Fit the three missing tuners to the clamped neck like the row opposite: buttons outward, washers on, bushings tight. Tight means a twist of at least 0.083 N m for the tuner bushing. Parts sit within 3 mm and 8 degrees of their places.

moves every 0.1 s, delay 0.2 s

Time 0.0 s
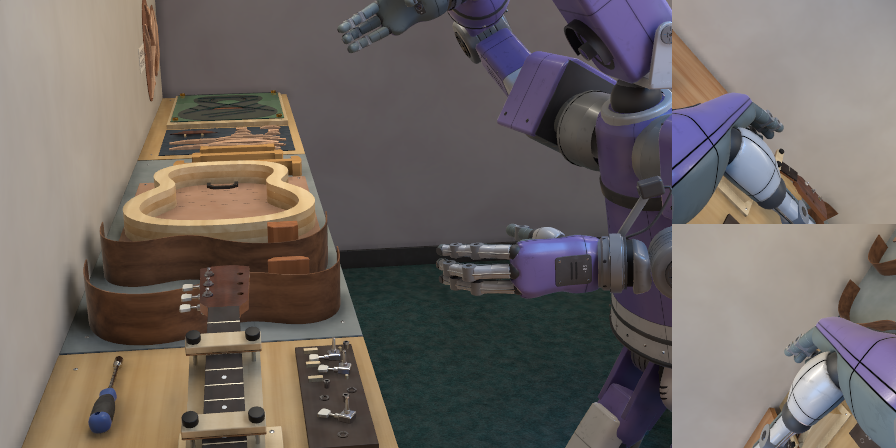C518 R516527589461513409419541541096t515488623i521606624m504606625r487607622e571546687 L543585497438509578578497563096t515512623i521394624m504394625r487393622e660611466

hold
B499499495
B497495482
B494490465
B492486451
B490483440
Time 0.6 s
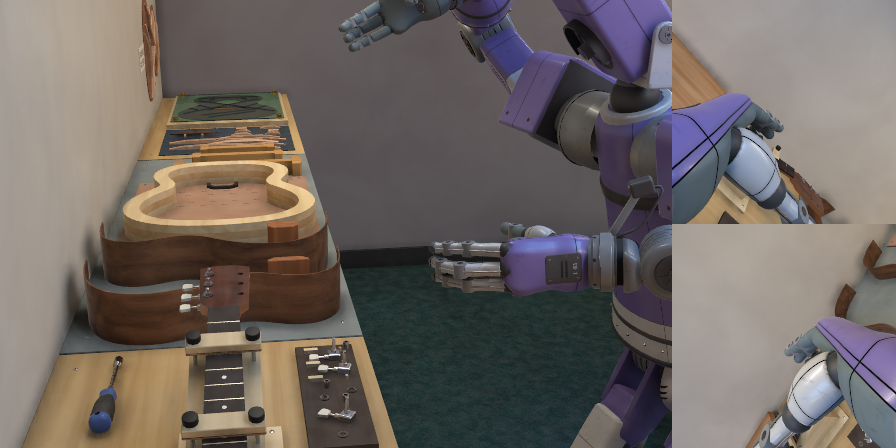C518 R517527597456513411421541546096t515488623i521606624m504606625r487607622e577546692 L539585503442509581581497559096t515512623i521394624m504394625r487393622e654611467

B488481435
B488481434
B489484441
B491487450
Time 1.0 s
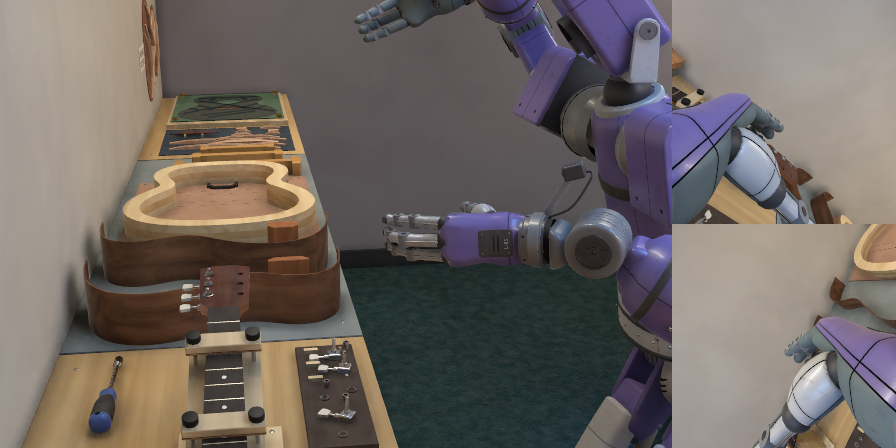C518 R524528627440513421431541560096t515488623i521606624m504606625r487607622e601546707 L528585530458509590591497542096t515512623i521394624m504394625r487393622e634611472

B494491465
B497495483
hold
hold
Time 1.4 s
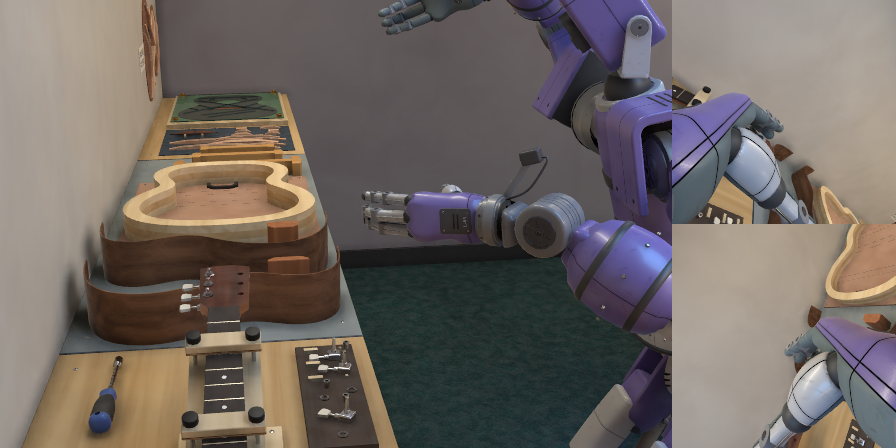C518 R532527643431513428438541567096t515488623i521606624m504606625r487607622e616546714 L525584546469509595595497532096t515512623i521394624m504394625r487393622e624611476

hold
hold
hold
hold
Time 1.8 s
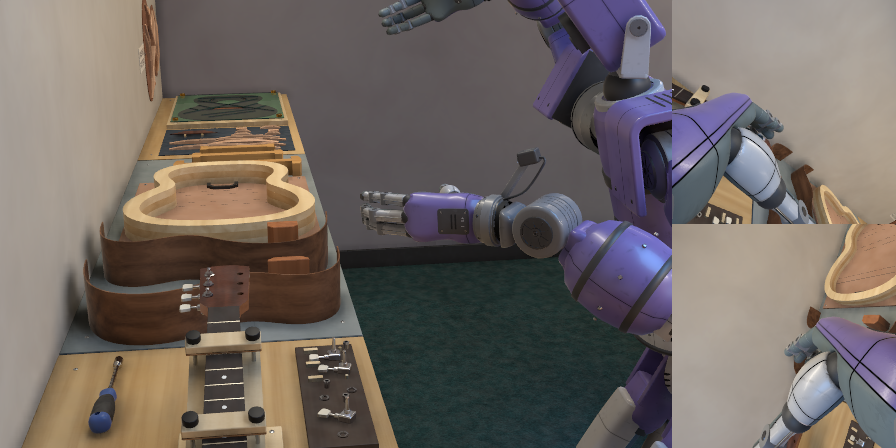C518 R531527642431513428438541567096t515488623i521606624m504606625r487607622e617546714 L525585546469509595595497532096t515512623i521394624m504394625r487393622e623611476

R498504500 L499504500e499505501
R497512499500500499500e497510500 L499513500500500499500e498515503
R497520500e495519500 L499521500e498526504
R498525500500500499500e494527501 L500525500500500499500e499530504
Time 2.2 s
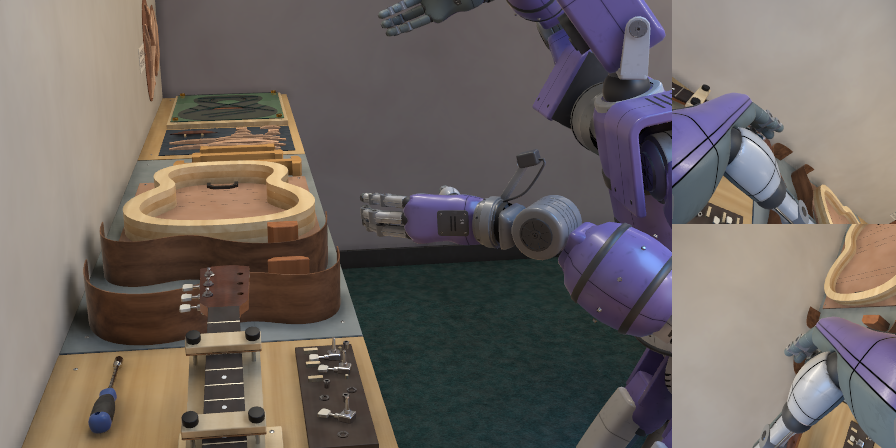C518 R531529642431513429438541567096t515488623i521606624m504606625r487607622e616546714 L524586546469509595595497532096t515512623i521394624m504394625r487393622e623612477

R500525500e493529502 L500525500500500500500e499530504
R502521500e494527501 L500521500e499528503
R502519500500500501500e496526501 L500518500e498526502
R502518500e497524500 L501517500e498524502
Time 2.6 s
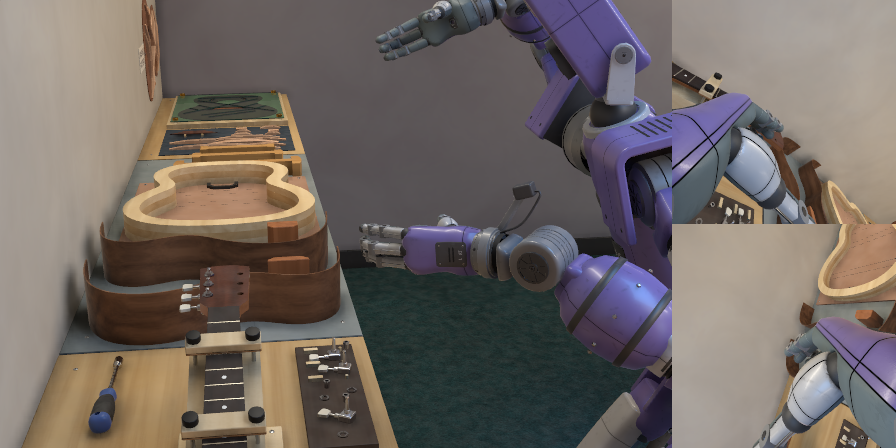C518 R530541642431514429439542567096t515488623i521606624m504606625r487607622e613560715 L524598546469509594595495532096t515512623i521394624m504394625r487393622e623627479

R502517500e497522500 L501516500500500501500e499523502
R502513500500500501500e499519499 L501514500e497523501
R502506500e502512498 L501506500500500501500e495517500
L500500500
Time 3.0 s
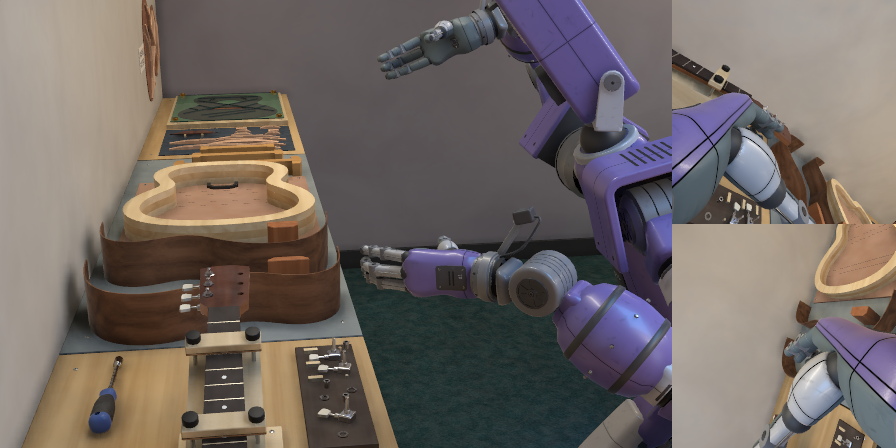C518 R531548642431513429438541567096t515488623i521606624m504606625r487607622e612569715 L524606546469509594595496532096t515512623i521394624m504394625r487393622e622638480

R501499500
hold
R499501500 L500502500
hold
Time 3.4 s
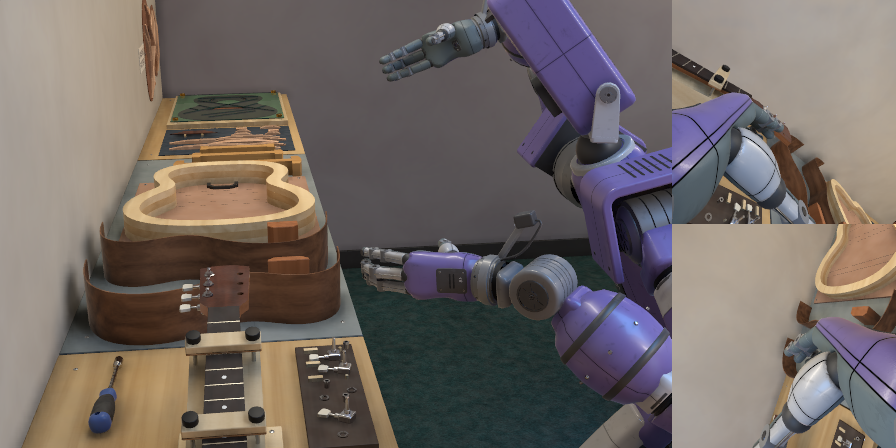C518 R532548642431513429438541567096t515488623i521606624m504606625r487607622e613570714 L525605546469509595595497532096t515512623i521394624m504394625r487393622e621639479

Rm500497500
Ri498500500m500480498r500487501
Ri496500500m501453483r500460494
Ri495500500m502445459r502440468
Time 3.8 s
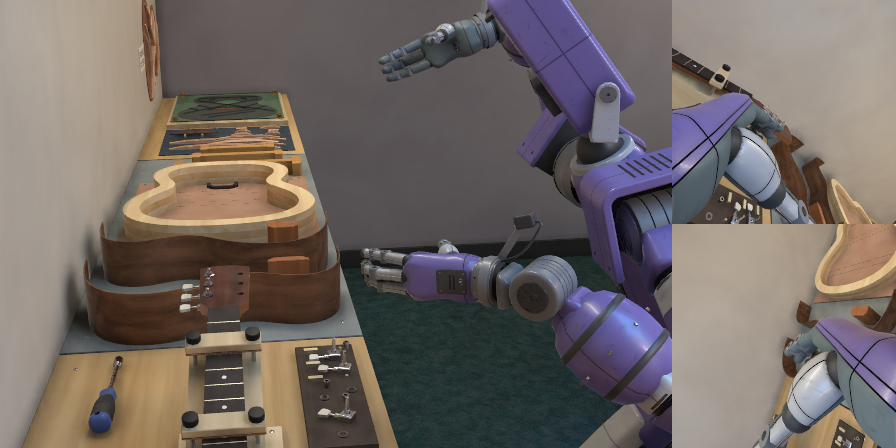C518 R531548642431513429438541567096t515488623i521606624m504599625r487603622e613570714 L525606546469509595595497532096t515512623i521394624m504394625r487393622e621640480

Rm502462455r503451451
Ri498500500m501486469r503477454
Rr501496475
Rm500500496
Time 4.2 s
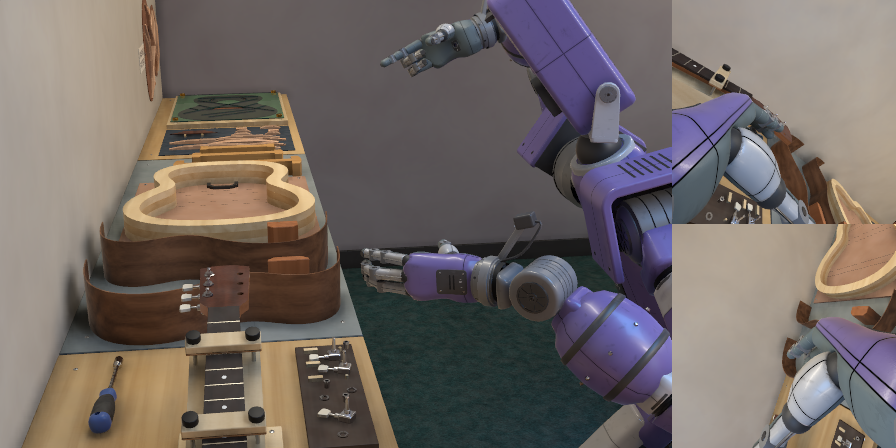C518 R531548642431513429438541567071t515488623i516604624m506544578r490540575e612570714 L525606546469509595595497532096t515512623i521394624m504394625r487393622e621640480

hold
R500501499
R500502497498498499500
R501503494496495497500
R502505491493493496500e498505502
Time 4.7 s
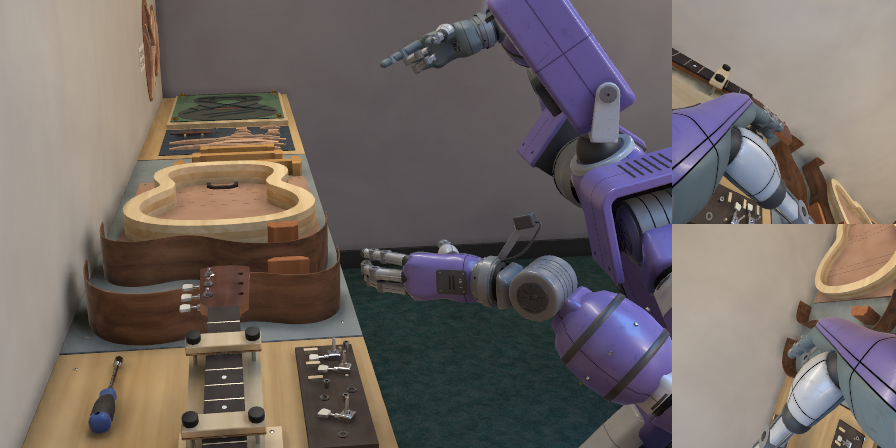C518 R531549642431513428438541567072t515488623i515606624m506544575r490540566e612571714 L525606546469509595595497532096t515512623i521394624m504394625r487393622e621640480

R503506488490491494500e499506502
R504505484488488493500e496508503
R506503481484485492500e494511503
R508500479481484491500e493512504
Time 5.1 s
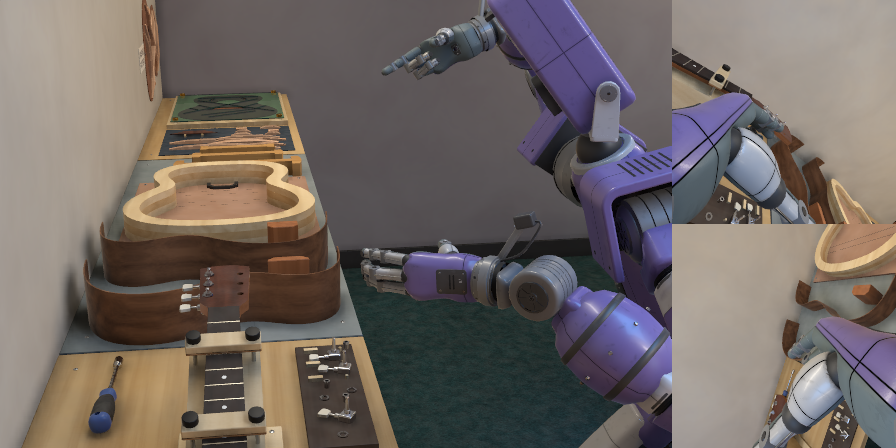C518 R533550638439509421435551556072t515488623i515606624m506544575r490540566e612572715 L525606546469509595595497532096t515512623i521394624m504394625r487393622e621639480

R510496479478483490500e491514504
R511490480474482489500e491515504
R511482482470481488500e490516504
R510475488466482488500e489517503
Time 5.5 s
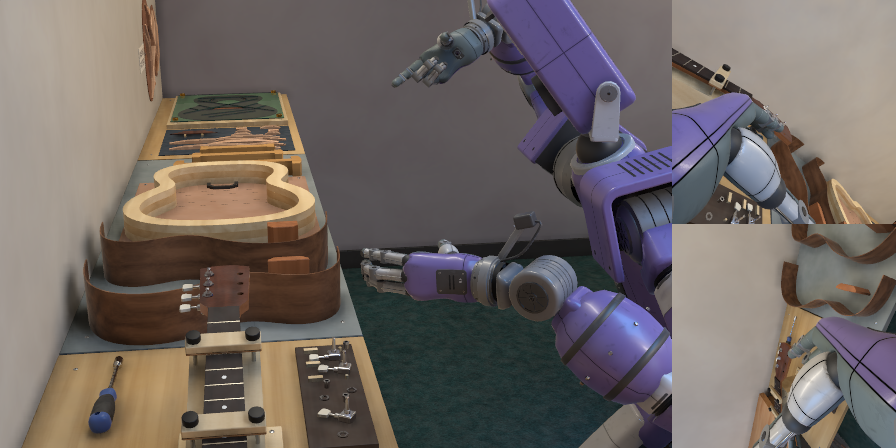C518 R537550629460492409434571523072t515488623i515606624m506544575r490540566e609577717 L525606546469509595595497532096t515512623i521394624m504394625r487393622e621639480

R506470495463483487500e487519503
R500465504461484485500e484520503
R491464514460487483500e483520502
R482465522457489481500e482520501
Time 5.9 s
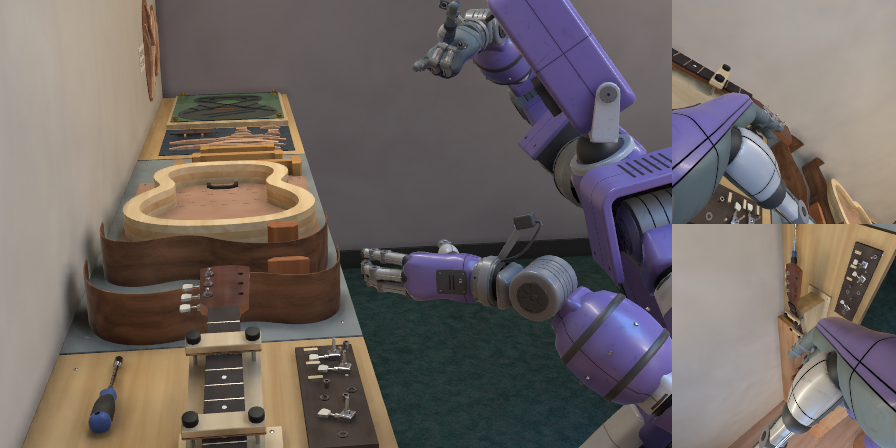C518 R542538623479451415450580467072t515488623i515606624m506544575r490540566e604584718 L525606546469509595595497532096t515512623i521394624m504394625r487393622e621640480

R471472530456492477500e482520500
R460482535458495474500e481519498 Le500500500
R450495537460497471500e479518498
R444509534463498468500
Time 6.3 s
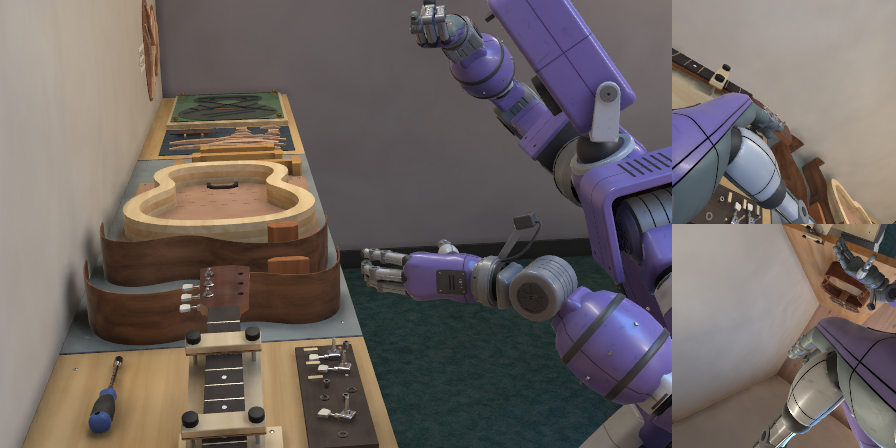C518 R534522634470416455480552417072t515488623i515606624m506544575r490540566e597592718 L525606546469509595595497532096t515512623i521394624m504394625r487393622e621639480

R439526528467499465500
R438542521470499461500e478515493
R442555511476498460500e479515493
R448567499481497458500e480513493
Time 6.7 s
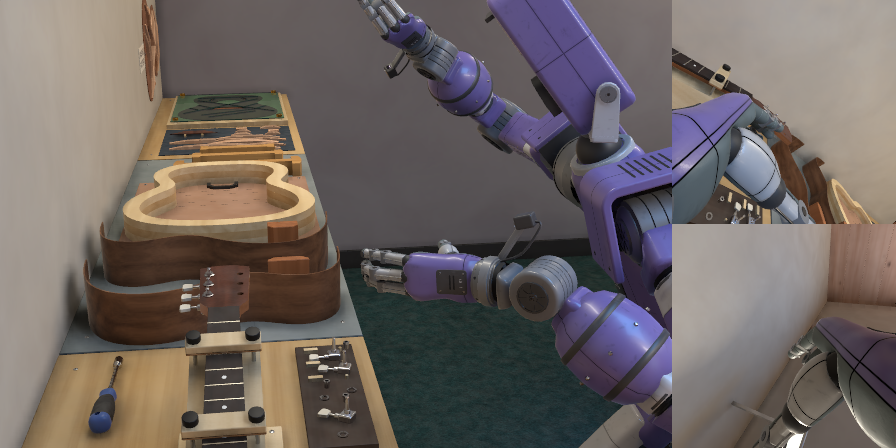C518 R508526651431428500496503400072t515488623i515606624m506544575r490540566e588599717 L525606546469509594595497532096t515512623i521394624m504394625r487393622e621640480

R461571489485496459500e481510492
R472575481488494459500e483508492
R483574476493493461500e482507491
R492570479502494465500
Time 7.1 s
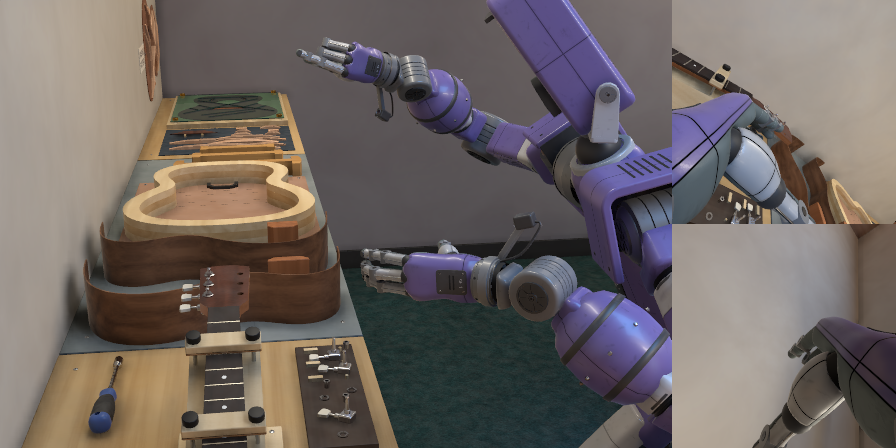C518 R483560651401491511492474404072t515488623i515606624m506544575r490540566e578606713 L525606546469509594595497532096t515512623i521394624m504394625r487393622e621639480

R499563484508493471500
R506557486510491474500
R511548488510490478500e492498496
R514541489509489481500e494497497
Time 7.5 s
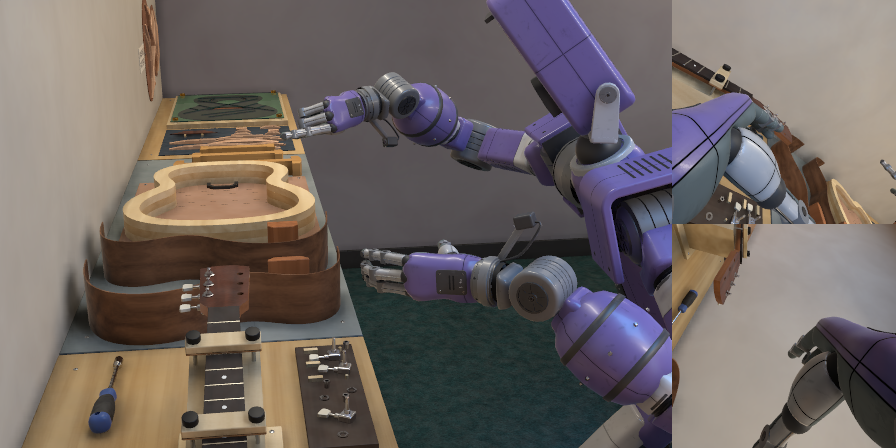C518 R480591642408539502490483402072t515488623i515606624m506544575r490540566e572608710 L525606546469509595595497532096t515512623i521394624m504394625r487393622e621640480

R515533490507490484500e493498496
R515527491506491486500e494499497
R513521493505492489500e495499497
R509513496503494492500e498499499
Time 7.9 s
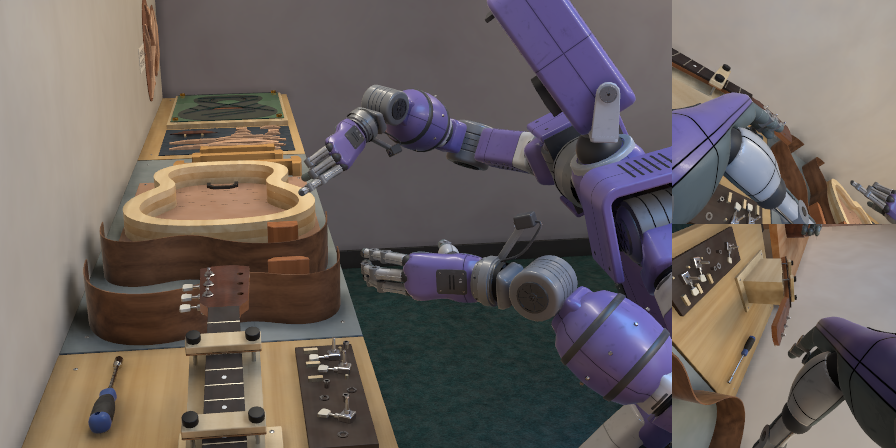C518 R486608637420561496501495400072t515488623i515606624m506544575r490540566e571607709 L525606546469509595595497532096t515512623i521394624m504394625r487393622e621639480

R506509498501496495500
hold
hold
hold
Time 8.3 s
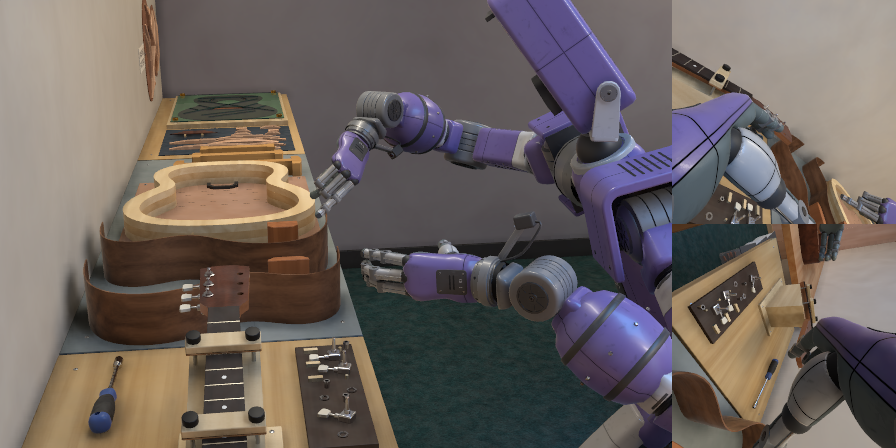C518 R491615635429570492511500401072t515488623i515606624m506544575r490540566e570607709 L525606546469509595595497532096t515512623i521394624m504394625r487393622e621639480

Lm500502500
Li498500500m500519499r500511501
R500500499 Li496500500m500544485r500542494
Li495500500m502554462r502563467
Lm502540457r503550448
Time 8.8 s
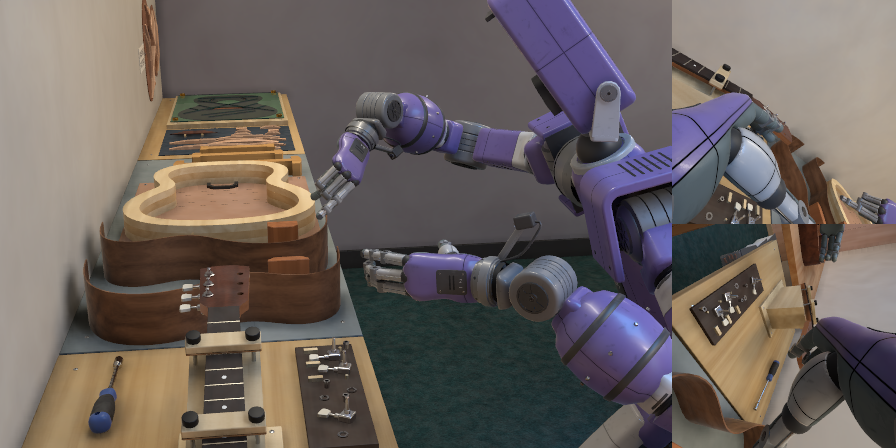C518 R491615635429570492511500401072t515488623i515606624m506544575r490540566e570607709 L525606546469509595595497532096t515512623i520394624m504407625r487401622e621639480

Li498500500m502517470r502522457
Lr501503477
Lm500501494
Lm500500495r500499496
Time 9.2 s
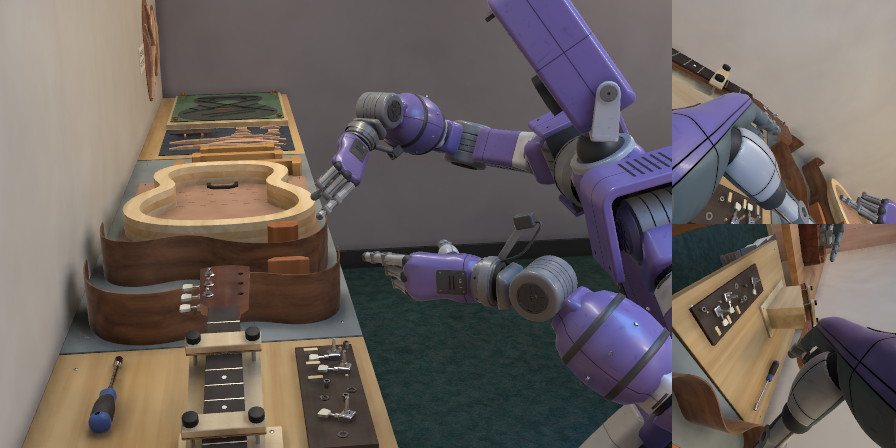C518 R491615635429570492511500401072t515488623i515606624m506544575r490540566e569607709 L525606546469509595595497532071t515512623i515395624m506457579r490461570e621639480

hold
L499500503497501502500
L498501507492503504500e490498497
L496503510487505506500e485497496
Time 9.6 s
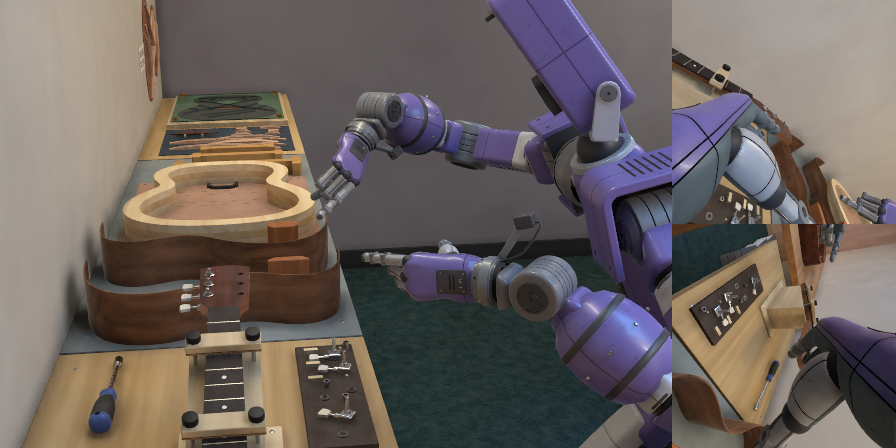C518 R491615635429570492511500401072t515488623i515606624m506544575r490540566e569607709 L525606546469509595595497532072t515512623i515394624m506457574r490460566e621639480

L494505513482506509500e481493494
L494506515477507511500e479488492
L493508515472508513500e476484491
L492510512469509515500e476481491
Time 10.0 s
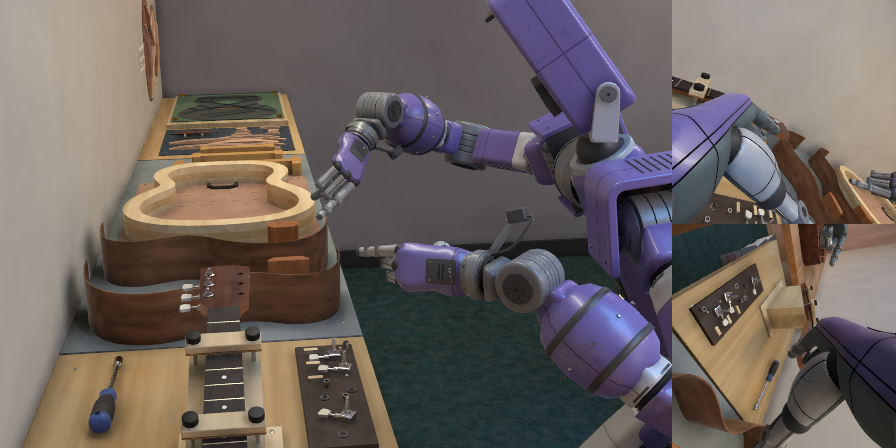C518 R491615635429570492511500401072t515488623i515606624m506544575r490540566e569607709 L523608551474528593596514523072t515512623i515394624m506457574r490460566e615637478

L490512507466509516500e477478491
L490513501463508517500e479474491
L489512495462508517500e483472491
L488512488463508516500e487471492
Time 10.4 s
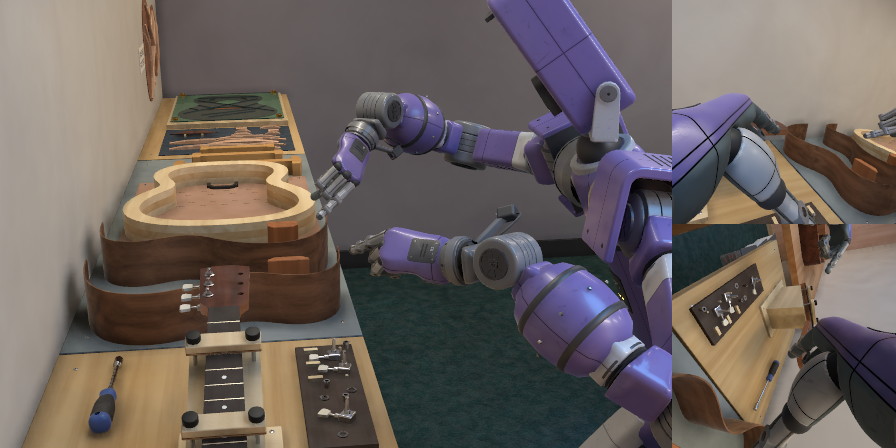C518 R491615635429570492511500401072t515488623i515606624m506544575r490540566e569607709 L518615555473567569590544492072t515512623i515394624m506457574r490460566e603626473

L488510482464507514500e491472493
L488508477465506513500e494472494
L489505475468505512500e498475495
L491503475473504509500e501480496
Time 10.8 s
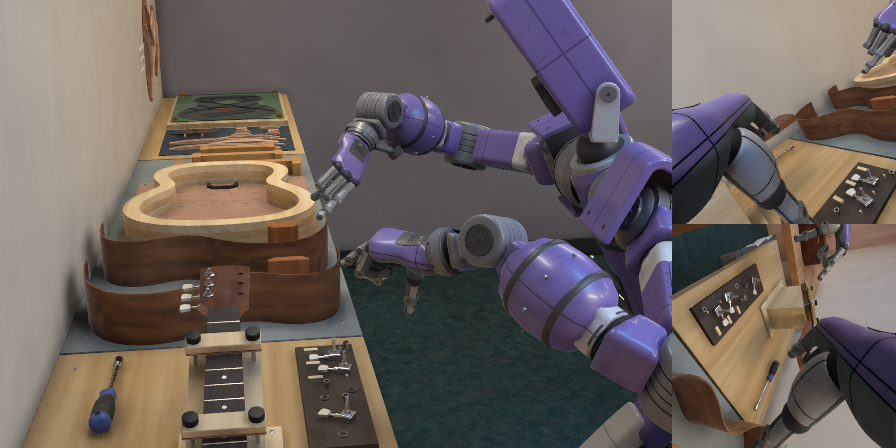C518 R491615635429570492511500401072t515488623i515606624m506544575r490540566e569607709 L512620546461588528576548456072t515512623i515394624m506457574r490460566e598614470

L493501477478503507500e501484498
L495501481483502505500e504488497
L497500486488501503500e503492498
L498499492494500502500e502496499
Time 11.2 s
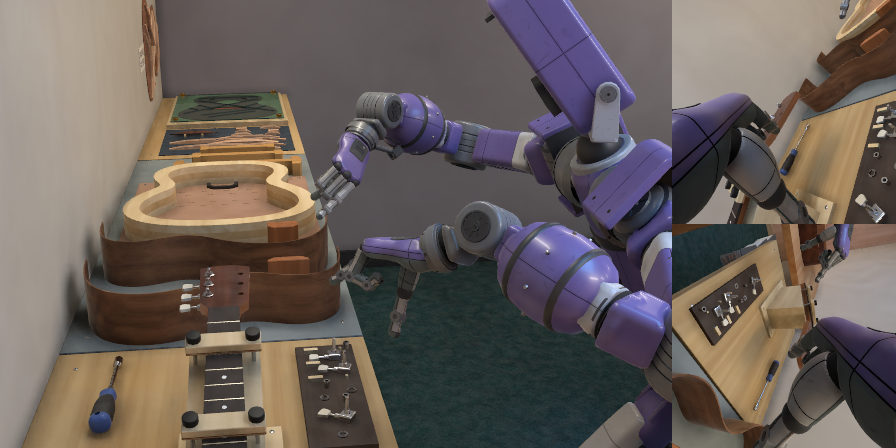C518 R491615635429570492511500401072t515488623i515606624m506544575r490540566e569607709 L509621535452587499568537437072t515512623i515394624m506457574r490460566e599607468

Le500499500
L500500500499500500500
hold
hold
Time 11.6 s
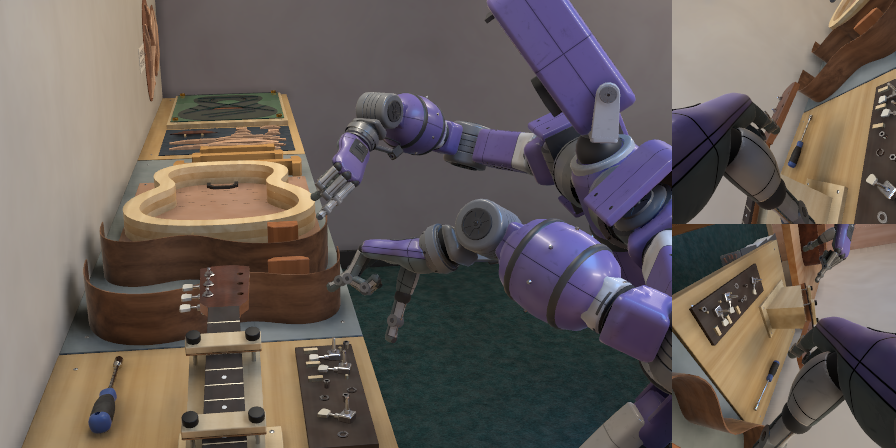C518 R491615635429570492511500401072t515488623i515606624m506544575r490540566e569607709 L508621532450586494568535435072t515512623i515394624m506457574r490460566e600606468

Rt500504501i500497501 L499503500501500499500t500496501i500503501
Rt500509502i500491502 L498507500501500498500t500491502i500509502
Rt500512501i500489501 L498509500500501497500t500489501i500511501
Rt500513500i500488500 L498510499500501496500t500488500i500512499
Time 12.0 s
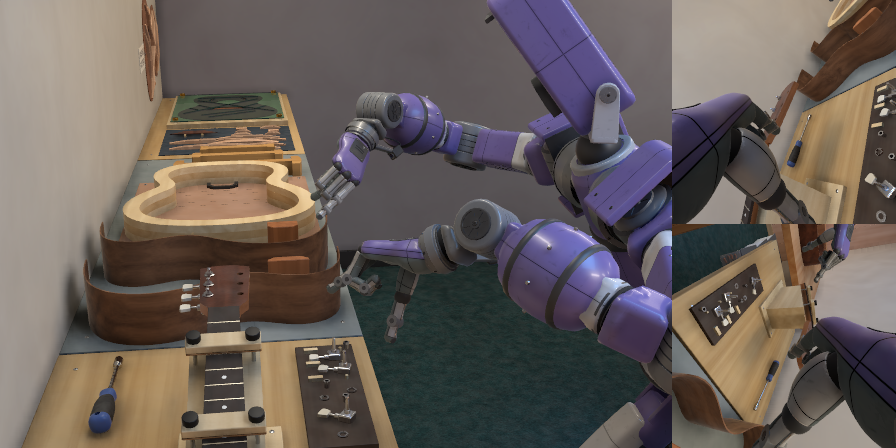C518 R491615635429570492511500401069t515490624i515604624m506544575r490540566e569607709 L508622532451587495568534435068t515510624i515396624m506457574r490460566e599606468

Rt500510500i500489500 L497512499501500495500t500490495i500511492
Rt500510500i500488500 L496514499501500495500t500490490i500512485
Rt500513500i500487500 L496516499500501494500t501488483i501511484
Rt500511500i500489500 L496518499500501494500t501490486i501510490
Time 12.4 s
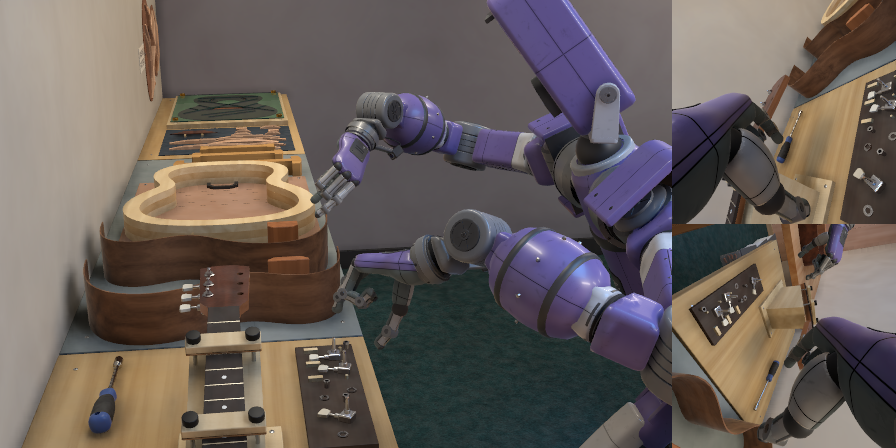C518 R491615635429570492511500401046t515505625i515588625m506544575r490540566e569607709 L507627532457590496570530435044t515494622i515414621m506457574r490460566e598608469

Rt500509500i500495500 L495519499501501494500t500489492i501511497
Rt500502500i500497500 L495519498501501493500t500490498i500505500
Rt500502500 L495519499500501493500t500495499i500505500
Rt500503499i500494499m500500499r500500499 L495520499500501493500i500503500
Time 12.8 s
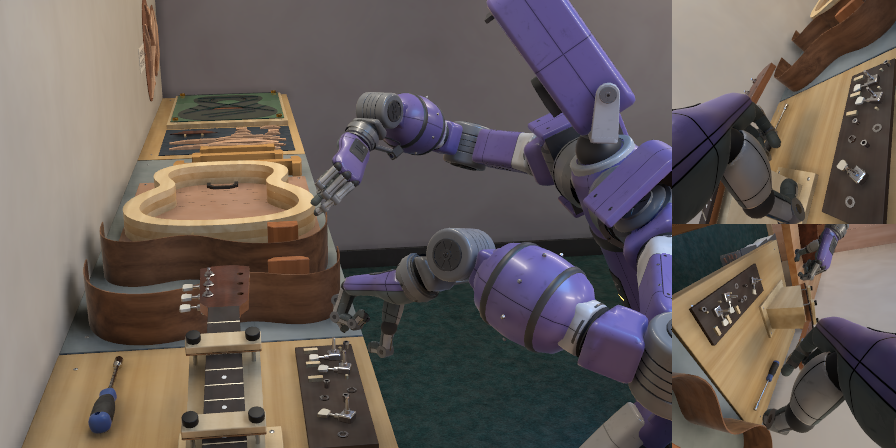C518 R491615635429570492511500401027t515518625i516576625m506544575r490540566e569607709 L505635532465594497571524434023t516480607i517429608m506457574r490460566e595612470

Rt500501500i500499500m500499500r500499500 L495519498500500493500
Rr500499500 L495520498501500493500t500499500
Rr500500501 L495520499501501493500t500501500i500502499
Rm500501500r500501500 L495520499500501493500t501497499i501505498m500500499r500500499
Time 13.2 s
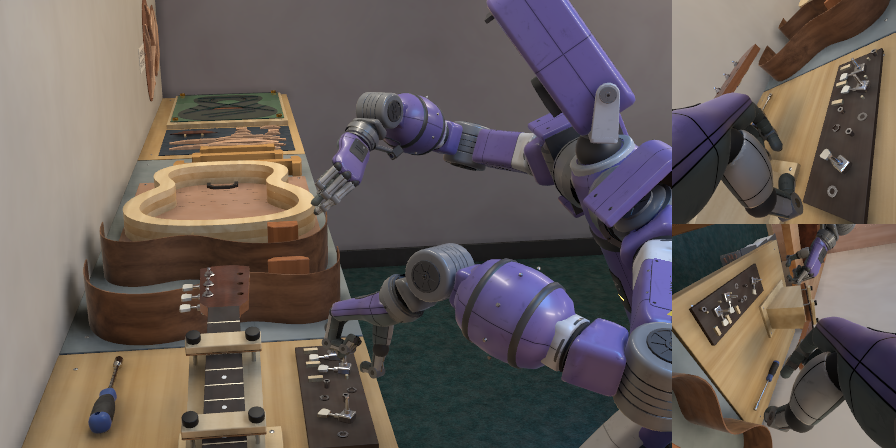C518 R491615635429570492511500401024t515519624i516573625m506543574r490540566e569607709 L503645531477597498573516433017t516477606i517432608m506457574r490460566e590617472

L494519499500501493500t501500500i500501500m500500501r500500501
L494519498501501493500t500497500i500502500m500500499r500500499
L495519498501500494500i500497501m500500501r500500501
L496517499500500494500i500498500
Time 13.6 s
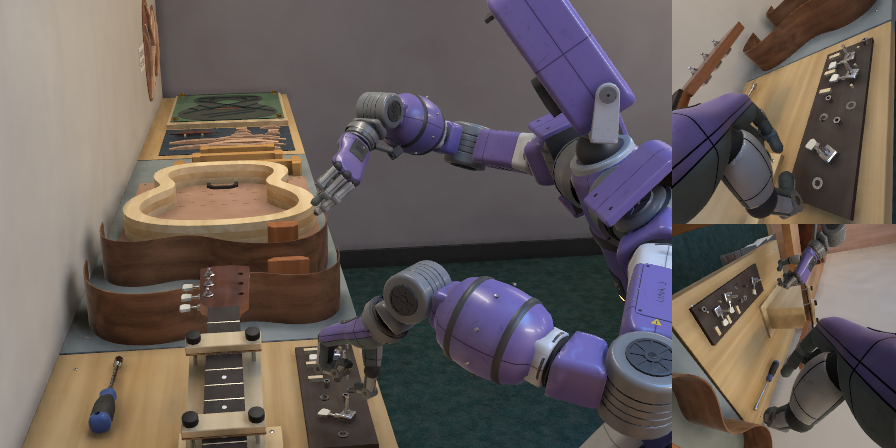C518 R491615635429570492511500401025t515519625i516574625m506544574r490541566e569607709 L501654530488599500573509432015t517475606i517434607m506457574r490460566e586621475

L497515499500501495500
L497513499500501496500
L497512499500500496500
L497509499500500496500
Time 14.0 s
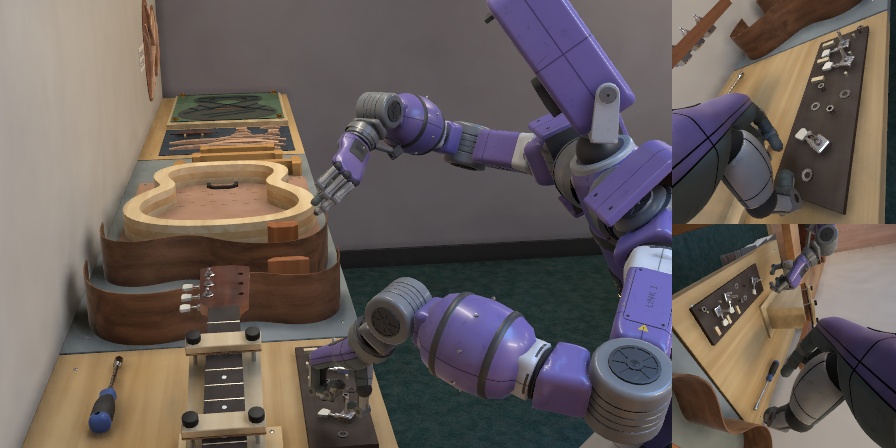C518 R491615635429570492511500401025t515519625i516574625m506544574r490541566e569607709 L500661530496600500573503431014t517473606i518432607m506457574r490460566e583624477

L498507499
L499506500500500499500
L499503500500500499500
hold
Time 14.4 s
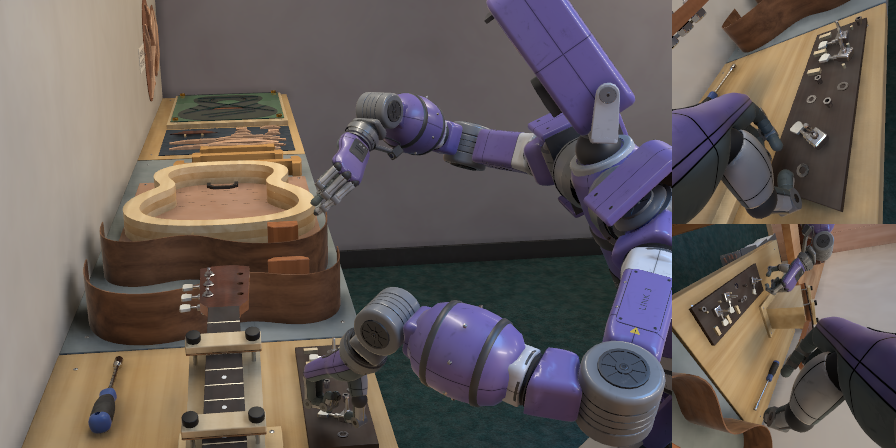C518 R491615635429570492511500401025t515519625i516574625m506544574r490541566e569607709 L499664530500600500573500431014t517473606i517432607m506457574r490460566e581625479

L500500500
hold
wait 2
L502506502
L504512503
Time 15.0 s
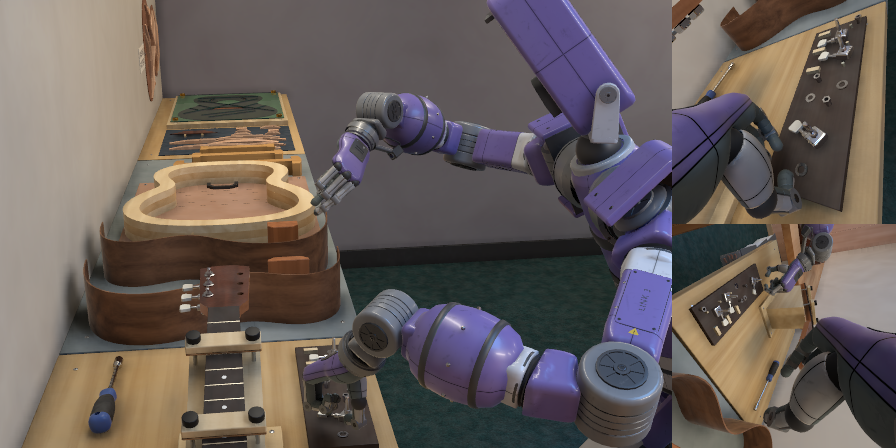C518 R491615635429570492511500401025t515519625i516574625m506544574r490541566e569607709 L499665530500600500573500431014t517473606i517432607m506457574r490460566e581625479

L503514503
L502513501
L501510500
L500506500
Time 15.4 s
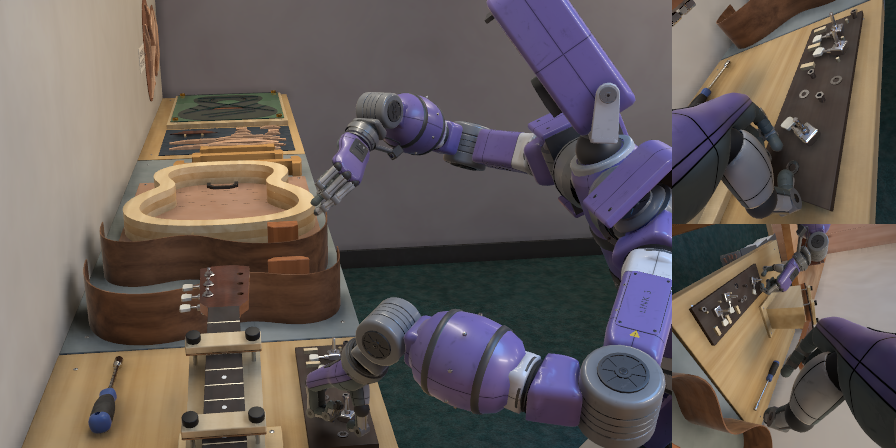C518 R491615635429570492511500401025t515519625i516574625m506544574r490541566e569607709 L500669531500600500573500431014t517473606i517432607m506457574r490460566e582627479

hold
hold
Lt501498500i500502500
Lt501496500i500505500
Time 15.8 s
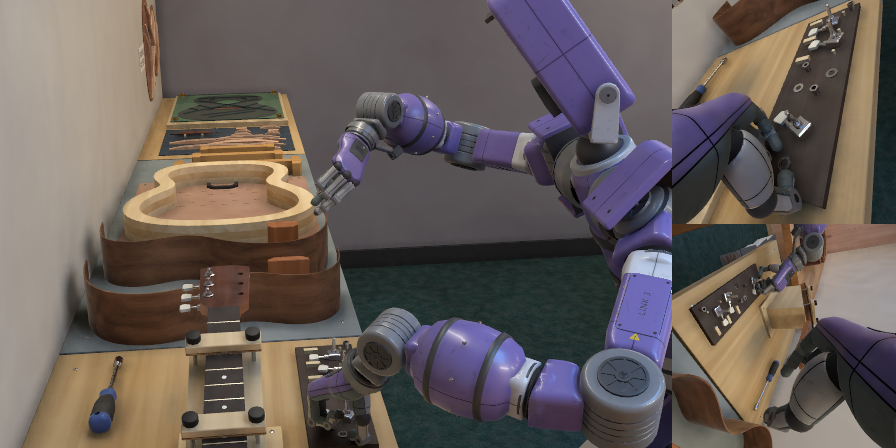C518 R491615635429570492511500401025t515519625i516574625m506544574r490541566e569607709 L501672531500600500573500431014t517473606i517432607m506457574r490460566e582628479

hold
Lt500497500i500505500
Li501505500
Lt500498500i501505500
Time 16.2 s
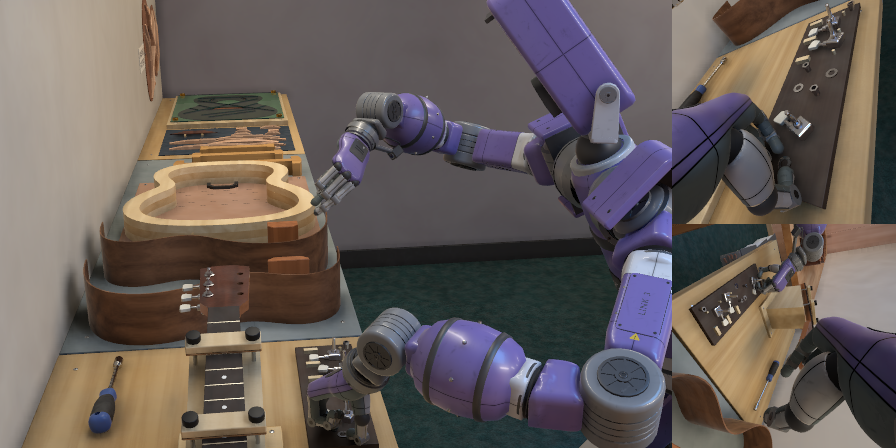C518 R491615635429570492511500401025t515519625i516574625m506544574r490541566e569607709 L501672531500600500573500431008t518470606i518437608m506457574r490460566e582628479

Lt500498500i501505500
Lt500497500i500505500
Lt500501500i500501500
L500501500t500498498i500502498m500500499r500500498
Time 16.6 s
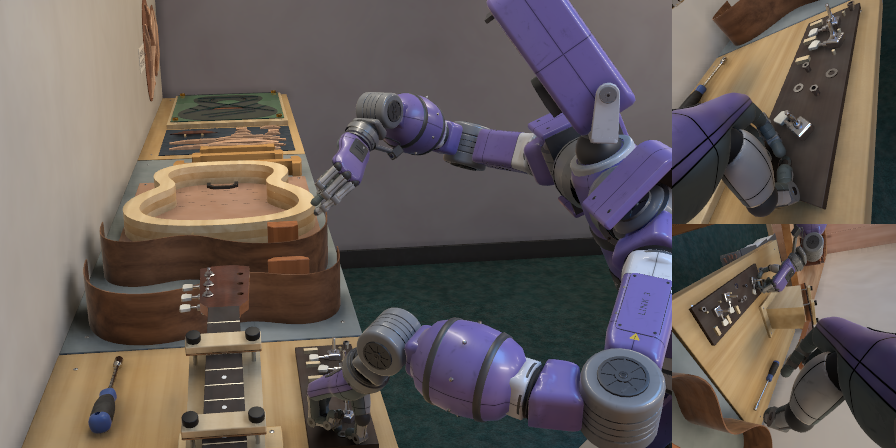C518 R491615635429570492511500401025t515519625i516574625m506544574r490541566e569607709 L501672531500600500573500431003t517468607i519442608m506457574r490460566e582628479

Lm500500497r500500497
Lt500496499i500503499r500500497
Lt500497499m500500497r500500497
Lm500500497r500500497
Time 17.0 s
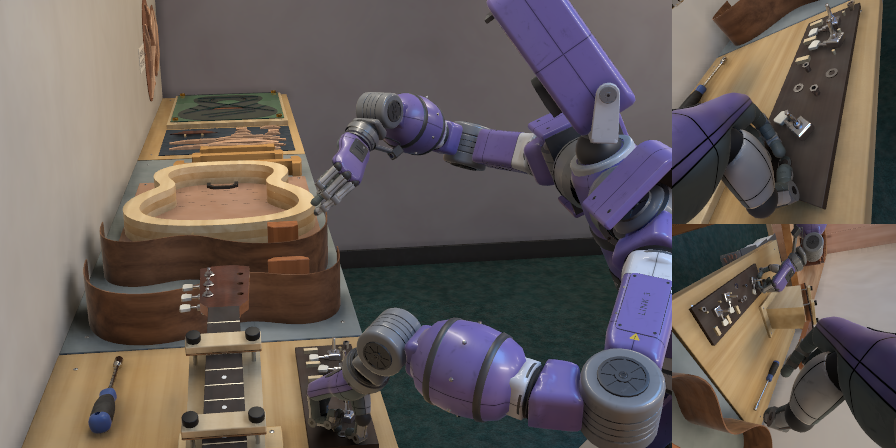C518 R491615635429570492511500401025t515519625i516574625m506544574r490541566e569607709 L501672531500600500573500431003t518467606i518442608m506457572r490459564e582628479

Li501504498m500500497r500500497
L500500500
L500496500m500499498r500499498
L500490500e499493498
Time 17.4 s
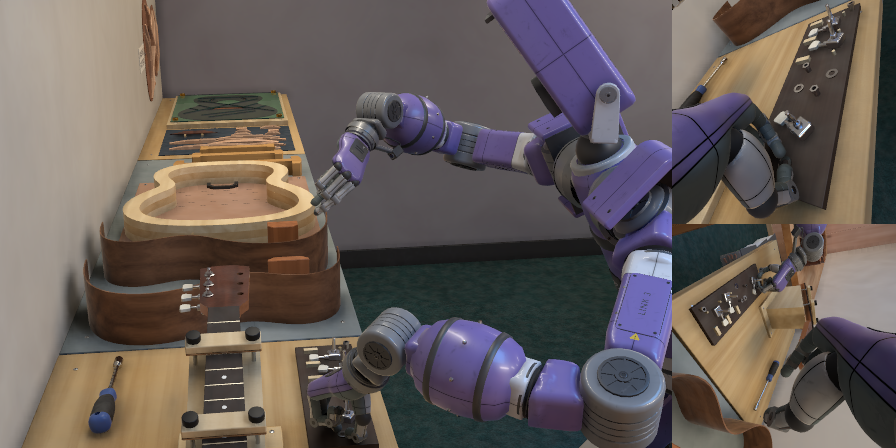C518 R491615635429570492511500401025t515519625i516574625m506544574r490541566e569607709 L501672531500600500573500431003t518467607i518442608m506457568r490459560e582628479

L499481501
L496472503
L491464508500498500500
L487458512500497500500
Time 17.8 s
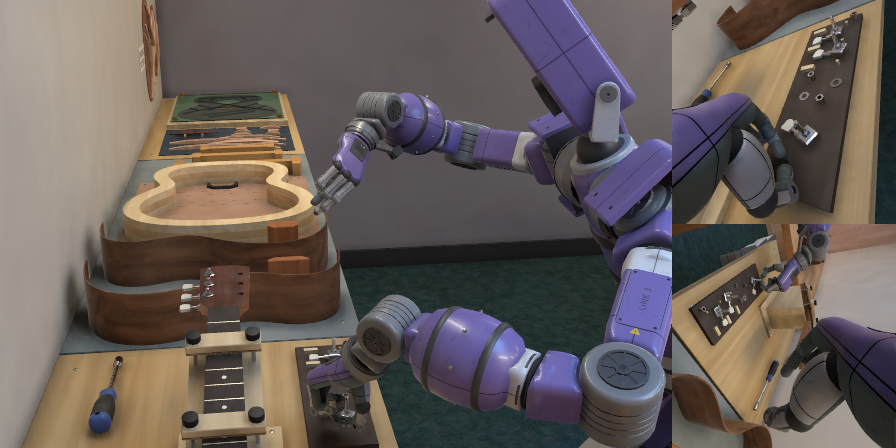C518 R491615635429570492511500401025t515519625i516574625m506544574r490541566e569607709 L500664531500600500573500431003t518467607i519442608m506456567r490458559e581625479

L485456514500497500500
L484456515500497500500
L484456515500497500500
L483456516500497500500
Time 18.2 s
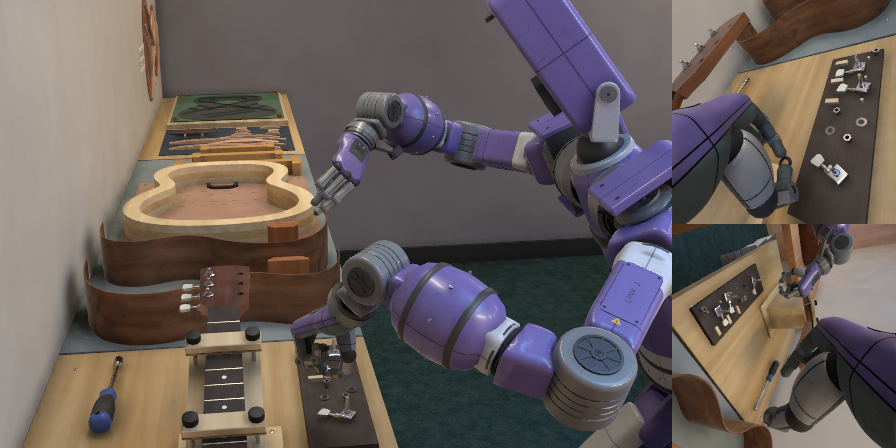C518 R491615635429570492511500401025t515519625i516574625m506544574r490541566e569607709 L495647536500600500575500434003t518467607i519442608m506456567r490458559e573622482

L479460519500497500500
L475465523500497500500
L472472528500497500500
L468479531500497501500e470481532
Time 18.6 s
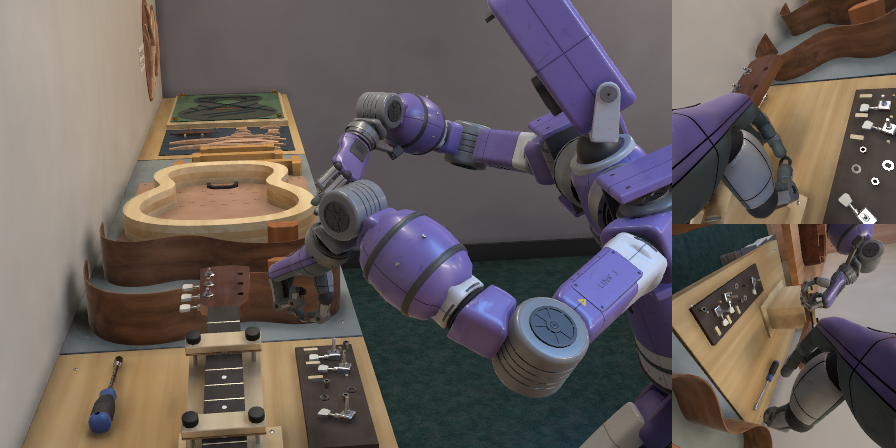C518 R491615635429570492511500401025t515519625i516574625m506544574r490541566e569607709 L486629544500600500578500438003t518467607i519442608m506456567r490458559e560615490

L466487532500497501500
L465493533500496501500
L466497532
L468498530500497501500
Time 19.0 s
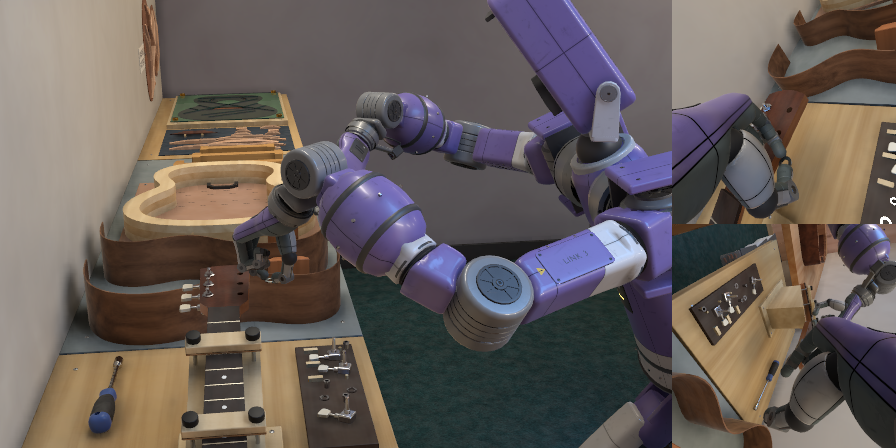C518 R491615635429570492511500401025t515519625i516574625m506544574r490541566e569607709 L470621559501600500582500442003t518467607i519442608m506456567r490458559e544606508

L475499523
L483500516500499501500
L491500508500499501500
R500500500 L497501502
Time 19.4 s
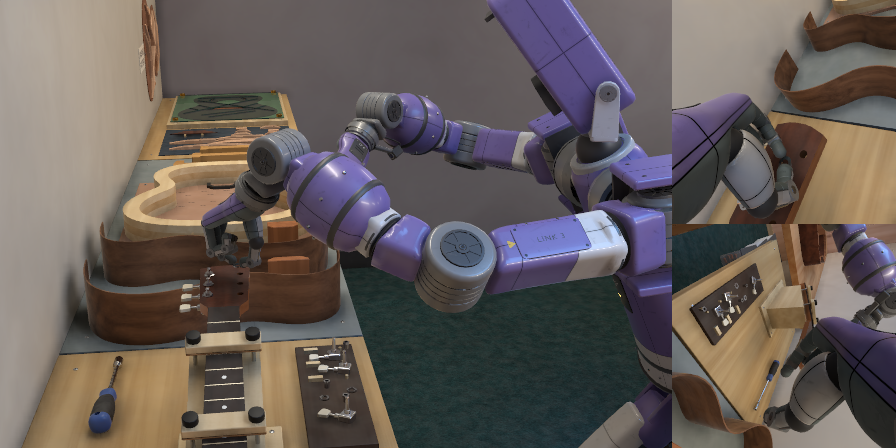C518 R491615635429570492511500401025t515519625i516574625m506544574r490541566e569607709 L460620569501600500583500444003t518467607i519442608m506456567r490458559e538602521

hold
hold
L500500500
hold
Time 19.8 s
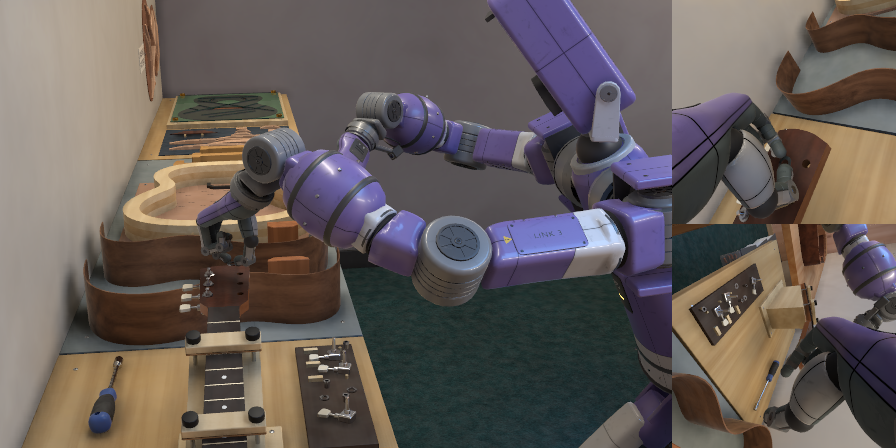C518 R491615635429570492511500401025t515519625i516574625m506544574r490541566e569607709 L458620570500600500584500445003t518467607i519442608m506456567r490458559e537601524

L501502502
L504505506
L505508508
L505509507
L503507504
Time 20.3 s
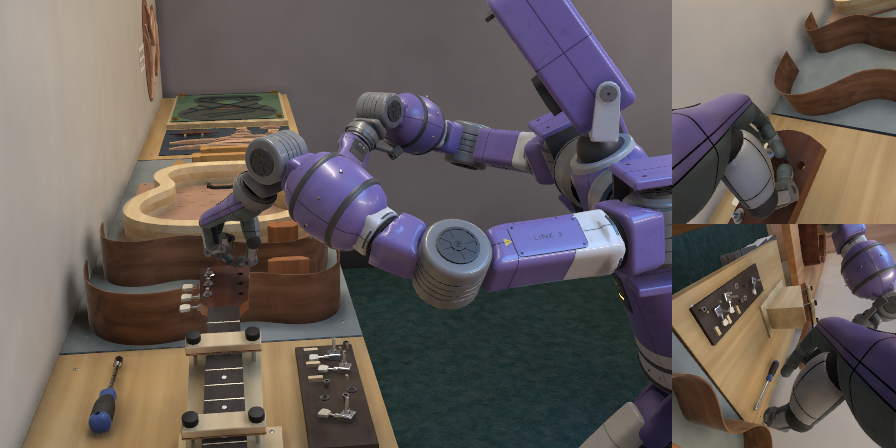C518 R491615635429570492511500401025t515519625i516574625m506544574r490541566e569607709 L459621572500600500584500445003t518467607i519442608m506456567r490458559e538602523

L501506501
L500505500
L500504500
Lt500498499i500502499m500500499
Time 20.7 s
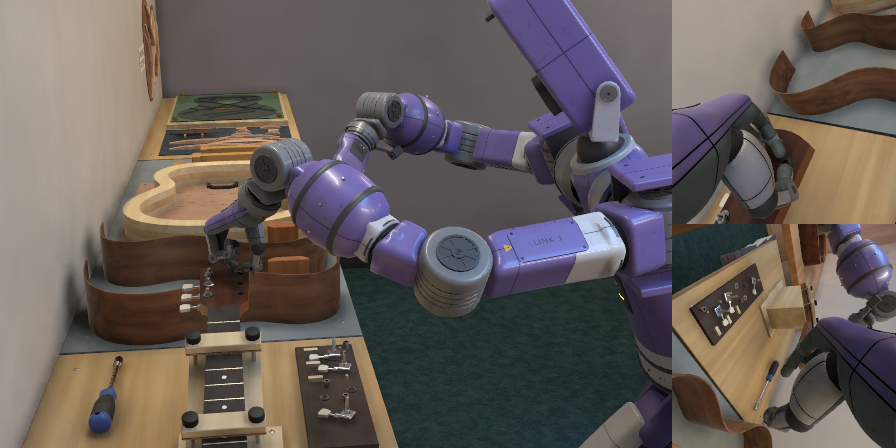C518 R491615635429570492511500401025t515519625i516574625m506544574r490541566e569607709 L461624574500600500584500445002t518466606i519443608m506456567r490458559e538604523

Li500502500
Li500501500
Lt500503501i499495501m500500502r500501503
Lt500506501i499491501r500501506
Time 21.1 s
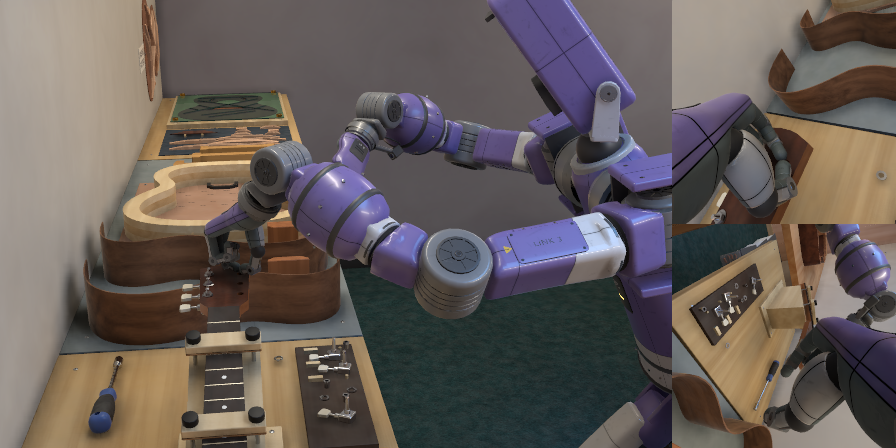C518 R491615635429570492511500401025t515519625i516574625m506544574r490541566e569607709 L461625574500600500584500445000t518464605i519446606m506456566r490458559e538605523

Lt500507502i499490501m500500507
Lr500500504
Lm500500505
hold
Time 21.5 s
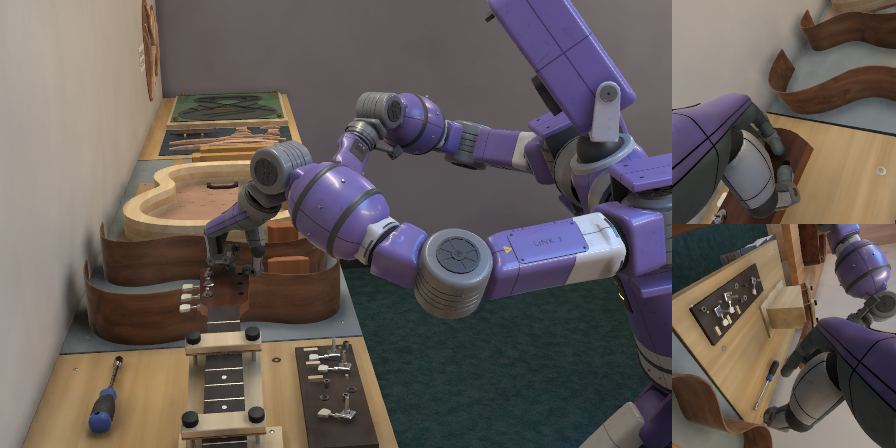C518 R491615635429570492511500401025t515519625i516574625m506544574r490541566e569607709 L461625574500600500584500445008t518470606i518437608m506456571r490460565e538605523

hold
L500492500
L502486501t499503500i499497500
L514487509500503500500
L527493518500505500500
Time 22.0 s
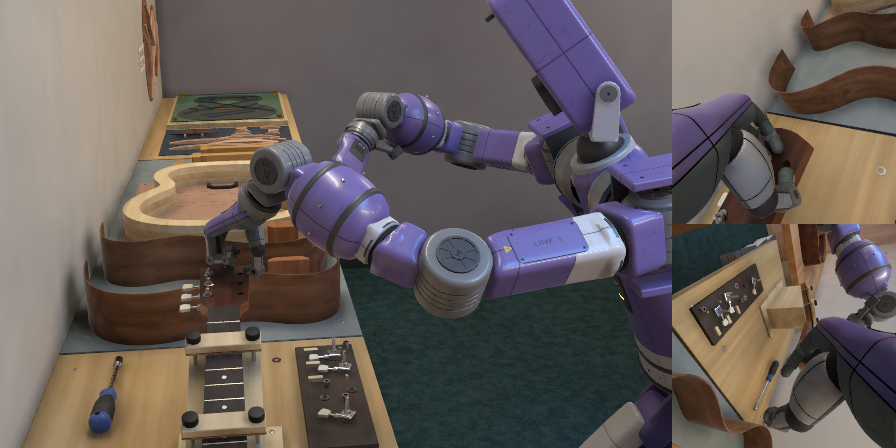C518 R491615635429570492511500401025t515519625i516574625m506544574r490541566e569607709 L461623574500600500584500445010t518471607i518435608m506456574r490459566e538603523

L537500524500507499500e504508490
L541508528500508499500
L539518530500510500500
L531529528500511499500
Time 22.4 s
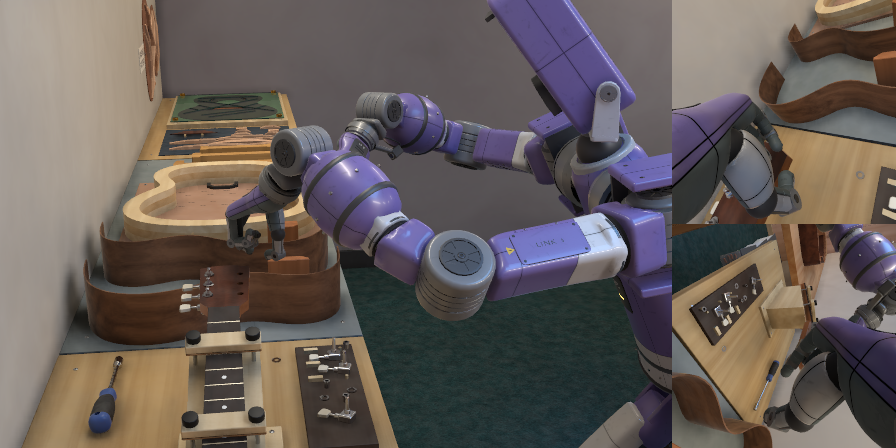C518 R491615635429570492511500401025t515519625i516574625m506544574r490541566e569607709 L471621580500600500580500440014t517474607i517432608m506456574r490459566e539605520

L514540520500511499500
L498548513500511499500
L486552507500510499500
L481551503501509500500
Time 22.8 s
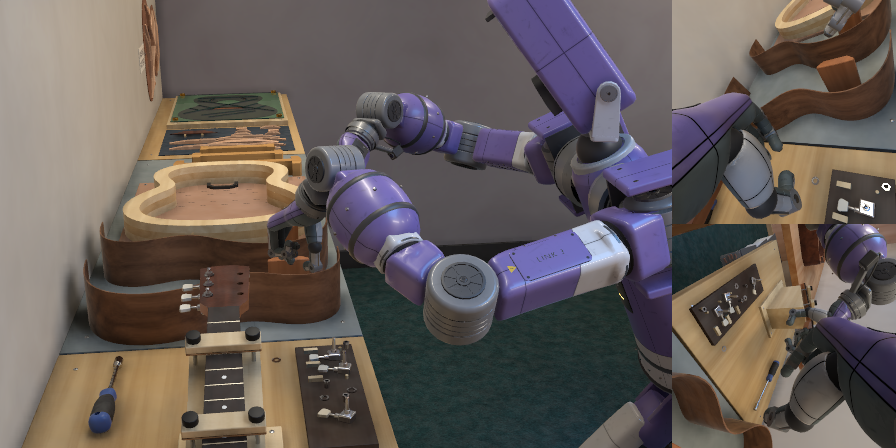C518 R491615635429570492511500401025t515519625i516574625m506544574r490541566e569607709 L483632592500600499570500428014t517474607i517432608m506456574r490459566e541614520

L480550502501509500500
L481546501500508501500
L485537501500506501500
L489528501500504500500
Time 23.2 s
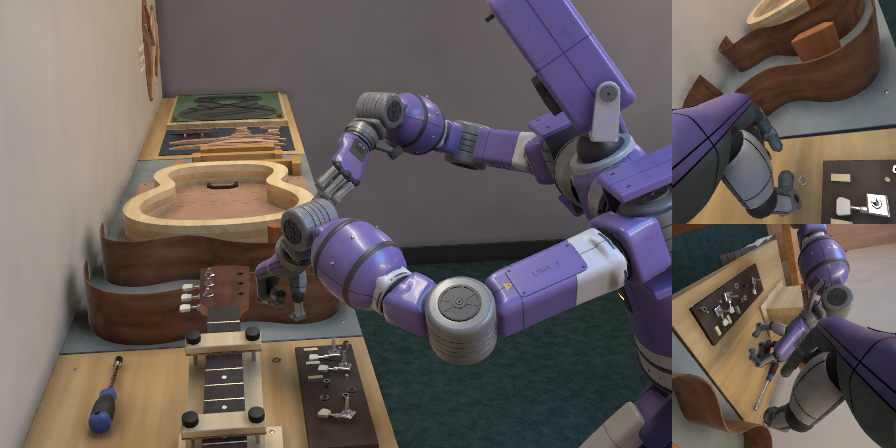C518 R491615635429570492511500401025t515519625i516574625m506544574r490541566e569607709 L475657594501600500557499418014t517474607i517432608m506456574r490459566e542625527

L494514500500502500500
hold
L500500500
hold
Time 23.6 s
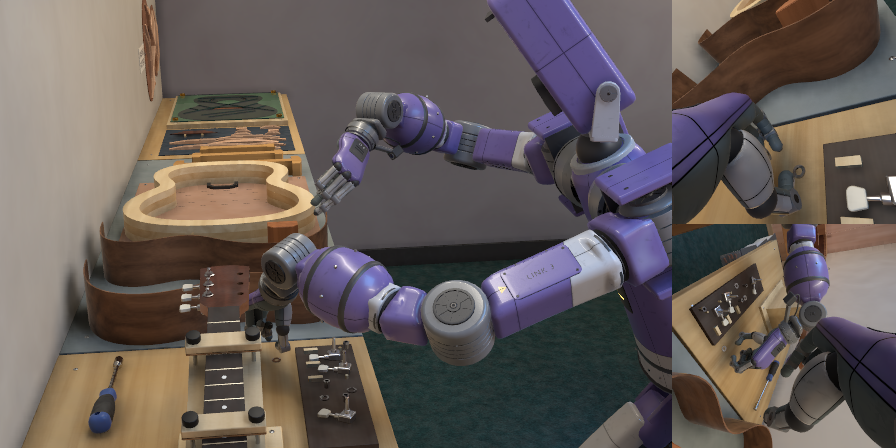C518 R491615635429570492511500401025t515519625i516574625m506544574r490541566e569607709 L471667594501600500552499415014t517474607i517432608m506456574r490459566e542626531

L500501500
L501506500
L502513501500500501500e502504497
L502515501
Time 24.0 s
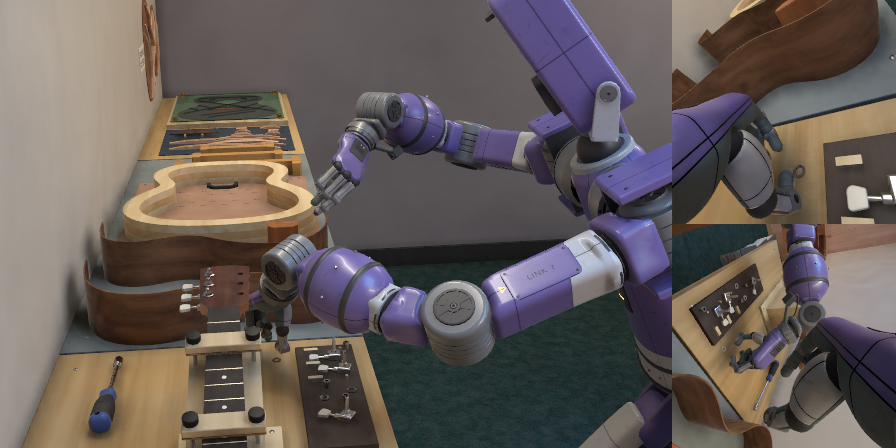C518 R491615635429570492511500401025t515519625i516574625m506544574r490541566e569607709 L471667594501600500552500415014t517474607i517432608m506456574r490459566e542627531

L501513500
L500509500
L500506500
L500503500
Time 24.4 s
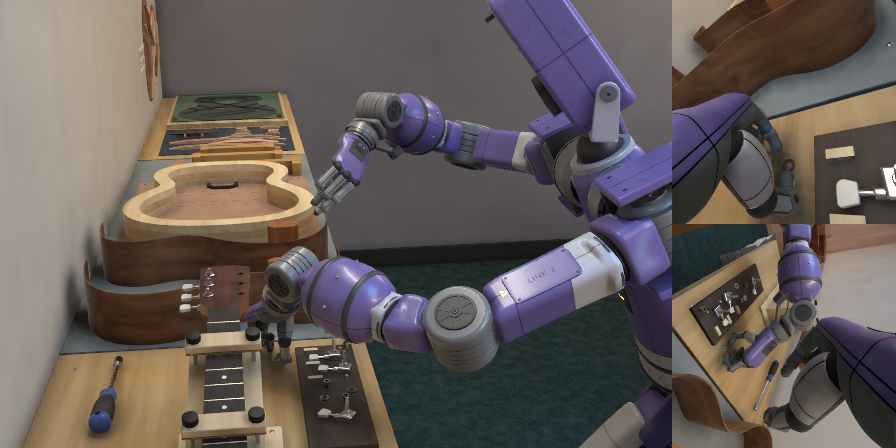C518 R491615635429570492511500401025t515519625i516574625m506544574r490541566e569607709 L472673594500600500552500415014t517474607i517432608m506456574r490459566e543629530

hold
L500501500t501497499i500503500
Lt501495499i501505500
Lt501495500
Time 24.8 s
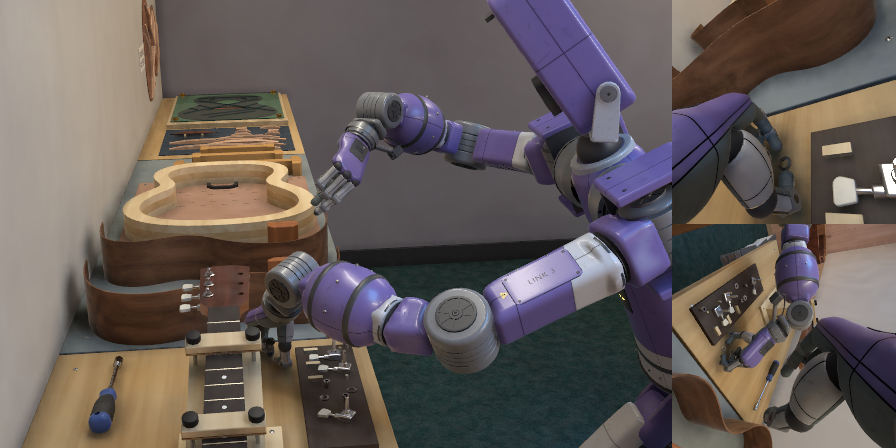C518 R491615635429570492511500401025t515519625i516574625m506544574r490541566e569607709 L472674594500600500552500415014t517474607i517432608m506456574r490459566e543629531

Li500505500
Li500504500
Lt500499500i500504501
Lt500498500i501504501
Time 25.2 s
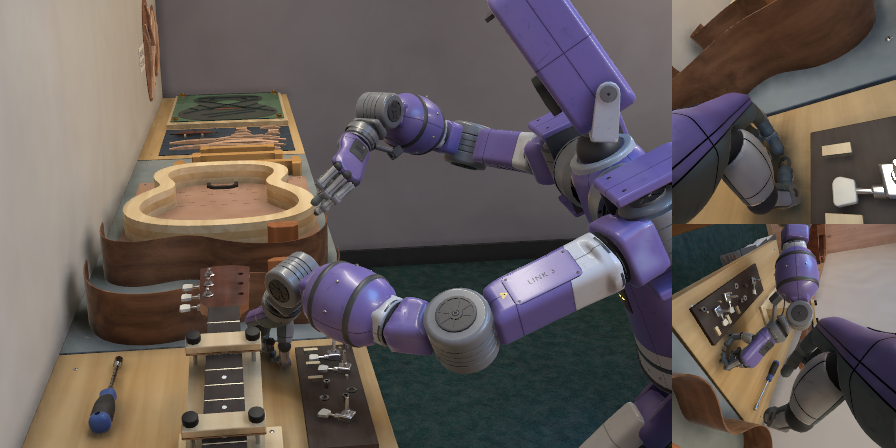C518 R491615635429570492511500401025t515519625i516574625m506544574r490541566e569607709 L472674594500600500552500415006t518468607i518439607m506456574r490459566e543629531

Lt500497500i501505500
Lt500496500i501505500
Lt500499499i500502499m500500499
Lt500498498i500502498m500500497r500500497
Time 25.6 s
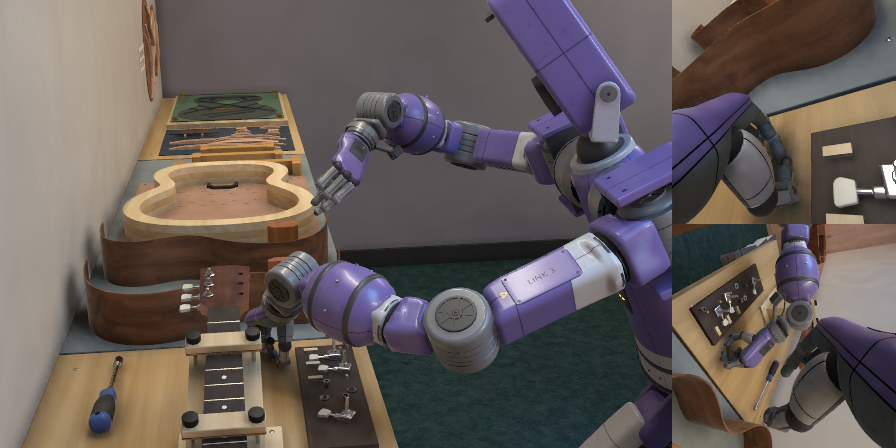C518 R491615635429570492511500401025t515519625i516574625m506544574r490541566e569607709 L472674595500600500552500415003t518467607i519442608m506456574r490459566e543629531

hold
Lt500496498i500504498m500500497r500500497
Lm500500497r500500497
hold
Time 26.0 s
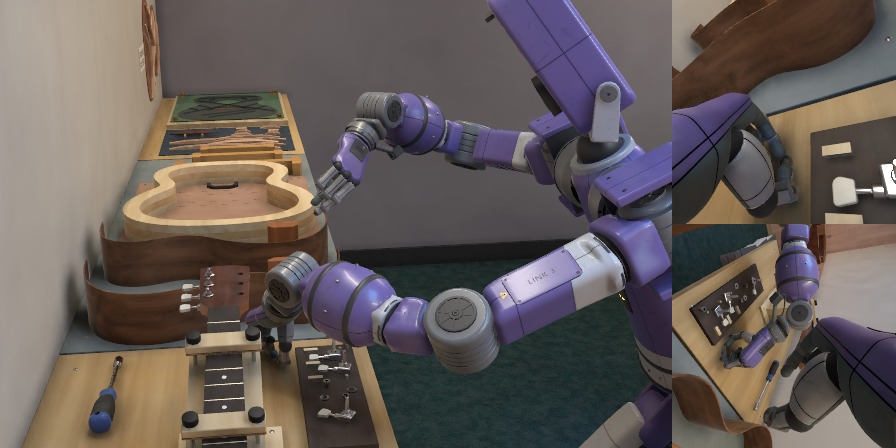C518 R491615635429570492511500401025t515519625i516574625m506544574r490541566e569607709 L472674594500600500552500415003t517467607i518442608m506456572r490459563e543629531

L500500500i501504499m500500497r500499497
L500496500
L500490500
L501479500
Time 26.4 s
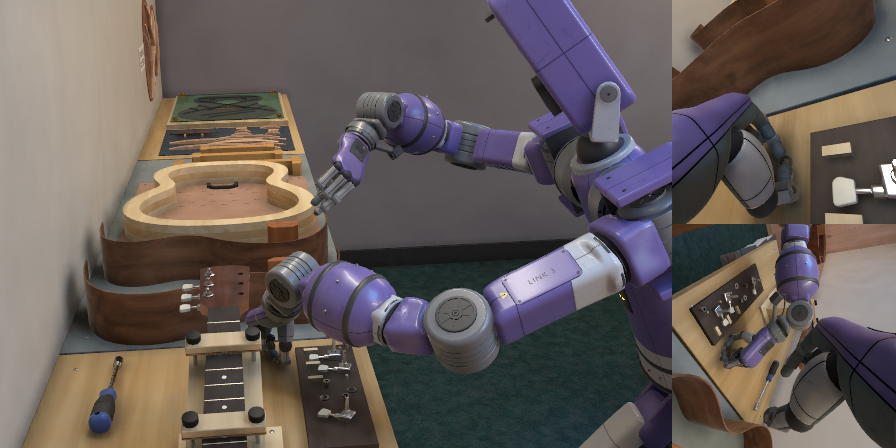C518 R491615635429570492511500401025t515519625i516574625m506544574r490541566e569607709 L472674594500600500552500415003t517467607i518442608m506456568r490459560e543629531

L503470501500499500500
L507461501500496500500
L512454502500493500500
L514451502500492500500
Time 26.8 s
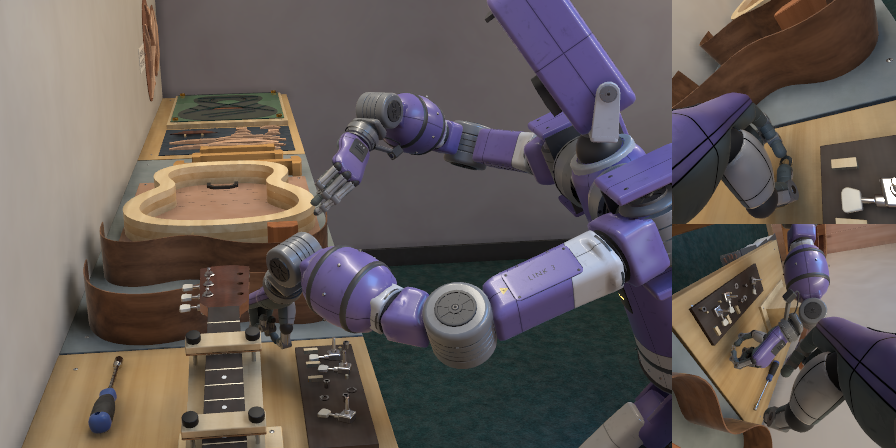C518 R491615635429570492511500401025t515519625i516574625m506544574r490541566e569607709 L473664595500600500554500416003t517467607i519442608m506456567r490458559e542627529

L514452502500492499500
L512451499500491499500e495476492
L508452496500491500500
L497455487500490500500
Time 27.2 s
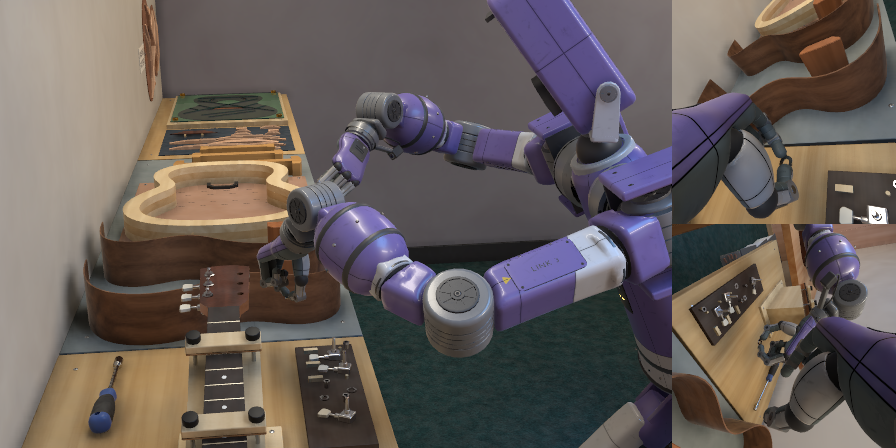C518 R491615635429570492511500401025t515519625i516574625m506544574r490541566e569607709 L479640595500600500565500424003t517467607i519442609m506456567r490458559e540617523

L485463478500490499500
L475473470500490499500
L469484467500491500500
L467491467499492501500
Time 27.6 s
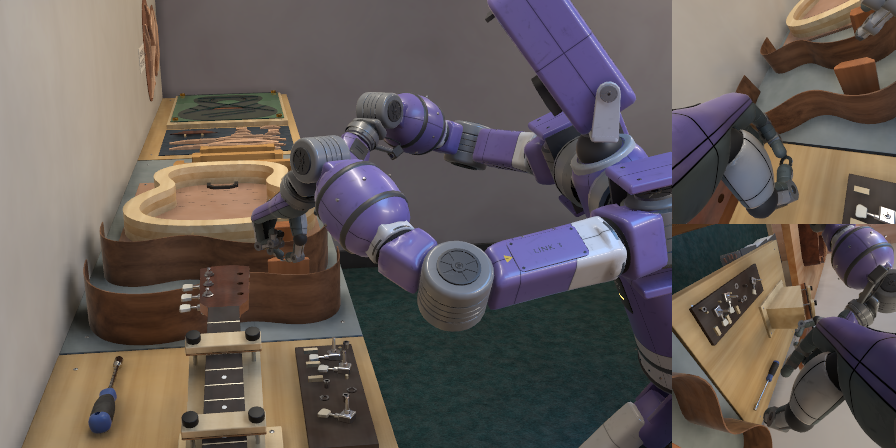C518 R491615635429570492511500401025t515519625i516574625m506544574r490541566e569607709 L474623586500600500576500435003t517467607i519442609m506456567r490458559e539607522

L468494469499493501500
L475495476500495500500
L482497483500496500500
L491499491
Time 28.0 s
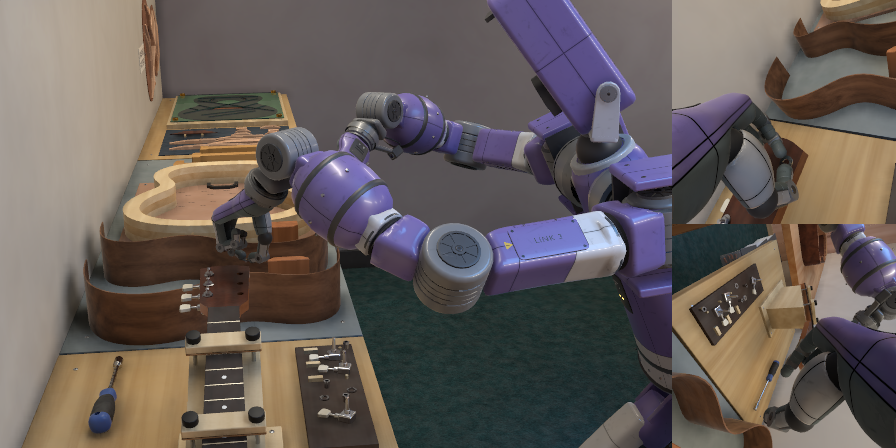C518 R491615635429570492511500401025t515519625i516574625m506544574r490541566e569607709 L461620573501600500582500443003t517467607i519442609m506456567r490458559e538602523

L497500497
hold
hold
L503504504500500501500
L505508507
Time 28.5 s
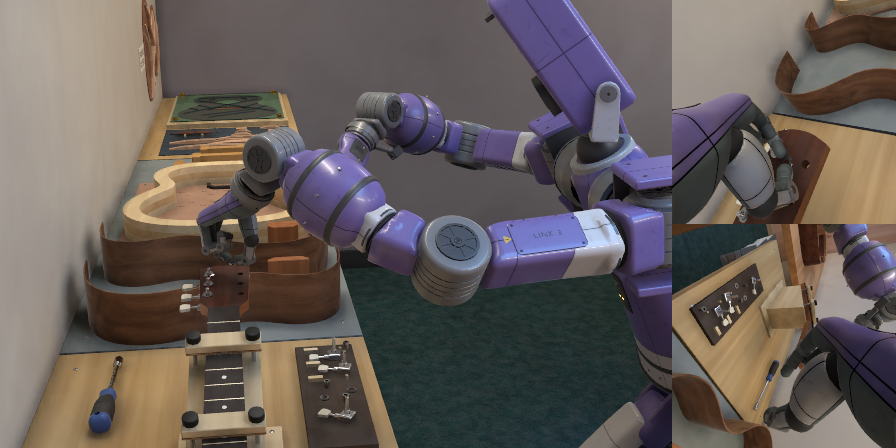C518 R491615635429570492511500401025t515519625i516574625m506544574r490541566e569607709 L459620571500600500583500445003t517467607i519442609m506456567r490458559e537601524

L504509506
L503508504
L501507502
L500506500
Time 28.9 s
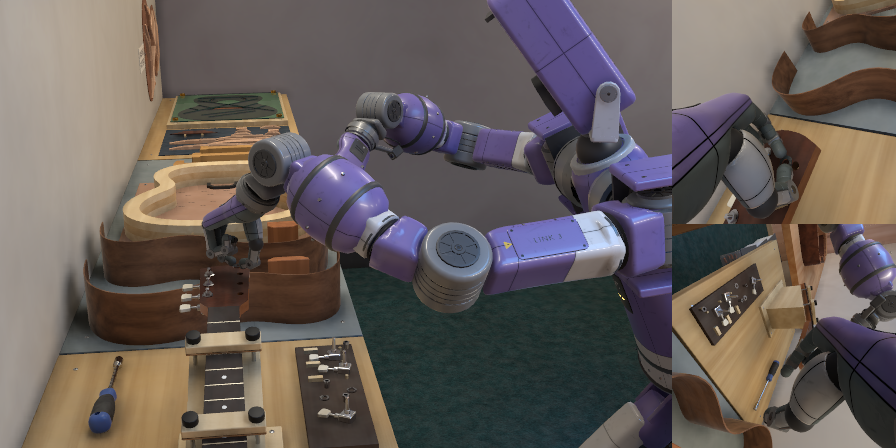C518 R491615635429570492511500401025t515519625i516574625m506544574r490541566e569607709 L460623573499600500583500445003t517467607i519442609m506456567r490458559e538604523

L500504500
L500502500
L500501500
Lt500498499m500500499
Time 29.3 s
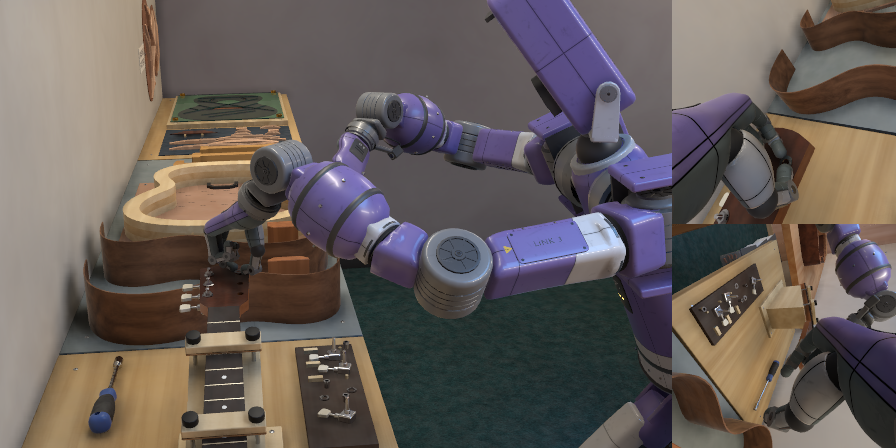C518 R491615635429570492511500401025t515519625i516574625m506544574r490541566e569607709 L460625573499600500583500445003t517467607i519442609m506456567r490458559e538605523

Lt500499500i500501500
Lt500501500i500499500m500500501
Lt500502500i500498500m500500501
Lt500502500i500497500
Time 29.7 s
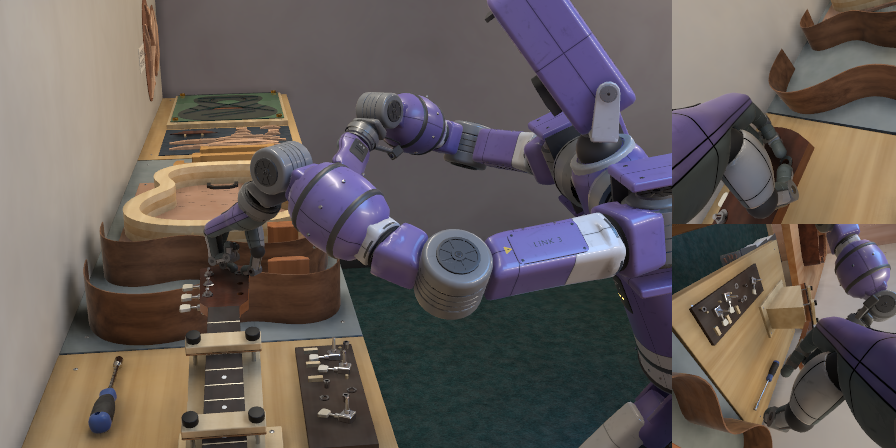C518 R491615635429570492511500401025t515519625i516574625m506544574r490541566e569607709 L460625573499600500583500445003t517467607i519442609m506456567r490458559e538605523

Lt500504500i499494500m500500503r500501503
Lt500502500m500500504r500501504
hold
Lm500500501
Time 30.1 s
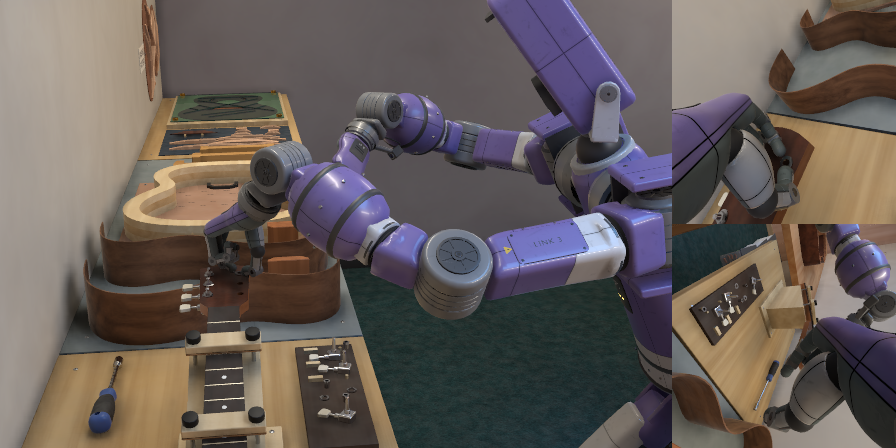C518 R491615635429570492511500401025t515519625i516574625m506544574r490541566e569607709 L460625573499600500583500445007t517470607i519439608m506456568r490459560e538605523

hold
hold
L500493500
L502487499t500499500i500501500
L514489495500498500500m500500501r500500501
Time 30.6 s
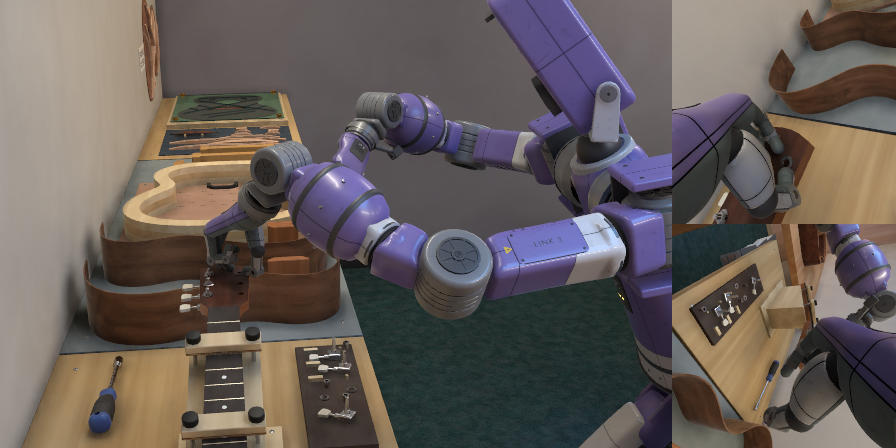C518 R491615635429570492511500401025t515519625i516574625m506544574r490541566e569607709 L460624573499600500583500445010t517471607i518435608m506456571r490459563e538604523

L527498489500496500500i500501499m500500502r500500502e510507472
L538507484500494500500m500500502r500500502
L544514482500493499500m500500502r500500502
L545519481501493499500
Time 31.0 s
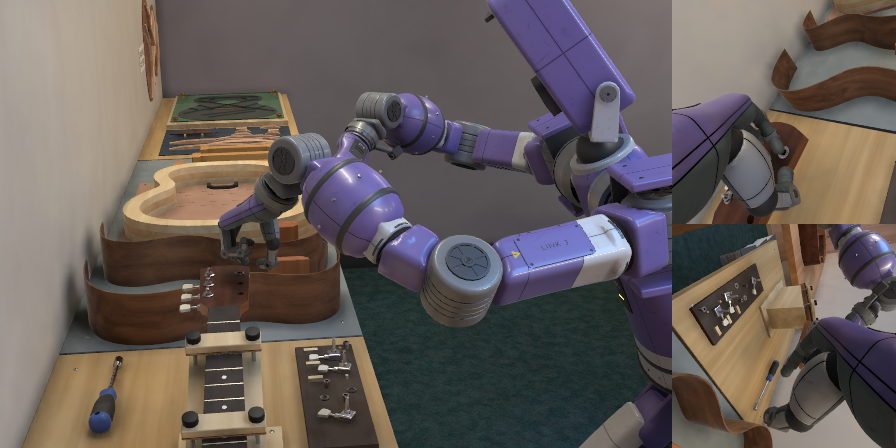C518 R491615635429570492511500401025t515519625i516574625m506544574r490541566e569607709 L471622569499600499586501449009t517470607i518436608m506456573r490459565e542607512

L543523481501493499500
L539531481500493499500
L532536483500493499500
L525542485500493499500
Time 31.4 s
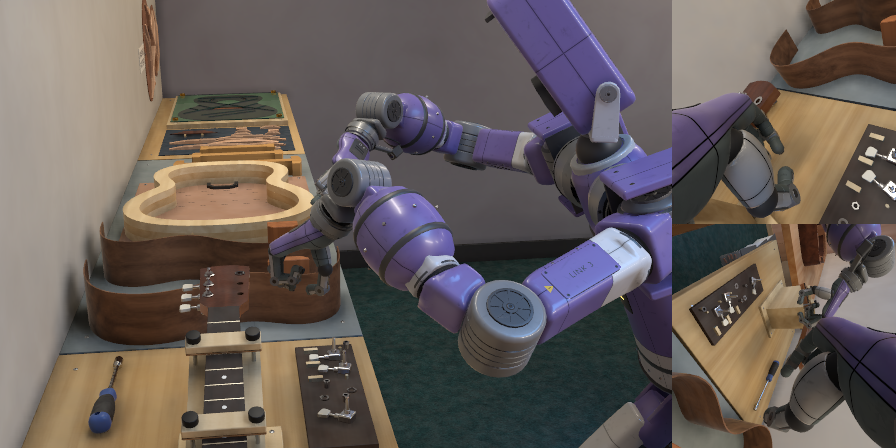C518 R491615635429570492511499401025t515519625i516574625m506544574r490541566e569607709 L487631562499600500591501458008t517470607i518436608m506456574r490459566e551614500

L519545486500493499500e526517482
L515547487500493499500e525515484
L512544489500494500500
L508535492500496500500
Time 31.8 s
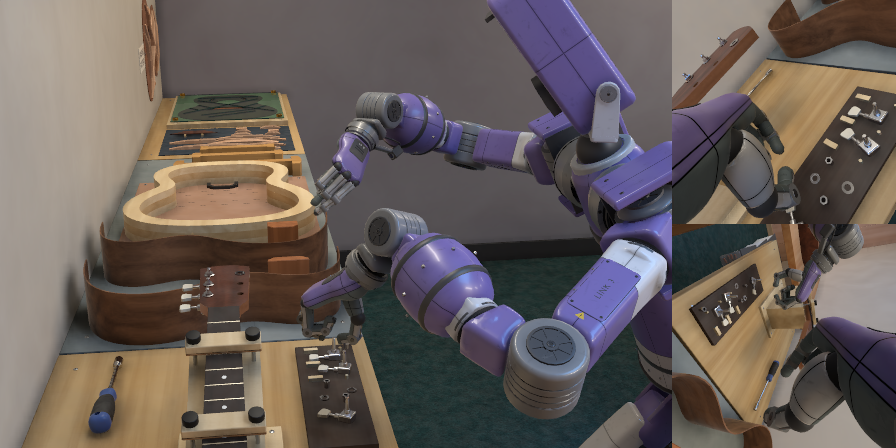C518 R491615635429570492511500401025t515519625i516574625m506544574r490541566e569607709 L498652555500600500595500469008t517470607i518436608m506456574r490459566e565624489

L506525494500497500500
L503513497
hold
hold
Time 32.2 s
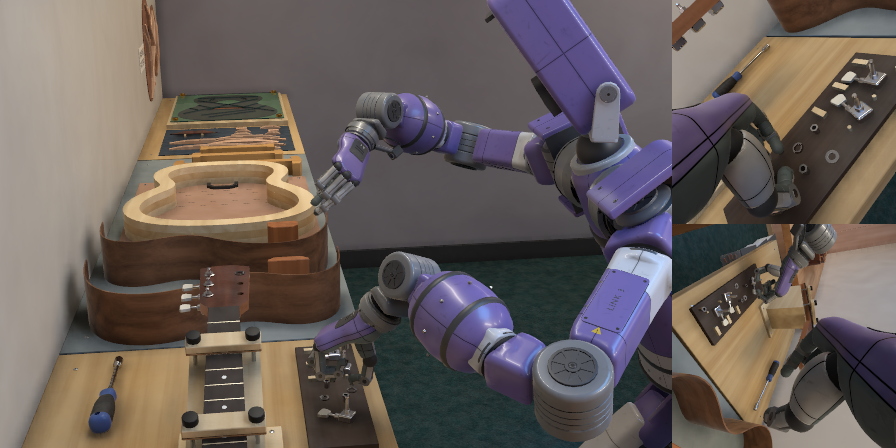C518 R491615635429570492511500401025t515519625i516574625m506544574r490541566e569607709 L501663552499600500597501474008t517470607i518436608m506456574r490459566e571629487

hold
L501507503500501499500
L501513506500502499500
L501514505499502499500
L501512502
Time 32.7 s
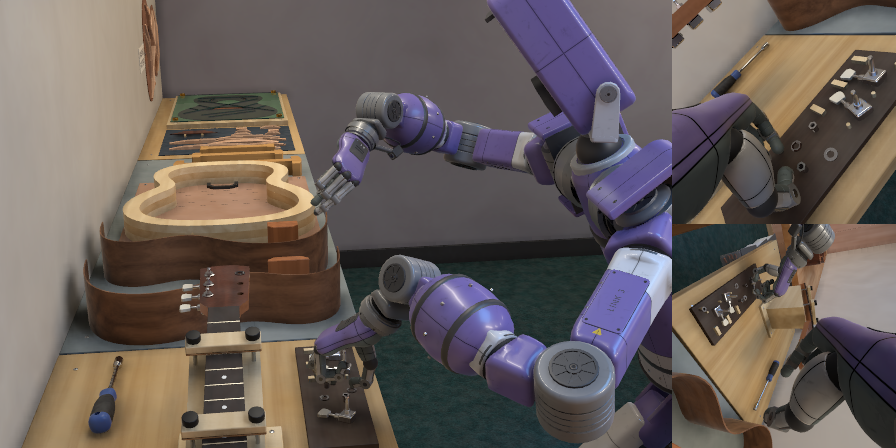C518 R491615635429570492511500401025t515519625i516574625m506544574r490541566e569607709 L502665553500600500596500473008t517470607i518436608m506456574r490459566e571630487

L501510501500501500500
L500507500
L500504500
hold
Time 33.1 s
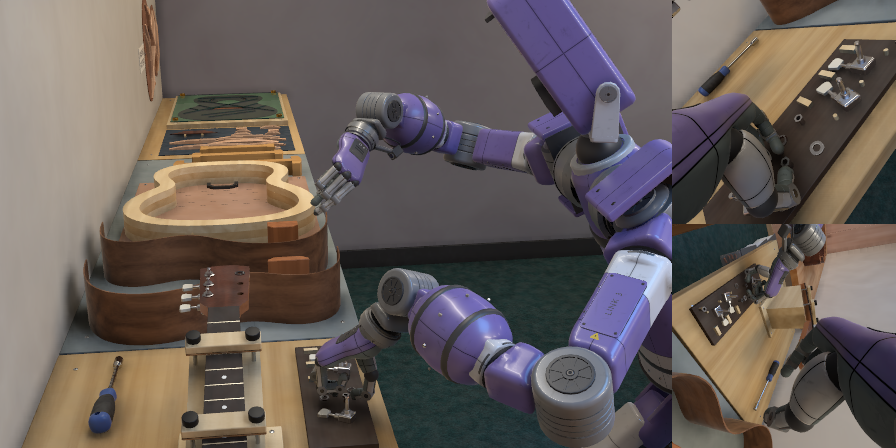C518 R491615635429570492511500401025t515519625i516574625m506544574r490541566e569607709 L502670554501600499596499471008t517470607i518436608m506456574r490459566e572632488

hold
Lt500497499i500503500
Lt500495499i500505500
Lt500496500
Lt500497500i501505500
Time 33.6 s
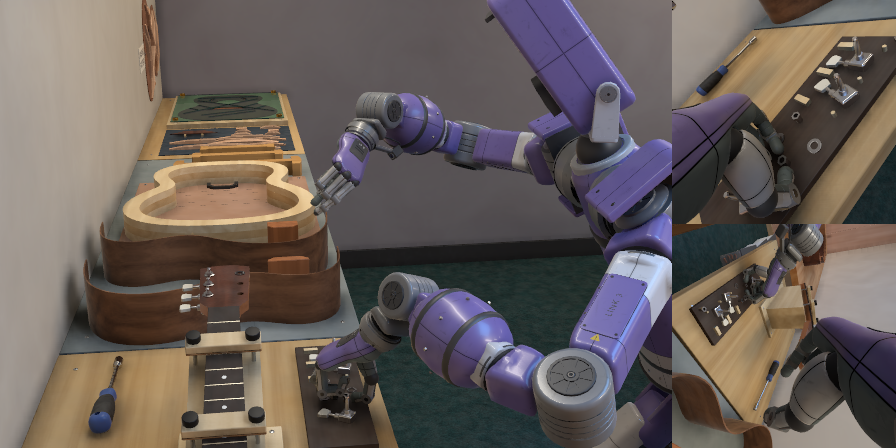C518 R491615635429570492511500401025t515519625i516574625m506544574r490541566e569607709 L502671554501600499596499471007t517469607i518437608m506456574r490459566e572632488

Li501505500
Lt500498500i501505500
Lt500501499i500501499
Lt501498497i500502497m500500498r500500498
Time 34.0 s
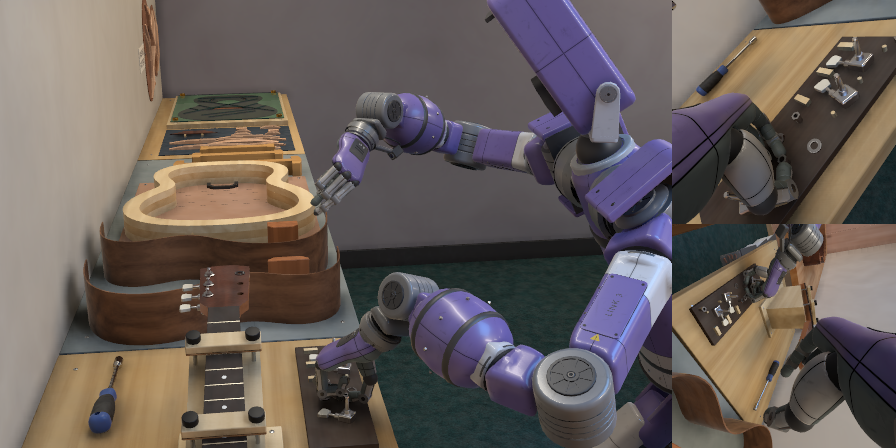C518 R491615635429570492511500401025t515519625i516574625m506544574r490541566e569607709 L502671554501600499596499471001t517465607i519443608m507456574r490459566e572632488

Lt501495496i500504496m500500497r500500497
Lt501495498i501504498m500500497r500500497
Lt501495499i501505499m500500497r500500497
Lm500500497r500500497
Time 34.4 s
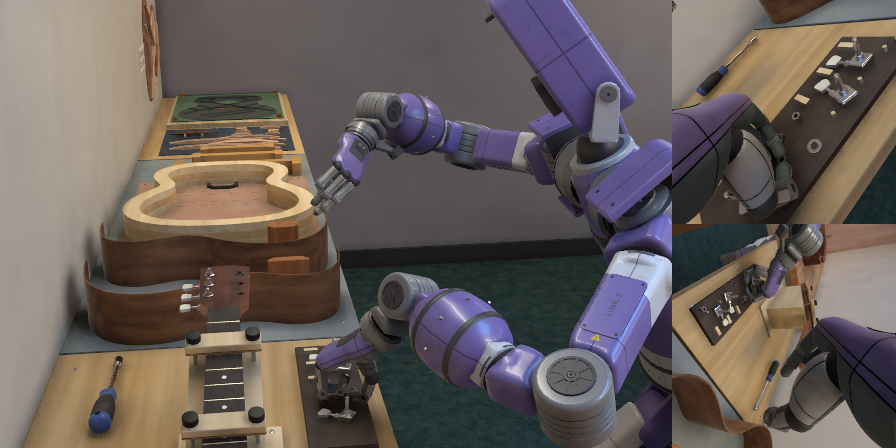C518 R491615635429570492511500401025t515519625i516574625m506544574r490541566e569607709 L502671554501600499596499471000t518465605i519444607m507456572r490459564e572632488

Li501506497m500500497r500500497
L500499500t500494498m500500497r500499497
L500495500
L499489500m500500497r500499497
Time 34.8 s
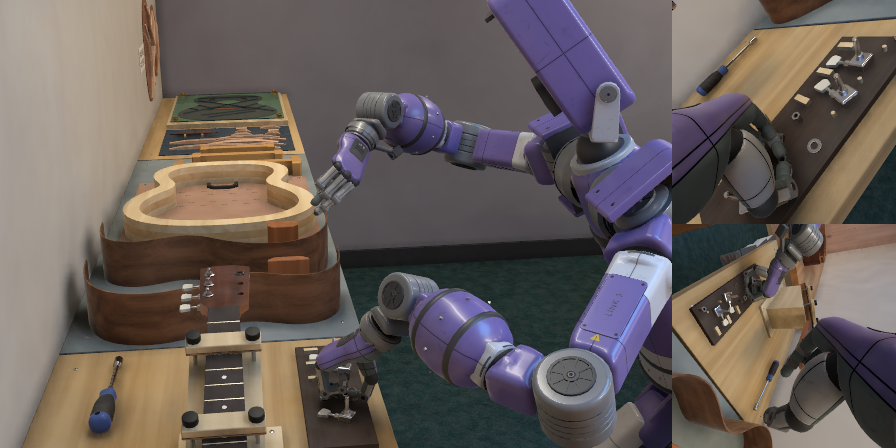C518 R491615635429570492511500401025t515519625i516574625m506544574r490541566e569607709 L502671554501600499596499471000t518465606i519444608m507456568r490459560e572632488

L498480501
L497472502498501501500m500500497r500499498
L491463505494502502500
L486456508491503504500
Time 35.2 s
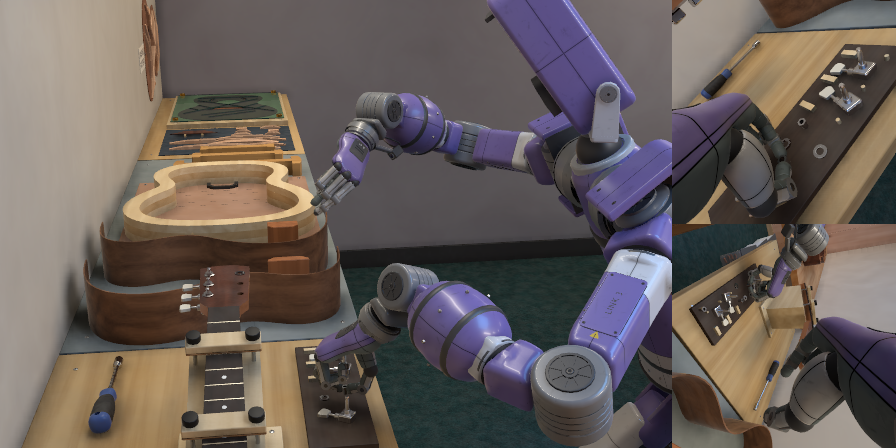C518 R491615635429570492511500401025t515519625i516574625m506544574r490541566e569607709 L501666554500600499596499471000t517464606i519444607m507456565r490458557e570630488

L484453509489504504500e470476516
L484453509488504504500
L483454509489505505500
L481457510489505505500
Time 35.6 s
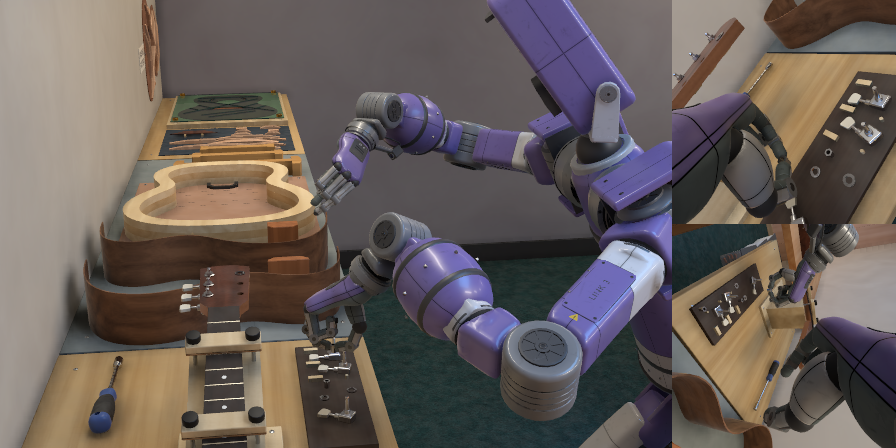C518 R491615635429570492511500401025t515519625i516574625m506544574r490541566e569607709 L495645557494599485594500466000t517464606i519444607m507456563r490457556e557620495

L476460512488504505500
L470467515487504505500
L463477518488505505500
L459486519488505506500
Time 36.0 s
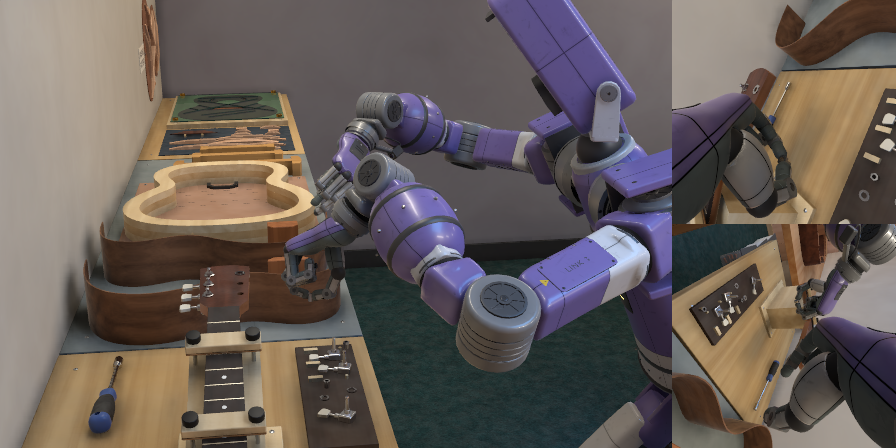C518 R491615635429570492511500401025t515519625i516574625m506544574r490541566e569607709 L485627561486594469591501460000t517464606i519444607m507456563r490457556e545609507

L457493519489505506500
L461498518491504505500e487488532
L468499514493503504500e491488525
L478500510495502503500e495493518
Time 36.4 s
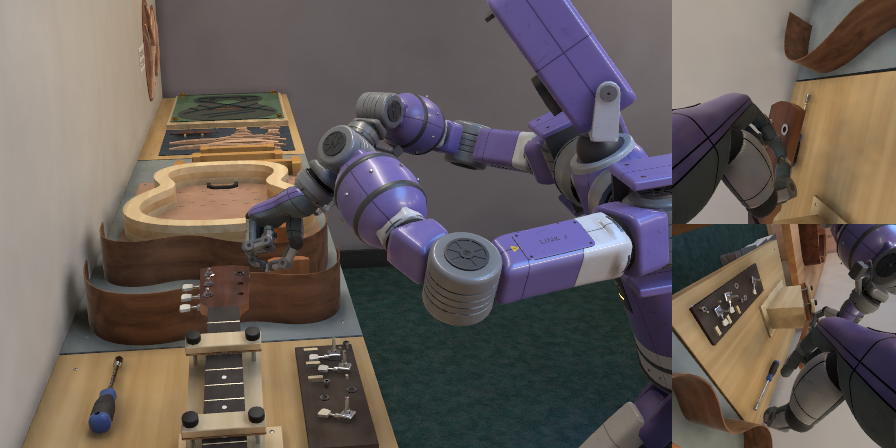C518 R491615635429570492511500401025t515519625i516574625m506544574r490541566e569607709 L470621567478587456589499454000t517464606i519444607m507456563r490457556e539603518

L489500505
hold
L500501500500501501500
hold
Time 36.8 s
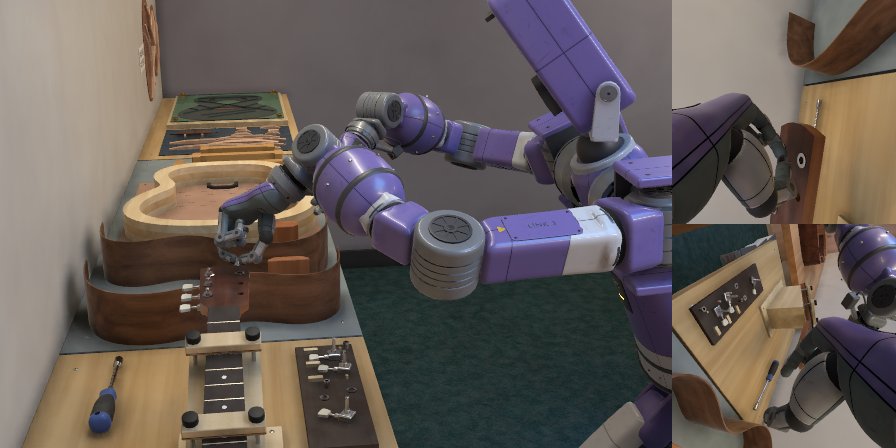C518 R491615635429570492511500401025t515519625i516574625m506544574r490541566e569607709 L459620572473582449587499452000t517464606i519444607m507456563r490457556e536600527

hold
L502504502
L503507503501500501500
L502506502
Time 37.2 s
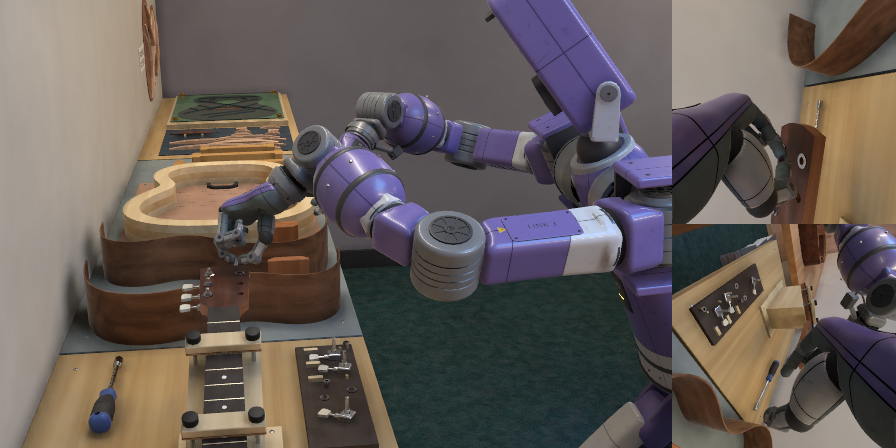C518 R491615635429570492511500401025t515519625i516574625m506544574r490541566e569607709 L459620572472582450587499451000t517464606i519444607m507456563r490457556e537600527

L501504501
L500503500t502494497m500499500
L500503500
L500502500
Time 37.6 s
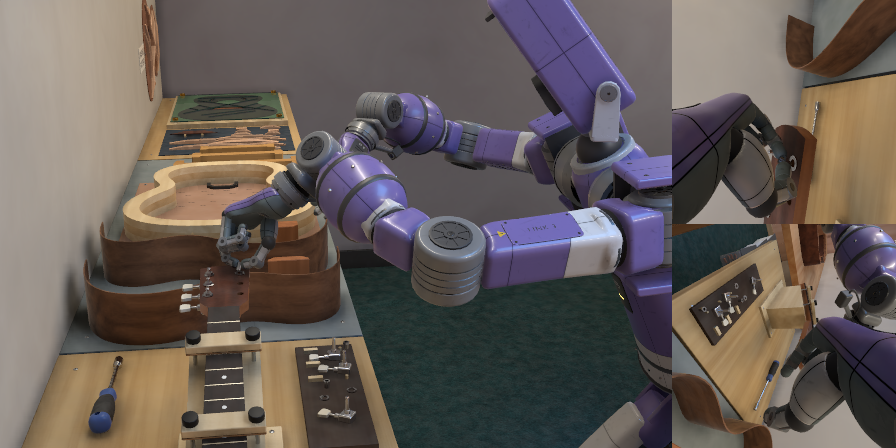C518 R491615635429570492511500401025t515519625i516574625m506544574r490541566e569607709 L460623573471582450587500451000t517464606i519444607m507456563r490457556e537602526

L500502500
hold
hold
L500500500501500499500
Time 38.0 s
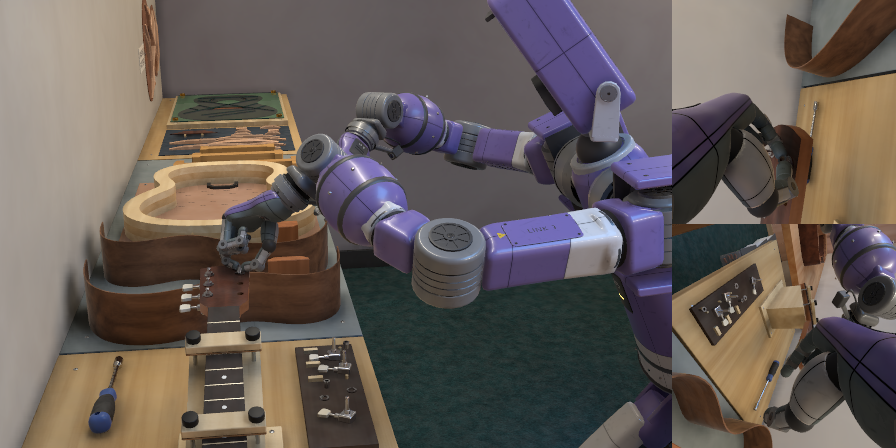C518 R491615635429570492511500401025t515519625i516574625m506544574r490541566e569607709 L460624573472582450587500451000t518464606i519444607m507455563r490457556e537602526

L500500500503500498500
L500500500505500497500
L500500499506500497500
L499500499509500495500
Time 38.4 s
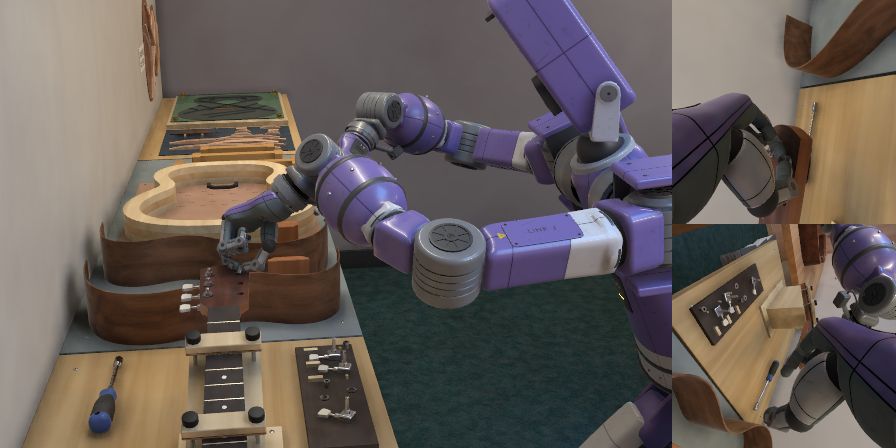C518 R491615635429570492511500401025t515519625i516574625m506544574r490541566e569607709 L460624573473584453587500451000t518464606i519444607m507455563r490457556e537602526

L499500498513500493500
L499501498515500492500
L499501498515500492500
L499500498515500491500
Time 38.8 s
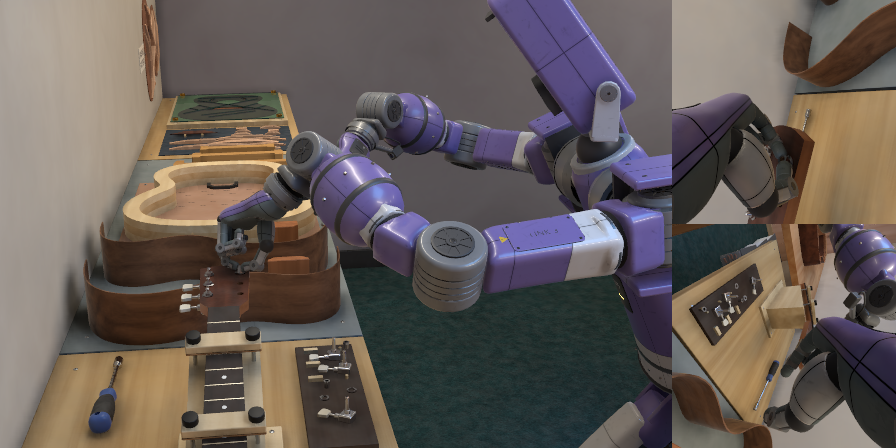C518 R491615635429570492511500401025t515519625i516574625m506544574r490541566e569607709 L460624573480591464587500451000t518464606i519444607m507455563r490457556e537603525

L499501498515500491500
L499501498515500492500
L499501498515500492500
L499501499509500495500
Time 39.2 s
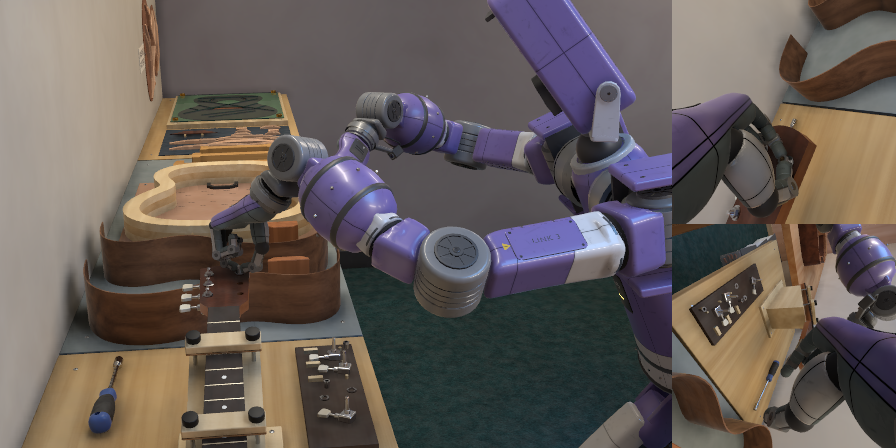C518 R491615635429570492511500401025t515519625i516574625m506544574r490541566e569607709 L460625573492599486587500451000t518464606i519444607m507455563r490457556e538605524

hold
L500500500
L500500500500500500500
hold
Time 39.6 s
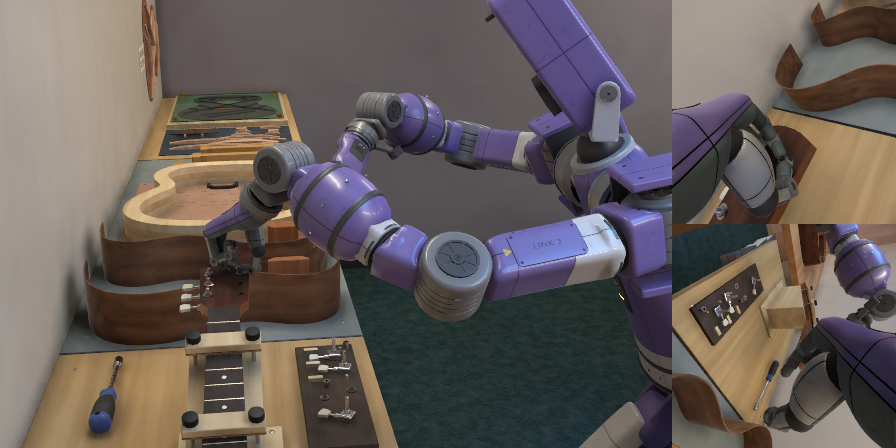C518 R491615635429570492511500401025t515519625i516574625m506544574r490541566e569607709 L460625573500600500587500451000t518464606i519444607m507455563r490457556e538606523

hold
Lt500497499i500503499
Lt500499500i500501500
Lt500501500i500499500
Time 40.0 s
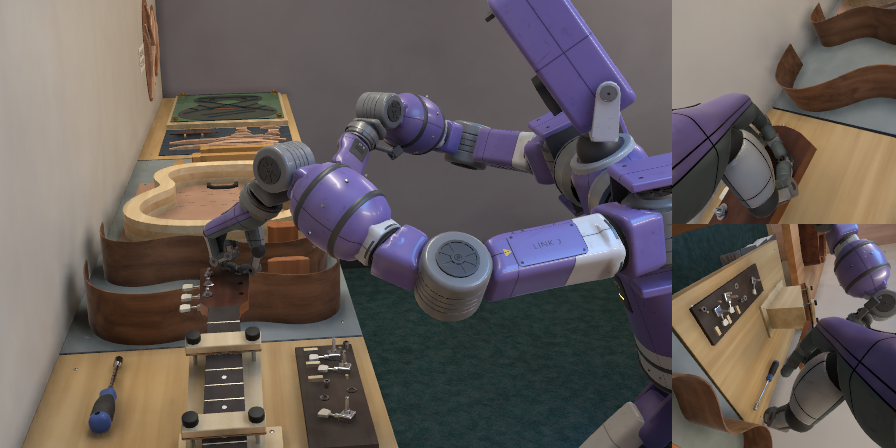C518 R491615635429570492511500401025t515519625i516574625m506544574r490541566e569607709 L460625573500600500587500451000t518464606i519444607m507455563r490457556e538606523

Lt500502500i500498500
Lt500503501i500498500
Li500498500
Lt500501500i500498500
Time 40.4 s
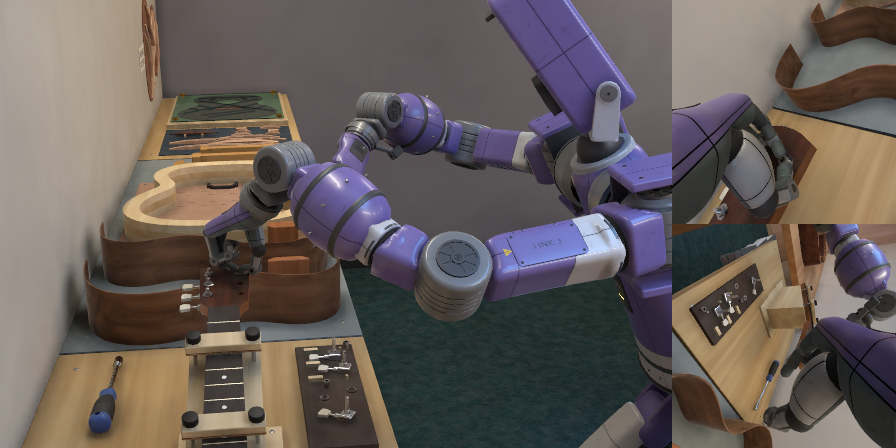C518 R491615635429570492511500401025t515519625i516574625m506544574r490541566e569607709 L460625573500600500587500451003t518466606i519443608m507455563r490457556e538606523

Lt500499499i500498500m500500501
Li500498500m500501505r500502505
Lm500500506r500503506
Li499499500m500500506r500502506
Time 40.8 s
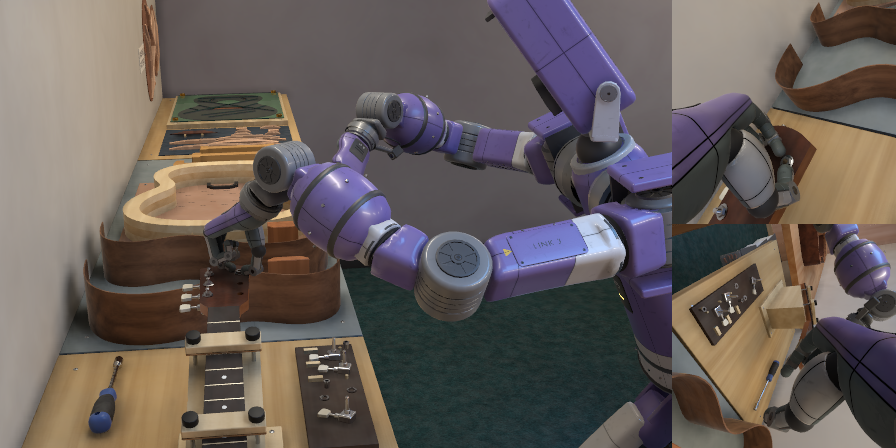C518 R491615635429570492511500401025t515519625i516574625m506544574r490541566e569607709 L460625573500600500587500451005t518468606i519440608m507455564r490457556e538606523

Lm500500506r500500505
hold
L500497499r500500503
L500490500m499500502
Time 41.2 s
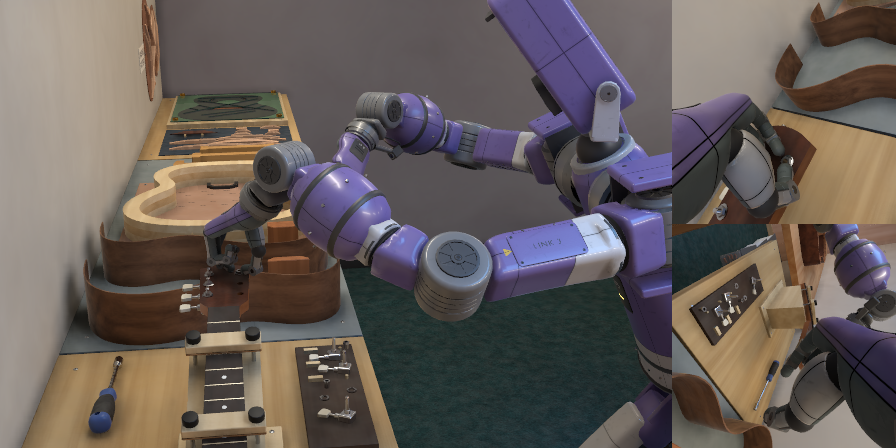C518 R491615635429570492511500401025t515519625i516574625m506544574r490541566e569607709 L460625573500600500587500451005t518467606i518439608m507456572r490460564e538606523

L505488497500498500500t500502500i500499500
L515490491500494500500m500500501
L526497483500488500500i500499500
L535504477500484500500e516512464
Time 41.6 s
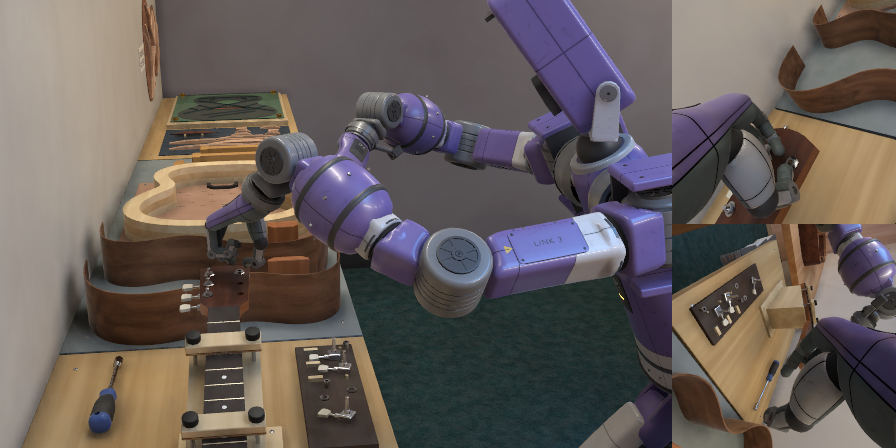C518 R491615635429570492511500401025t515519625i516574625m506544574r490541566e569607709 L463621572499600500589500454006t518469606i518438608m506456574r490460566e539605520

L539510475500483500500e519514463
L539512475500482499500e520514467
L539515474500481499500e521513470
L537518474500481499500
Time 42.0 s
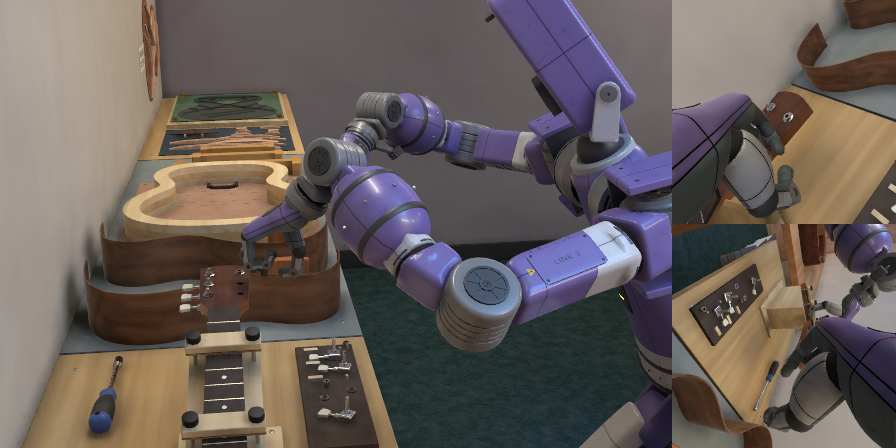C518 R491615635430570492511500401025t515519625i516574625m506544574r490541566e569607709 L479624561499600500598501479007t518469606i518438608m506456574r490460566e547611505

L534523475500481499500
L530529475500480499500
L525535476500480499500
L519538479500481499500
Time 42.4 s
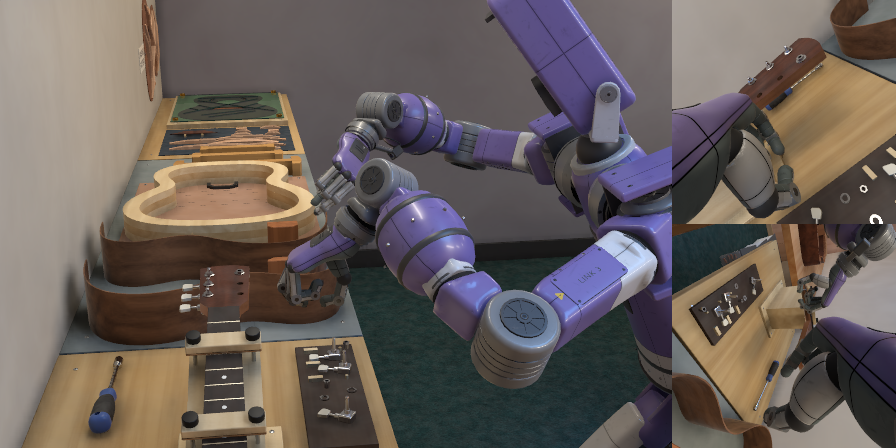C518 R491615635429570492511499401025t515519625i516574625m506544574r490541566e569607709 L494634550499600500600501508007t518469606i518438608m506456574r490460566e557618494

L516540481500482499500
L512538483500484500500
L510534486500486500500e514511494
L507525489500490500500
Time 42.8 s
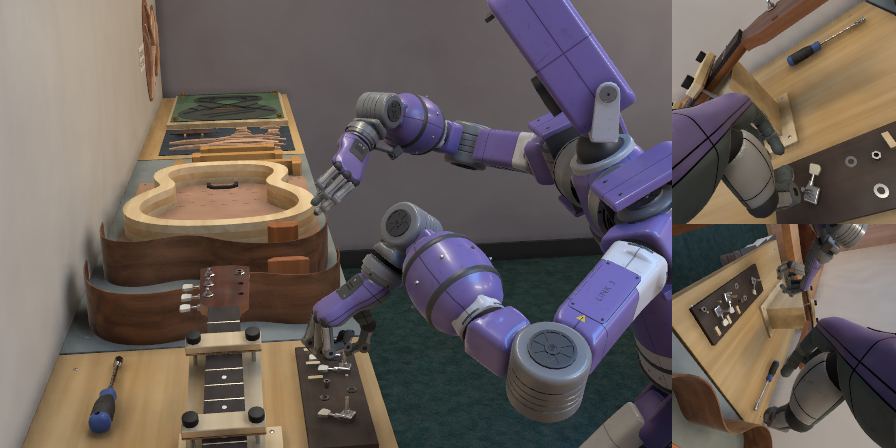C518 R491615635429570492511500401025t515519625i516574625m506544574r490541566e569607709 L501651541499600500594501535007t518469606i518437608m506456574r490460566e565626490

L505516493499494499500
L502506497499497499500
L500501500500499500500
hold
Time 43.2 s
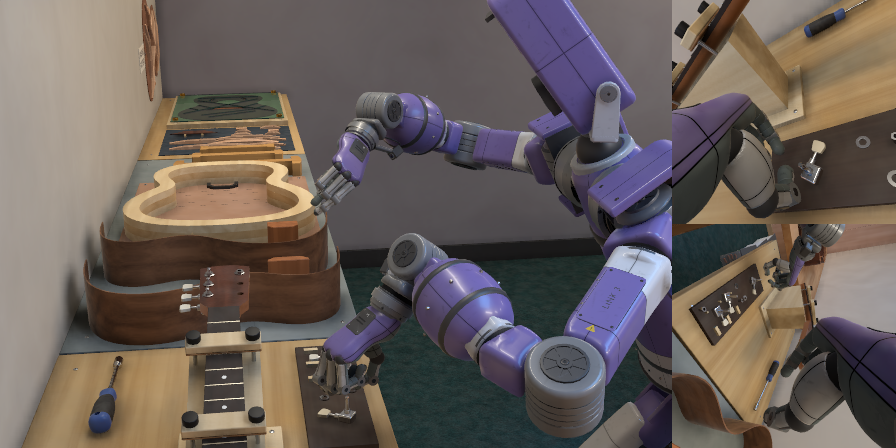C518 R491615635429570492511500401025t515519625i516574625m506544574r490541566e569607709 L504658538500600500590500544007t518469606i518437608m506456574r490460566e568628488

hold
L499506504
L497512507
L498514506500500499500
L499513503
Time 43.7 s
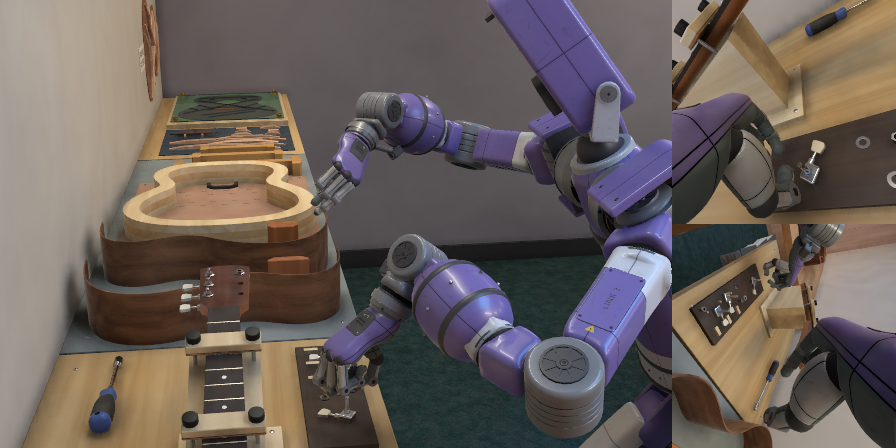C518 R491615635429570492511500401025t515519625i516574625m506544574r490541566e569607709 L503659539499600500589500545007t518469606i518437608m506456574r490460566e568629489

L500510502
L500507501
hold
hold
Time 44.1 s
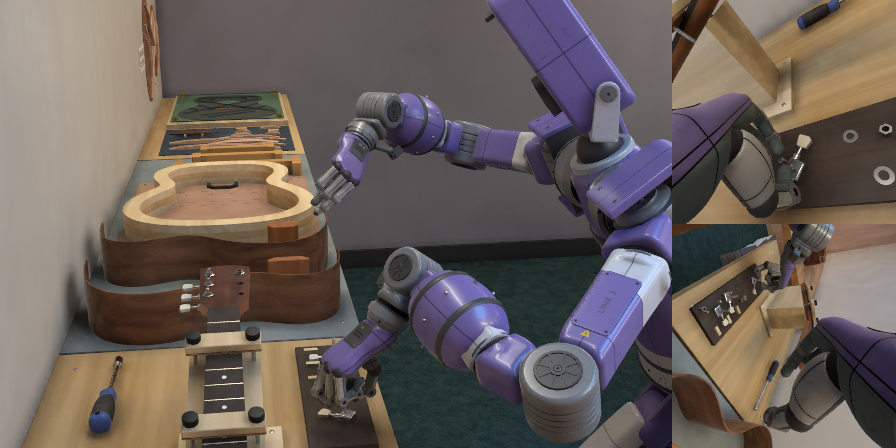C518 R491615635429570492511500401025t515519625i516574625m506544574r490541566e569607709 L503665541500600500589500545007t518469606i518437608m506456574r490460566e568631491

Lt499498500i500503500
Lt499495500i500505500
hold
Li501505500
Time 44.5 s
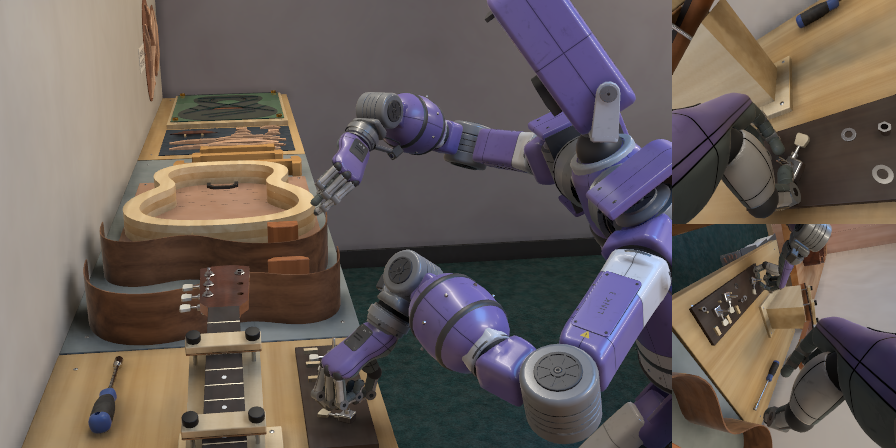C518 R491615635429570492511500401025t515519625i516574625m506544574r490541566e569607709 L503666541500600500589500545007t518469606i518438608m506456574r490460566e568632491

Li501505500
Lt500499500i500505500
Lt500498500i500505499
Lt500501500i500501499
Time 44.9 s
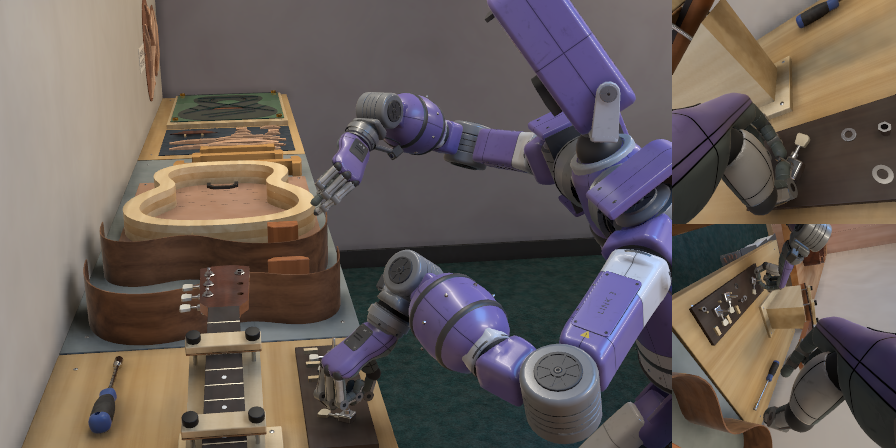C518 R491615635429570492511500401025t515519625i516574625m506544574r490541566e569607709 L503666541500600500589500545000t517464606i519445608m506456574r490460566e568632491

Lt501499499i501502498m500500497r500499498
Lt501498498r500500497
Lt501496499i501503499m500500497r500500497
Lt500497499i500503499m500500497r500500497
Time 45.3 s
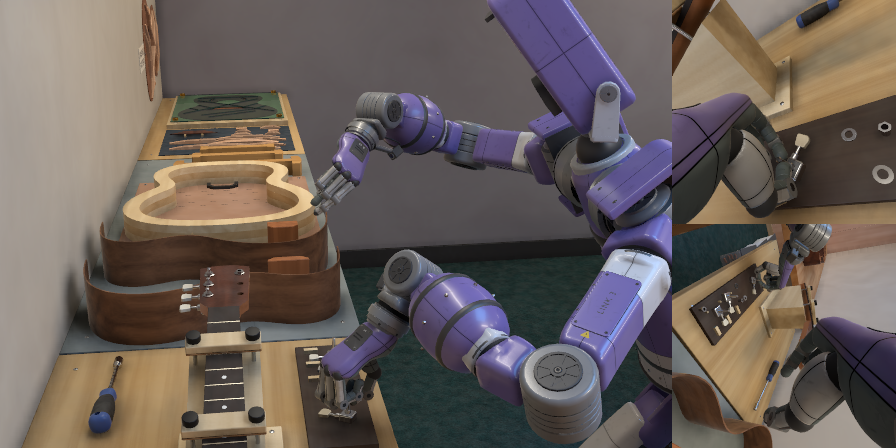C518 R491615635429570492511500401025t515519625i516574625m506544574r490541566e569607709 L503666541500600500589500545000t517464606i519446608m507456573r490459565e568632491

Lm500500497r500500497
Lm500500497
Lm500500497r500499498
hold
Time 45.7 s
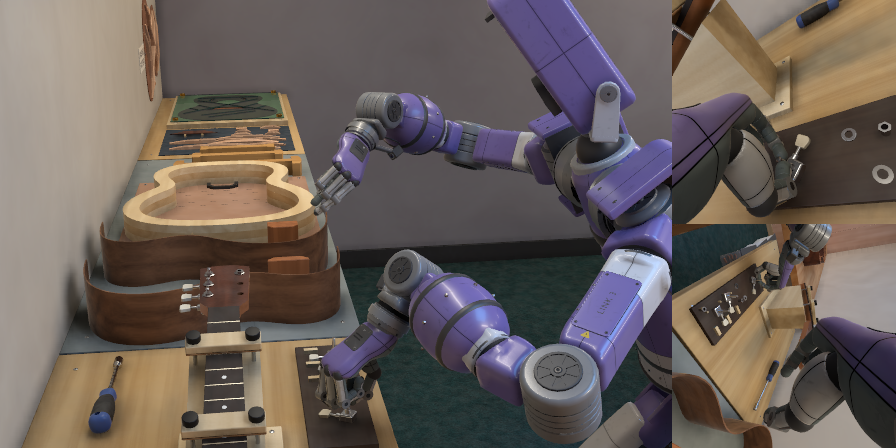C518 R491615635429570492511500401025t515519625i516574625m506544574r490541566e569607709 L503666541500600500589500545000t517464606i519447608m507456569r490460561e568632491

L500496500
L500491500
L500482500
L500476501500502500500
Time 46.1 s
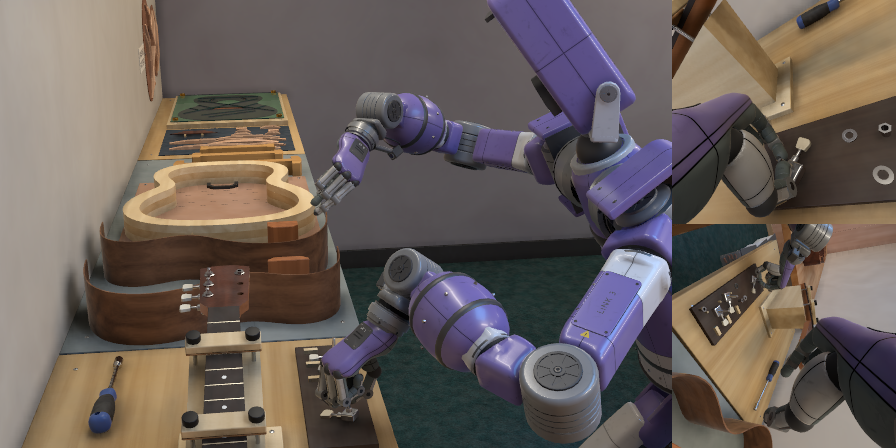C518 R491615635429570492511500401025t515519625i516574625m506544574r490541566e569607709 L503664540500600500589500545000t517464606i519447608m507456566r490459560e568631491

L498474505500508500500
L495476510500514500500
L493482513500519500500e495488497
L493489515500522500500e497490497
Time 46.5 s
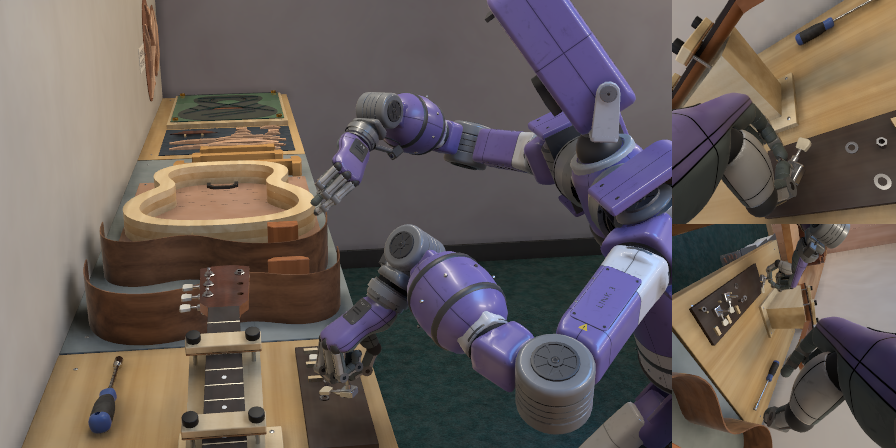C518 R491615635429570492511500401025t515519625i516574625m506544574r490541566e569607709 L502653543500600500594500534000t517464606i519447608m507456566r490459560e565627490

L493492516500523500500e499493497
L493493516500523500500
L493493516500524500500
L493493516501524500500
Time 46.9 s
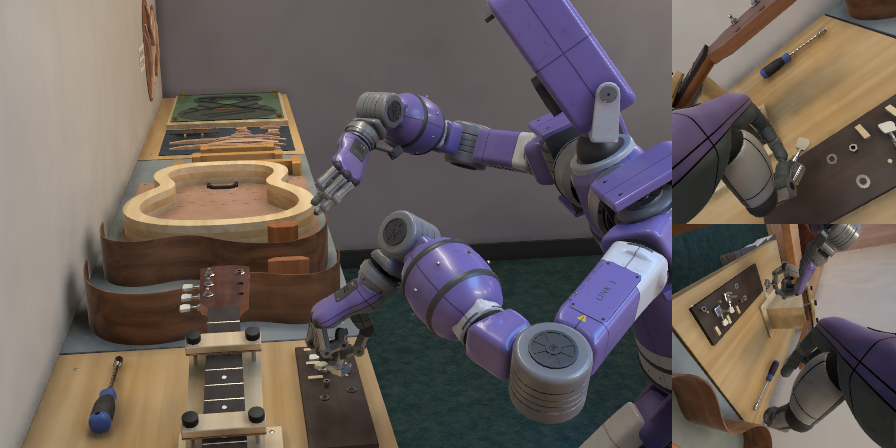C518 R491615635429570492511500401025t515519625i516574625m506544574r490541566e569607709 L499649550500600499600500501000t517464606i519447608m507456566r490459560e564623490

L493493516501523500500
L493493516500523500500
L493492516500523500500
L493492516501523500500
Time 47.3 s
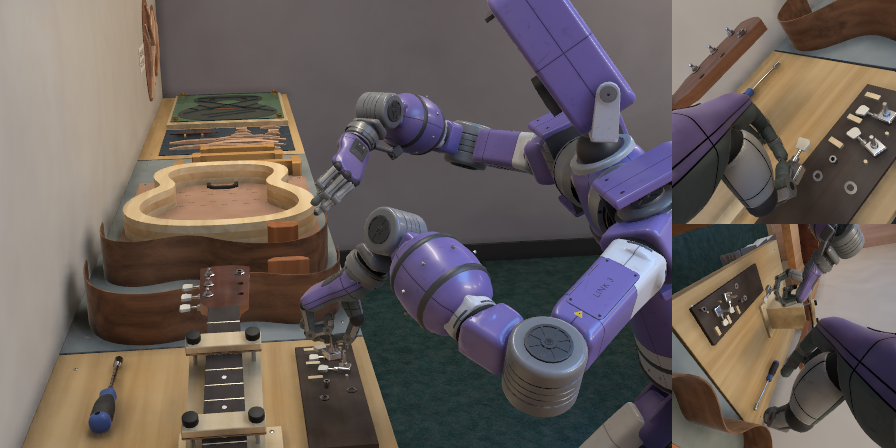C518 R491615635429570492511500401025t515519625i516574625m506544574r490541566e569607709 L496646557500600499594500466000t517464606i519447608m507456566r490459560e561622491

L492493516501524500500
L492493516500524500500
L493493516500523500500
R500501499 L493492516500523500500
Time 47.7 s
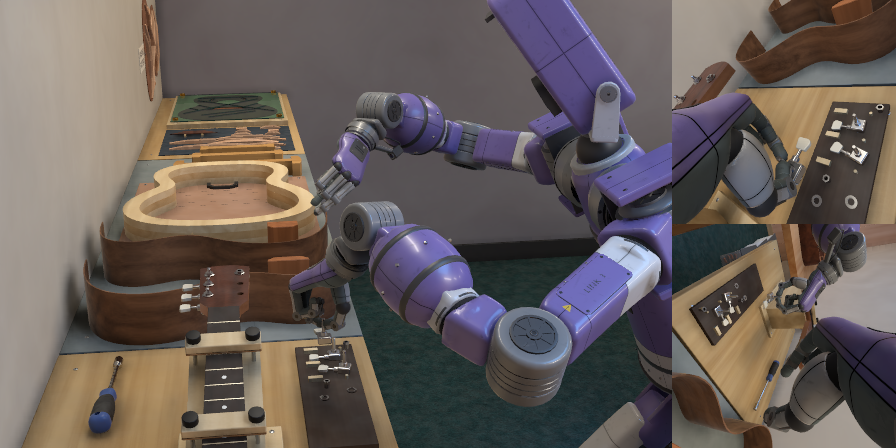C518 R491615635429570492511500401025t515519625i516574625m506544574r490541566e569607709 L492643564501600500576499435000t517464606i519447608m507456566r490459560e556620496

R502504492500499504500 L493493516500523500500
R503509482499499509500 L493493515500523501500
R505514473498499513500 L493493516500523501500
R507518466498498517500 L493492516500523500500
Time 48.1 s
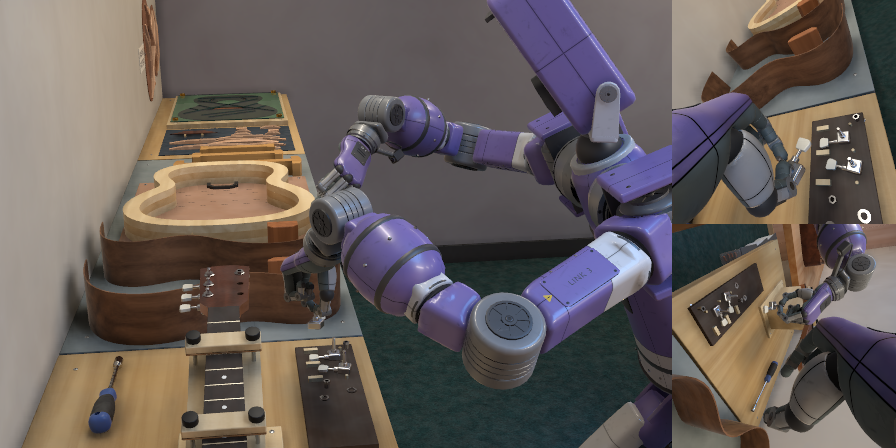C518 R491616632426567492511500401025t515519625i516574625m506544574r490541566e569607709 L490640570501600500552499415000t517464606i519447608m507456566r490459560e552619501

R508521460497497520500 L493493516500523500500
R508522457496497521500 L493493516500523500500
R508522456496497522500 L493493516500524500500
R507521458497497522500 L493493516500523500500
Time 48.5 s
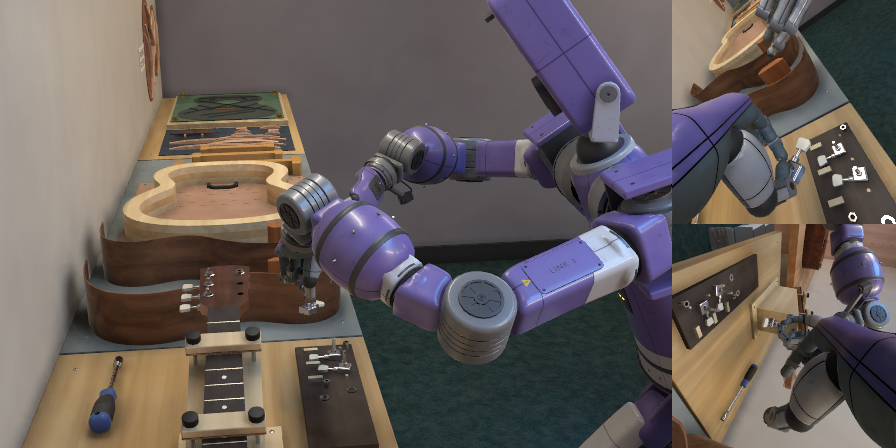C518 R494625614410542486515499401025t515519625i516574625m506544574r490541566e569619706 L486636578500600500515500401000t517464606i519447608m507456566r490459560e543614514

R507520460497497521500 L493493516500523500500
R505516466497498518500 L493493515499523501500
R504514473498499514500 L493493516500522501500
R503510482499499510500 L494494513500519500500
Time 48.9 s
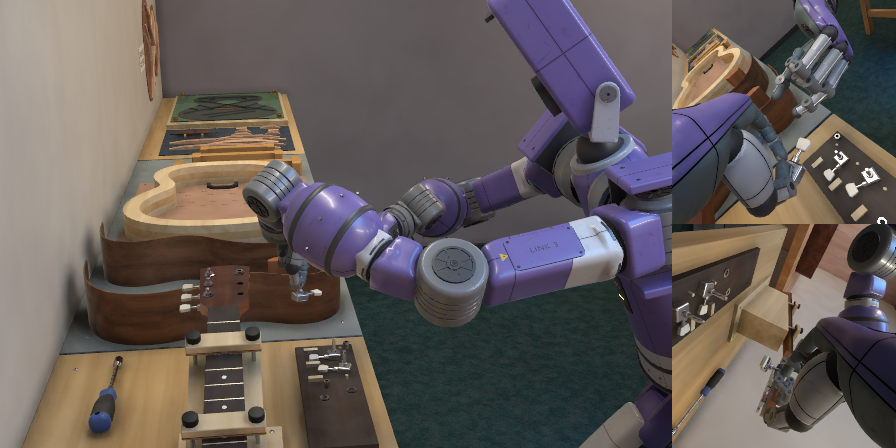C518 R497632596403513481519499402025t515519625i516574625m506544574r490541566e570641694 L483633585500600500480500402000t517464606i519447608m507456566r490459560e536607530

R502505491 L496496508499512500500
R500502498500500502500
hold
R500500499
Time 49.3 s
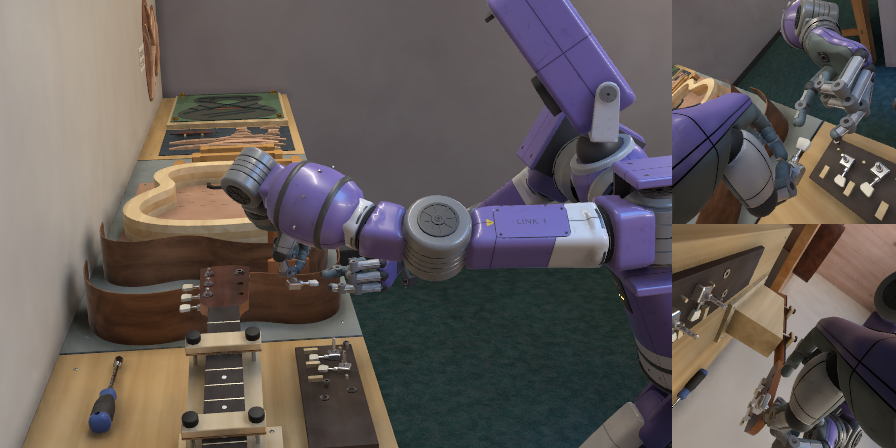C518 R497635591402504480520500402025t515519625i516574625m506544574r490541566e572647689 L482631589500600500462500408000t517464606i519447608m507456566r490459560e534599542

hold
hold
R493500498497502501500
R486502495493503502500
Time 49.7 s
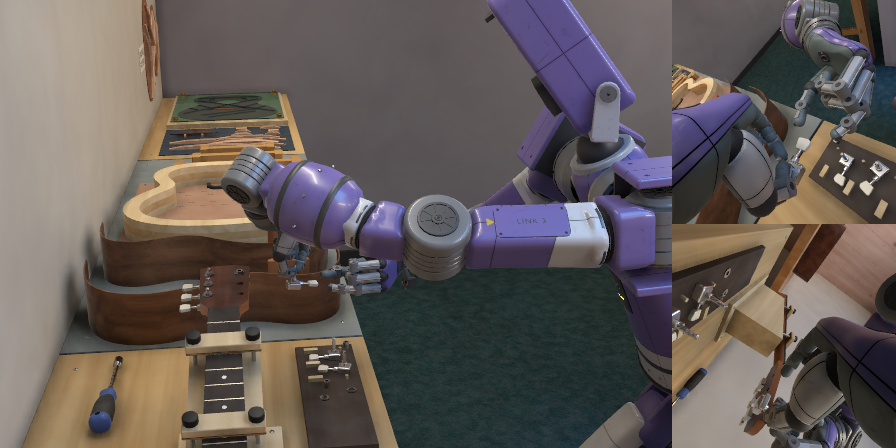C518 R497635591402504480520500402025t515519625i516574625m506544574r490541566e572648688 L481632589500600499462499407000t517464606i519447608m507456566r490459560e534599542

R482502495494502502500
R481501497
R483500497
R484500497500501500500
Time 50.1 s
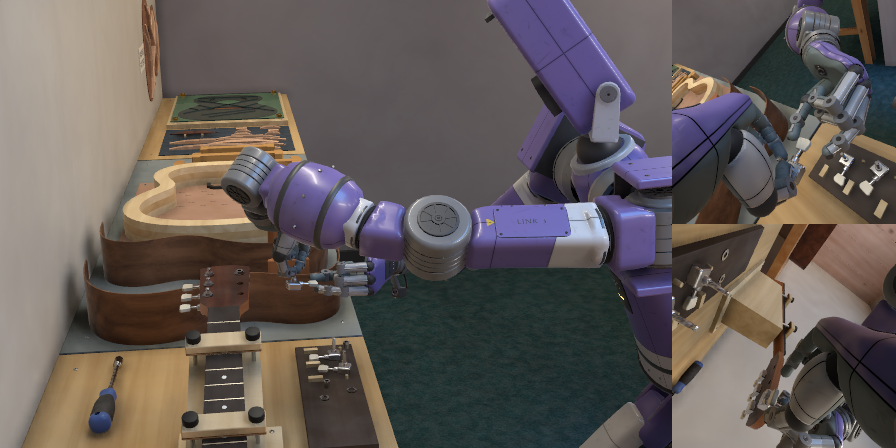C518 R490635589401500483517494402025t515519625i516574625m506544574r490541566e571652683 L481632588500600499462499407000t517464606i519447608m507456566r490459560e534599542

R488500498
R493500499
hold
R499500500
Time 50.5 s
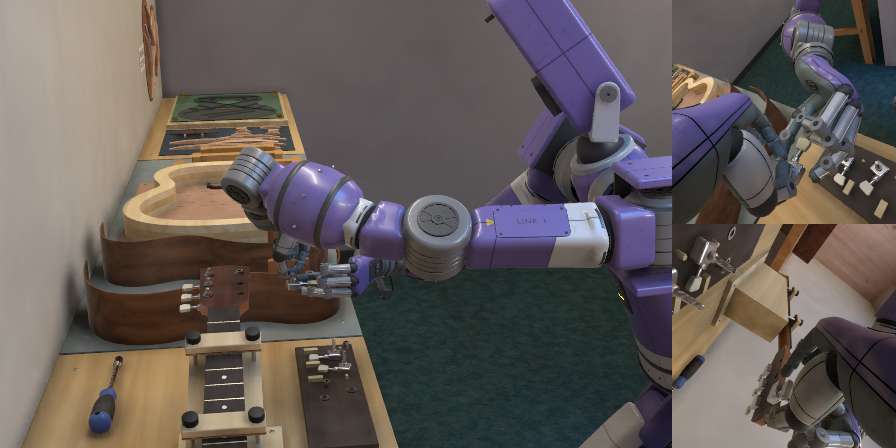C518 R485635589401500484516494402025t515519625i516574625m506544574r490541566e568652681 L481632588500600499462499407000t517464606i519447608m507456566r490459560e534599542

Rt500504500i500497500
Rt500506500i500495500
Rt500506500
Rt500505500i500495500
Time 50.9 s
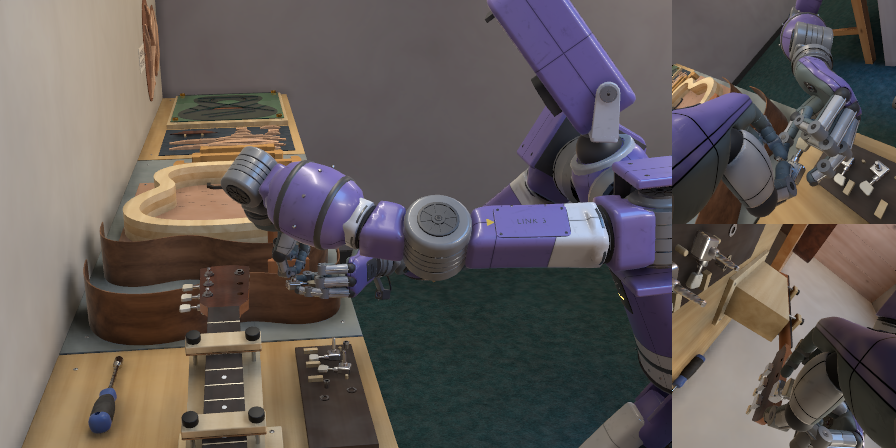C518 R484635589401500484516494402021t515522625i516572625m506544574r490541566e567651681 L481632589500600499462499407000t517464606i519447608m507456566r490459560e534599542

Rt499505500i499495500
Rt499505500i499495500
Rt500505500i500495500
Rt500505500i500494500
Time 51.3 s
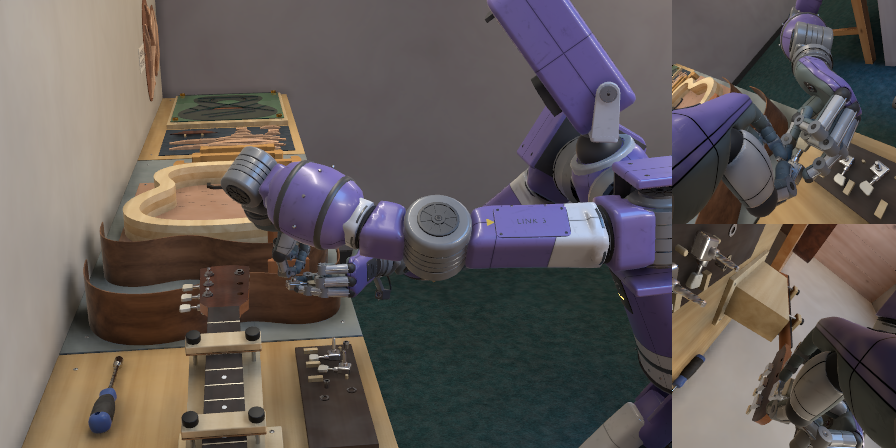C518 R484635589401500484516494402011t515529625i515566626m506544574r490541566e567651681 L481632589500600499462499407000t517464606i519447608m507456566r490459560e534599542

Rt500502499i500497499
Rt501507498i501493498m500500499r500500499
Rt501512496i502488496m500500497r500500497
Rt502515495i503485495
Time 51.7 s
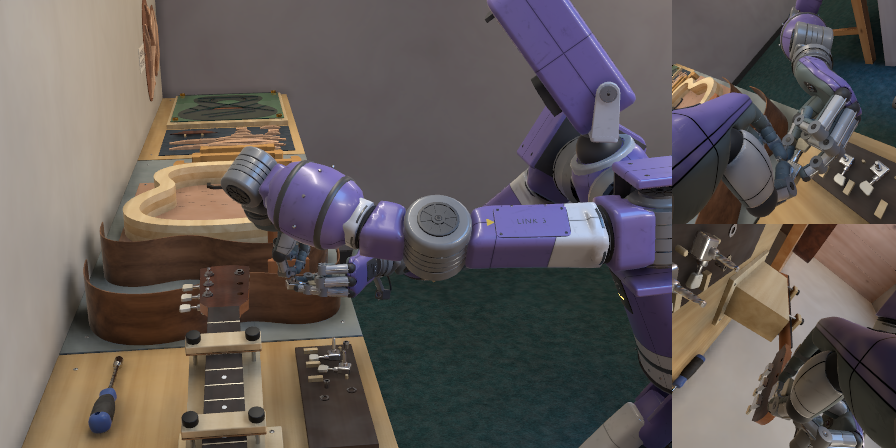C518 R484635589401500484516494402009t515530625i515564626m506544574r490541566e567651681 L481632589500600499462499407000t517464606i519447608m507456566r490459560e534599542

Rm500500497r500500497
Rm500500497r500500497
Rm500500497
Rm500500497r500500497
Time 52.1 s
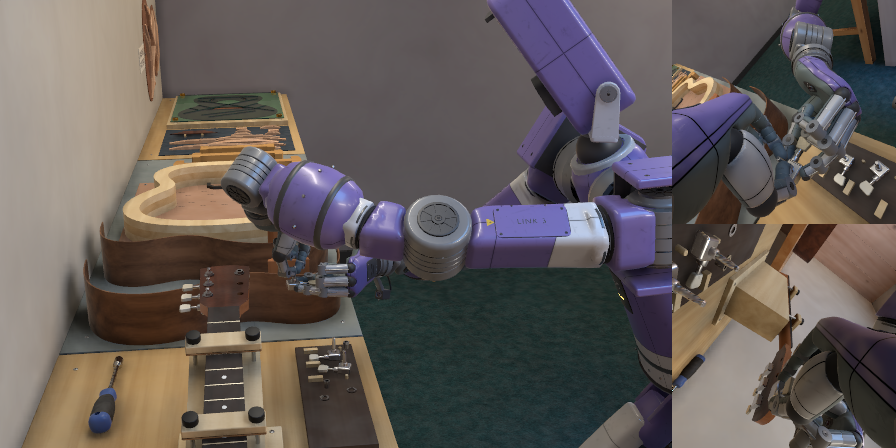C518 R484635589401500484516494402007t515531624i516563625m506544571r490541562e567651681 L481632589500600499462499407000t517464606i519447608m507456566r490459560e534599542

hold
Rm500500497r500501497 Lt500498499
Lt500499500i500501500
Rm500500497r500501498 Lt500501500i500499500
Lt500501500
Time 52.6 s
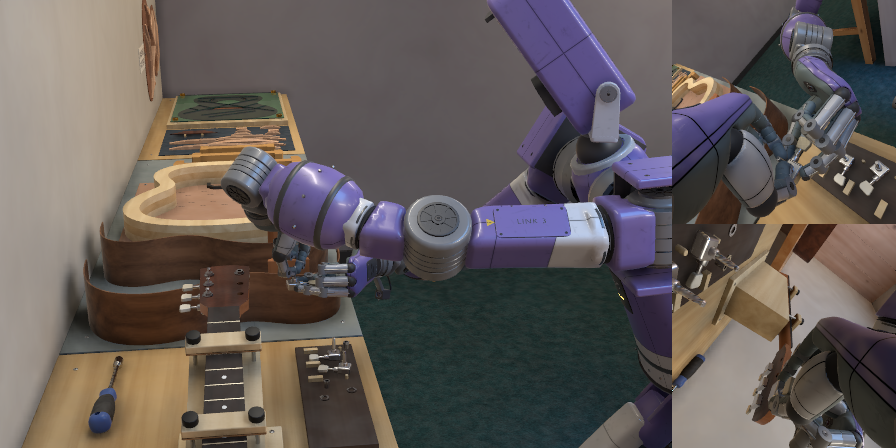C518 R484635589401500484516494402007t515531624i516563625m506544566r490541558e567651681 L481632589500600499462499407000t517464606i519447608m507456566r490459560e534599542

Rm500501498r500501499 Lt500502500i500498500
Lt500503501i499497500
Lt500506500i499493500m500500501r500500501
Lt500504500i499493499m500500502r500501503
Lt501501499m500499504r500501505
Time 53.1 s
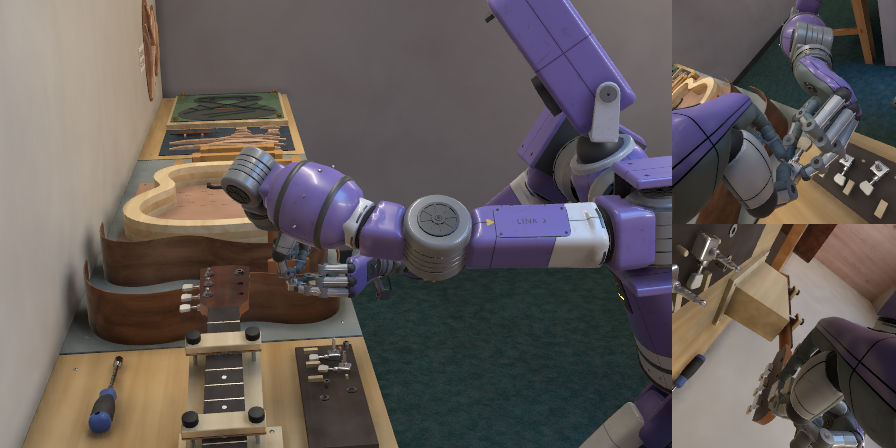C518 R484635589401500484516494402008t515531624i516563625m506545563r490543556e567651681 L481632589500600499462499407004t517468607i518442608m507456567r490459560e534599542

Li500498500m500500506
L500499500t500499500r500500503
L500493500
L500486499501499500500m500500502r500500501
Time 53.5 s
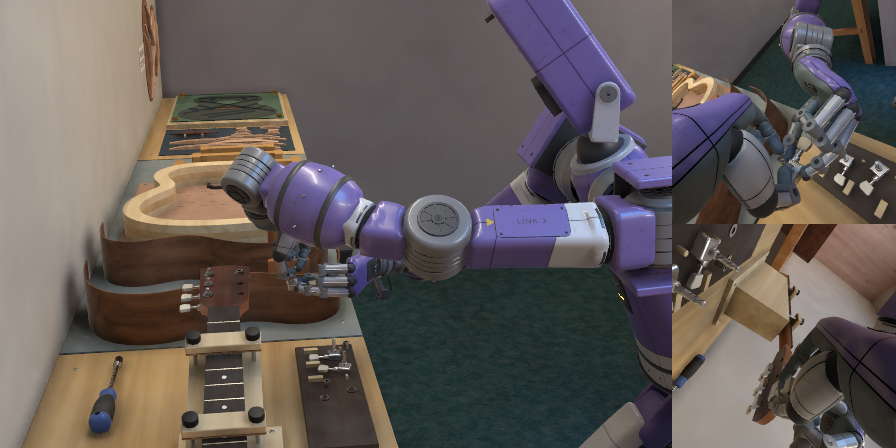C518 R484635589401500484516494402008t515531624i516563625m506545563r490543556e567651681 L481631589500600499462499407007t518469606i518437608m507456573r490460565e534599542

L497482497501494500500
L494482495500487500500
L490487493500479500500
L487492491500474500500e503503474
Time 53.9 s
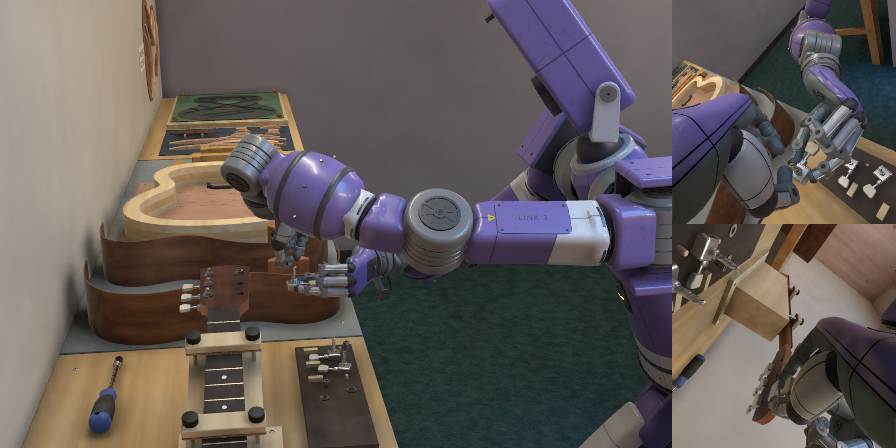C518 R485635589401500484516494402008t515531624i516563625m506545563r490543556e567651681 L480625587500600500472500404007t517469606i518437608m507456574r490460566e535596540

L486496489500472500500
R500500498 L487496489500472500500
R497502492501503499500 L487496490500473500500
R494504484503506498500 L486495490500472500500
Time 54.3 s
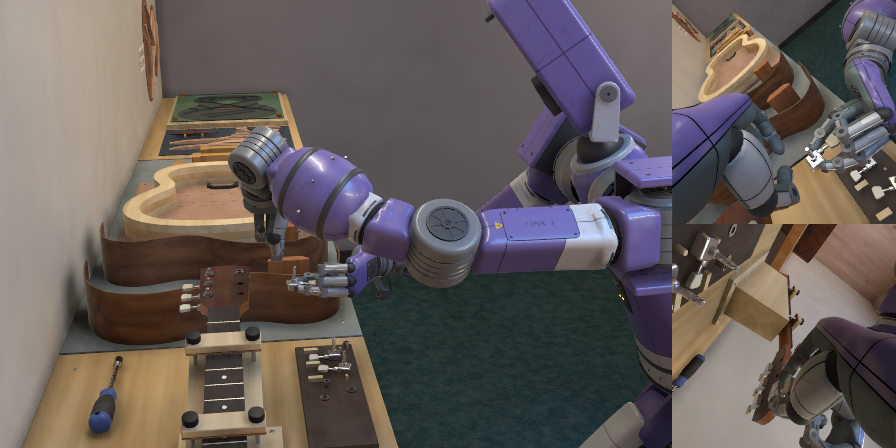C518 R484635588401500484516494402008t515531624i516563625m506545563r490543556e567651681 L475622584500600499507499400007t517469606i518437608m507456574r490460566e535597532

R490506478504507498500 L487496489501472500500
R488507476504508498500 L487496489501472500500
R485505481503506498500t503514496i501485495m500500499r500501499 L486496489500472500500
R484502487502504499500 L486495490500472500500
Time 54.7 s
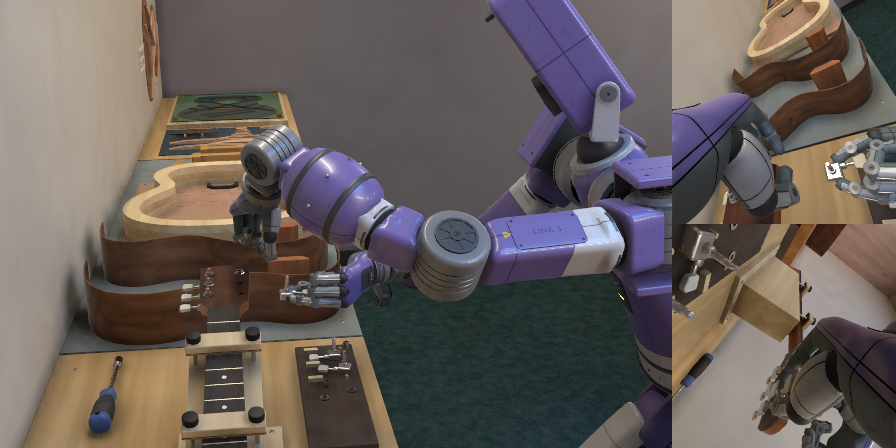C518 R481637581400503492508498400008t515531624i516563625m506545563r490543556e565655672 L469620579501600500547500412007t517469606i518437608m507456574r490460566e537599524

R483501493 L487495491500472501500
R483501496 L487496490500473501500e501492495
R484500497 L489496491500475500500
R487500497t500514496 L491496493500480500500
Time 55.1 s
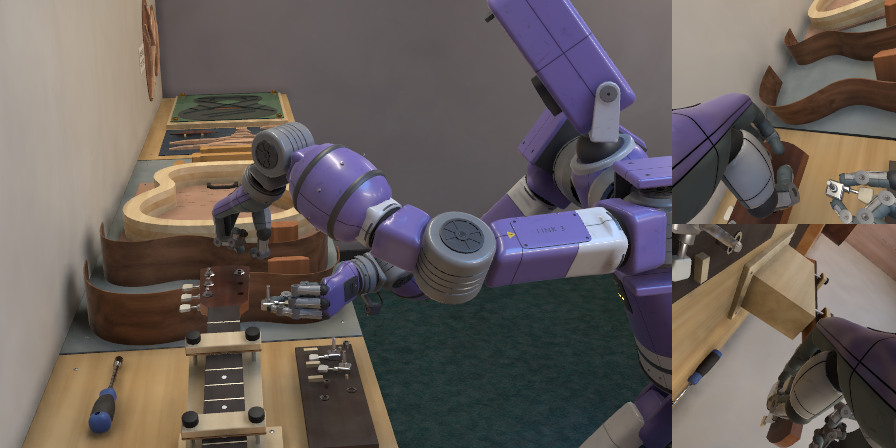C518 R474639577400504498502500400008t517531624i515563625m506545562r490544555e560656661 L463618575500600500579500439007t517469606i518437608m507456574r490460566e538598521

R493500498 L495498497500489500500
R498500500 L498499499500496500500
hold
hold
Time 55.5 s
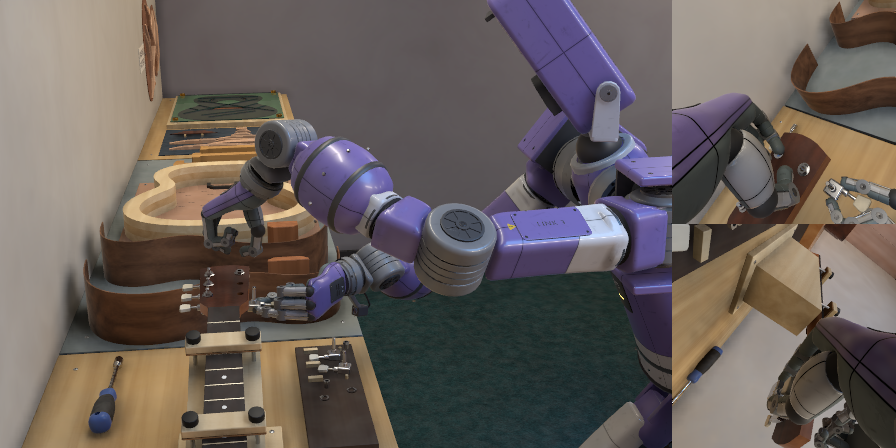C518 R469639576400504497503500400008t517531624i515563625m506545562r490544555e557654659 L460617572500600501592500461007t517469606i518437608m507456574r490460566e538595521

R495499498501499498500
R489498497502498496500
R488497498503498496500
R490496499502499497500t499514496
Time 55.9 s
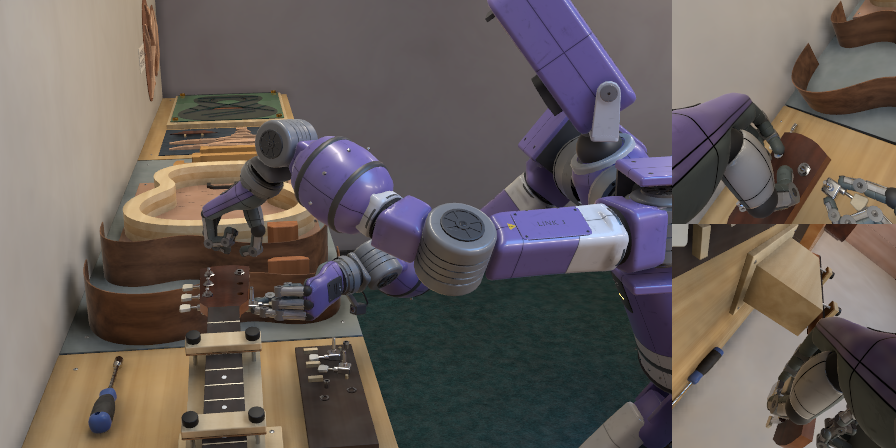C518 R468638575400506496504501400008t517531624i515563625m506545562r490544555e556653659 L460617572500600500592500461007t517469606i518437608m507456574r490460566e538595521

R494494499501499498500
R498493499
R500494500
R501496500
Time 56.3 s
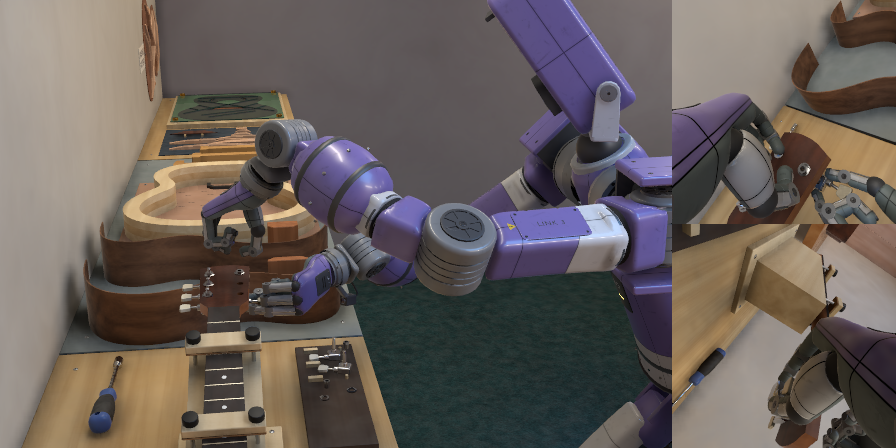C518 R464636574401510495505503400008t515531624i515563625m506545562r490544555e550647660 L460617572500600500592500460007t517469606i518437608m507456574r490460566e538595521

R500496500
R500497500
R500497500
R500497500
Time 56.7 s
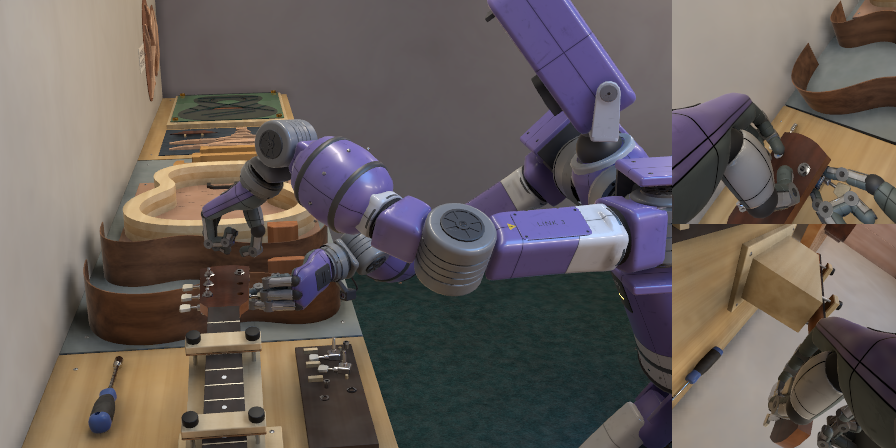C518 R464634574401510495506503400008t515531624i515563625m506545562r490544555e549645661 L460617572500600500592500460007t517469606i518437608m507456574r490460566e538595521

hold
hold
hold
R500501500
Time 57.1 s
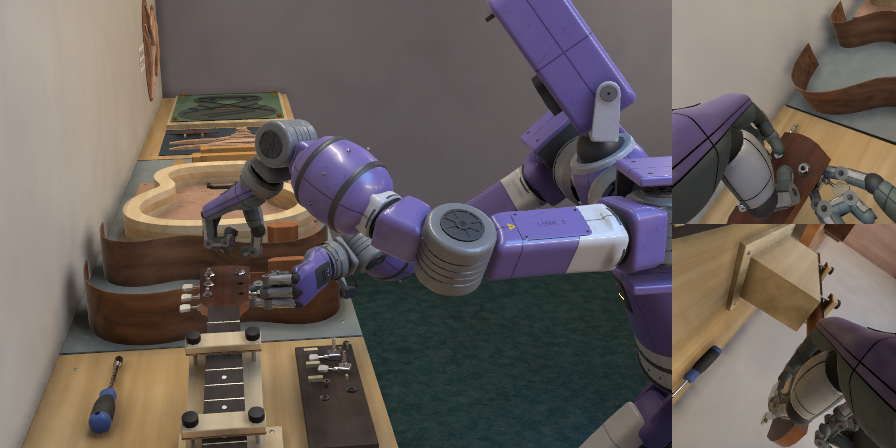C518 R464634574401510495506503400008t515531624i515563625m506545562r490544555e549645661 L460617572500600500592500460007t517469606i518437608m507456574r490460566e538595521

R500502500
R500503501
R501502501
R501500501
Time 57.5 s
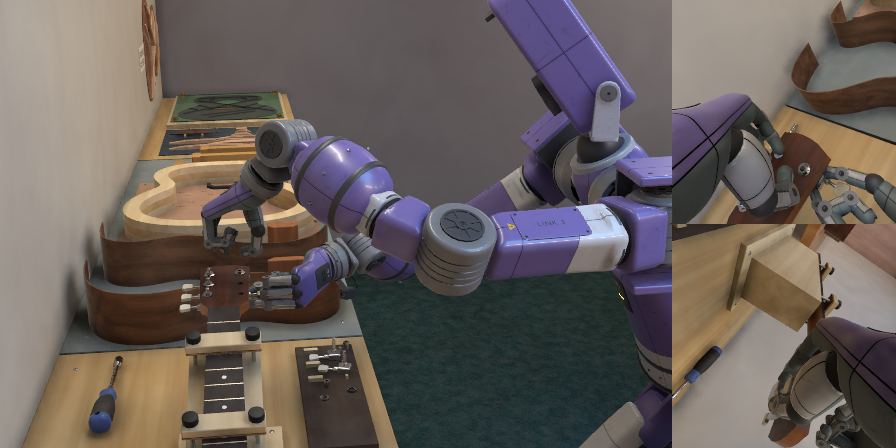C518 R464634574401510495506503400008t515531624i515563625m506545562r490544555e549645661 L460617572500600500592500460007t517469606i518437608m507456574r490460566e538595521

R500498500
R500497500
R500498500
hold
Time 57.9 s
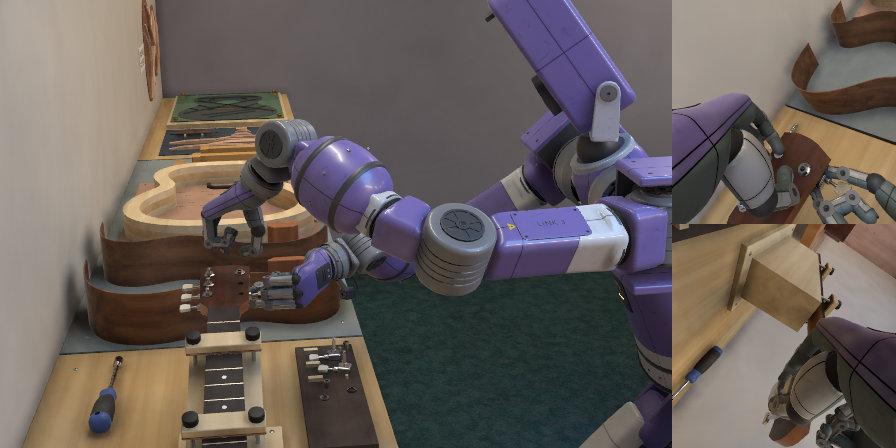C518 R464634575401510495506503400008t515531624i515563625m506545562r490544555e549645661 L460617572500600500592500460007t517469606i518437608m507456574r490460566e538595521

R500499500
hold
hold
R500498500
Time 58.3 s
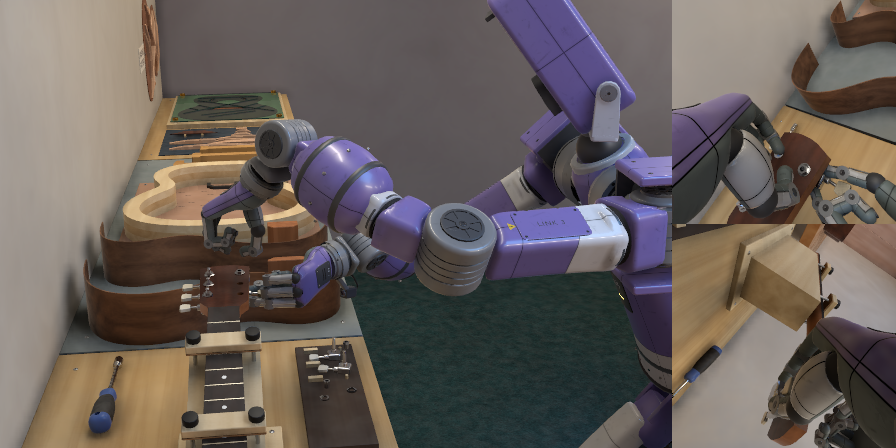C518 R464634575401510495506503400008t515531624i515563625m506545562r490544555e549645661 L460617572500600500592500460007t517469606i518437608m507456574r490460566e538595521

R500496499
R500495499
R500495499
R500496500
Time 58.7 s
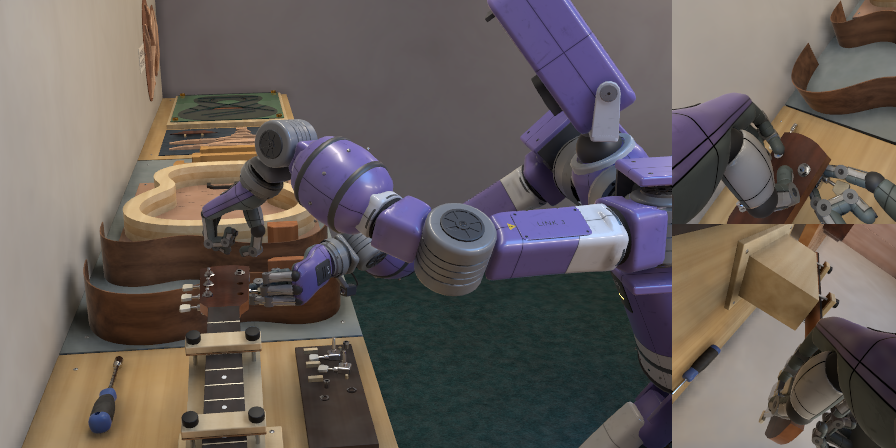C518 R464632575401510495506503400008t515531624i515563625m506545562r490544555e548644661 L460617572500600500592500460007t517469606i518437608m507456574r490460566e538595521

R500496500
R500496500
R500496499
R500496500
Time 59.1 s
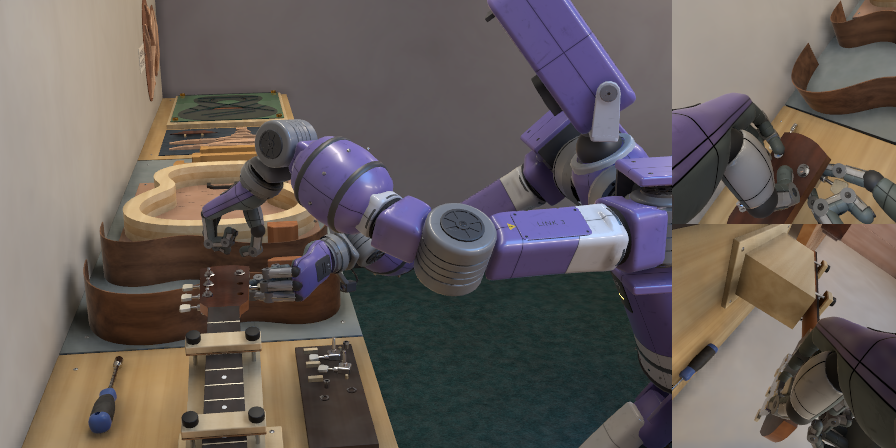C518 R464631574401510495506503400008t515531624i515563625m506545562r490544555e548644661 L460617572500600500592500460007t517469606i518437608m507456574r490460566e538595521

R500496500
hold
hold
L501502500500490500500t500499499i500502499
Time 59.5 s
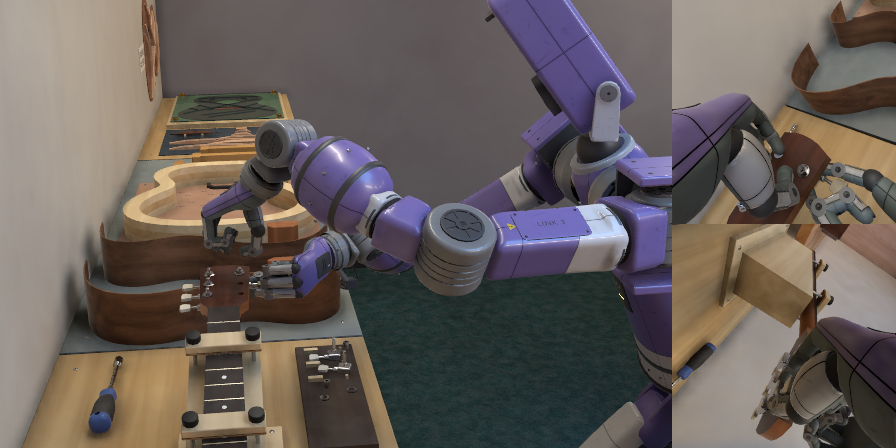C518 R464629574401510495506503400008t516531624i515563625m506545562r490544555e547643661 L460617572500600500592500460007t517469606i518437608m507456574r490460566e538595521

Rt498513496 L501504501500480500500t501496498i501504498m500500498r500500499
L502505501499475500500t500499500i500501500m499500500r500500501
L502504501499474500500t500497499i500502499m500500499r500500499
L501504501500472500500t500501501i500499501m500500501r500500501
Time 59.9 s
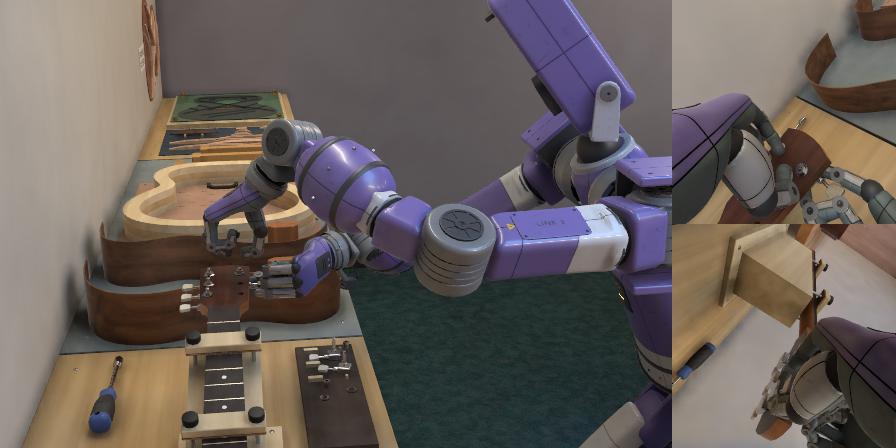C518 R464629574401510495506503400008t516531624i515563625m506545562r490544555e547643661 L460618572500600500599500484004t518466605i518440607m506456573r490460565e538596522

L501505502500473500500i500499501
L502505502499472500500
L502505501499473500500e496495519
L501506501500478500500e497496516
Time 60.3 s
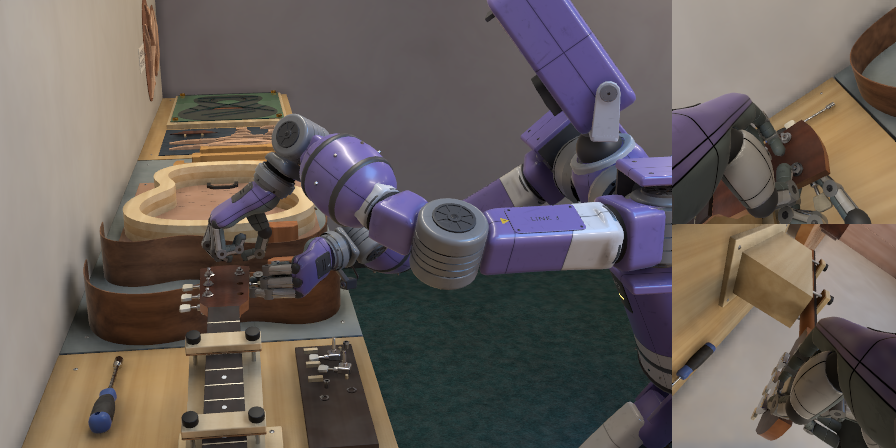C518 R464629574401510495506503400008t516531624i515563625m506545562r490544555e547643661 L461620573500600500598500520004t518467606i518439608m506456574r490460566e537595526

L501507501500484500500e499499511
L501508500500492500500
L500507500t500498501i500503500
L500505500500500500500t500495500i500505500
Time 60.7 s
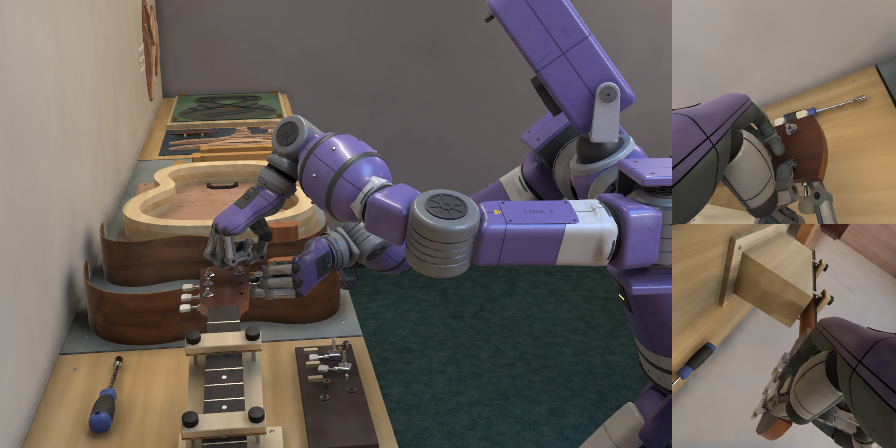C518 R464629574401510495506503400008t516531624i515563625m506545562r490544555e547643661 L461623573500600500587500548005t518467606i518439608m506456574r490460566e535594533

Rt497513496i503485495 Li500505500
Lt500497500i501505500
Lt500503500i500501500
Lt500500499i500503498m500500499r500500499
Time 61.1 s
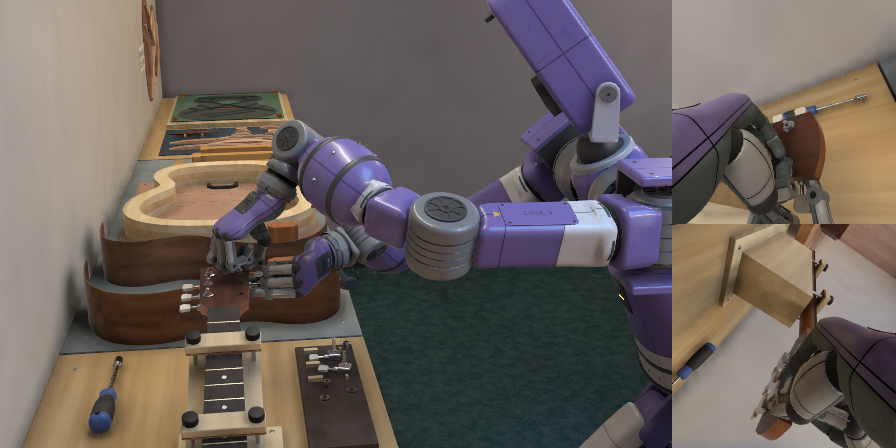C518 R464629574401510495506503400008t516531624i516563625m506545562r490544555e547643661 L461625573500600500587500549000t518464607i518443609m506456574r490460566e535595533

Lt500499498i500504497m500500497r500500497
Li501503498
Lt501496498i501504498m500500497r500500497
Lt500497499i500503499m500500497r500500497
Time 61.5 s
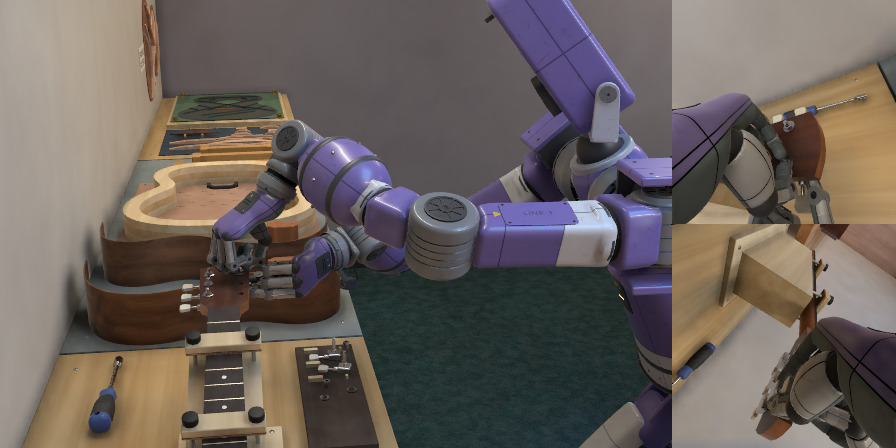C518 R464629574401510495506503400008t516531624i516563625m506545562r490544555e547643661 L461625573500600500587500549000t517465606i519444607m507456572r490460564e535595533

Lm500500497
L500500500500503500500m500500497r500499498
L499500500500519500500r500499498
L499500500500537500500
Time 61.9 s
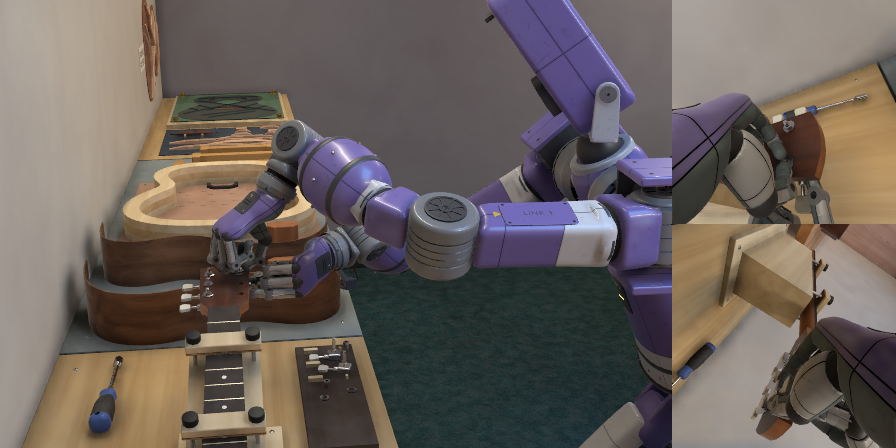C518 R464629574401510495506503400008t516531624i516563625m506545562r490544555e547643661 L461625573500600500588500547000t517465606i519444608m507456568r490459561e535595533

L499500500500545500500
L499500501500546500500t501497498
L499500501500547500500t501496498i501504498m500500499r500499499
L499500501500547500500t501495498m500499498r500499498
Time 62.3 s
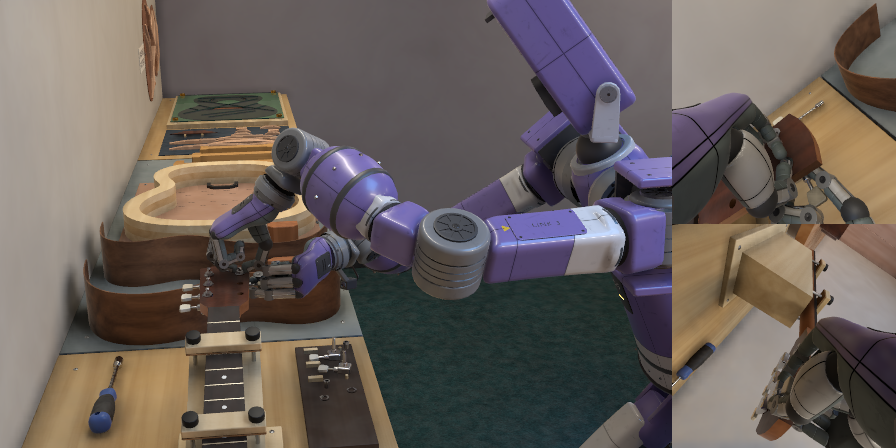C518 R464629574401510495506503400008t516531624i516563625m506545562r490544555e547643661 L461625573500600499600500496000t517465606i519444608m507456567r490459559e537598524

L499500501500547500500t501495497i501505497m500500497r500499498
L500500502500544500500t501494497m500500497r500499498
L500500501500538500500i501506497m500500498
L500500501500532500500m500499499
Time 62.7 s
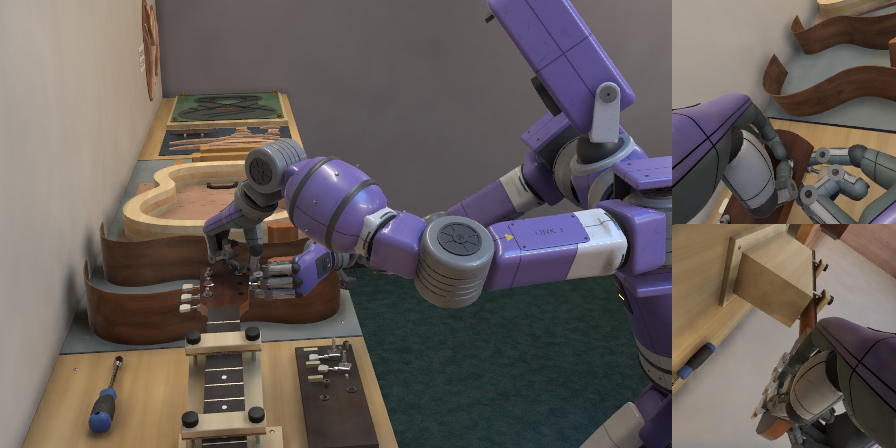C518 R464629574401510495506503400008t516531624i516563625m506545562r490544555e547643661 L460625574500600499574499433000t518465606i519445608m507456565r490457557e538600521

L500500501500528500500r500500499
L501500501500520500500t500497498i500503498
L501500501t500500499i500500499m500501500r500500501
Lt500501500i500499500r500500501
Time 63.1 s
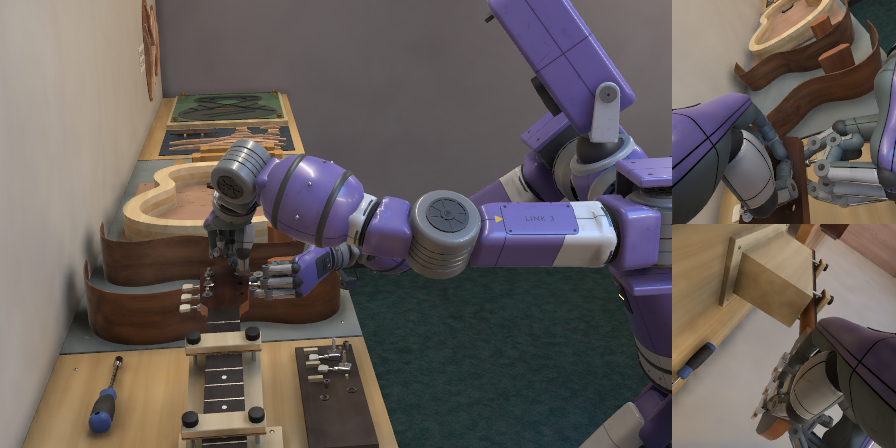C518 R464629574401510495505503400008t516531624i516563625m506545562r490544555e547643661 L460624574501600500534500406001t518465606i519445608m507455563r490457556e535593536

L500500500t500502500i500498500
L499499500499492501500t500503500i499497500
L499499499499480501500t500503500i499496500e505515467
L501500497500472500500
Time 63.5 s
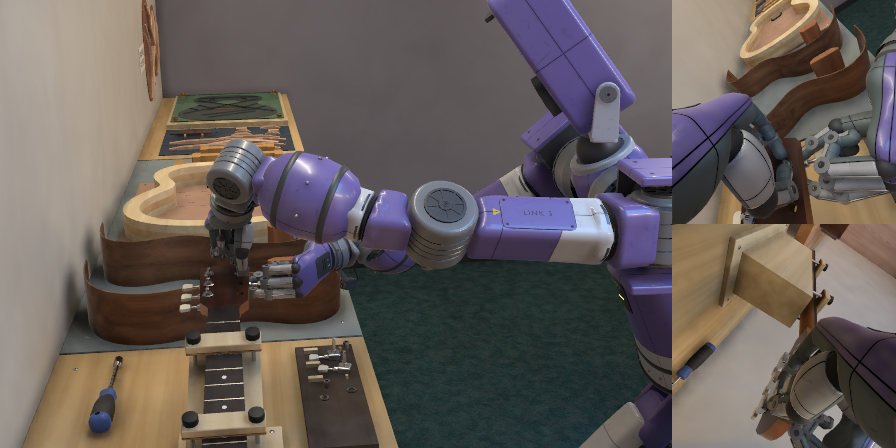C518 R464629574401510495506503400008t516531624i516563625m506545562r490544555e547643661 L460624574500600500534500406003t517467606i519443607m507456563r490457557e535592537

L502501498501469500500t500499500i500497500m500500505r500502504
L501500499501462500500i500498500m500501507r500501505
L501500499500455500500m500501507r500501505
L501500499500450500500m500500506r500501505
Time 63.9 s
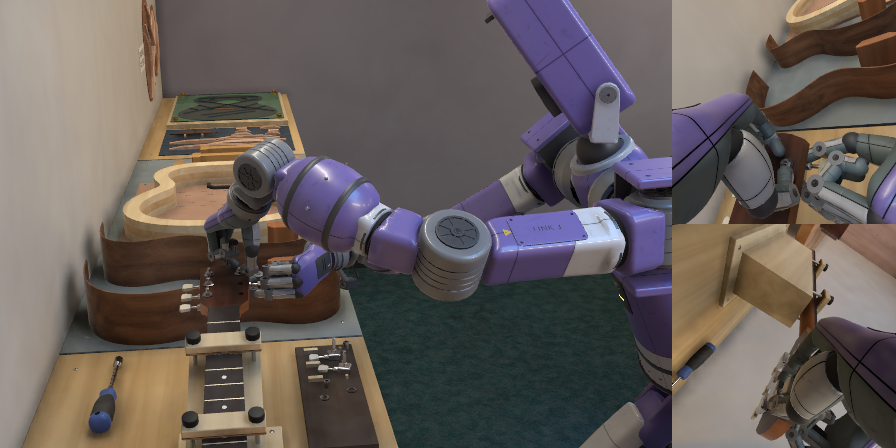C518 R464629574401510495506503400008t516531624i516563625m506545562r490544555e547643661 L461624574500600499571499429006t517469606i518439607m507456566r490458559e537598523

L501499500501446500500
L502500501501444500500
L502501501500443500500t502501501i500501500m499500501r500501502
L502500500499444501500t500496500i500505500
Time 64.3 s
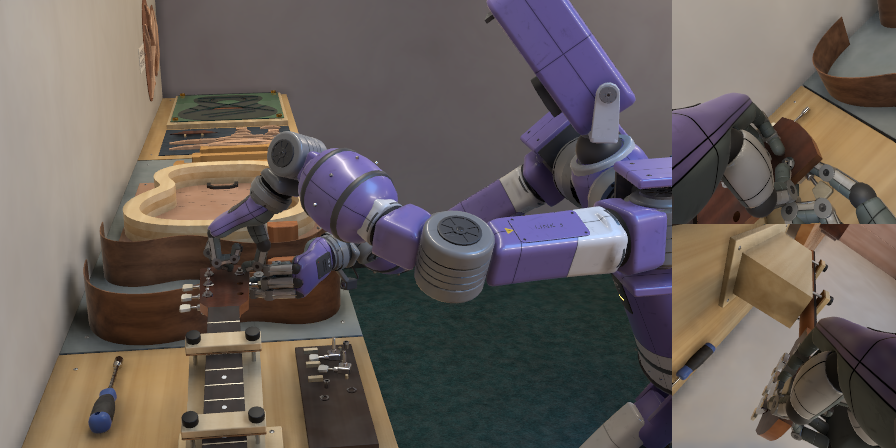C518 R465629574401510495506503400008t516531624i516563625m506545562r490544555e547643661 L461624573501600500600499497004t517466606i518438608m507457573r490459565e538598521

L502500501499445500500m500500501r500500501
L502499501499460500500t500496500i501505500
L502499501499482500500t501502500i501505500
Lt500502500i500501500
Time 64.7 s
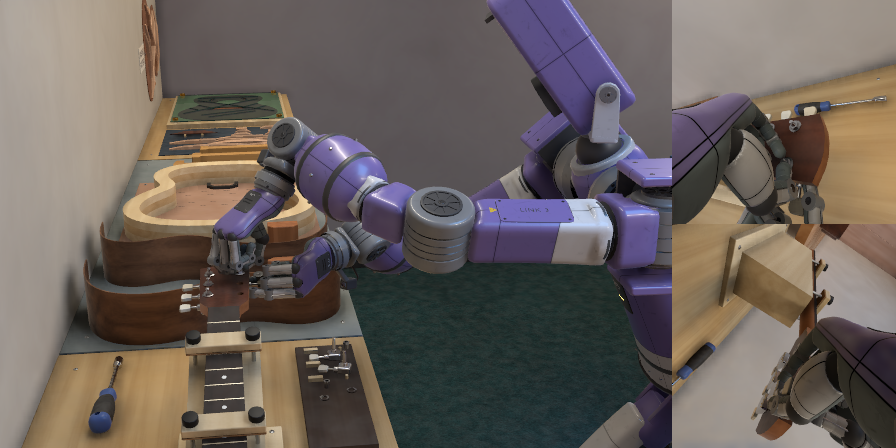C518 R464629575401510495506503400008t516531624i516563625m506545562r490544555e547643661 L461624573500600500569500572000t517464606i518443608m506457574r490460566e534594542

Lt500499498i500502498m500500499r500500499
Lt500496498i500503497m500500497r500500497
Lt501495498i501505497
Lt501494498i501506497m500500497r500500497
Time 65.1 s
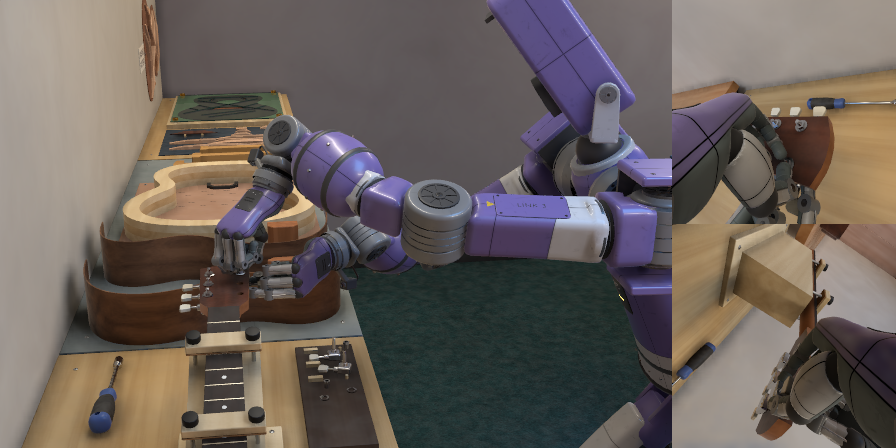C518 R464629574401510495506503400008t516531624i516563625m506545562r490544555e547643661 L462624573500600499566501575000t517465606i519444608m507457574r490460566e534594544

L499500500500517500500m500500497r500500497
L499500500500539499500m500500497r500500497e503507459
L499501499501551499500t500496498i501507497m500500497r500500497
L499501500501556499500m500500497r500499497
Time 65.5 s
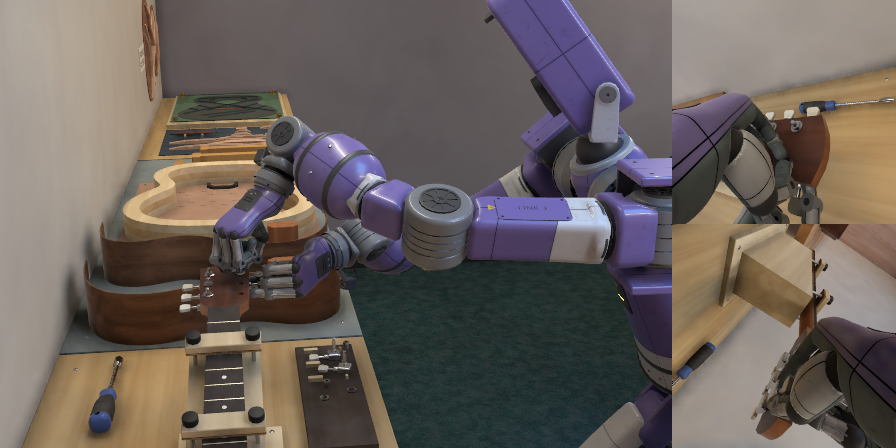C518 R464629574401510495506503400008t516531624i516563625m506545562r490544555e547643661 L461624573500600499579501562000t518463605i519444608m507457570r490460562e534594541

L499501501500556500500m500500497r500499497e509510465
L499501501501556500500m500500497
L499501501501555499500m500500497r500499498
L499501501501552500500m500499498
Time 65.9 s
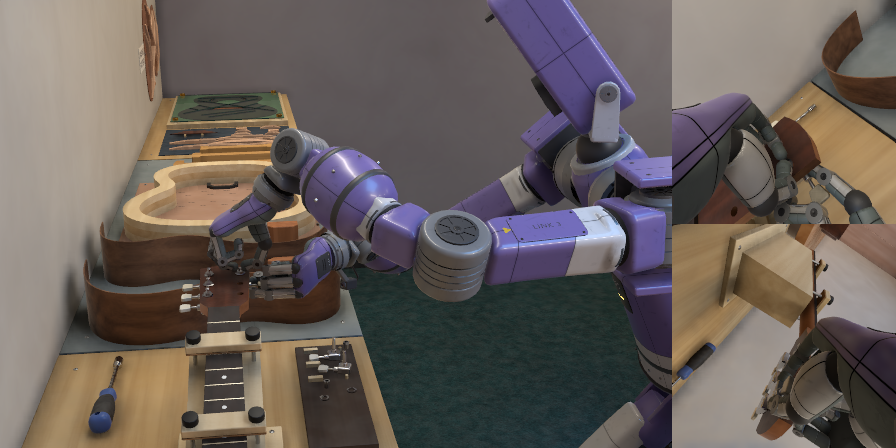C518 R464629574401510495506503400008t516531624i516563625m506545562r490544555e547643661 L461624573500600499599500484000t518463606i519445608m507456566r490459558e538598523

L499501501501546500500i501506496r500499499
L500501501501535500500m500499499r500499499
L500501501500530500500
L499500501499528500500
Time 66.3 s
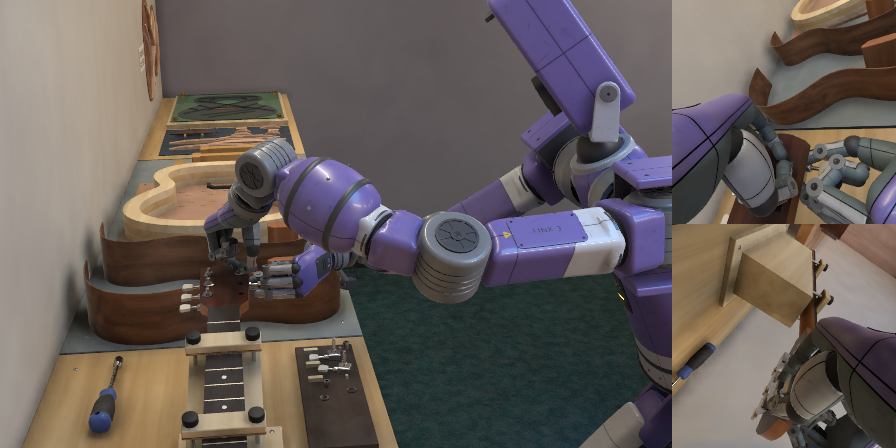C518 R464629574401510495506503400008t516531624i516563625m506545562r490544555e547643661 L460624574500600500563500423000t518463606i519445608m507456563r490458556e537599524

L500501501500521500500t500498499i501503498
Lt499500500i500500501
Lt500501500i500497501
L500501500499499500500t500502500i499496501
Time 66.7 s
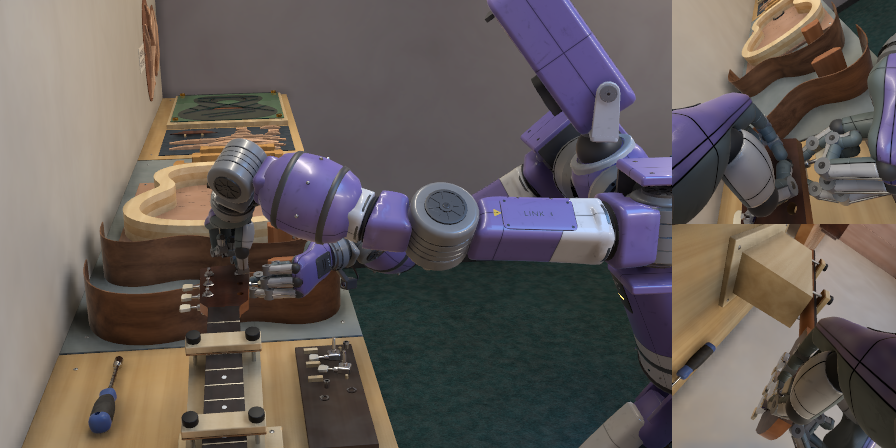C518 R465629574401510495506503400008t516531624i516563625m506545562r490544555e547643661 L461624574500600500533500406000t518464605i519447607m507455563r490457556e535593536

L499501499499491500500t500503501i499496500
L499500498499479500500t500504502i499496500
L501500498500471500500t500504500e507516463
L501500499501468501500
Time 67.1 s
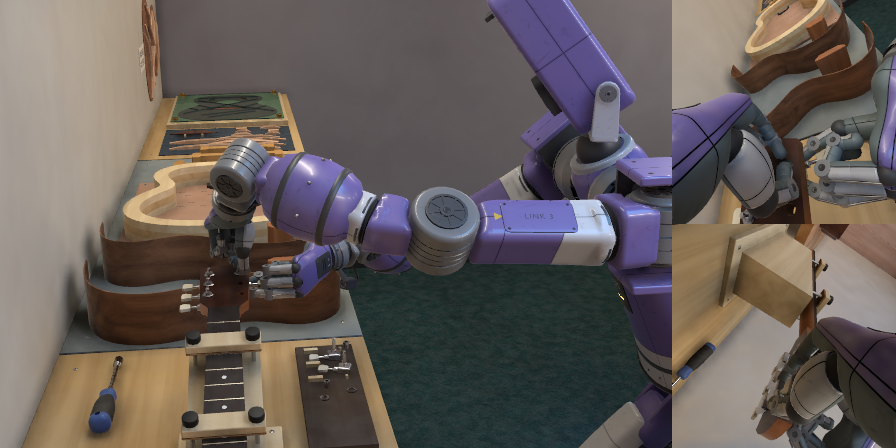C518 R464629574401510495506503400008t516531624i516563625m506545562r490544555e547643661 L460624574500600499542499409002t518466606i518442608m507455563r490457556e535594535

L501500499500462500500t500500499i500498500m500501505r500502505
L501500499500454500500t500498500m500502507r500503506
L501500499501448500500m500501509r500502508
L502499500501447500500
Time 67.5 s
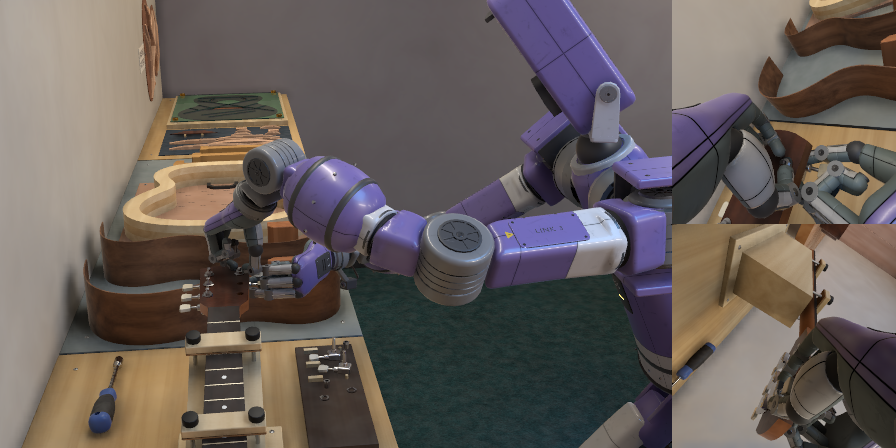C518 R464629574401510495506503400008t516531624i516563625m506545562r490544555e547643661 L461625573500600499588499452005t518468606i518439608m507457567r490459560e538599520

L502500502500445500500t501501501e493489523
R499499500 L502500501500444501500t500501502i500502500m499500502r500500502
L502499500500443501500t500496501i501505500
L502500500499446500500
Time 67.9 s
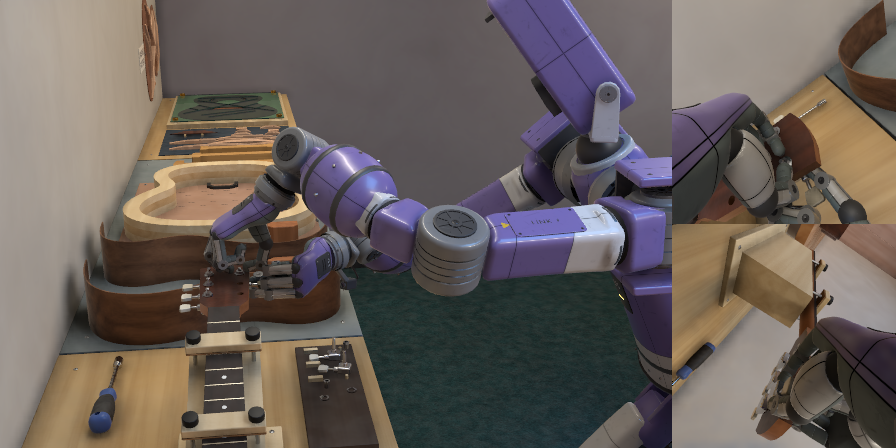C518 R464629574401510495506503400008t516531624i516563625m506545562r490544555e547643661 L461625573501600500598499519004t518467606i518439608m507457573r490460565e537597524

L502499501499464500500i500505500
L502500501499484500500t500502499i500505500
Lt500501498i500502498
L501501500500500499500t500498497i501503497m500499499r500500498
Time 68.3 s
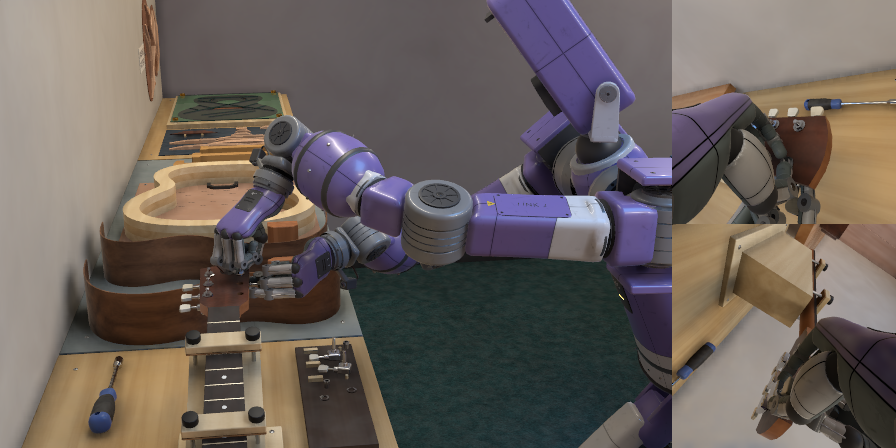C518 R464629574401510495506503400008t516531624i516563625m506545562r490544555e547643661 L462624573499600500567501575000t518464607i519443609m506457574r490460566e534593542

Lt501495497i501505496m501500497r500500497
L500500501500502500500r500500497
L499500500500519500500t501494498i501506497m500500497r500500497e501502478
L499500500500541499500m500500497r500500497
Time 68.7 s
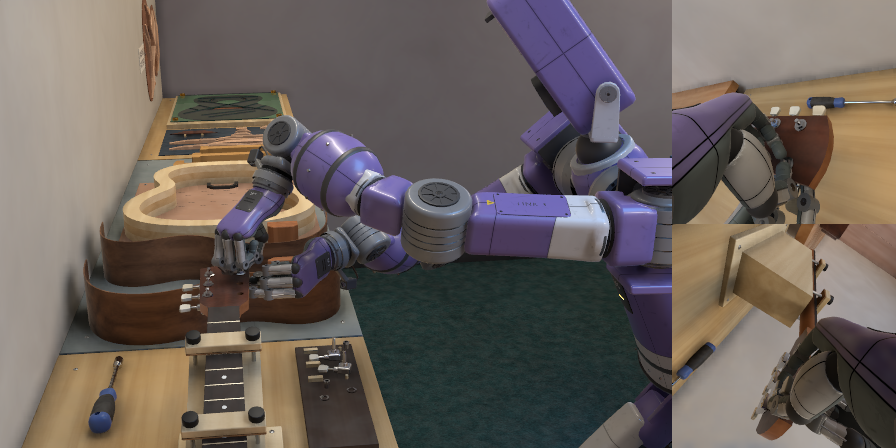C518 R464629574401510495506503400008t516531624i516563625m506545562r490544555e547643661 L462624573500600500566500575000t517465606i519444607m506457572r490460563e534593544

L499500499500552499500m500500497r500500497
L499500500501556500500m500500497r500499497e508509456
L499500501501555500500
L499500501501554500500m500500497r500499498
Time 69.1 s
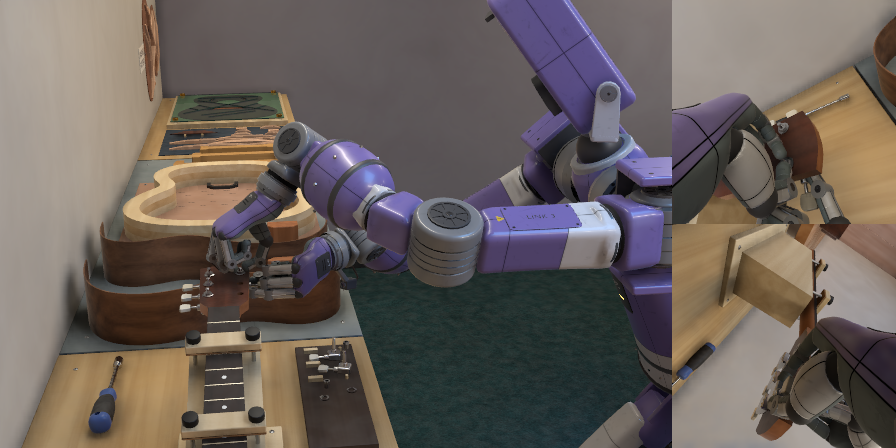C518 R464629574401510495506503400008t516531624i516563625m506545562r490544555e547643661 L461624573500600499599500512000t517465606i519444608m507457567r490459559e537597525

L498500501501553500500
L498501501501552500500m500499497r500499498
L499500502500546500500
L500500502500537500500
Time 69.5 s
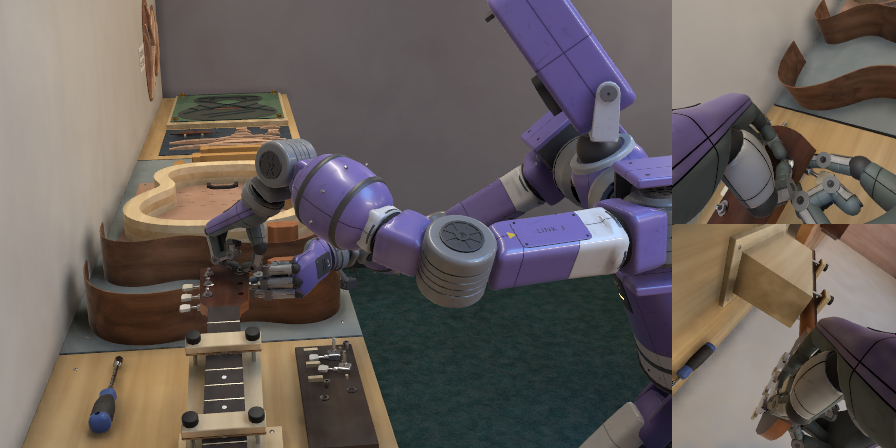C518 R464629574401510495506503400008t516531624i516563625m506545562r490544555e547643661 L461624573500600500578499438000t517465606i519444608m507456564r490458557e538599521

L500500502500530500500
L500500501500528500500t501495497m500499500r500499500
L501500501500520500500t500498499i500503499
L501500502t500501500i500499500m500501500r500501500
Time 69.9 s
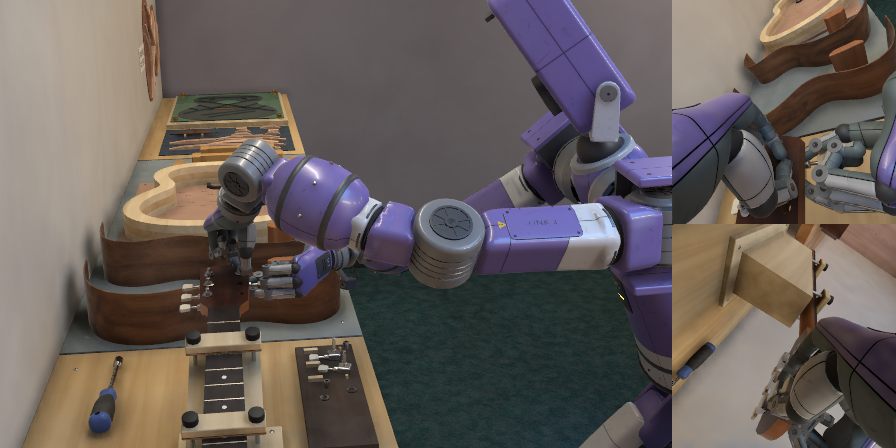C518 R464629574401510495505503400008t516531624i516563625m506545562r490544555e547643661 L460624574501600500544500410000t517465606i519444608m507456563r490458556e536596529

Li500498500m500501500r500501500
Rt496513496i502485495 L500500500499498501500t500502500i500497500
L499500499499489501500t500502500i499497500
L499500498499477500500t500503500i499497500
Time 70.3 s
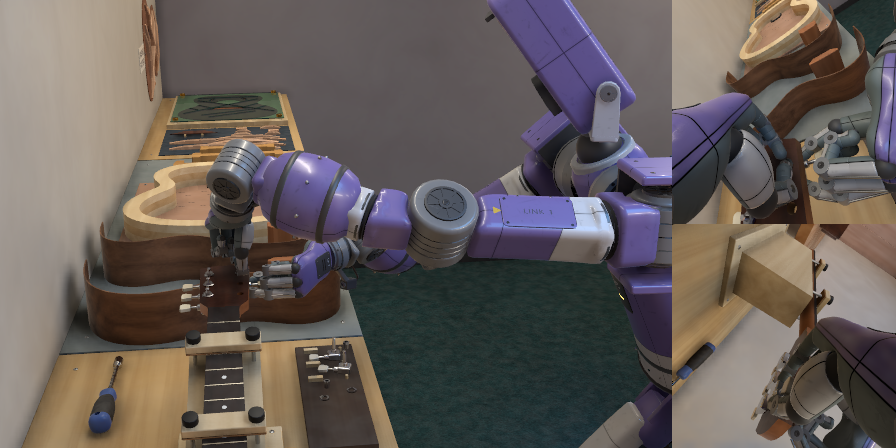C518 R464629574401510495506503400008t516531624i516563625m506545562r490544555e547643661 L461624574500600500533500405002t517466607i519443608m507456563r490458556e535592537

L501500498500470500500t500502500m500500501r500500501e507514465
L501500499501466500500t501499500i500498500m500501505r500501505
L501501499501460500500i500498500m500501507r500501505
L501500499500454500500t500499500m500501507r500501506
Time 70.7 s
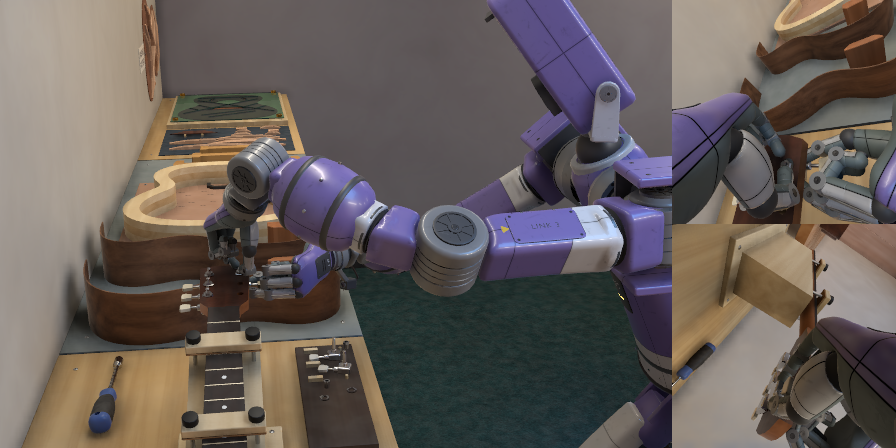C518 R464629574401510495506503400008t516531624i516563625m506545562r490544555e547643661 L461624574500600499564499423006t517469607i518440608m507456564r490458557e537598526

L501499499500448500500m500500506r500501505
L502499501501446500500
L503500502500444500500
L502500500500445500500t501499501i500503500m500499501r500500501
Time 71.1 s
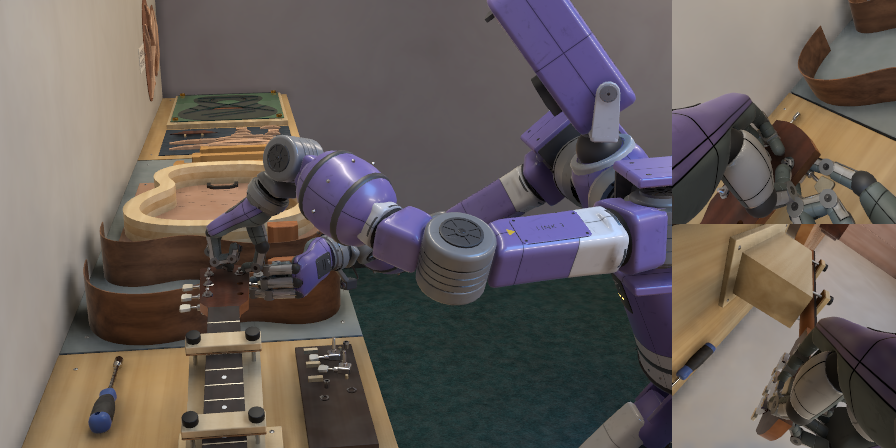C518 R465630574401510495506503400008t516531624i516563625m506545562r490543555e548643661 L461624573500600500599499483003t516466606i518438608m507457573r490460564e538598520

L502499500500444501500t500496500i500505500r500500501
L502500500499448500500i500505500
L502500501499468500500t500497500i501505500
Lt500503500i500505500
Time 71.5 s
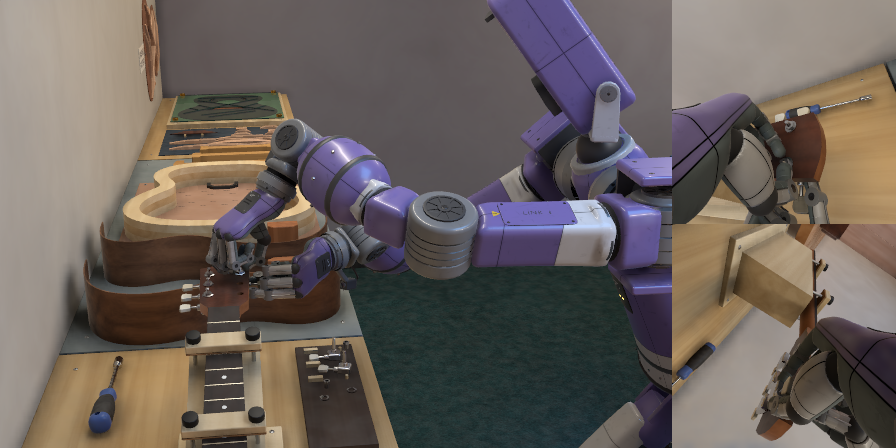C518 R464629574401510495506503400008t516531624i516563625m506545562r490544555e547643661 L461624573499600501580500561001t517465607i518442608m507456574r490460566e535595534

Lt500502499i500502499
Lt501498498i501503498m500500499r500500499
L501500501500504499500t501495497i501504496m500500497r500500497
L500500501500523499500i501505497e501501475
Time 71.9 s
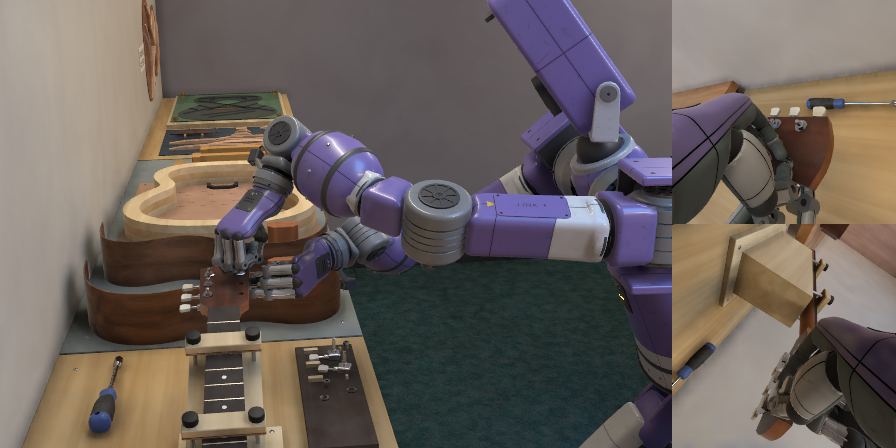C518 R464629574401510495506503400008t516531624i516563625m506545562r490544555e547643661 L462624573499600500566500575000t517465606i519444608m507456574r490460566e534594544

L498500500500544499500t500494498i501507497m500500497r500500497
L499500500500555500500t500496499m500500497r500500497
L499500500500556500500t500495499m500500497r500500497
L499501501501554500500i501507496m500500497r500500497e508508469
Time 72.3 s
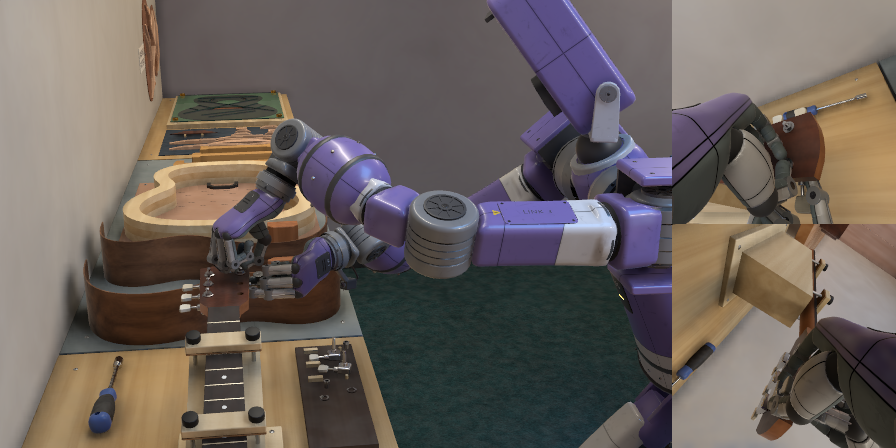C518 R464629574401510495506503400008t516531624i516563625m506545562r490544555e547643661 L461624573501600499592500539000t518463605i519445608m507456570r490460562e535595534

L499501501501555499500t500496498m500500497r500499497
L499501501501554499500m500500497r500499497
L499501501501550500500m500500497
L499501502501543500500m500500497r500499498
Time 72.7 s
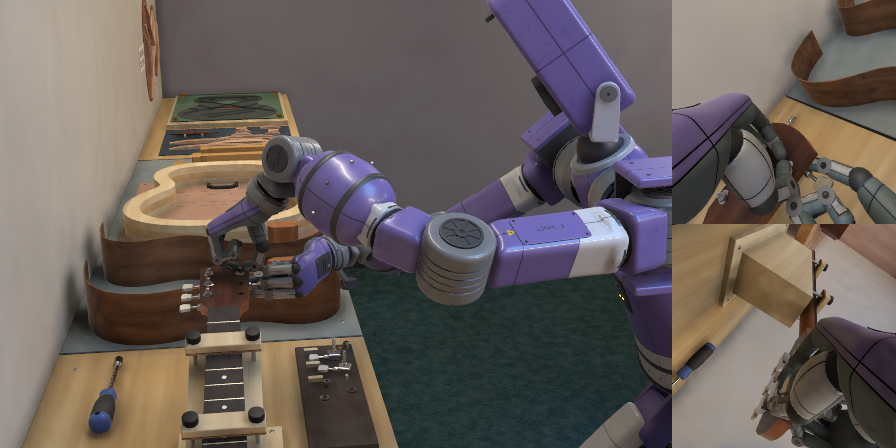C518 R464629574401510495506503400008t516531624i516563625m506545562r490544555e547643661 L461624574501600499586499450000t518463606i519445609m507456566r490459558e538599520

L500501501500535500500m500499498
L500500501500530500500r500498499
L500500501500528500500i501505497r500499500
L500501501500517500500t500498499i501502499
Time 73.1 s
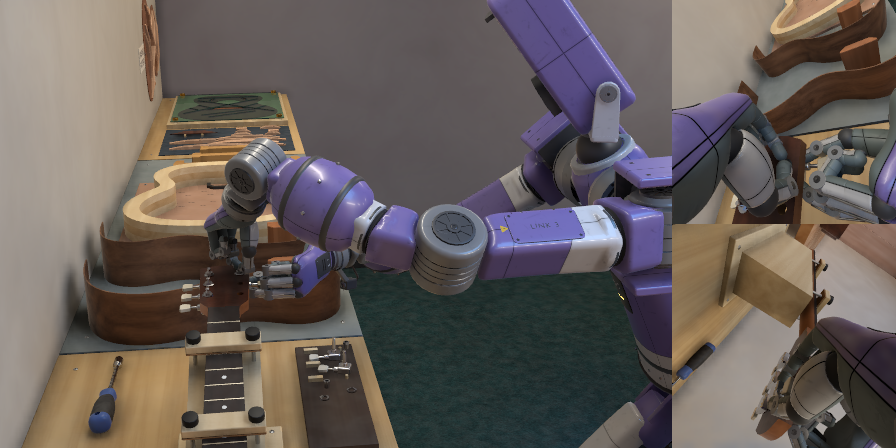C518 R464629574401510495506503400008t516531624i516563625m506545562r490544555e547643661 L461624574500600500551500414000t518464606i519445608m507456563r490458556e537598527

Lt500501500i500499500m500501500r500501500
Lt500501500i500498500r500501500
L500501499499497501500t500502500i499497500
L500500499499486501500t500503501i499497500
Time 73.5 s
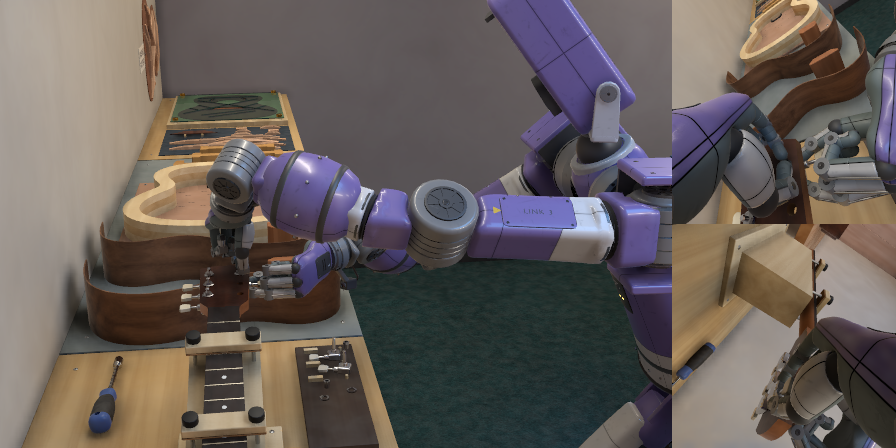C518 R464629574401510495506503400008t516531624i516563625m506545562r490544555e547643661 L461624574501600500533500405000t519464606i519445608m507456563r490458556e535592537

L500500498500475500500t500504501i500497500
L500500498500470500500t500504500i500498500e508512468
L501500499500463500500t500502500i500496500m500500503r500501502
L501500500500456500500t499499500i499497500m500500506r500501505
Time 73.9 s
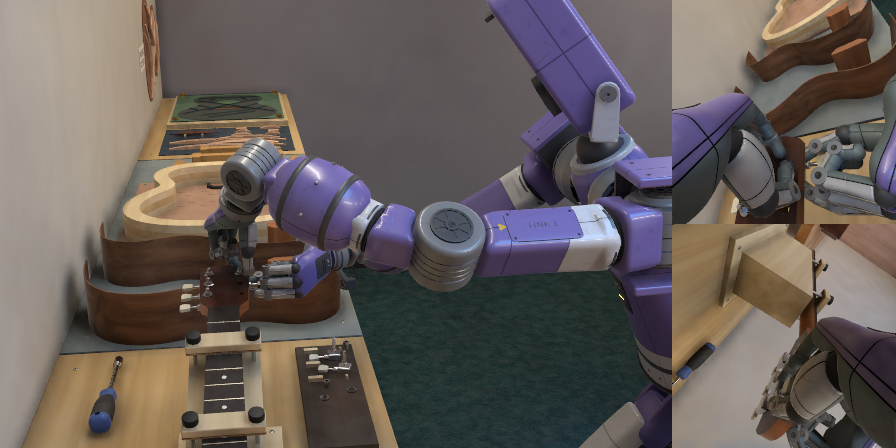C518 R464629574401510495506503400008t516531624i516563625m506545562r490544555e547643661 L461624574500600499560499420005t519469606i518441608m507456563r490458556e537598525

L501500499501451500500m500500506r500501506
L501499499501448501500m499500506r500501506
L503500501500446500500m499500504
L503501502500444500500
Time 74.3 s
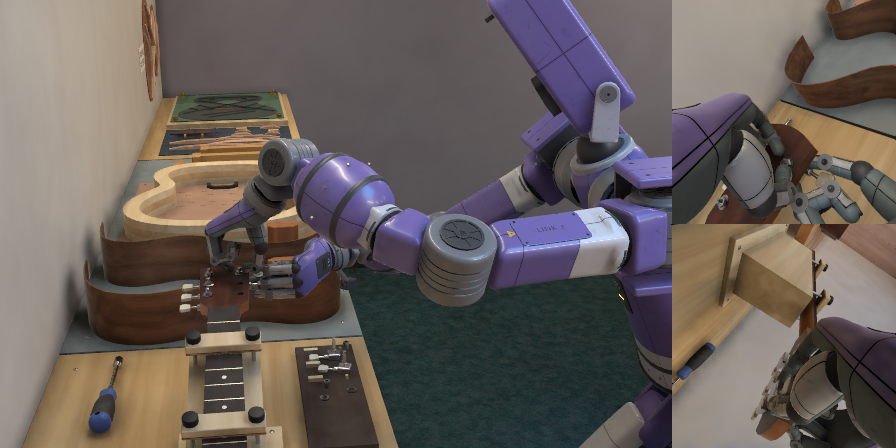C518 R465630574401510494506503400008t515531624i516563625m506545562r490543555e547643661 L461624573500600499598500479004t516466605i518438608m507456570r490460562e538598520

L502500500500444501500t501498501i501505500m500500503r500500502
L502499500500444500500t500496501r500500502
L502500501499453500500t500496500i501506499
L502500501499473500500t500499500i501506499
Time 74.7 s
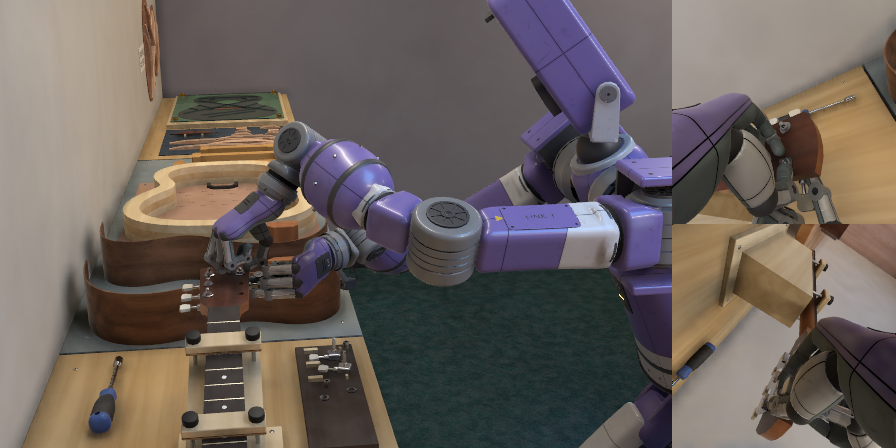C518 R464629574401510495506503400008t516531624i516563625m506545562r490544555e547643661 L461625573500600501582500557001t518465606i518441609m506457574r490460565e535595536

L502500500t500503499i500501499
Lt500500498i500502498m500500499r500500499
Lt500497497i500504497m500500497r500500497
Lt501495498i501505497
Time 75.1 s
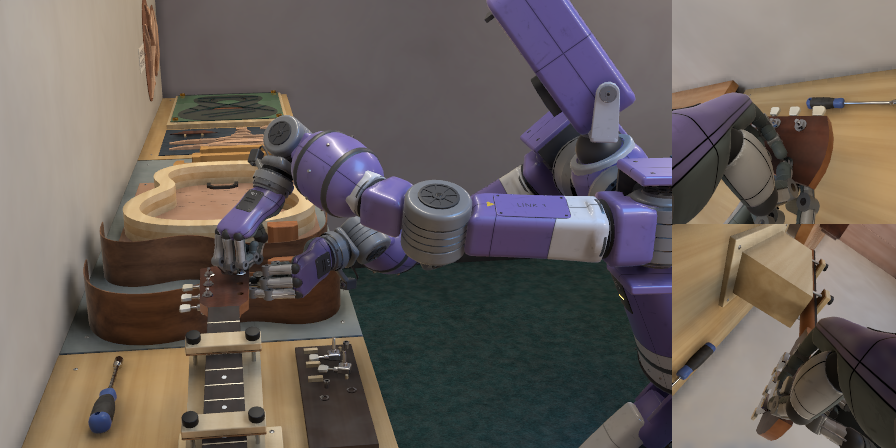C518 R464629574401510495506503400008t516531624i516563625m506545562r490544555e547643661 L462624573500600500566500575000t518465606i519444608m506457574r490460566e534594543

Lm500500497r500500497
Lt500496499i501506497m500500497r500500497
Lm500500497r500500497
Lm500500497r500500497
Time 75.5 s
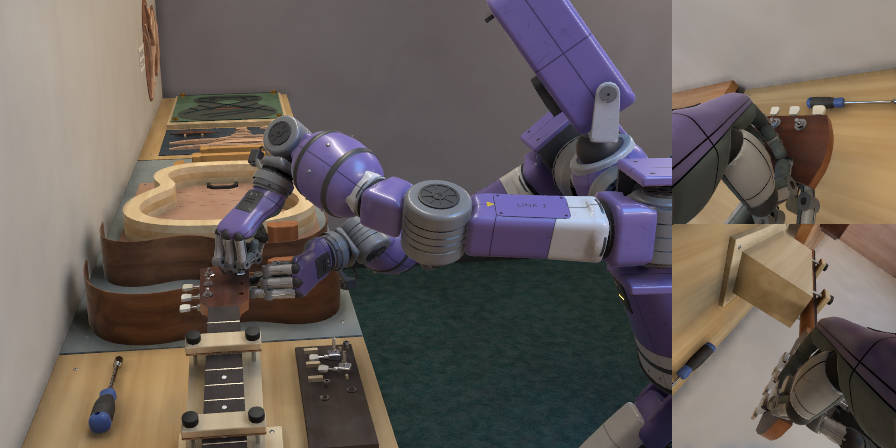C518 R464629574401510495505503400008t516531624i516563625m506545562r490544555e547643661 L462624573500600500566500575000t518463605i519444607m506457570r490460562e534594544

Lm500500497r500499497
L500500501500507500500m500500497r500499497
L499500500500528500500m500500497
L499500500500547499500i501507497m500500497r500499498e506507451
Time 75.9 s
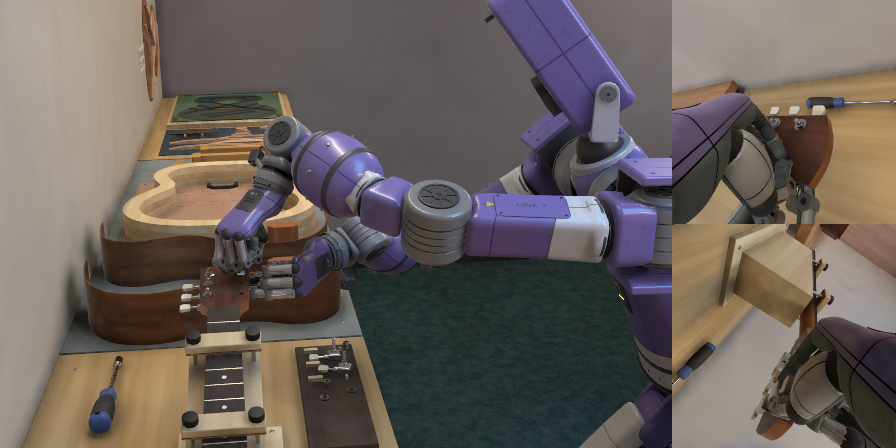C518 R464629574401510495506503400008t516531624i516563625m506545562r490544555e547643661 L462624573500600500569500572000t518462605i519444608m506456566r490459558e534594542

L499500500500555499500m500499498
L499501501500554500500r500498499
L499501501501555500500m500499499
L499501501501554499500
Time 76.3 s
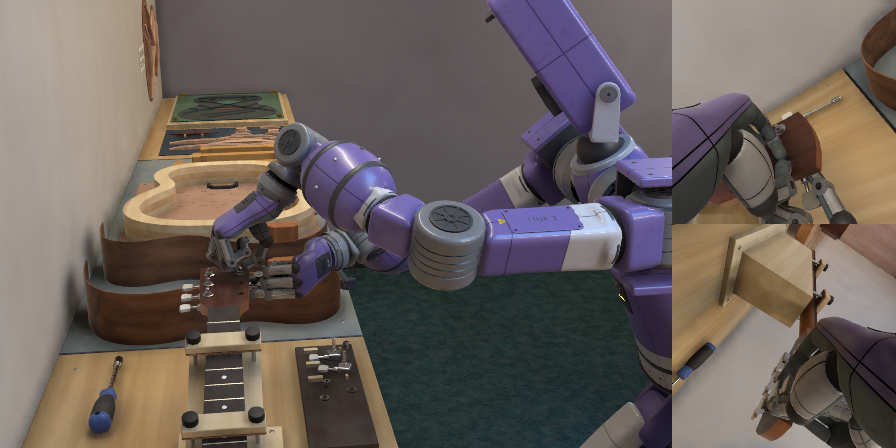C518 R464629574401510495506503400008t516531624i516563625m506545562r490544555e547643661 L461624573500600499600500504000t518463605i519444608m506456563r490458556e537598524

L499501501501543500500
L499501501501521500500
L500501500
hold
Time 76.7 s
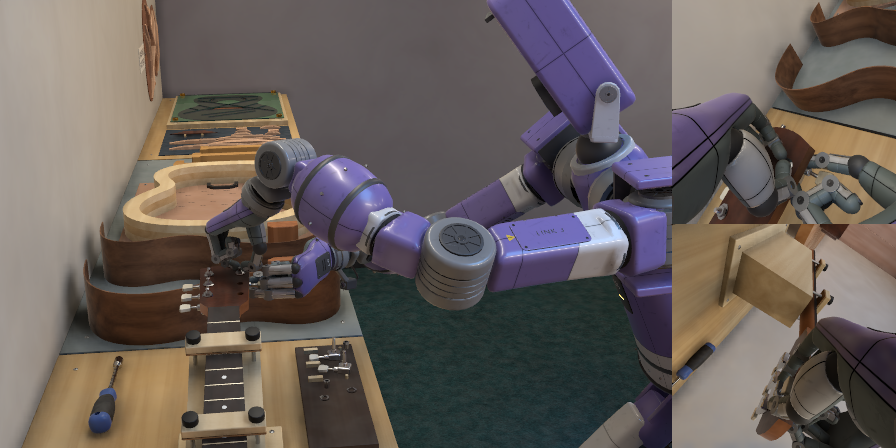C518 R464629574401510495506503400008t516531624i516563625m506545562r490544555e547643661 L461624574500600500586500448000t518463605i519445608m506455562r490457556e538600520

R500500500 L500500500500500500500i501506496
hold
hold
hold
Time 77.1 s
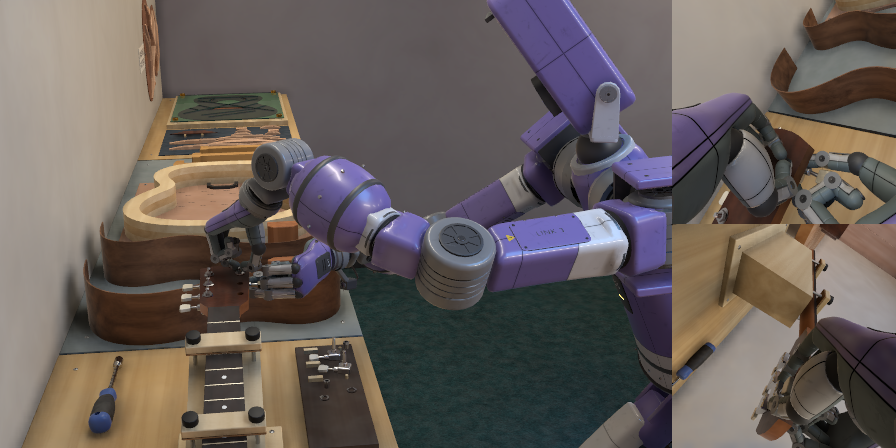C518 R464629574401510495506503400008t516531624i516563625m506545562r490544555e547643661 L461624574500600500585500447000t518463605i519445608m506455562r490457556e538600520

Lt501495498i501505497
Li501505498
Lt500498499i500502499
Lt500501500i500499500
hold
Lt500502500i500498500
Rt498513496 Lt500503501i500497500
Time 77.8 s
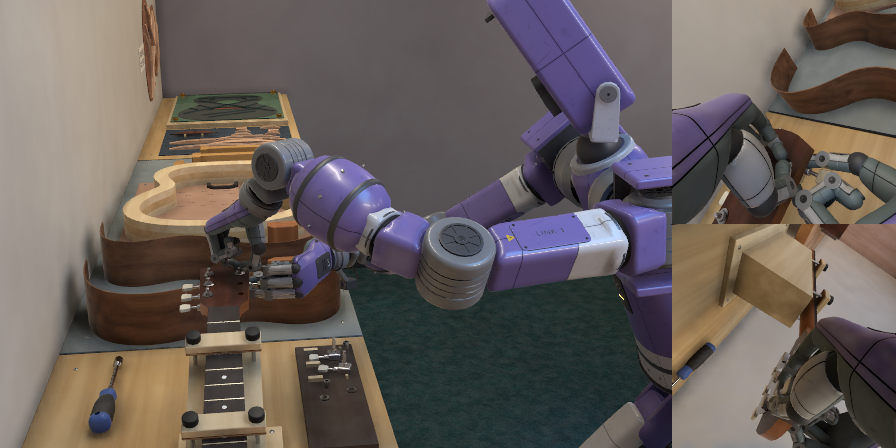C518 R464630574401510495506503400008t515531624i516563625m506545562r490544555e547643661 L461624574500600500585500447000t518463605i519446607m506455562r490457556e538600520

Lt500504501i499496500
Lt500502500i499495500m500501505r500502504
Lt500501500m500502507r500501505
Lm500502508r500501505
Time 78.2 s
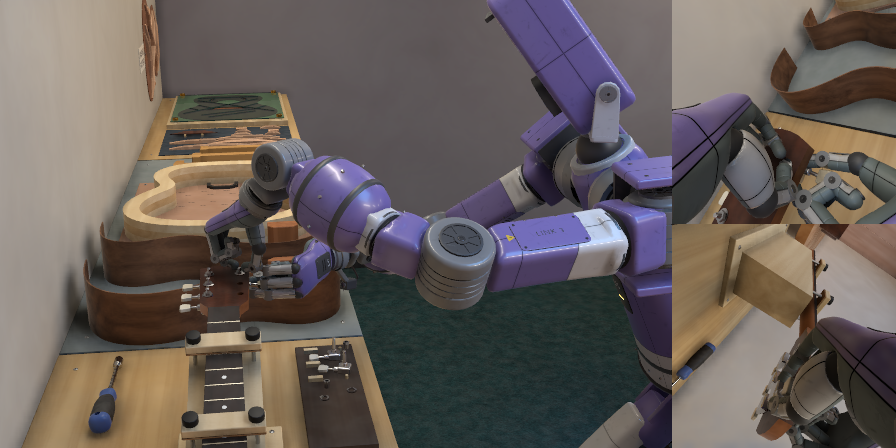C518 R464630574401510495506503400008t516531624i516563625m506545562r490544555e547643661 L461624574500600500585500447003t518467606i518442607m506455563r490457556e538600520

Lm500500506r500501505
Lm500500502r500501505
Lt500501501m500500502r500501504
Lm500500502
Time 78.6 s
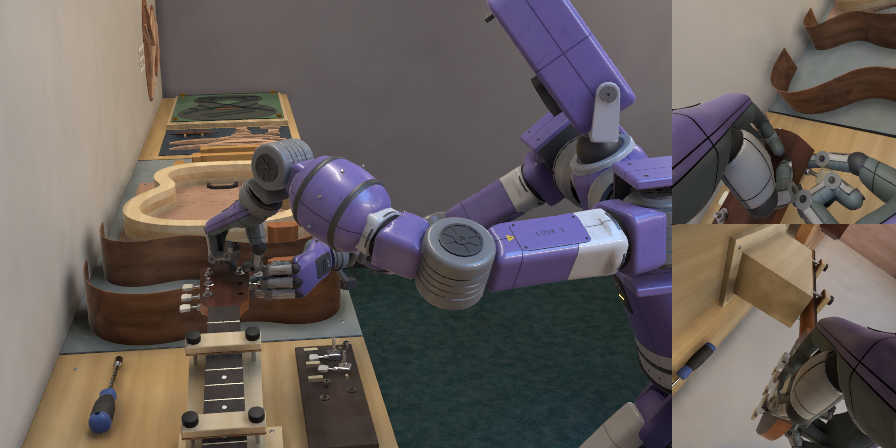C518 R464630574401510495506503400008t516531624i516563625m506545562r490544555e547643661 L461624574500600500585500447004t518467606i518439607m506457572r490459563e538600520

hold
Lm500499501
L500500500500487500500m500499501
L501500499500469500500
L502500499500459500500
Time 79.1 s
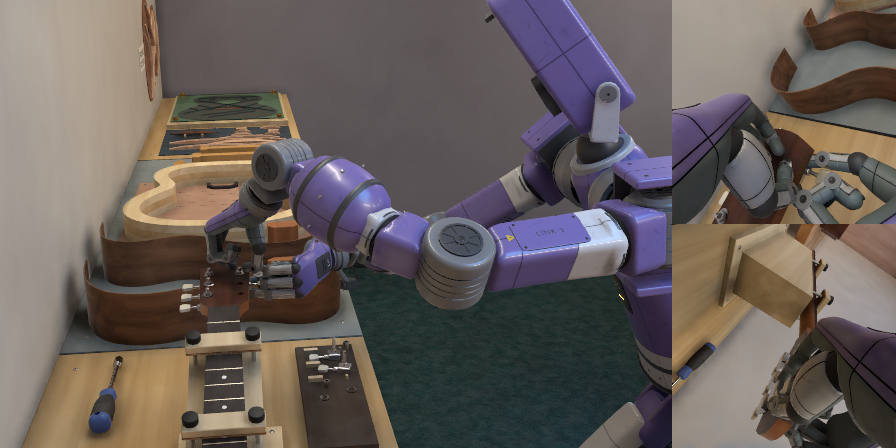C518 R464630574401510495506503400008t515531624i516563625m506545562r490544555e547643661 L461624574500600500586500449005t517468607i518439607m506457574r490460566e538600520

L502500500500455500500
L502500501500455500500
L502500500499456501500t501502500e493490528
L501500499499468501500
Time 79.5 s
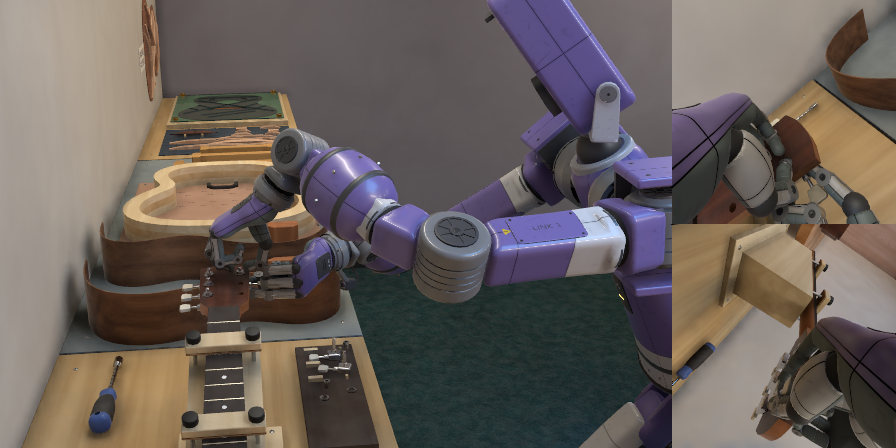C518 R464630574401510495506503400008t515531624i516563625m506545562r490544555e548643661 L461624573501600500600499508004t517467606i518439607m506457574r490460566e537599523

L500500499499485500500t500500499
L500501499500496500500t499500500
L500500500500499500500
hold
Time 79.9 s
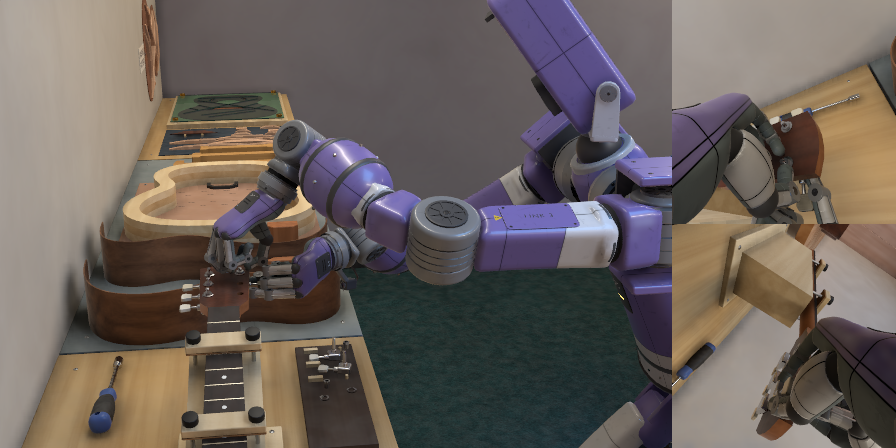C518 R464630574401510495506503400008t515531624i516563625m506545562r490544555e547643661 L462624573500600500590500544005t518468606i518439607m506457574r490460566e536596532

Lt500499500
L500500500t500495500i500504500
hold
Li500505500
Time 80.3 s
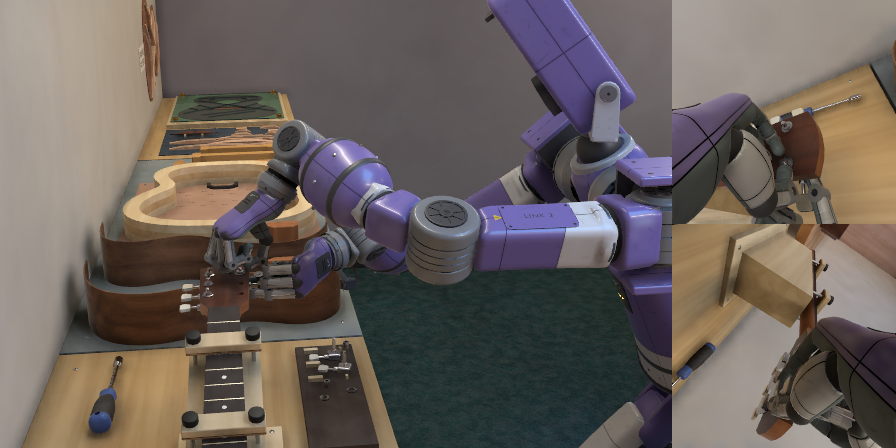C518 R464630574401510495506503400008t515531624i516563625m506545562r490544555e547643661 L462624573500600500590500544005t517467606i518439607m506457574r490460566e535596532

Lt501500500i500505500
Lt500503500
Lt500501499i500501499
Lt501497498i501503497m500500498r500500498
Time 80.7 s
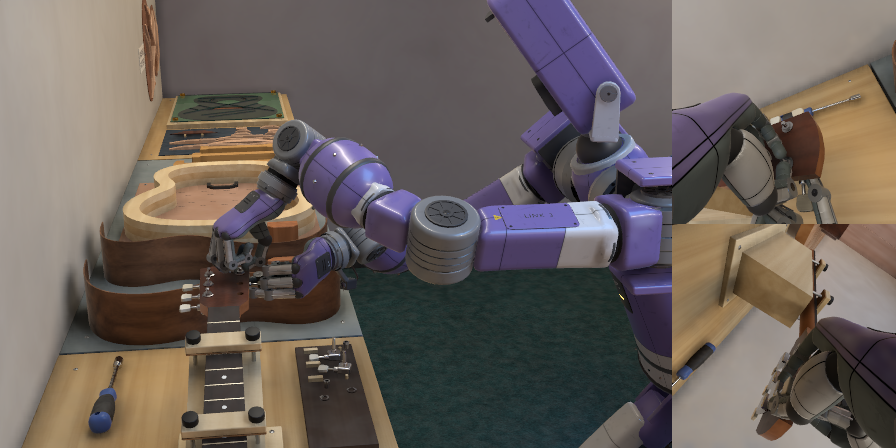C518 R464630574401510495506503400008t516531624i516563625m506545562r490544555e547643661 L461624573500600500590500544000t517465607i518444608m507457574r490460566e535596532

Lt501495497i501504496m500500497r500500497
Li501504497m500500497r500500497
Lt500495499i501506498m500500497r500500497
Lt500496499m500500497r500500497
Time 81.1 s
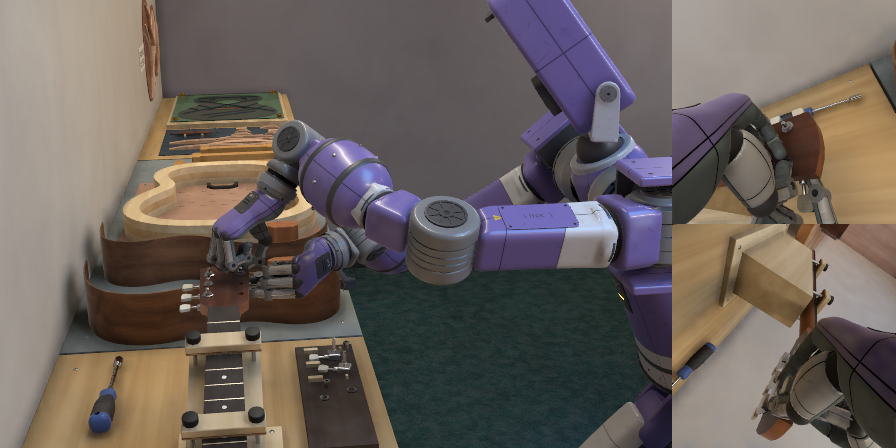C518 R464630574401510495506503400008t515531624i516563625m506545562r490544555e548643661 L461624573500600500590500544000t518463605i519444607m507456571r490460563e535596532

Li501506497m500500497r500500497
Lt500496498m500500497r500500497
Lm500500497r500499497
Lm500500497
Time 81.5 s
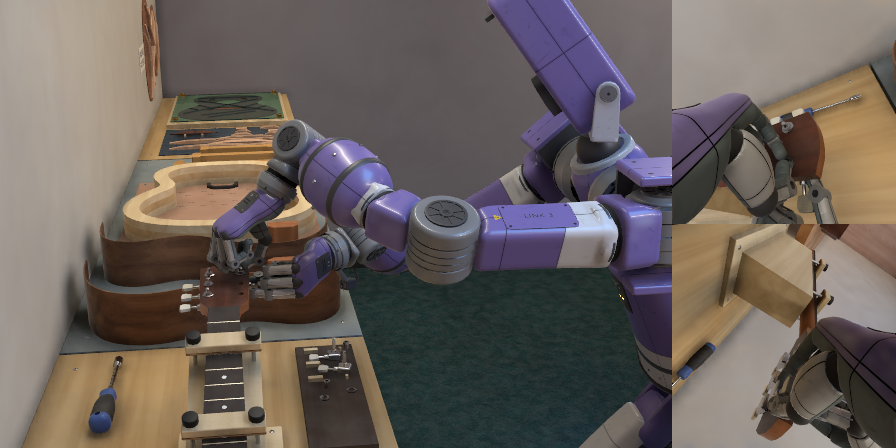C518 R464630574401510495506503400008t515531624i516563625m506545562r490544555e548643661 L461624573500600500590500544000t518463605i519445608m507456568r490460560e535596532

Lm500500497r500499498
Lr500499499
Lm500499498r500499499
Lr500499499
Rt499513496
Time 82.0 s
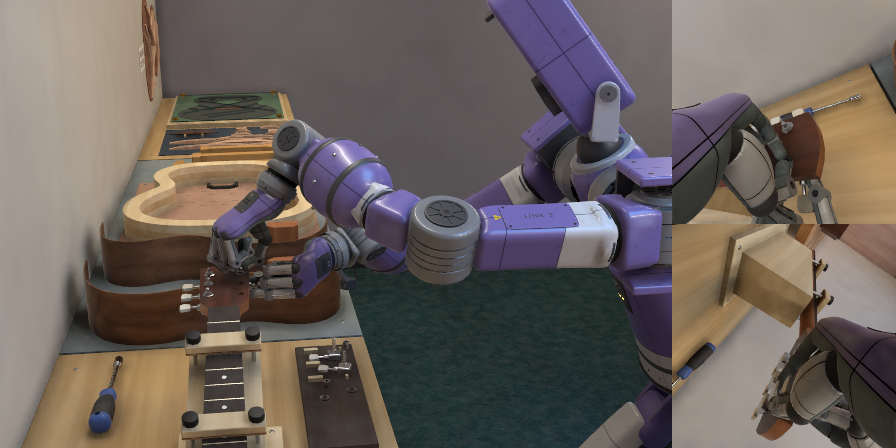C518 R464630574401510495506503400008t515531624i516563625m506545562r490544555e548643661 L461624573500600500590500544000t518463605i519445608m507455563r490457556e535596532

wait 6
Lt500496499
hold
hold
Li501507496
L500501500
hold
hold
hold
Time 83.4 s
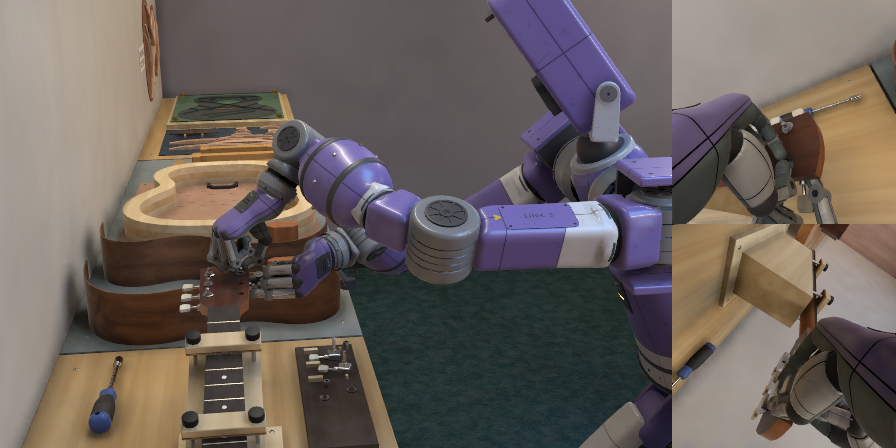C518 R464629574401510495506503400008t516531624i516563625m506545562r490544555e547643661 L461624573500600500590500544000t518463605i519445608m507455563r490457556e535596532

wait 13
Lt500497499
hold
hold
hold
L500501500500519500500
L499501500500538500500
L499501500500545500500
L499501500500546500500
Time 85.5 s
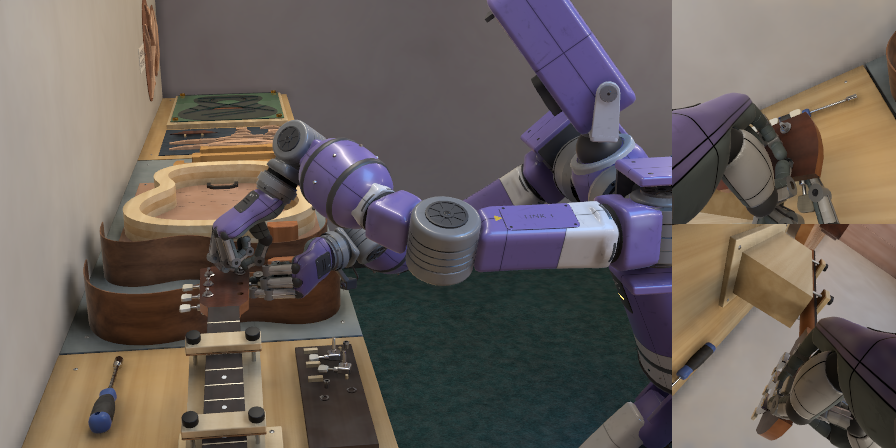C518 R464629574401510495506503400008t516531624i516563625m506545562r490544555e547643661 L461624573500600500596500527000t518463605i519445608m507455563r490457556e537598526

L499501500501545500500e505505484
L499501500501546500500
L499501500500545500500
L499501501500545500500
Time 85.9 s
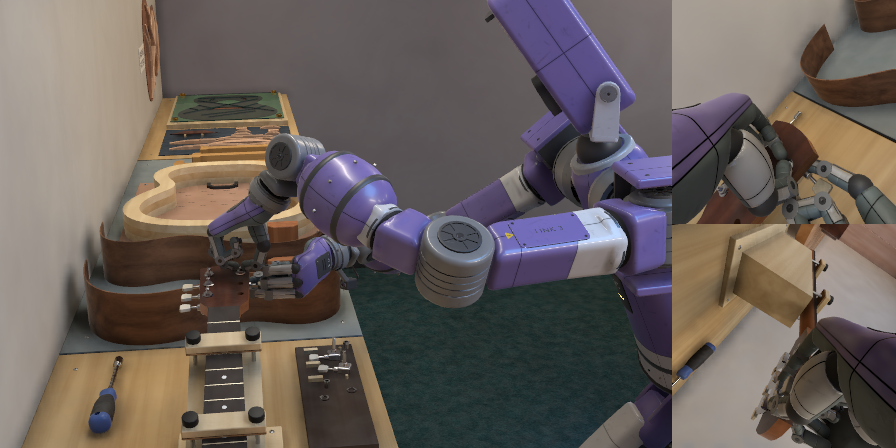C518 R465629574401510495506503400008t516531624i516563625m506545562r490544555e547643661 L461624574501600500592499460000t518463606i519445608m507455563r490457556e538600520

L499501501501538500500
L499501501501532500500
L499501500500528500500i501505497
L500501500500518500500t500499500i500501500
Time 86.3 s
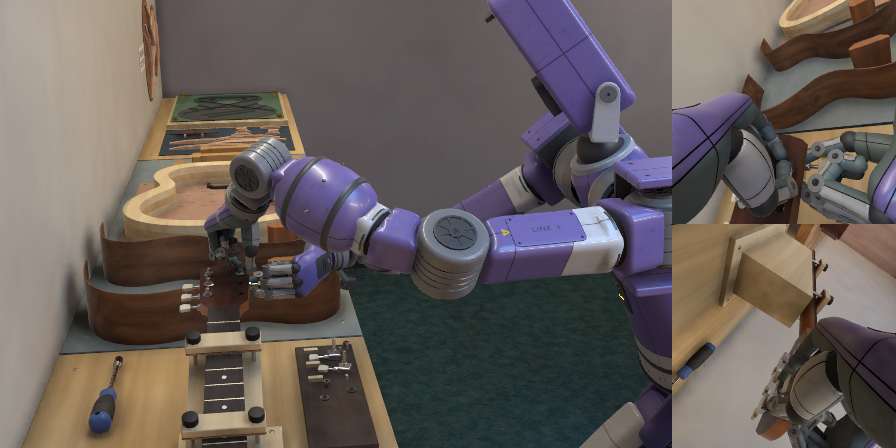C518 R464629574401510495506503400008t516531624i516563625m506545562r490544555e547643661 L461624574501600500557499418000t518463605i519446607m507455563r490457556e537598527

Lt500501500i500498501
L500502500t500502500i499497501
L500502500500498500500t500503500i499496500
L499501499500488500500t500503501i499496501
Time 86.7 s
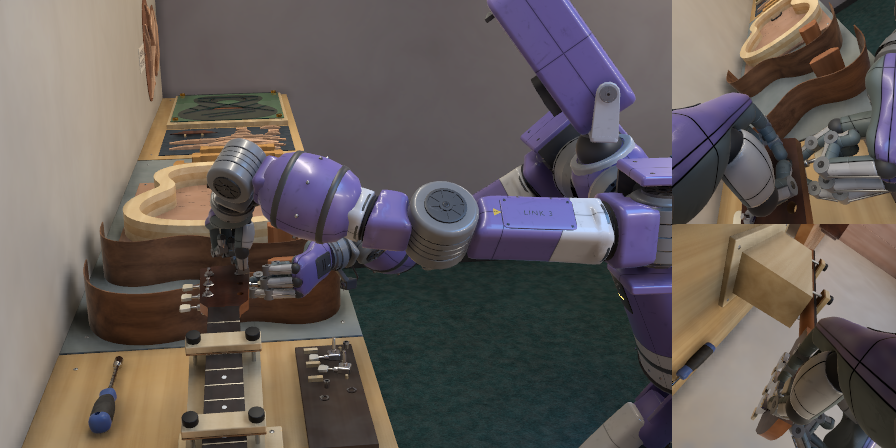C518 R464629574401510495506503400008t516531624i516563625m506545562r490544555e547643661 L461624574500600500533500406000t518464605i519446607m507455563r490457556e535593536

L499500499500476500500t500504501i499495501
L500500498500470500500e507514466
L500500499500465501500t500503501m500500501r500500501
L501500499500457500500t499500500i500498500m500501505r500502505
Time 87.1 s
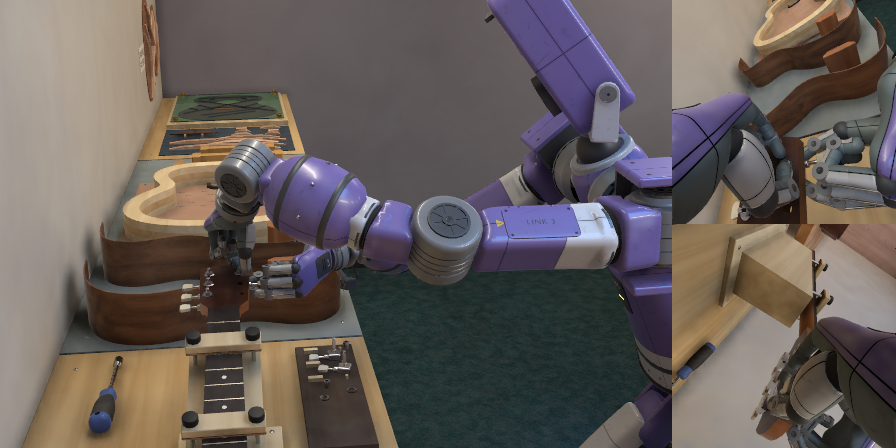C518 R464629574401510495506503400008t516531624i516563625m506545562r490544555e547643661 L461625574501600500549499413003t518466605i518441608m507455563r490457556e536597529

L501500499501451500500m500500506r500501505
L501500499501447500500m500500506r500501505
L502500501500445500500m500500506r500501505
L503500503500444500500t503502501
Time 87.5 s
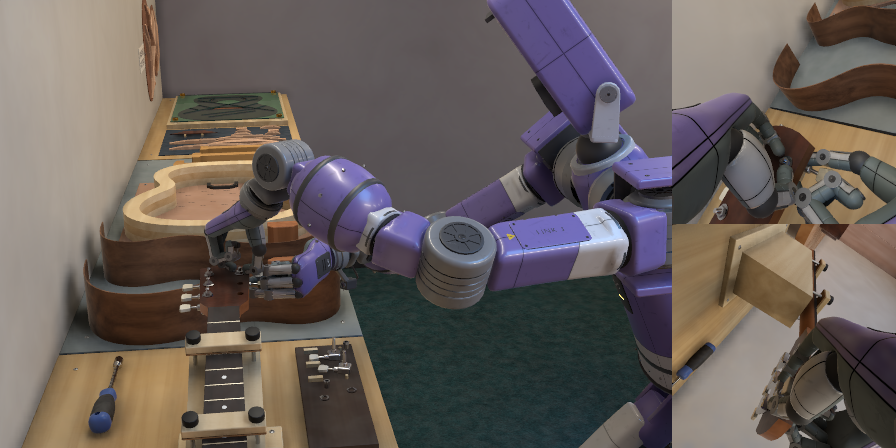C518 R464629574401510495506503400008t516531624i516563625m506545562r490544555e547643661 L461625573500600499591499458005t516468606i518439608m507456567r490459560e539600520

L503500501500444500500t501499502i500504500m499500504r500501504e490488539
L502499500499445500500t500496501i500505500r500500502
L502499500499451500500i501505500m500500501
L502500501499472500500t500499500i501505500
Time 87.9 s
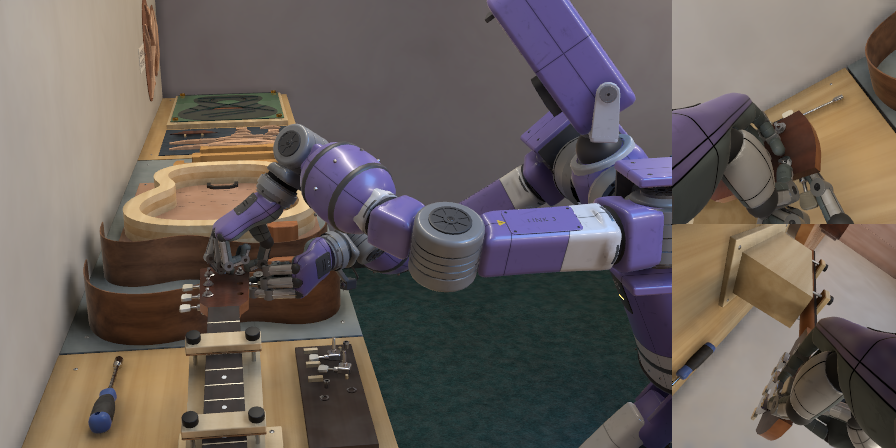C518 R464629574401510495506503400008t516531624i516563625m506545562r490544555e547643661 L461625573501600501592499538004t518467606i518439608m506456573r490460565e536596530

Lt500503500i500505500
Lt501501498i500502498
Lt501497497i501503497m500500498r500500498
L500501501500507500500m500500497r500500497
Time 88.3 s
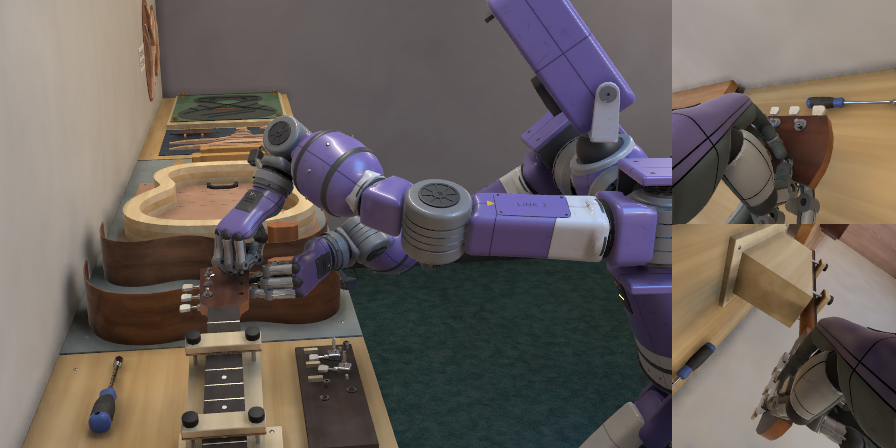C518 R464629574401510495506503400008t516531624i516563625m506545562r490544555e547643661 L462624573500600500566500575000t517465607i519444609m506456574r490460566e534593543

L499500501500528500500t500495498i500504498m500500497r500500497e502504469
L498500500500547500500i500506498m500500497r500500497
L498500500500554500500i501506497m500500497r500500497
L499500501501556499500t501494498i502507497m500500497r500500497
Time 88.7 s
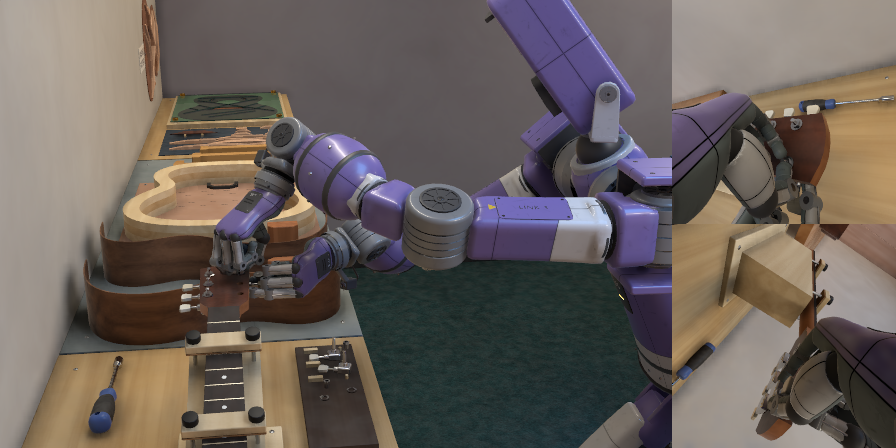C518 R464629574401510495506503400008t516531624i516563625m506545562r490544555e547643661 L462625573500600500579500561000t518465606i519444608m507456571r490460563e535594537

L499501501501554499500m500500497r500500497e508506471
L499501502501555500500m500500497r500499497
L499501502501552500500i500507496m500500497
L499501502501550500500
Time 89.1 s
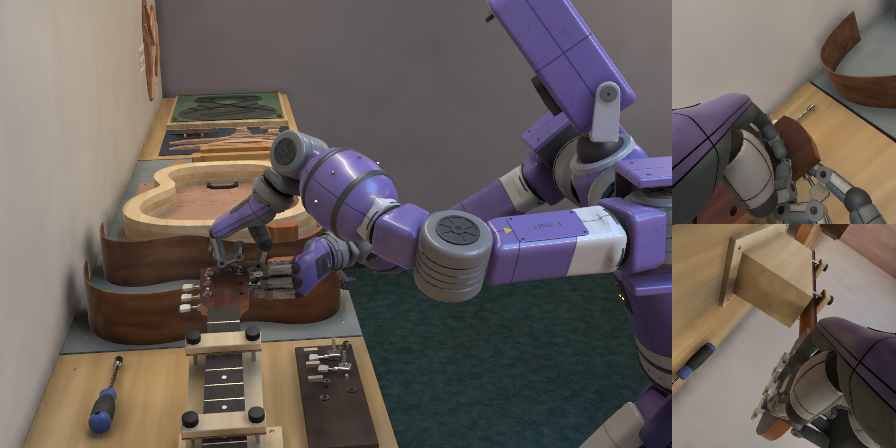C518 R465629574401510495506503400008t516531624i516562625m506545562r490544555e547643661 L461625573501600499596499474000t517465606i520444608m507456567r490460559e539599520

L500501502500542500500m500499497r500499498
L500501501500533500500
L499500501500529500500
L500501501500525500500t501496498i501504498r500499500
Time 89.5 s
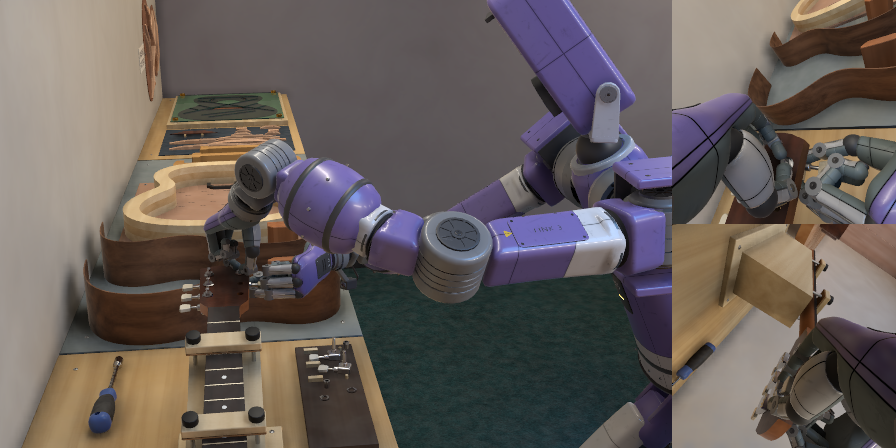C518 R464629574401510495506503400008t516531624i516562625m506545562r490544555e547643661 L461625574500600500558500419000t517465607i519444608m507455564r490458557e536597527

L501501501500514501500t500499499i500501499m500500501r500500501
Lt500501500i500499500
L500500500499500500500t500501500i500498500
L499500500499496500500t500502500i500497500
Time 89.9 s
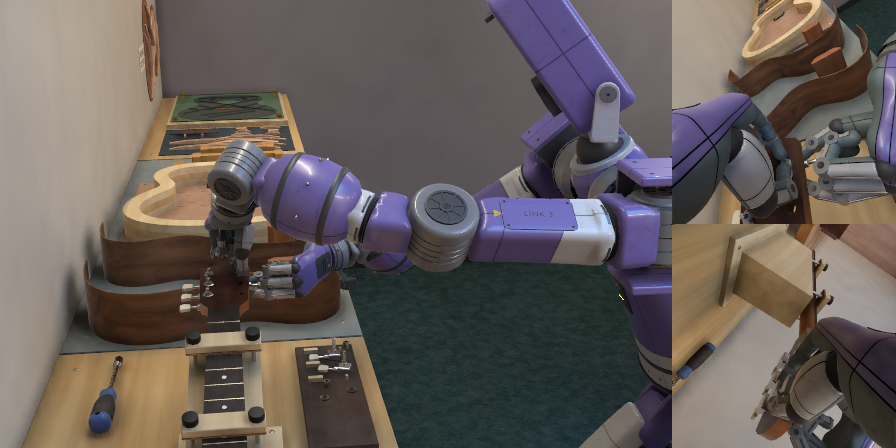C518 R464629574401510495506503400008t516531624i516562625m506545562r490544555e547643661 L461625574500600501533501406001t517466607i519444608m507455563r490458556e535593535

L499500500499484500500t500503500i499497500
L500501498500473500500t500503500
L501500498500470500500t500501500i499497500m500501503r500501502
L501500499500465500500t500499500m500501506r500501505
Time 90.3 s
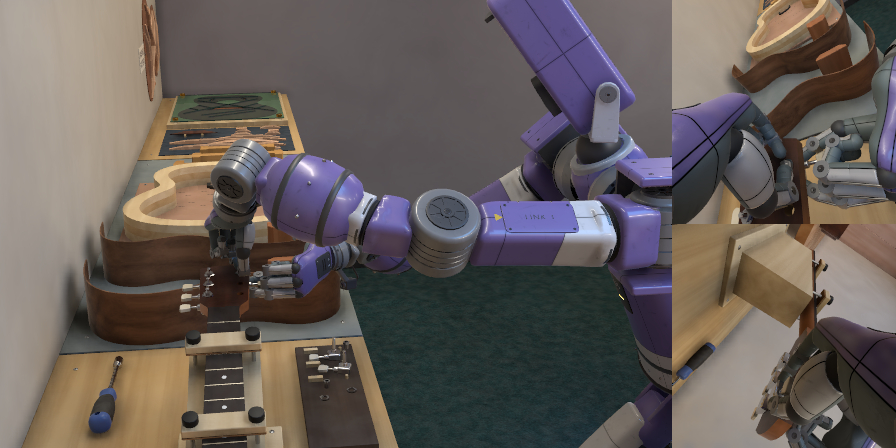C518 R464629574401510495506503400008t516531624i516563625m506545562r490544555e547643661 L460625574500600499543499410005t517468607i518442608m507455564r490458557e535596532

L500500500500457500500i500498500m500501507r500502506
L501500499501450500500m500500506r500501506
L501499499501447500500m500500502
L502500501500446500500m500500502
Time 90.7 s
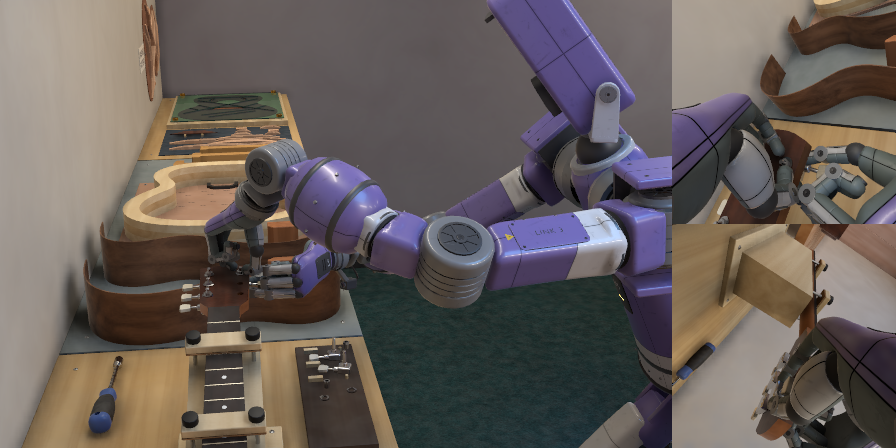C518 R464629574401510495506503400008t516531624i516563625m506545562r490544555e547643661 L461625574500600499584499445006t517468607i518439608m507456569r490459561e538600521

L503501502500444500500t503502501r500500501e492489529
L502501500500445500500t501497501i500505500m500500502r500500501
L501499500499444500500
L502500501499455500500t500496500i501505500
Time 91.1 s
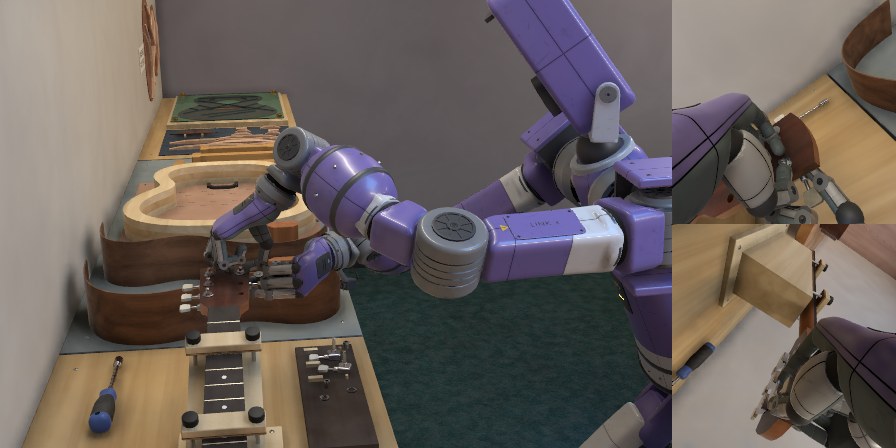C518 R464629574401510495506503400008t516531624i516563625m506545562r490544555e547643661 L461625573501600500597499522005t517467606i518438608m507457573r490460565e536597527

L502500501499476500500t500502500i501505500
Lt500502499i500501499
Lt500499498i500503498m500500499r500500499
L501500501t500497498m500500497r500500497
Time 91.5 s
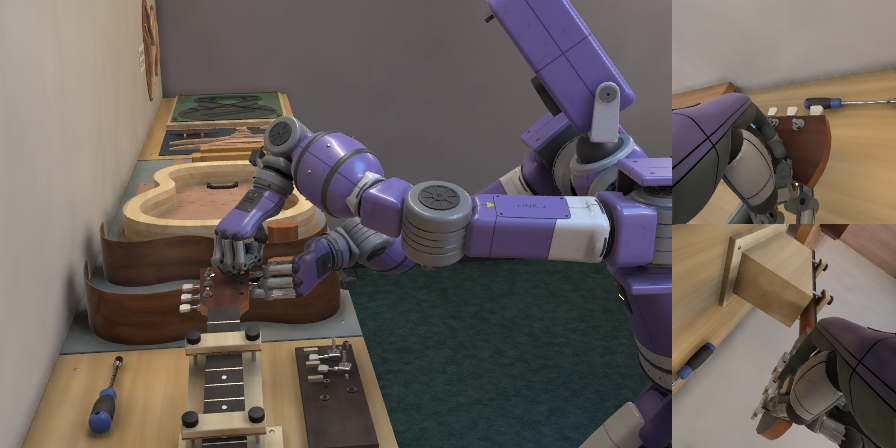C518 R464629574401510495506503400008t516531624i516563625m506545562r490544555e547643661 L462625573500600500566500575000t518465607i519444608m507456574r490460566e534594544

Li501503498
Lt501496498i501505498m500500497r500500497
Lt501495498i501506497m500500497r500500497
Lm500500497
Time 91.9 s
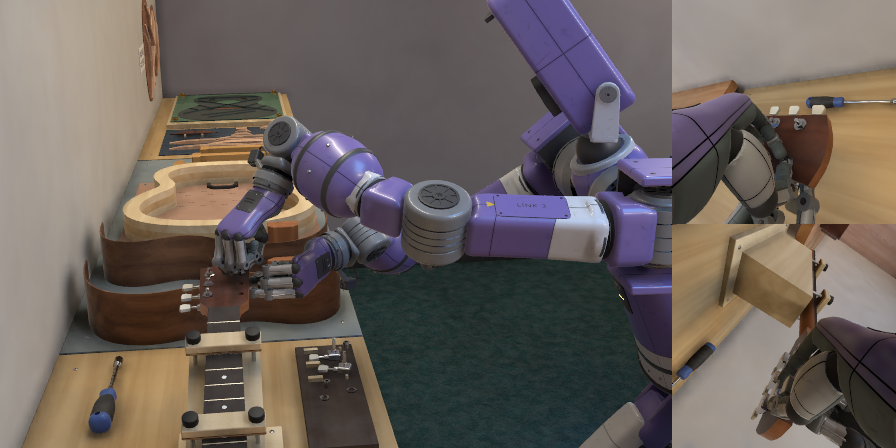C518 R464629574401510495506503400008t516531624i516563625m506545562r490544555e547643661 L462625573500600500566500575000t517465606i519444608m507456571r490460563e534594544

Lt500494498i501507497m500500497r500500497
L499500501500512500500m500500497
L498500500500534500500t501494497m500500497r500499497e503504462
L499501500500551500500m500500497
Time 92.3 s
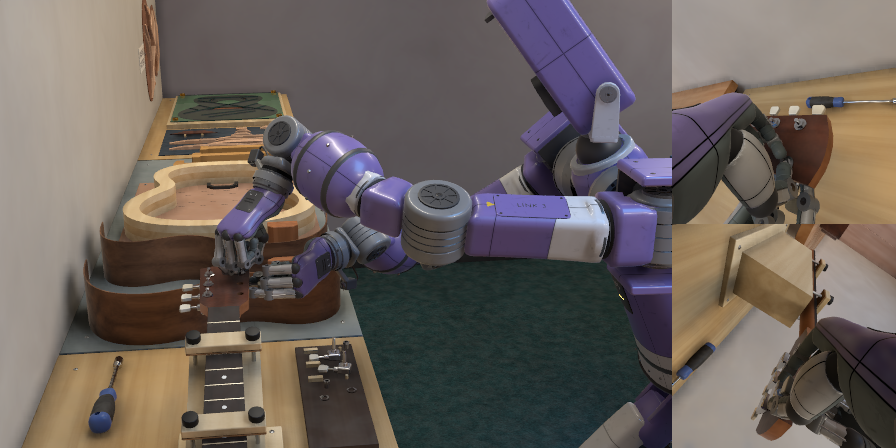C518 R464629574401510495506503400008t516531624i516563625m506545562r490544555e547643661 L462624573500600500568500574000t517465606i518444608m507456567r490460559e534594542

L499501500500554500500
L499501501501556499500m500499498r500499499
L499501502501556499500
L499501502501555500500
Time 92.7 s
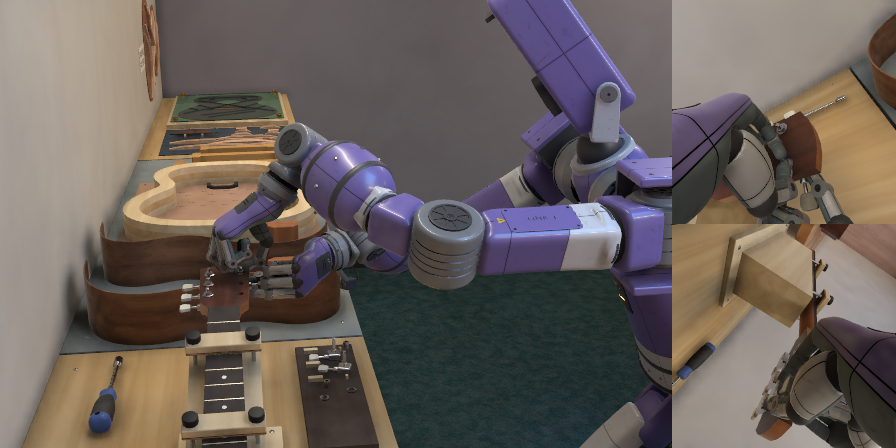C518 R464629574401510495506503400008t516531624i516562625m506545562r490544555e547643661 L461625573500600499598500520000t518465607i518444608m507456564r490459557e537597526

L499501502501553500500r499499499
L499501502501547500500
L500501502500538500500
L500501502500532501500
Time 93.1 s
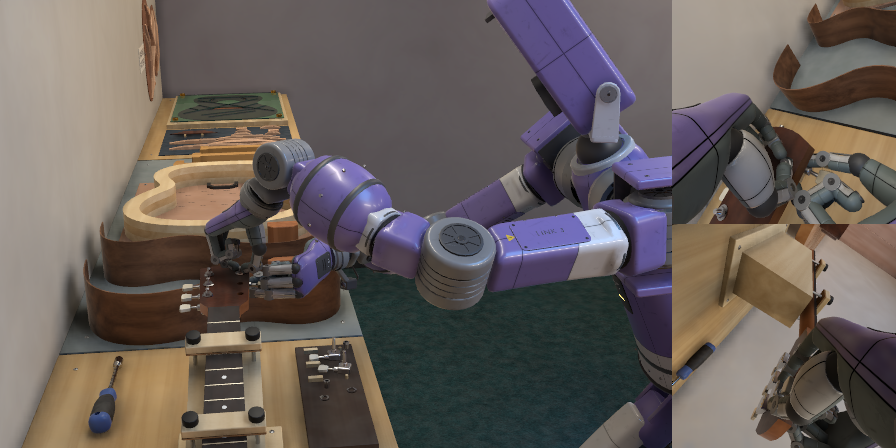C518 R464629574401510495506503400008t516531624i516563625m506545562r490544555e547643661 L461624574501600500581499442001t517465607i519444608m507455563r490458556e538600521

L499501501500530500500
L500501501499523500500t501496498i501503498
L501500501t500499500i500501500
Lt500501500i500499500
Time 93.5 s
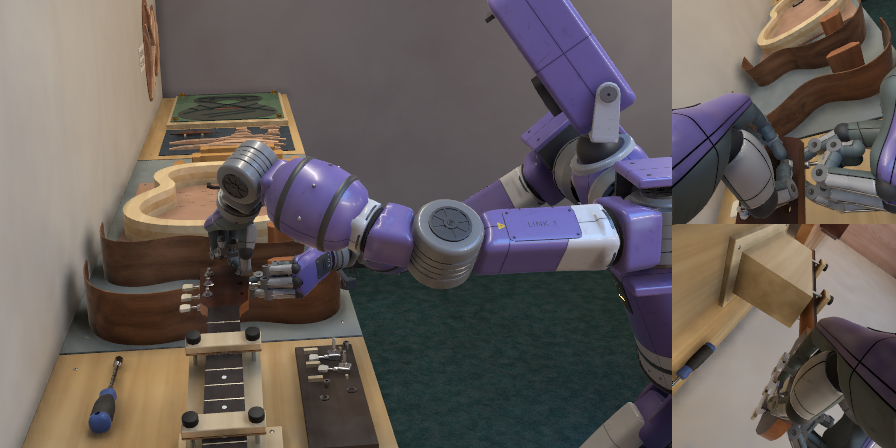C518 R464629574401510495505503400008t516531624i516562625m506545562r490544555e547643661 L460625574501600501541500409001t518466607i519445608m507455563r489457556e535595532

L500500500500499500500t500502500i500498500
L499500500500492500500t500503500i500497500
L499500499499480500500t500503500i499496500e504512470
L500500498500472500500
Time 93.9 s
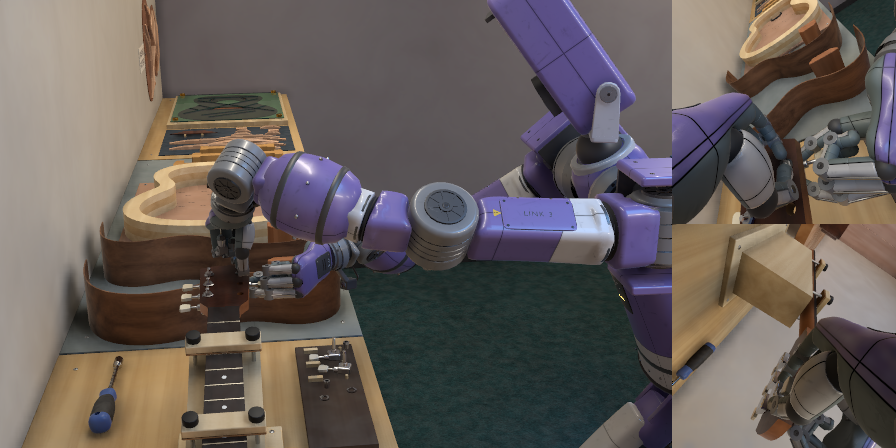C518 R464629574401510495506503400008t516531624i516563625m506545562r490544555e547643661 L461625575500600500533500406003t517467607i519444608m507455563r489457556e535593536

L501501498501468500500t500499500i499497500m500501505r500502504
L501500499500462500500i500498500m500501506r501503506
L501500499500455500500m500500506r501503507e504505486
L501499499500450500500m499500506r500501506
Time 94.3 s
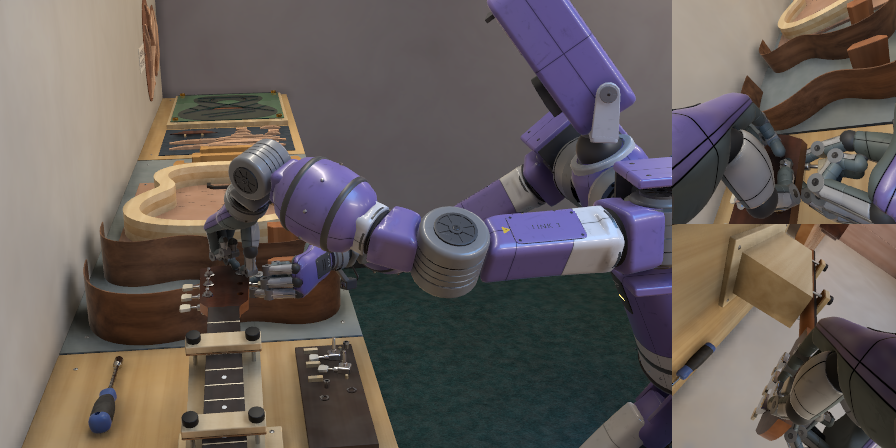C518 R464629574401510495506503400008t516531624i516562625m506545562r490544555e547643661 L461625574500600500571499429006t517469607i518439608m507456566r489458558e538599521

L501500500500447500500
L502500502500445500500t502501500r500499502
L502501501500444501500t502501501i500501500m500500502r500499501
L502500500500444501500t500496500i500505500r500500501
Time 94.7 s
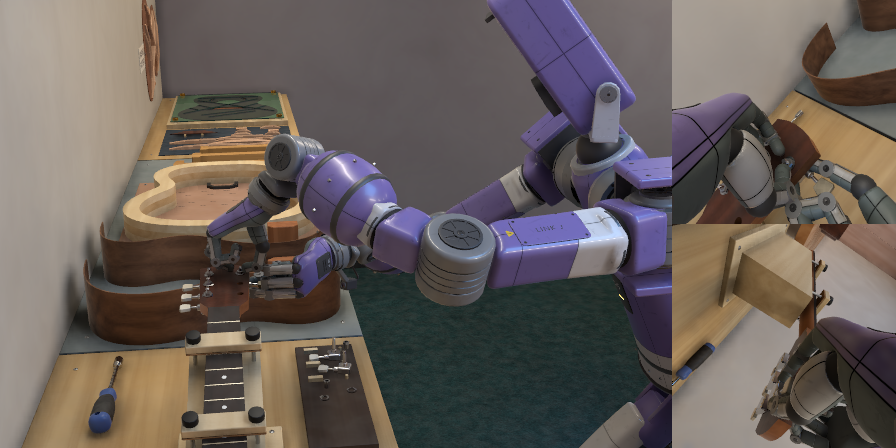C518 R465629574401510494506503400008t516531624i516562625m506545562r490543555e548643661 L461624573501600500599499487003t516466606i518438608m506456572r490460565e538598521

L502499500499445500500
L502499501499461499500i501506500
L502500501499483499500t500502500i501506500
Lt500502499i500502498
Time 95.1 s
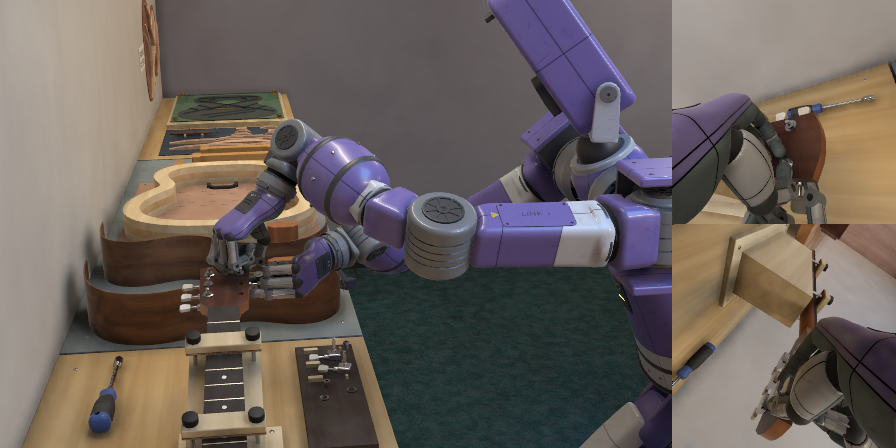C518 R464629574401510495506503400008t516531624i516563625m506545562r490544555e547643661 L461625573500600501577500564001t517465607i518442608m506457574r490460566e535595539

Lt501498498i501503497m500500499r500500499
L501501501500500500500t501495497i501504496m500500497r500500497
Li501505497
L500500501t501494498i501507497m500500497r500500497
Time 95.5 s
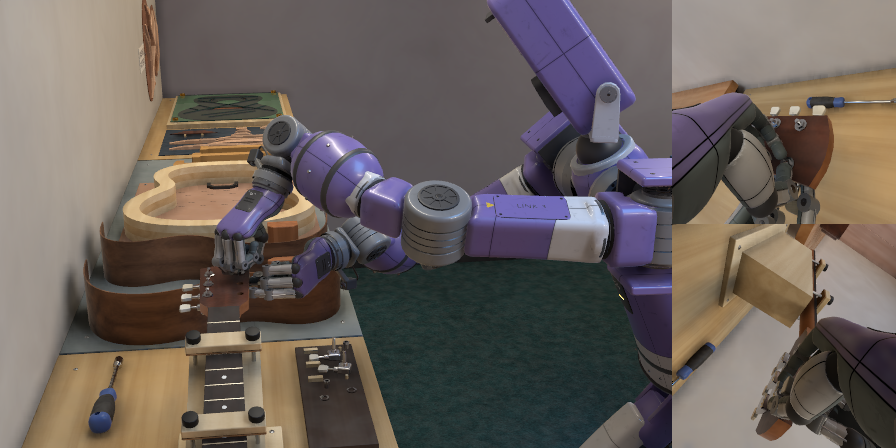C518 R464629574401510495506503400008t516531624i516562625m506545562r490544555e547643661 L462624573500600500566500575000t517466606i519444608m506457574r490460566e534594544

Lm500500497r500500497
Lm500500497
Lt500497498m500500497r500500497
Li501507496m500500497r500499497
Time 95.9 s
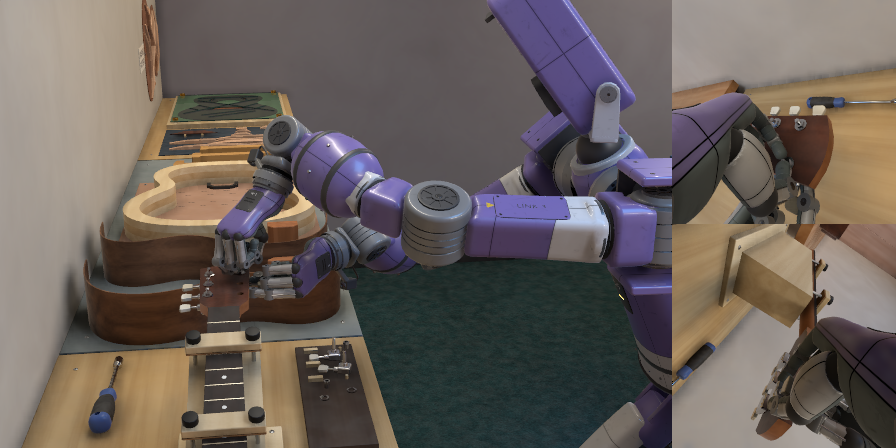C518 R464629574401510495506503400008t516531624i516562625m506545562r490544555e547643661 L462624573500600500566500575000t518463605i519444608m506456570r490460562e534594544

Lm500500497
Lt500497499m500500497r500499498
Lr500499498
Lm500499498
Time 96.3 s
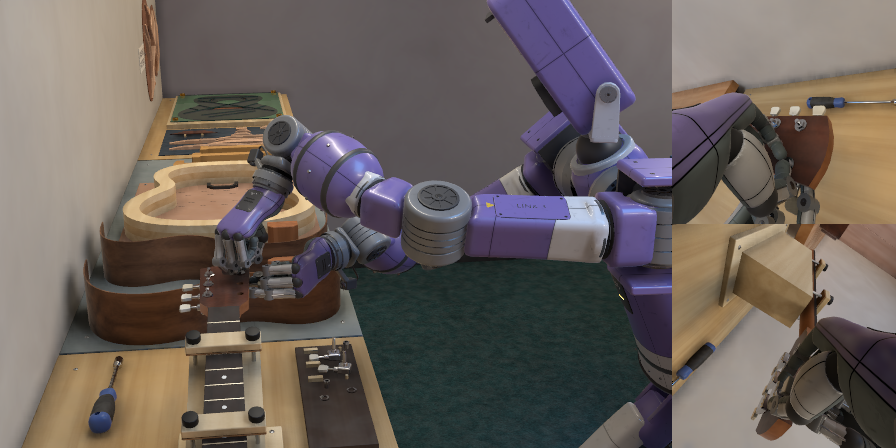C518 R464629574401510495506503400008t516531624i516562625m506545562r490544555e547643661 L462624573500600500566500575000t518463605i519444608m506456565r490459558e534594544

Lr500499499
Lm500499499r500499499
Lr500499499
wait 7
L499500501500523500500e501502474
L498501501500547500500i501507495
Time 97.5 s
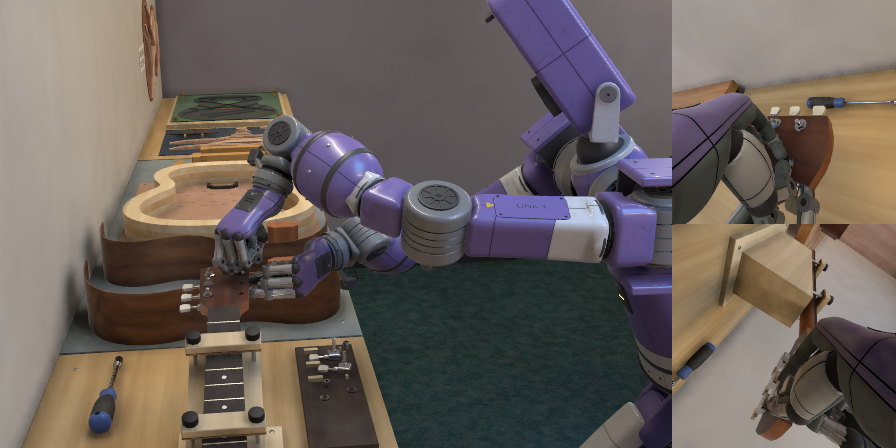C518 R464629574401510495506503400008t516531624i516562625m506545562r490544555e547643661 L462624573500600500566500575000t517463605i519444608m506455563r490457555e534594544

L499501500500555499500i502508495
L499501500501556499500
L499501501501555500500t500496499e508508468
Rt497513497 L499501501501556500500
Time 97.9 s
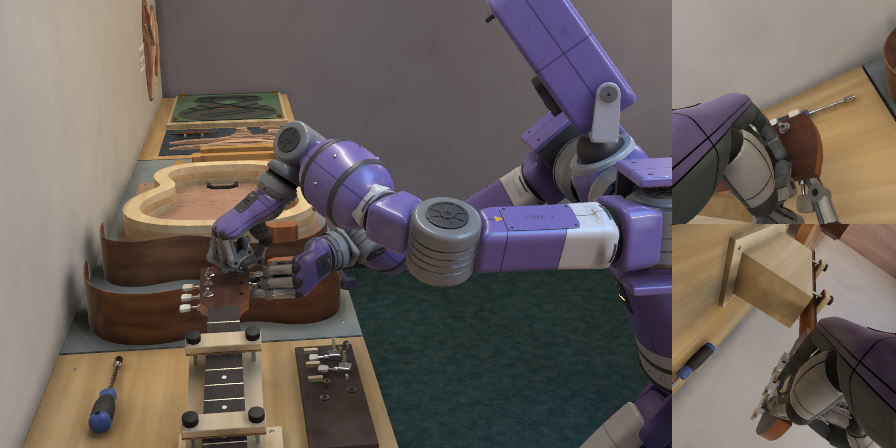C518 R464629574401510495506503400008t516531624i516563625m506545562r490544555e547643661 L461624573501600499598500520000t518463605i519445608m506455563r490457555e537598525

L499501501501554500500
L499501501501551500500
L499501501501544500500
L499501500500535500500
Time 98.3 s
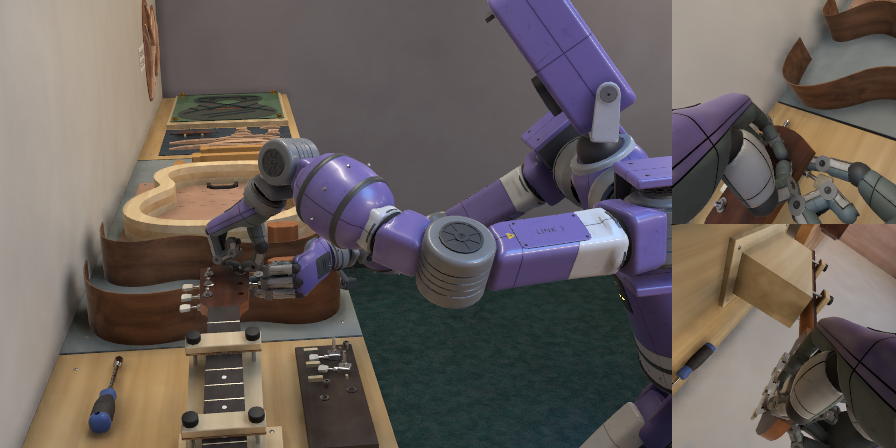C518 R465629574401510495506503400008t516531625i516563625m506545562r490544555e547643661 L461624574500600500582500442000t518464606i520445608m506455563r490457555e538600522

L499501500500530500500
L499501500500527500500i500504498
L500501501500517500500t500498499i500501499
Lt500501500i500499500
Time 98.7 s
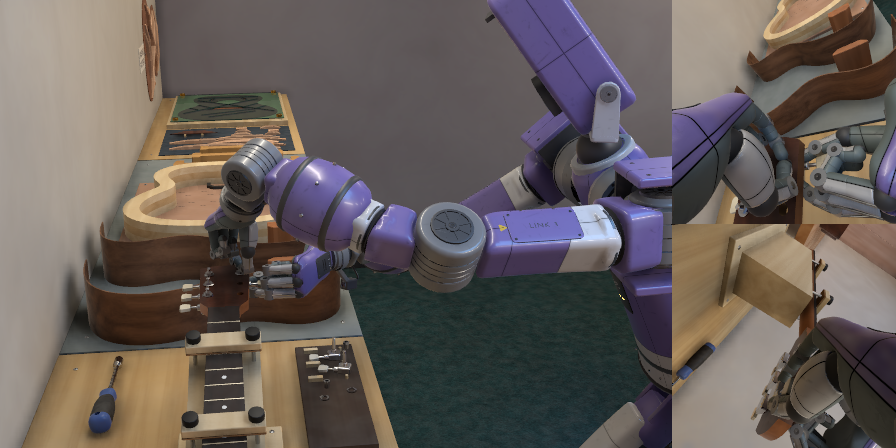C518 R465629574401510495506503400008t516531625i516563625m506545562r490544555e547643661 L461624574501600500547500412000t518464606i520447607m506455563r490457555e536597530

hold
L499501500499497500500t500502500i500497500
L499500499499487500500t500504501i500497500
L499500499500476500500t500504501i500496500
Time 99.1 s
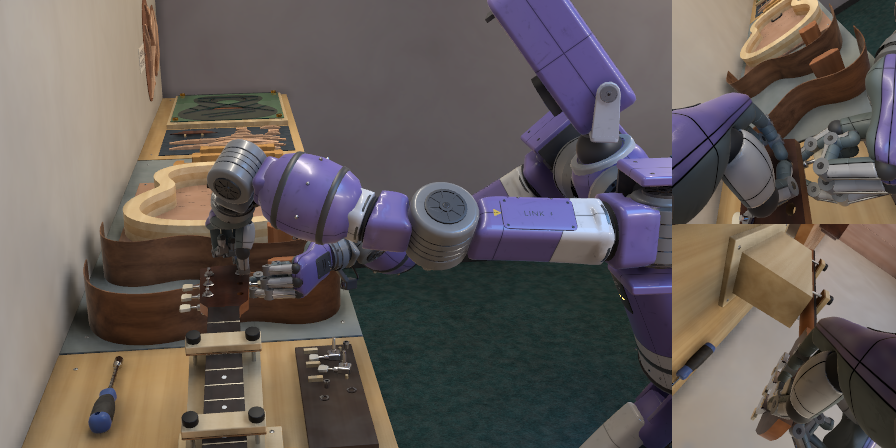C518 R465629574401510495506503400008t516531625i516563625m506545562r490544555e547643661 L461624575500600500533500406000t519464606i520446607m506455563r490457555e535593536

L500501498500470501500t499504500e506514466
L501501499500465501500m500500501r500500501
L501500499500458500500t499499500i499497501m500501505r500502505
L501499499501452500500m500502507r500503506
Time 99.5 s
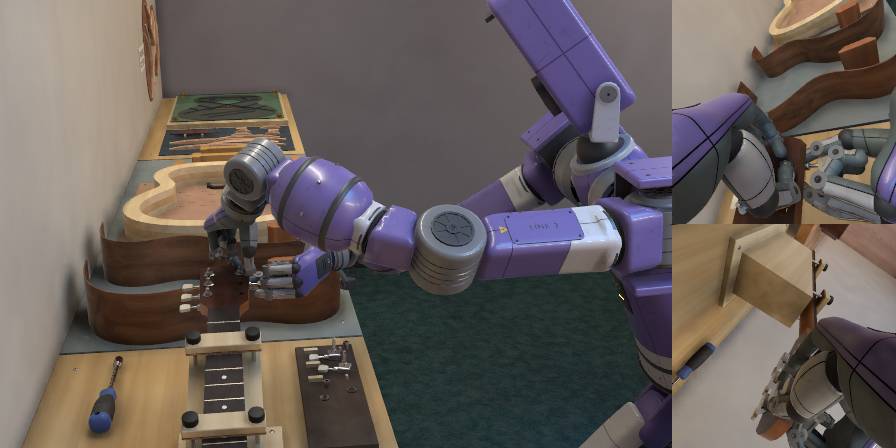C518 R465629574401510495506503400008t515531625i516563625m506545562r490544555e547643661 L461625574500600499560499420005t519469606i520442607m506455563r490457555e537598525

L501499499501448500500t500498500m500501507r500502507
L502500501501446500500i499499500m500500505
L502501502500444500500t502502501e492489528
L502501500500444500500t501498501i500504500m500500503r500500503
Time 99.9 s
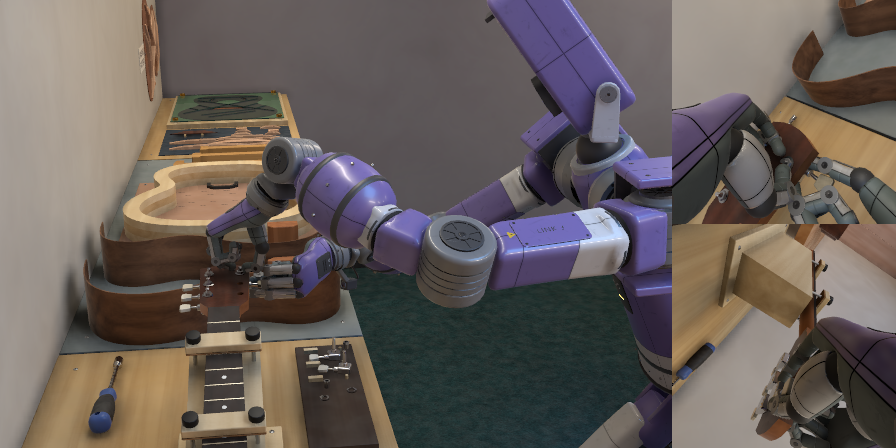C518 R465630574401510494506503400008t515531625i516562625m506545562r490543555e548643661 L461624573501600500599499487003t517466605i519439608m506457571r490460563e538598522

L502499500499445500500t500496500
L502499501499452500500i500505500
L502500501499471500500t499497500i500505500
Lt500501500i500501499
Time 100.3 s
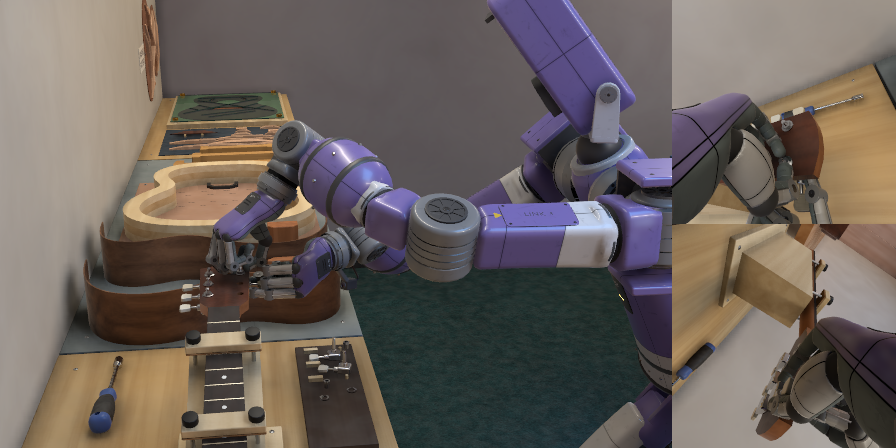C518 R465629574401510495506503400008t515531625i516562625m506545562r490544555e547643661 L462625573500600501583500556001t518465606i518442608m506457574r490460566e535595535

Lt501499498i501503497m500500499r500500498
Lt501496497i501505496m500500497r500500497
hold
L500499501500501499500t500495497i501506497m500500497r500500497
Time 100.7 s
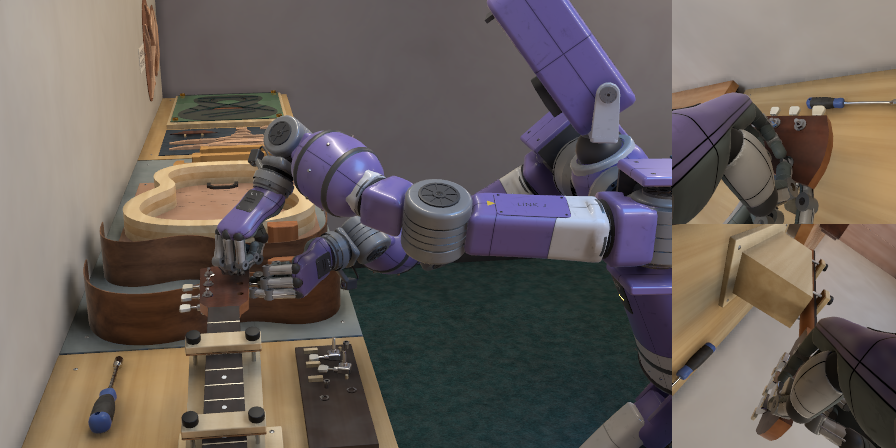C518 R465629574401510495506503400008t515531625i516563625m506545562r490544555e547643661 L462625573500600500566500575000t518465606i519443607m506457573r490460565e534594544

Rt499514496 L499499501500517499500m500500497r500500497
L498500501500539500500m500500497e504504457
L499500500501552500500i501506497m500500497r500499497
L499500500501555500500t500496499i501506497m500500497
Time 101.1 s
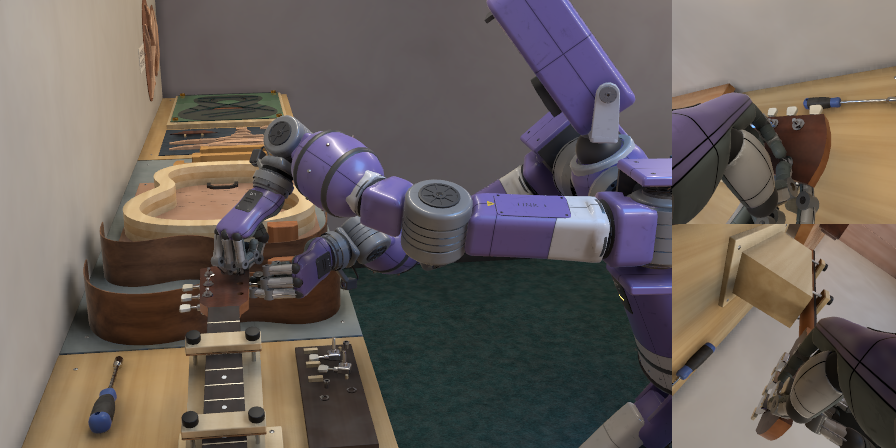C518 R465629574401510495506503400008t516531625i516563625m506545562r490544555e547643661 L462624573500600499579500562000t518463605i519444608m507457569r490460561e535594535

L499501501501556500500m500500497r500499497
L499501501500555499500t500496499m500500497r500499497
L498501501500555500500i501507497m500499498
L498501501501552500500m500499498r500499498
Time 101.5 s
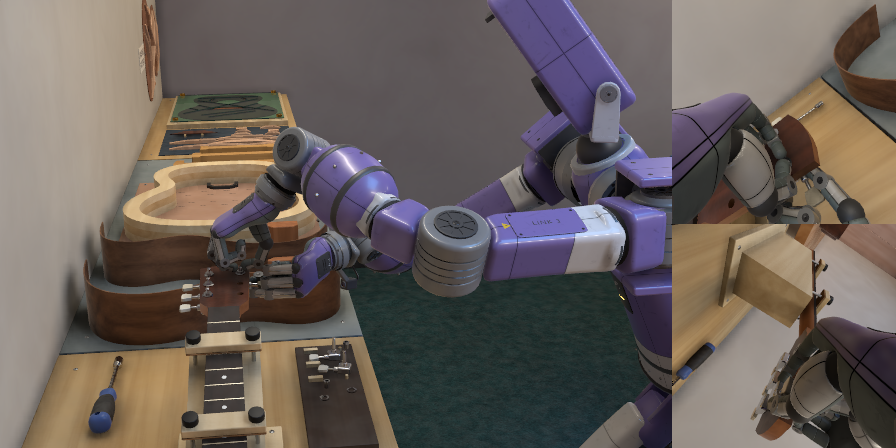C518 R465629574401510495506503400008t516531625i516563625m506545562r490544555e547643661 L461624574500600500600500495000t518463605i519444608m507457566r490459559e538598522

L499501501501545500500m500499499r500499499
L499501501501536500500m500499499
L499501501500531500500
L499501501499529500500
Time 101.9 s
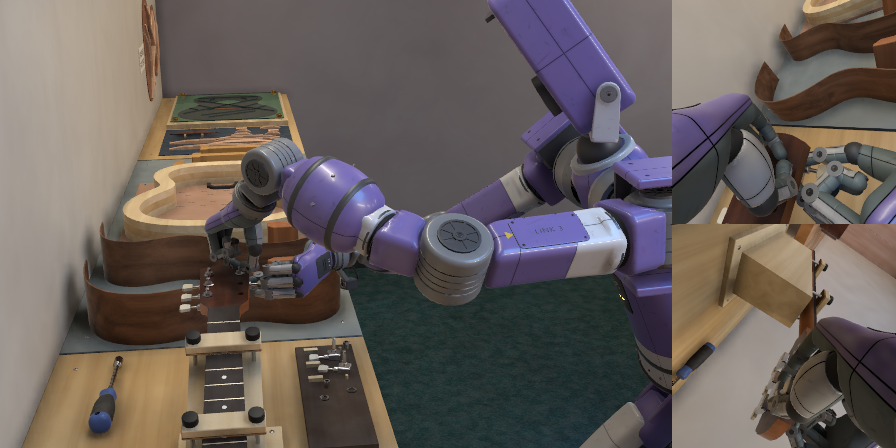C518 R465629574401510495506503400008t516531625i516563625m506545562r490544555e547643661 L461624574500600500568500427000t518463605i519444608m507456563r490457556e537599523

L500501501500521500500t500498499i501503498
L500501500500508500500t499500500i500499500
Lt500501500i500498500
L499500500499499500500t500502500i500497500
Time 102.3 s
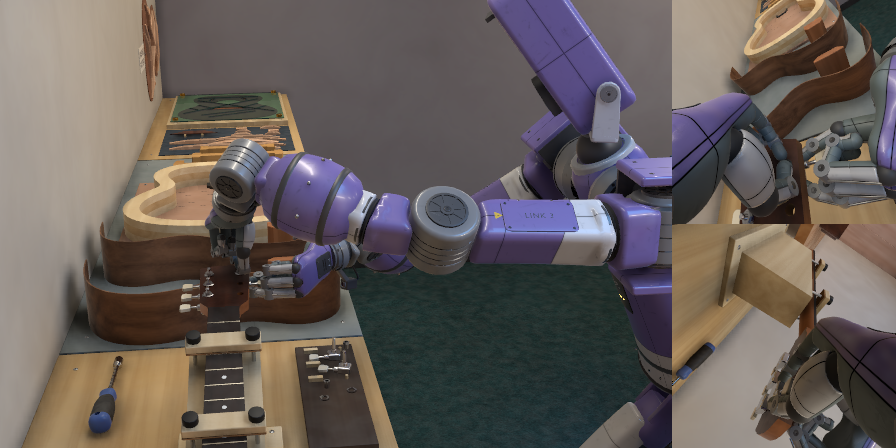C518 R465629574401510495506503400008t516531625i516563625m506545562r490544555e547643661 L461624575500600501533501406000t519464606i519445608m507455563r490457556e535593536

L499500500499490500500t500503500
L499500499499478500500t500503501i499497500e505516468
L500500498500471500500t500503501
L501500499501468500500t499501500i499497500m500501503r500501502
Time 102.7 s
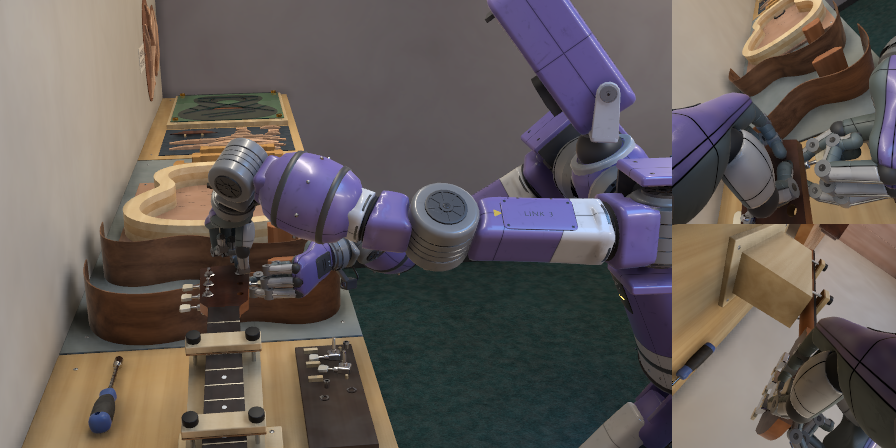C518 R465629574401510495506503400008t516531625i516563625m506545562r490544555e547643661 L460624575500600499543499410003t519466606i519442608m507455563r490457556e536596530

L501500499501460500500t499499500m500502507r500502506
L501501499500454500500t499499500m500502507r500502508
L501500499500449500500m500500506
L501499500500446500500m500499505r500500504
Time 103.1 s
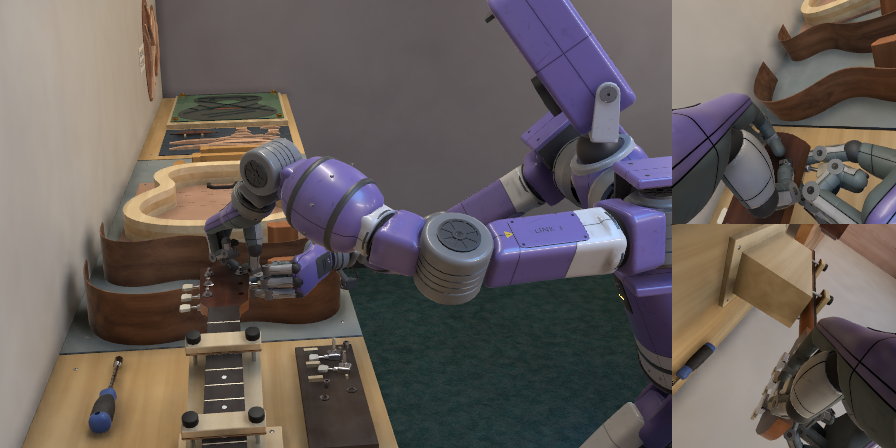C518 R465629574401510495506503400008t516531625i516563625m506545562r490544555e547643661 L461625574501600499584499446005t518468606i518439608m507457568r490459560e538599520

L502500501500445500500m500500502r500500502
L502501500500446500500t501500501i500503500m500500502r500500502
L501500500500444500500t501496500i501505500e492487545
L502499501499446500500t500495500i501505500
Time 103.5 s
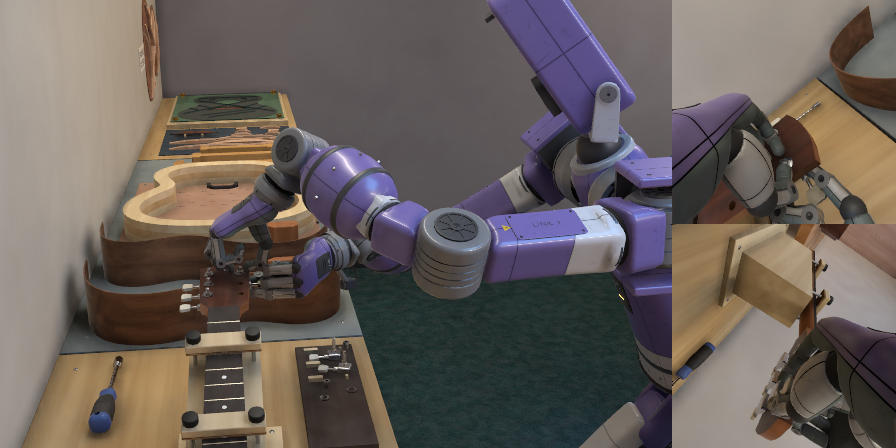C518 R465629574401510495506503400008t516531625i516563625m506545562r490544555e547643661 L461624573501600500599499512004t517467606i518439608m507457573r490459565e537597525

L502499501499465500500i501505500
L501500501499487500500t500502500i501505500
Lt500501499i500503498
L501501500t501498497i501504496m500500498r500500498
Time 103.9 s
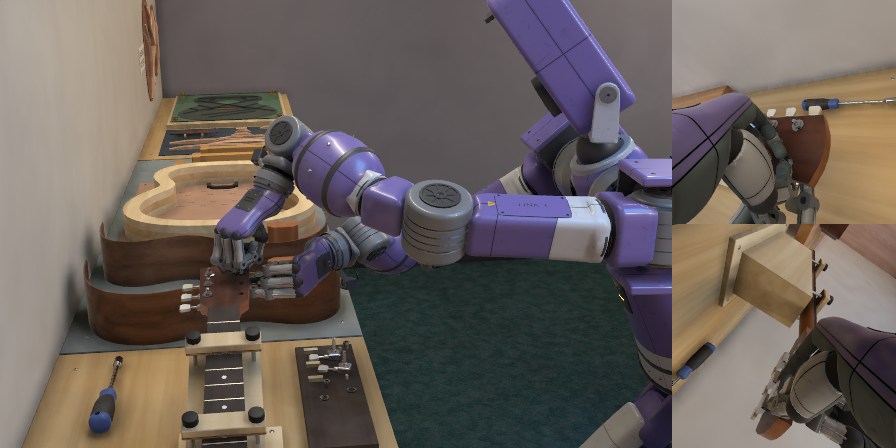C518 R465629574401510495506503400008t516531625i516563625m506545562r490544555e547643661 L462624574500600500568500574000t517464607i519443609m507457574r490459566e534593543

Lt501495497i501505496m500500497r500500497
Lm500500497
Lt500495499i501507497m500500497r500500497
Lm500500497r500500497
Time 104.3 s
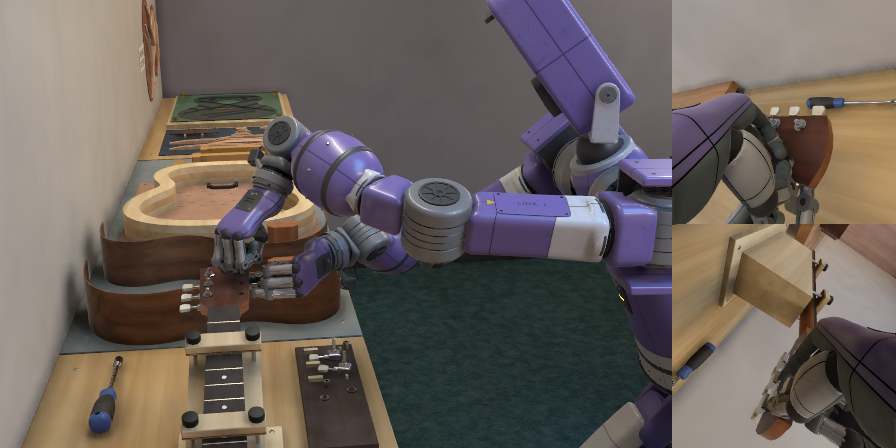C518 R465629574401510495506503400008t516531625i516563625m506545562r490544555e547643661 L462624573500600499566500575000t518464605i519444608m507457572r490459564e534593544

Lt500496498i501507496m500500497
Lm500500497r500499497
Lm500500497
Lm500500497r500499497
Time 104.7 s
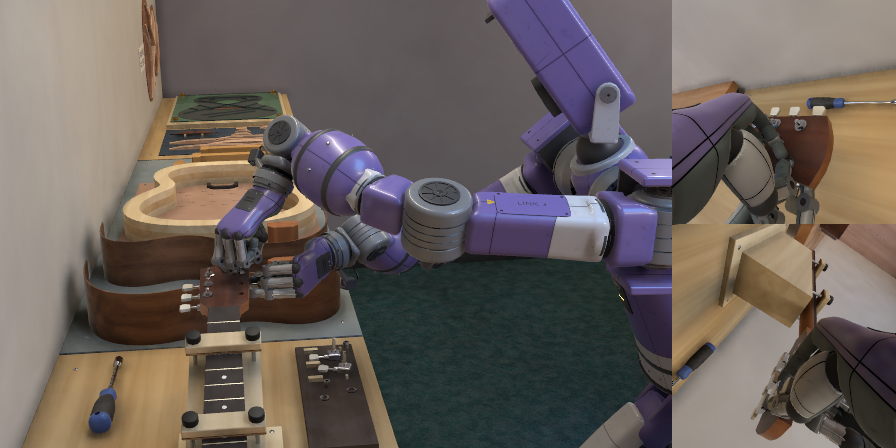C518 R465629574401510495506503400008t516531625i516563625m506545562r490544555e547643661 L462624573500600499566501575000t518463606i519444609m507456568r490459561e534593544

Lm500500497r500499497
Lm500499498
Lr500499499
Lm500499499r500499499
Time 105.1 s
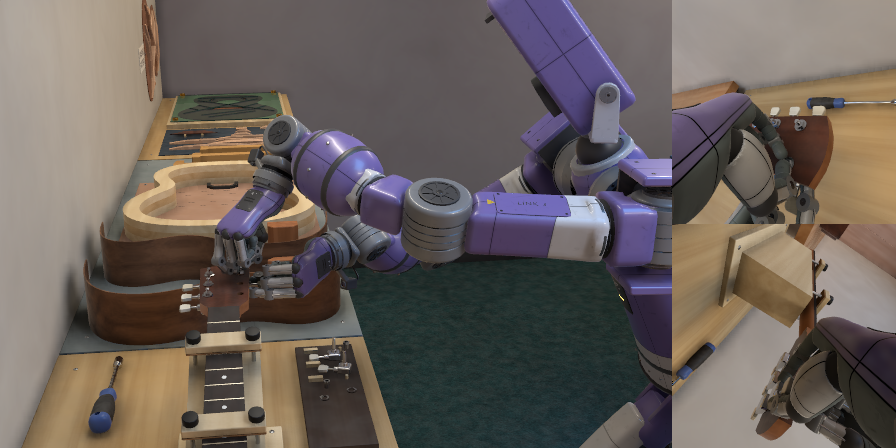C518 R465629574401510495506503400008t516531625i516563625m506545562r490544555e547643661 L462624573500600499566501575000t518463605i519444608m507456564r490458557e534593544

hold
hold
Lt501497499
hold
hold
hold
Rt498514495
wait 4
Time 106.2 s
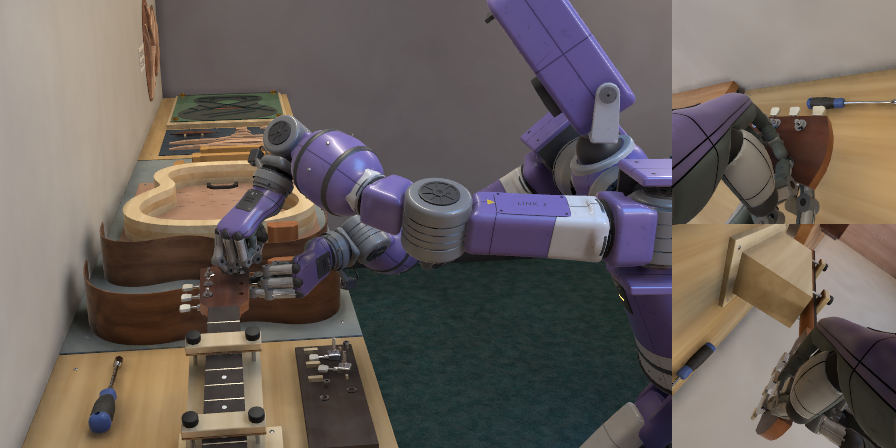C518 R465629574401510495506503400008t516531624i516563625m506545562r490544555e547643661 L462624573500600499566501575000t518463605i519444608m507455563r490457555e534593544

L499500501501523499500
L498500501501546499500t500497499
L499500500500554500500t500496499i501508496e508508449
L499501501500556500500
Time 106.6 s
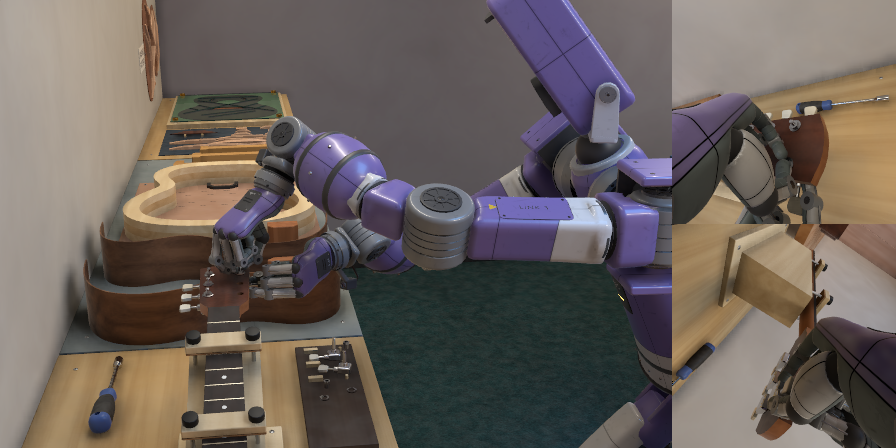C518 R464629574401510495506503400008t516531624i516563625m506545562r490544555e547643661 L461624573501600500587500549000t518463605i519445608m507455563r490457555e535595534

L499501502501556499500i501508495
L499501501501555499500
L499501501501553500500
L499501501501551500500
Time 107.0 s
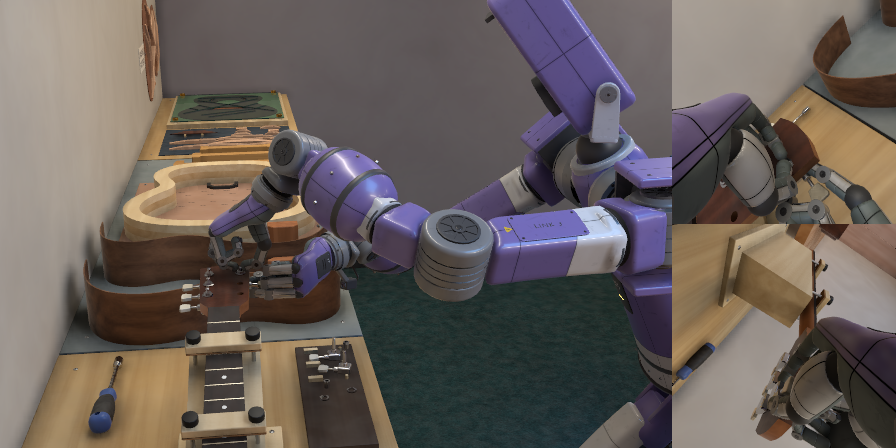C518 R465629574401510495506503400008t516531624i516563625m506545562r490544555e547643661 L461624574501600499598499478000t518463606i519445609m507455563r490457555e538598522

L499501501501544500500
L499501501501535500500
L499501501500530500500
L500501501500528500500i501505497
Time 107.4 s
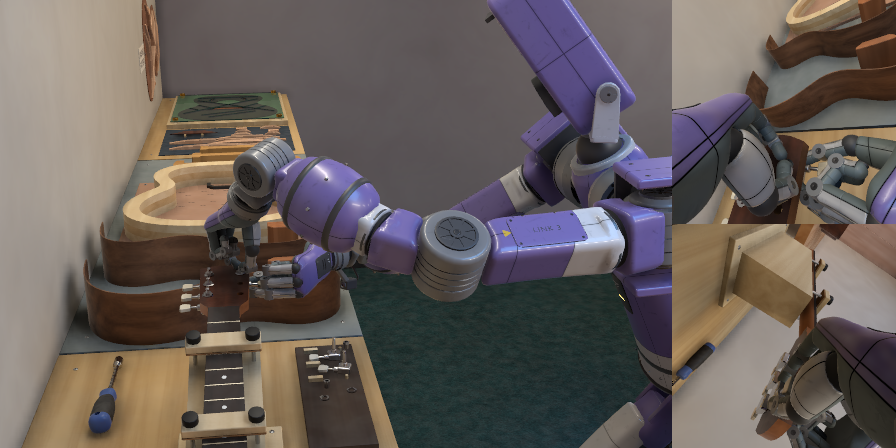C518 R465629574401510495506503400008t516531624i516563625m506545562r490544555e547643661 L461624574500600500556500417000t519463606i519447607m507455563r490457555e537598527

L500501501500517500500t499498499i500502499
Lt500501500i500499500
Lt500501500i500498500
L499501500499497500500t500502500i500497500
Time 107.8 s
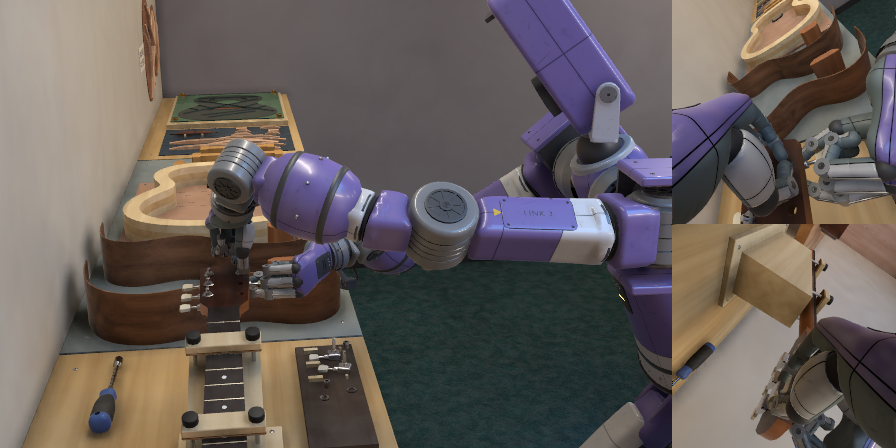C518 R465629574401510495506503400008t516531624i516563625m506545562r490544555e547643661 L461624575500600501533500405000t519464606i519447607m507455563r490457555e535592537

L499501499499486500500t500503500i500497500
L500501499500475500500t500505501i499496500e506517463
L500501498500470500500
L501501499500465500500t499503500m500500501
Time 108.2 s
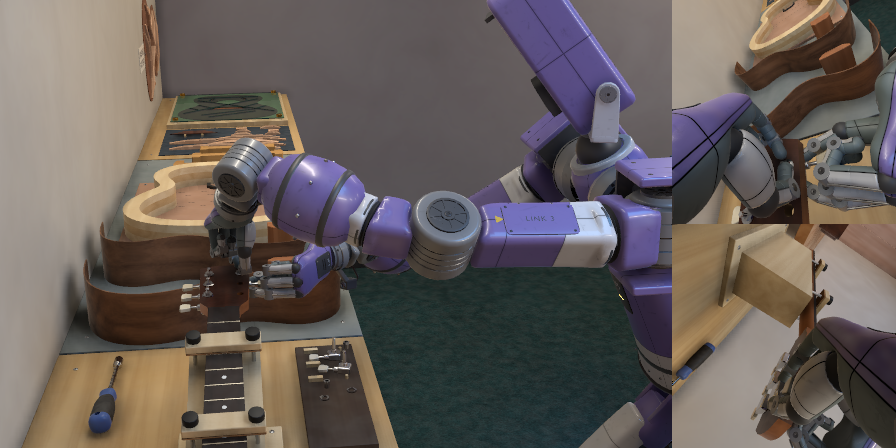C518 R464629574401510495506503400008t516531624i516563625m506545562r490544555e547643661 L460624574500600500550500414003t519467606i519443607m507455563r490457555e536597528

L501500499500458500500t499499500i500497501m500501505r500502505
L501500499500451500500m500502507r500501505
L501499499501447500500m500501507r500501505
L502500501501446500500t501500500m500500505r500501505
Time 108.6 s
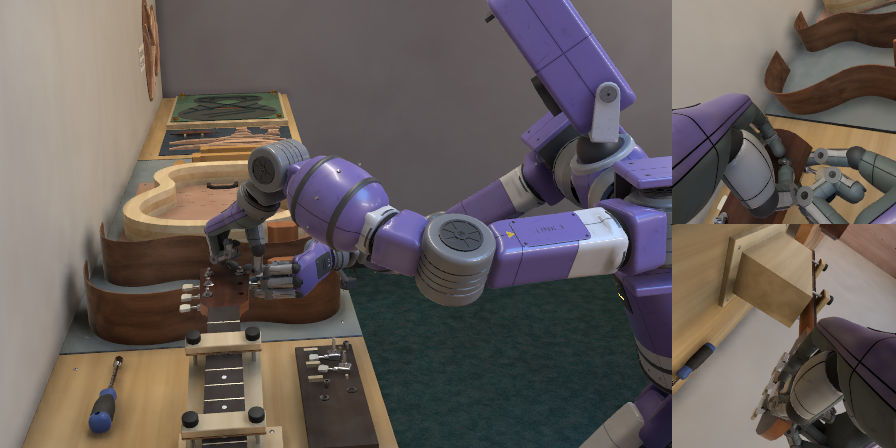C518 R465629574401510495506503400008t516531624i516563625m506545562r490543555e547643661 L461625573501600499591499459005t517468606i518439608m507457567r490458559e539599520

L502501502500445500500
L502500500499445500500t500497500i500504500m500500503r500501504
L502499500499444500500i500505500
L502500501499451500500t500496500i500505500
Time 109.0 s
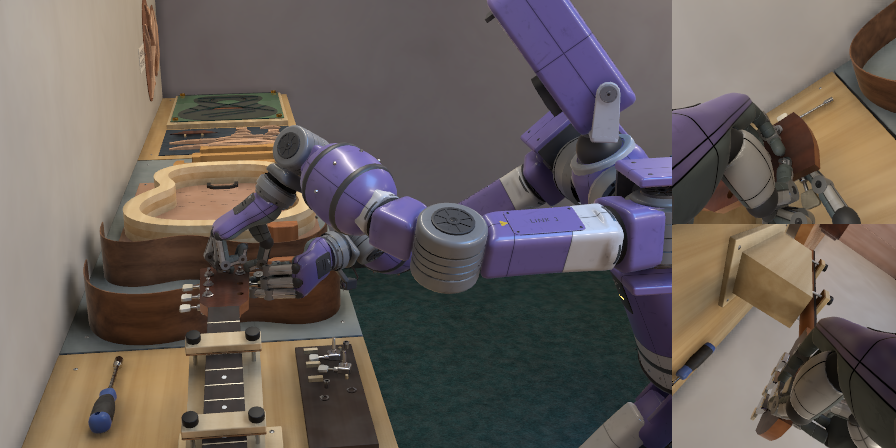C518 R465629574401510495506503400008t516531624i516563625m506545562r490544555e547643661 L461625573501600501593499538004t518467606i518440608m507457572r490459564e536596530

L502499501499472500500t500502500i501505500
L501500500499490500500t500501499i500502499
Lt501499498i501504497m500500499r500500499
Lt501496497i501505496m500500497r500500497
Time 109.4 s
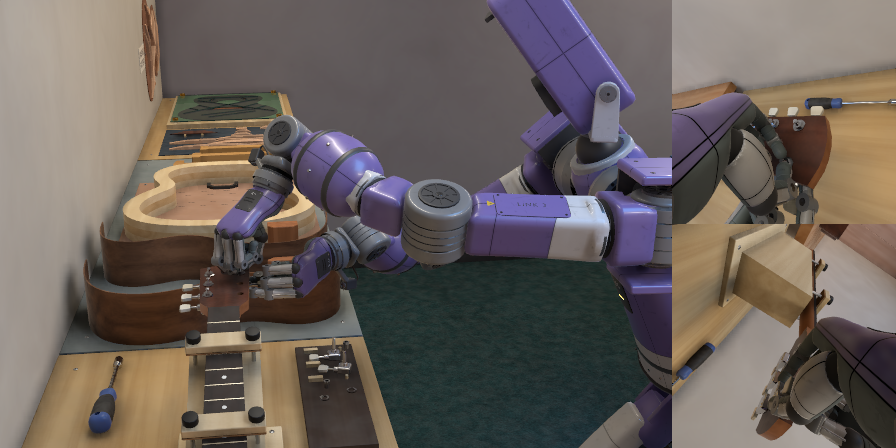C518 R464629574401510495506503400008t516531624i516563625m506545562r490544555e547643661 L462624573500600500566500575000t517465606i519444609m507457574r490460566e534593544

L501500501t501495498
Lt500495499i501507497m500500497r500500497
Li501507496m500500497r500500497
L500500501500514499500t501490496i503512493m500500497
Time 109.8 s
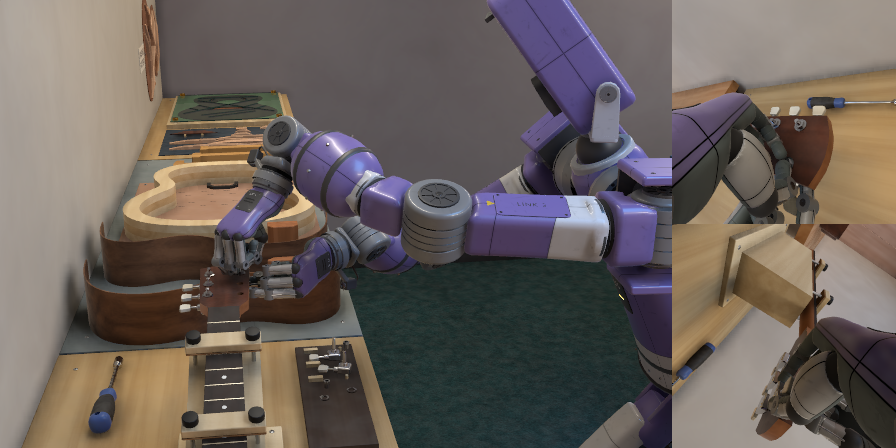C518 R464629574401510495506503400008t516531624i516563625m506545562r490544555e547643661 L462625573500600500566501575000t518463605i519444608m507457571r490460563e534594544

L499500501500533499500t502484491i504518488m500500497r500499497
L499500501501544500500i504518487m500500497r500499497e505508455
L499501501501546500500t502483490i505520486m500500497
L499501501500543500500m500500497r500499498
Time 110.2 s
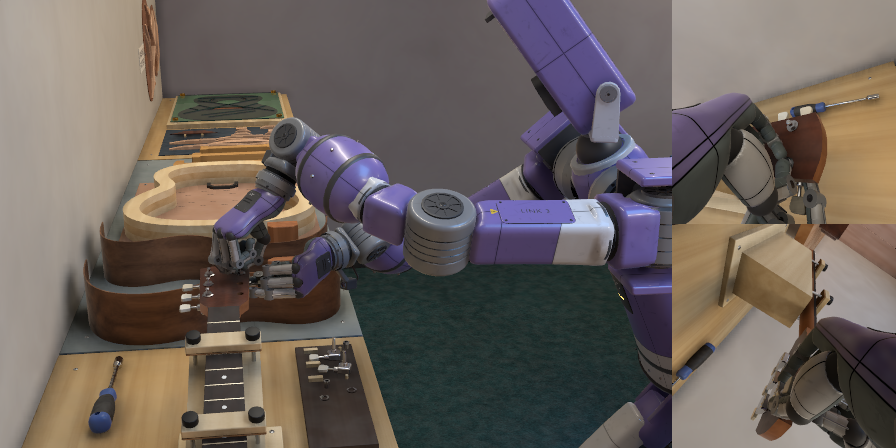C518 R465629574401510495506503400008t516531624i516563625m506545562r490544555e547643661 L461624573500600500590500543000t518462605i518444609m507457567r490459559e535596532

L499501501500538499500m500499498r500499498
L499501500501535499500m500499498
L499501500501533499500t502485491i504518487r500499499
L499501500500524500500t501493496i502509495m499500500
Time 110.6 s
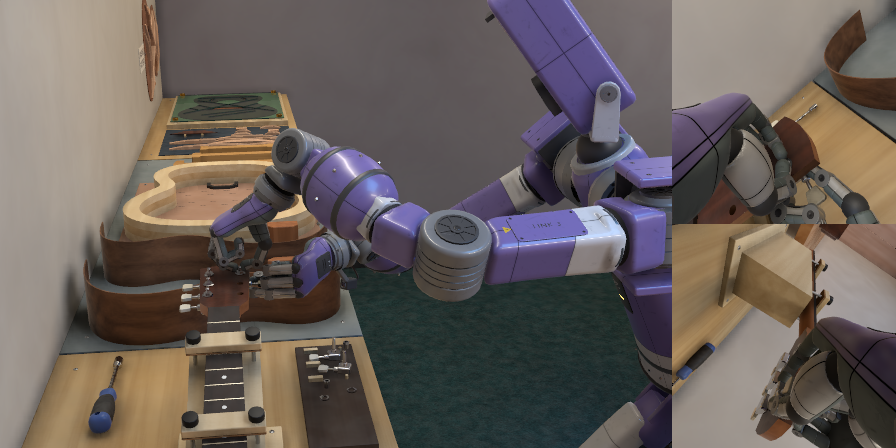C518 R465629574401510495506503400008t516531624i516563625m506545562r490544555e547643661 L461624574500600500599500485000t518462606i518444609m507456564r490458556e538599522

L500501500500510500500t499500500i500499500m500501501r500500501
Lt499501500r500501501
Lt499502500i499498500
L499501500500500500500t499503500i499497500
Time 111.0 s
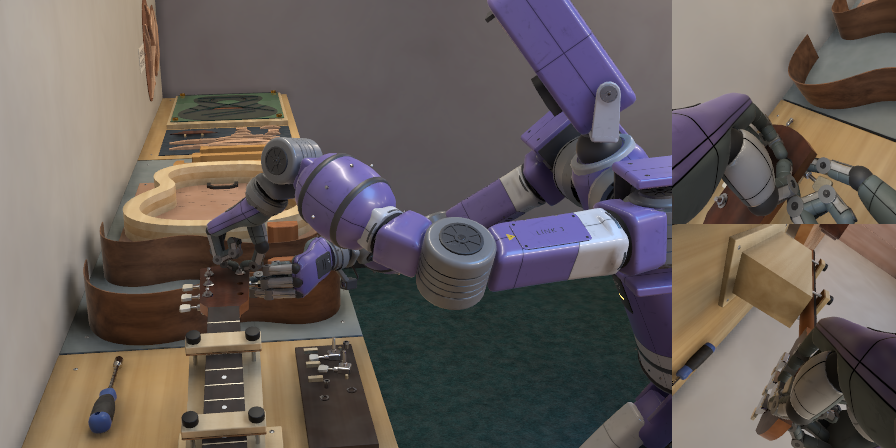C518 R465629574401510495506503400008t516531624i516563625m506545562r490544555e547643661 L461624574500600500593500464000t518462606i519444609m507456564r490457556e538600520

Lt500504501i500496500
L500500500t500505502i500496500
Lt500505502
Lt500504501
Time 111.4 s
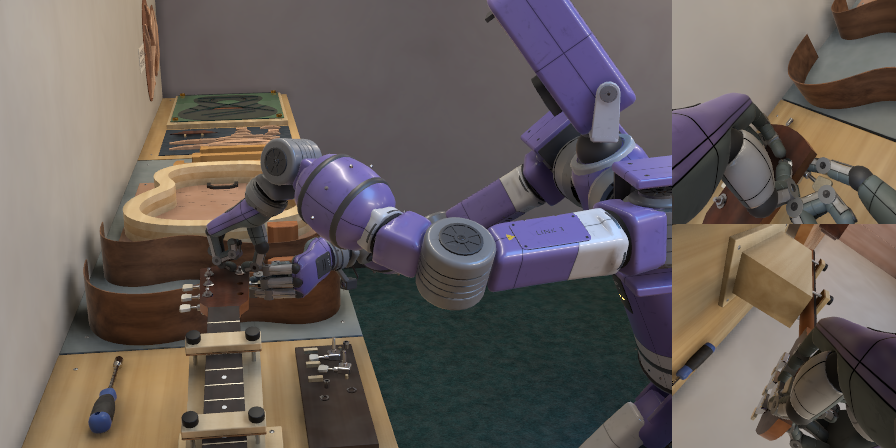C518 R465629574401510495506503400008t516531624i516563625m506545562r490544555e547643661 L461624574500600500593500464002t518466606i518440609m507457564r490458557e538600520

Lt500504500
hold
Lt500505500
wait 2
L502500498500499500500t500505501e501497496
L502501498500498500500t499504502i500505498m499500510r500502509
L502501498t500500503i501507499
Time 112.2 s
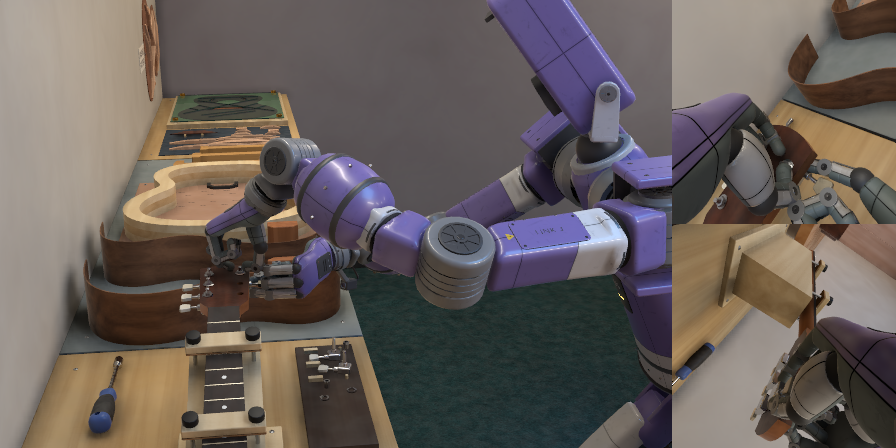C518 R465629574401510494506503400008t516531624i516563625m506545562r490544555e548643661 L461624574500600500593500464005t518467604i518438609m507457564r490458557e538599520

Lt500500502
Lt500499501i501505500
Lt500498500i500501499
Lt500497500
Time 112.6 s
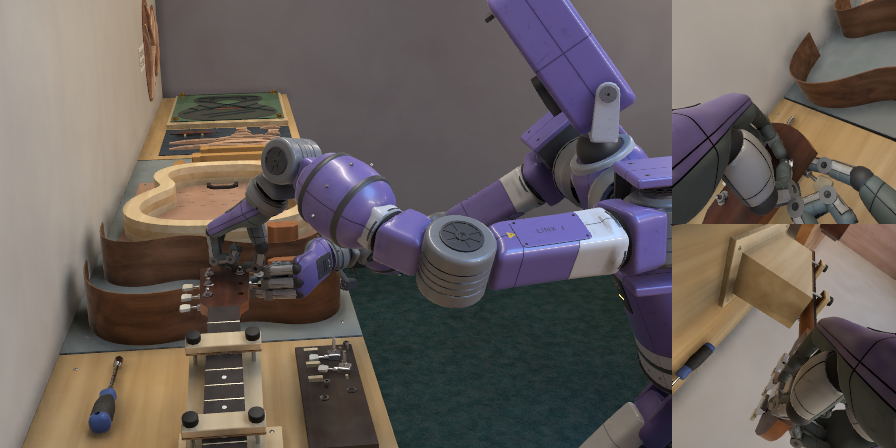C518 R465629574401510495506503400008t515531624i516563625m506545562r490544555e547643661 L461624573500600500594500465000t518465606i519444609m506457574r490460566e539599520

Lt500496500
Lt500498499i500505498
Lt501491494i502512493m500500497r500500498
Lt502484489i504518488r500500497
Lt502482488i504519487m500500497
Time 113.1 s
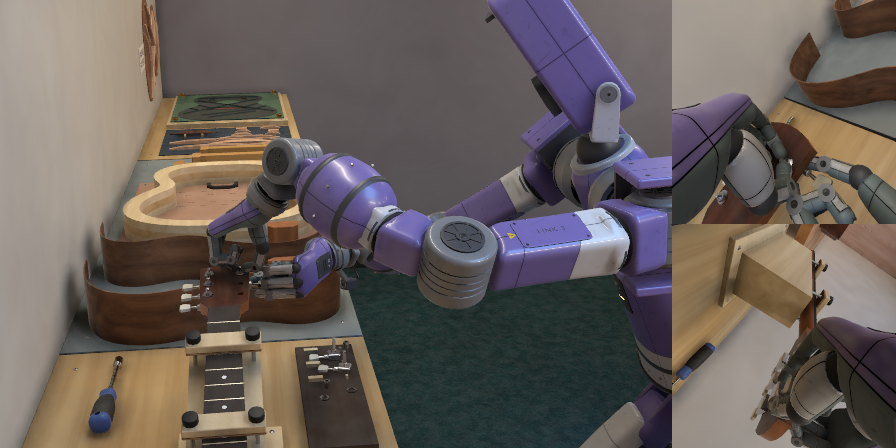C518 R465629574401510495506503400008t515531624i516563625m506545562r490544555e547643661 L461624573500600500594500465000t517464607i518443608m506457574r490460566e539599519

Lm500500497r500500497
Lm500500497r500500497
Lm500500497
Lm500500497r500499497
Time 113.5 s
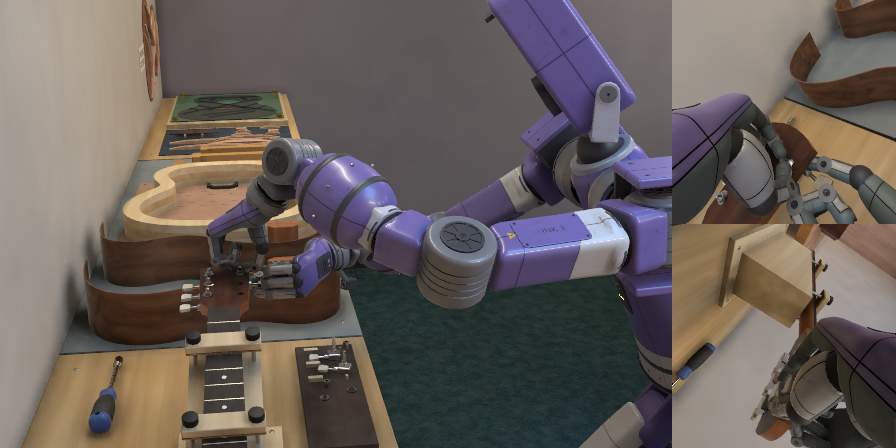C518 R465629574401510495506503400008t515531624i516563625m506545562r490544555e547643661 L461625573500600500594500465000t517464606i519444608m506457569r490460562e539599519

L500500500500502500500
L500500500500513500500m500500497r500499497
L500500500500526500500
L500500501500531500500
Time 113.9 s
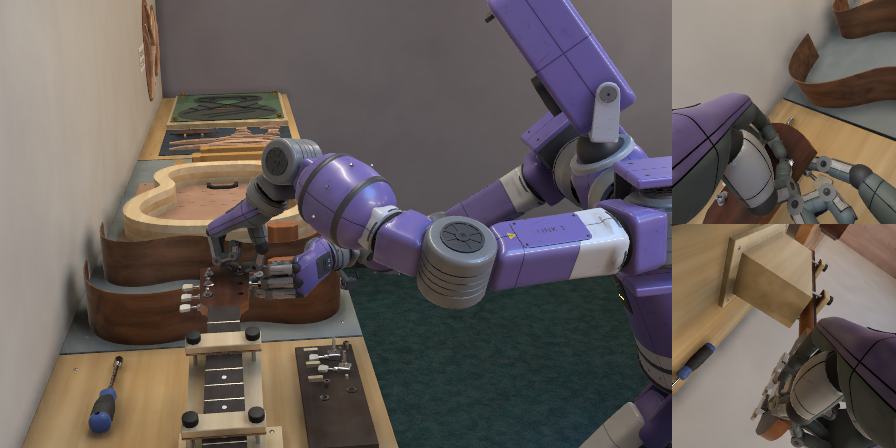C518 R465629574401510495506503400008t515531624i516563625m506545562r490544555e547643661 L461624573500600500591500458000t517464607i519444608m506456565r490459558e539600519

L500501501500532500500m500499498r500499499
L500501501500533500500
L500501501500531500500t502486491i503515491m500499499
L500501501501519500500t501495497i501506497m500500501
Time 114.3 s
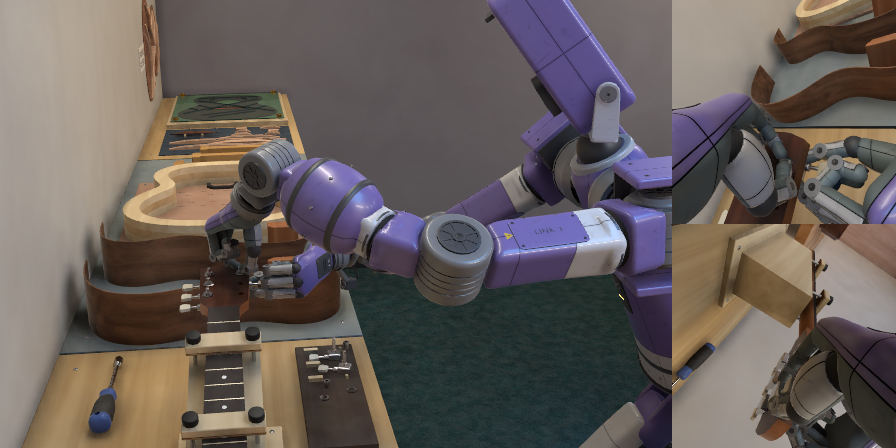C518 R465629574401510495506503400008t516531624i516563625m506545562r490544555e547643661 L461624574500600500566500425000t517464606i519444609m506456563r490458557e538600522

Lt500501500i500499500m500501501r500501501
Lt500501500m500501501
Lt500502500i500497500
L500500500t500503500i500497500
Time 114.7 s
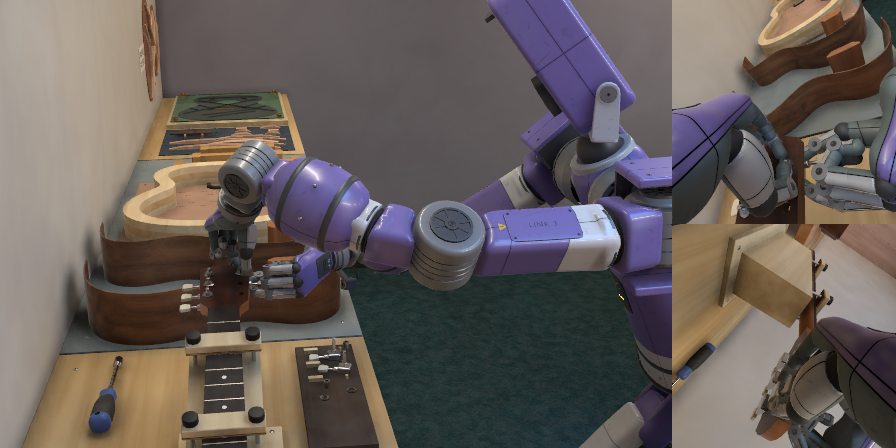C518 R465629574401510495506503400008t515531624i516563625m506545562r490544555e547643661 L461625574500600501547501412000t518464606i519443608m506456564r490458557e536597529

Lt500504500i499495500m500500502r500500501
Lt500502500i499497500m500500506r500501505
Lm500500506r500501506
Lm500500506r500501506
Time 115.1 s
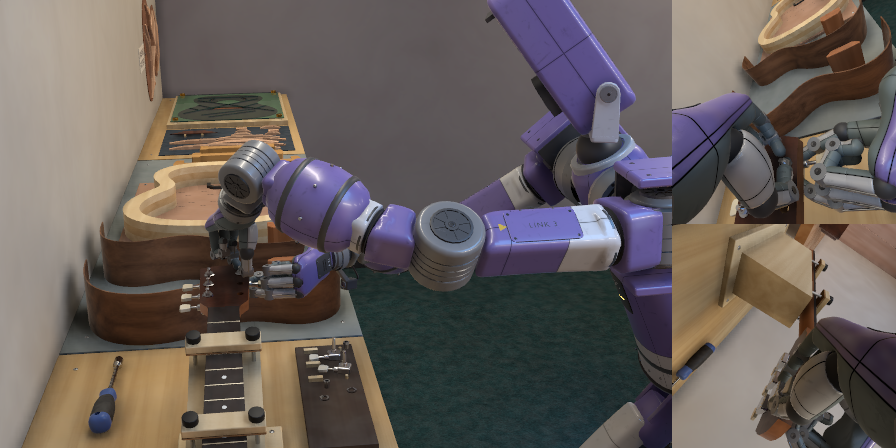C518 R465629574401510495506503400008t516531624i516563625m506545562r490544555e547643661 L461625574500600500547500412006t517468606i518438608m506457566r490459559e536597529

Li500500499m500500505r500500504
Lm500500502
Lm500500502
L500500500500498500500
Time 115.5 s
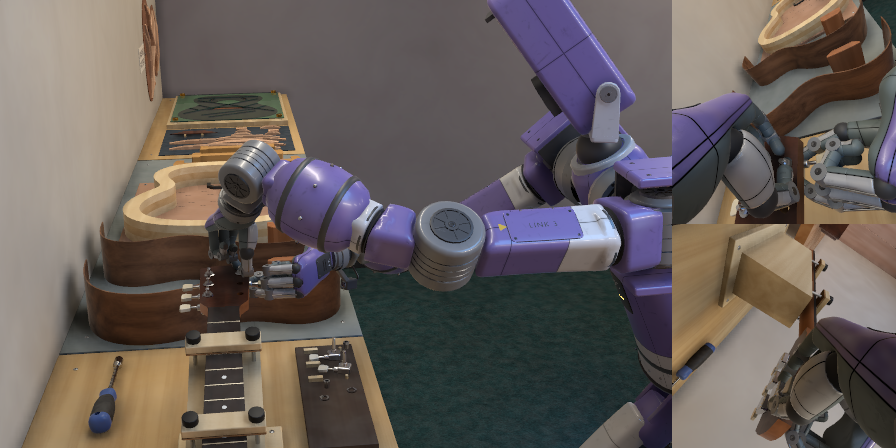C518 R465629574401510495506503400008t516531624i516563625m506545562r490544555e547643661 L461625574500600500547500412006t517468606i518438608m506457573r490460565e536597529

L500500499499483500500
L500500498499468499500i500501500
L500500499500462500500e507503477
L500500500500460500500
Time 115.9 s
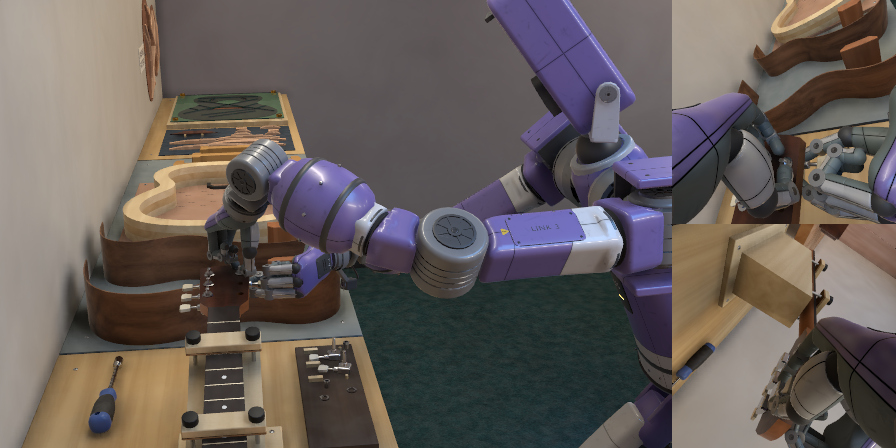C518 R465629574401510495506503400008t515531624i516563625m506545562r490544555e547643661 L461625574500600499562499421006t517468606i518438608m506457574r490460565e537599526

L501500500501460500500
L501500500501461500500
L500501500500470500500
L500501502500480500500
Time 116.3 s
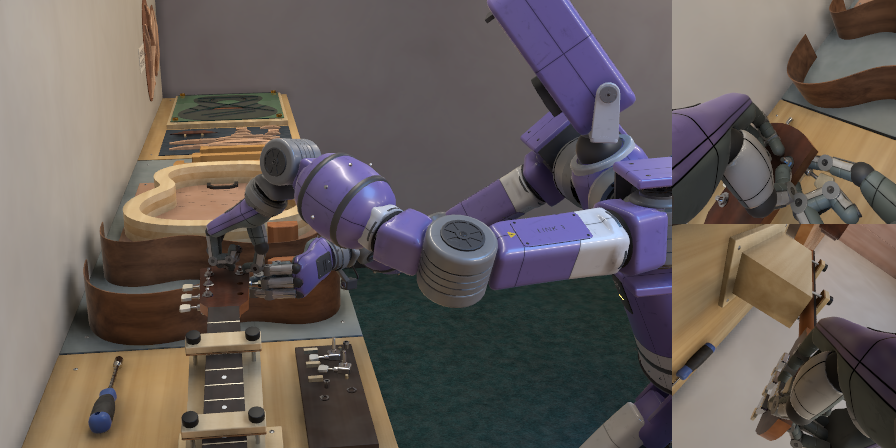C518 R465629574401510494506503400008t515531624i516563625m506545562r490543555e547643661 L461624573500600500597500476003t516466606i518438608m506457574r490460565e539598520

L500501501500489500500t502503501
hold
Lt501502501
Lt500499501i500503500
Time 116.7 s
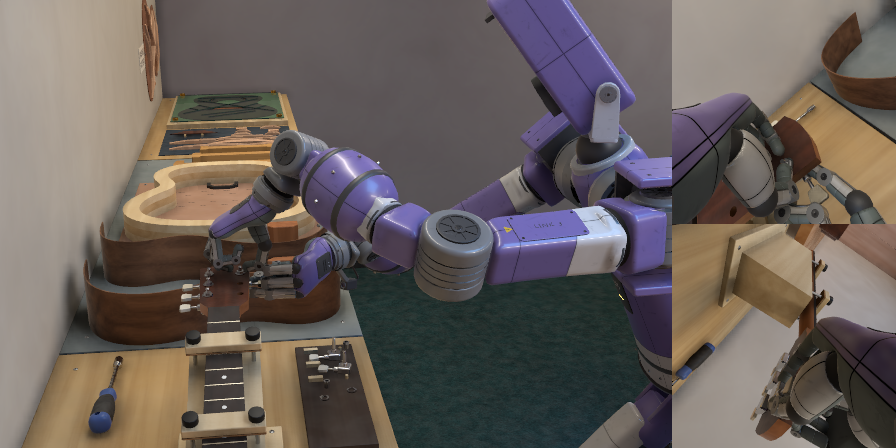C518 R465629574401510495506503400008t515531624i516563625m506545562r490544555e547643661 L461624573500600500600500495004t518467606i518438608m506457574r490460565e538598522

Lt499496500i500505500
Lt499496500i501505500
Li501505500
Lt500502500i501505500
Li500505500
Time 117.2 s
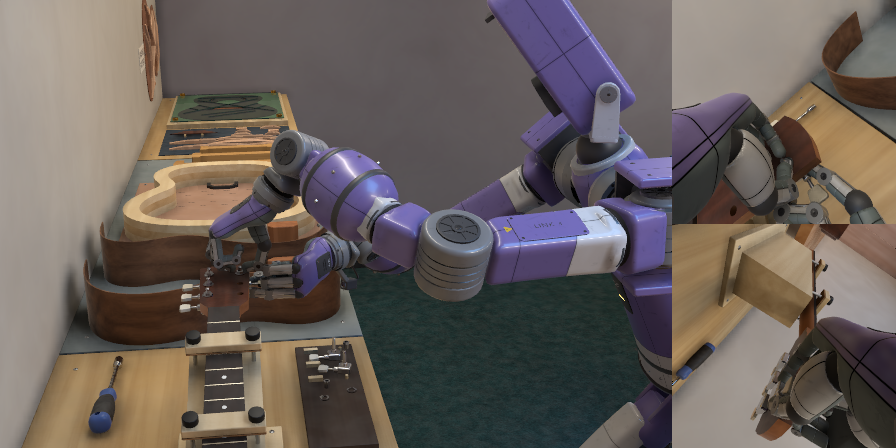C518 R465629574401510495506503400008t516531624i516563625m506545562r490544555e547643661 L461624573500600500600500495000t518465607i518442608m506457574r490460565e538598522

Lt500497498i500503498
Lt501489494i502509493m500500498r500500498
Lt502483489i504515488m500500497r500500497
Lt502482489i503517487m500500497
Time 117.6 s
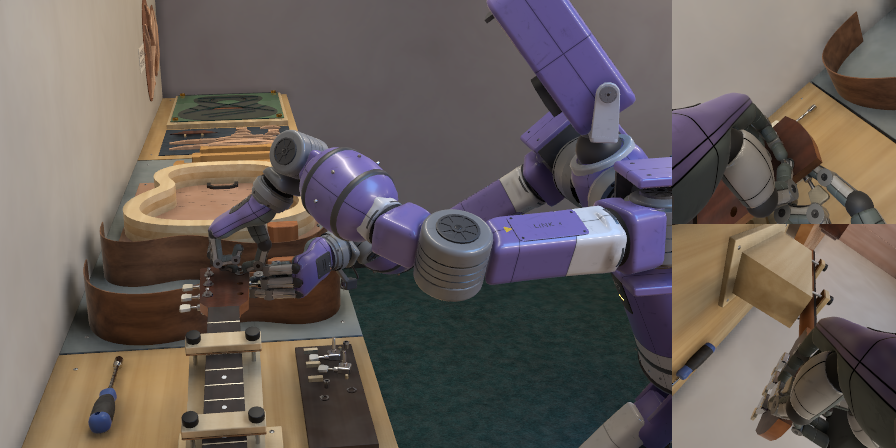C518 R465629574401510495506503400008t516531624i516563625m506545562r490544555e547643661 L461624573500600500600500495000t518466607i519446609m506457574r490460565e538598522

Lt502481489i503519487m500500497r500500497
Lm500500497r500500497
Lt503481488m500500497
Lm500500497r500499497
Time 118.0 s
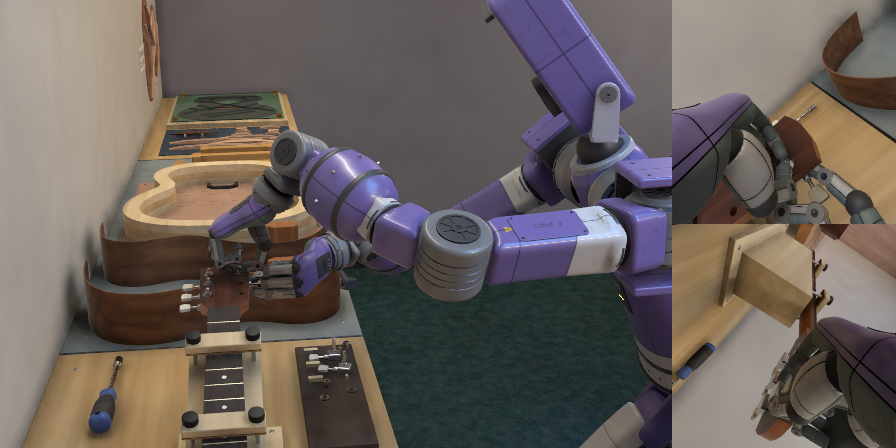C518 R465629574401510495506503400008t516531624i516563625m506545562r490544555e547643661 L461624573500600500600500495000t517465606i519445609m506457570r490459562e538598522

hold
L500501500500502500500m500500497r500499497
L500501501500514500500
L500501501500526500500
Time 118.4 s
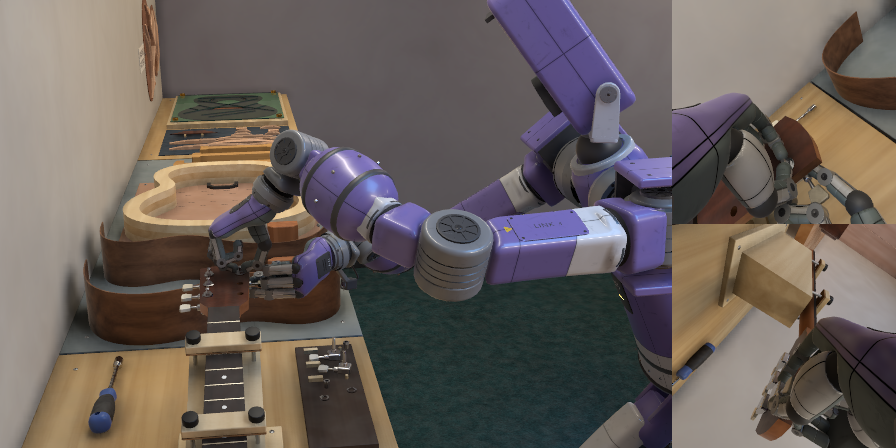C518 R465629574401510495506503400008t516531624i516563625m506545562r490544555e547643661 L461624573500600500600500495000t517465607i519445609m506457567r490459558e538598522

L500501501500531500500m500499498r500499499
L500501501500533500500
L500501501500533500500
L500501501500530500500t502485491i503515490m500499500
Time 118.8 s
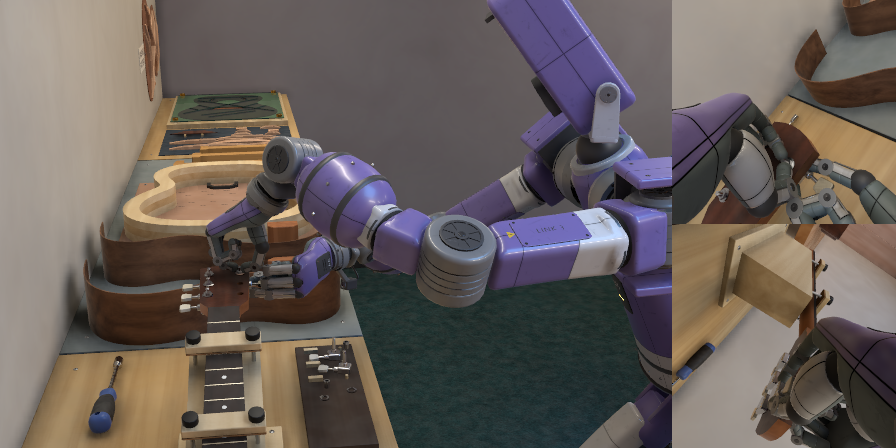C518 R465629574401510495506503400008t516531624i516563625m506545562r490544555e547643661 L461624573500600500593500464000t517465607i519445609m506456564r490458556e538599520

L500501501500519500500t501495497i501505497m500500501
Lt500501500i500499500
Lt500502500m500501500
Lt500503500i500498500
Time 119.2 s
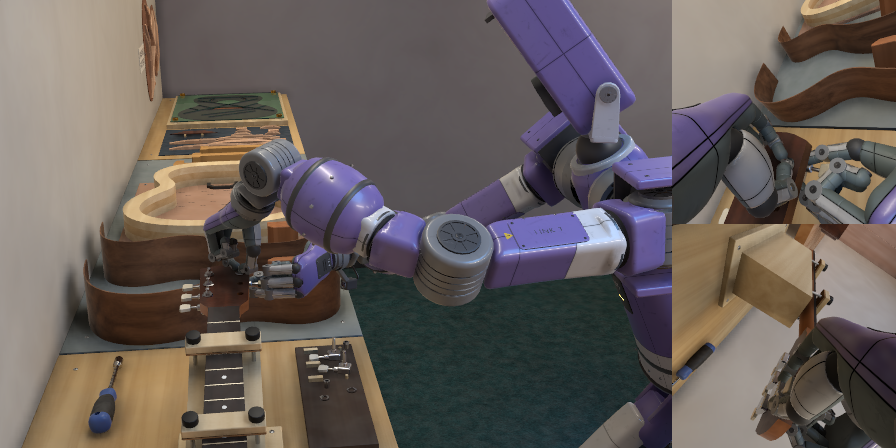C518 R465629574401510495506503400008t516531624i516563625m506545562r490544555e547643661 L460624574500600500571500430000t518465607i519445609m506455563r490457556e538600522

Lt500503500i500497500
Lt500504500i499493500m500500502r500501502
Rt500514496 Lt500501500i499495499m500500506r500501505
Lt500499500m500500506r500501505
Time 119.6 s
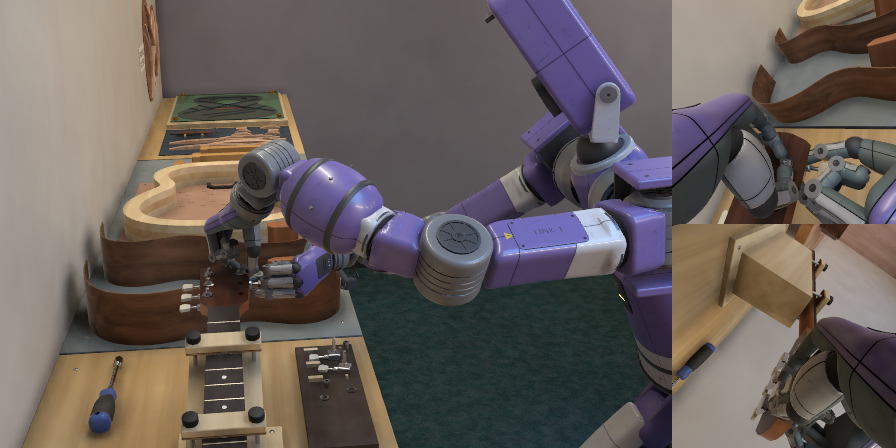C518 R465629574401510495506503400008t516531624i516563625m506545562r490544555e547643661 L461625574500600500571500429004t518468606i519442609m506456563r490457556e538600522

Lm500500506r500501506
Lm500500505r500501505
Lm500500502
Li500501500m500500502
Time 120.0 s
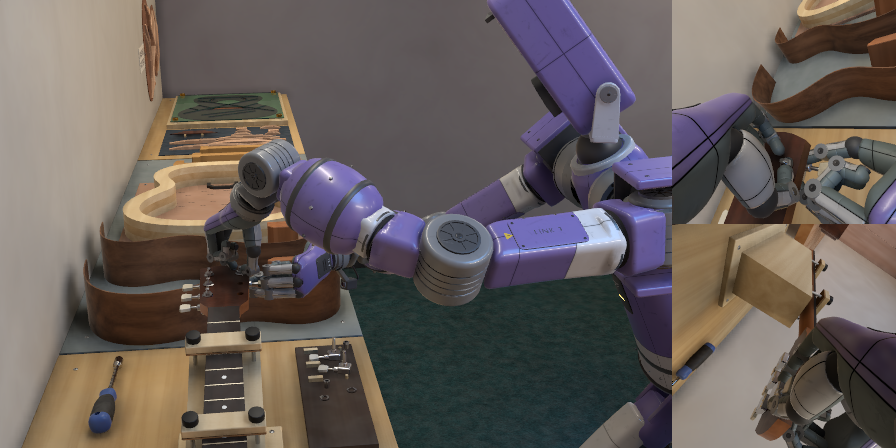C518 R465629574401510495506503400008t516531624i516563625m506545562r490544555e547643661 L460625574500600500571500430006t518468607i518438608m506457571r490459563e538600522

Lm500500502r500500501
hold
L500500500500498500500
L500500500500484500500e502497492
L500500499500468499500
L501500499500462500500
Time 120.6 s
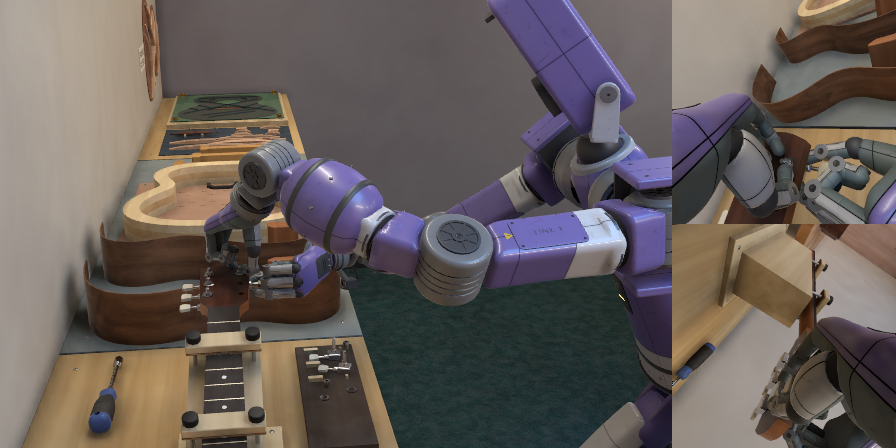C518 R465629574401510495506503400008t516531624i516563625m506545562r490544555e547643661 L461625574500600500574500433005t518468607i518438608m506457574r490459566e538599521

L501500499500460500500
L501501500501460500500
L501501501500462500500
L501500500499470500500t501503501
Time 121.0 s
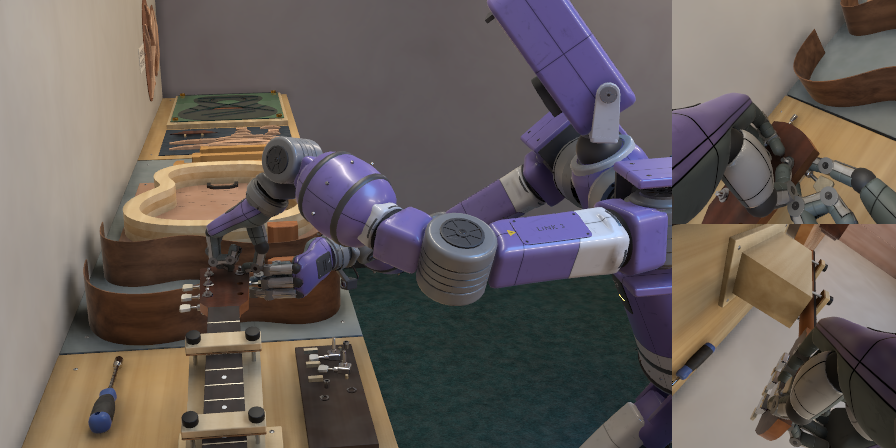C518 R465629574401510495506503400008t516531624i516563625m506545562r490543555e547643661 L461624573501600500599499483003t517466606i518438608m506457574r490459566e538598521

L501499500500480501500
L500500500500490500500t500501500
hold
Lt500499500
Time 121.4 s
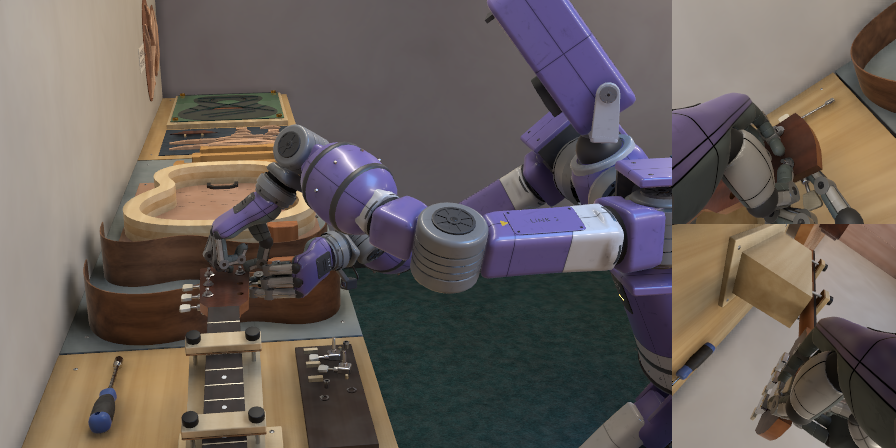C518 R465629574401510495506503400008t516531624i516563625m506545562r490544555e547643661 L461624573500600500598500520006t518468607i518438608m506457574r490459566e537597526

Lt500497500i500503500
Lt500495500i501505500
Li501505500
Li501505500
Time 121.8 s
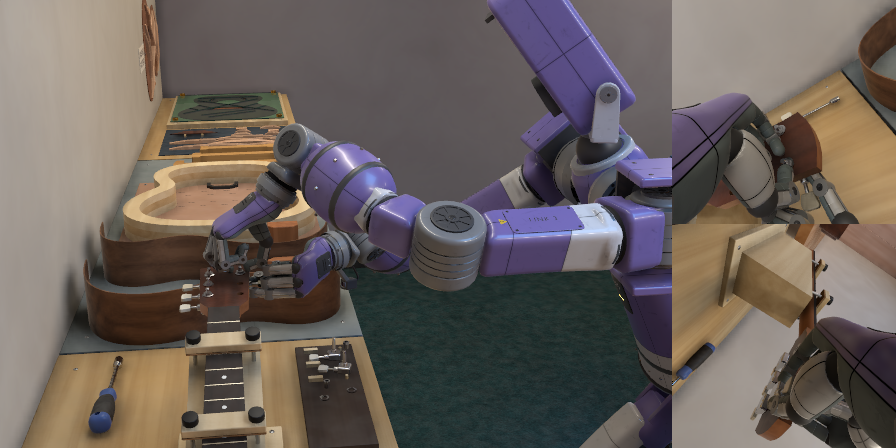C518 R465629574401510495506503400008t516531624i516563625m506545562r490544555e547643661 L461624573500600500597500523003t518467607i518440608m506457574r490459566e536596527

Lt500503500i500505500
Lt500502499i500501499
L500501500t501494496i501507495m500500499r500500499
Lt502486492i503512491m500500497r500500497
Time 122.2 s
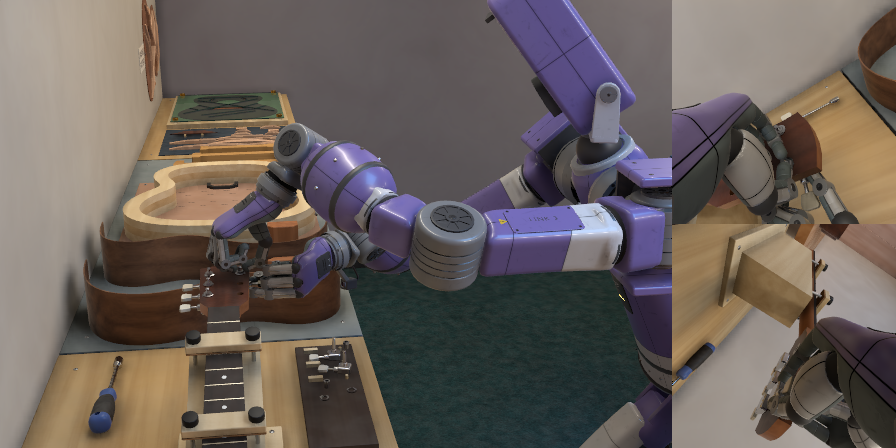C518 R465629574401510495506503400008t516531624i516563625m506545562r490544555e547643661 L461624573500600500597500523000t518465607i519444609m506457574r490459566e536596527

Lt502483490i504517488
Lm500500497r500500497
Lt502484491i504518488m500500497r500500497
Li504518487m500500497
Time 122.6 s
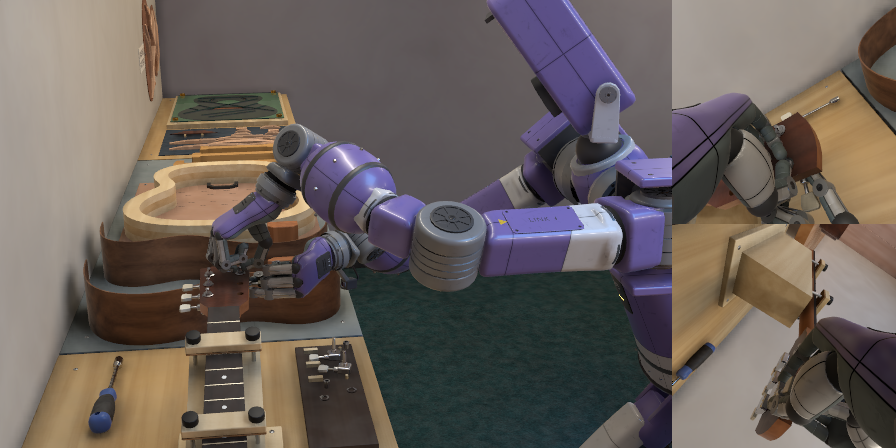C518 R465629574401510495506503400008t516531624i516563625m506545562r490544555e547643661 L461624573500600500597500523000t518463605i519445608m506457571r490459563e536596527

Lm500500497r500499497
L500501500500500500500t502484490m500500497
Lm500500497r500499497
Lm500500497
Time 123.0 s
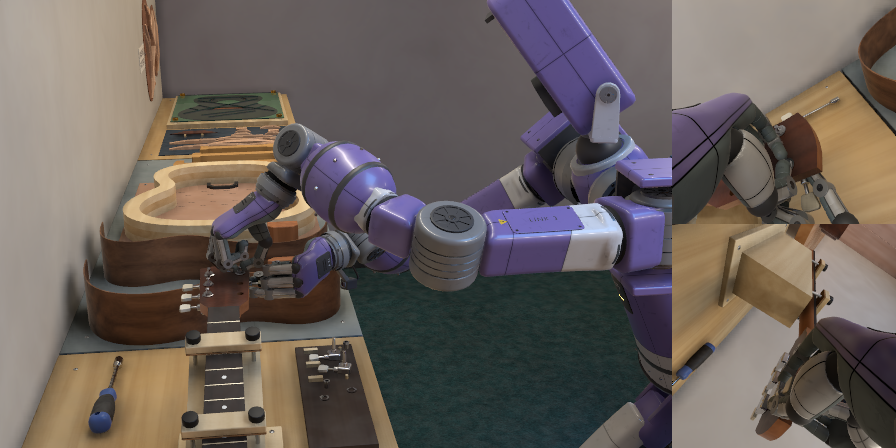C518 R465629574401510495506503400008t516531624i516563625m506545562r490544555e547643661 L461624573500600500597500523000t518463605i519445608m507457568r490459560e536596527

hold
L500501500500502500500m500499498r500499498
L500501500500513500500e503499489
L500501501500526499500
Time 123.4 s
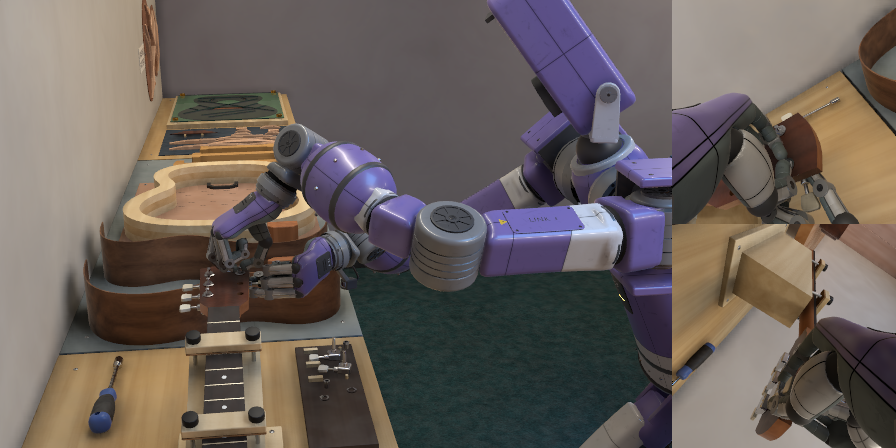C518 R465629574401510495506503400008t516531624i516563625m506545562r490544555e547643661 L461624573500600500597500523000t518463605i519445608m507456564r490458557e537596526

L500501501500532499500
L499501501500533500500
L499501501500533500500
Rt499513496 L500501501501530500500t501487493i503514490
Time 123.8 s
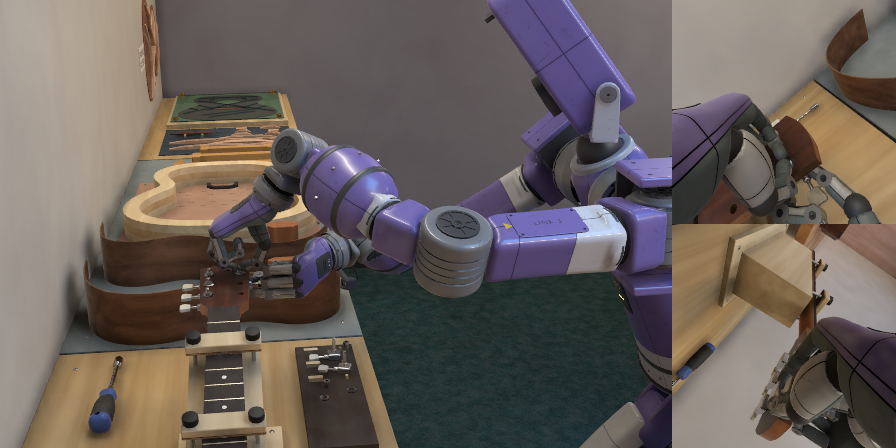C518 R465629574401510495506503400008t516531624i516563625m506545562r490544555e547643661 L461624573500600500600500492000t518463605i519445608m507456563r490457555e538597522

L500501501501520500500t500496498i501505497
Lt499500500i500499500
Lt499502500
Lt500503500i500498500
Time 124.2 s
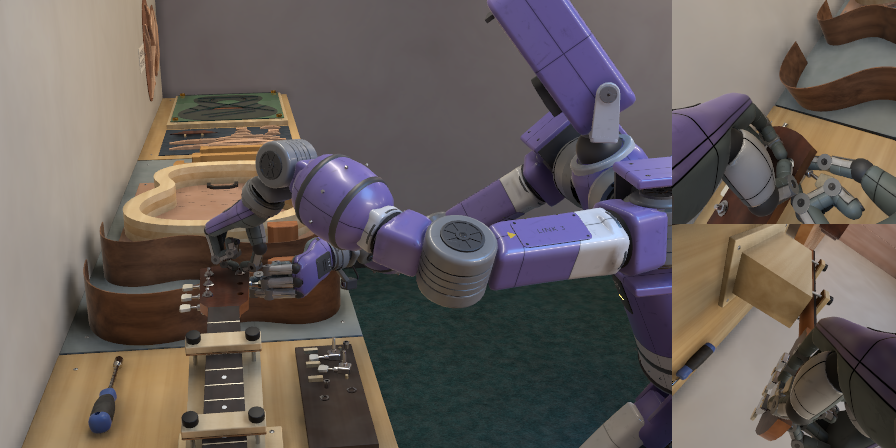C518 R465629574401510495506503400008t516531624i516563625m506545562r490544555e547643661 L461624574500600500588500452000t519463605i519445608m507456563r490457555e539599519

Lt500503501i500497500
Lt500504501i499496500
Lt500504502
Lt500502500i500497500m500500502r500501502
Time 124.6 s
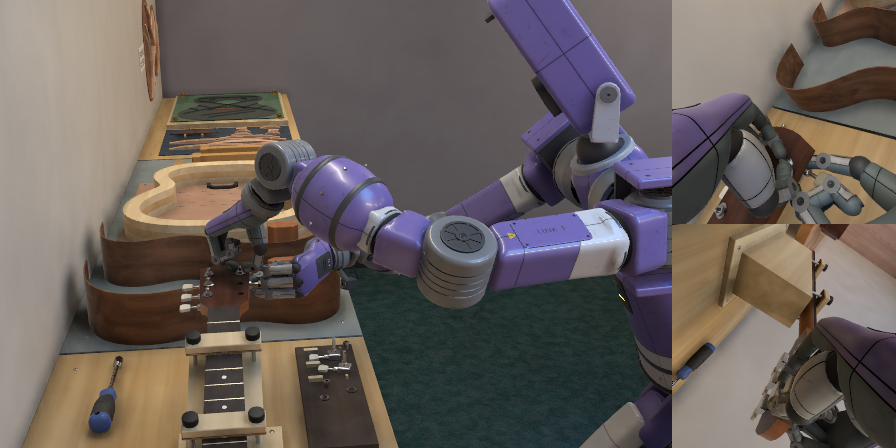C518 R465629574401510495506503400008t516531624i516563625m506545562r490544555e547643661 L461625574500600500588500452001t519465605i519443608m507456563r490457555e539599519

Li500498500
Lt500501499
hold
hold
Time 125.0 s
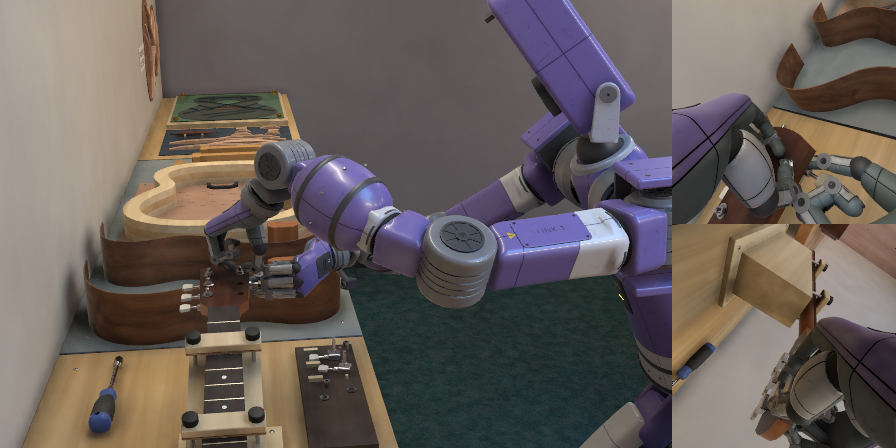C518 R465629574401510495506503400008t516531624i516563625m506545562r490544555e547643661 L461625574500600500588500452006t519468605i518438608m507456565r490458557e539599520

L500500499500499500500
Lt499500501i500504499m500501509r500502509
L500500499500499500500t499497501i501506499
L500500500
Lt500496501i501505500
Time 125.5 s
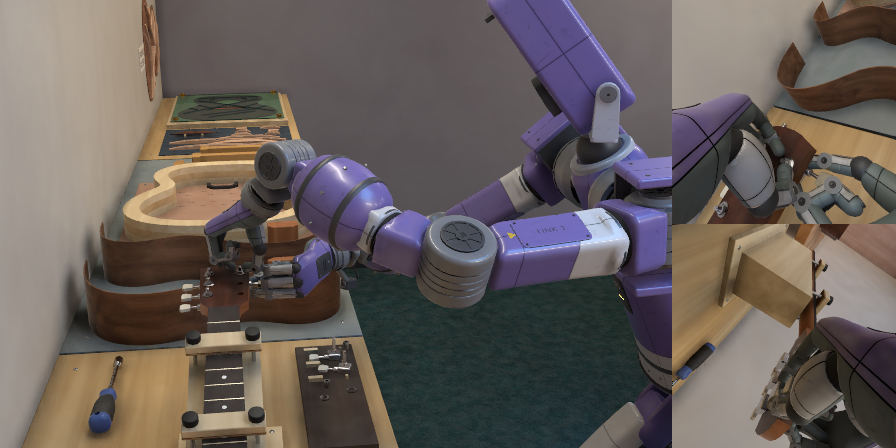C518 R465629574401510495506503400008t516531624i516563625m506545562r490544555e547643661 L461624573500600500588500453003t518467606i518441608m507457572r490460564e539599519

Li500505500
Lt500501500i499500500
Lt501495496i501506495m500500499r500499499
Lt502488492i503513491m500500497r500500497
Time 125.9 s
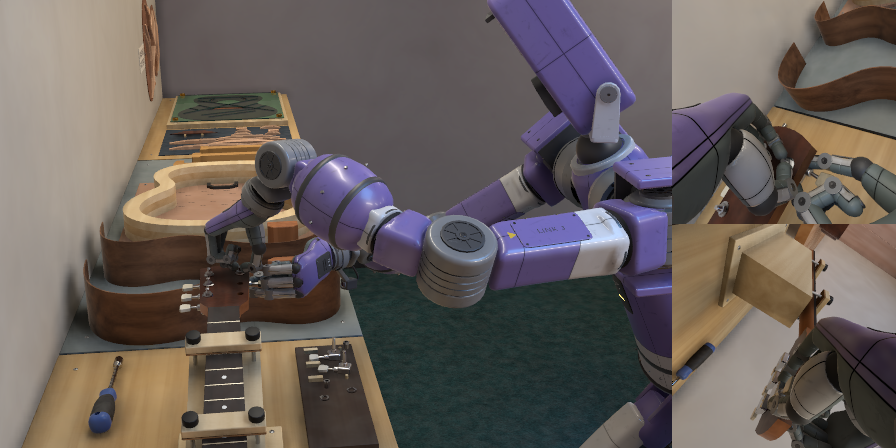C518 R465629574401510495506503400008t516531624i516563625m506545562r490544555e547643661 L461624573500600500589500454000t517465607i518444609m507457574r490460566e539599519

Lt502483489i504517488
Lm500500497r500500497
Lt502484491i504518488m500500497r500500497
Lm500500497r500500497
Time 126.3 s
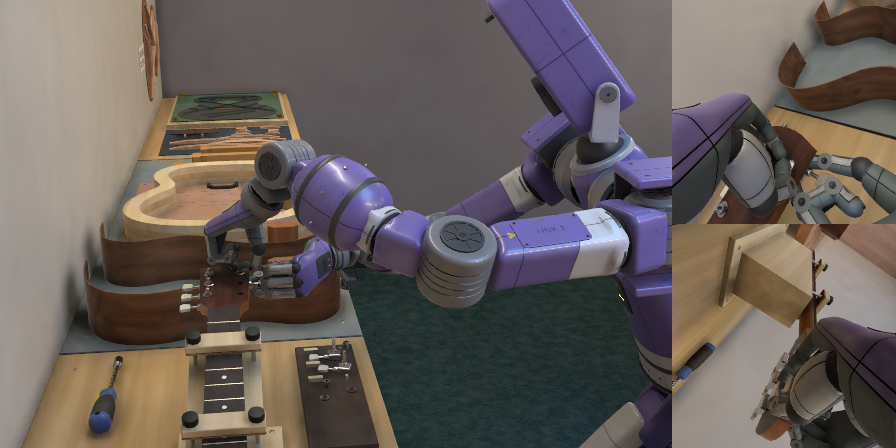C518 R465629574401510495506503400008t516531624i516563625m506545562r490544555e547643661 L461624573500600500589500454000t518463605i519445608m507456571r490460564e539599519

Li504518487m500500497r500500497
L500500500500502500500m500500497r500499497
L500501500499514500500
L500501501499526500500m500500497r500499498
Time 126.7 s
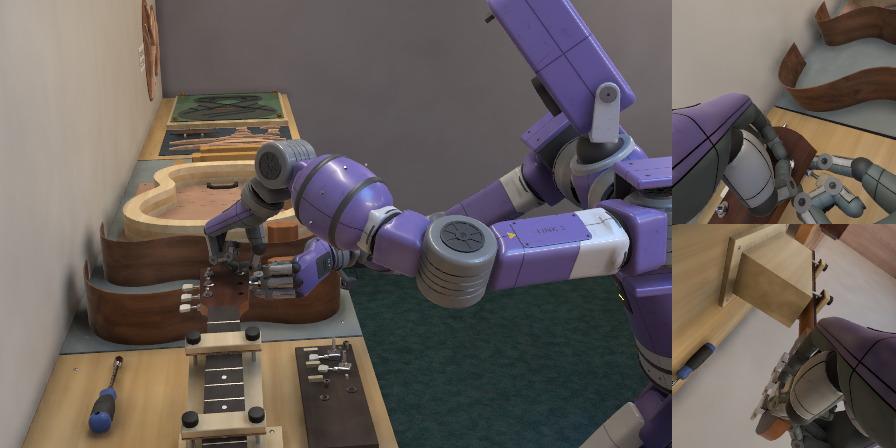C518 R465629574401510495506503400008t516531624i516563625m506545562r490544555e547643661 L460624573500600500588500453000t518463605i519445608m507456567r490459559e539599519

L500501501500532499500
L500501501500533499500
L500501501500532500500m500499498r500499499
L500501501500530500500t501487492i504515489m500499499
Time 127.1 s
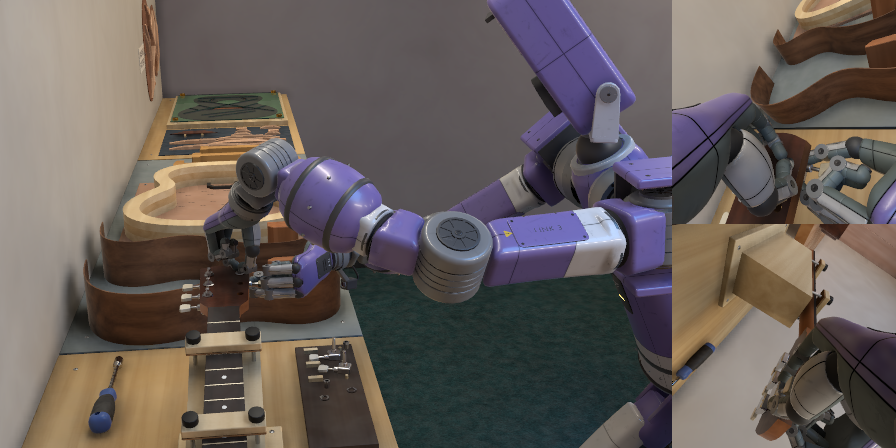C518 R465629574401510495506503400008t516531624i516563625m506545562r490544555e547643661 L460624574500600500565500424000t519463605i519445608m507456564r490459557e538599523

L501501501500519500500t500495497i501506496
L501501500499507500500t499500500i500499500m500501501r500501501
L501501500499502500500t500501500
Lt500502500i500498500
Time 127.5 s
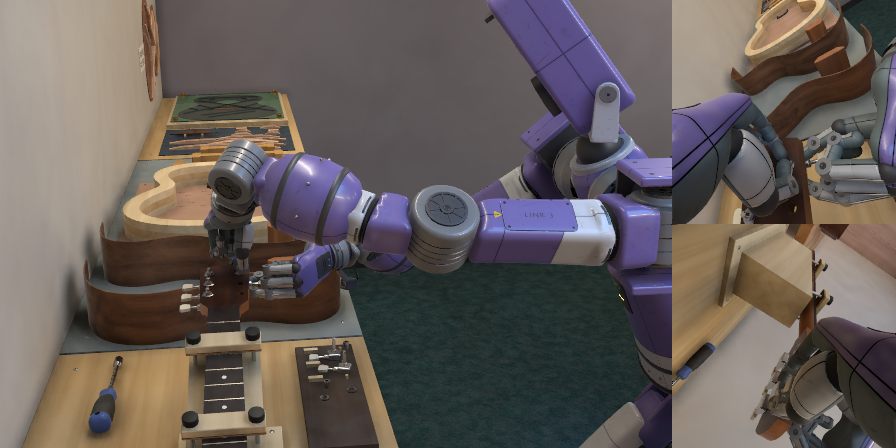C518 R465629574401510495506503400008t516531624i516563625m506545562r490544555e547643661 L460624574500600501535501406000t519463605i519445608m507455563r490458556e535593535

Lt500503501i500498500
Lt500505500i500496500
hold
Li500497500m500500501r500500501
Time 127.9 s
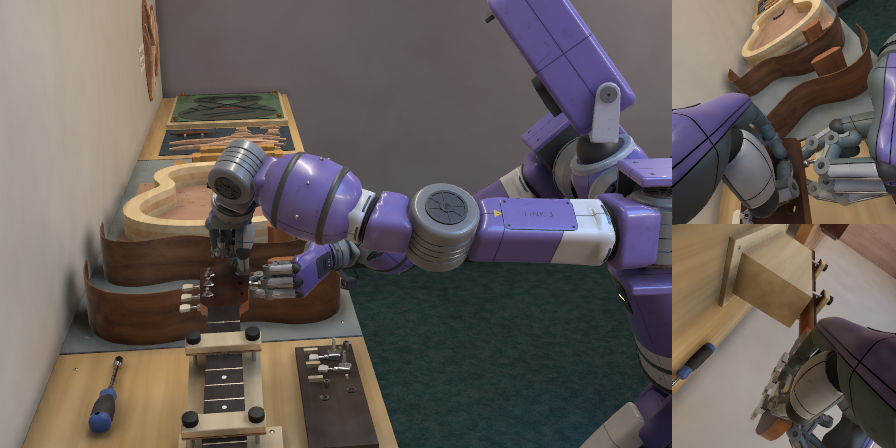C518 R465629574401510495506503400008t516531624i516563625m506545562r490544555e547643661 L461624574500600500534500406001t519465606i518442609m507456564r490459557e535593536

Lt499500501i499498500m500500505r500501504
Lt499499501m500500506r500501506
Li500500499m499500506r500501506
Li500500499m499500505
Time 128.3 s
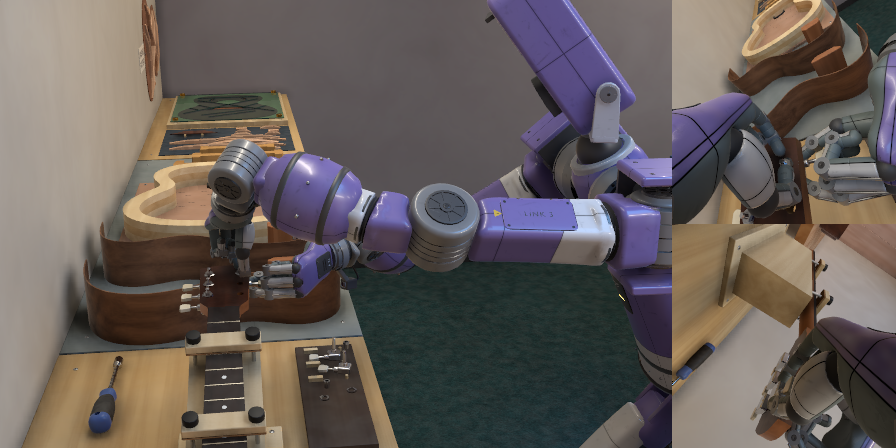C518 R465629574401510495506503400008t516531624i516563625m506545562r490544555e547643661 L461624574500600500535500406006t518468606i518438609m507457568r490460561e535593536

Lm500500502r500500502
Lm500500502
L500500500500498500500m500500502r500500501
L499500499500488500500
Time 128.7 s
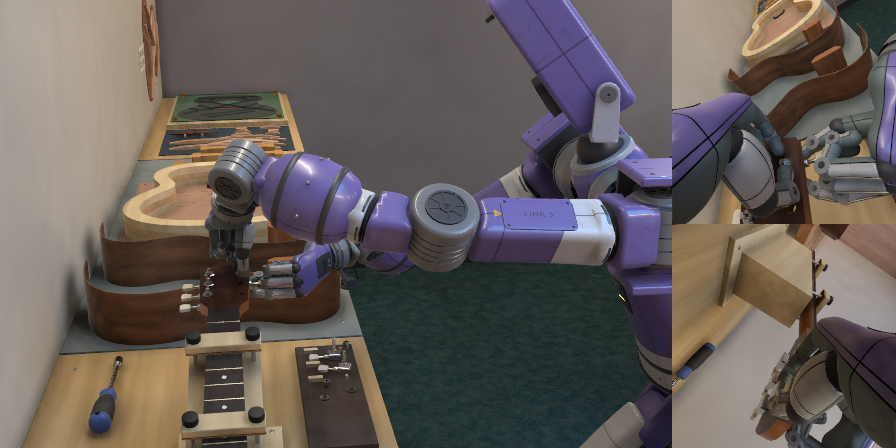C518 R465629574401510495506503400008t516531624i516563625m506545562r490544555e547643661 L461624574500600500535500406005t518468606i518438608m506457572r490460565e535593536

L499500498500476500500e506513467
L500500499500470500500
L501500499500464500500
L501500499500458500500
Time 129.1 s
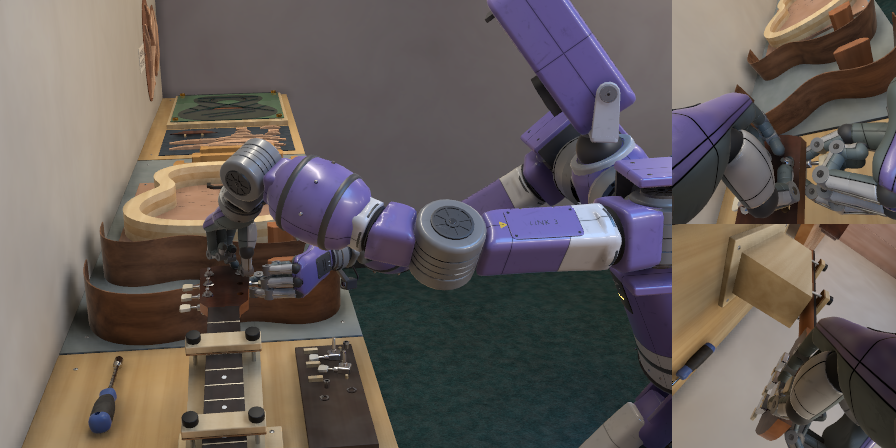C518 R465629574401510495506503400008t516531624i516563625m506545562r490544555e547643661 L460624574500600499561499421005t518468606i518438608m506457574r490460566e537597525

L501500500501455500500
L500500500501455501500
L500500501501466500500
L501500501500478500500
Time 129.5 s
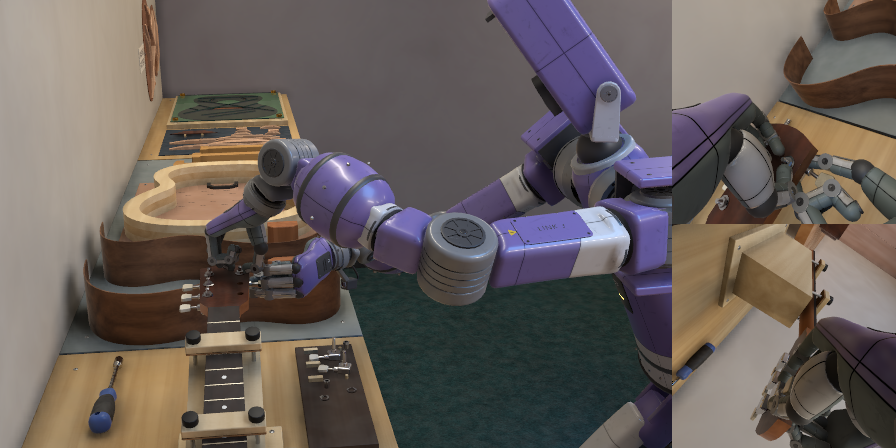C518 R465629574401510495506503400008t516531624i516563625m506545562r490543555e547643661 L461624573500600500594500467004t517467606i518438608m506457574r490460566e539598519

L501501500500488500500
L500500500t500502501
hold
Lt500500501i500502500
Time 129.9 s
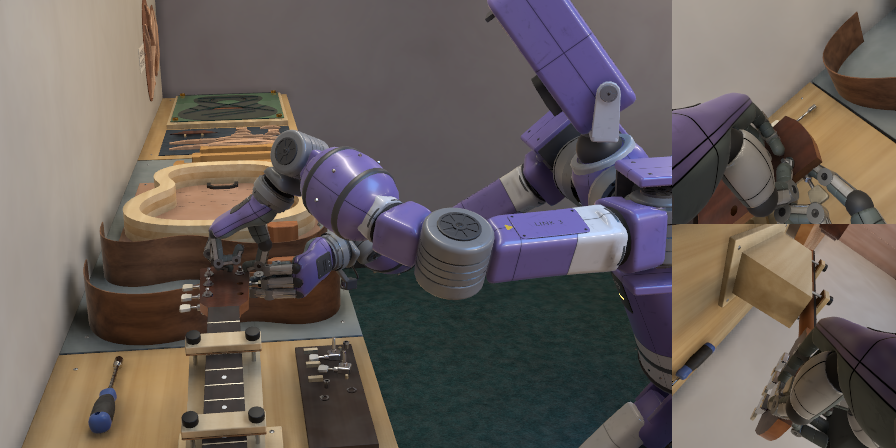C518 R465629574401510495506503400008t516531624i516563625m506545562r490544555e548643661 L461624573500600500600500496004t518466606i518438608m506457574r490460566e538597522

Lt500496500i501505500
hold
Li501505500
Lt500502500i500505500
Li500505500
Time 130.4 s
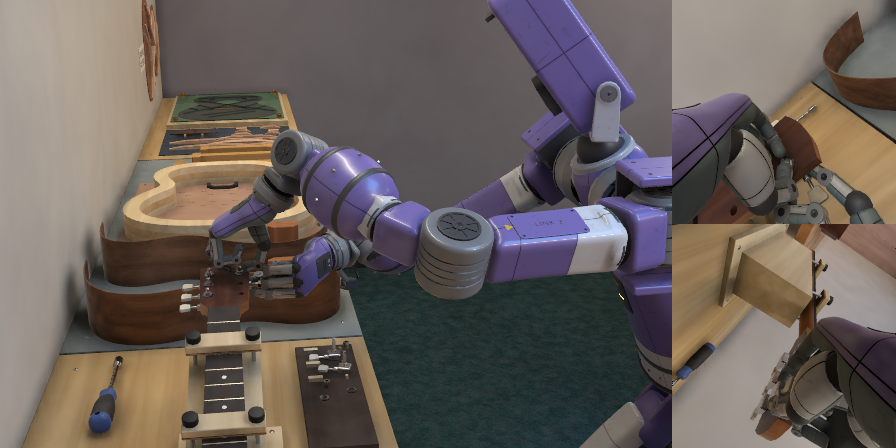C518 R465629574401510495506503400008t516531624i516563625m506545562r490544555e547643661 L461624573500600500600500495000t518465607i519442608m506457574r490460566e538597522

Lt500499498i500502498
Lt501490495i502508494m500499498r500499498
Lt502484491i503514490m500500497r500500497
Lt502484490i504516488m500500497r500500497
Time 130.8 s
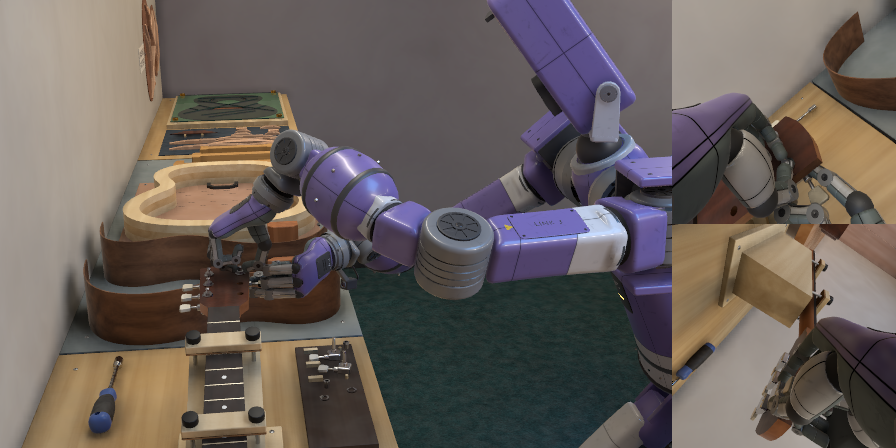C518 R465629574401510495506503400008t516531624i516563625m506545562r490544555e547643661 L461624573500600500600500495000t518465606i519445608m506457574r490460566e538597522

Lt502483490i504518487m500500497r500500497
Lm500500497r500500497
Lm500500497r500500497
Lm500500497r500499497
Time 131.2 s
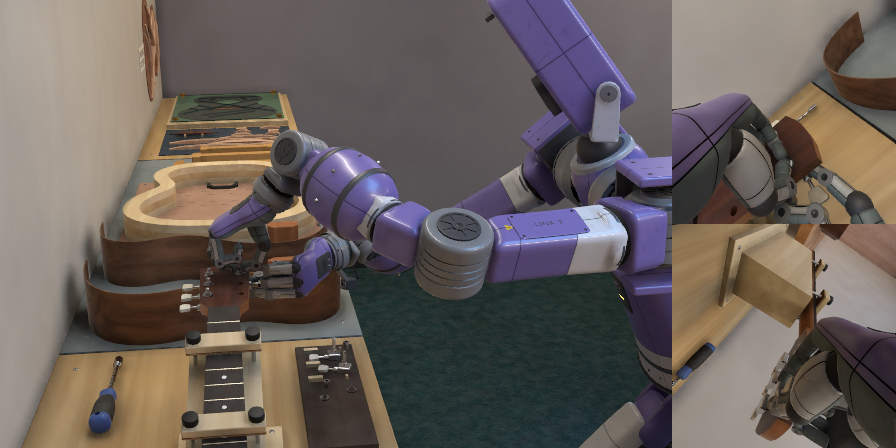C518 R465629574401510495506503400008t516531624i516563625m506545562r490544555e547643661 L461624573500600500600500496000t518463605i519445608m506457570r490460562e538597522

Rt498513496 Lm500500497r500499497
hold
Lm500500497r500499498
L500501500500501500500
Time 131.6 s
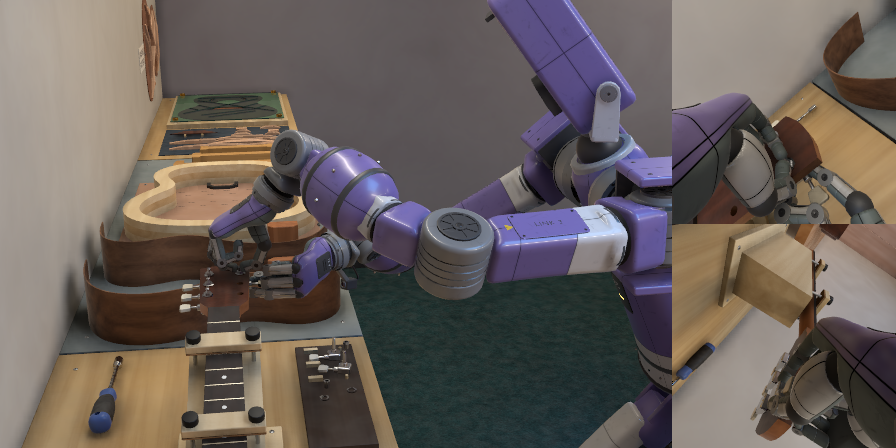C518 R465629574401510495506503400008t516531624i516563625m506545562r490544555e547643661 L461624573500600500600500496000t517463605i519445608m506456566r490459558e538597522

L500501501500512500500e501499495
L500501501500525499500m500499499r500499499
L500501501500531499500
L500501502500532500500m500499499
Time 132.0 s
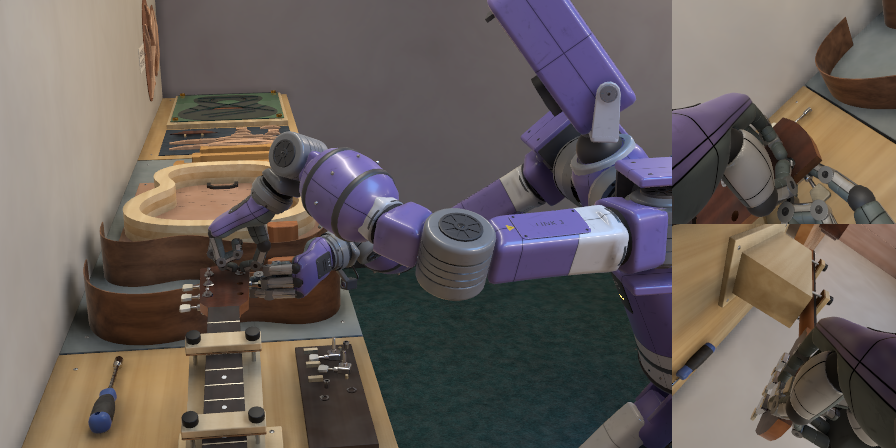C518 R465629574401510495506503400008t516531624i516563625m506545562r490544555e547643661 L461624573500600500597500477000t518463606i519445608m506456563r490458556e539597520

L500501502500533500500
L501501503500532500500t501486492i504516489
L501501503500520500500t500495497i501507496
L502502502500508500500t500501500i500500499
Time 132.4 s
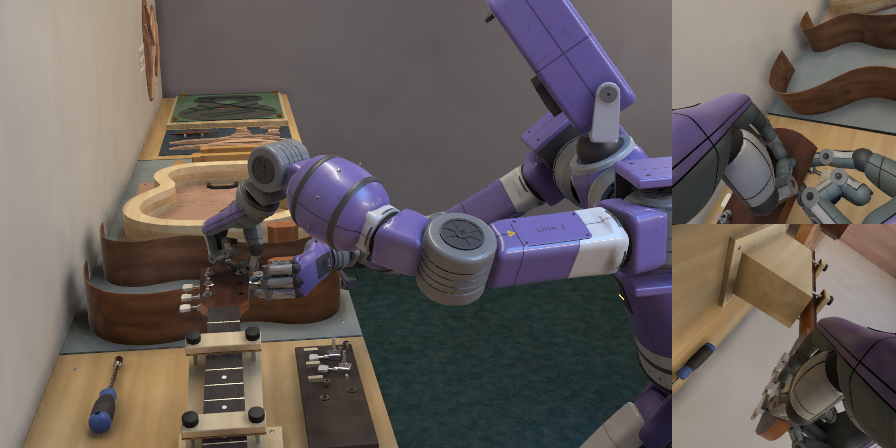C518 R465629574401510495506503400008t516531624i516563625m506545562r490544555e547643661 L460624573500600500576500435000t519462606i518445609m506455562r490457556e538598521

Lt500502500i500499500
Lt500503500i500498499
Lt501503501i500498500
L499500500t500504501i499496500
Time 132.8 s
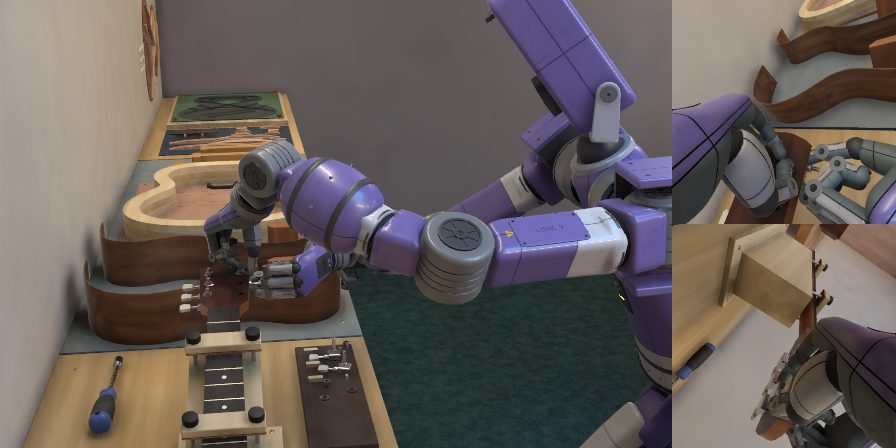C518 R465629574401510495506503400008t516531624i516563625m506545562r490544555e547643661 L461624574500600500571501430000t518464605i518443609m506455562r490457556e538599522

Lt500503500i500495500m500501504r500501503
Lt499501500i500497499m500502507r500501505
Lm500501508r500501505
Lm500500506r500501506
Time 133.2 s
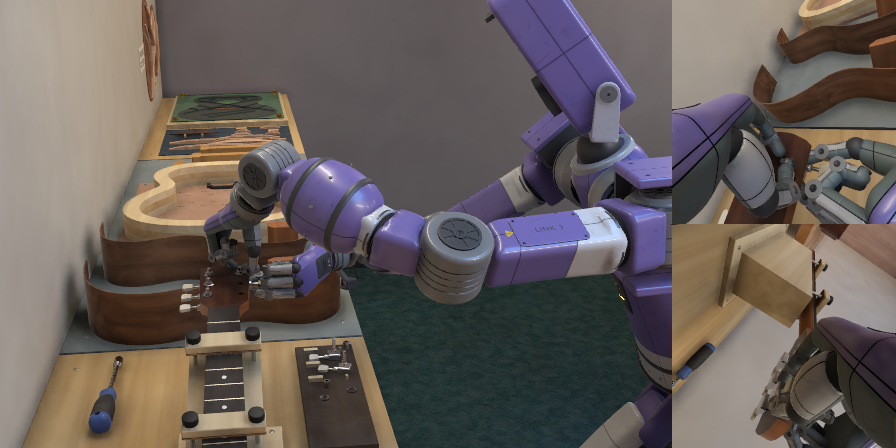C518 R465629574401510495506503400008t516531624i516563625m506545562r490544555e547643661 L460624574500600500571500430005t519468606i518439608m506457566r490458558e538599522

Lm500499504r500501505
Lm500500503r500501504
hold
hold
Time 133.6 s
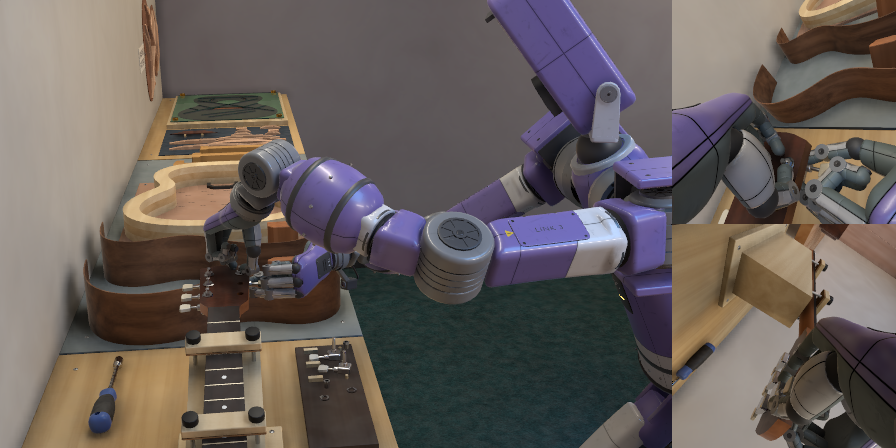C518 R465629574401510495506503400008t516531624i516563625m506545562r490544555e547643661 L460624574500600500571500430005t518467606i518438608m506456572r490459564e538599522

L500500500500485499500
L501500499500471499500
L501500498499465500500e503495492
L500500499500466500500
L501500500500473500500
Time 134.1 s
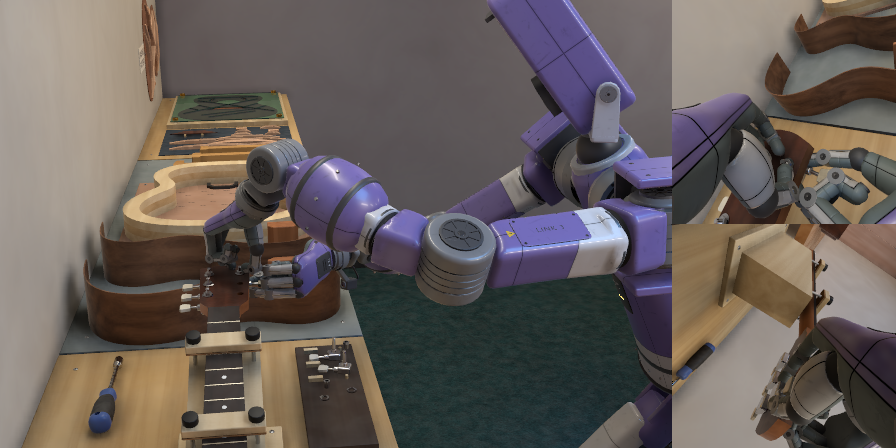C518 R465629574401510495506503400008t516531624i516563625m506545562r490544555e547643661 L461624574501600500585500447005t518467606i518438608m506457574r490460566e538599520

L501501501500480500500
L501501501500490500500t500502501
hold
hold
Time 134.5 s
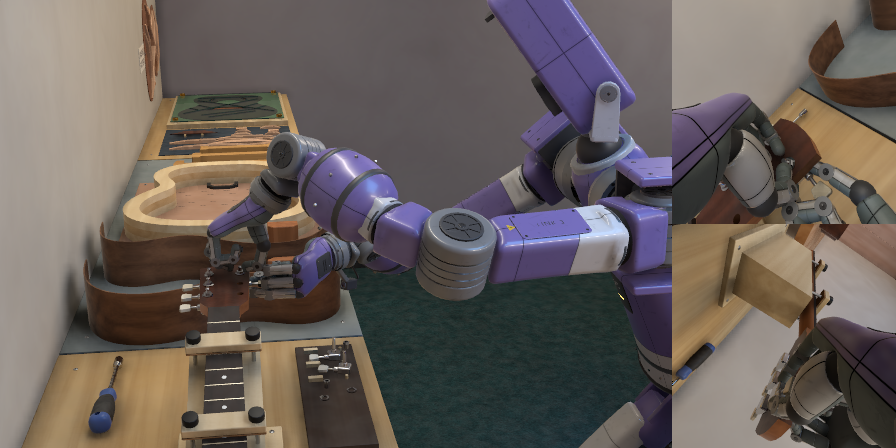C518 R465629574401510495506503400008t516531624i516563625m506545562r490544555e548643661 L461624573500600500599500486003t518466606i518438608m506457574r490460566e538597520

Lt500499501i500503500
Lt500497500i500505500
Lt500496500
Li501505500
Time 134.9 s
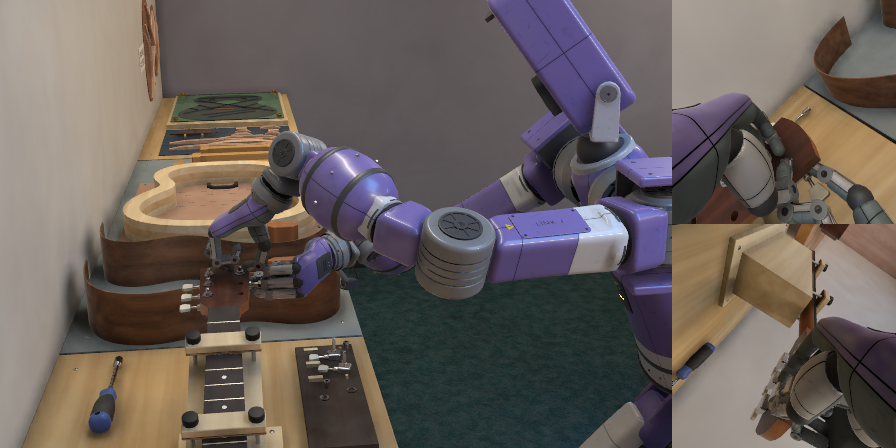C518 R465629574401510495506503400008t516531624i516563625m506545562r490544555e548643661 L461624573500600500599500488001t518465606i518441608m506457574r490460566e538597521

Lt500503500i501505500
Lt500502500i500501500
Lt500495496i501506495m500500499r500500499
Lt501486492i502512491m500500497r500500497
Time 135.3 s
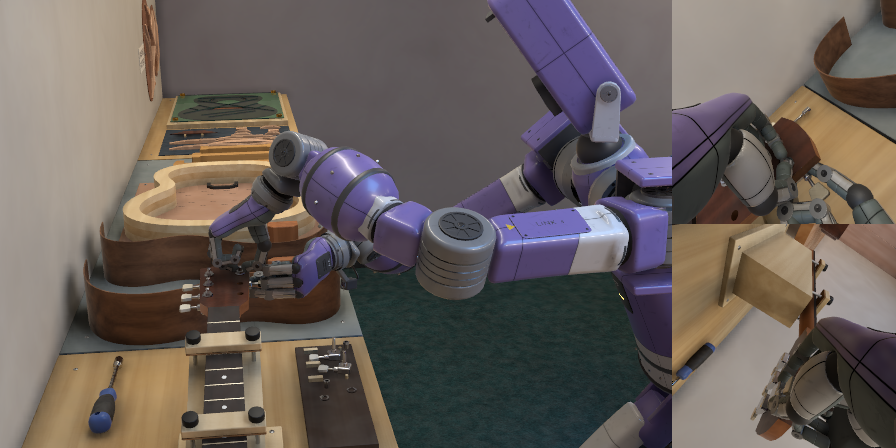C518 R465629574401510495506503400008t516531624i516563625m506545562r490544555e547643661 L461624573500600500599500488000t518466606i519445609m506457574r490460566e538597521

Lt502482489i504517488
Lm500500497r500500497
Lt502484491i503518487m500500497r500500497
Li504518487m500500497
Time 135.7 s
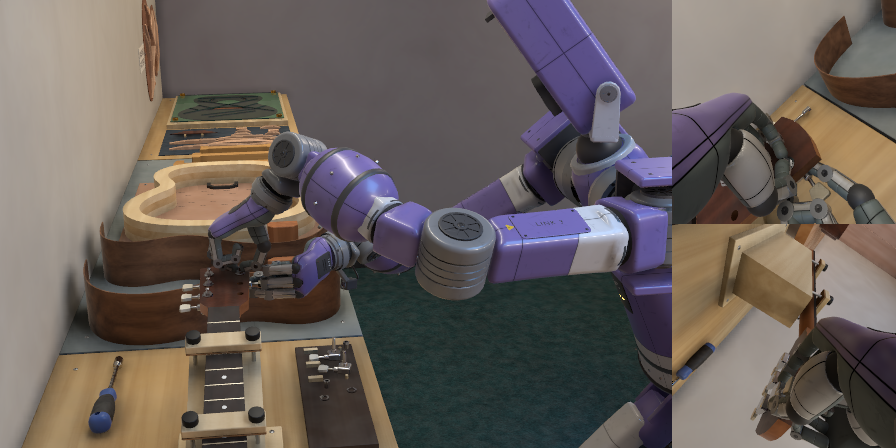C518 R465629574401510495506503400008t516531624i516563625m506545562r490544555e547643661 L461625573500600500599500488000t517462605i519445608m506457571r490459562e538597521

Lm500500497r500499497
Lm500500497
Lm500500497r500499497
Lm500500497
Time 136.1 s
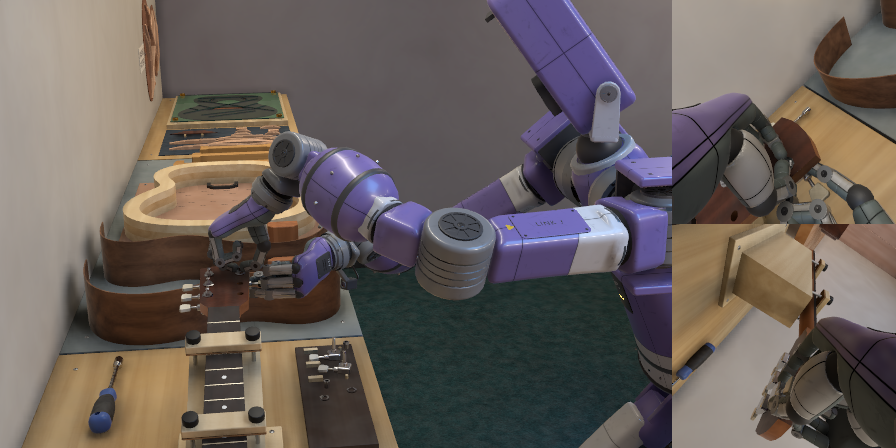C518 R465629574401510495506503400008t516531624i516563625m506545562r490544555e547643661 L461624573500600500599500488000t517462605i519445608m507457567r490459559e538597521

hold
Lm500499498r500499499
hold
L500500500500502500500
L500501500500513500500
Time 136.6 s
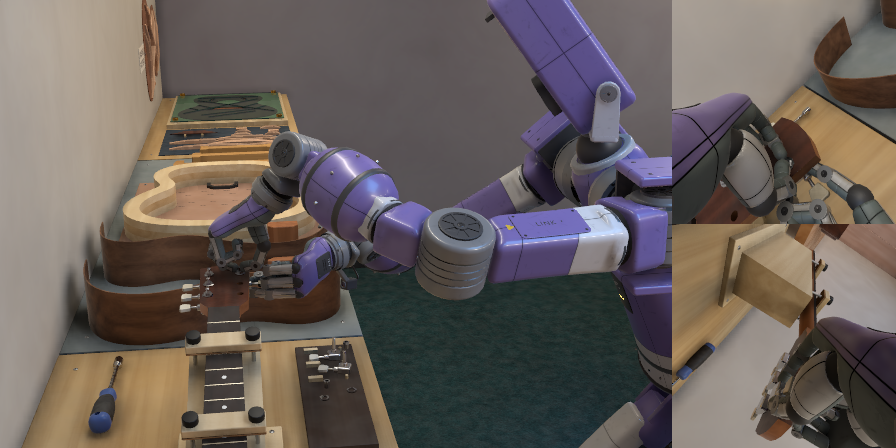C518 R465629574401510495506503400008t516531624i516563625m506545562r490544555e547643661 L461624573500600500599500488000t517462605i519445608m507456563r490457556e538597521

L500501501500526500500
L500501501500531500500
L500501502500533500500i504519486m500499500
L500501502500533499500
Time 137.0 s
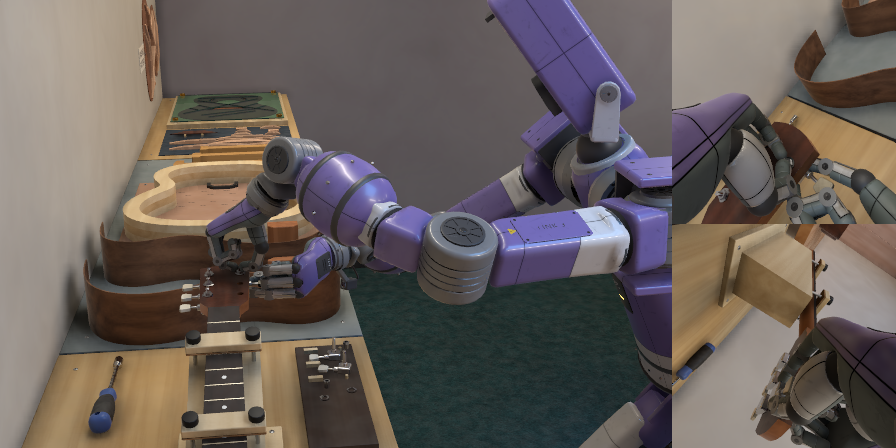C518 R465629574401510495506503400008t516531624i516563625m506545562r490544555e547643661 L460624573500600500591500458000t519462605i518444609m507456563r490457556e539598519

L501501503500531499500t501488493i503515489
L502501503500519500500t500496498i501506497
L502501502500507500500t500501500i499500500m500501500
Lt500502500i499499500
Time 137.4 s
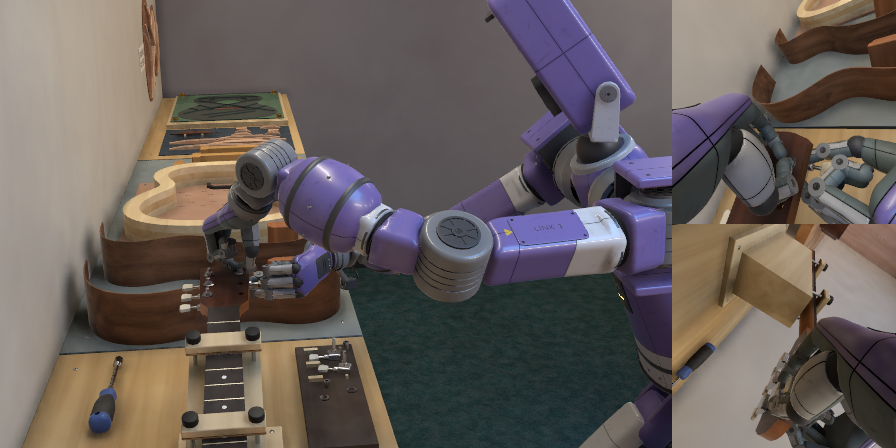C518 R465629574401510495506503400008t516531624i516563625m506545562r490544555e548643661 L460624573500600500567500426000t519462605i519444609m507455563r490457556e537598523

L501501501t500503500i500498499
Lt500503501i500497500
Lt500504501i499496500
Lt500502500i500496500m500501504r500501503
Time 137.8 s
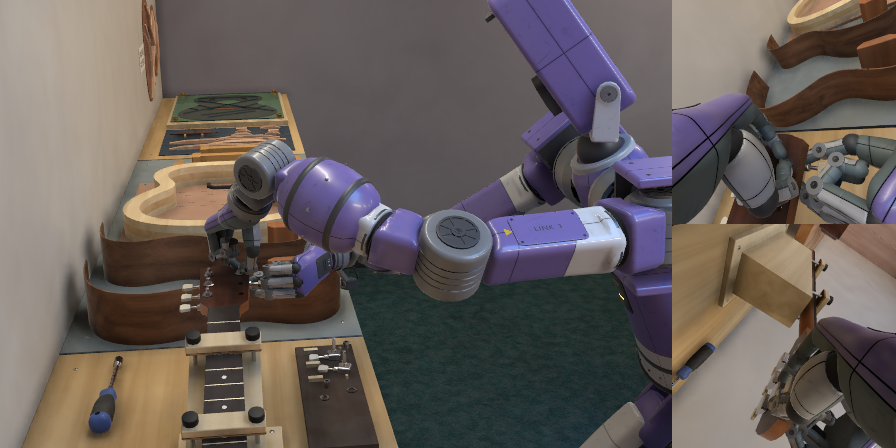C518 R465629574401510495506503400008t516531624i516563625m506545562r490544555e547643661 L461624574500600500566500425001t518465606i518442609m507456563r490457556e537598523

Lm500501506r500502506
Lt499500500i500499499m500500506r500502507
Lm500500506r500501505
Lm500500505r500500504
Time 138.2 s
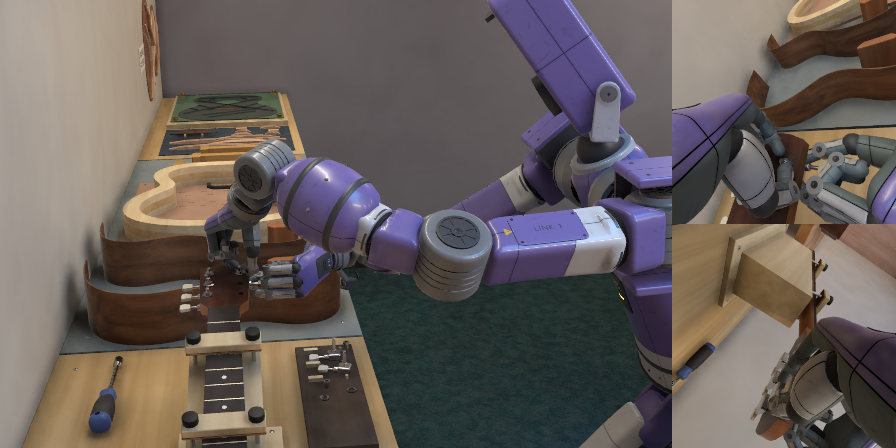C518 R465629574401510495506503400008t516531624i516563625m506545562r490544555e547643661 L461625574500600500566500425005t518467606i518438608m507457568r490459562e537598523

Lm500500504r500500502
hold
hold
L500500500500485500500e503498490
L500500499500469500500r500500501
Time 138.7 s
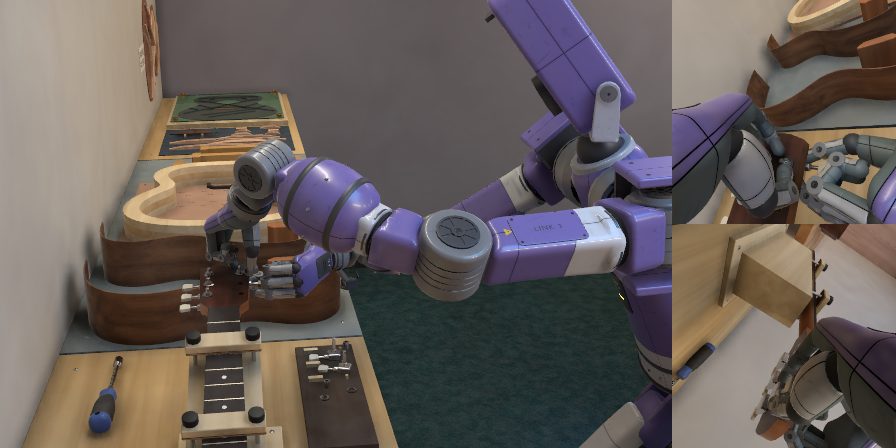C518 R465629574401510495506503400008t516531624i516563625m506545562r490544555e547643661 L461624574500600500566500425005t518467606i518438608m507457574r490460565e537598523

L501500499500462500500
L501500500500464500500
L500500500500472500500
L500501501500481500500t501501501
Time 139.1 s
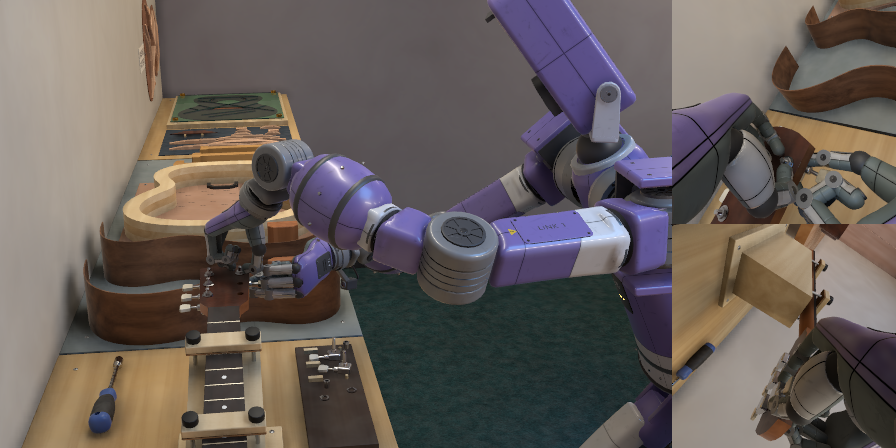C518 R465629574401510495506503400008t516531624i516563625m506545562r490544555e547643661 L461624573500600500592500461004t517467606i518438608m507457574r490460566e539597519

L500501500500489500500t501502501
hold
Lt501503501
Lt500499501i500503500
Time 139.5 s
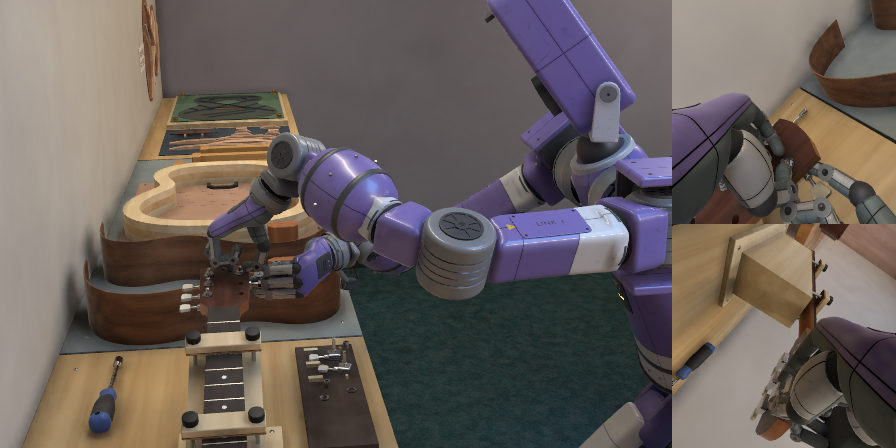C518 R465629574401510495506503400008t516531624i516563625m506545562r490544555e547643661 L461624573500600500599500484004t517466606i518438608m507457574r490460566e538596520

Lt500497500i500505500
Li501505500
Lt500502500i501505500
Li500505500
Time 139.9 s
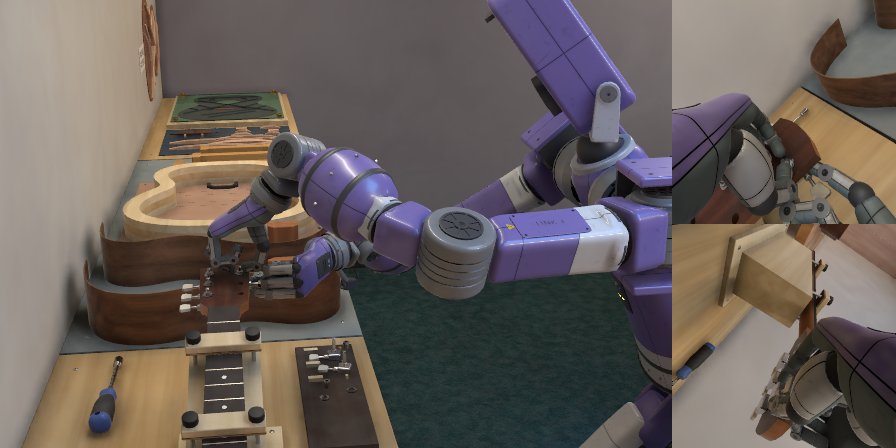C518 R465629574401510495506503400008t516531624i516563625m506545562r490544555e547643661 L461624573500600500599500484001t517465607i518442608m507457574r490460566e538596520

Li500505500
Lt501497499i501503498r500500499
Lt501489494i502509493m500500498r500500497
Lt502483490i503515488m500500497
Lt502487492i503513490m500500497r500500497
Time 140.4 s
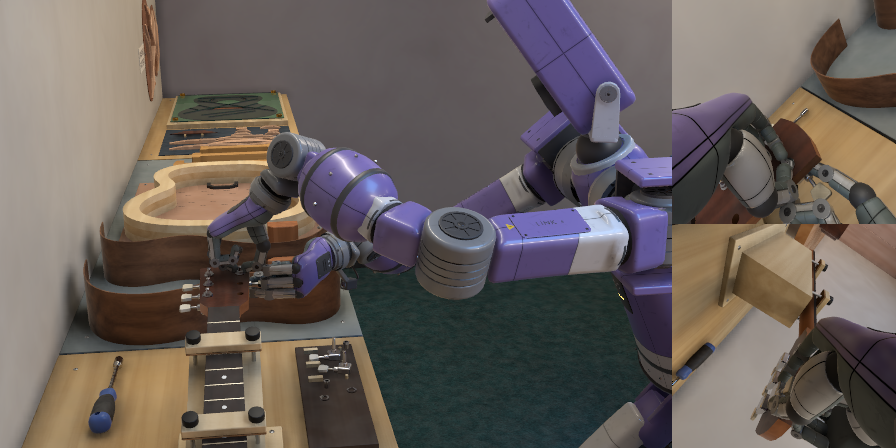C518 R465629574401510495506503400008t516531624i516563625m506545562r490544555e547643661 L461624573500600500599500485000t517466606i519446609m507457574r490460566e538596520

Lt501492496i502509494m500500497r500500497
Lt501491495i502510493m500500497
Lt501492496i502509494m500500497r500500497
Lm500500497
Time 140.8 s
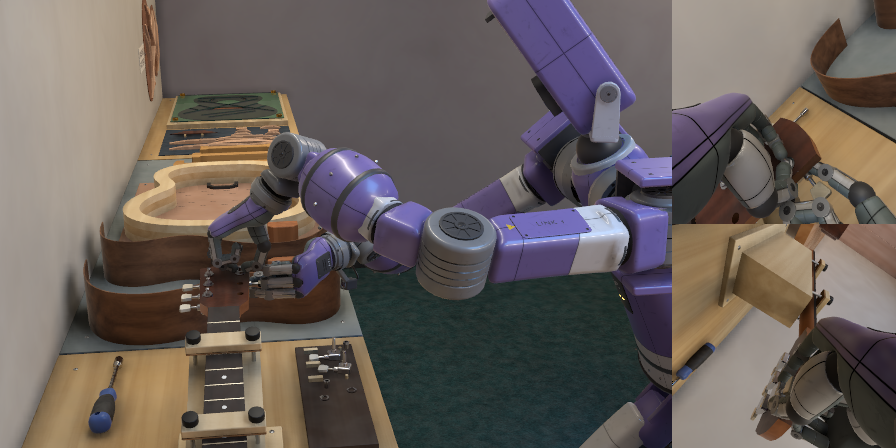C518 R465629574401510495506503400008t516531624i516563625m506545562r490544555e547643661 L461624573500600500599500485000t518465606i519445608m507457570r490459562e538597520

Lt501490494i501511492m500500497r500499497
L500501502500503500500t501487492i501514490m500500497r500499497
L500501502500514500500t501485491i502515489m500500497
L500500501500526500500t502487493i503513491m500499498r500499498
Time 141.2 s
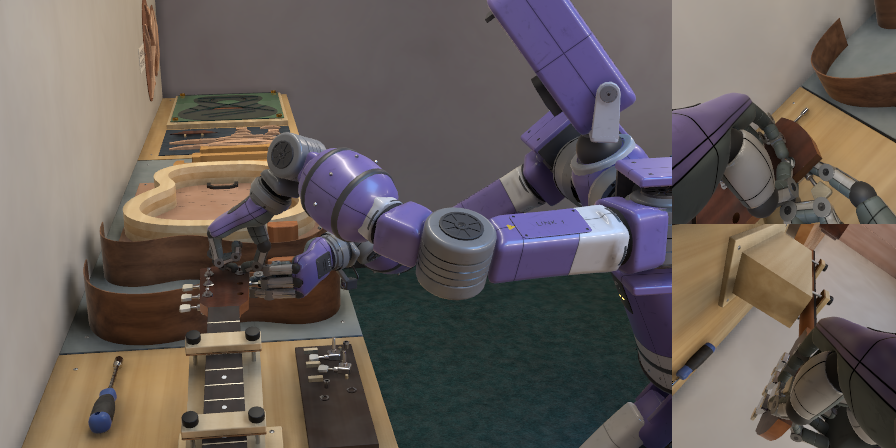C518 R465629574401510495506503400008t516531624i516563625m506545562r490544555e547643661 L461624573500600500599500484000t517465606i519445608m507457566r490459558e538597520

L500501501500532500500t502485491i503515489e501502497
L500501501500533500500t503483490i504517488m500499499r500499499
L500501502500533500500t502482489i504517487
L501501502500530500500t501489494i503514491
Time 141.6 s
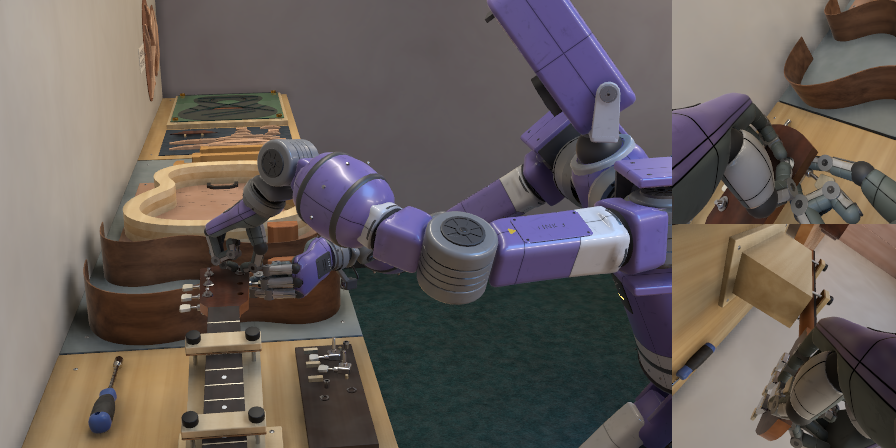C518 R465629574401510495506503400008t516531624i516563625m506545562r490544555e548643661 L460624573500600500586500449000t518463605i519445608m507456563r490458556e539597520

L501501502500519500500t499496498i501505497
L502501502500508499500t499501500i500499500
Lt499501500m500500501
L500500500500500500500t500502501i500498500
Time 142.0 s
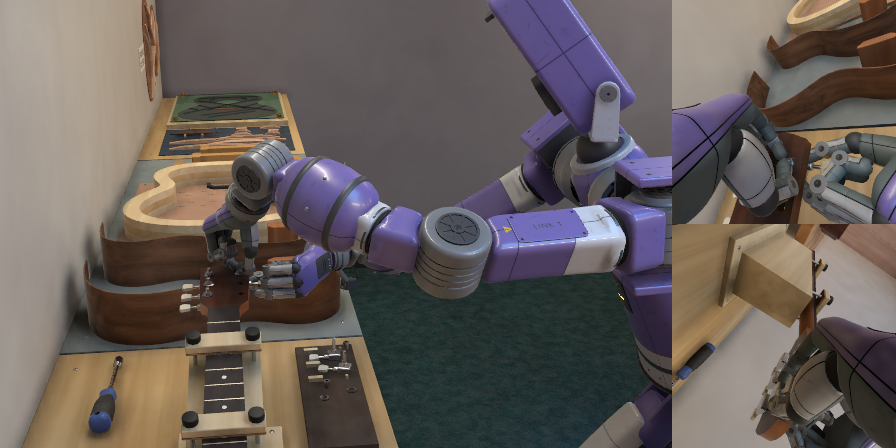C518 R465629574401510495506503400008t516531624i516563625m506545562r490544555e548643661 L460624574500600500563500423000t518463605i519445609m507455563r490457556e537597524

L500500500t500503502i500497500
Lt501504501i500497500
hold
Lt500501499i500497499m500501503r500502504
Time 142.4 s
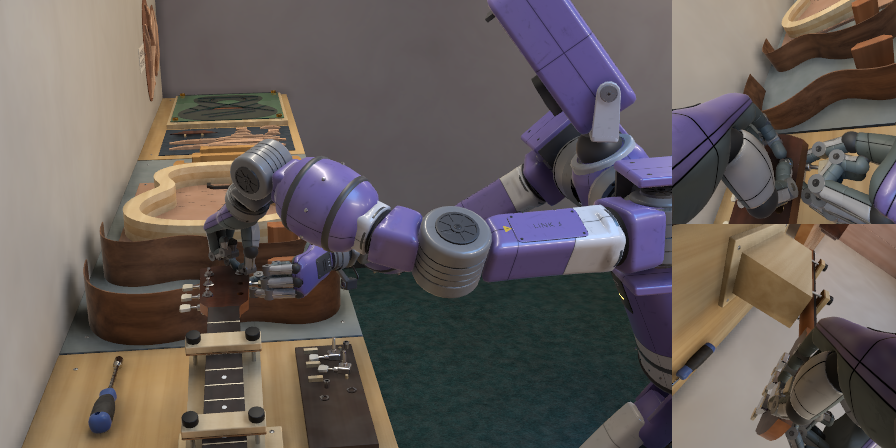C518 R465629574401510495506503400008t516531624i516563625m506545562r490544555e547643661 L461624574500600500563500422002t518466606i518442609m507455564r490457556e537597524

Lt499499500m500501507r500502506
Lt499499500i499498500m500501507r500502506
Lm499500506r500501506
Lm499500504
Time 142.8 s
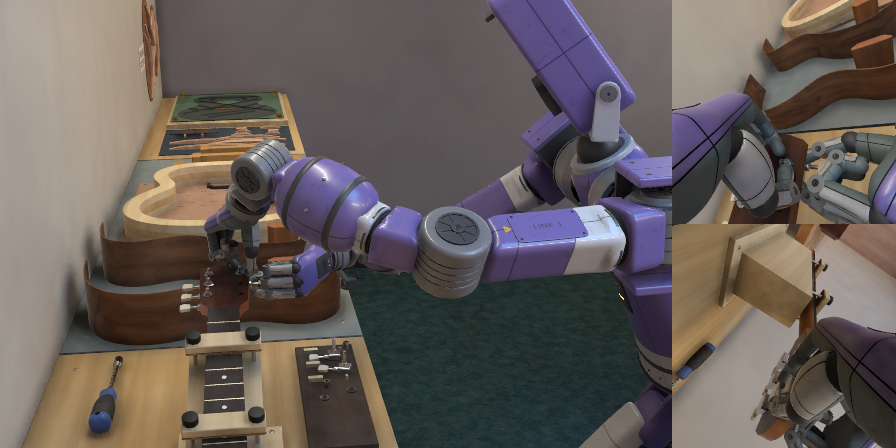C518 R465629574401510495506503400008t516531624i516563625m506545562r490544555e547643661 L461625574500600500563500422005t518468606i519439608m507456567r490459559e537598524

Lr500500503
hold
L499500500500497500500
L499500499500479500500
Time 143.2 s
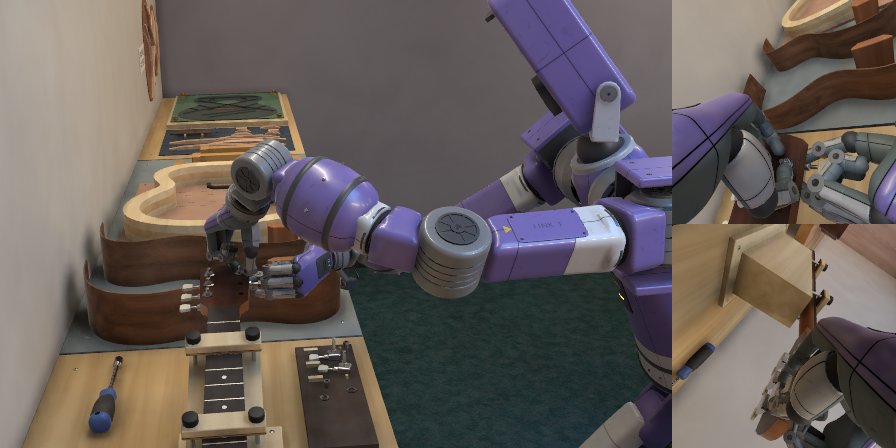C518 R465629574401510495506503400008t516531624i516563625m506545562r490544555e547643661 L461625574500600500563500422005t518467606i518438608m506457573r490460565e537597524

L500501499500463500500
L501500499500466500500e504496488
L500499500500479500500
L499499500500490500500
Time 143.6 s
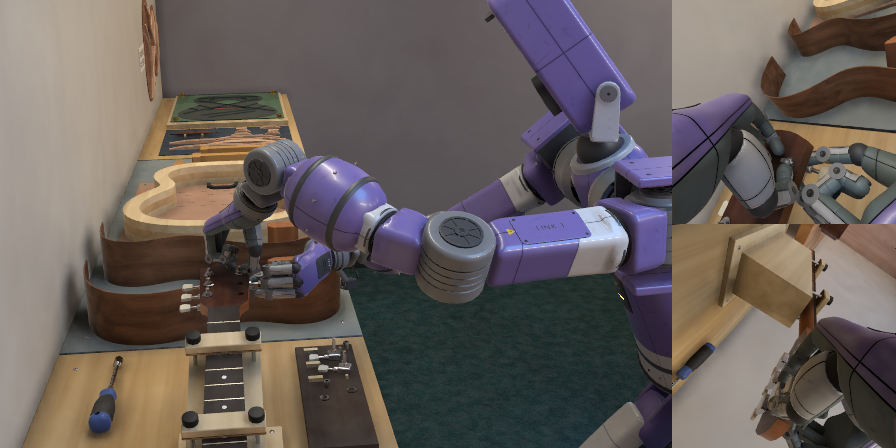C518 R465629574401510495506503400008t516531624i516563625m506545562r490544555e548643661 L460625573500600500583500444005t518467606i518438608m506457573r490460566e539598520

hold
hold
Lt500498500i500504499
Lt500496500i501506499
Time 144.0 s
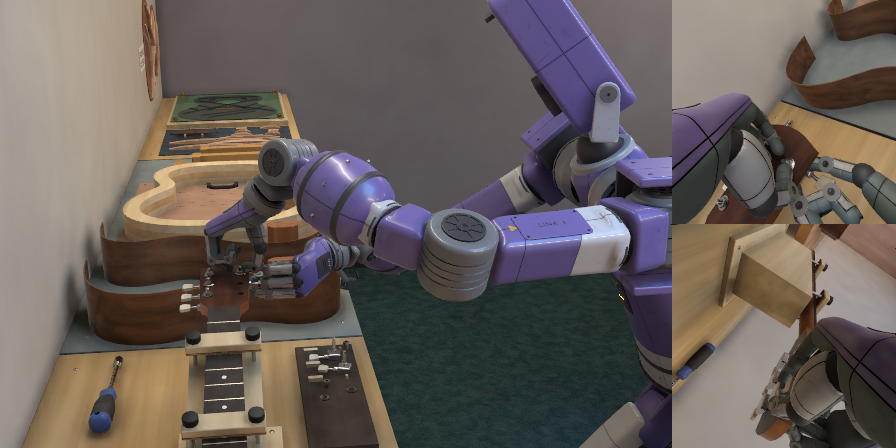C518 R465629574401510495506503400008t516531624i516563625m506545562r490544555e547643661 L460624573500600500592500461005t517467606i518438608m506457573r490460566e539597519

L500501500
Li501505500
Lt500503500i500505500
Li500505500m500500501
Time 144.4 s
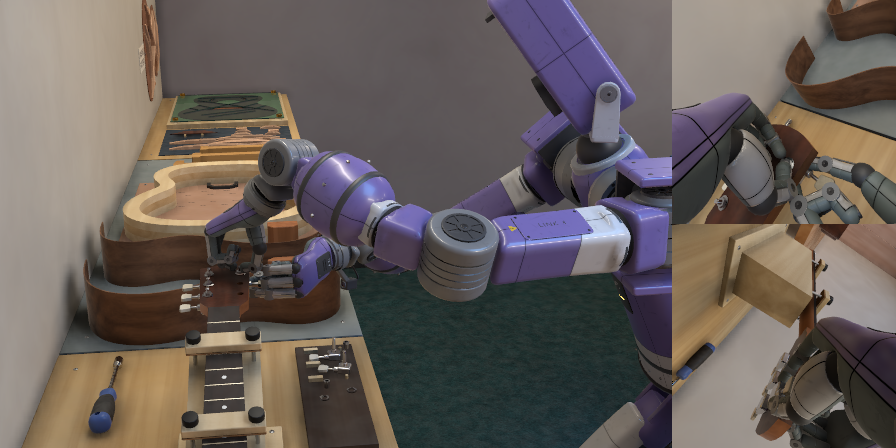C518 R465629574401510495506503400008t516531624i516563625m506545562r490544555e547643661 L461624573500600500592500461000t517464606i519443608m506457573r490460566e539597519

Lt500499499i500503498
Lt501490496i502509494m500500498r500500498
Lt502483491i503514489m500500497r500500497
Lt503482489i504517487m500500497
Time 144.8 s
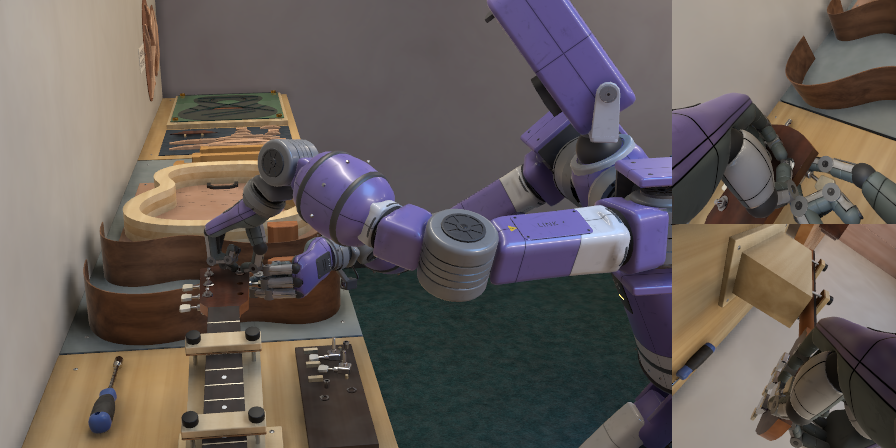C518 R465629574401510495506503400008t516531624i516563625m506545562r490544555e547643661 L460625573500600500592500461000t517466606i519445608m506457574r490460566e539597519

Lt503481489i504519487m500500497r500500497
Lm500500497r500500497
Lm500500497
Li504518486m500500497r500499497
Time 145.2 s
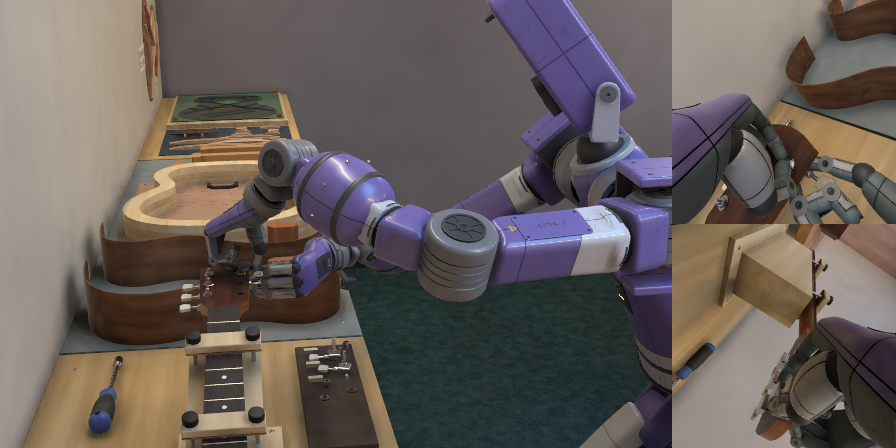C518 R465629574401510495506503400008t516531624i516563625m506545562r490544555e547643661 L460624573500600500592500461000t517463605i519446609m506457570r490460562e539597519

hold
L500501500500502500500m500500497r500499497
L500501501500513500500
L500501501500526499500
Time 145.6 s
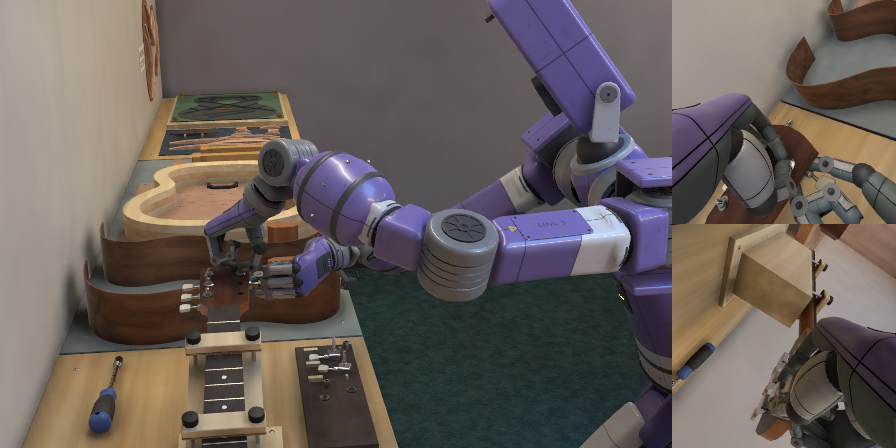C518 R465629574401510495506503400008t516531624i516563625m506545562r490544555e547643661 L460624573500600500592500461000t517463605i519446609m506457566r490459558e539597519

L500501501500531499500m500499498r500499499
L501501502500533500500
L501501502500533500500t501483490i505519485m500499499r500498499
L501501502499531500500t500487493i503515489r500499500
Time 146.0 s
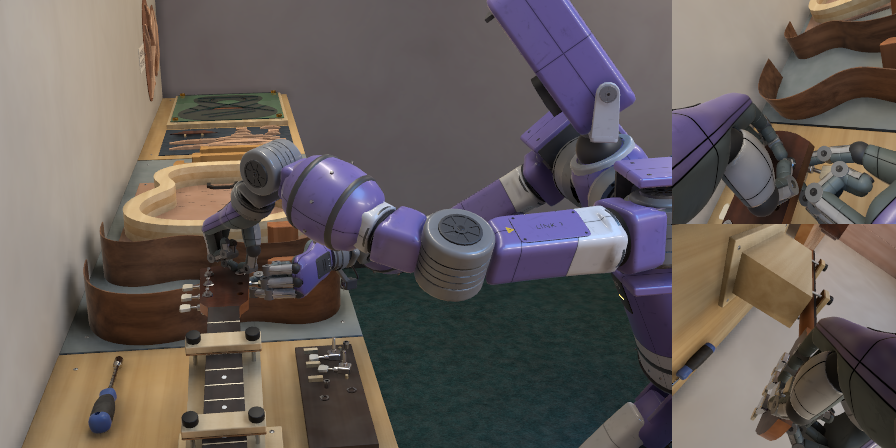C518 R465629574401510495506503400008t516531624i516563625m506545562r490544555e547643661 L460624573500600500572500431000t519463606i519445609m506456564r490458556e538597521

Rt499513497 L502501502499520500500t500496498i501506497r500501500
Lt500501500i500499500
Lt501502500
Lt501503500i500498500
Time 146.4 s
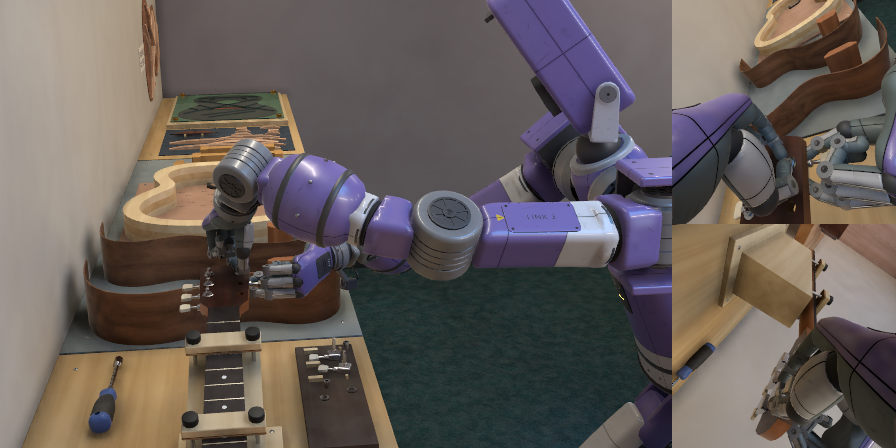C518 R465629574401510495506503400008t516531624i516563625m506545562r490544555e547643661 L460624574500600500543500410000t519463605i518445609m506456563r490458556e536594532

Lt500503500i500498500
Lt499505501i499494499m500501502r500500502
Lt498503501m500501506r500501505
Lt499500500r500502506
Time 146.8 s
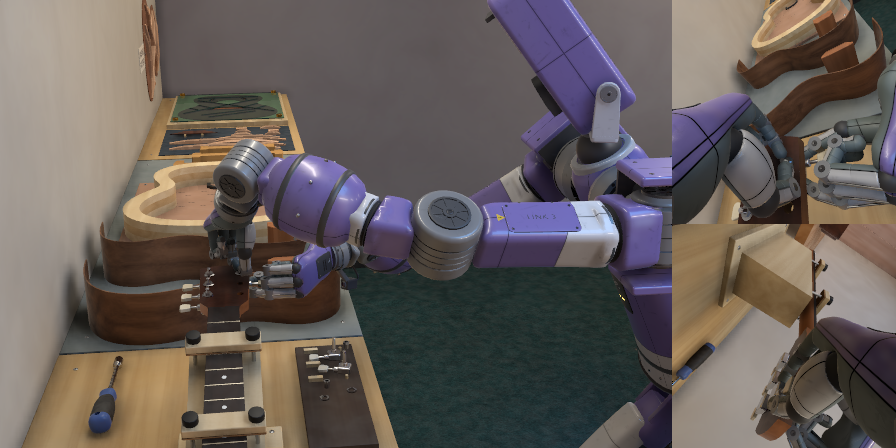C518 R465629574401510495506503400008t516531624i516563625m506545562r490544555e547643661 L460625574500600500542500409002t519466605i518442609m506456563r490458556e536594531

Lt499499500i500499500m500500506r500501506
Lm500500505r500500505
Lm500500502
Lm500500502
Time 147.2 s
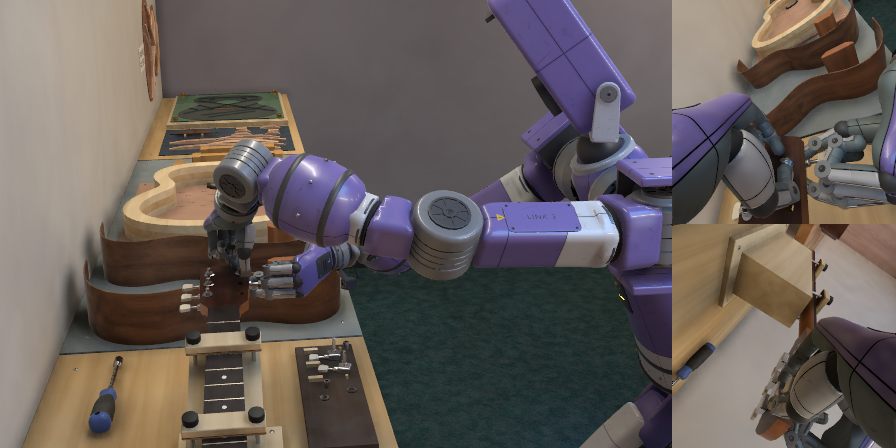C518 R465629574401510495506503400008t516531625i516563625m506545562r490544555e547643661 L460625574500600500543500409005t518468606i518438608m506457570r490460563e536594531

Lm500500502
hold
L500500500500497500500
L500500500500483500500
L500501498500469500500e507508468
L500501498500462500500
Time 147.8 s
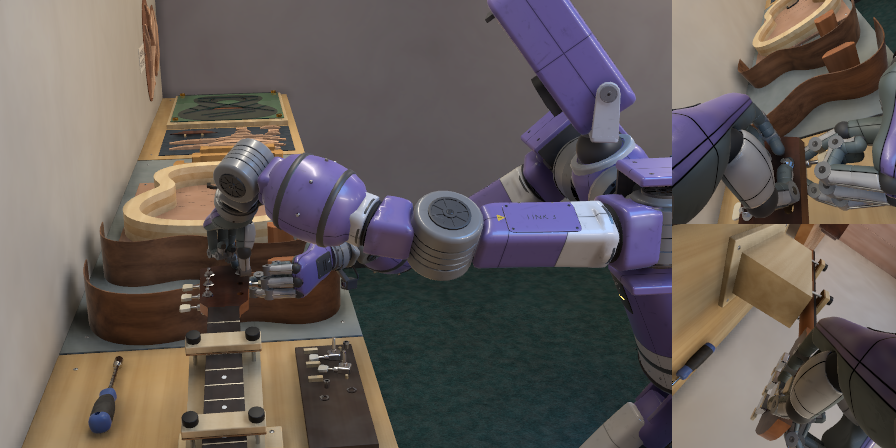C518 R465629574401510495506503400008t516531624i516563625m506545562r490544555e547643661 L460624574500600499547499412005t518468606i518438608m506457574r490460566e536596528

L500500499501462500500i500501499
L501500501501470500500
L501500501501480500500i500501500
L500500500500490500500
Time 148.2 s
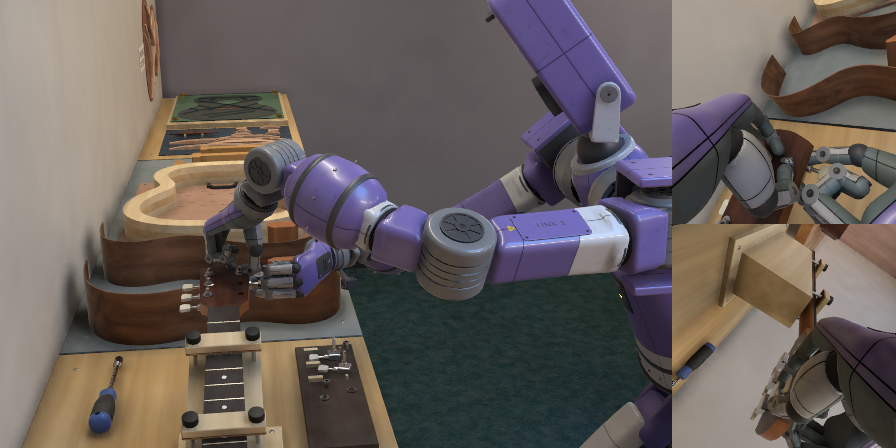C518 R465629574401510495506503400008t516531625i516563625m506545562r490544555e547643661 L460625573500600500585500448005t518468606i518438608m506457574r490460566e539597519

L500500500500497500500
hold
L500501500t500498501i500503500
Lt500496501i500505500
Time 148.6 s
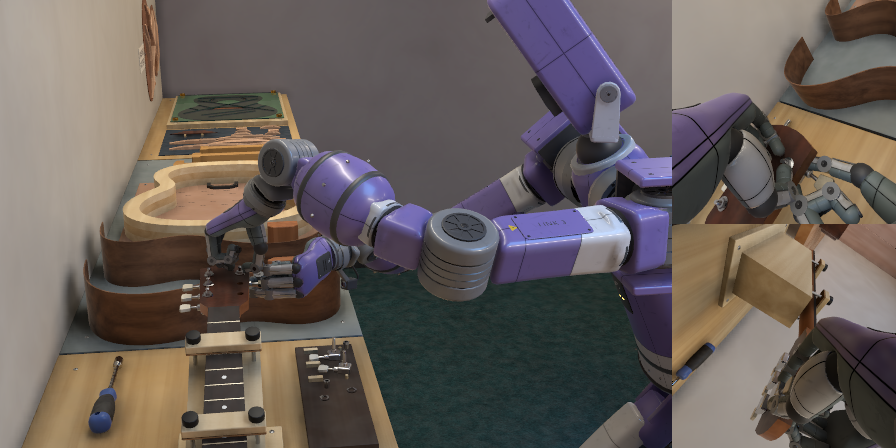C518 R465629574401510495506503400008t516531625i516563625m506545562r490544555e547643661 L461624573500600500592500460005t517467606i518438608m506457574r490460566e539596519

Li501506500
Lt500497500i501506500
Lt501502499i501506499
Lt501499498i501504498
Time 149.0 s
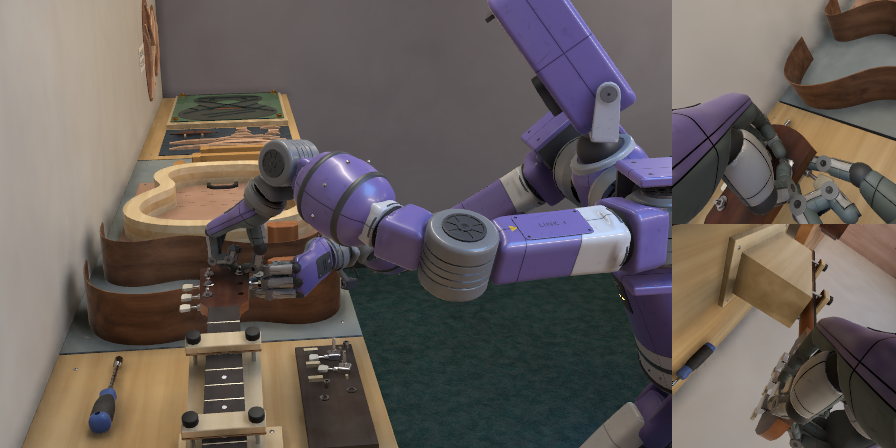C518 R465629574401510495506503400008t516531625i516563625m506545562r490544555e547643661 L461625573500600500592500460000t517465607i519444609m506457574r490460566e539596518

Lt501493495i501508495m500499498r500500498
Lt501495497i501505496m500500497r500500497
Lt500493497i501507496m500500497
Lm500500497r500500498
Lt501492496i502508495r500499498
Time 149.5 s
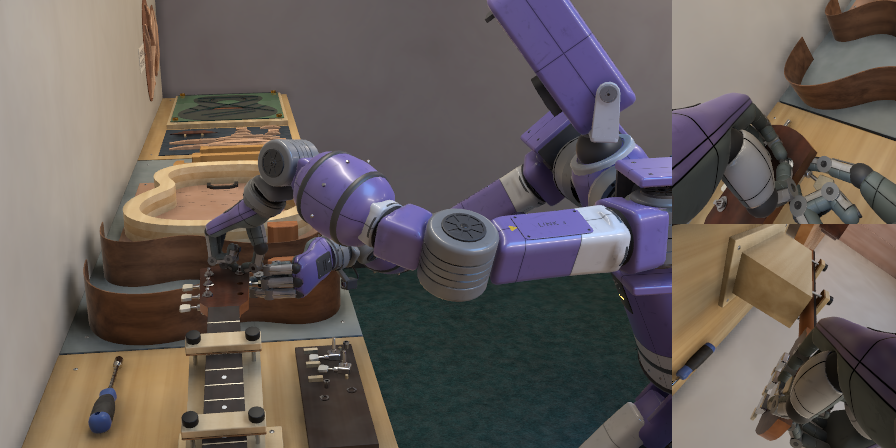C518 R465629574401510495506503400008t516531625i516563625m506545562r490544555e547643661 L461625574500600500592500460000t518465606i519445608m506456572r490459564e539596519

Li502509495m500500498
Lt501491495
L500500500500502500500i501510494m500500499r500500499
L500500501500514500500t501490495i502511494
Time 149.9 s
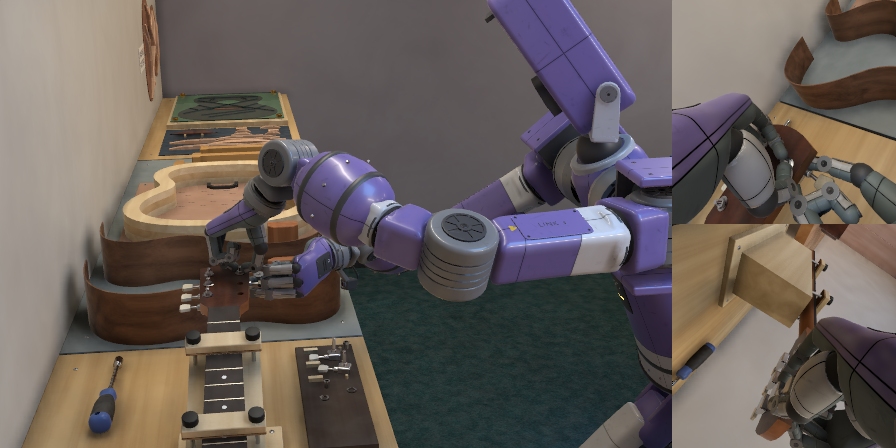C518 R465629574401510495506503400008t516531625i516563625m506545562r490544555e547643661 L461625573500600500592500460000t518465606i519445608m506456569r490459561e539596519

L500500501500526500500
L500501501500531500500t501488494i503512493m500500499r500500499
L500501502500532500500t500488493i503513491
L500501502500533500500
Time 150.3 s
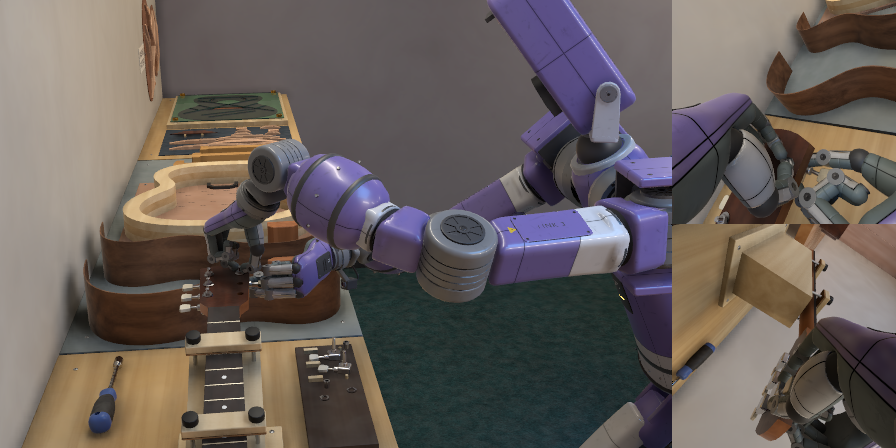C518 R465629574401510495506503400008t516531625i516563625m506545562r490544555e547643661 L460624574500600500578500438000t519465607i518444609m506456568r490459560e539597519

L501501502500531500500t499490495i502511493m500500499
L501501502500519500500t500497498i501504498m500499500
Lt500501500i500499500m500500501
Lt500502500i499498500m500500501
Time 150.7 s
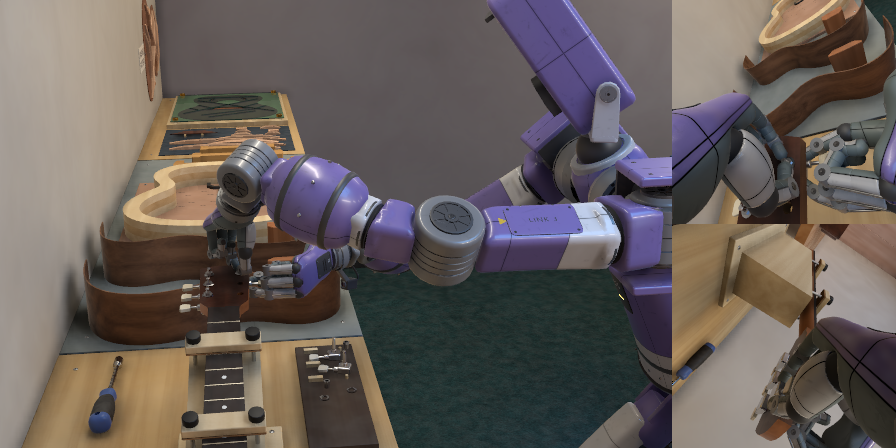C518 R465629574401510495506503400008t516531625i516563625m506545562r490544555e547643661 L460624574500600500542500409000t518465607i519445609m506456567r490459560e536595531

Lt501503500i499497500
L500500500t500503500i499497500
Lt500503500i500495499m500500502r500501503
Lt499500500m500501503r500501505
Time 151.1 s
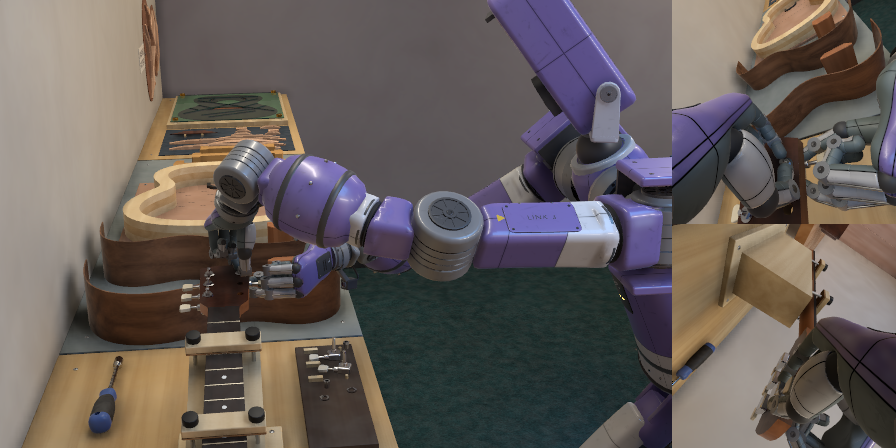C518 R465629574401510495506503400008t516531625i516563625m506545562r490544555e547643661 L460625574500600500542500409003t519467606i518442609m506456568r490459560e536595531

Lm500500505r500501505
L500500500500501500500m500500504
Lr500500502
Li500501500m500500502
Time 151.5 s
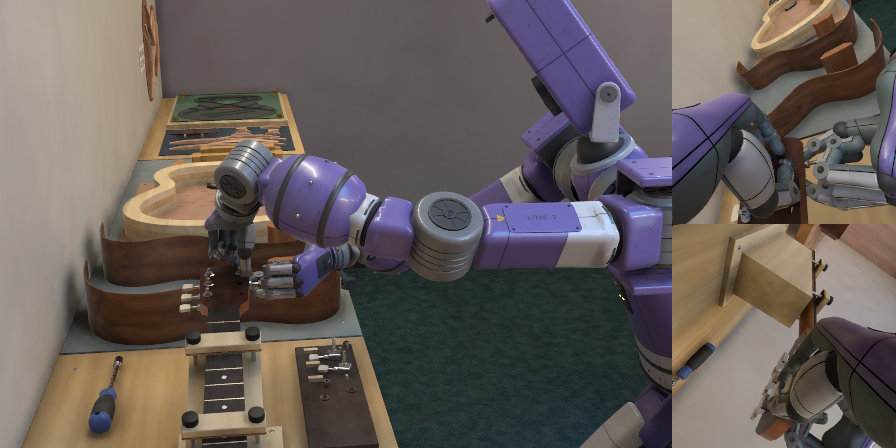C518 R465629574401510495506503400008t516531625i516563625m506545562r490544555e547643661 L461625574500600500542500409006t518468606i518438608m507457572r490460565e536595531

hold
L499500500500497499500
L499500499500483499500
L500500498500468500500e507508466
L501501498500461501500
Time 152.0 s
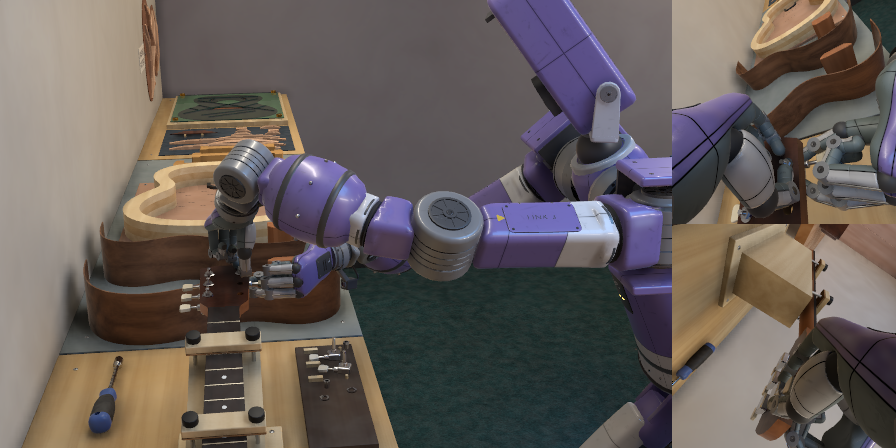C518 R465629574401510495506503400008t516531625i516563625m506545562r490544555e547643661 L461625574500600500543500410005t518468606i518439608m507457574r490460566e536594531

L501500499500461500500
L500500500501470500500
L499500500501480500500
L499500499500490500500
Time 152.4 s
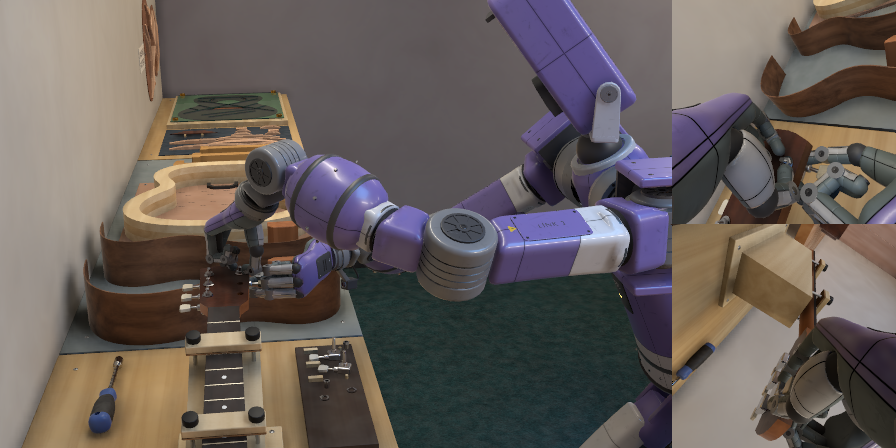C518 R465629574401510495506503400008t516531625i516563625m506545562r490544555e547643661 L461625573500600499582499443005t518468606i518439608m507457574r490460566e539597519

L499500501500497500500
hold
Lt500498500i500503500
Lt500496500i500505500
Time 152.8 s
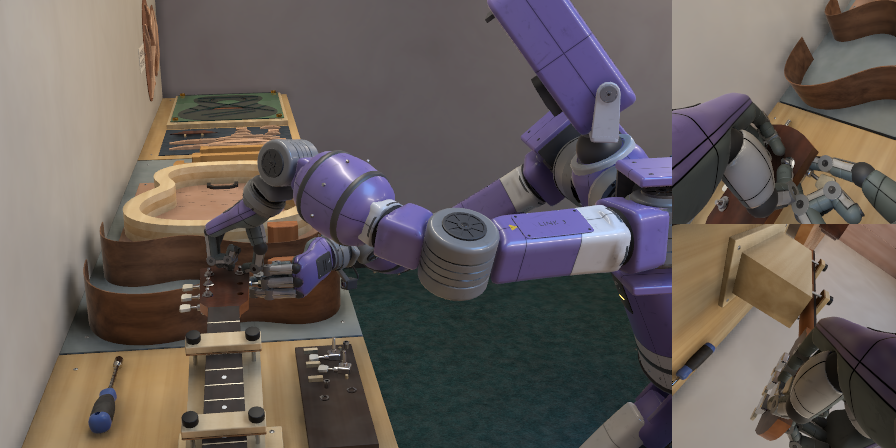C518 R465629574401510495506503400008t516531625i516563625m506545562r490544555e547643661 L460624573500600500591500460005t518468606i518439608m507457574r490460566e539596519

Lt500496500i500505500
Lt500501500i501505500
Li501505500
Li501505500
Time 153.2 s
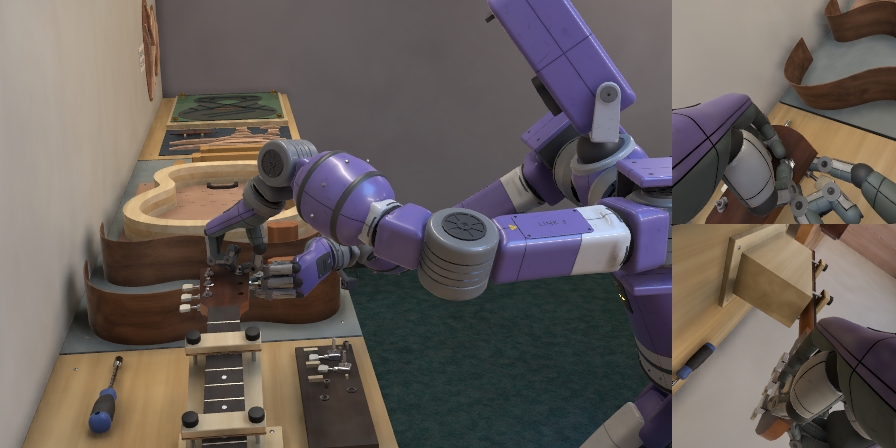C518 R465629574401510495506503400008t516531625i516563625m506545562r490544555e547643661 L460624573500600500591500460001t517466607i518443608m507457574r490460566e539596519

Lt500495498i500504498m500500499r500500499
Lt501488494i501509493m500500497r500500497
Lt502482490i503515488
Lt503481488i504517486m500500497r500500497
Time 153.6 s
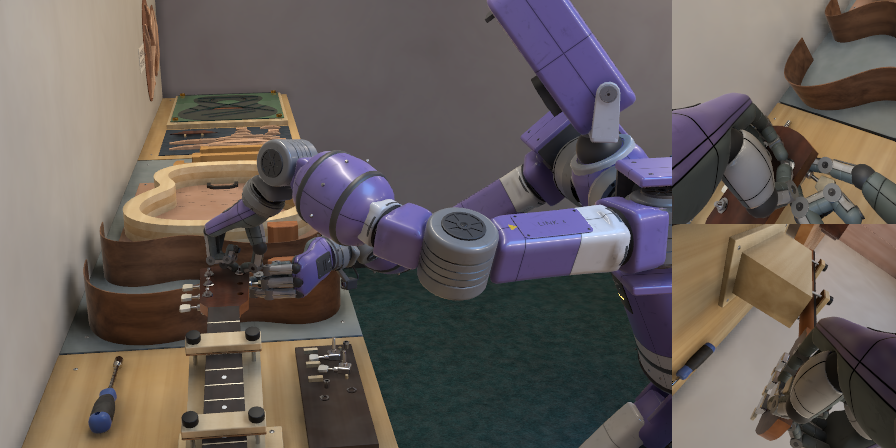C518 R465629574401510495506503400008t516531625i516563625m506545562r490544555e547643661 L460624574500600500591500460000t517466607i519446609m507457574r490460565e539596519

Lt503480488i505519486m500500497r500500497
Li504519486m500500497
Lm500500497r500500497
Lm500500497
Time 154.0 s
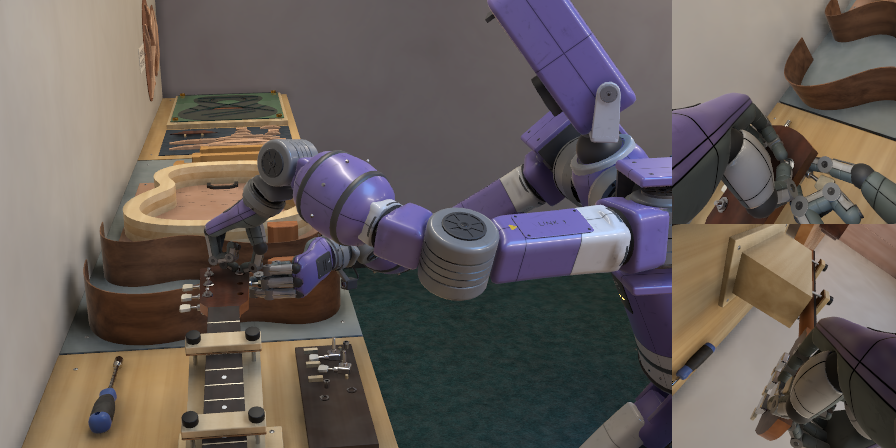C518 R465629574401510495506503400008t516531625i516563625m506545562r490544555e547643661 L460624574500600500591500460000t517466607i519446609m507456570r490460561e539596519

Lm500500497r500499497
L500501500500501500500
L500501500500510500500m500500497r500499498
L500501500500519500500
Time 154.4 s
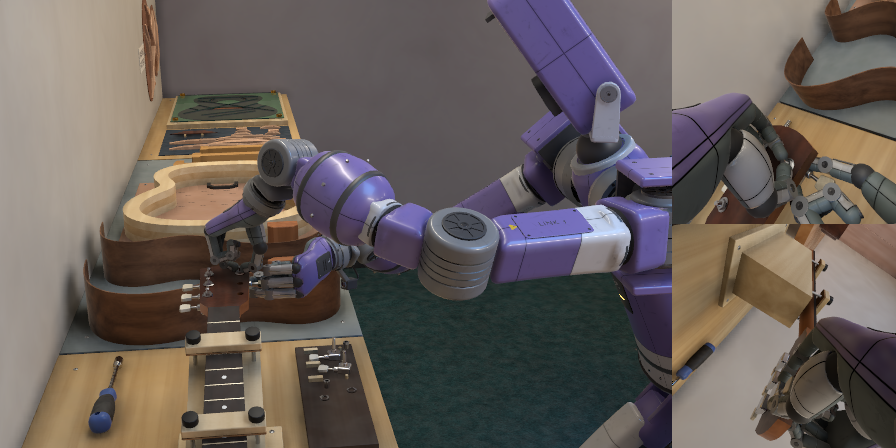C518 R465629574401510495506503400008t516531625i516563625m506545562r490544555e547643661 L460624574500600500591500459000t517465607i519446609m507456566r490459558e539596519

L500501500500522500500
L500501501500521500500m500499499r500499499
L500501501500514500500
hold
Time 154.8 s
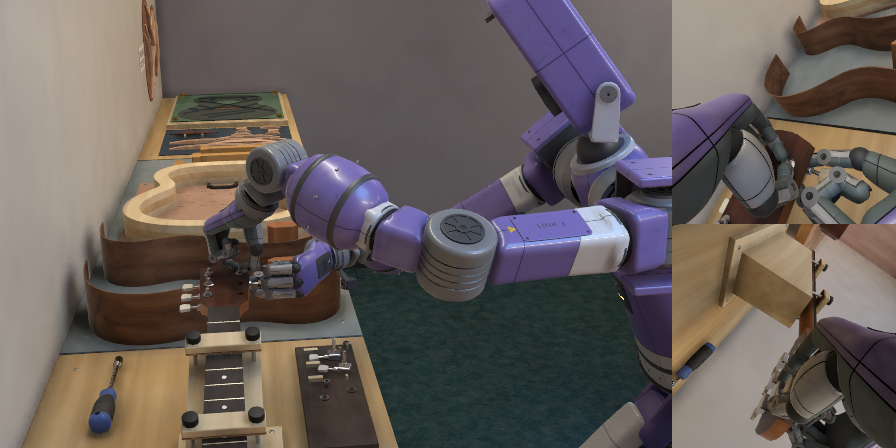C518 R465629574401510495506503400008t516531625i516563625m506545562r490544555e547643661 L460624574500600500576500435000t519466607i519445609m507456563r490458556e538597520

hold
hold
L500501500500509500500
L500501501500516500500
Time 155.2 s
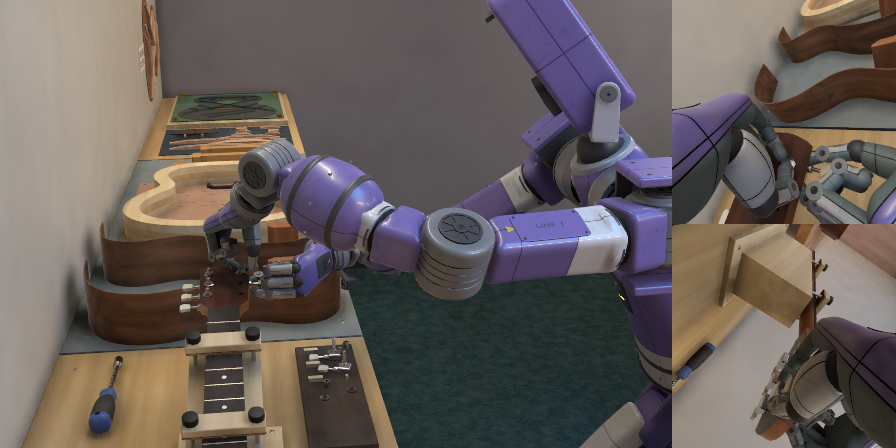C518 R465629574401510495506503400008t516531625i516563625m506545562r490544555e547643661 L460624574500600500572500431000t519466607i519445609m507455563r490458556e538597521

L500501501500512500500
hold
hold
Lt499484491i503515489r500499500
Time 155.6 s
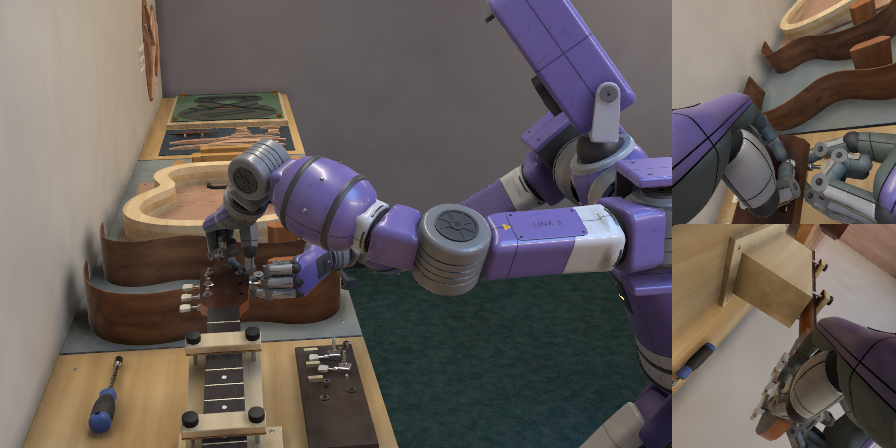C518 R465629574401510495506503400008t516531625i516563625m506545562r490544555e547643661 L460624574500600501561501420000t520466607i519445609m507455563r490458556e537597524

Lt499494497i501506497r500499500
Lt500501500i500499500r500501500
Lt500502500r500501500
Lt501503500i500498500
L500501500t500503500i499497500
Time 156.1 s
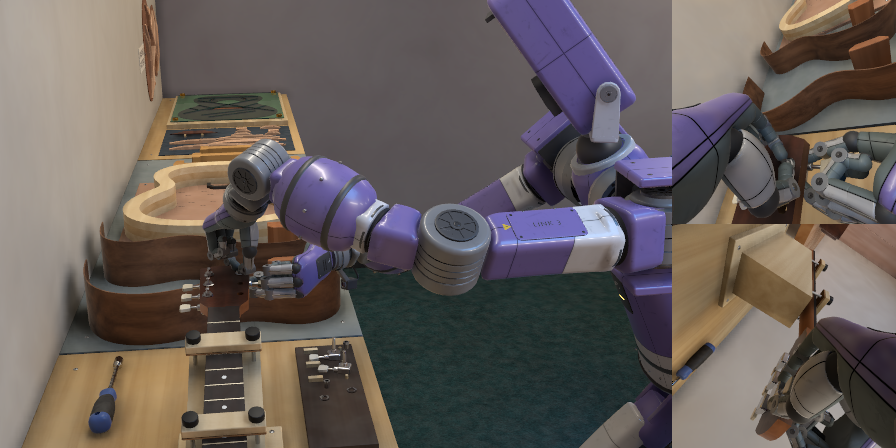C518 R465629574401510495506503400008t516531625i516563625m506545562r490544555e547643661 L460624574500600500560501420001t519466607i519445609m507455563r490458556e537597524

Lt500504500i499494500m500500502r500500502
Lt499501500i500494499m500501506r500501505
Lt499498500i500497499m500502507r500502506
Lt498497500m500501507r500502506
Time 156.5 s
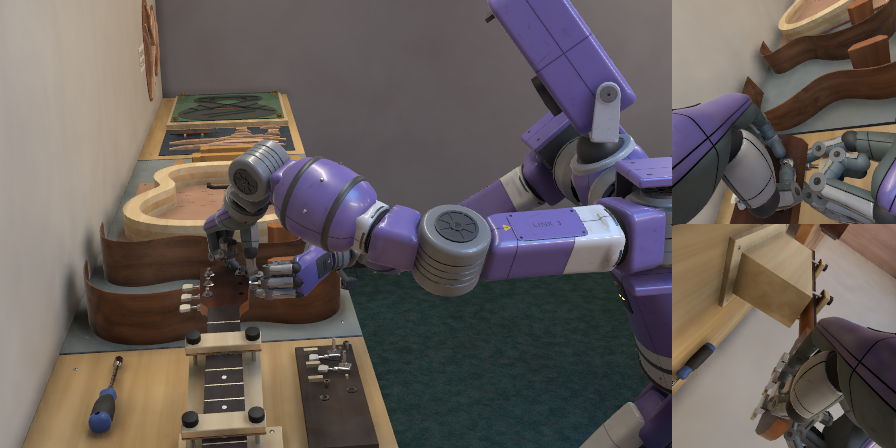C518 R465629574401510495506503400008t516531625i516563625m506545562r490544555e547643661 L460625574500600500560500420008t519470607i518439609m507456565r490458558e537597524

Lm499500505r500501505
hold
Lm500499502
Rt498514495 Lr500500501
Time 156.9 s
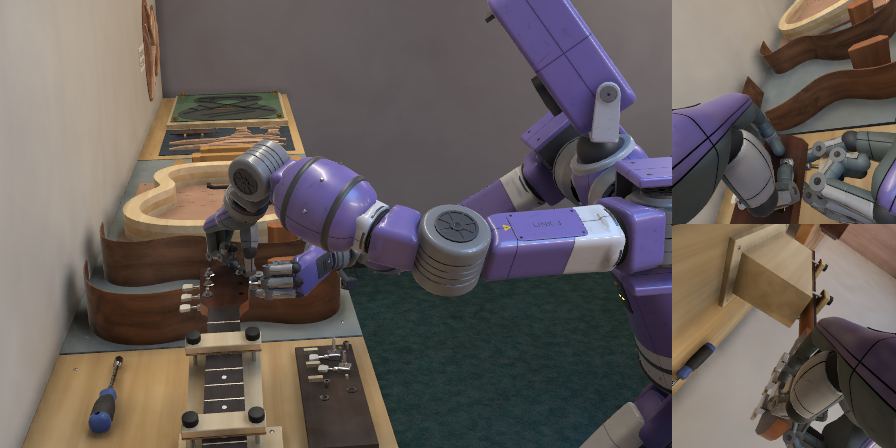C518 R465629574401510495506503400008t516531625i516563625m506545562r490544555e547643661 L460625574500600500561500420005t518468607i518438608m506457573r490460565e537597524

hold
Rt499510497i501489497 L500500500
Rt499503499i500496499
Rt500499500i500501500
Rt500499500
Rt500498500i501502500
Rt499498500
R500501500i500501500
R500506499
R502511499t499496501i500502500 L500499500
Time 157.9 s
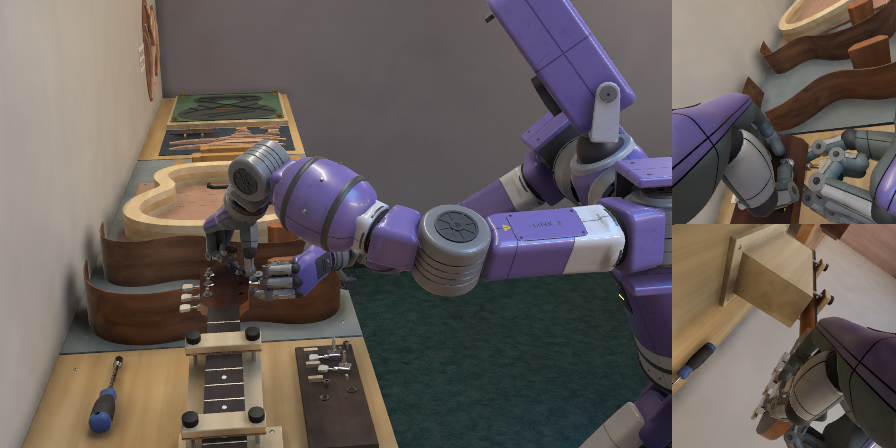C518 R464630574401510495506503400012t517529624i516566625m506545562r490544555e547643661 L460625574500600500561500420005t518467607i518438608m507456574r490460566e537597524

R511512500t499490500i499508500m500499505r500498504 L500493500
R521510503t499492500m500498508r500499505 L501487499t500503499i500498499
R530504511500500498500m500499508r500499505 L510487496499499500500t500507500i499494499e503492488
R533496519500500495500m500500506r500499505 L521493492499498499500t500506501
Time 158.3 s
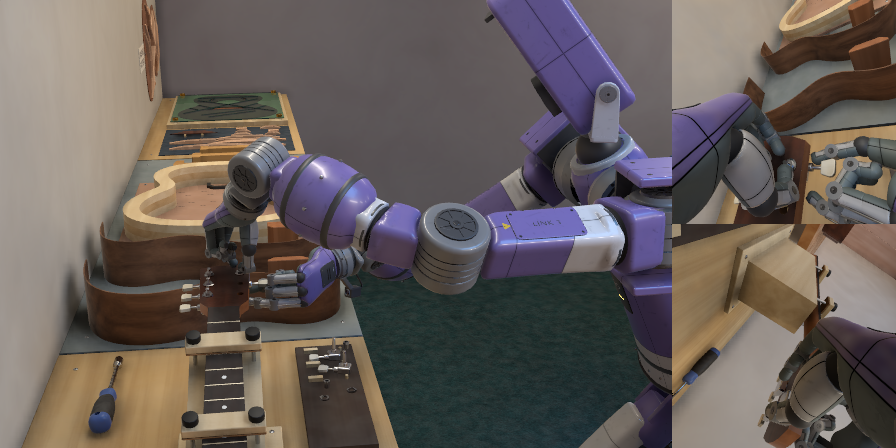C518 R468634574401510495506503400020t515522625i516571625m506544565r490542558e549646661 L460623574500600500561500420005t518467607i518438608m507456574r490460566e537596524

R525488531500499490500i500501500m500500504r500499505 L532504486500497500500t499504500
R514484542500499486500r500499504 L539515483501497500500
R508481548501499484500 L540523482500497499500t500500499
R506480549501499483500m500500501r500499501 L538528482500497499500
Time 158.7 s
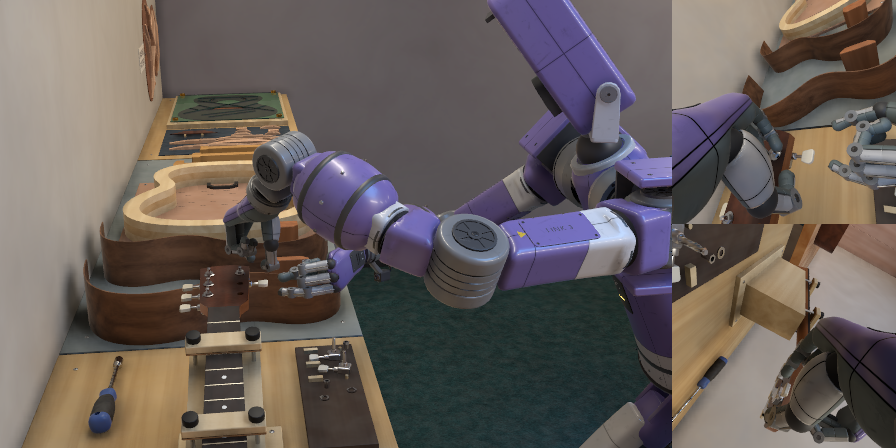C518 R479632585402520494507503400025t515519624i515574625m506543573r490541564e554646671 L471622569499600500563500423014t517474607i517432607m507456574r490460566e541597514

R506480550501499483500 L531535484500496499500
R506480550501499483500 L524541485500496499500e524518474
R505481550500499483500 L516545487500496499500e520517481
R504480551500499483500 L511548488500497499500e518519486
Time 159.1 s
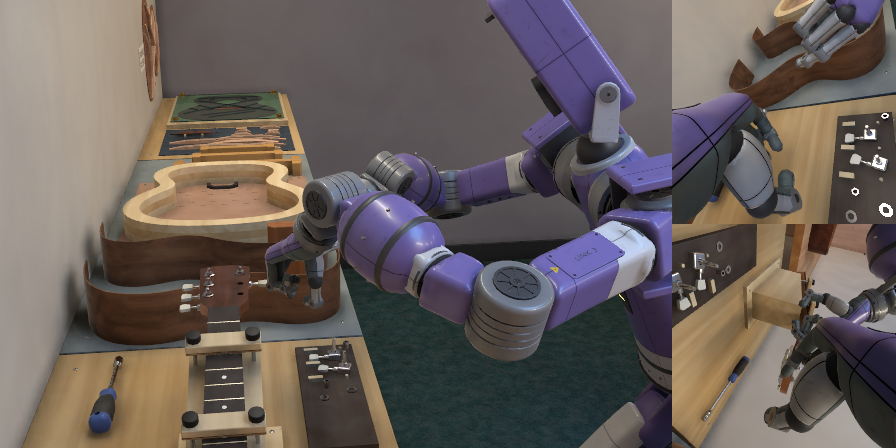C518 R483624606410543493509502400025t515519624i515574625m506543574r490540566e556629691 L486635562500600499567500426014t517473606i517432607m507456574r490460566e552606496

R505481547500499484500 L508546491500497499500e514519491
R504481542500499486500 L506542492500497500500e512516493
R503486533500499489500 L504534493500498500500
R502489525500500492500 L503525494500498500500
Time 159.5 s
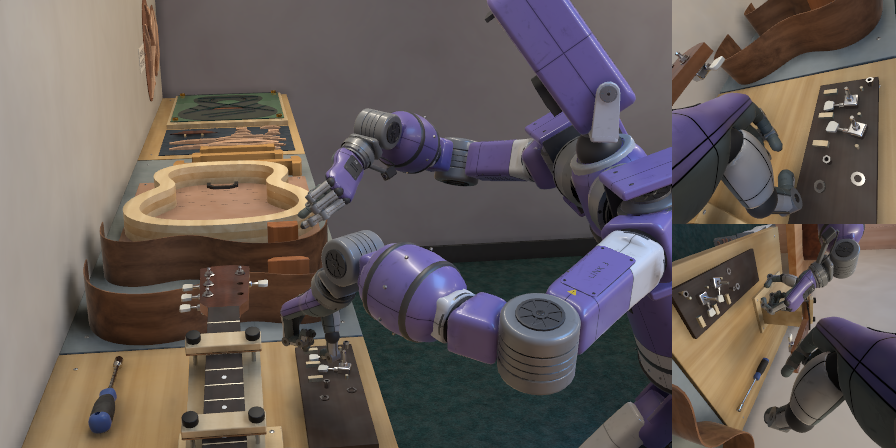C518 R486617629425565491511500401025t515519624i515574625m506543574r490540566e564613704 L491657557501600499572499430014t517473606i517432607m507456574r490460566e561616489

R501495514501500495500 L502513497
hold
R500500500500500500500 L500500500
hold
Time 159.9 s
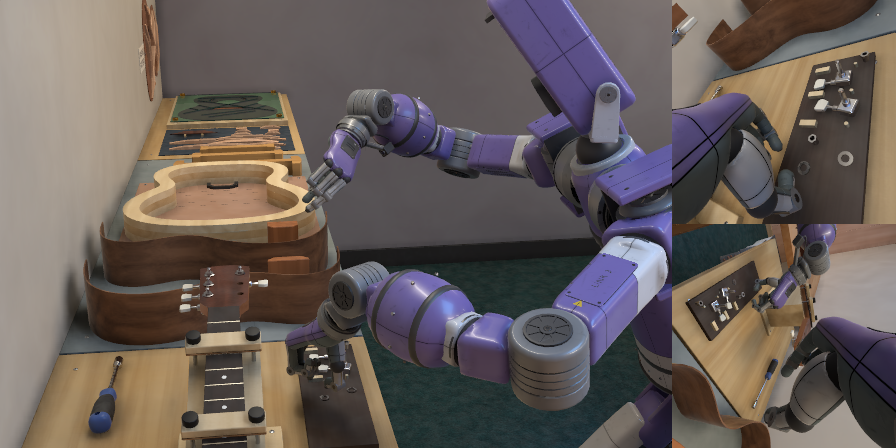C518 R487614636430571491512500401025t515519624i515574625m506543574r490540566e565610706 L492664555501600499573499431014t517473606i517432607m507456574r490460566e563618488

hold
L502506503
L504513505
L504515505500501501500
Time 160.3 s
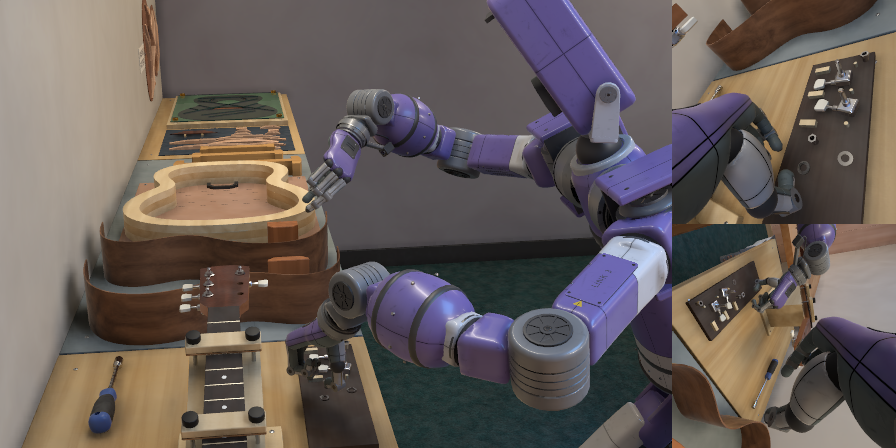C518 R487614636430571491512499401025t515519624i515574625m506543574r490540566e566610706 L492664555501600499573499432014t517473606i517432607m507456574r490460566e563618488

L502514502
L501510501
L500507500
L500503500
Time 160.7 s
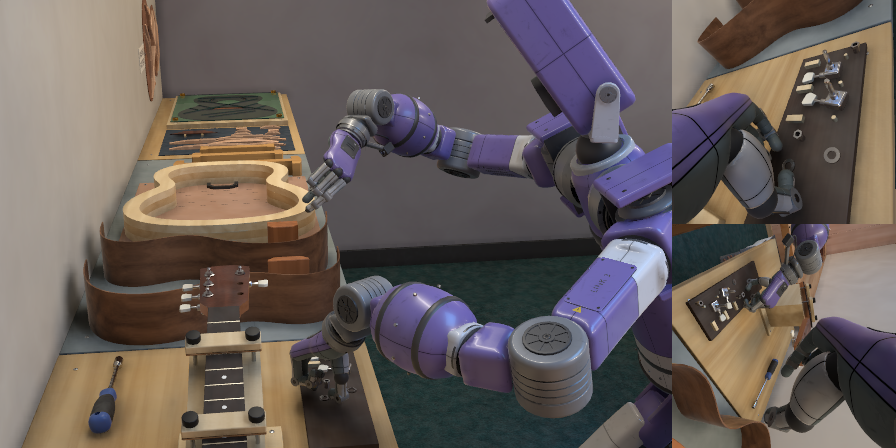C518 R487614636430571491512499401025t515519624i515574625m506543574r490540566e566610706 L493671557500600499572500431014t517473606i517432607m507456574r490460566e564621489

L500501500
Lt500498500i500502500
Lt500495500i500504500
hold
Li500504500
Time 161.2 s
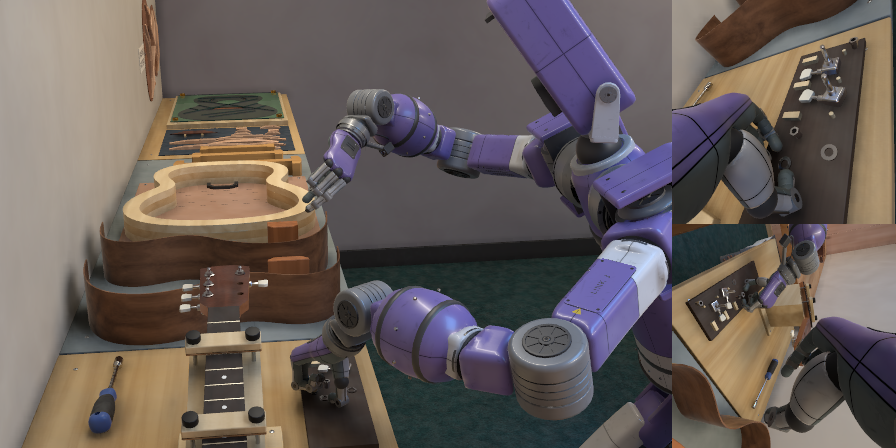C518 R487614636430571491512499401025t515519624i515574625m506543574r490540566e566610706 L493672557500600499572500431011t517471606i517434607m507456574r490460566e564622489

Li500504500
Lt500499500i500504500
Lt500498500i500504500
Lt500497500i500504500
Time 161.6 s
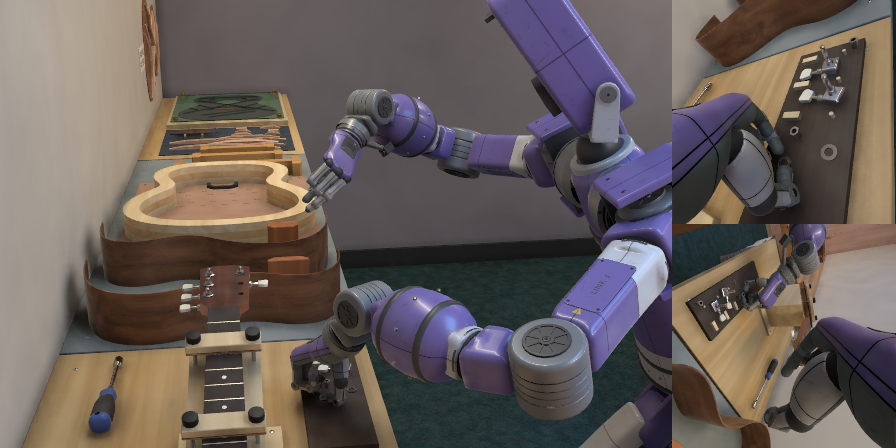C518 R487614636430571491512499401025t515519624i515574625m506543574r490540566e566610706 L493672557500600499572500431006t517468606i518438607m507456574r490460566e564622489

Lt500497500i500504500
Lt500501500i500501500
Lt501499498i501502498m500500498r500499498
Lt501498498m500500497r500500497
Lt500497498i500503499m500500497r500500497
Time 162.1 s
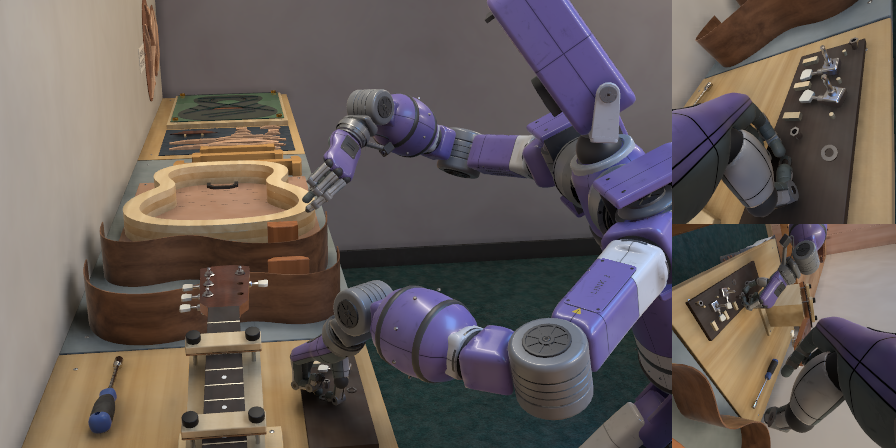C518 R487614636430571491512499401025t515519624i515574625m506543574r490540566e566610706 L493672557500600500572500431003t517467607i518441608m507456574r490460566e564622489

Lt500497499m500500497r500500497
Lm500500497r500500497
Lm500500497r500499497
hold
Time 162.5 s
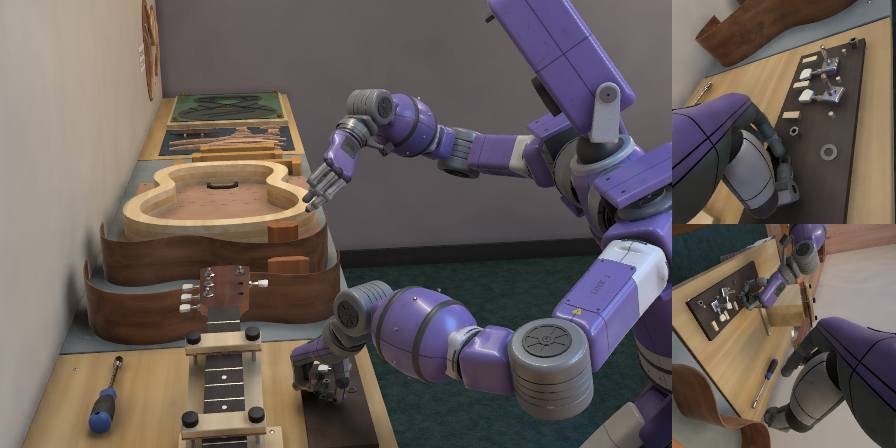C518 R487614636430571491512499401025t515519624i515574625m506543574r490540566e566610706 L493672557500600500572500431003t518467606i518441608m507456570r490460562e564622489

L500500500
L500495500
L500489500
L498478500500499500500
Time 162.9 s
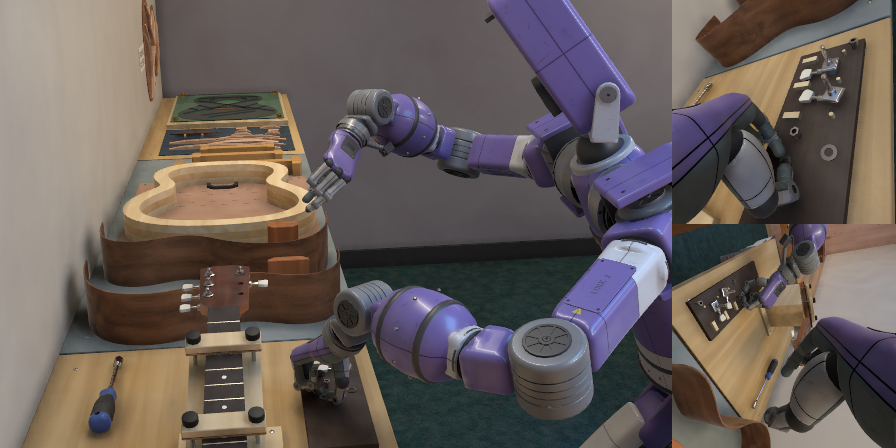C518 R487614636430571491512499401025t515519624i515574625m506543574r490540566e566610706 L493672557500600499572500431003t518467606i518441608m507456567r490459559e564622489

L496469500
L492459501500498500500
L488452502500496500500e487479505
L486449502500496499500e485476507
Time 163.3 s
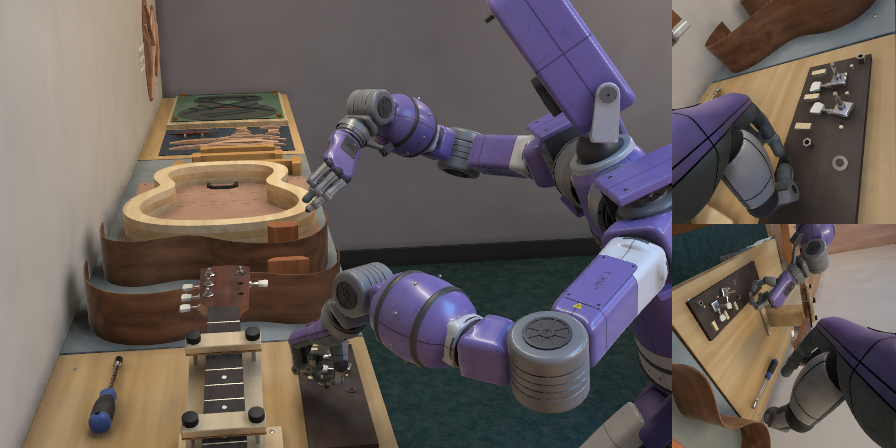C518 R487614636430571491512499401025t515519624i515574625m506543574r490540566e566610706 L492663557500600499573500432003t518467606i518441608m507456567r490459559e563619488

L486449502500496499500e485476509
L485451502500496500500e486477510
L482451502500496500500
L475459503500496500500
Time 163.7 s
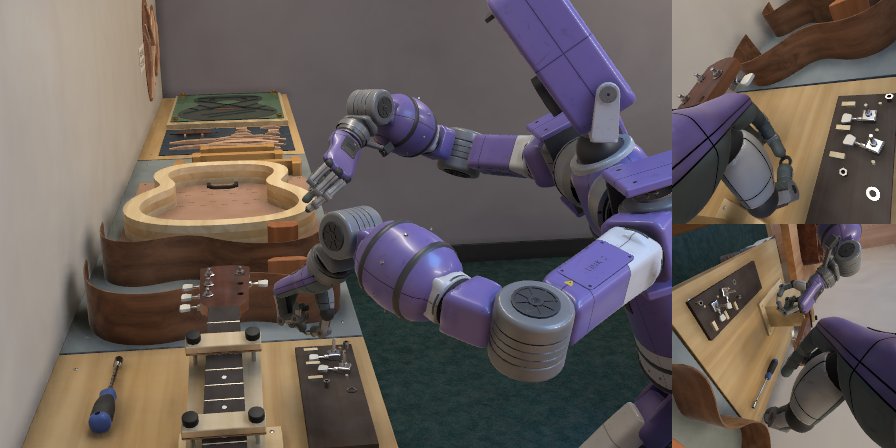C518 R487614636430571491512499401025t515519624i515574625m506543574r490540566e566610706 L486638558500600500577499436003t518467606i518441608m507456567r490459559e555606493

L464465504500495501500
L458480505500496500500
L457490505500496500500
L465496504
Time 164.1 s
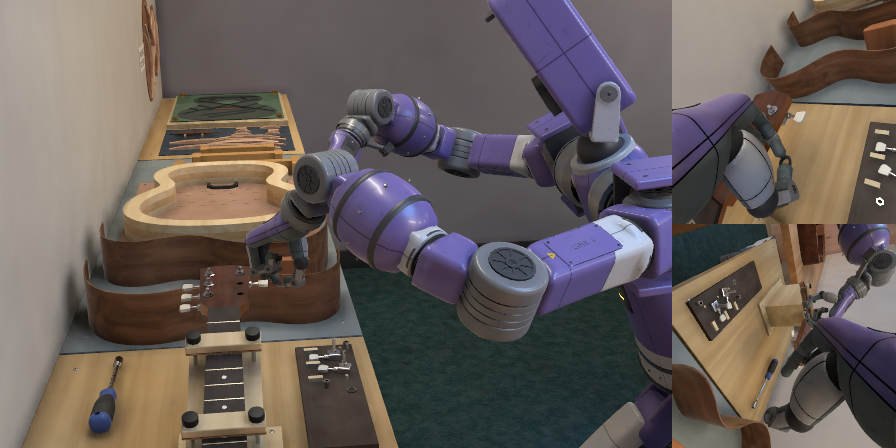C518 R487614636430571491512499401025t515519624i515574625m506543574r490540566e566610706 L473621559500600500581500442003t518467606i518441608m507456567r490459559e546598504

L476498502499498501500
L487500500
hold
L500501500500500501500
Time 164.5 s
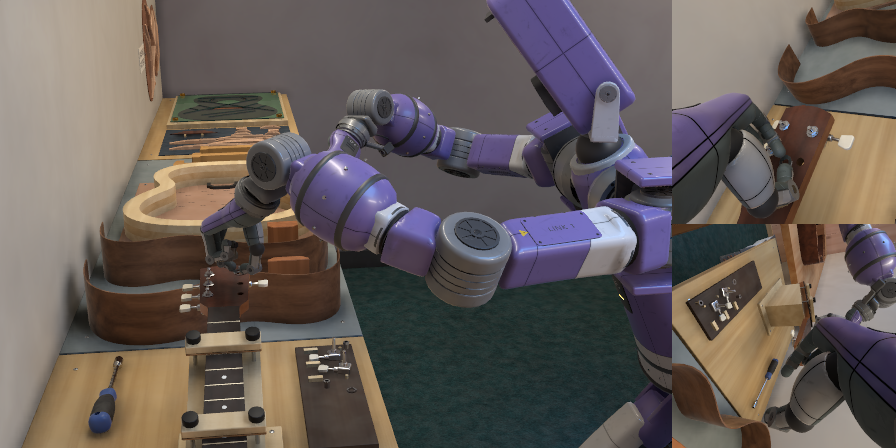C518 R487614636430571491512499401025t515519624i515574625m506543574r490540566e566610706 L461619561501600500583499444003t518467606i518441608m507456567r490459559e541595513

hold
L500500500
L500501500
L502504503
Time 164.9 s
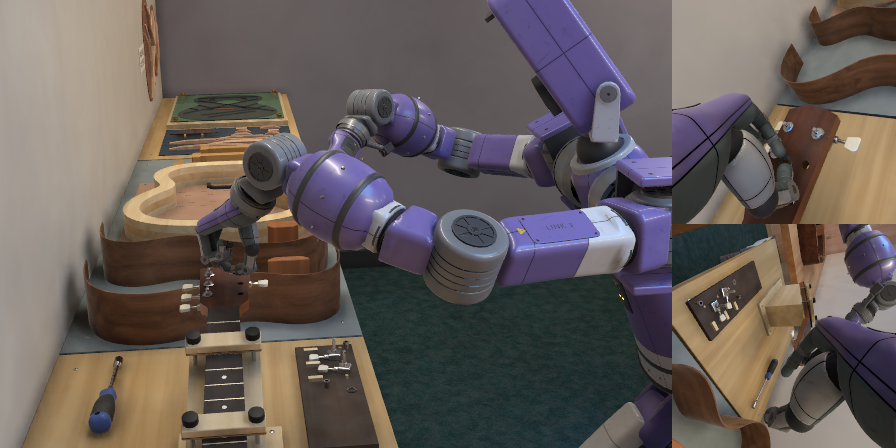C518 R487614636430571491512499401025t515519624i515574625m506543574r490540566e566610706 L460620561500600500583500445003t518467606i518441608m507456567r490459559e541595514

L505507506
L505509506
L503509504
L502507502
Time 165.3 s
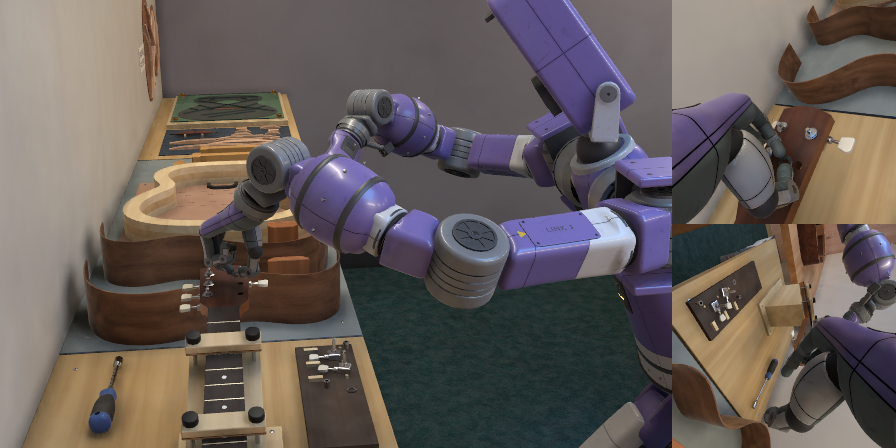C518 R487614636430571491512499401025t515519624i515574625m506543574r490540566e566610706 L461622563500600500583500445003t518467606i518441608m507456567r490459559e541597513

L501506501501500500500
L500504501t499498499m500500499r500499499
L500502500
hold
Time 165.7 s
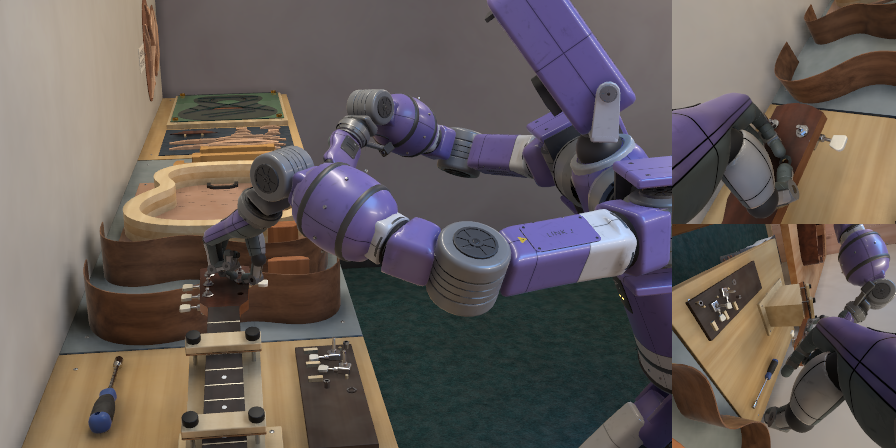C518 R487614636430571491512499401025t515519624i515574625m506543574r490540566e566610706 L462625563500600500583500445003t518467606i518441608m507456567r490458559e541599512

hold
Lt500499500i500501500
Lt500501500i500499500
Lt500502500i500498500
Lt501503500i500497500
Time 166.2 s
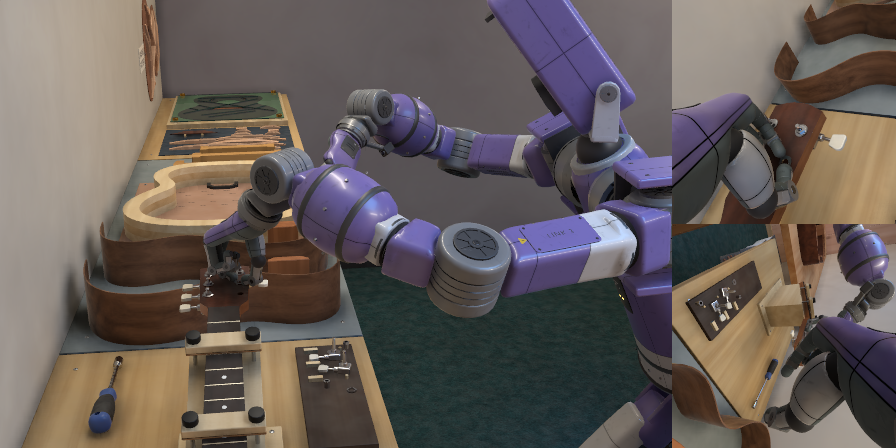C518 R487614636430571491512499401025t515519624i515574625m506543574r490540566e566610706 L462625563500600500583500445003t517467607i518441608m507456566r490458558e541599512

Lt500503500i499495500m500500503r500501503
Lt500502500m500500505r500501505
Lm500500506r500501505
Lr500501504
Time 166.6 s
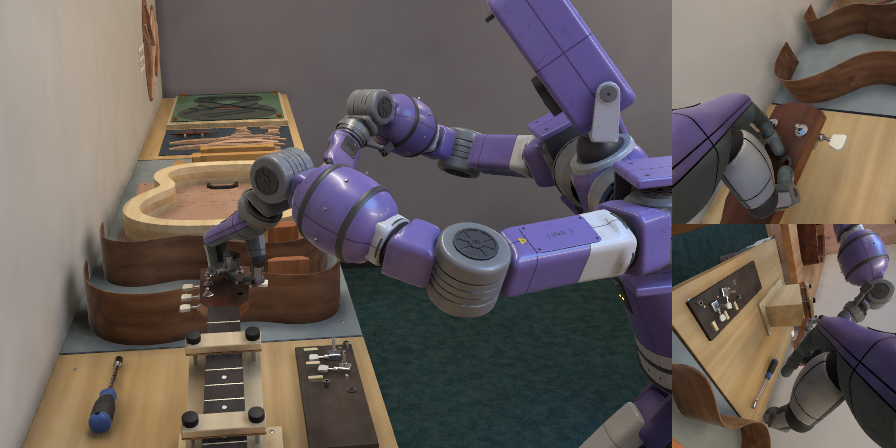C518 R487614636430571491512499401025t515519624i515574625m506543574r490540566e566610706 L462625563500600500583500445009t517470606i518437608m507456568r490459560e541599512

Lm500500503r500501503
hold
hold
L500493500
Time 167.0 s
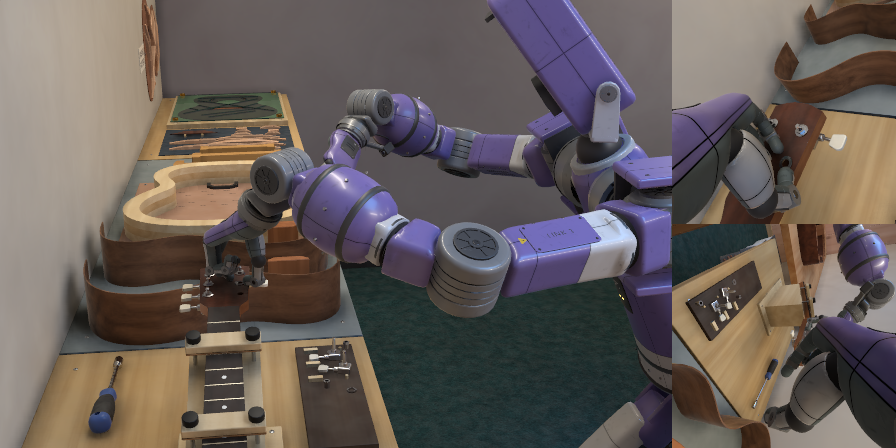C518 R487614636430571491512499401025t515519624i515574625m506543574r490540566e566610706 L462625563500600500583500445010t517471606i517435608m507456574r490460566e541599512

L502486500500499500500t500499500i500501500e500489499
L516491500500493500500
L532502500500486500500
L542512500500482500500
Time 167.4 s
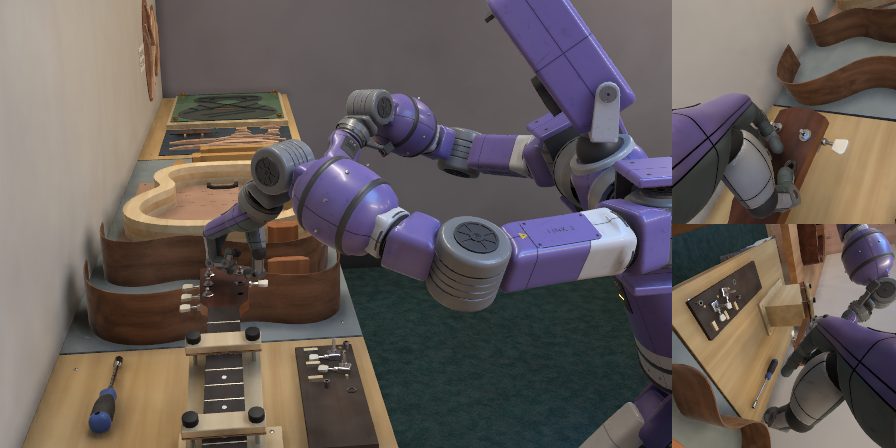C518 R487614636430571491512499401025t515519624i515574625m506543574r490540566e566610706 L463622564500600500584500446009t517470606i517436608m507456574r490460566e541597512

L547520501500479500500
R500500500 L545530501500477499500
L538537500500477499500
L528545500500477499500e506518495
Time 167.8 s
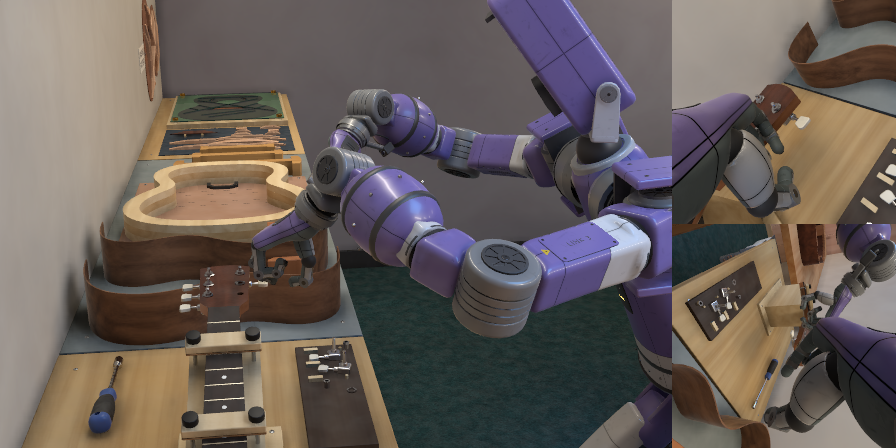C518 R487614636430571491512499401025t515519624i515574625m506543574r490540566e566610706 L483630564499600500597501477009t517470606i518436608m507456574r490460566e550602498

L519549499500477499500e502520501
L512550499500478499500e500523506
L509549499500480500500e499525509
L506539499500485500500e500521508
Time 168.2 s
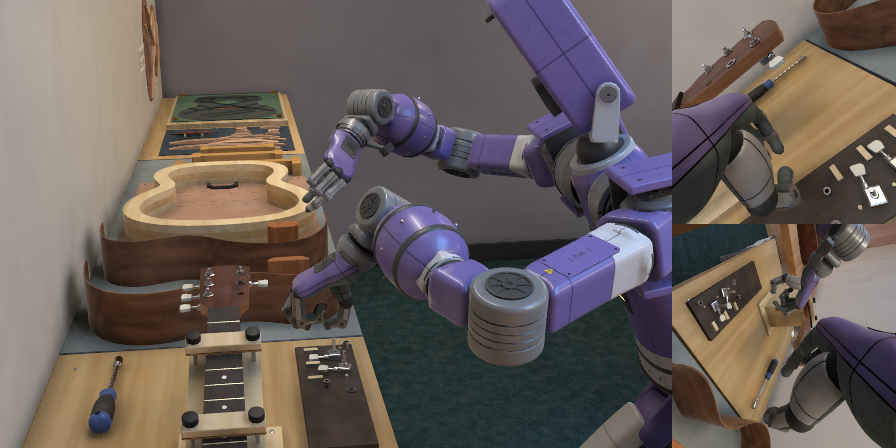C518 R487614635430571491512499401025t515519624i515574625m506543574r490540566e566610706 L493648563500600500600500507009t517470606i518436608m507456574r490460566e552608497

L505528500500489500500e500515506
L502514500500494500500
L501505500
hold
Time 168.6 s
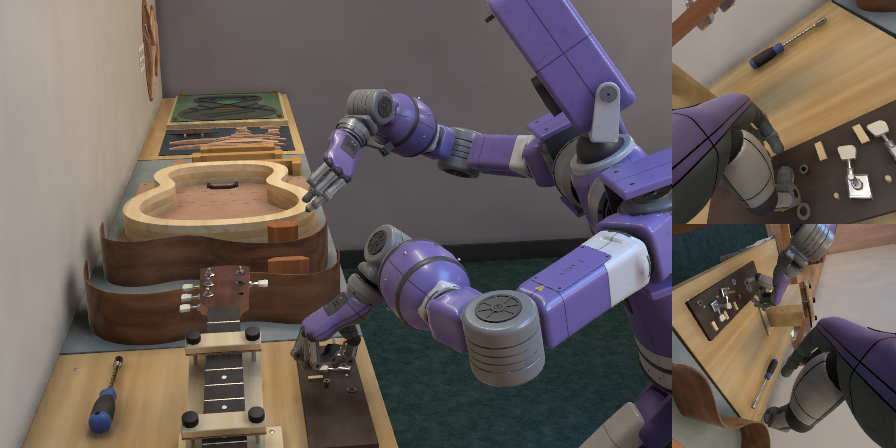C518 R487614635430571491512499401025t515519624i515574625m506543574r490540566e566610706 L495663563500600500596500528009t517470606i518436608m507456574r490460566e552618501

hold
L499506504
L499513507500501499500
L499515505
L499513502
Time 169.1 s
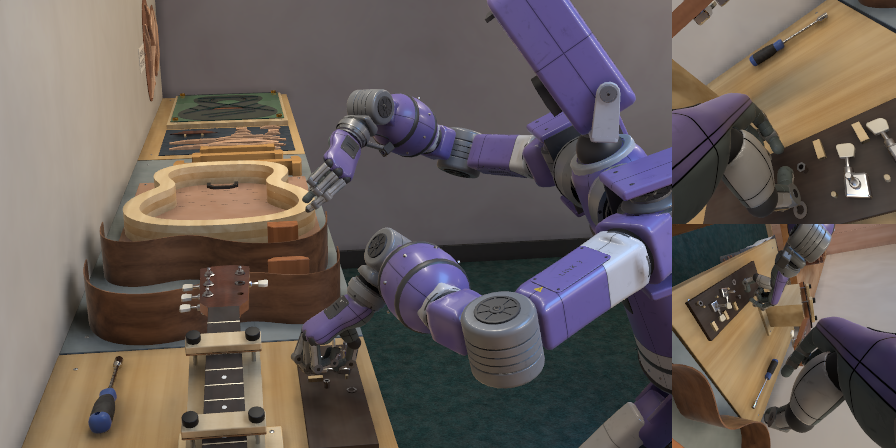C518 R487614635430571491512499401025t515519624i515574625m506543574r490540566e566610706 L495664563500600500596500528009t517470606i518436608m507456574r490460566e551618501

L500510501
L500506500
L500503500
hold
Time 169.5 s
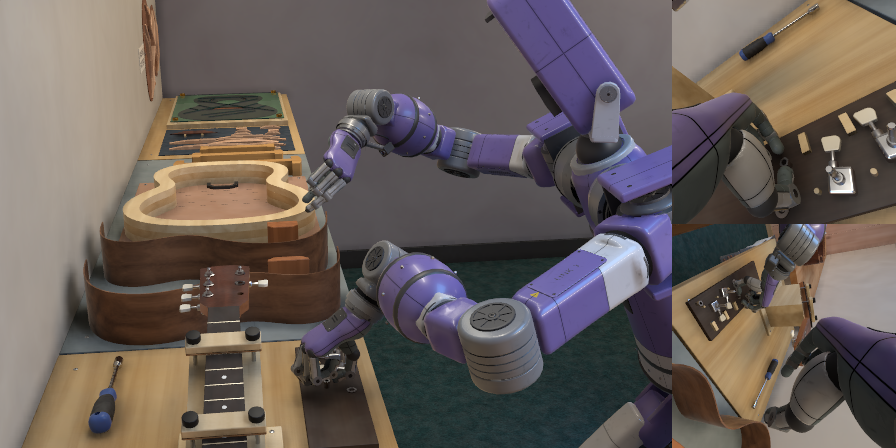C518 R487614635430571491512499401025t515519624i515574625m506543574r490540566e566610706 L495670565501600500596499527009t517470606i518436608m507456574r490460566e551622503

hold
Lt500498500i500503500
Lt500496500i501505500
L500500500i501505500
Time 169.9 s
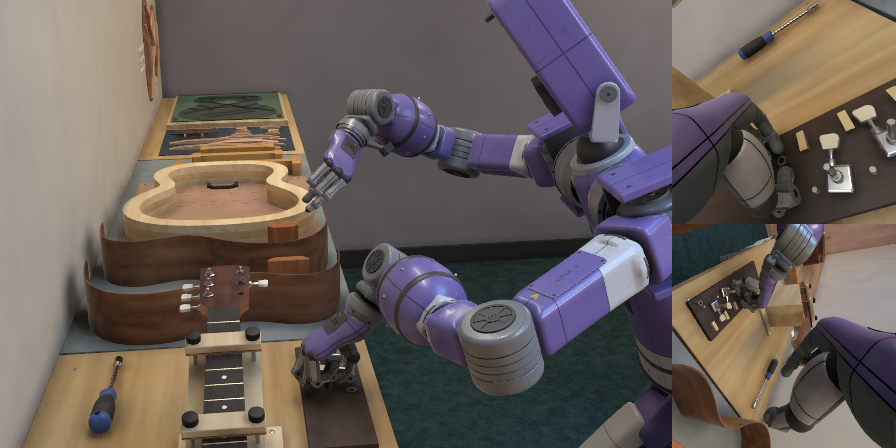C518 R487614635430571491512499401025t515519624i515574625m506543574r490540566e566610706 L495671565501600500596499527008t517469606i518437608m507456574r490460566e551622503

Lt500497500i501505500
Lt500498500i500505500
Lt500498500i500505500
Lt500501499i500501499
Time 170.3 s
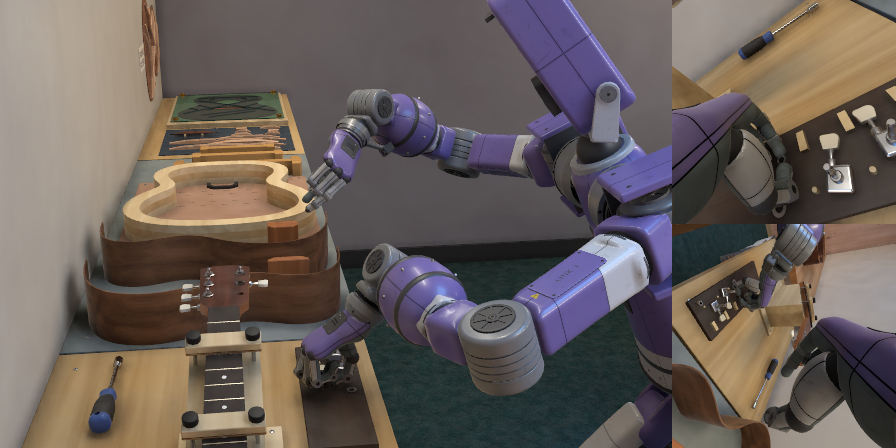C518 R487614635430571491512499401025t515519624i515574625m506543574r490540566e566610706 L495671565501600500596499527001t517465607i519443608m507456574r490460566e551622503

Lt501498498i501503497m500500498r500500498
Lt501495496i501505496m500500497r500500497
Lt501495497m500500497r500500497
Lt500494498i501506498m500500497r500500497
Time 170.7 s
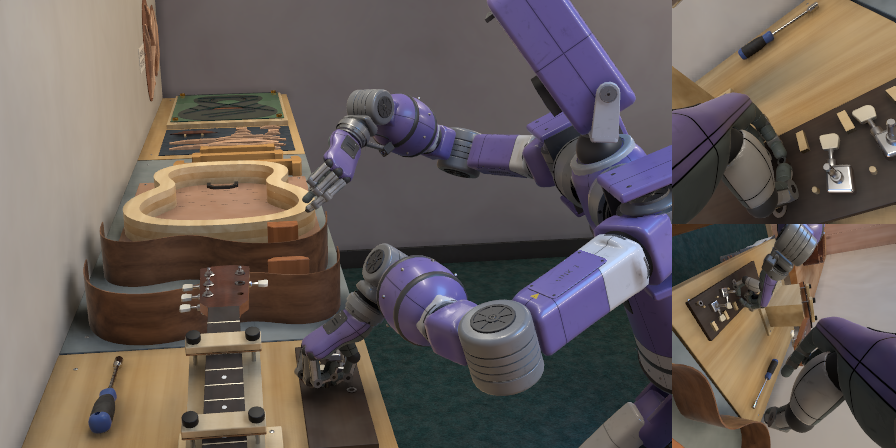C518 R487614635430571491512499401025t515519624i515574625m506543574r490540566e566610706 L495671565501600500596499527001t518466606i519444607m507456573r490460565e551622503

Lm500500497r500500497
Lm500500497r500500497
Lm500500497r500499497
hold
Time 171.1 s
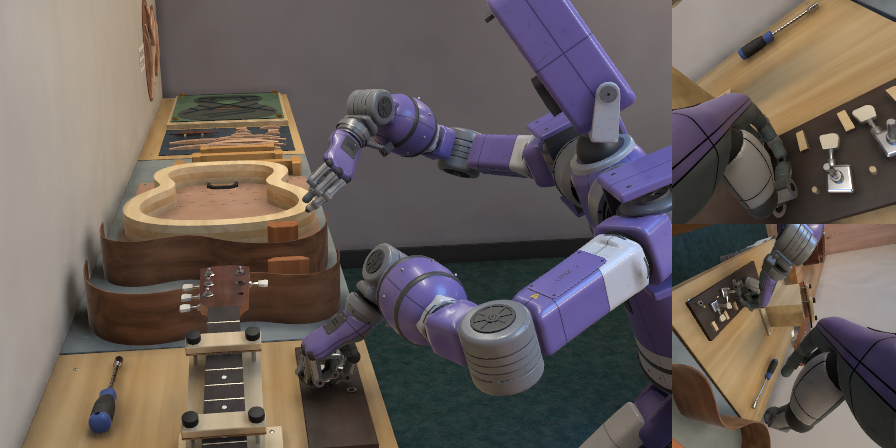C518 R487614635430571491512499401025t515519624i515574625m506543574r490540566e566610706 L495671565501600500596499527000t517465606i519445608m507456569r490460561e551622503

L500499500m500500497r500499497
L500495500
L500489500499501500500m500500497r500499498
L498479500498502501500
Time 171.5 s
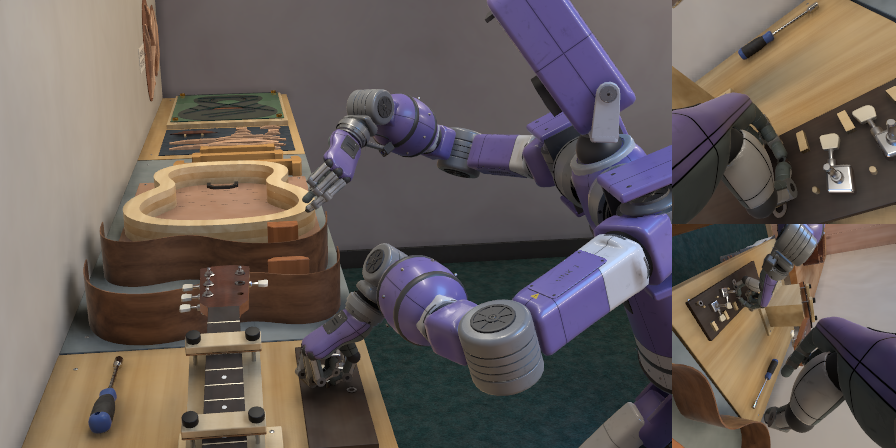C518 R487614635430571491512499401025t515519624i515574625m506543574r490540566e566610706 L495670565501600500596499527000t517465606i519445608m507456566r490459557e551622503

L496469501497504501500e494482500
L492459501492510501500t501495498m500499499r500499500e490473502
L488454501488515501500e489469504
L487451501486517501500
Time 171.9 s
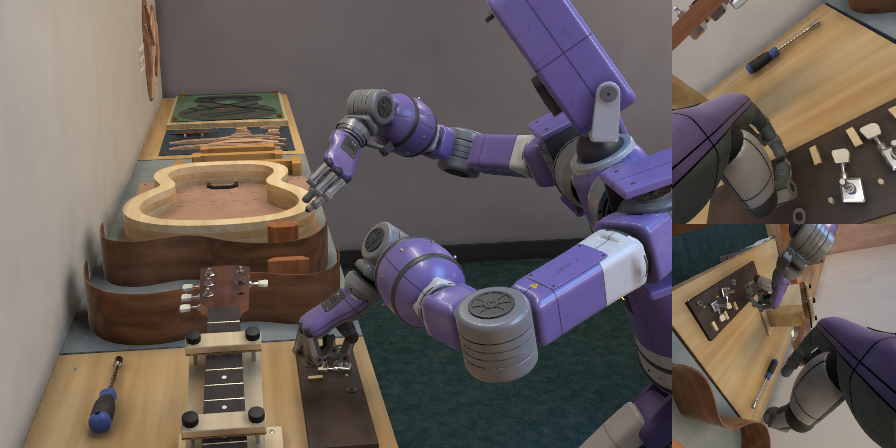C518 R487614635430571491512499401025t515519624i515574625m506543574r490540566e566610706 L493657565499600493598502519000t517465606i519445608m507456563r490458556e549614503

L486449501486517501500
L486452501486517501500
L483453501485518502500
L474460499484519502500e495471509
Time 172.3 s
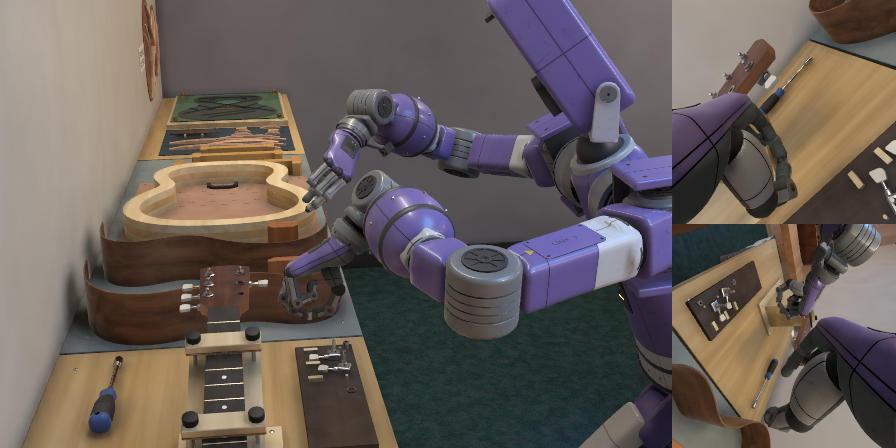C518 R487614635430571491512499401025t515519624i515574625m506543574r490540566e566610706 L487638565494597476600505496000t517465606i519445608m507455563r490457556e545604505

L466470499484520502500e495477511
L460482498486518502500e495487512
L459492498488516502500e494493514
L467498497490512502500
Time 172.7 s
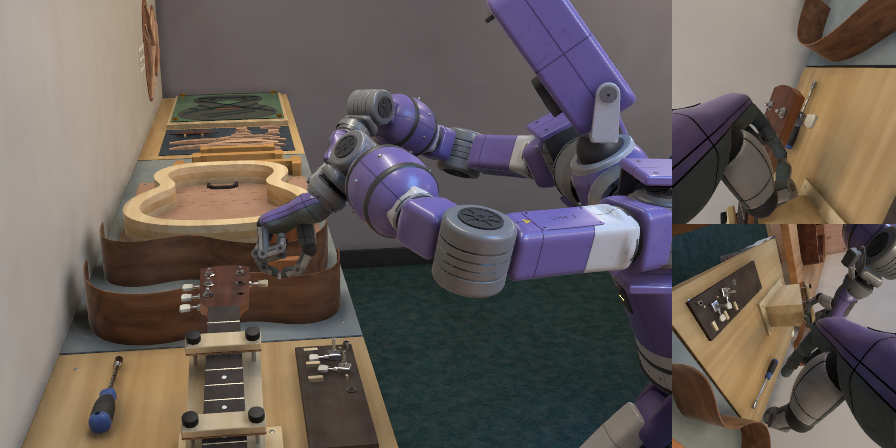C518 R487614635430571491512499401025t515519624i515574625m506543574r490540566e565610706 L474622564482589457594503466000t517465606i519445608m507455563r490457556e543592510

L477499498493508502500
L488500499
L496500500499502501500
hold
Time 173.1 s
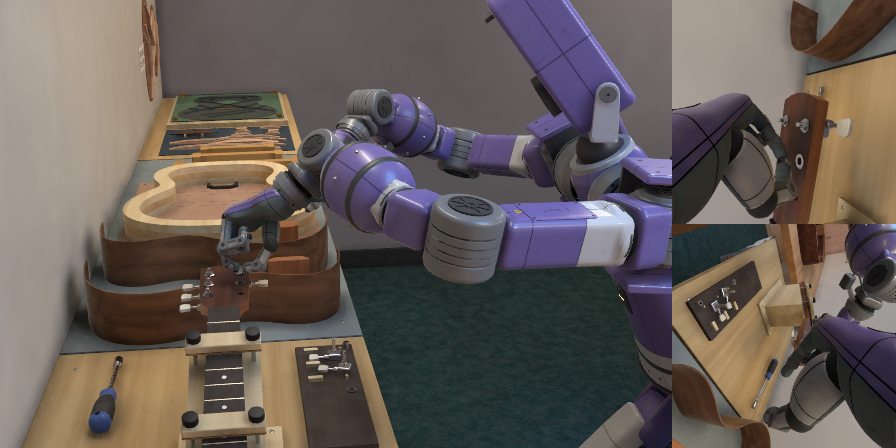C518 R487614635430571491512499401025t515519624i515574625m506543574r490540566e565610706 L461620562473582450588499452000t517465606i519445608m507455563r490457556e540590516

hold
hold
hold
L501504501
L503508503501499500500
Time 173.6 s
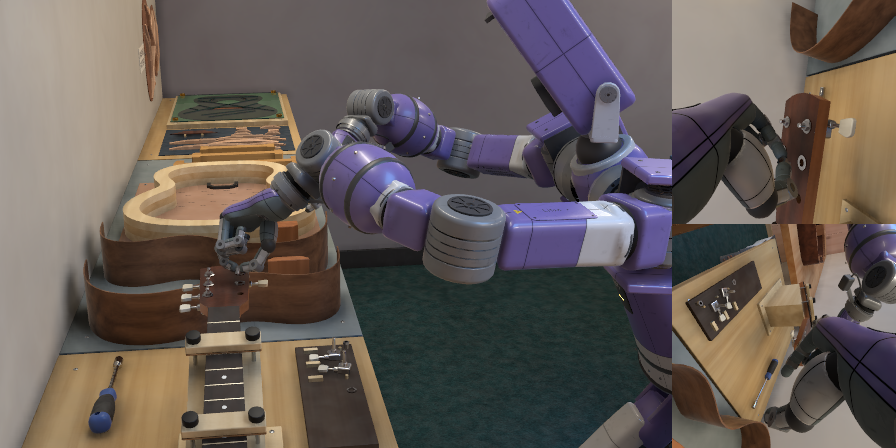C518 R487614635430571491512499401025t515519624i515574625m506543574r490540566e565610706 L461620563472582450587500451000t517465606i519445608m507455563r490457556e540590516

L502507503
L501504501
L500503500
L500503500
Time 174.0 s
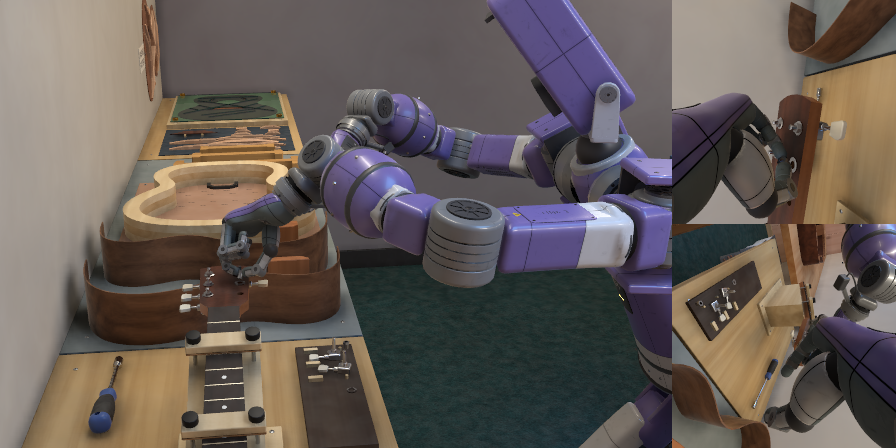C518 R487614636430571491512499401025t515519624i515574625m506543574r490540566e565610706 L462622563472582450587500451000t517465606i519445608m507455563r490457556e540591516

L500502500
L500502500
hold
L501501501
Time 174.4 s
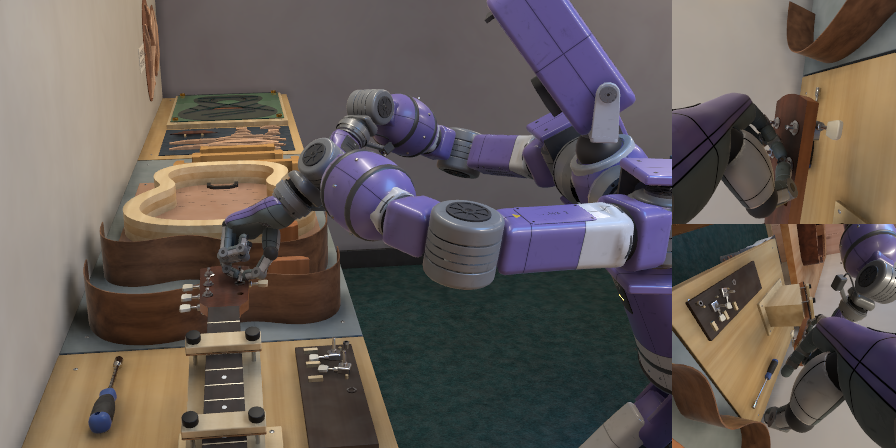C518 R487614635430571491512499401025t515519624i515574625m506543574r490540566e565610706 L462623563472582450587500451000t517465606i519445608m507455563r490457556e540592516

L501500502501500499500
L500500501503500498500
L500500500505500497500
L500500499507500496500
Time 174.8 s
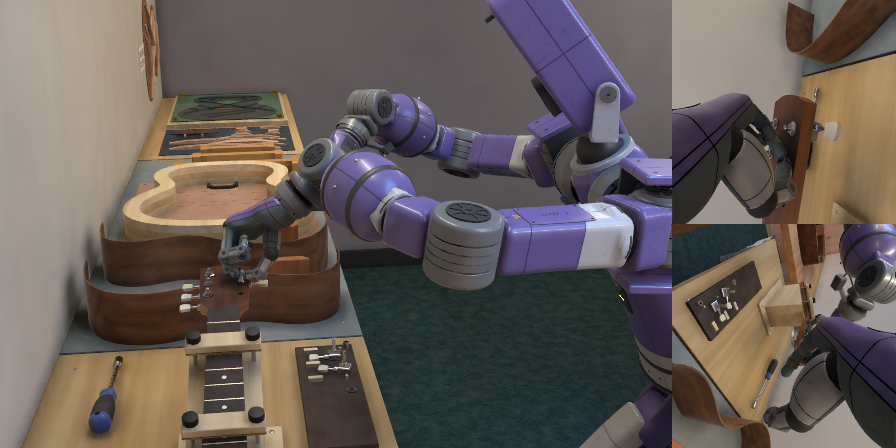C518 R487614636430571491512499401025t515519624i515574625m506543574r490540566e565610706 L462624564473583452587500451000t517465606i519445608m507455563r490457556e540592516

L499500498509500495500
L499500498512500493500
L499500498515500492500
L498501498515500492500
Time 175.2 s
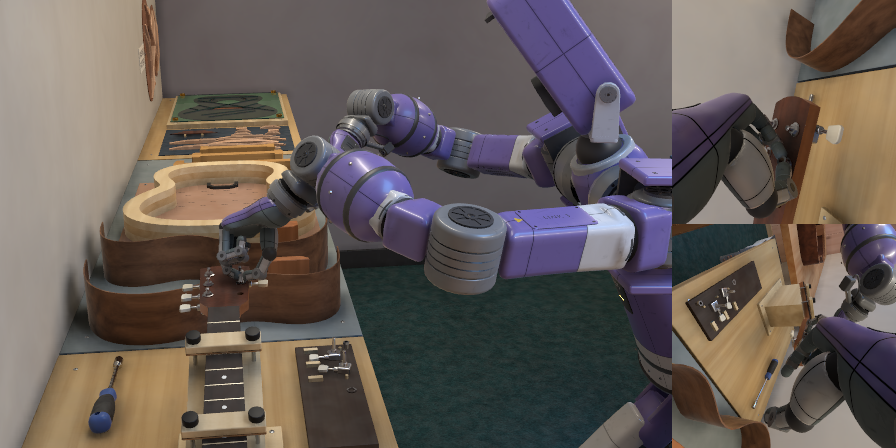C518 R487614635430571491512499401025t515519624i515574625m506543574r490540566e565610706 L462624564479590461587500451000t517465606i519445608m507455563r490457556e541593514

L498501497515500492500
L499501498515500492500e502502495
L499501497516500491500
L499500497515500492500
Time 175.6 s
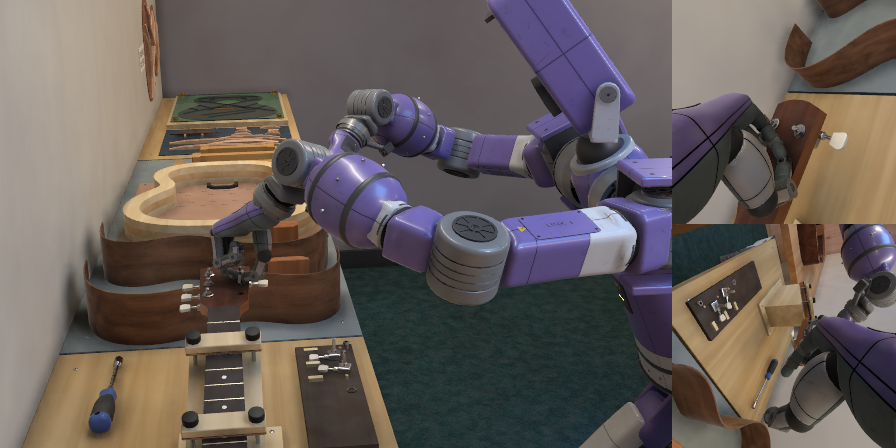C518 R487614636430571491512499401025t515519624i515574625m506543574r490540566e565611706 L462625564492599486587500451000t517465606i519445608m507455563r490457556e542595512

L499501498509500495500
hold
hold
hold
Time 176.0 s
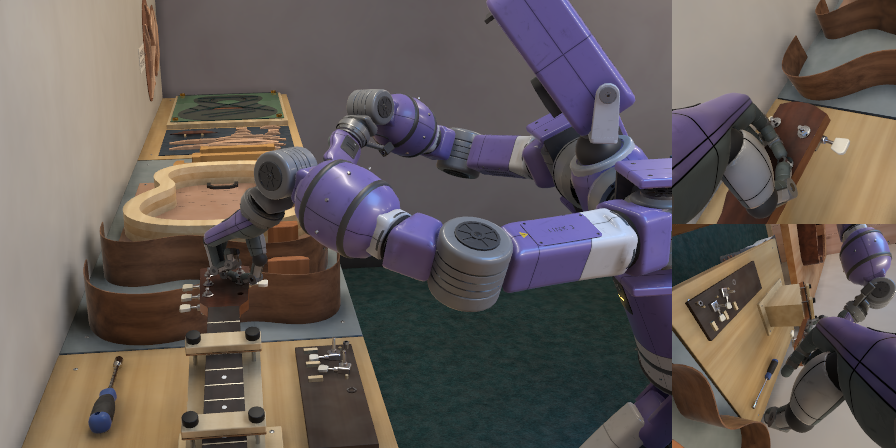C518 R487614635430571491512499401025t515519624i515574625m506543574r490540566e565611706 L462625564500600500587500451000t517465606i519445608m507455563r490457556e542597511

hold
Lt501496499i501505497
Lt500499500i500502499
Lt500501500i500499500
hold
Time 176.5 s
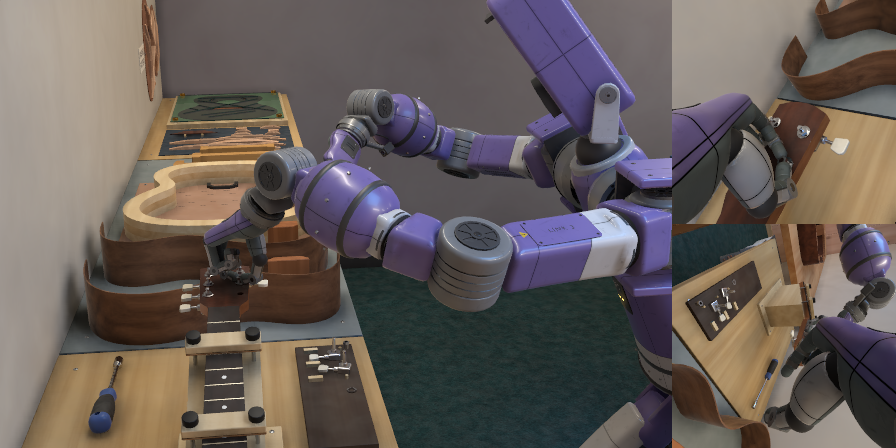C518 R487614635430571491512499401025t515519624i515574625m506543574r490540566e565611706 L462625564500600500587500451000t517465606i519445608m507455563r490457556e542597511

Lt500502500i500498500
Lt500503500i500498500
Li500497500
Li499496500m500501503r500501502
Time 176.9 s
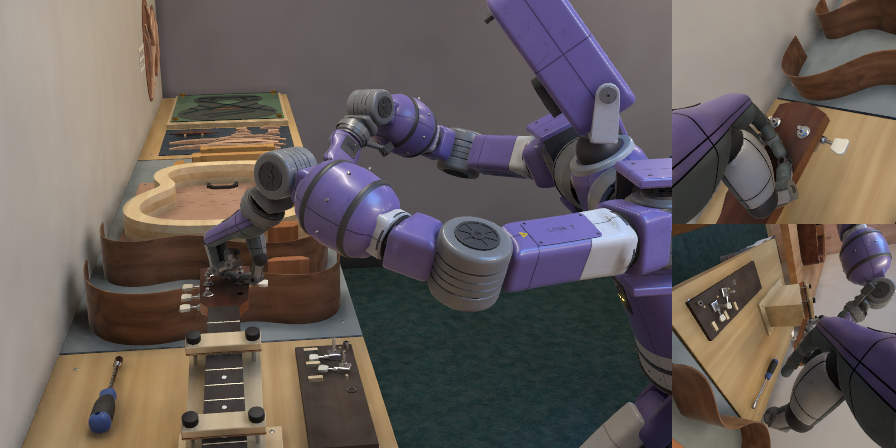C518 R487614635430571491512499401025t515519624i515574625m506543574r490540566e565611706 L462625564500600500587500451003t517467606i519443608m507455563r490457556e542597511

Lt500499500m500501507r500501505
Lm500502507r500501505
Lm499500506r500501506
Lm499500505r500501505
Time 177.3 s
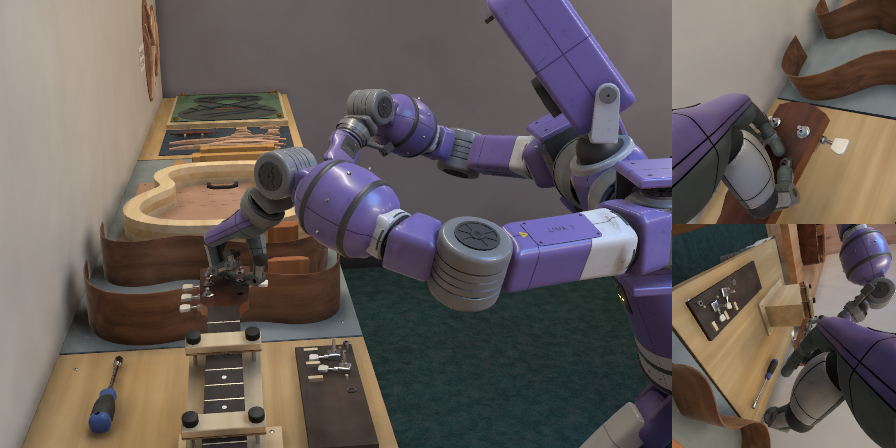C518 R487614635430571491512499401025t515519624i515574625m506543574r490540566e565611706 L462625564500600500587500451006t517468606i518439608m507456568r490458559e542597511

Lm500500502r500501504
L500499500m500500502
L500494500
L502488500500499500500t500501500i500499499
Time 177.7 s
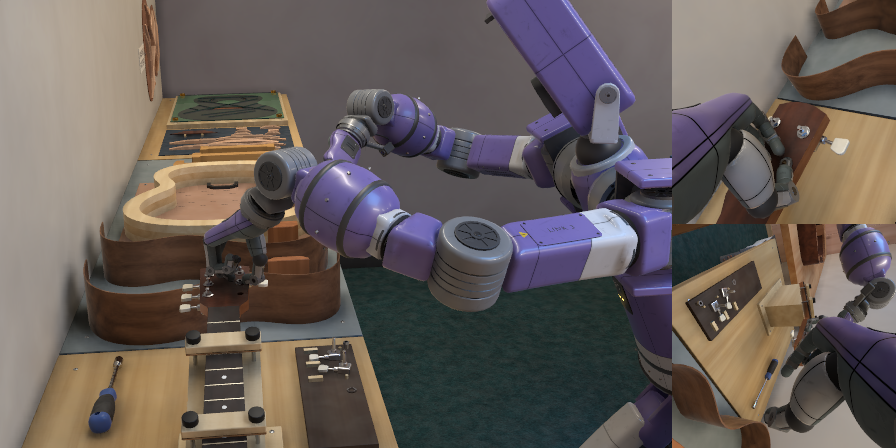C518 R487614635430571491512499401025t515519624i515574625m506543574r490540566e565611706 L462625564500600500587500451005t517468606i518438608m506457573r490459565e542597511

L512489503500493500500
L525494507500486500500
L537503510500481500500
L544510511500477500500
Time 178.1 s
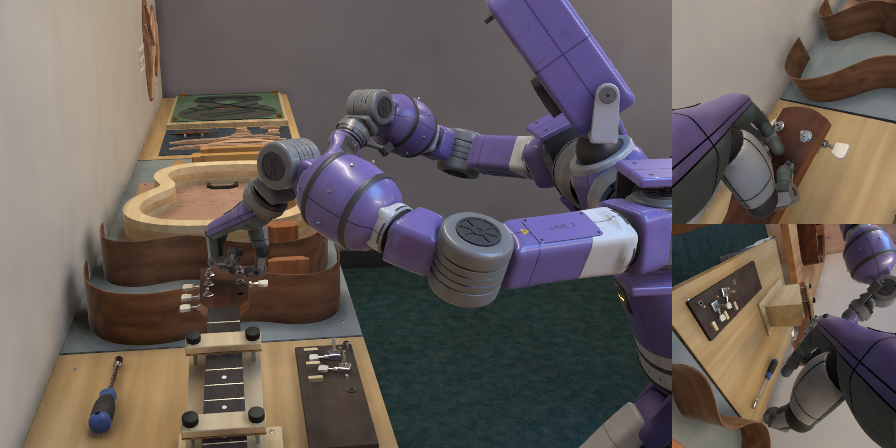C518 R487614636430571491512499401025t515519624i515574625m506543574r490540566e565611706 L465621565500600500591500458007t517469606i518437607m506457574r490460566e543595508

L546516512500475499500
L543519512500474499500e501502499
L539525512500474499500
L534531511500473499500
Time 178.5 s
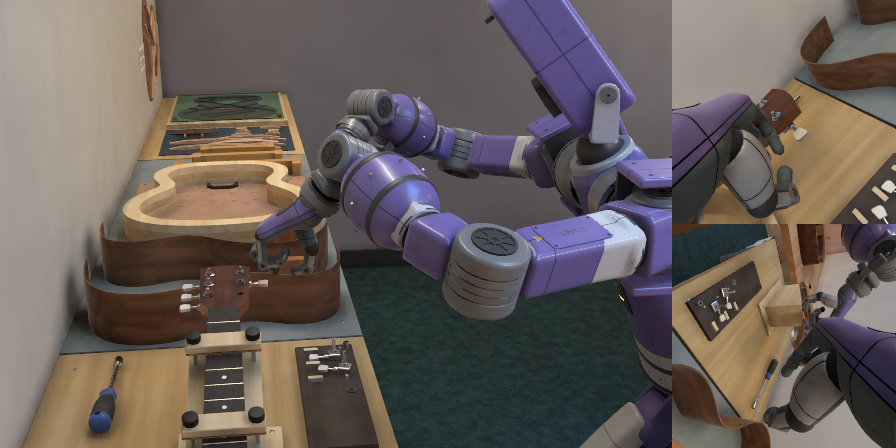C518 R487614635430571491512499401025t515519624i515574625m506543574r490540566e565611706 L482625569500600500599500486007t517469606i518437607m506457574r490460566e546597504

L527539509500473499500
L521543508500474499500e491519520
L517544508500476499500e491510520
L513541507500478500500e491500520
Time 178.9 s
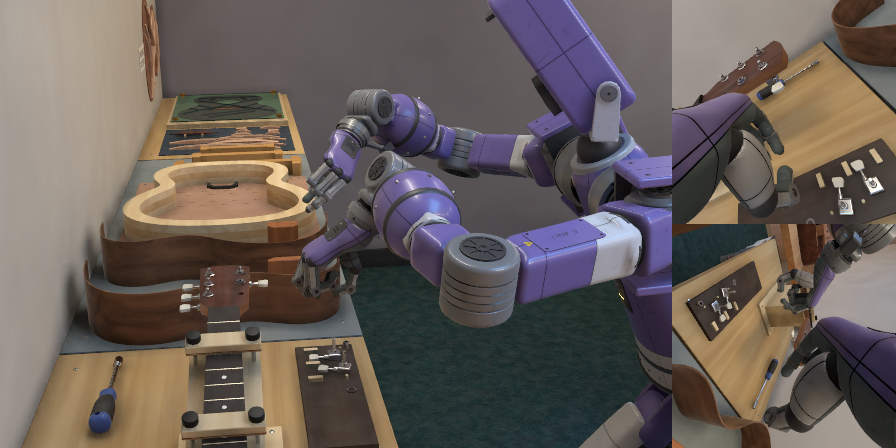C518 R487614635430571491512499401025t515519624i515574625m506543574r490540566e566610706 L497638573500600500596500526007t517469606i518437607m506457574r490460566e544602508

L509532504500483500500e492495518
L506521502500488500500e495496511
L503512501500494499500e497499507
L501503501
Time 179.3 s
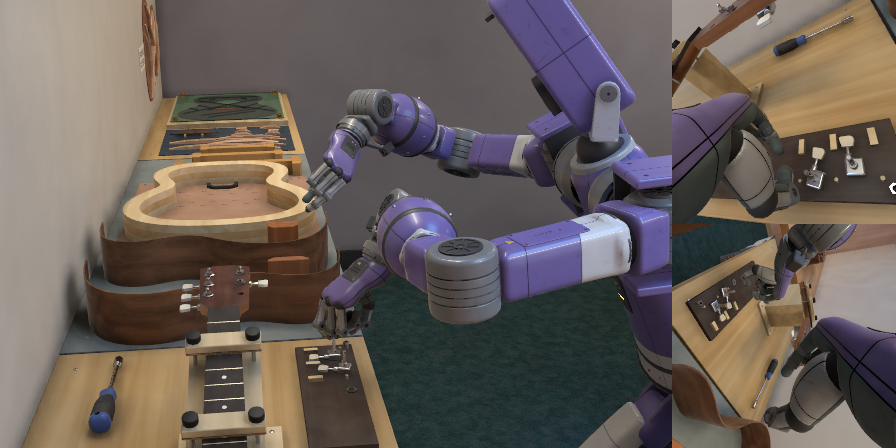C518 R487614636430571491512499401025t515519624i515574625m506543574r490540566e566610706 L503655576500600500583500555007t517469606i518437607m506457574r490460566e540603516

hold
hold
L497506503
L495513505499500501500
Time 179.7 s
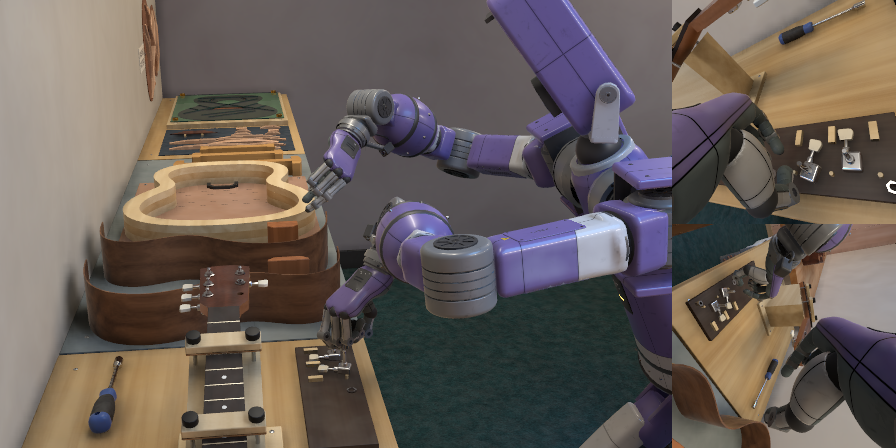C518 R487614635430571491512499401025t515519624i515574625m506543574r490540566e565610706 L504658576501600500580499560007t517469606i518437607m506457574r490460566e539603518

L496515504
L498513502500500500500
L500510501
L500507500
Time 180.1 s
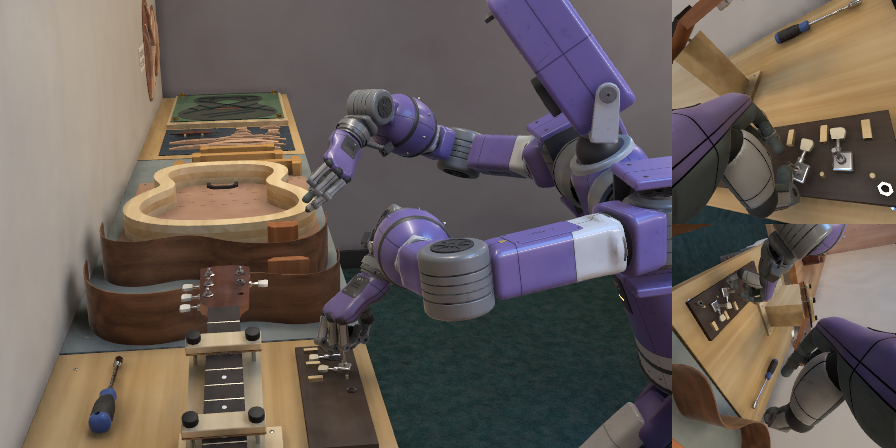C518 R487614636430571491512499401025t515519624i515574625m506543574r490540566e565610706 L502662578500600499580501560007t517469606i518437607m506457574r490460566e539606520

hold
hold
Lt500497500i500502500
Lt500495500i500504500
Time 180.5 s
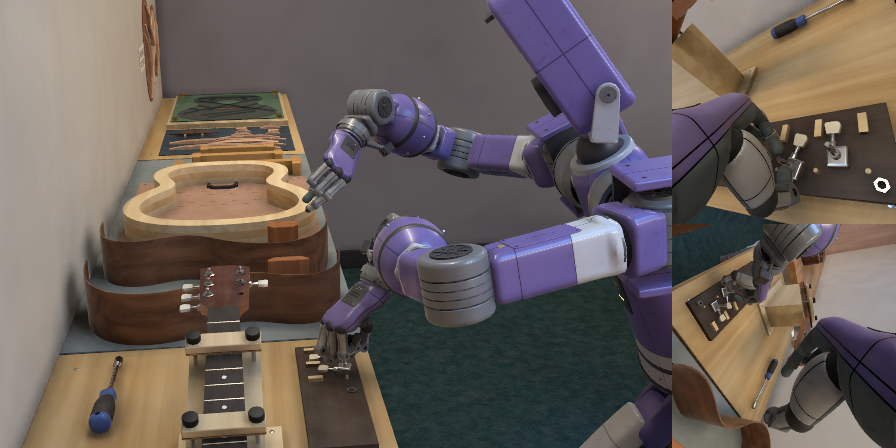C518 R487614635430571491512499401025t515519624i515574625m506543574r490540566e565610706 L502666578500600500580500560007t517469606i518437607m506457574r490460566e539608520

Li500504500
Li500505500
Li500505500
Lt500499500i500505500
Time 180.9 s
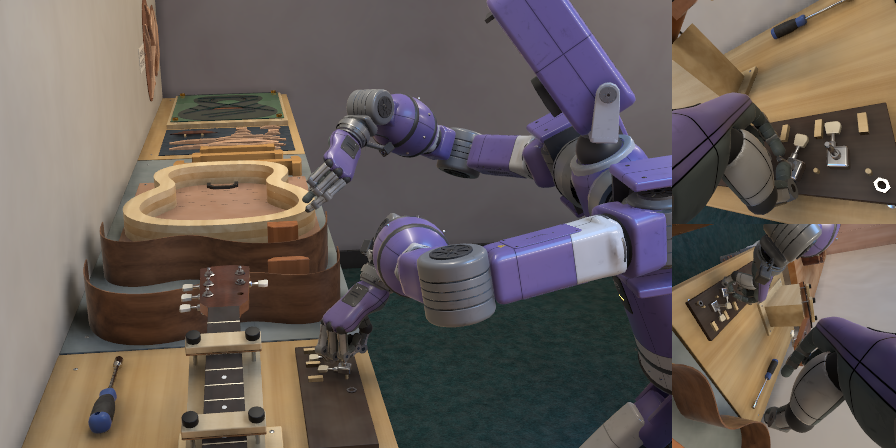C518 R487614635430571491512499401025t515519624i515574625m506543574r490540566e565610706 L502666578500600500580500560000t517464606i518441608m506457574r490460566e539608520

Lt500498500i500505500
Lt500497500i500505500
Lt500500499i500501499
Lt501499498i501502498m500499498r500500498
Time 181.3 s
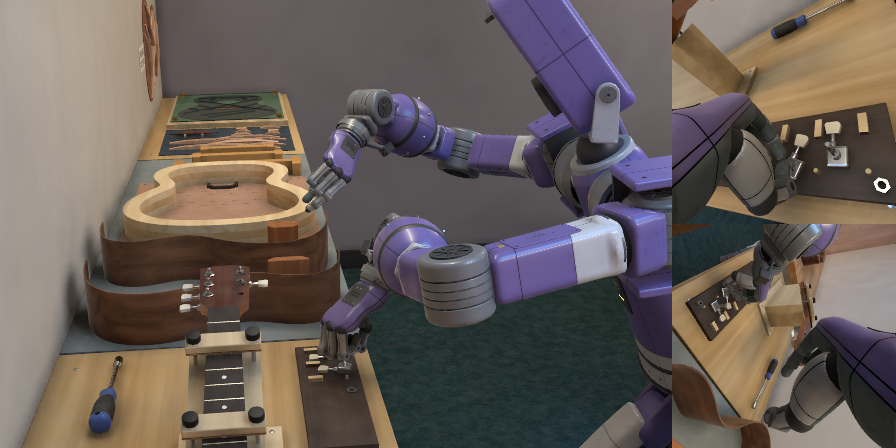C518 R487614635430571491512499401025t515519624i515574625m506543574r490540566e565610706 L502666578500600500580500560000t517463607i519445608m506457574r490460566e539608520

Lm500500497r500500497
Lt501496499i501504499m500500497r500500497
Lm500500497r500500497
Lt500497499m500500497r500500497
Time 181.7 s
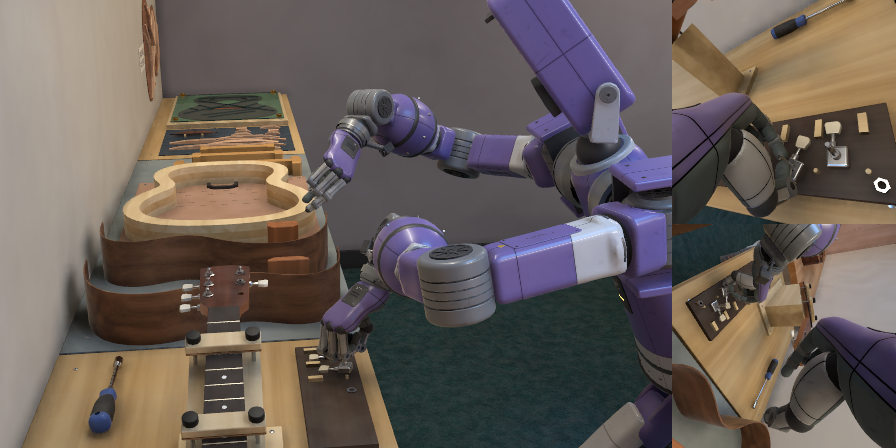C518 R487614635430571491512499401025t515519624i515574625m506543574r490540566e565610706 L502666578500600500580500560000t518463606i519446608m506457571r490460563e539608520

Li500503498m500500497
Lr500499498
L500496500m500499498
L500491500
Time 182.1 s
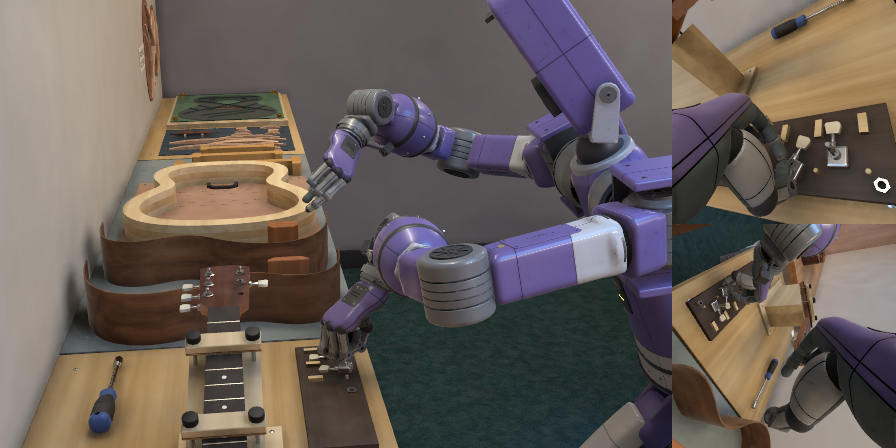C518 R487614635430571491512499401025t515519624i515574625m506543574r490540566e565610706 L502666578500600500580500560000t518463606i519447608m506457568r490459560e539607520

L500483500e499488499
L500477500500501500500e499480498
L498475501500507500500e500473496
L496476502500513500500e502475492
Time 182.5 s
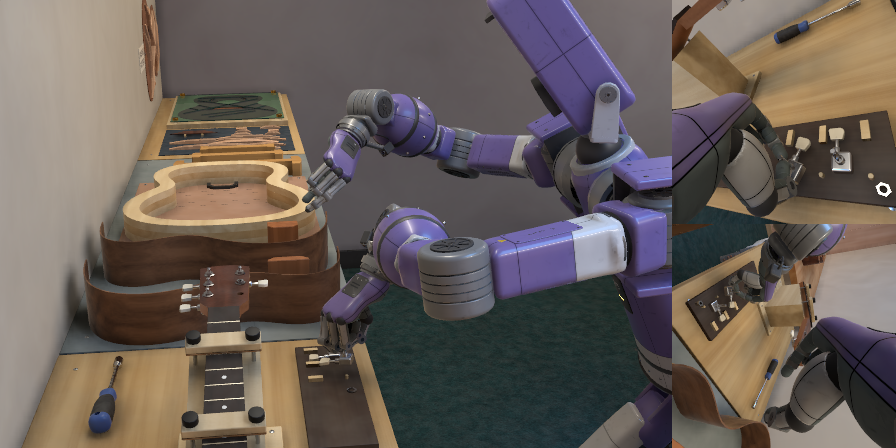C518 R487614635430571491512499401025t515519624i515574625m506543574r490540566e566610706 L502659578500600500580500559000t518463606i519447608m506456566r490459559e539603520

L495482502500518500500e504483489
L495489503500521500500
L494492503500522500500
L494493503500522500500e507502484
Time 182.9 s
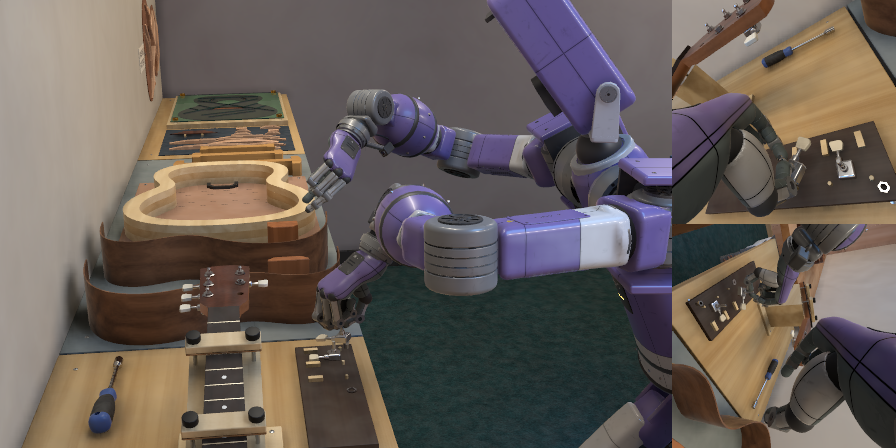C518 R487614636430571491512499401025t515519624i515574625m506543574r490540566e566610706 L500652579500600499591500541000t518463606i519447608m506456566r490459559e540595517

L494493503500523500500e508502483
L494494503501523500500e508499484
L493494503501523500500
L494494503500522500500
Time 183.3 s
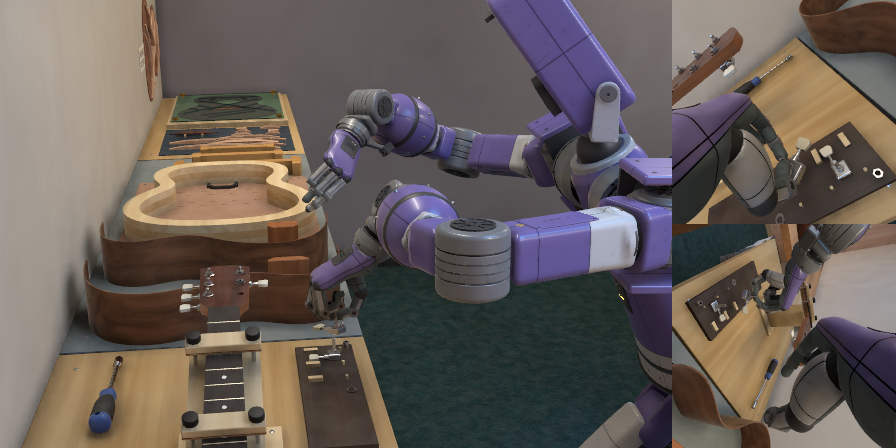C518 R487614635430571491512499401025t515519624i515574625m506543574r490540566e566610706 L498648580500600499600500508000t518463606i519447608m506456566r490459559e543595510

L494493503500522500500
L494494503500522500500
L494494503500522500500
L494493503500522500500e504496494
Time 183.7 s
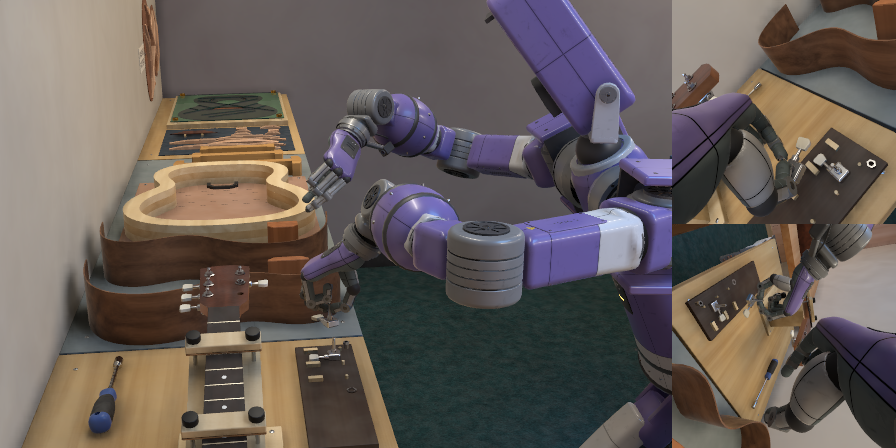C518 R487614635430571491512499401025t515519624i515574625m506543574r490540566e565610706 L495645582500600499595500469000t518463606i519447608m506456566r490459559e546594504

L494493503501523500500e503496496
L494493503501523500500
L494494503500523500500
L494494503500522500500
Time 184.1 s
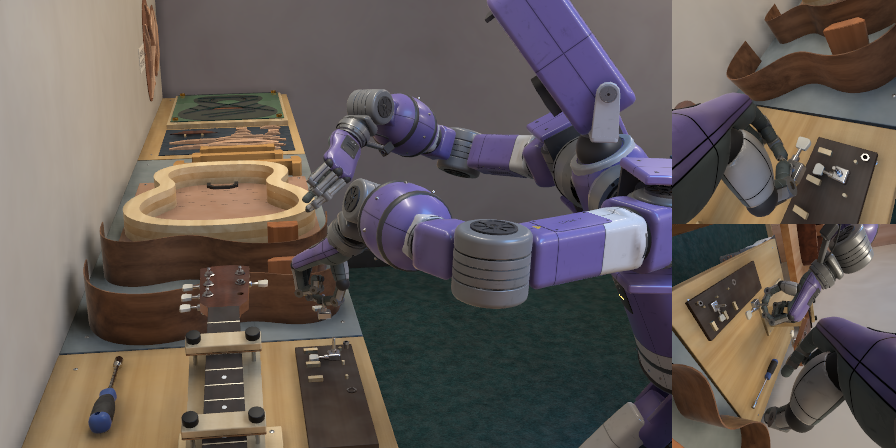C518 R487614635430571491512499401025t515519624i515574625m506543574r490540566e566610706 L492642583500600500579500439000t518463606i519447608m506456566r490459559e547593502

L494494503500522500500
R500501499 L494494503500522500500
R502505491499500504500 L494494503500523500500
R505510482499499509500 L494494503500523500500
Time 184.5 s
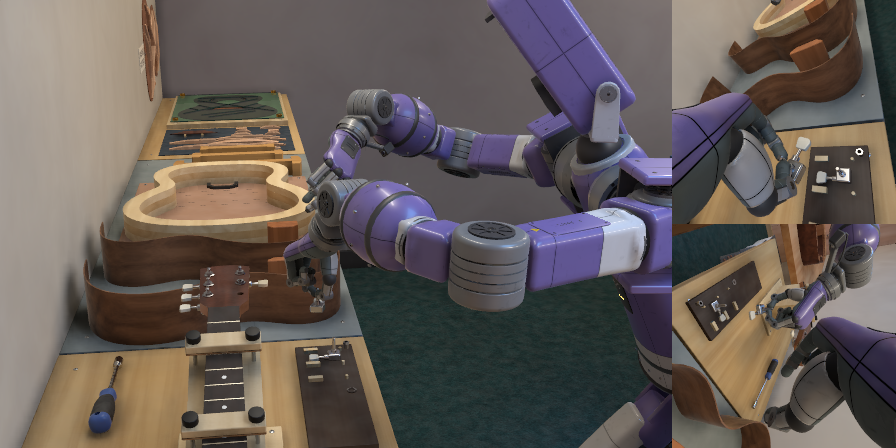C518 R487614635430571491512499401025t515519624i515574625m506543574r490540566e566610706 L489640585500600500555500417000t518463606i519447608m506456566r490459559e546595504

R508515472498499514500 L494494503500524500500
R509519465497498518500 L494494503500523500500
R510521461497497519500 L494494503499522501500e490499521
R512522457496497521500 L494494503499523501500e490498524
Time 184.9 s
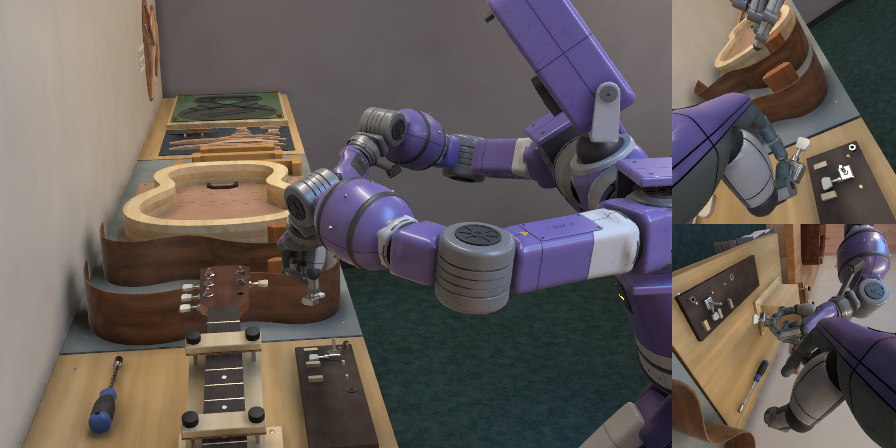C518 R489620624418556488513499401025t515519624i515574625m506543574r490540566e568615706 L487637586501600500523500403000t518463606i519447608m506456566r490459559e542598511

R512522457496497521500 L494494503500523500500e489497528
R511523457496497521500 L494494503500523500500
R509521460497498521500 L493494503499522500500
R508518465497499519500 L493494503499522500500
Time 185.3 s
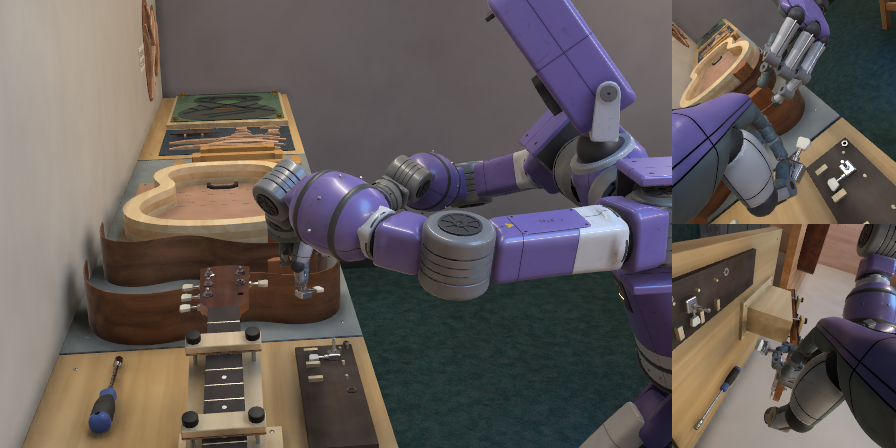C518 R494629605406527482518498402025t515519624i515574625m506543574r490540566e569633699 L484634587500600500489500401000t518463606i519447608m506456566r490459559e538596523

R507514474498499514500 L494494504500521500500
R505510482499499510500 L495495503500518500500
R502506491 L497497501499511501500
R500502497 L499498500
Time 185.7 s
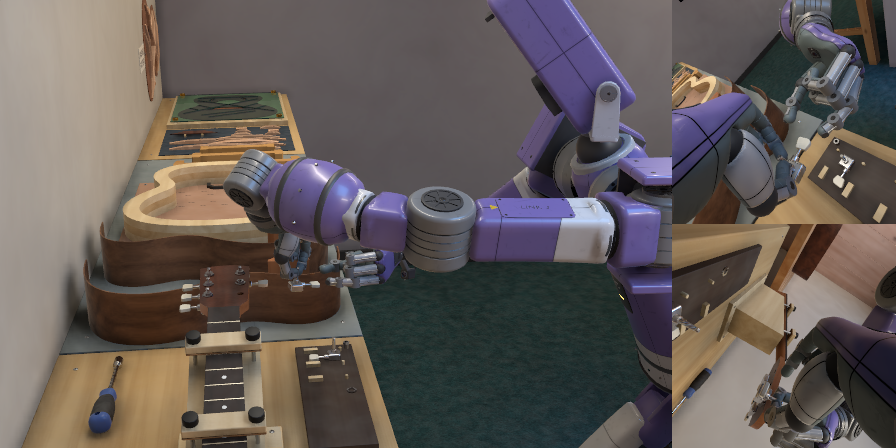C518 R497634593402507480520499402025t515519624i515574625m506543574r490540566e573647689 L482632589501600500461501408000t518463606i519447608m506456566r490459559e535594537

hold
R500500500500500500500
hold
R499500500499501501500 L500500500500500500500
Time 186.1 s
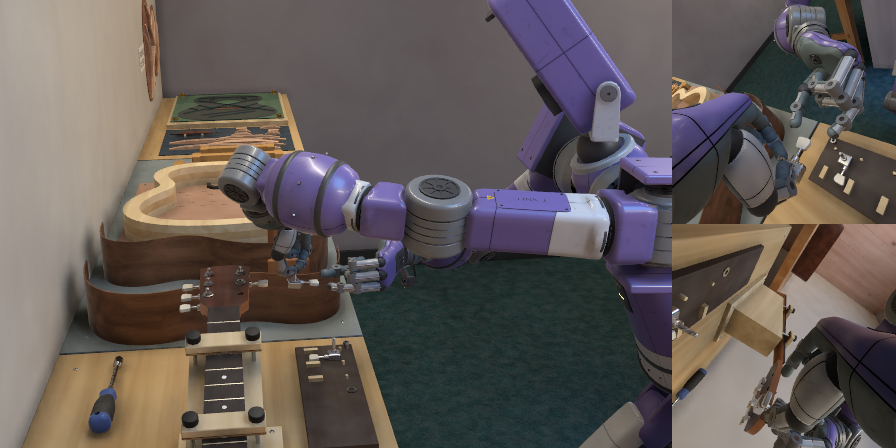C518 R497634591402504480520499402025t515519624i515574625m506543574r490540566e574650687 L481631589500600499455499411000t518463606i519447608m506456566r490459559e535592545

R494502497496503505500
R489504494494505509500
R484505494494505508500
R482503495496503506500
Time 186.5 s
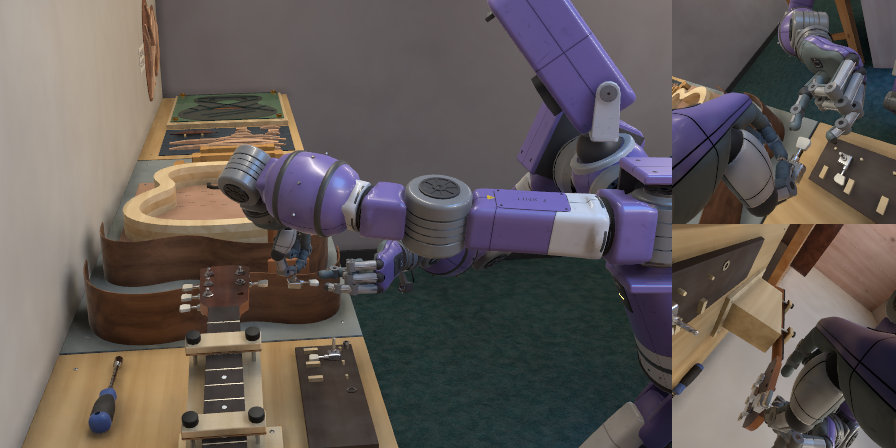C518 R495635590401496483517496402025t515519624i515574625m506543574r490540566e577656682 L481631589500600499455499411000t518463606i519447608m506456566r490459559e535592545

R481500496
R482498497
R487499498
R492499499
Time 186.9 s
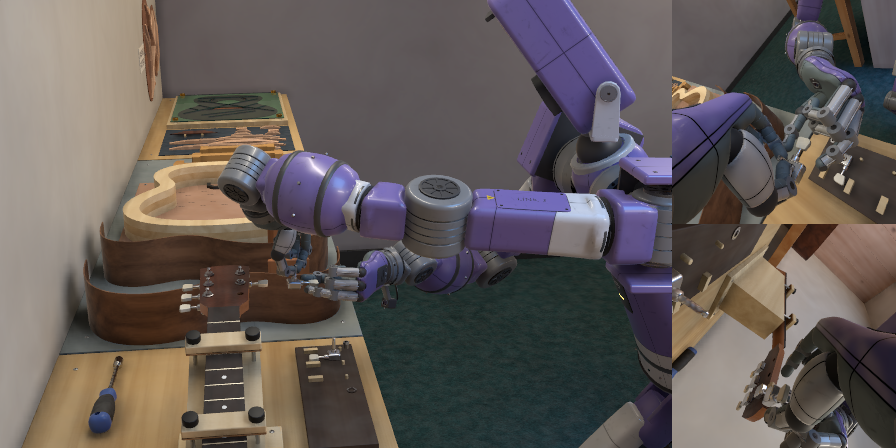C518 R487635589401490486515493401025t515519624i515574625m506543574r490540566e576659676 L481631589500600499455499411000t518463606i519447608m506456566r490459559e535592545

R496499500500501500500
hold
hold
Rt500503500i500497500
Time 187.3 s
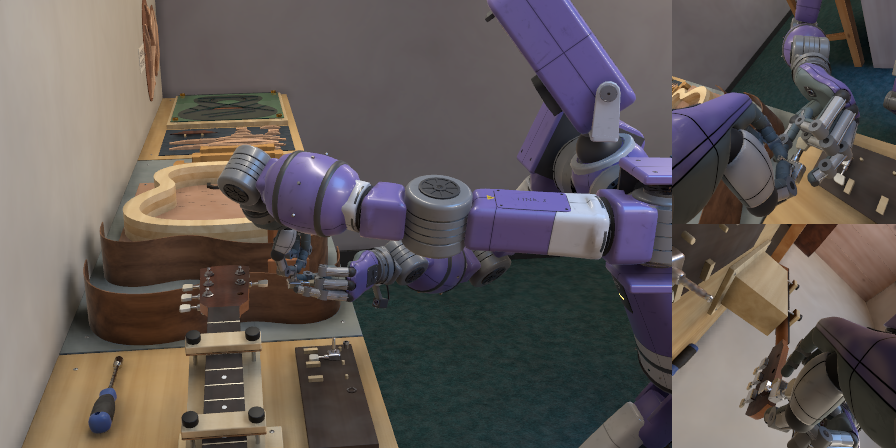C518 R484635588401491487514493401025t515519624i515574625m506543574r490540566e573658675 L481631589500600499455499411000t518463606i519447608m506456566r490459559e535592545

Rt500506500i500495500
Ri500495500
Rt500505500i500495500
Rt500504500i500495500
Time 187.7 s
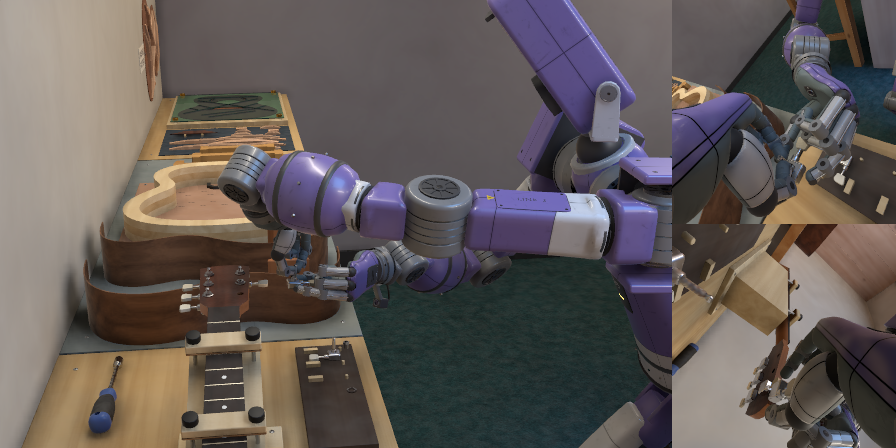C518 R484635588401491487514493401018t515524624i515570625m506543574r490540566e573658675 L481631589500600499455499411000t518463606i519447608m506456566r490459559e535592545

Rt500504500i500495500
Rt500505500i500495500
Rt500505500i500495500
Rt500505500i500499500
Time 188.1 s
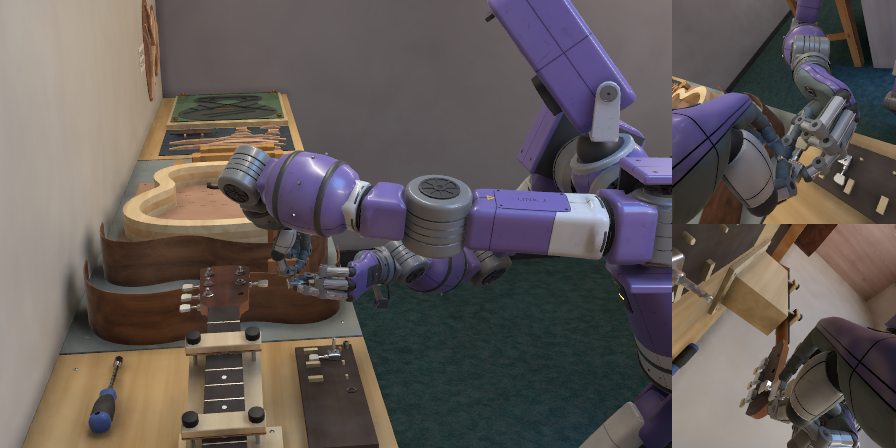C518 R484635588401491487514493401010t515529625i515565626m506543574r490540566e573658675 L481631589500600499455499411000t518463606i519447608m506456566r490459559e535592545

Rt501504498i501494498
Rt501509497i502488496m500500497r500500498
Rt501513496i502484495r500500497
Rt501514496m500500497r500500497
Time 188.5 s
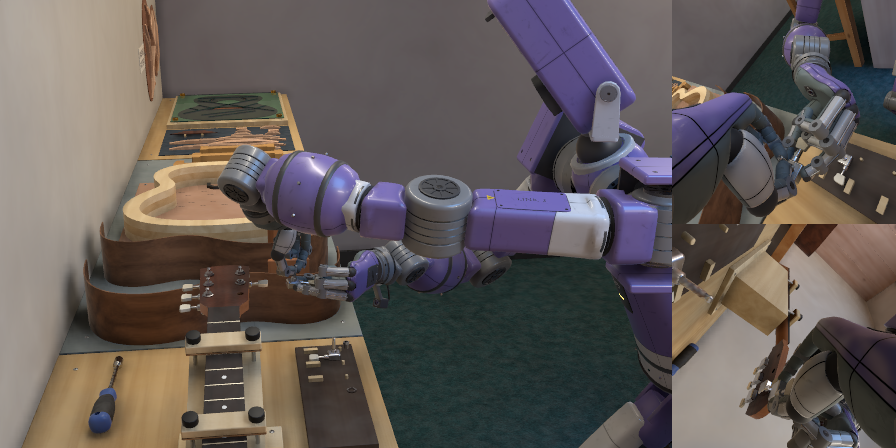C518 R484635588401491487514493401008t515530624i516564626m506543574r490540566e573658675 L481631589500600499455499411000t518463606i519447608m506456566r490459559e535592545

Rm500500497r500500497
Rm500500497r500500497
Rm500500497r500500497
hold
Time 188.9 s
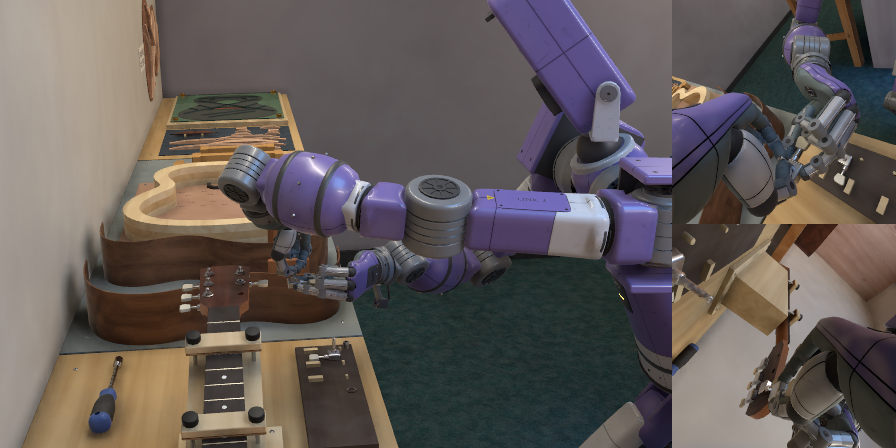C518 R484635588401491487514493401008t515531624i515563625m507544570r490540562e573658675 L481631589500600499455499411000t517463606i519447608m506456566r490459559e535592545

Rm500500497r500501497 Lt500498499
Lt500499500i500501500
Rm500500497r500501498 Lt500501500i500499500
Lt500501500
Rm500501498r500501499 Lt500502500i500498500
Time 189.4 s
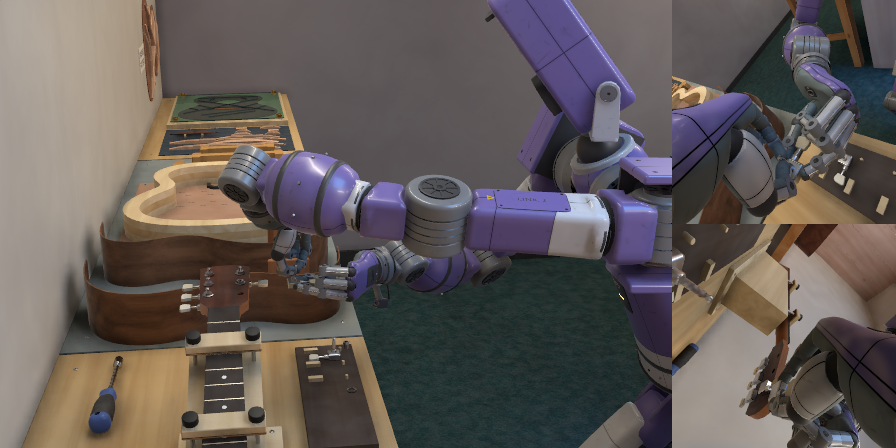C518 R484635588401491487514493401008t515531624i515563625m507544566r490541558e573658675 L481631589500600499455499411000t517463606i519447608m506456566r490459559e535592545

Lt500503501i499497500
Lt500506500i499492499m500500501r500500501
Lt500504500m500501503r500501504
Lt500501500m500501505r500501505
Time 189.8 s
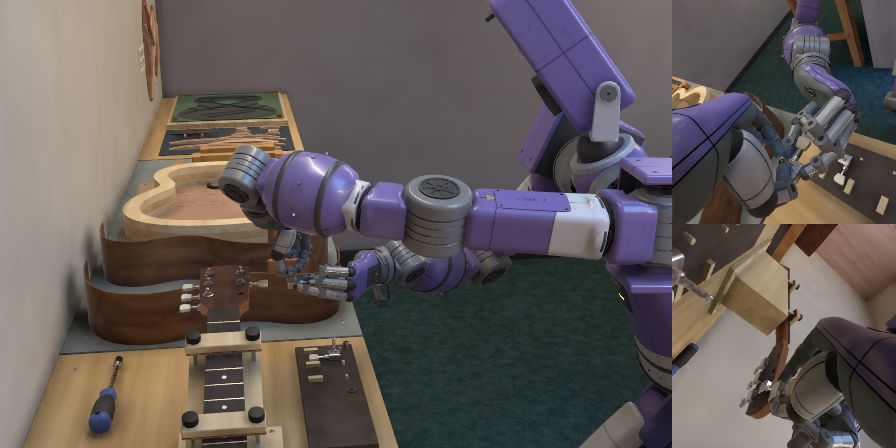C518 R484635588401491487514493401008t515531624i515563625m507545564r490542556e573658675 L481631589500600499455499411004t517467607i518442608m506456566r490459559e535592545

Lm500500506r500501504
Lr500500503
L500494500m500500502
L499487500500499500500m500500502
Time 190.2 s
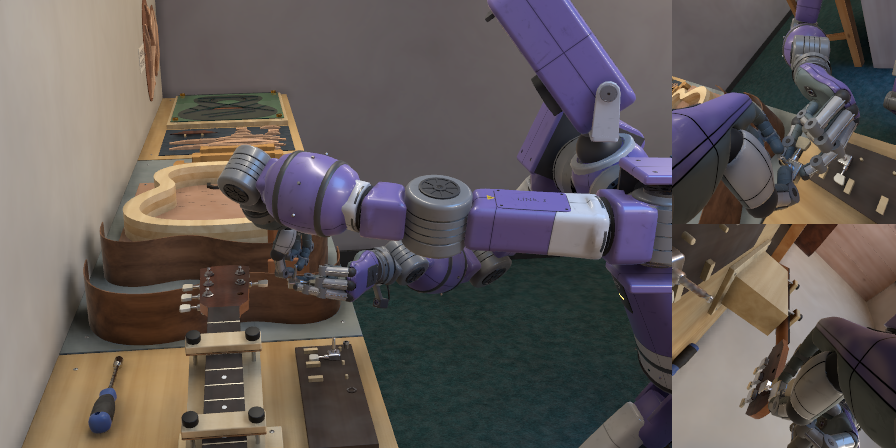C518 R484635588401491487514493401008t515531624i515563625m507545563r490542556e573658675 L481631589500600499455499411007t517469607i518437607m506456572r490460564e535592545

L498482498500495500500
L495481494500489500500
L492486489500482500500e502493472
L490493486500477500500
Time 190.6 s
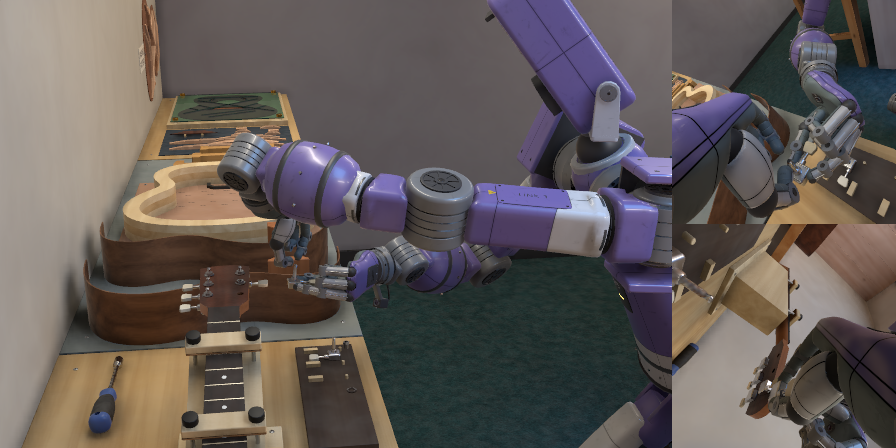C518 R484635589401491487514493401008t515531624i515563625m507545563r490542556e573658675 L480625588500600499463499407007t517469607i518437607m506456574r490459566e535589543

L489496484501474500500
R500500498 L488496485501474500500
R499502490501503498500 L488496485500474500500
R498503480502506496500 L488497485500474500500
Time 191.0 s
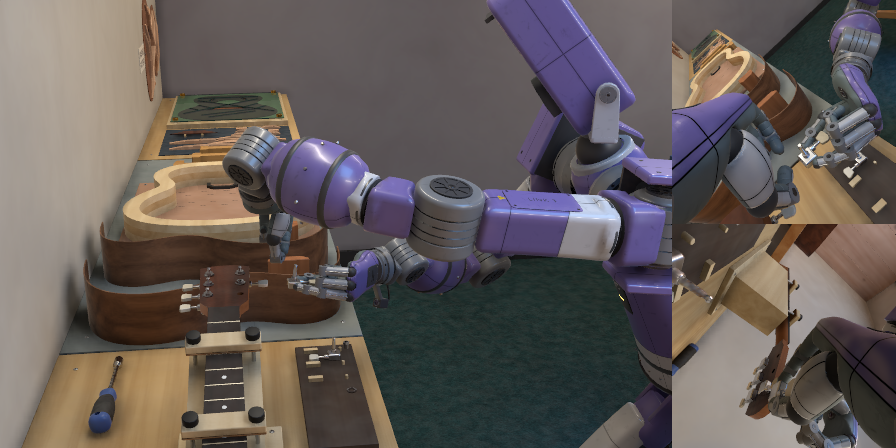C518 R484635588401491487514493401008t515531624i515563625m507545563r490542556e572659675 L476622581500600500499500400007t517469607i518437607m506456574r490459566e537588528

R497504472503508495500 L489496484501473500500e508494474
R496504468503509495500e500516448 L489496484501473500500
R496504468503509495500e501513445 L489496485500474500500
R494504470503508495500 L489497486500474500500
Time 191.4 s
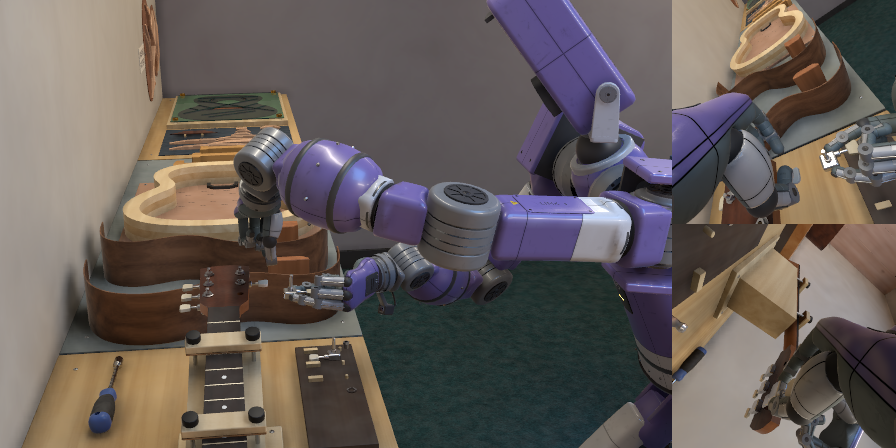C518 R483636579400496496504496400008t515531624i515563625m507545563r490542556e571663664 L471620576501600500534500406007t517469607i518437607m506456574r490459566e539587520

R489503477502506496500 L488495486500474501500
R485502483502504498500 L488496485500474500500
R483501490501502499500 L489496486500474500500
R483500494 L489496486500474500500e505487496
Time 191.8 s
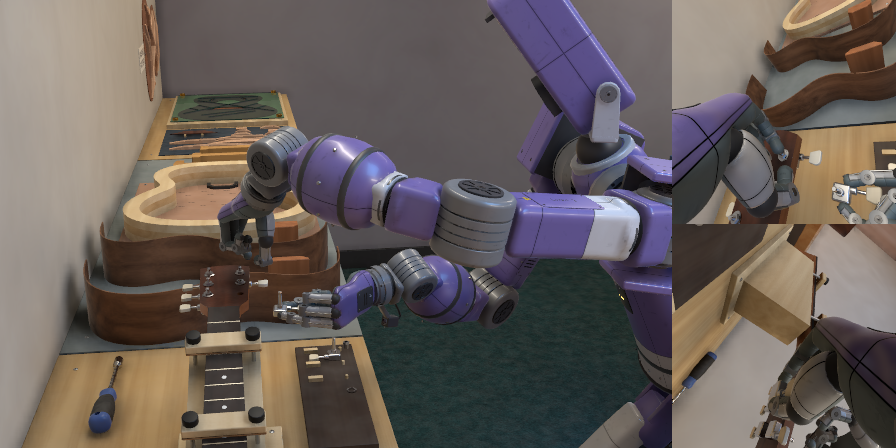C518 R478639568400503507493500400008t515531624i515563625m507545563r490542556e569665640 L466619568501600500571500429007t517469607i518437607m506456574r490459566e543583512

R484500497 L490496488500478500500
R486500498 L492497489500481500500
R492500498 L496499494500489500500
hold
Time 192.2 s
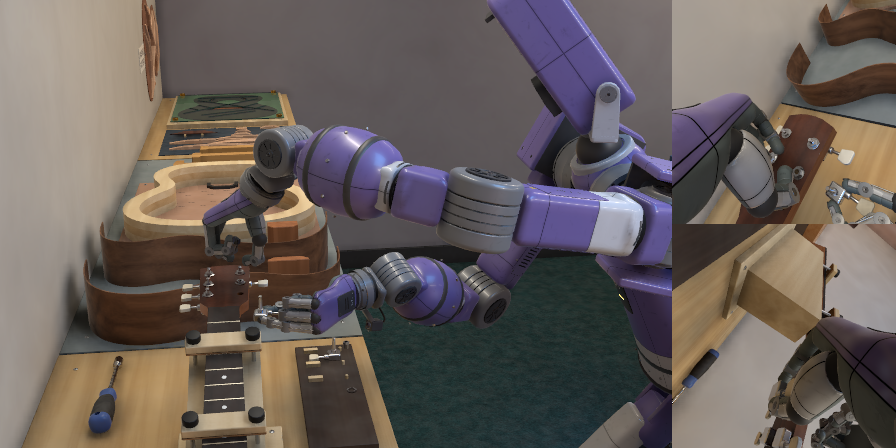C518 R472639566400503508492500400008t515531624i515563625m507545563r490542556e566663638 L462617563501600500589500455007t517469607i518437607m506456574r490459566e544579511

L500500500
R500500501
hold
hold
R495499499498500500500
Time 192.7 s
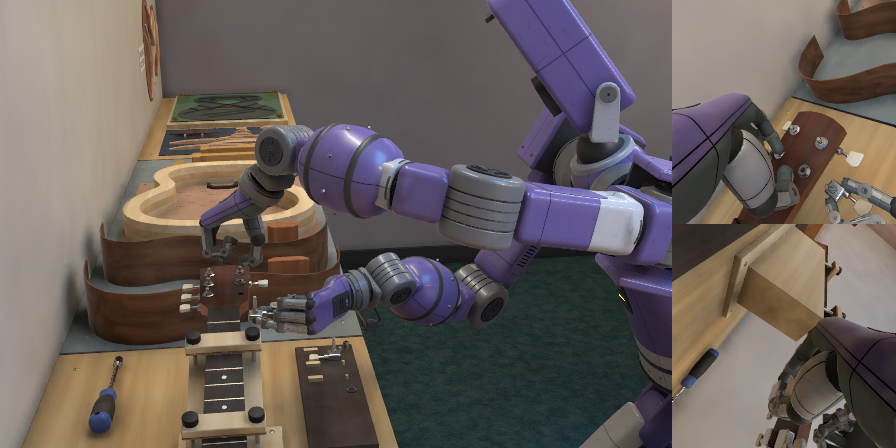C518 R470639565400503508492500400008t515531624i515563625m507545563r490542556e564662638 L461617562501600500592500461007t517469607i518437607m506456574r490459566e545578511

R489498497496500499500
R488497497496499499500
R490497497497499500500
R494495498
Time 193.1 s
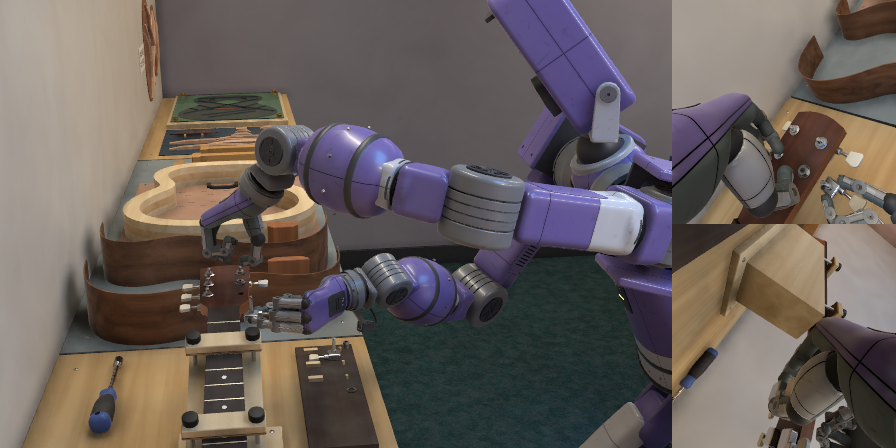C518 R467638565400504508492496400008t515531624i515563625m507545563r490542556e562661636 L461617562501600500592500460007t517469607i518437607m506456574r490459566e544578511

R498493499
R500494500
R501495500
R500496500
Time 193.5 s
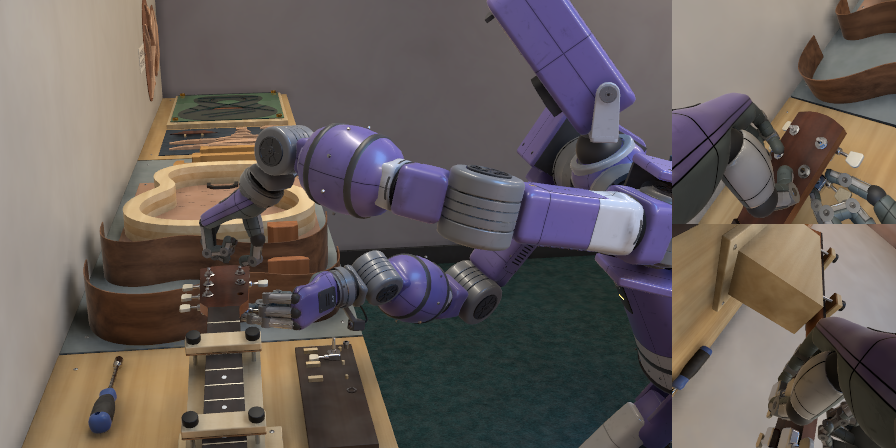C518 R465636564400504507493494400008t515531624i515563625m507545563r490542556e561660636 L461617562501600500592500460007t517469607i518437607m506456574r490459566e544578511

R500497500
R500497500
R500497500
R500498500
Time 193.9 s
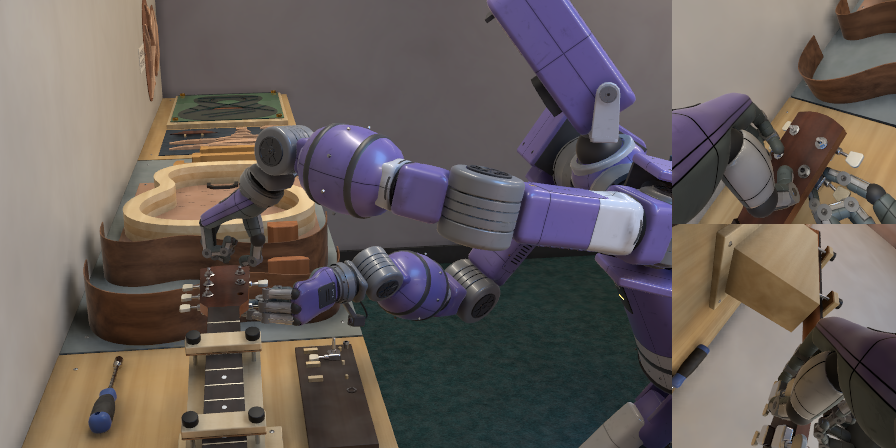C518 R465634564400504507493494400008t515531624i515563625m507545563r490542556e560659636 L461617562501600500592500460007t517469607i518437607m506456574r490459566e544578511

hold
hold
hold
R500497500
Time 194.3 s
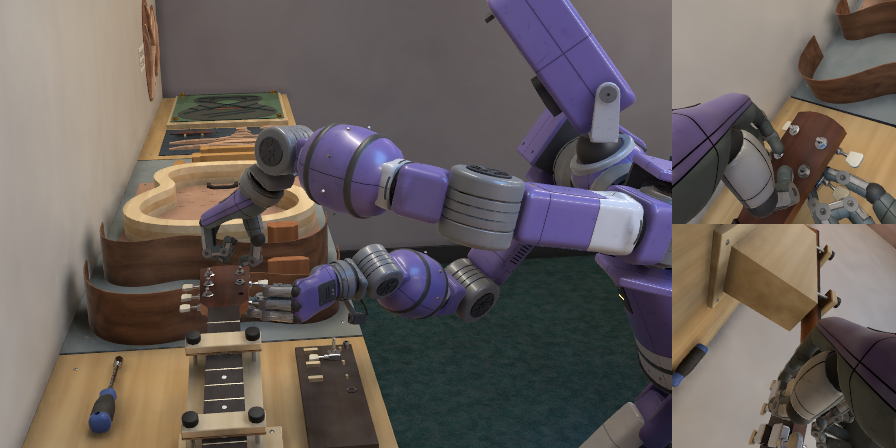C518 R465634564400504507493494400008t515531624i515563625m507545563r490542556e560659636 L461617562501600500592500460007t517469607i518437607m506456574r490459566e544578511

R500495500
R500494500
R500495500
R500496500
R500496500
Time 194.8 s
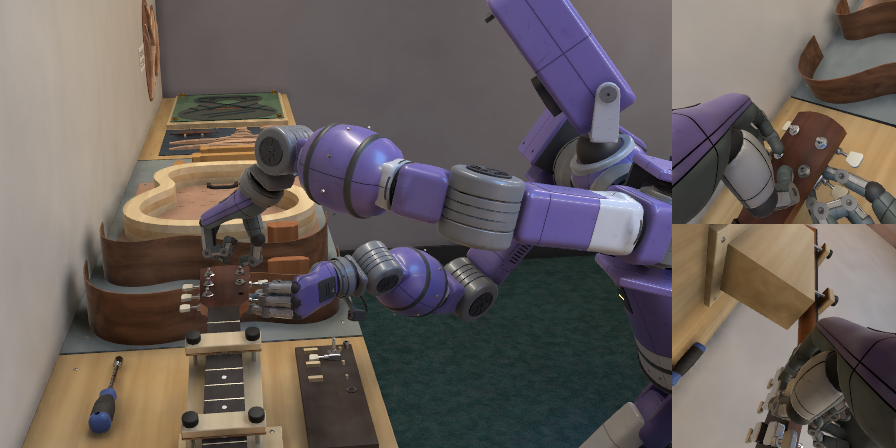C518 R465631564400504507493494400008t515531624i515563625m507545563r490542556e559658636 L461617562501600500592500460007t517469607i518437607m506456574r490459566e544578511

R500496500500497500500
R500496501500495500500
R500498502500494500500
R500498502500493500500
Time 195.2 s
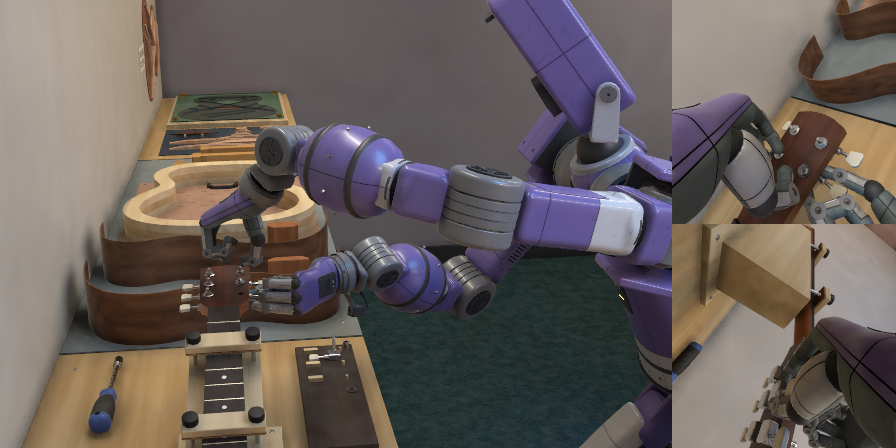C518 R465630564400504504496495400008t515531624i515563625m507545563r490542556e557657639 L461617562501600500592500460007t517469607i518437607m506456574r490459566e544578511

R500498502
hold
hold
L501502501499489500500t500499499i500501500
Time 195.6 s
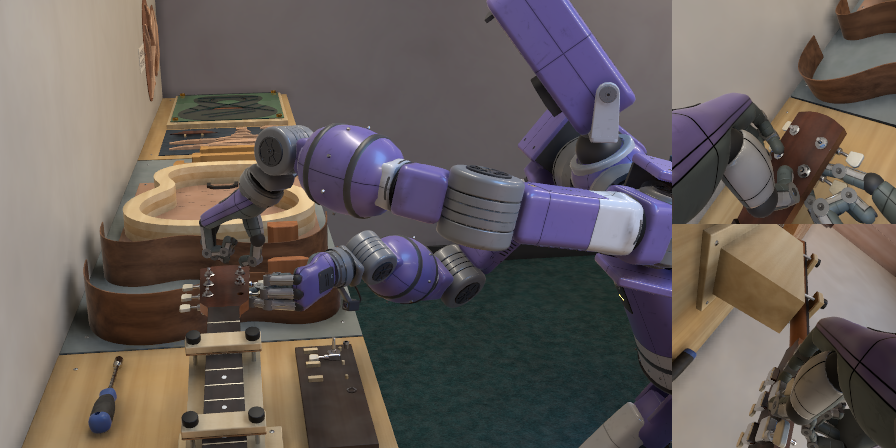C518 R465630564400505497503495400008t515531624i515563625m507545563r490542556e554655644 L461617562501600500592500460007t517469607i518437607m506456574r490459566e544578511

L502504501499477500500t501497498i501503499m500500498r500500499
L502504502500472501500t500499499i500501500m499500500r500501500
L502505502500470501500t500498499i500502499m500500499r500500499e499487511
L503506501500469500500t500502501i500499501m500500501r500500501e497487516
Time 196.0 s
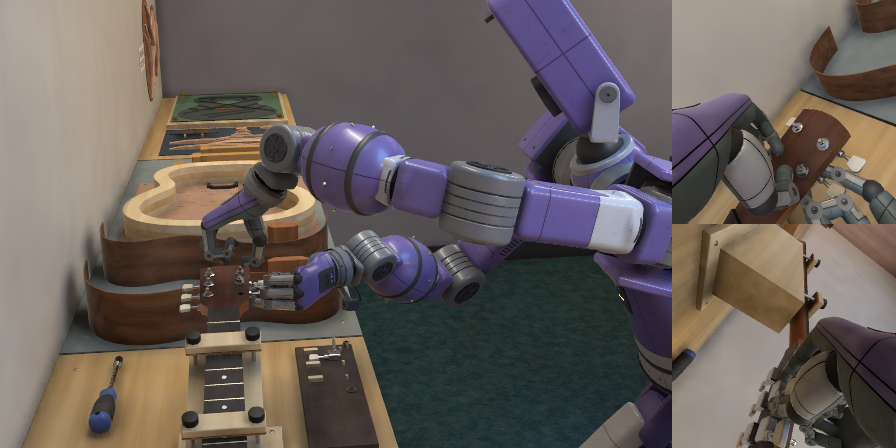C518 R465630564400504497503495400008t515531624i515563625m507545563r490542556e554655644 L461618562501600500598499481005t518467605i518438607m506456573r490460565e545575512

L503505501499469500500t500499500i500502500m501500500r500499500e496489520
L502507501499472500500t500501501i500500501m500500501r500500501
L501507501500477501500
L501509501500487500500
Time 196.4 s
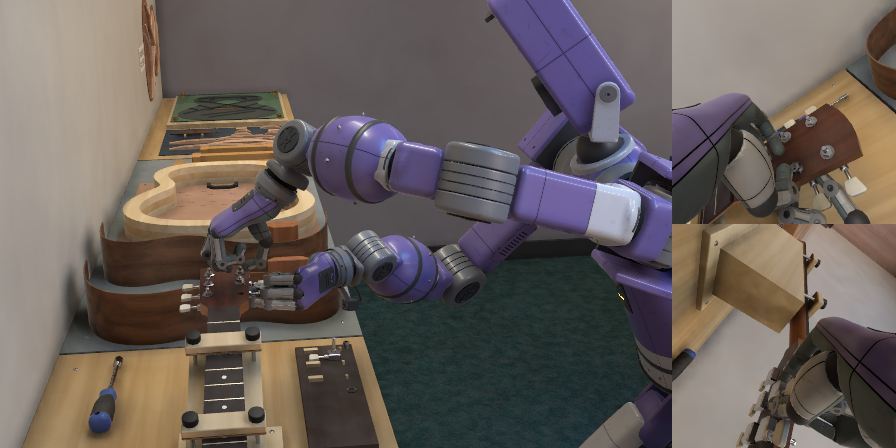C518 R465629564400504497503495400008t515531624i515563625m507545563r490542556e554655644 L462621563500600500598500521005t518467606i518439608m506456574r490460566e544571518

L501509500t500498500i500503500
Lt500495500i500505500
L500501501i500505500
Lt500501500i501505500
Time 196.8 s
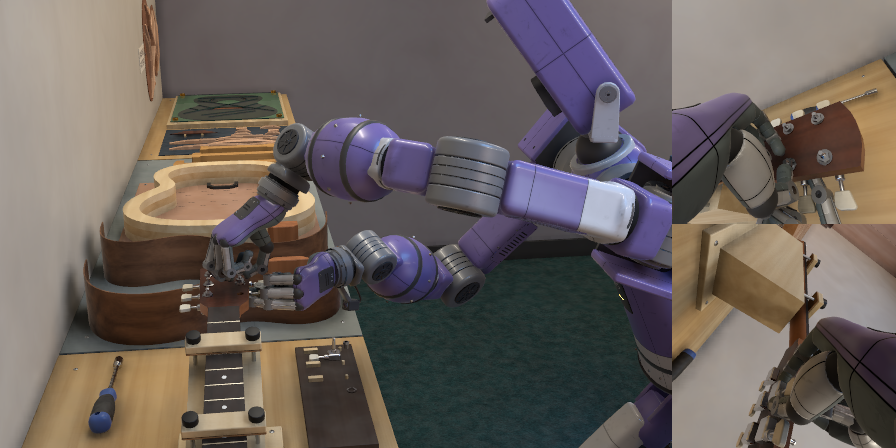C518 R465629564400504497503495400008t515531624i515563625m507545563r490542556e554655644 L463624563500600499591500542003t518466606i518440608m506457574r490460566e542572523

R500499500 Lt500503500i500501500
Lt501500498i501502498m500500499r500500499
Lt501497498i501503497m500500497r500500497
hold
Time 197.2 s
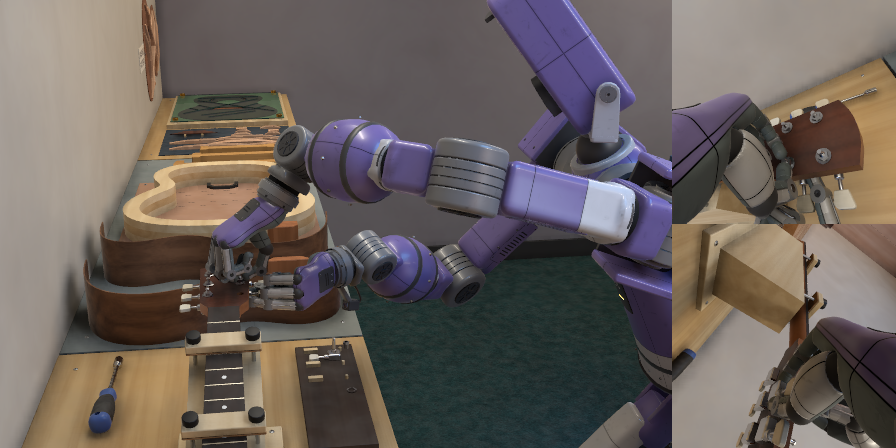C518 R465629564400504497503495400008t515531624i515563625m507545563r490542556e554655644 L462624563500600499591500542000t517466606i519444608m506457574r490460566e542572523

Lt500496499i500504499m500500497r500500497
Lt500495498i500505498m500500497r500500497
Lm500500497
L500500500500504500500t501493497i501506497m500500497r500500497
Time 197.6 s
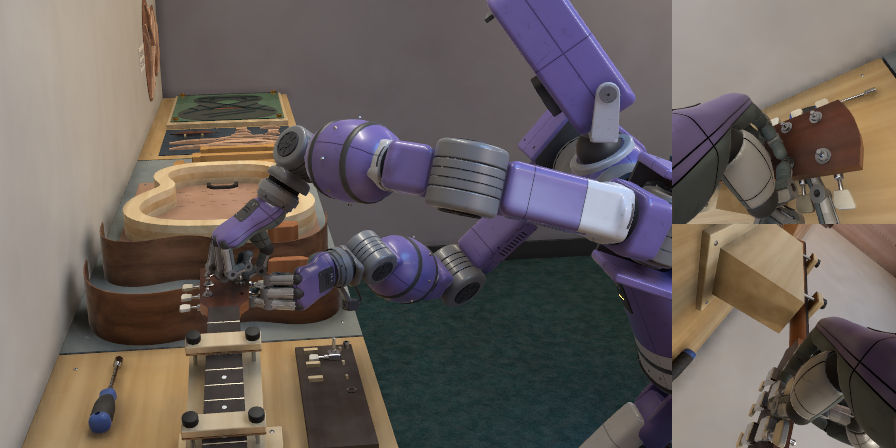C518 R465629564400504497503495400008t516531624i515563625m507545563r490542556e554655643 L462624563500600499591500542000t518465606i519445607m506456571r490460562e542572523

L500500500500523500500m500500497
L499501500500543500500m500500497r500499497e509508469
L499501500500550500500
L499500501500550500500m500500497r500499498
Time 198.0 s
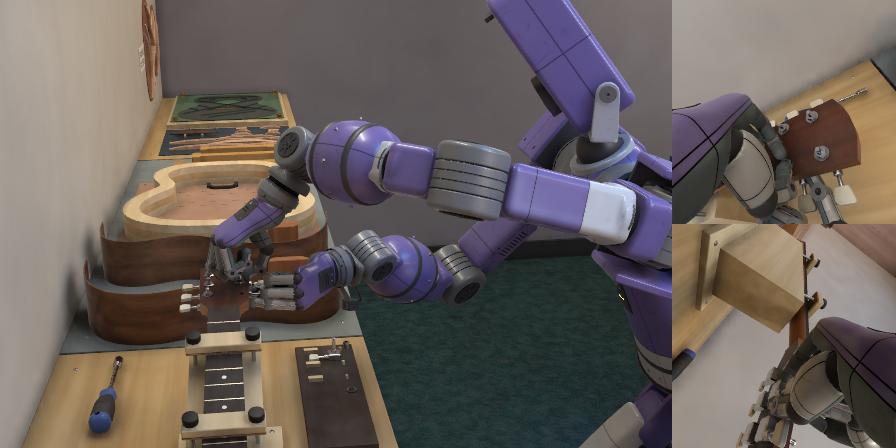C518 R465629564400504497503495400008t516531624i515563625m507545563r490542556e554655643 L462624563500600499596500528000t517465606i519445608m506456567r490460559e543573519

L499500501500548499500
L499501501501547499500
L499500501501544500500m500499499r500499499
L500500501500539501500
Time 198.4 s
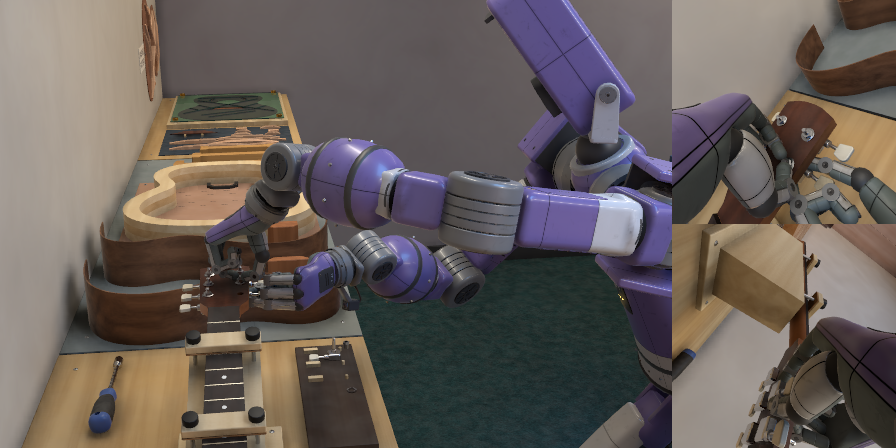C518 R465629564400504497503495400008t516531624i515563625m507545563r490542556e554655643 L462624563501600499589499455000t517465606i519445608m507456564r490458557e544581510

L500501501499535500500
L500501500499531500500t501495498i501505498
L501501501500519500500t500498499i500502499
Rt499513496m500500499r500501499 Lt500501500i500499500
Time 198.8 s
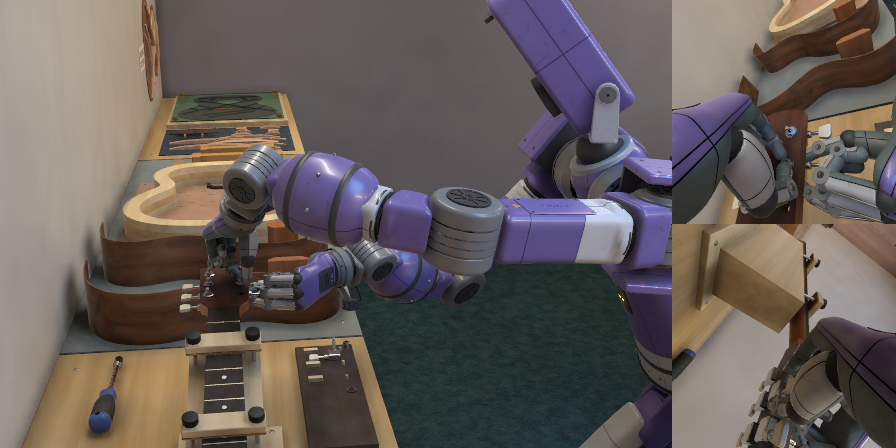C518 R465629564400504497503495400008t516531624i515563625m507545563r490542556e554655643 L461624564500600499548499413000t518465606i519445608m506455563r490457556e539588520

Lt500502500i500498500
L500501499499496500500t500503500i500497500
L499500499499483501500t500503500i499497500
L500499498500470501500i499496500m500501503r500501503
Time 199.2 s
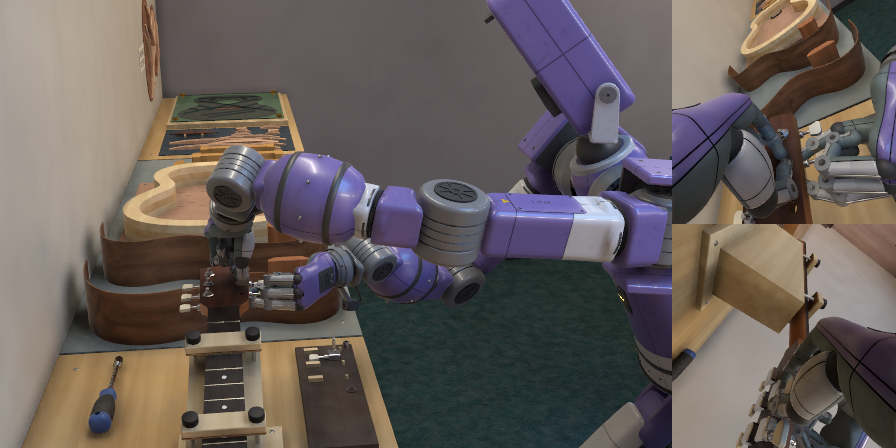C518 R465629564400504497503495400008t515531624i515563625m507545563r490543556e554655643 L462624564500600500533500406001t517466606i519444608m506455563r490457556e537588527

L501499498501464501500t500500501m500501506r500502506
L501499499501460500500t500499500m500500507r500502506
L501499500501457500500m500500506r500501506e510481485
L502499500500454500500m500500505r500500504
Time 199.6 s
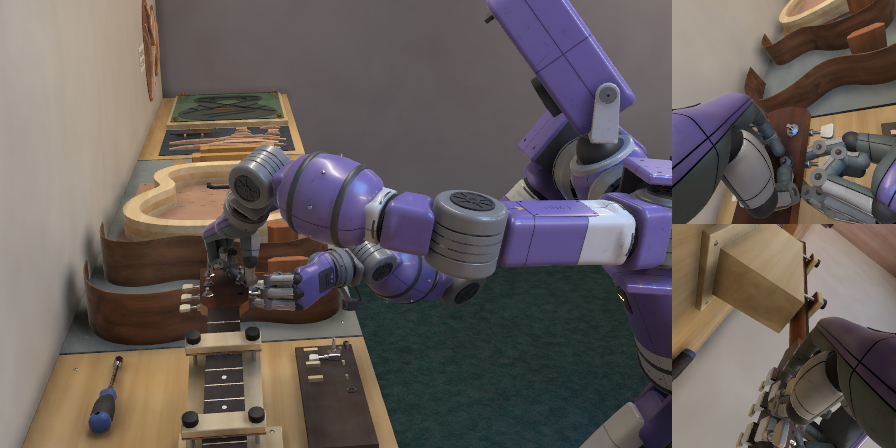C518 R465629564400504497503495400008t515531624i515563625m507545563r490543555e554655644 L461625563500600499566499425006t517468606i518439608m506456566r490459559e541588513

L502499500500453501500m500501503r500500503
L502501500500451500500m500500502e497481518
L502501500501448500500t501502501
L502500500500445501500t501497501i501505500m500499501
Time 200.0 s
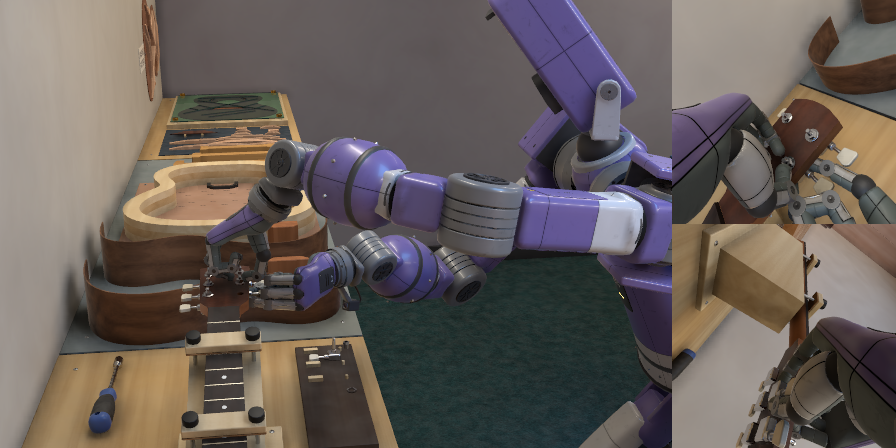C518 R465629564400504497503495400008t515531624i515563625m507545563r490543555e555654644 L462624563500600499598500483003t516466606i518439608m507457573r490460565e544579511

L501499501499445501500e487493550
L502500501499453500500t500496500i501505500
L502499501500475500500t500502500i500505500
Li500505500
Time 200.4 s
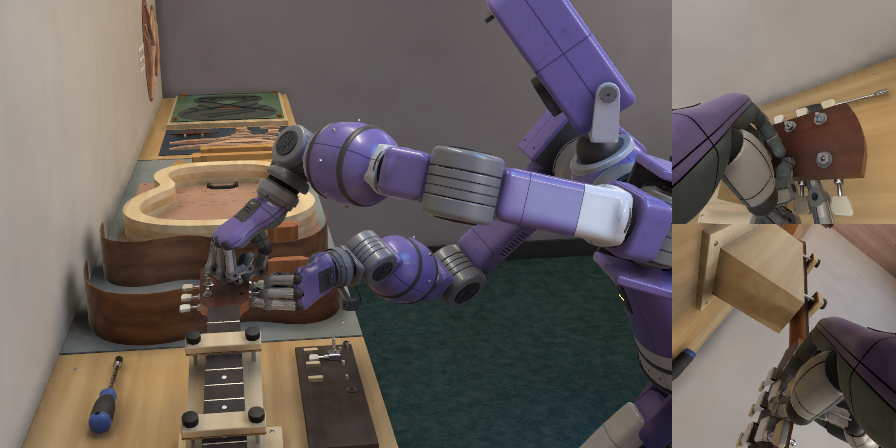C518 R465629564400504497503495400008t515531624i515563625m507545563r490543555e555655643 L463624563500600500581500559001t517465607i519442608m507456574r490460566e540574527

Lt500500499i500501499
Lt501496498i501502498m500500498r500500498
L500501501500508499500m500500497r500500497
L499501501500530499500t501495498i501505498m500500497r500500497
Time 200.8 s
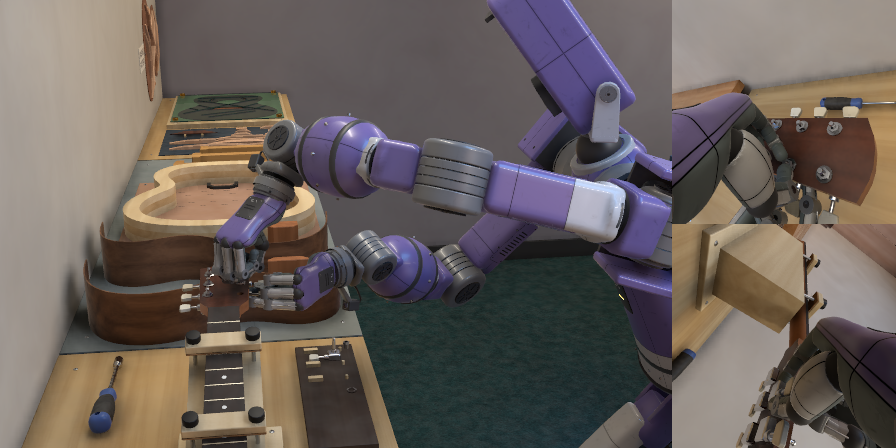C518 R465629564400504497503495400008t515531624i515563625m507545563r490543555e555655644 L463624563500600500566501575000t517466607i519446608m507456574r490460566e538575533

L499501501500548500500i501506497m500500497r500500497e512498455
L499501501500554500500t501495498m500500497r500500497
L499500501500555500500t501494497i501507496m500500497r500500497
L499500501500552500500m500500497r500499497
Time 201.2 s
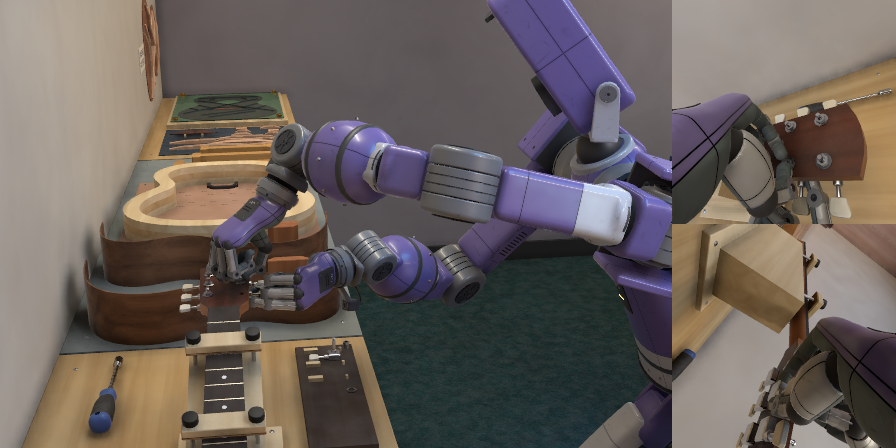C518 R465630564400504497503495400008t515531624i515563625m507545563r490543555e555655644 L462624563500600499594500534000t518465606i519445608m507456570r490460562e542575518

L500500501501549500500
L500501501501548499500i501506497m500500497r500499498e499520493
L500500502500547499500
L500501502500543500500m500500497r500499498
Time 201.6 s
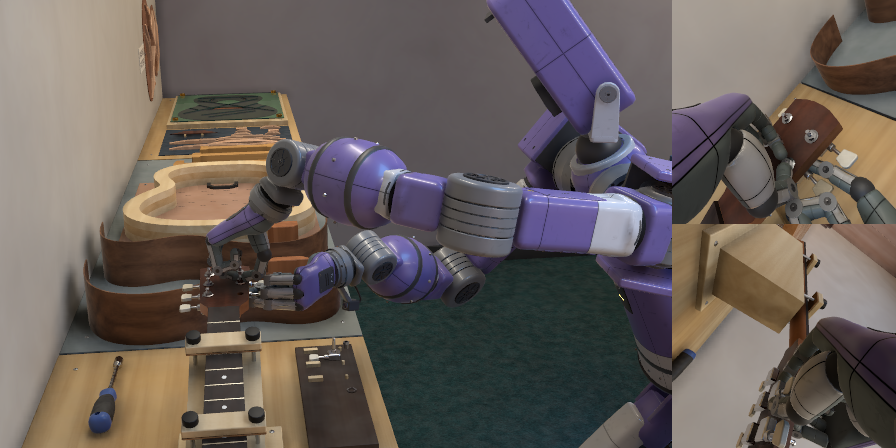C518 R465630564400504497503495400008t515531624i515563625m507545563r490543555e555655644 L462624563500600499591500459000t518465606i519445608m507456566r490459558e544583510

L500501501500538500500
L500501501500534500500
L501501501500528500500t500496498i500504498m500499500
L501501501t500499500i500501500m500500501
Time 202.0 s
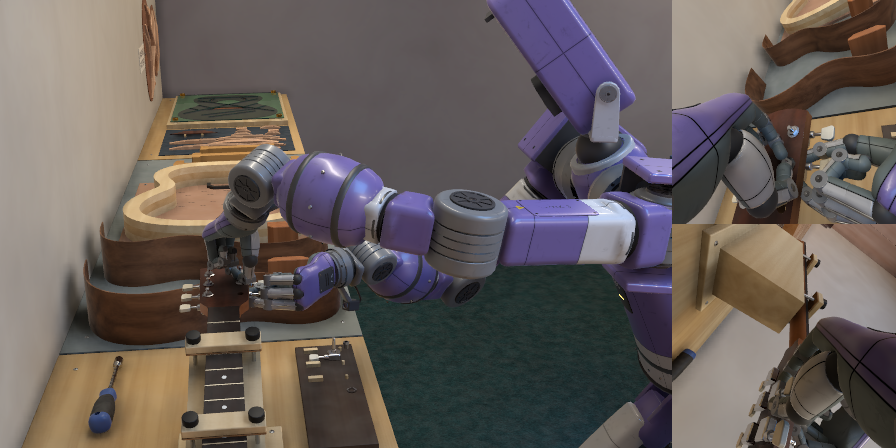C518 R465629564400504497503495400008t515531624i515563625m507545563r490543555e555655643 L461624564500600500556500417000t518465606i519445608m507456563r490458556e540588517

L501501501t500501500i500499500r500500501
Lt500502500i500498500
L500501500499493500500t500503500i500497500
L499501499499479500500t500503500i500497500e511498469
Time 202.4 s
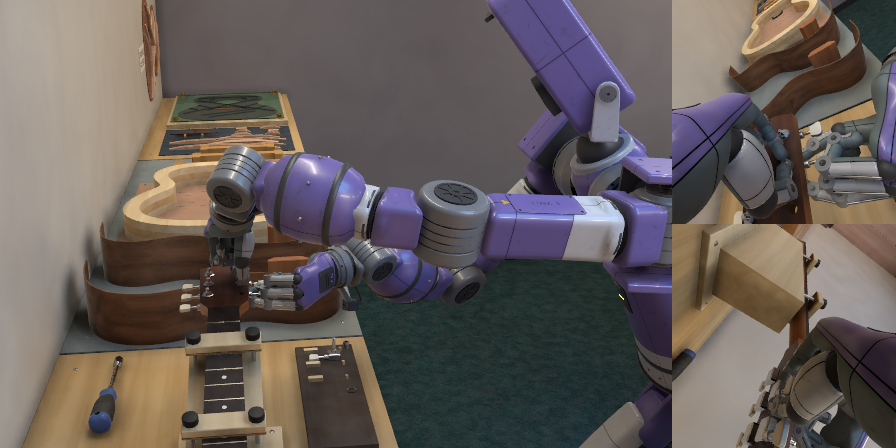C518 R465629564400504497503495400008t515531624i515563625m507545563r490543555e555655643 L462624564500600500533500406000t517466607i519445608m507456564r490458556e537589526

L500500498500468501500t500503500i500497500
L502499498500463501500t500501500i499496500m500500502r500501502
L501499499500459501500t500498500m500501506r500501505
L501500500501456500500m500501507r500501505e510477489
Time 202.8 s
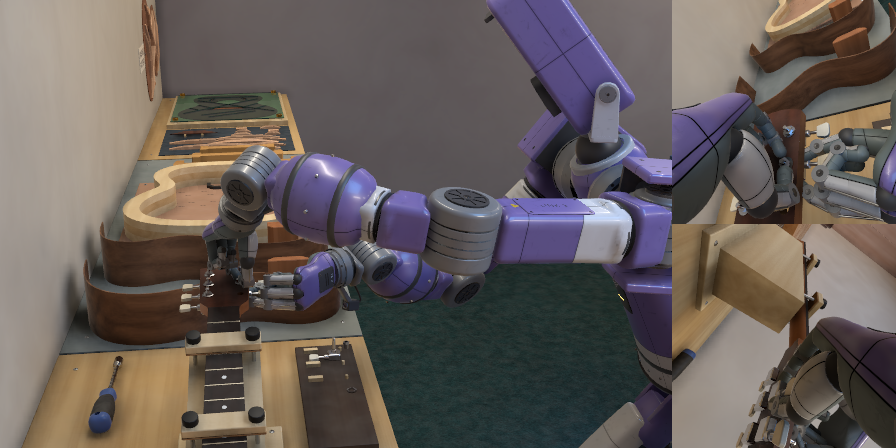C518 R465629564400504497503495400008t515531624i515563625m507545563r490543555e554655644 L462625564500600499564499423006t517470606i519441608m507456564r490458557e542586513

L501499500501453500500m500500506r500501505
L502499499500452500500m500500504r500501504
L503500501500450500500t502501501
L502501501500447501500i500501500m499500502r500500502
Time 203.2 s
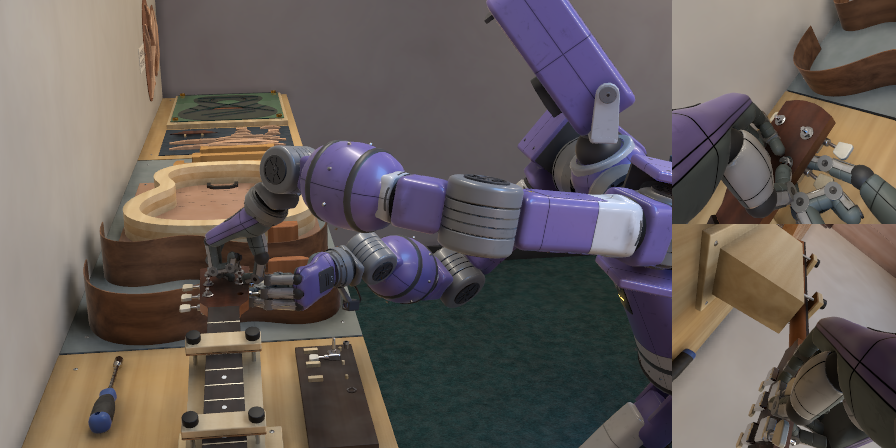C518 R465629564400504497503495400008t515531624i515563625m507545563r490543555e554655644 L462625563500600499595499470004t516466606i518438608m507457571r490459563e544579511

L502500500500445501500t500497501i500505500e488491542
L502499501500444501500
L502499501499459500500t500496500i501505500
L502501501499481499500t501502499i501505500
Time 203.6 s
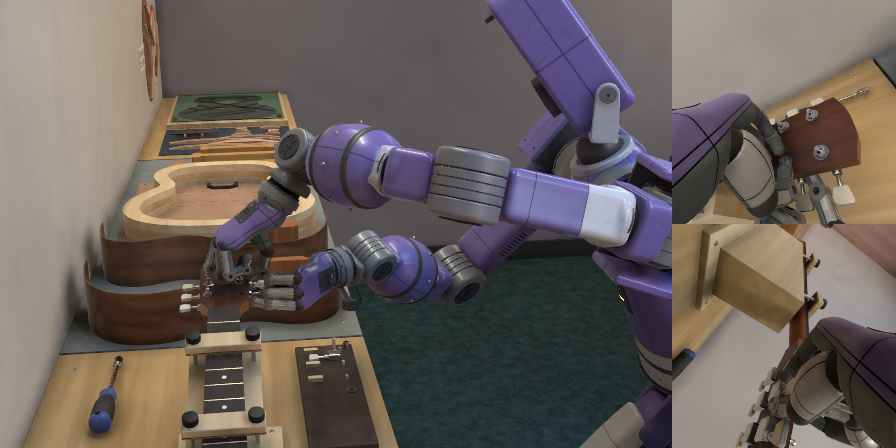C518 R465629564400504497503495400008t515531624i515563625m507545563r490543555e554655643 L463625563500600500589500546003t518466607i518440608m506457574r490460566e541573523

Lt500501499i500502499
Lt500498497i500503497m500500498r500500498
L500500501500500500500m501500497r500500497
L500500501t501496499i501503499m500500497r500500497
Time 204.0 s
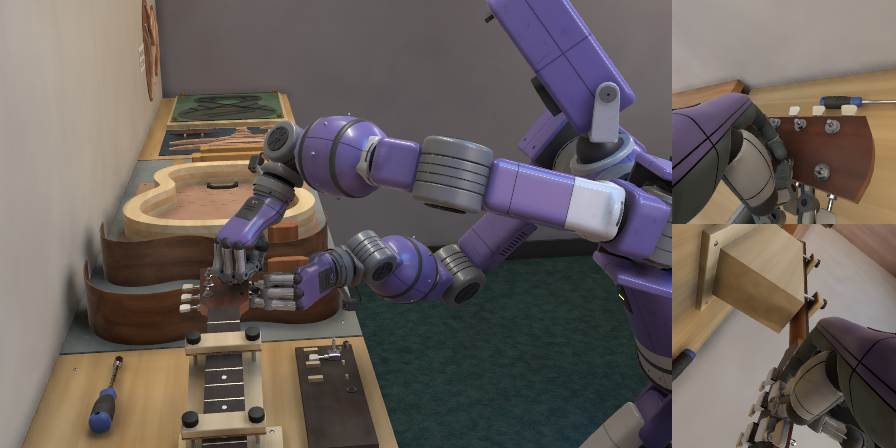C518 R465629564400504497503495400008t515531624i515562625m507545563r490543555e554655643 L463625563500600499566501575000t517466606i519444608m506457574r490460566e538574534

L500500501500505500500t501496499m500500497r500500497
L499500501500526500500t501495499i501504499m500500497r500500497e506495475
L499501500500546499500t501495498i501506497m500500497r500500497
L499501500500554499500m500500497r500500497
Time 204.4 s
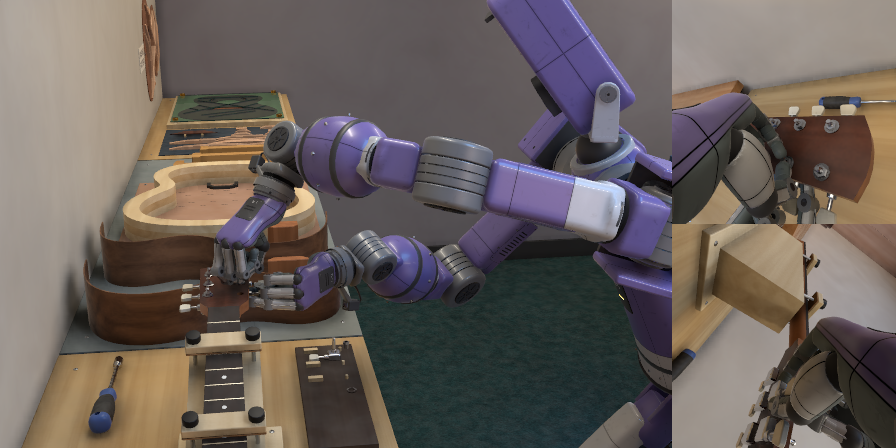C518 R465629564400504497503495400008t515531624i515563625m507545563r490543555e554655643 L463625563500600499572501570000t517464606i519443608m506457570r490460562e540573529

L499501501500554500500i501507497m500500497r500499497e512510459
L499500502501551500500m500500497
L499501502501550499500m500500497r500499498
L499501502500549499500
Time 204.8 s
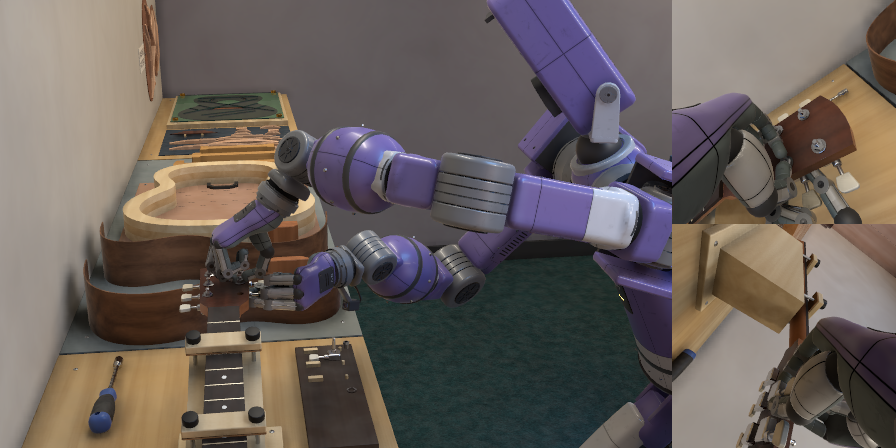C518 R465629564400504497503495400008t515531624i515563625m507545563r490543555e554655644 L462625563500600499600500508000t517464606i519444608m506457567r490459558e543575515

L500501502500546500500t501494497m500499498r500499499
L500501502500544500500
L500500502500540500500
Rt498513496 L500501502500537500500
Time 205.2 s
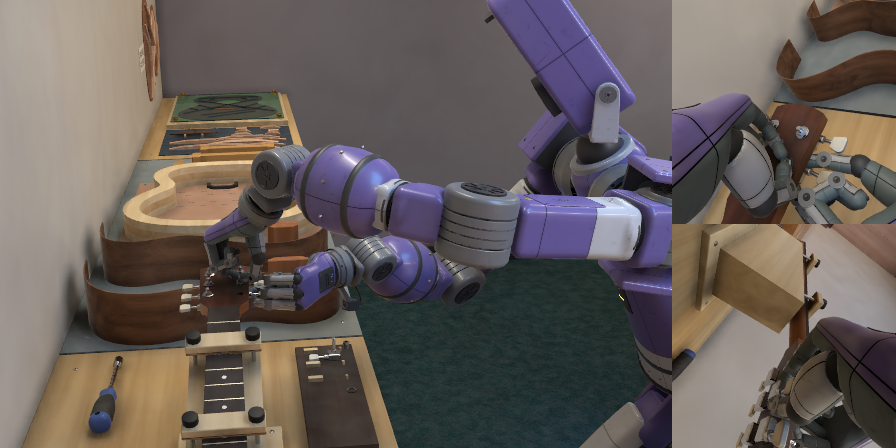C518 R465629564400504497503495400008t516531624i515563625m507545563r490543555e554655644 L462624564500600499580499440000t517465606i519444608m506456563r490458557e543585511

L501501502500530500500t501496498i500504497
L501501502500517500500t500499500i500501500
Lt500501500i500499500
Lt500501500i500498500
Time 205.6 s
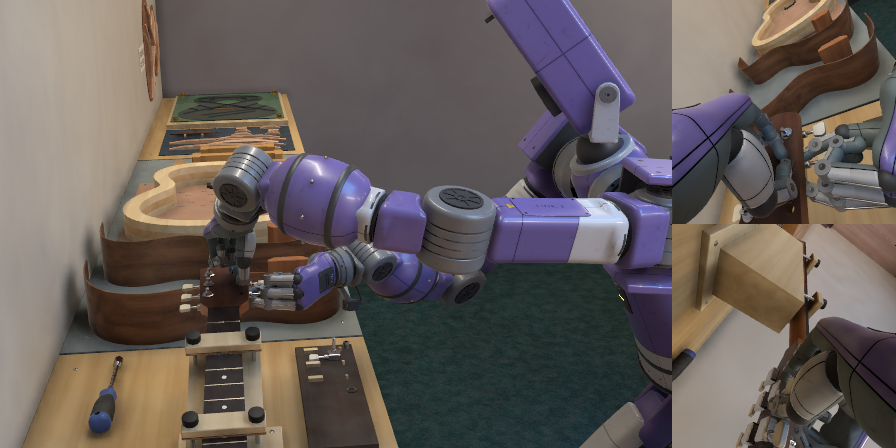C518 R465629564400504497503495400008t515531624i515563625m507545563r490543555e554655643 L462624564500600500534501406000t517465606i519445608m506456563r490458556e537589526

L500500500499494499500t500502500i500497500
L499500499499481500500t500503501i500497500
L500500498499470500500t500503501i500497500
L501499498500465500500t501503500
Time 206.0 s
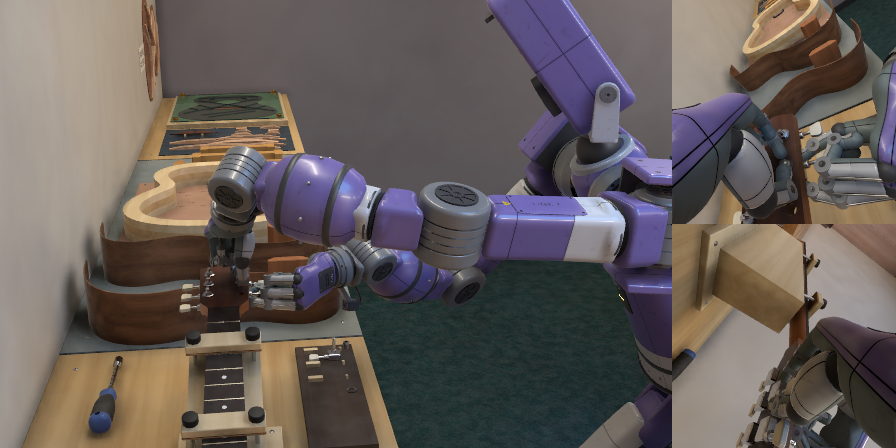C518 R465629564400504497503495400008t515531624i515563625m507545563r490543555e554655643 L461624565500600500540499408003t517467606i519442608m506456563r490458556e538589521

L501499499500460501500t501500499i500497500m500501504r500501504
L501500500500456501500t500498499i499498500m500501506r500502506e510482483
L502500500501454501500t500498500m500499507r500502506
L502499500501453500500m500500506r500501505
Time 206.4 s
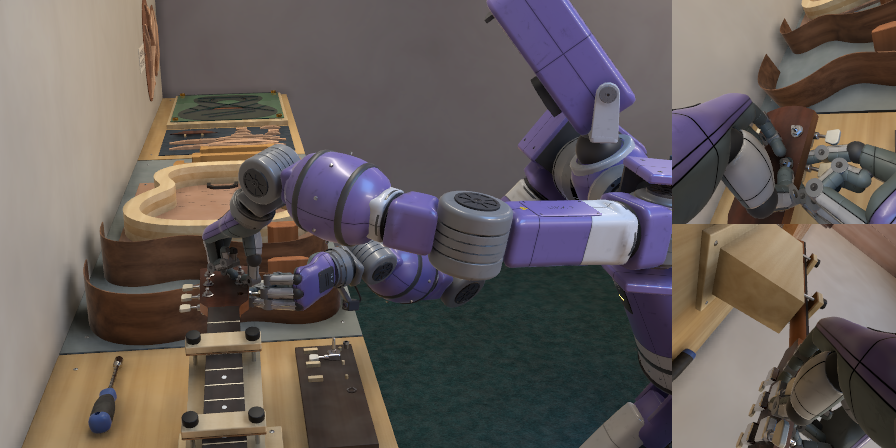C518 R465629564400504497503495400008t515531624i515563625m507545563r490543555e554655644 L462625564500600498583499444007t518469606i519439608m506456565r490458559e543584510

L502501500501451500500m500500505e496480519
L502501500500447500500t502502501m500500502
L502499500500445500500t501497500i501505500m500500502r500500502
L502499501500444500500t500495500
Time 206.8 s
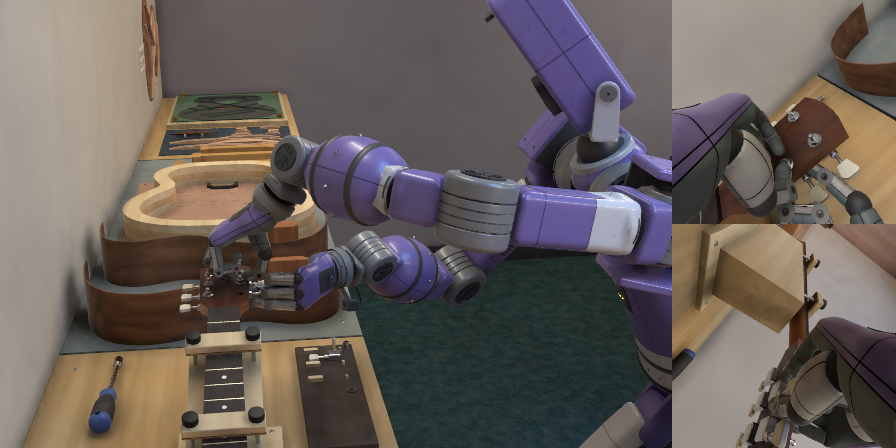C518 R465629564400504497503495400008t515531624i515563625m507545563r490543555e555655644 L462625563500600500600500502004t517466606i518438608m506457572r490460564e543578514

L502500501499454500500i501505500r500500501
L502500501499476500500t500502500i500505500
Lt500502499i499501499
Lt501499498i500502498m500500499r500500499
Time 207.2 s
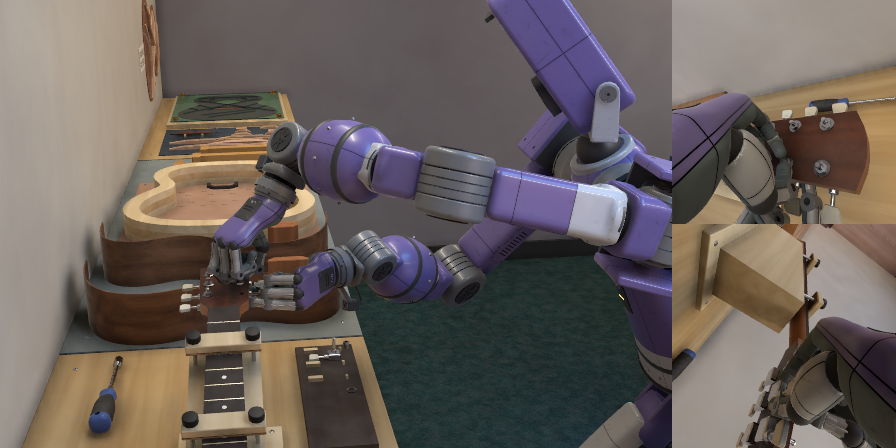C518 R465629564400504497503495400008t515531624i515563625m507545563r490543555e555655643 L463624563500600500567501574000t517464607i519443608m506457574r490460566e538576533

Lt500497498i500502498m500500497r500500497
Lt500497499i500503499
Lt501496498i501504498m500500497r500500497
L501500501m500500497r500500497
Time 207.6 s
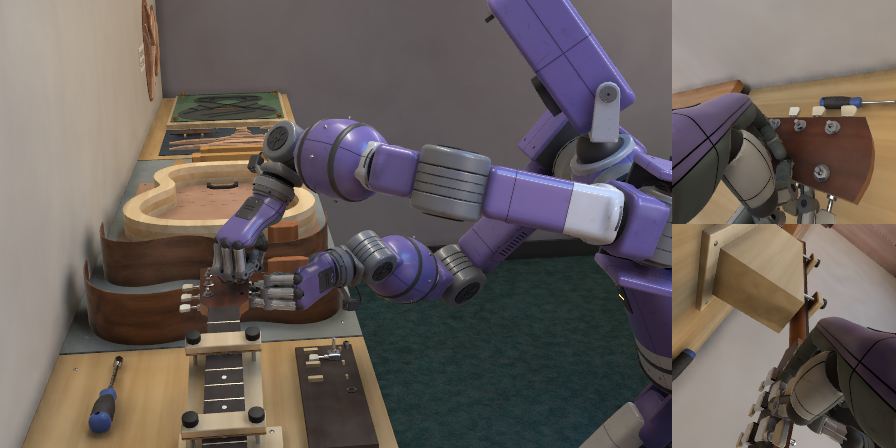C518 R465629564400504497503495400008t515531624i515563625m507545563r490543555e555655643 L463624563500600499566501575000t518465606i519444607m506457573r490460565e538577533

Lt500498499i500503499m500500497r500500497e501496501
Li500503499m500500497
Lr500499498
Lt500497499m500499498
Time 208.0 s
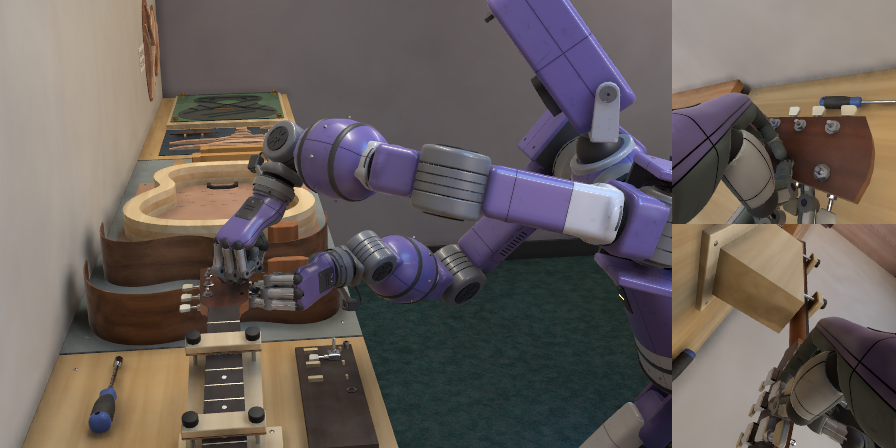C518 R465629564400504497503495400008t515531624i515562625m507545563r490543555e555655643 L463624563500600499566500575000t518465606i519444607m506456569r490460561e538576534

L500501501500502500500t500496498i501504498
L500501501500521500500i501505498m500499498r500499498
L499501501500543500500t500495498i501506497m500500498
L499500501500554499500t501495498i501507497m500500498r500499498e513503453
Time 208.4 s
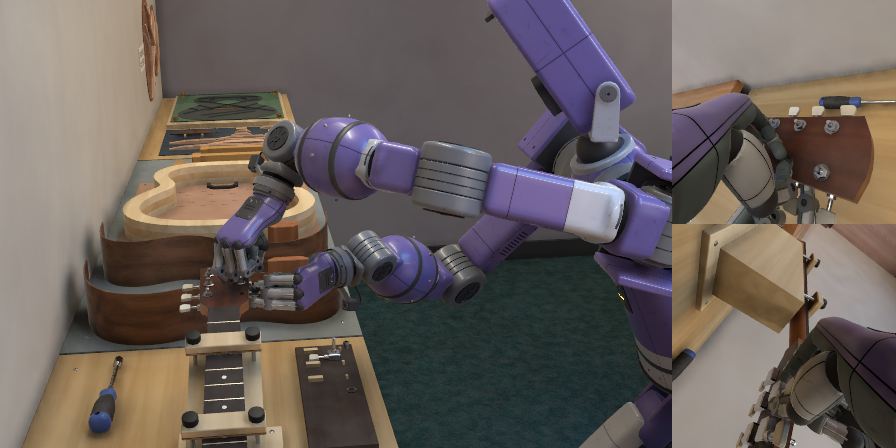C518 R465629564400504497503495400008t515531624i515563625m507545563r490543555e555655643 L463624563500600499570500572000t517465606i519444608m506456566r490459559e539575530

L499500501500555499500m500500498r500499498
L499500502500552500500
L499501502501550500500t501494497
L499501502501549500500e501518489
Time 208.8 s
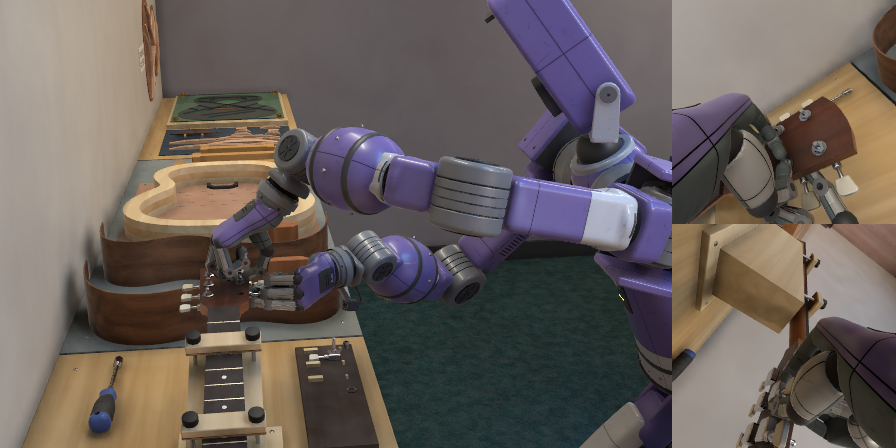C518 R465630564400504497503495400008t515531624i515563625m507545563r490543555e554655644 L462624563501600499600499502000t517465606i519444608m507455563r490457556e543579513

L500501502500547500500
L500501502500545500500
L500501502500541500500
L500501502499536500500
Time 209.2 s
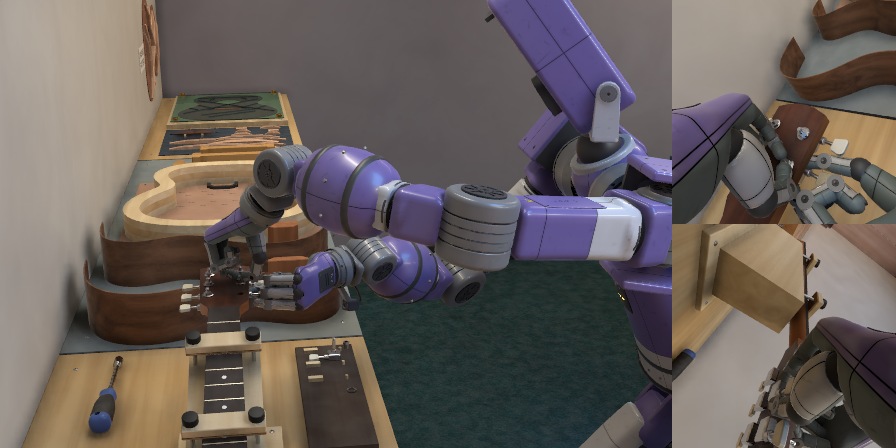C518 R465629564400504497503495400008t515531624i515563625m507545563r490543555e555655643 L462624564500600499577499436000t517465606i519445608m507455563r490457556e542587512

L500501502499533500500t501495498i501505497
L501501502500521500500t500498499i500502499
Lt500501500i500499500
L501501501499500499500i500498500
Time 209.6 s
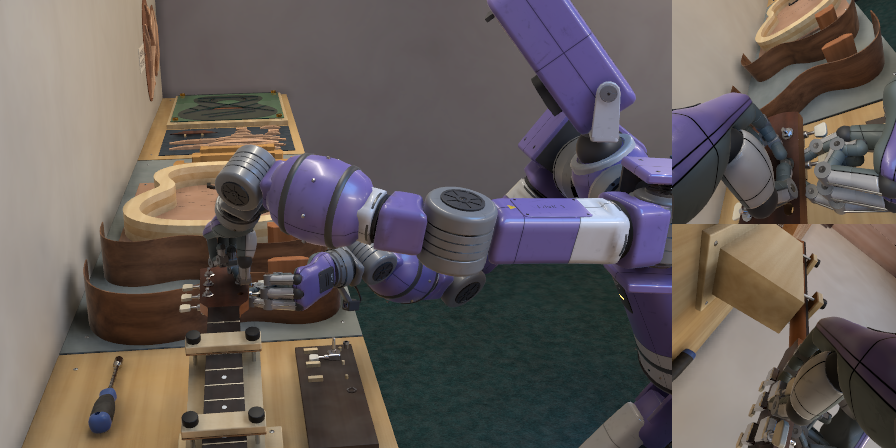C518 R465629564400504497503495400008t515531624i515563625m507545563r490543555e555655643 L461624564499600500539500408000t517466606i519445608m507455563r490457556e538589524

L501501500498497499500t500502500i500497500
L500500499498485500500t500503500i499497500
L500499498499471500500t500503500i499497500e512497463
L501499498501464500500
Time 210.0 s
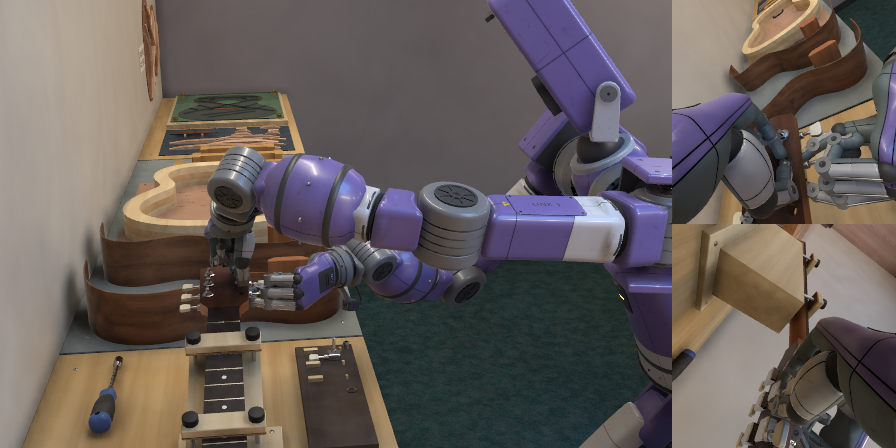C518 R465629564400504497503495400008t515531624i515563625m507545563r490543555e555655643 L461625565500600499537499407003t517467606i519443608m507455563r490457556e538589522

L501500499501460501500t500499500i499497500m500501504r500501504
L501500500500456501500i500498500m500502507r500502506e511481482
L502499500500454500500t500498500m500502507r500503507
L502499500501453500500m500500506r500501505
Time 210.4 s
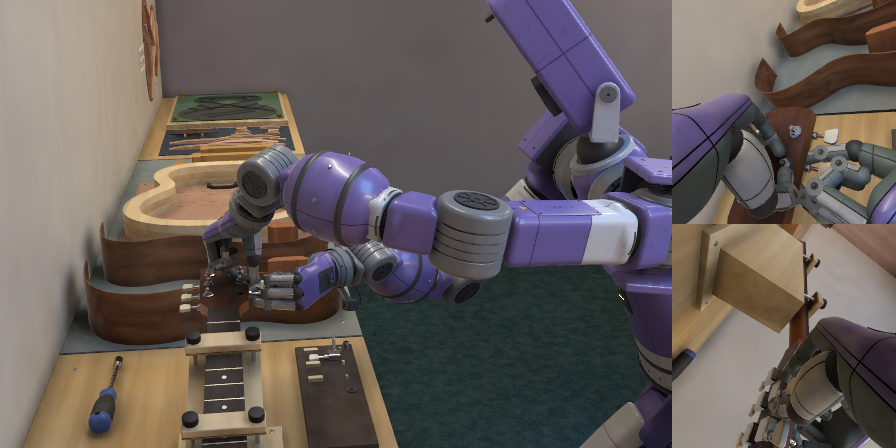C518 R465629564400504497503495400008t515531624i515563625m507545563r490543555e555654644 L462625564500600499581499441006t517469606i518439608m507456565r490458558e543584510

L502501500501452500500t501500500r500500503e497481517
L502501500500448500500
L502500500500445500500t501498501i500504500m500499502r500500502
L502498501500444501500t500496500i500505500e487491549
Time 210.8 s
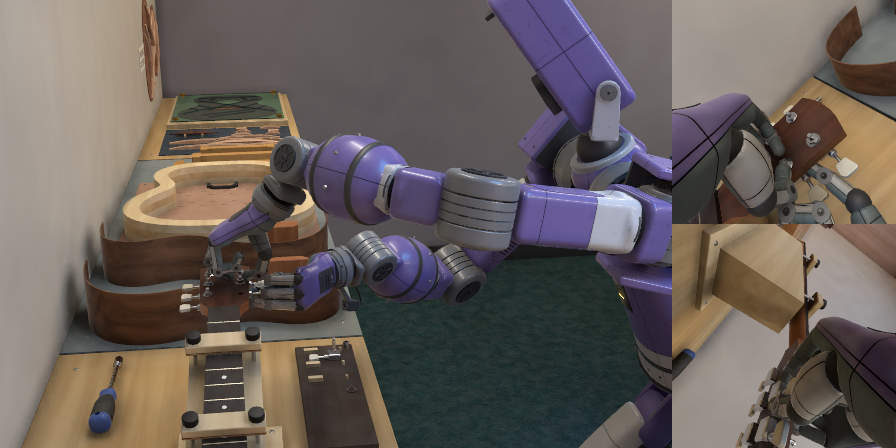C518 R465630564400504497503495400008t515531624i515563625m507545563r490543555e555655644 L462625564500600500600500498003t517466606i518439608m507457572r490460564e544577513

L502500501499451500500t500496500i500505500
L502499501499472500500t500501500i501505500
Li500501500
Lt501499498i501502498r500500499
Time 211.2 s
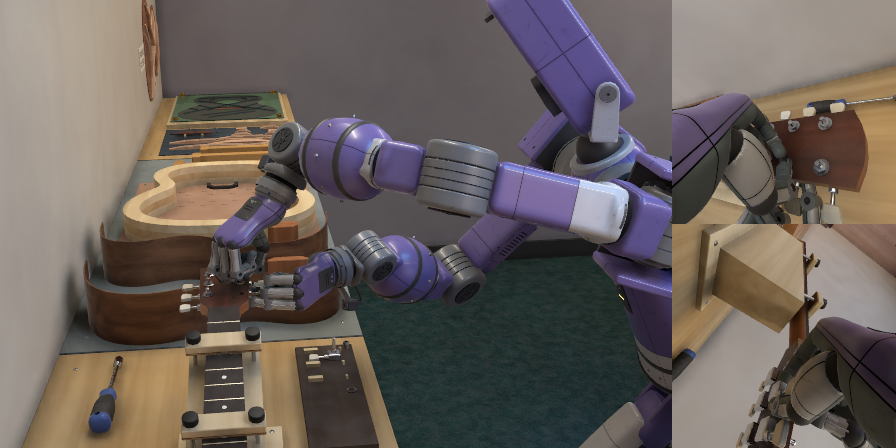C518 R465629564400504497503495400008t515531624i515563625m507545563r490543555e555655643 L463624563500600500571500570000t517464607i518443608m507456574r490460566e539574532

Lt500497498i500503498m500500497r500500497
hold
L501500501500501500500t500496498i500505498m500500497r500500497
L500500501500517500500t501495498i501506498m500500497r500500497
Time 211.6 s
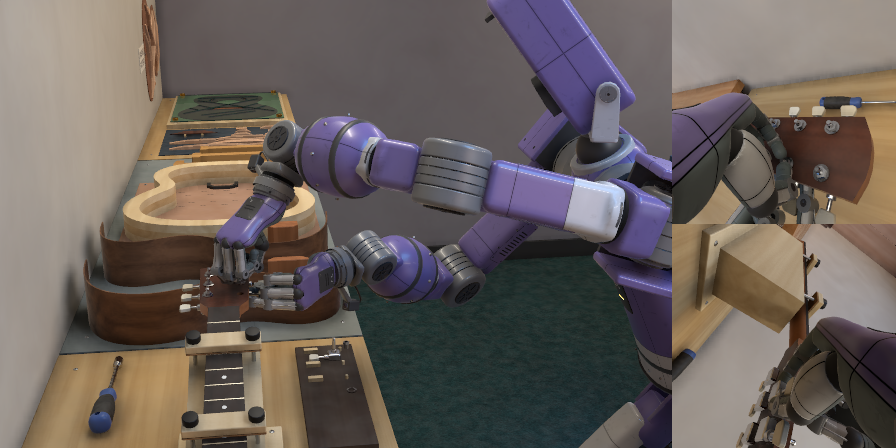C518 R465629564400504497503495400008t515531624i515563625m507545563r490543555e555655643 L463624563500600499566501575000t518465606i519444607m507456573r490460565e538575534

L499501501500539499500i501506497m500500497
L499501500500552499500t501494498i501507497m500500497r500500497e513502452
L499501501500555500500m500500497
L499500501501553500500t501494497m500500497r500499497
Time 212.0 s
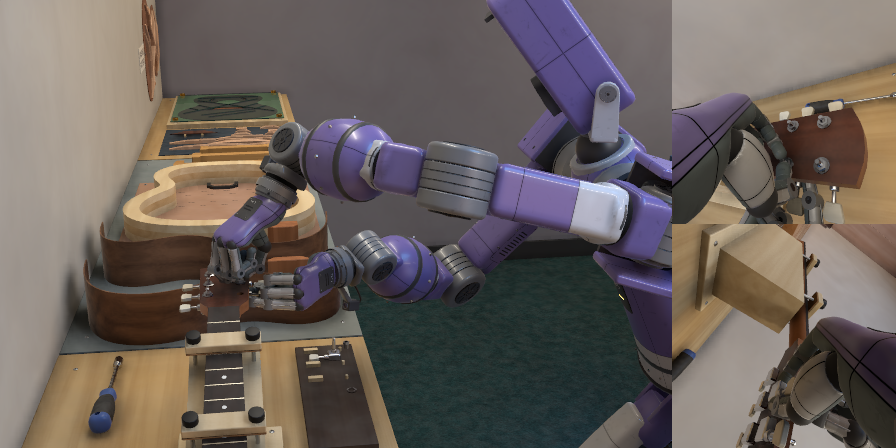C518 R465630564400504497503495400008t515531624i515563625m507545563r490543555e555655643 L462624563500600499584500554000t517465606i519444608m507456569r490460561e540575526

L499501501501550499500m500500497
L499501502500548500500e502518488
L500501502500546500500m500499498r500499499
L500501502501546500500
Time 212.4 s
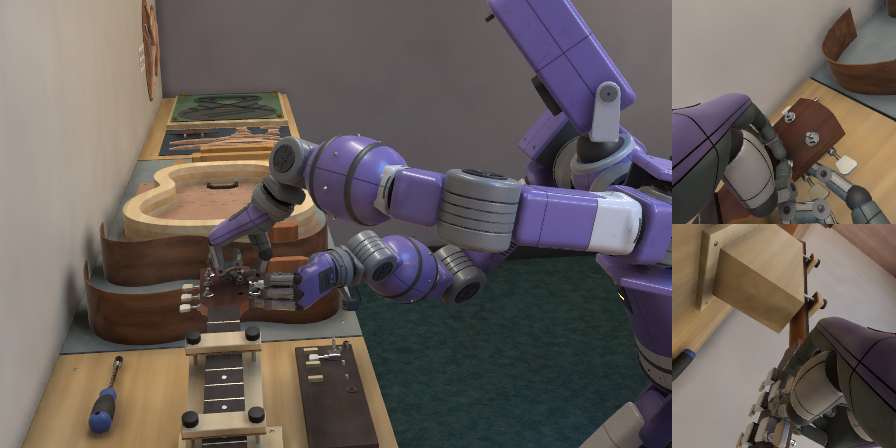C518 R465630564400504497503495400008t515531624i515563625m507545563r490543555e555655644 L462624564501600499597499477000t517465606i519444608m507456565r490459558e544580511

L499501502501542500500
L500501502500536500500m500500499r500499499
L500501502499534499500i501505497
L501501501499523499500t500497499i500502499
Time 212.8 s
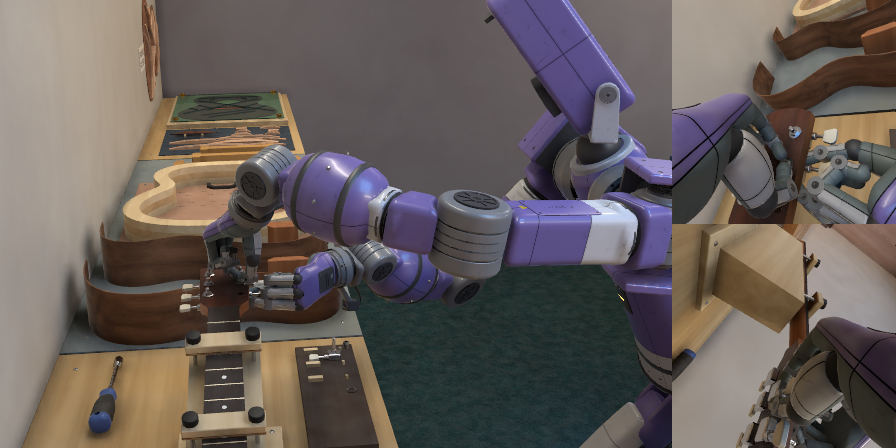C518 R465629564400504497503495400008t515531624i515563625m507545563r490543555e554655643 L461624564500600500562500422000t517465606i519445608m507455563r490458557e541588514

L501501501500509500500t499500500i500499500m500500501r500501501
L501501501500501500500t500501500
L501500500499498500500t500502500i499498500
L500500499499488500500t501503501i500497500
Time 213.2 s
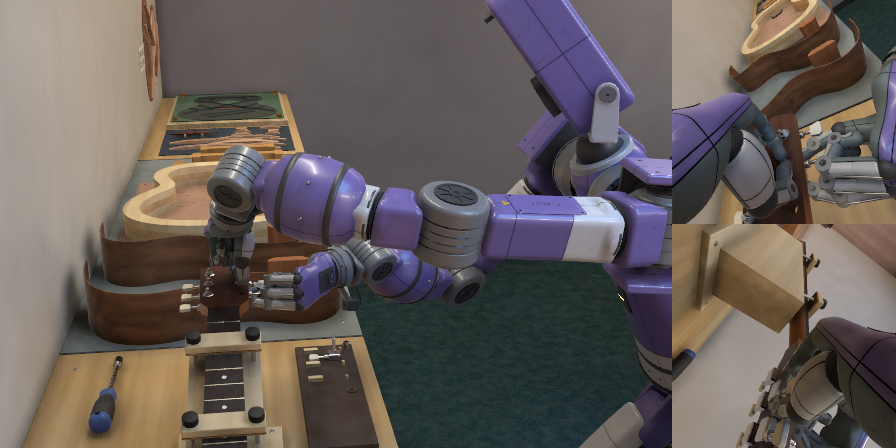C518 R465629564400504497503495400008t515531624i515563625m507545563r490543555e554655643 L462624565500600500533500406001t517466606i519445608m507455563r490458556e537589526

L500499499499474500500t500504500i499496500e513495465
L501500498500465500500t500502500i500497500
L501500499501461500500t500499499i500497500m500501504r500501504
L501500500501457500500t500498500i500498500m500500506r500501505
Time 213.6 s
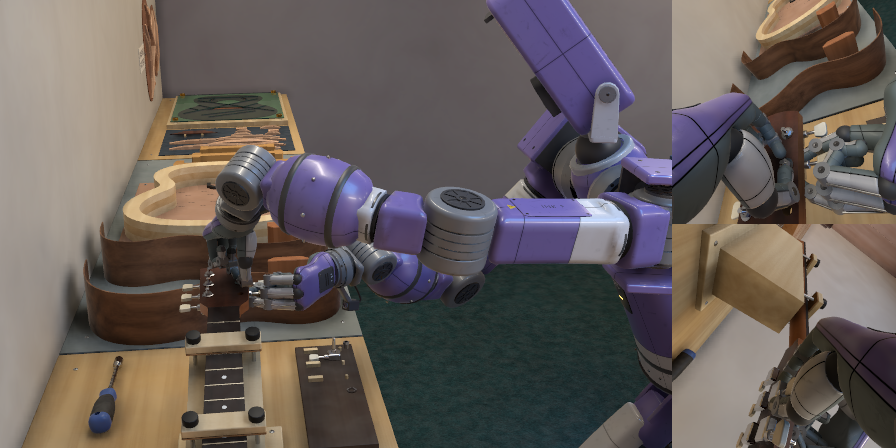C518 R465629564400504497503495400008t515531624i515563625m507545563r490543555e554655644 L461625564500600499551499414006t518469607i518442608m507455564r490458557e539588518

L502499500500455501500t500498500m500500506r500501506e509477492
L502499499500453501500m499500506r500501505
L502500500501452500500m499501504
L502501501501448500500t502502501m500500502e492483528
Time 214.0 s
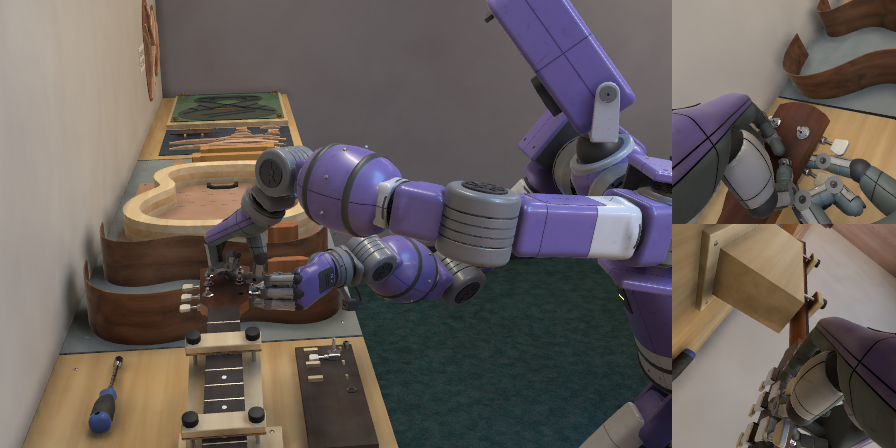C518 R465629564400504497503495400008t515531624i515563625m507545563r490543555e555655644 L462624563500600499595500468005t516467606i518438608m507456570r490459563e544579511

L502500501500446500500t501500501i500503500m500500502r500500501
L502499500499445501500t500496500i500505500e488491547
L502499501499447500500i501505500
L502499501499467500500i501506500
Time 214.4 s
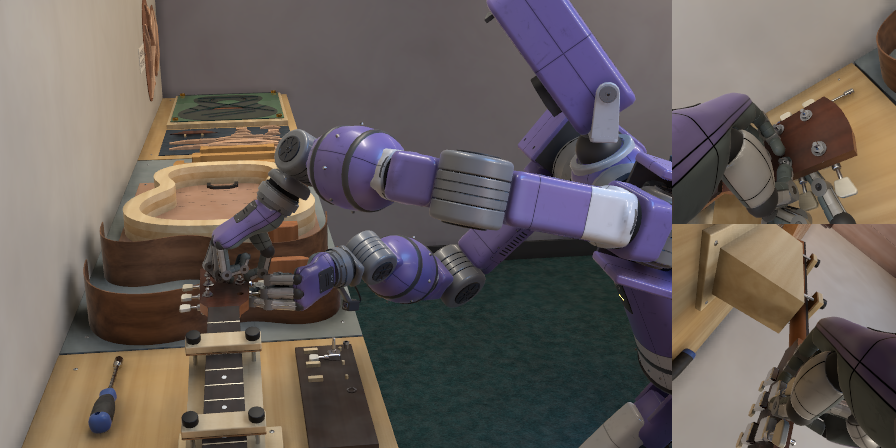C518 R465629564400504497503495400008t515531624i515563625m507545563r490543555e555655644 L462625563500600500594500534005t518467607i518439608m506456573r490460565e542574520

L502500501t500502500i500506500
Lt500501499i500502499
Lt501497497i501502497m500500498r500500499
L501501502500504500500t501497498i501502497m500500497r500500497
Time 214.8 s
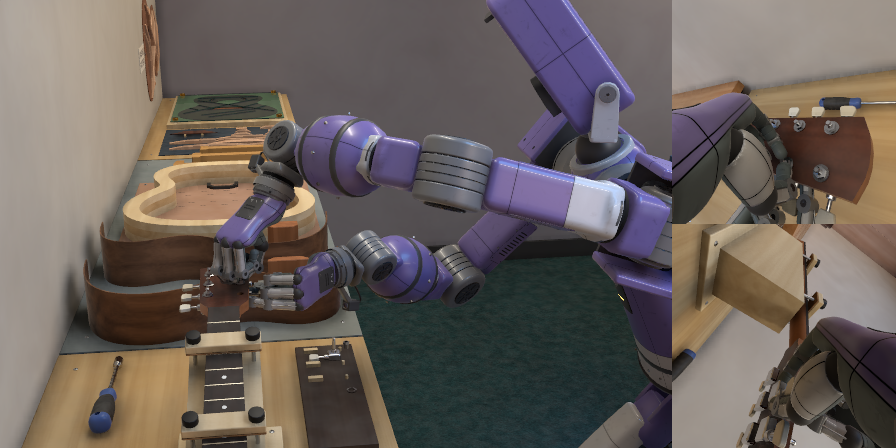C518 R465630564400504497503495400008t515531624i515563625m507545563r490543555e554655643 L463624563499600499566501575000t517465607i519444609m506456574r490460566e539574534

L500501501500523500500t501496499i501505498m500500497
L499500500501544499500m500500497r500500497e510498457
L499500501501554499500t501495498i501507497m500500497r500500497
L499500502500554500500m500500497
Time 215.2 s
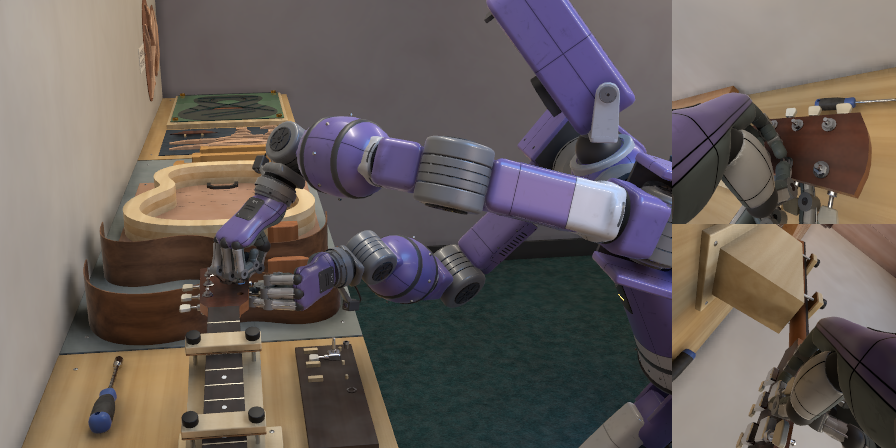C518 R465629564400504497503494400008t515531624i515563625m507545563r490543555e554655643 L463625563500600499576501565000t518465606i519444608m506456571r490460563e539574530

L499501502500553500500t501494497i501507496m500500497r500500497e508515469
L499501502500551500500m500500497
L499500502501547500500m500500497r500499497
L500500502501546499500m500500497
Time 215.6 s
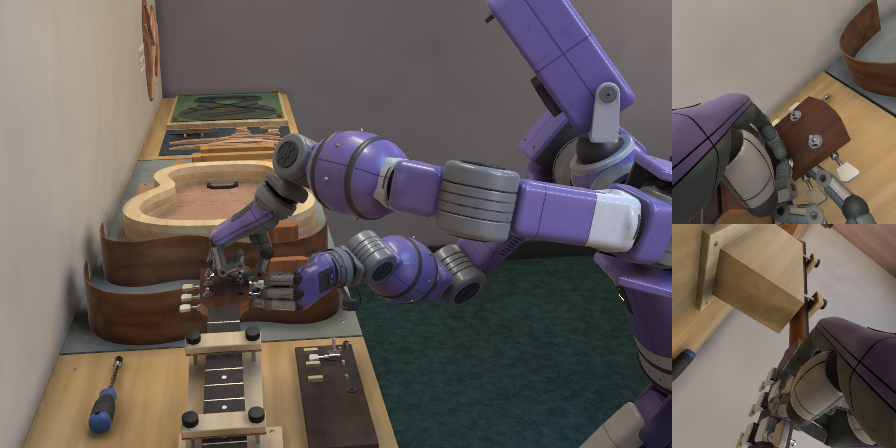C518 R465630564400504497503495400008t515531624i515563625m507545563r490543555e554655644 L462624563500600499599500490000t517465606i519444608m506456568r490460560e544577512

L500501502500544500500
L499500502500540501500m500499498r500499499
L500500502499535500500
L501501502499532500500t501495498i501505498
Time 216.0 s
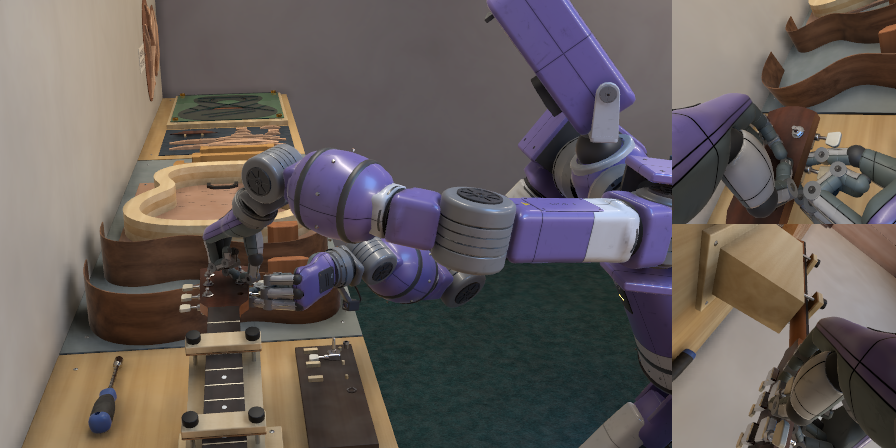C518 R465629564400504497503495400008t515531624i515563625m507545563r490543555e555655643 L462624564500600500570500428000t517465606i519445608m506456564r490459557e542587513

L501501502500520500500t500498499i500501499m500501500
L501501501t500501500i500499500m500501501r500501501
L501501500499500500500i500498500
L500501500499496500500t500502500i500497500
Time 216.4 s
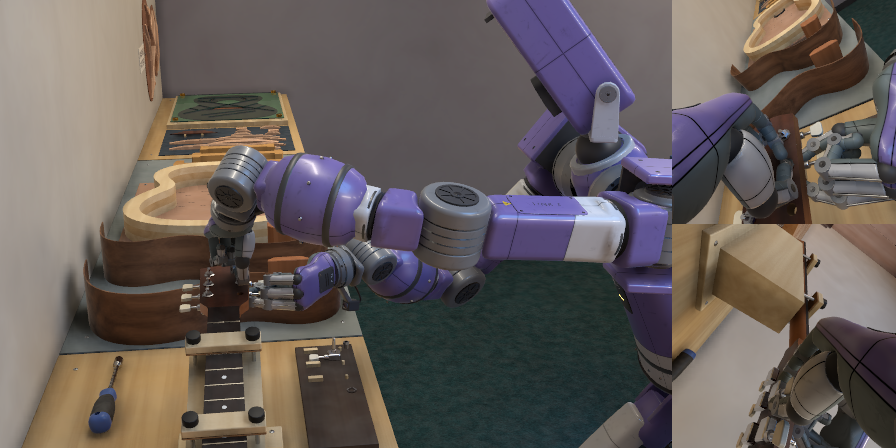C518 R465629564400504497503495400008t515531624i515563625m507545563r490543555e555655643 L462624565500600501533501406001t517466607i519445608m506456563r490458556e537589526

L499500499499483500500t500503500i499497500
L500500499499470500500t500503500i499497500
L501500498500463500500t500503500
L501499499500460501500t500499500i500497500m500501504r500500503
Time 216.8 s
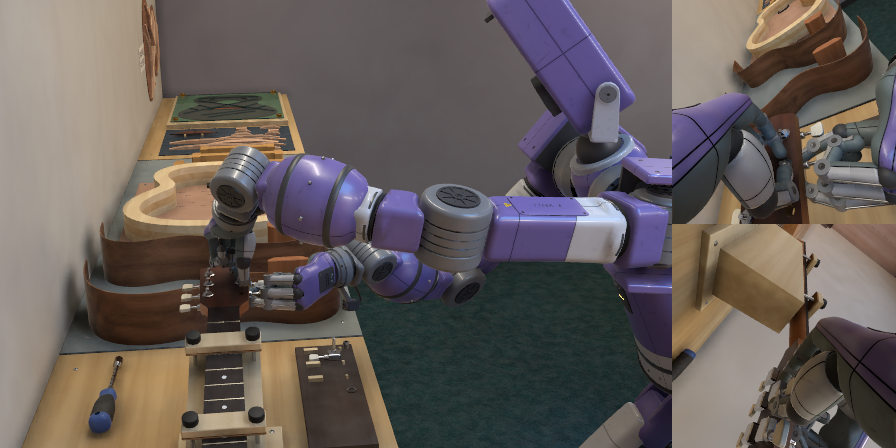C518 R465629564400504497503495400008t515531624i515563625m507545563r490543555e554655644 L461625565500600499549499413005t517469607i518442608m506456564r490459557e540589517

L501499499500457501500t500498500m500500506r500501505
L502499500501454500500m500501507r500501506e506477496
L502500500501452500500m500500506r500500505
L502501501500451500500
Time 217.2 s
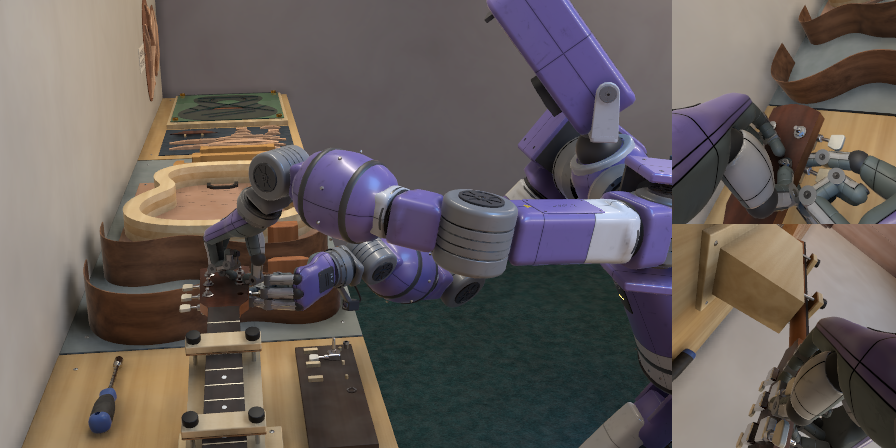C518 R465629564400504497503495400008t515531624i515563625m507545563r490543555e554655644 L462625564500600498586499449006t517469607i518439608m506457567r490460560e543585510

L503501500500448500500t502502501
L502500500500446501500t501497501i500505500m500499502r500500501e488489539
L502499500499444501500r500500501
L502499501499452500500t500496500i501505500m500500501
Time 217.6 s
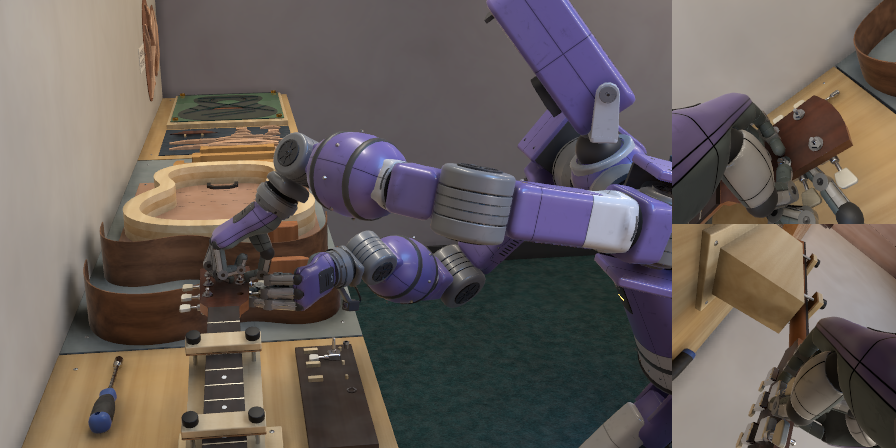C518 R465629564400504497503495400008t515531624i515563625m507545563r490543555e554655644 L462625563501600500598499520005t517467606i518438608m506457573r490460565e542577517

L502500501500475500500t500501500i501505500
L502500501500492500500t500501499i500502499m500500499
Lt500498497i500503497m500500497r500500498
Lt500498498m500500497r500500497
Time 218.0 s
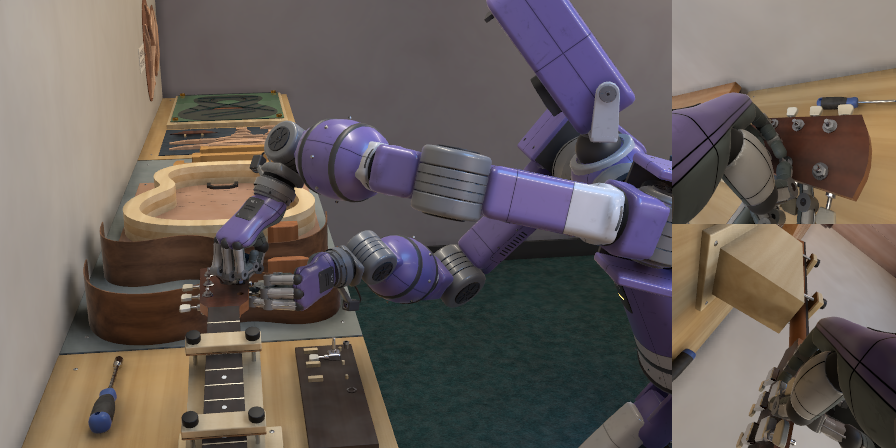C518 R465630564400504497503495400008t515531624i515563625m507545563r490543555e555655643 L463624563499600500566501575000t518465607i519444609m506457574r490460566e538576533

L500501501500509499500t500496498i501504498m500500497r500500497
L499501501500530499500i501505498m500500497r500500497e508495471
L499500500500548500500t500496499i501506498m500500497r500500497
L499500501500555500500t501495498i501507497m500500497r500500497
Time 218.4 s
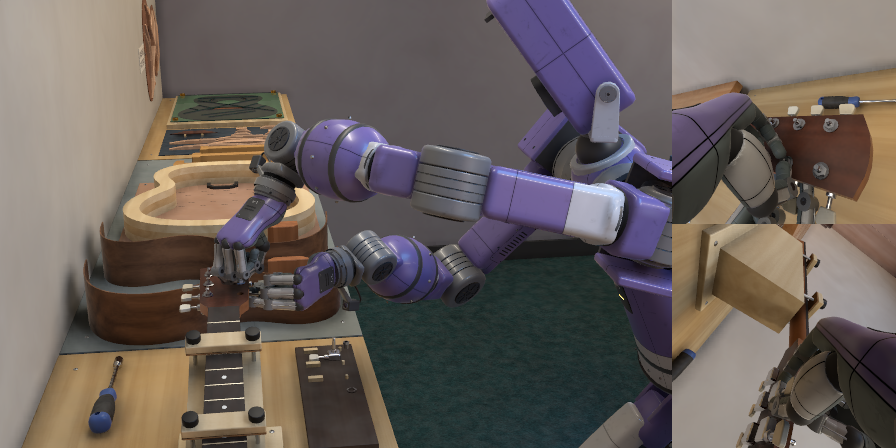C518 R465629564400504497503495400008t515531624i515563625m507545563r490543555e555655643 L463625563500600500574500568000t518464605i519443607m506456571r490460563e539576528

L499500501500555500500m500500497r500500497
L499501502500552500500m500500497r500499497e509514472
L499501502500549500500m500500497
L499500502500548499500
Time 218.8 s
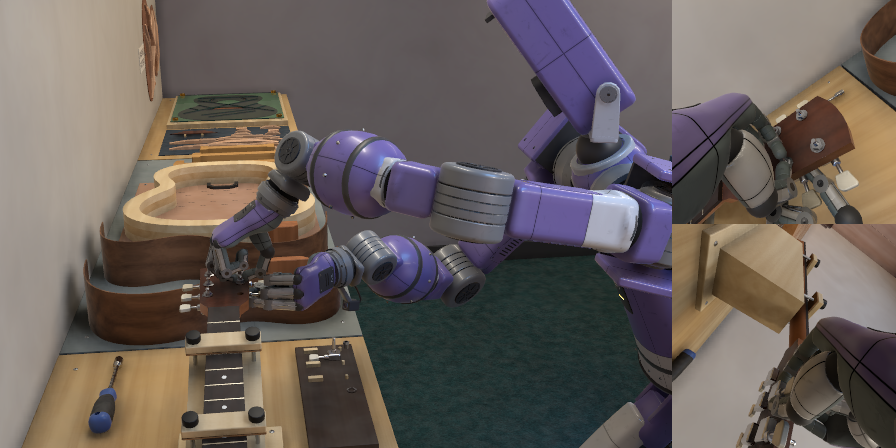C518 R465630564400504497503495400008t515531624i515562625m507545563r490543555e554655644 L462625563500600499600500494000t517464606i519444608m507456567r490459559e544580511

L499501502500547499500m500499498r500499499
L500501502500543500500
L500501502500538500500
L500501502500535500500t501493497m500499499r500499499
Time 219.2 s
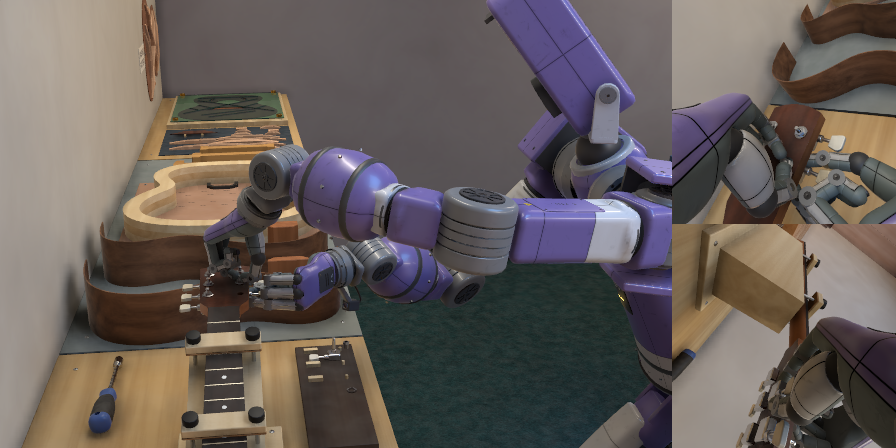C518 R465629564400504497503495400008t515531624i515563625m507545563r490543555e554655643 L462625564500600499572499430000t517465606i519444608m507456564r490458557e541588513

L501501502500528500500t501496498i501503498
L501501502499515500500t500499500i500501500m500501500r500501500
L501501501499503500500t500501500i500499500m500501501r500501501
Lt500502500i499498500
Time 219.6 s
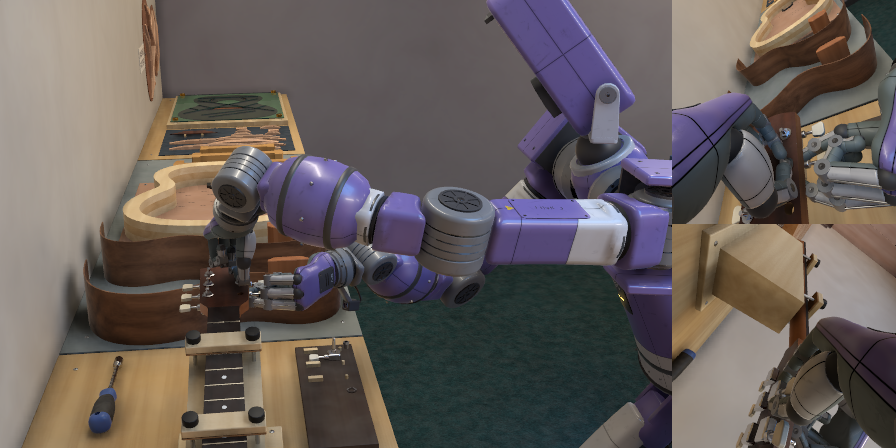C518 R465629564400504497503495400008t515531624i515563625m507545563r490543555e554655643 L462625565500600500534500406001t517465606i519445607m507455563r490457556e537589526

L500500499499491500500t500502500i499496500
L499500499499478500500t500503500e509496471
Rt499512497i502485495 L500500498500467500500
L502499498500462500500i499497500m500500501r500500501
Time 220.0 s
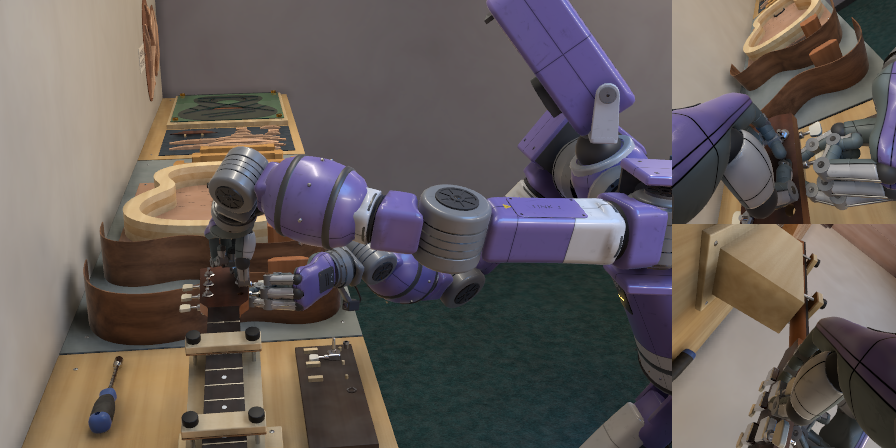C518 R465629564400504497503495400008t515531624i515563625m507545563r490543555e554655643 L462625565500600499542500409004t517468606i518442608m507456564r490458557e539589520

L502499499500458500500t501499500i500498500m500501505r500501505
L501500500500455500500i500498500m500500506r500501505
L501500500501454501500m500500506r500501506e503479501
L502500500501452501500t501499500m500500505r500501504
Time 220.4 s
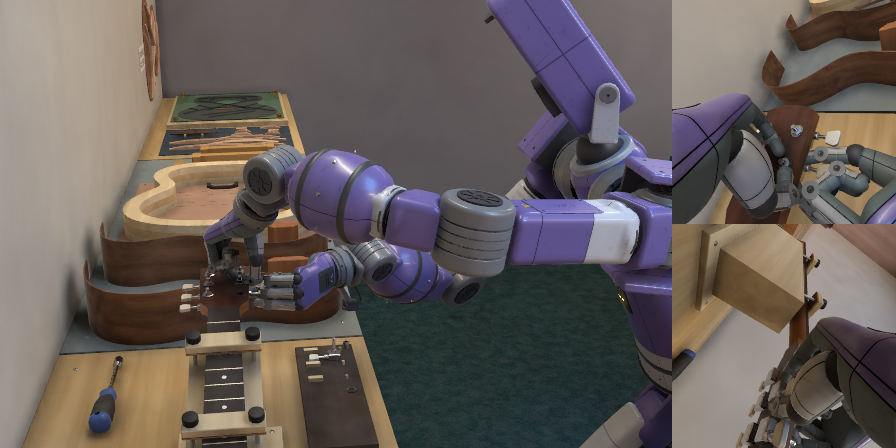C518 R465629564400504497503495400008t515530624i515562625m507545562r490543555e554655644 L462625564500600499581499441007t517469606i518439608m507456566r490458559e543585511

L503500501500449500500
L502501501500446500500i500501500m500500503r500500502e490485535
L502500501500445501500t500497501i500505500
L502499500499445501500
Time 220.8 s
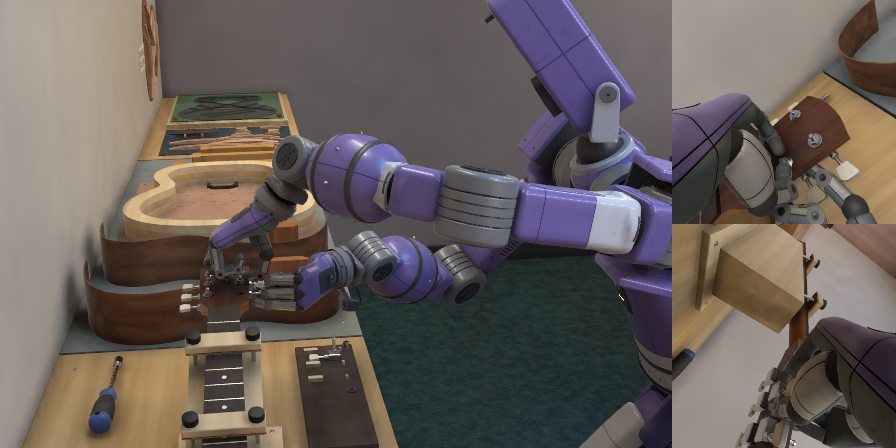C518 R465629564400504497503495400008t515530624i515562625m507545562r490543555e555655644 L462625563501600500600499509004t518466606i518438608m507456573r490460565e543577515

L502500500499460500500t500496500i501505500
L502500501499482499500t500502500i501505500e497498522
Lt500501499i500502499
L501500501500499500500t500498498i500503498m500500498r500500498
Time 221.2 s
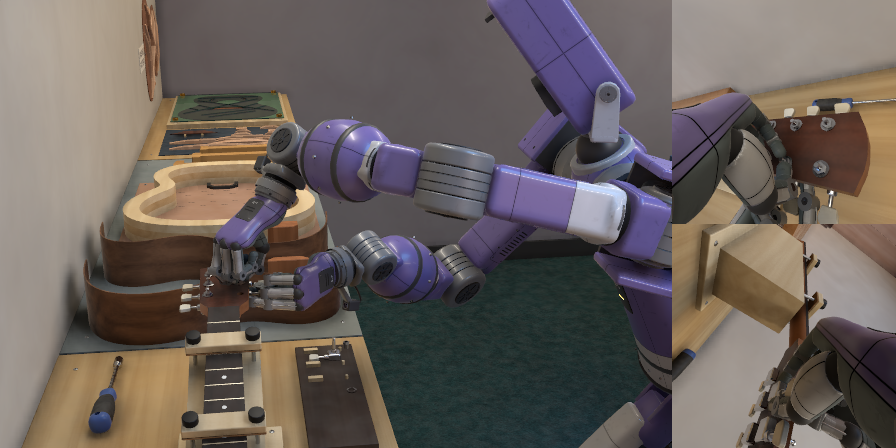C518 R465630564400504497503495400008t515530624i515562625m507545562r490543555e555655643 L463625563499600500567501574000t518464607i519443608m507456574r490460566e538575534

Lm500500497r500500497
Lt501496498i501504498m500500497r500500497
L501500501500501500500i501505498m500500497r500500497
L500500501500517499500t501495498m500500497r500500497
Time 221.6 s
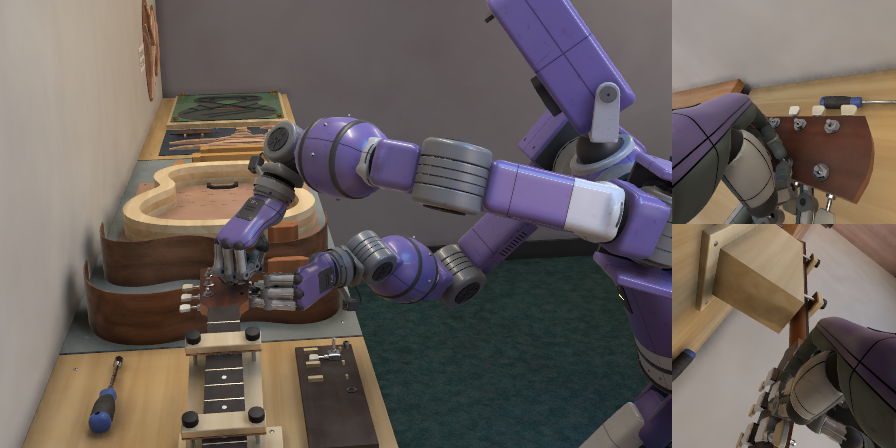C518 R465629564400504497503495400008t515530624i515562625m507545562r490543555e554655643 L463625563499600499565501576000t517465606i519444608m507456573r490460564e538575534

L499500501500539499500i501506497m500500497r500500497
L499500501500552500500m500500497r500500497
L499501501500556500500t501496498i501505497m500500497r500499497e513508455
L499500501500553499500i501506497m500500497
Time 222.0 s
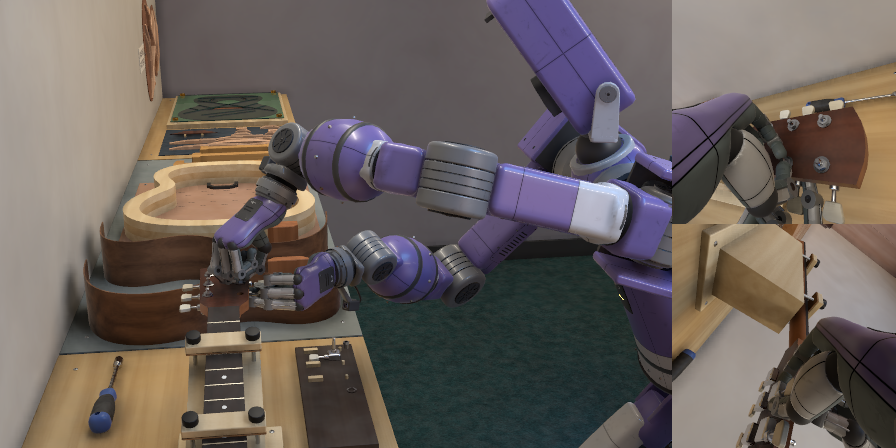C518 R465629564400504497503495400008t515530624i515562625m507545562r490543555e554655643 L463625563500600499584500555000t517464606i519444608m507456569r490459560e540575526

L499500502500550499500t501495498m500500497r500499498
L499500502501548500500t501494497r500499498
L499500502501548500500m500499498
L500501502500546500500r500499499
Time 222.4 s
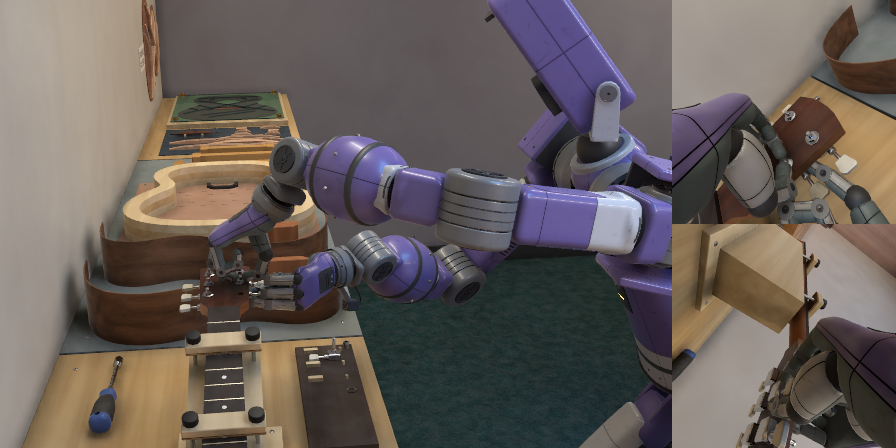C518 R465629564400504497503495400008t515530624i515562625m507545562r490543555e555654644 L462625564501600499598499478000t517465606i519444608m507456565r490458557e544580511

L500501502500542501500
L500501502499537500500
L500501502499534500500t501495497i501505497
L501501502499522500500t500498499i500502499
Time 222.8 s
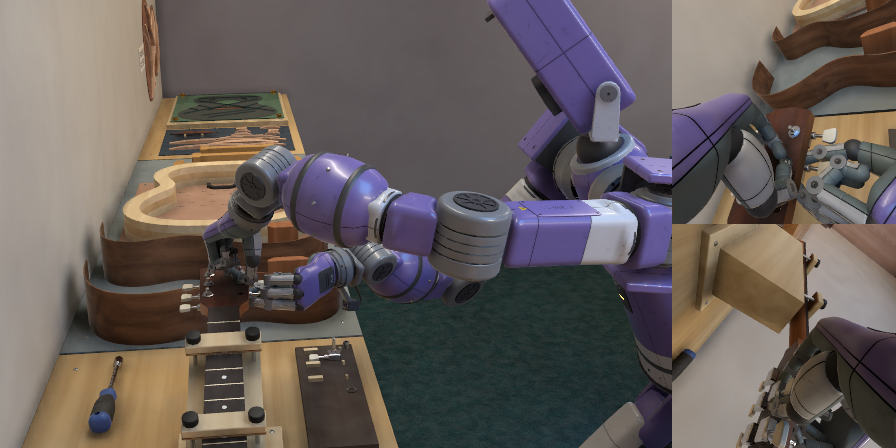C518 R465629564400504497503495400008t515530624i515562625m507545562r490543555e555654643 L462625564500600500562500422000t517465606i519444608m507455563r490457556e541588514

Lt499500500i500499500
L501500501499501500500t500501500i500498500
L500500500499498500500t500502500i499497500
L499500499499486500500t501503500i500497500e505497480
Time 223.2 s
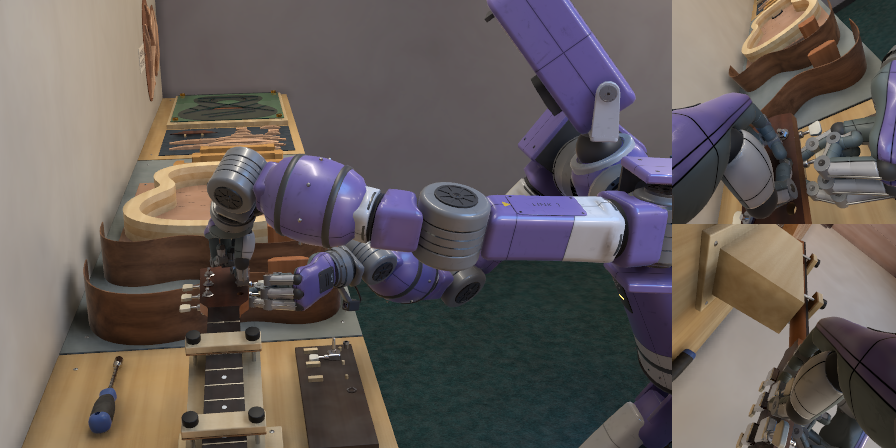C518 R465629564400504497503495400008t515530624i515562625m507545562r490543555e555655643 L462625565500600500533500406001t517466606i519445608m507455563r490457556e537589526

L500499499499472500500i500497500
L502499498500465500500t500502500
L501499499501461501500t500499500i499498500m500501505r500502504
L501500499500457500500m500502507r500503506e511481483
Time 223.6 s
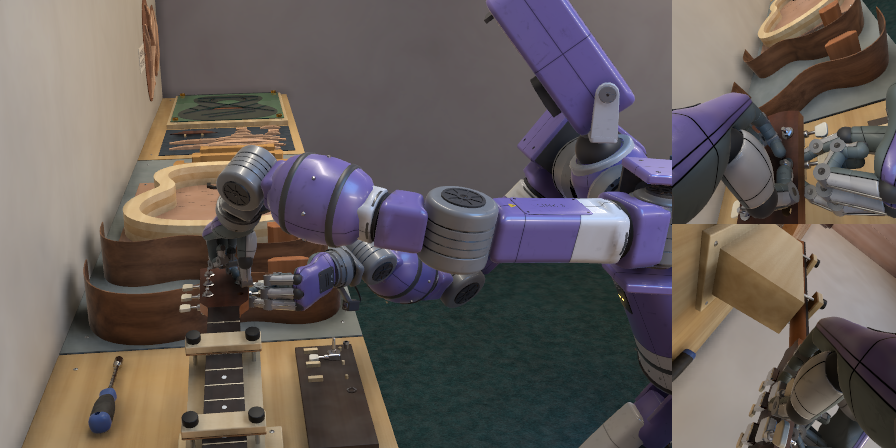C518 R465629564400504497503495400008t515530624i515562625m507545562r490543555e554655644 L462625564500600499558499419006t517469606i518441608m507455563r490457556e541587514

Re501500500 L502500499500454500500m500502507r500503507
L501499500501453501500i500499500m499500506r500501506e503476505
L502502500501451500500
L502500501500448500500t502502501r500499502
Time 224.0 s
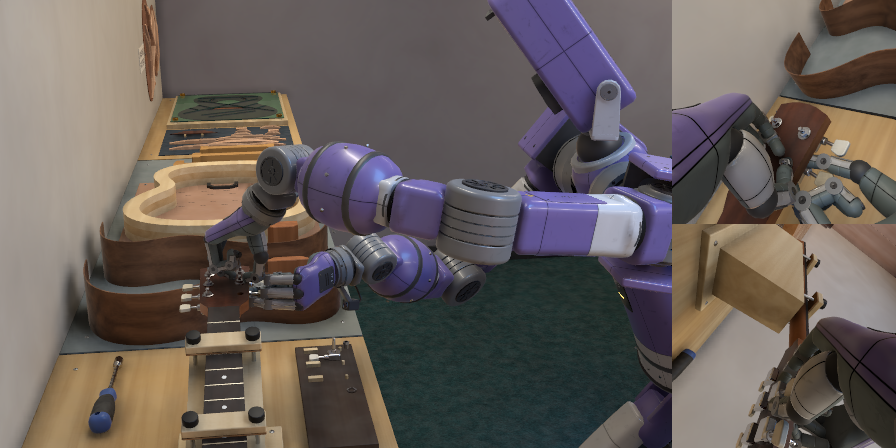C518 R465629564400504497503495400008t515530624i515562625m507545562r490543555e555654644 L462624564500600499592499462004t517467606i518439608m507457570r490460561e544581510

L502501500500445500500t501498501i500503500m500500502r500499501e489487539
L502499501500445501500t500496500i500505500
L503499501499449500500t500496500r500500501
L502499501499470500500i501505500
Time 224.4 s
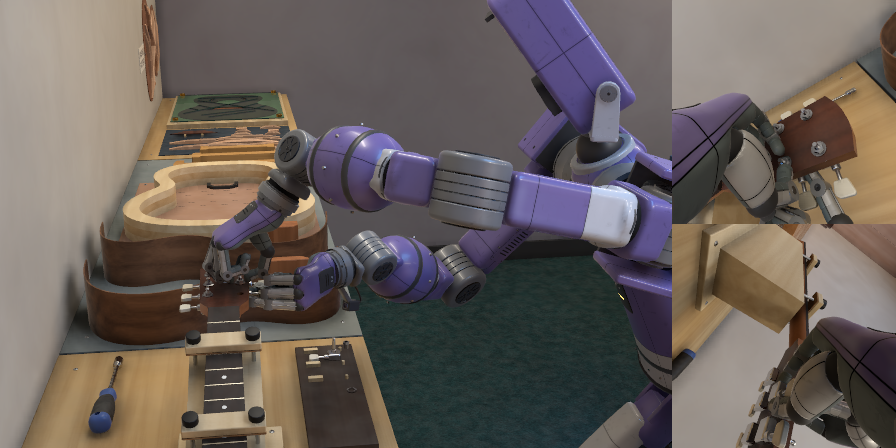C518 R465629564400504497503495400008t514530624i515562625m507545562r490543555e555655643 L462625563500600500589500546003t518466607i518439608m506457574r490460565e540573526

L501500501499489500500t500503500i501505500
Lt500502499i500501499
L501501501500500499500t500498498i500502498m500499498r500500498
L501501501500506499500i500502498m500500497r500500497
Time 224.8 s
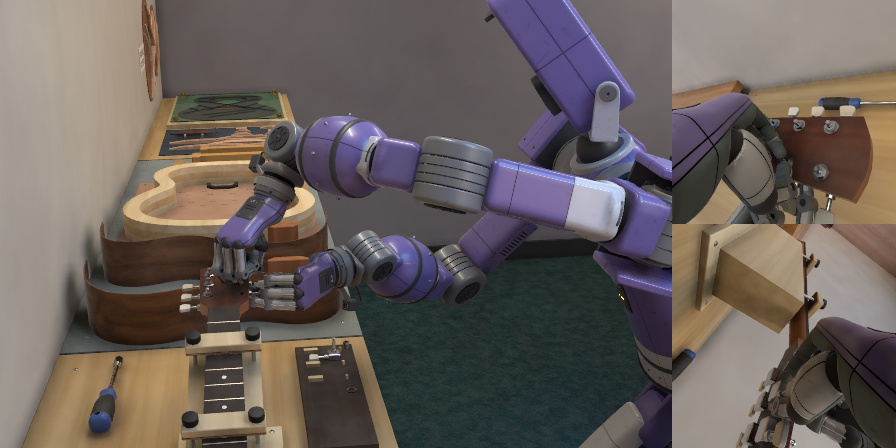C518 R465630564400504497503495400008t515530624i515562625m507545562r490543555e555655643 L463624563499600499565501576000t517465607i519444608m506457574r490460566e538574534

Rt500513496 L500500500500526499500t501496498i501504498m500500497r500500497e506496474
L499500500500545499500i501505498m500500497r500500497
L499500501500554500500t501495498i501506498m500500497r500500497e513503453
L499500501501555500500i501506497m500500497r500500497
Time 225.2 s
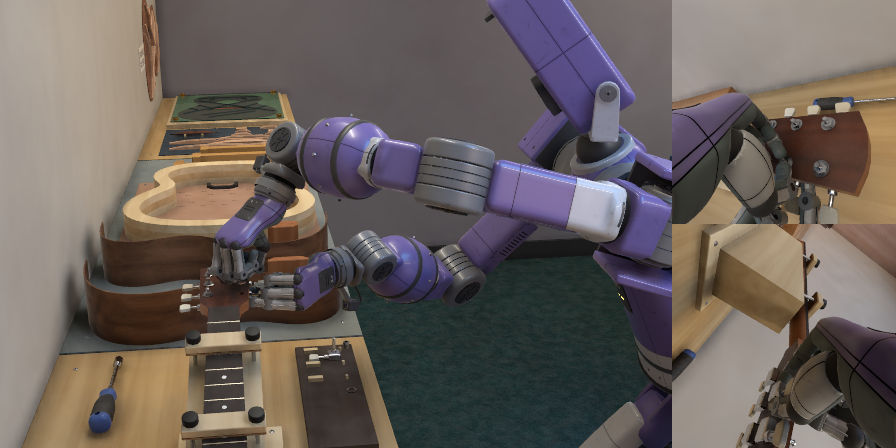C518 R465630564400504497503495400008t515530624i515562625m507545562r490543555e555655643 L463625563500600499577500564000t517464606i519444607m506457572r490460563e539574529

L499500502501552500500m500500497r500500497
L499500502501549500500t501494497m500500497r500499497
L499500502500547500500
L499500502500546500500i501506497m500500497r500499498e493518505
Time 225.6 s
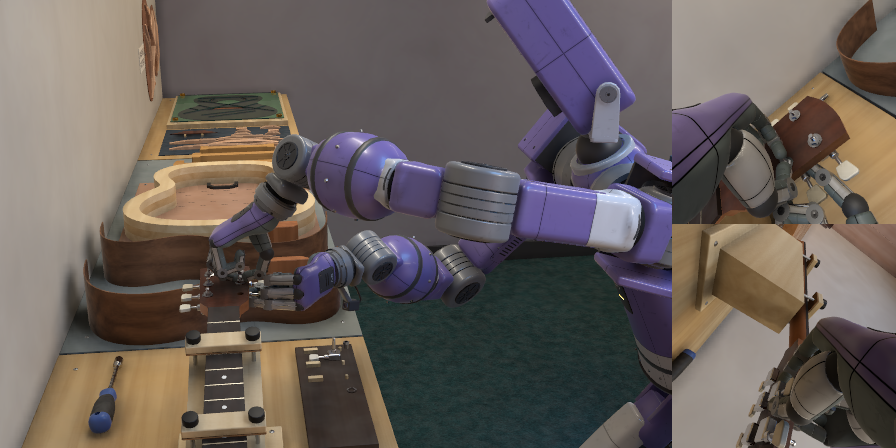C518 R465629564400504497503495400008t515530624i515562625m507545562r490543555e555655643 L462625564500600499598500479000t517465606i519444608m506456567r490460559e544580510

L500500502500545500500
L500500502500541500500
L500500502499537500500m500499499r500499499
L500500502499530500500t501496498i501504498
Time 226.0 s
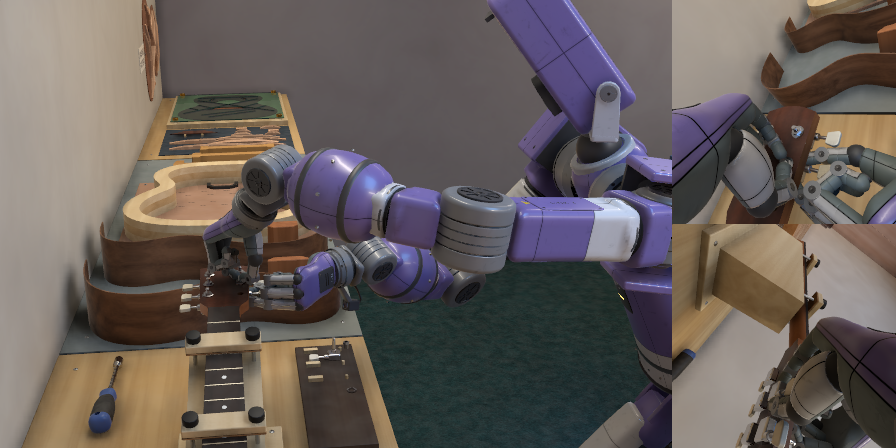C518 R465629564400504497503495400008t515530624i515562625m507545562r490543555e555655643 L462624564500600500563500423000t517465606i519444608m506456564r490458557e540588516

L501501502500516500500t500499500i500501500m500500501r500500501
Lt500501500i500499500m500501501r500501501
L501500500499500500500t500501500i500497500
L500500500499494500500t500502500i499496500
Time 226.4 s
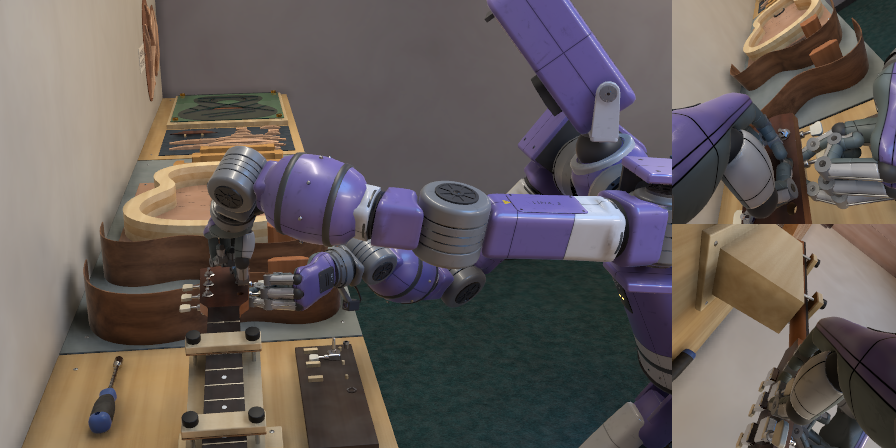C518 R465629564400504497503495400008t515530624i515562625m507545562r490543555e555655643 L462625565500600500534500406000t517466607i519445608m506456564r490458556e537588526

L500500499499480500500t500503501i499496500
L500500498499469500500t500502499
L501499498500463501500t500501499i500497500m500500501r500500501
L501500499500459501500t500499500m500500505r500501505
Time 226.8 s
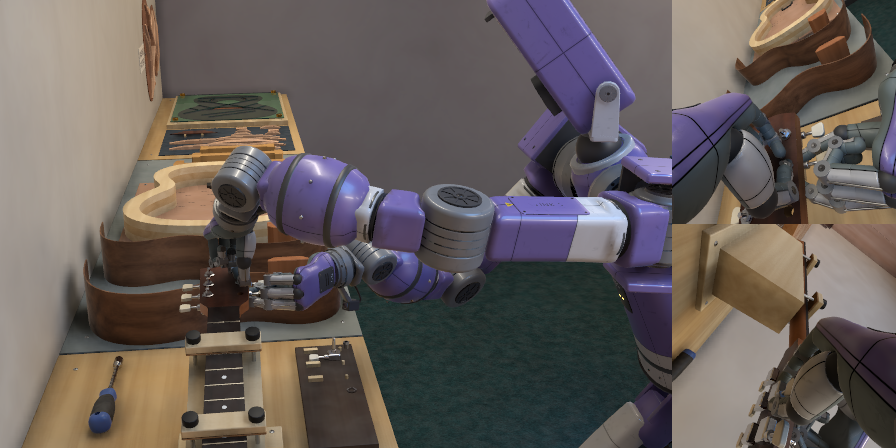C518 R465629564400504497503495400008t515530624i515562625m507545562r490543555e555655643 L462625564500600499551499414005t517469607i518441608m506457564r490459557e540588517

L501500500501455500500i500499500m500500506r500501506
L501499500501453500500t500499500m500500506r500501506
L502499500500451500500m500500505
L503501501500449500500t502501500m500500502r500500502e495482521
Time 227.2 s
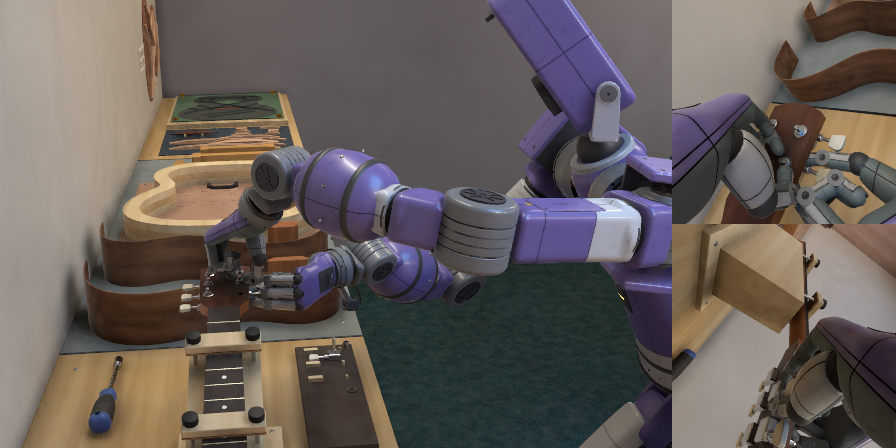C518 R465629564400504497503495400008t515530624i515562625m507545562r490543555e555655643 L462625564500600499588499452006t517468607i518438608m506457569r490460562e544584510

L503501501500445501500m500500502r500500502
L502500500500445501500t500497501i500505500e488489542
L501499500500446500500t500496500
L502499501499459500500t500496500i501505500
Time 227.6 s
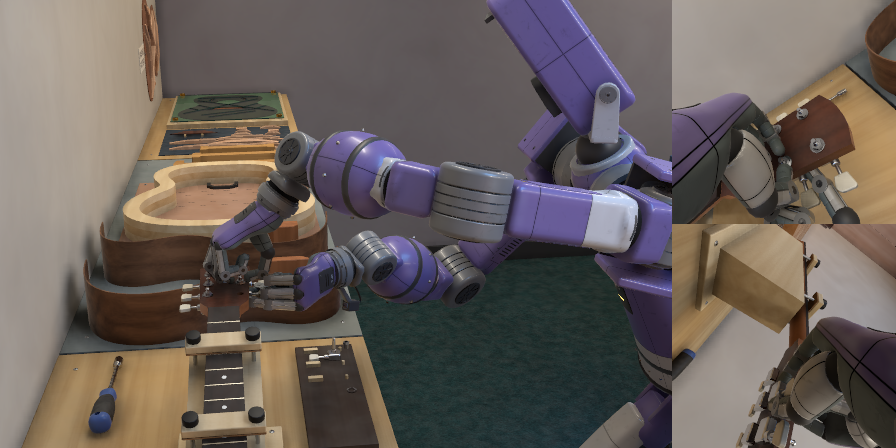C518 R465629564400504497503495400008t515530624i515562625m507545562r490543555e554655643 L463625563500600500596500527005t518467606i518438608m506457573r490460565e542577518

L502500501499480500500t500502500i501505500
Li500501500
Lt500499498i500502498r500500499
L501501502500500499500t500497498i500502498m500500498r500500497
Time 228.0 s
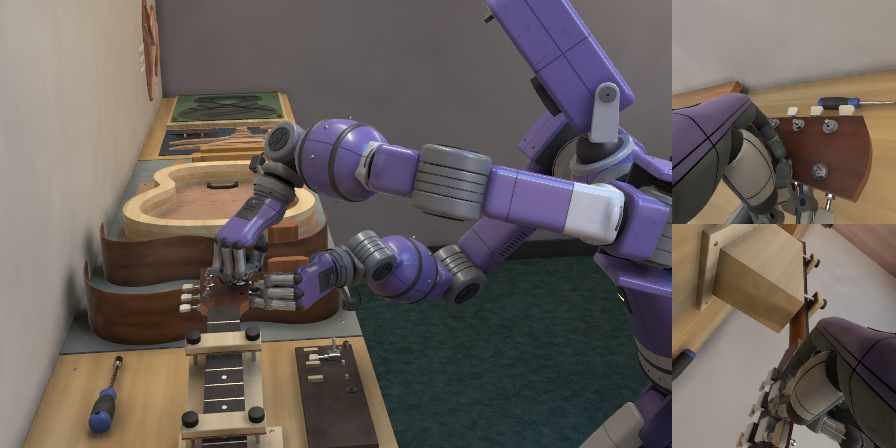C518 R465629564400504497503495400008t515530624i515562625m507545562r490543555e554655643 L463625563499600499566501575000t518466607i519444608m506457574r490460566e538576533

L501500501m500500497
L501500501t501496499i501504498m500500497r500500497
L500500501500515500500i501505498m500500497r500500497
L499500501500537500500t501495498i501506498m500500497r500500497e509496463
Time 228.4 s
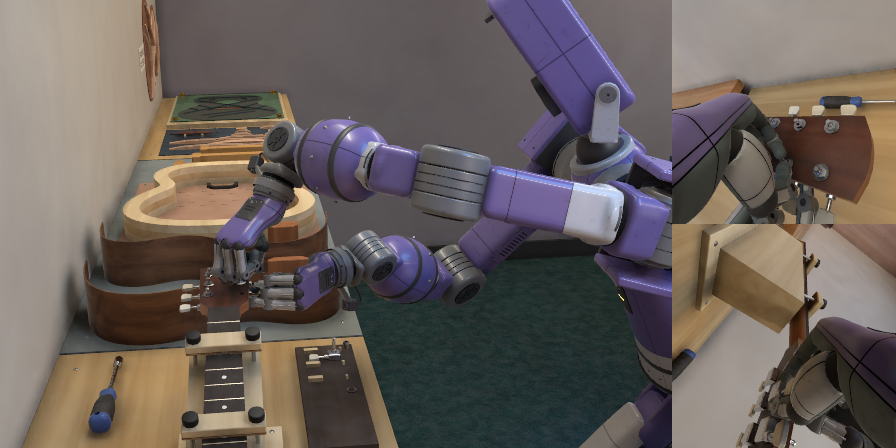C518 R465629564400504497503495400008t515530624i515562625m507545562r490543555e554655643 L463625563500600499566500575000t517465606i519444607m506457572r490460564e538577534

L499500500500551499500i501507497m500500497r500500497
L499500501500555499500m500500497r500500497
L499501502500554500500t500494497m500500497e511513464
L499501502501550500500m500500497r500499498
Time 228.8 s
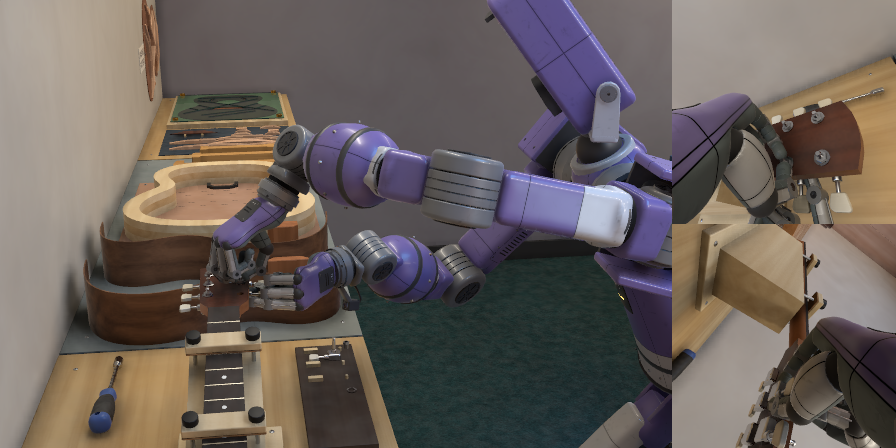C518 R465629564400504497503495400008t515530624i515562625m507545562r490543555e555655643 L462625563500600499592500538000t518465606i519444608m507457568r490460560e541576521

L499500502501549500500
L500500502500547500500t501494497m500499498r500499499
L500501502500546500500
L500501502500542500500r500499499
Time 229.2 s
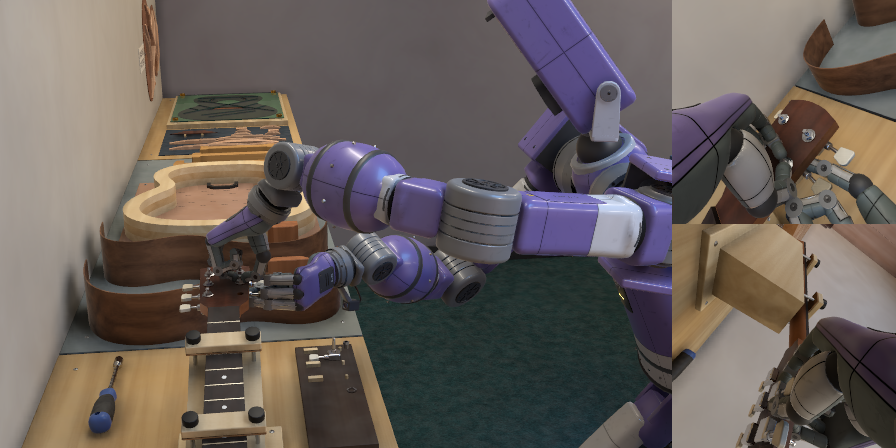C518 R465629564400504497503495400008t515530624i515562625m507545562r490543555e555654643 L462625564500600500593500462000t517465606i519444608m507457565r490459557e544583510

L500501502499538500500
L500501502499535500500t501494497i501506497m500499499
L501501502500525500500t500497499i500502499
L501500501t499500500i500499500m500501500r500501501
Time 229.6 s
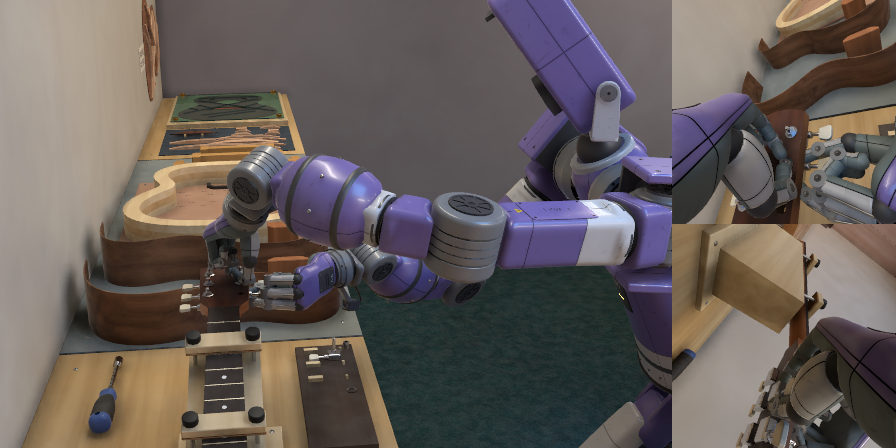C518 R465629564400504497503495400008t515530624i515562625m507545562r490543555e555654643 L462625564500600500547500412000t517465606i519445608m507456563r490458556e538589522

Lt500501500i500498500m500501501
L500500500498498500500t501502500i500497500
L500500499498487500500t501503500i500497500
L500499499499473500500t500503500i499497500e512497464
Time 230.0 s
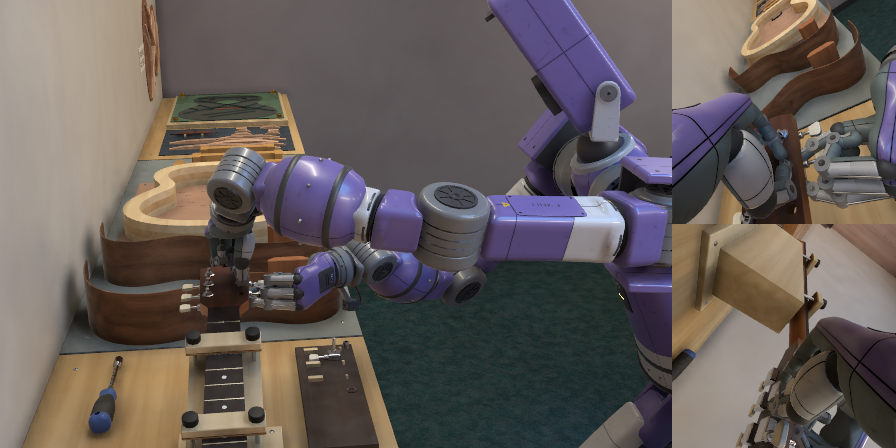C518 R465629564400504497503495400008t515530624i515562625m507545562r490543555e555654643 L462625565500600501533501406001t516466607i519444608m507456563r490459557e537589526

L501500498500466500500i499496500m500500502r500500501
L501500499501461501500t500499500m500501506r500501505
Re500501500 L501500499501457501500m500500506r500501506e512483480
L501499499501454500500m500500506r500501506
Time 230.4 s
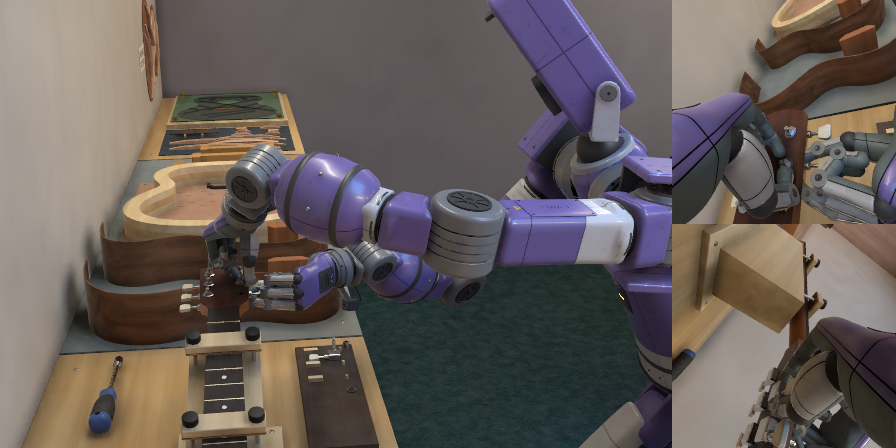C518 R465629564400504497503495400008t515530624i515562625m507545562r490543555e555654643 L462625564500600499562499422006t517469607i518440608m507456564r490459558e541588515

L502499500501452500500m500500505r500500504
L502500501500452500500m500500502
L503501501500449500500t502502501m500500502e492483527
L503500501500446500500t501500501i500503500r500500501
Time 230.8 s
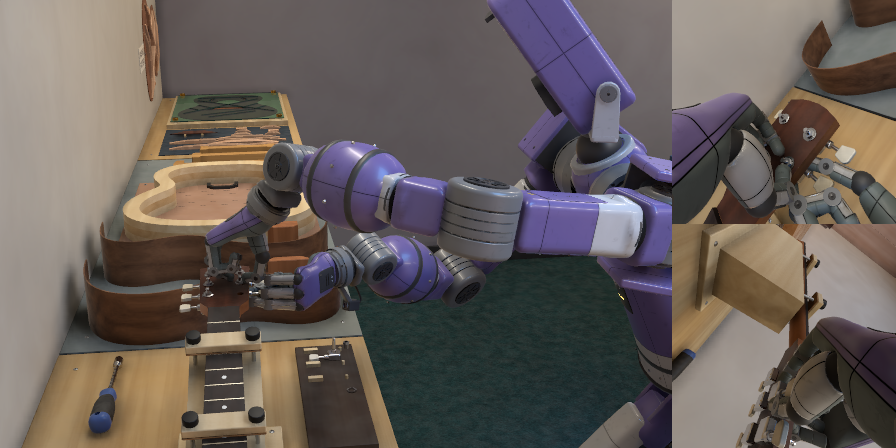C518 R465629564400504497503495400008t515530624i515562625m507545562r490543555e555655643 L462624563500600500597500477004t516466606i518438608m507457572r490460565e544580511

L502499501500444501500t501496500i501505500e487491547
L501499501499447501500t500495500i501505500
L502499501499467500500i501505500
L502500501500487499500t500502500i500505500
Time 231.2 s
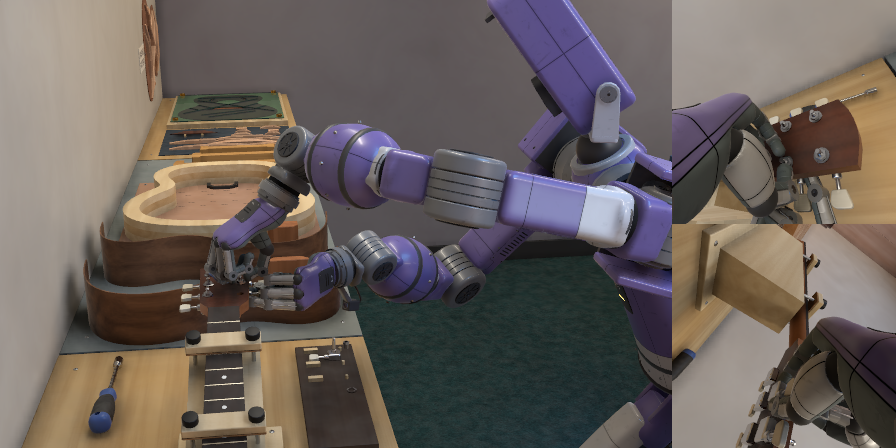C518 R465629564400504497503495400008t515530624i515562625m507545562r490543555e555655643 L463625563499600500580500560001t518465607i518442608m507457574r490460566e539575530

Lt500502499i500502499
Lt500498497i500502497m500500499r500500499
L501501501499504500500t501495497i501504497m500500497r500500497
L500500501500523500500i501505497e506496476
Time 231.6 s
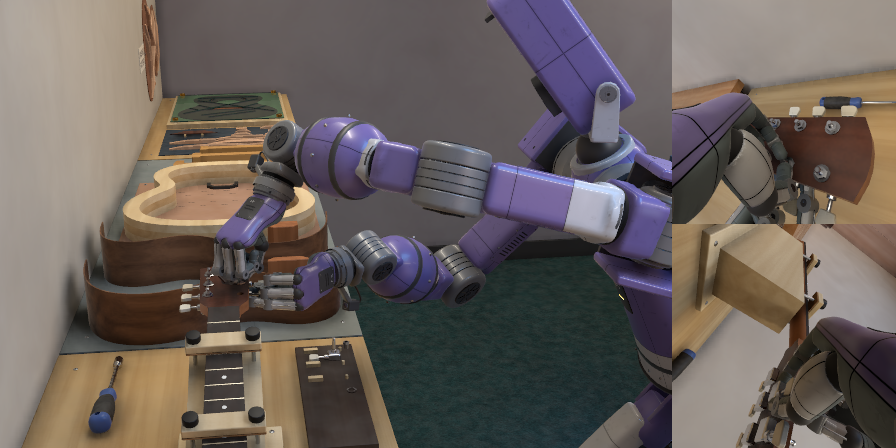C518 R465629564400504497503495400008t515530624i515562625m507545562r490543555e555655643 L463624563500600500566500575000t517466607i519445608m507457574r490460566e538575534

L499500500500544499500t500495498i501507497m500500497r500500497
L499500501500554499500m500500497r500500497
L499500501500556500500m500500497r500500497e512510458
L499500502501553500500m500500497r500500497
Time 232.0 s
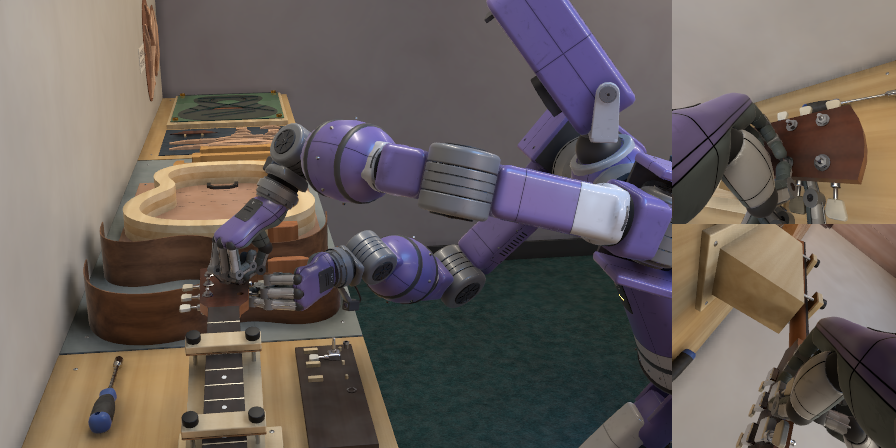C518 R465629564400504497503495400008t515530624i515562625m507545562r490543555e555655643 L463625563500600499592500540000t517465606i519444608m507457570r490460563e542576519

L499500502501549500500
L499500502500547500500t501495497m500500497r500499497
L500500502500547500500
L500500502500545500500e490515514
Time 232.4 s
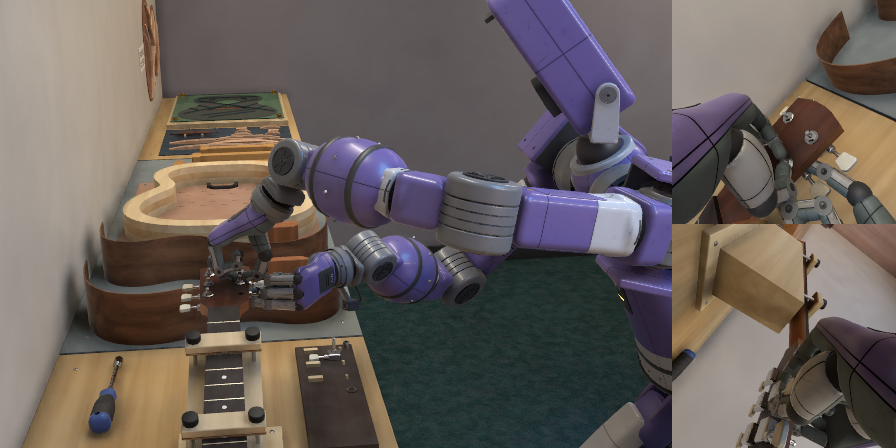C518 R465629564400504497503495400008t515530624i515562625m507545562r490543555e554655643 L462624564500600499596500473000t517465606i519444608m507457567r490460559e544581510

L500500502500541500500t501494497m500499498r500499499
L500500502499537500500
L501500502499532500500t501495498i501504497
L501501502500518500500t500499499i500501499m500501501
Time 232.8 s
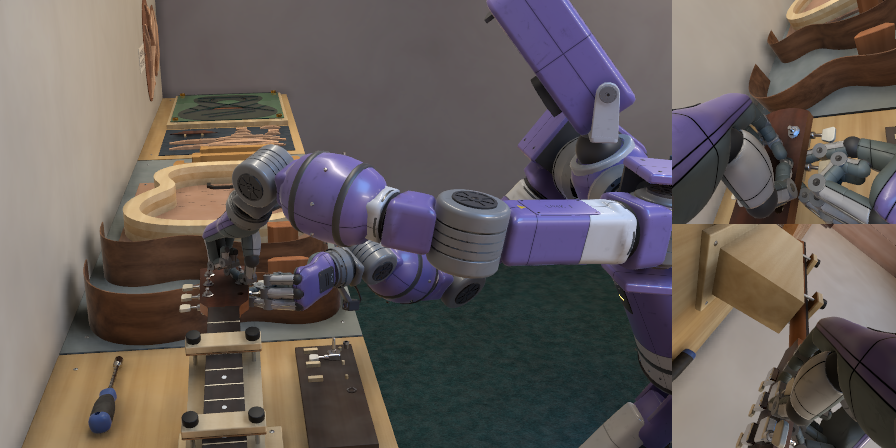C518 R465629564400504497503495400008t515530624i515562625m507545562r490543555e555655643 L462624564500600500559500419000t517465606i519445608m507456564r490459557e541588515

Lt500501500i500499500r500501501
L501501501499500500500t500501500i500498500
L500500500499495500500t500502500i499497500
L500500499499481500500t500503500i499497500
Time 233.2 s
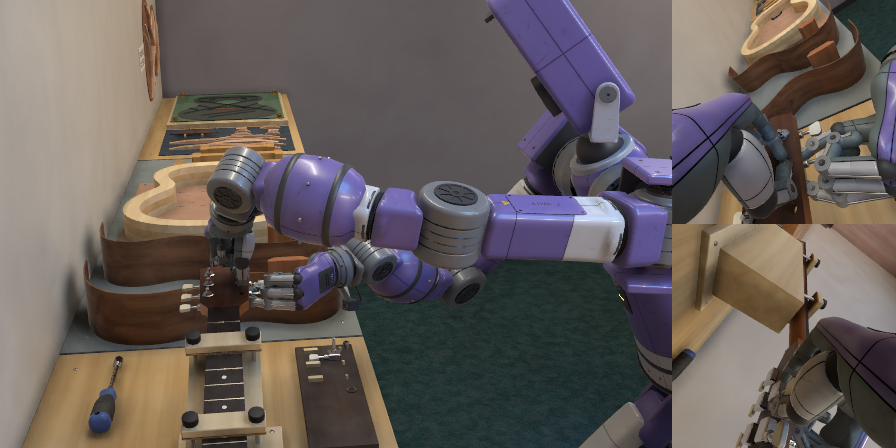C518 R465629564400504497503495400008t515530624i515562625m507545562r490543555e555655643 L462625565500600500533500406001t517466606i519445608m507457564r490459557e537589526

L500500499499469500500i499496500m500500501e513494463
L501499498500463501500t500501500i499496500m500500505r500501504
L501500499500459501500t501499500m500500506r500501506
L501500499501456500500i500499500m499500506r500501506
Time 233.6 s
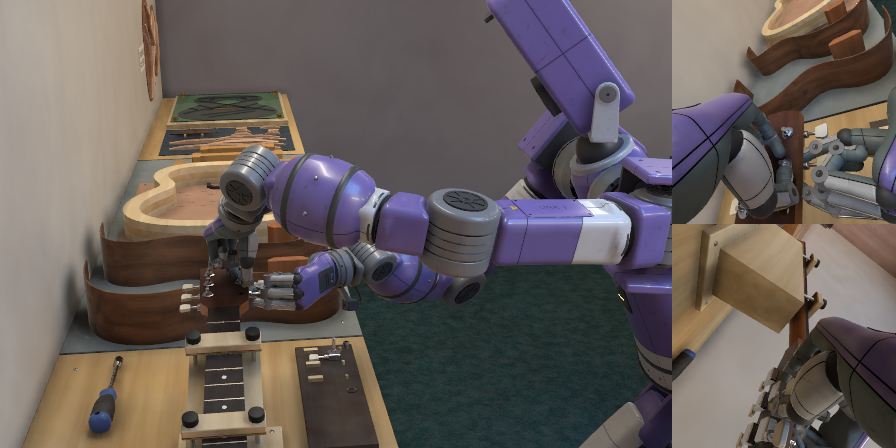C518 R465629564400504497503495400008t515530624i515562625m507545562r490543555e555655643 L462625564500600499556499417005t517469606i518441608m507457565r490459558e540588517

L501499500501454500500m499500505r500500504
L502499500501452500500m500500502e502477508
L503501501500450500500m500499502
L503501500499448500500
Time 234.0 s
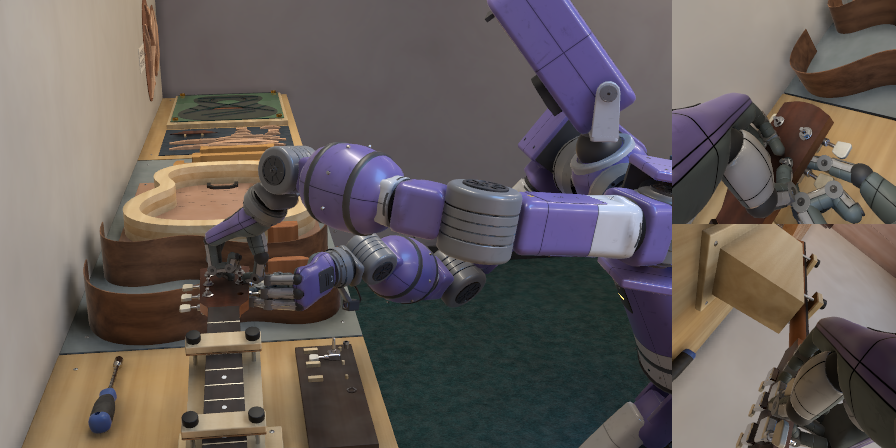C518 R465629564400504497503495400008t515530624i515562625m507545562r490543555e555655643 L462625563500600499594499467004t516467606i518438608m506457572r490460564e544581510

L502499500499445501500t500497501i501505500r500500501e489488541
L501499500500444501500m500500501
L502499501500454501500t500496500i501505500
L502500501499476500500t500502500i500505500
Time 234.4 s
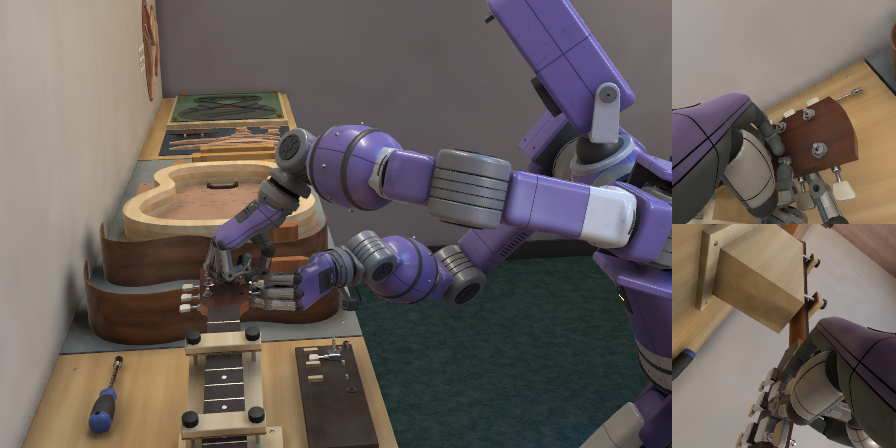C518 R465629564400504497503495400008t515530624i515562625m507545562r490543555e555655643 L463625563500600500586500551002t518466607i519441608m506456574r490460566e540574527

Lt500503499i500501499
Lt500500498i500502498m500500499
L501501501t501496498i501504497m500500497r500500497
Lt501494498i501505497
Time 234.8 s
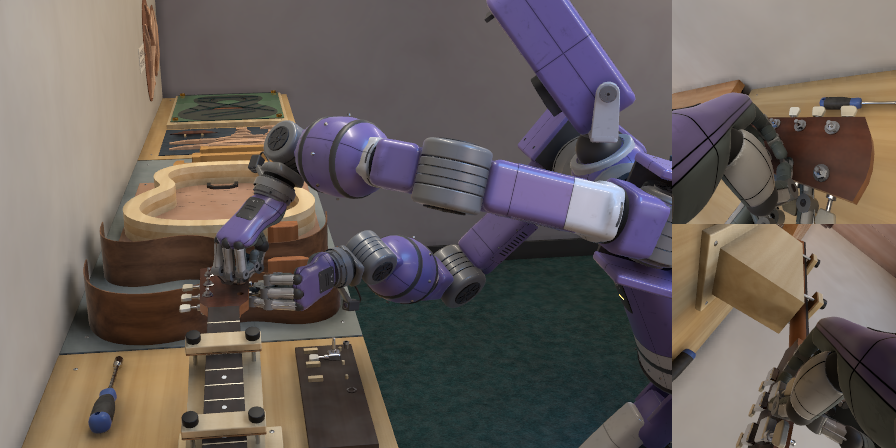C518 R465629564400504497503495400008t515530624i515562625m507545562r490543555e555655643 L463624563499600499566501575001t518466606i519444608m506456574r490460566e538575534

Lm500500497r500500497
L500500501500511499500t500495498i501507497m500500497r500500497e504495490
L499500501500533499500m500500497r500500497
L499500501500549499500m500500497r500500497
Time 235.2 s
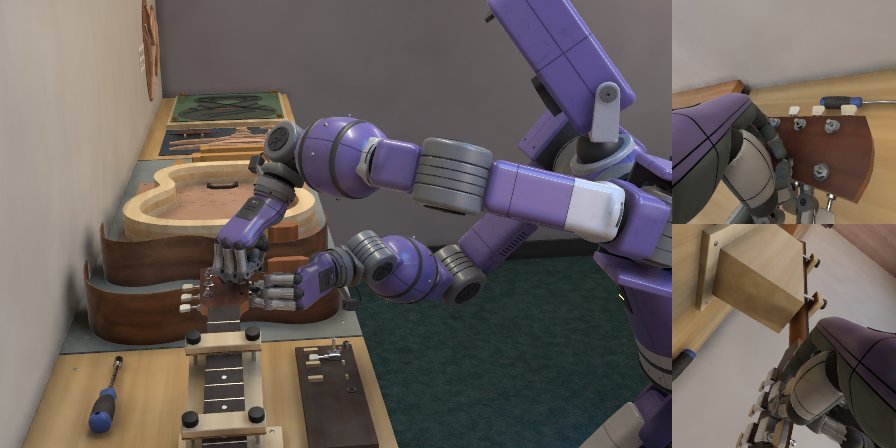C518 R465629564400504497503495400008t515530624i515562625m507545562r490543555e555655643 L463625563499600499566501575000t518464606i519444608m506456571r490460563e538575534

L499501501500555500500m500500497r500500497e512507454
Rt499514496i502487496 L499501502501553500500
L499501502501551500500m500500497r500499498
L500501502500549500500
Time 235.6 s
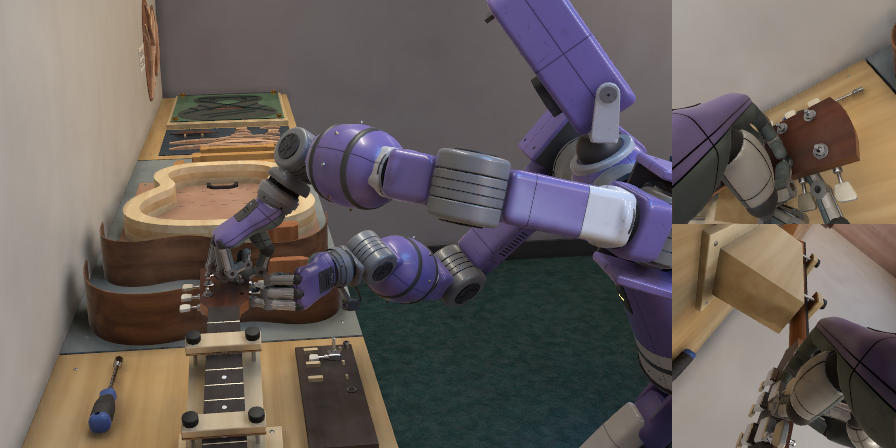C518 R465629564400504497503495400008t515530624i515562625m507545562r490543555e555655643 L462625563500600499598500522000t517464606i519444608m506456567r490460559e543575518

L500501502500547500500
L500501502500546499500t502495497m500499498r500499499e492519508
L500500502500544499500
L500500502500538500500
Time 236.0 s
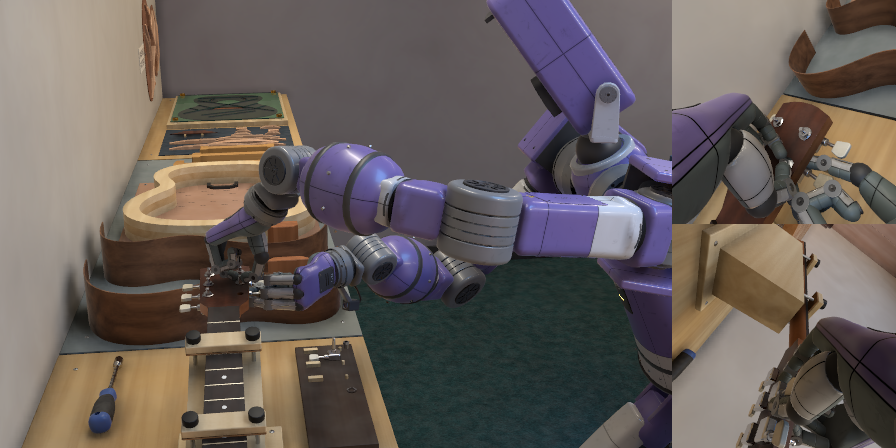C518 R465629564400504497503495400008t515530624i515562625m507545562r490543555e555655643 L462624564500600499587500450000t517465606i519444608m506456564r490459557e544583510

L500500502500536500500r499499499
L501501502500526500500t501497499i501503498r500499500
Lt499501501i500499500r500501500
Lt499502501r501501501
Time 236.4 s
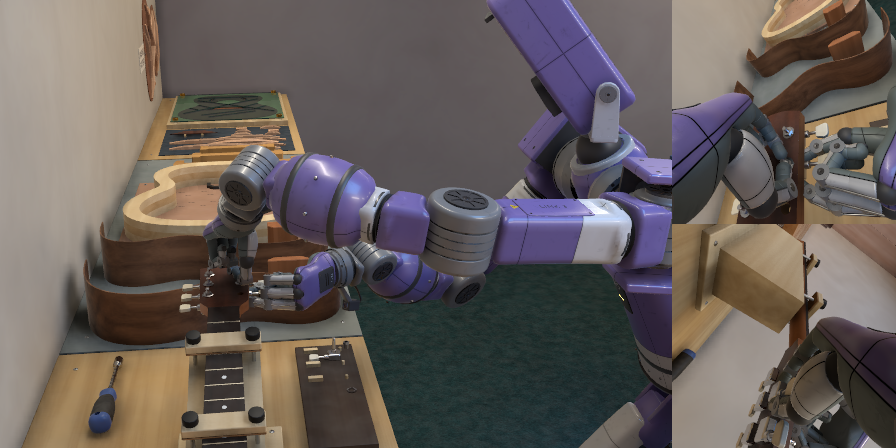C518 R465629564400504497503495400008t515530624i515562625m507545562r490543555e555655643 L461624564500600500543500410000t518464605i519445608m506455563r490458556e538589521

Lt499503500i499497500
L499500500499491500500t500504501i499497500
L499500499499476500500t500504501i499496500
L501500498500466500500t500503501
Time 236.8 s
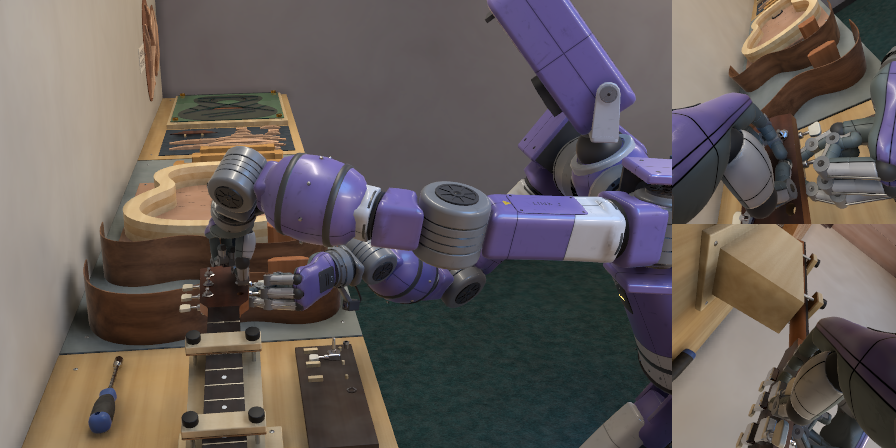C518 R465629564400504497503495400008t515531624i515563625m507545562r490543555e555655643 L462625565500600500535500406002t517466605i519443608m506455563r491458557e538589524

L501500498500462501500i500497500m500501502r500500501
L501499499500457501500t501499500m500501506r499501505
L501499500501453500500t501498500m500502507r499501505
L502499500501451500500m500501507r500501506
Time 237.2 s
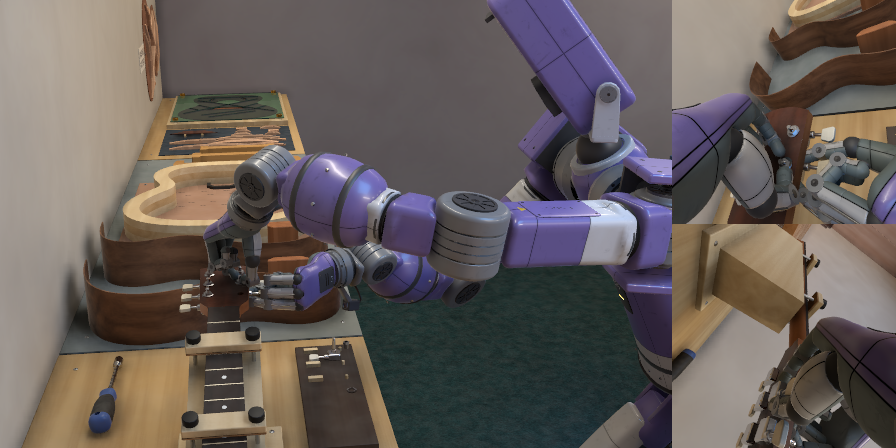C518 R465629564400504497503495400008t515531624i515562625m507545562r490543555e555655643 L462625564500600499572499430007t517470606i518440608m506456563r491458557e542587512

L502500500501450500500m500500505e498479514
L502501501500447501500
L502501501500445501500t501500501i500503500m500499502r500500502
L502499501500445500500t500496501i500505500e488491546
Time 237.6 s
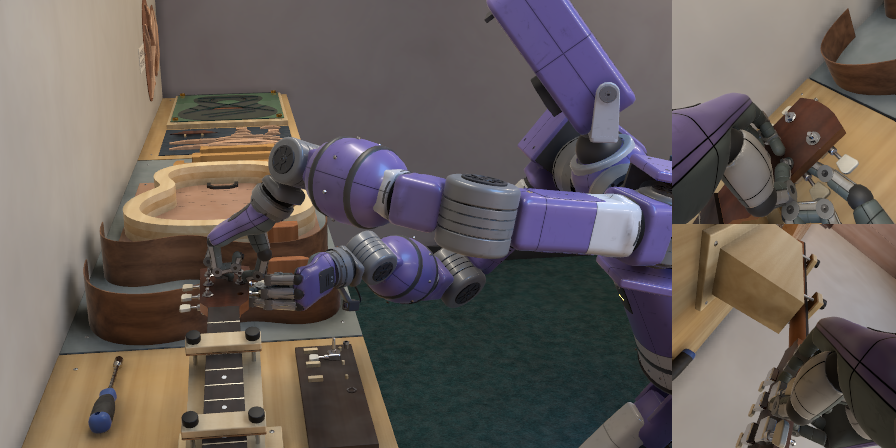C518 R465629564400504497503495400008t515531624i515563625m507545562r490543555e555655643 L462625563501600500600499505004t517466606i518438608m506457572r490460564e543578516

L502499500499449500500t500496500i500505500
L502499501499467500500t500497500i501505500m500500501
L502500501t500502499i501505499
Lt500501499i500502499
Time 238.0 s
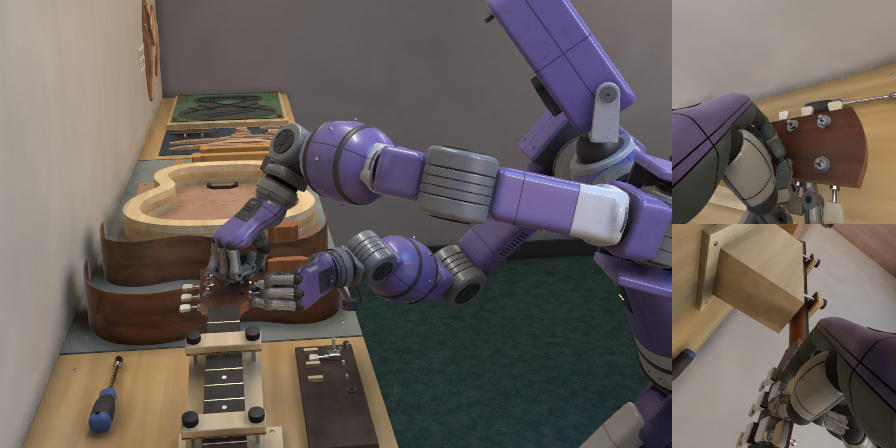C518 R465629564400504497503495400008t515531624i515563625m507545562r490543555e555655643 L463624564499600499570501572000t517464607i518443608m506457574r490460566e538576533

Lt500498498i500504497m500500498r500500499
Lt501495497i501505496m500500497r500500497
L501500501500503500500t501493497i502508495m500500497
L500500501500519500500t502488493i503513491m500500497r500500497
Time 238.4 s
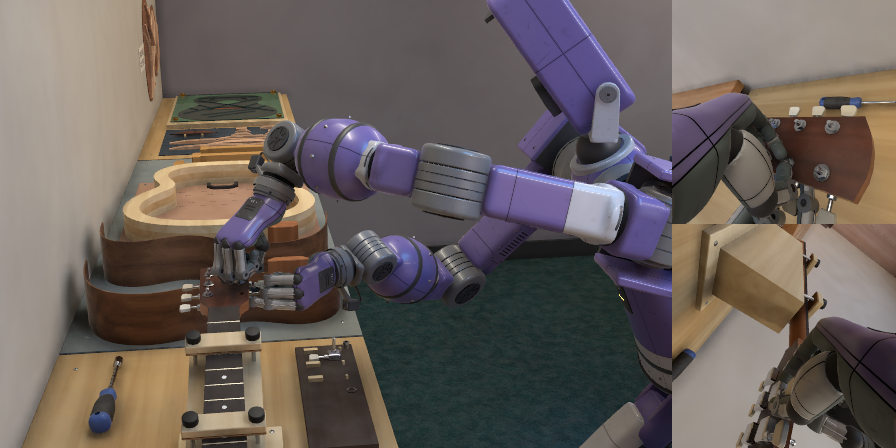C518 R465629564400504497503495400008t515531624i515563625m507545562r490543555e555655643 L463624563500600499566501575000t517465606i518444608m507457573r490460565e538576533

L499500501500537499500t502485491i504517488m500500497r500500497
L499500501500545499500m500500497r500500497e511501460
L499500501500545500500t502484491i504518488m500500497r500500497
L500500501500541500500m500500497r500500497
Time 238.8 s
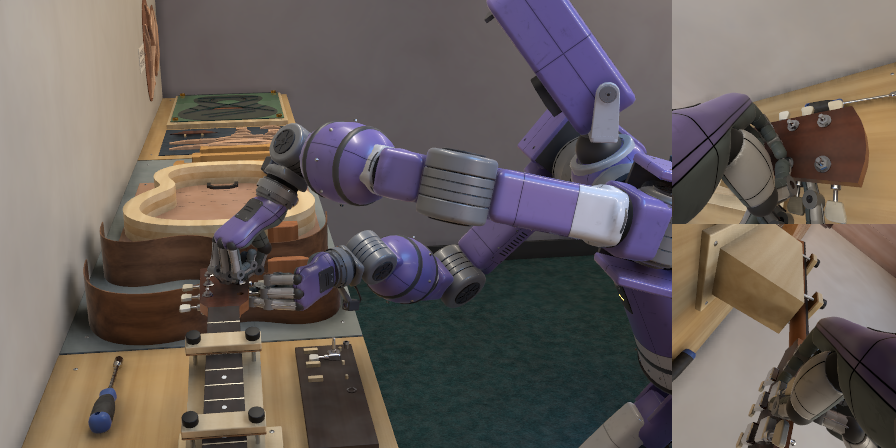C518 R465629564400504497503495400008t515531624i515562625m507545562r490543555e555655643 L462625563500600499589500546000t518462605i519444608m507456569r490460561e541576521

L500500501501536499500i504518487m500500497r500499497
L500500501500535499500m500500497
L500500501500532500500t501488493i503515490e502509491
L500500501500520500500t500496498i501505497m500500501r500500501
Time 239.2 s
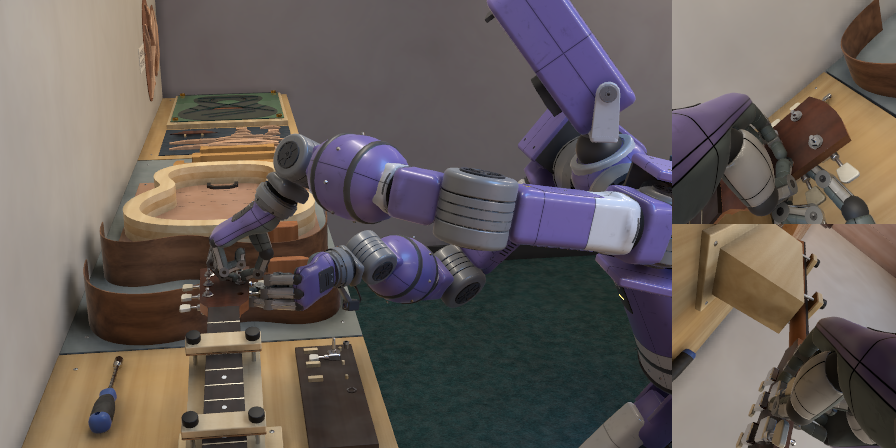C518 R465629564400504497503495400008t515531624i515563625m507545562r490543555e555655643 L462624563500600499600500494000t519462605i518444609m507456566r490459558e544580512

Lt499500500i500499500m500500502r500501501
Lt499501500
Lt500502500i500498500
Lt500503500i500497500
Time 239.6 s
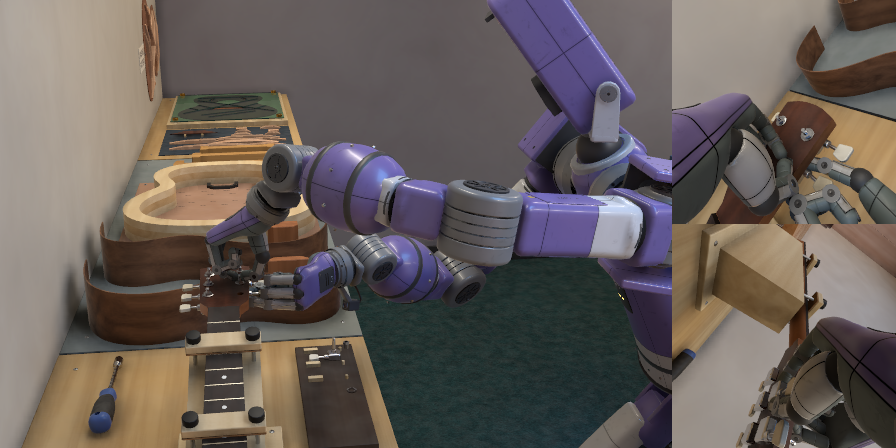C518 R465629564400504497503495400008t515531624i515563625m507545562r490543555e555655643 L462624564500600499593500464000t519463605i519444609m507456566r490459558e544582510

Lt500505501i499496500
Lt499504500
L500500500t500503500
Lt500503500
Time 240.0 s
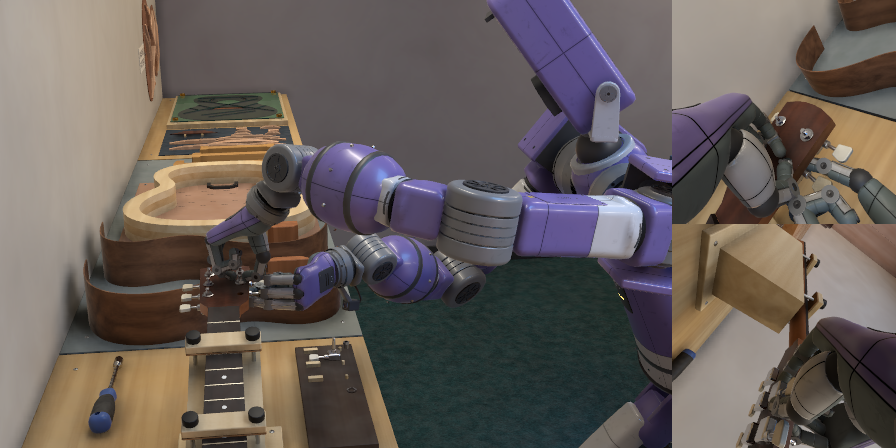C518 R465629564400504497503495400008t515531624i515563625m507545562r490543555e555655643 L462624564500600499593500464003t519466605i518439609m507456566r490460558e544582510

Lt500503501
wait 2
L501501499500495500500
L502501498500491500500t499501502i501504499m500500508r500500508
L502501498500493500500t499498502i501506499
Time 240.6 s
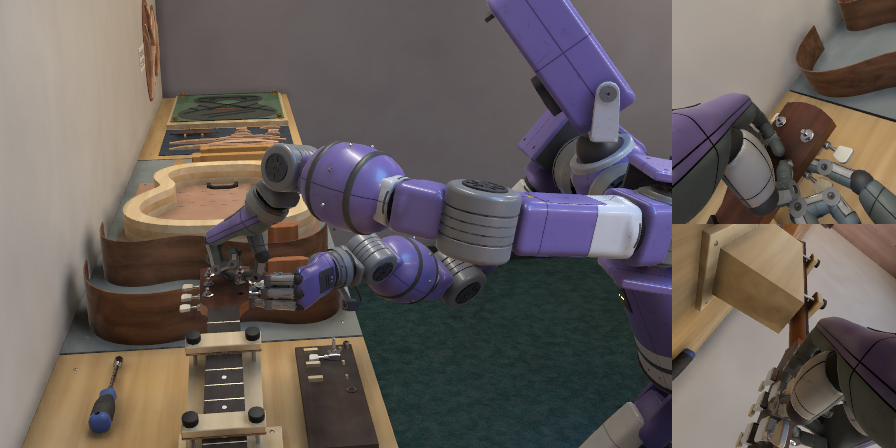C518 R465629564400504497503495400008t515531624i515563625m507545562r490543555e555655643 L462624564500600499594500467004t518467605i518439609m507456566r490460558e544582510

Lt500498501i501506499
Lt500497501i500505500
Lt500501500i500501500
Rt500513496 Lt501495497i502507496m500500499r500500499
Lt502488492i503513491m500500497r500500497
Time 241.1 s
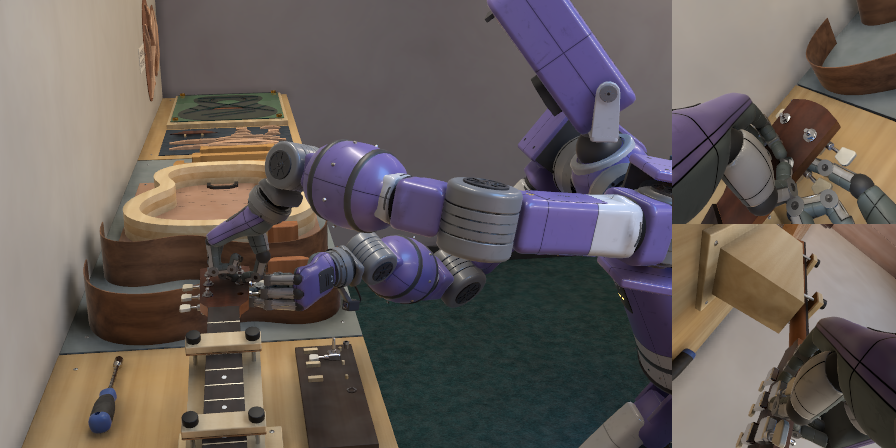C518 R465629564400504497503495400008t515531624i515563625m507545562r490543555e555655643 L462624563500600499596500473000t517464607i518444609m507456574r490460566e544581510

Lt502483489i503518487
Li503518487m500500497r500500497
Lt502482488i504519487m500500497r500500497
Lm500500497
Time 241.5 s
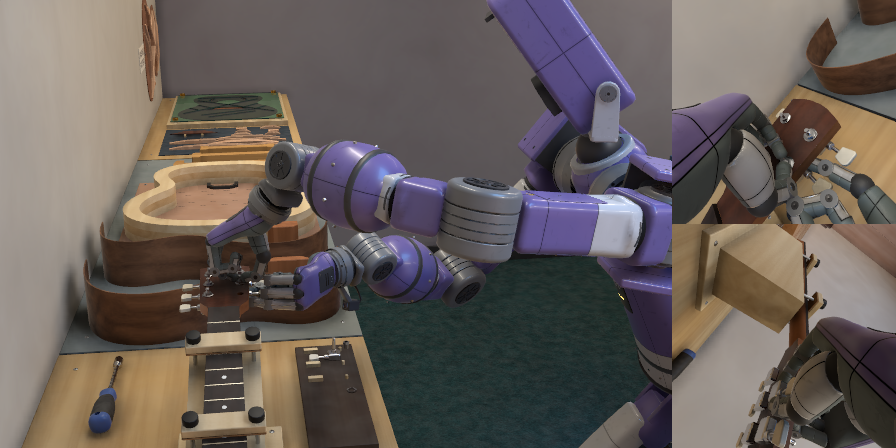C518 R465629564400504497503495400008t515531624i515563625m507545562r490543555e555655643 L462625563500600499596500473000t518464606i519444608m507456571r490460563e544582510

Lm500500497r500500497
hold
L500500500500502500500m500500497r500499497
L500501500500514500500
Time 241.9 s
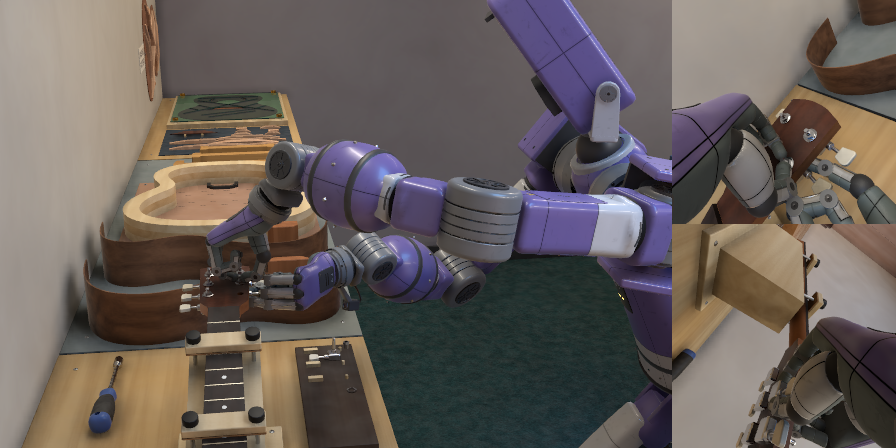C518 R465629564400504497503495400008t515531624i515563625m507545562r490543555e555655643 L462625563500600499596500473000t517464606i519444608m507456567r490460559e544581510

L500501501500526500500m500500497
L500501501500530500500m500499498r499499499
L500501501500528500500
L501501501500523500500
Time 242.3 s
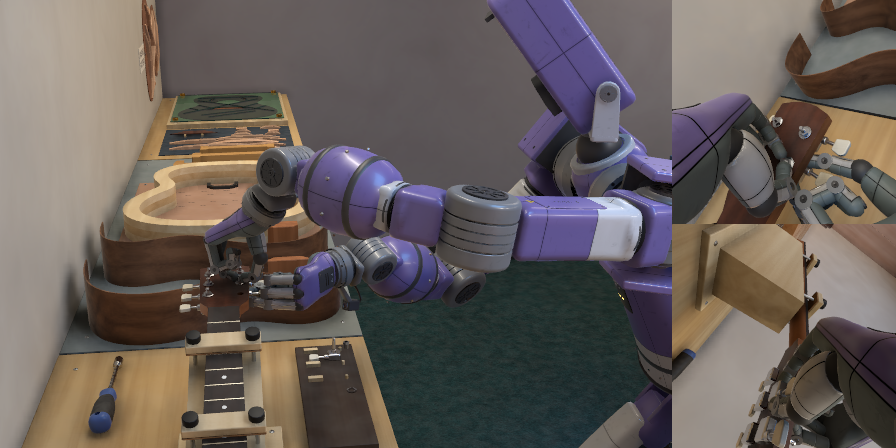C518 R465629564400504497503495400008t515531624i515563625m507545562r490543555e555655643 L462624563500600499586500449000t518464606i518444609m507456564r490459557e544584510

L501501501500518500500m500499499r500499499
L501501501500514500500
L501501501500512500500
L501501501500509499500
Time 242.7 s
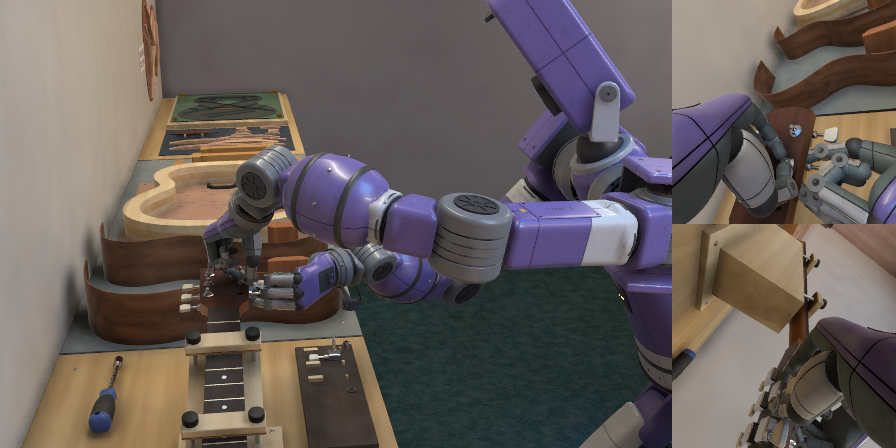C518 R465629564400504497503495400008t515531624i515563625m507545562r490543555e555655643 L462624564500600500566500425000t518464607i518444609m507455563r490457556e542588513

L502501501500508499500
L502501501499507500500
L502501501499505500500t500486491i503515490
L502501501500503500500t500495497i501506497
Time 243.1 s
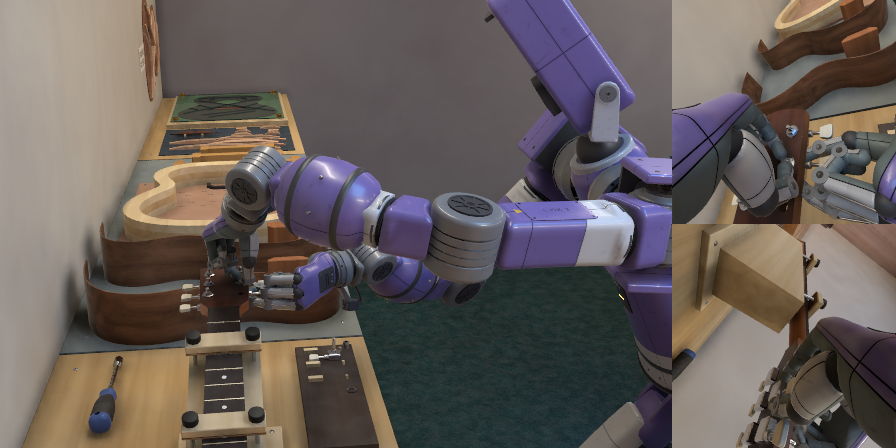C518 R465629564400504497503495400008t515531624i515563625m507545562r490543555e555655643 L461624564500600500556500417000t519464607i518444609m507455562r490457556e540589516

Lt500501500i500499500
Lt500502500
Li500498500
L500500500t500503500i499497500
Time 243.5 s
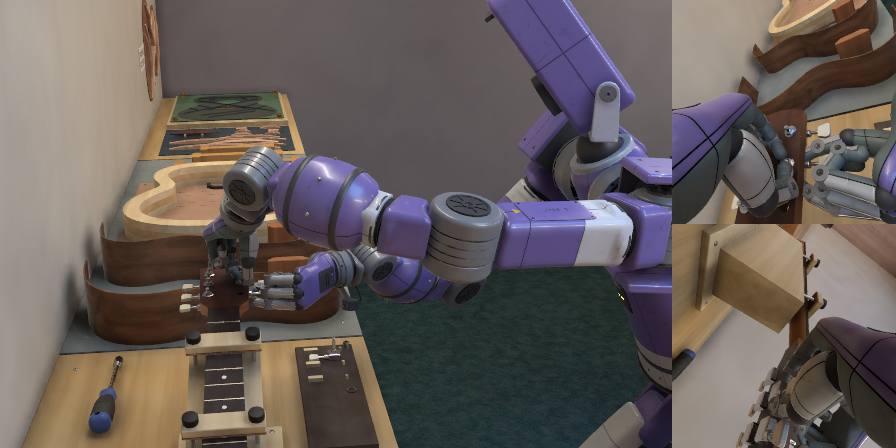C518 R465629564400504497503495400008t515531624i515563625m507545562r490543555e555655643 L462625564500600500553500415001t519465606i518443609m507455562r490457556e540590517

Lt500503500i499496500
Lt500502500
Li500497499m500501504r500501504
Lt499500500i500499499m500501506r500501505
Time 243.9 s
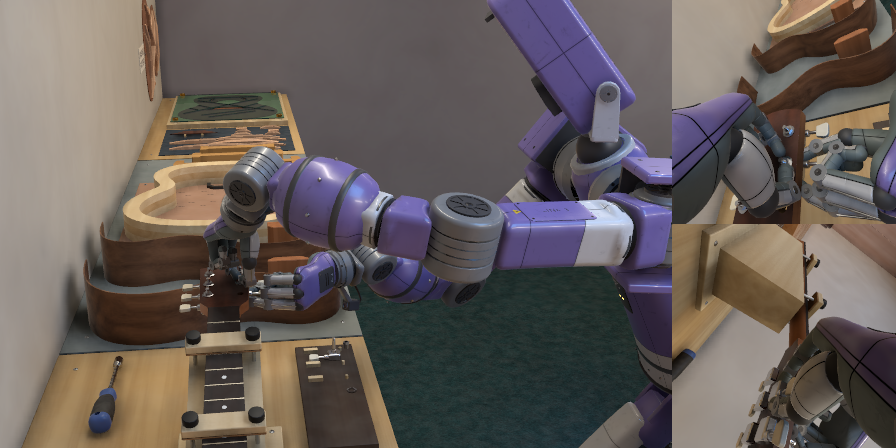C518 R465629564400504497503495400008t515531624i515563625m507545562r490543555e555655643 L462625564500600500553500415006t519468606i518439609m507455562r490457556e540590517

Lm500500506r500501505
Lt499499500m499500506r500501505
Lm499501505r500501505
Lm500500502r500501504
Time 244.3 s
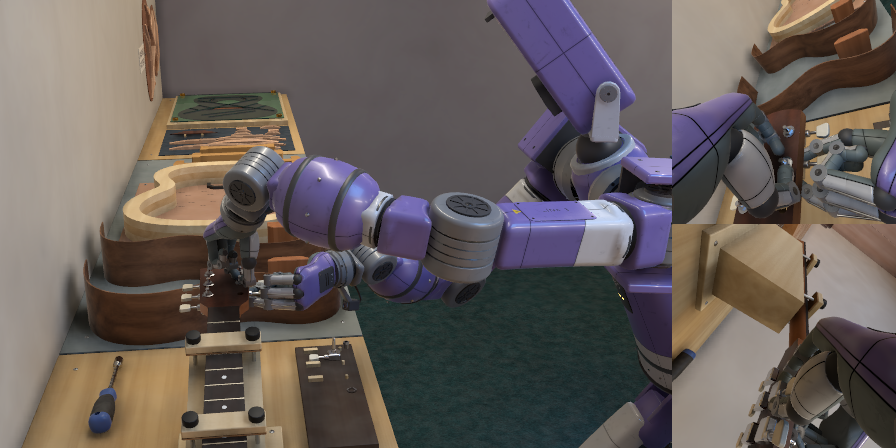C518 R465629564400504497503495400008t515531624i515563625m507545562r490543555e555655643 L462625564500600500553500415006t518468606i518438608m507455570r490459562e540590517

Lm500500502
Li500501500m500500502
L500500499
hold
hold
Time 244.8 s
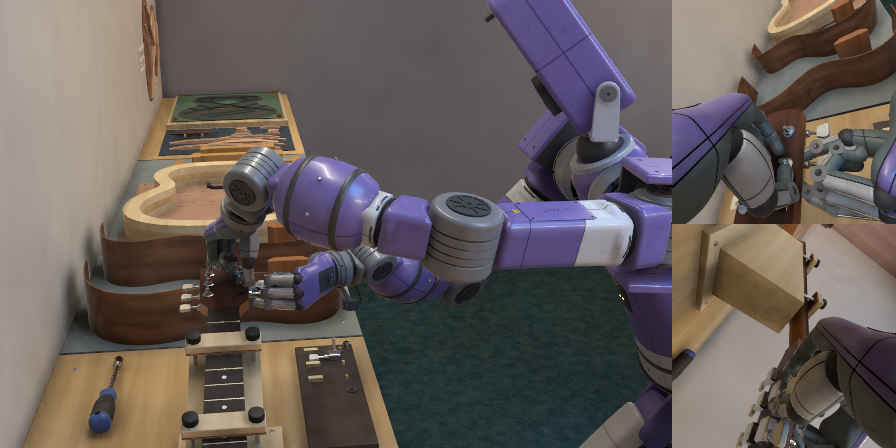C518 R465629564400504497503495400008t515531624i515563625m507545562r490543555e555655643 L462625564500600500553500415005t518467606i518438608m506456574r490460566e540590517

hold
L500499500499480500500e507492485
L500499499499460500500
L502499498500454500500
L502500499501453501500e506479494
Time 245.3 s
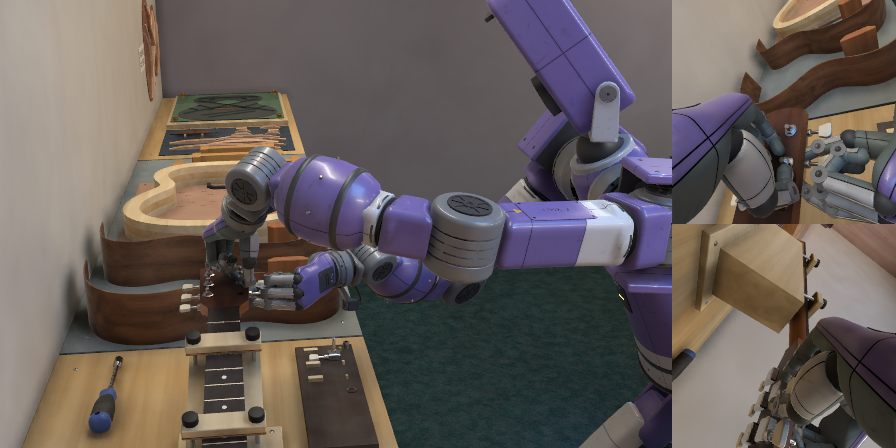C518 R465629564400504497503495400008t515531624i515563625m507545562r490543555e555655643 L461625564500600499563499422005t518467606i518438608m506456574r490460566e541588514

L501500500501452501500
L502500501501451500500e497480517
L502501502500461500500t502502501
Rt501513496 L501500502500475501500t501503501
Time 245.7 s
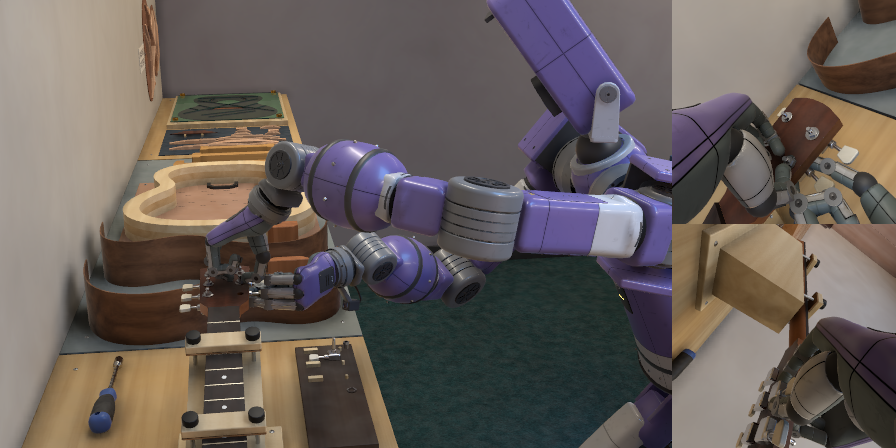C518 R465629564400504497503495400008t515531624i515563625m507545562r490543555e555655643 L462624562500600499598500481003t516466606i518438608m506456574r490460566e544580510

L500499501500487501500
L500499501500495500500
hold
L500500500t500498500i500502500
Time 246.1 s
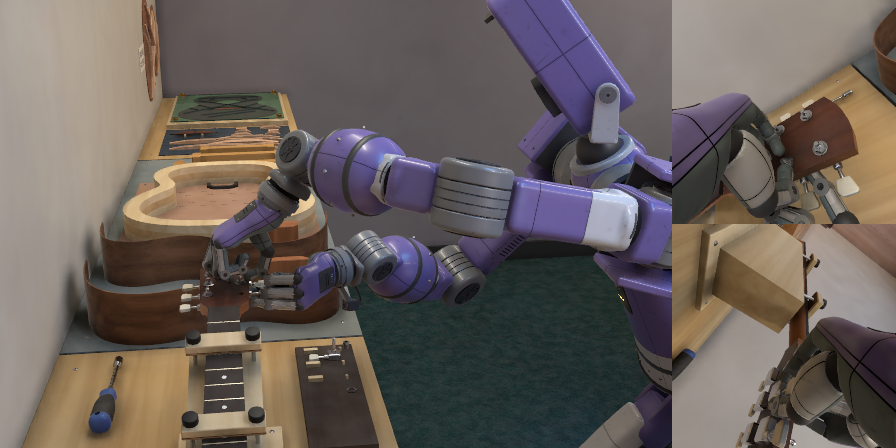C518 R465629564400504497503495400008t515531624i515563625m507545562r490543555e554655643 L462624563499600500597501523005t518468606i518438608m506456574r490460566e542576517

Lt500495500i501505500
Li501505500
Li501505500
Lt500502500i500505500
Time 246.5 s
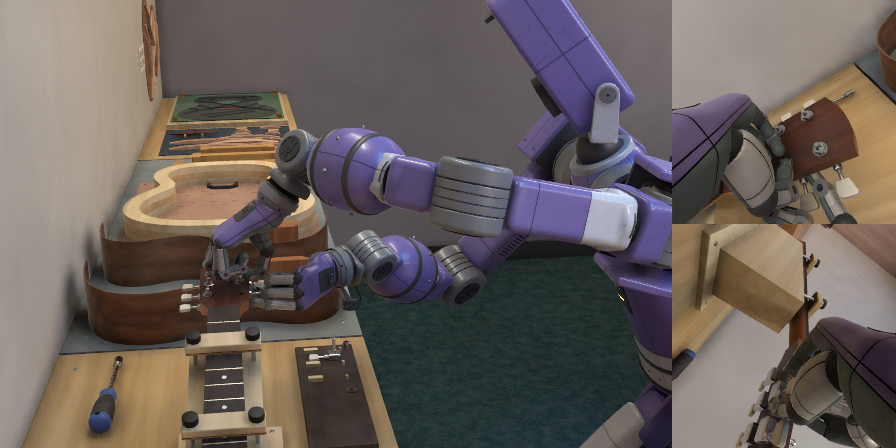C518 R465629564400504497503495400008t515531624i515563625m507545562r490543555e554655643 L462624563500600500597500524001t518465607i518441608m506456574r490460566e542576517

Lt500503499i500505499
Lt501496497i501505497
Lt501488493i502511492m500500497r500500497
Lt502481489i504516487
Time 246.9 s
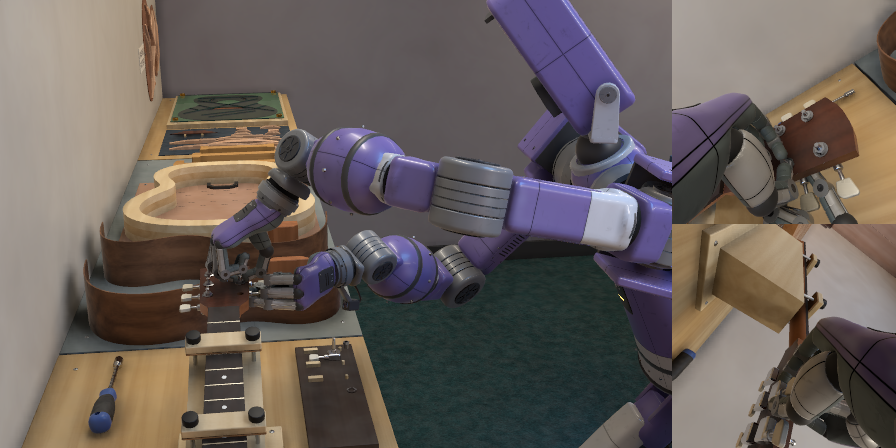C518 R465629564400504497503495400008t515531624i515563625m507545562r490543555e554655643 L462624563500600500597500524001t518467606i519446609m506456574r490460566e542576517

Lm500500497r500500497
Lt502483491i502519486m500500497r500500497
Lm500500497
Lm500500497r500500497
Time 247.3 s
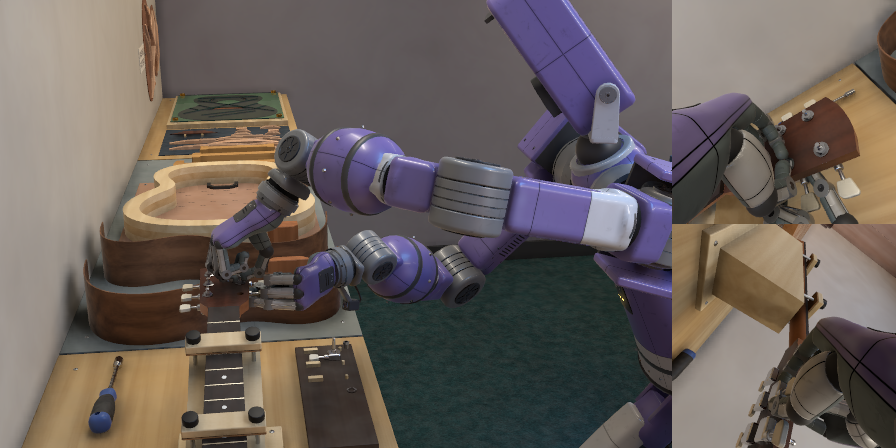C518 R465629564400504497503495400008t515531624i515563625m507545562r490543555e554655643 L462624563500600500597500524000t517463605i519445608m506456570r490460562e542576517

Lm500500497r500499497
Lm500500497
Lm500500497r500499498
L500501500500508500500
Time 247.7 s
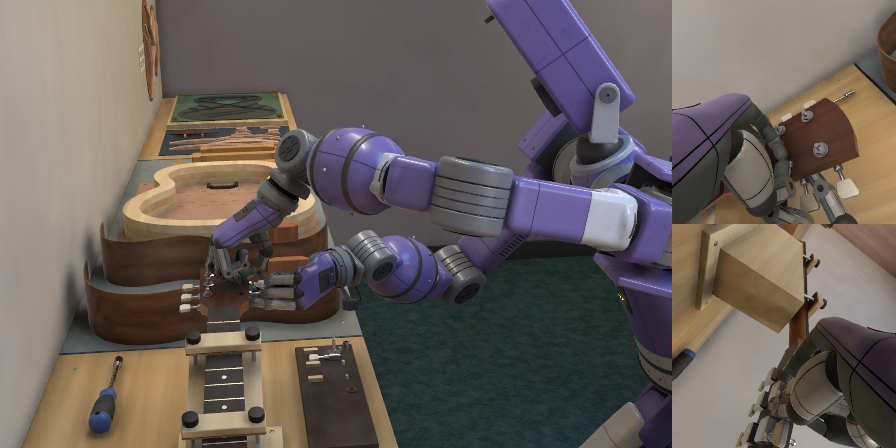C518 R465629564400504497503495400008t515531624i515563625m507545562r490543555e554655643 L462624563500600500597500524000t517463605i519445609m506456567r490459559e542576517

L500501501500517500500m500499498r500499498
L500501501500521499500
L500501501500521499500e504505489
L500501501500518500500r500499500
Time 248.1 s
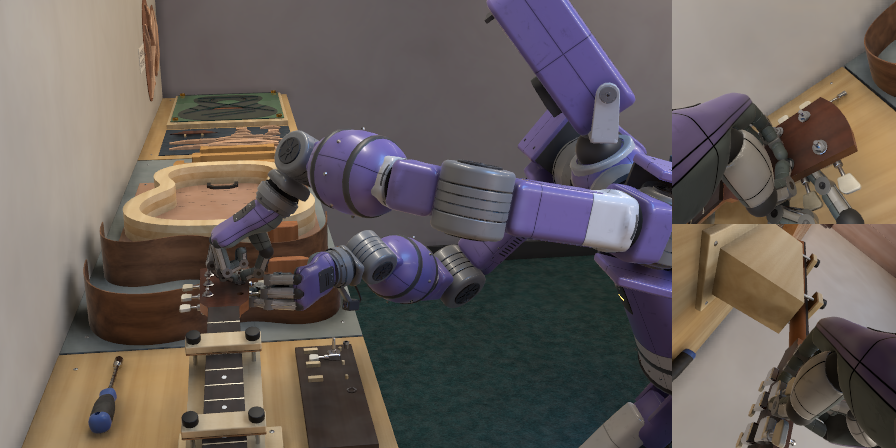C518 R465629564400504497503495400008t515531624i515562625m507545562r490543555e554655643 L462624563499600500599501512000t517463606i519445609m506456564r490458557e543577515

L500501501500513500500i505519485r500499500
L500501502500509500500
L501501502500507500500
L501501502500506499500
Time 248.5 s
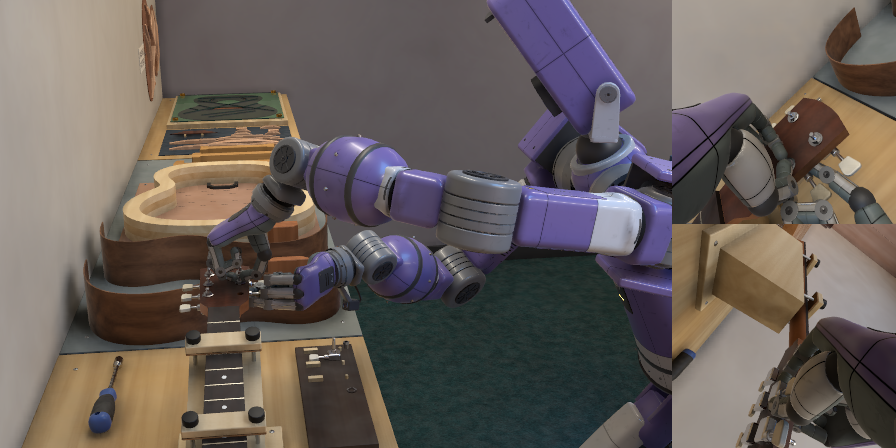C518 R465629564400504497503495400008t515531624i515562625m507545562r490543555e555655643 L462624563500600500599500484000t519463606i519445609m506455563r490457556e544580511

L501501502500506499500
L501501502500505500500
L501501502500505500500t500486492i504517487
Lt500494497i502508495
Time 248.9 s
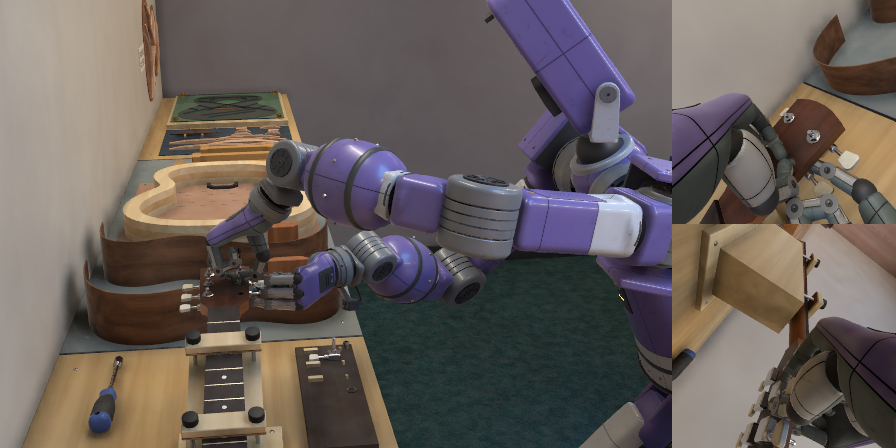C518 R465629564400504497503495400008t515531624i515562625m507545562r490543555e555655643 L462624563500600499597500476000t519463606i519445609m506455563r490457556e544581510

Lt500501500i500499500
hold
Lt500502500i499498500
Lt500503501i499497500
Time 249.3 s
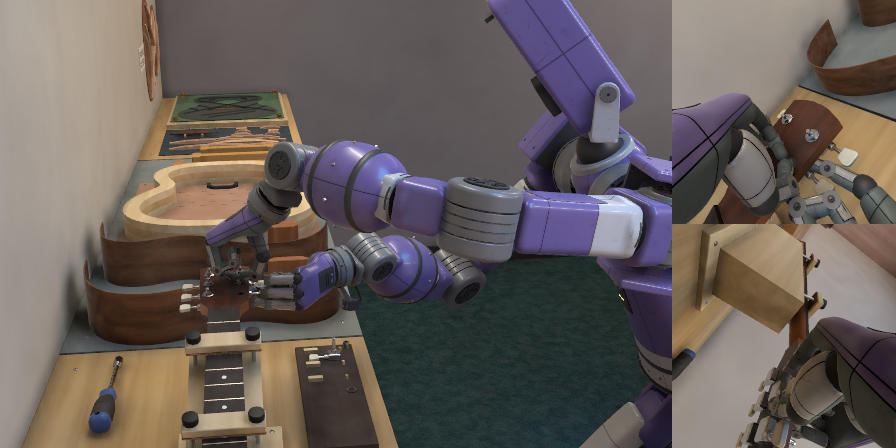C518 R465629564400504497503495400008t515531624i515563625m507545562r490543555e555655643 L462624563499600500596500472000t519464606i519444609m506455563r490457556e544581510

Lt500505501i499495500m500500501
Lt499506502i499495499m500501505r500502504
Lt499507502i500497499m500500506r500501505
Lt498507501m500500506r500501505
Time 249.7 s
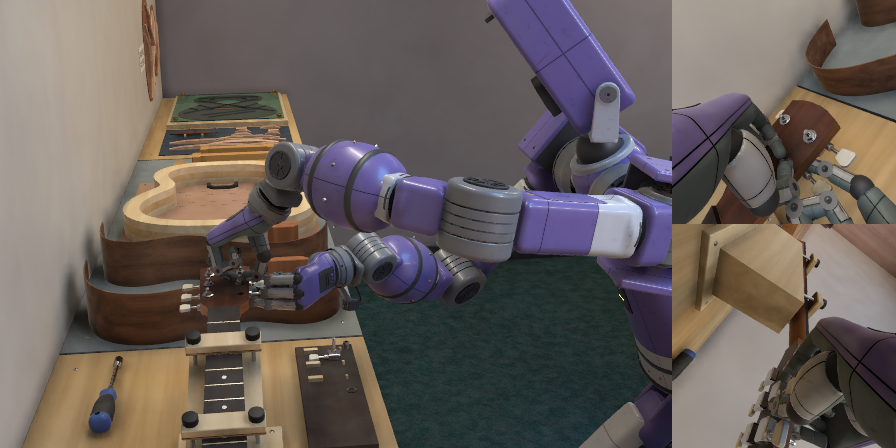C518 R465629564400504497503495400008t515531624i515562625m507545562r490543555e555655643 L462624564500600500596500472003t519466606i518440609m506455564r490457556e544581510

Lt498507501m500500506r500501505
Lt498507501m500500502r500501504
Lt498507501m500500502r500501504
Lt498507501m500500502
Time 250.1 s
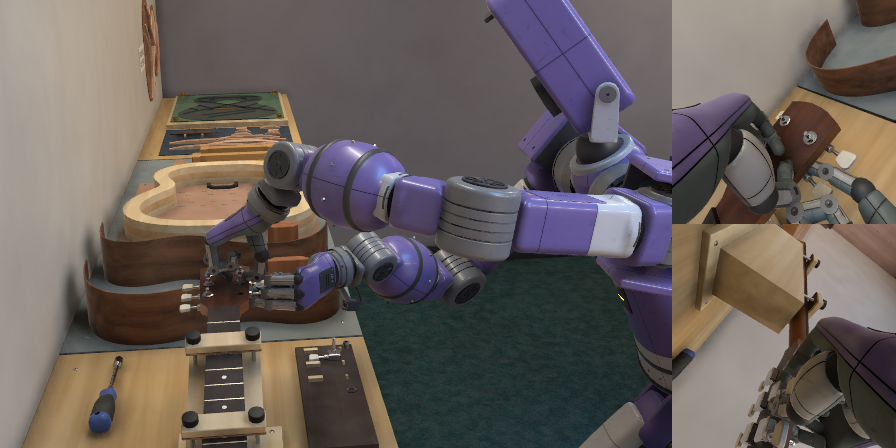C518 R465629564400504497503495400008t515531624i515562625m507545562r490543556e555655643 L461624564500600500596500472006t518468605i518438608m506456571r490459562e544581511

Lm500500502
L502500498500499500500t498508502
L502501498500490500500m500500501
L502501498500478500500t498508502e501489505
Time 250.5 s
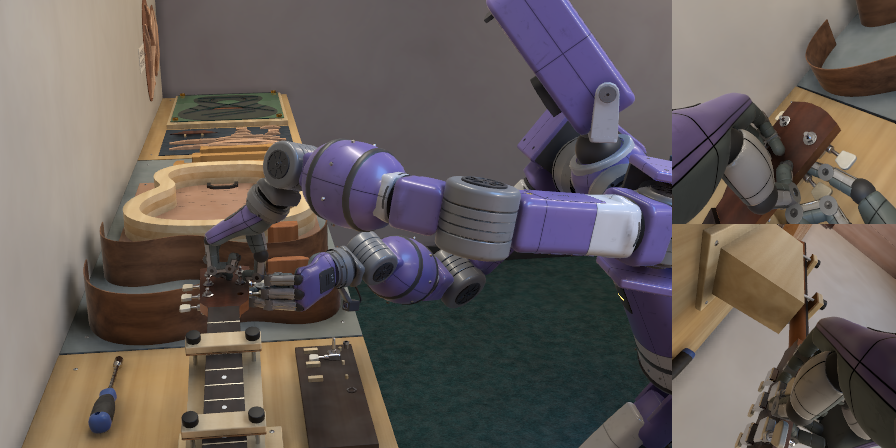C518 R465629564400504497503495400008t515530624i515562625m507545562r490543556e555655643 L461624564500600500596500472006t518468604i518438608m506456573r490460566e544581511

L503501499500471501500t499508502
L504501500500469501500t501509502
L504501499499473501500
L504502497499480501500
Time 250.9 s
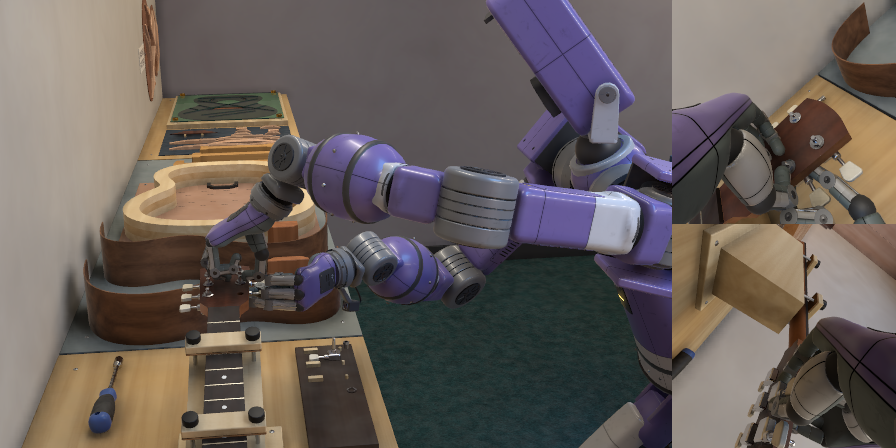C518 R465629564400503497503495400008t515530624i515562625m507545562r490543555e555655643 L462624563501600500600499505008t516470605i518438608m506456574r490460566e543577515

L503501498500488501500t499504500
Lt499502500
Lt499501499
Lt499504501i500502500
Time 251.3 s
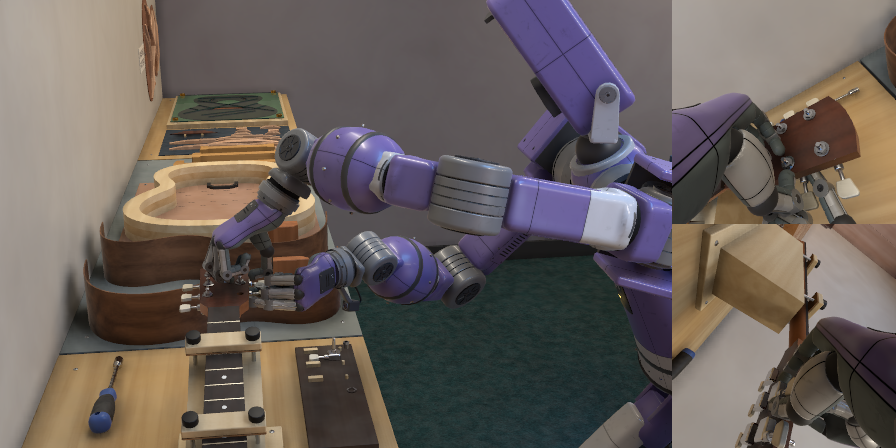C518 R465629564400504497503495400008t515530624i515562625m507545562r490543555e555655643 L463624563500600500596500529012t518474606i518438608m506456574r490460566e542576518

Lt499499501i500506499
Lt499498502
Lt500497501i501505500
Lt500496500i501505500
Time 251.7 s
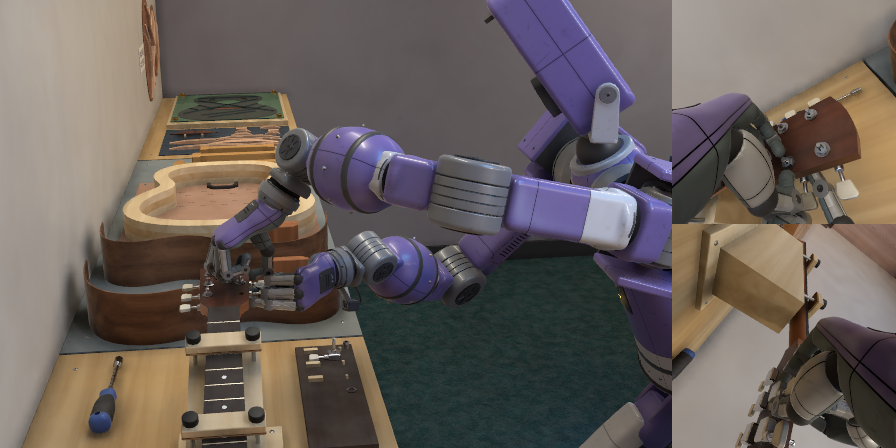C518 R465629564400504497503495400008t515530624i515562625m507545562r490543555e555655643 L463624563500600500595500530010t518474606i518442608m506456574r490460566e542576518

Lt500495500i500499500
Lt500495500i500499500
Lt500495500
Lt500495500
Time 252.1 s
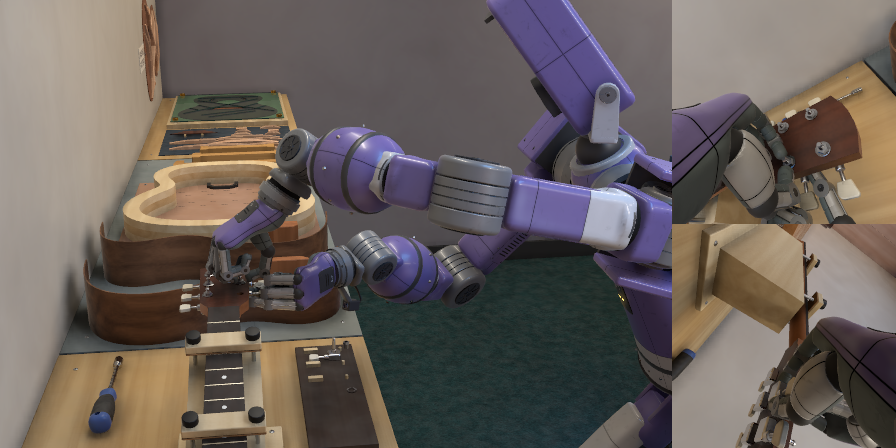C518 R465629564400504497503495400008t515531624i515562625m507545562r490543555e554655643 L463625563500600500595500530003t518468607i519443608m506456574r490460566e542576518

hold
Lt500496500
Lt500500499i500502499
Lt500498497i500505497m500500498r500500499
Lt500497497i501506497r500500498
Lt500496498m500500497r500500497
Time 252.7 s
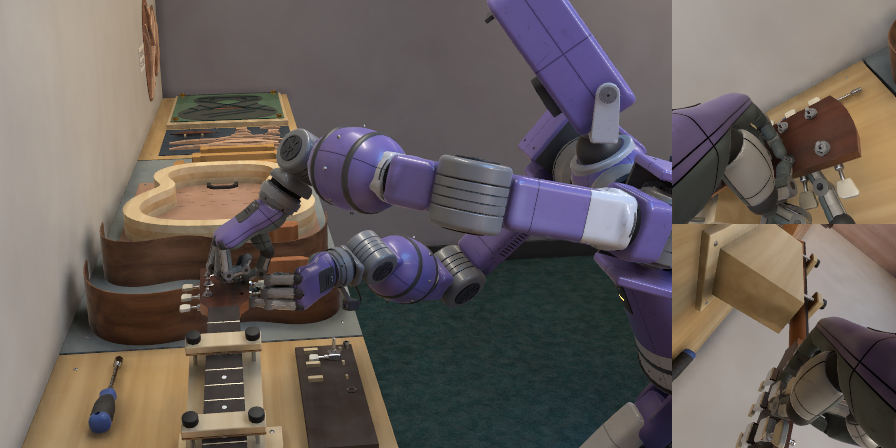C518 R465629564400504497503495400008t515531624i515562625m507545562r490543555e554655643 L463625563500600500595500530000t518463607i519443608m506456574r490460566e542576518

Lt500495498m500500497r500500497
Lt501494497i501506497
Li501507497m500500498
Lt501493496i501508496r500499499
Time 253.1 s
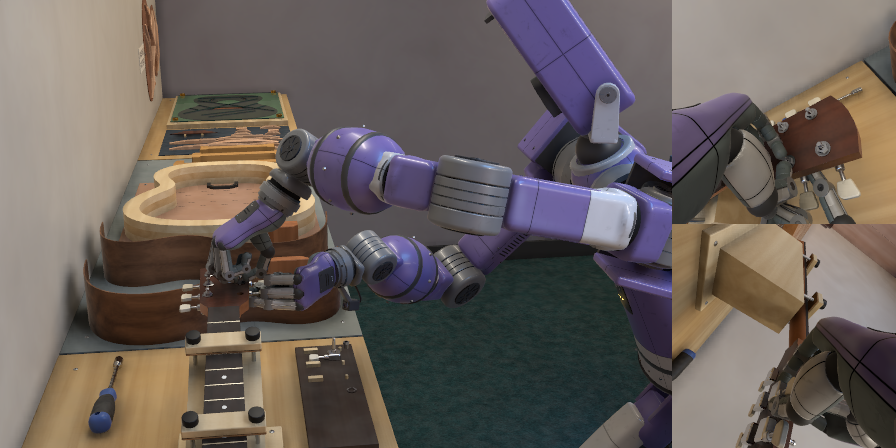C518 R465629564400504497503495400008t515531624i515562625m507545562r490543555e554655643 L463625562500600500595500530000t518464606i519444608m506456571r490459563e542576518

Lt501492496m500500499
L501501501
Lt501491495i502509495m500500499r500500499
hold
Lt501490494i502510494m500500498r500500498
hold
L501501501500504500500t501488493i502512493
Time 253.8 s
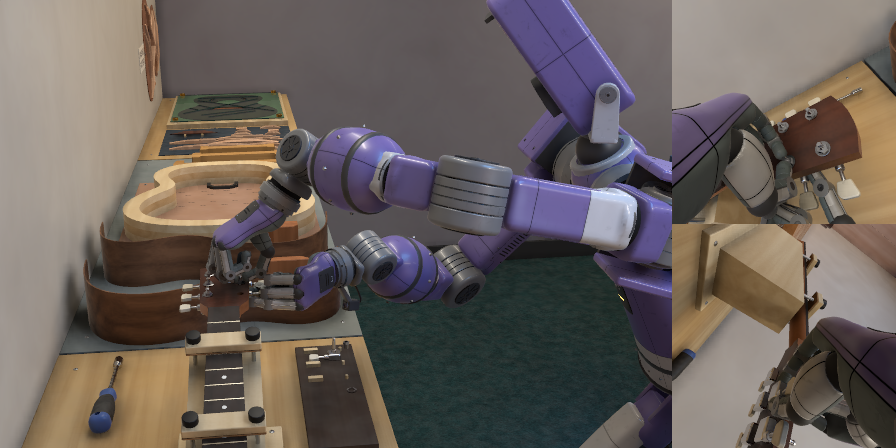C518 R465629564400504497503495400008t515531624i515562625m507545562r490543555e554655643 L463625562500600500595501530000t518464606i519444608m507456568r490459561e542576518

L500501501500513500500
L500501502500520499500e505501488
L500501503500522499500t501487492i500514491m500500499r500499499
L501501503500520500500
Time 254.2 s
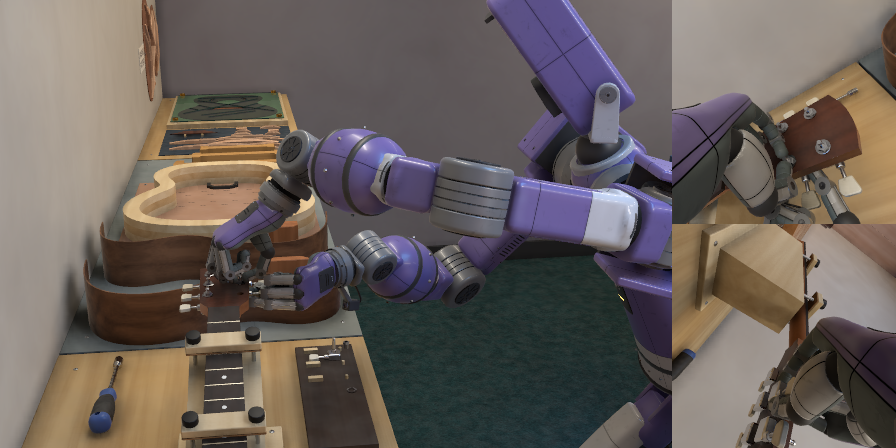C518 R465629564400504497503495400008t515530624i515562625m507545562r490543555e555655643 L462625562500600500598500518000t518464606i522444609m507456567r490459559e543577515

L501501502500515500500t502485492i500515490m500500499
L501501501500512500500
L501501501500509500500t502484491i502516489m500500499r500500499
L501501501500507500500
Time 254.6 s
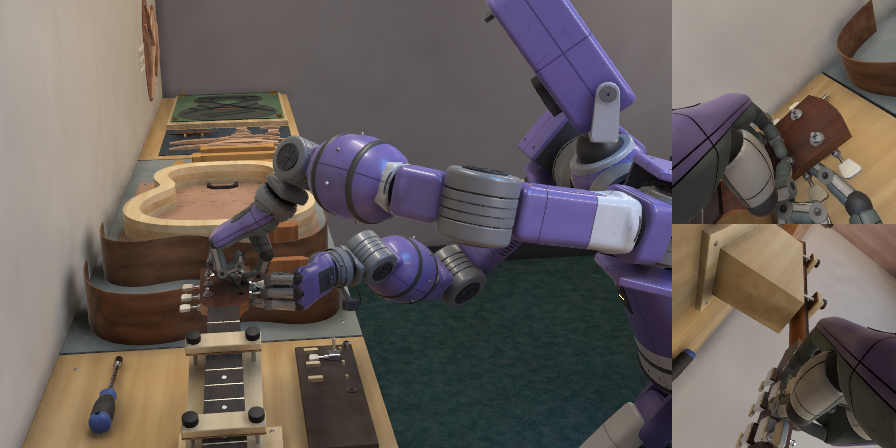C518 R465629564400504497503495400008t515531624i515562625m507545562r490543555e555655643 L462625563500600499600500495000t518464607i520443609m507456566r490458558e544578512

L501501501500506500500t502483489i503517487m500499499r500500499
L501501501500506500500
L501501501500505500500t502482489i504518487m500500499r500500499
L501501501500504500500t501489494i502512493
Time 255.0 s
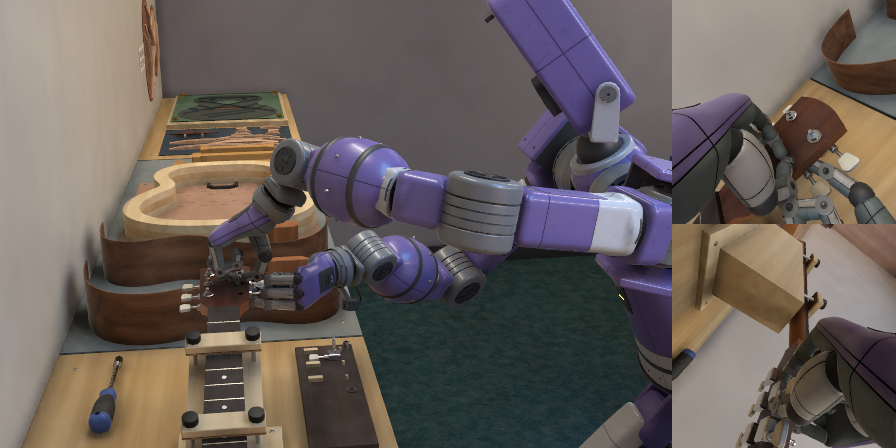C518 R465629564400504497503495400008t515531624i515562625m507545562r490543555e555655643 L462625563500600499598500483000t518464607i519443609m507455565r490458557e544580510

Lt500498499i501502499r500500501
Lt500501500i500499500m500500501r500500501
Lt500502500i500498500
Lt500503500i500498500
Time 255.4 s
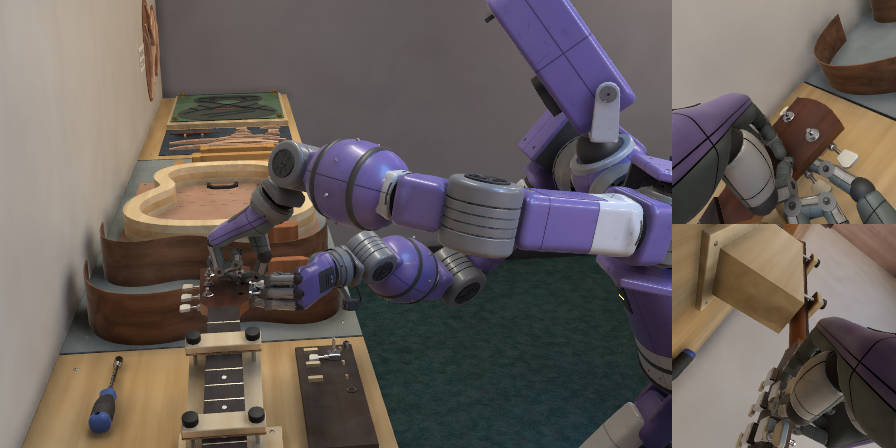C518 R465629564400504497503495400008t515531624i515562625m507545562r490543555e555655643 L462625563499600500598500478000t518464607i518443609m507455564r490458557e544580510

Lt500504501i500497500
Lt500506501i500497500
Lt500507501
Lt500508501
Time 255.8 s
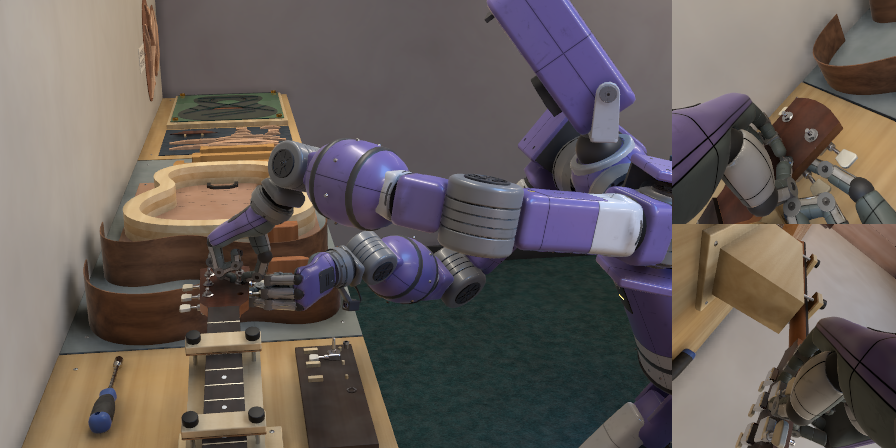C518 R465629564400504497503495400008t515531624i515562625m507545562r490543555e555655643 L462625563500600500598500478002t518464606i518440609m507455565r490458558e544580510

hold
Lt501508502
R499499501499500499500 Lt501509502
Lt500509502
Lt500510502
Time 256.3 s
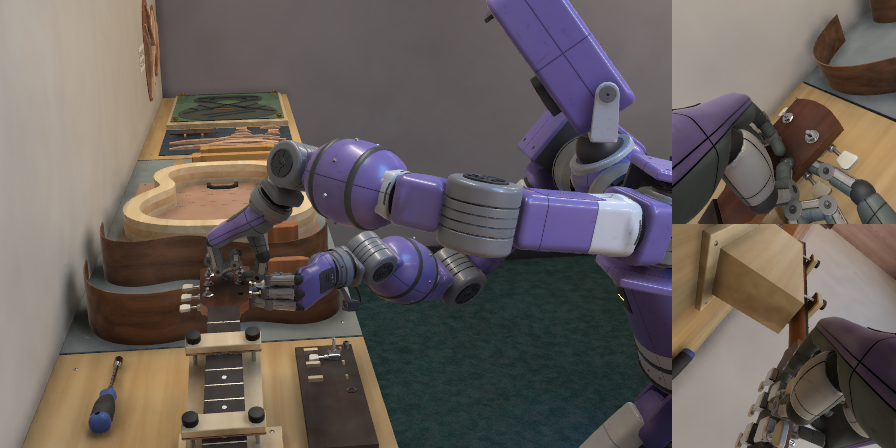C518 R466629564400504497503495400008t515530624i515562625m507545562r490543555e555655643 L462625563500600500598500478004t518466605i518439609m507455565r490458558e544580510

hold
Rt500508498i501491497 Lt500510503
Rt500501500i500499500 Lt500511503
Rt500499500i500501500
Rt500499500i500502500 Lt500511503
Rt500499500i500502500
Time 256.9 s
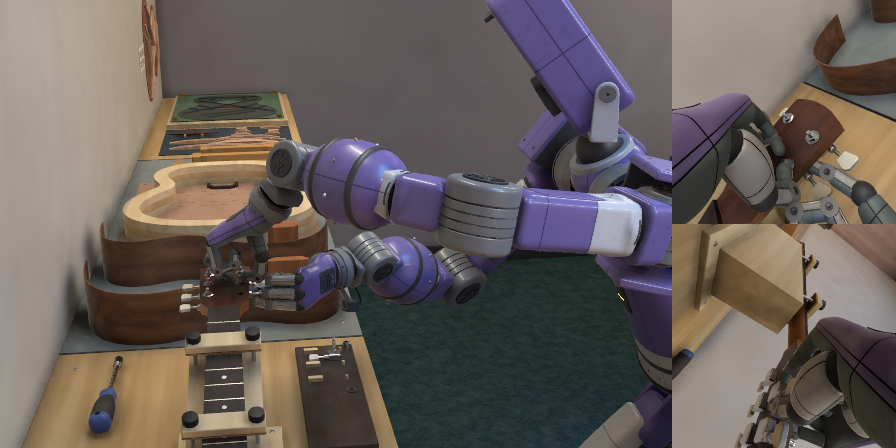C518 R466629564400503496504494400010t515529624i516563626m507545562r490543555e555655644 L462625563500600500598500478005t518467605i518439609m507455565r490458558e544580511

Lt500510502
Rt499500499i499502500
Lt500509500
R496501501i499503500
R497507501
R500512501t499495500i499509500m500500502r500499502
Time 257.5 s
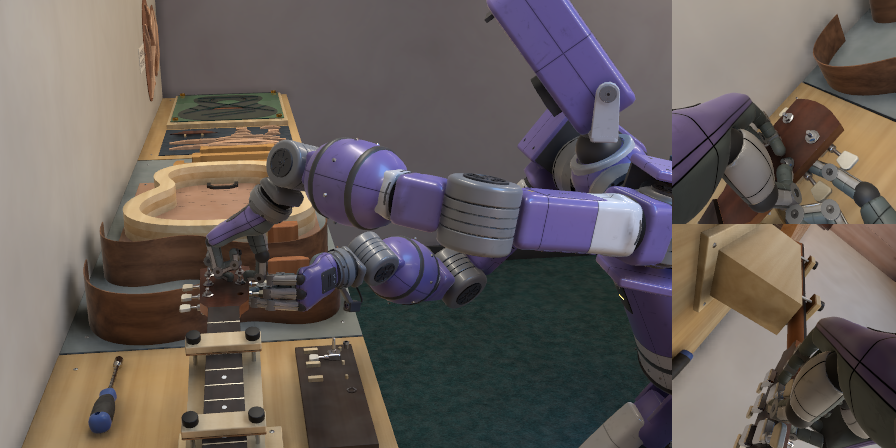C518 R466629564400503496504494400012t515528624i516564625m507545562r490543555e555655644 L462624563500600500598500478007t518468604i518439609m507455565r490458558e544580511

R509514502t500490500i499511500m500499506r500499504
R521510505500500498500t501492500i500507500m500498507r500498509 L501497499t500505502
R531504512501499496500m500499507r500497507 L500490500500500500500t500496502i500499499m500501502r500501502
R531496521501499494500t500499500m499500506r500499505 L505484500t499498500i499493499m500501505r500501505
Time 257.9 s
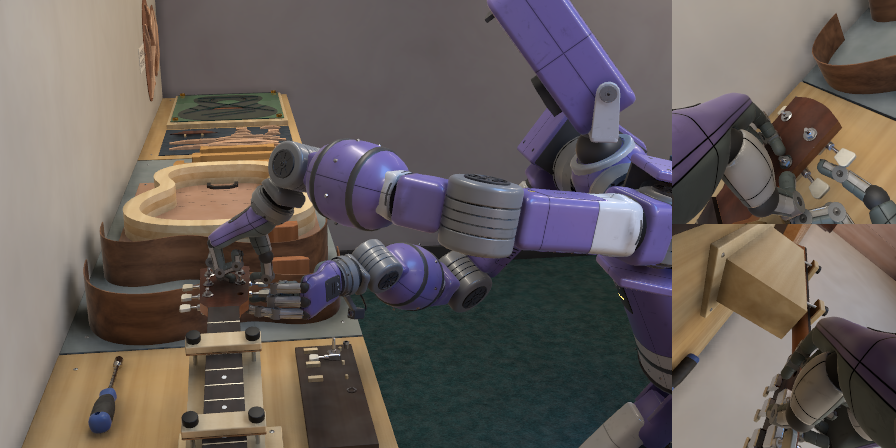C518 R471634565400504496503494400024t514520624i515575625m507543568r490542560e560659645 L462625563500600499598500478015t518477605i518439609m507455565r490458558e545580510

R521490534501499490500t500500501r500500503 L518484499t499497500i499494499m500500506r500501505
R511486544502498487500e492484542 L532489497m500500506r500501505e516489478
R507484548502498485500 L544497497e521492471
R506483549502498485500 L550509497m500500503r500501502e523497469
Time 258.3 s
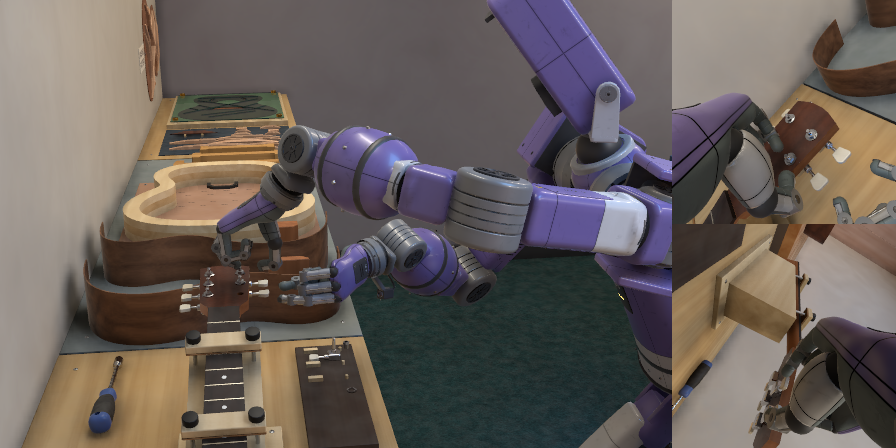C518 R480631579402518495505496400025t515519624i515575625m506543574r490540566e561657659 L470618563500600499598500478014t517474606i518433608m507456571r490459563e548576505

R505483548503498485500 L548521496500501499500r500500501
R504484549503498484500 L540531497r500500501
R504484550502498484500 L531542498
R503483549502498485500 L523548499e506518488
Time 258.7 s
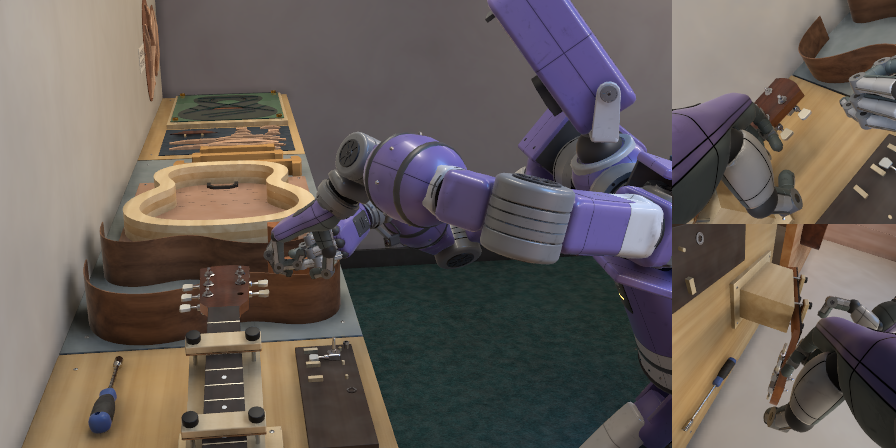C518 R483625597407536493507498400025t515519625i515575625m506543574r490540566e558648674 L488624561499600499597500477014t517474606i517432608m507456574r490460565e555576495

R503483549502498485500 L518551498e503519492
R504483548502498485500 L517551498
R504484546502498485500 L517550499
R503486540502499487500 L515545499
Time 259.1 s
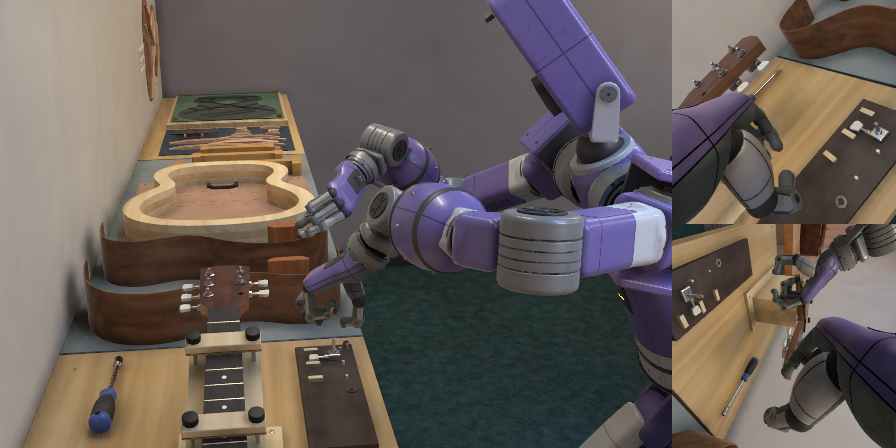C518 R486618621419559491510499400025t515519625i515575625m506543574r490540566e559631693 L499648560500600499597500477014t517474606i517432608m507456574r490460566e559587489

R502489531502499491500 L511536499
R501494520501499494500 L508524499e501510498
R500497510 L504511500
L501503500
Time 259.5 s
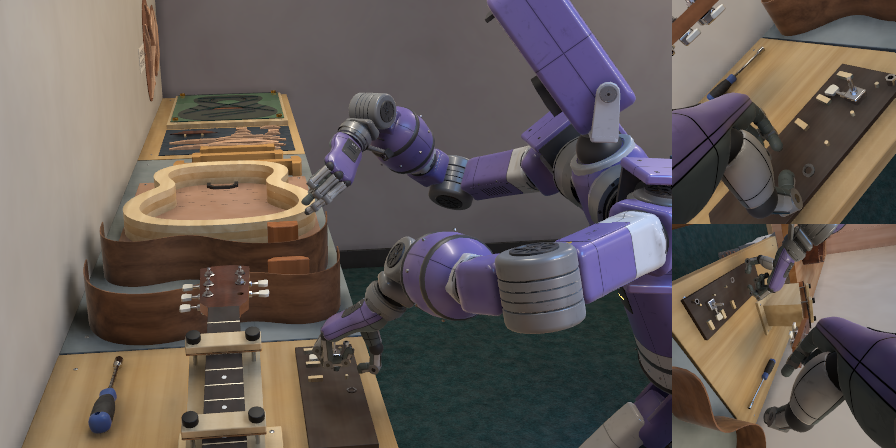C518 R487614634428569491512500401025t515519625i515575625m506543574r490540566e560624698 L504663560500600499597499477014t517474606i517432608m507456574r490460566e559595488

hold
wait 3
L499500499
hold
hold
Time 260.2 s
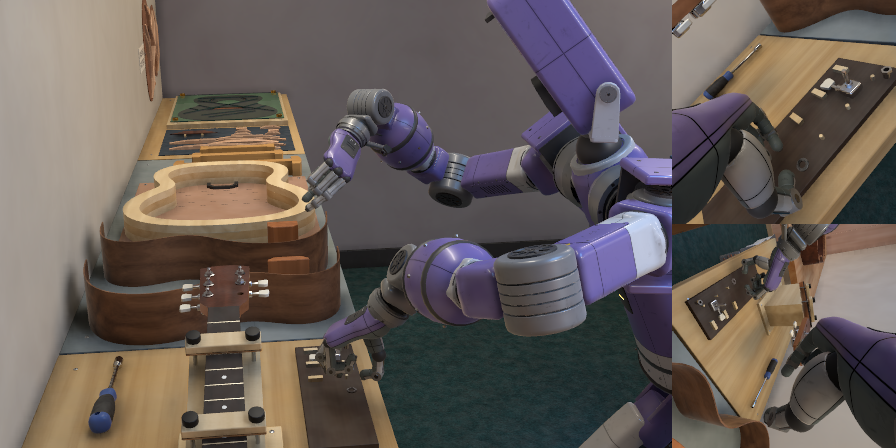C518 R487614636430570491512500401025t515519625i515575625m506543574r490540566e561623698 L505665560500600499597500477014t517474606i517432608m507456574r490460566e559596488

hold
L500506505
L500512509501501500500
R500500500 L499514507
L500512504
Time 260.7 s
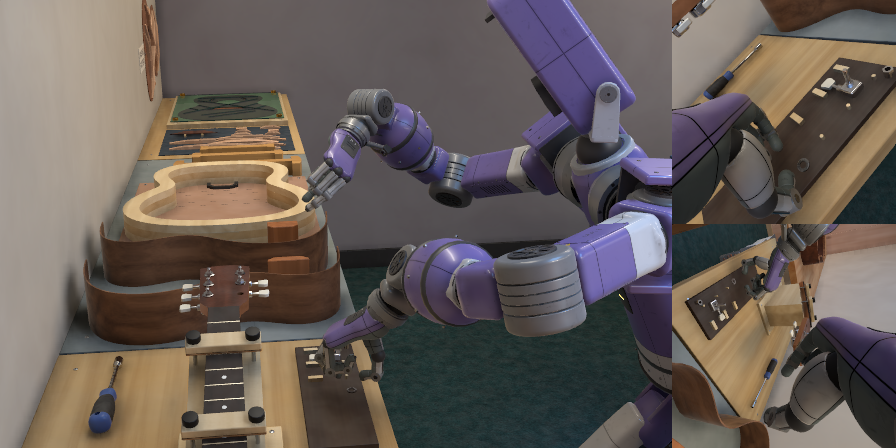C518 R487614636430570491512500401025t515519625i515575625m506543574r490540566e561623698 L504666560500600499597499477014t517474606i517432608m507456574r490460566e558596488

L500509502
L500507500
L500504500
hold
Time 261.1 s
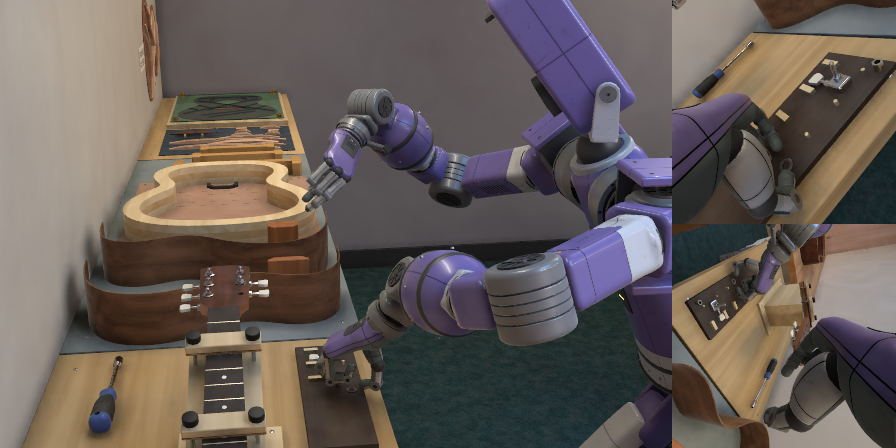C518 R487614635430570491512500401025t515519625i515575625m506543574r490540566e561623698 L504671563500600500597500476014t517474606i517432608m507456574r490460566e557600490

hold
Lt500497500i500502500
Lt500495500i500505500
hold
Li500504501
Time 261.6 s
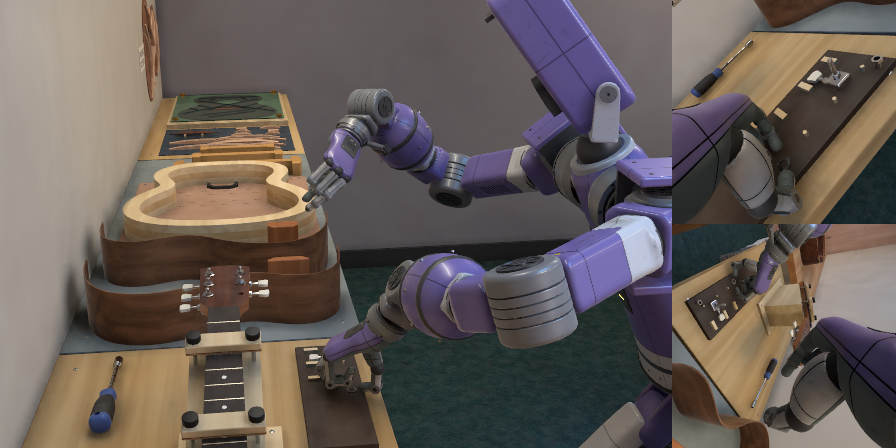C518 R487614636430570491512500401025t515519625i515575625m506543574r490540566e561623698 L504672563500600500597500476014t517473606i517433607m507456574r490460566e557600490

Li500504501
Lt500499500i500505500
Lt500498500i500505500
Lt500497500i500505500
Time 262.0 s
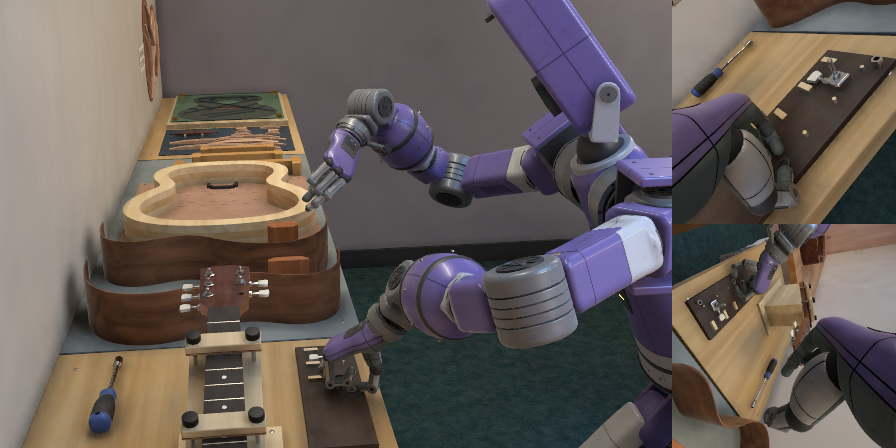C518 R487614636430570491512500401025t515519625i515575625m506543574r490540566e561623698 L504672563500600500597500476006t517469606i518438608m507456574r490460566e557600490

Li500502500
Lt500499499i500502499m500500499
Lt501498498i501503498m500500497r500500497
Lt501497498i501504498
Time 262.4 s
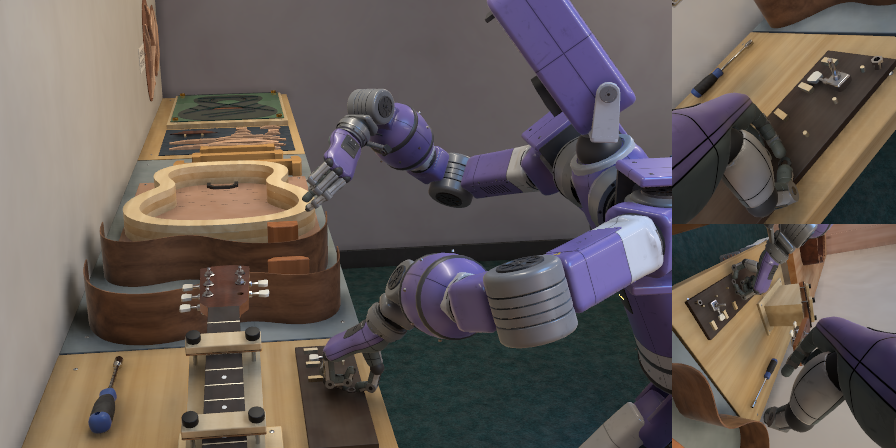C518 R487614636430570491512500401025t515519625i515575625m506543574r490540566e561623698 L504672563500600500597500476003t517467607i518442608m507456574r490460566e557600490

Lm500500497r500500497
Lm500500497r500500497
Lm500500497
L500500500m500500497r500499498
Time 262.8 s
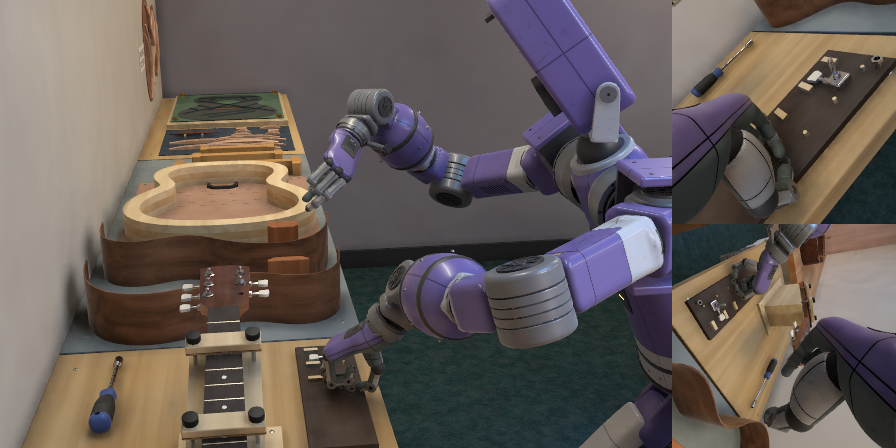C518 R487614635430570491512500401025t515519625i515575625m506543574r490540566e561623698 L504672563500600500597500476003t518467607i519442608m507456571r490460563e557600490

L500496500
L500490500
L498480500
L496471499e502482498
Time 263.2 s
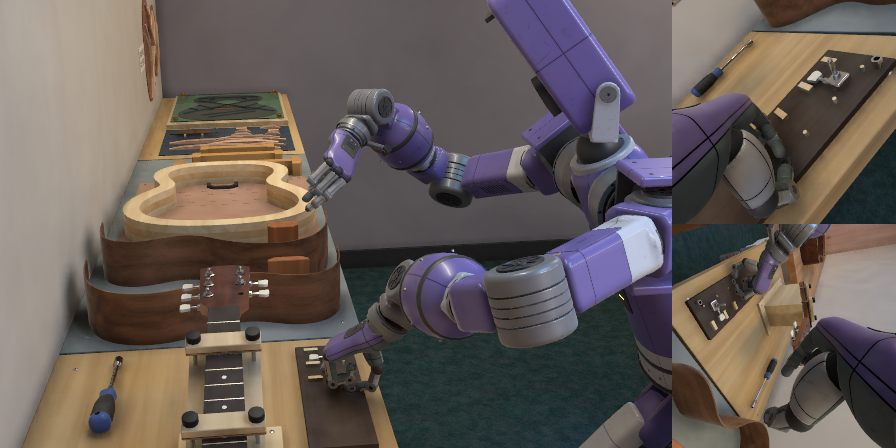C518 R487614636430570491512500401025t515519625i515575625m506543574r490540566e561623698 L504671563501600500597500476003t518467607i519442608m507456568r490459560e557600490

L491462497e502476499
L486456496e502474500
L484453495
L484452495
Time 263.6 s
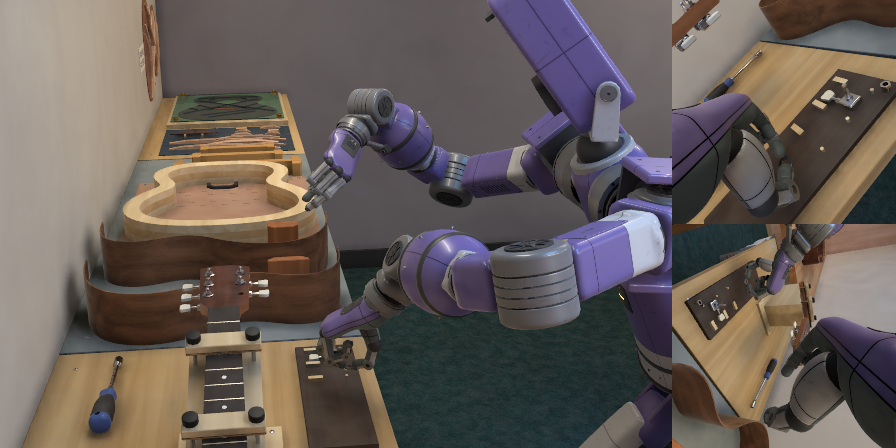C518 R487613635429570491512499401025t515519625i515575625m506543574r490540566e561623698 L502659562500600500597500476003t518467607i519442608m507456567r490459560e558593489

L483453495
L481454495e500480505
L476457494e498479508
L471463491
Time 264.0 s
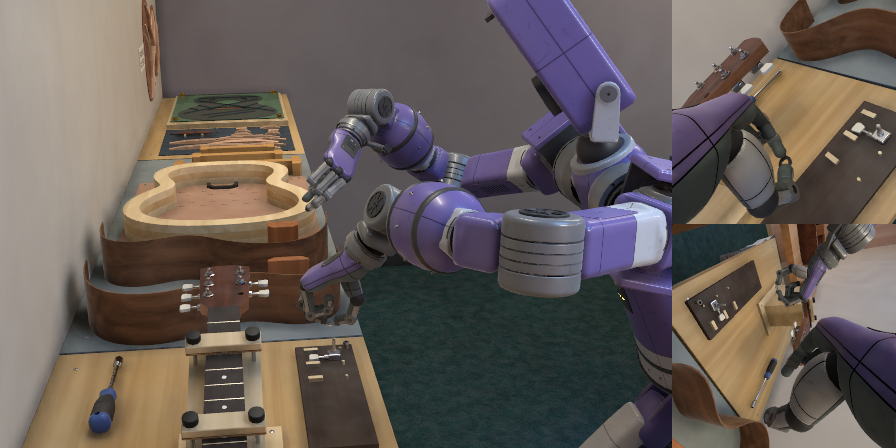C518 R487614635430570491512500401025t515519625i515575625m506543574r490540566e561623698 L494636560500600500597500476003t518467607i519442608m507456567r490459560e559581490

L462472489
L457484487
L455491487
L459496488
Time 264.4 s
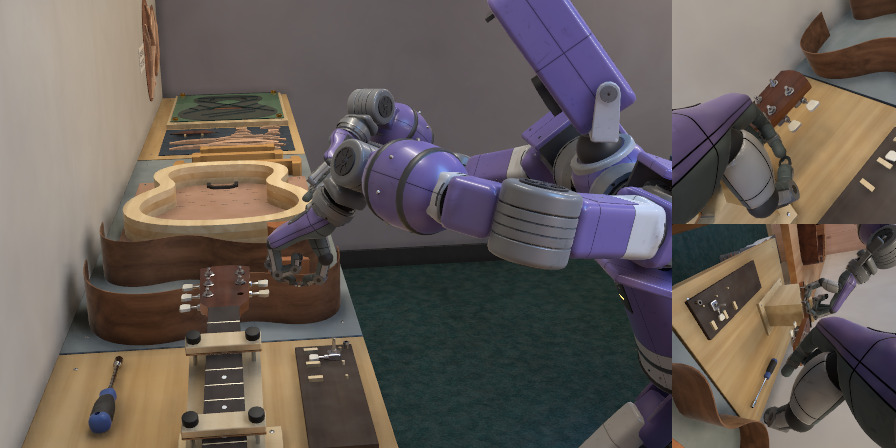C518 R487613636429570491512500401025t515519625i515575625m506543574r490540566e561623698 L483623556501600500597499476003t518467607i519442608m507456567r490459560e556577494

L468498490
L477499493
L488500496e496498507
hold
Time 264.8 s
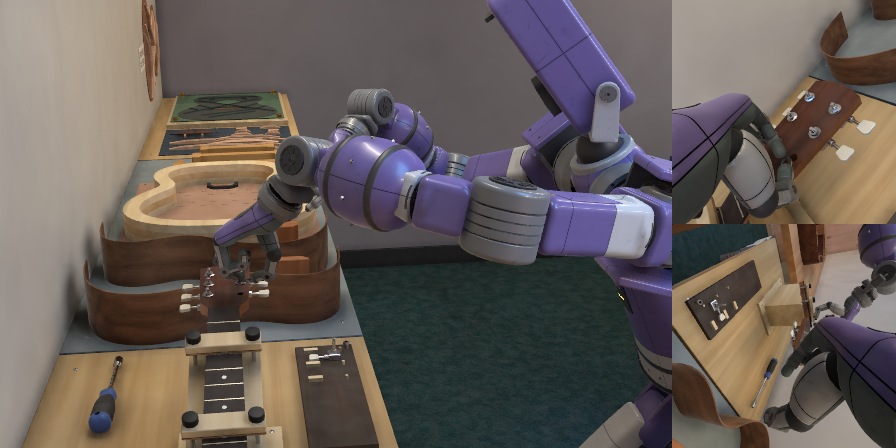C518 R487614636430570491512500401025t515519625i515575625m506543574r490540566e561623698 L465620551501600501597499476003t518467607i519442608m507456567r490459560e550579502

hold
hold
L501504504
L503508508499500501500
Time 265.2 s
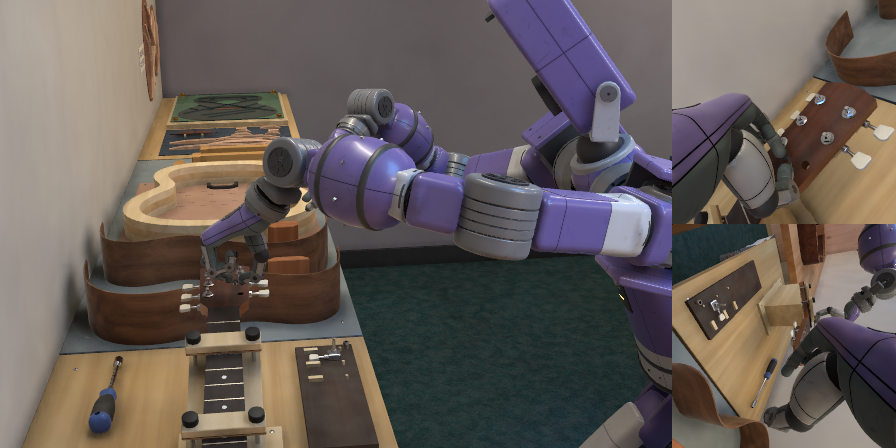C518 R487614636430570491512500401025t515519625i515575625m506543574r490540566e561623698 L462620550500600500597500476003t518467607i519442608m507456567r490459560e548579504

L503510508
L502509506
L501508503
L500506501
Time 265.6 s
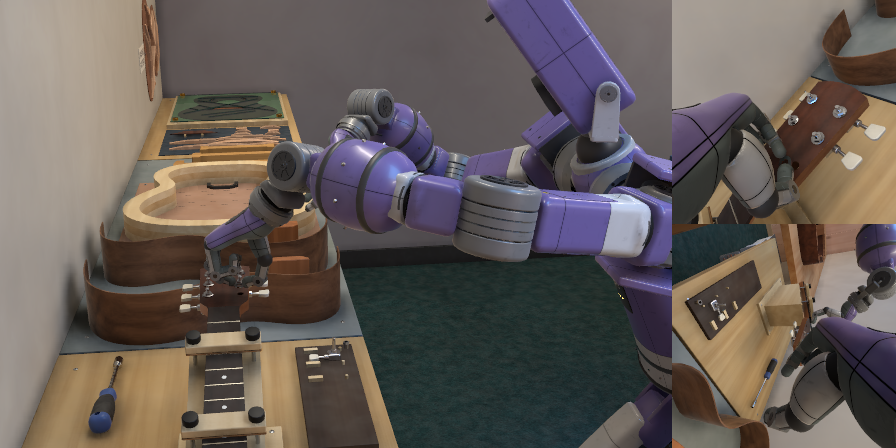C518 R487614636430570491512500401025t515519625i515575625m506543574r490540566e561623698 L463623553499600499597500476003t518467607i519442608m507456567r490459560e548580504

L500504500
L500502500
hold
Lt499498499i500503499m500500499r500500499
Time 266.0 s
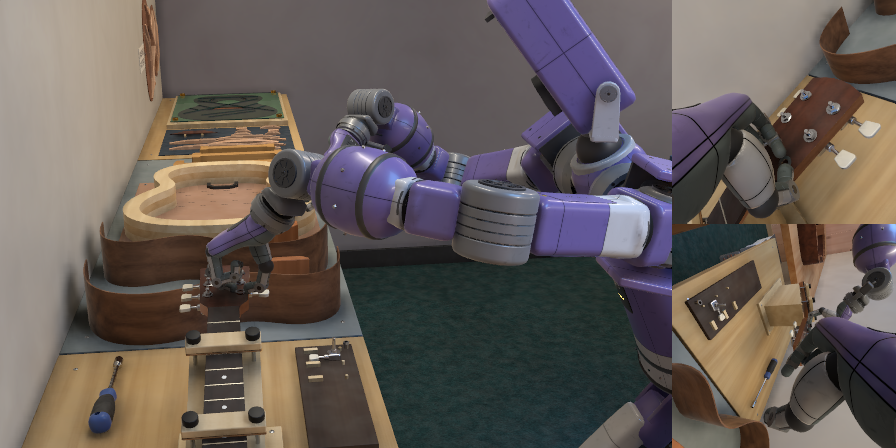C518 R487614635430570491512500401025t515519625i515575625m506543574r490540566e561623698 L463625553499600499597500476003t518467607i519442608m507456567r490459560e548580504

Lt500499500i500501500
L500501500t500501500i500499500m500500501r500500501
Lt500502500i500498500m500500501r500500501
Lt500503500i500497500
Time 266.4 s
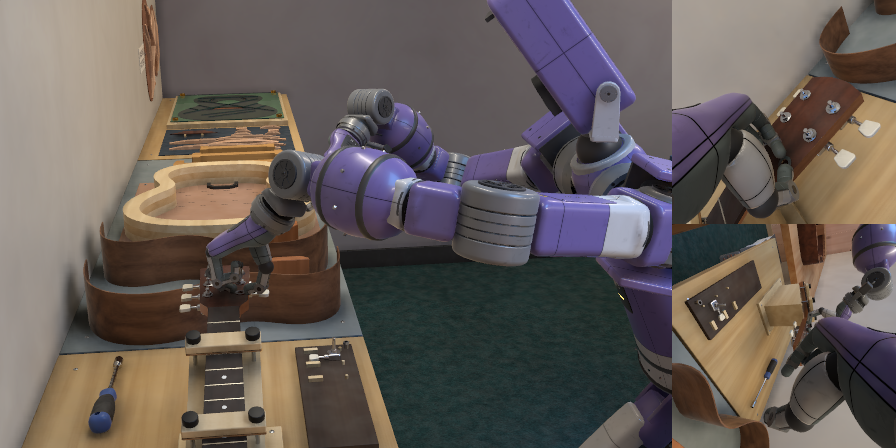C518 R487614636430570491512500401025t515519625i515575625m506543574r490540566e561623698 L463625553499600499597500476003t518467607i518442608m507456567r490459559e548580504

Lt500503500i500497500
Lt500503500i499496500
Lt500501500i499496500
hold
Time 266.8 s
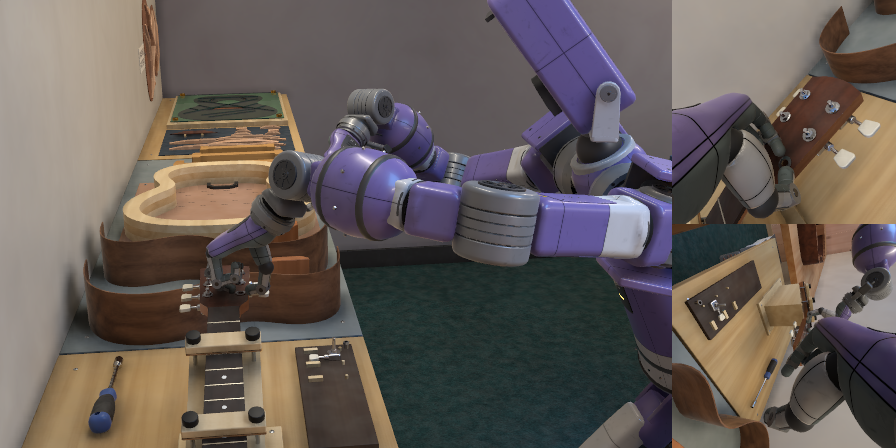C518 R487614636430570491512500401025t515519625i515575625m506543574r490540566e561623698 L463625553499600499597500476008t518471607i518439608m507456567r490459560e548581504

hold
hold
hold
L500492500i501500500
L501486502t499499500i501500500m499500507r500501506
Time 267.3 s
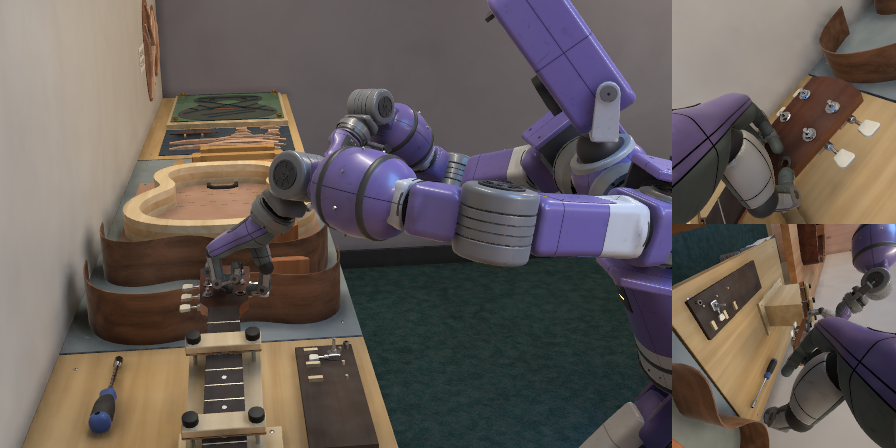C518 R487614636430570491512500401025t515519625i515575625m506543574r490540566e561623698 L463625553499600499597500476010t518471607i518436608m507456567r490459560e548581504

L509486512500505500500i500501500m499500506
L519490524500510500500m500500505
L526495533500515500500
L530501539500517500500m500500501e501497500
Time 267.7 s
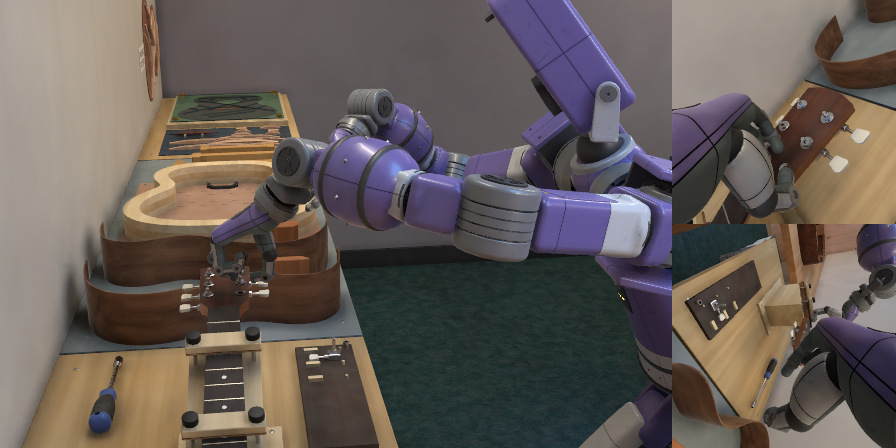C518 R487614636430570491512500401025t515519625i515575625m506543574r490540566e561623698 L466621557499600499596500471009t517470607i518436608m506456573r490460566e548579504

L532507542500519499500e499500502
L531511540500519499500e497502504
L529519538500520500500
L527527535500520500500
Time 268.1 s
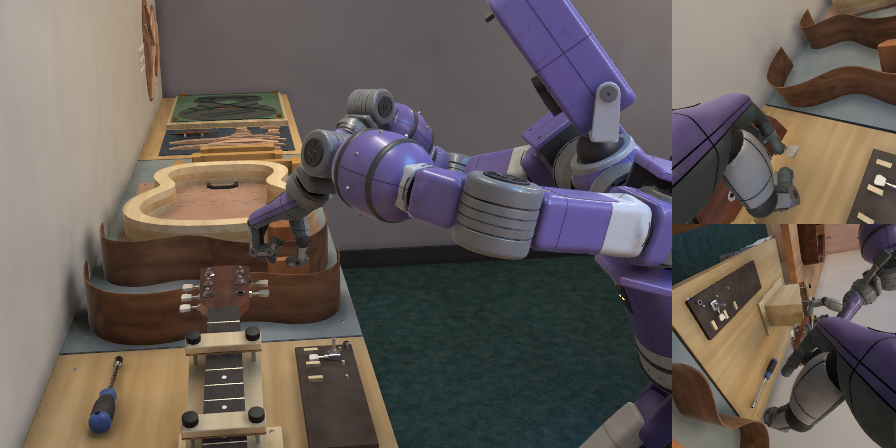C518 R487614636430570491512500401025t515519625i515575625m506543574r490540566e561623698 L479622574499600499585500447009t517470607i518437608m506456574r490460566e549578504

L523535529501520499500
L520541525501520499500
L516545521500519499500
L514547519500518500500e492525510
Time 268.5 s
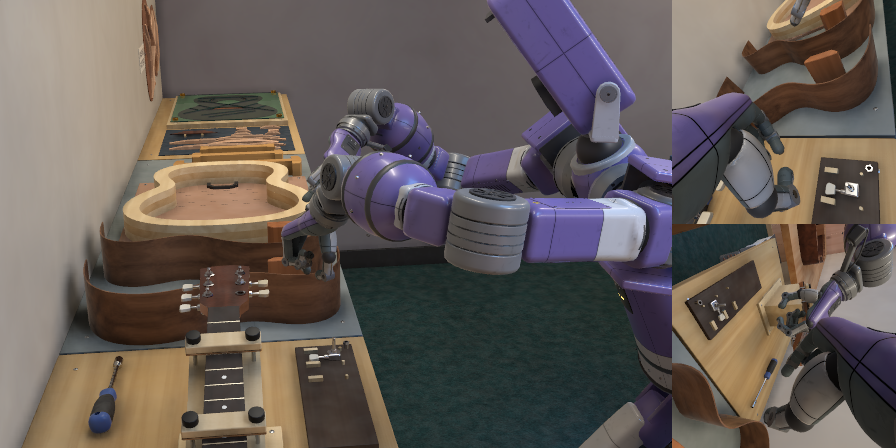C518 R487614636430570491512500401025t515519625i515575625m506543574r490540566e561623698 L491637589499600499562500422009t517470607i518437608m506456574r490460566e545587507

L514547518500517500500e494525509
L512542515500516500500e495525510
L510534512500513500500e496521509
L508525509501509500500e498516506
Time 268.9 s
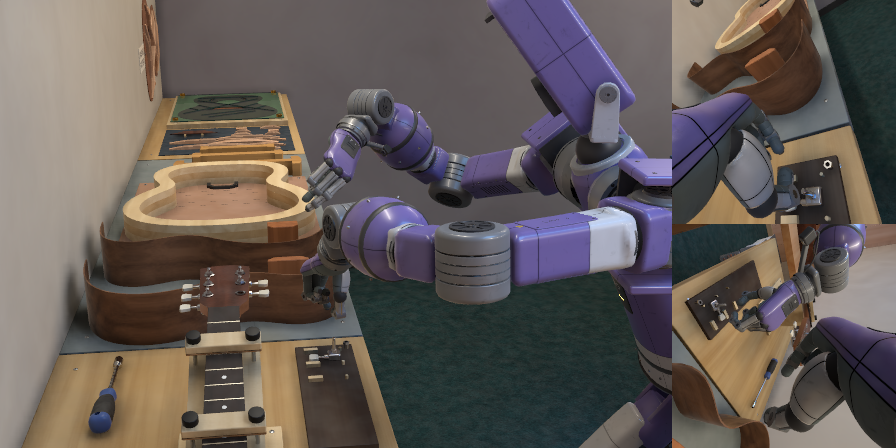C518 R487614636430570491512500401025t515519625i515575625m506543574r490540566e561623698 L497655597500600499542499409009t517470607i518437608m506456574r490460566e543595510

L504513505501505500500
L501504502
hold
hold
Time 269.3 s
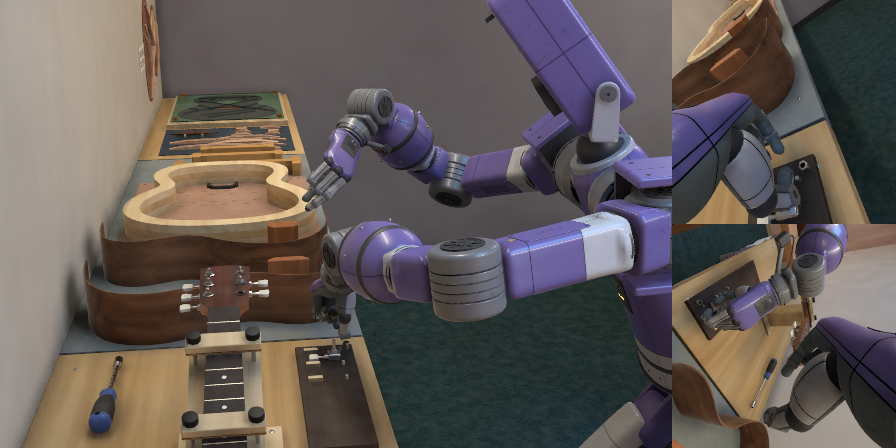C518 R487613636430570491512500401025t515519625i515575625m506543574r490540566e561623698 L499664600499600500531500405009t517470607i518437608m506456574r490460566e541602513

L503505500499499499500
L507511501
L506513501500499500500
L503512501
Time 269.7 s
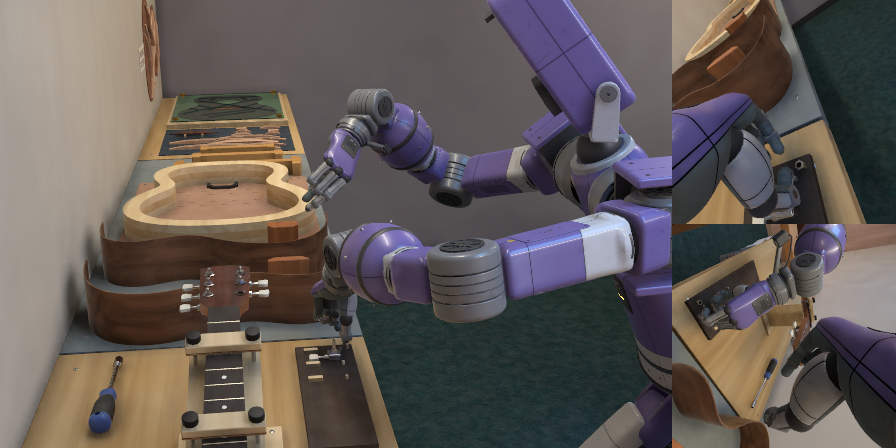C518 R487614636430570491512500401025t515519625i515575625m506543574r490540566e561623698 L501666600500600499532499405009t517470607i518437608m506456574r490460566e541604513

L502510500
L501507500
L500503500
hold
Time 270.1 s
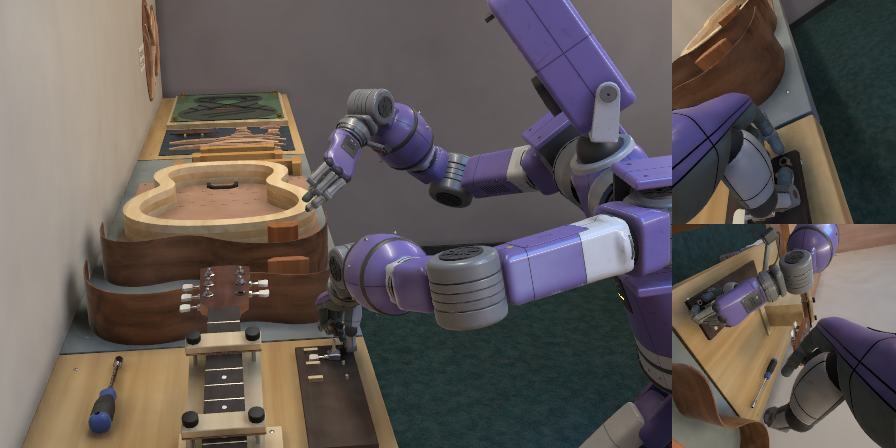C518 R487614636430570491512500401025t515519625i515575625m506543574r490540566e561623698 L502670600500600499533499405009t517470607i518437608m506456574r490460566e542606513

hold
Lt500495500i500505500
hold
Li501505500
Li501505500
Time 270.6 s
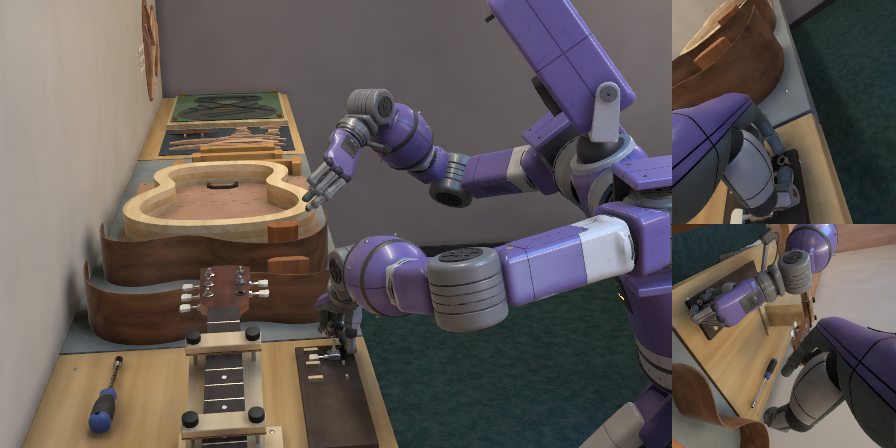C518 R487614636430570491512500401025t515519625i515575625m506543574r490540566e561623698 L502671600500600499533499405005t517468607i518439608m506456574r490460566e542606513

Lt501499500i501505500
Lt501502499i500501499
Lt501499498i500502498m500500499r500500499
Lt500496497i500503497m500500497r500500497
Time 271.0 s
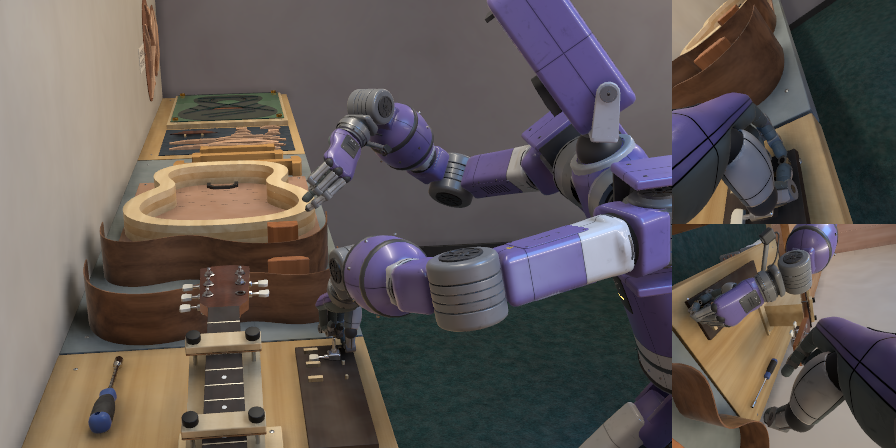C518 R487614636430570491512500401025t515519625i515575625m506543574r490540566e561623698 L502671600500600499533499405001t517466607i519444609m506456574r490460566e542606513

Lt500495497i501504497
Li501504498m500500497r500500497
Lt501495498i501505498m500500497r500500497
Lm500500497
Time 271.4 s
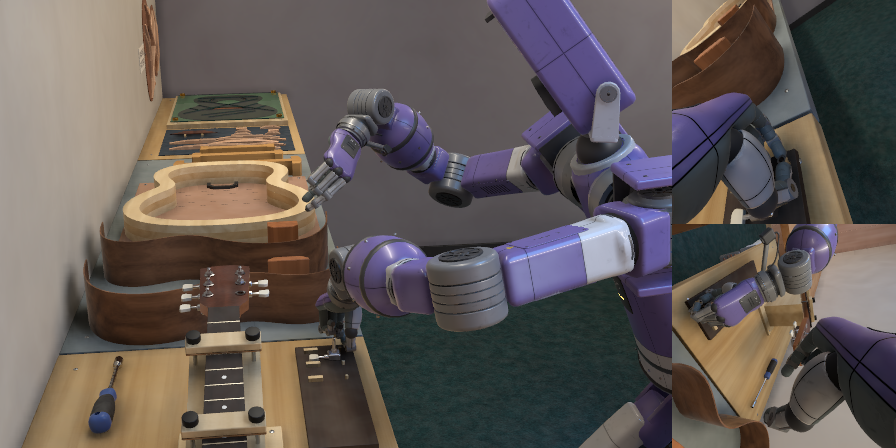C518 R487614636430570491512500401025t515519625i515575625m506543574r490540566e561623698 L502671600500600499533499405000t518465605i519444607m506456571r490460563e542606513

Li501506498m500500497r500500497
Lm500500497
Lt500495498m500500497r500499497
L500497500
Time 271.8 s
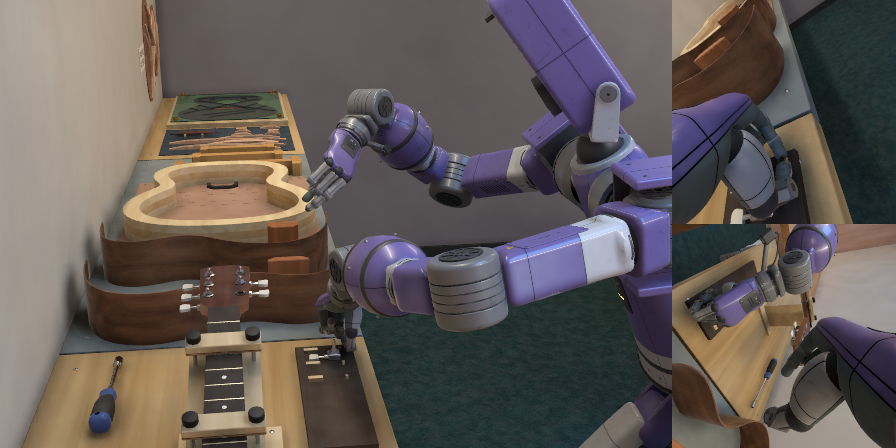C518 R487614636430570491512500401025t515519625i515575625m506543574r490540566e561623698 L502671600500600499533499405000t518465605i519445608m506456567r490460559e542606513

L500492500m500500497r500499498
L499483499500499500500
L497473496499498501500
L495464491497495503500m500499499r500499499e501473494
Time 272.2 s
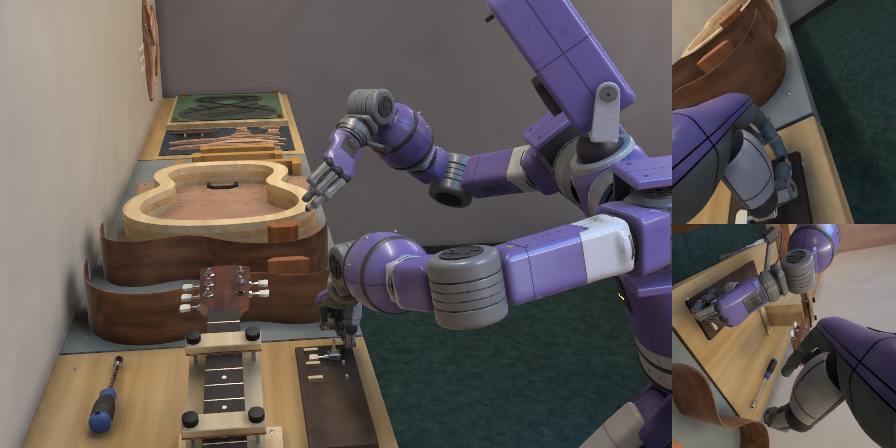C518 R487614636430570491512500401025t515519625i515575625m506543574r490540566e561623698 L502668600500600499533499405000t517465605i519445608m506456564r490458557e542605513

L491457485495491506500e504466490
L489453481494489507500e506466490
L488452479493489507500e507466492
L488452479493489508500e508465495
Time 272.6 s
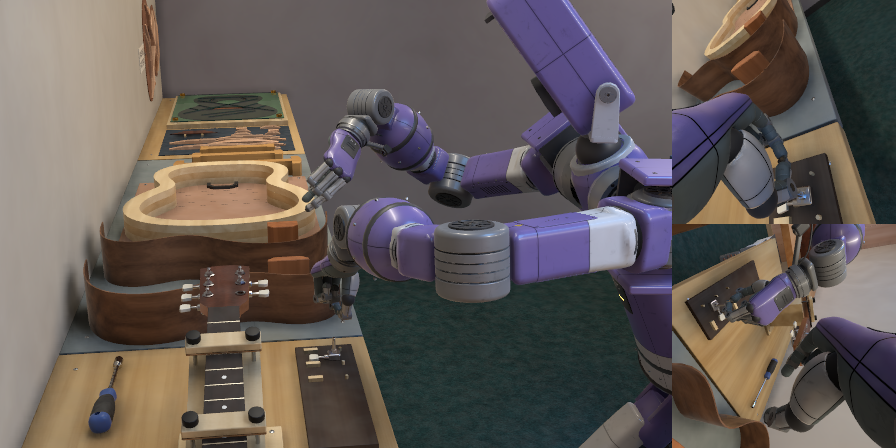C518 R487614636430570491512499401025t515519625i515575625m506543574r490540566e561623698 L498649594493599493544497410000t517465605i519445608m506455563r490457556e543591509

L488453480493488508500
L487454479493488508500
L484456477492488508500
L479464474492487508500
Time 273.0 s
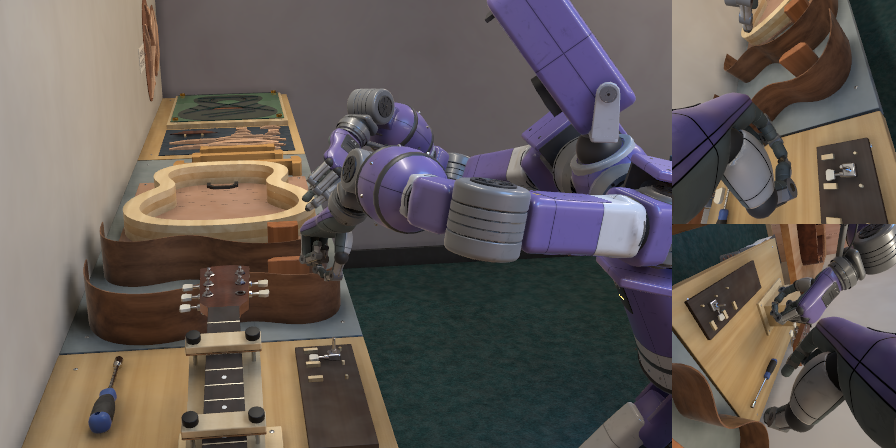C518 R487614636430570491512499401025t515519625i515575625m506543574r490540566e561623698 L492628584483597480560494420000t517465605i519445608m506455563r490457556e547578507

L473473469492486509500
L468485466492487509500e504490500
L464496464492487509500e501495502
L464505465492488509500e498501503
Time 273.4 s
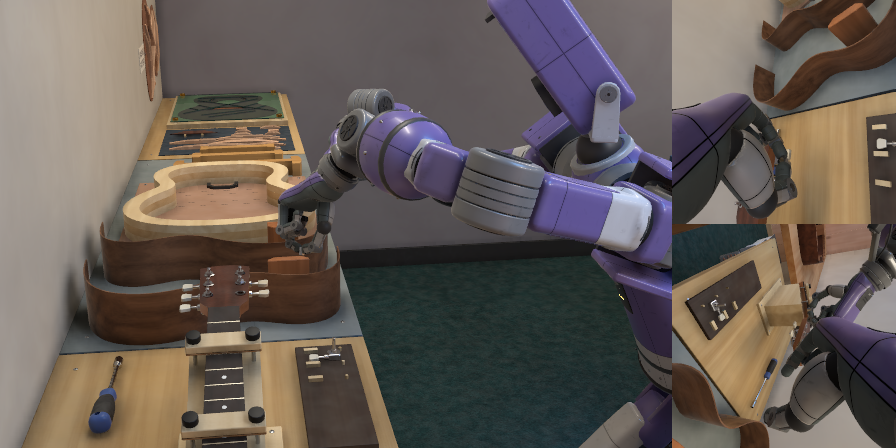C518 R487614636430570491512499401025t515519625i515575625m506543574r490540566e561623698 L481616571476591466575495434000t517465605i519445608m506455563r490457556e549571507

L464509467493489508500e495507504
L469510471494491507500e495507504
L476509478496493506500
L486505488497496504500
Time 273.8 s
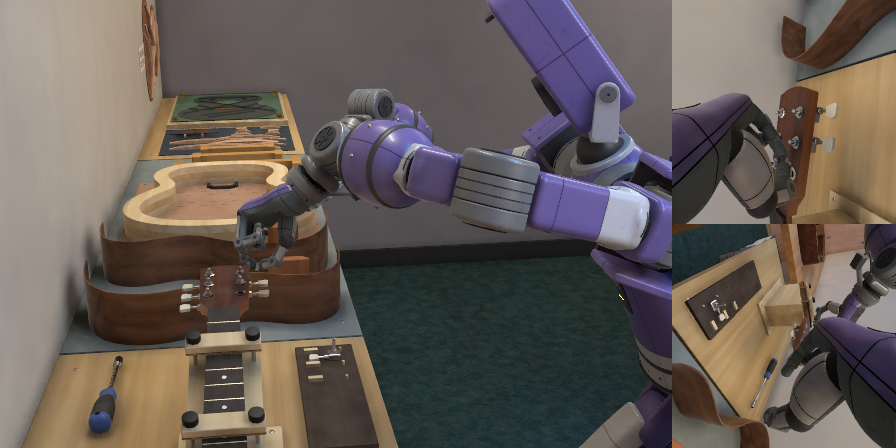C518 R487614636430570491512500401025t515519625i515575625m506543574r490540566e561623698 L467618557474585454585497447000t517465605i519445608m506455563r490457556e548572508

L495502495
hold
Lt502495499i501506496r500499500
hold
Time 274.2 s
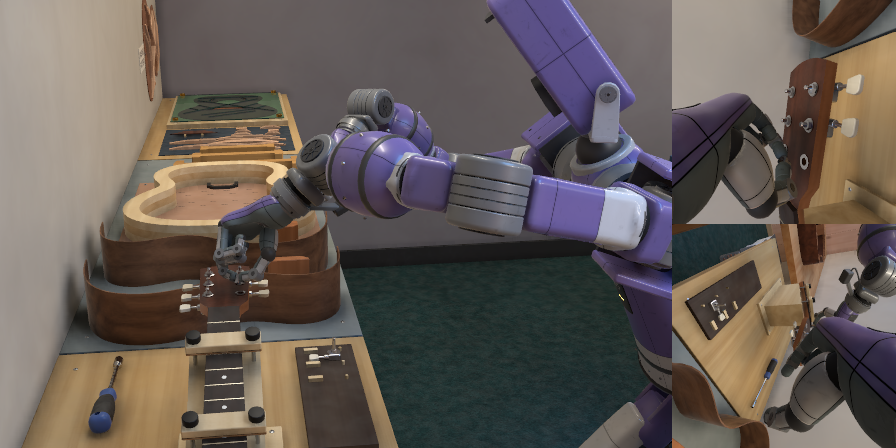C518 R487614636430570491512500401025t515519625i515575625m506543574r490540566e561623698 L462620552472582449587499451000t517465605i519445608m506455563r490457556e547574510

hold
hold
L500500501
hold
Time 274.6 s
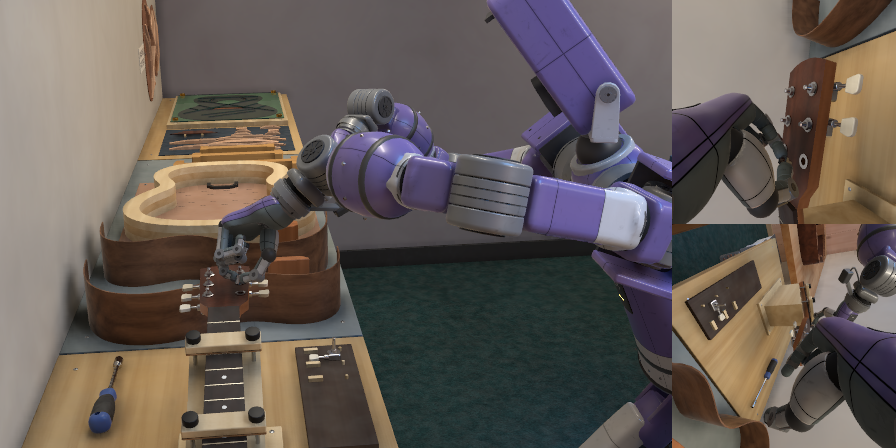C518 R487614636430570491512500401025t515519625i515575625m506543574r490540566e561623698 L462620552472581449587499451000t518465607i520445607m506455563r490456556e547574509

hold
hold
L502504502501500500500
L504508504
L503507502
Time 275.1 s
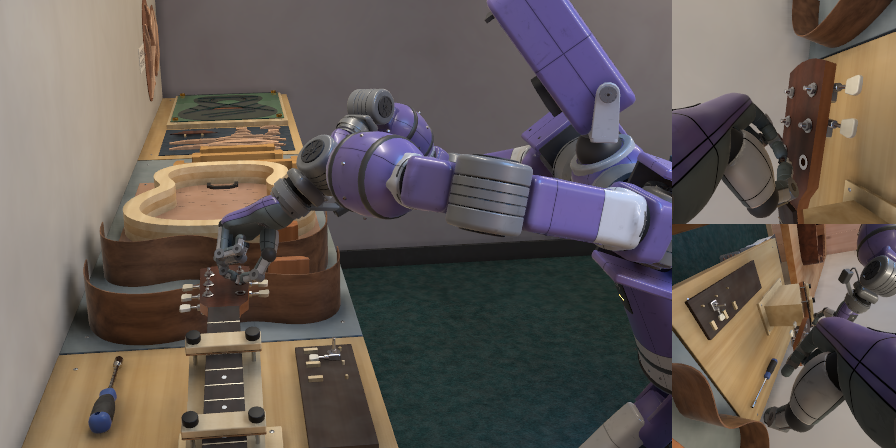C518 R487614636430570491512500401025t515519625i515575625m506543574r490540566e561623698 L462620553472582450587500451000t518465607i520445607m506455563r490456556e547574509

L501504500
L500503500
L500503500
L500502500t500494497i500505498
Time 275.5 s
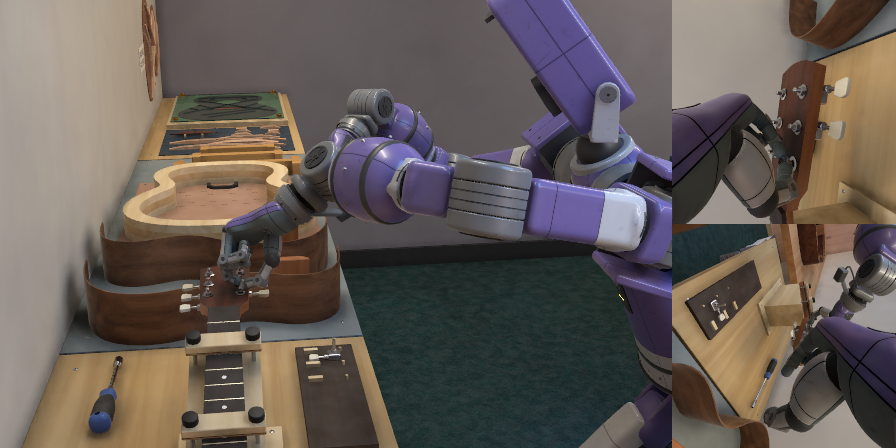C518 R487614636430570491512500401025t515519625i515575625m506543574r490540566e561623698 L463622553472582450587500451000t518465607i520445607m506455563r490456556e547575509

L500502500
L500501501
L500501501
L500501501502500499500
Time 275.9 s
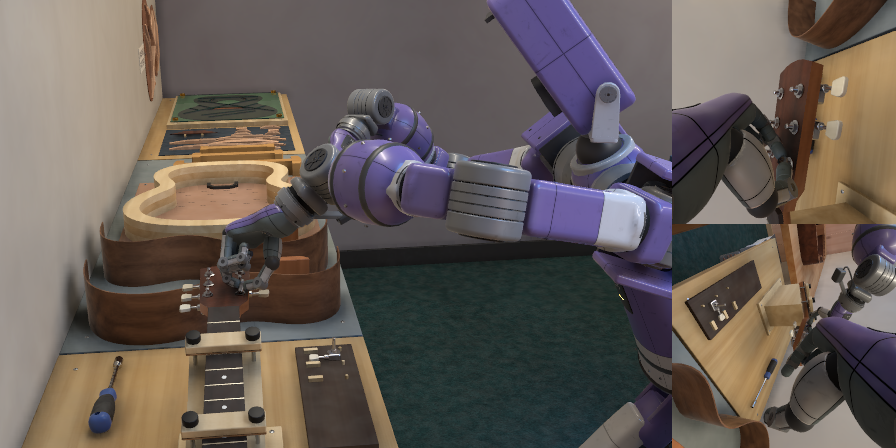C518 R487614636430570491512500401025t515519625i515575625m506543574r490540566e561623698 L463623553472582450587500451000t518465606i519445608m506455563r490456556e546575509

L500501500504500498500
L500500499505499497500
L499500499506500497500
L499500499509500495500
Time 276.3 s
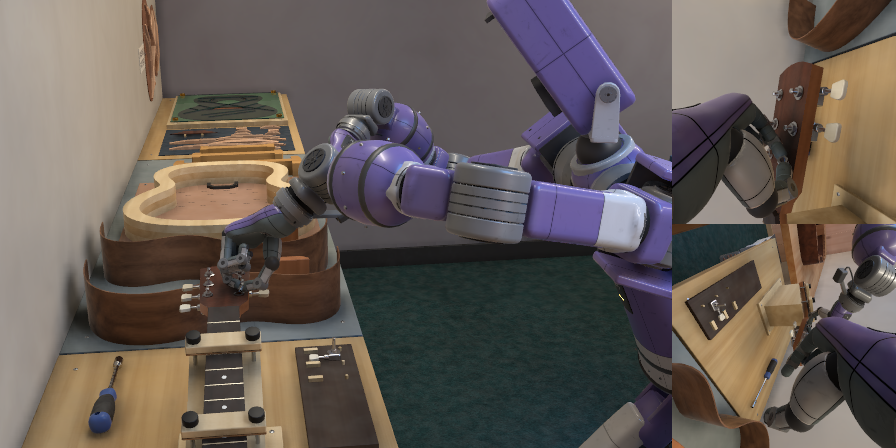C518 R487614635430570491512500401025t515519625i515575625m506543574r490540566e561623698 L463624554475585454588500452000t518465606i519445608m506455563r490456556e546576509

L499500498513500493500
L499500498514500492500
L499501498515500492500
L498501497515500492500e501507495
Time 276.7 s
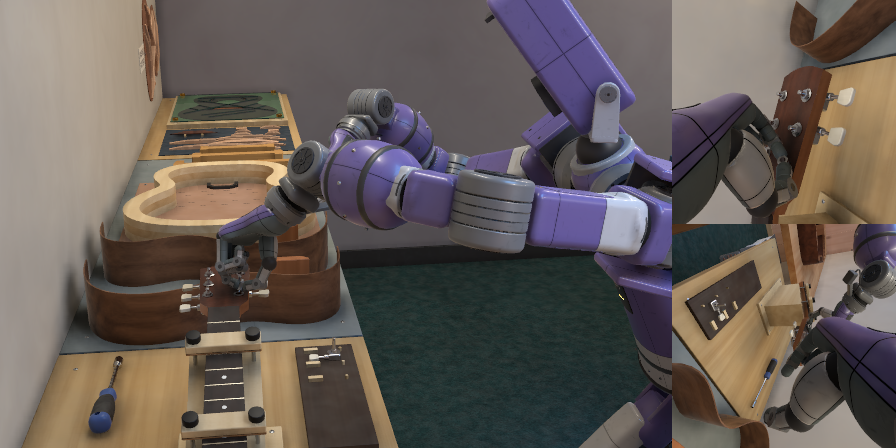C518 R487614636430570491512499401025t515519625i515575625m506543574r490540566e561623698 L463624554482593467587500452000t518465606i519445608m506455563r490456556e547578507

L498501497515500492500
L499501498516500492500
L499501498515500492500
L499501498509500495500
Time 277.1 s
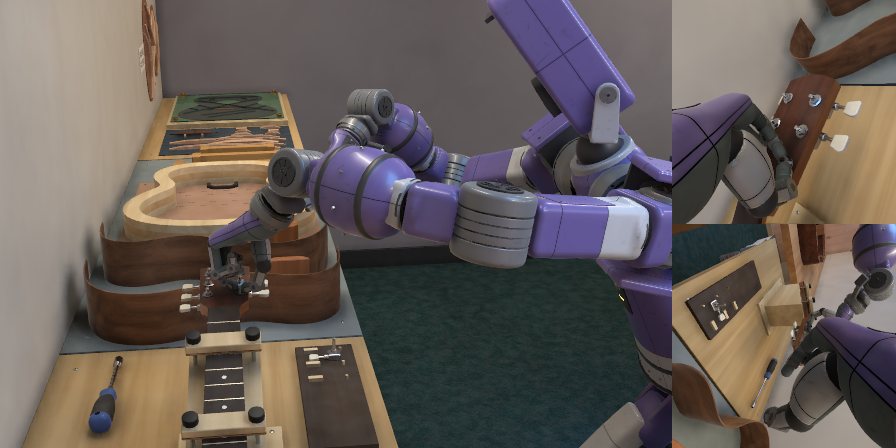C518 R487614636430570491512500401025t515519625i515575625m506543574r490540566e561623698 L463625554494599489587500452000t518465606i519445608m506455563r490456556e547581504

hold
hold
L500500500
hold
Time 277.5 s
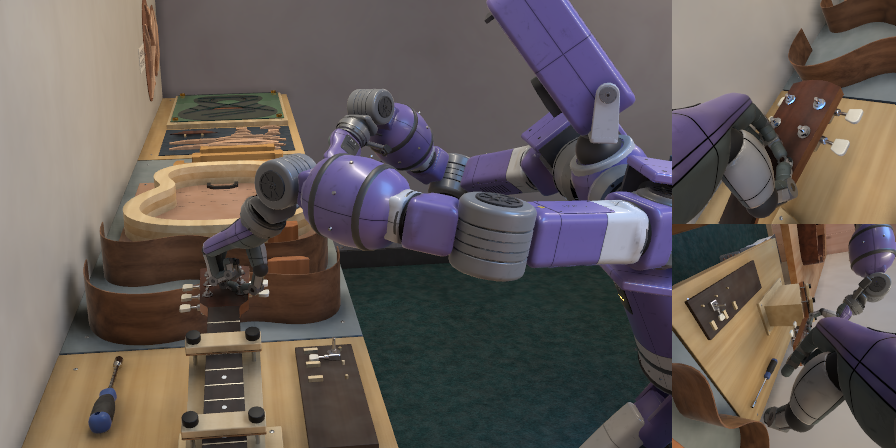C518 R487614636430570491512500401025t515519625i515575625m506543574r490540566e561623698 L463625554500600500587500452000t518465606i519445608m506455563r490456556e547585504

hold
Lt500496498i501505497
Lt500499499i500502499
Lt500501500i500499500
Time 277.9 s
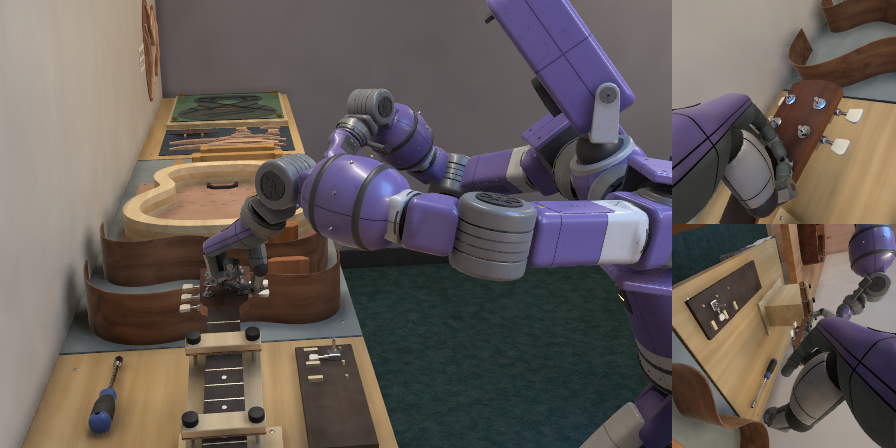C518 R487614635430570491512500401025t515519625i515575625m506543574r490540566e561623698 L463625553500600500587500452000t518465606i519445608m506455563r490456556e547585504

Lt500501500
Lt500502500i500498500
Lt500503501i500498500
Li499497500
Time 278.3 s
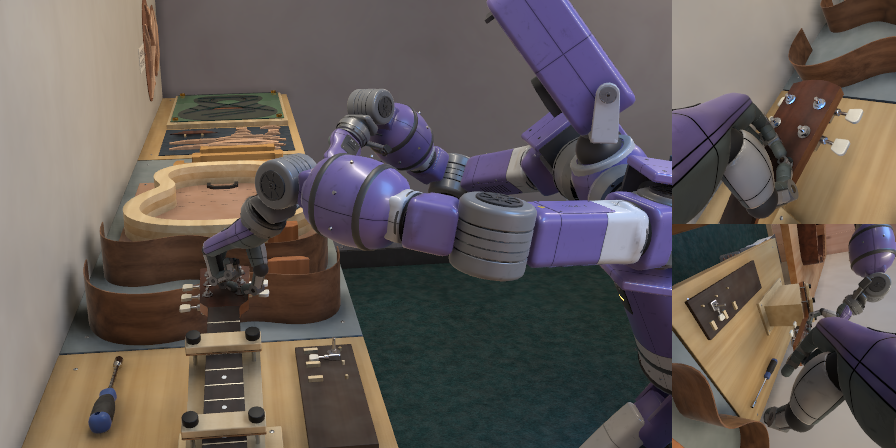C518 R487614636430570491512500401025t515519625i515575625m506543574r490540566e561623698 L463625554500600500587500452003t517467606i519443608m506455563r490456556e547585504

Lt500501500i499496500m500501503r500501502
Lt500499499m500501507r500501505
Lm500502507r500501505
Lt500499500m500500506r500501505
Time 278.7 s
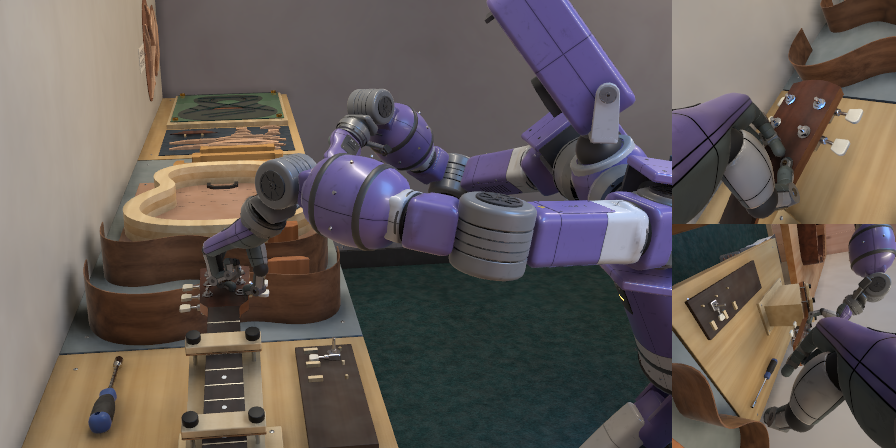C518 R487614636430570491512500401025t515519625i515575625m506543574r490540566e561623698 L463625554500600500587500452006t517469607i518439608m506456566r490457558e547585504

Lm500500502r500501504
Lm500500502r500502504
L500499500m500500502
L500493500m500500502
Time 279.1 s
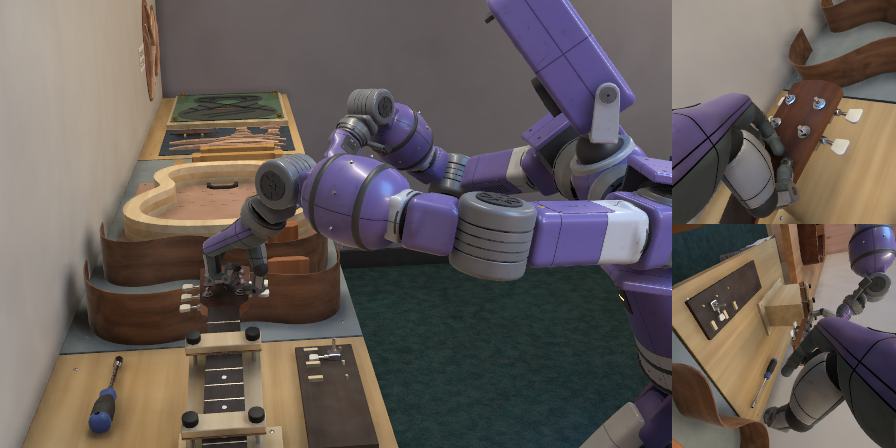C518 R487614636430570491512500401025t515519625i515575625m506543574r490540566e561623698 L463625554500600500587500452005t517468606i518438608m506457571r490459564e547585504

L501487502500501500500t500501500i500499500m500499502r500500501
L509486510500508500500
L517489520500515500500
L524494529500521500500m500500501e499499501
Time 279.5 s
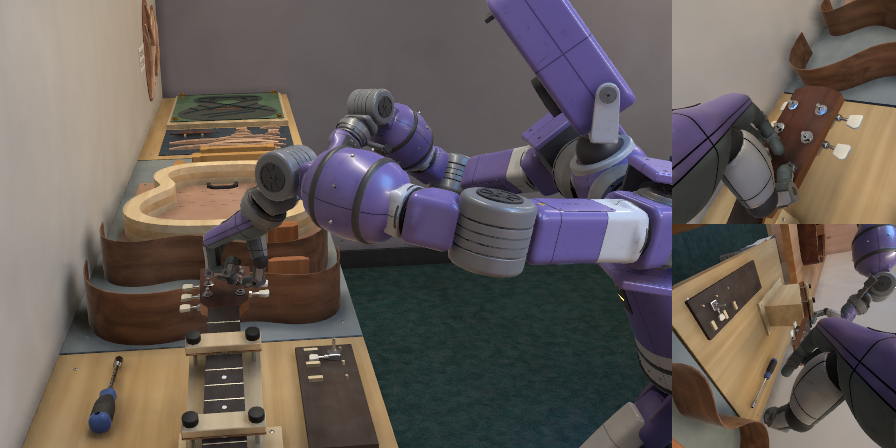C518 R487614636430570491512500401025t515519625i515575625m506543574r490540566e561623698 L463621554500600500586500450006t517468606i518437608m506457573r490460566e547583504

L528501534500525499500e498501503
L528506535500527499500
L527510534500527500500
L525516531501527500500
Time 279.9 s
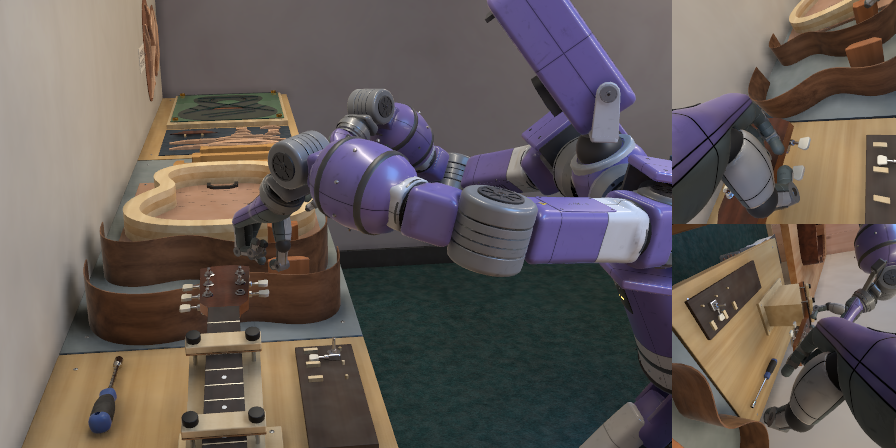C518 R487614636430570491512500401025t515519625i515575625m506543574r490540566e561623698 L474620567500600500565500424007t517469606i518437608m506457574r490460566e547583504

L522522526501527499500
L518528522500527500500
L516535521500527500500e491520515
L514539518500526500500e491521517
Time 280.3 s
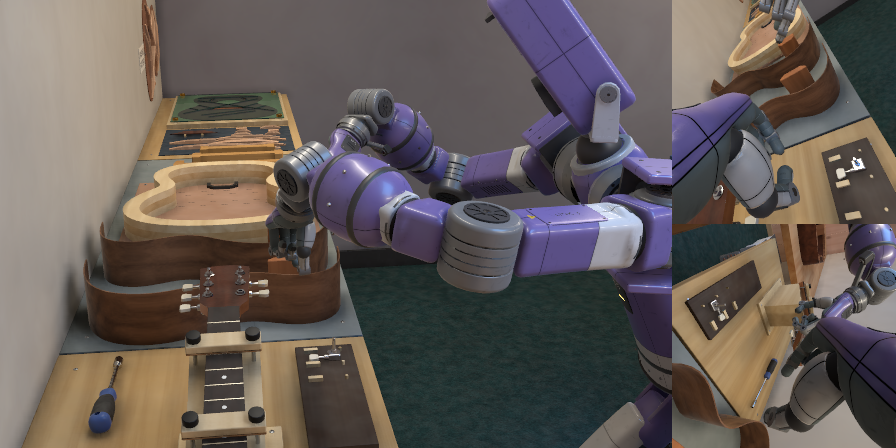C518 R487614635430570491512500401025t515519625i515575625m506543574r490540566e561623698 L485628580500600500528500404007t517469606i518437608m506457574r490460566e544590508

L514542516500527500500e491524520
L513542515500527500500e492526523
L511540514500525500500e493522524
L510534512500520500500
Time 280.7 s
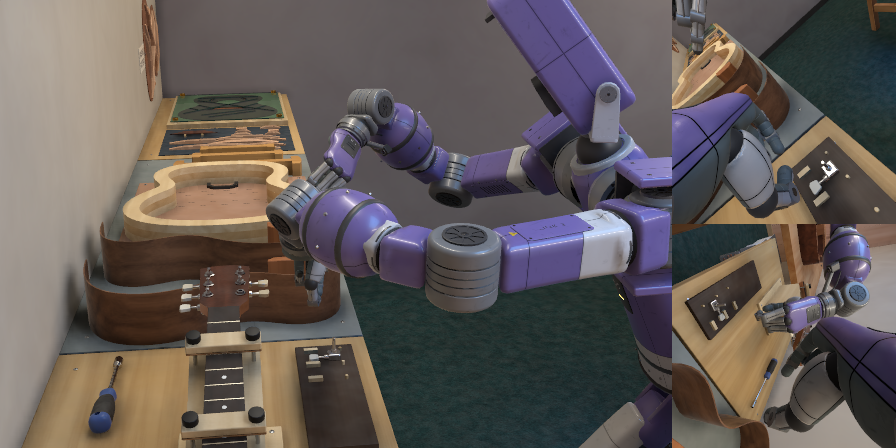C518 R487613635430570491512500401025t515519625i515575625m506543574r490540566e561623698 L491645588500600500488500401007t517469606i518437608m506457574r490460566e540599515

L507523509500514500500
L503512504500508500500
L501504501
hold
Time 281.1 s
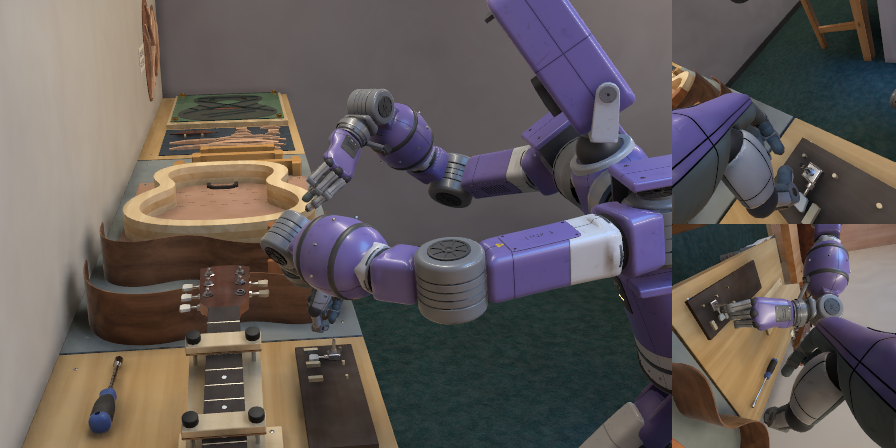C518 R487614636430570491512500401025t515519625i515575625m506543574r490540566e561623698 L495658593500600500462500408007t517469606i518437608m506457574r490460566e538607524

hold
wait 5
L503506498
L505513496
L505515496
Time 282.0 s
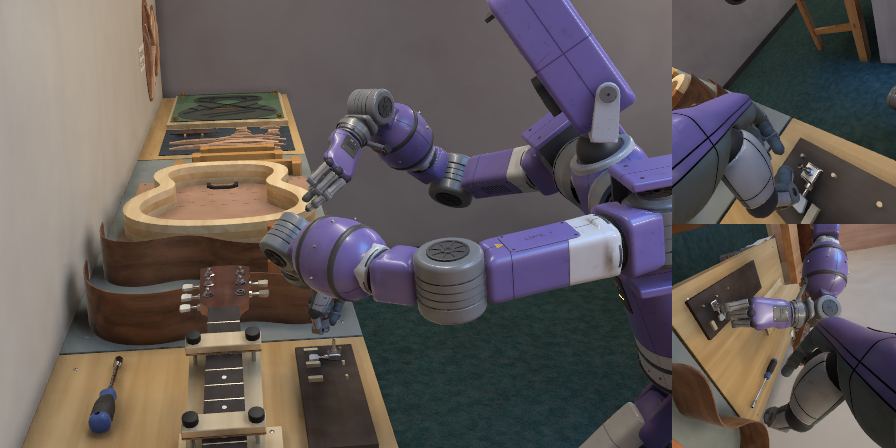C518 R487614636430570491512500401025t515519625i515575625m506543574r490540566e561623698 L495658593500600500461500408007t517469606i518437608m506457574r490460566e538608525

L503513498
L501510500
L500506500
L500503500
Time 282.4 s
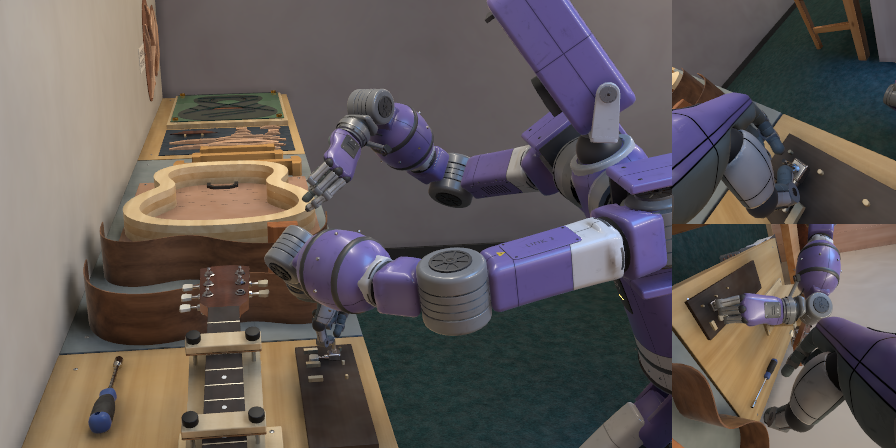C518 R487614635430570491512500401025t515519625i515575625m506543574r490540566e561623698 L497664591500600500461500408007t517469606i518437608m506457574r490460566e539611523

hold
hold
Lt500497500i500503500
Lt500495500i500505500
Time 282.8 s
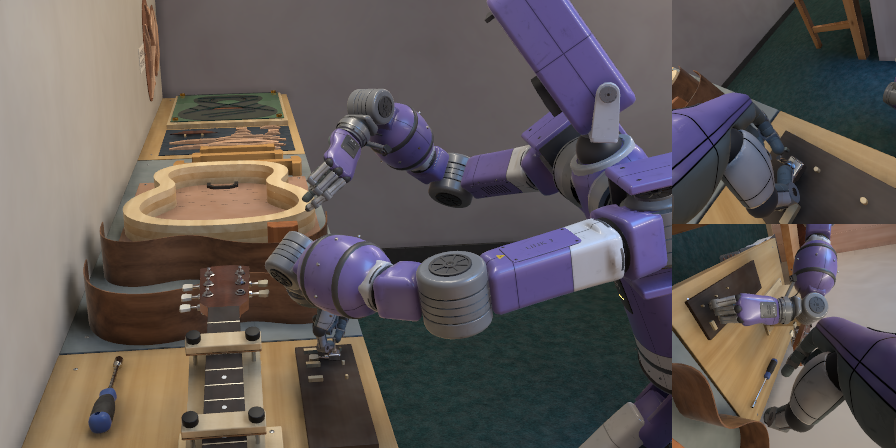C518 R487614636430570491512500401025t515519625i515575625m506543574r490540566e561623698 L497666591500600500461500408007t517469606i518437608m506457574r490460566e539612523

Li501505500
Li501506500
Li501506500
Lt500499500i500506500
Lt500502500i500501499
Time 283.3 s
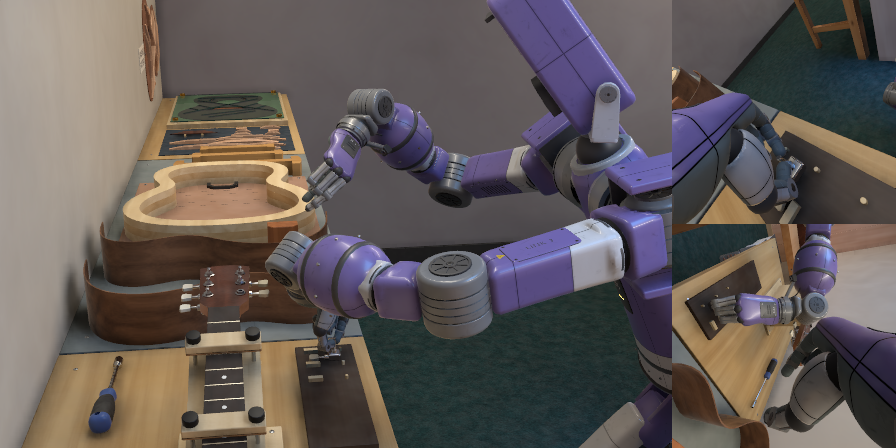C518 R487614636430570491512500401025t515519625i515575625m506543574r490540566e561623698 L497666591500600500461500408000t517464607i519444608m506457574r490460566e539612523

Lt500500499i500502498m500500499r500500499
Lt501498498m500500497r500500497
Lt501497498i501503499
Lm500500497r500500497
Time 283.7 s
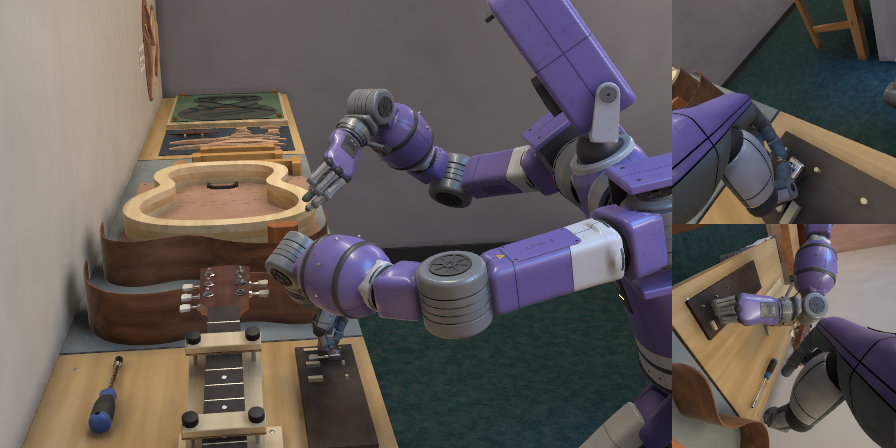C518 R487614636430570491512500401025t515519625i515575625m506543574r490540566e561623698 L497666591500600500461500408000t517465606i519446608m506457574r490460566e539612523

Lt500497499m500500497r500500497
Li500503499m500500497
L500499500m500500497r500499498
L500496500m500500497r500499498
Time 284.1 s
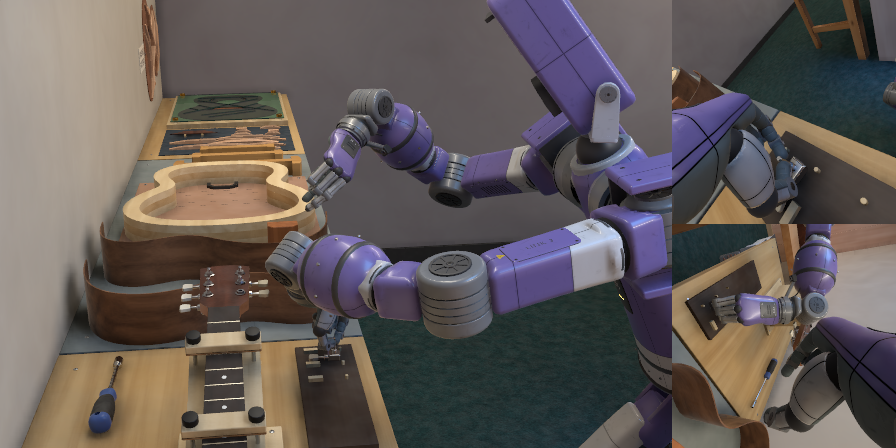C518 R487614636430570491512500401025t515519625i515575625m506543574r490540566e561623698 L497666591500600500461500408000t518464606i520447608m506456570r490460562e539612523

L500491500
L500484500
L500478500500499500500e498485497
L499475500499494500500m500500501r500500501
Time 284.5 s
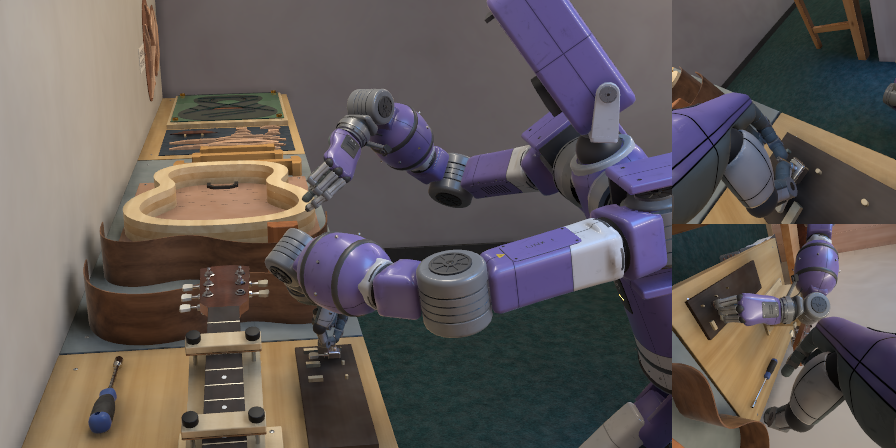C518 R487614636430570491512500401025t515519625i515575625m506543574r490540566e561623698 L497664591500600500461500408000t517464606i519447608m507456566r490459559e539611523

L497475499500488500500
L496482498500482500500
L496489498500479500500
L496493499500478500500
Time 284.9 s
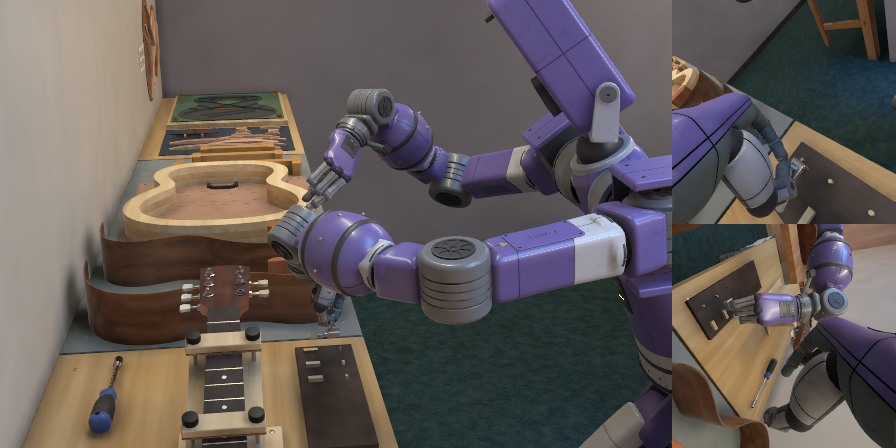C518 R487614636430570491512499401025t515519625i515575625m506543574r490540566e561623698 L496654591500600500470500405000t517464606i519447608m507456567r490459560e539605520

L495493499500478500500
L495493499500478500500e506489486
L496494499501478500500e506487486
L496493498501477501500
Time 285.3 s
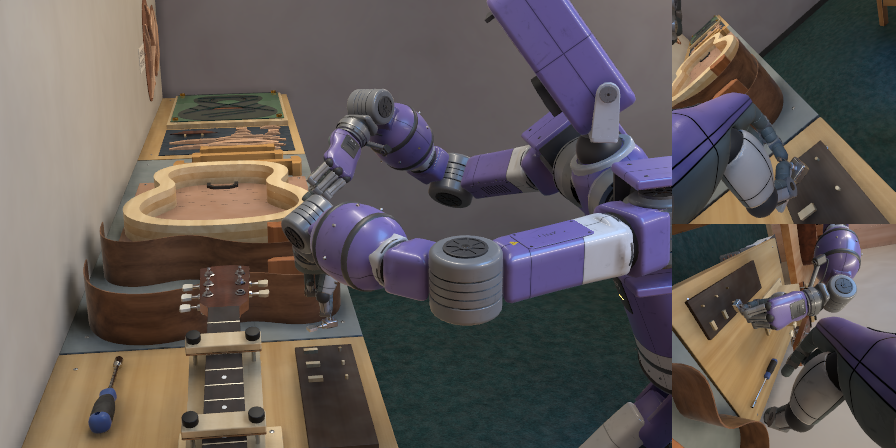C518 R487614636430570491512499401025t515519625i515575625m506543574r490540566e561623698 L494649591500600499506499400000t517464606i519447608m507456567r490459560e542601512

L496494498500477500500
L496493499500477500500
L496494499500478500500
L496493499500478500500
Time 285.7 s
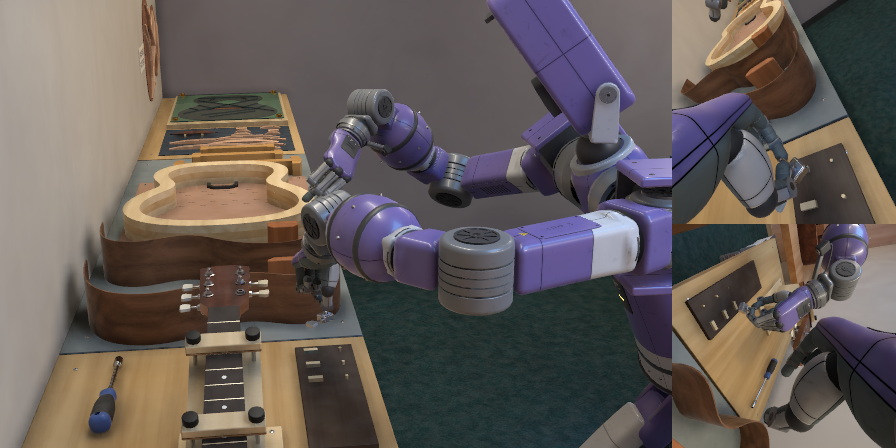C518 R487614635430570491512499401025t515519625i515575625m506543574r490540566e561623698 L492647590500600500535500407000t517464606i519447608m507456567r490459560e544597508

L496493499500478500500
L495494499500478500500m500500501e500487502
L495494499500477500500t500498499e499487504
L496494499500477500500e498489506
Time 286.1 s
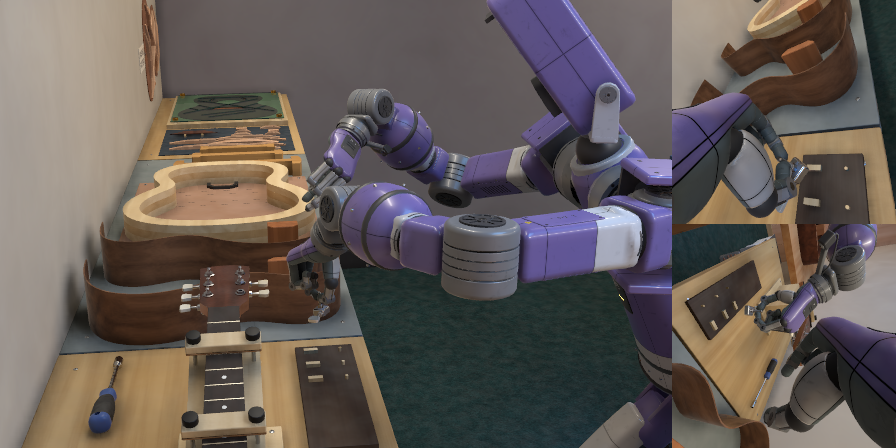C518 R487614636430570491512500401025t515519625i515575625m506543574r490540566e561623698 L491644589500600500564500423000t517464606i519447608m507456567r490459560e544592507

L496493499500477500500e498489507
Re500499499 L496492499500478500500
L496494499500478500500
L496495499500477500500
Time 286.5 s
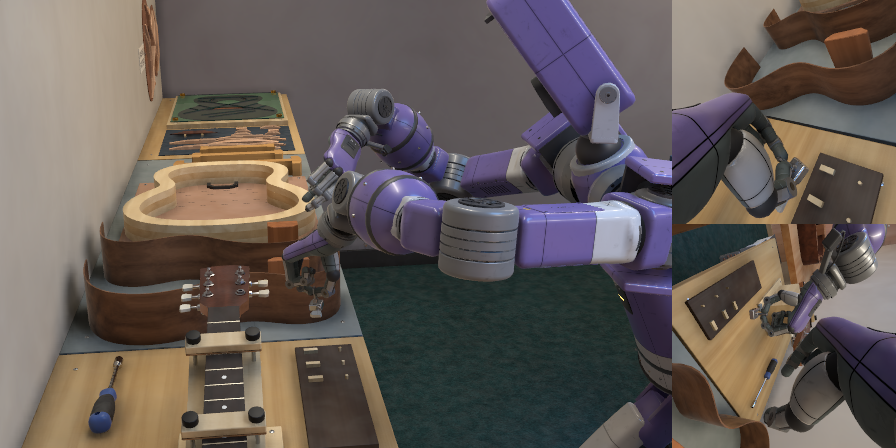C518 R487613635430570491512499401025t515519625i515575625m506543574r490540566e561623698 L489641589500600500586500450000t517464606i519447608m507457568r490459560e544587509

L495492499500477500500
L495493499500477500500e495491516
L496494499500478500500e495491517
L496494498500478500500e495492518
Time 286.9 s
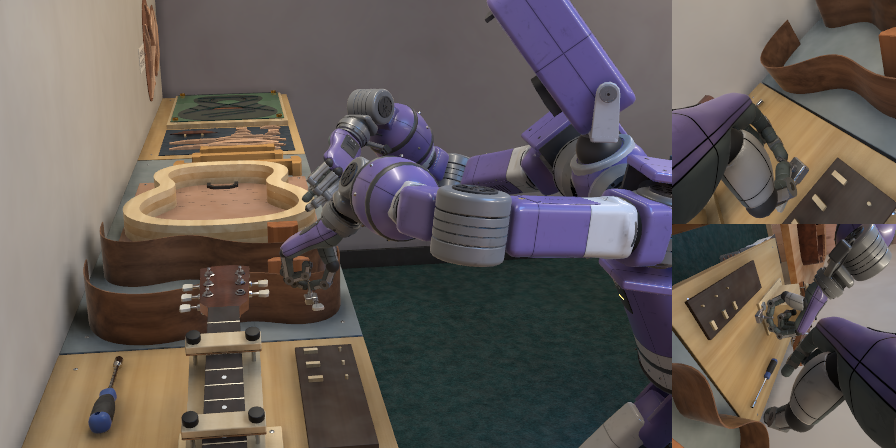C518 R487614635430570491512500401025t515519625i515575625m506543574r490540566e561623698 L487638588500600500598500481000t517464606i519447608m507457568r490459560e542584514

L496494498500478500500
L495493499500478500500
R501501498 L495493499500478500500
R504505489501503503500 L496494499499478500500
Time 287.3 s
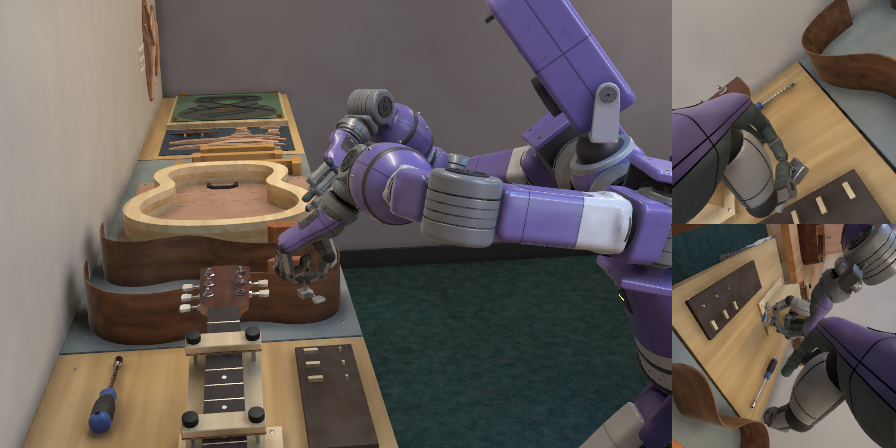C518 R487614635430570491512500401025t515519625i515575625m506543574r490540566e560623698 L485635587500600500598500520000t517464606i519447608m507457568r490459560e539580524

R508509477502507507500 L496494499499478500500
R513513465503510512500 L496494499500479500500e497494522
R516515456503511515500e496522483 L497495499500481500500e498495519
R518517451503512517500e489530470 L498497499500489500500
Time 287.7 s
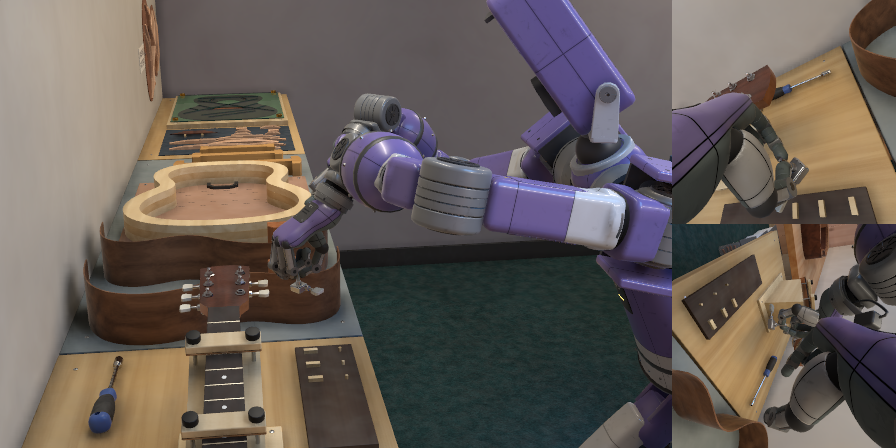C518 R489616629424565498504502400025t515519625i515575625m506543574r490540566e561627697 L483633587500600500586500551000t517464606i519447608m507457568r490459560e537579533

R518518449503513518500e485535458
R517516450503513518500e486536448
R517517449503514518500
R517517450503514517500
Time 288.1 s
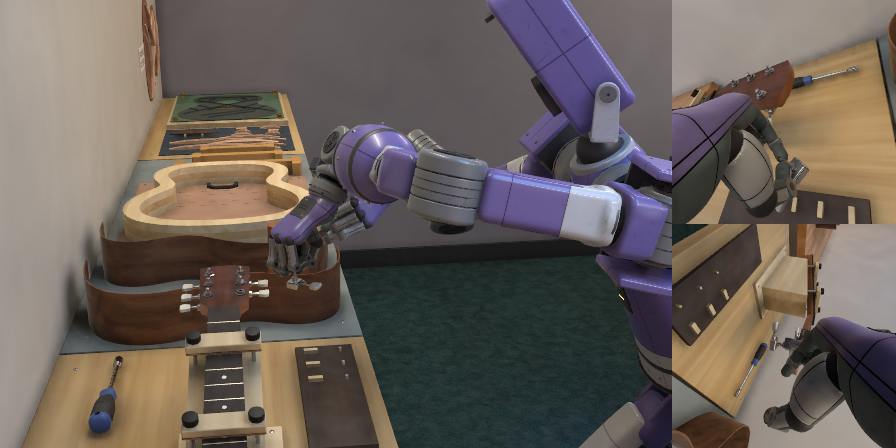C518 R497623608412544516485506401025t515519625i515575625m506543574r490540566e556642679 L482631587500600500578500562000t517464606i519447608m507457568r490459560e537579536

R516517450504514518500 L500500500
R514517451504513518500
R510517456504512517500
R494512476503509512500e501504474
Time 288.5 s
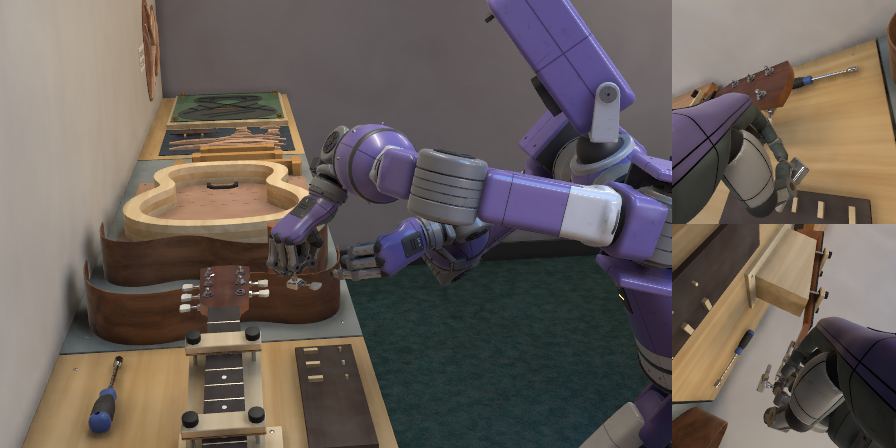C518 R504630586409519537463504407025t515519625i515575625m506543574r490540566e556655651 L482631587500600500578500562000t517464606i519447608m507457568r490459560e537578536

R478507497501505507500
R474503509500502503500
R480501511
R489500507
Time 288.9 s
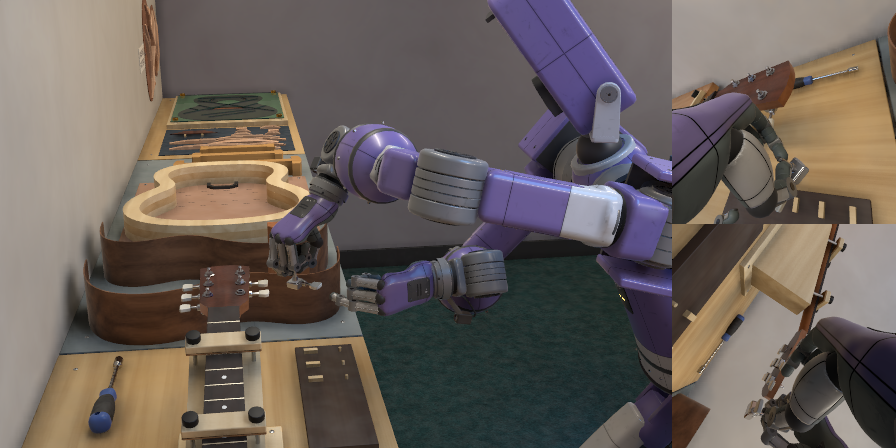C518 R500634579412504548452500412025t515519625i515575625m506543574r490540566e556655646 L482631587500600500578500562000t517464606i519447608m507457568r490459560e537578535

R496500502
hold
R500500500
R499500500501501500500
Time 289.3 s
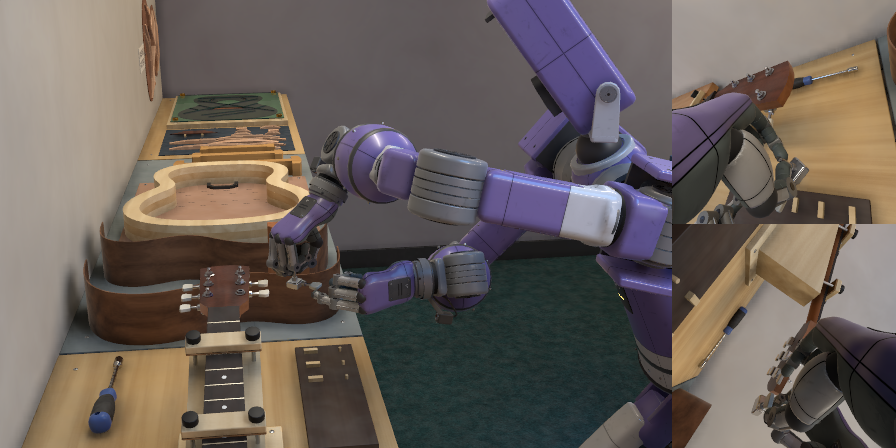C518 R496634581412504547452500412025t515519625i515575625m506543574r490540566e555655648 L482631587500600500578500562000t517464606i519447608m507457568r490459560e537578535

R494501501505505499500
R487502503508508499500
R483502506506507499500
R483501509503505499500
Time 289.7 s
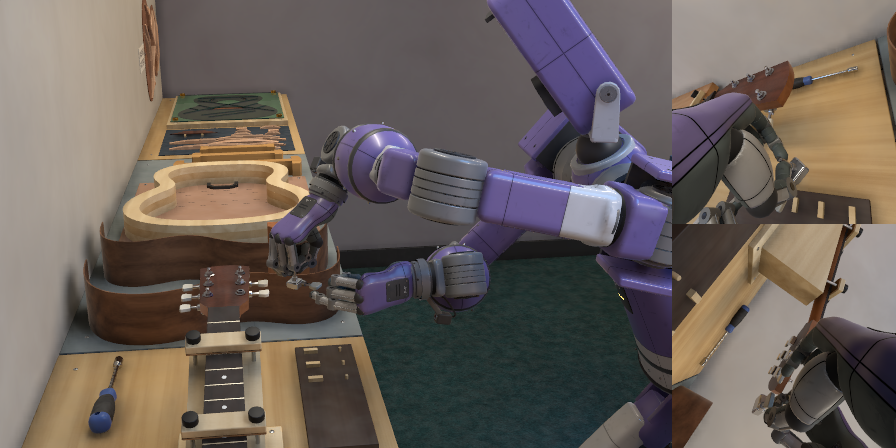C518 R494634581415502552448504415025t515519625i515575625m506543574r490540566e554654645 L482631587500600500578500562000t517464606i519447608m507457568r490459560e537578535

R484500510
R485500510501500500500
R489500508
R494500504e497496506
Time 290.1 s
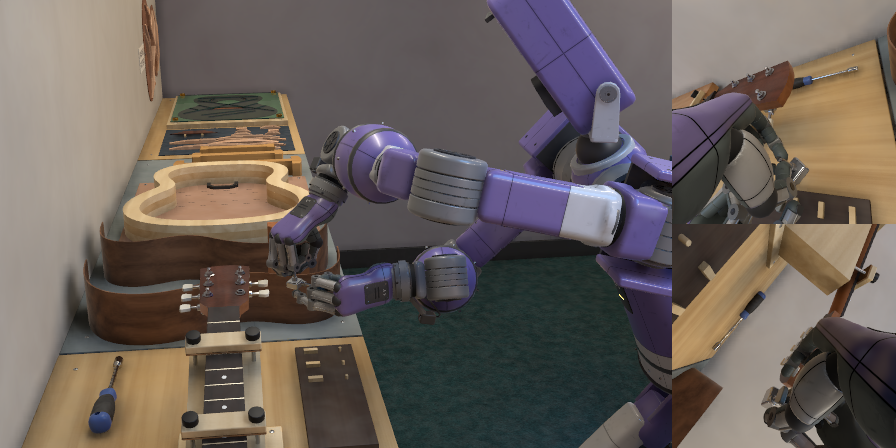C518 R487635585418501557443509418025t515519625i515575625m506543574r490540566e552653645 L482631587500600500578500562000t517464606i519447608m507457568r490459560e537578535

R497500502
hold
hold
Rt500504500i500498500
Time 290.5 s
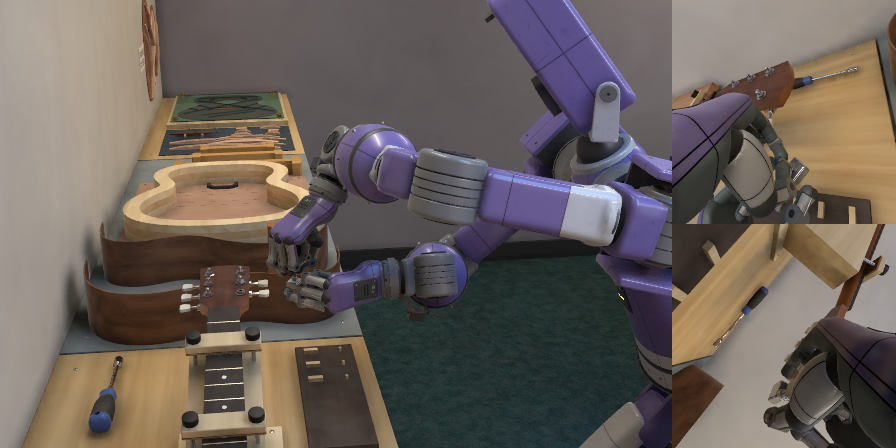C518 R484635587418500557443509418025t515519625i515575625m506543574r490540566e551651648 L482631587500600500578500562000t517464606i519447608m507457568r490459560e537578535

Rt500506500i500495500
hold
Rt500505500i500495500
Rt500505500i500495500
Rt500505500i500495500
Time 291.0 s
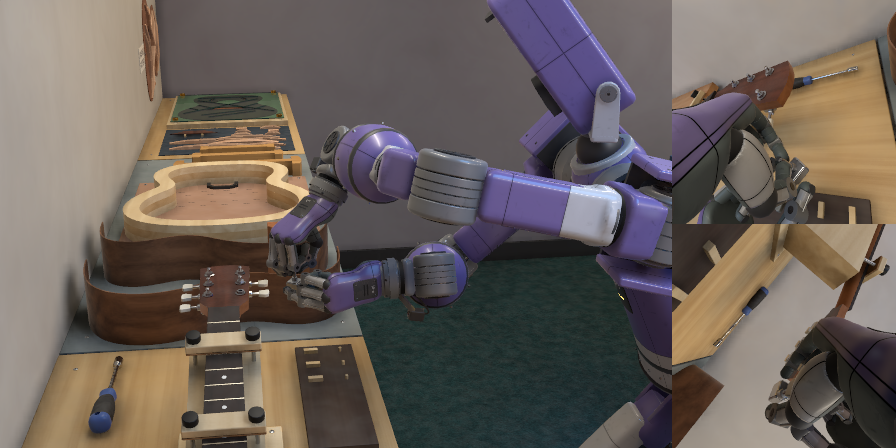C518 R484635587418500557443509418018t515524625i515571625m506543574r490540566e551651648 L482631587500600500578500562000t517464606i519447608m507457568r490459560e537578535

Rt500505500i500495500
Rt500505500i500495500
Rt500505500i500495500
Rt500503499i500497499
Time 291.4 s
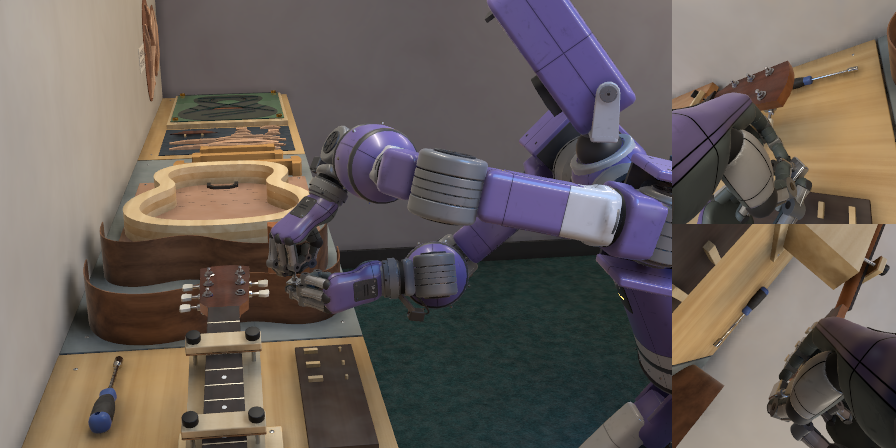C518 R484635587418500557444509418010t515529625i515566625m506543574r490540566e551651648 L482631587500600500578500562000t517464606i519447608m507457568r490459560e537578535

Rt500508497i501492497m500500499r500500498
Rt501514495i502487495m500500497r500500497
Rt501515495i502486496r500500497
Ri502487496m500500497r500500497
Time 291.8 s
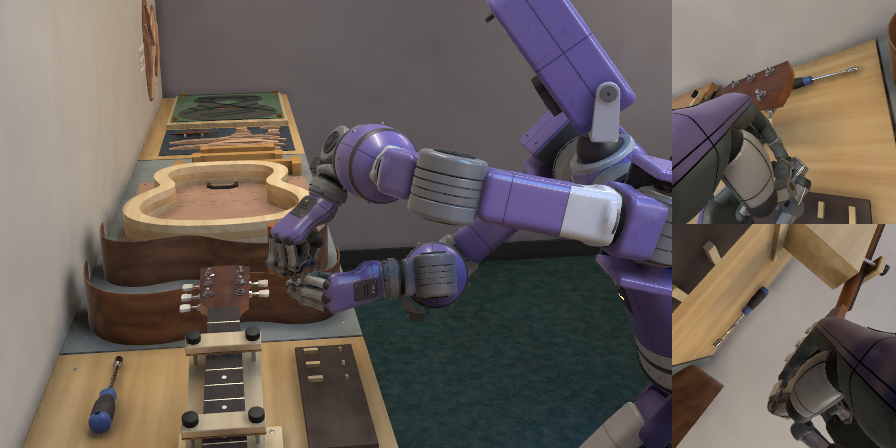C518 R484635587418500557444509418008t515531624i516564625m506543573r490540565e551651648 L482631587500600500578500562000t517464606i519447608m507457568r490459560e537578535

Rm500500497r500500497
Rm500500497r500500497
Rm500500497r500500497
Lt501499500i500502499
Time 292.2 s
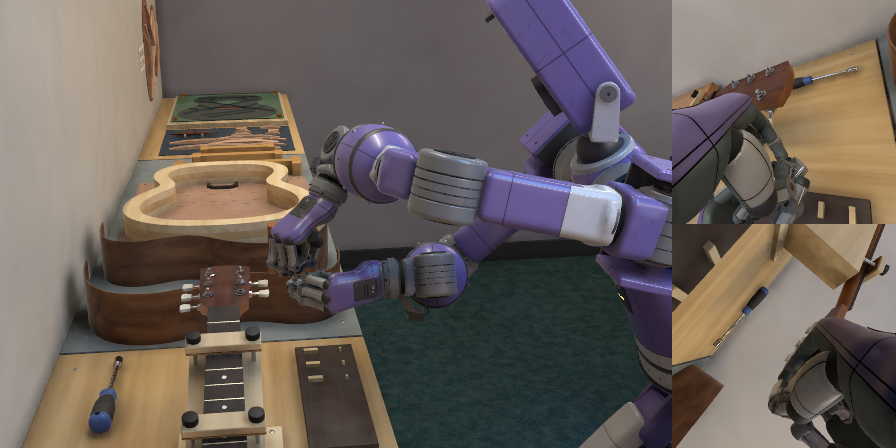C518 R484635587418500557443509418007t515532624i516564625m506544569r490540561e551651648 L482631587500600500578500562000t517464606i519447608m507457568r490459560e537578535

Rm500500497r500501497 Li500501500
Lt500501500i500499500
Rm500500497 Lt500501500
Rm500501498r500501499 Lt500502500i500498500
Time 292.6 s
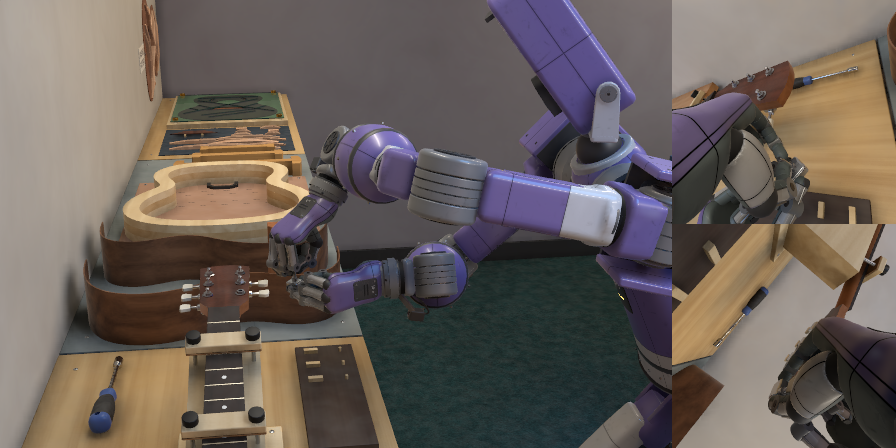C518 R484635587418500557443509418007t515532624i516564625m506544566r490541558e551651648 L482631587500600500578500562000t517465606i519447608m507457568r490459560e537578535

Lt500503500i500497500
Lt500506500i499493500m500500501r500500501
Lt500504500i499493499m500500502r500501503
Lt500501500m500500504r500501504
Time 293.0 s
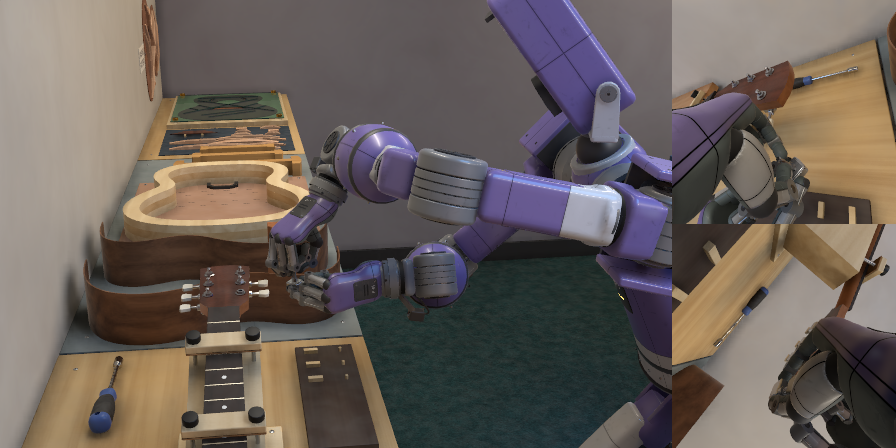C518 R484635587418500557444509418007t515532624i516564625m506544563r490542556e551651648 L482631587500600500578500562001t517467606i519444609m507456568r490459560e537578535

Lt500498500m500500504r500501504
L500499500m500500504
L500493500r500500502
L499486499
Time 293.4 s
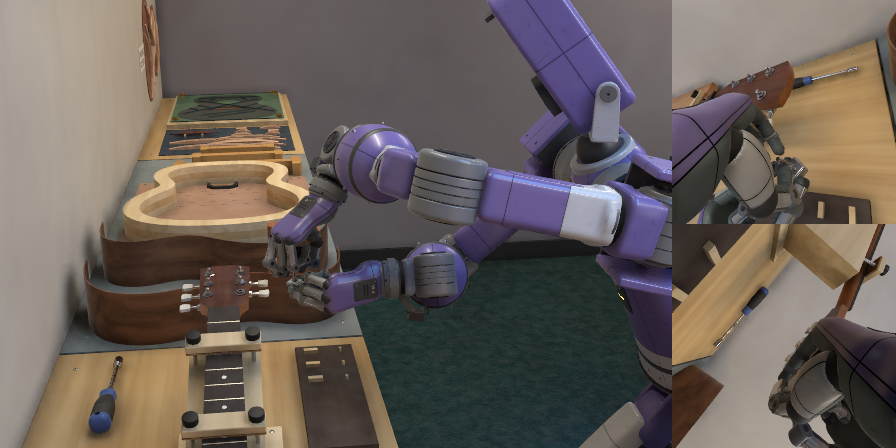C518 R484635587418500557444509418007t515532624i516564625m506545563r490542556e551651648 L482631587500600500578500562007t517469606i518438608m507457572r490460564e537578535

L496482493500506500500
R500500498 L492480485500513500500
R501501489499495500500 L487484476500520500500
R501503480498489500500 L484491471500526500500
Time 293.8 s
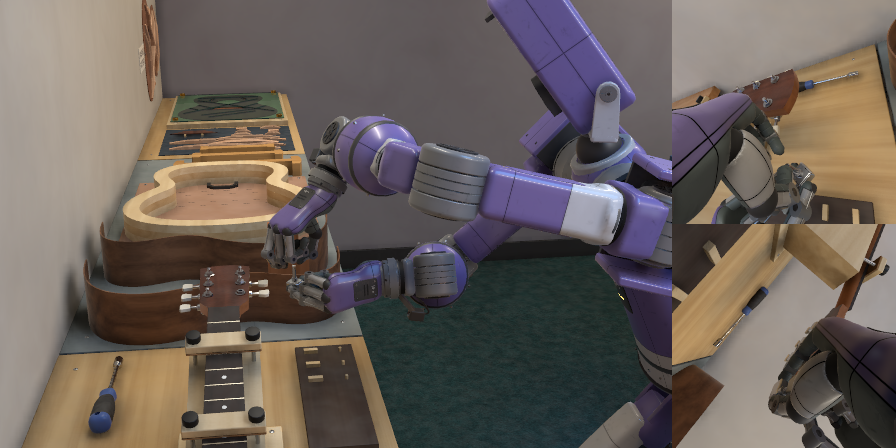C518 R484635587418500557444509418007t515532624i516564625m506545563r490542556e551651648 L481626586500600500580500559007t517469606i518437608m507457574r490460566e538576534

R500504474497485500500 L483493469500528500500
R499504471497484500500 L484494470500527500500e513503464
R499504471497483500500 L483494470500527500500
R499504471497483500500 L483494470500527500500
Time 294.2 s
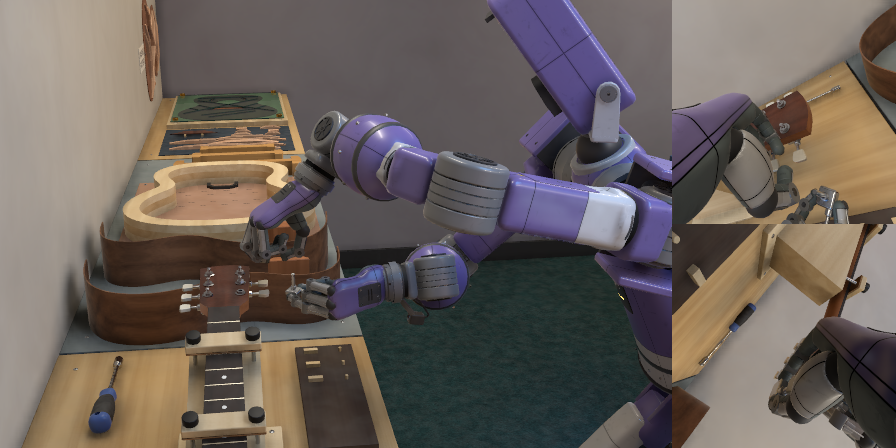C518 R484636577409502542458506409007t515532624i516564625m506545563r490542556e551651648 L474621572500600500597500522007t517469606i518437608m507457574r490460566e543577515

R499504470497483500500e494492503 L482494468500528500500
R497504472497484500500 L483494469500527500500
R491503478498487500500 L486495475500522500500
R485502484499491500500 L489496481500517501500
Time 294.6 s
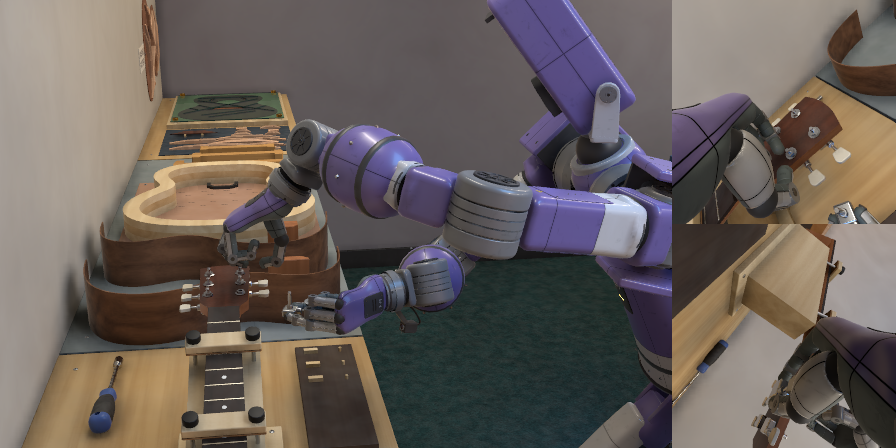C518 R483638565402503521479503402007t515532624i516564625m506545563r490542556e550649649 L467618561501600500599499486007t517469606i518437608m507457574r490460566e546580507

R482500489 L494498489500510501500
R482500493
R484500496500499500500
R486500498
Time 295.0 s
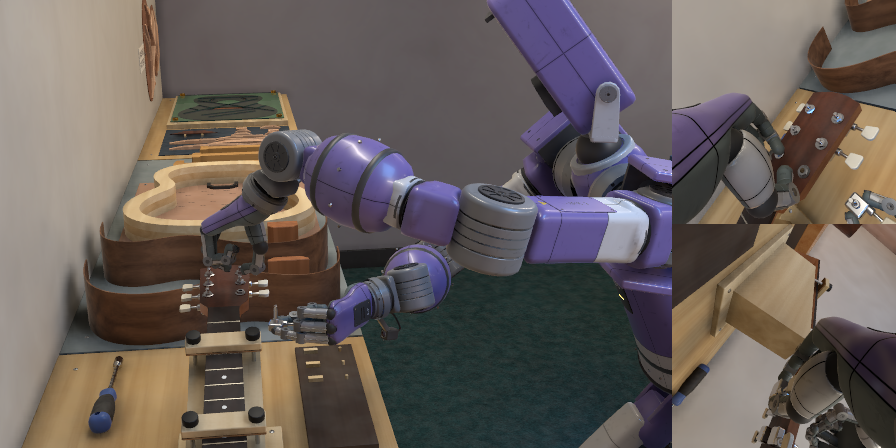C518 R477639557400503508492501400007t515532624i516564625m506545563r490542556e547646647 L462617552500600500592500462007t517469606i518437608m507457574r490460566e547583504

R491499499
hold
hold
hold
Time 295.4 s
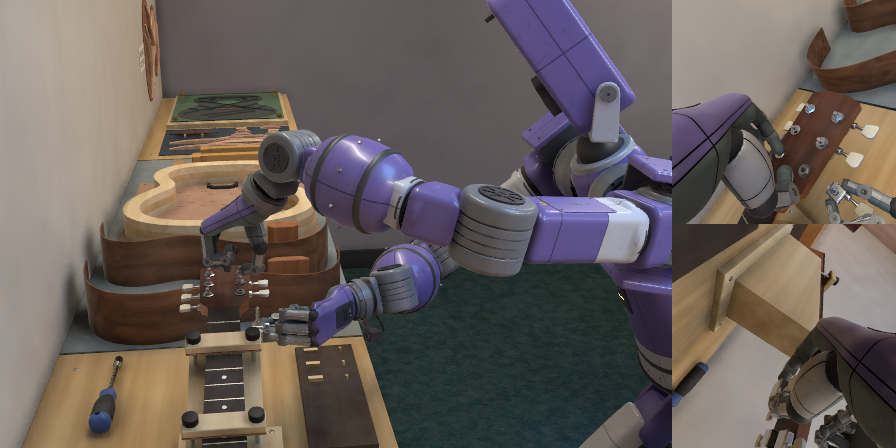C518 R471638555400503507493500400007t515532624i516564625m506545563r490542556e545644645 L462617552500600500592500461007t517469606i518437608m507457574r490460566e547583504

hold
R494500499499498500500
R489500499499497500500
R487499499499496500500
R488497499499496499500
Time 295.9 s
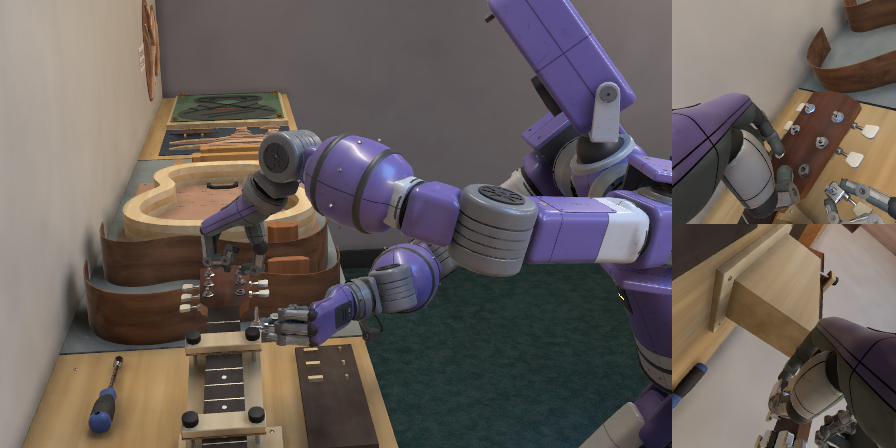C518 R471638555400503506494500400007t515532624i516564625m506545563r490542556e545644645 L462617552500600500592500461007t517469606i518437608m507457574r490460566e547583504

R493494499
R498493500500499500500
R500494500t502513496m500501499r499501500
R500495500
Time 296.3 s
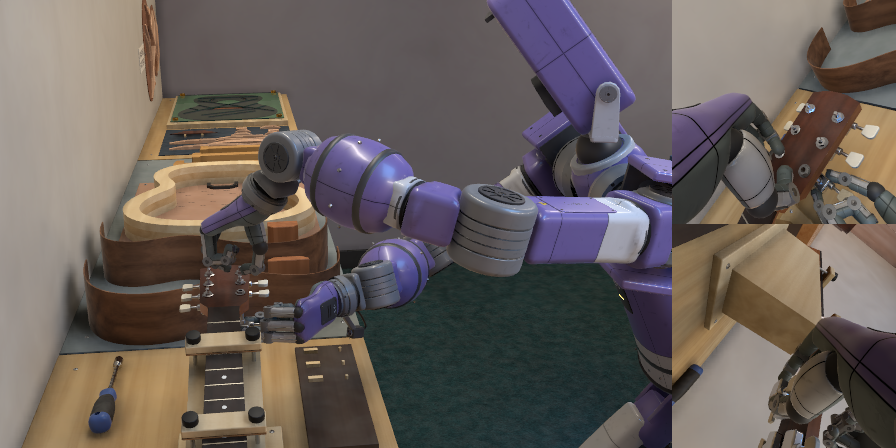C518 R466637554400504501499499400007t515532624i516564625m506545563r490542556e543641646 L462617552500600500592500461007t517469606i518437608m507457574r490460566e547583504

R500496500
R500497500
R500497500
R500497500
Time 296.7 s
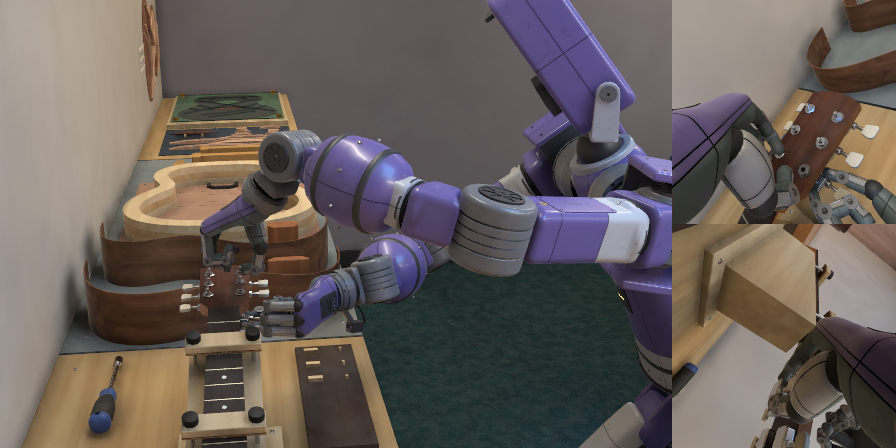C518 R466635554400504500500499400008t516532624i516564625m506545562r489543556e542640646 L462617552500600500592500461007t517469606i518437608m507457574r490460566e547583504

hold
hold
hold
R500497500
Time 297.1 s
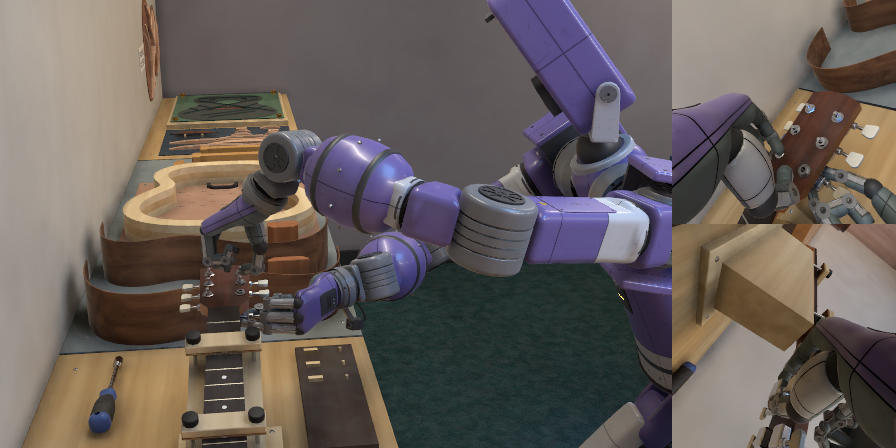C518 R466634554400504500500499400008t516532624i516564625m506545562r489543556e542639646 L462617552500600500592500461007t517469606i518437608m507457574r490460566e547583504

R500495500
R500495500
R500495500
R500496500
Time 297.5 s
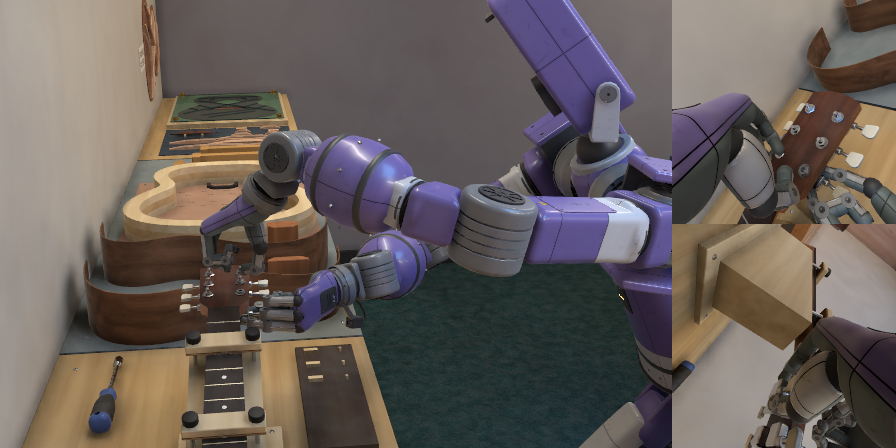C518 R466632554400504500500499400008t516532624i516564625m506545562r489543556e541638646 L462617552500600500592500461007t517469606i518437608m507457574r490460566e547583504

R500496501
R500496501500499500500
R500496500500498500500
R500497501500496500500
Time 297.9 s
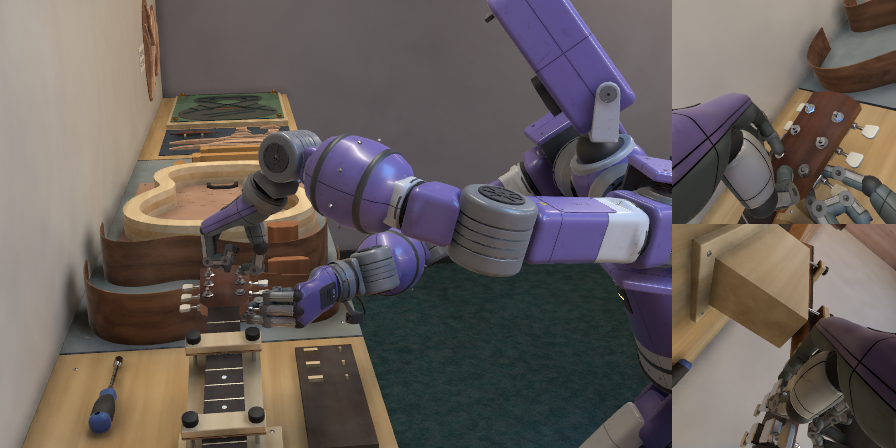C518 R466631554400504500500499400008t516532624i516564625m506545562r489543556e540637647 L462617552500600500592500461007t517469606i518437608m507457574r490460566e547583504

R500498501500494500500
R500499501
hold
hold
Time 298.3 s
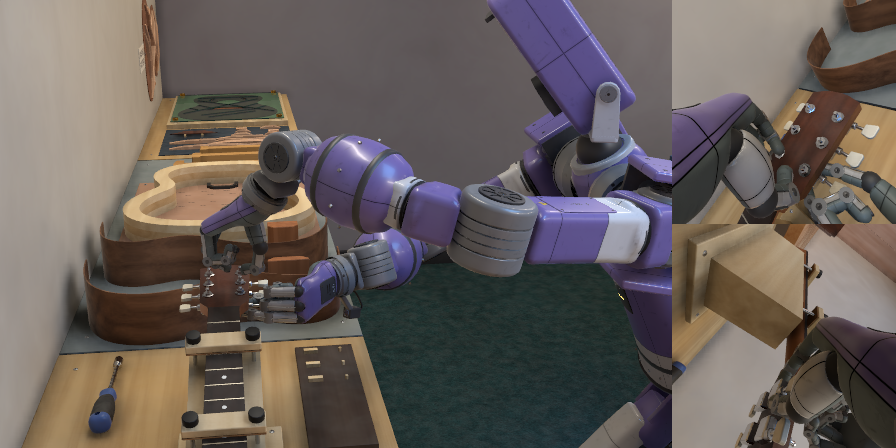C518 R466630554400504494506499400008t517532624i516564625m506545562r489543556e540635650 L462617552500600500592500461007t517469606i518437608m507457574r490460566e547583504

L501502501500491500500t500499500i500501500
L501504502499481499500t501496499i501504499m500500498r500500498
L501505502499476499500t500499500i500501500m499500500r501500500
Rt499513496 L501506502500474500500r500500501e499490506
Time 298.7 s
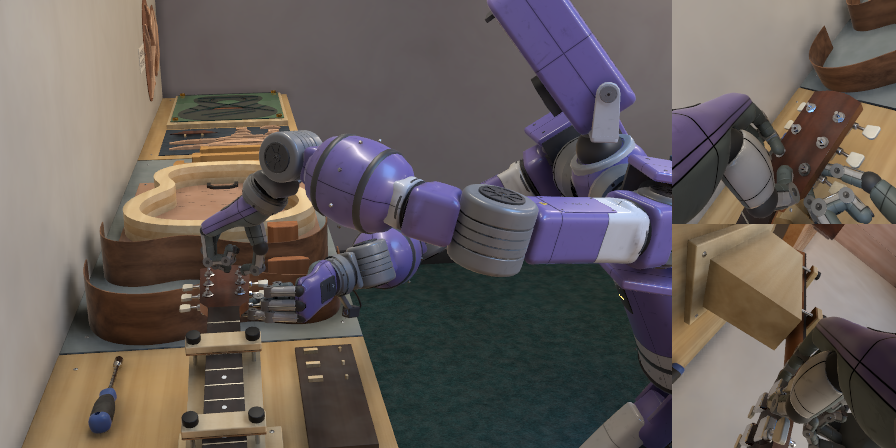C518 R466630554400504494506499400008t517532624i516564625m506545562r489543556e540636650 L463617552500600500595500470006t517468606i518438608m507457574r490460566e547582505

L502507502500473500500m500500501r500500501
L502507502500473500500
L501508502500477500500
L500509501500484500500
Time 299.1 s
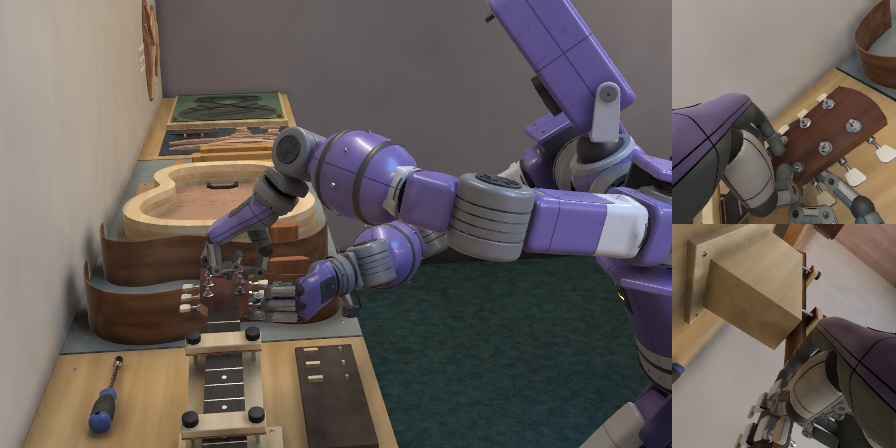C518 R466630554400504494506499400008t517532624i516564625m506545562r489543556e540636650 L463620553501600500600499510005t517467606i518439608m506457574r490460566e546579508

R500499501 L500509500499492500500
L500507500t500497500i500503500
L501504500500500500500t500495500i500505500
L501502501
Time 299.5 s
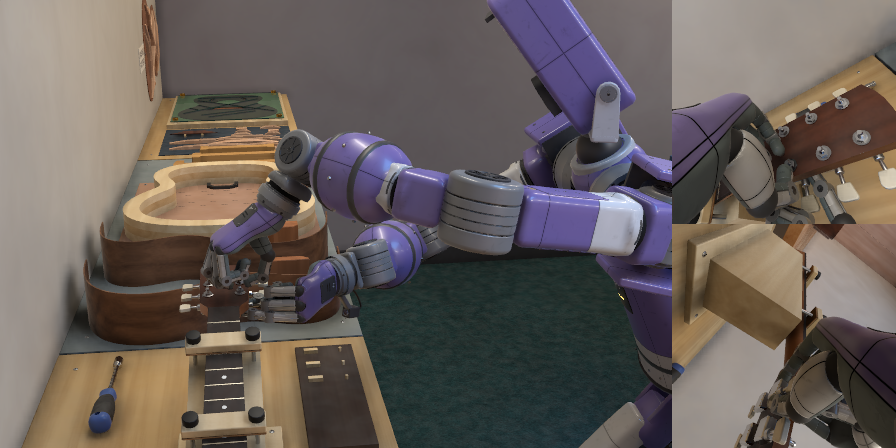C518 R466630554400504494506499400008t516532624i516564625m506545562r489543556e540636650 L463624553501600499596500529005t517467606i518439608m506457574r490460566e544580511

Li500505500
Lt500503500i500505500
Lt500502499i500501499
Lt501498498i501502498m500500499r500500499
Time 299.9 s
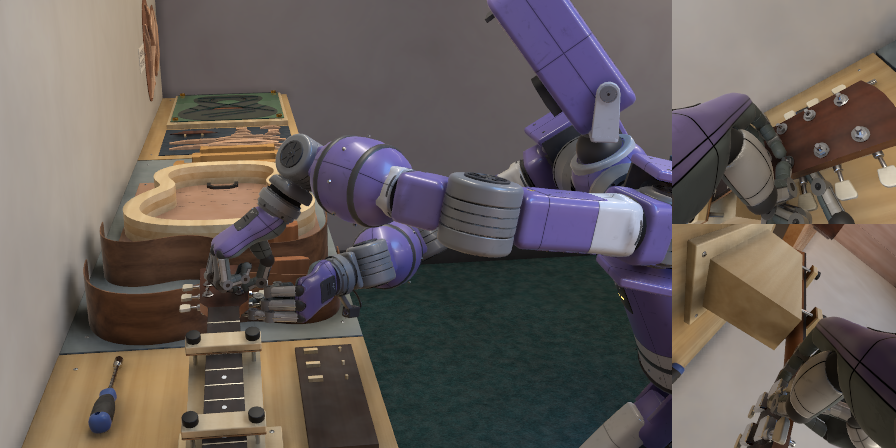C518 R466629554400504494506499400008t516532624i516564625m506545562r489543556e540636650 L464624553501600499596500529000t517464607i518443608m506457574r490460566e544580511

Lt501495497i501504497m500500497r500500497
Li501505497
Lt501494498i501506497m500500497r500500497
Lm500500497r500500497
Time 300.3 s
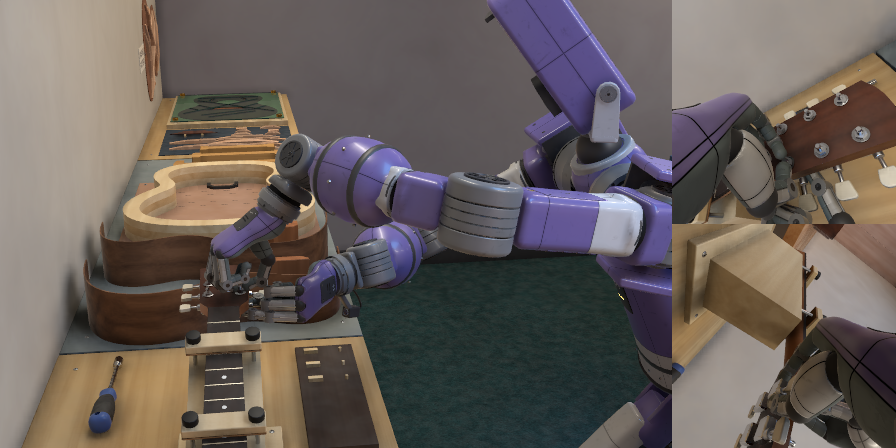C518 R466629554400504494506499400008t516532624i516564625m506545562r489543556e540636650 L464624553501600499596499529000t517465606i519444608m507457572r490460564e544580511

Lm500500497r500500497
Lm500500497r500500497
hold
Rt498512496i502486495 Lm500500497r500499497
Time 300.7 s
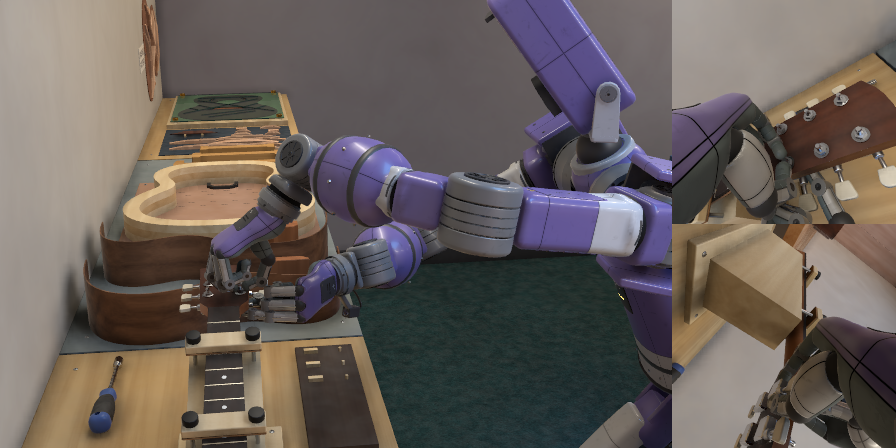C518 R466629554400504494506499400008t516532624i516564625m506545562r489543556e540636650 L464624553501600500596499529000t517464606i519444608m507457569r490460561e544580511

hold
Lm500500497r500499498
hold
Lm500499498r500499499
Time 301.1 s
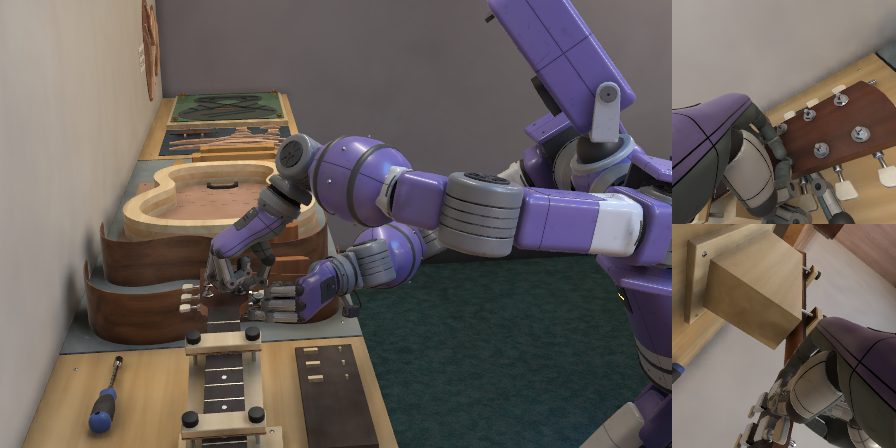C518 R466630554400504494506499400008t516532624i516564625m506545562r489543556e540636650 L464624553501600500596499529000t517464606i519444608m507457565r490459557e544580511

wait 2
L500500501500521500500
L499501502500542500500e509510479
L499501502500550500500
L499501502501550500500
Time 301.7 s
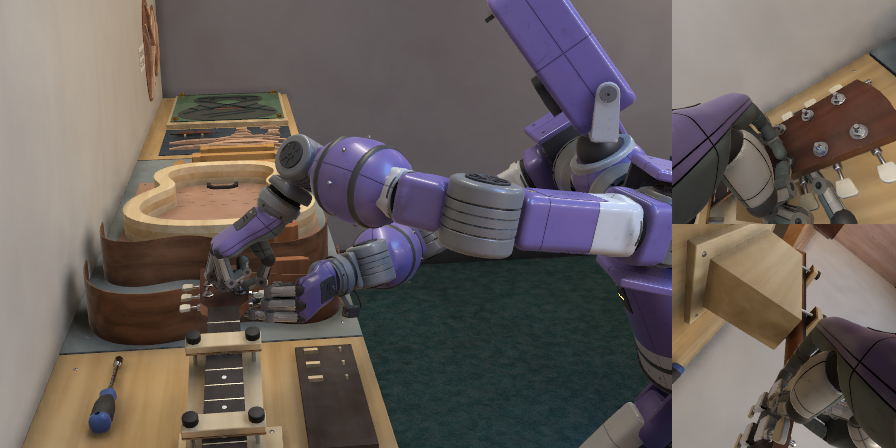C518 R466630554400504494506499400007t516532624i516564625m506545562r489543556e540636650 L463624553501600499598499517000t517464606i519444608m507456563r490458556e545581508

L499501502501548500500
L500501502500547500500
L500501503500543500500
L500501502500538500500
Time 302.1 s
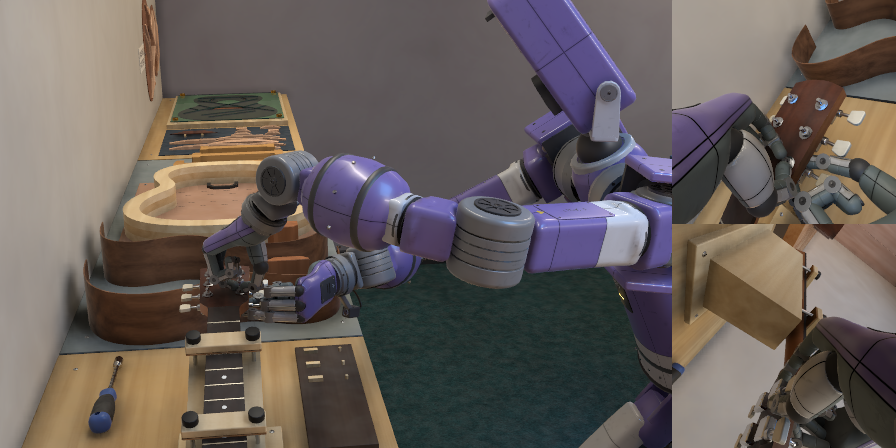C518 R466630554400504494506499400008t516532624i516564625m506545562r489543556e540635650 L463624554501600500580499440000t517464606i519444608m507456563r490458556e545589506

L500501502500534500500t501495498m500499500r500499500
L501501502500524500500t501498499i501503499
Lt500501500i500499500m500501500r500501500
Lm500501500r500501500
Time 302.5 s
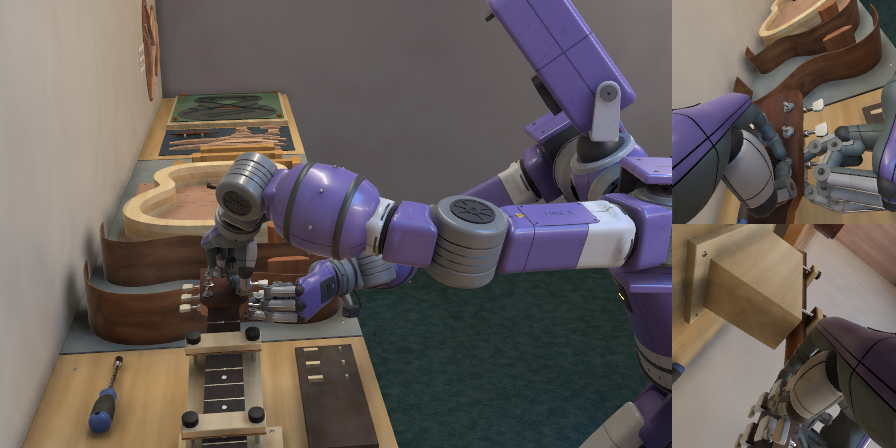C518 R466630554400504494505499400008t516532624i516564625m506545562r489543556e540635650 L463624554500600500541500409000t517464606i519444608m507455563r490457556e540590517

L501500501499499500500t500502500i499497500
L500500500499489500500t500503501i499497500
L500500499499475500500t500503501i499497500e513499465
L500499498500467500500t500502500i500498500m500500501
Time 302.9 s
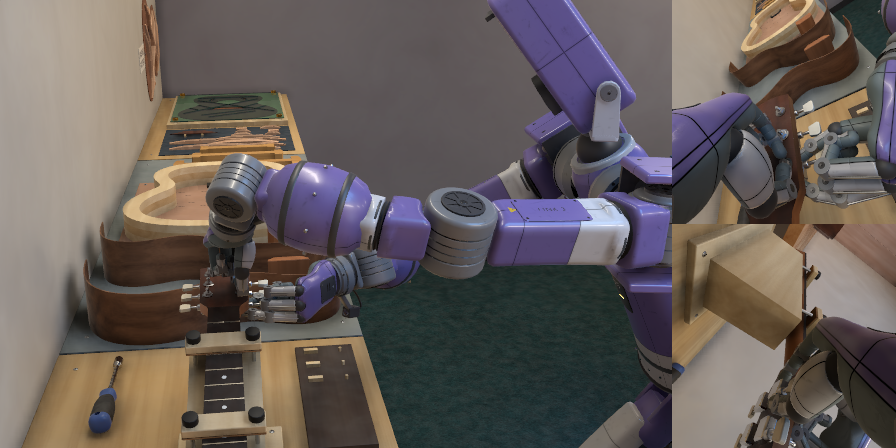C518 R466630554400504494506499400008t516532624i516564625m506545562r489543556e540635650 L463624555500600500533500406001t517466606i519443608m507456563r490458556e538590521

L501499499500463500500t501500499i500498500m500501505r500501505
L501499499500457500500m500501506r500502506
L501500499500453501500m500500506r500501507
L501499500500453501500m500500506r500500505e506481497
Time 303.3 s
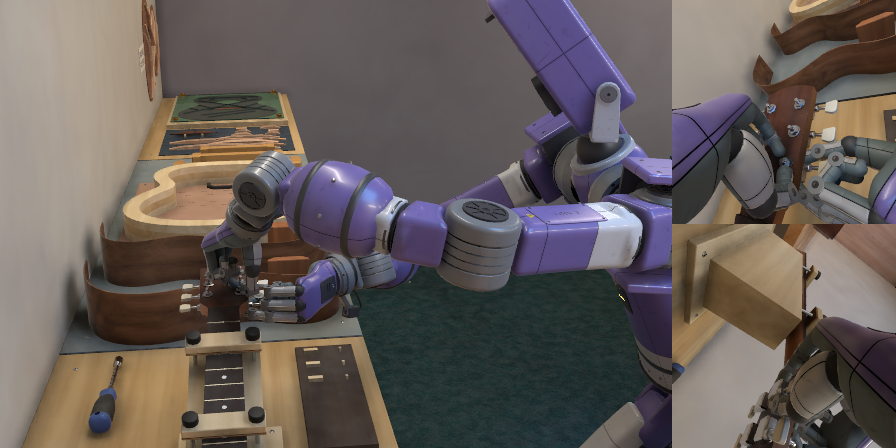C518 R466630554400504494506499400008t516532624i516564625m506545562r489543556e540636650 L463625554501600499577498436005t517468606i518439608m507457566r490459559e546587505

L502500501500452500500m500500505r500500503
L502501501500448500500t501501501
L502501500500447501500t500500501i500502500r500500501e488486529
L502499501500446501500t500496501i500505500m500500501
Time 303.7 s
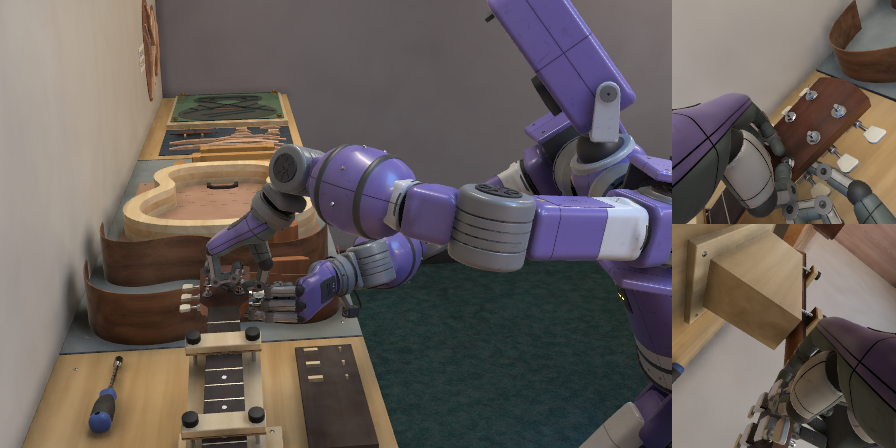C518 R466630554400503494506499400008t516532624i516564625m506545562r489543556e540636650 L463625553501600499600499503004t517467606i518439608m507457573r490460565e546580508

L502499501499446500500
L502500501499464500500t500496500i501505500
Lt500502500i501505500
L501500500500497499500t500502499i500502499
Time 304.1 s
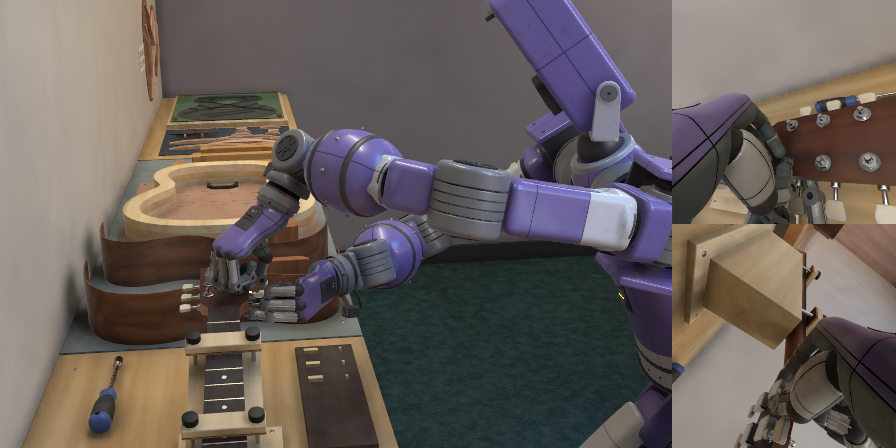C518 R466629554400504494506499400008t516532624i516564625m506545562r489543556e540636650 L464624553500600500575500566000t517465607i518442608m507457574r490460566e541578520

Lt500498498i500503498m500500498r500500499
Li500502498m500500497r500500497
L501500501500503500500t501496498i501504498m500500497
L500500501500521500500t501495498i501505498m500500497r500500497e507496481
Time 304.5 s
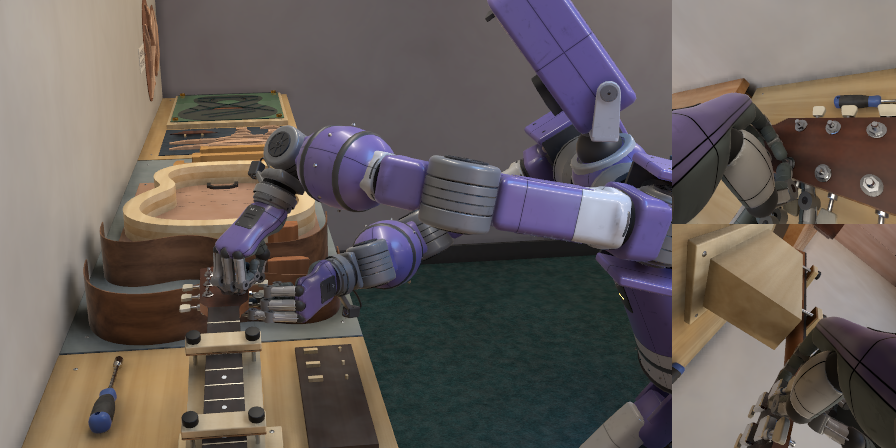C518 R466629554400504494506499400008t516532624i516564625m506546562r489543556e540635650 L464624553500600500566500575000t517465606i519445608m507457573r490460565e540578524

L499501501500542499500i501506497m500500497r500500497
L499500501500554499500t501496498i501505497m500500497
L499501501500555500500i501506497m500500497r500500497e514511464
L499501502501553500500t500495498m500500497
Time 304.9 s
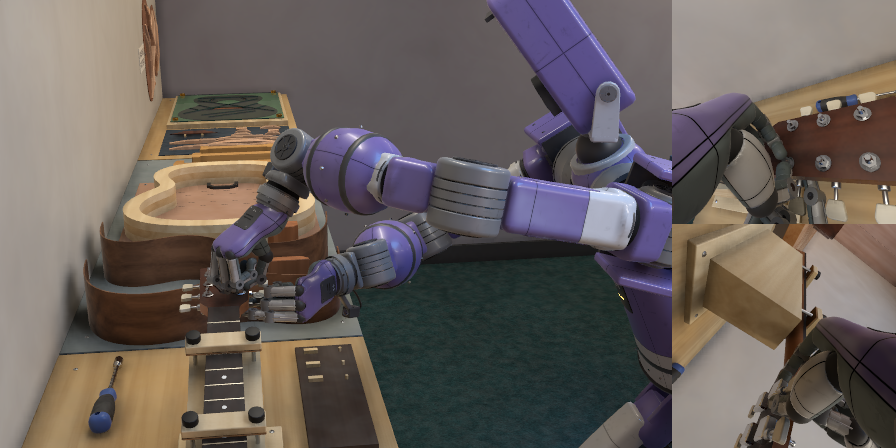C518 R466629554400504494506499400008t516532624i516564625m506546562r489543556e540636650 L464624553501600499587500550000t517465606i519444608m507457570r490459562e543577516

L499501502501549500500t500494497i501507496m500500497r500499497
L499501502501549500500t501494497m500500497
L500501502501548499500m500499498r500499498
L500501502501546499500r500499499
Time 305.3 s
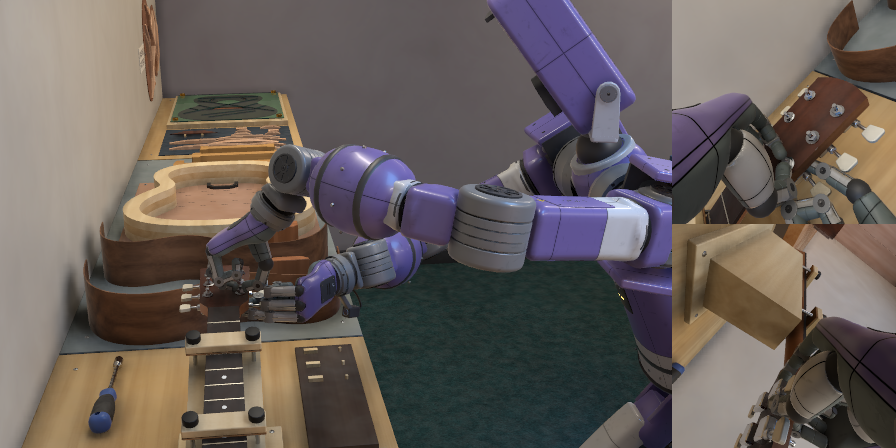C518 R466629554400504494506499400008t516532624i516564625m506546562r489543556e540636650 L463624553501600499594499465000t517465606i519444608m507457565r490459558e547585504

L500501502500541500500
L500501502500536500500m500499499r500499499
L501501502500531500500t501496498i501505497
L501501502500520500500t500499499i500502499
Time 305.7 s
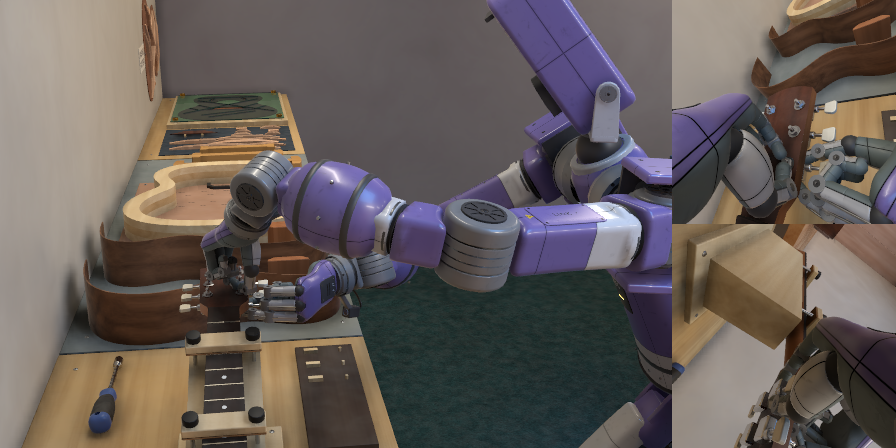C518 R466629554400504494506499400008t516532624i516564625m506546562r489543556e540636650 L463624554501600500559499419000t517465606i519444608m507456564r490458556e543590511

Lt500501500i500499500m500501501r500501501
Rt497513496i502486496 L501500501499500500500t500501500i500498500
L500500501499496501500t500502500i499497500
L499500499499483501500t500503500i499497500e509501472
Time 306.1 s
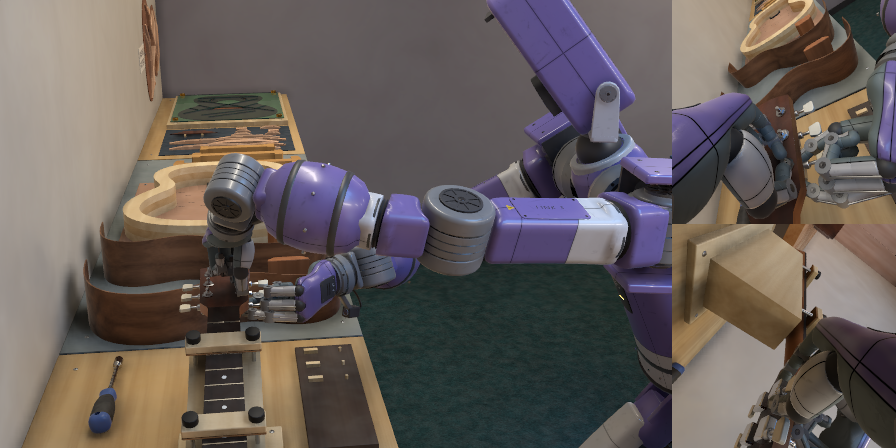C518 R466629554400504494506499400008t516532624i516564625m506546562r489543556e540636650 L463624555501600500532500405000t517465606i519445608m507455563r490457556e538589523

L500500499499471500500i500497500
L501500499500466500500i500497500m500500501r500500501
L501499499500460501500t501499500m500501505r500501505e516488471
L501499499500455501500m500501507r500501505
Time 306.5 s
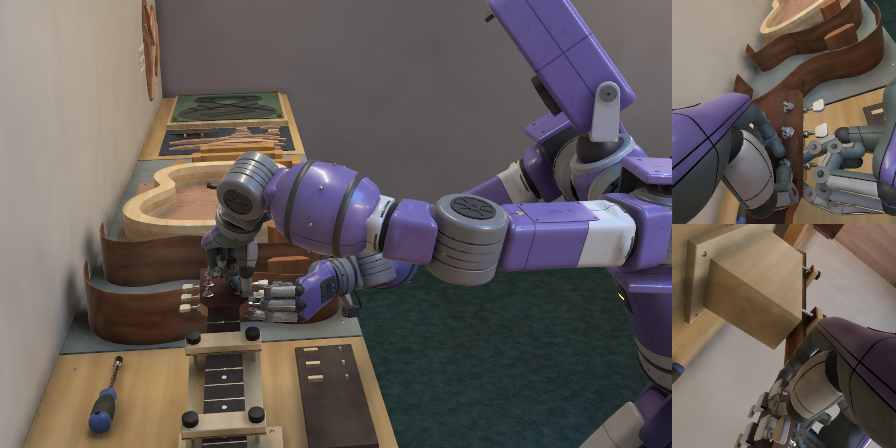C518 R466629554400504494506499400007t515532624i516564625m506546562r489543556e540636650 L463625554501600499559498419005t517469606i518440608m507456564r490458557e543589509

L502500499500453500500m499500506r500501506
L501500500501452500500m499499505r500501505
L502500501500450501500e497481513
L502500501500447501500t501502501m500500502
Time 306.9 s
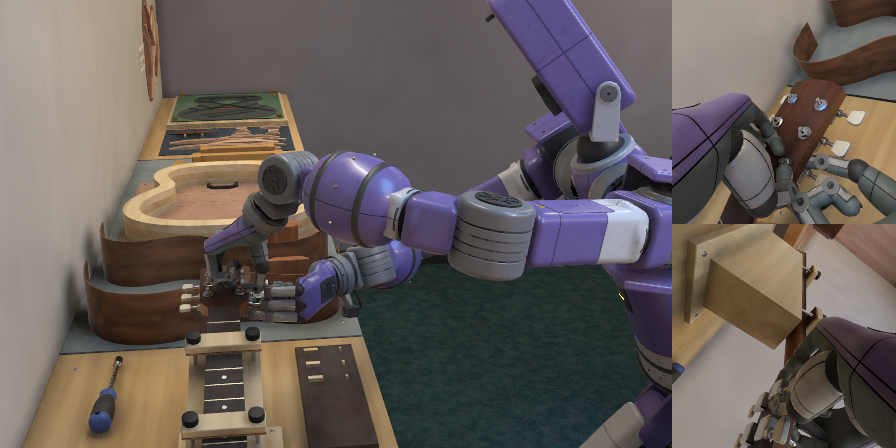C518 R466630554400504494506499400007t515532624i516564625m506545562r489543556e540636650 L463624553501600499596499472004t517466606i518439608m506457571r490460563e547582505

L502499500500446500500t500497501i500504500m500500501
L501499500499444500500i500505500m500500501e484490545
L502500501499453500500t500496500i500505500
L502499502499475500500t500502500i501505500
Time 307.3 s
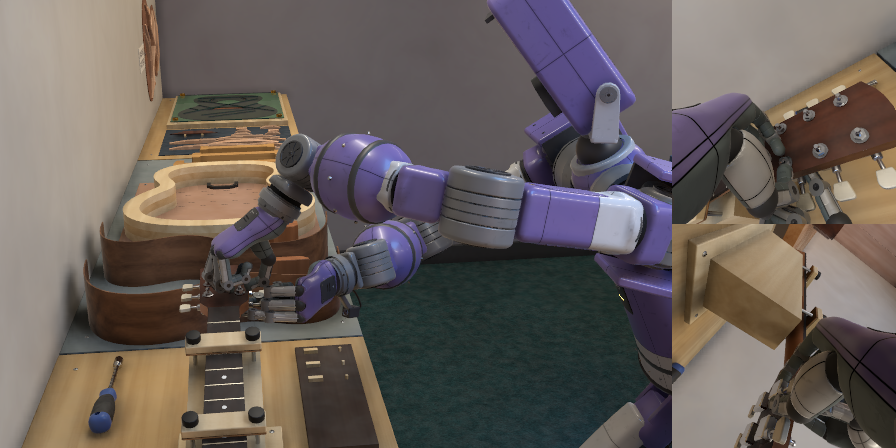C518 R466630554400504494506499400007t515532624i516564625m506545562r489543556e540636650 L464625553501600500587499549002t518466607i518440608m506457573r490460566e542576518

Li500501500
Lt500500498i500502498
Rt499512496 L501501501500500500500t500497498i500503498m500500497r500499498
Lr500500497
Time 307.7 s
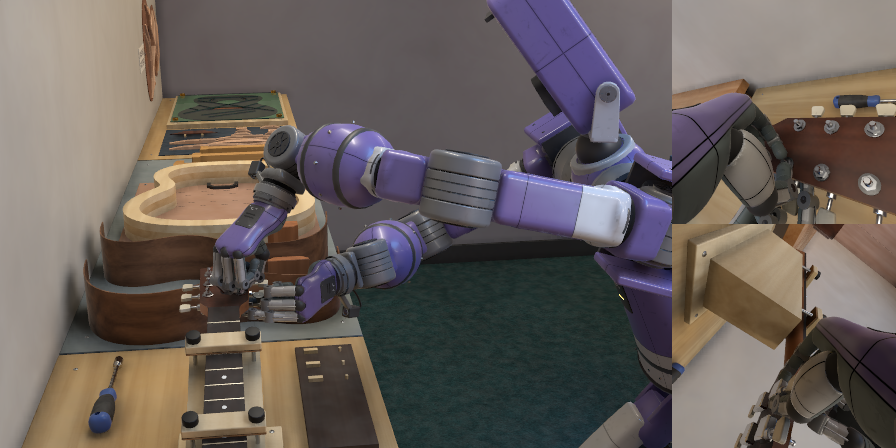C518 R466630554400504494506499400007t515532624i516564625m506545562r489543556e540636650 L464624553500600499566500575001t517466607i519444608m506457574r490460566e540576525

Lt501497499i501504498m500500497r500500497
L500500501500509499500t501496499i501505498m500500497r500500497
L499500501500530499500t501495498m500500497r500500497
L499500501501548500500i501506497m500500497r500500497e514503459
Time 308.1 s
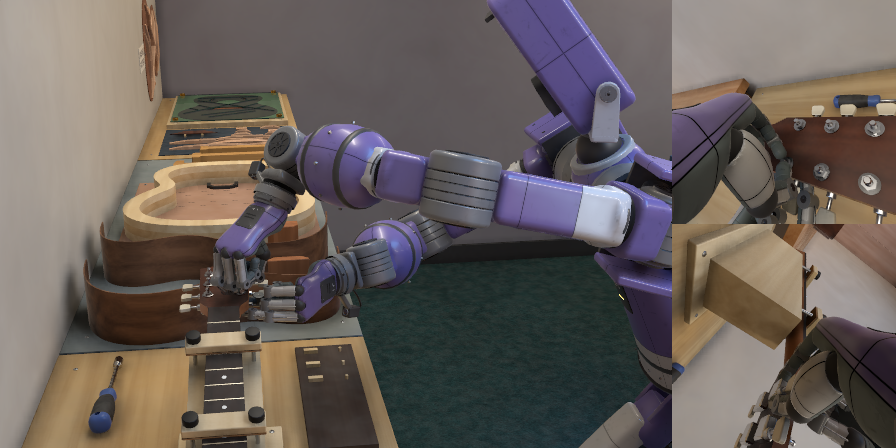C518 R466629554400504494506499400008t515532624i516564625m506545562r489543556e540636650 L464624553500600499566500575000t518465606i519444607m506456571r490460563e540576525

L499501501501555500500t500494498i501507497m500500497r500500497
L499500501501554500500m500500497r500499497
L499500501500551500500m500500497e508514478
L499501501500548500500t501495497
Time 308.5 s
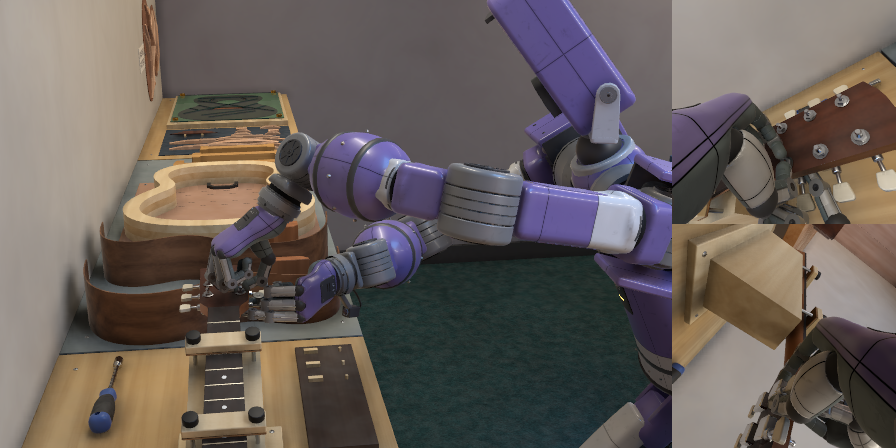C518 R466629554400504494506499400008t516532624i516564625m506545562r489543556e539636650 L464624553501600499597499523000t517464606i519444608m506456567r490460559e545578510

L499501502501547500500m500499498r500499499
L499501502501547500500
L500501502500544500500
L500501502500539500500m500499499r500499499
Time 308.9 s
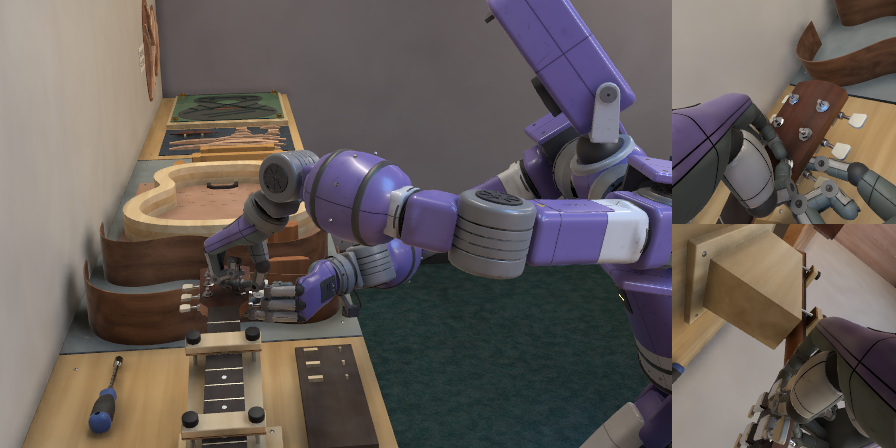C518 R466629554400504494506499400008t516532624i516564625m506545562r489543556e540636650 L463624554501600499587499451000t517465606i519444608m506456564r490459557e547585504

L500501501499534500500
L500501501499528500500t501496498i501504498
L500501502500515500500t500499500i500501500m500501501r500501501
Lt500501500i500499500
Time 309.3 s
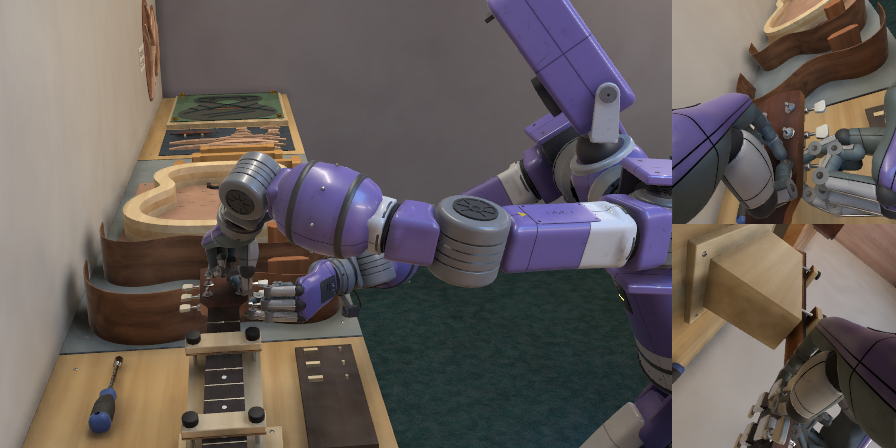C518 R466629554400504494506499400008t516532624i516564625m506545562r489543556e540636650 L463624554501600500544500410000t517465606i519445608m506455563r490457556e540590516

L501500500499499500500t500501500i500498500
L500500499498493500500t500502500i499497500
L499500499499480500500t500503501i499496500e511497471
L500500499500469500500t500502500i499495500m500500502r500500502
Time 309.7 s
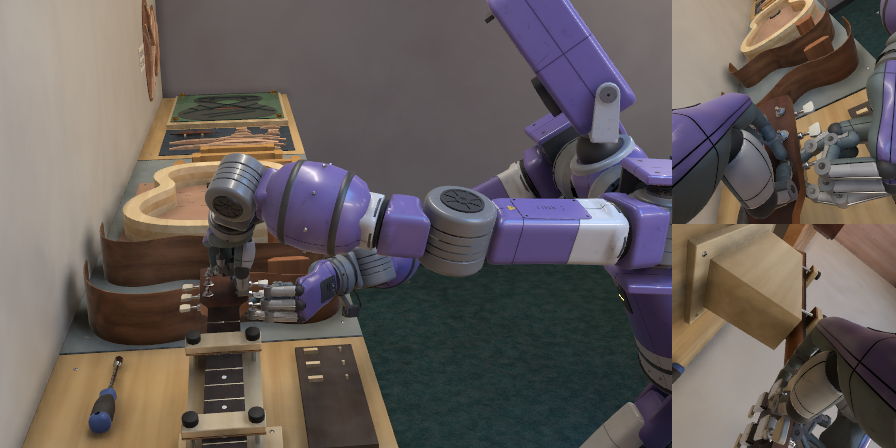C518 R466629554400504494506499400008t516532624i516564625m506545562r489543556e540636650 L463624555501600500534500406002t517467606i519444608m506456564r490458557e539589520

L501499498500463501500m500501505r500501504
L501500499500458501500t501499500m500500506r500501505
L501499500500454501500m500500506r500501505
L502500500500453500500m500500505r500501505e508479495
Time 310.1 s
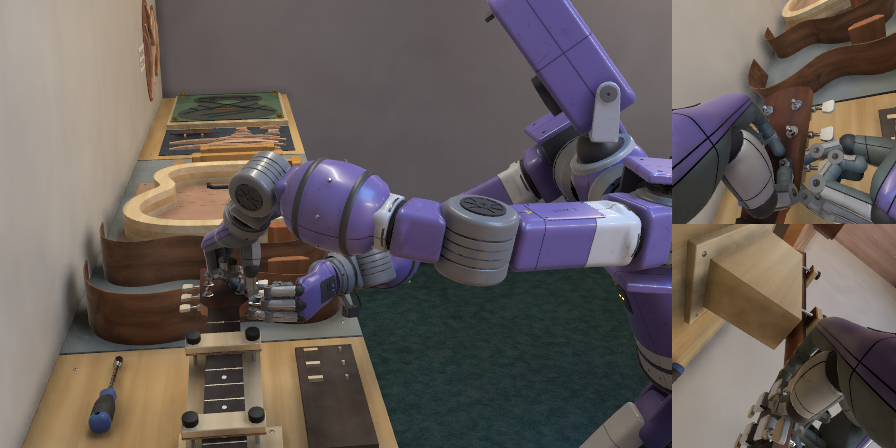C518 R466629554400504494506499400008t516532624i516564625m506545562r489543556e540635650 L463625554501600499567499426006t517469606i518439608m506456566r490459559e544588508

L502499500501452500500
L502500500500450500500t501501500m500500502
L502501500499447500500i500501499m500500502r500500501e489484529
L501500500499445501500t500496500i501506500
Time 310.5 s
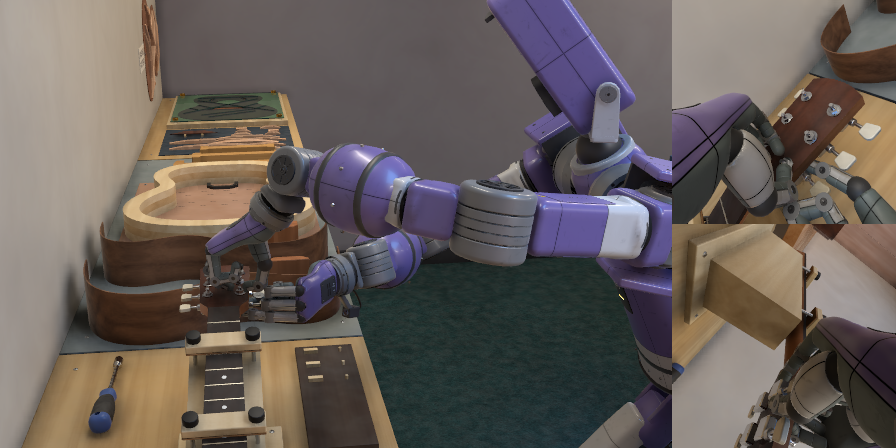C518 R466630554400503494506499400008t515532624i516564625m506545562r489543556e540636650 L463624554501600500600499496004t518467606i518438608m506457573r490460565e546578507

L501499500499444501500i501505500
L502499501499458500500i501505500e487497540
L502500501499480500500t500502500i501505500
Lt500502499i500502499
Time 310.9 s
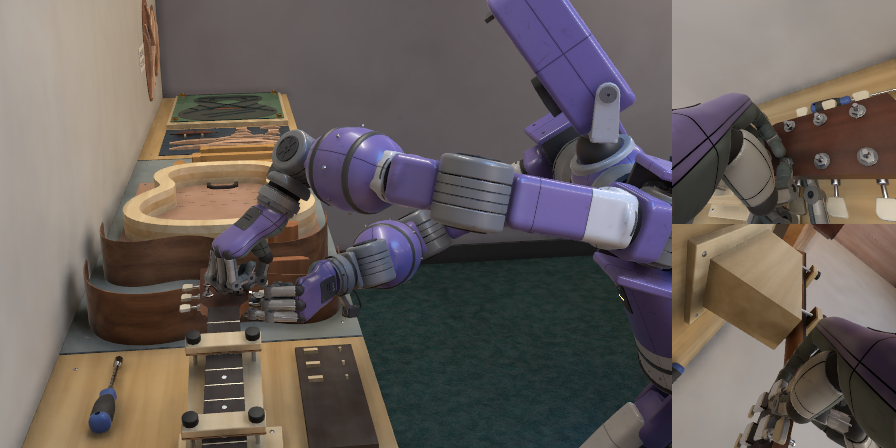C518 R466629554400504494506499400008t515532624i516564625m506545562r489543556e540636650 L464624553500600500578500562000t518465607i519442608m506457574r490460566e542575520

Lt500499498i500503498m500500498r500500499
Lm500500497r500500497
L500500501500514499500t500496499i500504498m500500497
L499500501501537499500i501505498m500500497r500500497
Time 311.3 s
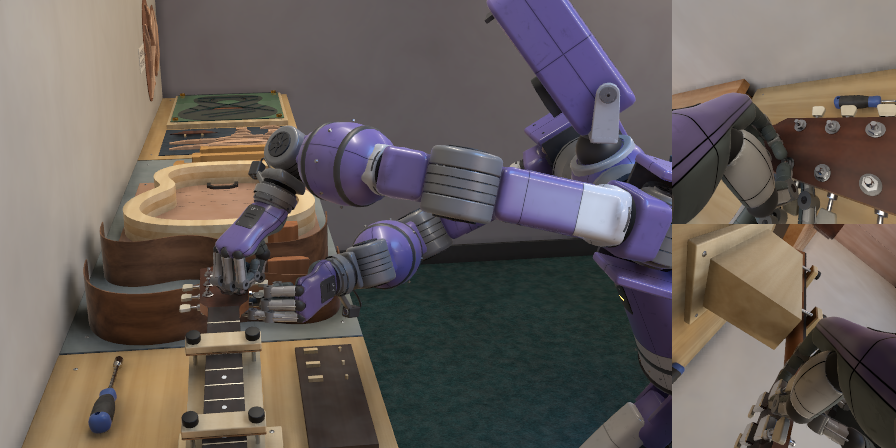C518 R466629554400504494506499400008t515532624i516564625m506545562r489543556e540636650 L464624553500600499566501575000t518465606i519444608m506457573r490460565e540575525

L499500501501552499500t500495498i501506497m500500497r500500497e516504456
L499501501501555500500t501494498i501507497m500500497r500500497
L499501502501553500500t501494497m500500497r500500497
L499501502501550500500m500500497r500499497
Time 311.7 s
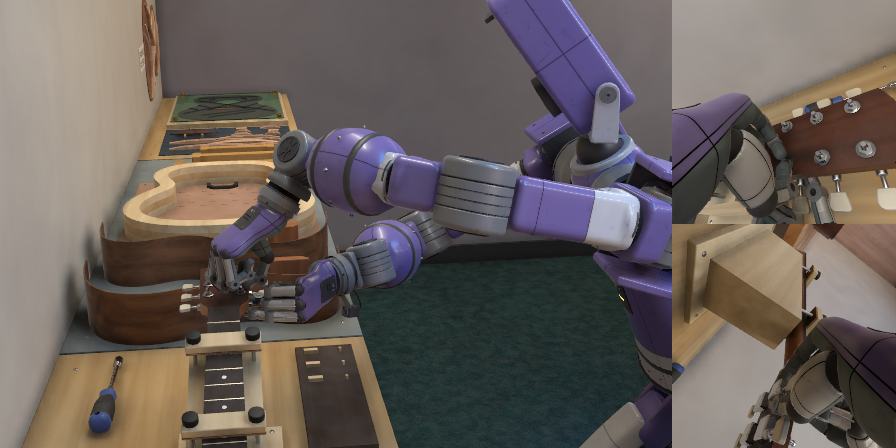C518 R466629554400504494506499400008t516532624i516564625m506545562r489543556e540636650 L464624553501600499593499537000t517465606i519444608m506456570r490460562e544576513

L499501502500549500500i501507496m500500497e502516491
L499501502500546500500
L500501502501546499500m500499497r500499498
L500500502501541500500
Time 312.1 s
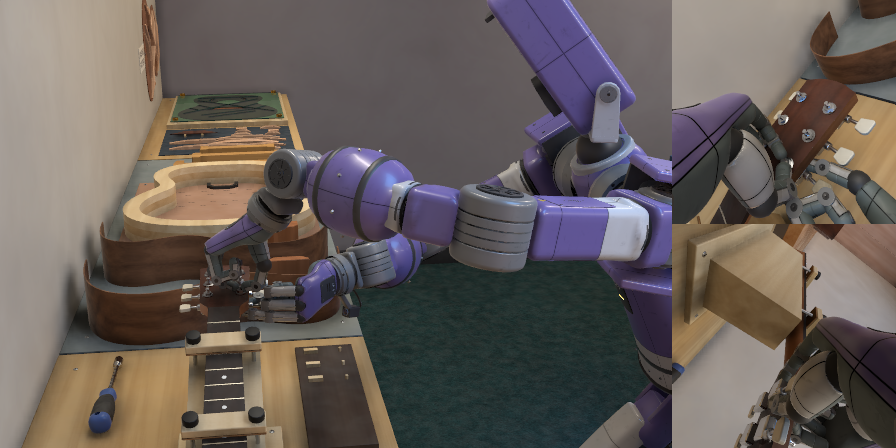C518 R466629554400504494506499400008t516532624i516564625m506545562r489543556e540635650 L463624554501600499592499461000t517465606i519444608m507456566r490459558e547582504

L499500502500537500500
L500501502499534500500r500499499
L501501502500524500500t500497499i500503499r500499500
L501501501500511500500t499500500i500499500r500500501
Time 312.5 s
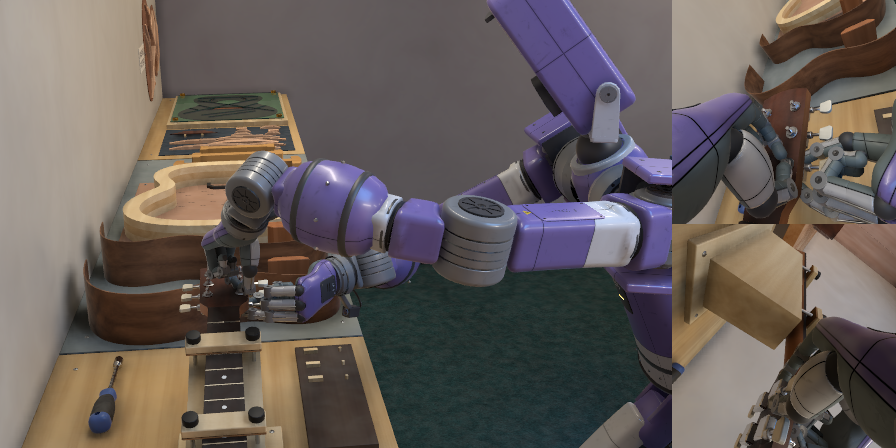C518 R466629554400504494506499400008t516532624i516564625m506545562r489543556e540636650 L463624554501600500552499415000t517465606i519445608m507455563r490458556e542589513

L501501501t500501500r500501501
L500501501499499500500t500502500i499497500
L500500500499489500500t501503500i500497500
L500500499499475500500t501503500i500496500
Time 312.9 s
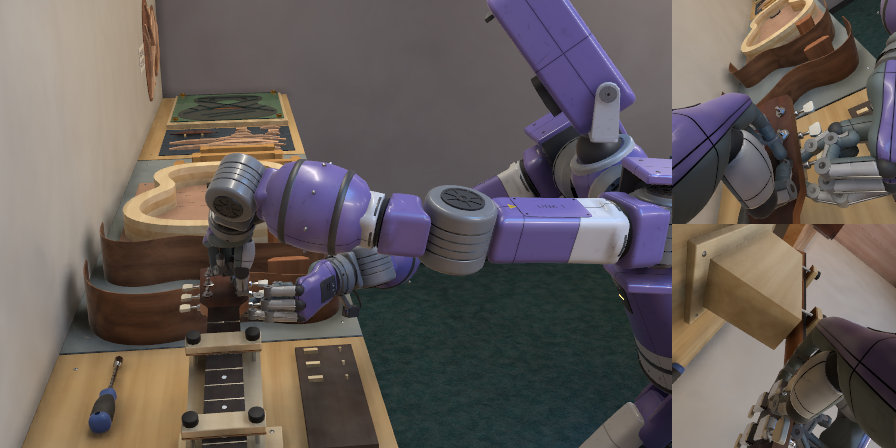C518 R466629554400504494506499400008t516532624i516564625m506545562r489543556e540635650 L463624555500600500532500405001t517466606i519444608m507455563r490458557e538589521

L500500498500467500500m500500501
L501499499500462500500t500499500i499497500m500501505r500501504
L501499499500457500500m500500506r500501505
L501500499500454501500m500500506r500501506
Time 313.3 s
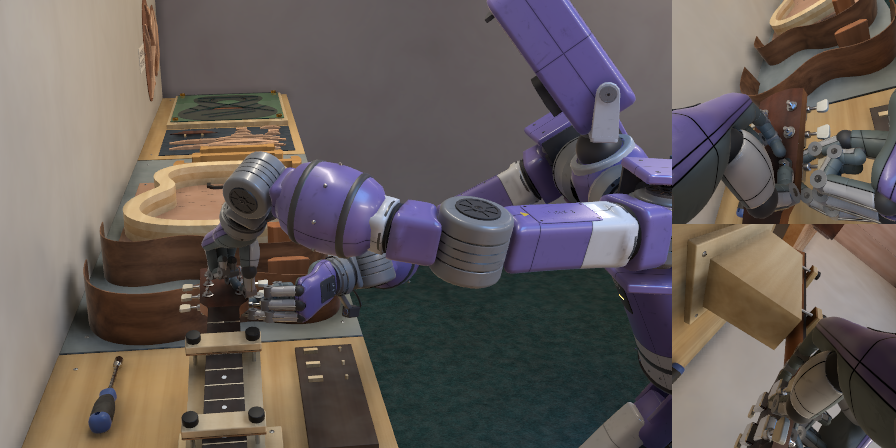C518 R466629554400504494506499400008t516532624i516564625m506545562r489543556e540636650 L463625554501600499566499424007t518469606i518440608m507456564r490458557e544588507

L501500500500453501500m500500506r500500505
L502500501500451500500m500500502e500481508
L502501501500449500500m500500502r500500502
L502500500500446501500t501500501i501503500m500500502
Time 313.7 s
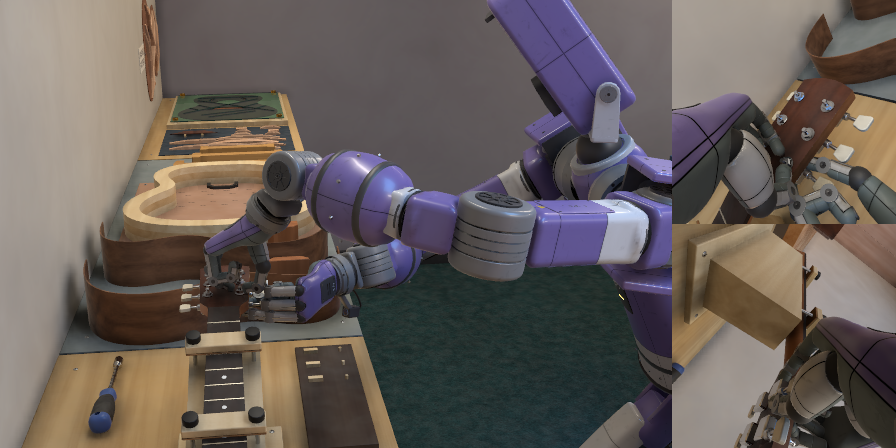C518 R466630554400504494506499400008t515532624i516564625m506545562r489543556e540636650 L463624553501600499597499474004t516466606i518438608m507456571r490460563e547584504

L502500500500444501500t500496500i501506499r500500501e484489540
L502499501499448500500i501506500
L502499502499464500500i500505500
Lt500501499i500501499
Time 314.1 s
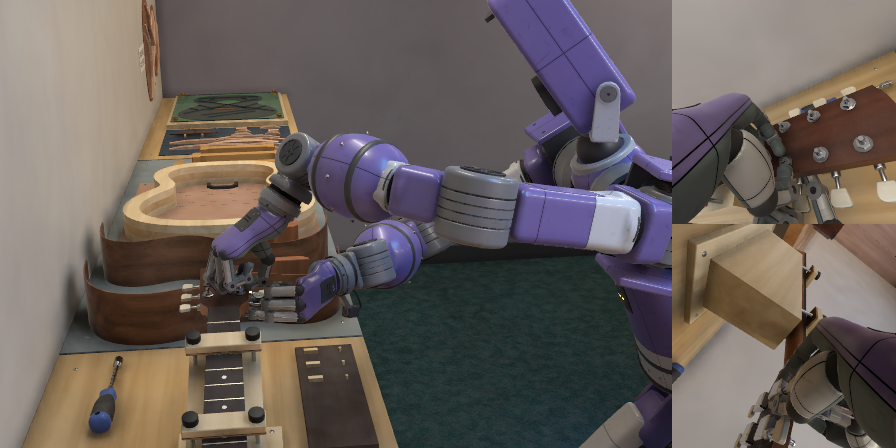C518 R466629554400504494506499400008t515532624i516564625m506545562r489543556e540636650 L464625553500600500586500550002t518466606i519441608m507456573r490460566e543578516

L501501500t501499498i501503497m500500499r500500499
Lt501498498m500500497r500500497
L500500501500502499500t500497499i500504499
L500500501500521499500t500496499i500504499m500500497r500500497
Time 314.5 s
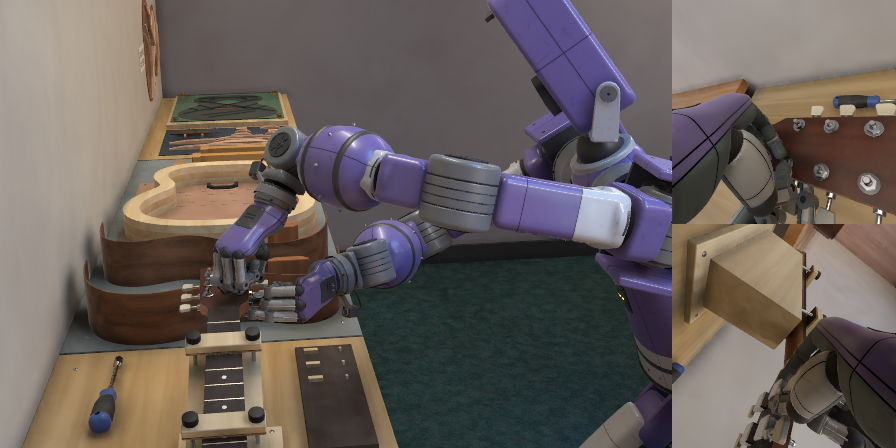C518 R466629554400504494506499400008t515532624i516564625m506545562r489543556e540635650 L464625553500600499567500575000t518465606i519444607m507456573r490460565e540577524

L499500501500543499500t501495498i501505498m500500497r500500497e514500462
L499500500501554500500t501494498i501506497m500500497
L499501501501555500500i501507497m500500497r500500497
L499501502501552500500m500500497
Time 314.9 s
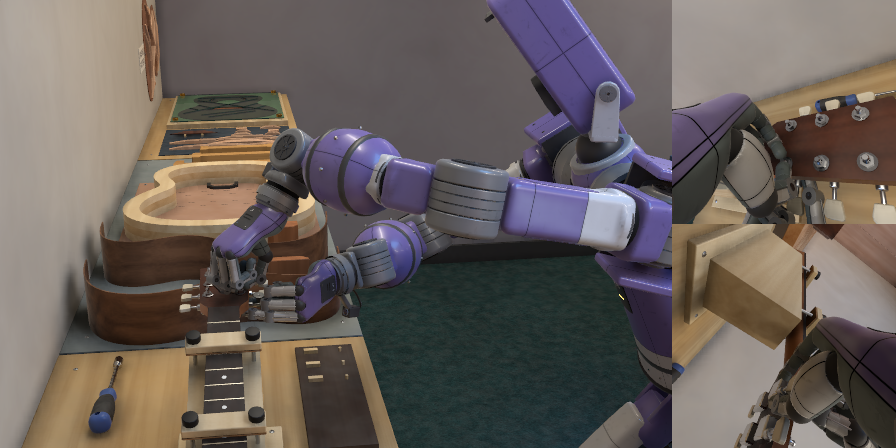C518 R466629554400504494506499400008t516532624i516564625m506545562r489543556e540635650 L464624553501600499587500550000t517464606i519444608m507456570r490459562e542577516

L499501502501549500500m500500497r500499497e507514486
L499501502501549499500m500500497
L499501502500548500500
L499501502501547500500t501494497m500499498r500499498
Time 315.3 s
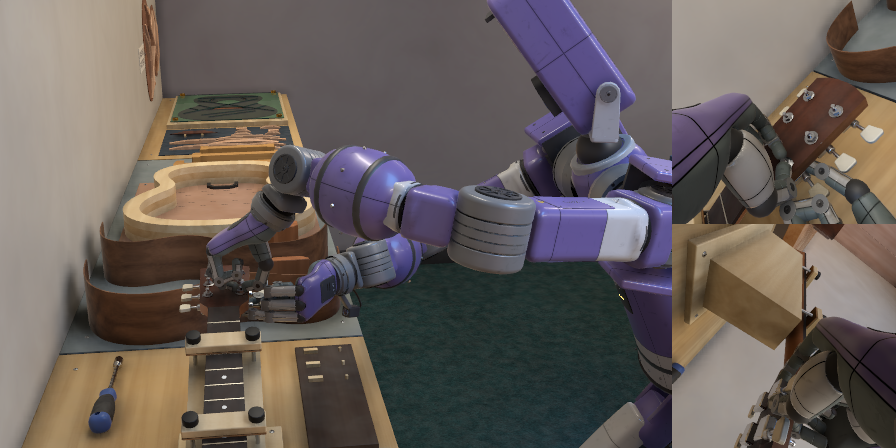C518 R466629554400504494506499400008t516532624i516564625m506545562r489543556e540635650 L463624554501600499594499465000t517464606i518444608m507456565r490459558e547585504

L500501502500540500500
L500501502500535500500
L500501502500532499500t501495498i501505497r500499500
L501501502500519500500t500498499i500502499r500500501
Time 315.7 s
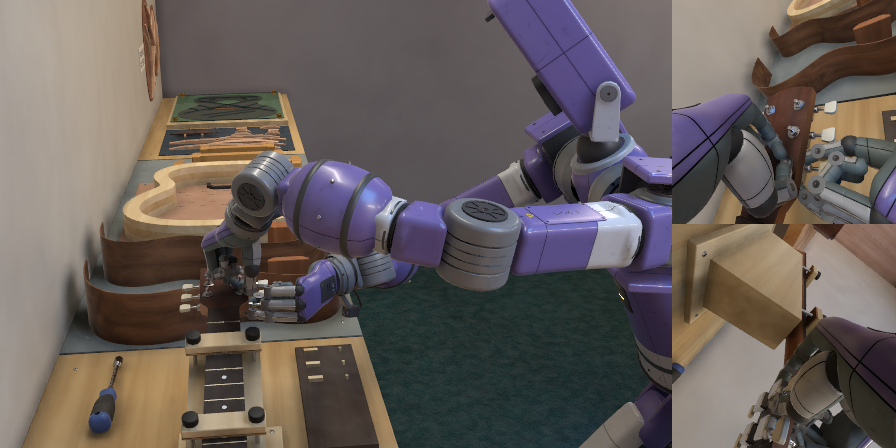C518 R466629554400504494506499400008t516532624i516564625m506545562r489543556e540635650 L463624554500600499559499419000t517465606i519444608m507455563r490458556e543589510

Lt500501500i500499500
Lt500501500i500498500r500501500
L500500500499496499500t500502500i499497500
L499500500499484500500t500503500i499497500
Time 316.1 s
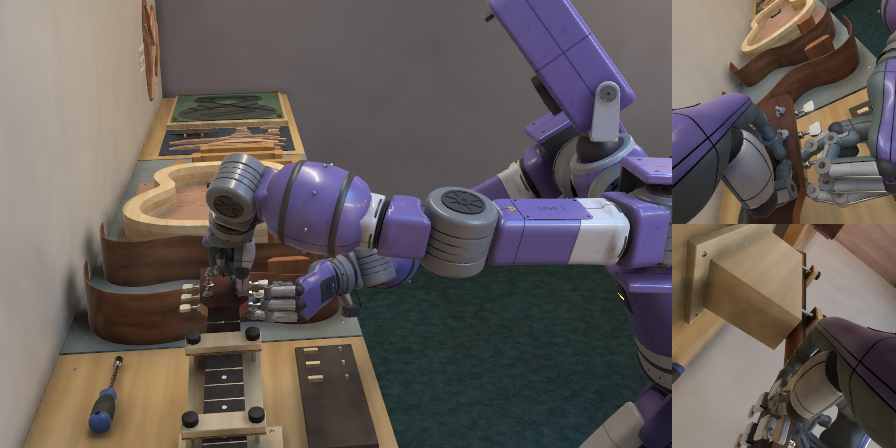C518 R466629554400504494506499400008t516532624i516564625m506545562r489543556e540635650 L463624555500600500533500405001t517465606i519445608m507455563r490458556e539589521

L500499499499472500500t500503500i499497500e516499463
L501500498500465500500i499496500m500501502r500500502
L501499499500459501500t501499500i500497500m500501505r500501505
L501499500500455501500i500499500m500502507r500501505e513483480
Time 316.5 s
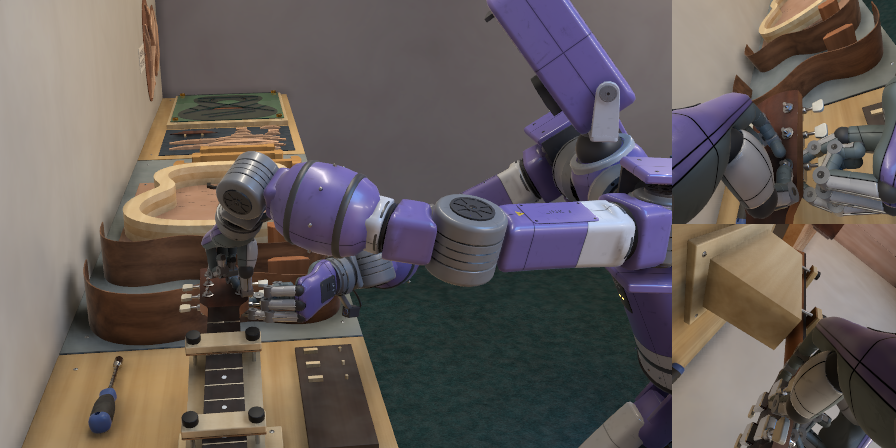C518 R466629554400504494506499400008t515532624i516564625m506545562r489543556e540635650 L463625554501600499553498415006t517469606i518441608m507455563r490458556e542589513

L501499500501453501500m500501507r500501506
L501500500501453500500m499500506r500501505
L502501500500451500500
L502501500500447500500e491484524
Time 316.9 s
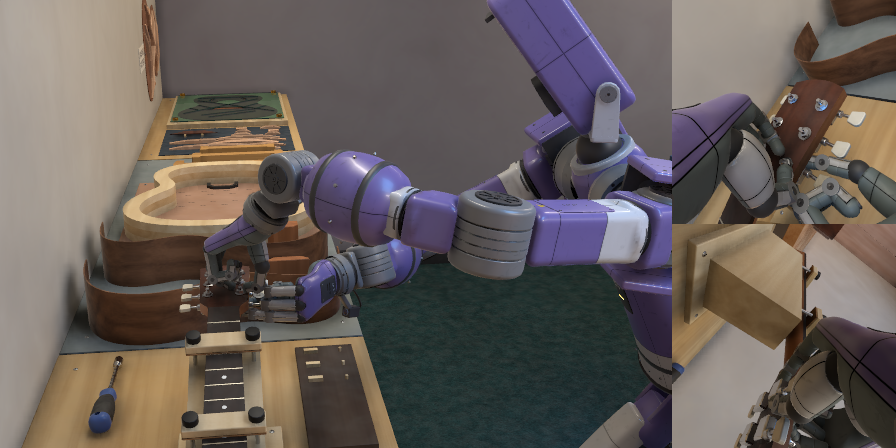C518 R466629554400504494506499400008t515532624i516564625m506545562r489543556e540636650 L463624554500600499596499473004t517466606i518438608m507457571r490460563e547582505

L502500500500445501500t500497501i501505500m500499501r500500501
L502499501499444500500t500496500e484489545
L502500501499452500500i501506500m500500501
L502499502499474500500t500502500
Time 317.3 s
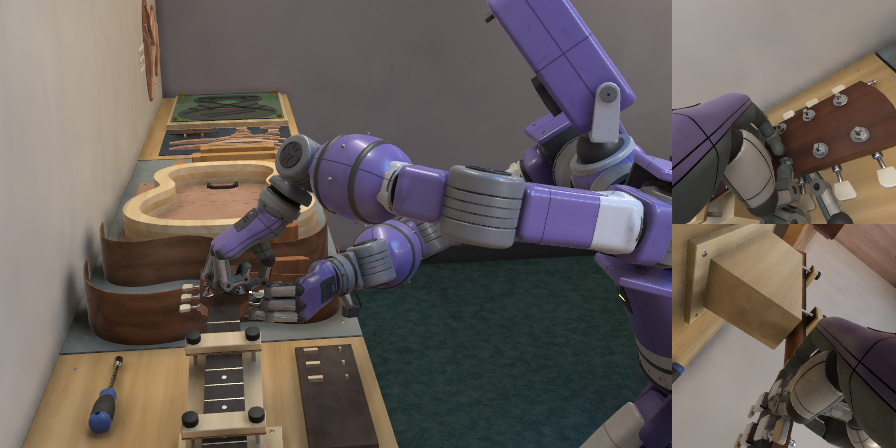C518 R466629554400504494506499400008t515532624i516564625m506545562r489543556e540636650 L464625553500600500592500539004t518467607i518439608m506457573r490460565e544577513

L501500501t500500498i500502498
Lt500498498i500503498m500500497r500499498
Li500503498r500500497
L500500501500509500500t500496498i500504498m500500497r500500497
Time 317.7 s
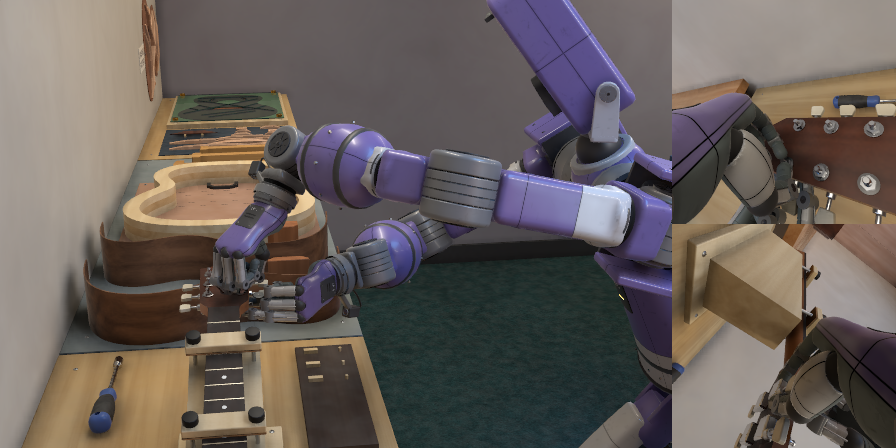C518 R466629554400504494506499400008t515532624i516564625m506545562r489543556e540636650 L464624553500600500566500575000t518465606i519444608m506457574r490460566e540576525

L500500500500530499500m500500497r500500497
L499500500500548499500t500498499i500503499m500500497r500500497e515502459
L499500501501554500500m500500497
L499500501501555500500t501497499i501504498m500500497r500499498
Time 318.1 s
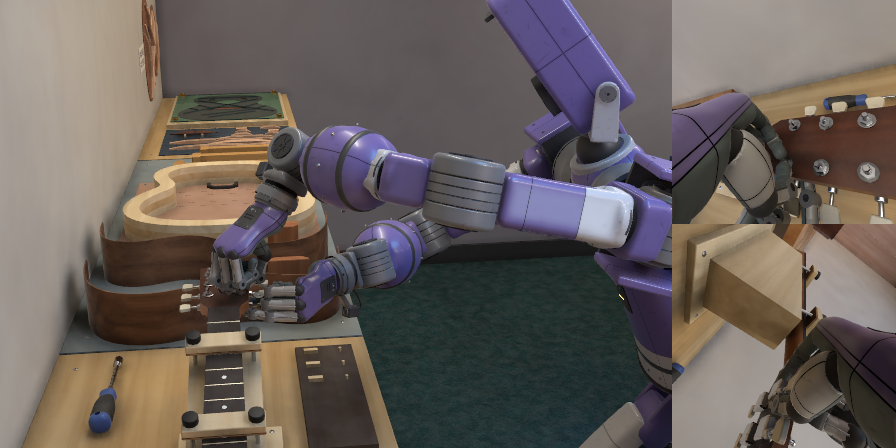C518 R466629554400504494506499400008t515532624i516564625m506545562r489543556e540636650 L464624553501600499580500560000t517465606i519444608m506456570r490460562e541576519

L499500501501551500500t501496499i501505498m500500497r500499498
L499500501501549500500t501495498i501505497m500500497r500499498e504514488
L499500502501547500500i501506497r500499498
L499500502500547500500t501494497m500499498r500499498
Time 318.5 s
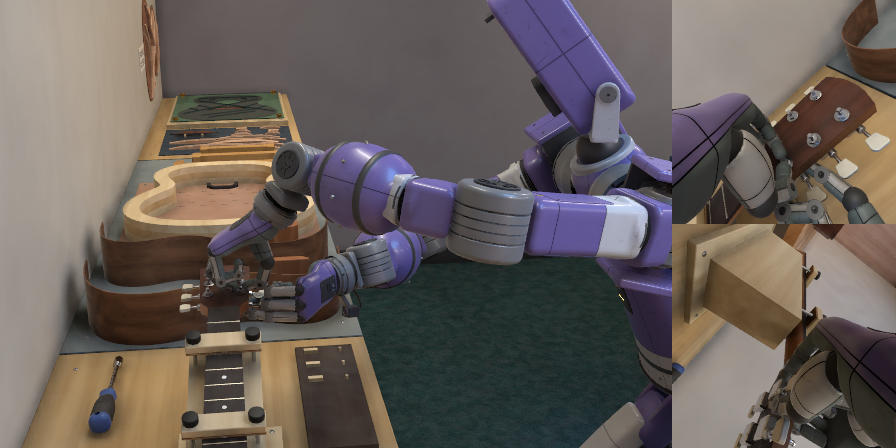C518 R466629554400504494506499400008t516532624i516564625m506545562r489543556e540635650 L463624554501600499597499476000t517465606i519444608m506456566r490459559e547583504

L500501502500543500500
L500501502500538500500m500499498r499499498
L500500502500536500500
L500501502500529500500t501496498i501504498r500499500
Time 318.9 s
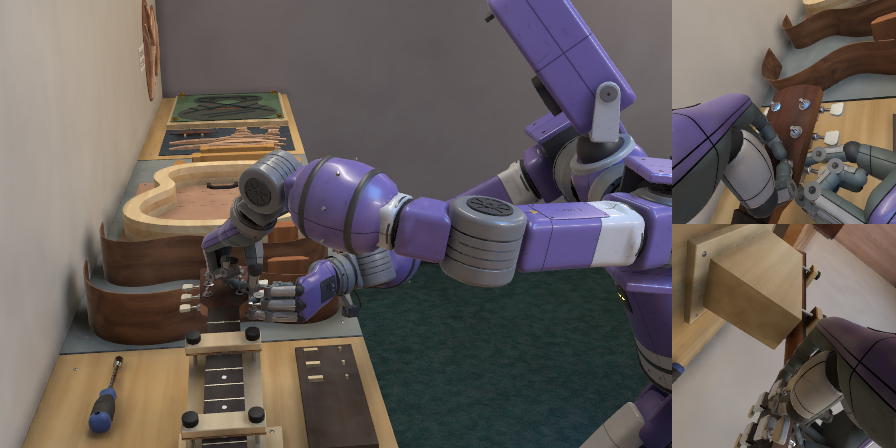C518 R466629554400504494506499400008t516532624i516564625m506545562r489543556e540635650 L463624554501600499567499426000t518465606i519444608m506456564r490458557e544588508

L500501502500515500500t500499500i500501500m500500501r501501501
L501500501499504500500t500501500i500499500
Lt500501500i499497500
L500500499498493500500t500502499i499496500
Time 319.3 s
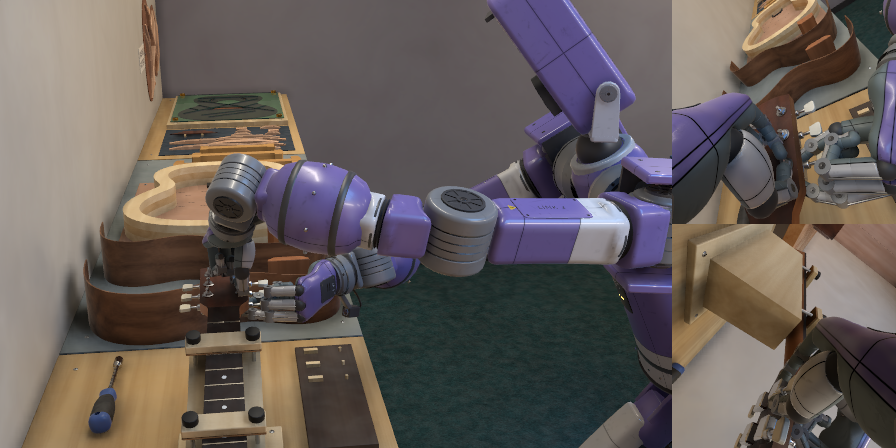C518 R466629554400504494506499400008t516532624i516564625m506545562r489543556e540635650 L463625555501600501533500405001t517466606i519445608m506455563r490457556e538589522

L499500499499479500500t500503500
L500500499500468500500i499496500m500501502r500500502e517497461
L501499498500462501500t500499500m500501505r500501505
L501499499500458501500t500499500i500498500m500500506r500501505
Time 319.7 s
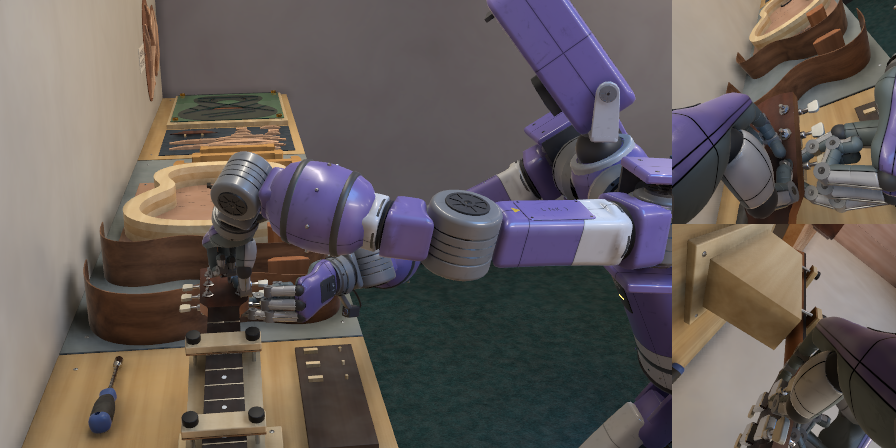C518 R466629554400504494506499400008t515532624i516564625m506545562r489543556e540635650 L463625555501600499546499411005t517468606i518441608m506455564r490458557e540590516

L501500500500454500500m500500506r500501505
L502500500500452500500m500500505r500501504e506479497
Rt500512496i502485495 L502499500500453501500m500501503r500501503
L502500501500450500500t502501501m500500502
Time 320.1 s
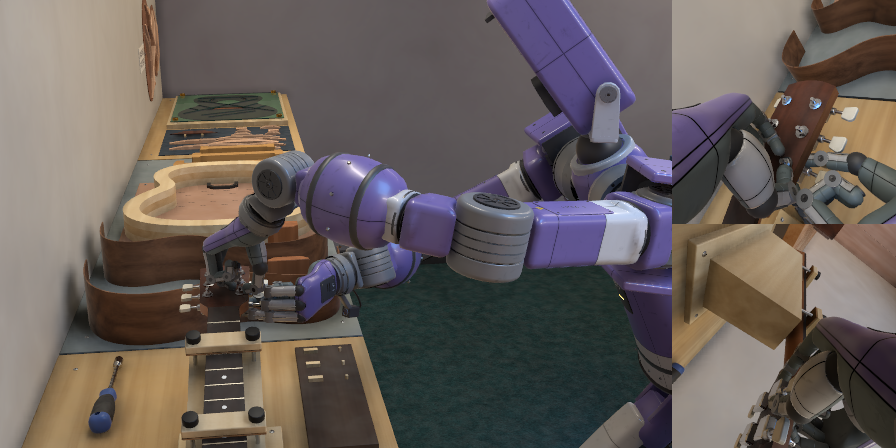C518 R466629554400504494506499400008t515532624i516564625m506545562r489543556e540636650 L463625554501600499589498455006t517468606i518438608m506456570r490459562e547584504

L502501500500447500500t501501501i500502500m500500502r500500501e488485530
L501500500500444501500t500496501i500505500
L502499501499444501500t500495500i501505500e483492548
L502499502499460500500i501506500
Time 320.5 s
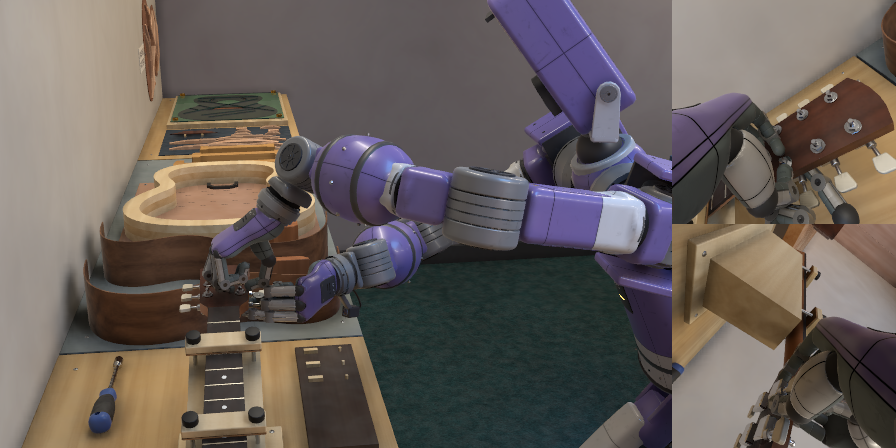C518 R466629554400504494506499400008t516532624i516564625m506545562r489543556e540636650 L464625553501600500596499527005t518467607i518439608m506457573r490460565e545577511

L501500501499484500500i501506499
L501501500t500502499i500502499
Lt500499497i500503497m500500498r500500499
L501501501500500499500t501495496i501504496m500500497r500500497
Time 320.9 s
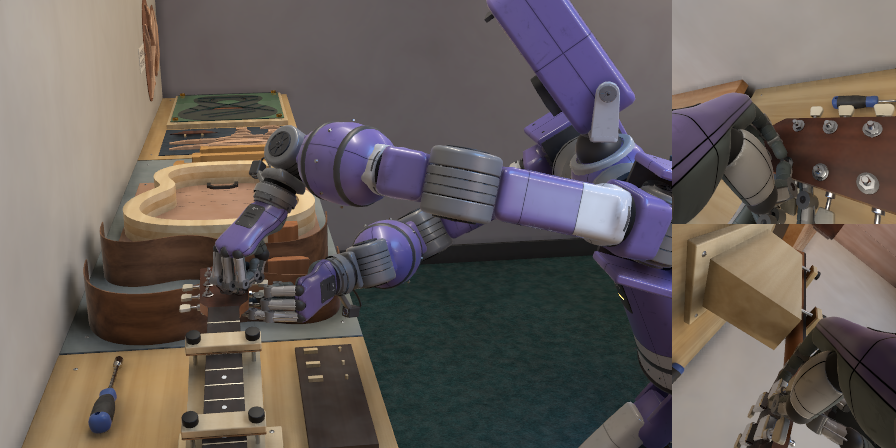C518 R466629554400504494506499400008t516532624i516564625m506545562r489543556e540635650 L464624554500600500567501575000t517464607i519444609m506457574r490460566e540575525

Li501505497m500500497
L500500501500517500500i501507497m500500497r500500497
L499500501500540500500m500500497r500500497
L499500501501553499500m500500497e516503457
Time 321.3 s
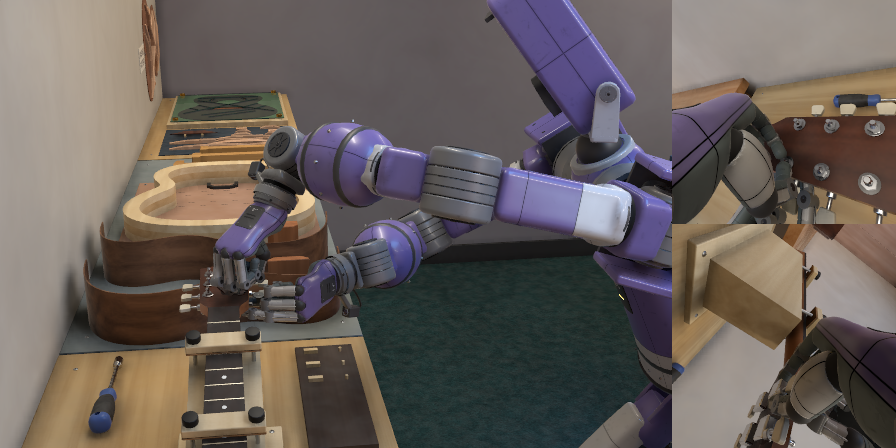C518 R466629554400504494506499400008t516532624i516564625m506545562r489543556e540635650 L464625553501600499568500573000t518465606i519444608m506457571r490460563e541575522

L499500501501554499500m500500497r500500497
L499500502501552500500
L499500502501550500500m500500497r500499497
L499500502501549500500
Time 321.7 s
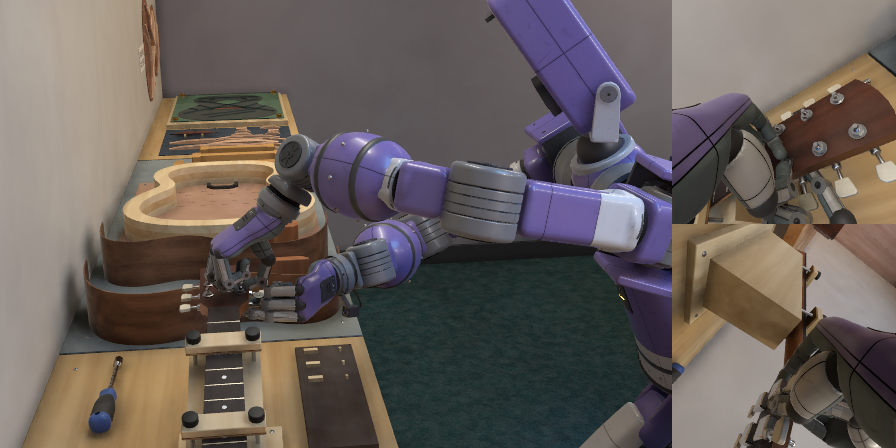C518 R466629554400504494506499400008t516532624i516564625m506545562r489543556e540635650 L463625553501600499599499515000t517465606i519444608m506456568r491460560e546577509

L500500502500548500500m500500497
L500500502500545500500m500499498r499499499
L500500502500541500500
L500500502500537500500
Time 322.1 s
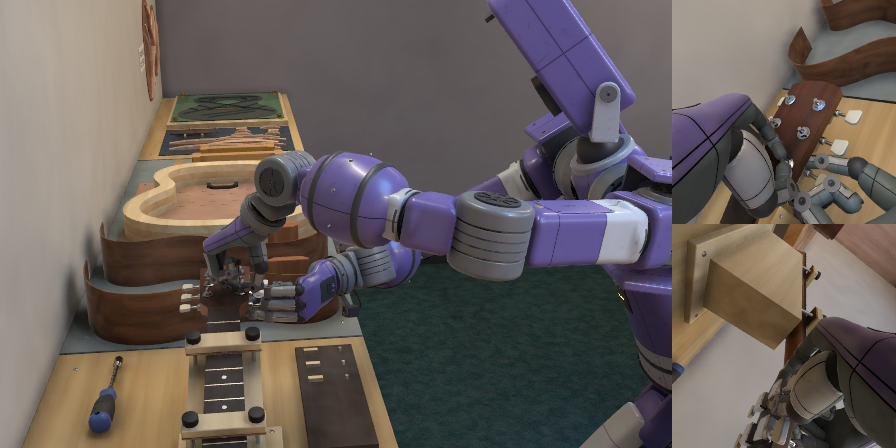C518 R466629554400504494506499400008t516532624i516564625m506545562r489543556e540635650 L463624554501600499578499438000t517465606i519445608m507456564r490459557e545587507

L500500502500534500500i501506497m500499499r500499499
L501500502500523500500t500498499i500503498
Lt500501500i500499500m500501500r500501500
Lm500501501r500501501
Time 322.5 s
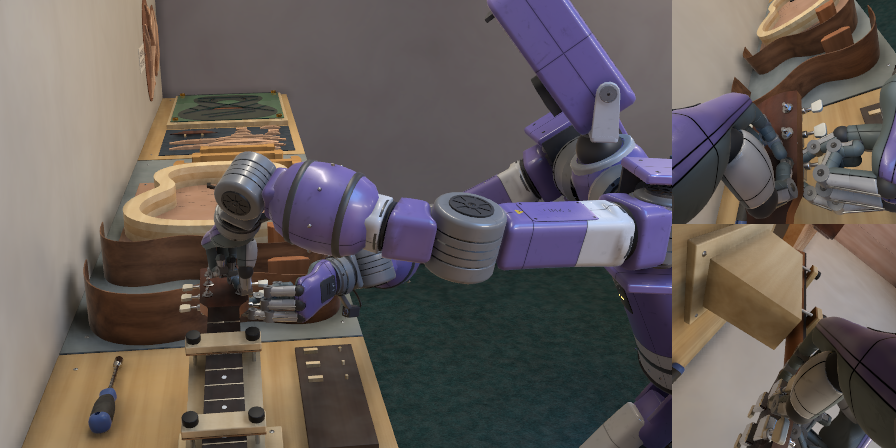C518 R466629554400504494506499400008t516532624i516564625m506545562r489543556e540635650 L463624555501600500536500407000t517465606i519445608m506455563r490457556e538589521

L500500500499498501500t501502500i500497500
L499500499499487501500t500502500i499497500
L500500498499473500500t500503501i499497500
L501500498500466500500t500501500i499496500m500501504r500501503
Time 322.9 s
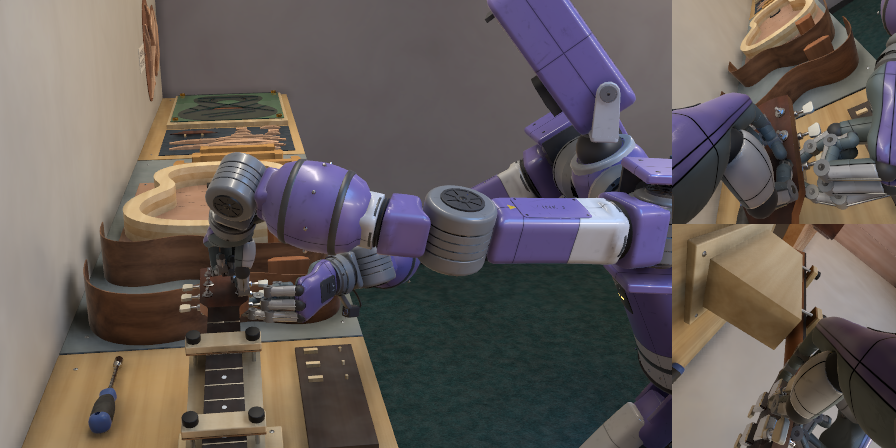C518 R466629554400504494506499400008t516532624i516564625m506545562r489543556e540635650 L463624555501600500536499407003t518467606i519443608m506456564r490458556e540589518

L501499499500461501500t500499500m500500506r500501505
L500499500500456501500m500500506r500501506e513485479
L501500500500452500500m500500506r500501506
L502500500500452500500m500501504
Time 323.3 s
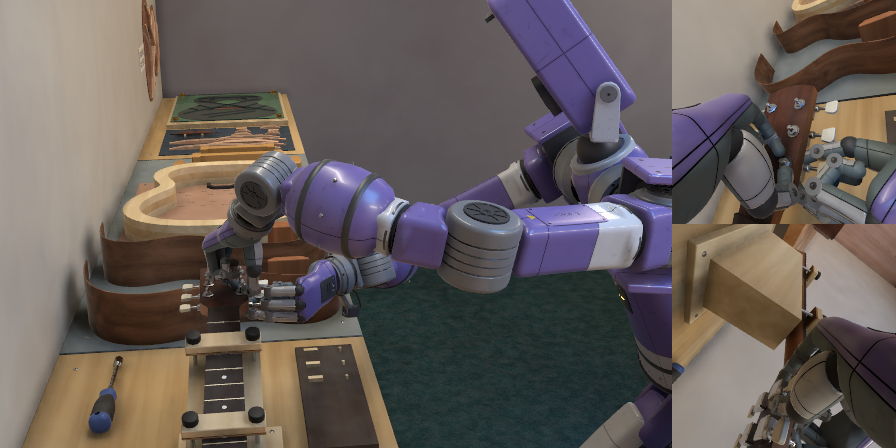C518 R466629554400504494506499400008t516532624i516564625m506545562r489543556e540635650 L463624554501600499579499438006t517468606i518439608m507456568r490459560e546587505

L502500500500451500500m500500502
L502501500500448501500m500500501e492484521
L502500500500445501500t501499501i501504500m500499502r500500501
L501499501500444500500t501496500i501506500
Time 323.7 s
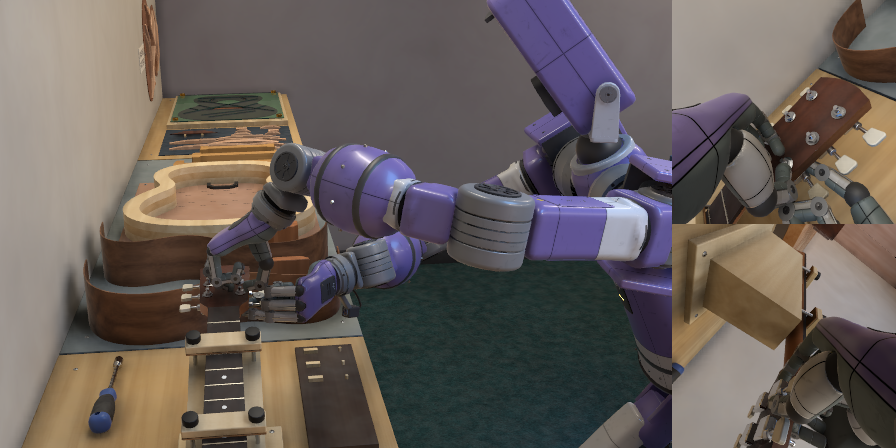C518 R466629554400503494506499400008t516532624i516564625m506545562r489543556e540636650 L464625553501600499600499506004t517466606i518438608m507457573r490460565e545580508

L501500501499450500500t500496500e484494546
L502500502499470500500t500497500i501506500
L502499501499489500500t500501499i500501499
Lt500499497i500503497m500500498r500499499
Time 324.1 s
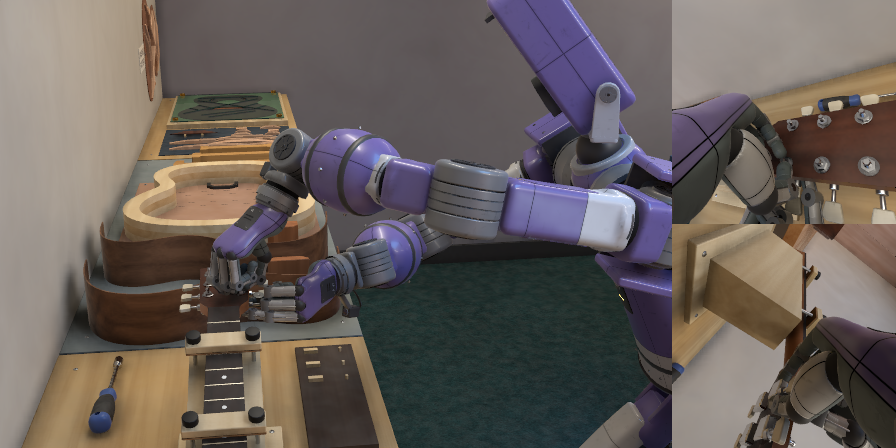C518 R466629554400504494506499400008t516532624i516564625m506545562r489543556e540636650 L464624554500600500570500572000t518464607i519443609m507456575r490460566e540577524

Lt501496496i501505496m500500497r500500497
L500501501500505499500t500499499i500503498m500500497
L499500501500526499500m500500497r500500497
L499500501501546499500t500499500i501504498m500500497r500500497
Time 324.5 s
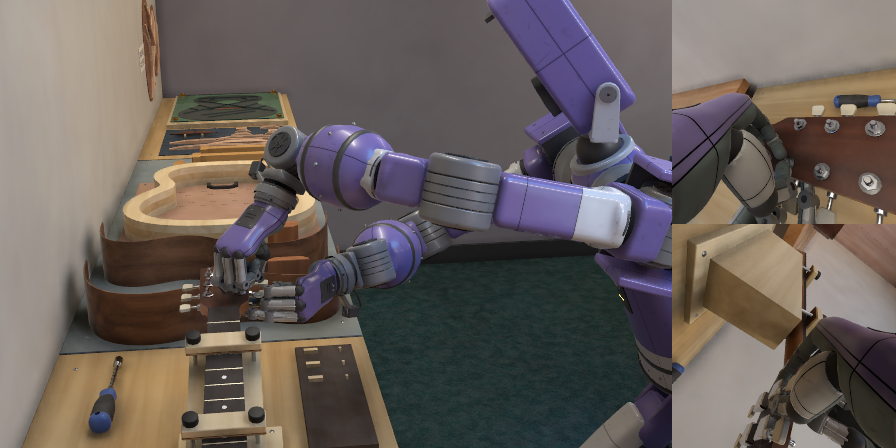C518 R466629554400504494506499400008t516532624i516564625m506545562r489543556e540636650 L464624553500600499566500575000t518463605i519444608m507456573r490460565e540577524

L499500501501554500500m500500497r500500497e516506458
L499500502501554500500t500497499i501505497m500500497r500499497
L499500502501552500500m500500497r500499497
L499500501501549500500t500496499i501507497m500500497r500499497
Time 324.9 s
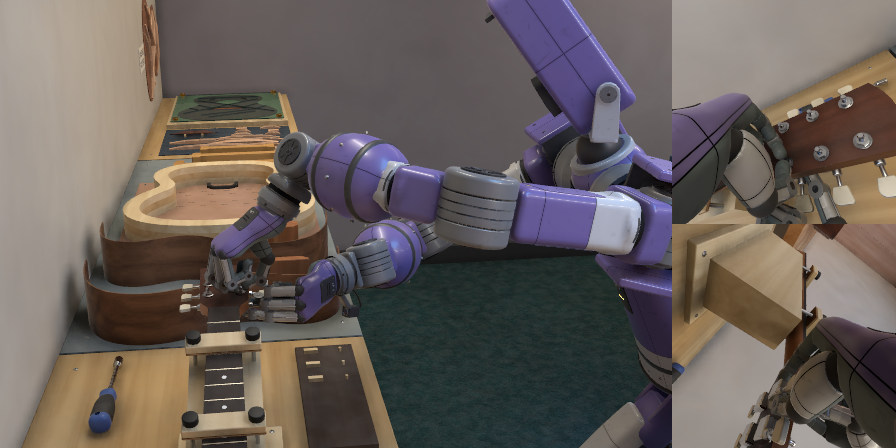C518 R466629554400504494506499400008t516532624i516564625m506545562r489543556e540635650 L463624553501600499596499527000t518463605i519444608m507456569r490460561e544579511

L500500501501549500500m500500497
L500500501501548500500m500500497r500499498
Rt498512497 L500501501500544500500m500499498r500499499
L499501502500540500500m500499498r500499499
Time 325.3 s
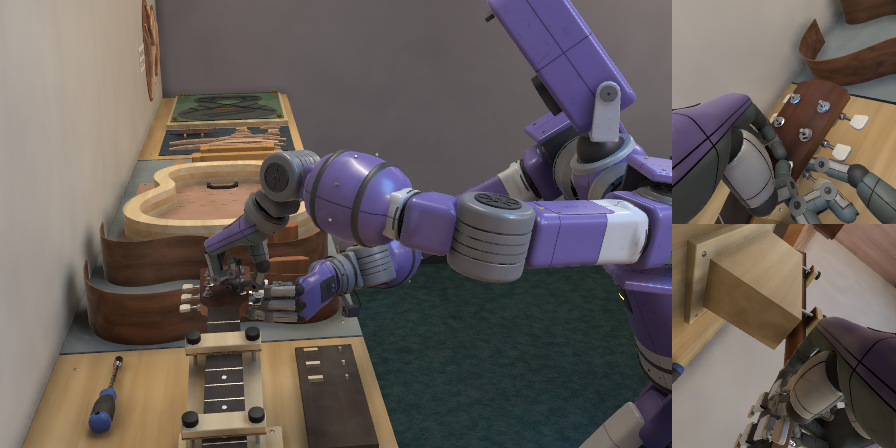C518 R466629554400504494506499400008t516532624i516564625m506545562r489543556e540635650 L463624554501600499588499453000t518463605i519445608m507456565r490459557e547586504

L499501502500536500500r500499499
L500501501500530500500t500497499i501504498
L501501501499516500500t500499500i500501500m500500501r500500501
L500502501499504500500t500501500i500499500r500501501
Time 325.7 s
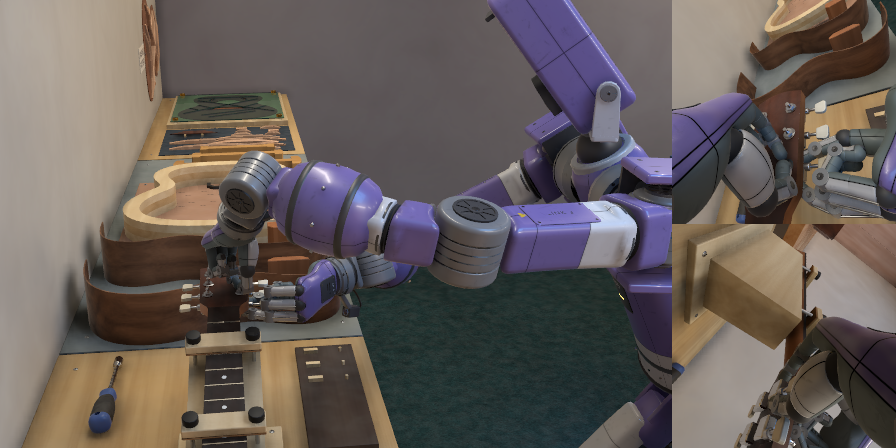C518 R466629554400504494506499400008t515532624i516564625m506545562r489543556e540635650 L463624555501600500540500409000t518463605i519445608m507455562r490457556e539590520

Lt500501500i500498500
L499501499499494500500t500502500i500497500
L499501499499481500500t500503501i500496500e512500470
L500501499500470501500t500504502i499496500
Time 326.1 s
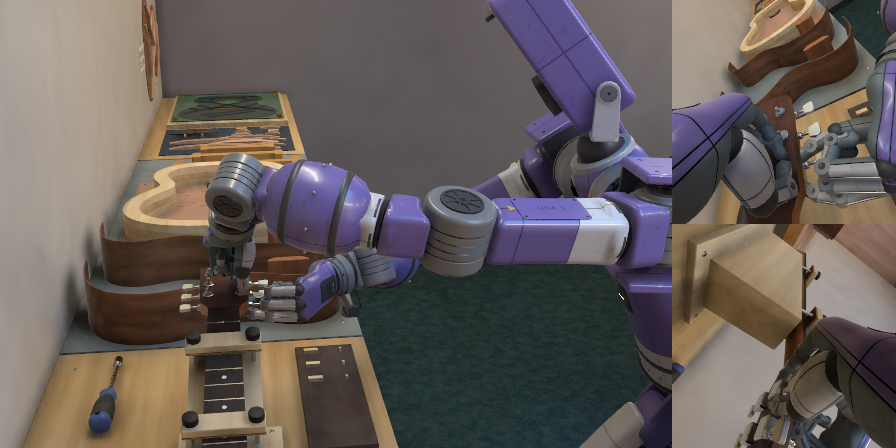C518 R466629554400504494506499400008t515532625i516564625m506545562r489543556e540635650 L463624555501600500534499406000t518464605i519444608m507455563r490458556e539590521

L501500498500464501500t500504502
L501500499500459500500t500504501
L501500500500454500500t500502500i500498500m500501502r500500501e512483482
L501499500500452501500t500498500m500501505r500501505
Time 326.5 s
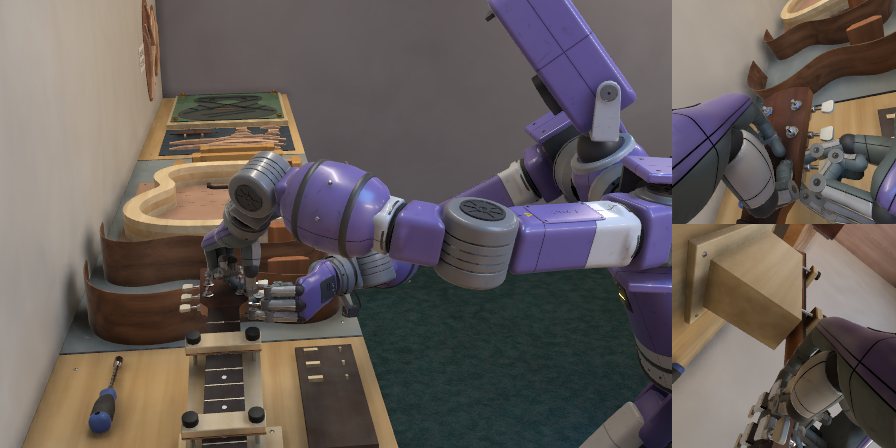C518 R466629554400504494506499400008t515532625i516563625m506545562r489543556e540635650 L463625554501600499566499425005t518467606i518440608m507455563r490458556e544589508

L502499500500453501500t500498500i500499500m500501506r500501505
L502500501500451500500t502499500r500501504e495482516
L502501500500448500500
L502499500500445501500t500497501i500506500m499500505r500501505e486486536
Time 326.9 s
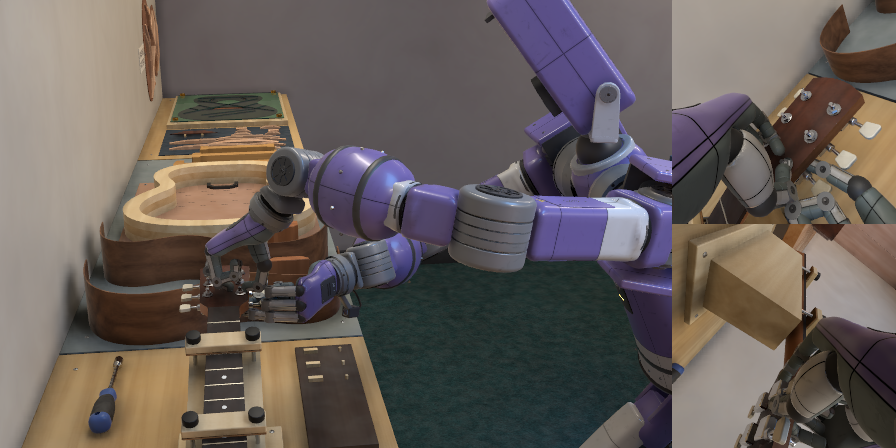C518 R466630554400503494506499400008t515532625i516563625m506545562r489543556e540636650 L463624554501600499599499486004t517466606i518438608m507456568r490459561e547581505

L501499500499443501500
L501499501499456500500i501506499
L501500502499478500500t500503500i501506499m500500501
L501500500t501501499i501503499
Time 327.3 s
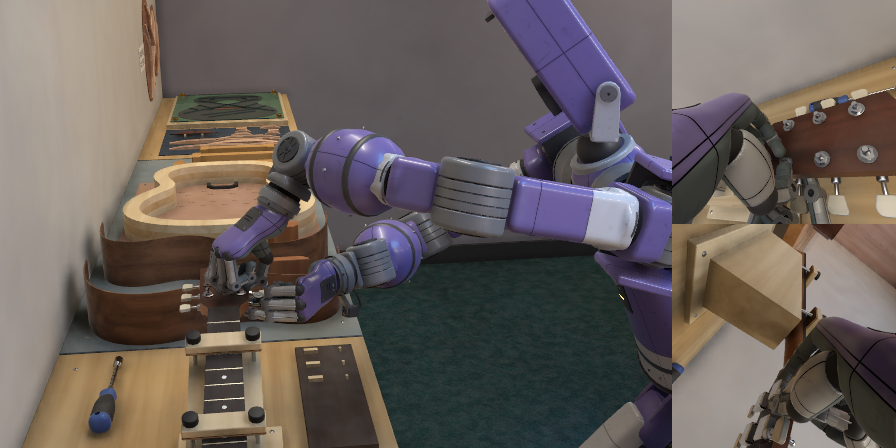C518 R466629554400504494506499400008t515532625i516563625m506545562r489543556e540635650 L464625553500600500574500567000t517464607i518442609m506456574r490460566e540576523

L501500500t501498498i501504498m500500498r500499498
Li500503497m500500497r500500497
Rt500513496 Lt500495498i500505497m500500497
L500500501500504500500t500497499i501504498m500500497r500500497
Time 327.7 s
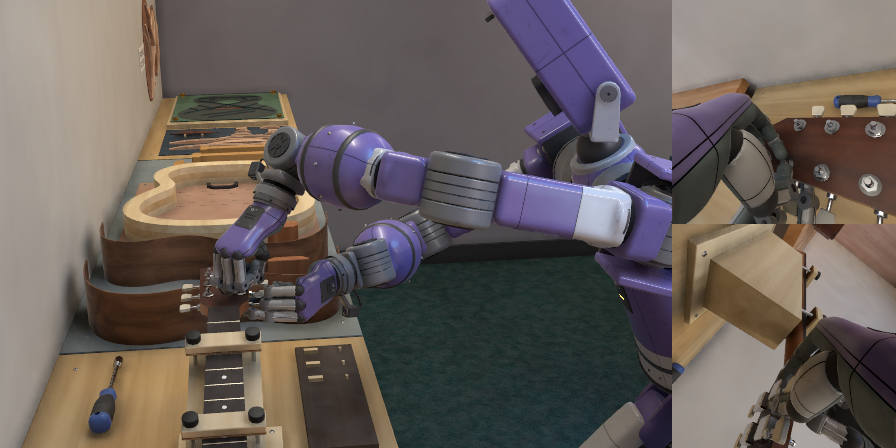C518 R466629554400504494506499400008t515532625i516563625m506545562r489543556e540635650 L464625553500600499566500575000t518465606i519445608m506456573r490460565e540576525

L500500501500523499500m500500497r500500497
L499500500500544499500m500500497r500500497e514501461
L499500501501554500500m500500497r500499497
L499500501501555500500t500496498i500505497m500500497e514510464
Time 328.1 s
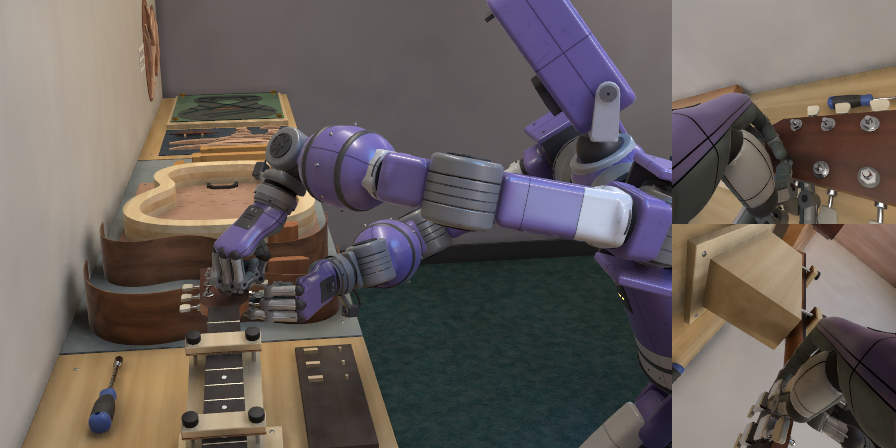C518 R466629554400504494506499400008t516532625i516563625m506545562r489543556e540635650 L464625553501600499576500565000t517465606i519444608m506456569r490460562e541577521

L499500502501552500500t501496498i501506497m500500497r500499498
L499500502501550500500t501495497i501507496r500499498
L499500501501549500500t501494497m500499498r500499498
L499500501500547500500r500499498
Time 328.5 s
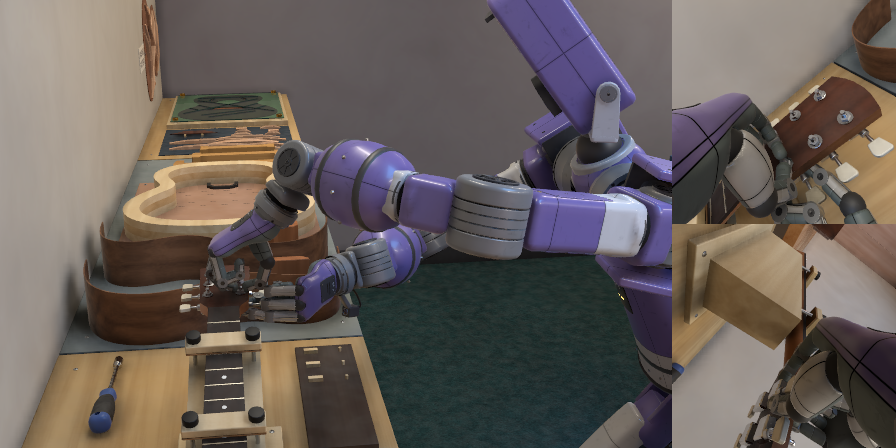C518 R466629554400504494506499400008t516532625i516563625m506545562r489543556e540635650 L463625554501600499600499490000t517465606i519444608m506456566r490459559e547580506

L500500502500544500500m500499498
L500501502500539500500r500499499
L500501501500535500500
L500500501500532500500t501495498i501505498
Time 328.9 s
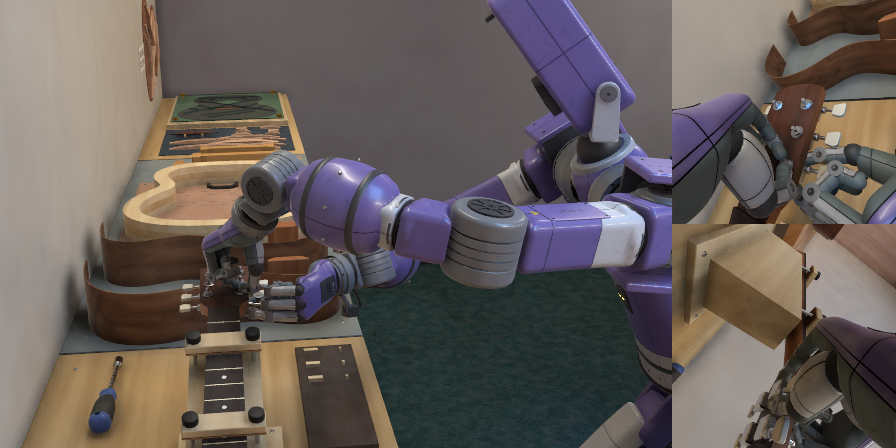C518 R466629554400504494506499400008t516532625i516563625m506545562r489543556e540635650 L463625554501600500564499423000t517465606i519445608m506455563r490457556e543589511

L500500502500519500500t500498499i500502499
Lt500501500i500499500r500501500
Lt500501500i500498500
L500500500499496501500t500502500i499497500
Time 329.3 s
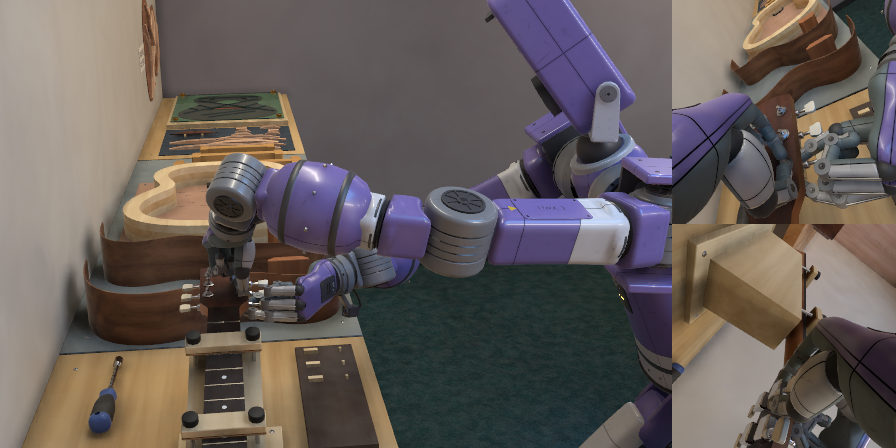C518 R466629554400504494506499400008t516532625i516563625m506545562r489543556e540635650 L463624555501600500532500405001t517466607i519445608m506455562r490457556e538589522

L499500499499484501500t500503501i499497500e510499472
L500500498499471500500t500503500i499497500
L501500498500465500500t500501500i499496500m500501505r500501504
L501500499500460501500t501499499i500497500m500501506r500501505
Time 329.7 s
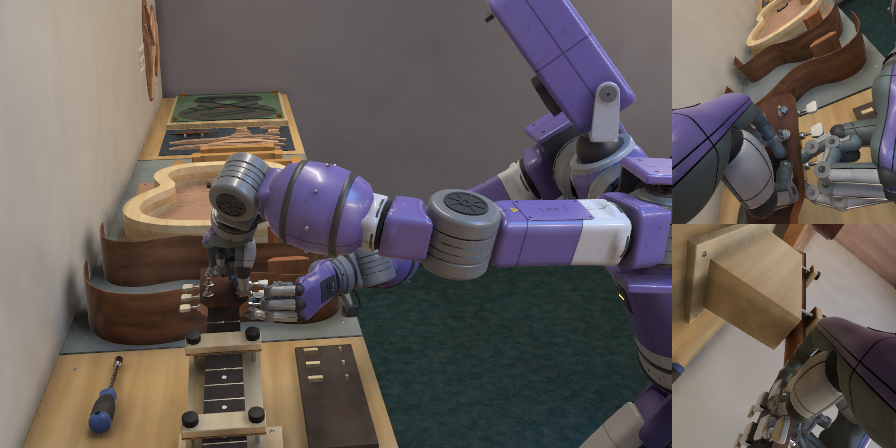C518 R466629554400504494506499400008t516532625i516563625m506545562r489543556e540635650 L463625555501600499547499412005t517469607i518442608m506455562r490458556e542589512

L501499499500455500500m500500507r500501505e513483481
L501499499500452500500m500500506r500501506
L501499500500452501500t500499500m500500505
L502501500500452500500e497480514
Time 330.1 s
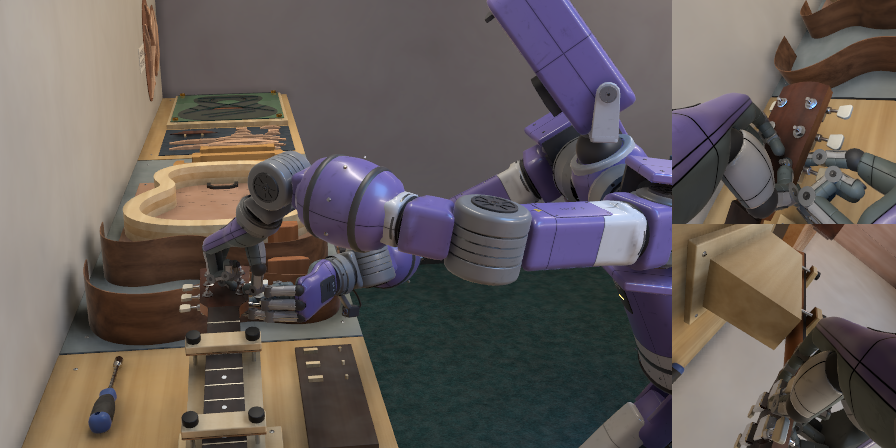C518 R466629554400504494506499400008t516532625i516563625m506545562r489543556e540635650 L463625554501600499586498449006t518468606i518438608m506456568r490459561e547585505

L502501500500448500500
L502500500500445501500t500497501i500505500m500500501r500500501
L501500501499446501500t500496500m500500501
L502500501499452500500i501506500e485495545
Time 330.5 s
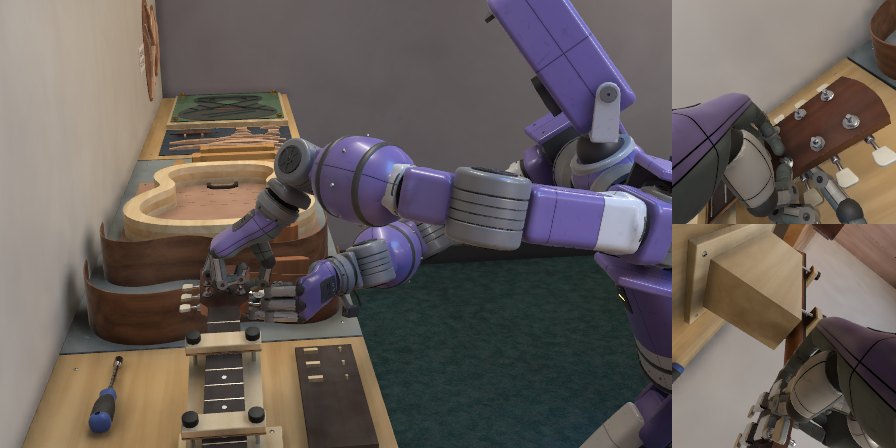C518 R466629554400504494506499400008t516532625i516563625m506545562r489543556e540636650 L464625553501600500598499521005t517467606i518438608m506456573r490460565e545577510

L501500501499473500500t500501500i501506500
Lt500502499i500501499
Lt500499498i500502497m500500499r500500499
Li500502497m500500497r500500497
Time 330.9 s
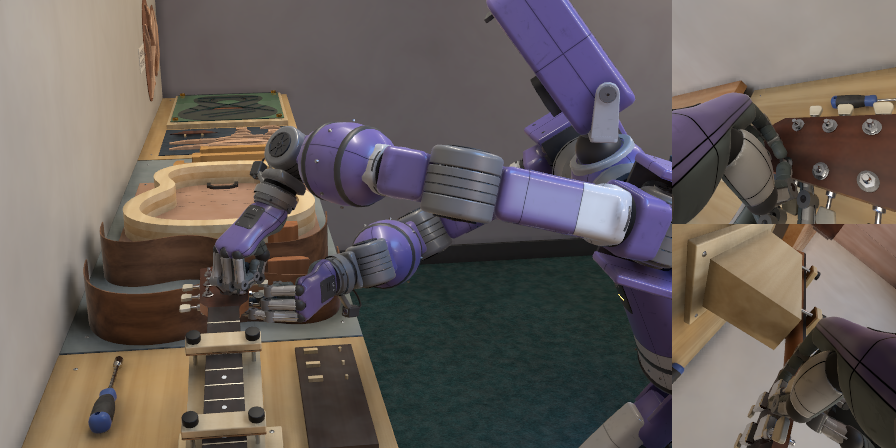C518 R466629555400504494506499400008t516532625i516564625m506545562r489543556e540635650 L464624554500600499567500574000t517465607i519444609m506456574r490460566e540574525

L500500501500509499500t501495498i501505498
L499500501500530499500m500500497r500500497
L499500501501548500500t501495498i501506497m500500497r500500497
L499501501501555500500t501494498i501507497m500500497e515508458
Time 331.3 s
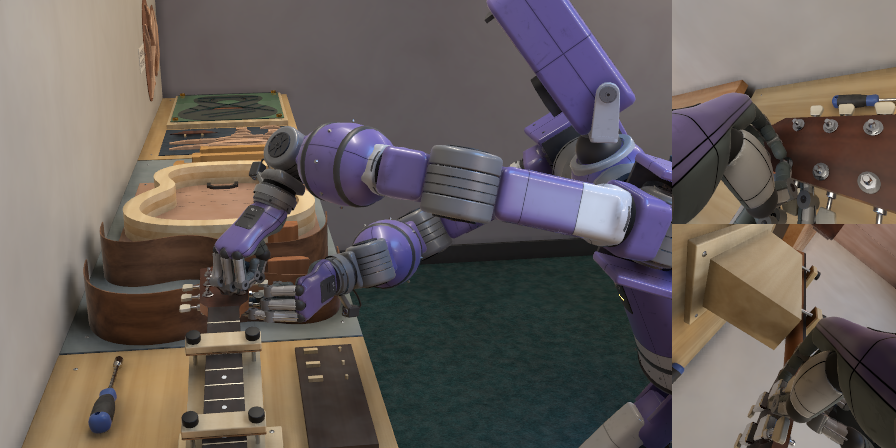C518 R466629554400504494506499400008t516532625i516563625m506545562r489543556e540635650 L464625553501600499570500571000t517465606i519444607m506456572r490460563e541575524

L499500501501554499500m500500497r500499497
L500500502501551499500m500500497r500499497
L499501502501548500500i502507496m500500497
L499501501501547500500m500500497r500499498
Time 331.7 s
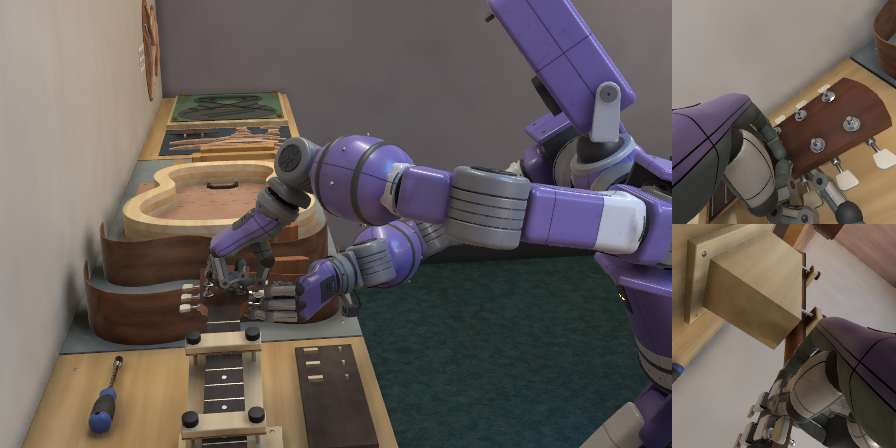C518 R466629554400504494506499400008t516532625i516563625m506545562r489543556e540635650 L463624554501600499600499502000t518463605i519445608m506456568r490459560e546578507

L499501501501547500500m500500497r500499498
L500501501500543500500m500499498
L500501501500538500500r500499499
L499501501500535500500t499496498
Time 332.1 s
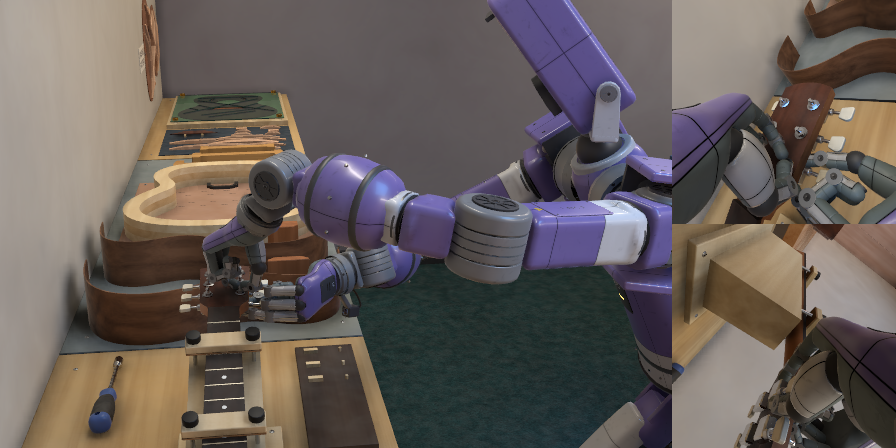C518 R466629554400504494506499400008t516532625i516563625m506545562r489543556e540635650 L463624554501600500577499436000t519463606i520445608m507456564r490458557e545587506

L500501502500529500500t500497499i500504497
Lt500499500i500501500r500501500
Lt500501500i500499500
Lt500501500i500498500
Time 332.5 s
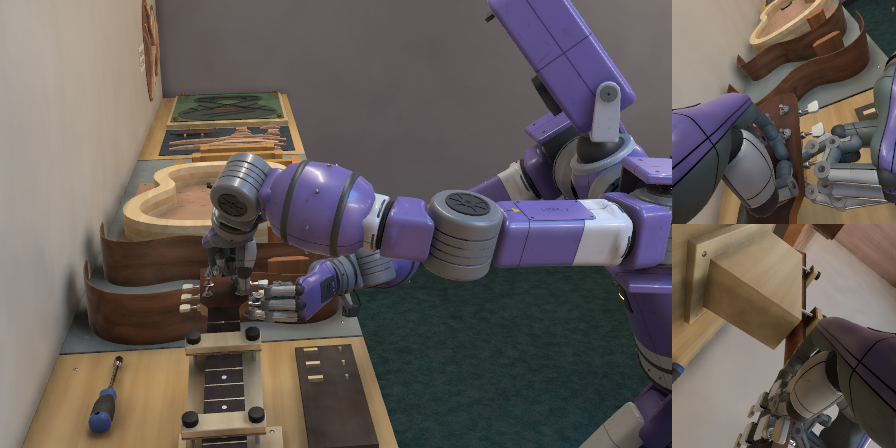C518 R466629554400504494506499400008t516532625i516563625m506545562r489543556e540635650 L463624555501600500533500406000t519464606i520446608m506455563r490457556e538589521

L500501500499493500500t500502500i500497500
L499500499499479500500t500503501i500496500
L500500498499468500500t500504500i500496500
L501500499500462501500t500504500
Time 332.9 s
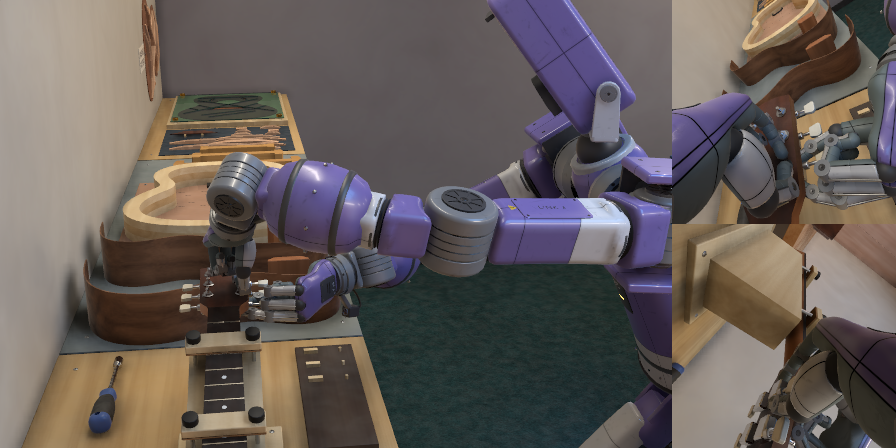C518 R466629554400504494506499400008t516532625i516563625m506545562r489543556e540635650 L463624555501600499541499409001t519466605i520443608m506455563r490458556e540590515

L501500499500458501500t499502500i499497500m500501503r500501503
L501499499500454500500t499499501m500501507r500501505e511483485
L501500500501453500500i499499500m500502507r500500506
L502500501501452501500t501499500i499500500m500500506r500501505
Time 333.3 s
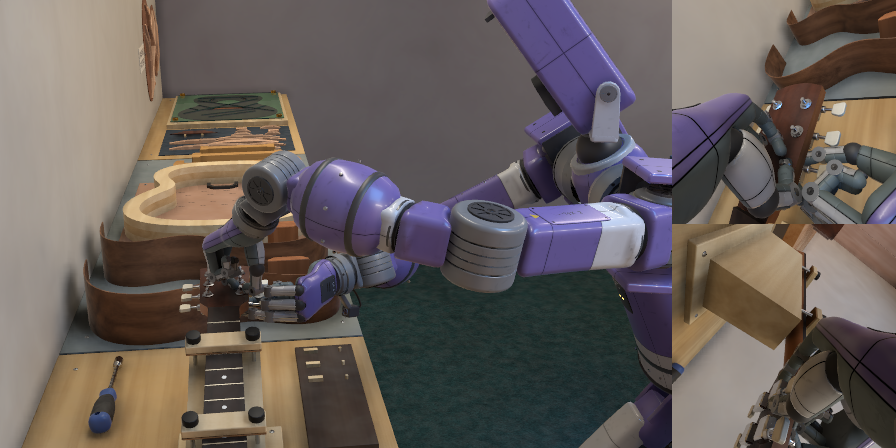C518 R466629554400504494506499400008t516532625i516563625m506545562r489543556e540635650 L463625554501600498585498447007t518469606i519439608m506456565r490459558e547586504

L502501500500450500500t501500501e494483517
L502501500499447500500i499501500m500499504r500501504
L502499501499445500500t500496501i500505500e486487538
L502499501499446500500t500496500
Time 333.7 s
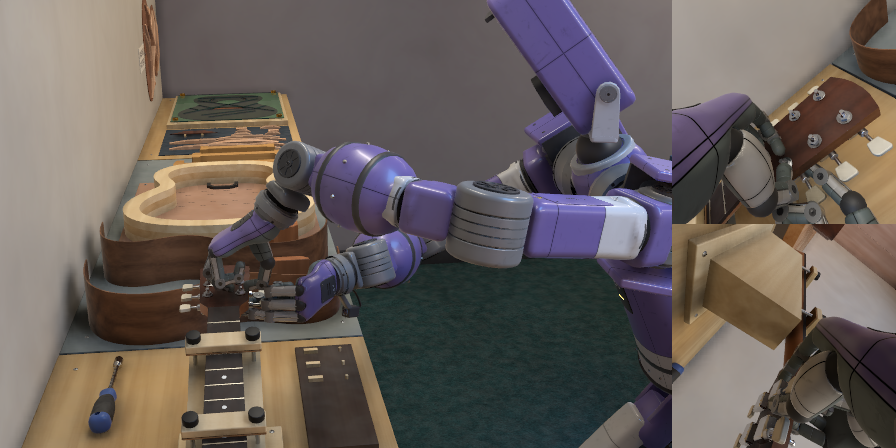C518 R466629554400503494506499400008t516532625i516563625m506545562r489543556e540635650 L464625553501600500598499518004t518467606i518438608m506456572r490460564e544579511

L501499501499461501500t500496500i501506500
L501500501499483500500t500503500i501505500
Lt500502499i500502499
L501501500t500499497i500503497m500500498r500500498
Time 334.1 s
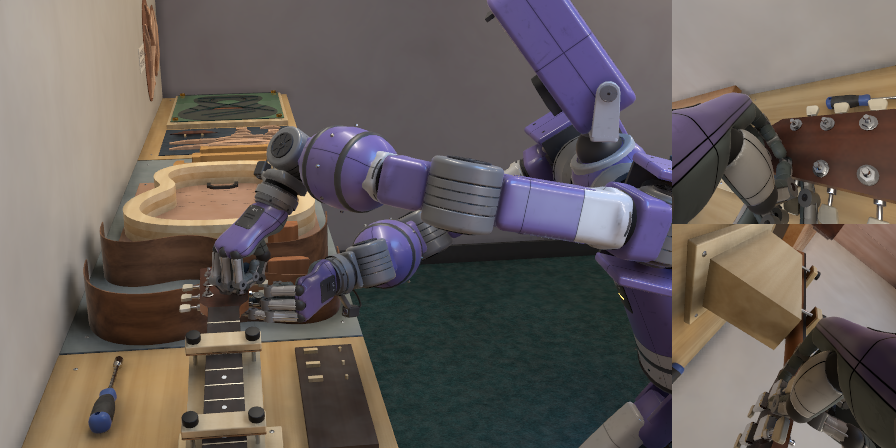C518 R466629554400504494506499400008t516532625i516563625m506545562r489543556e540635650 L464624554500600500569500572000t517464607i518443609m507456574r490460566e540577523

Lt501495497i501505496m500500497r500500497
L501500501500500500500m500500497
Lt500494498i501507497m500500497r500500497
Lm500500497r500500497
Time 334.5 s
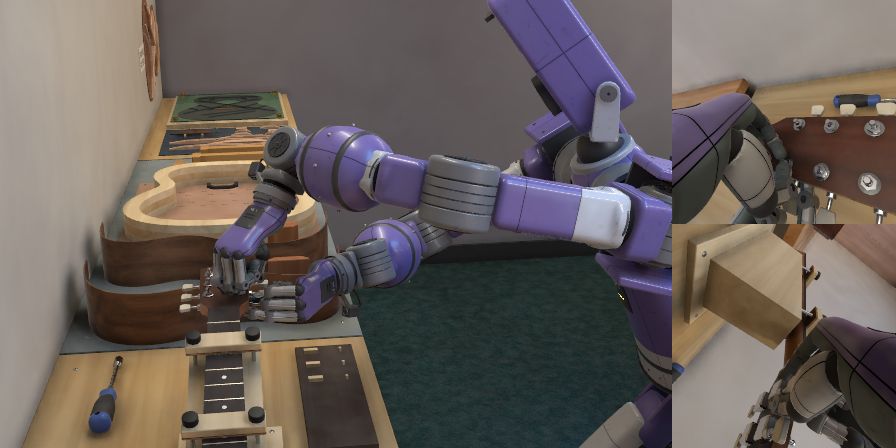C518 R466629554400504494506499400008t516532625i516563625m506545562r489543556e540635650 L464625553501600499566500575000t518465605i519444608m507456572r490460564e540578524

L500500501500504500500m500500497
L500500501500523499500m500500497r500499497e508497479
L499500501501544499500t501497499m500500497
L499501501501555499500m500500497r500499497
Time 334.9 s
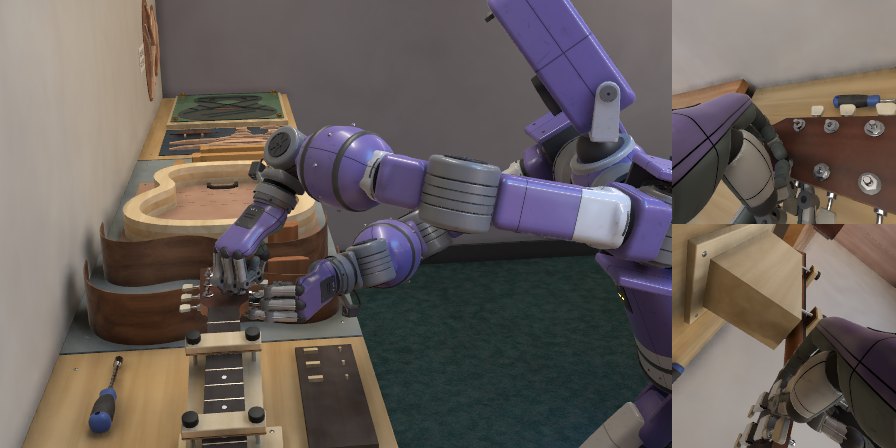C518 R466629554400504494506499400008t516532625i516563625m506545562r489543556e540635650 L464624553500600499571500571000t517463605i519444608m507456569r490460561e541577521

L499501501501556500500i502507496m500500497r500499497e515511463
L499501502501553500500m500500497
L500500502501550500500i501507496m500499498r500499498
L499501502501548500500r500499499
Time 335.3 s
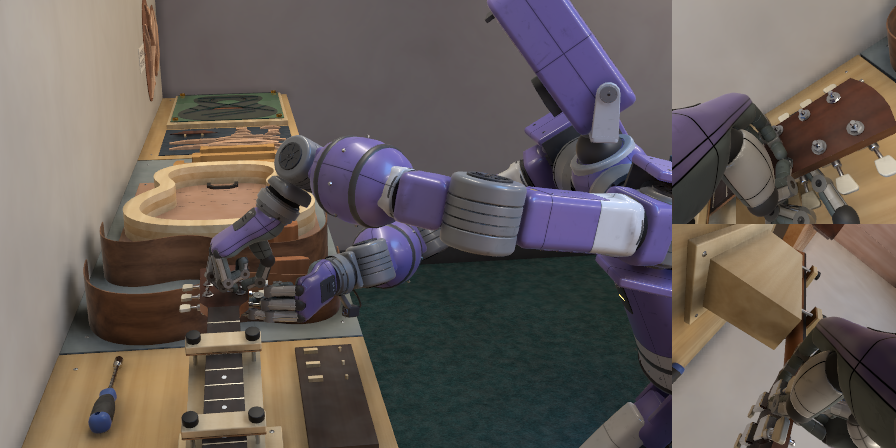C518 R466629554400504494506499400008t515532625i516563625m506545562r489543556e539636650 L463624553501600499600499499000t518463605i519444608m507456565r490458557e547581506

L499501502501549500500
L499500501501546500500r500499500
L499500501500540500500t499496498
Ri502486496 L500501501500536500500
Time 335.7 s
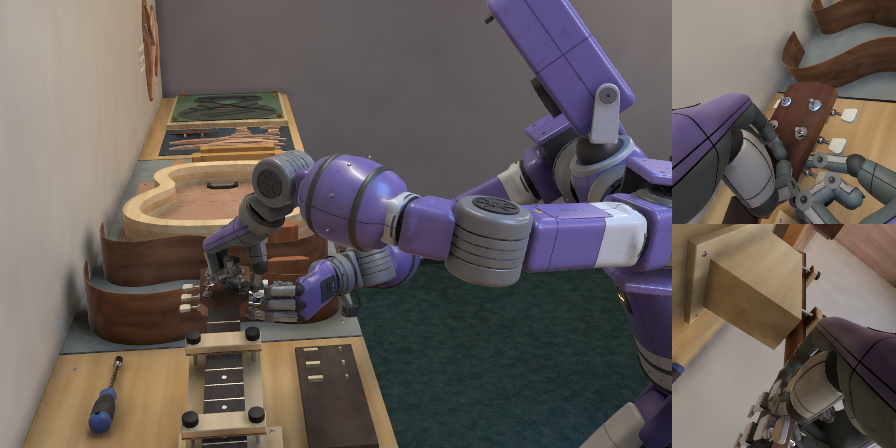C518 R466629554400504494506499400008t515532625i516563625m506545562r489543556e539636650 L463624554501600499580499440000t519463606i519445608m507455563r490457556e546588505

L500501501500531500500t499497498i501504497
L500501501500518500500t500499499i500501499
Lt500501500i500499500
L500500500499499500500i500498500
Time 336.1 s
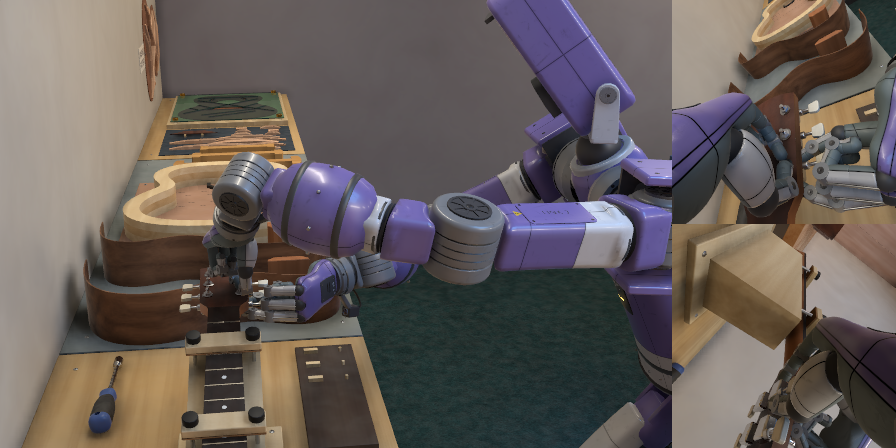C518 R466629554400504494506499400008t515532625i516564625m506545562r489543556e539636650 L463624555501600500536500407000t519464606i519446608m507455563r490457556e539590519

L499500500499495500500t500502500i500497500
Rt500511496i501488496 L499500499499482500500t500503500i499497500e511498473
Rt500512496i501487496 L500500499499469500500t500504502i499496501
Rt500513496i502486496 L501500498500463500500t500504501
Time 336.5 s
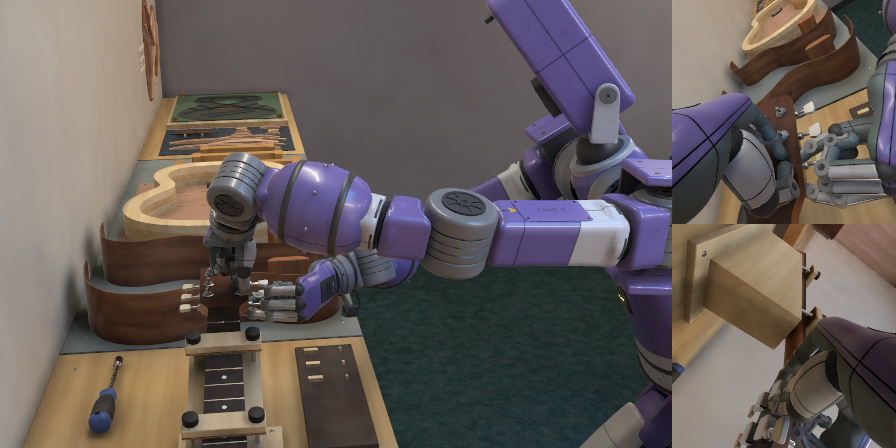C518 R466629554400504494506499400008t515532625i516564625m506545562r489543556e539636650 L463624555501600499538499408002t519466605i519443608m507455563r490457556e540589516

L501500499500459501500t499501500i499497500m500501504r500502504
L501500500500455501500t499498499i500498499m500500506r500503506
L502500500501452500500m500500506r500503507e507480494
L502500500501451500500m500500505r500501505
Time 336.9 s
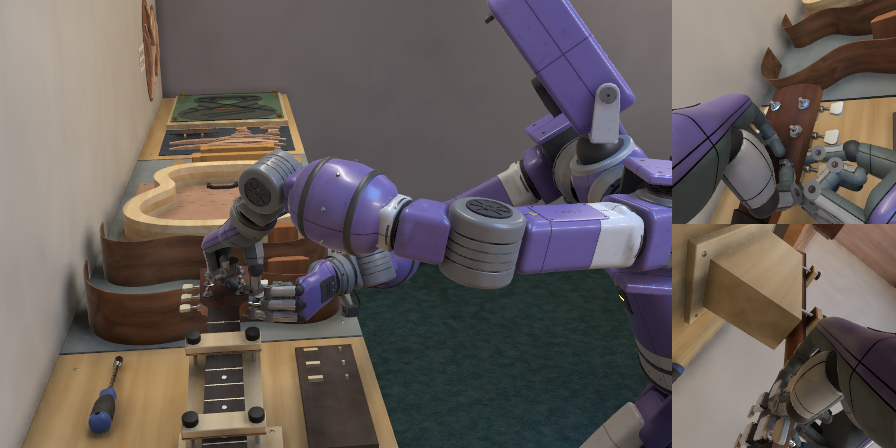C518 R466629554400504494506499400008t515532624i516563625m506545562r489543556e539635650 L463625554501600498578498437008t519470606i518440609m507455564r490457557e545587506

L502500501500451500500t501501501m500501504
L502501500499447500500e490484527
L501500500499444501500t500497501i501505500m499501503r500500502
L501499500499443501500t500496500i500505500
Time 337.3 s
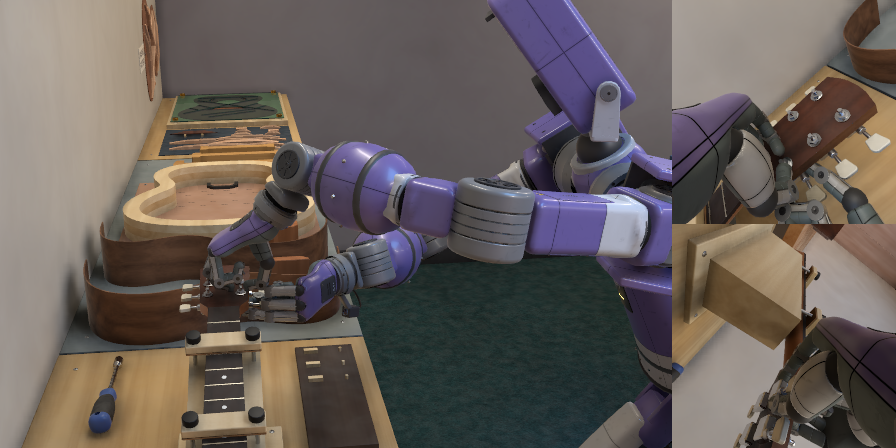C518 R466629554400503494506499400008t515532624i516564625m506545562r489543556e540635650 L464625554501600500600499504004t518467606i518438608m507456571r490460564e546580507

Rt500512497i501487496 L502499501499457500500t500496500i500505500
Rt500513496i501486495 L502500501499480500500t500502500i500505500
Li500501500
L501500500500499499500t500500499i500502498m500499499
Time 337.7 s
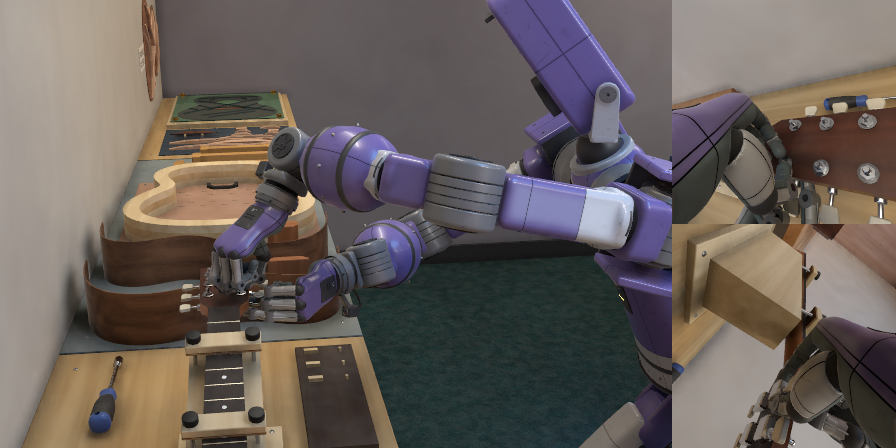C518 R466629554400504494506499400008t515532624i516564625m506545562r489543556e540635650 L464624554500600500570500571000t518464607i518443608m506457574r490460566e540577523

Lt501496498i501504497m500500497r500500497
Lt501494497i501505497m500500497
Li501505497m500500497r500500497
Lt500496498i501506497m500500497r500500497
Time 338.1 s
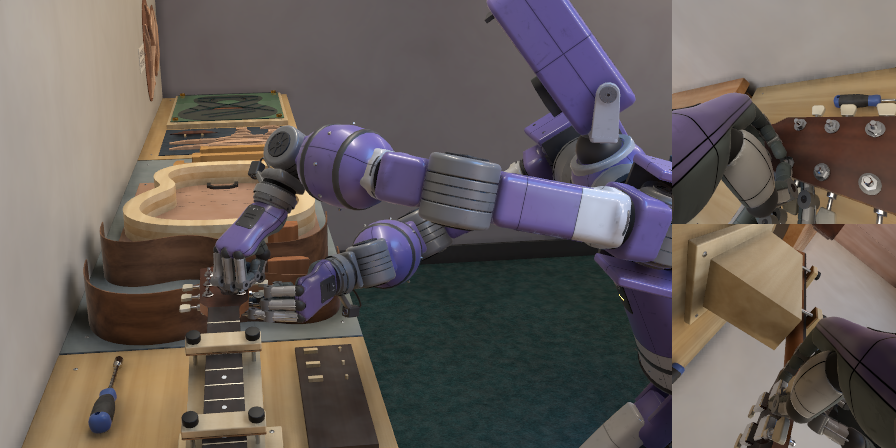C518 R466629554400504494506499400008t515532624i515563625m506545562r489543556e540635650 L464624553501600500566500575000t518464606i519444608m506457573r490460565e540577525

Lm500500497
Lt500497499m500500497r500499497
L500500502500502500500i501507497m500500497r500499497e502496499
L500501501500519500500m500500497e506496483
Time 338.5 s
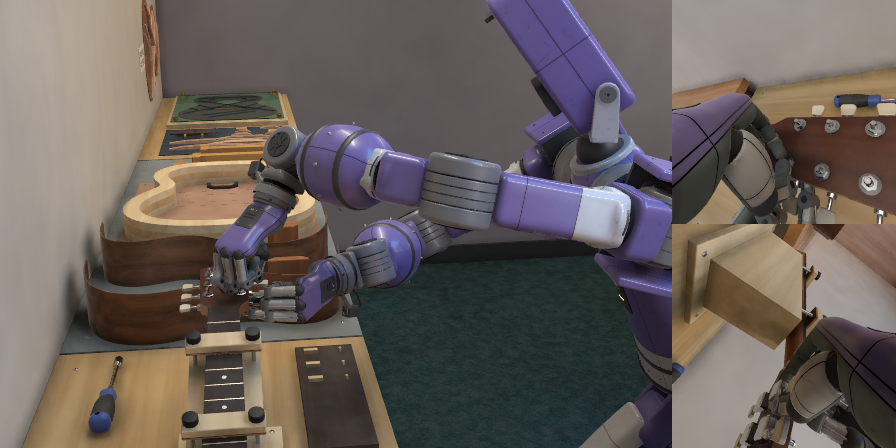C518 R466629554400504494506499400008t515532624i515563625m506545562r489543556e540635650 L464624553501600500566500575000t518462605i519444608m506457568r490460561e540577525

L499501501500541499500m500500497r500499497
L499501501501552499500
L499501502501556500500m500499498r500499498e515511461
L499501502501554500500i501507496r500499499
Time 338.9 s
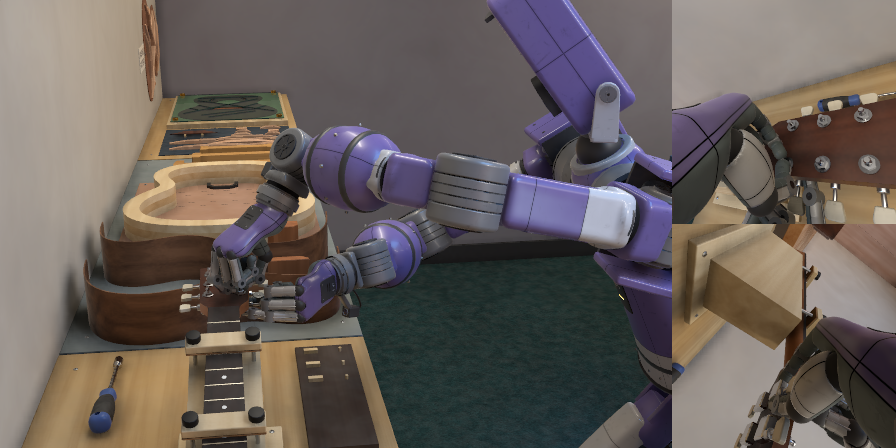C518 R466629554400504494506499400008t515532624i515563625m506545562r489543556e540635650 L464624553501600499585500552000t518463605i519444608m506457565r490459558e542576517

L499501502501552500500m500499499
L499501501501549500500
L499501501500546500500
L499500501500545500500
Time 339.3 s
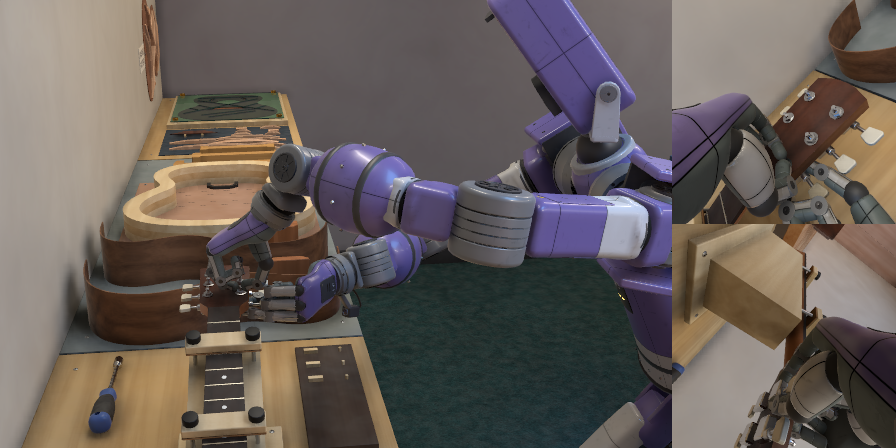C518 R466629554400504494506499400008t515532624i515563625m506545562r489543556e540635650 L463624554501600499597499475000t518463605i519444608m506456563r490457556e547582505

L500500501501540500500i501506496
L500501501501536500500t499495498
L499501501500533500500t500495498i501504498
L500501502500522500500t500498499i500502499
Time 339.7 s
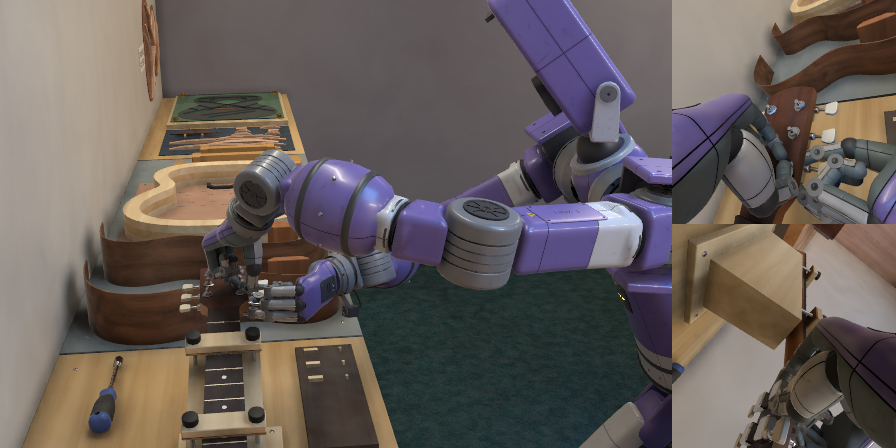C518 R466629554400504494506499400008t515532624i515563625m506545562r489543556e540635650 L463624554501600500556500417000t519464606i519447607m506455563r490457556e541590513

Lt500501500i500499500
Lt500501500i500498500
L500501500499498499500t500502500i500497500
L499501500499486499500t500503500i500497500e507497481
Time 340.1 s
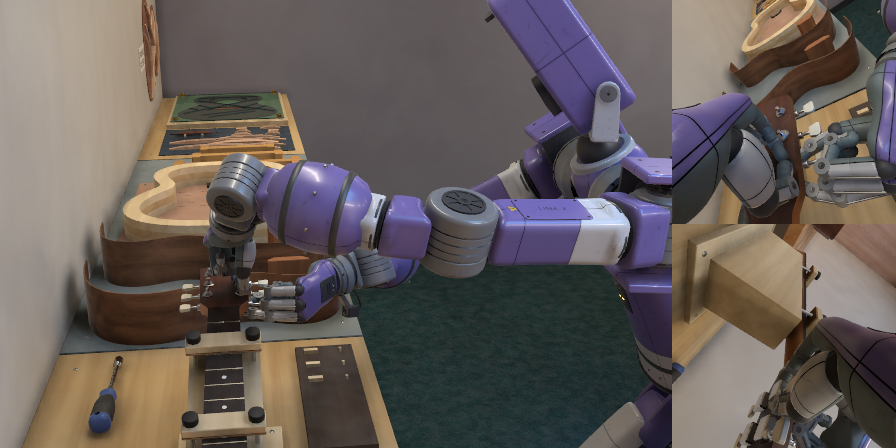C518 R466629554400504494506499400008t515532624i515563625m506545562r489543556e540635650 L463624555500600500533500405000t519464606i519447607m506455563r490457556e539589521

L499500499499472500500t499504501i499497500
L501500498500465501500t499503501
L501500499500460501500t499503501
L501499499500455500500t499500500i500497500m500501504r500501503
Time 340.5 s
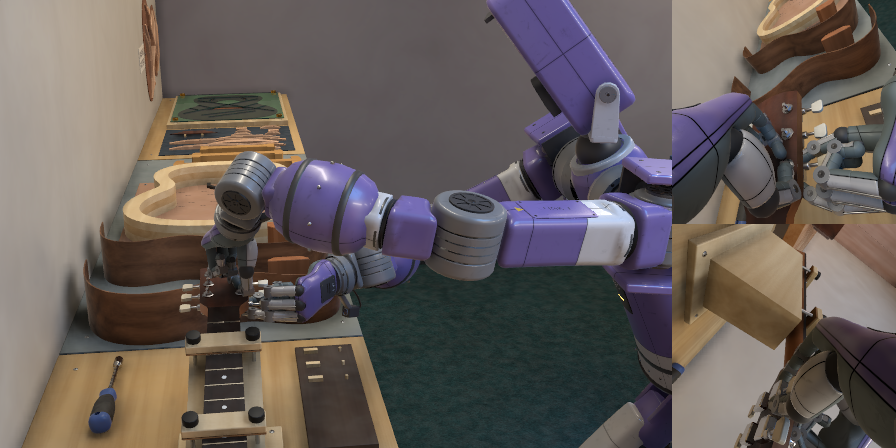C518 R466629554400504494506499400008t515532624i515563625m506545562r489543556e540635650 L463625554501600499557499418004t519468606i519443607m506455563r490457556e543588509

L502499500500453500500t499498500i499496501m500501506r500502506
L502500500500451501500m500500506r500503506e503479502
L502501501500451500500m500500505r500501505
L502501501500449500500t502501501m500500502e492482524
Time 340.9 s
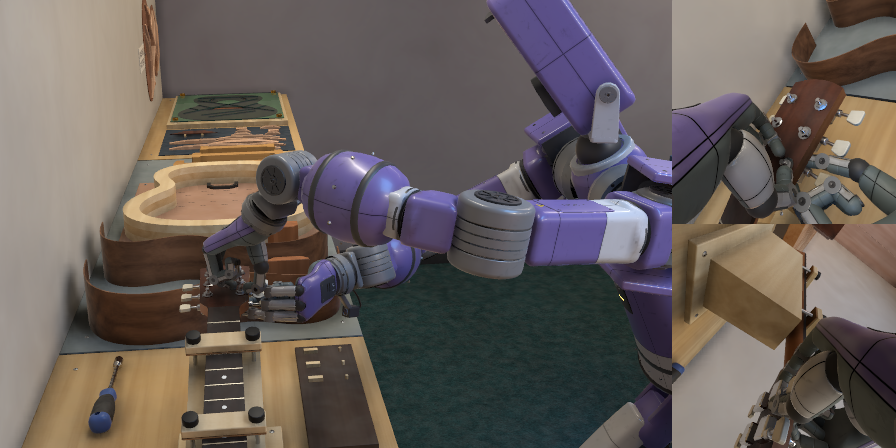C518 R466630554400503494506499400008t515532624i515563625m506545562r489543555e540635650 L463624554501600499596499472004t516467606i518439607m506457567r490459560e547581505

L502500500500445501500t501497501i501504500m500500505r500500504
L502499500499444501500t500496500i501505500
L502499501499451500500t500496500i501505500e484495546
L501500501499471500500i500505500
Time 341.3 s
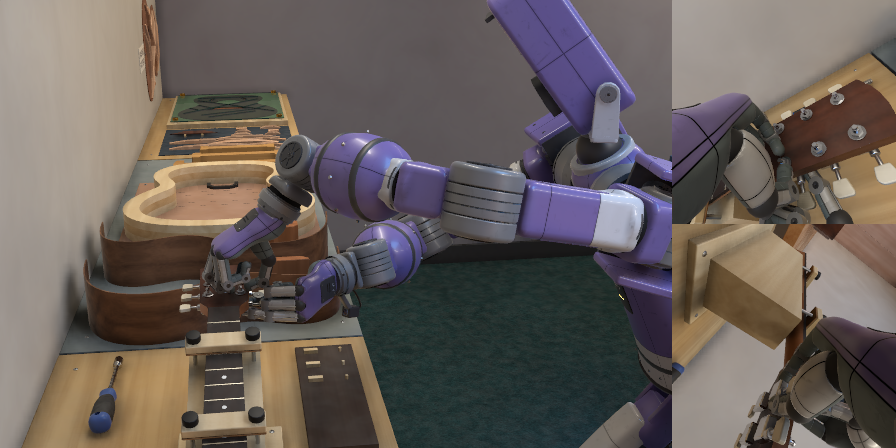C518 R466629554400504494506499400008t515532624i515563625m506545562r489543556e540635650 L464625554500600500588500547002t518465607i518440608m506457573r490460565e542575518

Lt500502499i500501499
Lt500499498i500504497m500500498r500500499
Lt500496497i501505496m500500497r500500497
L501500501500506499500t501493496i502508495m500500497
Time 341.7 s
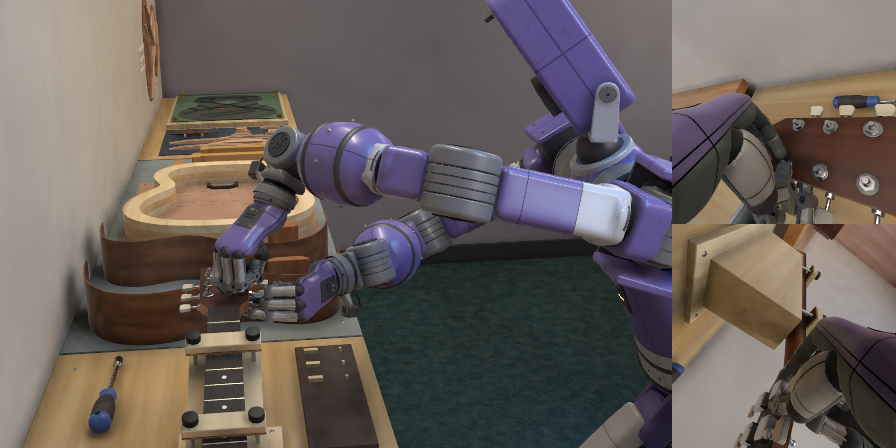C518 R466629554400504494506499400008t515532624i515563625m506545562r489543556e540635650 L464624554500600500566500575000t518464607i518443609m506456574r490460566e540575525

L500500501500523499500t502487492i503514491m500500497r500500497
L499500501500539500500t502483490i504517489m500500497r500500497
L499500501501546500500i503517488m500500497e514506461
L499500502501545500500t501482490i504518488m500500497r500499497
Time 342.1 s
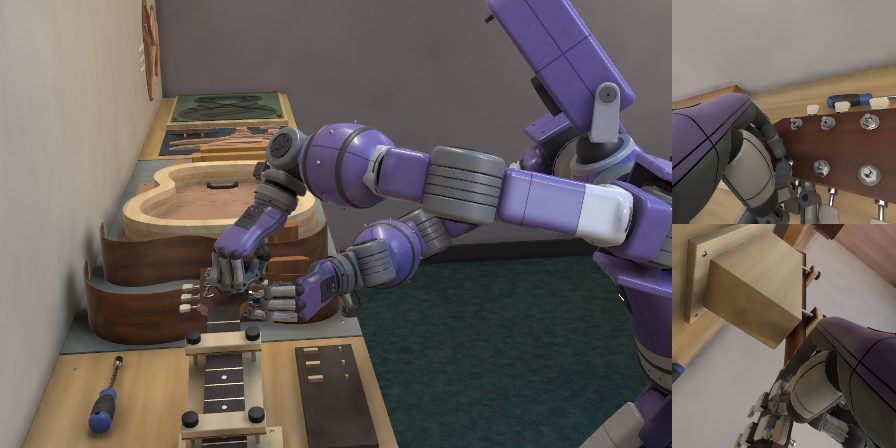C518 R466629554400504494506499400008t515532624i515563625m506545562r489543556e540635650 L464625553501600499582500558000t519464605i519443608m506456570r490460563e543575517

L498500502501540500500m500500497r500499497
L498500502500536500500m500500497e506508485
L499500502500535500500t501482489m500500497r500499497
L499500503501531500500t501488493i503513492m500500499r500500499
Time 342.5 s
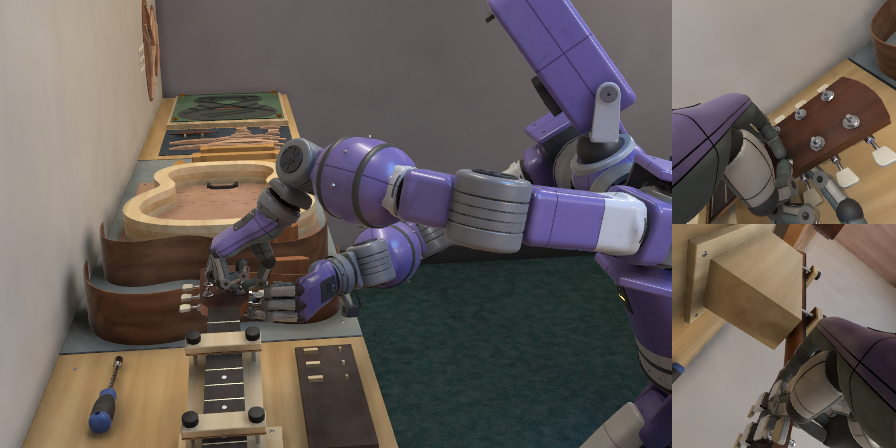C518 R466629554400504494506499400008t515531624i515563625m506545562r489543556e540635650 L463624553501600499600499498000t519464606i518443608m506456566r490459559e547579506

L499500502501517500500t500497498i501503498m500500501r500500501
Lt500501500i500499500m500500502
Lt500501500i500498500
L500501501t500502500i499496500
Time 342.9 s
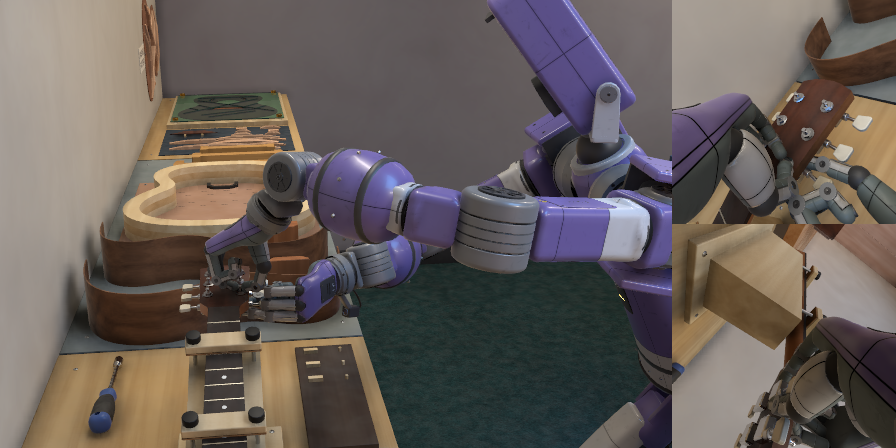C518 R466629554400504494506499400008t515531624i515563625m506545562r489543556e540635650 L463624554500600500593500463000t519464606i518444609m506456565r490459558e548582503

Lt500503501i499496500
Lt501503501
Lt501503500
hold
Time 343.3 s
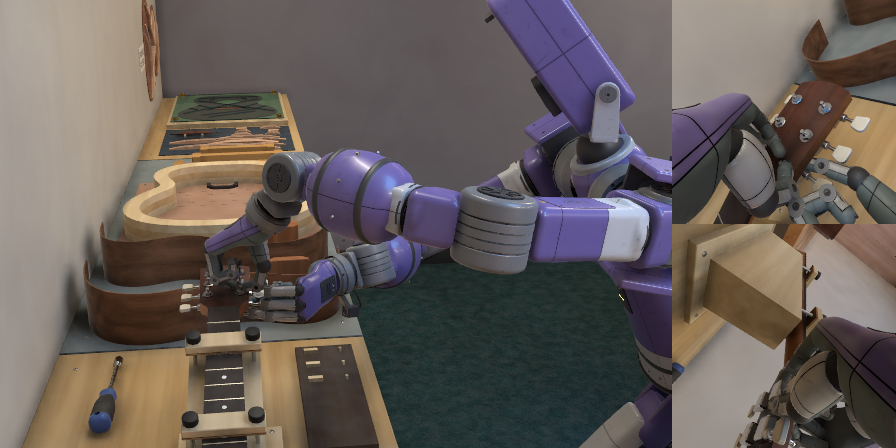C518 R466629554400504494506499400008t515531624i515563625m506545562r489543556e540635650 L463624554500600500593500463003t518467607i518441608m506456566r490459559e548583504

Lt500503499
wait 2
Lt501504501
L501500500500494500500
L502501499499476499500
L503501499499459499500
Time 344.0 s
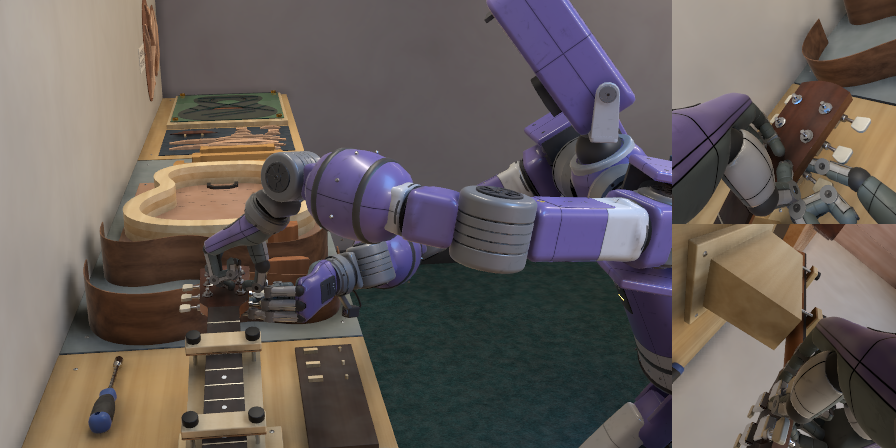C518 R466629554400503494506499400008t515531624i515563625m506545562r489543556e540636650 L463624554500600500593500464004t519467605i518439608m506456566r490459559e547582504

L503501500499451501500e494481520
L502500500499453502500t500504501
L502499500499464501500t499502502
L501500499500477501500t499497500i500499500m500500504r500501503
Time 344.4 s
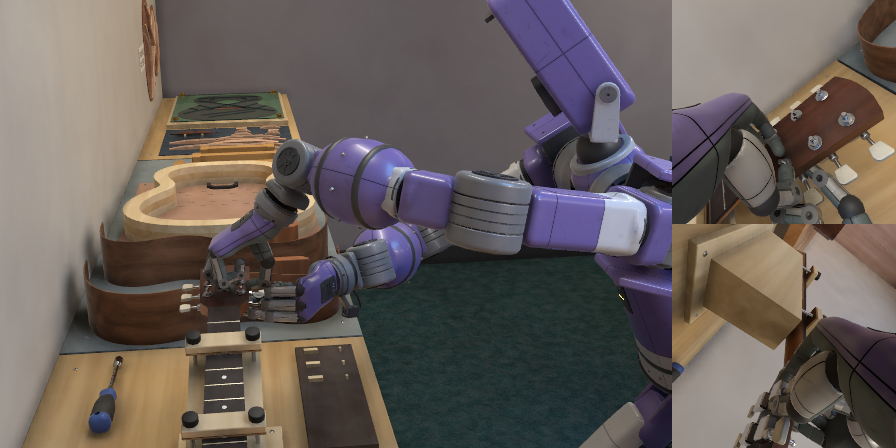C518 R466629554400503494506499400008t515531624i515563625m506545562r489543556e540636650 L464625554502600500599498513007t520469605i518439608m506456566r490459559e546577509

L500500499500490501500t499496500m500500506r500501505
Lt499497500m500500506r500501505
Lt499499500i500500499m500501503r500500504
Lt499498500i500504499m500500502r500500503
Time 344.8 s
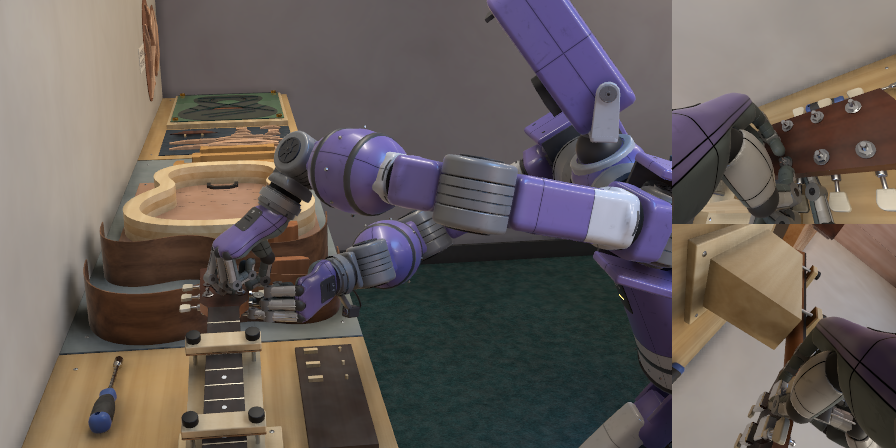C518 R466629554400504494506499400008t515531624i515563625m506545562r489543556e540635650 L464625553500600500588500548006t519469606i518438608m506456570r490460561e543575516

Lt500496500i501505500
Lt500496500i501505500
Li501505500
Lt500498500i501505500
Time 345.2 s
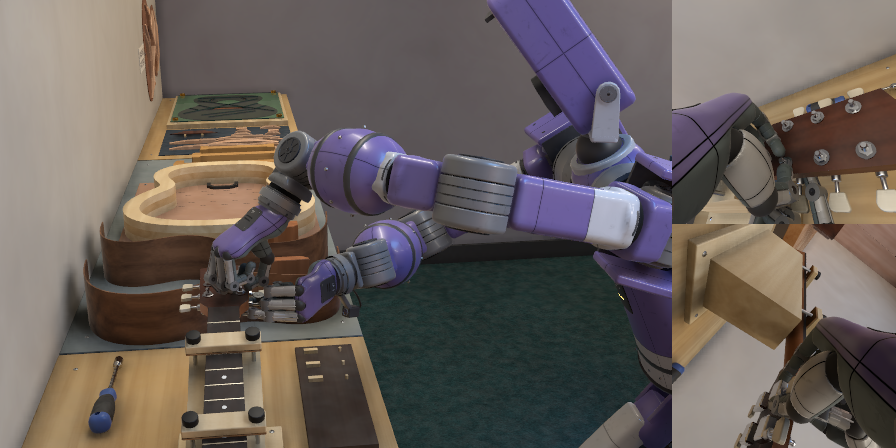C518 R466629554400504494506499400008t515531624i515563625m506545562r489543556e540635650 L464625553500600500588500548002t518466607i518441608m507457573r490460566e543575516

Lt500499498i500504498
Lt501491494i502510493m500500498r500500497
Lt502484489i503516488m500500497
L501500501t502483489i503517488m500500497r500500497
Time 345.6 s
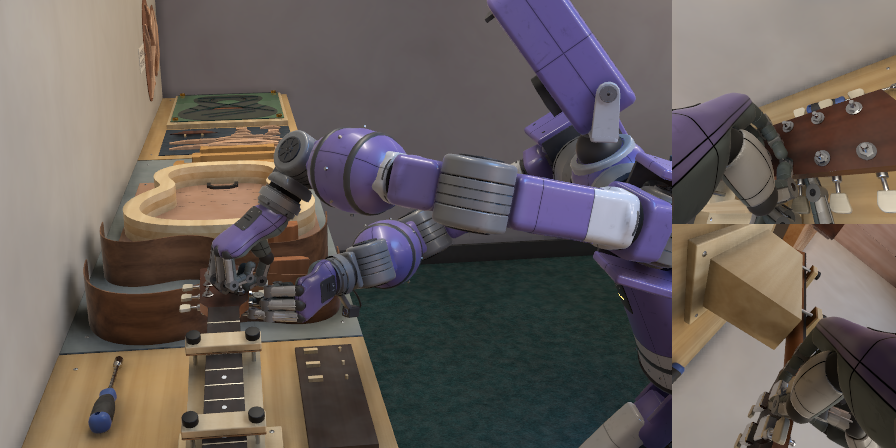C518 R466629554400504494506499400008t515531624i515563625m506545562r489543556e540635650 L464625553500600500588500548000t518465607i519444608m506456574r490460566e543575516

Lt502481488i502518487m500500497r500500497
Lt503481488m500500497
Lm500500497r500500497
Li504519487m500500497r500499497
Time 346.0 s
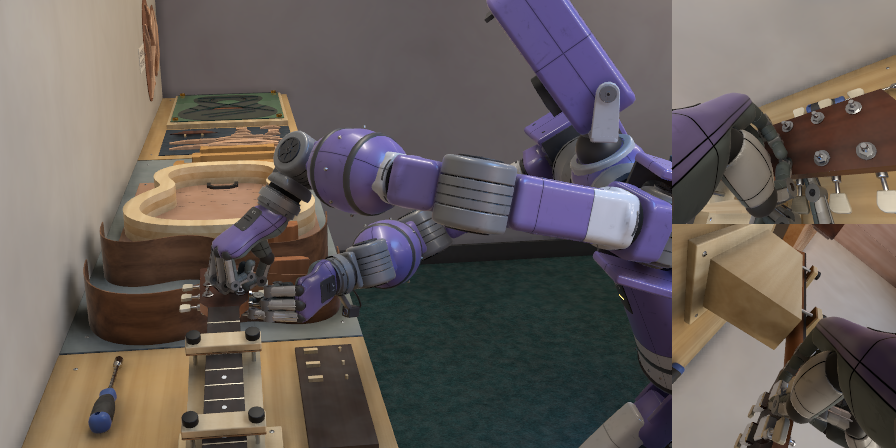C518 R466629554400504494506499400008t515531624i515563625m506545562r489543556e540635650 L464625553500600500588500548000t517464606i519444608m507456570r490460562e543575516

L501500501500503500500
L501500500500514499500m500500497r500499497
L500500500500526499500e508504481
L500500501500529500500
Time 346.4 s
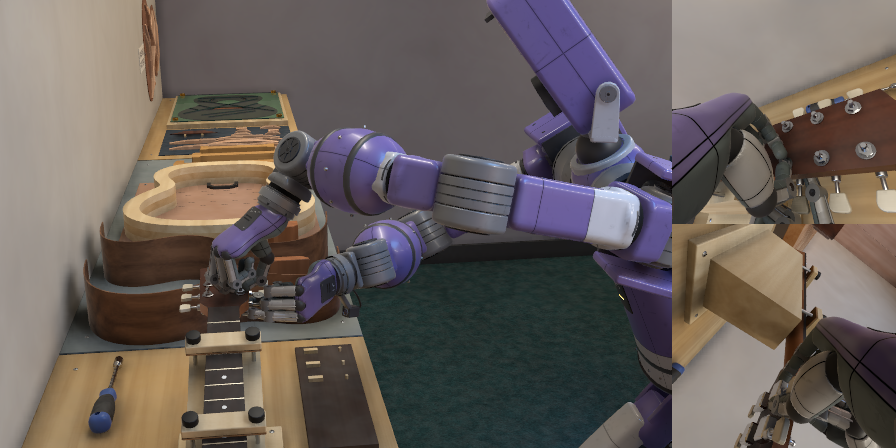C518 R466629554400504494506499400008t515532624i515563625m506545562r489543556e540635650 L464625553500600500590500544000t517464607i518444609m507456566r490459558e544576514

L500500501500527500500m500499498r500499499
L500500501500523500500
L500500501500519500500
L500500501500514500500e503503494
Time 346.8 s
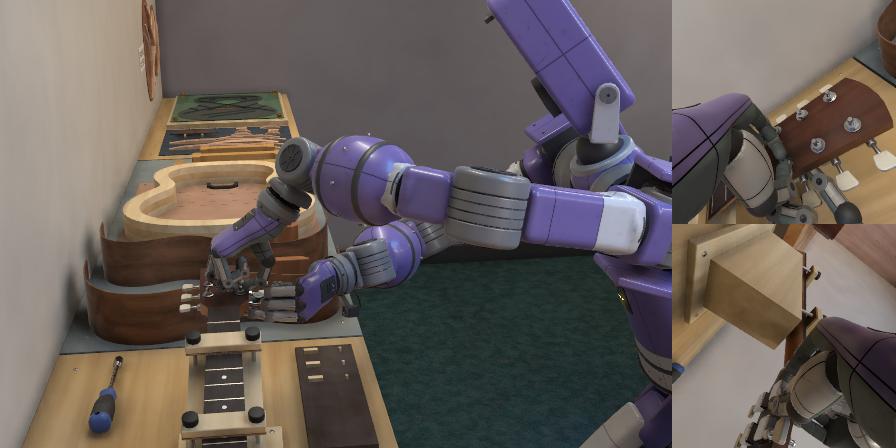C518 R466629554400504494506499400008t515531624i515563625m506545562r489543556e539636650 L463625553501600499600499505000t517464607i518444609m507456563r490458556e547578507

L500500501501510500500
L500500501500508500500
L500500501500507500500
L500500501500506500500
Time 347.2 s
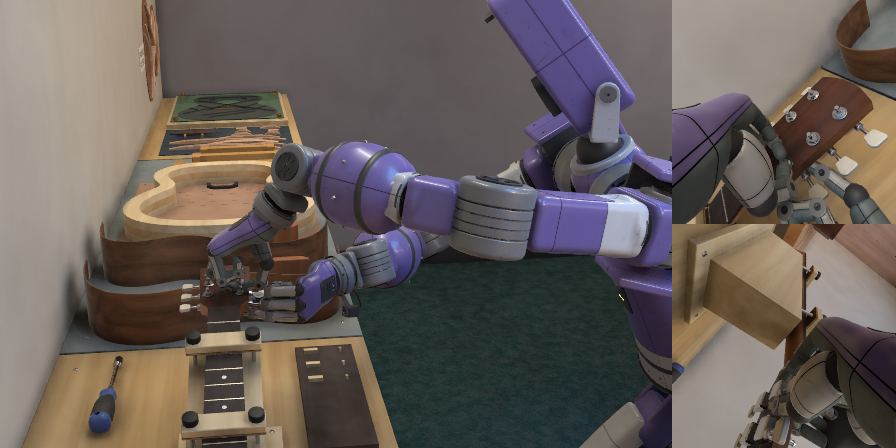C518 R466629554400504494506499400008t515531624i515563625m506545562r489543556e540635650 L463624554501600499599499487000t517465607i518444609m507455563r490457556e547580505

L500500501500505500500t502486492i503514491
Lt501496498i501504498
Lt500501500i500499500
Lt500502500i500498500
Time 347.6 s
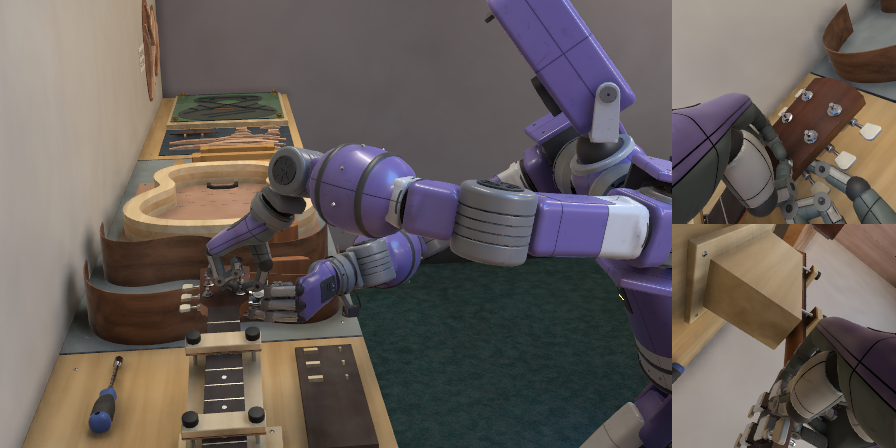C518 R466629554400504494506499400008t515531624i515563625m506545562r489543556e540635650 L463624554501600499598499478000t517465607i518444609m507455563r490457556e547581504

Lt500502500i500497500
Lt500503500i499497500
Lt500505502i499496500
Lt500506501
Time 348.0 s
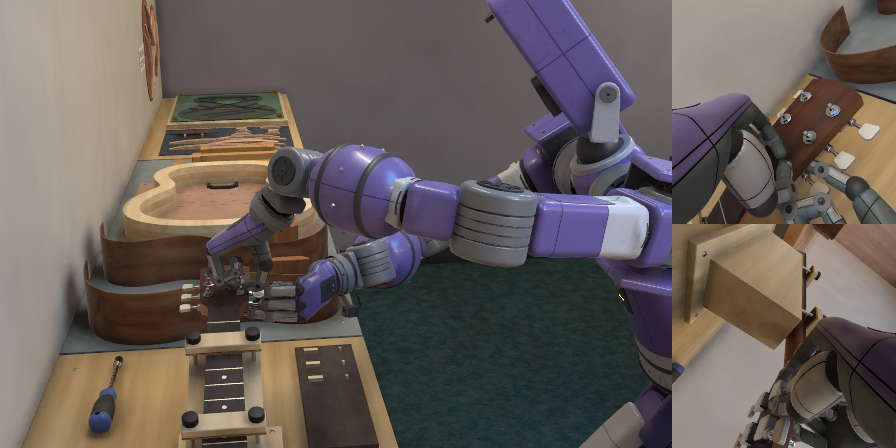C518 R466629554400504494506499400008t515532624i515563625m506545562r489543556e540635650 L463624554501600499597499477002t517466607i519442609m507455563r490457556e547581504

Lt500506500
Lt500506500
Rt500514495i502488496 L502501499t500506501
Lt499506501
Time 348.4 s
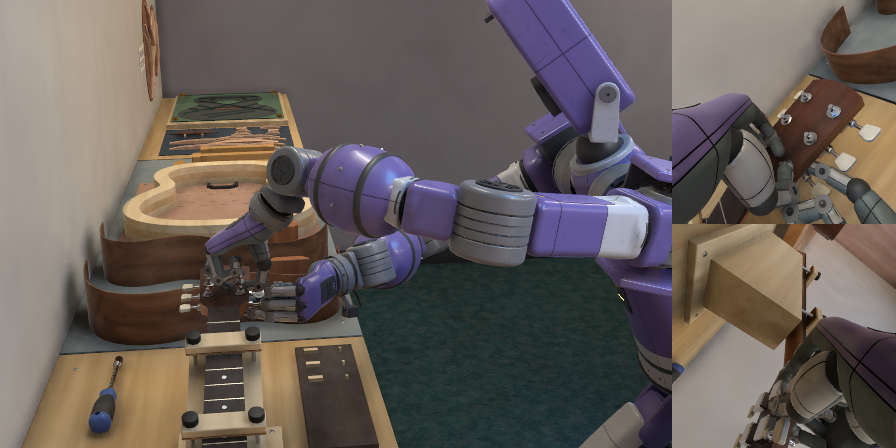C518 R466629554400503494506499400008t515531624i515563625m506545562r489543556e540636650 L463624554501600499597499477006t518468605i518439609m507455563r490457556e547581505

hold
Lt499507501
hold
Lt499508502
L502503498500498500500
R499499501 L503503497500497500500t500505502i501505499m500501512r500502510
Lt500502502i501506499
Lt500501502i501506500
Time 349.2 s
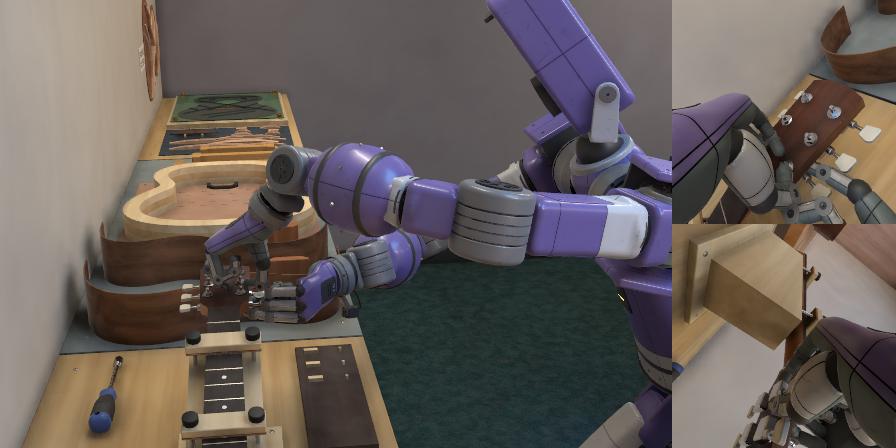C518 R466630554400503494506499400008t515531624i515563625m506545562r489543556e540636650 L463624554501600500598499479007t518469605i518439609m507455563r490458556e547580505

Lt499500502i500505500
L501503499t499499501i500503500
Lt499497500i500500499
Lt500496500
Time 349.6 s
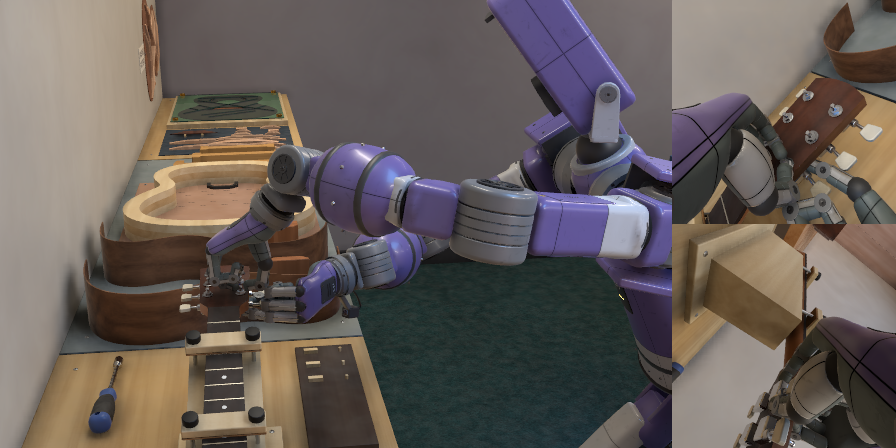C518 R466630554400503494506499400008t515531624i515563625m506545562r489543556e540636650 L463624554501600499598499480001t518467606i519444608m507456574r490460566e547580505

Lt500495500
Lt500501500
Lt501498498i501504498m500500498r500500499
Li501505498m500500497r500500498
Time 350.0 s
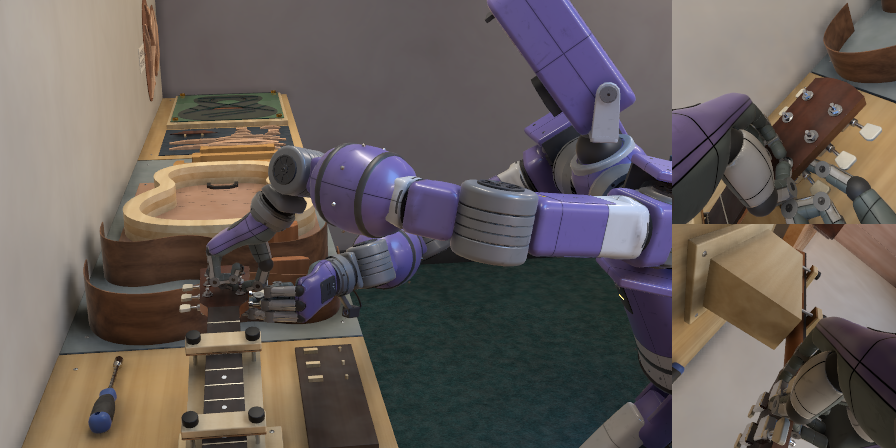C518 R466629554400504494506499400008t515532624i515563625m506545562r489543556e540636650 L463624553501600499598499480000t517463606i519443608m507456575r490459566e548581504

hold
Lt500497499m500500498r500500498
Lm500500498r500500498
Lt500496498i500504498
Lt500497499i500503499
Lt500499500i500501500m500500501r500500501
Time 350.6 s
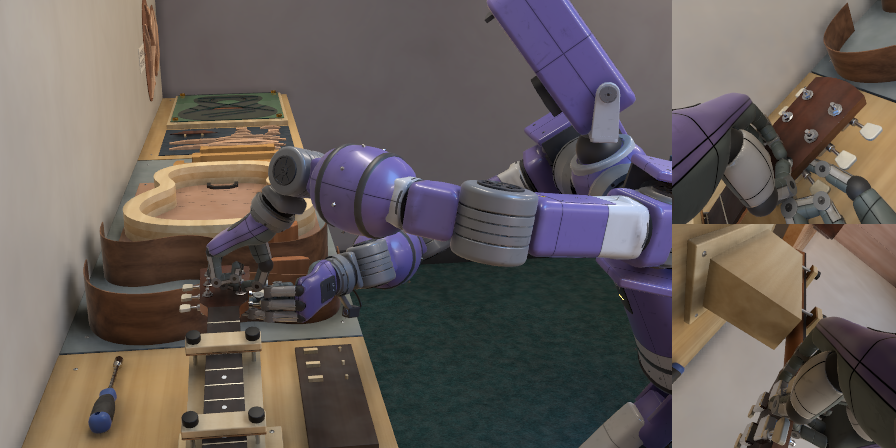C518 R466629554400504494506499400008t515532624i515563625m506545562r489543556e540636650 L463625553501600499598499480000t518463605i519445607m507456571r490459563e548581504

Lt500501500i500499500
Lt500502500i500498500
Lt500503500i500498500
Lt500504500i500497500
Lt500504502
Lt500504502i499497501
Lt500505501i500499500
L501500500500499501500t500505501
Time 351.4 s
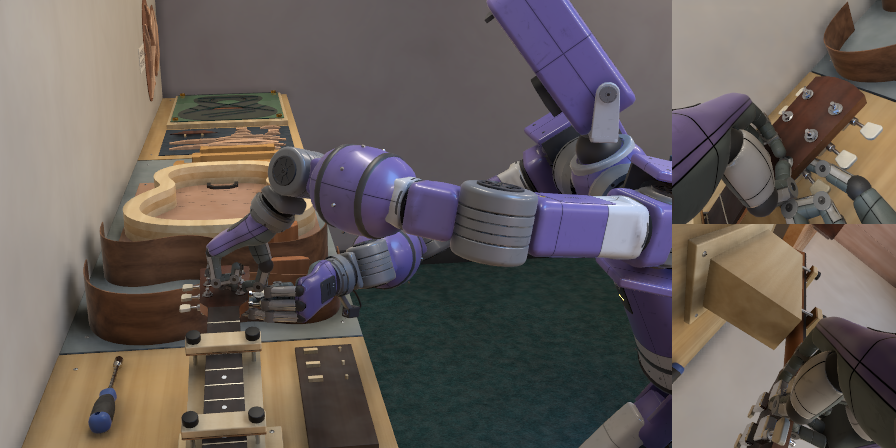C518 R466629554400503494506499400008t515532624i515563625m506545562r489543556e540636650 L463625553501600499598499480000t518464605i519442606m507456571r490459563e548581504

Lt500501502i500502501m499500503r500500503
Lt500500502i500503501
Lt500499502i500504501
Lt499498501i500504500m500500501
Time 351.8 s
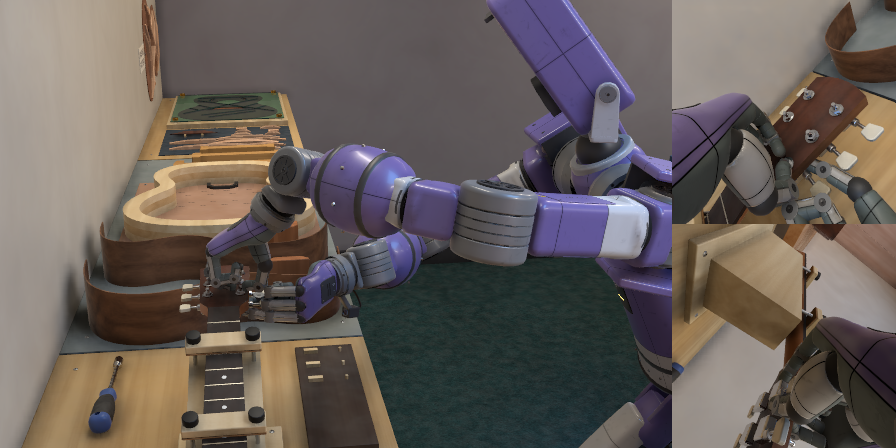C518 R466629554400503494506499400008t515532624i515563625m506545562r489543556e540636650 L463625553501600499598499481001t518465605i519441607m506456572r490460564e548581504

Lt500498501i499500500
Rt501514496 Lt500502500i500501499
Lt501495496i502508495m500500498r500500498
Lt501488493i503515491m500500497r500500497
Lt502484490i504518488m500500497
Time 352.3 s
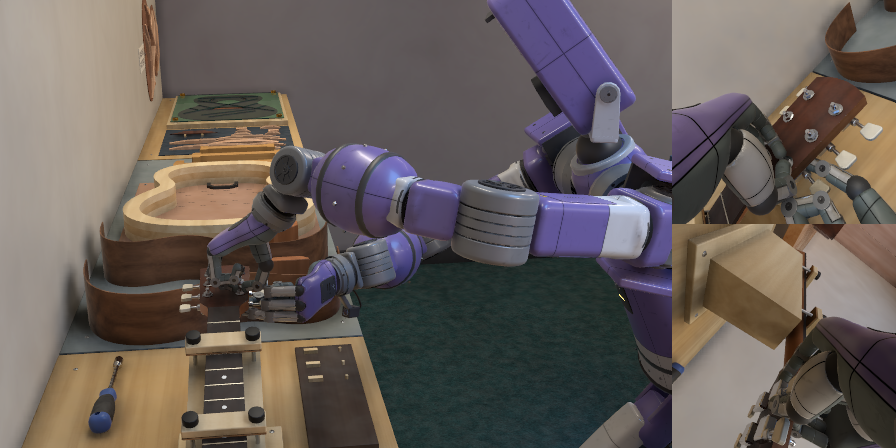C518 R466629554400504494506499400008t515532624i515563625m506545562r489543556e540636650 L464624553500600499598500481000t518462606i518443608m506456574r490459566e548580504

Lm500500497r500500497
Lt502484490i504518487m500500497r500500497
Li504518488m500500497
Lm500500497r500499497
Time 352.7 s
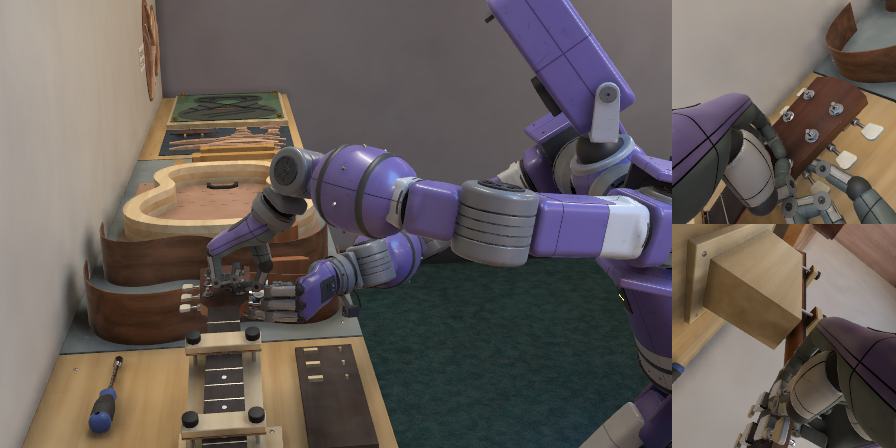C518 R466629554400504494506499400008t515532624i515563625m506545562r489543556e540635650 L463625553500600499598500481000t518462605i519444608m506456571r490459563e548581504

Lt502488494i503514492r500500498
Lt501496498i501504498m500500501r500500501
Lt500501500i500499500m500500502
Lt500502500i500498500
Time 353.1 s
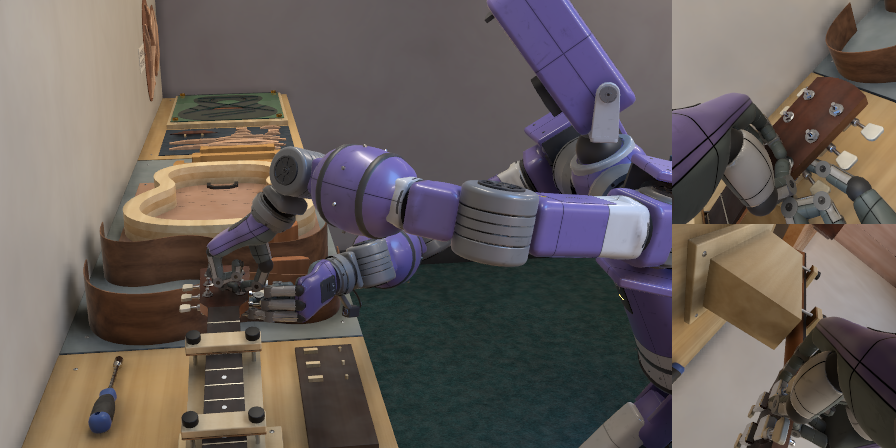C518 R466629554400504494506499400008t515532624i515563625m506545562r489543556e540635650 L463625553500600499598500481000t518462605i519444608m506456567r490459560e548581504

Lt500503500
Lt500503500i500497500
Lt500504501
Lt500505502
hold
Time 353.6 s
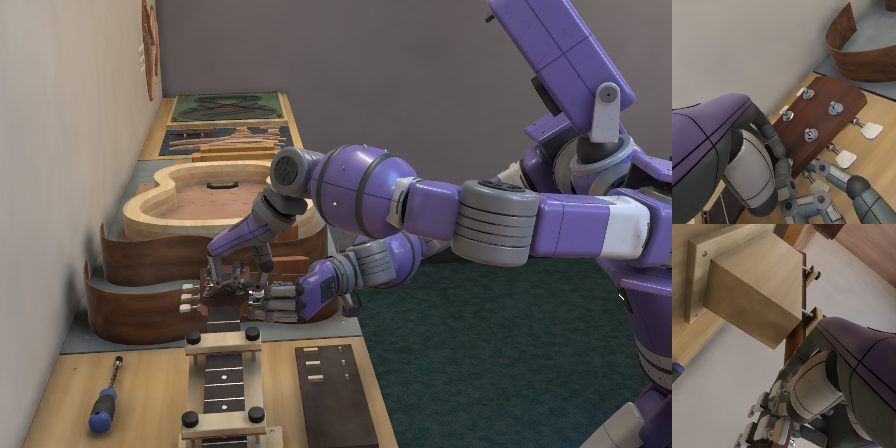C518 R466629554400503494506499400008t515532624i515563625m506545562r489543556e540635650 L463625553500600499598499481000t518464604i519441608m506456569r490459561e548581504

Lt500505501
hold
L501500500500499500500t500505501
Lt499502503i500504500m500500505r500501505
Lt499500503i500505500
L501500500t499499502i500505500m500500504
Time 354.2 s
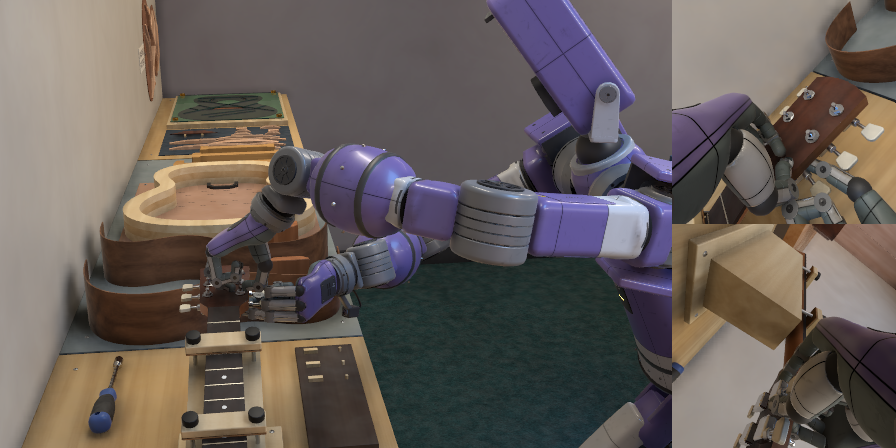C518 R466629554400503494506499400008t515532624i515563625m506545562r489543556e540636650 L463625553501600499598499481002t518465604i519440608m506456569r490459561e548580504

Lt500498501i501506500
Lt500497500i500501499
Lt500502500i500502499
Lt501494496i502509494m500500499r500500499
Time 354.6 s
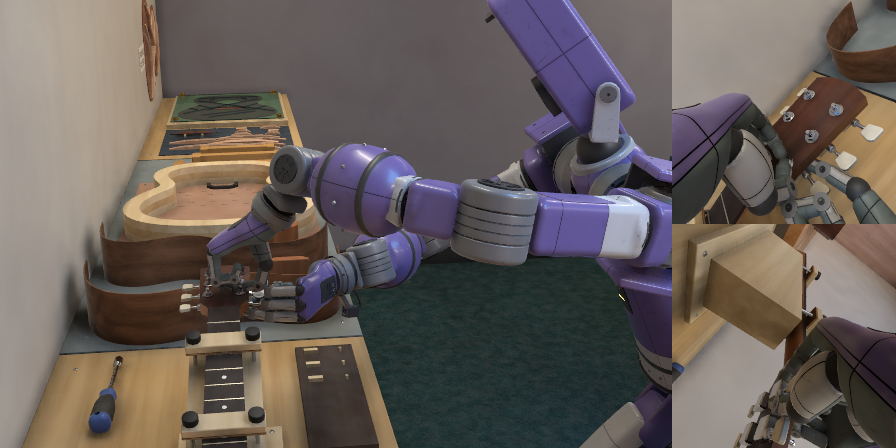C518 R466629554400504494506499400008t515532624i515564625m506545562r489543556e540635650 L463624553501600499598499482000t517463607i518444609m506457574r490460566e548580504

Lt502488492i504516490m500500497r500500497
Lt502483489i504519486
Lt502484490m500500497r500500497
Lt502483490i504519487m500500497r500500497
Lm500500497
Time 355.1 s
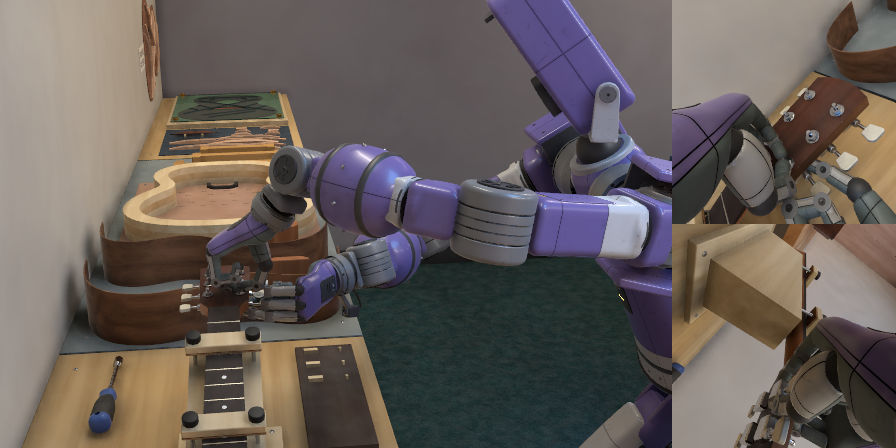C518 R466629554400504494506499400008t515532624i515564625m506545562r489543556e540635650 L463624553500600499598499482000t518462605i519444609m506456571r490460563e548580504

Li504520486m500500497r500499497
L501501500500503500500m500500497r500499497
L501501501500515500500
L500501501500526499500m500500497r500499497
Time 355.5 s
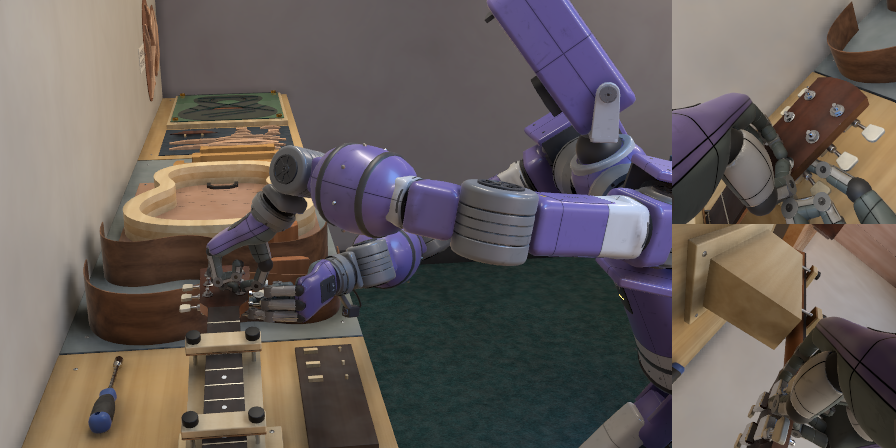C518 R466629554400504494506499400008t515532624i515564625m506545562r489543556e540635650 L463624553500600499598500482000t518462606i519444609m506456568r490460560e548580504

L500501501500530499500e496510501
L501501501500529500500
L501501502500524500500m500499498r500499499
L501501502500519499500i505520485
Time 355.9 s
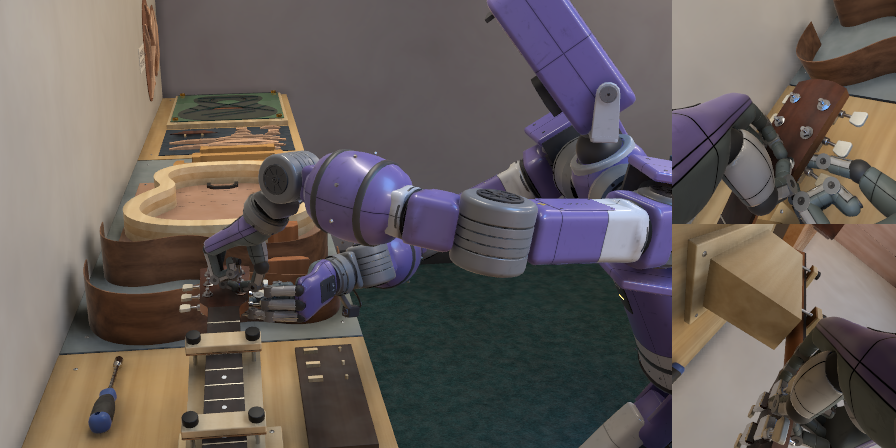C518 R466629554400504494506499400008t515532624i515564625m506545562r489543556e540635650 L463624553500600499586499448000t518462606i519444609m506456564r490458556e547585504

L502501502500515499500m500499499
L502501502500511500500r500499500
L502501502500509500500
L502502502500508499500t501484490i505521484
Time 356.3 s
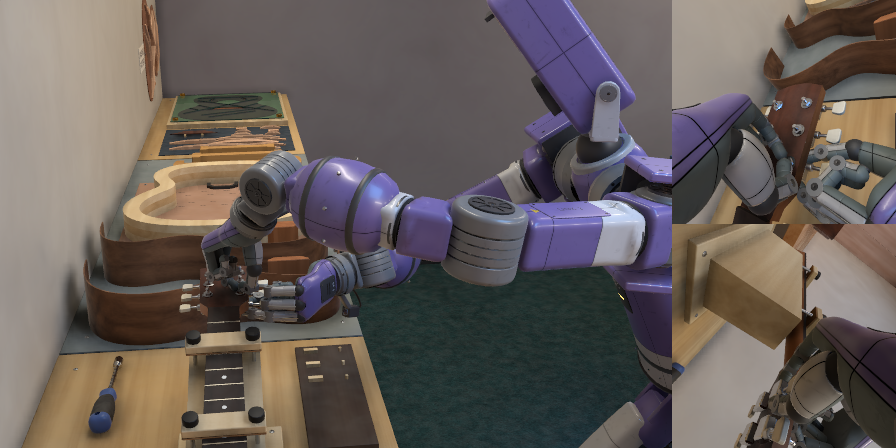C518 R466629554400504494506499400008t515532624i515563625m506545562r489543556e540635650 L463624553500600500570500429000t519462606i518444610m506455563r490457556e545587507

L502502503500507499500
L503501502499505499500t500489493i503515489
Lt500496498i501505497
L503501502500502500500t500501500i500499500
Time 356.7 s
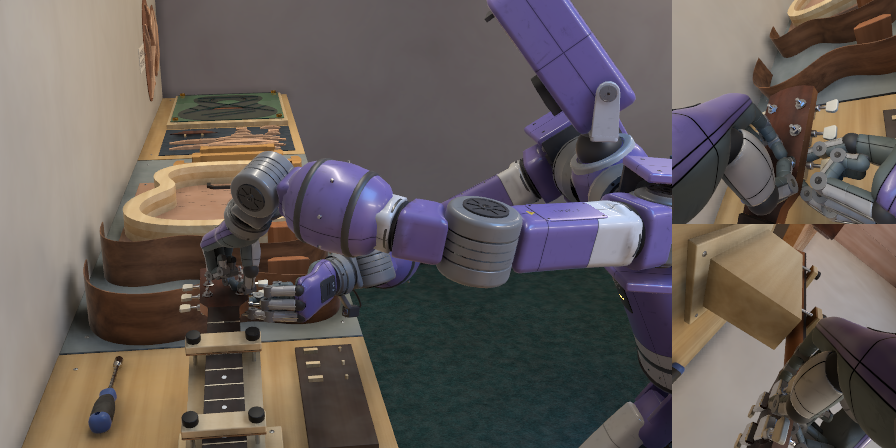C518 R466629554400504494506499400008t515532624i515563625m506545562r489543556e540635650 L462624553500600500563500423000t519462606i518444610m506455563r490457556e544588509

L502501502t500502500
Lt501503500i500498500
Lt500503500i499498500
Lt500505500i499494499m500501502r500501502
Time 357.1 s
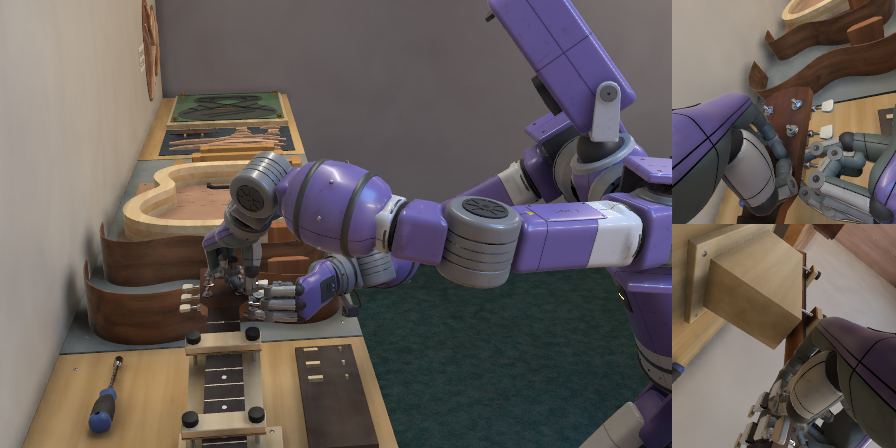C518 R466629554400504494506499400008t515532624i515564625m506545562r489543556e540635650 L463624554500600500561500421000t519463606i518443610m506455563r490456556e544588509

Lt499505501i499496499m500501506r500502506
Lt499502501i500498499r500503507
Lm500500506r500502506
Li500501499m500500506r500501504
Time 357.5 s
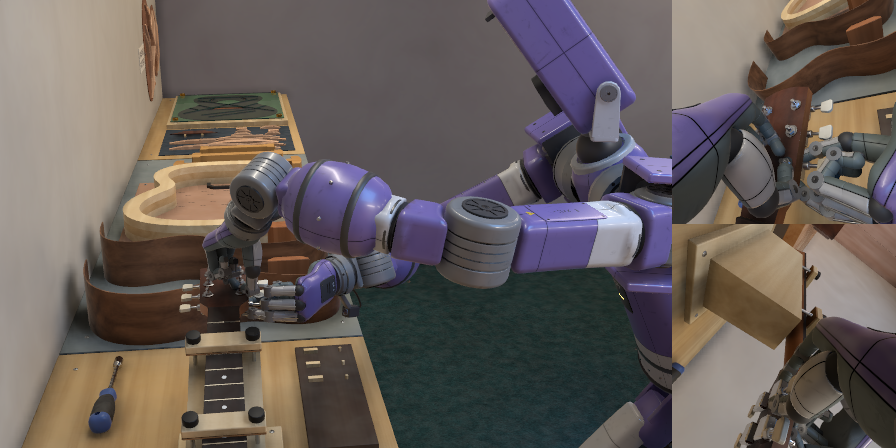C518 R466629554400504494506499400008t515532624i515564625m506545562r489543556e540635650 L463625554500600500561500421007t518468606i518438609m506456567r490458560e544588509

Lr500500503
hold
Lm500500501
hold
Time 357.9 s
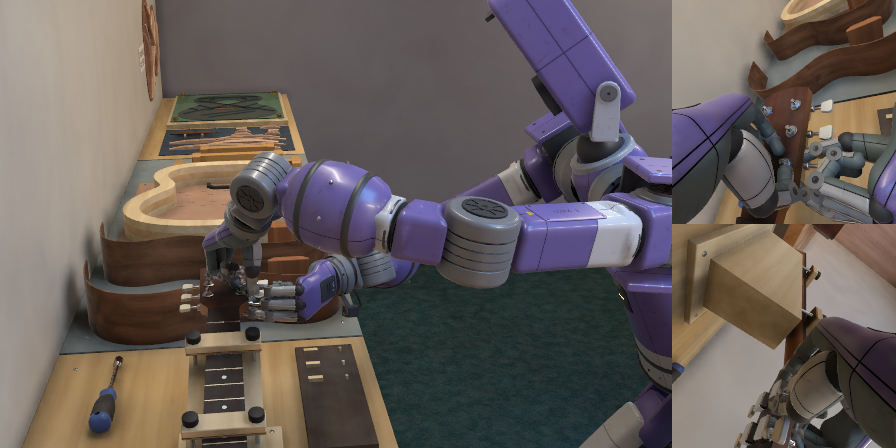C518 R466629554400504494506499400008t515532624i515564625m506545562r489543556e540635650 L463624554500600500561500421006t518468606i518438608m507456573r490460566e544588509

L500500500500497500500
L500500500500486500500
L500500499500476500500e509489486
L501500499500472500500
L501500499500472500500
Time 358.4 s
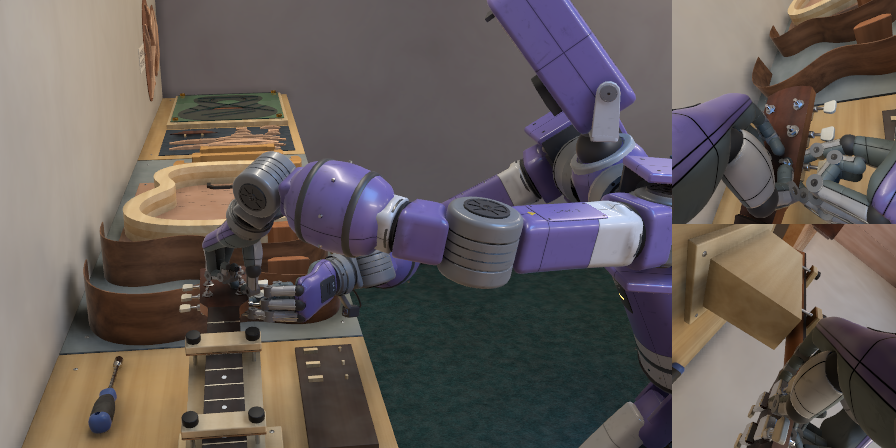C518 R466629554400504494506499400008t515532624i515564625m506545562r489543556e540635650 L463625554500600500568499427005t518468606i518438608m507457574r490460566e545588507

L500500500500476500500
L500500501500483500500
L501500501500491500500
L501501501
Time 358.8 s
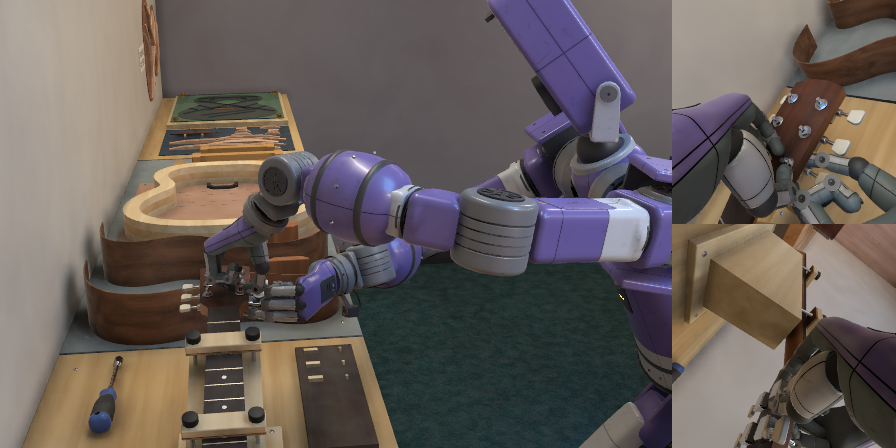C518 R466629555400504494506499400008t515532624i515564625m506545562r489543556e540635650 L463624553500600500591499459005t517467606i518438608m507457574r490460566e548583503

hold
Lt501498500i500503500
Lt501496500i501505500
Li501505500
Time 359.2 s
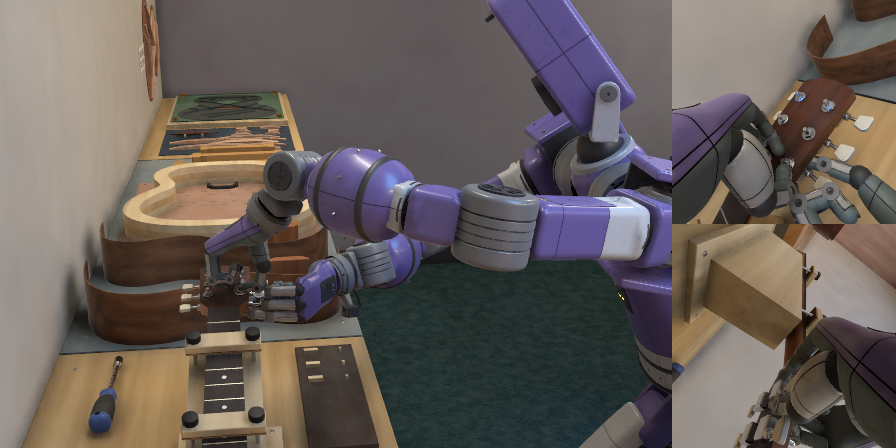C518 R466629555400503494506499400008t515532624i515564625m506545562r489543555e540635650 L463624553500600500594500466004t517467606i518438608m507457574r490460566e548582504

Li501505500
Lt500501500i500505500
Lt500503500i500501499
Lt501495497i501507495m500500499r500500499
Lt502487492i503513490m500500497r500500497
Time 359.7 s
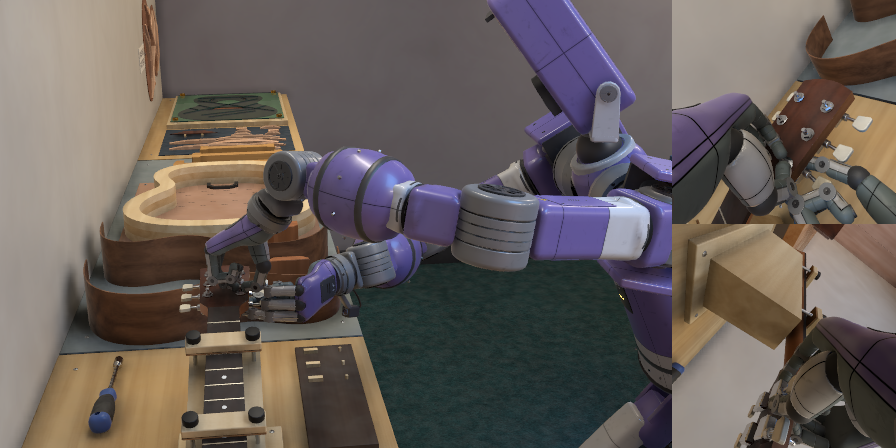C518 R466629555400504494506499400008t515532624i515564625m506545562r489543556e540635650 L463624554500600500594500466000t517464606i518444609m507457574r490460566e548582504

Lt503483490i504517488
Lt502485491m500500497r500500497
Lt502484491i504518488m500500497r500500497
Lm500500497
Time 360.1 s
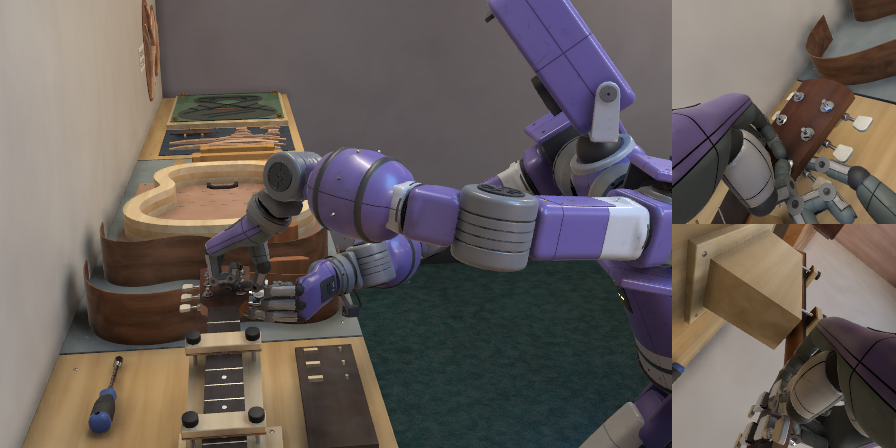C518 R466629554400504494506499400008t515532624i515564625m506545562r489543556e540635650 L463625554500600500594499466000t518462605i519444608m507456571r490460563e548582504

Lt502484490i504518487m500500497r500499497
L501500500500502500500m500500497r500499497
L500501500500510500500m500500497
L500501500500518499500m500500497r500499498
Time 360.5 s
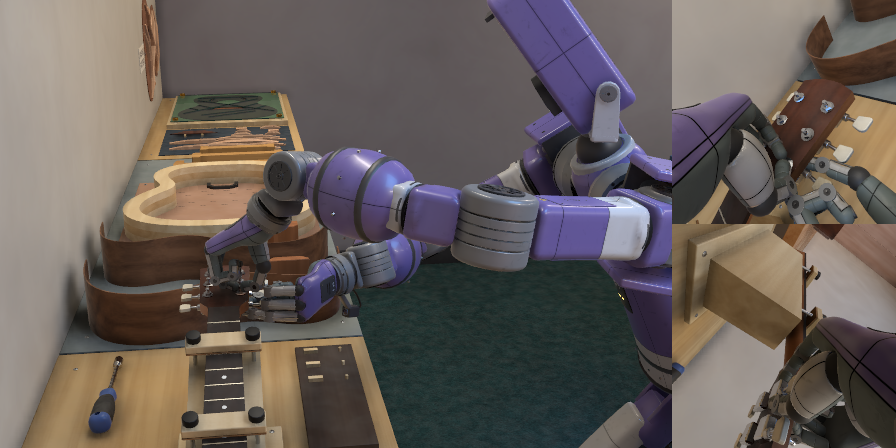C518 R466629555400504494506499400008t515532624i515564625m506545562r489543556e540635650 L463624554500600500594500465000t518462605i519444608m507456567r490459559e548582503

L501501500500513499500m500499498r500499498
L501501500500505500500m500499498
Lr500499499
R500500500 L500500500500500500500
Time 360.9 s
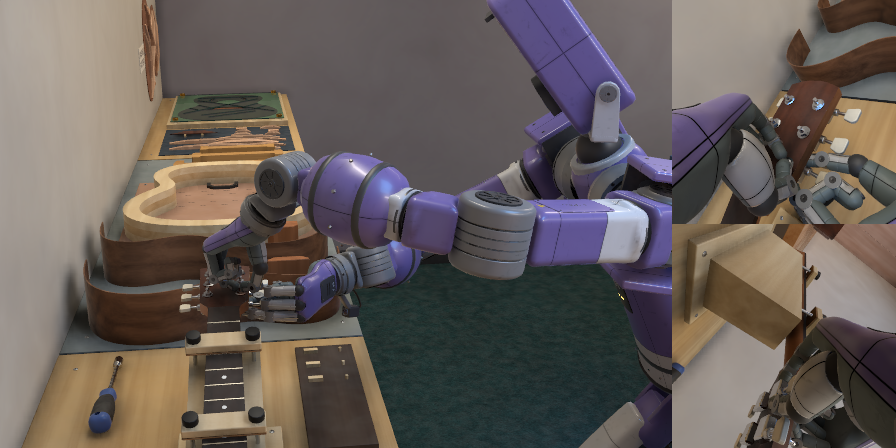C518 R466629554400504494506499400008t515532624i515564625m506545562r489543556e540635650 L463624554500600500586500450000t518462605i519444608m507455563r490458556e547584504

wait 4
Rt501512496i502489497 Lt501485491i504517488
Rt501506498i501495499 Lt500493496i501508495
Rt500506498m500499501 Lt500501500i501500500
Ri500495499m500499502r501499501 Li500499500
Lt500502500i500498500
Rm500500502r500499501 Lt500503501i499497500
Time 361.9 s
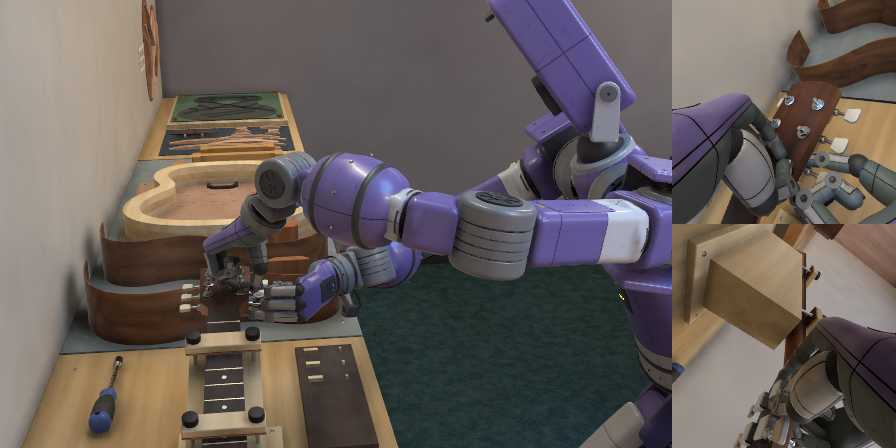C518 R466629554400504494506499400008t515531624i516564625m506545562r489543556e540635650 L463624554500600500587500450000t518463605i518444609m507455563r490457556e547584504

Lt500504501i499496500
Lt500503500i500496500m500500502r500501502
Lt500501500m500501506r500501505
Lt499500500i500499499r500503506
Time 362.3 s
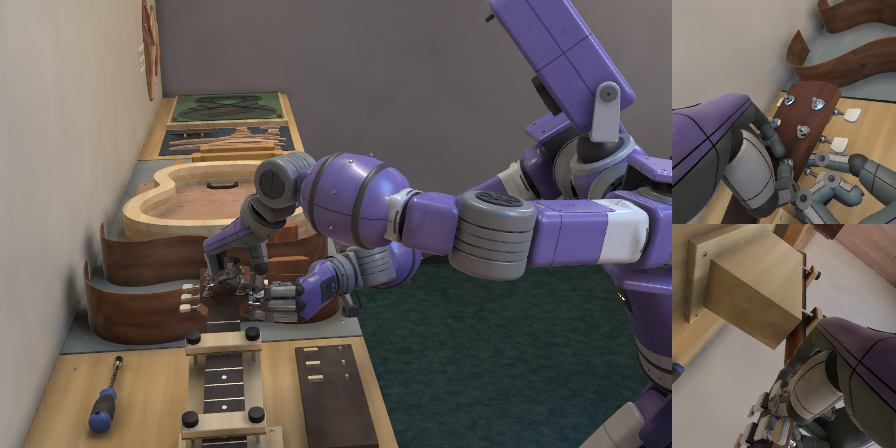C518 R466629554400504494506499400008t515532624i515564625m506544565r490542557e540635650 L463624554500600500586500450005t518467606i518440609m507455563r490457556e547584504

Lm500500506r500501505
Lm500500505r500501504
Lr500500503
hold
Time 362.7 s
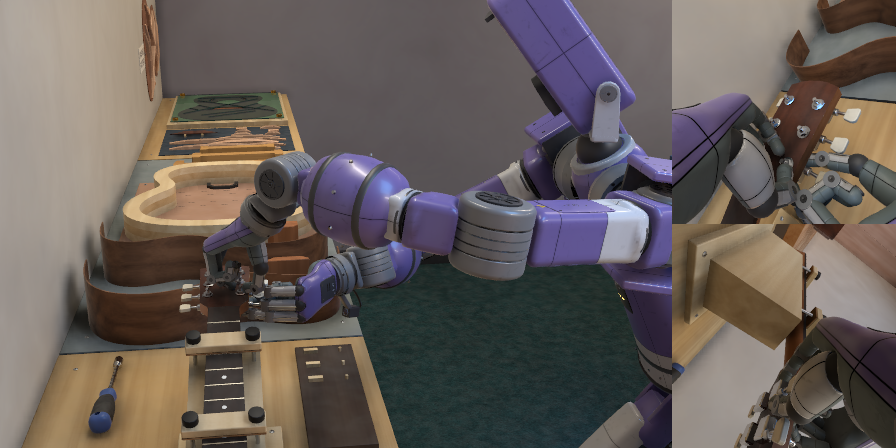C518 R466629554400504494506499400008t515532624i515564625m506544565r489542557e540635650 L463624554500600500586500450005t518467606i518439608m507456570r490459563e547584504

Lm499500502r500500502
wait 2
L500500500500499500500
L500500499500494500500
L500500499500488500500
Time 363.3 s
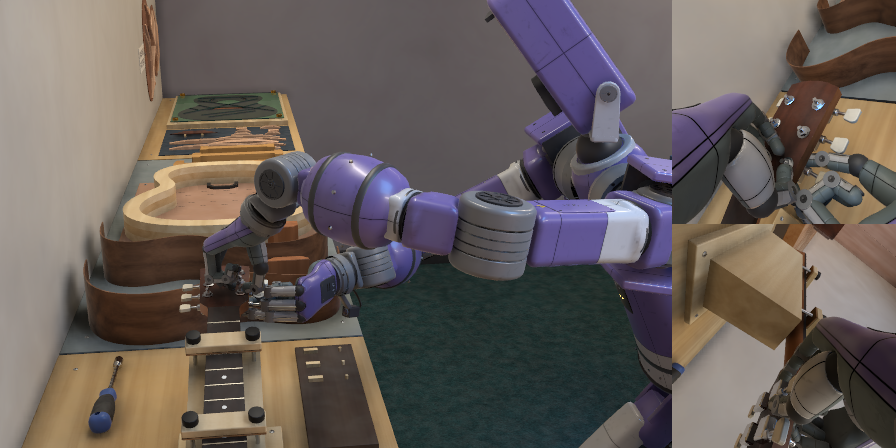C518 R466629554400504494506499400008t515532624i515564625m506544565r489542557e540635650 L463624554500600500587500450005t517467606i518438608m506457574r490460566e547584504

L500500499500489500500
L500500500
hold
Rr500500501 Li500501500
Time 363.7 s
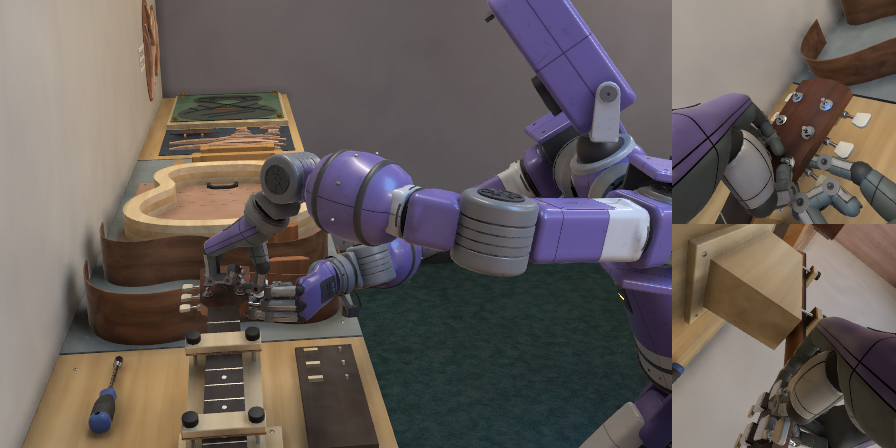C518 R466629554400504494506499400008t515532624i515564625m506544565r489542557e540635650 L463624553500600500592500462005t517467606i518438608m506457574r490460566e548583503

Lt501496500i501505500
hold
Li500505500
Lt500498500i500505500
Lt500503500i500505500
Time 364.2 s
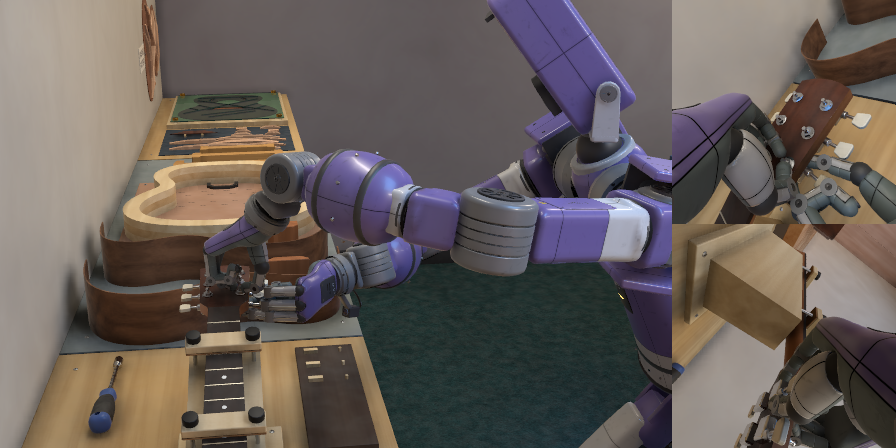C518 R466629554400504494506499400008t515532624i515564625m506544565r489542558e540635650 L463624553500600500592500462000t518464606i519443608m506457574r490460566e548583503

Lt500502500i500501499
Ri501494498 Lt501494496i502507495m500500499r500500498
Rt501508498i501492498 Lt502486492i503513490m500500497r500500497
Rt501506499i501494499m500500499r500501499 Lt502482489i504517487
Lt502485491m500500497r500500497
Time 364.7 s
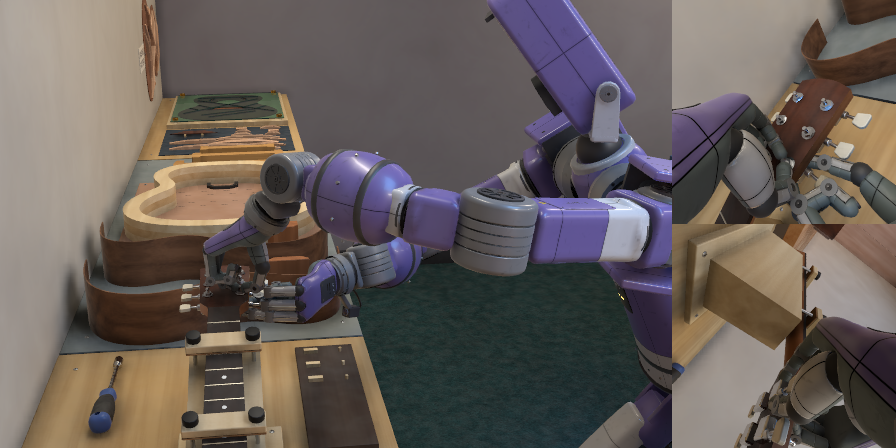C518 R466629554400504494506499400008t515532624i515564625m506544565r489542558e540635650 L463624553500600500592500462000t518463605i519445608m506457573r490460565e548583503

Rm501500500 Lt502484491i504518487m500500497r500500497
Rm500500501r500499501 Lm500500497
Lm500500497r500499497
Lm500500497
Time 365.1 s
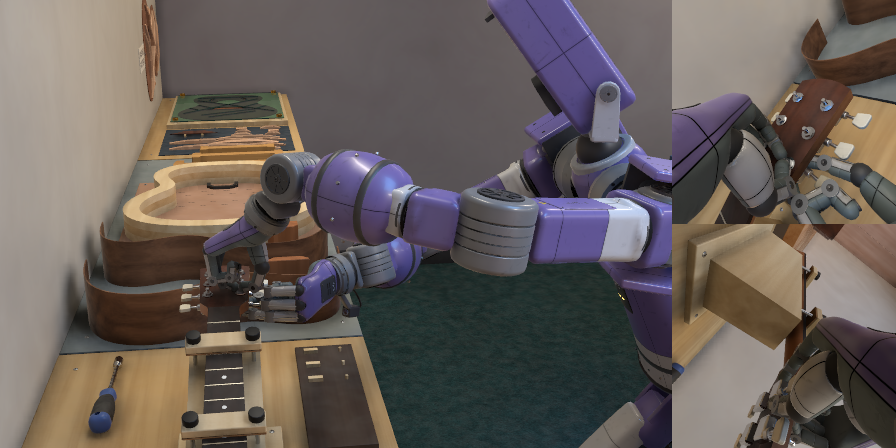C518 R466629554400504494506499400008t515531625i516564625m507544564r489543557e540635650 L463624553500600500592500462000t517463605i519445608m506456569r490459561e548583503

Lm500500497r500499497
hold
Lm500499498r500499498
L500500500500507500500
L500500500500516500500
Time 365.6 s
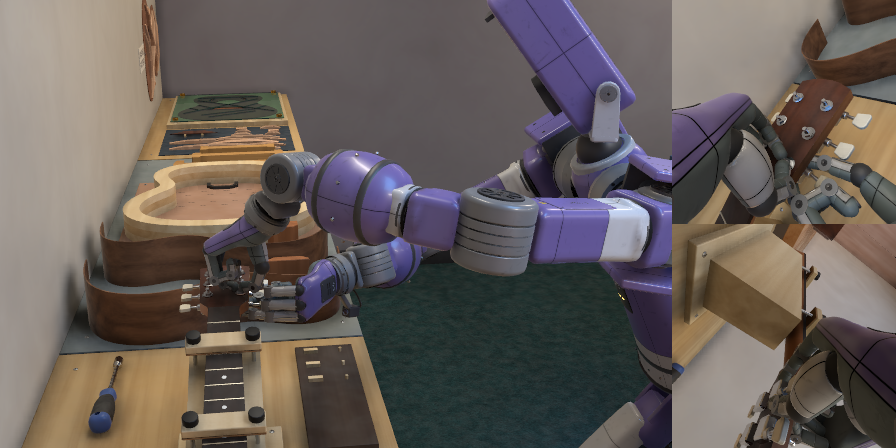C518 R466629554400504494506499400008t515532625i516564625m506544565r489542558e540635650 L463624553500600500592500462000t517463605i519445608m506456565r490458557e548583503

L500500501500521500500m500499499r500499499
L500500501500521500500
L501500501500518500500i505519486
Rt501508498i501492498r500501499 L501501501500513500500
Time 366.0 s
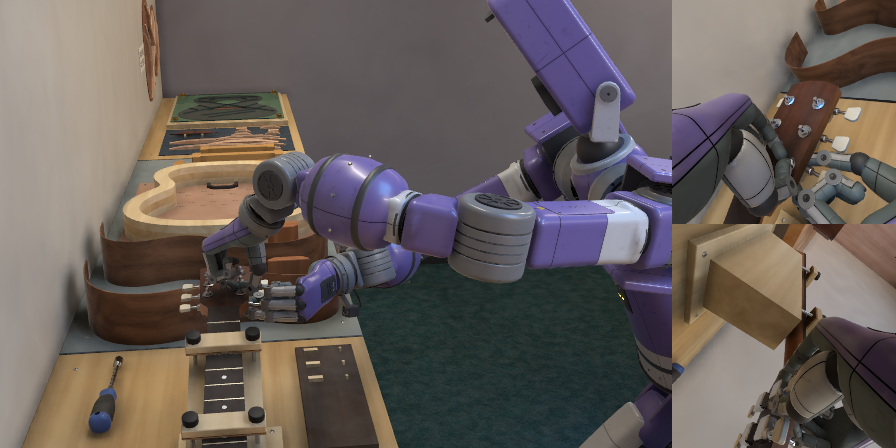C518 R466629554400504494506499400008t515531625i516564626m506544565r489542558e540635650 L463624553500600500583500444000t518463605i519445609m506455564r490457556e547586504

Rt501509497i501491497m500500499 L502501501500509499500i505519485
Rt501510497m500501498r500501498 L502501501500508499500
Rt500506498i500494498 L502501501499507499500
Rt501508498i501493498 L502501501499506500500
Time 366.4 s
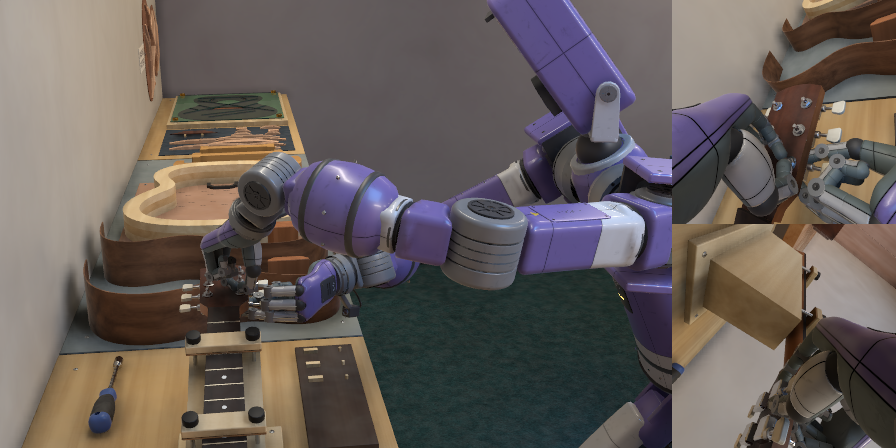C518 R466629554400504494506499400008t515532624i516564625m506544565r489543557e540635650 L462624553500600500570501429000t519462605i518445609m506455563r490457556e545588507

Rt501506499i501494499m500500501 L502501501500505500500
Rt501507498i501493498r500500501 L502501501500505499500t500486492i504518487
Ri501494498 Lt500493497i502509495
Lt500501500i500499500
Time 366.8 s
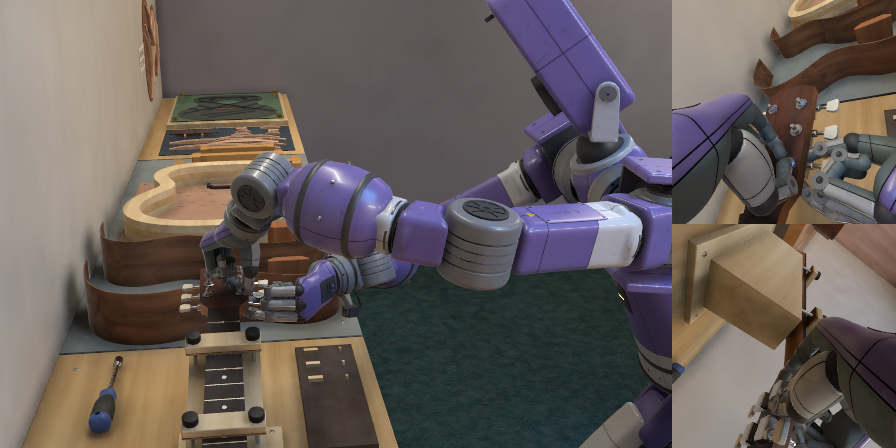C518 R466629554400504494506499400008t515531624i516564625m506545563r489543556e540635650 L462624553499600500563501422000t519462605i518445609m506455563r490457556e543589509

Ri501493498
Rt500506499i500494499 L502501501t501502500i500498500
Rm500499501r500499501 Lt501503500i500498499
Lt500504501i499496500
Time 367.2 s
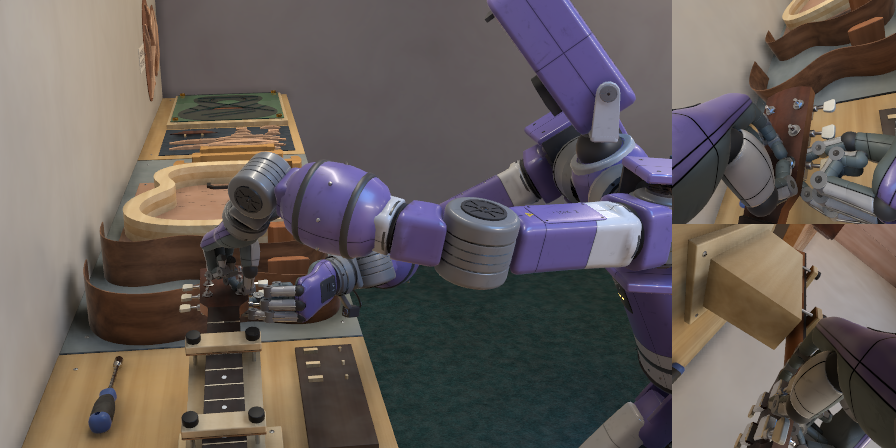C518 R466629554400504494506499400008t515532624i516564625m506545564r489543557e540635650 L463624554500600500561500421000t518463606i518443609m506455563r490457556e543589509

Rt501506498 Lt500504500i499495499m500501502r500501502
Lt499501500m500501505r500501505
Lt499500500i500499499m500500506r500501505
Lm500500506r500501505
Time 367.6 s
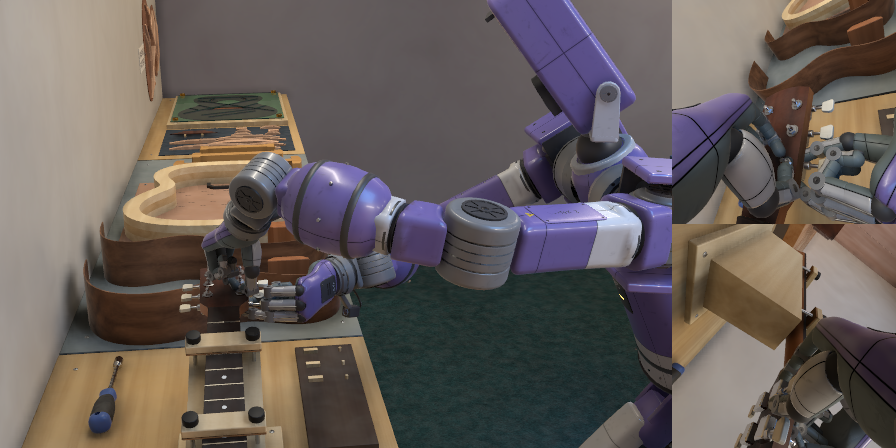C518 R466630555400504494506499400008t515532625i515565625m506544565r489542558e540635650 L463624554500600500561500421005t519467606i518439609m506455564r490457556e543589509

Lm500501505r500501505
Lm500501504r500501504
Lm500500503r500501503
Lm500500502
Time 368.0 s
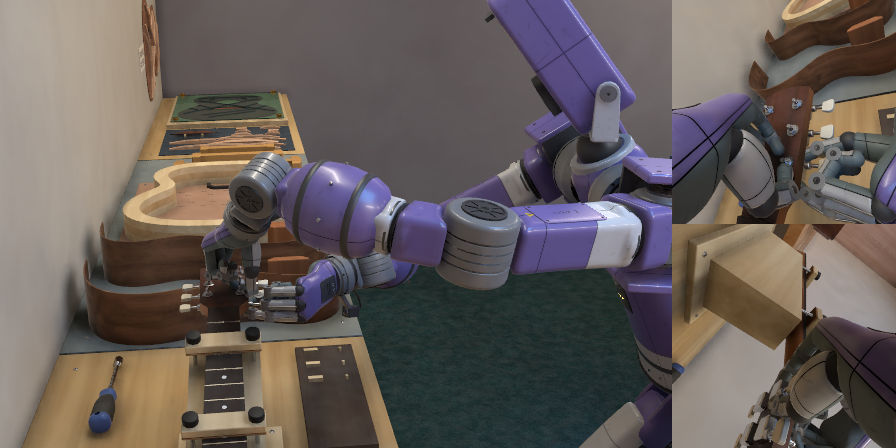C518 R466629554400504494506499400008t515531624i515564625m506544565r489542558e540635650 L463624554500600500561500421005t518467606i518438608m506456571r490459563e543589509

hold
L500500500500486500500e506493490
L500500499499466500500
Ri501493498 L501499498500463501500
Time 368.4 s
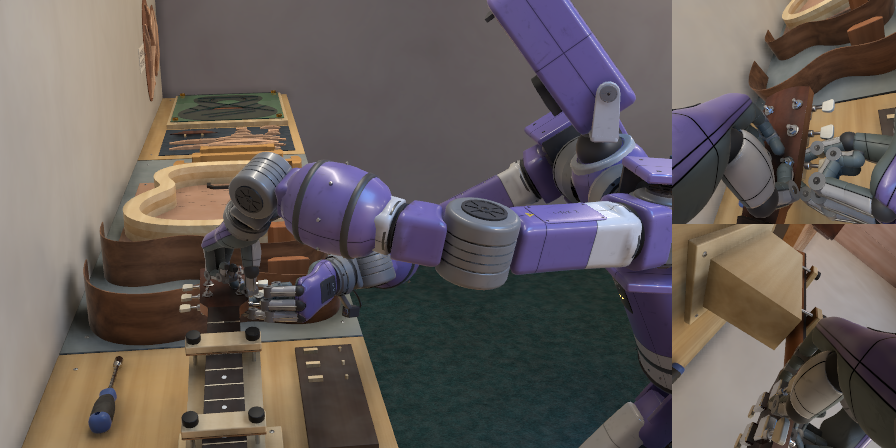C518 R466629554400504494506499400008t515531624i515564625m506544565r489542558e540635650 L463624554501600500563500423005t518467606i518438608m506457574r490460566e543589509

Rt500508498i501492498r500500499 L501499499501473501500
Rt500507498i501493498 L500501500501484500500
Rt500508498i501492498m500501499r500501499 L500500501500493500500t500501501
Rt501507498i501494498 L500500501
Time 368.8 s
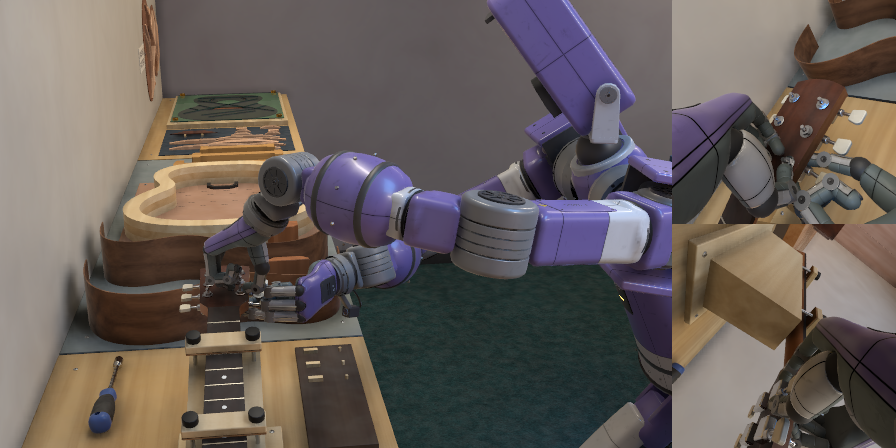C518 R466630554400504494506499400008t515531624i515564625m506544565r489542557e539636650 L463624553500600500591500458005t518467606i518438608m506457574r490460566e548584503

Rt500508498i501492498
Rt501510497i502491497 Lt500498500i500502500
Rt501511497i502489497m500500499 Lt501496498i501504498m500500499r500500499
Rt501512496i502488496 Lt500499500i500502500m500500501r501500500
Rt501514496i502487496r500500499 Lt500499499i500502499m500499500
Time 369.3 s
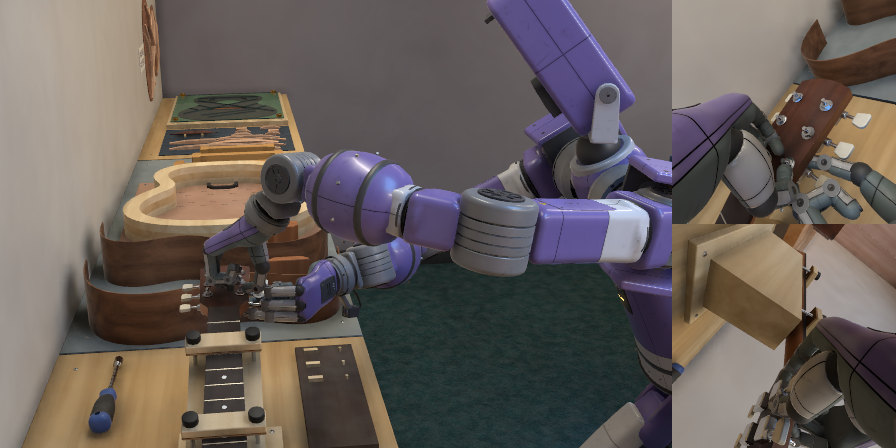C518 R466629554400503494506499400008t515532624i515564625m506545564r489543556e539636650 L463624553500600500592500461004t517467606i518438608m506457574r490460566e548583503

Lt501494497i501507497m500500498r500500498
Rt501511497i501489497 Lt502488493i503512493m500500497r500500497
Rt501513496i501487496 Lm500500497
Rt500511497i501489497 Lt501491496i501506497m500500497r500500497
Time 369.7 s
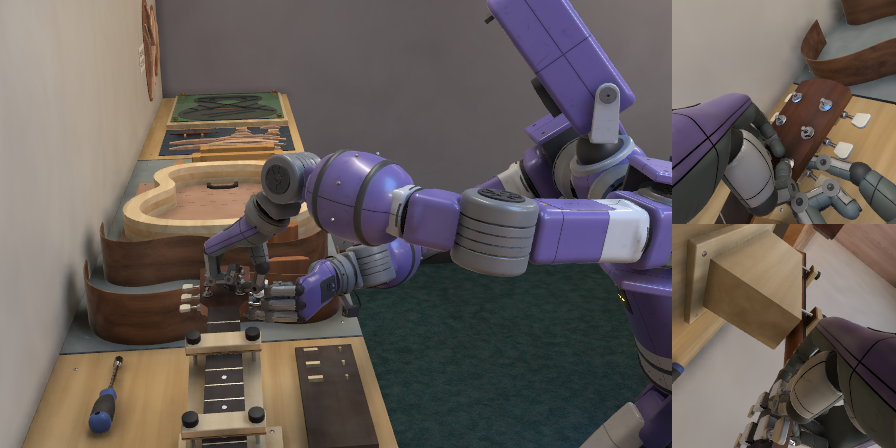C518 R466629554400504494506499400007t516532624i516564625m506545563r489543556e539636650 L463625553500600500592500461000t518463605i519444605m506457572r490460564e548583503

Rt500507498i501493498 Lt499496499i498502500m500500497r500500497
Rt500506499i501495499m500500501r500500501 L500501501t500497499m500500497
Lt500498499i499501500m500500497r500500497
Rm500500502r500500502 Lt501500500i500500501m500500497
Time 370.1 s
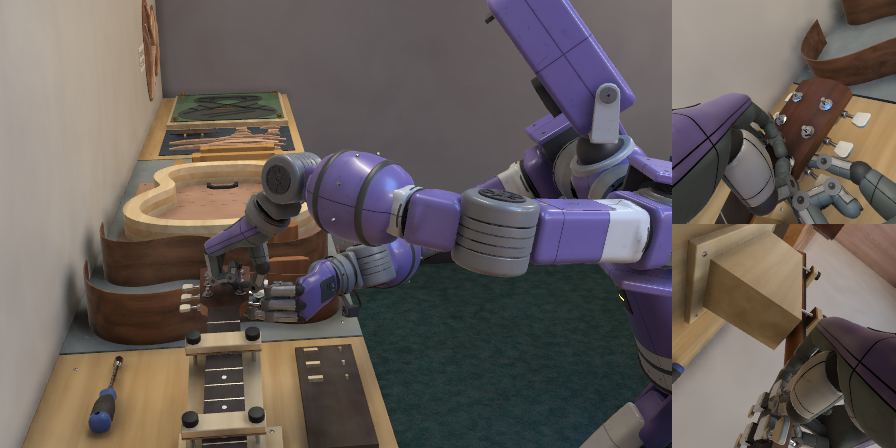C518 R466629554400504494506499400008t515532624i515564625m506545563r489543556e539636650 L463624553500600500592500461000t518462605i520445606m506457569r490460561e548583503

Rt500506498 Lt500498499i500501500m500499498r500499498
Lt501492496i501506497
Lt502486492i502512492r500499500
Lt503484491i503513491m500500499r499499499
Lt503483490i503515490m500500498
Lt502483490r500499499
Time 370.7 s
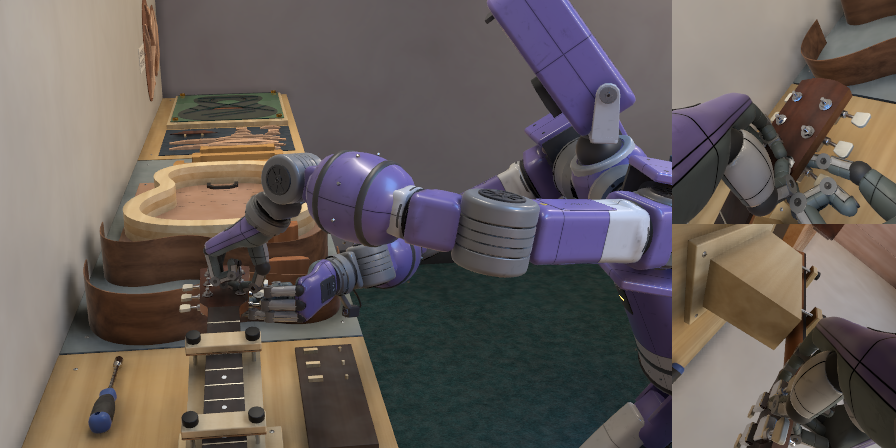C518 R466629554400504494506499400008t515531624i516564625m506545565r489543558e539636650 L463625553500600500592500461000t518462605i520445606m506456565r490458558e548583503

Lm500499499r500499499
hold
hold
L499501500500508500500
L499501501500515500500
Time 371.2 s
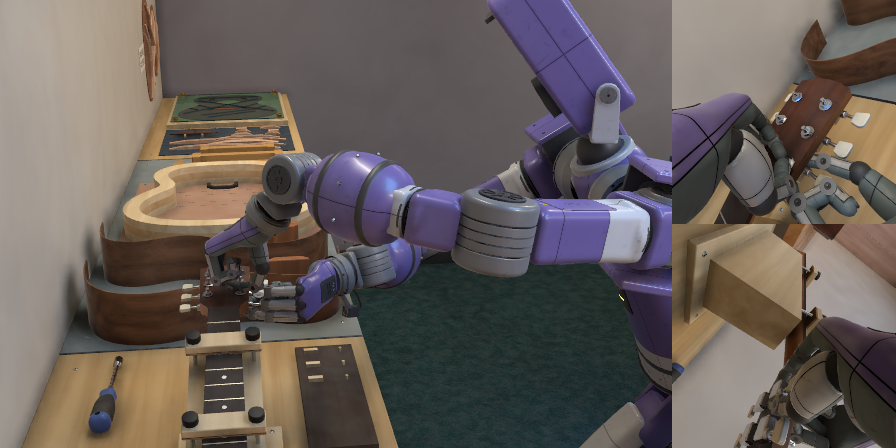C518 R466629554400504494506499400008t515531624i516564625m506545565r489543558e539636650 L463625553500600500592500461000t517461605i519445606m506455563r490457556e548583503

L499501501500517499500e497504504
L499501501500516499500
L499501501500515500500
Rr500499500 L500502501500512500500
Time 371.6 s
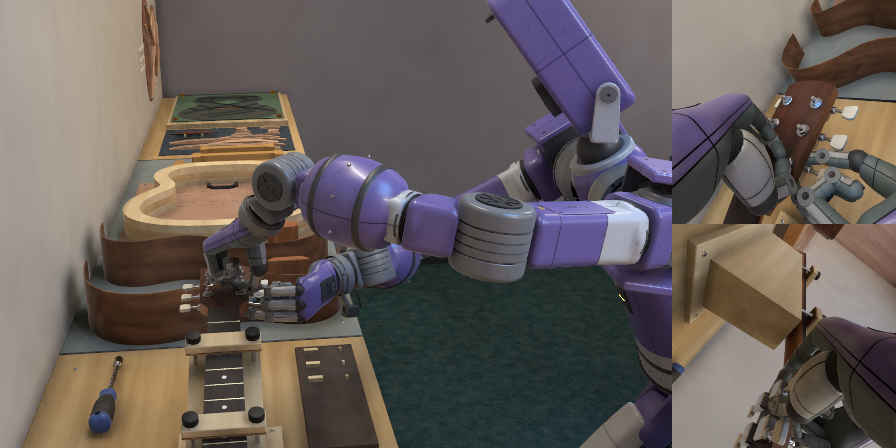C518 R466629554400504494506499400008t516531624i516564625m506545565r489543558e540635650 L463624553500600500581500441000t518461605i519445607m506455563r490457556e547585504

L500502501500507500500
hold
hold
Lt501487493i502512492
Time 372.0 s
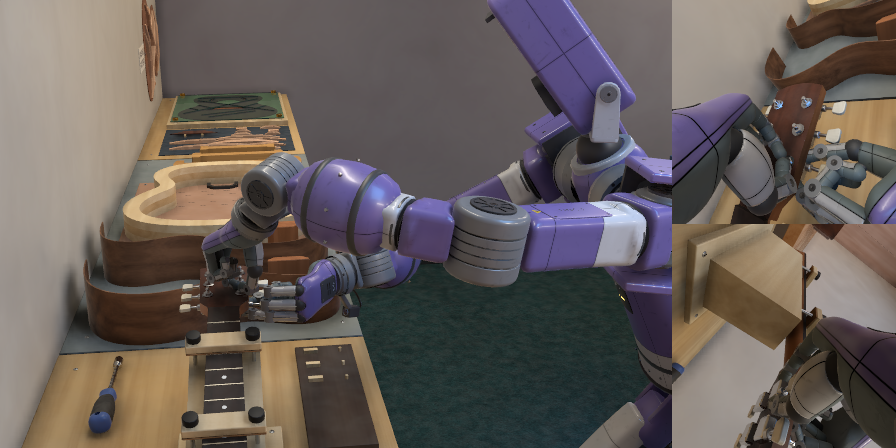C518 R466629554400504494506499400008t516531624i516564625m506545565r489542558e540635650 L463624553500600500573500432000t518461605i519445607m506455563r490457556e546587506

Lt500496498i501505498
Lt500501500i499500500
Lt500502500i499499500
Lt500502500i499497500
L500501500t500502500i500497500
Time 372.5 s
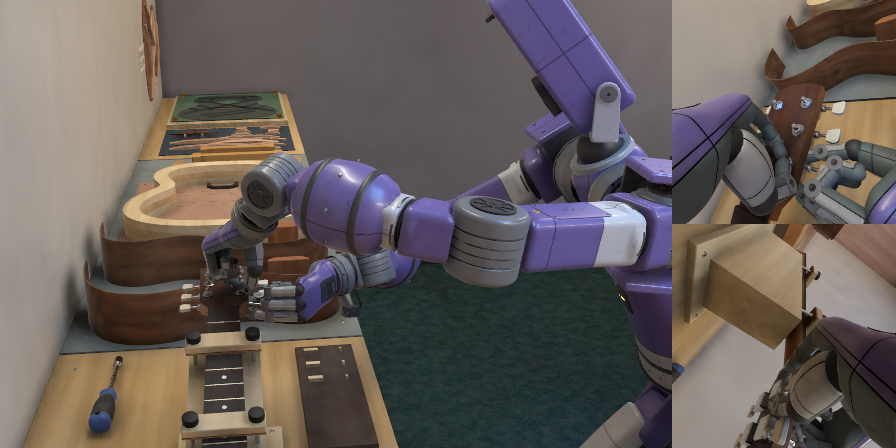C518 R466629554400504494506499400008t516532624i516564625m506545565r489542558e540635650 L463625553500600500573500432000t518462605i519445607m506455563r490457556e546587506

Lt500503500i499496500
Lt500504501i499496501
Li500498500
Lm500501503r500501503
L500500500500499500500i500499500m500501506r500501505
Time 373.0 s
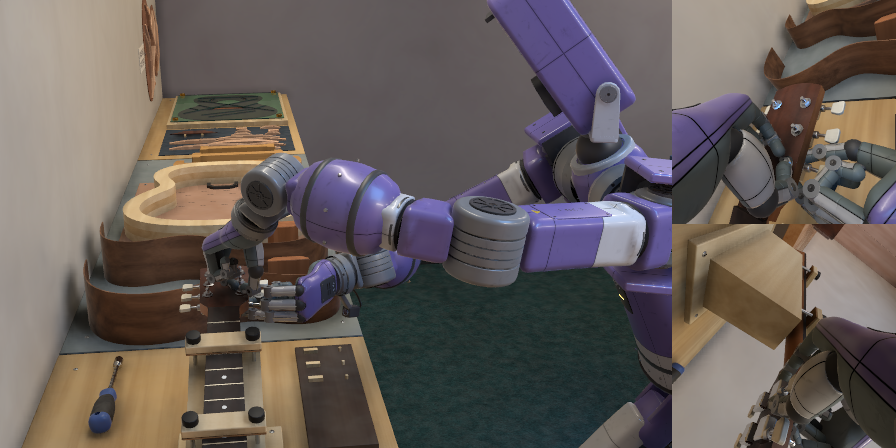C518 R466629554400504494506499400008t515532624i516564625m506545565r489542558e540635650 L463625553500600500573500432003t518466605i518440607m506455563r490457556e546587506

L500499500500494500500i500499501m500500506r500501505
L500499499500487500500m500500506r500501505
L500499499499473500500t499500501m500501505r500501504
L501499499499460500500m500501504r500501504e506479497
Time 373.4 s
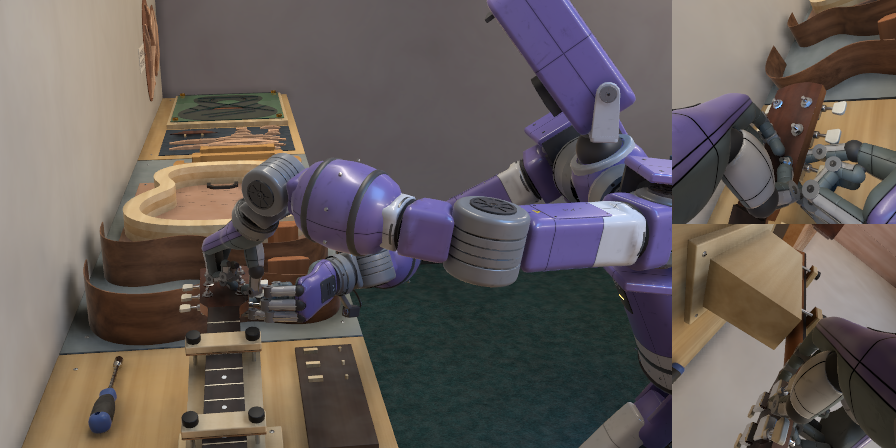C518 R466629554400504494506499400008t515532624i516564625m506545565r489542558e540635650 L463625554500600500576500435005t518467606i518439607m506456568r490458561e546587505

L501499499500453500500
Ri500493498 L502500500501450500500t501501500
Rt501508498i501492498 L502502501500448500500e491483525
Rt501506498i501493498m500500499r500501499 L502501500499447500500
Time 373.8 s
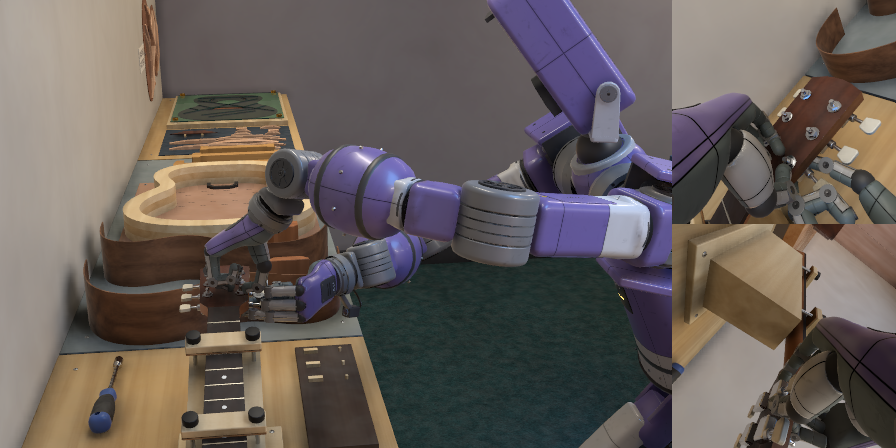C518 R466629554400503494506499400008t515532624i516564625m506545565r489542557e540635650 L463624553501600500598499482003t516466606i518439608m506457574r490459566e548579504

Rr500501500 L501499501498457503500
Rt500506499i500494499 L501500501496475506500
Ri500493498m500500501 L501500500496488505500
Rt500508498i501492498m500499500 L501500500
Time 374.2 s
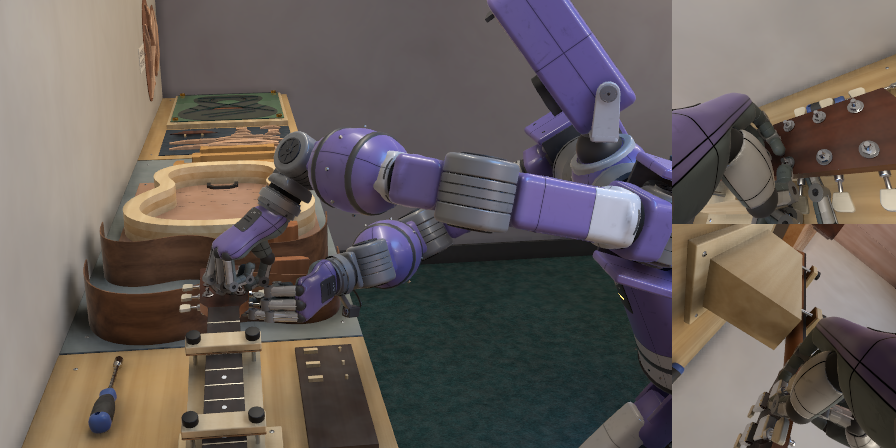C518 R466629554400504494506499400008t516532624i516564625m506545564r489543557e540635650 L464625553499600500585501553005t517467606i518439608m506457574r490459566e543574516

Rt500506498i501494498
L500500501500500500500
Rm500500501
hold
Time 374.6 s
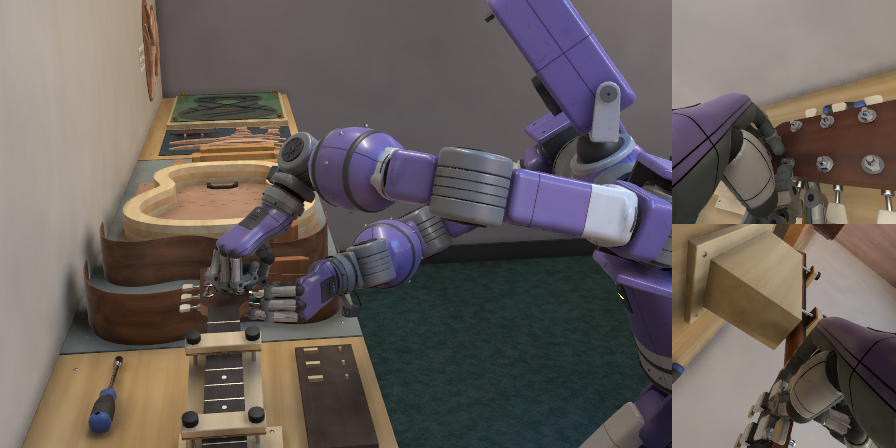C518 R466629554400504494506499400008t515532624i515564625m507544564r489543557e540635650 L464624553495600496579507561005t517468606i518439608m506457574r490459566e542574519

Rt500508498i501492498m500501500
Rt500509498i501490498m500501499r500500499 L501501501
Rt501511497i502489497 Lt500495500i500505500
Rt501512496i502487496m500500499
Rt501511497i502489497r500500499 Li500505500
Rt500506498i501493498 Lt500502500i501505500
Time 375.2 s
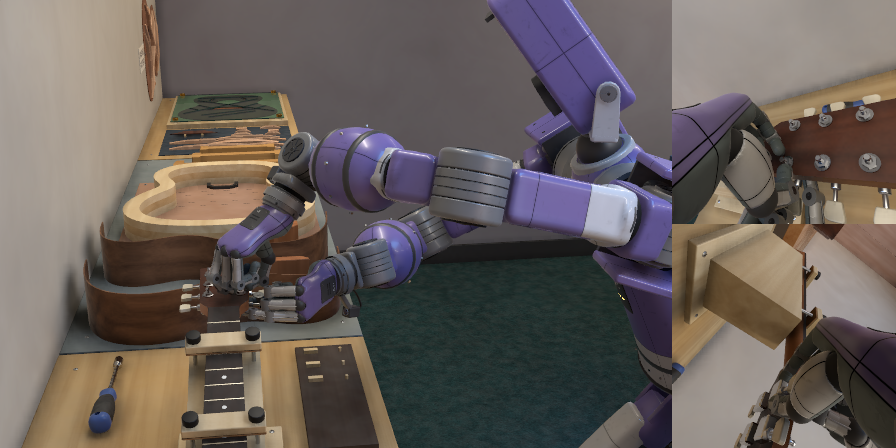C518 R466629554400504494506499400008t515532624i516564625m507545564r489543557e540635650 L464625553495600496579507561001t517465606i518441608m506457574r490459566e542574519

Rt500505499i500494499m500500501r501500500 Li500501499
Rr500500501 Lt501494496i502507495m500500499r500500498
Lt502486492i503513491m500500497r500500497
Ri501494498m500500501r500499501 Lt502483490i503516489
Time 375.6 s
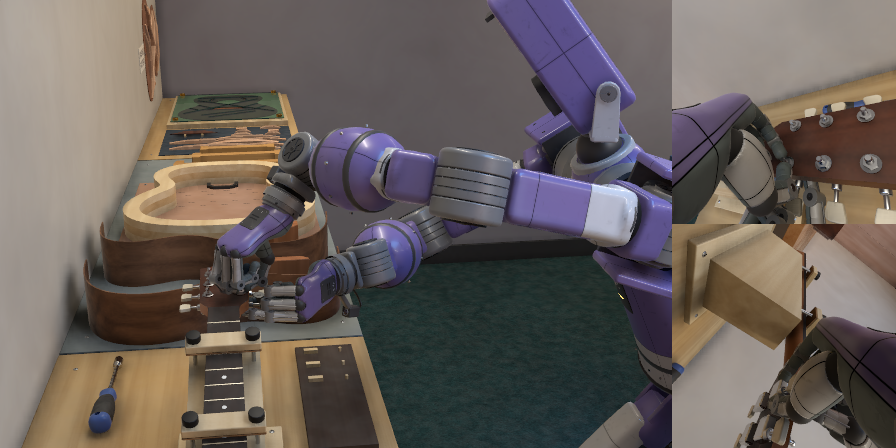C518 R466629554400504494506499400008t515531624i515564625m507545564r490543556e540635650 L464625553495600496579507561000t517465606i519444608m506457574r490459566e542574519

Lm500500497r500500497
Rt500507498i501493498 Lt503482489i504518488m500500497r500500497
Rt500506498i501494498 Lm500500497
Lm500500497r500499497
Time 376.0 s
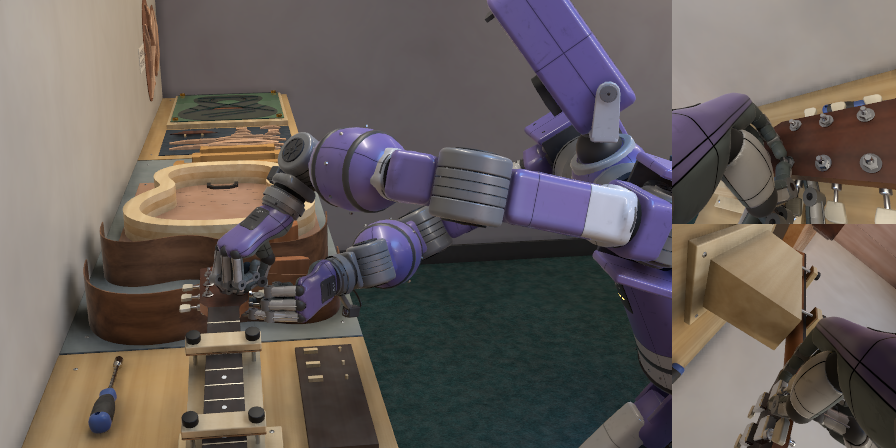C518 R466629554400504494506499400008t515531624i515564625m507545564r490542557e540635650 L464625553495600496579507561000t517464606i519444608m507457571r490459563e542574519

Rt500507498i501492498 Lm500500497
Rt500506499i501494499
Lm500500497r500499497
L501500501500505500500
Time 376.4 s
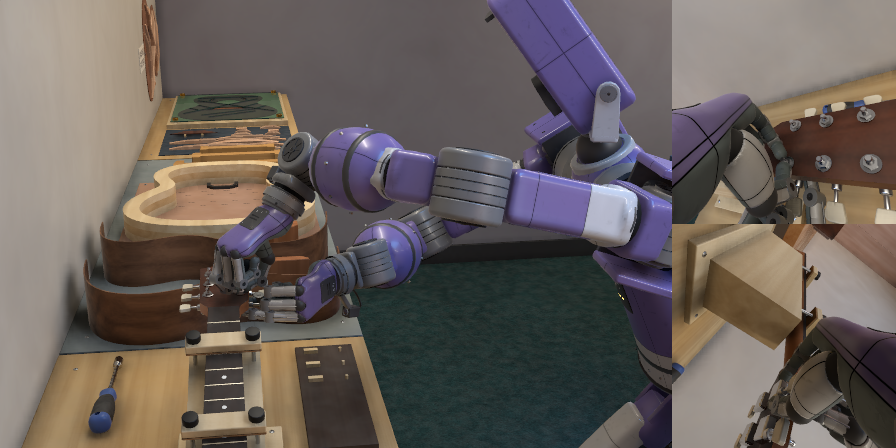C518 R466629554400504494506499400008t515531624i516564625m507545565r490542557e540635650 L464625553495600496579507561000t517464606i519444608m507456566r490458559e542574519

L500500501500513500500e505497489
L500500501500517500500m500499498r500499499
Rt500507498i501492498 L500500501500518500500
Rt499506498i500494498 L500500501500519500500
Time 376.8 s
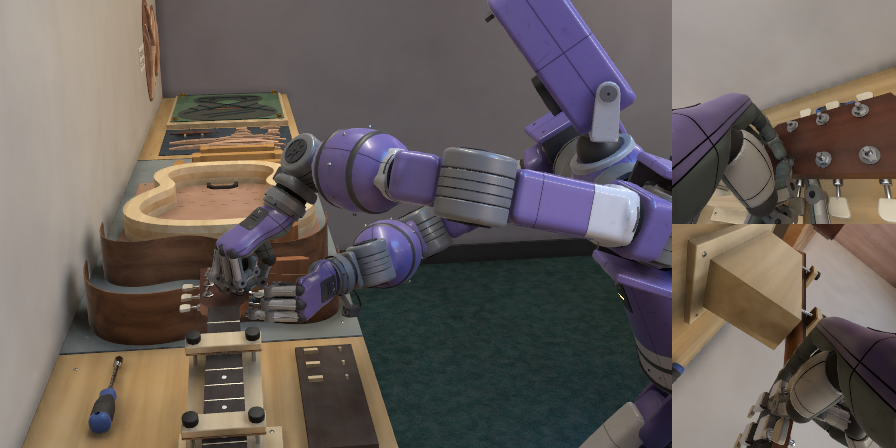C518 R466629554400504494506499400008t516531625i516564625m507545565r490542557e540635650 L464625553494600497587507549000t518464606i519444608m507456563r490457556e544573515

Rt500507498i501492498 L500500501500518500500
Rt500506498i501494498 L500500501500516500500
Rt500507498i501493498 L500500501500515500500
Rt500506499i500494499 L500500502500514500500
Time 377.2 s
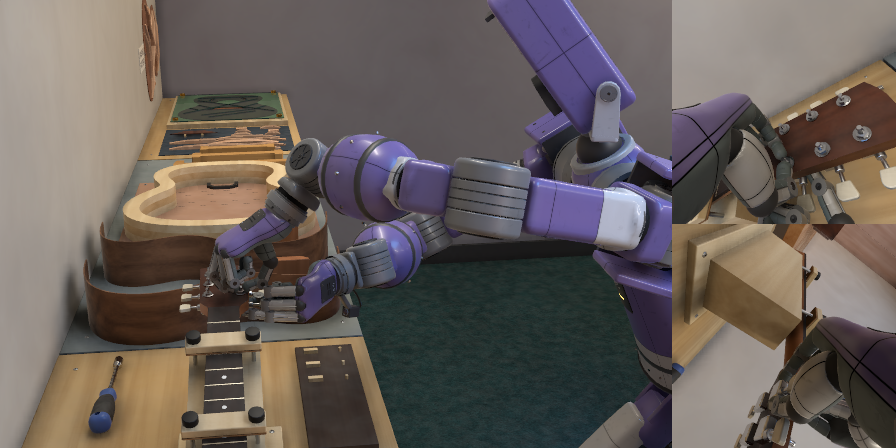C518 R466629554400504494506499400008t515531624i516564625m507545565r490542557e540635650 L464625553493600498596507526000t518464607i518444608m507455562r490457555e547575509

Rt500507498i501493498 L500500502500511500500
Rt500509498i501491498m500500499r500501499 L500500502500509500500
Rt500508498i501493498 L500501502500508500500e503499496
Rt500506498i501494498 L500501502501506500500
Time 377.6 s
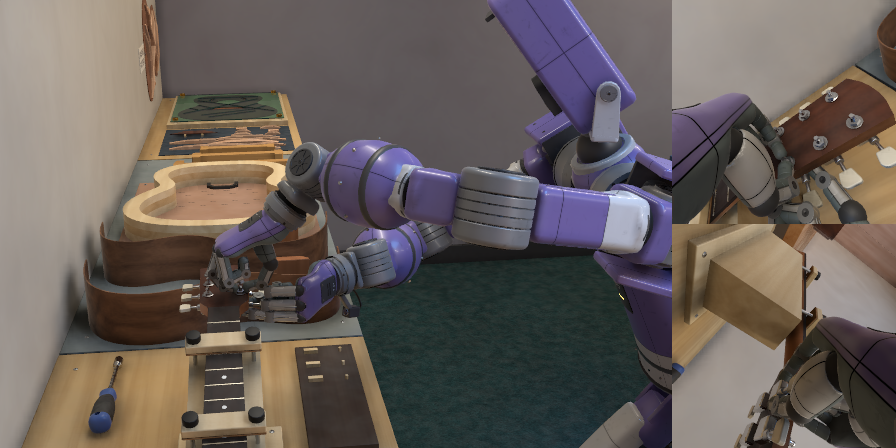C518 R466629554400504494506499400008t515531624i516564625m507545565r490542557e540635650 L463624553493600499599507510000t520464607i518444609m507455562r490457555e548576506

Rm500500501r500500501
L501500503500501500500
hold
Rt500508498i501493498 L500501503500501500500t499482488i504519486
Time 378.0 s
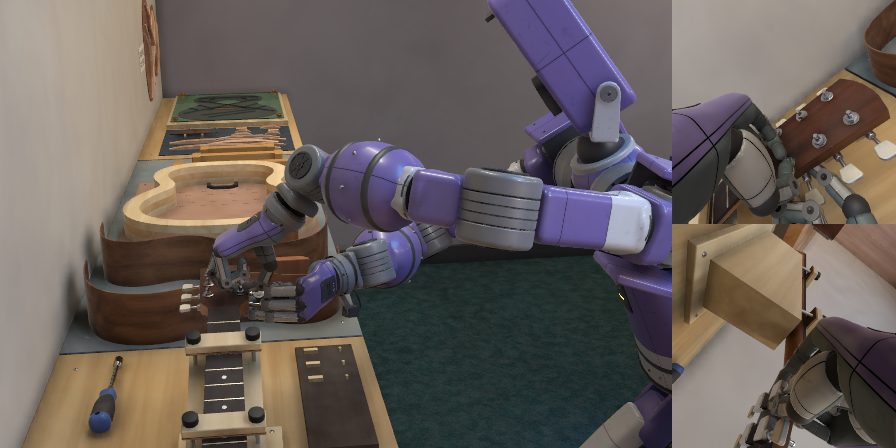C518 R466629554400504494506499400008t515531624i516564625m507545564r490543557e540635650 L463624553493600500600507504000t520464607i518444609m507455562r490457555e549576504

Rt500510498i501491498m500500499r500500499 L500501503500504500500
Rt500511497i501490497 L500501503500508500500
Rt500510498i501491498 L500501502500510499500
Rt500506499i500495499 L500501502500511500500
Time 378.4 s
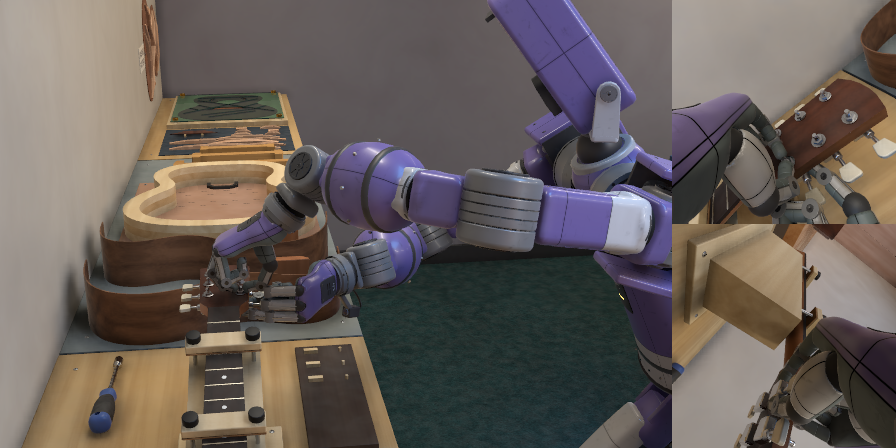C518 R466629554400504494506499400008t515531624i516564625m507545564r490543557e540635650 L463624553493600500600507500000t520464607i518444609m507455562r490457555e549576504

L500501502500510500500
Rt500508498i501493498 L501501502500508500500
Rt500510497i501491497 L501501502500505500500
Rt501511496i502490497 L501501502500503500500
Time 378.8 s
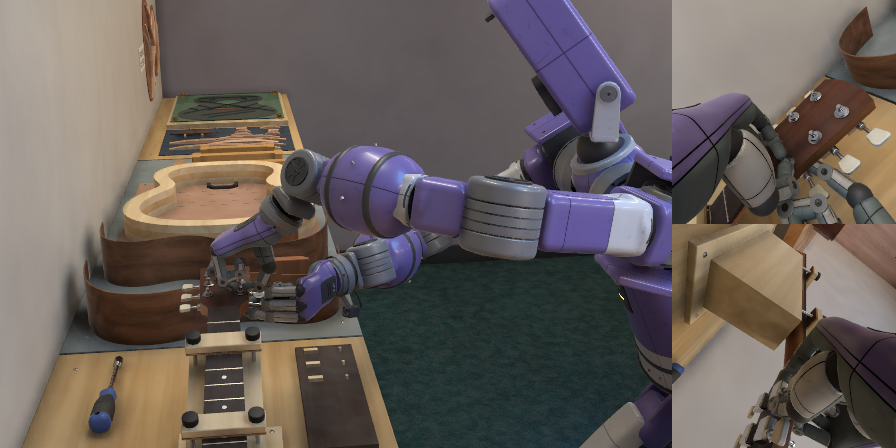C518 R466630554400503494506499400008t515531625i515564625m507544564r490543557e540635650 L463624553493600501599507485000t520464607i519444609m507455562r490457555e550579502

Rt501513496i502489497r500500499
R500499501t501514496i502488497m500501499
Ri502487496 Lt499483489
Lt499491495i502510494
Lt500501500i500501500
Li500499500
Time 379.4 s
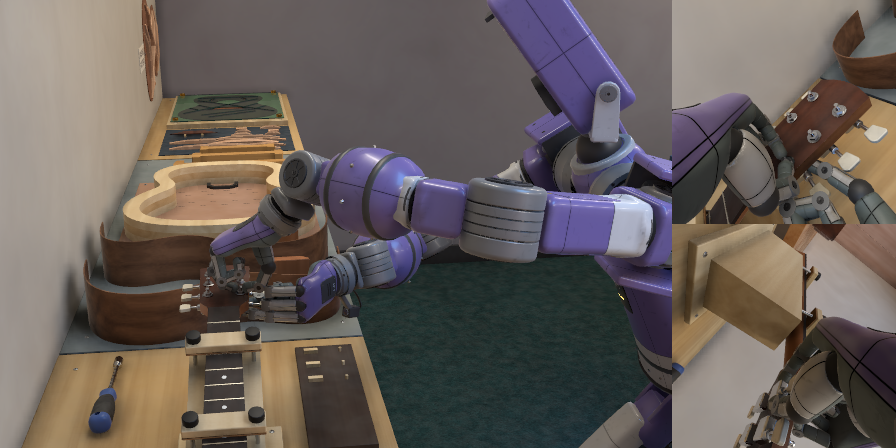C518 R466629554400503494506499400008t515531624i516563625m507545563r490543556e540635650 L463624553493600501598507483000t520464607i519444609m507455562r490457555e550579502

Lt500502500i499498500
Lt501503500i500497500
Lt501505502i500496500
Lt501507501
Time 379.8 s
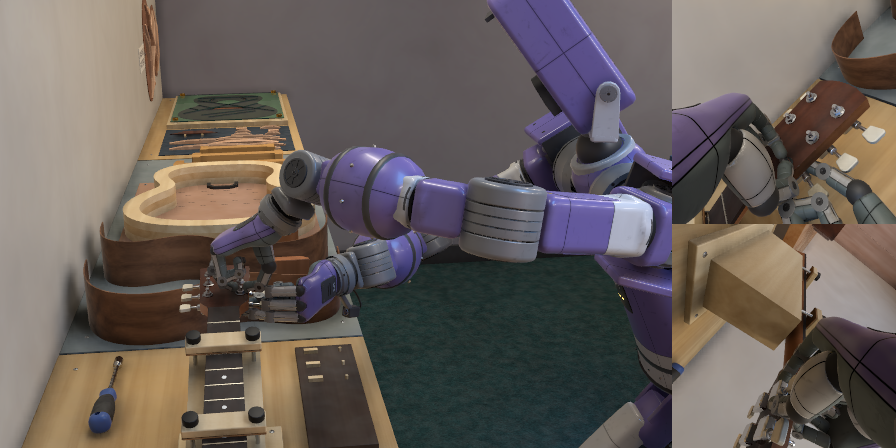C518 R466629554400503494506499400008t516531624i516563625m507545563r490543556e540635650 L463624553493600501598507482000t519464607i518443609m507455562r490457555e550579502

Lt501507501
L501501500t501508501
Lt500508501
L502502499500495500500t500509501
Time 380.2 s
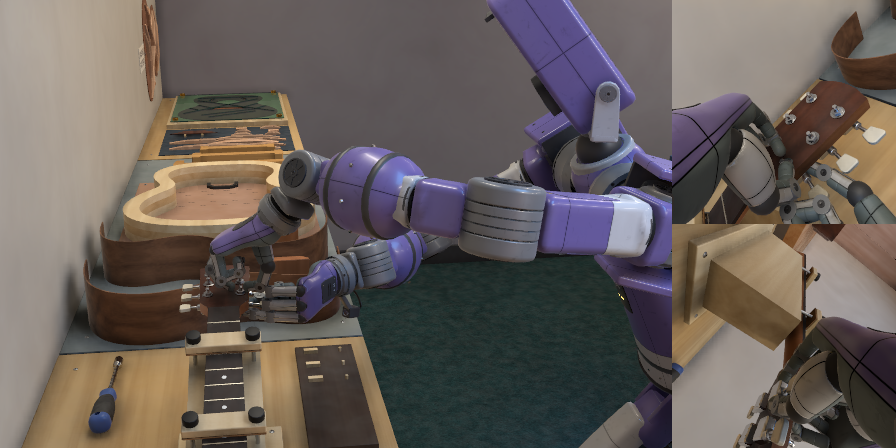C518 R466629554400503494506499400008t515531624i516563625m507545563r490543556e540636650 L463624553493600501598507482004t520466606i518439609m507455562r490457555e550579502

L502502499500487500500
L503502499500482500500t499509501
L503502499500481501500e497492508
L502502498500481501500
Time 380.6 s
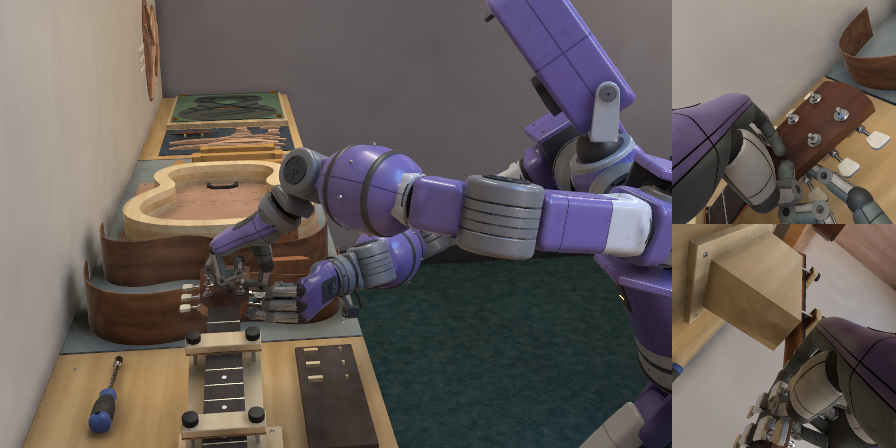C518 R466630554400503494506499400008t515531624i516563625m507545563r490543555e540636650 L463624554494600501599506491006t520468605i518439609m507455562r490457555e549578503

L503502499499481500500t499507502
L502502499499481500500t498506501
L502501500500481501500
L501500499500485501500
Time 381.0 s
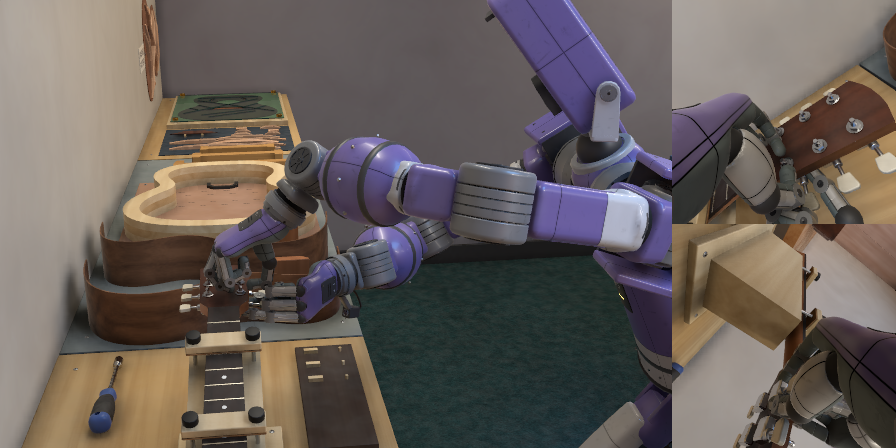C518 R466629554400503494506499400008t515531624i516563625m507545563r490543555e540636650 L464624553494600499598506519009t521471605i518439609m507455562r490457555e547575508

Lt498502500
Lt499500500
Lt499500501i500502499m500501503r500501502
Lt498498501i500507499m500501512r500503511
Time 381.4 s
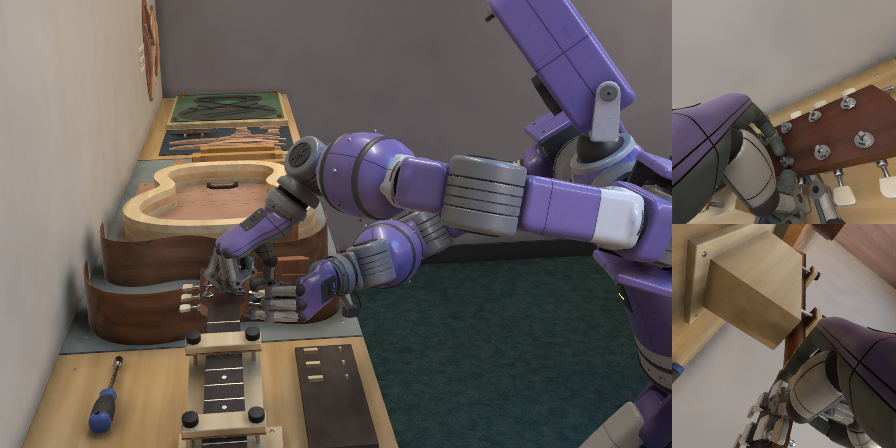C518 R466629554400503494506499400008t516532624i516563625m507545563r490543555e540635650 L464625553494600498592506539013t519475605i518439609m507455562r490457555e545574512

Lt498496501
Lt499496500i501506499
Lt499495500i500501499
Lt500495500
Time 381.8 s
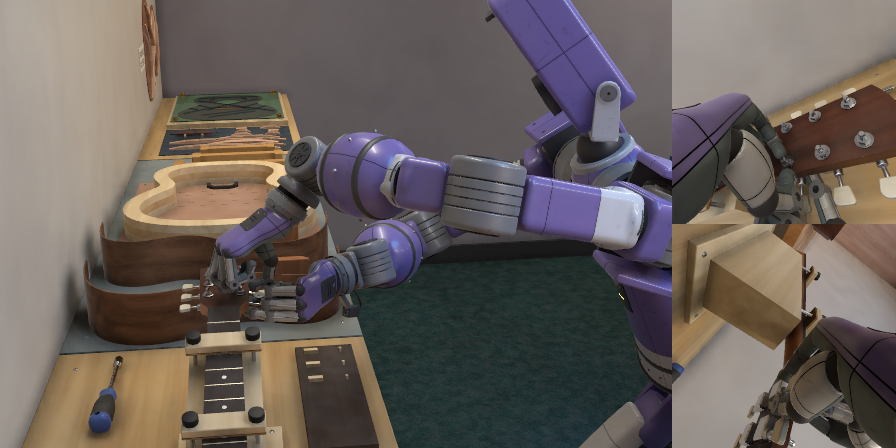C518 R466629554400504494506499400008t516532624i516563625m507545563r490543556e540635650 L464625553494600497592507539006t518471607i518444609m507457573r490460565e545574512

Lt500495500
Lt500495500
Lt500496500
Lt500496500
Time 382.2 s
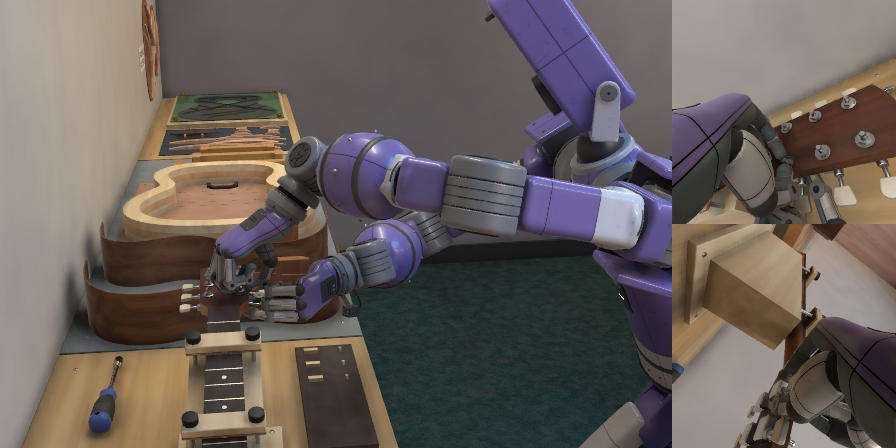C518 R466629554400504494506499400008t516532624i516563625m507545563r490543556e540635650 L464625553494600497592507538001t517466607i518444608m507456574r490460566e545574512

Lt501498498i501505498r500500499
Lt501491493i502512493m500500497r500500497
Lt502484489i504517488
Lt502482488i502518487m500500497r500500497
Lt502481488i501519487m500500497r500500497
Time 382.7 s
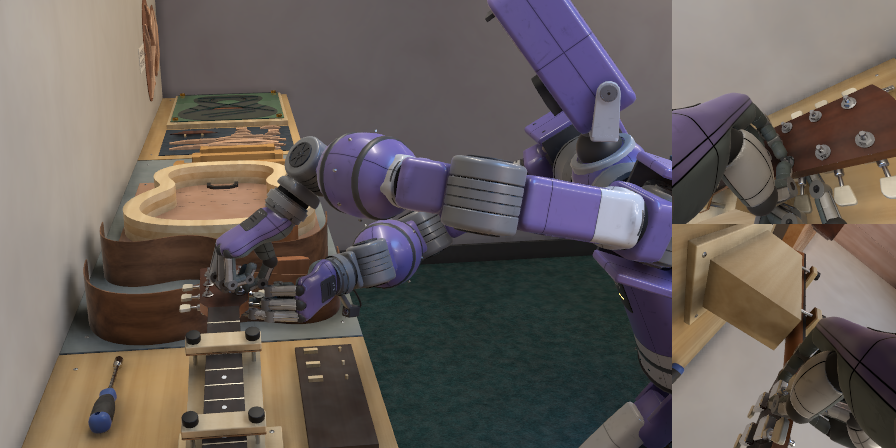C518 R466629554400504494506499400008t516532624i516563625m507545563r490543556e540635650 L464625553494600497592507539000t518464607i520444609m507456574r490460565e545574511

L501500500m500500497
Lm500500497r500500497
Lm500500497
L501500500499504500500m500500497r500499497
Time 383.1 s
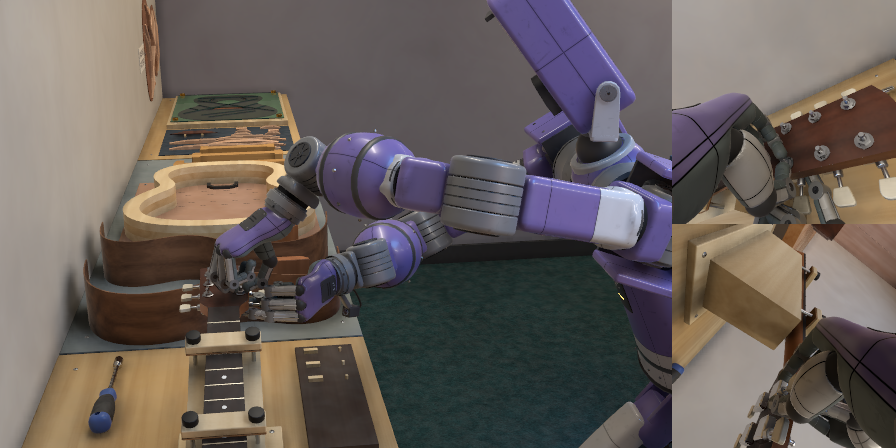C518 R466629554400504494506499400008t516532624i516564625m507545563r490543556e540635650 L464625553494600498592507538000t516464607i519444609m507456569r490460561e545574512

L501500500500511500500e505499491
L501500500500515500500t504481487m500500497r500499498
L501501500500515500500
L501501500500513500500m500499498r500499498
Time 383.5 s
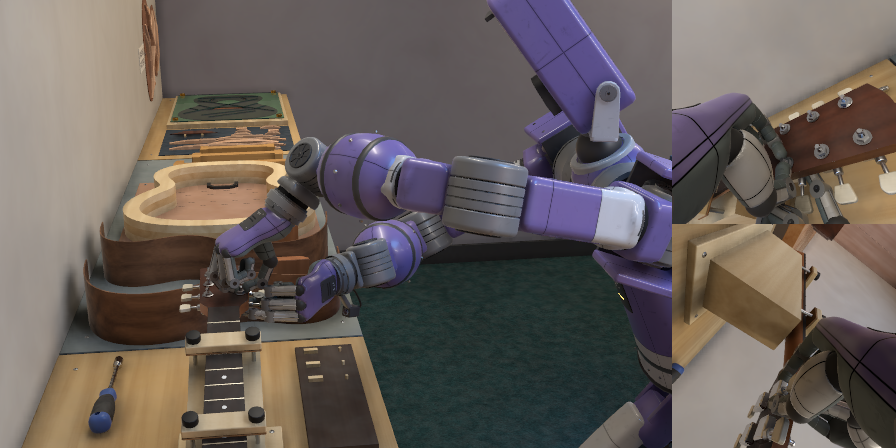C518 R466629554400504494506499400008t516532624i516564625m507545563r490543556e540635650 L464624553493600498596507529000t517464607i518444609m507456566r490459558e547574509

L500501500500511500500
L501500501500507500500
hold
hold
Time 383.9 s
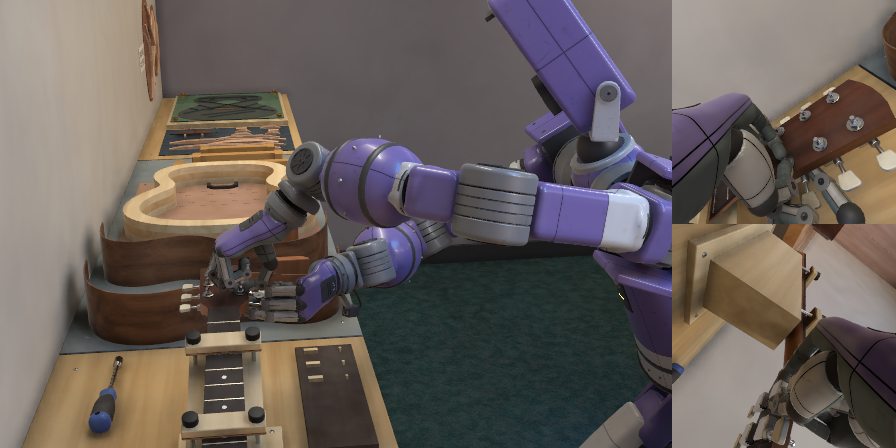C518 R466629554400504494506499400008t516532624i516564625m507545563r490543556e540635650 L463624553493600499599507513000t519464607i518444609m507455563r490458556e548576506

Rt501517494i502483494
Rt502526489i504474489m500499501
R500500501500498500500t503529488i505472488
R500500501500496500500t503529488i504471487
R500501501500495500500t501529488m500500499
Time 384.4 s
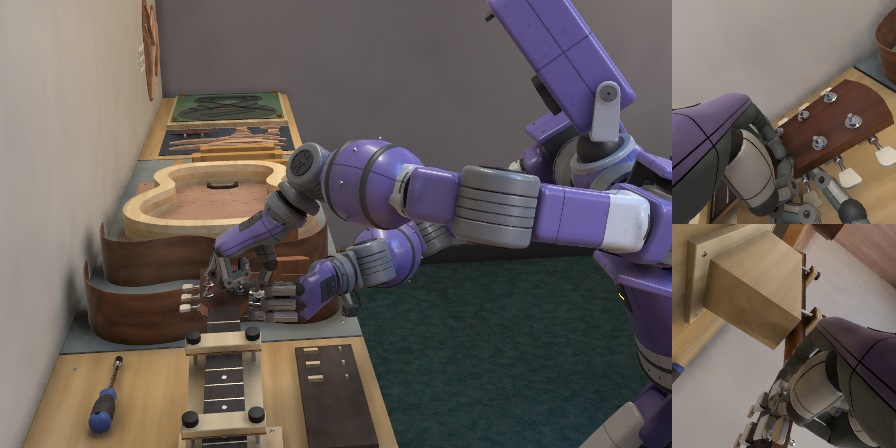C518 R466629554400503493507499400007t517532624i519563625m507545563r490543556e540635650 L463624553493600499599507511000t519464607i518444609m507455563r490458556e548576505

R500500502500495500500
R499499502500496500500
R499499501500496500500
hold
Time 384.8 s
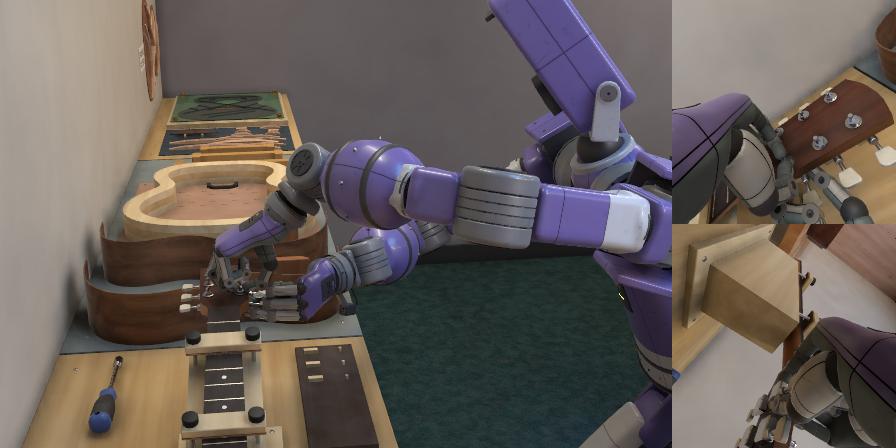C518 R466630554401504488512499401006t515532624i515563625m507545562r490543556e539634652 L463624553493600499599507511000t519464607i518444609m507455563r490458556e548576505

Lt501481487i505520485r500499500
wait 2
Lt500490494i502511493
Lt500499500i500501500r500501500
Lt500501500i500499500
L501501501t500502500i500498500
L500501501500501500500t500503500i500498500
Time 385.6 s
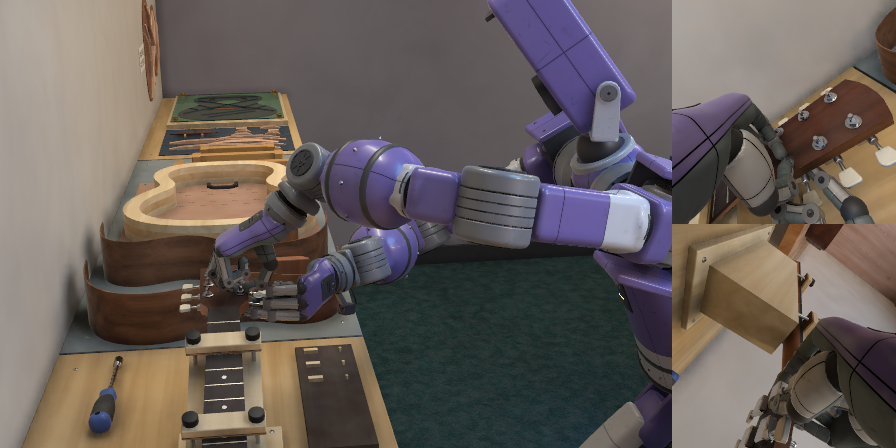C518 R466630554401504487513499401006t515532624i515563625m507545562r490543556e539634653 L464624553493600499599507511000t519464607i518444609m507455563r490457556e548576505

Lt500504501i500497500
Rt504530487 Lt500504501
Lt500504500
L501497500t500504500
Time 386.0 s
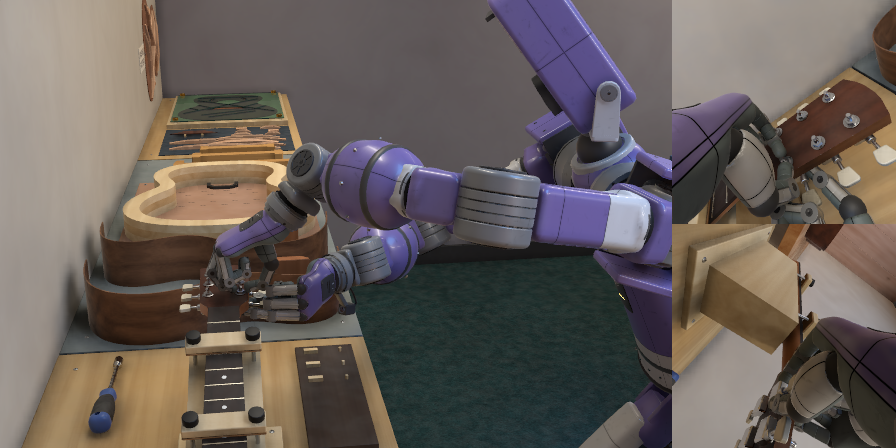C518 R466630554401504487513499401007t515532624i515562625m507545562r490543556e539634653 L464625553493600499599507510003t519466607i518441609m507455563r490458556e548576505

L501492500t500504501
L501488500t500504501
L500485500500500500500t499501500m500500501r500500501
L499488501t499497499i500500499m500501505r500501505
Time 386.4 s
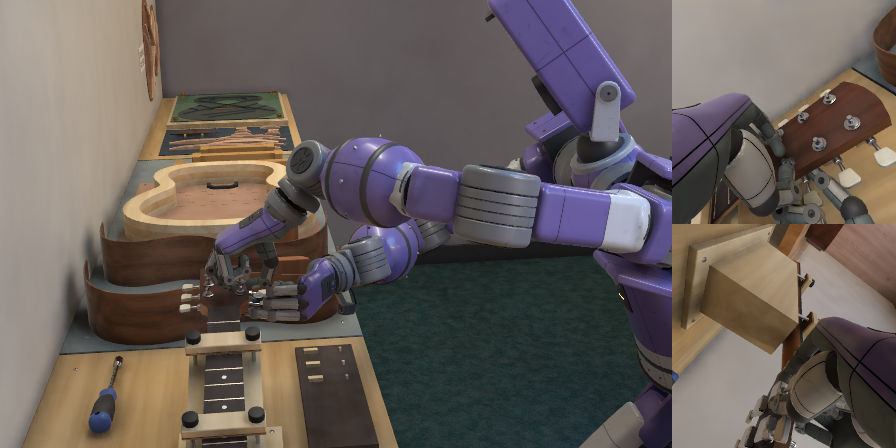C518 R466630554401504487513499401006t515532624i515562625m507545562r490543556e539634653 L464623553493600499599507510006t519469607i518439609m507455563r490458556e548575505

L499495501m500502507r501502506
L500499500t499497500m500501507r501502506
Lm499500506r500501505
Lr500500504
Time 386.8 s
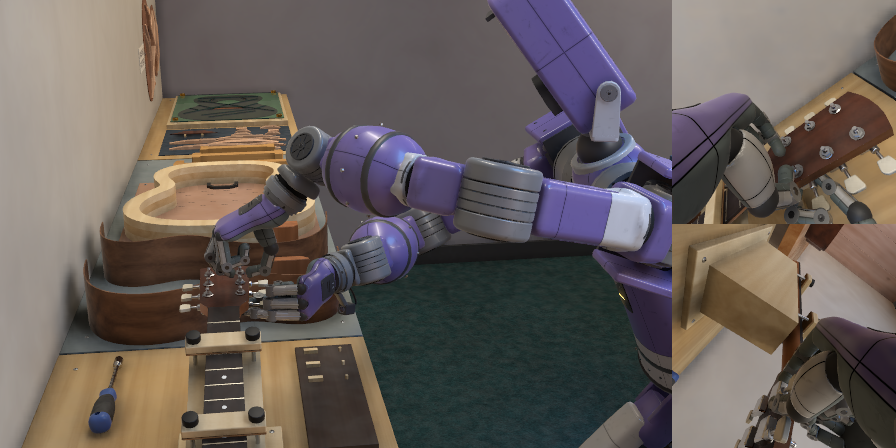C518 R466630554401504487513499401006t515532624i515562625m507545562r490543556e539633653 L464618553493600499599507510005t518468606i518440608m507457568r490459560e549574506

R499499501500499500500t503527489i504475490
R499499500500502500500t503524491i504478491
R499501499500505500500t500512496i498487495 Lm500500501
R500498496500505501500t501497501i493510503
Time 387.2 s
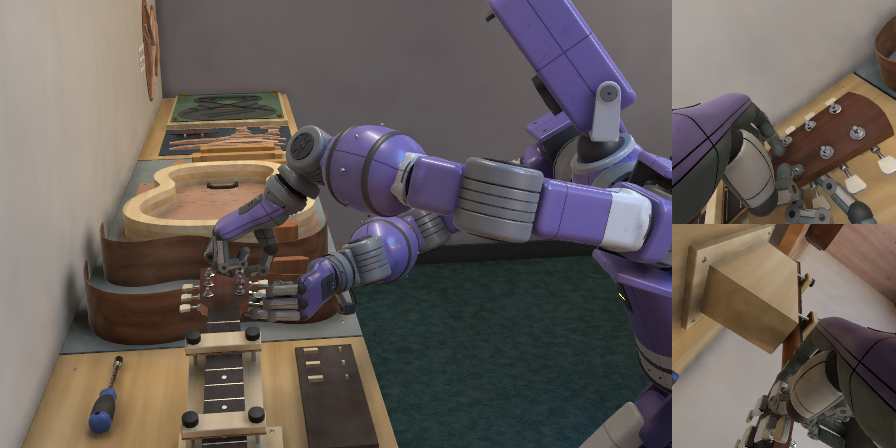C518 R466629555401504489511498401003t516533624i525557624m507545562r490543556e540634652 L464618553493600499599507510003t518466607i518439608m506457573r490460566e549574506

R499496496500503502500t502496501i496512503
Rt502496500i497513503
R501494499t501497500i497514503
R506494501t500497500i497514503
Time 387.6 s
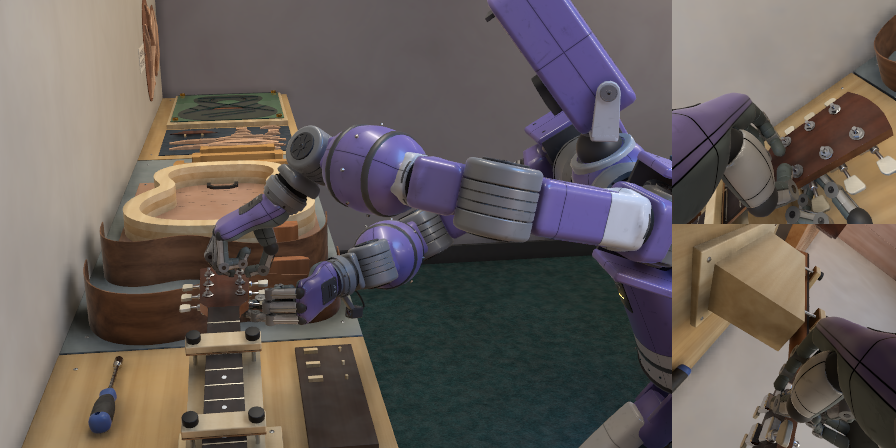C518 R467631555400506496504499400002t514532625i519552622m507546560r490543556e540636649 L464618553493600499599507510003t518466607i518439608m506457574r490460566e549574506

R510494501t500498500i497514503
R514493501i496512502
R515493502499500502500t500498500i496511501
R512502504t500498500i498501500m500499504r500499503
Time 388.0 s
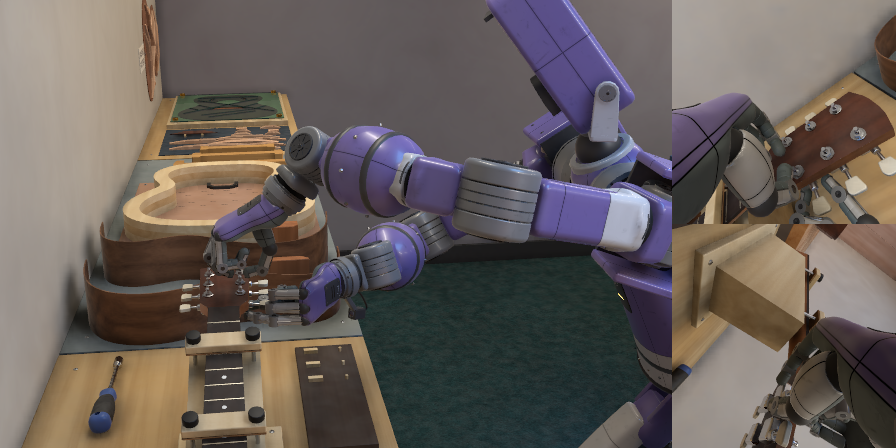C518 R469630555400504495505499400011t515529624i517565625m507545562r490543556e541637651 L463619553493600499599507510003t518466607i518439608m506457574r490460566e549574506

R508503503t500499500i500495500m500499506r500499505
Rm500500507r500499505
Ri501497500r500499506
Rt500503500i501496500m499500506r500498506
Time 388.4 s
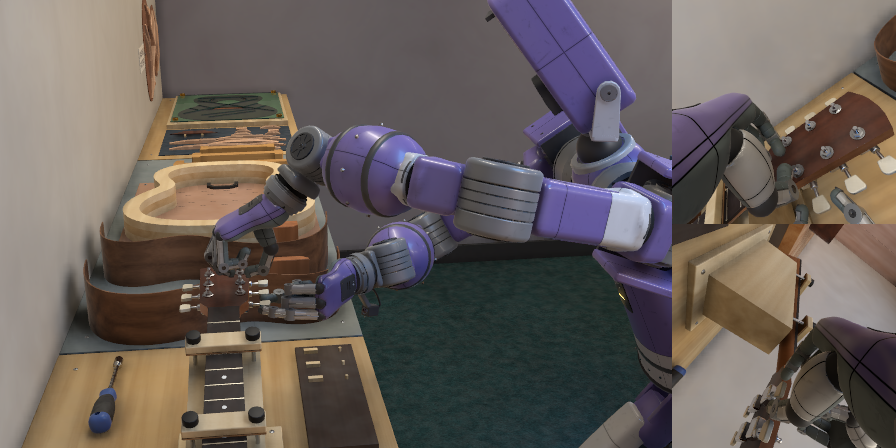C518 R474630556400504496504499400014t515527624i515568626m507543567r490542559e542639652 L464619553493600499599507510003t518466607i518439608m506457574r490460566e549574506

Rt500505500i501494500r500499504
Ri500494500
Rt500504500i500498500
Rt500504500
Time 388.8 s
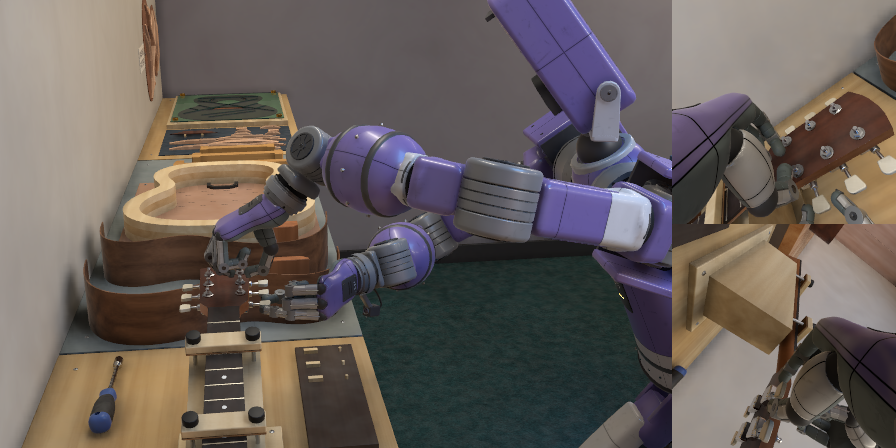C518 R474630556400504496504499400009t515529624i516564626m506543573r490540566e542639652 L464618553493600499599507510003t518466607i518439608m506457574r490460566e549574506

Rt500504499i501493498
Rt501509497i502486496m500500498r500500498
Rt501515494i503480493m500500497r500500497
Rt501516494i503480493m500500497r500500497
Rm500500497r500500497
Rt502515495m500500497r500500497
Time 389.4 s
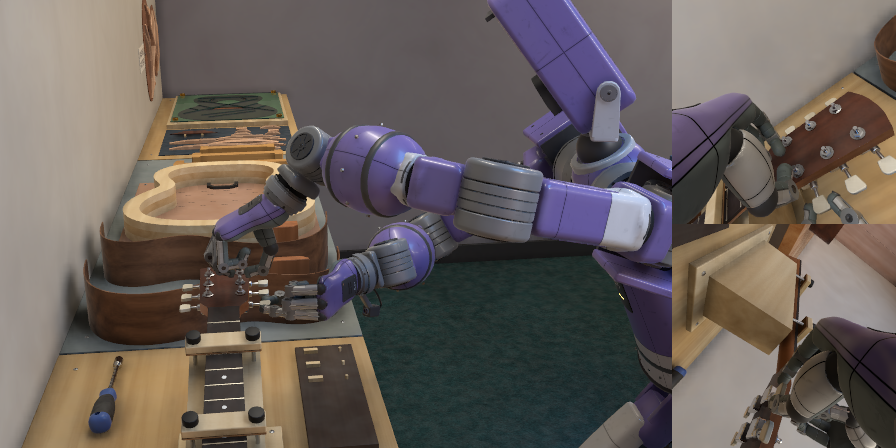C518 R474630556400504496504499400005t515533624i516561626m506544572r490540564e542639652 L464618553493600499599507510003t518466607i518439608m506457574r490460566e549574506

Rm500500497
Rm500500497r500501497
hold
R501500502m500500497r500501497
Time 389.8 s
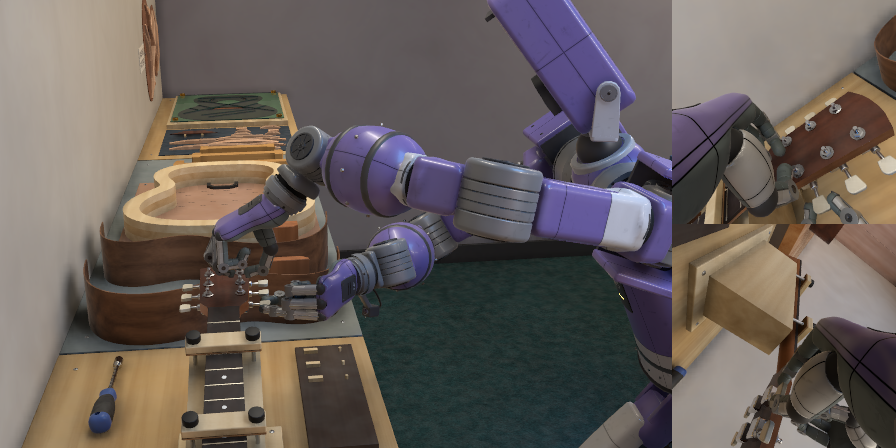C518 R474630556400504496504499400005t515533624i515561626m506544568r490540560e542639652 L464618553493600499599507510003t518466607i518439608m506457574r490460566e549574506

hold
R500500503m500500497r500501498
R500500504
R500500504
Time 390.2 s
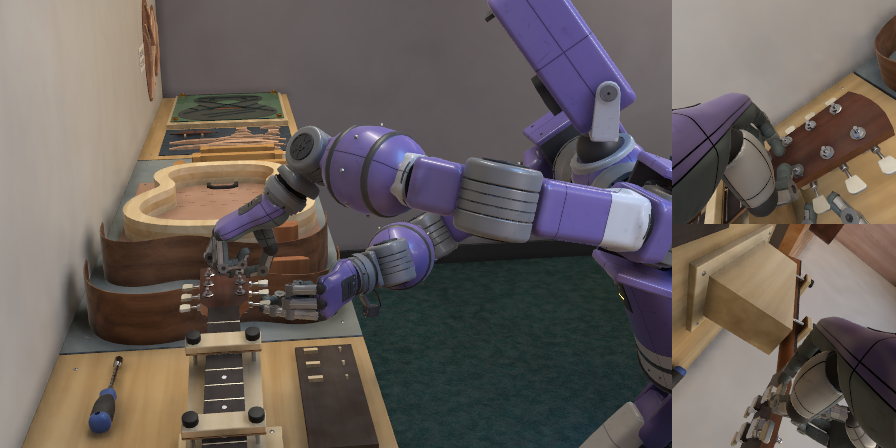C518 R474630556400504496504499400005t515533624i515561626m506544565r490542557e542639653 L464618553493600499599507510003t518466607i518439608m506457574r490460566e549574506

R500500504m500501499r500501499
hold
hold
R501500501
R501500499t501510497i503485495
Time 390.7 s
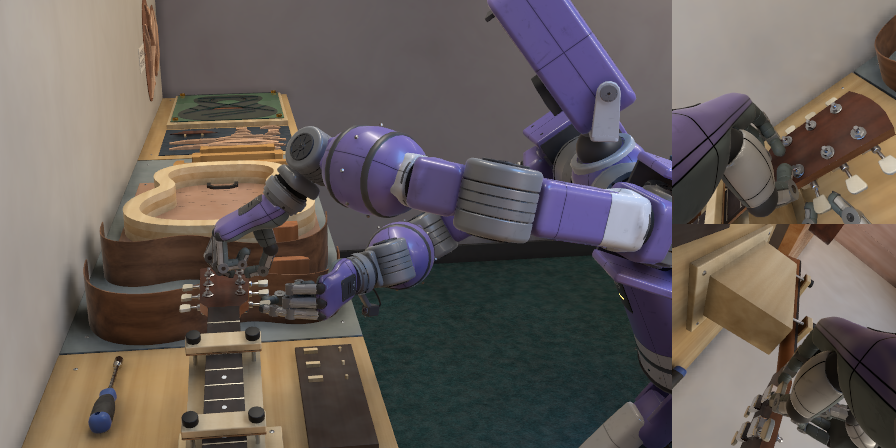C518 R474630557400504495505499400005t515534623i515562626m506545563r490543555e542639653 L464619553493600499599507510003t518466607i518439608m506457574r490460566e549574506

R501500499t500504499i501495499
Rt500500499i500501500
R501500500t500499500i499502500
Rt500499500i499502500
Rt500498500i499502500
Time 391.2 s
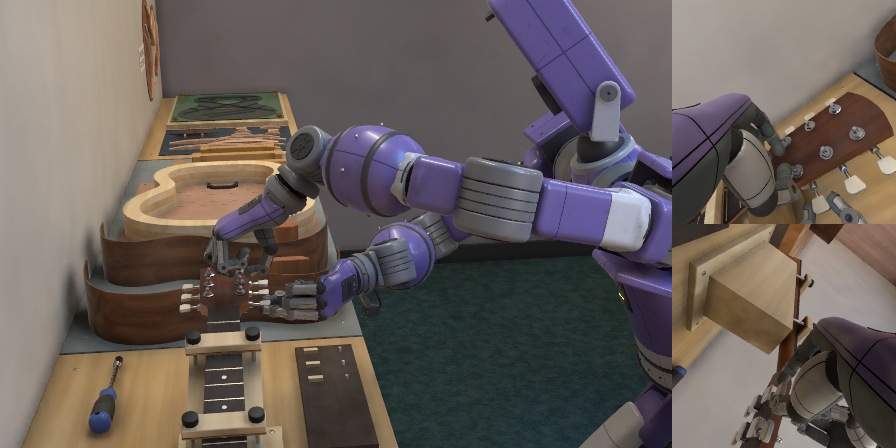C518 R474630556400504496504499400008t515531624i515564626m506545563r490543555e542639652 L464618553493600499599507510003t518466607i518439608m506457574r490460566e549574506

Rt500496500i499505500m500500502r500499502
Rt500495500i500504499r500499505
Rt500497500i500502499m500499507r500499505
Ri500500499m500497506r500499505
R501500500i500499500m500499506r500499505
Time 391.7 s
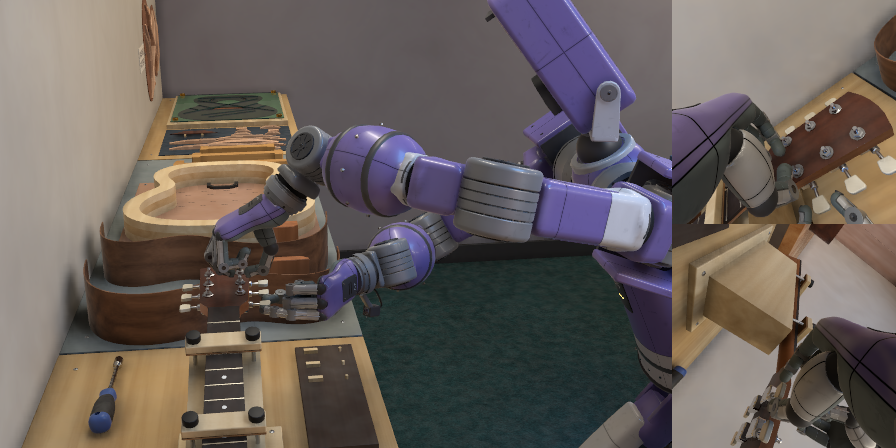C518 R474630556400504496504499400014t515528624i515568626m506545564r490542558e542639652 L464618553493600499599507510003t518466607i518439608m506457574r490460566e549574506

R508501501m500500505r500499505
R515502502t500499501r500499503
R517503502
R515502502
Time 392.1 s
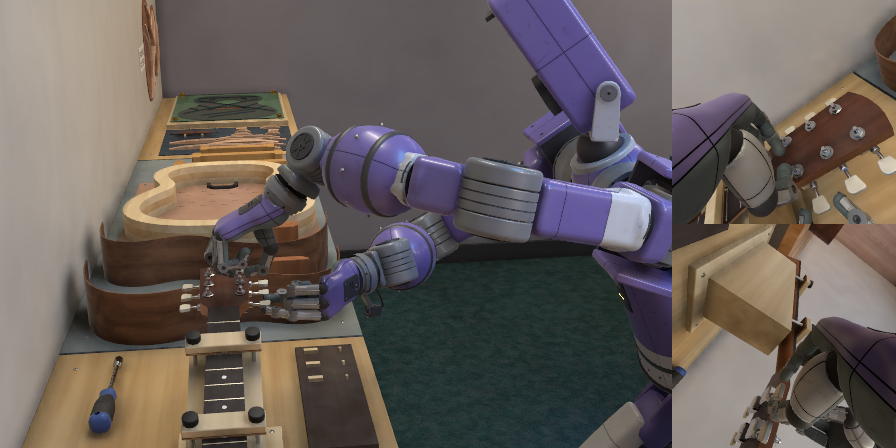C518 R477630556400504496504499400014t515527624i515568625m506543573r490541565e543640653 L464618553493600499599507510003t518466607i518439608m506457574r490460566e549574506

R508501501
hold
R500500500
hold
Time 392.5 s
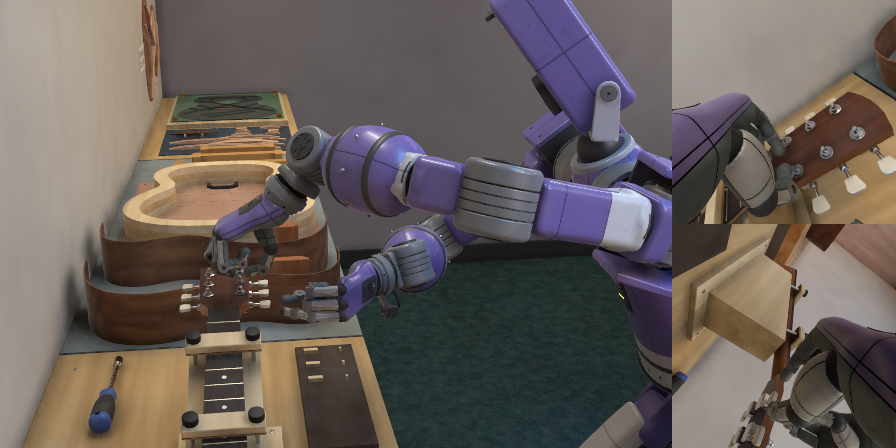C518 R482631557400504496504499400015t515526625i515568625m506543574r490540566e545642654 L464618553493600499599507510003t518466607i518439608m506457574r490460566e549574506

R502500501t500498500i500502500
R509500503t500493500i500506500
R515498508501500498500i500506500
R512494522501499494500e497488524
R505491536501499490500e496478538 Le500497502
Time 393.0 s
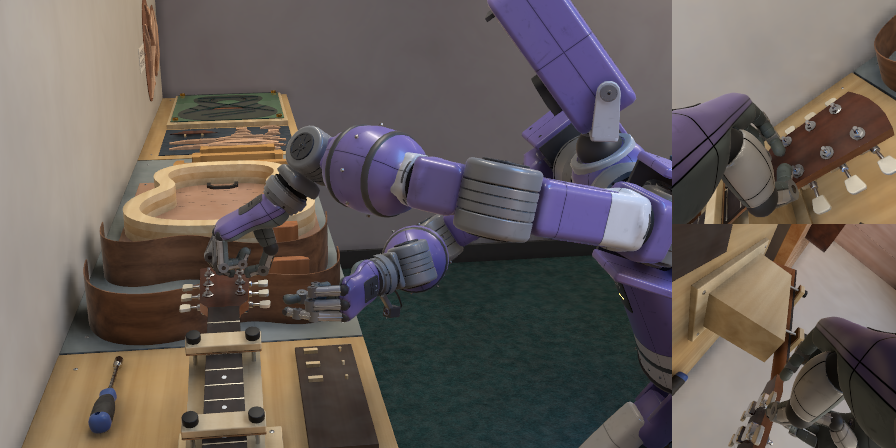C518 R483631558400504496504499400018t515523625i515570626m506543574r490540566e545642655 L464618553493600499599507510003t518466607i518439608m506457574r490460566e549574506

R501489545501499488500e499472545
R500487549501499487500
R499487549501498486500
R499487548501498486500 L501499499t500503500i500497500
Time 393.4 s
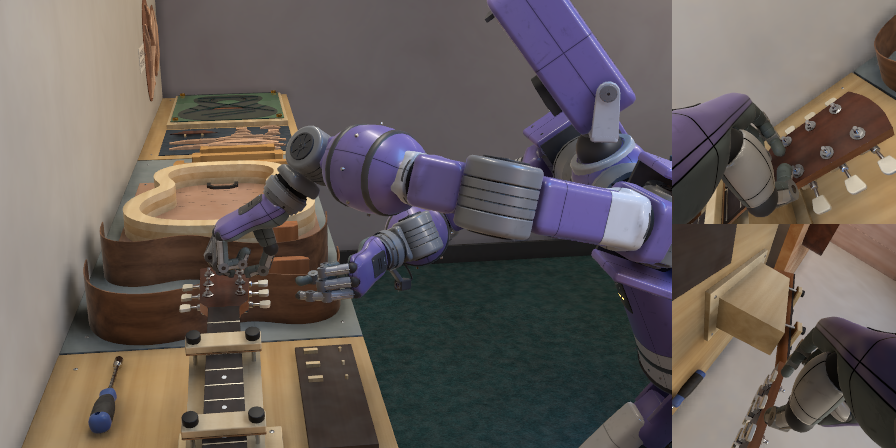C518 R487627574402519494506500400025t515519625i515574626m506543574r490540566e545631675 L464618553493600499599507510003t518466607i518439608m506457574r490460566e549573506

R499488549502499486500 L508496498499503502500t500509500i499492500
R499488548502499486500 L516491495498506505500t499513500i498487499
R499487549501499486500 L525485491496509508500t498516502i498485501
R499488548501499486500 L532482489495512510500i498489501
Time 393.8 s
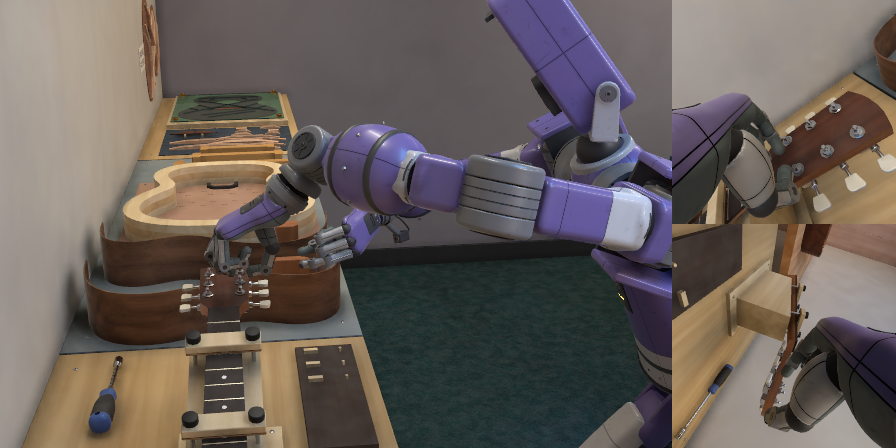C518 R487623596408539493508501400025t515519625i515574626m506543574r490540566e552614694 L466617552491600498599509506012t518472607i518434608m506457574r490460566e552572502

R499487549501499486500 L537479488495514512500t499506501e536498463
R499488547501499486500 L538479487495515512500e539500465
R499488546501499486500 L537480487495514511500
R499490541501498488500 L532483489496512509500
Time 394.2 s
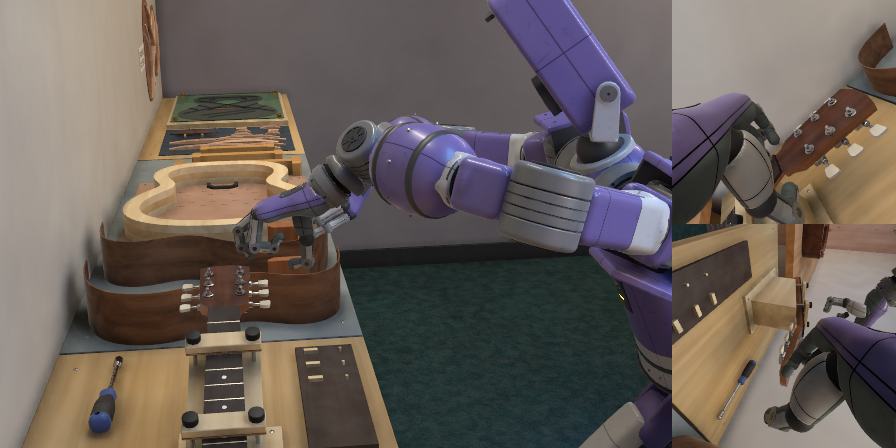C518 R487618614416554492510501400025t515519625i515574626m506543574r490540566e561605703 L478610548476597495597523490031t516485609i516421609m506457574r490460566e562572490

R499492532501499490500 L524487492497510507500
R500495522501499493500 L516491494498507505500
R500498512500500496500 L507495497
L502499499499501500500
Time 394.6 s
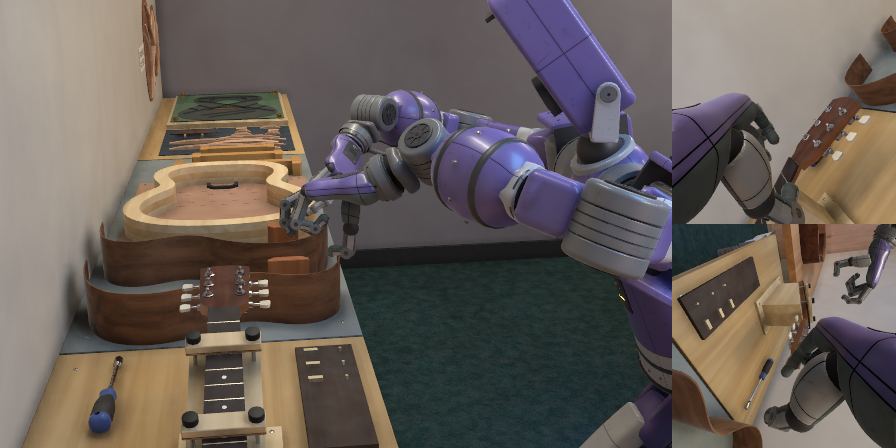C518 R487614632427568492512500401025t515519625i515574626m506543574r490540566e568600708 L491602543460592495588537471032t516485608i515420609m506457574r490460566e577575478

hold
hold
hold
hold
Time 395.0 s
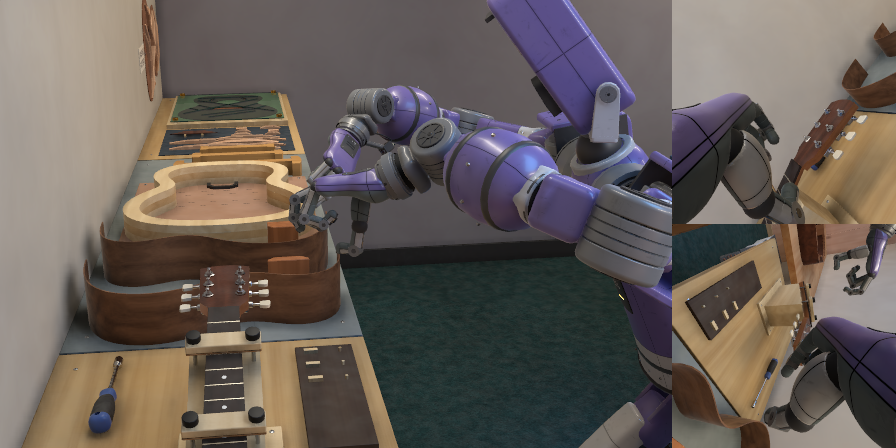C518 R487614636430571491512500401025t515519625i515574626m506543574r490540566e568600709 L493601543458591495587538467032t516485608i515420609m506457574r490460566e580576477

hold
hold
hold
hold
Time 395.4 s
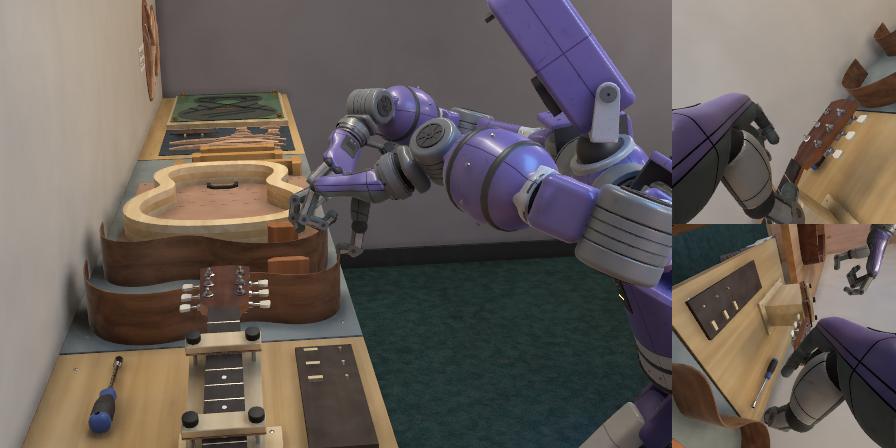C518 R487614635430571492512500401025t515519625i515574626m506543574r490540566e568600709 L493601543459591495587538468032t516485608i515420609m506457574r490460566e580576477

hold
hold
hold
hold
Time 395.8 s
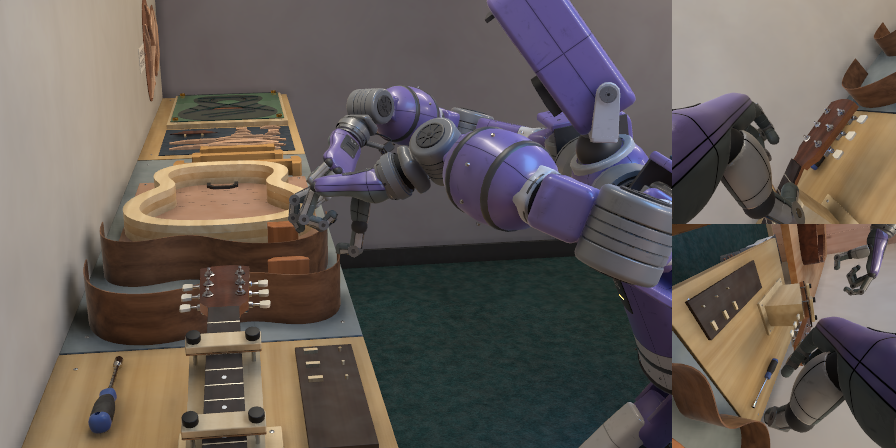C518 R487614635430571492512500401025t515519625i515574626m506543574r490540566e568600709 L493601543459591495587538468032t516485608i515420609m506457574r490460566e580576477

done
